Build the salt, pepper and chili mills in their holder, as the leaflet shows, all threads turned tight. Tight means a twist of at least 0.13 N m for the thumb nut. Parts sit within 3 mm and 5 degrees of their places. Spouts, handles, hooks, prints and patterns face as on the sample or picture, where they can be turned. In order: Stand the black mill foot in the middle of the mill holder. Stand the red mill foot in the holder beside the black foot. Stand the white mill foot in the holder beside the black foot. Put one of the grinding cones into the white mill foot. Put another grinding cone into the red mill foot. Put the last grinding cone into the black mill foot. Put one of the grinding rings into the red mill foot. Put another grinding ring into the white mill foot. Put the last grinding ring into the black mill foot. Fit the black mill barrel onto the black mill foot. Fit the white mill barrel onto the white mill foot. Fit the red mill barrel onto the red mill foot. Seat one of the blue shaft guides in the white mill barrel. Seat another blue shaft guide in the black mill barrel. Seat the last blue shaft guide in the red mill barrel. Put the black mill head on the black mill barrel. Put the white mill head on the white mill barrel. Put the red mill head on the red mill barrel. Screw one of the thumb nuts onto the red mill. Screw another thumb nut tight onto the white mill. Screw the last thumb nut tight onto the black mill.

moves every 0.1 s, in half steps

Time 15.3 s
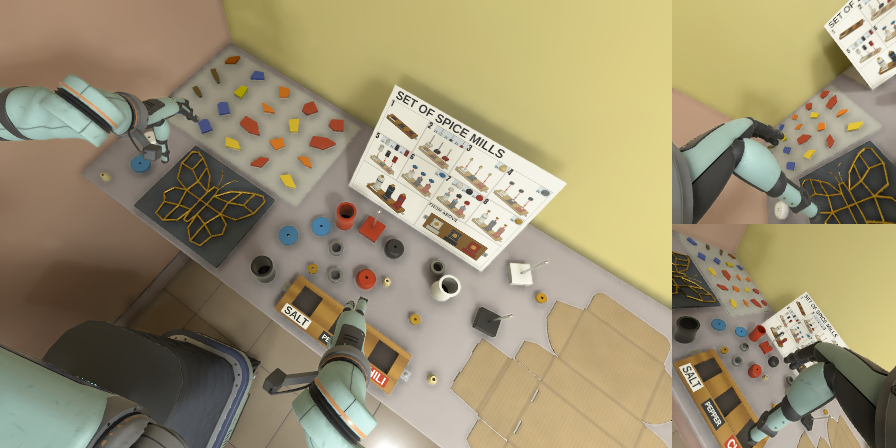C568 R512652263500600500537500593081t513490603i518589604m503590605e507651182 L435645350500600500464500407081t513510603i518411604m503411605e353618327

R496496497 L496496497
B500497500
B499489499
R500498498 L500498498 B498478498
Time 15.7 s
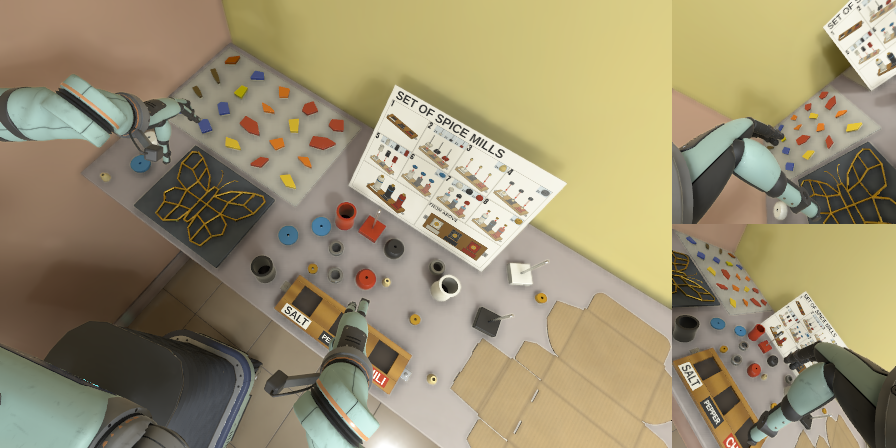C568 R513651262500600500537500593081t513490603i518589604m503590605e508651181 L437645349501600500463500407081t513510603i518411604m503410605e355618326

B496467497
B495458496
B495450495
B494443495
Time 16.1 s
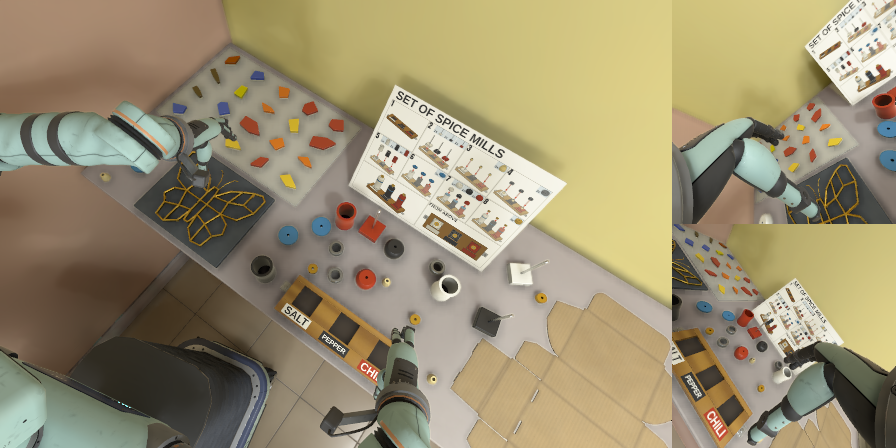C568 R532651250500600500538500592081t513490603i518589604m503590605e523651171 L457644338500600500462500407081t513510603i518411604m503410605e372618318

B493438495
B493436494
B493435493
B493436494
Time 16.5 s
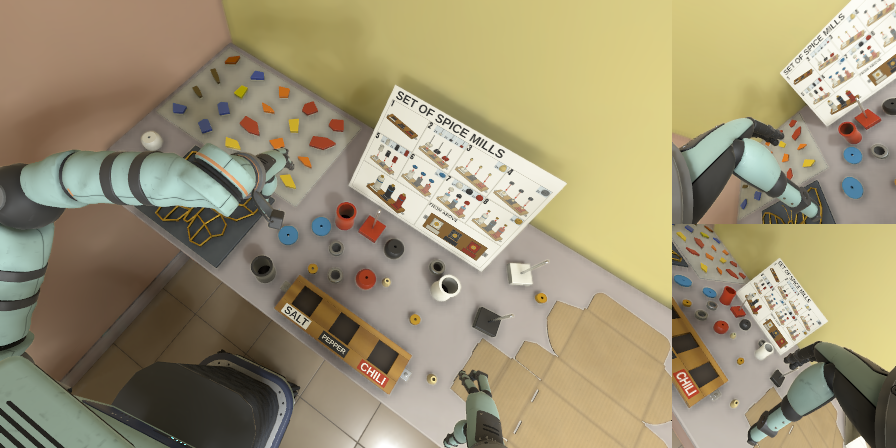C568 R555652236499600500540500592081t513490603i518589604m503590605e547651155 L481645325500600500461500408081t513510603i518411604m503410605e398618305

B494439495
B494444495
B495450495
B496458496
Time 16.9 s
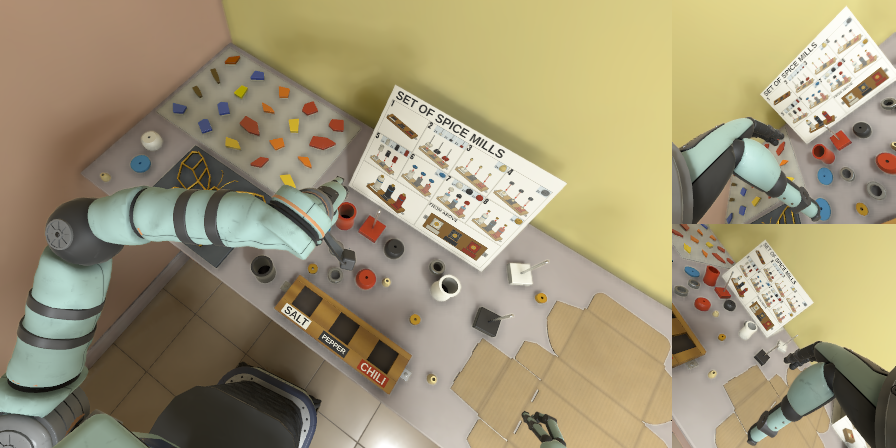C568 R580652220499600500541500591081t513490603i518589604m503590605e569651141 L508644311500600500459500409081t513510603i518411604m503410605e422618293

B497468497
B498478498
B499489499
hold
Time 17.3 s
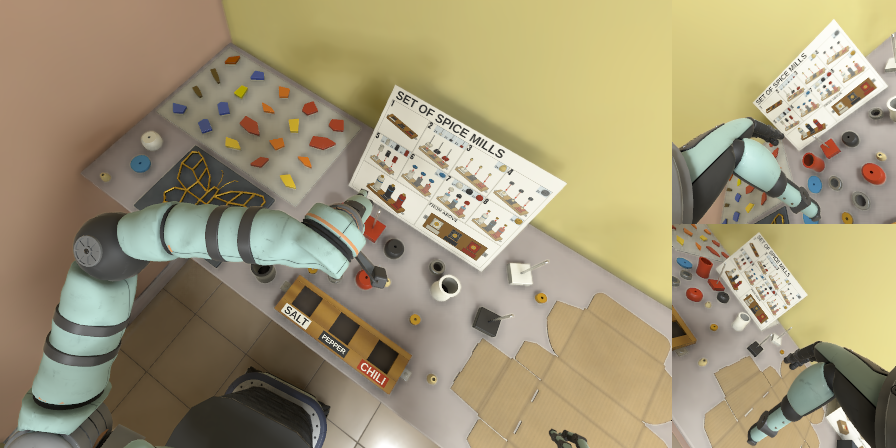C568 R587652215499600500542500591081t513490603i518589604m503590605e578650135 L516645306500600500459500409081t513510603i518411604m503410605e431618288

hold
hold
hold
hold
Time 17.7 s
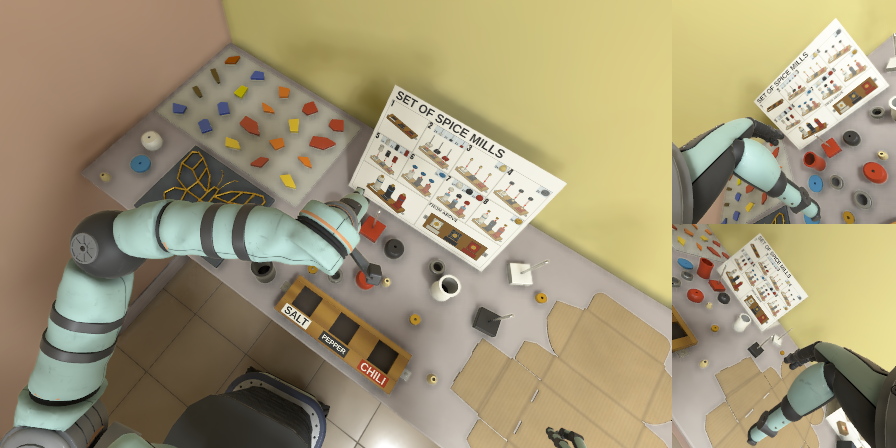C568 R586652216500600500542500591081t513490603i518589604m503590605e577651135 L515645307500600500459500409081t513510603i518411604m503410605e432618288

hold
hold
hold
hold
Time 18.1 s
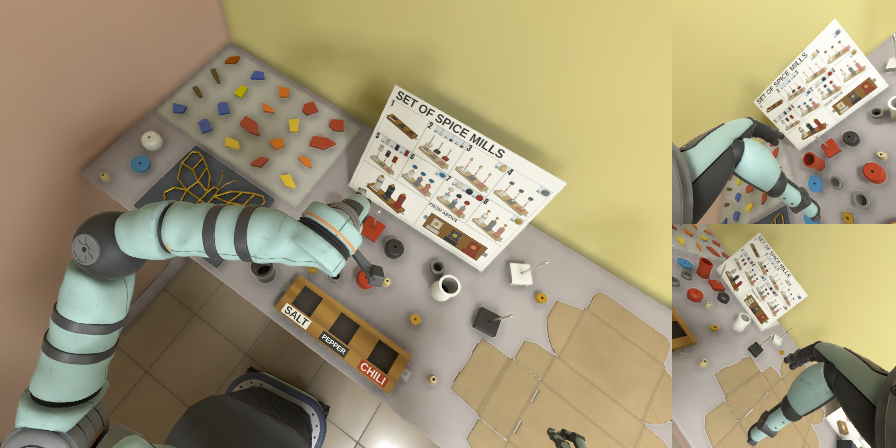C568 R587652216500600500542500591081t513490603i518589604m503590605e577651135 L515645307500600500459500409081t513510603i518411604m503410605e432618288

Ri499500500m500493500
Ri497500500m500474495
Ri496500500m501455478
Ri496500500m502456461
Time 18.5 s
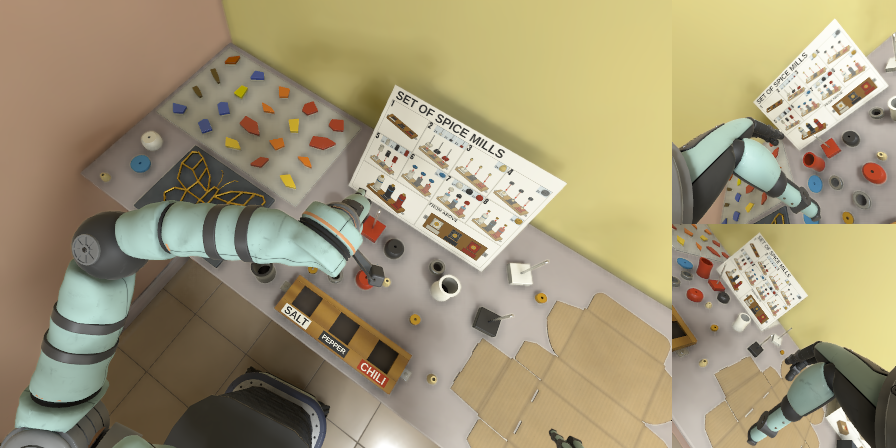C568 R587652216499600500542500591069t513490603i515589604m505554594e577651135 L515645306500600500459500409081t513510603i518411604m503411605e432618288

Rm501473463
Rm500491481
Rm501498492
Rm500500497
hold
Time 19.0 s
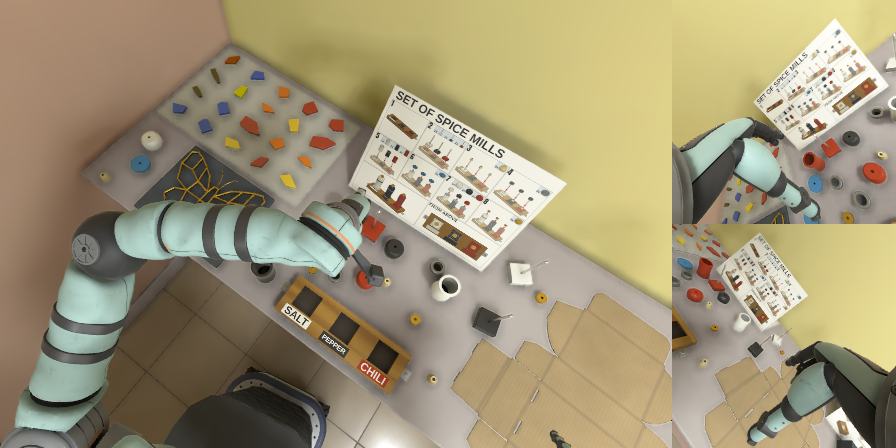C568 R587652216500600500542500591060t513489603i513588604m505537563e577651135 L515645307500600500459500409081t513510603i518411604m503410605e432618288

Li499500500m500507500
Li497500500m500525495
Li496500500m501545478
Li496500500m502544461
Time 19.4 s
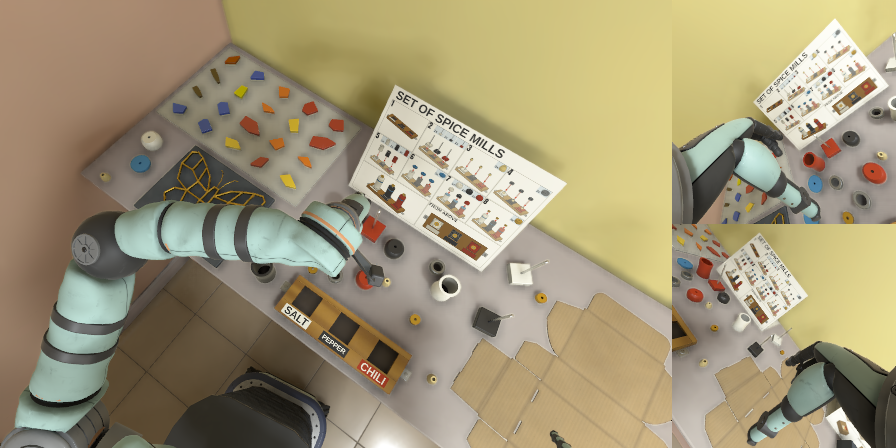C568 R587652216500600500542500591060t513489603i513588604m505537563e577651135 L515645307500600500459500409069t513510603i515411604m505446594e432618288

Lm501527463
Lm500509481
Lm501502492
Lm500501497
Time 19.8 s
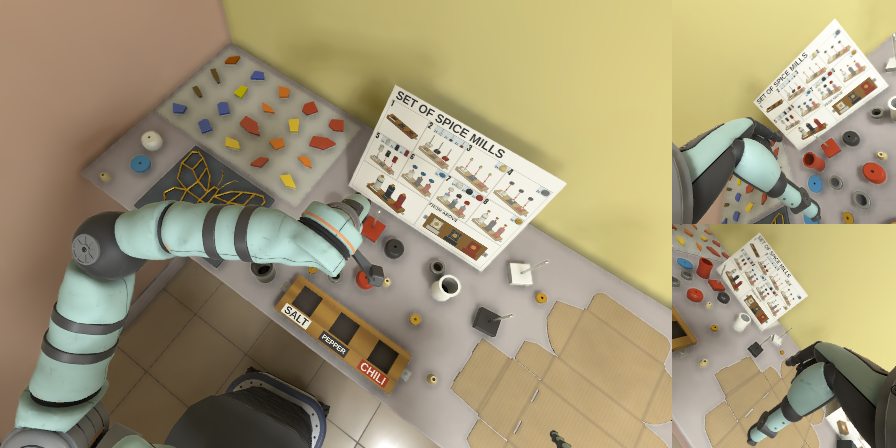C568 R587652216500600500542500591060t513489603i513588604m505537563e577651135 L515645307500600500459500409060t513511603i513412604m505463565e432618288

hold
R500498502
R504498513504504499500
R510500526507508495500e508500515
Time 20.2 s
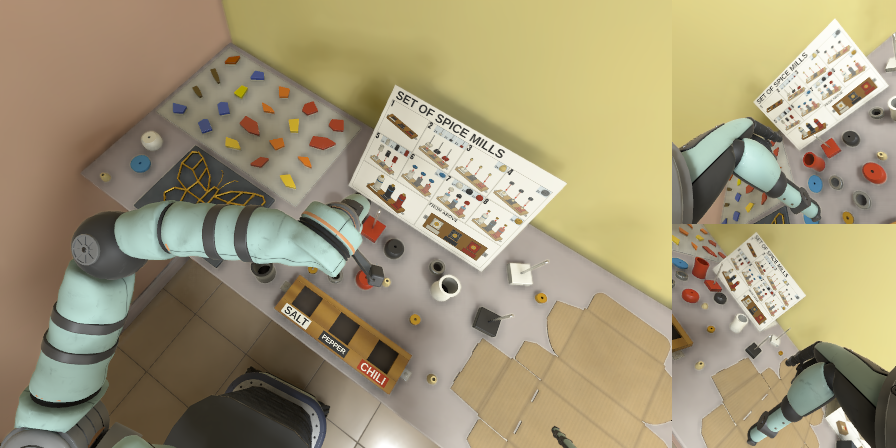C568 R588652218500600502544498590060t513489603i513588604m505537563e578651136 L515644306500600500459500409060t513511603i513412604m505464563e432618288

R516500541509508493500e513502524
R522500554514510490500e514500528
R529498563518512485500e514500530
R532492571521512481500e515498535
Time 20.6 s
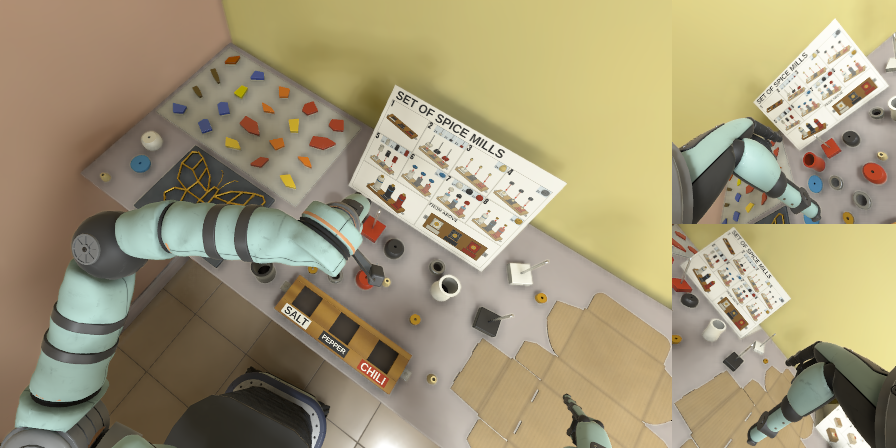C568 R593653229508599510549487586060t513489603i513588604m505537563e580651141 L515645307500600500459500409060t513511603i513412604m505464563e432618288

R535488578524512475500e514492539
R536478582527510470500e512486538
R534468582528506464500e510482538
R531458579529502456500e507476535
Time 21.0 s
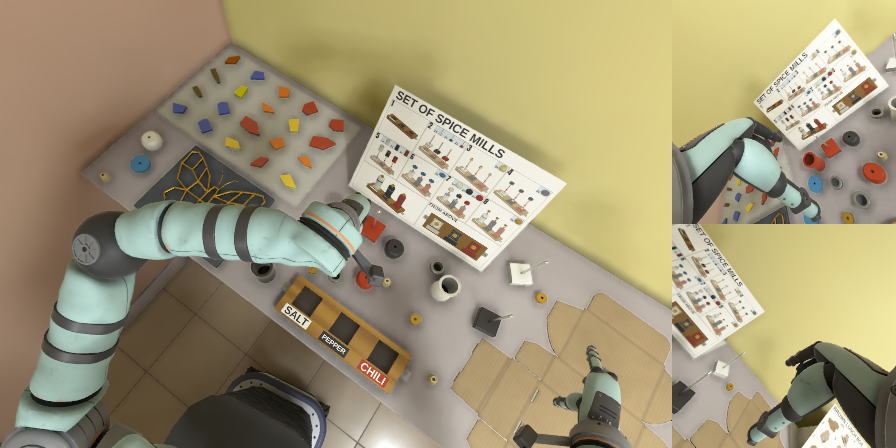C568 R604648250533590528548458577060t513489603i513588604m505537563e583647150 L515645307500600500459500409060t513511603i513412604m505464563e432618288

R528448573529498452500e505478531
R521442564528494450500e502474525
R514440555524488447500e497468518
R508442544520484446500e496474512
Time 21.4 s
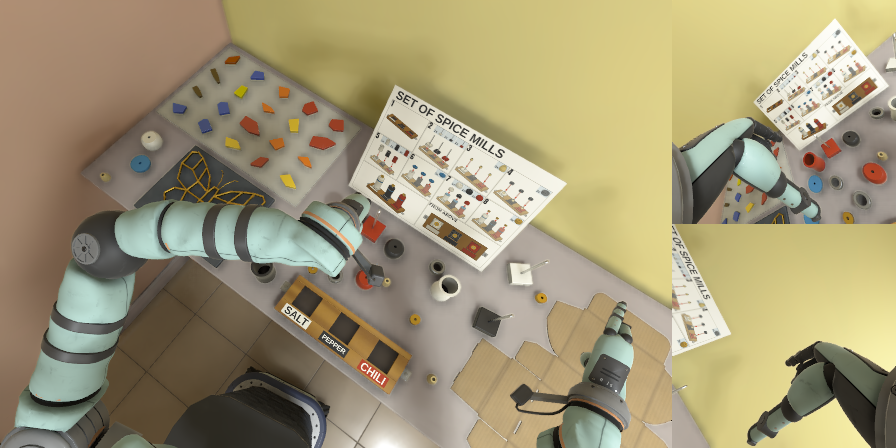C568 R609635264561565546522431569060t513489603i513588604m505537563e583640155 L515645307500600500459500409060t513511603i513412604m505464563e432618288

R501448533514482447500e495478505
R499456522507482451500e494478501
R498466512503482456500e492482497
R497478506500484462500e494488497
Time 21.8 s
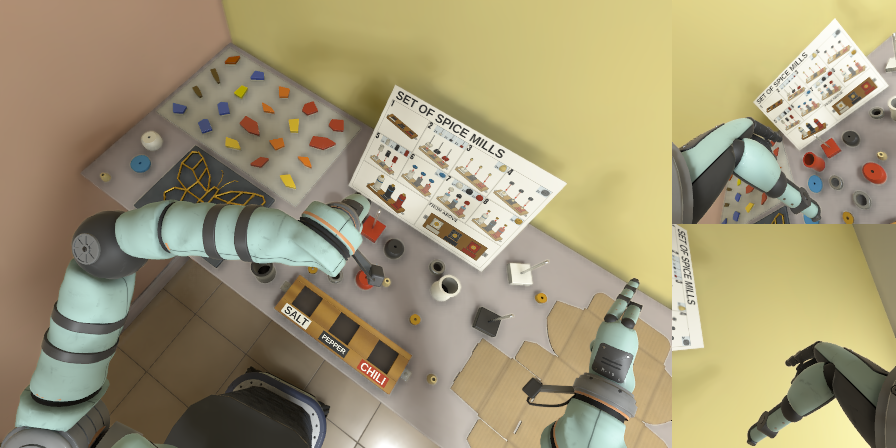C568 R610627269572539557488426567060t513489603i513588604m505537563e581634155 L515645307500600500459500409060t513511603i513412604m505464563e432618288

R498488500495486467500e497492493
R499492496494488473500
R499498496493492479500
R499500496494494485500
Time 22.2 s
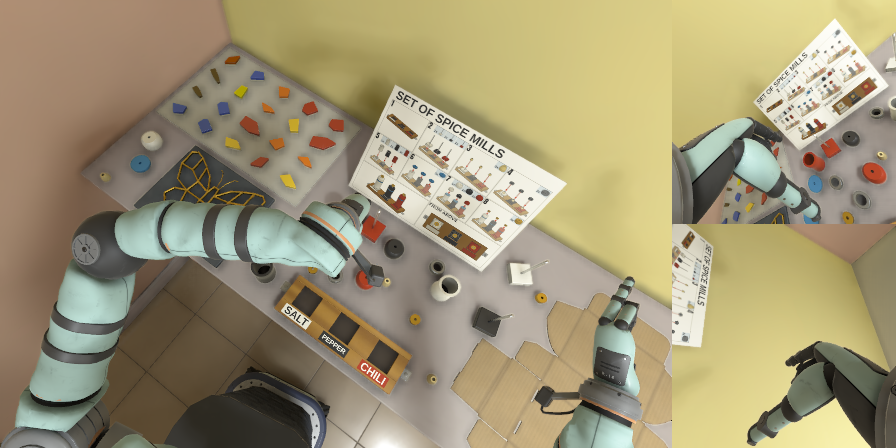C568 R610625269574528561469434568060t513489603i513588604m505537563e579632153 L515645307500600500459500409060t513511603i513412604m505464563e432618288

R499500496495496491500
R499500496
R497498495500500498500
hold
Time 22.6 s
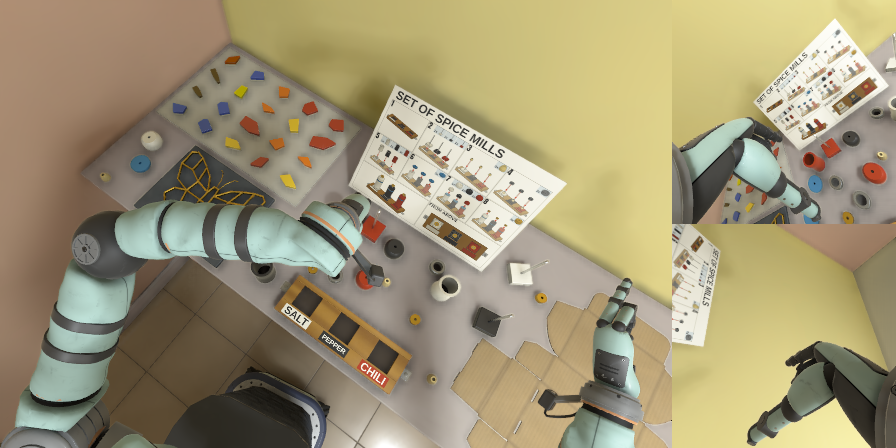C568 R611626269574527562466436569060t513489603i513588604m505537563e579631152 L515645307500600500459500409060t513511603i513412604m505464563e432618288

hold
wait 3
R494494497
hold
hold
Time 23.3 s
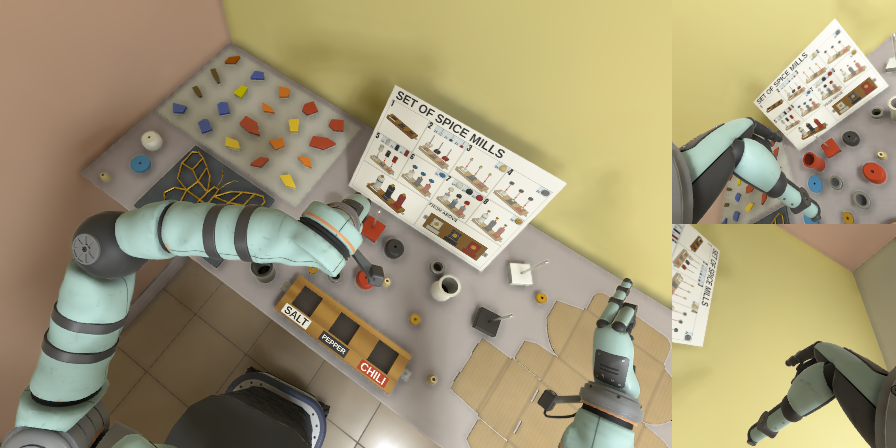C568 R610625269574527562466435568060t513489603i513588604m505537563e579631152 L515645307500600500459500409060t513511603i513412604m505464563e432618288

R496496497
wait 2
R494496501499498496500
R484498512494492485500
R470500526489484468500
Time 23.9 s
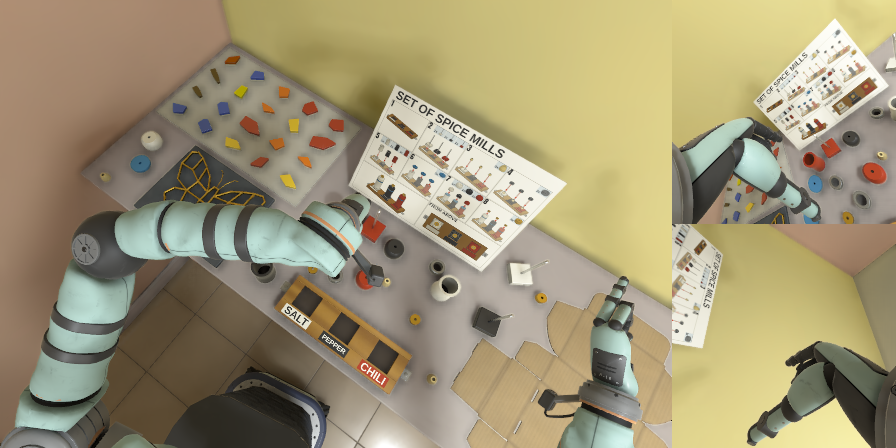C568 R609625270574524563461439569060t513489603i513588604m505537563e579631153 L515644307500600500459500409060t513511603i513412604m505464563e432618288

R451502541483476449500
R431504554482466431500e526534542
R412504564485460413500
R393506569489454399500
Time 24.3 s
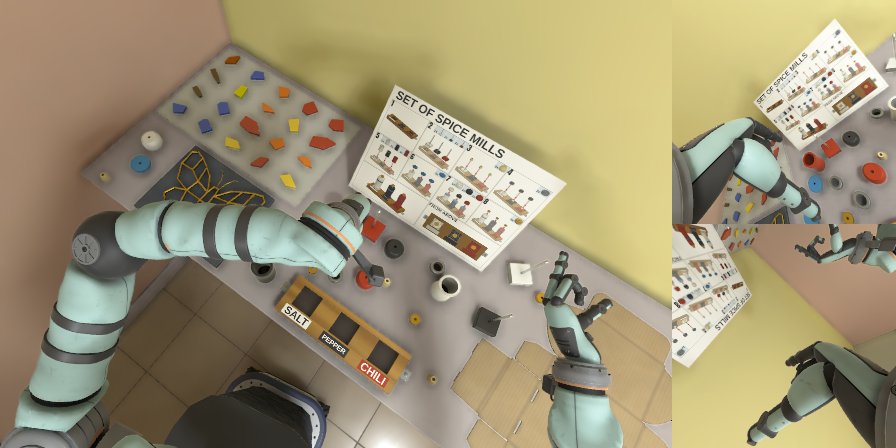C568 R595626282563497578424477561060t513489603i513588604m505537563e584638161 L515644307500600500459500409060t513511603i513412604m505464563e432618288

R379510567494452390500
R370514559503450387500e514526579
R367516549508448390500
R371518537513448397500
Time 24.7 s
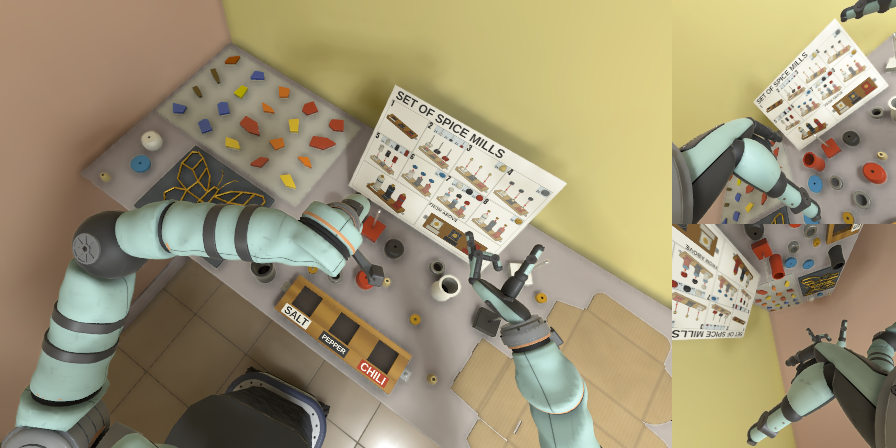C568 R566628296512463592418548530060t513489603i513588604m505537563e588643177 L515645307500600500459500409060t513511603i513412604m505464563e432618288

R389520524517454412500
R411520515516462432500e498508554
R436514507511472451500
R463506503506484473500
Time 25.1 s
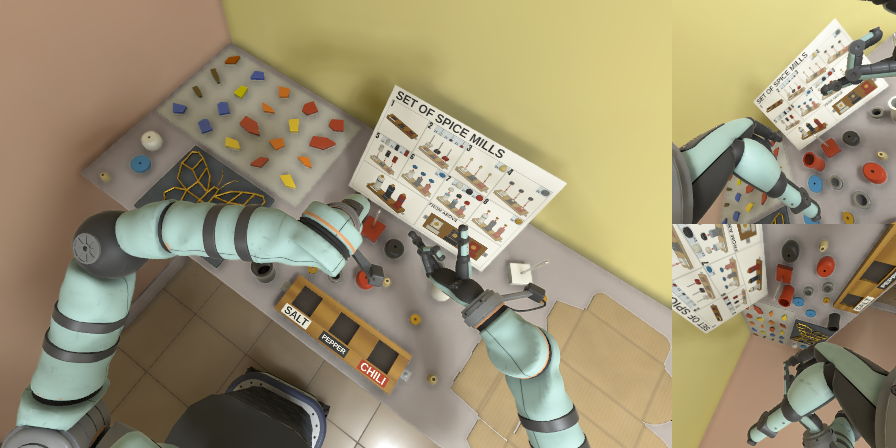C568 R546633300464459584447583518060t513489603i513588604m505537563e587645188 L515645307500600500459500409060t513511603i513412604m505464563e432618288

R484500500503494490500
R494498497500498498500
hold
hold
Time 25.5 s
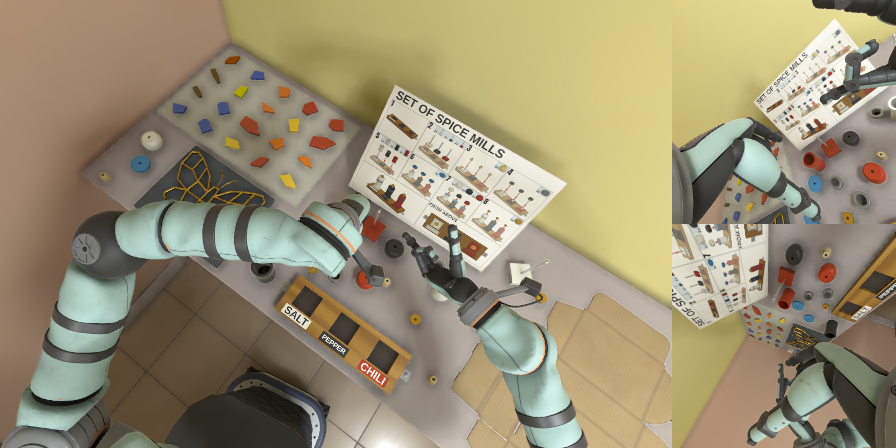C568 R544634300460460582451585517060t513489603i513588604m505537563e587645189 L515645306500600500459500409060t513511603i513412604m505464563e432618288

hold
R494504501499498492500
R488520500498494473500
R484542500495488453500
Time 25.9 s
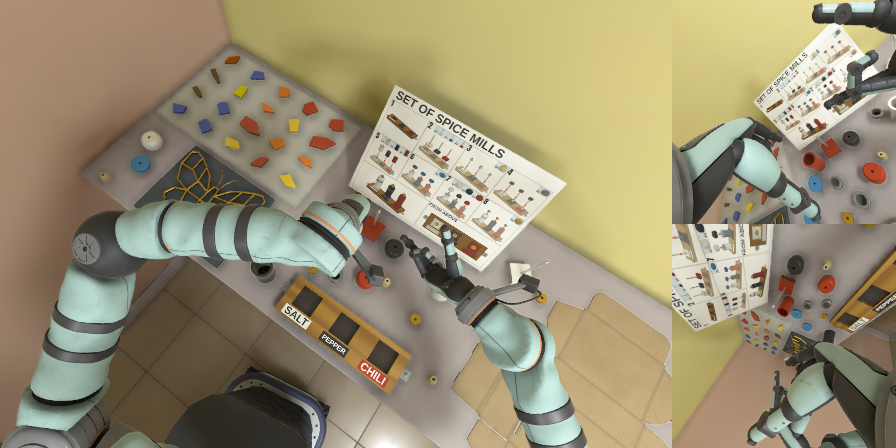C568 R542638300452467581462592515060t513489603i513588604m505537563e587644190 L515645307500600500459500409060t513511603i513412604m505464563e432618288

R488562496490482430500e489466519 Le504502501
R505580493485480411500e485452520
R533586485479478396500e481444517
R568582476471480386500e477440519
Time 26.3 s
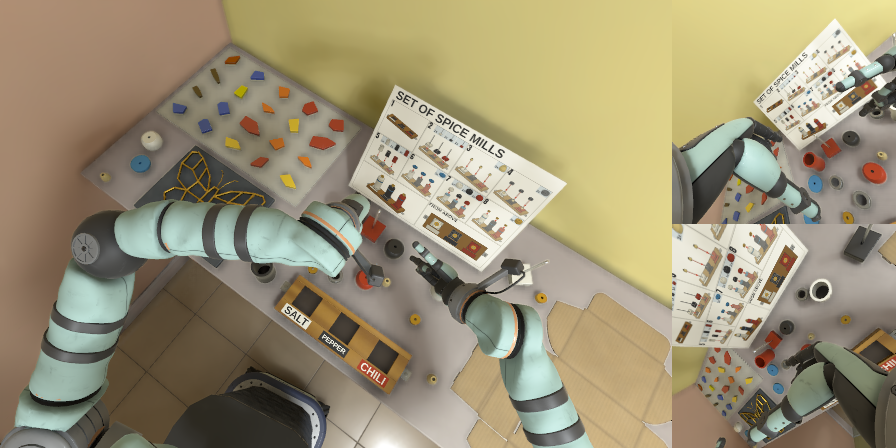C568 R547658298434519572530595502060t513489603i513588604m505537563e584634193 L515645307500600500459500409060t513511603i513412604m505464563e432618288

R607562463463488385500e475442517
R637530450456502388500e473436508
R651494438455516398500e469434501
R648462427459524411500e470440500
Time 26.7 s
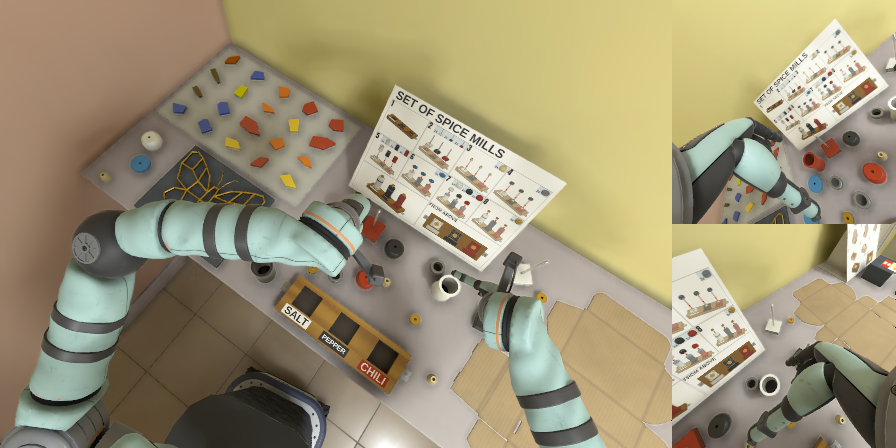C568 R579664285476579556587543476060t513489603i513588604m505537563e579621193 L515645307500600500459500409060t513511603i513412604m505464563e432618288

R628444426465530426500e472450496
R599440434472530441500
R565450447482524459500
R533468469489514476500
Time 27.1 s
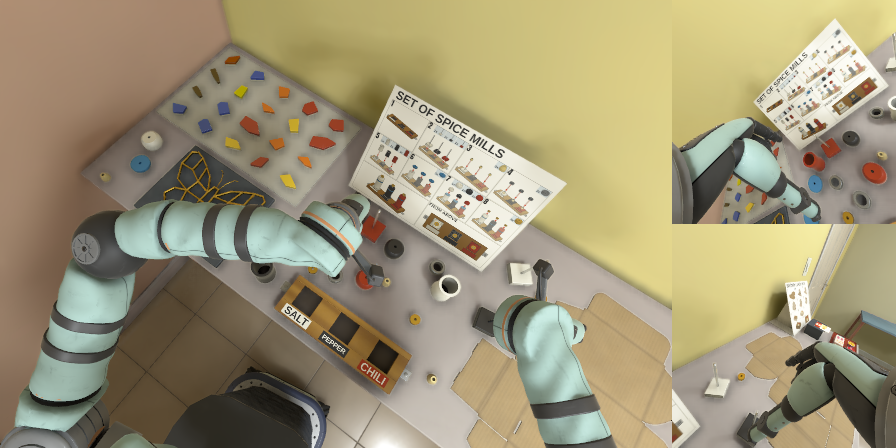C568 R600654272518589542589503455060t513489603i513588604m505537563e574612190 L515645307500600500459500409060t513511603i513412604m505464563e432618288

R510484487496506489500
hold
hold
hold
hold
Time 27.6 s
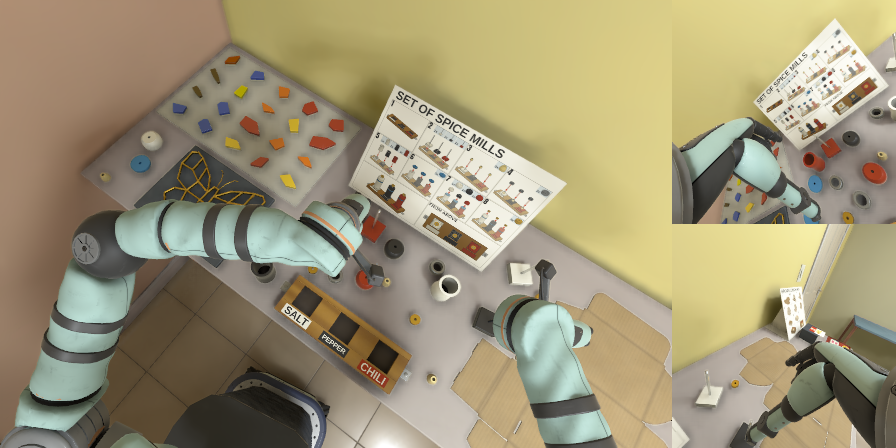C568 R601653271521589540589500454060t513489603i513588604m505537563e574611190 L515645307500600500459500409060t513511603i513412604m505464563e432618288

R496516497t500505501i500495501 L504504513t500495501i500505501
R497540495t500511501 L512516530499502496500t500489501
R497566495t500508501i500495501 L516540545496504489500t500492501i500505501
R493586493t500506500i500499499 L516560553492506485500t500494500i500501499
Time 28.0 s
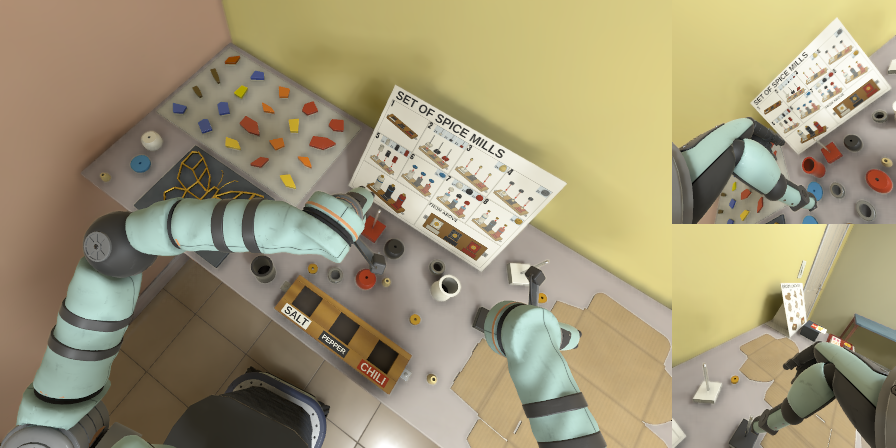C568 R601662270521589540589500454048t513498605i513580607m505537563e575614190 L518649312503600498457500410048t513502605i513420607m505464563e433623290

R493596493i500501499 L516574553491508480500i500499499
R493598493i500502498 L515580549491510478500i500498499
R493598493500502500500 L514582544489510478500i500497498
R493596493 L512584542489510476500i500497498
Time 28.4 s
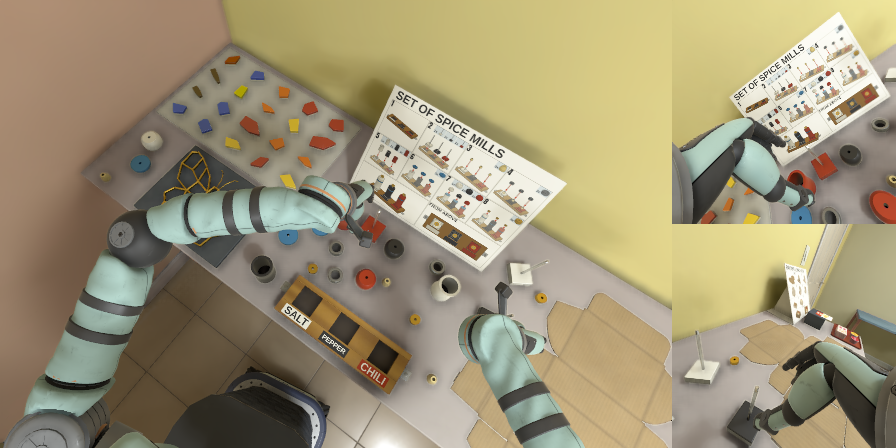C568 R600682270521589540589500454045t513500604i513578607m505537563e579622193 L522665322515598491452499412044t513500604i513423607m505464563e430639297

R497590495t500501500i500502499 L512586542489510478500t500499500i500494498
R498582500t500500501i500499500 L514586541487510478500t500490501i500502500m500500498
R499560504t500500501 L514588539487510478500t500500501i500494498m500500499
R501536506t500499500 L515588537489508480500t500502500i500497498
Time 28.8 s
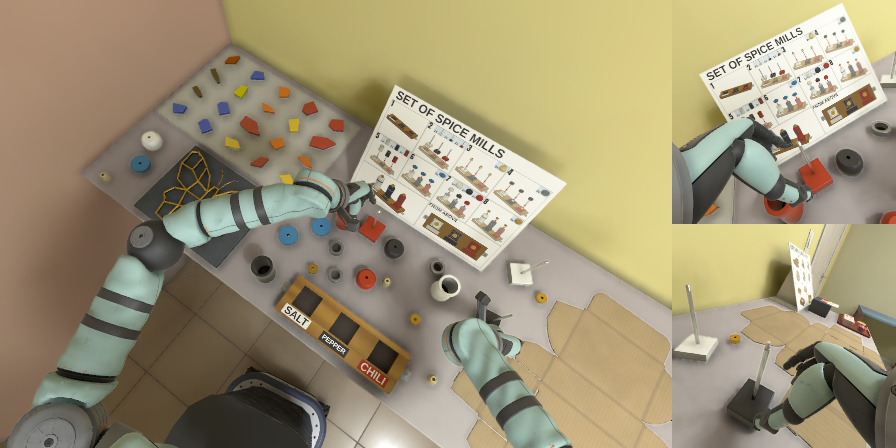C568 R600703270521589540588500453046t513500605i513579605m505537563e581629199 L527687333532592478444500417039t513495605i513425607m505464562e429657299

R501514504t500500499 L514580530492506487500i500495498m500500501
L515572520497504493500i500497498
L513552506499500496500i500496498
L509532497i500496498
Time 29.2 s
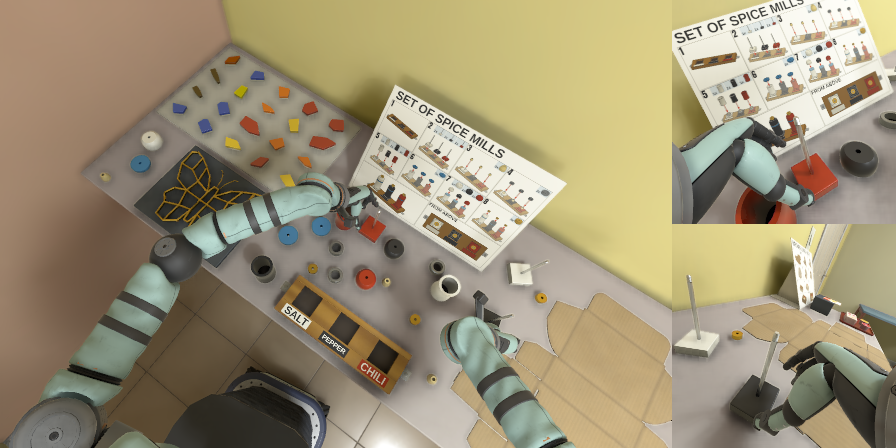C568 R600705270521589540588500453045t513500604i513579605m505537563e581631200 L531703338537589473442500419044t513500605i513423607m505464562e434667297

L503514494t500494500i500497499
L499502496t500478500i500514501m500500498
Lt502464495i502531498m500500497
Lt500506500i500490498m500500501
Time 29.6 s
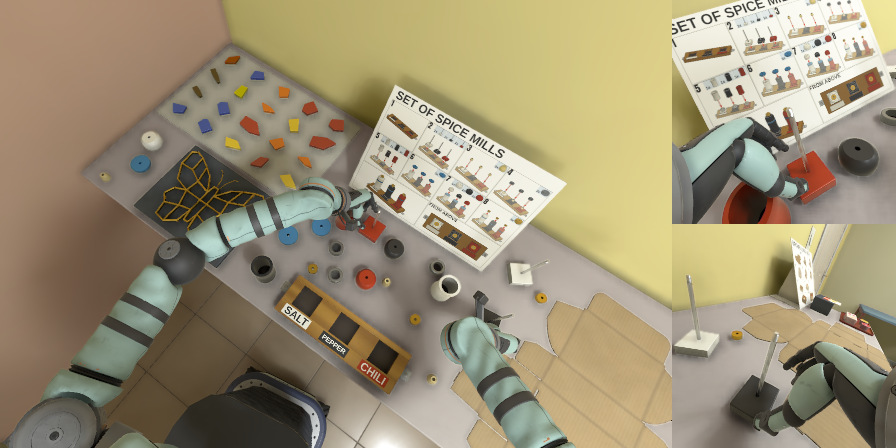C568 R600705270521589540588500453045t513500604i513579605m505537563e581631200 L531705337537589473442500419018t513482605i514438608m505464561e434669297

Li499483497m500500502
Lt499504501i498495498m500500502
L496494497t500496499i499505498
L495492495t500498499i500501498
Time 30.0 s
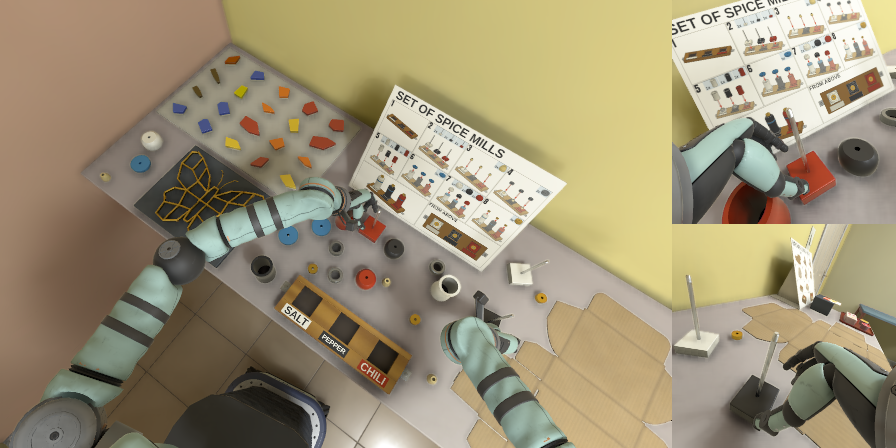C568 R600705270521589540588500453045t513500604i513579605m505537563e581631200 L531705337537589473442500419025t513487605i512435607m505464563e434669297

L495492495t500510499i500490498
Lt500514500i500487499
hold
Lt500506500
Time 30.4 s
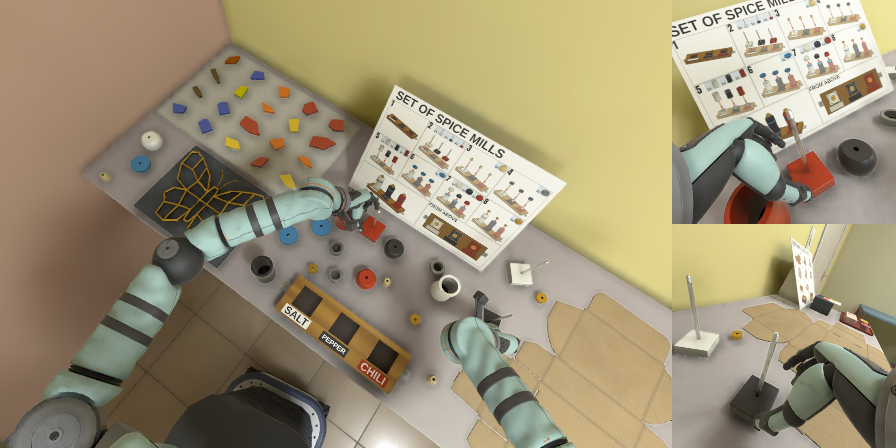C568 R600705270521589540588500453045t513500604i513579605m505537563e581631200 L531705337537589473442500419042t513498605i512423605m505464563e434668297

R498498500 Li500499500
R499510506
R500524512
R504534515
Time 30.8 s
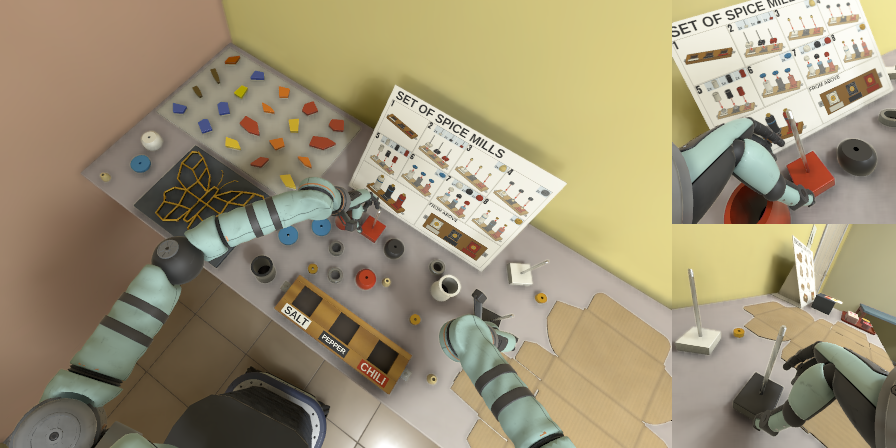C568 R601707271521589540588500453045t513500604i513579605m505537563e581632202 L531705337537589473442500419045t513500605i512422605m505464563e434668297

R506534515
R504526513
R503516509502500500500
R500506502
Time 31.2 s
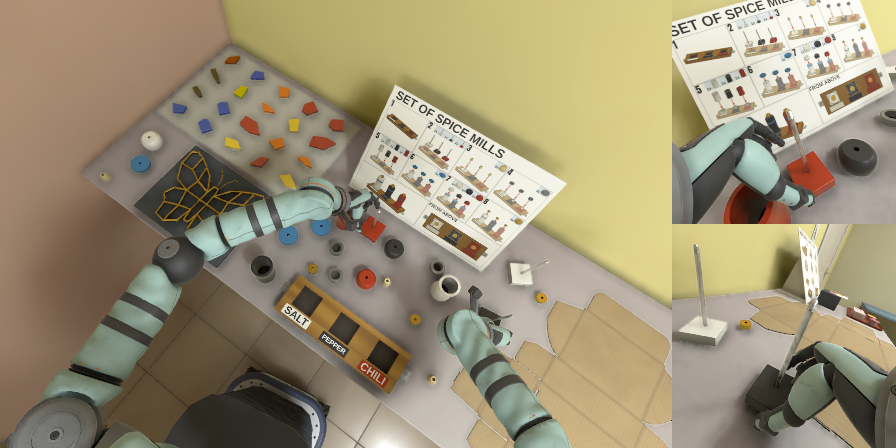C568 R602715275521589540588500453045t513500604i513579605m505537563e581637206 L531705337537589473442500419045t513500605i512422605m505464563e434668297

hold
hold
R496496499t500507500i500494500
R496496501500502500500t500513500i500488500
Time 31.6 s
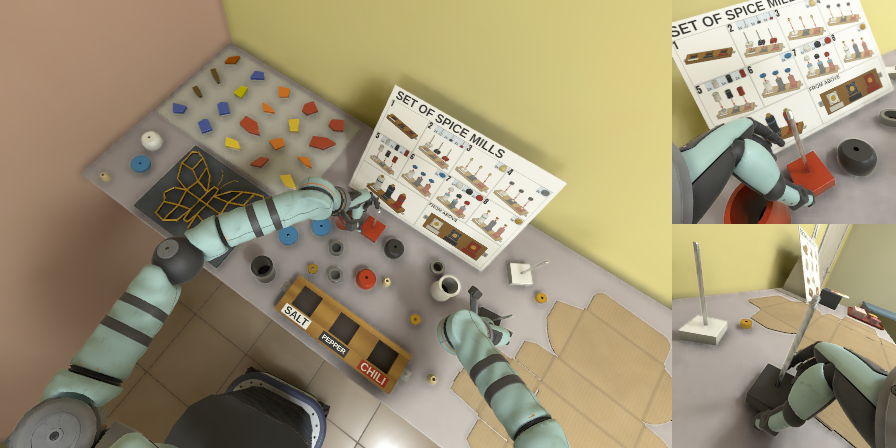C568 R602716275521589540588500453044t513501604i513577605m505537563e581637207 L531705337537589473442500419045t513500605i512422605m505464563e434668297

Rt500514500i500488500
Rt500502500i500498500
Rt500506500i500494500m500500498
Rt501512499i501488499m500500497
Rt501516498i501484498
R498494498m500500497
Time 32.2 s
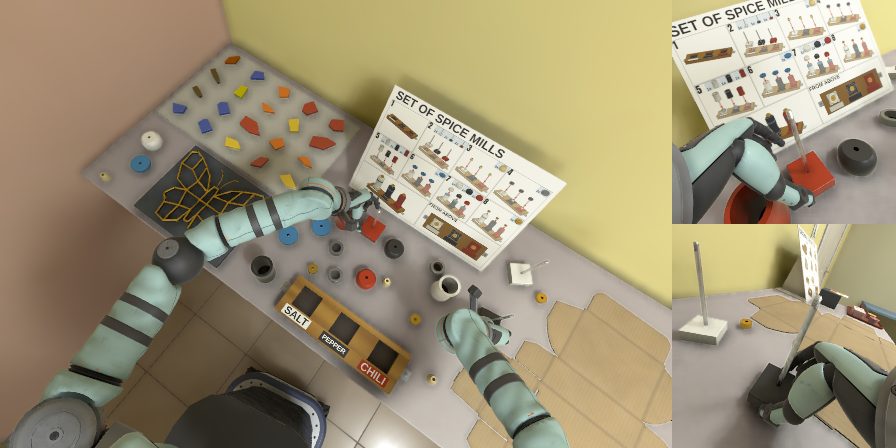C568 R602716275521589540588500452031t513510604i513569605m505537560e580637207 L531705337537589473442500419045t513500605i512422605m505464563e434668297

R498484498t501518498i501482498
R494474499m500500497
R482462497
R468454497m500500497
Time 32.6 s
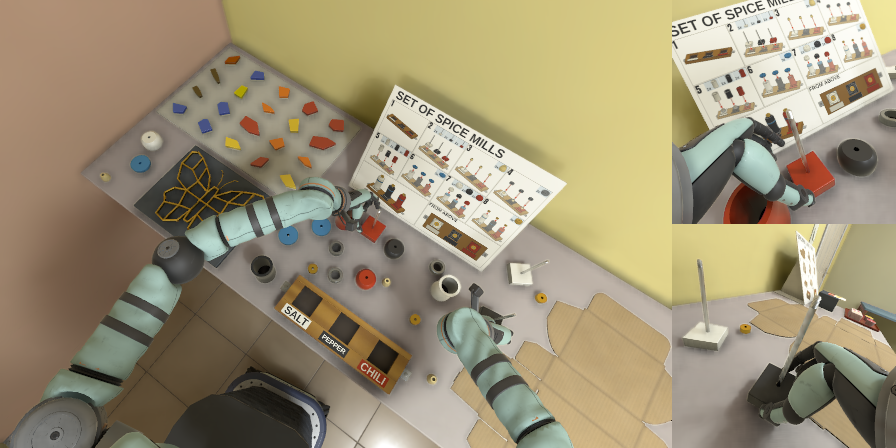C568 R600710275521589540588501453030t513510604i513569606m505537557e580634206 L531705337537589473442500419045t513500605i512422605m505464563e434668297

R438460497500502500500
R412472495500504500500
R400480495500504500500m501500498
R398486495500506500500
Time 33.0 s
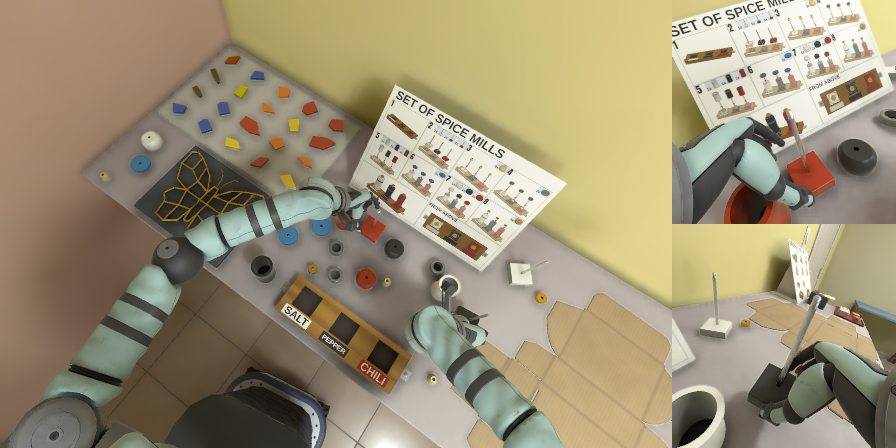C568 R581705274522589540587501450030t513510604i513569606m505537555e577629209 L531705337537589473442500419045t513500605i512422605m505464563e434668297

R398490495498506500500
R396490494498504500500m500501498
R396492494500504500500
R396492494500506500500
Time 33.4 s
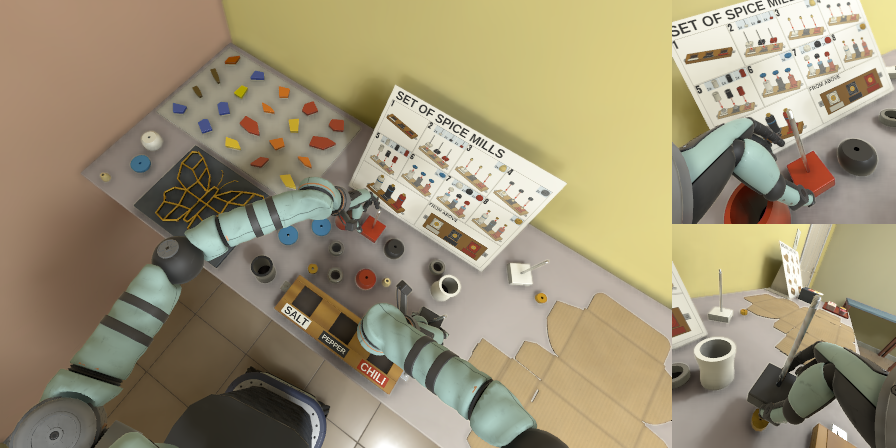C568 R559703273524589539585500447031t513510604i513569606m506538552e569626220 L531705337537589473442500419045t513500605i512422605m505464563e434668297

R396492494500506502500
R396494493500506502500
R396494493500506500500
R396496494500504500500
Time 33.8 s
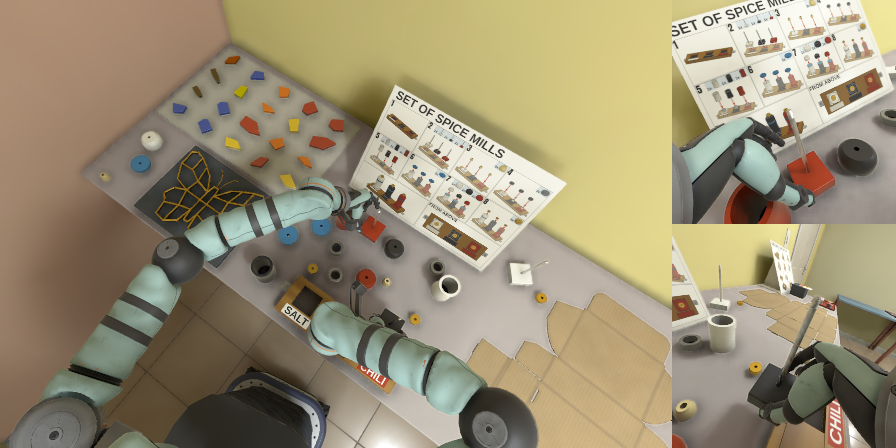C568 R537702272526589538582500443031t513510604i513569606m506538552e557626232 L531705337537589473442500419045t513500605i512422605m505464563e434668297

R398500495500504502500
R402502495
R420508494500502502500
R442514495
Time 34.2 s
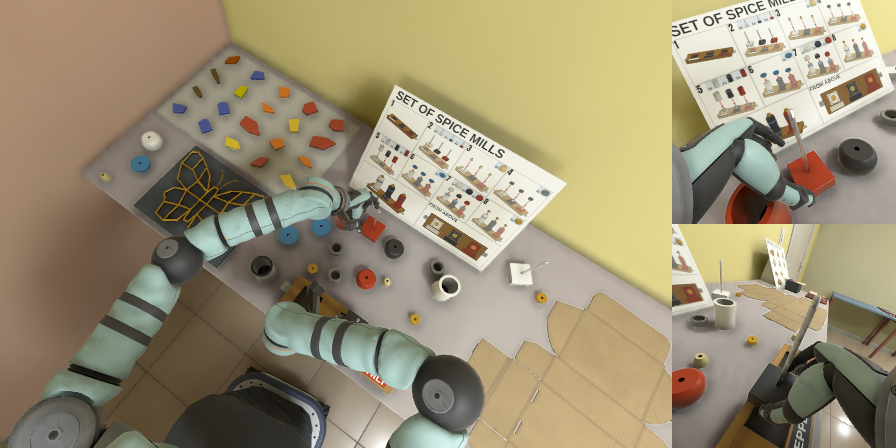C568 R520704271527589537581500442031t513510604i513569606m506538552e544628242 L531705337537589473442500419045t513500605i512422605m505464563e434668297

R470518498
R490518497
R498512498
R500504498
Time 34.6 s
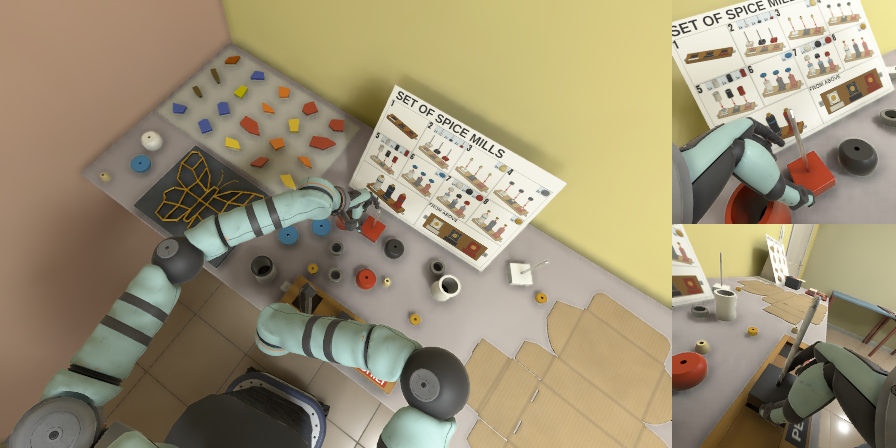C568 R516708271526589537581500442031t513510604i513569606m506538552e540632245 L531705337537589473442500419045t513500605i512422605m505464563e434668297

hold
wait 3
R500496498
R502496498
hold
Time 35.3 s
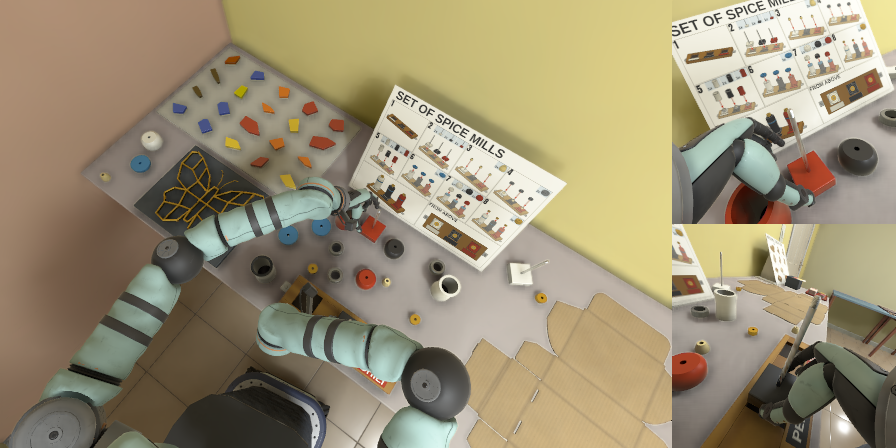C568 R516708271526589537581501442031t513510604i513569606m506538552e541632245 L531705337537589473442500419045t513500605i512422605m505464563e434668297

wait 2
R500498498
R498500498
R498502498500502498500
R500502498
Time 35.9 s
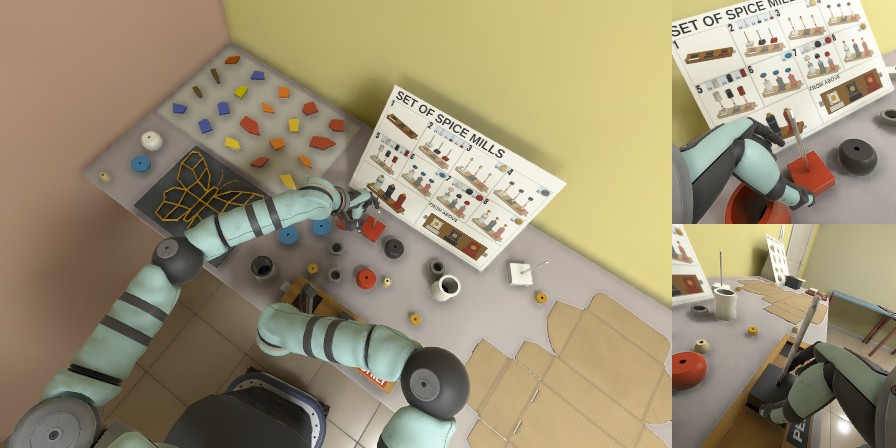C568 R516709271527589537581500441031t513510604i513569606m506538552e540632245 L531705337537589473442500419045t513500605i512422605m505464563e434668297

R500504498500500500500
R498506498
R498506498
R500506498
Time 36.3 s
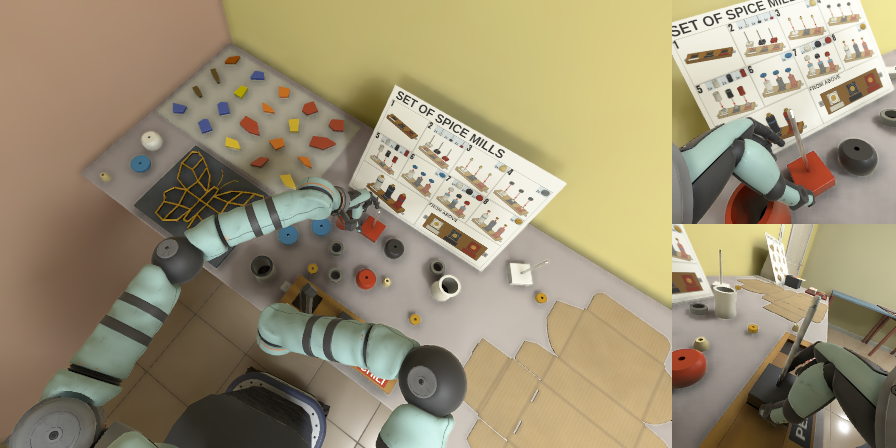C568 R516710271527589537581500441031t513510604i513569606m506538552e540634246 L531705337537589473442500419045t513500605i512422605m505464563e434668297

R500506498t500517497
R500506498
R500506498
hold
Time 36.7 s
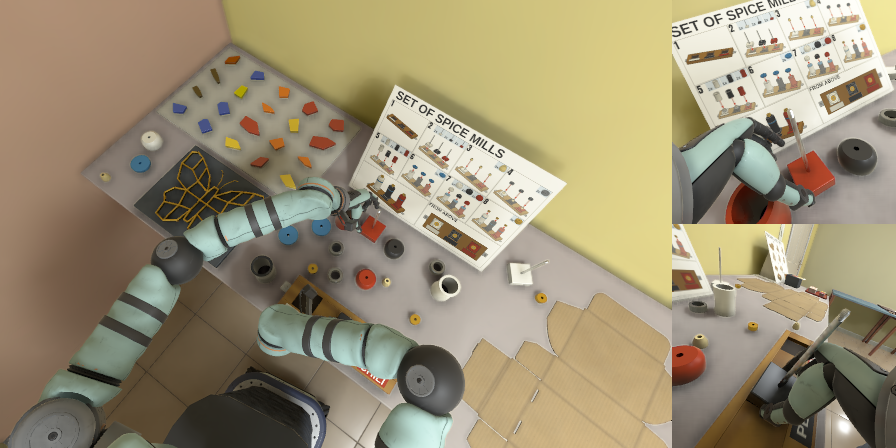C568 R516712271527589537581500441031t512510604i513569606m506538552e540635246 L531705337537589473442500419045t513500605i512422605m505464563e434668297

R500498498
hold
R502498500
hold
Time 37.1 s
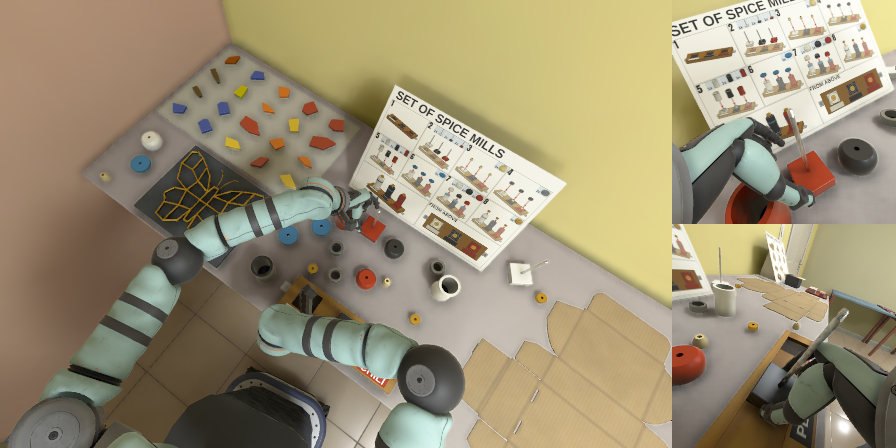C568 R516712271527589537581500441031t512510604i512569605m506538552e540635246 L531705337537589473442500419045t513500605i512422605m505464563e434668297

hold
hold
hold
R502494500495500503500 L501500496
R502490500489500508500 L501504494
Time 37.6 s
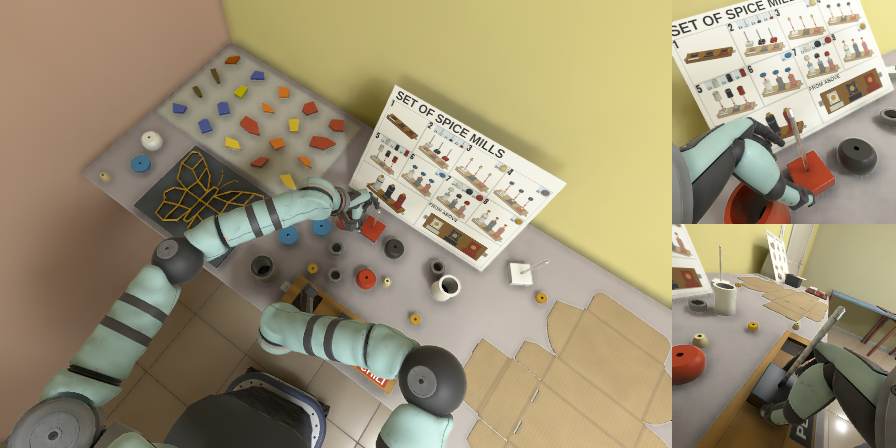C568 R516711271525590535581500441031t512510604i512569605m506538552e541634246 L531705337537589473442500419045t513500605i512422605m505464563e434669297

R502488500482500511500 L501506494
R502488500482500513500 L501506494
R500488500486500510500 L501506492
L501506492
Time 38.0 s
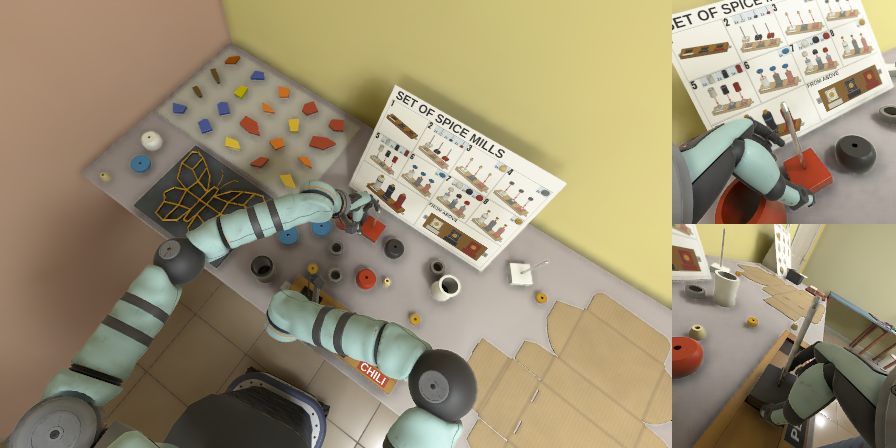C568 R516710271518595524581500441031t512510604i513569606m506538552e543633244 L532707336537589473442500419045t513500605i512422605m505464563e434670297

R498498498 L501506494
R498502498 L501508494
R500504498 L501508494
R500506498 L501506494
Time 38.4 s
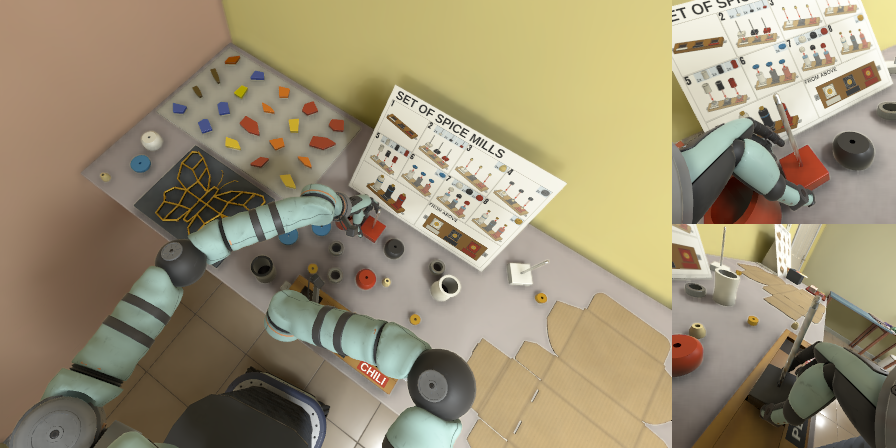C568 R516711271518595524581500441031t512510604i513569606m506538552e543634244 L532709336537589473442500419045t513500605i512422605m505464563e435671296

R500506498 L503506494
R498504498 L503506492
R499504496 L503506492
R499506496 L503506494
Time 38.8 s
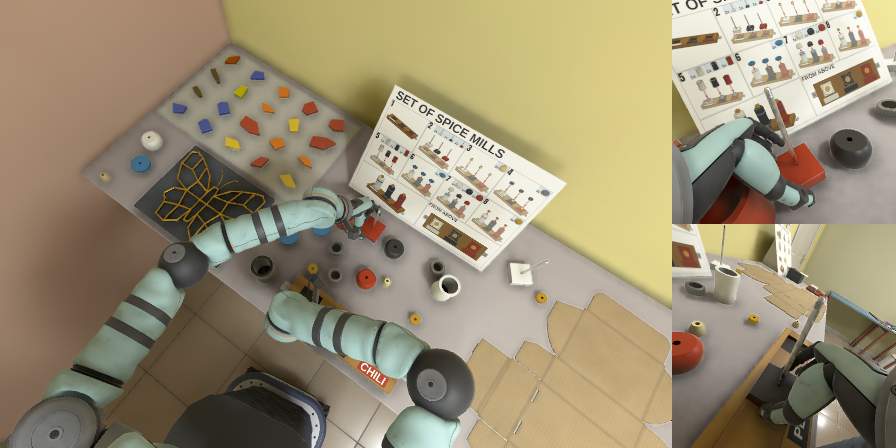C568 R516712271518595524581500441031t512510604i513569606m506538552e543635244 L533711335537589473442500419045t513500605i512422605m505464563e436672295

R500496498 L498496498
hold
hold
R498498498
hold
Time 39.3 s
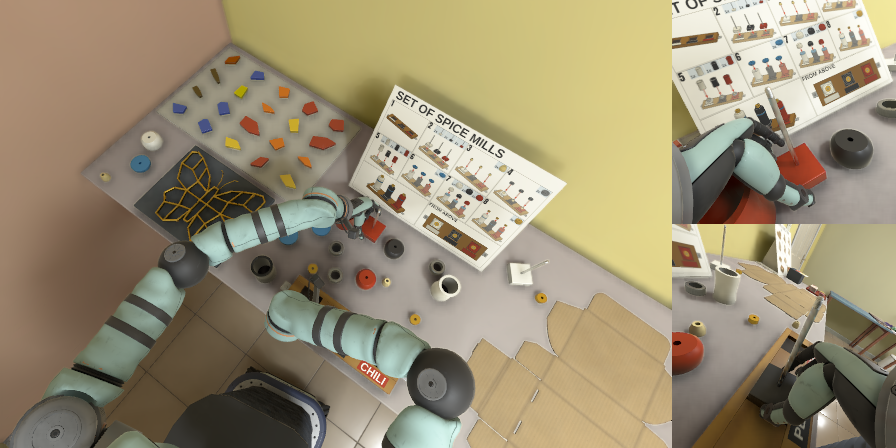C568 R516712271518595524581500441031t512510604i513569606m506538552e543635244 L533711335537589473442500419045t513500605i512422605m505464563e436672295

hold
R498496498502500498500
R498492498507500495500t502517498 L496494497
R499488496512500490500 L496494499
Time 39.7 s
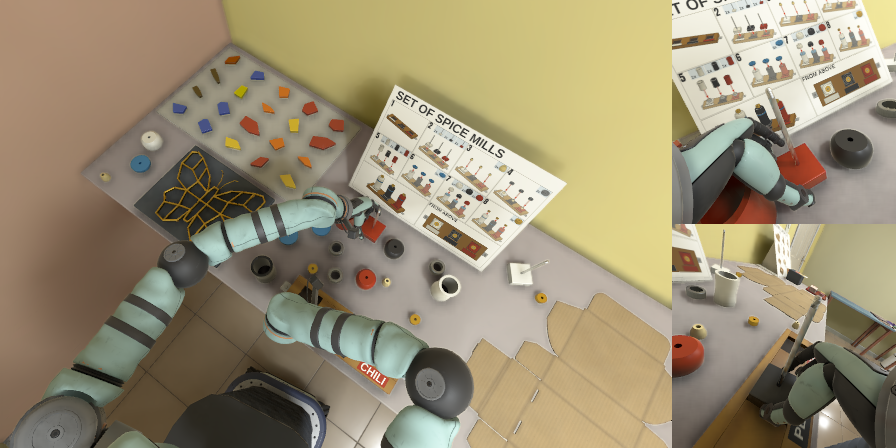C568 R516711271520594527581499441031t512510604i513569606m506538552e543634245 L533711335537589473442500419045t513500605i512422605m505464563e435672296

R499488496514500488500 L498496498
R498490498516500488500 L501502494
R498494498509500491500 L503506494
L503506494
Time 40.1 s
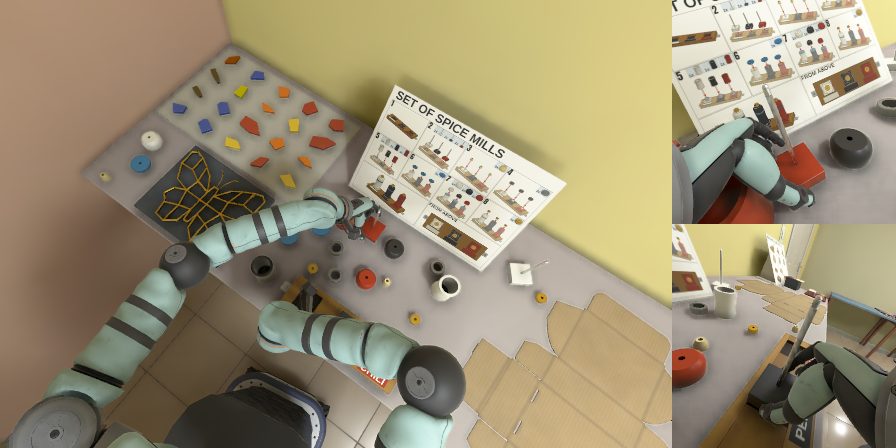C568 R516710271527590535581498441031t513510604i513569606m506538552e540633245 L533712335537589473442500419045t513500605i512422605m505464563e436672295

R500500498 L503506494
R500502498 L501506494
R498504498 L501506494
R498504498 L501504494
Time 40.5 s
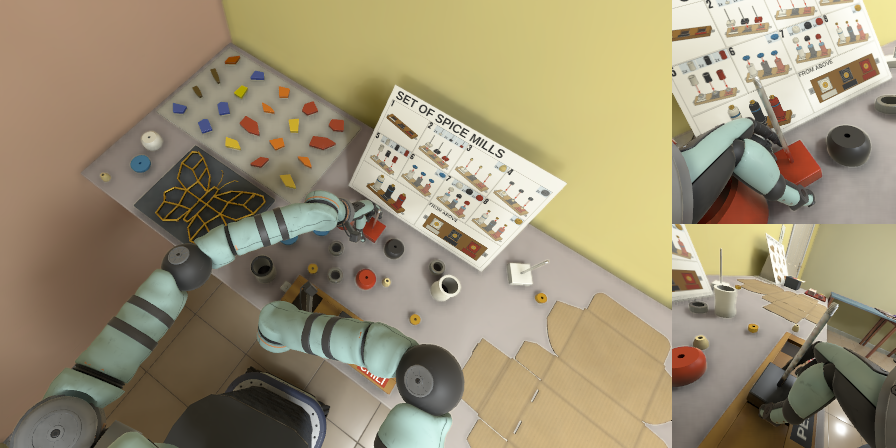C568 R516711271527590535581498441031t513510604i513569606m506538552e539633246 L534714334537589473442500419045t513500605i512422605m505464563e437673295

R500504498 L501502496
R500506498
R500506498
R500496498
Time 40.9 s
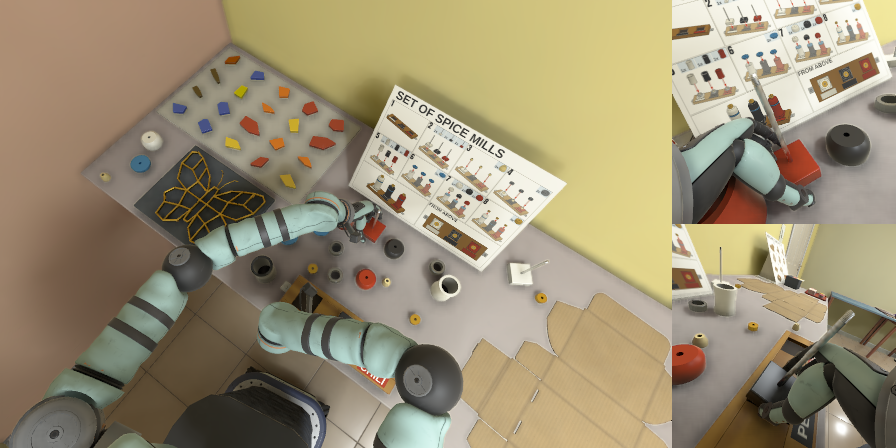C568 R516712271527590535581499441031t514510604i513569606m506538552e539634246 L534715334537589473442500419045t513500605i512422605m505464563e437674294

Rt499517498
hold
hold
R498498498
hold
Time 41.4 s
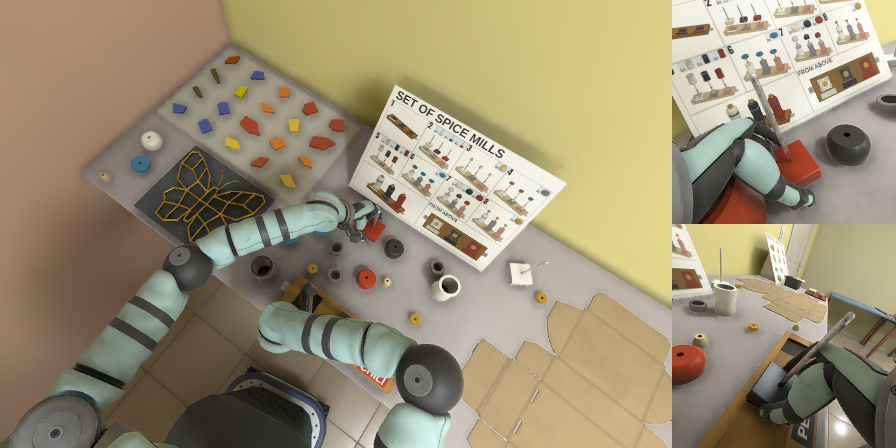C568 R516712271527590535581498441031t513510604i513569606m506538552e539634246 L534715334537589473442500419045t513500605i512422605m505464563e437674294

hold
R500494498493500505500
R500490500482500509500
R502488500478500513500
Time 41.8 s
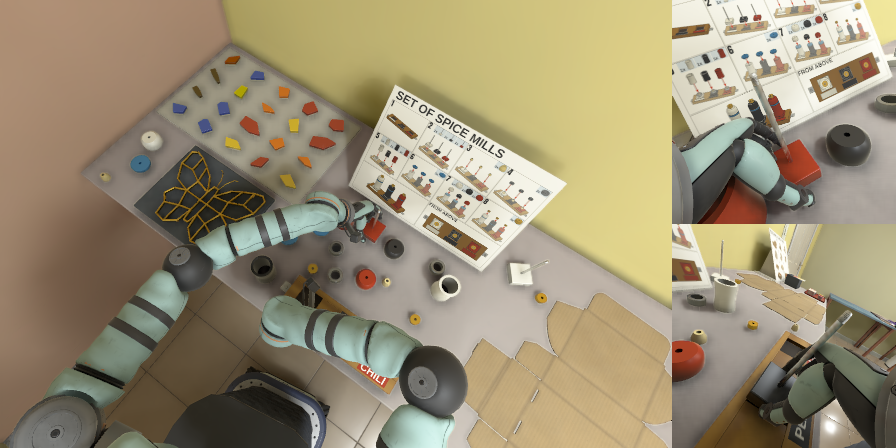C568 R516711271523594527581497441031t513510604i513569606m506538552e540633245 L534715334537589473442500419045t513500605i512422605m505464563e437674294

R502490500478500515500
R500494500484500510500
hold
R498498498
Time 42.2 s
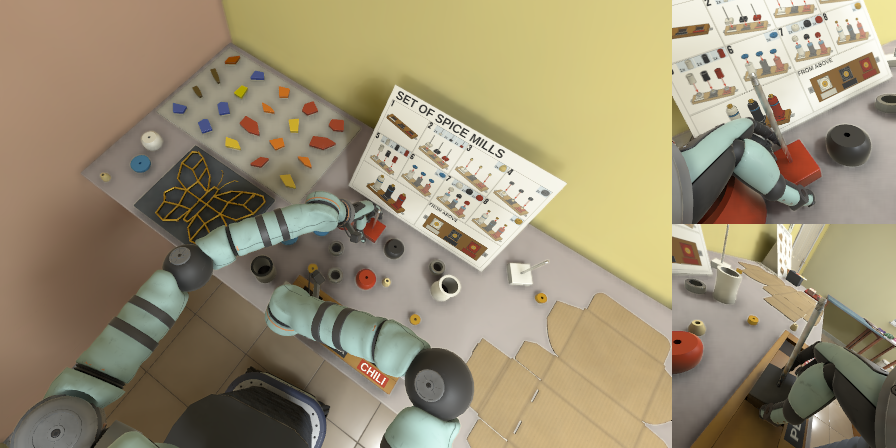C568 R516710271517597518581497442031t512510604i513569606m506538552e542633244 L535715334537589473442500419045t513500605i512422605m505464563e437674294

R500502498
R500504498
R500504498
R500504498
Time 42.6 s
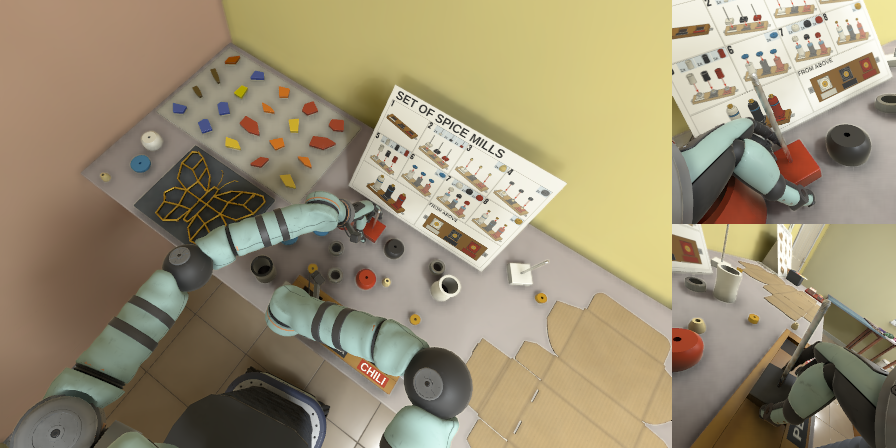C568 R516711271517597519581497441031t512510604i513569606m506538552e542634245 L534715334537589473442500419045t513500605i512422605m505464563e437674294

R498504498
R498508498
R500496498
hold
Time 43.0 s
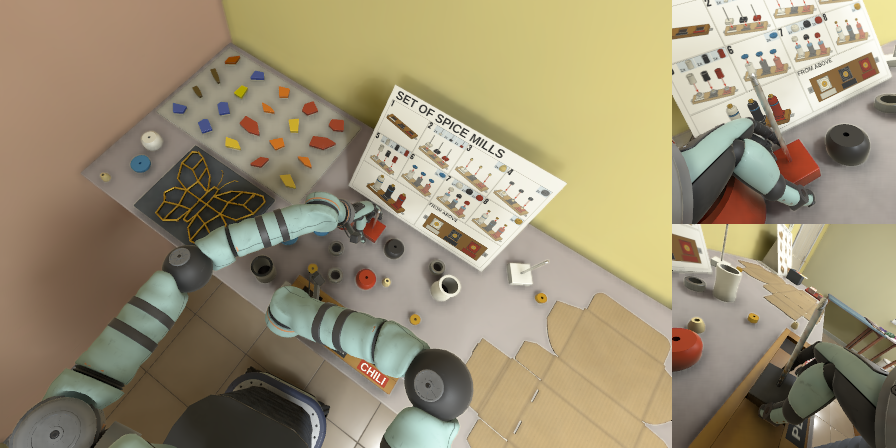C568 R516711271517597519581497441031t512510604i513569606m506538552e542634245 L534715334537589473442500419045t513500605i512422605m505464563e437674294

hold
hold
hold
hold
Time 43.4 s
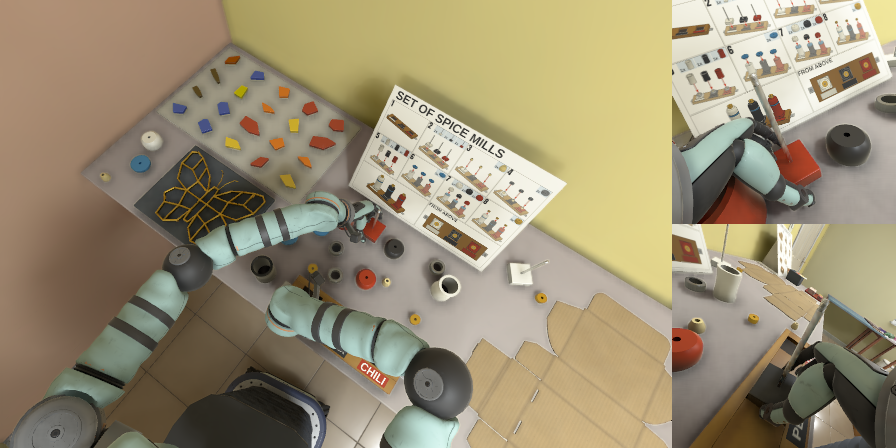C568 R516711271517597519581497442031t512510604i513569606m506538552e542634245 L534715334537589473442500419045t513500605i512422605m505464563e437674294

Rt500509499i501491499 L499496496500498500500t500495500i500505500
Rt501500500i500499500 Lt500490500i500511500
Rt500499500i500501500 Lt500489500i500511500
Rt500498500i500501500 Lt500490500i500510500
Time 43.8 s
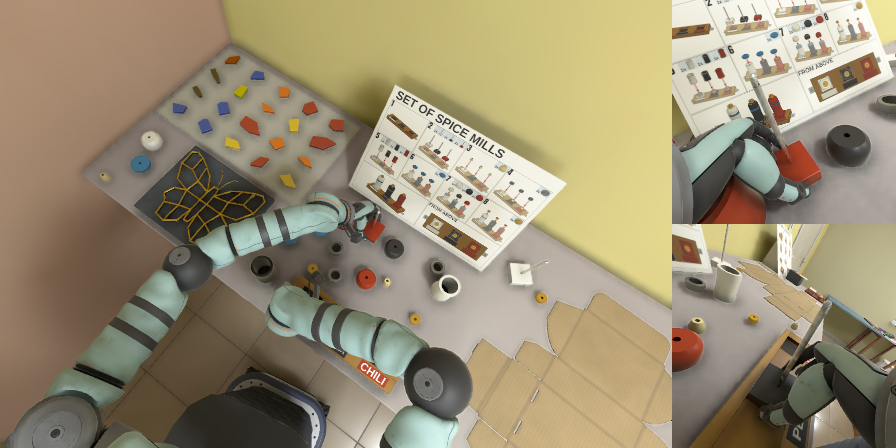C568 R516711271517597519581497441033t512508604i513570606m506538552e542634245 L535715334537589474443500418033t513493605i512430606m505464563e437674294

Rt500498500i500502500 Lt500501500i501500500
R498494498t500497500i500503500 Lt500496500i501506500m500500498
R497480495t500492500i500508500m500499504 Lt501489499i502512499m500500497
R493458491i500507500m500499505 Lt501485499i501515498
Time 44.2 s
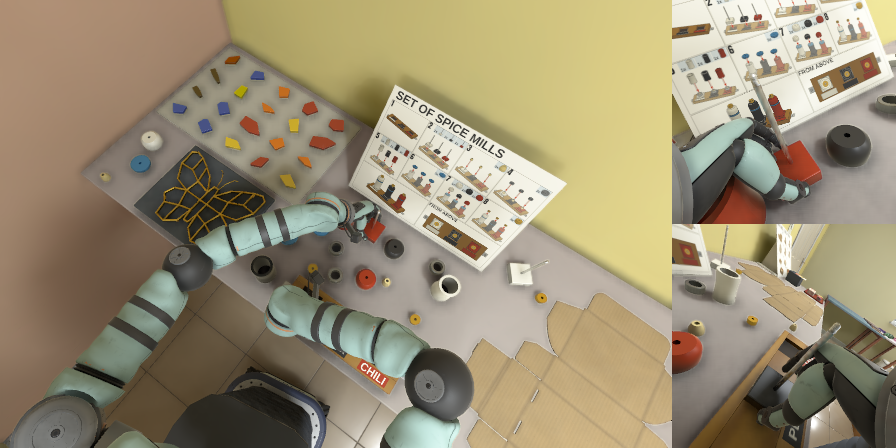C568 R516709271517597519581497441041t512503604i513576606m506537554e542632244 L535715334537589474443500418032t513492605i513432606m505464560e437674294

R488432484i500504500 Lt501483498i501517497m500500497
R486414484t501498500m500500505 Lt501483498i501517497m500500497
R493406493m500500505
R507406509500498498500 Lt501482498m500500497
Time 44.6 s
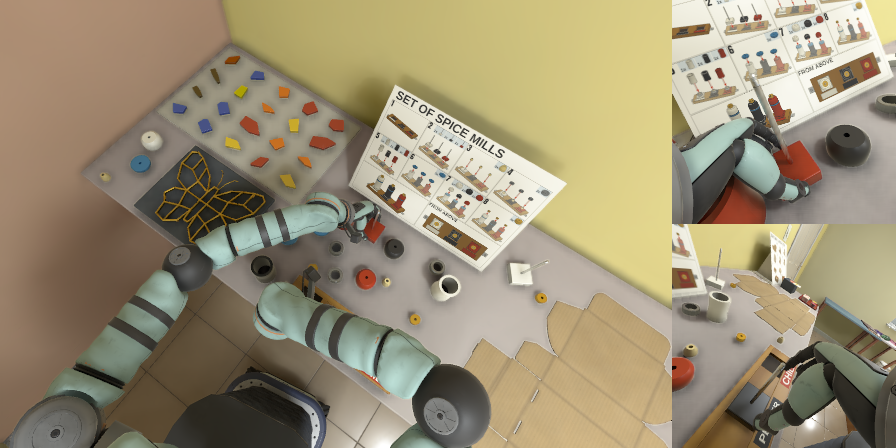C568 R514693269517597519581497442046t513499604i513578606m506537560e541620239 L535715334537589474443500418031t513492605i513432605m505464558e437674294

R529430537502494498500m500500503
R550460558504490499500
R569484563505488497500 Lm500500498
R581500557505486497500
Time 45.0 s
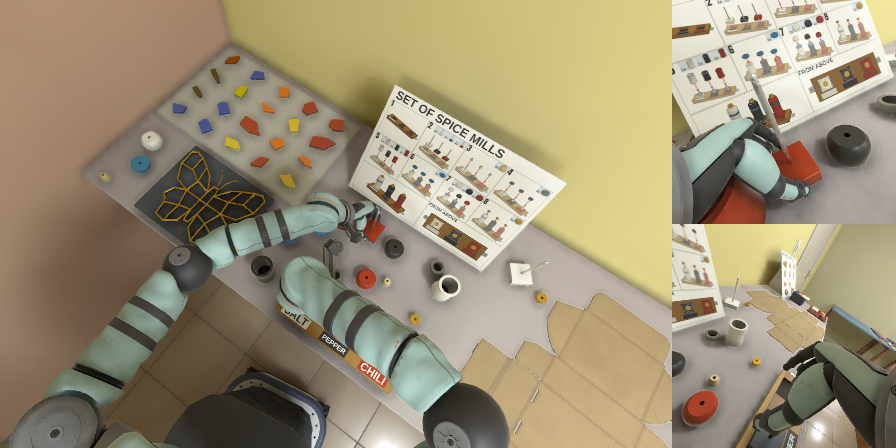C568 R527683282517596522585497448046t513499604i513578606m506537562e542613234 L535715334537589474443500418031t513492605i513432605m505464555e437674294

R588506546507484497500e546520487
R594510534509484497500 L499494496m500499498
R599514525509484497500 L499484496
R601514517507484497500 L499472494
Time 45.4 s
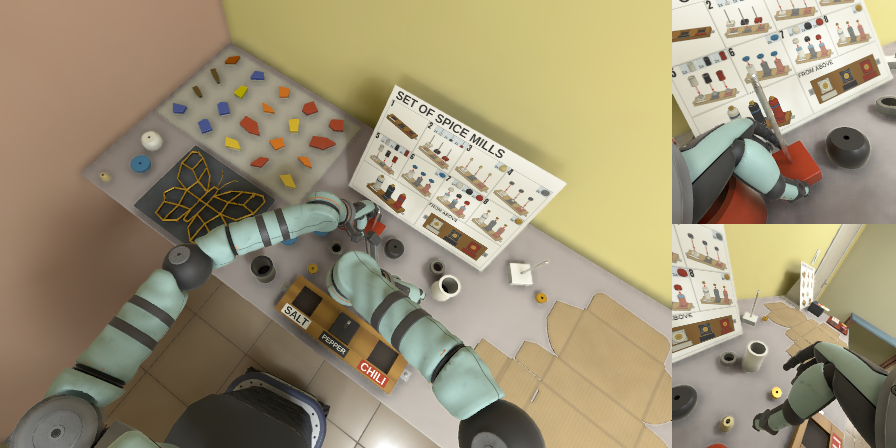C568 R547685289515595529591498458046t513499604i513578606m506537562e553616229 L535713334537589474443500418032t513492605i513432605m505463553e437673295

R599514513507484497500 L497458479
R598516509507484497500 L498448461
R600516505509484497500 L500450433
R600518505509484497500 L502458407
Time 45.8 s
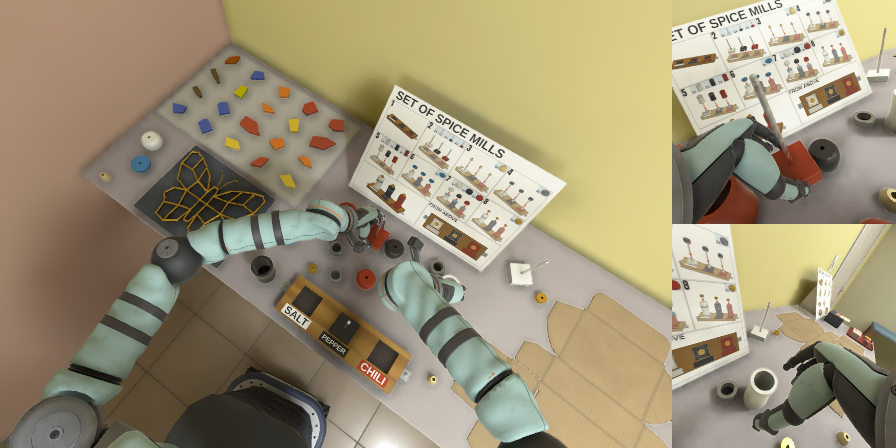C568 R569689292512593535595499469046t513499604i513578606m506537562e565620221 L535704323538589474443500418032t513492605i513432605m505463553e433669297

R600518505507484497500 L502466395
R600516505506484499500 L502472393
R600516505508484499500 L502476393
R601518503509484497500 L502478393e512482498
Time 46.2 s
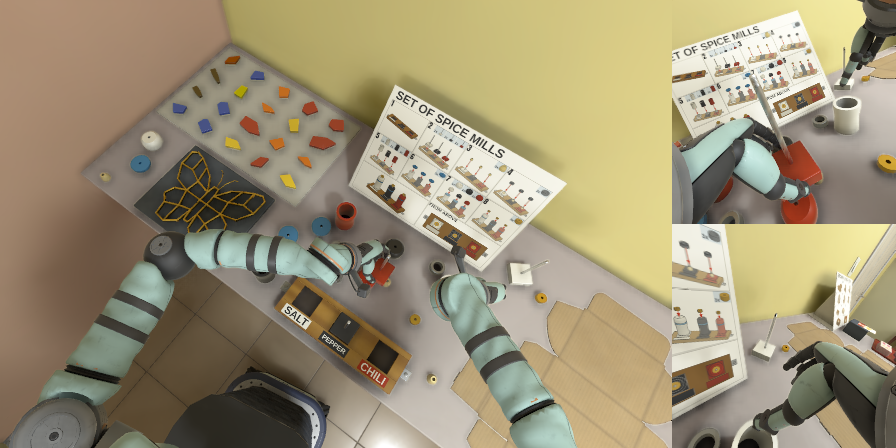C568 R591693294508591540598500481046t513499604i513578606m506537562e574626212 L536699300538589474443501418032t513492605i513432605m505463553e431666298

R601518503506486499500 L502480391
R598518505506486499500 L502480391
R598520509506486499500 L502486391
R598522509506488499500 L502492393
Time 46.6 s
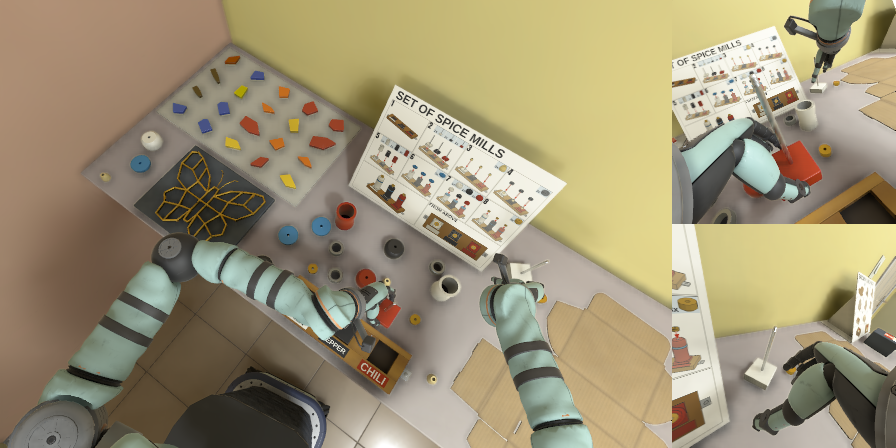C568 R614697296504590544600500491046t513499604i513578606m506537562e579634207 L537696277538589474443500418032t513492605i513432605m505463553e436663297

R588524509 L502506395
R575526511504498499500 L501520401
R547528513502498498500 L499532425
R518526513 L499540449
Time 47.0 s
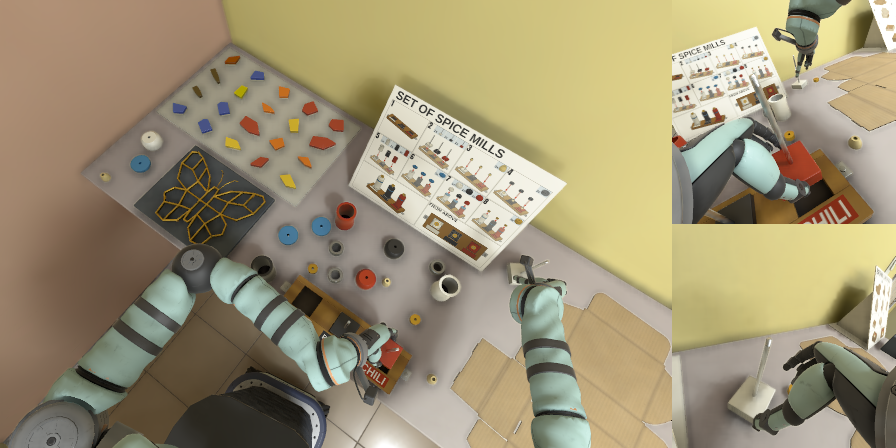C568 R628704299502589545600500494046t513499604i513578606m506537562e580643211 L538702258537589474443500418032t513492605i513432605m505463553e445665292

R501516506 L498536475
L497524491
R496498497 L496512497
Lt502482498
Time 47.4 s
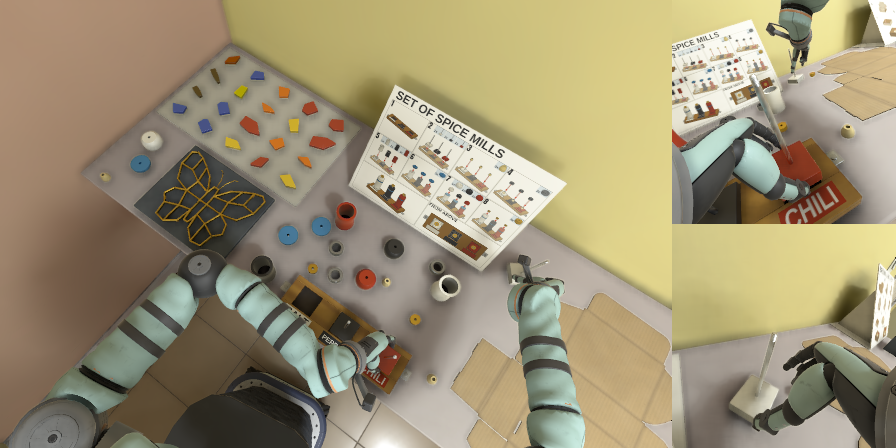C568 R628705299503589545600500494046t513499604i513578606m506537562e580645212 L538707256537589474443500418032t513492605i513432605m505463553e446669291

L496498499
hold
hold
L498496500
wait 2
R494494499
hold
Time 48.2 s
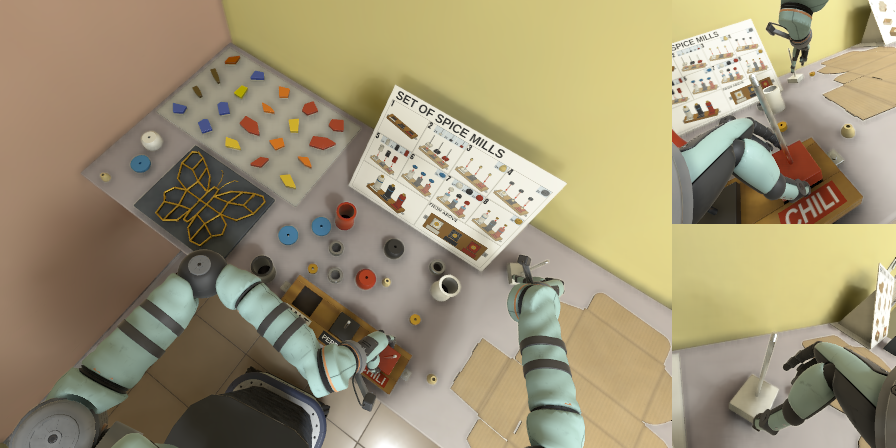C568 R628705299503589545600500494046t513499604i513578606m506537562e580645212 L538707256537589474443500418032t513492605i513433605m505463553e446669291

hold
hold
R496494497 L498498502
L499502504502500498500
L498504502
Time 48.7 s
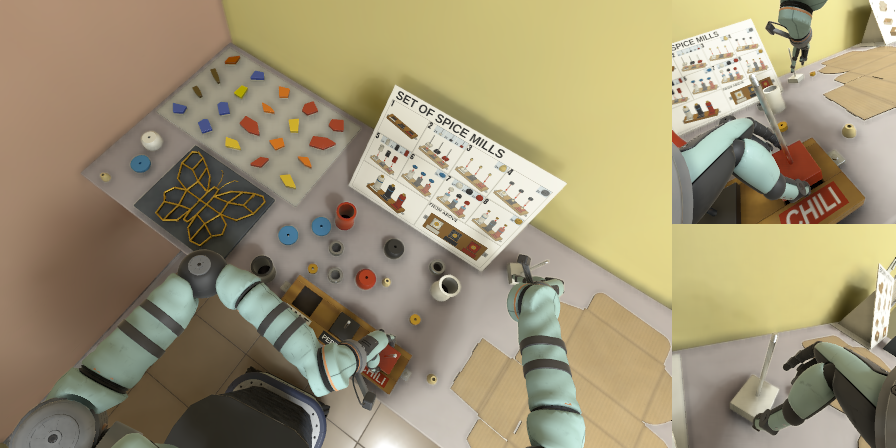C568 R628705299503589545600500494046t513499604i513578606m506537562e580644212 L538708257538589474443501418032t513492605i513433605m505463553e446670291

L498504500
L498504500
L496504497
L496504497
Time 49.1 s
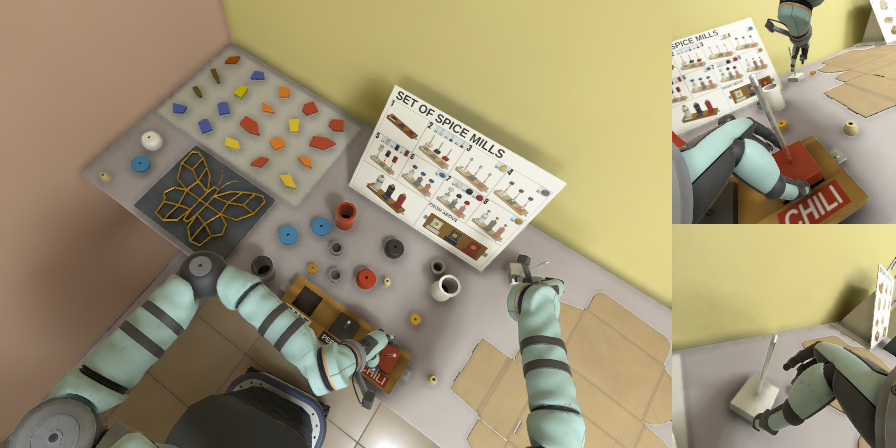C568 R628705299503589545600500494046t513499604i513578606m506537562e580644212 L538710257538589475443501418032t513492605i513433605m505463553e446671291

L498506500
L498506500
L496506499
L496504499500498500500
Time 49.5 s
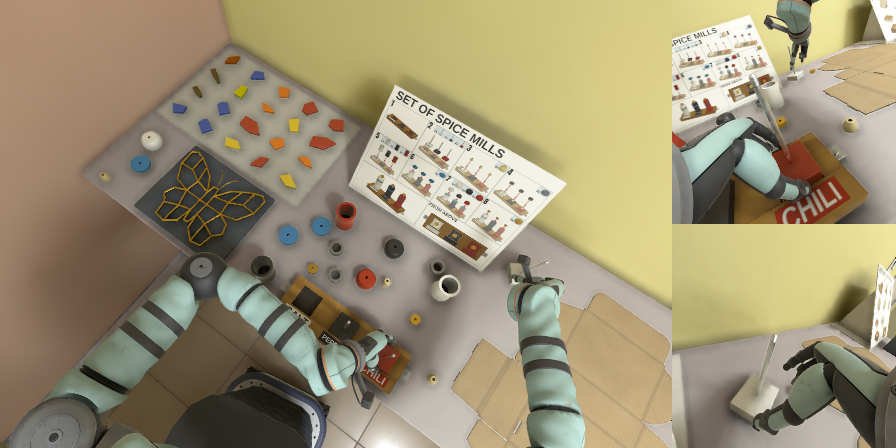C568 R628705299503589545600500494046t513499604i513578606m506537562e580644212 L538711257538589474443501418032t514492605i513433605m505463553e446672290

hold
L498496500500500500500
hold
hold
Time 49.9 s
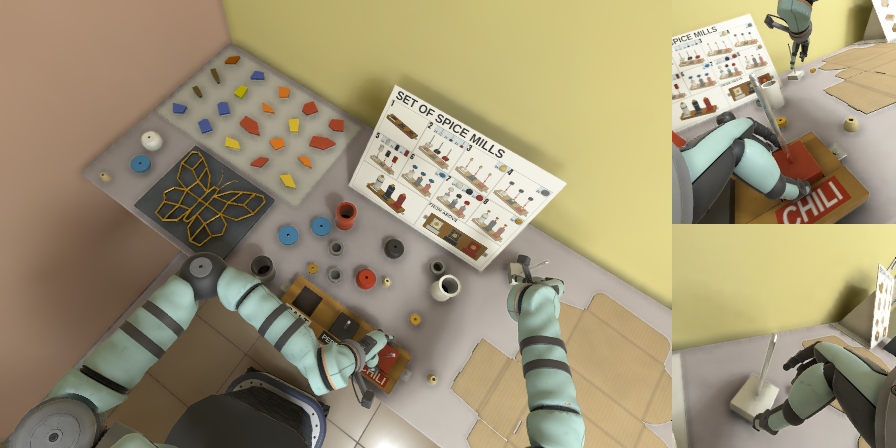C568 R628705299503589545600500494046t513499604i513578606m506537562e580645212 L538712257538589474443500418032t514492605i513433605m505463553e445672290

hold
hold
hold
R495510505 L498498498
R494526513
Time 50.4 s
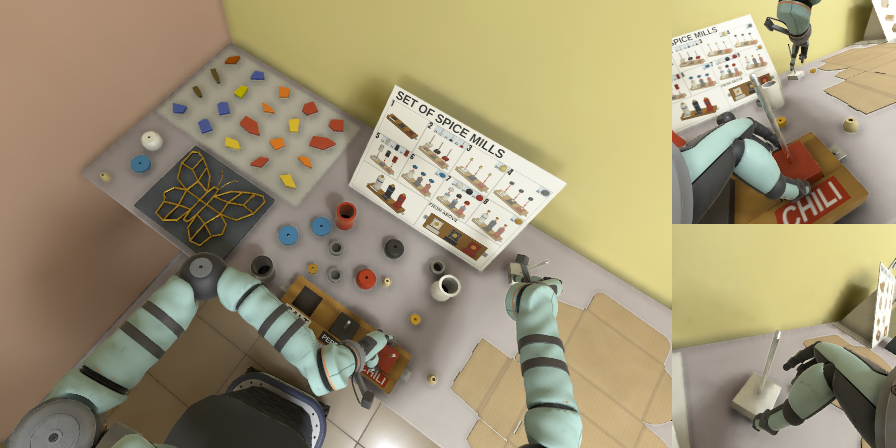C568 R627707300503589545600500494046t513499604i513578606m506537562e580645213 L538712257538589474443501418032t514492605i513433605m505463553e446672290

R495532518
R497532518
R498526512
R497516508
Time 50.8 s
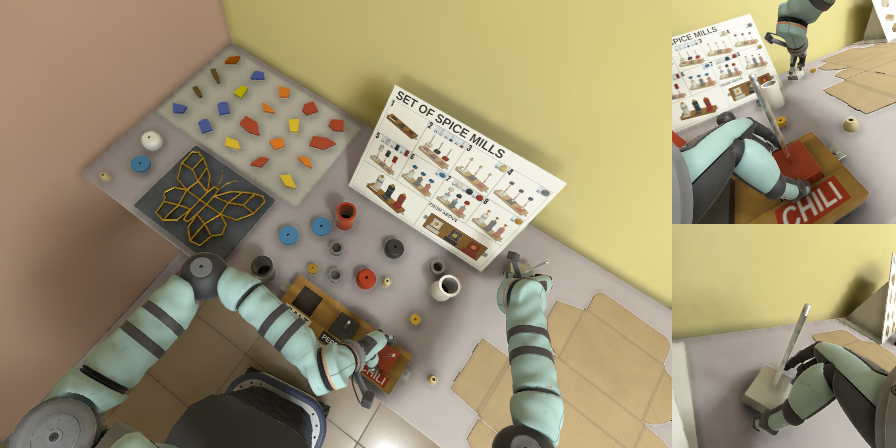C568 R627714304503589545600500494046t513499604i513578606m506537562e577651218 L538712257538589474443500418032t514492605i513433605m505463553e446672290

R497504504
R496498499
R496496497
hold
Rt500503500i500499500 Lt500487499i501512499
R496496497500502500500t500509500i500493500 Lt500496500i500504500
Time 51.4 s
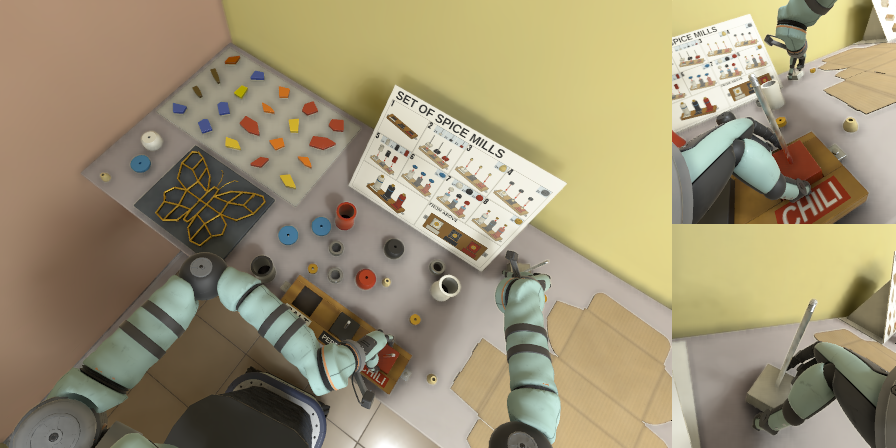C568 R627715305503589545600500494045t513500604i513578606m506537562e577652219 L538712257538589474443501418032t514492605i513433605m505463553e446672290

Rt500512500i500490500 Lt500501500i500499500
Rt500511500i500490500 Lt500502500i500499500
Rt500505500 Lt500502500i500498500
Rt500502500i501498500m500500499 Lt500502500i500498500
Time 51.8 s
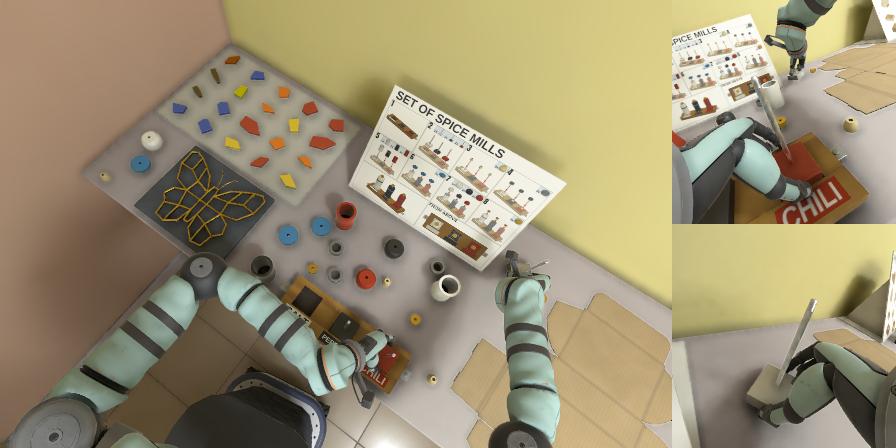C568 R627715304503589545600500493032t513509605i513571606m506537562e577652219 L538712257538589474443501418035t514494605i513430605m505463553e446672290

Rt500508500i501491500m500500497 L496494499t499506500i500493500m500500502
Rt500514499i501486499 L489478504t499509500i500491500m500501505
R496494497m500500497 L480458509t499506500m500500505
R496484497t501517497i501484497m500500497 L471436516t499502500i500497500m500500505
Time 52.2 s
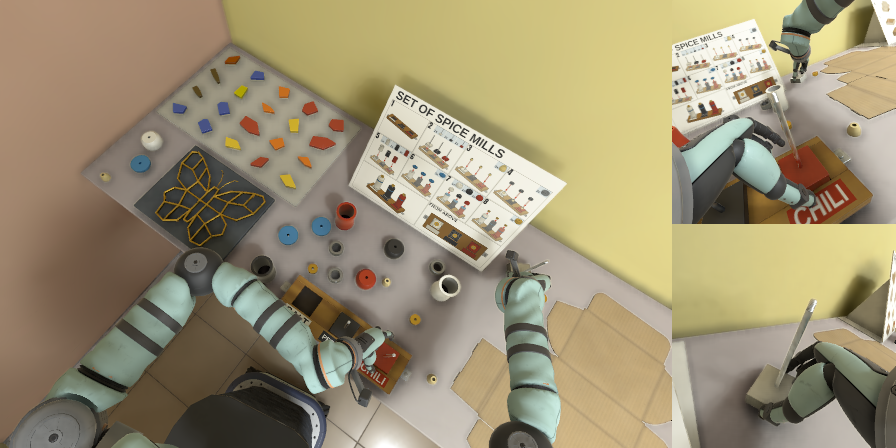C568 R627715304503589545600500493031t512510605i513569606m506537559e577652219 L535706259538589475443501418047t513502605i513421606m505463557e444670292

R496470497 L464418523m500500505
R488450498t502517497i502483497m500500497 L458410526t500499500
R479434495500502500500 L451408527m500500503
R457424492500504500500 L443414530500496500500
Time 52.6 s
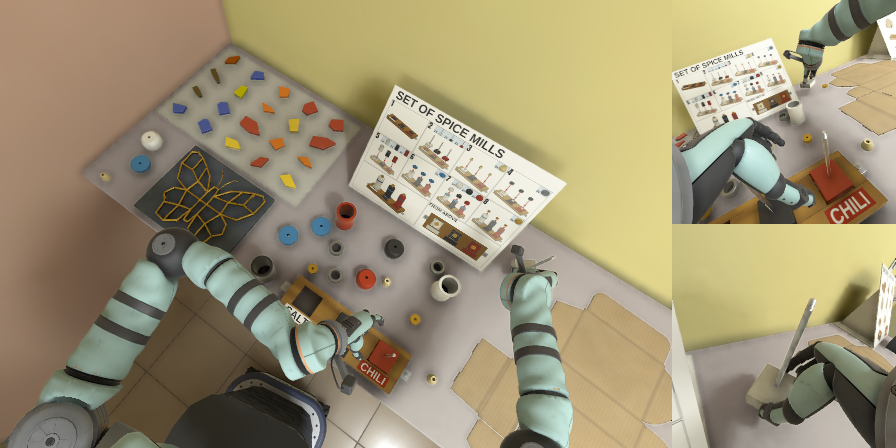C568 R625704304504589545600500492030t513510604i513569605m506537556e577646217 L526687265538589475443501418046t513501605i513421606m505463562e435658297

R437420489500506500500i501484498m500500498 L436422535500492500500m500500501
R421428488500508500500 L427434540500486500500
R409440486500510500500 L421446543500482500500
R403454485500512500500m500501498 L414460546500478502500
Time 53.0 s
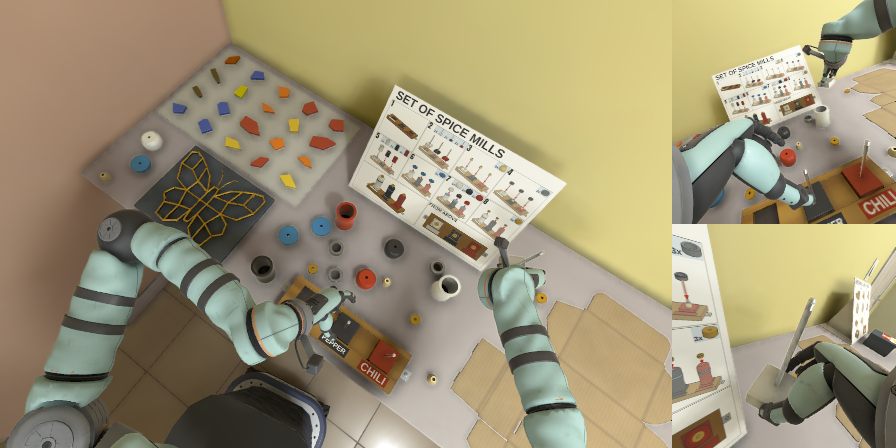C568 R610691302506589546599500486030t513510604i513569605m506537554e577633212 L513675273541589478451501413046t513501605i513421606m505463562e420647301

R397466485498514500500 L410472547500474502500
R395478486498514502500 L408482547502472502500
R393484486498514502500 L406490549500472502500
R393488484500514500500 L406498549500472502500
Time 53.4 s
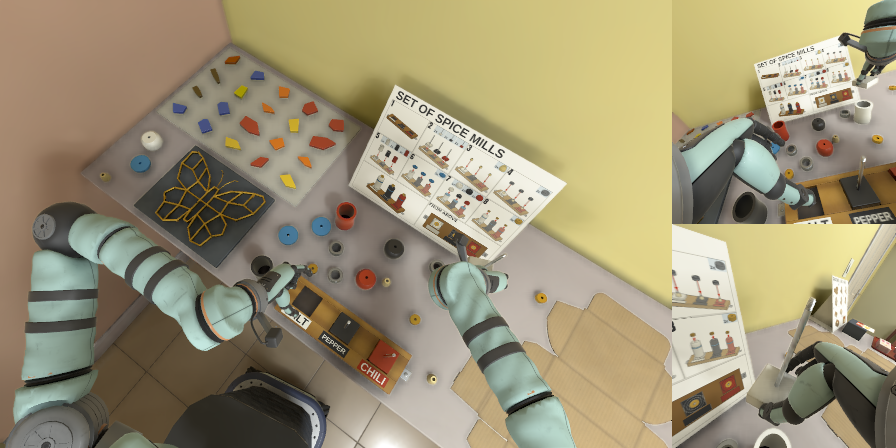C568 R585686298512589544597500475031t513510604i513569605m506538553e572625215 L491671285545589488472501404046t513501605i513421606m505463562e400640301

R391492486500512500500 L406504547500472502500
R391496486498512502500 L406508547500472502500
R393498484498512502500 L408510549500472500500
R393498484500514500500 L408514549500470500500
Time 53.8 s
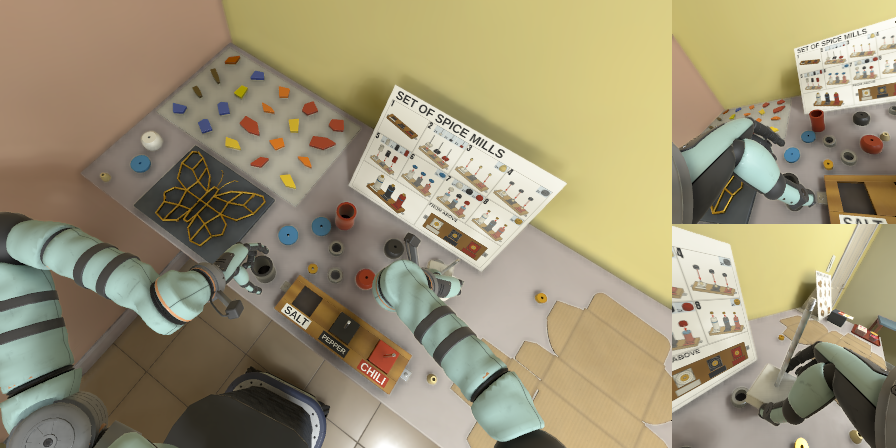C568 R565685296515589543594500467031t513510604i513569605m506538553e564620221 L473673295546589496490501401046t513501605i513421606m505463562e379639295

R393498484500514500500 L408516547500470502500
R393498484498514502500 L410518545500472502500
R393500484498514502500 L413518544500472502500
R393502484500512500500 L413518544502472502500
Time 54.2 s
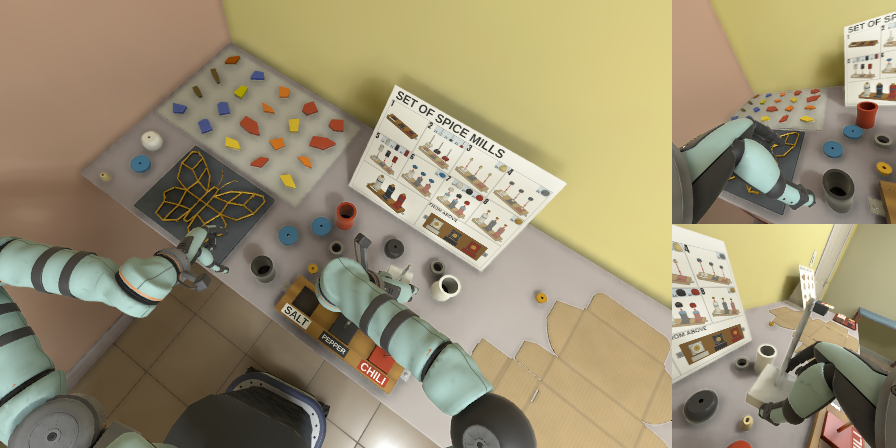C568 R539686292521589541590499456031t513510604i513569605m506538553e552617231 L450678307545589507514500401046t513501605i513421606m505463562e361639285

R395504484500512500500 L412518546502472502500
R395506484500514502500 L412520546500472502500
R397512485500514502500 L412520546500472500500
R399520485500512502500 L413518544500472500500
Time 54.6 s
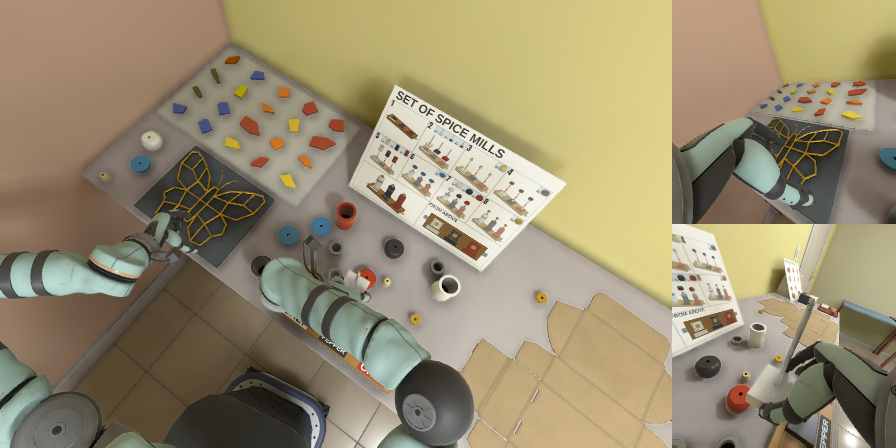C568 R519688290524589539586499448031t513510604i513569605m506538553e536618240 L433682317543589515532500405046t513501605i513421606m505463562e349637271

R403528484500510502500 L415516544500472502500
R411542485500508500500 L415518544502472502500
R421554486500506500500 L415518544502472500500
R441556489 L414518546500472500500
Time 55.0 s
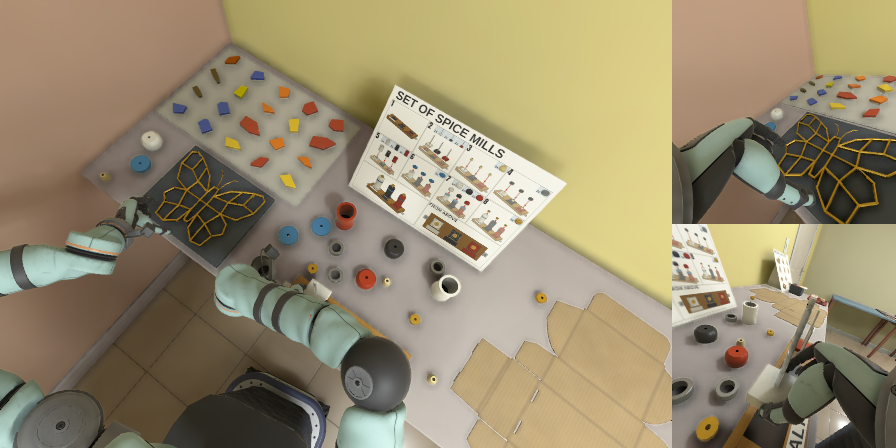C568 R497699287527589537582499442031t513510604i513569605m506538553e520626248 L411688329539589525554500416046t513501605i513421606m505463562e344634262

R463548492 L415518544500472502500
R483536493 L415516544502472502500
R497524495 L415516544502472500500
R503512496 L415518544500472500500
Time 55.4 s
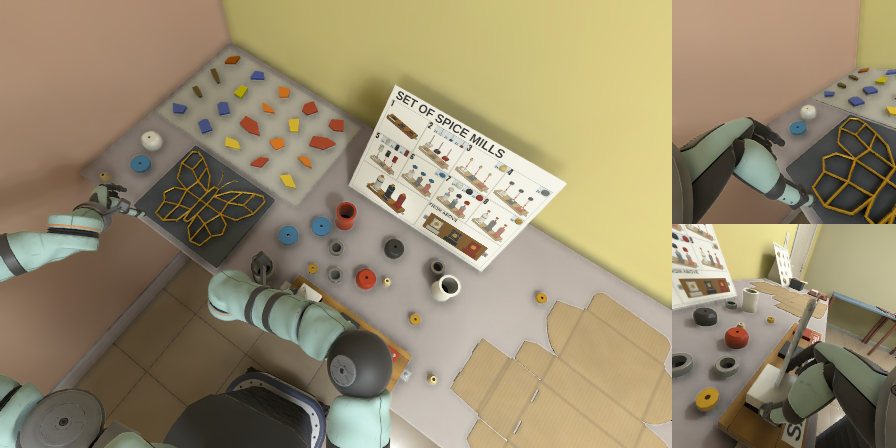C568 R494707286527589537582499442031t513510604i513569605m506538553e516633251 L391692340533589532570500429046t513501605i513421606m505463562e343633258

L414518546500472502500
R500498498 L414518546502474502500
R500498498 L414520546502476500500
L416522546500482500500
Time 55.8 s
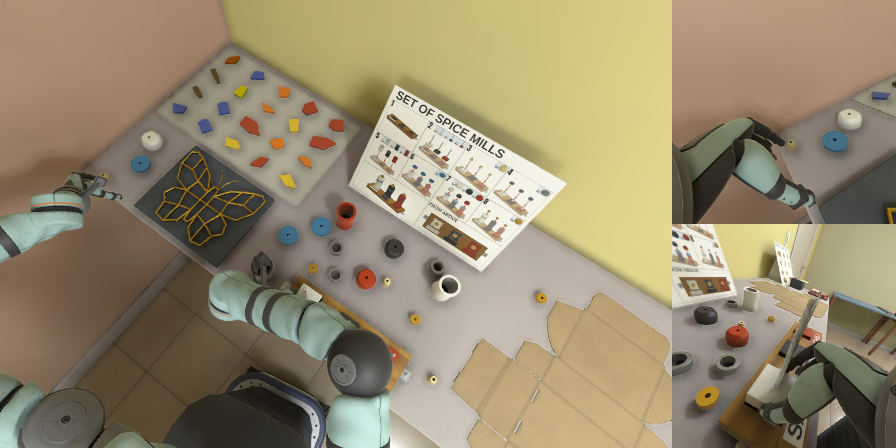C568 R494707286527589537582499443031t513510604i513569605m506538553e516634251 L374697349527589537581500442046t513501605i513421606m505463562e343634260

L418522546500486502500
L424526545
L437528543502496500500
L465528531
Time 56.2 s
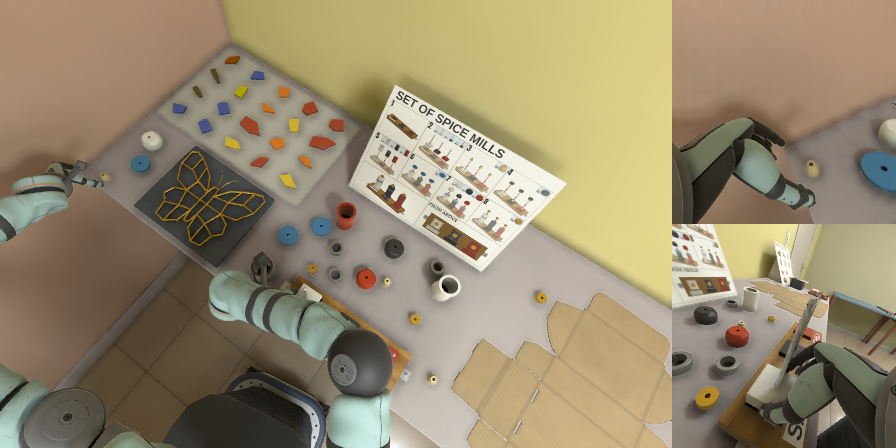C568 R494707286527589537582500443031t513510604i513569605m506538553e516634251 L356704361524589538585500447046t513501605i513421606m505463562e344638264

L491524519
L501512506
L504502499
hold
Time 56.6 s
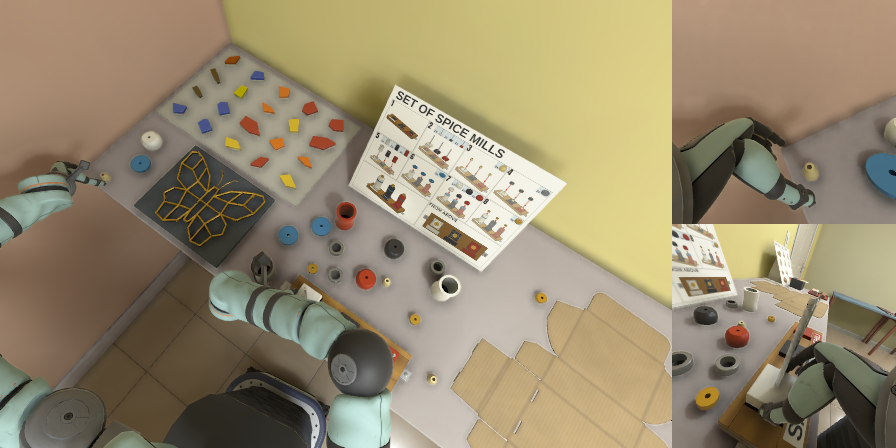C568 R494707286526589537582500443031t513510604i513569605m506538553e516634251 L356707363524589539585500447046t513501605i513421606m505463562e344641266

hold
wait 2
R503498496t503517498
R505498497 L505494497
hold
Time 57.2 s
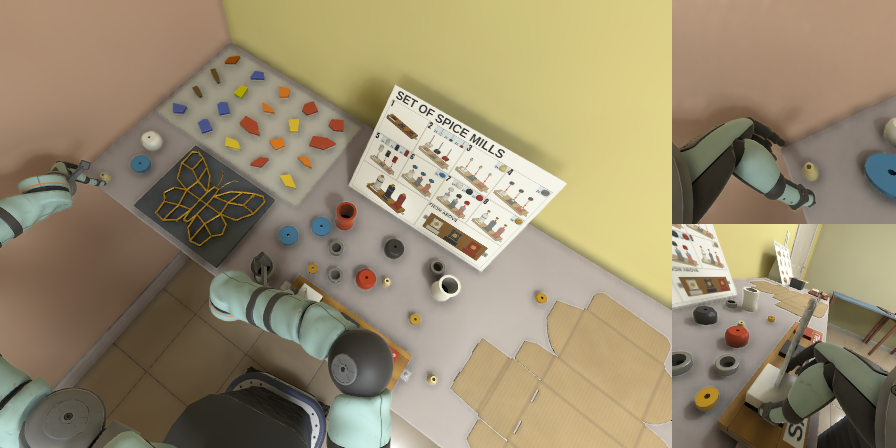C568 R494707286527589537582499443031t514510604i513569605m506538553e516634251 L356707363524589539585500447046t513501605i513421606m505463562e344641267

R503496496
hold
hold
R501498496
R501500496502500502500t500517498
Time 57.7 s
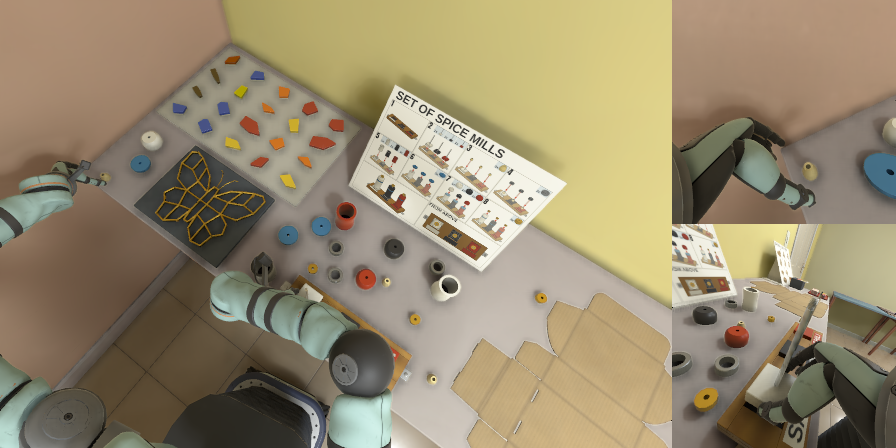C568 R494708286526589537582500443031t515510604i513569605m506538553e517634251 L356707363524589539585500447046t513501605i513421606m505463562e344641267

R501504496
R501504496
R501504496
R501506496e501516504
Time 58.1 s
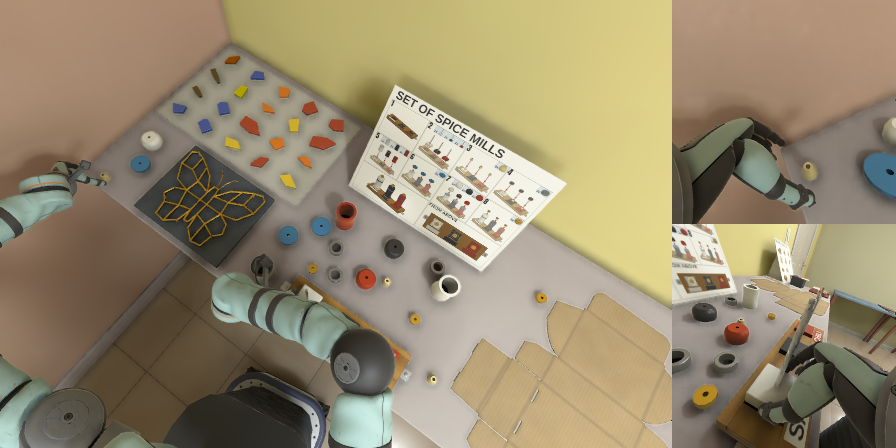C568 R494709286526589538582501443031t514510605i513569605m506538553e517635251 L356707363524589539585500447046t513501605i513421606m505463562e344641267

R501506496
R502506498
R502506498
R501506496
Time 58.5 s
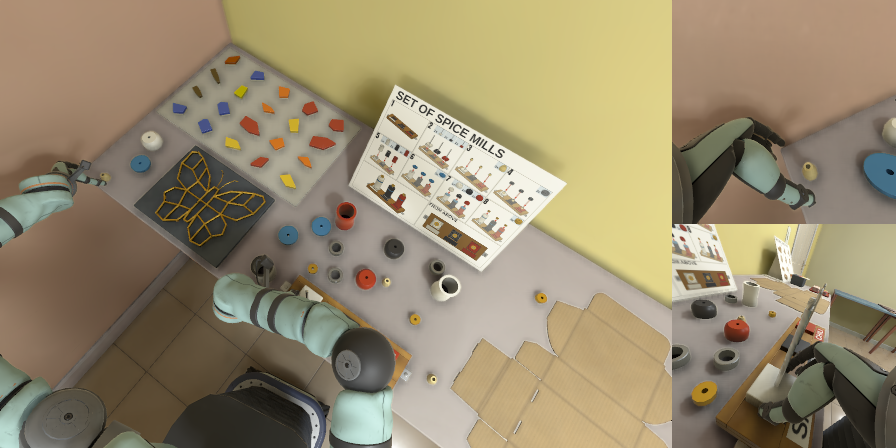C568 R494711286526589538582501443031t514510605i513569605m506538553e518637252 L356707363524589539585500447046t513501605i513421606m505463562e344641267

R501504496
hold
hold
R502496498
hold
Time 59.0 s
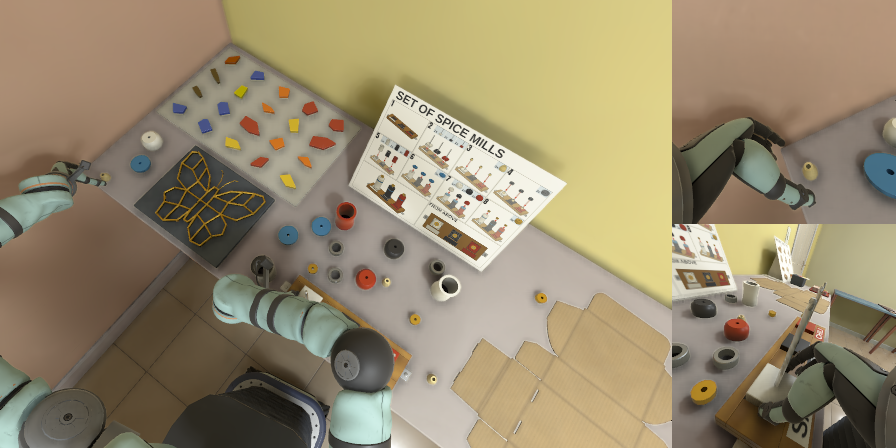C568 R494712286526589537582500443031t514510605i513569605m506538553e517638252 L356707363524589539585500447046t513501605i513421606m505463562e344641267

hold
R501498496
hold
Rt500508500i500492500
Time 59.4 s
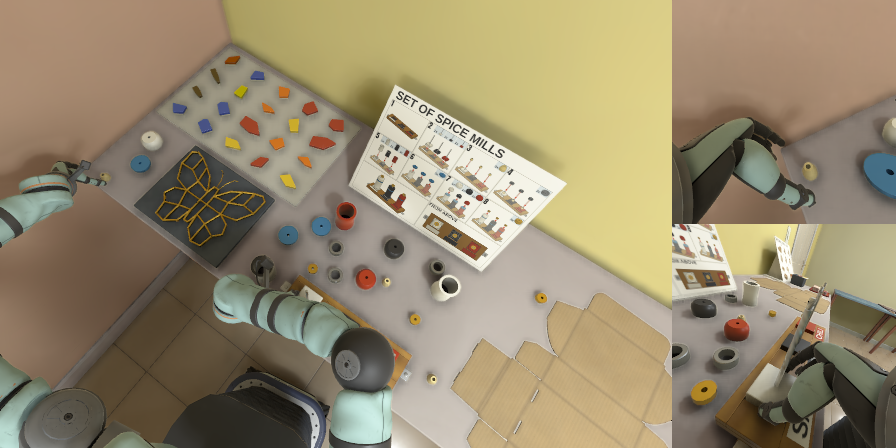C568 R494712286526589538582500443031t514510605i513569605m506538553e518638252 L356707363524589539585500447046t513501605i513421606m505463562e344641267

R501500496500498500500t500499500i499500500
R501502496500496500500i500501500
Rt500499500i500502500
R502500498t500499500i500503500
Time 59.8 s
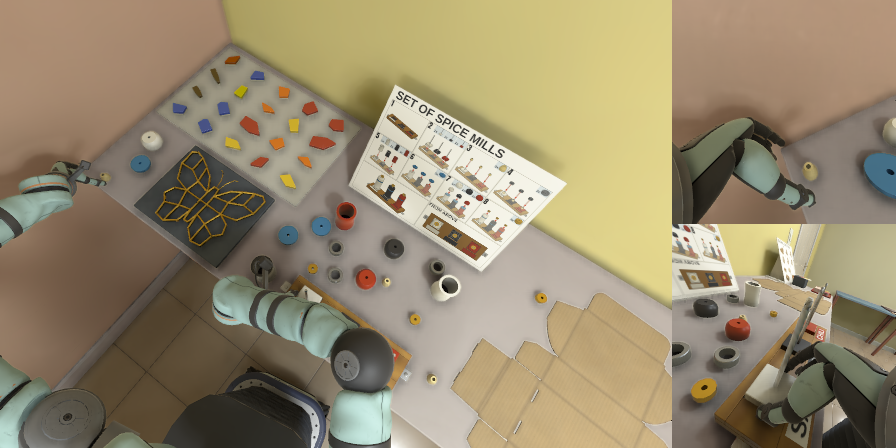C568 R494712286525589538583500444034t515508605i514570605m506538553e517638252 L356707363524589539585500447046t513501605i513421606m505463562e344641267

Rt499497500i499505500
R499488494t498491500i499511500m500499504
R494470485t498490499i499512499m500500505
R489444478t498494500i499505500m500500505
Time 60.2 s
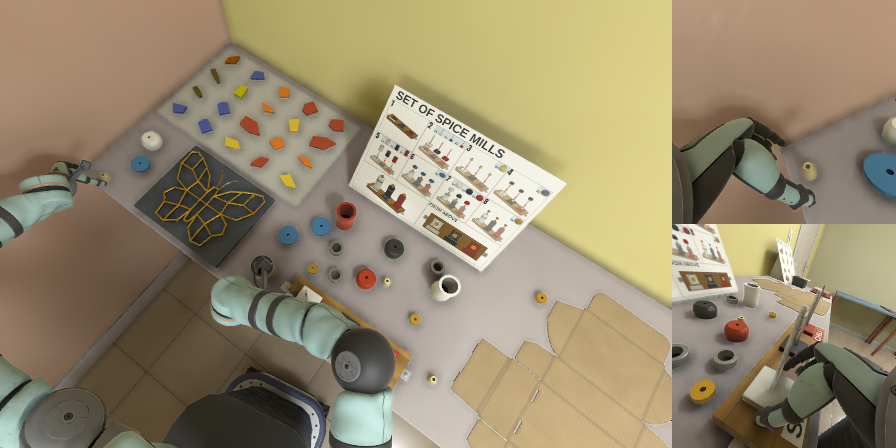C568 R494710285525589538583500444042t514502605i513577606m506537555e518635251 L356707363524589539585500447046t513501605i513421606m505463562e344641267

R488420470500496500500t499499500i500499500m500500505
R496412473500488500500
R505422481500476500500m500499504
R512434490500470500500
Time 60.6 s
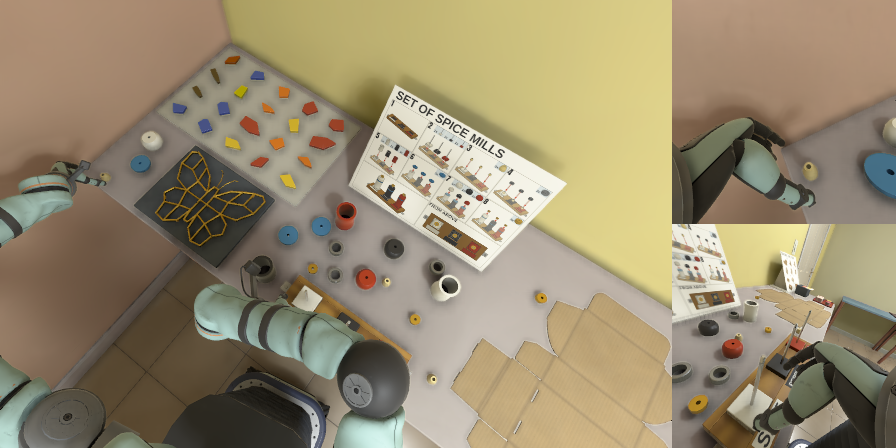C568 R492692280521589541588501453046t512499605i513579605m506537561e520621246 L356707363524589539585500447046t513501605i513421606m505463562e344641266

R517446496498468500500
R520452499498466500500e534468475
R522454501500466500500
R530460504502466500500
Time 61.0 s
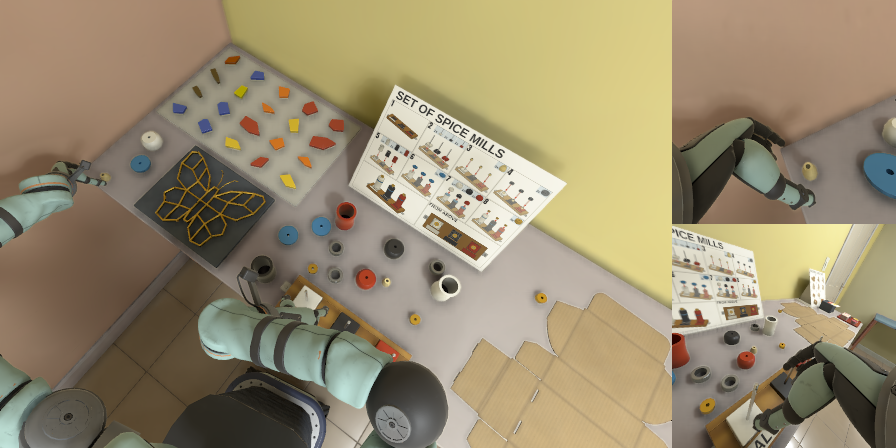C568 R496682280510589544597501477045t512499605i513579605m506537562e528612239 L356707363524589539585500447046t513501605i513421606m505463562e344641267

R537466508500466498500
R543476508500466498500
R545486509500466500500
R547496509500466500500
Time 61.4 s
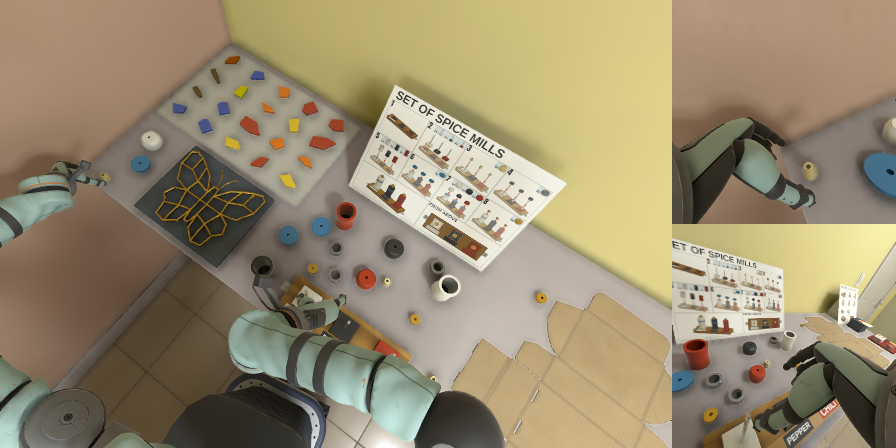C568 R504677282498589545600500504045t512499605i513579605m506537562e541608231 L356707363524589539585500447046t513501605i513421606m505463562e344641267

R549504511500468500500
R549508511500468500500
R547512509502466500500
R545514509502466500500
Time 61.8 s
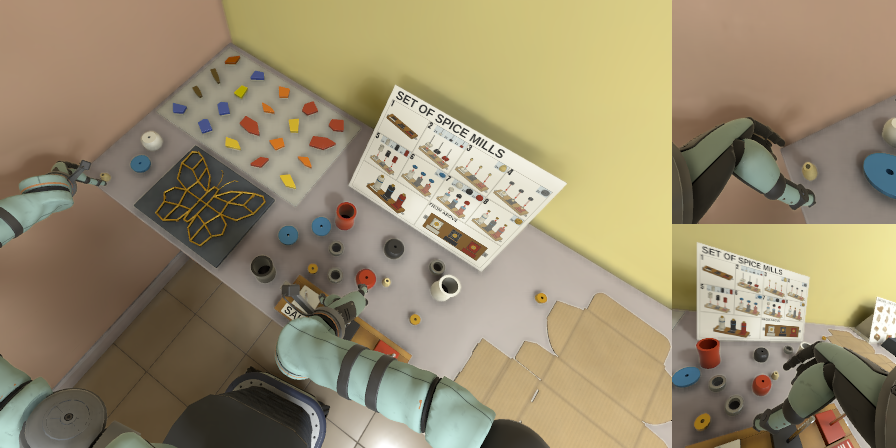C568 R514679285487589543596500529045t512499605i513579605m506537562e555612224 L356707363524589539585500447046t513501605i513421606m505463562e344641267

R543518508500466500500
R543520508500466500500
R543520510500466500500
R543520510502466500500
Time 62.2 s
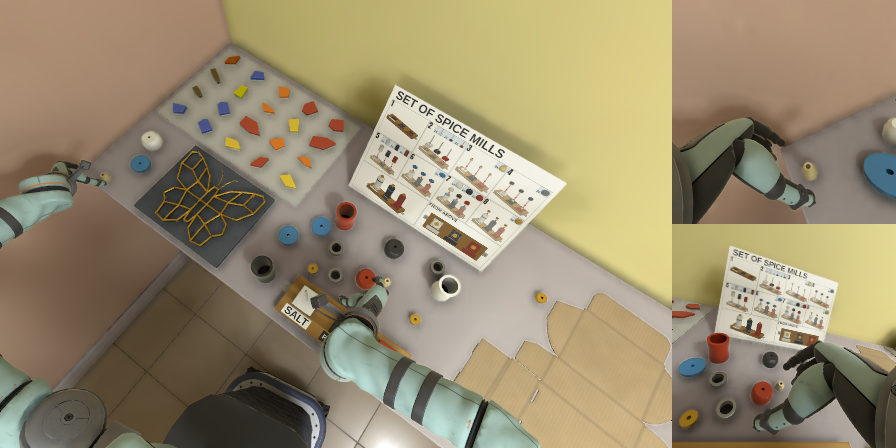C568 R523684288476589538585500553045t512499605i513579605m506537562e568619215 L356707363524589539585500447046t513501605i513421606m505463562e344641267

R541520508502466500500
R541522508500466500500
R541522510500466500500
R541524510502466500500
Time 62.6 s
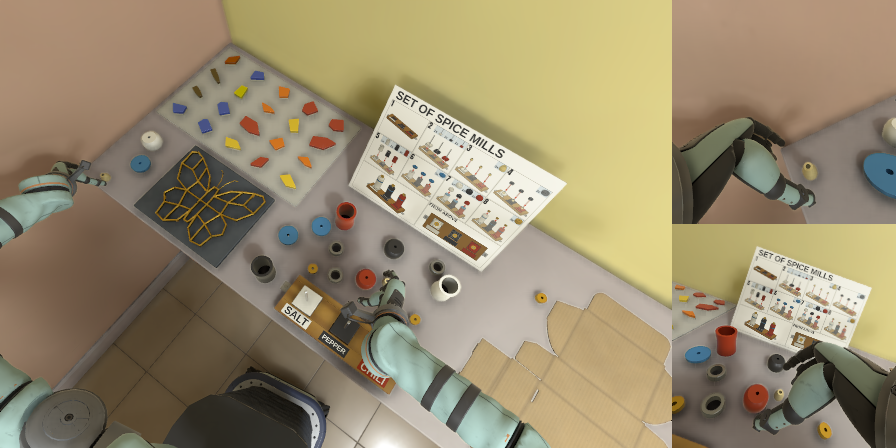C568 R532689290467589530568500573045t512499605i513579605m506537562e577626206 L356707363524589539585500447046t513501605i513421606m505463562e344641267

R541524510502466500500
R543526510500468500500
R545528513500468502500
R548536515502472502500
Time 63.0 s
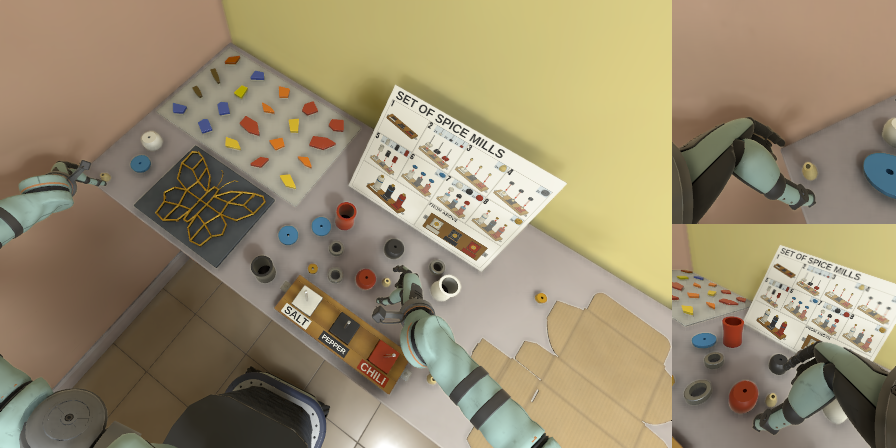C568 R541696293460589521547501588045t512499605i513579605m506537562e581632201 L356707363524589539585500447046t513501605i513421606m505463562e344641267

R554546518502478500500
R540546516502488498500
R515536510502496500500
R499522504
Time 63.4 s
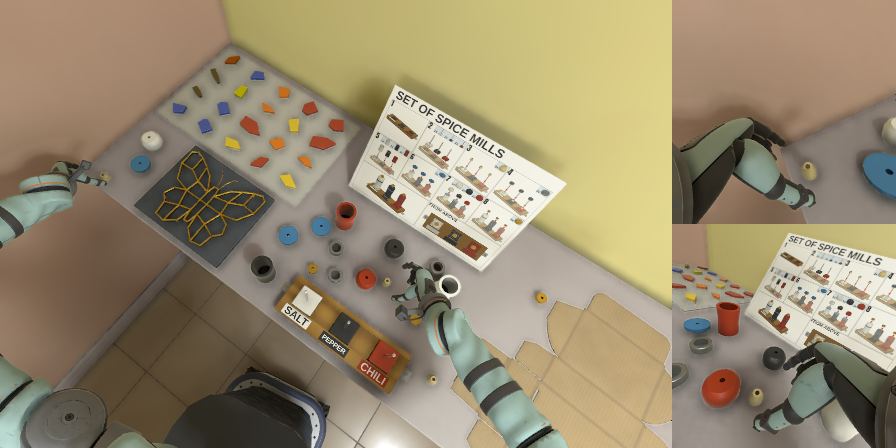C568 R549705297458589517537500593045t512499605i513579605m506537562e582637203 L356707363524589539585500447046t513501605i513421606m505463562e344641267

hold
R499498496
hold
Rt500499500
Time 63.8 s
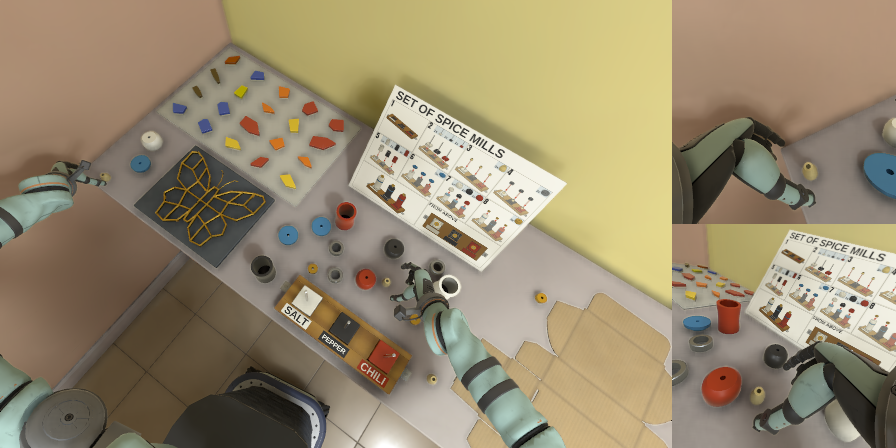C568 R548707297457589517537500593045t512499605i513579605m506537562e582638204 L356707363524589539585500447046t513501605i513421606m505463562e344641267

R496508499t500505500i500494500
R488522502t500511500i500488500
R483530504i500488500
R483536504t500510500i500494500
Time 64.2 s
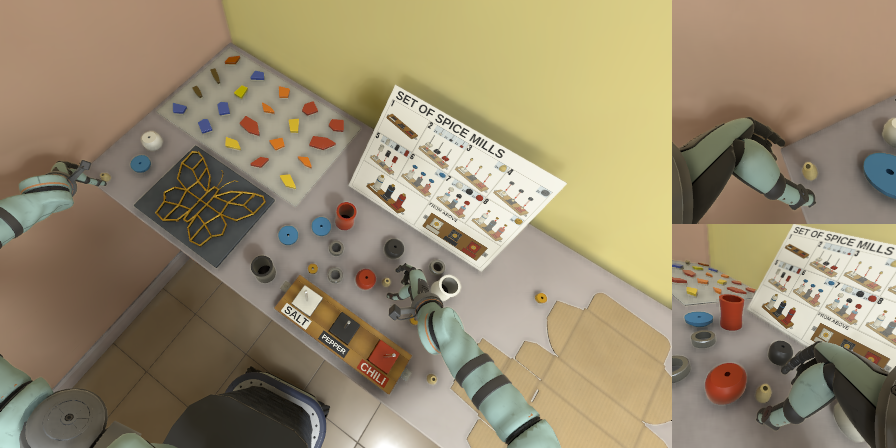C568 R546711298457589517537500593032t512507605i513569605m506537562e582641206 L356707363524589539585500447046t513501605i513421606m505463562e344641267

R485532504t500507500i500495500
R488522502t501500500i500496500
R494510499t501505499i501490499m500500498
R498502498t500502500i500499500m499500500
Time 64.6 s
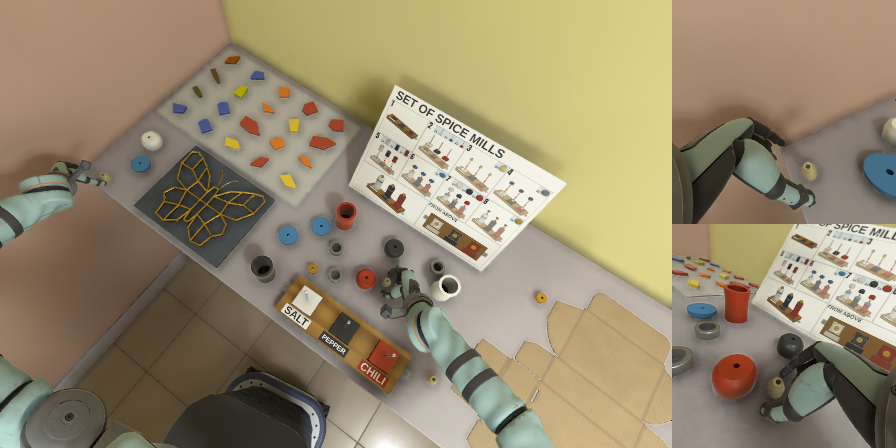C568 R543717299457589517538500593024t513512605i513562605m506537562e582646208 L356707363524589539585500447046t513501605i513421606m505463562e344641267

Rt500504499i500497499
R500498498t499501500i499504500m500500501
Ri499500500
R500498498500500498500t500505500i500495500
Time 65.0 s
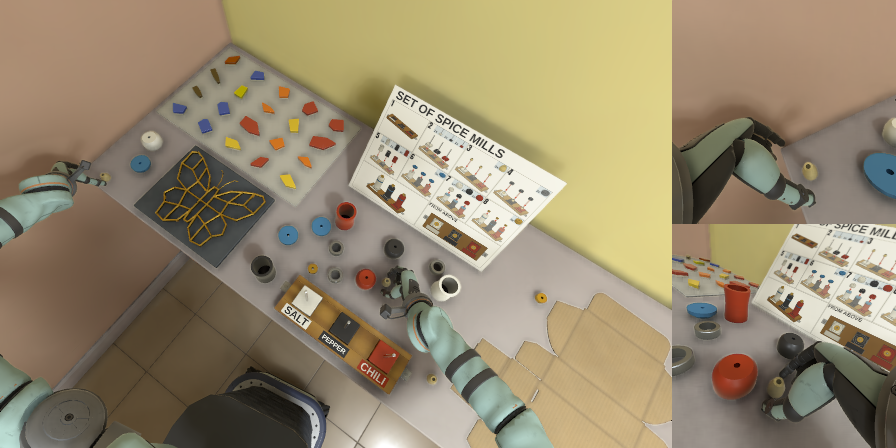C568 R543717299457589517538500593021t513515604i513562605m505537562e582646209 L356707363524589539585500447046t513501605i513421606m505463562e344641267

R500500498t499510500i500489500
Rt500512500i501489500
Rt499502500i500499500
R502502498t500506499i501496499m500500499
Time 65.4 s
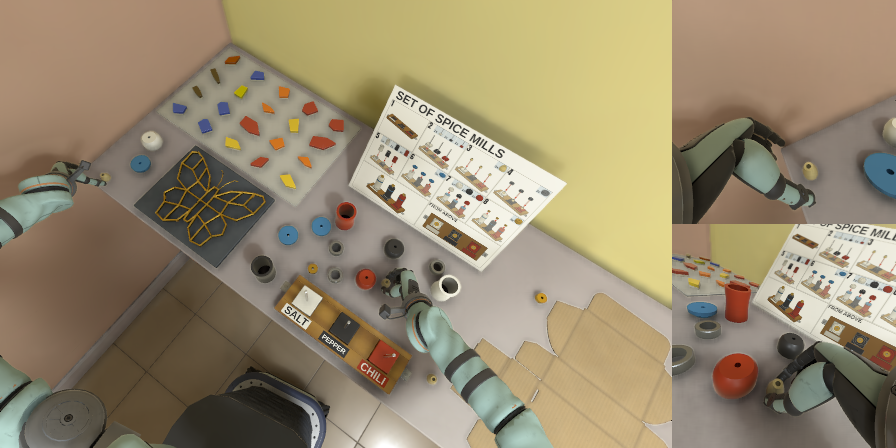C568 R543717299458589517537500593011t514522605i513554605m505537562e582646209 L356707363524589539585500447046t513501605i513421606m505463562e344641267

Rt500510497i501491497m500500497
Rt500513497i502488497
Ri501490497m500500497
R500492498t499512497m500500497e495490507
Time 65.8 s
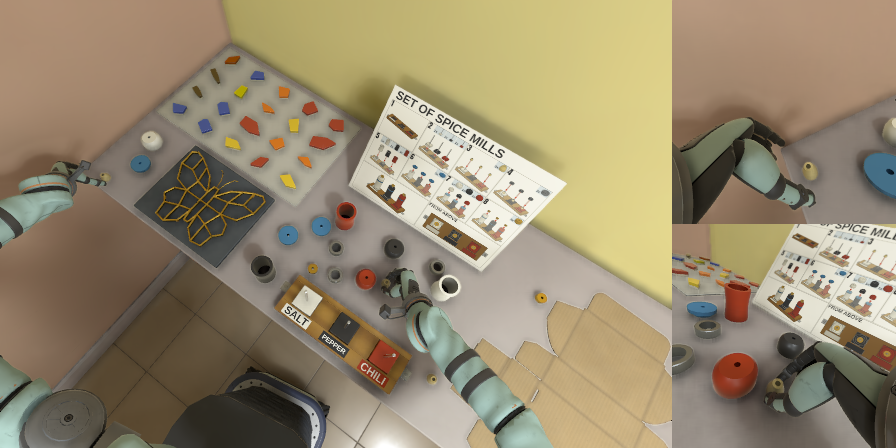C568 R543717299458589517537500593008t515523604i514551605m506537559e582646209 L356707363524589539585500447046t513501605i513421606m505463562e344641267

R500478498t499513497i501490497e496480501
R496460497t499510497i501492497m500500497
R487444492500504500500t500506499i501495499
R473440488500512500500t501505499i501496499m500500497
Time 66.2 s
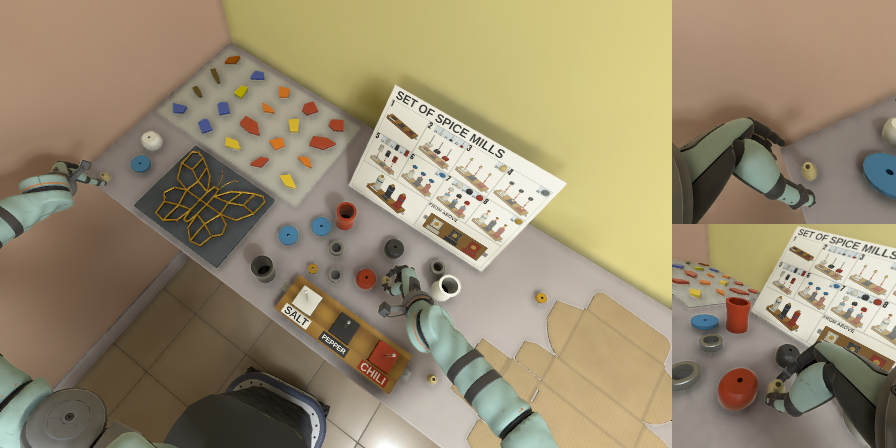C568 R541708298459589518540500592008t513524604i513552605m506537556e581640208 L356707363524589539585500447046t513501605i513421606m505463562e344641267

R462442486500524500500
R456446485500530500500m500500499
R456452485500532500500
R458454486500534502500t501507498i501493498
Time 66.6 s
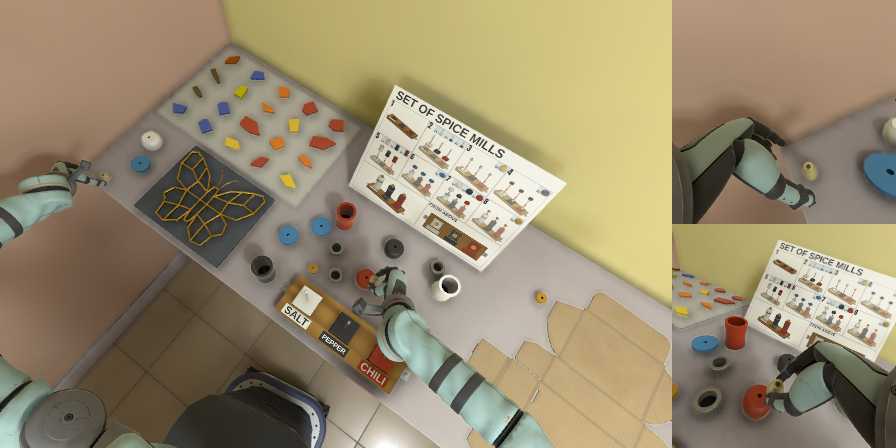C568 R532697296464589527560500580009t513523605i513553605m506537554e579635209 L356707363524589539585500447046t513501605i513421606m505463562e344641267

R458456484500534500500t501508498i501492498
R456458483500534500500t501510497i501491497m500501499
R454458485500534500500t501511497i501490497e457460542
R454458485500532500500t501512497i501489496e449452541
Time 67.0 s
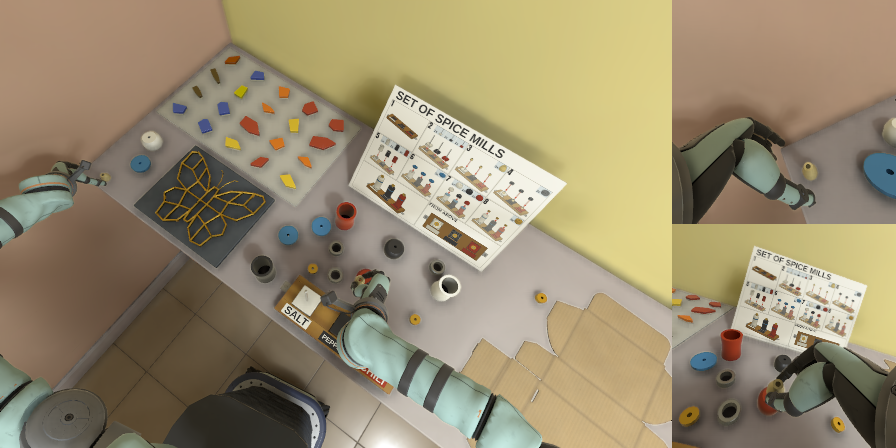C568 R524689294471589535577500564008t513524604i513552605m506538554e572627216 L356707363524589539585500447046t513501605i513421606m505463562e344641267

R454460483498532500500t501510497i501491497m500500499e447458541
R454460483498534500500t501506499i501494499
R454460485500534500500t501507498i501493498
R452460485500534500500t501508498i501492498
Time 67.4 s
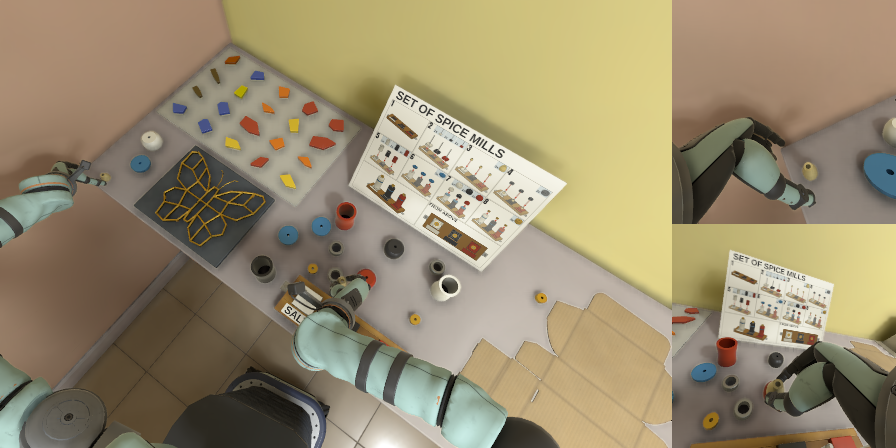C568 R512680290482589542592500540008t514524604i513552605m506538553e560618224 L356707363524589539585500447046t513501605i513421606m505463562e344641267

R450460484500534500500t501505499i501495499m500500501
R446464482500532500500t500505499
R440468481500530500500m500500502
R444486483500522500500
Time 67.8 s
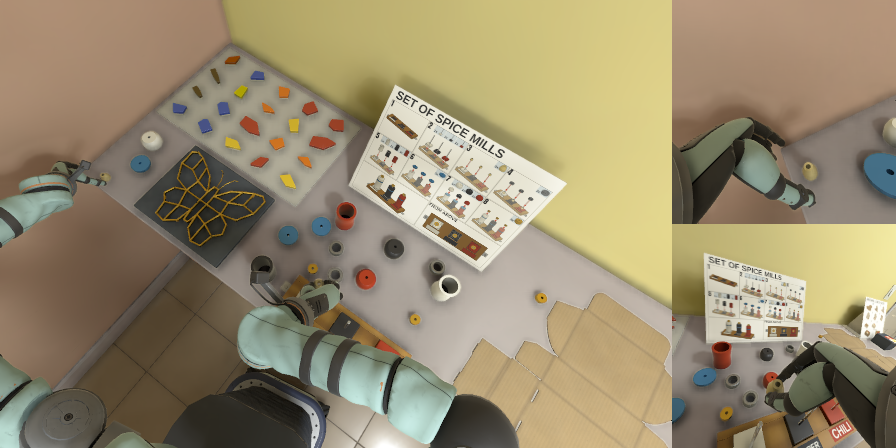C568 R500673287493589545599500517009t514524604i513553606m506538554e543610231 L356707363524589539585500447046t513501605i513421606m505463562e344641267

R454512485500512500500
R471524490
R491524495i500495498
R501516496
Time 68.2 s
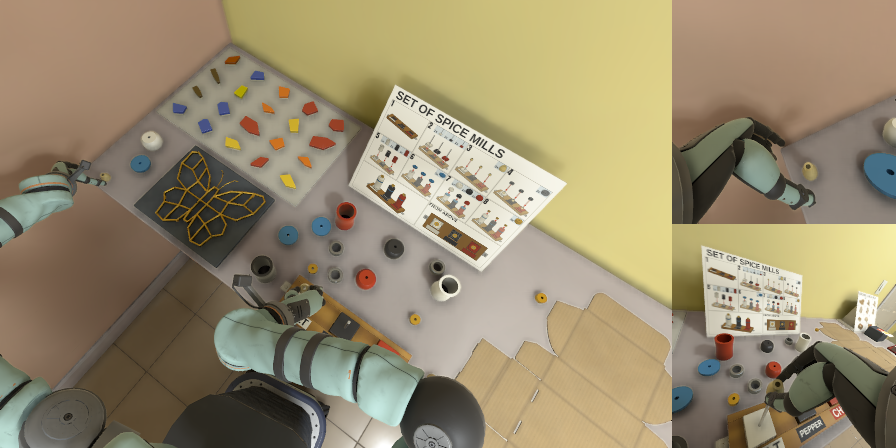C568 R495678286494589545599500514009t514524605i513552605m506538555e536611236 L356707363524589539585500447046t513501605i513421606m505463562e344641267

R503508496
hold
hold
hold
hold
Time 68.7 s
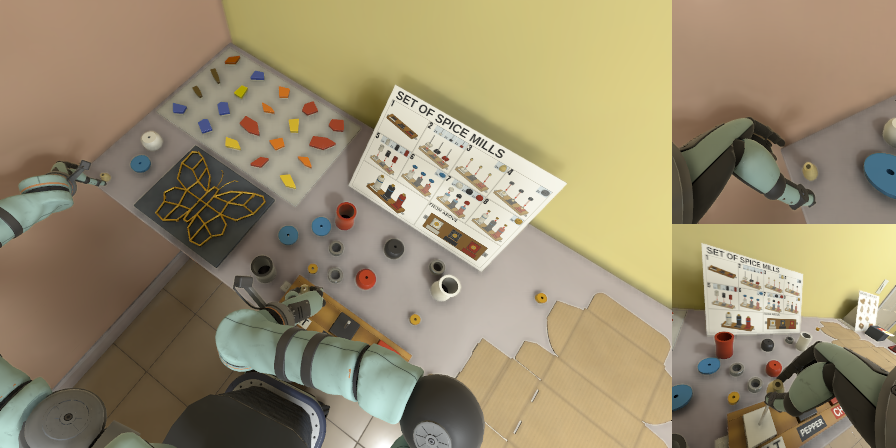C568 R495679286494589545599500514009t514523605i513552605m506538555e536612236 L356707363524589539585500447046t513501605i513421606m505463562e344641267

R502500498 L506510503t500499500i500502500
R502502498502500502500 L511526510t500493500i500508500
R502504498 L512534514t500490500i500511500
R502504498 L510534514t500490500i500510500
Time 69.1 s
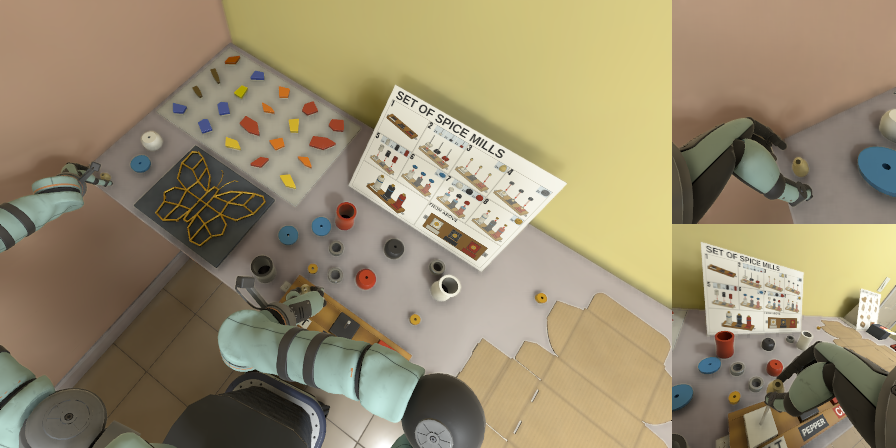C568 R495680286493589546599501514009t514523605i513552605m506538555e537613237 L358712365524589538585500447037t513495605i513428606m505463562e346645270

R502508498 L509526509t500491500i500505500
R501514496 L505516505t500493500i500505500
R501524496 L504506501t500500499i500504499
R500532498 Lt500494499i501511498m500500498
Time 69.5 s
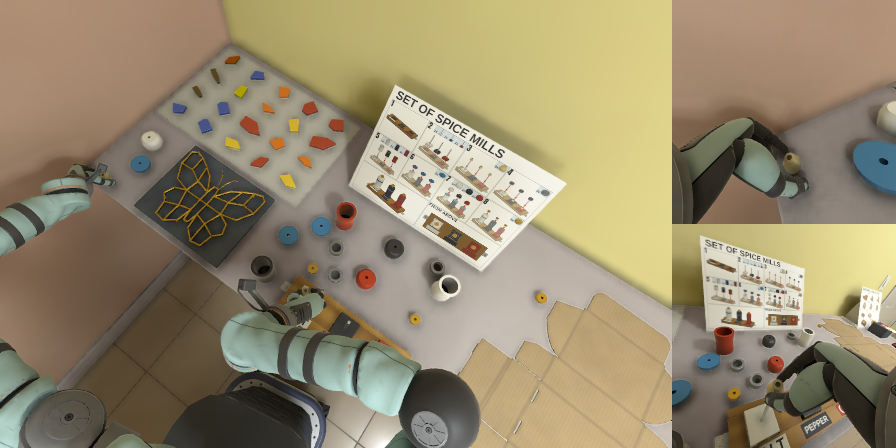C568 R495685286493589546599500514009t514524605i513552605m506538555e536615238 L359717367524589539585500447025t514487605i513436605m505463562e347648272

R500546500 Lt500487498i502517497m500500497
R500558498 Lt500485498i502515497
R500562498 Lt498500500i499493501m500500502
R500560498 Lt497506501i498487502m500500502
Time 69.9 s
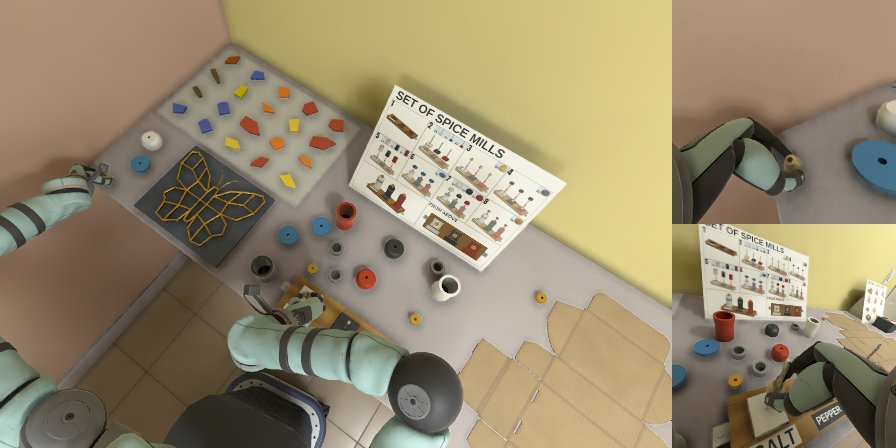C568 R495698286493589546599501514009t514524605i513552605m506538555e535622243 L359717367524589539585500447013t515480604i514444604m505463561e347648272

R501534496 Lt497508501i498485502
R501508496 Lt497508501i499492501m500500501
Lt496507501i499494501
L500496498t496506500
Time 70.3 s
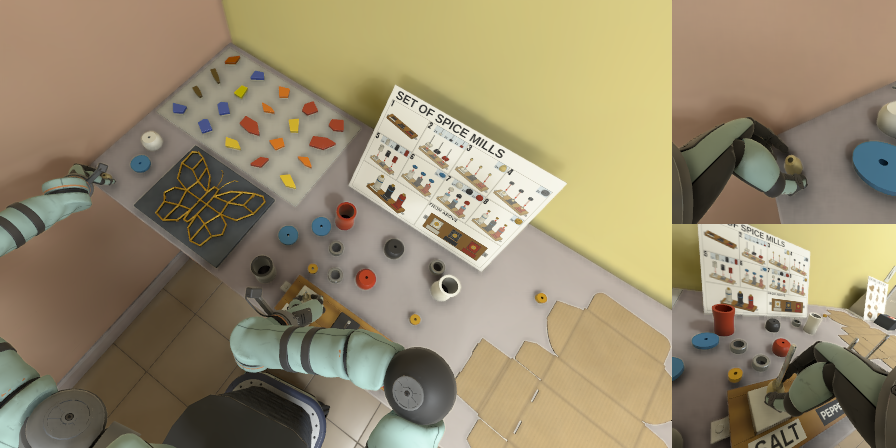C568 R495701286493589546599501514009t514524605i513552605m506538555e534625245 L359717367524589539585500447024t514485605i513435606m505463562e347648272

hold
Li499500500
Li500502500
Li500502499
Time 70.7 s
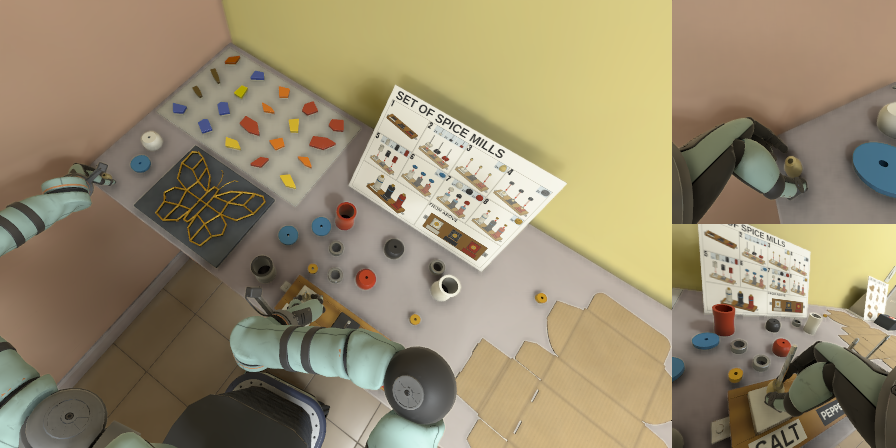C568 R495701286493589546599501514009t514524605i513552605m506538555e534625245 L359717367524589539585500447026t512488604i512434606m505463562e347648272

Lt498501500
R502498498501500504500 Li500502499
R503500496501500508500 Lt498500500i500501500
R503506496501500508500
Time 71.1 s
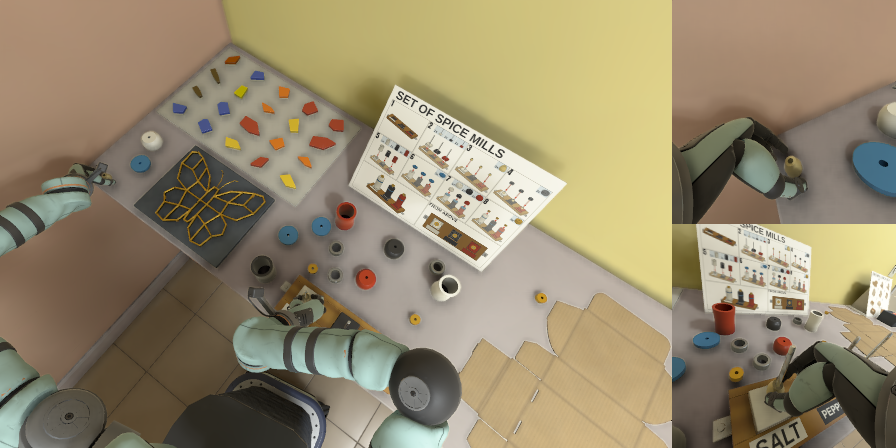C568 R495702286490588546599504514009t514524605i513552605m506538555e536626244 L359717367524589539585500447025t512487604i512436605m505463562e347648272

R502512498 Lt498499500
R502520498501500504500
R502528498501500506500 Lt498499500
R503528496499500506500
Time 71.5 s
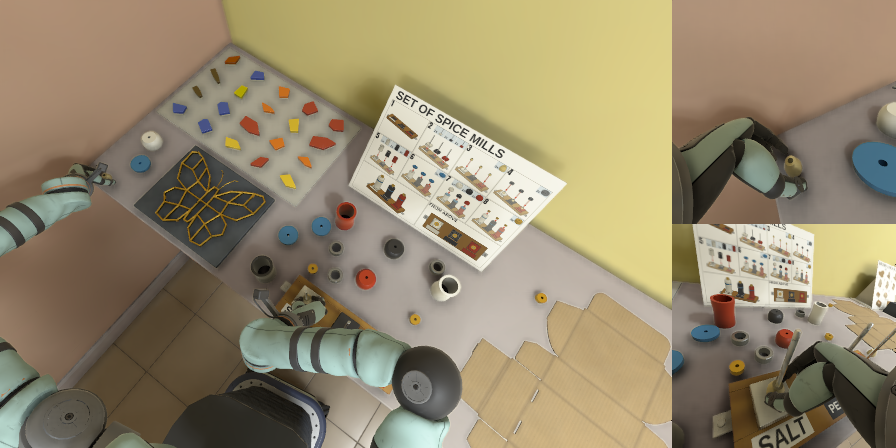C568 R495706286487588546599508514009t514523605i513552605m506538555e538630245 L359717367524589539585500447025t512487605i512436605m505463562e347648272

R503520496499500504500 Lt498498500
R500512498
R500502498
Rt501507499i501495499 Lt499498500
Rt501508498i501494498
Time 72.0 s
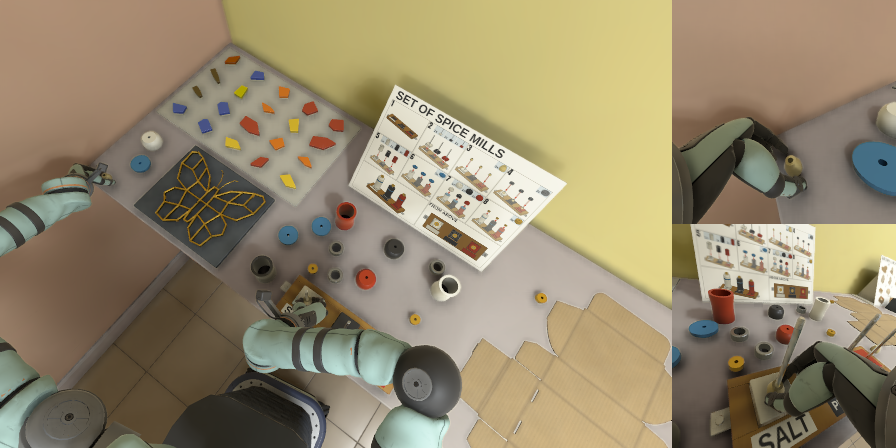C568 R496709286485587546599509514009t514523605i513552605m506538555e538632246 L359717367524589539585500447024t512486605i512436605m505463562e347648272

R500498498t501509498i501492498m500500499
hold
Rm500500498
Lt499497499
hold
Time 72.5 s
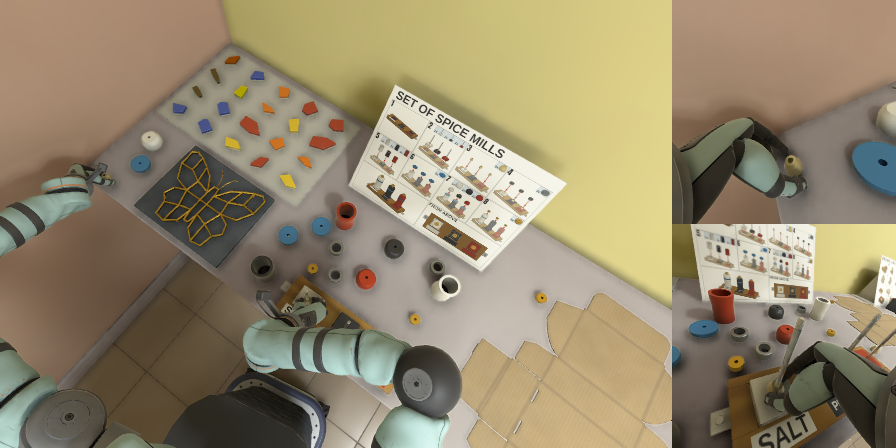C568 R496709286485587546599509514008t514524605i513552605m506538553e538632246 L359717367524589539585500447023t512485604i512436605m505463562e347648272

R500498498 L500498498
Lt499498500
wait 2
Rt501506499i501496499 L505498497t500496500i500504500
Rt500501500i500499500 L507500495t500491500i500510500
Rt500499500i500501500 L507500497t500489500i500512500
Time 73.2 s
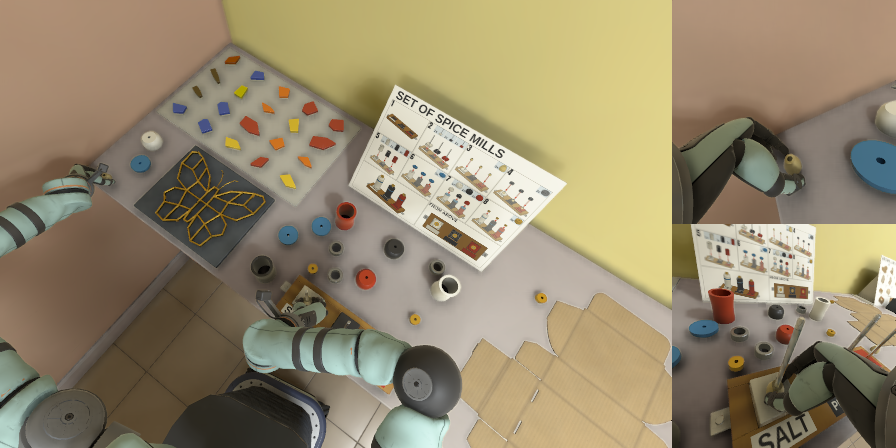C568 R495709286485587546599509514009t514523605i513552605m506538553e538632246 L359717366524589539585500447018t513482604i513440605m505463562e347648272

Rt500499500i500502500 Lt500496500i500505500
Rt500498500i500503500 Lt500494499i501505499m500500499
R500494498t500498500i500503500 Lt500490497i501508497m500500497
R504480488t500493499i500510500m500499503 Lt501487497i502511497
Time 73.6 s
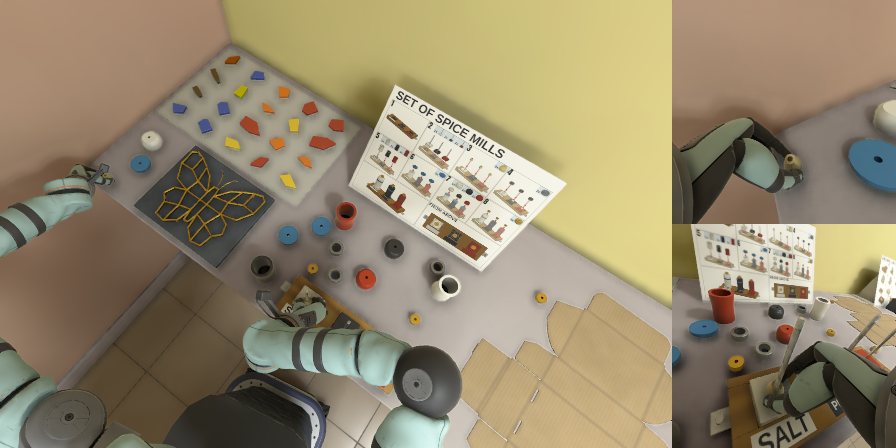C568 R495709286485588546599509514012t514521605i513554605m506538553e538632246 L360717367524589539585500447009t514476604i513447605m505463561e347648272

R507462479500498500500t499493499i499510500m500499506 L500498498t500488497m500500497
R513440478500490500500m500499507 L501486496m500500497
R519424483502482498500t499498500i500503500 L503474496i501510497
R522424487502474498500m499500504 L515456492500502500500t500493498i500507498m500500497
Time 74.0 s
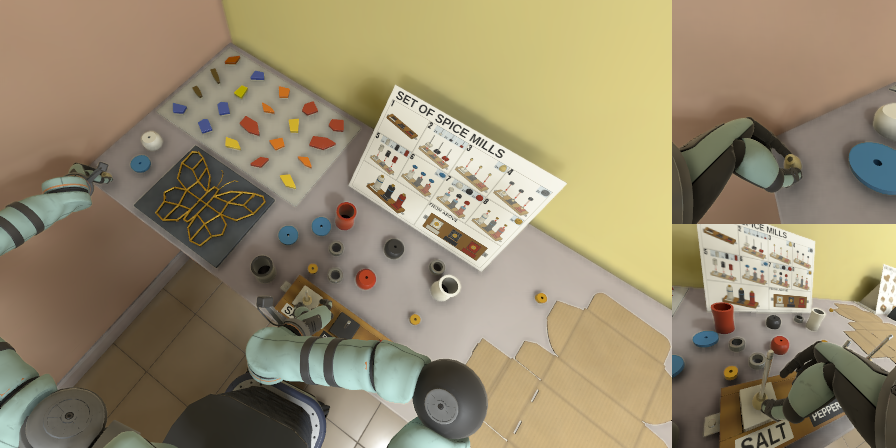C568 R498697282482587545597509521023t513514604i512564605m506536559e544623239 L360715367524589538585500447008t513475604i513447605m505463558e347647272

R524432491501468496500 L532446487500506500500t501496499i500503499
R527438496501464496500 L555450482500514500500m500500498
R533442499501464496500m500500501 L570460476500526500500
R545450499503466496500 L570468476500532500500
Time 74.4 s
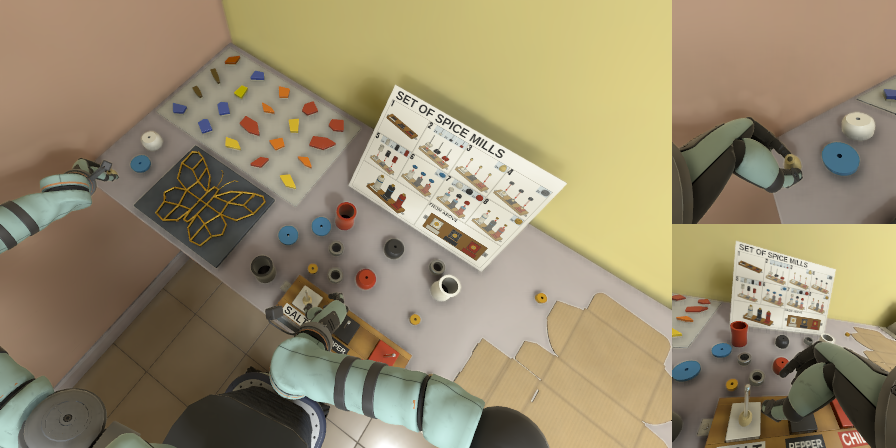C568 R504684281473588540589506546023t513514604i513564605m505536562e557616226 L371705363528589536579500438008t513476604i513446605m505463555e346642269

R553460498502466498500 L568472478500534500500t501494499i501506499
R559472499502464498500 L566474478500534498500t501493498i501507498m500499499
R565482498502464498500 L566476478500534498500t501494499i501506499
R567490498502466498500 L566478478500536500500t500493498i501507498m500499499
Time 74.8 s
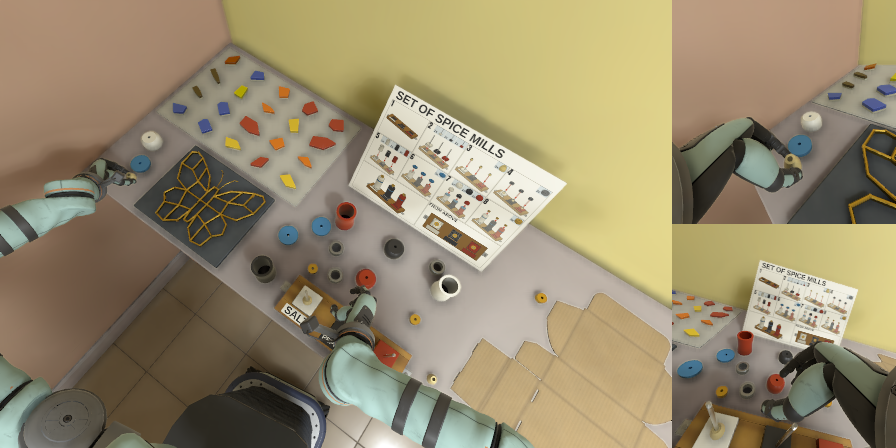C568 R514678281466588534575504566023t513514604i513564605m505536562e572619208 L384701359535589529563500422008t513475604i513447605m505463555e345640267

R567496498503466496500 L566478480500536500500t500495499i500505499m500500499
R567502498505466497500 L564478479500534498500t500493498i500507498
R567508498504466499500 L564480477500534498500t501495499i501505499
R569516498502468498500 L566480478500534500500t500493498i501507498
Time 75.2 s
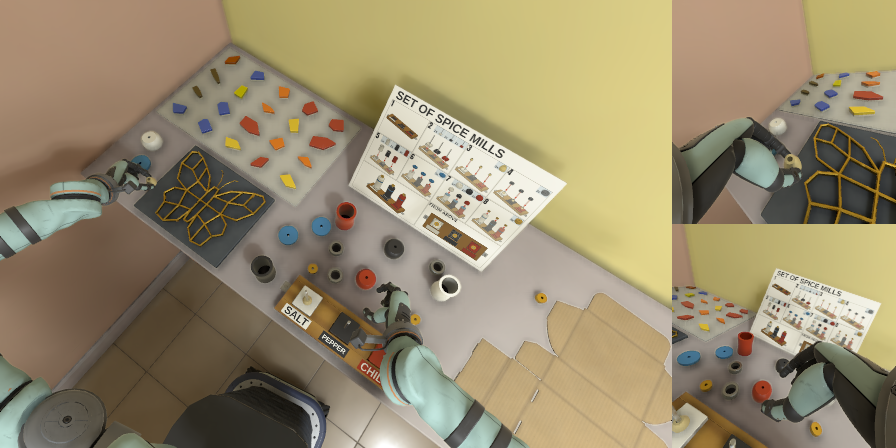C568 R530678281459588525553501585023t513514604i513564605m505536562e581626192 L400696354542589517537500407008t513475604i513446605m505462554e345639267

R567524498502474498500 L566478480500534500500t501495499i501505499
R553526498502486500500 L566480480500536500500t500496499i500504499m500500501
R535522497 L566480480500536498500
R517512496 L566480480498534498500i501505499
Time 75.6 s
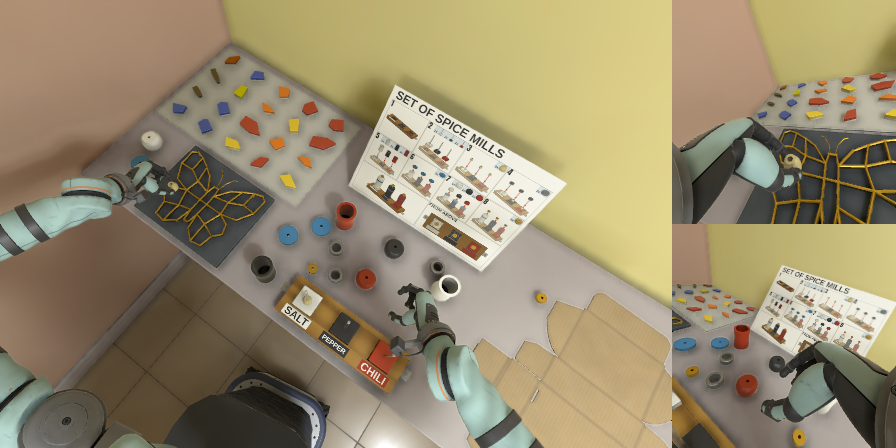C568 R542684281456588520542500591023t513514604i513564605m505536562e584631185 L415692349545589506511501401009t513475604i513446605m505463554e347641270

L566478480500534500500m500500501
L566478478500534500500
L568478476500532500500t501494499i501506498e522510530
L574478477500528498500t500496499i500504498e526508532
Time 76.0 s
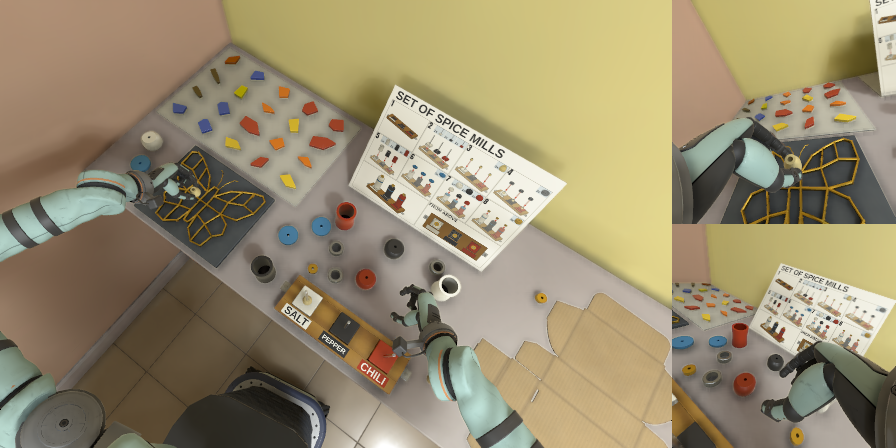C568 R543684281456588520542500591023t513514604i513564605m505536562e584631184 L430688344544589494486500401009t513476604i513447605m505463555e350643275

R500498498500498500500 L574478477500520498500t501496499
L558482480500510500500t501495499i500504499
L539486486
L518492491
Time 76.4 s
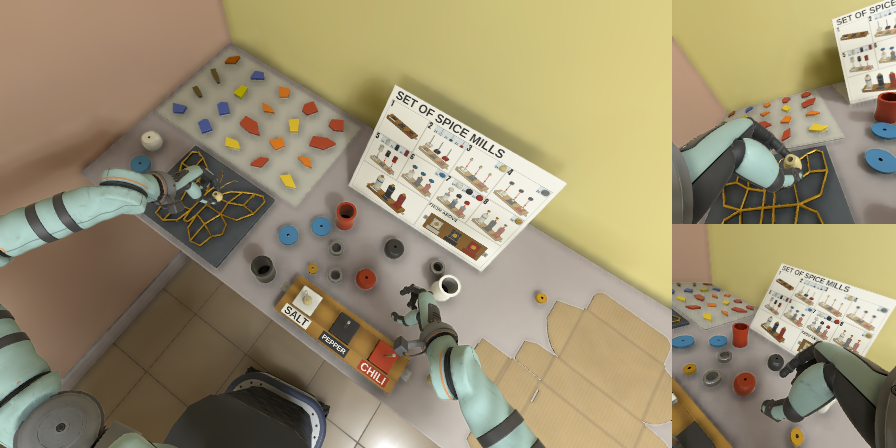C568 R543685281456588520541500591023t513514604i513564605m505536562e584631185 L443685340544589490476500403009t514476604i513446605m505463555e355644281

Lt500496499
R498496498 L498496498
hold
hold
hold
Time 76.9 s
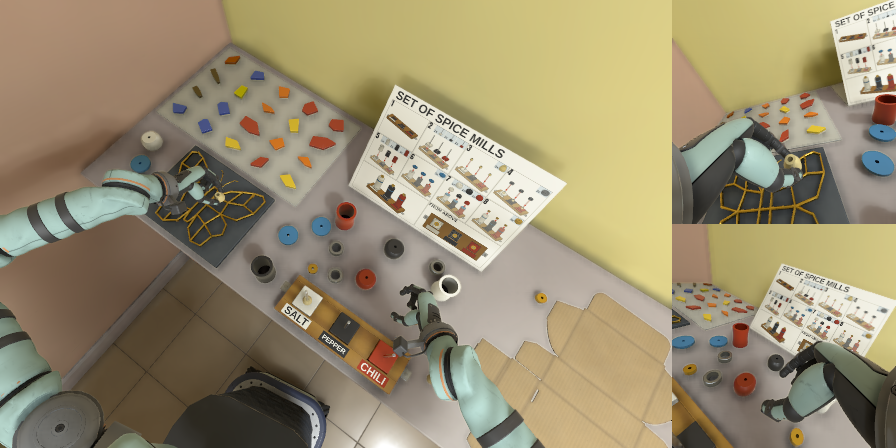C568 R543684281456588520541500591023t513514604i513564605m505536562e584631184 L444685340544589490477500403009t513476604i513446605m505463555e356645281

L498498498
hold
L498498498
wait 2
R500496498 L498494498
R499484496e506510501 L499482496e502502500
R499466496502500498500e511518496 L499466496e500498502
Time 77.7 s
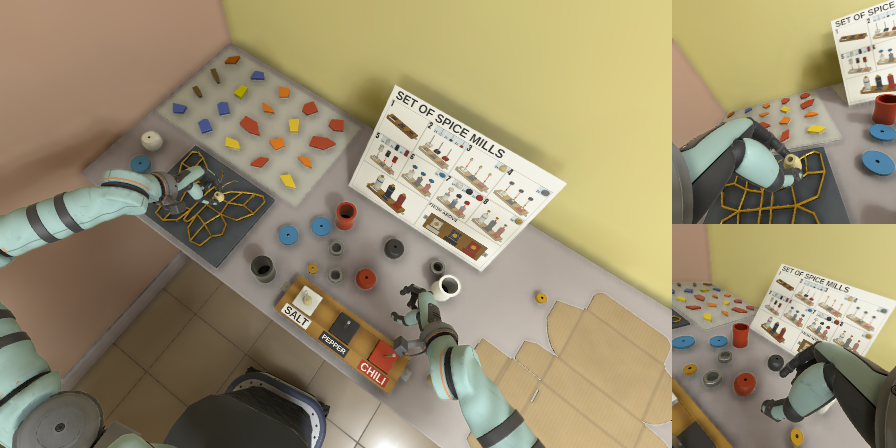C568 R543683281456588520541500591023t513514604i513564605m505536562e585632184 L443683340544589490477500403009t513476604i513446605m505463555e355645281

R499458496e509512497 L499458496e502494500
R501466496e506514503 L501466496e504498503
R502480500e503524507 L502480500e507504505
R502498502498500502500e505530509 L502498502e507516507
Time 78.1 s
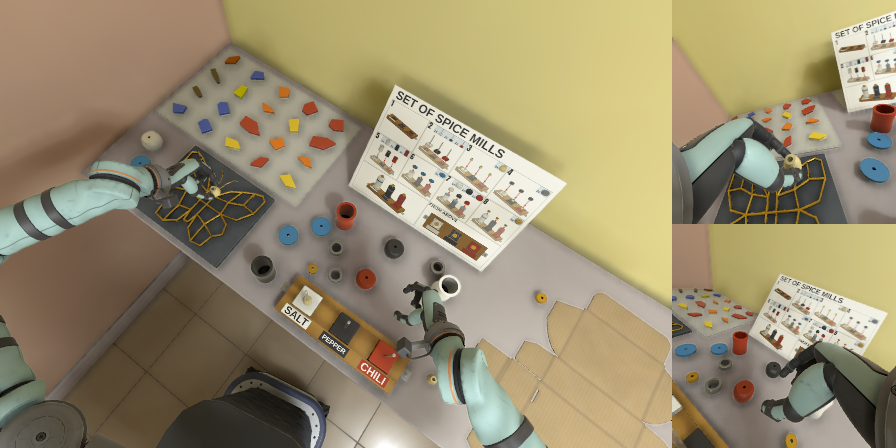C568 R542676280457588521541499591023t513514604i513564605m505536562e586635183 L443676340544589490477501403009t513476604i513446605m505463555e356643281

hold
hold
hold
hold
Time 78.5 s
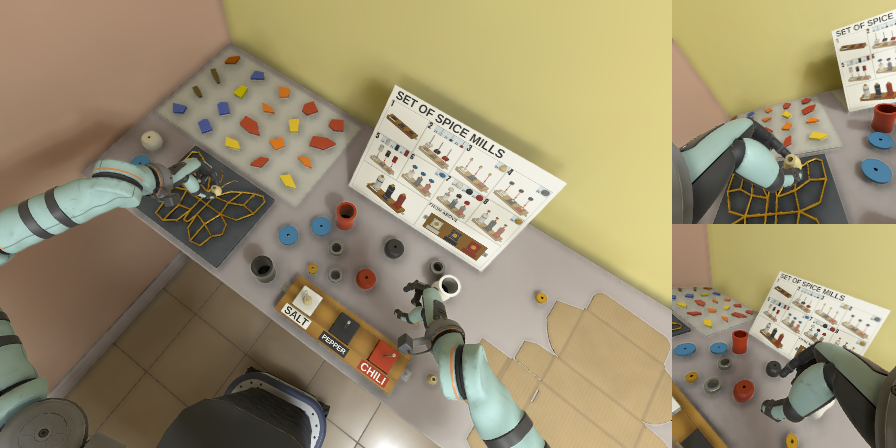C568 R543677281456588519541501591023t513514604i513564605m505536562e586637184 L443677340544589490477500403009t513476604i513446605m505463555e356645281

B500501497
B502503487
B504507472
B506511458
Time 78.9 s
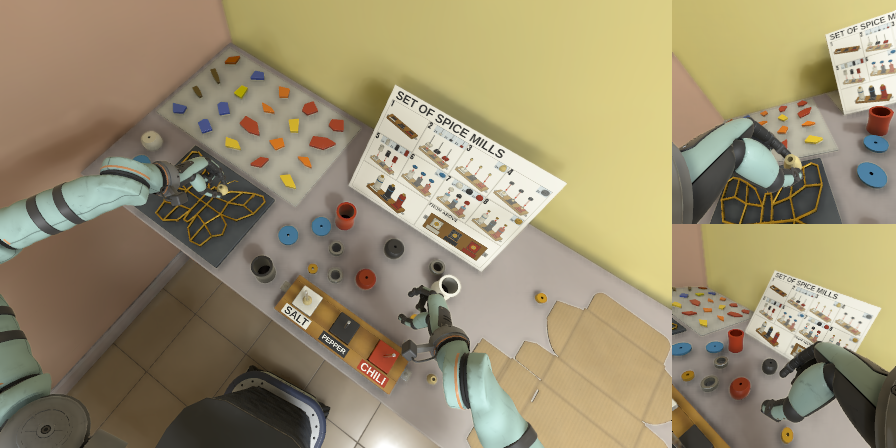C568 R546677278457588522545500589023t513514604i513564605m505536562e585637179 L449677341543589488472501404009t513476604i513446605m505463555e359645287

B507514446
B509515437
B510517431
B510517430
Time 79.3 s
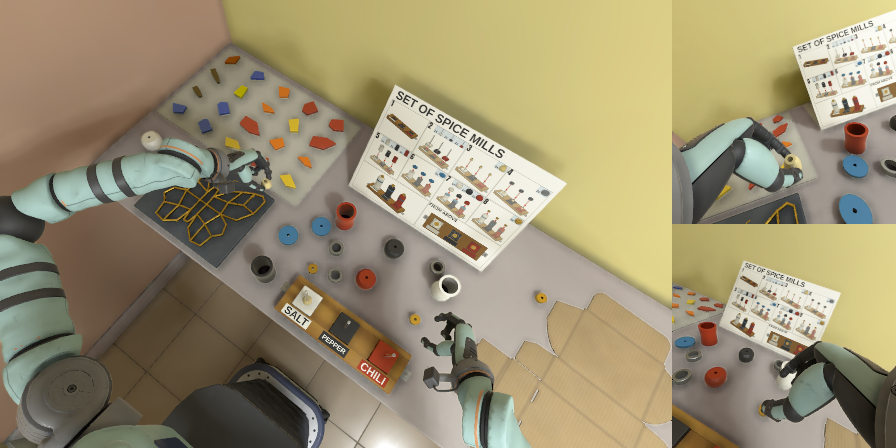C568 R558677265462588529561500579023t513514604i513564605m505536562e578637161 L474677346541589480455500411009t513476604i513446605m505463555e376645308

B509516433
B508515439
B507513449
B506510461
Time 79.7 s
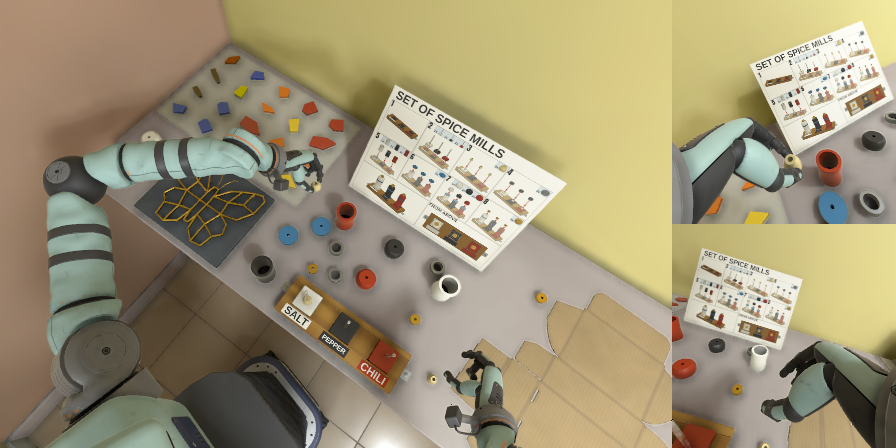C568 R566677252467588535574500568023t513514604i513564605m505536562e568637144 L498677345536589473441500420009t513476604i513446605m505463555e396645326

B504506476
B501502490
hold
hold
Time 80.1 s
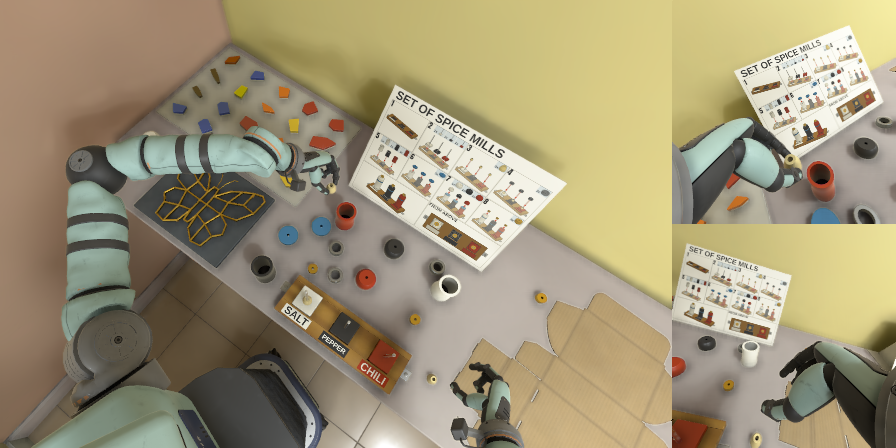C568 R569677247469588537578500563023t513514604i513564605m505536562e565637140 L507677344535589471436500423009t513476604i513446605m505463555e402644330

hold
hold
R500502500 L500498498
R501518492500496500500 L505496481500502500500
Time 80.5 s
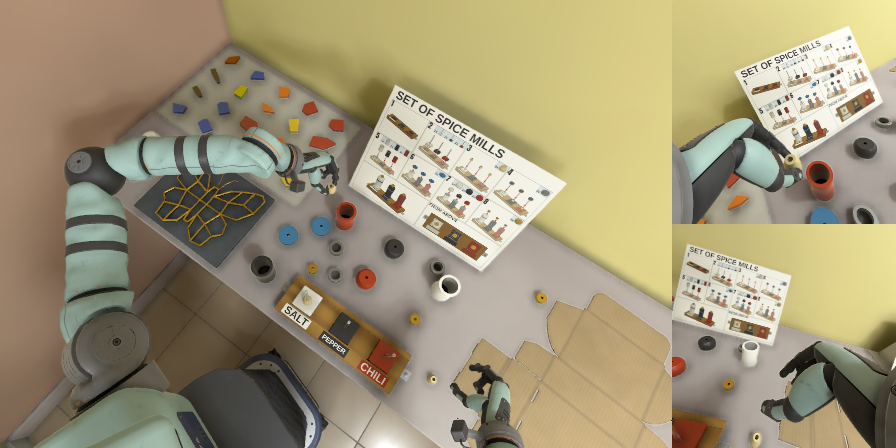C568 R569677246469588537578500563023t513514604i513564605m505536562e565637140 L506677343535589471436500423009t513476604i513446605m505463555e402645330

R505538482500494498500 L512494457500506500500
R508564475498488498500 L521492438500516500500
R510586471496482497500 L526490431500526500500t500494499i501505499
R508592475498482498500 L526492433500532500500
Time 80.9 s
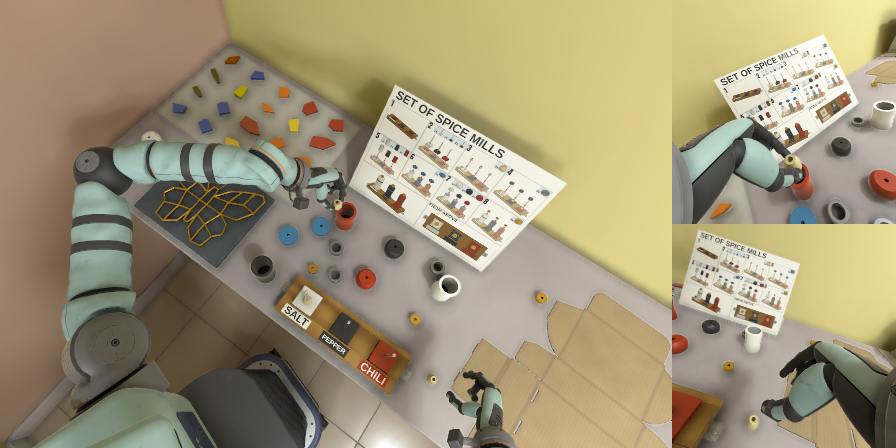C568 R571691242467589533571500570023t513514604i513564605m505536562e564642137 L511676332531589468428500431009t513476604i513446605m505463555e406646331

R505586482498488498500 L525494439498534500500t500493498i501507498
R497564491498494498500 L523494441498536500500t500495499i500506499m500500499
R492540501 L521494440498536500500i500505499
R491518503500500500500 L521492440500534500500i501505499
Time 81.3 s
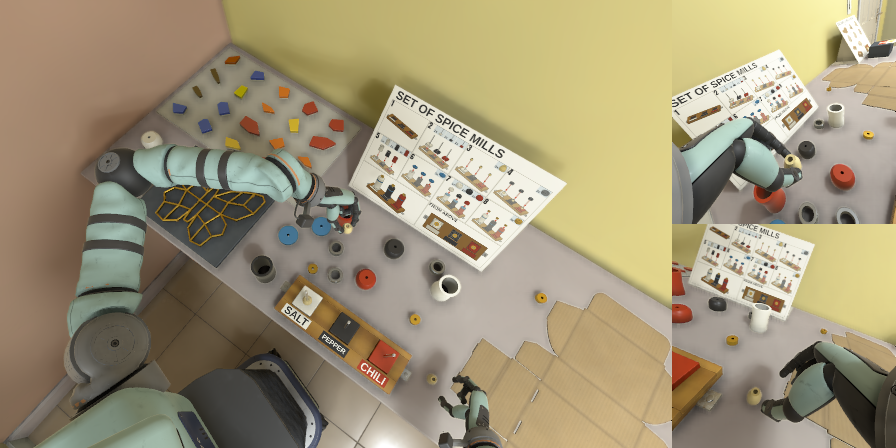C568 R571706240466589530567500574023t513514604i513564605m505536562e565648137 L516676318521589460412500453008t513475605i513446605m505463554e413649332

L523492441500534500500m500500501
L523494439498534500500
R498496498 L523494439498534500500
L523494441498534500500
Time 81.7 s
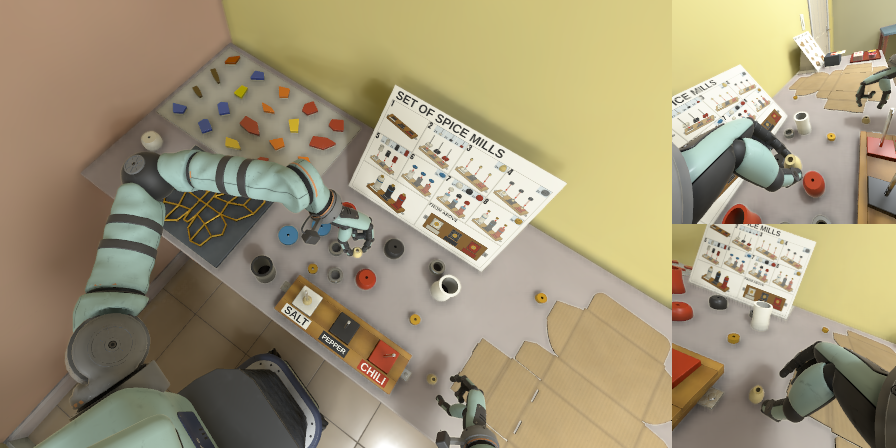C568 R570707240466589530567500574023t513514604i513564605m505536562e565649137 L520675306511589456403499474008t513475605i513446605m505463555e423652332

L521494440500534500500
L521494440500534500500
L523492441500534500500
L523492441498534500500
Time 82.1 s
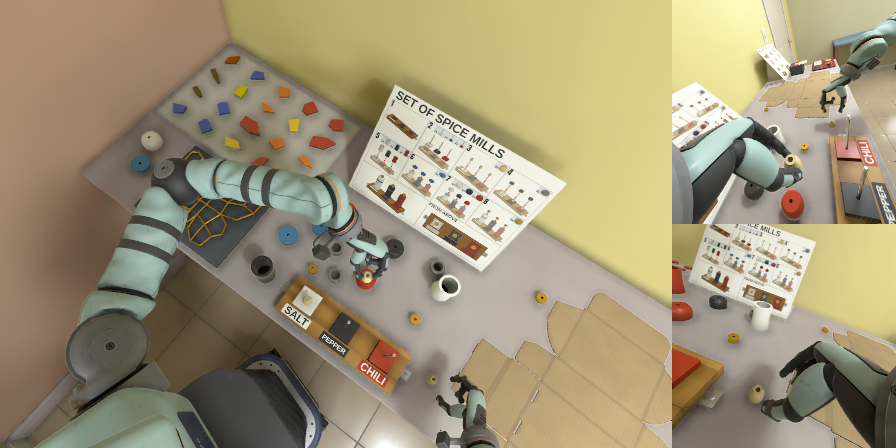C568 R570707240466589530567500574023t513514604i513564605m505536562e565649137 L525674293499589454400499500008t513475605i513446605m505463555e435654331

L521494440498532500500
L521496440500532500500
L521494438500534500500
L521494438500534500500
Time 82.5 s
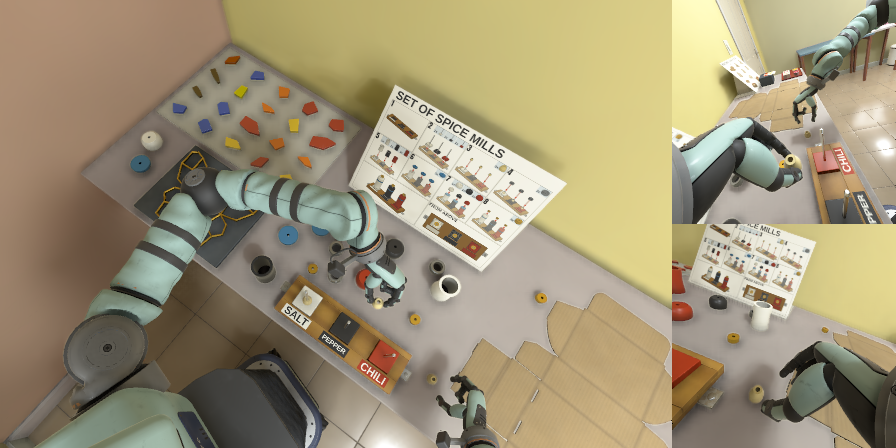C568 R571707240466589530567500574023t513514604i513564605m505536562e565649137 L530674280487589456403498525008t513475605i513446605m505463555e448656327

L523496439500532500500
L527498429500530500500
L528502423500528500500
L523508431500518500500t501495499
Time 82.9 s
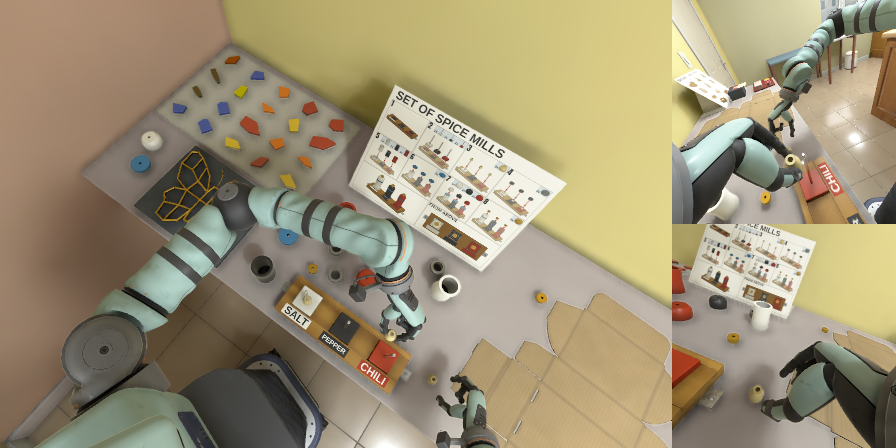C568 R571707240466589530567500574023t513514604i513564605m505536562e565649137 L537674264475589461414498551008t513475605i513446605m505463555e463656319

L516512446
L506516471
L500516490498500498500t501495499
L496512499
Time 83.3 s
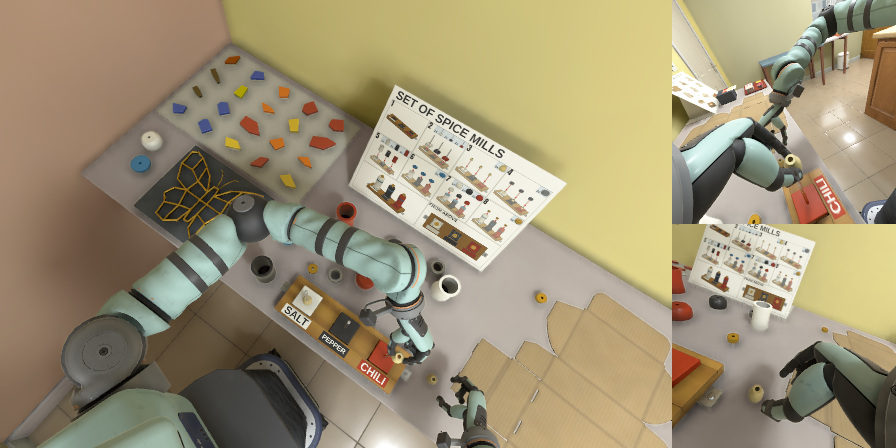C568 R571707240466589530567500574023t513514604i513564605m505536562e565649137 L540678256474589462415498553008t513476605i513446605m505463555e468658315

L498504502
hold
hold
hold
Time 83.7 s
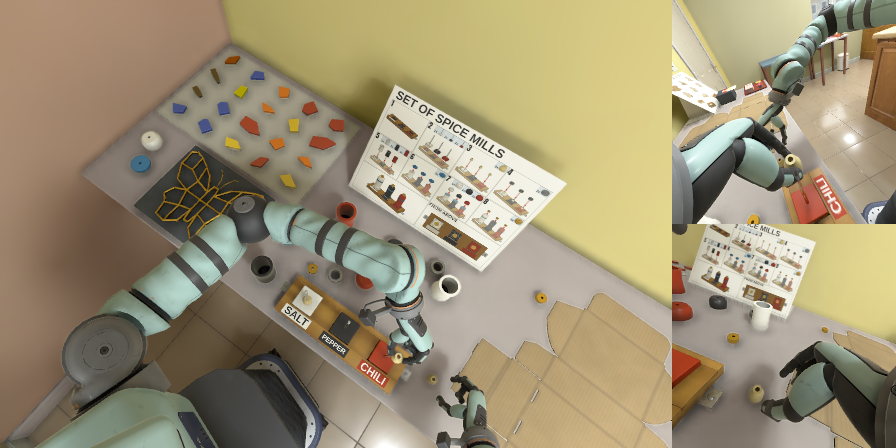C568 R571707240466589530567500574023t513514604i513564605m505536562e565649137 L540679256474589461415498553008t514476605i513446605m505463555e468659315

hold
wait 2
R495496503 L496498501
L494496501
L496496501
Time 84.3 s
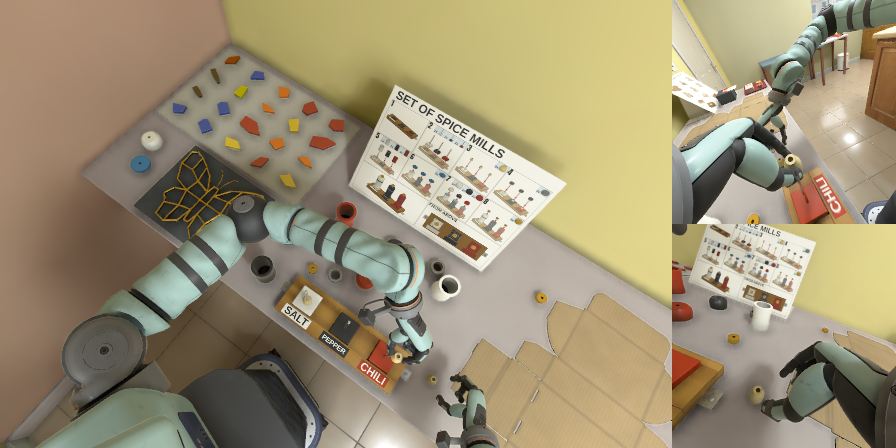C568 R570707240466589530567500574023t513514604i513564605m505536562e565649137 L540679256474589461415498553008t514476605i513446605m505463555e467659315

hold
hold
R491512507 L496498501502500502500
R484526514 L497500504503500505500
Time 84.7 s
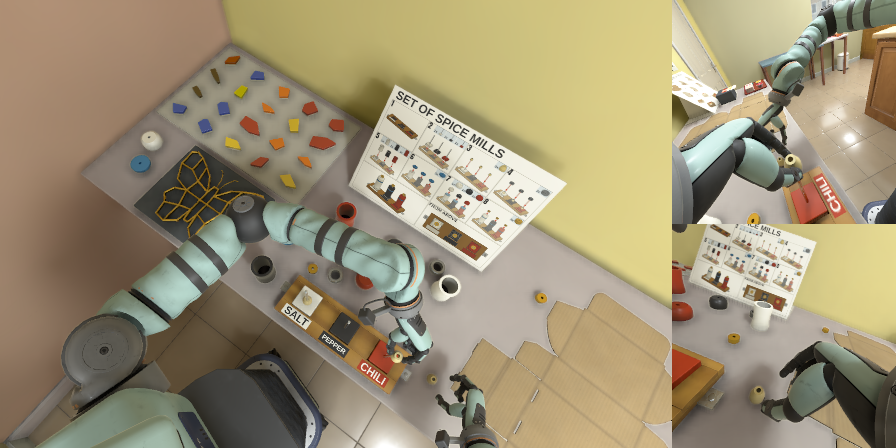C568 R570708241466589530567500574023t513514604i513564605m505536562e565650138 L539679256473589462415497553008t514476605i513446605m505463555e467659315

R481534517 L497500504503500507500
R483536516 L497502504503500505500
R486528510 L497502504
R489518506 L496502501
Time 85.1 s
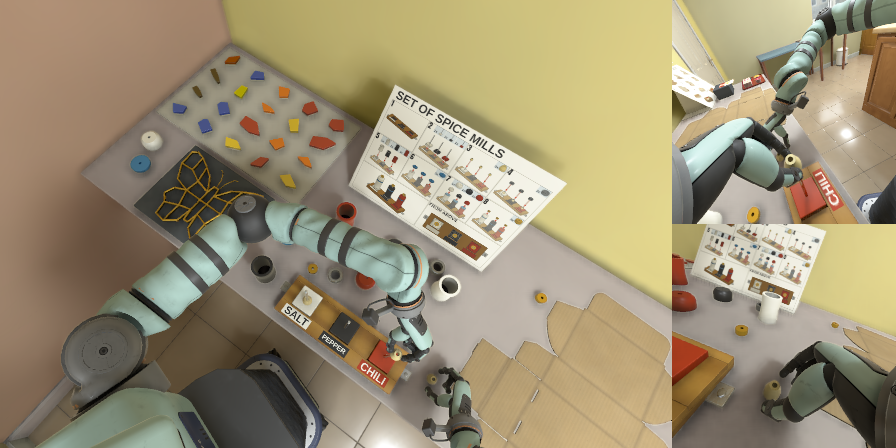C568 R567715244466589530567500574023t513514604i513564605m505536562e566656141 L540680257471588464416494553008t514476605i513446605m505463555e468658315

L496508499
R496500501 L496514499
L496524499
L498532500
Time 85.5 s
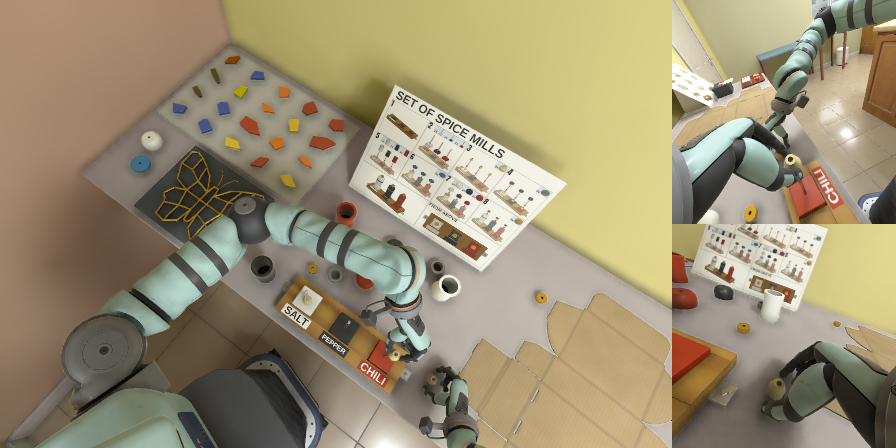C568 R566717244466589530567500574023t513515604i513564605m505536562e566657142 L539683257471588464415494553008t514476605i513446605m505463555e468660315

L498546502
L496558499
L496562499500500500500
L498560502
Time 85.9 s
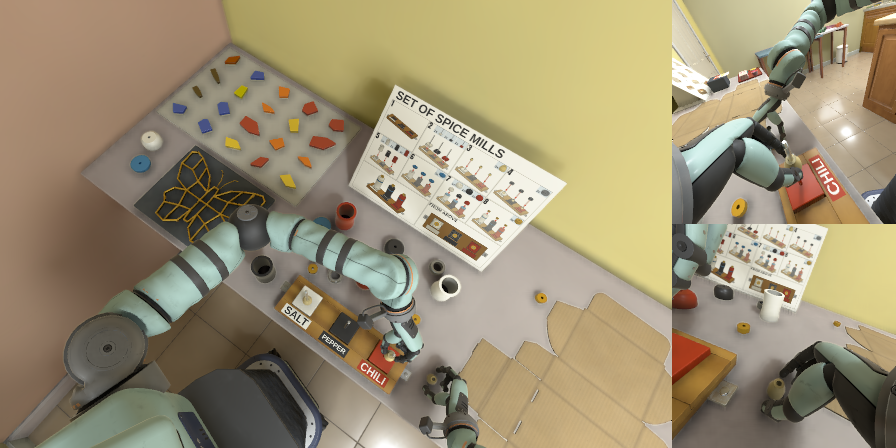C568 R566717244466589530567500574023t513515604i513564605m505536562e566657142 L539696257470588464416493553009t514476605i513447605m505463555e466668314

L498556500
L496550499
L498536500
L498522502
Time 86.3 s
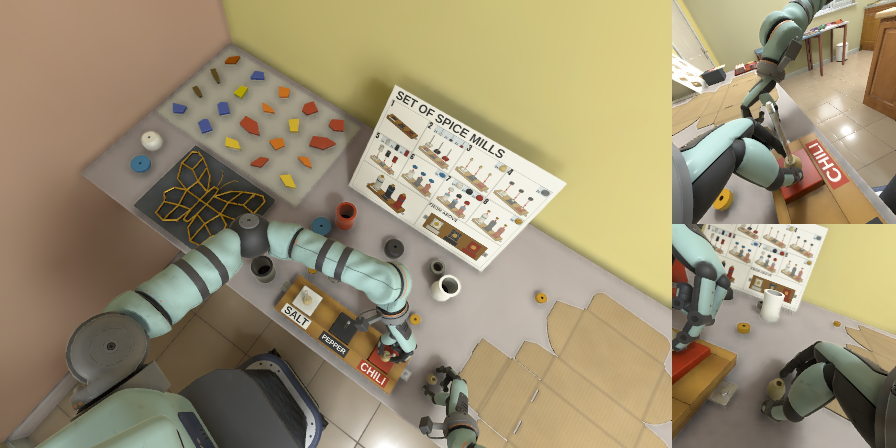C568 R566717244466589530567500574023t513515604i513564605m505536562e566657142 L539707257470588464416493553009t514476605i513447605m505463555e465675312

hold
L498500500
Rt499501500
hold
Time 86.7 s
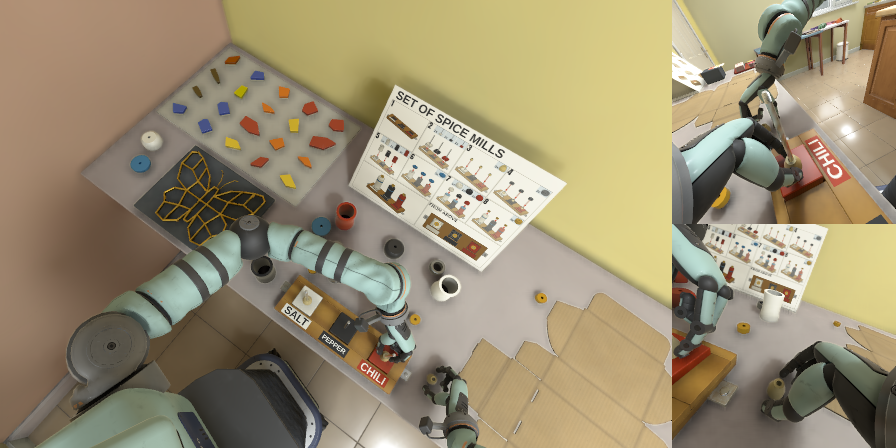C568 R566717244466589530567500574023t513515604i513564605m505536562e566657142 L539709257470588464416493553009t514476605i513447605m505463555e465676312

Rt500503500i500498500 Lt501496499i500503499
Rt500508500i500493500 Lt500499500i500501500
R498496500500502500500t500512500i500489500 Lt500501500i500499500
Rt500512500i500489500 Lt500501500i500499500
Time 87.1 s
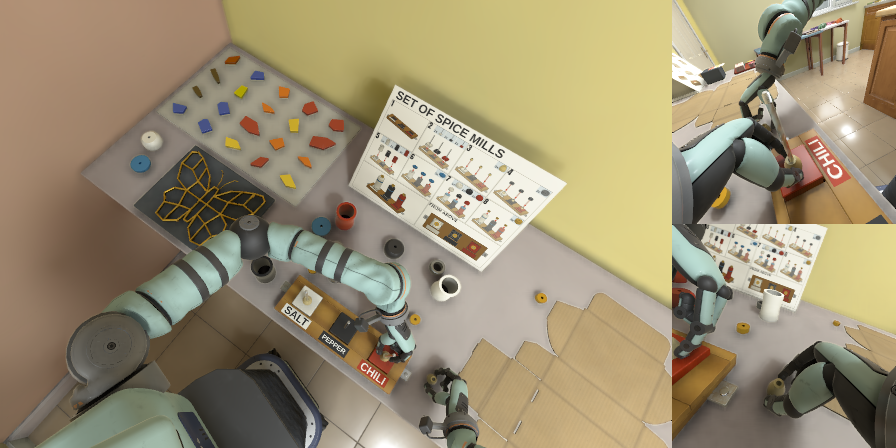C568 R566717244466589530568500574011t513523605i513556605m505536562e566657142 L540709257470588464416493553010t514477605i513446605m505463555e465676312

Rt500502500i500498500 Lt500502500i500498500
Rt500505498i501495498m500500499 L496496499t500503500i500497500
Rt501510497i502490497m500500497 L498494502t500506500i500493500m500500501
Rt501511497 L503480507t499510500i500489500m500501503
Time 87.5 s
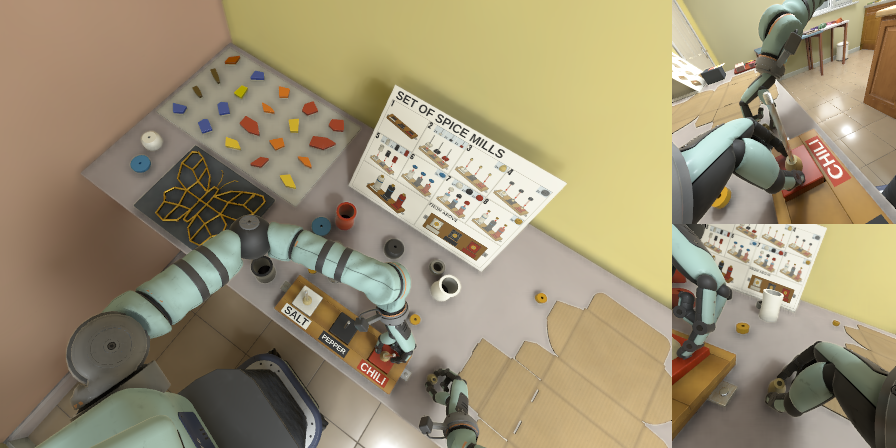C568 R567717244466589531568500574008t513524604i514554605m505536560e566657142 L540708257470588464416493553017t514481605i513441605m505463556e465675312

Rt501511497i501490497m500500497 L509462518t499513500i500486500m500500505
R496484499t500509498i500491498m500500497 L521454537500492500500m500500505
R496470501t500502500i500498500 L530454557500484500500m500500504
R491450505500502500500t499500500i500500501m500500497 L531462565500476498500
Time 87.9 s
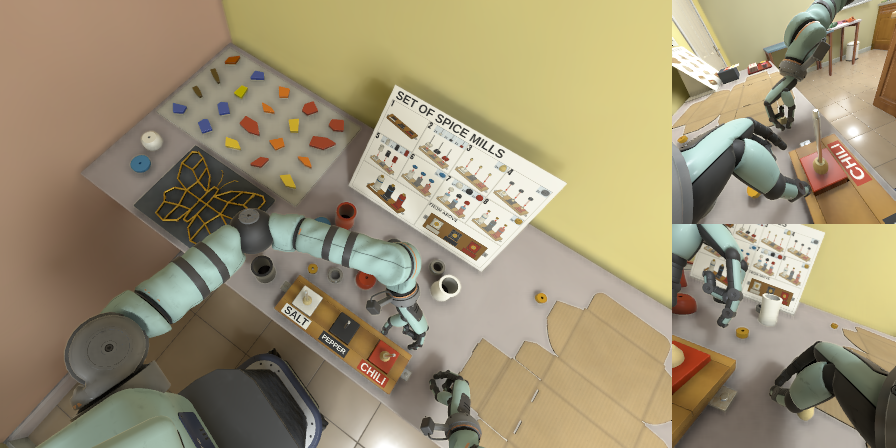C568 R566713244466589531568500573000t514532603i514547603m505536557e566656141 L546699267473588462412493546033t513492605i513429605m505463561e467669313

R483436508500506500500t499495502i499505502m500500505 L529472563499470496500
R485454506t499497501i499503501 L516484539500480498500m500500501
R492484501500502500500t500496501i499504501
R498496500t500501500i499500500
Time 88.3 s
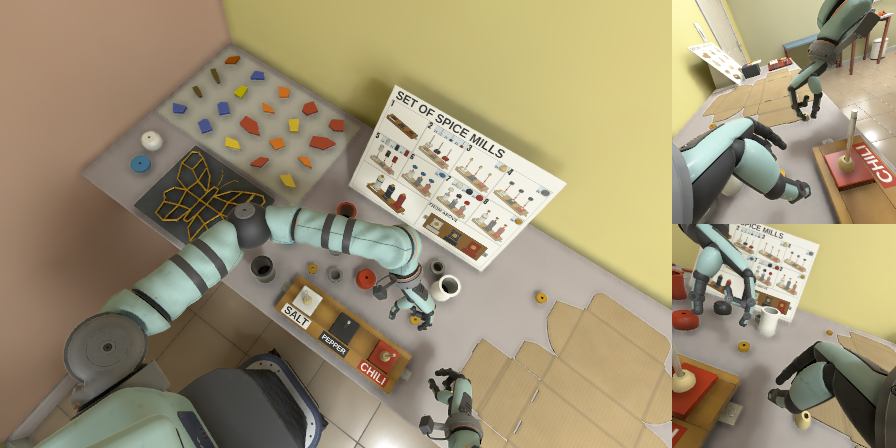C568 R564706245467589532570500571002t513529604i513550605m505536562e567652141 L549697274479589459407494535034t513493605i513429605m505463562e466667315

Rt501506499i501495499m500500499
R500494500500502500500i501494498 L499496504
R506484499500512500500t500499500i500501500 L507490519500496500500
R514476500500520500500t499487501i499512501m500500501 L515486537500490500500
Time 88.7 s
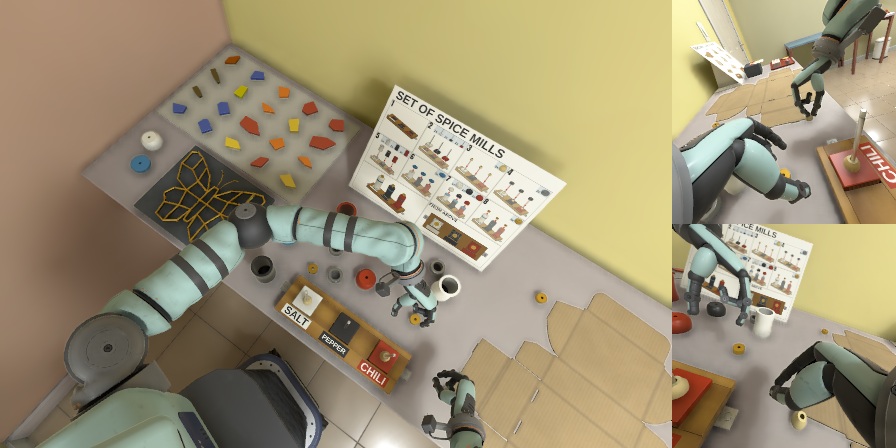C568 R566704245469589534574501567000t513532603i514548604m505536561e567651141 L551696276480589458406494533034t513493605i513429605m505463562e466666314

R514476500500526500500t499482502i499517502 L523482550500480498500
R512480500500532500500t500485501i499514501 L528482559501472496500
R510480501500534498500 L529486563501468496500
R508480501500534498500 L529490563501468496500
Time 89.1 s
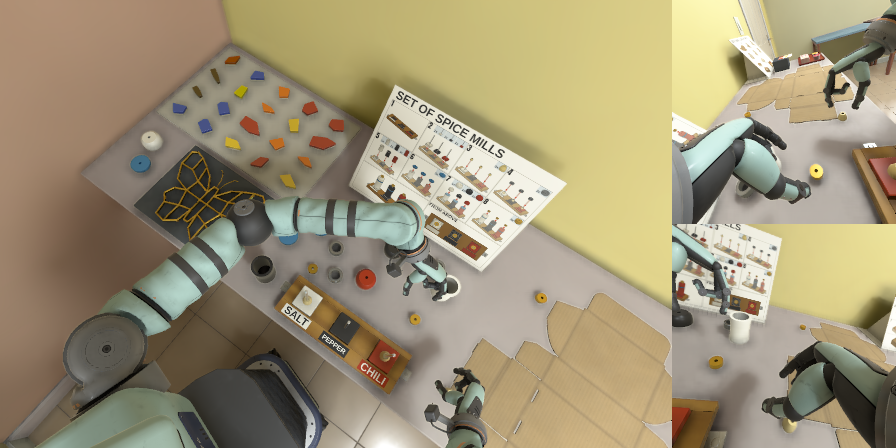C568 R570700245478589540588500548021t513516605i513563605m505536562e567651142 L558693289490589455401496513034t513493605i513429605m505463562e466664315

R508482499500534500500 L529492563501468496500
R508482499500534500500 L527498561501468496500
R508482499498534500500 L527506561501466496500
R509482497498534500500 L528512559503466496500
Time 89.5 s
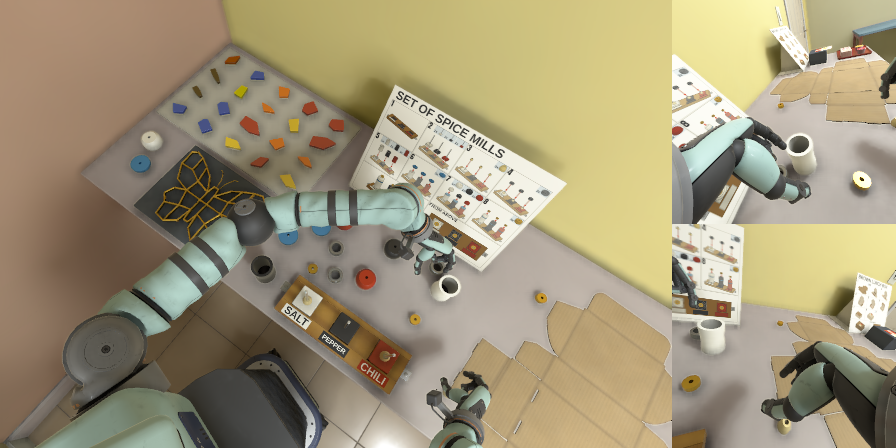C568 R573696245489589544597501523022t513515605i513564605m505536562e568650146 L565694303504589454401498488034t513493605i513429605m505463562e467662315

R509480497500532498500 L526520554503468496500
R509480497500532498500 L525528548503472496500
R509482495500534500500e505468535 L527536547502480498500
R509484493500534500500e502450539 L527542538500488498500
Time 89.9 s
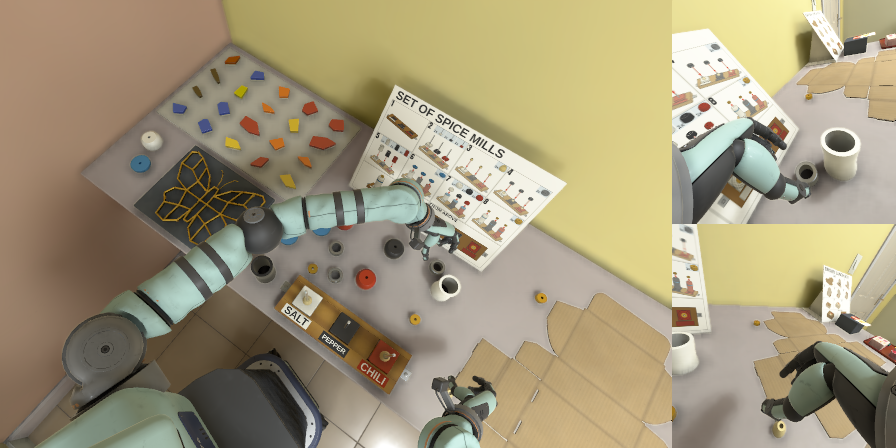C568 R575693245501589546600500498022t513515605i513564605m505536562e569646152 L572701314513589456404499471034t513493605i513429605m505463562e471663311

R506486489498534500500e501450536 L516538515500494498500
R500490486498532500500e499454536 L505528495
R494496485500532500500e499462534 L499512492
R490502484500534500500e498470540
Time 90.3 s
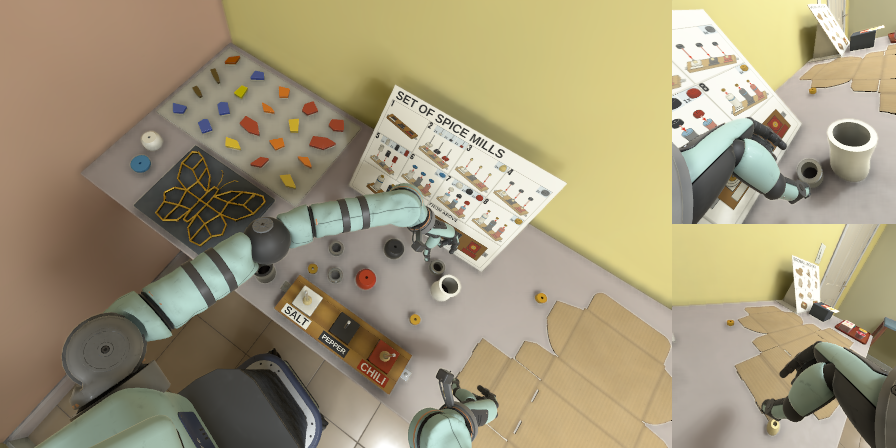C568 R576692241512589544596501473022t513515605i513564605m505536562e569636159 L574707315514589456405500470034t513493605i513429605m505463562e475665307

R488506486498534500500e497476546
R486508488498534500500e497480548
R484510487498534500500e497484548 L494498497
R486510488500532500500e495486544
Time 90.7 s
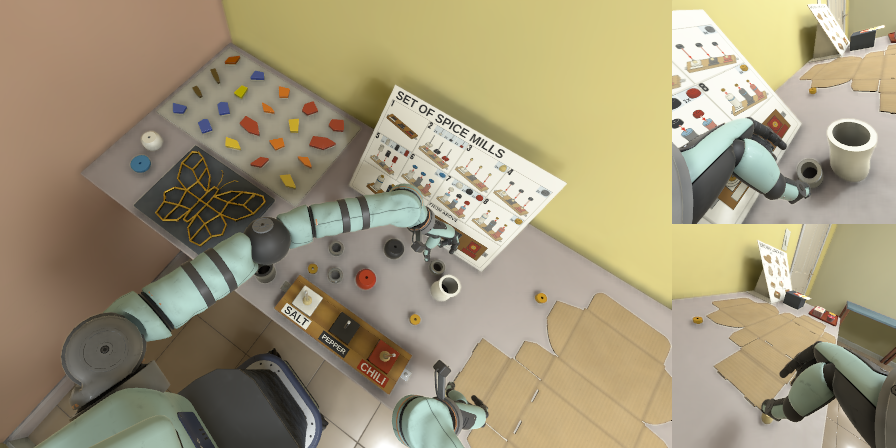C568 R574695238523589539586500449022t513515605i513564605m505536562e568631168 L574707315514589456405500469034t513493605i513429605m505463562e475665307

R485508490500532500500e493488545
R485510490498534500500e493490547
R485512490498534500500e491490549
R484516487500532500500e492494541
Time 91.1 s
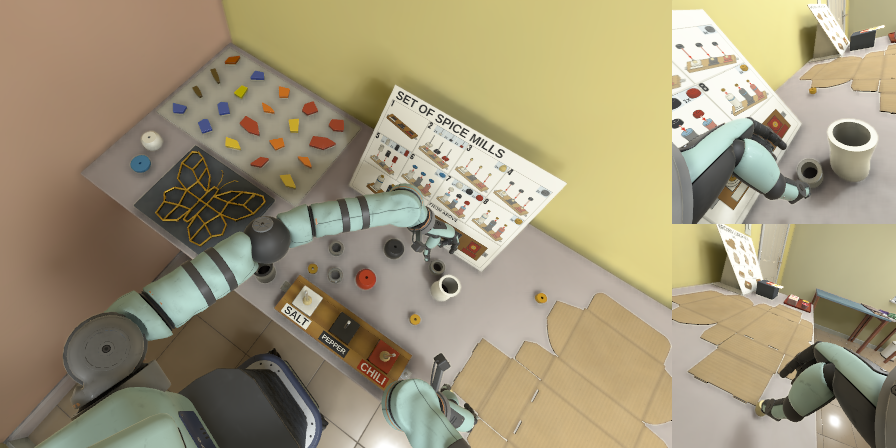C568 R571698236533589532570500429022t513515605i513564605m505536562e567628178 L574707315514589456405500470034t513493605i513429605m505463562e475666307

R482526483500526500500e492502537
R486534484500518500500e496506528
R495534493500510500500e496510526
R502526500e497510520 L496496497
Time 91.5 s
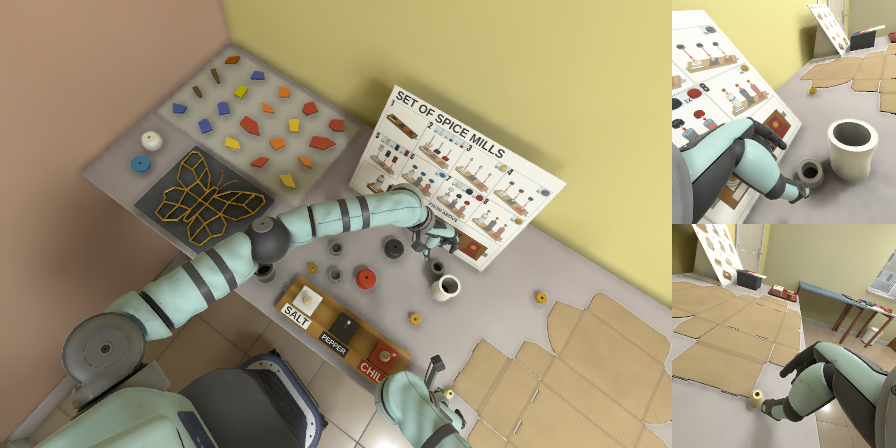C568 R570706234536589528561500421022t513515605i513564605m505536562e565628185 L574706315514589457405500470034t513493605i513429605m505463562e475665307

R502514502e498506512
Re502504500
hold
R498496498
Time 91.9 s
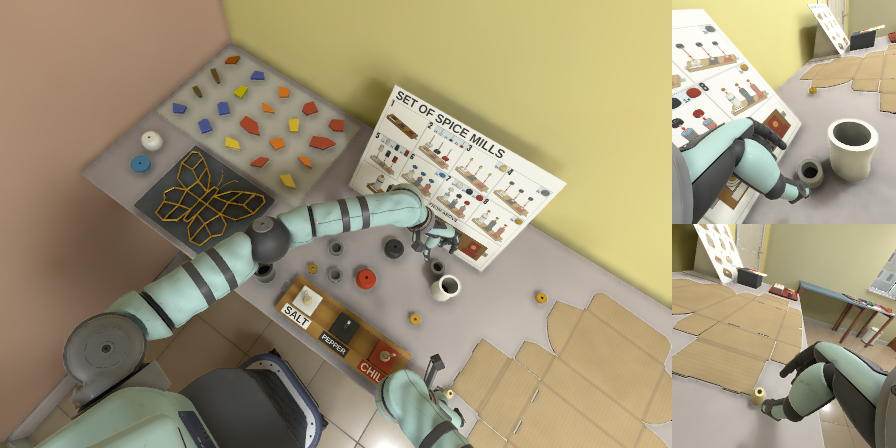C568 R570707234536589528561500421022t513515605i513564605m505536562e565629186 L574707315514589456405500470034t513493605i513429605m505463562e475666307

hold
hold
L495496495
hold
R498496498
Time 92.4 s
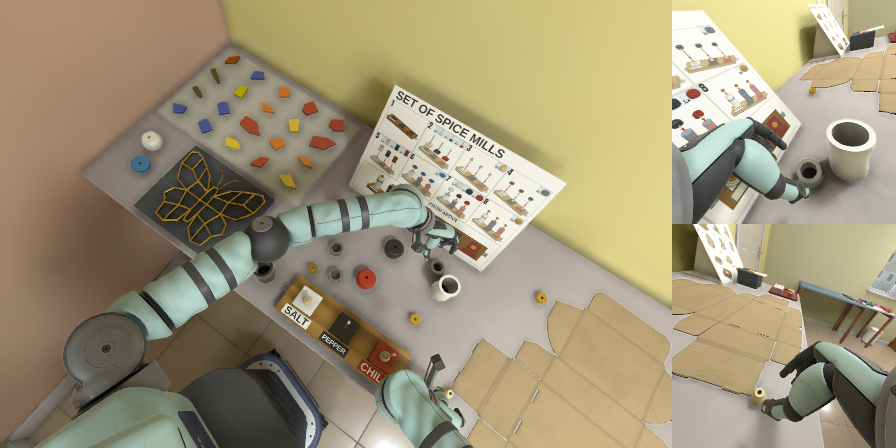C568 R570707234536589528561500421022t513515605i513564605m505536562e565629185 L574706314514589457405500470034t513493605i513429605m505463562e474666307

hold
hold
R506512503e499504510
R511528506e497510518
R513534510e499520518
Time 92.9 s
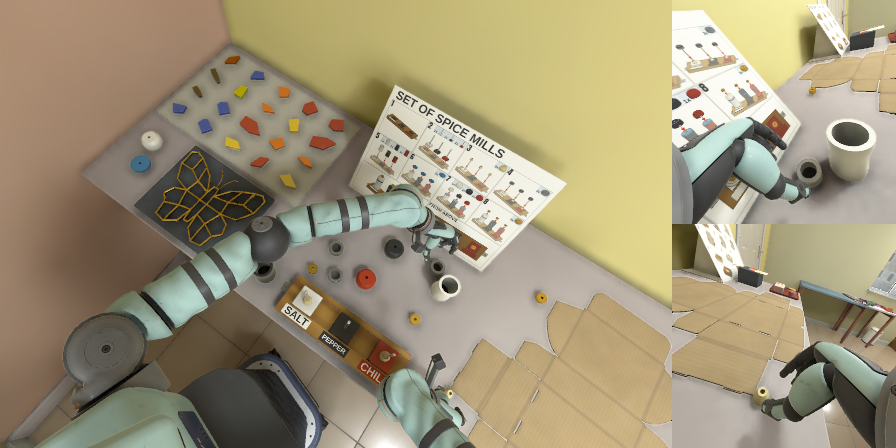C568 R572710234536589528561500421022t513515605i513564605m505536562e565630187 L574706314514589457405500470034t513493605i513429605m505463562e474666307

R513534510
R509528507
R506518503
R502506500
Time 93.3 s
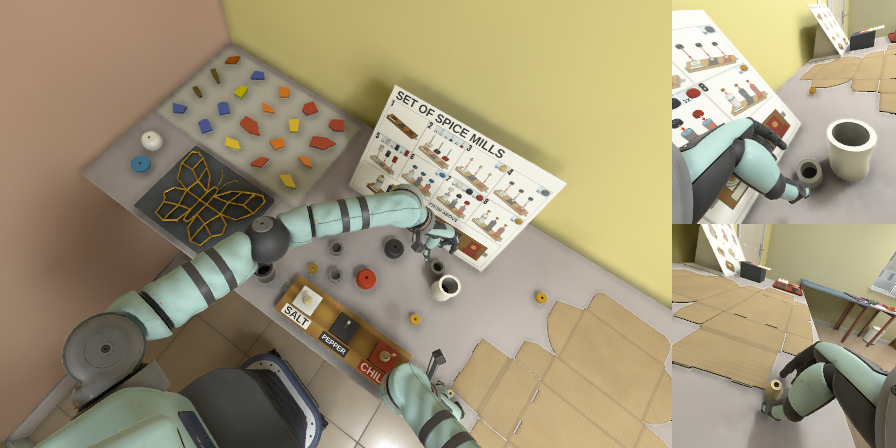C568 R574716236536589528561500421022t513515605i513564605m505536562e565634190 L574706314514589456405500470034t513493605i513429605m505463562e475666307

hold
R498498500
hold
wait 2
R498498500500498500500t500506500i500494500
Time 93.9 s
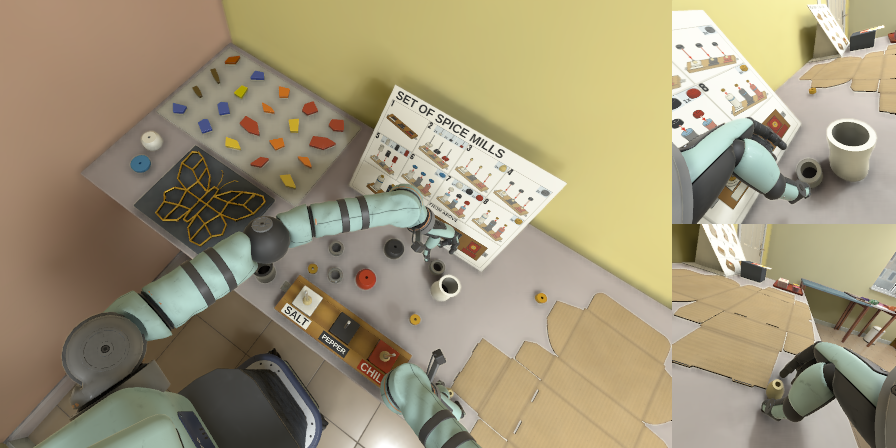C568 R574717236536589528562500421022t513515605i513564605m505536562e565635190 L574706314514589456405500470034t513493605i513429605m505463562e475665307

R498496502t499512500i500489500
Rt500513500i501488500
Rt500504499i501496499
Rt501507498i501493498m500500498
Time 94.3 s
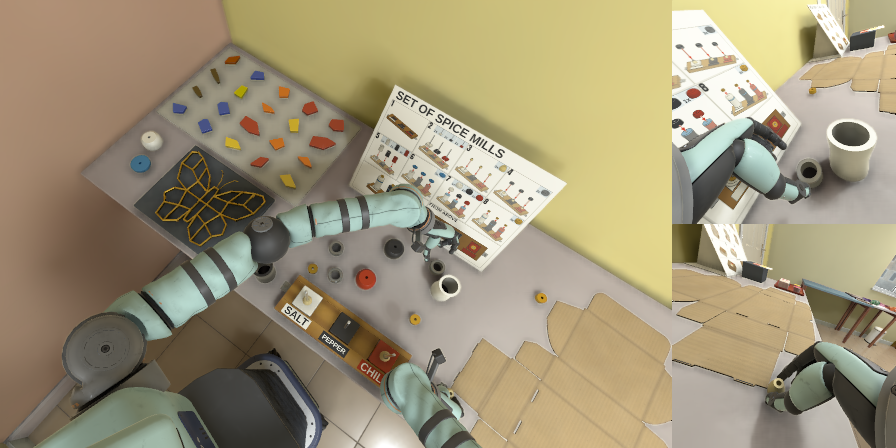C568 R574717237536589528562500422009t513524605i513555606m505536562e565634190 L574706314514589456405500470034t513493605i513429605m505463562e475665307

R498498498t501508497i501492497m500500497
Rt500506499i500494499
Rt500504499i500496499m500500497
Rm500500497
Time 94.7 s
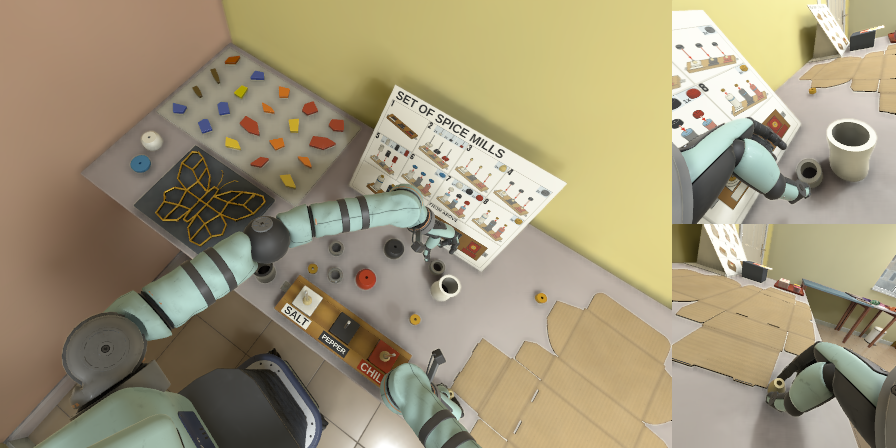C568 R574717237536589528562500422008t513525604i513554605m505536558e565634190 L574706314514589456405500470034t513493605i513429605m505463562e475665307

R498494500
R498484500m500500498
R496470499500498500500
R489452504
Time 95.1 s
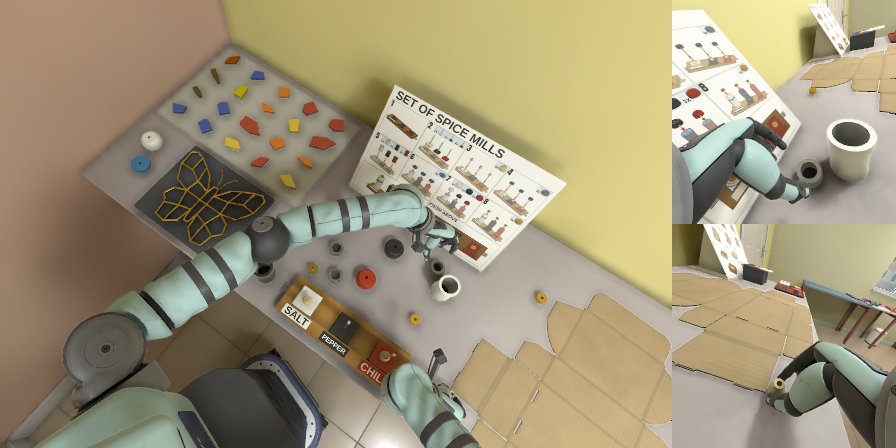C568 R574713237535589528563500422008t513525604i513554605m505536556e565632189 L574706314514589456405500470034t513493605i513429605m505463562e475665307

R480434509500498500500
R463422519500490500500
R447416528500484500500m500501499
R440416534498480500500t501506499i501494499
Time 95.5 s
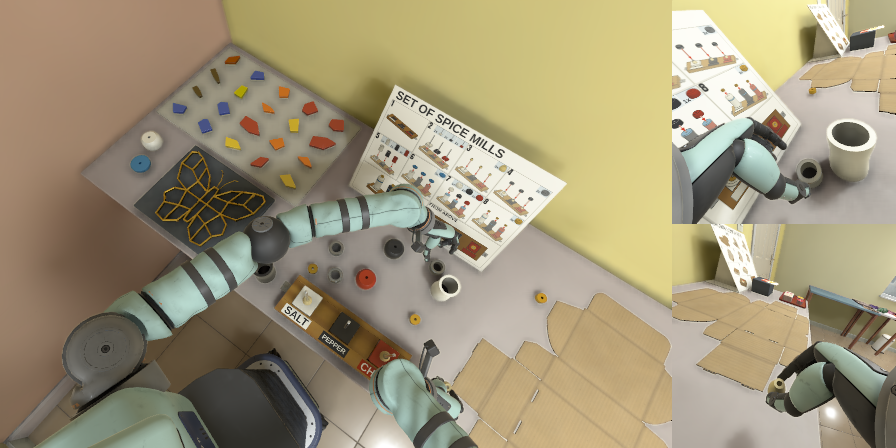C568 R567698241533589531568500426008t513525604i513554605m505537556e561621189 L574706314514589456405500470034t513493605i513429605m505463562e475665307

R436420537498478500500t501507498i501493498m500501498
R434424539500478500500t501509498i501492498
R429428540500476500500t501510497i501491497m500500498
R425436541500476502500t501510497i501490497
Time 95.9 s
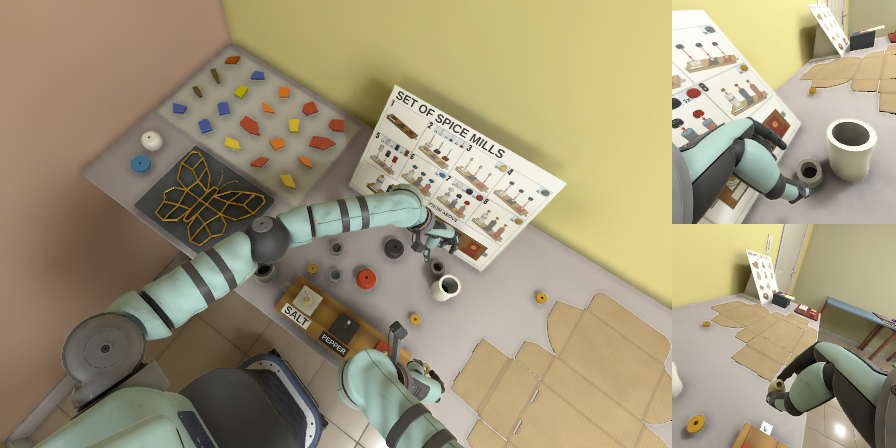C568 R552682250528589536580499440007t513525604i513554605m506538554e554609194 L574706314514589456405500470034t513493605i513429605m505463562e475665307

R421444543500478502500i502490497
R416456546500478500500t501511497i502489497e463484543
R411470551502478500500
R409488551502478500500
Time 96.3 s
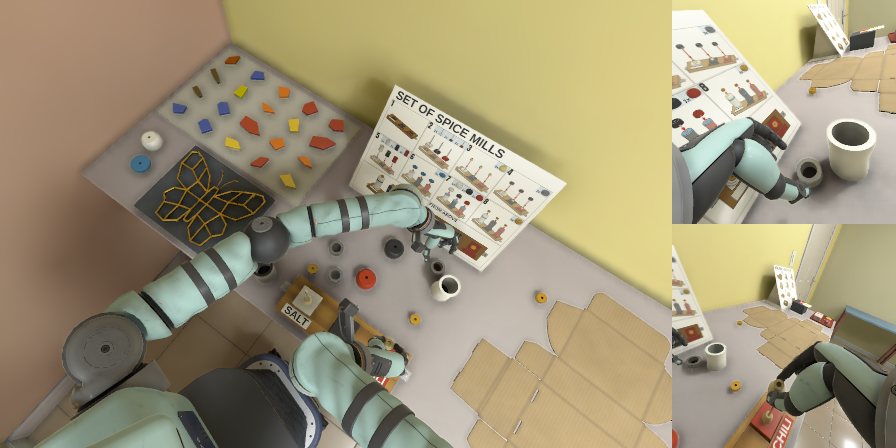C568 R534673260521589540589500454007t513526604i513553605m506537553e545604203 L574706314514589456405500470034t513493605i513429605m505463562e475666307

R412500549500482500500
R427512542500488500500
R445520530
R470522514
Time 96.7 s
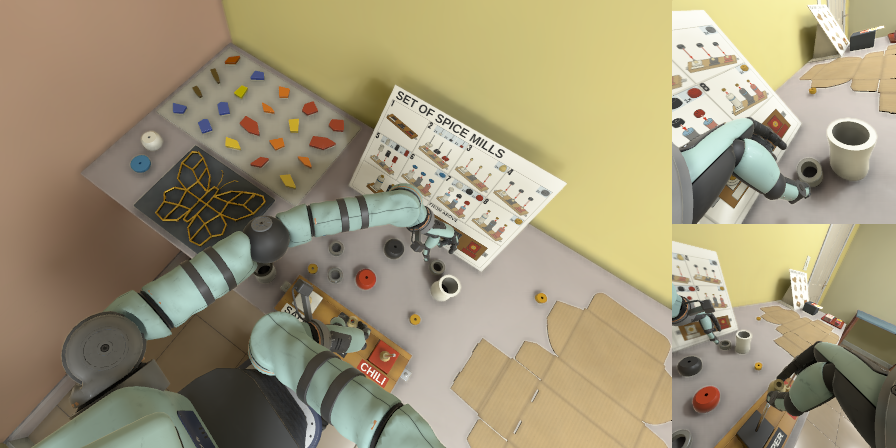C568 R517675270518589541593499462007t513526604i513553605m506537553e535606215 L574706315514589456405500470034t513493605i513429605m505463562e475666307

R490520502
R500514498
hold
hold
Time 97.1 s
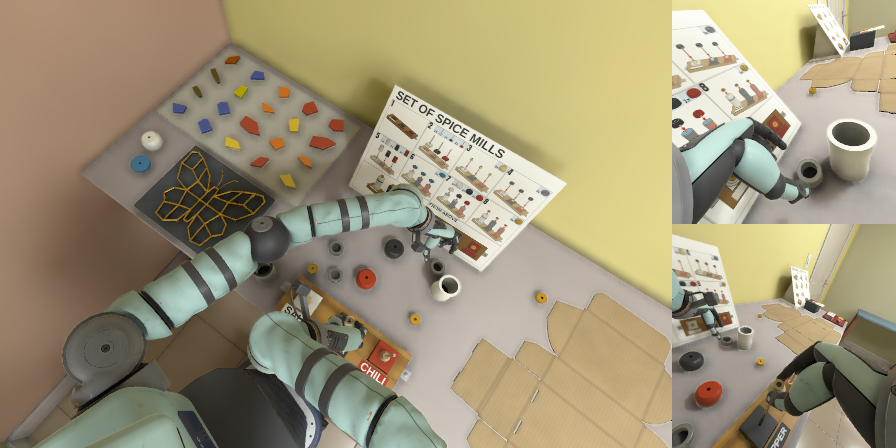C568 R516679271517589542593500462007t513526604i513553605m506537553e534608218 L574706315514589456405500470034t513493605i513429605m505463562e475666307

hold
R503500496506500511500 L498510490
R507504497511500520500 L501524482
R507508497 L506534477
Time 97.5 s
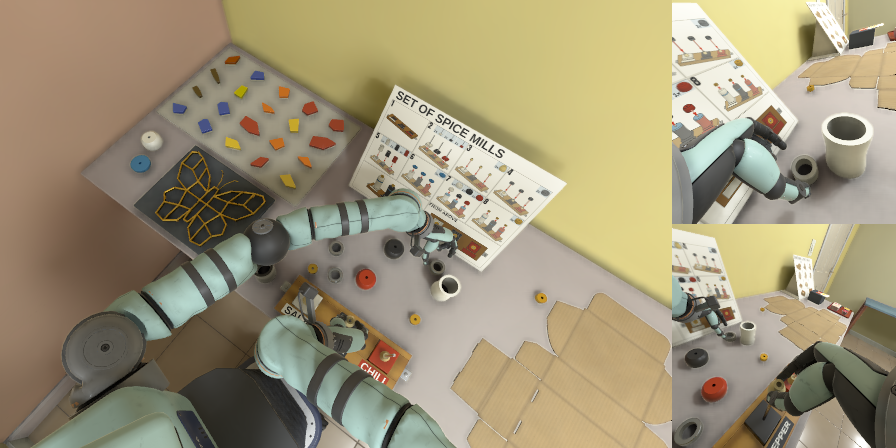C568 R517679271511588545592508462007t513526604i513553605m506537553e539610215 L574709313514589456405500470034t513493605i513429605m505463562e475667306

R503508496501500504500 L506534477
R498512498 L501526482
R496516499 L498516488
R496524497 L497506493
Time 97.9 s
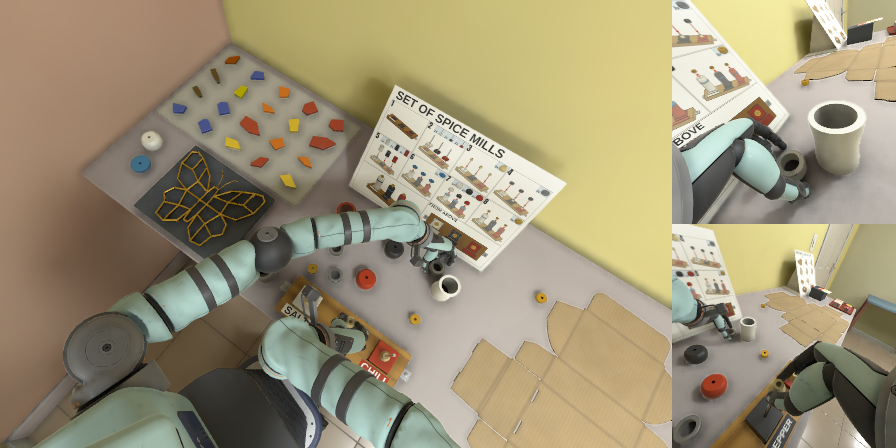C568 R517683271509588546592510462007t513526604i513553605m506537553e540613216 L575716310514589456405500470034t513493605i513429605m505463562e476670303

R500534498 L497500495
R500546498e508538515
R500556498e509548520
R498560498
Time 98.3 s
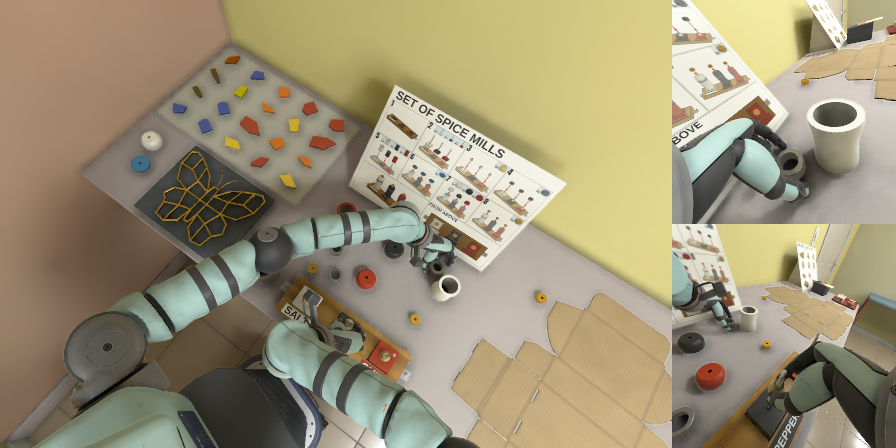C568 R517695271509588546592510462007t513526604i513553605m506537553e541620219 L576717310514589456405500470034t513493605i513429605m505463562e476671303

R498562498
R498558498
R499550496
R501536496
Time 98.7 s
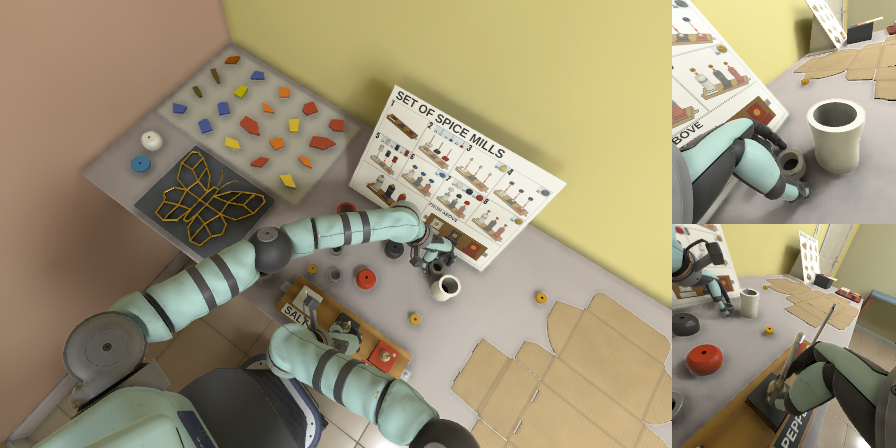C568 R517706271509588546592510462007t513526604i513553605m506537553e541629223 L576716310514589456405500470034t513493605i513429605m505463562e476671303

R500522498
hold
hold
hold
Rt502511497i501490497
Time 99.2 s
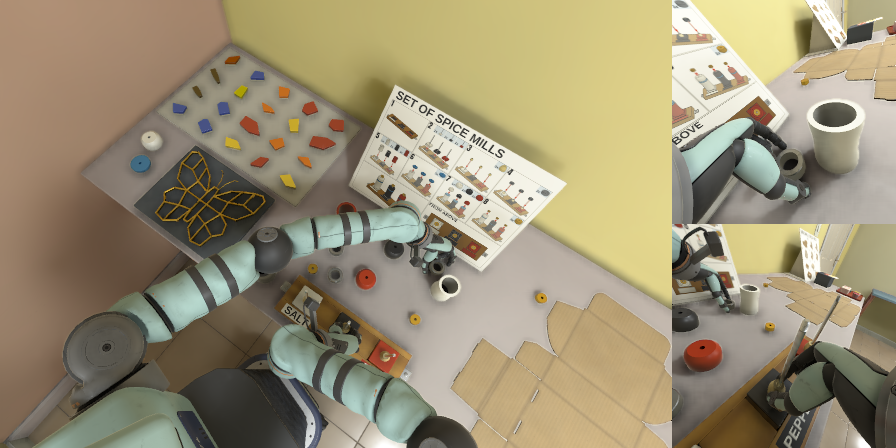C568 R517709271509588546592510463007t513525604i513553605m506537553e540631224 L575716309514589456405500470034t513493605i513429605m505463562e476671303

hold
L499496496
hold
hold
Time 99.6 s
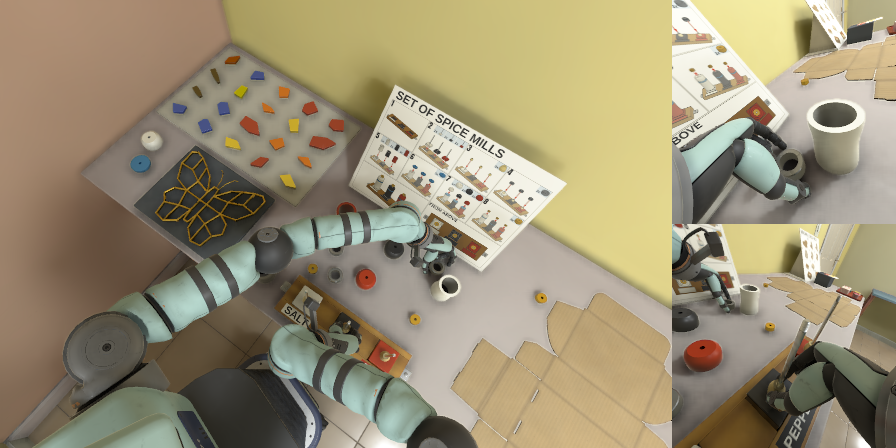C568 R517709271509588546592510463007t513525604i513553605m506537553e540631224 L576717309514589456405500470034t513493605i513429605m505463562e476671303

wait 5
Rt501507498i500494498 Lt500497500i500505500
Rt500501500i500499500 L498496498502502500500t500492500i500510500
Rt500499500i500501500 Lt500490500i500512500
Rt500499500i500502500 Lt500490500i500511500
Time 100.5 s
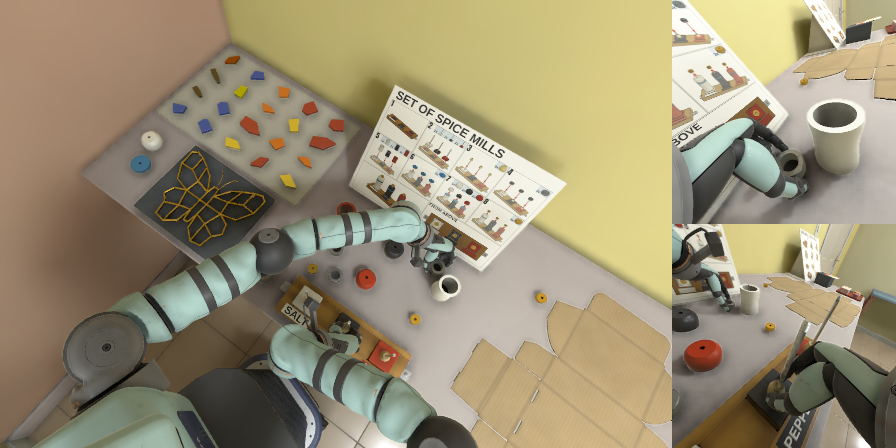C568 R517709271509588546592510463009t513523605i513553605m506537553e540631224 L576717309514589457404500470024t513487605i513437605m505463562e477670303

Rt500499500i500503500 Lt500491500i500505500
R499494496t500498499i500504500 Lt500499499i500502499
R498480490t500493500i500510501m500499503 Lt501494498i501507498m500500498
R497460479t500492500i500510501m500500505 L497494495t501489497i502513497m500500497
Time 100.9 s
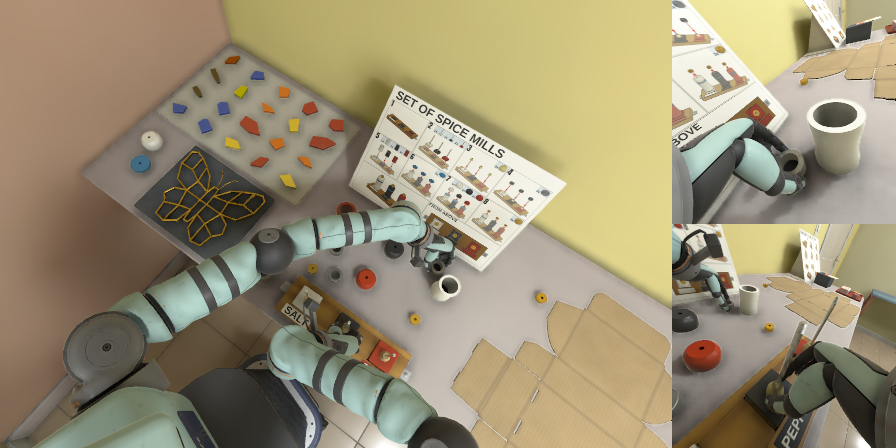C568 R517708270509588546592510463014t513521604i513557605m506537553e541630223 L576717310514589457404500470021t513485605i513440605m505463562e477670303

R493436465t500494500i500507500m500500505 L497484495t501487497i502513497
R490418456m500500505 L497470495t500486497i501514497m500500497
R493410450m500500505 L495452495500500500500m500500497
R498406449500498500500 L494434497
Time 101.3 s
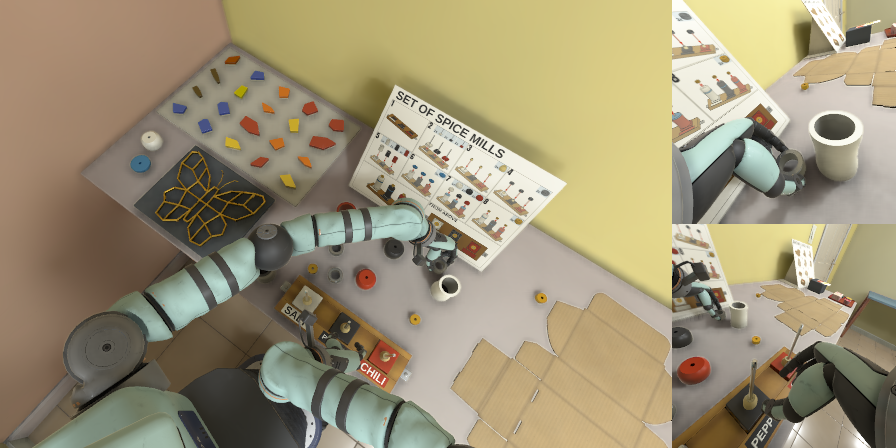C568 R516692261509588546592510463023t513515604i513564605m506537560e543617216 L576711309513589457404500470019t512483604i513441605m505463558e476668305

R510406449500494498500 L493416493t501487498m500500497
R522408447498490498500e529444415 L490406486500504500500
R532412446498484498500 L480410471500514500500
R544418446498480498500 L470422455500524500500m500500498
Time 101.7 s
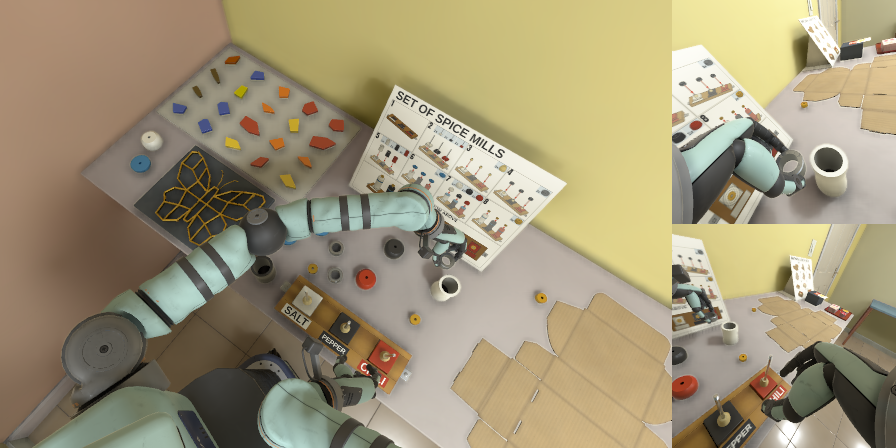C568 R519674252507588547594510468023t513515604i513564605m506537562e548604197 L574695307512589457404500473019t512484604i513441605m505463556e473661310

R552422447499478496500 L466436446500530500500
R558426450499478496500 L462450442498532500500
R564430453499480496500 L459460439498534502500m500499498e491488509
R570436452499480496500 L457466437498536502500
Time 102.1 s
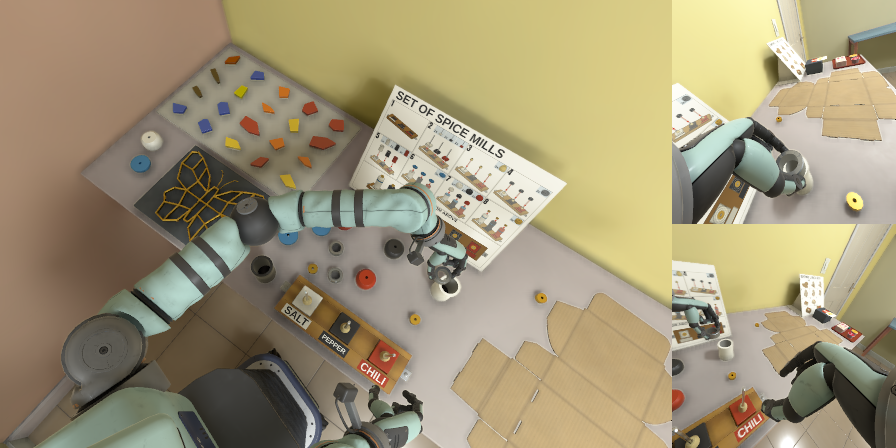C568 R531658241501588547599507485023t513515604i513564605m506537562e554600166 L567683296503589455400500494019t512484605i513441605m506463554e469658314

R574446450499478496500 L457470437500534500500
R579454447499478496500 L455474435500534500500
R583462446501480494500 L455476433498534502500
R583472444501480494500 L455476433498534502500
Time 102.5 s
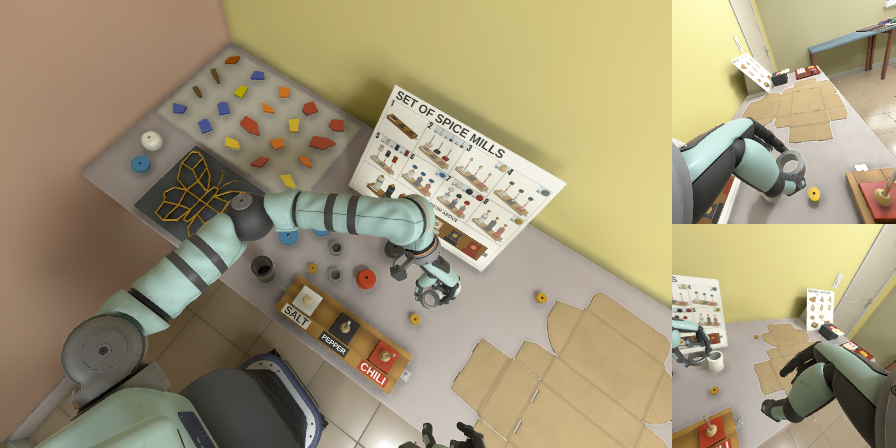C568 R550646228494588546600504504023t513515604i513564605m506537562e553609137 L556676280490590457403500523020t512484605i513441605m505462552e468657315

R583482444501480496500 L454476432498536500500
R585488444501478496500 L454478432498534500500
R585496444499478494500 L452484430498532502500
R583504444499482496500 L450490430498528502500
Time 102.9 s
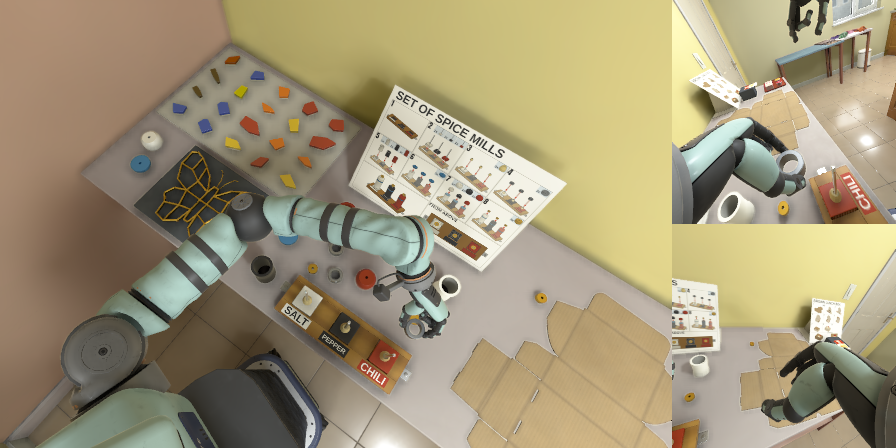C568 R570644216489589545598502520023t513515604i513564605m506537562e546620118 L546672265479589460411500546020t512484605i513441605m505462552e468657315

R579508447501486496500 L458506443498518500500
R572508452501492496500 L469520461
R552508465500496498500 L483524479
R532504478 L493522493
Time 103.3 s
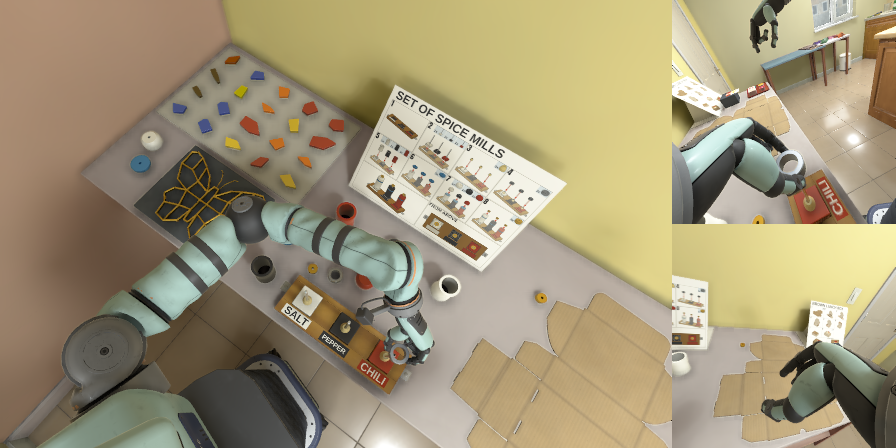C568 R585647205487588545596500528023t513515604i513564605m506537562e541625111 L539676256476589462415500553020t512484605i513441605m505462552e467660315

R514500490 L496514499
R503498496 L496504501500502500500
hold
hold
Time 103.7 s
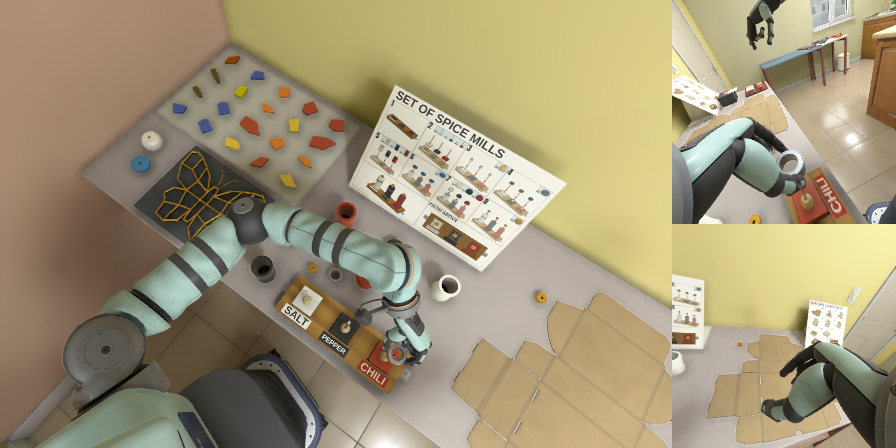C568 R588647204487588545596500528023t513515604i513564605m506537562e541625111 L539678256476589462415500553020t512484605i513441605m505462552e467662315

L498496500
hold
R493496503
hold
hold
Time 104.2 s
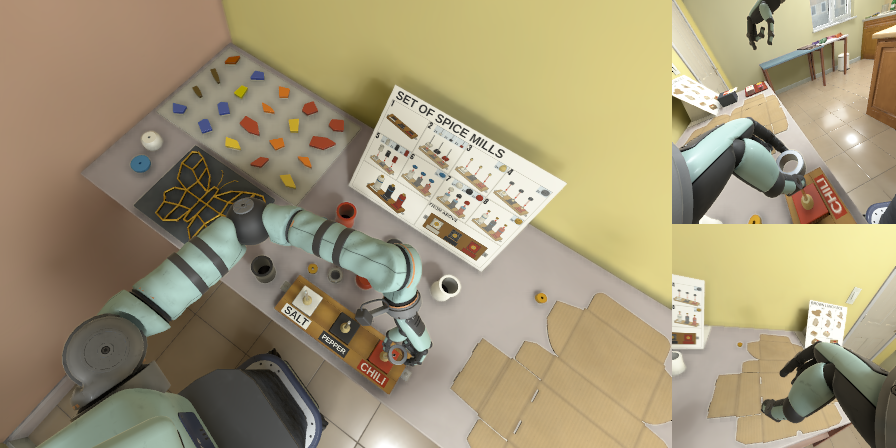C568 R587647204487589545596500528023t513515604i513564605m506537562e541625111 L539678256476589462415500553020t512484605i513441605m505462552e467662315

hold
L498500498498500500500
L498502498
L498504498
L496508499
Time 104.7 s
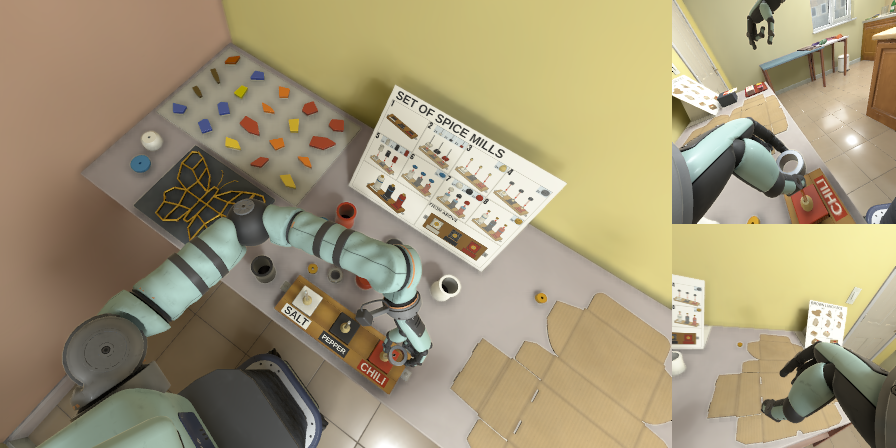C568 R587647204487589545596500528023t513515604i513564605m506537562e541625111 L539679256476589461415500553020t512484605i513441605m505462552e467662315

L496516499
L496524499
L496538499
L498552500
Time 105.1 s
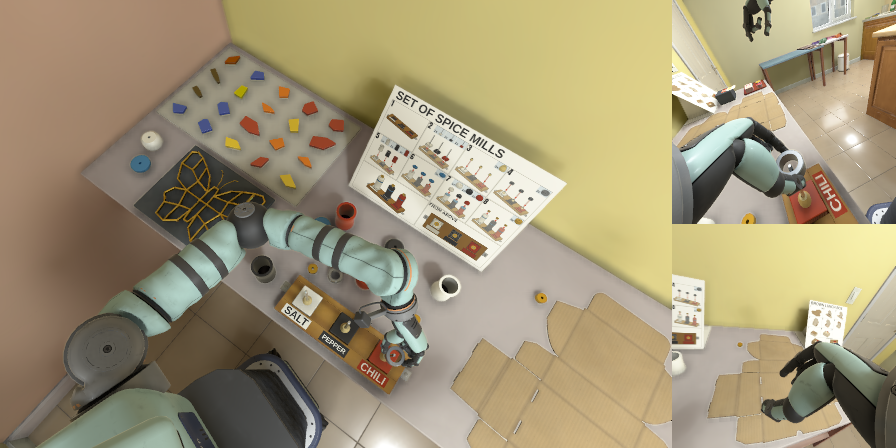C568 R587647204487589545596500528023t513515604i513564605m506537562e541625111 L539685255476589461415500553020t512484605i513441605m505462552e466666315

L498558502
L496560501
L496558499
L498554500
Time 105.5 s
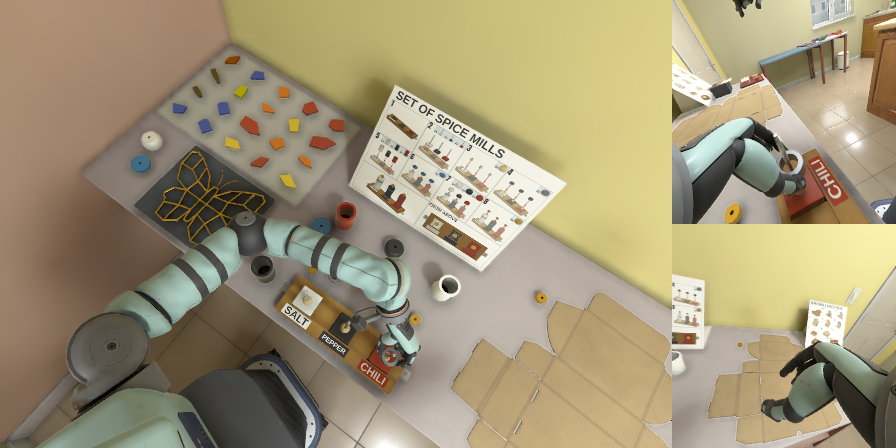C568 R587647204487589545596500528023t513515604i513564605m506537562e541625111 L539699256476589461415500553020t512484605i513441605m505462552e464675313

L498542500
L496530499
L496520499
L498514502
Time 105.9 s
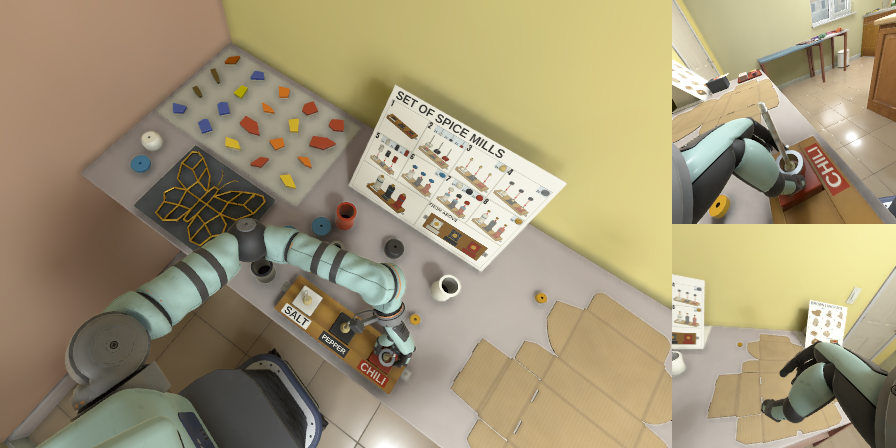C568 R587647204487589545596500528023t513515604i513564605m506537562e541625111 L539707256476589461415500553020t512484605i513441605m505462552e463680312

L498506502
L496500499
hold
hold
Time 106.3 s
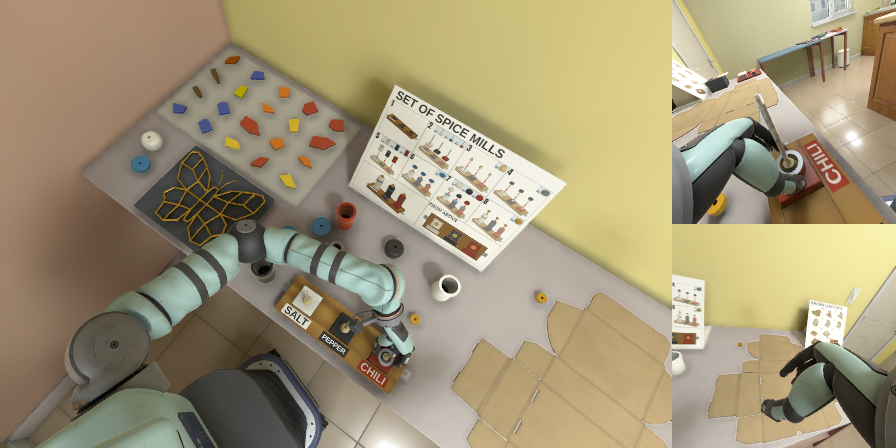C568 R587647204487589545596500528023t513515604i513564605m506537562e541625111 L539709256476589461415500553020t512484605i513441605m505462552e463680311

hold
hold
L498496502
L497496504
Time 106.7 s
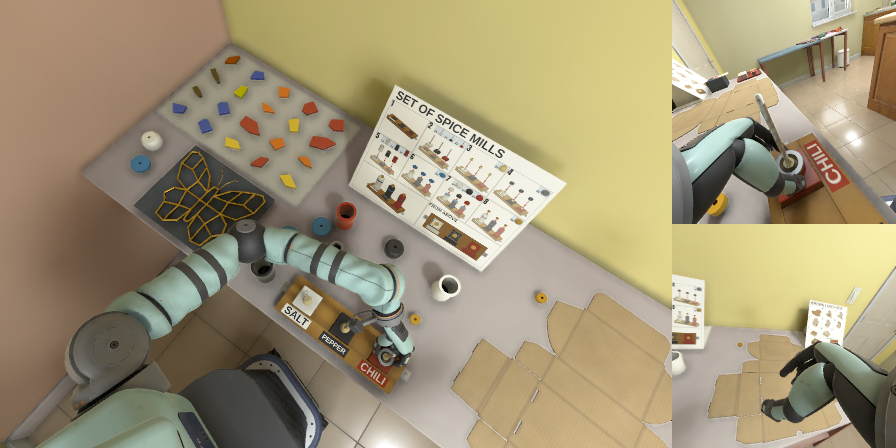C568 R587647204487589545596500528023t513515604i513564605m506537562e541625111 L539709256476589461415500553020t512484605i513441605m505462552e463680311

hold
hold
L498498500
hold
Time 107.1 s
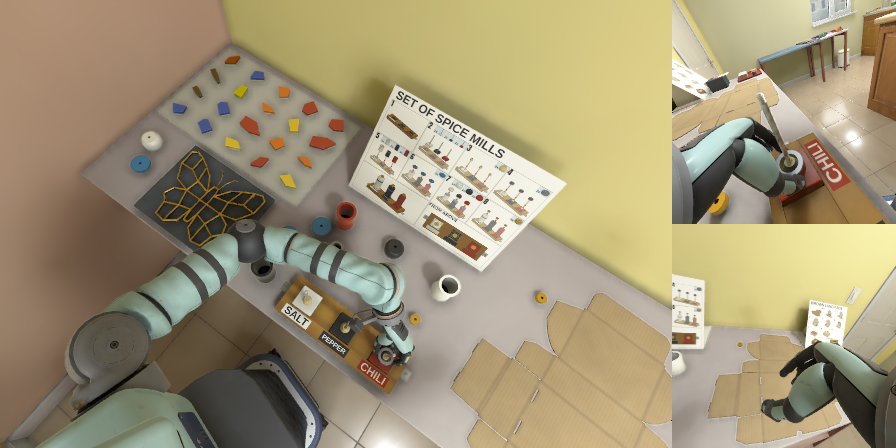C568 R587647204487589545596500528023t513515604i513564605m506537562e541625111 L539709256476589461415500553020t512484605i513441605m505462552e463680311

L498496500498498498500t501493499i501507499
L496496499t500499500i500501500
L496498499500498500500t500501500i500499500
Lt500502500i500499500
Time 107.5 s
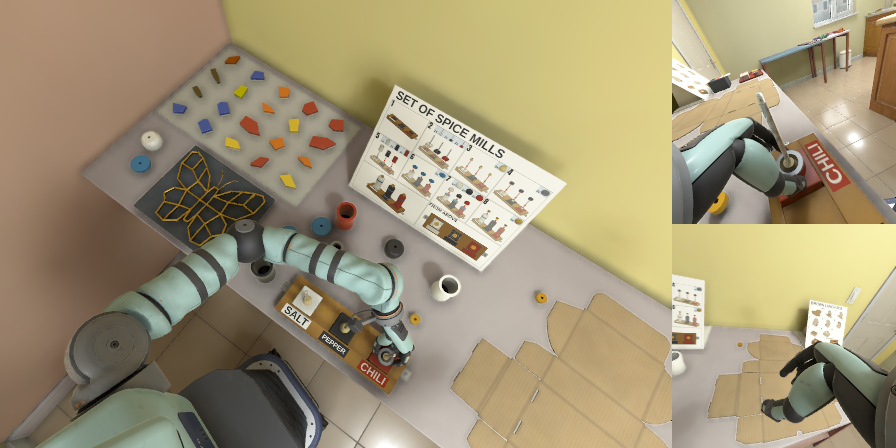C568 R587647204487589545596500528023t513515604i513564605m506537562e541625111 L539709256477589460415501552021t513485605i512440605m505462552e462681312

Lt500502500i500498500
Lt500503500i500497500
L499486506t500507500i500491500m500501504
L504468515t500506500i500491500m500502506
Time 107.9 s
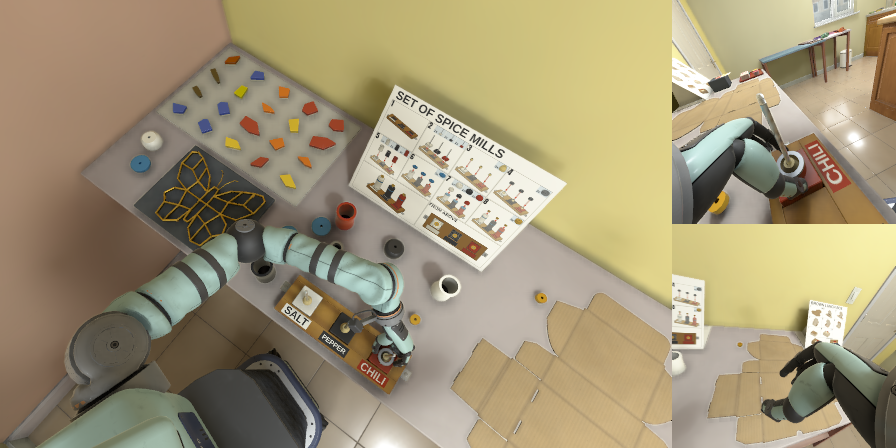C568 R587647204487589545596500528023t513515604i513564605m506537562e541625111 L540708256477589460415501552027t512489605i512436606m505462553e463680312

L509452532t500504500m500502506
L513442559500502500500m500500505
L512440579m500499504
L511442587m500499503
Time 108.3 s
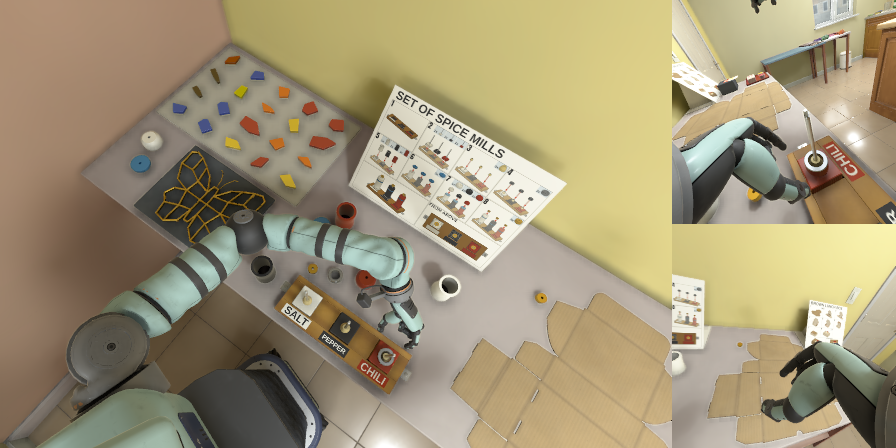C568 R587647204487588545596500528023t513515604i513564605m506537562e541625111 L543697268476589460415501553034t512493605i512429605m505464560e464672314

L511446589502500500500
L511450587m500500501
L507458572
L505470549
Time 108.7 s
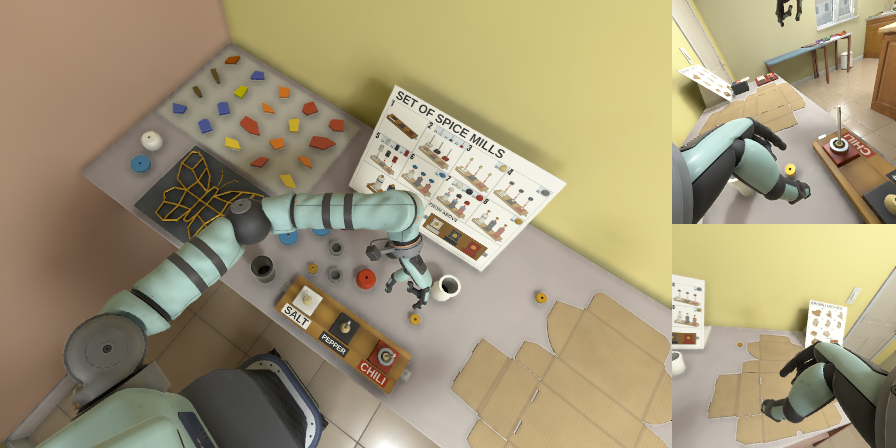C568 R587647204487589545596500528023t513515604i513564605m506537562e541625111 L545686286476589461415500553034t512493605i512429605m505463562e466663316

L502482529
L498492512
hold
hold
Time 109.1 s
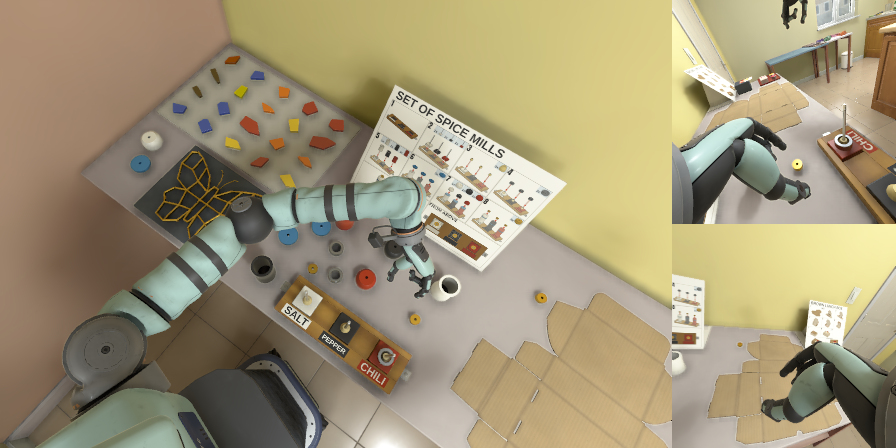C568 R587647204487589545596500528023t513515604i513564605m506537562e541625111 L546684290476589461415500553034t512493605i512429605m505463562e467661315

B500499503
B499498514
B497496528
B495494542
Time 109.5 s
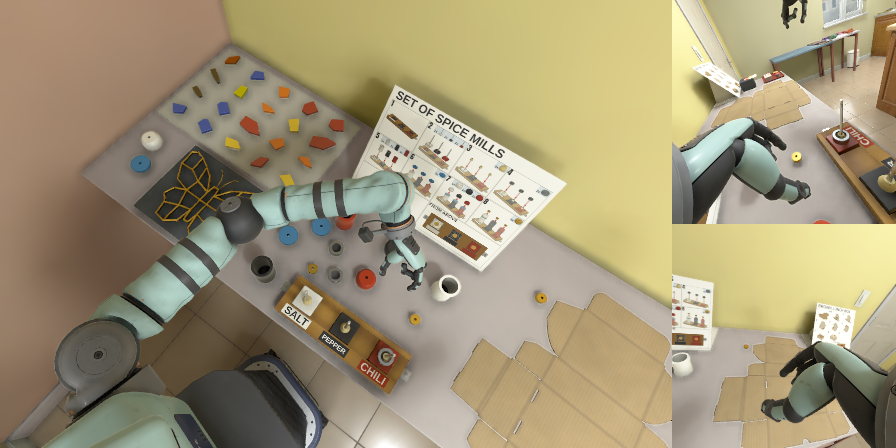C568 R587647211484589544594500533023t513515604i513564605m506537562e545625114 L541685295478589460412500548034t512493605i512429605m505463562e462661315

B494491554
B494490563
B493489568
B493489571
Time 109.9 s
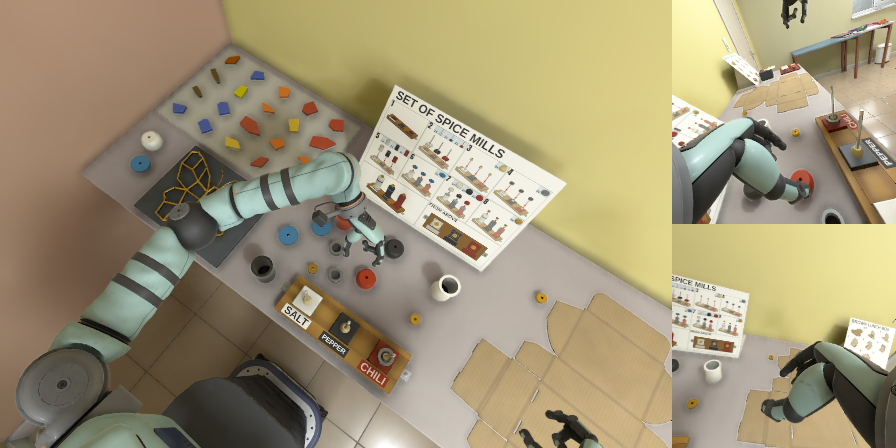C568 R583647231477589541587500549023t513515604i513564605m506537562e559625129 L524684305485589457405500532034t512493605i512429605m505463562e441661312

B493489571
B493489567
B494491560
L496496497 B495493550
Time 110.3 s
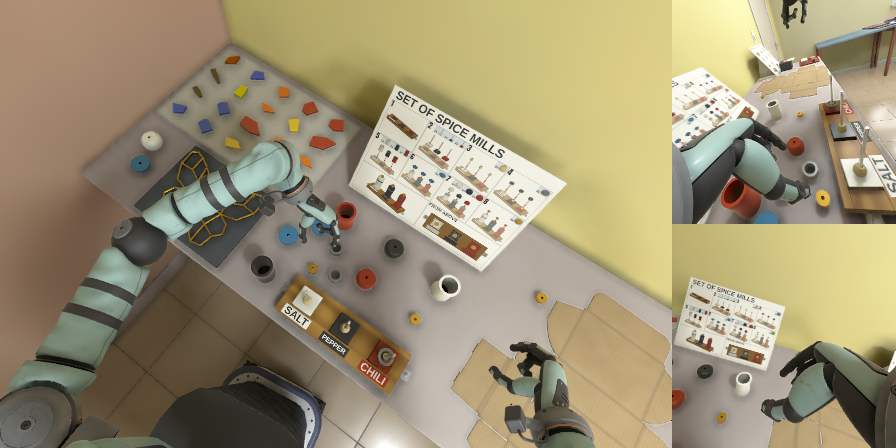C568 R574647255469589534574500567023t513515604i513564605m506537562e572625149 L499684314496589454401500510034t512493605i512429605m505463562e418661304

B496494537
B497496523
hold
hold
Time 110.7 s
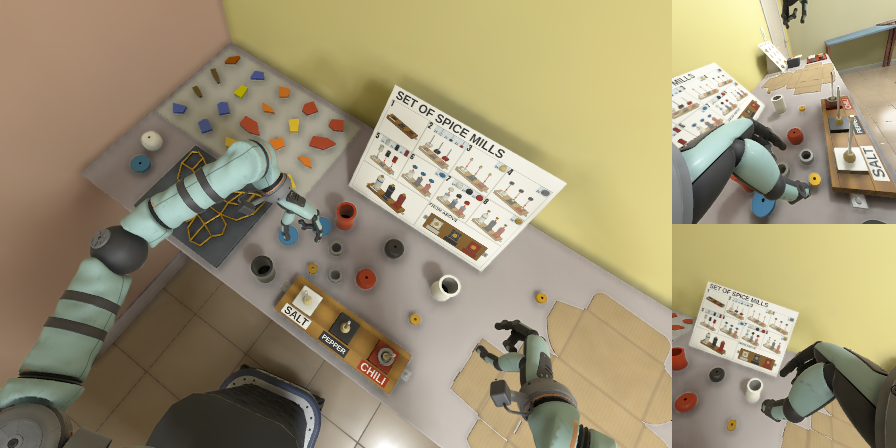C568 R570647261467589533570500571023t513515604i513564605m506537562e576625157 L492684316498589454400500504034t512493605i512429605m505463562e410661299

R496496499
hold
hold
R494498499t500498500i500501500 L494496499
R485508508500502500500t500493500i500507500 L481500507500496500500
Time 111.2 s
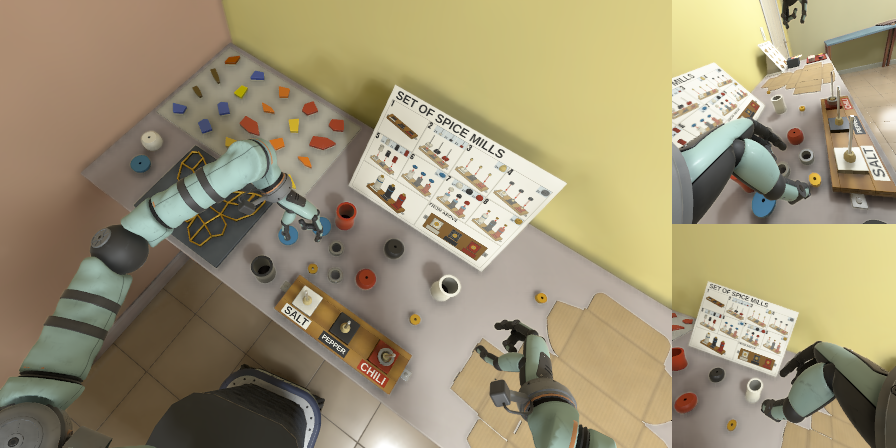C568 R570647261467589533570500571023t513515604i513564605m506537562e576625157 L492684316498589454400500505034t512493605i512429605m505463562e410661299

R471520520500504500500 L461502516500492500500
R454532536500514500500 L439506529500484500500
R441542544500524498500 L421508541500474500500
R439544543500530498500 L410510545500468500500
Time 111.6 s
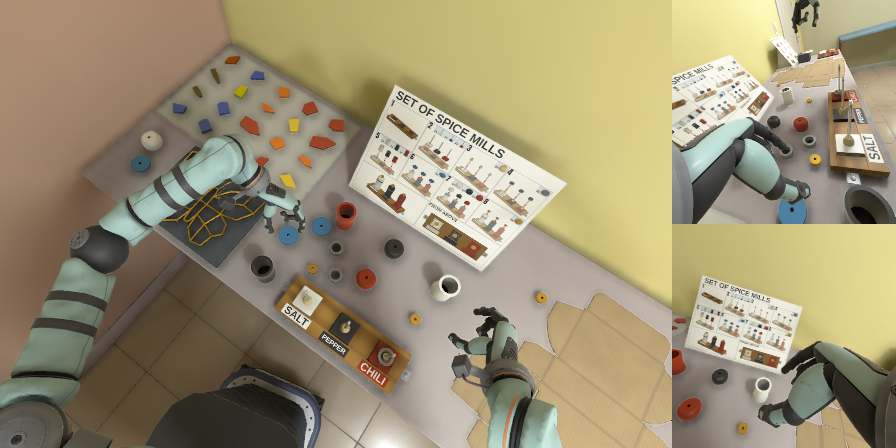C568 R562655268471589536577500563033t513508604i513571605m506537562e577623166 L480686322504589455400500492034t512493605i512429605m505463562e398663300

R441542542500532500500 L408510545500468500500
R443540540500534500500 L417510540500472500500
R445540540500534500500 L426506535500478500500
R445542540500534500500e482484621 L443504528500488500500
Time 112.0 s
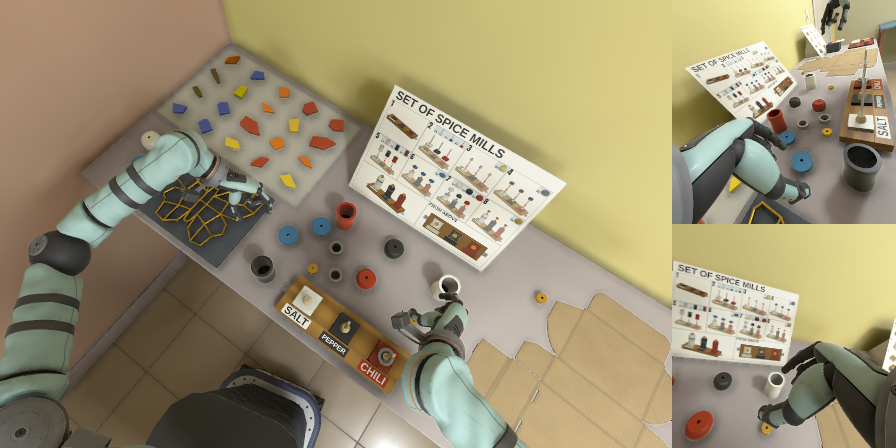C568 R550665278481589541591500542033t513508604i513571605m506537562e578620188 L462689332514589456404500471034t512493605i512429605m505463562e381665297

R445544540500534500500e469486625 L463502519
R445542540500534500500e459492623 L483502508
R445542540500534500500 L496498499
R446542538500534500500
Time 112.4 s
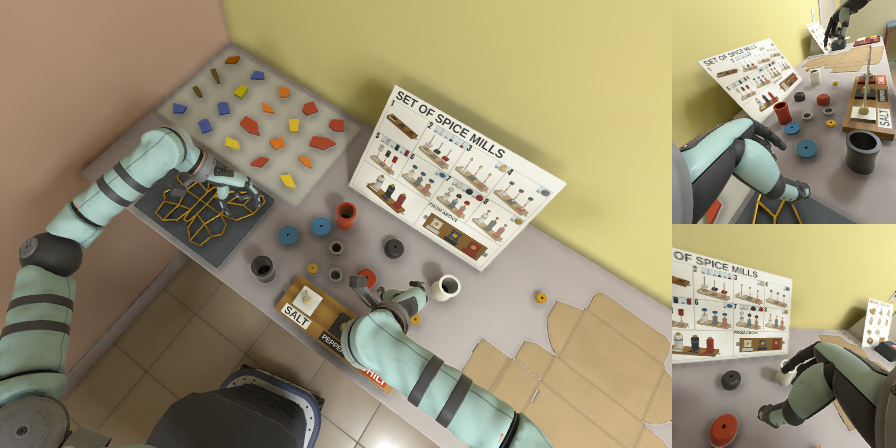C568 R539674287490589545598500520033t513508604i513571605m506537562e570617214 L458690335514589457405500469034t512493605i512429605m505463562e379665297

R446542538500532500500e432504605
R448540539500532500500e425508596
R447538541500532500500e424518588
R447542541500532500500e421524579
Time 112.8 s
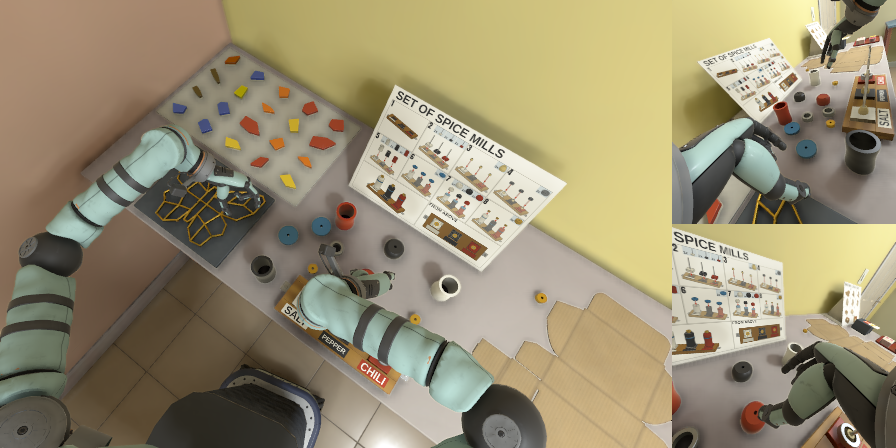C568 R527685297504589545600500491033t513508604i513571605m506537562e554619236 L457689335514589457405500469034t512493605i512429605m505463562e379665297

R447544541500532500500e410526573
R447548543500532500500
R447548545502530500500
R449552543502520500500
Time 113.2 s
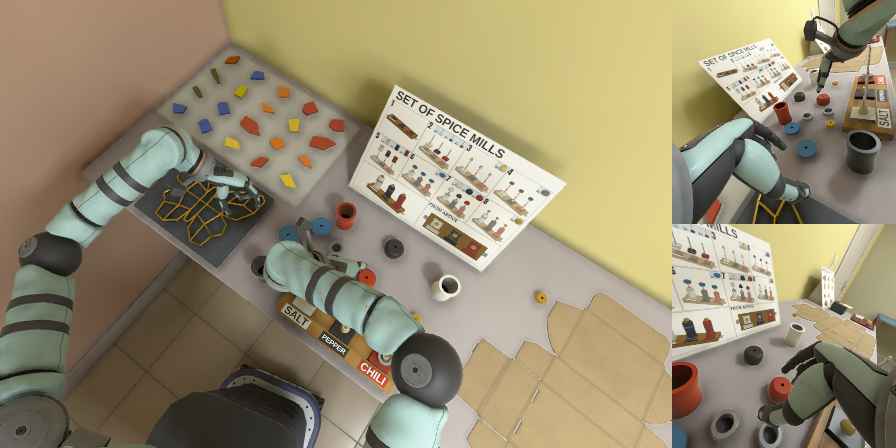C568 R515696307515589542594500467033t513508604i513571605m506537562e534627250 L457690335514589457405500470034t512493605i512429605m505463562e379665297

R458550540502510500500
R477542531
R495530518
R501514506
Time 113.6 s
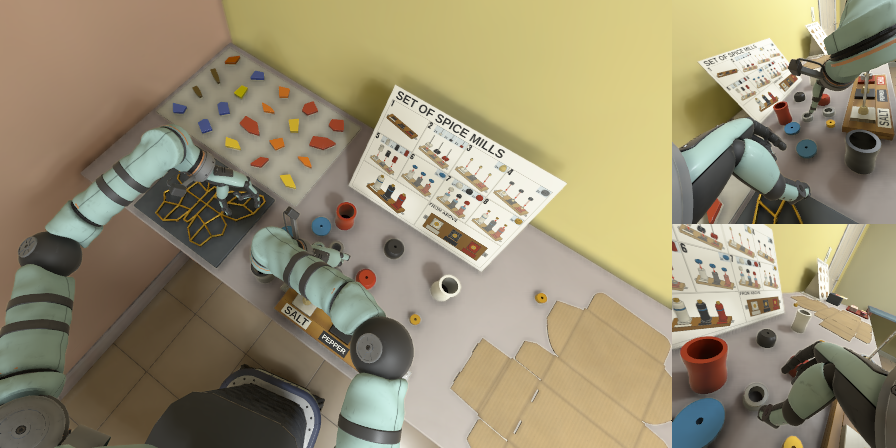C568 R509706315518589542593500462033t513508604i513571605m506537562e524637255 L457690335514589457405500470034t512493605i512429605m505463562e379665297

hold
R502498498500500500500
hold
hold
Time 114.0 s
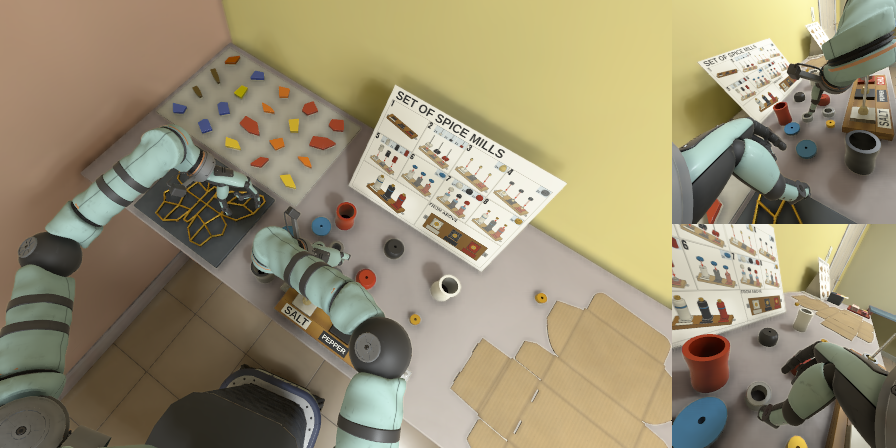C568 R509706315517589542593500462033t513508604i513571605m506537562e524638256 L457689335514589457405500470034t512493605i512429605m505463562e379665297

R501496496
hold
L503496496
L503496494
hold
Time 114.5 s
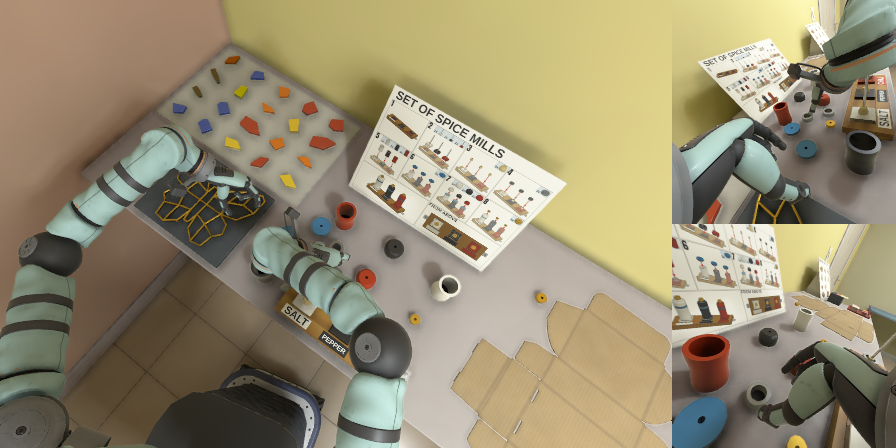C568 R509706315517589542593500462033t513508604i513571605m506537562e524638256 L458689335514589457405500470034t512493605i512429605m505463562e379665297

hold
hold
R506512503
R509526509
R508532513 L502498498
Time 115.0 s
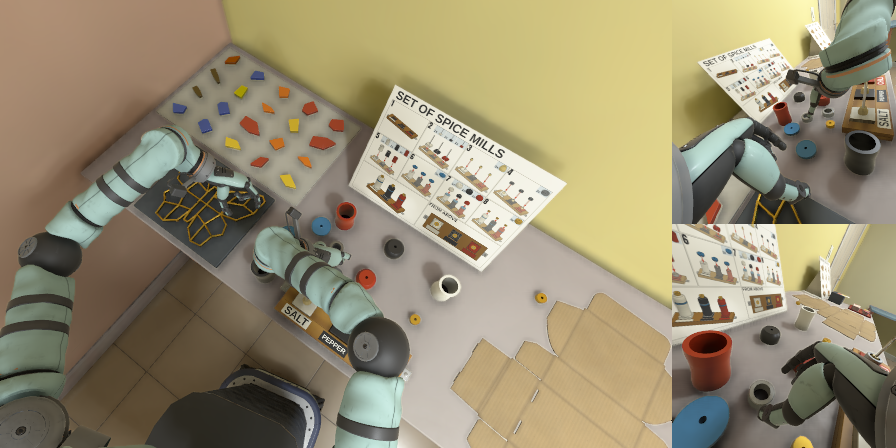C568 R510709316517589542593500462033t513508604i513571605m506537562e523640256 L458689335514589457405500470034t512493605i512429605m505463562e379665297

R508534513
R507526509
R505516507
R502506502
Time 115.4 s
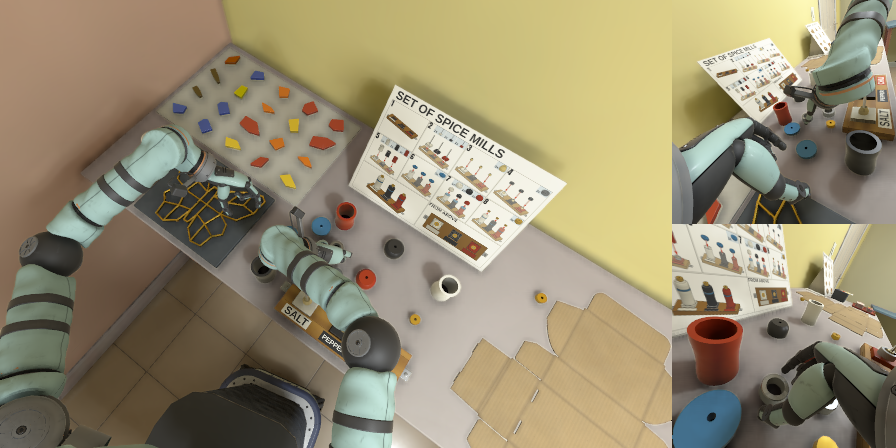C568 R511716320517589542593499462033t513508604i513571605m506537562e521646257 L458690335514589457405500470034t512493605i512429605m505463562e379665297

hold
L501496496
hold
R503498496
hold
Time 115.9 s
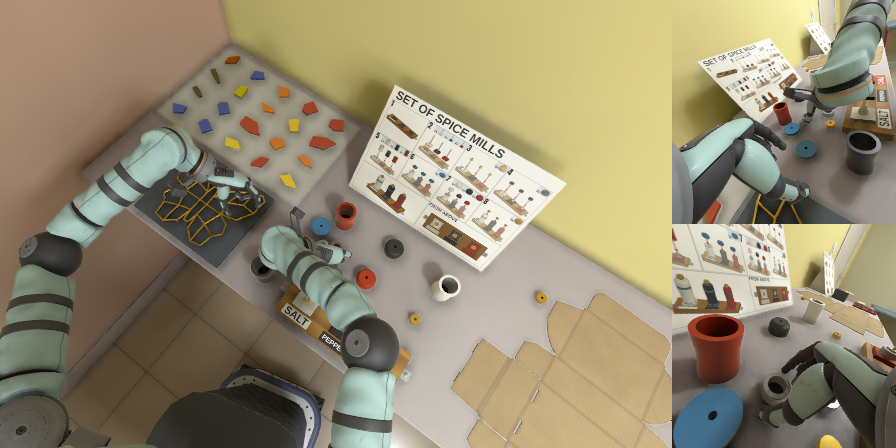C568 R511716320517589542593500462033t513508604i513571605m506537562e521646257 L458690335514589457405500470034t512493605i512429605m505463562e379665297

Rt500507500i500493500
R500496498500498500500t500512500i500488500
Rt500513500i500488500
Rt500501500i500499500
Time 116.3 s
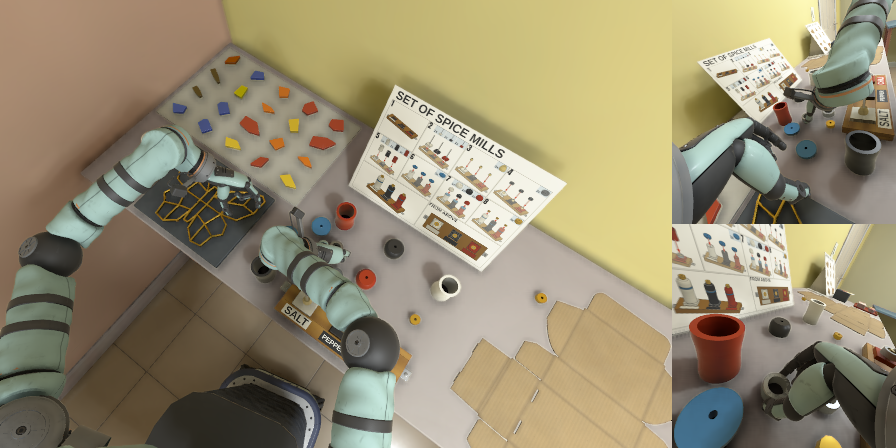C568 R511716320517589542593499463020t513517604i513562605m506537562e521646257 L458690335514589457405500470034t512493605i512429605m505463562e379665297

Rt500503500i500496500m500500499
Rt501508498i501491498m500500497
Rt501512498i501488498
Rm500500497
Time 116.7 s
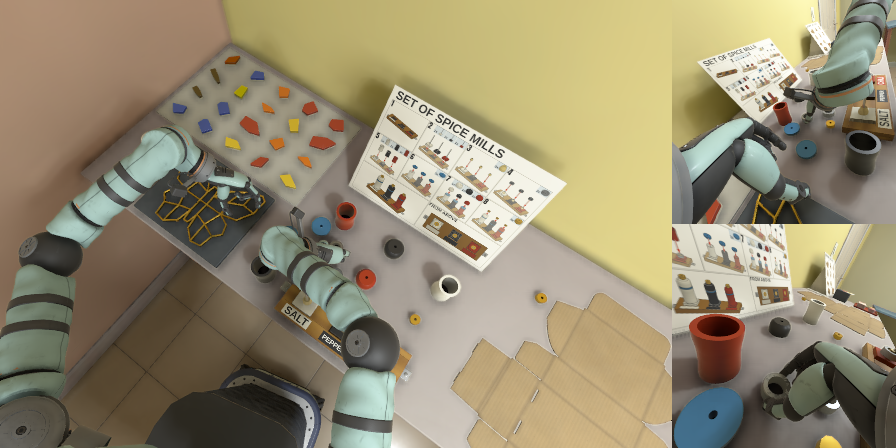C568 R511716320517589542593499463019t513517604i513561605m506537559e521646257 L458690335514589457405500470034t512493605i512429605m505463562e379665297

R503490496t500514497i501487497m500500497
R503480496
R499462492t501514497m500500497
R494444487
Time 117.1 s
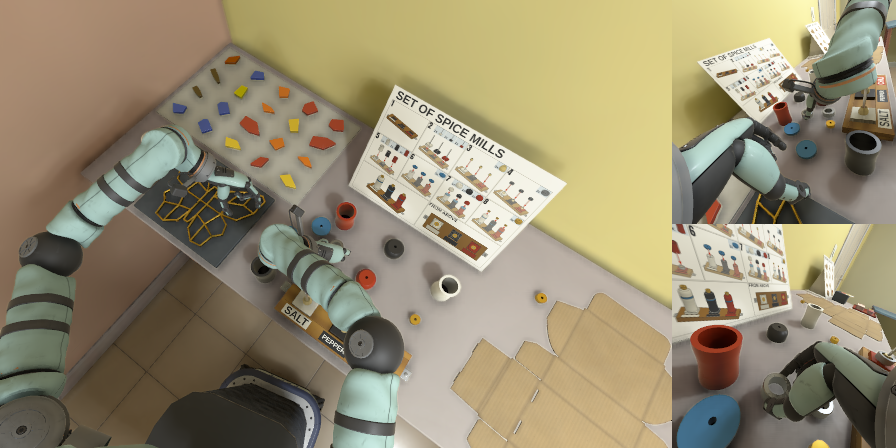C568 R511711319517589542593500463019t512518604i512561605m506537556e522643256 L458690335514589457405500470034t512493605i512429605m505463562e379665297

R490428474
R480418457m500500498
R474414444
R473416439
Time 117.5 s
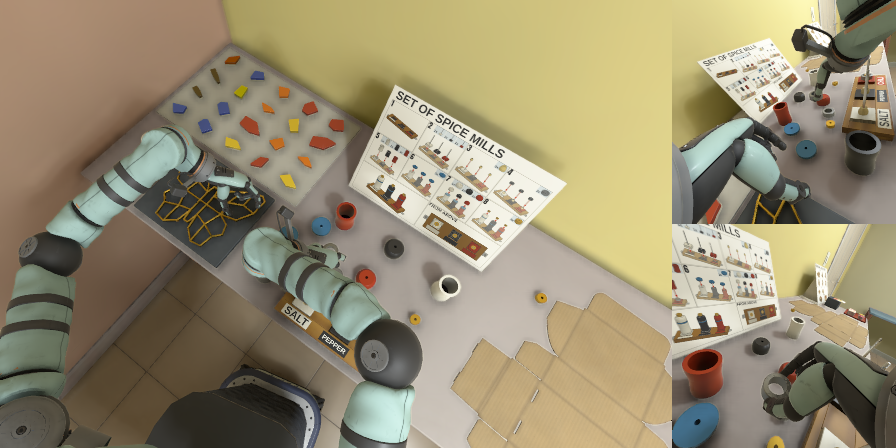C568 R506694310517589543593500464019t512518604i512561605m506537554e525628254 L458690335514589457405500470034t512493605i512429605m505463562e379665297

R471418437500502502500m500501498
R469418435
R468422432
R466428428
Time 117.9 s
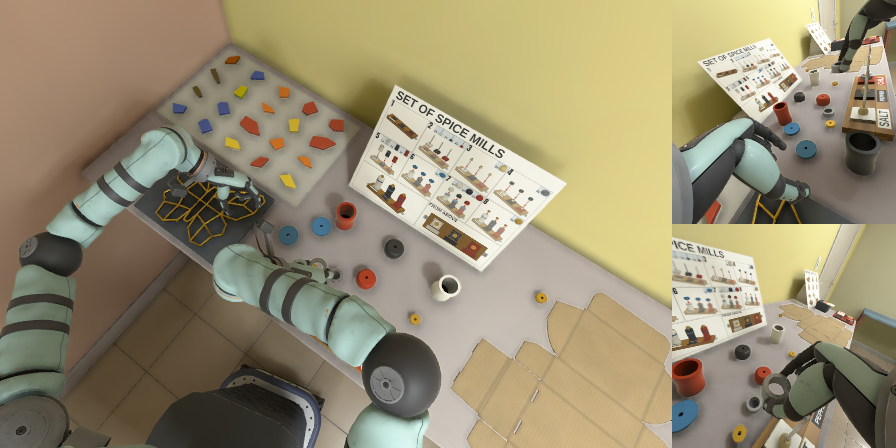C568 R499677296516589543593501463019t512518604i512561605m506538552e525613248 L458690335514589456405500470034t512493605i512429605m505463562e379665297

R470452433
R474492446e494496499
R483518465e494518511
R494524483e500522512
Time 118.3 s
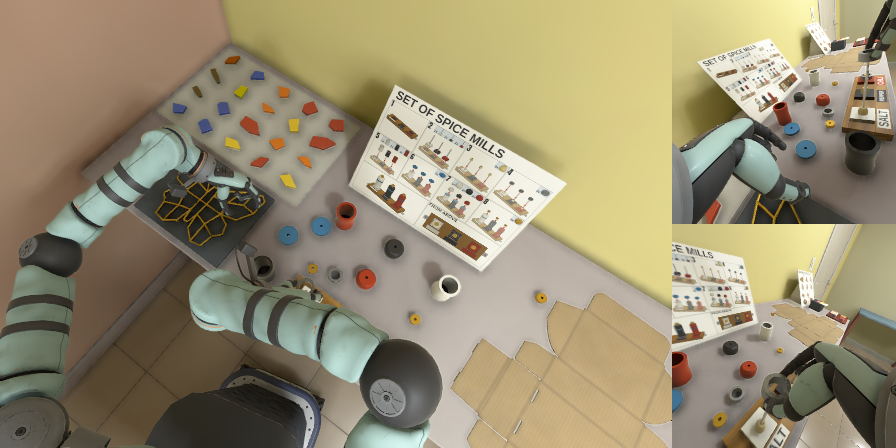C568 R494675286517589543593500463019t512518604i512561605m506538552e524610246 L458690334514589457405500470034t512493605i512429605m505463562e379665297

R499518494
R501510496
hold
hold
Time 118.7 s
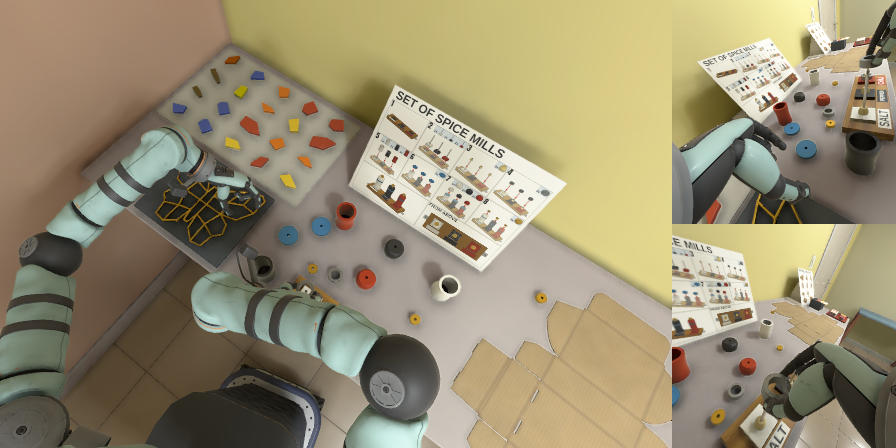C568 R494678286517589542593500463019t512518604i512561605m506538552e524612247 L458689335514589457405500470034t512493605i512429605m505463562e379665297

hold
hold
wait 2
R503498496
R505498495
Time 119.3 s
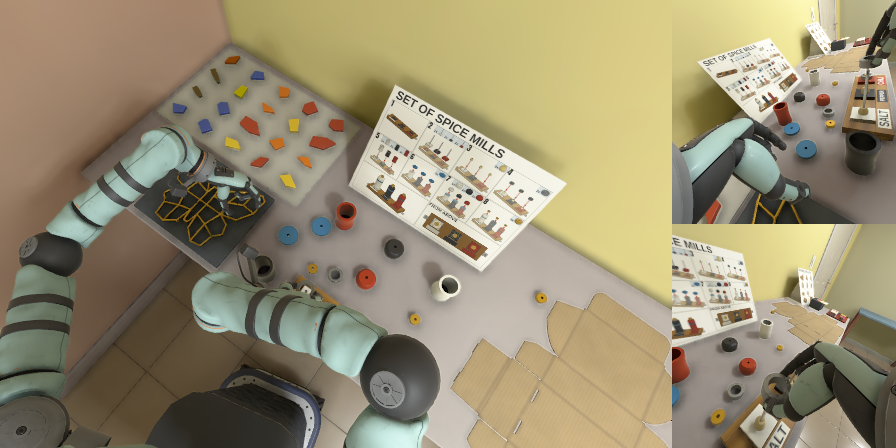C568 R494678286517589542593500463019t512518604i512561605m506538552e525612247 L458690335514589457405500470034t512493605i512429605m505463562e379665297

hold
hold
R502496498
hold
hold
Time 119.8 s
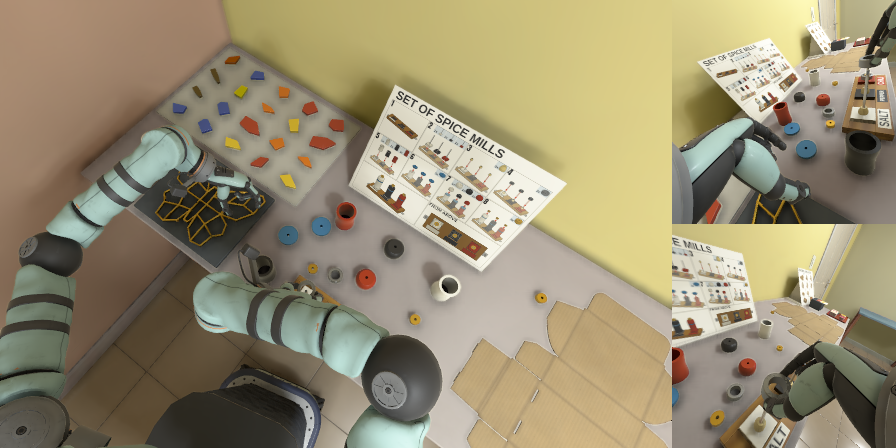C568 R495678286517589542593500463019t512518604i512561605m506538552e525612247 L458690335514589457405500470034t512493605i512429605m505463562e379665297

R500500498502500498500
R500504498503500496500
R501506496
R501508496
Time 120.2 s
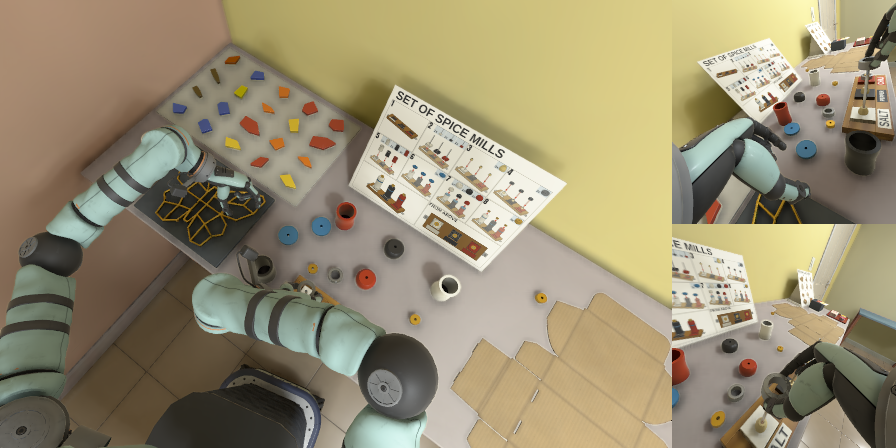C568 R495679286518588543593499463019t512518604i512561605m506538552e524612248 L458690335514589457405500470034t512493605i512429605m505463562e379665297

R503516496
R503528496
R500542498
R500554498
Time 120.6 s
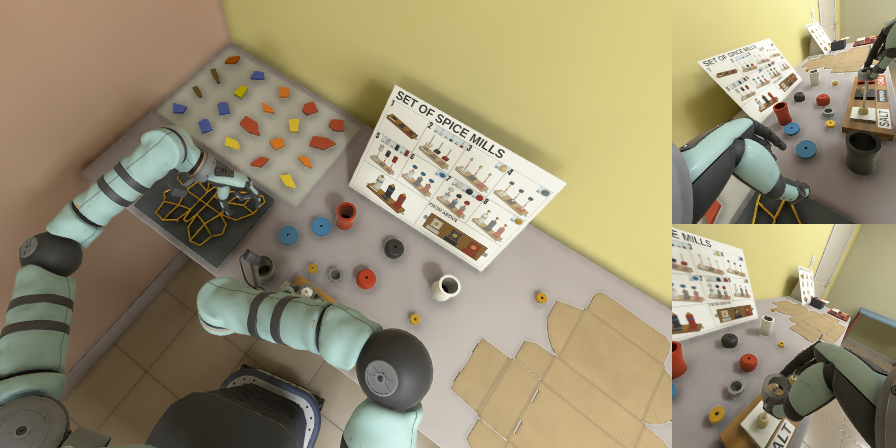C568 R495686286518588543593499463019t512518604i512561605m506538552e524617250 L458690335514589457405500470034t512493605i512429605m505463562e379665297

R501558496
R501560496
R503558496
R503552496
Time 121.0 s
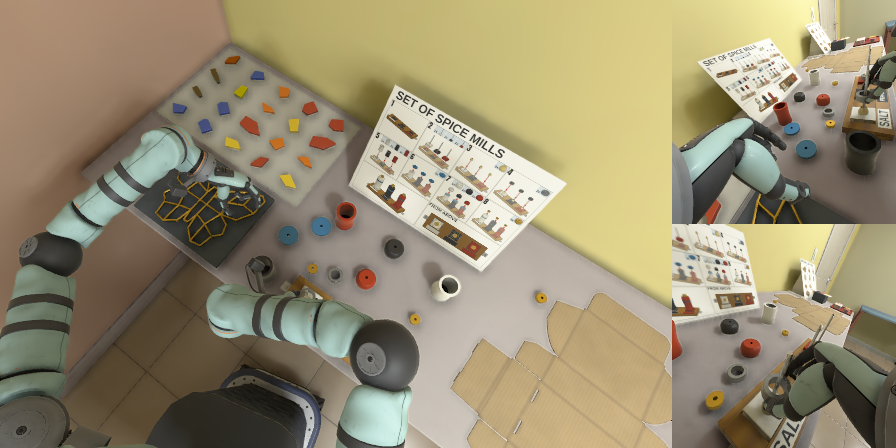C568 R495700286518588543593499463019t512518604i512561605m506538552e523627254 L458690335514589457405500470034t512493605i512429605m505463562e379665297

R500538498
R501526496e503532507
R501520496e503526505
R501514496
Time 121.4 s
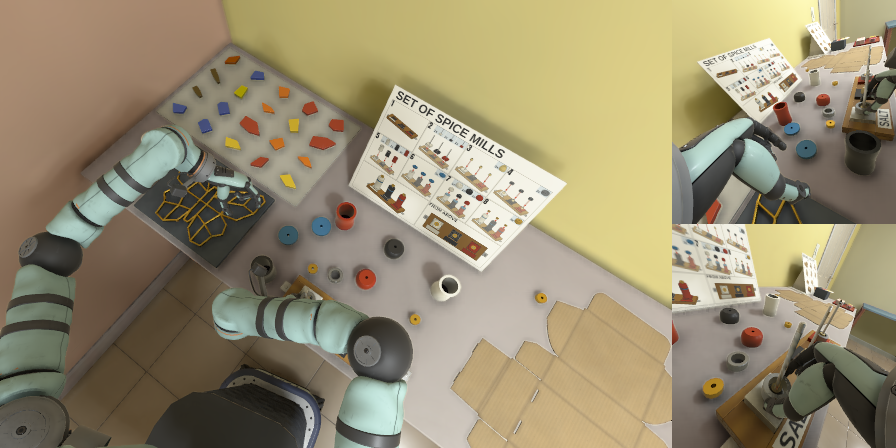C568 R495708286518588543593499463019t512518604i512561605m506538552e523633255 L458690335514589457405500470034t512493605i512429605m505463562e379665297

hold
R500500498
hold
hold
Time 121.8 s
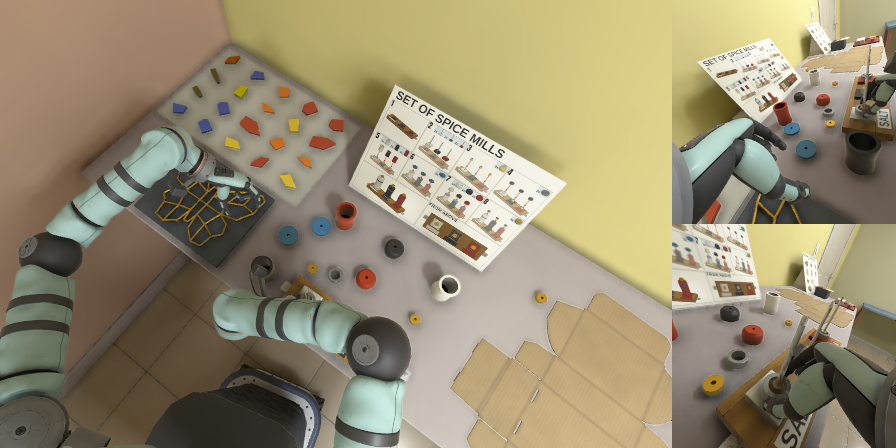C568 R495709286518588543593499463019t512518604i512561605m506538552e522634255 L458690335514589457405500470034t512493605i512429605m505463562e379665297

hold
Re508514501
Rt502513498e512524502
R502498498500502500500t501506499i501494499
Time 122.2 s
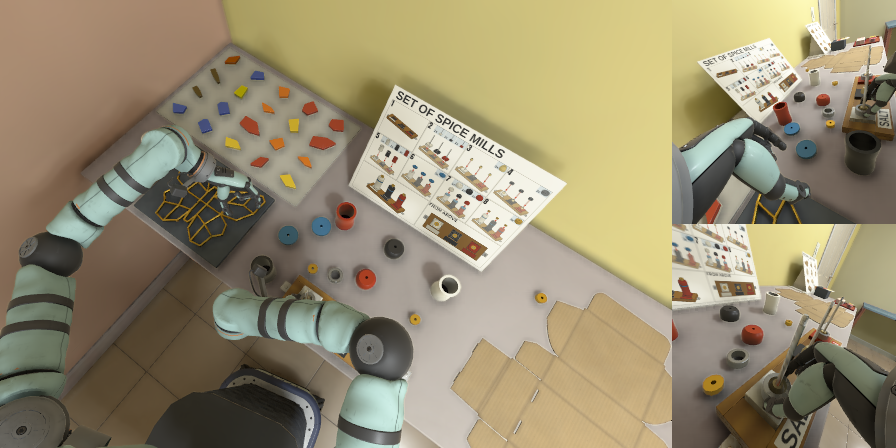C568 R495709286518588543593499463019t513518604i512561605m506538552e524636255 L458690335514589457405500470034t512493605i512429605m505463562e379665297

Rt499500500i500501500
R501496496500502500500t500499500
Rt500498500i500502500
Rt500498500i500502500
R502498498t500497500i500503500
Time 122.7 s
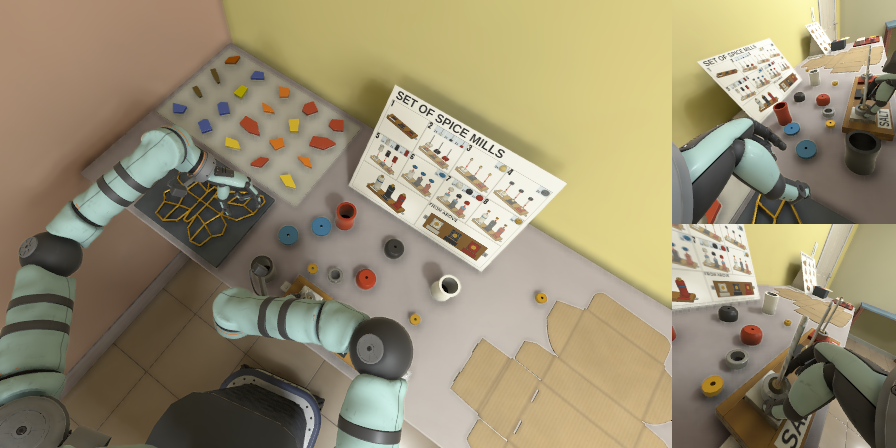C568 R495709286519589543592499461022t513516604i512563605m506538552e524636255 L458690335514589457405500470034t512493605i512429605m505463562e379665297

R499486492t500493500i500507500m500499504e504500499
R494468483t500493500m500499505
R487446476502502500500
R476424472500504500500m500500505
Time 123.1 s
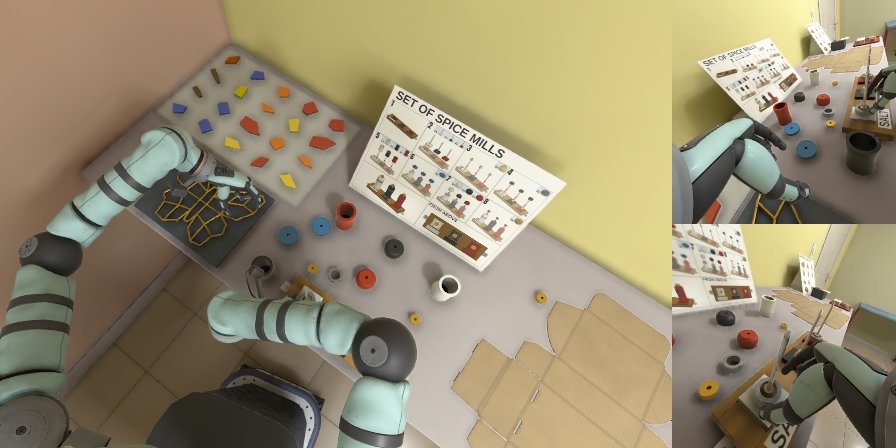C568 R493702283519588543592500461032t512509604i512570605m506537557e524632255 L458690335514589457405500470034t512493605i512429605m505463562e379665297

R466428487500512500500m500500505
R458450512500524500500
R458472534500532500500m500500503
R464488549500534500500
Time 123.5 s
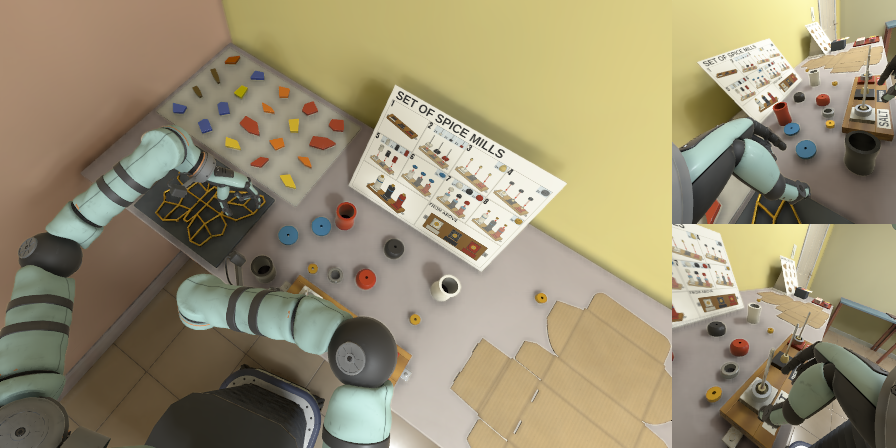C568 R485691285525588539585499447033t512508604i512571605m506537562e514626255 L458689335514589457405500470034t512493605i512429605m505463562e379665297

R480496556500534502500
R495496558500534502500
R512498556502532500500
R527500553502532500500
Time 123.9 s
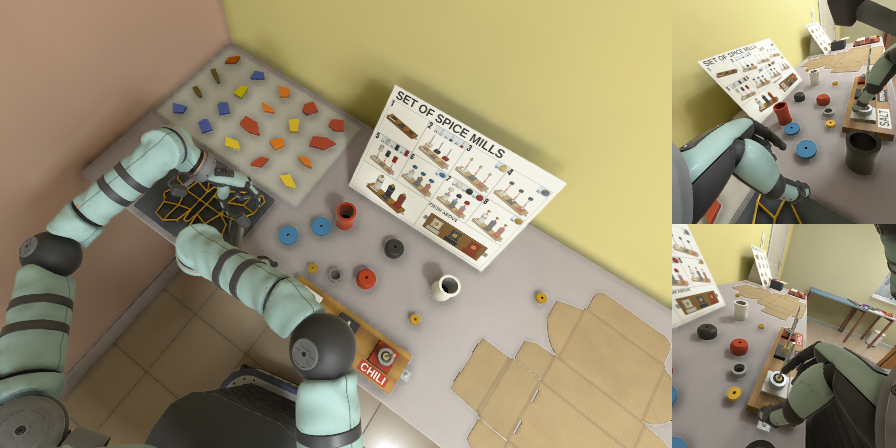C568 R483691298534589530568499426033t512508604i512571605m506537563e502629256 L458690335514589457405500470034t512493605i512429605m505463562e379665297

R540506542502532500500
R548514527502532500500
R553522508502534500500
R554524490502534500500
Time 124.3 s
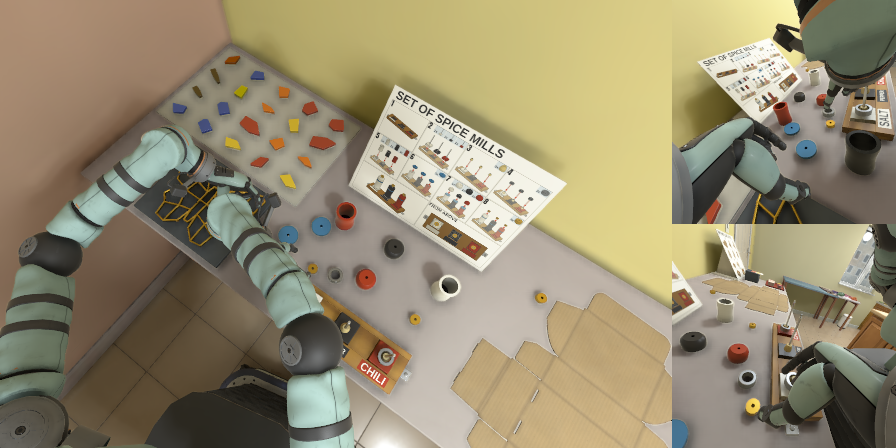C568 R491694304540589522550499413033t512508604i512571605m506537563e500636257 L458690335514589457405500470034t512493605i512429605m505463562e379665297

R556532480502528500500
R558542476500520500500
R549542483500512500500
R531534493
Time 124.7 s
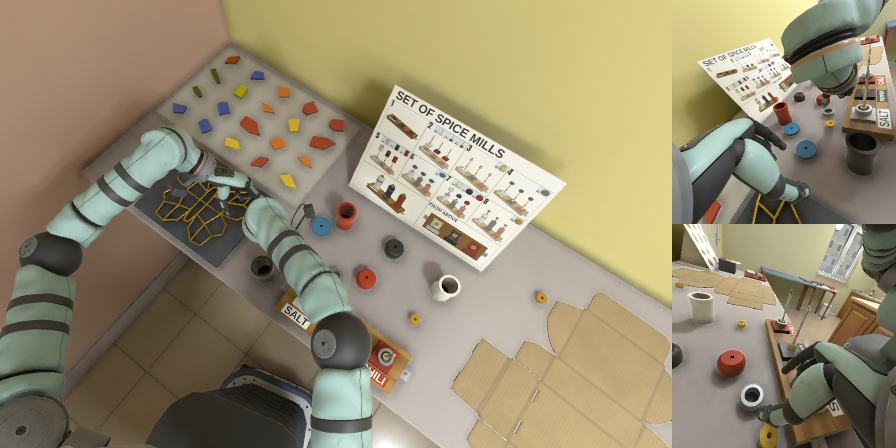C568 R504703301543589514531500405033t512508604i512571605m506537563e510641258 L458690335514589457405500470034t512493605i512429605m505463562e379665297

R517520496
R507506497
hold
hold
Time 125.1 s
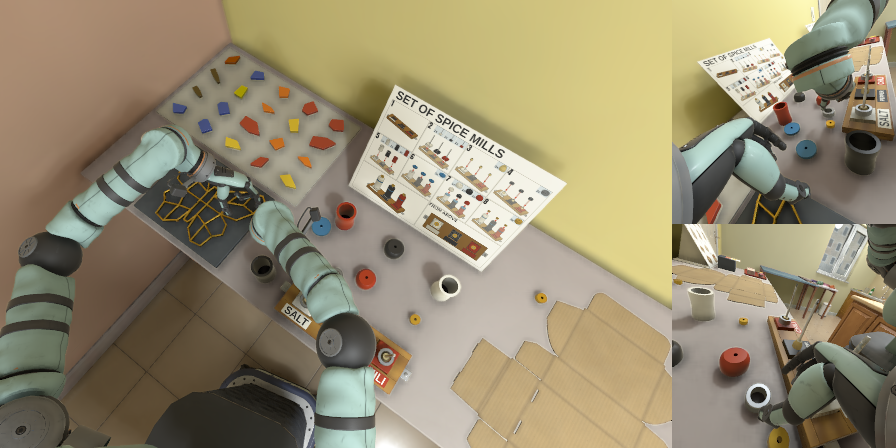C568 R506706301543589514531500405033t512508604i512571605m506537563e512644258 L458690335514589457405500470034t512493605i512429605m505463562e379665297

R503500496
R508512499
R514524502
R518532503
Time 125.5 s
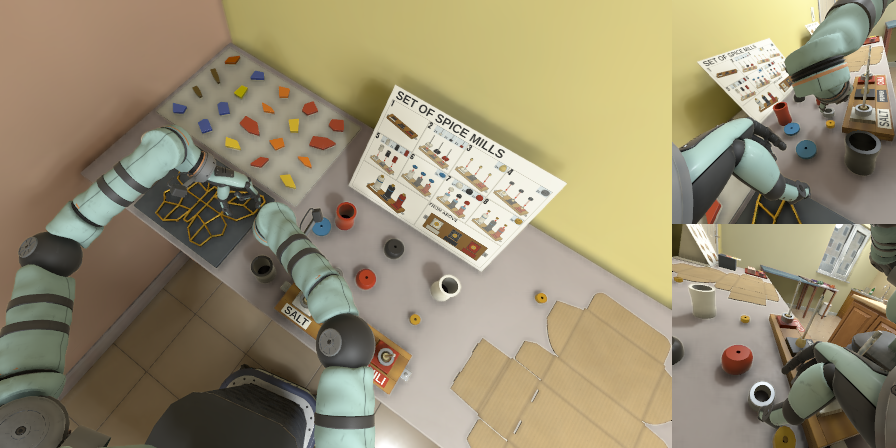C568 R508709302543589514531500405033t512508604i512571605m506537563e512646258 L458690335514589457405500470034t512493605i512429605m505463562e379665297

R518534501
R514526500
R510518500
R507506497
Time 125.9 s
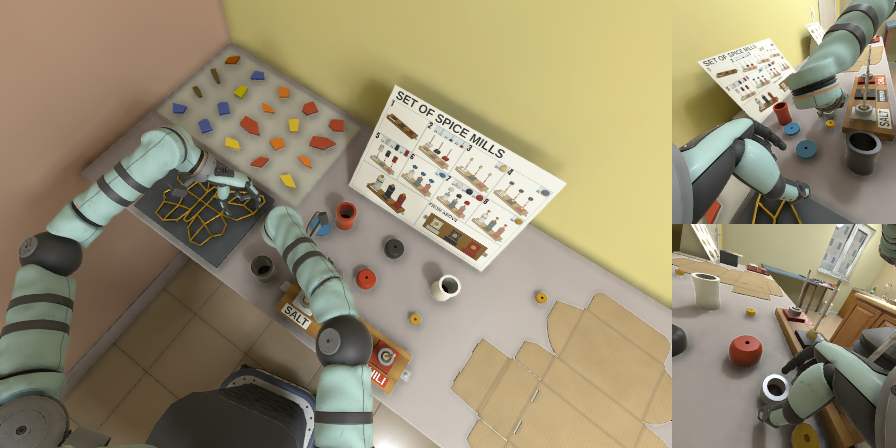C568 R511716303543589514531500405033t512508604i512571605m506537563e511651258 L458690335514589457405500470034t512493605i512429605m505463562e379665297

hold
hold
hold
Rt500506500i500494500
R503498496500498500500t500512500i500488500
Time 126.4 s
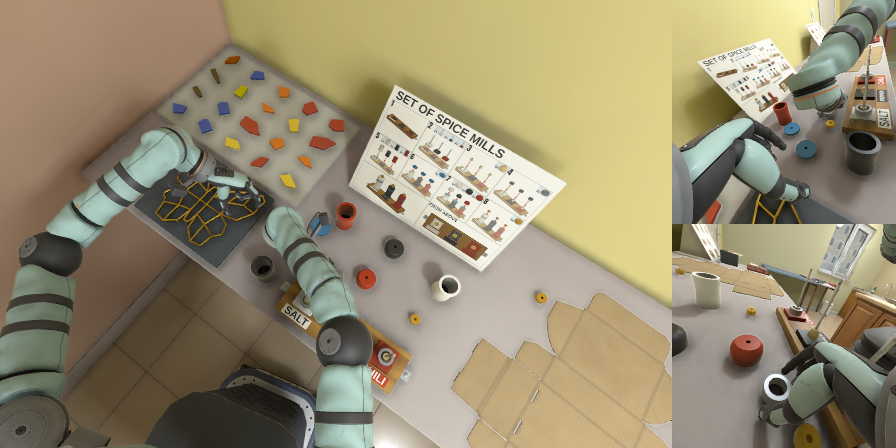C568 R511716303543589514531500405032t513509604i512570605m506537563e512651258 L458690335514589457405500470034t512493605i512429605m505463562e379665297

Rt500512500i500488500
Rt500508500
Rt501502499i501497499m500500499
Rt501507498i502492498m500500497
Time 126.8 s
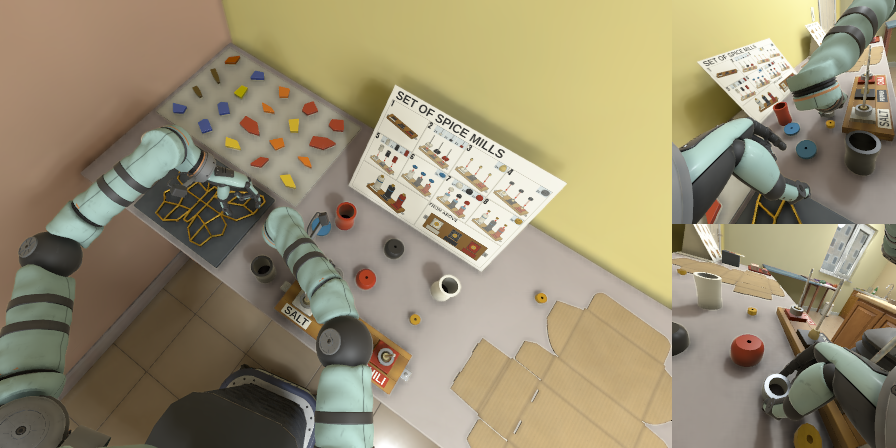C568 R511716303543589514532500405020t513516604i513561605m506537562e512651258 L458690335514589457405500470034t512493605i512429605m505463562e379665297

Rt501512497i502488497
R501494496m500500497
R501486494t501513498i501487498m500500497
R501474494e508490499
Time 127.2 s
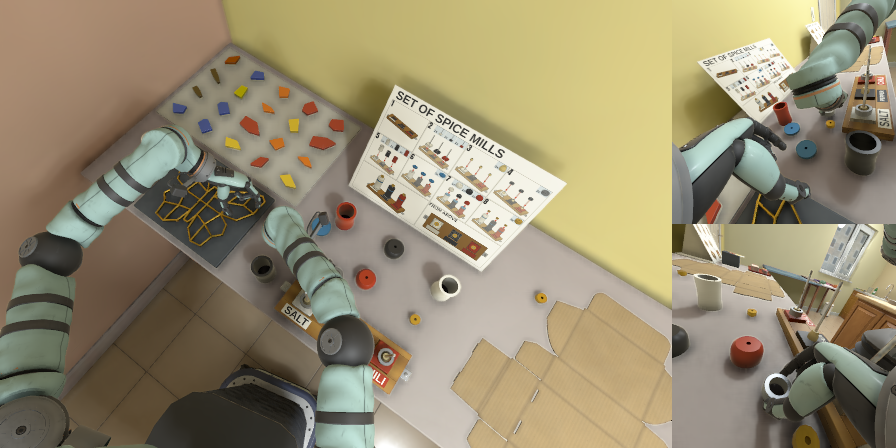C568 R511715303543589514532500405019t513517604i513560605m506537558e512651258 L458690335514589457405500470034t512493605i512429605m505463562e379665297

R501454490500498500500m500500497e516476500
R503438482500494500500i501487497e527452496
R507424467500486500500e542424488
R510418449500476500500m500500498e554410480
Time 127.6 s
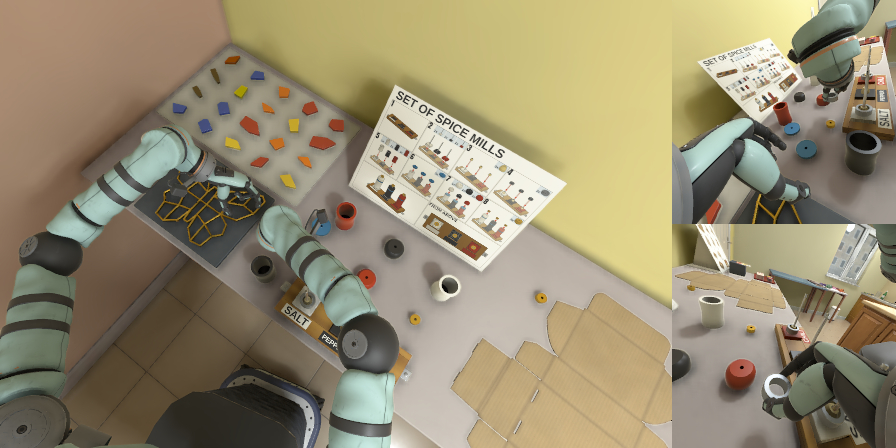C568 R512701298542589519540500408019t513517604i512560605m506537556e520639257 L458690335514589456405500470034t512493605i512429605m505463562e379665297

R513416441500470500500
R513416437498468502500
R511418437498468502500m500501498
R512420435498468500500
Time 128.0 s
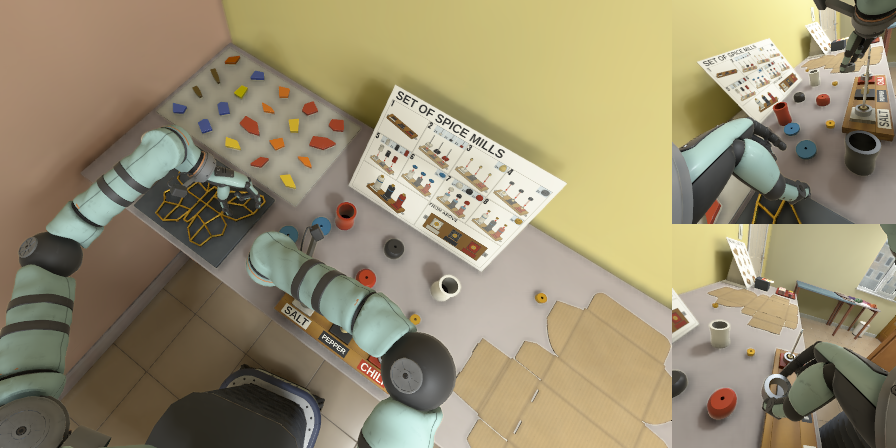C568 R514683285535589529561501421019t513517604i512560605m506538554e532620249 L458690335514589456405500470034t512493605i512429605m505463562e379665297

R514424431498468498500
R514434431498472500500
R511470441498484500500
R509508455498494500500
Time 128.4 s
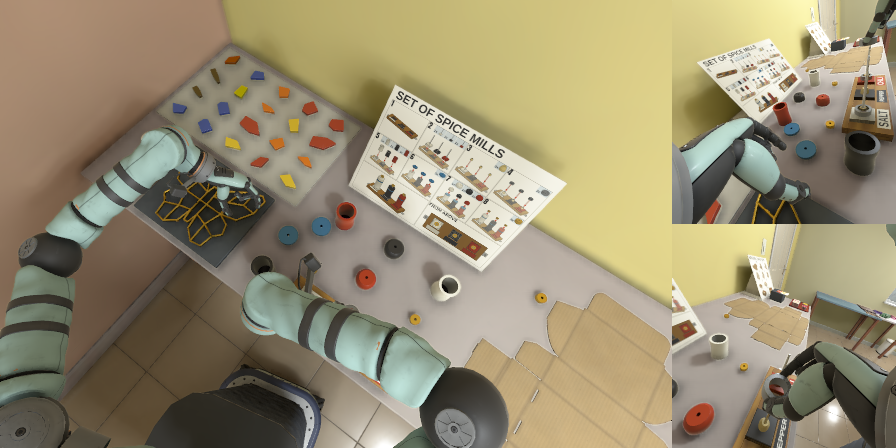C568 R516674272530589534574501433019t513517604i512560605m506538553e540608238 L458689334514589457405500470034t512493605i512429605m505463562e379665297

R506524475
R503522490
R500512498
R498504498
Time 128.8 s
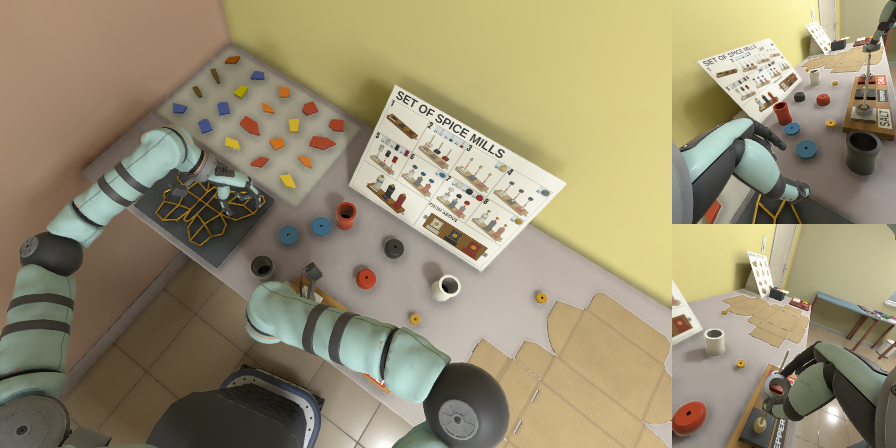C568 R517678271530589534574500433019t513517604i512560605m506538553e542611239 L458690335514589457405500470034t512493605i512429605m505463562e379665297

hold
hold
hold
hold
R502500498500500498500
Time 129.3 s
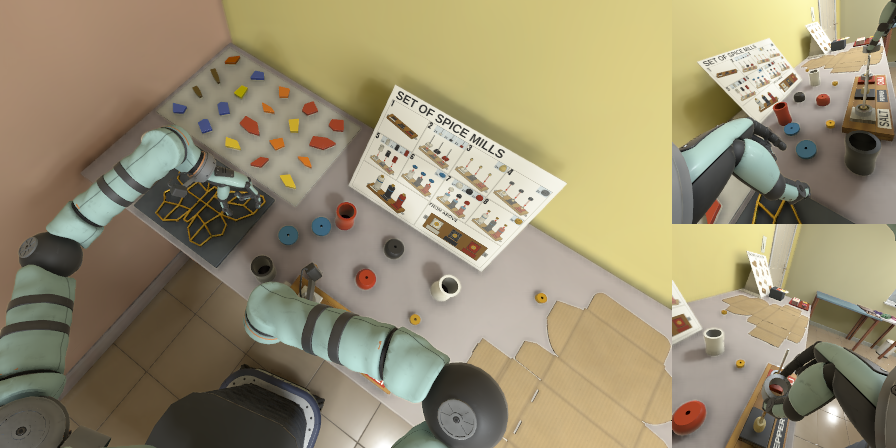C568 R516678270530589534574500433019t513517604i512560605m506538553e542611239 L458690335514589457405500470034t512493605i512429605m505463562e379665297

R503504496501500496500
R503504496
R502506498e505518507
R500516498e507522509
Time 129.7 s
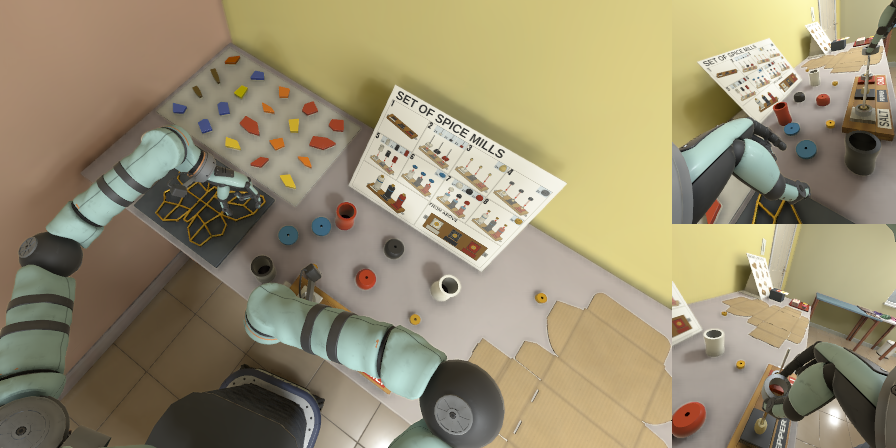C568 R517680271532589534574499433019t513517604i512560605m506538553e542613240 L458690335514589457405500470034t512493605i512429605m505463562e379665297

R500526498
R501540496
R501552496
R501558496
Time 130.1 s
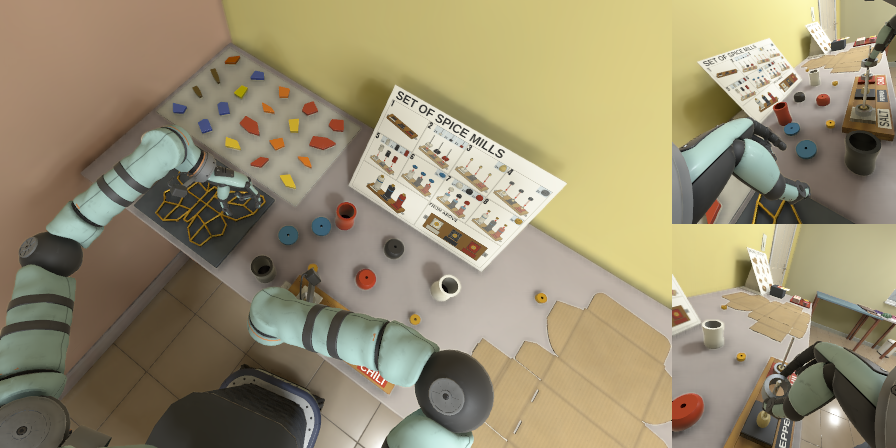C568 R517687270532589534574499433019t513517604i512560605m506538553e542619244 L458690335514589457405500470034t512493605i512429605m505463562e379665297

R500560498
R503558496
R501554496
R501542496
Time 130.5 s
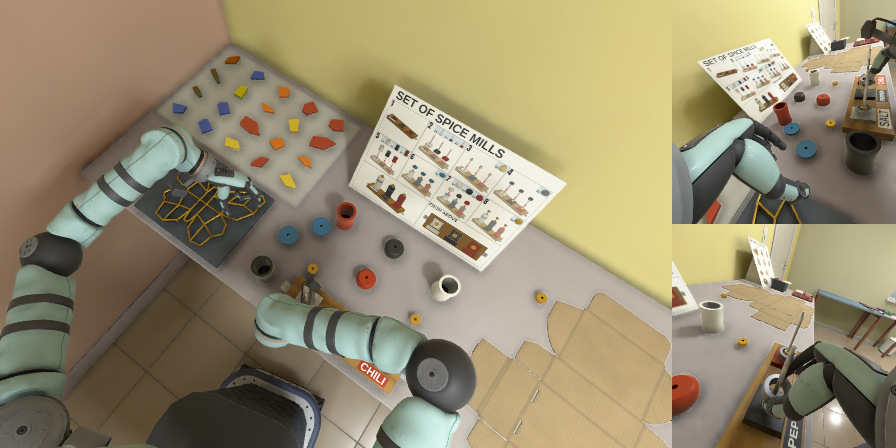C568 R517701270532589534574499433019t513517604i512560605m506538553e542629248 L458690335514589457405500470034t512493605i512429605m505463562e379665297

R500528498
R501520496
R501516496
hold
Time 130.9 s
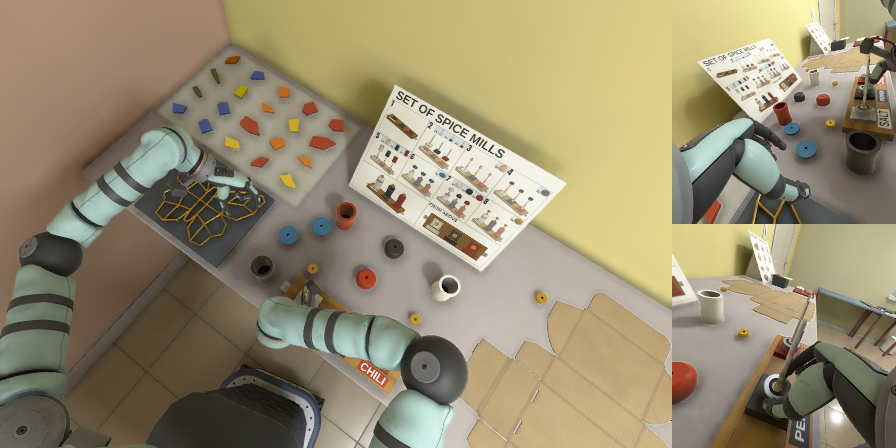C568 R517708270532589534574499433019t513517604i512560605m506538553e541634249 L458690335514589457405500470034t512493605i512429605m505463562e379665297

R502500498
hold
hold
Rt500510498i502491498 L507496479t500503500i500496500
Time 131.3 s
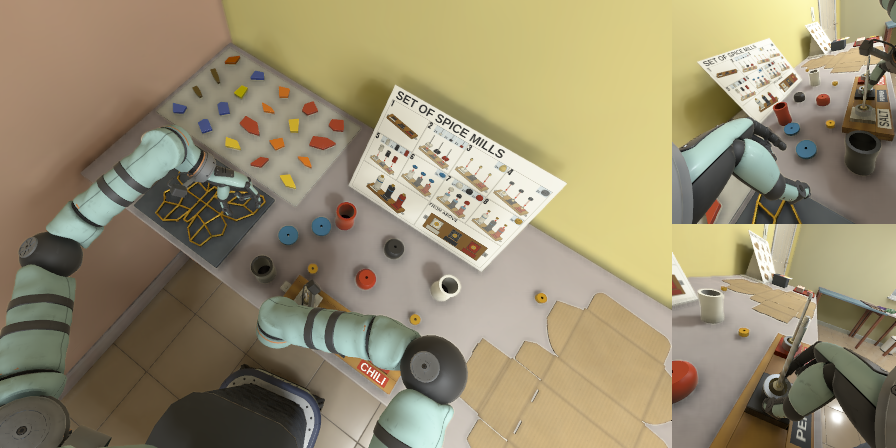C568 R517709271532589534574499433019t513517604i512560605m506538553e541634249 L458690335514589457405500470034t512493605i512429605m505463562e379665297

Rt500503500i501497500 L516494458t500506500i500493500
Rt500499500i500501500 L524494435
Rt500499500i499501500 L529496417
Rt500498500i499502500 L529502413
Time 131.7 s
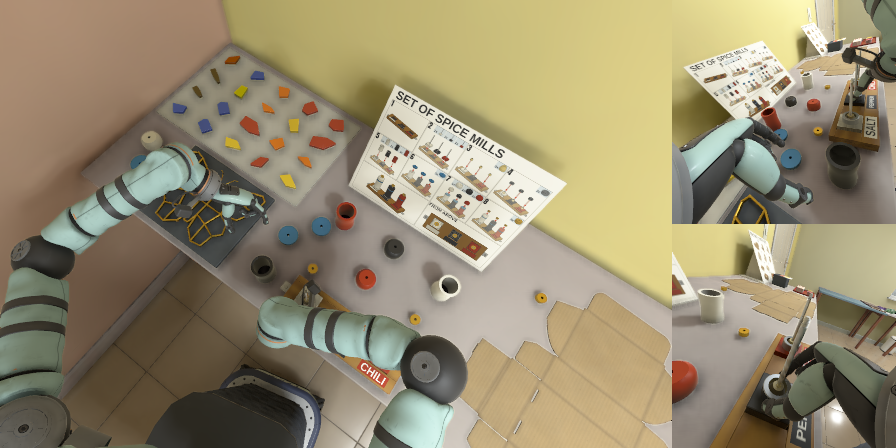C568 R517709271532589534574499433022t513515605i513561605m506538553e542634249 L462689322514589457405500469043t512498605i512423606m505463562e374666295

R499494496t500498500i500502500 L528508423500500500500
R494478489t500495500i500506500m500500501 L520514446
R487458482t500490500i500511500m500499505e499480496 L511518469
R478434474t500487500i500514500m500498506e499464492 L504512484
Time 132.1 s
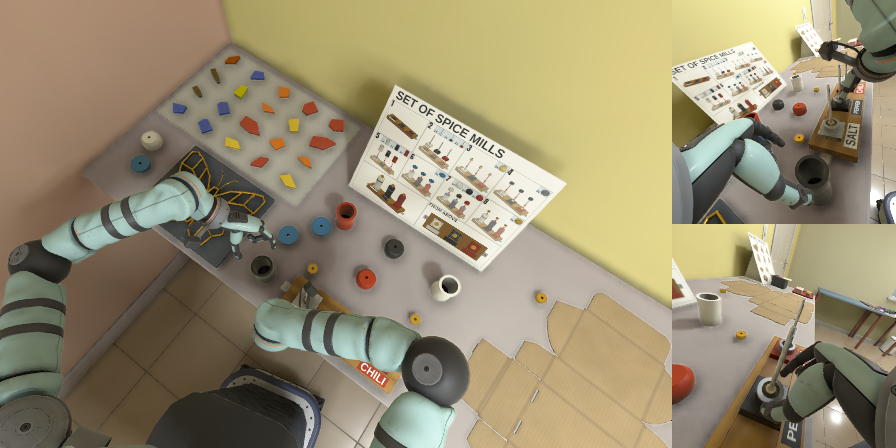C568 R515704269532589534574499433029t513510605i512567606m506538554e541631248 L467693310514589457405500469044t512499605i512423606m505463562e372669294

R473416468t500491500m500499506
R478404468500504500500m500500505
R493400477500506500500e495418469
R530418500500510500500e510424457
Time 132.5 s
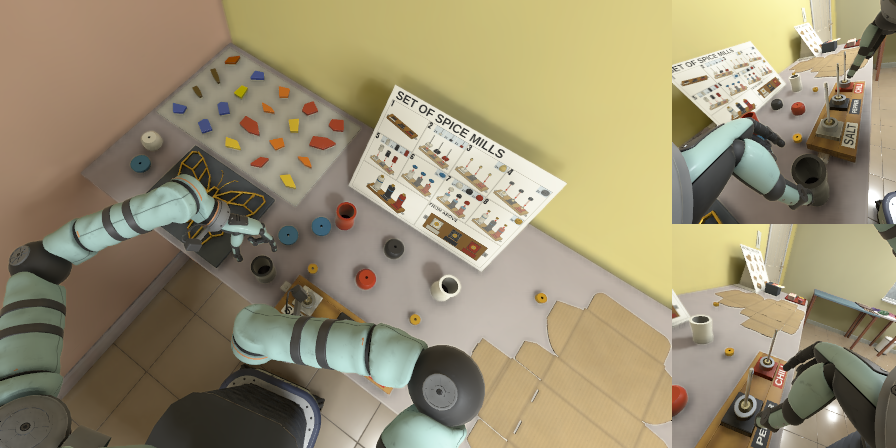C568 R511684263532588534573500432043t513502605i512578606m506537561e540617244 L467693310514589457405500469044t512499605i512423606m505463562e372669294

R565444522500516500500
R587474537500518500500m500500501
R595496543500516500500
R596510545500516500500
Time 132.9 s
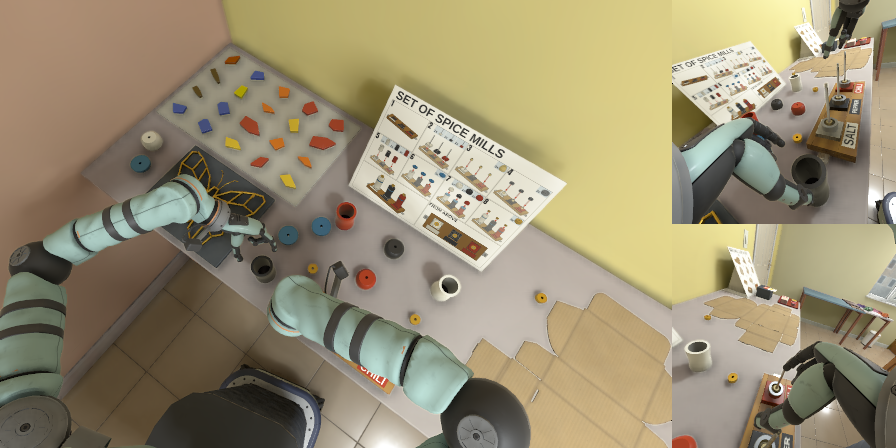C568 R528678270535589529564500423043t513501605i512578606m506537562e548610235 L467693310514589457405500469044t512499605i512423606m505463562e372669294

R596516545500516500500
R595520543500516498500
R595522543502514498500
R595524543502514500500
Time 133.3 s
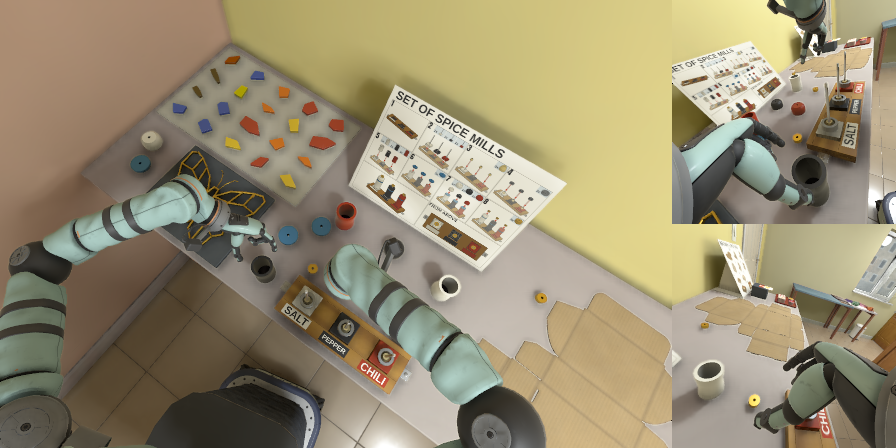C568 R549682280538589524554500416043t513501605i512578606m506537562e553614233 L467693310514589457405500469044t512499605i512423606m505463562e372669294

R593528542502514500500
R587532539502510498500
R578532536500506498500
R553532524
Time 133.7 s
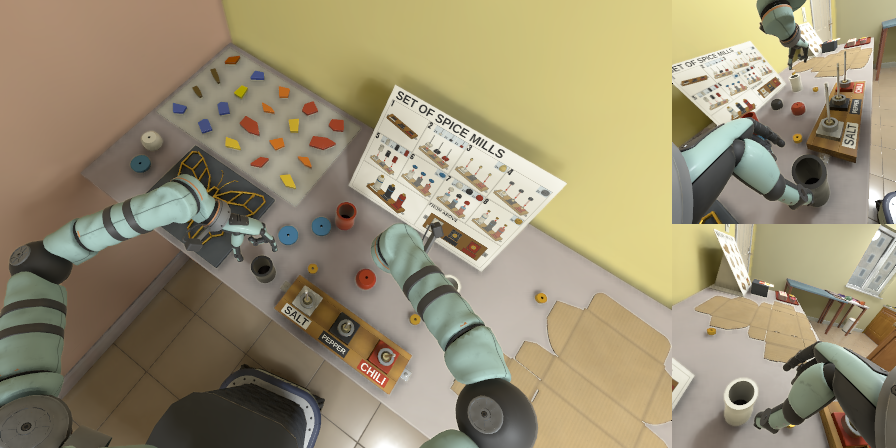C568 R568689289539590520547500412043t513501605i512578606m506537562e555622236 L467693310514589457405500469044t512499605i512423606m505463562e372669294

R528528512e504538513
R512514504
R504504499
hold
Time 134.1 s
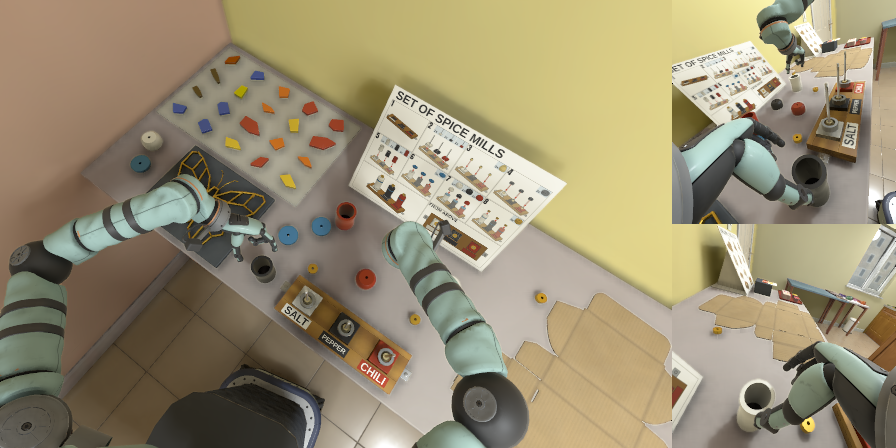C568 R572693291540589521547500412043t513501605i512578606m506537562e556626237 L467693310514589457405500469044t512499605i512423606m505463562e372669294

hold
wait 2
R498498498 L498498498
L498498500
R498496498
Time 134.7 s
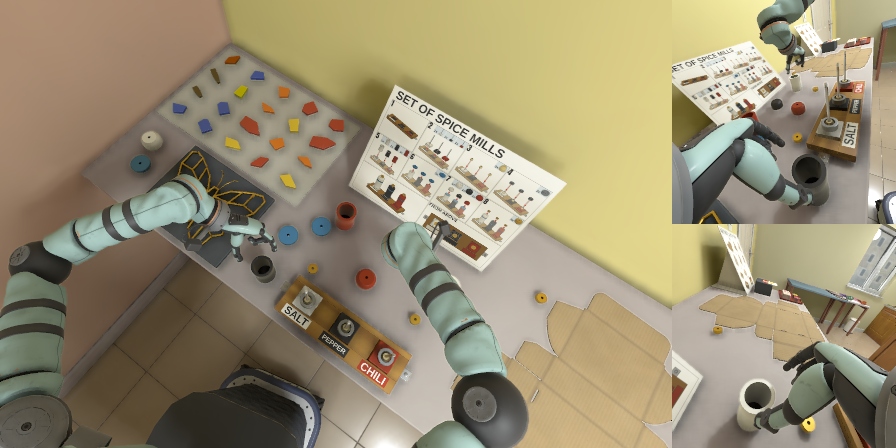C568 R572694291540589521547500412043t513501605i512578606m506537562e556626237 L467694310514589457405500469044t512499605i512423606m505463562e372669294

R498496498
hold
hold
L501512490
L505526482
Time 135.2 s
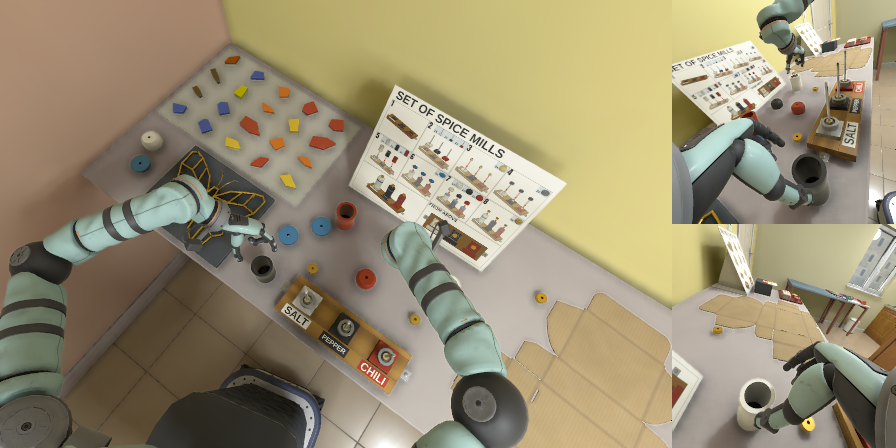C568 R572693291540589521547500412043t513501605i512578606m506537562e556626237 L467695309514589457405500469044t512499605i512423606m505463562e372670293

L507534481
L505534481
L505526482
L504516488
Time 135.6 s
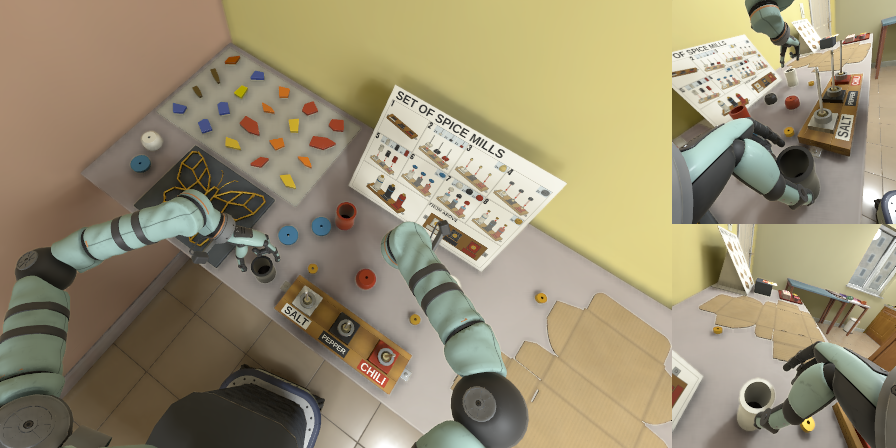C568 R572693291540589521547500412043t513501605i512578606m506537562e556626237 L468702306514589457405500469044t512499605i512423606m505463562e372674292

L501508492
hold
hold
hold
L500496498500498500500t500496500i500505500
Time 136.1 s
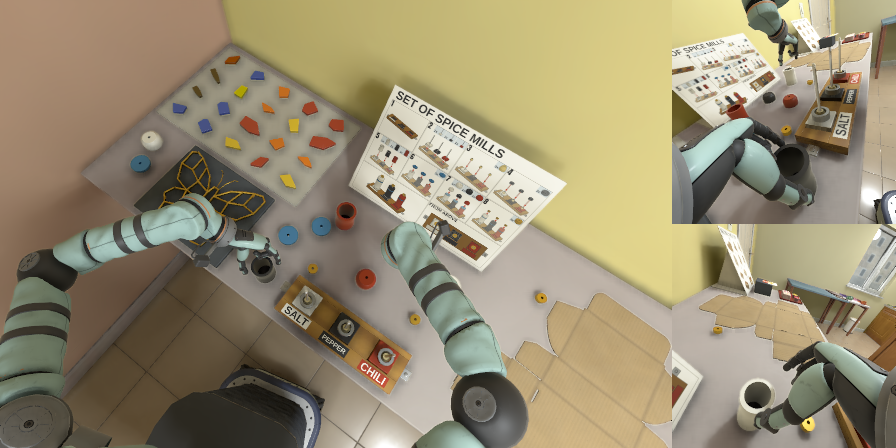C568 R572693291540589521547500412043t513501605i512578606m506537562e556626237 L468704305514589457405500469044t512499605i512423606m505463562e372675292

L500496498500496500500t500490500i500510500
Lt500490500i500511500
Lt500491500i500511500
Lt500492500i500505500
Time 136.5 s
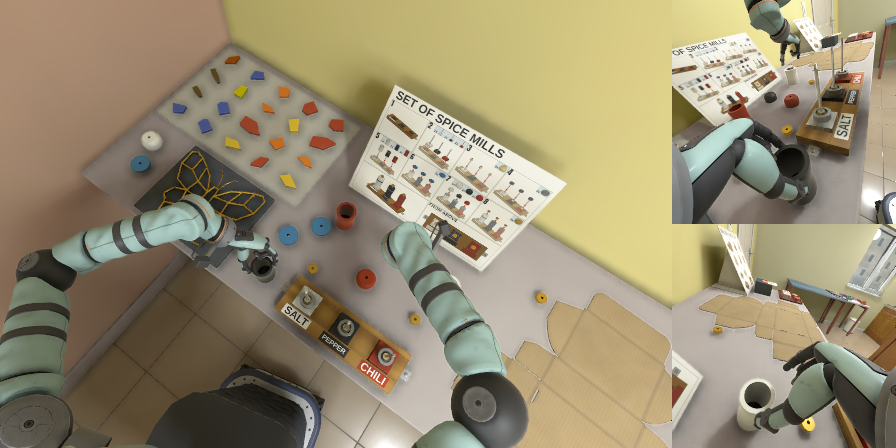C568 R572693291540589521547500412043t513501605i512578606m506537562e556626237 L468704305515589457405500468030t512491605i512433606m505463562e372675291

Lt501500500i501503500
Lt501494500i501509499m500500498
Lt501488498i502515497m500500497
Lt501485498i502515497
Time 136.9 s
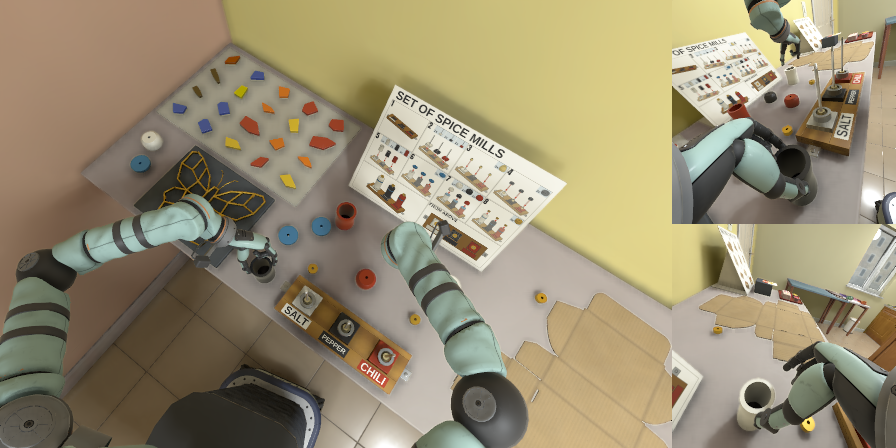C568 R572693291540589521547500412043t513501605i512578606m506537562e556626237 L468704305515589457405500468030t513491605i513434606m505463561e372675291

L498494498t501482497i502517497m500500497
L498484498t500481497m500500497
L500472498
L507452493500502500500m500500497
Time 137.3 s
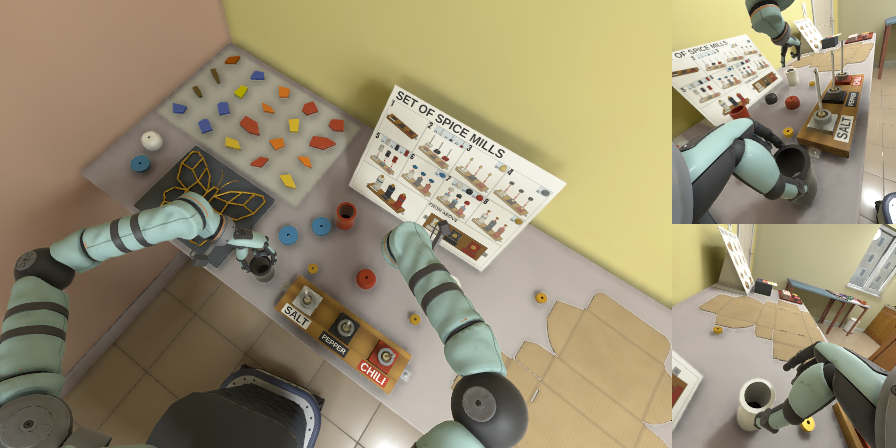C568 R572693292540589521547500412043t513501605i512578606m506537562e556626237 L468702305515589457405500468028t513490605i513435605m506463557e371674292

L514434488
L527420480
L539410471t502483497m500500498
L545406466
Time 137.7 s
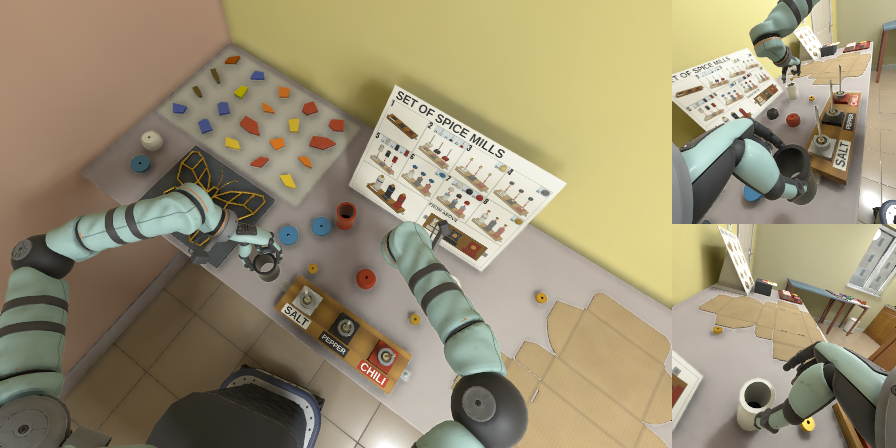C568 R572693292540589521547500412043t513501605i512578606m506537562e556626237 L474684301514589457405500469028t512489604i513434605m506463555e376664296

L548408465
L550412463
L553416459m500499499
L559422456
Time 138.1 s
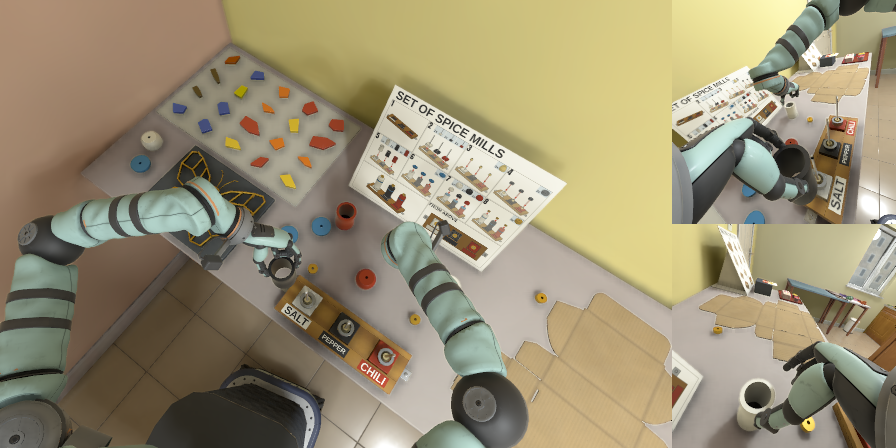C568 R572694291540589521547500412043t513501605i512578606m506537562e556626237 L485665293514589457405500469028t513490604i513435605m506463553e388652300

L566432451
L575452445
L582474441
L582500441
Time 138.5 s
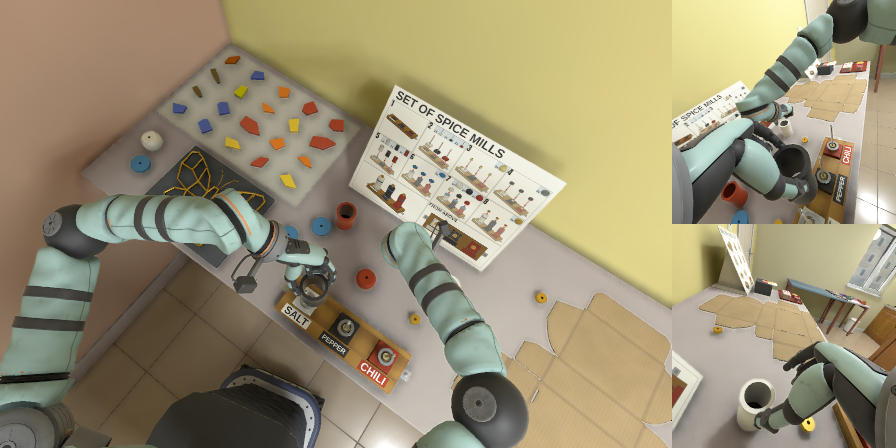C568 R572694291540589521547500412043t513501605i512578606m506537562e556626237 L502655282514589457405500469029t513489604i513435605m506462553e404643301

L577520443
L563532455
L543536468
L521530483
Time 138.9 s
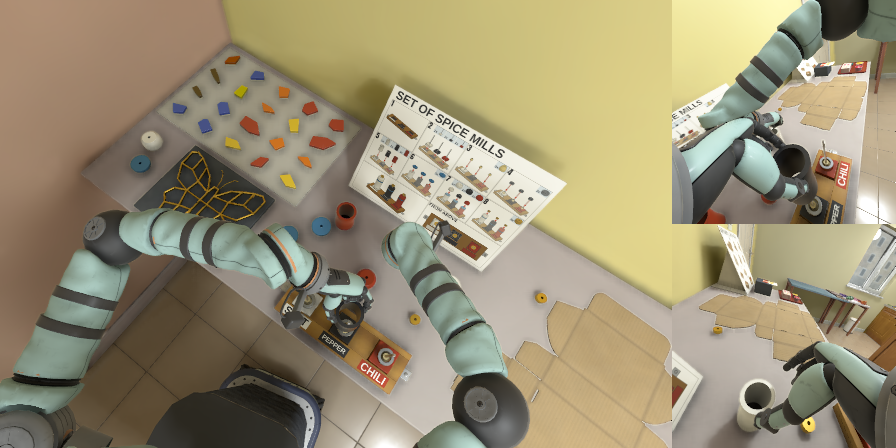C568 R572694291540589521547500412043t513501605i512578606m506537562e556626237 L515661273514589457405500469029t513489604i513434605m506462553e418644299

L503522494
L496514497
L496506499
hold
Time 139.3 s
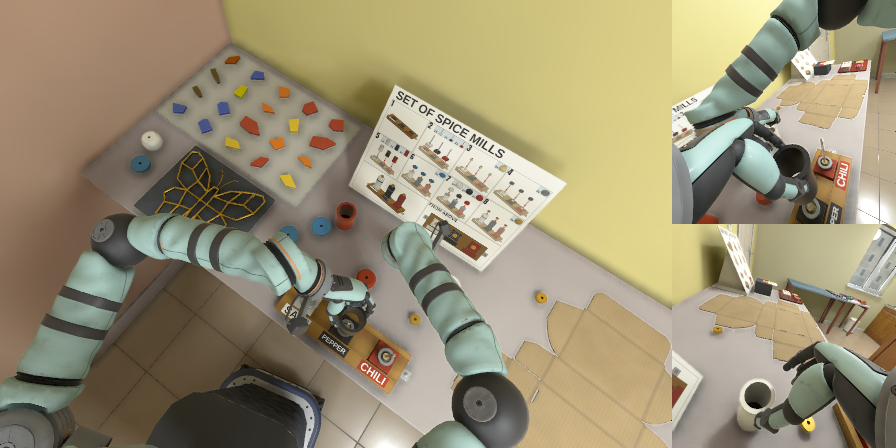C568 R572694291540589521547500412043t513501605i512578606m506537562e556626237 L517665272514589457405500469029t513490604i513435605m506462553e418647299

hold
hold
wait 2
L496496499
hold
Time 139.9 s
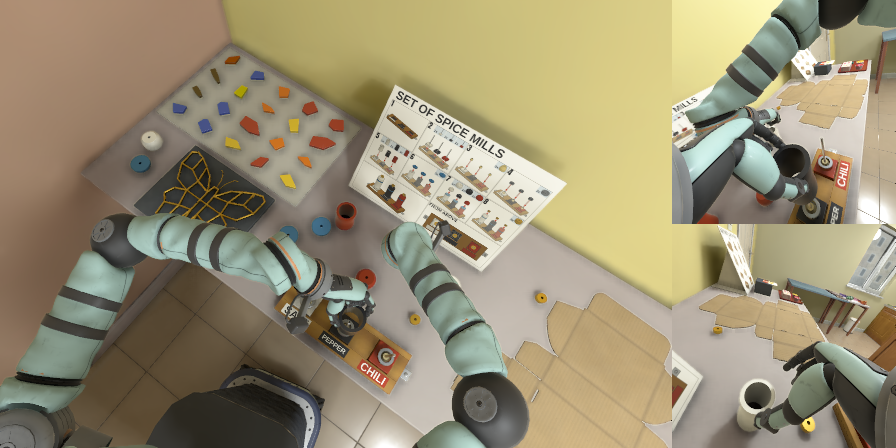C568 R572694291540589521547500412043t513501605i512578606m506537562e556626237 L517666272515589457405500469029t513490604i513435605m506462553e418647299

L496496497
hold
hold
R504512501 L498500498502502502500
R511526506 L500502498
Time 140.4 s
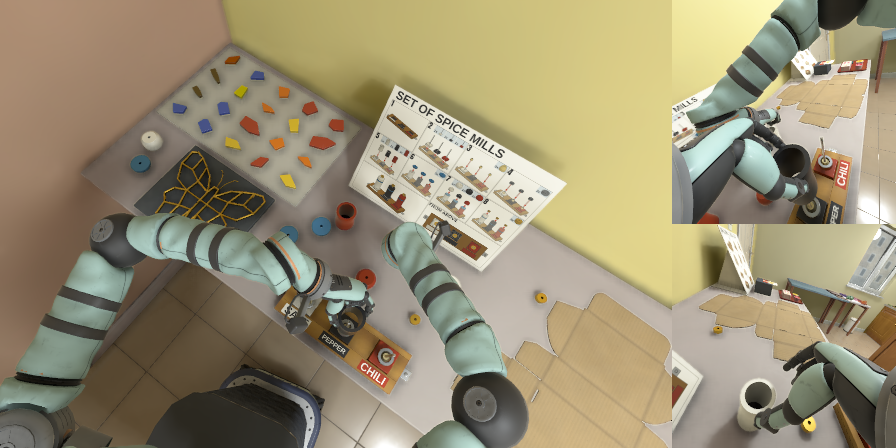C568 R572695292540589521547500412043t513501605i512578606m506537562e556627237 L516666272514589457405500469029t513490604i513435605m506462553e418647299

R517532509 L500504498502500500500t502483498
R515534508 L498508500
R511526506 L496516499
R506516501 L496528497
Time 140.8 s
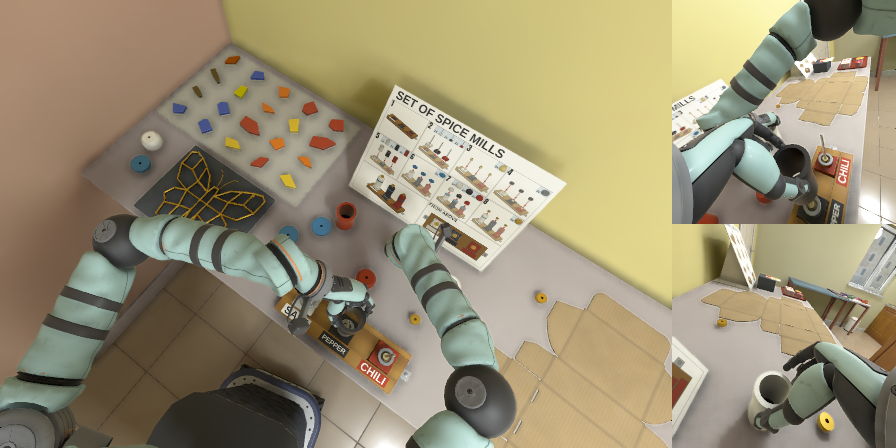C568 R576702294540589521547500412043t513501605i512578606m506537562e555633239 L517668272513590458405500469029t514490605i513435605m506462553e418648299

R502506500 L496542497
L498556498
L498564498
L498564498
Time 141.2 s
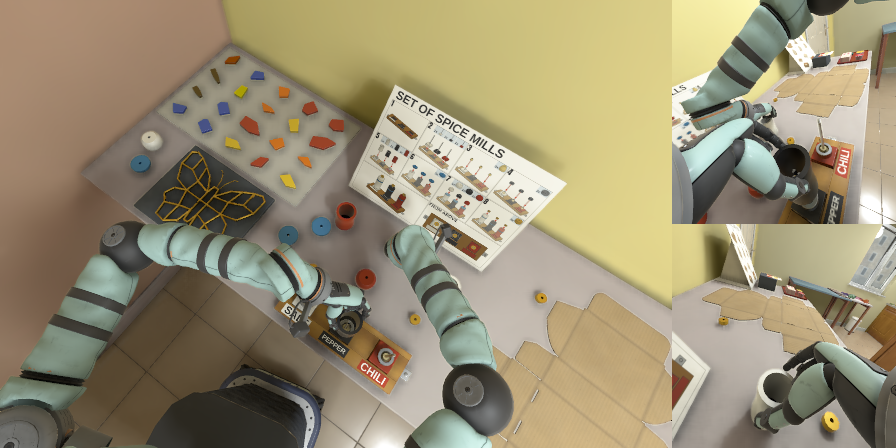C568 R577704294540589521547500412043t513501605i512578606m506537562e555634240 L517681272513590458405500469029t514490605i513435605m506462553e417656299

L498558498e497550493
L496548497
L496534497
L498524498
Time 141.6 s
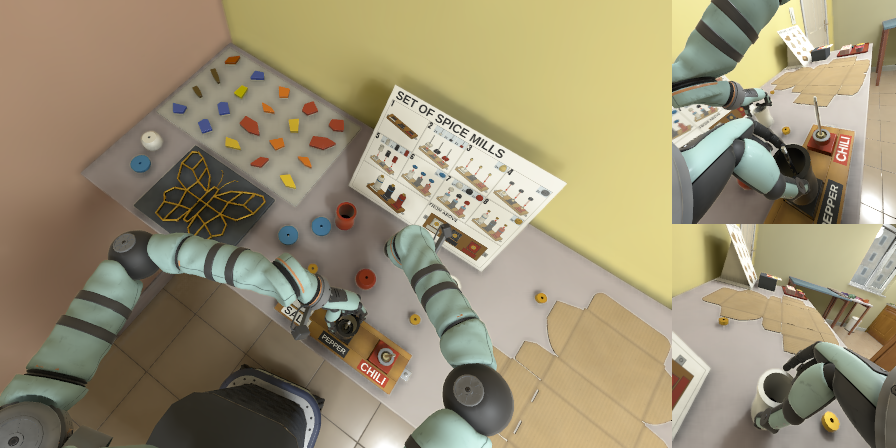C568 R577704294540589521547500412043t513501605i512578606m506537562e555634240 L517692272514590458405500469029t514490605i513435605m506462553e416665298

L498518498
L498520500
L498510500
hold
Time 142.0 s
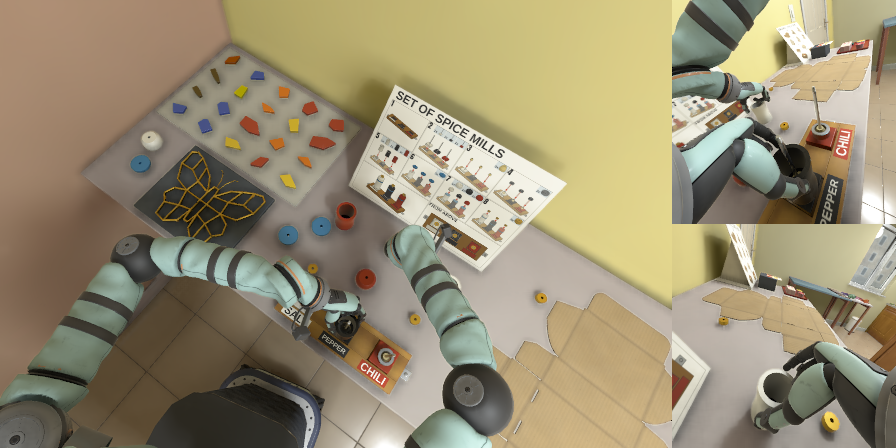C568 R577704294540589521547500412043t513501605i512578606m506537562e555634240 L517696272513590458405500469029t514490605i513435605m506462553e416667297

hold
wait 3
R496496497
hold
L498496498
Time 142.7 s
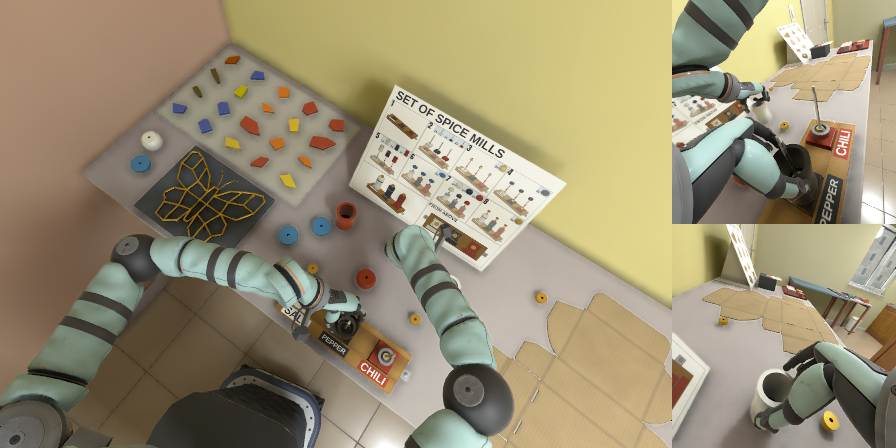C568 R576704294540589521547500412043t513501605i512578606m506537562e555634240 L517696272513590458405500469029t514490605i513435605m506462553e416667297

hold
hold
R498496498502498500500t500502500i500498500 Lt500487499i501513498
Rt500507500i500493500 Lt500496500i500505500
Rt500511500i500489500 Lt500501500i500499500
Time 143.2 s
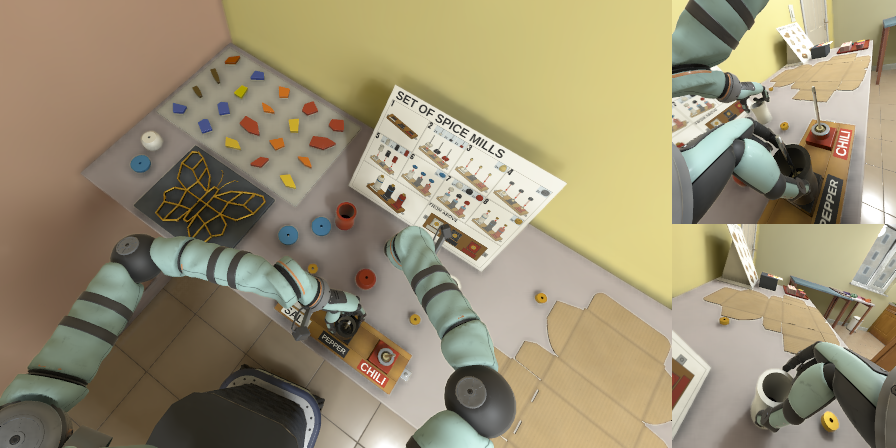C568 R576704294539589522548501412037t513505605i512573606m506537562e556634239 L517696272513590458405500469030t514491605i513434606m506462553e416667297

Rt500510500i500489500 Lt500501500i500499500
Rt500509500i500491500 Lt500502500i500498500
Rt500497500i501499500 Lt500502500i500498500
Rt500503499i501494499m500500499 Lt500505500i500493500m500500501
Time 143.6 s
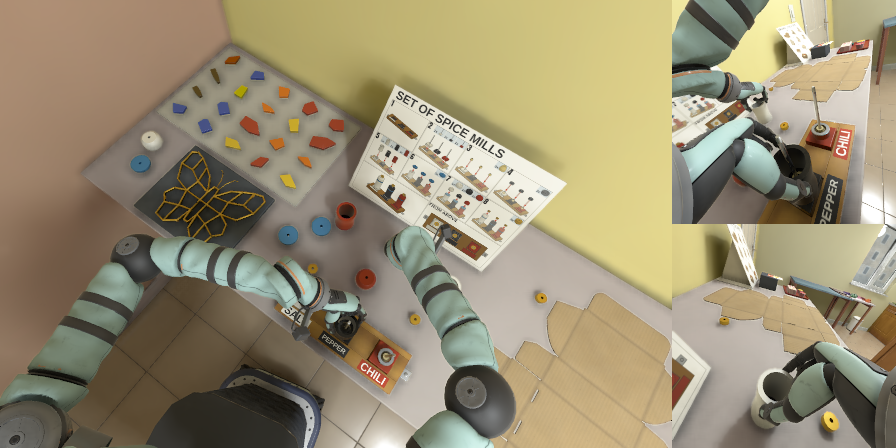C568 R576703294539589522548501412030t513509605i512567606m506537562e556634239 L517696272513590458405500469034t514493605i513432606m506462553e416667297

Rt501510499i502488498m500500497 L498494500t499507500i500490500m500501505
Rt501516498i501485497 L495480505m500502506
Rm500500497 L493466517t499503500m500501506
Rt501518497i501483497m500500497 L490458539500496500500m500500505
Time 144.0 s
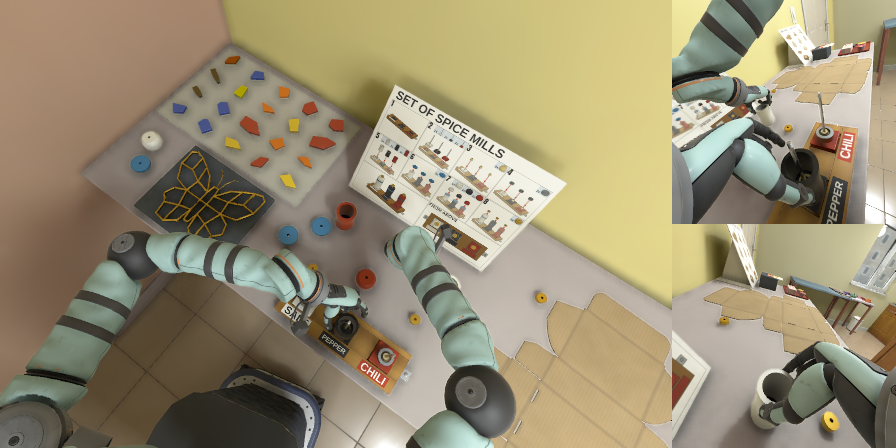C568 R576704294539589522548501412028t513510604i513565605m506537559e556634239 L516692274514590458405500469043t513499605i513423606m506464558e416665298

R496494499 L489458561500492500500
R496484499m500500497 L490474581500484500500
R496472497 L490492592500478500500m500500501
R484456496500498498500 L490496594500476500500
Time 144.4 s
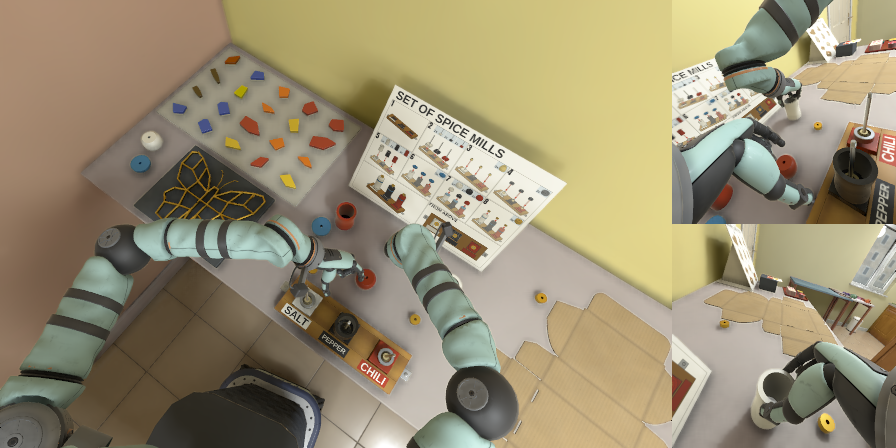C568 R576700294540589522548500412028t513511604i512566605m506537556e556632239 L514687294519589459410499457044t513499605i513422606m506464562e412661299

R468444495500496498500m500500498 L490498594500474498500
R443442491500488500500 L490498594502474498500m500500501
R419444488500476500500 L490500594502474500500
R409448486498470500500m500501498 L490500592500474500500
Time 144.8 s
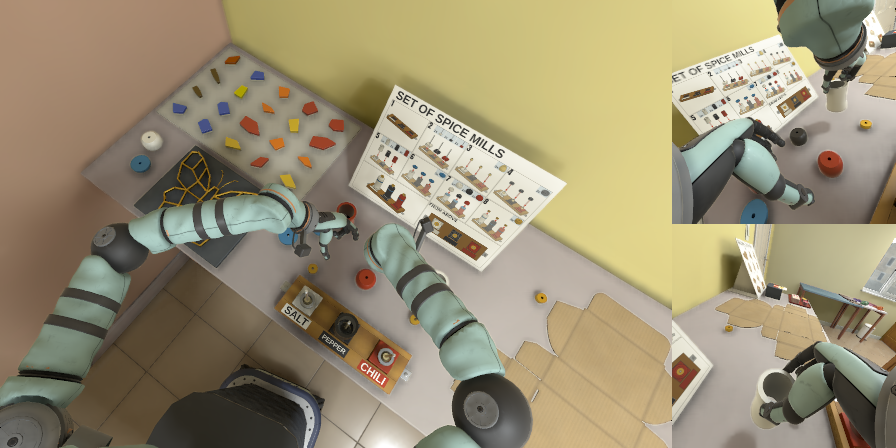C568 R562688293537589528559500419028t513511604i512566605m506537554e554622237 L513687315526589464420499440044t513499605i513422606m505464562e411660300

R409452488498468500500 L490500592500476498500
R409454488500466502500 L492500592502476498500
R407456488500466502500e478468499 L494504592502476500500
R407458488500466500500e475474502 L499508585502484500500
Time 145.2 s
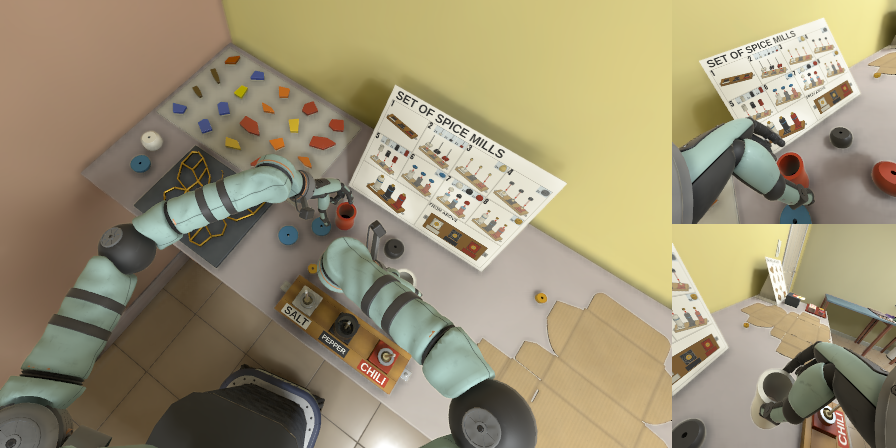C568 R542679291529589536578500437028t513511604i512566605m506538553e550612235 L512689336533589468431499427044t513499605i513422606m505464563e415659299

R407458488500466500500 L501514571502492500500
R409460488498468502500 L504520539
R411460489498468502500 L507522509502498498500
R409460488500466500500 L505514497
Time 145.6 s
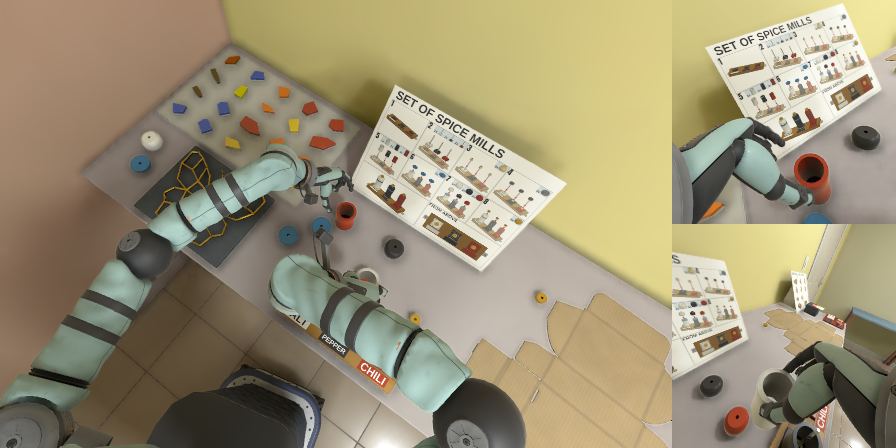C568 R522670289519589542591500459028t513511604i512566605m506538553e543605235 L513694344534589469433500426044t513499605i513422606m505464563e422660297

R407458488500466500500
R405460488500470500500 L499496494
R407466488500476502500
R420478492500486502500
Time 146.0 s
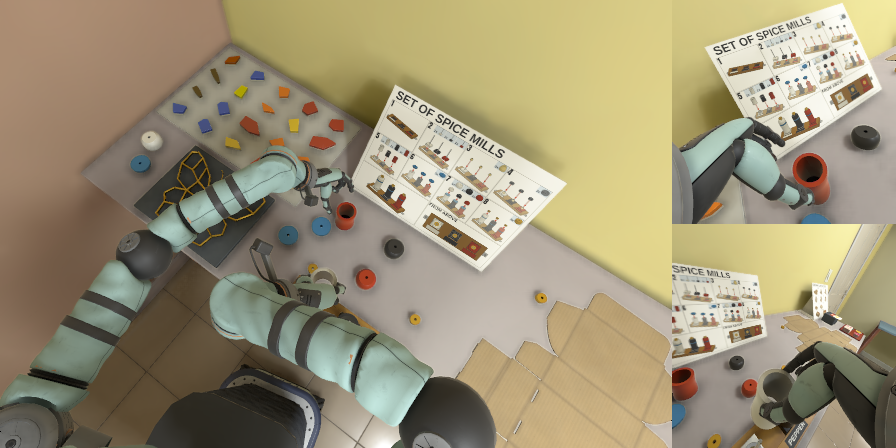C568 R503663287511589545597500477028t513511604i512566605m506538553e532599236 L513694344534589470433500426044t513499605i513422606m505464563e422661297

R436490492
R464504495500498500500
R488514496e498518516
R500512498
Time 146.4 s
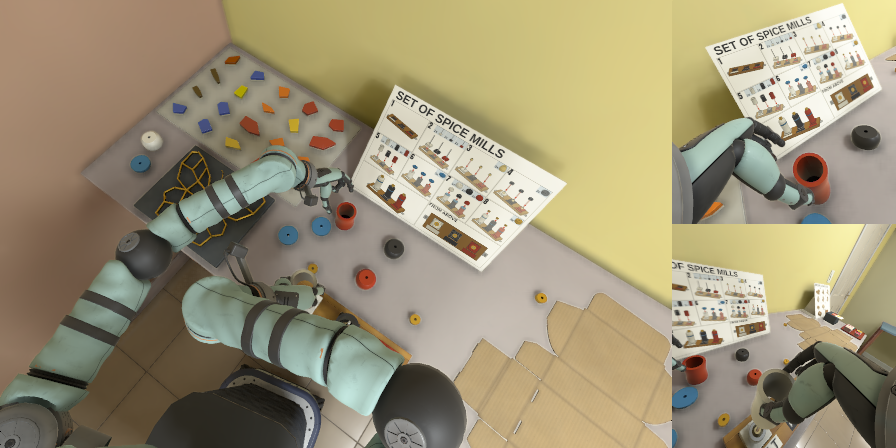C568 R494664286510589545598500479028t513511604i512566605m506538553e526600239 L513694344534589470433500426044t513499605i513422606m505464563e422661297

R502504498
R501500496
hold
hold
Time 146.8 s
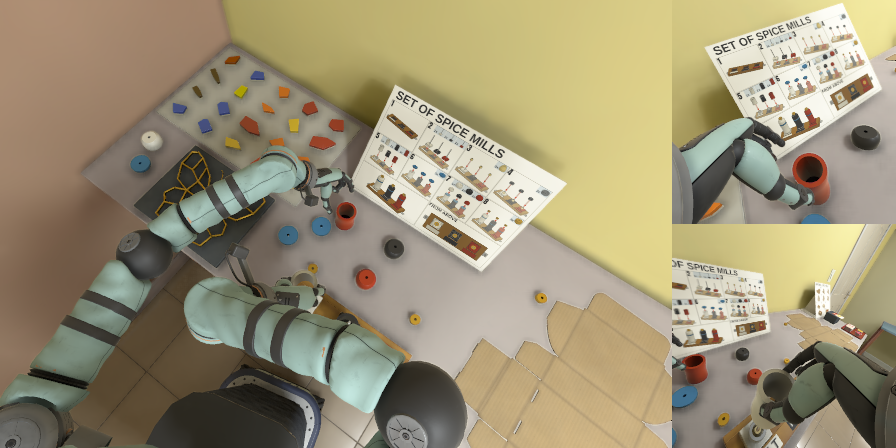C568 R494665286509589545598500479028t513511604i512566605m506538553e527601240 L513694344534589470433500426044t513499605i513422606m505464563e422661297

hold
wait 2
L501496496
R503498496 L501496494
hold
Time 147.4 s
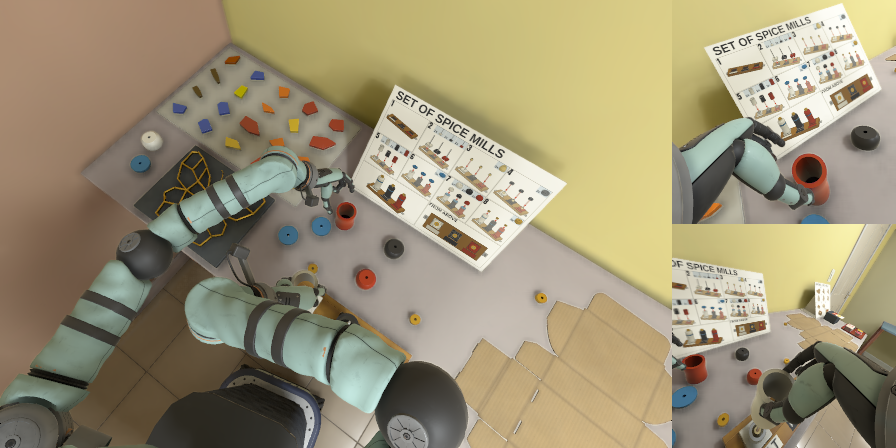C568 R495665286509589545598500479028t513511604i512566605m506538553e527601240 L513694343534589470433500426044t513499605i513422606m505464563e422661297

hold
hold
R500500498 L505510493
R502502498502500500500 L510526487
R502504498 L513532484
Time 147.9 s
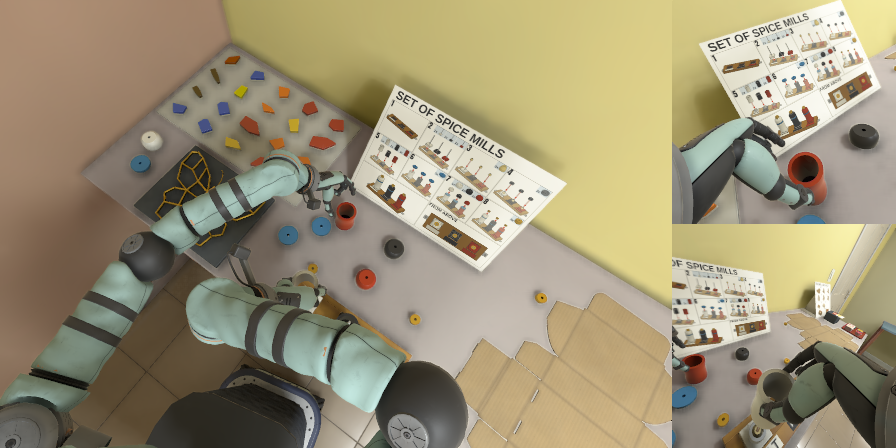C568 R495666286509589545598500479028t513511604i512566605m506538553e527601240 L515697342534589470433500426044t513499605i513422606m505464563e423662296

R500506498 L513534484
R500516498 L512528486
R500528498 L508516489
R501544496 L501506492
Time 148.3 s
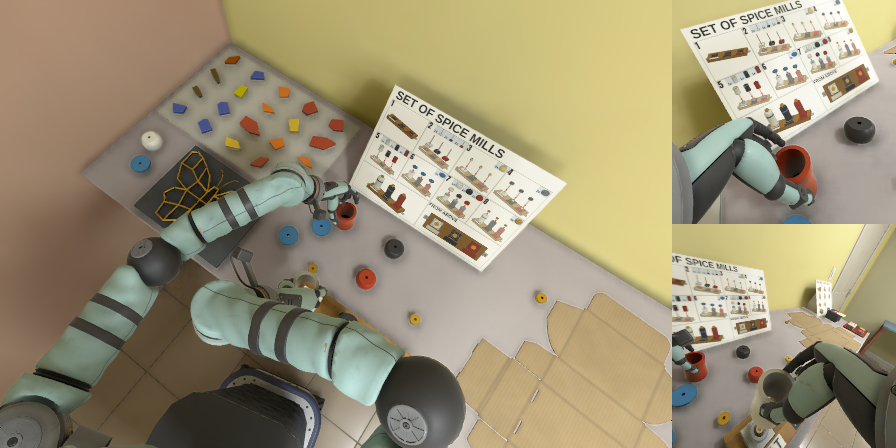C568 R495670286509589545598500480028t513511604i512566605m506538553e527604242 L517703340534589470433500426044t513499605i513422606m505464563e425665295

R499556496t500517498i503482497 L499500496
R498564498
R500564498
R500558498
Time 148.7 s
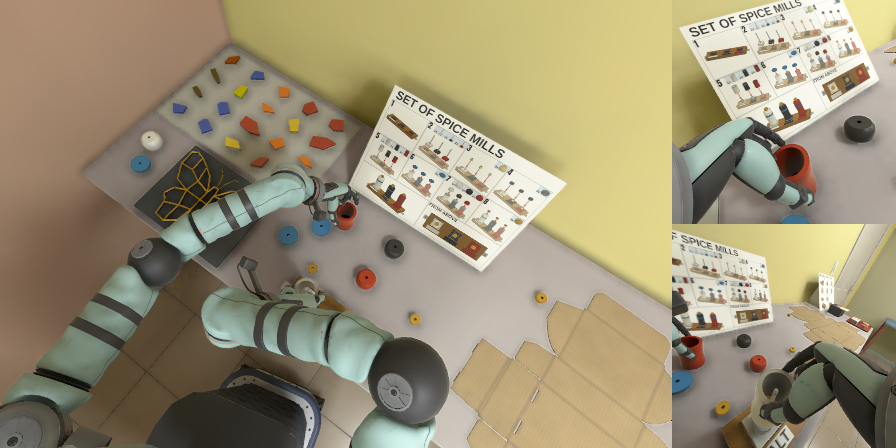C568 R495684286509589545598500479028t512510605i513565605m506538553e527612247 L517704340534589470433500426044t513499605i513422606m505464563e425666295

R498548498
R499534496
R501524496 L499496496
R500518498
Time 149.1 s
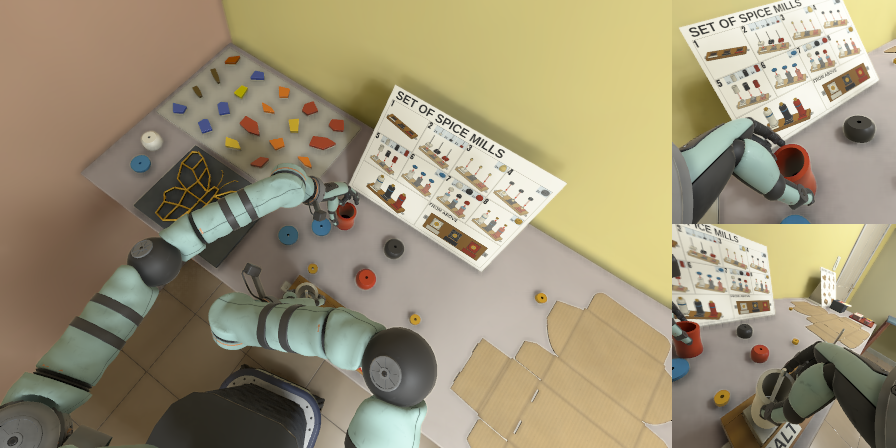C568 R495693286509589545598500479028t512510605i514565605m506538553e526618250 L517704340534589470433500426044t513499605i513422606m505464563e425666295

R500514498
R500508498
Rt503518497i501483497
hold
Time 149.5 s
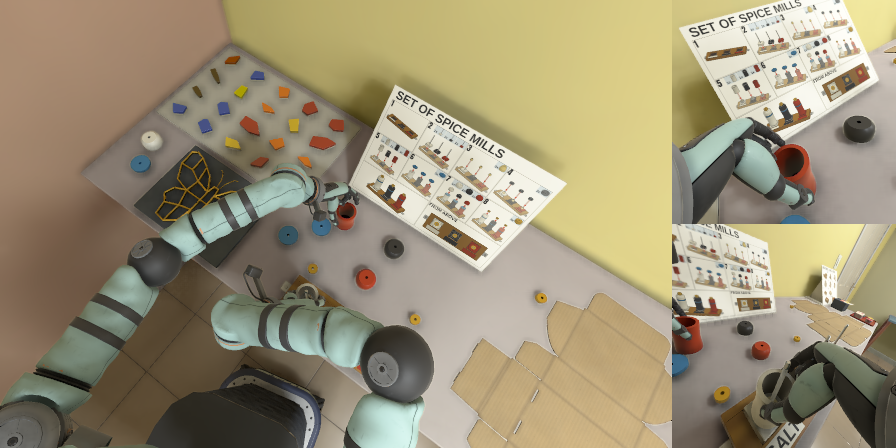C568 R495696286509589545598500480028t512511605i514565605m506538553e526620251 L517704340534589470433500426044t513499605i513422606m505464563e425666295

hold
Rt500509499i500491499 L499496496500498500500t500496500i500504500
Rt499500500i501500500 Lt500490500i500510500
Rt499499500i501500500 L498496498500498500500t500490500i500510500
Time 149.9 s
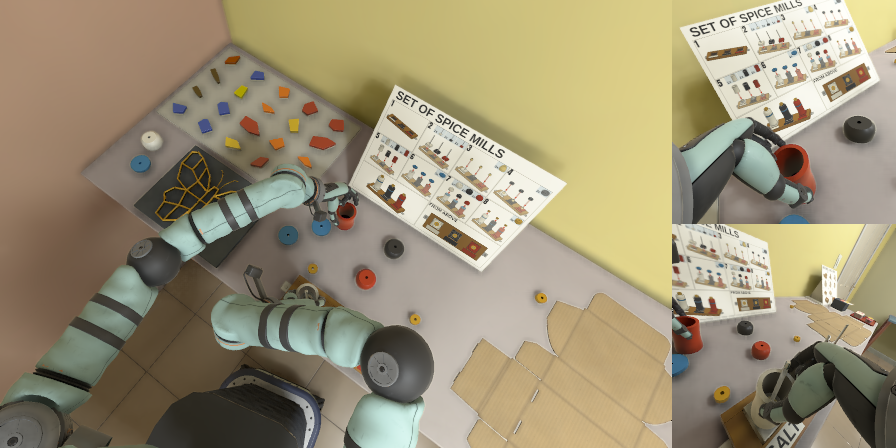C568 R495696286509589545598500480029t513510604i513566606m506538553e526620251 L517704340534589470434500425038t513496605i513426606m505464563e425666295

Rt499498500i501501500 Lt500491500i500510500
Rt499498500i500501500 Lt500492500i500504500
Rt500497500i500502500 Lt500502500
Rt500492500i500509500m500499504 Lt501496499i501508499m500500498
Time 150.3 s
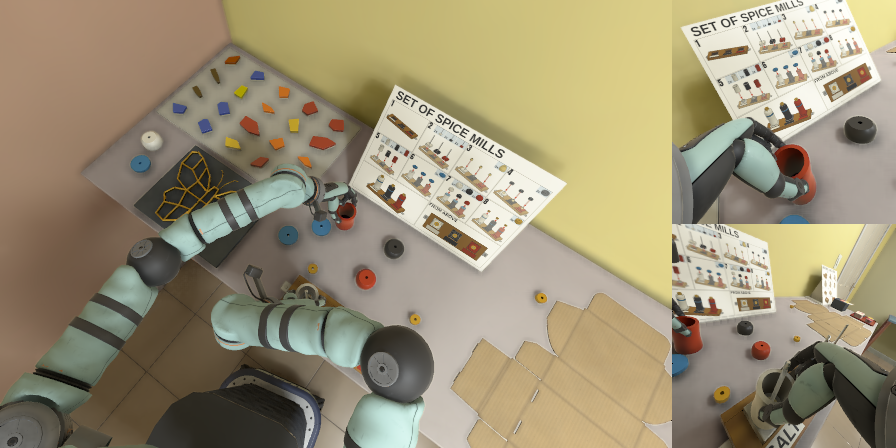C568 R495696286509589545598500479033t512508605i514568606m506538553e526620251 L517703340534589470434500425029t513490605i513432606m505464563e425666295

R499494496i499509500m500500505 Lt501489499i501515498m500500497
R498480490t500495500m500500505e509498497 Lt501485498i502515497
R499460482m500500505e512482490 Lt501481497i502517496m500500497
R502438474m500499504 Lm500500497
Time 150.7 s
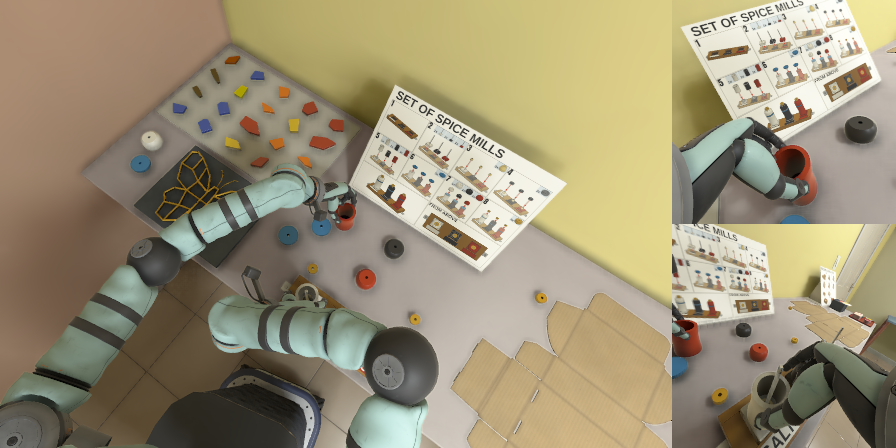C568 R495692284509589545598500480043t512501605i513577606m506537558e527618250 L517704340534589470434500425028t513490605i513435605m506464560e425665295

R508420473m500499504
R525410483500498500500 Lt501483497i501517497m500500497
R541410498500496500500
R551416510498494500500
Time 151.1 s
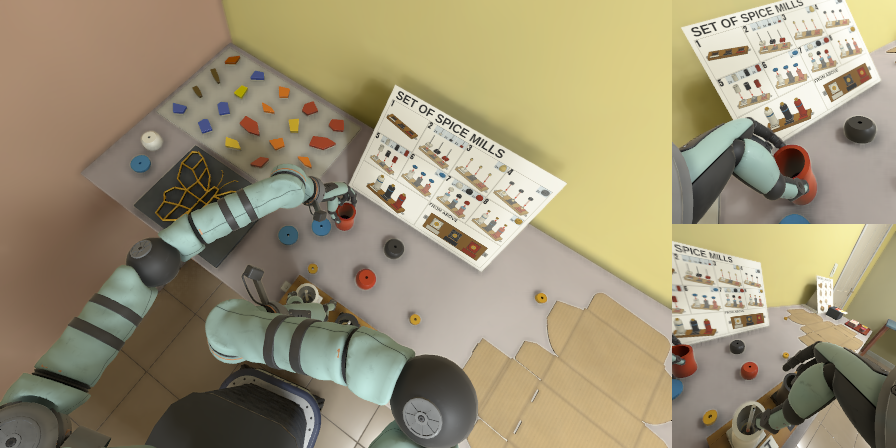C568 R500674281508589546598501481043t512501605i513577606m506536562e533605240 L517703340534589470434500425028t513489604i513435605m506463556e425665295

R560422519498494500500 Lt501482498m500500498
R565428526500494500500 L498486498
R570436531500492498500 L499472494
R574444533500492498500 L501456482t501482497m500499498
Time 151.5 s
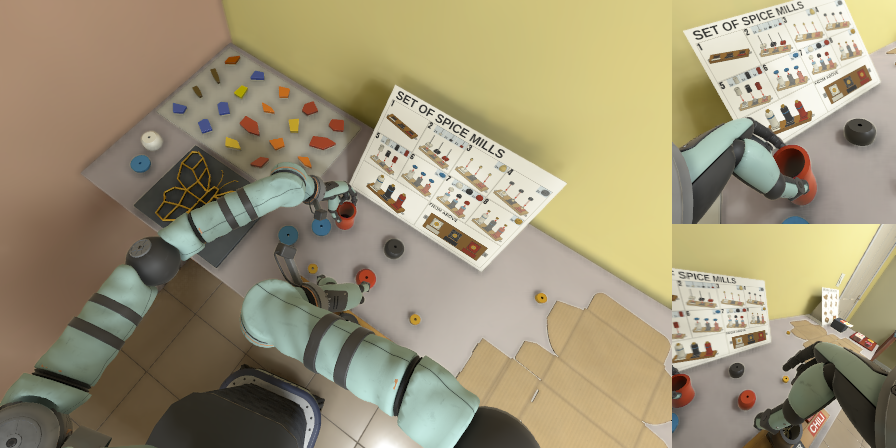C568 R514658287505589545599501487043t512501605i513577606m506536562e543597228 L517701340534589470434500425028t513489605i513435605m506463554e424664295

R578452534502494498500 L505444466500502500500
R581460536502494498500 L513440441
R585468539500492498500 L518444418
R587476539500492498500e539526484 L522448406
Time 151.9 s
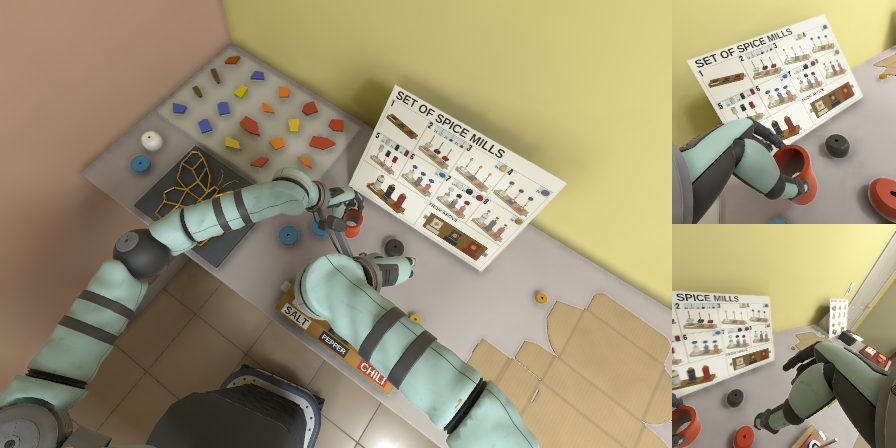C568 R532650296503589545600501492043t512501605i513577606m506536562e552597220 L520690328534589470434500425028t513489605i513435605m506462553e420660297

R587482539502494500500e536528489 L522450404e499468504
R583488539502496500500e527524494 L523456402
R572490533502496498500e520522499 L521456402
R553496524 L521458402
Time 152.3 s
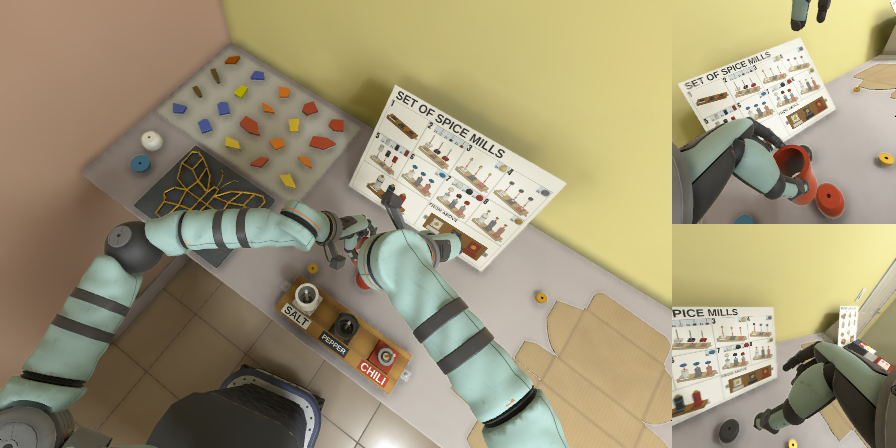C568 R551647304501589545600501496043t512501605i513577606m506536562e558603217 L525680307534589470434500425028t513489605i513435605m506462553e421653298

R534496517 L523456402
R515496508 L521456402
L520456404
L520458404
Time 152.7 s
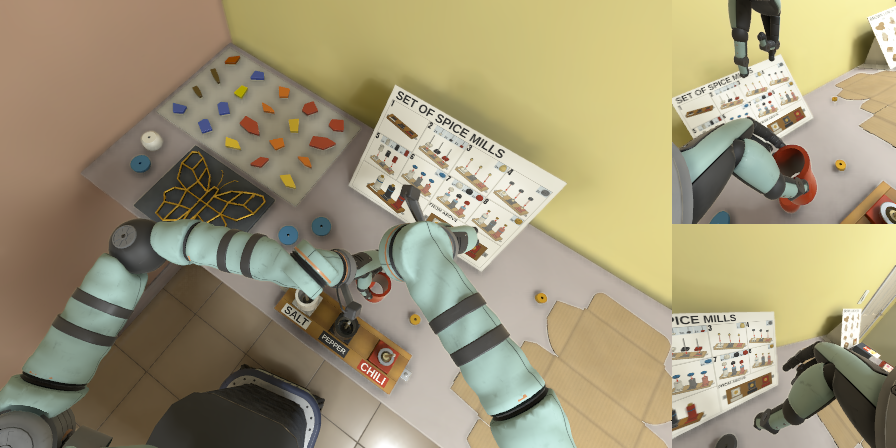C568 R556647307501589546600501497043t512501605i513577606m506536562e559604218 L531671286534589470434500425028t513489605i513435605m506462553e428645296

L521460402
R496498497 L523462402
L522466404
L518476418
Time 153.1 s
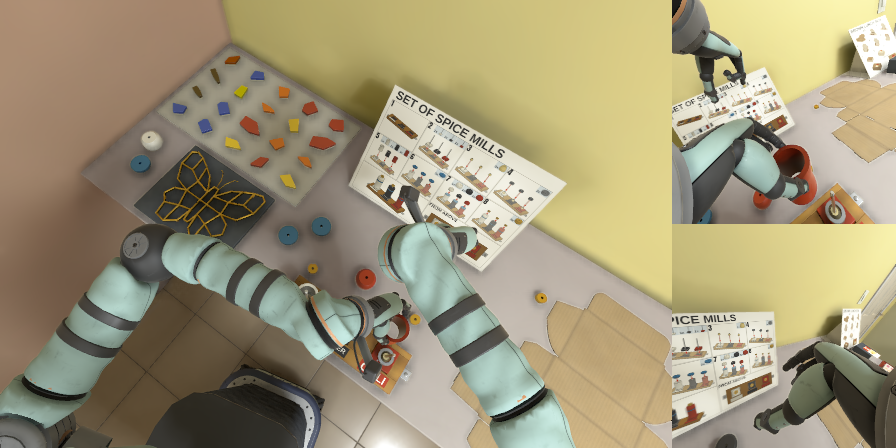C568 R556647306501589546600500497043t512501605i513577606m506536562e559604218 L536664265534589470434500425028t513489605i513435605m506462553e438636290

L511490437
L503504464
L498514488
L498510498
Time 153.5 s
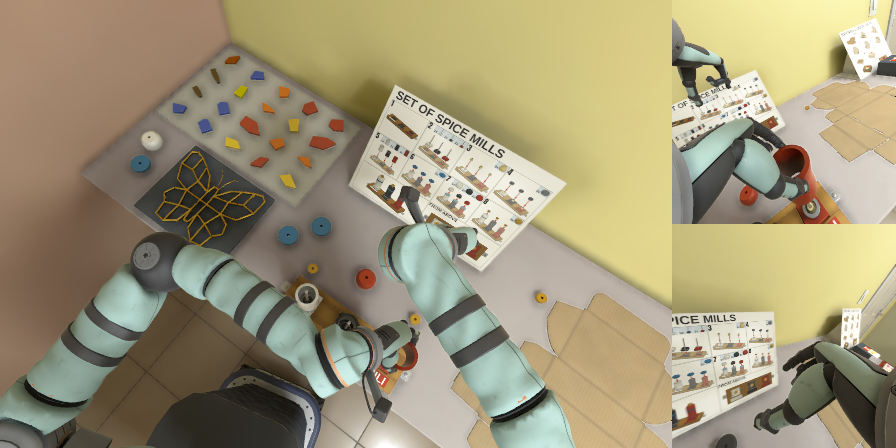C568 R556647306501589546600501497043t512501605i513577606m506536562e559604218 L538665256534589470433500425028t513489605i513435605m506462553e442635287

L498504500
hold
hold
hold
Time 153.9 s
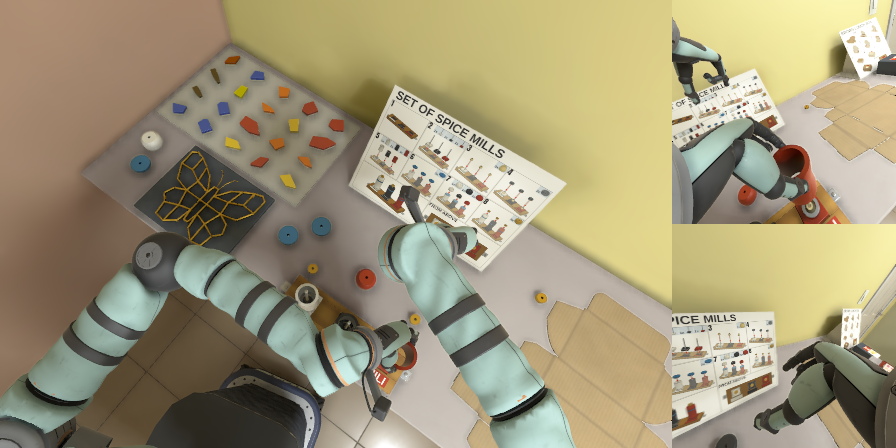C568 R556647306501589546600501497043t512501605i513577606m506536562e559604218 L538666256534589470433500426028t513489605i513435605m506462553e442635287

hold
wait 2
R494496499 L496496501
L494496501
R494496499
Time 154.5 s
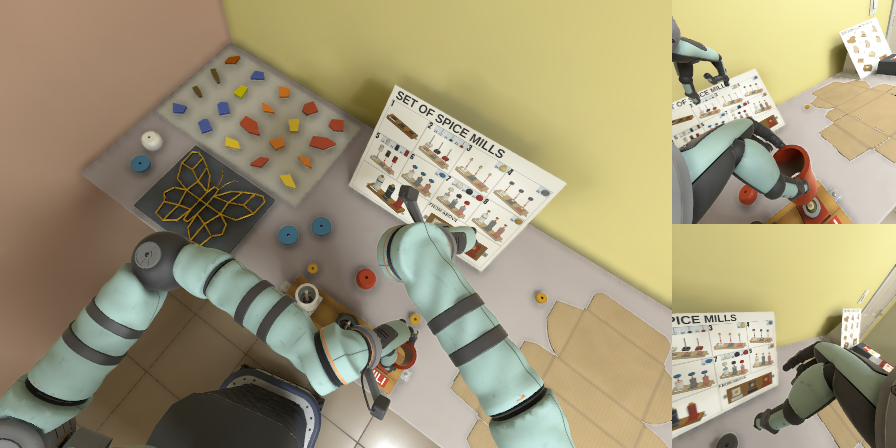C568 R555647307501589546600501497043t512501605i513577606m506536562e559604218 L538665256534589470433500425028t513489605i513435605m506462553e442636287

hold
hold
hold
L500500498500500502500
L500502498
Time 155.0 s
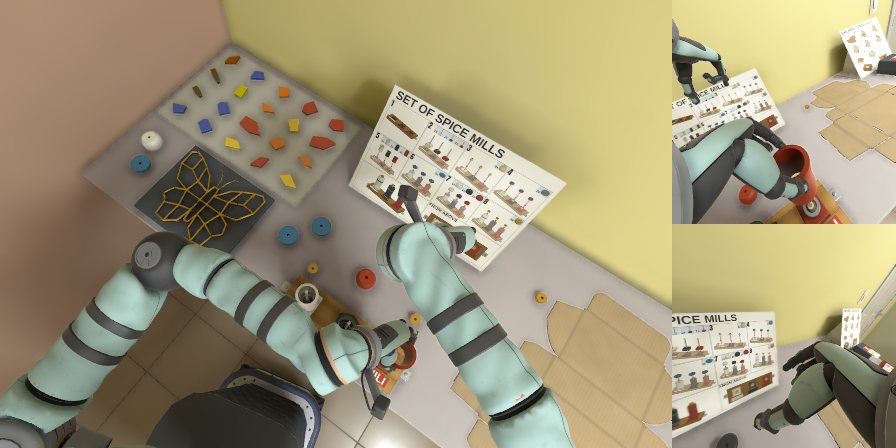C568 R555647307501589546600501497043t512501605i513577606m506536562e559604218 L538666256533589470433499426028t513489605i513435605m506462553e442636287

L498502500
L496506499
L496516499
L498528498
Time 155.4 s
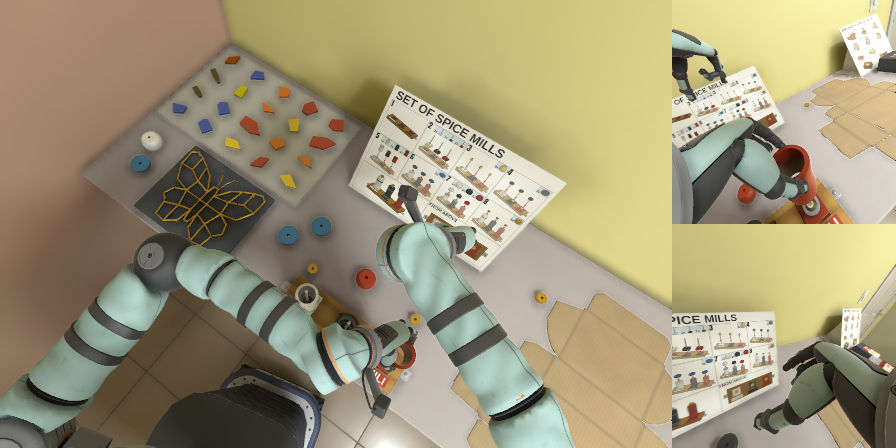C568 R555647307501589546600501497043t512501605i513577606m506536562e559604218 L538668257533589470433499425028t513489605i513435605m506462553e442637287

L498542498
L496556499
L496562499
L496564497
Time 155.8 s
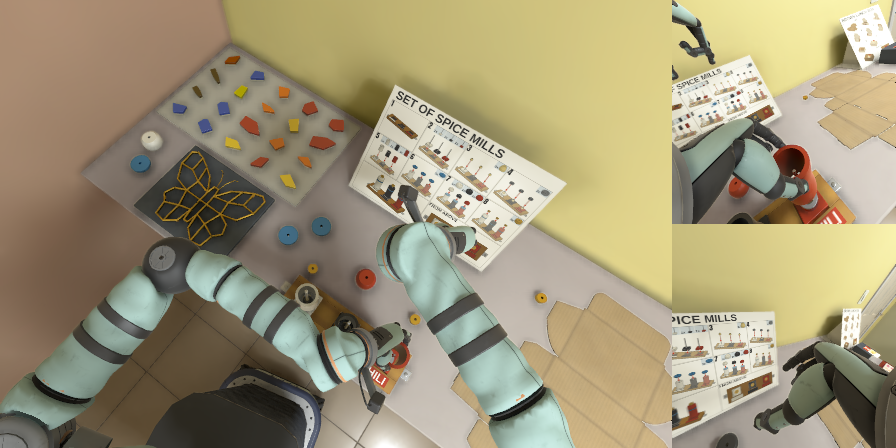C568 R555647307501589546600501497043t512501605i513577606m506536562e559604218 L538680257533589469433499426028t513489605i513435605m506462553e442645288

L496558497
L496548497
L496534497
L498524500
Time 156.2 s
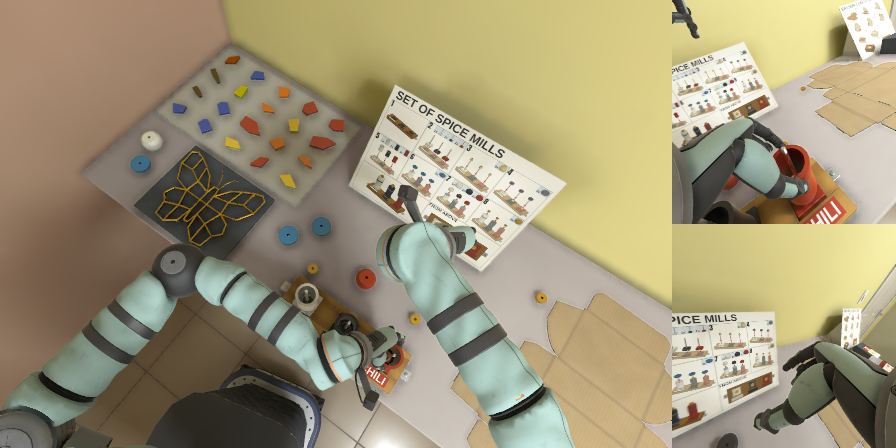C568 R555647307501589546600501497043t512501605i513577606m506536562e559604218 L538691256533589469433499426028t513489605i513435605m506462553e442653288

L498518500
L496520499
L498510500
R498496500
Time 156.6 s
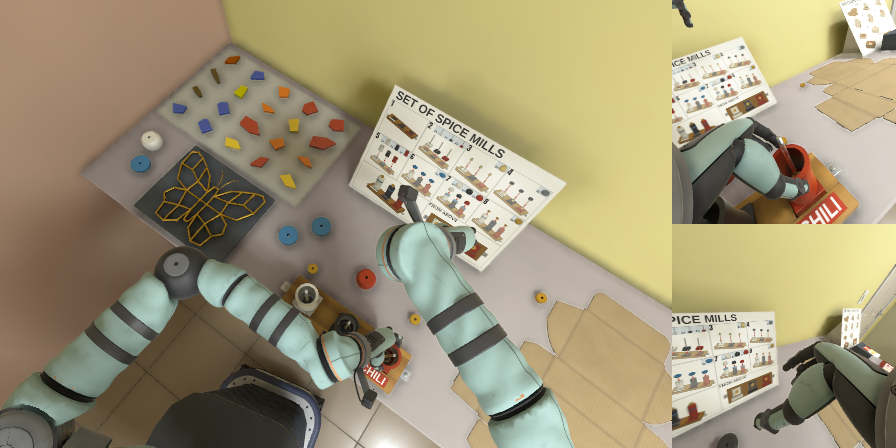C568 R555647307501589546600501497043t512501605i513577606m506536562e559604218 L538696257533589469433499425028t513489605i513435605m506462553e442655288

hold
L496496497
hold
hold
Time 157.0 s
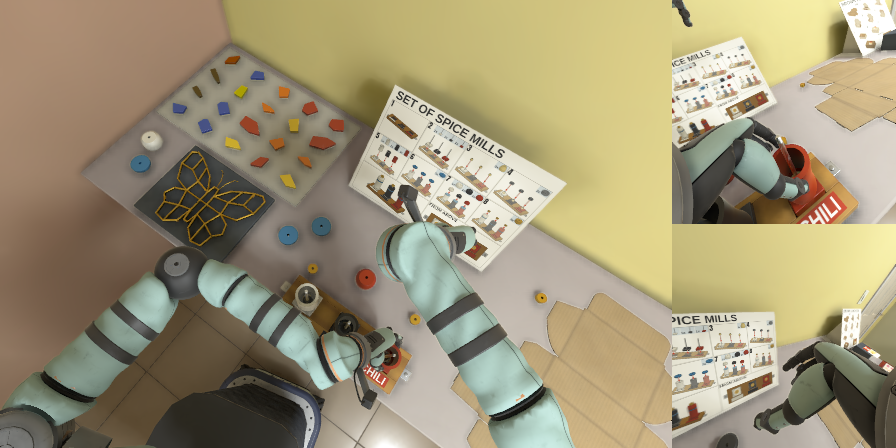C568 R555647307501589546600501497043t512501605i513577606m506536562e559604218 L538696256533589470433499425028t513489605i513435605m506462553e442655288

R498498500500498500500i500501500 Lt500487498i501513498
Lt500496500i500504500
Lt500501500i500499500
Lt500501500i500499500
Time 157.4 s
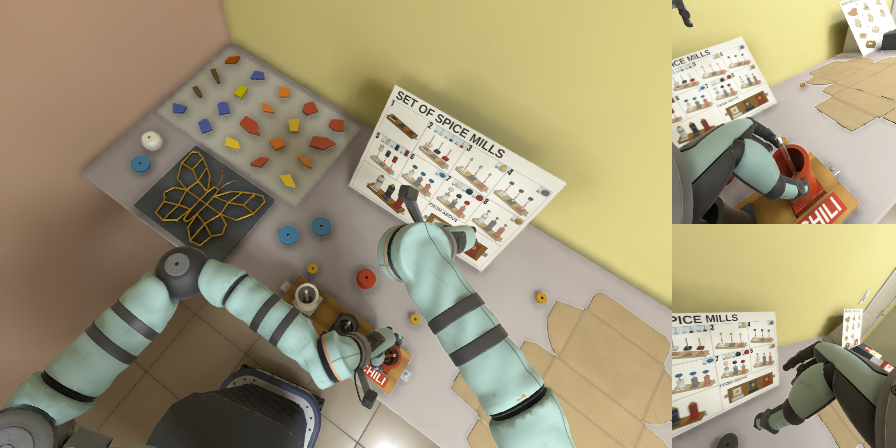C568 R555647307501589546600501497044t512501605i513578606m506536562e559604218 L538696257533589469433499425029t513490605i513434606m506462553e442655288

Lt500502500i500498500
Lt500502500i500498500
Lt500505500i500494500m500500501
L496494499t500508500i500490500m500501505
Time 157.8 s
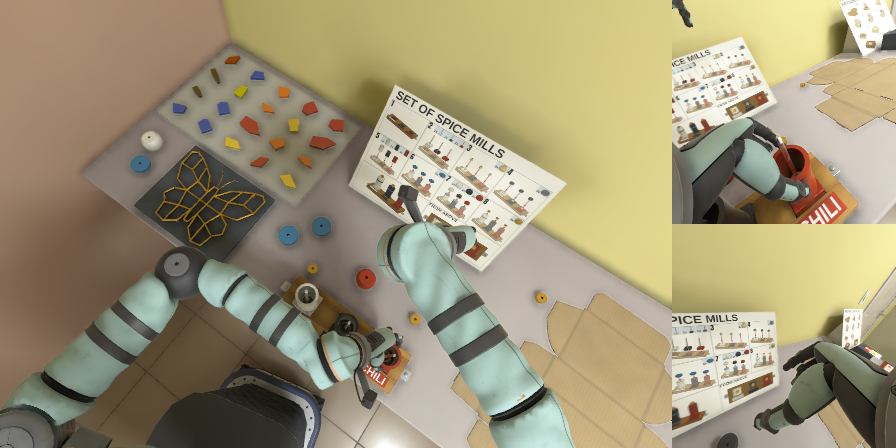C568 R555647307501589546600501497044t512501605i513578606m506536562e559604218 L538696256533589470433499425034t513493605i513430606m506462553e442655288

L491478505t500506500i500492500m500502506
R496496497 L484458512m500501506
L475436520m500500505
L466420527m500499504
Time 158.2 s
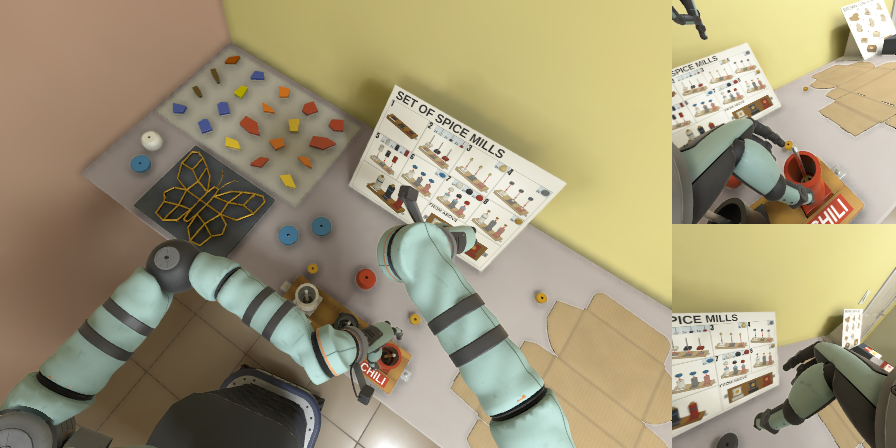C568 R555647307501589546600501497044t512501605i513578606m506536562e559604218 L536690259533589470433499425043t513499605i513423606m506464559e439650290

L456416534
L448418539500498500500
L437430545502492500500
R496498499 L426444550500488502500
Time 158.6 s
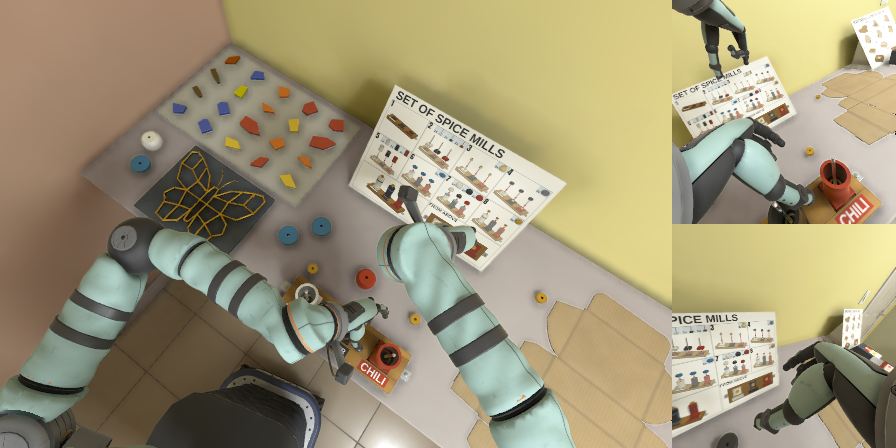C568 R555647307501589546600501497044t512501605i513578606m506536562e559604218 L524671268534589471435500424044t513499605i513423606m506463562e427640296

R485510504 L419458553500484502500
R471524508500498500500 L415470554500480500500
R453540515500496500500 L413480556500478500500
R440554519500496500500 L412490558500476502500
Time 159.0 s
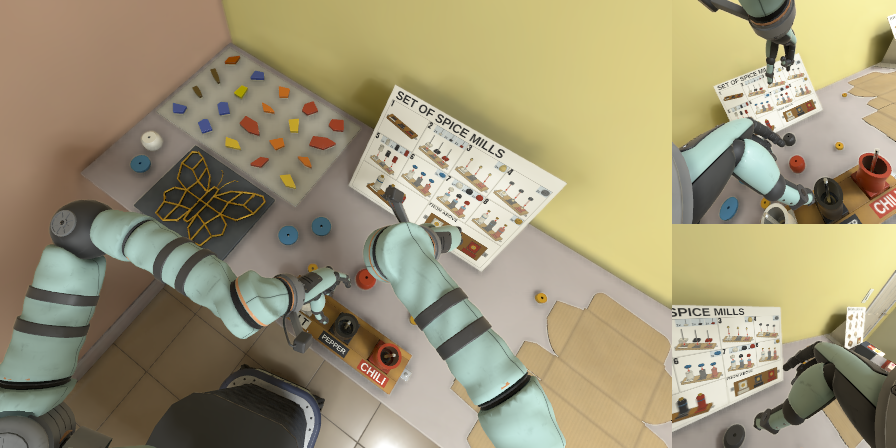C568 R550653309500589546600501499044t512501605i513578606m506536562e557606222 L507664280538589476447500415044t513499605i513423606m506463562e409634299

R432562522500494500500 L412500558500476502500
R432566522500492500500 L413506556500474502500
R432564522500492500500 L413510556500474502500
R432564522500492500500 L413514556500476500500
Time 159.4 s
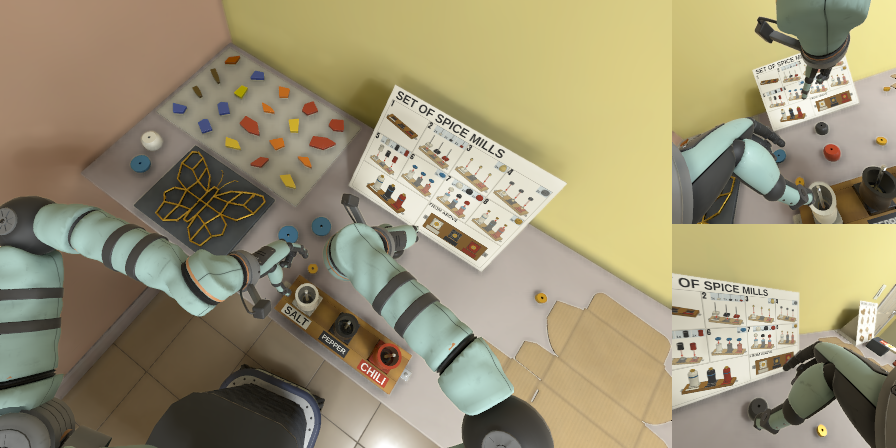C568 R535668314498589545600500504044t512501605i513578606m506536562e552611233 L488665293542589483464500407044t513499605i513423606m506463562e389633299

R432564522500494500500 L415518554500476500500
R434564522500494500500 L415520554500474502500
R436566523500492500500 L417522554500474502500
R436566523500492500500 L417522552502476502500
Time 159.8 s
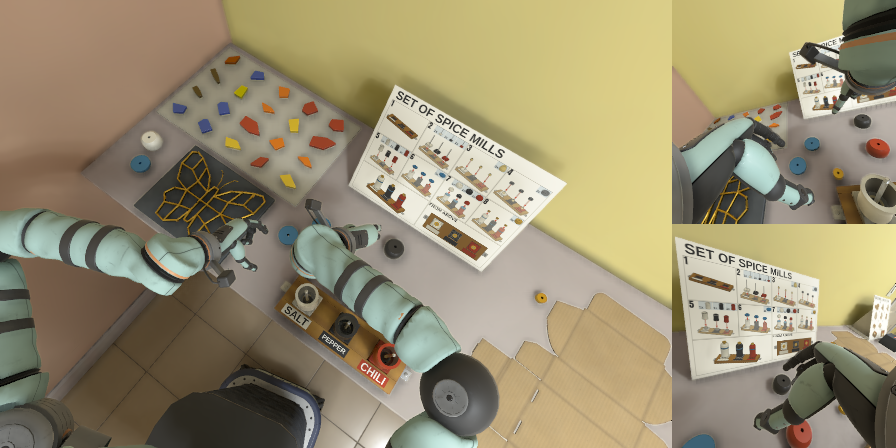C568 R520683320496589545600500509044t512501605i513578606m506536562e542620244 L469670306544589491482499402044t513499605i513423606m506463562e371635294

R436566523502492500500 L417522552502476500500
R438566523502494500500 L419522553500476500500
R446562522500496500500 L419522553500476502500
R457558520 L419522553500474502500
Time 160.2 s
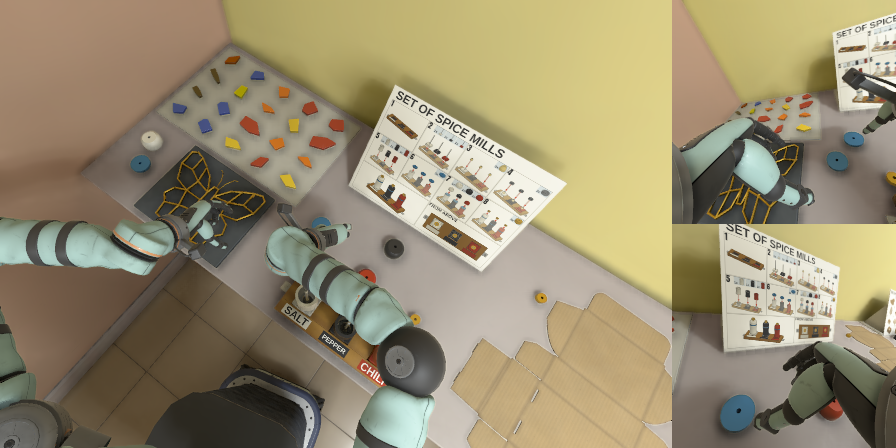C568 R506698326494589544599500513044t512501605i513578606m506536562e531630252 L451676319545589499500499400044t513499605i513423606m506463562e357636287

R473544516502498502500 L420522551502474500500
R490528513 L422522551502476500500
R499512504 L422522551500476502500
R502502498 L420522551500476502500
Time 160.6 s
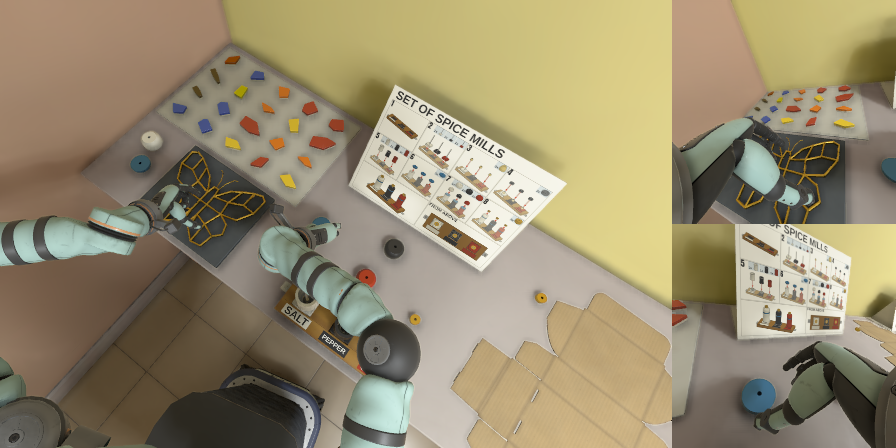C568 R502706329493589545599500514044t512501605i513578606m506536562e527637255 L433682331544589508519499402044t513499605i513423606m506463562e347637279

L419522553502474500500
L419522553502474500500
L419522553500476500500
L421522553500476500500
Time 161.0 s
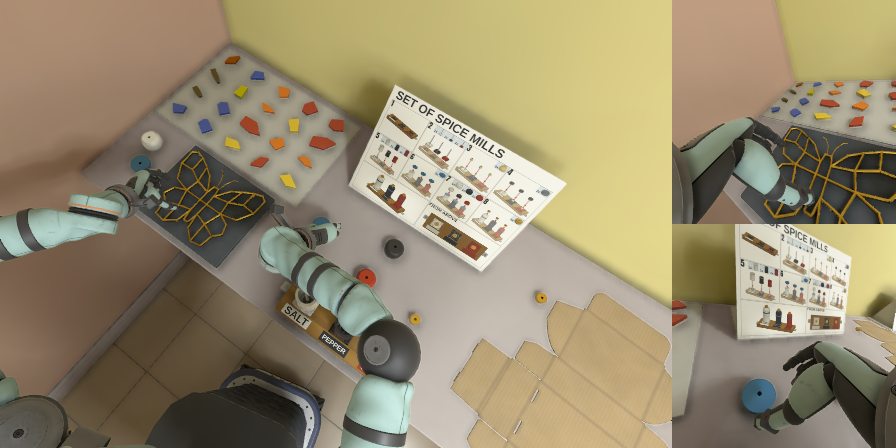C568 R502706329493589545599500514044t512501605i513578606m506536562e527637255 L414687344543589516537499407044t513499605i513423606m506463562e343637274

L419522553502474502500
L420522551502474502500e500502500
L422522551502476500500
L421522553502480500500
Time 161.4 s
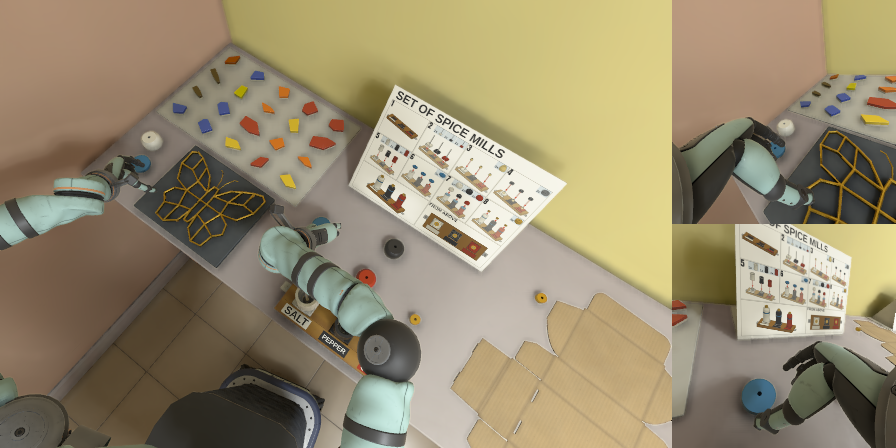C568 R502706329493589545599500514044t512501605i513578606m506536562e527637255 L396693356539589524553499415044t513499605i513423606m506463562e341637273

L421526555500484502500
L423528553500488502500
L432530550502492500500
L442530548
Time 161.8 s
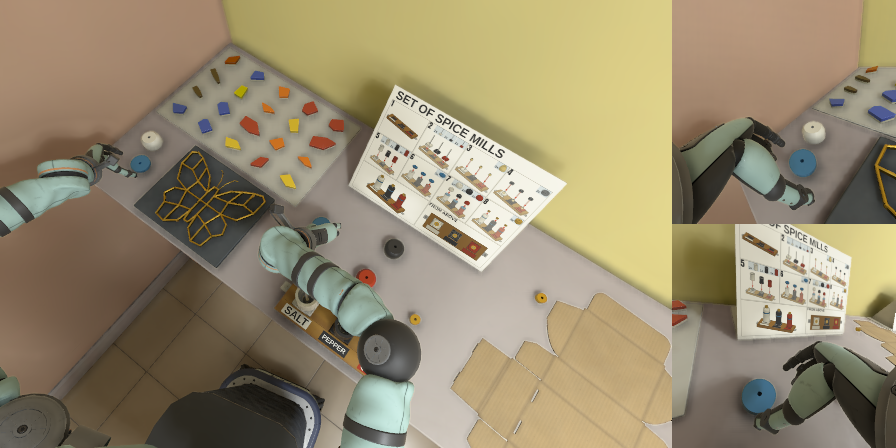C568 R502705329493589545599500514044t512501605i513578606m506536562e527637255 L379700369536589527561499421044t513499605i513423606m506463562e342641275

L471528534502498500500
L496524516
L505512505
hold
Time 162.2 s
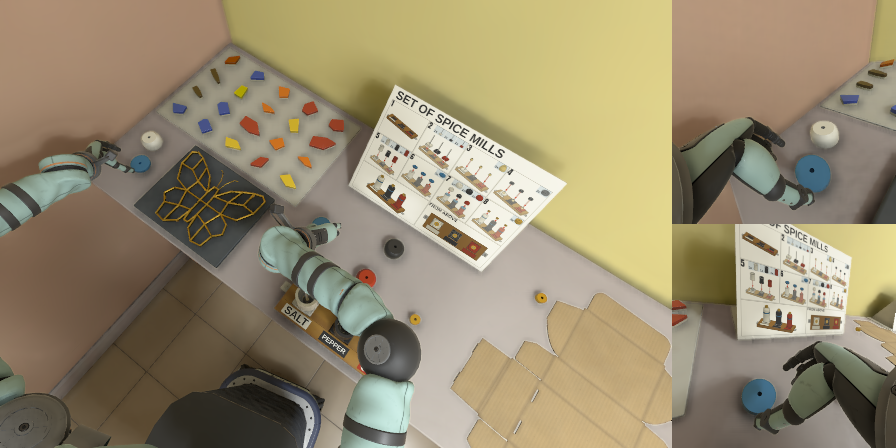C568 R502706329493589545599500514044t512501605i513578606m506536562e527637255 L375706374536589527562500421044t513499605i513423606m506463562e344645278

L503496496
hold
hold
hold
R503498496 L505496497
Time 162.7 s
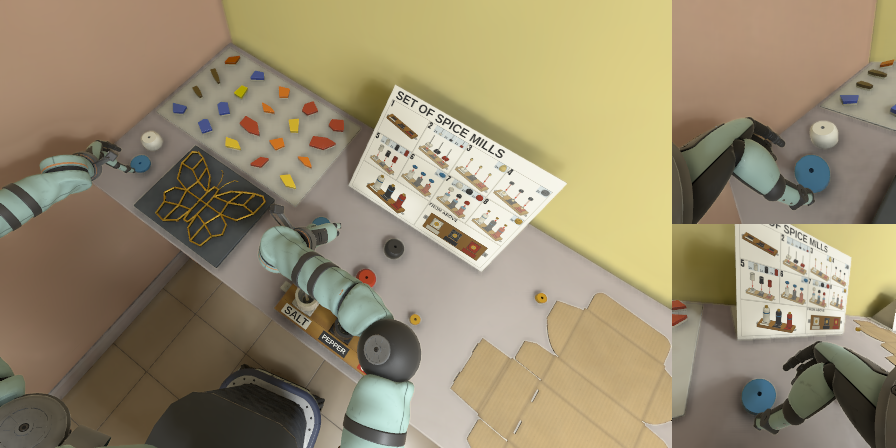C568 R502705329493589545599500514044t512501605i513578606m506536562e527637255 L375706374536589528562500421044t513499605i513423606m506463562e344645278

R505498495
L505494495
hold
hold
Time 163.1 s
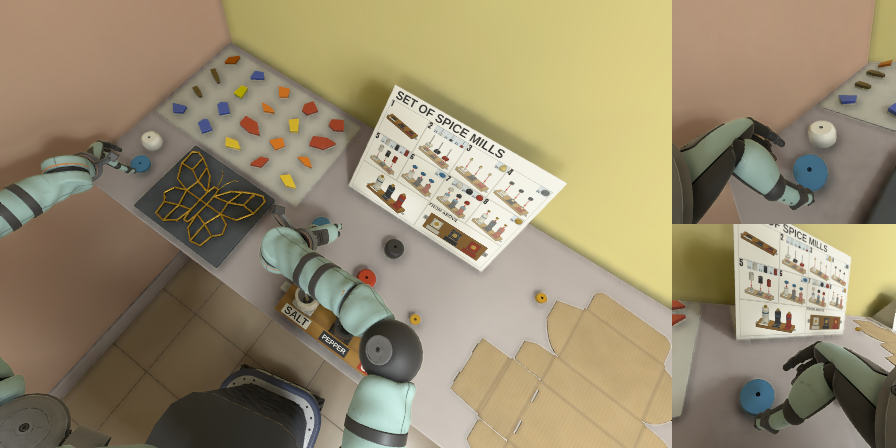C568 R503706329493589545599500514044t512501605i513578606m506536562e528637255 L376706374536589528562500421044t513499605i513423606m506463562e344645278

R500500498 L500496498
R501512504
R500524510
R500532514
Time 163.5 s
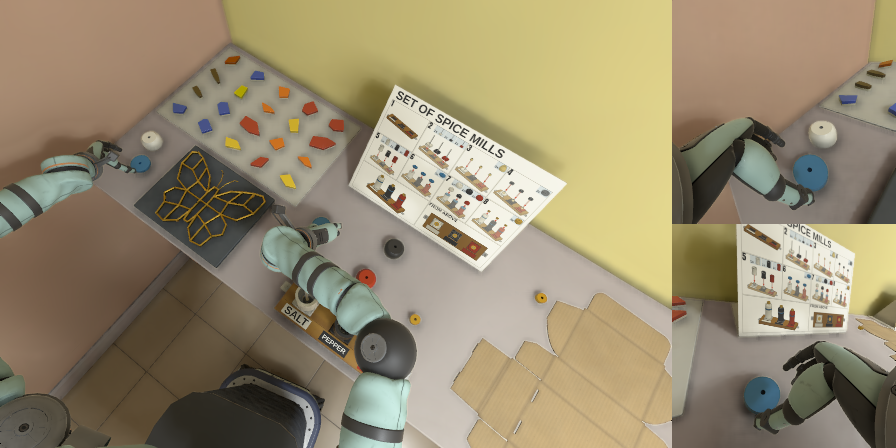C568 R503709330493589545599500514044t512501605i513578606m506536562e526640255 L376706374536589528562500421044t513499605i513423606m506463562e344645278

R498534516
R498526512
R499516506
R500506502
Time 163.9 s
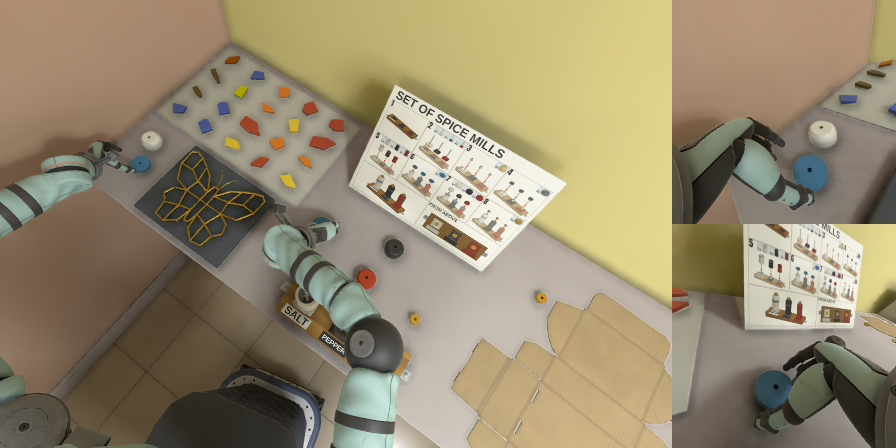C568 R502716334493589545599500514044t512501605i513578606m506536562e523646257 L376706374536589528562500421044t513499605i513423606m506463562e344645278

hold
hold
hold
R501496496500502500500t500505500i500496500
Rt500510500i500490500
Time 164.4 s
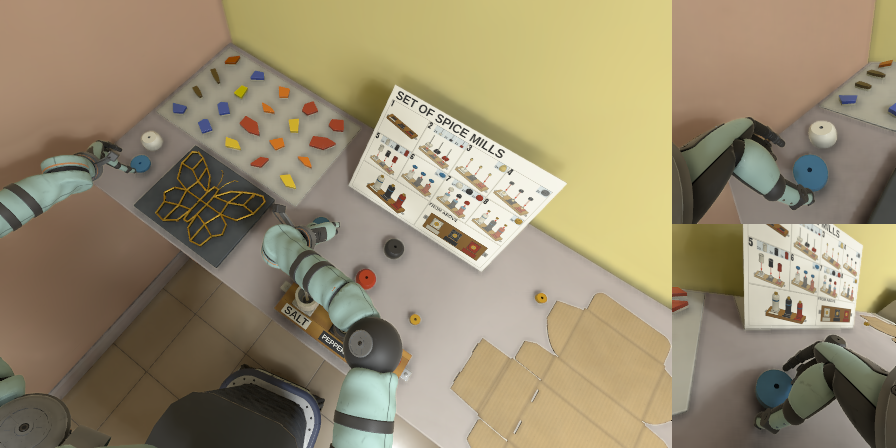C568 R502716334494589545599500513043t512501605i513577606m506536562e522646257 L376706374536589528562500421044t513499605i513423606m506463562e344645278

Rt500511500i500490500
Rt501510500i500490500
Rt500499500i500500499
Rt501504499i501494499m500500499
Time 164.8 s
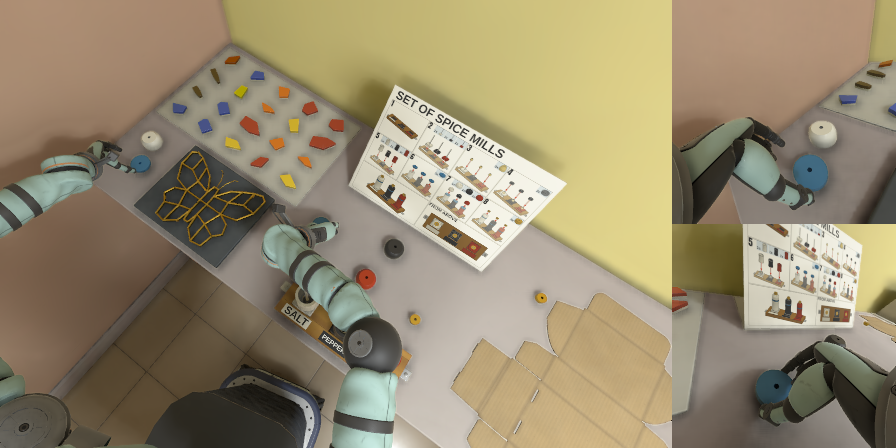C568 R502716334494589545599500513030t513510605i513568606m506536562e522646257 L376706374536589528562500421044t513499605i513423606m506463562e344645278

Rt501511499i501488499m500500497
Rt501515498i501485498
R503486496m500500497
R501472496t501518497i502483497m500500497
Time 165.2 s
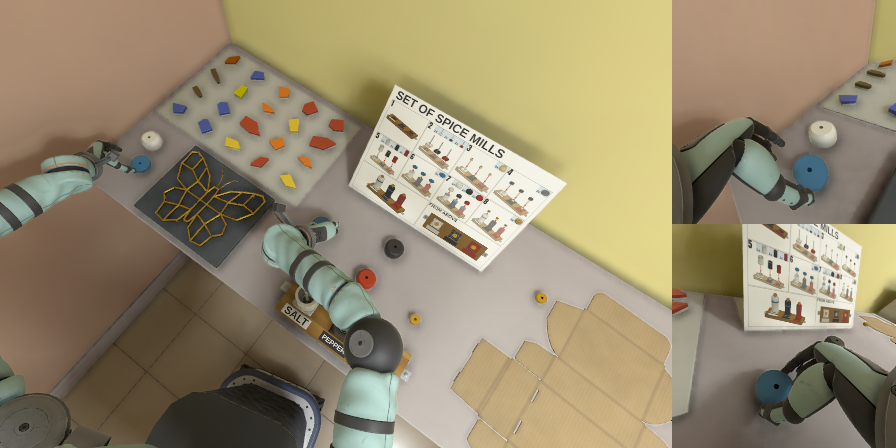C568 R502714334494589545599500513028t513511604i513566605m506536559e523645257 L376706374536589528562500421044t513499605i513423606m506463562e344645278

R500456490500502500500i502483497
R497442479m500500497
R494430459500508500500
R491424438500514500500
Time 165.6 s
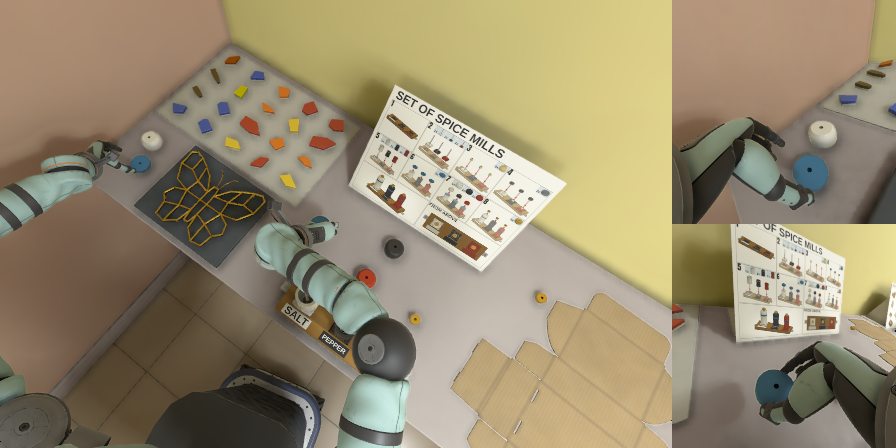C568 R501701328496589546600500509027t513511604i513566605m506536556e525635255 L376706374536589528562500421044t513499605i513423606m506463562e344645278

R491424428500516500500m500500498
R489426426498518500500
R489428424498520500500
R489430424498520500500m500501499
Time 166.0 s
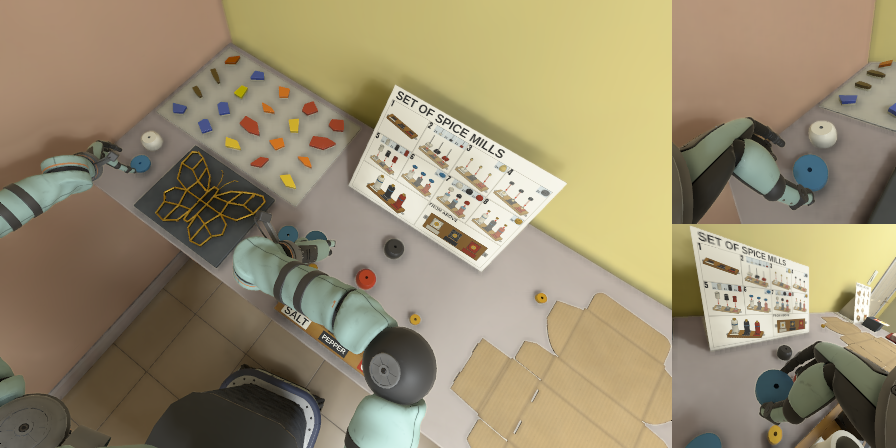C568 R499686312502589546600500496027t513511604i513566605m506537554e527620250 L376706374536589528562500421044t513499605i513423606m506463562e344645278

R488432421498520500500
R488434417498520500500
R486444415498518500500
R486458415500516500500
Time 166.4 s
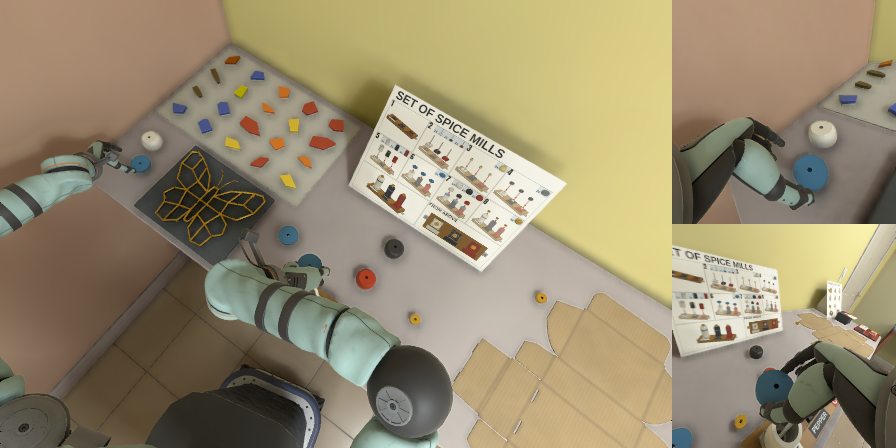C568 R496674296507589545599500484028t513511604i513566605m506537553e526607244 L376706374536589528562500421044t513499605i513423606m506463562e344645278

R490486432e501488492
R495516453498504500500
R500526476
R499522492
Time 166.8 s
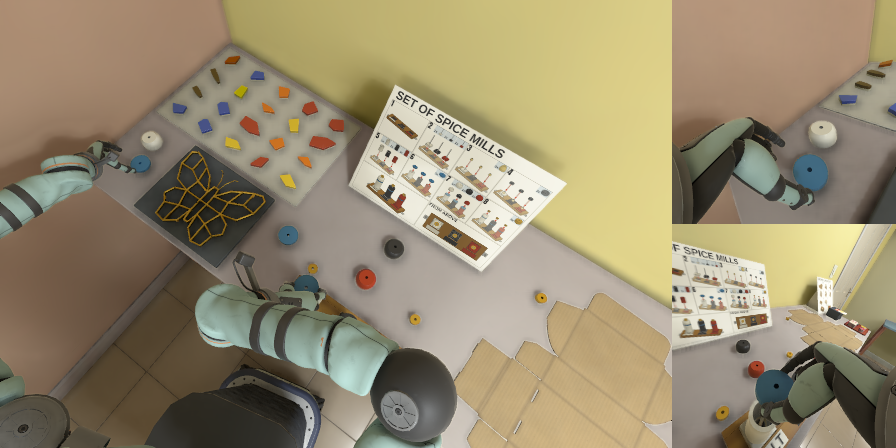C568 R495676286509589545598500480028t513511604i513566605m506537553e527606243 L376706374536589528562500421044t513499605i513423606m506463562e345645278

R500512498
R501504496
hold
hold
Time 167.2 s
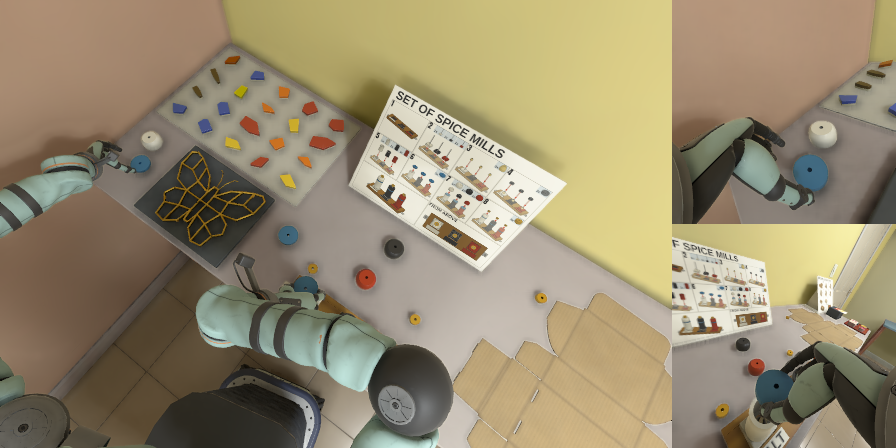C568 R495678286509589544598500480028t513511604i513566605m506537553e527608244 L376706374536589528562500421044t513499605i513423606m506463562e345645278

R502498498
hold
hold
R501500496
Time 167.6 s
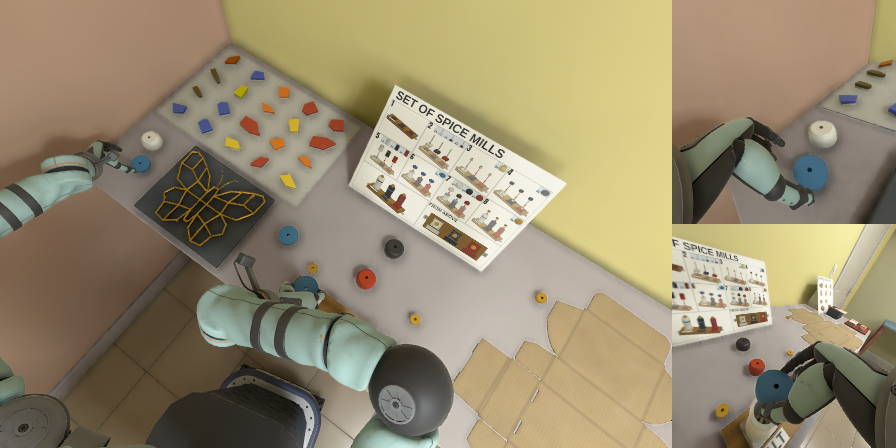C568 R495678286509589544598500479028t513511604i513566605m506537553e527608244 L376706374536589528562500421044t513499605i513423606m506463562e345645278

R503504496
R503506496
R501506496
R501506496
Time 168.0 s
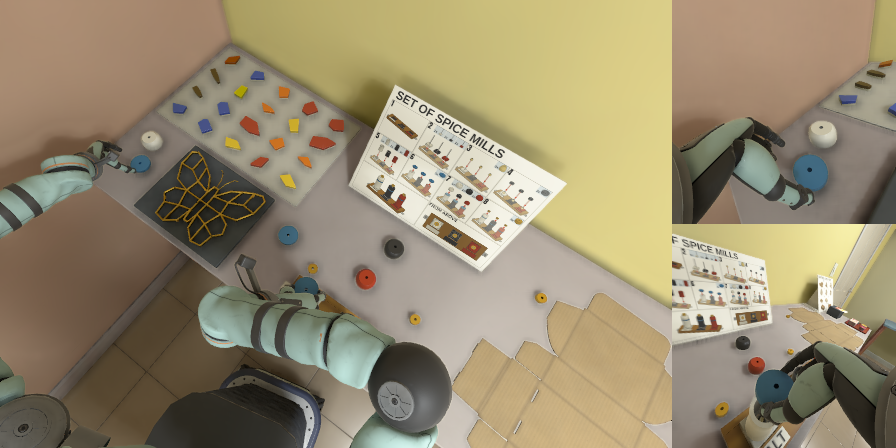C568 R495680286509589544598500479028t513511604i513566605m506537553e527609245 L376706374536589528562500421044t513499605i513423606m506463562e345645278

R501506496
R501506496
R502508498
R502508498
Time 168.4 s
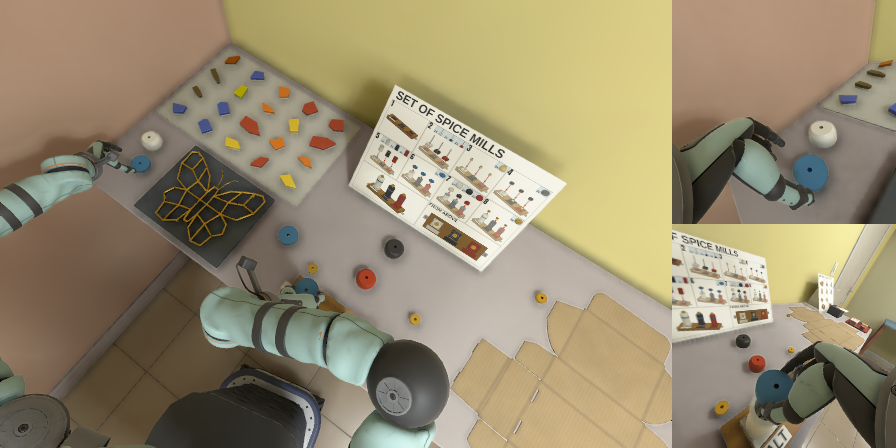C568 R495682286509589544598500479028t513511604i513566605m506537553e527610246 L376706374536589528562500421044t513499605i513423606m506463562e345645278

R501508496
R501508496
R501508496
R502498498
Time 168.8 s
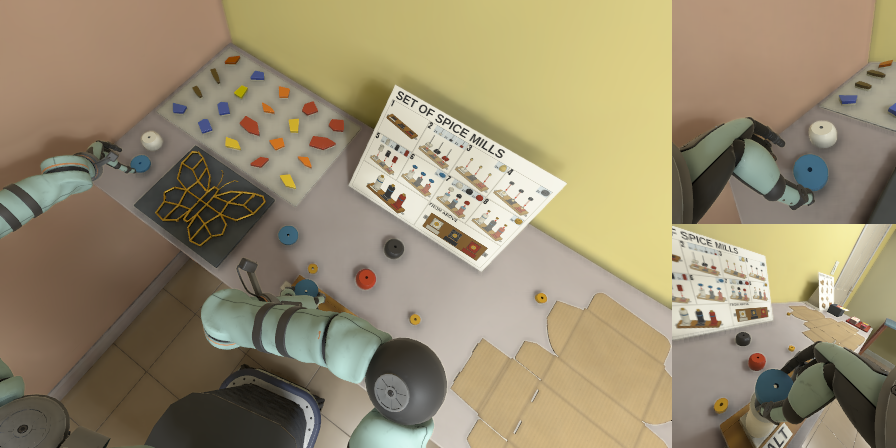C568 R495684285509589544598500480028t513511604i514566605m506537553e527611247 L376706374536589528562500421044t513499605i513423606m506463562e345645278

hold
hold
hold
R501496496
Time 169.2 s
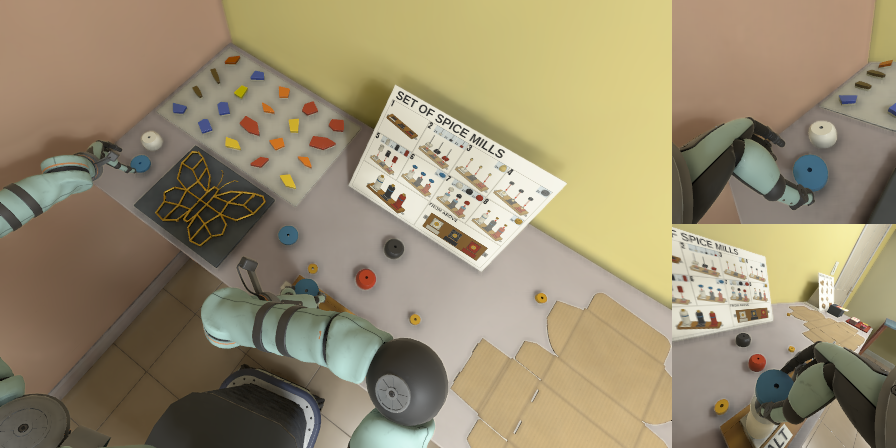C568 R495683286509589544598500479028t513511604i513566605m506537553e527611246 L376706374536589528562500421044t513499605i513423606m506463562e345645278

hold
hold
R500498498504500499500
R501500496
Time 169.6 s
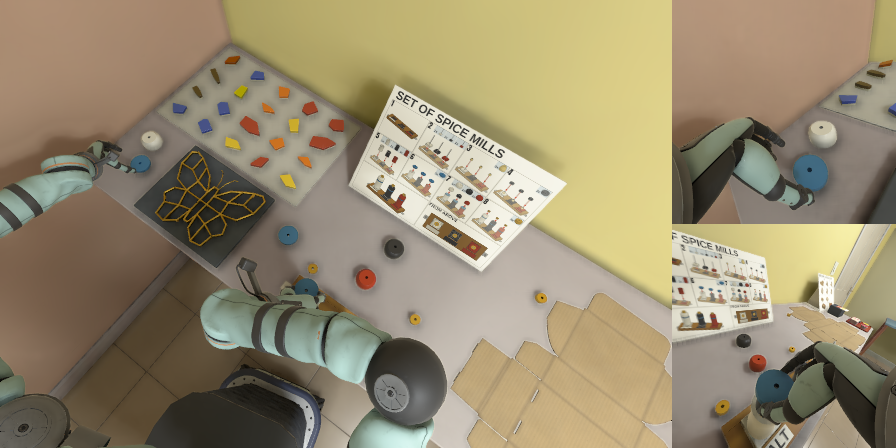C568 R495683286510588546598500480028t513511604i513566605m506537553e526611246 L376706374536589528562500421044t513499605i513423606m506463562e345645278

R501502496504500499500
R501506496
R501508496
R502508498
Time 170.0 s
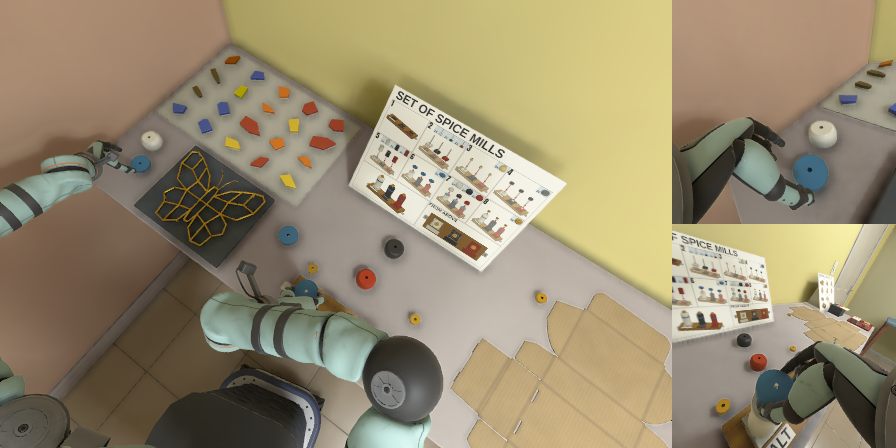C568 R495685286510588547598499480028t513511604i513566605m506537553e526612247 L376706374536589528562500421044t513499605i513423606m506463562e345645278

R502506498
R500506498
R501508496502500500500
R502508498
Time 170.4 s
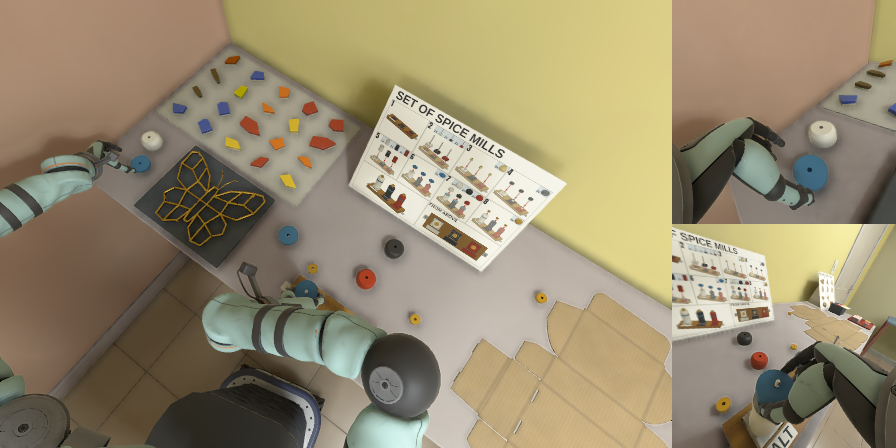C568 R495687286510587548598500479028t513511604i513566605m506537553e526613248 L376706374536589528562500421044t513499605i513423606m506463562e345645278

R502508498
R500508498
R500506498
R503506496
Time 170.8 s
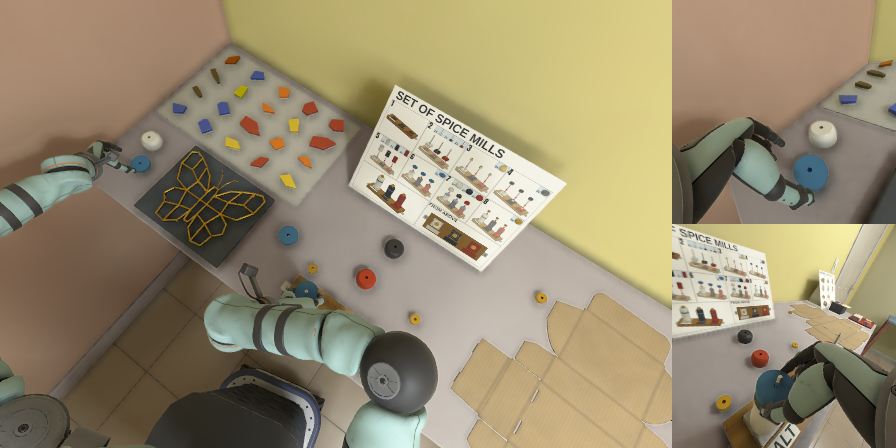C568 R495689286510587548598500479028t513511604i513566605m506537553e525615249 L376706374536589528562500421044t513499605i513423606m506463562e345645278

R503508496502500500500
R500508498
R500508498
R501508496
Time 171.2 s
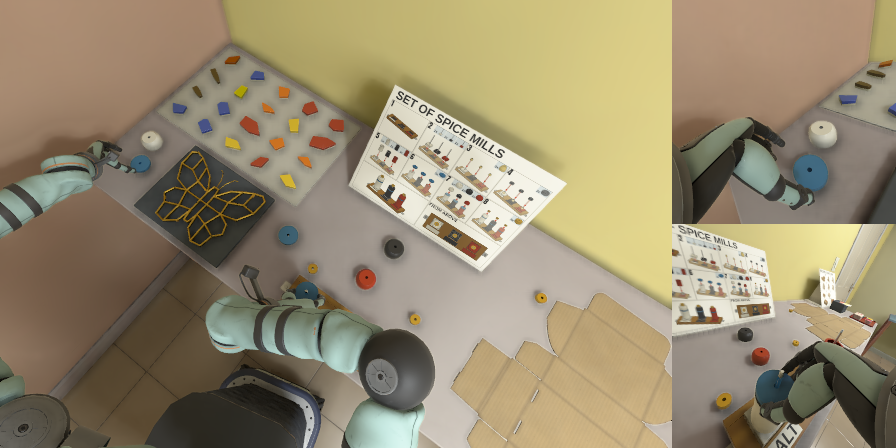C568 R495692286510587548598500479028t513511604i513566605m506537553e525616249 L376706374536589528562500421044t513499605i513423606m506463562e345645278

R501506496
R502506498
R502504498
hold
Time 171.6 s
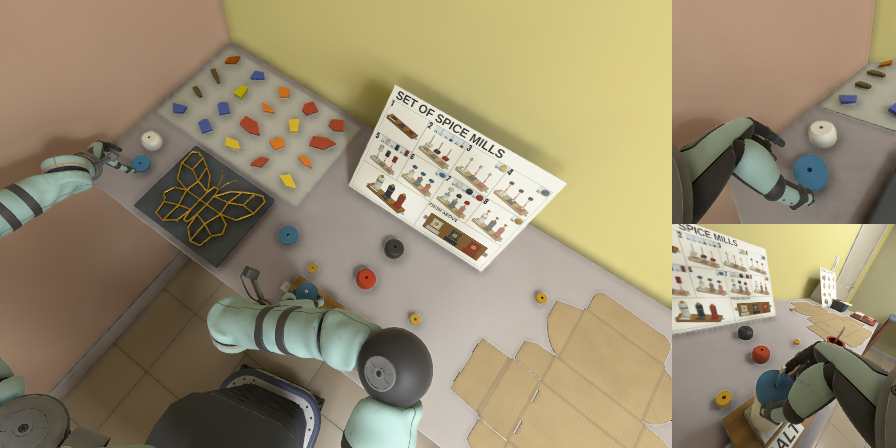C568 R495693286510587548598500479028t513511604i513566605m506537553e525618250 L376706374536589528562500421044t513499605i513423606m506463562e345645278

hold
Rt502515498i501485498m500500499
R501498496502498498500t501506500i500494500
Rt500499500i500501500m500500501
R502496498500498500500i500501500m500500501
Rt499498500i500501500
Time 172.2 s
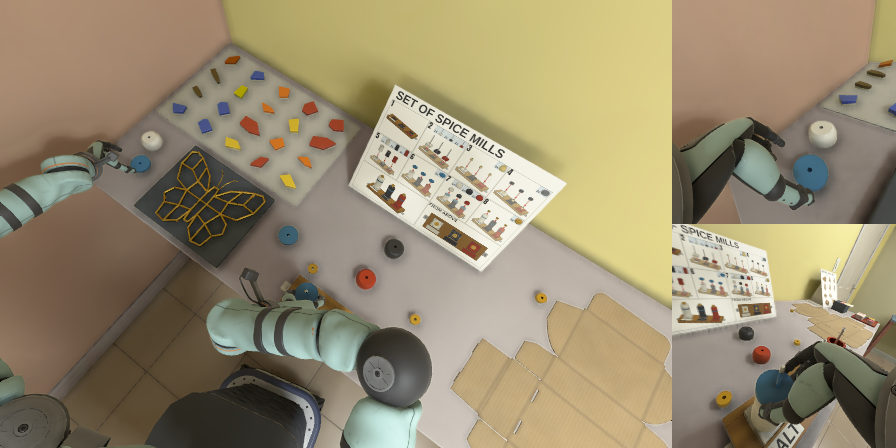C568 R495693286510587549598499481030t513510604i513568606m506537554e525617250 L376706374536589528562500421044t513499605i513423606m506463562e345645278

R501494496t499498500i500502500
R498480488t500496500i500504500
R497462481t500492500i500509500m500499504
R492440497500492500500m500499506
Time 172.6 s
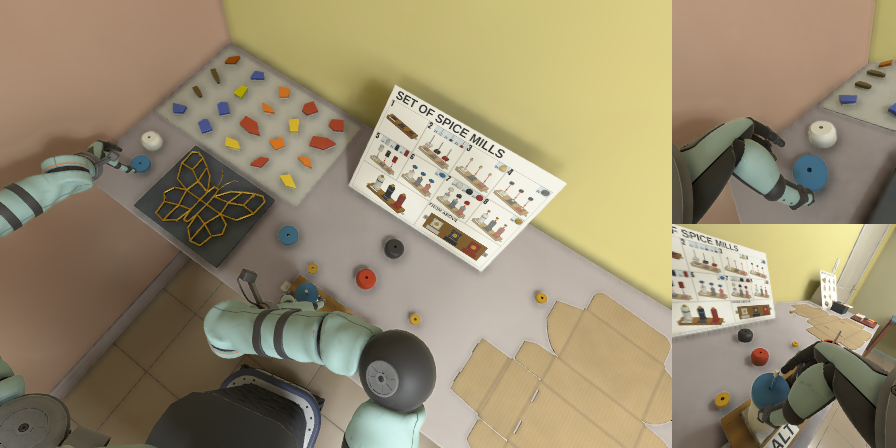C568 R494689284510587549598499481036t512506604i513573606m506537554e525614248 L376706374536589528562500421044t513499605i513423606m506463562e345645278

R487432522498484500500m500499506
R482466550498476500500m500500505
R483508574498468502500
R484536582498466502500e498546524
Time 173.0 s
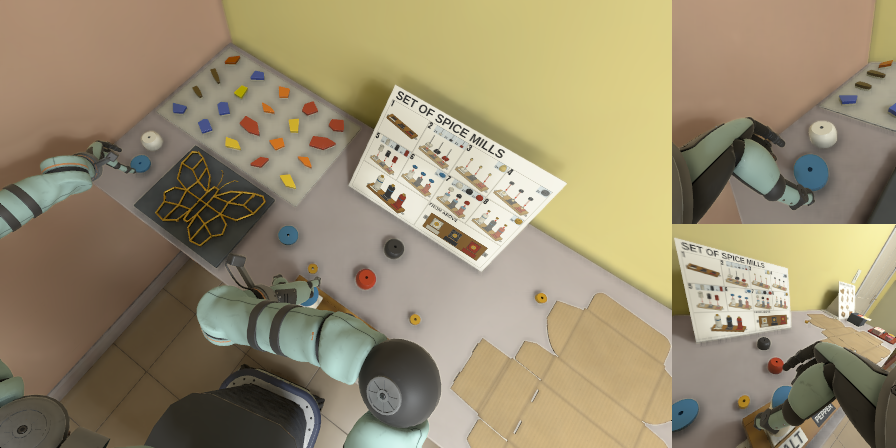C568 R490682295501588548600500498044t512501604i513578606m506536561e524611247 L376706374536589528562500421044t513499605i513423606m506463562e345645278

R484550581498466500500e500560528
R484554577498466500500
R483556572500466500500
R484556566500474500500
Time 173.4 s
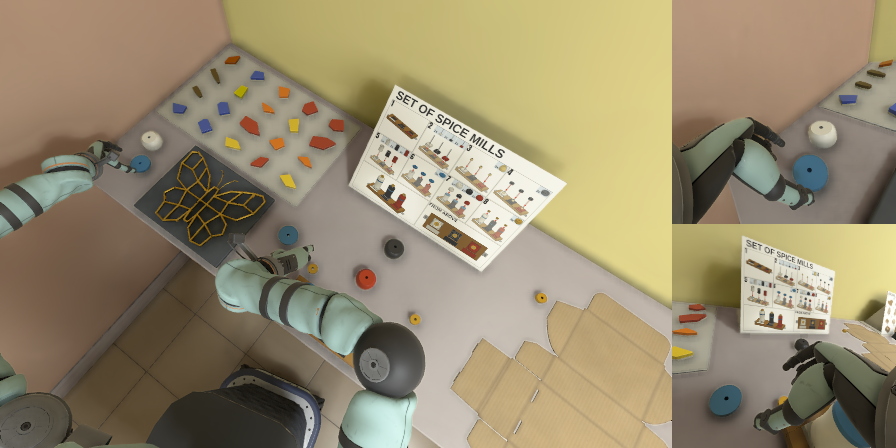C568 R486694312490589545597499523044t512500604i513578606m506536562e524623252 L376706374536589528562500421044t513499605i513423606m506463562e344645278

R485556558500482500500
R490548541
R495534521
R497518508
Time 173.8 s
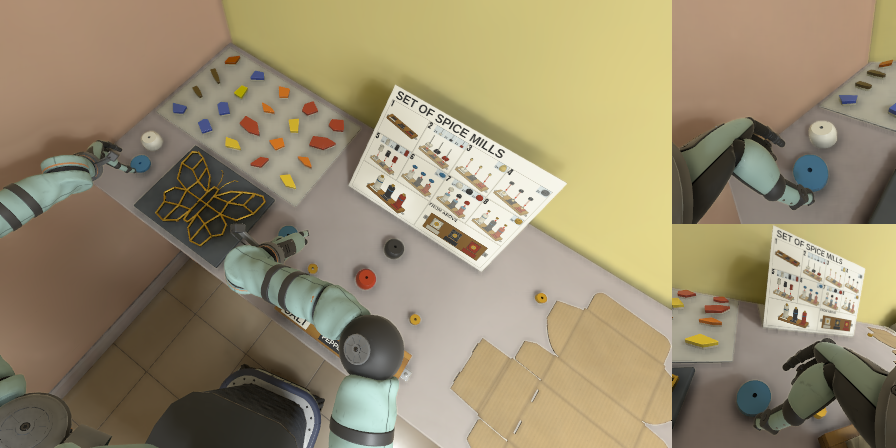C568 R483705322487589543595499530044t512500604i513578606m506536562e520633256 L376706374536589528562500421044t513499605i513423606m506463562e344645278

hold
hold
hold
R499512504
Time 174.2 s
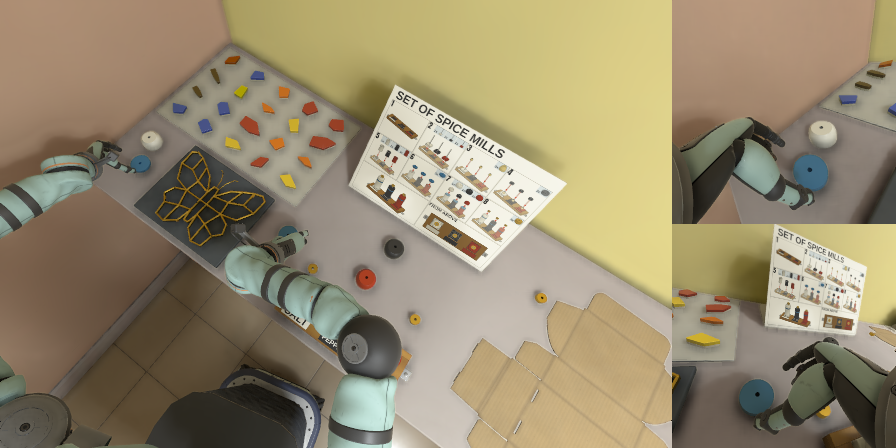C568 R483706323487589544595499531044t512500604i513578606m506536562e519634256 L376706374536589528562500421044t513499605i513423606m506463562e344645278

R496526512
R496534516
R496534514
R497526510
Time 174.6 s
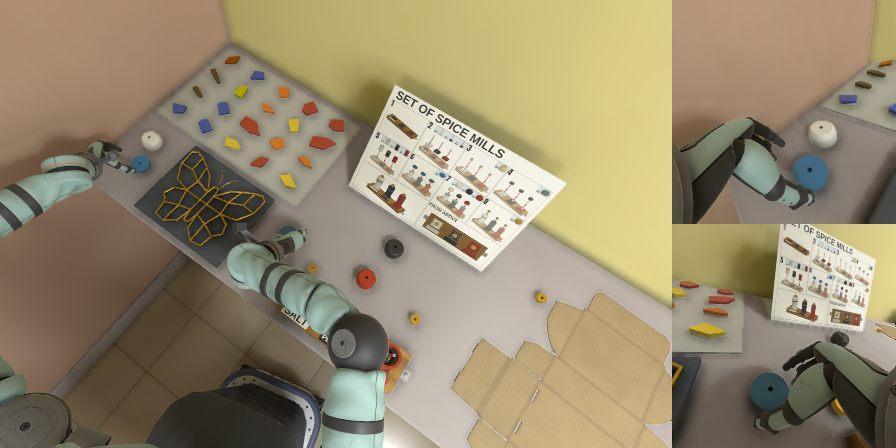C568 R482714326487589543595499531044t512500604i513578606m506536562e516641257 L376706374536589528562500421044t513499605i513423606m506463562e344645278

R497516506
R500506502
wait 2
Rt500503500i499498500
R500496498500502502500t500509500i499493500
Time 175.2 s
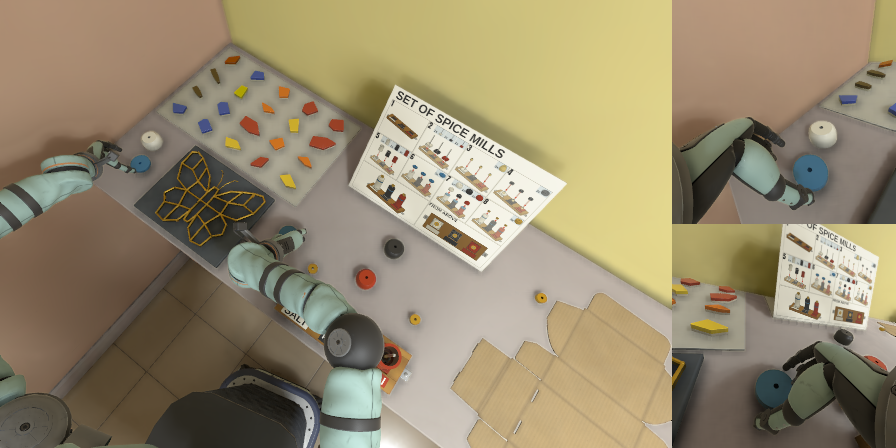C568 R482716327487589544595499531043t512501604i513577606m506536562e515643258 L376706374536589528562500421044t513499605i513423606m506463562e344645278

Rt500512500i499489500
Rt500511500i500490500
Rt501500500i500498500
Rt501503500i501497500
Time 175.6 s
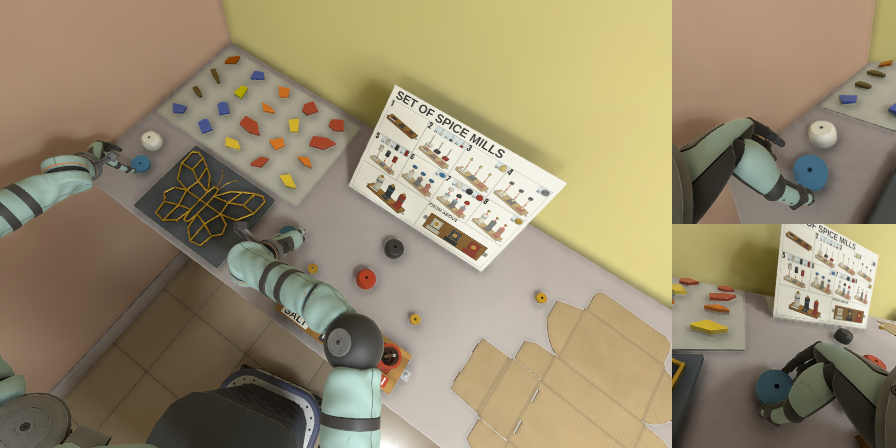C568 R482716327486589543595500530030t512510605i512569606m506536562e515643258 L376706374536589528562500421044t513499605i513423606m506463562e344645278

Rt501510499i502491499m500500498
R501494496t501516498i502485498m500500497
R501486496
R503472496t501518497i501483497m500500497
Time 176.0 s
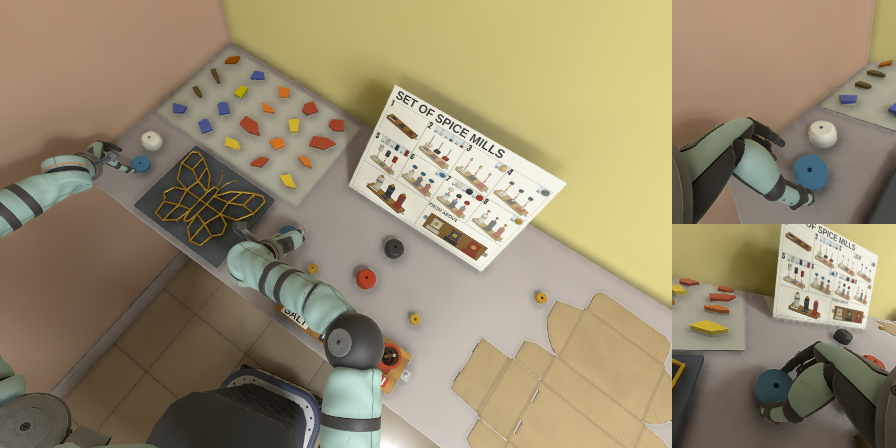C568 R481715327486589543595500530027t513512604i513567606m506536559e515643258 L376706374536589528562500421044t513499605i513423606m506463562e344645278

R506452489500502500500m500500497
R511436479500506500500
R517430468500518500500m500500497
R522432459500528500500
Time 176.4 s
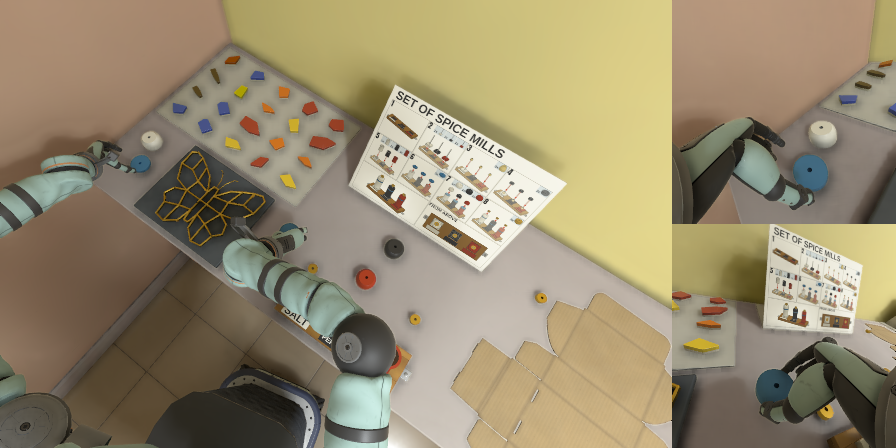C568 R484703323489589544597500524027t513512604i513567605m506537556e518633256 L376706374536589528562500421044t513499605i513423606m506463562e344645278

R525438457500534500500
R524444459500536500500m500501498
R524446459500536500500e498466490
R523448457498536500500e498470490
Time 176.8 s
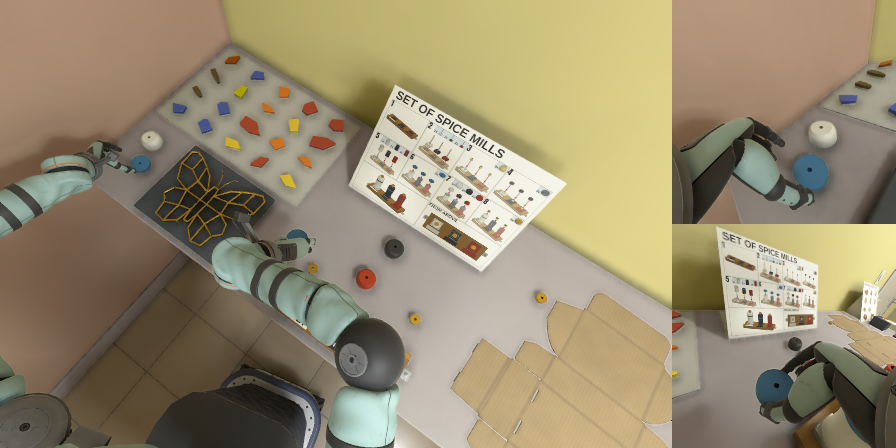C568 R488692316499589546600501502027t513512604i513567605m506537554e518622253 L376706374536589528562500421044t513499605i513423606m506463562e344645278

R525448457498536500500
R527452455500536498500
R527454454500536498500
R527456452498536500500
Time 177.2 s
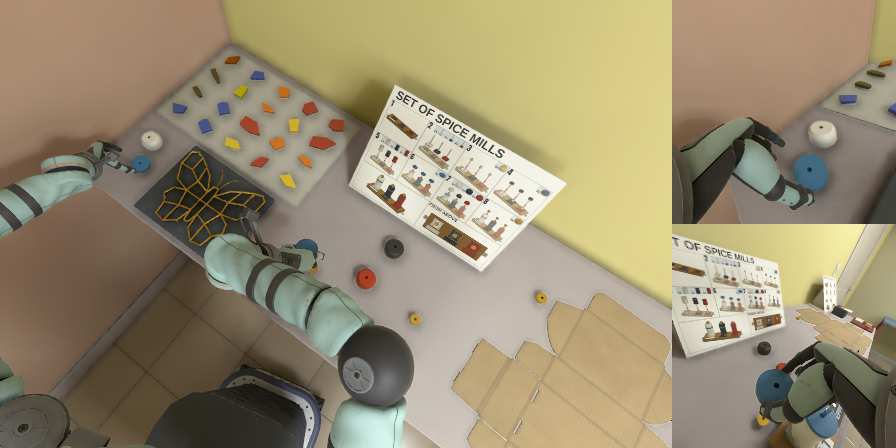C568 R495680306513589545596500472027t513512604i513567605m506538553e519614250 L376706374536589528562500421044t513499605i513423606m506463562e345645278

R530462448498536500500
R532466446500536500500
R533470444500536500500
R533476444498538500500
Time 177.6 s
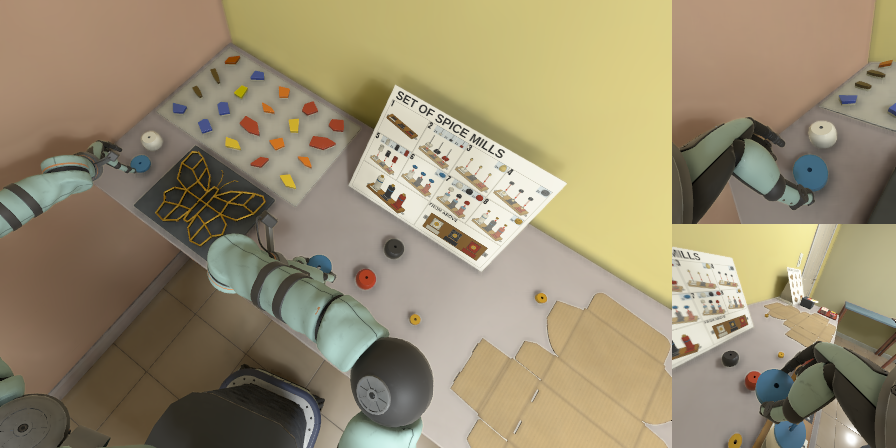C568 R501674296522589541587501451027t513512604i513567605m506538553e522608246 L376706374536589528562500421044t513499605i513423606m506463562e345645278

R535484445498536500500
R535492443500534500500
R540498435500534500500
R543504430498532500500e550510487
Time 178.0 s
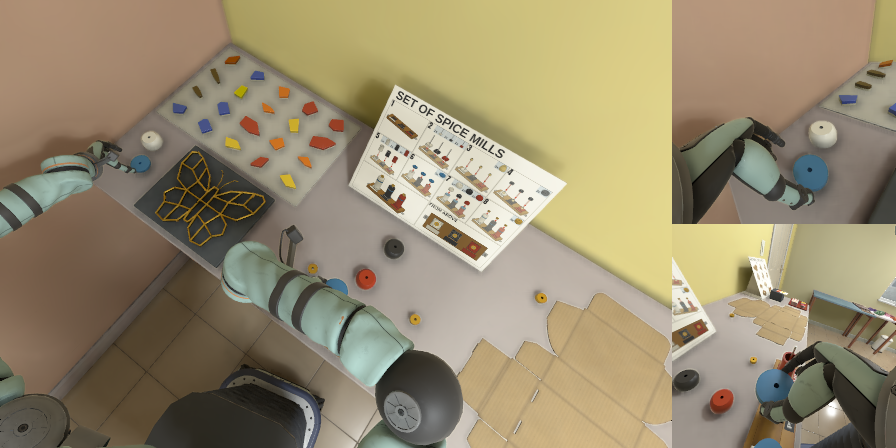C568 R508671284532589534572501430027t513512604i513567605m506538553e530606242 L376706374536589528562500421044t513499605i513423606m506463562e345645278

R540512435498522500500
R532520448
R519524468498504500500
R506522487
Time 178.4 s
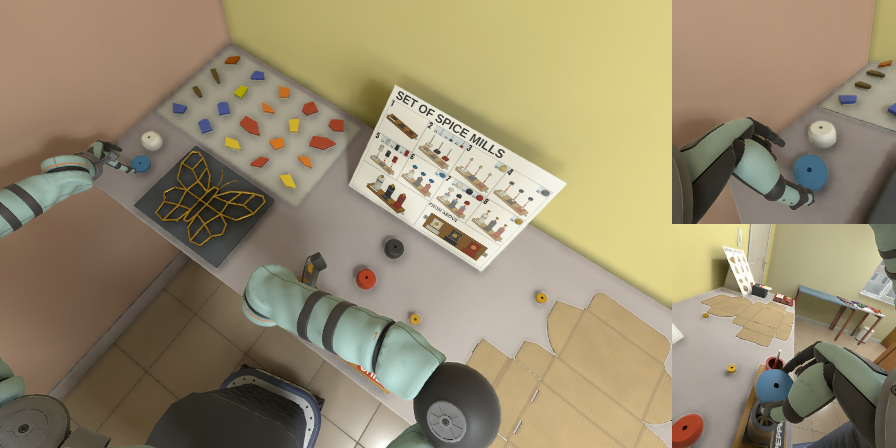C568 R516675271536589529562500422027t513512604i513567605m506538553e539609240 L376706374536589528562500421044t513499605i513423606m506463562e345645278

R501514496
R500506498
hold
hold
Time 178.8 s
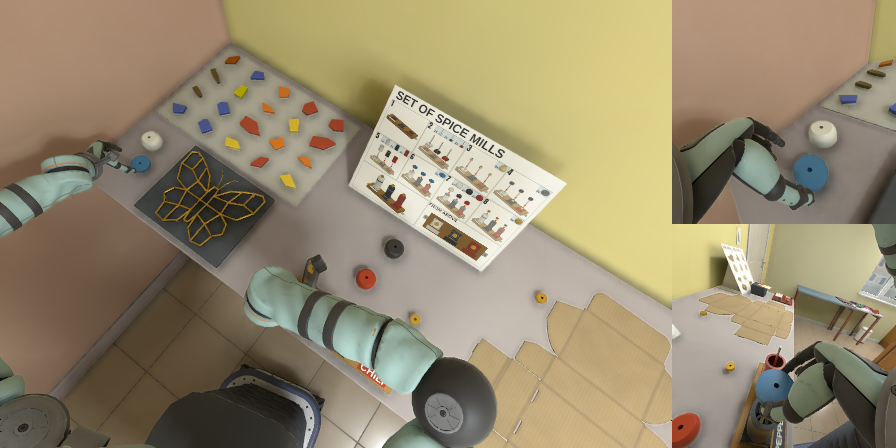C568 R516678271536589528562500421027t513512604i513567605m506538553e539611241 L376706374536589528562500421044t513499605i513423606m506463562e345645278

hold
hold
hold
R501500496 L502500498
R501504496 L504504499
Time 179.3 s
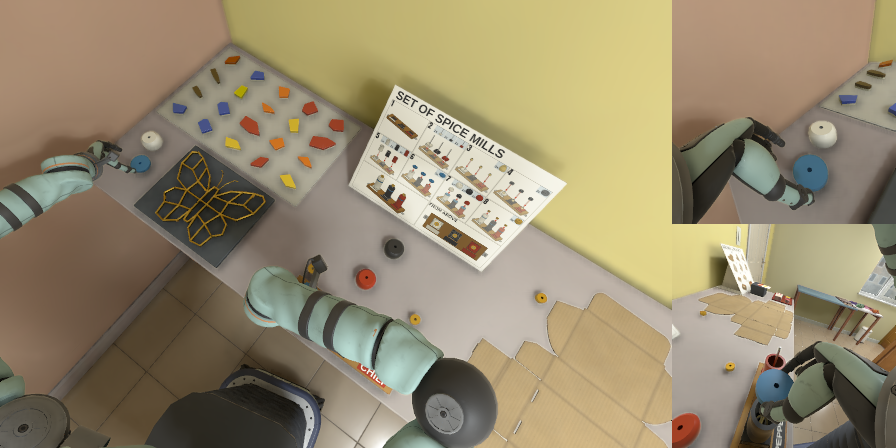C568 R516678271536589528562500421027t513512604i513567605m506538553e539611241 L376706374536589528562500421044t513499605i513423606m506463562e345645278

R501506496 L506504499
R503506496 L506504501
R503506496 L506504501
R501506496 L506506499
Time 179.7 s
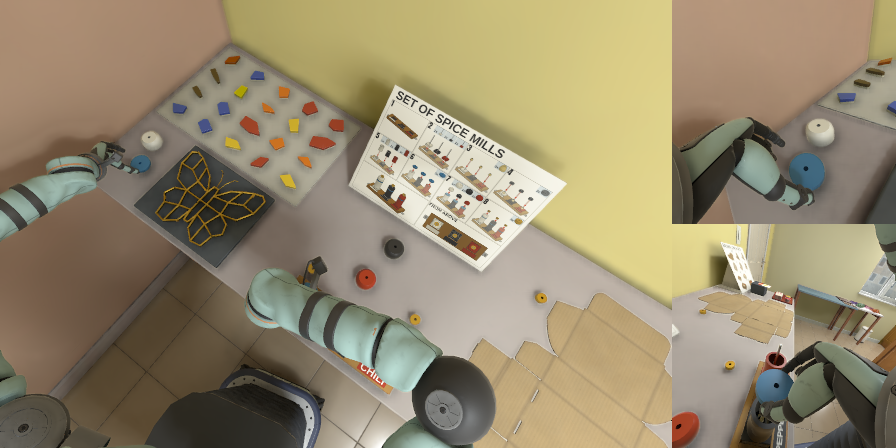C568 R516680271536589528562500421027t513512604i513567605m506538553e540612241 L377708375536589528562500421044t513499605i513423606m506463562e346647279

R500508498 L506506499
R500508498 L504504501
R501508496 L504504501
R501508496 L506504499
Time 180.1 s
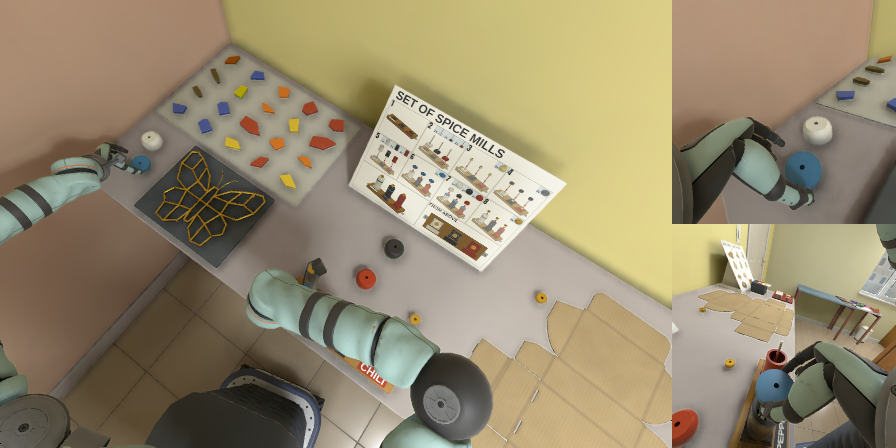C568 R516682271536589528562500421027t513512604i513567605m506538553e540614242 L378710375536589528562500421044t513499605i513423606m506463562e346648280

R502508498 L506504499
R502508498 L504506501
R502508498 L506506501
R501508496 L506504501
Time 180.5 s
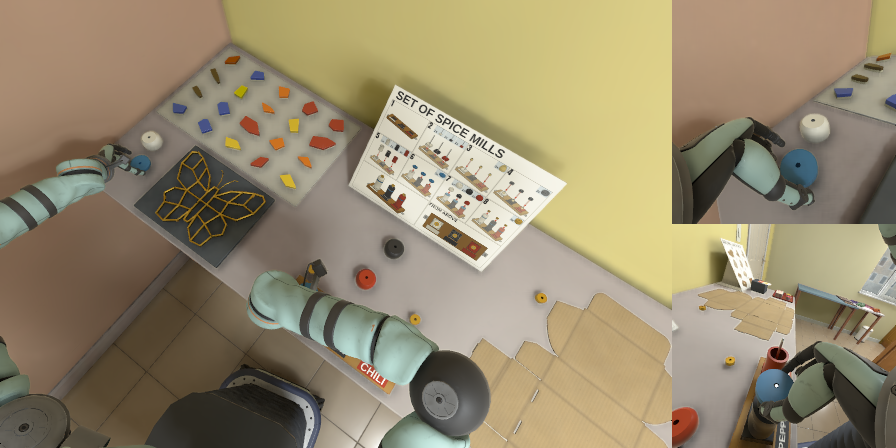C568 R516684271536589528562500421027t513512604i513567605m506538553e540615243 L379712376536589528562500421044t513499605i513423606m506463562e347649281

R501508496 L504504499
R501508496 L504504499
R499508496 L504504501
R499508496 L504504501
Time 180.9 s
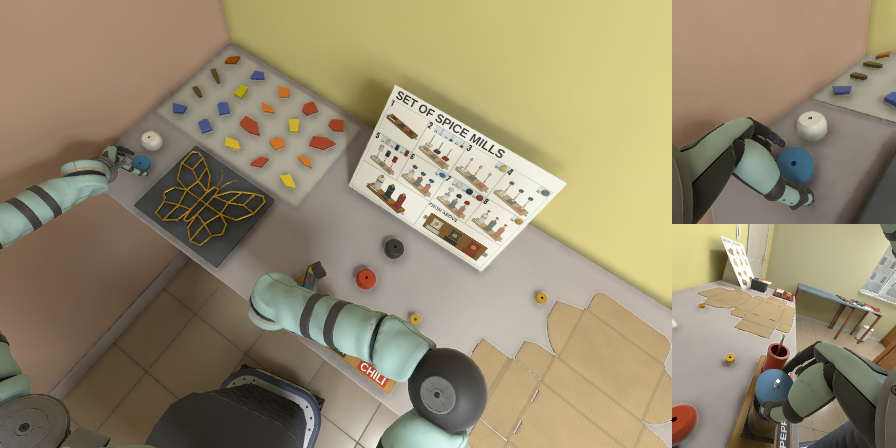C568 R516686271536589528562500421027t513512604i513567605m506538553e540617244 L379714376536589528562500421044t513499605i513423606m506463562e348651281

R501506496 L506504499
R501506496 L506504499
R501508496
R500508498 L500498498
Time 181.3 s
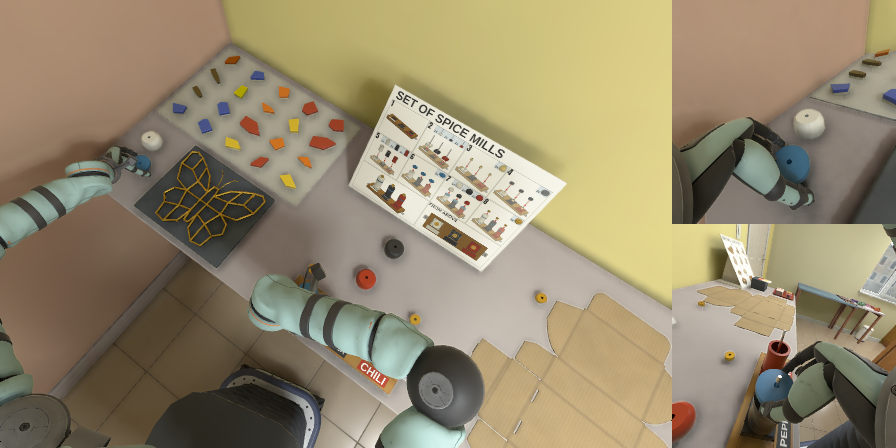C568 R516689270536589528562500421027t513512604i513567605m506538553e540619245 L380716377536589528562500421044t513499605i513423606m506463562e349652282

R500508498
R501508496t502517497i501483497m500500499
R501508496
R500508498
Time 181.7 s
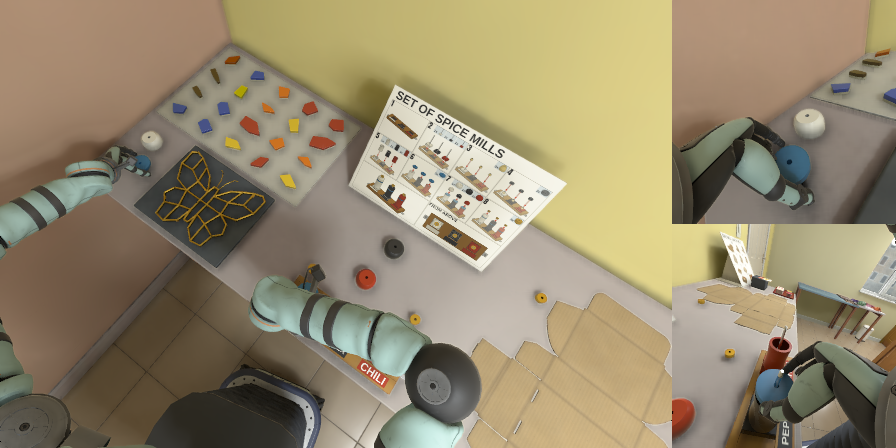C568 R516691270536589528562500421027t514512604i512567605m506538553e540621245 L380716377536589528562500421044t513499605i513423606m506463562e349652282

R500508498
R503508496
hold
R502496498t497517497
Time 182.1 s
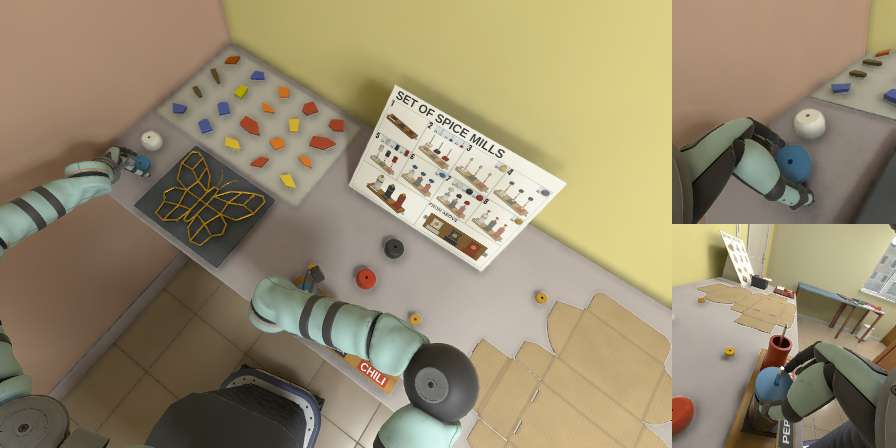C568 R515692270536589528562500421027t517512604i513567605m506538552e540621246 L380716377536589528562500421044t513499605i513423606m506463562e349652282

hold
hold
hold
hold
hold
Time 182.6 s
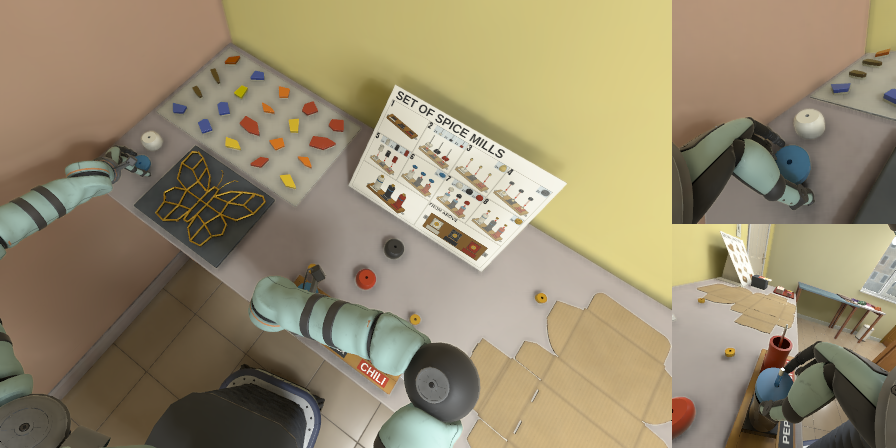C568 R516692271536589528562500421027t515512604i512567605m506538552e540621246 L380716377536589528562500421044t513499605i513423606m506463562e349652282

Rt499509499i501491499
R503500496500498500500t500501500i500499500
Rt500499500i500501500
Rt500499500i500501500
Rt500498500i500502500
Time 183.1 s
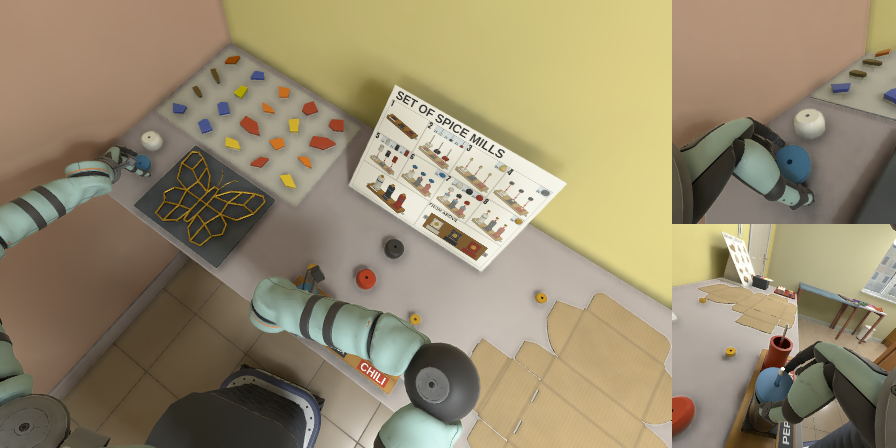C568 R516692270536589528563500422031t515510604i512569605m506538552e540621246 L380716377536589528562500421044t513499605i513423606m506463562e349652282

R500494498500502500500t500498500i500503500
R500482498t499492500i500508500m500499503
R501472496t498492500i500508500m500499506
R501478496m500499507
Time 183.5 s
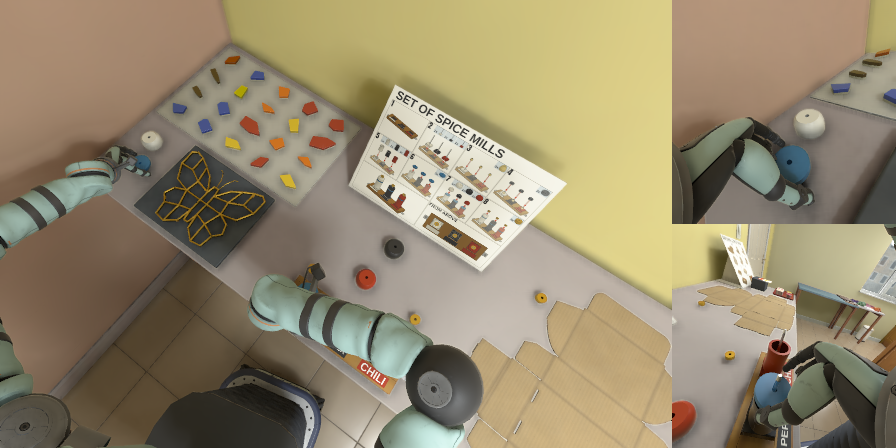C568 R516689270536589528562500421039t514504605i512575605m506537555e540619245 L380716377536589528562500421044t513499605i513423606m506463562e349652282

hold
Rm499500504
hold
Rm500500502
Rt500499500i501502500m500500505
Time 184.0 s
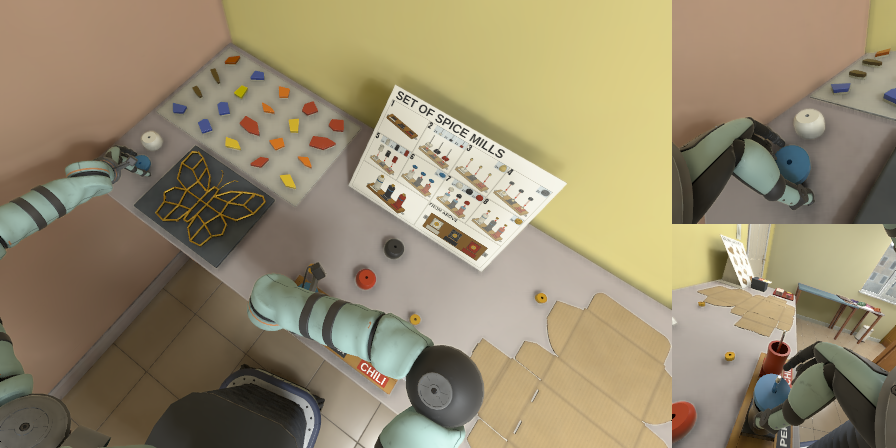C568 R516688271536589528562499421043t513501604i512578605m505536561e540618245 L380716377536589528562500421044t513499605i513423606m506463562e349652282

Rt500495500i504506500m499504519
Rt500492500i505509500m499523537
Rt500490499i506509499m500544538
Ri502506499m501545525
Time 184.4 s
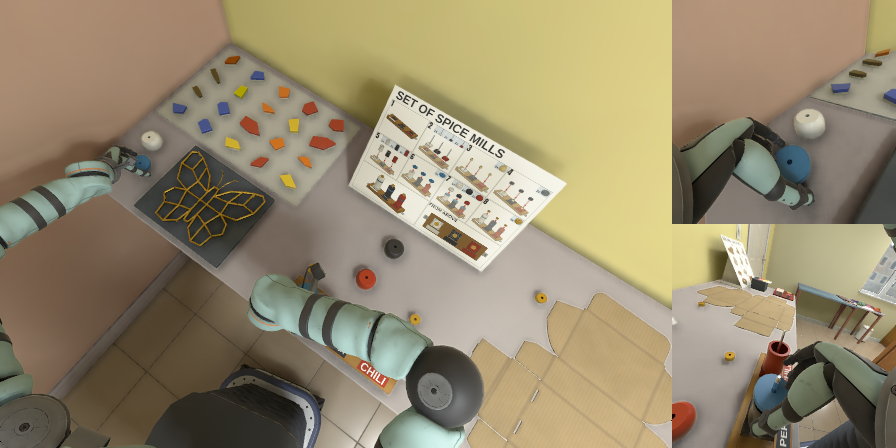C568 R516688270536589528562499421058t513495605i516585605m504545590e540618245 L380716377536589528562500421044t513499605i513423606m506463562e349652282

Ri503502499m501534508
Rm501518500
hold
R503500496t500502501i501498501m500497500
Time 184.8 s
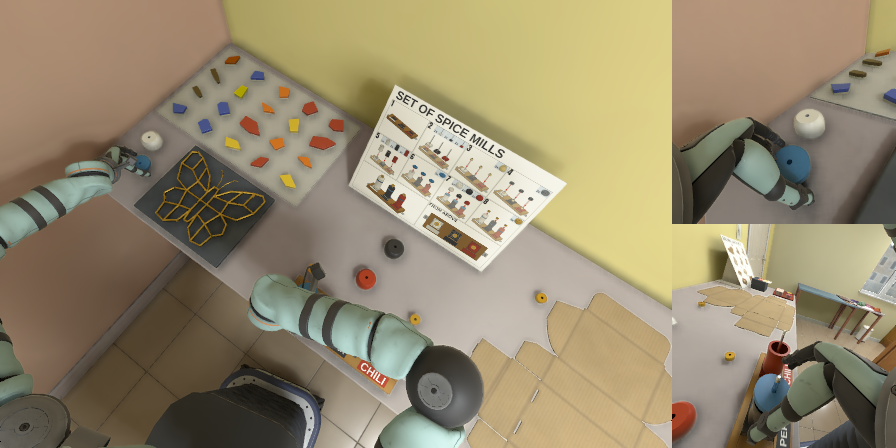C568 R516688270536589528562499421081t513490603i520586605m506589605e540618245 L380716377536589528562500421044t513499605i513423606m506463562e349652282

R502510498t500508501i500493500m500489500
R502522498t500511501i500490500m500488500
R502528498t500512501m500489500
R504528499i500491499m500488500
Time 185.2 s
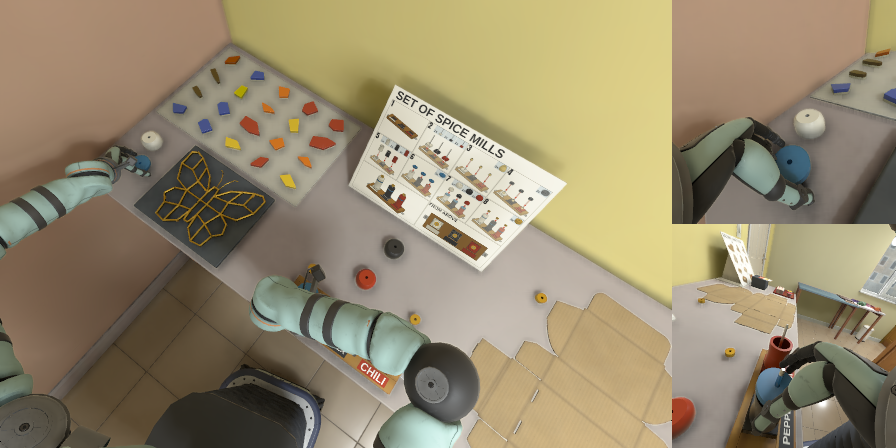C568 R516693271536589528562499421065t513499605i520576606m505577605e540621246 L380716377536589528562500421044t513499605i513423606m506463562e349652282

R504526499t500506499i500490500m500488500
R503522496500500502500t500503498i500489500m500489500
R503512496t500507499i500495500m500495500
Rt500510500i500495500m500501500
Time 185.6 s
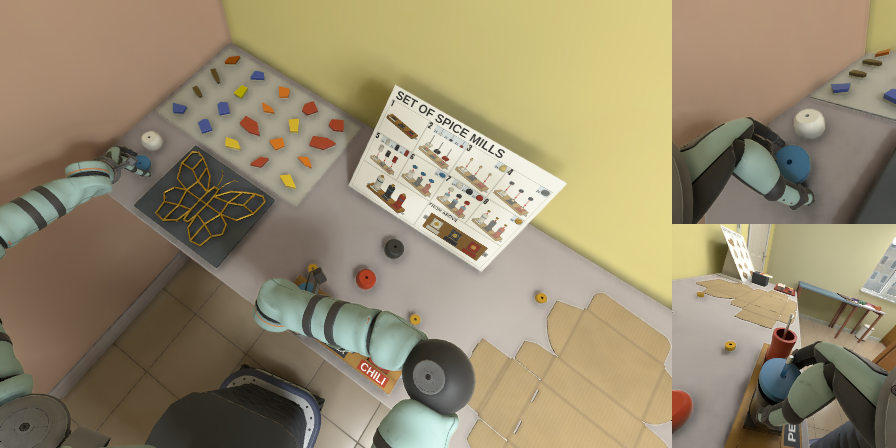C568 R516698271536589527562500421046t513506605i520565606m505565606e540625247 L380716377536589528562500421044t513499605i513423606m506463562e349652282

R500498498502500500500t500501500i500499499m500499499
Rt500504500i500496499m500495499
Rt500506499i500495499m500492498
Rm500494499
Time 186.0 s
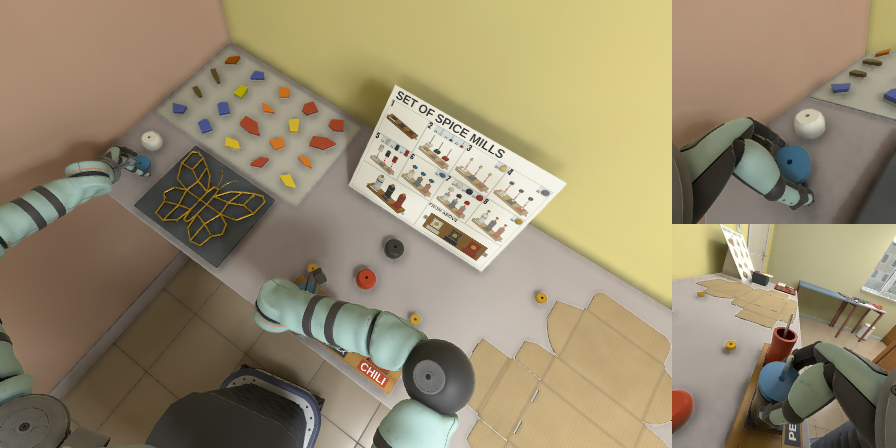C568 R516698271536589528562500421043t513508604i520564605m506564605e540625247 L380716377536589528562500421044t513499605i513423606m506463562e349652282

Rt500510500i500495500m500494499
Rt500510500i499495500m500494499
R502496500
Rt501510499i499495499
R500496500
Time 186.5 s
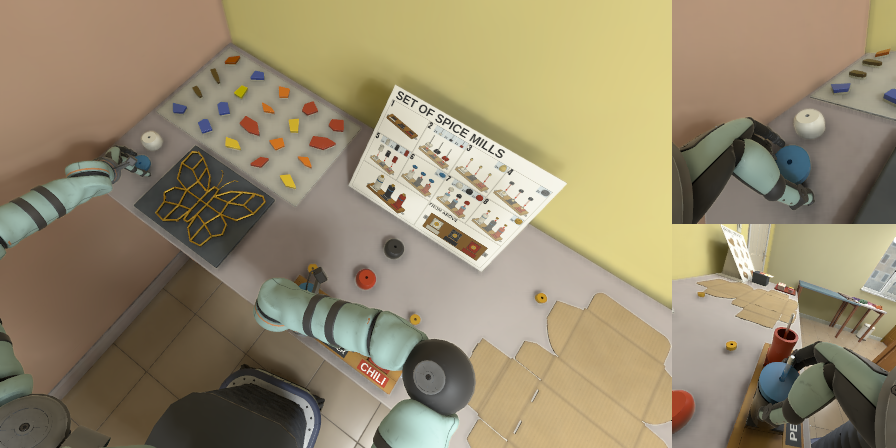C568 R516698271535589528562500421043t513508605i520563605m506564605e540625247 L380716377536589528562500421044t513499605i513423606m506463562e349652282

R498498498
R497498495
R497498493
R501498494
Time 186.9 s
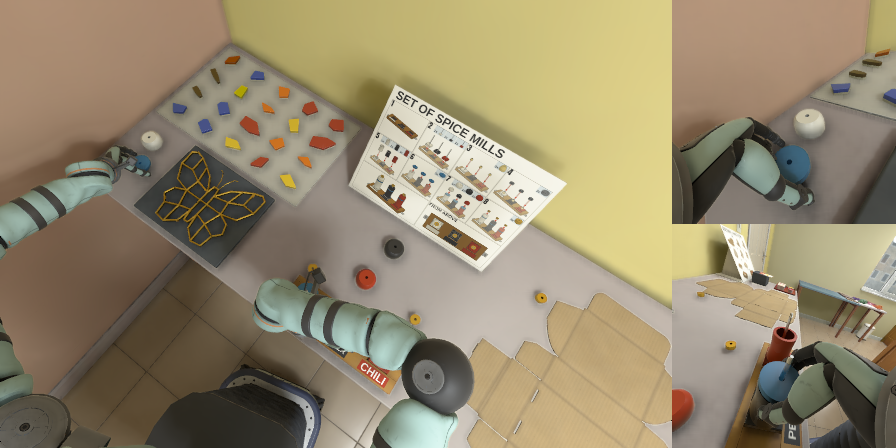C568 R516698271536589528562500421043t514508604i520563605m506564605e540625247 L380716377536589528562500421044t513499605i513423606m506463562e349652282

R503498494
R505498495
R505496497
R504496499
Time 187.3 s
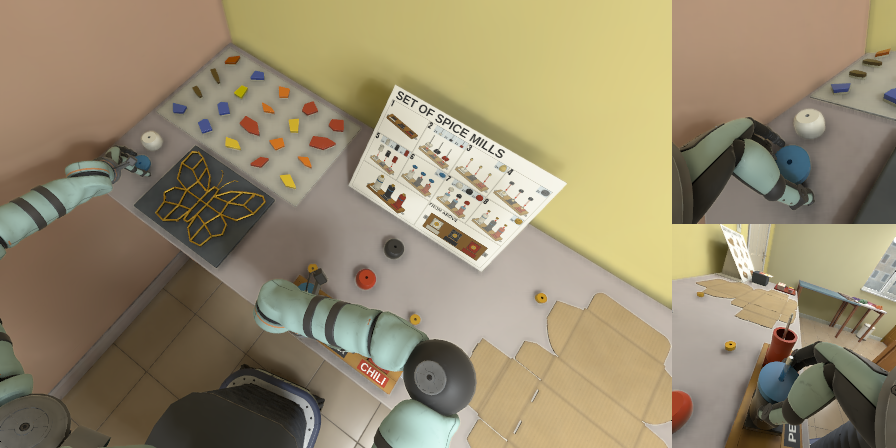C568 R516698271535589528562500421043t514508604i520563605m506563605e541625247 L380716377536589528562500421044t513499605i513423606m506463562e349652282

R504496501
R502498502
R500498502
R496498499
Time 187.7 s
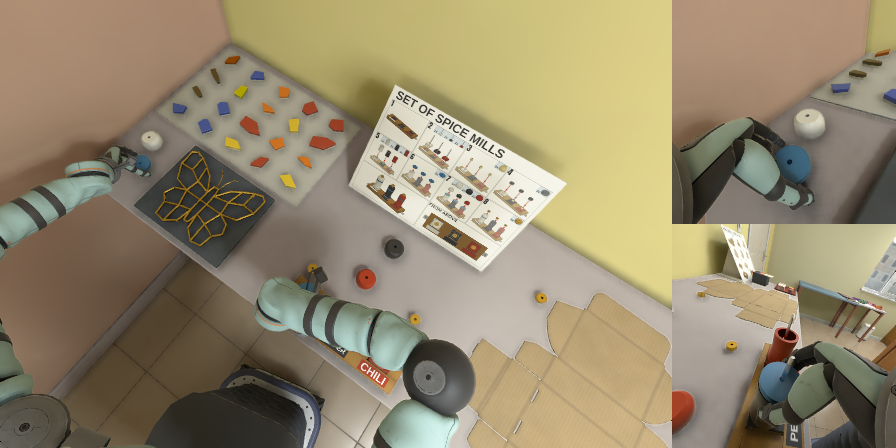C568 R517698271536589528562500421043t514508604i520563605m506563605e540625247 L380716377536589528562500421044t513499605i513423606m506463562e349652282

R496498497
R499498496
R503498494
hold
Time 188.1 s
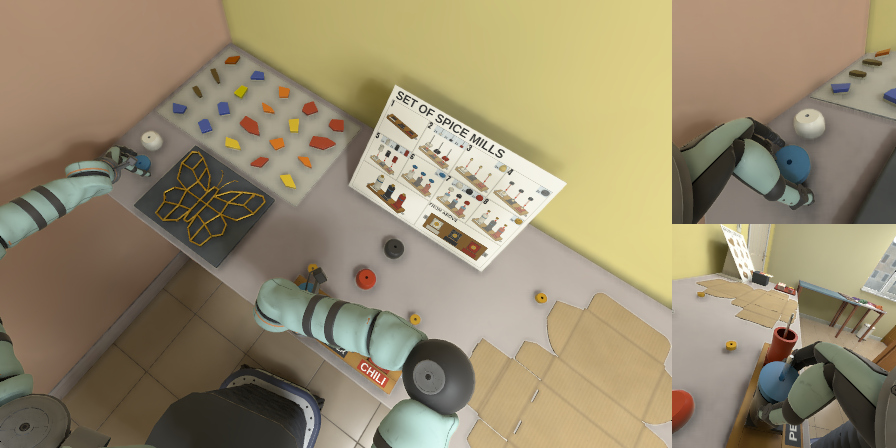C568 R516698271536589528562500421043t514508604i520563605m506563605e540625247 L380716377536589528562500421044t513499605i513423606m506463562e349652282

hold
hold
Rt499505500i500498500m500497500 Lt500495500i500504500
Rt501500500i500499500m500499500 L499496496500502500500t500489500i500510500
Rt500499500i500501500m500501500 Lt500489500i500511500
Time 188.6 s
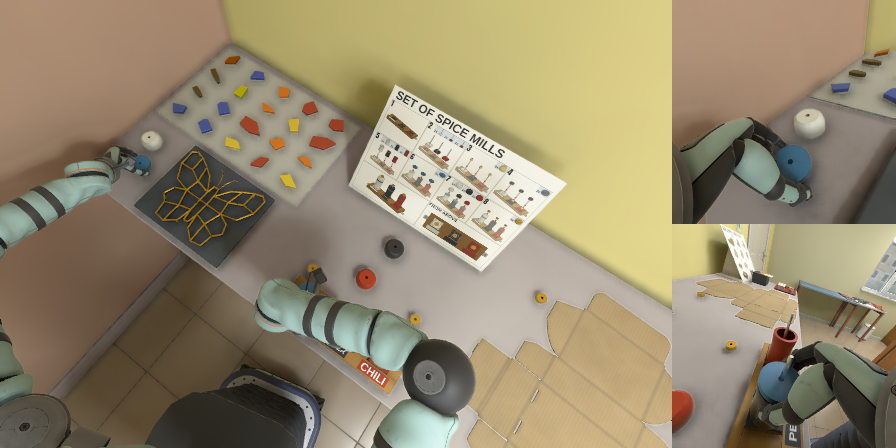C568 R516698271535589528562500421044t513507604i520564605m506564605e540625247 L380716377536589527561500421038t513495605i513427606m506463562e349652282

Rt500499500i500502500m500502500 Lt500490500i500510500
Rt500498500i500503500m500503500 Lt500501500i500501500
R499494496t500497500i500503500m500503500 Lt500495499i501506499m500500499
R493480493t500493500i500511500m500511500 Lt500488498i501512498m500500497
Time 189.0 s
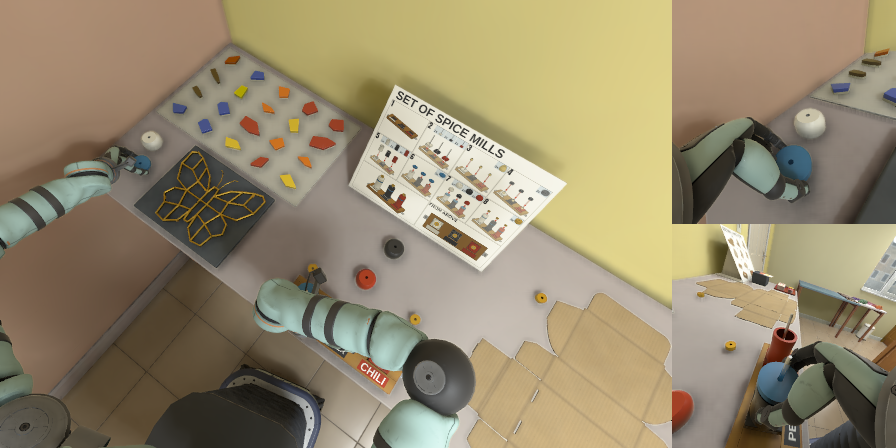C568 R516697271536589528562500421050t514504604i520567605m506567605e540625247 L380716377536589527561500421030t513490604i513433605m506463562e349652282

R490464488t499494500i500511500m500511500 Lt501485498i501514498
R486442484t499497500 Lt501482497i501517497m500500497
R488424484t499500500 L503492496m500500497
R509416495500496500500e502442470 L503482496i502517497
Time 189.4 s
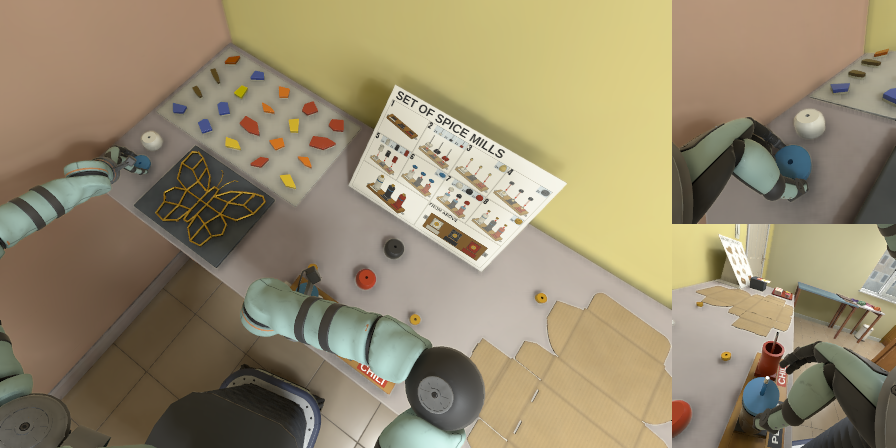C568 R513684268535589529562500422064t513500604i520577605m506577605e539616244 L380715377536589527561500421028t513489604i512433605m506463558e349652282

R535420511500494500500t500501500 L503470494m500500497
R557434525500492500500 L516456486502502500500
R570450535500490500500 L534448475
R579464540500490498500 L555452458500504500500m500500498
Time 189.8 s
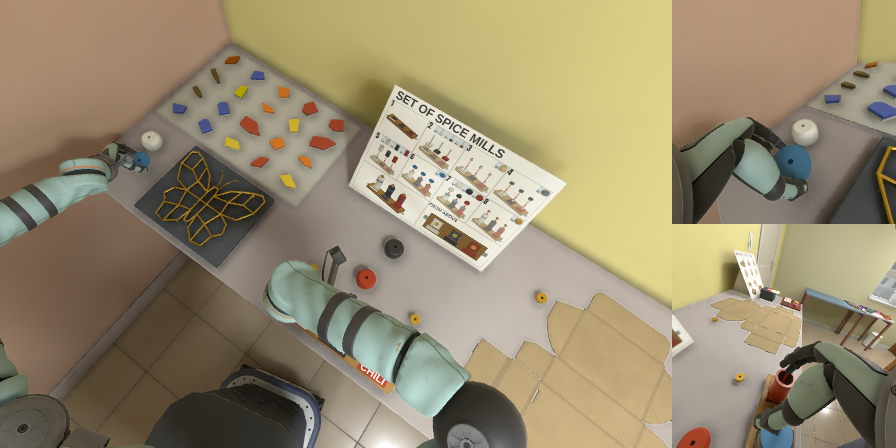C568 R526671275533589530567501426064t513500604i520577605m506577605e543605235 L385706373536589528560500420028t513489604i513433605m506463555e347648280

R583474543500490498500 L571458442500508500500
R582480545500490498500 L582464436500514500500
R582486545500490498500 L584468436498520500500m500499498
R577490540502490498500 L584472436498524500500
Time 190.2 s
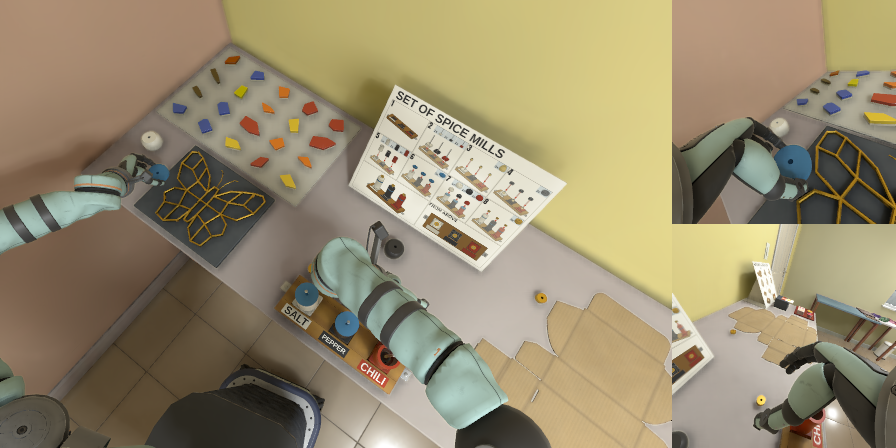C568 R544667285531590532572500431064t513501604i520577605m506577605e548603229 L403700360539589523550500414028t513489604i513433605m506462553e345644278

R569494537502492498500 L585472434500524500500
R553496526 L585472434500526500500e509488507
R534498515 L585472434498526500500
R517498507 L585474434498526498500
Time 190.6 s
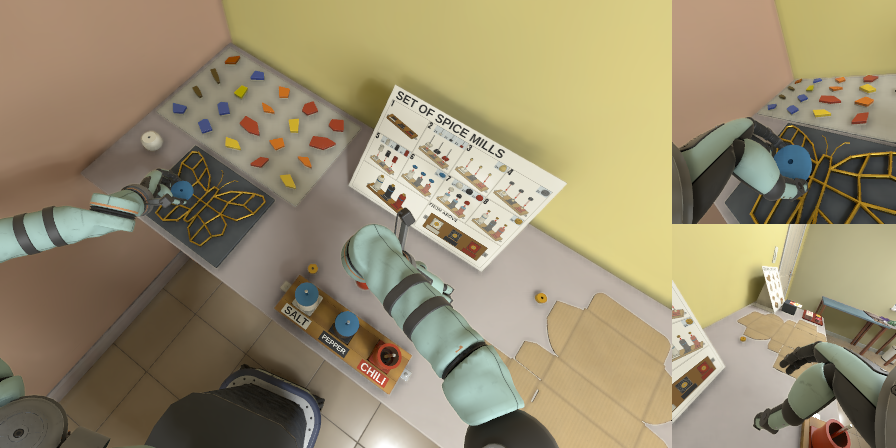C568 R553667290530589533574500433064t513501604i520577605m506577605e550604228 L419695347542589517536501407029t513489604i513433605m506462552e346641279

R506500501 L585474434498526498500
L585474434500526500500
L585474434500526500500
L587474434498526500500t502483498
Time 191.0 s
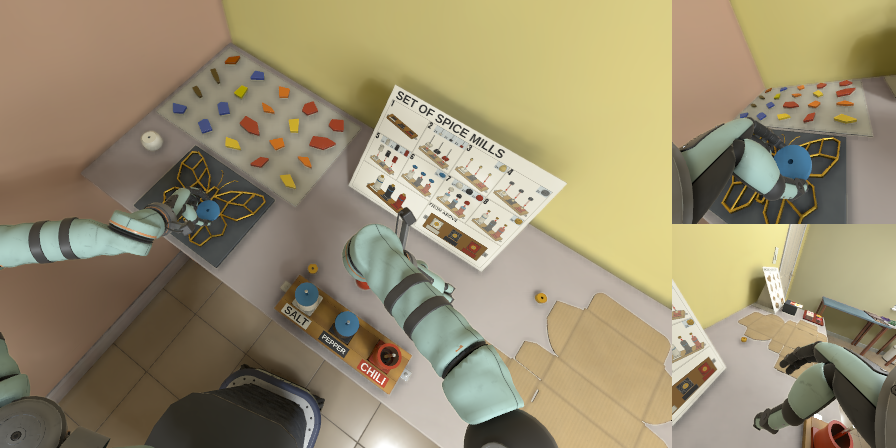C568 R554667291531589534574500433064t513501604i520577605m506577605e551605229 L440689331545589507515500401029t513489604i513433605m506462552e351642283

L586472436500526500500
L584474436500526500500e546498533
L584474436498526500500
L584472436500526498500
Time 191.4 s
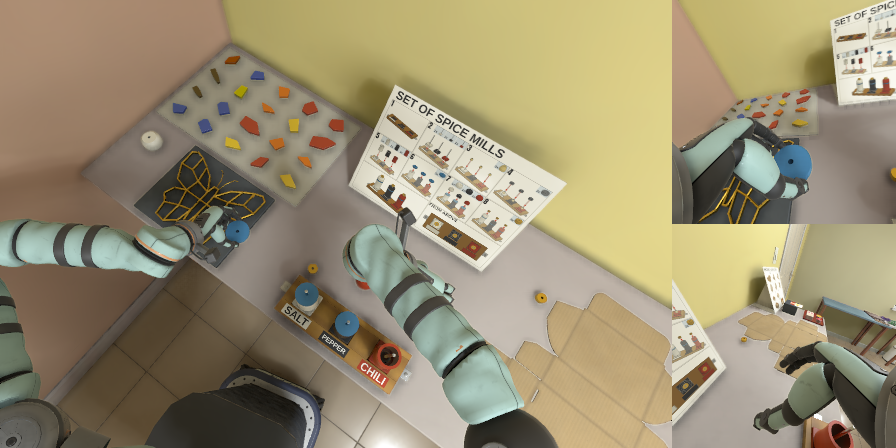C568 R554667291531589534574500433064t513501604i520577605m506577605e551605229 L459684317545589498495500400029t513489604i513433605m506462552e361642291

L583474434500526498500
L583474434500526500500
L584474436500526500500
L584474436498526500500
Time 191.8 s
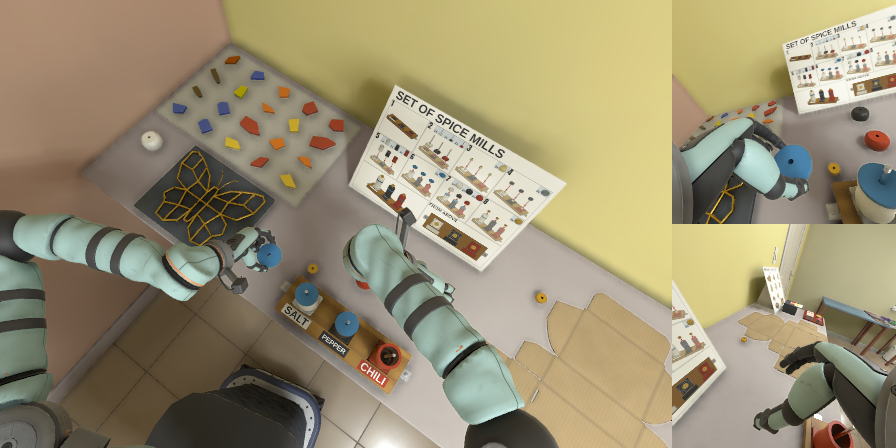C568 R554667291531589534574500433064t513501604i520577605m506577605e551605229 L475680305544589490478500402029t513489604i513433605m506462552e376642297

L584474436498526500500
L584474436500526498500
L582476436500524498500
L582478436500524498500
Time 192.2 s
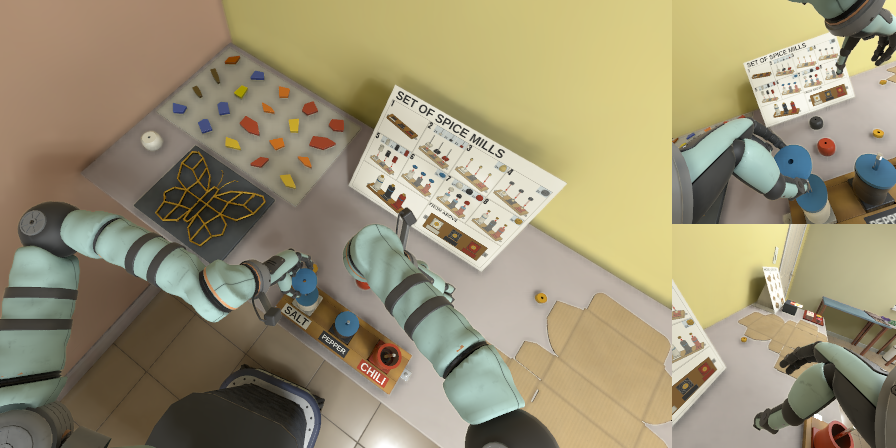C568 R554667291531589534574500433064t513501604i520577605m506577605e551605229 L496674289541589481458500409029t513489604i513433605m506462552e395640301

L585480434500526498500
L585482434500526498500
L584484436500524498500
L584488436500522498500
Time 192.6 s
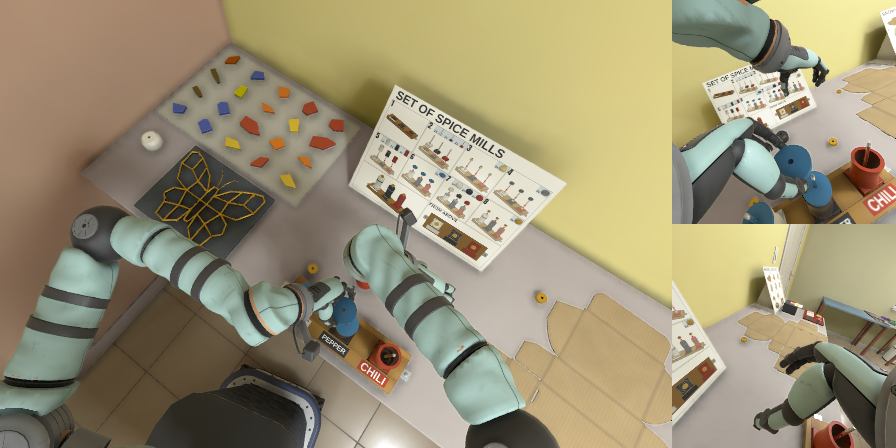C568 R554667291531589534574500433064t513501604i520577605m506577605e551605229 L515671274536589474441500419029t513489604i513433605m506462552e415639299

L585492434498520498500
L585498434500514498500
L580504437500508498500
L567510447500504498500
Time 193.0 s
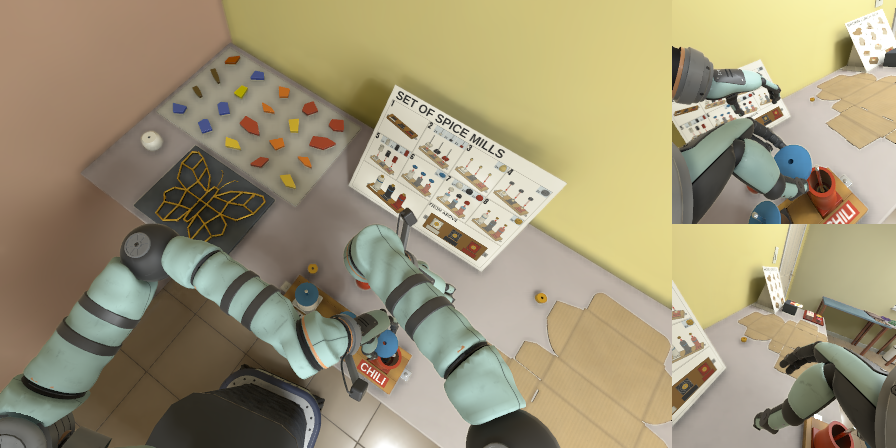C568 R554667291531589534574500433064t513501604i520577605m506577605e551605229 L533672260533589470434500425029t513489604i513433605m506462552e435640292

L548518461500502498500
L525522480
L505520495
L496512499
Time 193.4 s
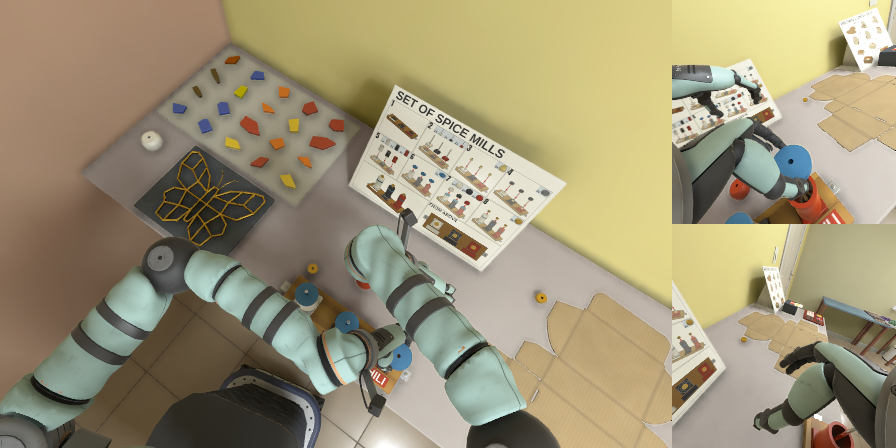C568 R554667291531589534574500433064t513501604i520577605m506577605e551605229 L538677256533589470433500426029t513489604i513433605m506462552e442642288

hold
L498498500
hold
hold
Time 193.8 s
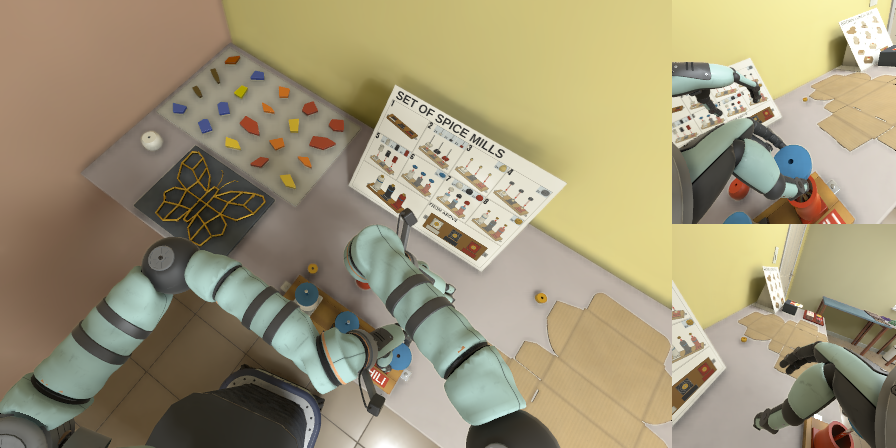C568 R554667291530589534574500433064t513501604i520577605m506577605e551605228 L539677256534589470433500426029t513489604i513433605m506462552e442643288

hold
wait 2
R496496499 L494496499
R494496499 L492498499
R494496499 L494498499
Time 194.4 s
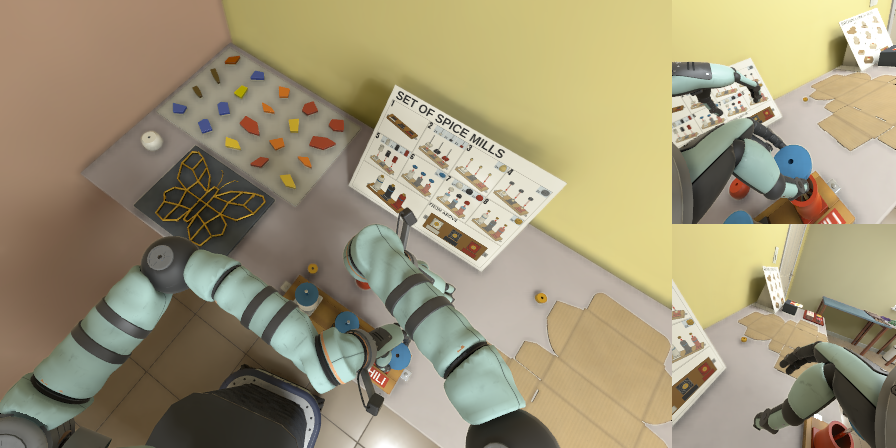C568 R554667291531589534574500433064t513501604i520577605m506577605e550605229 L538678256534589470433500426029t513489604i513433605m506462552e442643288

hold
hold
hold
L498498500
L498502500
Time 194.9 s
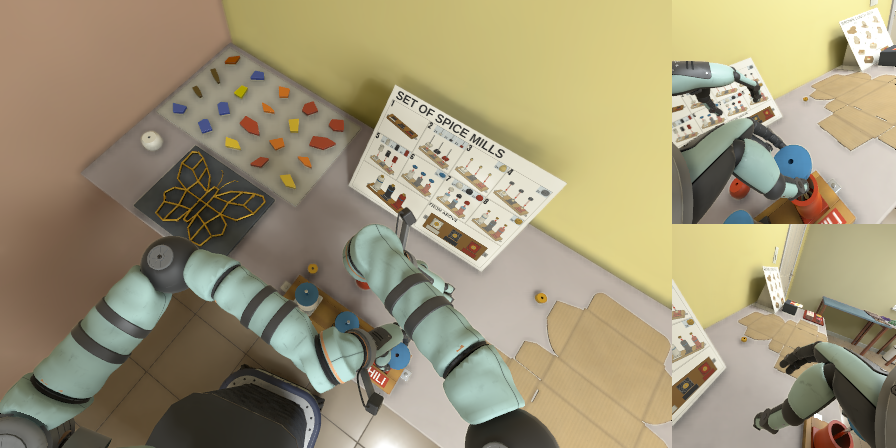C568 R554667291531589534574500433064t513501604i520577605m506577605e550605229 L538678257534589470433500426029t513489604i513433605m506462552e442643288

L496504499500500502500
L496504499
L498506500
L498506500
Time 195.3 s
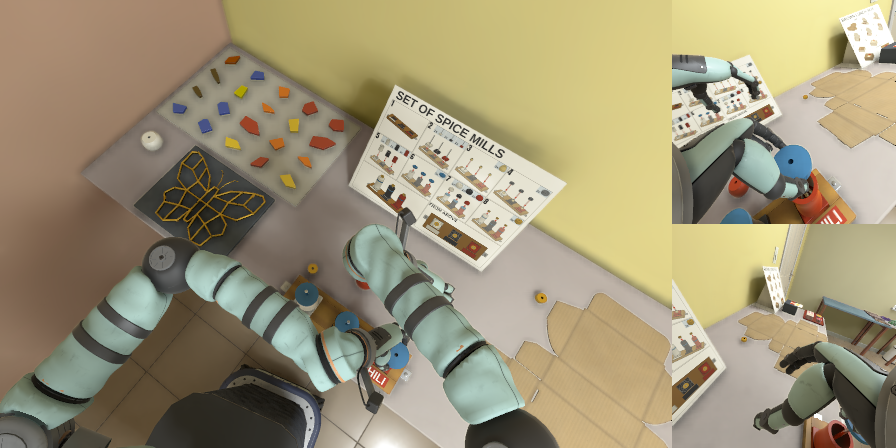C568 R554667291531589534574500433064t513501604i520577605m506577605e550605229 L538680257533589470433499426029t513489604i513433605m506462552e442644288

L496506499
L496508497
L496508497
L498506500
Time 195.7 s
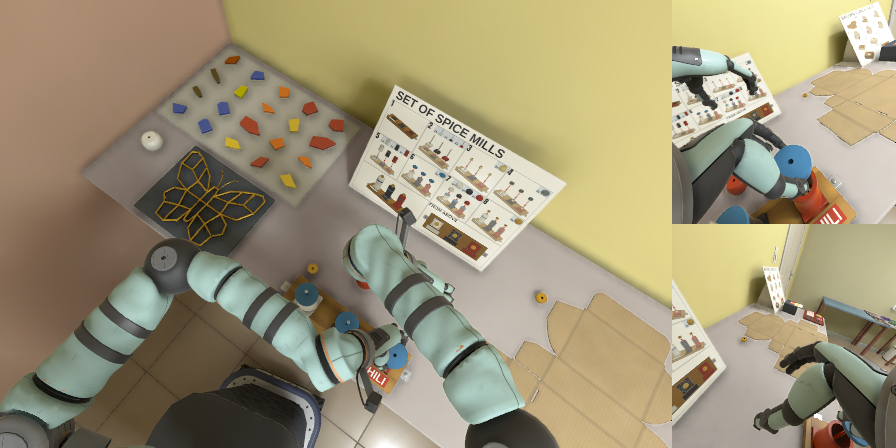C568 R554667291531589534574500433064t513501604i520577605m506577605e550605229 L538682257533589470433499426029t513489604i513433605m506462552e442646288

L498506500
L496506499
L496506497
L496508497
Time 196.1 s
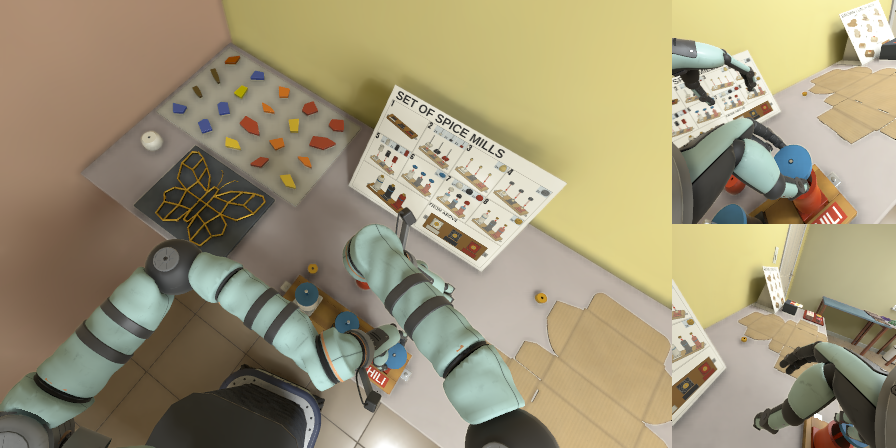C568 R554667291531589534574500433064t513501604i520577605m506577605e550605229 L538684257533589470433499426029t513489604i513433605m506462552e442647288

L496508497
L496506499
L496506499
L496508497
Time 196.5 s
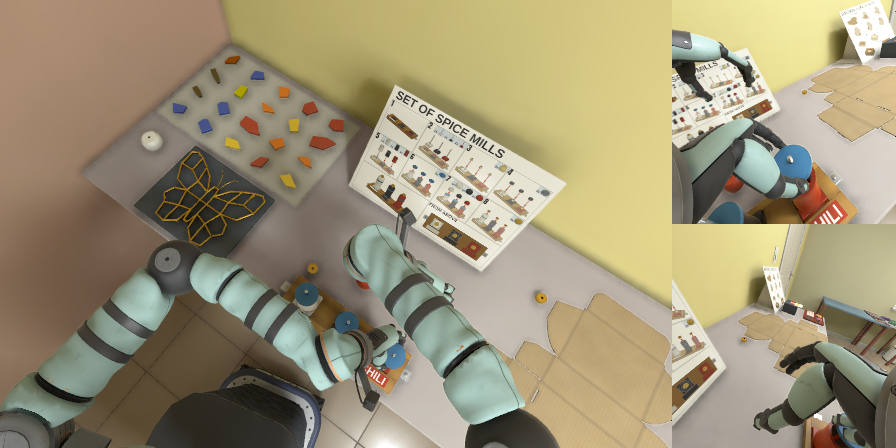C568 R554667291530589534574500433064t513501604i520577605m506577605e550605229 L538687257533589470433499425029t513489604i513433605m506462552e442649288

L496508497
L496506497
L496506497
L496508497
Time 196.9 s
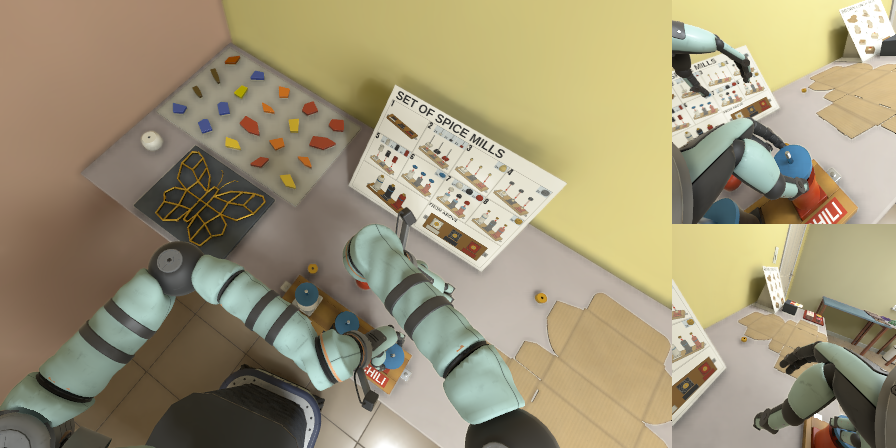C568 R554667291530589534574500433064t513501604i520577605m506577605e550605229 L538689257533589470433499425029t513489604i513433605m506462552e442650288

L496508497
L496506499
L496506499
L496508499
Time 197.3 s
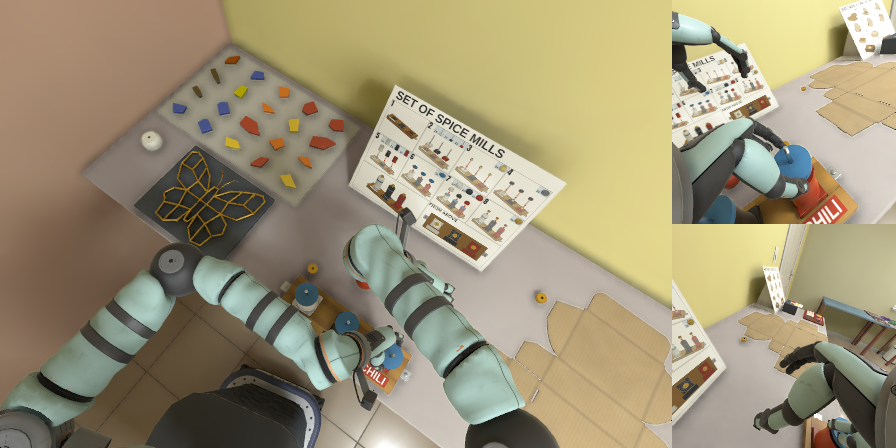C568 R554667291530589534574500433064t513501604i520577605m506577605e550605229 L537691257533589470433499426029t513489604i513433605m506462552e442652288

L496508497
L498506498
L498506498
hold
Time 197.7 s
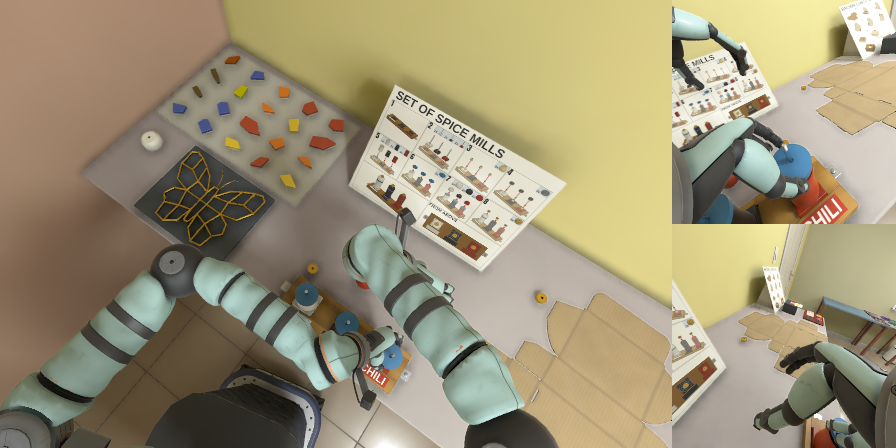C568 R554667291531589534574500433064t513501604i520577605m506577605e550605229 L537692257533589470433500425028t514488605i513433605m506462552e442653288

hold
L498496498
hold
hold
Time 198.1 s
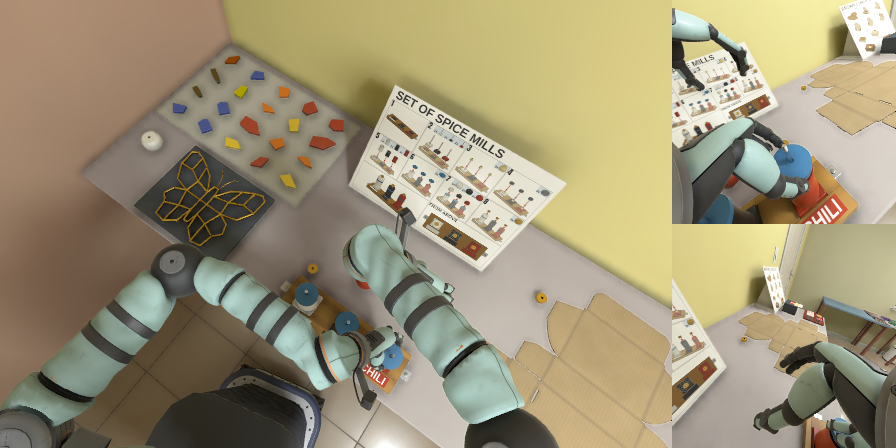C568 R554667291531589534574500433064t513501604i520577605m506577605e550605229 L538692257533589470433500425028t514489605i513433605m506462552e442653288

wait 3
Lt500491499i500509499
L496500497500498500500t500501500i500501500
Li500499500
Lt500502500i500499500
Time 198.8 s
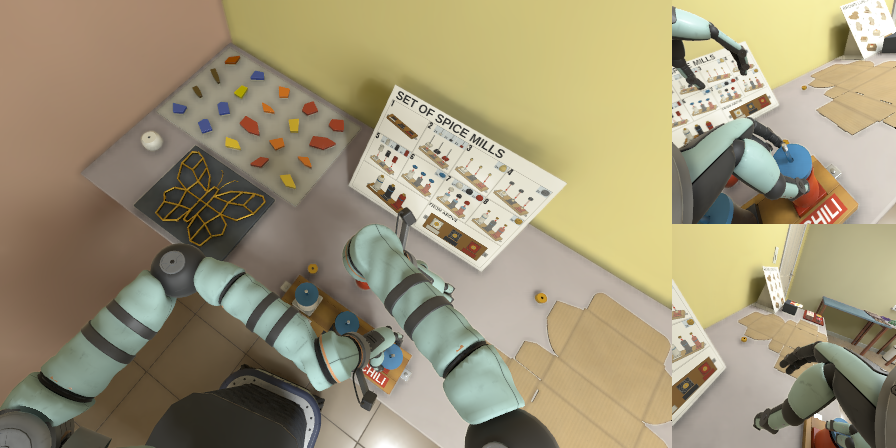C568 R554667291531589534574500433064t513501604i520577605m506577605e550605229 L537692257533589470434500425031t514490605i513431605m506462552e442653288

Lt500502500i500498500
L498494500t500503500i500498500
L498480500500502500500t499508500i500492500m500501504
L498470500m500502506
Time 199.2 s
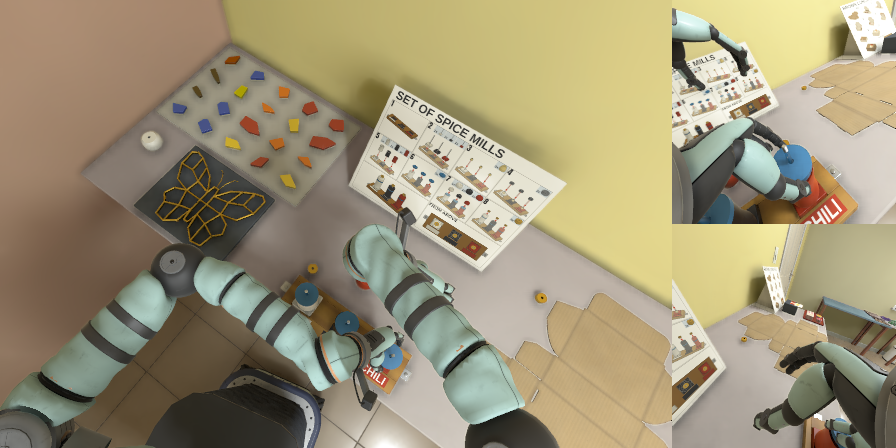C568 R554667291531589534574500433064t513501604i520577605m506577605e550605229 L538691257533589470434499425036t514493605i513428605m506462553e442652288

L496478497m500501507
Lm500500505
Lm500500504
hold
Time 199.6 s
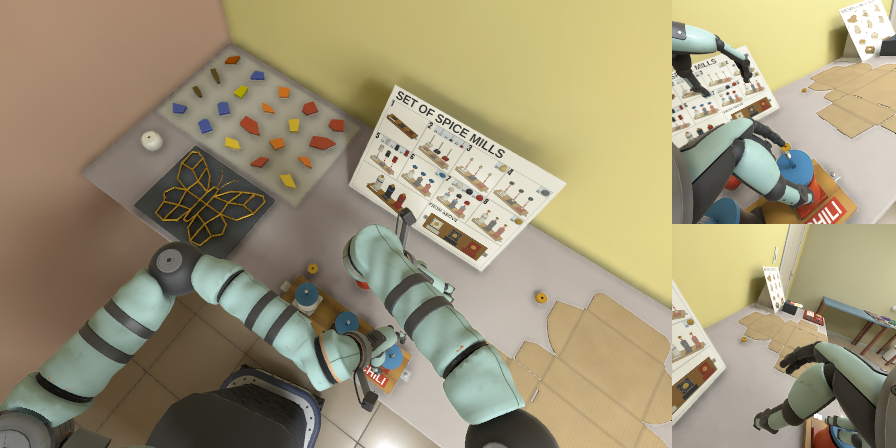C568 R554667291531589534574500433064t513501604i520577605m506577605e550605229 L537688256533589470433499425043t513499605i513423605m506464561e442650288

hold
Lt500501500i501498500m499500504
Lt500505500i503494500m499496519
Lt500509500i505491500m499476538
Lt500510499i505493500m500456538
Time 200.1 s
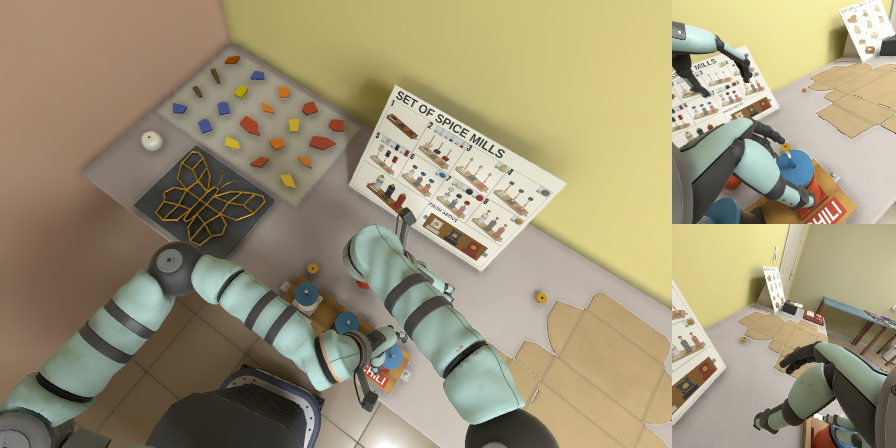C568 R554667291531589534574500433064t513501604i520577605m506577605e550605229 L537688256533589470433499426053t513504605i515417605m504461581e442650288

Li505494499m500455524
Li503497499m502466507
Lm501475501
Lm501490500
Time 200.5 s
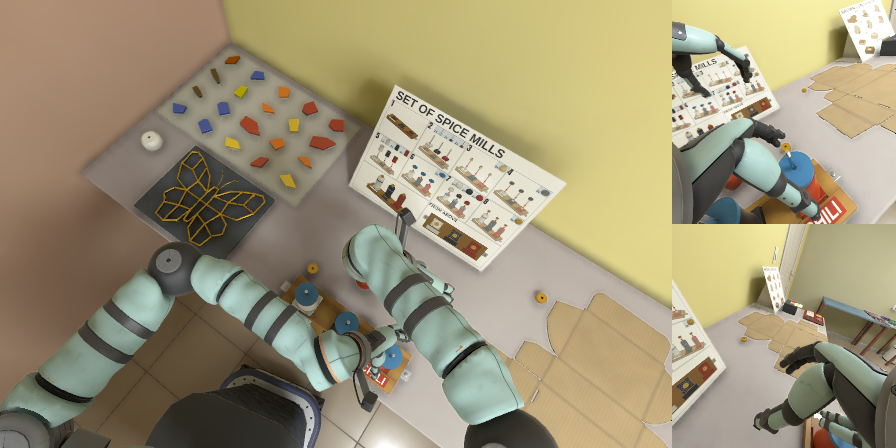C568 R554667291531589534574500433064t513501604i520577605m506577605e550605229 L537688256533589470433499425081t513510603i520412605m505413605e442650288

L498498500t500498501i500503501m500504500
L498508500500500498500t500492501i500508500m500513500
L498520498t500489501i500511500m500512500
L498526498t500489501i500510500m500512500
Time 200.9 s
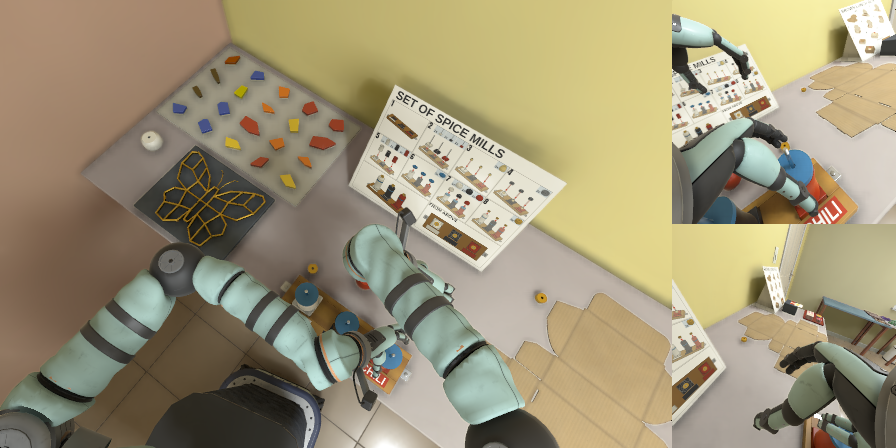C568 R554667291531589534574500433064t513501604i520577605m506577605e550605229 L538691256534589470433500426072t513505604i520421606m505420605e442652288

L498528500t500491500i500510499m500512500
L498526500t500494499i500511500m500512500
L498522498t500497498i500511500m500511500
L498512498t500493499i500505500m500505500
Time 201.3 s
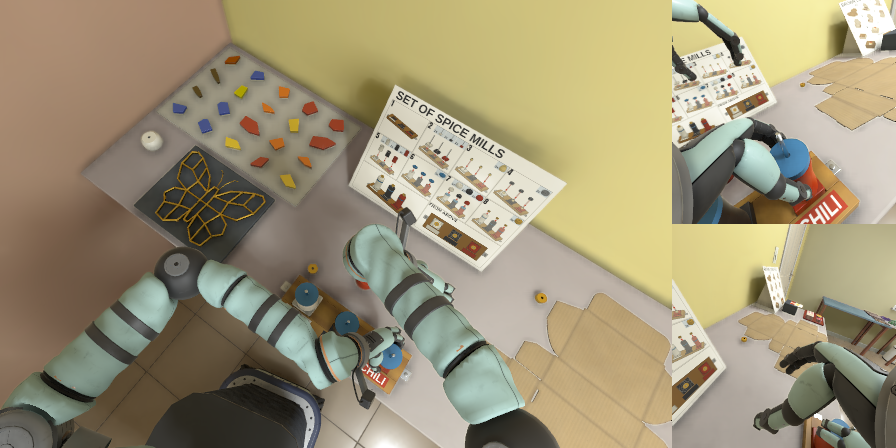C568 R554667291530589534574500433064t513501604i520577605m506577605e550605229 L538697257534589470433500426049t513495605i520433605m505433605e442657288

Lt500489500i500504500m500499500
Lt500498500i500501499m500501499
Lt500496500i500503500m500505499
Lt500494500i499505500m500507499
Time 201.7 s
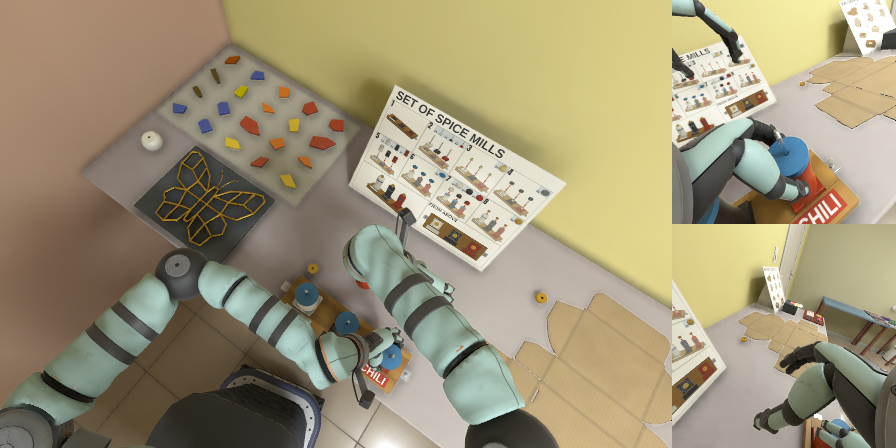C568 R554667291531589534574500433064t513501604i520577605m506577605e550605229 L538698256534589470433500425045t513492605i520435605m506434605e442657288

Li499505500
Lt500491499i499507499m500507499
Li500506499
L498496500
L498496502
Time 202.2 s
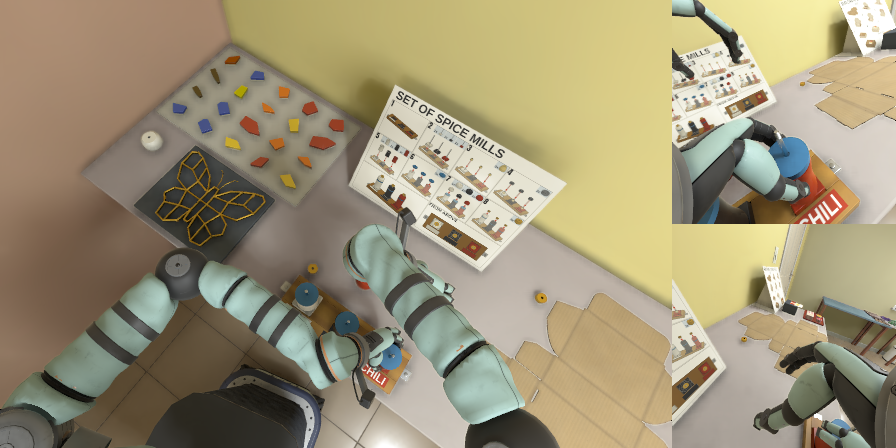C568 R554667291531589534574500433064t513501604i520577605m506577605e550605229 L538698257533589470433500426044t513492604i520436605m506436605e442657288

L496496501
L494496499
L492498497
L495498495t501490500
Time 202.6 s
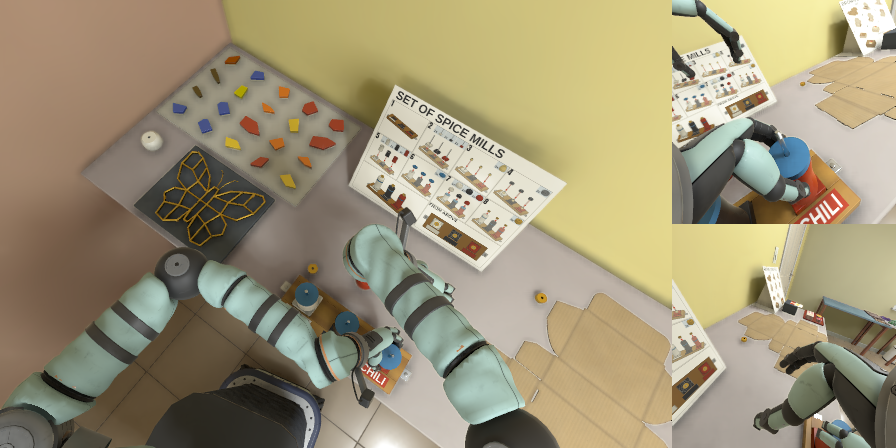C568 R554667291530589534574500433064t513501604i520577605m506577605e550605229 L538698257534589470433500426043t513492604i520437605m506436605e441657288

L497496493
hold
L501498496
hold
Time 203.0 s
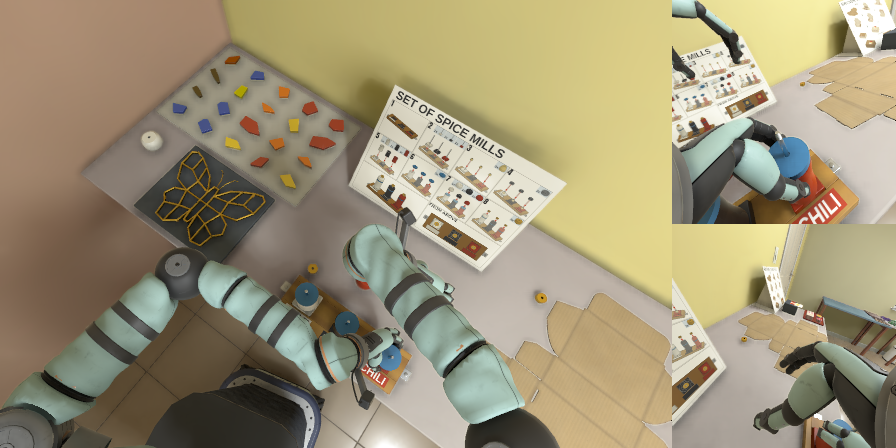C568 R554667291531589534574500433064t513501604i520577605m506577605e550605229 L538698256534589470433500425043t513492605i520437605m506436605e442657288

L500498498
L500498500
L498498502
L496496501
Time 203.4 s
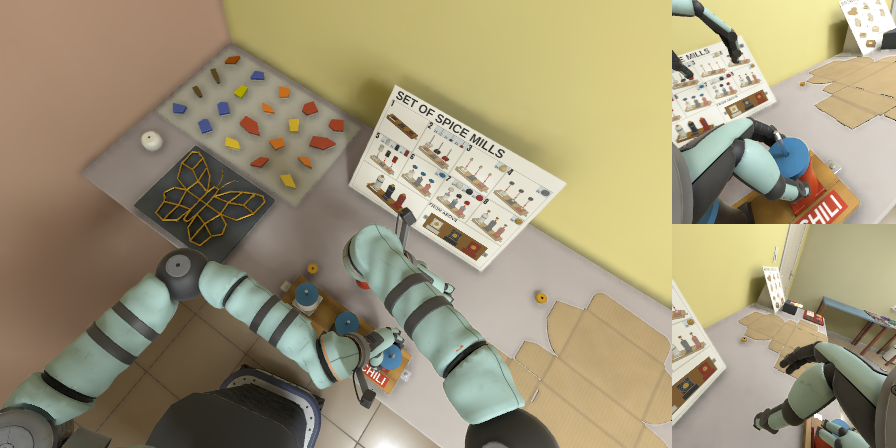C568 R554667291531589534574500433064t513501604i520577605m506577605e550605229 L538698257533589470433500426043t513492605i520437605m506436605e442657288

L494496501
L494496499
hold
L499496496
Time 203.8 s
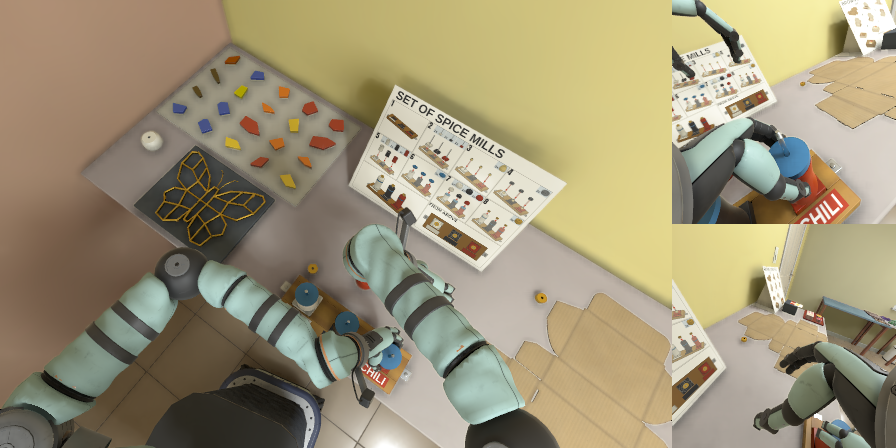C568 R554667291530589534574500433064t513501604i520577605m506577605e550605229 L538698257534589470433500426043t513492605i520437605m506436605e441657288

hold
hold
hold
R498496498500498500500i500501500 Lt500495500i500502500m500503500
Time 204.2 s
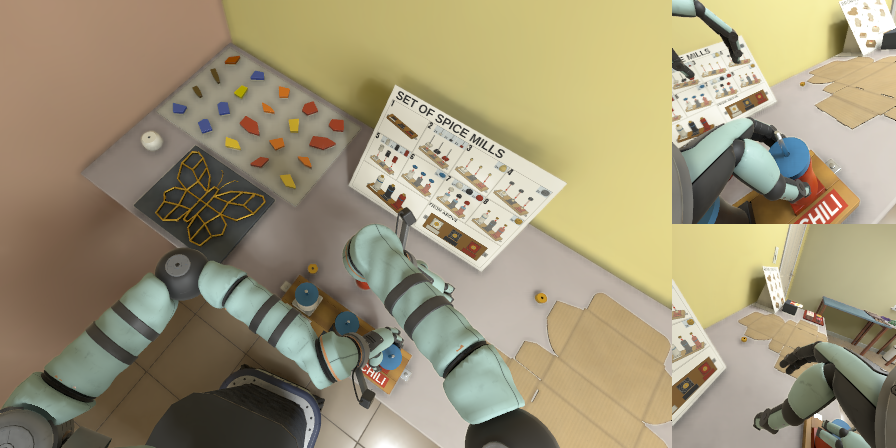C568 R554667291530589534574500433064t513501604i520577605m506577605e550605229 L538698257534589470433500425044t513492605i520437605m506436605e442657288

Lt501500500i500501500m500501500
Lt500501500i500499500m500499500
L496498497t500502500i500498500m500498500
Lt500502500i500497500m500498500
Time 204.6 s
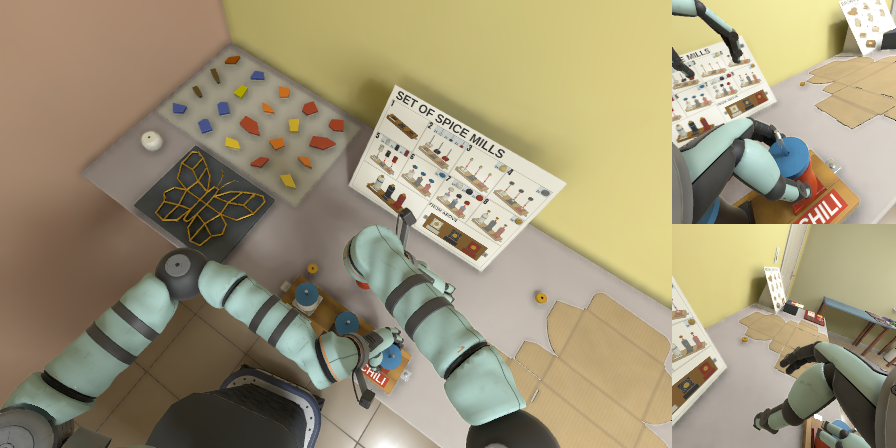C568 R554667291530589534575500434064t513501604i520578605m506577605e551605228 L538698257534589470433500425048t513494605i520434605m506434606e442657288

L496494499t500503500i500497500m500497500
L491478505t500508500i500489500m500488499
L482460513t500507500i500489500m500488499
L464446527500498498500t500503500m499491500
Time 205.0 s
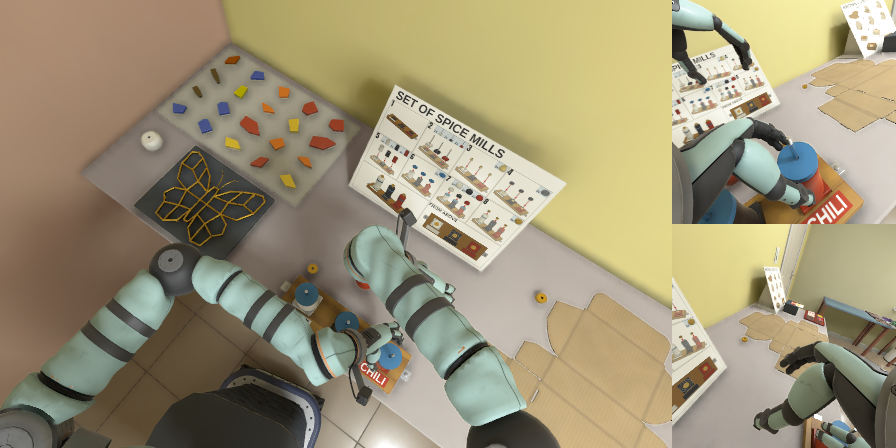C568 R554667291530589534575500434064t513501604i520578605m506577605e551605228 L535692259534589470433500425065t513501605i520424606m506423605e440655289

L448436539500496498500t500499500m499497500
L438434549500492500500
L433438553500488502500e433454530
L429442554500484502500e432452524
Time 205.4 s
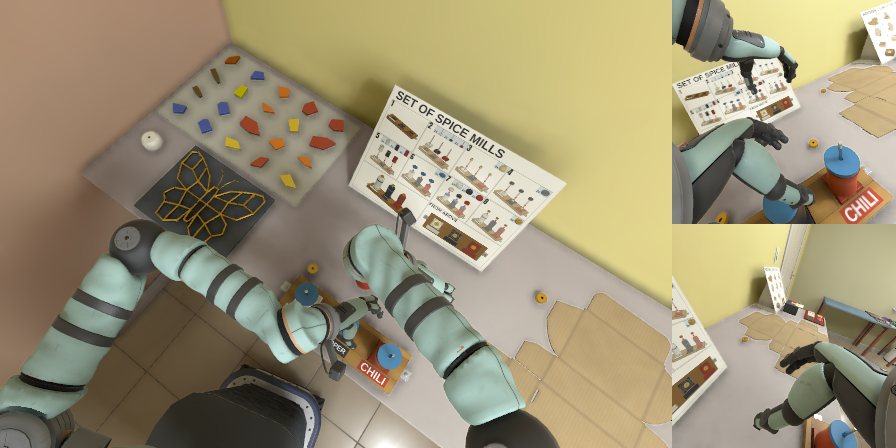C568 R554667291530589534575500434064t513501604i520578605m506577605e551605228 L524681268536589472438501422065t513500605i520422606m505422605e427646296

L427446554500480500500e428456520
L427452556500476500500
R496500499 L422462559500474502500
R493510509 L420472563500474502500
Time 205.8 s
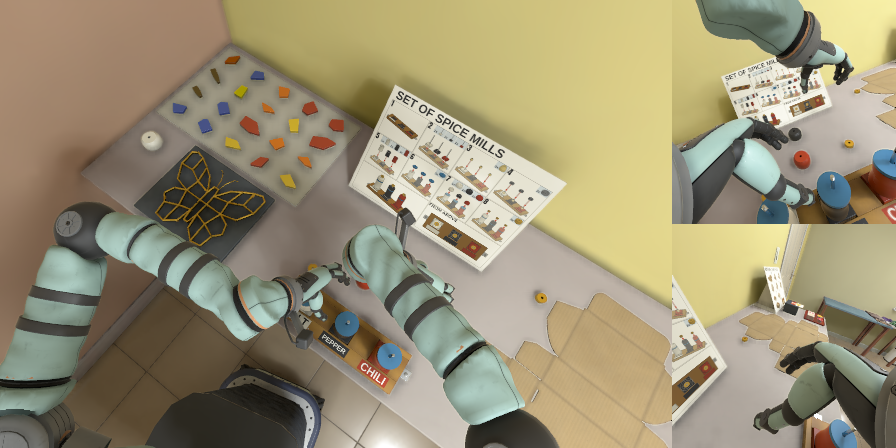C568 R554668291530589534575500434064t513501604i520578605m506577605e551605229 L506670283541589479454500411065t513500605i520422606m505422605e411637300

R487526518 L420482565500474500500
R481546532 L418490564500474500500
R477560543 L418498564500474502500
R476566549 L418504563500474502500
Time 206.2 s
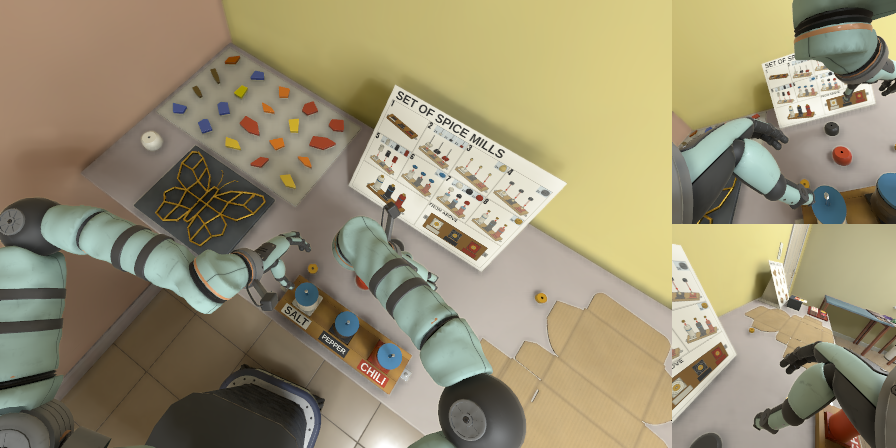C568 R550677298530589533575500433064t513501604i520578605m506577605e547612237 L491669296544589486470500405065t513500605i520422606m505422605e392635300

R476570549 L420508561500474502500
R476572549 L422514561500474500500
R479572547 L422518561500474500500
R484566542 L422518561500474502500
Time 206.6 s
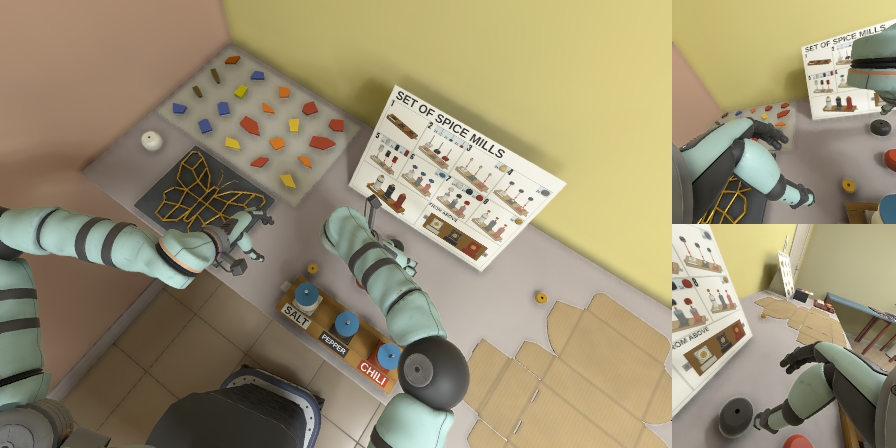C568 R545696311530589533574499433064t513501604i520578605m506577605e539626248 L471673312546589496492500400065t513500605i520422606m505422605e376636296

R488558537 L422518559502474502500
R496544524 L422520559502472502500
R504530513 L424520559500474500500
R506514503 L424518559500474500500
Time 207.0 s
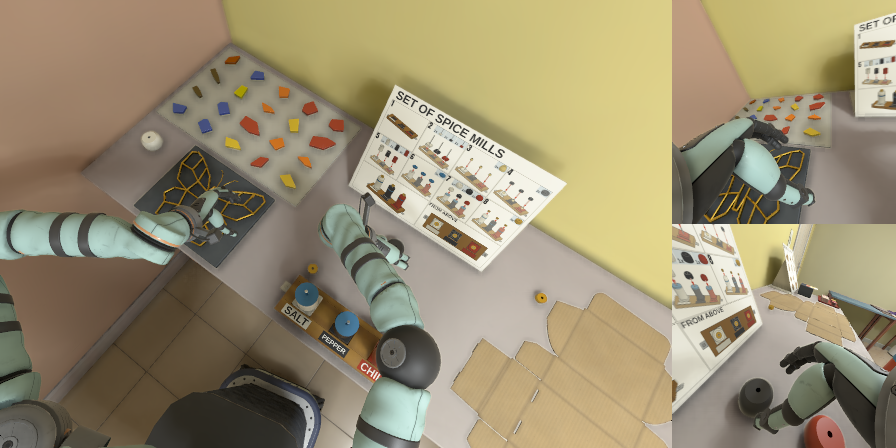C568 R544705316530589533575500433064t513501604i520578605m506577605e533636253 L454678327546589505512499401065t513500605i520422606m505422605e363638291

L424518559502474502500
L424518559502474502500
L424518559500474500500
L424518559500474500500
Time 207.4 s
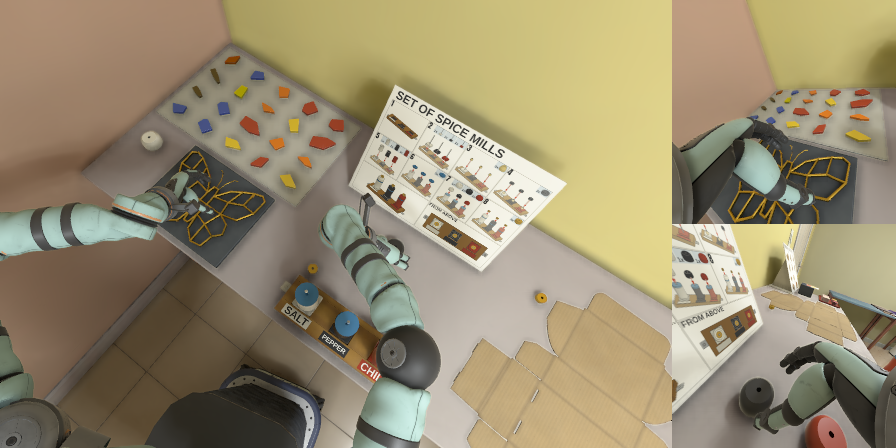C568 R544705316530589534575500434064t513501604i520578605m506577605e533637253 L436683341544589514531499405065t513500605i520422606m505422605e355639286

L424518559502474500500
L426518560502472500500
L424518559502472502500
L424518559500474502500e496502497
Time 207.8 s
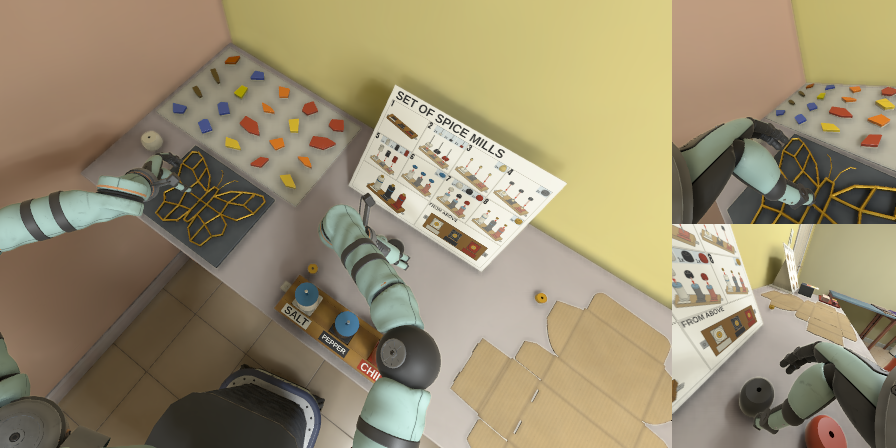C568 R544705316530589534575500434064t513501604i520578605m506577605e534637253 L419688355540589522550500413065t513500605i520422606m505422605e351640283

L426518560500474500500
R500498498500502500500 L426518560502474500500
L424520559502474502500
L426520562502476500500
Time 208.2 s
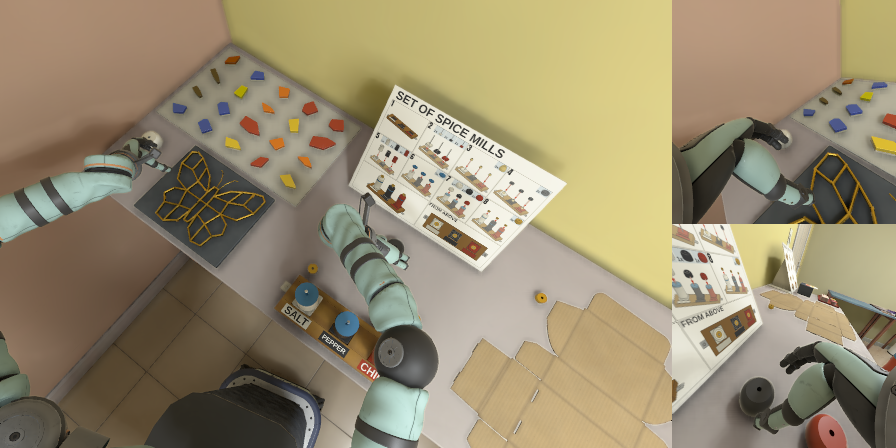C568 R544705316531589533574500433064t513501604i520578605m506577605e533637253 L402693369535589529565500424065t513500605i520422606m505422605e351642284

R503496496 L428520562502480500500
L426520560502484502500
L430522560502488502500
L437526559500492500500
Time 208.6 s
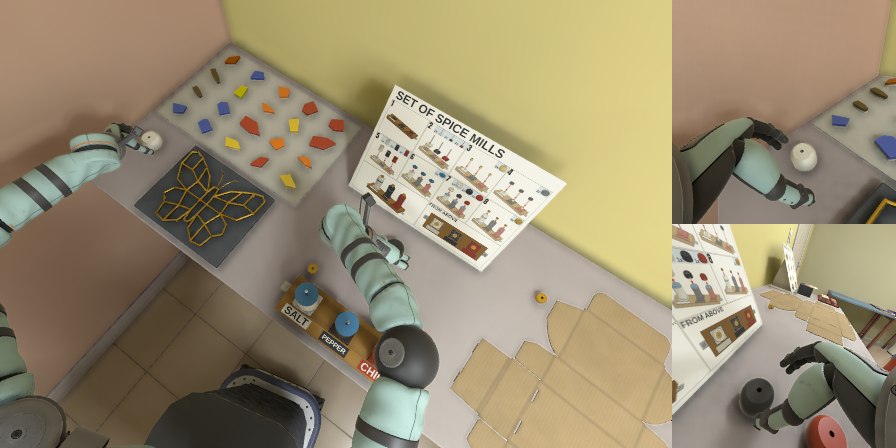C568 R544705316531589534574500433064t513501604i520578605m506577605e533637253 L387698382531589533573500431065t513500605i520422606m505422605e354647286

L446528553
L470526536502498500500
L495524519
L505512507
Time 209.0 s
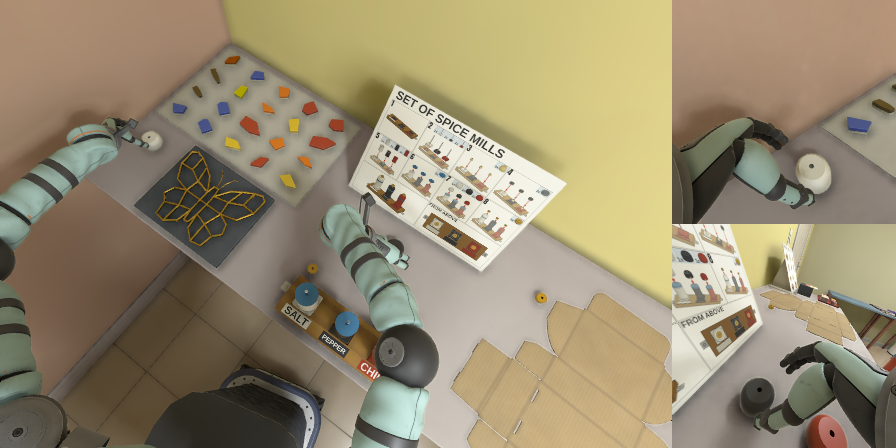C568 R544705316531589533574500433064t513501604i520578605m506577605e533637253 L380705391531589533574499433065t513500605i520422606m505422605e360652290

hold
hold
hold
hold
R503498496 L505496497
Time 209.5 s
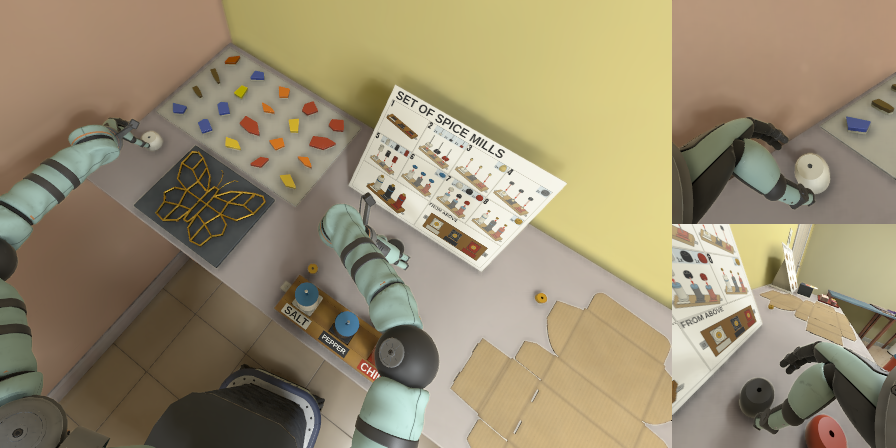C568 R544705316531589533574500433064t513501604i520578605m506577605e533637253 L380705391531589534574500433065t513500605i520422606m505422605e360653290

R505498495 L507496495
hold
hold
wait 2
Rt500499500i499502500m499495499
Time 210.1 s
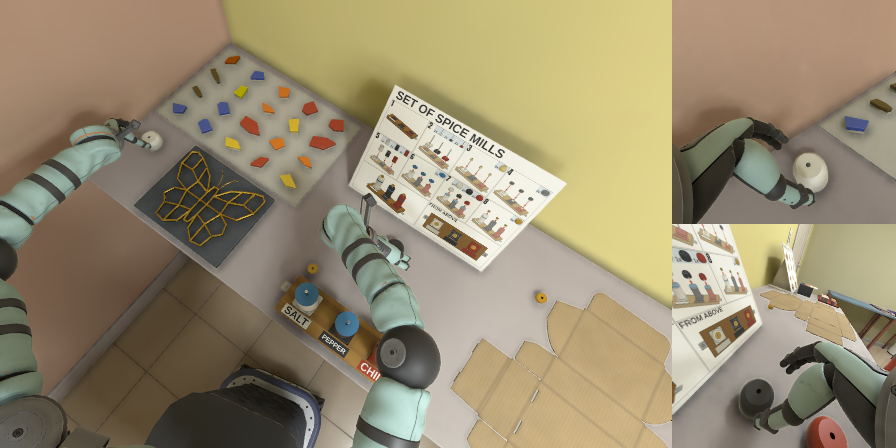C568 R545705316531589533574500433064t513501604i520578605m506577605e533637253 L381705391531589534574500433065t513500605i520422606m505422605e360653290

Rt500495500i497506500m498477491
Rt500491499i494509499m499466476
Rt500491499i494509499m500467465
Rt500493499i497505499m499481468
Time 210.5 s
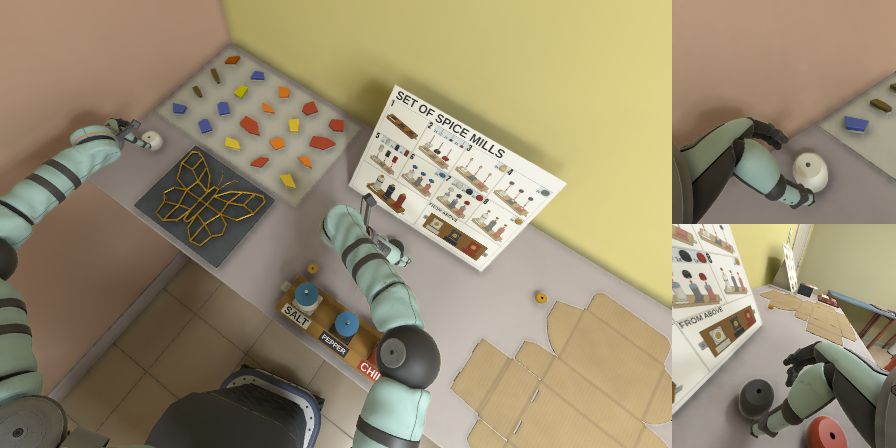C568 R545705316531589533574500433060t513493604i516587605m505544584e534637253 L381705391531589534574500433065t513500605i520422606m505422605e360653290

Rm500492480
Ri498500500
Rm501499496
hold
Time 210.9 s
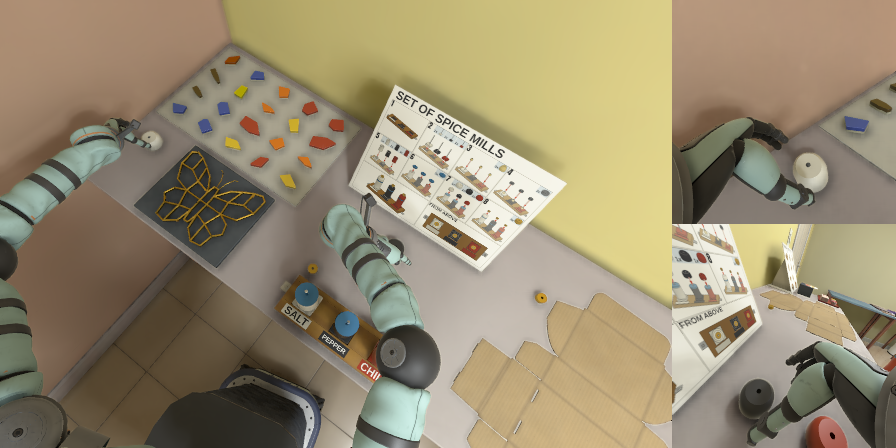C568 R545705316531589533574500433061t513489603i513589604m505536563e534637253 L381705391531589534574500433065t513500605i520422606m505422605e360653290

Lt499501500i498498500m500506499
Lt499505500i496494500m499525491
Lt500508499i494491499m499536476
Lt500509498i494491498m500533463
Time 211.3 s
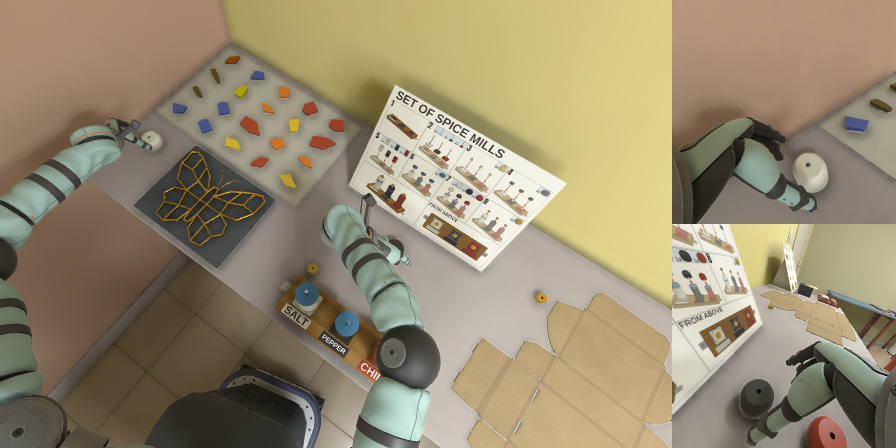C568 R545705316531589533574500433061t513489603i513589604m505536563e534637253 L381705391531589534574500433059t513505604i516415605m505452590e360653290

Lm500519470
Lt500504499m500507482
Lm501502494
Lm501500495
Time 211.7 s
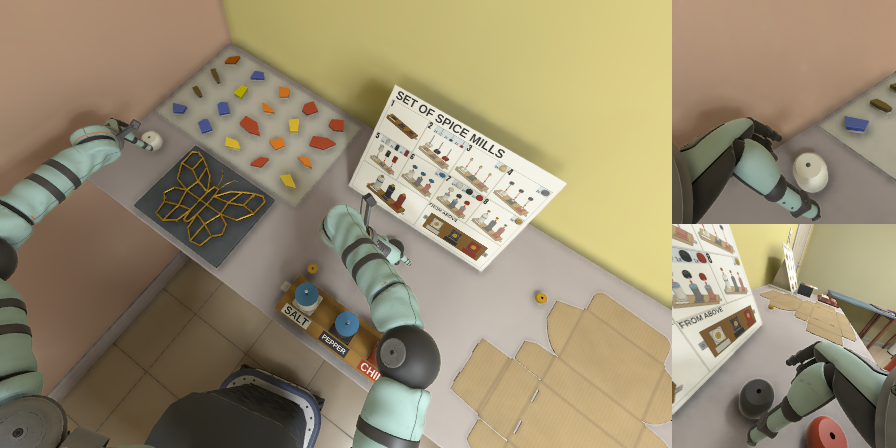C568 R545705316531589533574500433061t513489603i513589604m505536563e534637253 L381705391531589534574500433061t513510603i513411604m505464565e360653290

hold
hold
R506512501t500503501i500497501
R511526508t500509501i500491501
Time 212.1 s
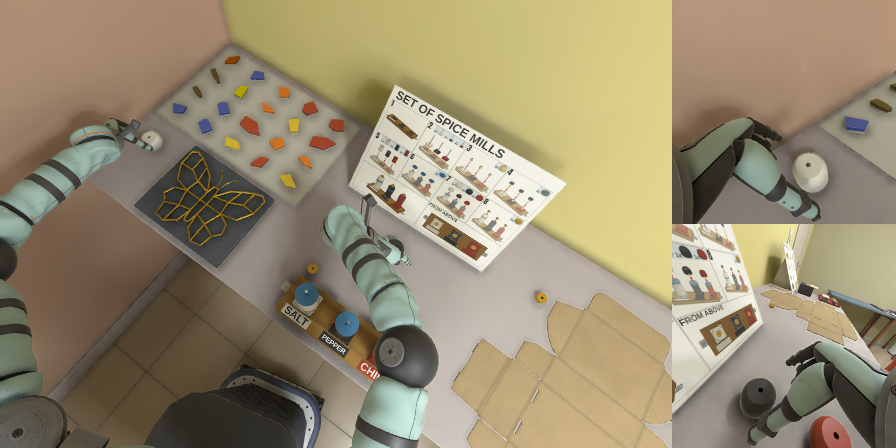C568 R546707317531589533574500433059t513490604i513587604m505536563e533638253 L381705391531589534574500433061t513511603i513411604m505463562e360653290

R515532510t500505501i500495501
R515534510t500509502i500492502m500500499
R511526508t500503500i500497500m500501500
R508516503t500503501i500496501
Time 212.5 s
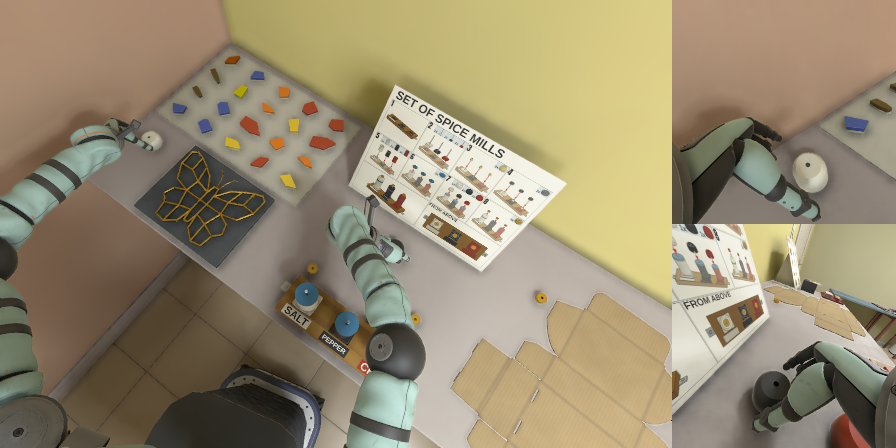C568 R548714320531589533574500433046t513499605i513578606m505537562e531646254 L381705391531589534574500433061t513511603i513411604m505463562e360653290

R504506499t500508501i500492501m500500498
R503500496t500501499i500500499m500499500
Rt500501500i500499500m500499500
Rt500506500i500495500m500500499
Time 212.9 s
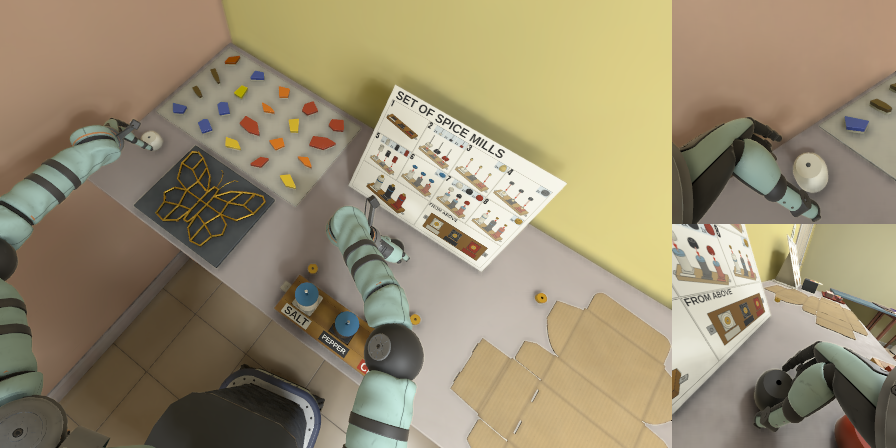C568 R548715320531589533574500433042t513501605i513576606m505536562e530647254 L381705391531589534574500433061t513511603i513411604m505463562e360653290

Rt500498499i500503499m500501501
Rt500503500i500497500m500501500
Rt500495499i500505499m500500501
Rt500498499
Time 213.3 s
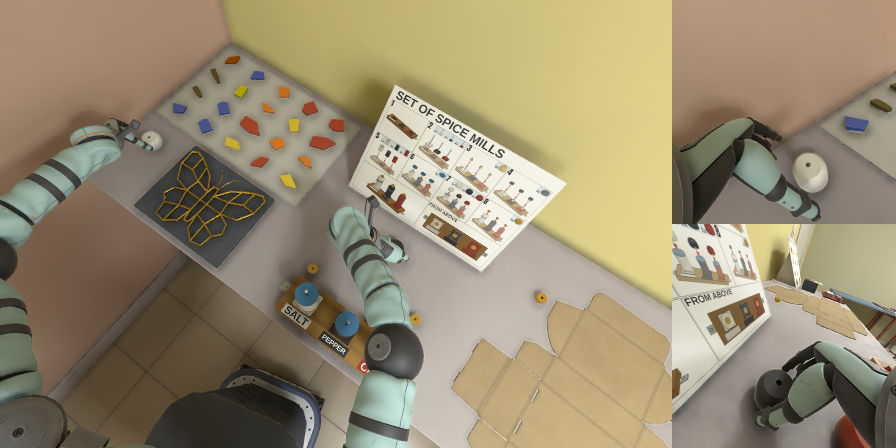C568 R548715320531589533574500433041t513502605i513575606m505537562e530647254 L381705391531589534574500433061t513511603i513411604m505463562e360653290

hold
Rt500499500
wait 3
Rt500504500i500496500
R498496498500502500500t500510500i500490500
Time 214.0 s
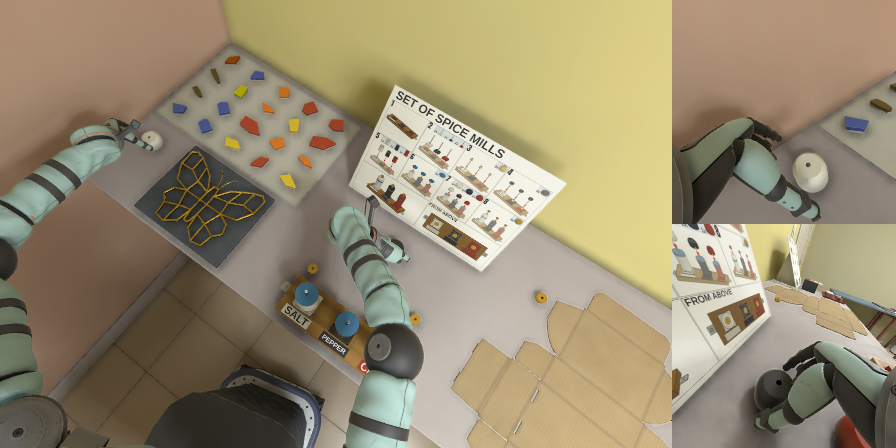C568 R548715320531589533574500433041t513502605i513576605m505537562e530647254 L381705391531589534574500433061t513511603i513411604m505463562e360653290

Rt500511500i500489500
Rt500510500i500489500
Rt500508500i500495500
R501496496t500499500
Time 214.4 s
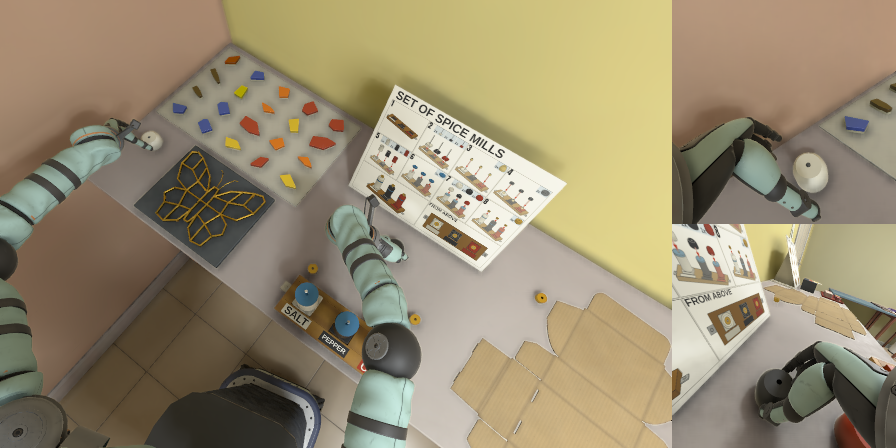C568 R548715320531589533574500432029t513510605i513568606m505537562e530647255 L381705391531589534574500433061t513511603i513411604m505463562e360653290

R501486496t501505499i501491499m500500498
R501474494t501512498i502485497m500500497
R498460490t501515498i502485497
R493446481502502500500t500519497i501483497m500500497
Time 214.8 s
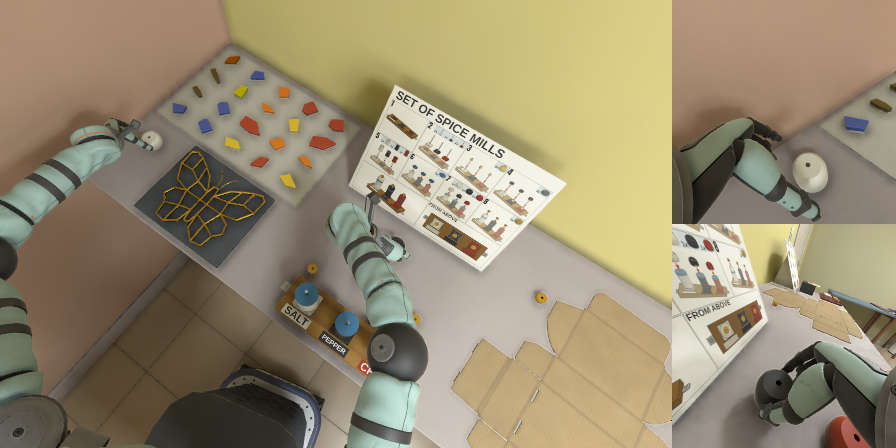C568 R548710319531589533574500432029t513509604i514565605m505537560e531643254 L381705391531589534574500433061t513511603i513411604m505463562e360653290

R479436463500504500500t501519497m500500497e522448487
R468432447500506500500 Le507496505
R463432438500506500500m500500497
R459434433500508500500
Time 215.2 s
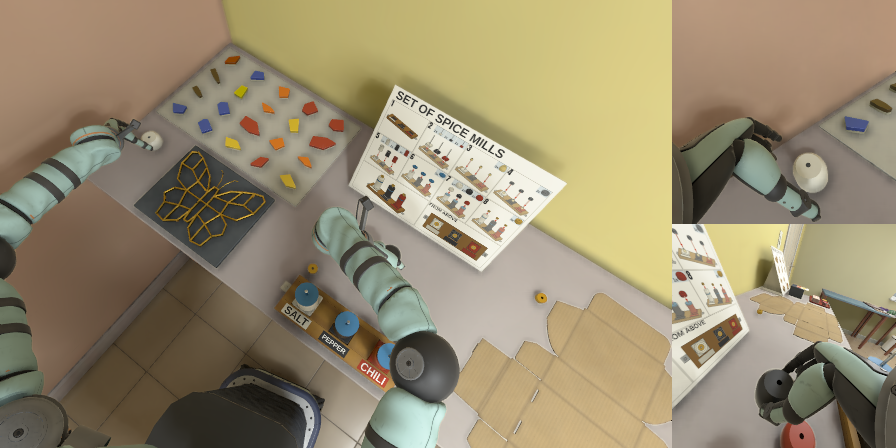C568 R540694308532589533571500430028t513511604i512566605m505537556e537628250 L381705391531589534574500433061t513511603i513411604m505463562e360652290

R457436433498510502500
R457438433498510502500t501517498m500500498
R458440431498508500500
R456442429498508500500
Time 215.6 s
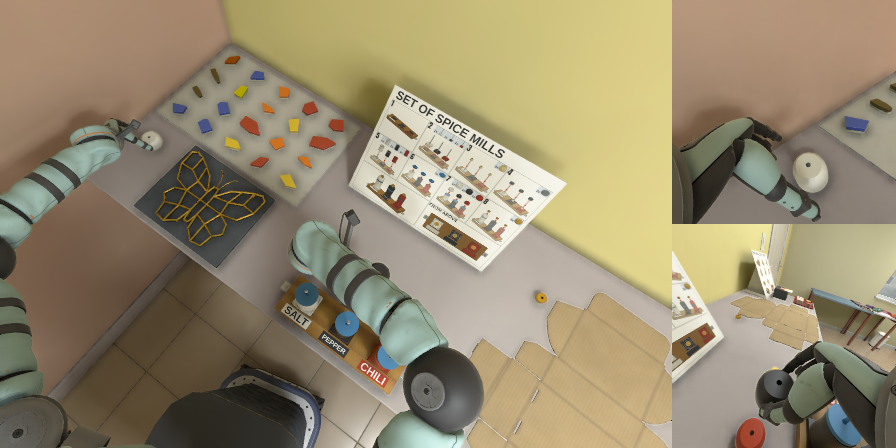C568 R531681293534589531567500426028t513510604i512565605m505537554e538615244 L381705391531589534574500433061t513511603i513411604m505463562e360652290

R456444429498510500500m500501499
R456446427498510502500
R455456424498508502500
R454472426498506500500
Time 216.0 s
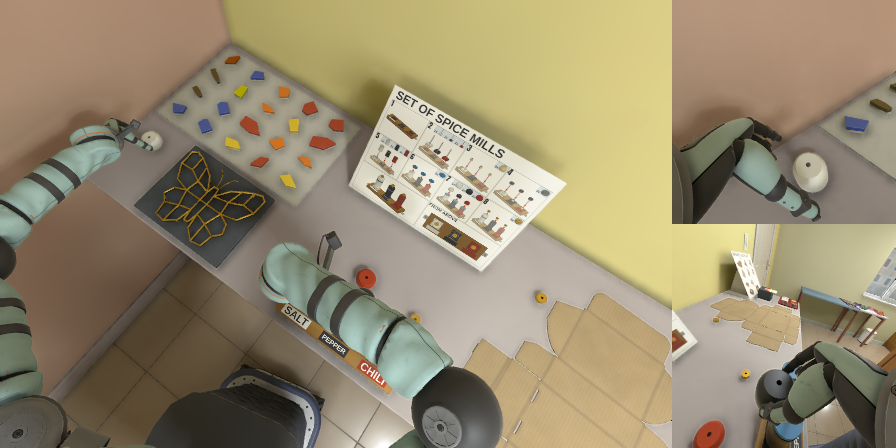C568 R521671278536589529563500422028t513510604i512565605m505538553e538605238 L381705391531589534574500433061t513511603i513411604m505463562e360652290

R464498442
R475520462
R489526480500502502500e508528515
R497522491e508526513
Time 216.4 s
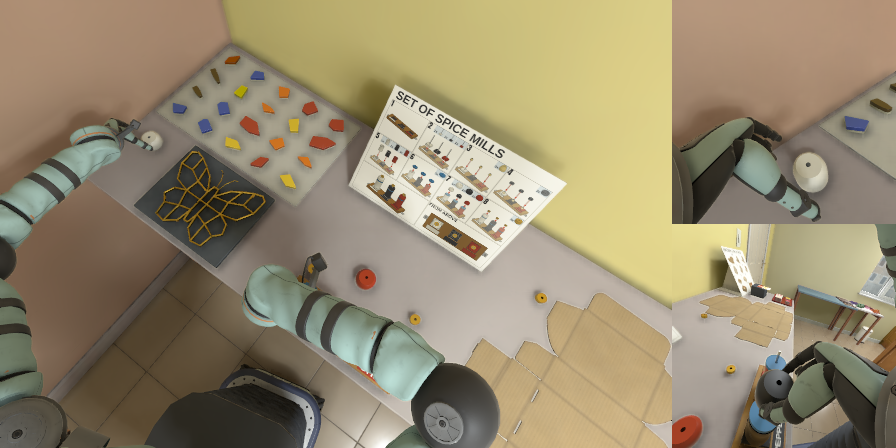C568 R516675271536589529562500421028t513510604i512565605m505538553e538607239 L381705391531589534574500433061t513511603i513411604m505463562e361652290

R503512496
R501504496
hold
hold
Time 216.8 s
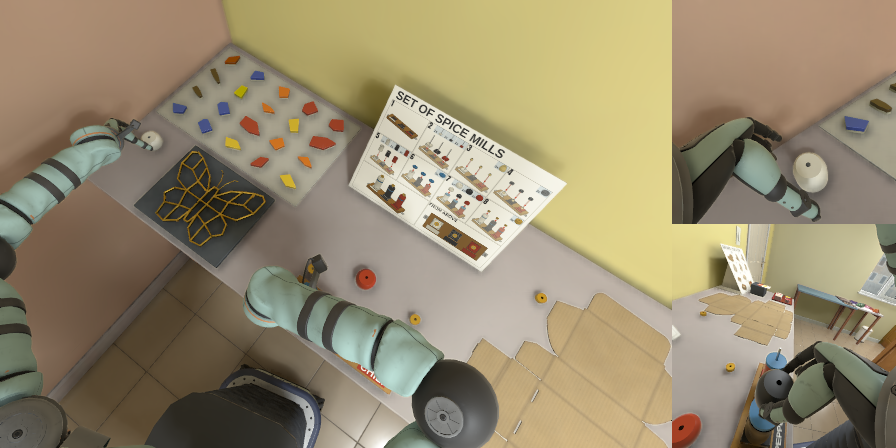C568 R516677271536589528562500421028t513510604i512565605m505538553e539609240 L381705391531589534574500433061t513511603i513411604m505463562e360652290

hold
R502498498
hold
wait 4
Lt500496501i500504501
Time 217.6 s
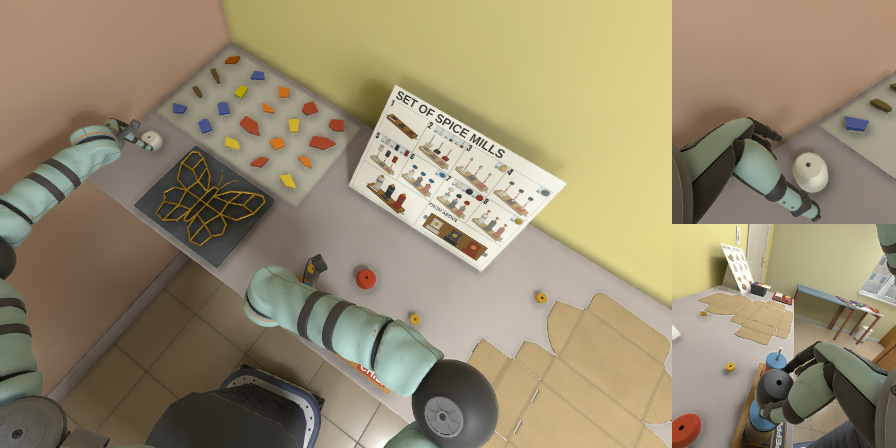C568 R516677271536589528562500421028t513510604i512565605m505538553e539609240 L381705391531589534574500433061t513511603i513411604m505463562e361652290

R503500496 L502498498t500490502i500510502
R503502496502500500500 L504502499
R503504496 L504504501t500493501i500507501
R503504496 L504504501t500498500i500502500
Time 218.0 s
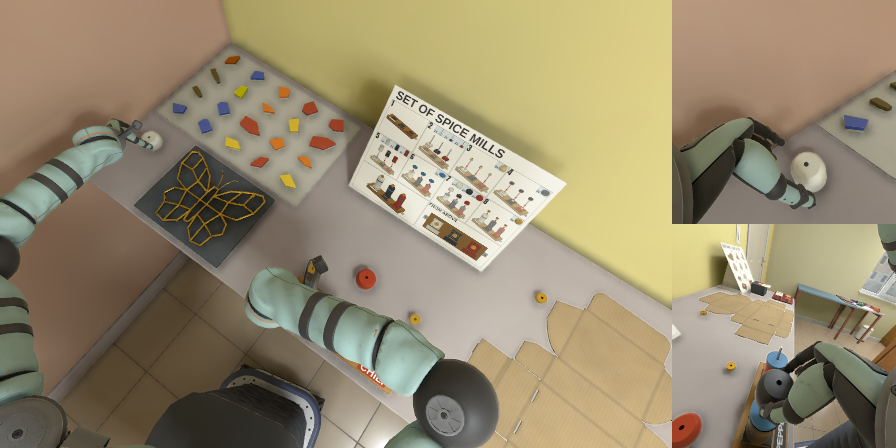C568 R516678271536589529562501421028t513510604i512565605m505538553e539610240 L381706392531589534574500433047t513502605i513421606m505463562e361653291

R503506496 L506504501t500495501i500505501m500500498
R501506496 L504504501t500499500i500501500m499500500
R501506496 L504504501t500498500i500502500
R500508498 L504504501t500495500i500505500m500500499
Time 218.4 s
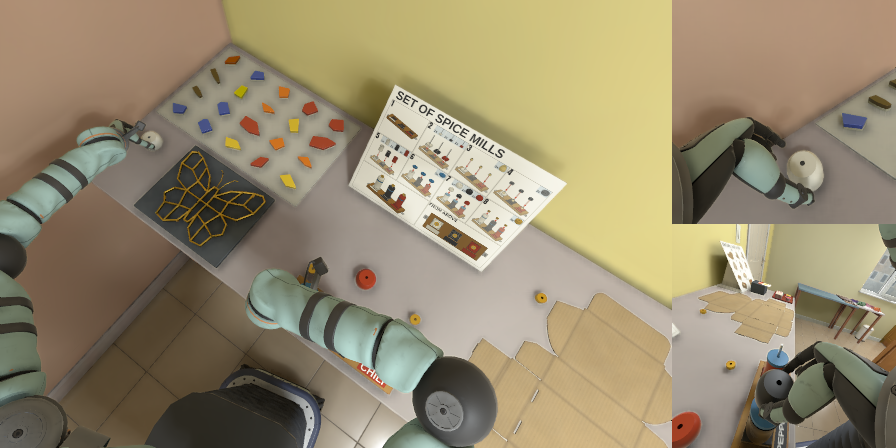C568 R516680271536589529562501421028t513510604i512565605m505538553e540611241 L382708393531589534574500433043t513499605i513424606m505463562e363654292

R500508498t500517498 L504504501t500500499i500499499m500500501
R503508496 L504504499t500502499i500497499
R503508496 L506504499m500500501
R501506496 L506504501t500502500i500498500
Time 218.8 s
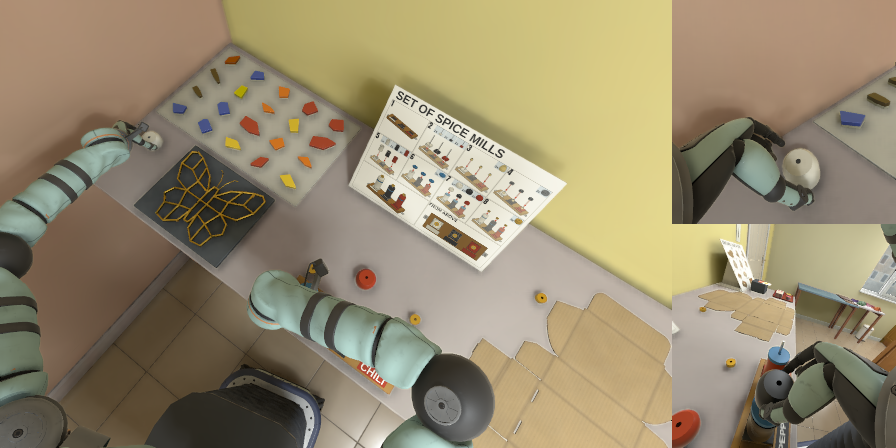C568 R516682271536589529562501421029t512510605i512565605m505538553e540613242 L383710394531589534574500433044t513499604i513422605m505463563e364655292

R500506498 L504504501
R500508498 L504504501
R501508496 L504504499
R501508496 L504504499
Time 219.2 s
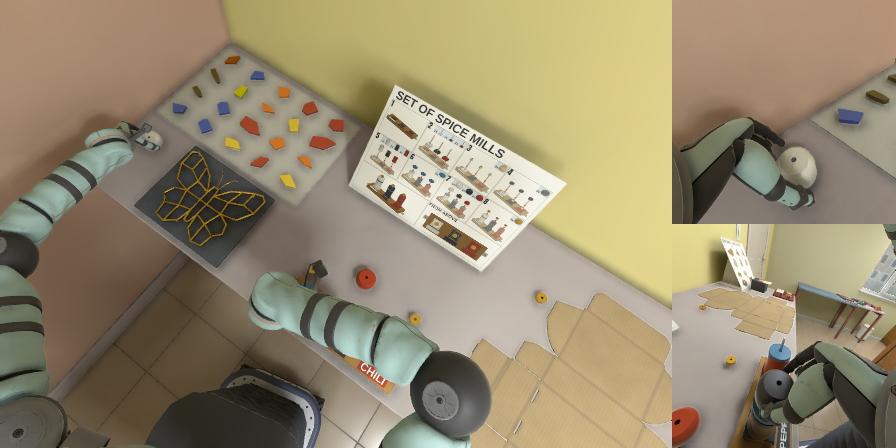C568 R516684271536589529562501421029t512510605i512565605m505538553e540614243 L383712394531589534574500433045t513500604i513422605m505463562e366657293

R501508496 L504504501
R503506496 L504504501
R502506498 L504506499
R500508498 L504504499
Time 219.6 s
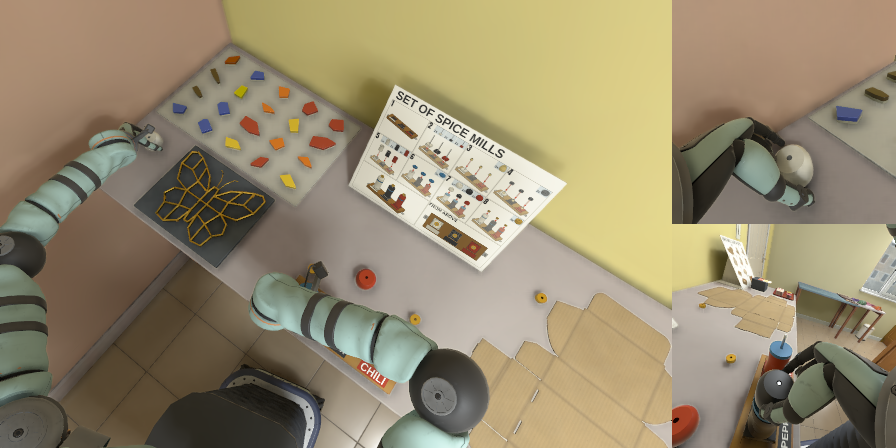C568 R516686271536589529562501421029t512510605i512565605m505538553e540616243 L384714395531589534574500433045t513500604i513422605m505463562e368658294

R501508496 L502502498
R503508496
hold
R500500498
hold
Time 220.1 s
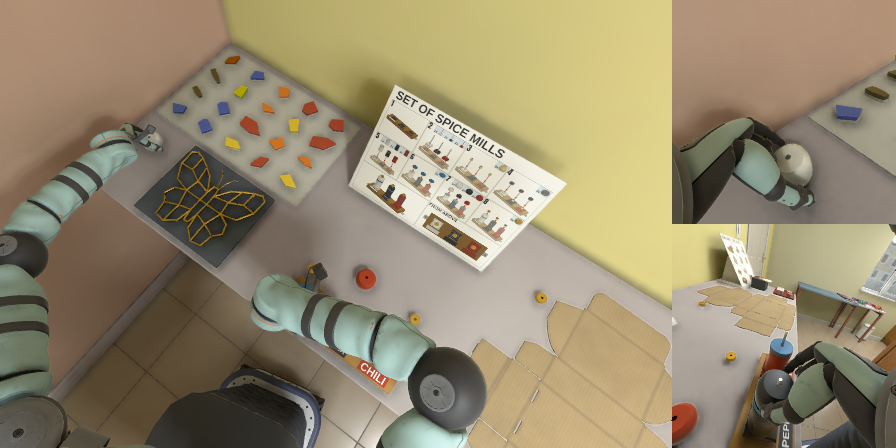C568 R516688271536589529562501421029t512510605i512565605m505538553e540617244 L384715395531589534574500433045t513500604i513422605m505463562e368659294

hold
Rt501516498i502485497 Lt500499500i500502500
Rt500507499i501493499 L503496496500502500500t500494500i500507500
Rt500499500i499500500 Lt500488500i500512500
Ri500501500 L501494496t500489500i500512500
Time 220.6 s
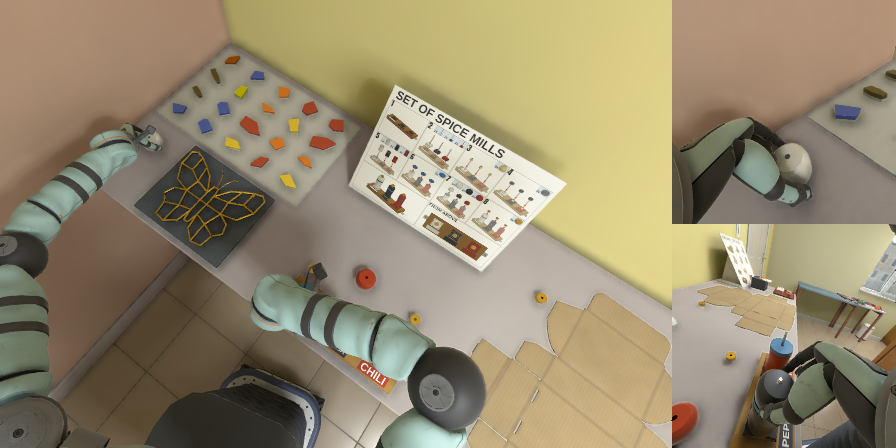C568 R516689271536589529562501421031t512509604i512566605m505538553e540618244 L384715395531589533574500432033t513492605i513430605m505463562e368659294

Rt500498500i500501500 Lt500490500i500505500
R501496496t500498500i500502500 Lt500502500i500501500
R495480491t500496500i500504500 Lt500497500i500506500m500500499
R492462489t500492500i500510500m500499504 L501494496t501491499i501513498m500500497
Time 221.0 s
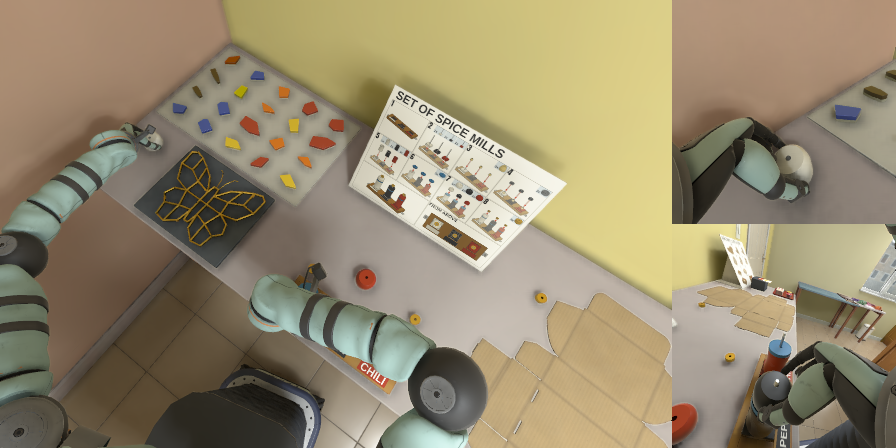C568 R515686270536589529562501421035t512506605i512570605m505538553e540616244 L384715395531589533574500432030t513491605i513433605m505463562e368659294

R507444493t500493500m500499506 L501484496t501485498i502517497
R528436500t500496500m500499506 L501472494t501485498i502515497m500500497
R556460515m500500505 L504458484502502500500t501482497i501517497m500500497
R577494526m500500504 L508448473502506500500
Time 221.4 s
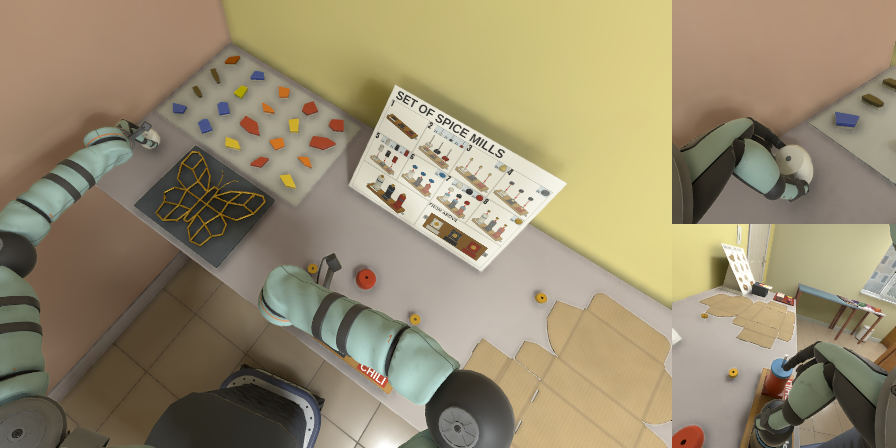C568 R521677272535589529562501421044t512500605i512577605m505536560e542608237 L384710394531589534573500432028t513490605i513435605m505463559e366656293

R577520528498500498500 L510452459500516500500i501517497m500500497
R563534524e526530502 L512458445498524500500
R544534515 L511464441498530500500
R527524508 L511470441500534500500m500500498
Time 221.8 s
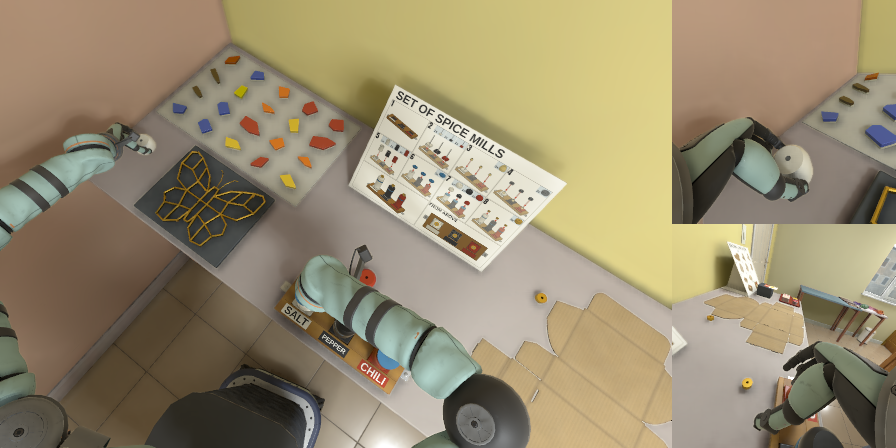C568 R536684277536589528561500421044t512500605i512577605m505536562e548612236 L387701383536589527559501419028t513489604i512435605m505463556e354648286

R514510502 L511472443500534500500
L511474443498534500500
L513474443498534498500m500499498
L515474444500532498500
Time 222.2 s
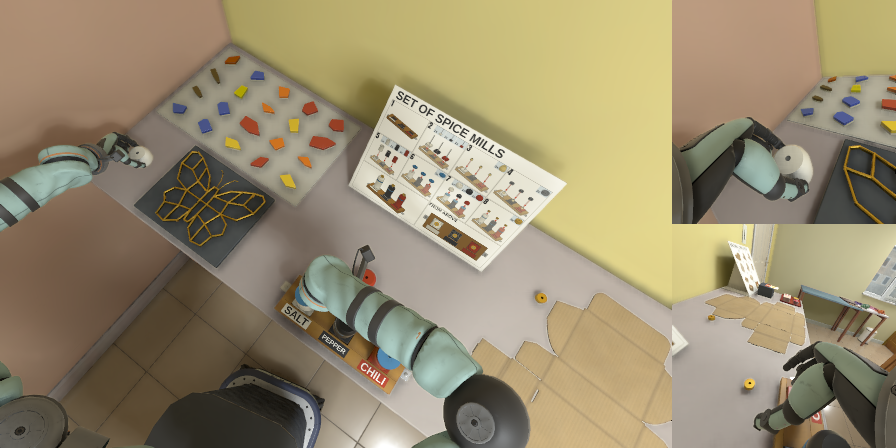C568 R537684278536589528562500421044t512500605i512577605m505536562e549613236 L389696370542589517537500407028t513489604i512435605m505463553e345642278

L513476441500532500500
L513476441498534500500
L513476443498534500500
L515474444500534498500
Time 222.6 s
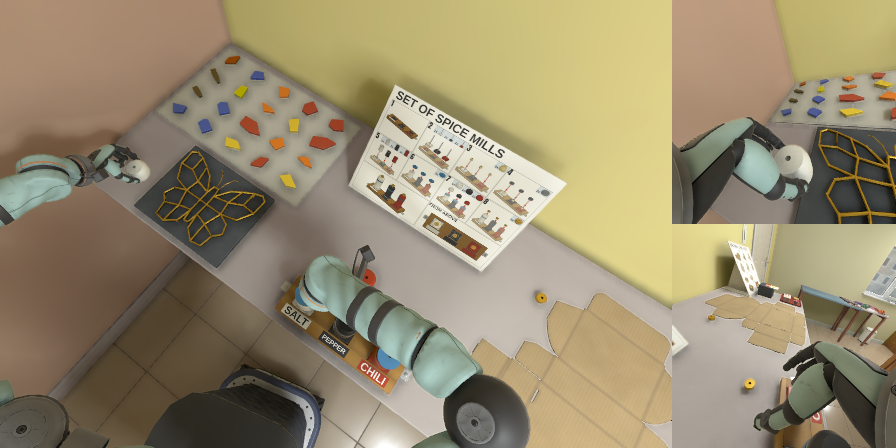C568 R537684278536589528562500421044t512500605i512577605m505536562e549613236 L392691358545589507513501401029t513489604i512435605m505462553e339637270

L515476444500534498500
L513476441498532500500
L515474438498528500500
L515474438500522500500
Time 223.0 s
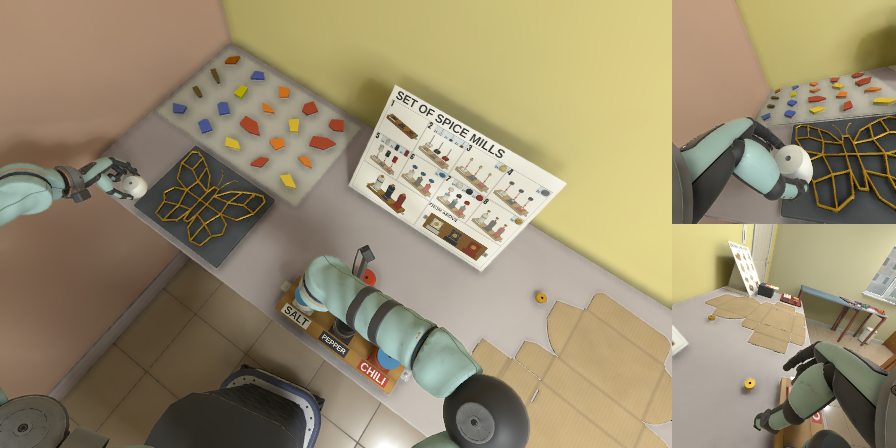C568 R537684278536589528562500421044t512500605i512577605m505536562e549613236 L395687345545589497492500400029t513489604i512435605m505462553e336631263

L512478447500514500500
L510482463t500483498i503518497
L505490481
hold
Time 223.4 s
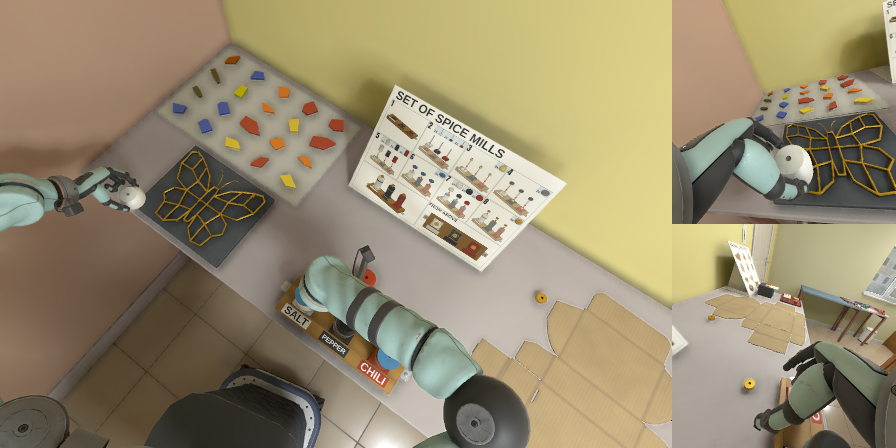C568 R537684278536589528562500421044t512500605i512577605m505536562e549613236 L396684339545589495487500401029t512490604i513435605m505462553e334627258

L502496498
hold
L501494496
R501484494e484474498 L501482496500500498500e500494500
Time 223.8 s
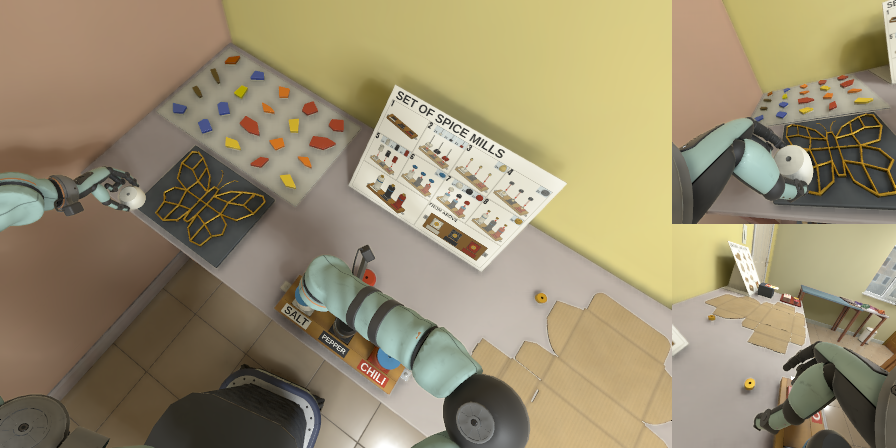C568 R537684278536589528562500421044t512500605i512577605m505536562e549613236 L396684339545589494487500401029t512490604i514435606m505462553e334627258

R501466494502500500500e469444493 L501464496e498482500
R499456496e465434493 L499454494e496476501
R501460496e466440497 L499460494e495480505
R502474498e469456501 L500476498e497494508
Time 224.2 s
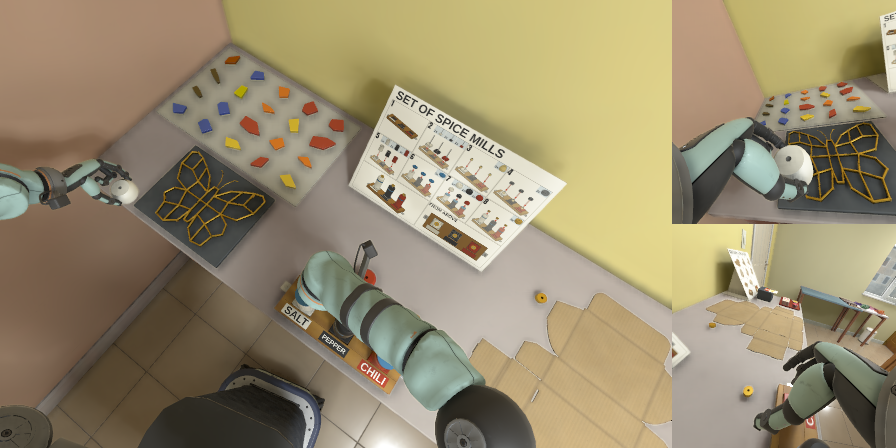C568 R537675277537588529562500421044t512500605i512577605m505536562e542600234 L396675338546589495487500401029t512490604i514435606m505462553e333622257

R502494500e477480505 Le499508508
L504502503t503482497
hold
R502494498500500500500
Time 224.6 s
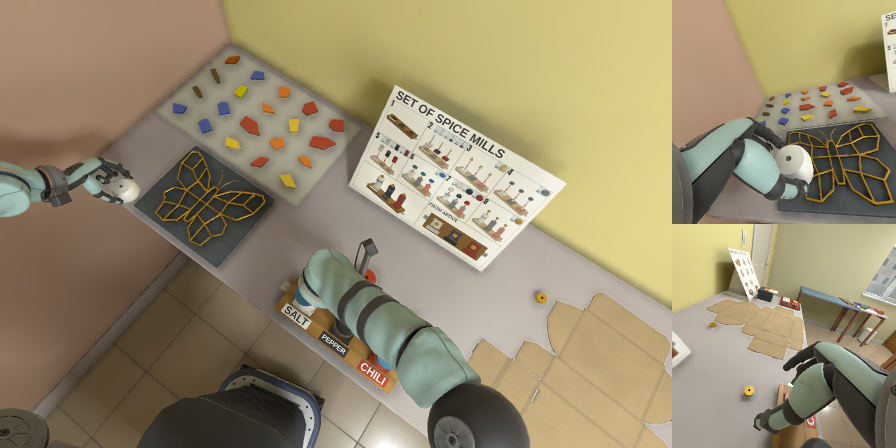C568 R537676278536589528562500421044t512500605i512577605m505536562e540597234 L397676339546589494487500401029t513490604i514435606m505462553e333623258

R501494494
B500499500
B499490500
B498476501
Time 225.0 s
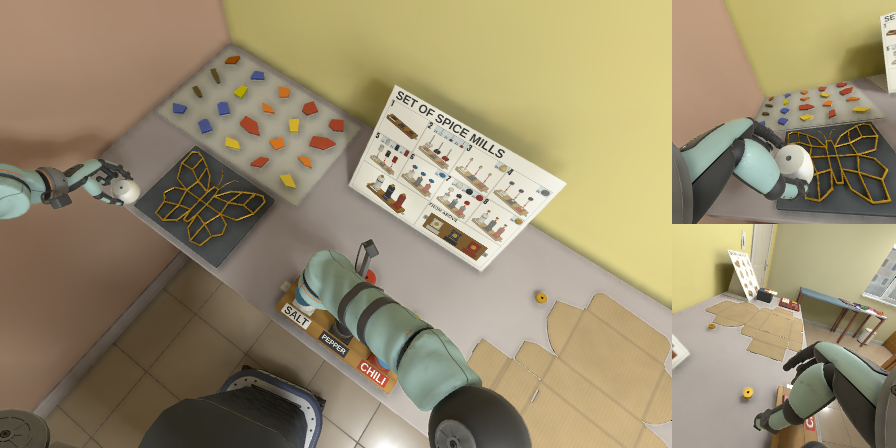C568 R537675277537589528562500421044t512500605i512577605m505536562e541597234 L397676338546589494487500401029t513490604i514435606m505462553e335622257

B496461501
B495451501
B495446502
B495446502
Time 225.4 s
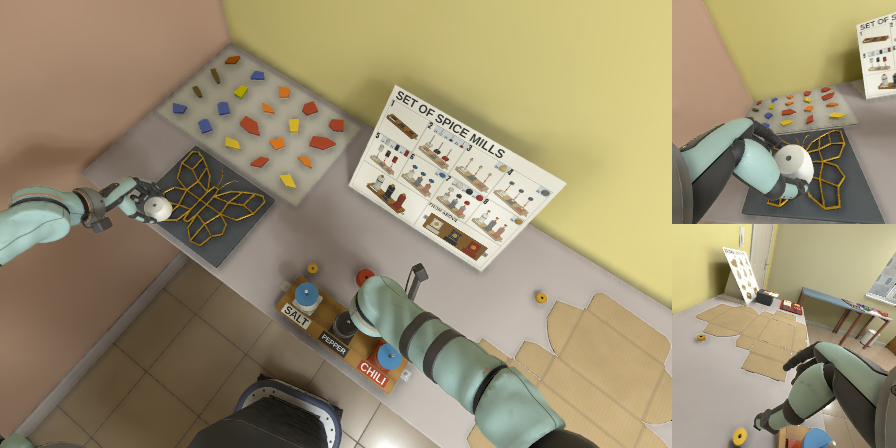C568 R560676266536589529562500421044t512500605i512577605m505536562e559597224 L419675326545589495488501401029t513490604i514435606m505462553e352622247

B496452501
B497464501
B498479501
hold
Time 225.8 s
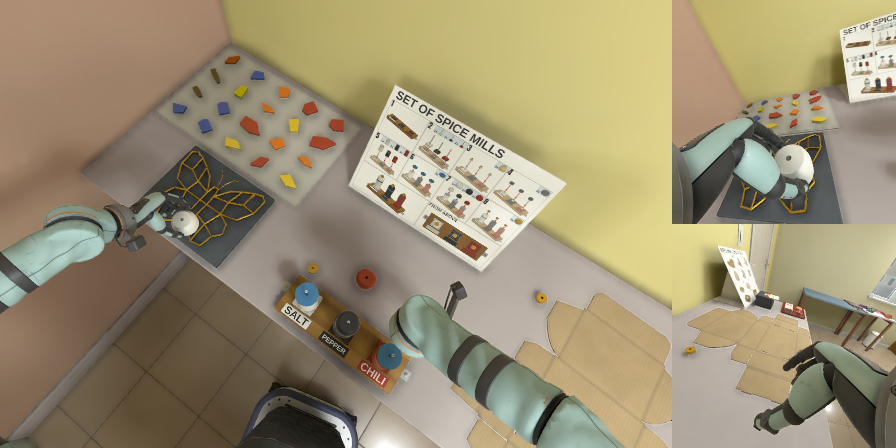C568 R572676261536589529562500422044t512500605i512577605m505536562e573597218 L431675320545589495488500401029t513490604i514435606m505462553e367623239

hold
L490498500500500500500
L501494496
hold
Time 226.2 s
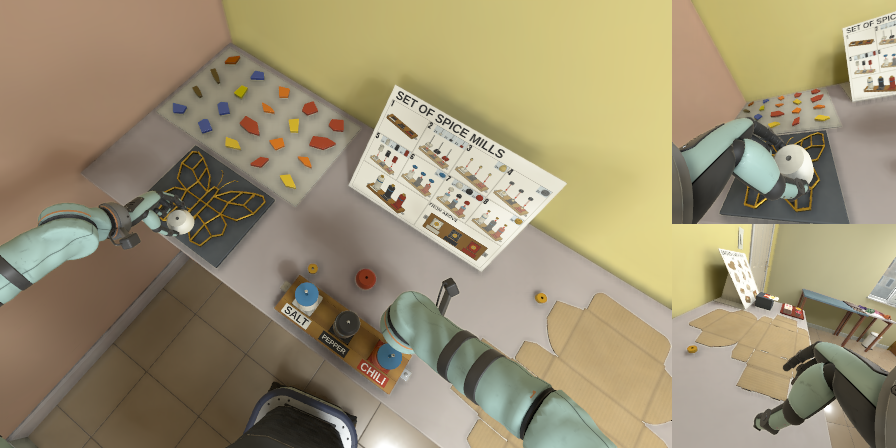C568 R569676262537589529562500422044t512500605i512577605m505536562e573597218 L428676321545589495488500401029t513490604i514435606m505462553e366622239

hold
hold
Lt502483498
hold
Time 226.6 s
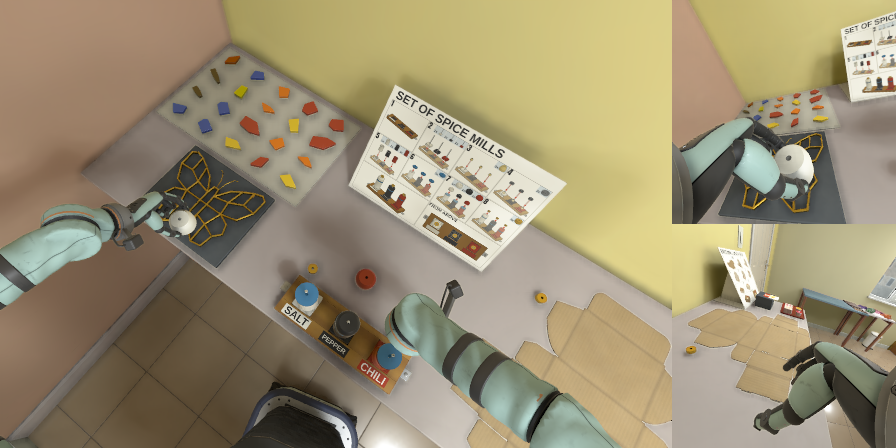C568 R570676261536589529562500422044t512500605i512577605m505536562e573597218 L430675321545589495488500401029t513490604i514435606m505462553e367622239

L498498498
R510500500t500504500i500496500 L509494493
R529506506500496502500t500509500i500490500 L529492482500504500500
R546512515497488504500t500511500i500488500 L548492475500510500500
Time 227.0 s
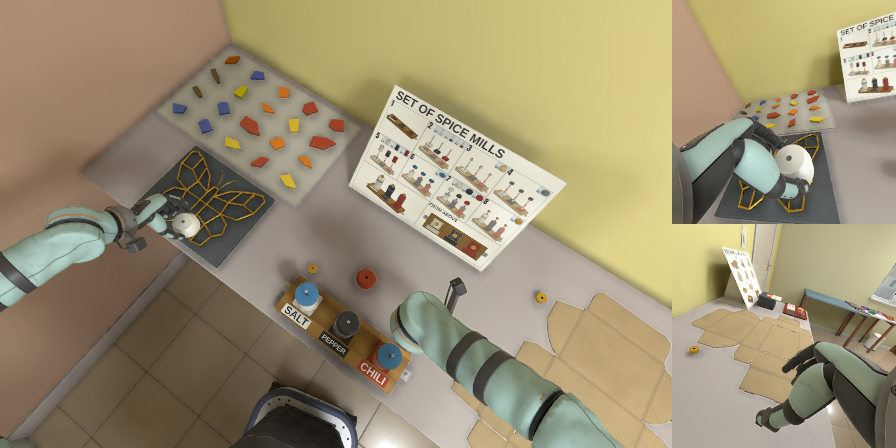C568 R574677263535589529564500423035t512506605i512571605m505536562e574597218 L433675319545589494486500401029t514490605i514435606m505462553e367622240

R558516519495480505500t500510500i500495500 L564492467500522502500
R562516521493472507500t500502500i500496500 L570490464502530502500
R562514521491468509500t500501500 L570490464502534502500
R558512521491466509500t500498500 L570490464500536502500
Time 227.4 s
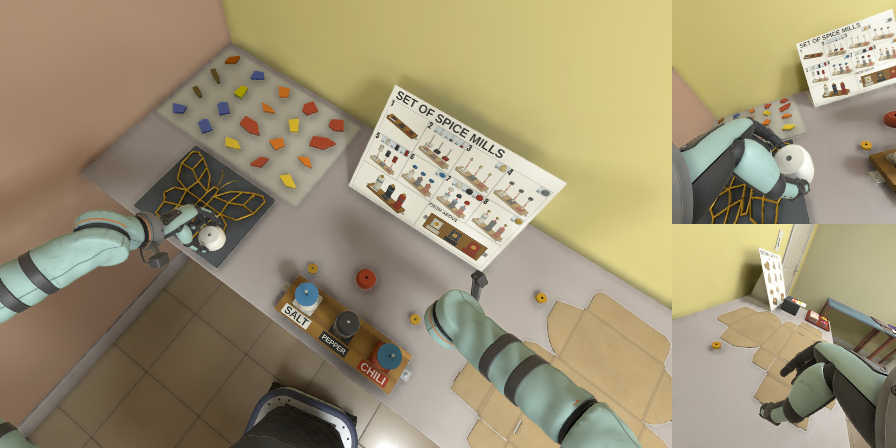C568 R587681268523593529579500439027t512511605i513566605m505536562e581600215 L448674312541590484464500407029t514490605i514435606m505462553e368627244

R556514518491466507500t501505499i501494499m500500499 L570490464500536500500
R556514520491466507500t500503500i500499500m500500501 L570490464500536500500
R556514520489468506500t501505500i501495500m500500499 L568490466500534502500
R556514520489468504500t500500501i500503500m500500501 L568492466500534502500
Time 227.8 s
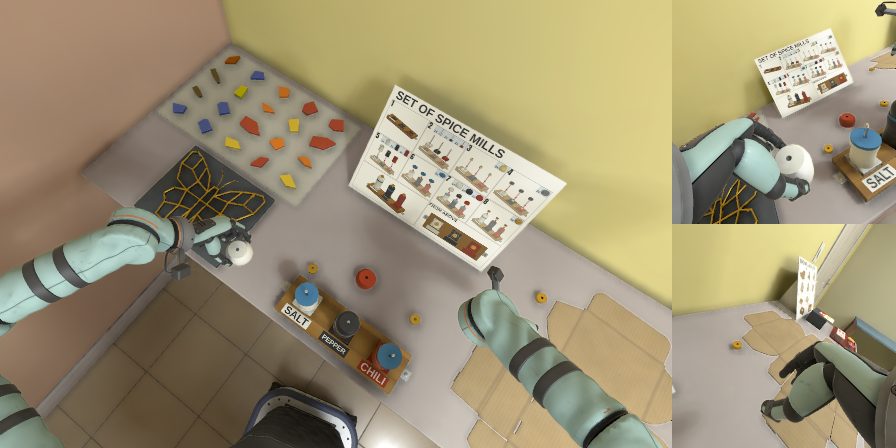C568 R597685273512596526591500457023t513514604i513563605m505536562e587603211 L461673305535590475443500418029t514490605i514435606m505462553e373635252

R556514520489466504500t500499500i500502500 L570492466500536500500
R556514520489466504500 L570492464502536500500
R554514520490468502500 L570492464502534500500
R554514520490468502500 L572494462500534500500
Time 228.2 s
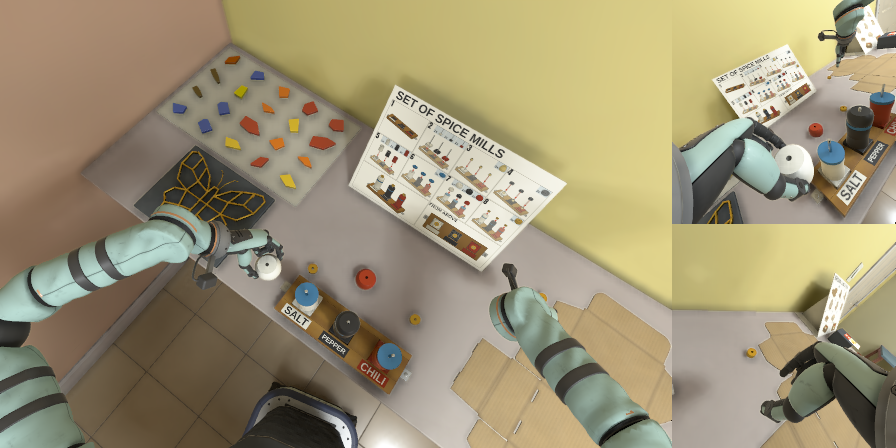C568 R610689278503598517599500484024t513513604i513565605m505536563e592607209 L478672296525591467421499438029t514490605i514435606m505462553e382642262

R554514520490466502500 L575496461502534500500
R553514522490466500500 L575500461502528500500
R553516522488468498500 L566506465500516500500
R551516522488468498500 L549512473500506500500
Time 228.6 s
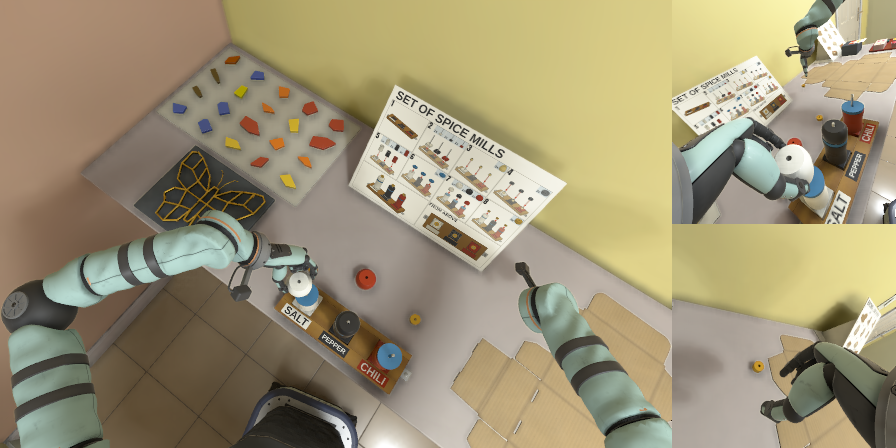C568 R622693283499600508600500510025t513513604i513565605m505536563e595614210 L493674289518591464412499453029t514490605i514435606m505462553e394646270

R551518522488468498500 L524516485
R555522522490470497500 L505516493
R561530527492476497500 L498510498
R557534525496486497500 L498502500
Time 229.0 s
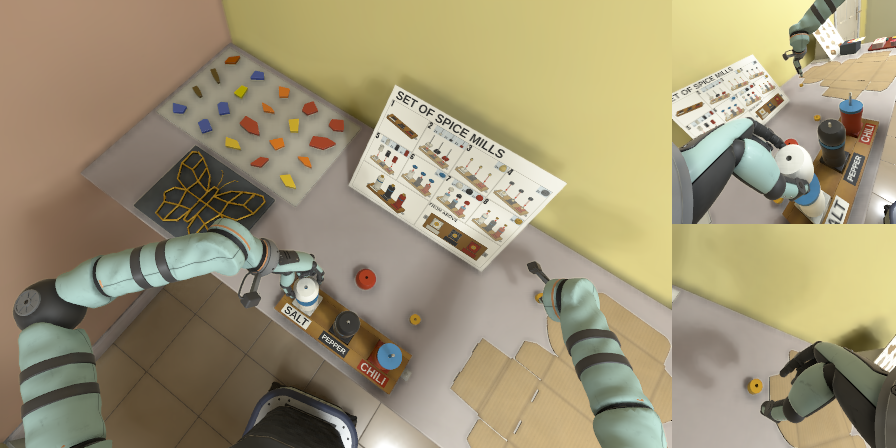C568 R635699289500600499596500529025t513513604i513565605m505536563e595625213 L495677288519591464412499453029t514490605i514435606m505462553e397649271

R534534515500494500500
R514528504 L498498498
hold
R498500498
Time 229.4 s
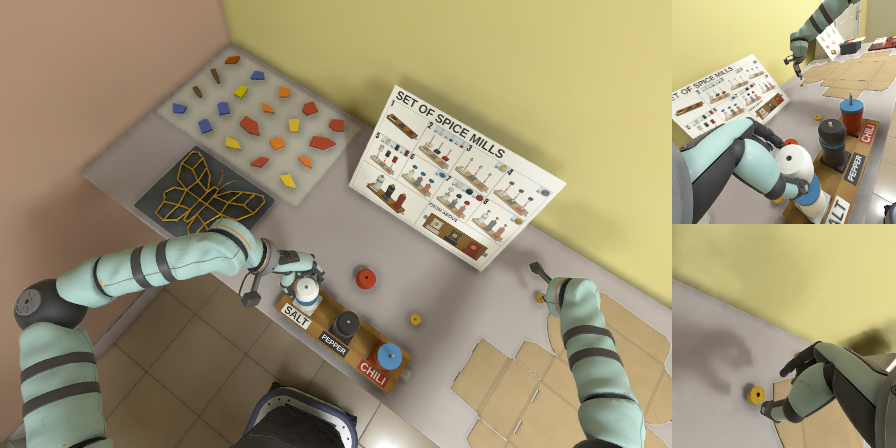C568 R639705290499600500595501531025t513513604i513565605m505536563e594633216 L495677288519591464412499453029t514490605i514435606m505462553e396649271

R496496497
hold
hold
hold
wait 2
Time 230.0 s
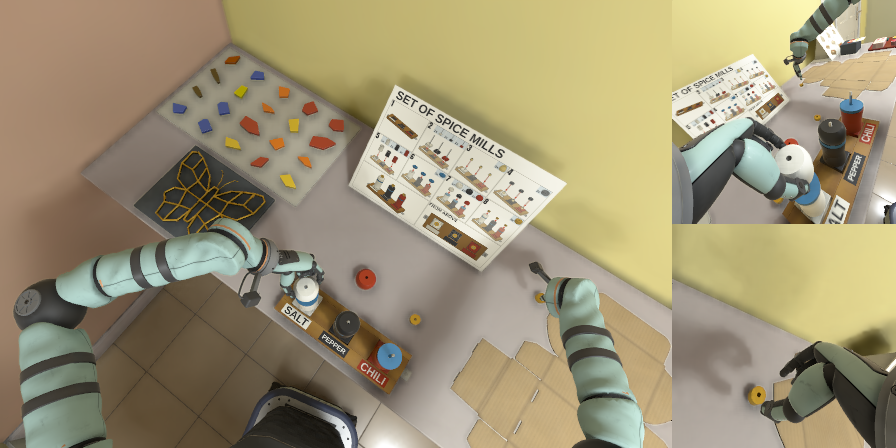C568 R639705290499600500595501531025t513513604i513565605m505536563e594633216 L495677288519591464412499453029t514490605i514435606m505462553e396649271

L496498497
hold
R496496497
L500496498
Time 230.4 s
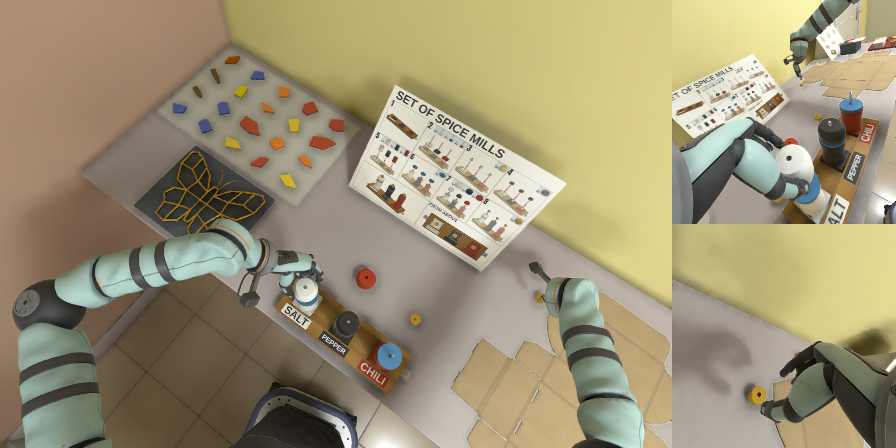C568 R638705290499600500595501531025t513513604i513565605m505536563e594633216 L495677288519591464412499453029t514490605i514435606m505462553e396649271

hold
Rt500499501i500503501m500500502
R499496496t500492501i502508501m499503514
Rt500486501i504517501m499519534
Rt501483499i505518499m500537538
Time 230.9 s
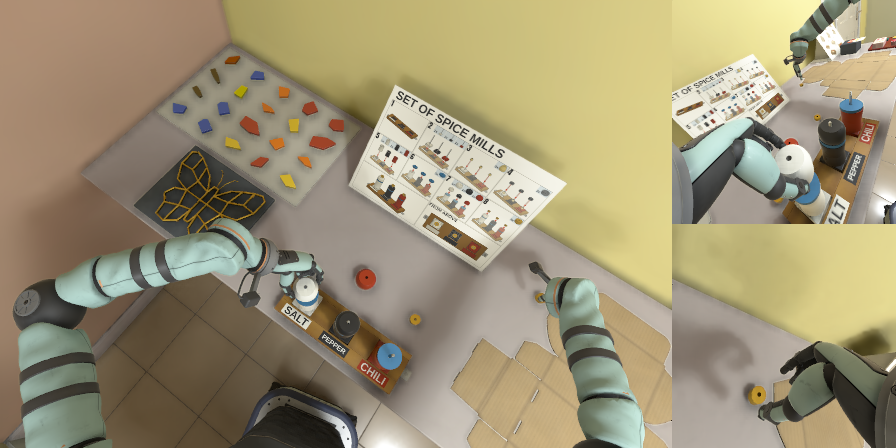C568 R638705290499600500595501531037t513507606i515573607m504539578e594633216 L495677288519591464412499453029t514490605i514435606m505462553e396649271

Rt500483498i505515498m501546528
Ri504508498m501537511
Rm501521501
Rm500510499
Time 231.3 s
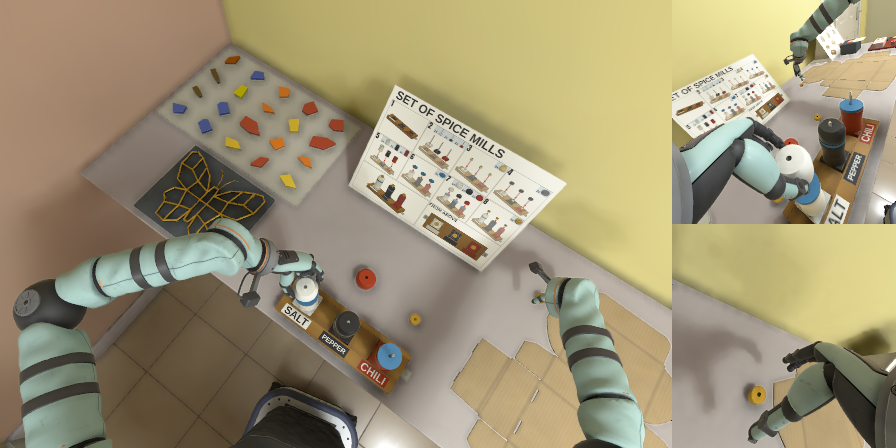C568 R638705290499600500595501531081t513490604i520588605m505586606e594633216 L495677288519591464412499453029t514490605i514435606m505462553e396649271

hold
Rm500502500
L498500498
L498502498
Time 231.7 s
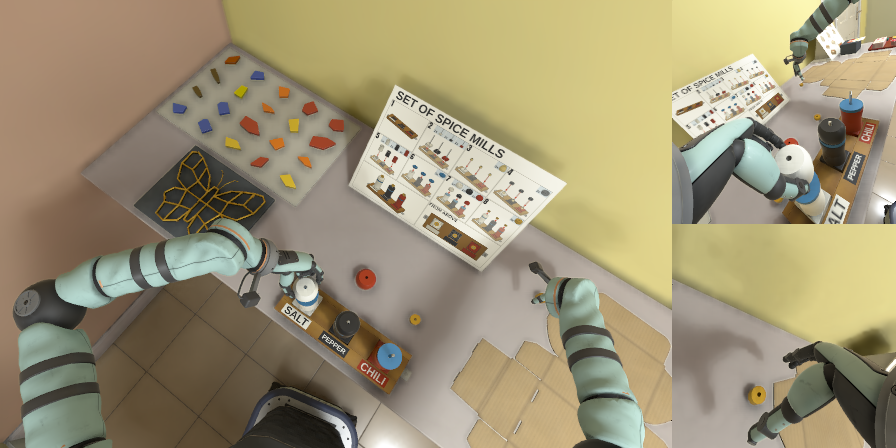C568 R638705290499600500595501531081t512490603i520589604m505590605e594633216 L495677288519591464412499453029t514490605i514435606m505462553e396649271

L498504498
L500506498
L500506498
L498506498
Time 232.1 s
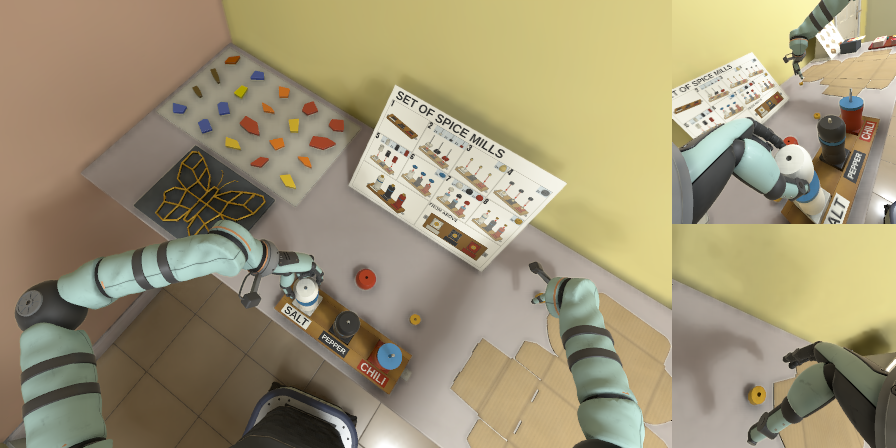C568 R638705290499600500595501531081t512490603i520589604m505590605e594633216 L495679288519591464412499453029t514490605i514435606m505462553e396650271

L499506496
L499508496
L498508498
L500506498
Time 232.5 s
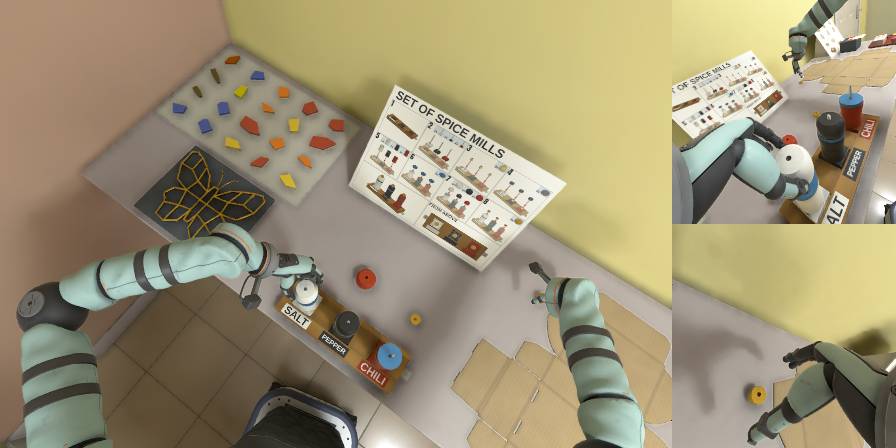C568 R639705290499600500595501531081t512490603i520589604m505590605e594633216 L495682288519591464412499453029t514490605i514435606m505462553e396651271

L500508498
L498508498
L498506498
L498506498
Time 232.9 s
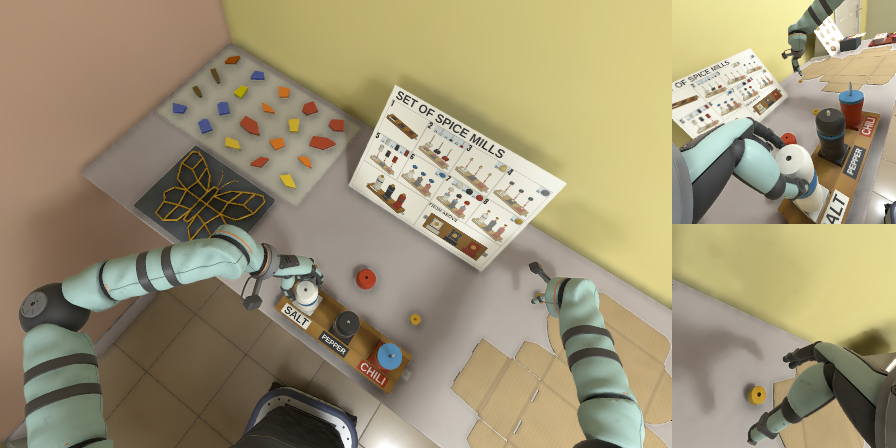C568 R638705290499600500595501531081t512490603i520589604m505590605e594633216 L495684288519591464412499453029t514490605i514435606m505462553e396653270

L498508498
L500508498
L500508498
L498506498
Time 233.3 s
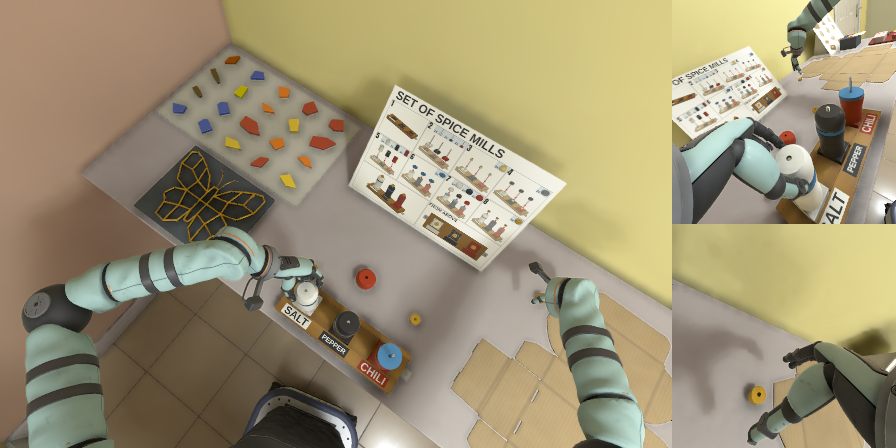C568 R638705290499600500595501531081t512490603i520589604m505590605e594633216 L495686288519591464412499453029t514490605i514435606m505462553e396654270

L498506498
L498506498
L498506498
L500506498
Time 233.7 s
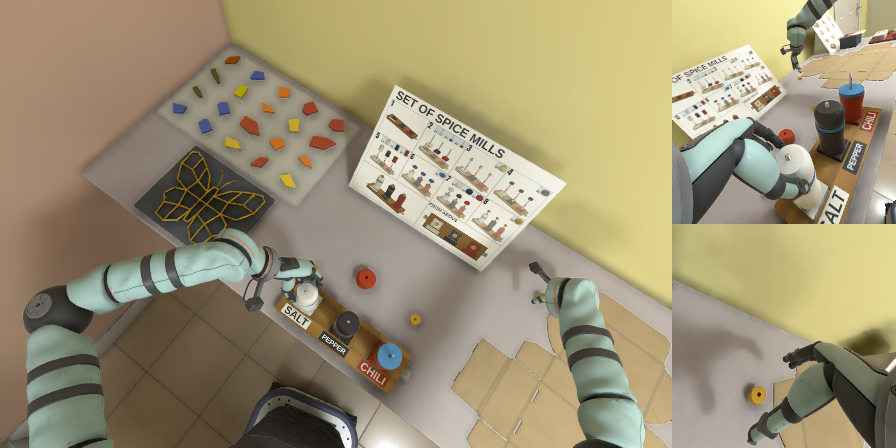C568 R638705290499600500595501531081t512490603i520589604m505590605e594633216 L495688288519591464412499453029t514490605i514435606m505462553e396655270

L500504498
L498500498
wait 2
Lt500490499i500509498
L498500498500502502500t500499500i500501500
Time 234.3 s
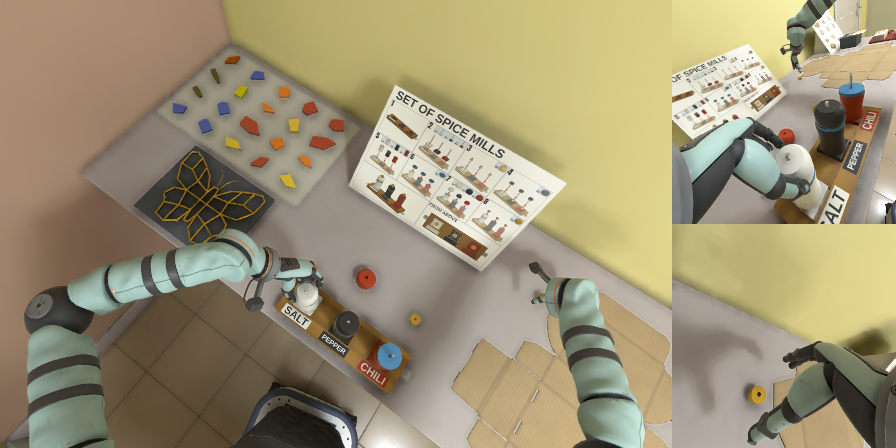C568 R638705290499600500595501531081t512490603i520589604m505590605e594633216 L495689288519591464412500453029t514490605i514435606m505462553e396655270

Lt500501500i500499500
L500500498500502500500t500502500i500499500
L500498498t500502500i500498500
L498494500t500502500i500498500
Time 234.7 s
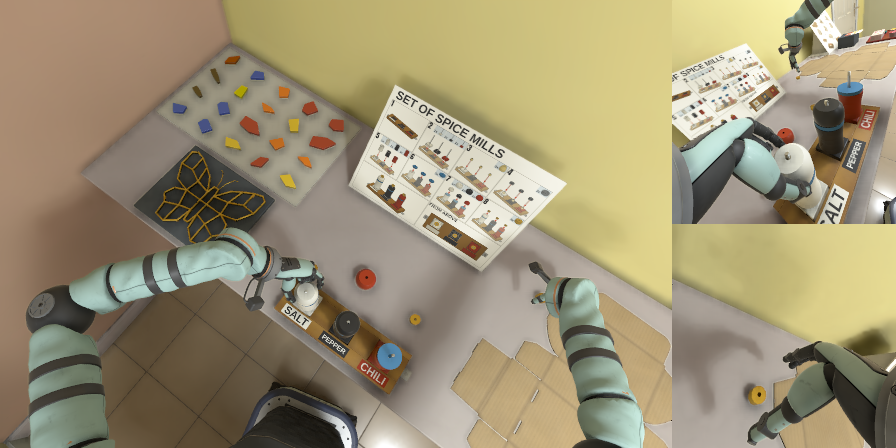C568 R638705290499600500595501531081t512490603i520589604m505590605e594633216 L495689288518591463411499454033t514493605i513432605m505462553e396656270

L493476505t499507500i500491500m500501503
L484460514t499507500i500490500m500501506
L454464525m500502506
L422480533i499496500m500500506
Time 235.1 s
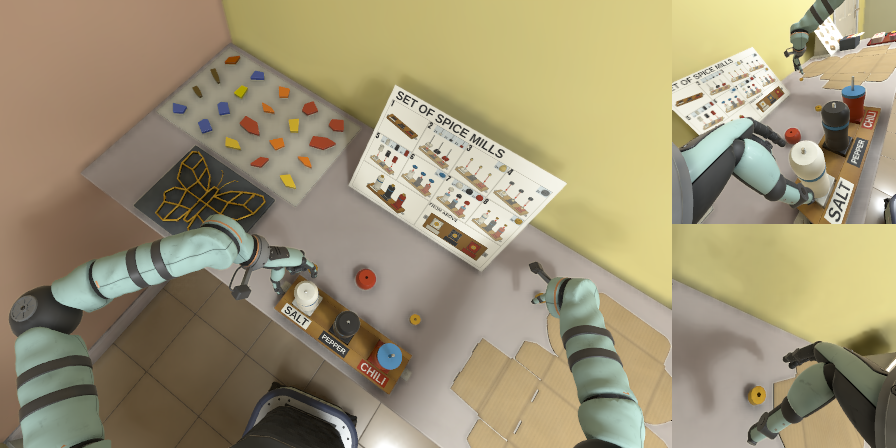C568 R639705290499600500595501531081t512490603i520589604m505590605e594633216 L488683292518591463411499454043t513499605i513423606m505464558e393652269

L404494534m500500504
L396502533
L396508531500502500500m500500502
L398510531500504500500
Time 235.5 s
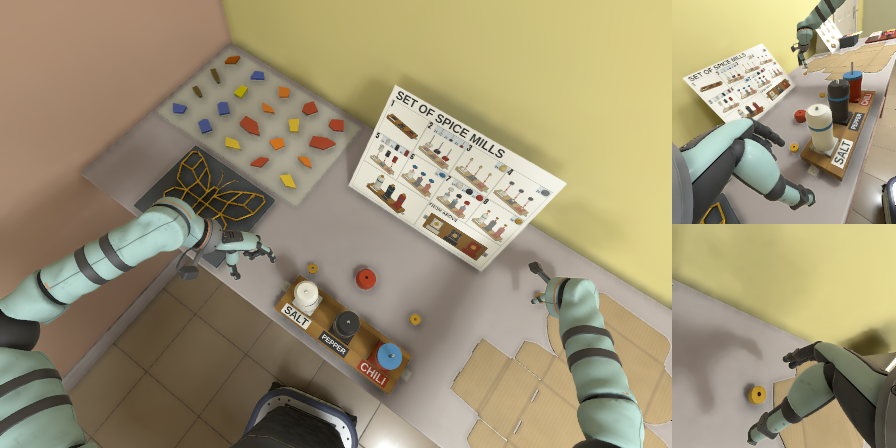C568 R638704290499600500595501531081t512490603i520589604m505590605e594633216 L465684300518591463411500455045t513500605i512422606m505464562e381649261

L398512531
L398514531500502502500
L399514529500504502500
L399514529
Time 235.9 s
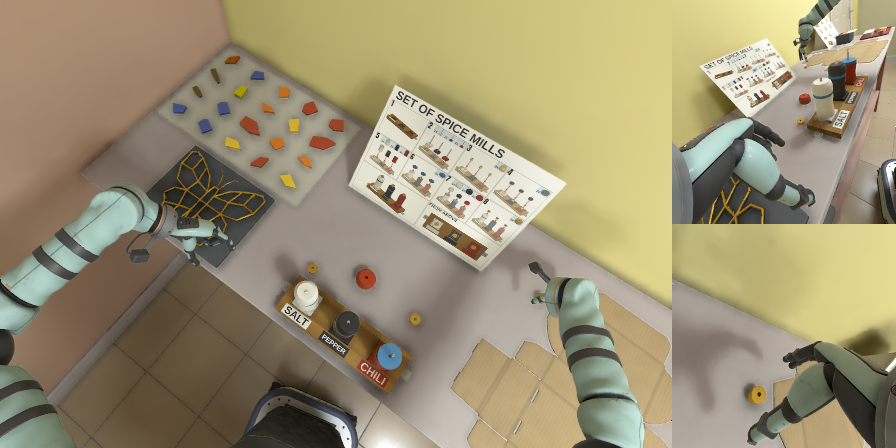C568 R638705290499600500595501531081t512490603i520589604m505590605e594633216 L443687307518591463410500457045t513500605i512422606m505464562e374647254

L398514531498502500500
L398514531498502500500
L401514530500504502500
L401514530500504502500e516522515
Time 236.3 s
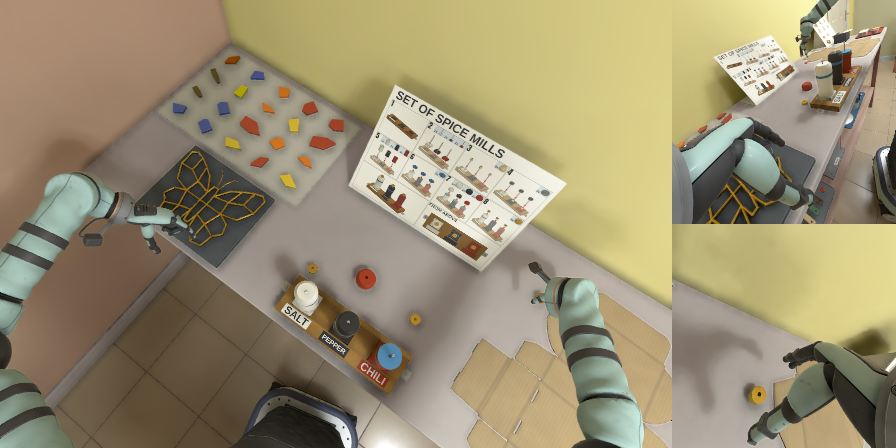C568 R638704290499600500595501531081t512490603i520589604m505590605e594633216 L420691315518591462409500459045t513500605i512422606m505464563e373648253

L400514532e527536524
L406514534500502502500e543538537
L440516536e559532551
L485514534498504502500e571516555
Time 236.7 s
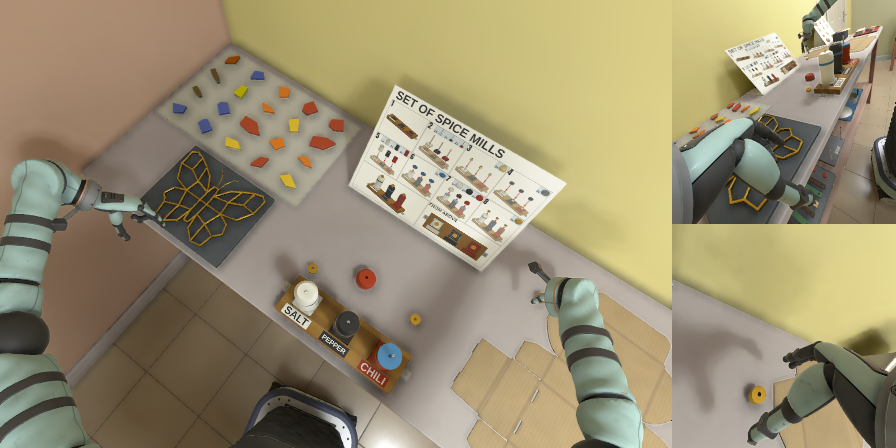C568 R638704290500600500595500531081t512490603i520589604m505590605e594633216 L403695323518590461408501460045t513500605i512422606m505464563e381655259

L544506519e548520533
L593494502499504504500e517528507
L611488490
L611488486500502500500
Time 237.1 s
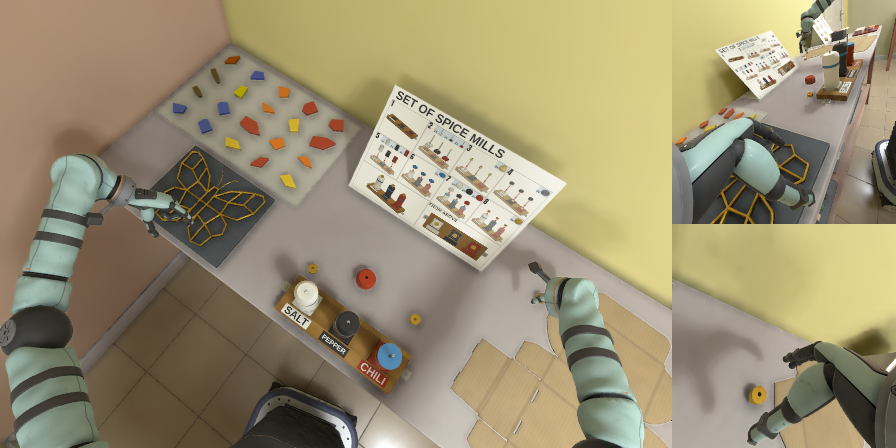C568 R638705290499600500595501531081t512490603i520589604m505590605e594633216 L421694324515590460407499462045t513500605i512422606m505464563e386660262

L611490488498502498500
L613490489498502498500
L613490489
L611488488500502500500
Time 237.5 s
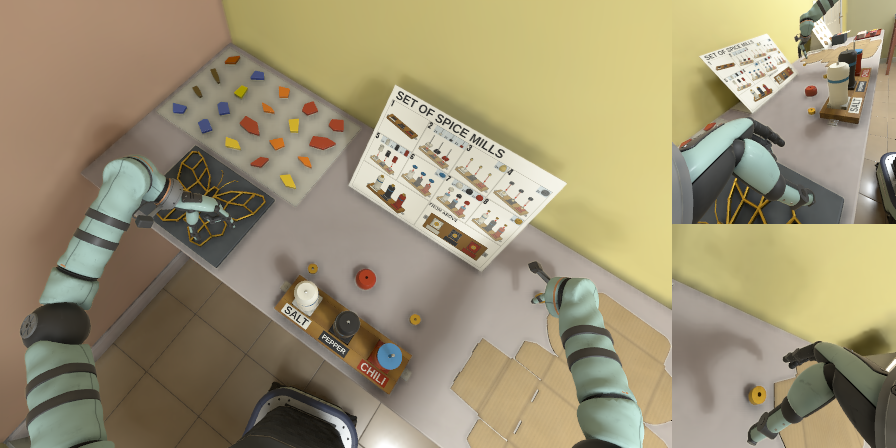C568 R638705290499600500595501531081t512490603i520589604m505590605e594633216 L445693322515590459407499464045t513500605i512422606m505464563e391664265

L611488488
L609488488498502498500
L609488488
L609490488500502498500
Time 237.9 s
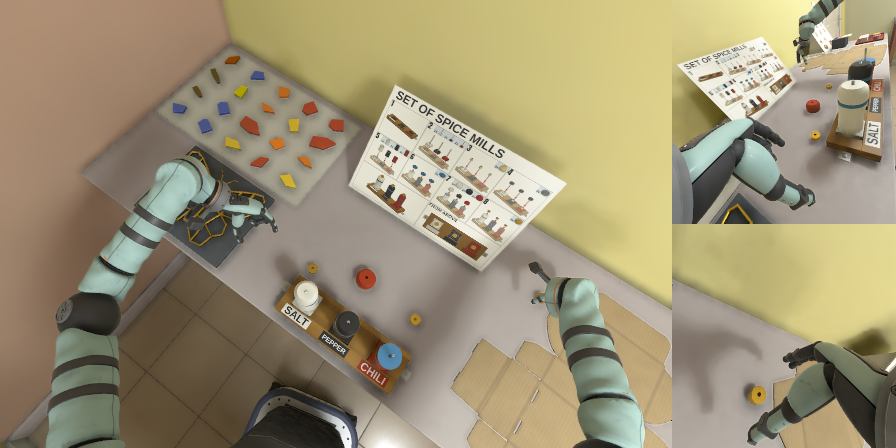C568 R638705290499600500595501531081t512490603i520589604m505590605e594633216 L470691320515589458406499466045t513500605i512422606m505464563e402665270

L607490488500504498500
L607490488
L607490488
L605492487500502500500
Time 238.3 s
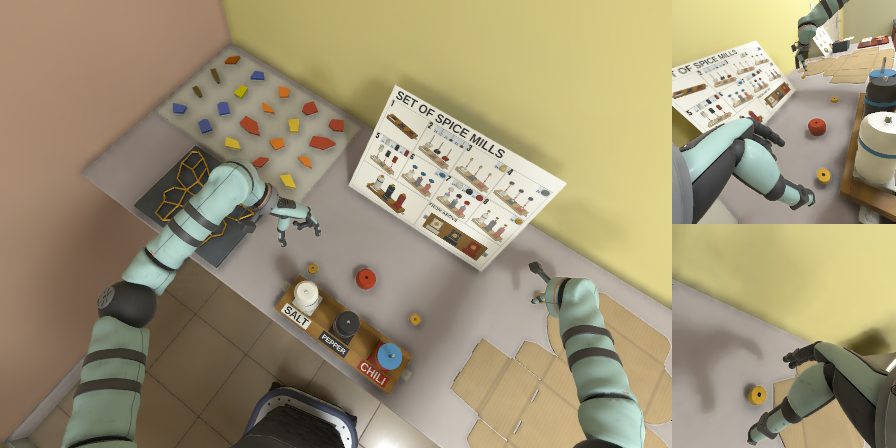C568 R638705290499600500595501531081t512490603i520589604m505590605e594633216 L494690317514589457405499468045t513500605i512422606m505464563e417665275

L605496485
L606502483500500498500
L601514477
L593528471
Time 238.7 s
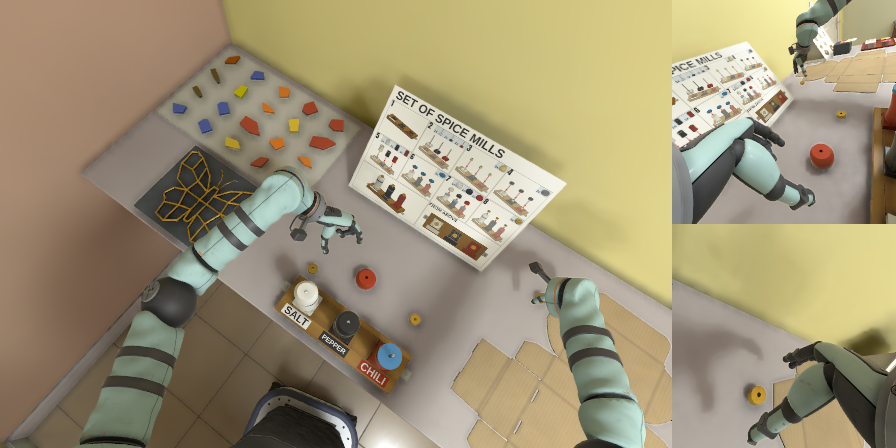C568 R639705290499600500595501531081t512490603i520589604m505590605e594633216 L517692314514589456405499469045t513500605i512422606m505464563e435665276

L576546467
L556556464
L531550468
L511536477
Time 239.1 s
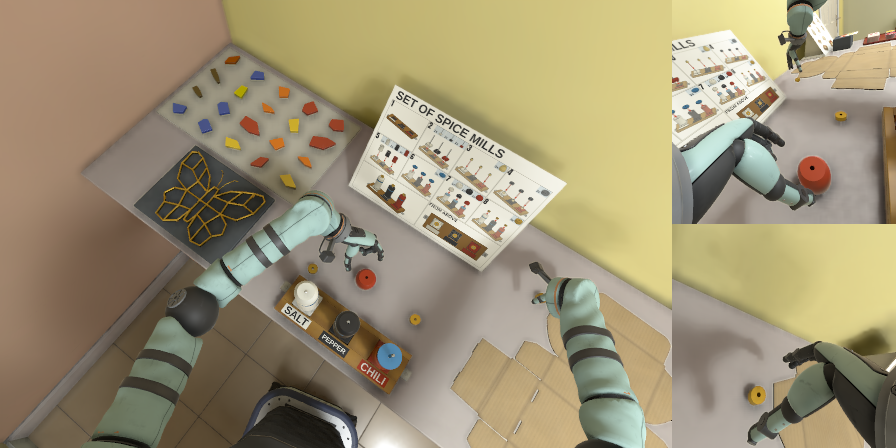C568 R639705290499600500595501531081t512490603i520589604m505590605e594633216 L528703307514589457405499469045t513500605i512422606m505464563e443670273

L500518488
hold
hold
L498496498500502500500
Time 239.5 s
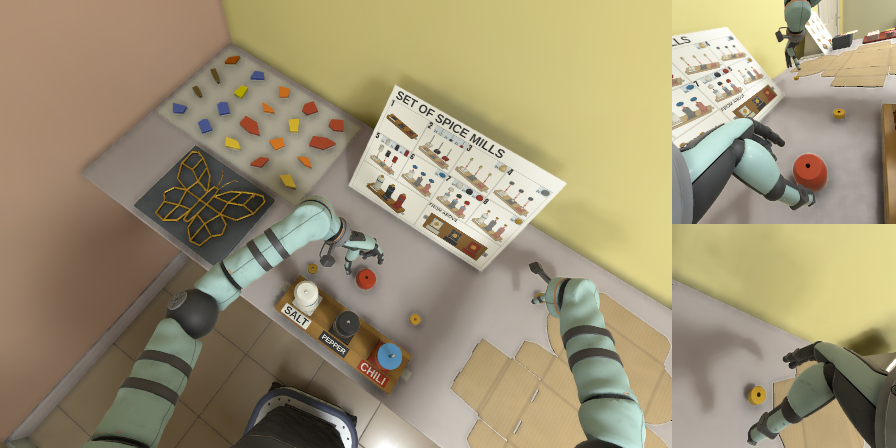C568 R639705290499600500595501531081t512490603i520589604m505590605e594633216 L528705306514589457405500468045t513500605i512422606m505464563e443672272

hold
hold
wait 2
L496496499
hold
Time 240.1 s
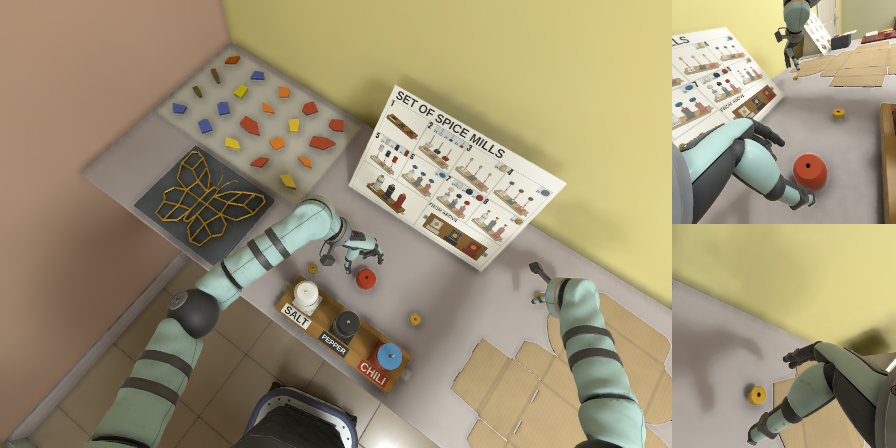C568 R639705290499600500595501531081t512490603i520589604m505590605e594633216 L528705306514589456405500469045t513500605i512422606m505464563e444672273

L496496497
hold
hold
L500512490
L503526482
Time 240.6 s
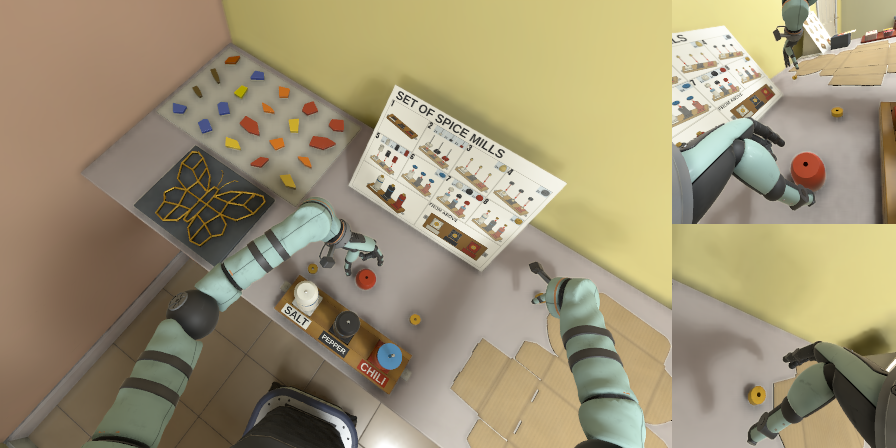C568 R639705290499600500595501531081t512490603i520589604m505590605e594633216 L528706306514589457405500469045t513500605i512422606m505464563e443673272

L503532480
L503534480
L503528482
L502516488
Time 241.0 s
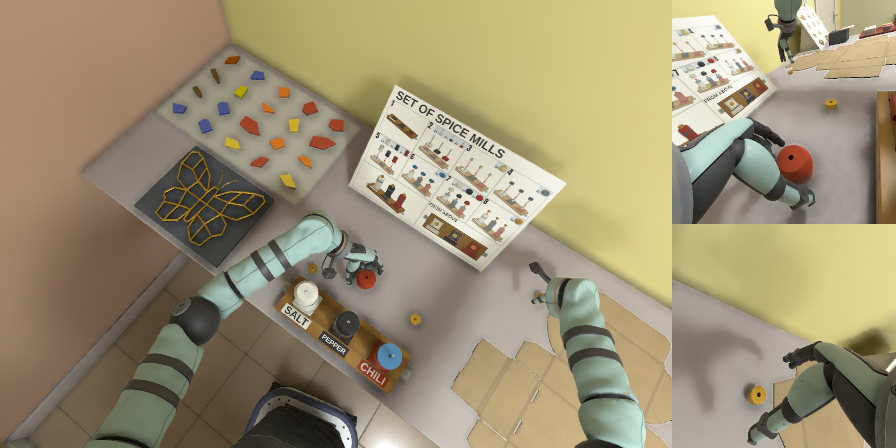C568 R639705290499600500595501531081t512490603i520589604m505590605e594633216 L529714302514589457405500469045t513500605i512422606m505464563e443677270

L499506492
L499500496
hold
hold
L498496500500498500500t499498500i500501500
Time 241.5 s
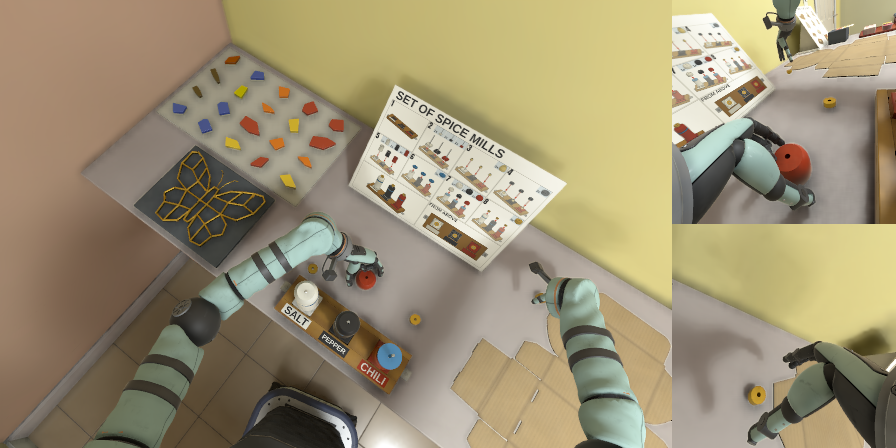C568 R639705290499600500595501531081t512490603i520589604m505590605e594633216 L529715301514589456405500469045t513500605i512422606m505464563e443678269

Lt499492500i500507500
L498496498500498500500t499489500i500510500
Lt500489500i500510500
Lt500491500i500510500
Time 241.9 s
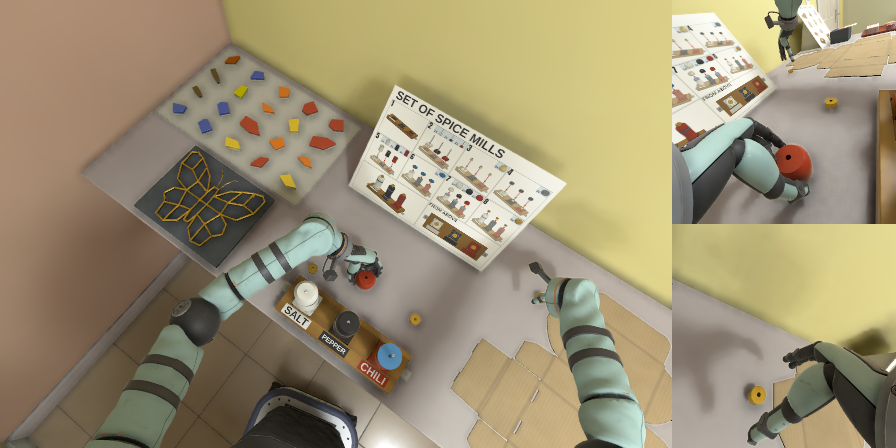C568 R639705290499600500595501531081t512490603i520589604m505590605e594633216 L530715301514589457405500468031t512490605i512430606m505464563e443678269

Lt501500500i501502500
Lt501494499i501507499m500500498
L496496497t501487498i502513498m500500497
L496486497t500485498i501513498
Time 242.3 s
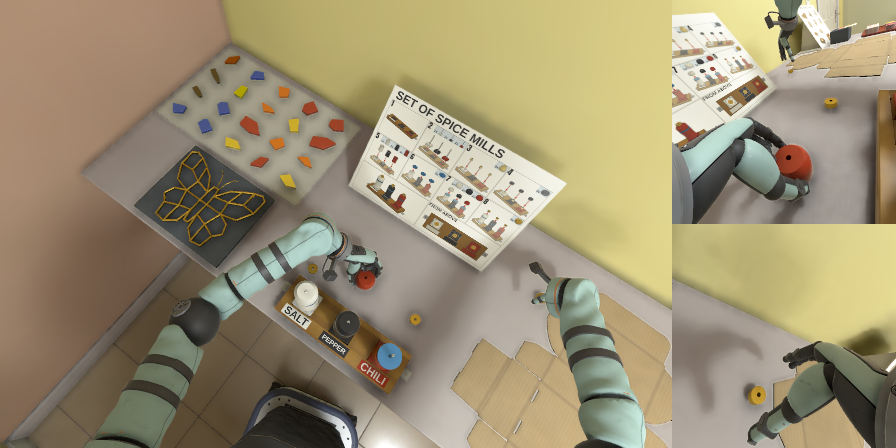C568 R639705290499600500595501531081t512490603i520589604m505590605e594633216 L529715301514589456405499468030t513490604i513432605m505463560e443678269

L498472498t500482497i501517497m500500497
L499454496t501482497m500500497
L499438492
L501422478m500500497
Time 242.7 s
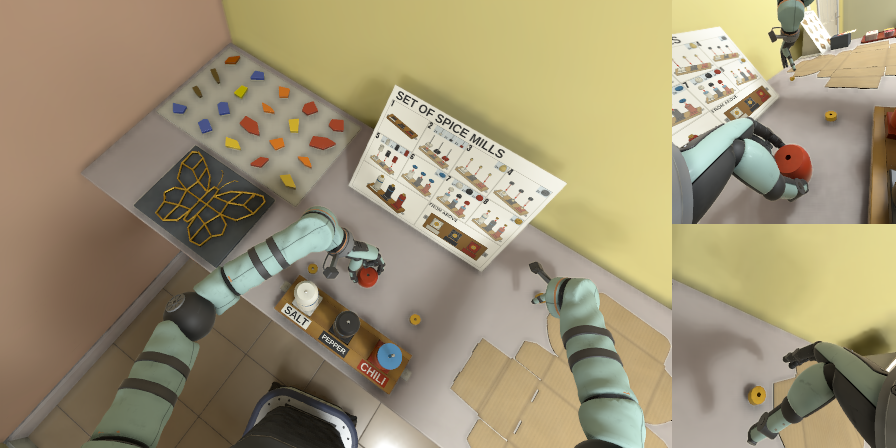C568 R639705290499600500595501531081t512490603i520589604m505590605e594633216 L530704300514589457405500468029t513489604i512433605m505463557e441675271

L504410462
L506412448
L510420435i502517497m500500498
L511430425500502500500
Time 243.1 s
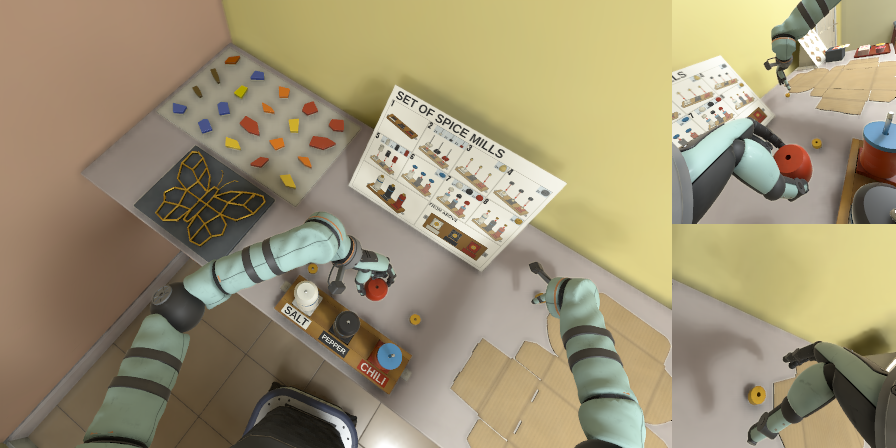C568 R639705290499600500595501531081t512490603i520589604m505590605e594633216 L531688290514589457405500468029t513489604i512433605m505463555e437669275

L512436421
L512440417m500499498
L513444413
L513450411
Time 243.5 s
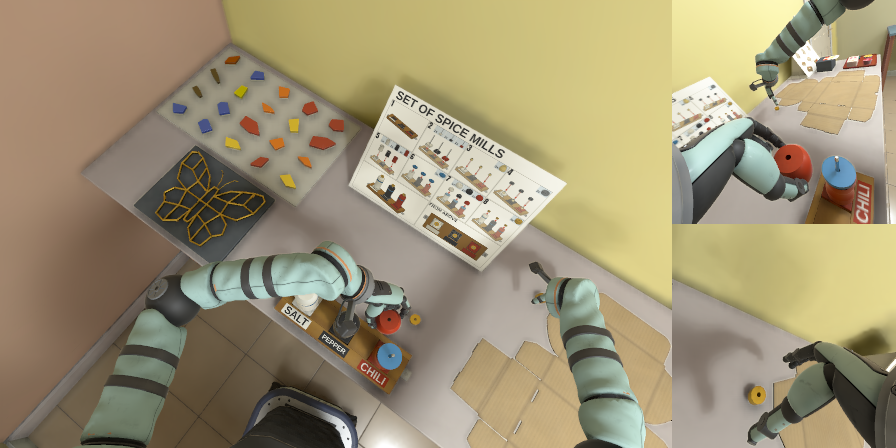C568 R639705290499600500595501531081t512490603i520589604m505590605e594633216 L535674270514589458405500468029t513489604i513433605m505462553e437663277

L513462413
L510490431
L507516456
L501524478e506530489
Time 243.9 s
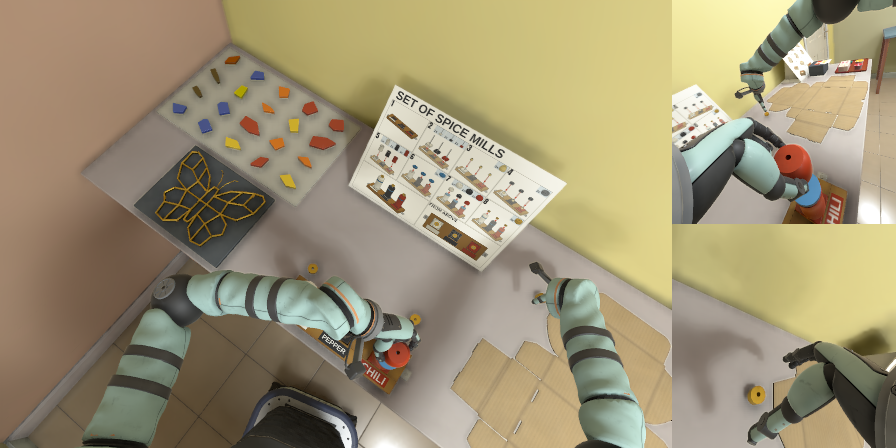C568 R639705290499600500595501531081t512490603i520589604m505590605e594633216 L537674257514589457405500468029t513489604i513433605m505462552e440661277

L499522492e501528490
L498512498
L496504499
hold
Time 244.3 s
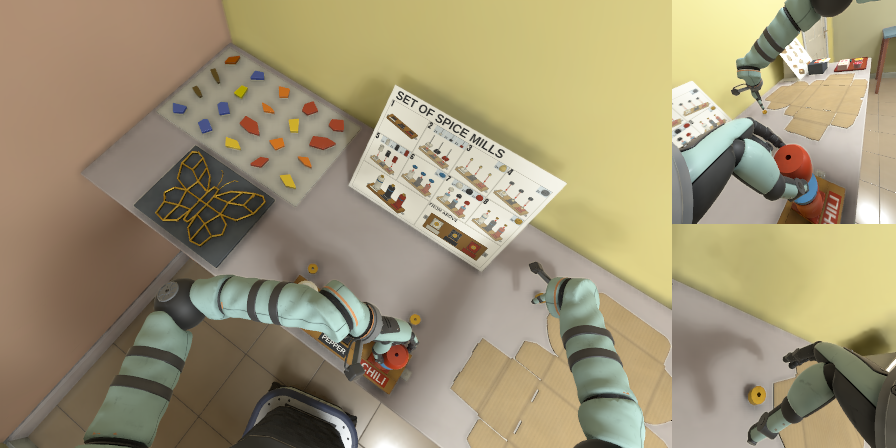C568 R639705290499600500595501531081t512490603i520589604m505590605e594633216 L537677257514589457405500469029t513489604i513433605m505462552e440665276

L498498500
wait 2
Rt500507501i500497501m500497500
R496500497t500513501i500492501m500491500 L498500498
R496504497t500515501i500488501m500488500 L498502498502500500500
R496506497t500513500i500489500m500488500 L498504500
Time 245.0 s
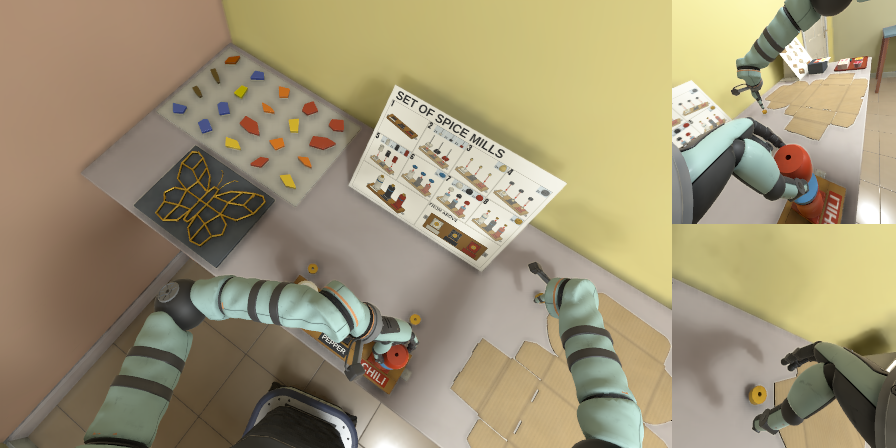C568 R639706290499600500595501531068t513501605i520581606m505582605e594633216 L538677257514589457405500469029t513489604i513433605m505462552e440665276

R497506495t500512500i500490500m500488500 L498504500
R497506495t500506500i500489500m500488500 L498506498
R496506497t500505500i500501500m500499500 L498506498
R496506497t500509500i500499500m500499500 L496506497
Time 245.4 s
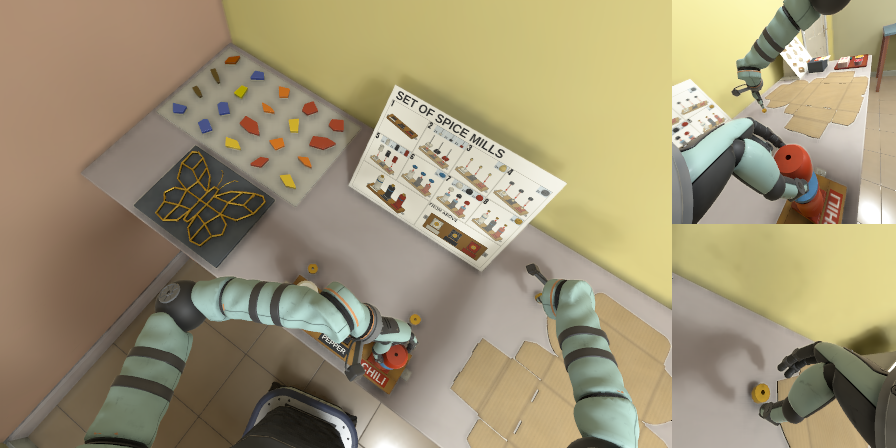C568 R639708290499600500595501531046t513511605i520570606m505570605e594635216 L538679257514590458405500469029t513489604i513433605m505462552e440666275

R496506497500500498500t500502500i500498500m500498500 L496508497
R496506497t500501500i500497500m500495500 L498508500
R496506497i500496500m500495500 L498506500
R499506496i500499500m500499500 L496506497
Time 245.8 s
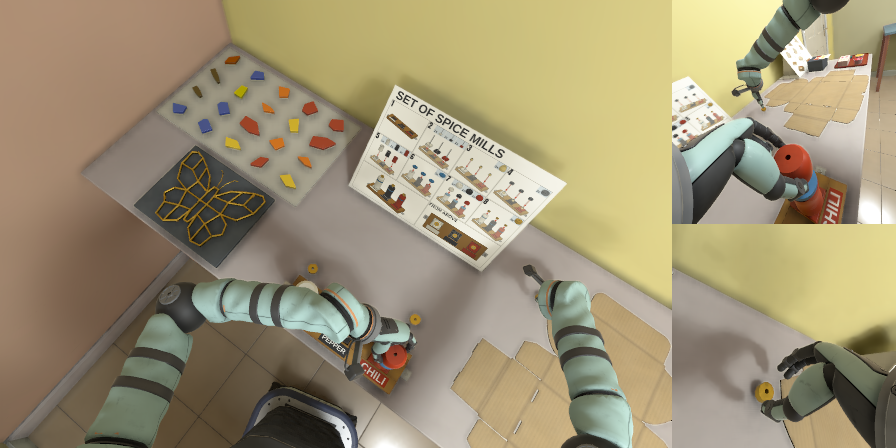C568 R639710290500600500595500531041t513514605i520569606m505567605e594637217 L538682257514589458405500469029t513489604i513432605m505462552e440668275

R499506496t501506499i500497499m500498499 L496508497
R496506497t500499500m500499500 L498508500
R496504497t500503500m500497500 L498506500
R496504497t500497500i500499500m500499500 L496506497
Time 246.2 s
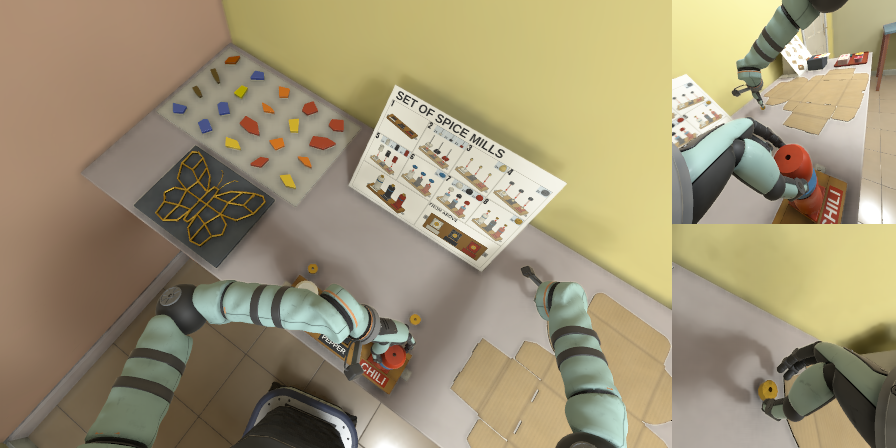C568 R639712290500600500595500531037t513516604i520566605m505565605e593638217 L538684257514590458405500469029t513489604i513432605m505462552e440669274

R496506497t500498500 L496508497
R496506497 L498508498t500483497
R496506497 L498506498
R497506495 L498506500
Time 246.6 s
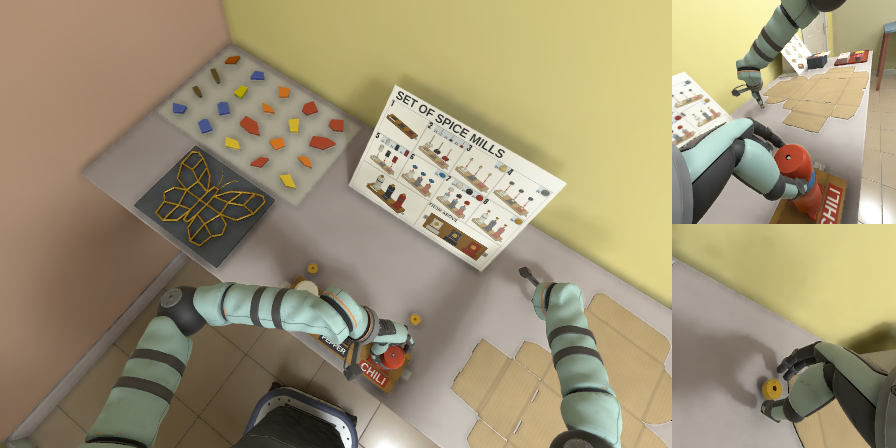C568 R639715290500600500595500531038t513514604i520565605m505565605e593640218 L538686257514590458405500469029t513489604i513433605m505462552e439671273

R497504495 L496506499
L496508497
R496498497 L498508498
hold
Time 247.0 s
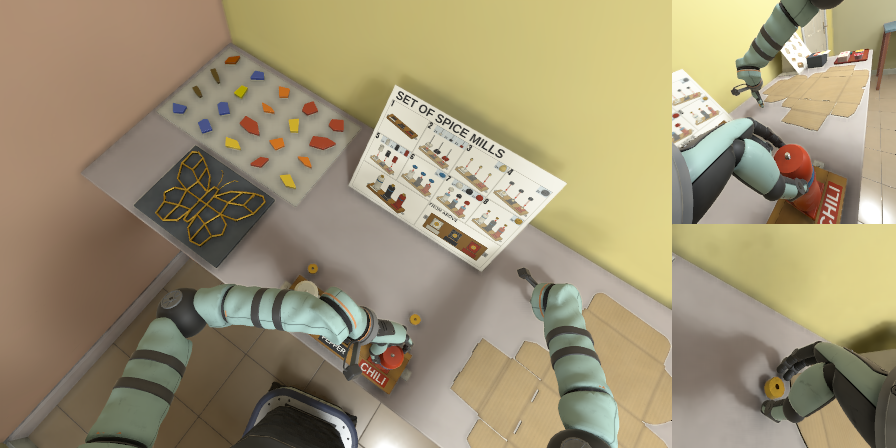C568 R639716290500600500595500531038t513514604i520565605m505565605e593641218 L538688257514589458405500469029t513489604i513433605m505462552e439672273

hold
hold
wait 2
R497494495
hold
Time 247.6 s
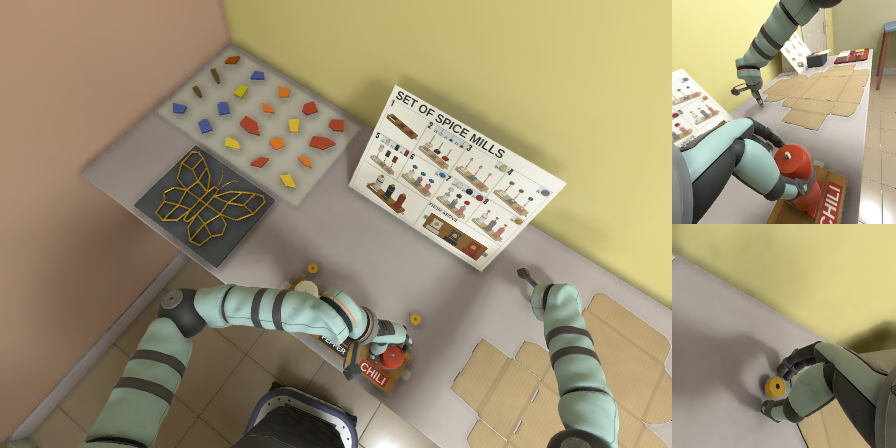C568 R639716290500600500595500531038t513514604i520565605m505565605e593641218 L538688257514590458405500469029t513489604i513433605m505462552e439672273

R496494497
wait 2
R496496497500498500500t500503500i500498500m500498500 Lt500487499i501513499
Rt500508500i500492500m500492500 Lt500496500i500504500
R497496495500498500500t500512500i500489500m500489500 Lt500501500i500499500
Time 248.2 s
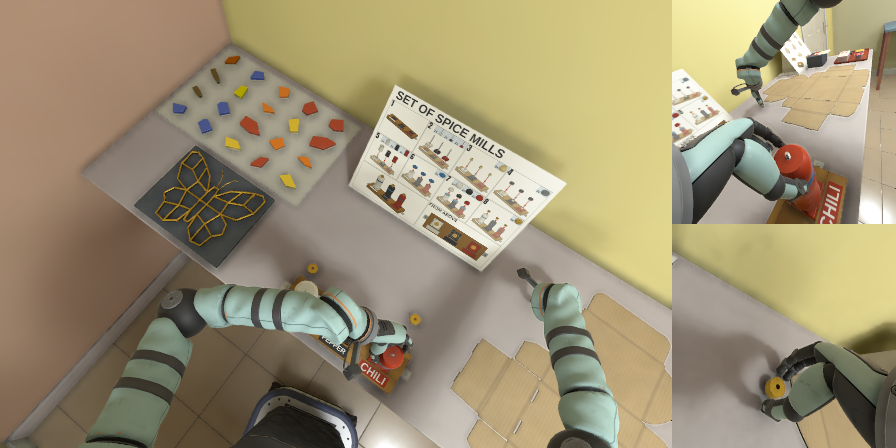C568 R638716290500600500595500532036t513515604i520564605m505564605e593641218 L538688257514590458405500469030t512489604i513432605m505462552e439672273

Rt500511500i500489500m500489500 Lt500501500i500499500
Rt500501500i500499500m500499500 Lt500502500i500498500
Rt501505498i499498499m500499499 L496494499t500502500i500498500
Rt501512496i499496498m500496498 L495480507t500506500i500495500m500500502
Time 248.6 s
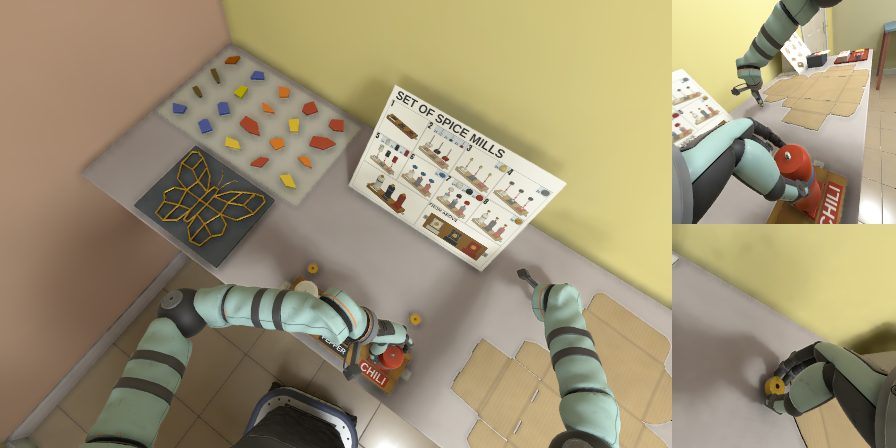C568 R638716290500600500595500532021t513522605i520557605m505556605e593641217 L538688257514590458405500469034t512492604i513430605m505462552e439672273

Rt501515495i499493498m500493497 L493464519500502500500t500508500i500492500m500501505
Rt501513496 L500458542504506501500t500506500i500494500m500502506
R496492497t501513496i499492498m500493497 L506460566508510501500m500501506
R496484497m500493498 L507476576512518504500m500500505
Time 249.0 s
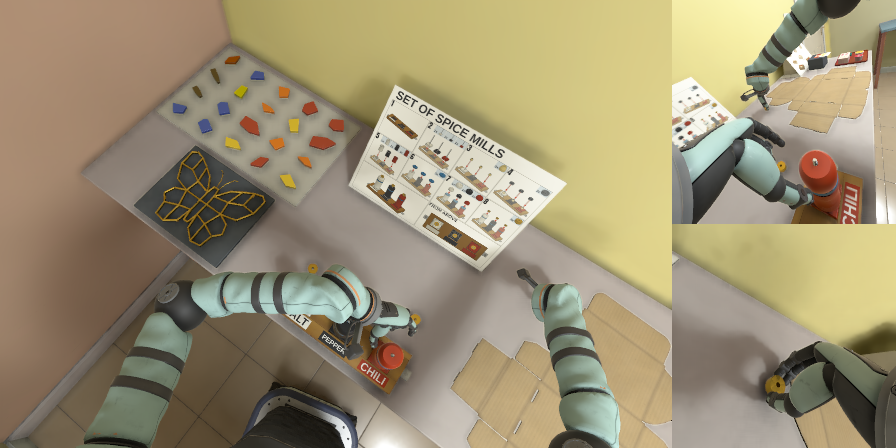C568 R638716290500600500595500532018t513525604i520556605m505555604e593641217 L538681266511591460404500473043t512499604i513423605m505464558e441665276

R494474497 L503494577516524504500
R485458492 L485508571518526503500e518496499
R468446487 L463516561520526501500m500500501
R440444479500498500500 L446520553520528499500
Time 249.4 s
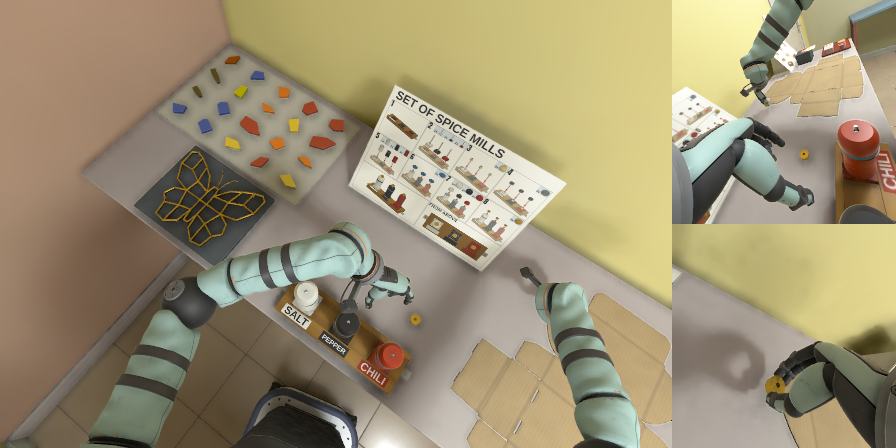C568 R636708289500600500595500532018t513525604i520556605m506555605e595632215 L535682283502595470400499492044t513499604i513423605m505464562e443663276

R418448469500494500500 L436522547518528499500
R408454466498492500500 L433524543518526499500
R406458466498490502500e506450475 L432526538518526499500
R406462468500490502500e506460475 L432526538518528499500
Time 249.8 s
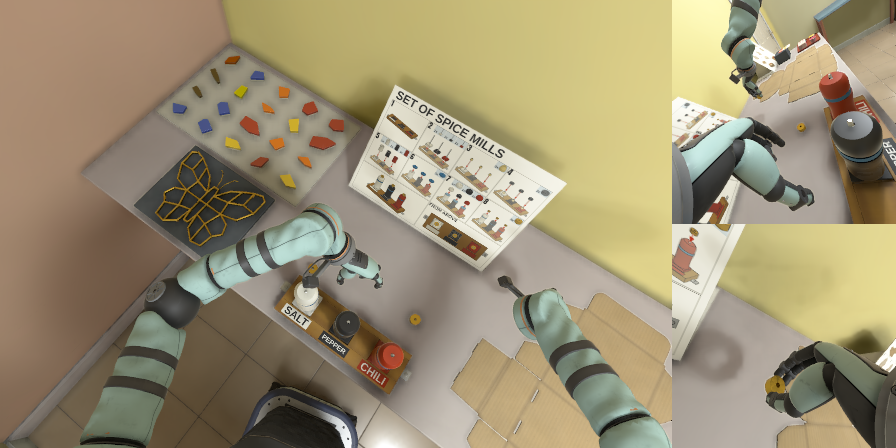C568 R617699283500600500593500538018t513525604i520556605m506555605e597616208 L521688293499599483401501513044t513499604i513423605m505464562e435665276

R406464468500490502500 L432526536518528499500
R404464467498488502500 L430530536519526497500
R402464467498488500500 L428532536517526494500
R402464467498490500500 L432536534511518496500
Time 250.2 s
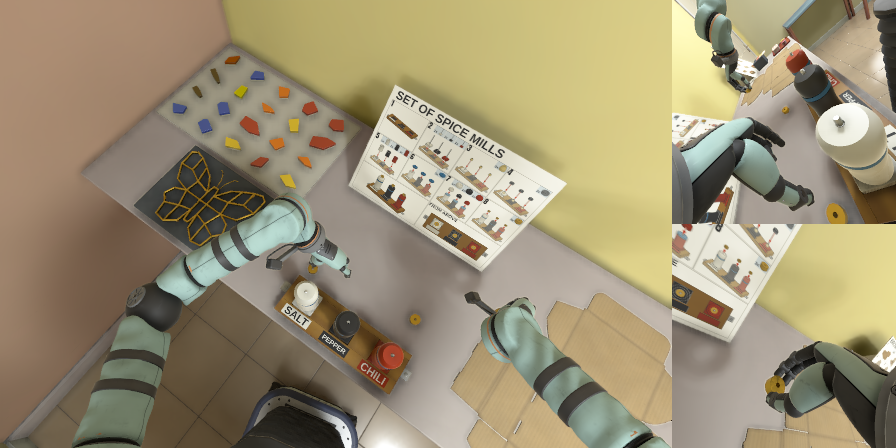C568 R597691276501600500589499546018t513525604i520556605m506555605e596607205 L506696302500600497406501533044t513499604i513423605m505464562e426669274

R404464467498490502500 L441538530506510499500
R406466466500490502500 L463536517
R406466466500490502500 L485528506
R406466466498488502500 L498514500
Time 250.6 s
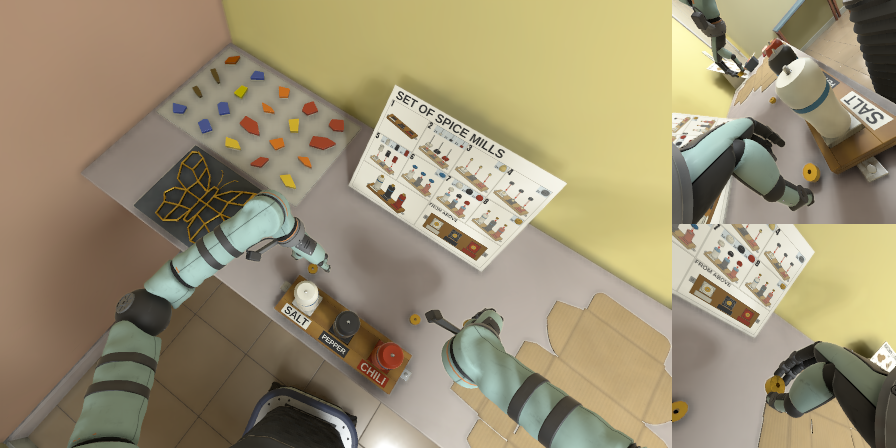C568 R576684269500600501585499552018t513525604i520556605m506555605e591599204 L497704307500600500407500538044t513499604i513423605m505464562e422673272

R406466466498488500500 L500502498
R404466467500490500500
R402468467500490502500
R404470467498490502500
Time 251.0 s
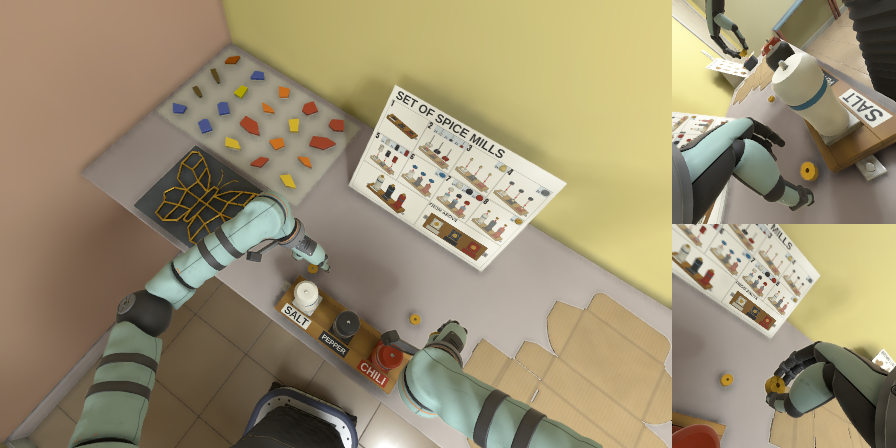C568 R556677262500600501581499559018t513525604i520556605m506555605e583592206 L497705307500600500407500537044t513499604i513423605m505464562e422673272

R408476466
R422486470
R438496479500498500500
R466508487
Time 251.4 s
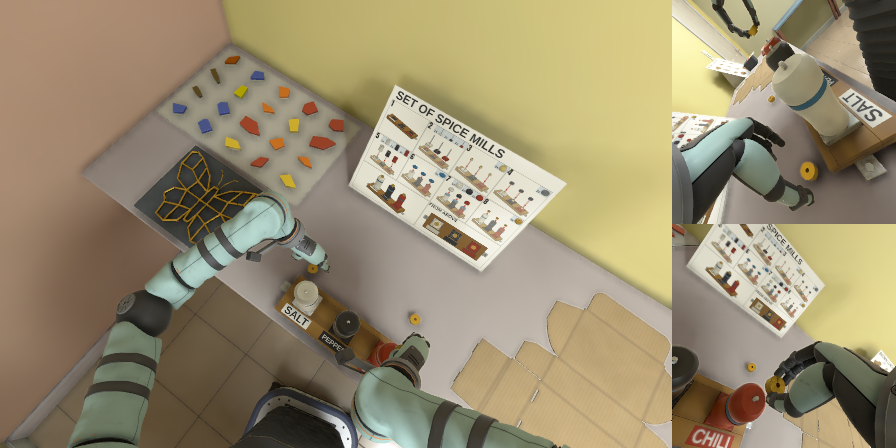C568 R539675256501600500579499561018t513525604i520556605m506555605e573588211 L497705307500600500407500537044t513499604i513423605m505464562e422673272

R489516494
R500512498
R502504498500500502500
R501500496
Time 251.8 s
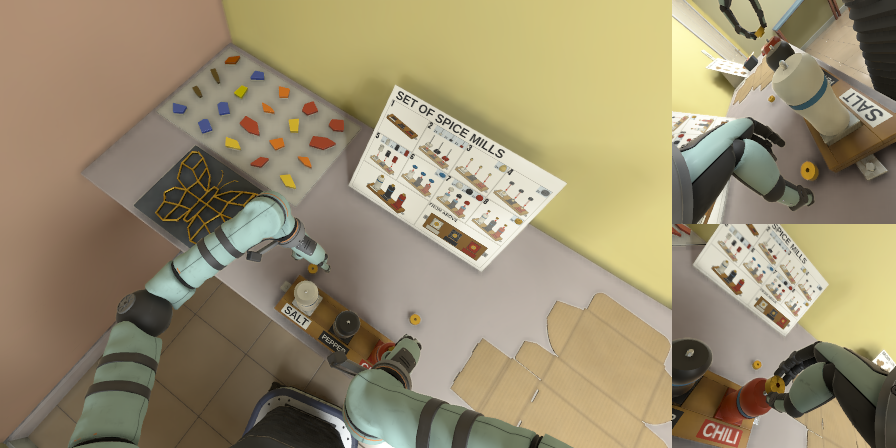C568 R537678256500600500579500562018t513525604i520556605m506555605e572590213 L497705307500600500407500537044t513499604i513423605m505464562e422673272

hold
hold
R500496498
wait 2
R502498498 L502496498
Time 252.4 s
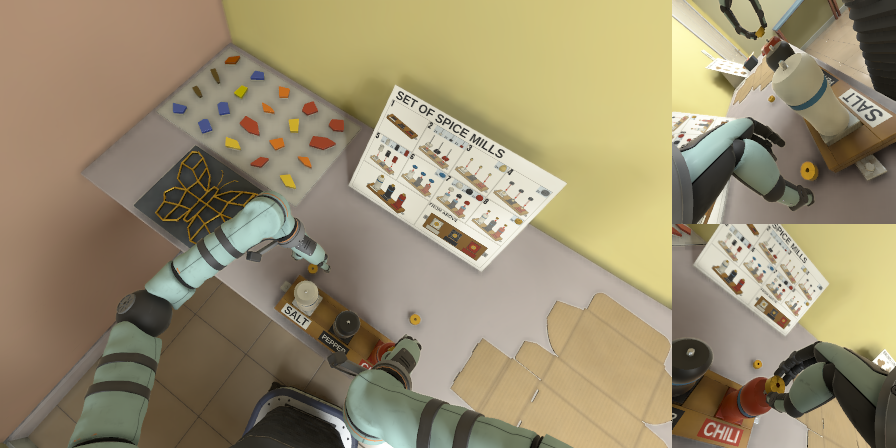C568 R537678256500600500579500562018t513525604i520556605m506555605e572590213 L497705307500600500407500537044t513499604i513423605m505464562e422673272

R504498499
L503498496
hold
hold
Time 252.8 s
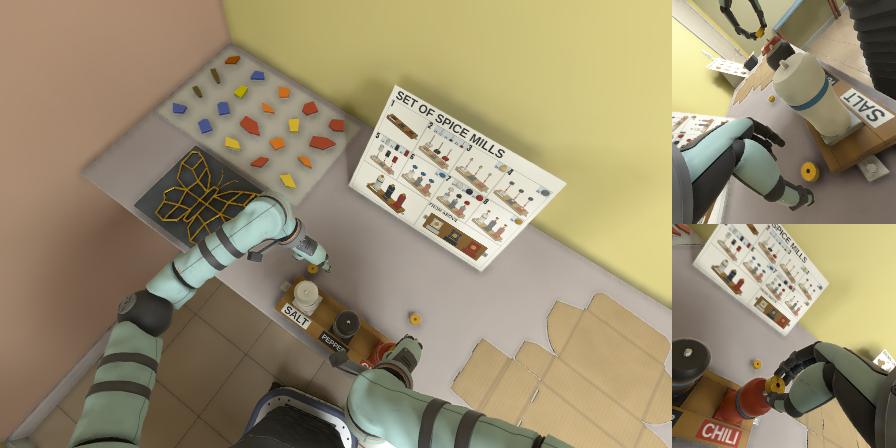C568 R538678256500600500579500562018t513525604i520556605m506555605e572590213 L497705307500600500407500537044t513499604i513423605m505464562e422673272

hold
Li500499500m500500501
Lt500502500i502496500m500499508
L500496498t500506500i504493500m499490527
Lt500509499i505490499m499466540
Lt500509499i506492499m500455534
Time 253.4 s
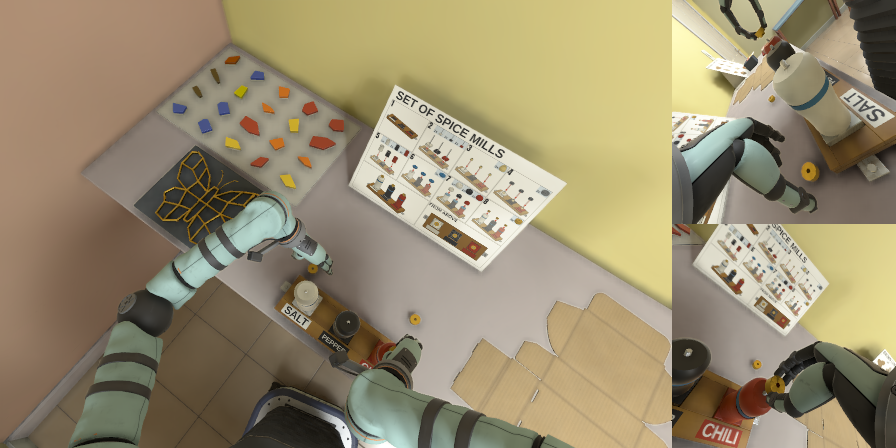C568 R538678256500600500579500562018t513525604i520556605m506555605e572590213 L497705307500600500407500537063t512506604i517413605m504447597e422673272

Lm501457517
Lm502473503
hold
hold
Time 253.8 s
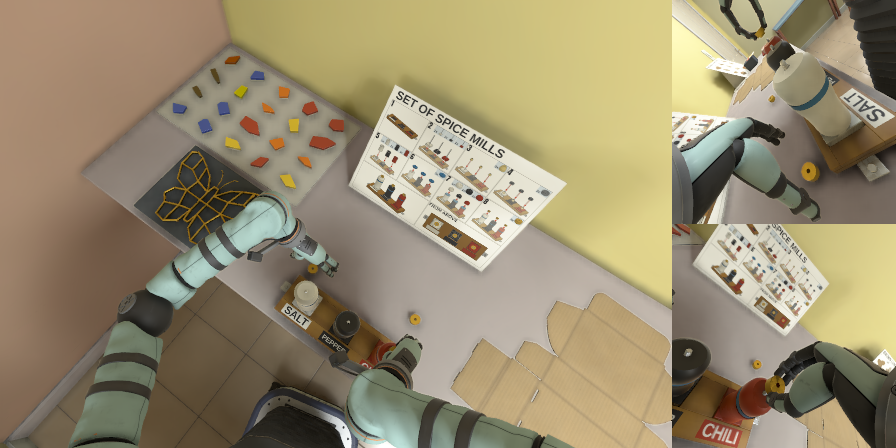C568 R538678256500600500579500562018t513525604i520556605m506555605e572590213 L497705307500600500407500537081t512510603i520411604m506411605e422673272

R501498496 Lm500498500
R499500494500500498500
R499500494
R499502494
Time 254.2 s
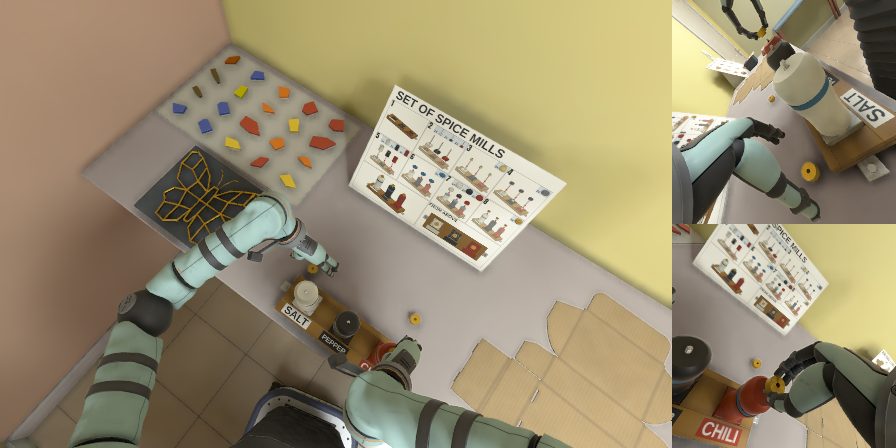C568 R537678256501600500579499562018t513525604i520556605m506555605e572590213 L497705307500600500407500537081t512510603i520411604m506410605e422673272

R501502496
R501502496
R501504496
R500506498
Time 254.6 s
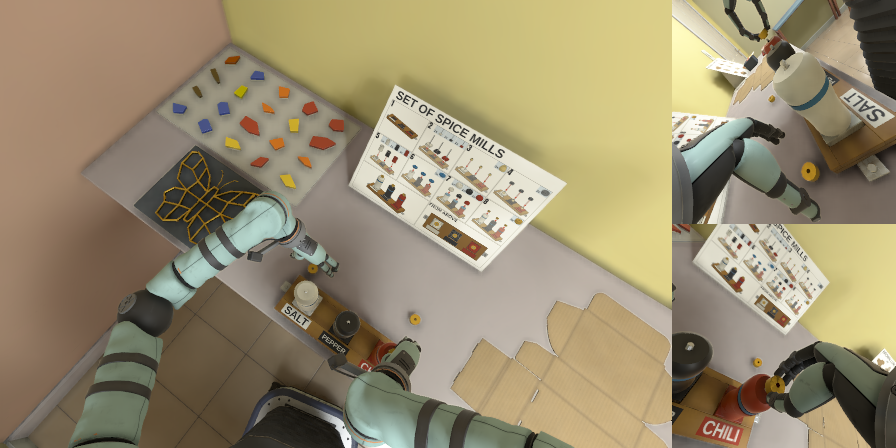C568 R537680255501600500579499562018t513525604i520556605m506555605e572591214 L497705307500600500407500537081t512510603i520411604m506410605e422673272

R500508498
R501508496
R501508496
R500496498
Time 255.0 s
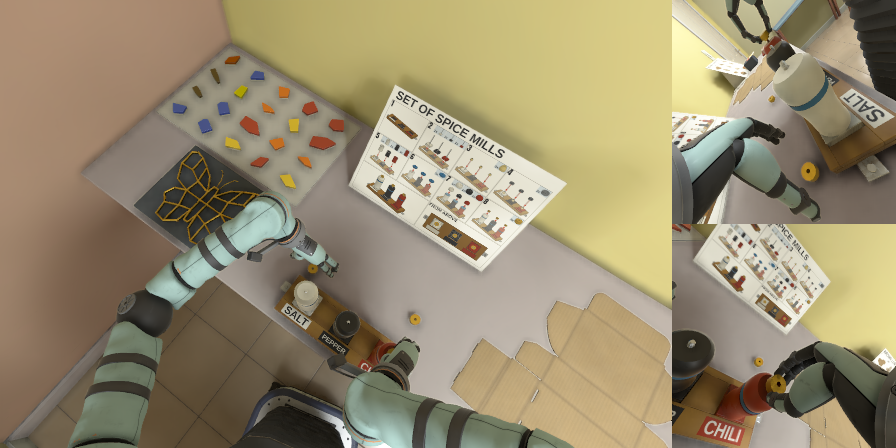C568 R537681255501600500579499562017t513525604i520556605m506554604e571592215 L497705307500600500407500537081t512510603i520411604m506410605e422673272

hold
hold
hold
hold
hold
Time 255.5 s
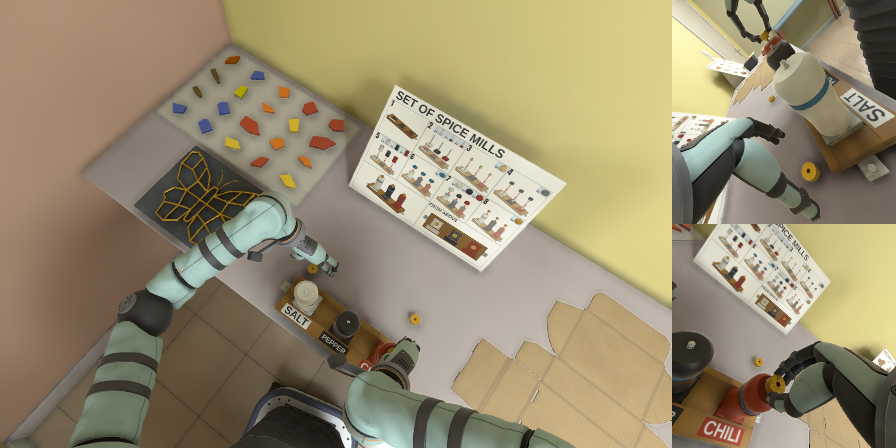C568 R537681255501600500579499562018t513525604i520556605m506554605e571591215 L497705307500600500407500537081t512510603i520411604m506410605e422673272

R501490496502500498500
R503486494
R503488494502500500500
R501490496
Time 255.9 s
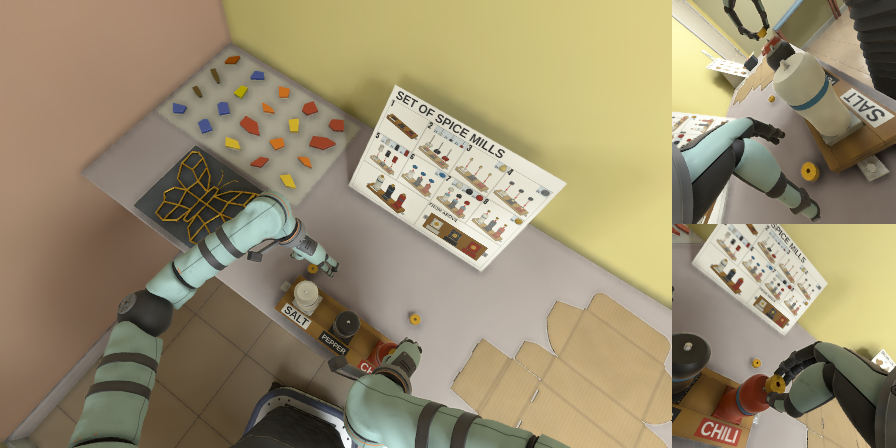C568 R538679255501600501579498562018t513525604i520556605m506554605e572590214 L497705307500600500407500537081t512510603i520411604m506410605e422673272

hold
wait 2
R502498498
R503500496
R503504496502500500500
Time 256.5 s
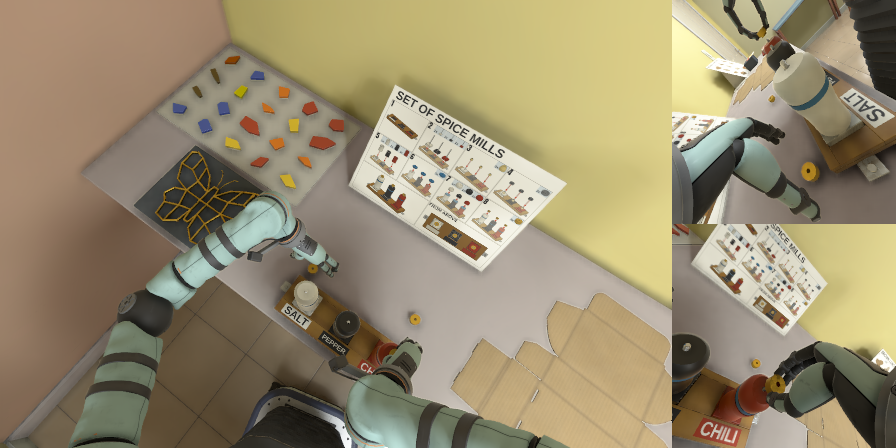C568 R538679255501600501579498562018t513525604i520556605m506554605e572590213 L497705307500600500407500537081t512510603i520411604m506410605e422673272

R500506498
R500506498
R500506498
R500508498
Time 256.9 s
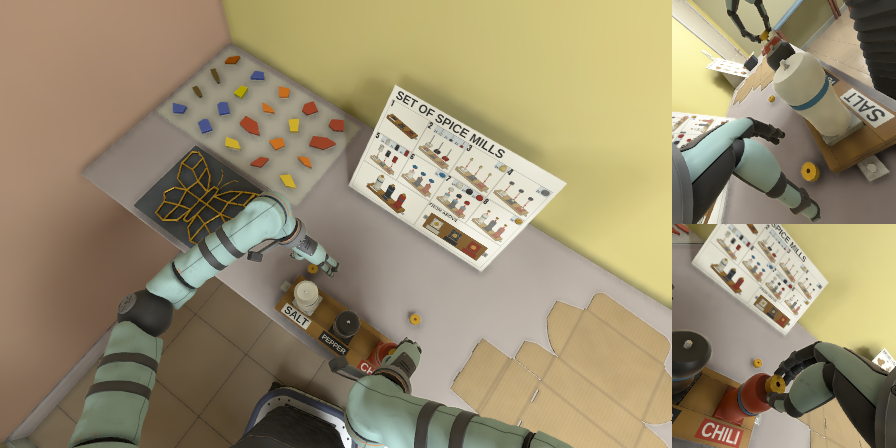C568 R538681255501600502579498562017t513525604i520556605m506554605e572591214 L497705307500600500407500537081t512510603i520411604m506410605e422673272

R500508498
R501506496
hold
R500496498
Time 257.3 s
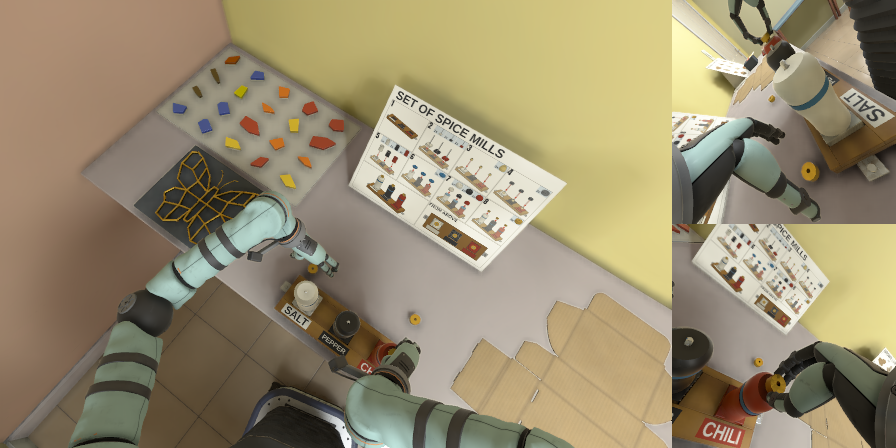C568 R538682255501600502579498562017t513525604i520556605m506554605e571592215 L497705307500600500407500537081t512510603i520411604m506410605e422673272

Rt501512497i499492498m499494497
R501498496
R501498496
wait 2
L500500498i500501500m500501500
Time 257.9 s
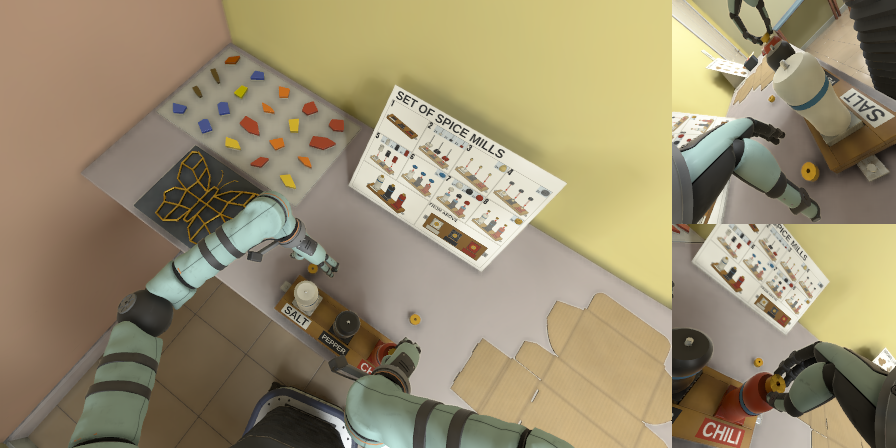C568 R538682255501600502579498562017t513525604i520556605m504553604e571592215 L497705307500600500407500537081t512510603i520411604m506410605e422673272

L500512498t500494501i500506501m500506500
L501526496t500489501i500511501m500512500
L501536496t500487501i500514501m500512500
L501540496t500487500i500512500m500512500
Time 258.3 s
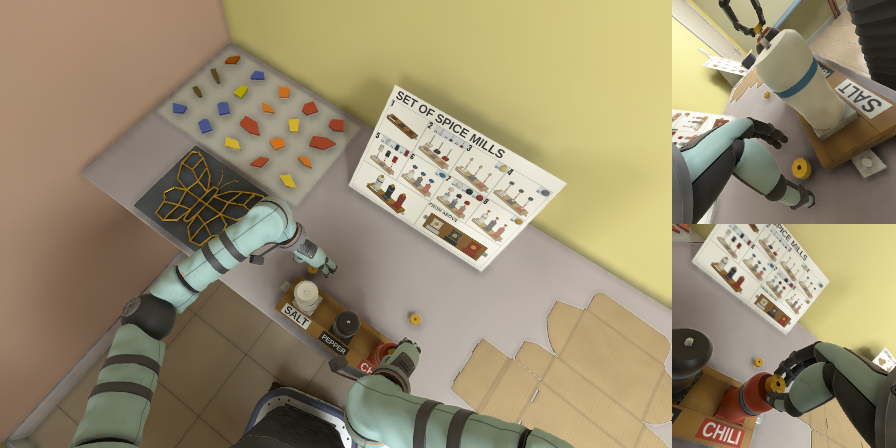C568 R538682255501600502579498562017t513525604i520556605m504553604e571592215 L497712307500600500407500537064t513499605i520424606m505422605e423676271

L500530498t500488500i500511500m500512500
Rm500496499 L500518498t500489500i500509500m500512500
L501508496t500495500i500502500m500503500
Li500501500m500501500
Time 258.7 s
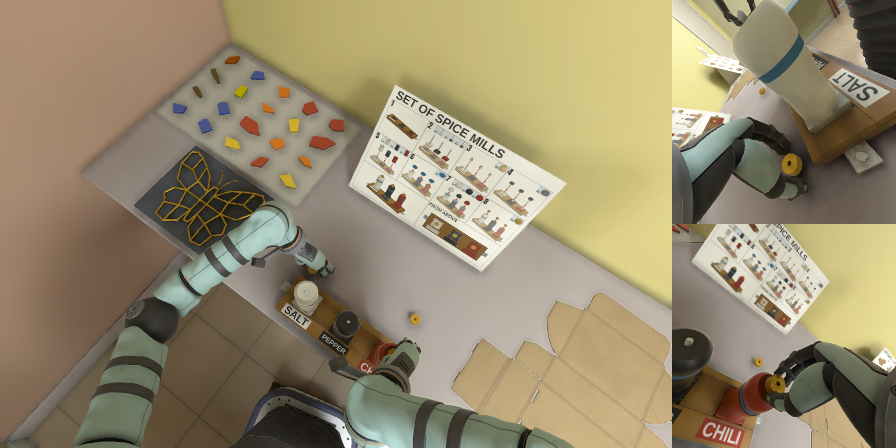C568 R538682255501600502579498562017t513525604i520556605m504554604e571592215 L498716307500600500407500537044t513488605i520432606m505432605e423678270

Lt500499500i500502500m500502500
Lt501493499i500506499m500506499
Lt500499500i500501500m500501500
R501498496500506500500 Lt500493499i500503499m500504499
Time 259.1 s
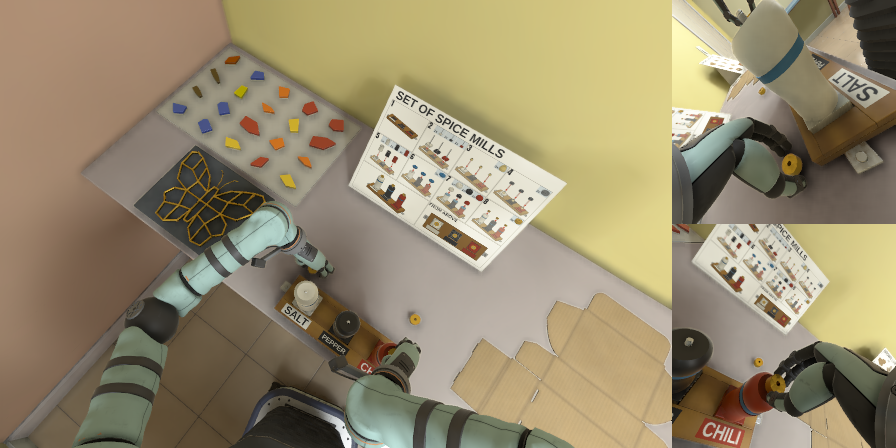C568 R538682255501600502579498561017t513525604i520556605m504554604e571592215 L498716307500600500407500537038t513485604i520435605m505435605e423678270

R500500498500542500500t501513496i498490497m500495498 Lt500502500i500499500m500499500
R500502498500580500500
R498502498500596500500 L498498500
R498502498498600500500
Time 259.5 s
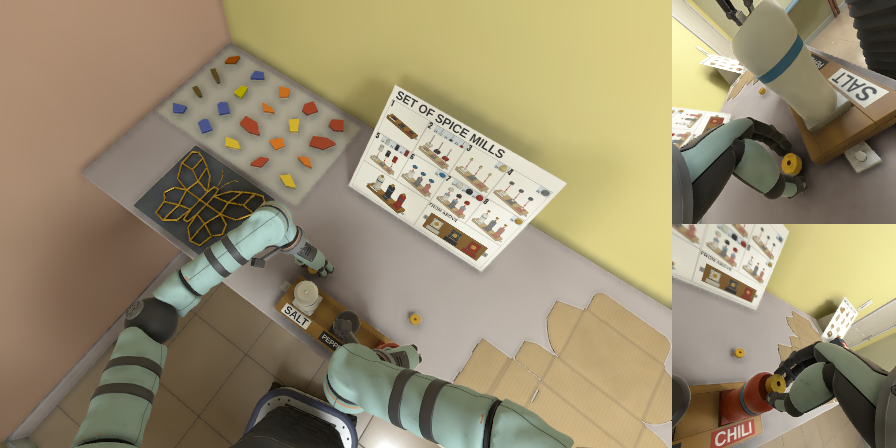C568 R538682255502600501600498507017t512525604i520556605m504553604e565595221 L497716307500600500407500537039t513486604i520435605m505435605e423678270

R498500498498600502500
R501500496500600502500 L503496496
R501500496500600500500
R501502496500600500500
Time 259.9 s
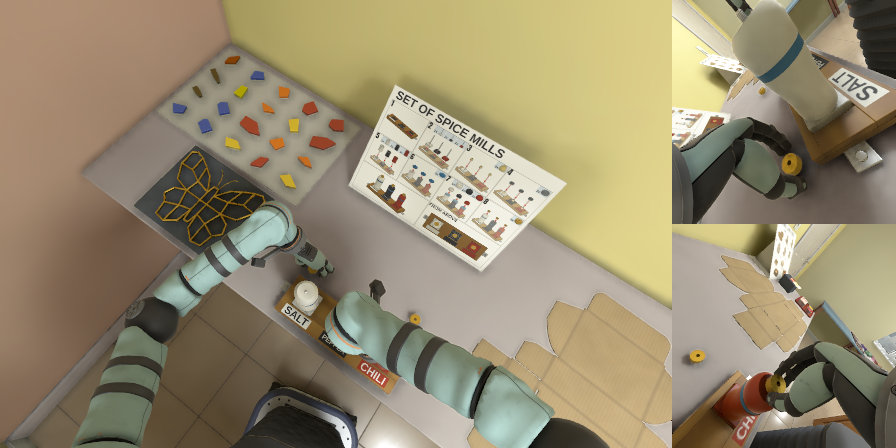C568 R537682255502600499577498437017t512525604i520556605m504553604e563602226 L497716307500600500407500537039t513487604i520435605m505435605e423678270

R500502498500600500500
R500502498500600500500
R503502496500600500500
R503500496502600502500
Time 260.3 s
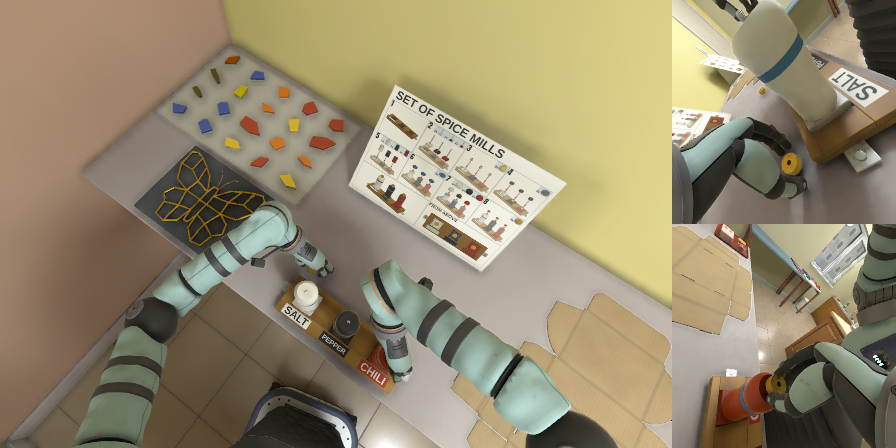C568 R537682255501600499513499401017t512525604i520556605m504553604e571611227 L497716307500600500407500537039t513487604i520435605m505435605e423678270

R502502498502600502500
R502502498500600502500
R503502496500600500500
R503502496500600500500
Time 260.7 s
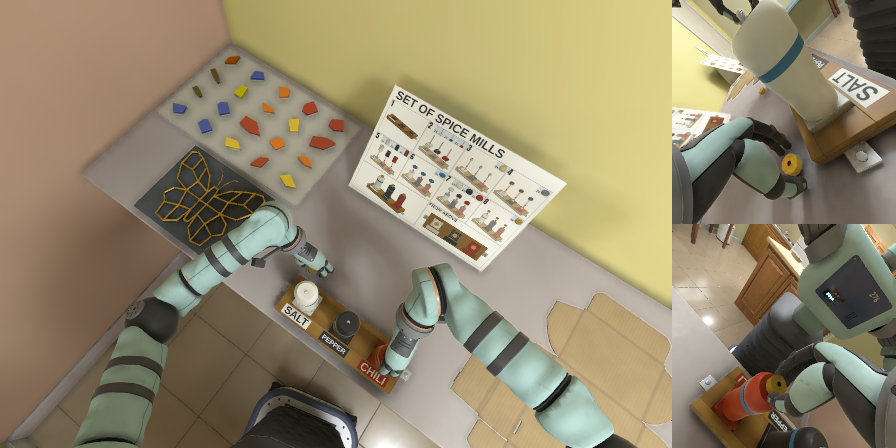C568 R537682256501600499442500419017t511525604i520555605m504553604e586620220 L497716307500600500407500537039t513487604i520435605m505435605e423678270

R502502498502600502500
R502502498502600502500
R503502496500602500500
R501502496500602500500
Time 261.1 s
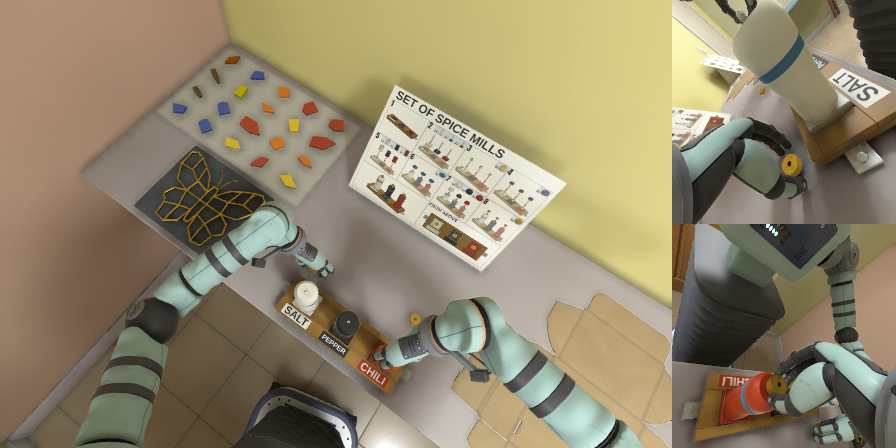C568 R538682256501600499402501481016t511525604i520555605m504553604e600624207 L498716307500600500407500537039t513487604i520435605m505435605e423678270

R500502498502600502500
R500500498502594502500t504514496m501497499
R500500498502566502500
R498500498500536502500
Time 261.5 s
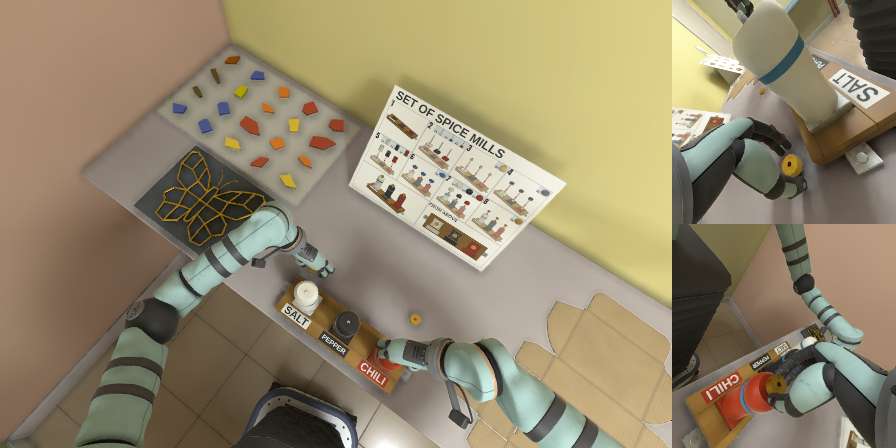C568 R538682256500600500407500538017t511525604i520555605m505553604e606620196 L498716307500600500407500537039t513487604i520435605m505435605e423678270

R498500498500524500500
R498500498500520500500
R498500498502518500500
R499500496502520500500
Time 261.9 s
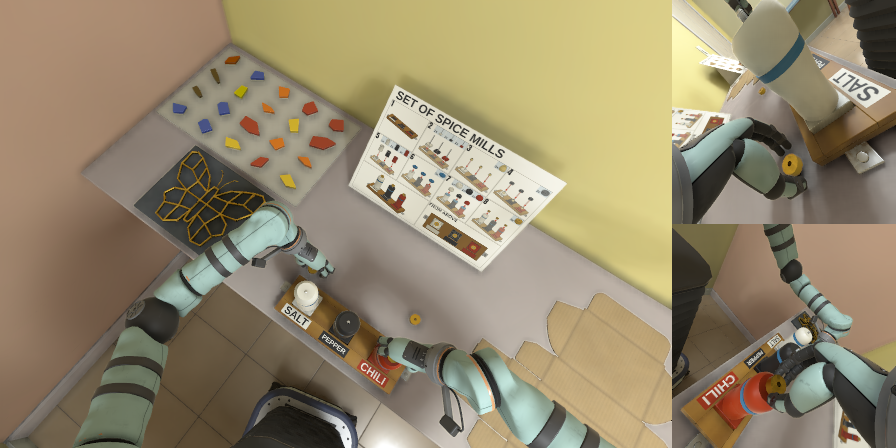C568 R538682256499600500414499552017t511525604i520555605m505553604e607618194 L498716307500600500407500537039t513487604i520435605m505435605e423678270

R499500496500520500500
R498500498500520498500
R489504494498514498500t505514496e508532503 Le506500501
R493502495500516500500e525608498
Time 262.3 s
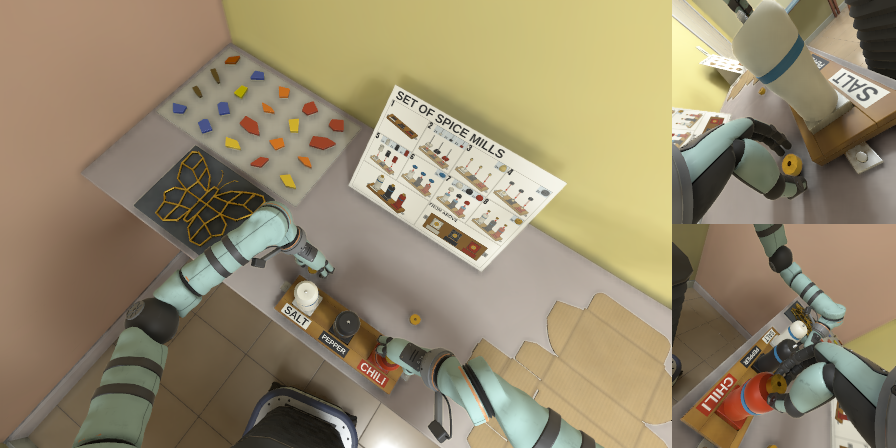C568 R537682255500600499422501562017t512525604i520555605m505553604e607619194 L497716307500600500407500537039t513487604i520435605m505435605e424678270

R504500501502516500500e526608490
R510502501
R502500498500502500500
R496500497
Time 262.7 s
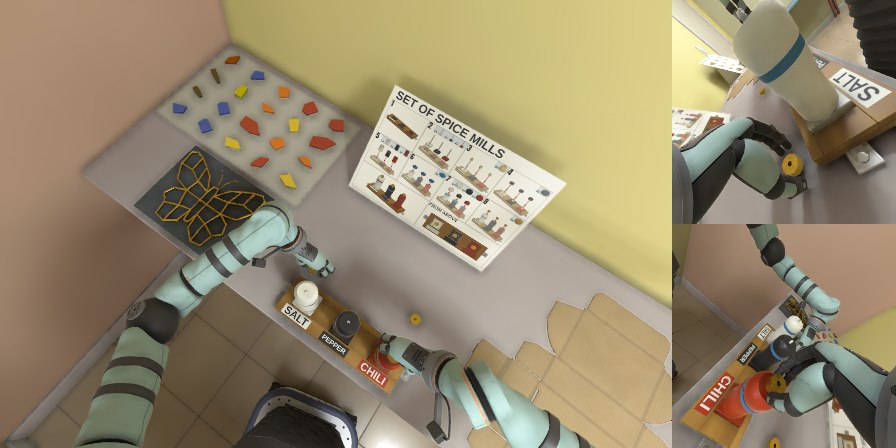C568 R538682256500600500426500567017t513525604i520556605m505553604e610632192 L498716307500600500407500537039t513487604i520435605m505435605e424678269

hold
hold
hold
R498498498
hold
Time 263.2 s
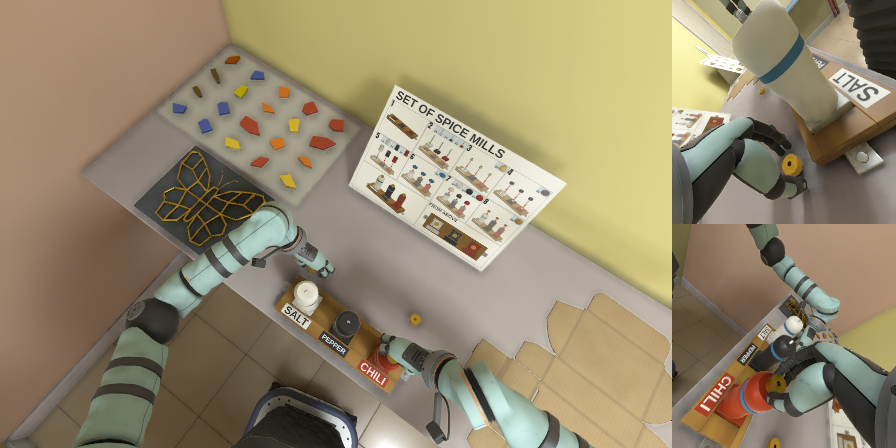C568 R538682256500600500426500567017t513525604i520556605m505553604e610632192 L498716307500600500407500537039t513487604i520435605m505435605e424678269

R498498498
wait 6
Rt501507498i499495499m500499500
R498500498500498500500t499500500i500499500m500499500
Rt500499500i500501500m500501500
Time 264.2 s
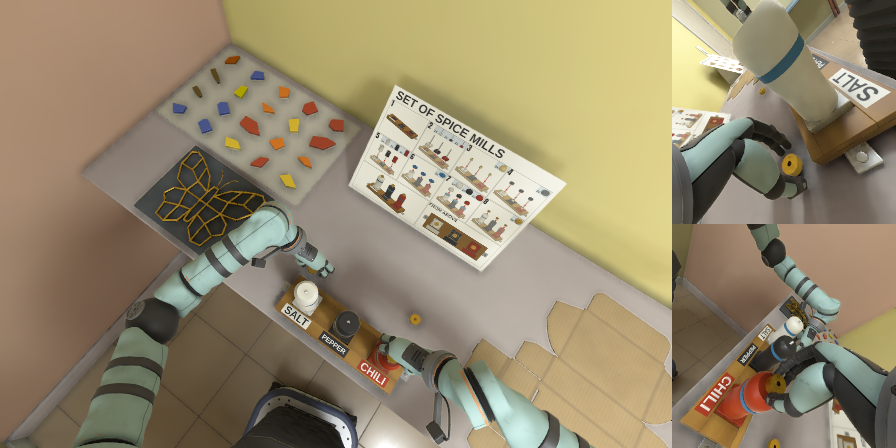C568 R538682256500600500425500566019t513523604i520556605m505553604e610632192 L498716307500600500407500537039t513487604i520435605m505435605e424678269

R498500498500492500500t500499500i500502500m500502500
R500500498500454500500t501498500i500502500m500503500
R500500498500414498500t501497500i500503500m500503500
R498498500500398500500m500503500
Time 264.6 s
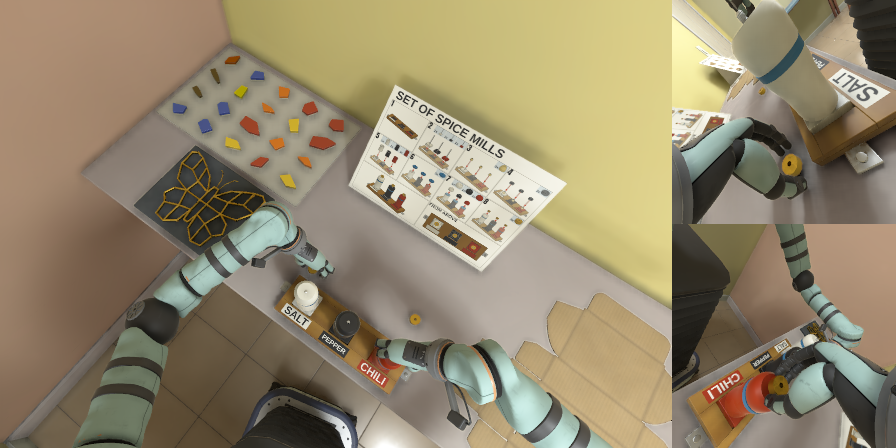C568 R538683256501600500404501528024t513521604i520559605m505557604e609634195 L498716307500600500407500537039t513487604i520435605m505435605e424678269

R498496500500394500500i500501500
R498496498502392500500i500499500m500501500
R496496497502392500500
R496496497500392500500
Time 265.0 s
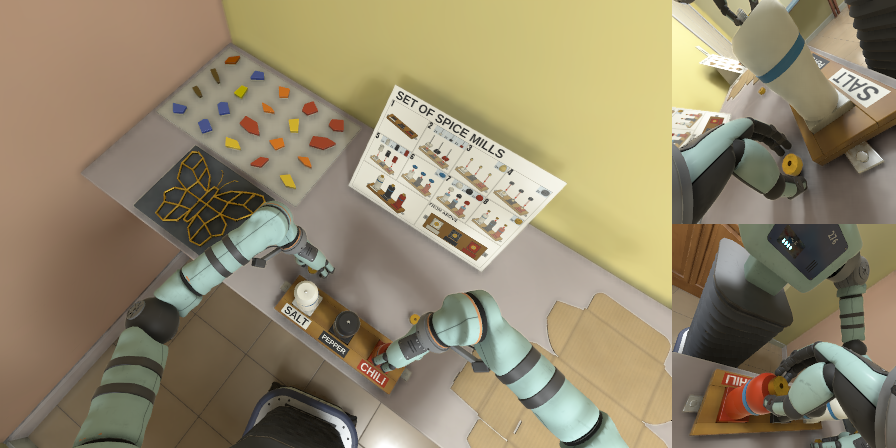C568 R538683256499600500414499450026t514520604i520559605m505558604e600634209 L498716307500600500407500537039t513487604i520435605m505435605e423678269

R498496498500392498500t499499500i500501500m500501500
R500496498502392498500t499498500m500502501
R500496498502392498500
R500496498503394496500
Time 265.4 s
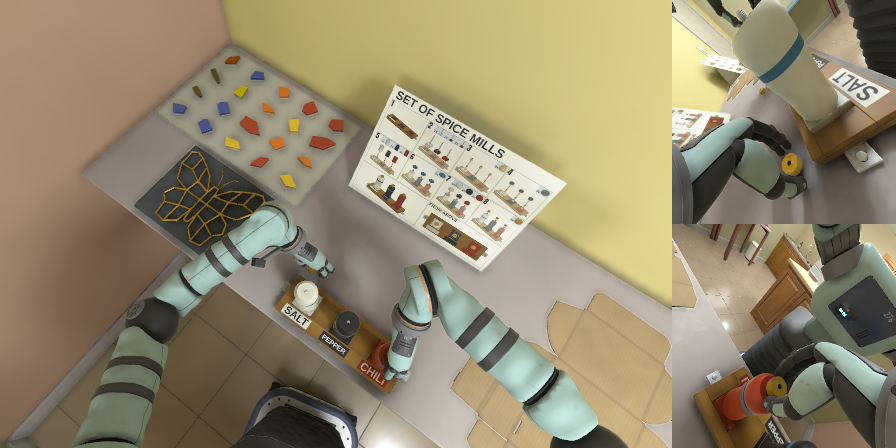C568 R538682256498600499467499406028t513519604i520560605m505560605e586625222 L498716307500600500407500537039t513487604i520435605m505435605e423678269

R500496498503394496500i500501500m500501500
R501496496502392498500
R501496496502392498500
R502498498502392498500
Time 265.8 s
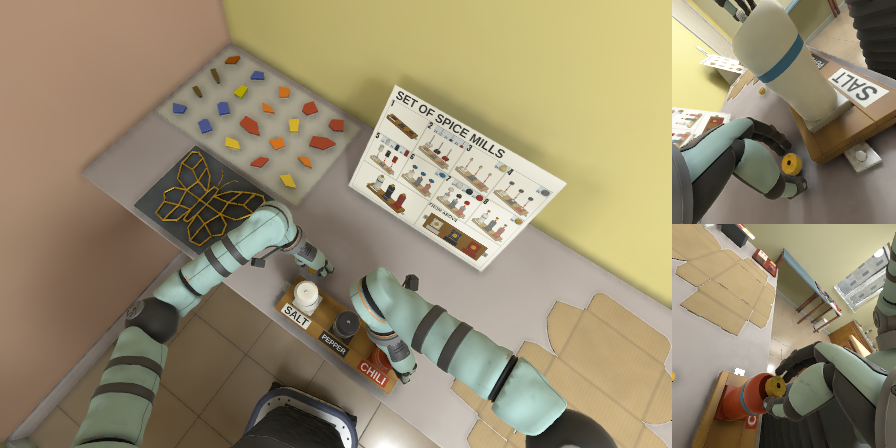C568 R538682256499600500555500416030t513518604i520561605m505561605e572613227 L497716307500600500407500537039t513487604i520435605m505435605e423678269

R502498498500392498500
R501496496500394498500
R501496496500394500500
R500496498502394500500
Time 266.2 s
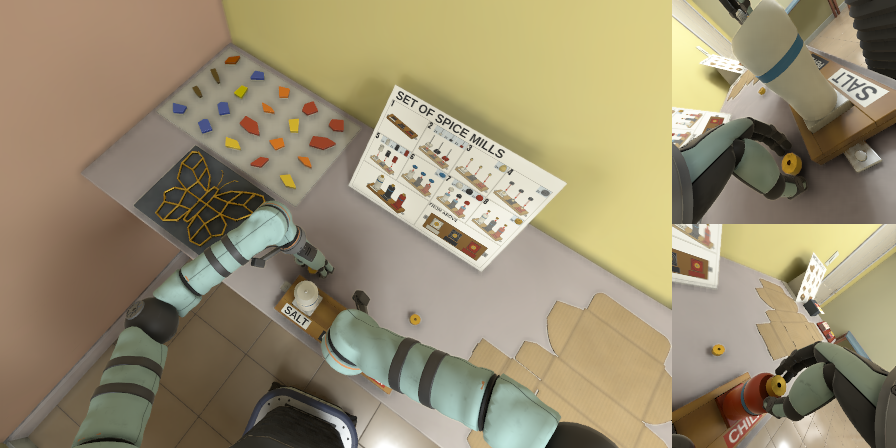C568 R538682256500600499599500483030t513518604i520561605m505561605e567603225 L497716307500600500407500537039t513487604i520435605m505435605e424678269

R502496498502394500500
R501496496500396500500
R501496496500396500500
R501496496500396500500e563492457
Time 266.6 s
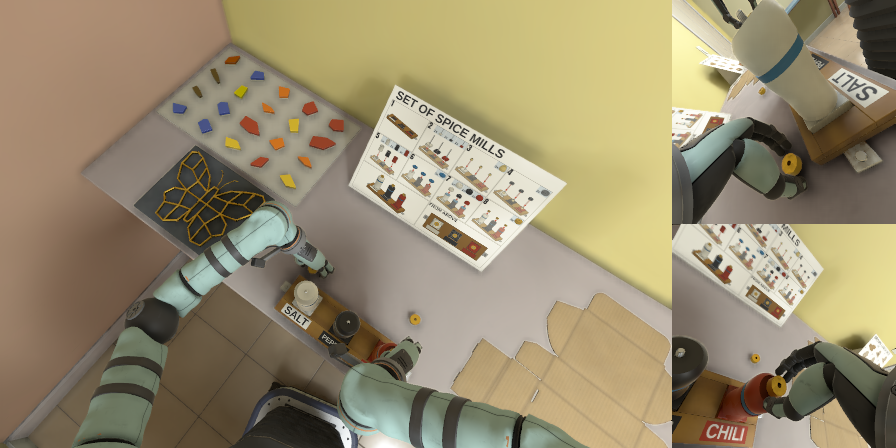C568 R538682256501600500580500560030t513518604i520561605m505561605e572596218 L497716307500600500407500537039t513487604i520435605m505435605e424678269

R501496496500402500500
R503496496502440502500
R502496498502480502500
hold
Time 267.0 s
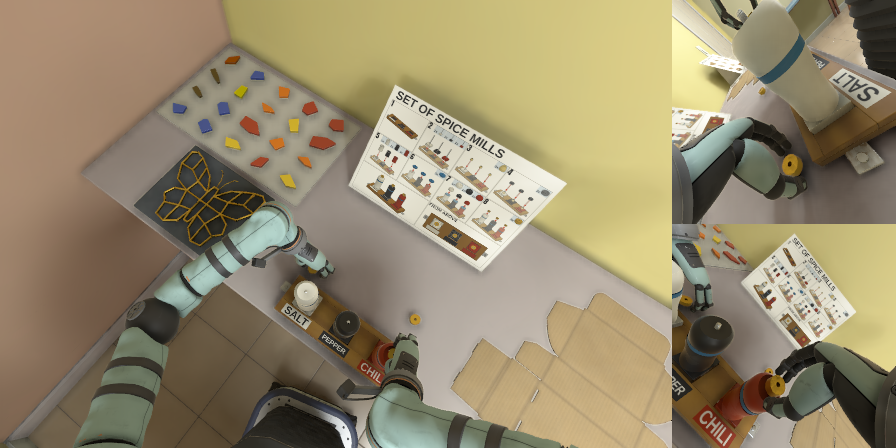C568 R538682255500600500552500585030t513518604i520561605m505561605e582596211 L498716307500600500407500537039t513487604i520435605m505435605e424678269

hold
R498498498
hold
hold
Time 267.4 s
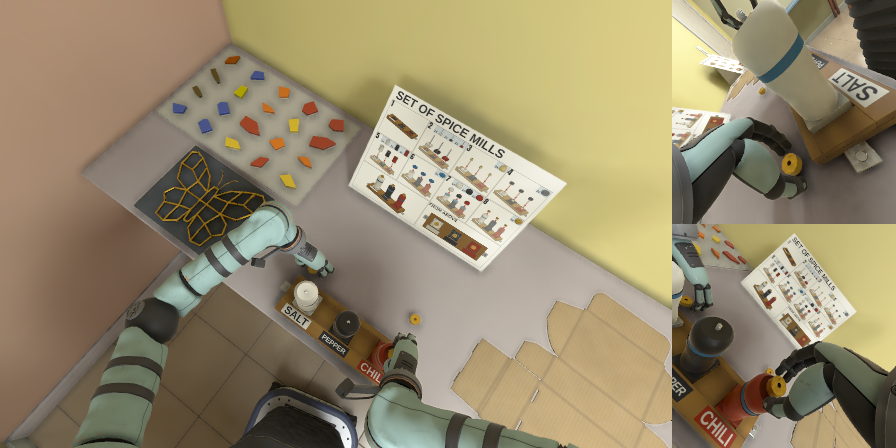C568 R538682255500600500553500585030t513518604i520561605m505561605e582596211 L497716307500600500407500537039t513487604i520435605m505435605e424678269

R500498498
R498498498
hold
hold
hold
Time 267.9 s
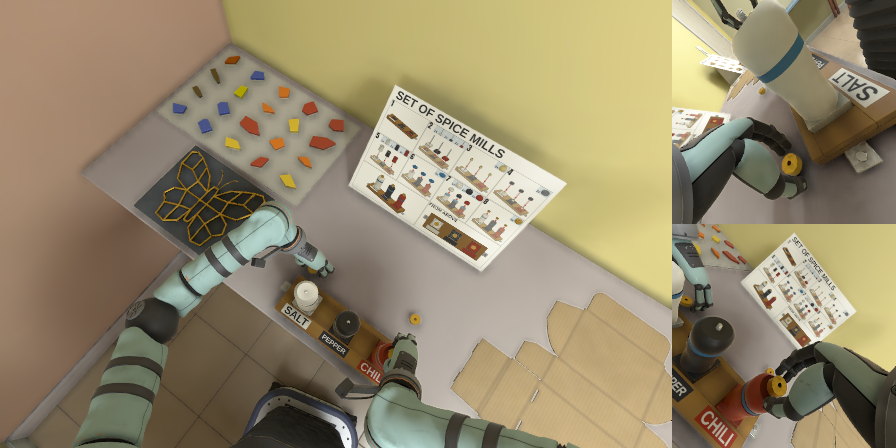C568 R538682255500600500553500585030t513518604i520561605m505561605e582596211 L497716307500600500407500537039t513487604i520435605m505435605e424678269

R502498498500502500500t500504500i500496500m500496500
hold
R500498498500502500500t500504500i500496500m500495500
Rt500503500i500496500m500495500
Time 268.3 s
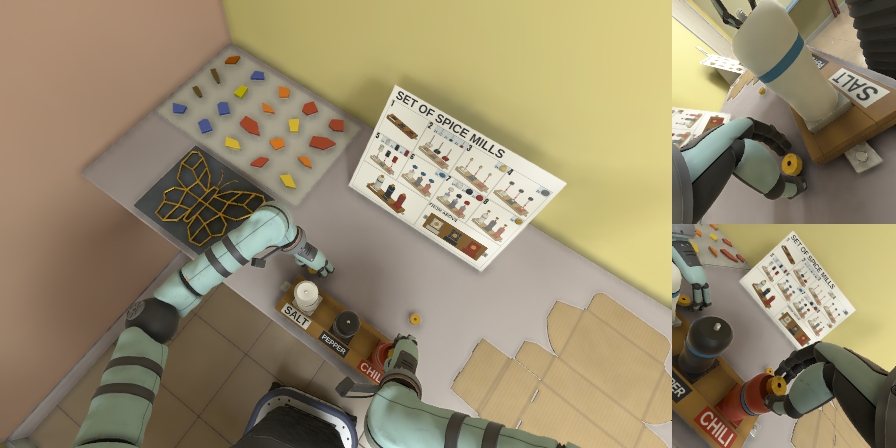C568 R538682256500600500554500584022t513522604i520557605m505556605e582596211 L498716307500600500407500537039t513487604i520435605m505435605e424678269

Rt500503500i500496500m500495500
R500496498500508500500t500503500i500496500m500501500
R500498498500544500500t500503499i499499500m500499499
R500498498500584500500t501510497i499497499m500495498
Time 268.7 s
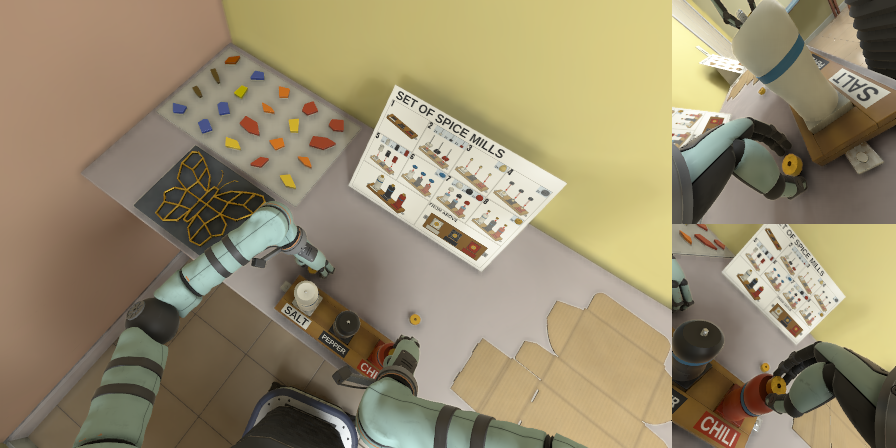C568 R538682256500600500566500576020t512523604i521555606m505556605e579596213 L498716307500600500407500537039t513487604i520435605m505435605e423678269

R498498498500604500500t502515496i498494498m500491497
R498498498500606500500t502516495i499492497
R500498498498606500500
R500496498500606500500
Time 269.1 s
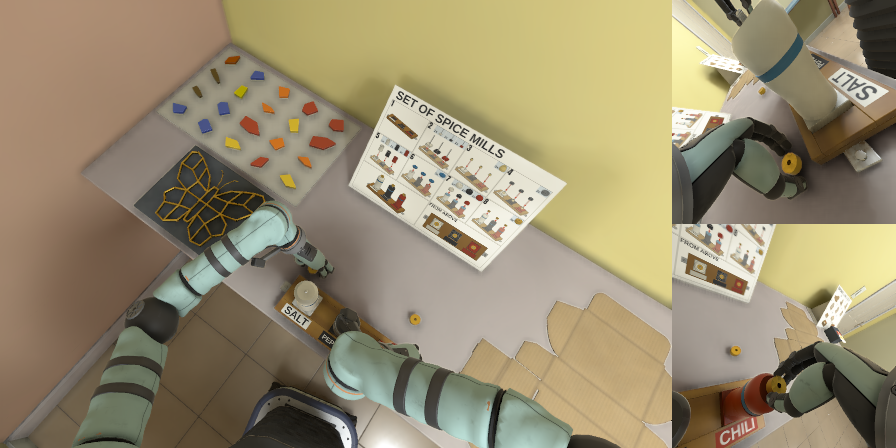C568 R538682256500600500600500495017t513525604i520555605m506555605e568600222 L497716307500600500407500537039t513487604i520435605m505435605e424678269

R501498496500606500500
R501498496500606500500
R500498498500604500500
R500498498500604500500
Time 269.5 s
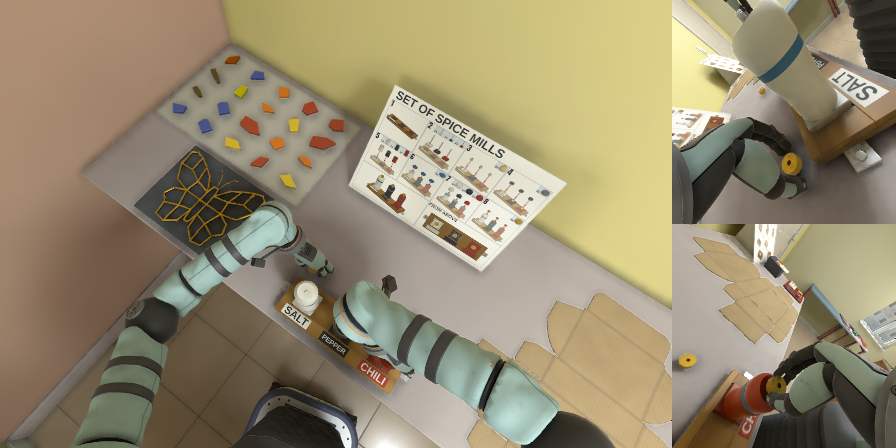C568 R538682256500600500565500424017t513525604i521555605m506554605e568608227 L497716307500600500407500537039t513487604i520435605m505435605e423678269

R503498496500604500500
R503498496500604500500
R503498496500606500500e561564487
R503498496500606500500
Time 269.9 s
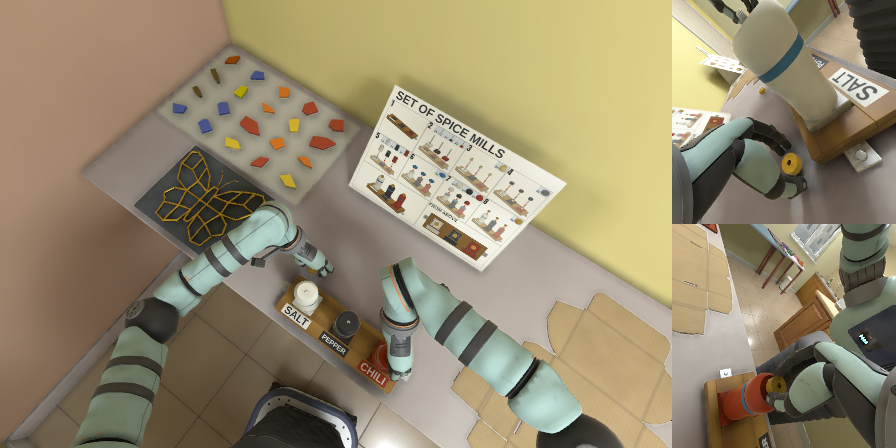C568 R538682256500600500490500401017t513525604i521555605m506555605e579620225 L497716307500600500407500537039t513487604i520435605m505435605e423678269

R503498496500606500500
R501498496502606500500
R501498496502606500500
R501498496500606500500
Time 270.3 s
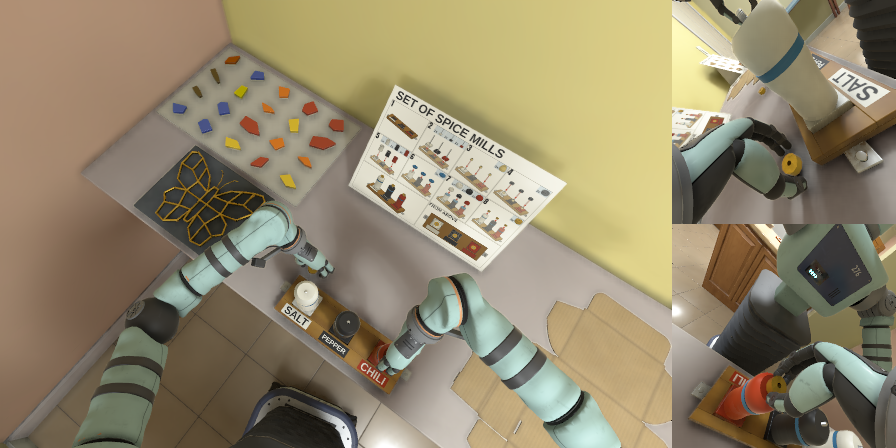C568 R538682256500600500421500439017t513525604i520555605m506555605e595631215 L498716307500600500407500537039t513487604i520435605m505435605e423678269

R501498496500606500500
R501498496502606500500
R499498496502606500500
R498498498502606500500
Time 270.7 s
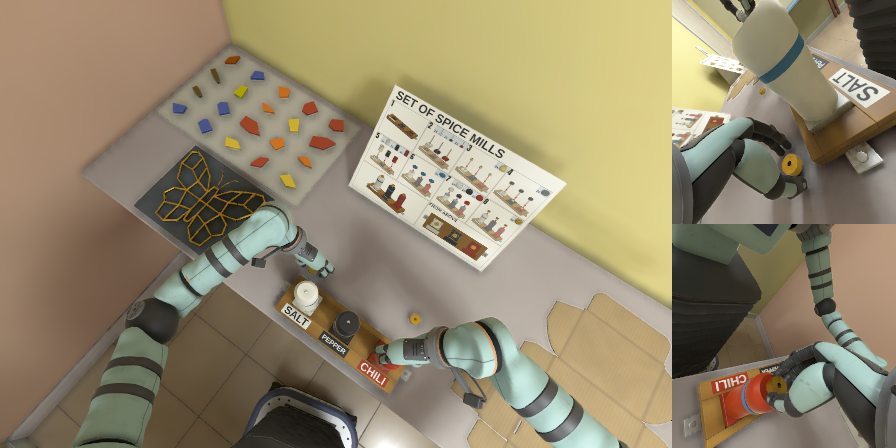C568 R538682256501600499401501516017t513525604i520555605m506555605e606636200 L498716307500600500407500537039t513487604i520435605m505435605e424678269

R498498498502606500500
R497498495502598502500
R494496497504560503500
hold
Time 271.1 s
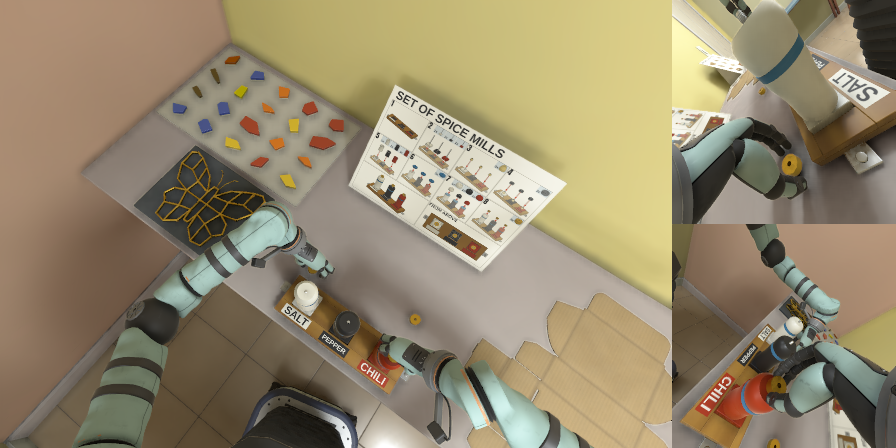C568 R538682256499600500426500567017t513525604i520555605m506555605e610633192 L498716307500600500407500537039t513487604i520435605m505435605e424678269

hold
hold
hold
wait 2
R496496497
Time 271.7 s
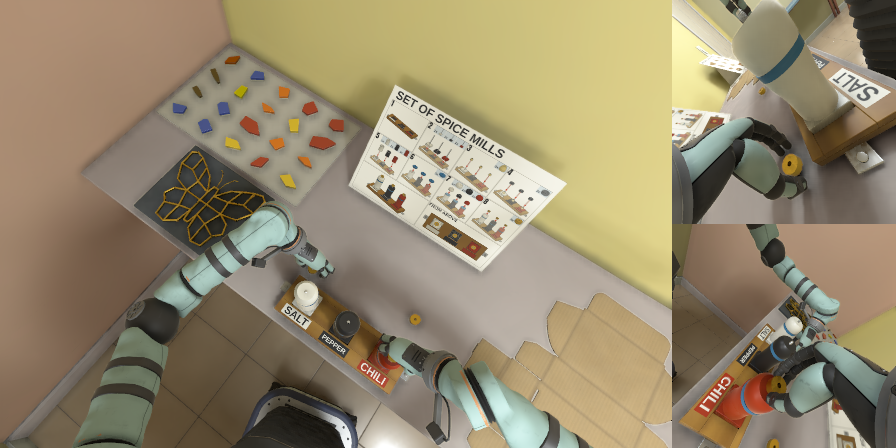C568 R538682256500600500425499567017t513525604i520555605m506554605e610633192 L498716307500600500407500537039t513487604i520435605m505435605e424678269

hold
hold
Rt502511497i499495499m499494498
R498498498500498500500t501504499i500498499m500498499
Rt500499500i500501500m500501500
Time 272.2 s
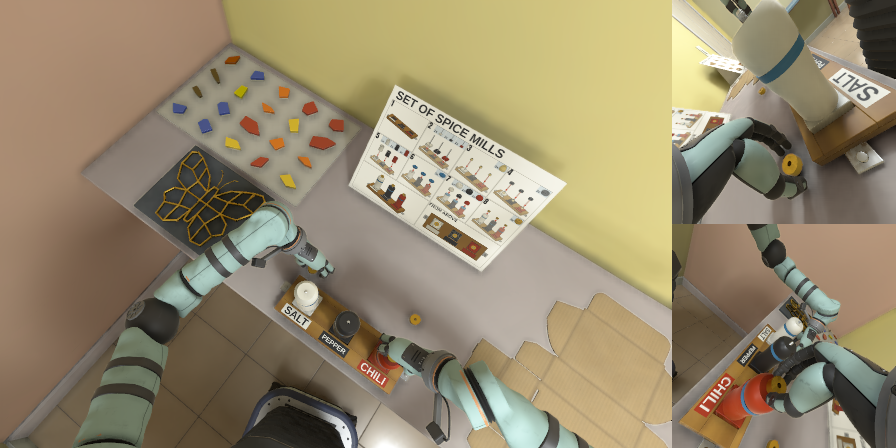C568 R538682256500600500425499566019t513524604i521555605m505555605e610633192 L498716307500600500407500537039t513487604i520435605m505435605e424678269

R498496498500492500500t500499500i500501500
R498498498500456498500t500499500i500502500m500502500
R498498498500416498500t500498500i500503500m500503500
R498498498500398500500t500497500i500503500m500504500
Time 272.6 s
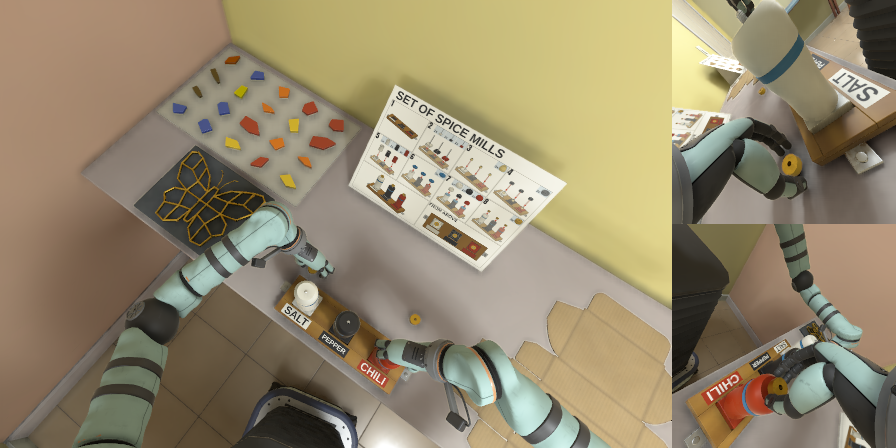C568 R538682255500600500404500529024t513521604i521558605m505558605e609634195 L498716307500600500407500537039t513487604i520435605m505435605e424678269

R498496500500392500500i500502500
R498496500500392500500m500501500
R498498498500392500500t500499500m500501500
R498498498500392498500t500499500i500501500
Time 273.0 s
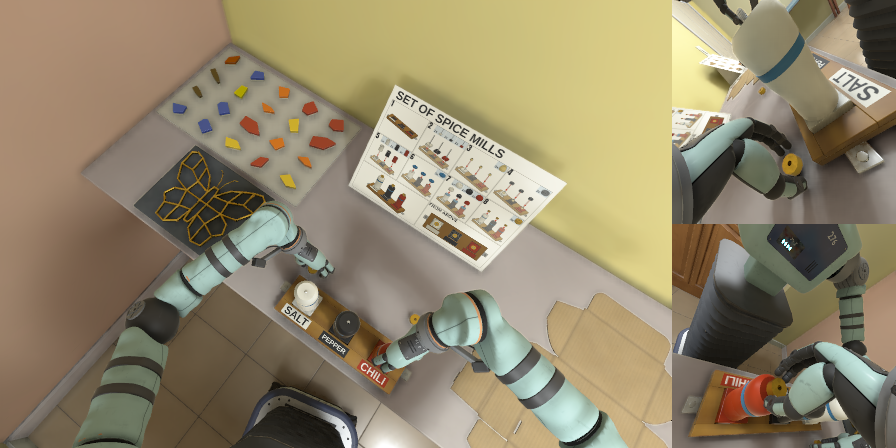C568 R538682256499600500414499450027t513520604i521559605m505560605e600634209 L498716307500600500407500537039t513487604i520435605m505435605e424678269

R498496498500394498500t500499500
R498496498500394498500
R498498498502392498500
R500498498502392498500i499500500
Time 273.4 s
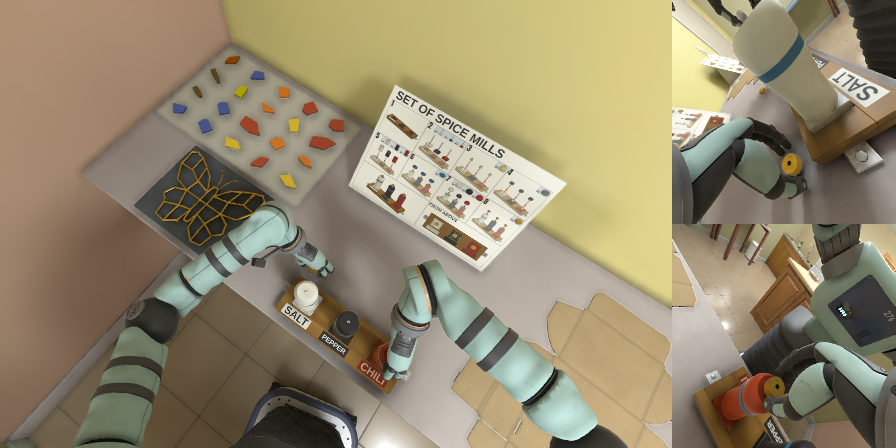C568 R537682256498600500477499403029t513519604i521560605m505560605e586625222 L498716307500600500407500537039t513487604i520435605m505435605e424678269

R501498496503392496500
R503498496503392496500
R503496496501392496500i500501501
R502496498500392498500
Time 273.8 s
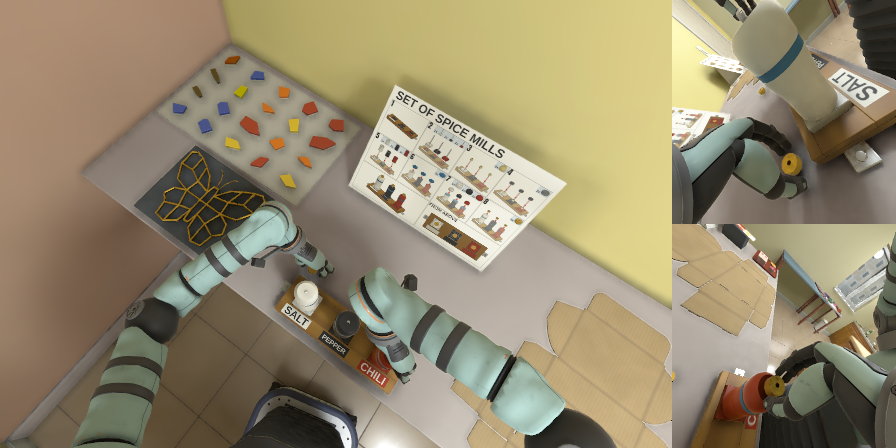C568 R537682256500600499555500417029t513519604i520561605m505560605e572613227 L497716307500600500407500537039t513487604i520435605m505435605e424678269

R500498498500394500500t500499500
R500498498502394500500
R503496496502394500500
R503496496500394500500
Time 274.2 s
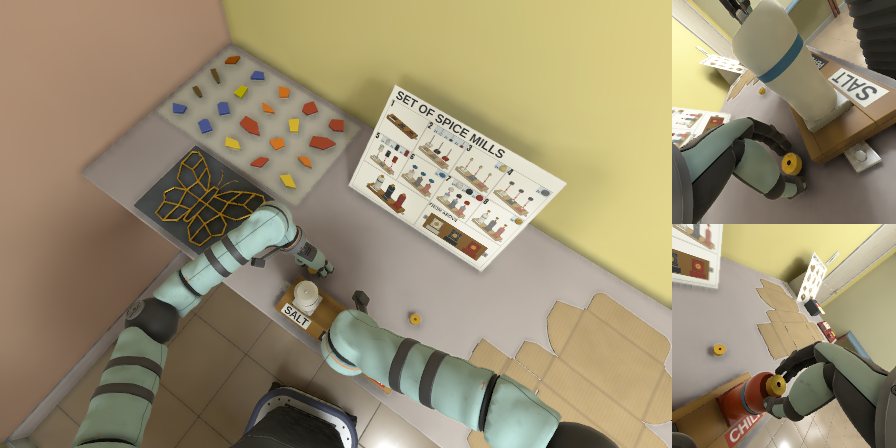C568 R538682256500600500599500483030t513518604i520561606m505560605e567603225 L497716307500600500407500537039t513487604i520435605m505435605e424678269

R501496496500396500500
R500496498502396500500
R500498498502394500500
R501498496500396500500e559492458
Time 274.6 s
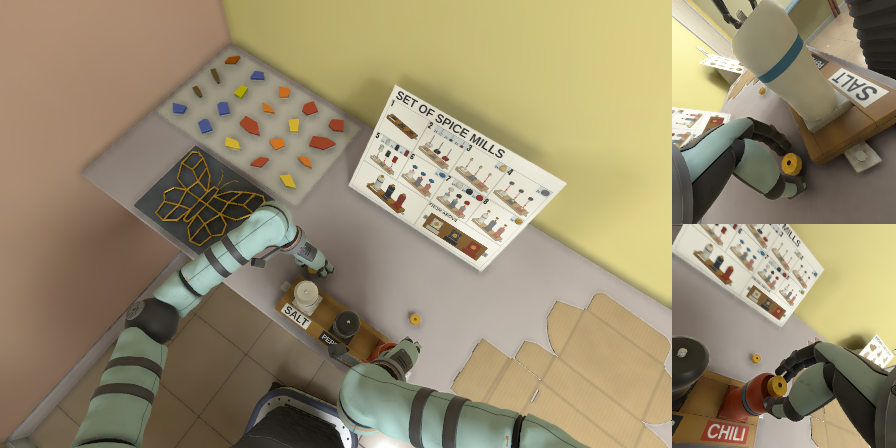C568 R537682256500600500580500560030t513518604i520561606m505560605e572596218 L497716307500600500407500537039t513487604i520435605m505435605e424678269

R501496496500404500500
R503496496500440500500
hold
hold
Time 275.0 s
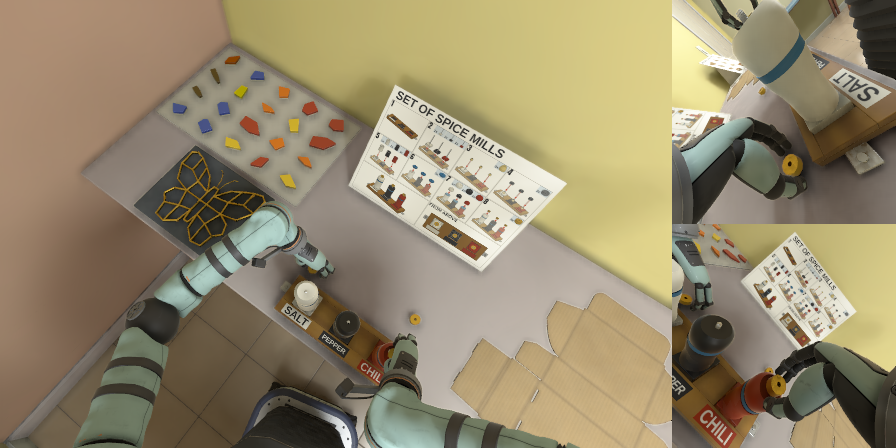C568 R538682255501600500553500585030t513518604i520561606m505561605e581596211 L498716307500600500407500537039t513487604i520435605m505435605e424678269

hold
hold
R500498498
R502498498
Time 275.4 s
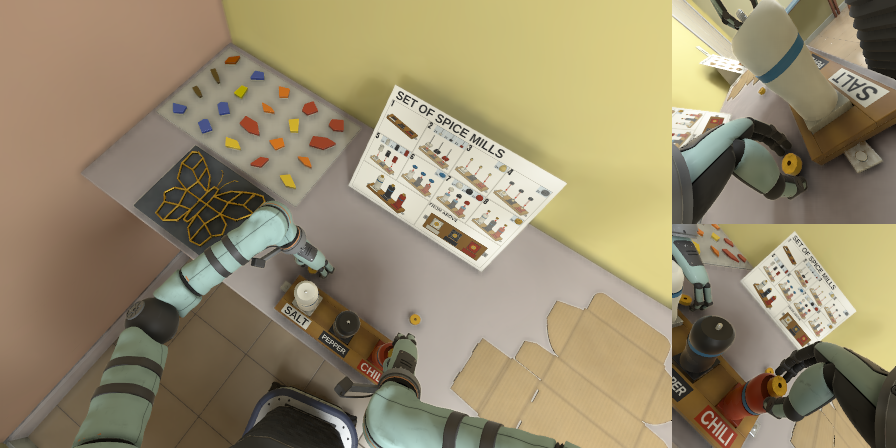C568 R537682256501600500553500585030t513518604i520561606m505560605e581596211 L497716307500600500407500537039t513487604i520435605m505435605e424678269

R502498498
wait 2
R500498500t500504501i500493500m500495500
R502498500
Rt500504500i500493499m500495500
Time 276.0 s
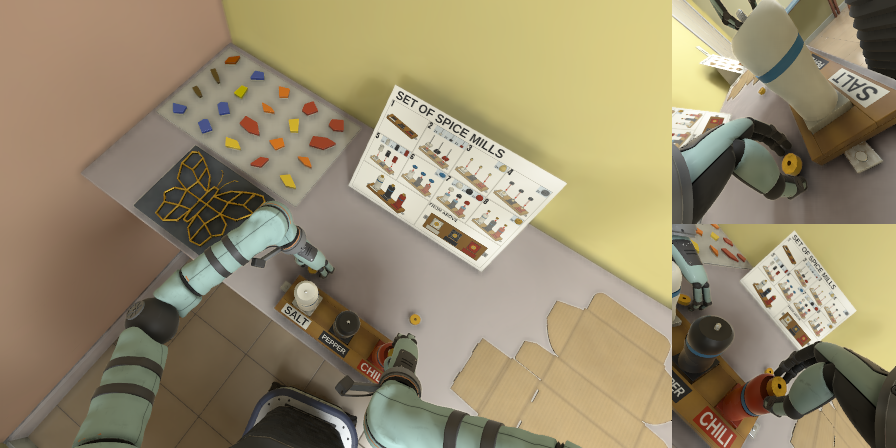C568 R538682256501600500553500585024t513520605i520556606m505557605e582596211 L497716307500600500407500537039t513487604i520435605m505435605e424678269

Rt500505500i500495500m500495500
Rt500505500i500498500
R498496498500508500500t500504499i499497499m500498499
R498498498500546500500t501511497i499494498m500496498
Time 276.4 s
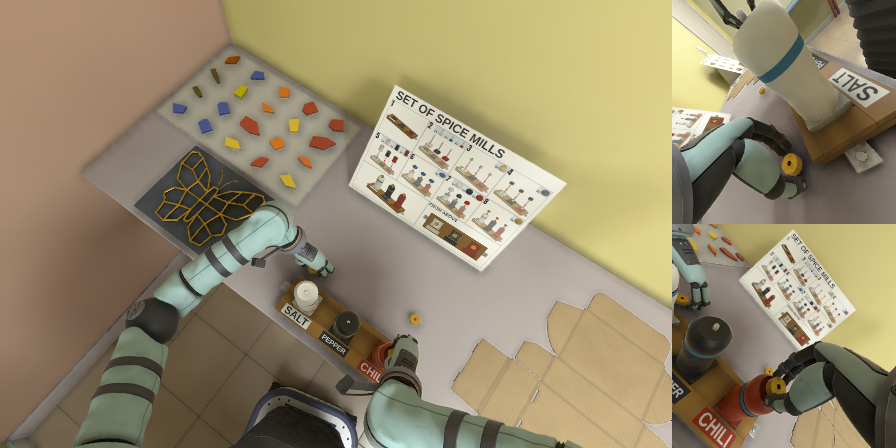C568 R538682256501600500555500583020t513522605i520554606m505555606e581596212 L498716307500600500407500537039t513487604i520435605m505435605e424678269

R500498498502586500500t501512496i499493497m500495497
R498496498500604500500t502513496
R498498498500606500500t502514496i499492498m500494498
R500496498500606500500t502516495m499493497
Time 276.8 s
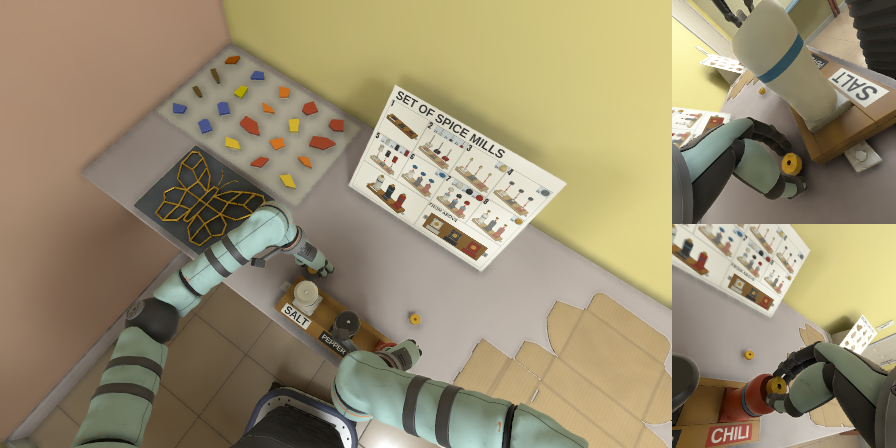C568 R538682256500600500597500525018t512524604i521553605m506554605e570598221 L497716307500600500407500537039t513487604i520435605m505435605e424678269

R501496496500606500500i498491497
R501498496500606500500t503516495
R500498498500604500500
R500498498500604500500
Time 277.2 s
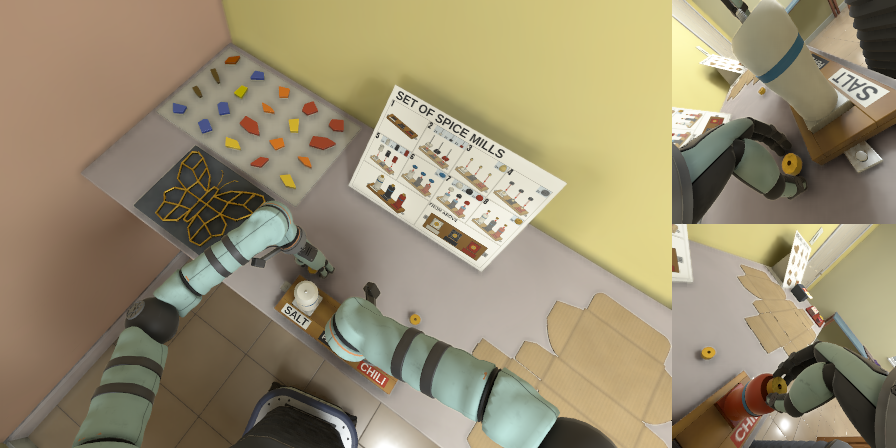C568 R538682256500600500585500447017t512524604i520553605m505554605e567606226 L497716307500600500407500537039t513487604i520435605m505435605e424678269

R501496496500606500500e527550510
R503498496500606500500
R502498498500604500500
R502498498500604500500
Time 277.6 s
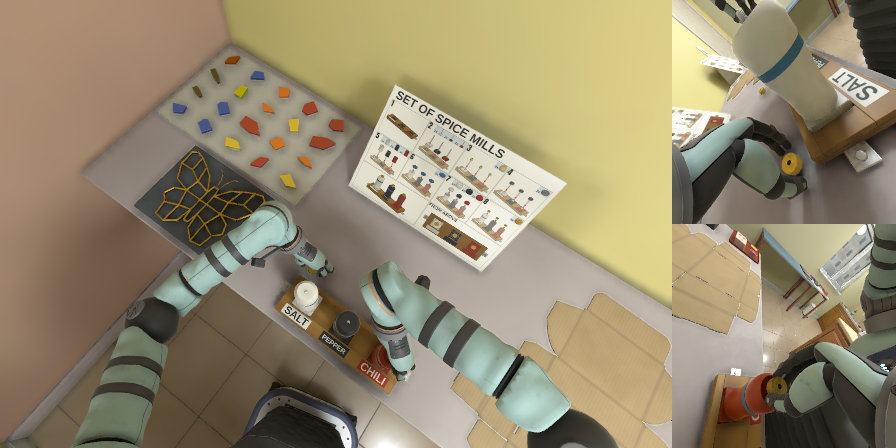C568 R538682256500600500520500402017t513524604i520553605m505554605e575616227 L497716307500600500407500537039t513487604i520435605m505435605e423678269

R503498496500606500500
R501498496500606500500
R501498496500606500500
R501498496500606500500
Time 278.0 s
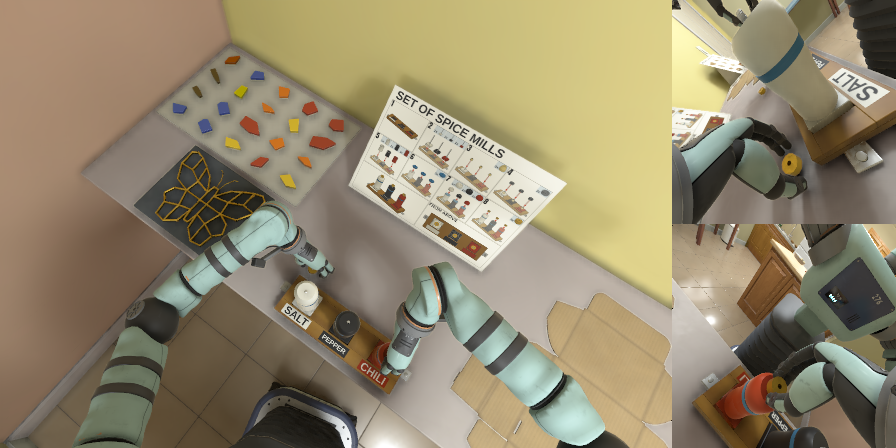C568 R538682256500600500443500418017t513524604i520553605m505554605e590628219 L498716307500600500407500537039t513487604i520435605m505435605e423678269

R501498496502606500500
R500498498502608500500
R498498498500608500500e555528429
R498498498500606500500
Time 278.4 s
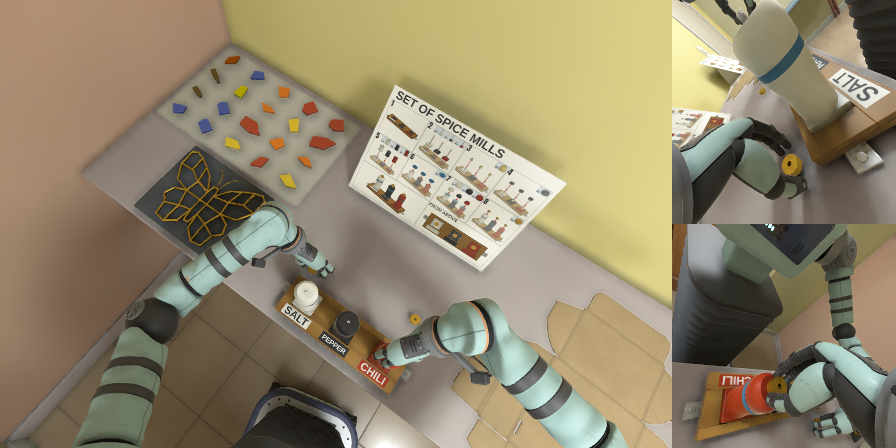C568 R538683256501600500403500476017t513524604i520553605m505554605e604635204 L498716307500600500407500537039t513487604i520435605m505435605e423678269

R498498498502606500500
R498498498502606500500
R498496498502598500500
R496496497504560503500
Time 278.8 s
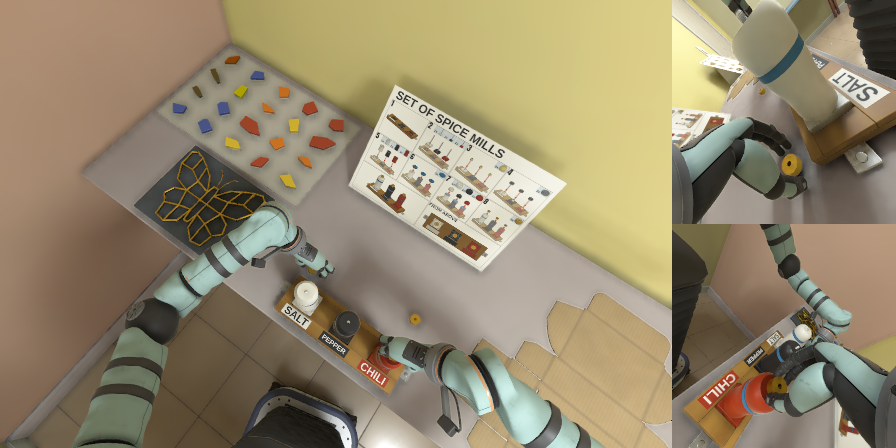C568 R538682256500600499420501560017t513524604i520554605m505554605e610633193 L498716307500600500407500537039t513487604i520435605m505435605e424678269

hold
R498496498
hold
hold
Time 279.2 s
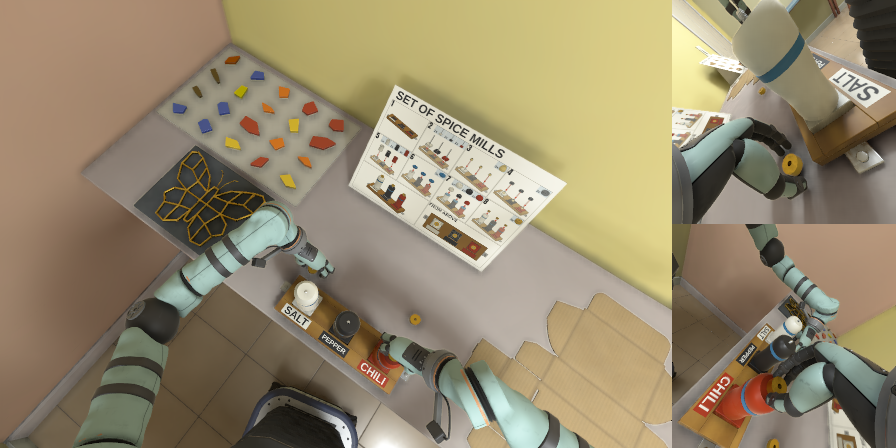C568 R538683256499600500426499567017t513524604i520554605m505554605e610633192 L498716307500600500407500537039t513487604i520435605m505435605e424678269

hold
R498496498500500498500
R498496498
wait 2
Rt501508498i499495499m500497499
R498496498500498500500t499500500i500499500m500499500
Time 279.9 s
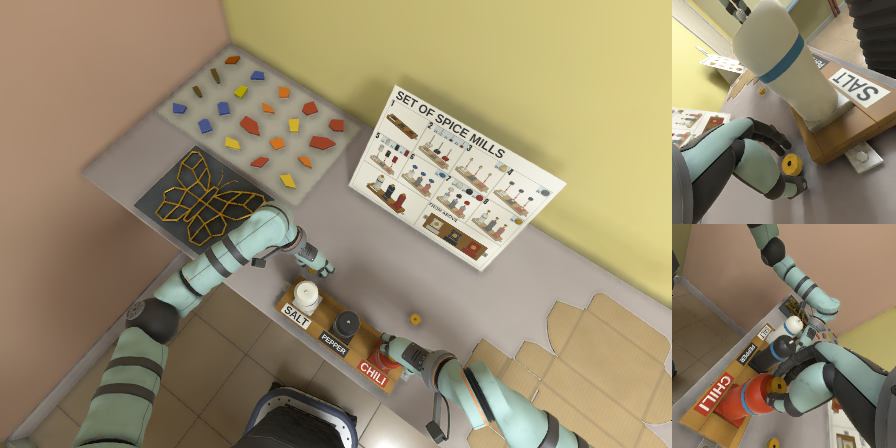C568 R538682256500600500426500567017t513524604i520554605m505554605e610633192 L498716307500600500407500537039t513487604i520435605m505435605e424678269

Rt500499500i500501500m500501500
R498496498500492500500t500499500i500502500m500502500
R498498498500454500500t500499500i500502500m500502500
R498498498498416500500t500498500i500503500m500503500
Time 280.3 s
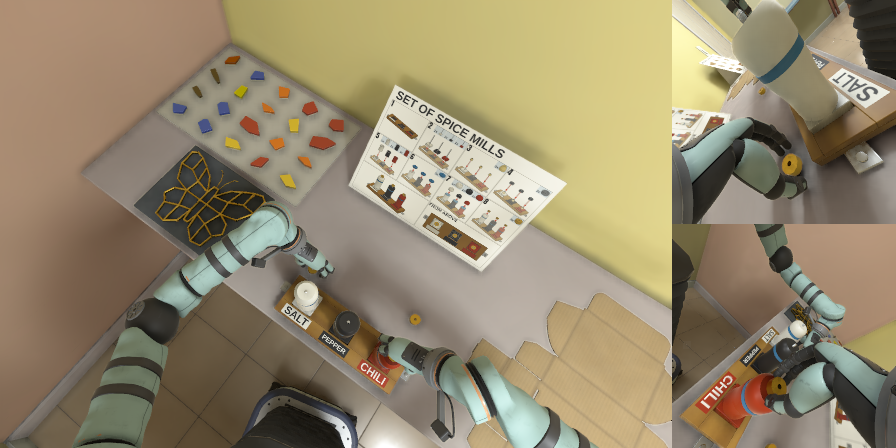C568 R538682256500600500416500554022t513522604i520556605m505556605e610633193 L498716307500600500407500537039t513487604i520435605m505435605e424678269

R500498498500398500500t500496500i500503500m500504500
R498496500502392500500m500502500
R498496500500392500500t500498500i500503500m500502500
R496498497500392498500
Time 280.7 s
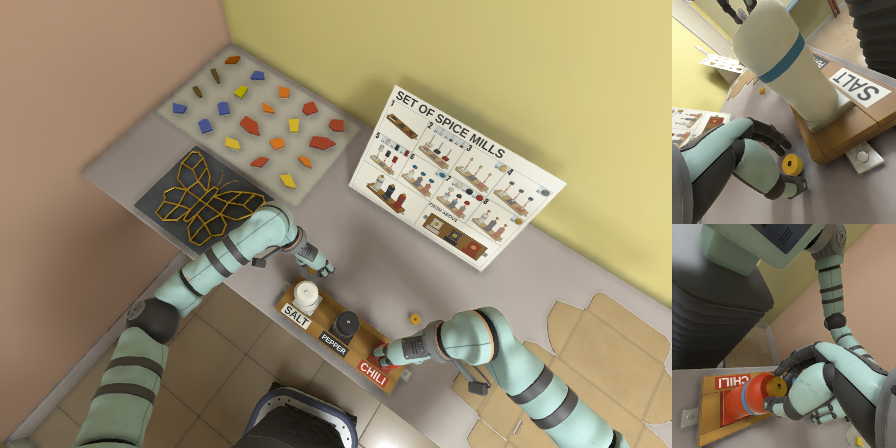C568 R538682256500600500401500488028t512518604i520559605m505559605e603635205 L498716307500600500407500537039t513487604i520435605m505435605e424678269

R496498497502392498500m501501500
R498496498500392498500
R500496498500394498500
R500498498500394498500
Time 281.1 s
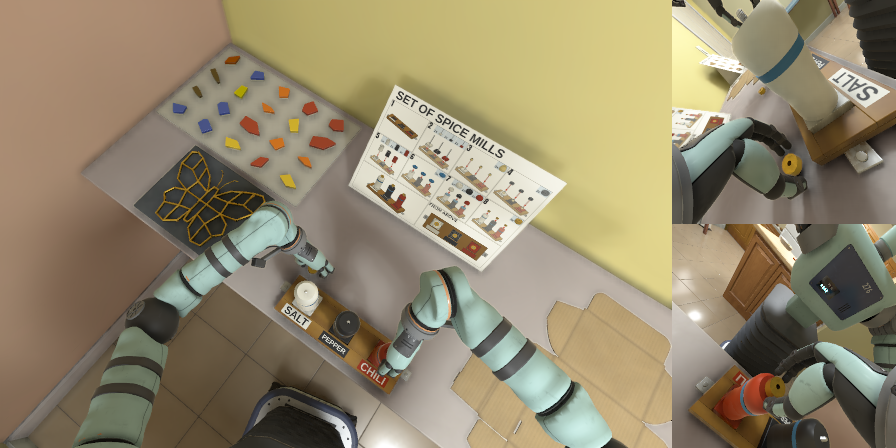C568 R538682256499600500449499414030t512518604i520561605m506560605e589628220 L498716307500600500407500537039t513487604i520435605m505435605e424678269

R501498496502392498500
R501498496502392498500
R500498498503392496500
R500496498503392496500
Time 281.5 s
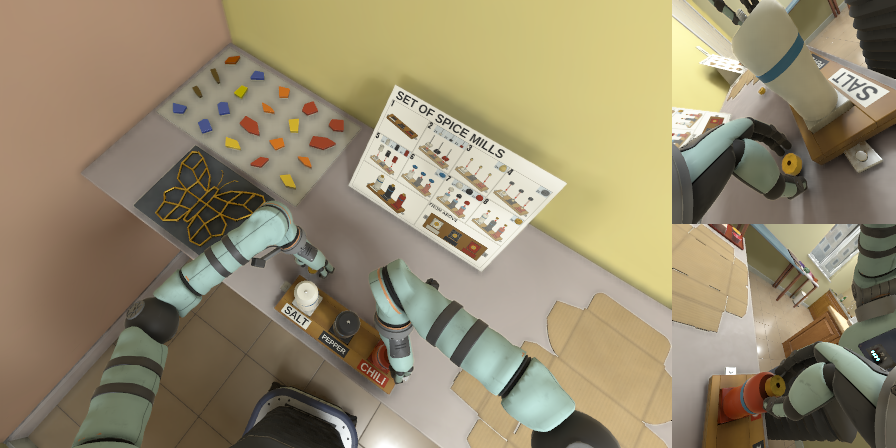C568 R537683256499600500517500401030t512518604i520561605m506560605e574616227 L497716307500600500407500537039t513487604i520435605m505435605e423678269

R503496496502392498500
R503496496500394498500
R502496498500394498500
R500498498500394500500
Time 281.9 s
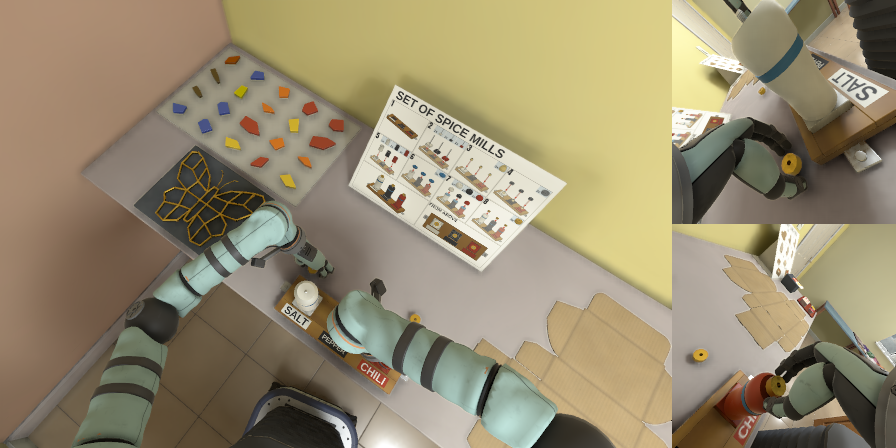C568 R538682256500600500589500454030t512518604i520561605m506560605e567605226 L497716307500600500407500537039t513487604i520435605m505435605e424678269

R501498496500394500500
R503496496502396500500
R502496498502396500500
R500498498500394500500e546484464
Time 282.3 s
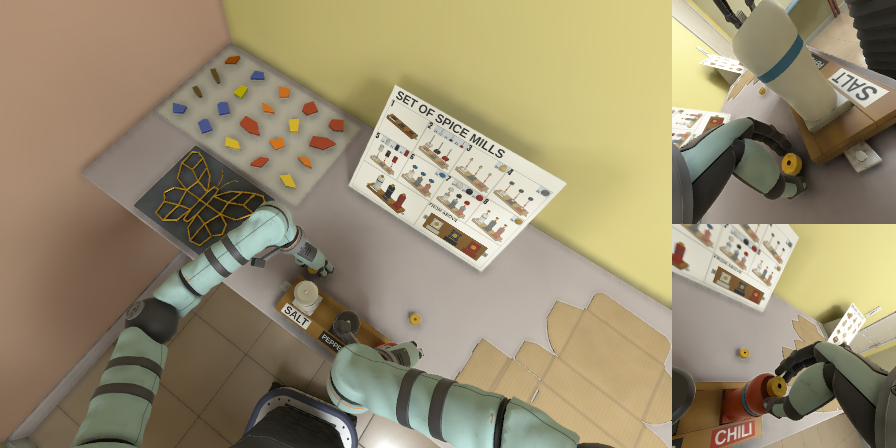C568 R538682256500600500594500533030t512518604i520561605m506560605e570597220 L497716307500600500407500537039t513487604i520435605m505435605e424678269

R501496496500394500500
R501496496500402500500
R501498496500442500500
R500498498500482502500
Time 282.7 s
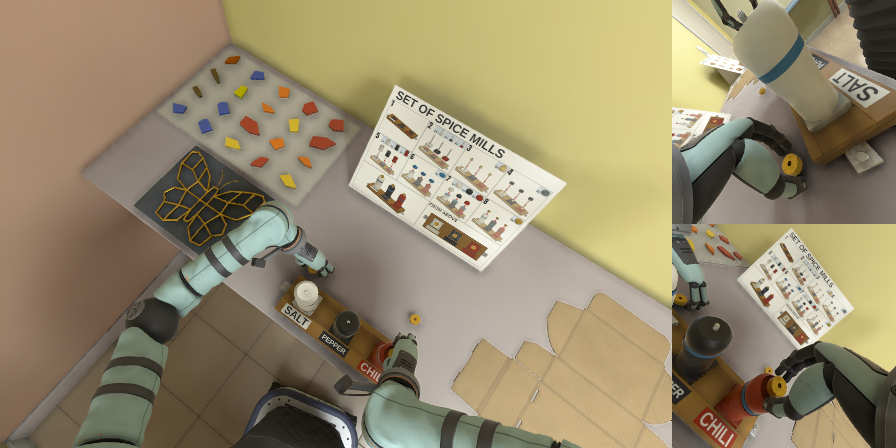C568 R538682256501600500554500584030t512518604i520561605m506560605e581596212 L498716307500600500407500537039t513487604i520435605m505435605e424678269

R500498500500498502500
hold
Rt500503500i500497500m500498500
R500496498500502500500t500509500i500494500m500492500
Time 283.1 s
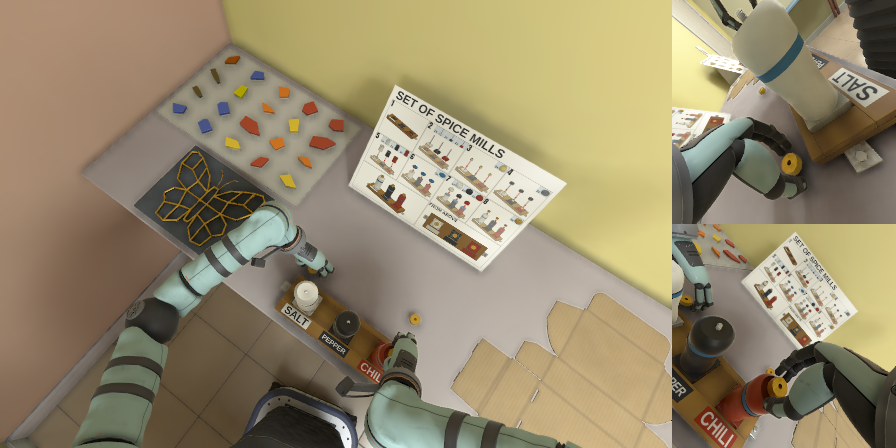C568 R538682256500600500553500585029t512519604i520560605m506560605e582596211 L497716307500600500407500537039t513487604i520435605m505435605e424678269

R502496498500504500500t500505500m500490500
Rt500505500i500494500m500495500
Rt500501500m500499500
Rt501513496i499494498m499494497
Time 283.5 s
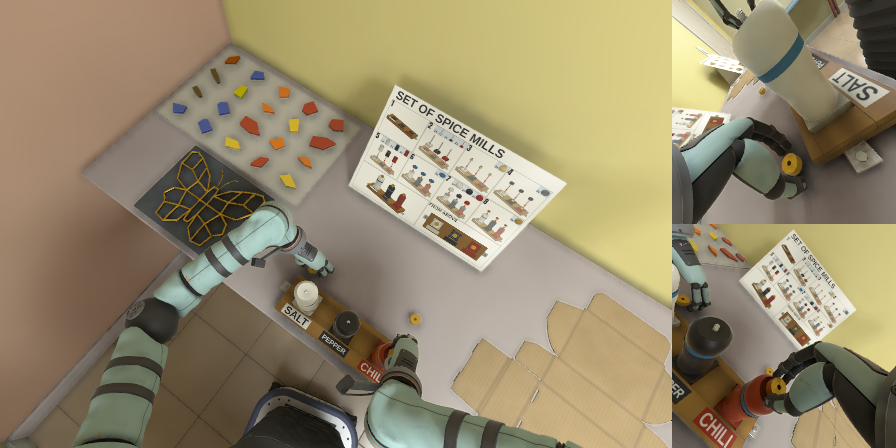C568 R538682256500600500554500584020t512522605i521554606m506555606e582596211 L497716307500600500407500537039t513487604i520435605m505435605e424678269

R501498496500508500500t503525491i498490496m499488495
R500498498500544500500t503528488i498488495m499486493
R500498498500584500500t502522492i498491497m499489495
R498498498500604500500t502523492i498490497m499488495
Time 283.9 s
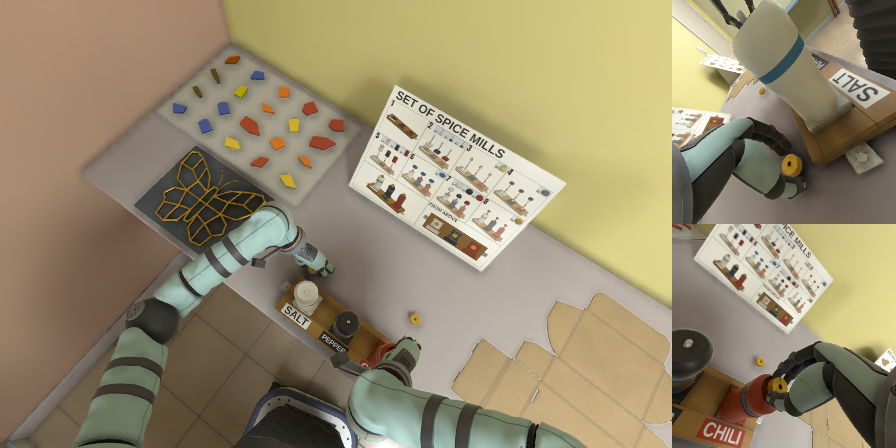C568 R538682256500600500584500554016t513525604i520553605m505555605e576596216 L498716307500600500407500537039t513487604i520435605m505435605e424678269

R498498498500608498500t502525490i498489496m500486494
R498498498500606498500t503528487i498487495m500485493
R501498496500606500500t503529487m500484493
R503498496500606500500i497487495
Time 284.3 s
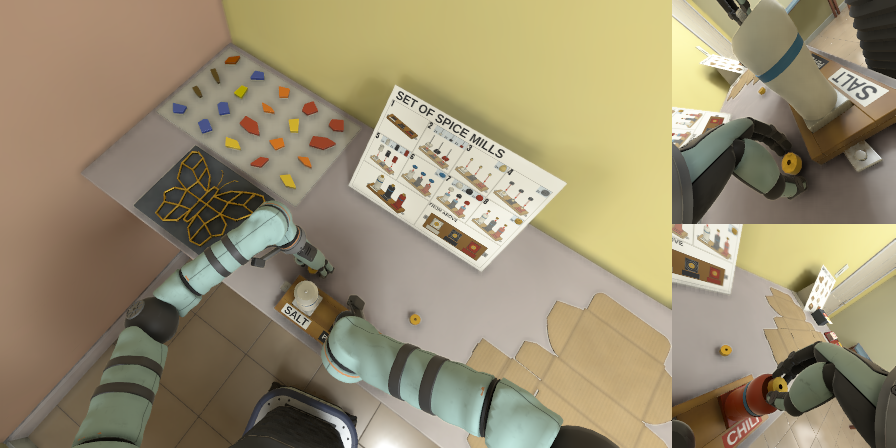C568 R538682256500600500597500474016t513525604i521552605m506555605e567601224 L497716307500600500407500537039t513487604i520435605m505435605e424678269

R503498496500604500500e505546521
R501498496500604500500
R500498498502606500500
R502498498502606500500
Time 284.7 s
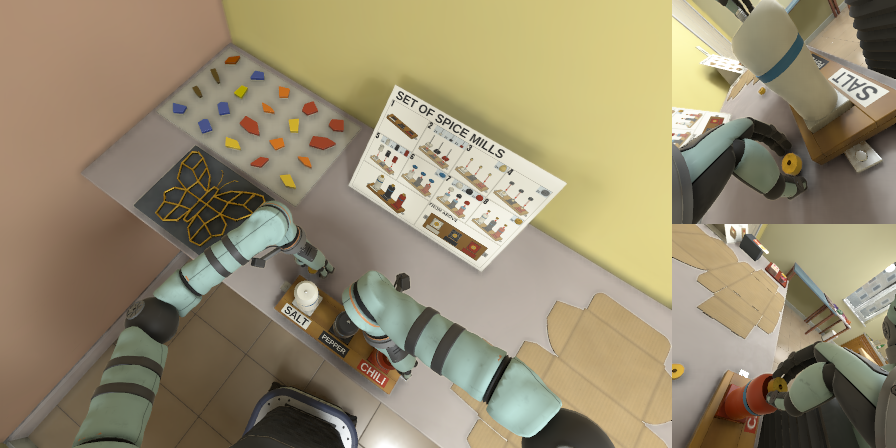C568 R538682256500600500548500412016t513525604i521552605m506555605e570611227 L497716307500600500407500537039t513487604i520435605m505435605e423678269

R502500498500604500500
R503500496500604500500
R501498496500606500500
R501498496502606500500
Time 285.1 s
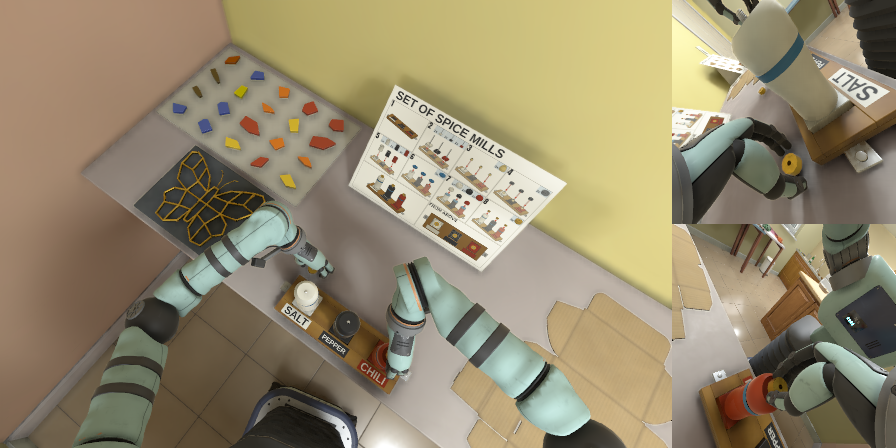C568 R538682256500600500470500405016t513525604i521552605m506555605e582623224 L497716307500600500407500537039t513487604i520435605m505435605e423678269

R502500498502606500500
R500500498500606500500
R501498496500608500500
R501498496502608500500
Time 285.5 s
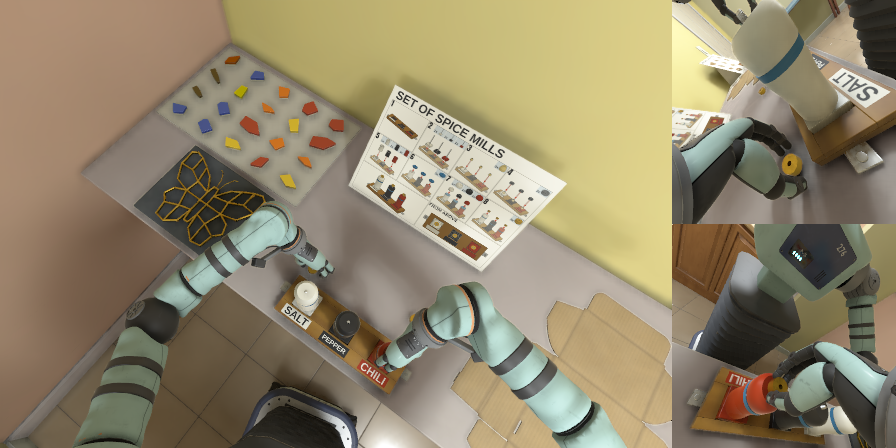C568 R538682256501600500410501457016t513525604i521552605m506555605e598633212 L498716307500600500407500537039t513487604i520435605m505435605e423678269

R500498498502606500500
R498498498502606500500
R498498498502600502500
R498498500502562502500
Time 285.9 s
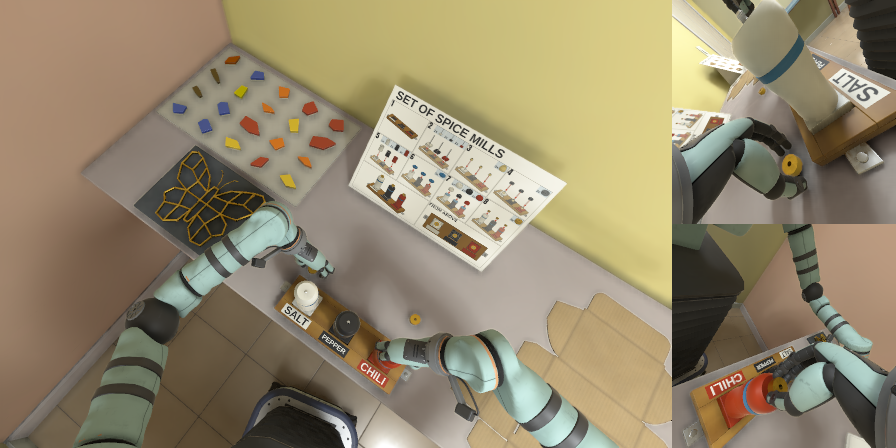C568 R538682256500600500405500530016t513525604i521552605m506555605e608635197 L498716307500600500407500537039t513487604i520435605m505435605e423678269

hold
R496498499t502526489i497489497m499485493
Rt501520492i498492497m499487494
Rt502522491i498491497
Rt502524490i498490496m499486493
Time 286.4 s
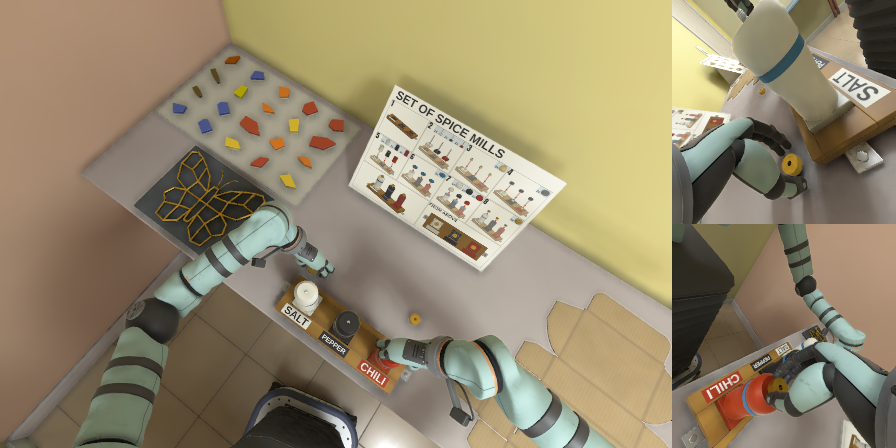C568 R538682256500600500406500533016t512525604i520552605m506555605e609635196 L498716307500600500407500537039t513487604i520435605m505435605e424678269

Rt502521492i498492498m499488495
hold
hold
hold
hold
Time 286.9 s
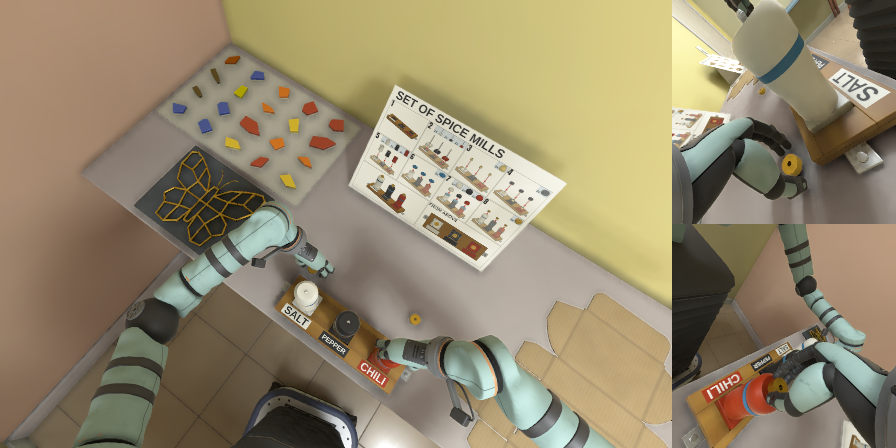C568 R538682256500600500406500533017t513525604i520553605m505555605e609635196 L498716307500600500407500537039t513487604i520435605m505435605e424678269

Rt501516495i499494498m500491496
Rt500505499i500498499m500497499
Rt500499500i500501500m500501500
Rt500499500i500501500m500501500
Rt500499500i500502500m500502500
Rt500499500i500502500m500502500
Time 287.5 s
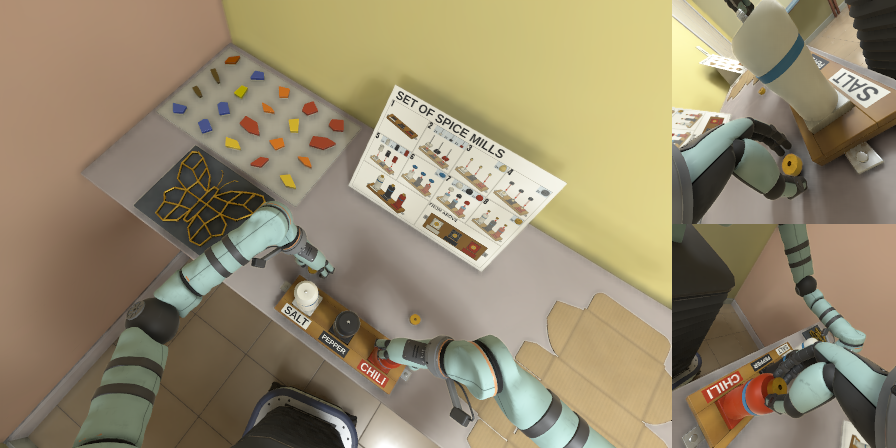C568 R538683256500600500406500533022t513522605i520555605m505557605e609635196 L498716307500600500407500537039t513487604i520435605m505435605e424678269

Rt500497500i499504500m500504500
Rt500497499m500502500
hold
Rt500499500i500501500
hold
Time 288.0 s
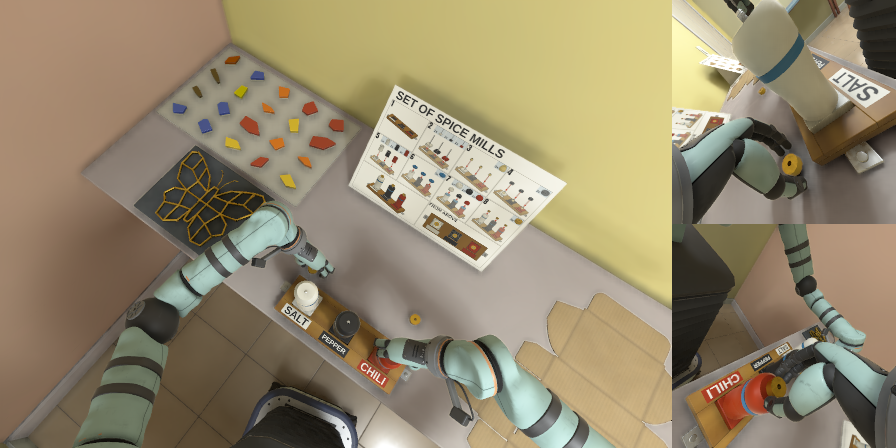C568 R538683256500600500406500533028t512519604i519559605m505560605e609635196 L498716307500600500407500537039t513487604i520435605m505435605e424678269

hold
R500498498500462500500t500499500i500502500m500501500
R500498498500422500500
R498496500500406500500
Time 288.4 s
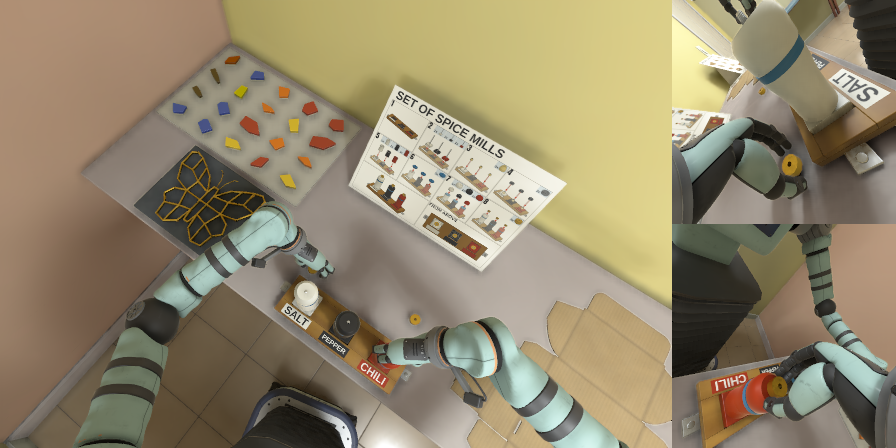C568 R538683256500600500400500496030t512518604i520560605m505560605e606636200 L498716307500600500407500537039t513487604i520435605m505435605e424678269

R498496500500404500500
R496498497500406500500
R496498497500406498500
R498496498502406498500
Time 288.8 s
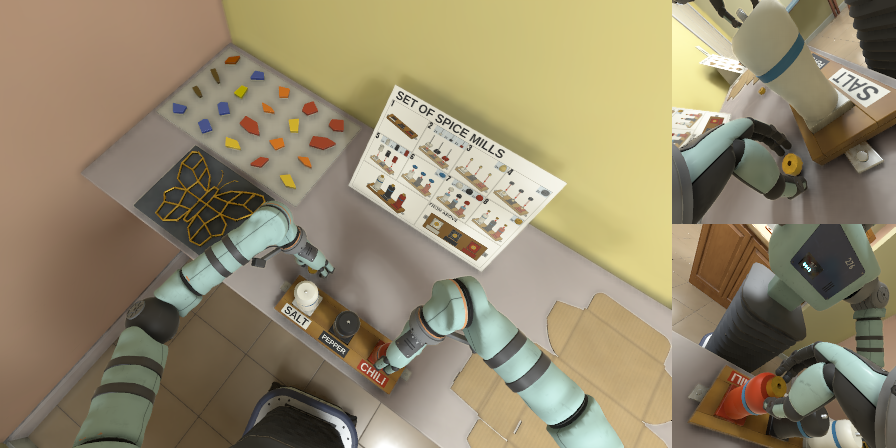C568 R538683256499600500428499431030t512518604i520561605m505560605e596632214 L498716307500600500407500537039t513487604i520435605m505435605e423678269

R500496498502406498500
R501498496500406498500
R501496496500412498500
R498496498500444498500
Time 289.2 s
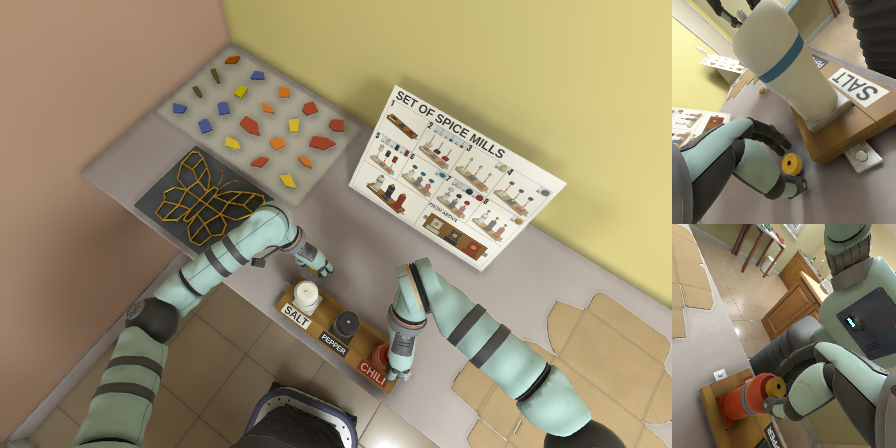C568 R538682256499600500485500401030t512518604i520561605m505560605e583623224 L497716307500600500407500537039t513487604i520435605m505435605e423678269

hold
hold
hold
hold
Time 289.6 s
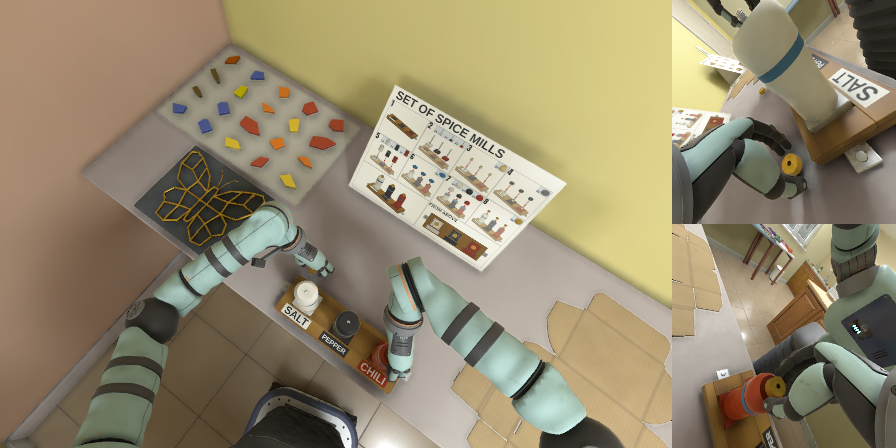C568 R538682256500600500489500401030t512518604i520561605m505560605e581622225 L498716307500600500407500537039t513487604i520435605m505435605e423678269

hold
R502498498
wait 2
R501498496
hold
Lt500498500i500502500m500502500
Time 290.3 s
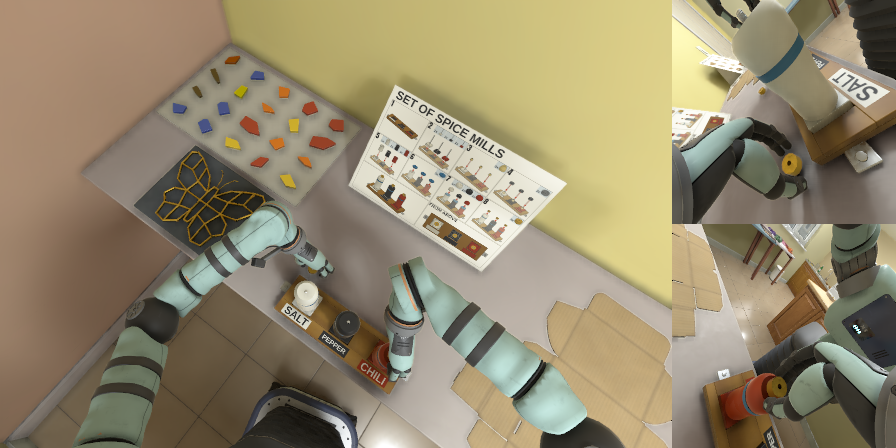C568 R538683256500600500488500401030t512518604i520561605m505560605e581622224 L497716307500600500407500537039t513487604i520435605m505435605e423678269

Lt500492500i500508500m500508500
L500496498500498500500t500488500i500511500m500511500
Lt500489500i500511500m500512500
Lt500495500i500503500m500502500
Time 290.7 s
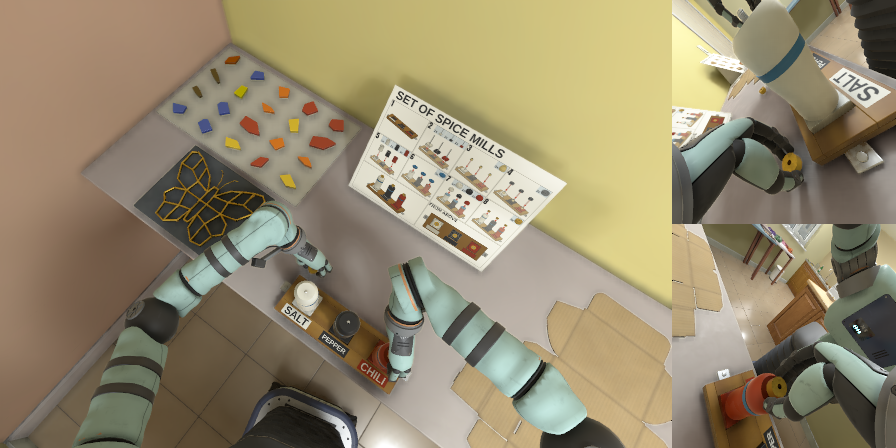C568 R538683256500600500488500401030t512518604i520561605m505560605e581622224 L498716307500600500407500537021t513478604i520444605m506444605e423678269

Lt500497499i499501499m500501499
Lt501490497i499503499m500503498
Lt501486495i499507498m499507497
L498494498t501487496
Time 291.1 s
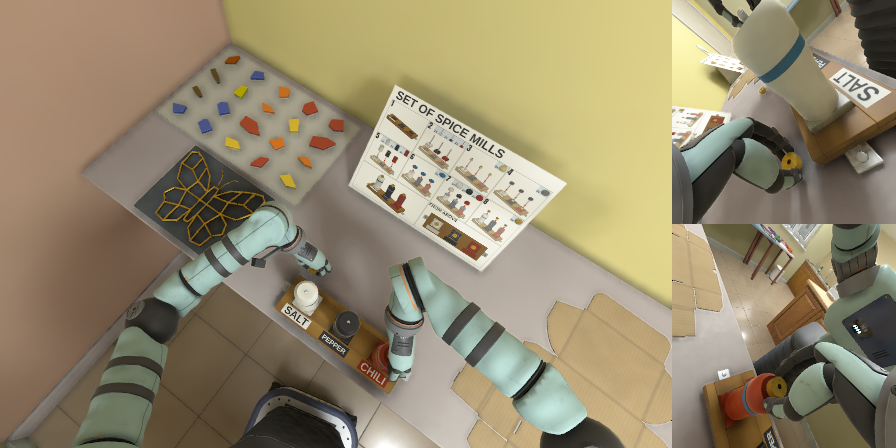C568 R538683256500600500488500401030t512518604i520561605m505560605e581622224 L498716307500600500407500537019t513476604i520444605m505444605e423678269

L498484498t501487496i499509497m500508497
L500470498i499509498
L501450496
L501430496500498500500
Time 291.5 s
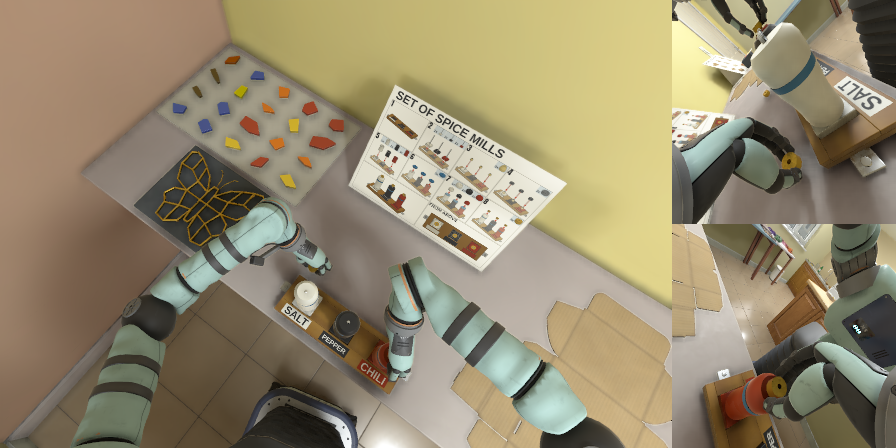C568 R538683256500600500488500401030t512518604i520561605m505560605e581622224 L497710307500600500407500537018t513476604i521445605m506445605e422676271

L501418496500492500500
L499418494500484500500
L499432494500466500500
L499452492500446500500
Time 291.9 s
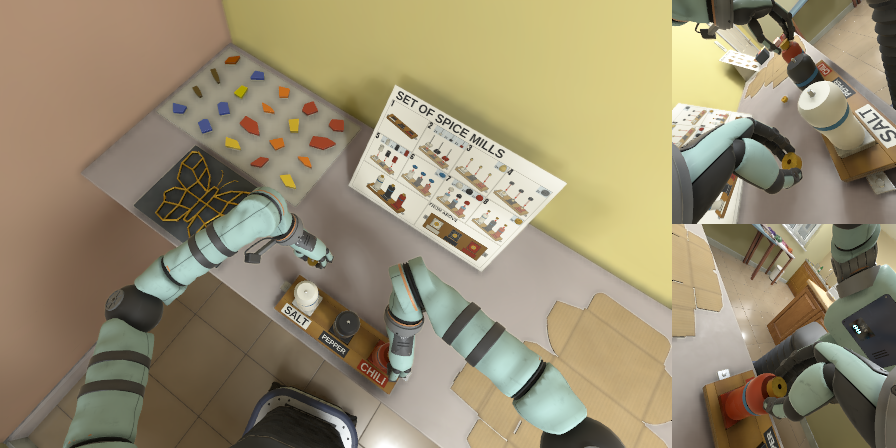C568 R538683256500600500488500401030t512518604i520561605m505560605e581622224 L497694306500600500403500522018t513476604i521445605m506445604e418668273

L498462490500438500500
L498466488500436500500
L500468488500436500500e478488499
L500468486498438498500
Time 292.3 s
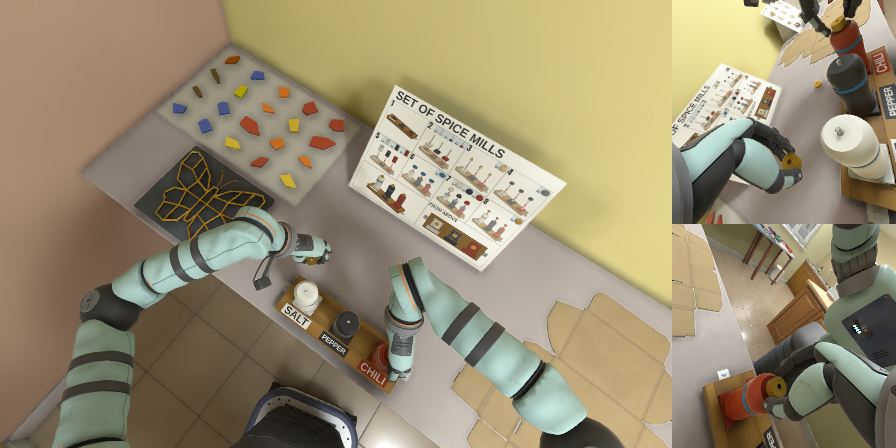C568 R538683256500600500488500401030t512518604i520561605m505560605e581622224 L497687305499600500402500480018t513476604i521446605m506445604e410665273

L498468484498438498500
L499468480500436500500
L497470477500436500500
L497472477500436500500
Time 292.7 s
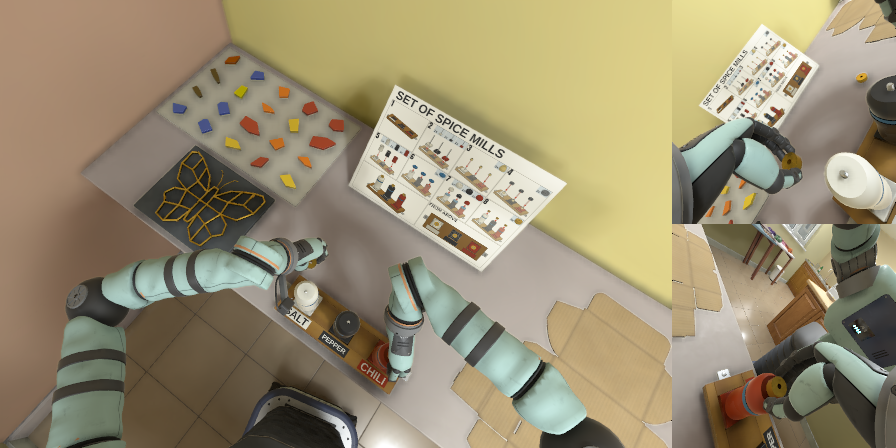C568 R538683256500600500488500401030t512518604i520561605m505560605e581622225 L496680301500600500426500433018t513476604i521446605m506445604e409658275

L498474475498436500500
L498476475498438500500e534462515
L498478475500438500500
L500476472500436500500
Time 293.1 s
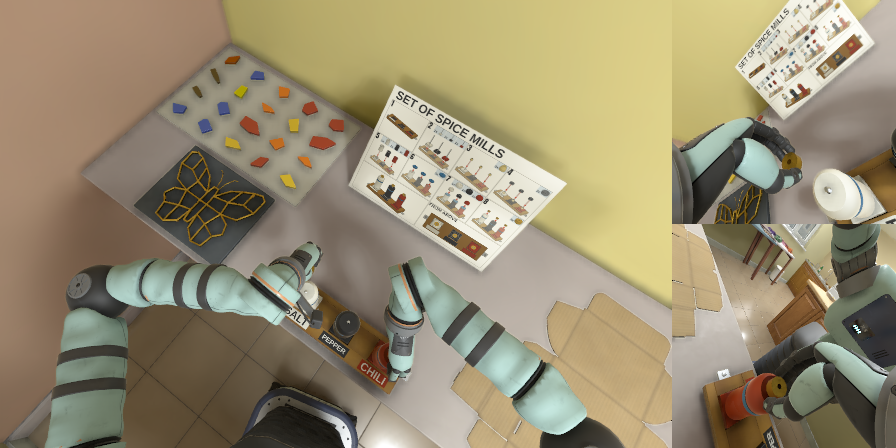C568 R538683256500600500488500401030t512518604i520561605m505560605e581622225 L496676296500600500465500406018t513476604i521446605m506445604e414648278

L499476469498436500500
L497478469498438500500
L497494467500454500500
L497512467500472500500
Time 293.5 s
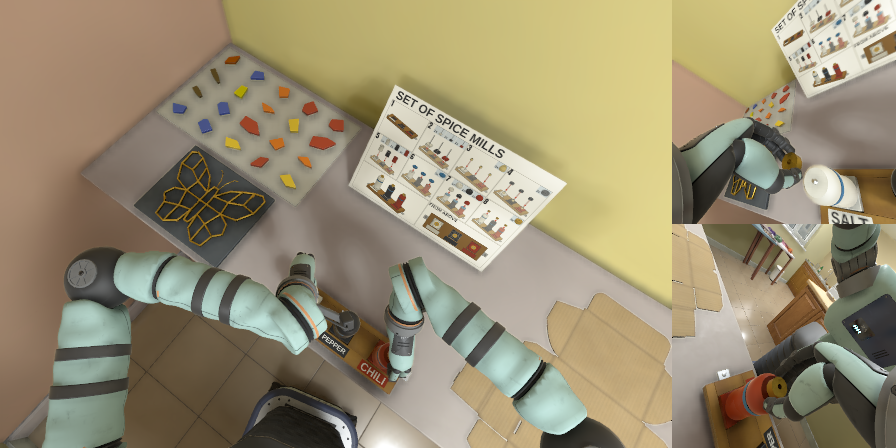C568 R538683256500600500488500401030t512518604i520561605m505560605e581622225 L495673289500600500508500400018t513476604i521446605m506445604e423632280

L497520479500486500500
L497520491
L499512496
L498504498
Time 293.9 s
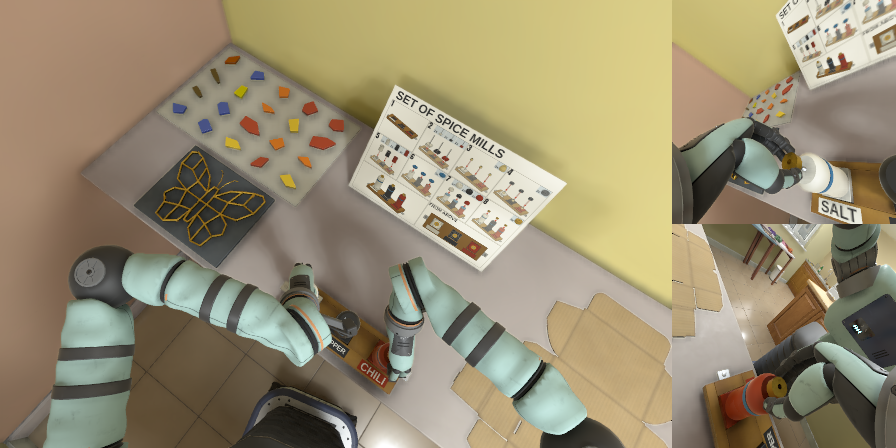C568 R538683256500600500488500401030t512518604i520561605m505560605e581622225 L495678287500600500514500401018t513476604i521446605m506445604e425631280

hold
Li498508497m499506498
hold
hold
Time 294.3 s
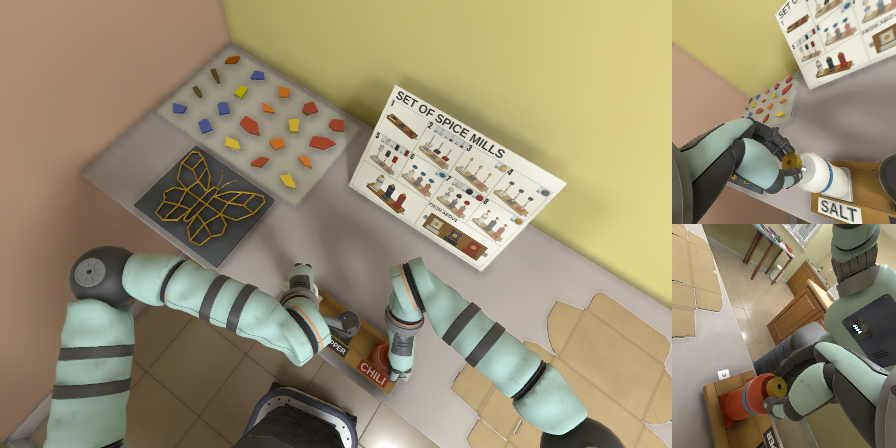C568 R538683256500600500488500401030t512518604i520561605m505560605e581622224 L495678287500600500514500401018t513476604i520446605m505445605e425631280

hold
hold
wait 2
L499498496
L501502496
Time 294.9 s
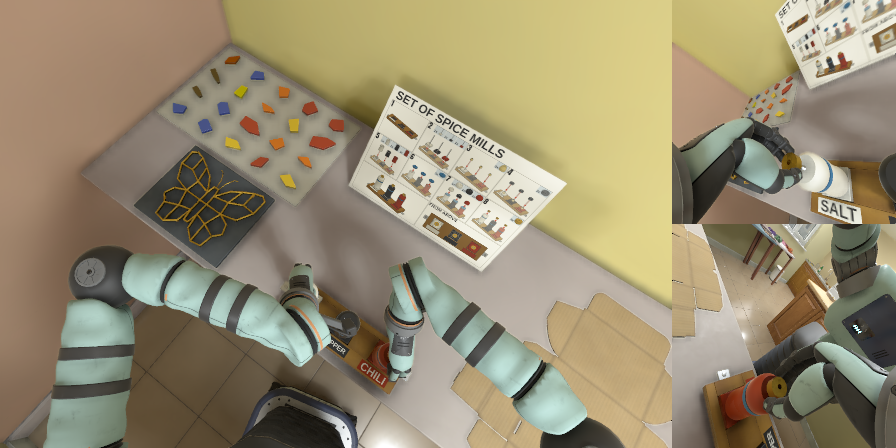C568 R538683256500600500488500401030t512518604i520561605m505560605e581622224 L494678287500600500514500401018t513476604i520446605m505445605e425632280

L501504496502500498500
L501506496
L500506498
L500506498
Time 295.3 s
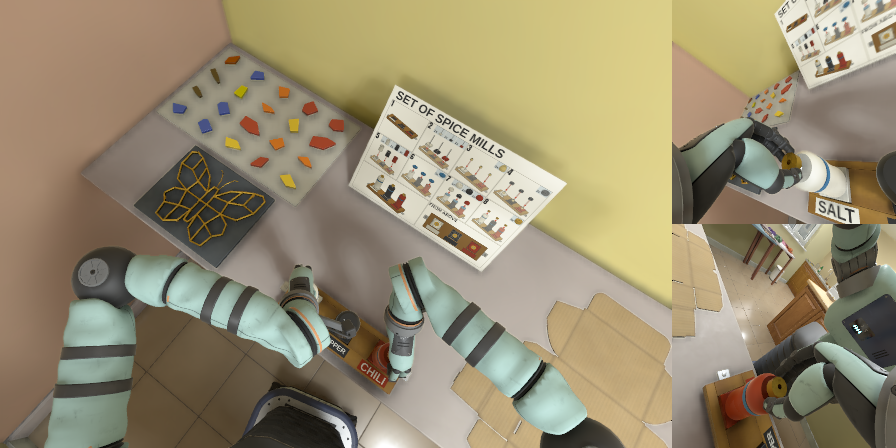C568 R538683256500600500488500401030t512518604i520561605m505560605e581622224 L495680287501600501514501401018t513476604i520446605m505445605e425633280

L500508498
L500508498t500487496e502518500
L498504498e502516500
hold
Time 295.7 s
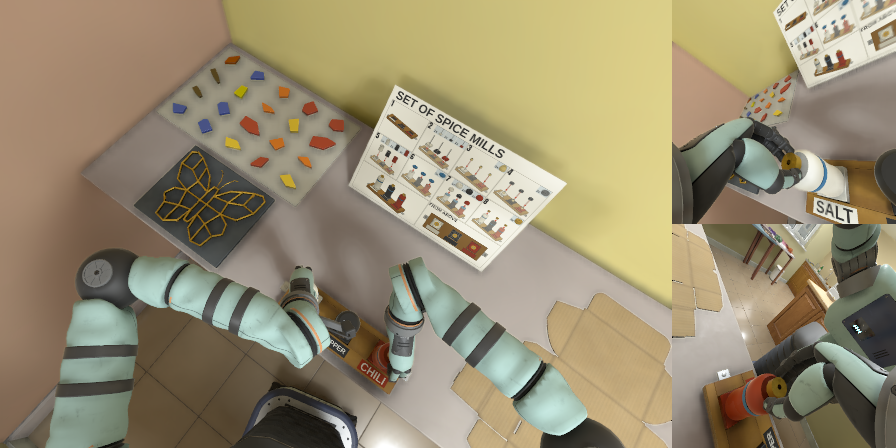C568 R538683256500600500488500401030t512518604i520561605m505560605e581622224 L495682287501600501514501401018t513476604i520446605m505446604e425635280

L500498498
hold
L498498498
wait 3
Rm500499500
R500498498500502500500t500506500i500494500m500495500 Lt501478492i498512496m500509496
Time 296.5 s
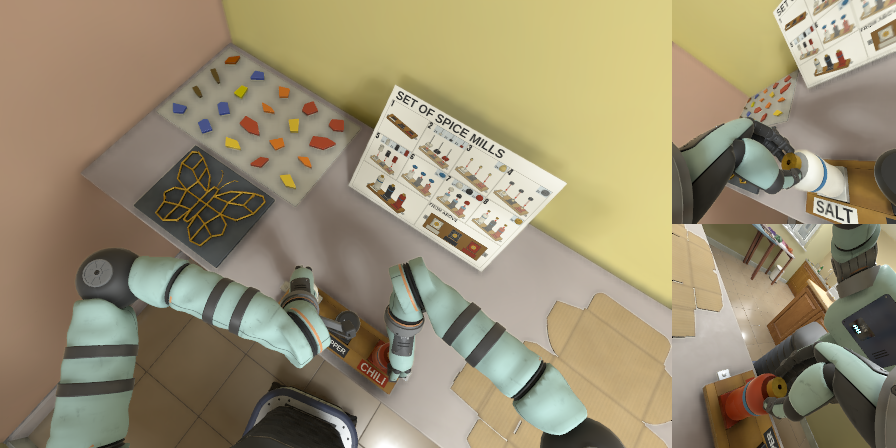C568 R538683256500600500488500401030t512518604i520561605m505560605e581622225 L495682287501600501514501401018t513476604i520446605m505446604e425635280

R501498496t500511500i500489500 Lt502472489i498515495m500513495
Ri500494500m500495500 Lt502472488
Rt500498500i500494500m500495500 Lt502472488i498516495m500513495
Rt501505498i500497498m500496498
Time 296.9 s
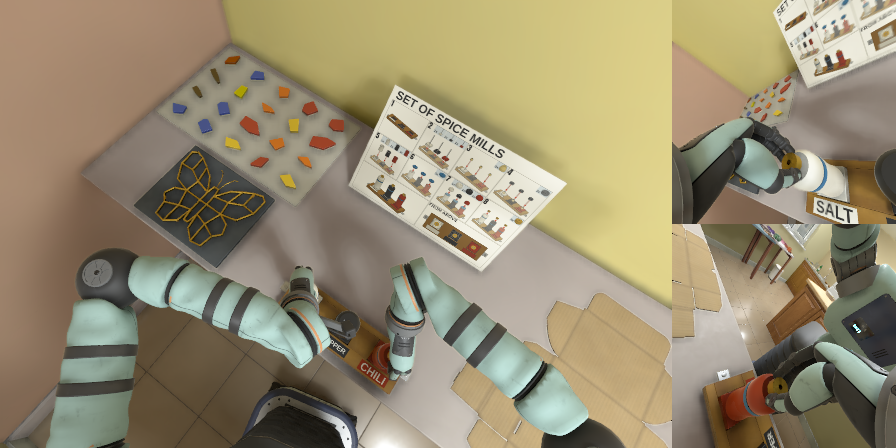C568 R539683256500600500487500401020t512523605i520554606m505556606e582622224 L495682287501600501514501401017t513475604i520447605m505446605e425635280

Rt502518494i499491497m500491496 Li497515494
Rt504530488i498487495m500488494
R500496498500506500500t504531486i498486495m500487494 L498498498500506500500t503474490i497513495m499512495
R498496498500538500500t504531486i497485494m499486493 L499500496498544500500t503476490
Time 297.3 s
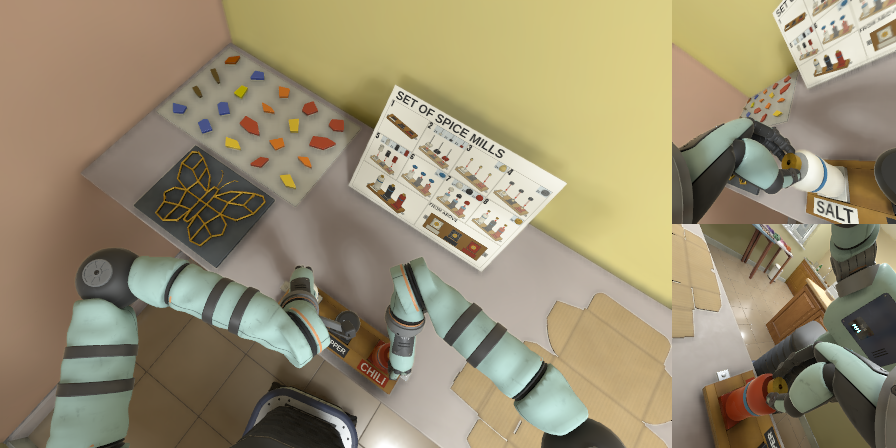C568 R539683256500600500486500401016t512524604i521552605m506555605e582623224 L495681287501600501512501401017t512475604i521447605m506446605e424635280

R498496498500572500500 L499500496498584500500t503476491i497512496m499511496
R500496498500586500500t505529487m499485493 L496500497500602500500t503477491
R500496498500588500500 L496500497502606500500
R501496496500588500500 L496500497502606500500
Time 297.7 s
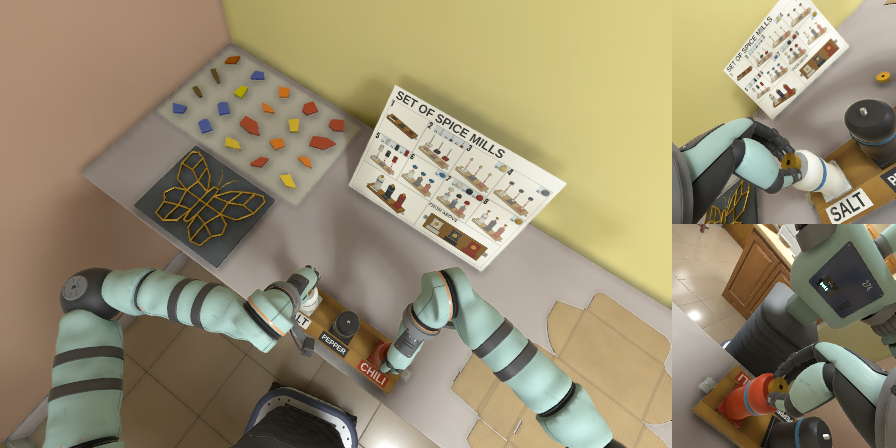C568 R539683256501600500433500426016t512525604i519553605m504555605e593631217 L495682286500600499445500416017t512475604i520446605m505446605e409652276

R500498498500588500500 L498500500500606498500
R500498498502590500500 L498500500500606498500e475538480
R498496498502584502500 L496500499500606498500
R498496498500552502500 L498500500500606500500e522524501
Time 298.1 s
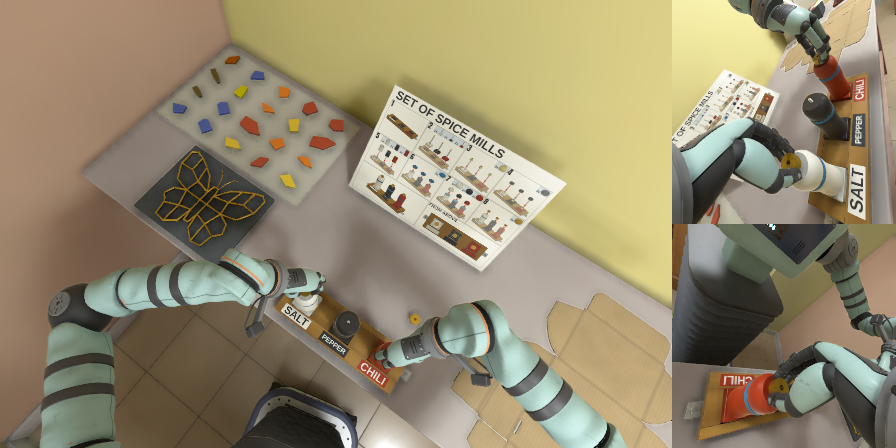C568 R539683256500600500401500483015t512525604i519551604m505555605e604636204 L494682286500600500402500481017t512475604i519446605m504446605e402659272

L498500502500606500500
Rt504527489i499490497m500485494 L498500502500606500500
Rt504529487i499489496m500484493 L498500500500606500500
L498500500500606500500
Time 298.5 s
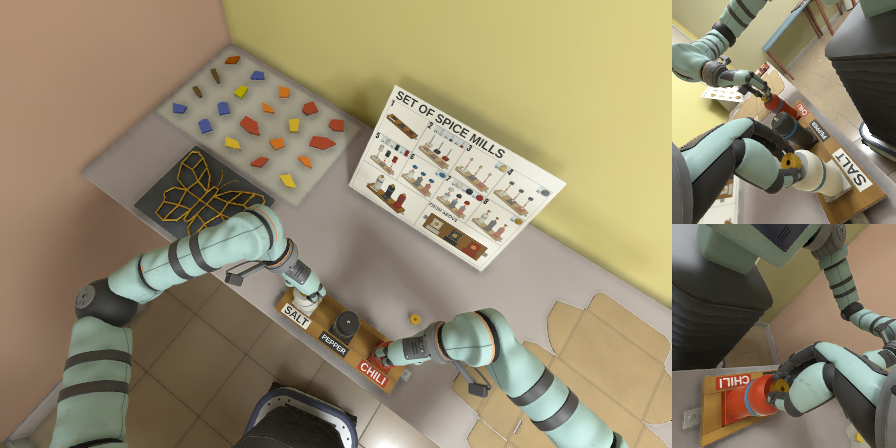C568 R538683256500600500400500490015t513525604i520550605m505555605e605636203 L494682287500600500418500557017t512475604i519446605m504446605e413659275

L500500500500598500500
Rt503526488i498490496m499485493 L500500500500562500500
Rt503521492i498493497m499488495
L498498500502504500500
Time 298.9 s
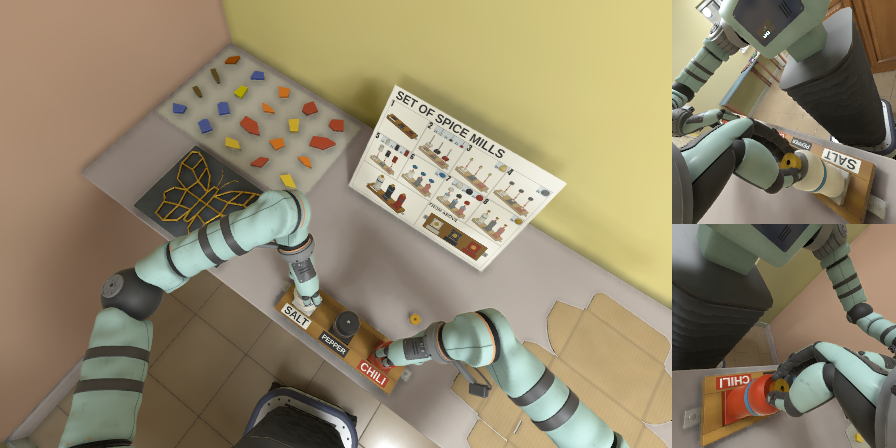C568 R539683256500600500400500490015t513525604i520550605m506556605e605636203 L494682287500600499453501588017t513475604i519446605m504446605e423655278

hold
Rt503522491i499492497m499486494
R500498500t503525490i499490497m499485494
Rt504529487i498488495m499483492
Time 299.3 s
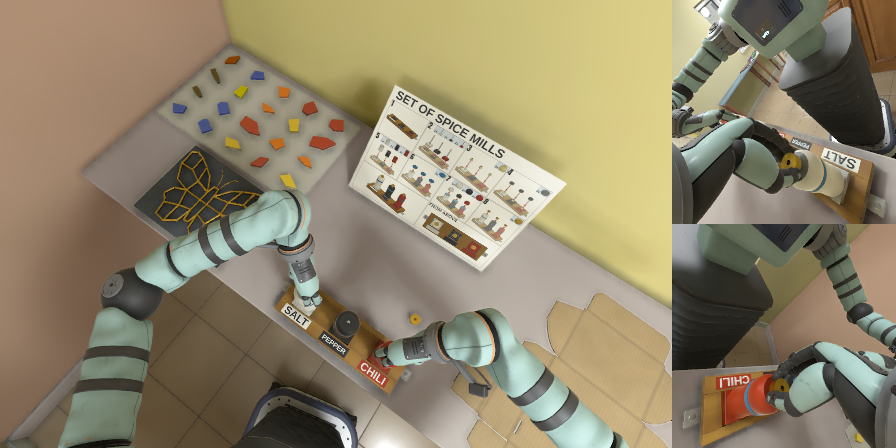C568 R539683256500600500401500490014t513526604i520550604m506556605e605636203 L494682287500600500453500588017t513475604i519446605m504446605e423655278

hold
Lt501478492
Ri498489496
hold
Rt502517494i499494498m499490496
Rt500502500i499499500m500499500
Rt500499500i500501500m500501500
Rt500499500i500501500m500501500
Rt500499500i500502500m500502500
Rt500498500i500502500m500503500
Rt500497500i499504500m500504500
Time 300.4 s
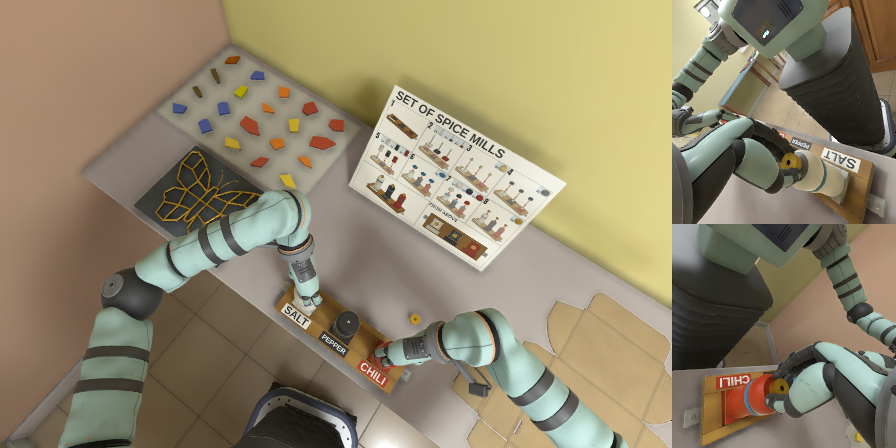C568 R539683256500600500400500490021t513522604i520553605m506558605e605636203 L494682287500600500453500588017t513476604i519446605m504446605e423655278

Rt500497499i499504499m500502499
Rm500500499
Rt500499500m500499500
hold
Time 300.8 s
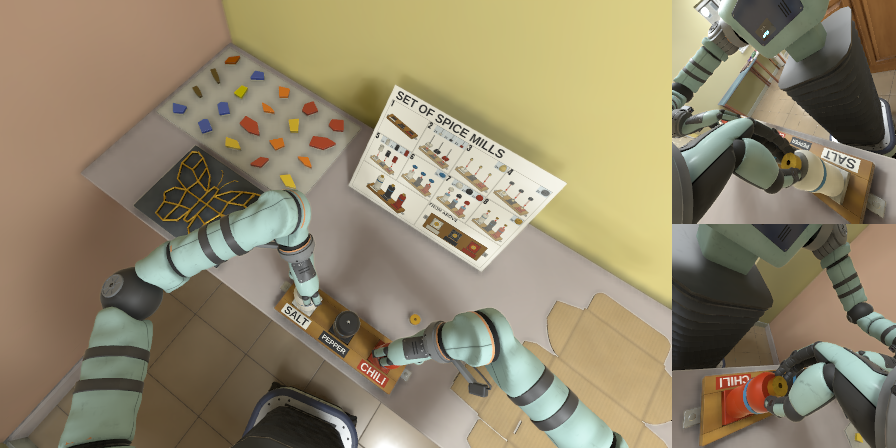C568 R539683256500600500400500490026t512519604i520557604m506560605e605636203 L494682287500600500453500588017t513476604i519446605m504446605e423655278

Ri500499500
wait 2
Ri500498500
hold
Ri501498500
R498498500i501498500
Ri500498500
Ri500498500
hold
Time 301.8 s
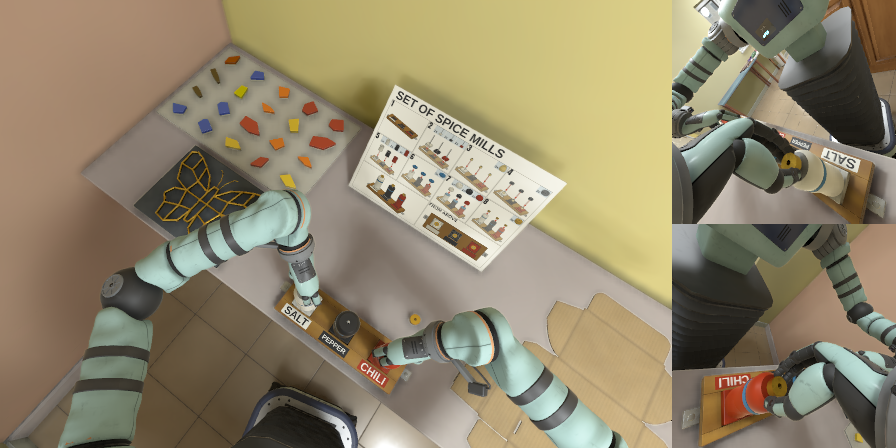C568 R538683256500600500400500490026t512519604i521556605m506560605e605636203 L494682287500600500453500588017t513476604i519446605m504446605e423655278

Rt500499500i500501500m500501500 Lt500482494i499510496m500508497
Ri499503500 Lt500493498i500504499m500503499
R500496498500498500500i499504500 Lt500501500i500499500m500499500
Ri499504500 Lt500501500m500499500
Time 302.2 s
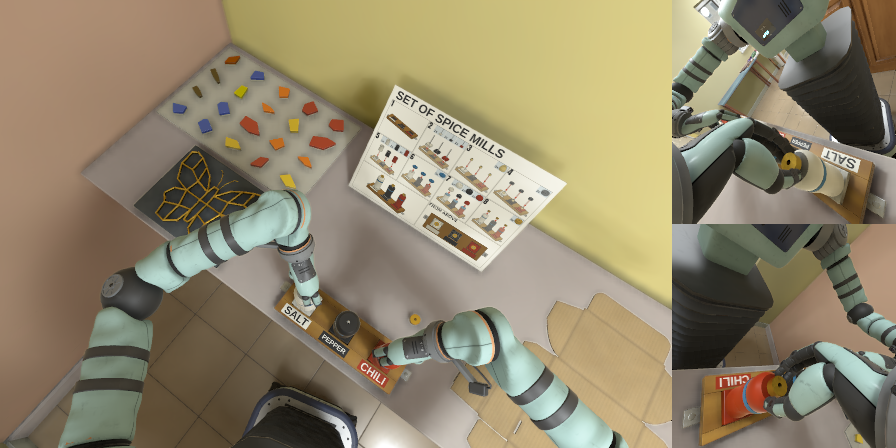C568 R539683256500600500401500489028t512519604i520559605m506561605e605636203 L494682287500600500453500588020t513477604i520445605m504445605e423655278

R498498498500496500500 L498500498500496500500t500502500i499498500m500498500e500512498
R496498497500472500500 L498500498500460500500t500502500i499498500m500498500
R498496500500444500500 L498498498500420500500t500505500i500495500m500495500
R496496499500430500500 L496496497500402500500
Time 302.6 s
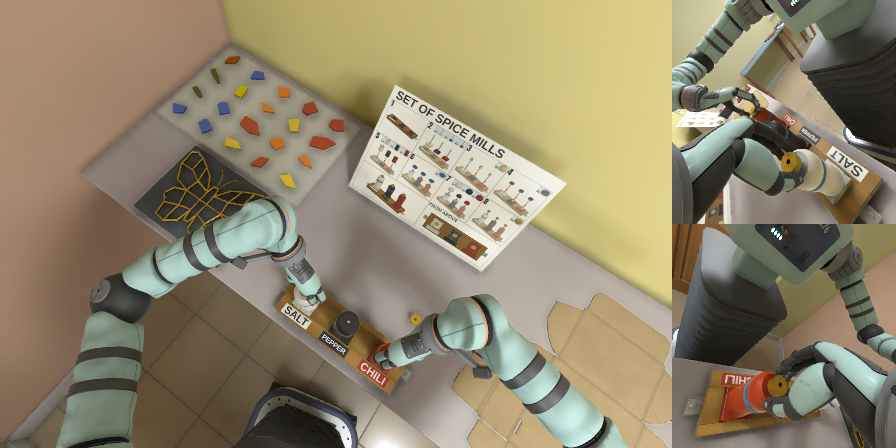C568 R539683256500600500408500462029t512519604i520561605m506561605e602635207 L494682287499600500422499563027t512480604i519441605m504441605e417659276

R496496497500428500500 L496496497500398498500m501497500e435520476
R498496498502428498500 L498496498500396498500t500501500
R498496498502430498500 L500496498500396500500
R501498496500454500500 L501498496500398500500e469484493
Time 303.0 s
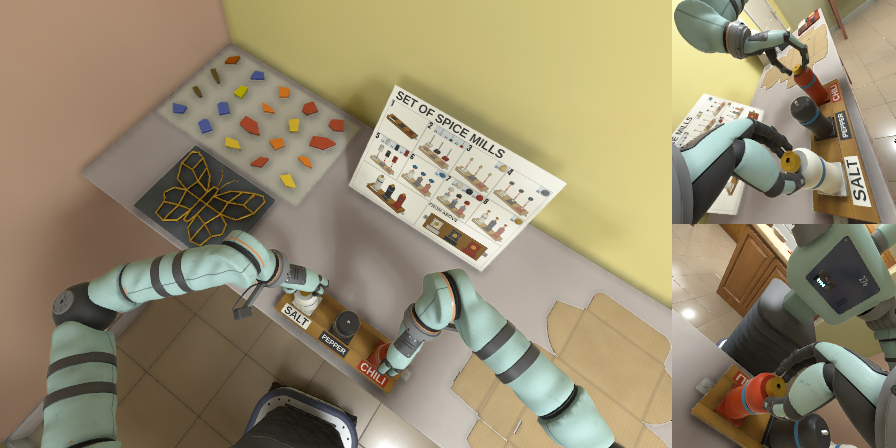C568 R538682256500600500439500421029t512519604i520561605m506561605e592630217 L494682287499600500401499489031t512482604i520439605m505439605e404659272

L502496498502398498500
R502498498 L502496498502398500500
L503496496500396500500e534472519
L503496496500396498500
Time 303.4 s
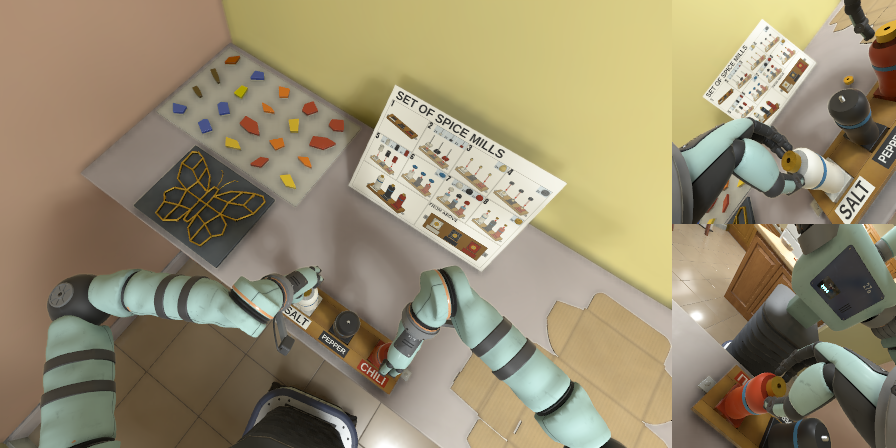C568 R538682256500600500441500419029t512519604i520561605m506561605e591630218 L494682287499600500437499422031t512482604i520439605m505439605e405653274

L502496498500396500500
L500496498500398500500
L500496498500400500500
L502496498502416502500
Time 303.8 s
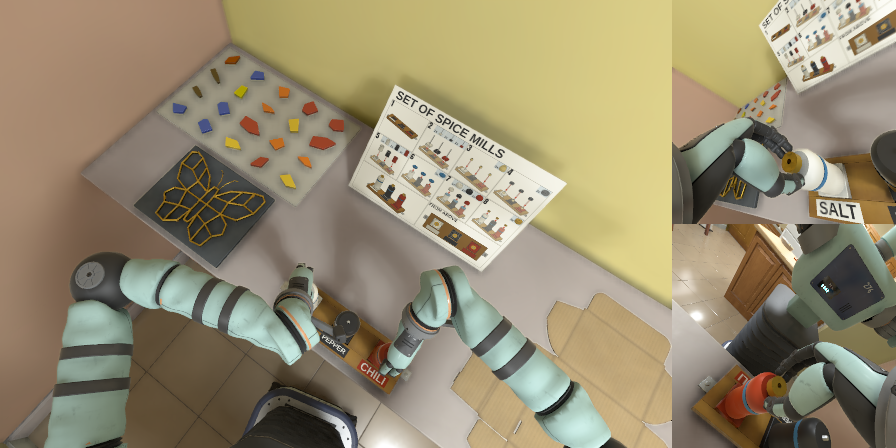C568 R538682256500600500441500419029t512519604i520561605m506561605e591630218 L494682287501600500507500400031t512482604i520439605m505439605e421639280

L503496496500438502500e563416501
L501498492498450502500e565364481
L499498496498452502500e586316450
L496490501502464500500e571364448
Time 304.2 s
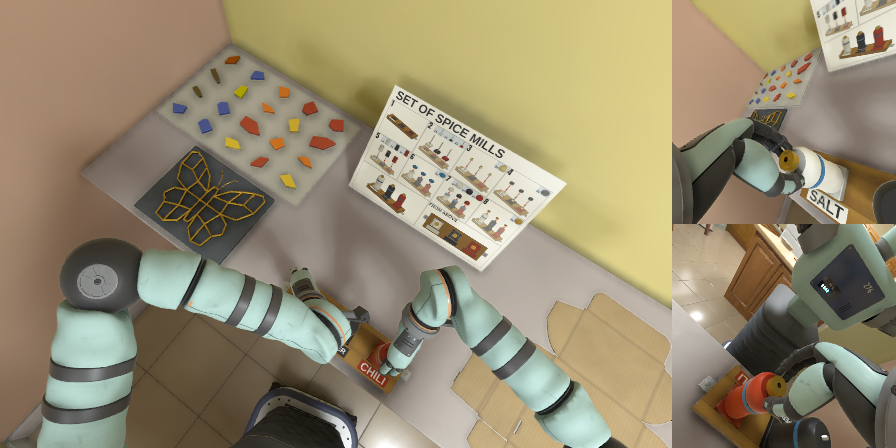C568 R538682256500600500441500419029t512519604i520561605m506561605e591630218 L495683286500600499541499409031t512482604i520439605m505439605e437609275

L497488504502484500500e530448474
Le509492495
L496498501
hold
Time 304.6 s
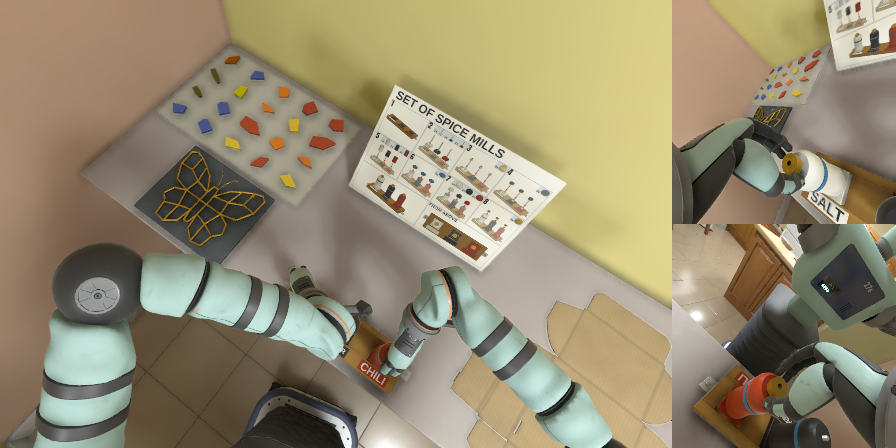C568 R538683256500600500441500419029t512519604i520561605m506561605e591629218 L495682287500600500547500412031t512482604i520439605m505439605e441602271

hold
hold
R499496494
hold
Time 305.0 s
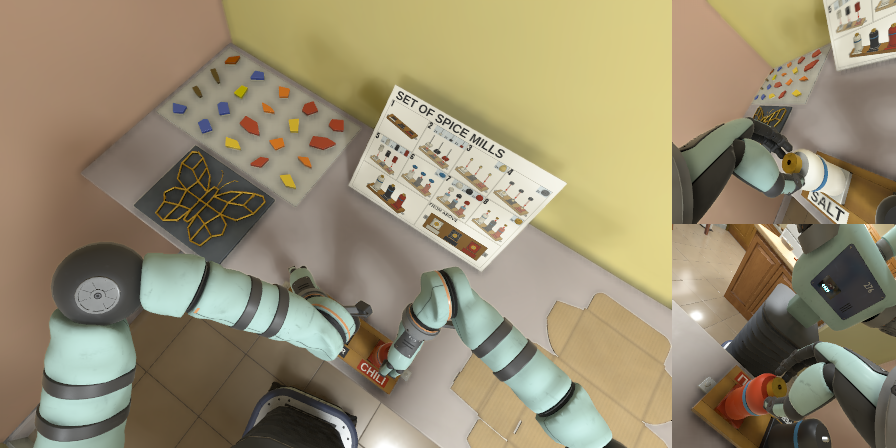C568 R538682256500600500441500419029t512519604i520561605m506561605e591629218 L495682287500600500547500412031t512482604i520439605m505439605e441602271

hold
Rt500501500m500499500 Li500501500m500501500
R499498496500502500500t500506500i500495500m500493500 Lt500496500i500505500m500505500
Rt500510500i500490500m500490500
Rt501507499i500498500m499497499 Lt500496500i500505500m500505500
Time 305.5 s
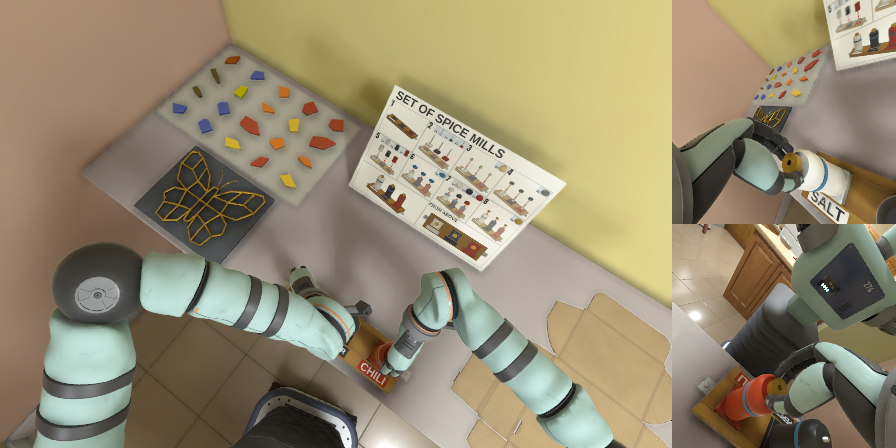C568 R538682256500600500440500420020t512522605i520555605m506555606e592630218 L495682287500600500547500412023t512479604i520443605m505443605e441602271

R498496498t502515496i499496499m499495497 Lt500497500i500505500m500505500
Rt503525490i499493497m499490494 Lt500497500
Ri499490496m500488494 Lt501495499i500503499m500502499
R498496498500504500500t502521492i499489497m500487495 L498498498500506500500t502483495i499508497m500507496
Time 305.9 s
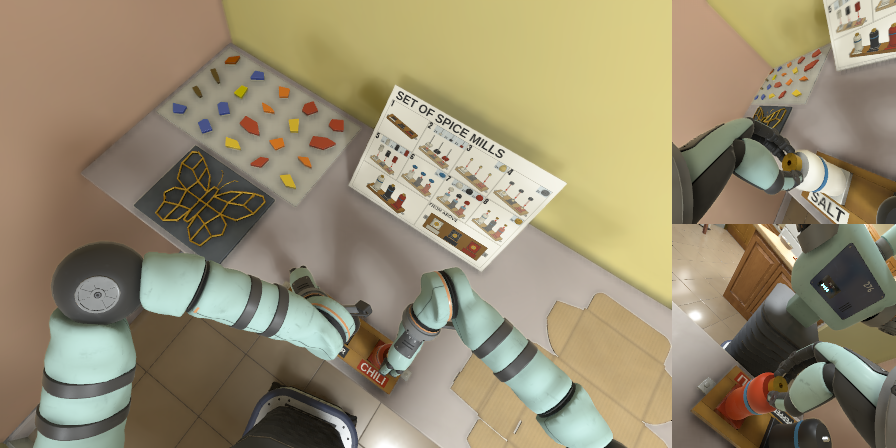C568 R538683256500600500440500420017t513526603i520555604m505556605e592630218 L495682287500600500546500411020t512478604i520446605m505446605e441602271

R498496498500528500500t502518494i499491498 L499498496500540500500t503472489i498513495m499512494
R498496498500552500500m499488496 L500498498500578500500t503471488i498514495m499513494
R499496496500564500500t503519493 L498496498500594498500t503471487i498516494m499514494
R498496498500566500500t505522491i498491497m499486494 L496496497500596498500t503472488
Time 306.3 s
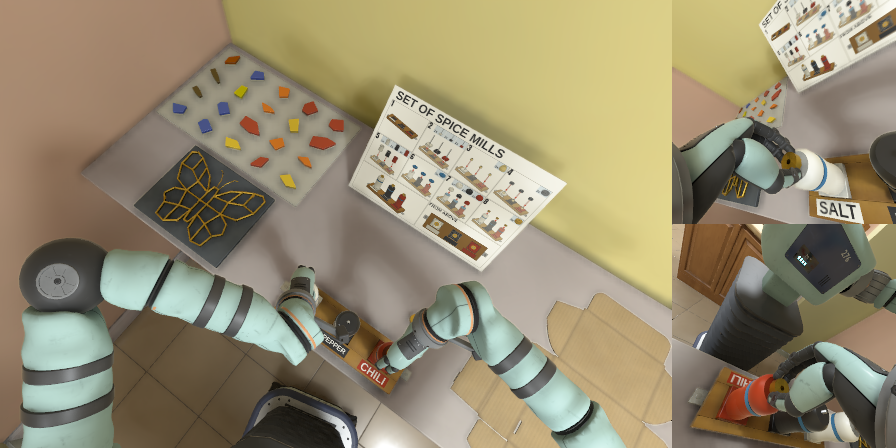C568 R538682255500600500414500449016t511526604i520552604m505557605e597633212 L495682287499600500491500400016t513475604i521447605m504447605e427608275

R498498498500566500500t504519493i499495498m499487495 L498498498500596498500i497516494
R500498498500560500500t505520492m499486494 L498498498500598500500
R500498498500538500500t503521491i499497499m499483493 L498498498498598500500t502474489i496514495m501513494
Rt502518491i499493498 L498498500498598498500t502476490i497513495m501512495
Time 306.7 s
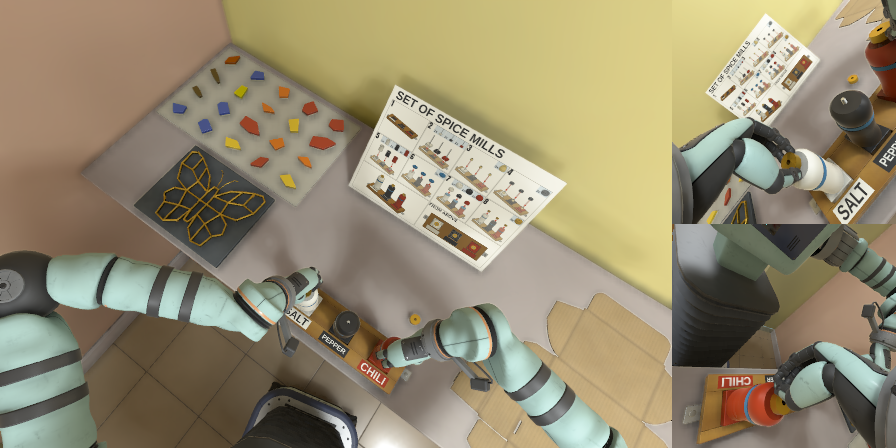C568 R538682255500600500402500482000t515542598i519549603m505544600e604636204 L495682286499600500426499432016t513476604i520447605m505447605e407618274

Rt501513494i499491497m500494498 L498498500498598498500t502477491i497513496m500511495
Rt498486507i501505502m501509505 L500498500498592498500t502478492i498512496m499511496
Rt498487506i501504502m501507505 L500498500498558498500t501479492m499510496
Rt498485506 L500498498500520498500i498512496m500510496
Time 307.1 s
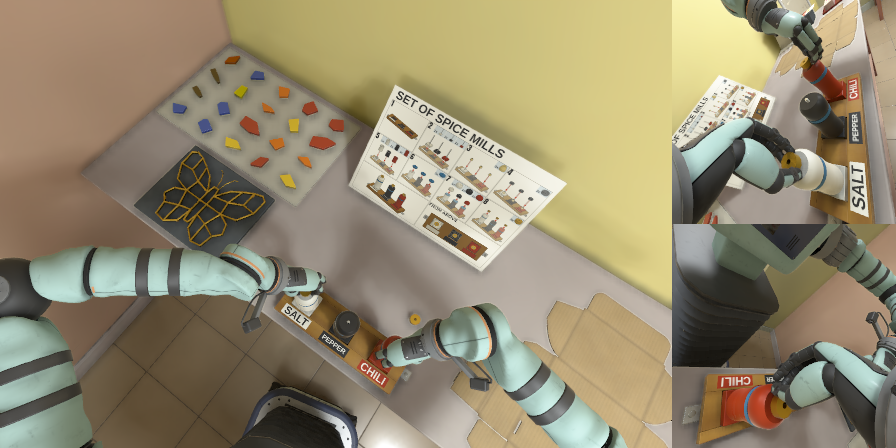C568 R538682256500600500402500482003t514535603i520552605m506549604e604636204 L494682287500600500402500479016t513476604i520446605m504447605e401622272

Ri500499501 Lt501480493
Rt499492502i500498500
R498498498t499493502 L500498498500500500500
Rt499492501i500501500m500502500 L500498498t500479493
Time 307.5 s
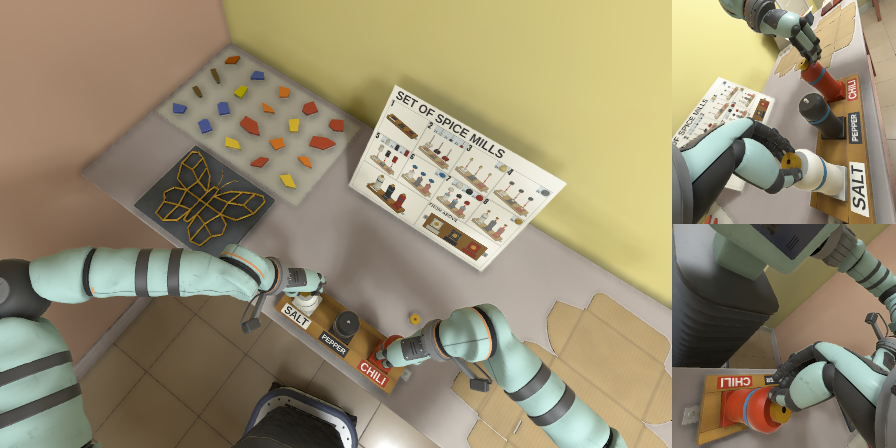C568 R538682255500600500402500482008t513529604i520550605m506550605e604636204 L495682287500600501402500480017t513476604i520446605m505447605e401622272

Rt500486501i500507500m500507500
Rt500479499i500512500m500513500
Rt500478499i500511500
Rt500481499
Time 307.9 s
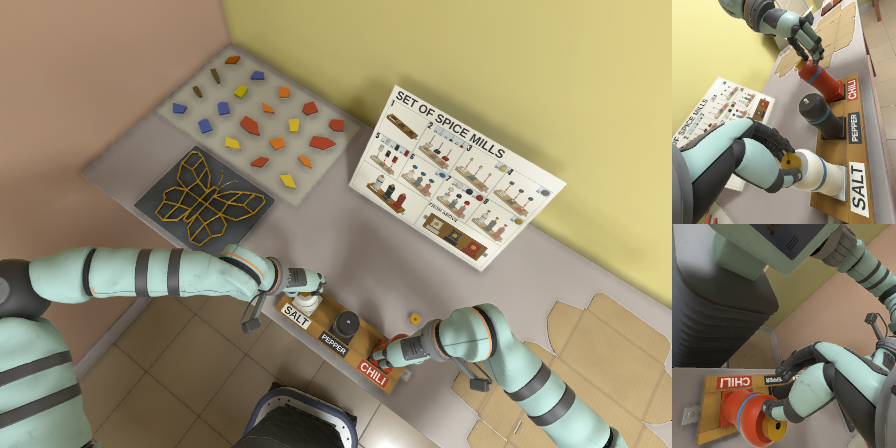C568 R538682255501600500402501482037t513512604i520562605m506562605e604635205 L495682287500600501402500480017t513476604i520446605m505447605e401622272

Rt500487499
Rt500493500 Lt501480493i498511496
R500500498t501498500
Rt501502501
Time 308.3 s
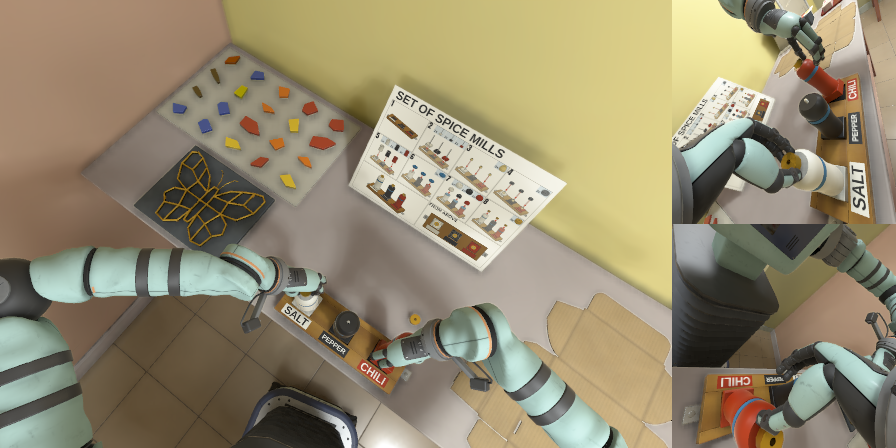C568 R538682256501600500402501482047t512504603i520563605m506563605e604636204 L495682287500600501402500480017t513476604i520447605m505447605e401622272

Rt501505501
Rt500507501
Rt500508500
Rt500507500
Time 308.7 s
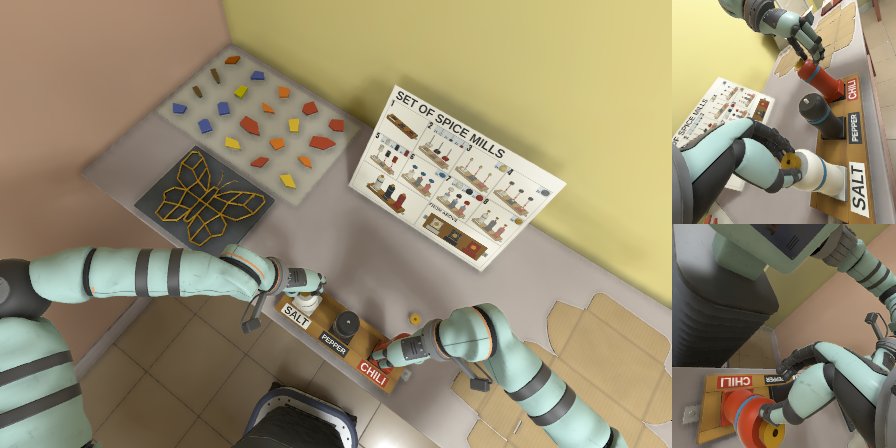C568 R538682256501600500402501482041t513510604i520563605m506563605e604635205 L495682287500600501402500480017t513476604i520447605m505447605e401622272

Rt500506500
hold
Rt500502501
hold
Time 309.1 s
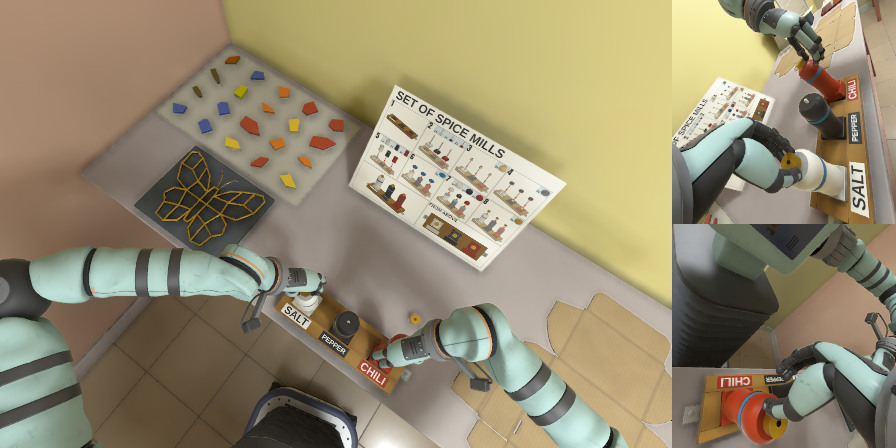C568 R538682256501600500402501482034t513517604i520563605m506563605e604635205 L495682287500600501402500480017t513476604i520447605m505447605e401622272

hold
hold
Rt500497500
Rt500496500
Rt500495500
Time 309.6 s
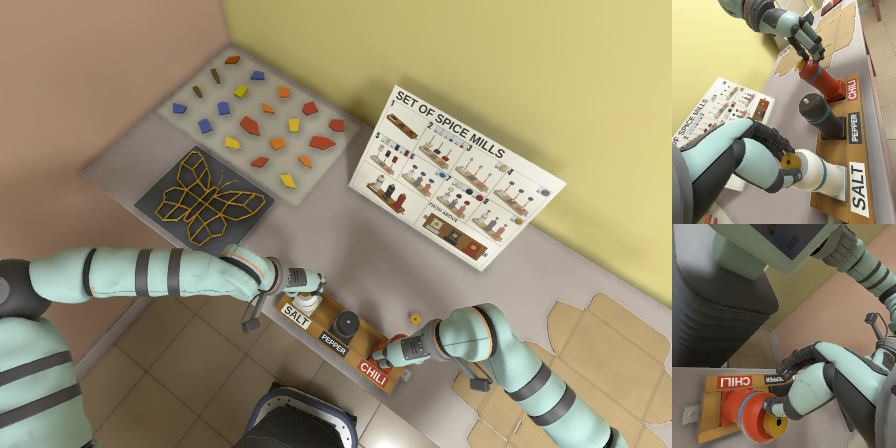C568 R538682256501600500402501482033t513518604i520563605m506563605e604635205 L495682287500600501402500480017t513476604i520447605m505447605e401622272

hold
Rt500496501 Lt500479492i498512496
hold
Rt500497501
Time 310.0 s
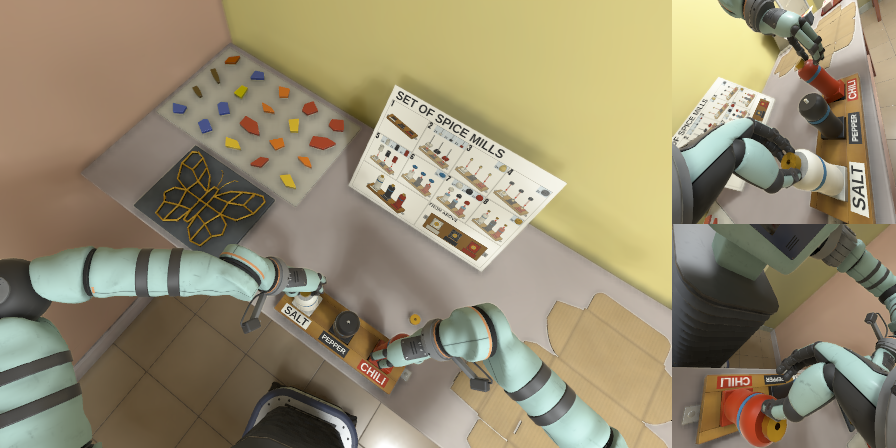C568 R538682256501600500402501482036t513515604i520563605m506563605e604635205 L495682287500600501402500480017t512476604i520447605m505447605e401622272

hold
hold
Rt500499500
hold
R499502496
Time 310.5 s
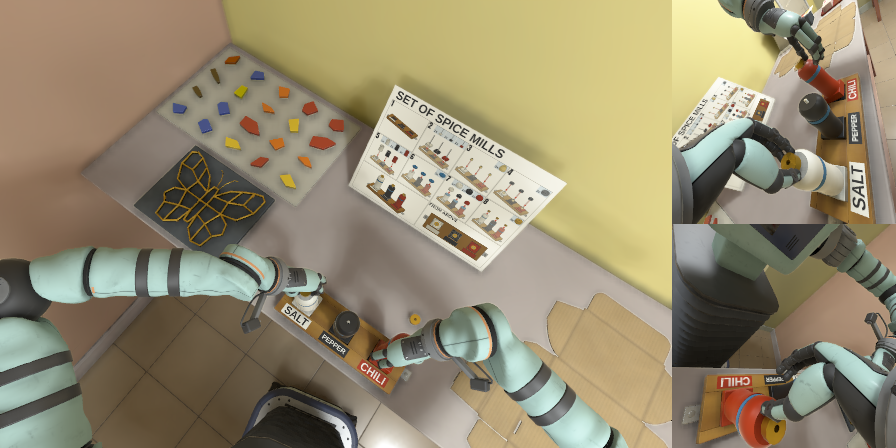C568 R538682256501600500402501482037t513513605i520563605m506563605e604635205 L495682287500600501402500480017t512476604i520447605m505447605e401622272

R497502493t500500499
R495502493
R493502493
R491500491t500499500
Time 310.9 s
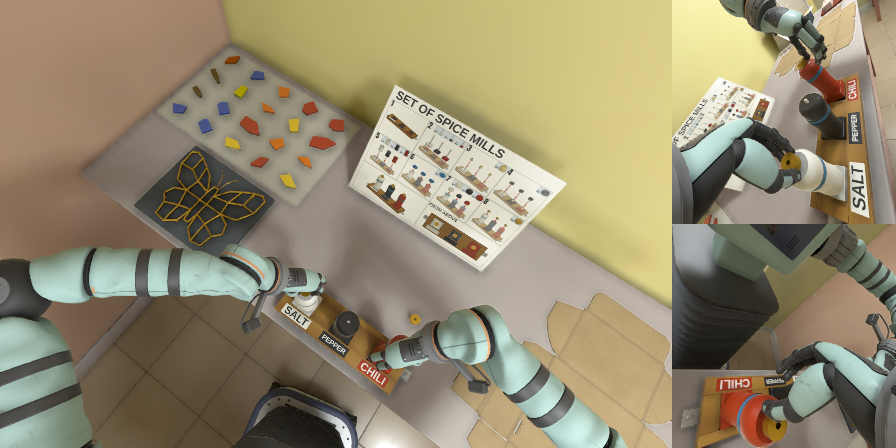C568 R537682255501600500402501482036t513515604i520563605m506563605e604635204 L495682287500600501402500480017t512476604i520447605m505447605e401622272

R490500488
R489500490t500499501
R491500491
R491500491
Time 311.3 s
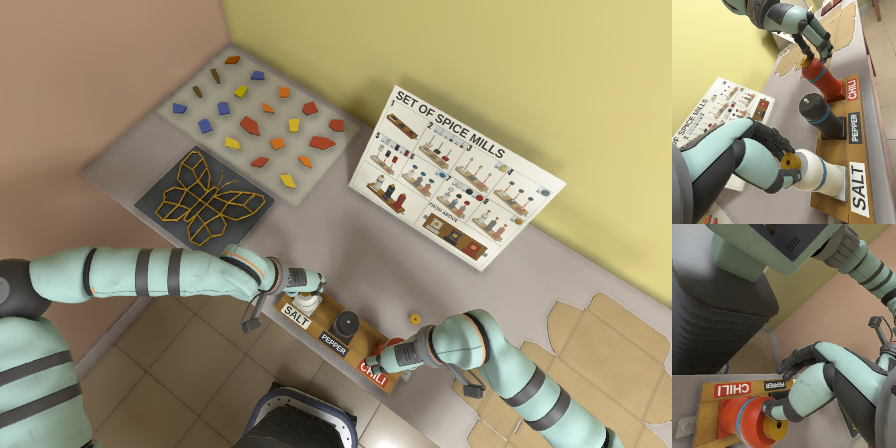C568 R535682253501600500402501482036t512515604i520563605m506563605e604636204 L495682287500600501402500480017t512476604i520447605m505447605e401622272

R491502491
R491502491
R491502491
R491500491t500498500
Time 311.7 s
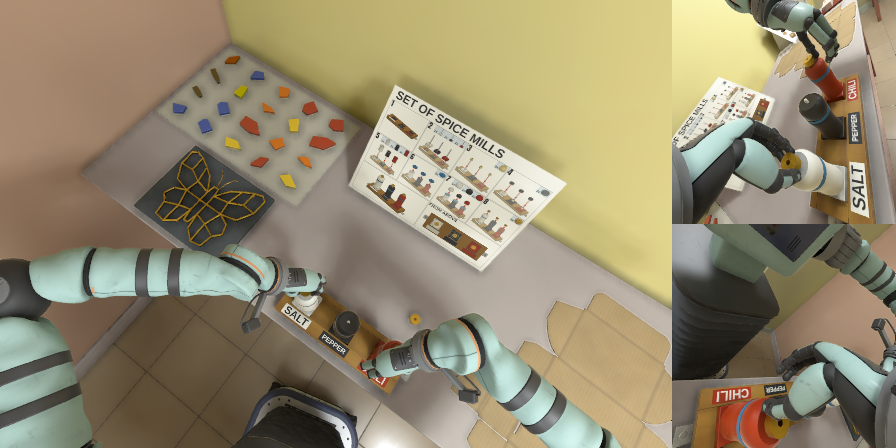C568 R533683251501600500402501482035t513516605i520563605m506563605e604636204 L495682287500600501402500480017t512476604i520447605m505447605e401622272

R491500493 Lt502479492
R491498493
R491498491
R491496491
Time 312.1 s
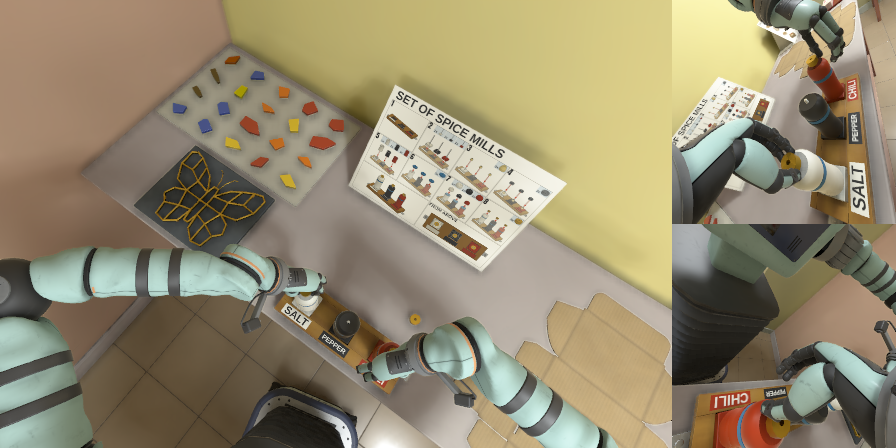C568 R531683250500600500402500482037t513514605i520563605m506563605e604637204 L495682287500600501402500480017t512476604i520447605m505447605e401622272

R493496493t500501500
R495496495
hold
hold
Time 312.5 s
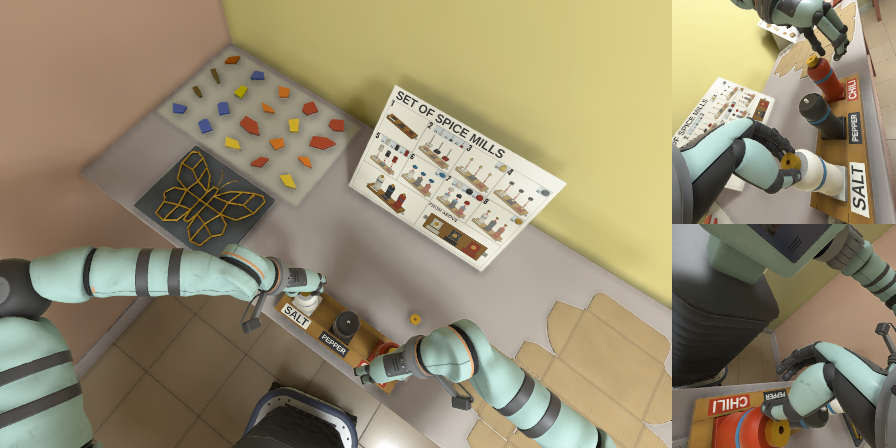C568 R530683249500600500402500482036t513514605i520563605m506563605e604637205 L495682287500600501402500480017t512476604i520447605m505447605e401622272

R500484498 L498498500500538500500
R500474500500498500500 L498498500500578502500t503480493m501510496
R505474505500490500500 L500498498500590500500t502481493i498511496m501509496
R513480510500480500500 L500498498498592498500t502482494i498511497
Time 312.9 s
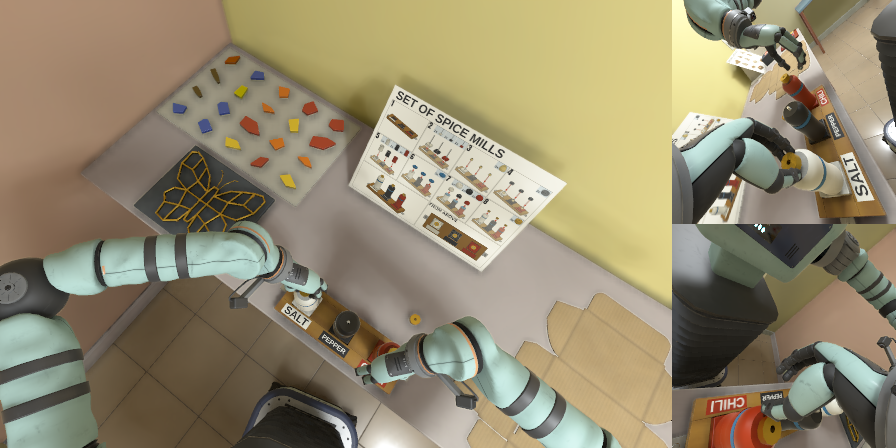C568 R531679250500600500402500478036t513515605i520563605m506563605e603635205 L495682287499600501403499525017t513476604i520447605m506447605e404628274

R518486515500472500500 L500498498498594498500t501483494i498510497m500508497
R520492515500468500500 L500498498500592500500
R520496515500468500500 L500498498502592500500
R520498515500468500500 L500498498502586500500
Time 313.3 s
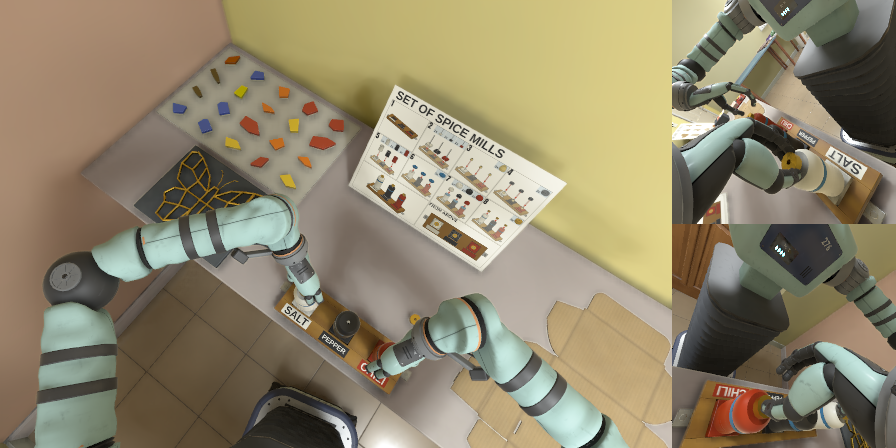C568 R535677254500600500410500457036t513515605i520563605m506563605e600632209 L495682287501600500442501582017t512476604i520446605m506446605e417635279

R516502513500470500500 L500498498500552500500t501484495
R513506510500476500500 L498498498500518502500m499508497
R505510505500486498500 Le510494501
R500514500
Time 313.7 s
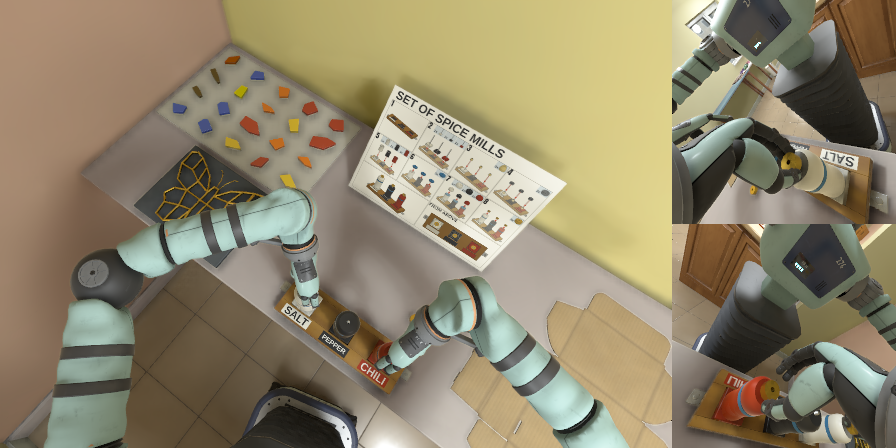C568 R538679256499600499419499442036t513515605i520563605m506563605e597632213 L495682287501600499463501593017t512476604i520446605m506446605e423635280

R498514498
R500512498502500500500
R500506498
hold
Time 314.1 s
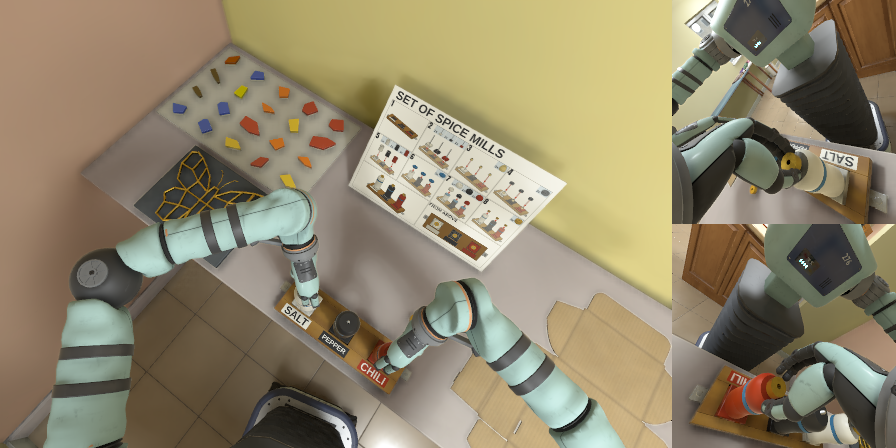C568 R538682256500600500419500441036t513515605i520563605m506563605e597633213 L495682287500600499463501593017t512476604i520446605m505446605e423635280

hold
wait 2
R498498498500502500500t500506500i500494500m500495500 Lt501492498i499505499m500504499
Rt500512500i500489500m500489500 Lt500501500i500501500m500501500
R498498498t500512500i500488500m500489500 Li500499500m500499500
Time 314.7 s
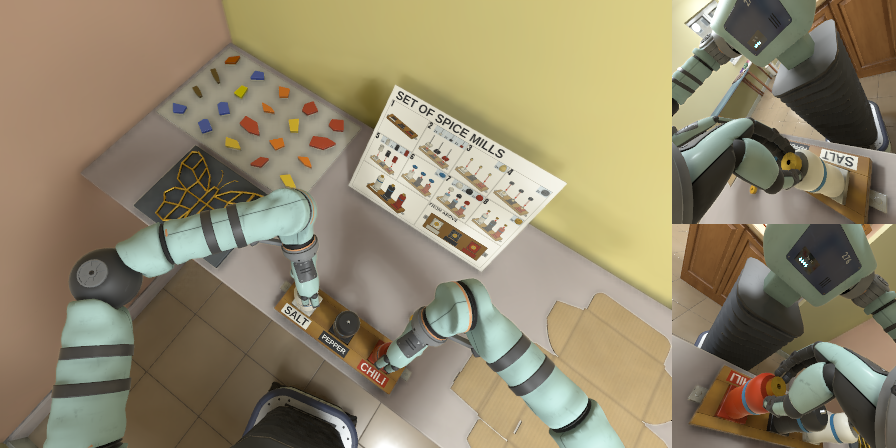C568 R538682256500600500419500442022t513522605i520556606m506557605e597633213 L495682287500600500463501593019t512478604i520446606m505446606e423635280

Rt500504499i500498499m500499499 L498498498502494500500t500501500i500498500m500498500
Rt501512496i499495498m499495498 L498498498502458500500t500501500i500498500m500497500
Rt502524490i498490496m499490495 L498498498500422500500t500503500i500497500m500497500
Rt502526490i498487496m499487495 L498496498500406500500t500505500i500494500m500495500e432486484
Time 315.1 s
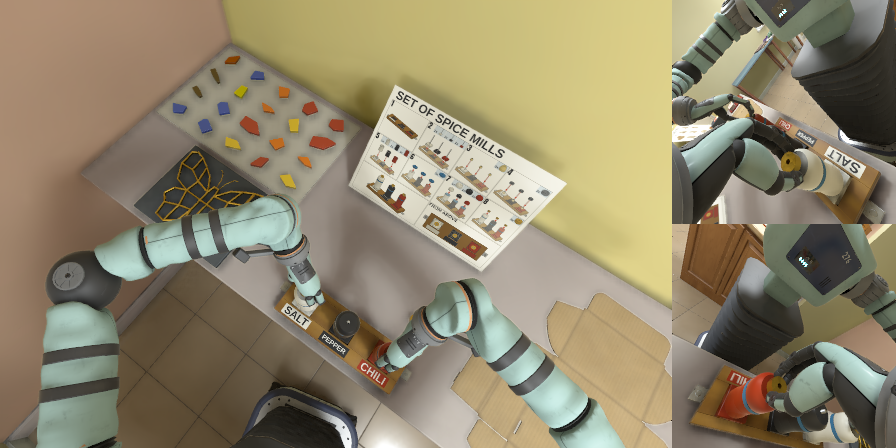C568 R538682256500600500419500442017t513525604i520555605m505556605e597633213 L495682287499600500430499571025t512480604i520443606m505442606e415634278

Rt501518494i499490497m500490497 L498496498500404498500t500504500i500496499
Ri499489497 L498496498500404498500t500502501
Rt501519493m500491496 L500496498500402500500
Rt501520493m499490496 L500496498500402500500t501500500e473442480
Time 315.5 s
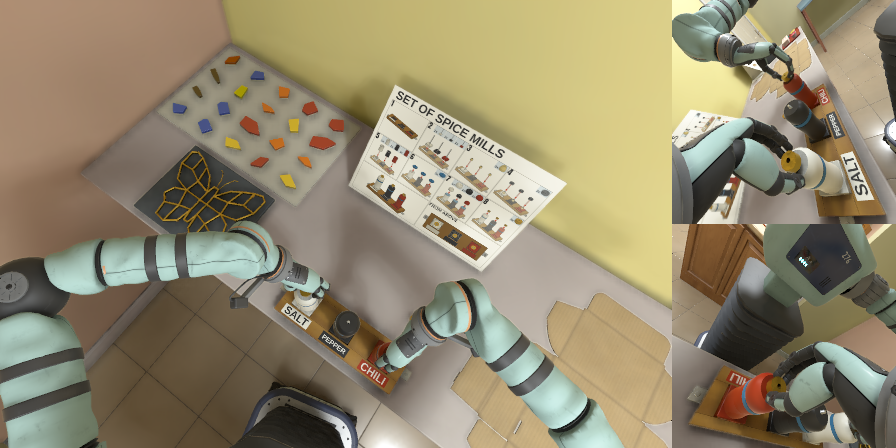C568 R538682256500600500419500442017t513525604i520554605m506555605e597633213 L494682287499600500400499506031t512483605i520439605m505439606e403627274

Rt501521492 L501496496500404498500i500500501
Ri498489496 L501496494500404498500
Rt502524491i498486496m500487495 L501496496500404500500
Rt502525490 L500496500502402500500
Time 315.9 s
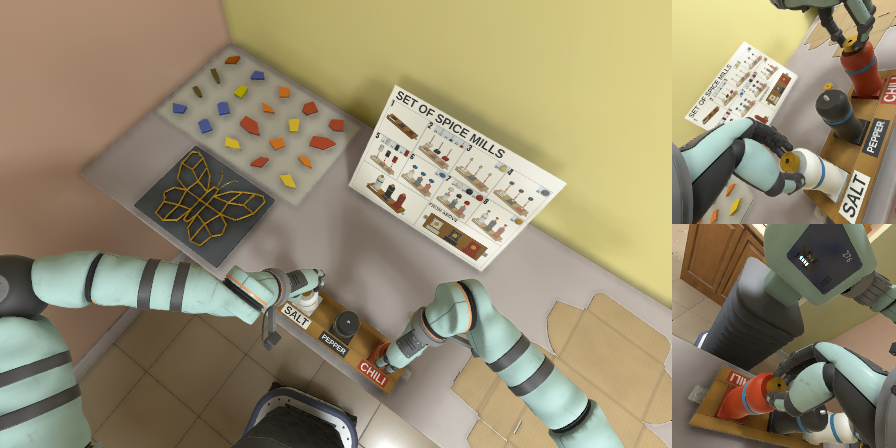C568 R538682256500600500419500442017t513525604i521554605m505555605e597633213 L494682286499600499422499438031t513482604i520439606m505439606e404618272

L502496502502402500500
Rt502526489i497486495 L502494500502402500500
R500498498500504500500t502528488i497485494m499486494 L500496498502402500500
R500498498500524500500t503530487i496484494 L500496498502402502500e605456502
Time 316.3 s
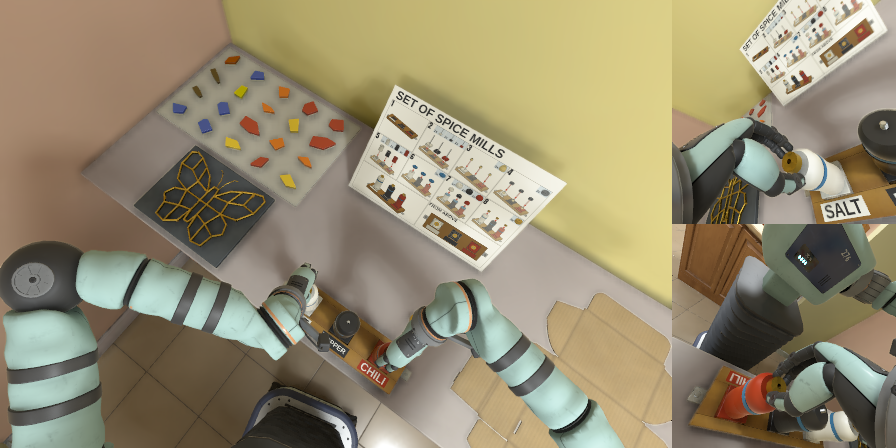C568 R538682256500600500418500443016t513525604i521554605m505554605e597633213 L494682287501600499475499403031t513482604i520439606m505439606e419612275

R500498498500542500500 L500496498502402502500
R502498498500550500500i497485494m500485493 L500496498502404502500
R500498498500550500500 L500496498499412504500e604444467
R498498498500532500500 L500496498500442502500e576452467
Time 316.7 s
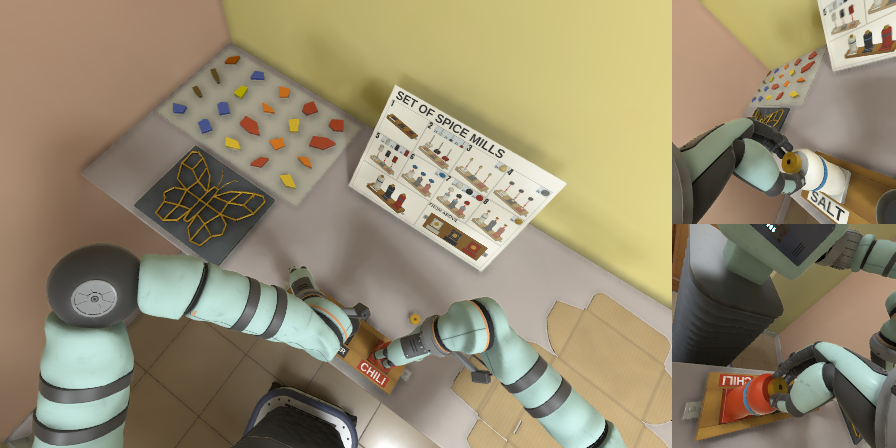C568 R538682256500600500403500477015t508525604i520552605m504555605e602636206 L495682287500600500548500412031t513482604i520439606m505439606e441600271

hold
R496498501502502500500t510530487 L496496499500496500500
R496496501
Rt511530487
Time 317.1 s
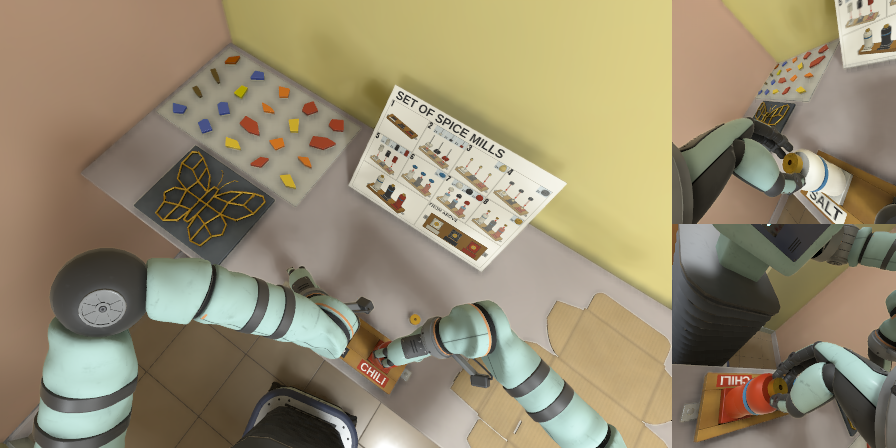C568 R538682256500600500402500479015t507525604i521552605m504555605e603636205 L495682287500600500553500415031t513482604i520439606m505439606e444598268

hold
hold
Rt512530486
hold
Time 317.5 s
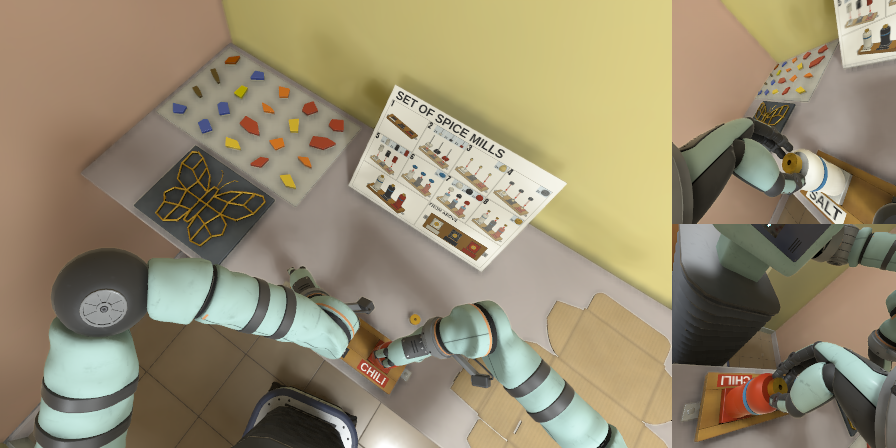C568 R538682256500600500402500479015t509525604i521552605m504555605e603636205 L495682287500600500552500415031t513482604i520439606m505439606e444598268

L498498500
hold
Rt507519493i498491497m500490496
Rt501503499i500498499m500498499
Rt500499500i500501500m500501500
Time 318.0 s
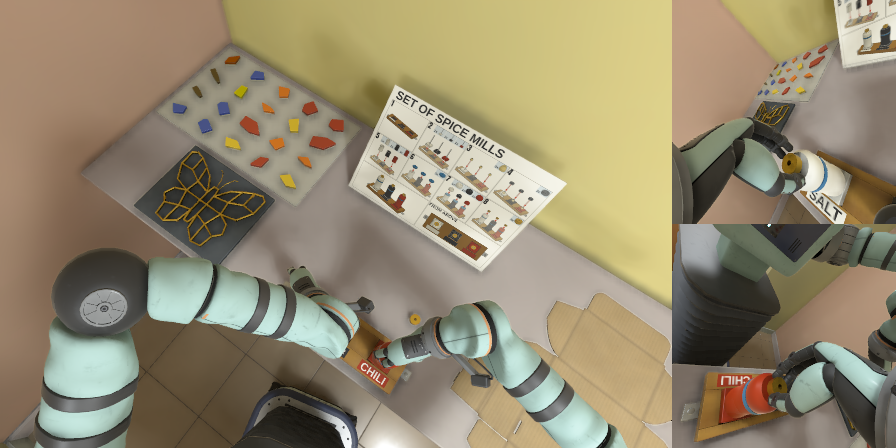C568 R538682256500600500402500479017t510525604i521553605m504555605e603636205 L495682287500600500552500415031t513482604i520439606m505439606e445598268

Rt500499500i500501500m500501500
Rt500499500i500502500m500502500
Rt500498500i500502500m500502500
Rt501495500i499505500m500504500
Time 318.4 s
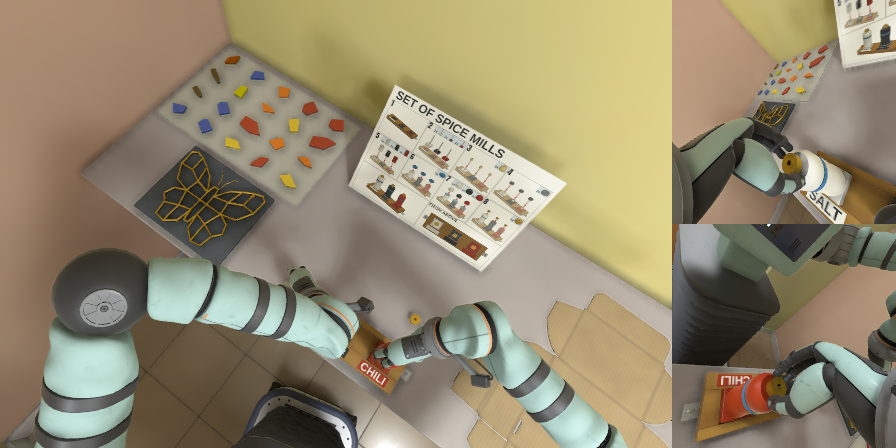C568 R538682256500600500402500479022t509522604i521556605m505557605e603636205 L495682287500600500552500415031t513482604i520439606m505439606e445598268

Rt502496500i499505500m500503500
Rt503498500i498505500m501501500
Ri499501500
hold
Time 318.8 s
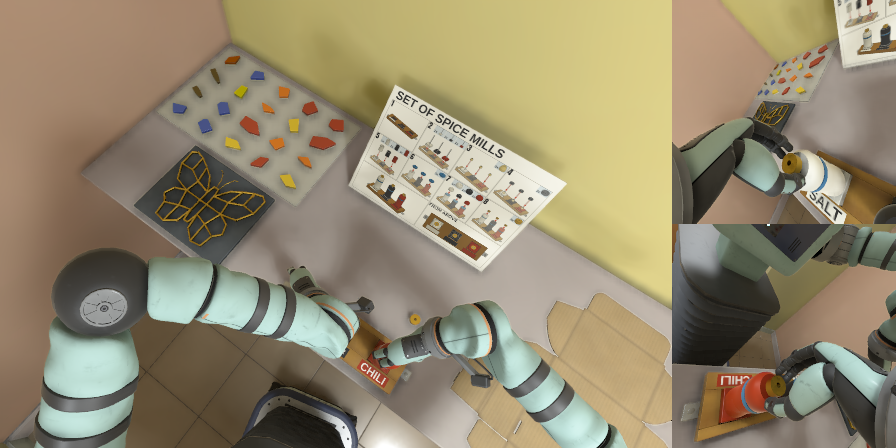C568 R538682256500600500402500479028t512519604i520560605m505560605e603636205 L495682287500600500552500415031t513482604i520439606m505439606e445598268

hold
R498498498500502500500t501504500i500497500m500496500 Lt500496500i500506499m500505499
Rt501509500i500492500m500495500 Lt500495500i500507499
Rt501504500i500491500m500495500 Lm500505500
Rt500503500i500501500m500495500 Lt500496500i500504500m500504500
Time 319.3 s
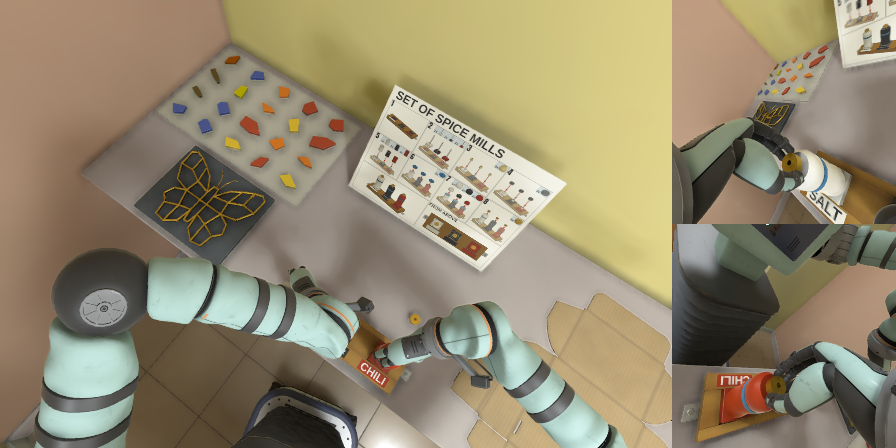C568 R538682256500600500402500480020t513523604i520556606m505556606e603636205 L495682287500600500552500415022t513479604i521445605m505443605e445598268

Rt500505499i499498499m500497499 Lt500501500i499499500m500504500
Rt502518494i499493497m499492496 L500498498500506500500t500494499i499502500m500502499
Rt503526489i498486496m499488494 L500498498500540500500t501482495i498508498m500506497
Rt502520493i499489497m499490496 L498498498500576500500t503472490i498513496m500511495
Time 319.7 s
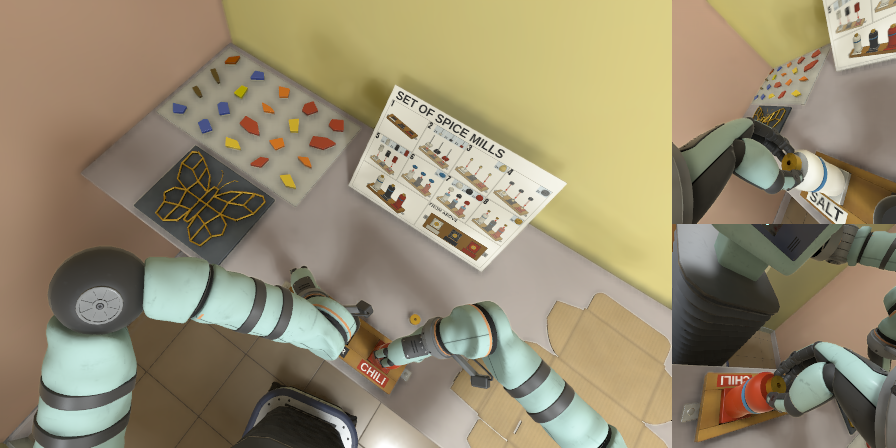C568 R539682256499600500402500480017t512525604i520556605m505555605e603636205 L495682287500600500541500409019t513477604i520445605m505446605e441599269

Rt503520493i498488497m500489496 L496498497500594500500t502480493i499511496m500509496
Rt503522491i498487496m500487495 L496498497500598498500t502478492i498512496m500510496
Rt504523491i498487496 L498498500500596498500t502476490i498514495m499512495
Rt504524490 L498498500500596500500t502473488i497515494m499513494
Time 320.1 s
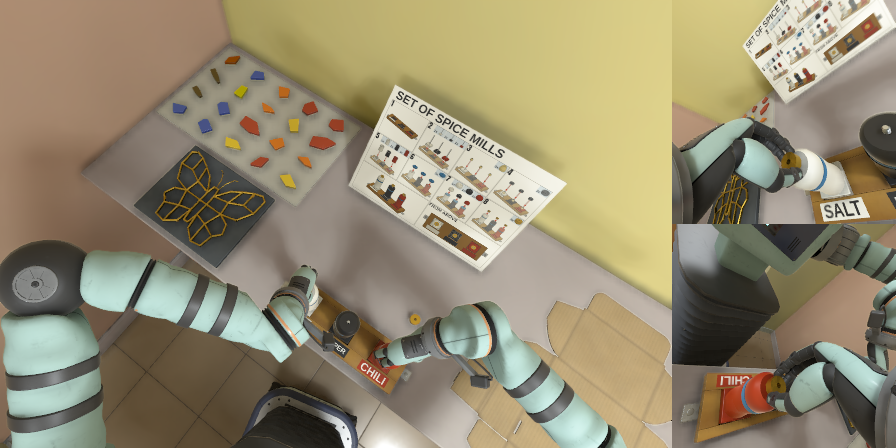C568 R538682256500600500402500480017t512525604i520555605m505554605e603636205 L495682287500600500471500404017t514475604i520446605m505446604e420608274

Rt504525489i498486495 L498498498498598500500i498515494
Rm499487494 L498498498498598498500e429528487
Rt504527488i498485495m499486493 L498498500498594498500
Rt504528487m500485493 L500496500500592498500
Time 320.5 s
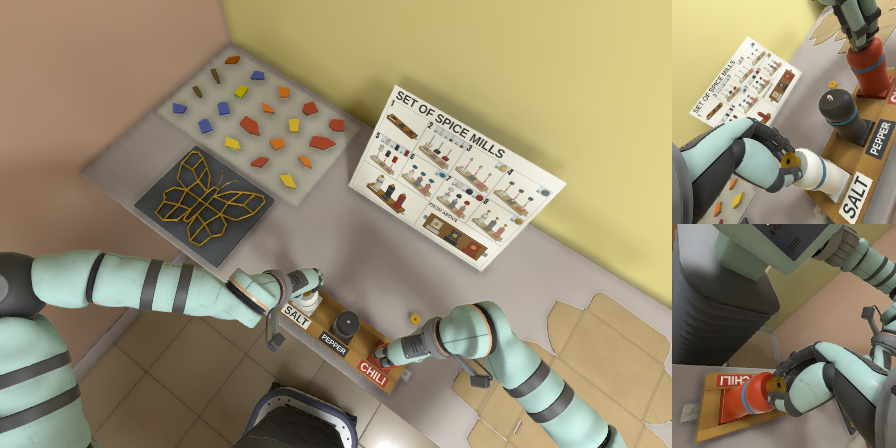C568 R538682256500600500402500480016t512526604i521555605m504554605e603636205 L495682287499600500414499449016t514475604i521446605m504446604e405614271

L500496500500592498500t501475489i497514495m500511495e485544506
Ri496485494 L500498500498592498500
L500498500498594498500t500476490
R500498498500502500500 L502496498498596500500
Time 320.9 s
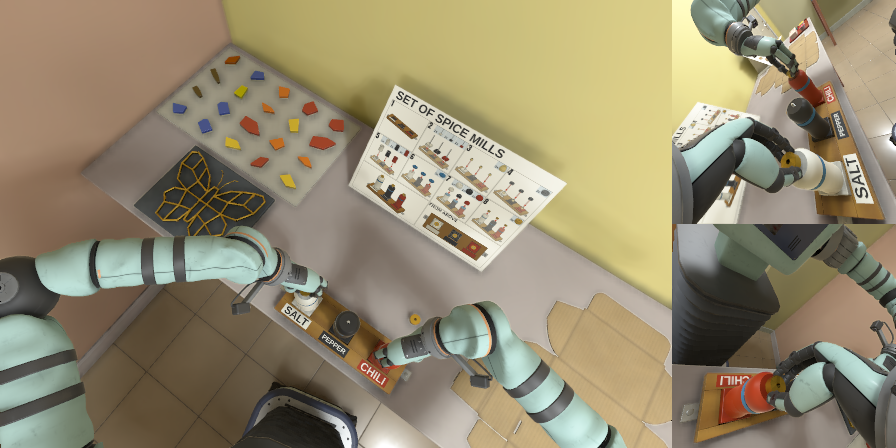C568 R538682256500600500402500480017t512525604i520555605m506554605e603636205 L494682287499600501401499516016t514475604i520446605m504446604e403624273

R500498498500524500500 L503496496498598500500
R500496498500550500500t504527488i499485495m498486494 L503498496498598500500
R503496496500562500500t504520493i499489497m498490496 L503498496498598500500
R501498496500562500500t506520493 L503496496498594500500
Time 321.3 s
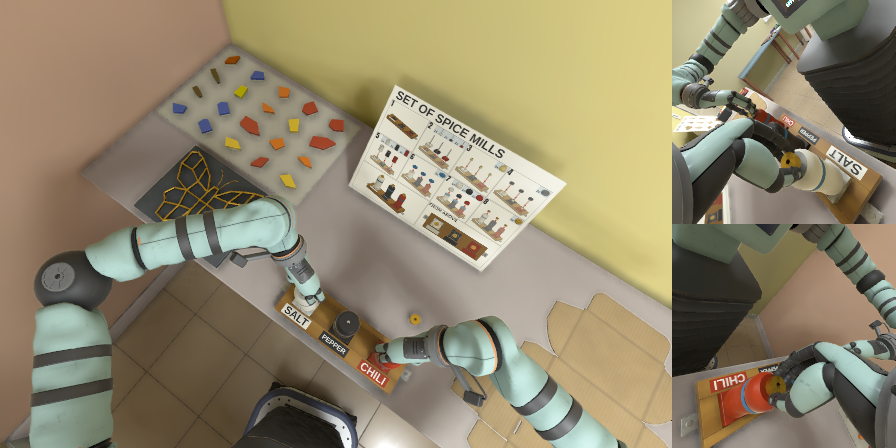C568 R538682256500600500400500505016t510526604i520555605m505554605e607636199 L494682287500600501431499572016t514475604i520446605m504446604e416633278

R500496498500542500500t508521492m500490495 L501496496498564500500
Rt509524490i497487495m500488494 L500496498500526500500
R498496498500504500500t510527488i497485494m500487494
Rt511528487i497484494m499486494
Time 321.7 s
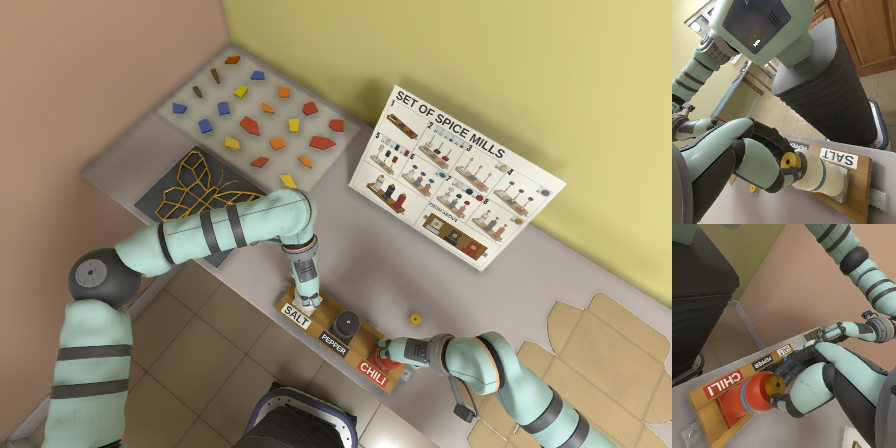C568 R539682256500600500404500529015t508526603i520555605m505553605e608636196 L495682287501600500463500593016t514475604i520446605m504446604e423634280

R498496498
hold
hold
hold
Lt499476490
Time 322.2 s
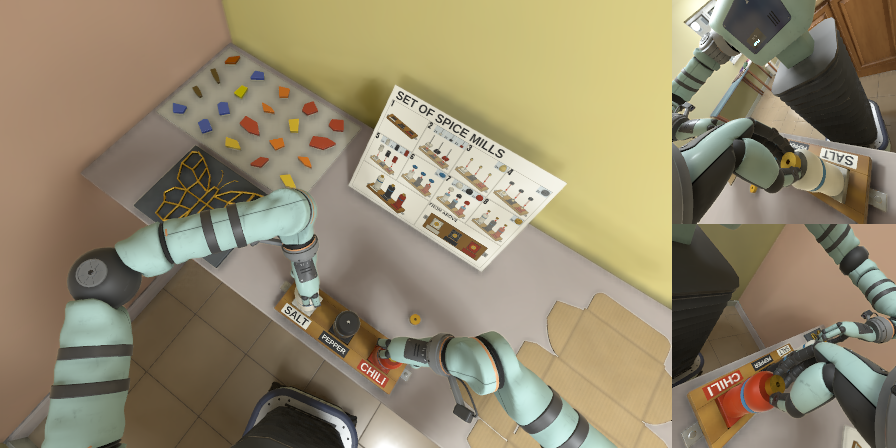C568 R538682256500600500404500529014t509526603i521555605m504552605e608636196 L495682287500600500463500593016t514475604i520446605m504446604e423634280

hold
Rt511526489i497485495m501489495 Lt499477490m501510496
Rt505512496i498493498m501495498 Lt499484495i499510497m501507498
Rt499500500i499500500m499500500 Lt499484494
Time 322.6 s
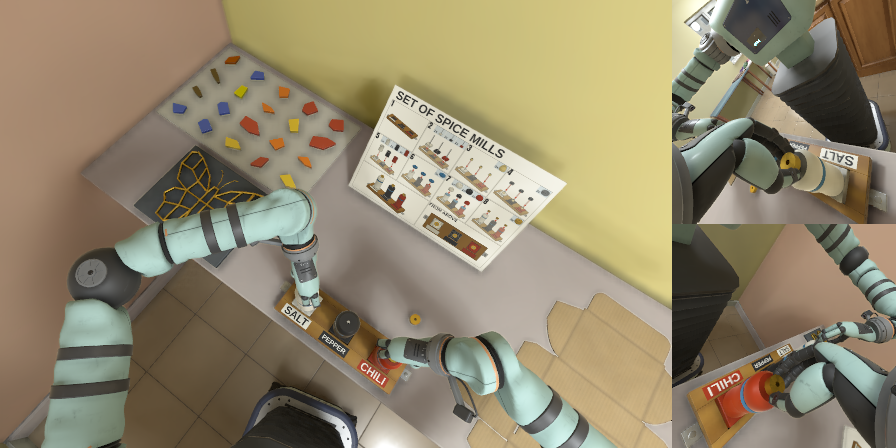C568 R538682256500600500404500529015t510526603i521555605m504552605e608636196 L495682287500600500463500593017t511475604i520446605m505445605e423634280

Rt499499500i500501500m499501500 Lm500508497
Rt500499500i500502500m499501500 Lt501484495i498509497
Rt501499500i500502500m500502500
Rt501497500i500503500m500504500 Lt502482494m500509496
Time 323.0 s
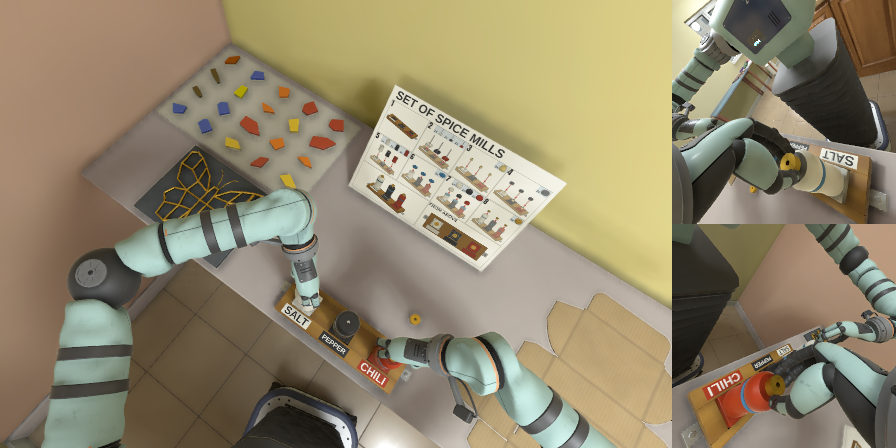C568 R538682256500600500404500529020t508524604i521558605m503555605e608636196 L495682287500600500463500593017t510476604i520447605m505445605e423634280

Rt501497500i500503500
Ri500501500
Rt502498500i500499500m501501500
Rt503498501i499499500m502501500
Lt503481494i498510497
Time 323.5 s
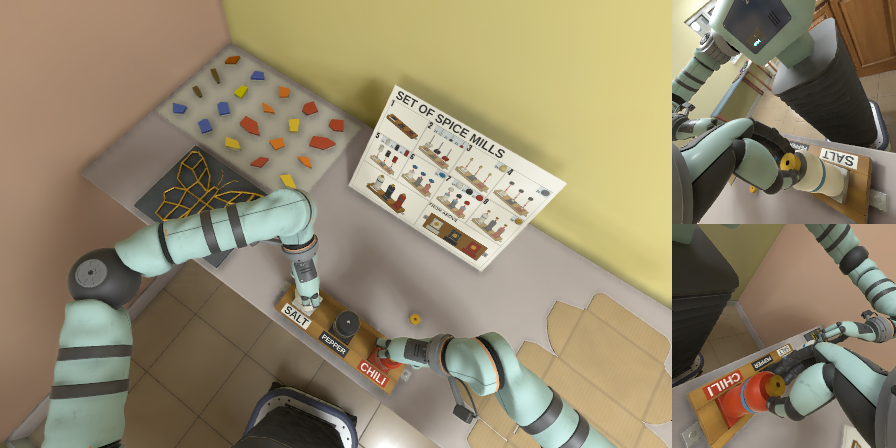C568 R539682256500600500404500529025t510521604i521559605m504558605e608636196 L495682287500600500463500593017t510476604i520447605m505446605e423634280

Rm501501500
Rt501500500
Rt501500500
R498498498500498500500t501499500i500501500m500501500 Lt503483494i499509497m500507497
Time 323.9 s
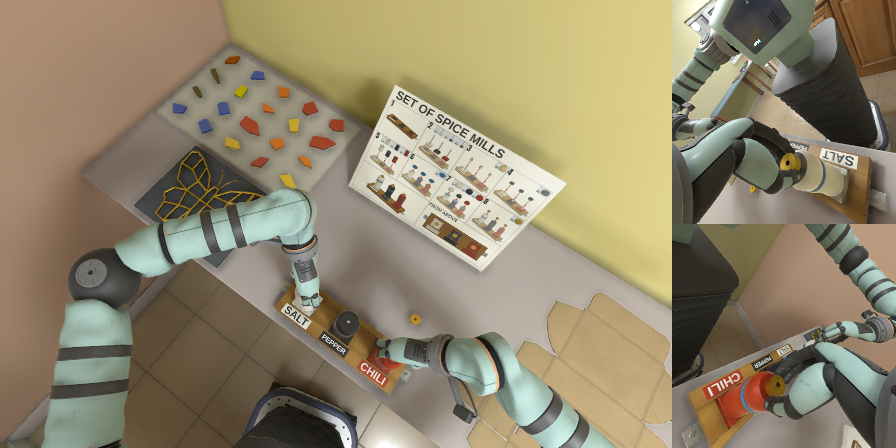C568 R538682256500600500404500529027t512519604i520559605m505559605e608636196 L495682287500600500463500593017t511476604i520447605m505446605e423634280

R498498498500468500500m500502500 Lt501492498i499504499m500503499
R500498498500424500500 Lt500501500i500499500m500499500
R498498498500400500500i500501500
R496498497500394500500 Lt500501500i500498500m500498500
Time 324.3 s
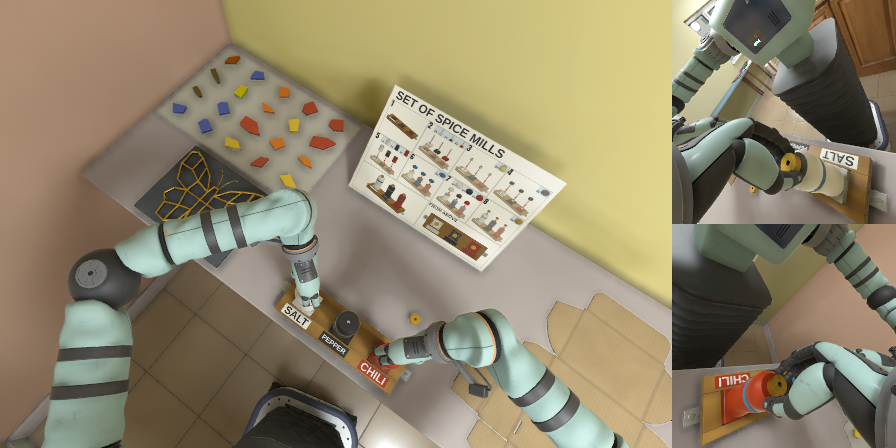C568 R539683256500600500402500482029t513519604i520560605m505561605e604636204 L495682287500600500463500593020t511478604i520445605m505444605e423634280

R498496498500392498500 L498498498500472500500t500502500i500498500m500498500
R498496498500394498500 L499498496500432500500t500504500i500496500m500496500e447492492
R496496497500426500500 L497496495500408500500m500497500
R497494495500468498500 L496496497500402500500i499497500
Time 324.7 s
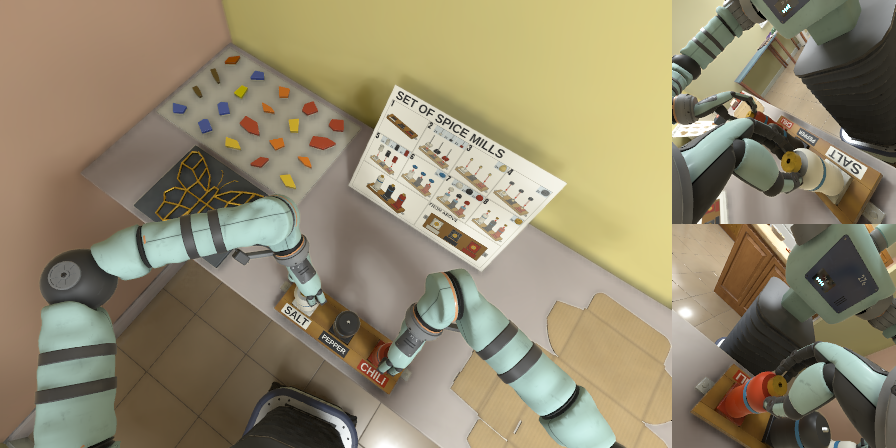C568 R538683256499600500437499422030t513519604i520561605m505561605e592631217 L495682287499600500427500569027t511481604i520442605m505441605e413632278

L500494498500404500500t501501500i500498500
L503496496502404500500m500499500
L503496496502404498500e473442480
L500496498500406498500t501500500
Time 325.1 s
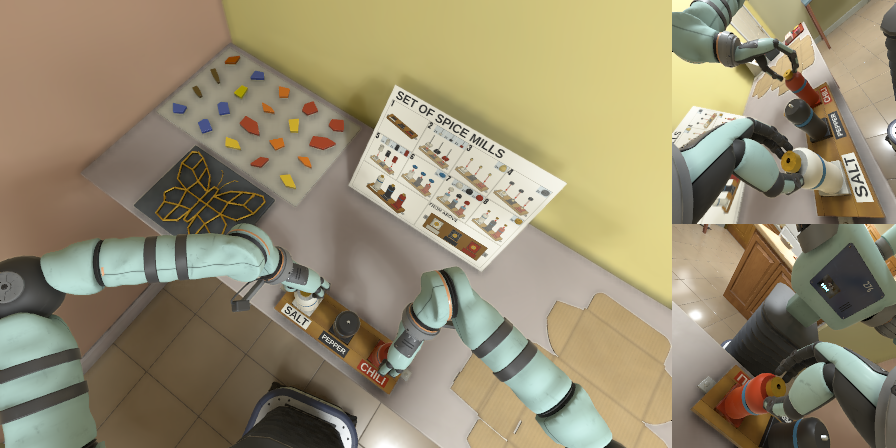C568 R538682256500600500440500420030t513519604i520561605m505561605e591630218 L495682287499600501401498511029t512482604i520440605m505440605e403622273

R500498498 L498496498500408498500
L501496496500408500500
L502496498500406500500
L502496500502404498500
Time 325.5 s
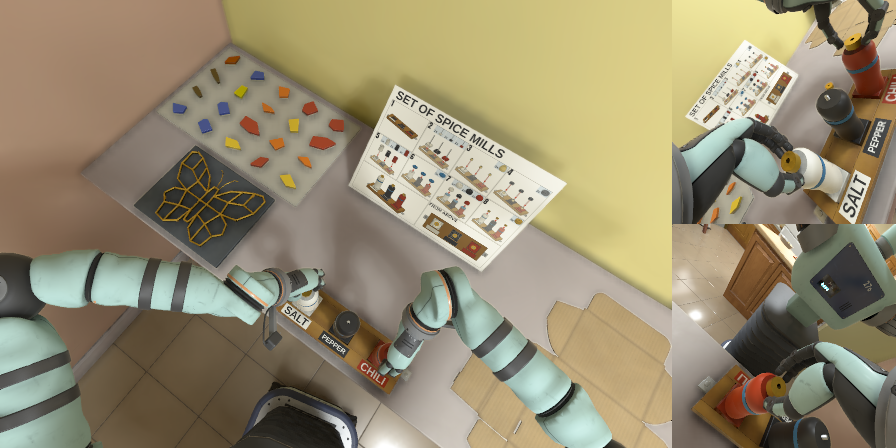C568 R538682256500600500440500420030t513519604i520561605m505561605e591630218 L494682287499600499417499445029t512482604i520440605m505440605e406614272

L502496498502404500500
L502496498502402500500
L500496500502402500500
L500496498502402502500
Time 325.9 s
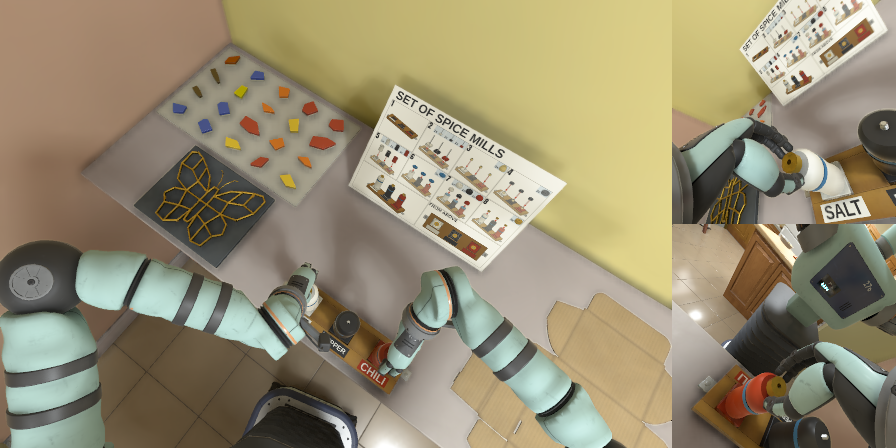C568 R538682256500600500440500420030t513519604i520561605m505561605e591630218 L495682287501600500484500401029t512482604i520440605m505440605e422608274

L500496498500402502500
L500496498500402502500e609456474
L500496498500424502500e590458469
L501496496502464502500
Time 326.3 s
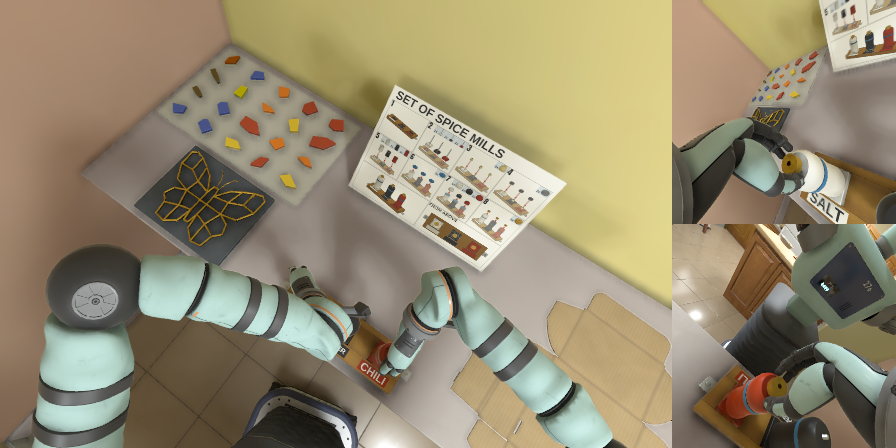C568 R539682256500600500440500420030t513519604i520561605m505561605e591630218 L495682287501600500549500413029t512482604i520440605m505440605e443598269

hold
L496498497500498500500
hold
hold
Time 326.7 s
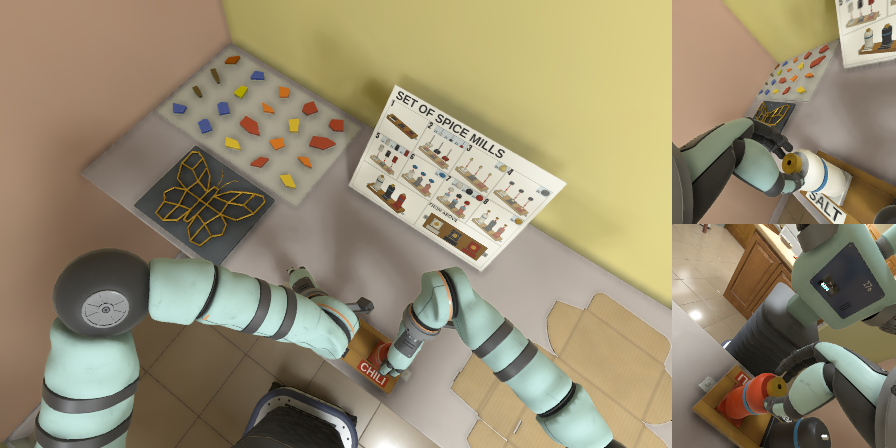C568 R538682256500600500440500420030t513519604i520561605m505561605e591630218 L495682287500600500553500415029t512482604i520440605m505440605e445597268

R498498498t500505500i500494500m500495500 L500496498t500496500i500505500m500504500
R496498497i500489500m500489500
Rt500505500i500494500 Li500505500m500504500
Rt500504500i500497500m500498500 Lt500501500i500505500m500504500
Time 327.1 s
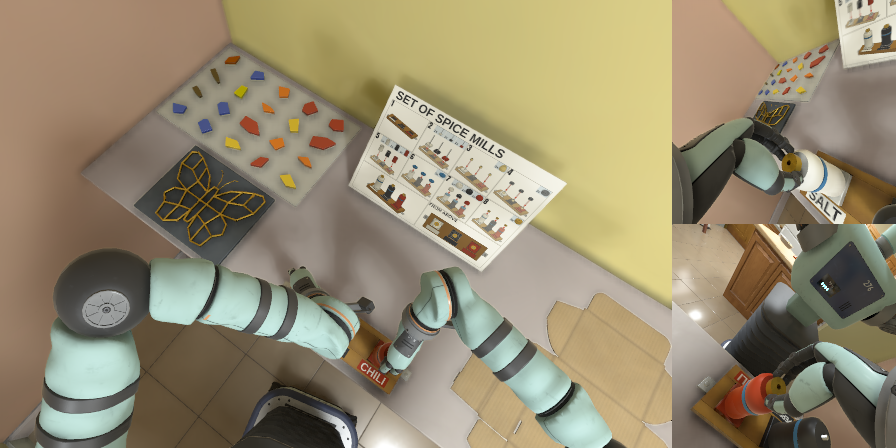C568 R538682256500600500440500420020t513522605i520555606m505555606e591630218 L495682287500600500553500415023t512479604i520444605m505443605e445597268

Rt501507498i499497499m500499499 L498498498m500504500
Rt502519494i499491497m500494496 L498498498500508500500t501500500i499500500m501500500
Rt503527489i498486495m500487494 L498498498498542500500t501488497i499505498m500503498
L498498498498576500500t502478494i498509497m500508497
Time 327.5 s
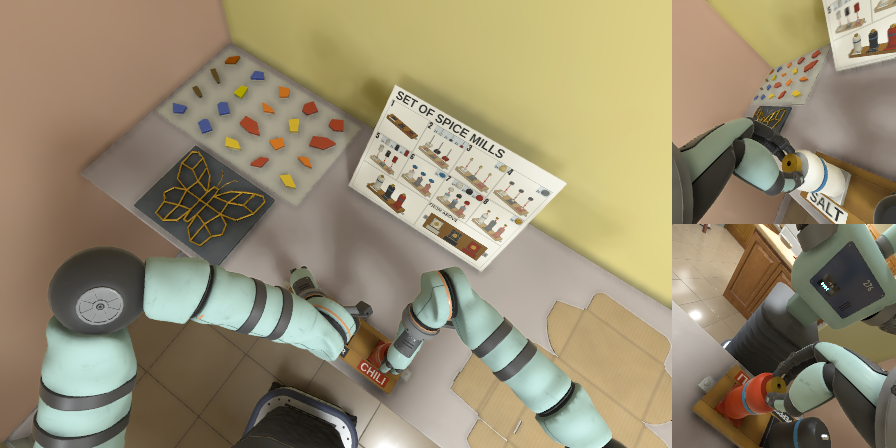C568 R538683256500600500440500420017t513524604i521554605m505554605e591630218 L495682287500600500541500409021t513479604i520446605m505445605e441598269

Rt502526489i497485494m499486494 L496498497500592500500t502473490i498514495m499511495
L496496497500596498500t502473489i498515494m499513494
Rt503527489 L498496498500598498500t502473489
L498498498500598498500i497515494m500513494
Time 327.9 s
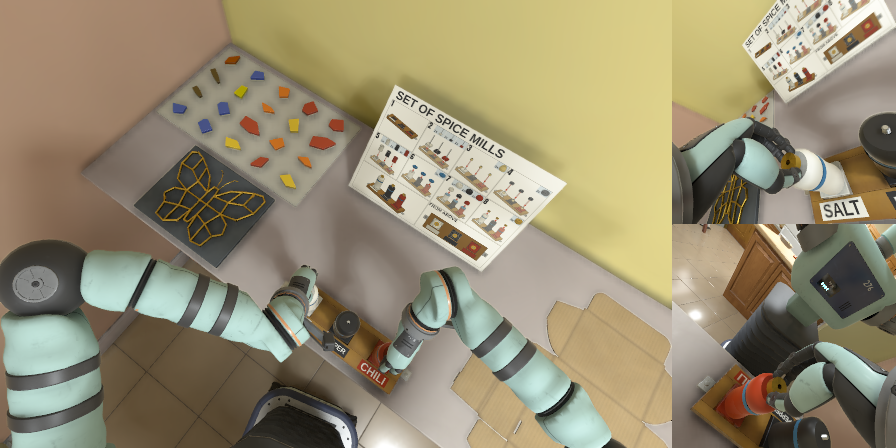C568 R538682256500600500440500420016t512524604i520553605m504554605e591630218 L495682287500600500470500404016t513475604i521447605m504446604e420608273

Rt504528488i497485495m500486494 L498498498500596500500
Rt504529487i497484494 L498498500500596500500
Rt504530487m500485493 L498498498498596500500
L498498498498594498500
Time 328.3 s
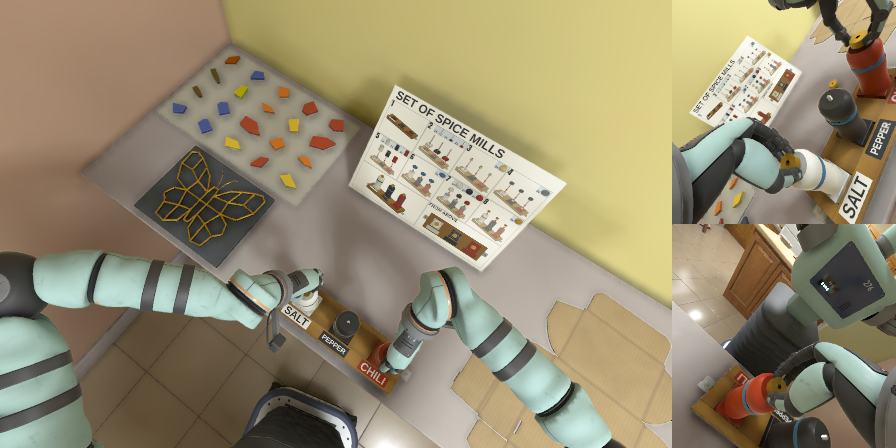C568 R538682256500600500440500420016t512525604i520553605m504554605e591630218 L495682286498600500414499449016t513476604i519447605m504447604e405614271

L500498500498592498500e481536503
R498496498500502500500 L500498502498592498500
R498496498500518500500 L500498500498594498500
R500496498500538500500 L502498498498596498500
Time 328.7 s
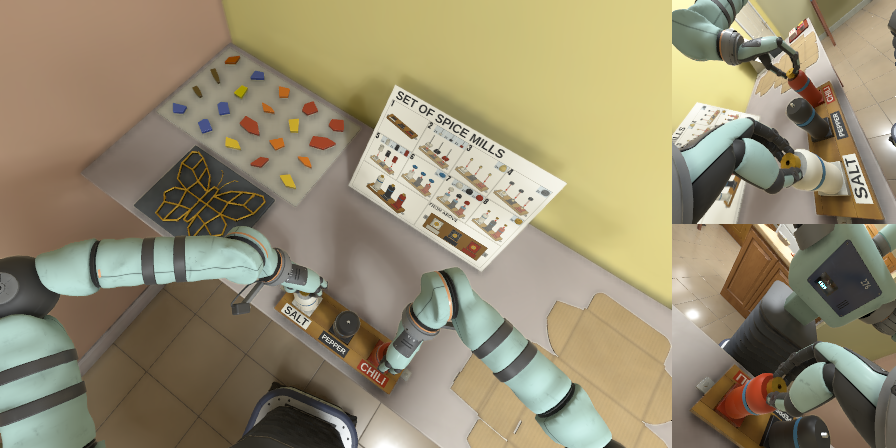C568 R538682256500600500435500424016t512525604i520553605m504554605e592631217 L494682287499600501401499516016t514476604i519447605m504447604e403624273

R500496498500548502500 L503498496498598500500
R502498498500550502500 L503498496498598500500
R503498496500550500500 L503498496498598500500t500473489m501512495
R500498498500548500500t510529487 L503498496500594500500
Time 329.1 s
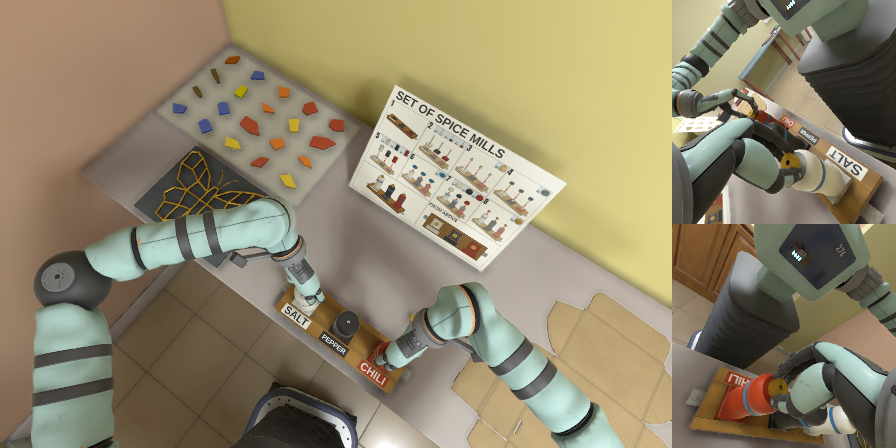C568 R538682256500600500412500452015t506525603i520551605m505555605e599635211 L495682287500600500438500579016t514476604i519447605m504447604e416633279

R500498498500534500500 L500496498500564500500
Rt514528488i498487495 L500496498500526502500
Lt501475489i499514495m499512494
Lt500480492i499511496m499509496
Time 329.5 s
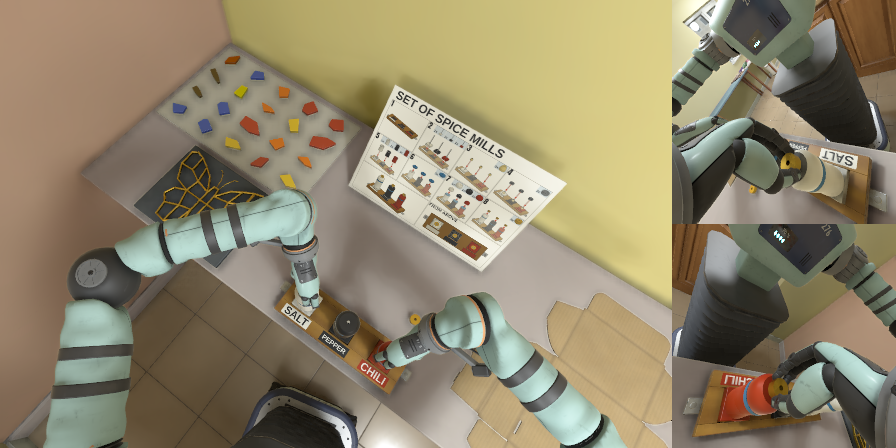C568 R538682256500600500406500466015t506525603i520551605m505555605e601636208 L495682287500600500463500593017t512476604i520447605m506446605e423634280

Rt515528488i497488495 Lt500484495i499509498m499507497
hold
Rt515527489 Lm500508497
hold
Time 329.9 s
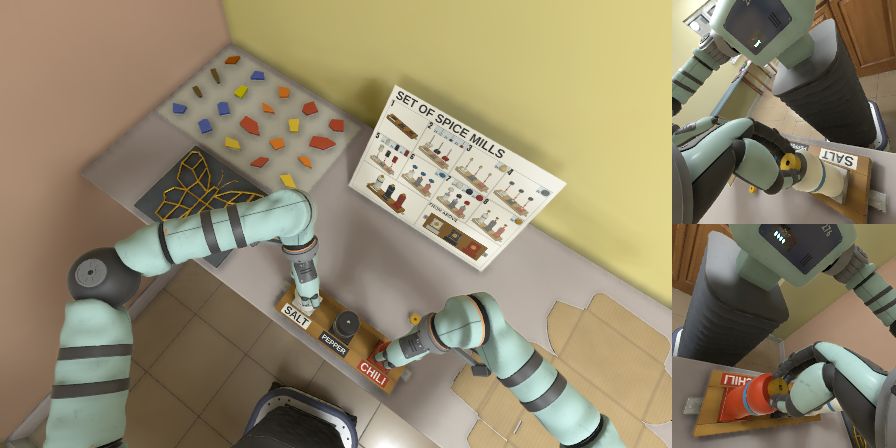C568 R538682256500600500406500465016t508525604i520551605m505555605e601636208 L495682287500600500463500593017t512476604i520447605m505446605e423634280

hold
Rt513529487
Lt501483494i498509497
Rt509520493i498491497m500490496
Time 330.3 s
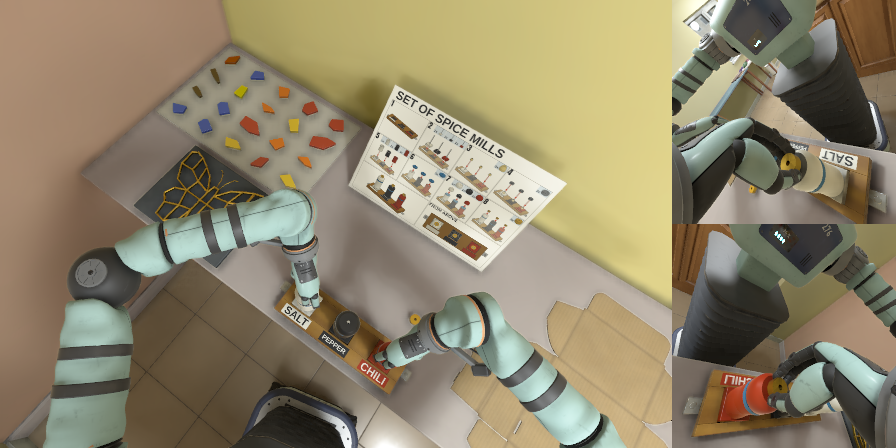C568 R538682256500600500406500465016t510524604i520552605m505554605e601636208 L495682287500600500463500593017t512476604i520447605m505446605e423633280

Rt502505499i500498499m500497499 Lt502482494
Rt499499500i500501500m500501500
Rt499499500i500501500m500501500
Rt500498500i499502500m500502500
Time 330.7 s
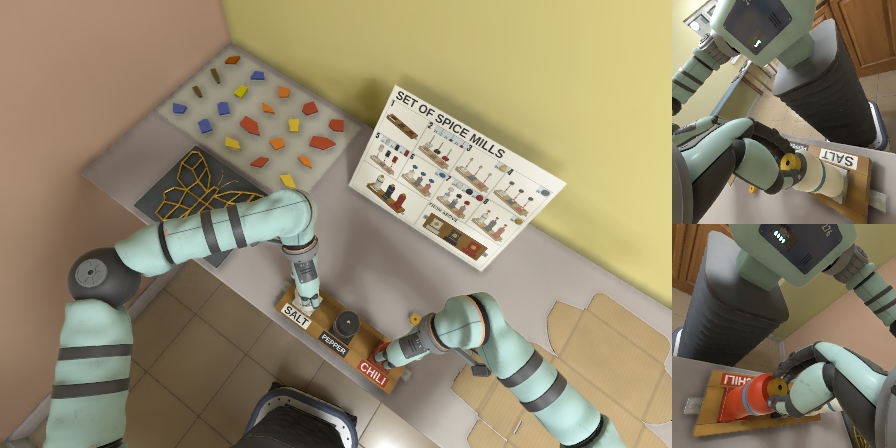C568 R538682256500600500406500465020t509522604i521554605m505556606e601636208 L495682287500600500463500593017t512476604i520447605m505446605e423634280

Rt501498500i500502500m500502500
Rt502495500i500505500m500505500
Rt502497500i500505500m500503500
Rt502498500i499504500m500501500
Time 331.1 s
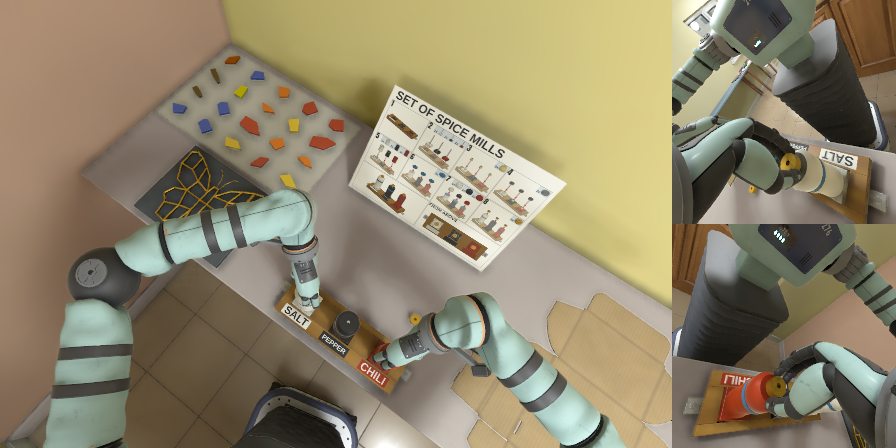C568 R538682256500600500406500466028t510519604i521558605m505560606e601636208 L495682287500600500463500593017t512476604i520447605m505446605e423634280

R498496498t502500500i499501500
hold
Rt501501500i500499500
Lt503481493i498510496m500509496
hold
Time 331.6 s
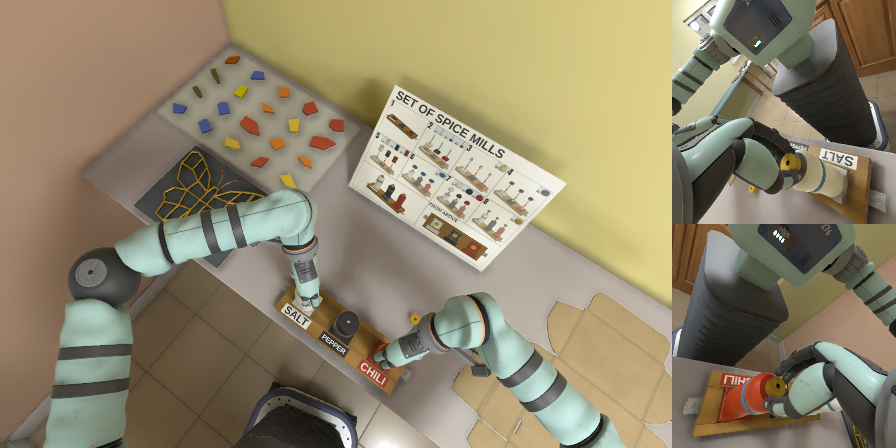C568 R538682256500600500406500466027t512519604i520559605m505560606e601636208 L495682287500600500463500593017t512476604i520447605m505446605e423634280

hold
R500476498t500496500i500504500m500504500 Lt501487497i499507498m500506498
R500456498500496500500t500494500i500506500m500506500 Lt500497500i500502500m500501500
R502452500500478500500 Lt499501500i500499500m500499500
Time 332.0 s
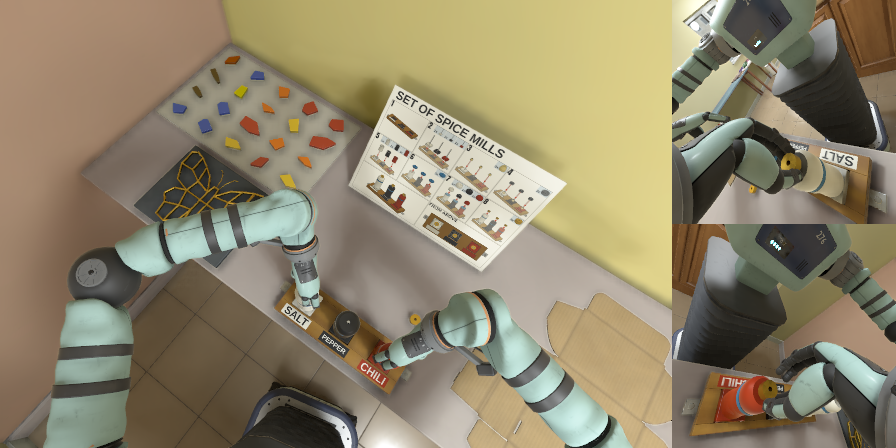C568 R538678256500600500406500465033t512517604i520562605m505563606e601633208 L495682287500600500463500593018t513477604i520447605m505446605e423633280

R507460507500456500500 Lt499501500i500499500m500498500
R510476512500444500500 Lt500501500i500498500m500498500
R510490512500438500500 Lt500502500i500498500m500497500
R511498510500436500500 Lt500504500i499496500m500496500
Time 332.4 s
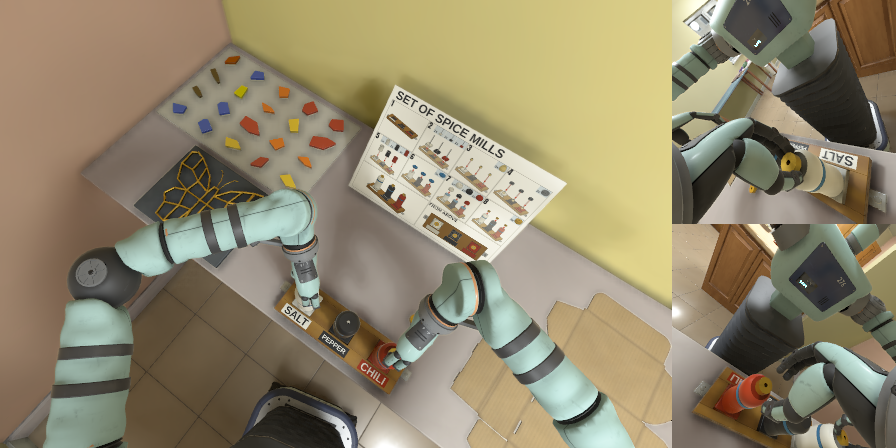C568 R541673259499600500432499427039t512514604i520565605m505565606e594627215 L495682287500600500463500593024t512479604i520444605m505442605e423633280

R509502507500436500500 Lt500502500i499496500m500497500
R509502505500436498500 Li500498500m500499500
R509504505502436498500 Lt500501500i500498500
R509504507502436500500 Lm500499500
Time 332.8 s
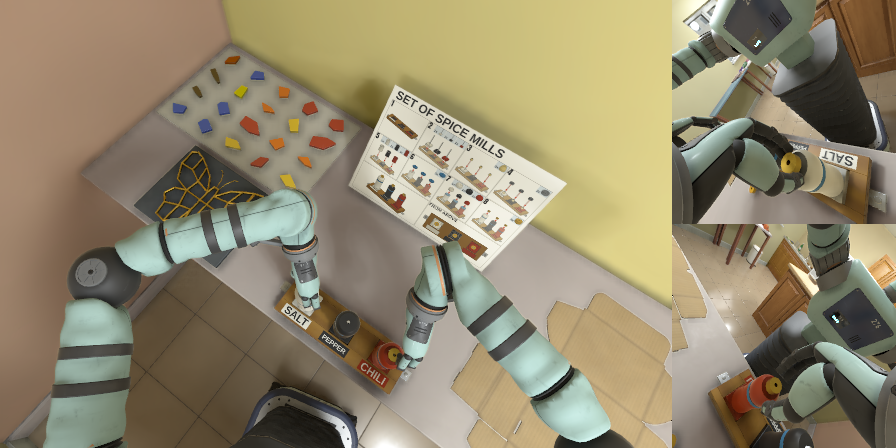C568 R543674261500600500468500405039t512514604i520565605m505565606e584620222 L495682287500600500463500593028t512481604i520441605m505440605e423633280

R509504507500434500500
R509506507500434498500 Li500499500
R509506507502436500500 Lt501500500
R509506505502436500500
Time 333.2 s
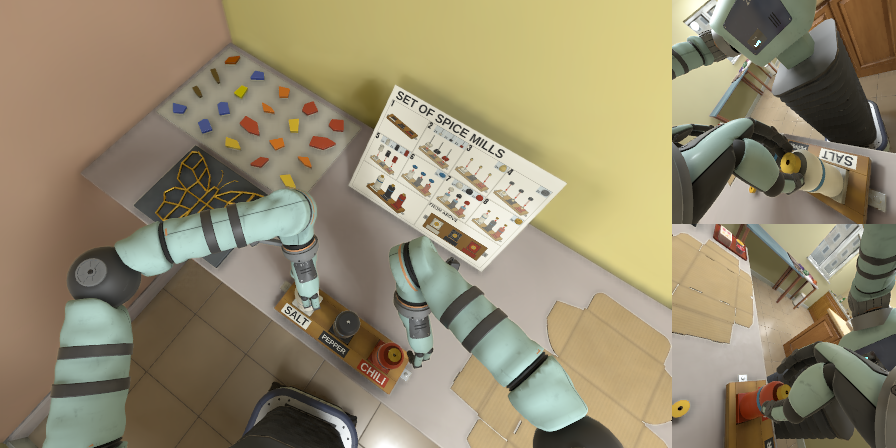C568 R545676263500600500523500403039t512514604i520565605m505565606e574613226 L495682287500600500463500593030t512482604i520440605m506439605e423633280

R509506505502434500500
R509506505500436500500
R509506505500436498500
R509506507502436498500
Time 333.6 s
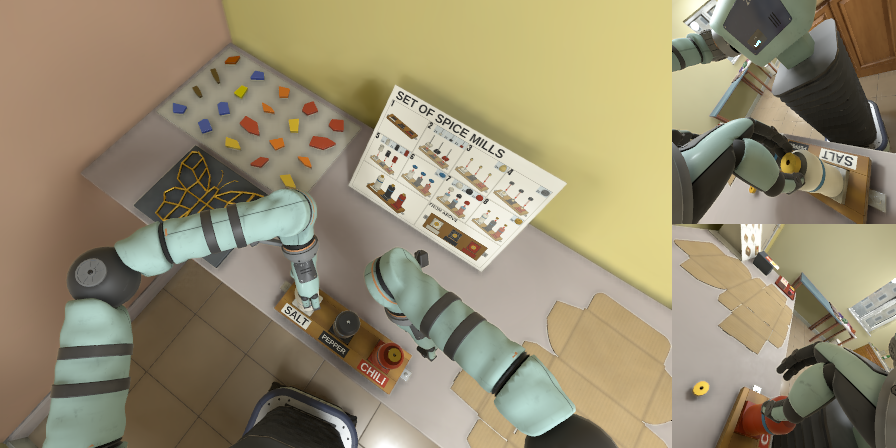C568 R547678265500600500566500425039t512514604i520565605m505565606e569608226 L495682287500600500463500593030t513482604i520439605m506439605e423633280

R509506507502436500500 L501498496500494500500
R509506505500436500500 L501498496500460500500e469492493
R509506505500436500500 L500498498500422500500
R507506505500436500500 L498496498500406500500
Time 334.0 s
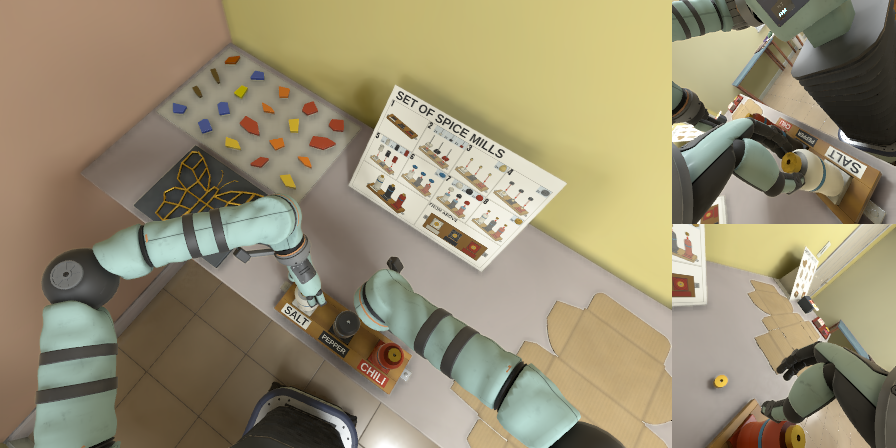C568 R549680267500600500594500466039t512514604i520565605m505565606e569604225 L495682287499600500430499572030t513482604i520439605m506439605e416632278

R507508505500438500500 L496498497500404500500
R511506508502438500500 L498496498500402498500
R513506508502436500500 L502496498502402498500e461452478
R511506506500438500500 L503496496500406500500
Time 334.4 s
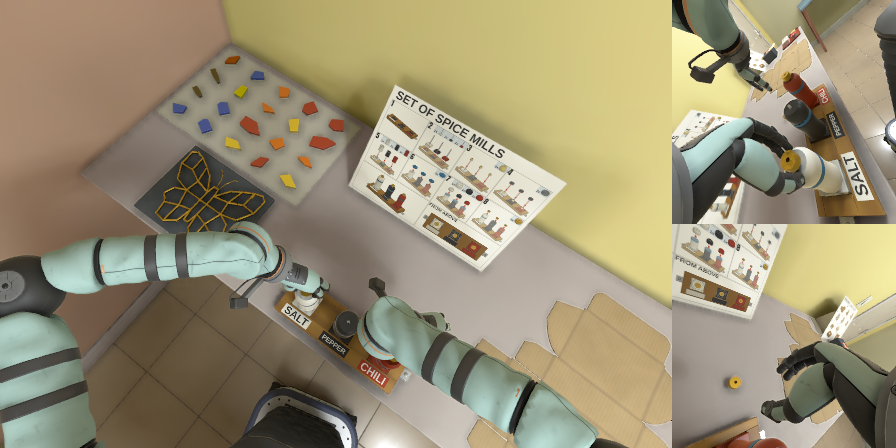C568 R551682270500600500599500514039t512514604i520565605m505565606e573602221 L494682287499600500400499506030t513482604i520439605m506439605e403625274

R510508503500440500500 L503496494500408500500
R509508505502440500500 L501496496500408500500
R509508505502440502500 L500496498500408498500
R509508505500438502500e547514473 L502496498502406498500
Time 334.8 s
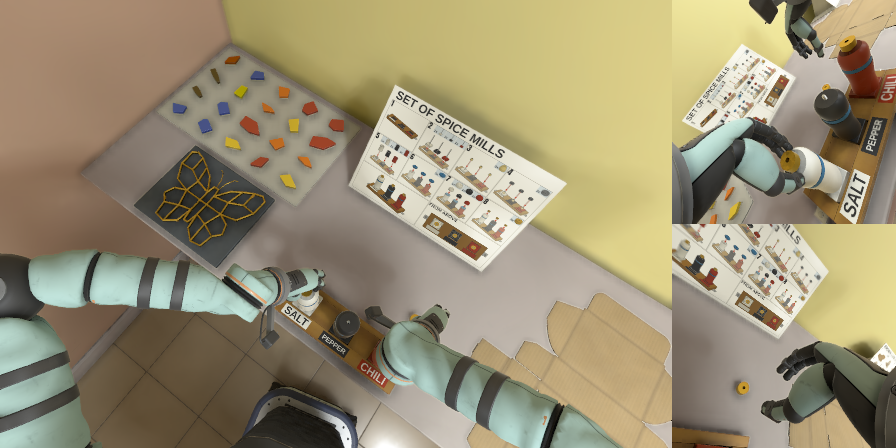C568 R553684271500600500582500557039t512514604i520565605m505565606e581601216 L494682287500600499420499441030t513482604i520439605m506439605e404615271

R509508505500438500500 L502496498502402500500
R509508505502438500500 L502496500502402500500
R510510503502436500500 L502496500502402500500
R508510503500436500500 L500498498500402502500e605454500
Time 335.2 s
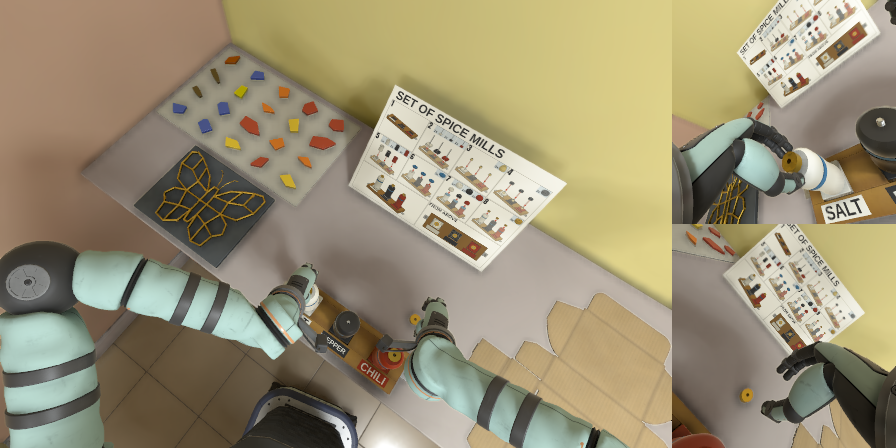C568 R555687273501600500545500589039t512514604i520565605m505565606e591605209 L495682287501600499480499402030t513482604i520439605m506439605e419610274

R508510503500436502500 L500496498500402502500
R508510503500436502500 L500496498502402502500
R507512505500438500500 L500498498501406504500
R507516507500438500500 L500496498500436502500e575470475
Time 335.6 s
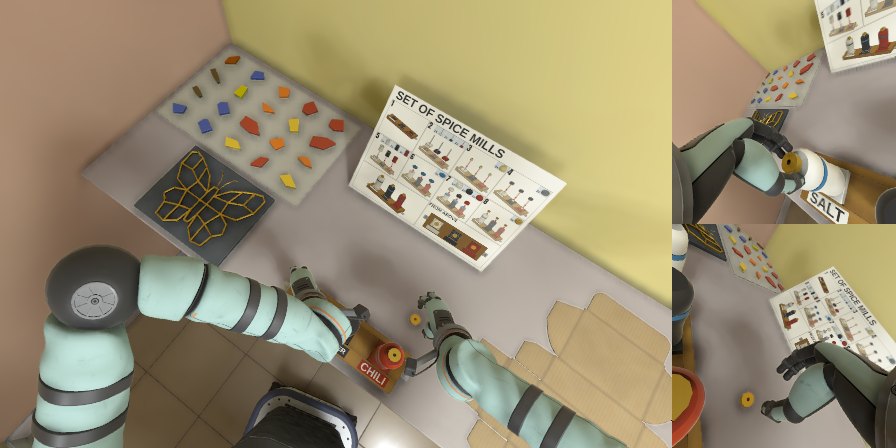C568 R556690274501600500504500600039t512514604i520565605m505565606e598608202 L495682287500600500542500409030t513482604i520439605m506439605e441600270

R507522505500438502500 L498496498500474500500
R507534509502454502500 L496496497
R506552511502476500500
R503552507500490500500
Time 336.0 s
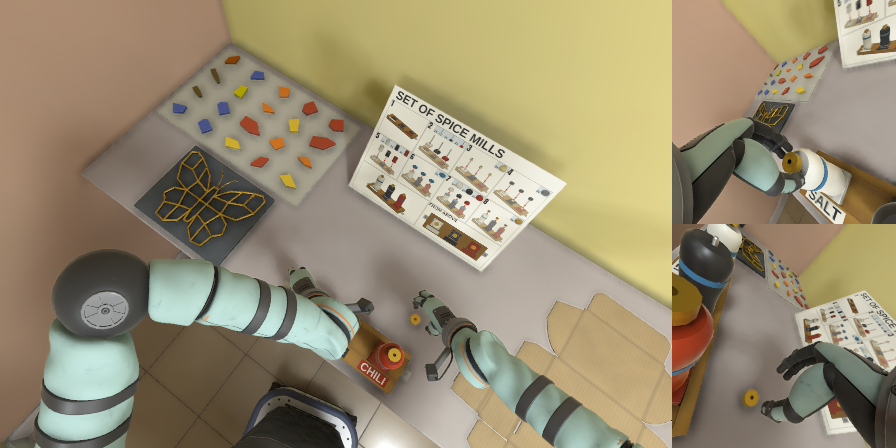C568 R559700276500600500470500595039t512514604i520565605m505565606e600613203 L495682287500600500552500415030t513482604i520439605m506439605e445597268

R500542502
R500524498
hold
hold
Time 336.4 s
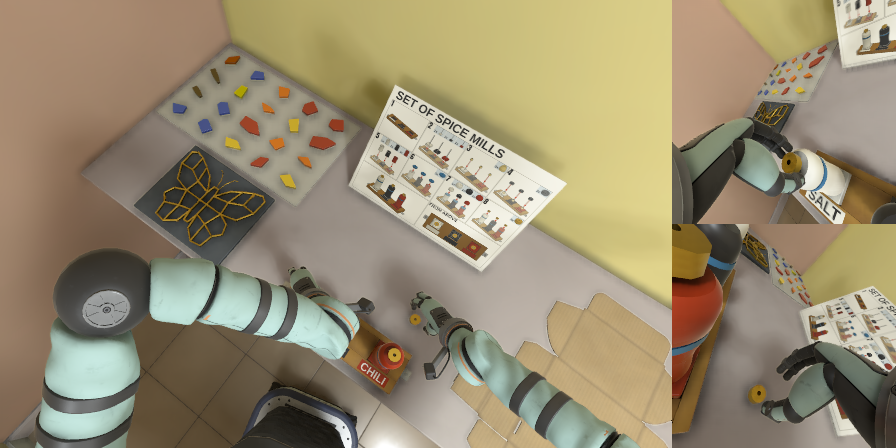C568 R559705276500600500469500595039t512514604i520565605m505565606e600618205 L495682287500600500552500415030t513482604i520439605m506439605e445597268

R496496497
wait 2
L498498500
R496498499
hold
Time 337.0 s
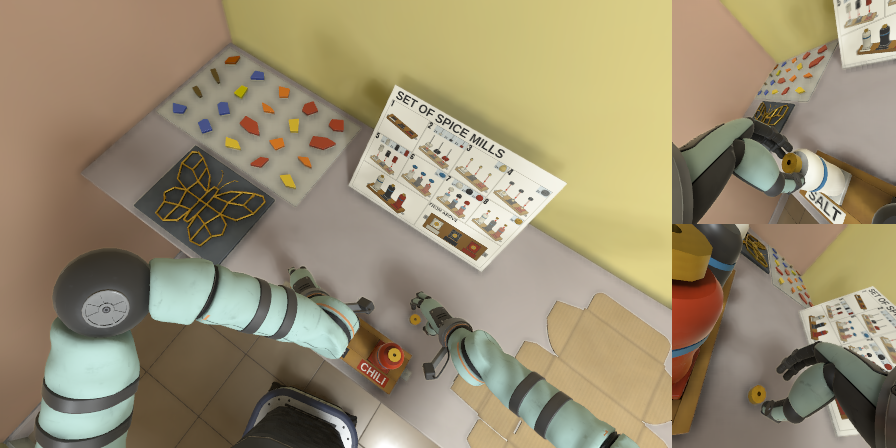C568 R559705277500600500469500595039t512514604i520565605m505565606e600618205 L495682287500600500552500415030t513482604i520439605m506439605e445597268

hold
R515490492500504500500 L498498500t500499500i500502500m500501500
R535484485500512500500 Lt500496500i500505500m500504500
R554480476500530500500 Li500505500
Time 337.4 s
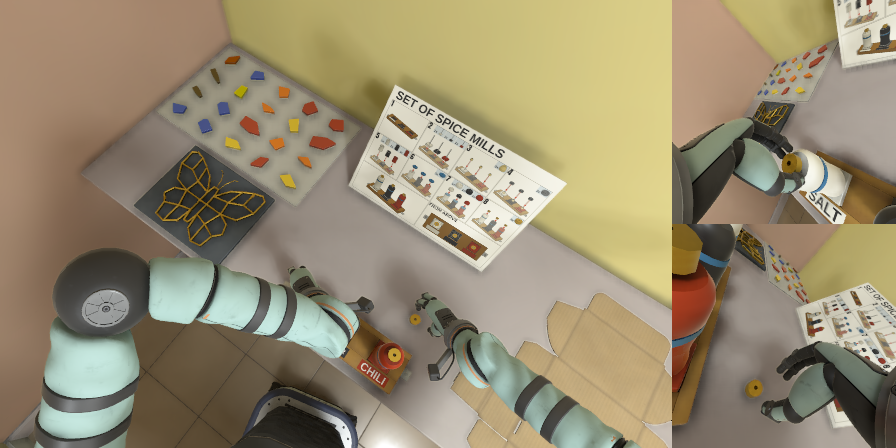C568 R561704276500600500472500596039t512514604i520565605m505565606e602617202 L495682287500600500552500415029t513481604i520440605m506440605e445597268

R567476470500548500500 Lt500496500i500506500m500504500
R573474469500556498500 Lt500501500i500505500m500504500
R573474471500558498500 L498498500500506500500m500504500
R573474471500560500500 L498498500500540500500t500497499m500501500
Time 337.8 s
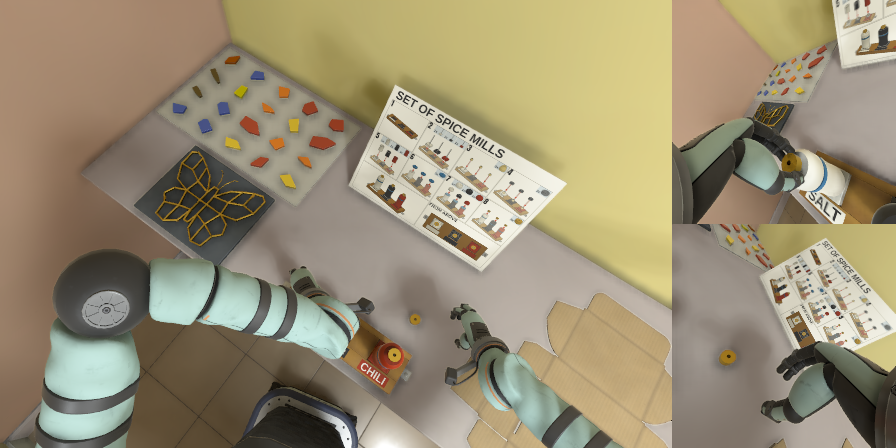C568 R579698269500600500513500599039t512514604i520565605m505565606e608616190 L495682287500600500551500414022t513480604i520446606m505445605e445598268

R571474470500560500500 L498498500500576500500t501490498i499504499m500502499
R571474470498558498500 L496498499500594500500t501487497i499504498m500502498
R571474470498556498500e501484480 L494498497500596500500t501488497i499505498m500505498
R571474470500550498500 L496498497500596498500t500487497i499506498
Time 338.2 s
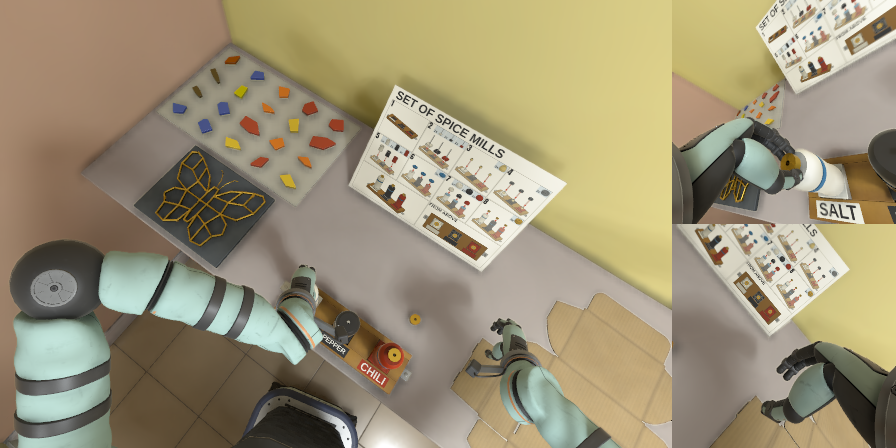C568 R595694263500600500554500584039t512514604i520565605m505565606e610614182 L495682287499600500488500401019t514477604i520447605m505445604e426605273

R567474474500540498500 L498496500498596498500t500486497i499508498m499506498
R552480479498524500500 L498498500498598500500t500485495i499509497m499507497
R535486485 L498498500500598498500t500485495
R518492491 L496498499498596498500t500483495i499510497m500508497
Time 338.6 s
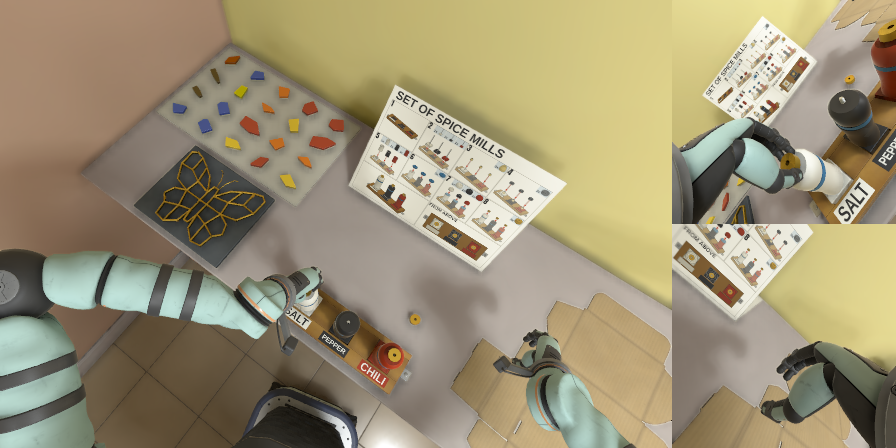C568 R607690258499600500570500572039t512514604i520565605m505565606e611612176 L495682287499600500425499434017t513477604i520447605m505446604e407613272

L498498500498592498500
L500498502500592498500e485540506
L500496502500592498500
L498498500498594498500
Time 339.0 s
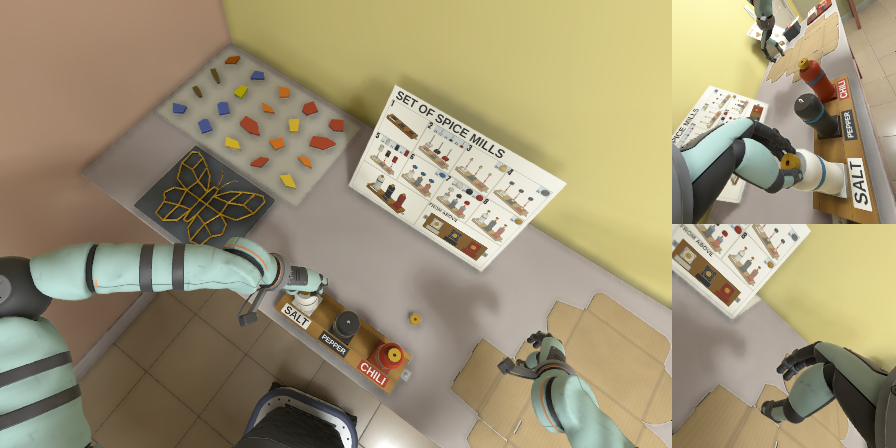C568 R608689258500600500569500572039t512514604i520565605m505565606e611612176 L495682287499600501400499499017t513476604i521448605m505446604e403621272

L500498498496596499500
L502498498496596499500
L503498496498598500500
L501498496498598500500
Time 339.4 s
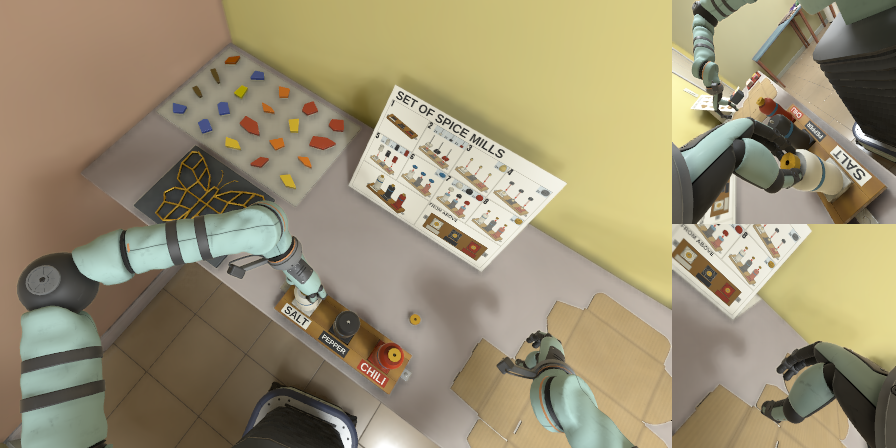C568 R608690258500600500569500572039t512514604i520565605m505565606e611612176 L495682287500600501425499566017t513476604i521448605m505446604e412631277

L500498498498594500500
L500498498500564500500
L500498498500526500500
hold
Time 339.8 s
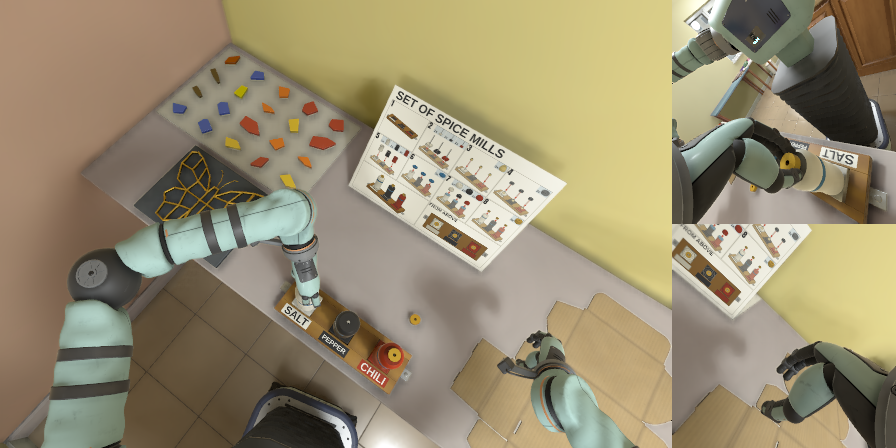C568 R608690258500600500569500572039t512514604i520565605m505565606e611612176 L495682287501600500463500593017t513476604i521448605m505446604e423634280

hold
R498496500 Lt500489497i498507498m500506498
R498498500 Lt500491498i498506499m500504499
R481500505500496500500 Lt500496499i499502499m500502499
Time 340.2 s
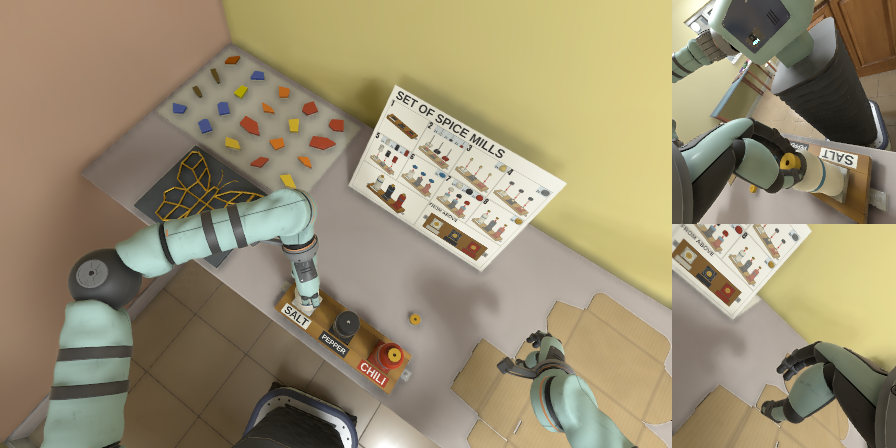C568 R607690258500600500569500572039t512514604i520565605m505565606e611612176 L495682287500600500463500593018t513477604i520447606m505446605e423634280

R462504512500488500500 L498498498t500500499i501500500m500500499
R440506521500470500500 Lt500501500i501499500m500499500
R425508527500450500500 L498498498500496500500t500501500i500498500m500498500
R421510529502442500500 L498498498500464500500t500502500i500497500m500497500
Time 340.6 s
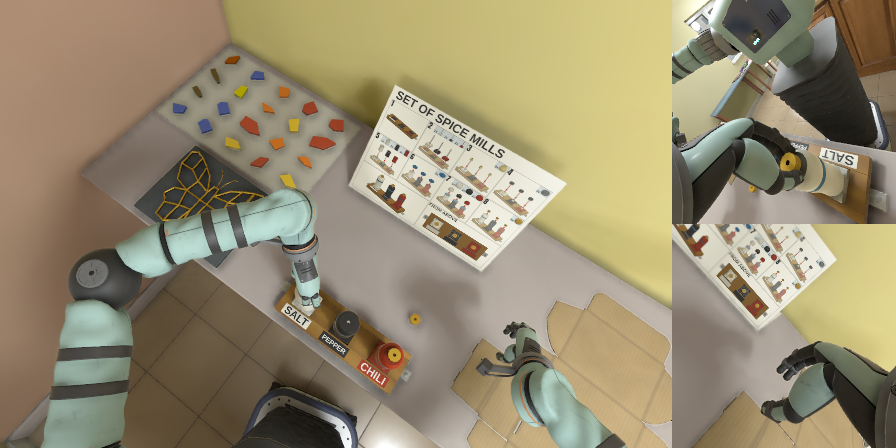C568 R598691262500600499556501583039t512514604i520565605m505565606e610613181 L495683287500600500462500593021t513479604i521446606m505445605e423634280

R421512529502440500500 L498496498500426500500t500504500i500494499m500495500
R419512526500438500500 L496496497500408500500t500503500i499493499m500497500e429482485
R417512528500438500500e486504542 L496496497500402500500m500498500
R417514530502438500500e480502550 L498496498500402500500i499498500
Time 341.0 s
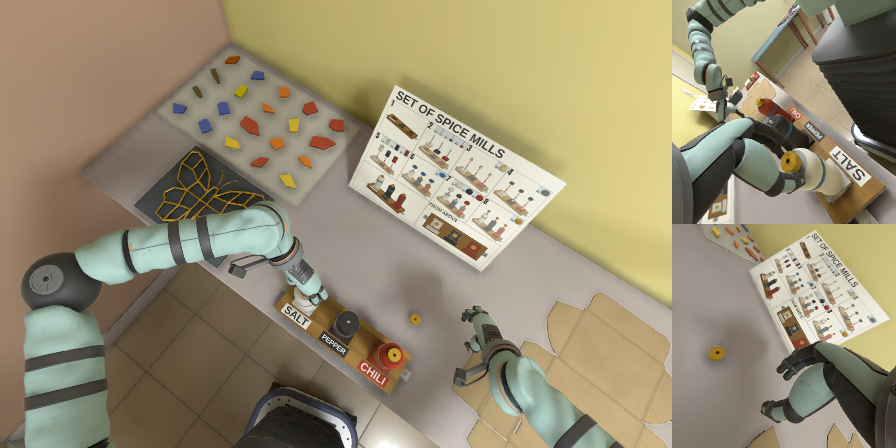C568 R581695268501600499514501599039t512514604i520565605m505565606e608615189 L495683287499600500419499559029t513482604i521440605m505440605e409630276

R419514530502440502500 L498496500500404498500
R423520527500452502500 L498496498500406498500
R429524526500466500500 L501496496500408498500
R451528517502482500500 L501496496500408500500i500501500m500499500
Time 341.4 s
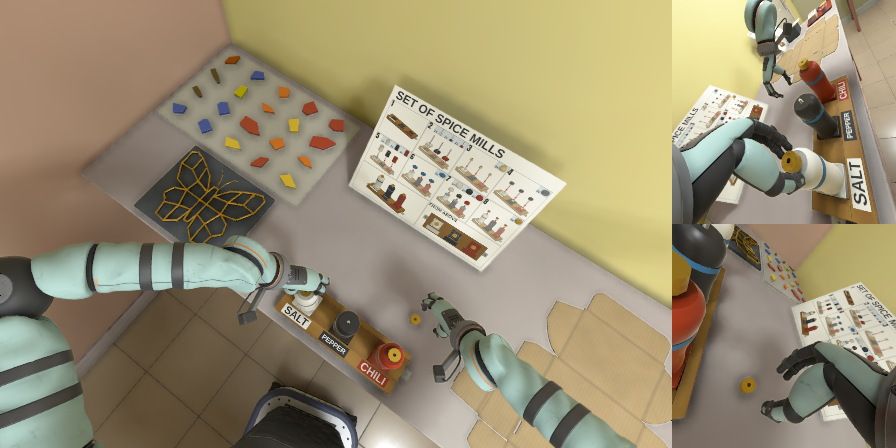C568 R561700276501600499471501596039t512514604i520565605m505565606e602616201 L495683287499600500402499482030t513482604i520439605m505440605e402619272

R475528506 L500496498500408500500
R490518500 L502496498502406500500
L502496498502404500500
L500496500502402500500
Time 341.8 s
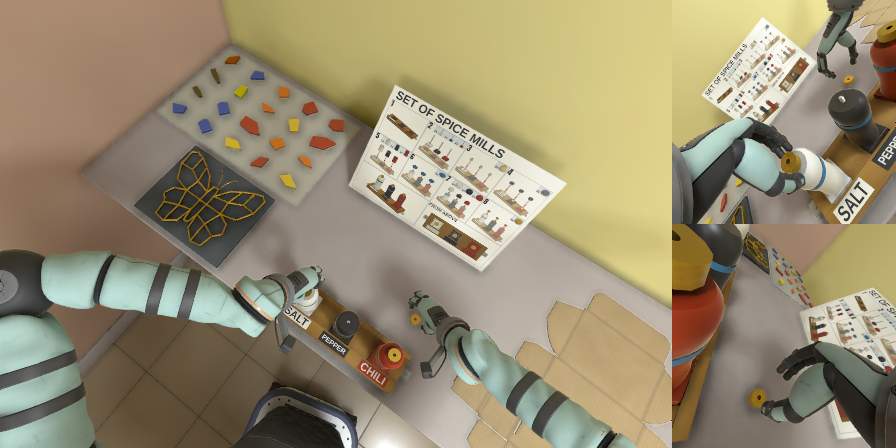C568 R558704277500600500469500595039t512514604i520565605m505565606e601620204 L495683287500600499437499422030t513482604i520440605m505439605e409614273

L500496500502402500500
L500496498502402500500e603454501
L500496498502402502500
L500496498500402502500
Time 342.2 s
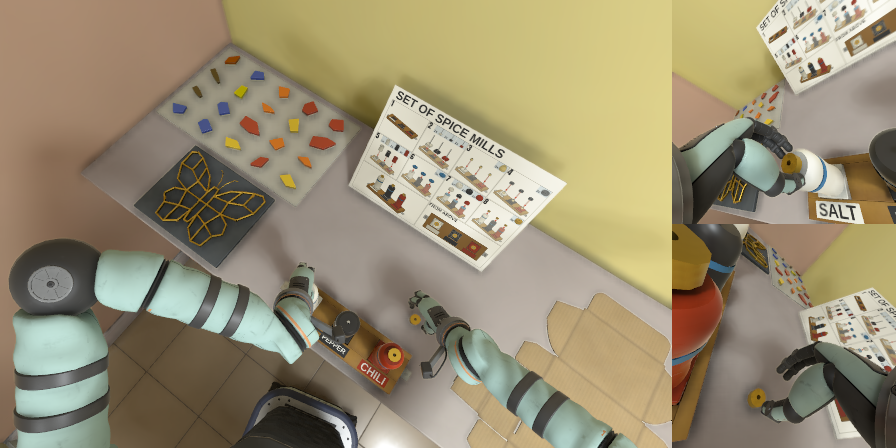C568 R558704277500600500469500595039t512514604i520565605m505565606e601620204 L495683287501600500506500400030t513482604i520440605m505439605e430604273

L500498498500404502500
R498498498 L498496498502432502500e579468473
L498496498500470502500
hold
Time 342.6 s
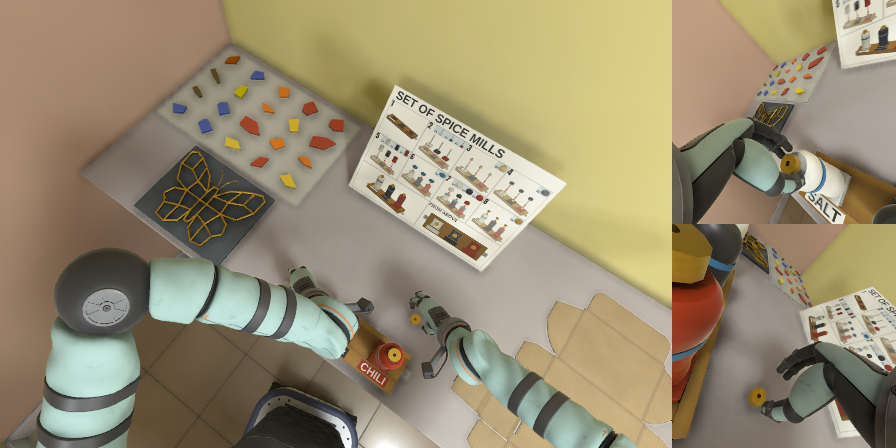C568 R558705277500600500469500595039t512514604i520565605m505565606e601620204 L495683287500600500552500415030t513482604i520440605m505439605e445598268

hold
R513492492500504500500 Lt500499500
R535486483500512500500 Lt500494500i500506500m500505500
R554480476500530500500 L498496498t500490500i500510500m500511500
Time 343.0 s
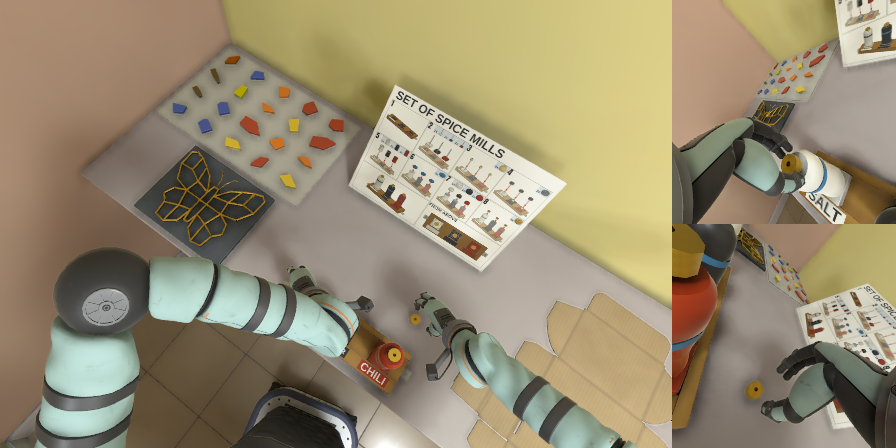C568 R562703276500600500473500596039t512514604i520565605m505565606e603619201 L495683287500600500553500415028t513481604i520441605m505440605e445598268

R569476470500548500500 Lt500493499i500502500m500502500
R573474469500556500500 Lt502485495i499504498m500504498
R571474470500558500500 L498498500500506500500t503474489i498508496m500508495
R571474470498558500500 L498498500500542500500t503474489i498512496m500512495
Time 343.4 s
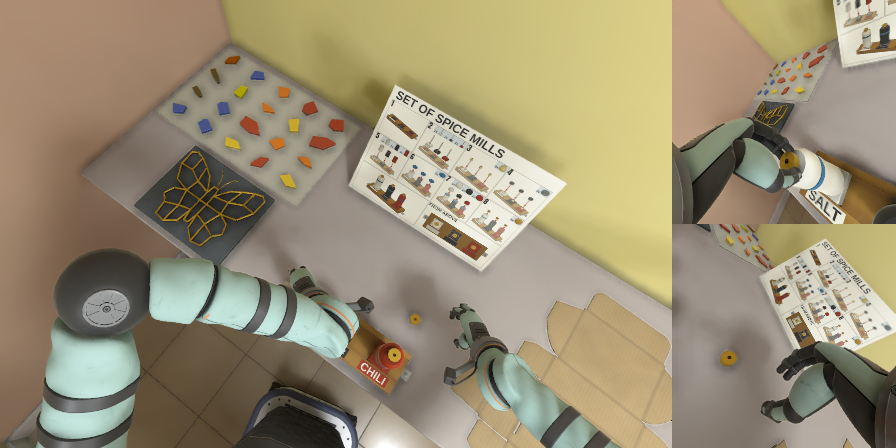C568 R578699269500600501513500599039t512514604i520565605m505565606e609618190 L495683287500600500551500414018t513474603i520444605m505443604e444598269

R571472470498558500500 L498498500500578500500t503474489i498516495m499515494
R569472470500560498500e504484474 L494496499500594498500t502475489
R571474472500558498500e501482480 L494496497500598498500
R571474472498550498500 L496498499500598498500t501474488i498514495
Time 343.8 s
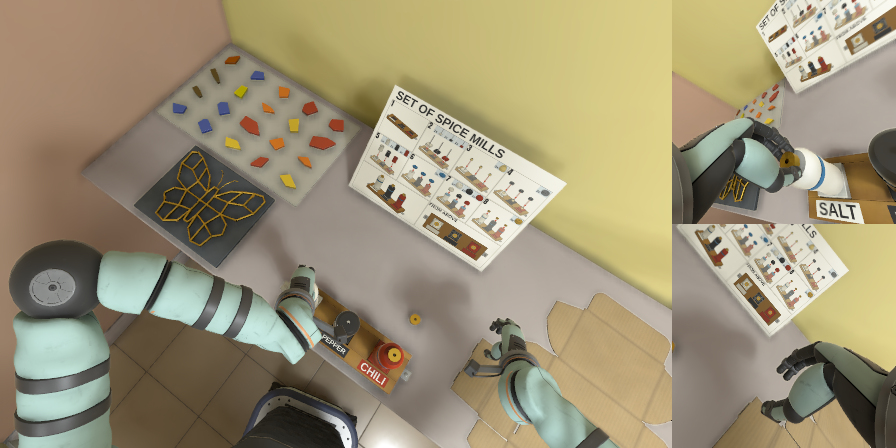C568 R594693263499600501554500584039t512514604i520565605m505565606e610615182 L495683287500600500488500401016t514474604i520445605m504445604e425606273

R567474472498540500500 L498498500500598500500
R552480477500524500500 L498498500500598500500
R537488485 L498498500500598498500e429526487
R517492492 L498498500498594498500
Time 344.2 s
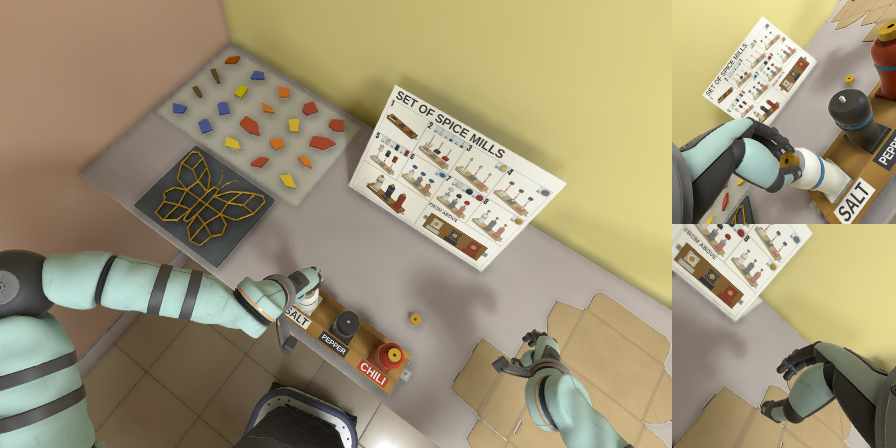C568 R606690258499600501570500572039t512514604i520565605m505565606e611613176 L495683287499600500424499435016t514474604i520445605m504445604e407614272

L498498500498592498500
L498498502500590498500e483544506
L500496502500592498500
L500498500498594498500
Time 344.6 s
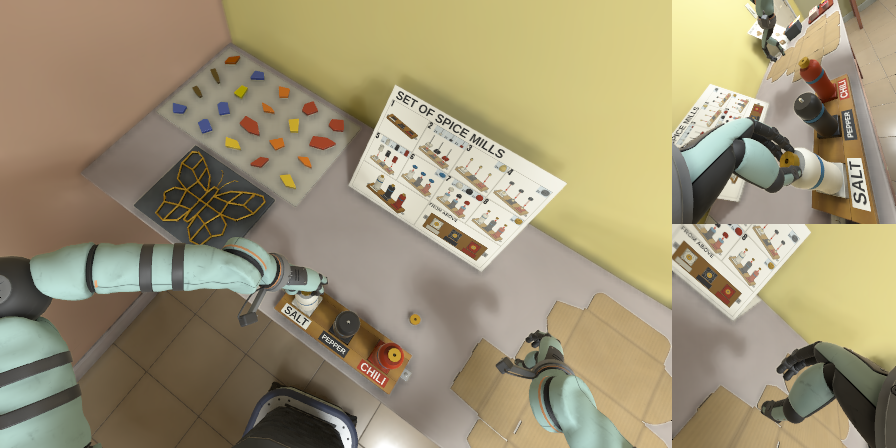C568 R607689258500600500570500572039t512514604i520565605m505565606e611613176 L494683287499600501400499498016t514474604i520445605m504445604e403621272

L500498498498598498500
L500496498498598500500t500474488
L500496498498598500500
L501496496498570498500
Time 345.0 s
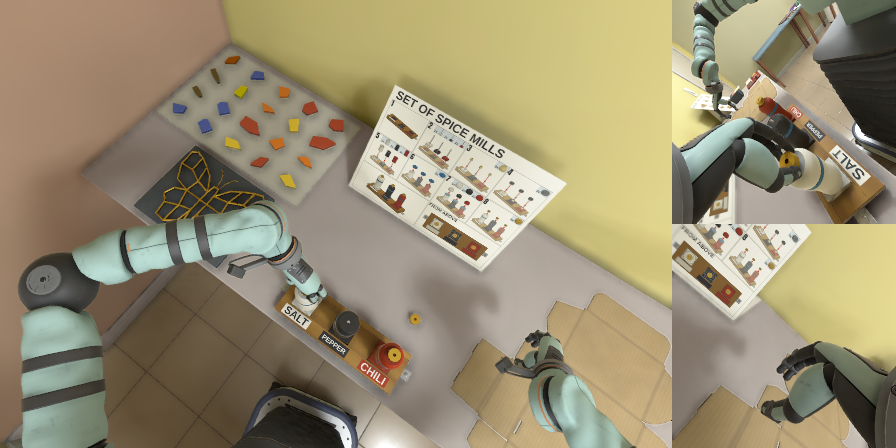C568 R607689258500600500570500572039t512514604i520565605m505565606e611613176 L494683288500600500424499565016t514474604i520446604m504445604e412631277

L501496496498530498500
R499496496 L499496496500506500500
hold
hold
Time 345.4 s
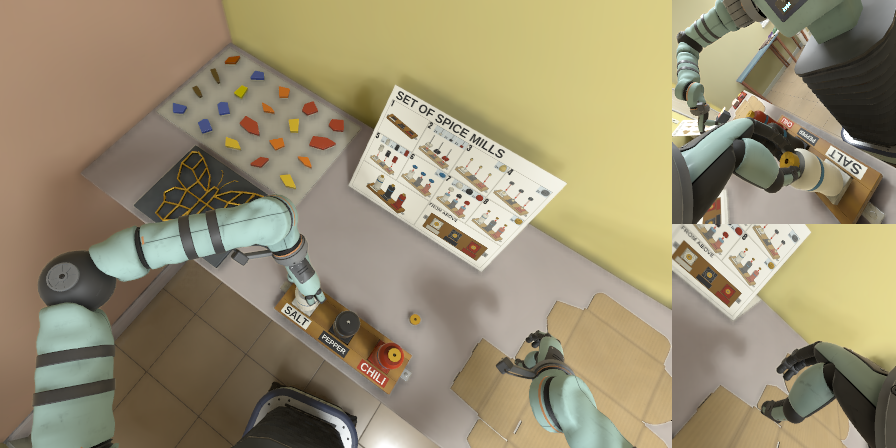C568 R607689258500600500569500572039t512514604i520565605m505565606e611613176 L495683287500600500433500575016t513474604i520446604m504445604e415632278

Lt500474488m501513494
hold
L500496498
R500496498
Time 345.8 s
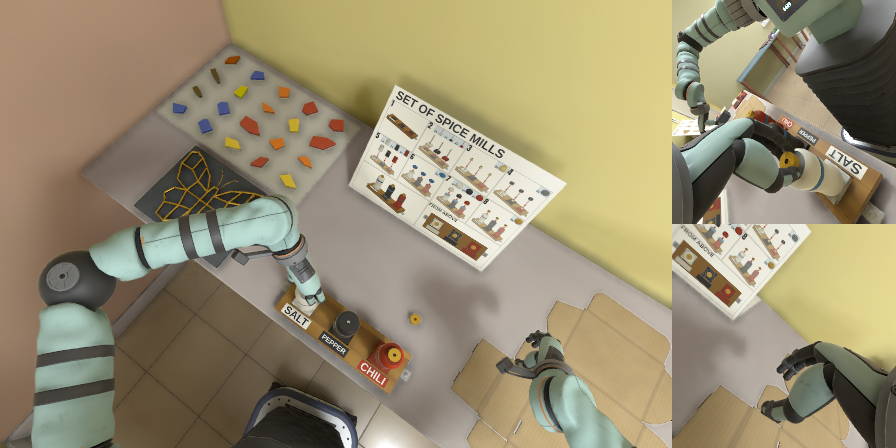C568 R607689258500600500570500572039t512514604i520565605m505565606e611613176 L495683287500600500433500574016t512474603i520446604m505444604e415632278

hold
hold
R479500505500494500500 Lt501477491i498513496m500513495
R457504514500486500500 Lt500489497i499506499m500506498
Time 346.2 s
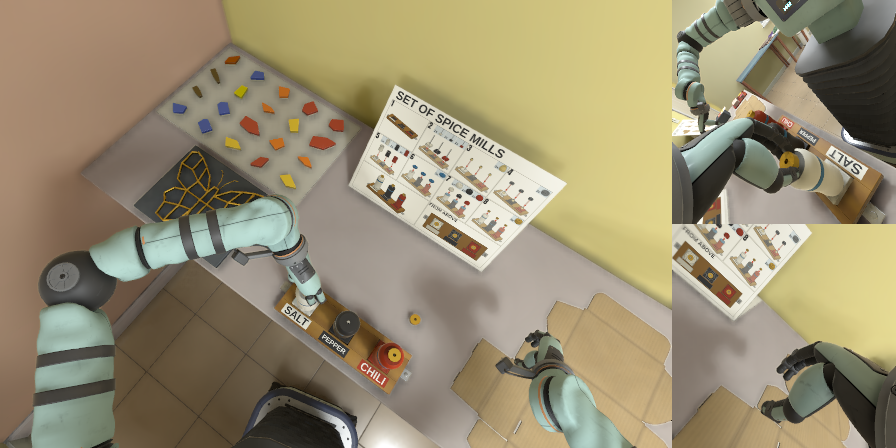C568 R606690259500600500568500573039t512514604i520565605m505565606e611613176 L495683287500600500433500574016t512474603i521446604m505444604e415632278

R438508521500468500500 Lt500501500i500499500m499500500
R425510527500448500500 Lm500499500
R421512529500440500500 Lt500501500i500498500m500498500
R423512527500440500500 L500496498500494500500t500501500i500498500m500498500
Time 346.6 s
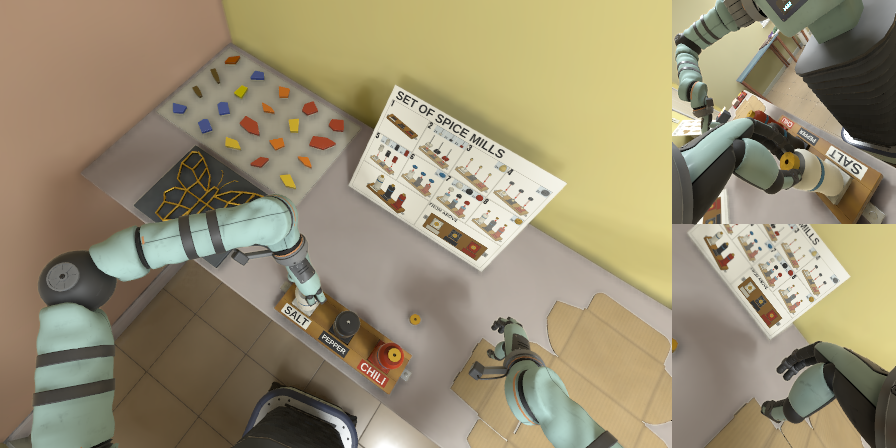C568 R591692264500600500540500592039t512514604i520565605m505565606e610614182 L495683287500600500433500574021t512476604i521444605m504443605e415632278

R423512527500440500500 L500496498500460500500t500503500i500496500m500496500e477488494
R421512527502438500500 L498498498502424500500i500496500m500497500
R419512526502436500500 L496498497500406500500t500502499i500498500m501500500
R419514528502440500500e475500557 L496496497500404500500i500501500m500502500e459452478
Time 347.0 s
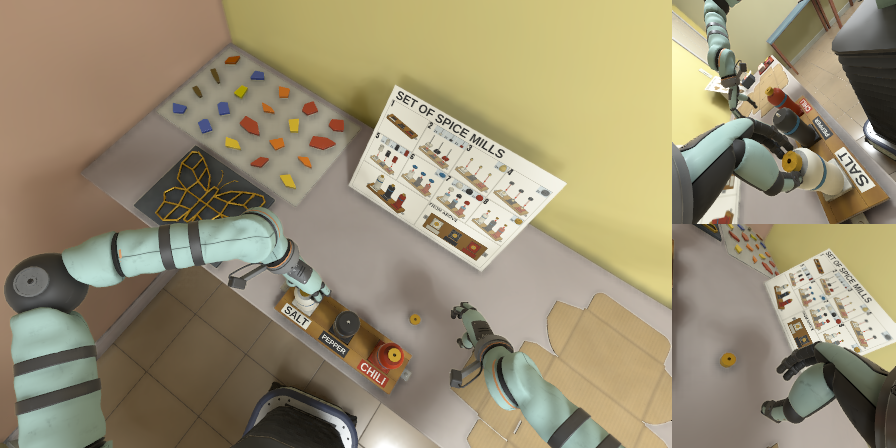C568 R574696271501600500495500600039t512514604i520565605m505565606e608616191 L495683287499600500406499534027t511479604i521440605m505440605e406628275

R423520527500454502500 L498496498500406500500t501502500i500501500m500501500
R432524524500468502500 L500496498500408498500i499500500
R453528517 L501498496500408500500t501502501i499499500m501499500
R479528507502496500500 L501496496500408500500
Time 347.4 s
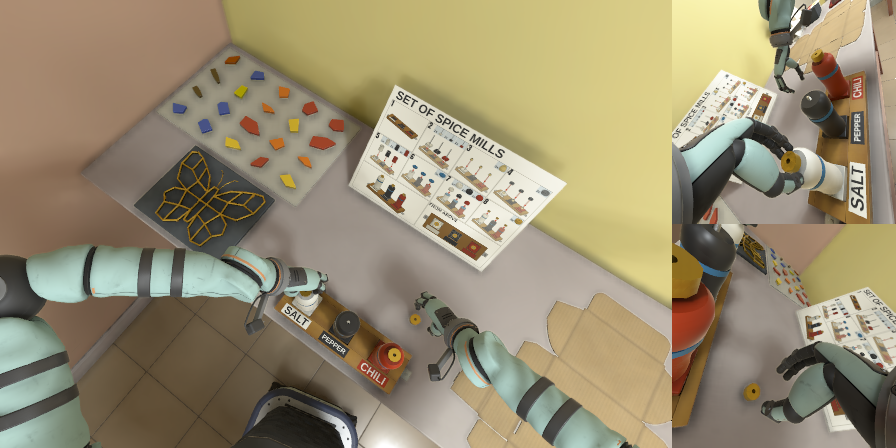C568 R560701276500600499470501595039t512514604i520565605m505565606e602619202 L495683287499600500403499474028t512481604i520441605m505441605e404615271

R494518499 L502494498502406498500
R498504498 L502496500502404498500i500499500m500499500
L500496500502402500500
L500496500502404500500e590466509
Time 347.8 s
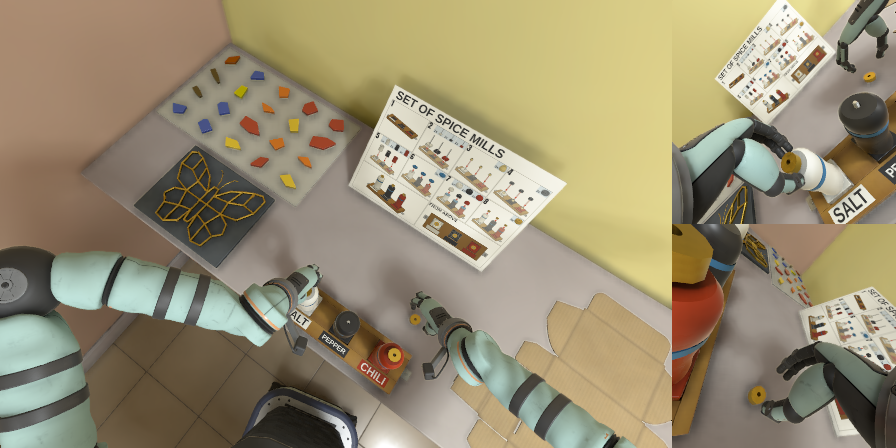C568 R559704277500600500469500595039t512514604i520565605m505565606e602621203 L495683287500600499452500412030t512482604i520440605m505440605e414611273

L500496500502436500500
L500496498502474502500
hold
hold
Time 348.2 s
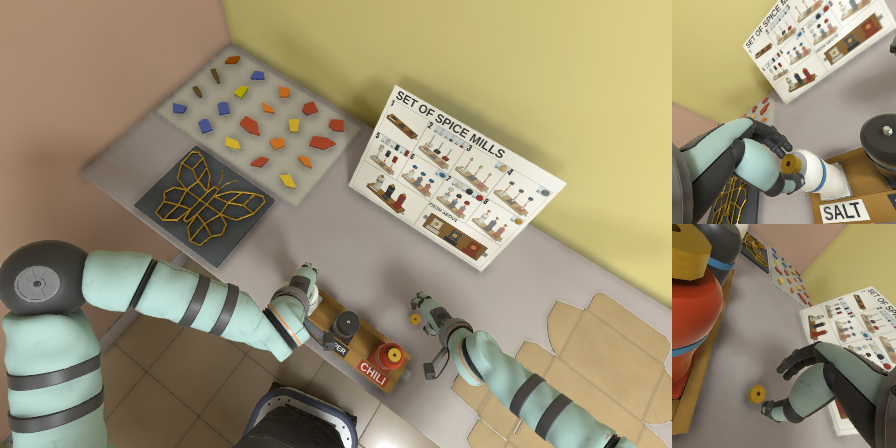C568 R559704277500600500469500595039t512514604i520565605m505565606e602621203 L495682287500600500479500402030t512482604i520439605m505439605e422607273

hold
hold
Lt500496500i500503500m500504500
L501496496500502500500t500490500i500509500m500509500
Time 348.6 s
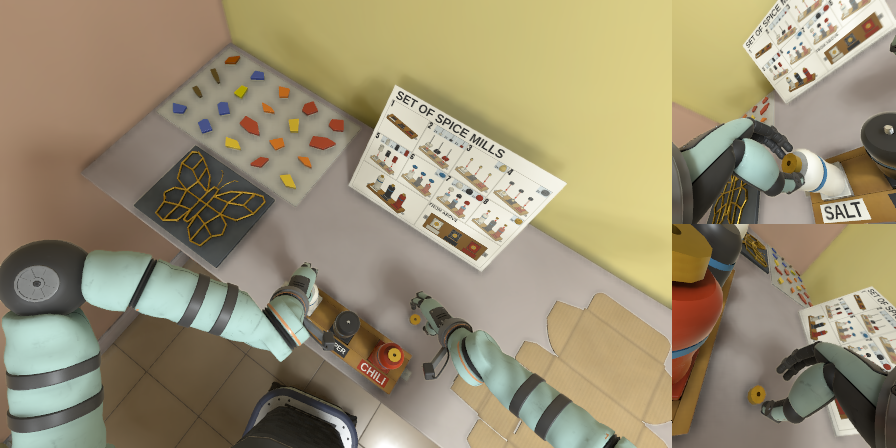C568 R559704277500600500469500595039t512514604i520565605m505565606e602621203 L495682287500600500479500402027t513480604i520441605m505441605e423607274

Lt500497500i500501500m500501500
Lt501488497i499504499m500503498
Lt503478491i498507497m500508496
R498498498 L498498500t503472488i498513496m499512495
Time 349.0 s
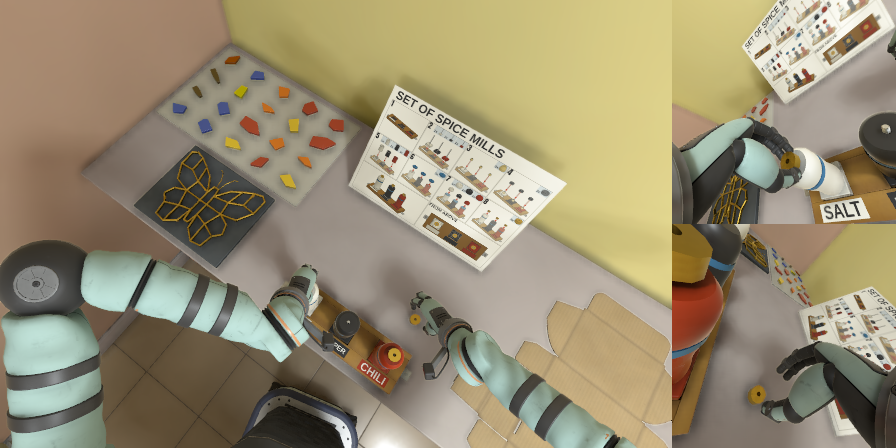C568 R559704277500600500469500595039t512514604i520565605m505565606e602621203 L495682287500600500478500402018t513474603i519443605m505443604e422607273

Lt503475489m499512495
L498498498500504500500t503474489i498516495m499515494
L498498498500526500500
L498498498500548500500
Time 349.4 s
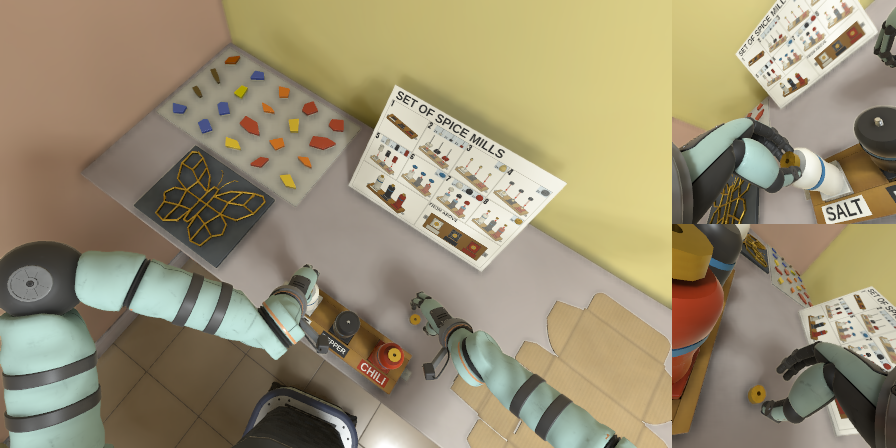C568 R559705276500600500469500595039t512514604i520565605m505565606e602621203 L495682287500600500465500406016t514474604i519445605m504445604e420608274

L496496497500556498500m501513495
L496496497498558498500
L498496498500560500500t500473488
L500496498500560500500
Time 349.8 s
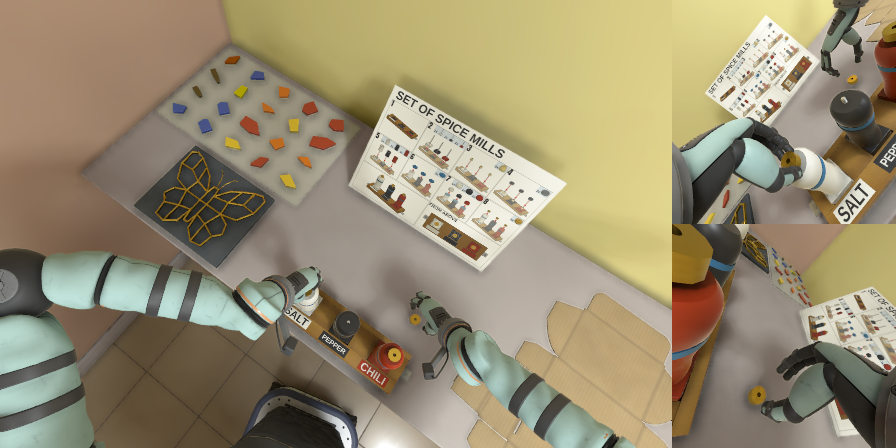C568 R559704277500600500469500595039t512514604i520565605m505565606e602621203 L495682287500600500428500430017t514474604i519445605m506445604e408613272

L500498498500558500500
L500498498500558500500
L498496498500560500500
L500496498500556498500
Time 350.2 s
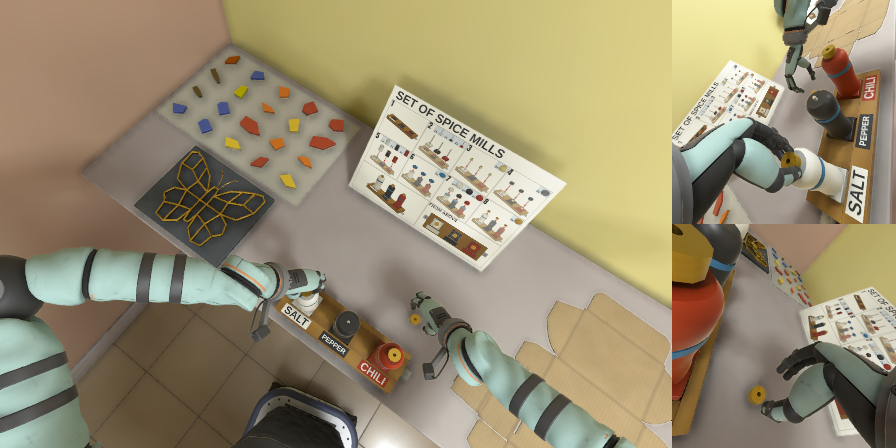C568 R559704277500600500469500595039t512514604i520565605m505565606e602621203 L495682287500600500407500463017t514474604i519445605m506445604e403615271

L500496498500534498500
hold
hold
hold
hold
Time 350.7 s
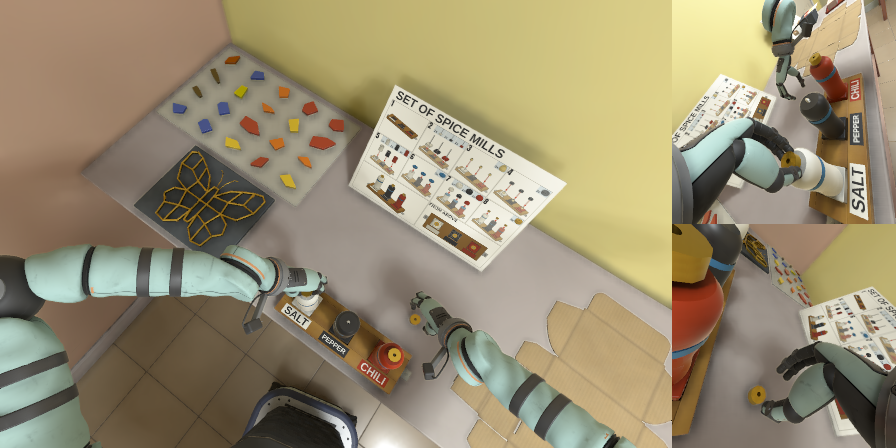C568 R559704277500600500469500595039t512514604i520565605m505565606e602621203 L495682287500600500403500477017t514474604i519445605m506445604e403616271

hold
Lt499473488i499514495
L499498496
hold
hold
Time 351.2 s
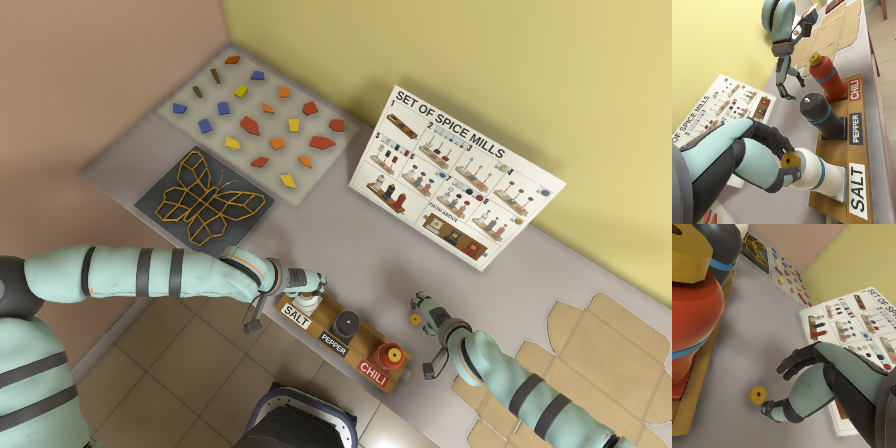C568 R559704277500600500469500595039t512514604i520565605m505565606e602621203 L495682287500600500403500477016t512474604i521445604m506445604e402616271

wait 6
Lt501485495i498507498m499507497
Lt500499500i500501500m500501500
Lt500501500i500499500m500499500
Lt500501500i500498500m501498500
Lt500501500i500498500m500498500
Lt500501500i500497500m500498500
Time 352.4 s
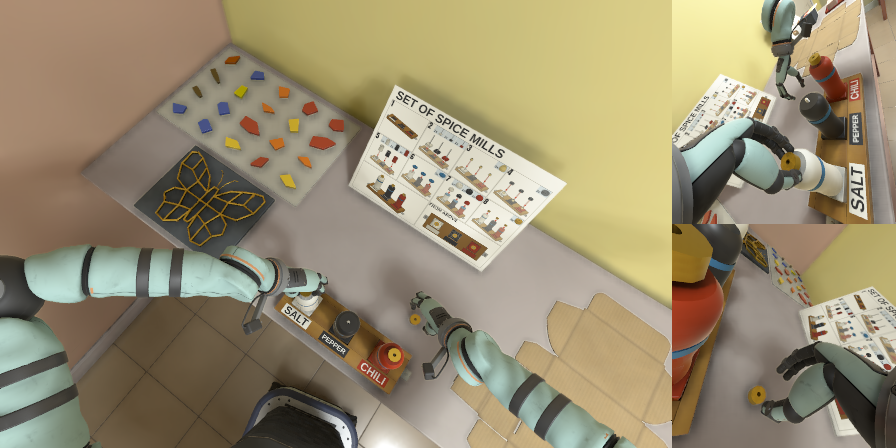C568 R559704277500600500469500595039t512514604i520565605m505565606e602621203 L495682287500600500403500477023t512478604i521443605m506442605e402617271

Lt500501499i500499500m500498500
Li500501500m500499500
Lm500501500
Lm500501500
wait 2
L500496498500502500500t501498501i499503500m500504500
hold
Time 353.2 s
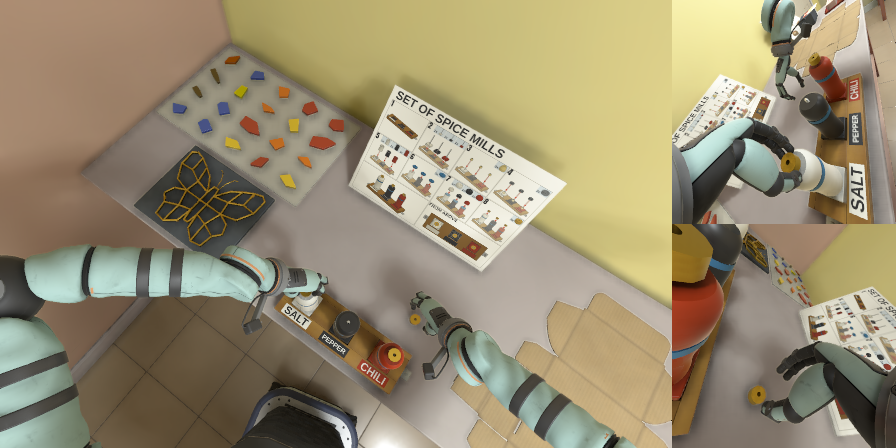C568 R559704277500600500469500595039t512514604i520565605m505565606e602621203 L495682287500600500403500478022t512478603i521444605m506443605e402617271

L500496498500502500500i499503500m500504500
Lt501501500i500499500m499500500
L498498498t501489497i499504499m499505498
Lt502477492i498510497m499510496
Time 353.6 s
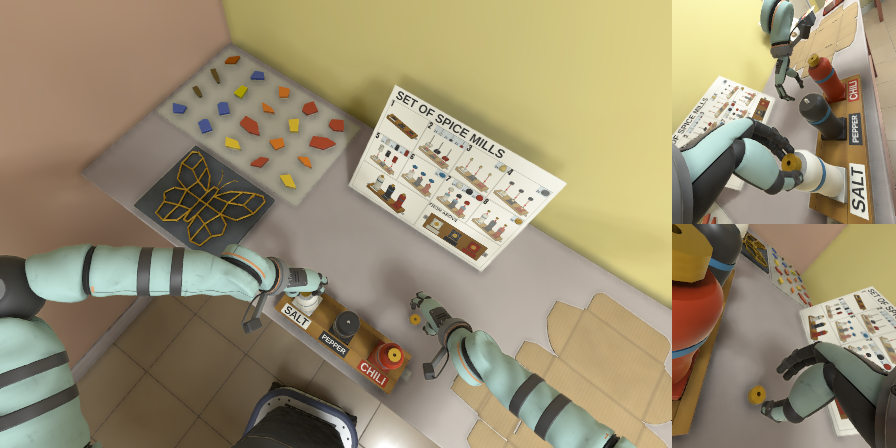C568 R559705277500600500469500595039t512514604i520565605m505565606e602621203 L495682287500600500402500479020t513478604i520445605m505445605e403617271

Lt503470487i498514495m499514494
L500498498500504500500t503472488i498514495
L500496498500520500500t504472488i498515495m500515494
L498496498500540500500
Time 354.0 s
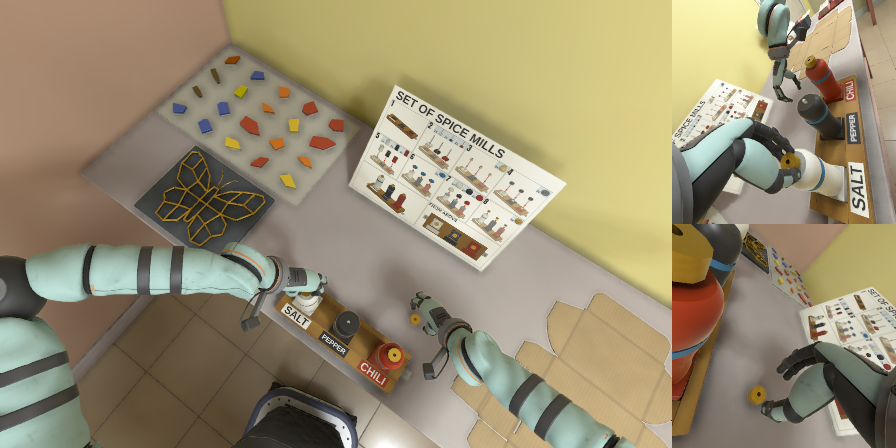C568 R559704277500600500469500595039t512514604i520565605m505565606e602621203 L495682287500600500401500485016t513475604i520446605m504446605e402618272

L498496498500548500500t503472488
L500498498500550500500t501472488
L501498496500550500500
L499496496500546500500e522522513
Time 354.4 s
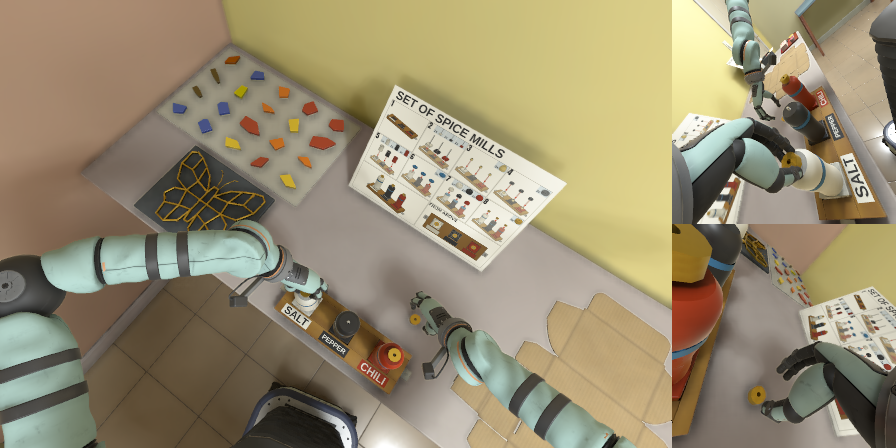C568 R559705277500600500469500595039t512514604i520565605m505565606e602621203 L495682287500600499402500522016t515475604i520446605m505447605e404624274

L499496496502530498500
hold
hold
Lt499472487
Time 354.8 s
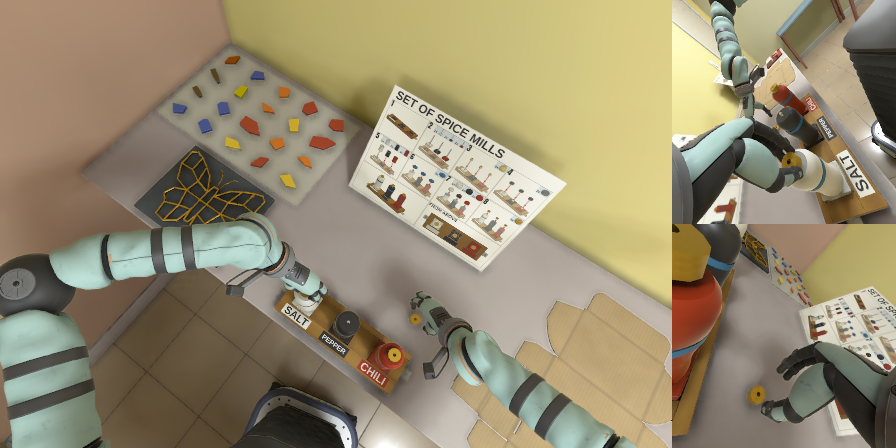C568 R559705277500600500469500595039t512514604i520565605m505565606e602621203 L495682287501600500406500535016t515475604i520446605m505447605e405625274

hold
L500498498
hold
hold
Lt498472488
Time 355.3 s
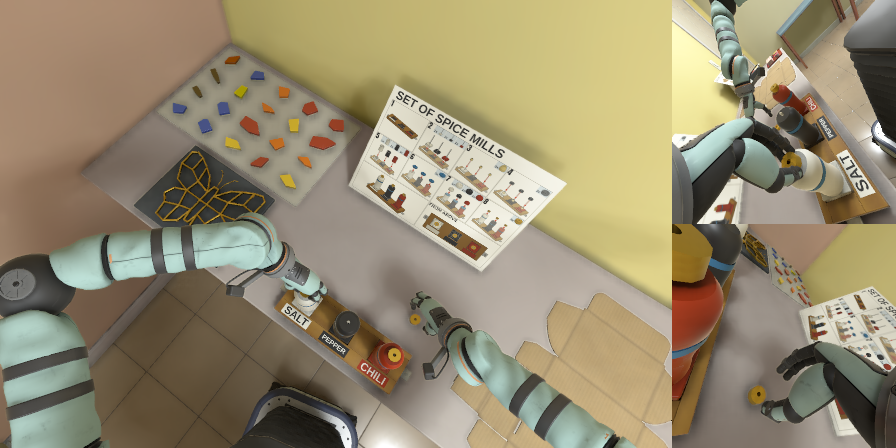C568 R559704277500600500469500595039t512514604i520565605m505565606e602621203 L495682287501600500406500534016t515475604i520446605m505447605e405625274

Lt498477491i498512496m500511495
Lt499491498i499505499m500504499
Lt501500500i500499500m500499500
Lt500501500
Lt500501500i500498500m500498500
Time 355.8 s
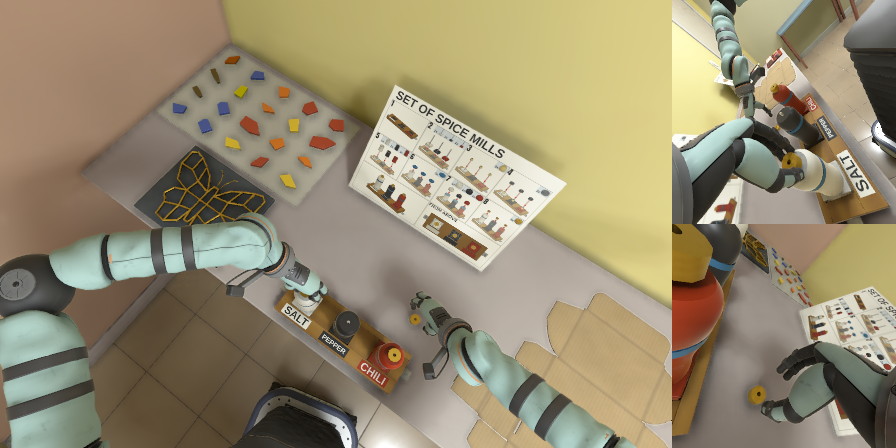C568 R559705277500600500469500595039t512514604i520565605m505565606e602621203 L495682287501600500406500534020t515477604i521445605m505445605e405625274

Lt500502500i500498500m500498500
Lt500503500i500496500m500497500
Li500498500m500497500
hold
Lt499501500
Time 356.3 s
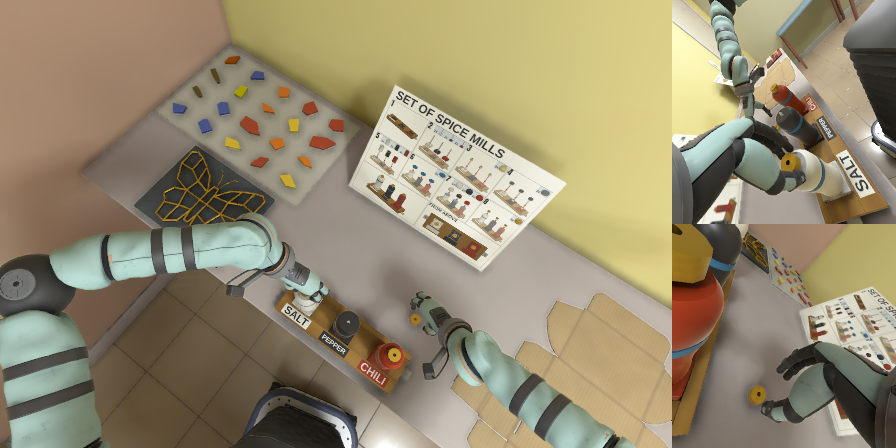C568 R559704277500600500469500595039t512514604i520565605m505565606e602621203 L495682287501600500406500535027t514480604i521442605m505441605e405626275

hold
Lt498500500i500499500
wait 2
Lt499495500i499505500m500505500
L500496498500502502500
Lm500505500
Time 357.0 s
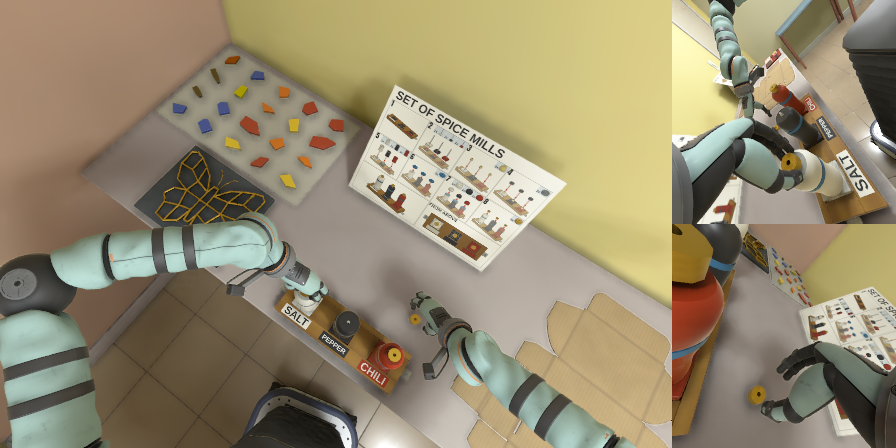C568 R559704277500600500469500595039t512514604i520565605m505565606e602621203 L495682287500600500406500535021t513478605i520445605m505444606e406625275

Lt500501500i500505500m500500499
Lt501494498i500503499m500504498
L498498498t502482494i499508497m500509496
Lt503472489i498512496m500513495
L498496498500506500500t502478492i498510496m500510496
L498496498500528500500m499511496
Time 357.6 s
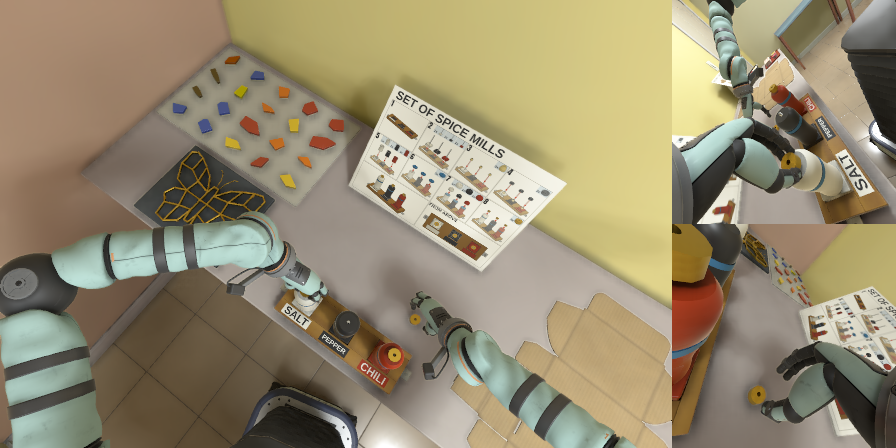C568 R559704277500600500469500595039t512514604i520565605m505565606e602621203 L494682287500600500407500537017t513475604i520446605m506445605e406626275

L498496498500552500500t501478492i498511496
L500498498500562500500
L500498498500560500500t499476491i499513496m500511496
L498496498500538500500t499474489i499514495m501511495e535508509
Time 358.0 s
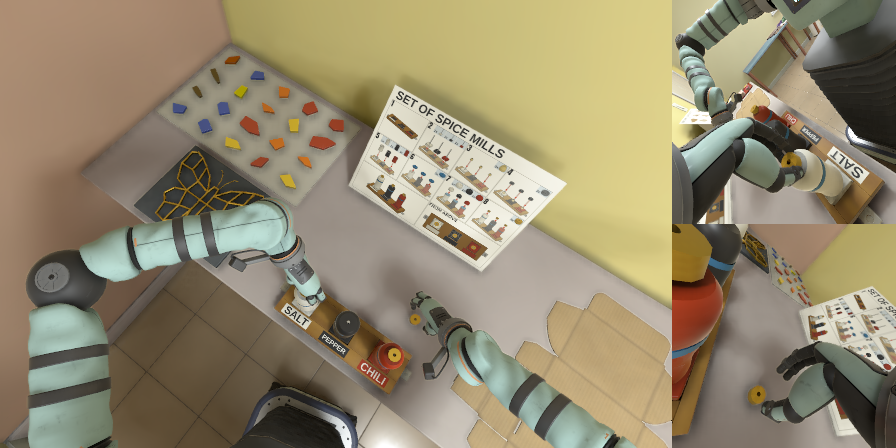C568 R559705277500600500469500595039t512514604i520565605m505565606e602621203 L495682287500600500430500572016t516475604i520446605m504446605e414631278

Lt498473488i498514495m501513494
Lt498472487i497514495m500514493
L498496498500500500500t497472487
hold
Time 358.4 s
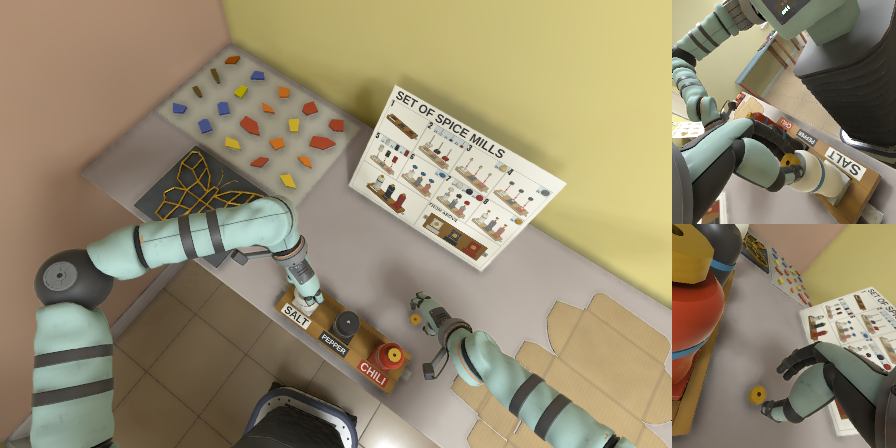C568 R559704277500600500469500595039t512514604i520565605m505565606e602621203 L494682287500600500435500576015t516474604i519447605m504446605e415630278

L500498498
hold
Lt497473487
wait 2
Lt496473487
hold
Lt497479492i499510497m501511496
Lt499493498i500503499m501504499
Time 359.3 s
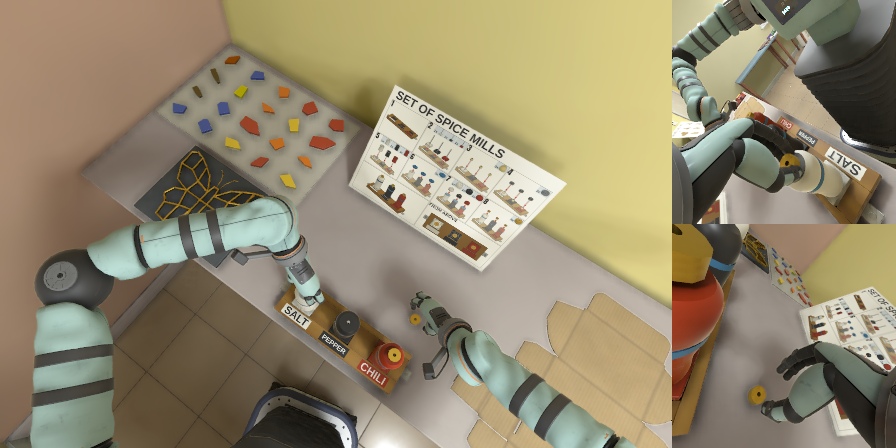C568 R559704277500600500469500595039t512514604i520565605m505565606e602621203 L494682287500600500434500575016t515474604i520447605m504446605e415630278

Lt500501500i500499500m500499500
Lt500501500
Lt500501500i499498500m499498500
Lt499501500i500498500m500498500
Lt499502500i500497500m500497500
hold
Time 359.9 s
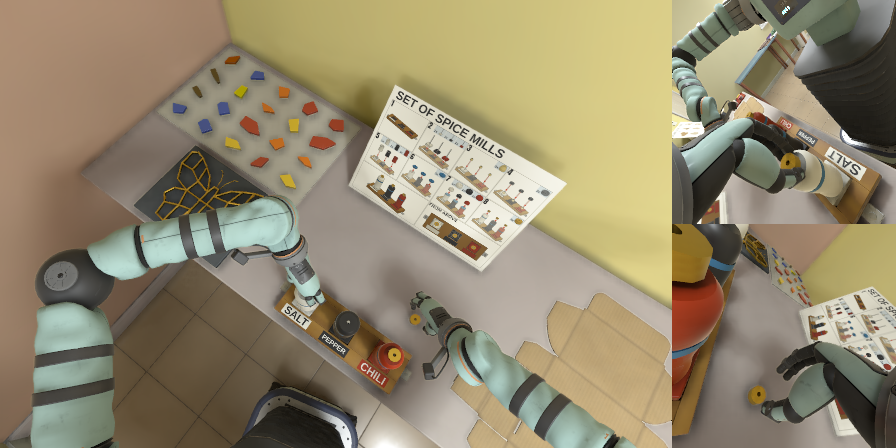C568 R559704277500600500469500595039t512514604i520565605m505565606e602621203 L494682287500600500435500576021t516477604i519444605m504443605e415630278

Lt499502499m500499500
Li500501500
L498496498t499501500i500499500
Lt498501501m501500500
Lt498501501
Lm501499500
hold
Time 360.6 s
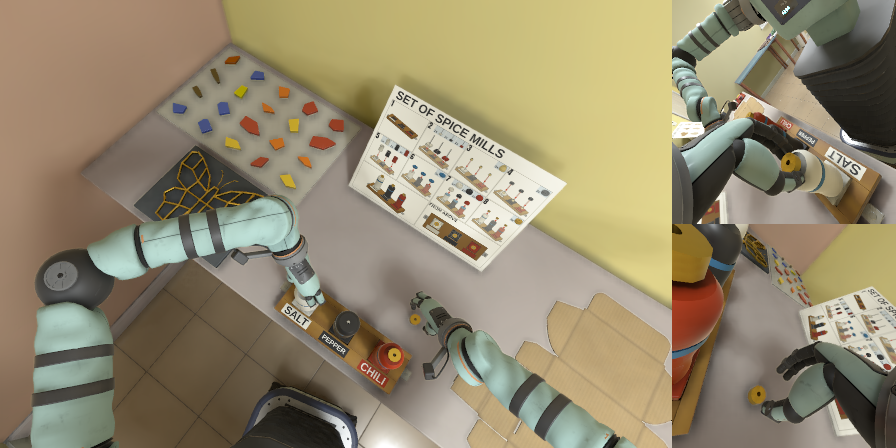C568 R559704277500600500469500595039t512514604i520565605m505565606e602621203 L494682287500600500435500576027t514480604i520442605m505441605e415630278

L500498498500494500500t499502500i500498500m501498500
L500498498500458500500
L498498498502422500500e448474482
L496496497502406500500
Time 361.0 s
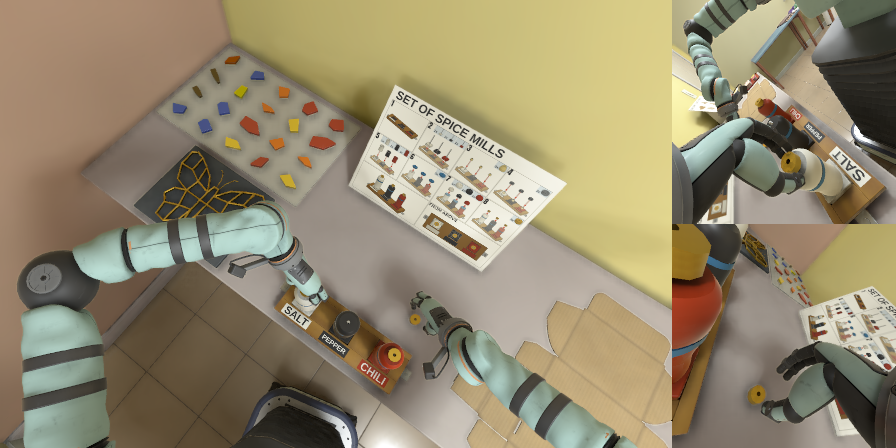C568 R559705277500600500469500595039t512514604i520565605m505565606e602621203 L495683287499600500415499552030t513482604i520440605m506439605e409628276

L498496498500402500500
L501496496500406498500
L501496496500414498500
L502494498500442498500
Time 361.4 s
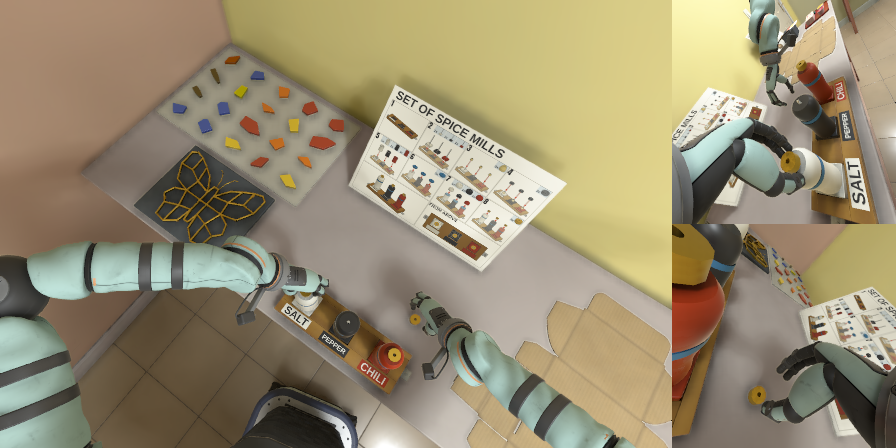C568 R559704277500600500469500595039t512514604i520565605m505565606e602621203 L494683287499600500401499484030t513482604i520440605m506439605e403616271

hold
hold
L498498498500500500500
L498498498
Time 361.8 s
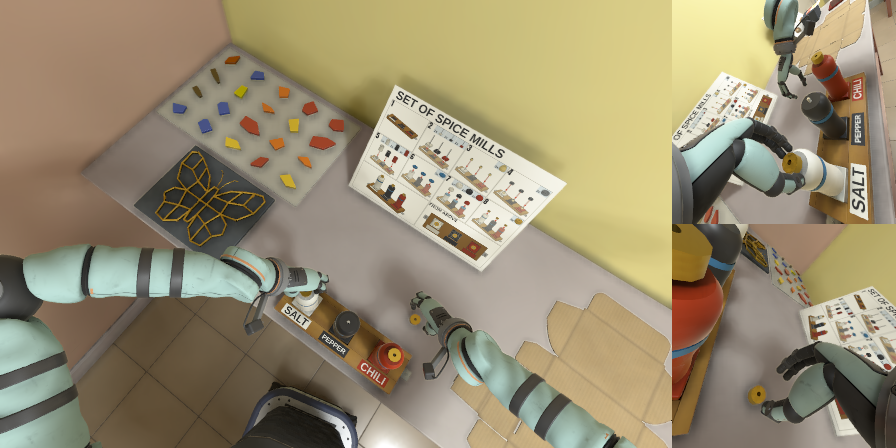C568 R559705277500600500469500595039t512514604i520565605m505565606e602621203 L495682287500600500403500475030t513482604i520440605m506439605e403615271

hold
hold
L501498496t500495500i500503500m500504500
L501498496500502500500t500490500i500509500m500510500
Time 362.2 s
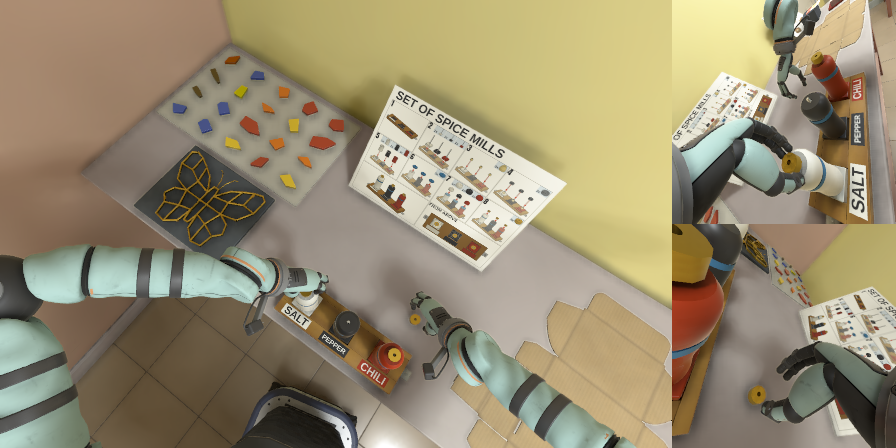C568 R559704277500600500469500595039t512514604i520565605m505565606e602621203 L495682287500600500403500475027t513480604i520441605m506441605e403615271

L499498496t500496499i500501500m500502499
Lt501487497i500505499m499506498
Lt502477491i499509497m499510495
Lt503471488i498514496m499514494
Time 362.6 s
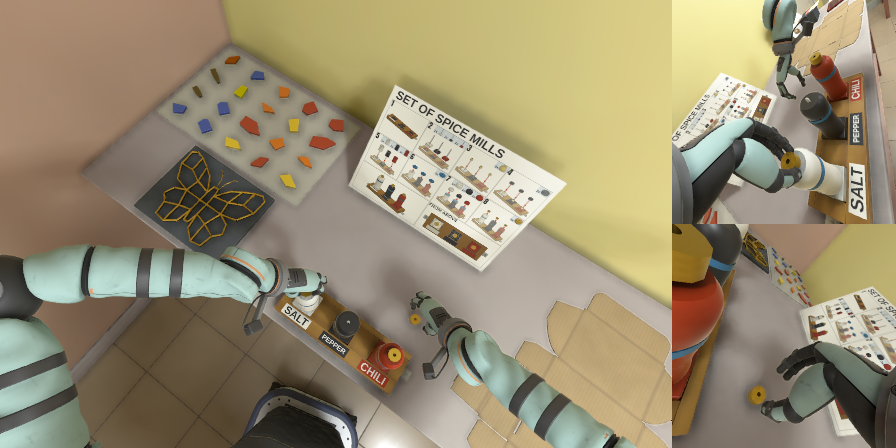C568 R559704277500600500469500595039t512514604i520565605m505565606e602621203 L495682287500600500403500475018t513474603i520444605m505444605e403615271

Li498514495
L500496498500504500500t503473488i498515495m500516493
L500496498500528500500
L500496498500552500500
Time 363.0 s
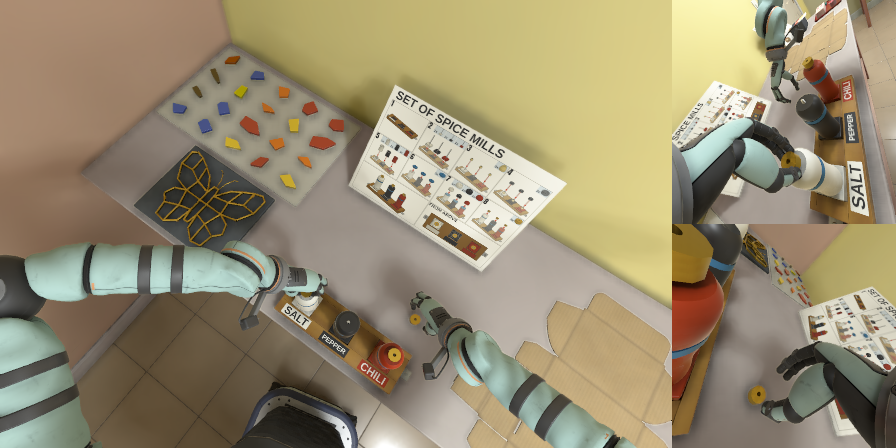C568 R559704277500600500469500595039t512514604i520565605m505565606e602621203 L495682287500600500401500484017t513474604i520445605m506445604e403616271

L498496498500562500500m499514494
L498496498500560500500
L501496496500540498500
hold
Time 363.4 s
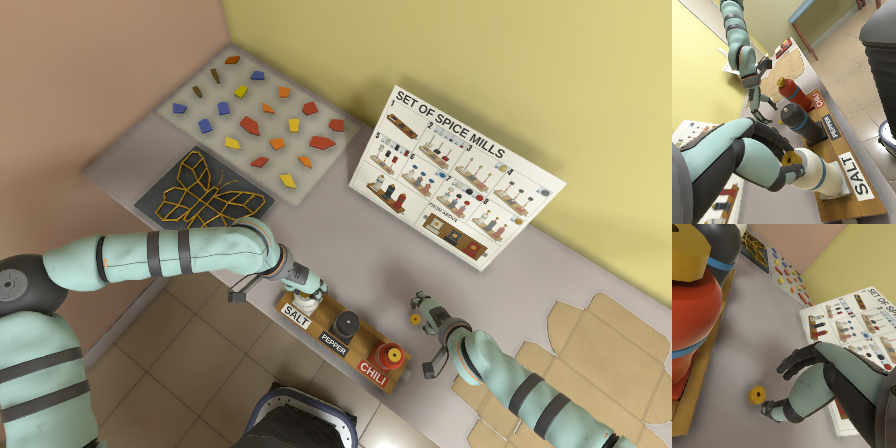C568 R559705277500600500469500595039t512514604i520565605m505565606e602621203 L495682287500600499403500524016t518474604i520445605m505447604e404623274

Lt496472488
hold
hold
Lt494473488
hold
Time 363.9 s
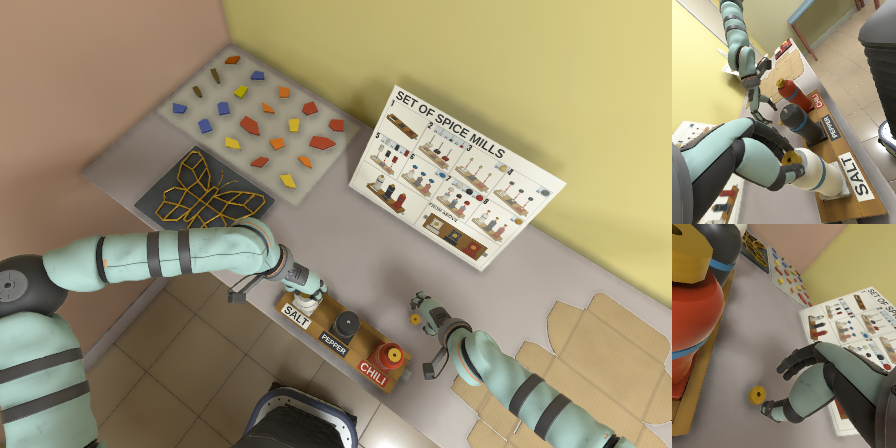C568 R559704277500600500469500595039t512514604i520565605m505565606e602621203 L495682287500600500403500524016t518474604i520445605m505447604e404623274

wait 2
Lt497478491i498512496m500509496
Lt497491498i499505499m500504499
Lt500501500i500499500m500499500
Lt500501500
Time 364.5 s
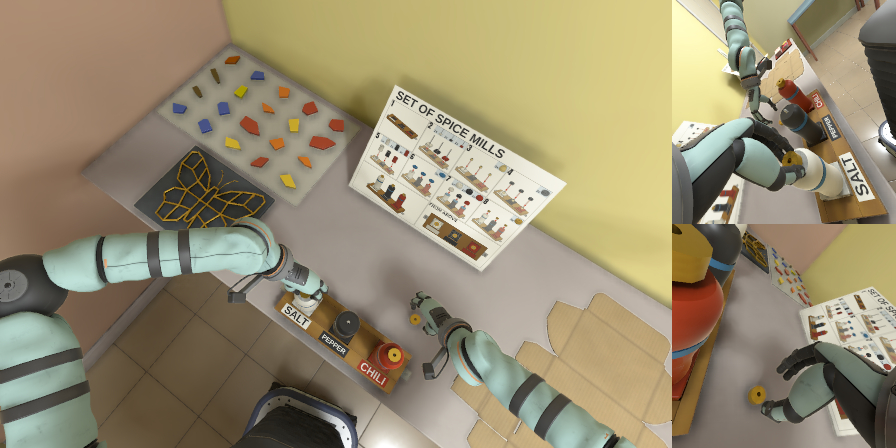C568 R559704277500600500469500595039t512514604i520565605m505565606e602621203 L495682287500600500403500524019t518476604i520443605m505446605e404623274

Lt500501500i500498500m500498500
Lt499501500i500498500m500498500
Lt499502500i500497500m500497500
Li500499500m500497500
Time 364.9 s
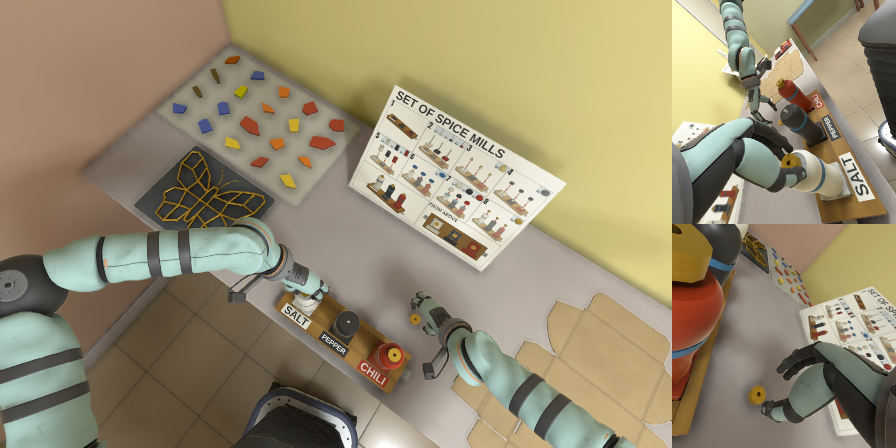C568 R559704277500600500469500595039t512514604i520565605m505565606e602621203 L495682287500600500403500524024t518478604i520441605m505443605e404623274

Li500501500
Lt498502500i500501500m500499500
Lt497502500
Lt496502500i500499500
hold
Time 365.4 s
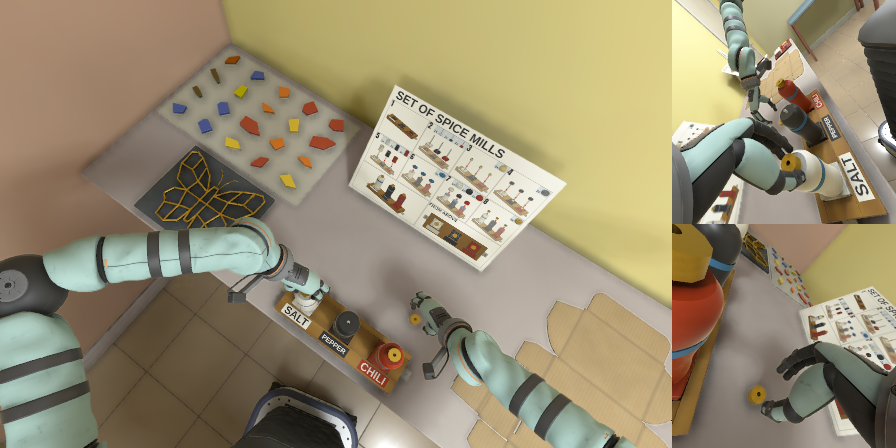C568 R559705277500600500469500595039t512514604i520565605m505565606e602621203 L495682287500600500403500524026t514480604i520441605m505441605e404624274

Lt497498500i500502500m501501500
L498498498500502500500t498496500i500504500m501504500
Lt499496500i500504500
Lt500496500i500505500m500504500
Lt500501500i500505500m500499500
Lt500495499i500502499m499502499
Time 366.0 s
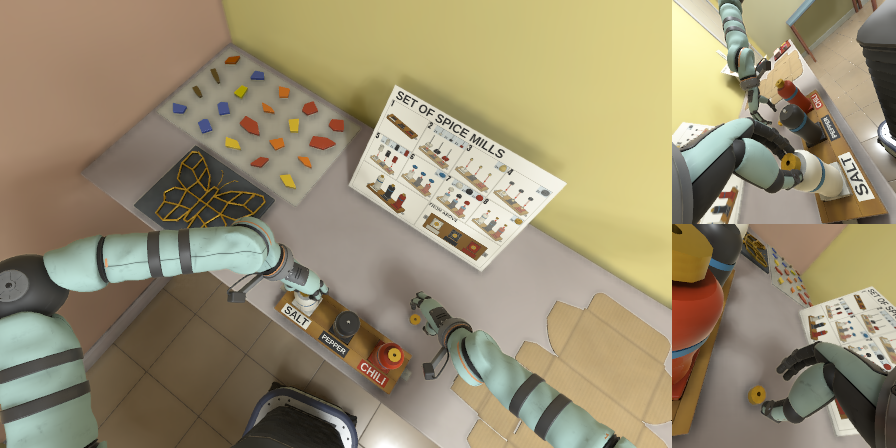C568 R559704277500600500469500595039t512514604i520565605m505565606e602621203 L495682287500600500403500525021t513478605i520446606m506444605e404624274

Lt502483495i499507498m499508497
Lt502476492i498509497m499511496
L500498498502504500500t502479492
L500496498502526500500t502479493i498510497m500512496
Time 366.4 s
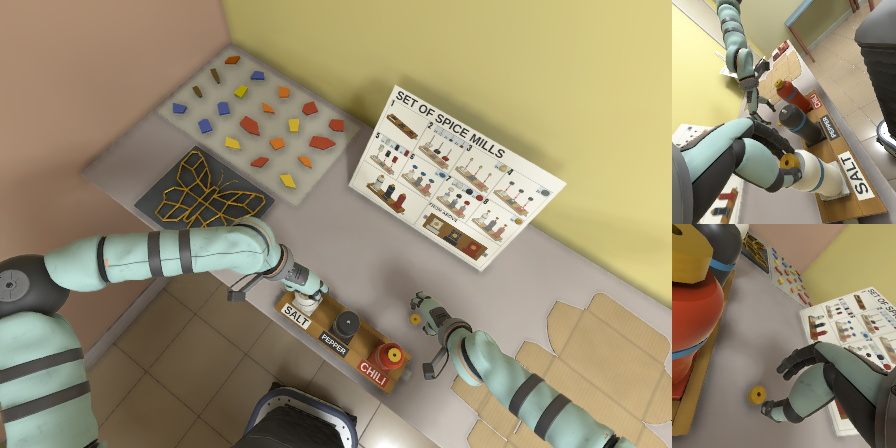C568 R559704277500600500469500595039t512514604i520565605m505565606e602621203 L494682287500600500404500529017t513475604i520446605m505444605e405624274

L498496498500550500500e532518515
L500498498500562500500t501478492i499511496m500512495
L500498498500562500500t498480492
L498496498500540500500t496477490i499512495
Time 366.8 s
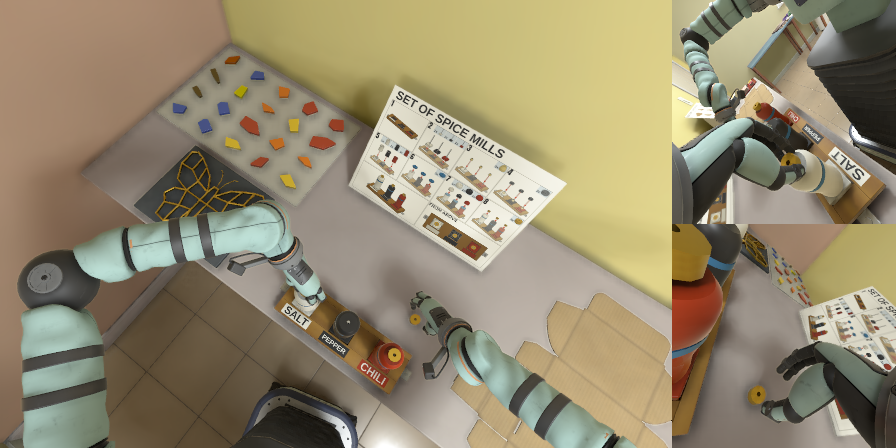C568 R559705277500600500469500595039t512514604i520565605m505565606e602621203 L495682287500600500425500566015t519474604i520447605m505446604e411628277

Lt495474489i498513496m500512495
Lt495472487i497514495m500514494
Lt494472487
hold
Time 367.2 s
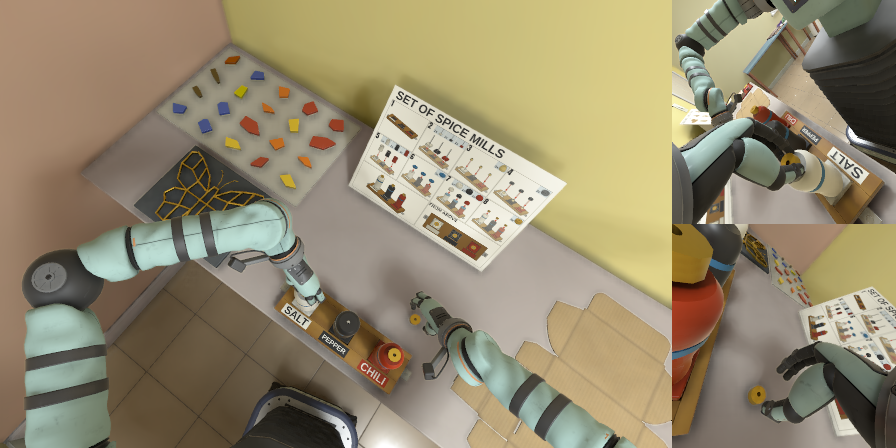C568 R559704277500600500469500595039t512514604i520565605m505565606e602621203 L494682287500600500427500568015t519474604i519447605m505446605e412629277

L500496498500502500500t493473487i498515494
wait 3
Lt493476490i499512496m500512495
Lt496490497i500505499m500505498
Lt500501500i500499500m500499500
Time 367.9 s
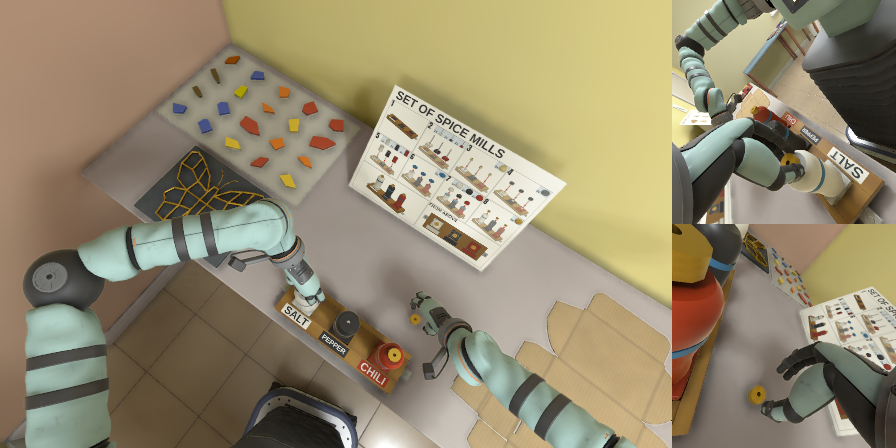C568 R559704277500600500469500595039t512514604i520565605m505565606e602621203 L494682287500600500427500568016t518474604i520446605m504446605e413629277

Lt500501500
Lt500501500i499498500m500498500
Lt499501500i499498500m500498500
Lt499503500i500497500m500496500
hold
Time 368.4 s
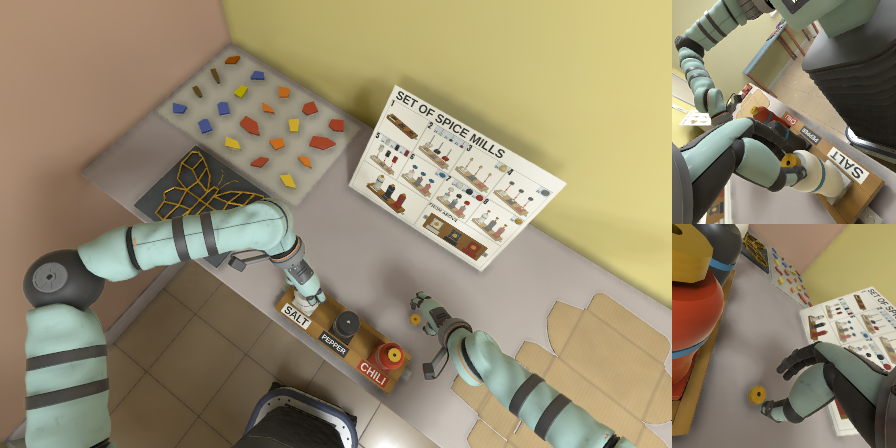C568 R559704277500600500469500595039t512514604i520565605m505565606e602621203 L494682287500600500427500569022t519477604i519443605m504442605e413629277

Li500499500m500499500
Lt498502500
Lt496502500i501499500m501500500
Lt496501500i501499500
L498498498t496501500
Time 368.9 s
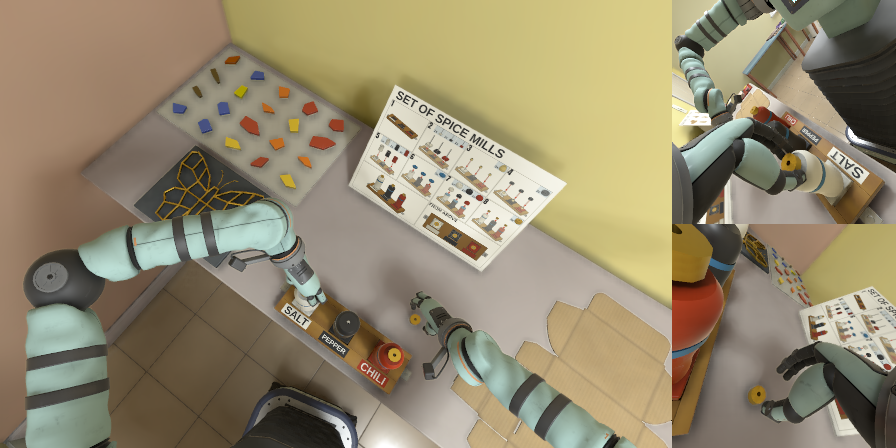C568 R559704277500600500469500595039t512514604i520565605m505565606e602621203 L495682287500600500427500569027t515480604i520441605m505441605e413629277

hold
hold
R498514498
R498530498
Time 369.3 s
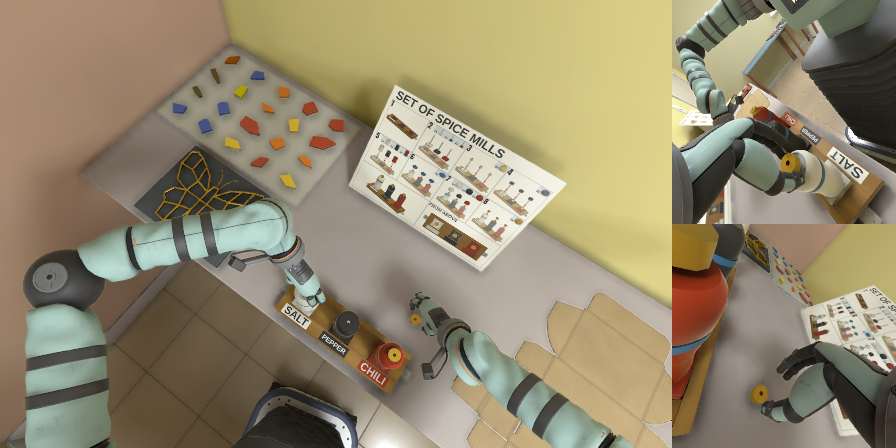C568 R559707277500600500469500595039t512514604i520565605m505565606e602622204 L494682287500600500427500569027t513481604i520441605m505441605e413629277

R498538498
R500538498
R500530498
R498520498
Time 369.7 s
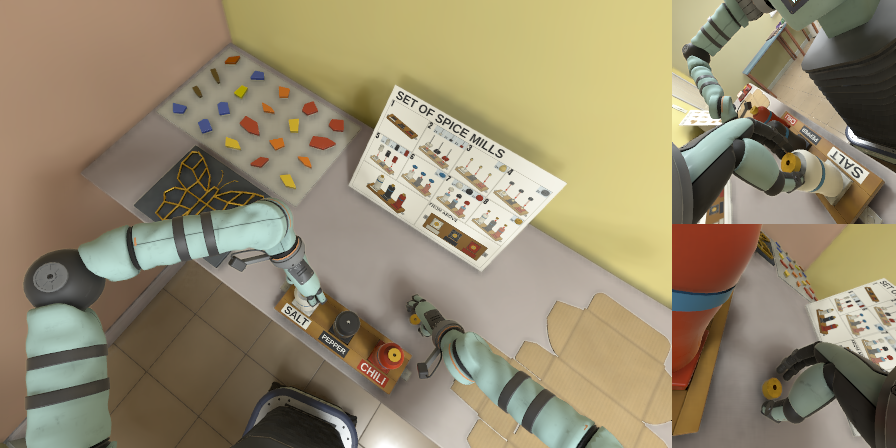C568 R559715277500600500469500595039t512514604i520565605m505565606e603629205 L495682287500600500427500569027t513481604i520441605m505441605e413629277

R499508496
R499500496
hold
hold
Rt500503500i500497500m500497500 L498476498t500503500i500497500m500497500
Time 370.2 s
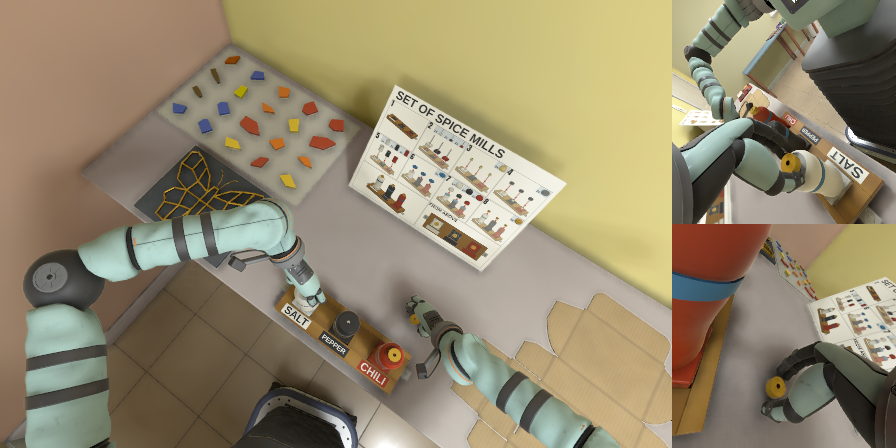C568 R559716276500600500469500595039t512514604i520565605m505565606e603630205 L494682287500600500427500569027t513481604i520441605m505441605e413629277

Rt500509500i500492500m500491500 L496454499500496500500t500506500i500494500m500494500
Rt500512500i500488500m500487500 L482450513500480500500
Rt500511500i500488500m500488500 L468458526500462500500
Rt501501500i500499500m500498499 L461478531500448500500e453476479
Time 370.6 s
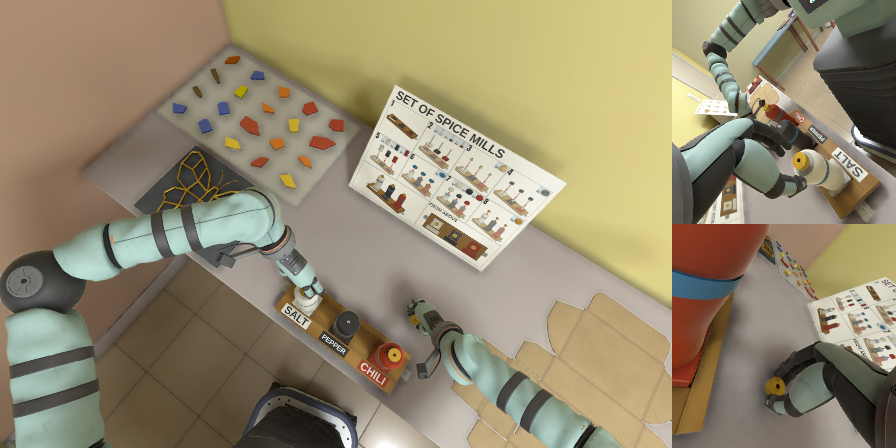C568 R559716276500600500469500595020t512523605i520555606m505555606e603630205 L491673290500600500418500557038t513486604i520435605m505435605e407624275

Rt501506498i499498499m500498498 L461498531500440500500
Rt502513496i499496498m500496497 L465508529500438500500
R500496498t501516495i499493498m500494497 L468512527500436502500
R500486498t501514496 L468510527500436502500
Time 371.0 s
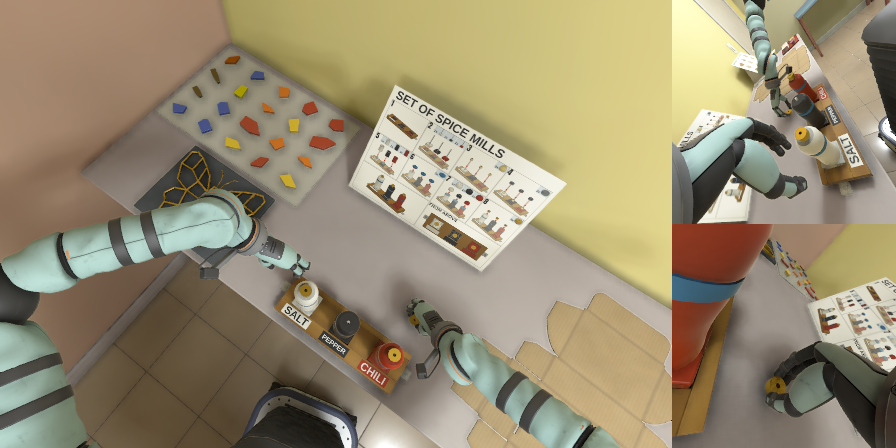C568 R559716276500600500469500595018t513524604i520556605m505555605e603630205 L483675297499600499401500513039t513486604i520435605m505435605e396620269

R498472498t501514496i499492498m500493498 L468510526502436500500
R490452497500498500500 L466512525502436500500
R477432494 L466510525500436500500e485476482
R457420492500494500500 L466512527500436500500
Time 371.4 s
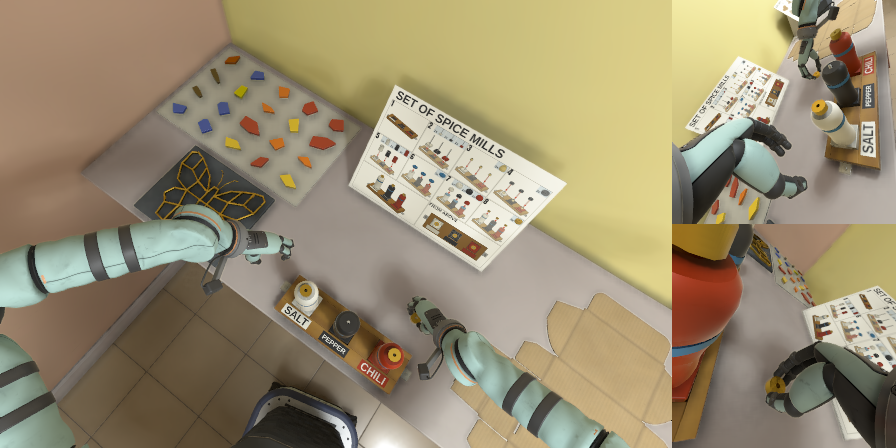C568 R556706276500600500469500595018t513524604i520555605m505554605e602623204 L476678303500600499407499464039t513486604i520435605m505435605e390616264

R439416491500490500500 L468512527502436500500
R429416489500490500500 L468512527502436500500
R427420489498490500500 L468512527500436500500
R423422488498488502500 L468514527500436500500
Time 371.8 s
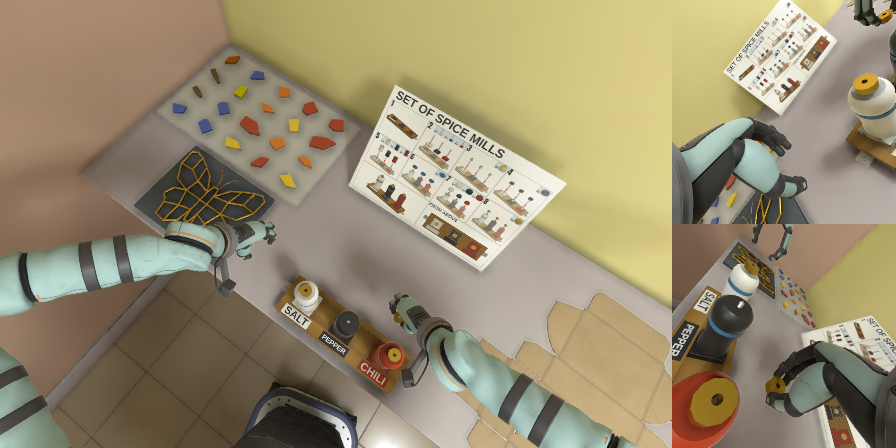C568 R542688274501600500462500592018t513524604i520555605m505554605e597611206 L468681310500600499434500425039t513486604i520435605m505435605e389614262

R421424488500488502500 L468514527502436502500
R419426488500490500500e459454516 L468514527502434502500
R421438488500490500500e457460520 L468514527500436500500
R429472489e462482527 L461516533500440500500
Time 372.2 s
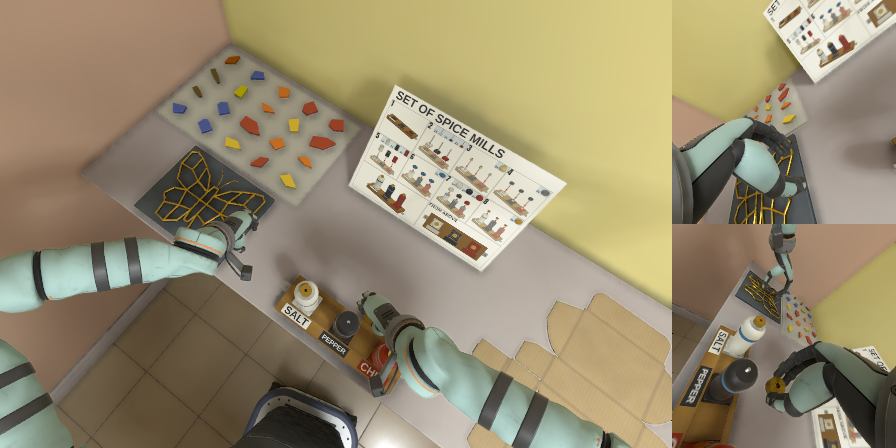C568 R524673272500600500454500589018t513524604i520555605m505554605e589601209 L461685316501600499477499403039t513486604i520435605m505435605e392614264

R445508490e469502532 L458518534502446502500
R471524494500498502500e484514524 L463516531502466502500
R492522497 L472512524
R501512496 L486504512
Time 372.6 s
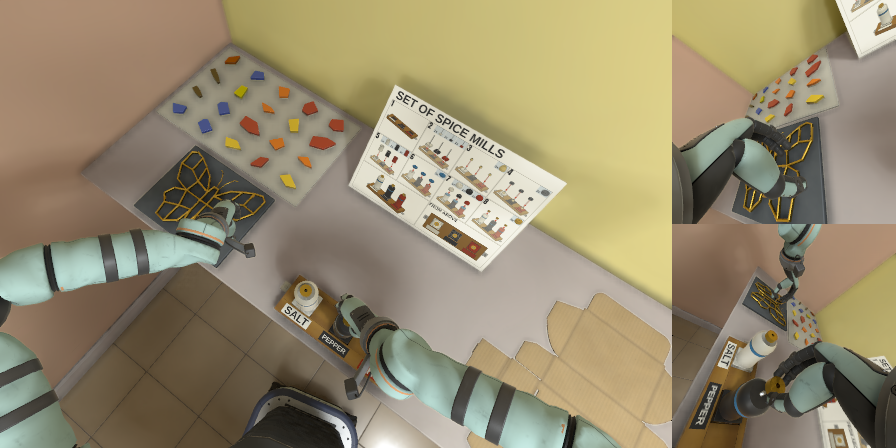C568 R516677272500600499453500588018t513524604i520555605m505554605e584602214 L453689324500600500503500400039t513486604i520435605m505435605e393616266

R501504496
hold
Rt500514496
hold
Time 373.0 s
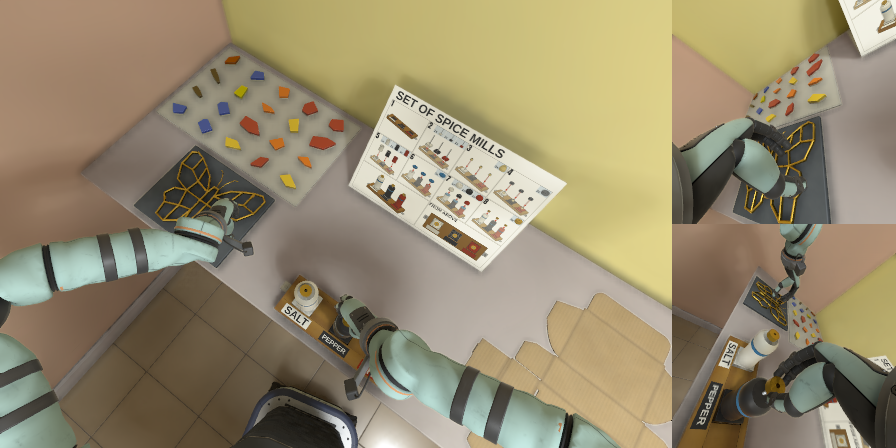C568 R516678271500600500453500588018t513524604i520555605m505554605e584603214 L452689324500600500503500400039t513486604i520435605m505435605e393616266

hold
hold
hold
R503496494 L503496496
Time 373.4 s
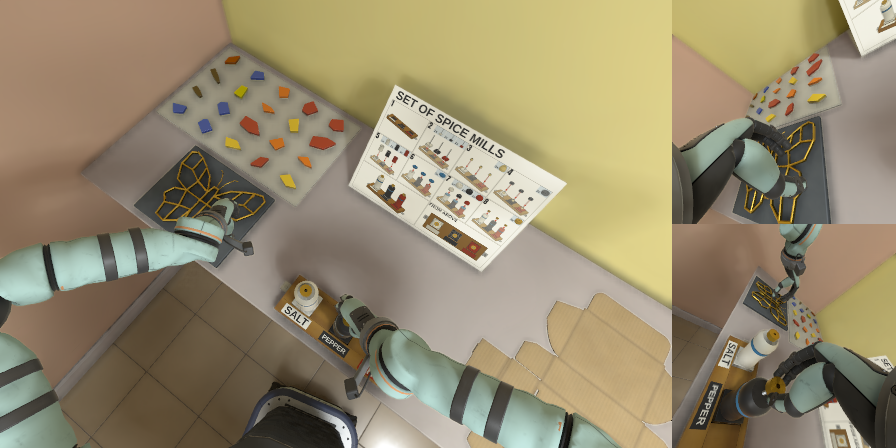C568 R516678272500600500453500588018t512524604i520555605m505554605e584603214 L452689324500600500503500400039t513486604i520435605m505435605e393616266

hold
L503496496
hold
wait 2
R501500496
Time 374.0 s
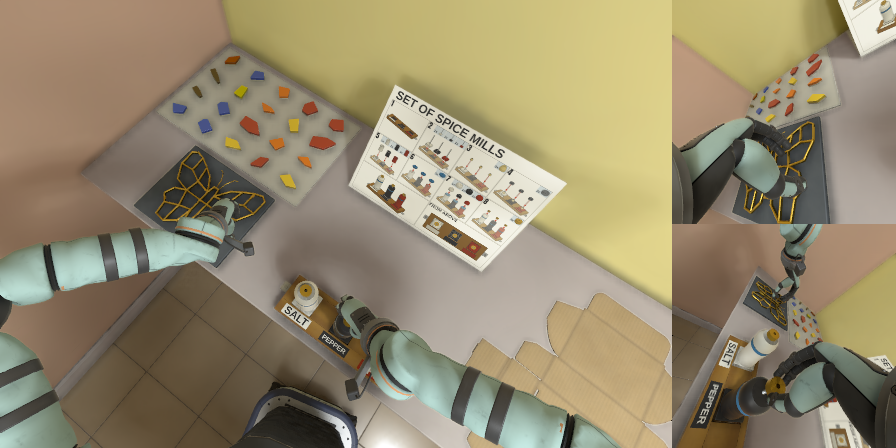C568 R517678271500600500453500588018t512524604i520555605m505554605e585603214 L453689324500600500503500400039t513486604i520435605m505435605e393616266

R501504496
R501506496
R501506496
R501506496
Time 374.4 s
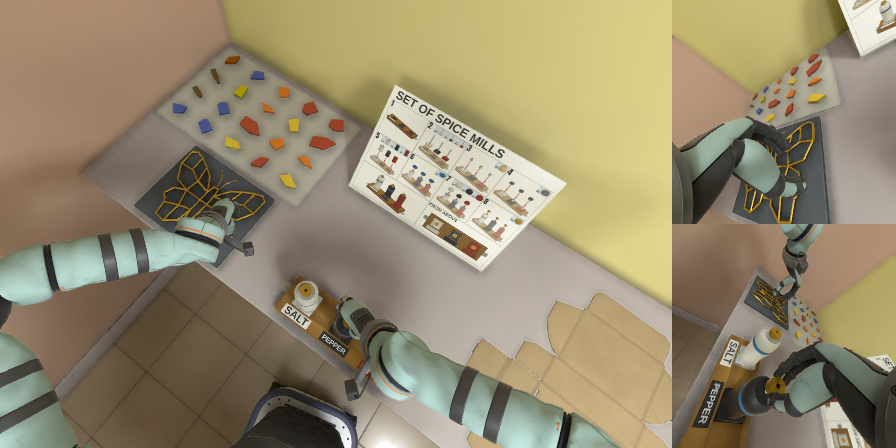C568 R516679271500600499453500588018t512524604i520555605m505554605e585604214 L453689324500600500503500400039t513486604i520435605m505435605e393616266

R502506498
R502508498
R501508496
hold
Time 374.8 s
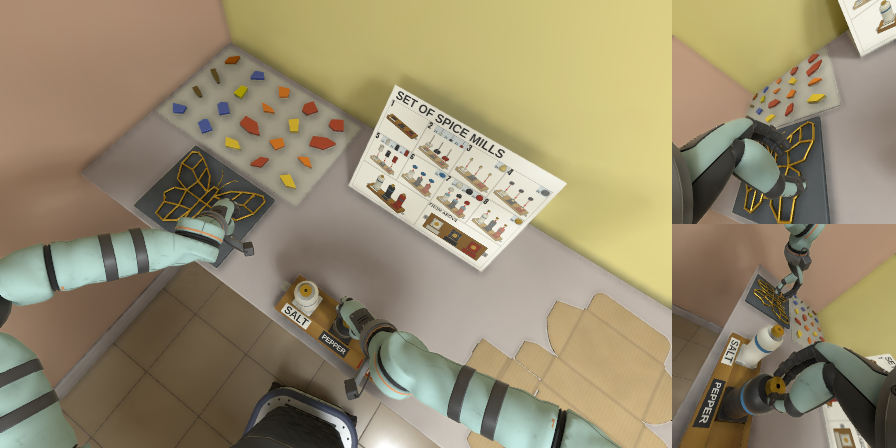C568 R516682271500600500453500588017t512524604i520555605m505554605e585605215 L453689324500600500503500400039t513486604i520435605m505435605e393616266

hold
R503500496500542500500
R503500496500584500500t502515495i499492497
R498500498502598500500
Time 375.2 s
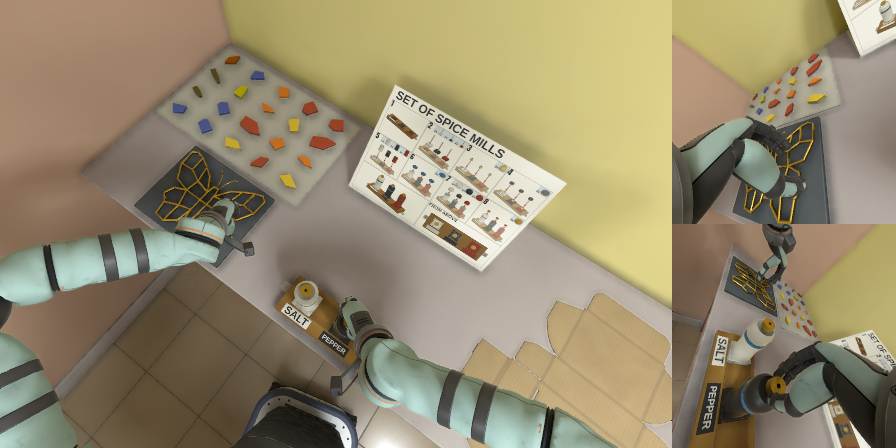C568 R517682271499600499482500598017t512524604i520555605m505554605e581604217 L453689324500600500503500400039t513486604i520435605m505435605e393616266

R498500498500600500500
R500500498500602500500
R502500498500602498500
R503498496500600498500
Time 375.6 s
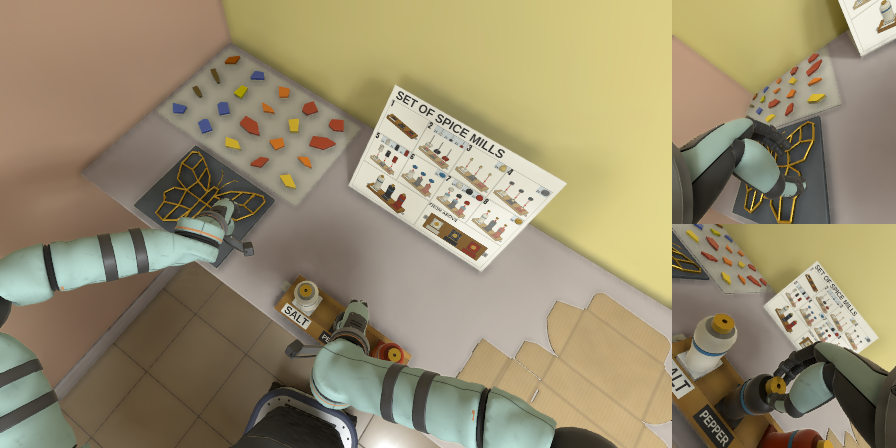C568 R517682271499600500554500584017t512524604i520554605m505554605e564601225 L453689324500600500503500400039t513486604i520435605m505435605e393616266

R503500496500600498500
R503500496500600498500
R503500496500600500500
R501500496500600500500
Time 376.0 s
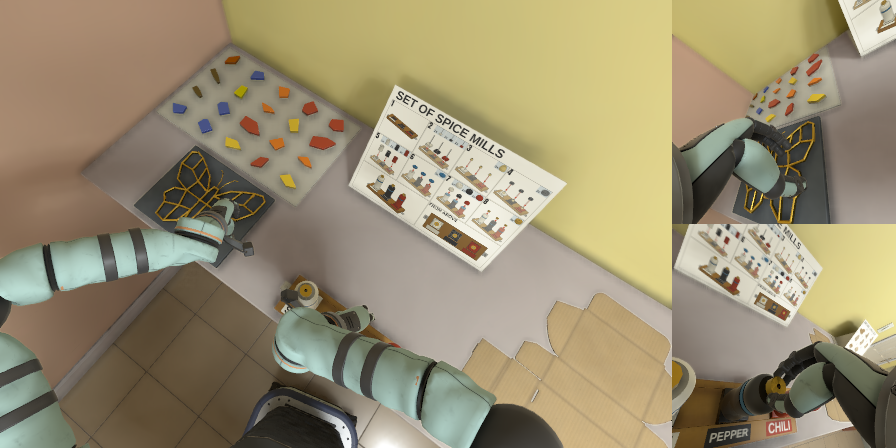C568 R517682271500600500597500524017t512524604i520554605m505554605e550604230 L453689324500600500503500400039t513486604i520435605m505435605e393616266

R501500496500600500500
R501500496500600500500
R503500496500600500500
R503500496500600500500e493550517 Le504502503
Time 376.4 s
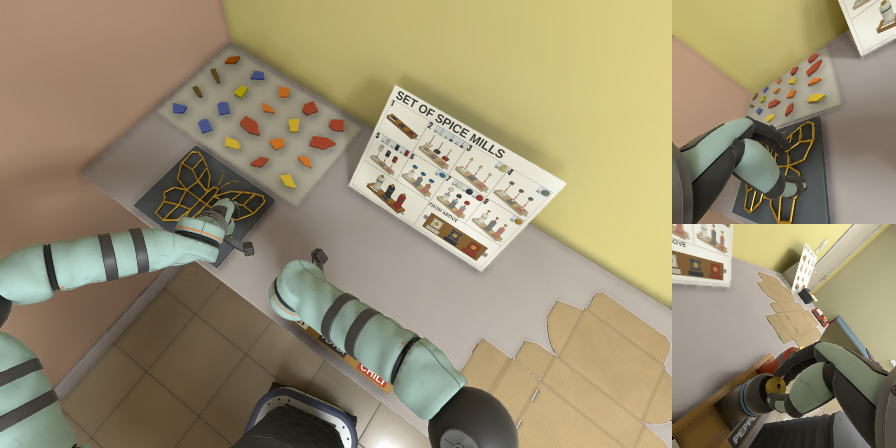C568 R517682271500600500591500459017t512524604i520554605m505554605e543611233 L453689324500600500503500400039t513486604i520435605m505435605e393616266

R501500496500600500500
R501500496500600500500t503516495
R503500496500600500500
R503500496500600502500
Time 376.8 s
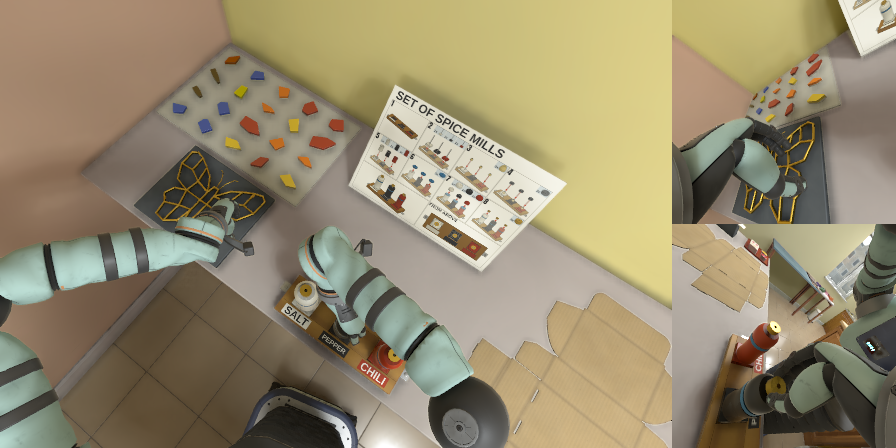C568 R516682271501600500529500404017t512524604i520554605m505554605e548620236 L453689324500600500503500400039t513486604i520435605m505435605e393616266

R503500496500600502500
R503500494500600500500
R503502494500600500500
R503502496500600502500e589566475
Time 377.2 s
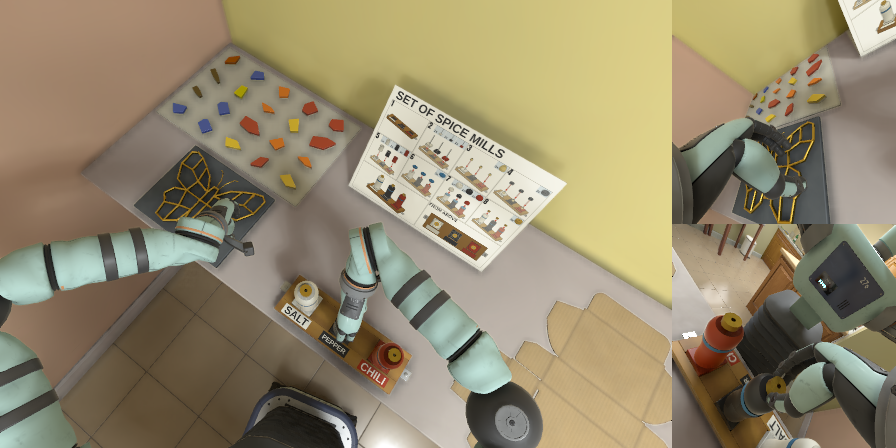C568 R516682271501600500456500410017t512524604i520554604m505554605e564631234 L453689324500600500503500400039t513486604i520435605m505435605e393616266

R503500496500594502500
R503500496500560502500
hold
R500500498
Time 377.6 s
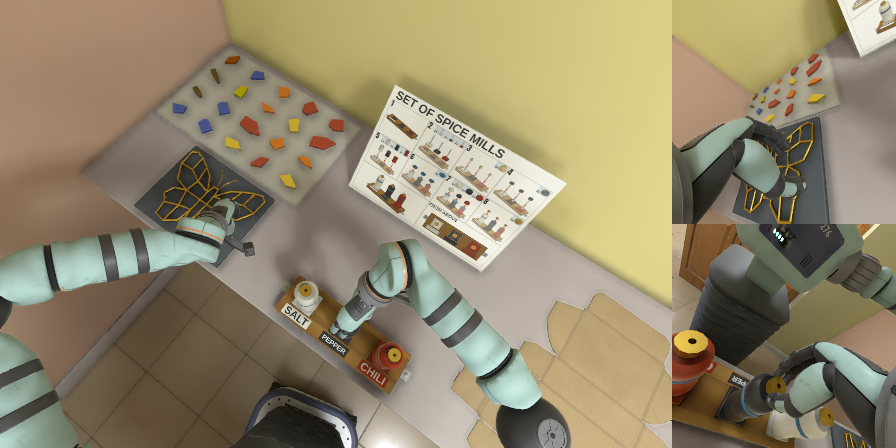C568 R517682271500600500421500438017t512524604i520554604m505554605e576639229 L453689324500600500503500400039t513486604i520435605m505435605e393616266

hold
hold
Rt503512497i499494499m500495498
R503500496502498500500t501504499i500498499m500498499
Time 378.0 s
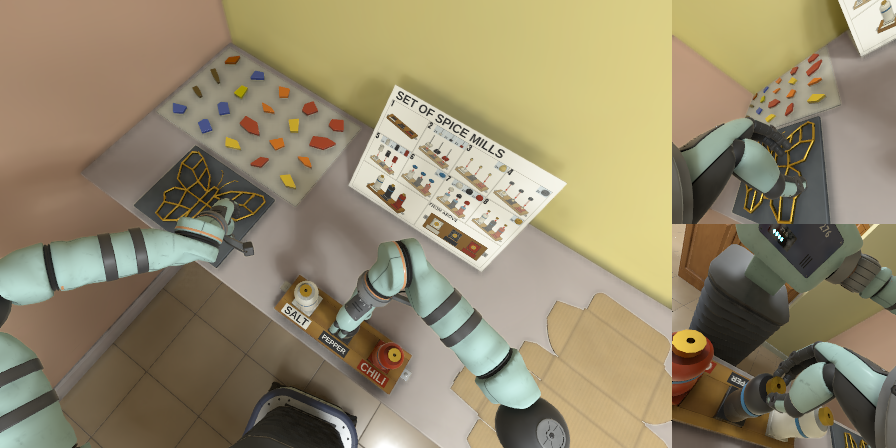C568 R516682271500600499421500438017t512524604i520554604m505554605e576639229 L453689324500600500503500400039t513486604i520435605m505435605e393616266

Rt500499500i500501500m500501500
R501500496500492500500t500499500m500501500
R503500496500456500500t500499500i500502500m500502500
R502500498502418500500t500498500i500503500m500503500
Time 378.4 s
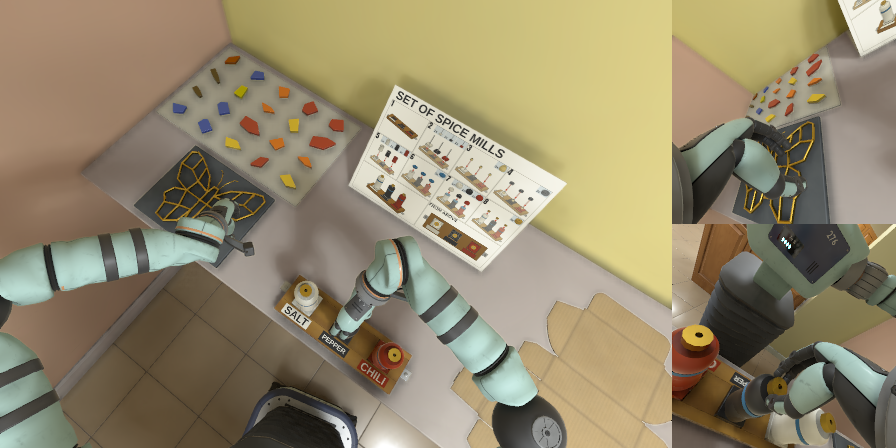C568 R517682271500600500432500427021t512522604i520556605m505556605e572637231 L453689324500600500503500400039t513486604i520435605m505435605e393616266

R498496498502400500500t500497500i500503500m500503500
R498494498500398500500m500503500
R501494496500398498500
R501496496502396498500i500501500m500502500
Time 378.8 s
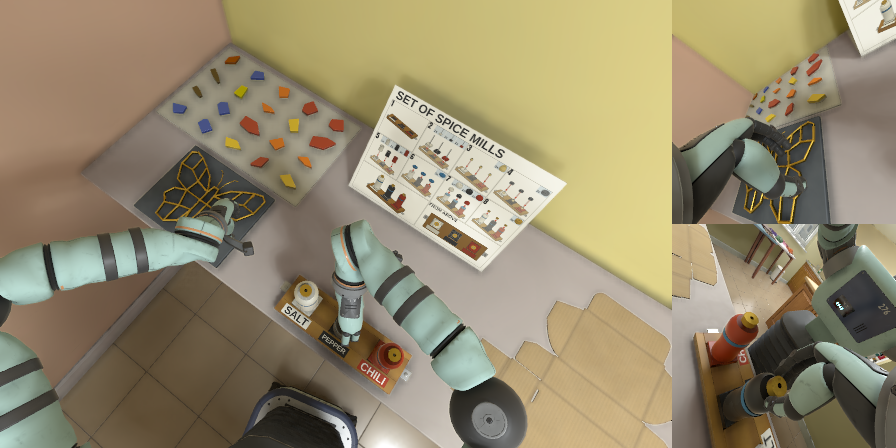C568 R516682271500600500501500400027t512519604i521558605m505560605e553625236 L452690324500600500503500400039t513486604i520435605m505435605e393616266

R501496496502396500500t501499500i500502500
R503496496500396500500
R503496496500398498500
R501496496502398498500i499501501
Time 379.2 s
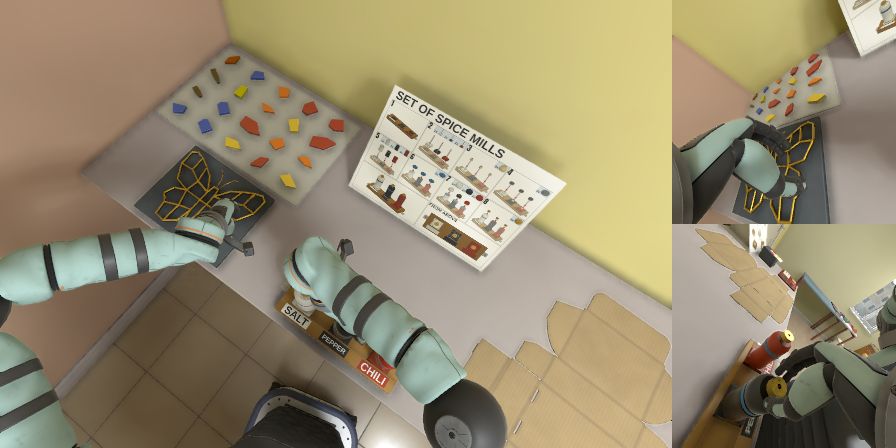C568 R516682271500600500565500424029t513519604i521560605m505561605e543614235 L453689324500600500503500400039t513486604i520435605m505435605e393616266

R501496496500398500500
R503498496500398500500e520468487
R503498496500398500500
R501496496500398500500
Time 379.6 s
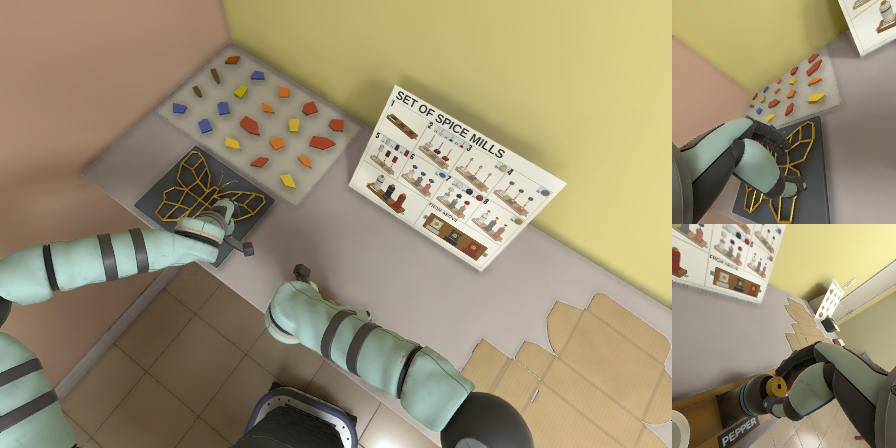C568 R517682271500600500600500502030t513519604i520561606m505561605e547606231 L453689324500600500503500400039t513486604i520435605m505435605e393616266

R500496498500400500500
R500496498500400502500e562484481
R501496496500400502500
R503498496500400500500
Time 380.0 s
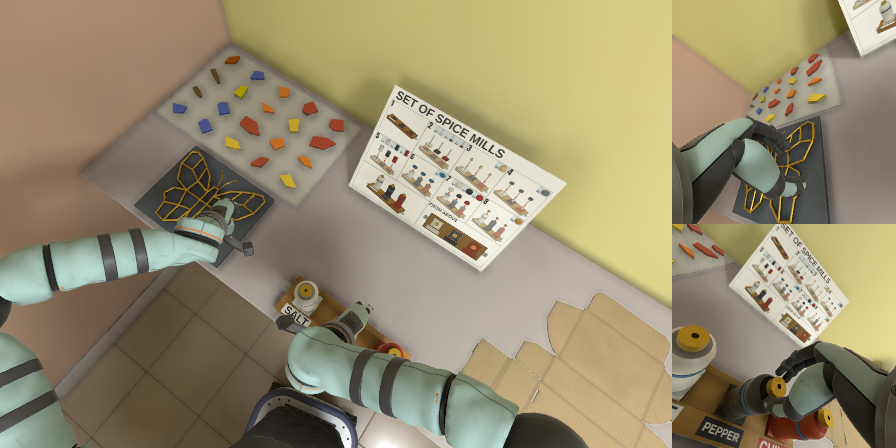C568 R516682271500600500569500572030t513519604i520561606m505561605e559601227 L453689324500600500503500400039t513486604i520435605m505435605e393616266

R503498496500400500500
R502496498500398502500
R502496498500398502500
R502498498500400502500
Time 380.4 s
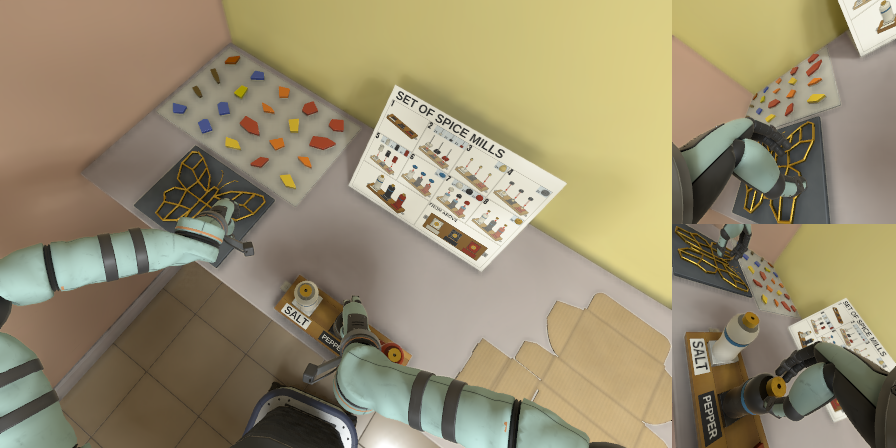C568 R516682271501600500498500600030t513519604i520561606m505561605e577603220 L453689324500600500503500400039t513486604i520435605m505435605e393616266

R502498498498400502500
R502498498500406502500
R502496500501442504500
hold
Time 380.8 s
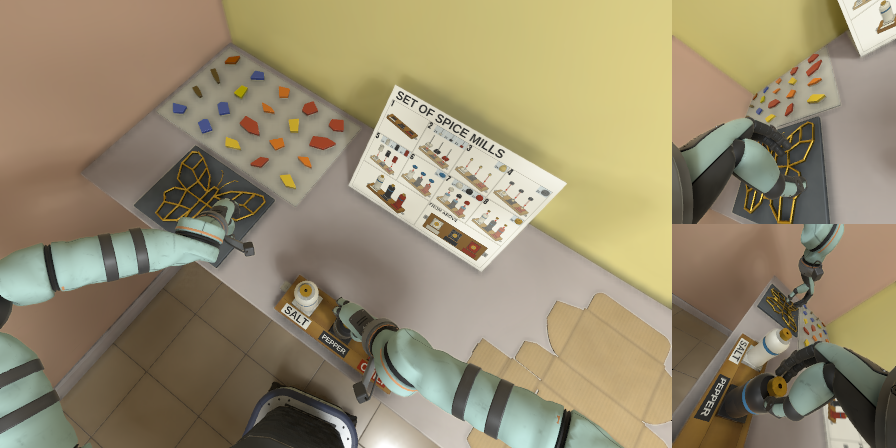C568 R516682271501600501439500579030t513519604i520561606m505561605e586605214 L453689324500600500503500400039t513486604i520435605m505435605e393616266

hold
hold
R504498499t500504501i500494500m500495500
R508498501500500500500
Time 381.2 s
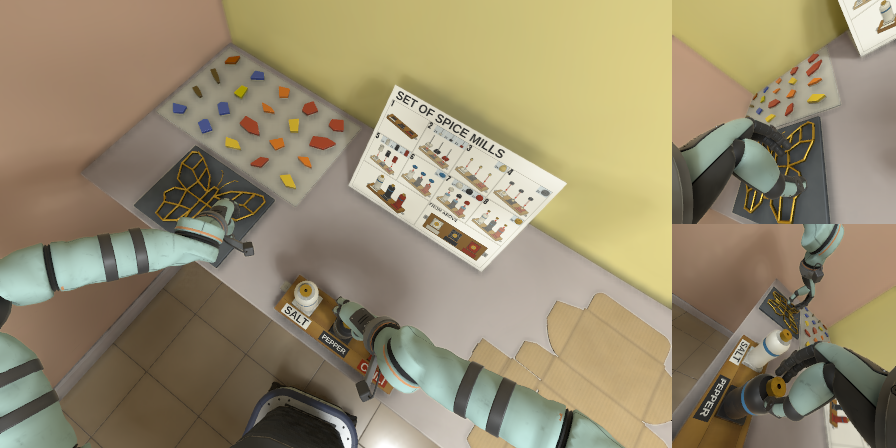C568 R517682271500600500438500579028t513519604i520560606m505560605e586606214 L453689324500600500503500400039t513486604i520435605m505435605e393616266

Rt500504500i500494500m500495500
Rt500505500i500499500m500495500
Rt500504499i500497499m500499500
R501498496500508500500t501510497i499494498m500497498
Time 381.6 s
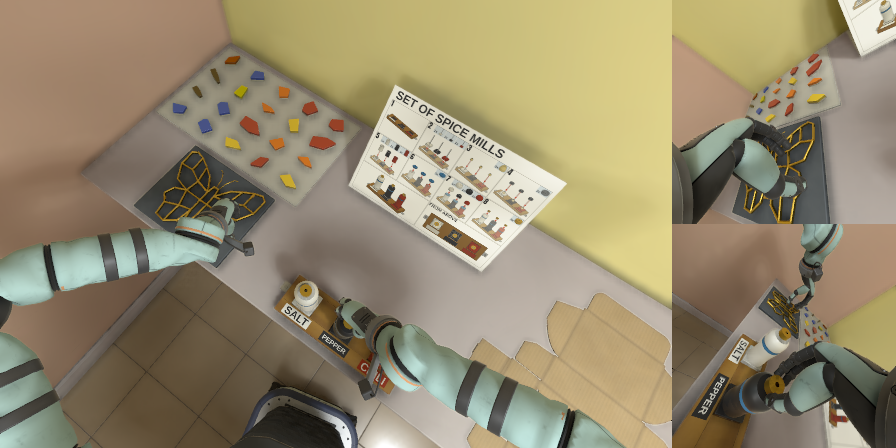C568 R517682271500600500438500579020t513523605i520557606m505554605e586606214 L453689324500600500503500400039t513486604i520435605m505435605e393616266

R501498494498542500500t501515495i499490497m500494497
R501498496498578500500t501516495i499489497
R500496498502596500500t502516495i499489497m500493498
R500496498502602498500
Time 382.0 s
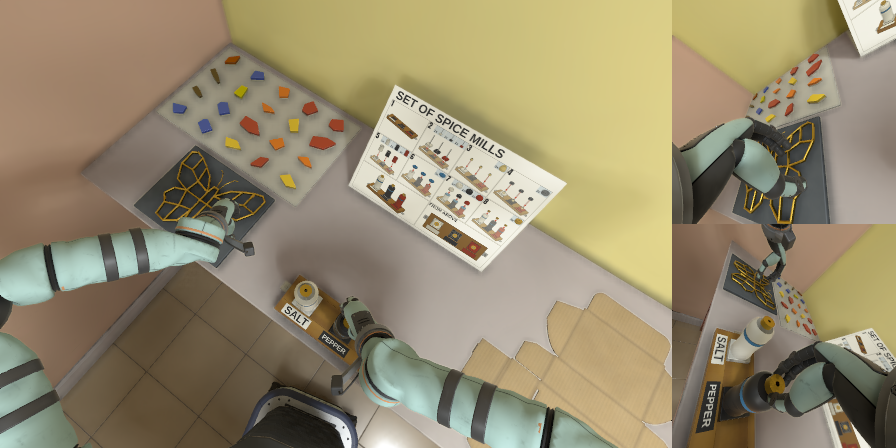C568 R518682271500600499483501599016t511525604i521555605m505553604e581604217 L453689324500600500503500400039t513486604i520435605m505435605e393616266

R498496498500604498500t504515495i498489497m499495498
R500496498500604500500
R500496498502604500500
R500498498500604498500
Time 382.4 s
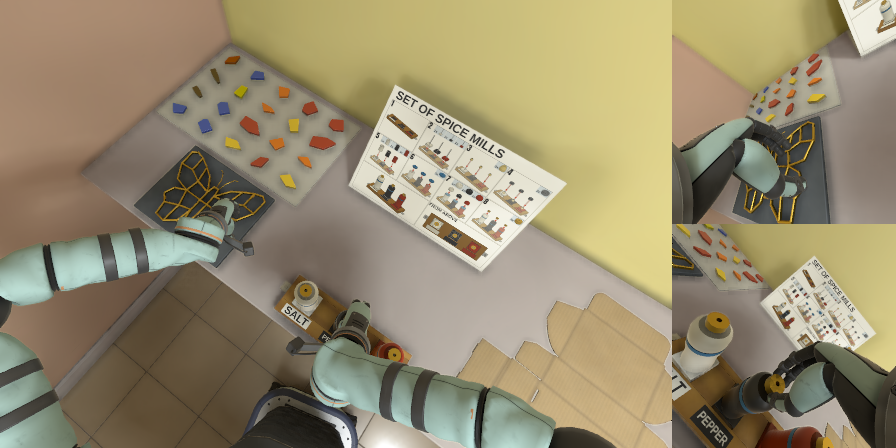C568 R517682271499600500558501582016t512525604i521556606m505552604e564601225 L453689324500600500503500400039t513486604i520435605m505435605e393616266

R501498496500604498500
R501498496500604498500
R501498496500604500500
R503498496500604500500
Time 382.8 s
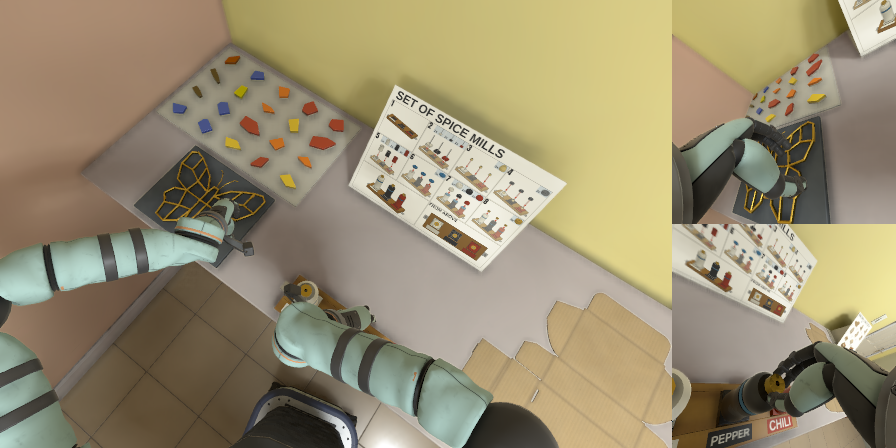C568 R517682271500600500599500516016t512525604i521556606m504552604e549604230 L453689324500600500503500400039t513486604i520435605m505435605e393616266

R503498496498602500500
R503498496500602500500t504515495i497488496e477544519
R502498498500602500500
R503500496500602500500
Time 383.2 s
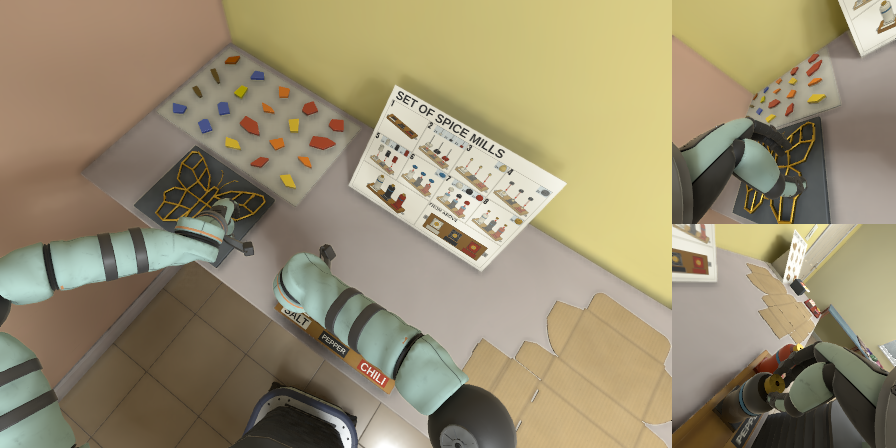C568 R517682271500600500586500449016t512525604i521556606m504552604e544612234 L453689324500600500503500400039t513486604i520435605m505435605e393615266

R501500496500600500500
R503500496500600500500
R505500497500602500500
R505500497502602500500
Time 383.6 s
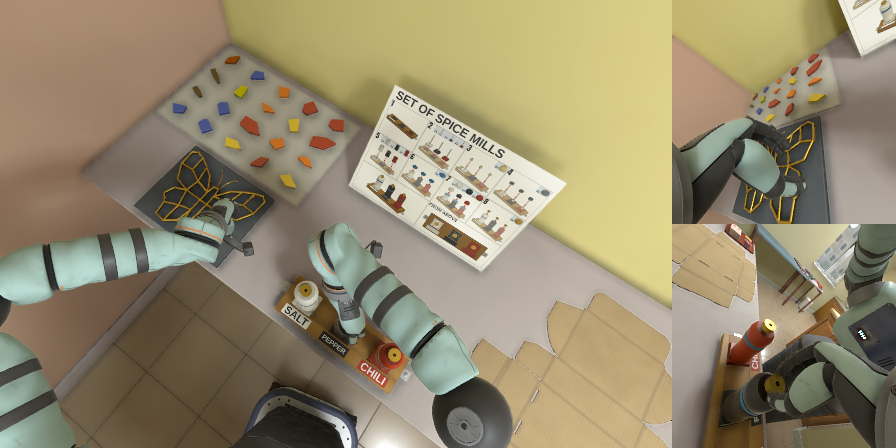C568 R517682271500600499516499401016t512525604i520556605m504552604e550622236 L453689324500600500503500400039t513486604i520435605m505435605e393616266

R505500497502602500500e582558494
R505500497502602500500
R504500499502602500500
R502498498502598502500
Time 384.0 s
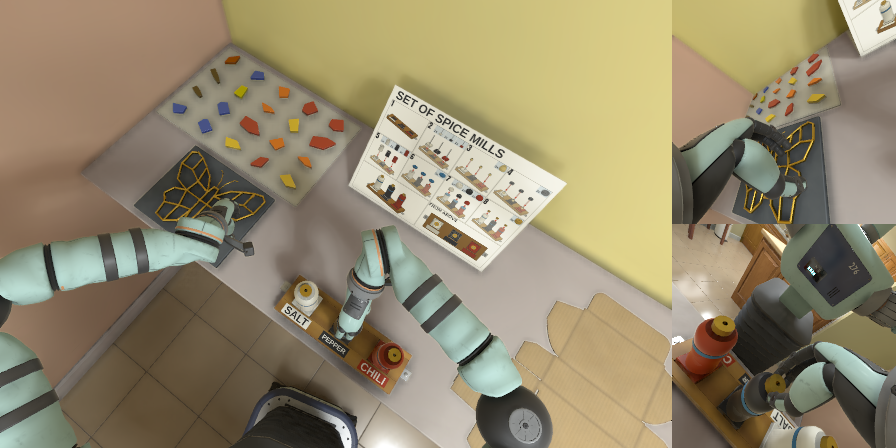C568 R517682271501600499442500419016t512525604i520556605m504552604e569633232 L453689324500600500503500400039t513486604i520435605m505435605e393616266

R502498498502564502500t505515495i498487496m501497499
R502498498502524502500
R500498498
Rt503513497i498488497m500498500
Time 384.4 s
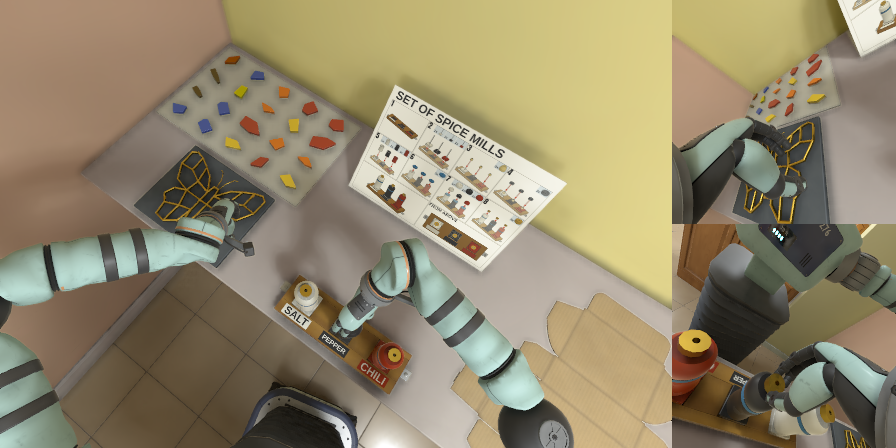C568 R517682271500600499421500439016t514525604i520556605m505552604e576638229 L453689324500600500503500400039t513486604i520435605m505435605e393616266

Rt502510497i498490497m500500501
hold
Rt502509498i499492498m500499500
R503498496502498500500t501503499i500497499m500499499
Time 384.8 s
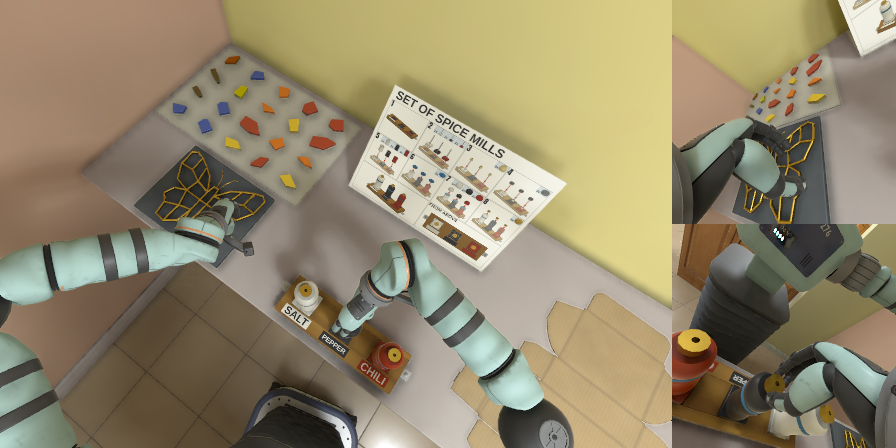C568 R517682271500600500421500439017t513525604i520556606m505553605e576638229 L453689324500600500503500400039t513486604i520435605m505435605e393616266

Rt500499500i500501500m500500499
R500498498500498500500t500499500i500501500m500501500
R500498498500492500500t500498500i500502500m500502500
R501498496500456500500t500498500i500502500m500503500
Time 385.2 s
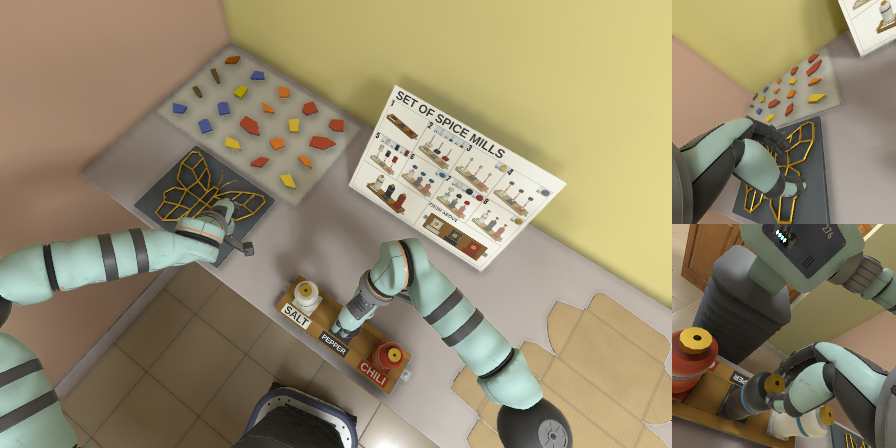C568 R517682271500600500422500437020t513523604i520558606m505553604e575637230 L453689324500600500503500400039t513486604i520435605m505435605e393616266

R503498496500416498500t500495500i500504500m500506500
R498496498500400498500m500506500
R498496498500398500500m500505501
R501496496502398500500i500500499
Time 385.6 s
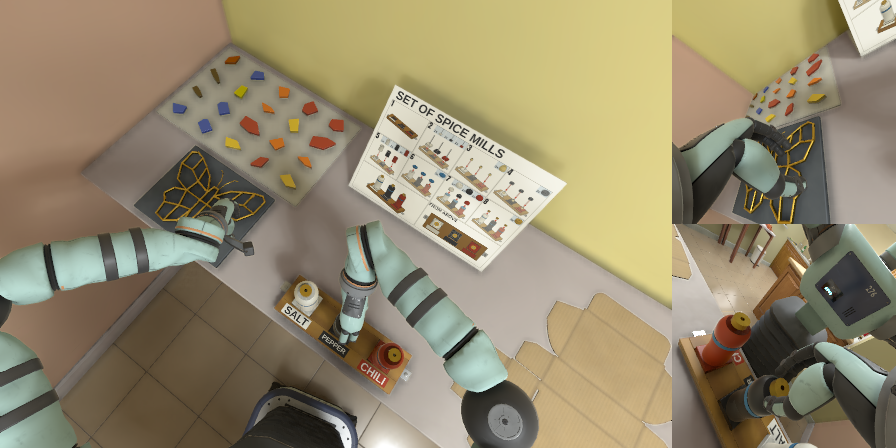C568 R517682271500600499482499402029t513519604i520562606m505560604e557627235 L453690324500600500503500400039t513486604i520435605m505435605e393616266

R503496494502398500500
R503496494500396500500i500499500
R501496496500396498500
R501496496502398498500
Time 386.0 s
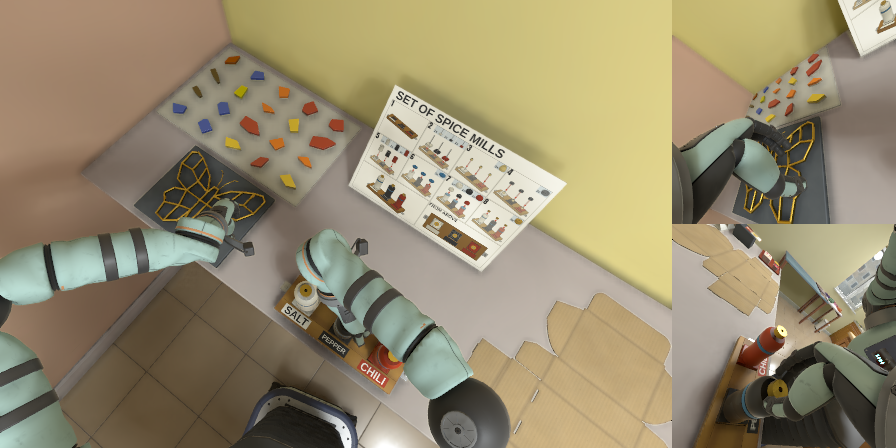C568 R517682271500600500556500417030t513518604i520561605m505561605e545617235 L453689324500600500503500400039t513486604i520435605m505435605e393616266

R501496496500396500500
R503498496500398500500
R501498496500398500500e520472489
R500496498500398500500
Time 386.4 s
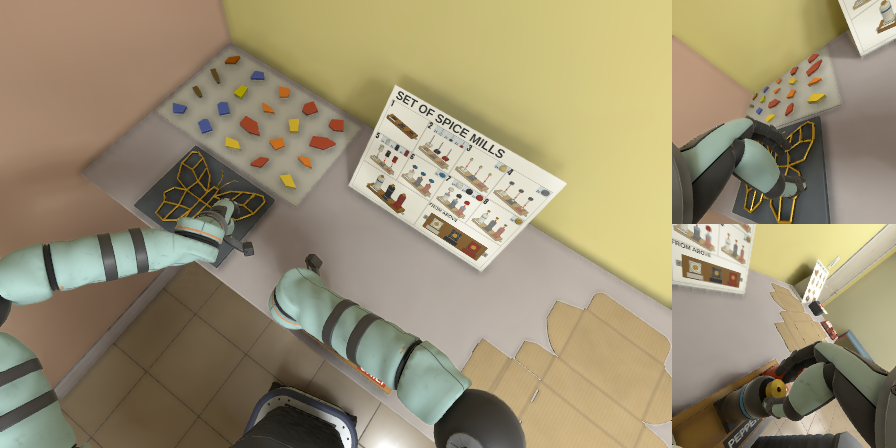C568 R517682271500600500598500482030t513518604i520561606m505561605e546608232 L453689324500600500503500400039t513486604i520435605m505435605e393616266

R502496498500400500500
R503496496500400502500
R501496496500398502500t499500500
R501498496500398500500
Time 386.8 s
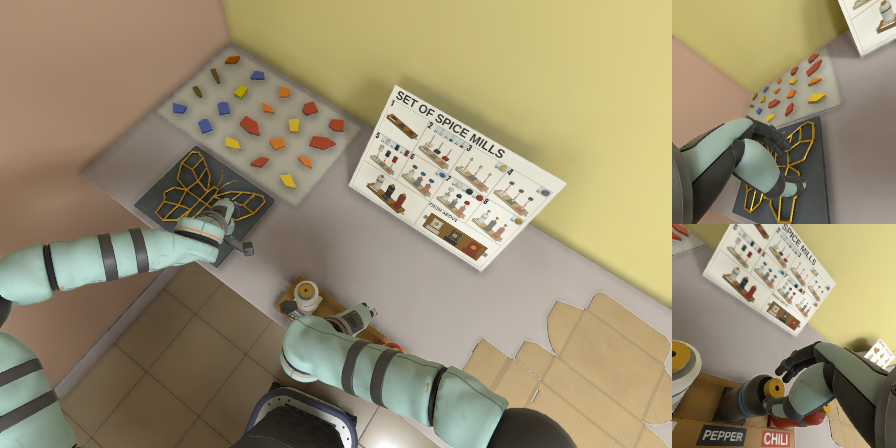C568 R517682271500600499582500557031t513518604i520561606m505561605e556601228 L453689324500600500503500400039t513486604i520435605m505435605e393616266

R503498496500400500500
R502498498500400502500
R502498498500400502500
R502498498500400502500
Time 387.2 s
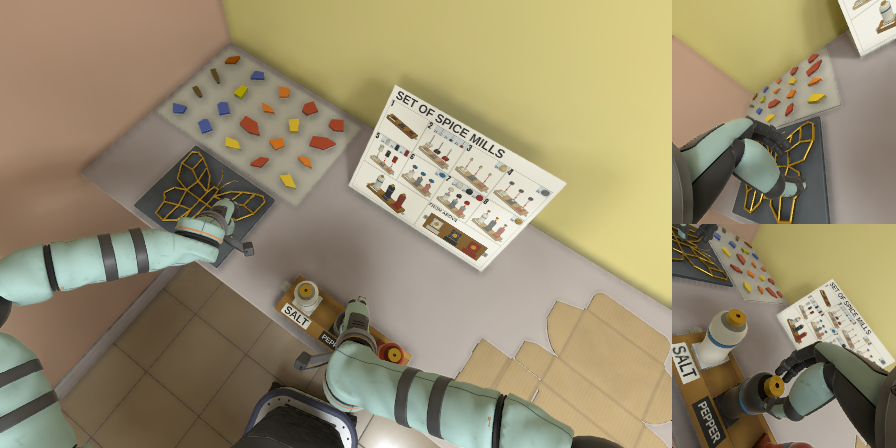C568 R517682271501600499518500598031t512518604i520561606m505561605e572601221 L453689324500600500503500400039t513486604i520435605m505435605e393616266

R502498498500400502500
R503498496500398502500
R502498498500406502500
R502496502500444502500
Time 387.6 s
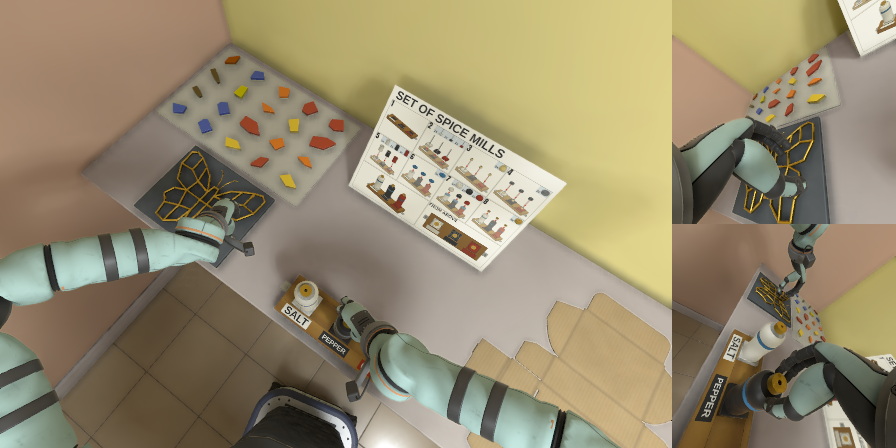C568 R517682271501600500445501584031t512518604i520561606m505561605e585604215 L453689324500600500503500400039t513486604i520435605m505435605e393616266

R502494502500482502500
R500496500500498502500
hold
Rt500502500i500496500m500497500
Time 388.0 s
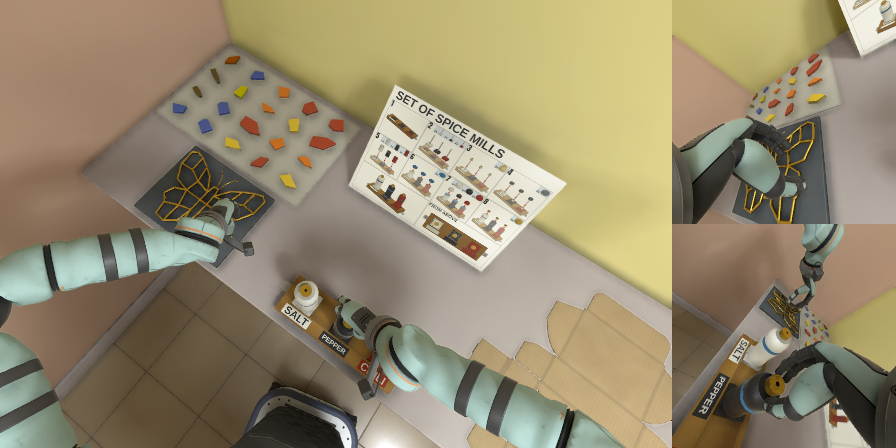C568 R517682271500600500438500579031t512518604i520561606m505561605e585605214 L453689324500600500503500400039t513486604i520435605m505435605e393616266

R500498498500502500500t500504500i500494500m500495500
Rt500504500i500494500
R500498498500502500500t500504500m500495500
Rt500504500i500500499m500495500
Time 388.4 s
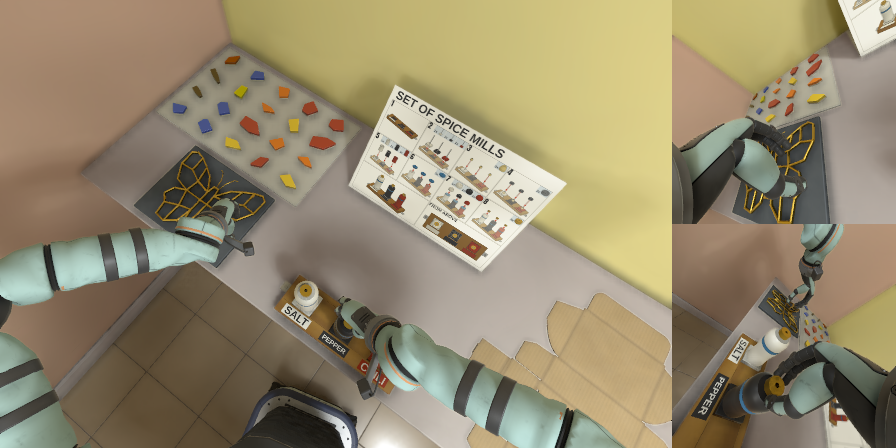C568 R517682272500600500439500579022t513521604i520556606m505556605e585605214 L453689324500600500503500400039t513486604i520435605m505435605e393616266

hold
R503498496500508500500i499495499m500499499
R503498494498544500500t501508498i499491499m500497498
R501498496500582500500t501510497i499490498m500496498
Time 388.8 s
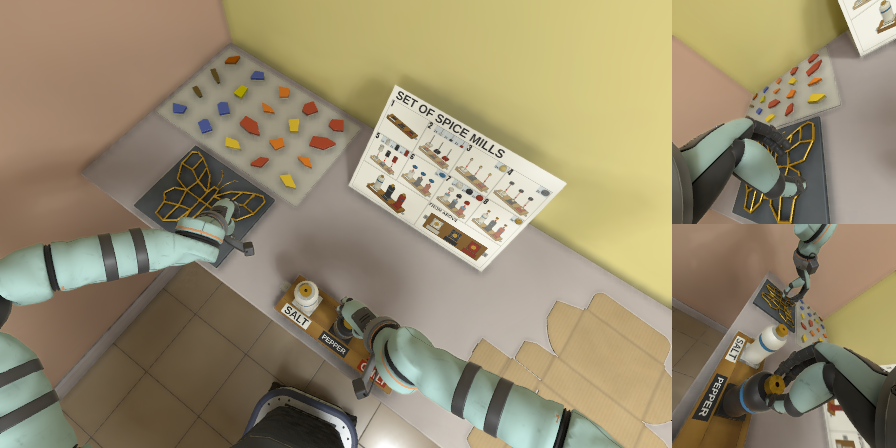C568 R518682271501600499451501587018t512523604i520555605m505553605e584604215 L453689324500600500503500400039t513486604i520435605m505435605e393616266

R498498498502600500500t502511497
R498496498502604500500t502512496i498491497m500496498
R500496498500604498500t503514496i498490497
R500498498500604498500t503515495m500496498
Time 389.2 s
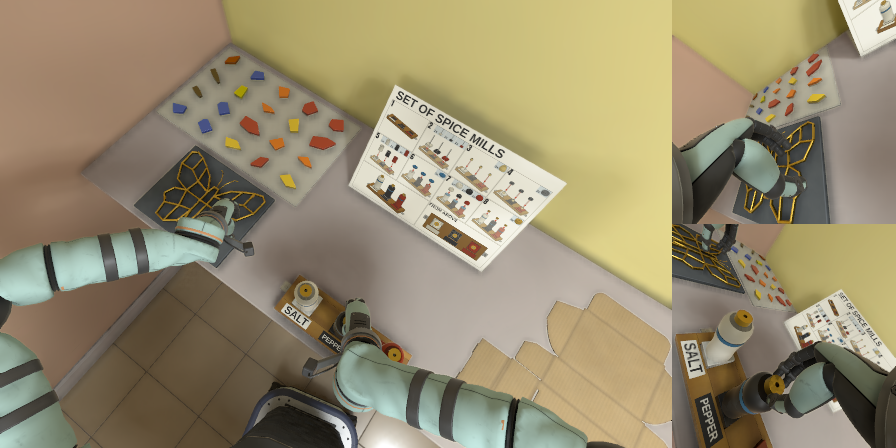C568 R517682271500600499525501597016t511524604i520554605m505551604e571601222 L453689324500600500503500400039t513486604i520435605m505435605e393616266

R500496498500604498500
R500496498500604498500m500497499
R501498496500604500500
R501498496500602500500
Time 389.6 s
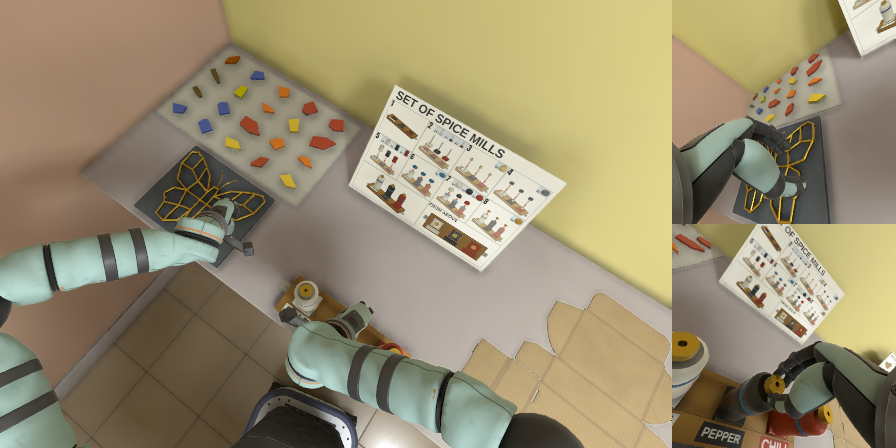C568 R517682272499600500586501550016t511524604i521555606m505552604e554601228 L453689324500600500503500400039t513486604i520435605m505435605e393616266

R503498496500602498500
R501498496500604498500e457536520
R501498496500604500500
R502498498500602500500
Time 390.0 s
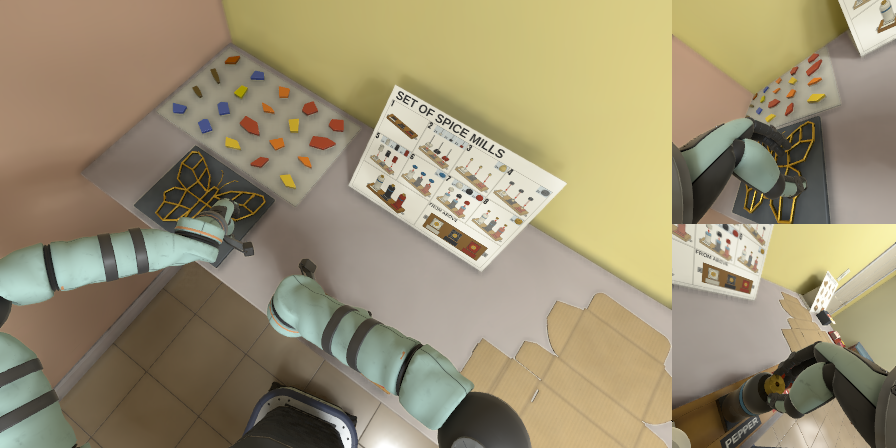C568 R517682271500600500599500484016t511525604i521555606m505552604e544608232 L453690324500600500503500400039t513486604i520435605m505435605e393616266

R502498498500602500500
R501500496500602502500t505514496i498489497
R503500496500600502500
R505498497500600500500
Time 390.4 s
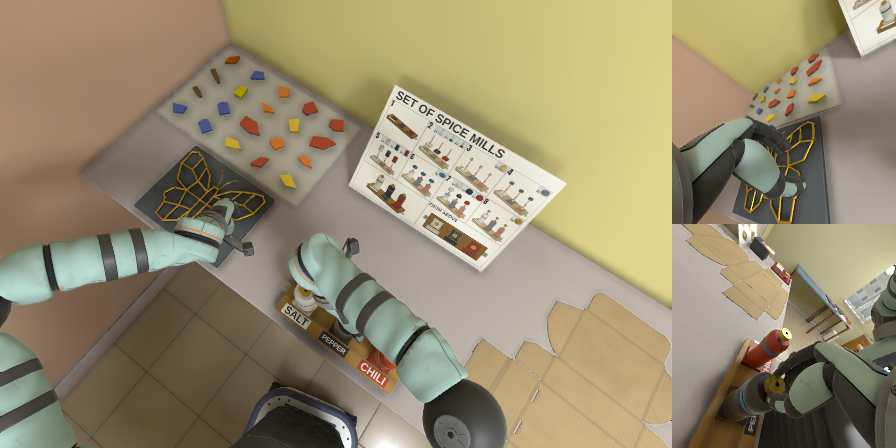C568 R517682272500600500550500414016t512524604i521555606m505552604e544617235 L453689324500600500503500400039t513486604i520435605m505435605e393616266

R503500496500602500500e552550504
R503500496502602500500
R505500497502602500500
R505500497500602500500
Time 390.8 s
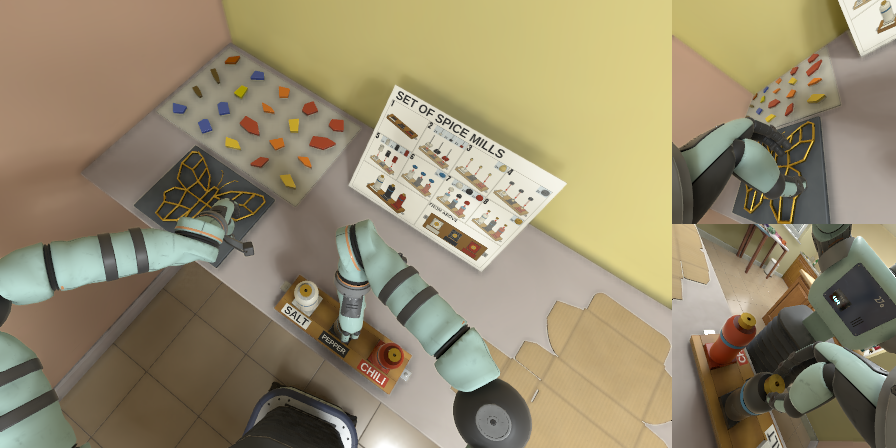C568 R517682271501600500484500401016t513524604i521555606m505552604e559627235 L453689324500600500503500400039t513486604i520435605m505435605e393616266

R505500497502602502500
R502500498502596502500e588558469
R502498498502560502500
hold
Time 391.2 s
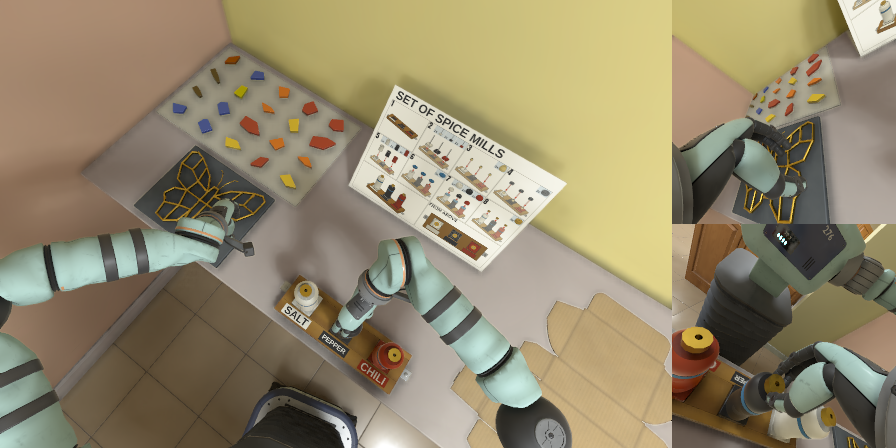C568 R517682271501600499423500436016t513524604i521555606m505551604e575637230 L453689324500600500503500400039t513486604i520435605m505435605e393616266

hold
hold
hold
hold
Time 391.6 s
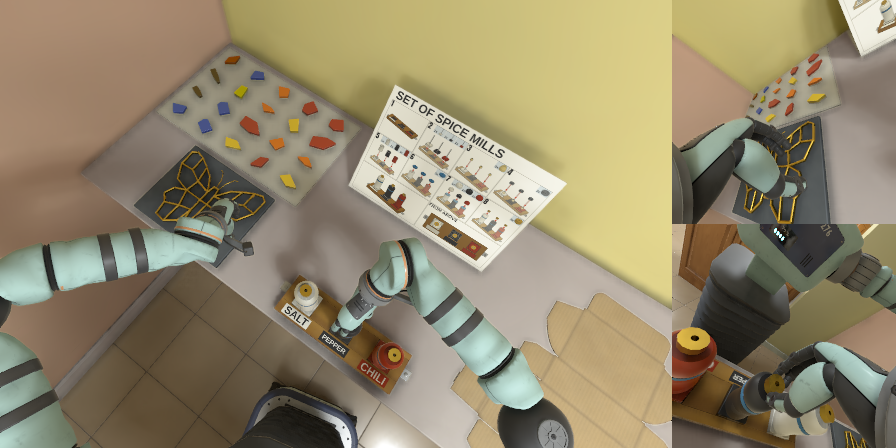C568 R517682272500600500421500438016t513524604i521555606m505552604e576637229 L452689324500600500503500400039t513486604i520435605m505435605e393616266

Rt502511497i498491497m500498500
R503498496500498500500t501504499i499497499m500499500
Rt500499500i500501500m500501500
R500500498502492500500t500499500i500501500m500501500
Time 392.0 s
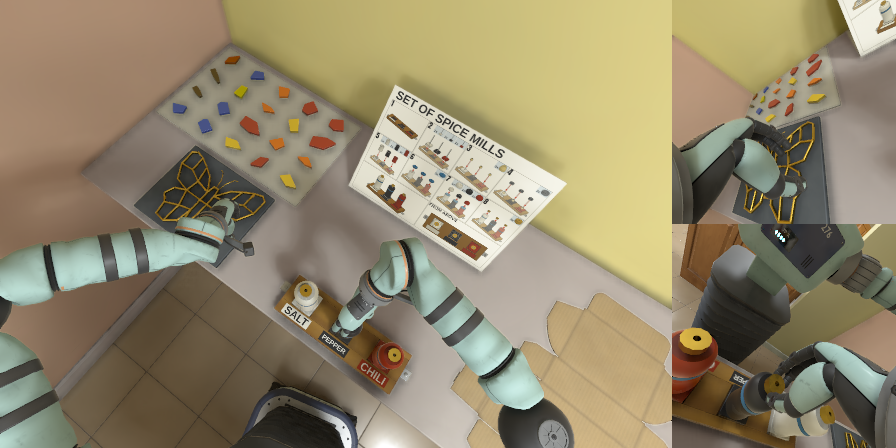C568 R517682271500600499422500438018t513524604i520556606m505552604e576637229 L453689324500600500503500400039t513486604i520435605m505435605e393616266

R500500498502456500500t500498500i500502500m500502500
R503498496500418500500t500498500i500502500m500503500
R500496498500402498500t500495500i500505500m500506500
R498496498502398498500t500496500i500504499m500506500
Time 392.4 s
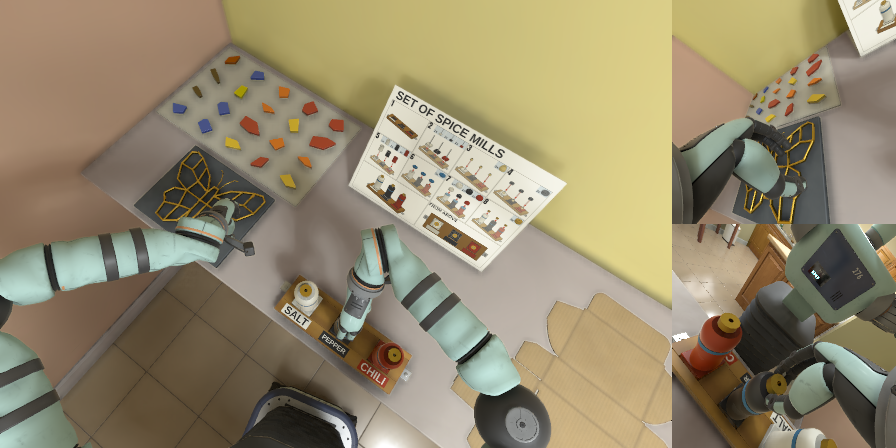C568 R518683272500600500454500411022t513522604i520559606m505555604e562630234 L453689324500600500503500400039t513486604i520435605m505435605e393616266

R499496496500396500500i500502500m500506501
R501496494500396500500m501504501
R503496496502396500500t500499501i500499500m501502501
R503496496502396500500m501500500
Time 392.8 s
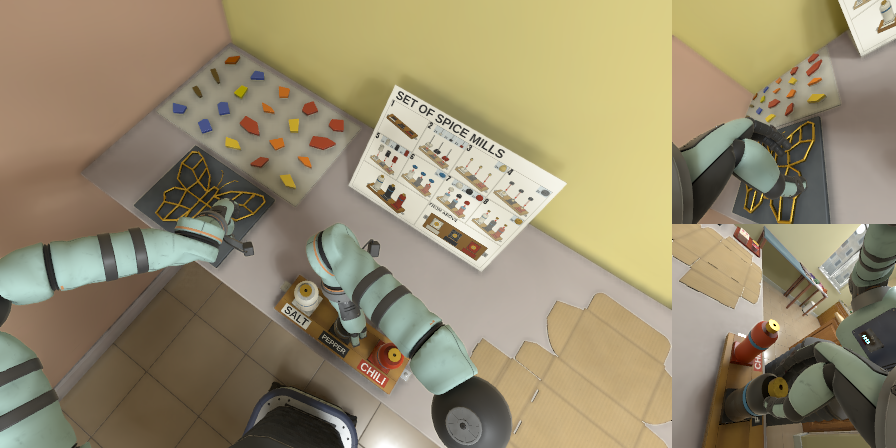C568 R517682272500600500539500408031t512518604i520562606m506562605e546619236 L453689324500600500503500400039t513486604i520435605m505435605e393616266

R501496496500398500500m500499500
R501498496500398498500
R501498496500398500500
R501496496500398500500
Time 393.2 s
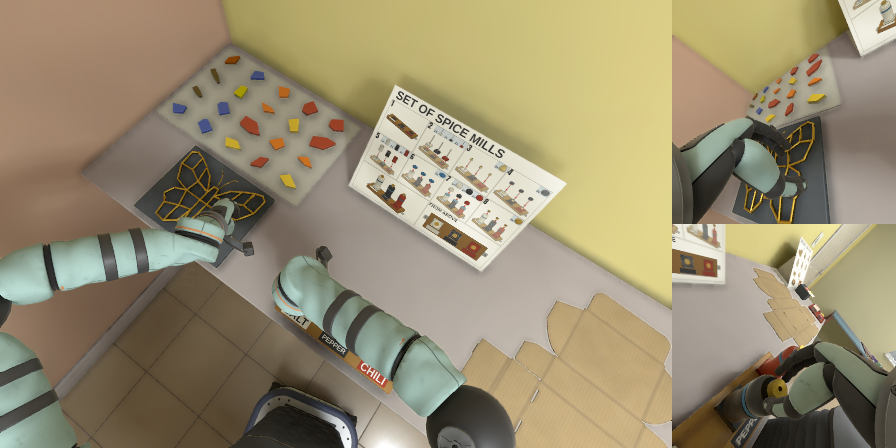C568 R517683272500600500593500463030t512518605i520561605m506561605e543609233 L453689324500600500503500400039t513486604i520435605m505435605e393616266

R503496496500398500500e530470486
R503496496500398500500
R501498496500400502500
R500498498500400502500
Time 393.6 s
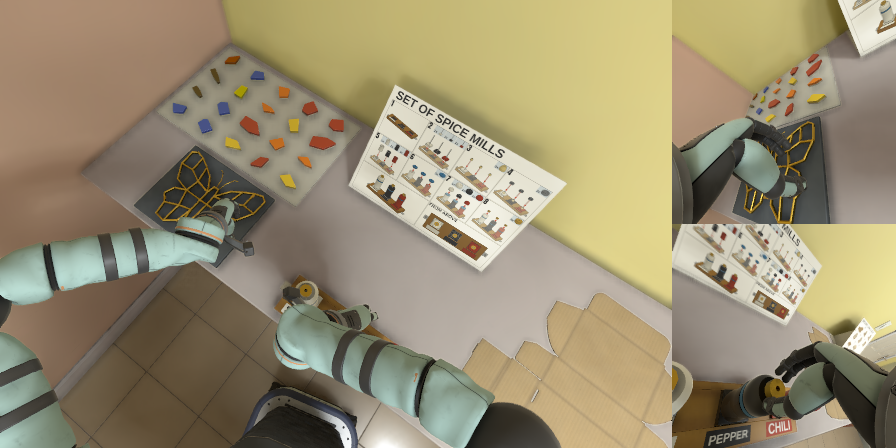C568 R517682271500600499592500540030t512518605i520561605m506561605e552602229 L453689324500600500503500400039t513486604i520435605m505435605e393616266

R500496498502400500500
R503496496502400500500
R503498496500400502500e583508472
R500498498500398502500
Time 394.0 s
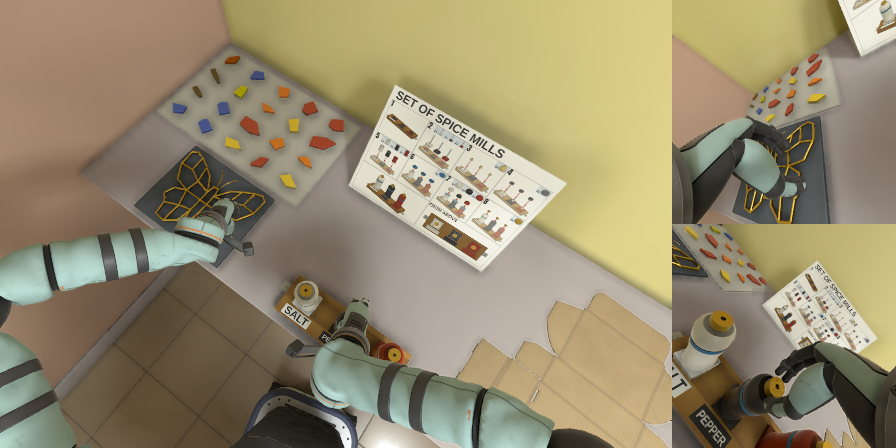C568 R517682271501600500546500589030t512518605i520561605m506561605e567600223 L453689324500600500503500400039t513486604i520435605m505435605e393616266

R502498498500398502500
R502496498500400500500
R503498496498400500500
R502498498498406502500
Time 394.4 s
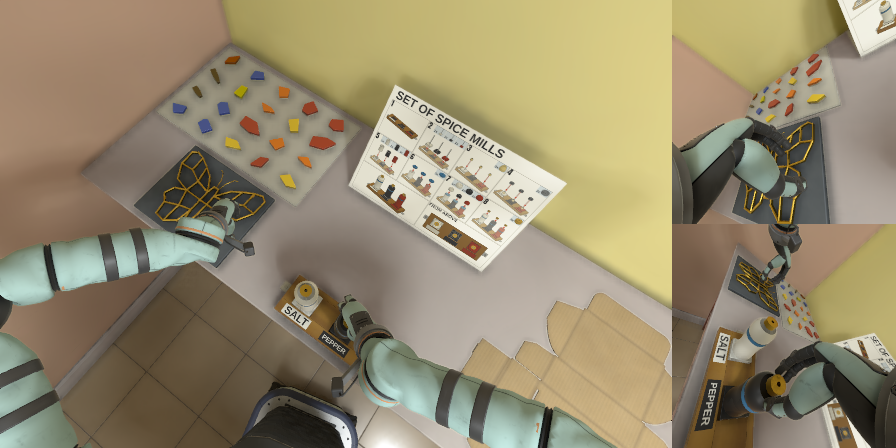C568 R517683271502600499461501592030t512518605i520561605m506561605e583604216 L453689324500600500503500400039t513486604i520435605m505435605e393616266

R502496502501442504500
hold
R500496500500498502500
hold
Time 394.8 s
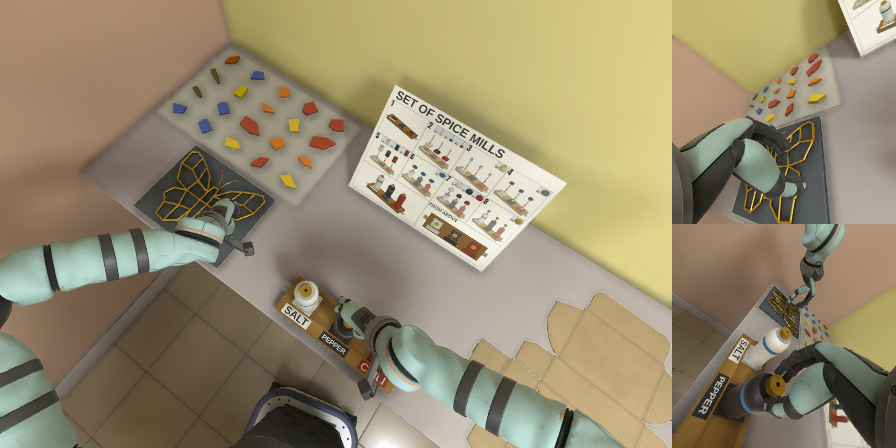C568 R517682271500600500438500578030t512518605i520561605m506561605e585604214 L453689324500600500503500400039t513486604i520435605m505435605e393616266

hold
R501498496t500504500i500497500m500497500
R499498496t500506500i500491500m500492500
R499498496t500506500i500494500m500490500
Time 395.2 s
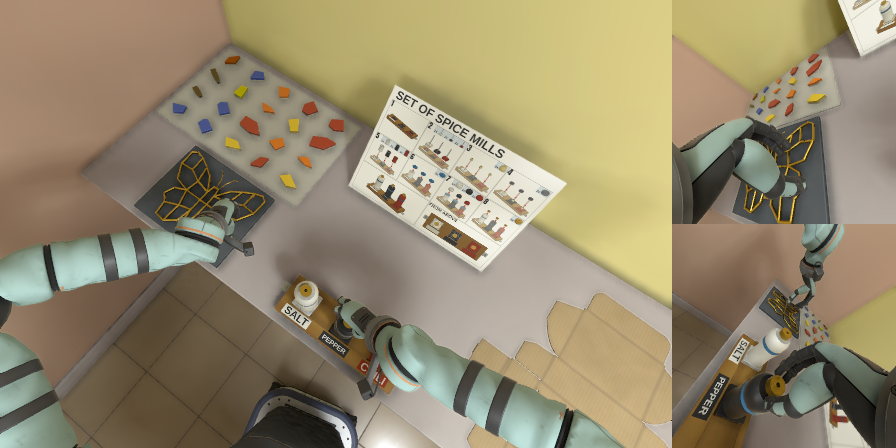C568 R517682271500600500438500579027t513519605i520559605m506559605e585604215 L453689324500600500503500400039t513486604i520435605m505435605e393616266

Rt500506500i499494500m500495500
Rt501506499i499496499m500498499
R501498496500508500500t502517494i498491497m499494496
R503500494498542500500t503524491i498488496m499490495
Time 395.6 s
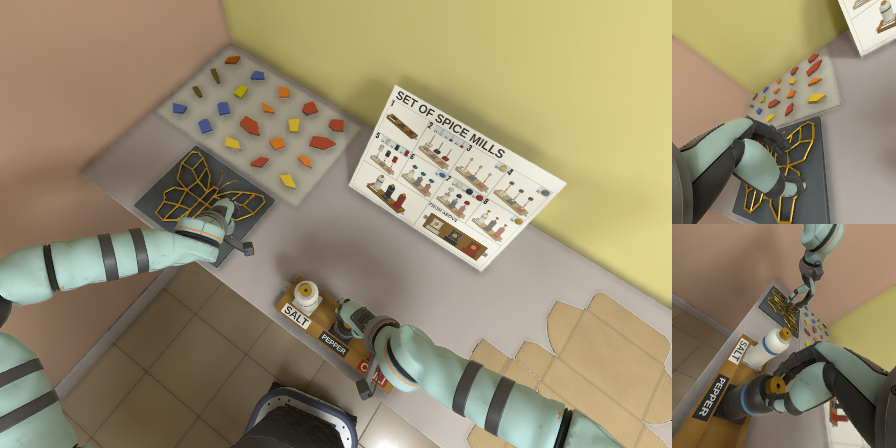C568 R517682271500600500440500580019t512523605i520555606m505555605e585604215 L453689324500600500503500400039t513486604i520435605m505435605e393616266

R501498494498578500500i498488496m499489495
R500496498502596500500t503525490i498486495m500488495
R500498498502602500500t504527488i498484494m500488495
R498496498500604498500t504529487i497483493m500487494
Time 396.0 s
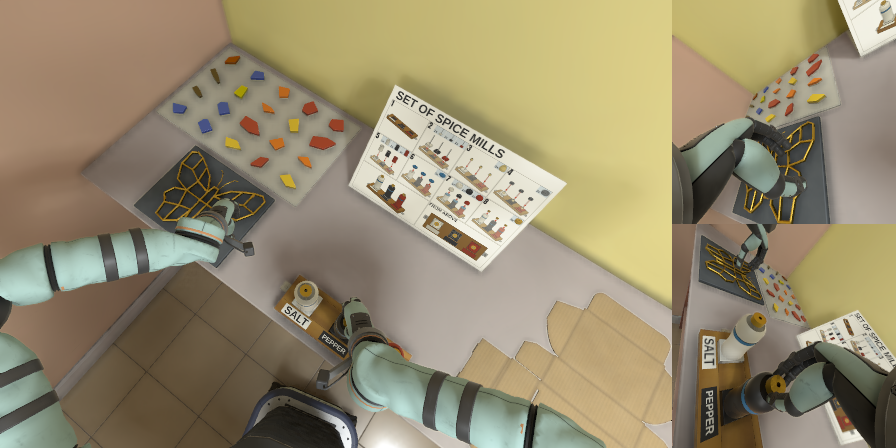C568 R517683271499600499502501600016t512525604i521555605m505553604e576602220 L453689324500600500503500400039t513486604i520435605m505435605e393616266

R500496498500604498500
R500496498500606498500
R500496498500606498500t506528487
R501498496500604498500
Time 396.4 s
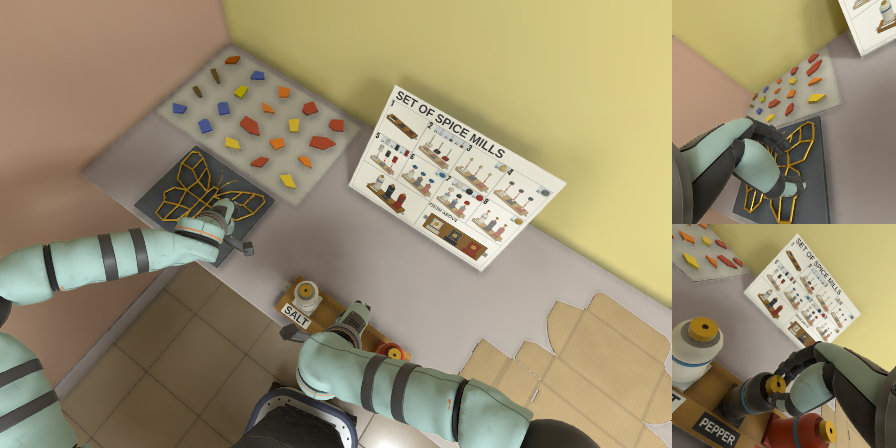C568 R517683271500600499573501568016t511526604i520555605m505553604e558600227 L453689324500600500503500400039t513486604i520435605m505435605e393616266

R503498496500604500500
R503496496500604500500
R501498496500602498500
R501498496500602498500
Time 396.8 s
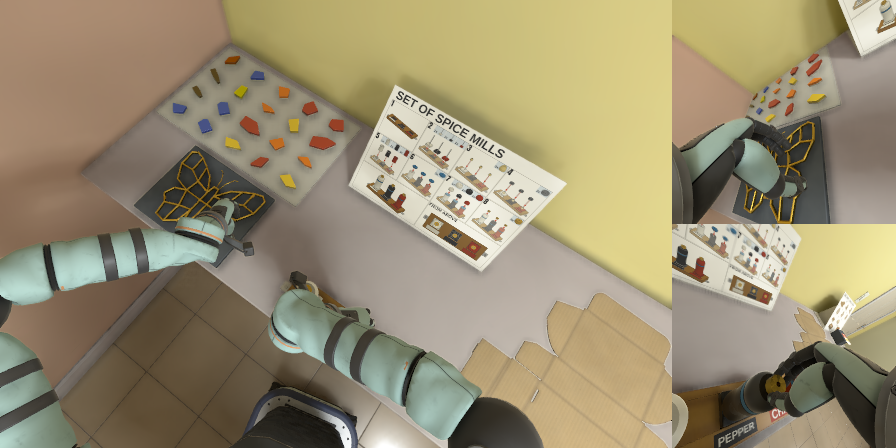C568 R517682271500600500600500496016t512525604i520555605m505553604e546605231 L453689324500600500503500400039t513486604i520435605m505435605e393616266

R501498496500602500500e479544517
R503498496500602500500
R503498496500602500500
R503498496500602500500
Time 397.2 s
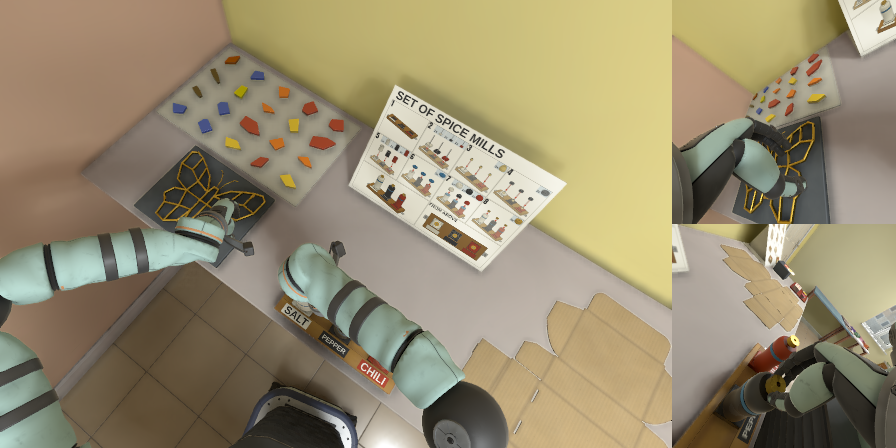C568 R517682271500600500568500427016t512525604i520555605m505553604e543614235 L453689324500600500503500400039t513486604i520435605m505435605e393616266

R503498496502602500500
R503498496502600500500
R503498496500602500500
R503500496500602502500e578556495
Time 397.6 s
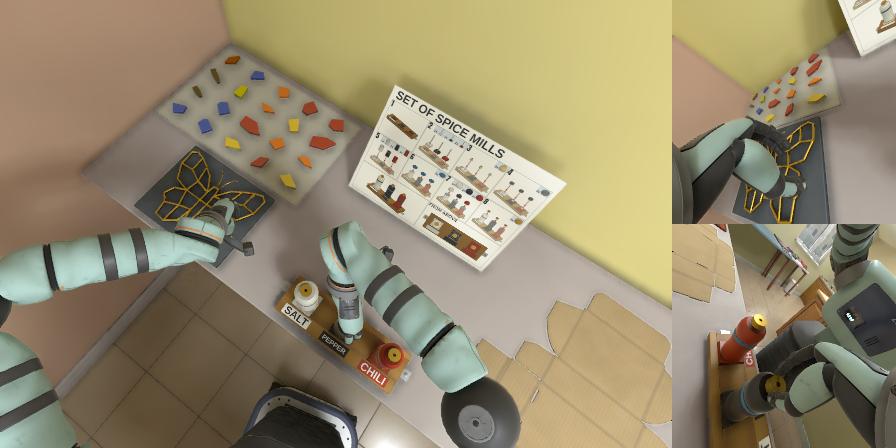C568 R517682271501600500496500400016t512525604i520555605m505553604e553624236 L453689324500600500503500400039t513486604i520435605m505435605e393616266

R503500496502602502500
R505498497502602500500
R503498496502598500500
R501498496502564502500
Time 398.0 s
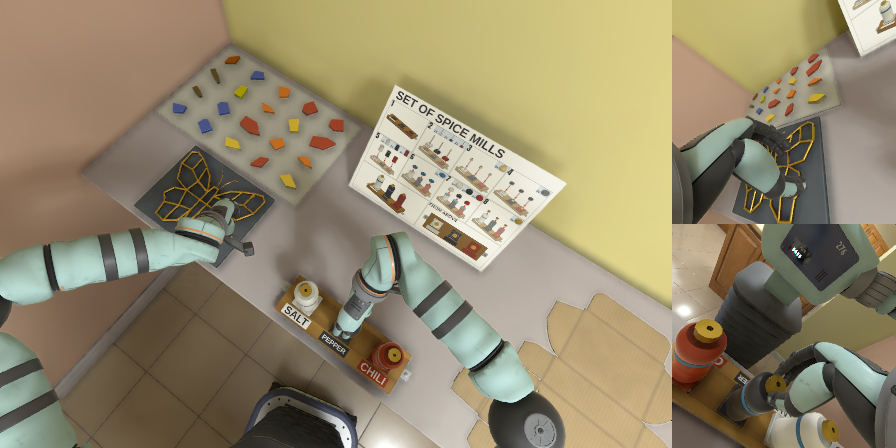C568 R517683271501600500434500425016t512525604i520555605m505553604e573635231 L453689324500600500503500400039t513486604i520435605m505435605e393616266

hold
hold
Rt505523491i498485495m499491497
R500498498500500500500t505520493i498487496m499493498
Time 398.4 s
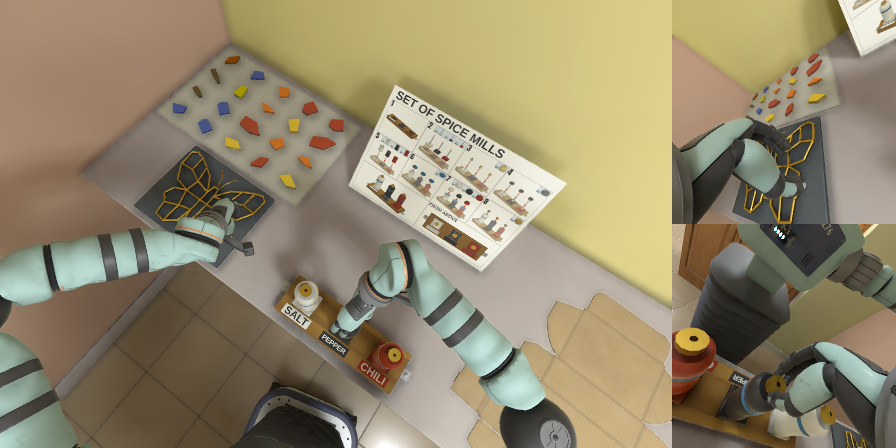C568 R517683271500600500421500438016t512525604i520555605m505552604e576636229 L453689324500600500503500400039t513486604i520435605m505435605e393616266

hold
Rm500493497
hold
Rt502511497i499493498m500496498
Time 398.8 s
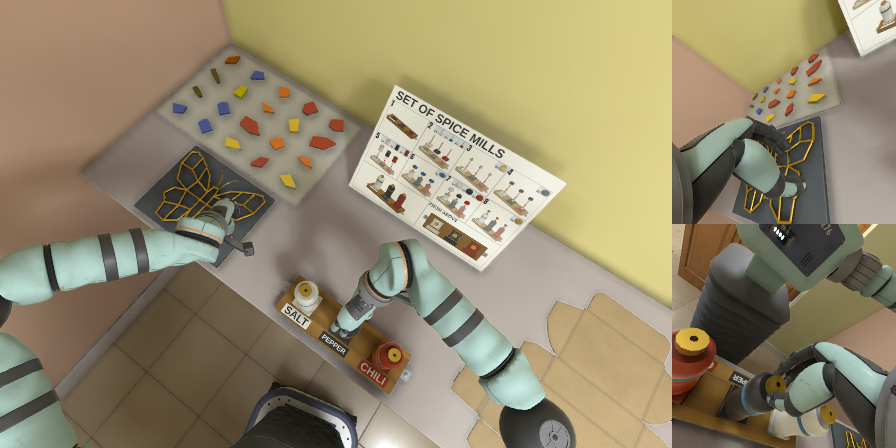C568 R517683271500600500421500439016t513525604i520555605m504552604e576636229 L453689324500600500503500400039t513486604i520435605m505435605e393616266

R501498496502498500500t499500500i501500500m500500501
Rt500499500i500501500m500501500
R503498496500498500500t500499500i500502500m500502500
Rt500499500i499502500m500503500
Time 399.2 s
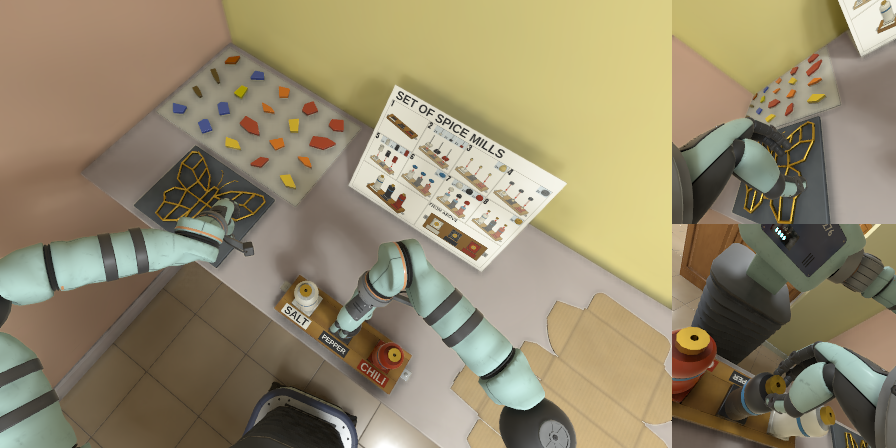C568 R517683271500600500422500438020t512522604i520557606m504554605e576636229 L453689324500600500503500400039t513486604i520435605m505435605e393616266

Rt500498500i500503500m500503500
R501498496500476500500t500494500i500505500m500506500
R501498496500436500500t500496500i500503500m501507500
R500496498500408500500
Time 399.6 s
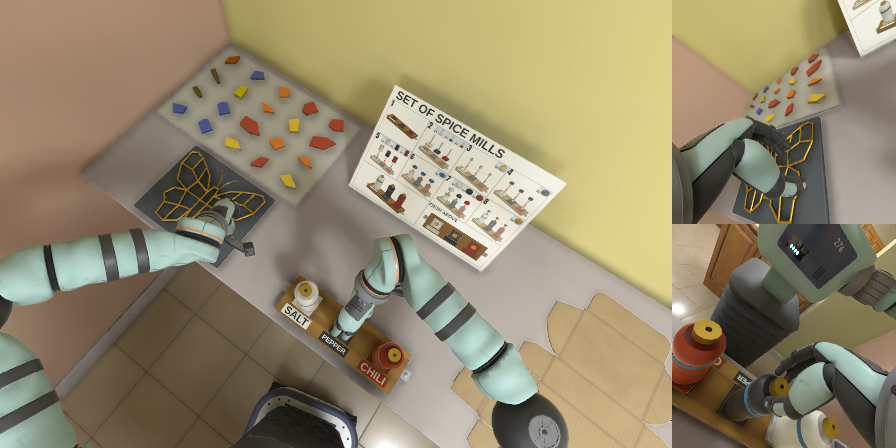C568 R517683271500600500438500421029t512519604i520561606m504560605e570633232 L453689324500600500503500400039t513486604i520435605m505435605e393616266

R498496498502398500500m501501500
R498496498502396498500
R501494496500396498500
R503494494500396498500
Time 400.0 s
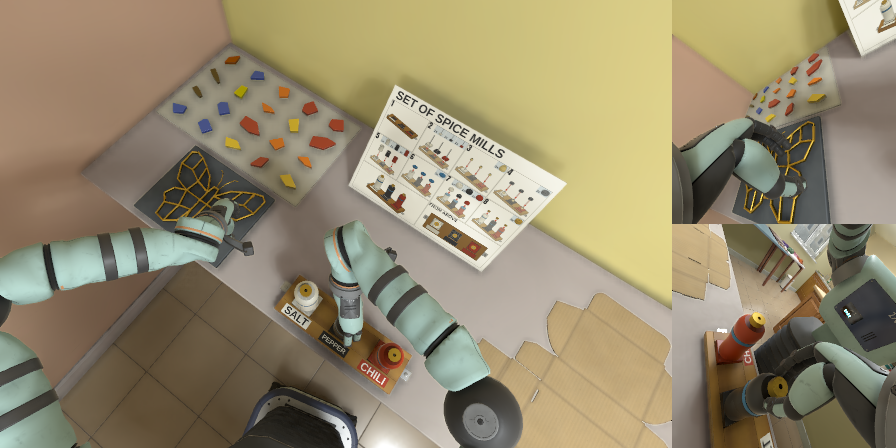C568 R517683271500600500511500401031t512518604i520561606m505561605e551623236 L452690324500600500503500400039t513486604i520435605m505435605e393616266

R503496496502398498500
R503496496502396500500
R503498496500396500500
R503498496500398498500
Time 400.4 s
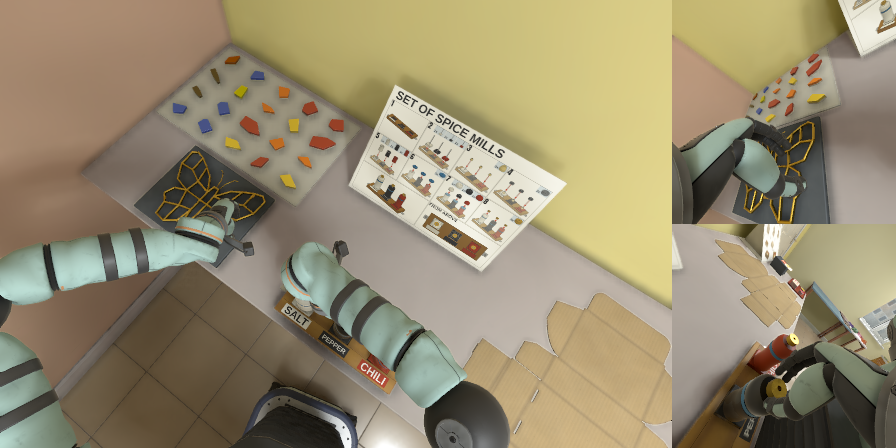C568 R517683271500600500579500438030t512518604i520561606m505561605e543613234 L453689324500600500503500400039t513486604i520435605m505435605e393616266

R501496496500400500500e508464487
R501496496500398500500
R501496496500398500500
R501496496500422500500
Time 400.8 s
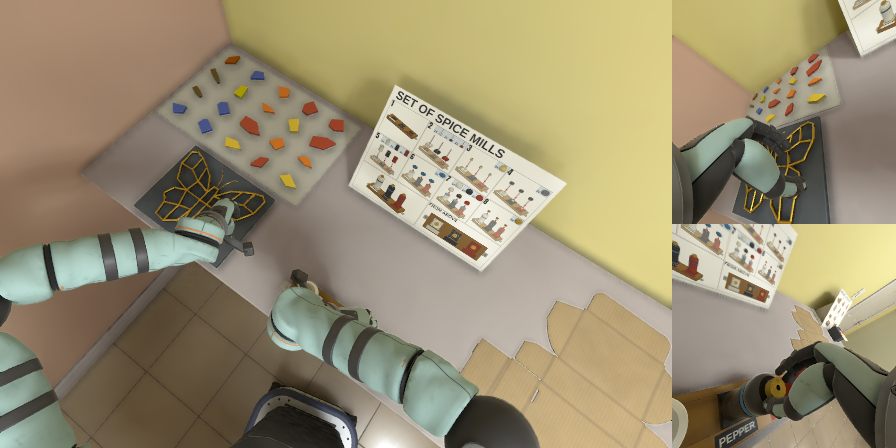C568 R517683271500600500599500512030t512518604i520561606m505561605e547604231 L453689324500600500503500400039t513486604i520435605m505435605e393616266

R500496498500464500500
hold
R500498498
hold
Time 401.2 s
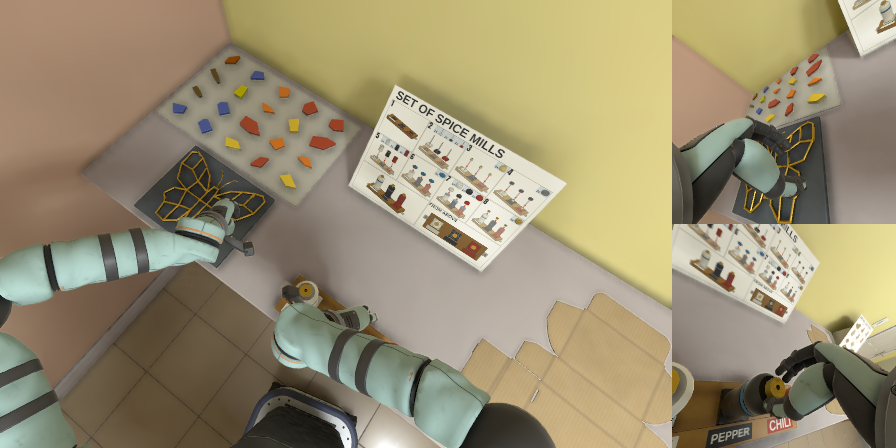C568 R517683271500600499596500528030t512518604i520561606m505561605e549603230 L453689324500600500503500400039t513486604i520435605m505435605e393616266

Rt501506500i500494500m500495500
R499496496t501511500i500489500m500489500
Rt501505499i500497499m500499499e501510504
Rt501513496i499495498m500496498
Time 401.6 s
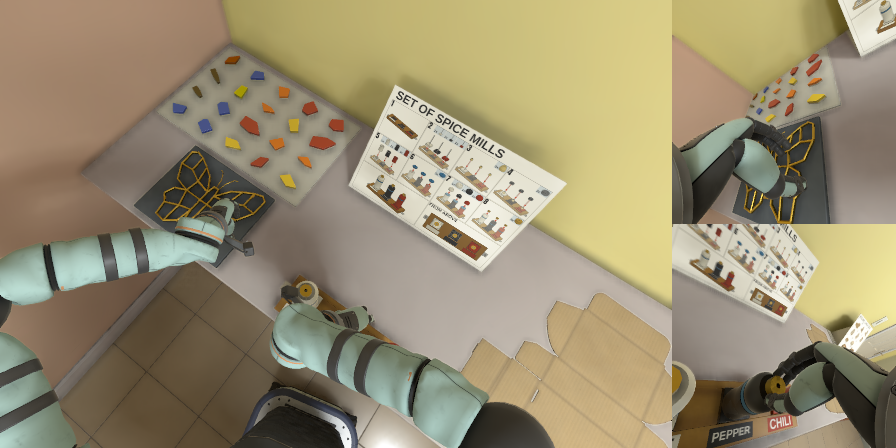C568 R516683271500600500596500528020t513523605i521556606m505555605e549603230 L453689324500600500503500400039t513486604i520435605m505435605e393616266

Rt502523491i498490496m499493496
Rt503528488i498485495m499488495
Rt503526489
Rt504526489i497483494m500486495
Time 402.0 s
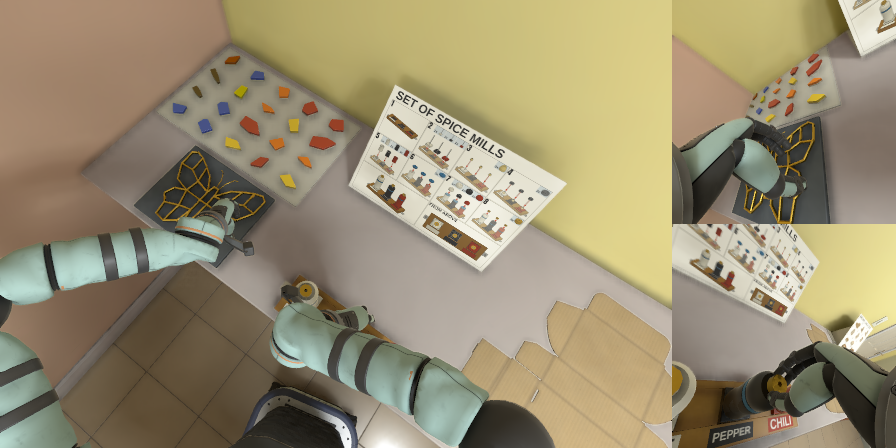C568 R516683271500600499596500528016t512527603i521556605m504555604e549604230 L453689324500600500503500400039t513486604i520435605m505435605e393616266

R501496496502522500500i497483494
R503496496502560500500t504527488
R500498498500586502500
R498498498500592502500
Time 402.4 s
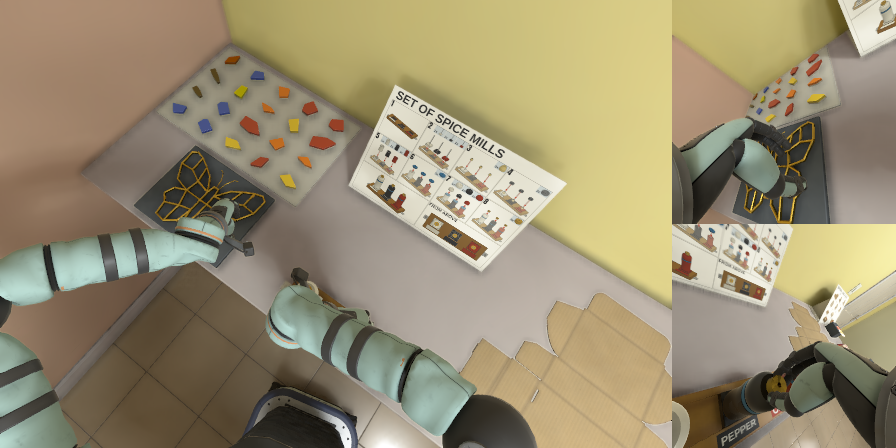C568 R516683271500600500599500489016t512526604i521555605m505554604e545607232 L453689324500600500503500400039t513486604i520435605m505435605e393616266

R500498498500594500500
R502498498500592500500
R501496496500592500500
R503498496500594500500
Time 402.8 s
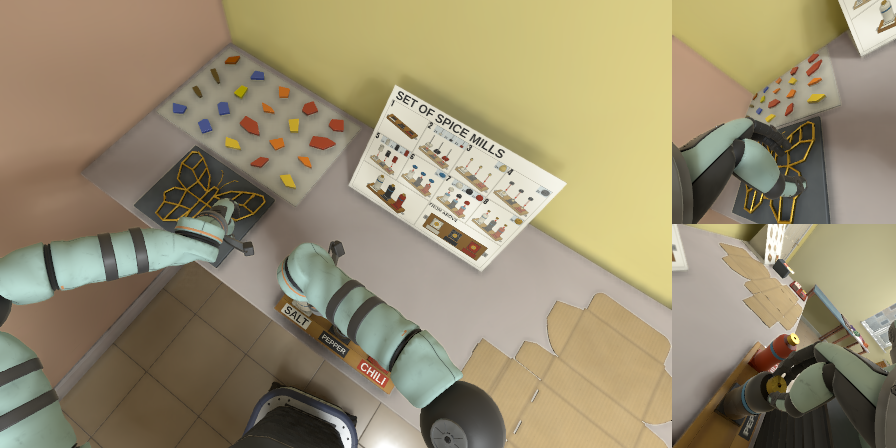C568 R516683271500600500568500426016t511526604i521555605m505554604e542615235 L453689324500600500503500400039t513486604i520435605m505435605e393616266

R503498496500572500500
R501496496500532500500t509528487
R501496496t510525489i497486495m500490495
Rt511527488i496485495m500488494
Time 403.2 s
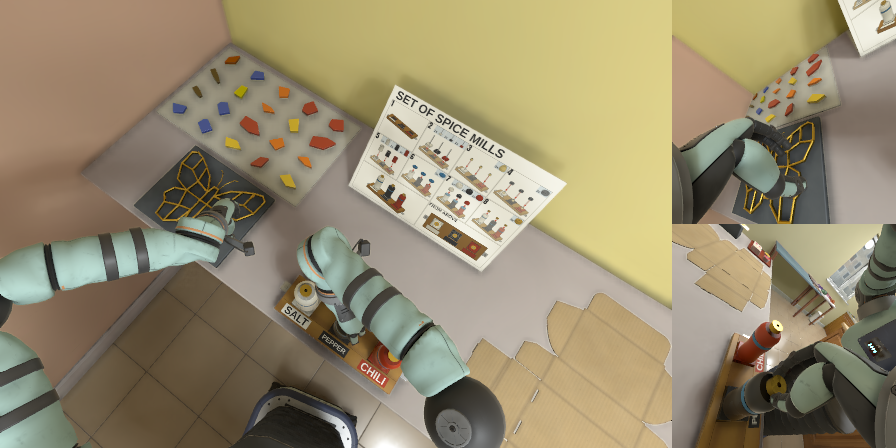C568 R516683271500600500540500408015t508526603i521554605m505554604e545618236 L453689324500600500503500400039t513486604i520435605m505435605e393616266

hold
hold
Ri497483494
hold
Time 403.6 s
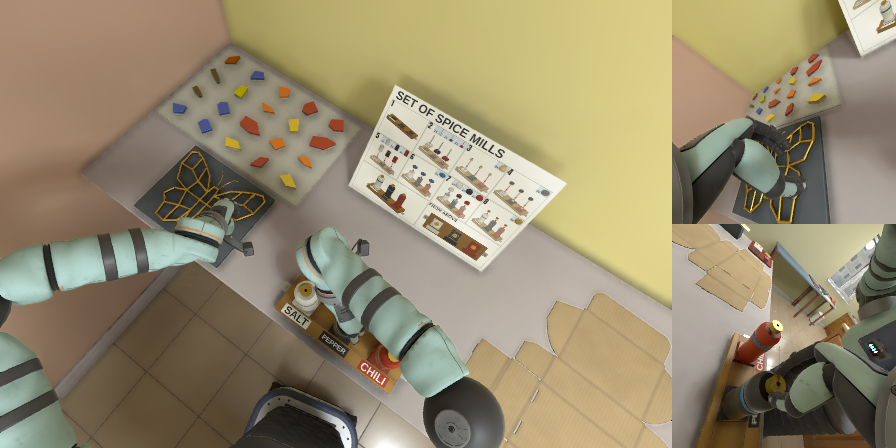C568 R516683271500600500541500409016t511526604i519556605m506553604e544618236 L453689324500600500503500400039t513486604i520435605m505435605e393616266

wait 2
Rt505516494i499490497m499493497
Rt500502500i500499500m500499500
Rt500499500i500501500m500501500
Rt500499500i500502500m500502500
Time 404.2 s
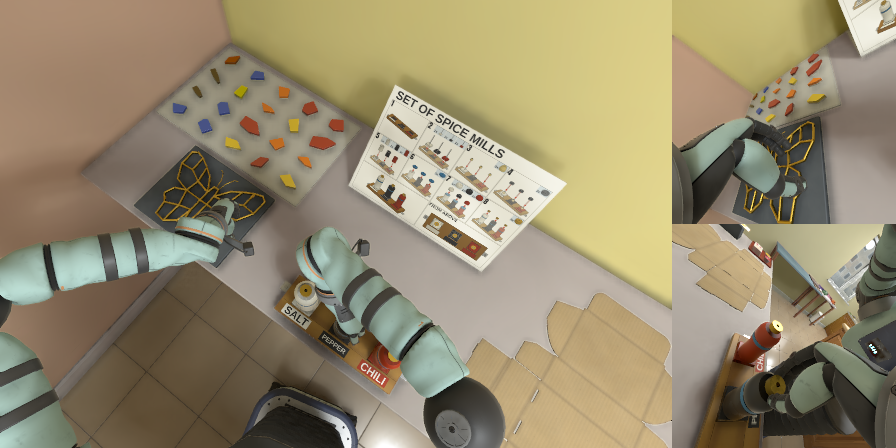C568 R516683271500600500541500409019t510524604i520557606m506554604e545618236 L453689324500600500503500400039t513486604i520435605m505435605e393616266

Rt501499500i500502500m500502500
Rt501498500i500503500m500503500
Rt501497500i499503500m501503500
Ri499501500
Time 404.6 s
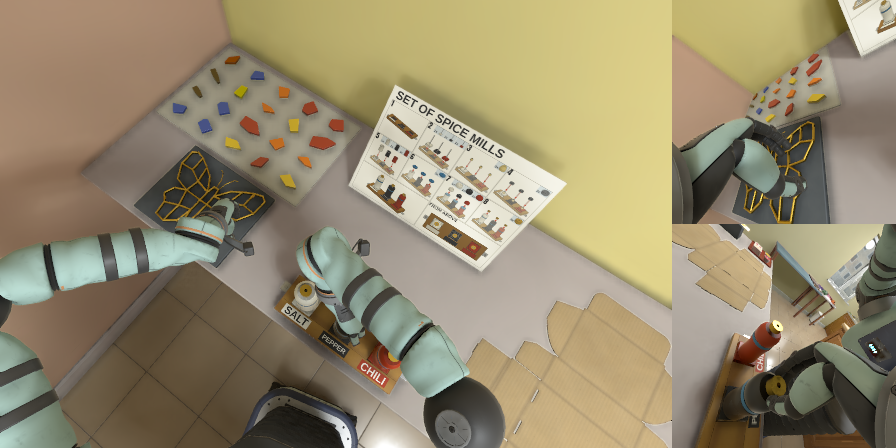C568 R516683271500600500541500409024t511522604i520560606m506557604e545618236 L453689324500600500503500400039t513486604i520435605m505435605e393616266

Rt500498500m500501500
Rt501498500i501499500
hold
Rm500501501
Rt501500501
hold
Rt501500500
R503498496500502500500t501505500i500494500m500495500
R503496496t501506500
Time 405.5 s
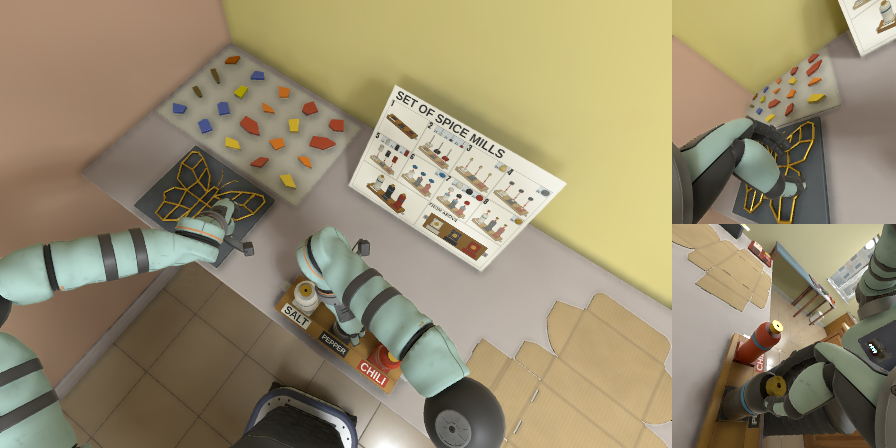C568 R516683271500600500540500408026t512520605i520558606m506558605e545618236 L453689324500600500503500400039t513486604i520435605m505435605e393616266

R503496496502502500500i500494500m500494500
Rt500501500i500498500m499499500
Rt501511497i499493498m499495498
R501498496t502523491i498488496m499489495
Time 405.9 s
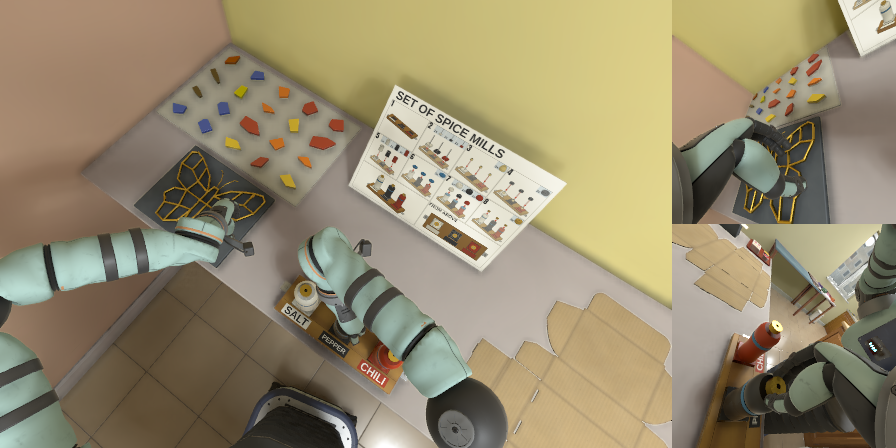C568 R516682271500600500539500408020t513523605i520555606m505555606e545618236 L453689324500600500503500400039t513486604i520435605m505435605e393616266

Rt504532486i497484494m499485493
Rt503530486
R501496496500510500500t503530486i497482493m500485493
R501496496500528500500
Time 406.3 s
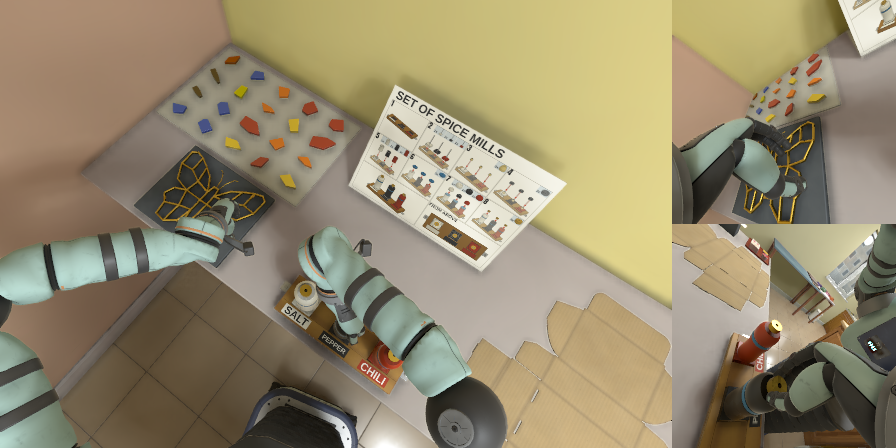C568 R516683271500600500536500407016t512525604i520554606m504554605e545619236 L453689324500600500503500400039t513486604i520435605m505435605e393616266

R501496496500542500500e520524503
R503496496500548500500
R503498496500548502500
R501498496500548502500t508529487i497485494
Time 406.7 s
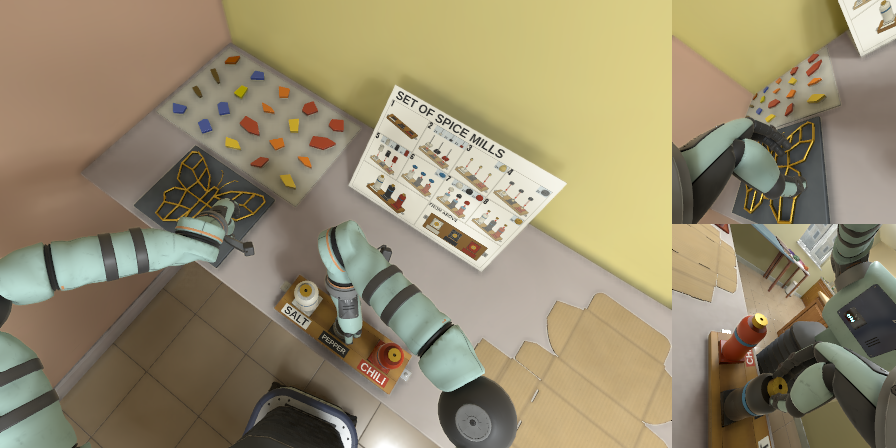C568 R516683271500600500503500400015t507525604i520552605m506555605e551623236 L453689324500600500503500400039t513486604i520435605m505435605e393616266

R501496496500538500500t511528488i497486495
R501496496500518500500i498487495
Rt513527488m498485493
Rt512527489
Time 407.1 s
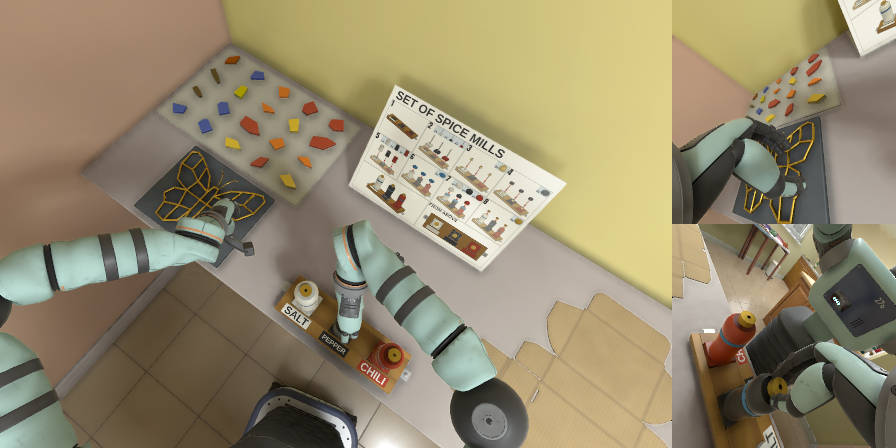C568 R516683271500600500486500401015t507525604i521552605m506555605e555626236 L453689324500600500503500400039t513486604i520435605m505435605e393616266

Rt512526489i497488495
hold
Rm499486494
hold
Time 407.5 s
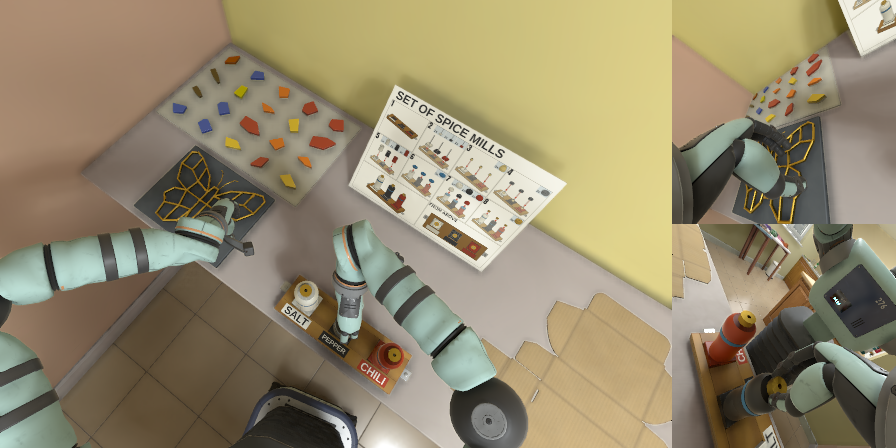C568 R516683271500600500487500401016t509525604i522552605m506555605e555626236 L453689324500600500503500400039t513486604i520435605m505435605e393616266

Rt511527489i496486495
hold
Rt507517495i497491498m499491497
Rt500503499i500498499m500498499
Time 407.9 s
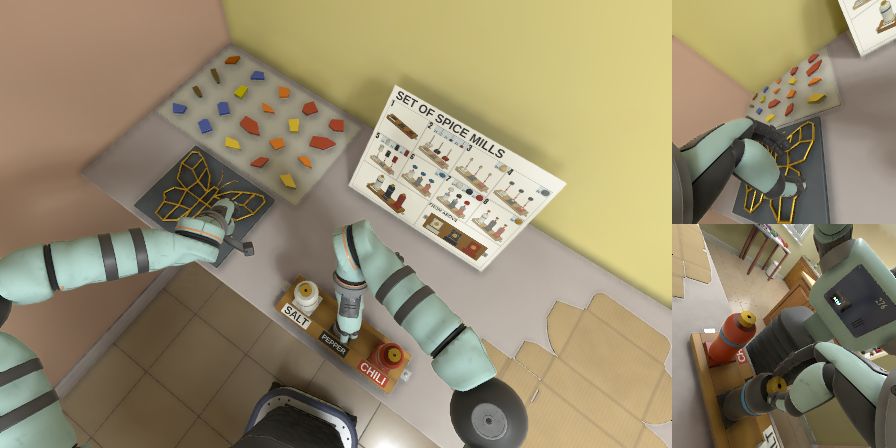C568 R516683271500600500487500401016t511525604i521553606m505555605e555626236 L453689324500600500503500400039t513486604i520435605m505435605e393616266

Rt499499500i501500500m500501500
Rt499499500i501501500m500502500
Rt500499500i500502500m500502500
Rt500498500i500503500m500502500
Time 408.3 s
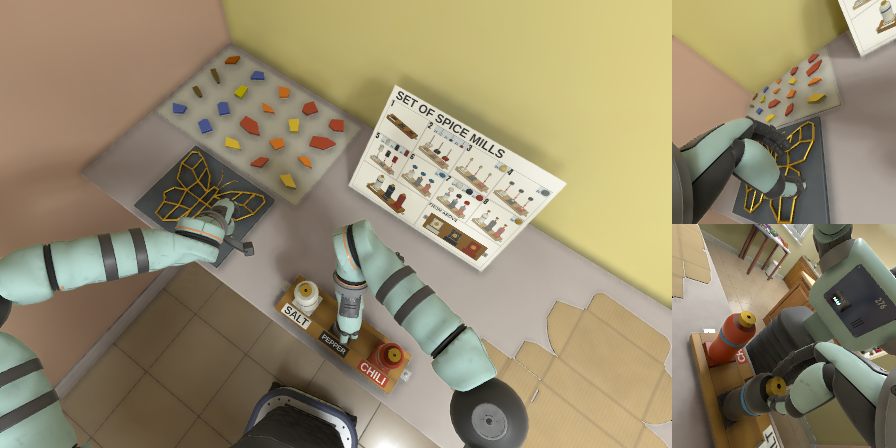C568 R516682271500600500486500401021t509522604i522555606m505557605e555626236 L453689324500600500503500400039t513486604i520435605m505435605e393616266

Rt501495500i499505500m500504500
Rt502496500i499505499m500502500
Rt503498500i498503500
Ri499501500
hold
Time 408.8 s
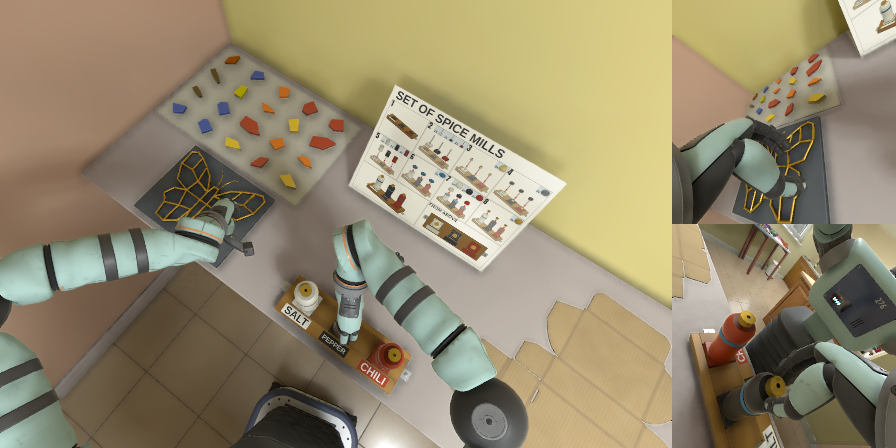C568 R516682271500600500486500401028t512519604i520560605m505559605e555626236 L453689324500600500503500400039t513486604i520435605m505435605e393616266

Rt501501500
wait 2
R501498496502502500500t500504500i500495500m500495500
R501498496502504500500t500505500
R503498496500502500500i500494500m500495500
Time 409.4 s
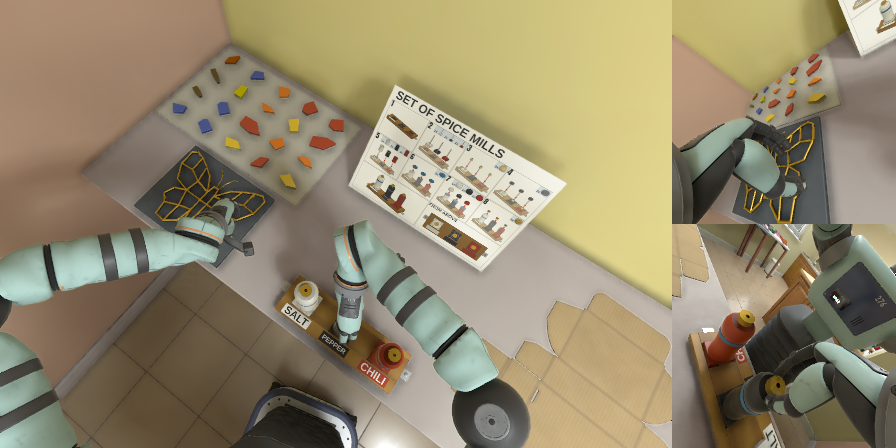C568 R516682271500600500485500401021t513522605i521556606m505556606e556626236 L453689324500600500503500400039t513486604i520435605m505435605e393616266

Rt500504500i499499500m500494500
Rt501506499i499496499m500497499
Rt502518494i498491497m499492496
Rt504529488i498485495m499487493
R501498496500504500500t504530486i498484494m499486493
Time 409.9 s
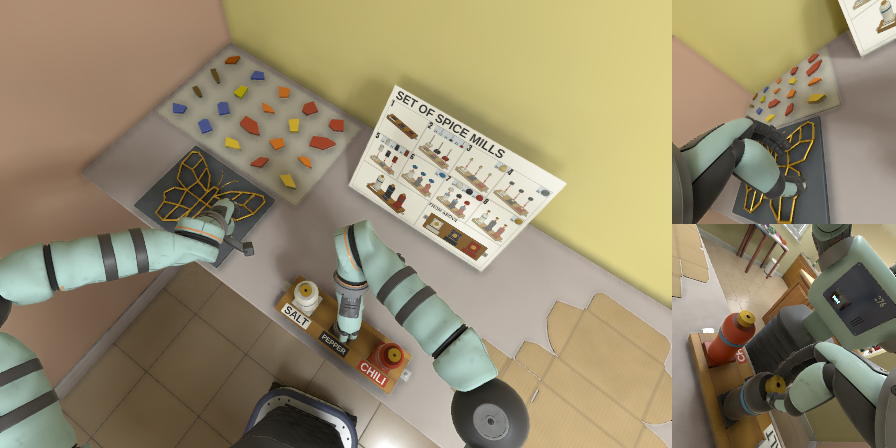C568 R516683271500600500485500401017t512525604i520555605m505553605e556626236 L453689324500600500503500400039t513486604i520435605m505435605e393616266

R501496496500528500500t504530486i498482493m500485493
R503496496500552500500t503523491i498485495m500489495
R503496496500562500500t503520493i497486496m500490496
R503496496500560500500t506523491i496486495m499488495
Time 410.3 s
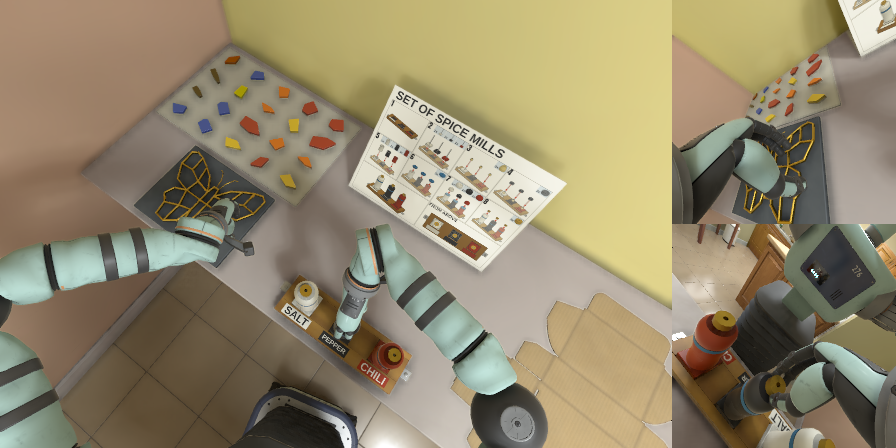C568 R516683272501600500449500414015t508526604i522554605m505553605e564630234 L453689324500600500503500400039t513486604i520435605m505435605e393616266

R503496496502538502500t508526489i496485495m499487494
R501496496502514502500t511528487i496485494m499486493e512516498
R501496496500504500500t512527488
Rm500487494
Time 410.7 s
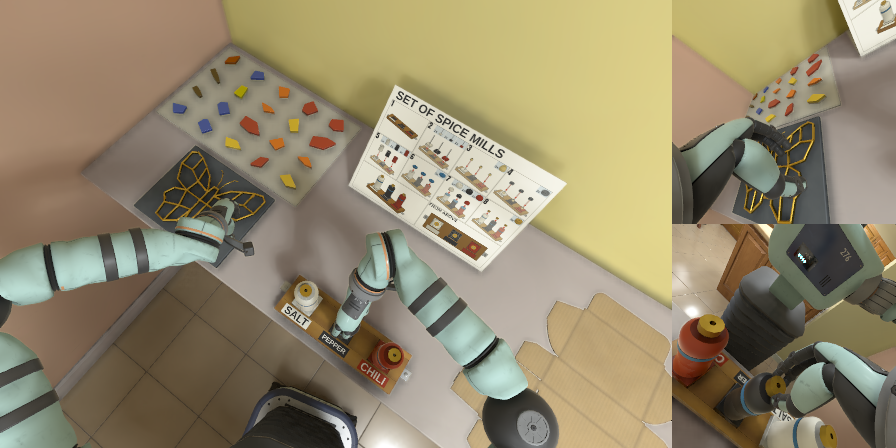C568 R516683271500600500440500420014t507526603i521553605m505553605e569633232 L453689324500600500503500400039t513486604i520435605m505435605e393616266

hold
hold
Rt513526488
hold
hold
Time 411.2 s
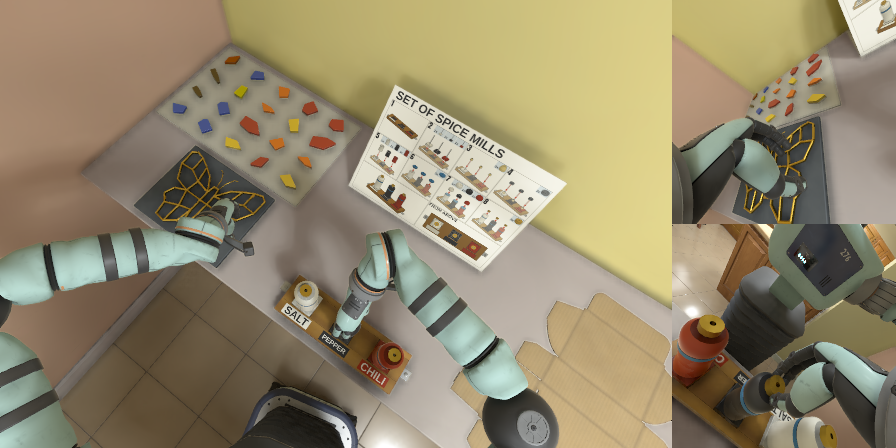C568 R516683271500600500440500420015t508526604i521554605m506553605e569633232 L453689324500600500503500400039t513486604i520435605m505435605e393616266

hold
Rt513527488i496483494
hold
hold
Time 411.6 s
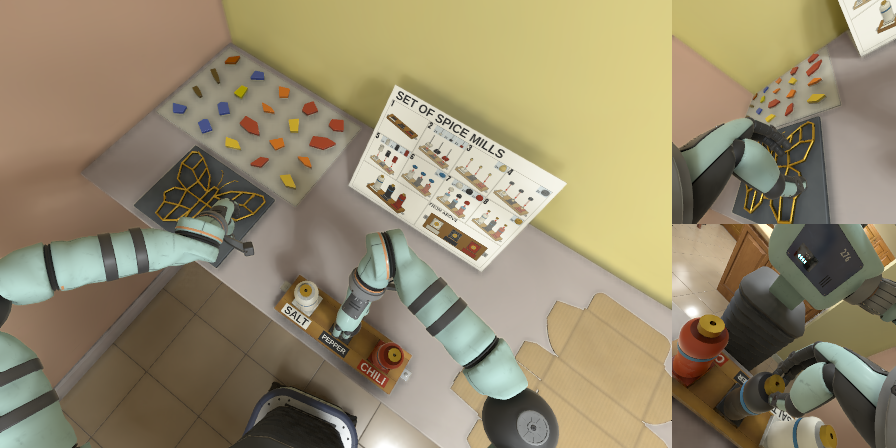C568 R516683271500600500440500420015t510526604i521554605m506553605e569633232 L453689324500600500503500400039t513486604i520435605m505435605e393616266

hold
hold
Rt507516495i498490497m499493497
Rt500502500i500499500m500499500
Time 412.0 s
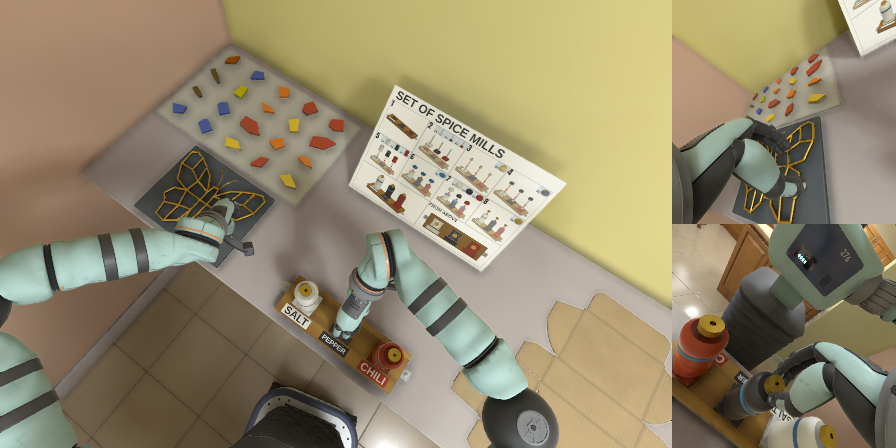C568 R516682271500600500440500420016t511525604i521555606m506552605e569633232 L453689324500600500503500400039t513486604i520435605m505435605e393616266

Rt500499500i500501500m500501500
R503496496t500499500i500502500m500502500
Rt501499500i500502500m500502500
Rt501498500i500502500m500503500
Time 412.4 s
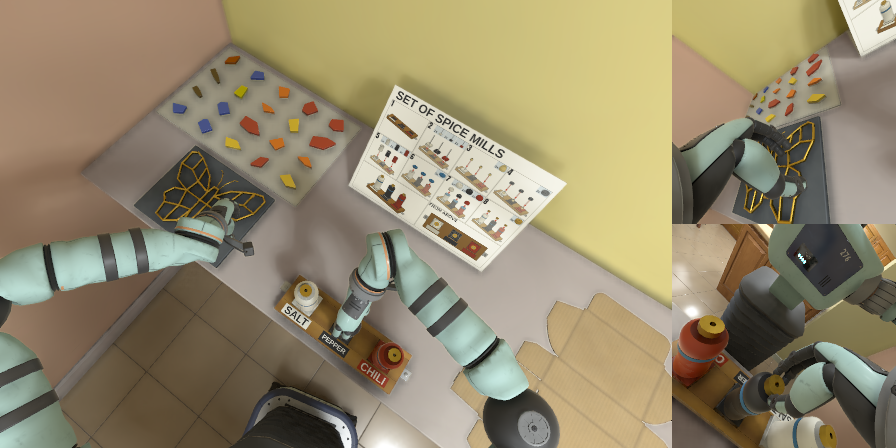C568 R516682271500600500439500420020t510523604i522557606m506555605e569633232 L453689324500600500503500400039t513486604i520435605m505435605e393616266

Rt502495500i499504500m500505500
Rt502495500i499503500
Rt502498500i499501499m499503500
Rm499501500
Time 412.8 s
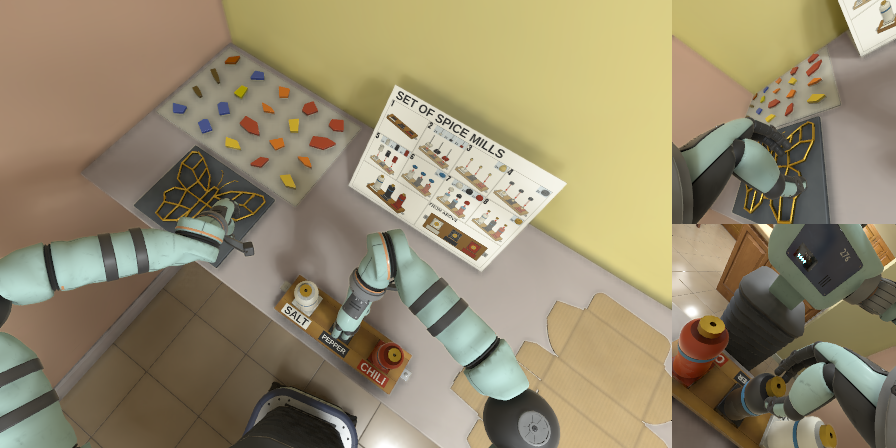C568 R516682271500600500439500420028t512519604i521560606m506559605e569633232 L453689324500600500503500400039t513486604i520435605m505435605e393616266

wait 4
R501498496
hold
hold
R501498496500458500500t500499500i500501500m500501500
R501498496500416500500
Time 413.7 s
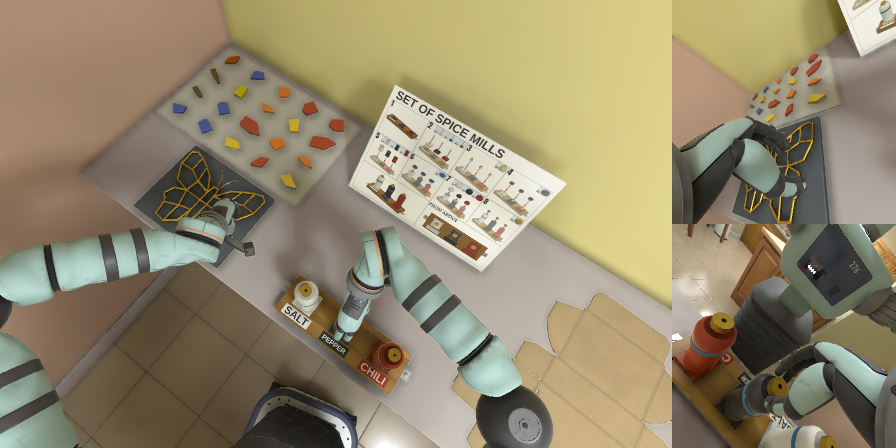C568 R517683271500600500458500409028t512519604i520560605m505560605e566631233 L453689324500600500503500400039t513486604i520435605m505435605e393616266

R498496498500402500500
R498494498502402500500
R499494496502402500500
R503496494500408498500
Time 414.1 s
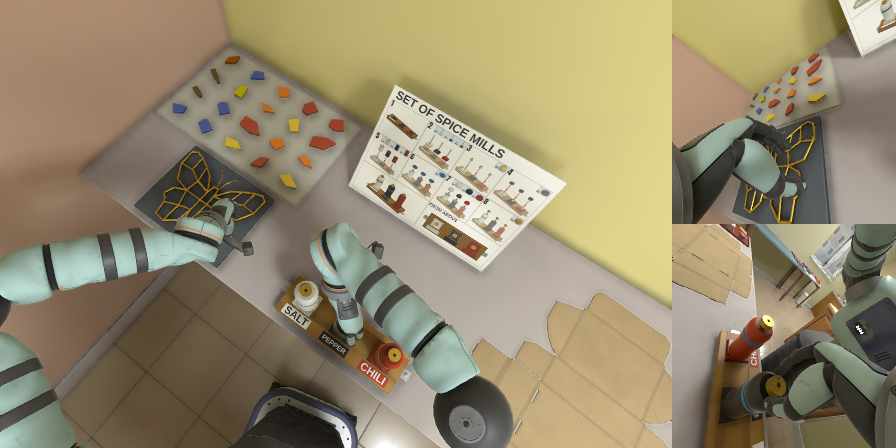C568 R516682271499600500530500405029t512518604i520560605m505561605e549621236 L452690324500600500503500400039t513486604i520435605m505435605e393616266

R503496494500444498500
R503496496500480500500
R503498496
hold
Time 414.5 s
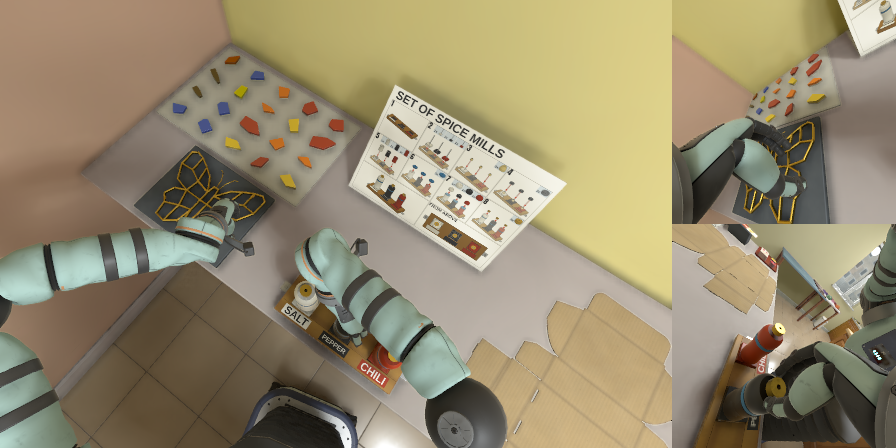C568 R516682271500600500545500411029t512518604i520561605m505561605e545618236 L453689324500600500503500400039t513486604i520435605m505435605e393616266

Rt500502500i500498500m500497500
R499498496t500508500i500493500m500492500
R497498493t500504500i500496500m500496500
Rt501509499i499497500m500497499
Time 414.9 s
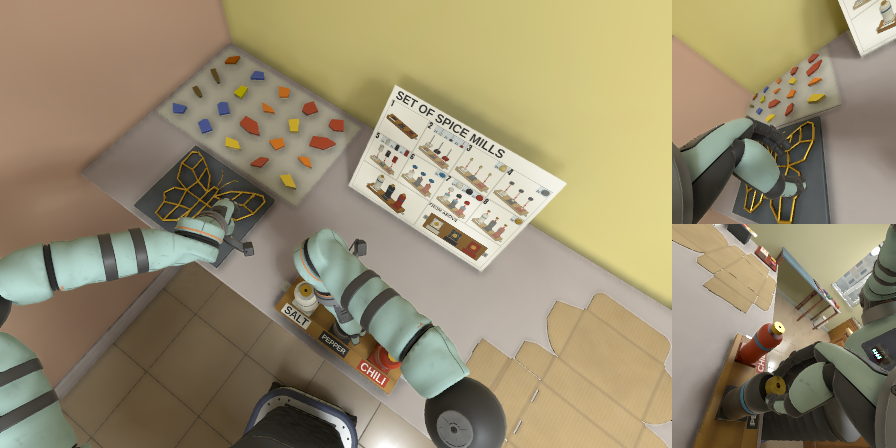C568 R516682271500600500545500411021t513522604i521556605m505556605e545618236 L453689324500600500503500400039t513486604i520435605m505435605e393616266

Rt502519494i498493498m500493497
Rt503529488i498487496m499487494
Rt503528488i498485495m499486494
Rt503527488i498483495m499485494
R501496496500504500500
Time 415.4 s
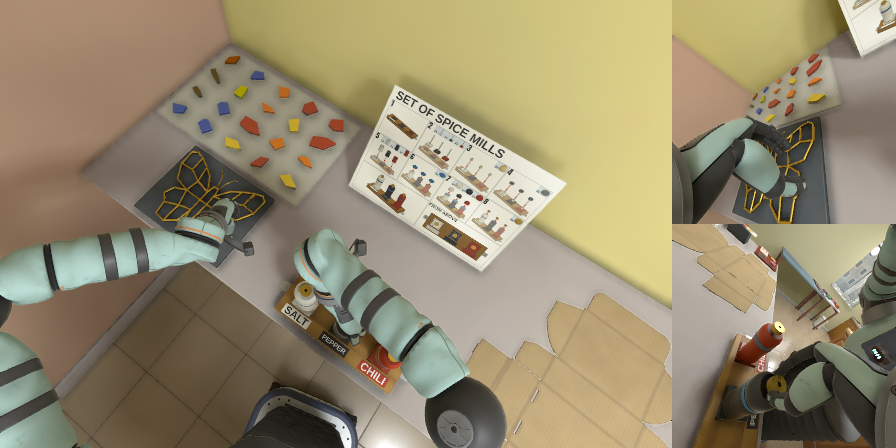C568 R516682271500600500545500411016t513526604i520556605m504555605e545618236 L453689324500600500503500400039t513486604i520435605m505435605e393616266

R501496496500528500500
R503498496502554500500t503528487i497485494
R505498497502564500500
R503498496500562500500
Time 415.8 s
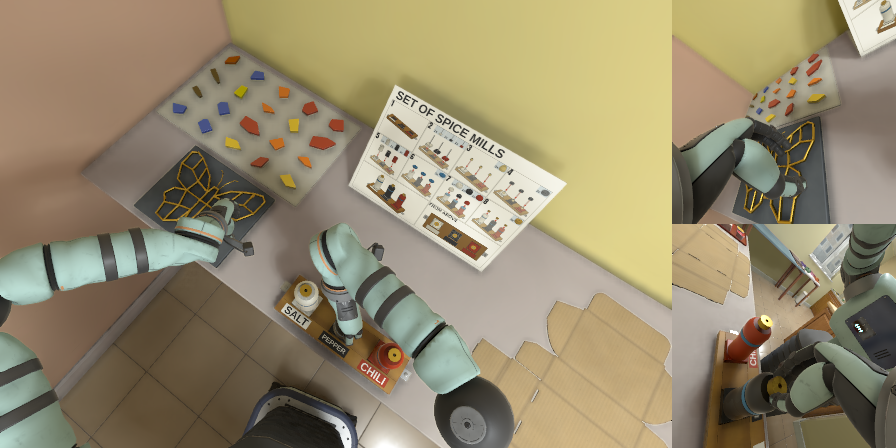C568 R516682271500600501520501402016t509526604i520554605m504555605e550622236 L453689324500600500503500400039t513486604i520435605m505435605e393616266

R501498496498540500500
Rt512528487i498488496m500485493
R498496498
Rt515528488m501484493
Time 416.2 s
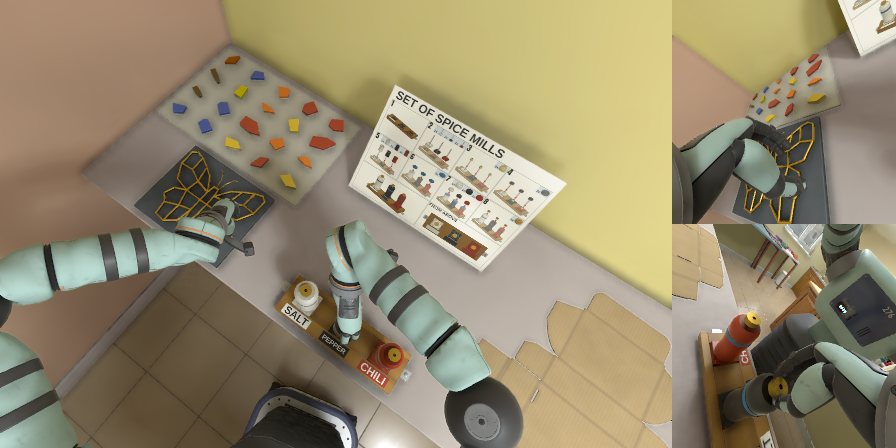C568 R516682271500600500496500400014t505527603i521553605m503555605e553624236 L453689324500600500503500400039t513486604i520435605m505435605e393616266

hold
Ri497486495
Rt510525489m499489495
Rt509528487i497483494m498488494
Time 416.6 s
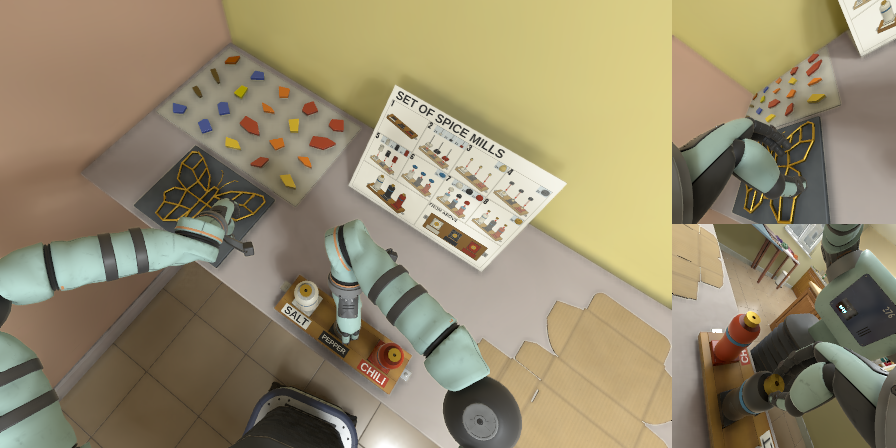C568 R516682271500600500497500400015t510527604i521555605m506553604e553624236 L453689324500600500503500400039t513486604i520435605m505435605e393616266

hold
Rt509528487
Rt508523490i496486495m500492496
Rt503509498i498495499m500497499
Rt500499500i500501500m500501500
Rt500498500m500502500
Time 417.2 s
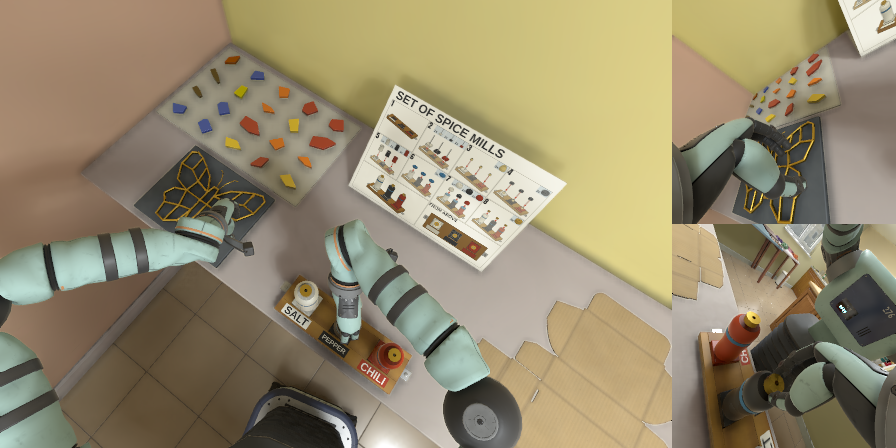C568 R516682271500600500496500400016t510526604i521557606m504552604e553624236 L453689324500600500503500400039t513486604i520435605m505435605e393616266

Rt500498500i500501500m500502500
Rt500498500i500502500m500503500
Rt501495500i500504500m500505501
Rt502495500i499503500m501505501
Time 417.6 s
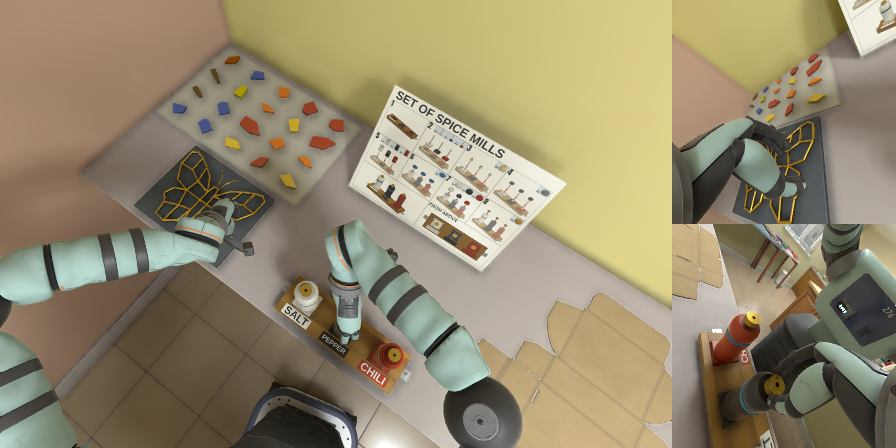C568 R516682271500600500496500400022t510522604i522559606m504556604e553624236 L453689324500600500503500400039t513486604i520435605m505435605e393616266

Rt503495500i499500500
Rt502498501i499499500
Rt501500500
Rt500501500
Rt500501500i499500500
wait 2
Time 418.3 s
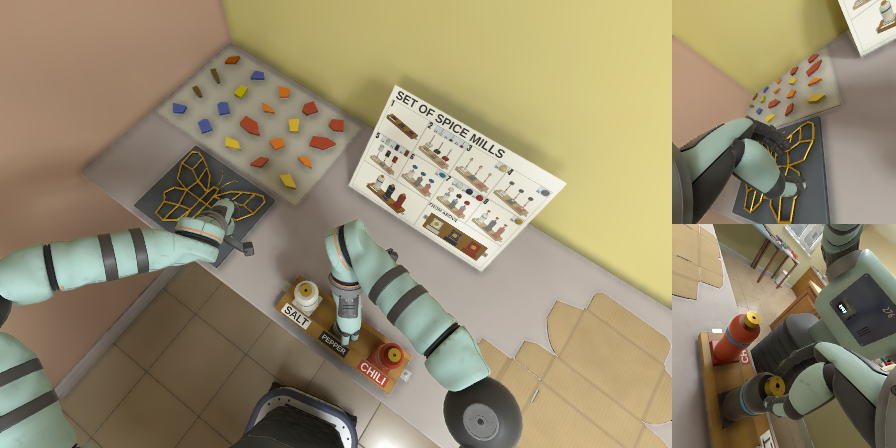C568 R516682271500600500496500400027t513519604i520560606m505559605e553624236 L453689324500600500503500400039t513486604i520435605m505435605e393616266

R503498494t500504500i500494500m500496500
R505498495t500505500
Ri500494500m500496500
Rt500499500i500494500m500496500
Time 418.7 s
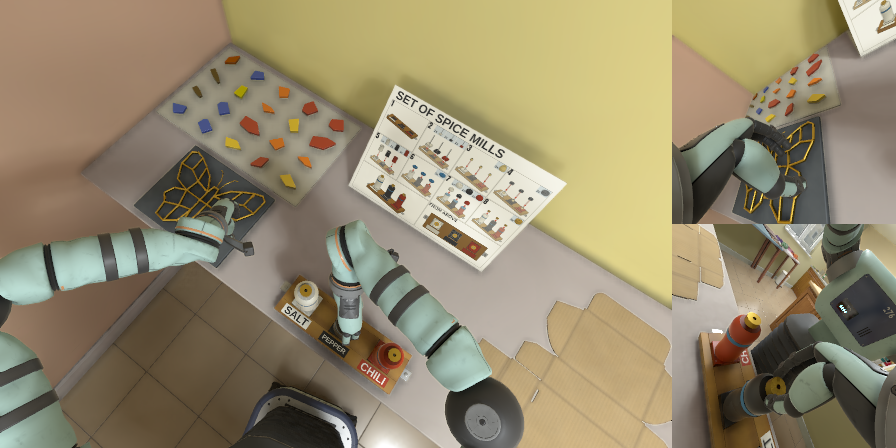C568 R516682271500600500496500400021t512522605i520555606m505556605e553624236 L453689324500600500503500400039t513486604i520435605m505435605e393616266

Ri500499499m500498500
Rt501512497i499493498m500496498
Rt503526491i498489496m500492496
R501498496502504500500t504533486i497484494m499487494
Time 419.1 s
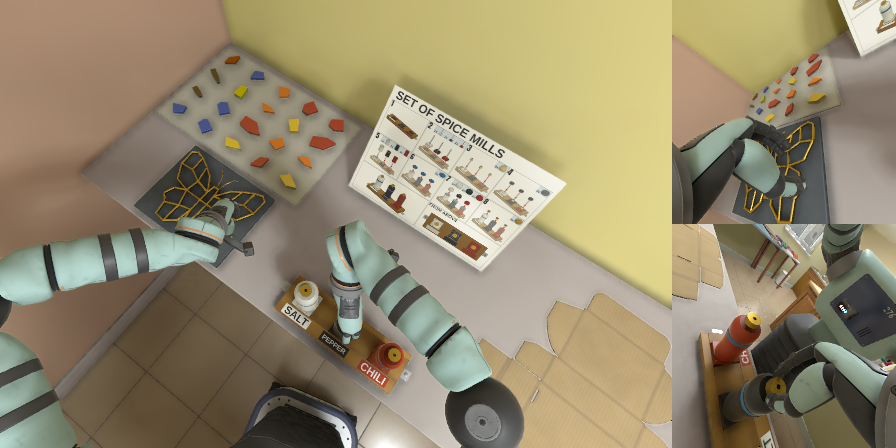C568 R516682271500600500496500400017t513524604i520553606m505554605e553624236 L453689324500600500503500400039t513486604i520435605m505435605e393616266

R501496496502522500500
R503496496500540500500i497483493m500486494
R503498496500548502500
R503498496500550502500t506529487
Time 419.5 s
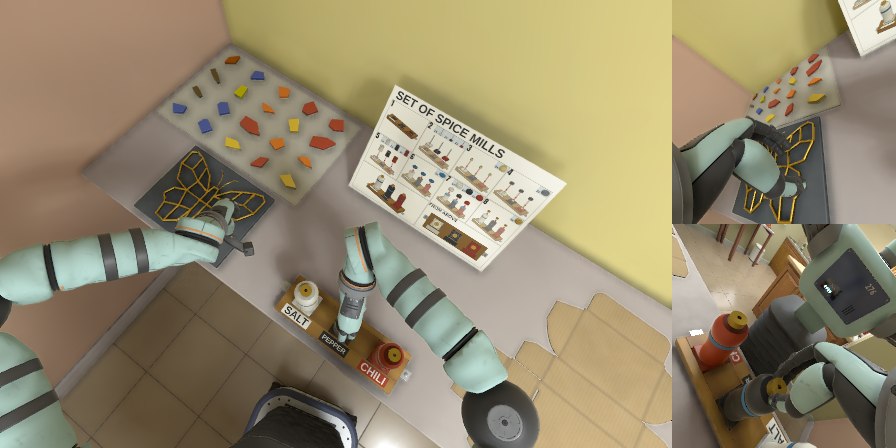C568 R516682271500600500467500406016t508524604i519552605m506554605e560627235 L453689324500600500503500400039t513486604i520435605m505435605e393616266

R501496496500550500500e544532488
R501496496500548500500t510530487i498485494m498485493
R500496498500530500500
Rt515530487i498487495m498484492
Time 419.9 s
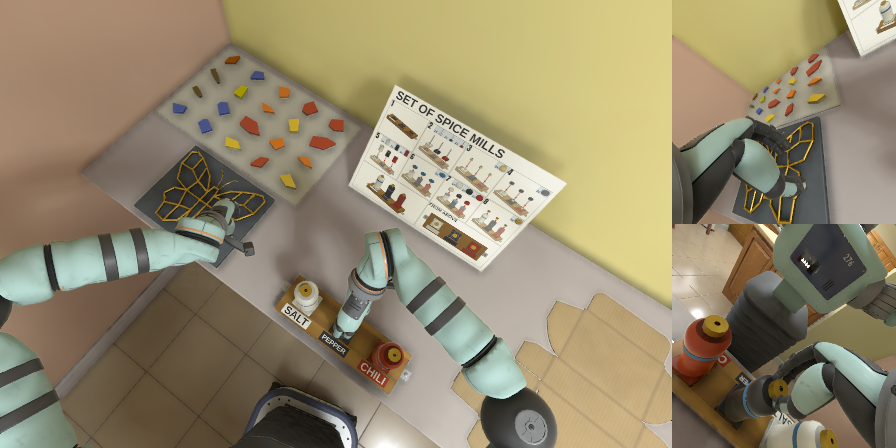C568 R517682271500600500443500418015t504525603i519550605m505555605e568633233 L453689324500600500503500400039t513486604i520435605m505435605e393616266

hold
R501496496502502500500t517529487
hold
hold
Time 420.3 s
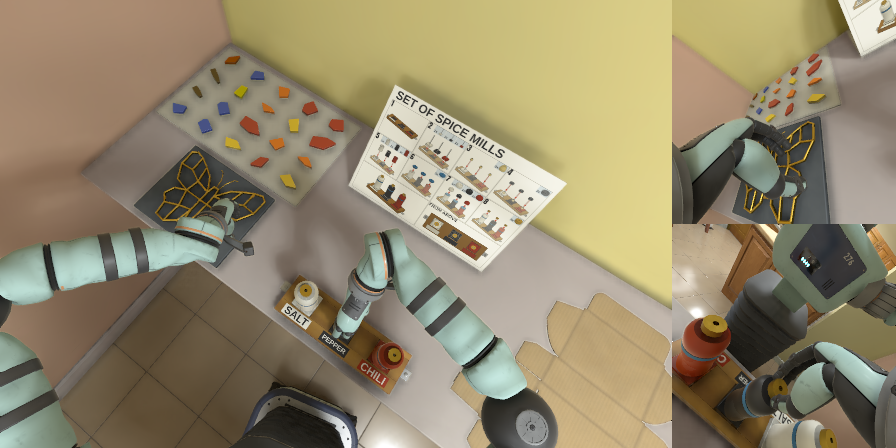C568 R516682271500600500443500418015t506525603i519551605m505554605e568633233 L453689324500600500503500400039t513486604i520435605m505435605e393616266

Rt516530487
hold
hold
hold
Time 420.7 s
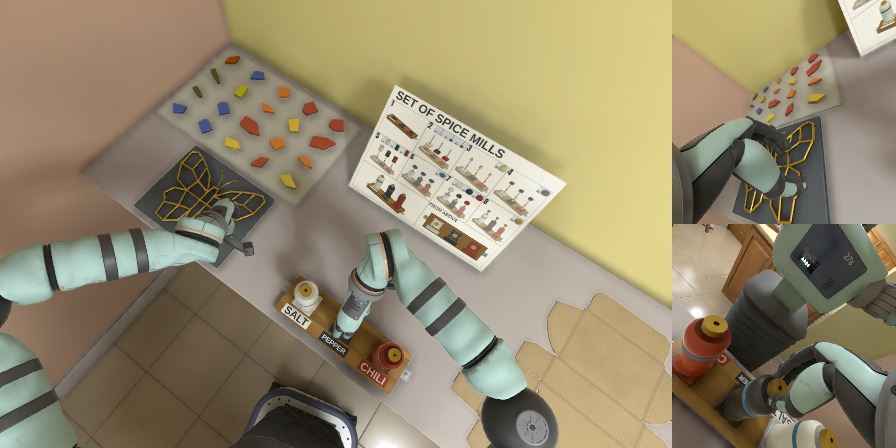C568 R516682271500600500443500418016t510524604i519552605m505554605e568633233 L453689324500600500503500400039t513486604i520435605m505435605e393616266

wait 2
Rt511525490i498488496m500488495
Rt505510498i499495499m500495499
Rt500499500i500501500m500501500
Rt500499500
Rt500499500i500502500m500502500
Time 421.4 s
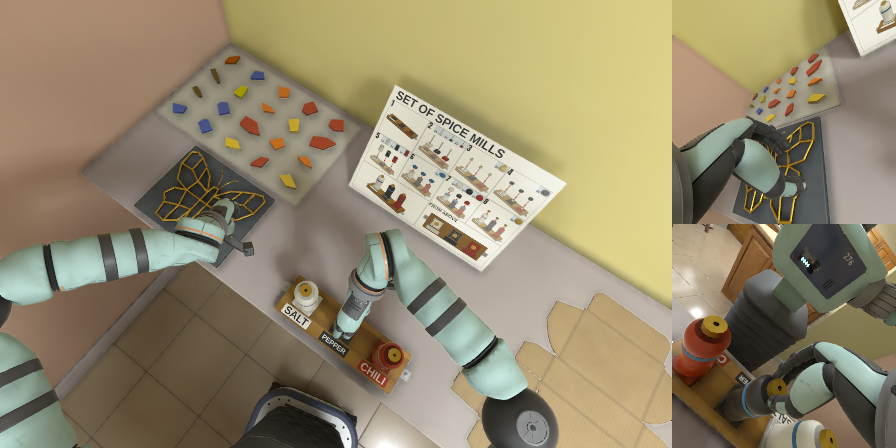C568 R516682271500600500443500418019t509522604i520553606m505556605e568633232 L453689324500600500503500400039t513486604i520435605m505435605e393616266

Rt501498500i500502500m500502500
Rt501495500i500505500m500504500
Rt502496500i500505500m500504500
Rt502499500i500505500m500502500
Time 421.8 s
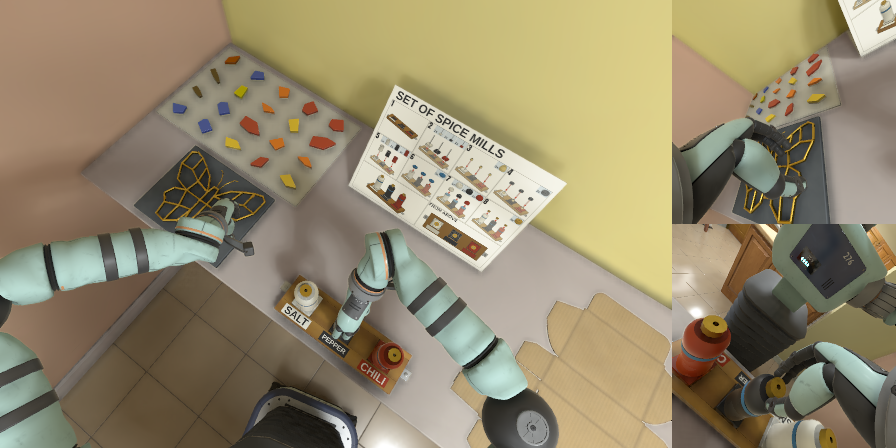C568 R516682271500600500442500418028t510518604i520558606m505559605e569633232 L453689324500600500503500400039t513486604i520435605m505435605e393616266

Rt502501500i500502500
Rm500499500
Rt501501500i500499500
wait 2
R501480496t501495500i500505500m500505500 L501478496t500505500i500495500m500495500
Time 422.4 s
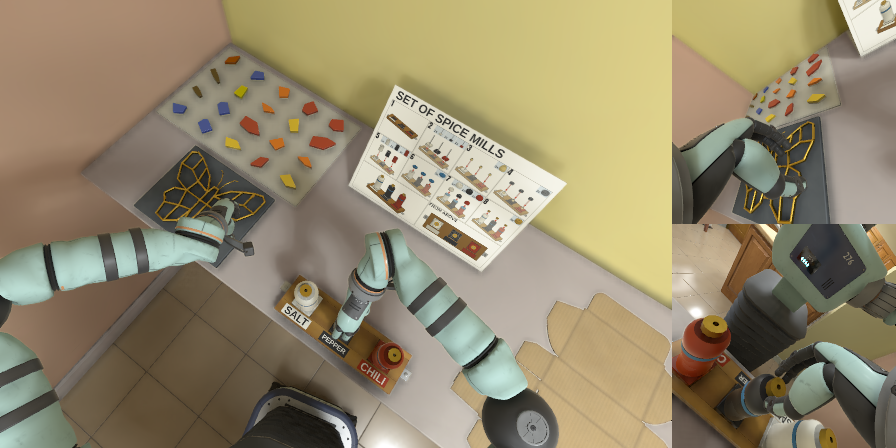C568 R516682271500600500442500418027t512519604i520559606m505559605e569633232 L453689324500600500503500400039t513486604i520435605m505435605e393616266

R501458496t501489500i500511500m500511500 L500456498i500494500
R503434492 L496432497t500505500
R510416485t500493500 L489416494m500498500
R523414467 L467412489
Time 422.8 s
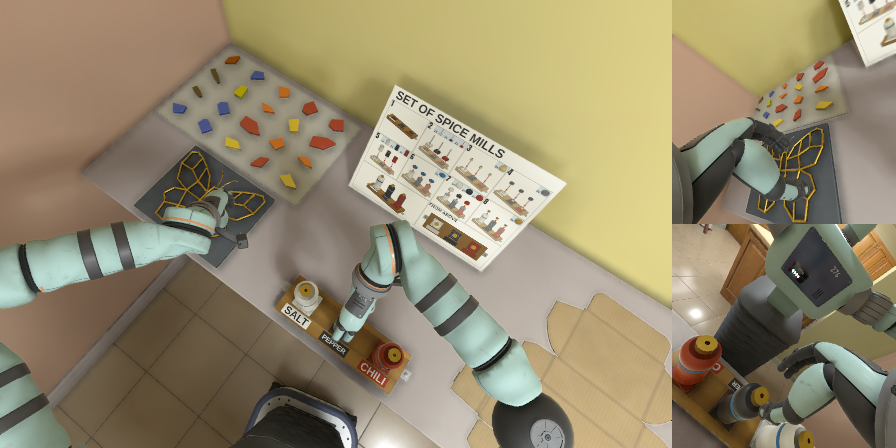C568 R517669270500600501442501418047t513509604i520569606m505570605e570625231 L451676324500600500503500400049t513491604i520430605m505430605e390611262

R538420451 L443418487
R545434442 L431434486
R545450442 L433450486
R537466455 L449464490
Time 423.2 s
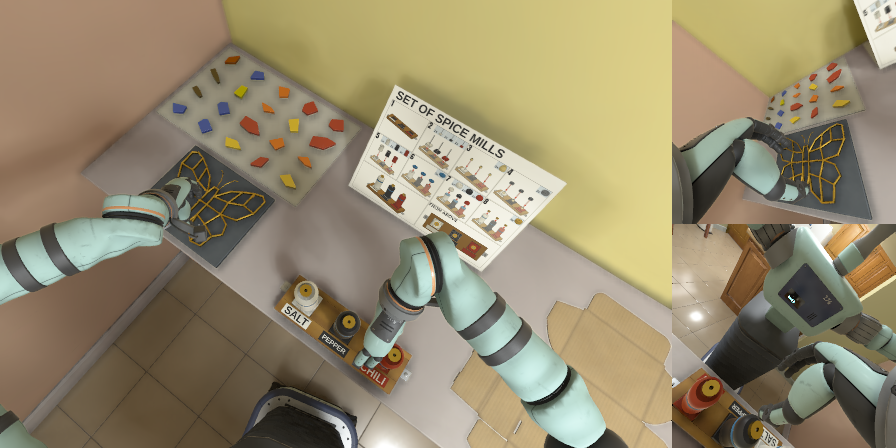C568 R526655259500600501442501418049t513508604i520570606m505570605e582617223 L437662322500600500503500400050t513492604i520429605m505430605e379610252

R525478469 L466476495
R512490486 L484488498
R505496495 L496494497
hold
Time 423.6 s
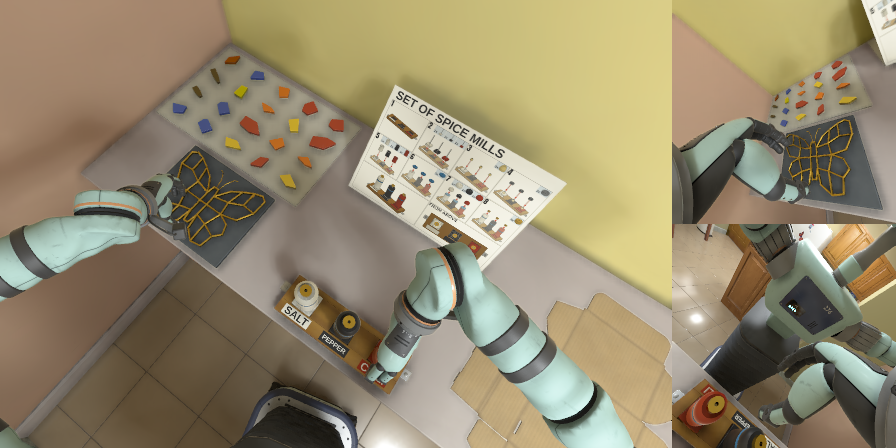C568 R529652256500600501442501418049t513508604i520570606m505570605e585616220 L433659321500600500503500400050t513492604i520429605m505430605e376610249

hold
hold
hold
hold
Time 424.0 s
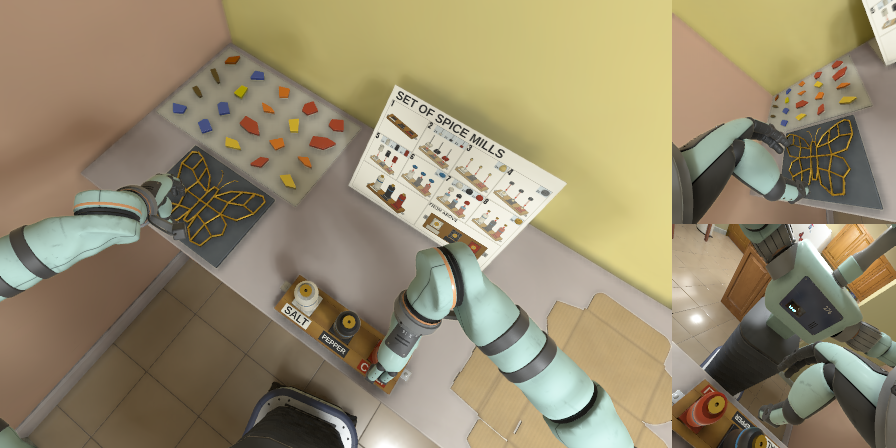C568 R529652255500600500442501418049t513508604i520570606m505570605e585616220 L433659321500600500503500400050t513492604i520429605m505430605e376610248

hold
hold
hold
hold
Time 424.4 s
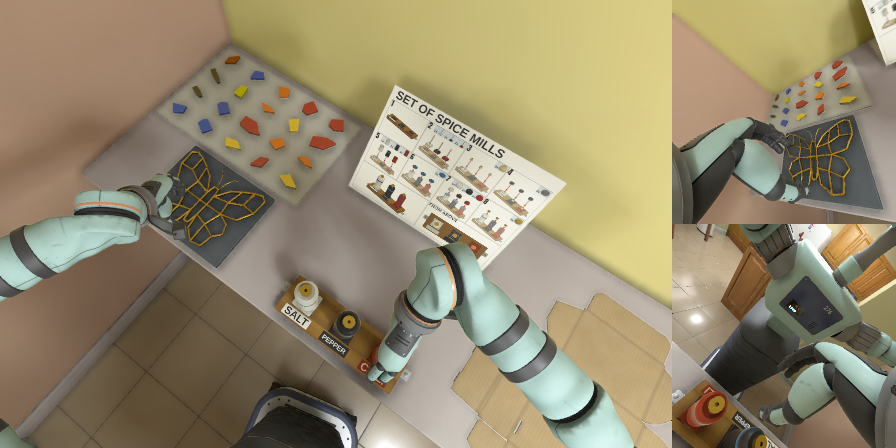C568 R529652256500600500442501418049t513508604i520570606m505570605e585616220 L433659321500600500503500400050t513492604i520429605m505430605e376610249

done
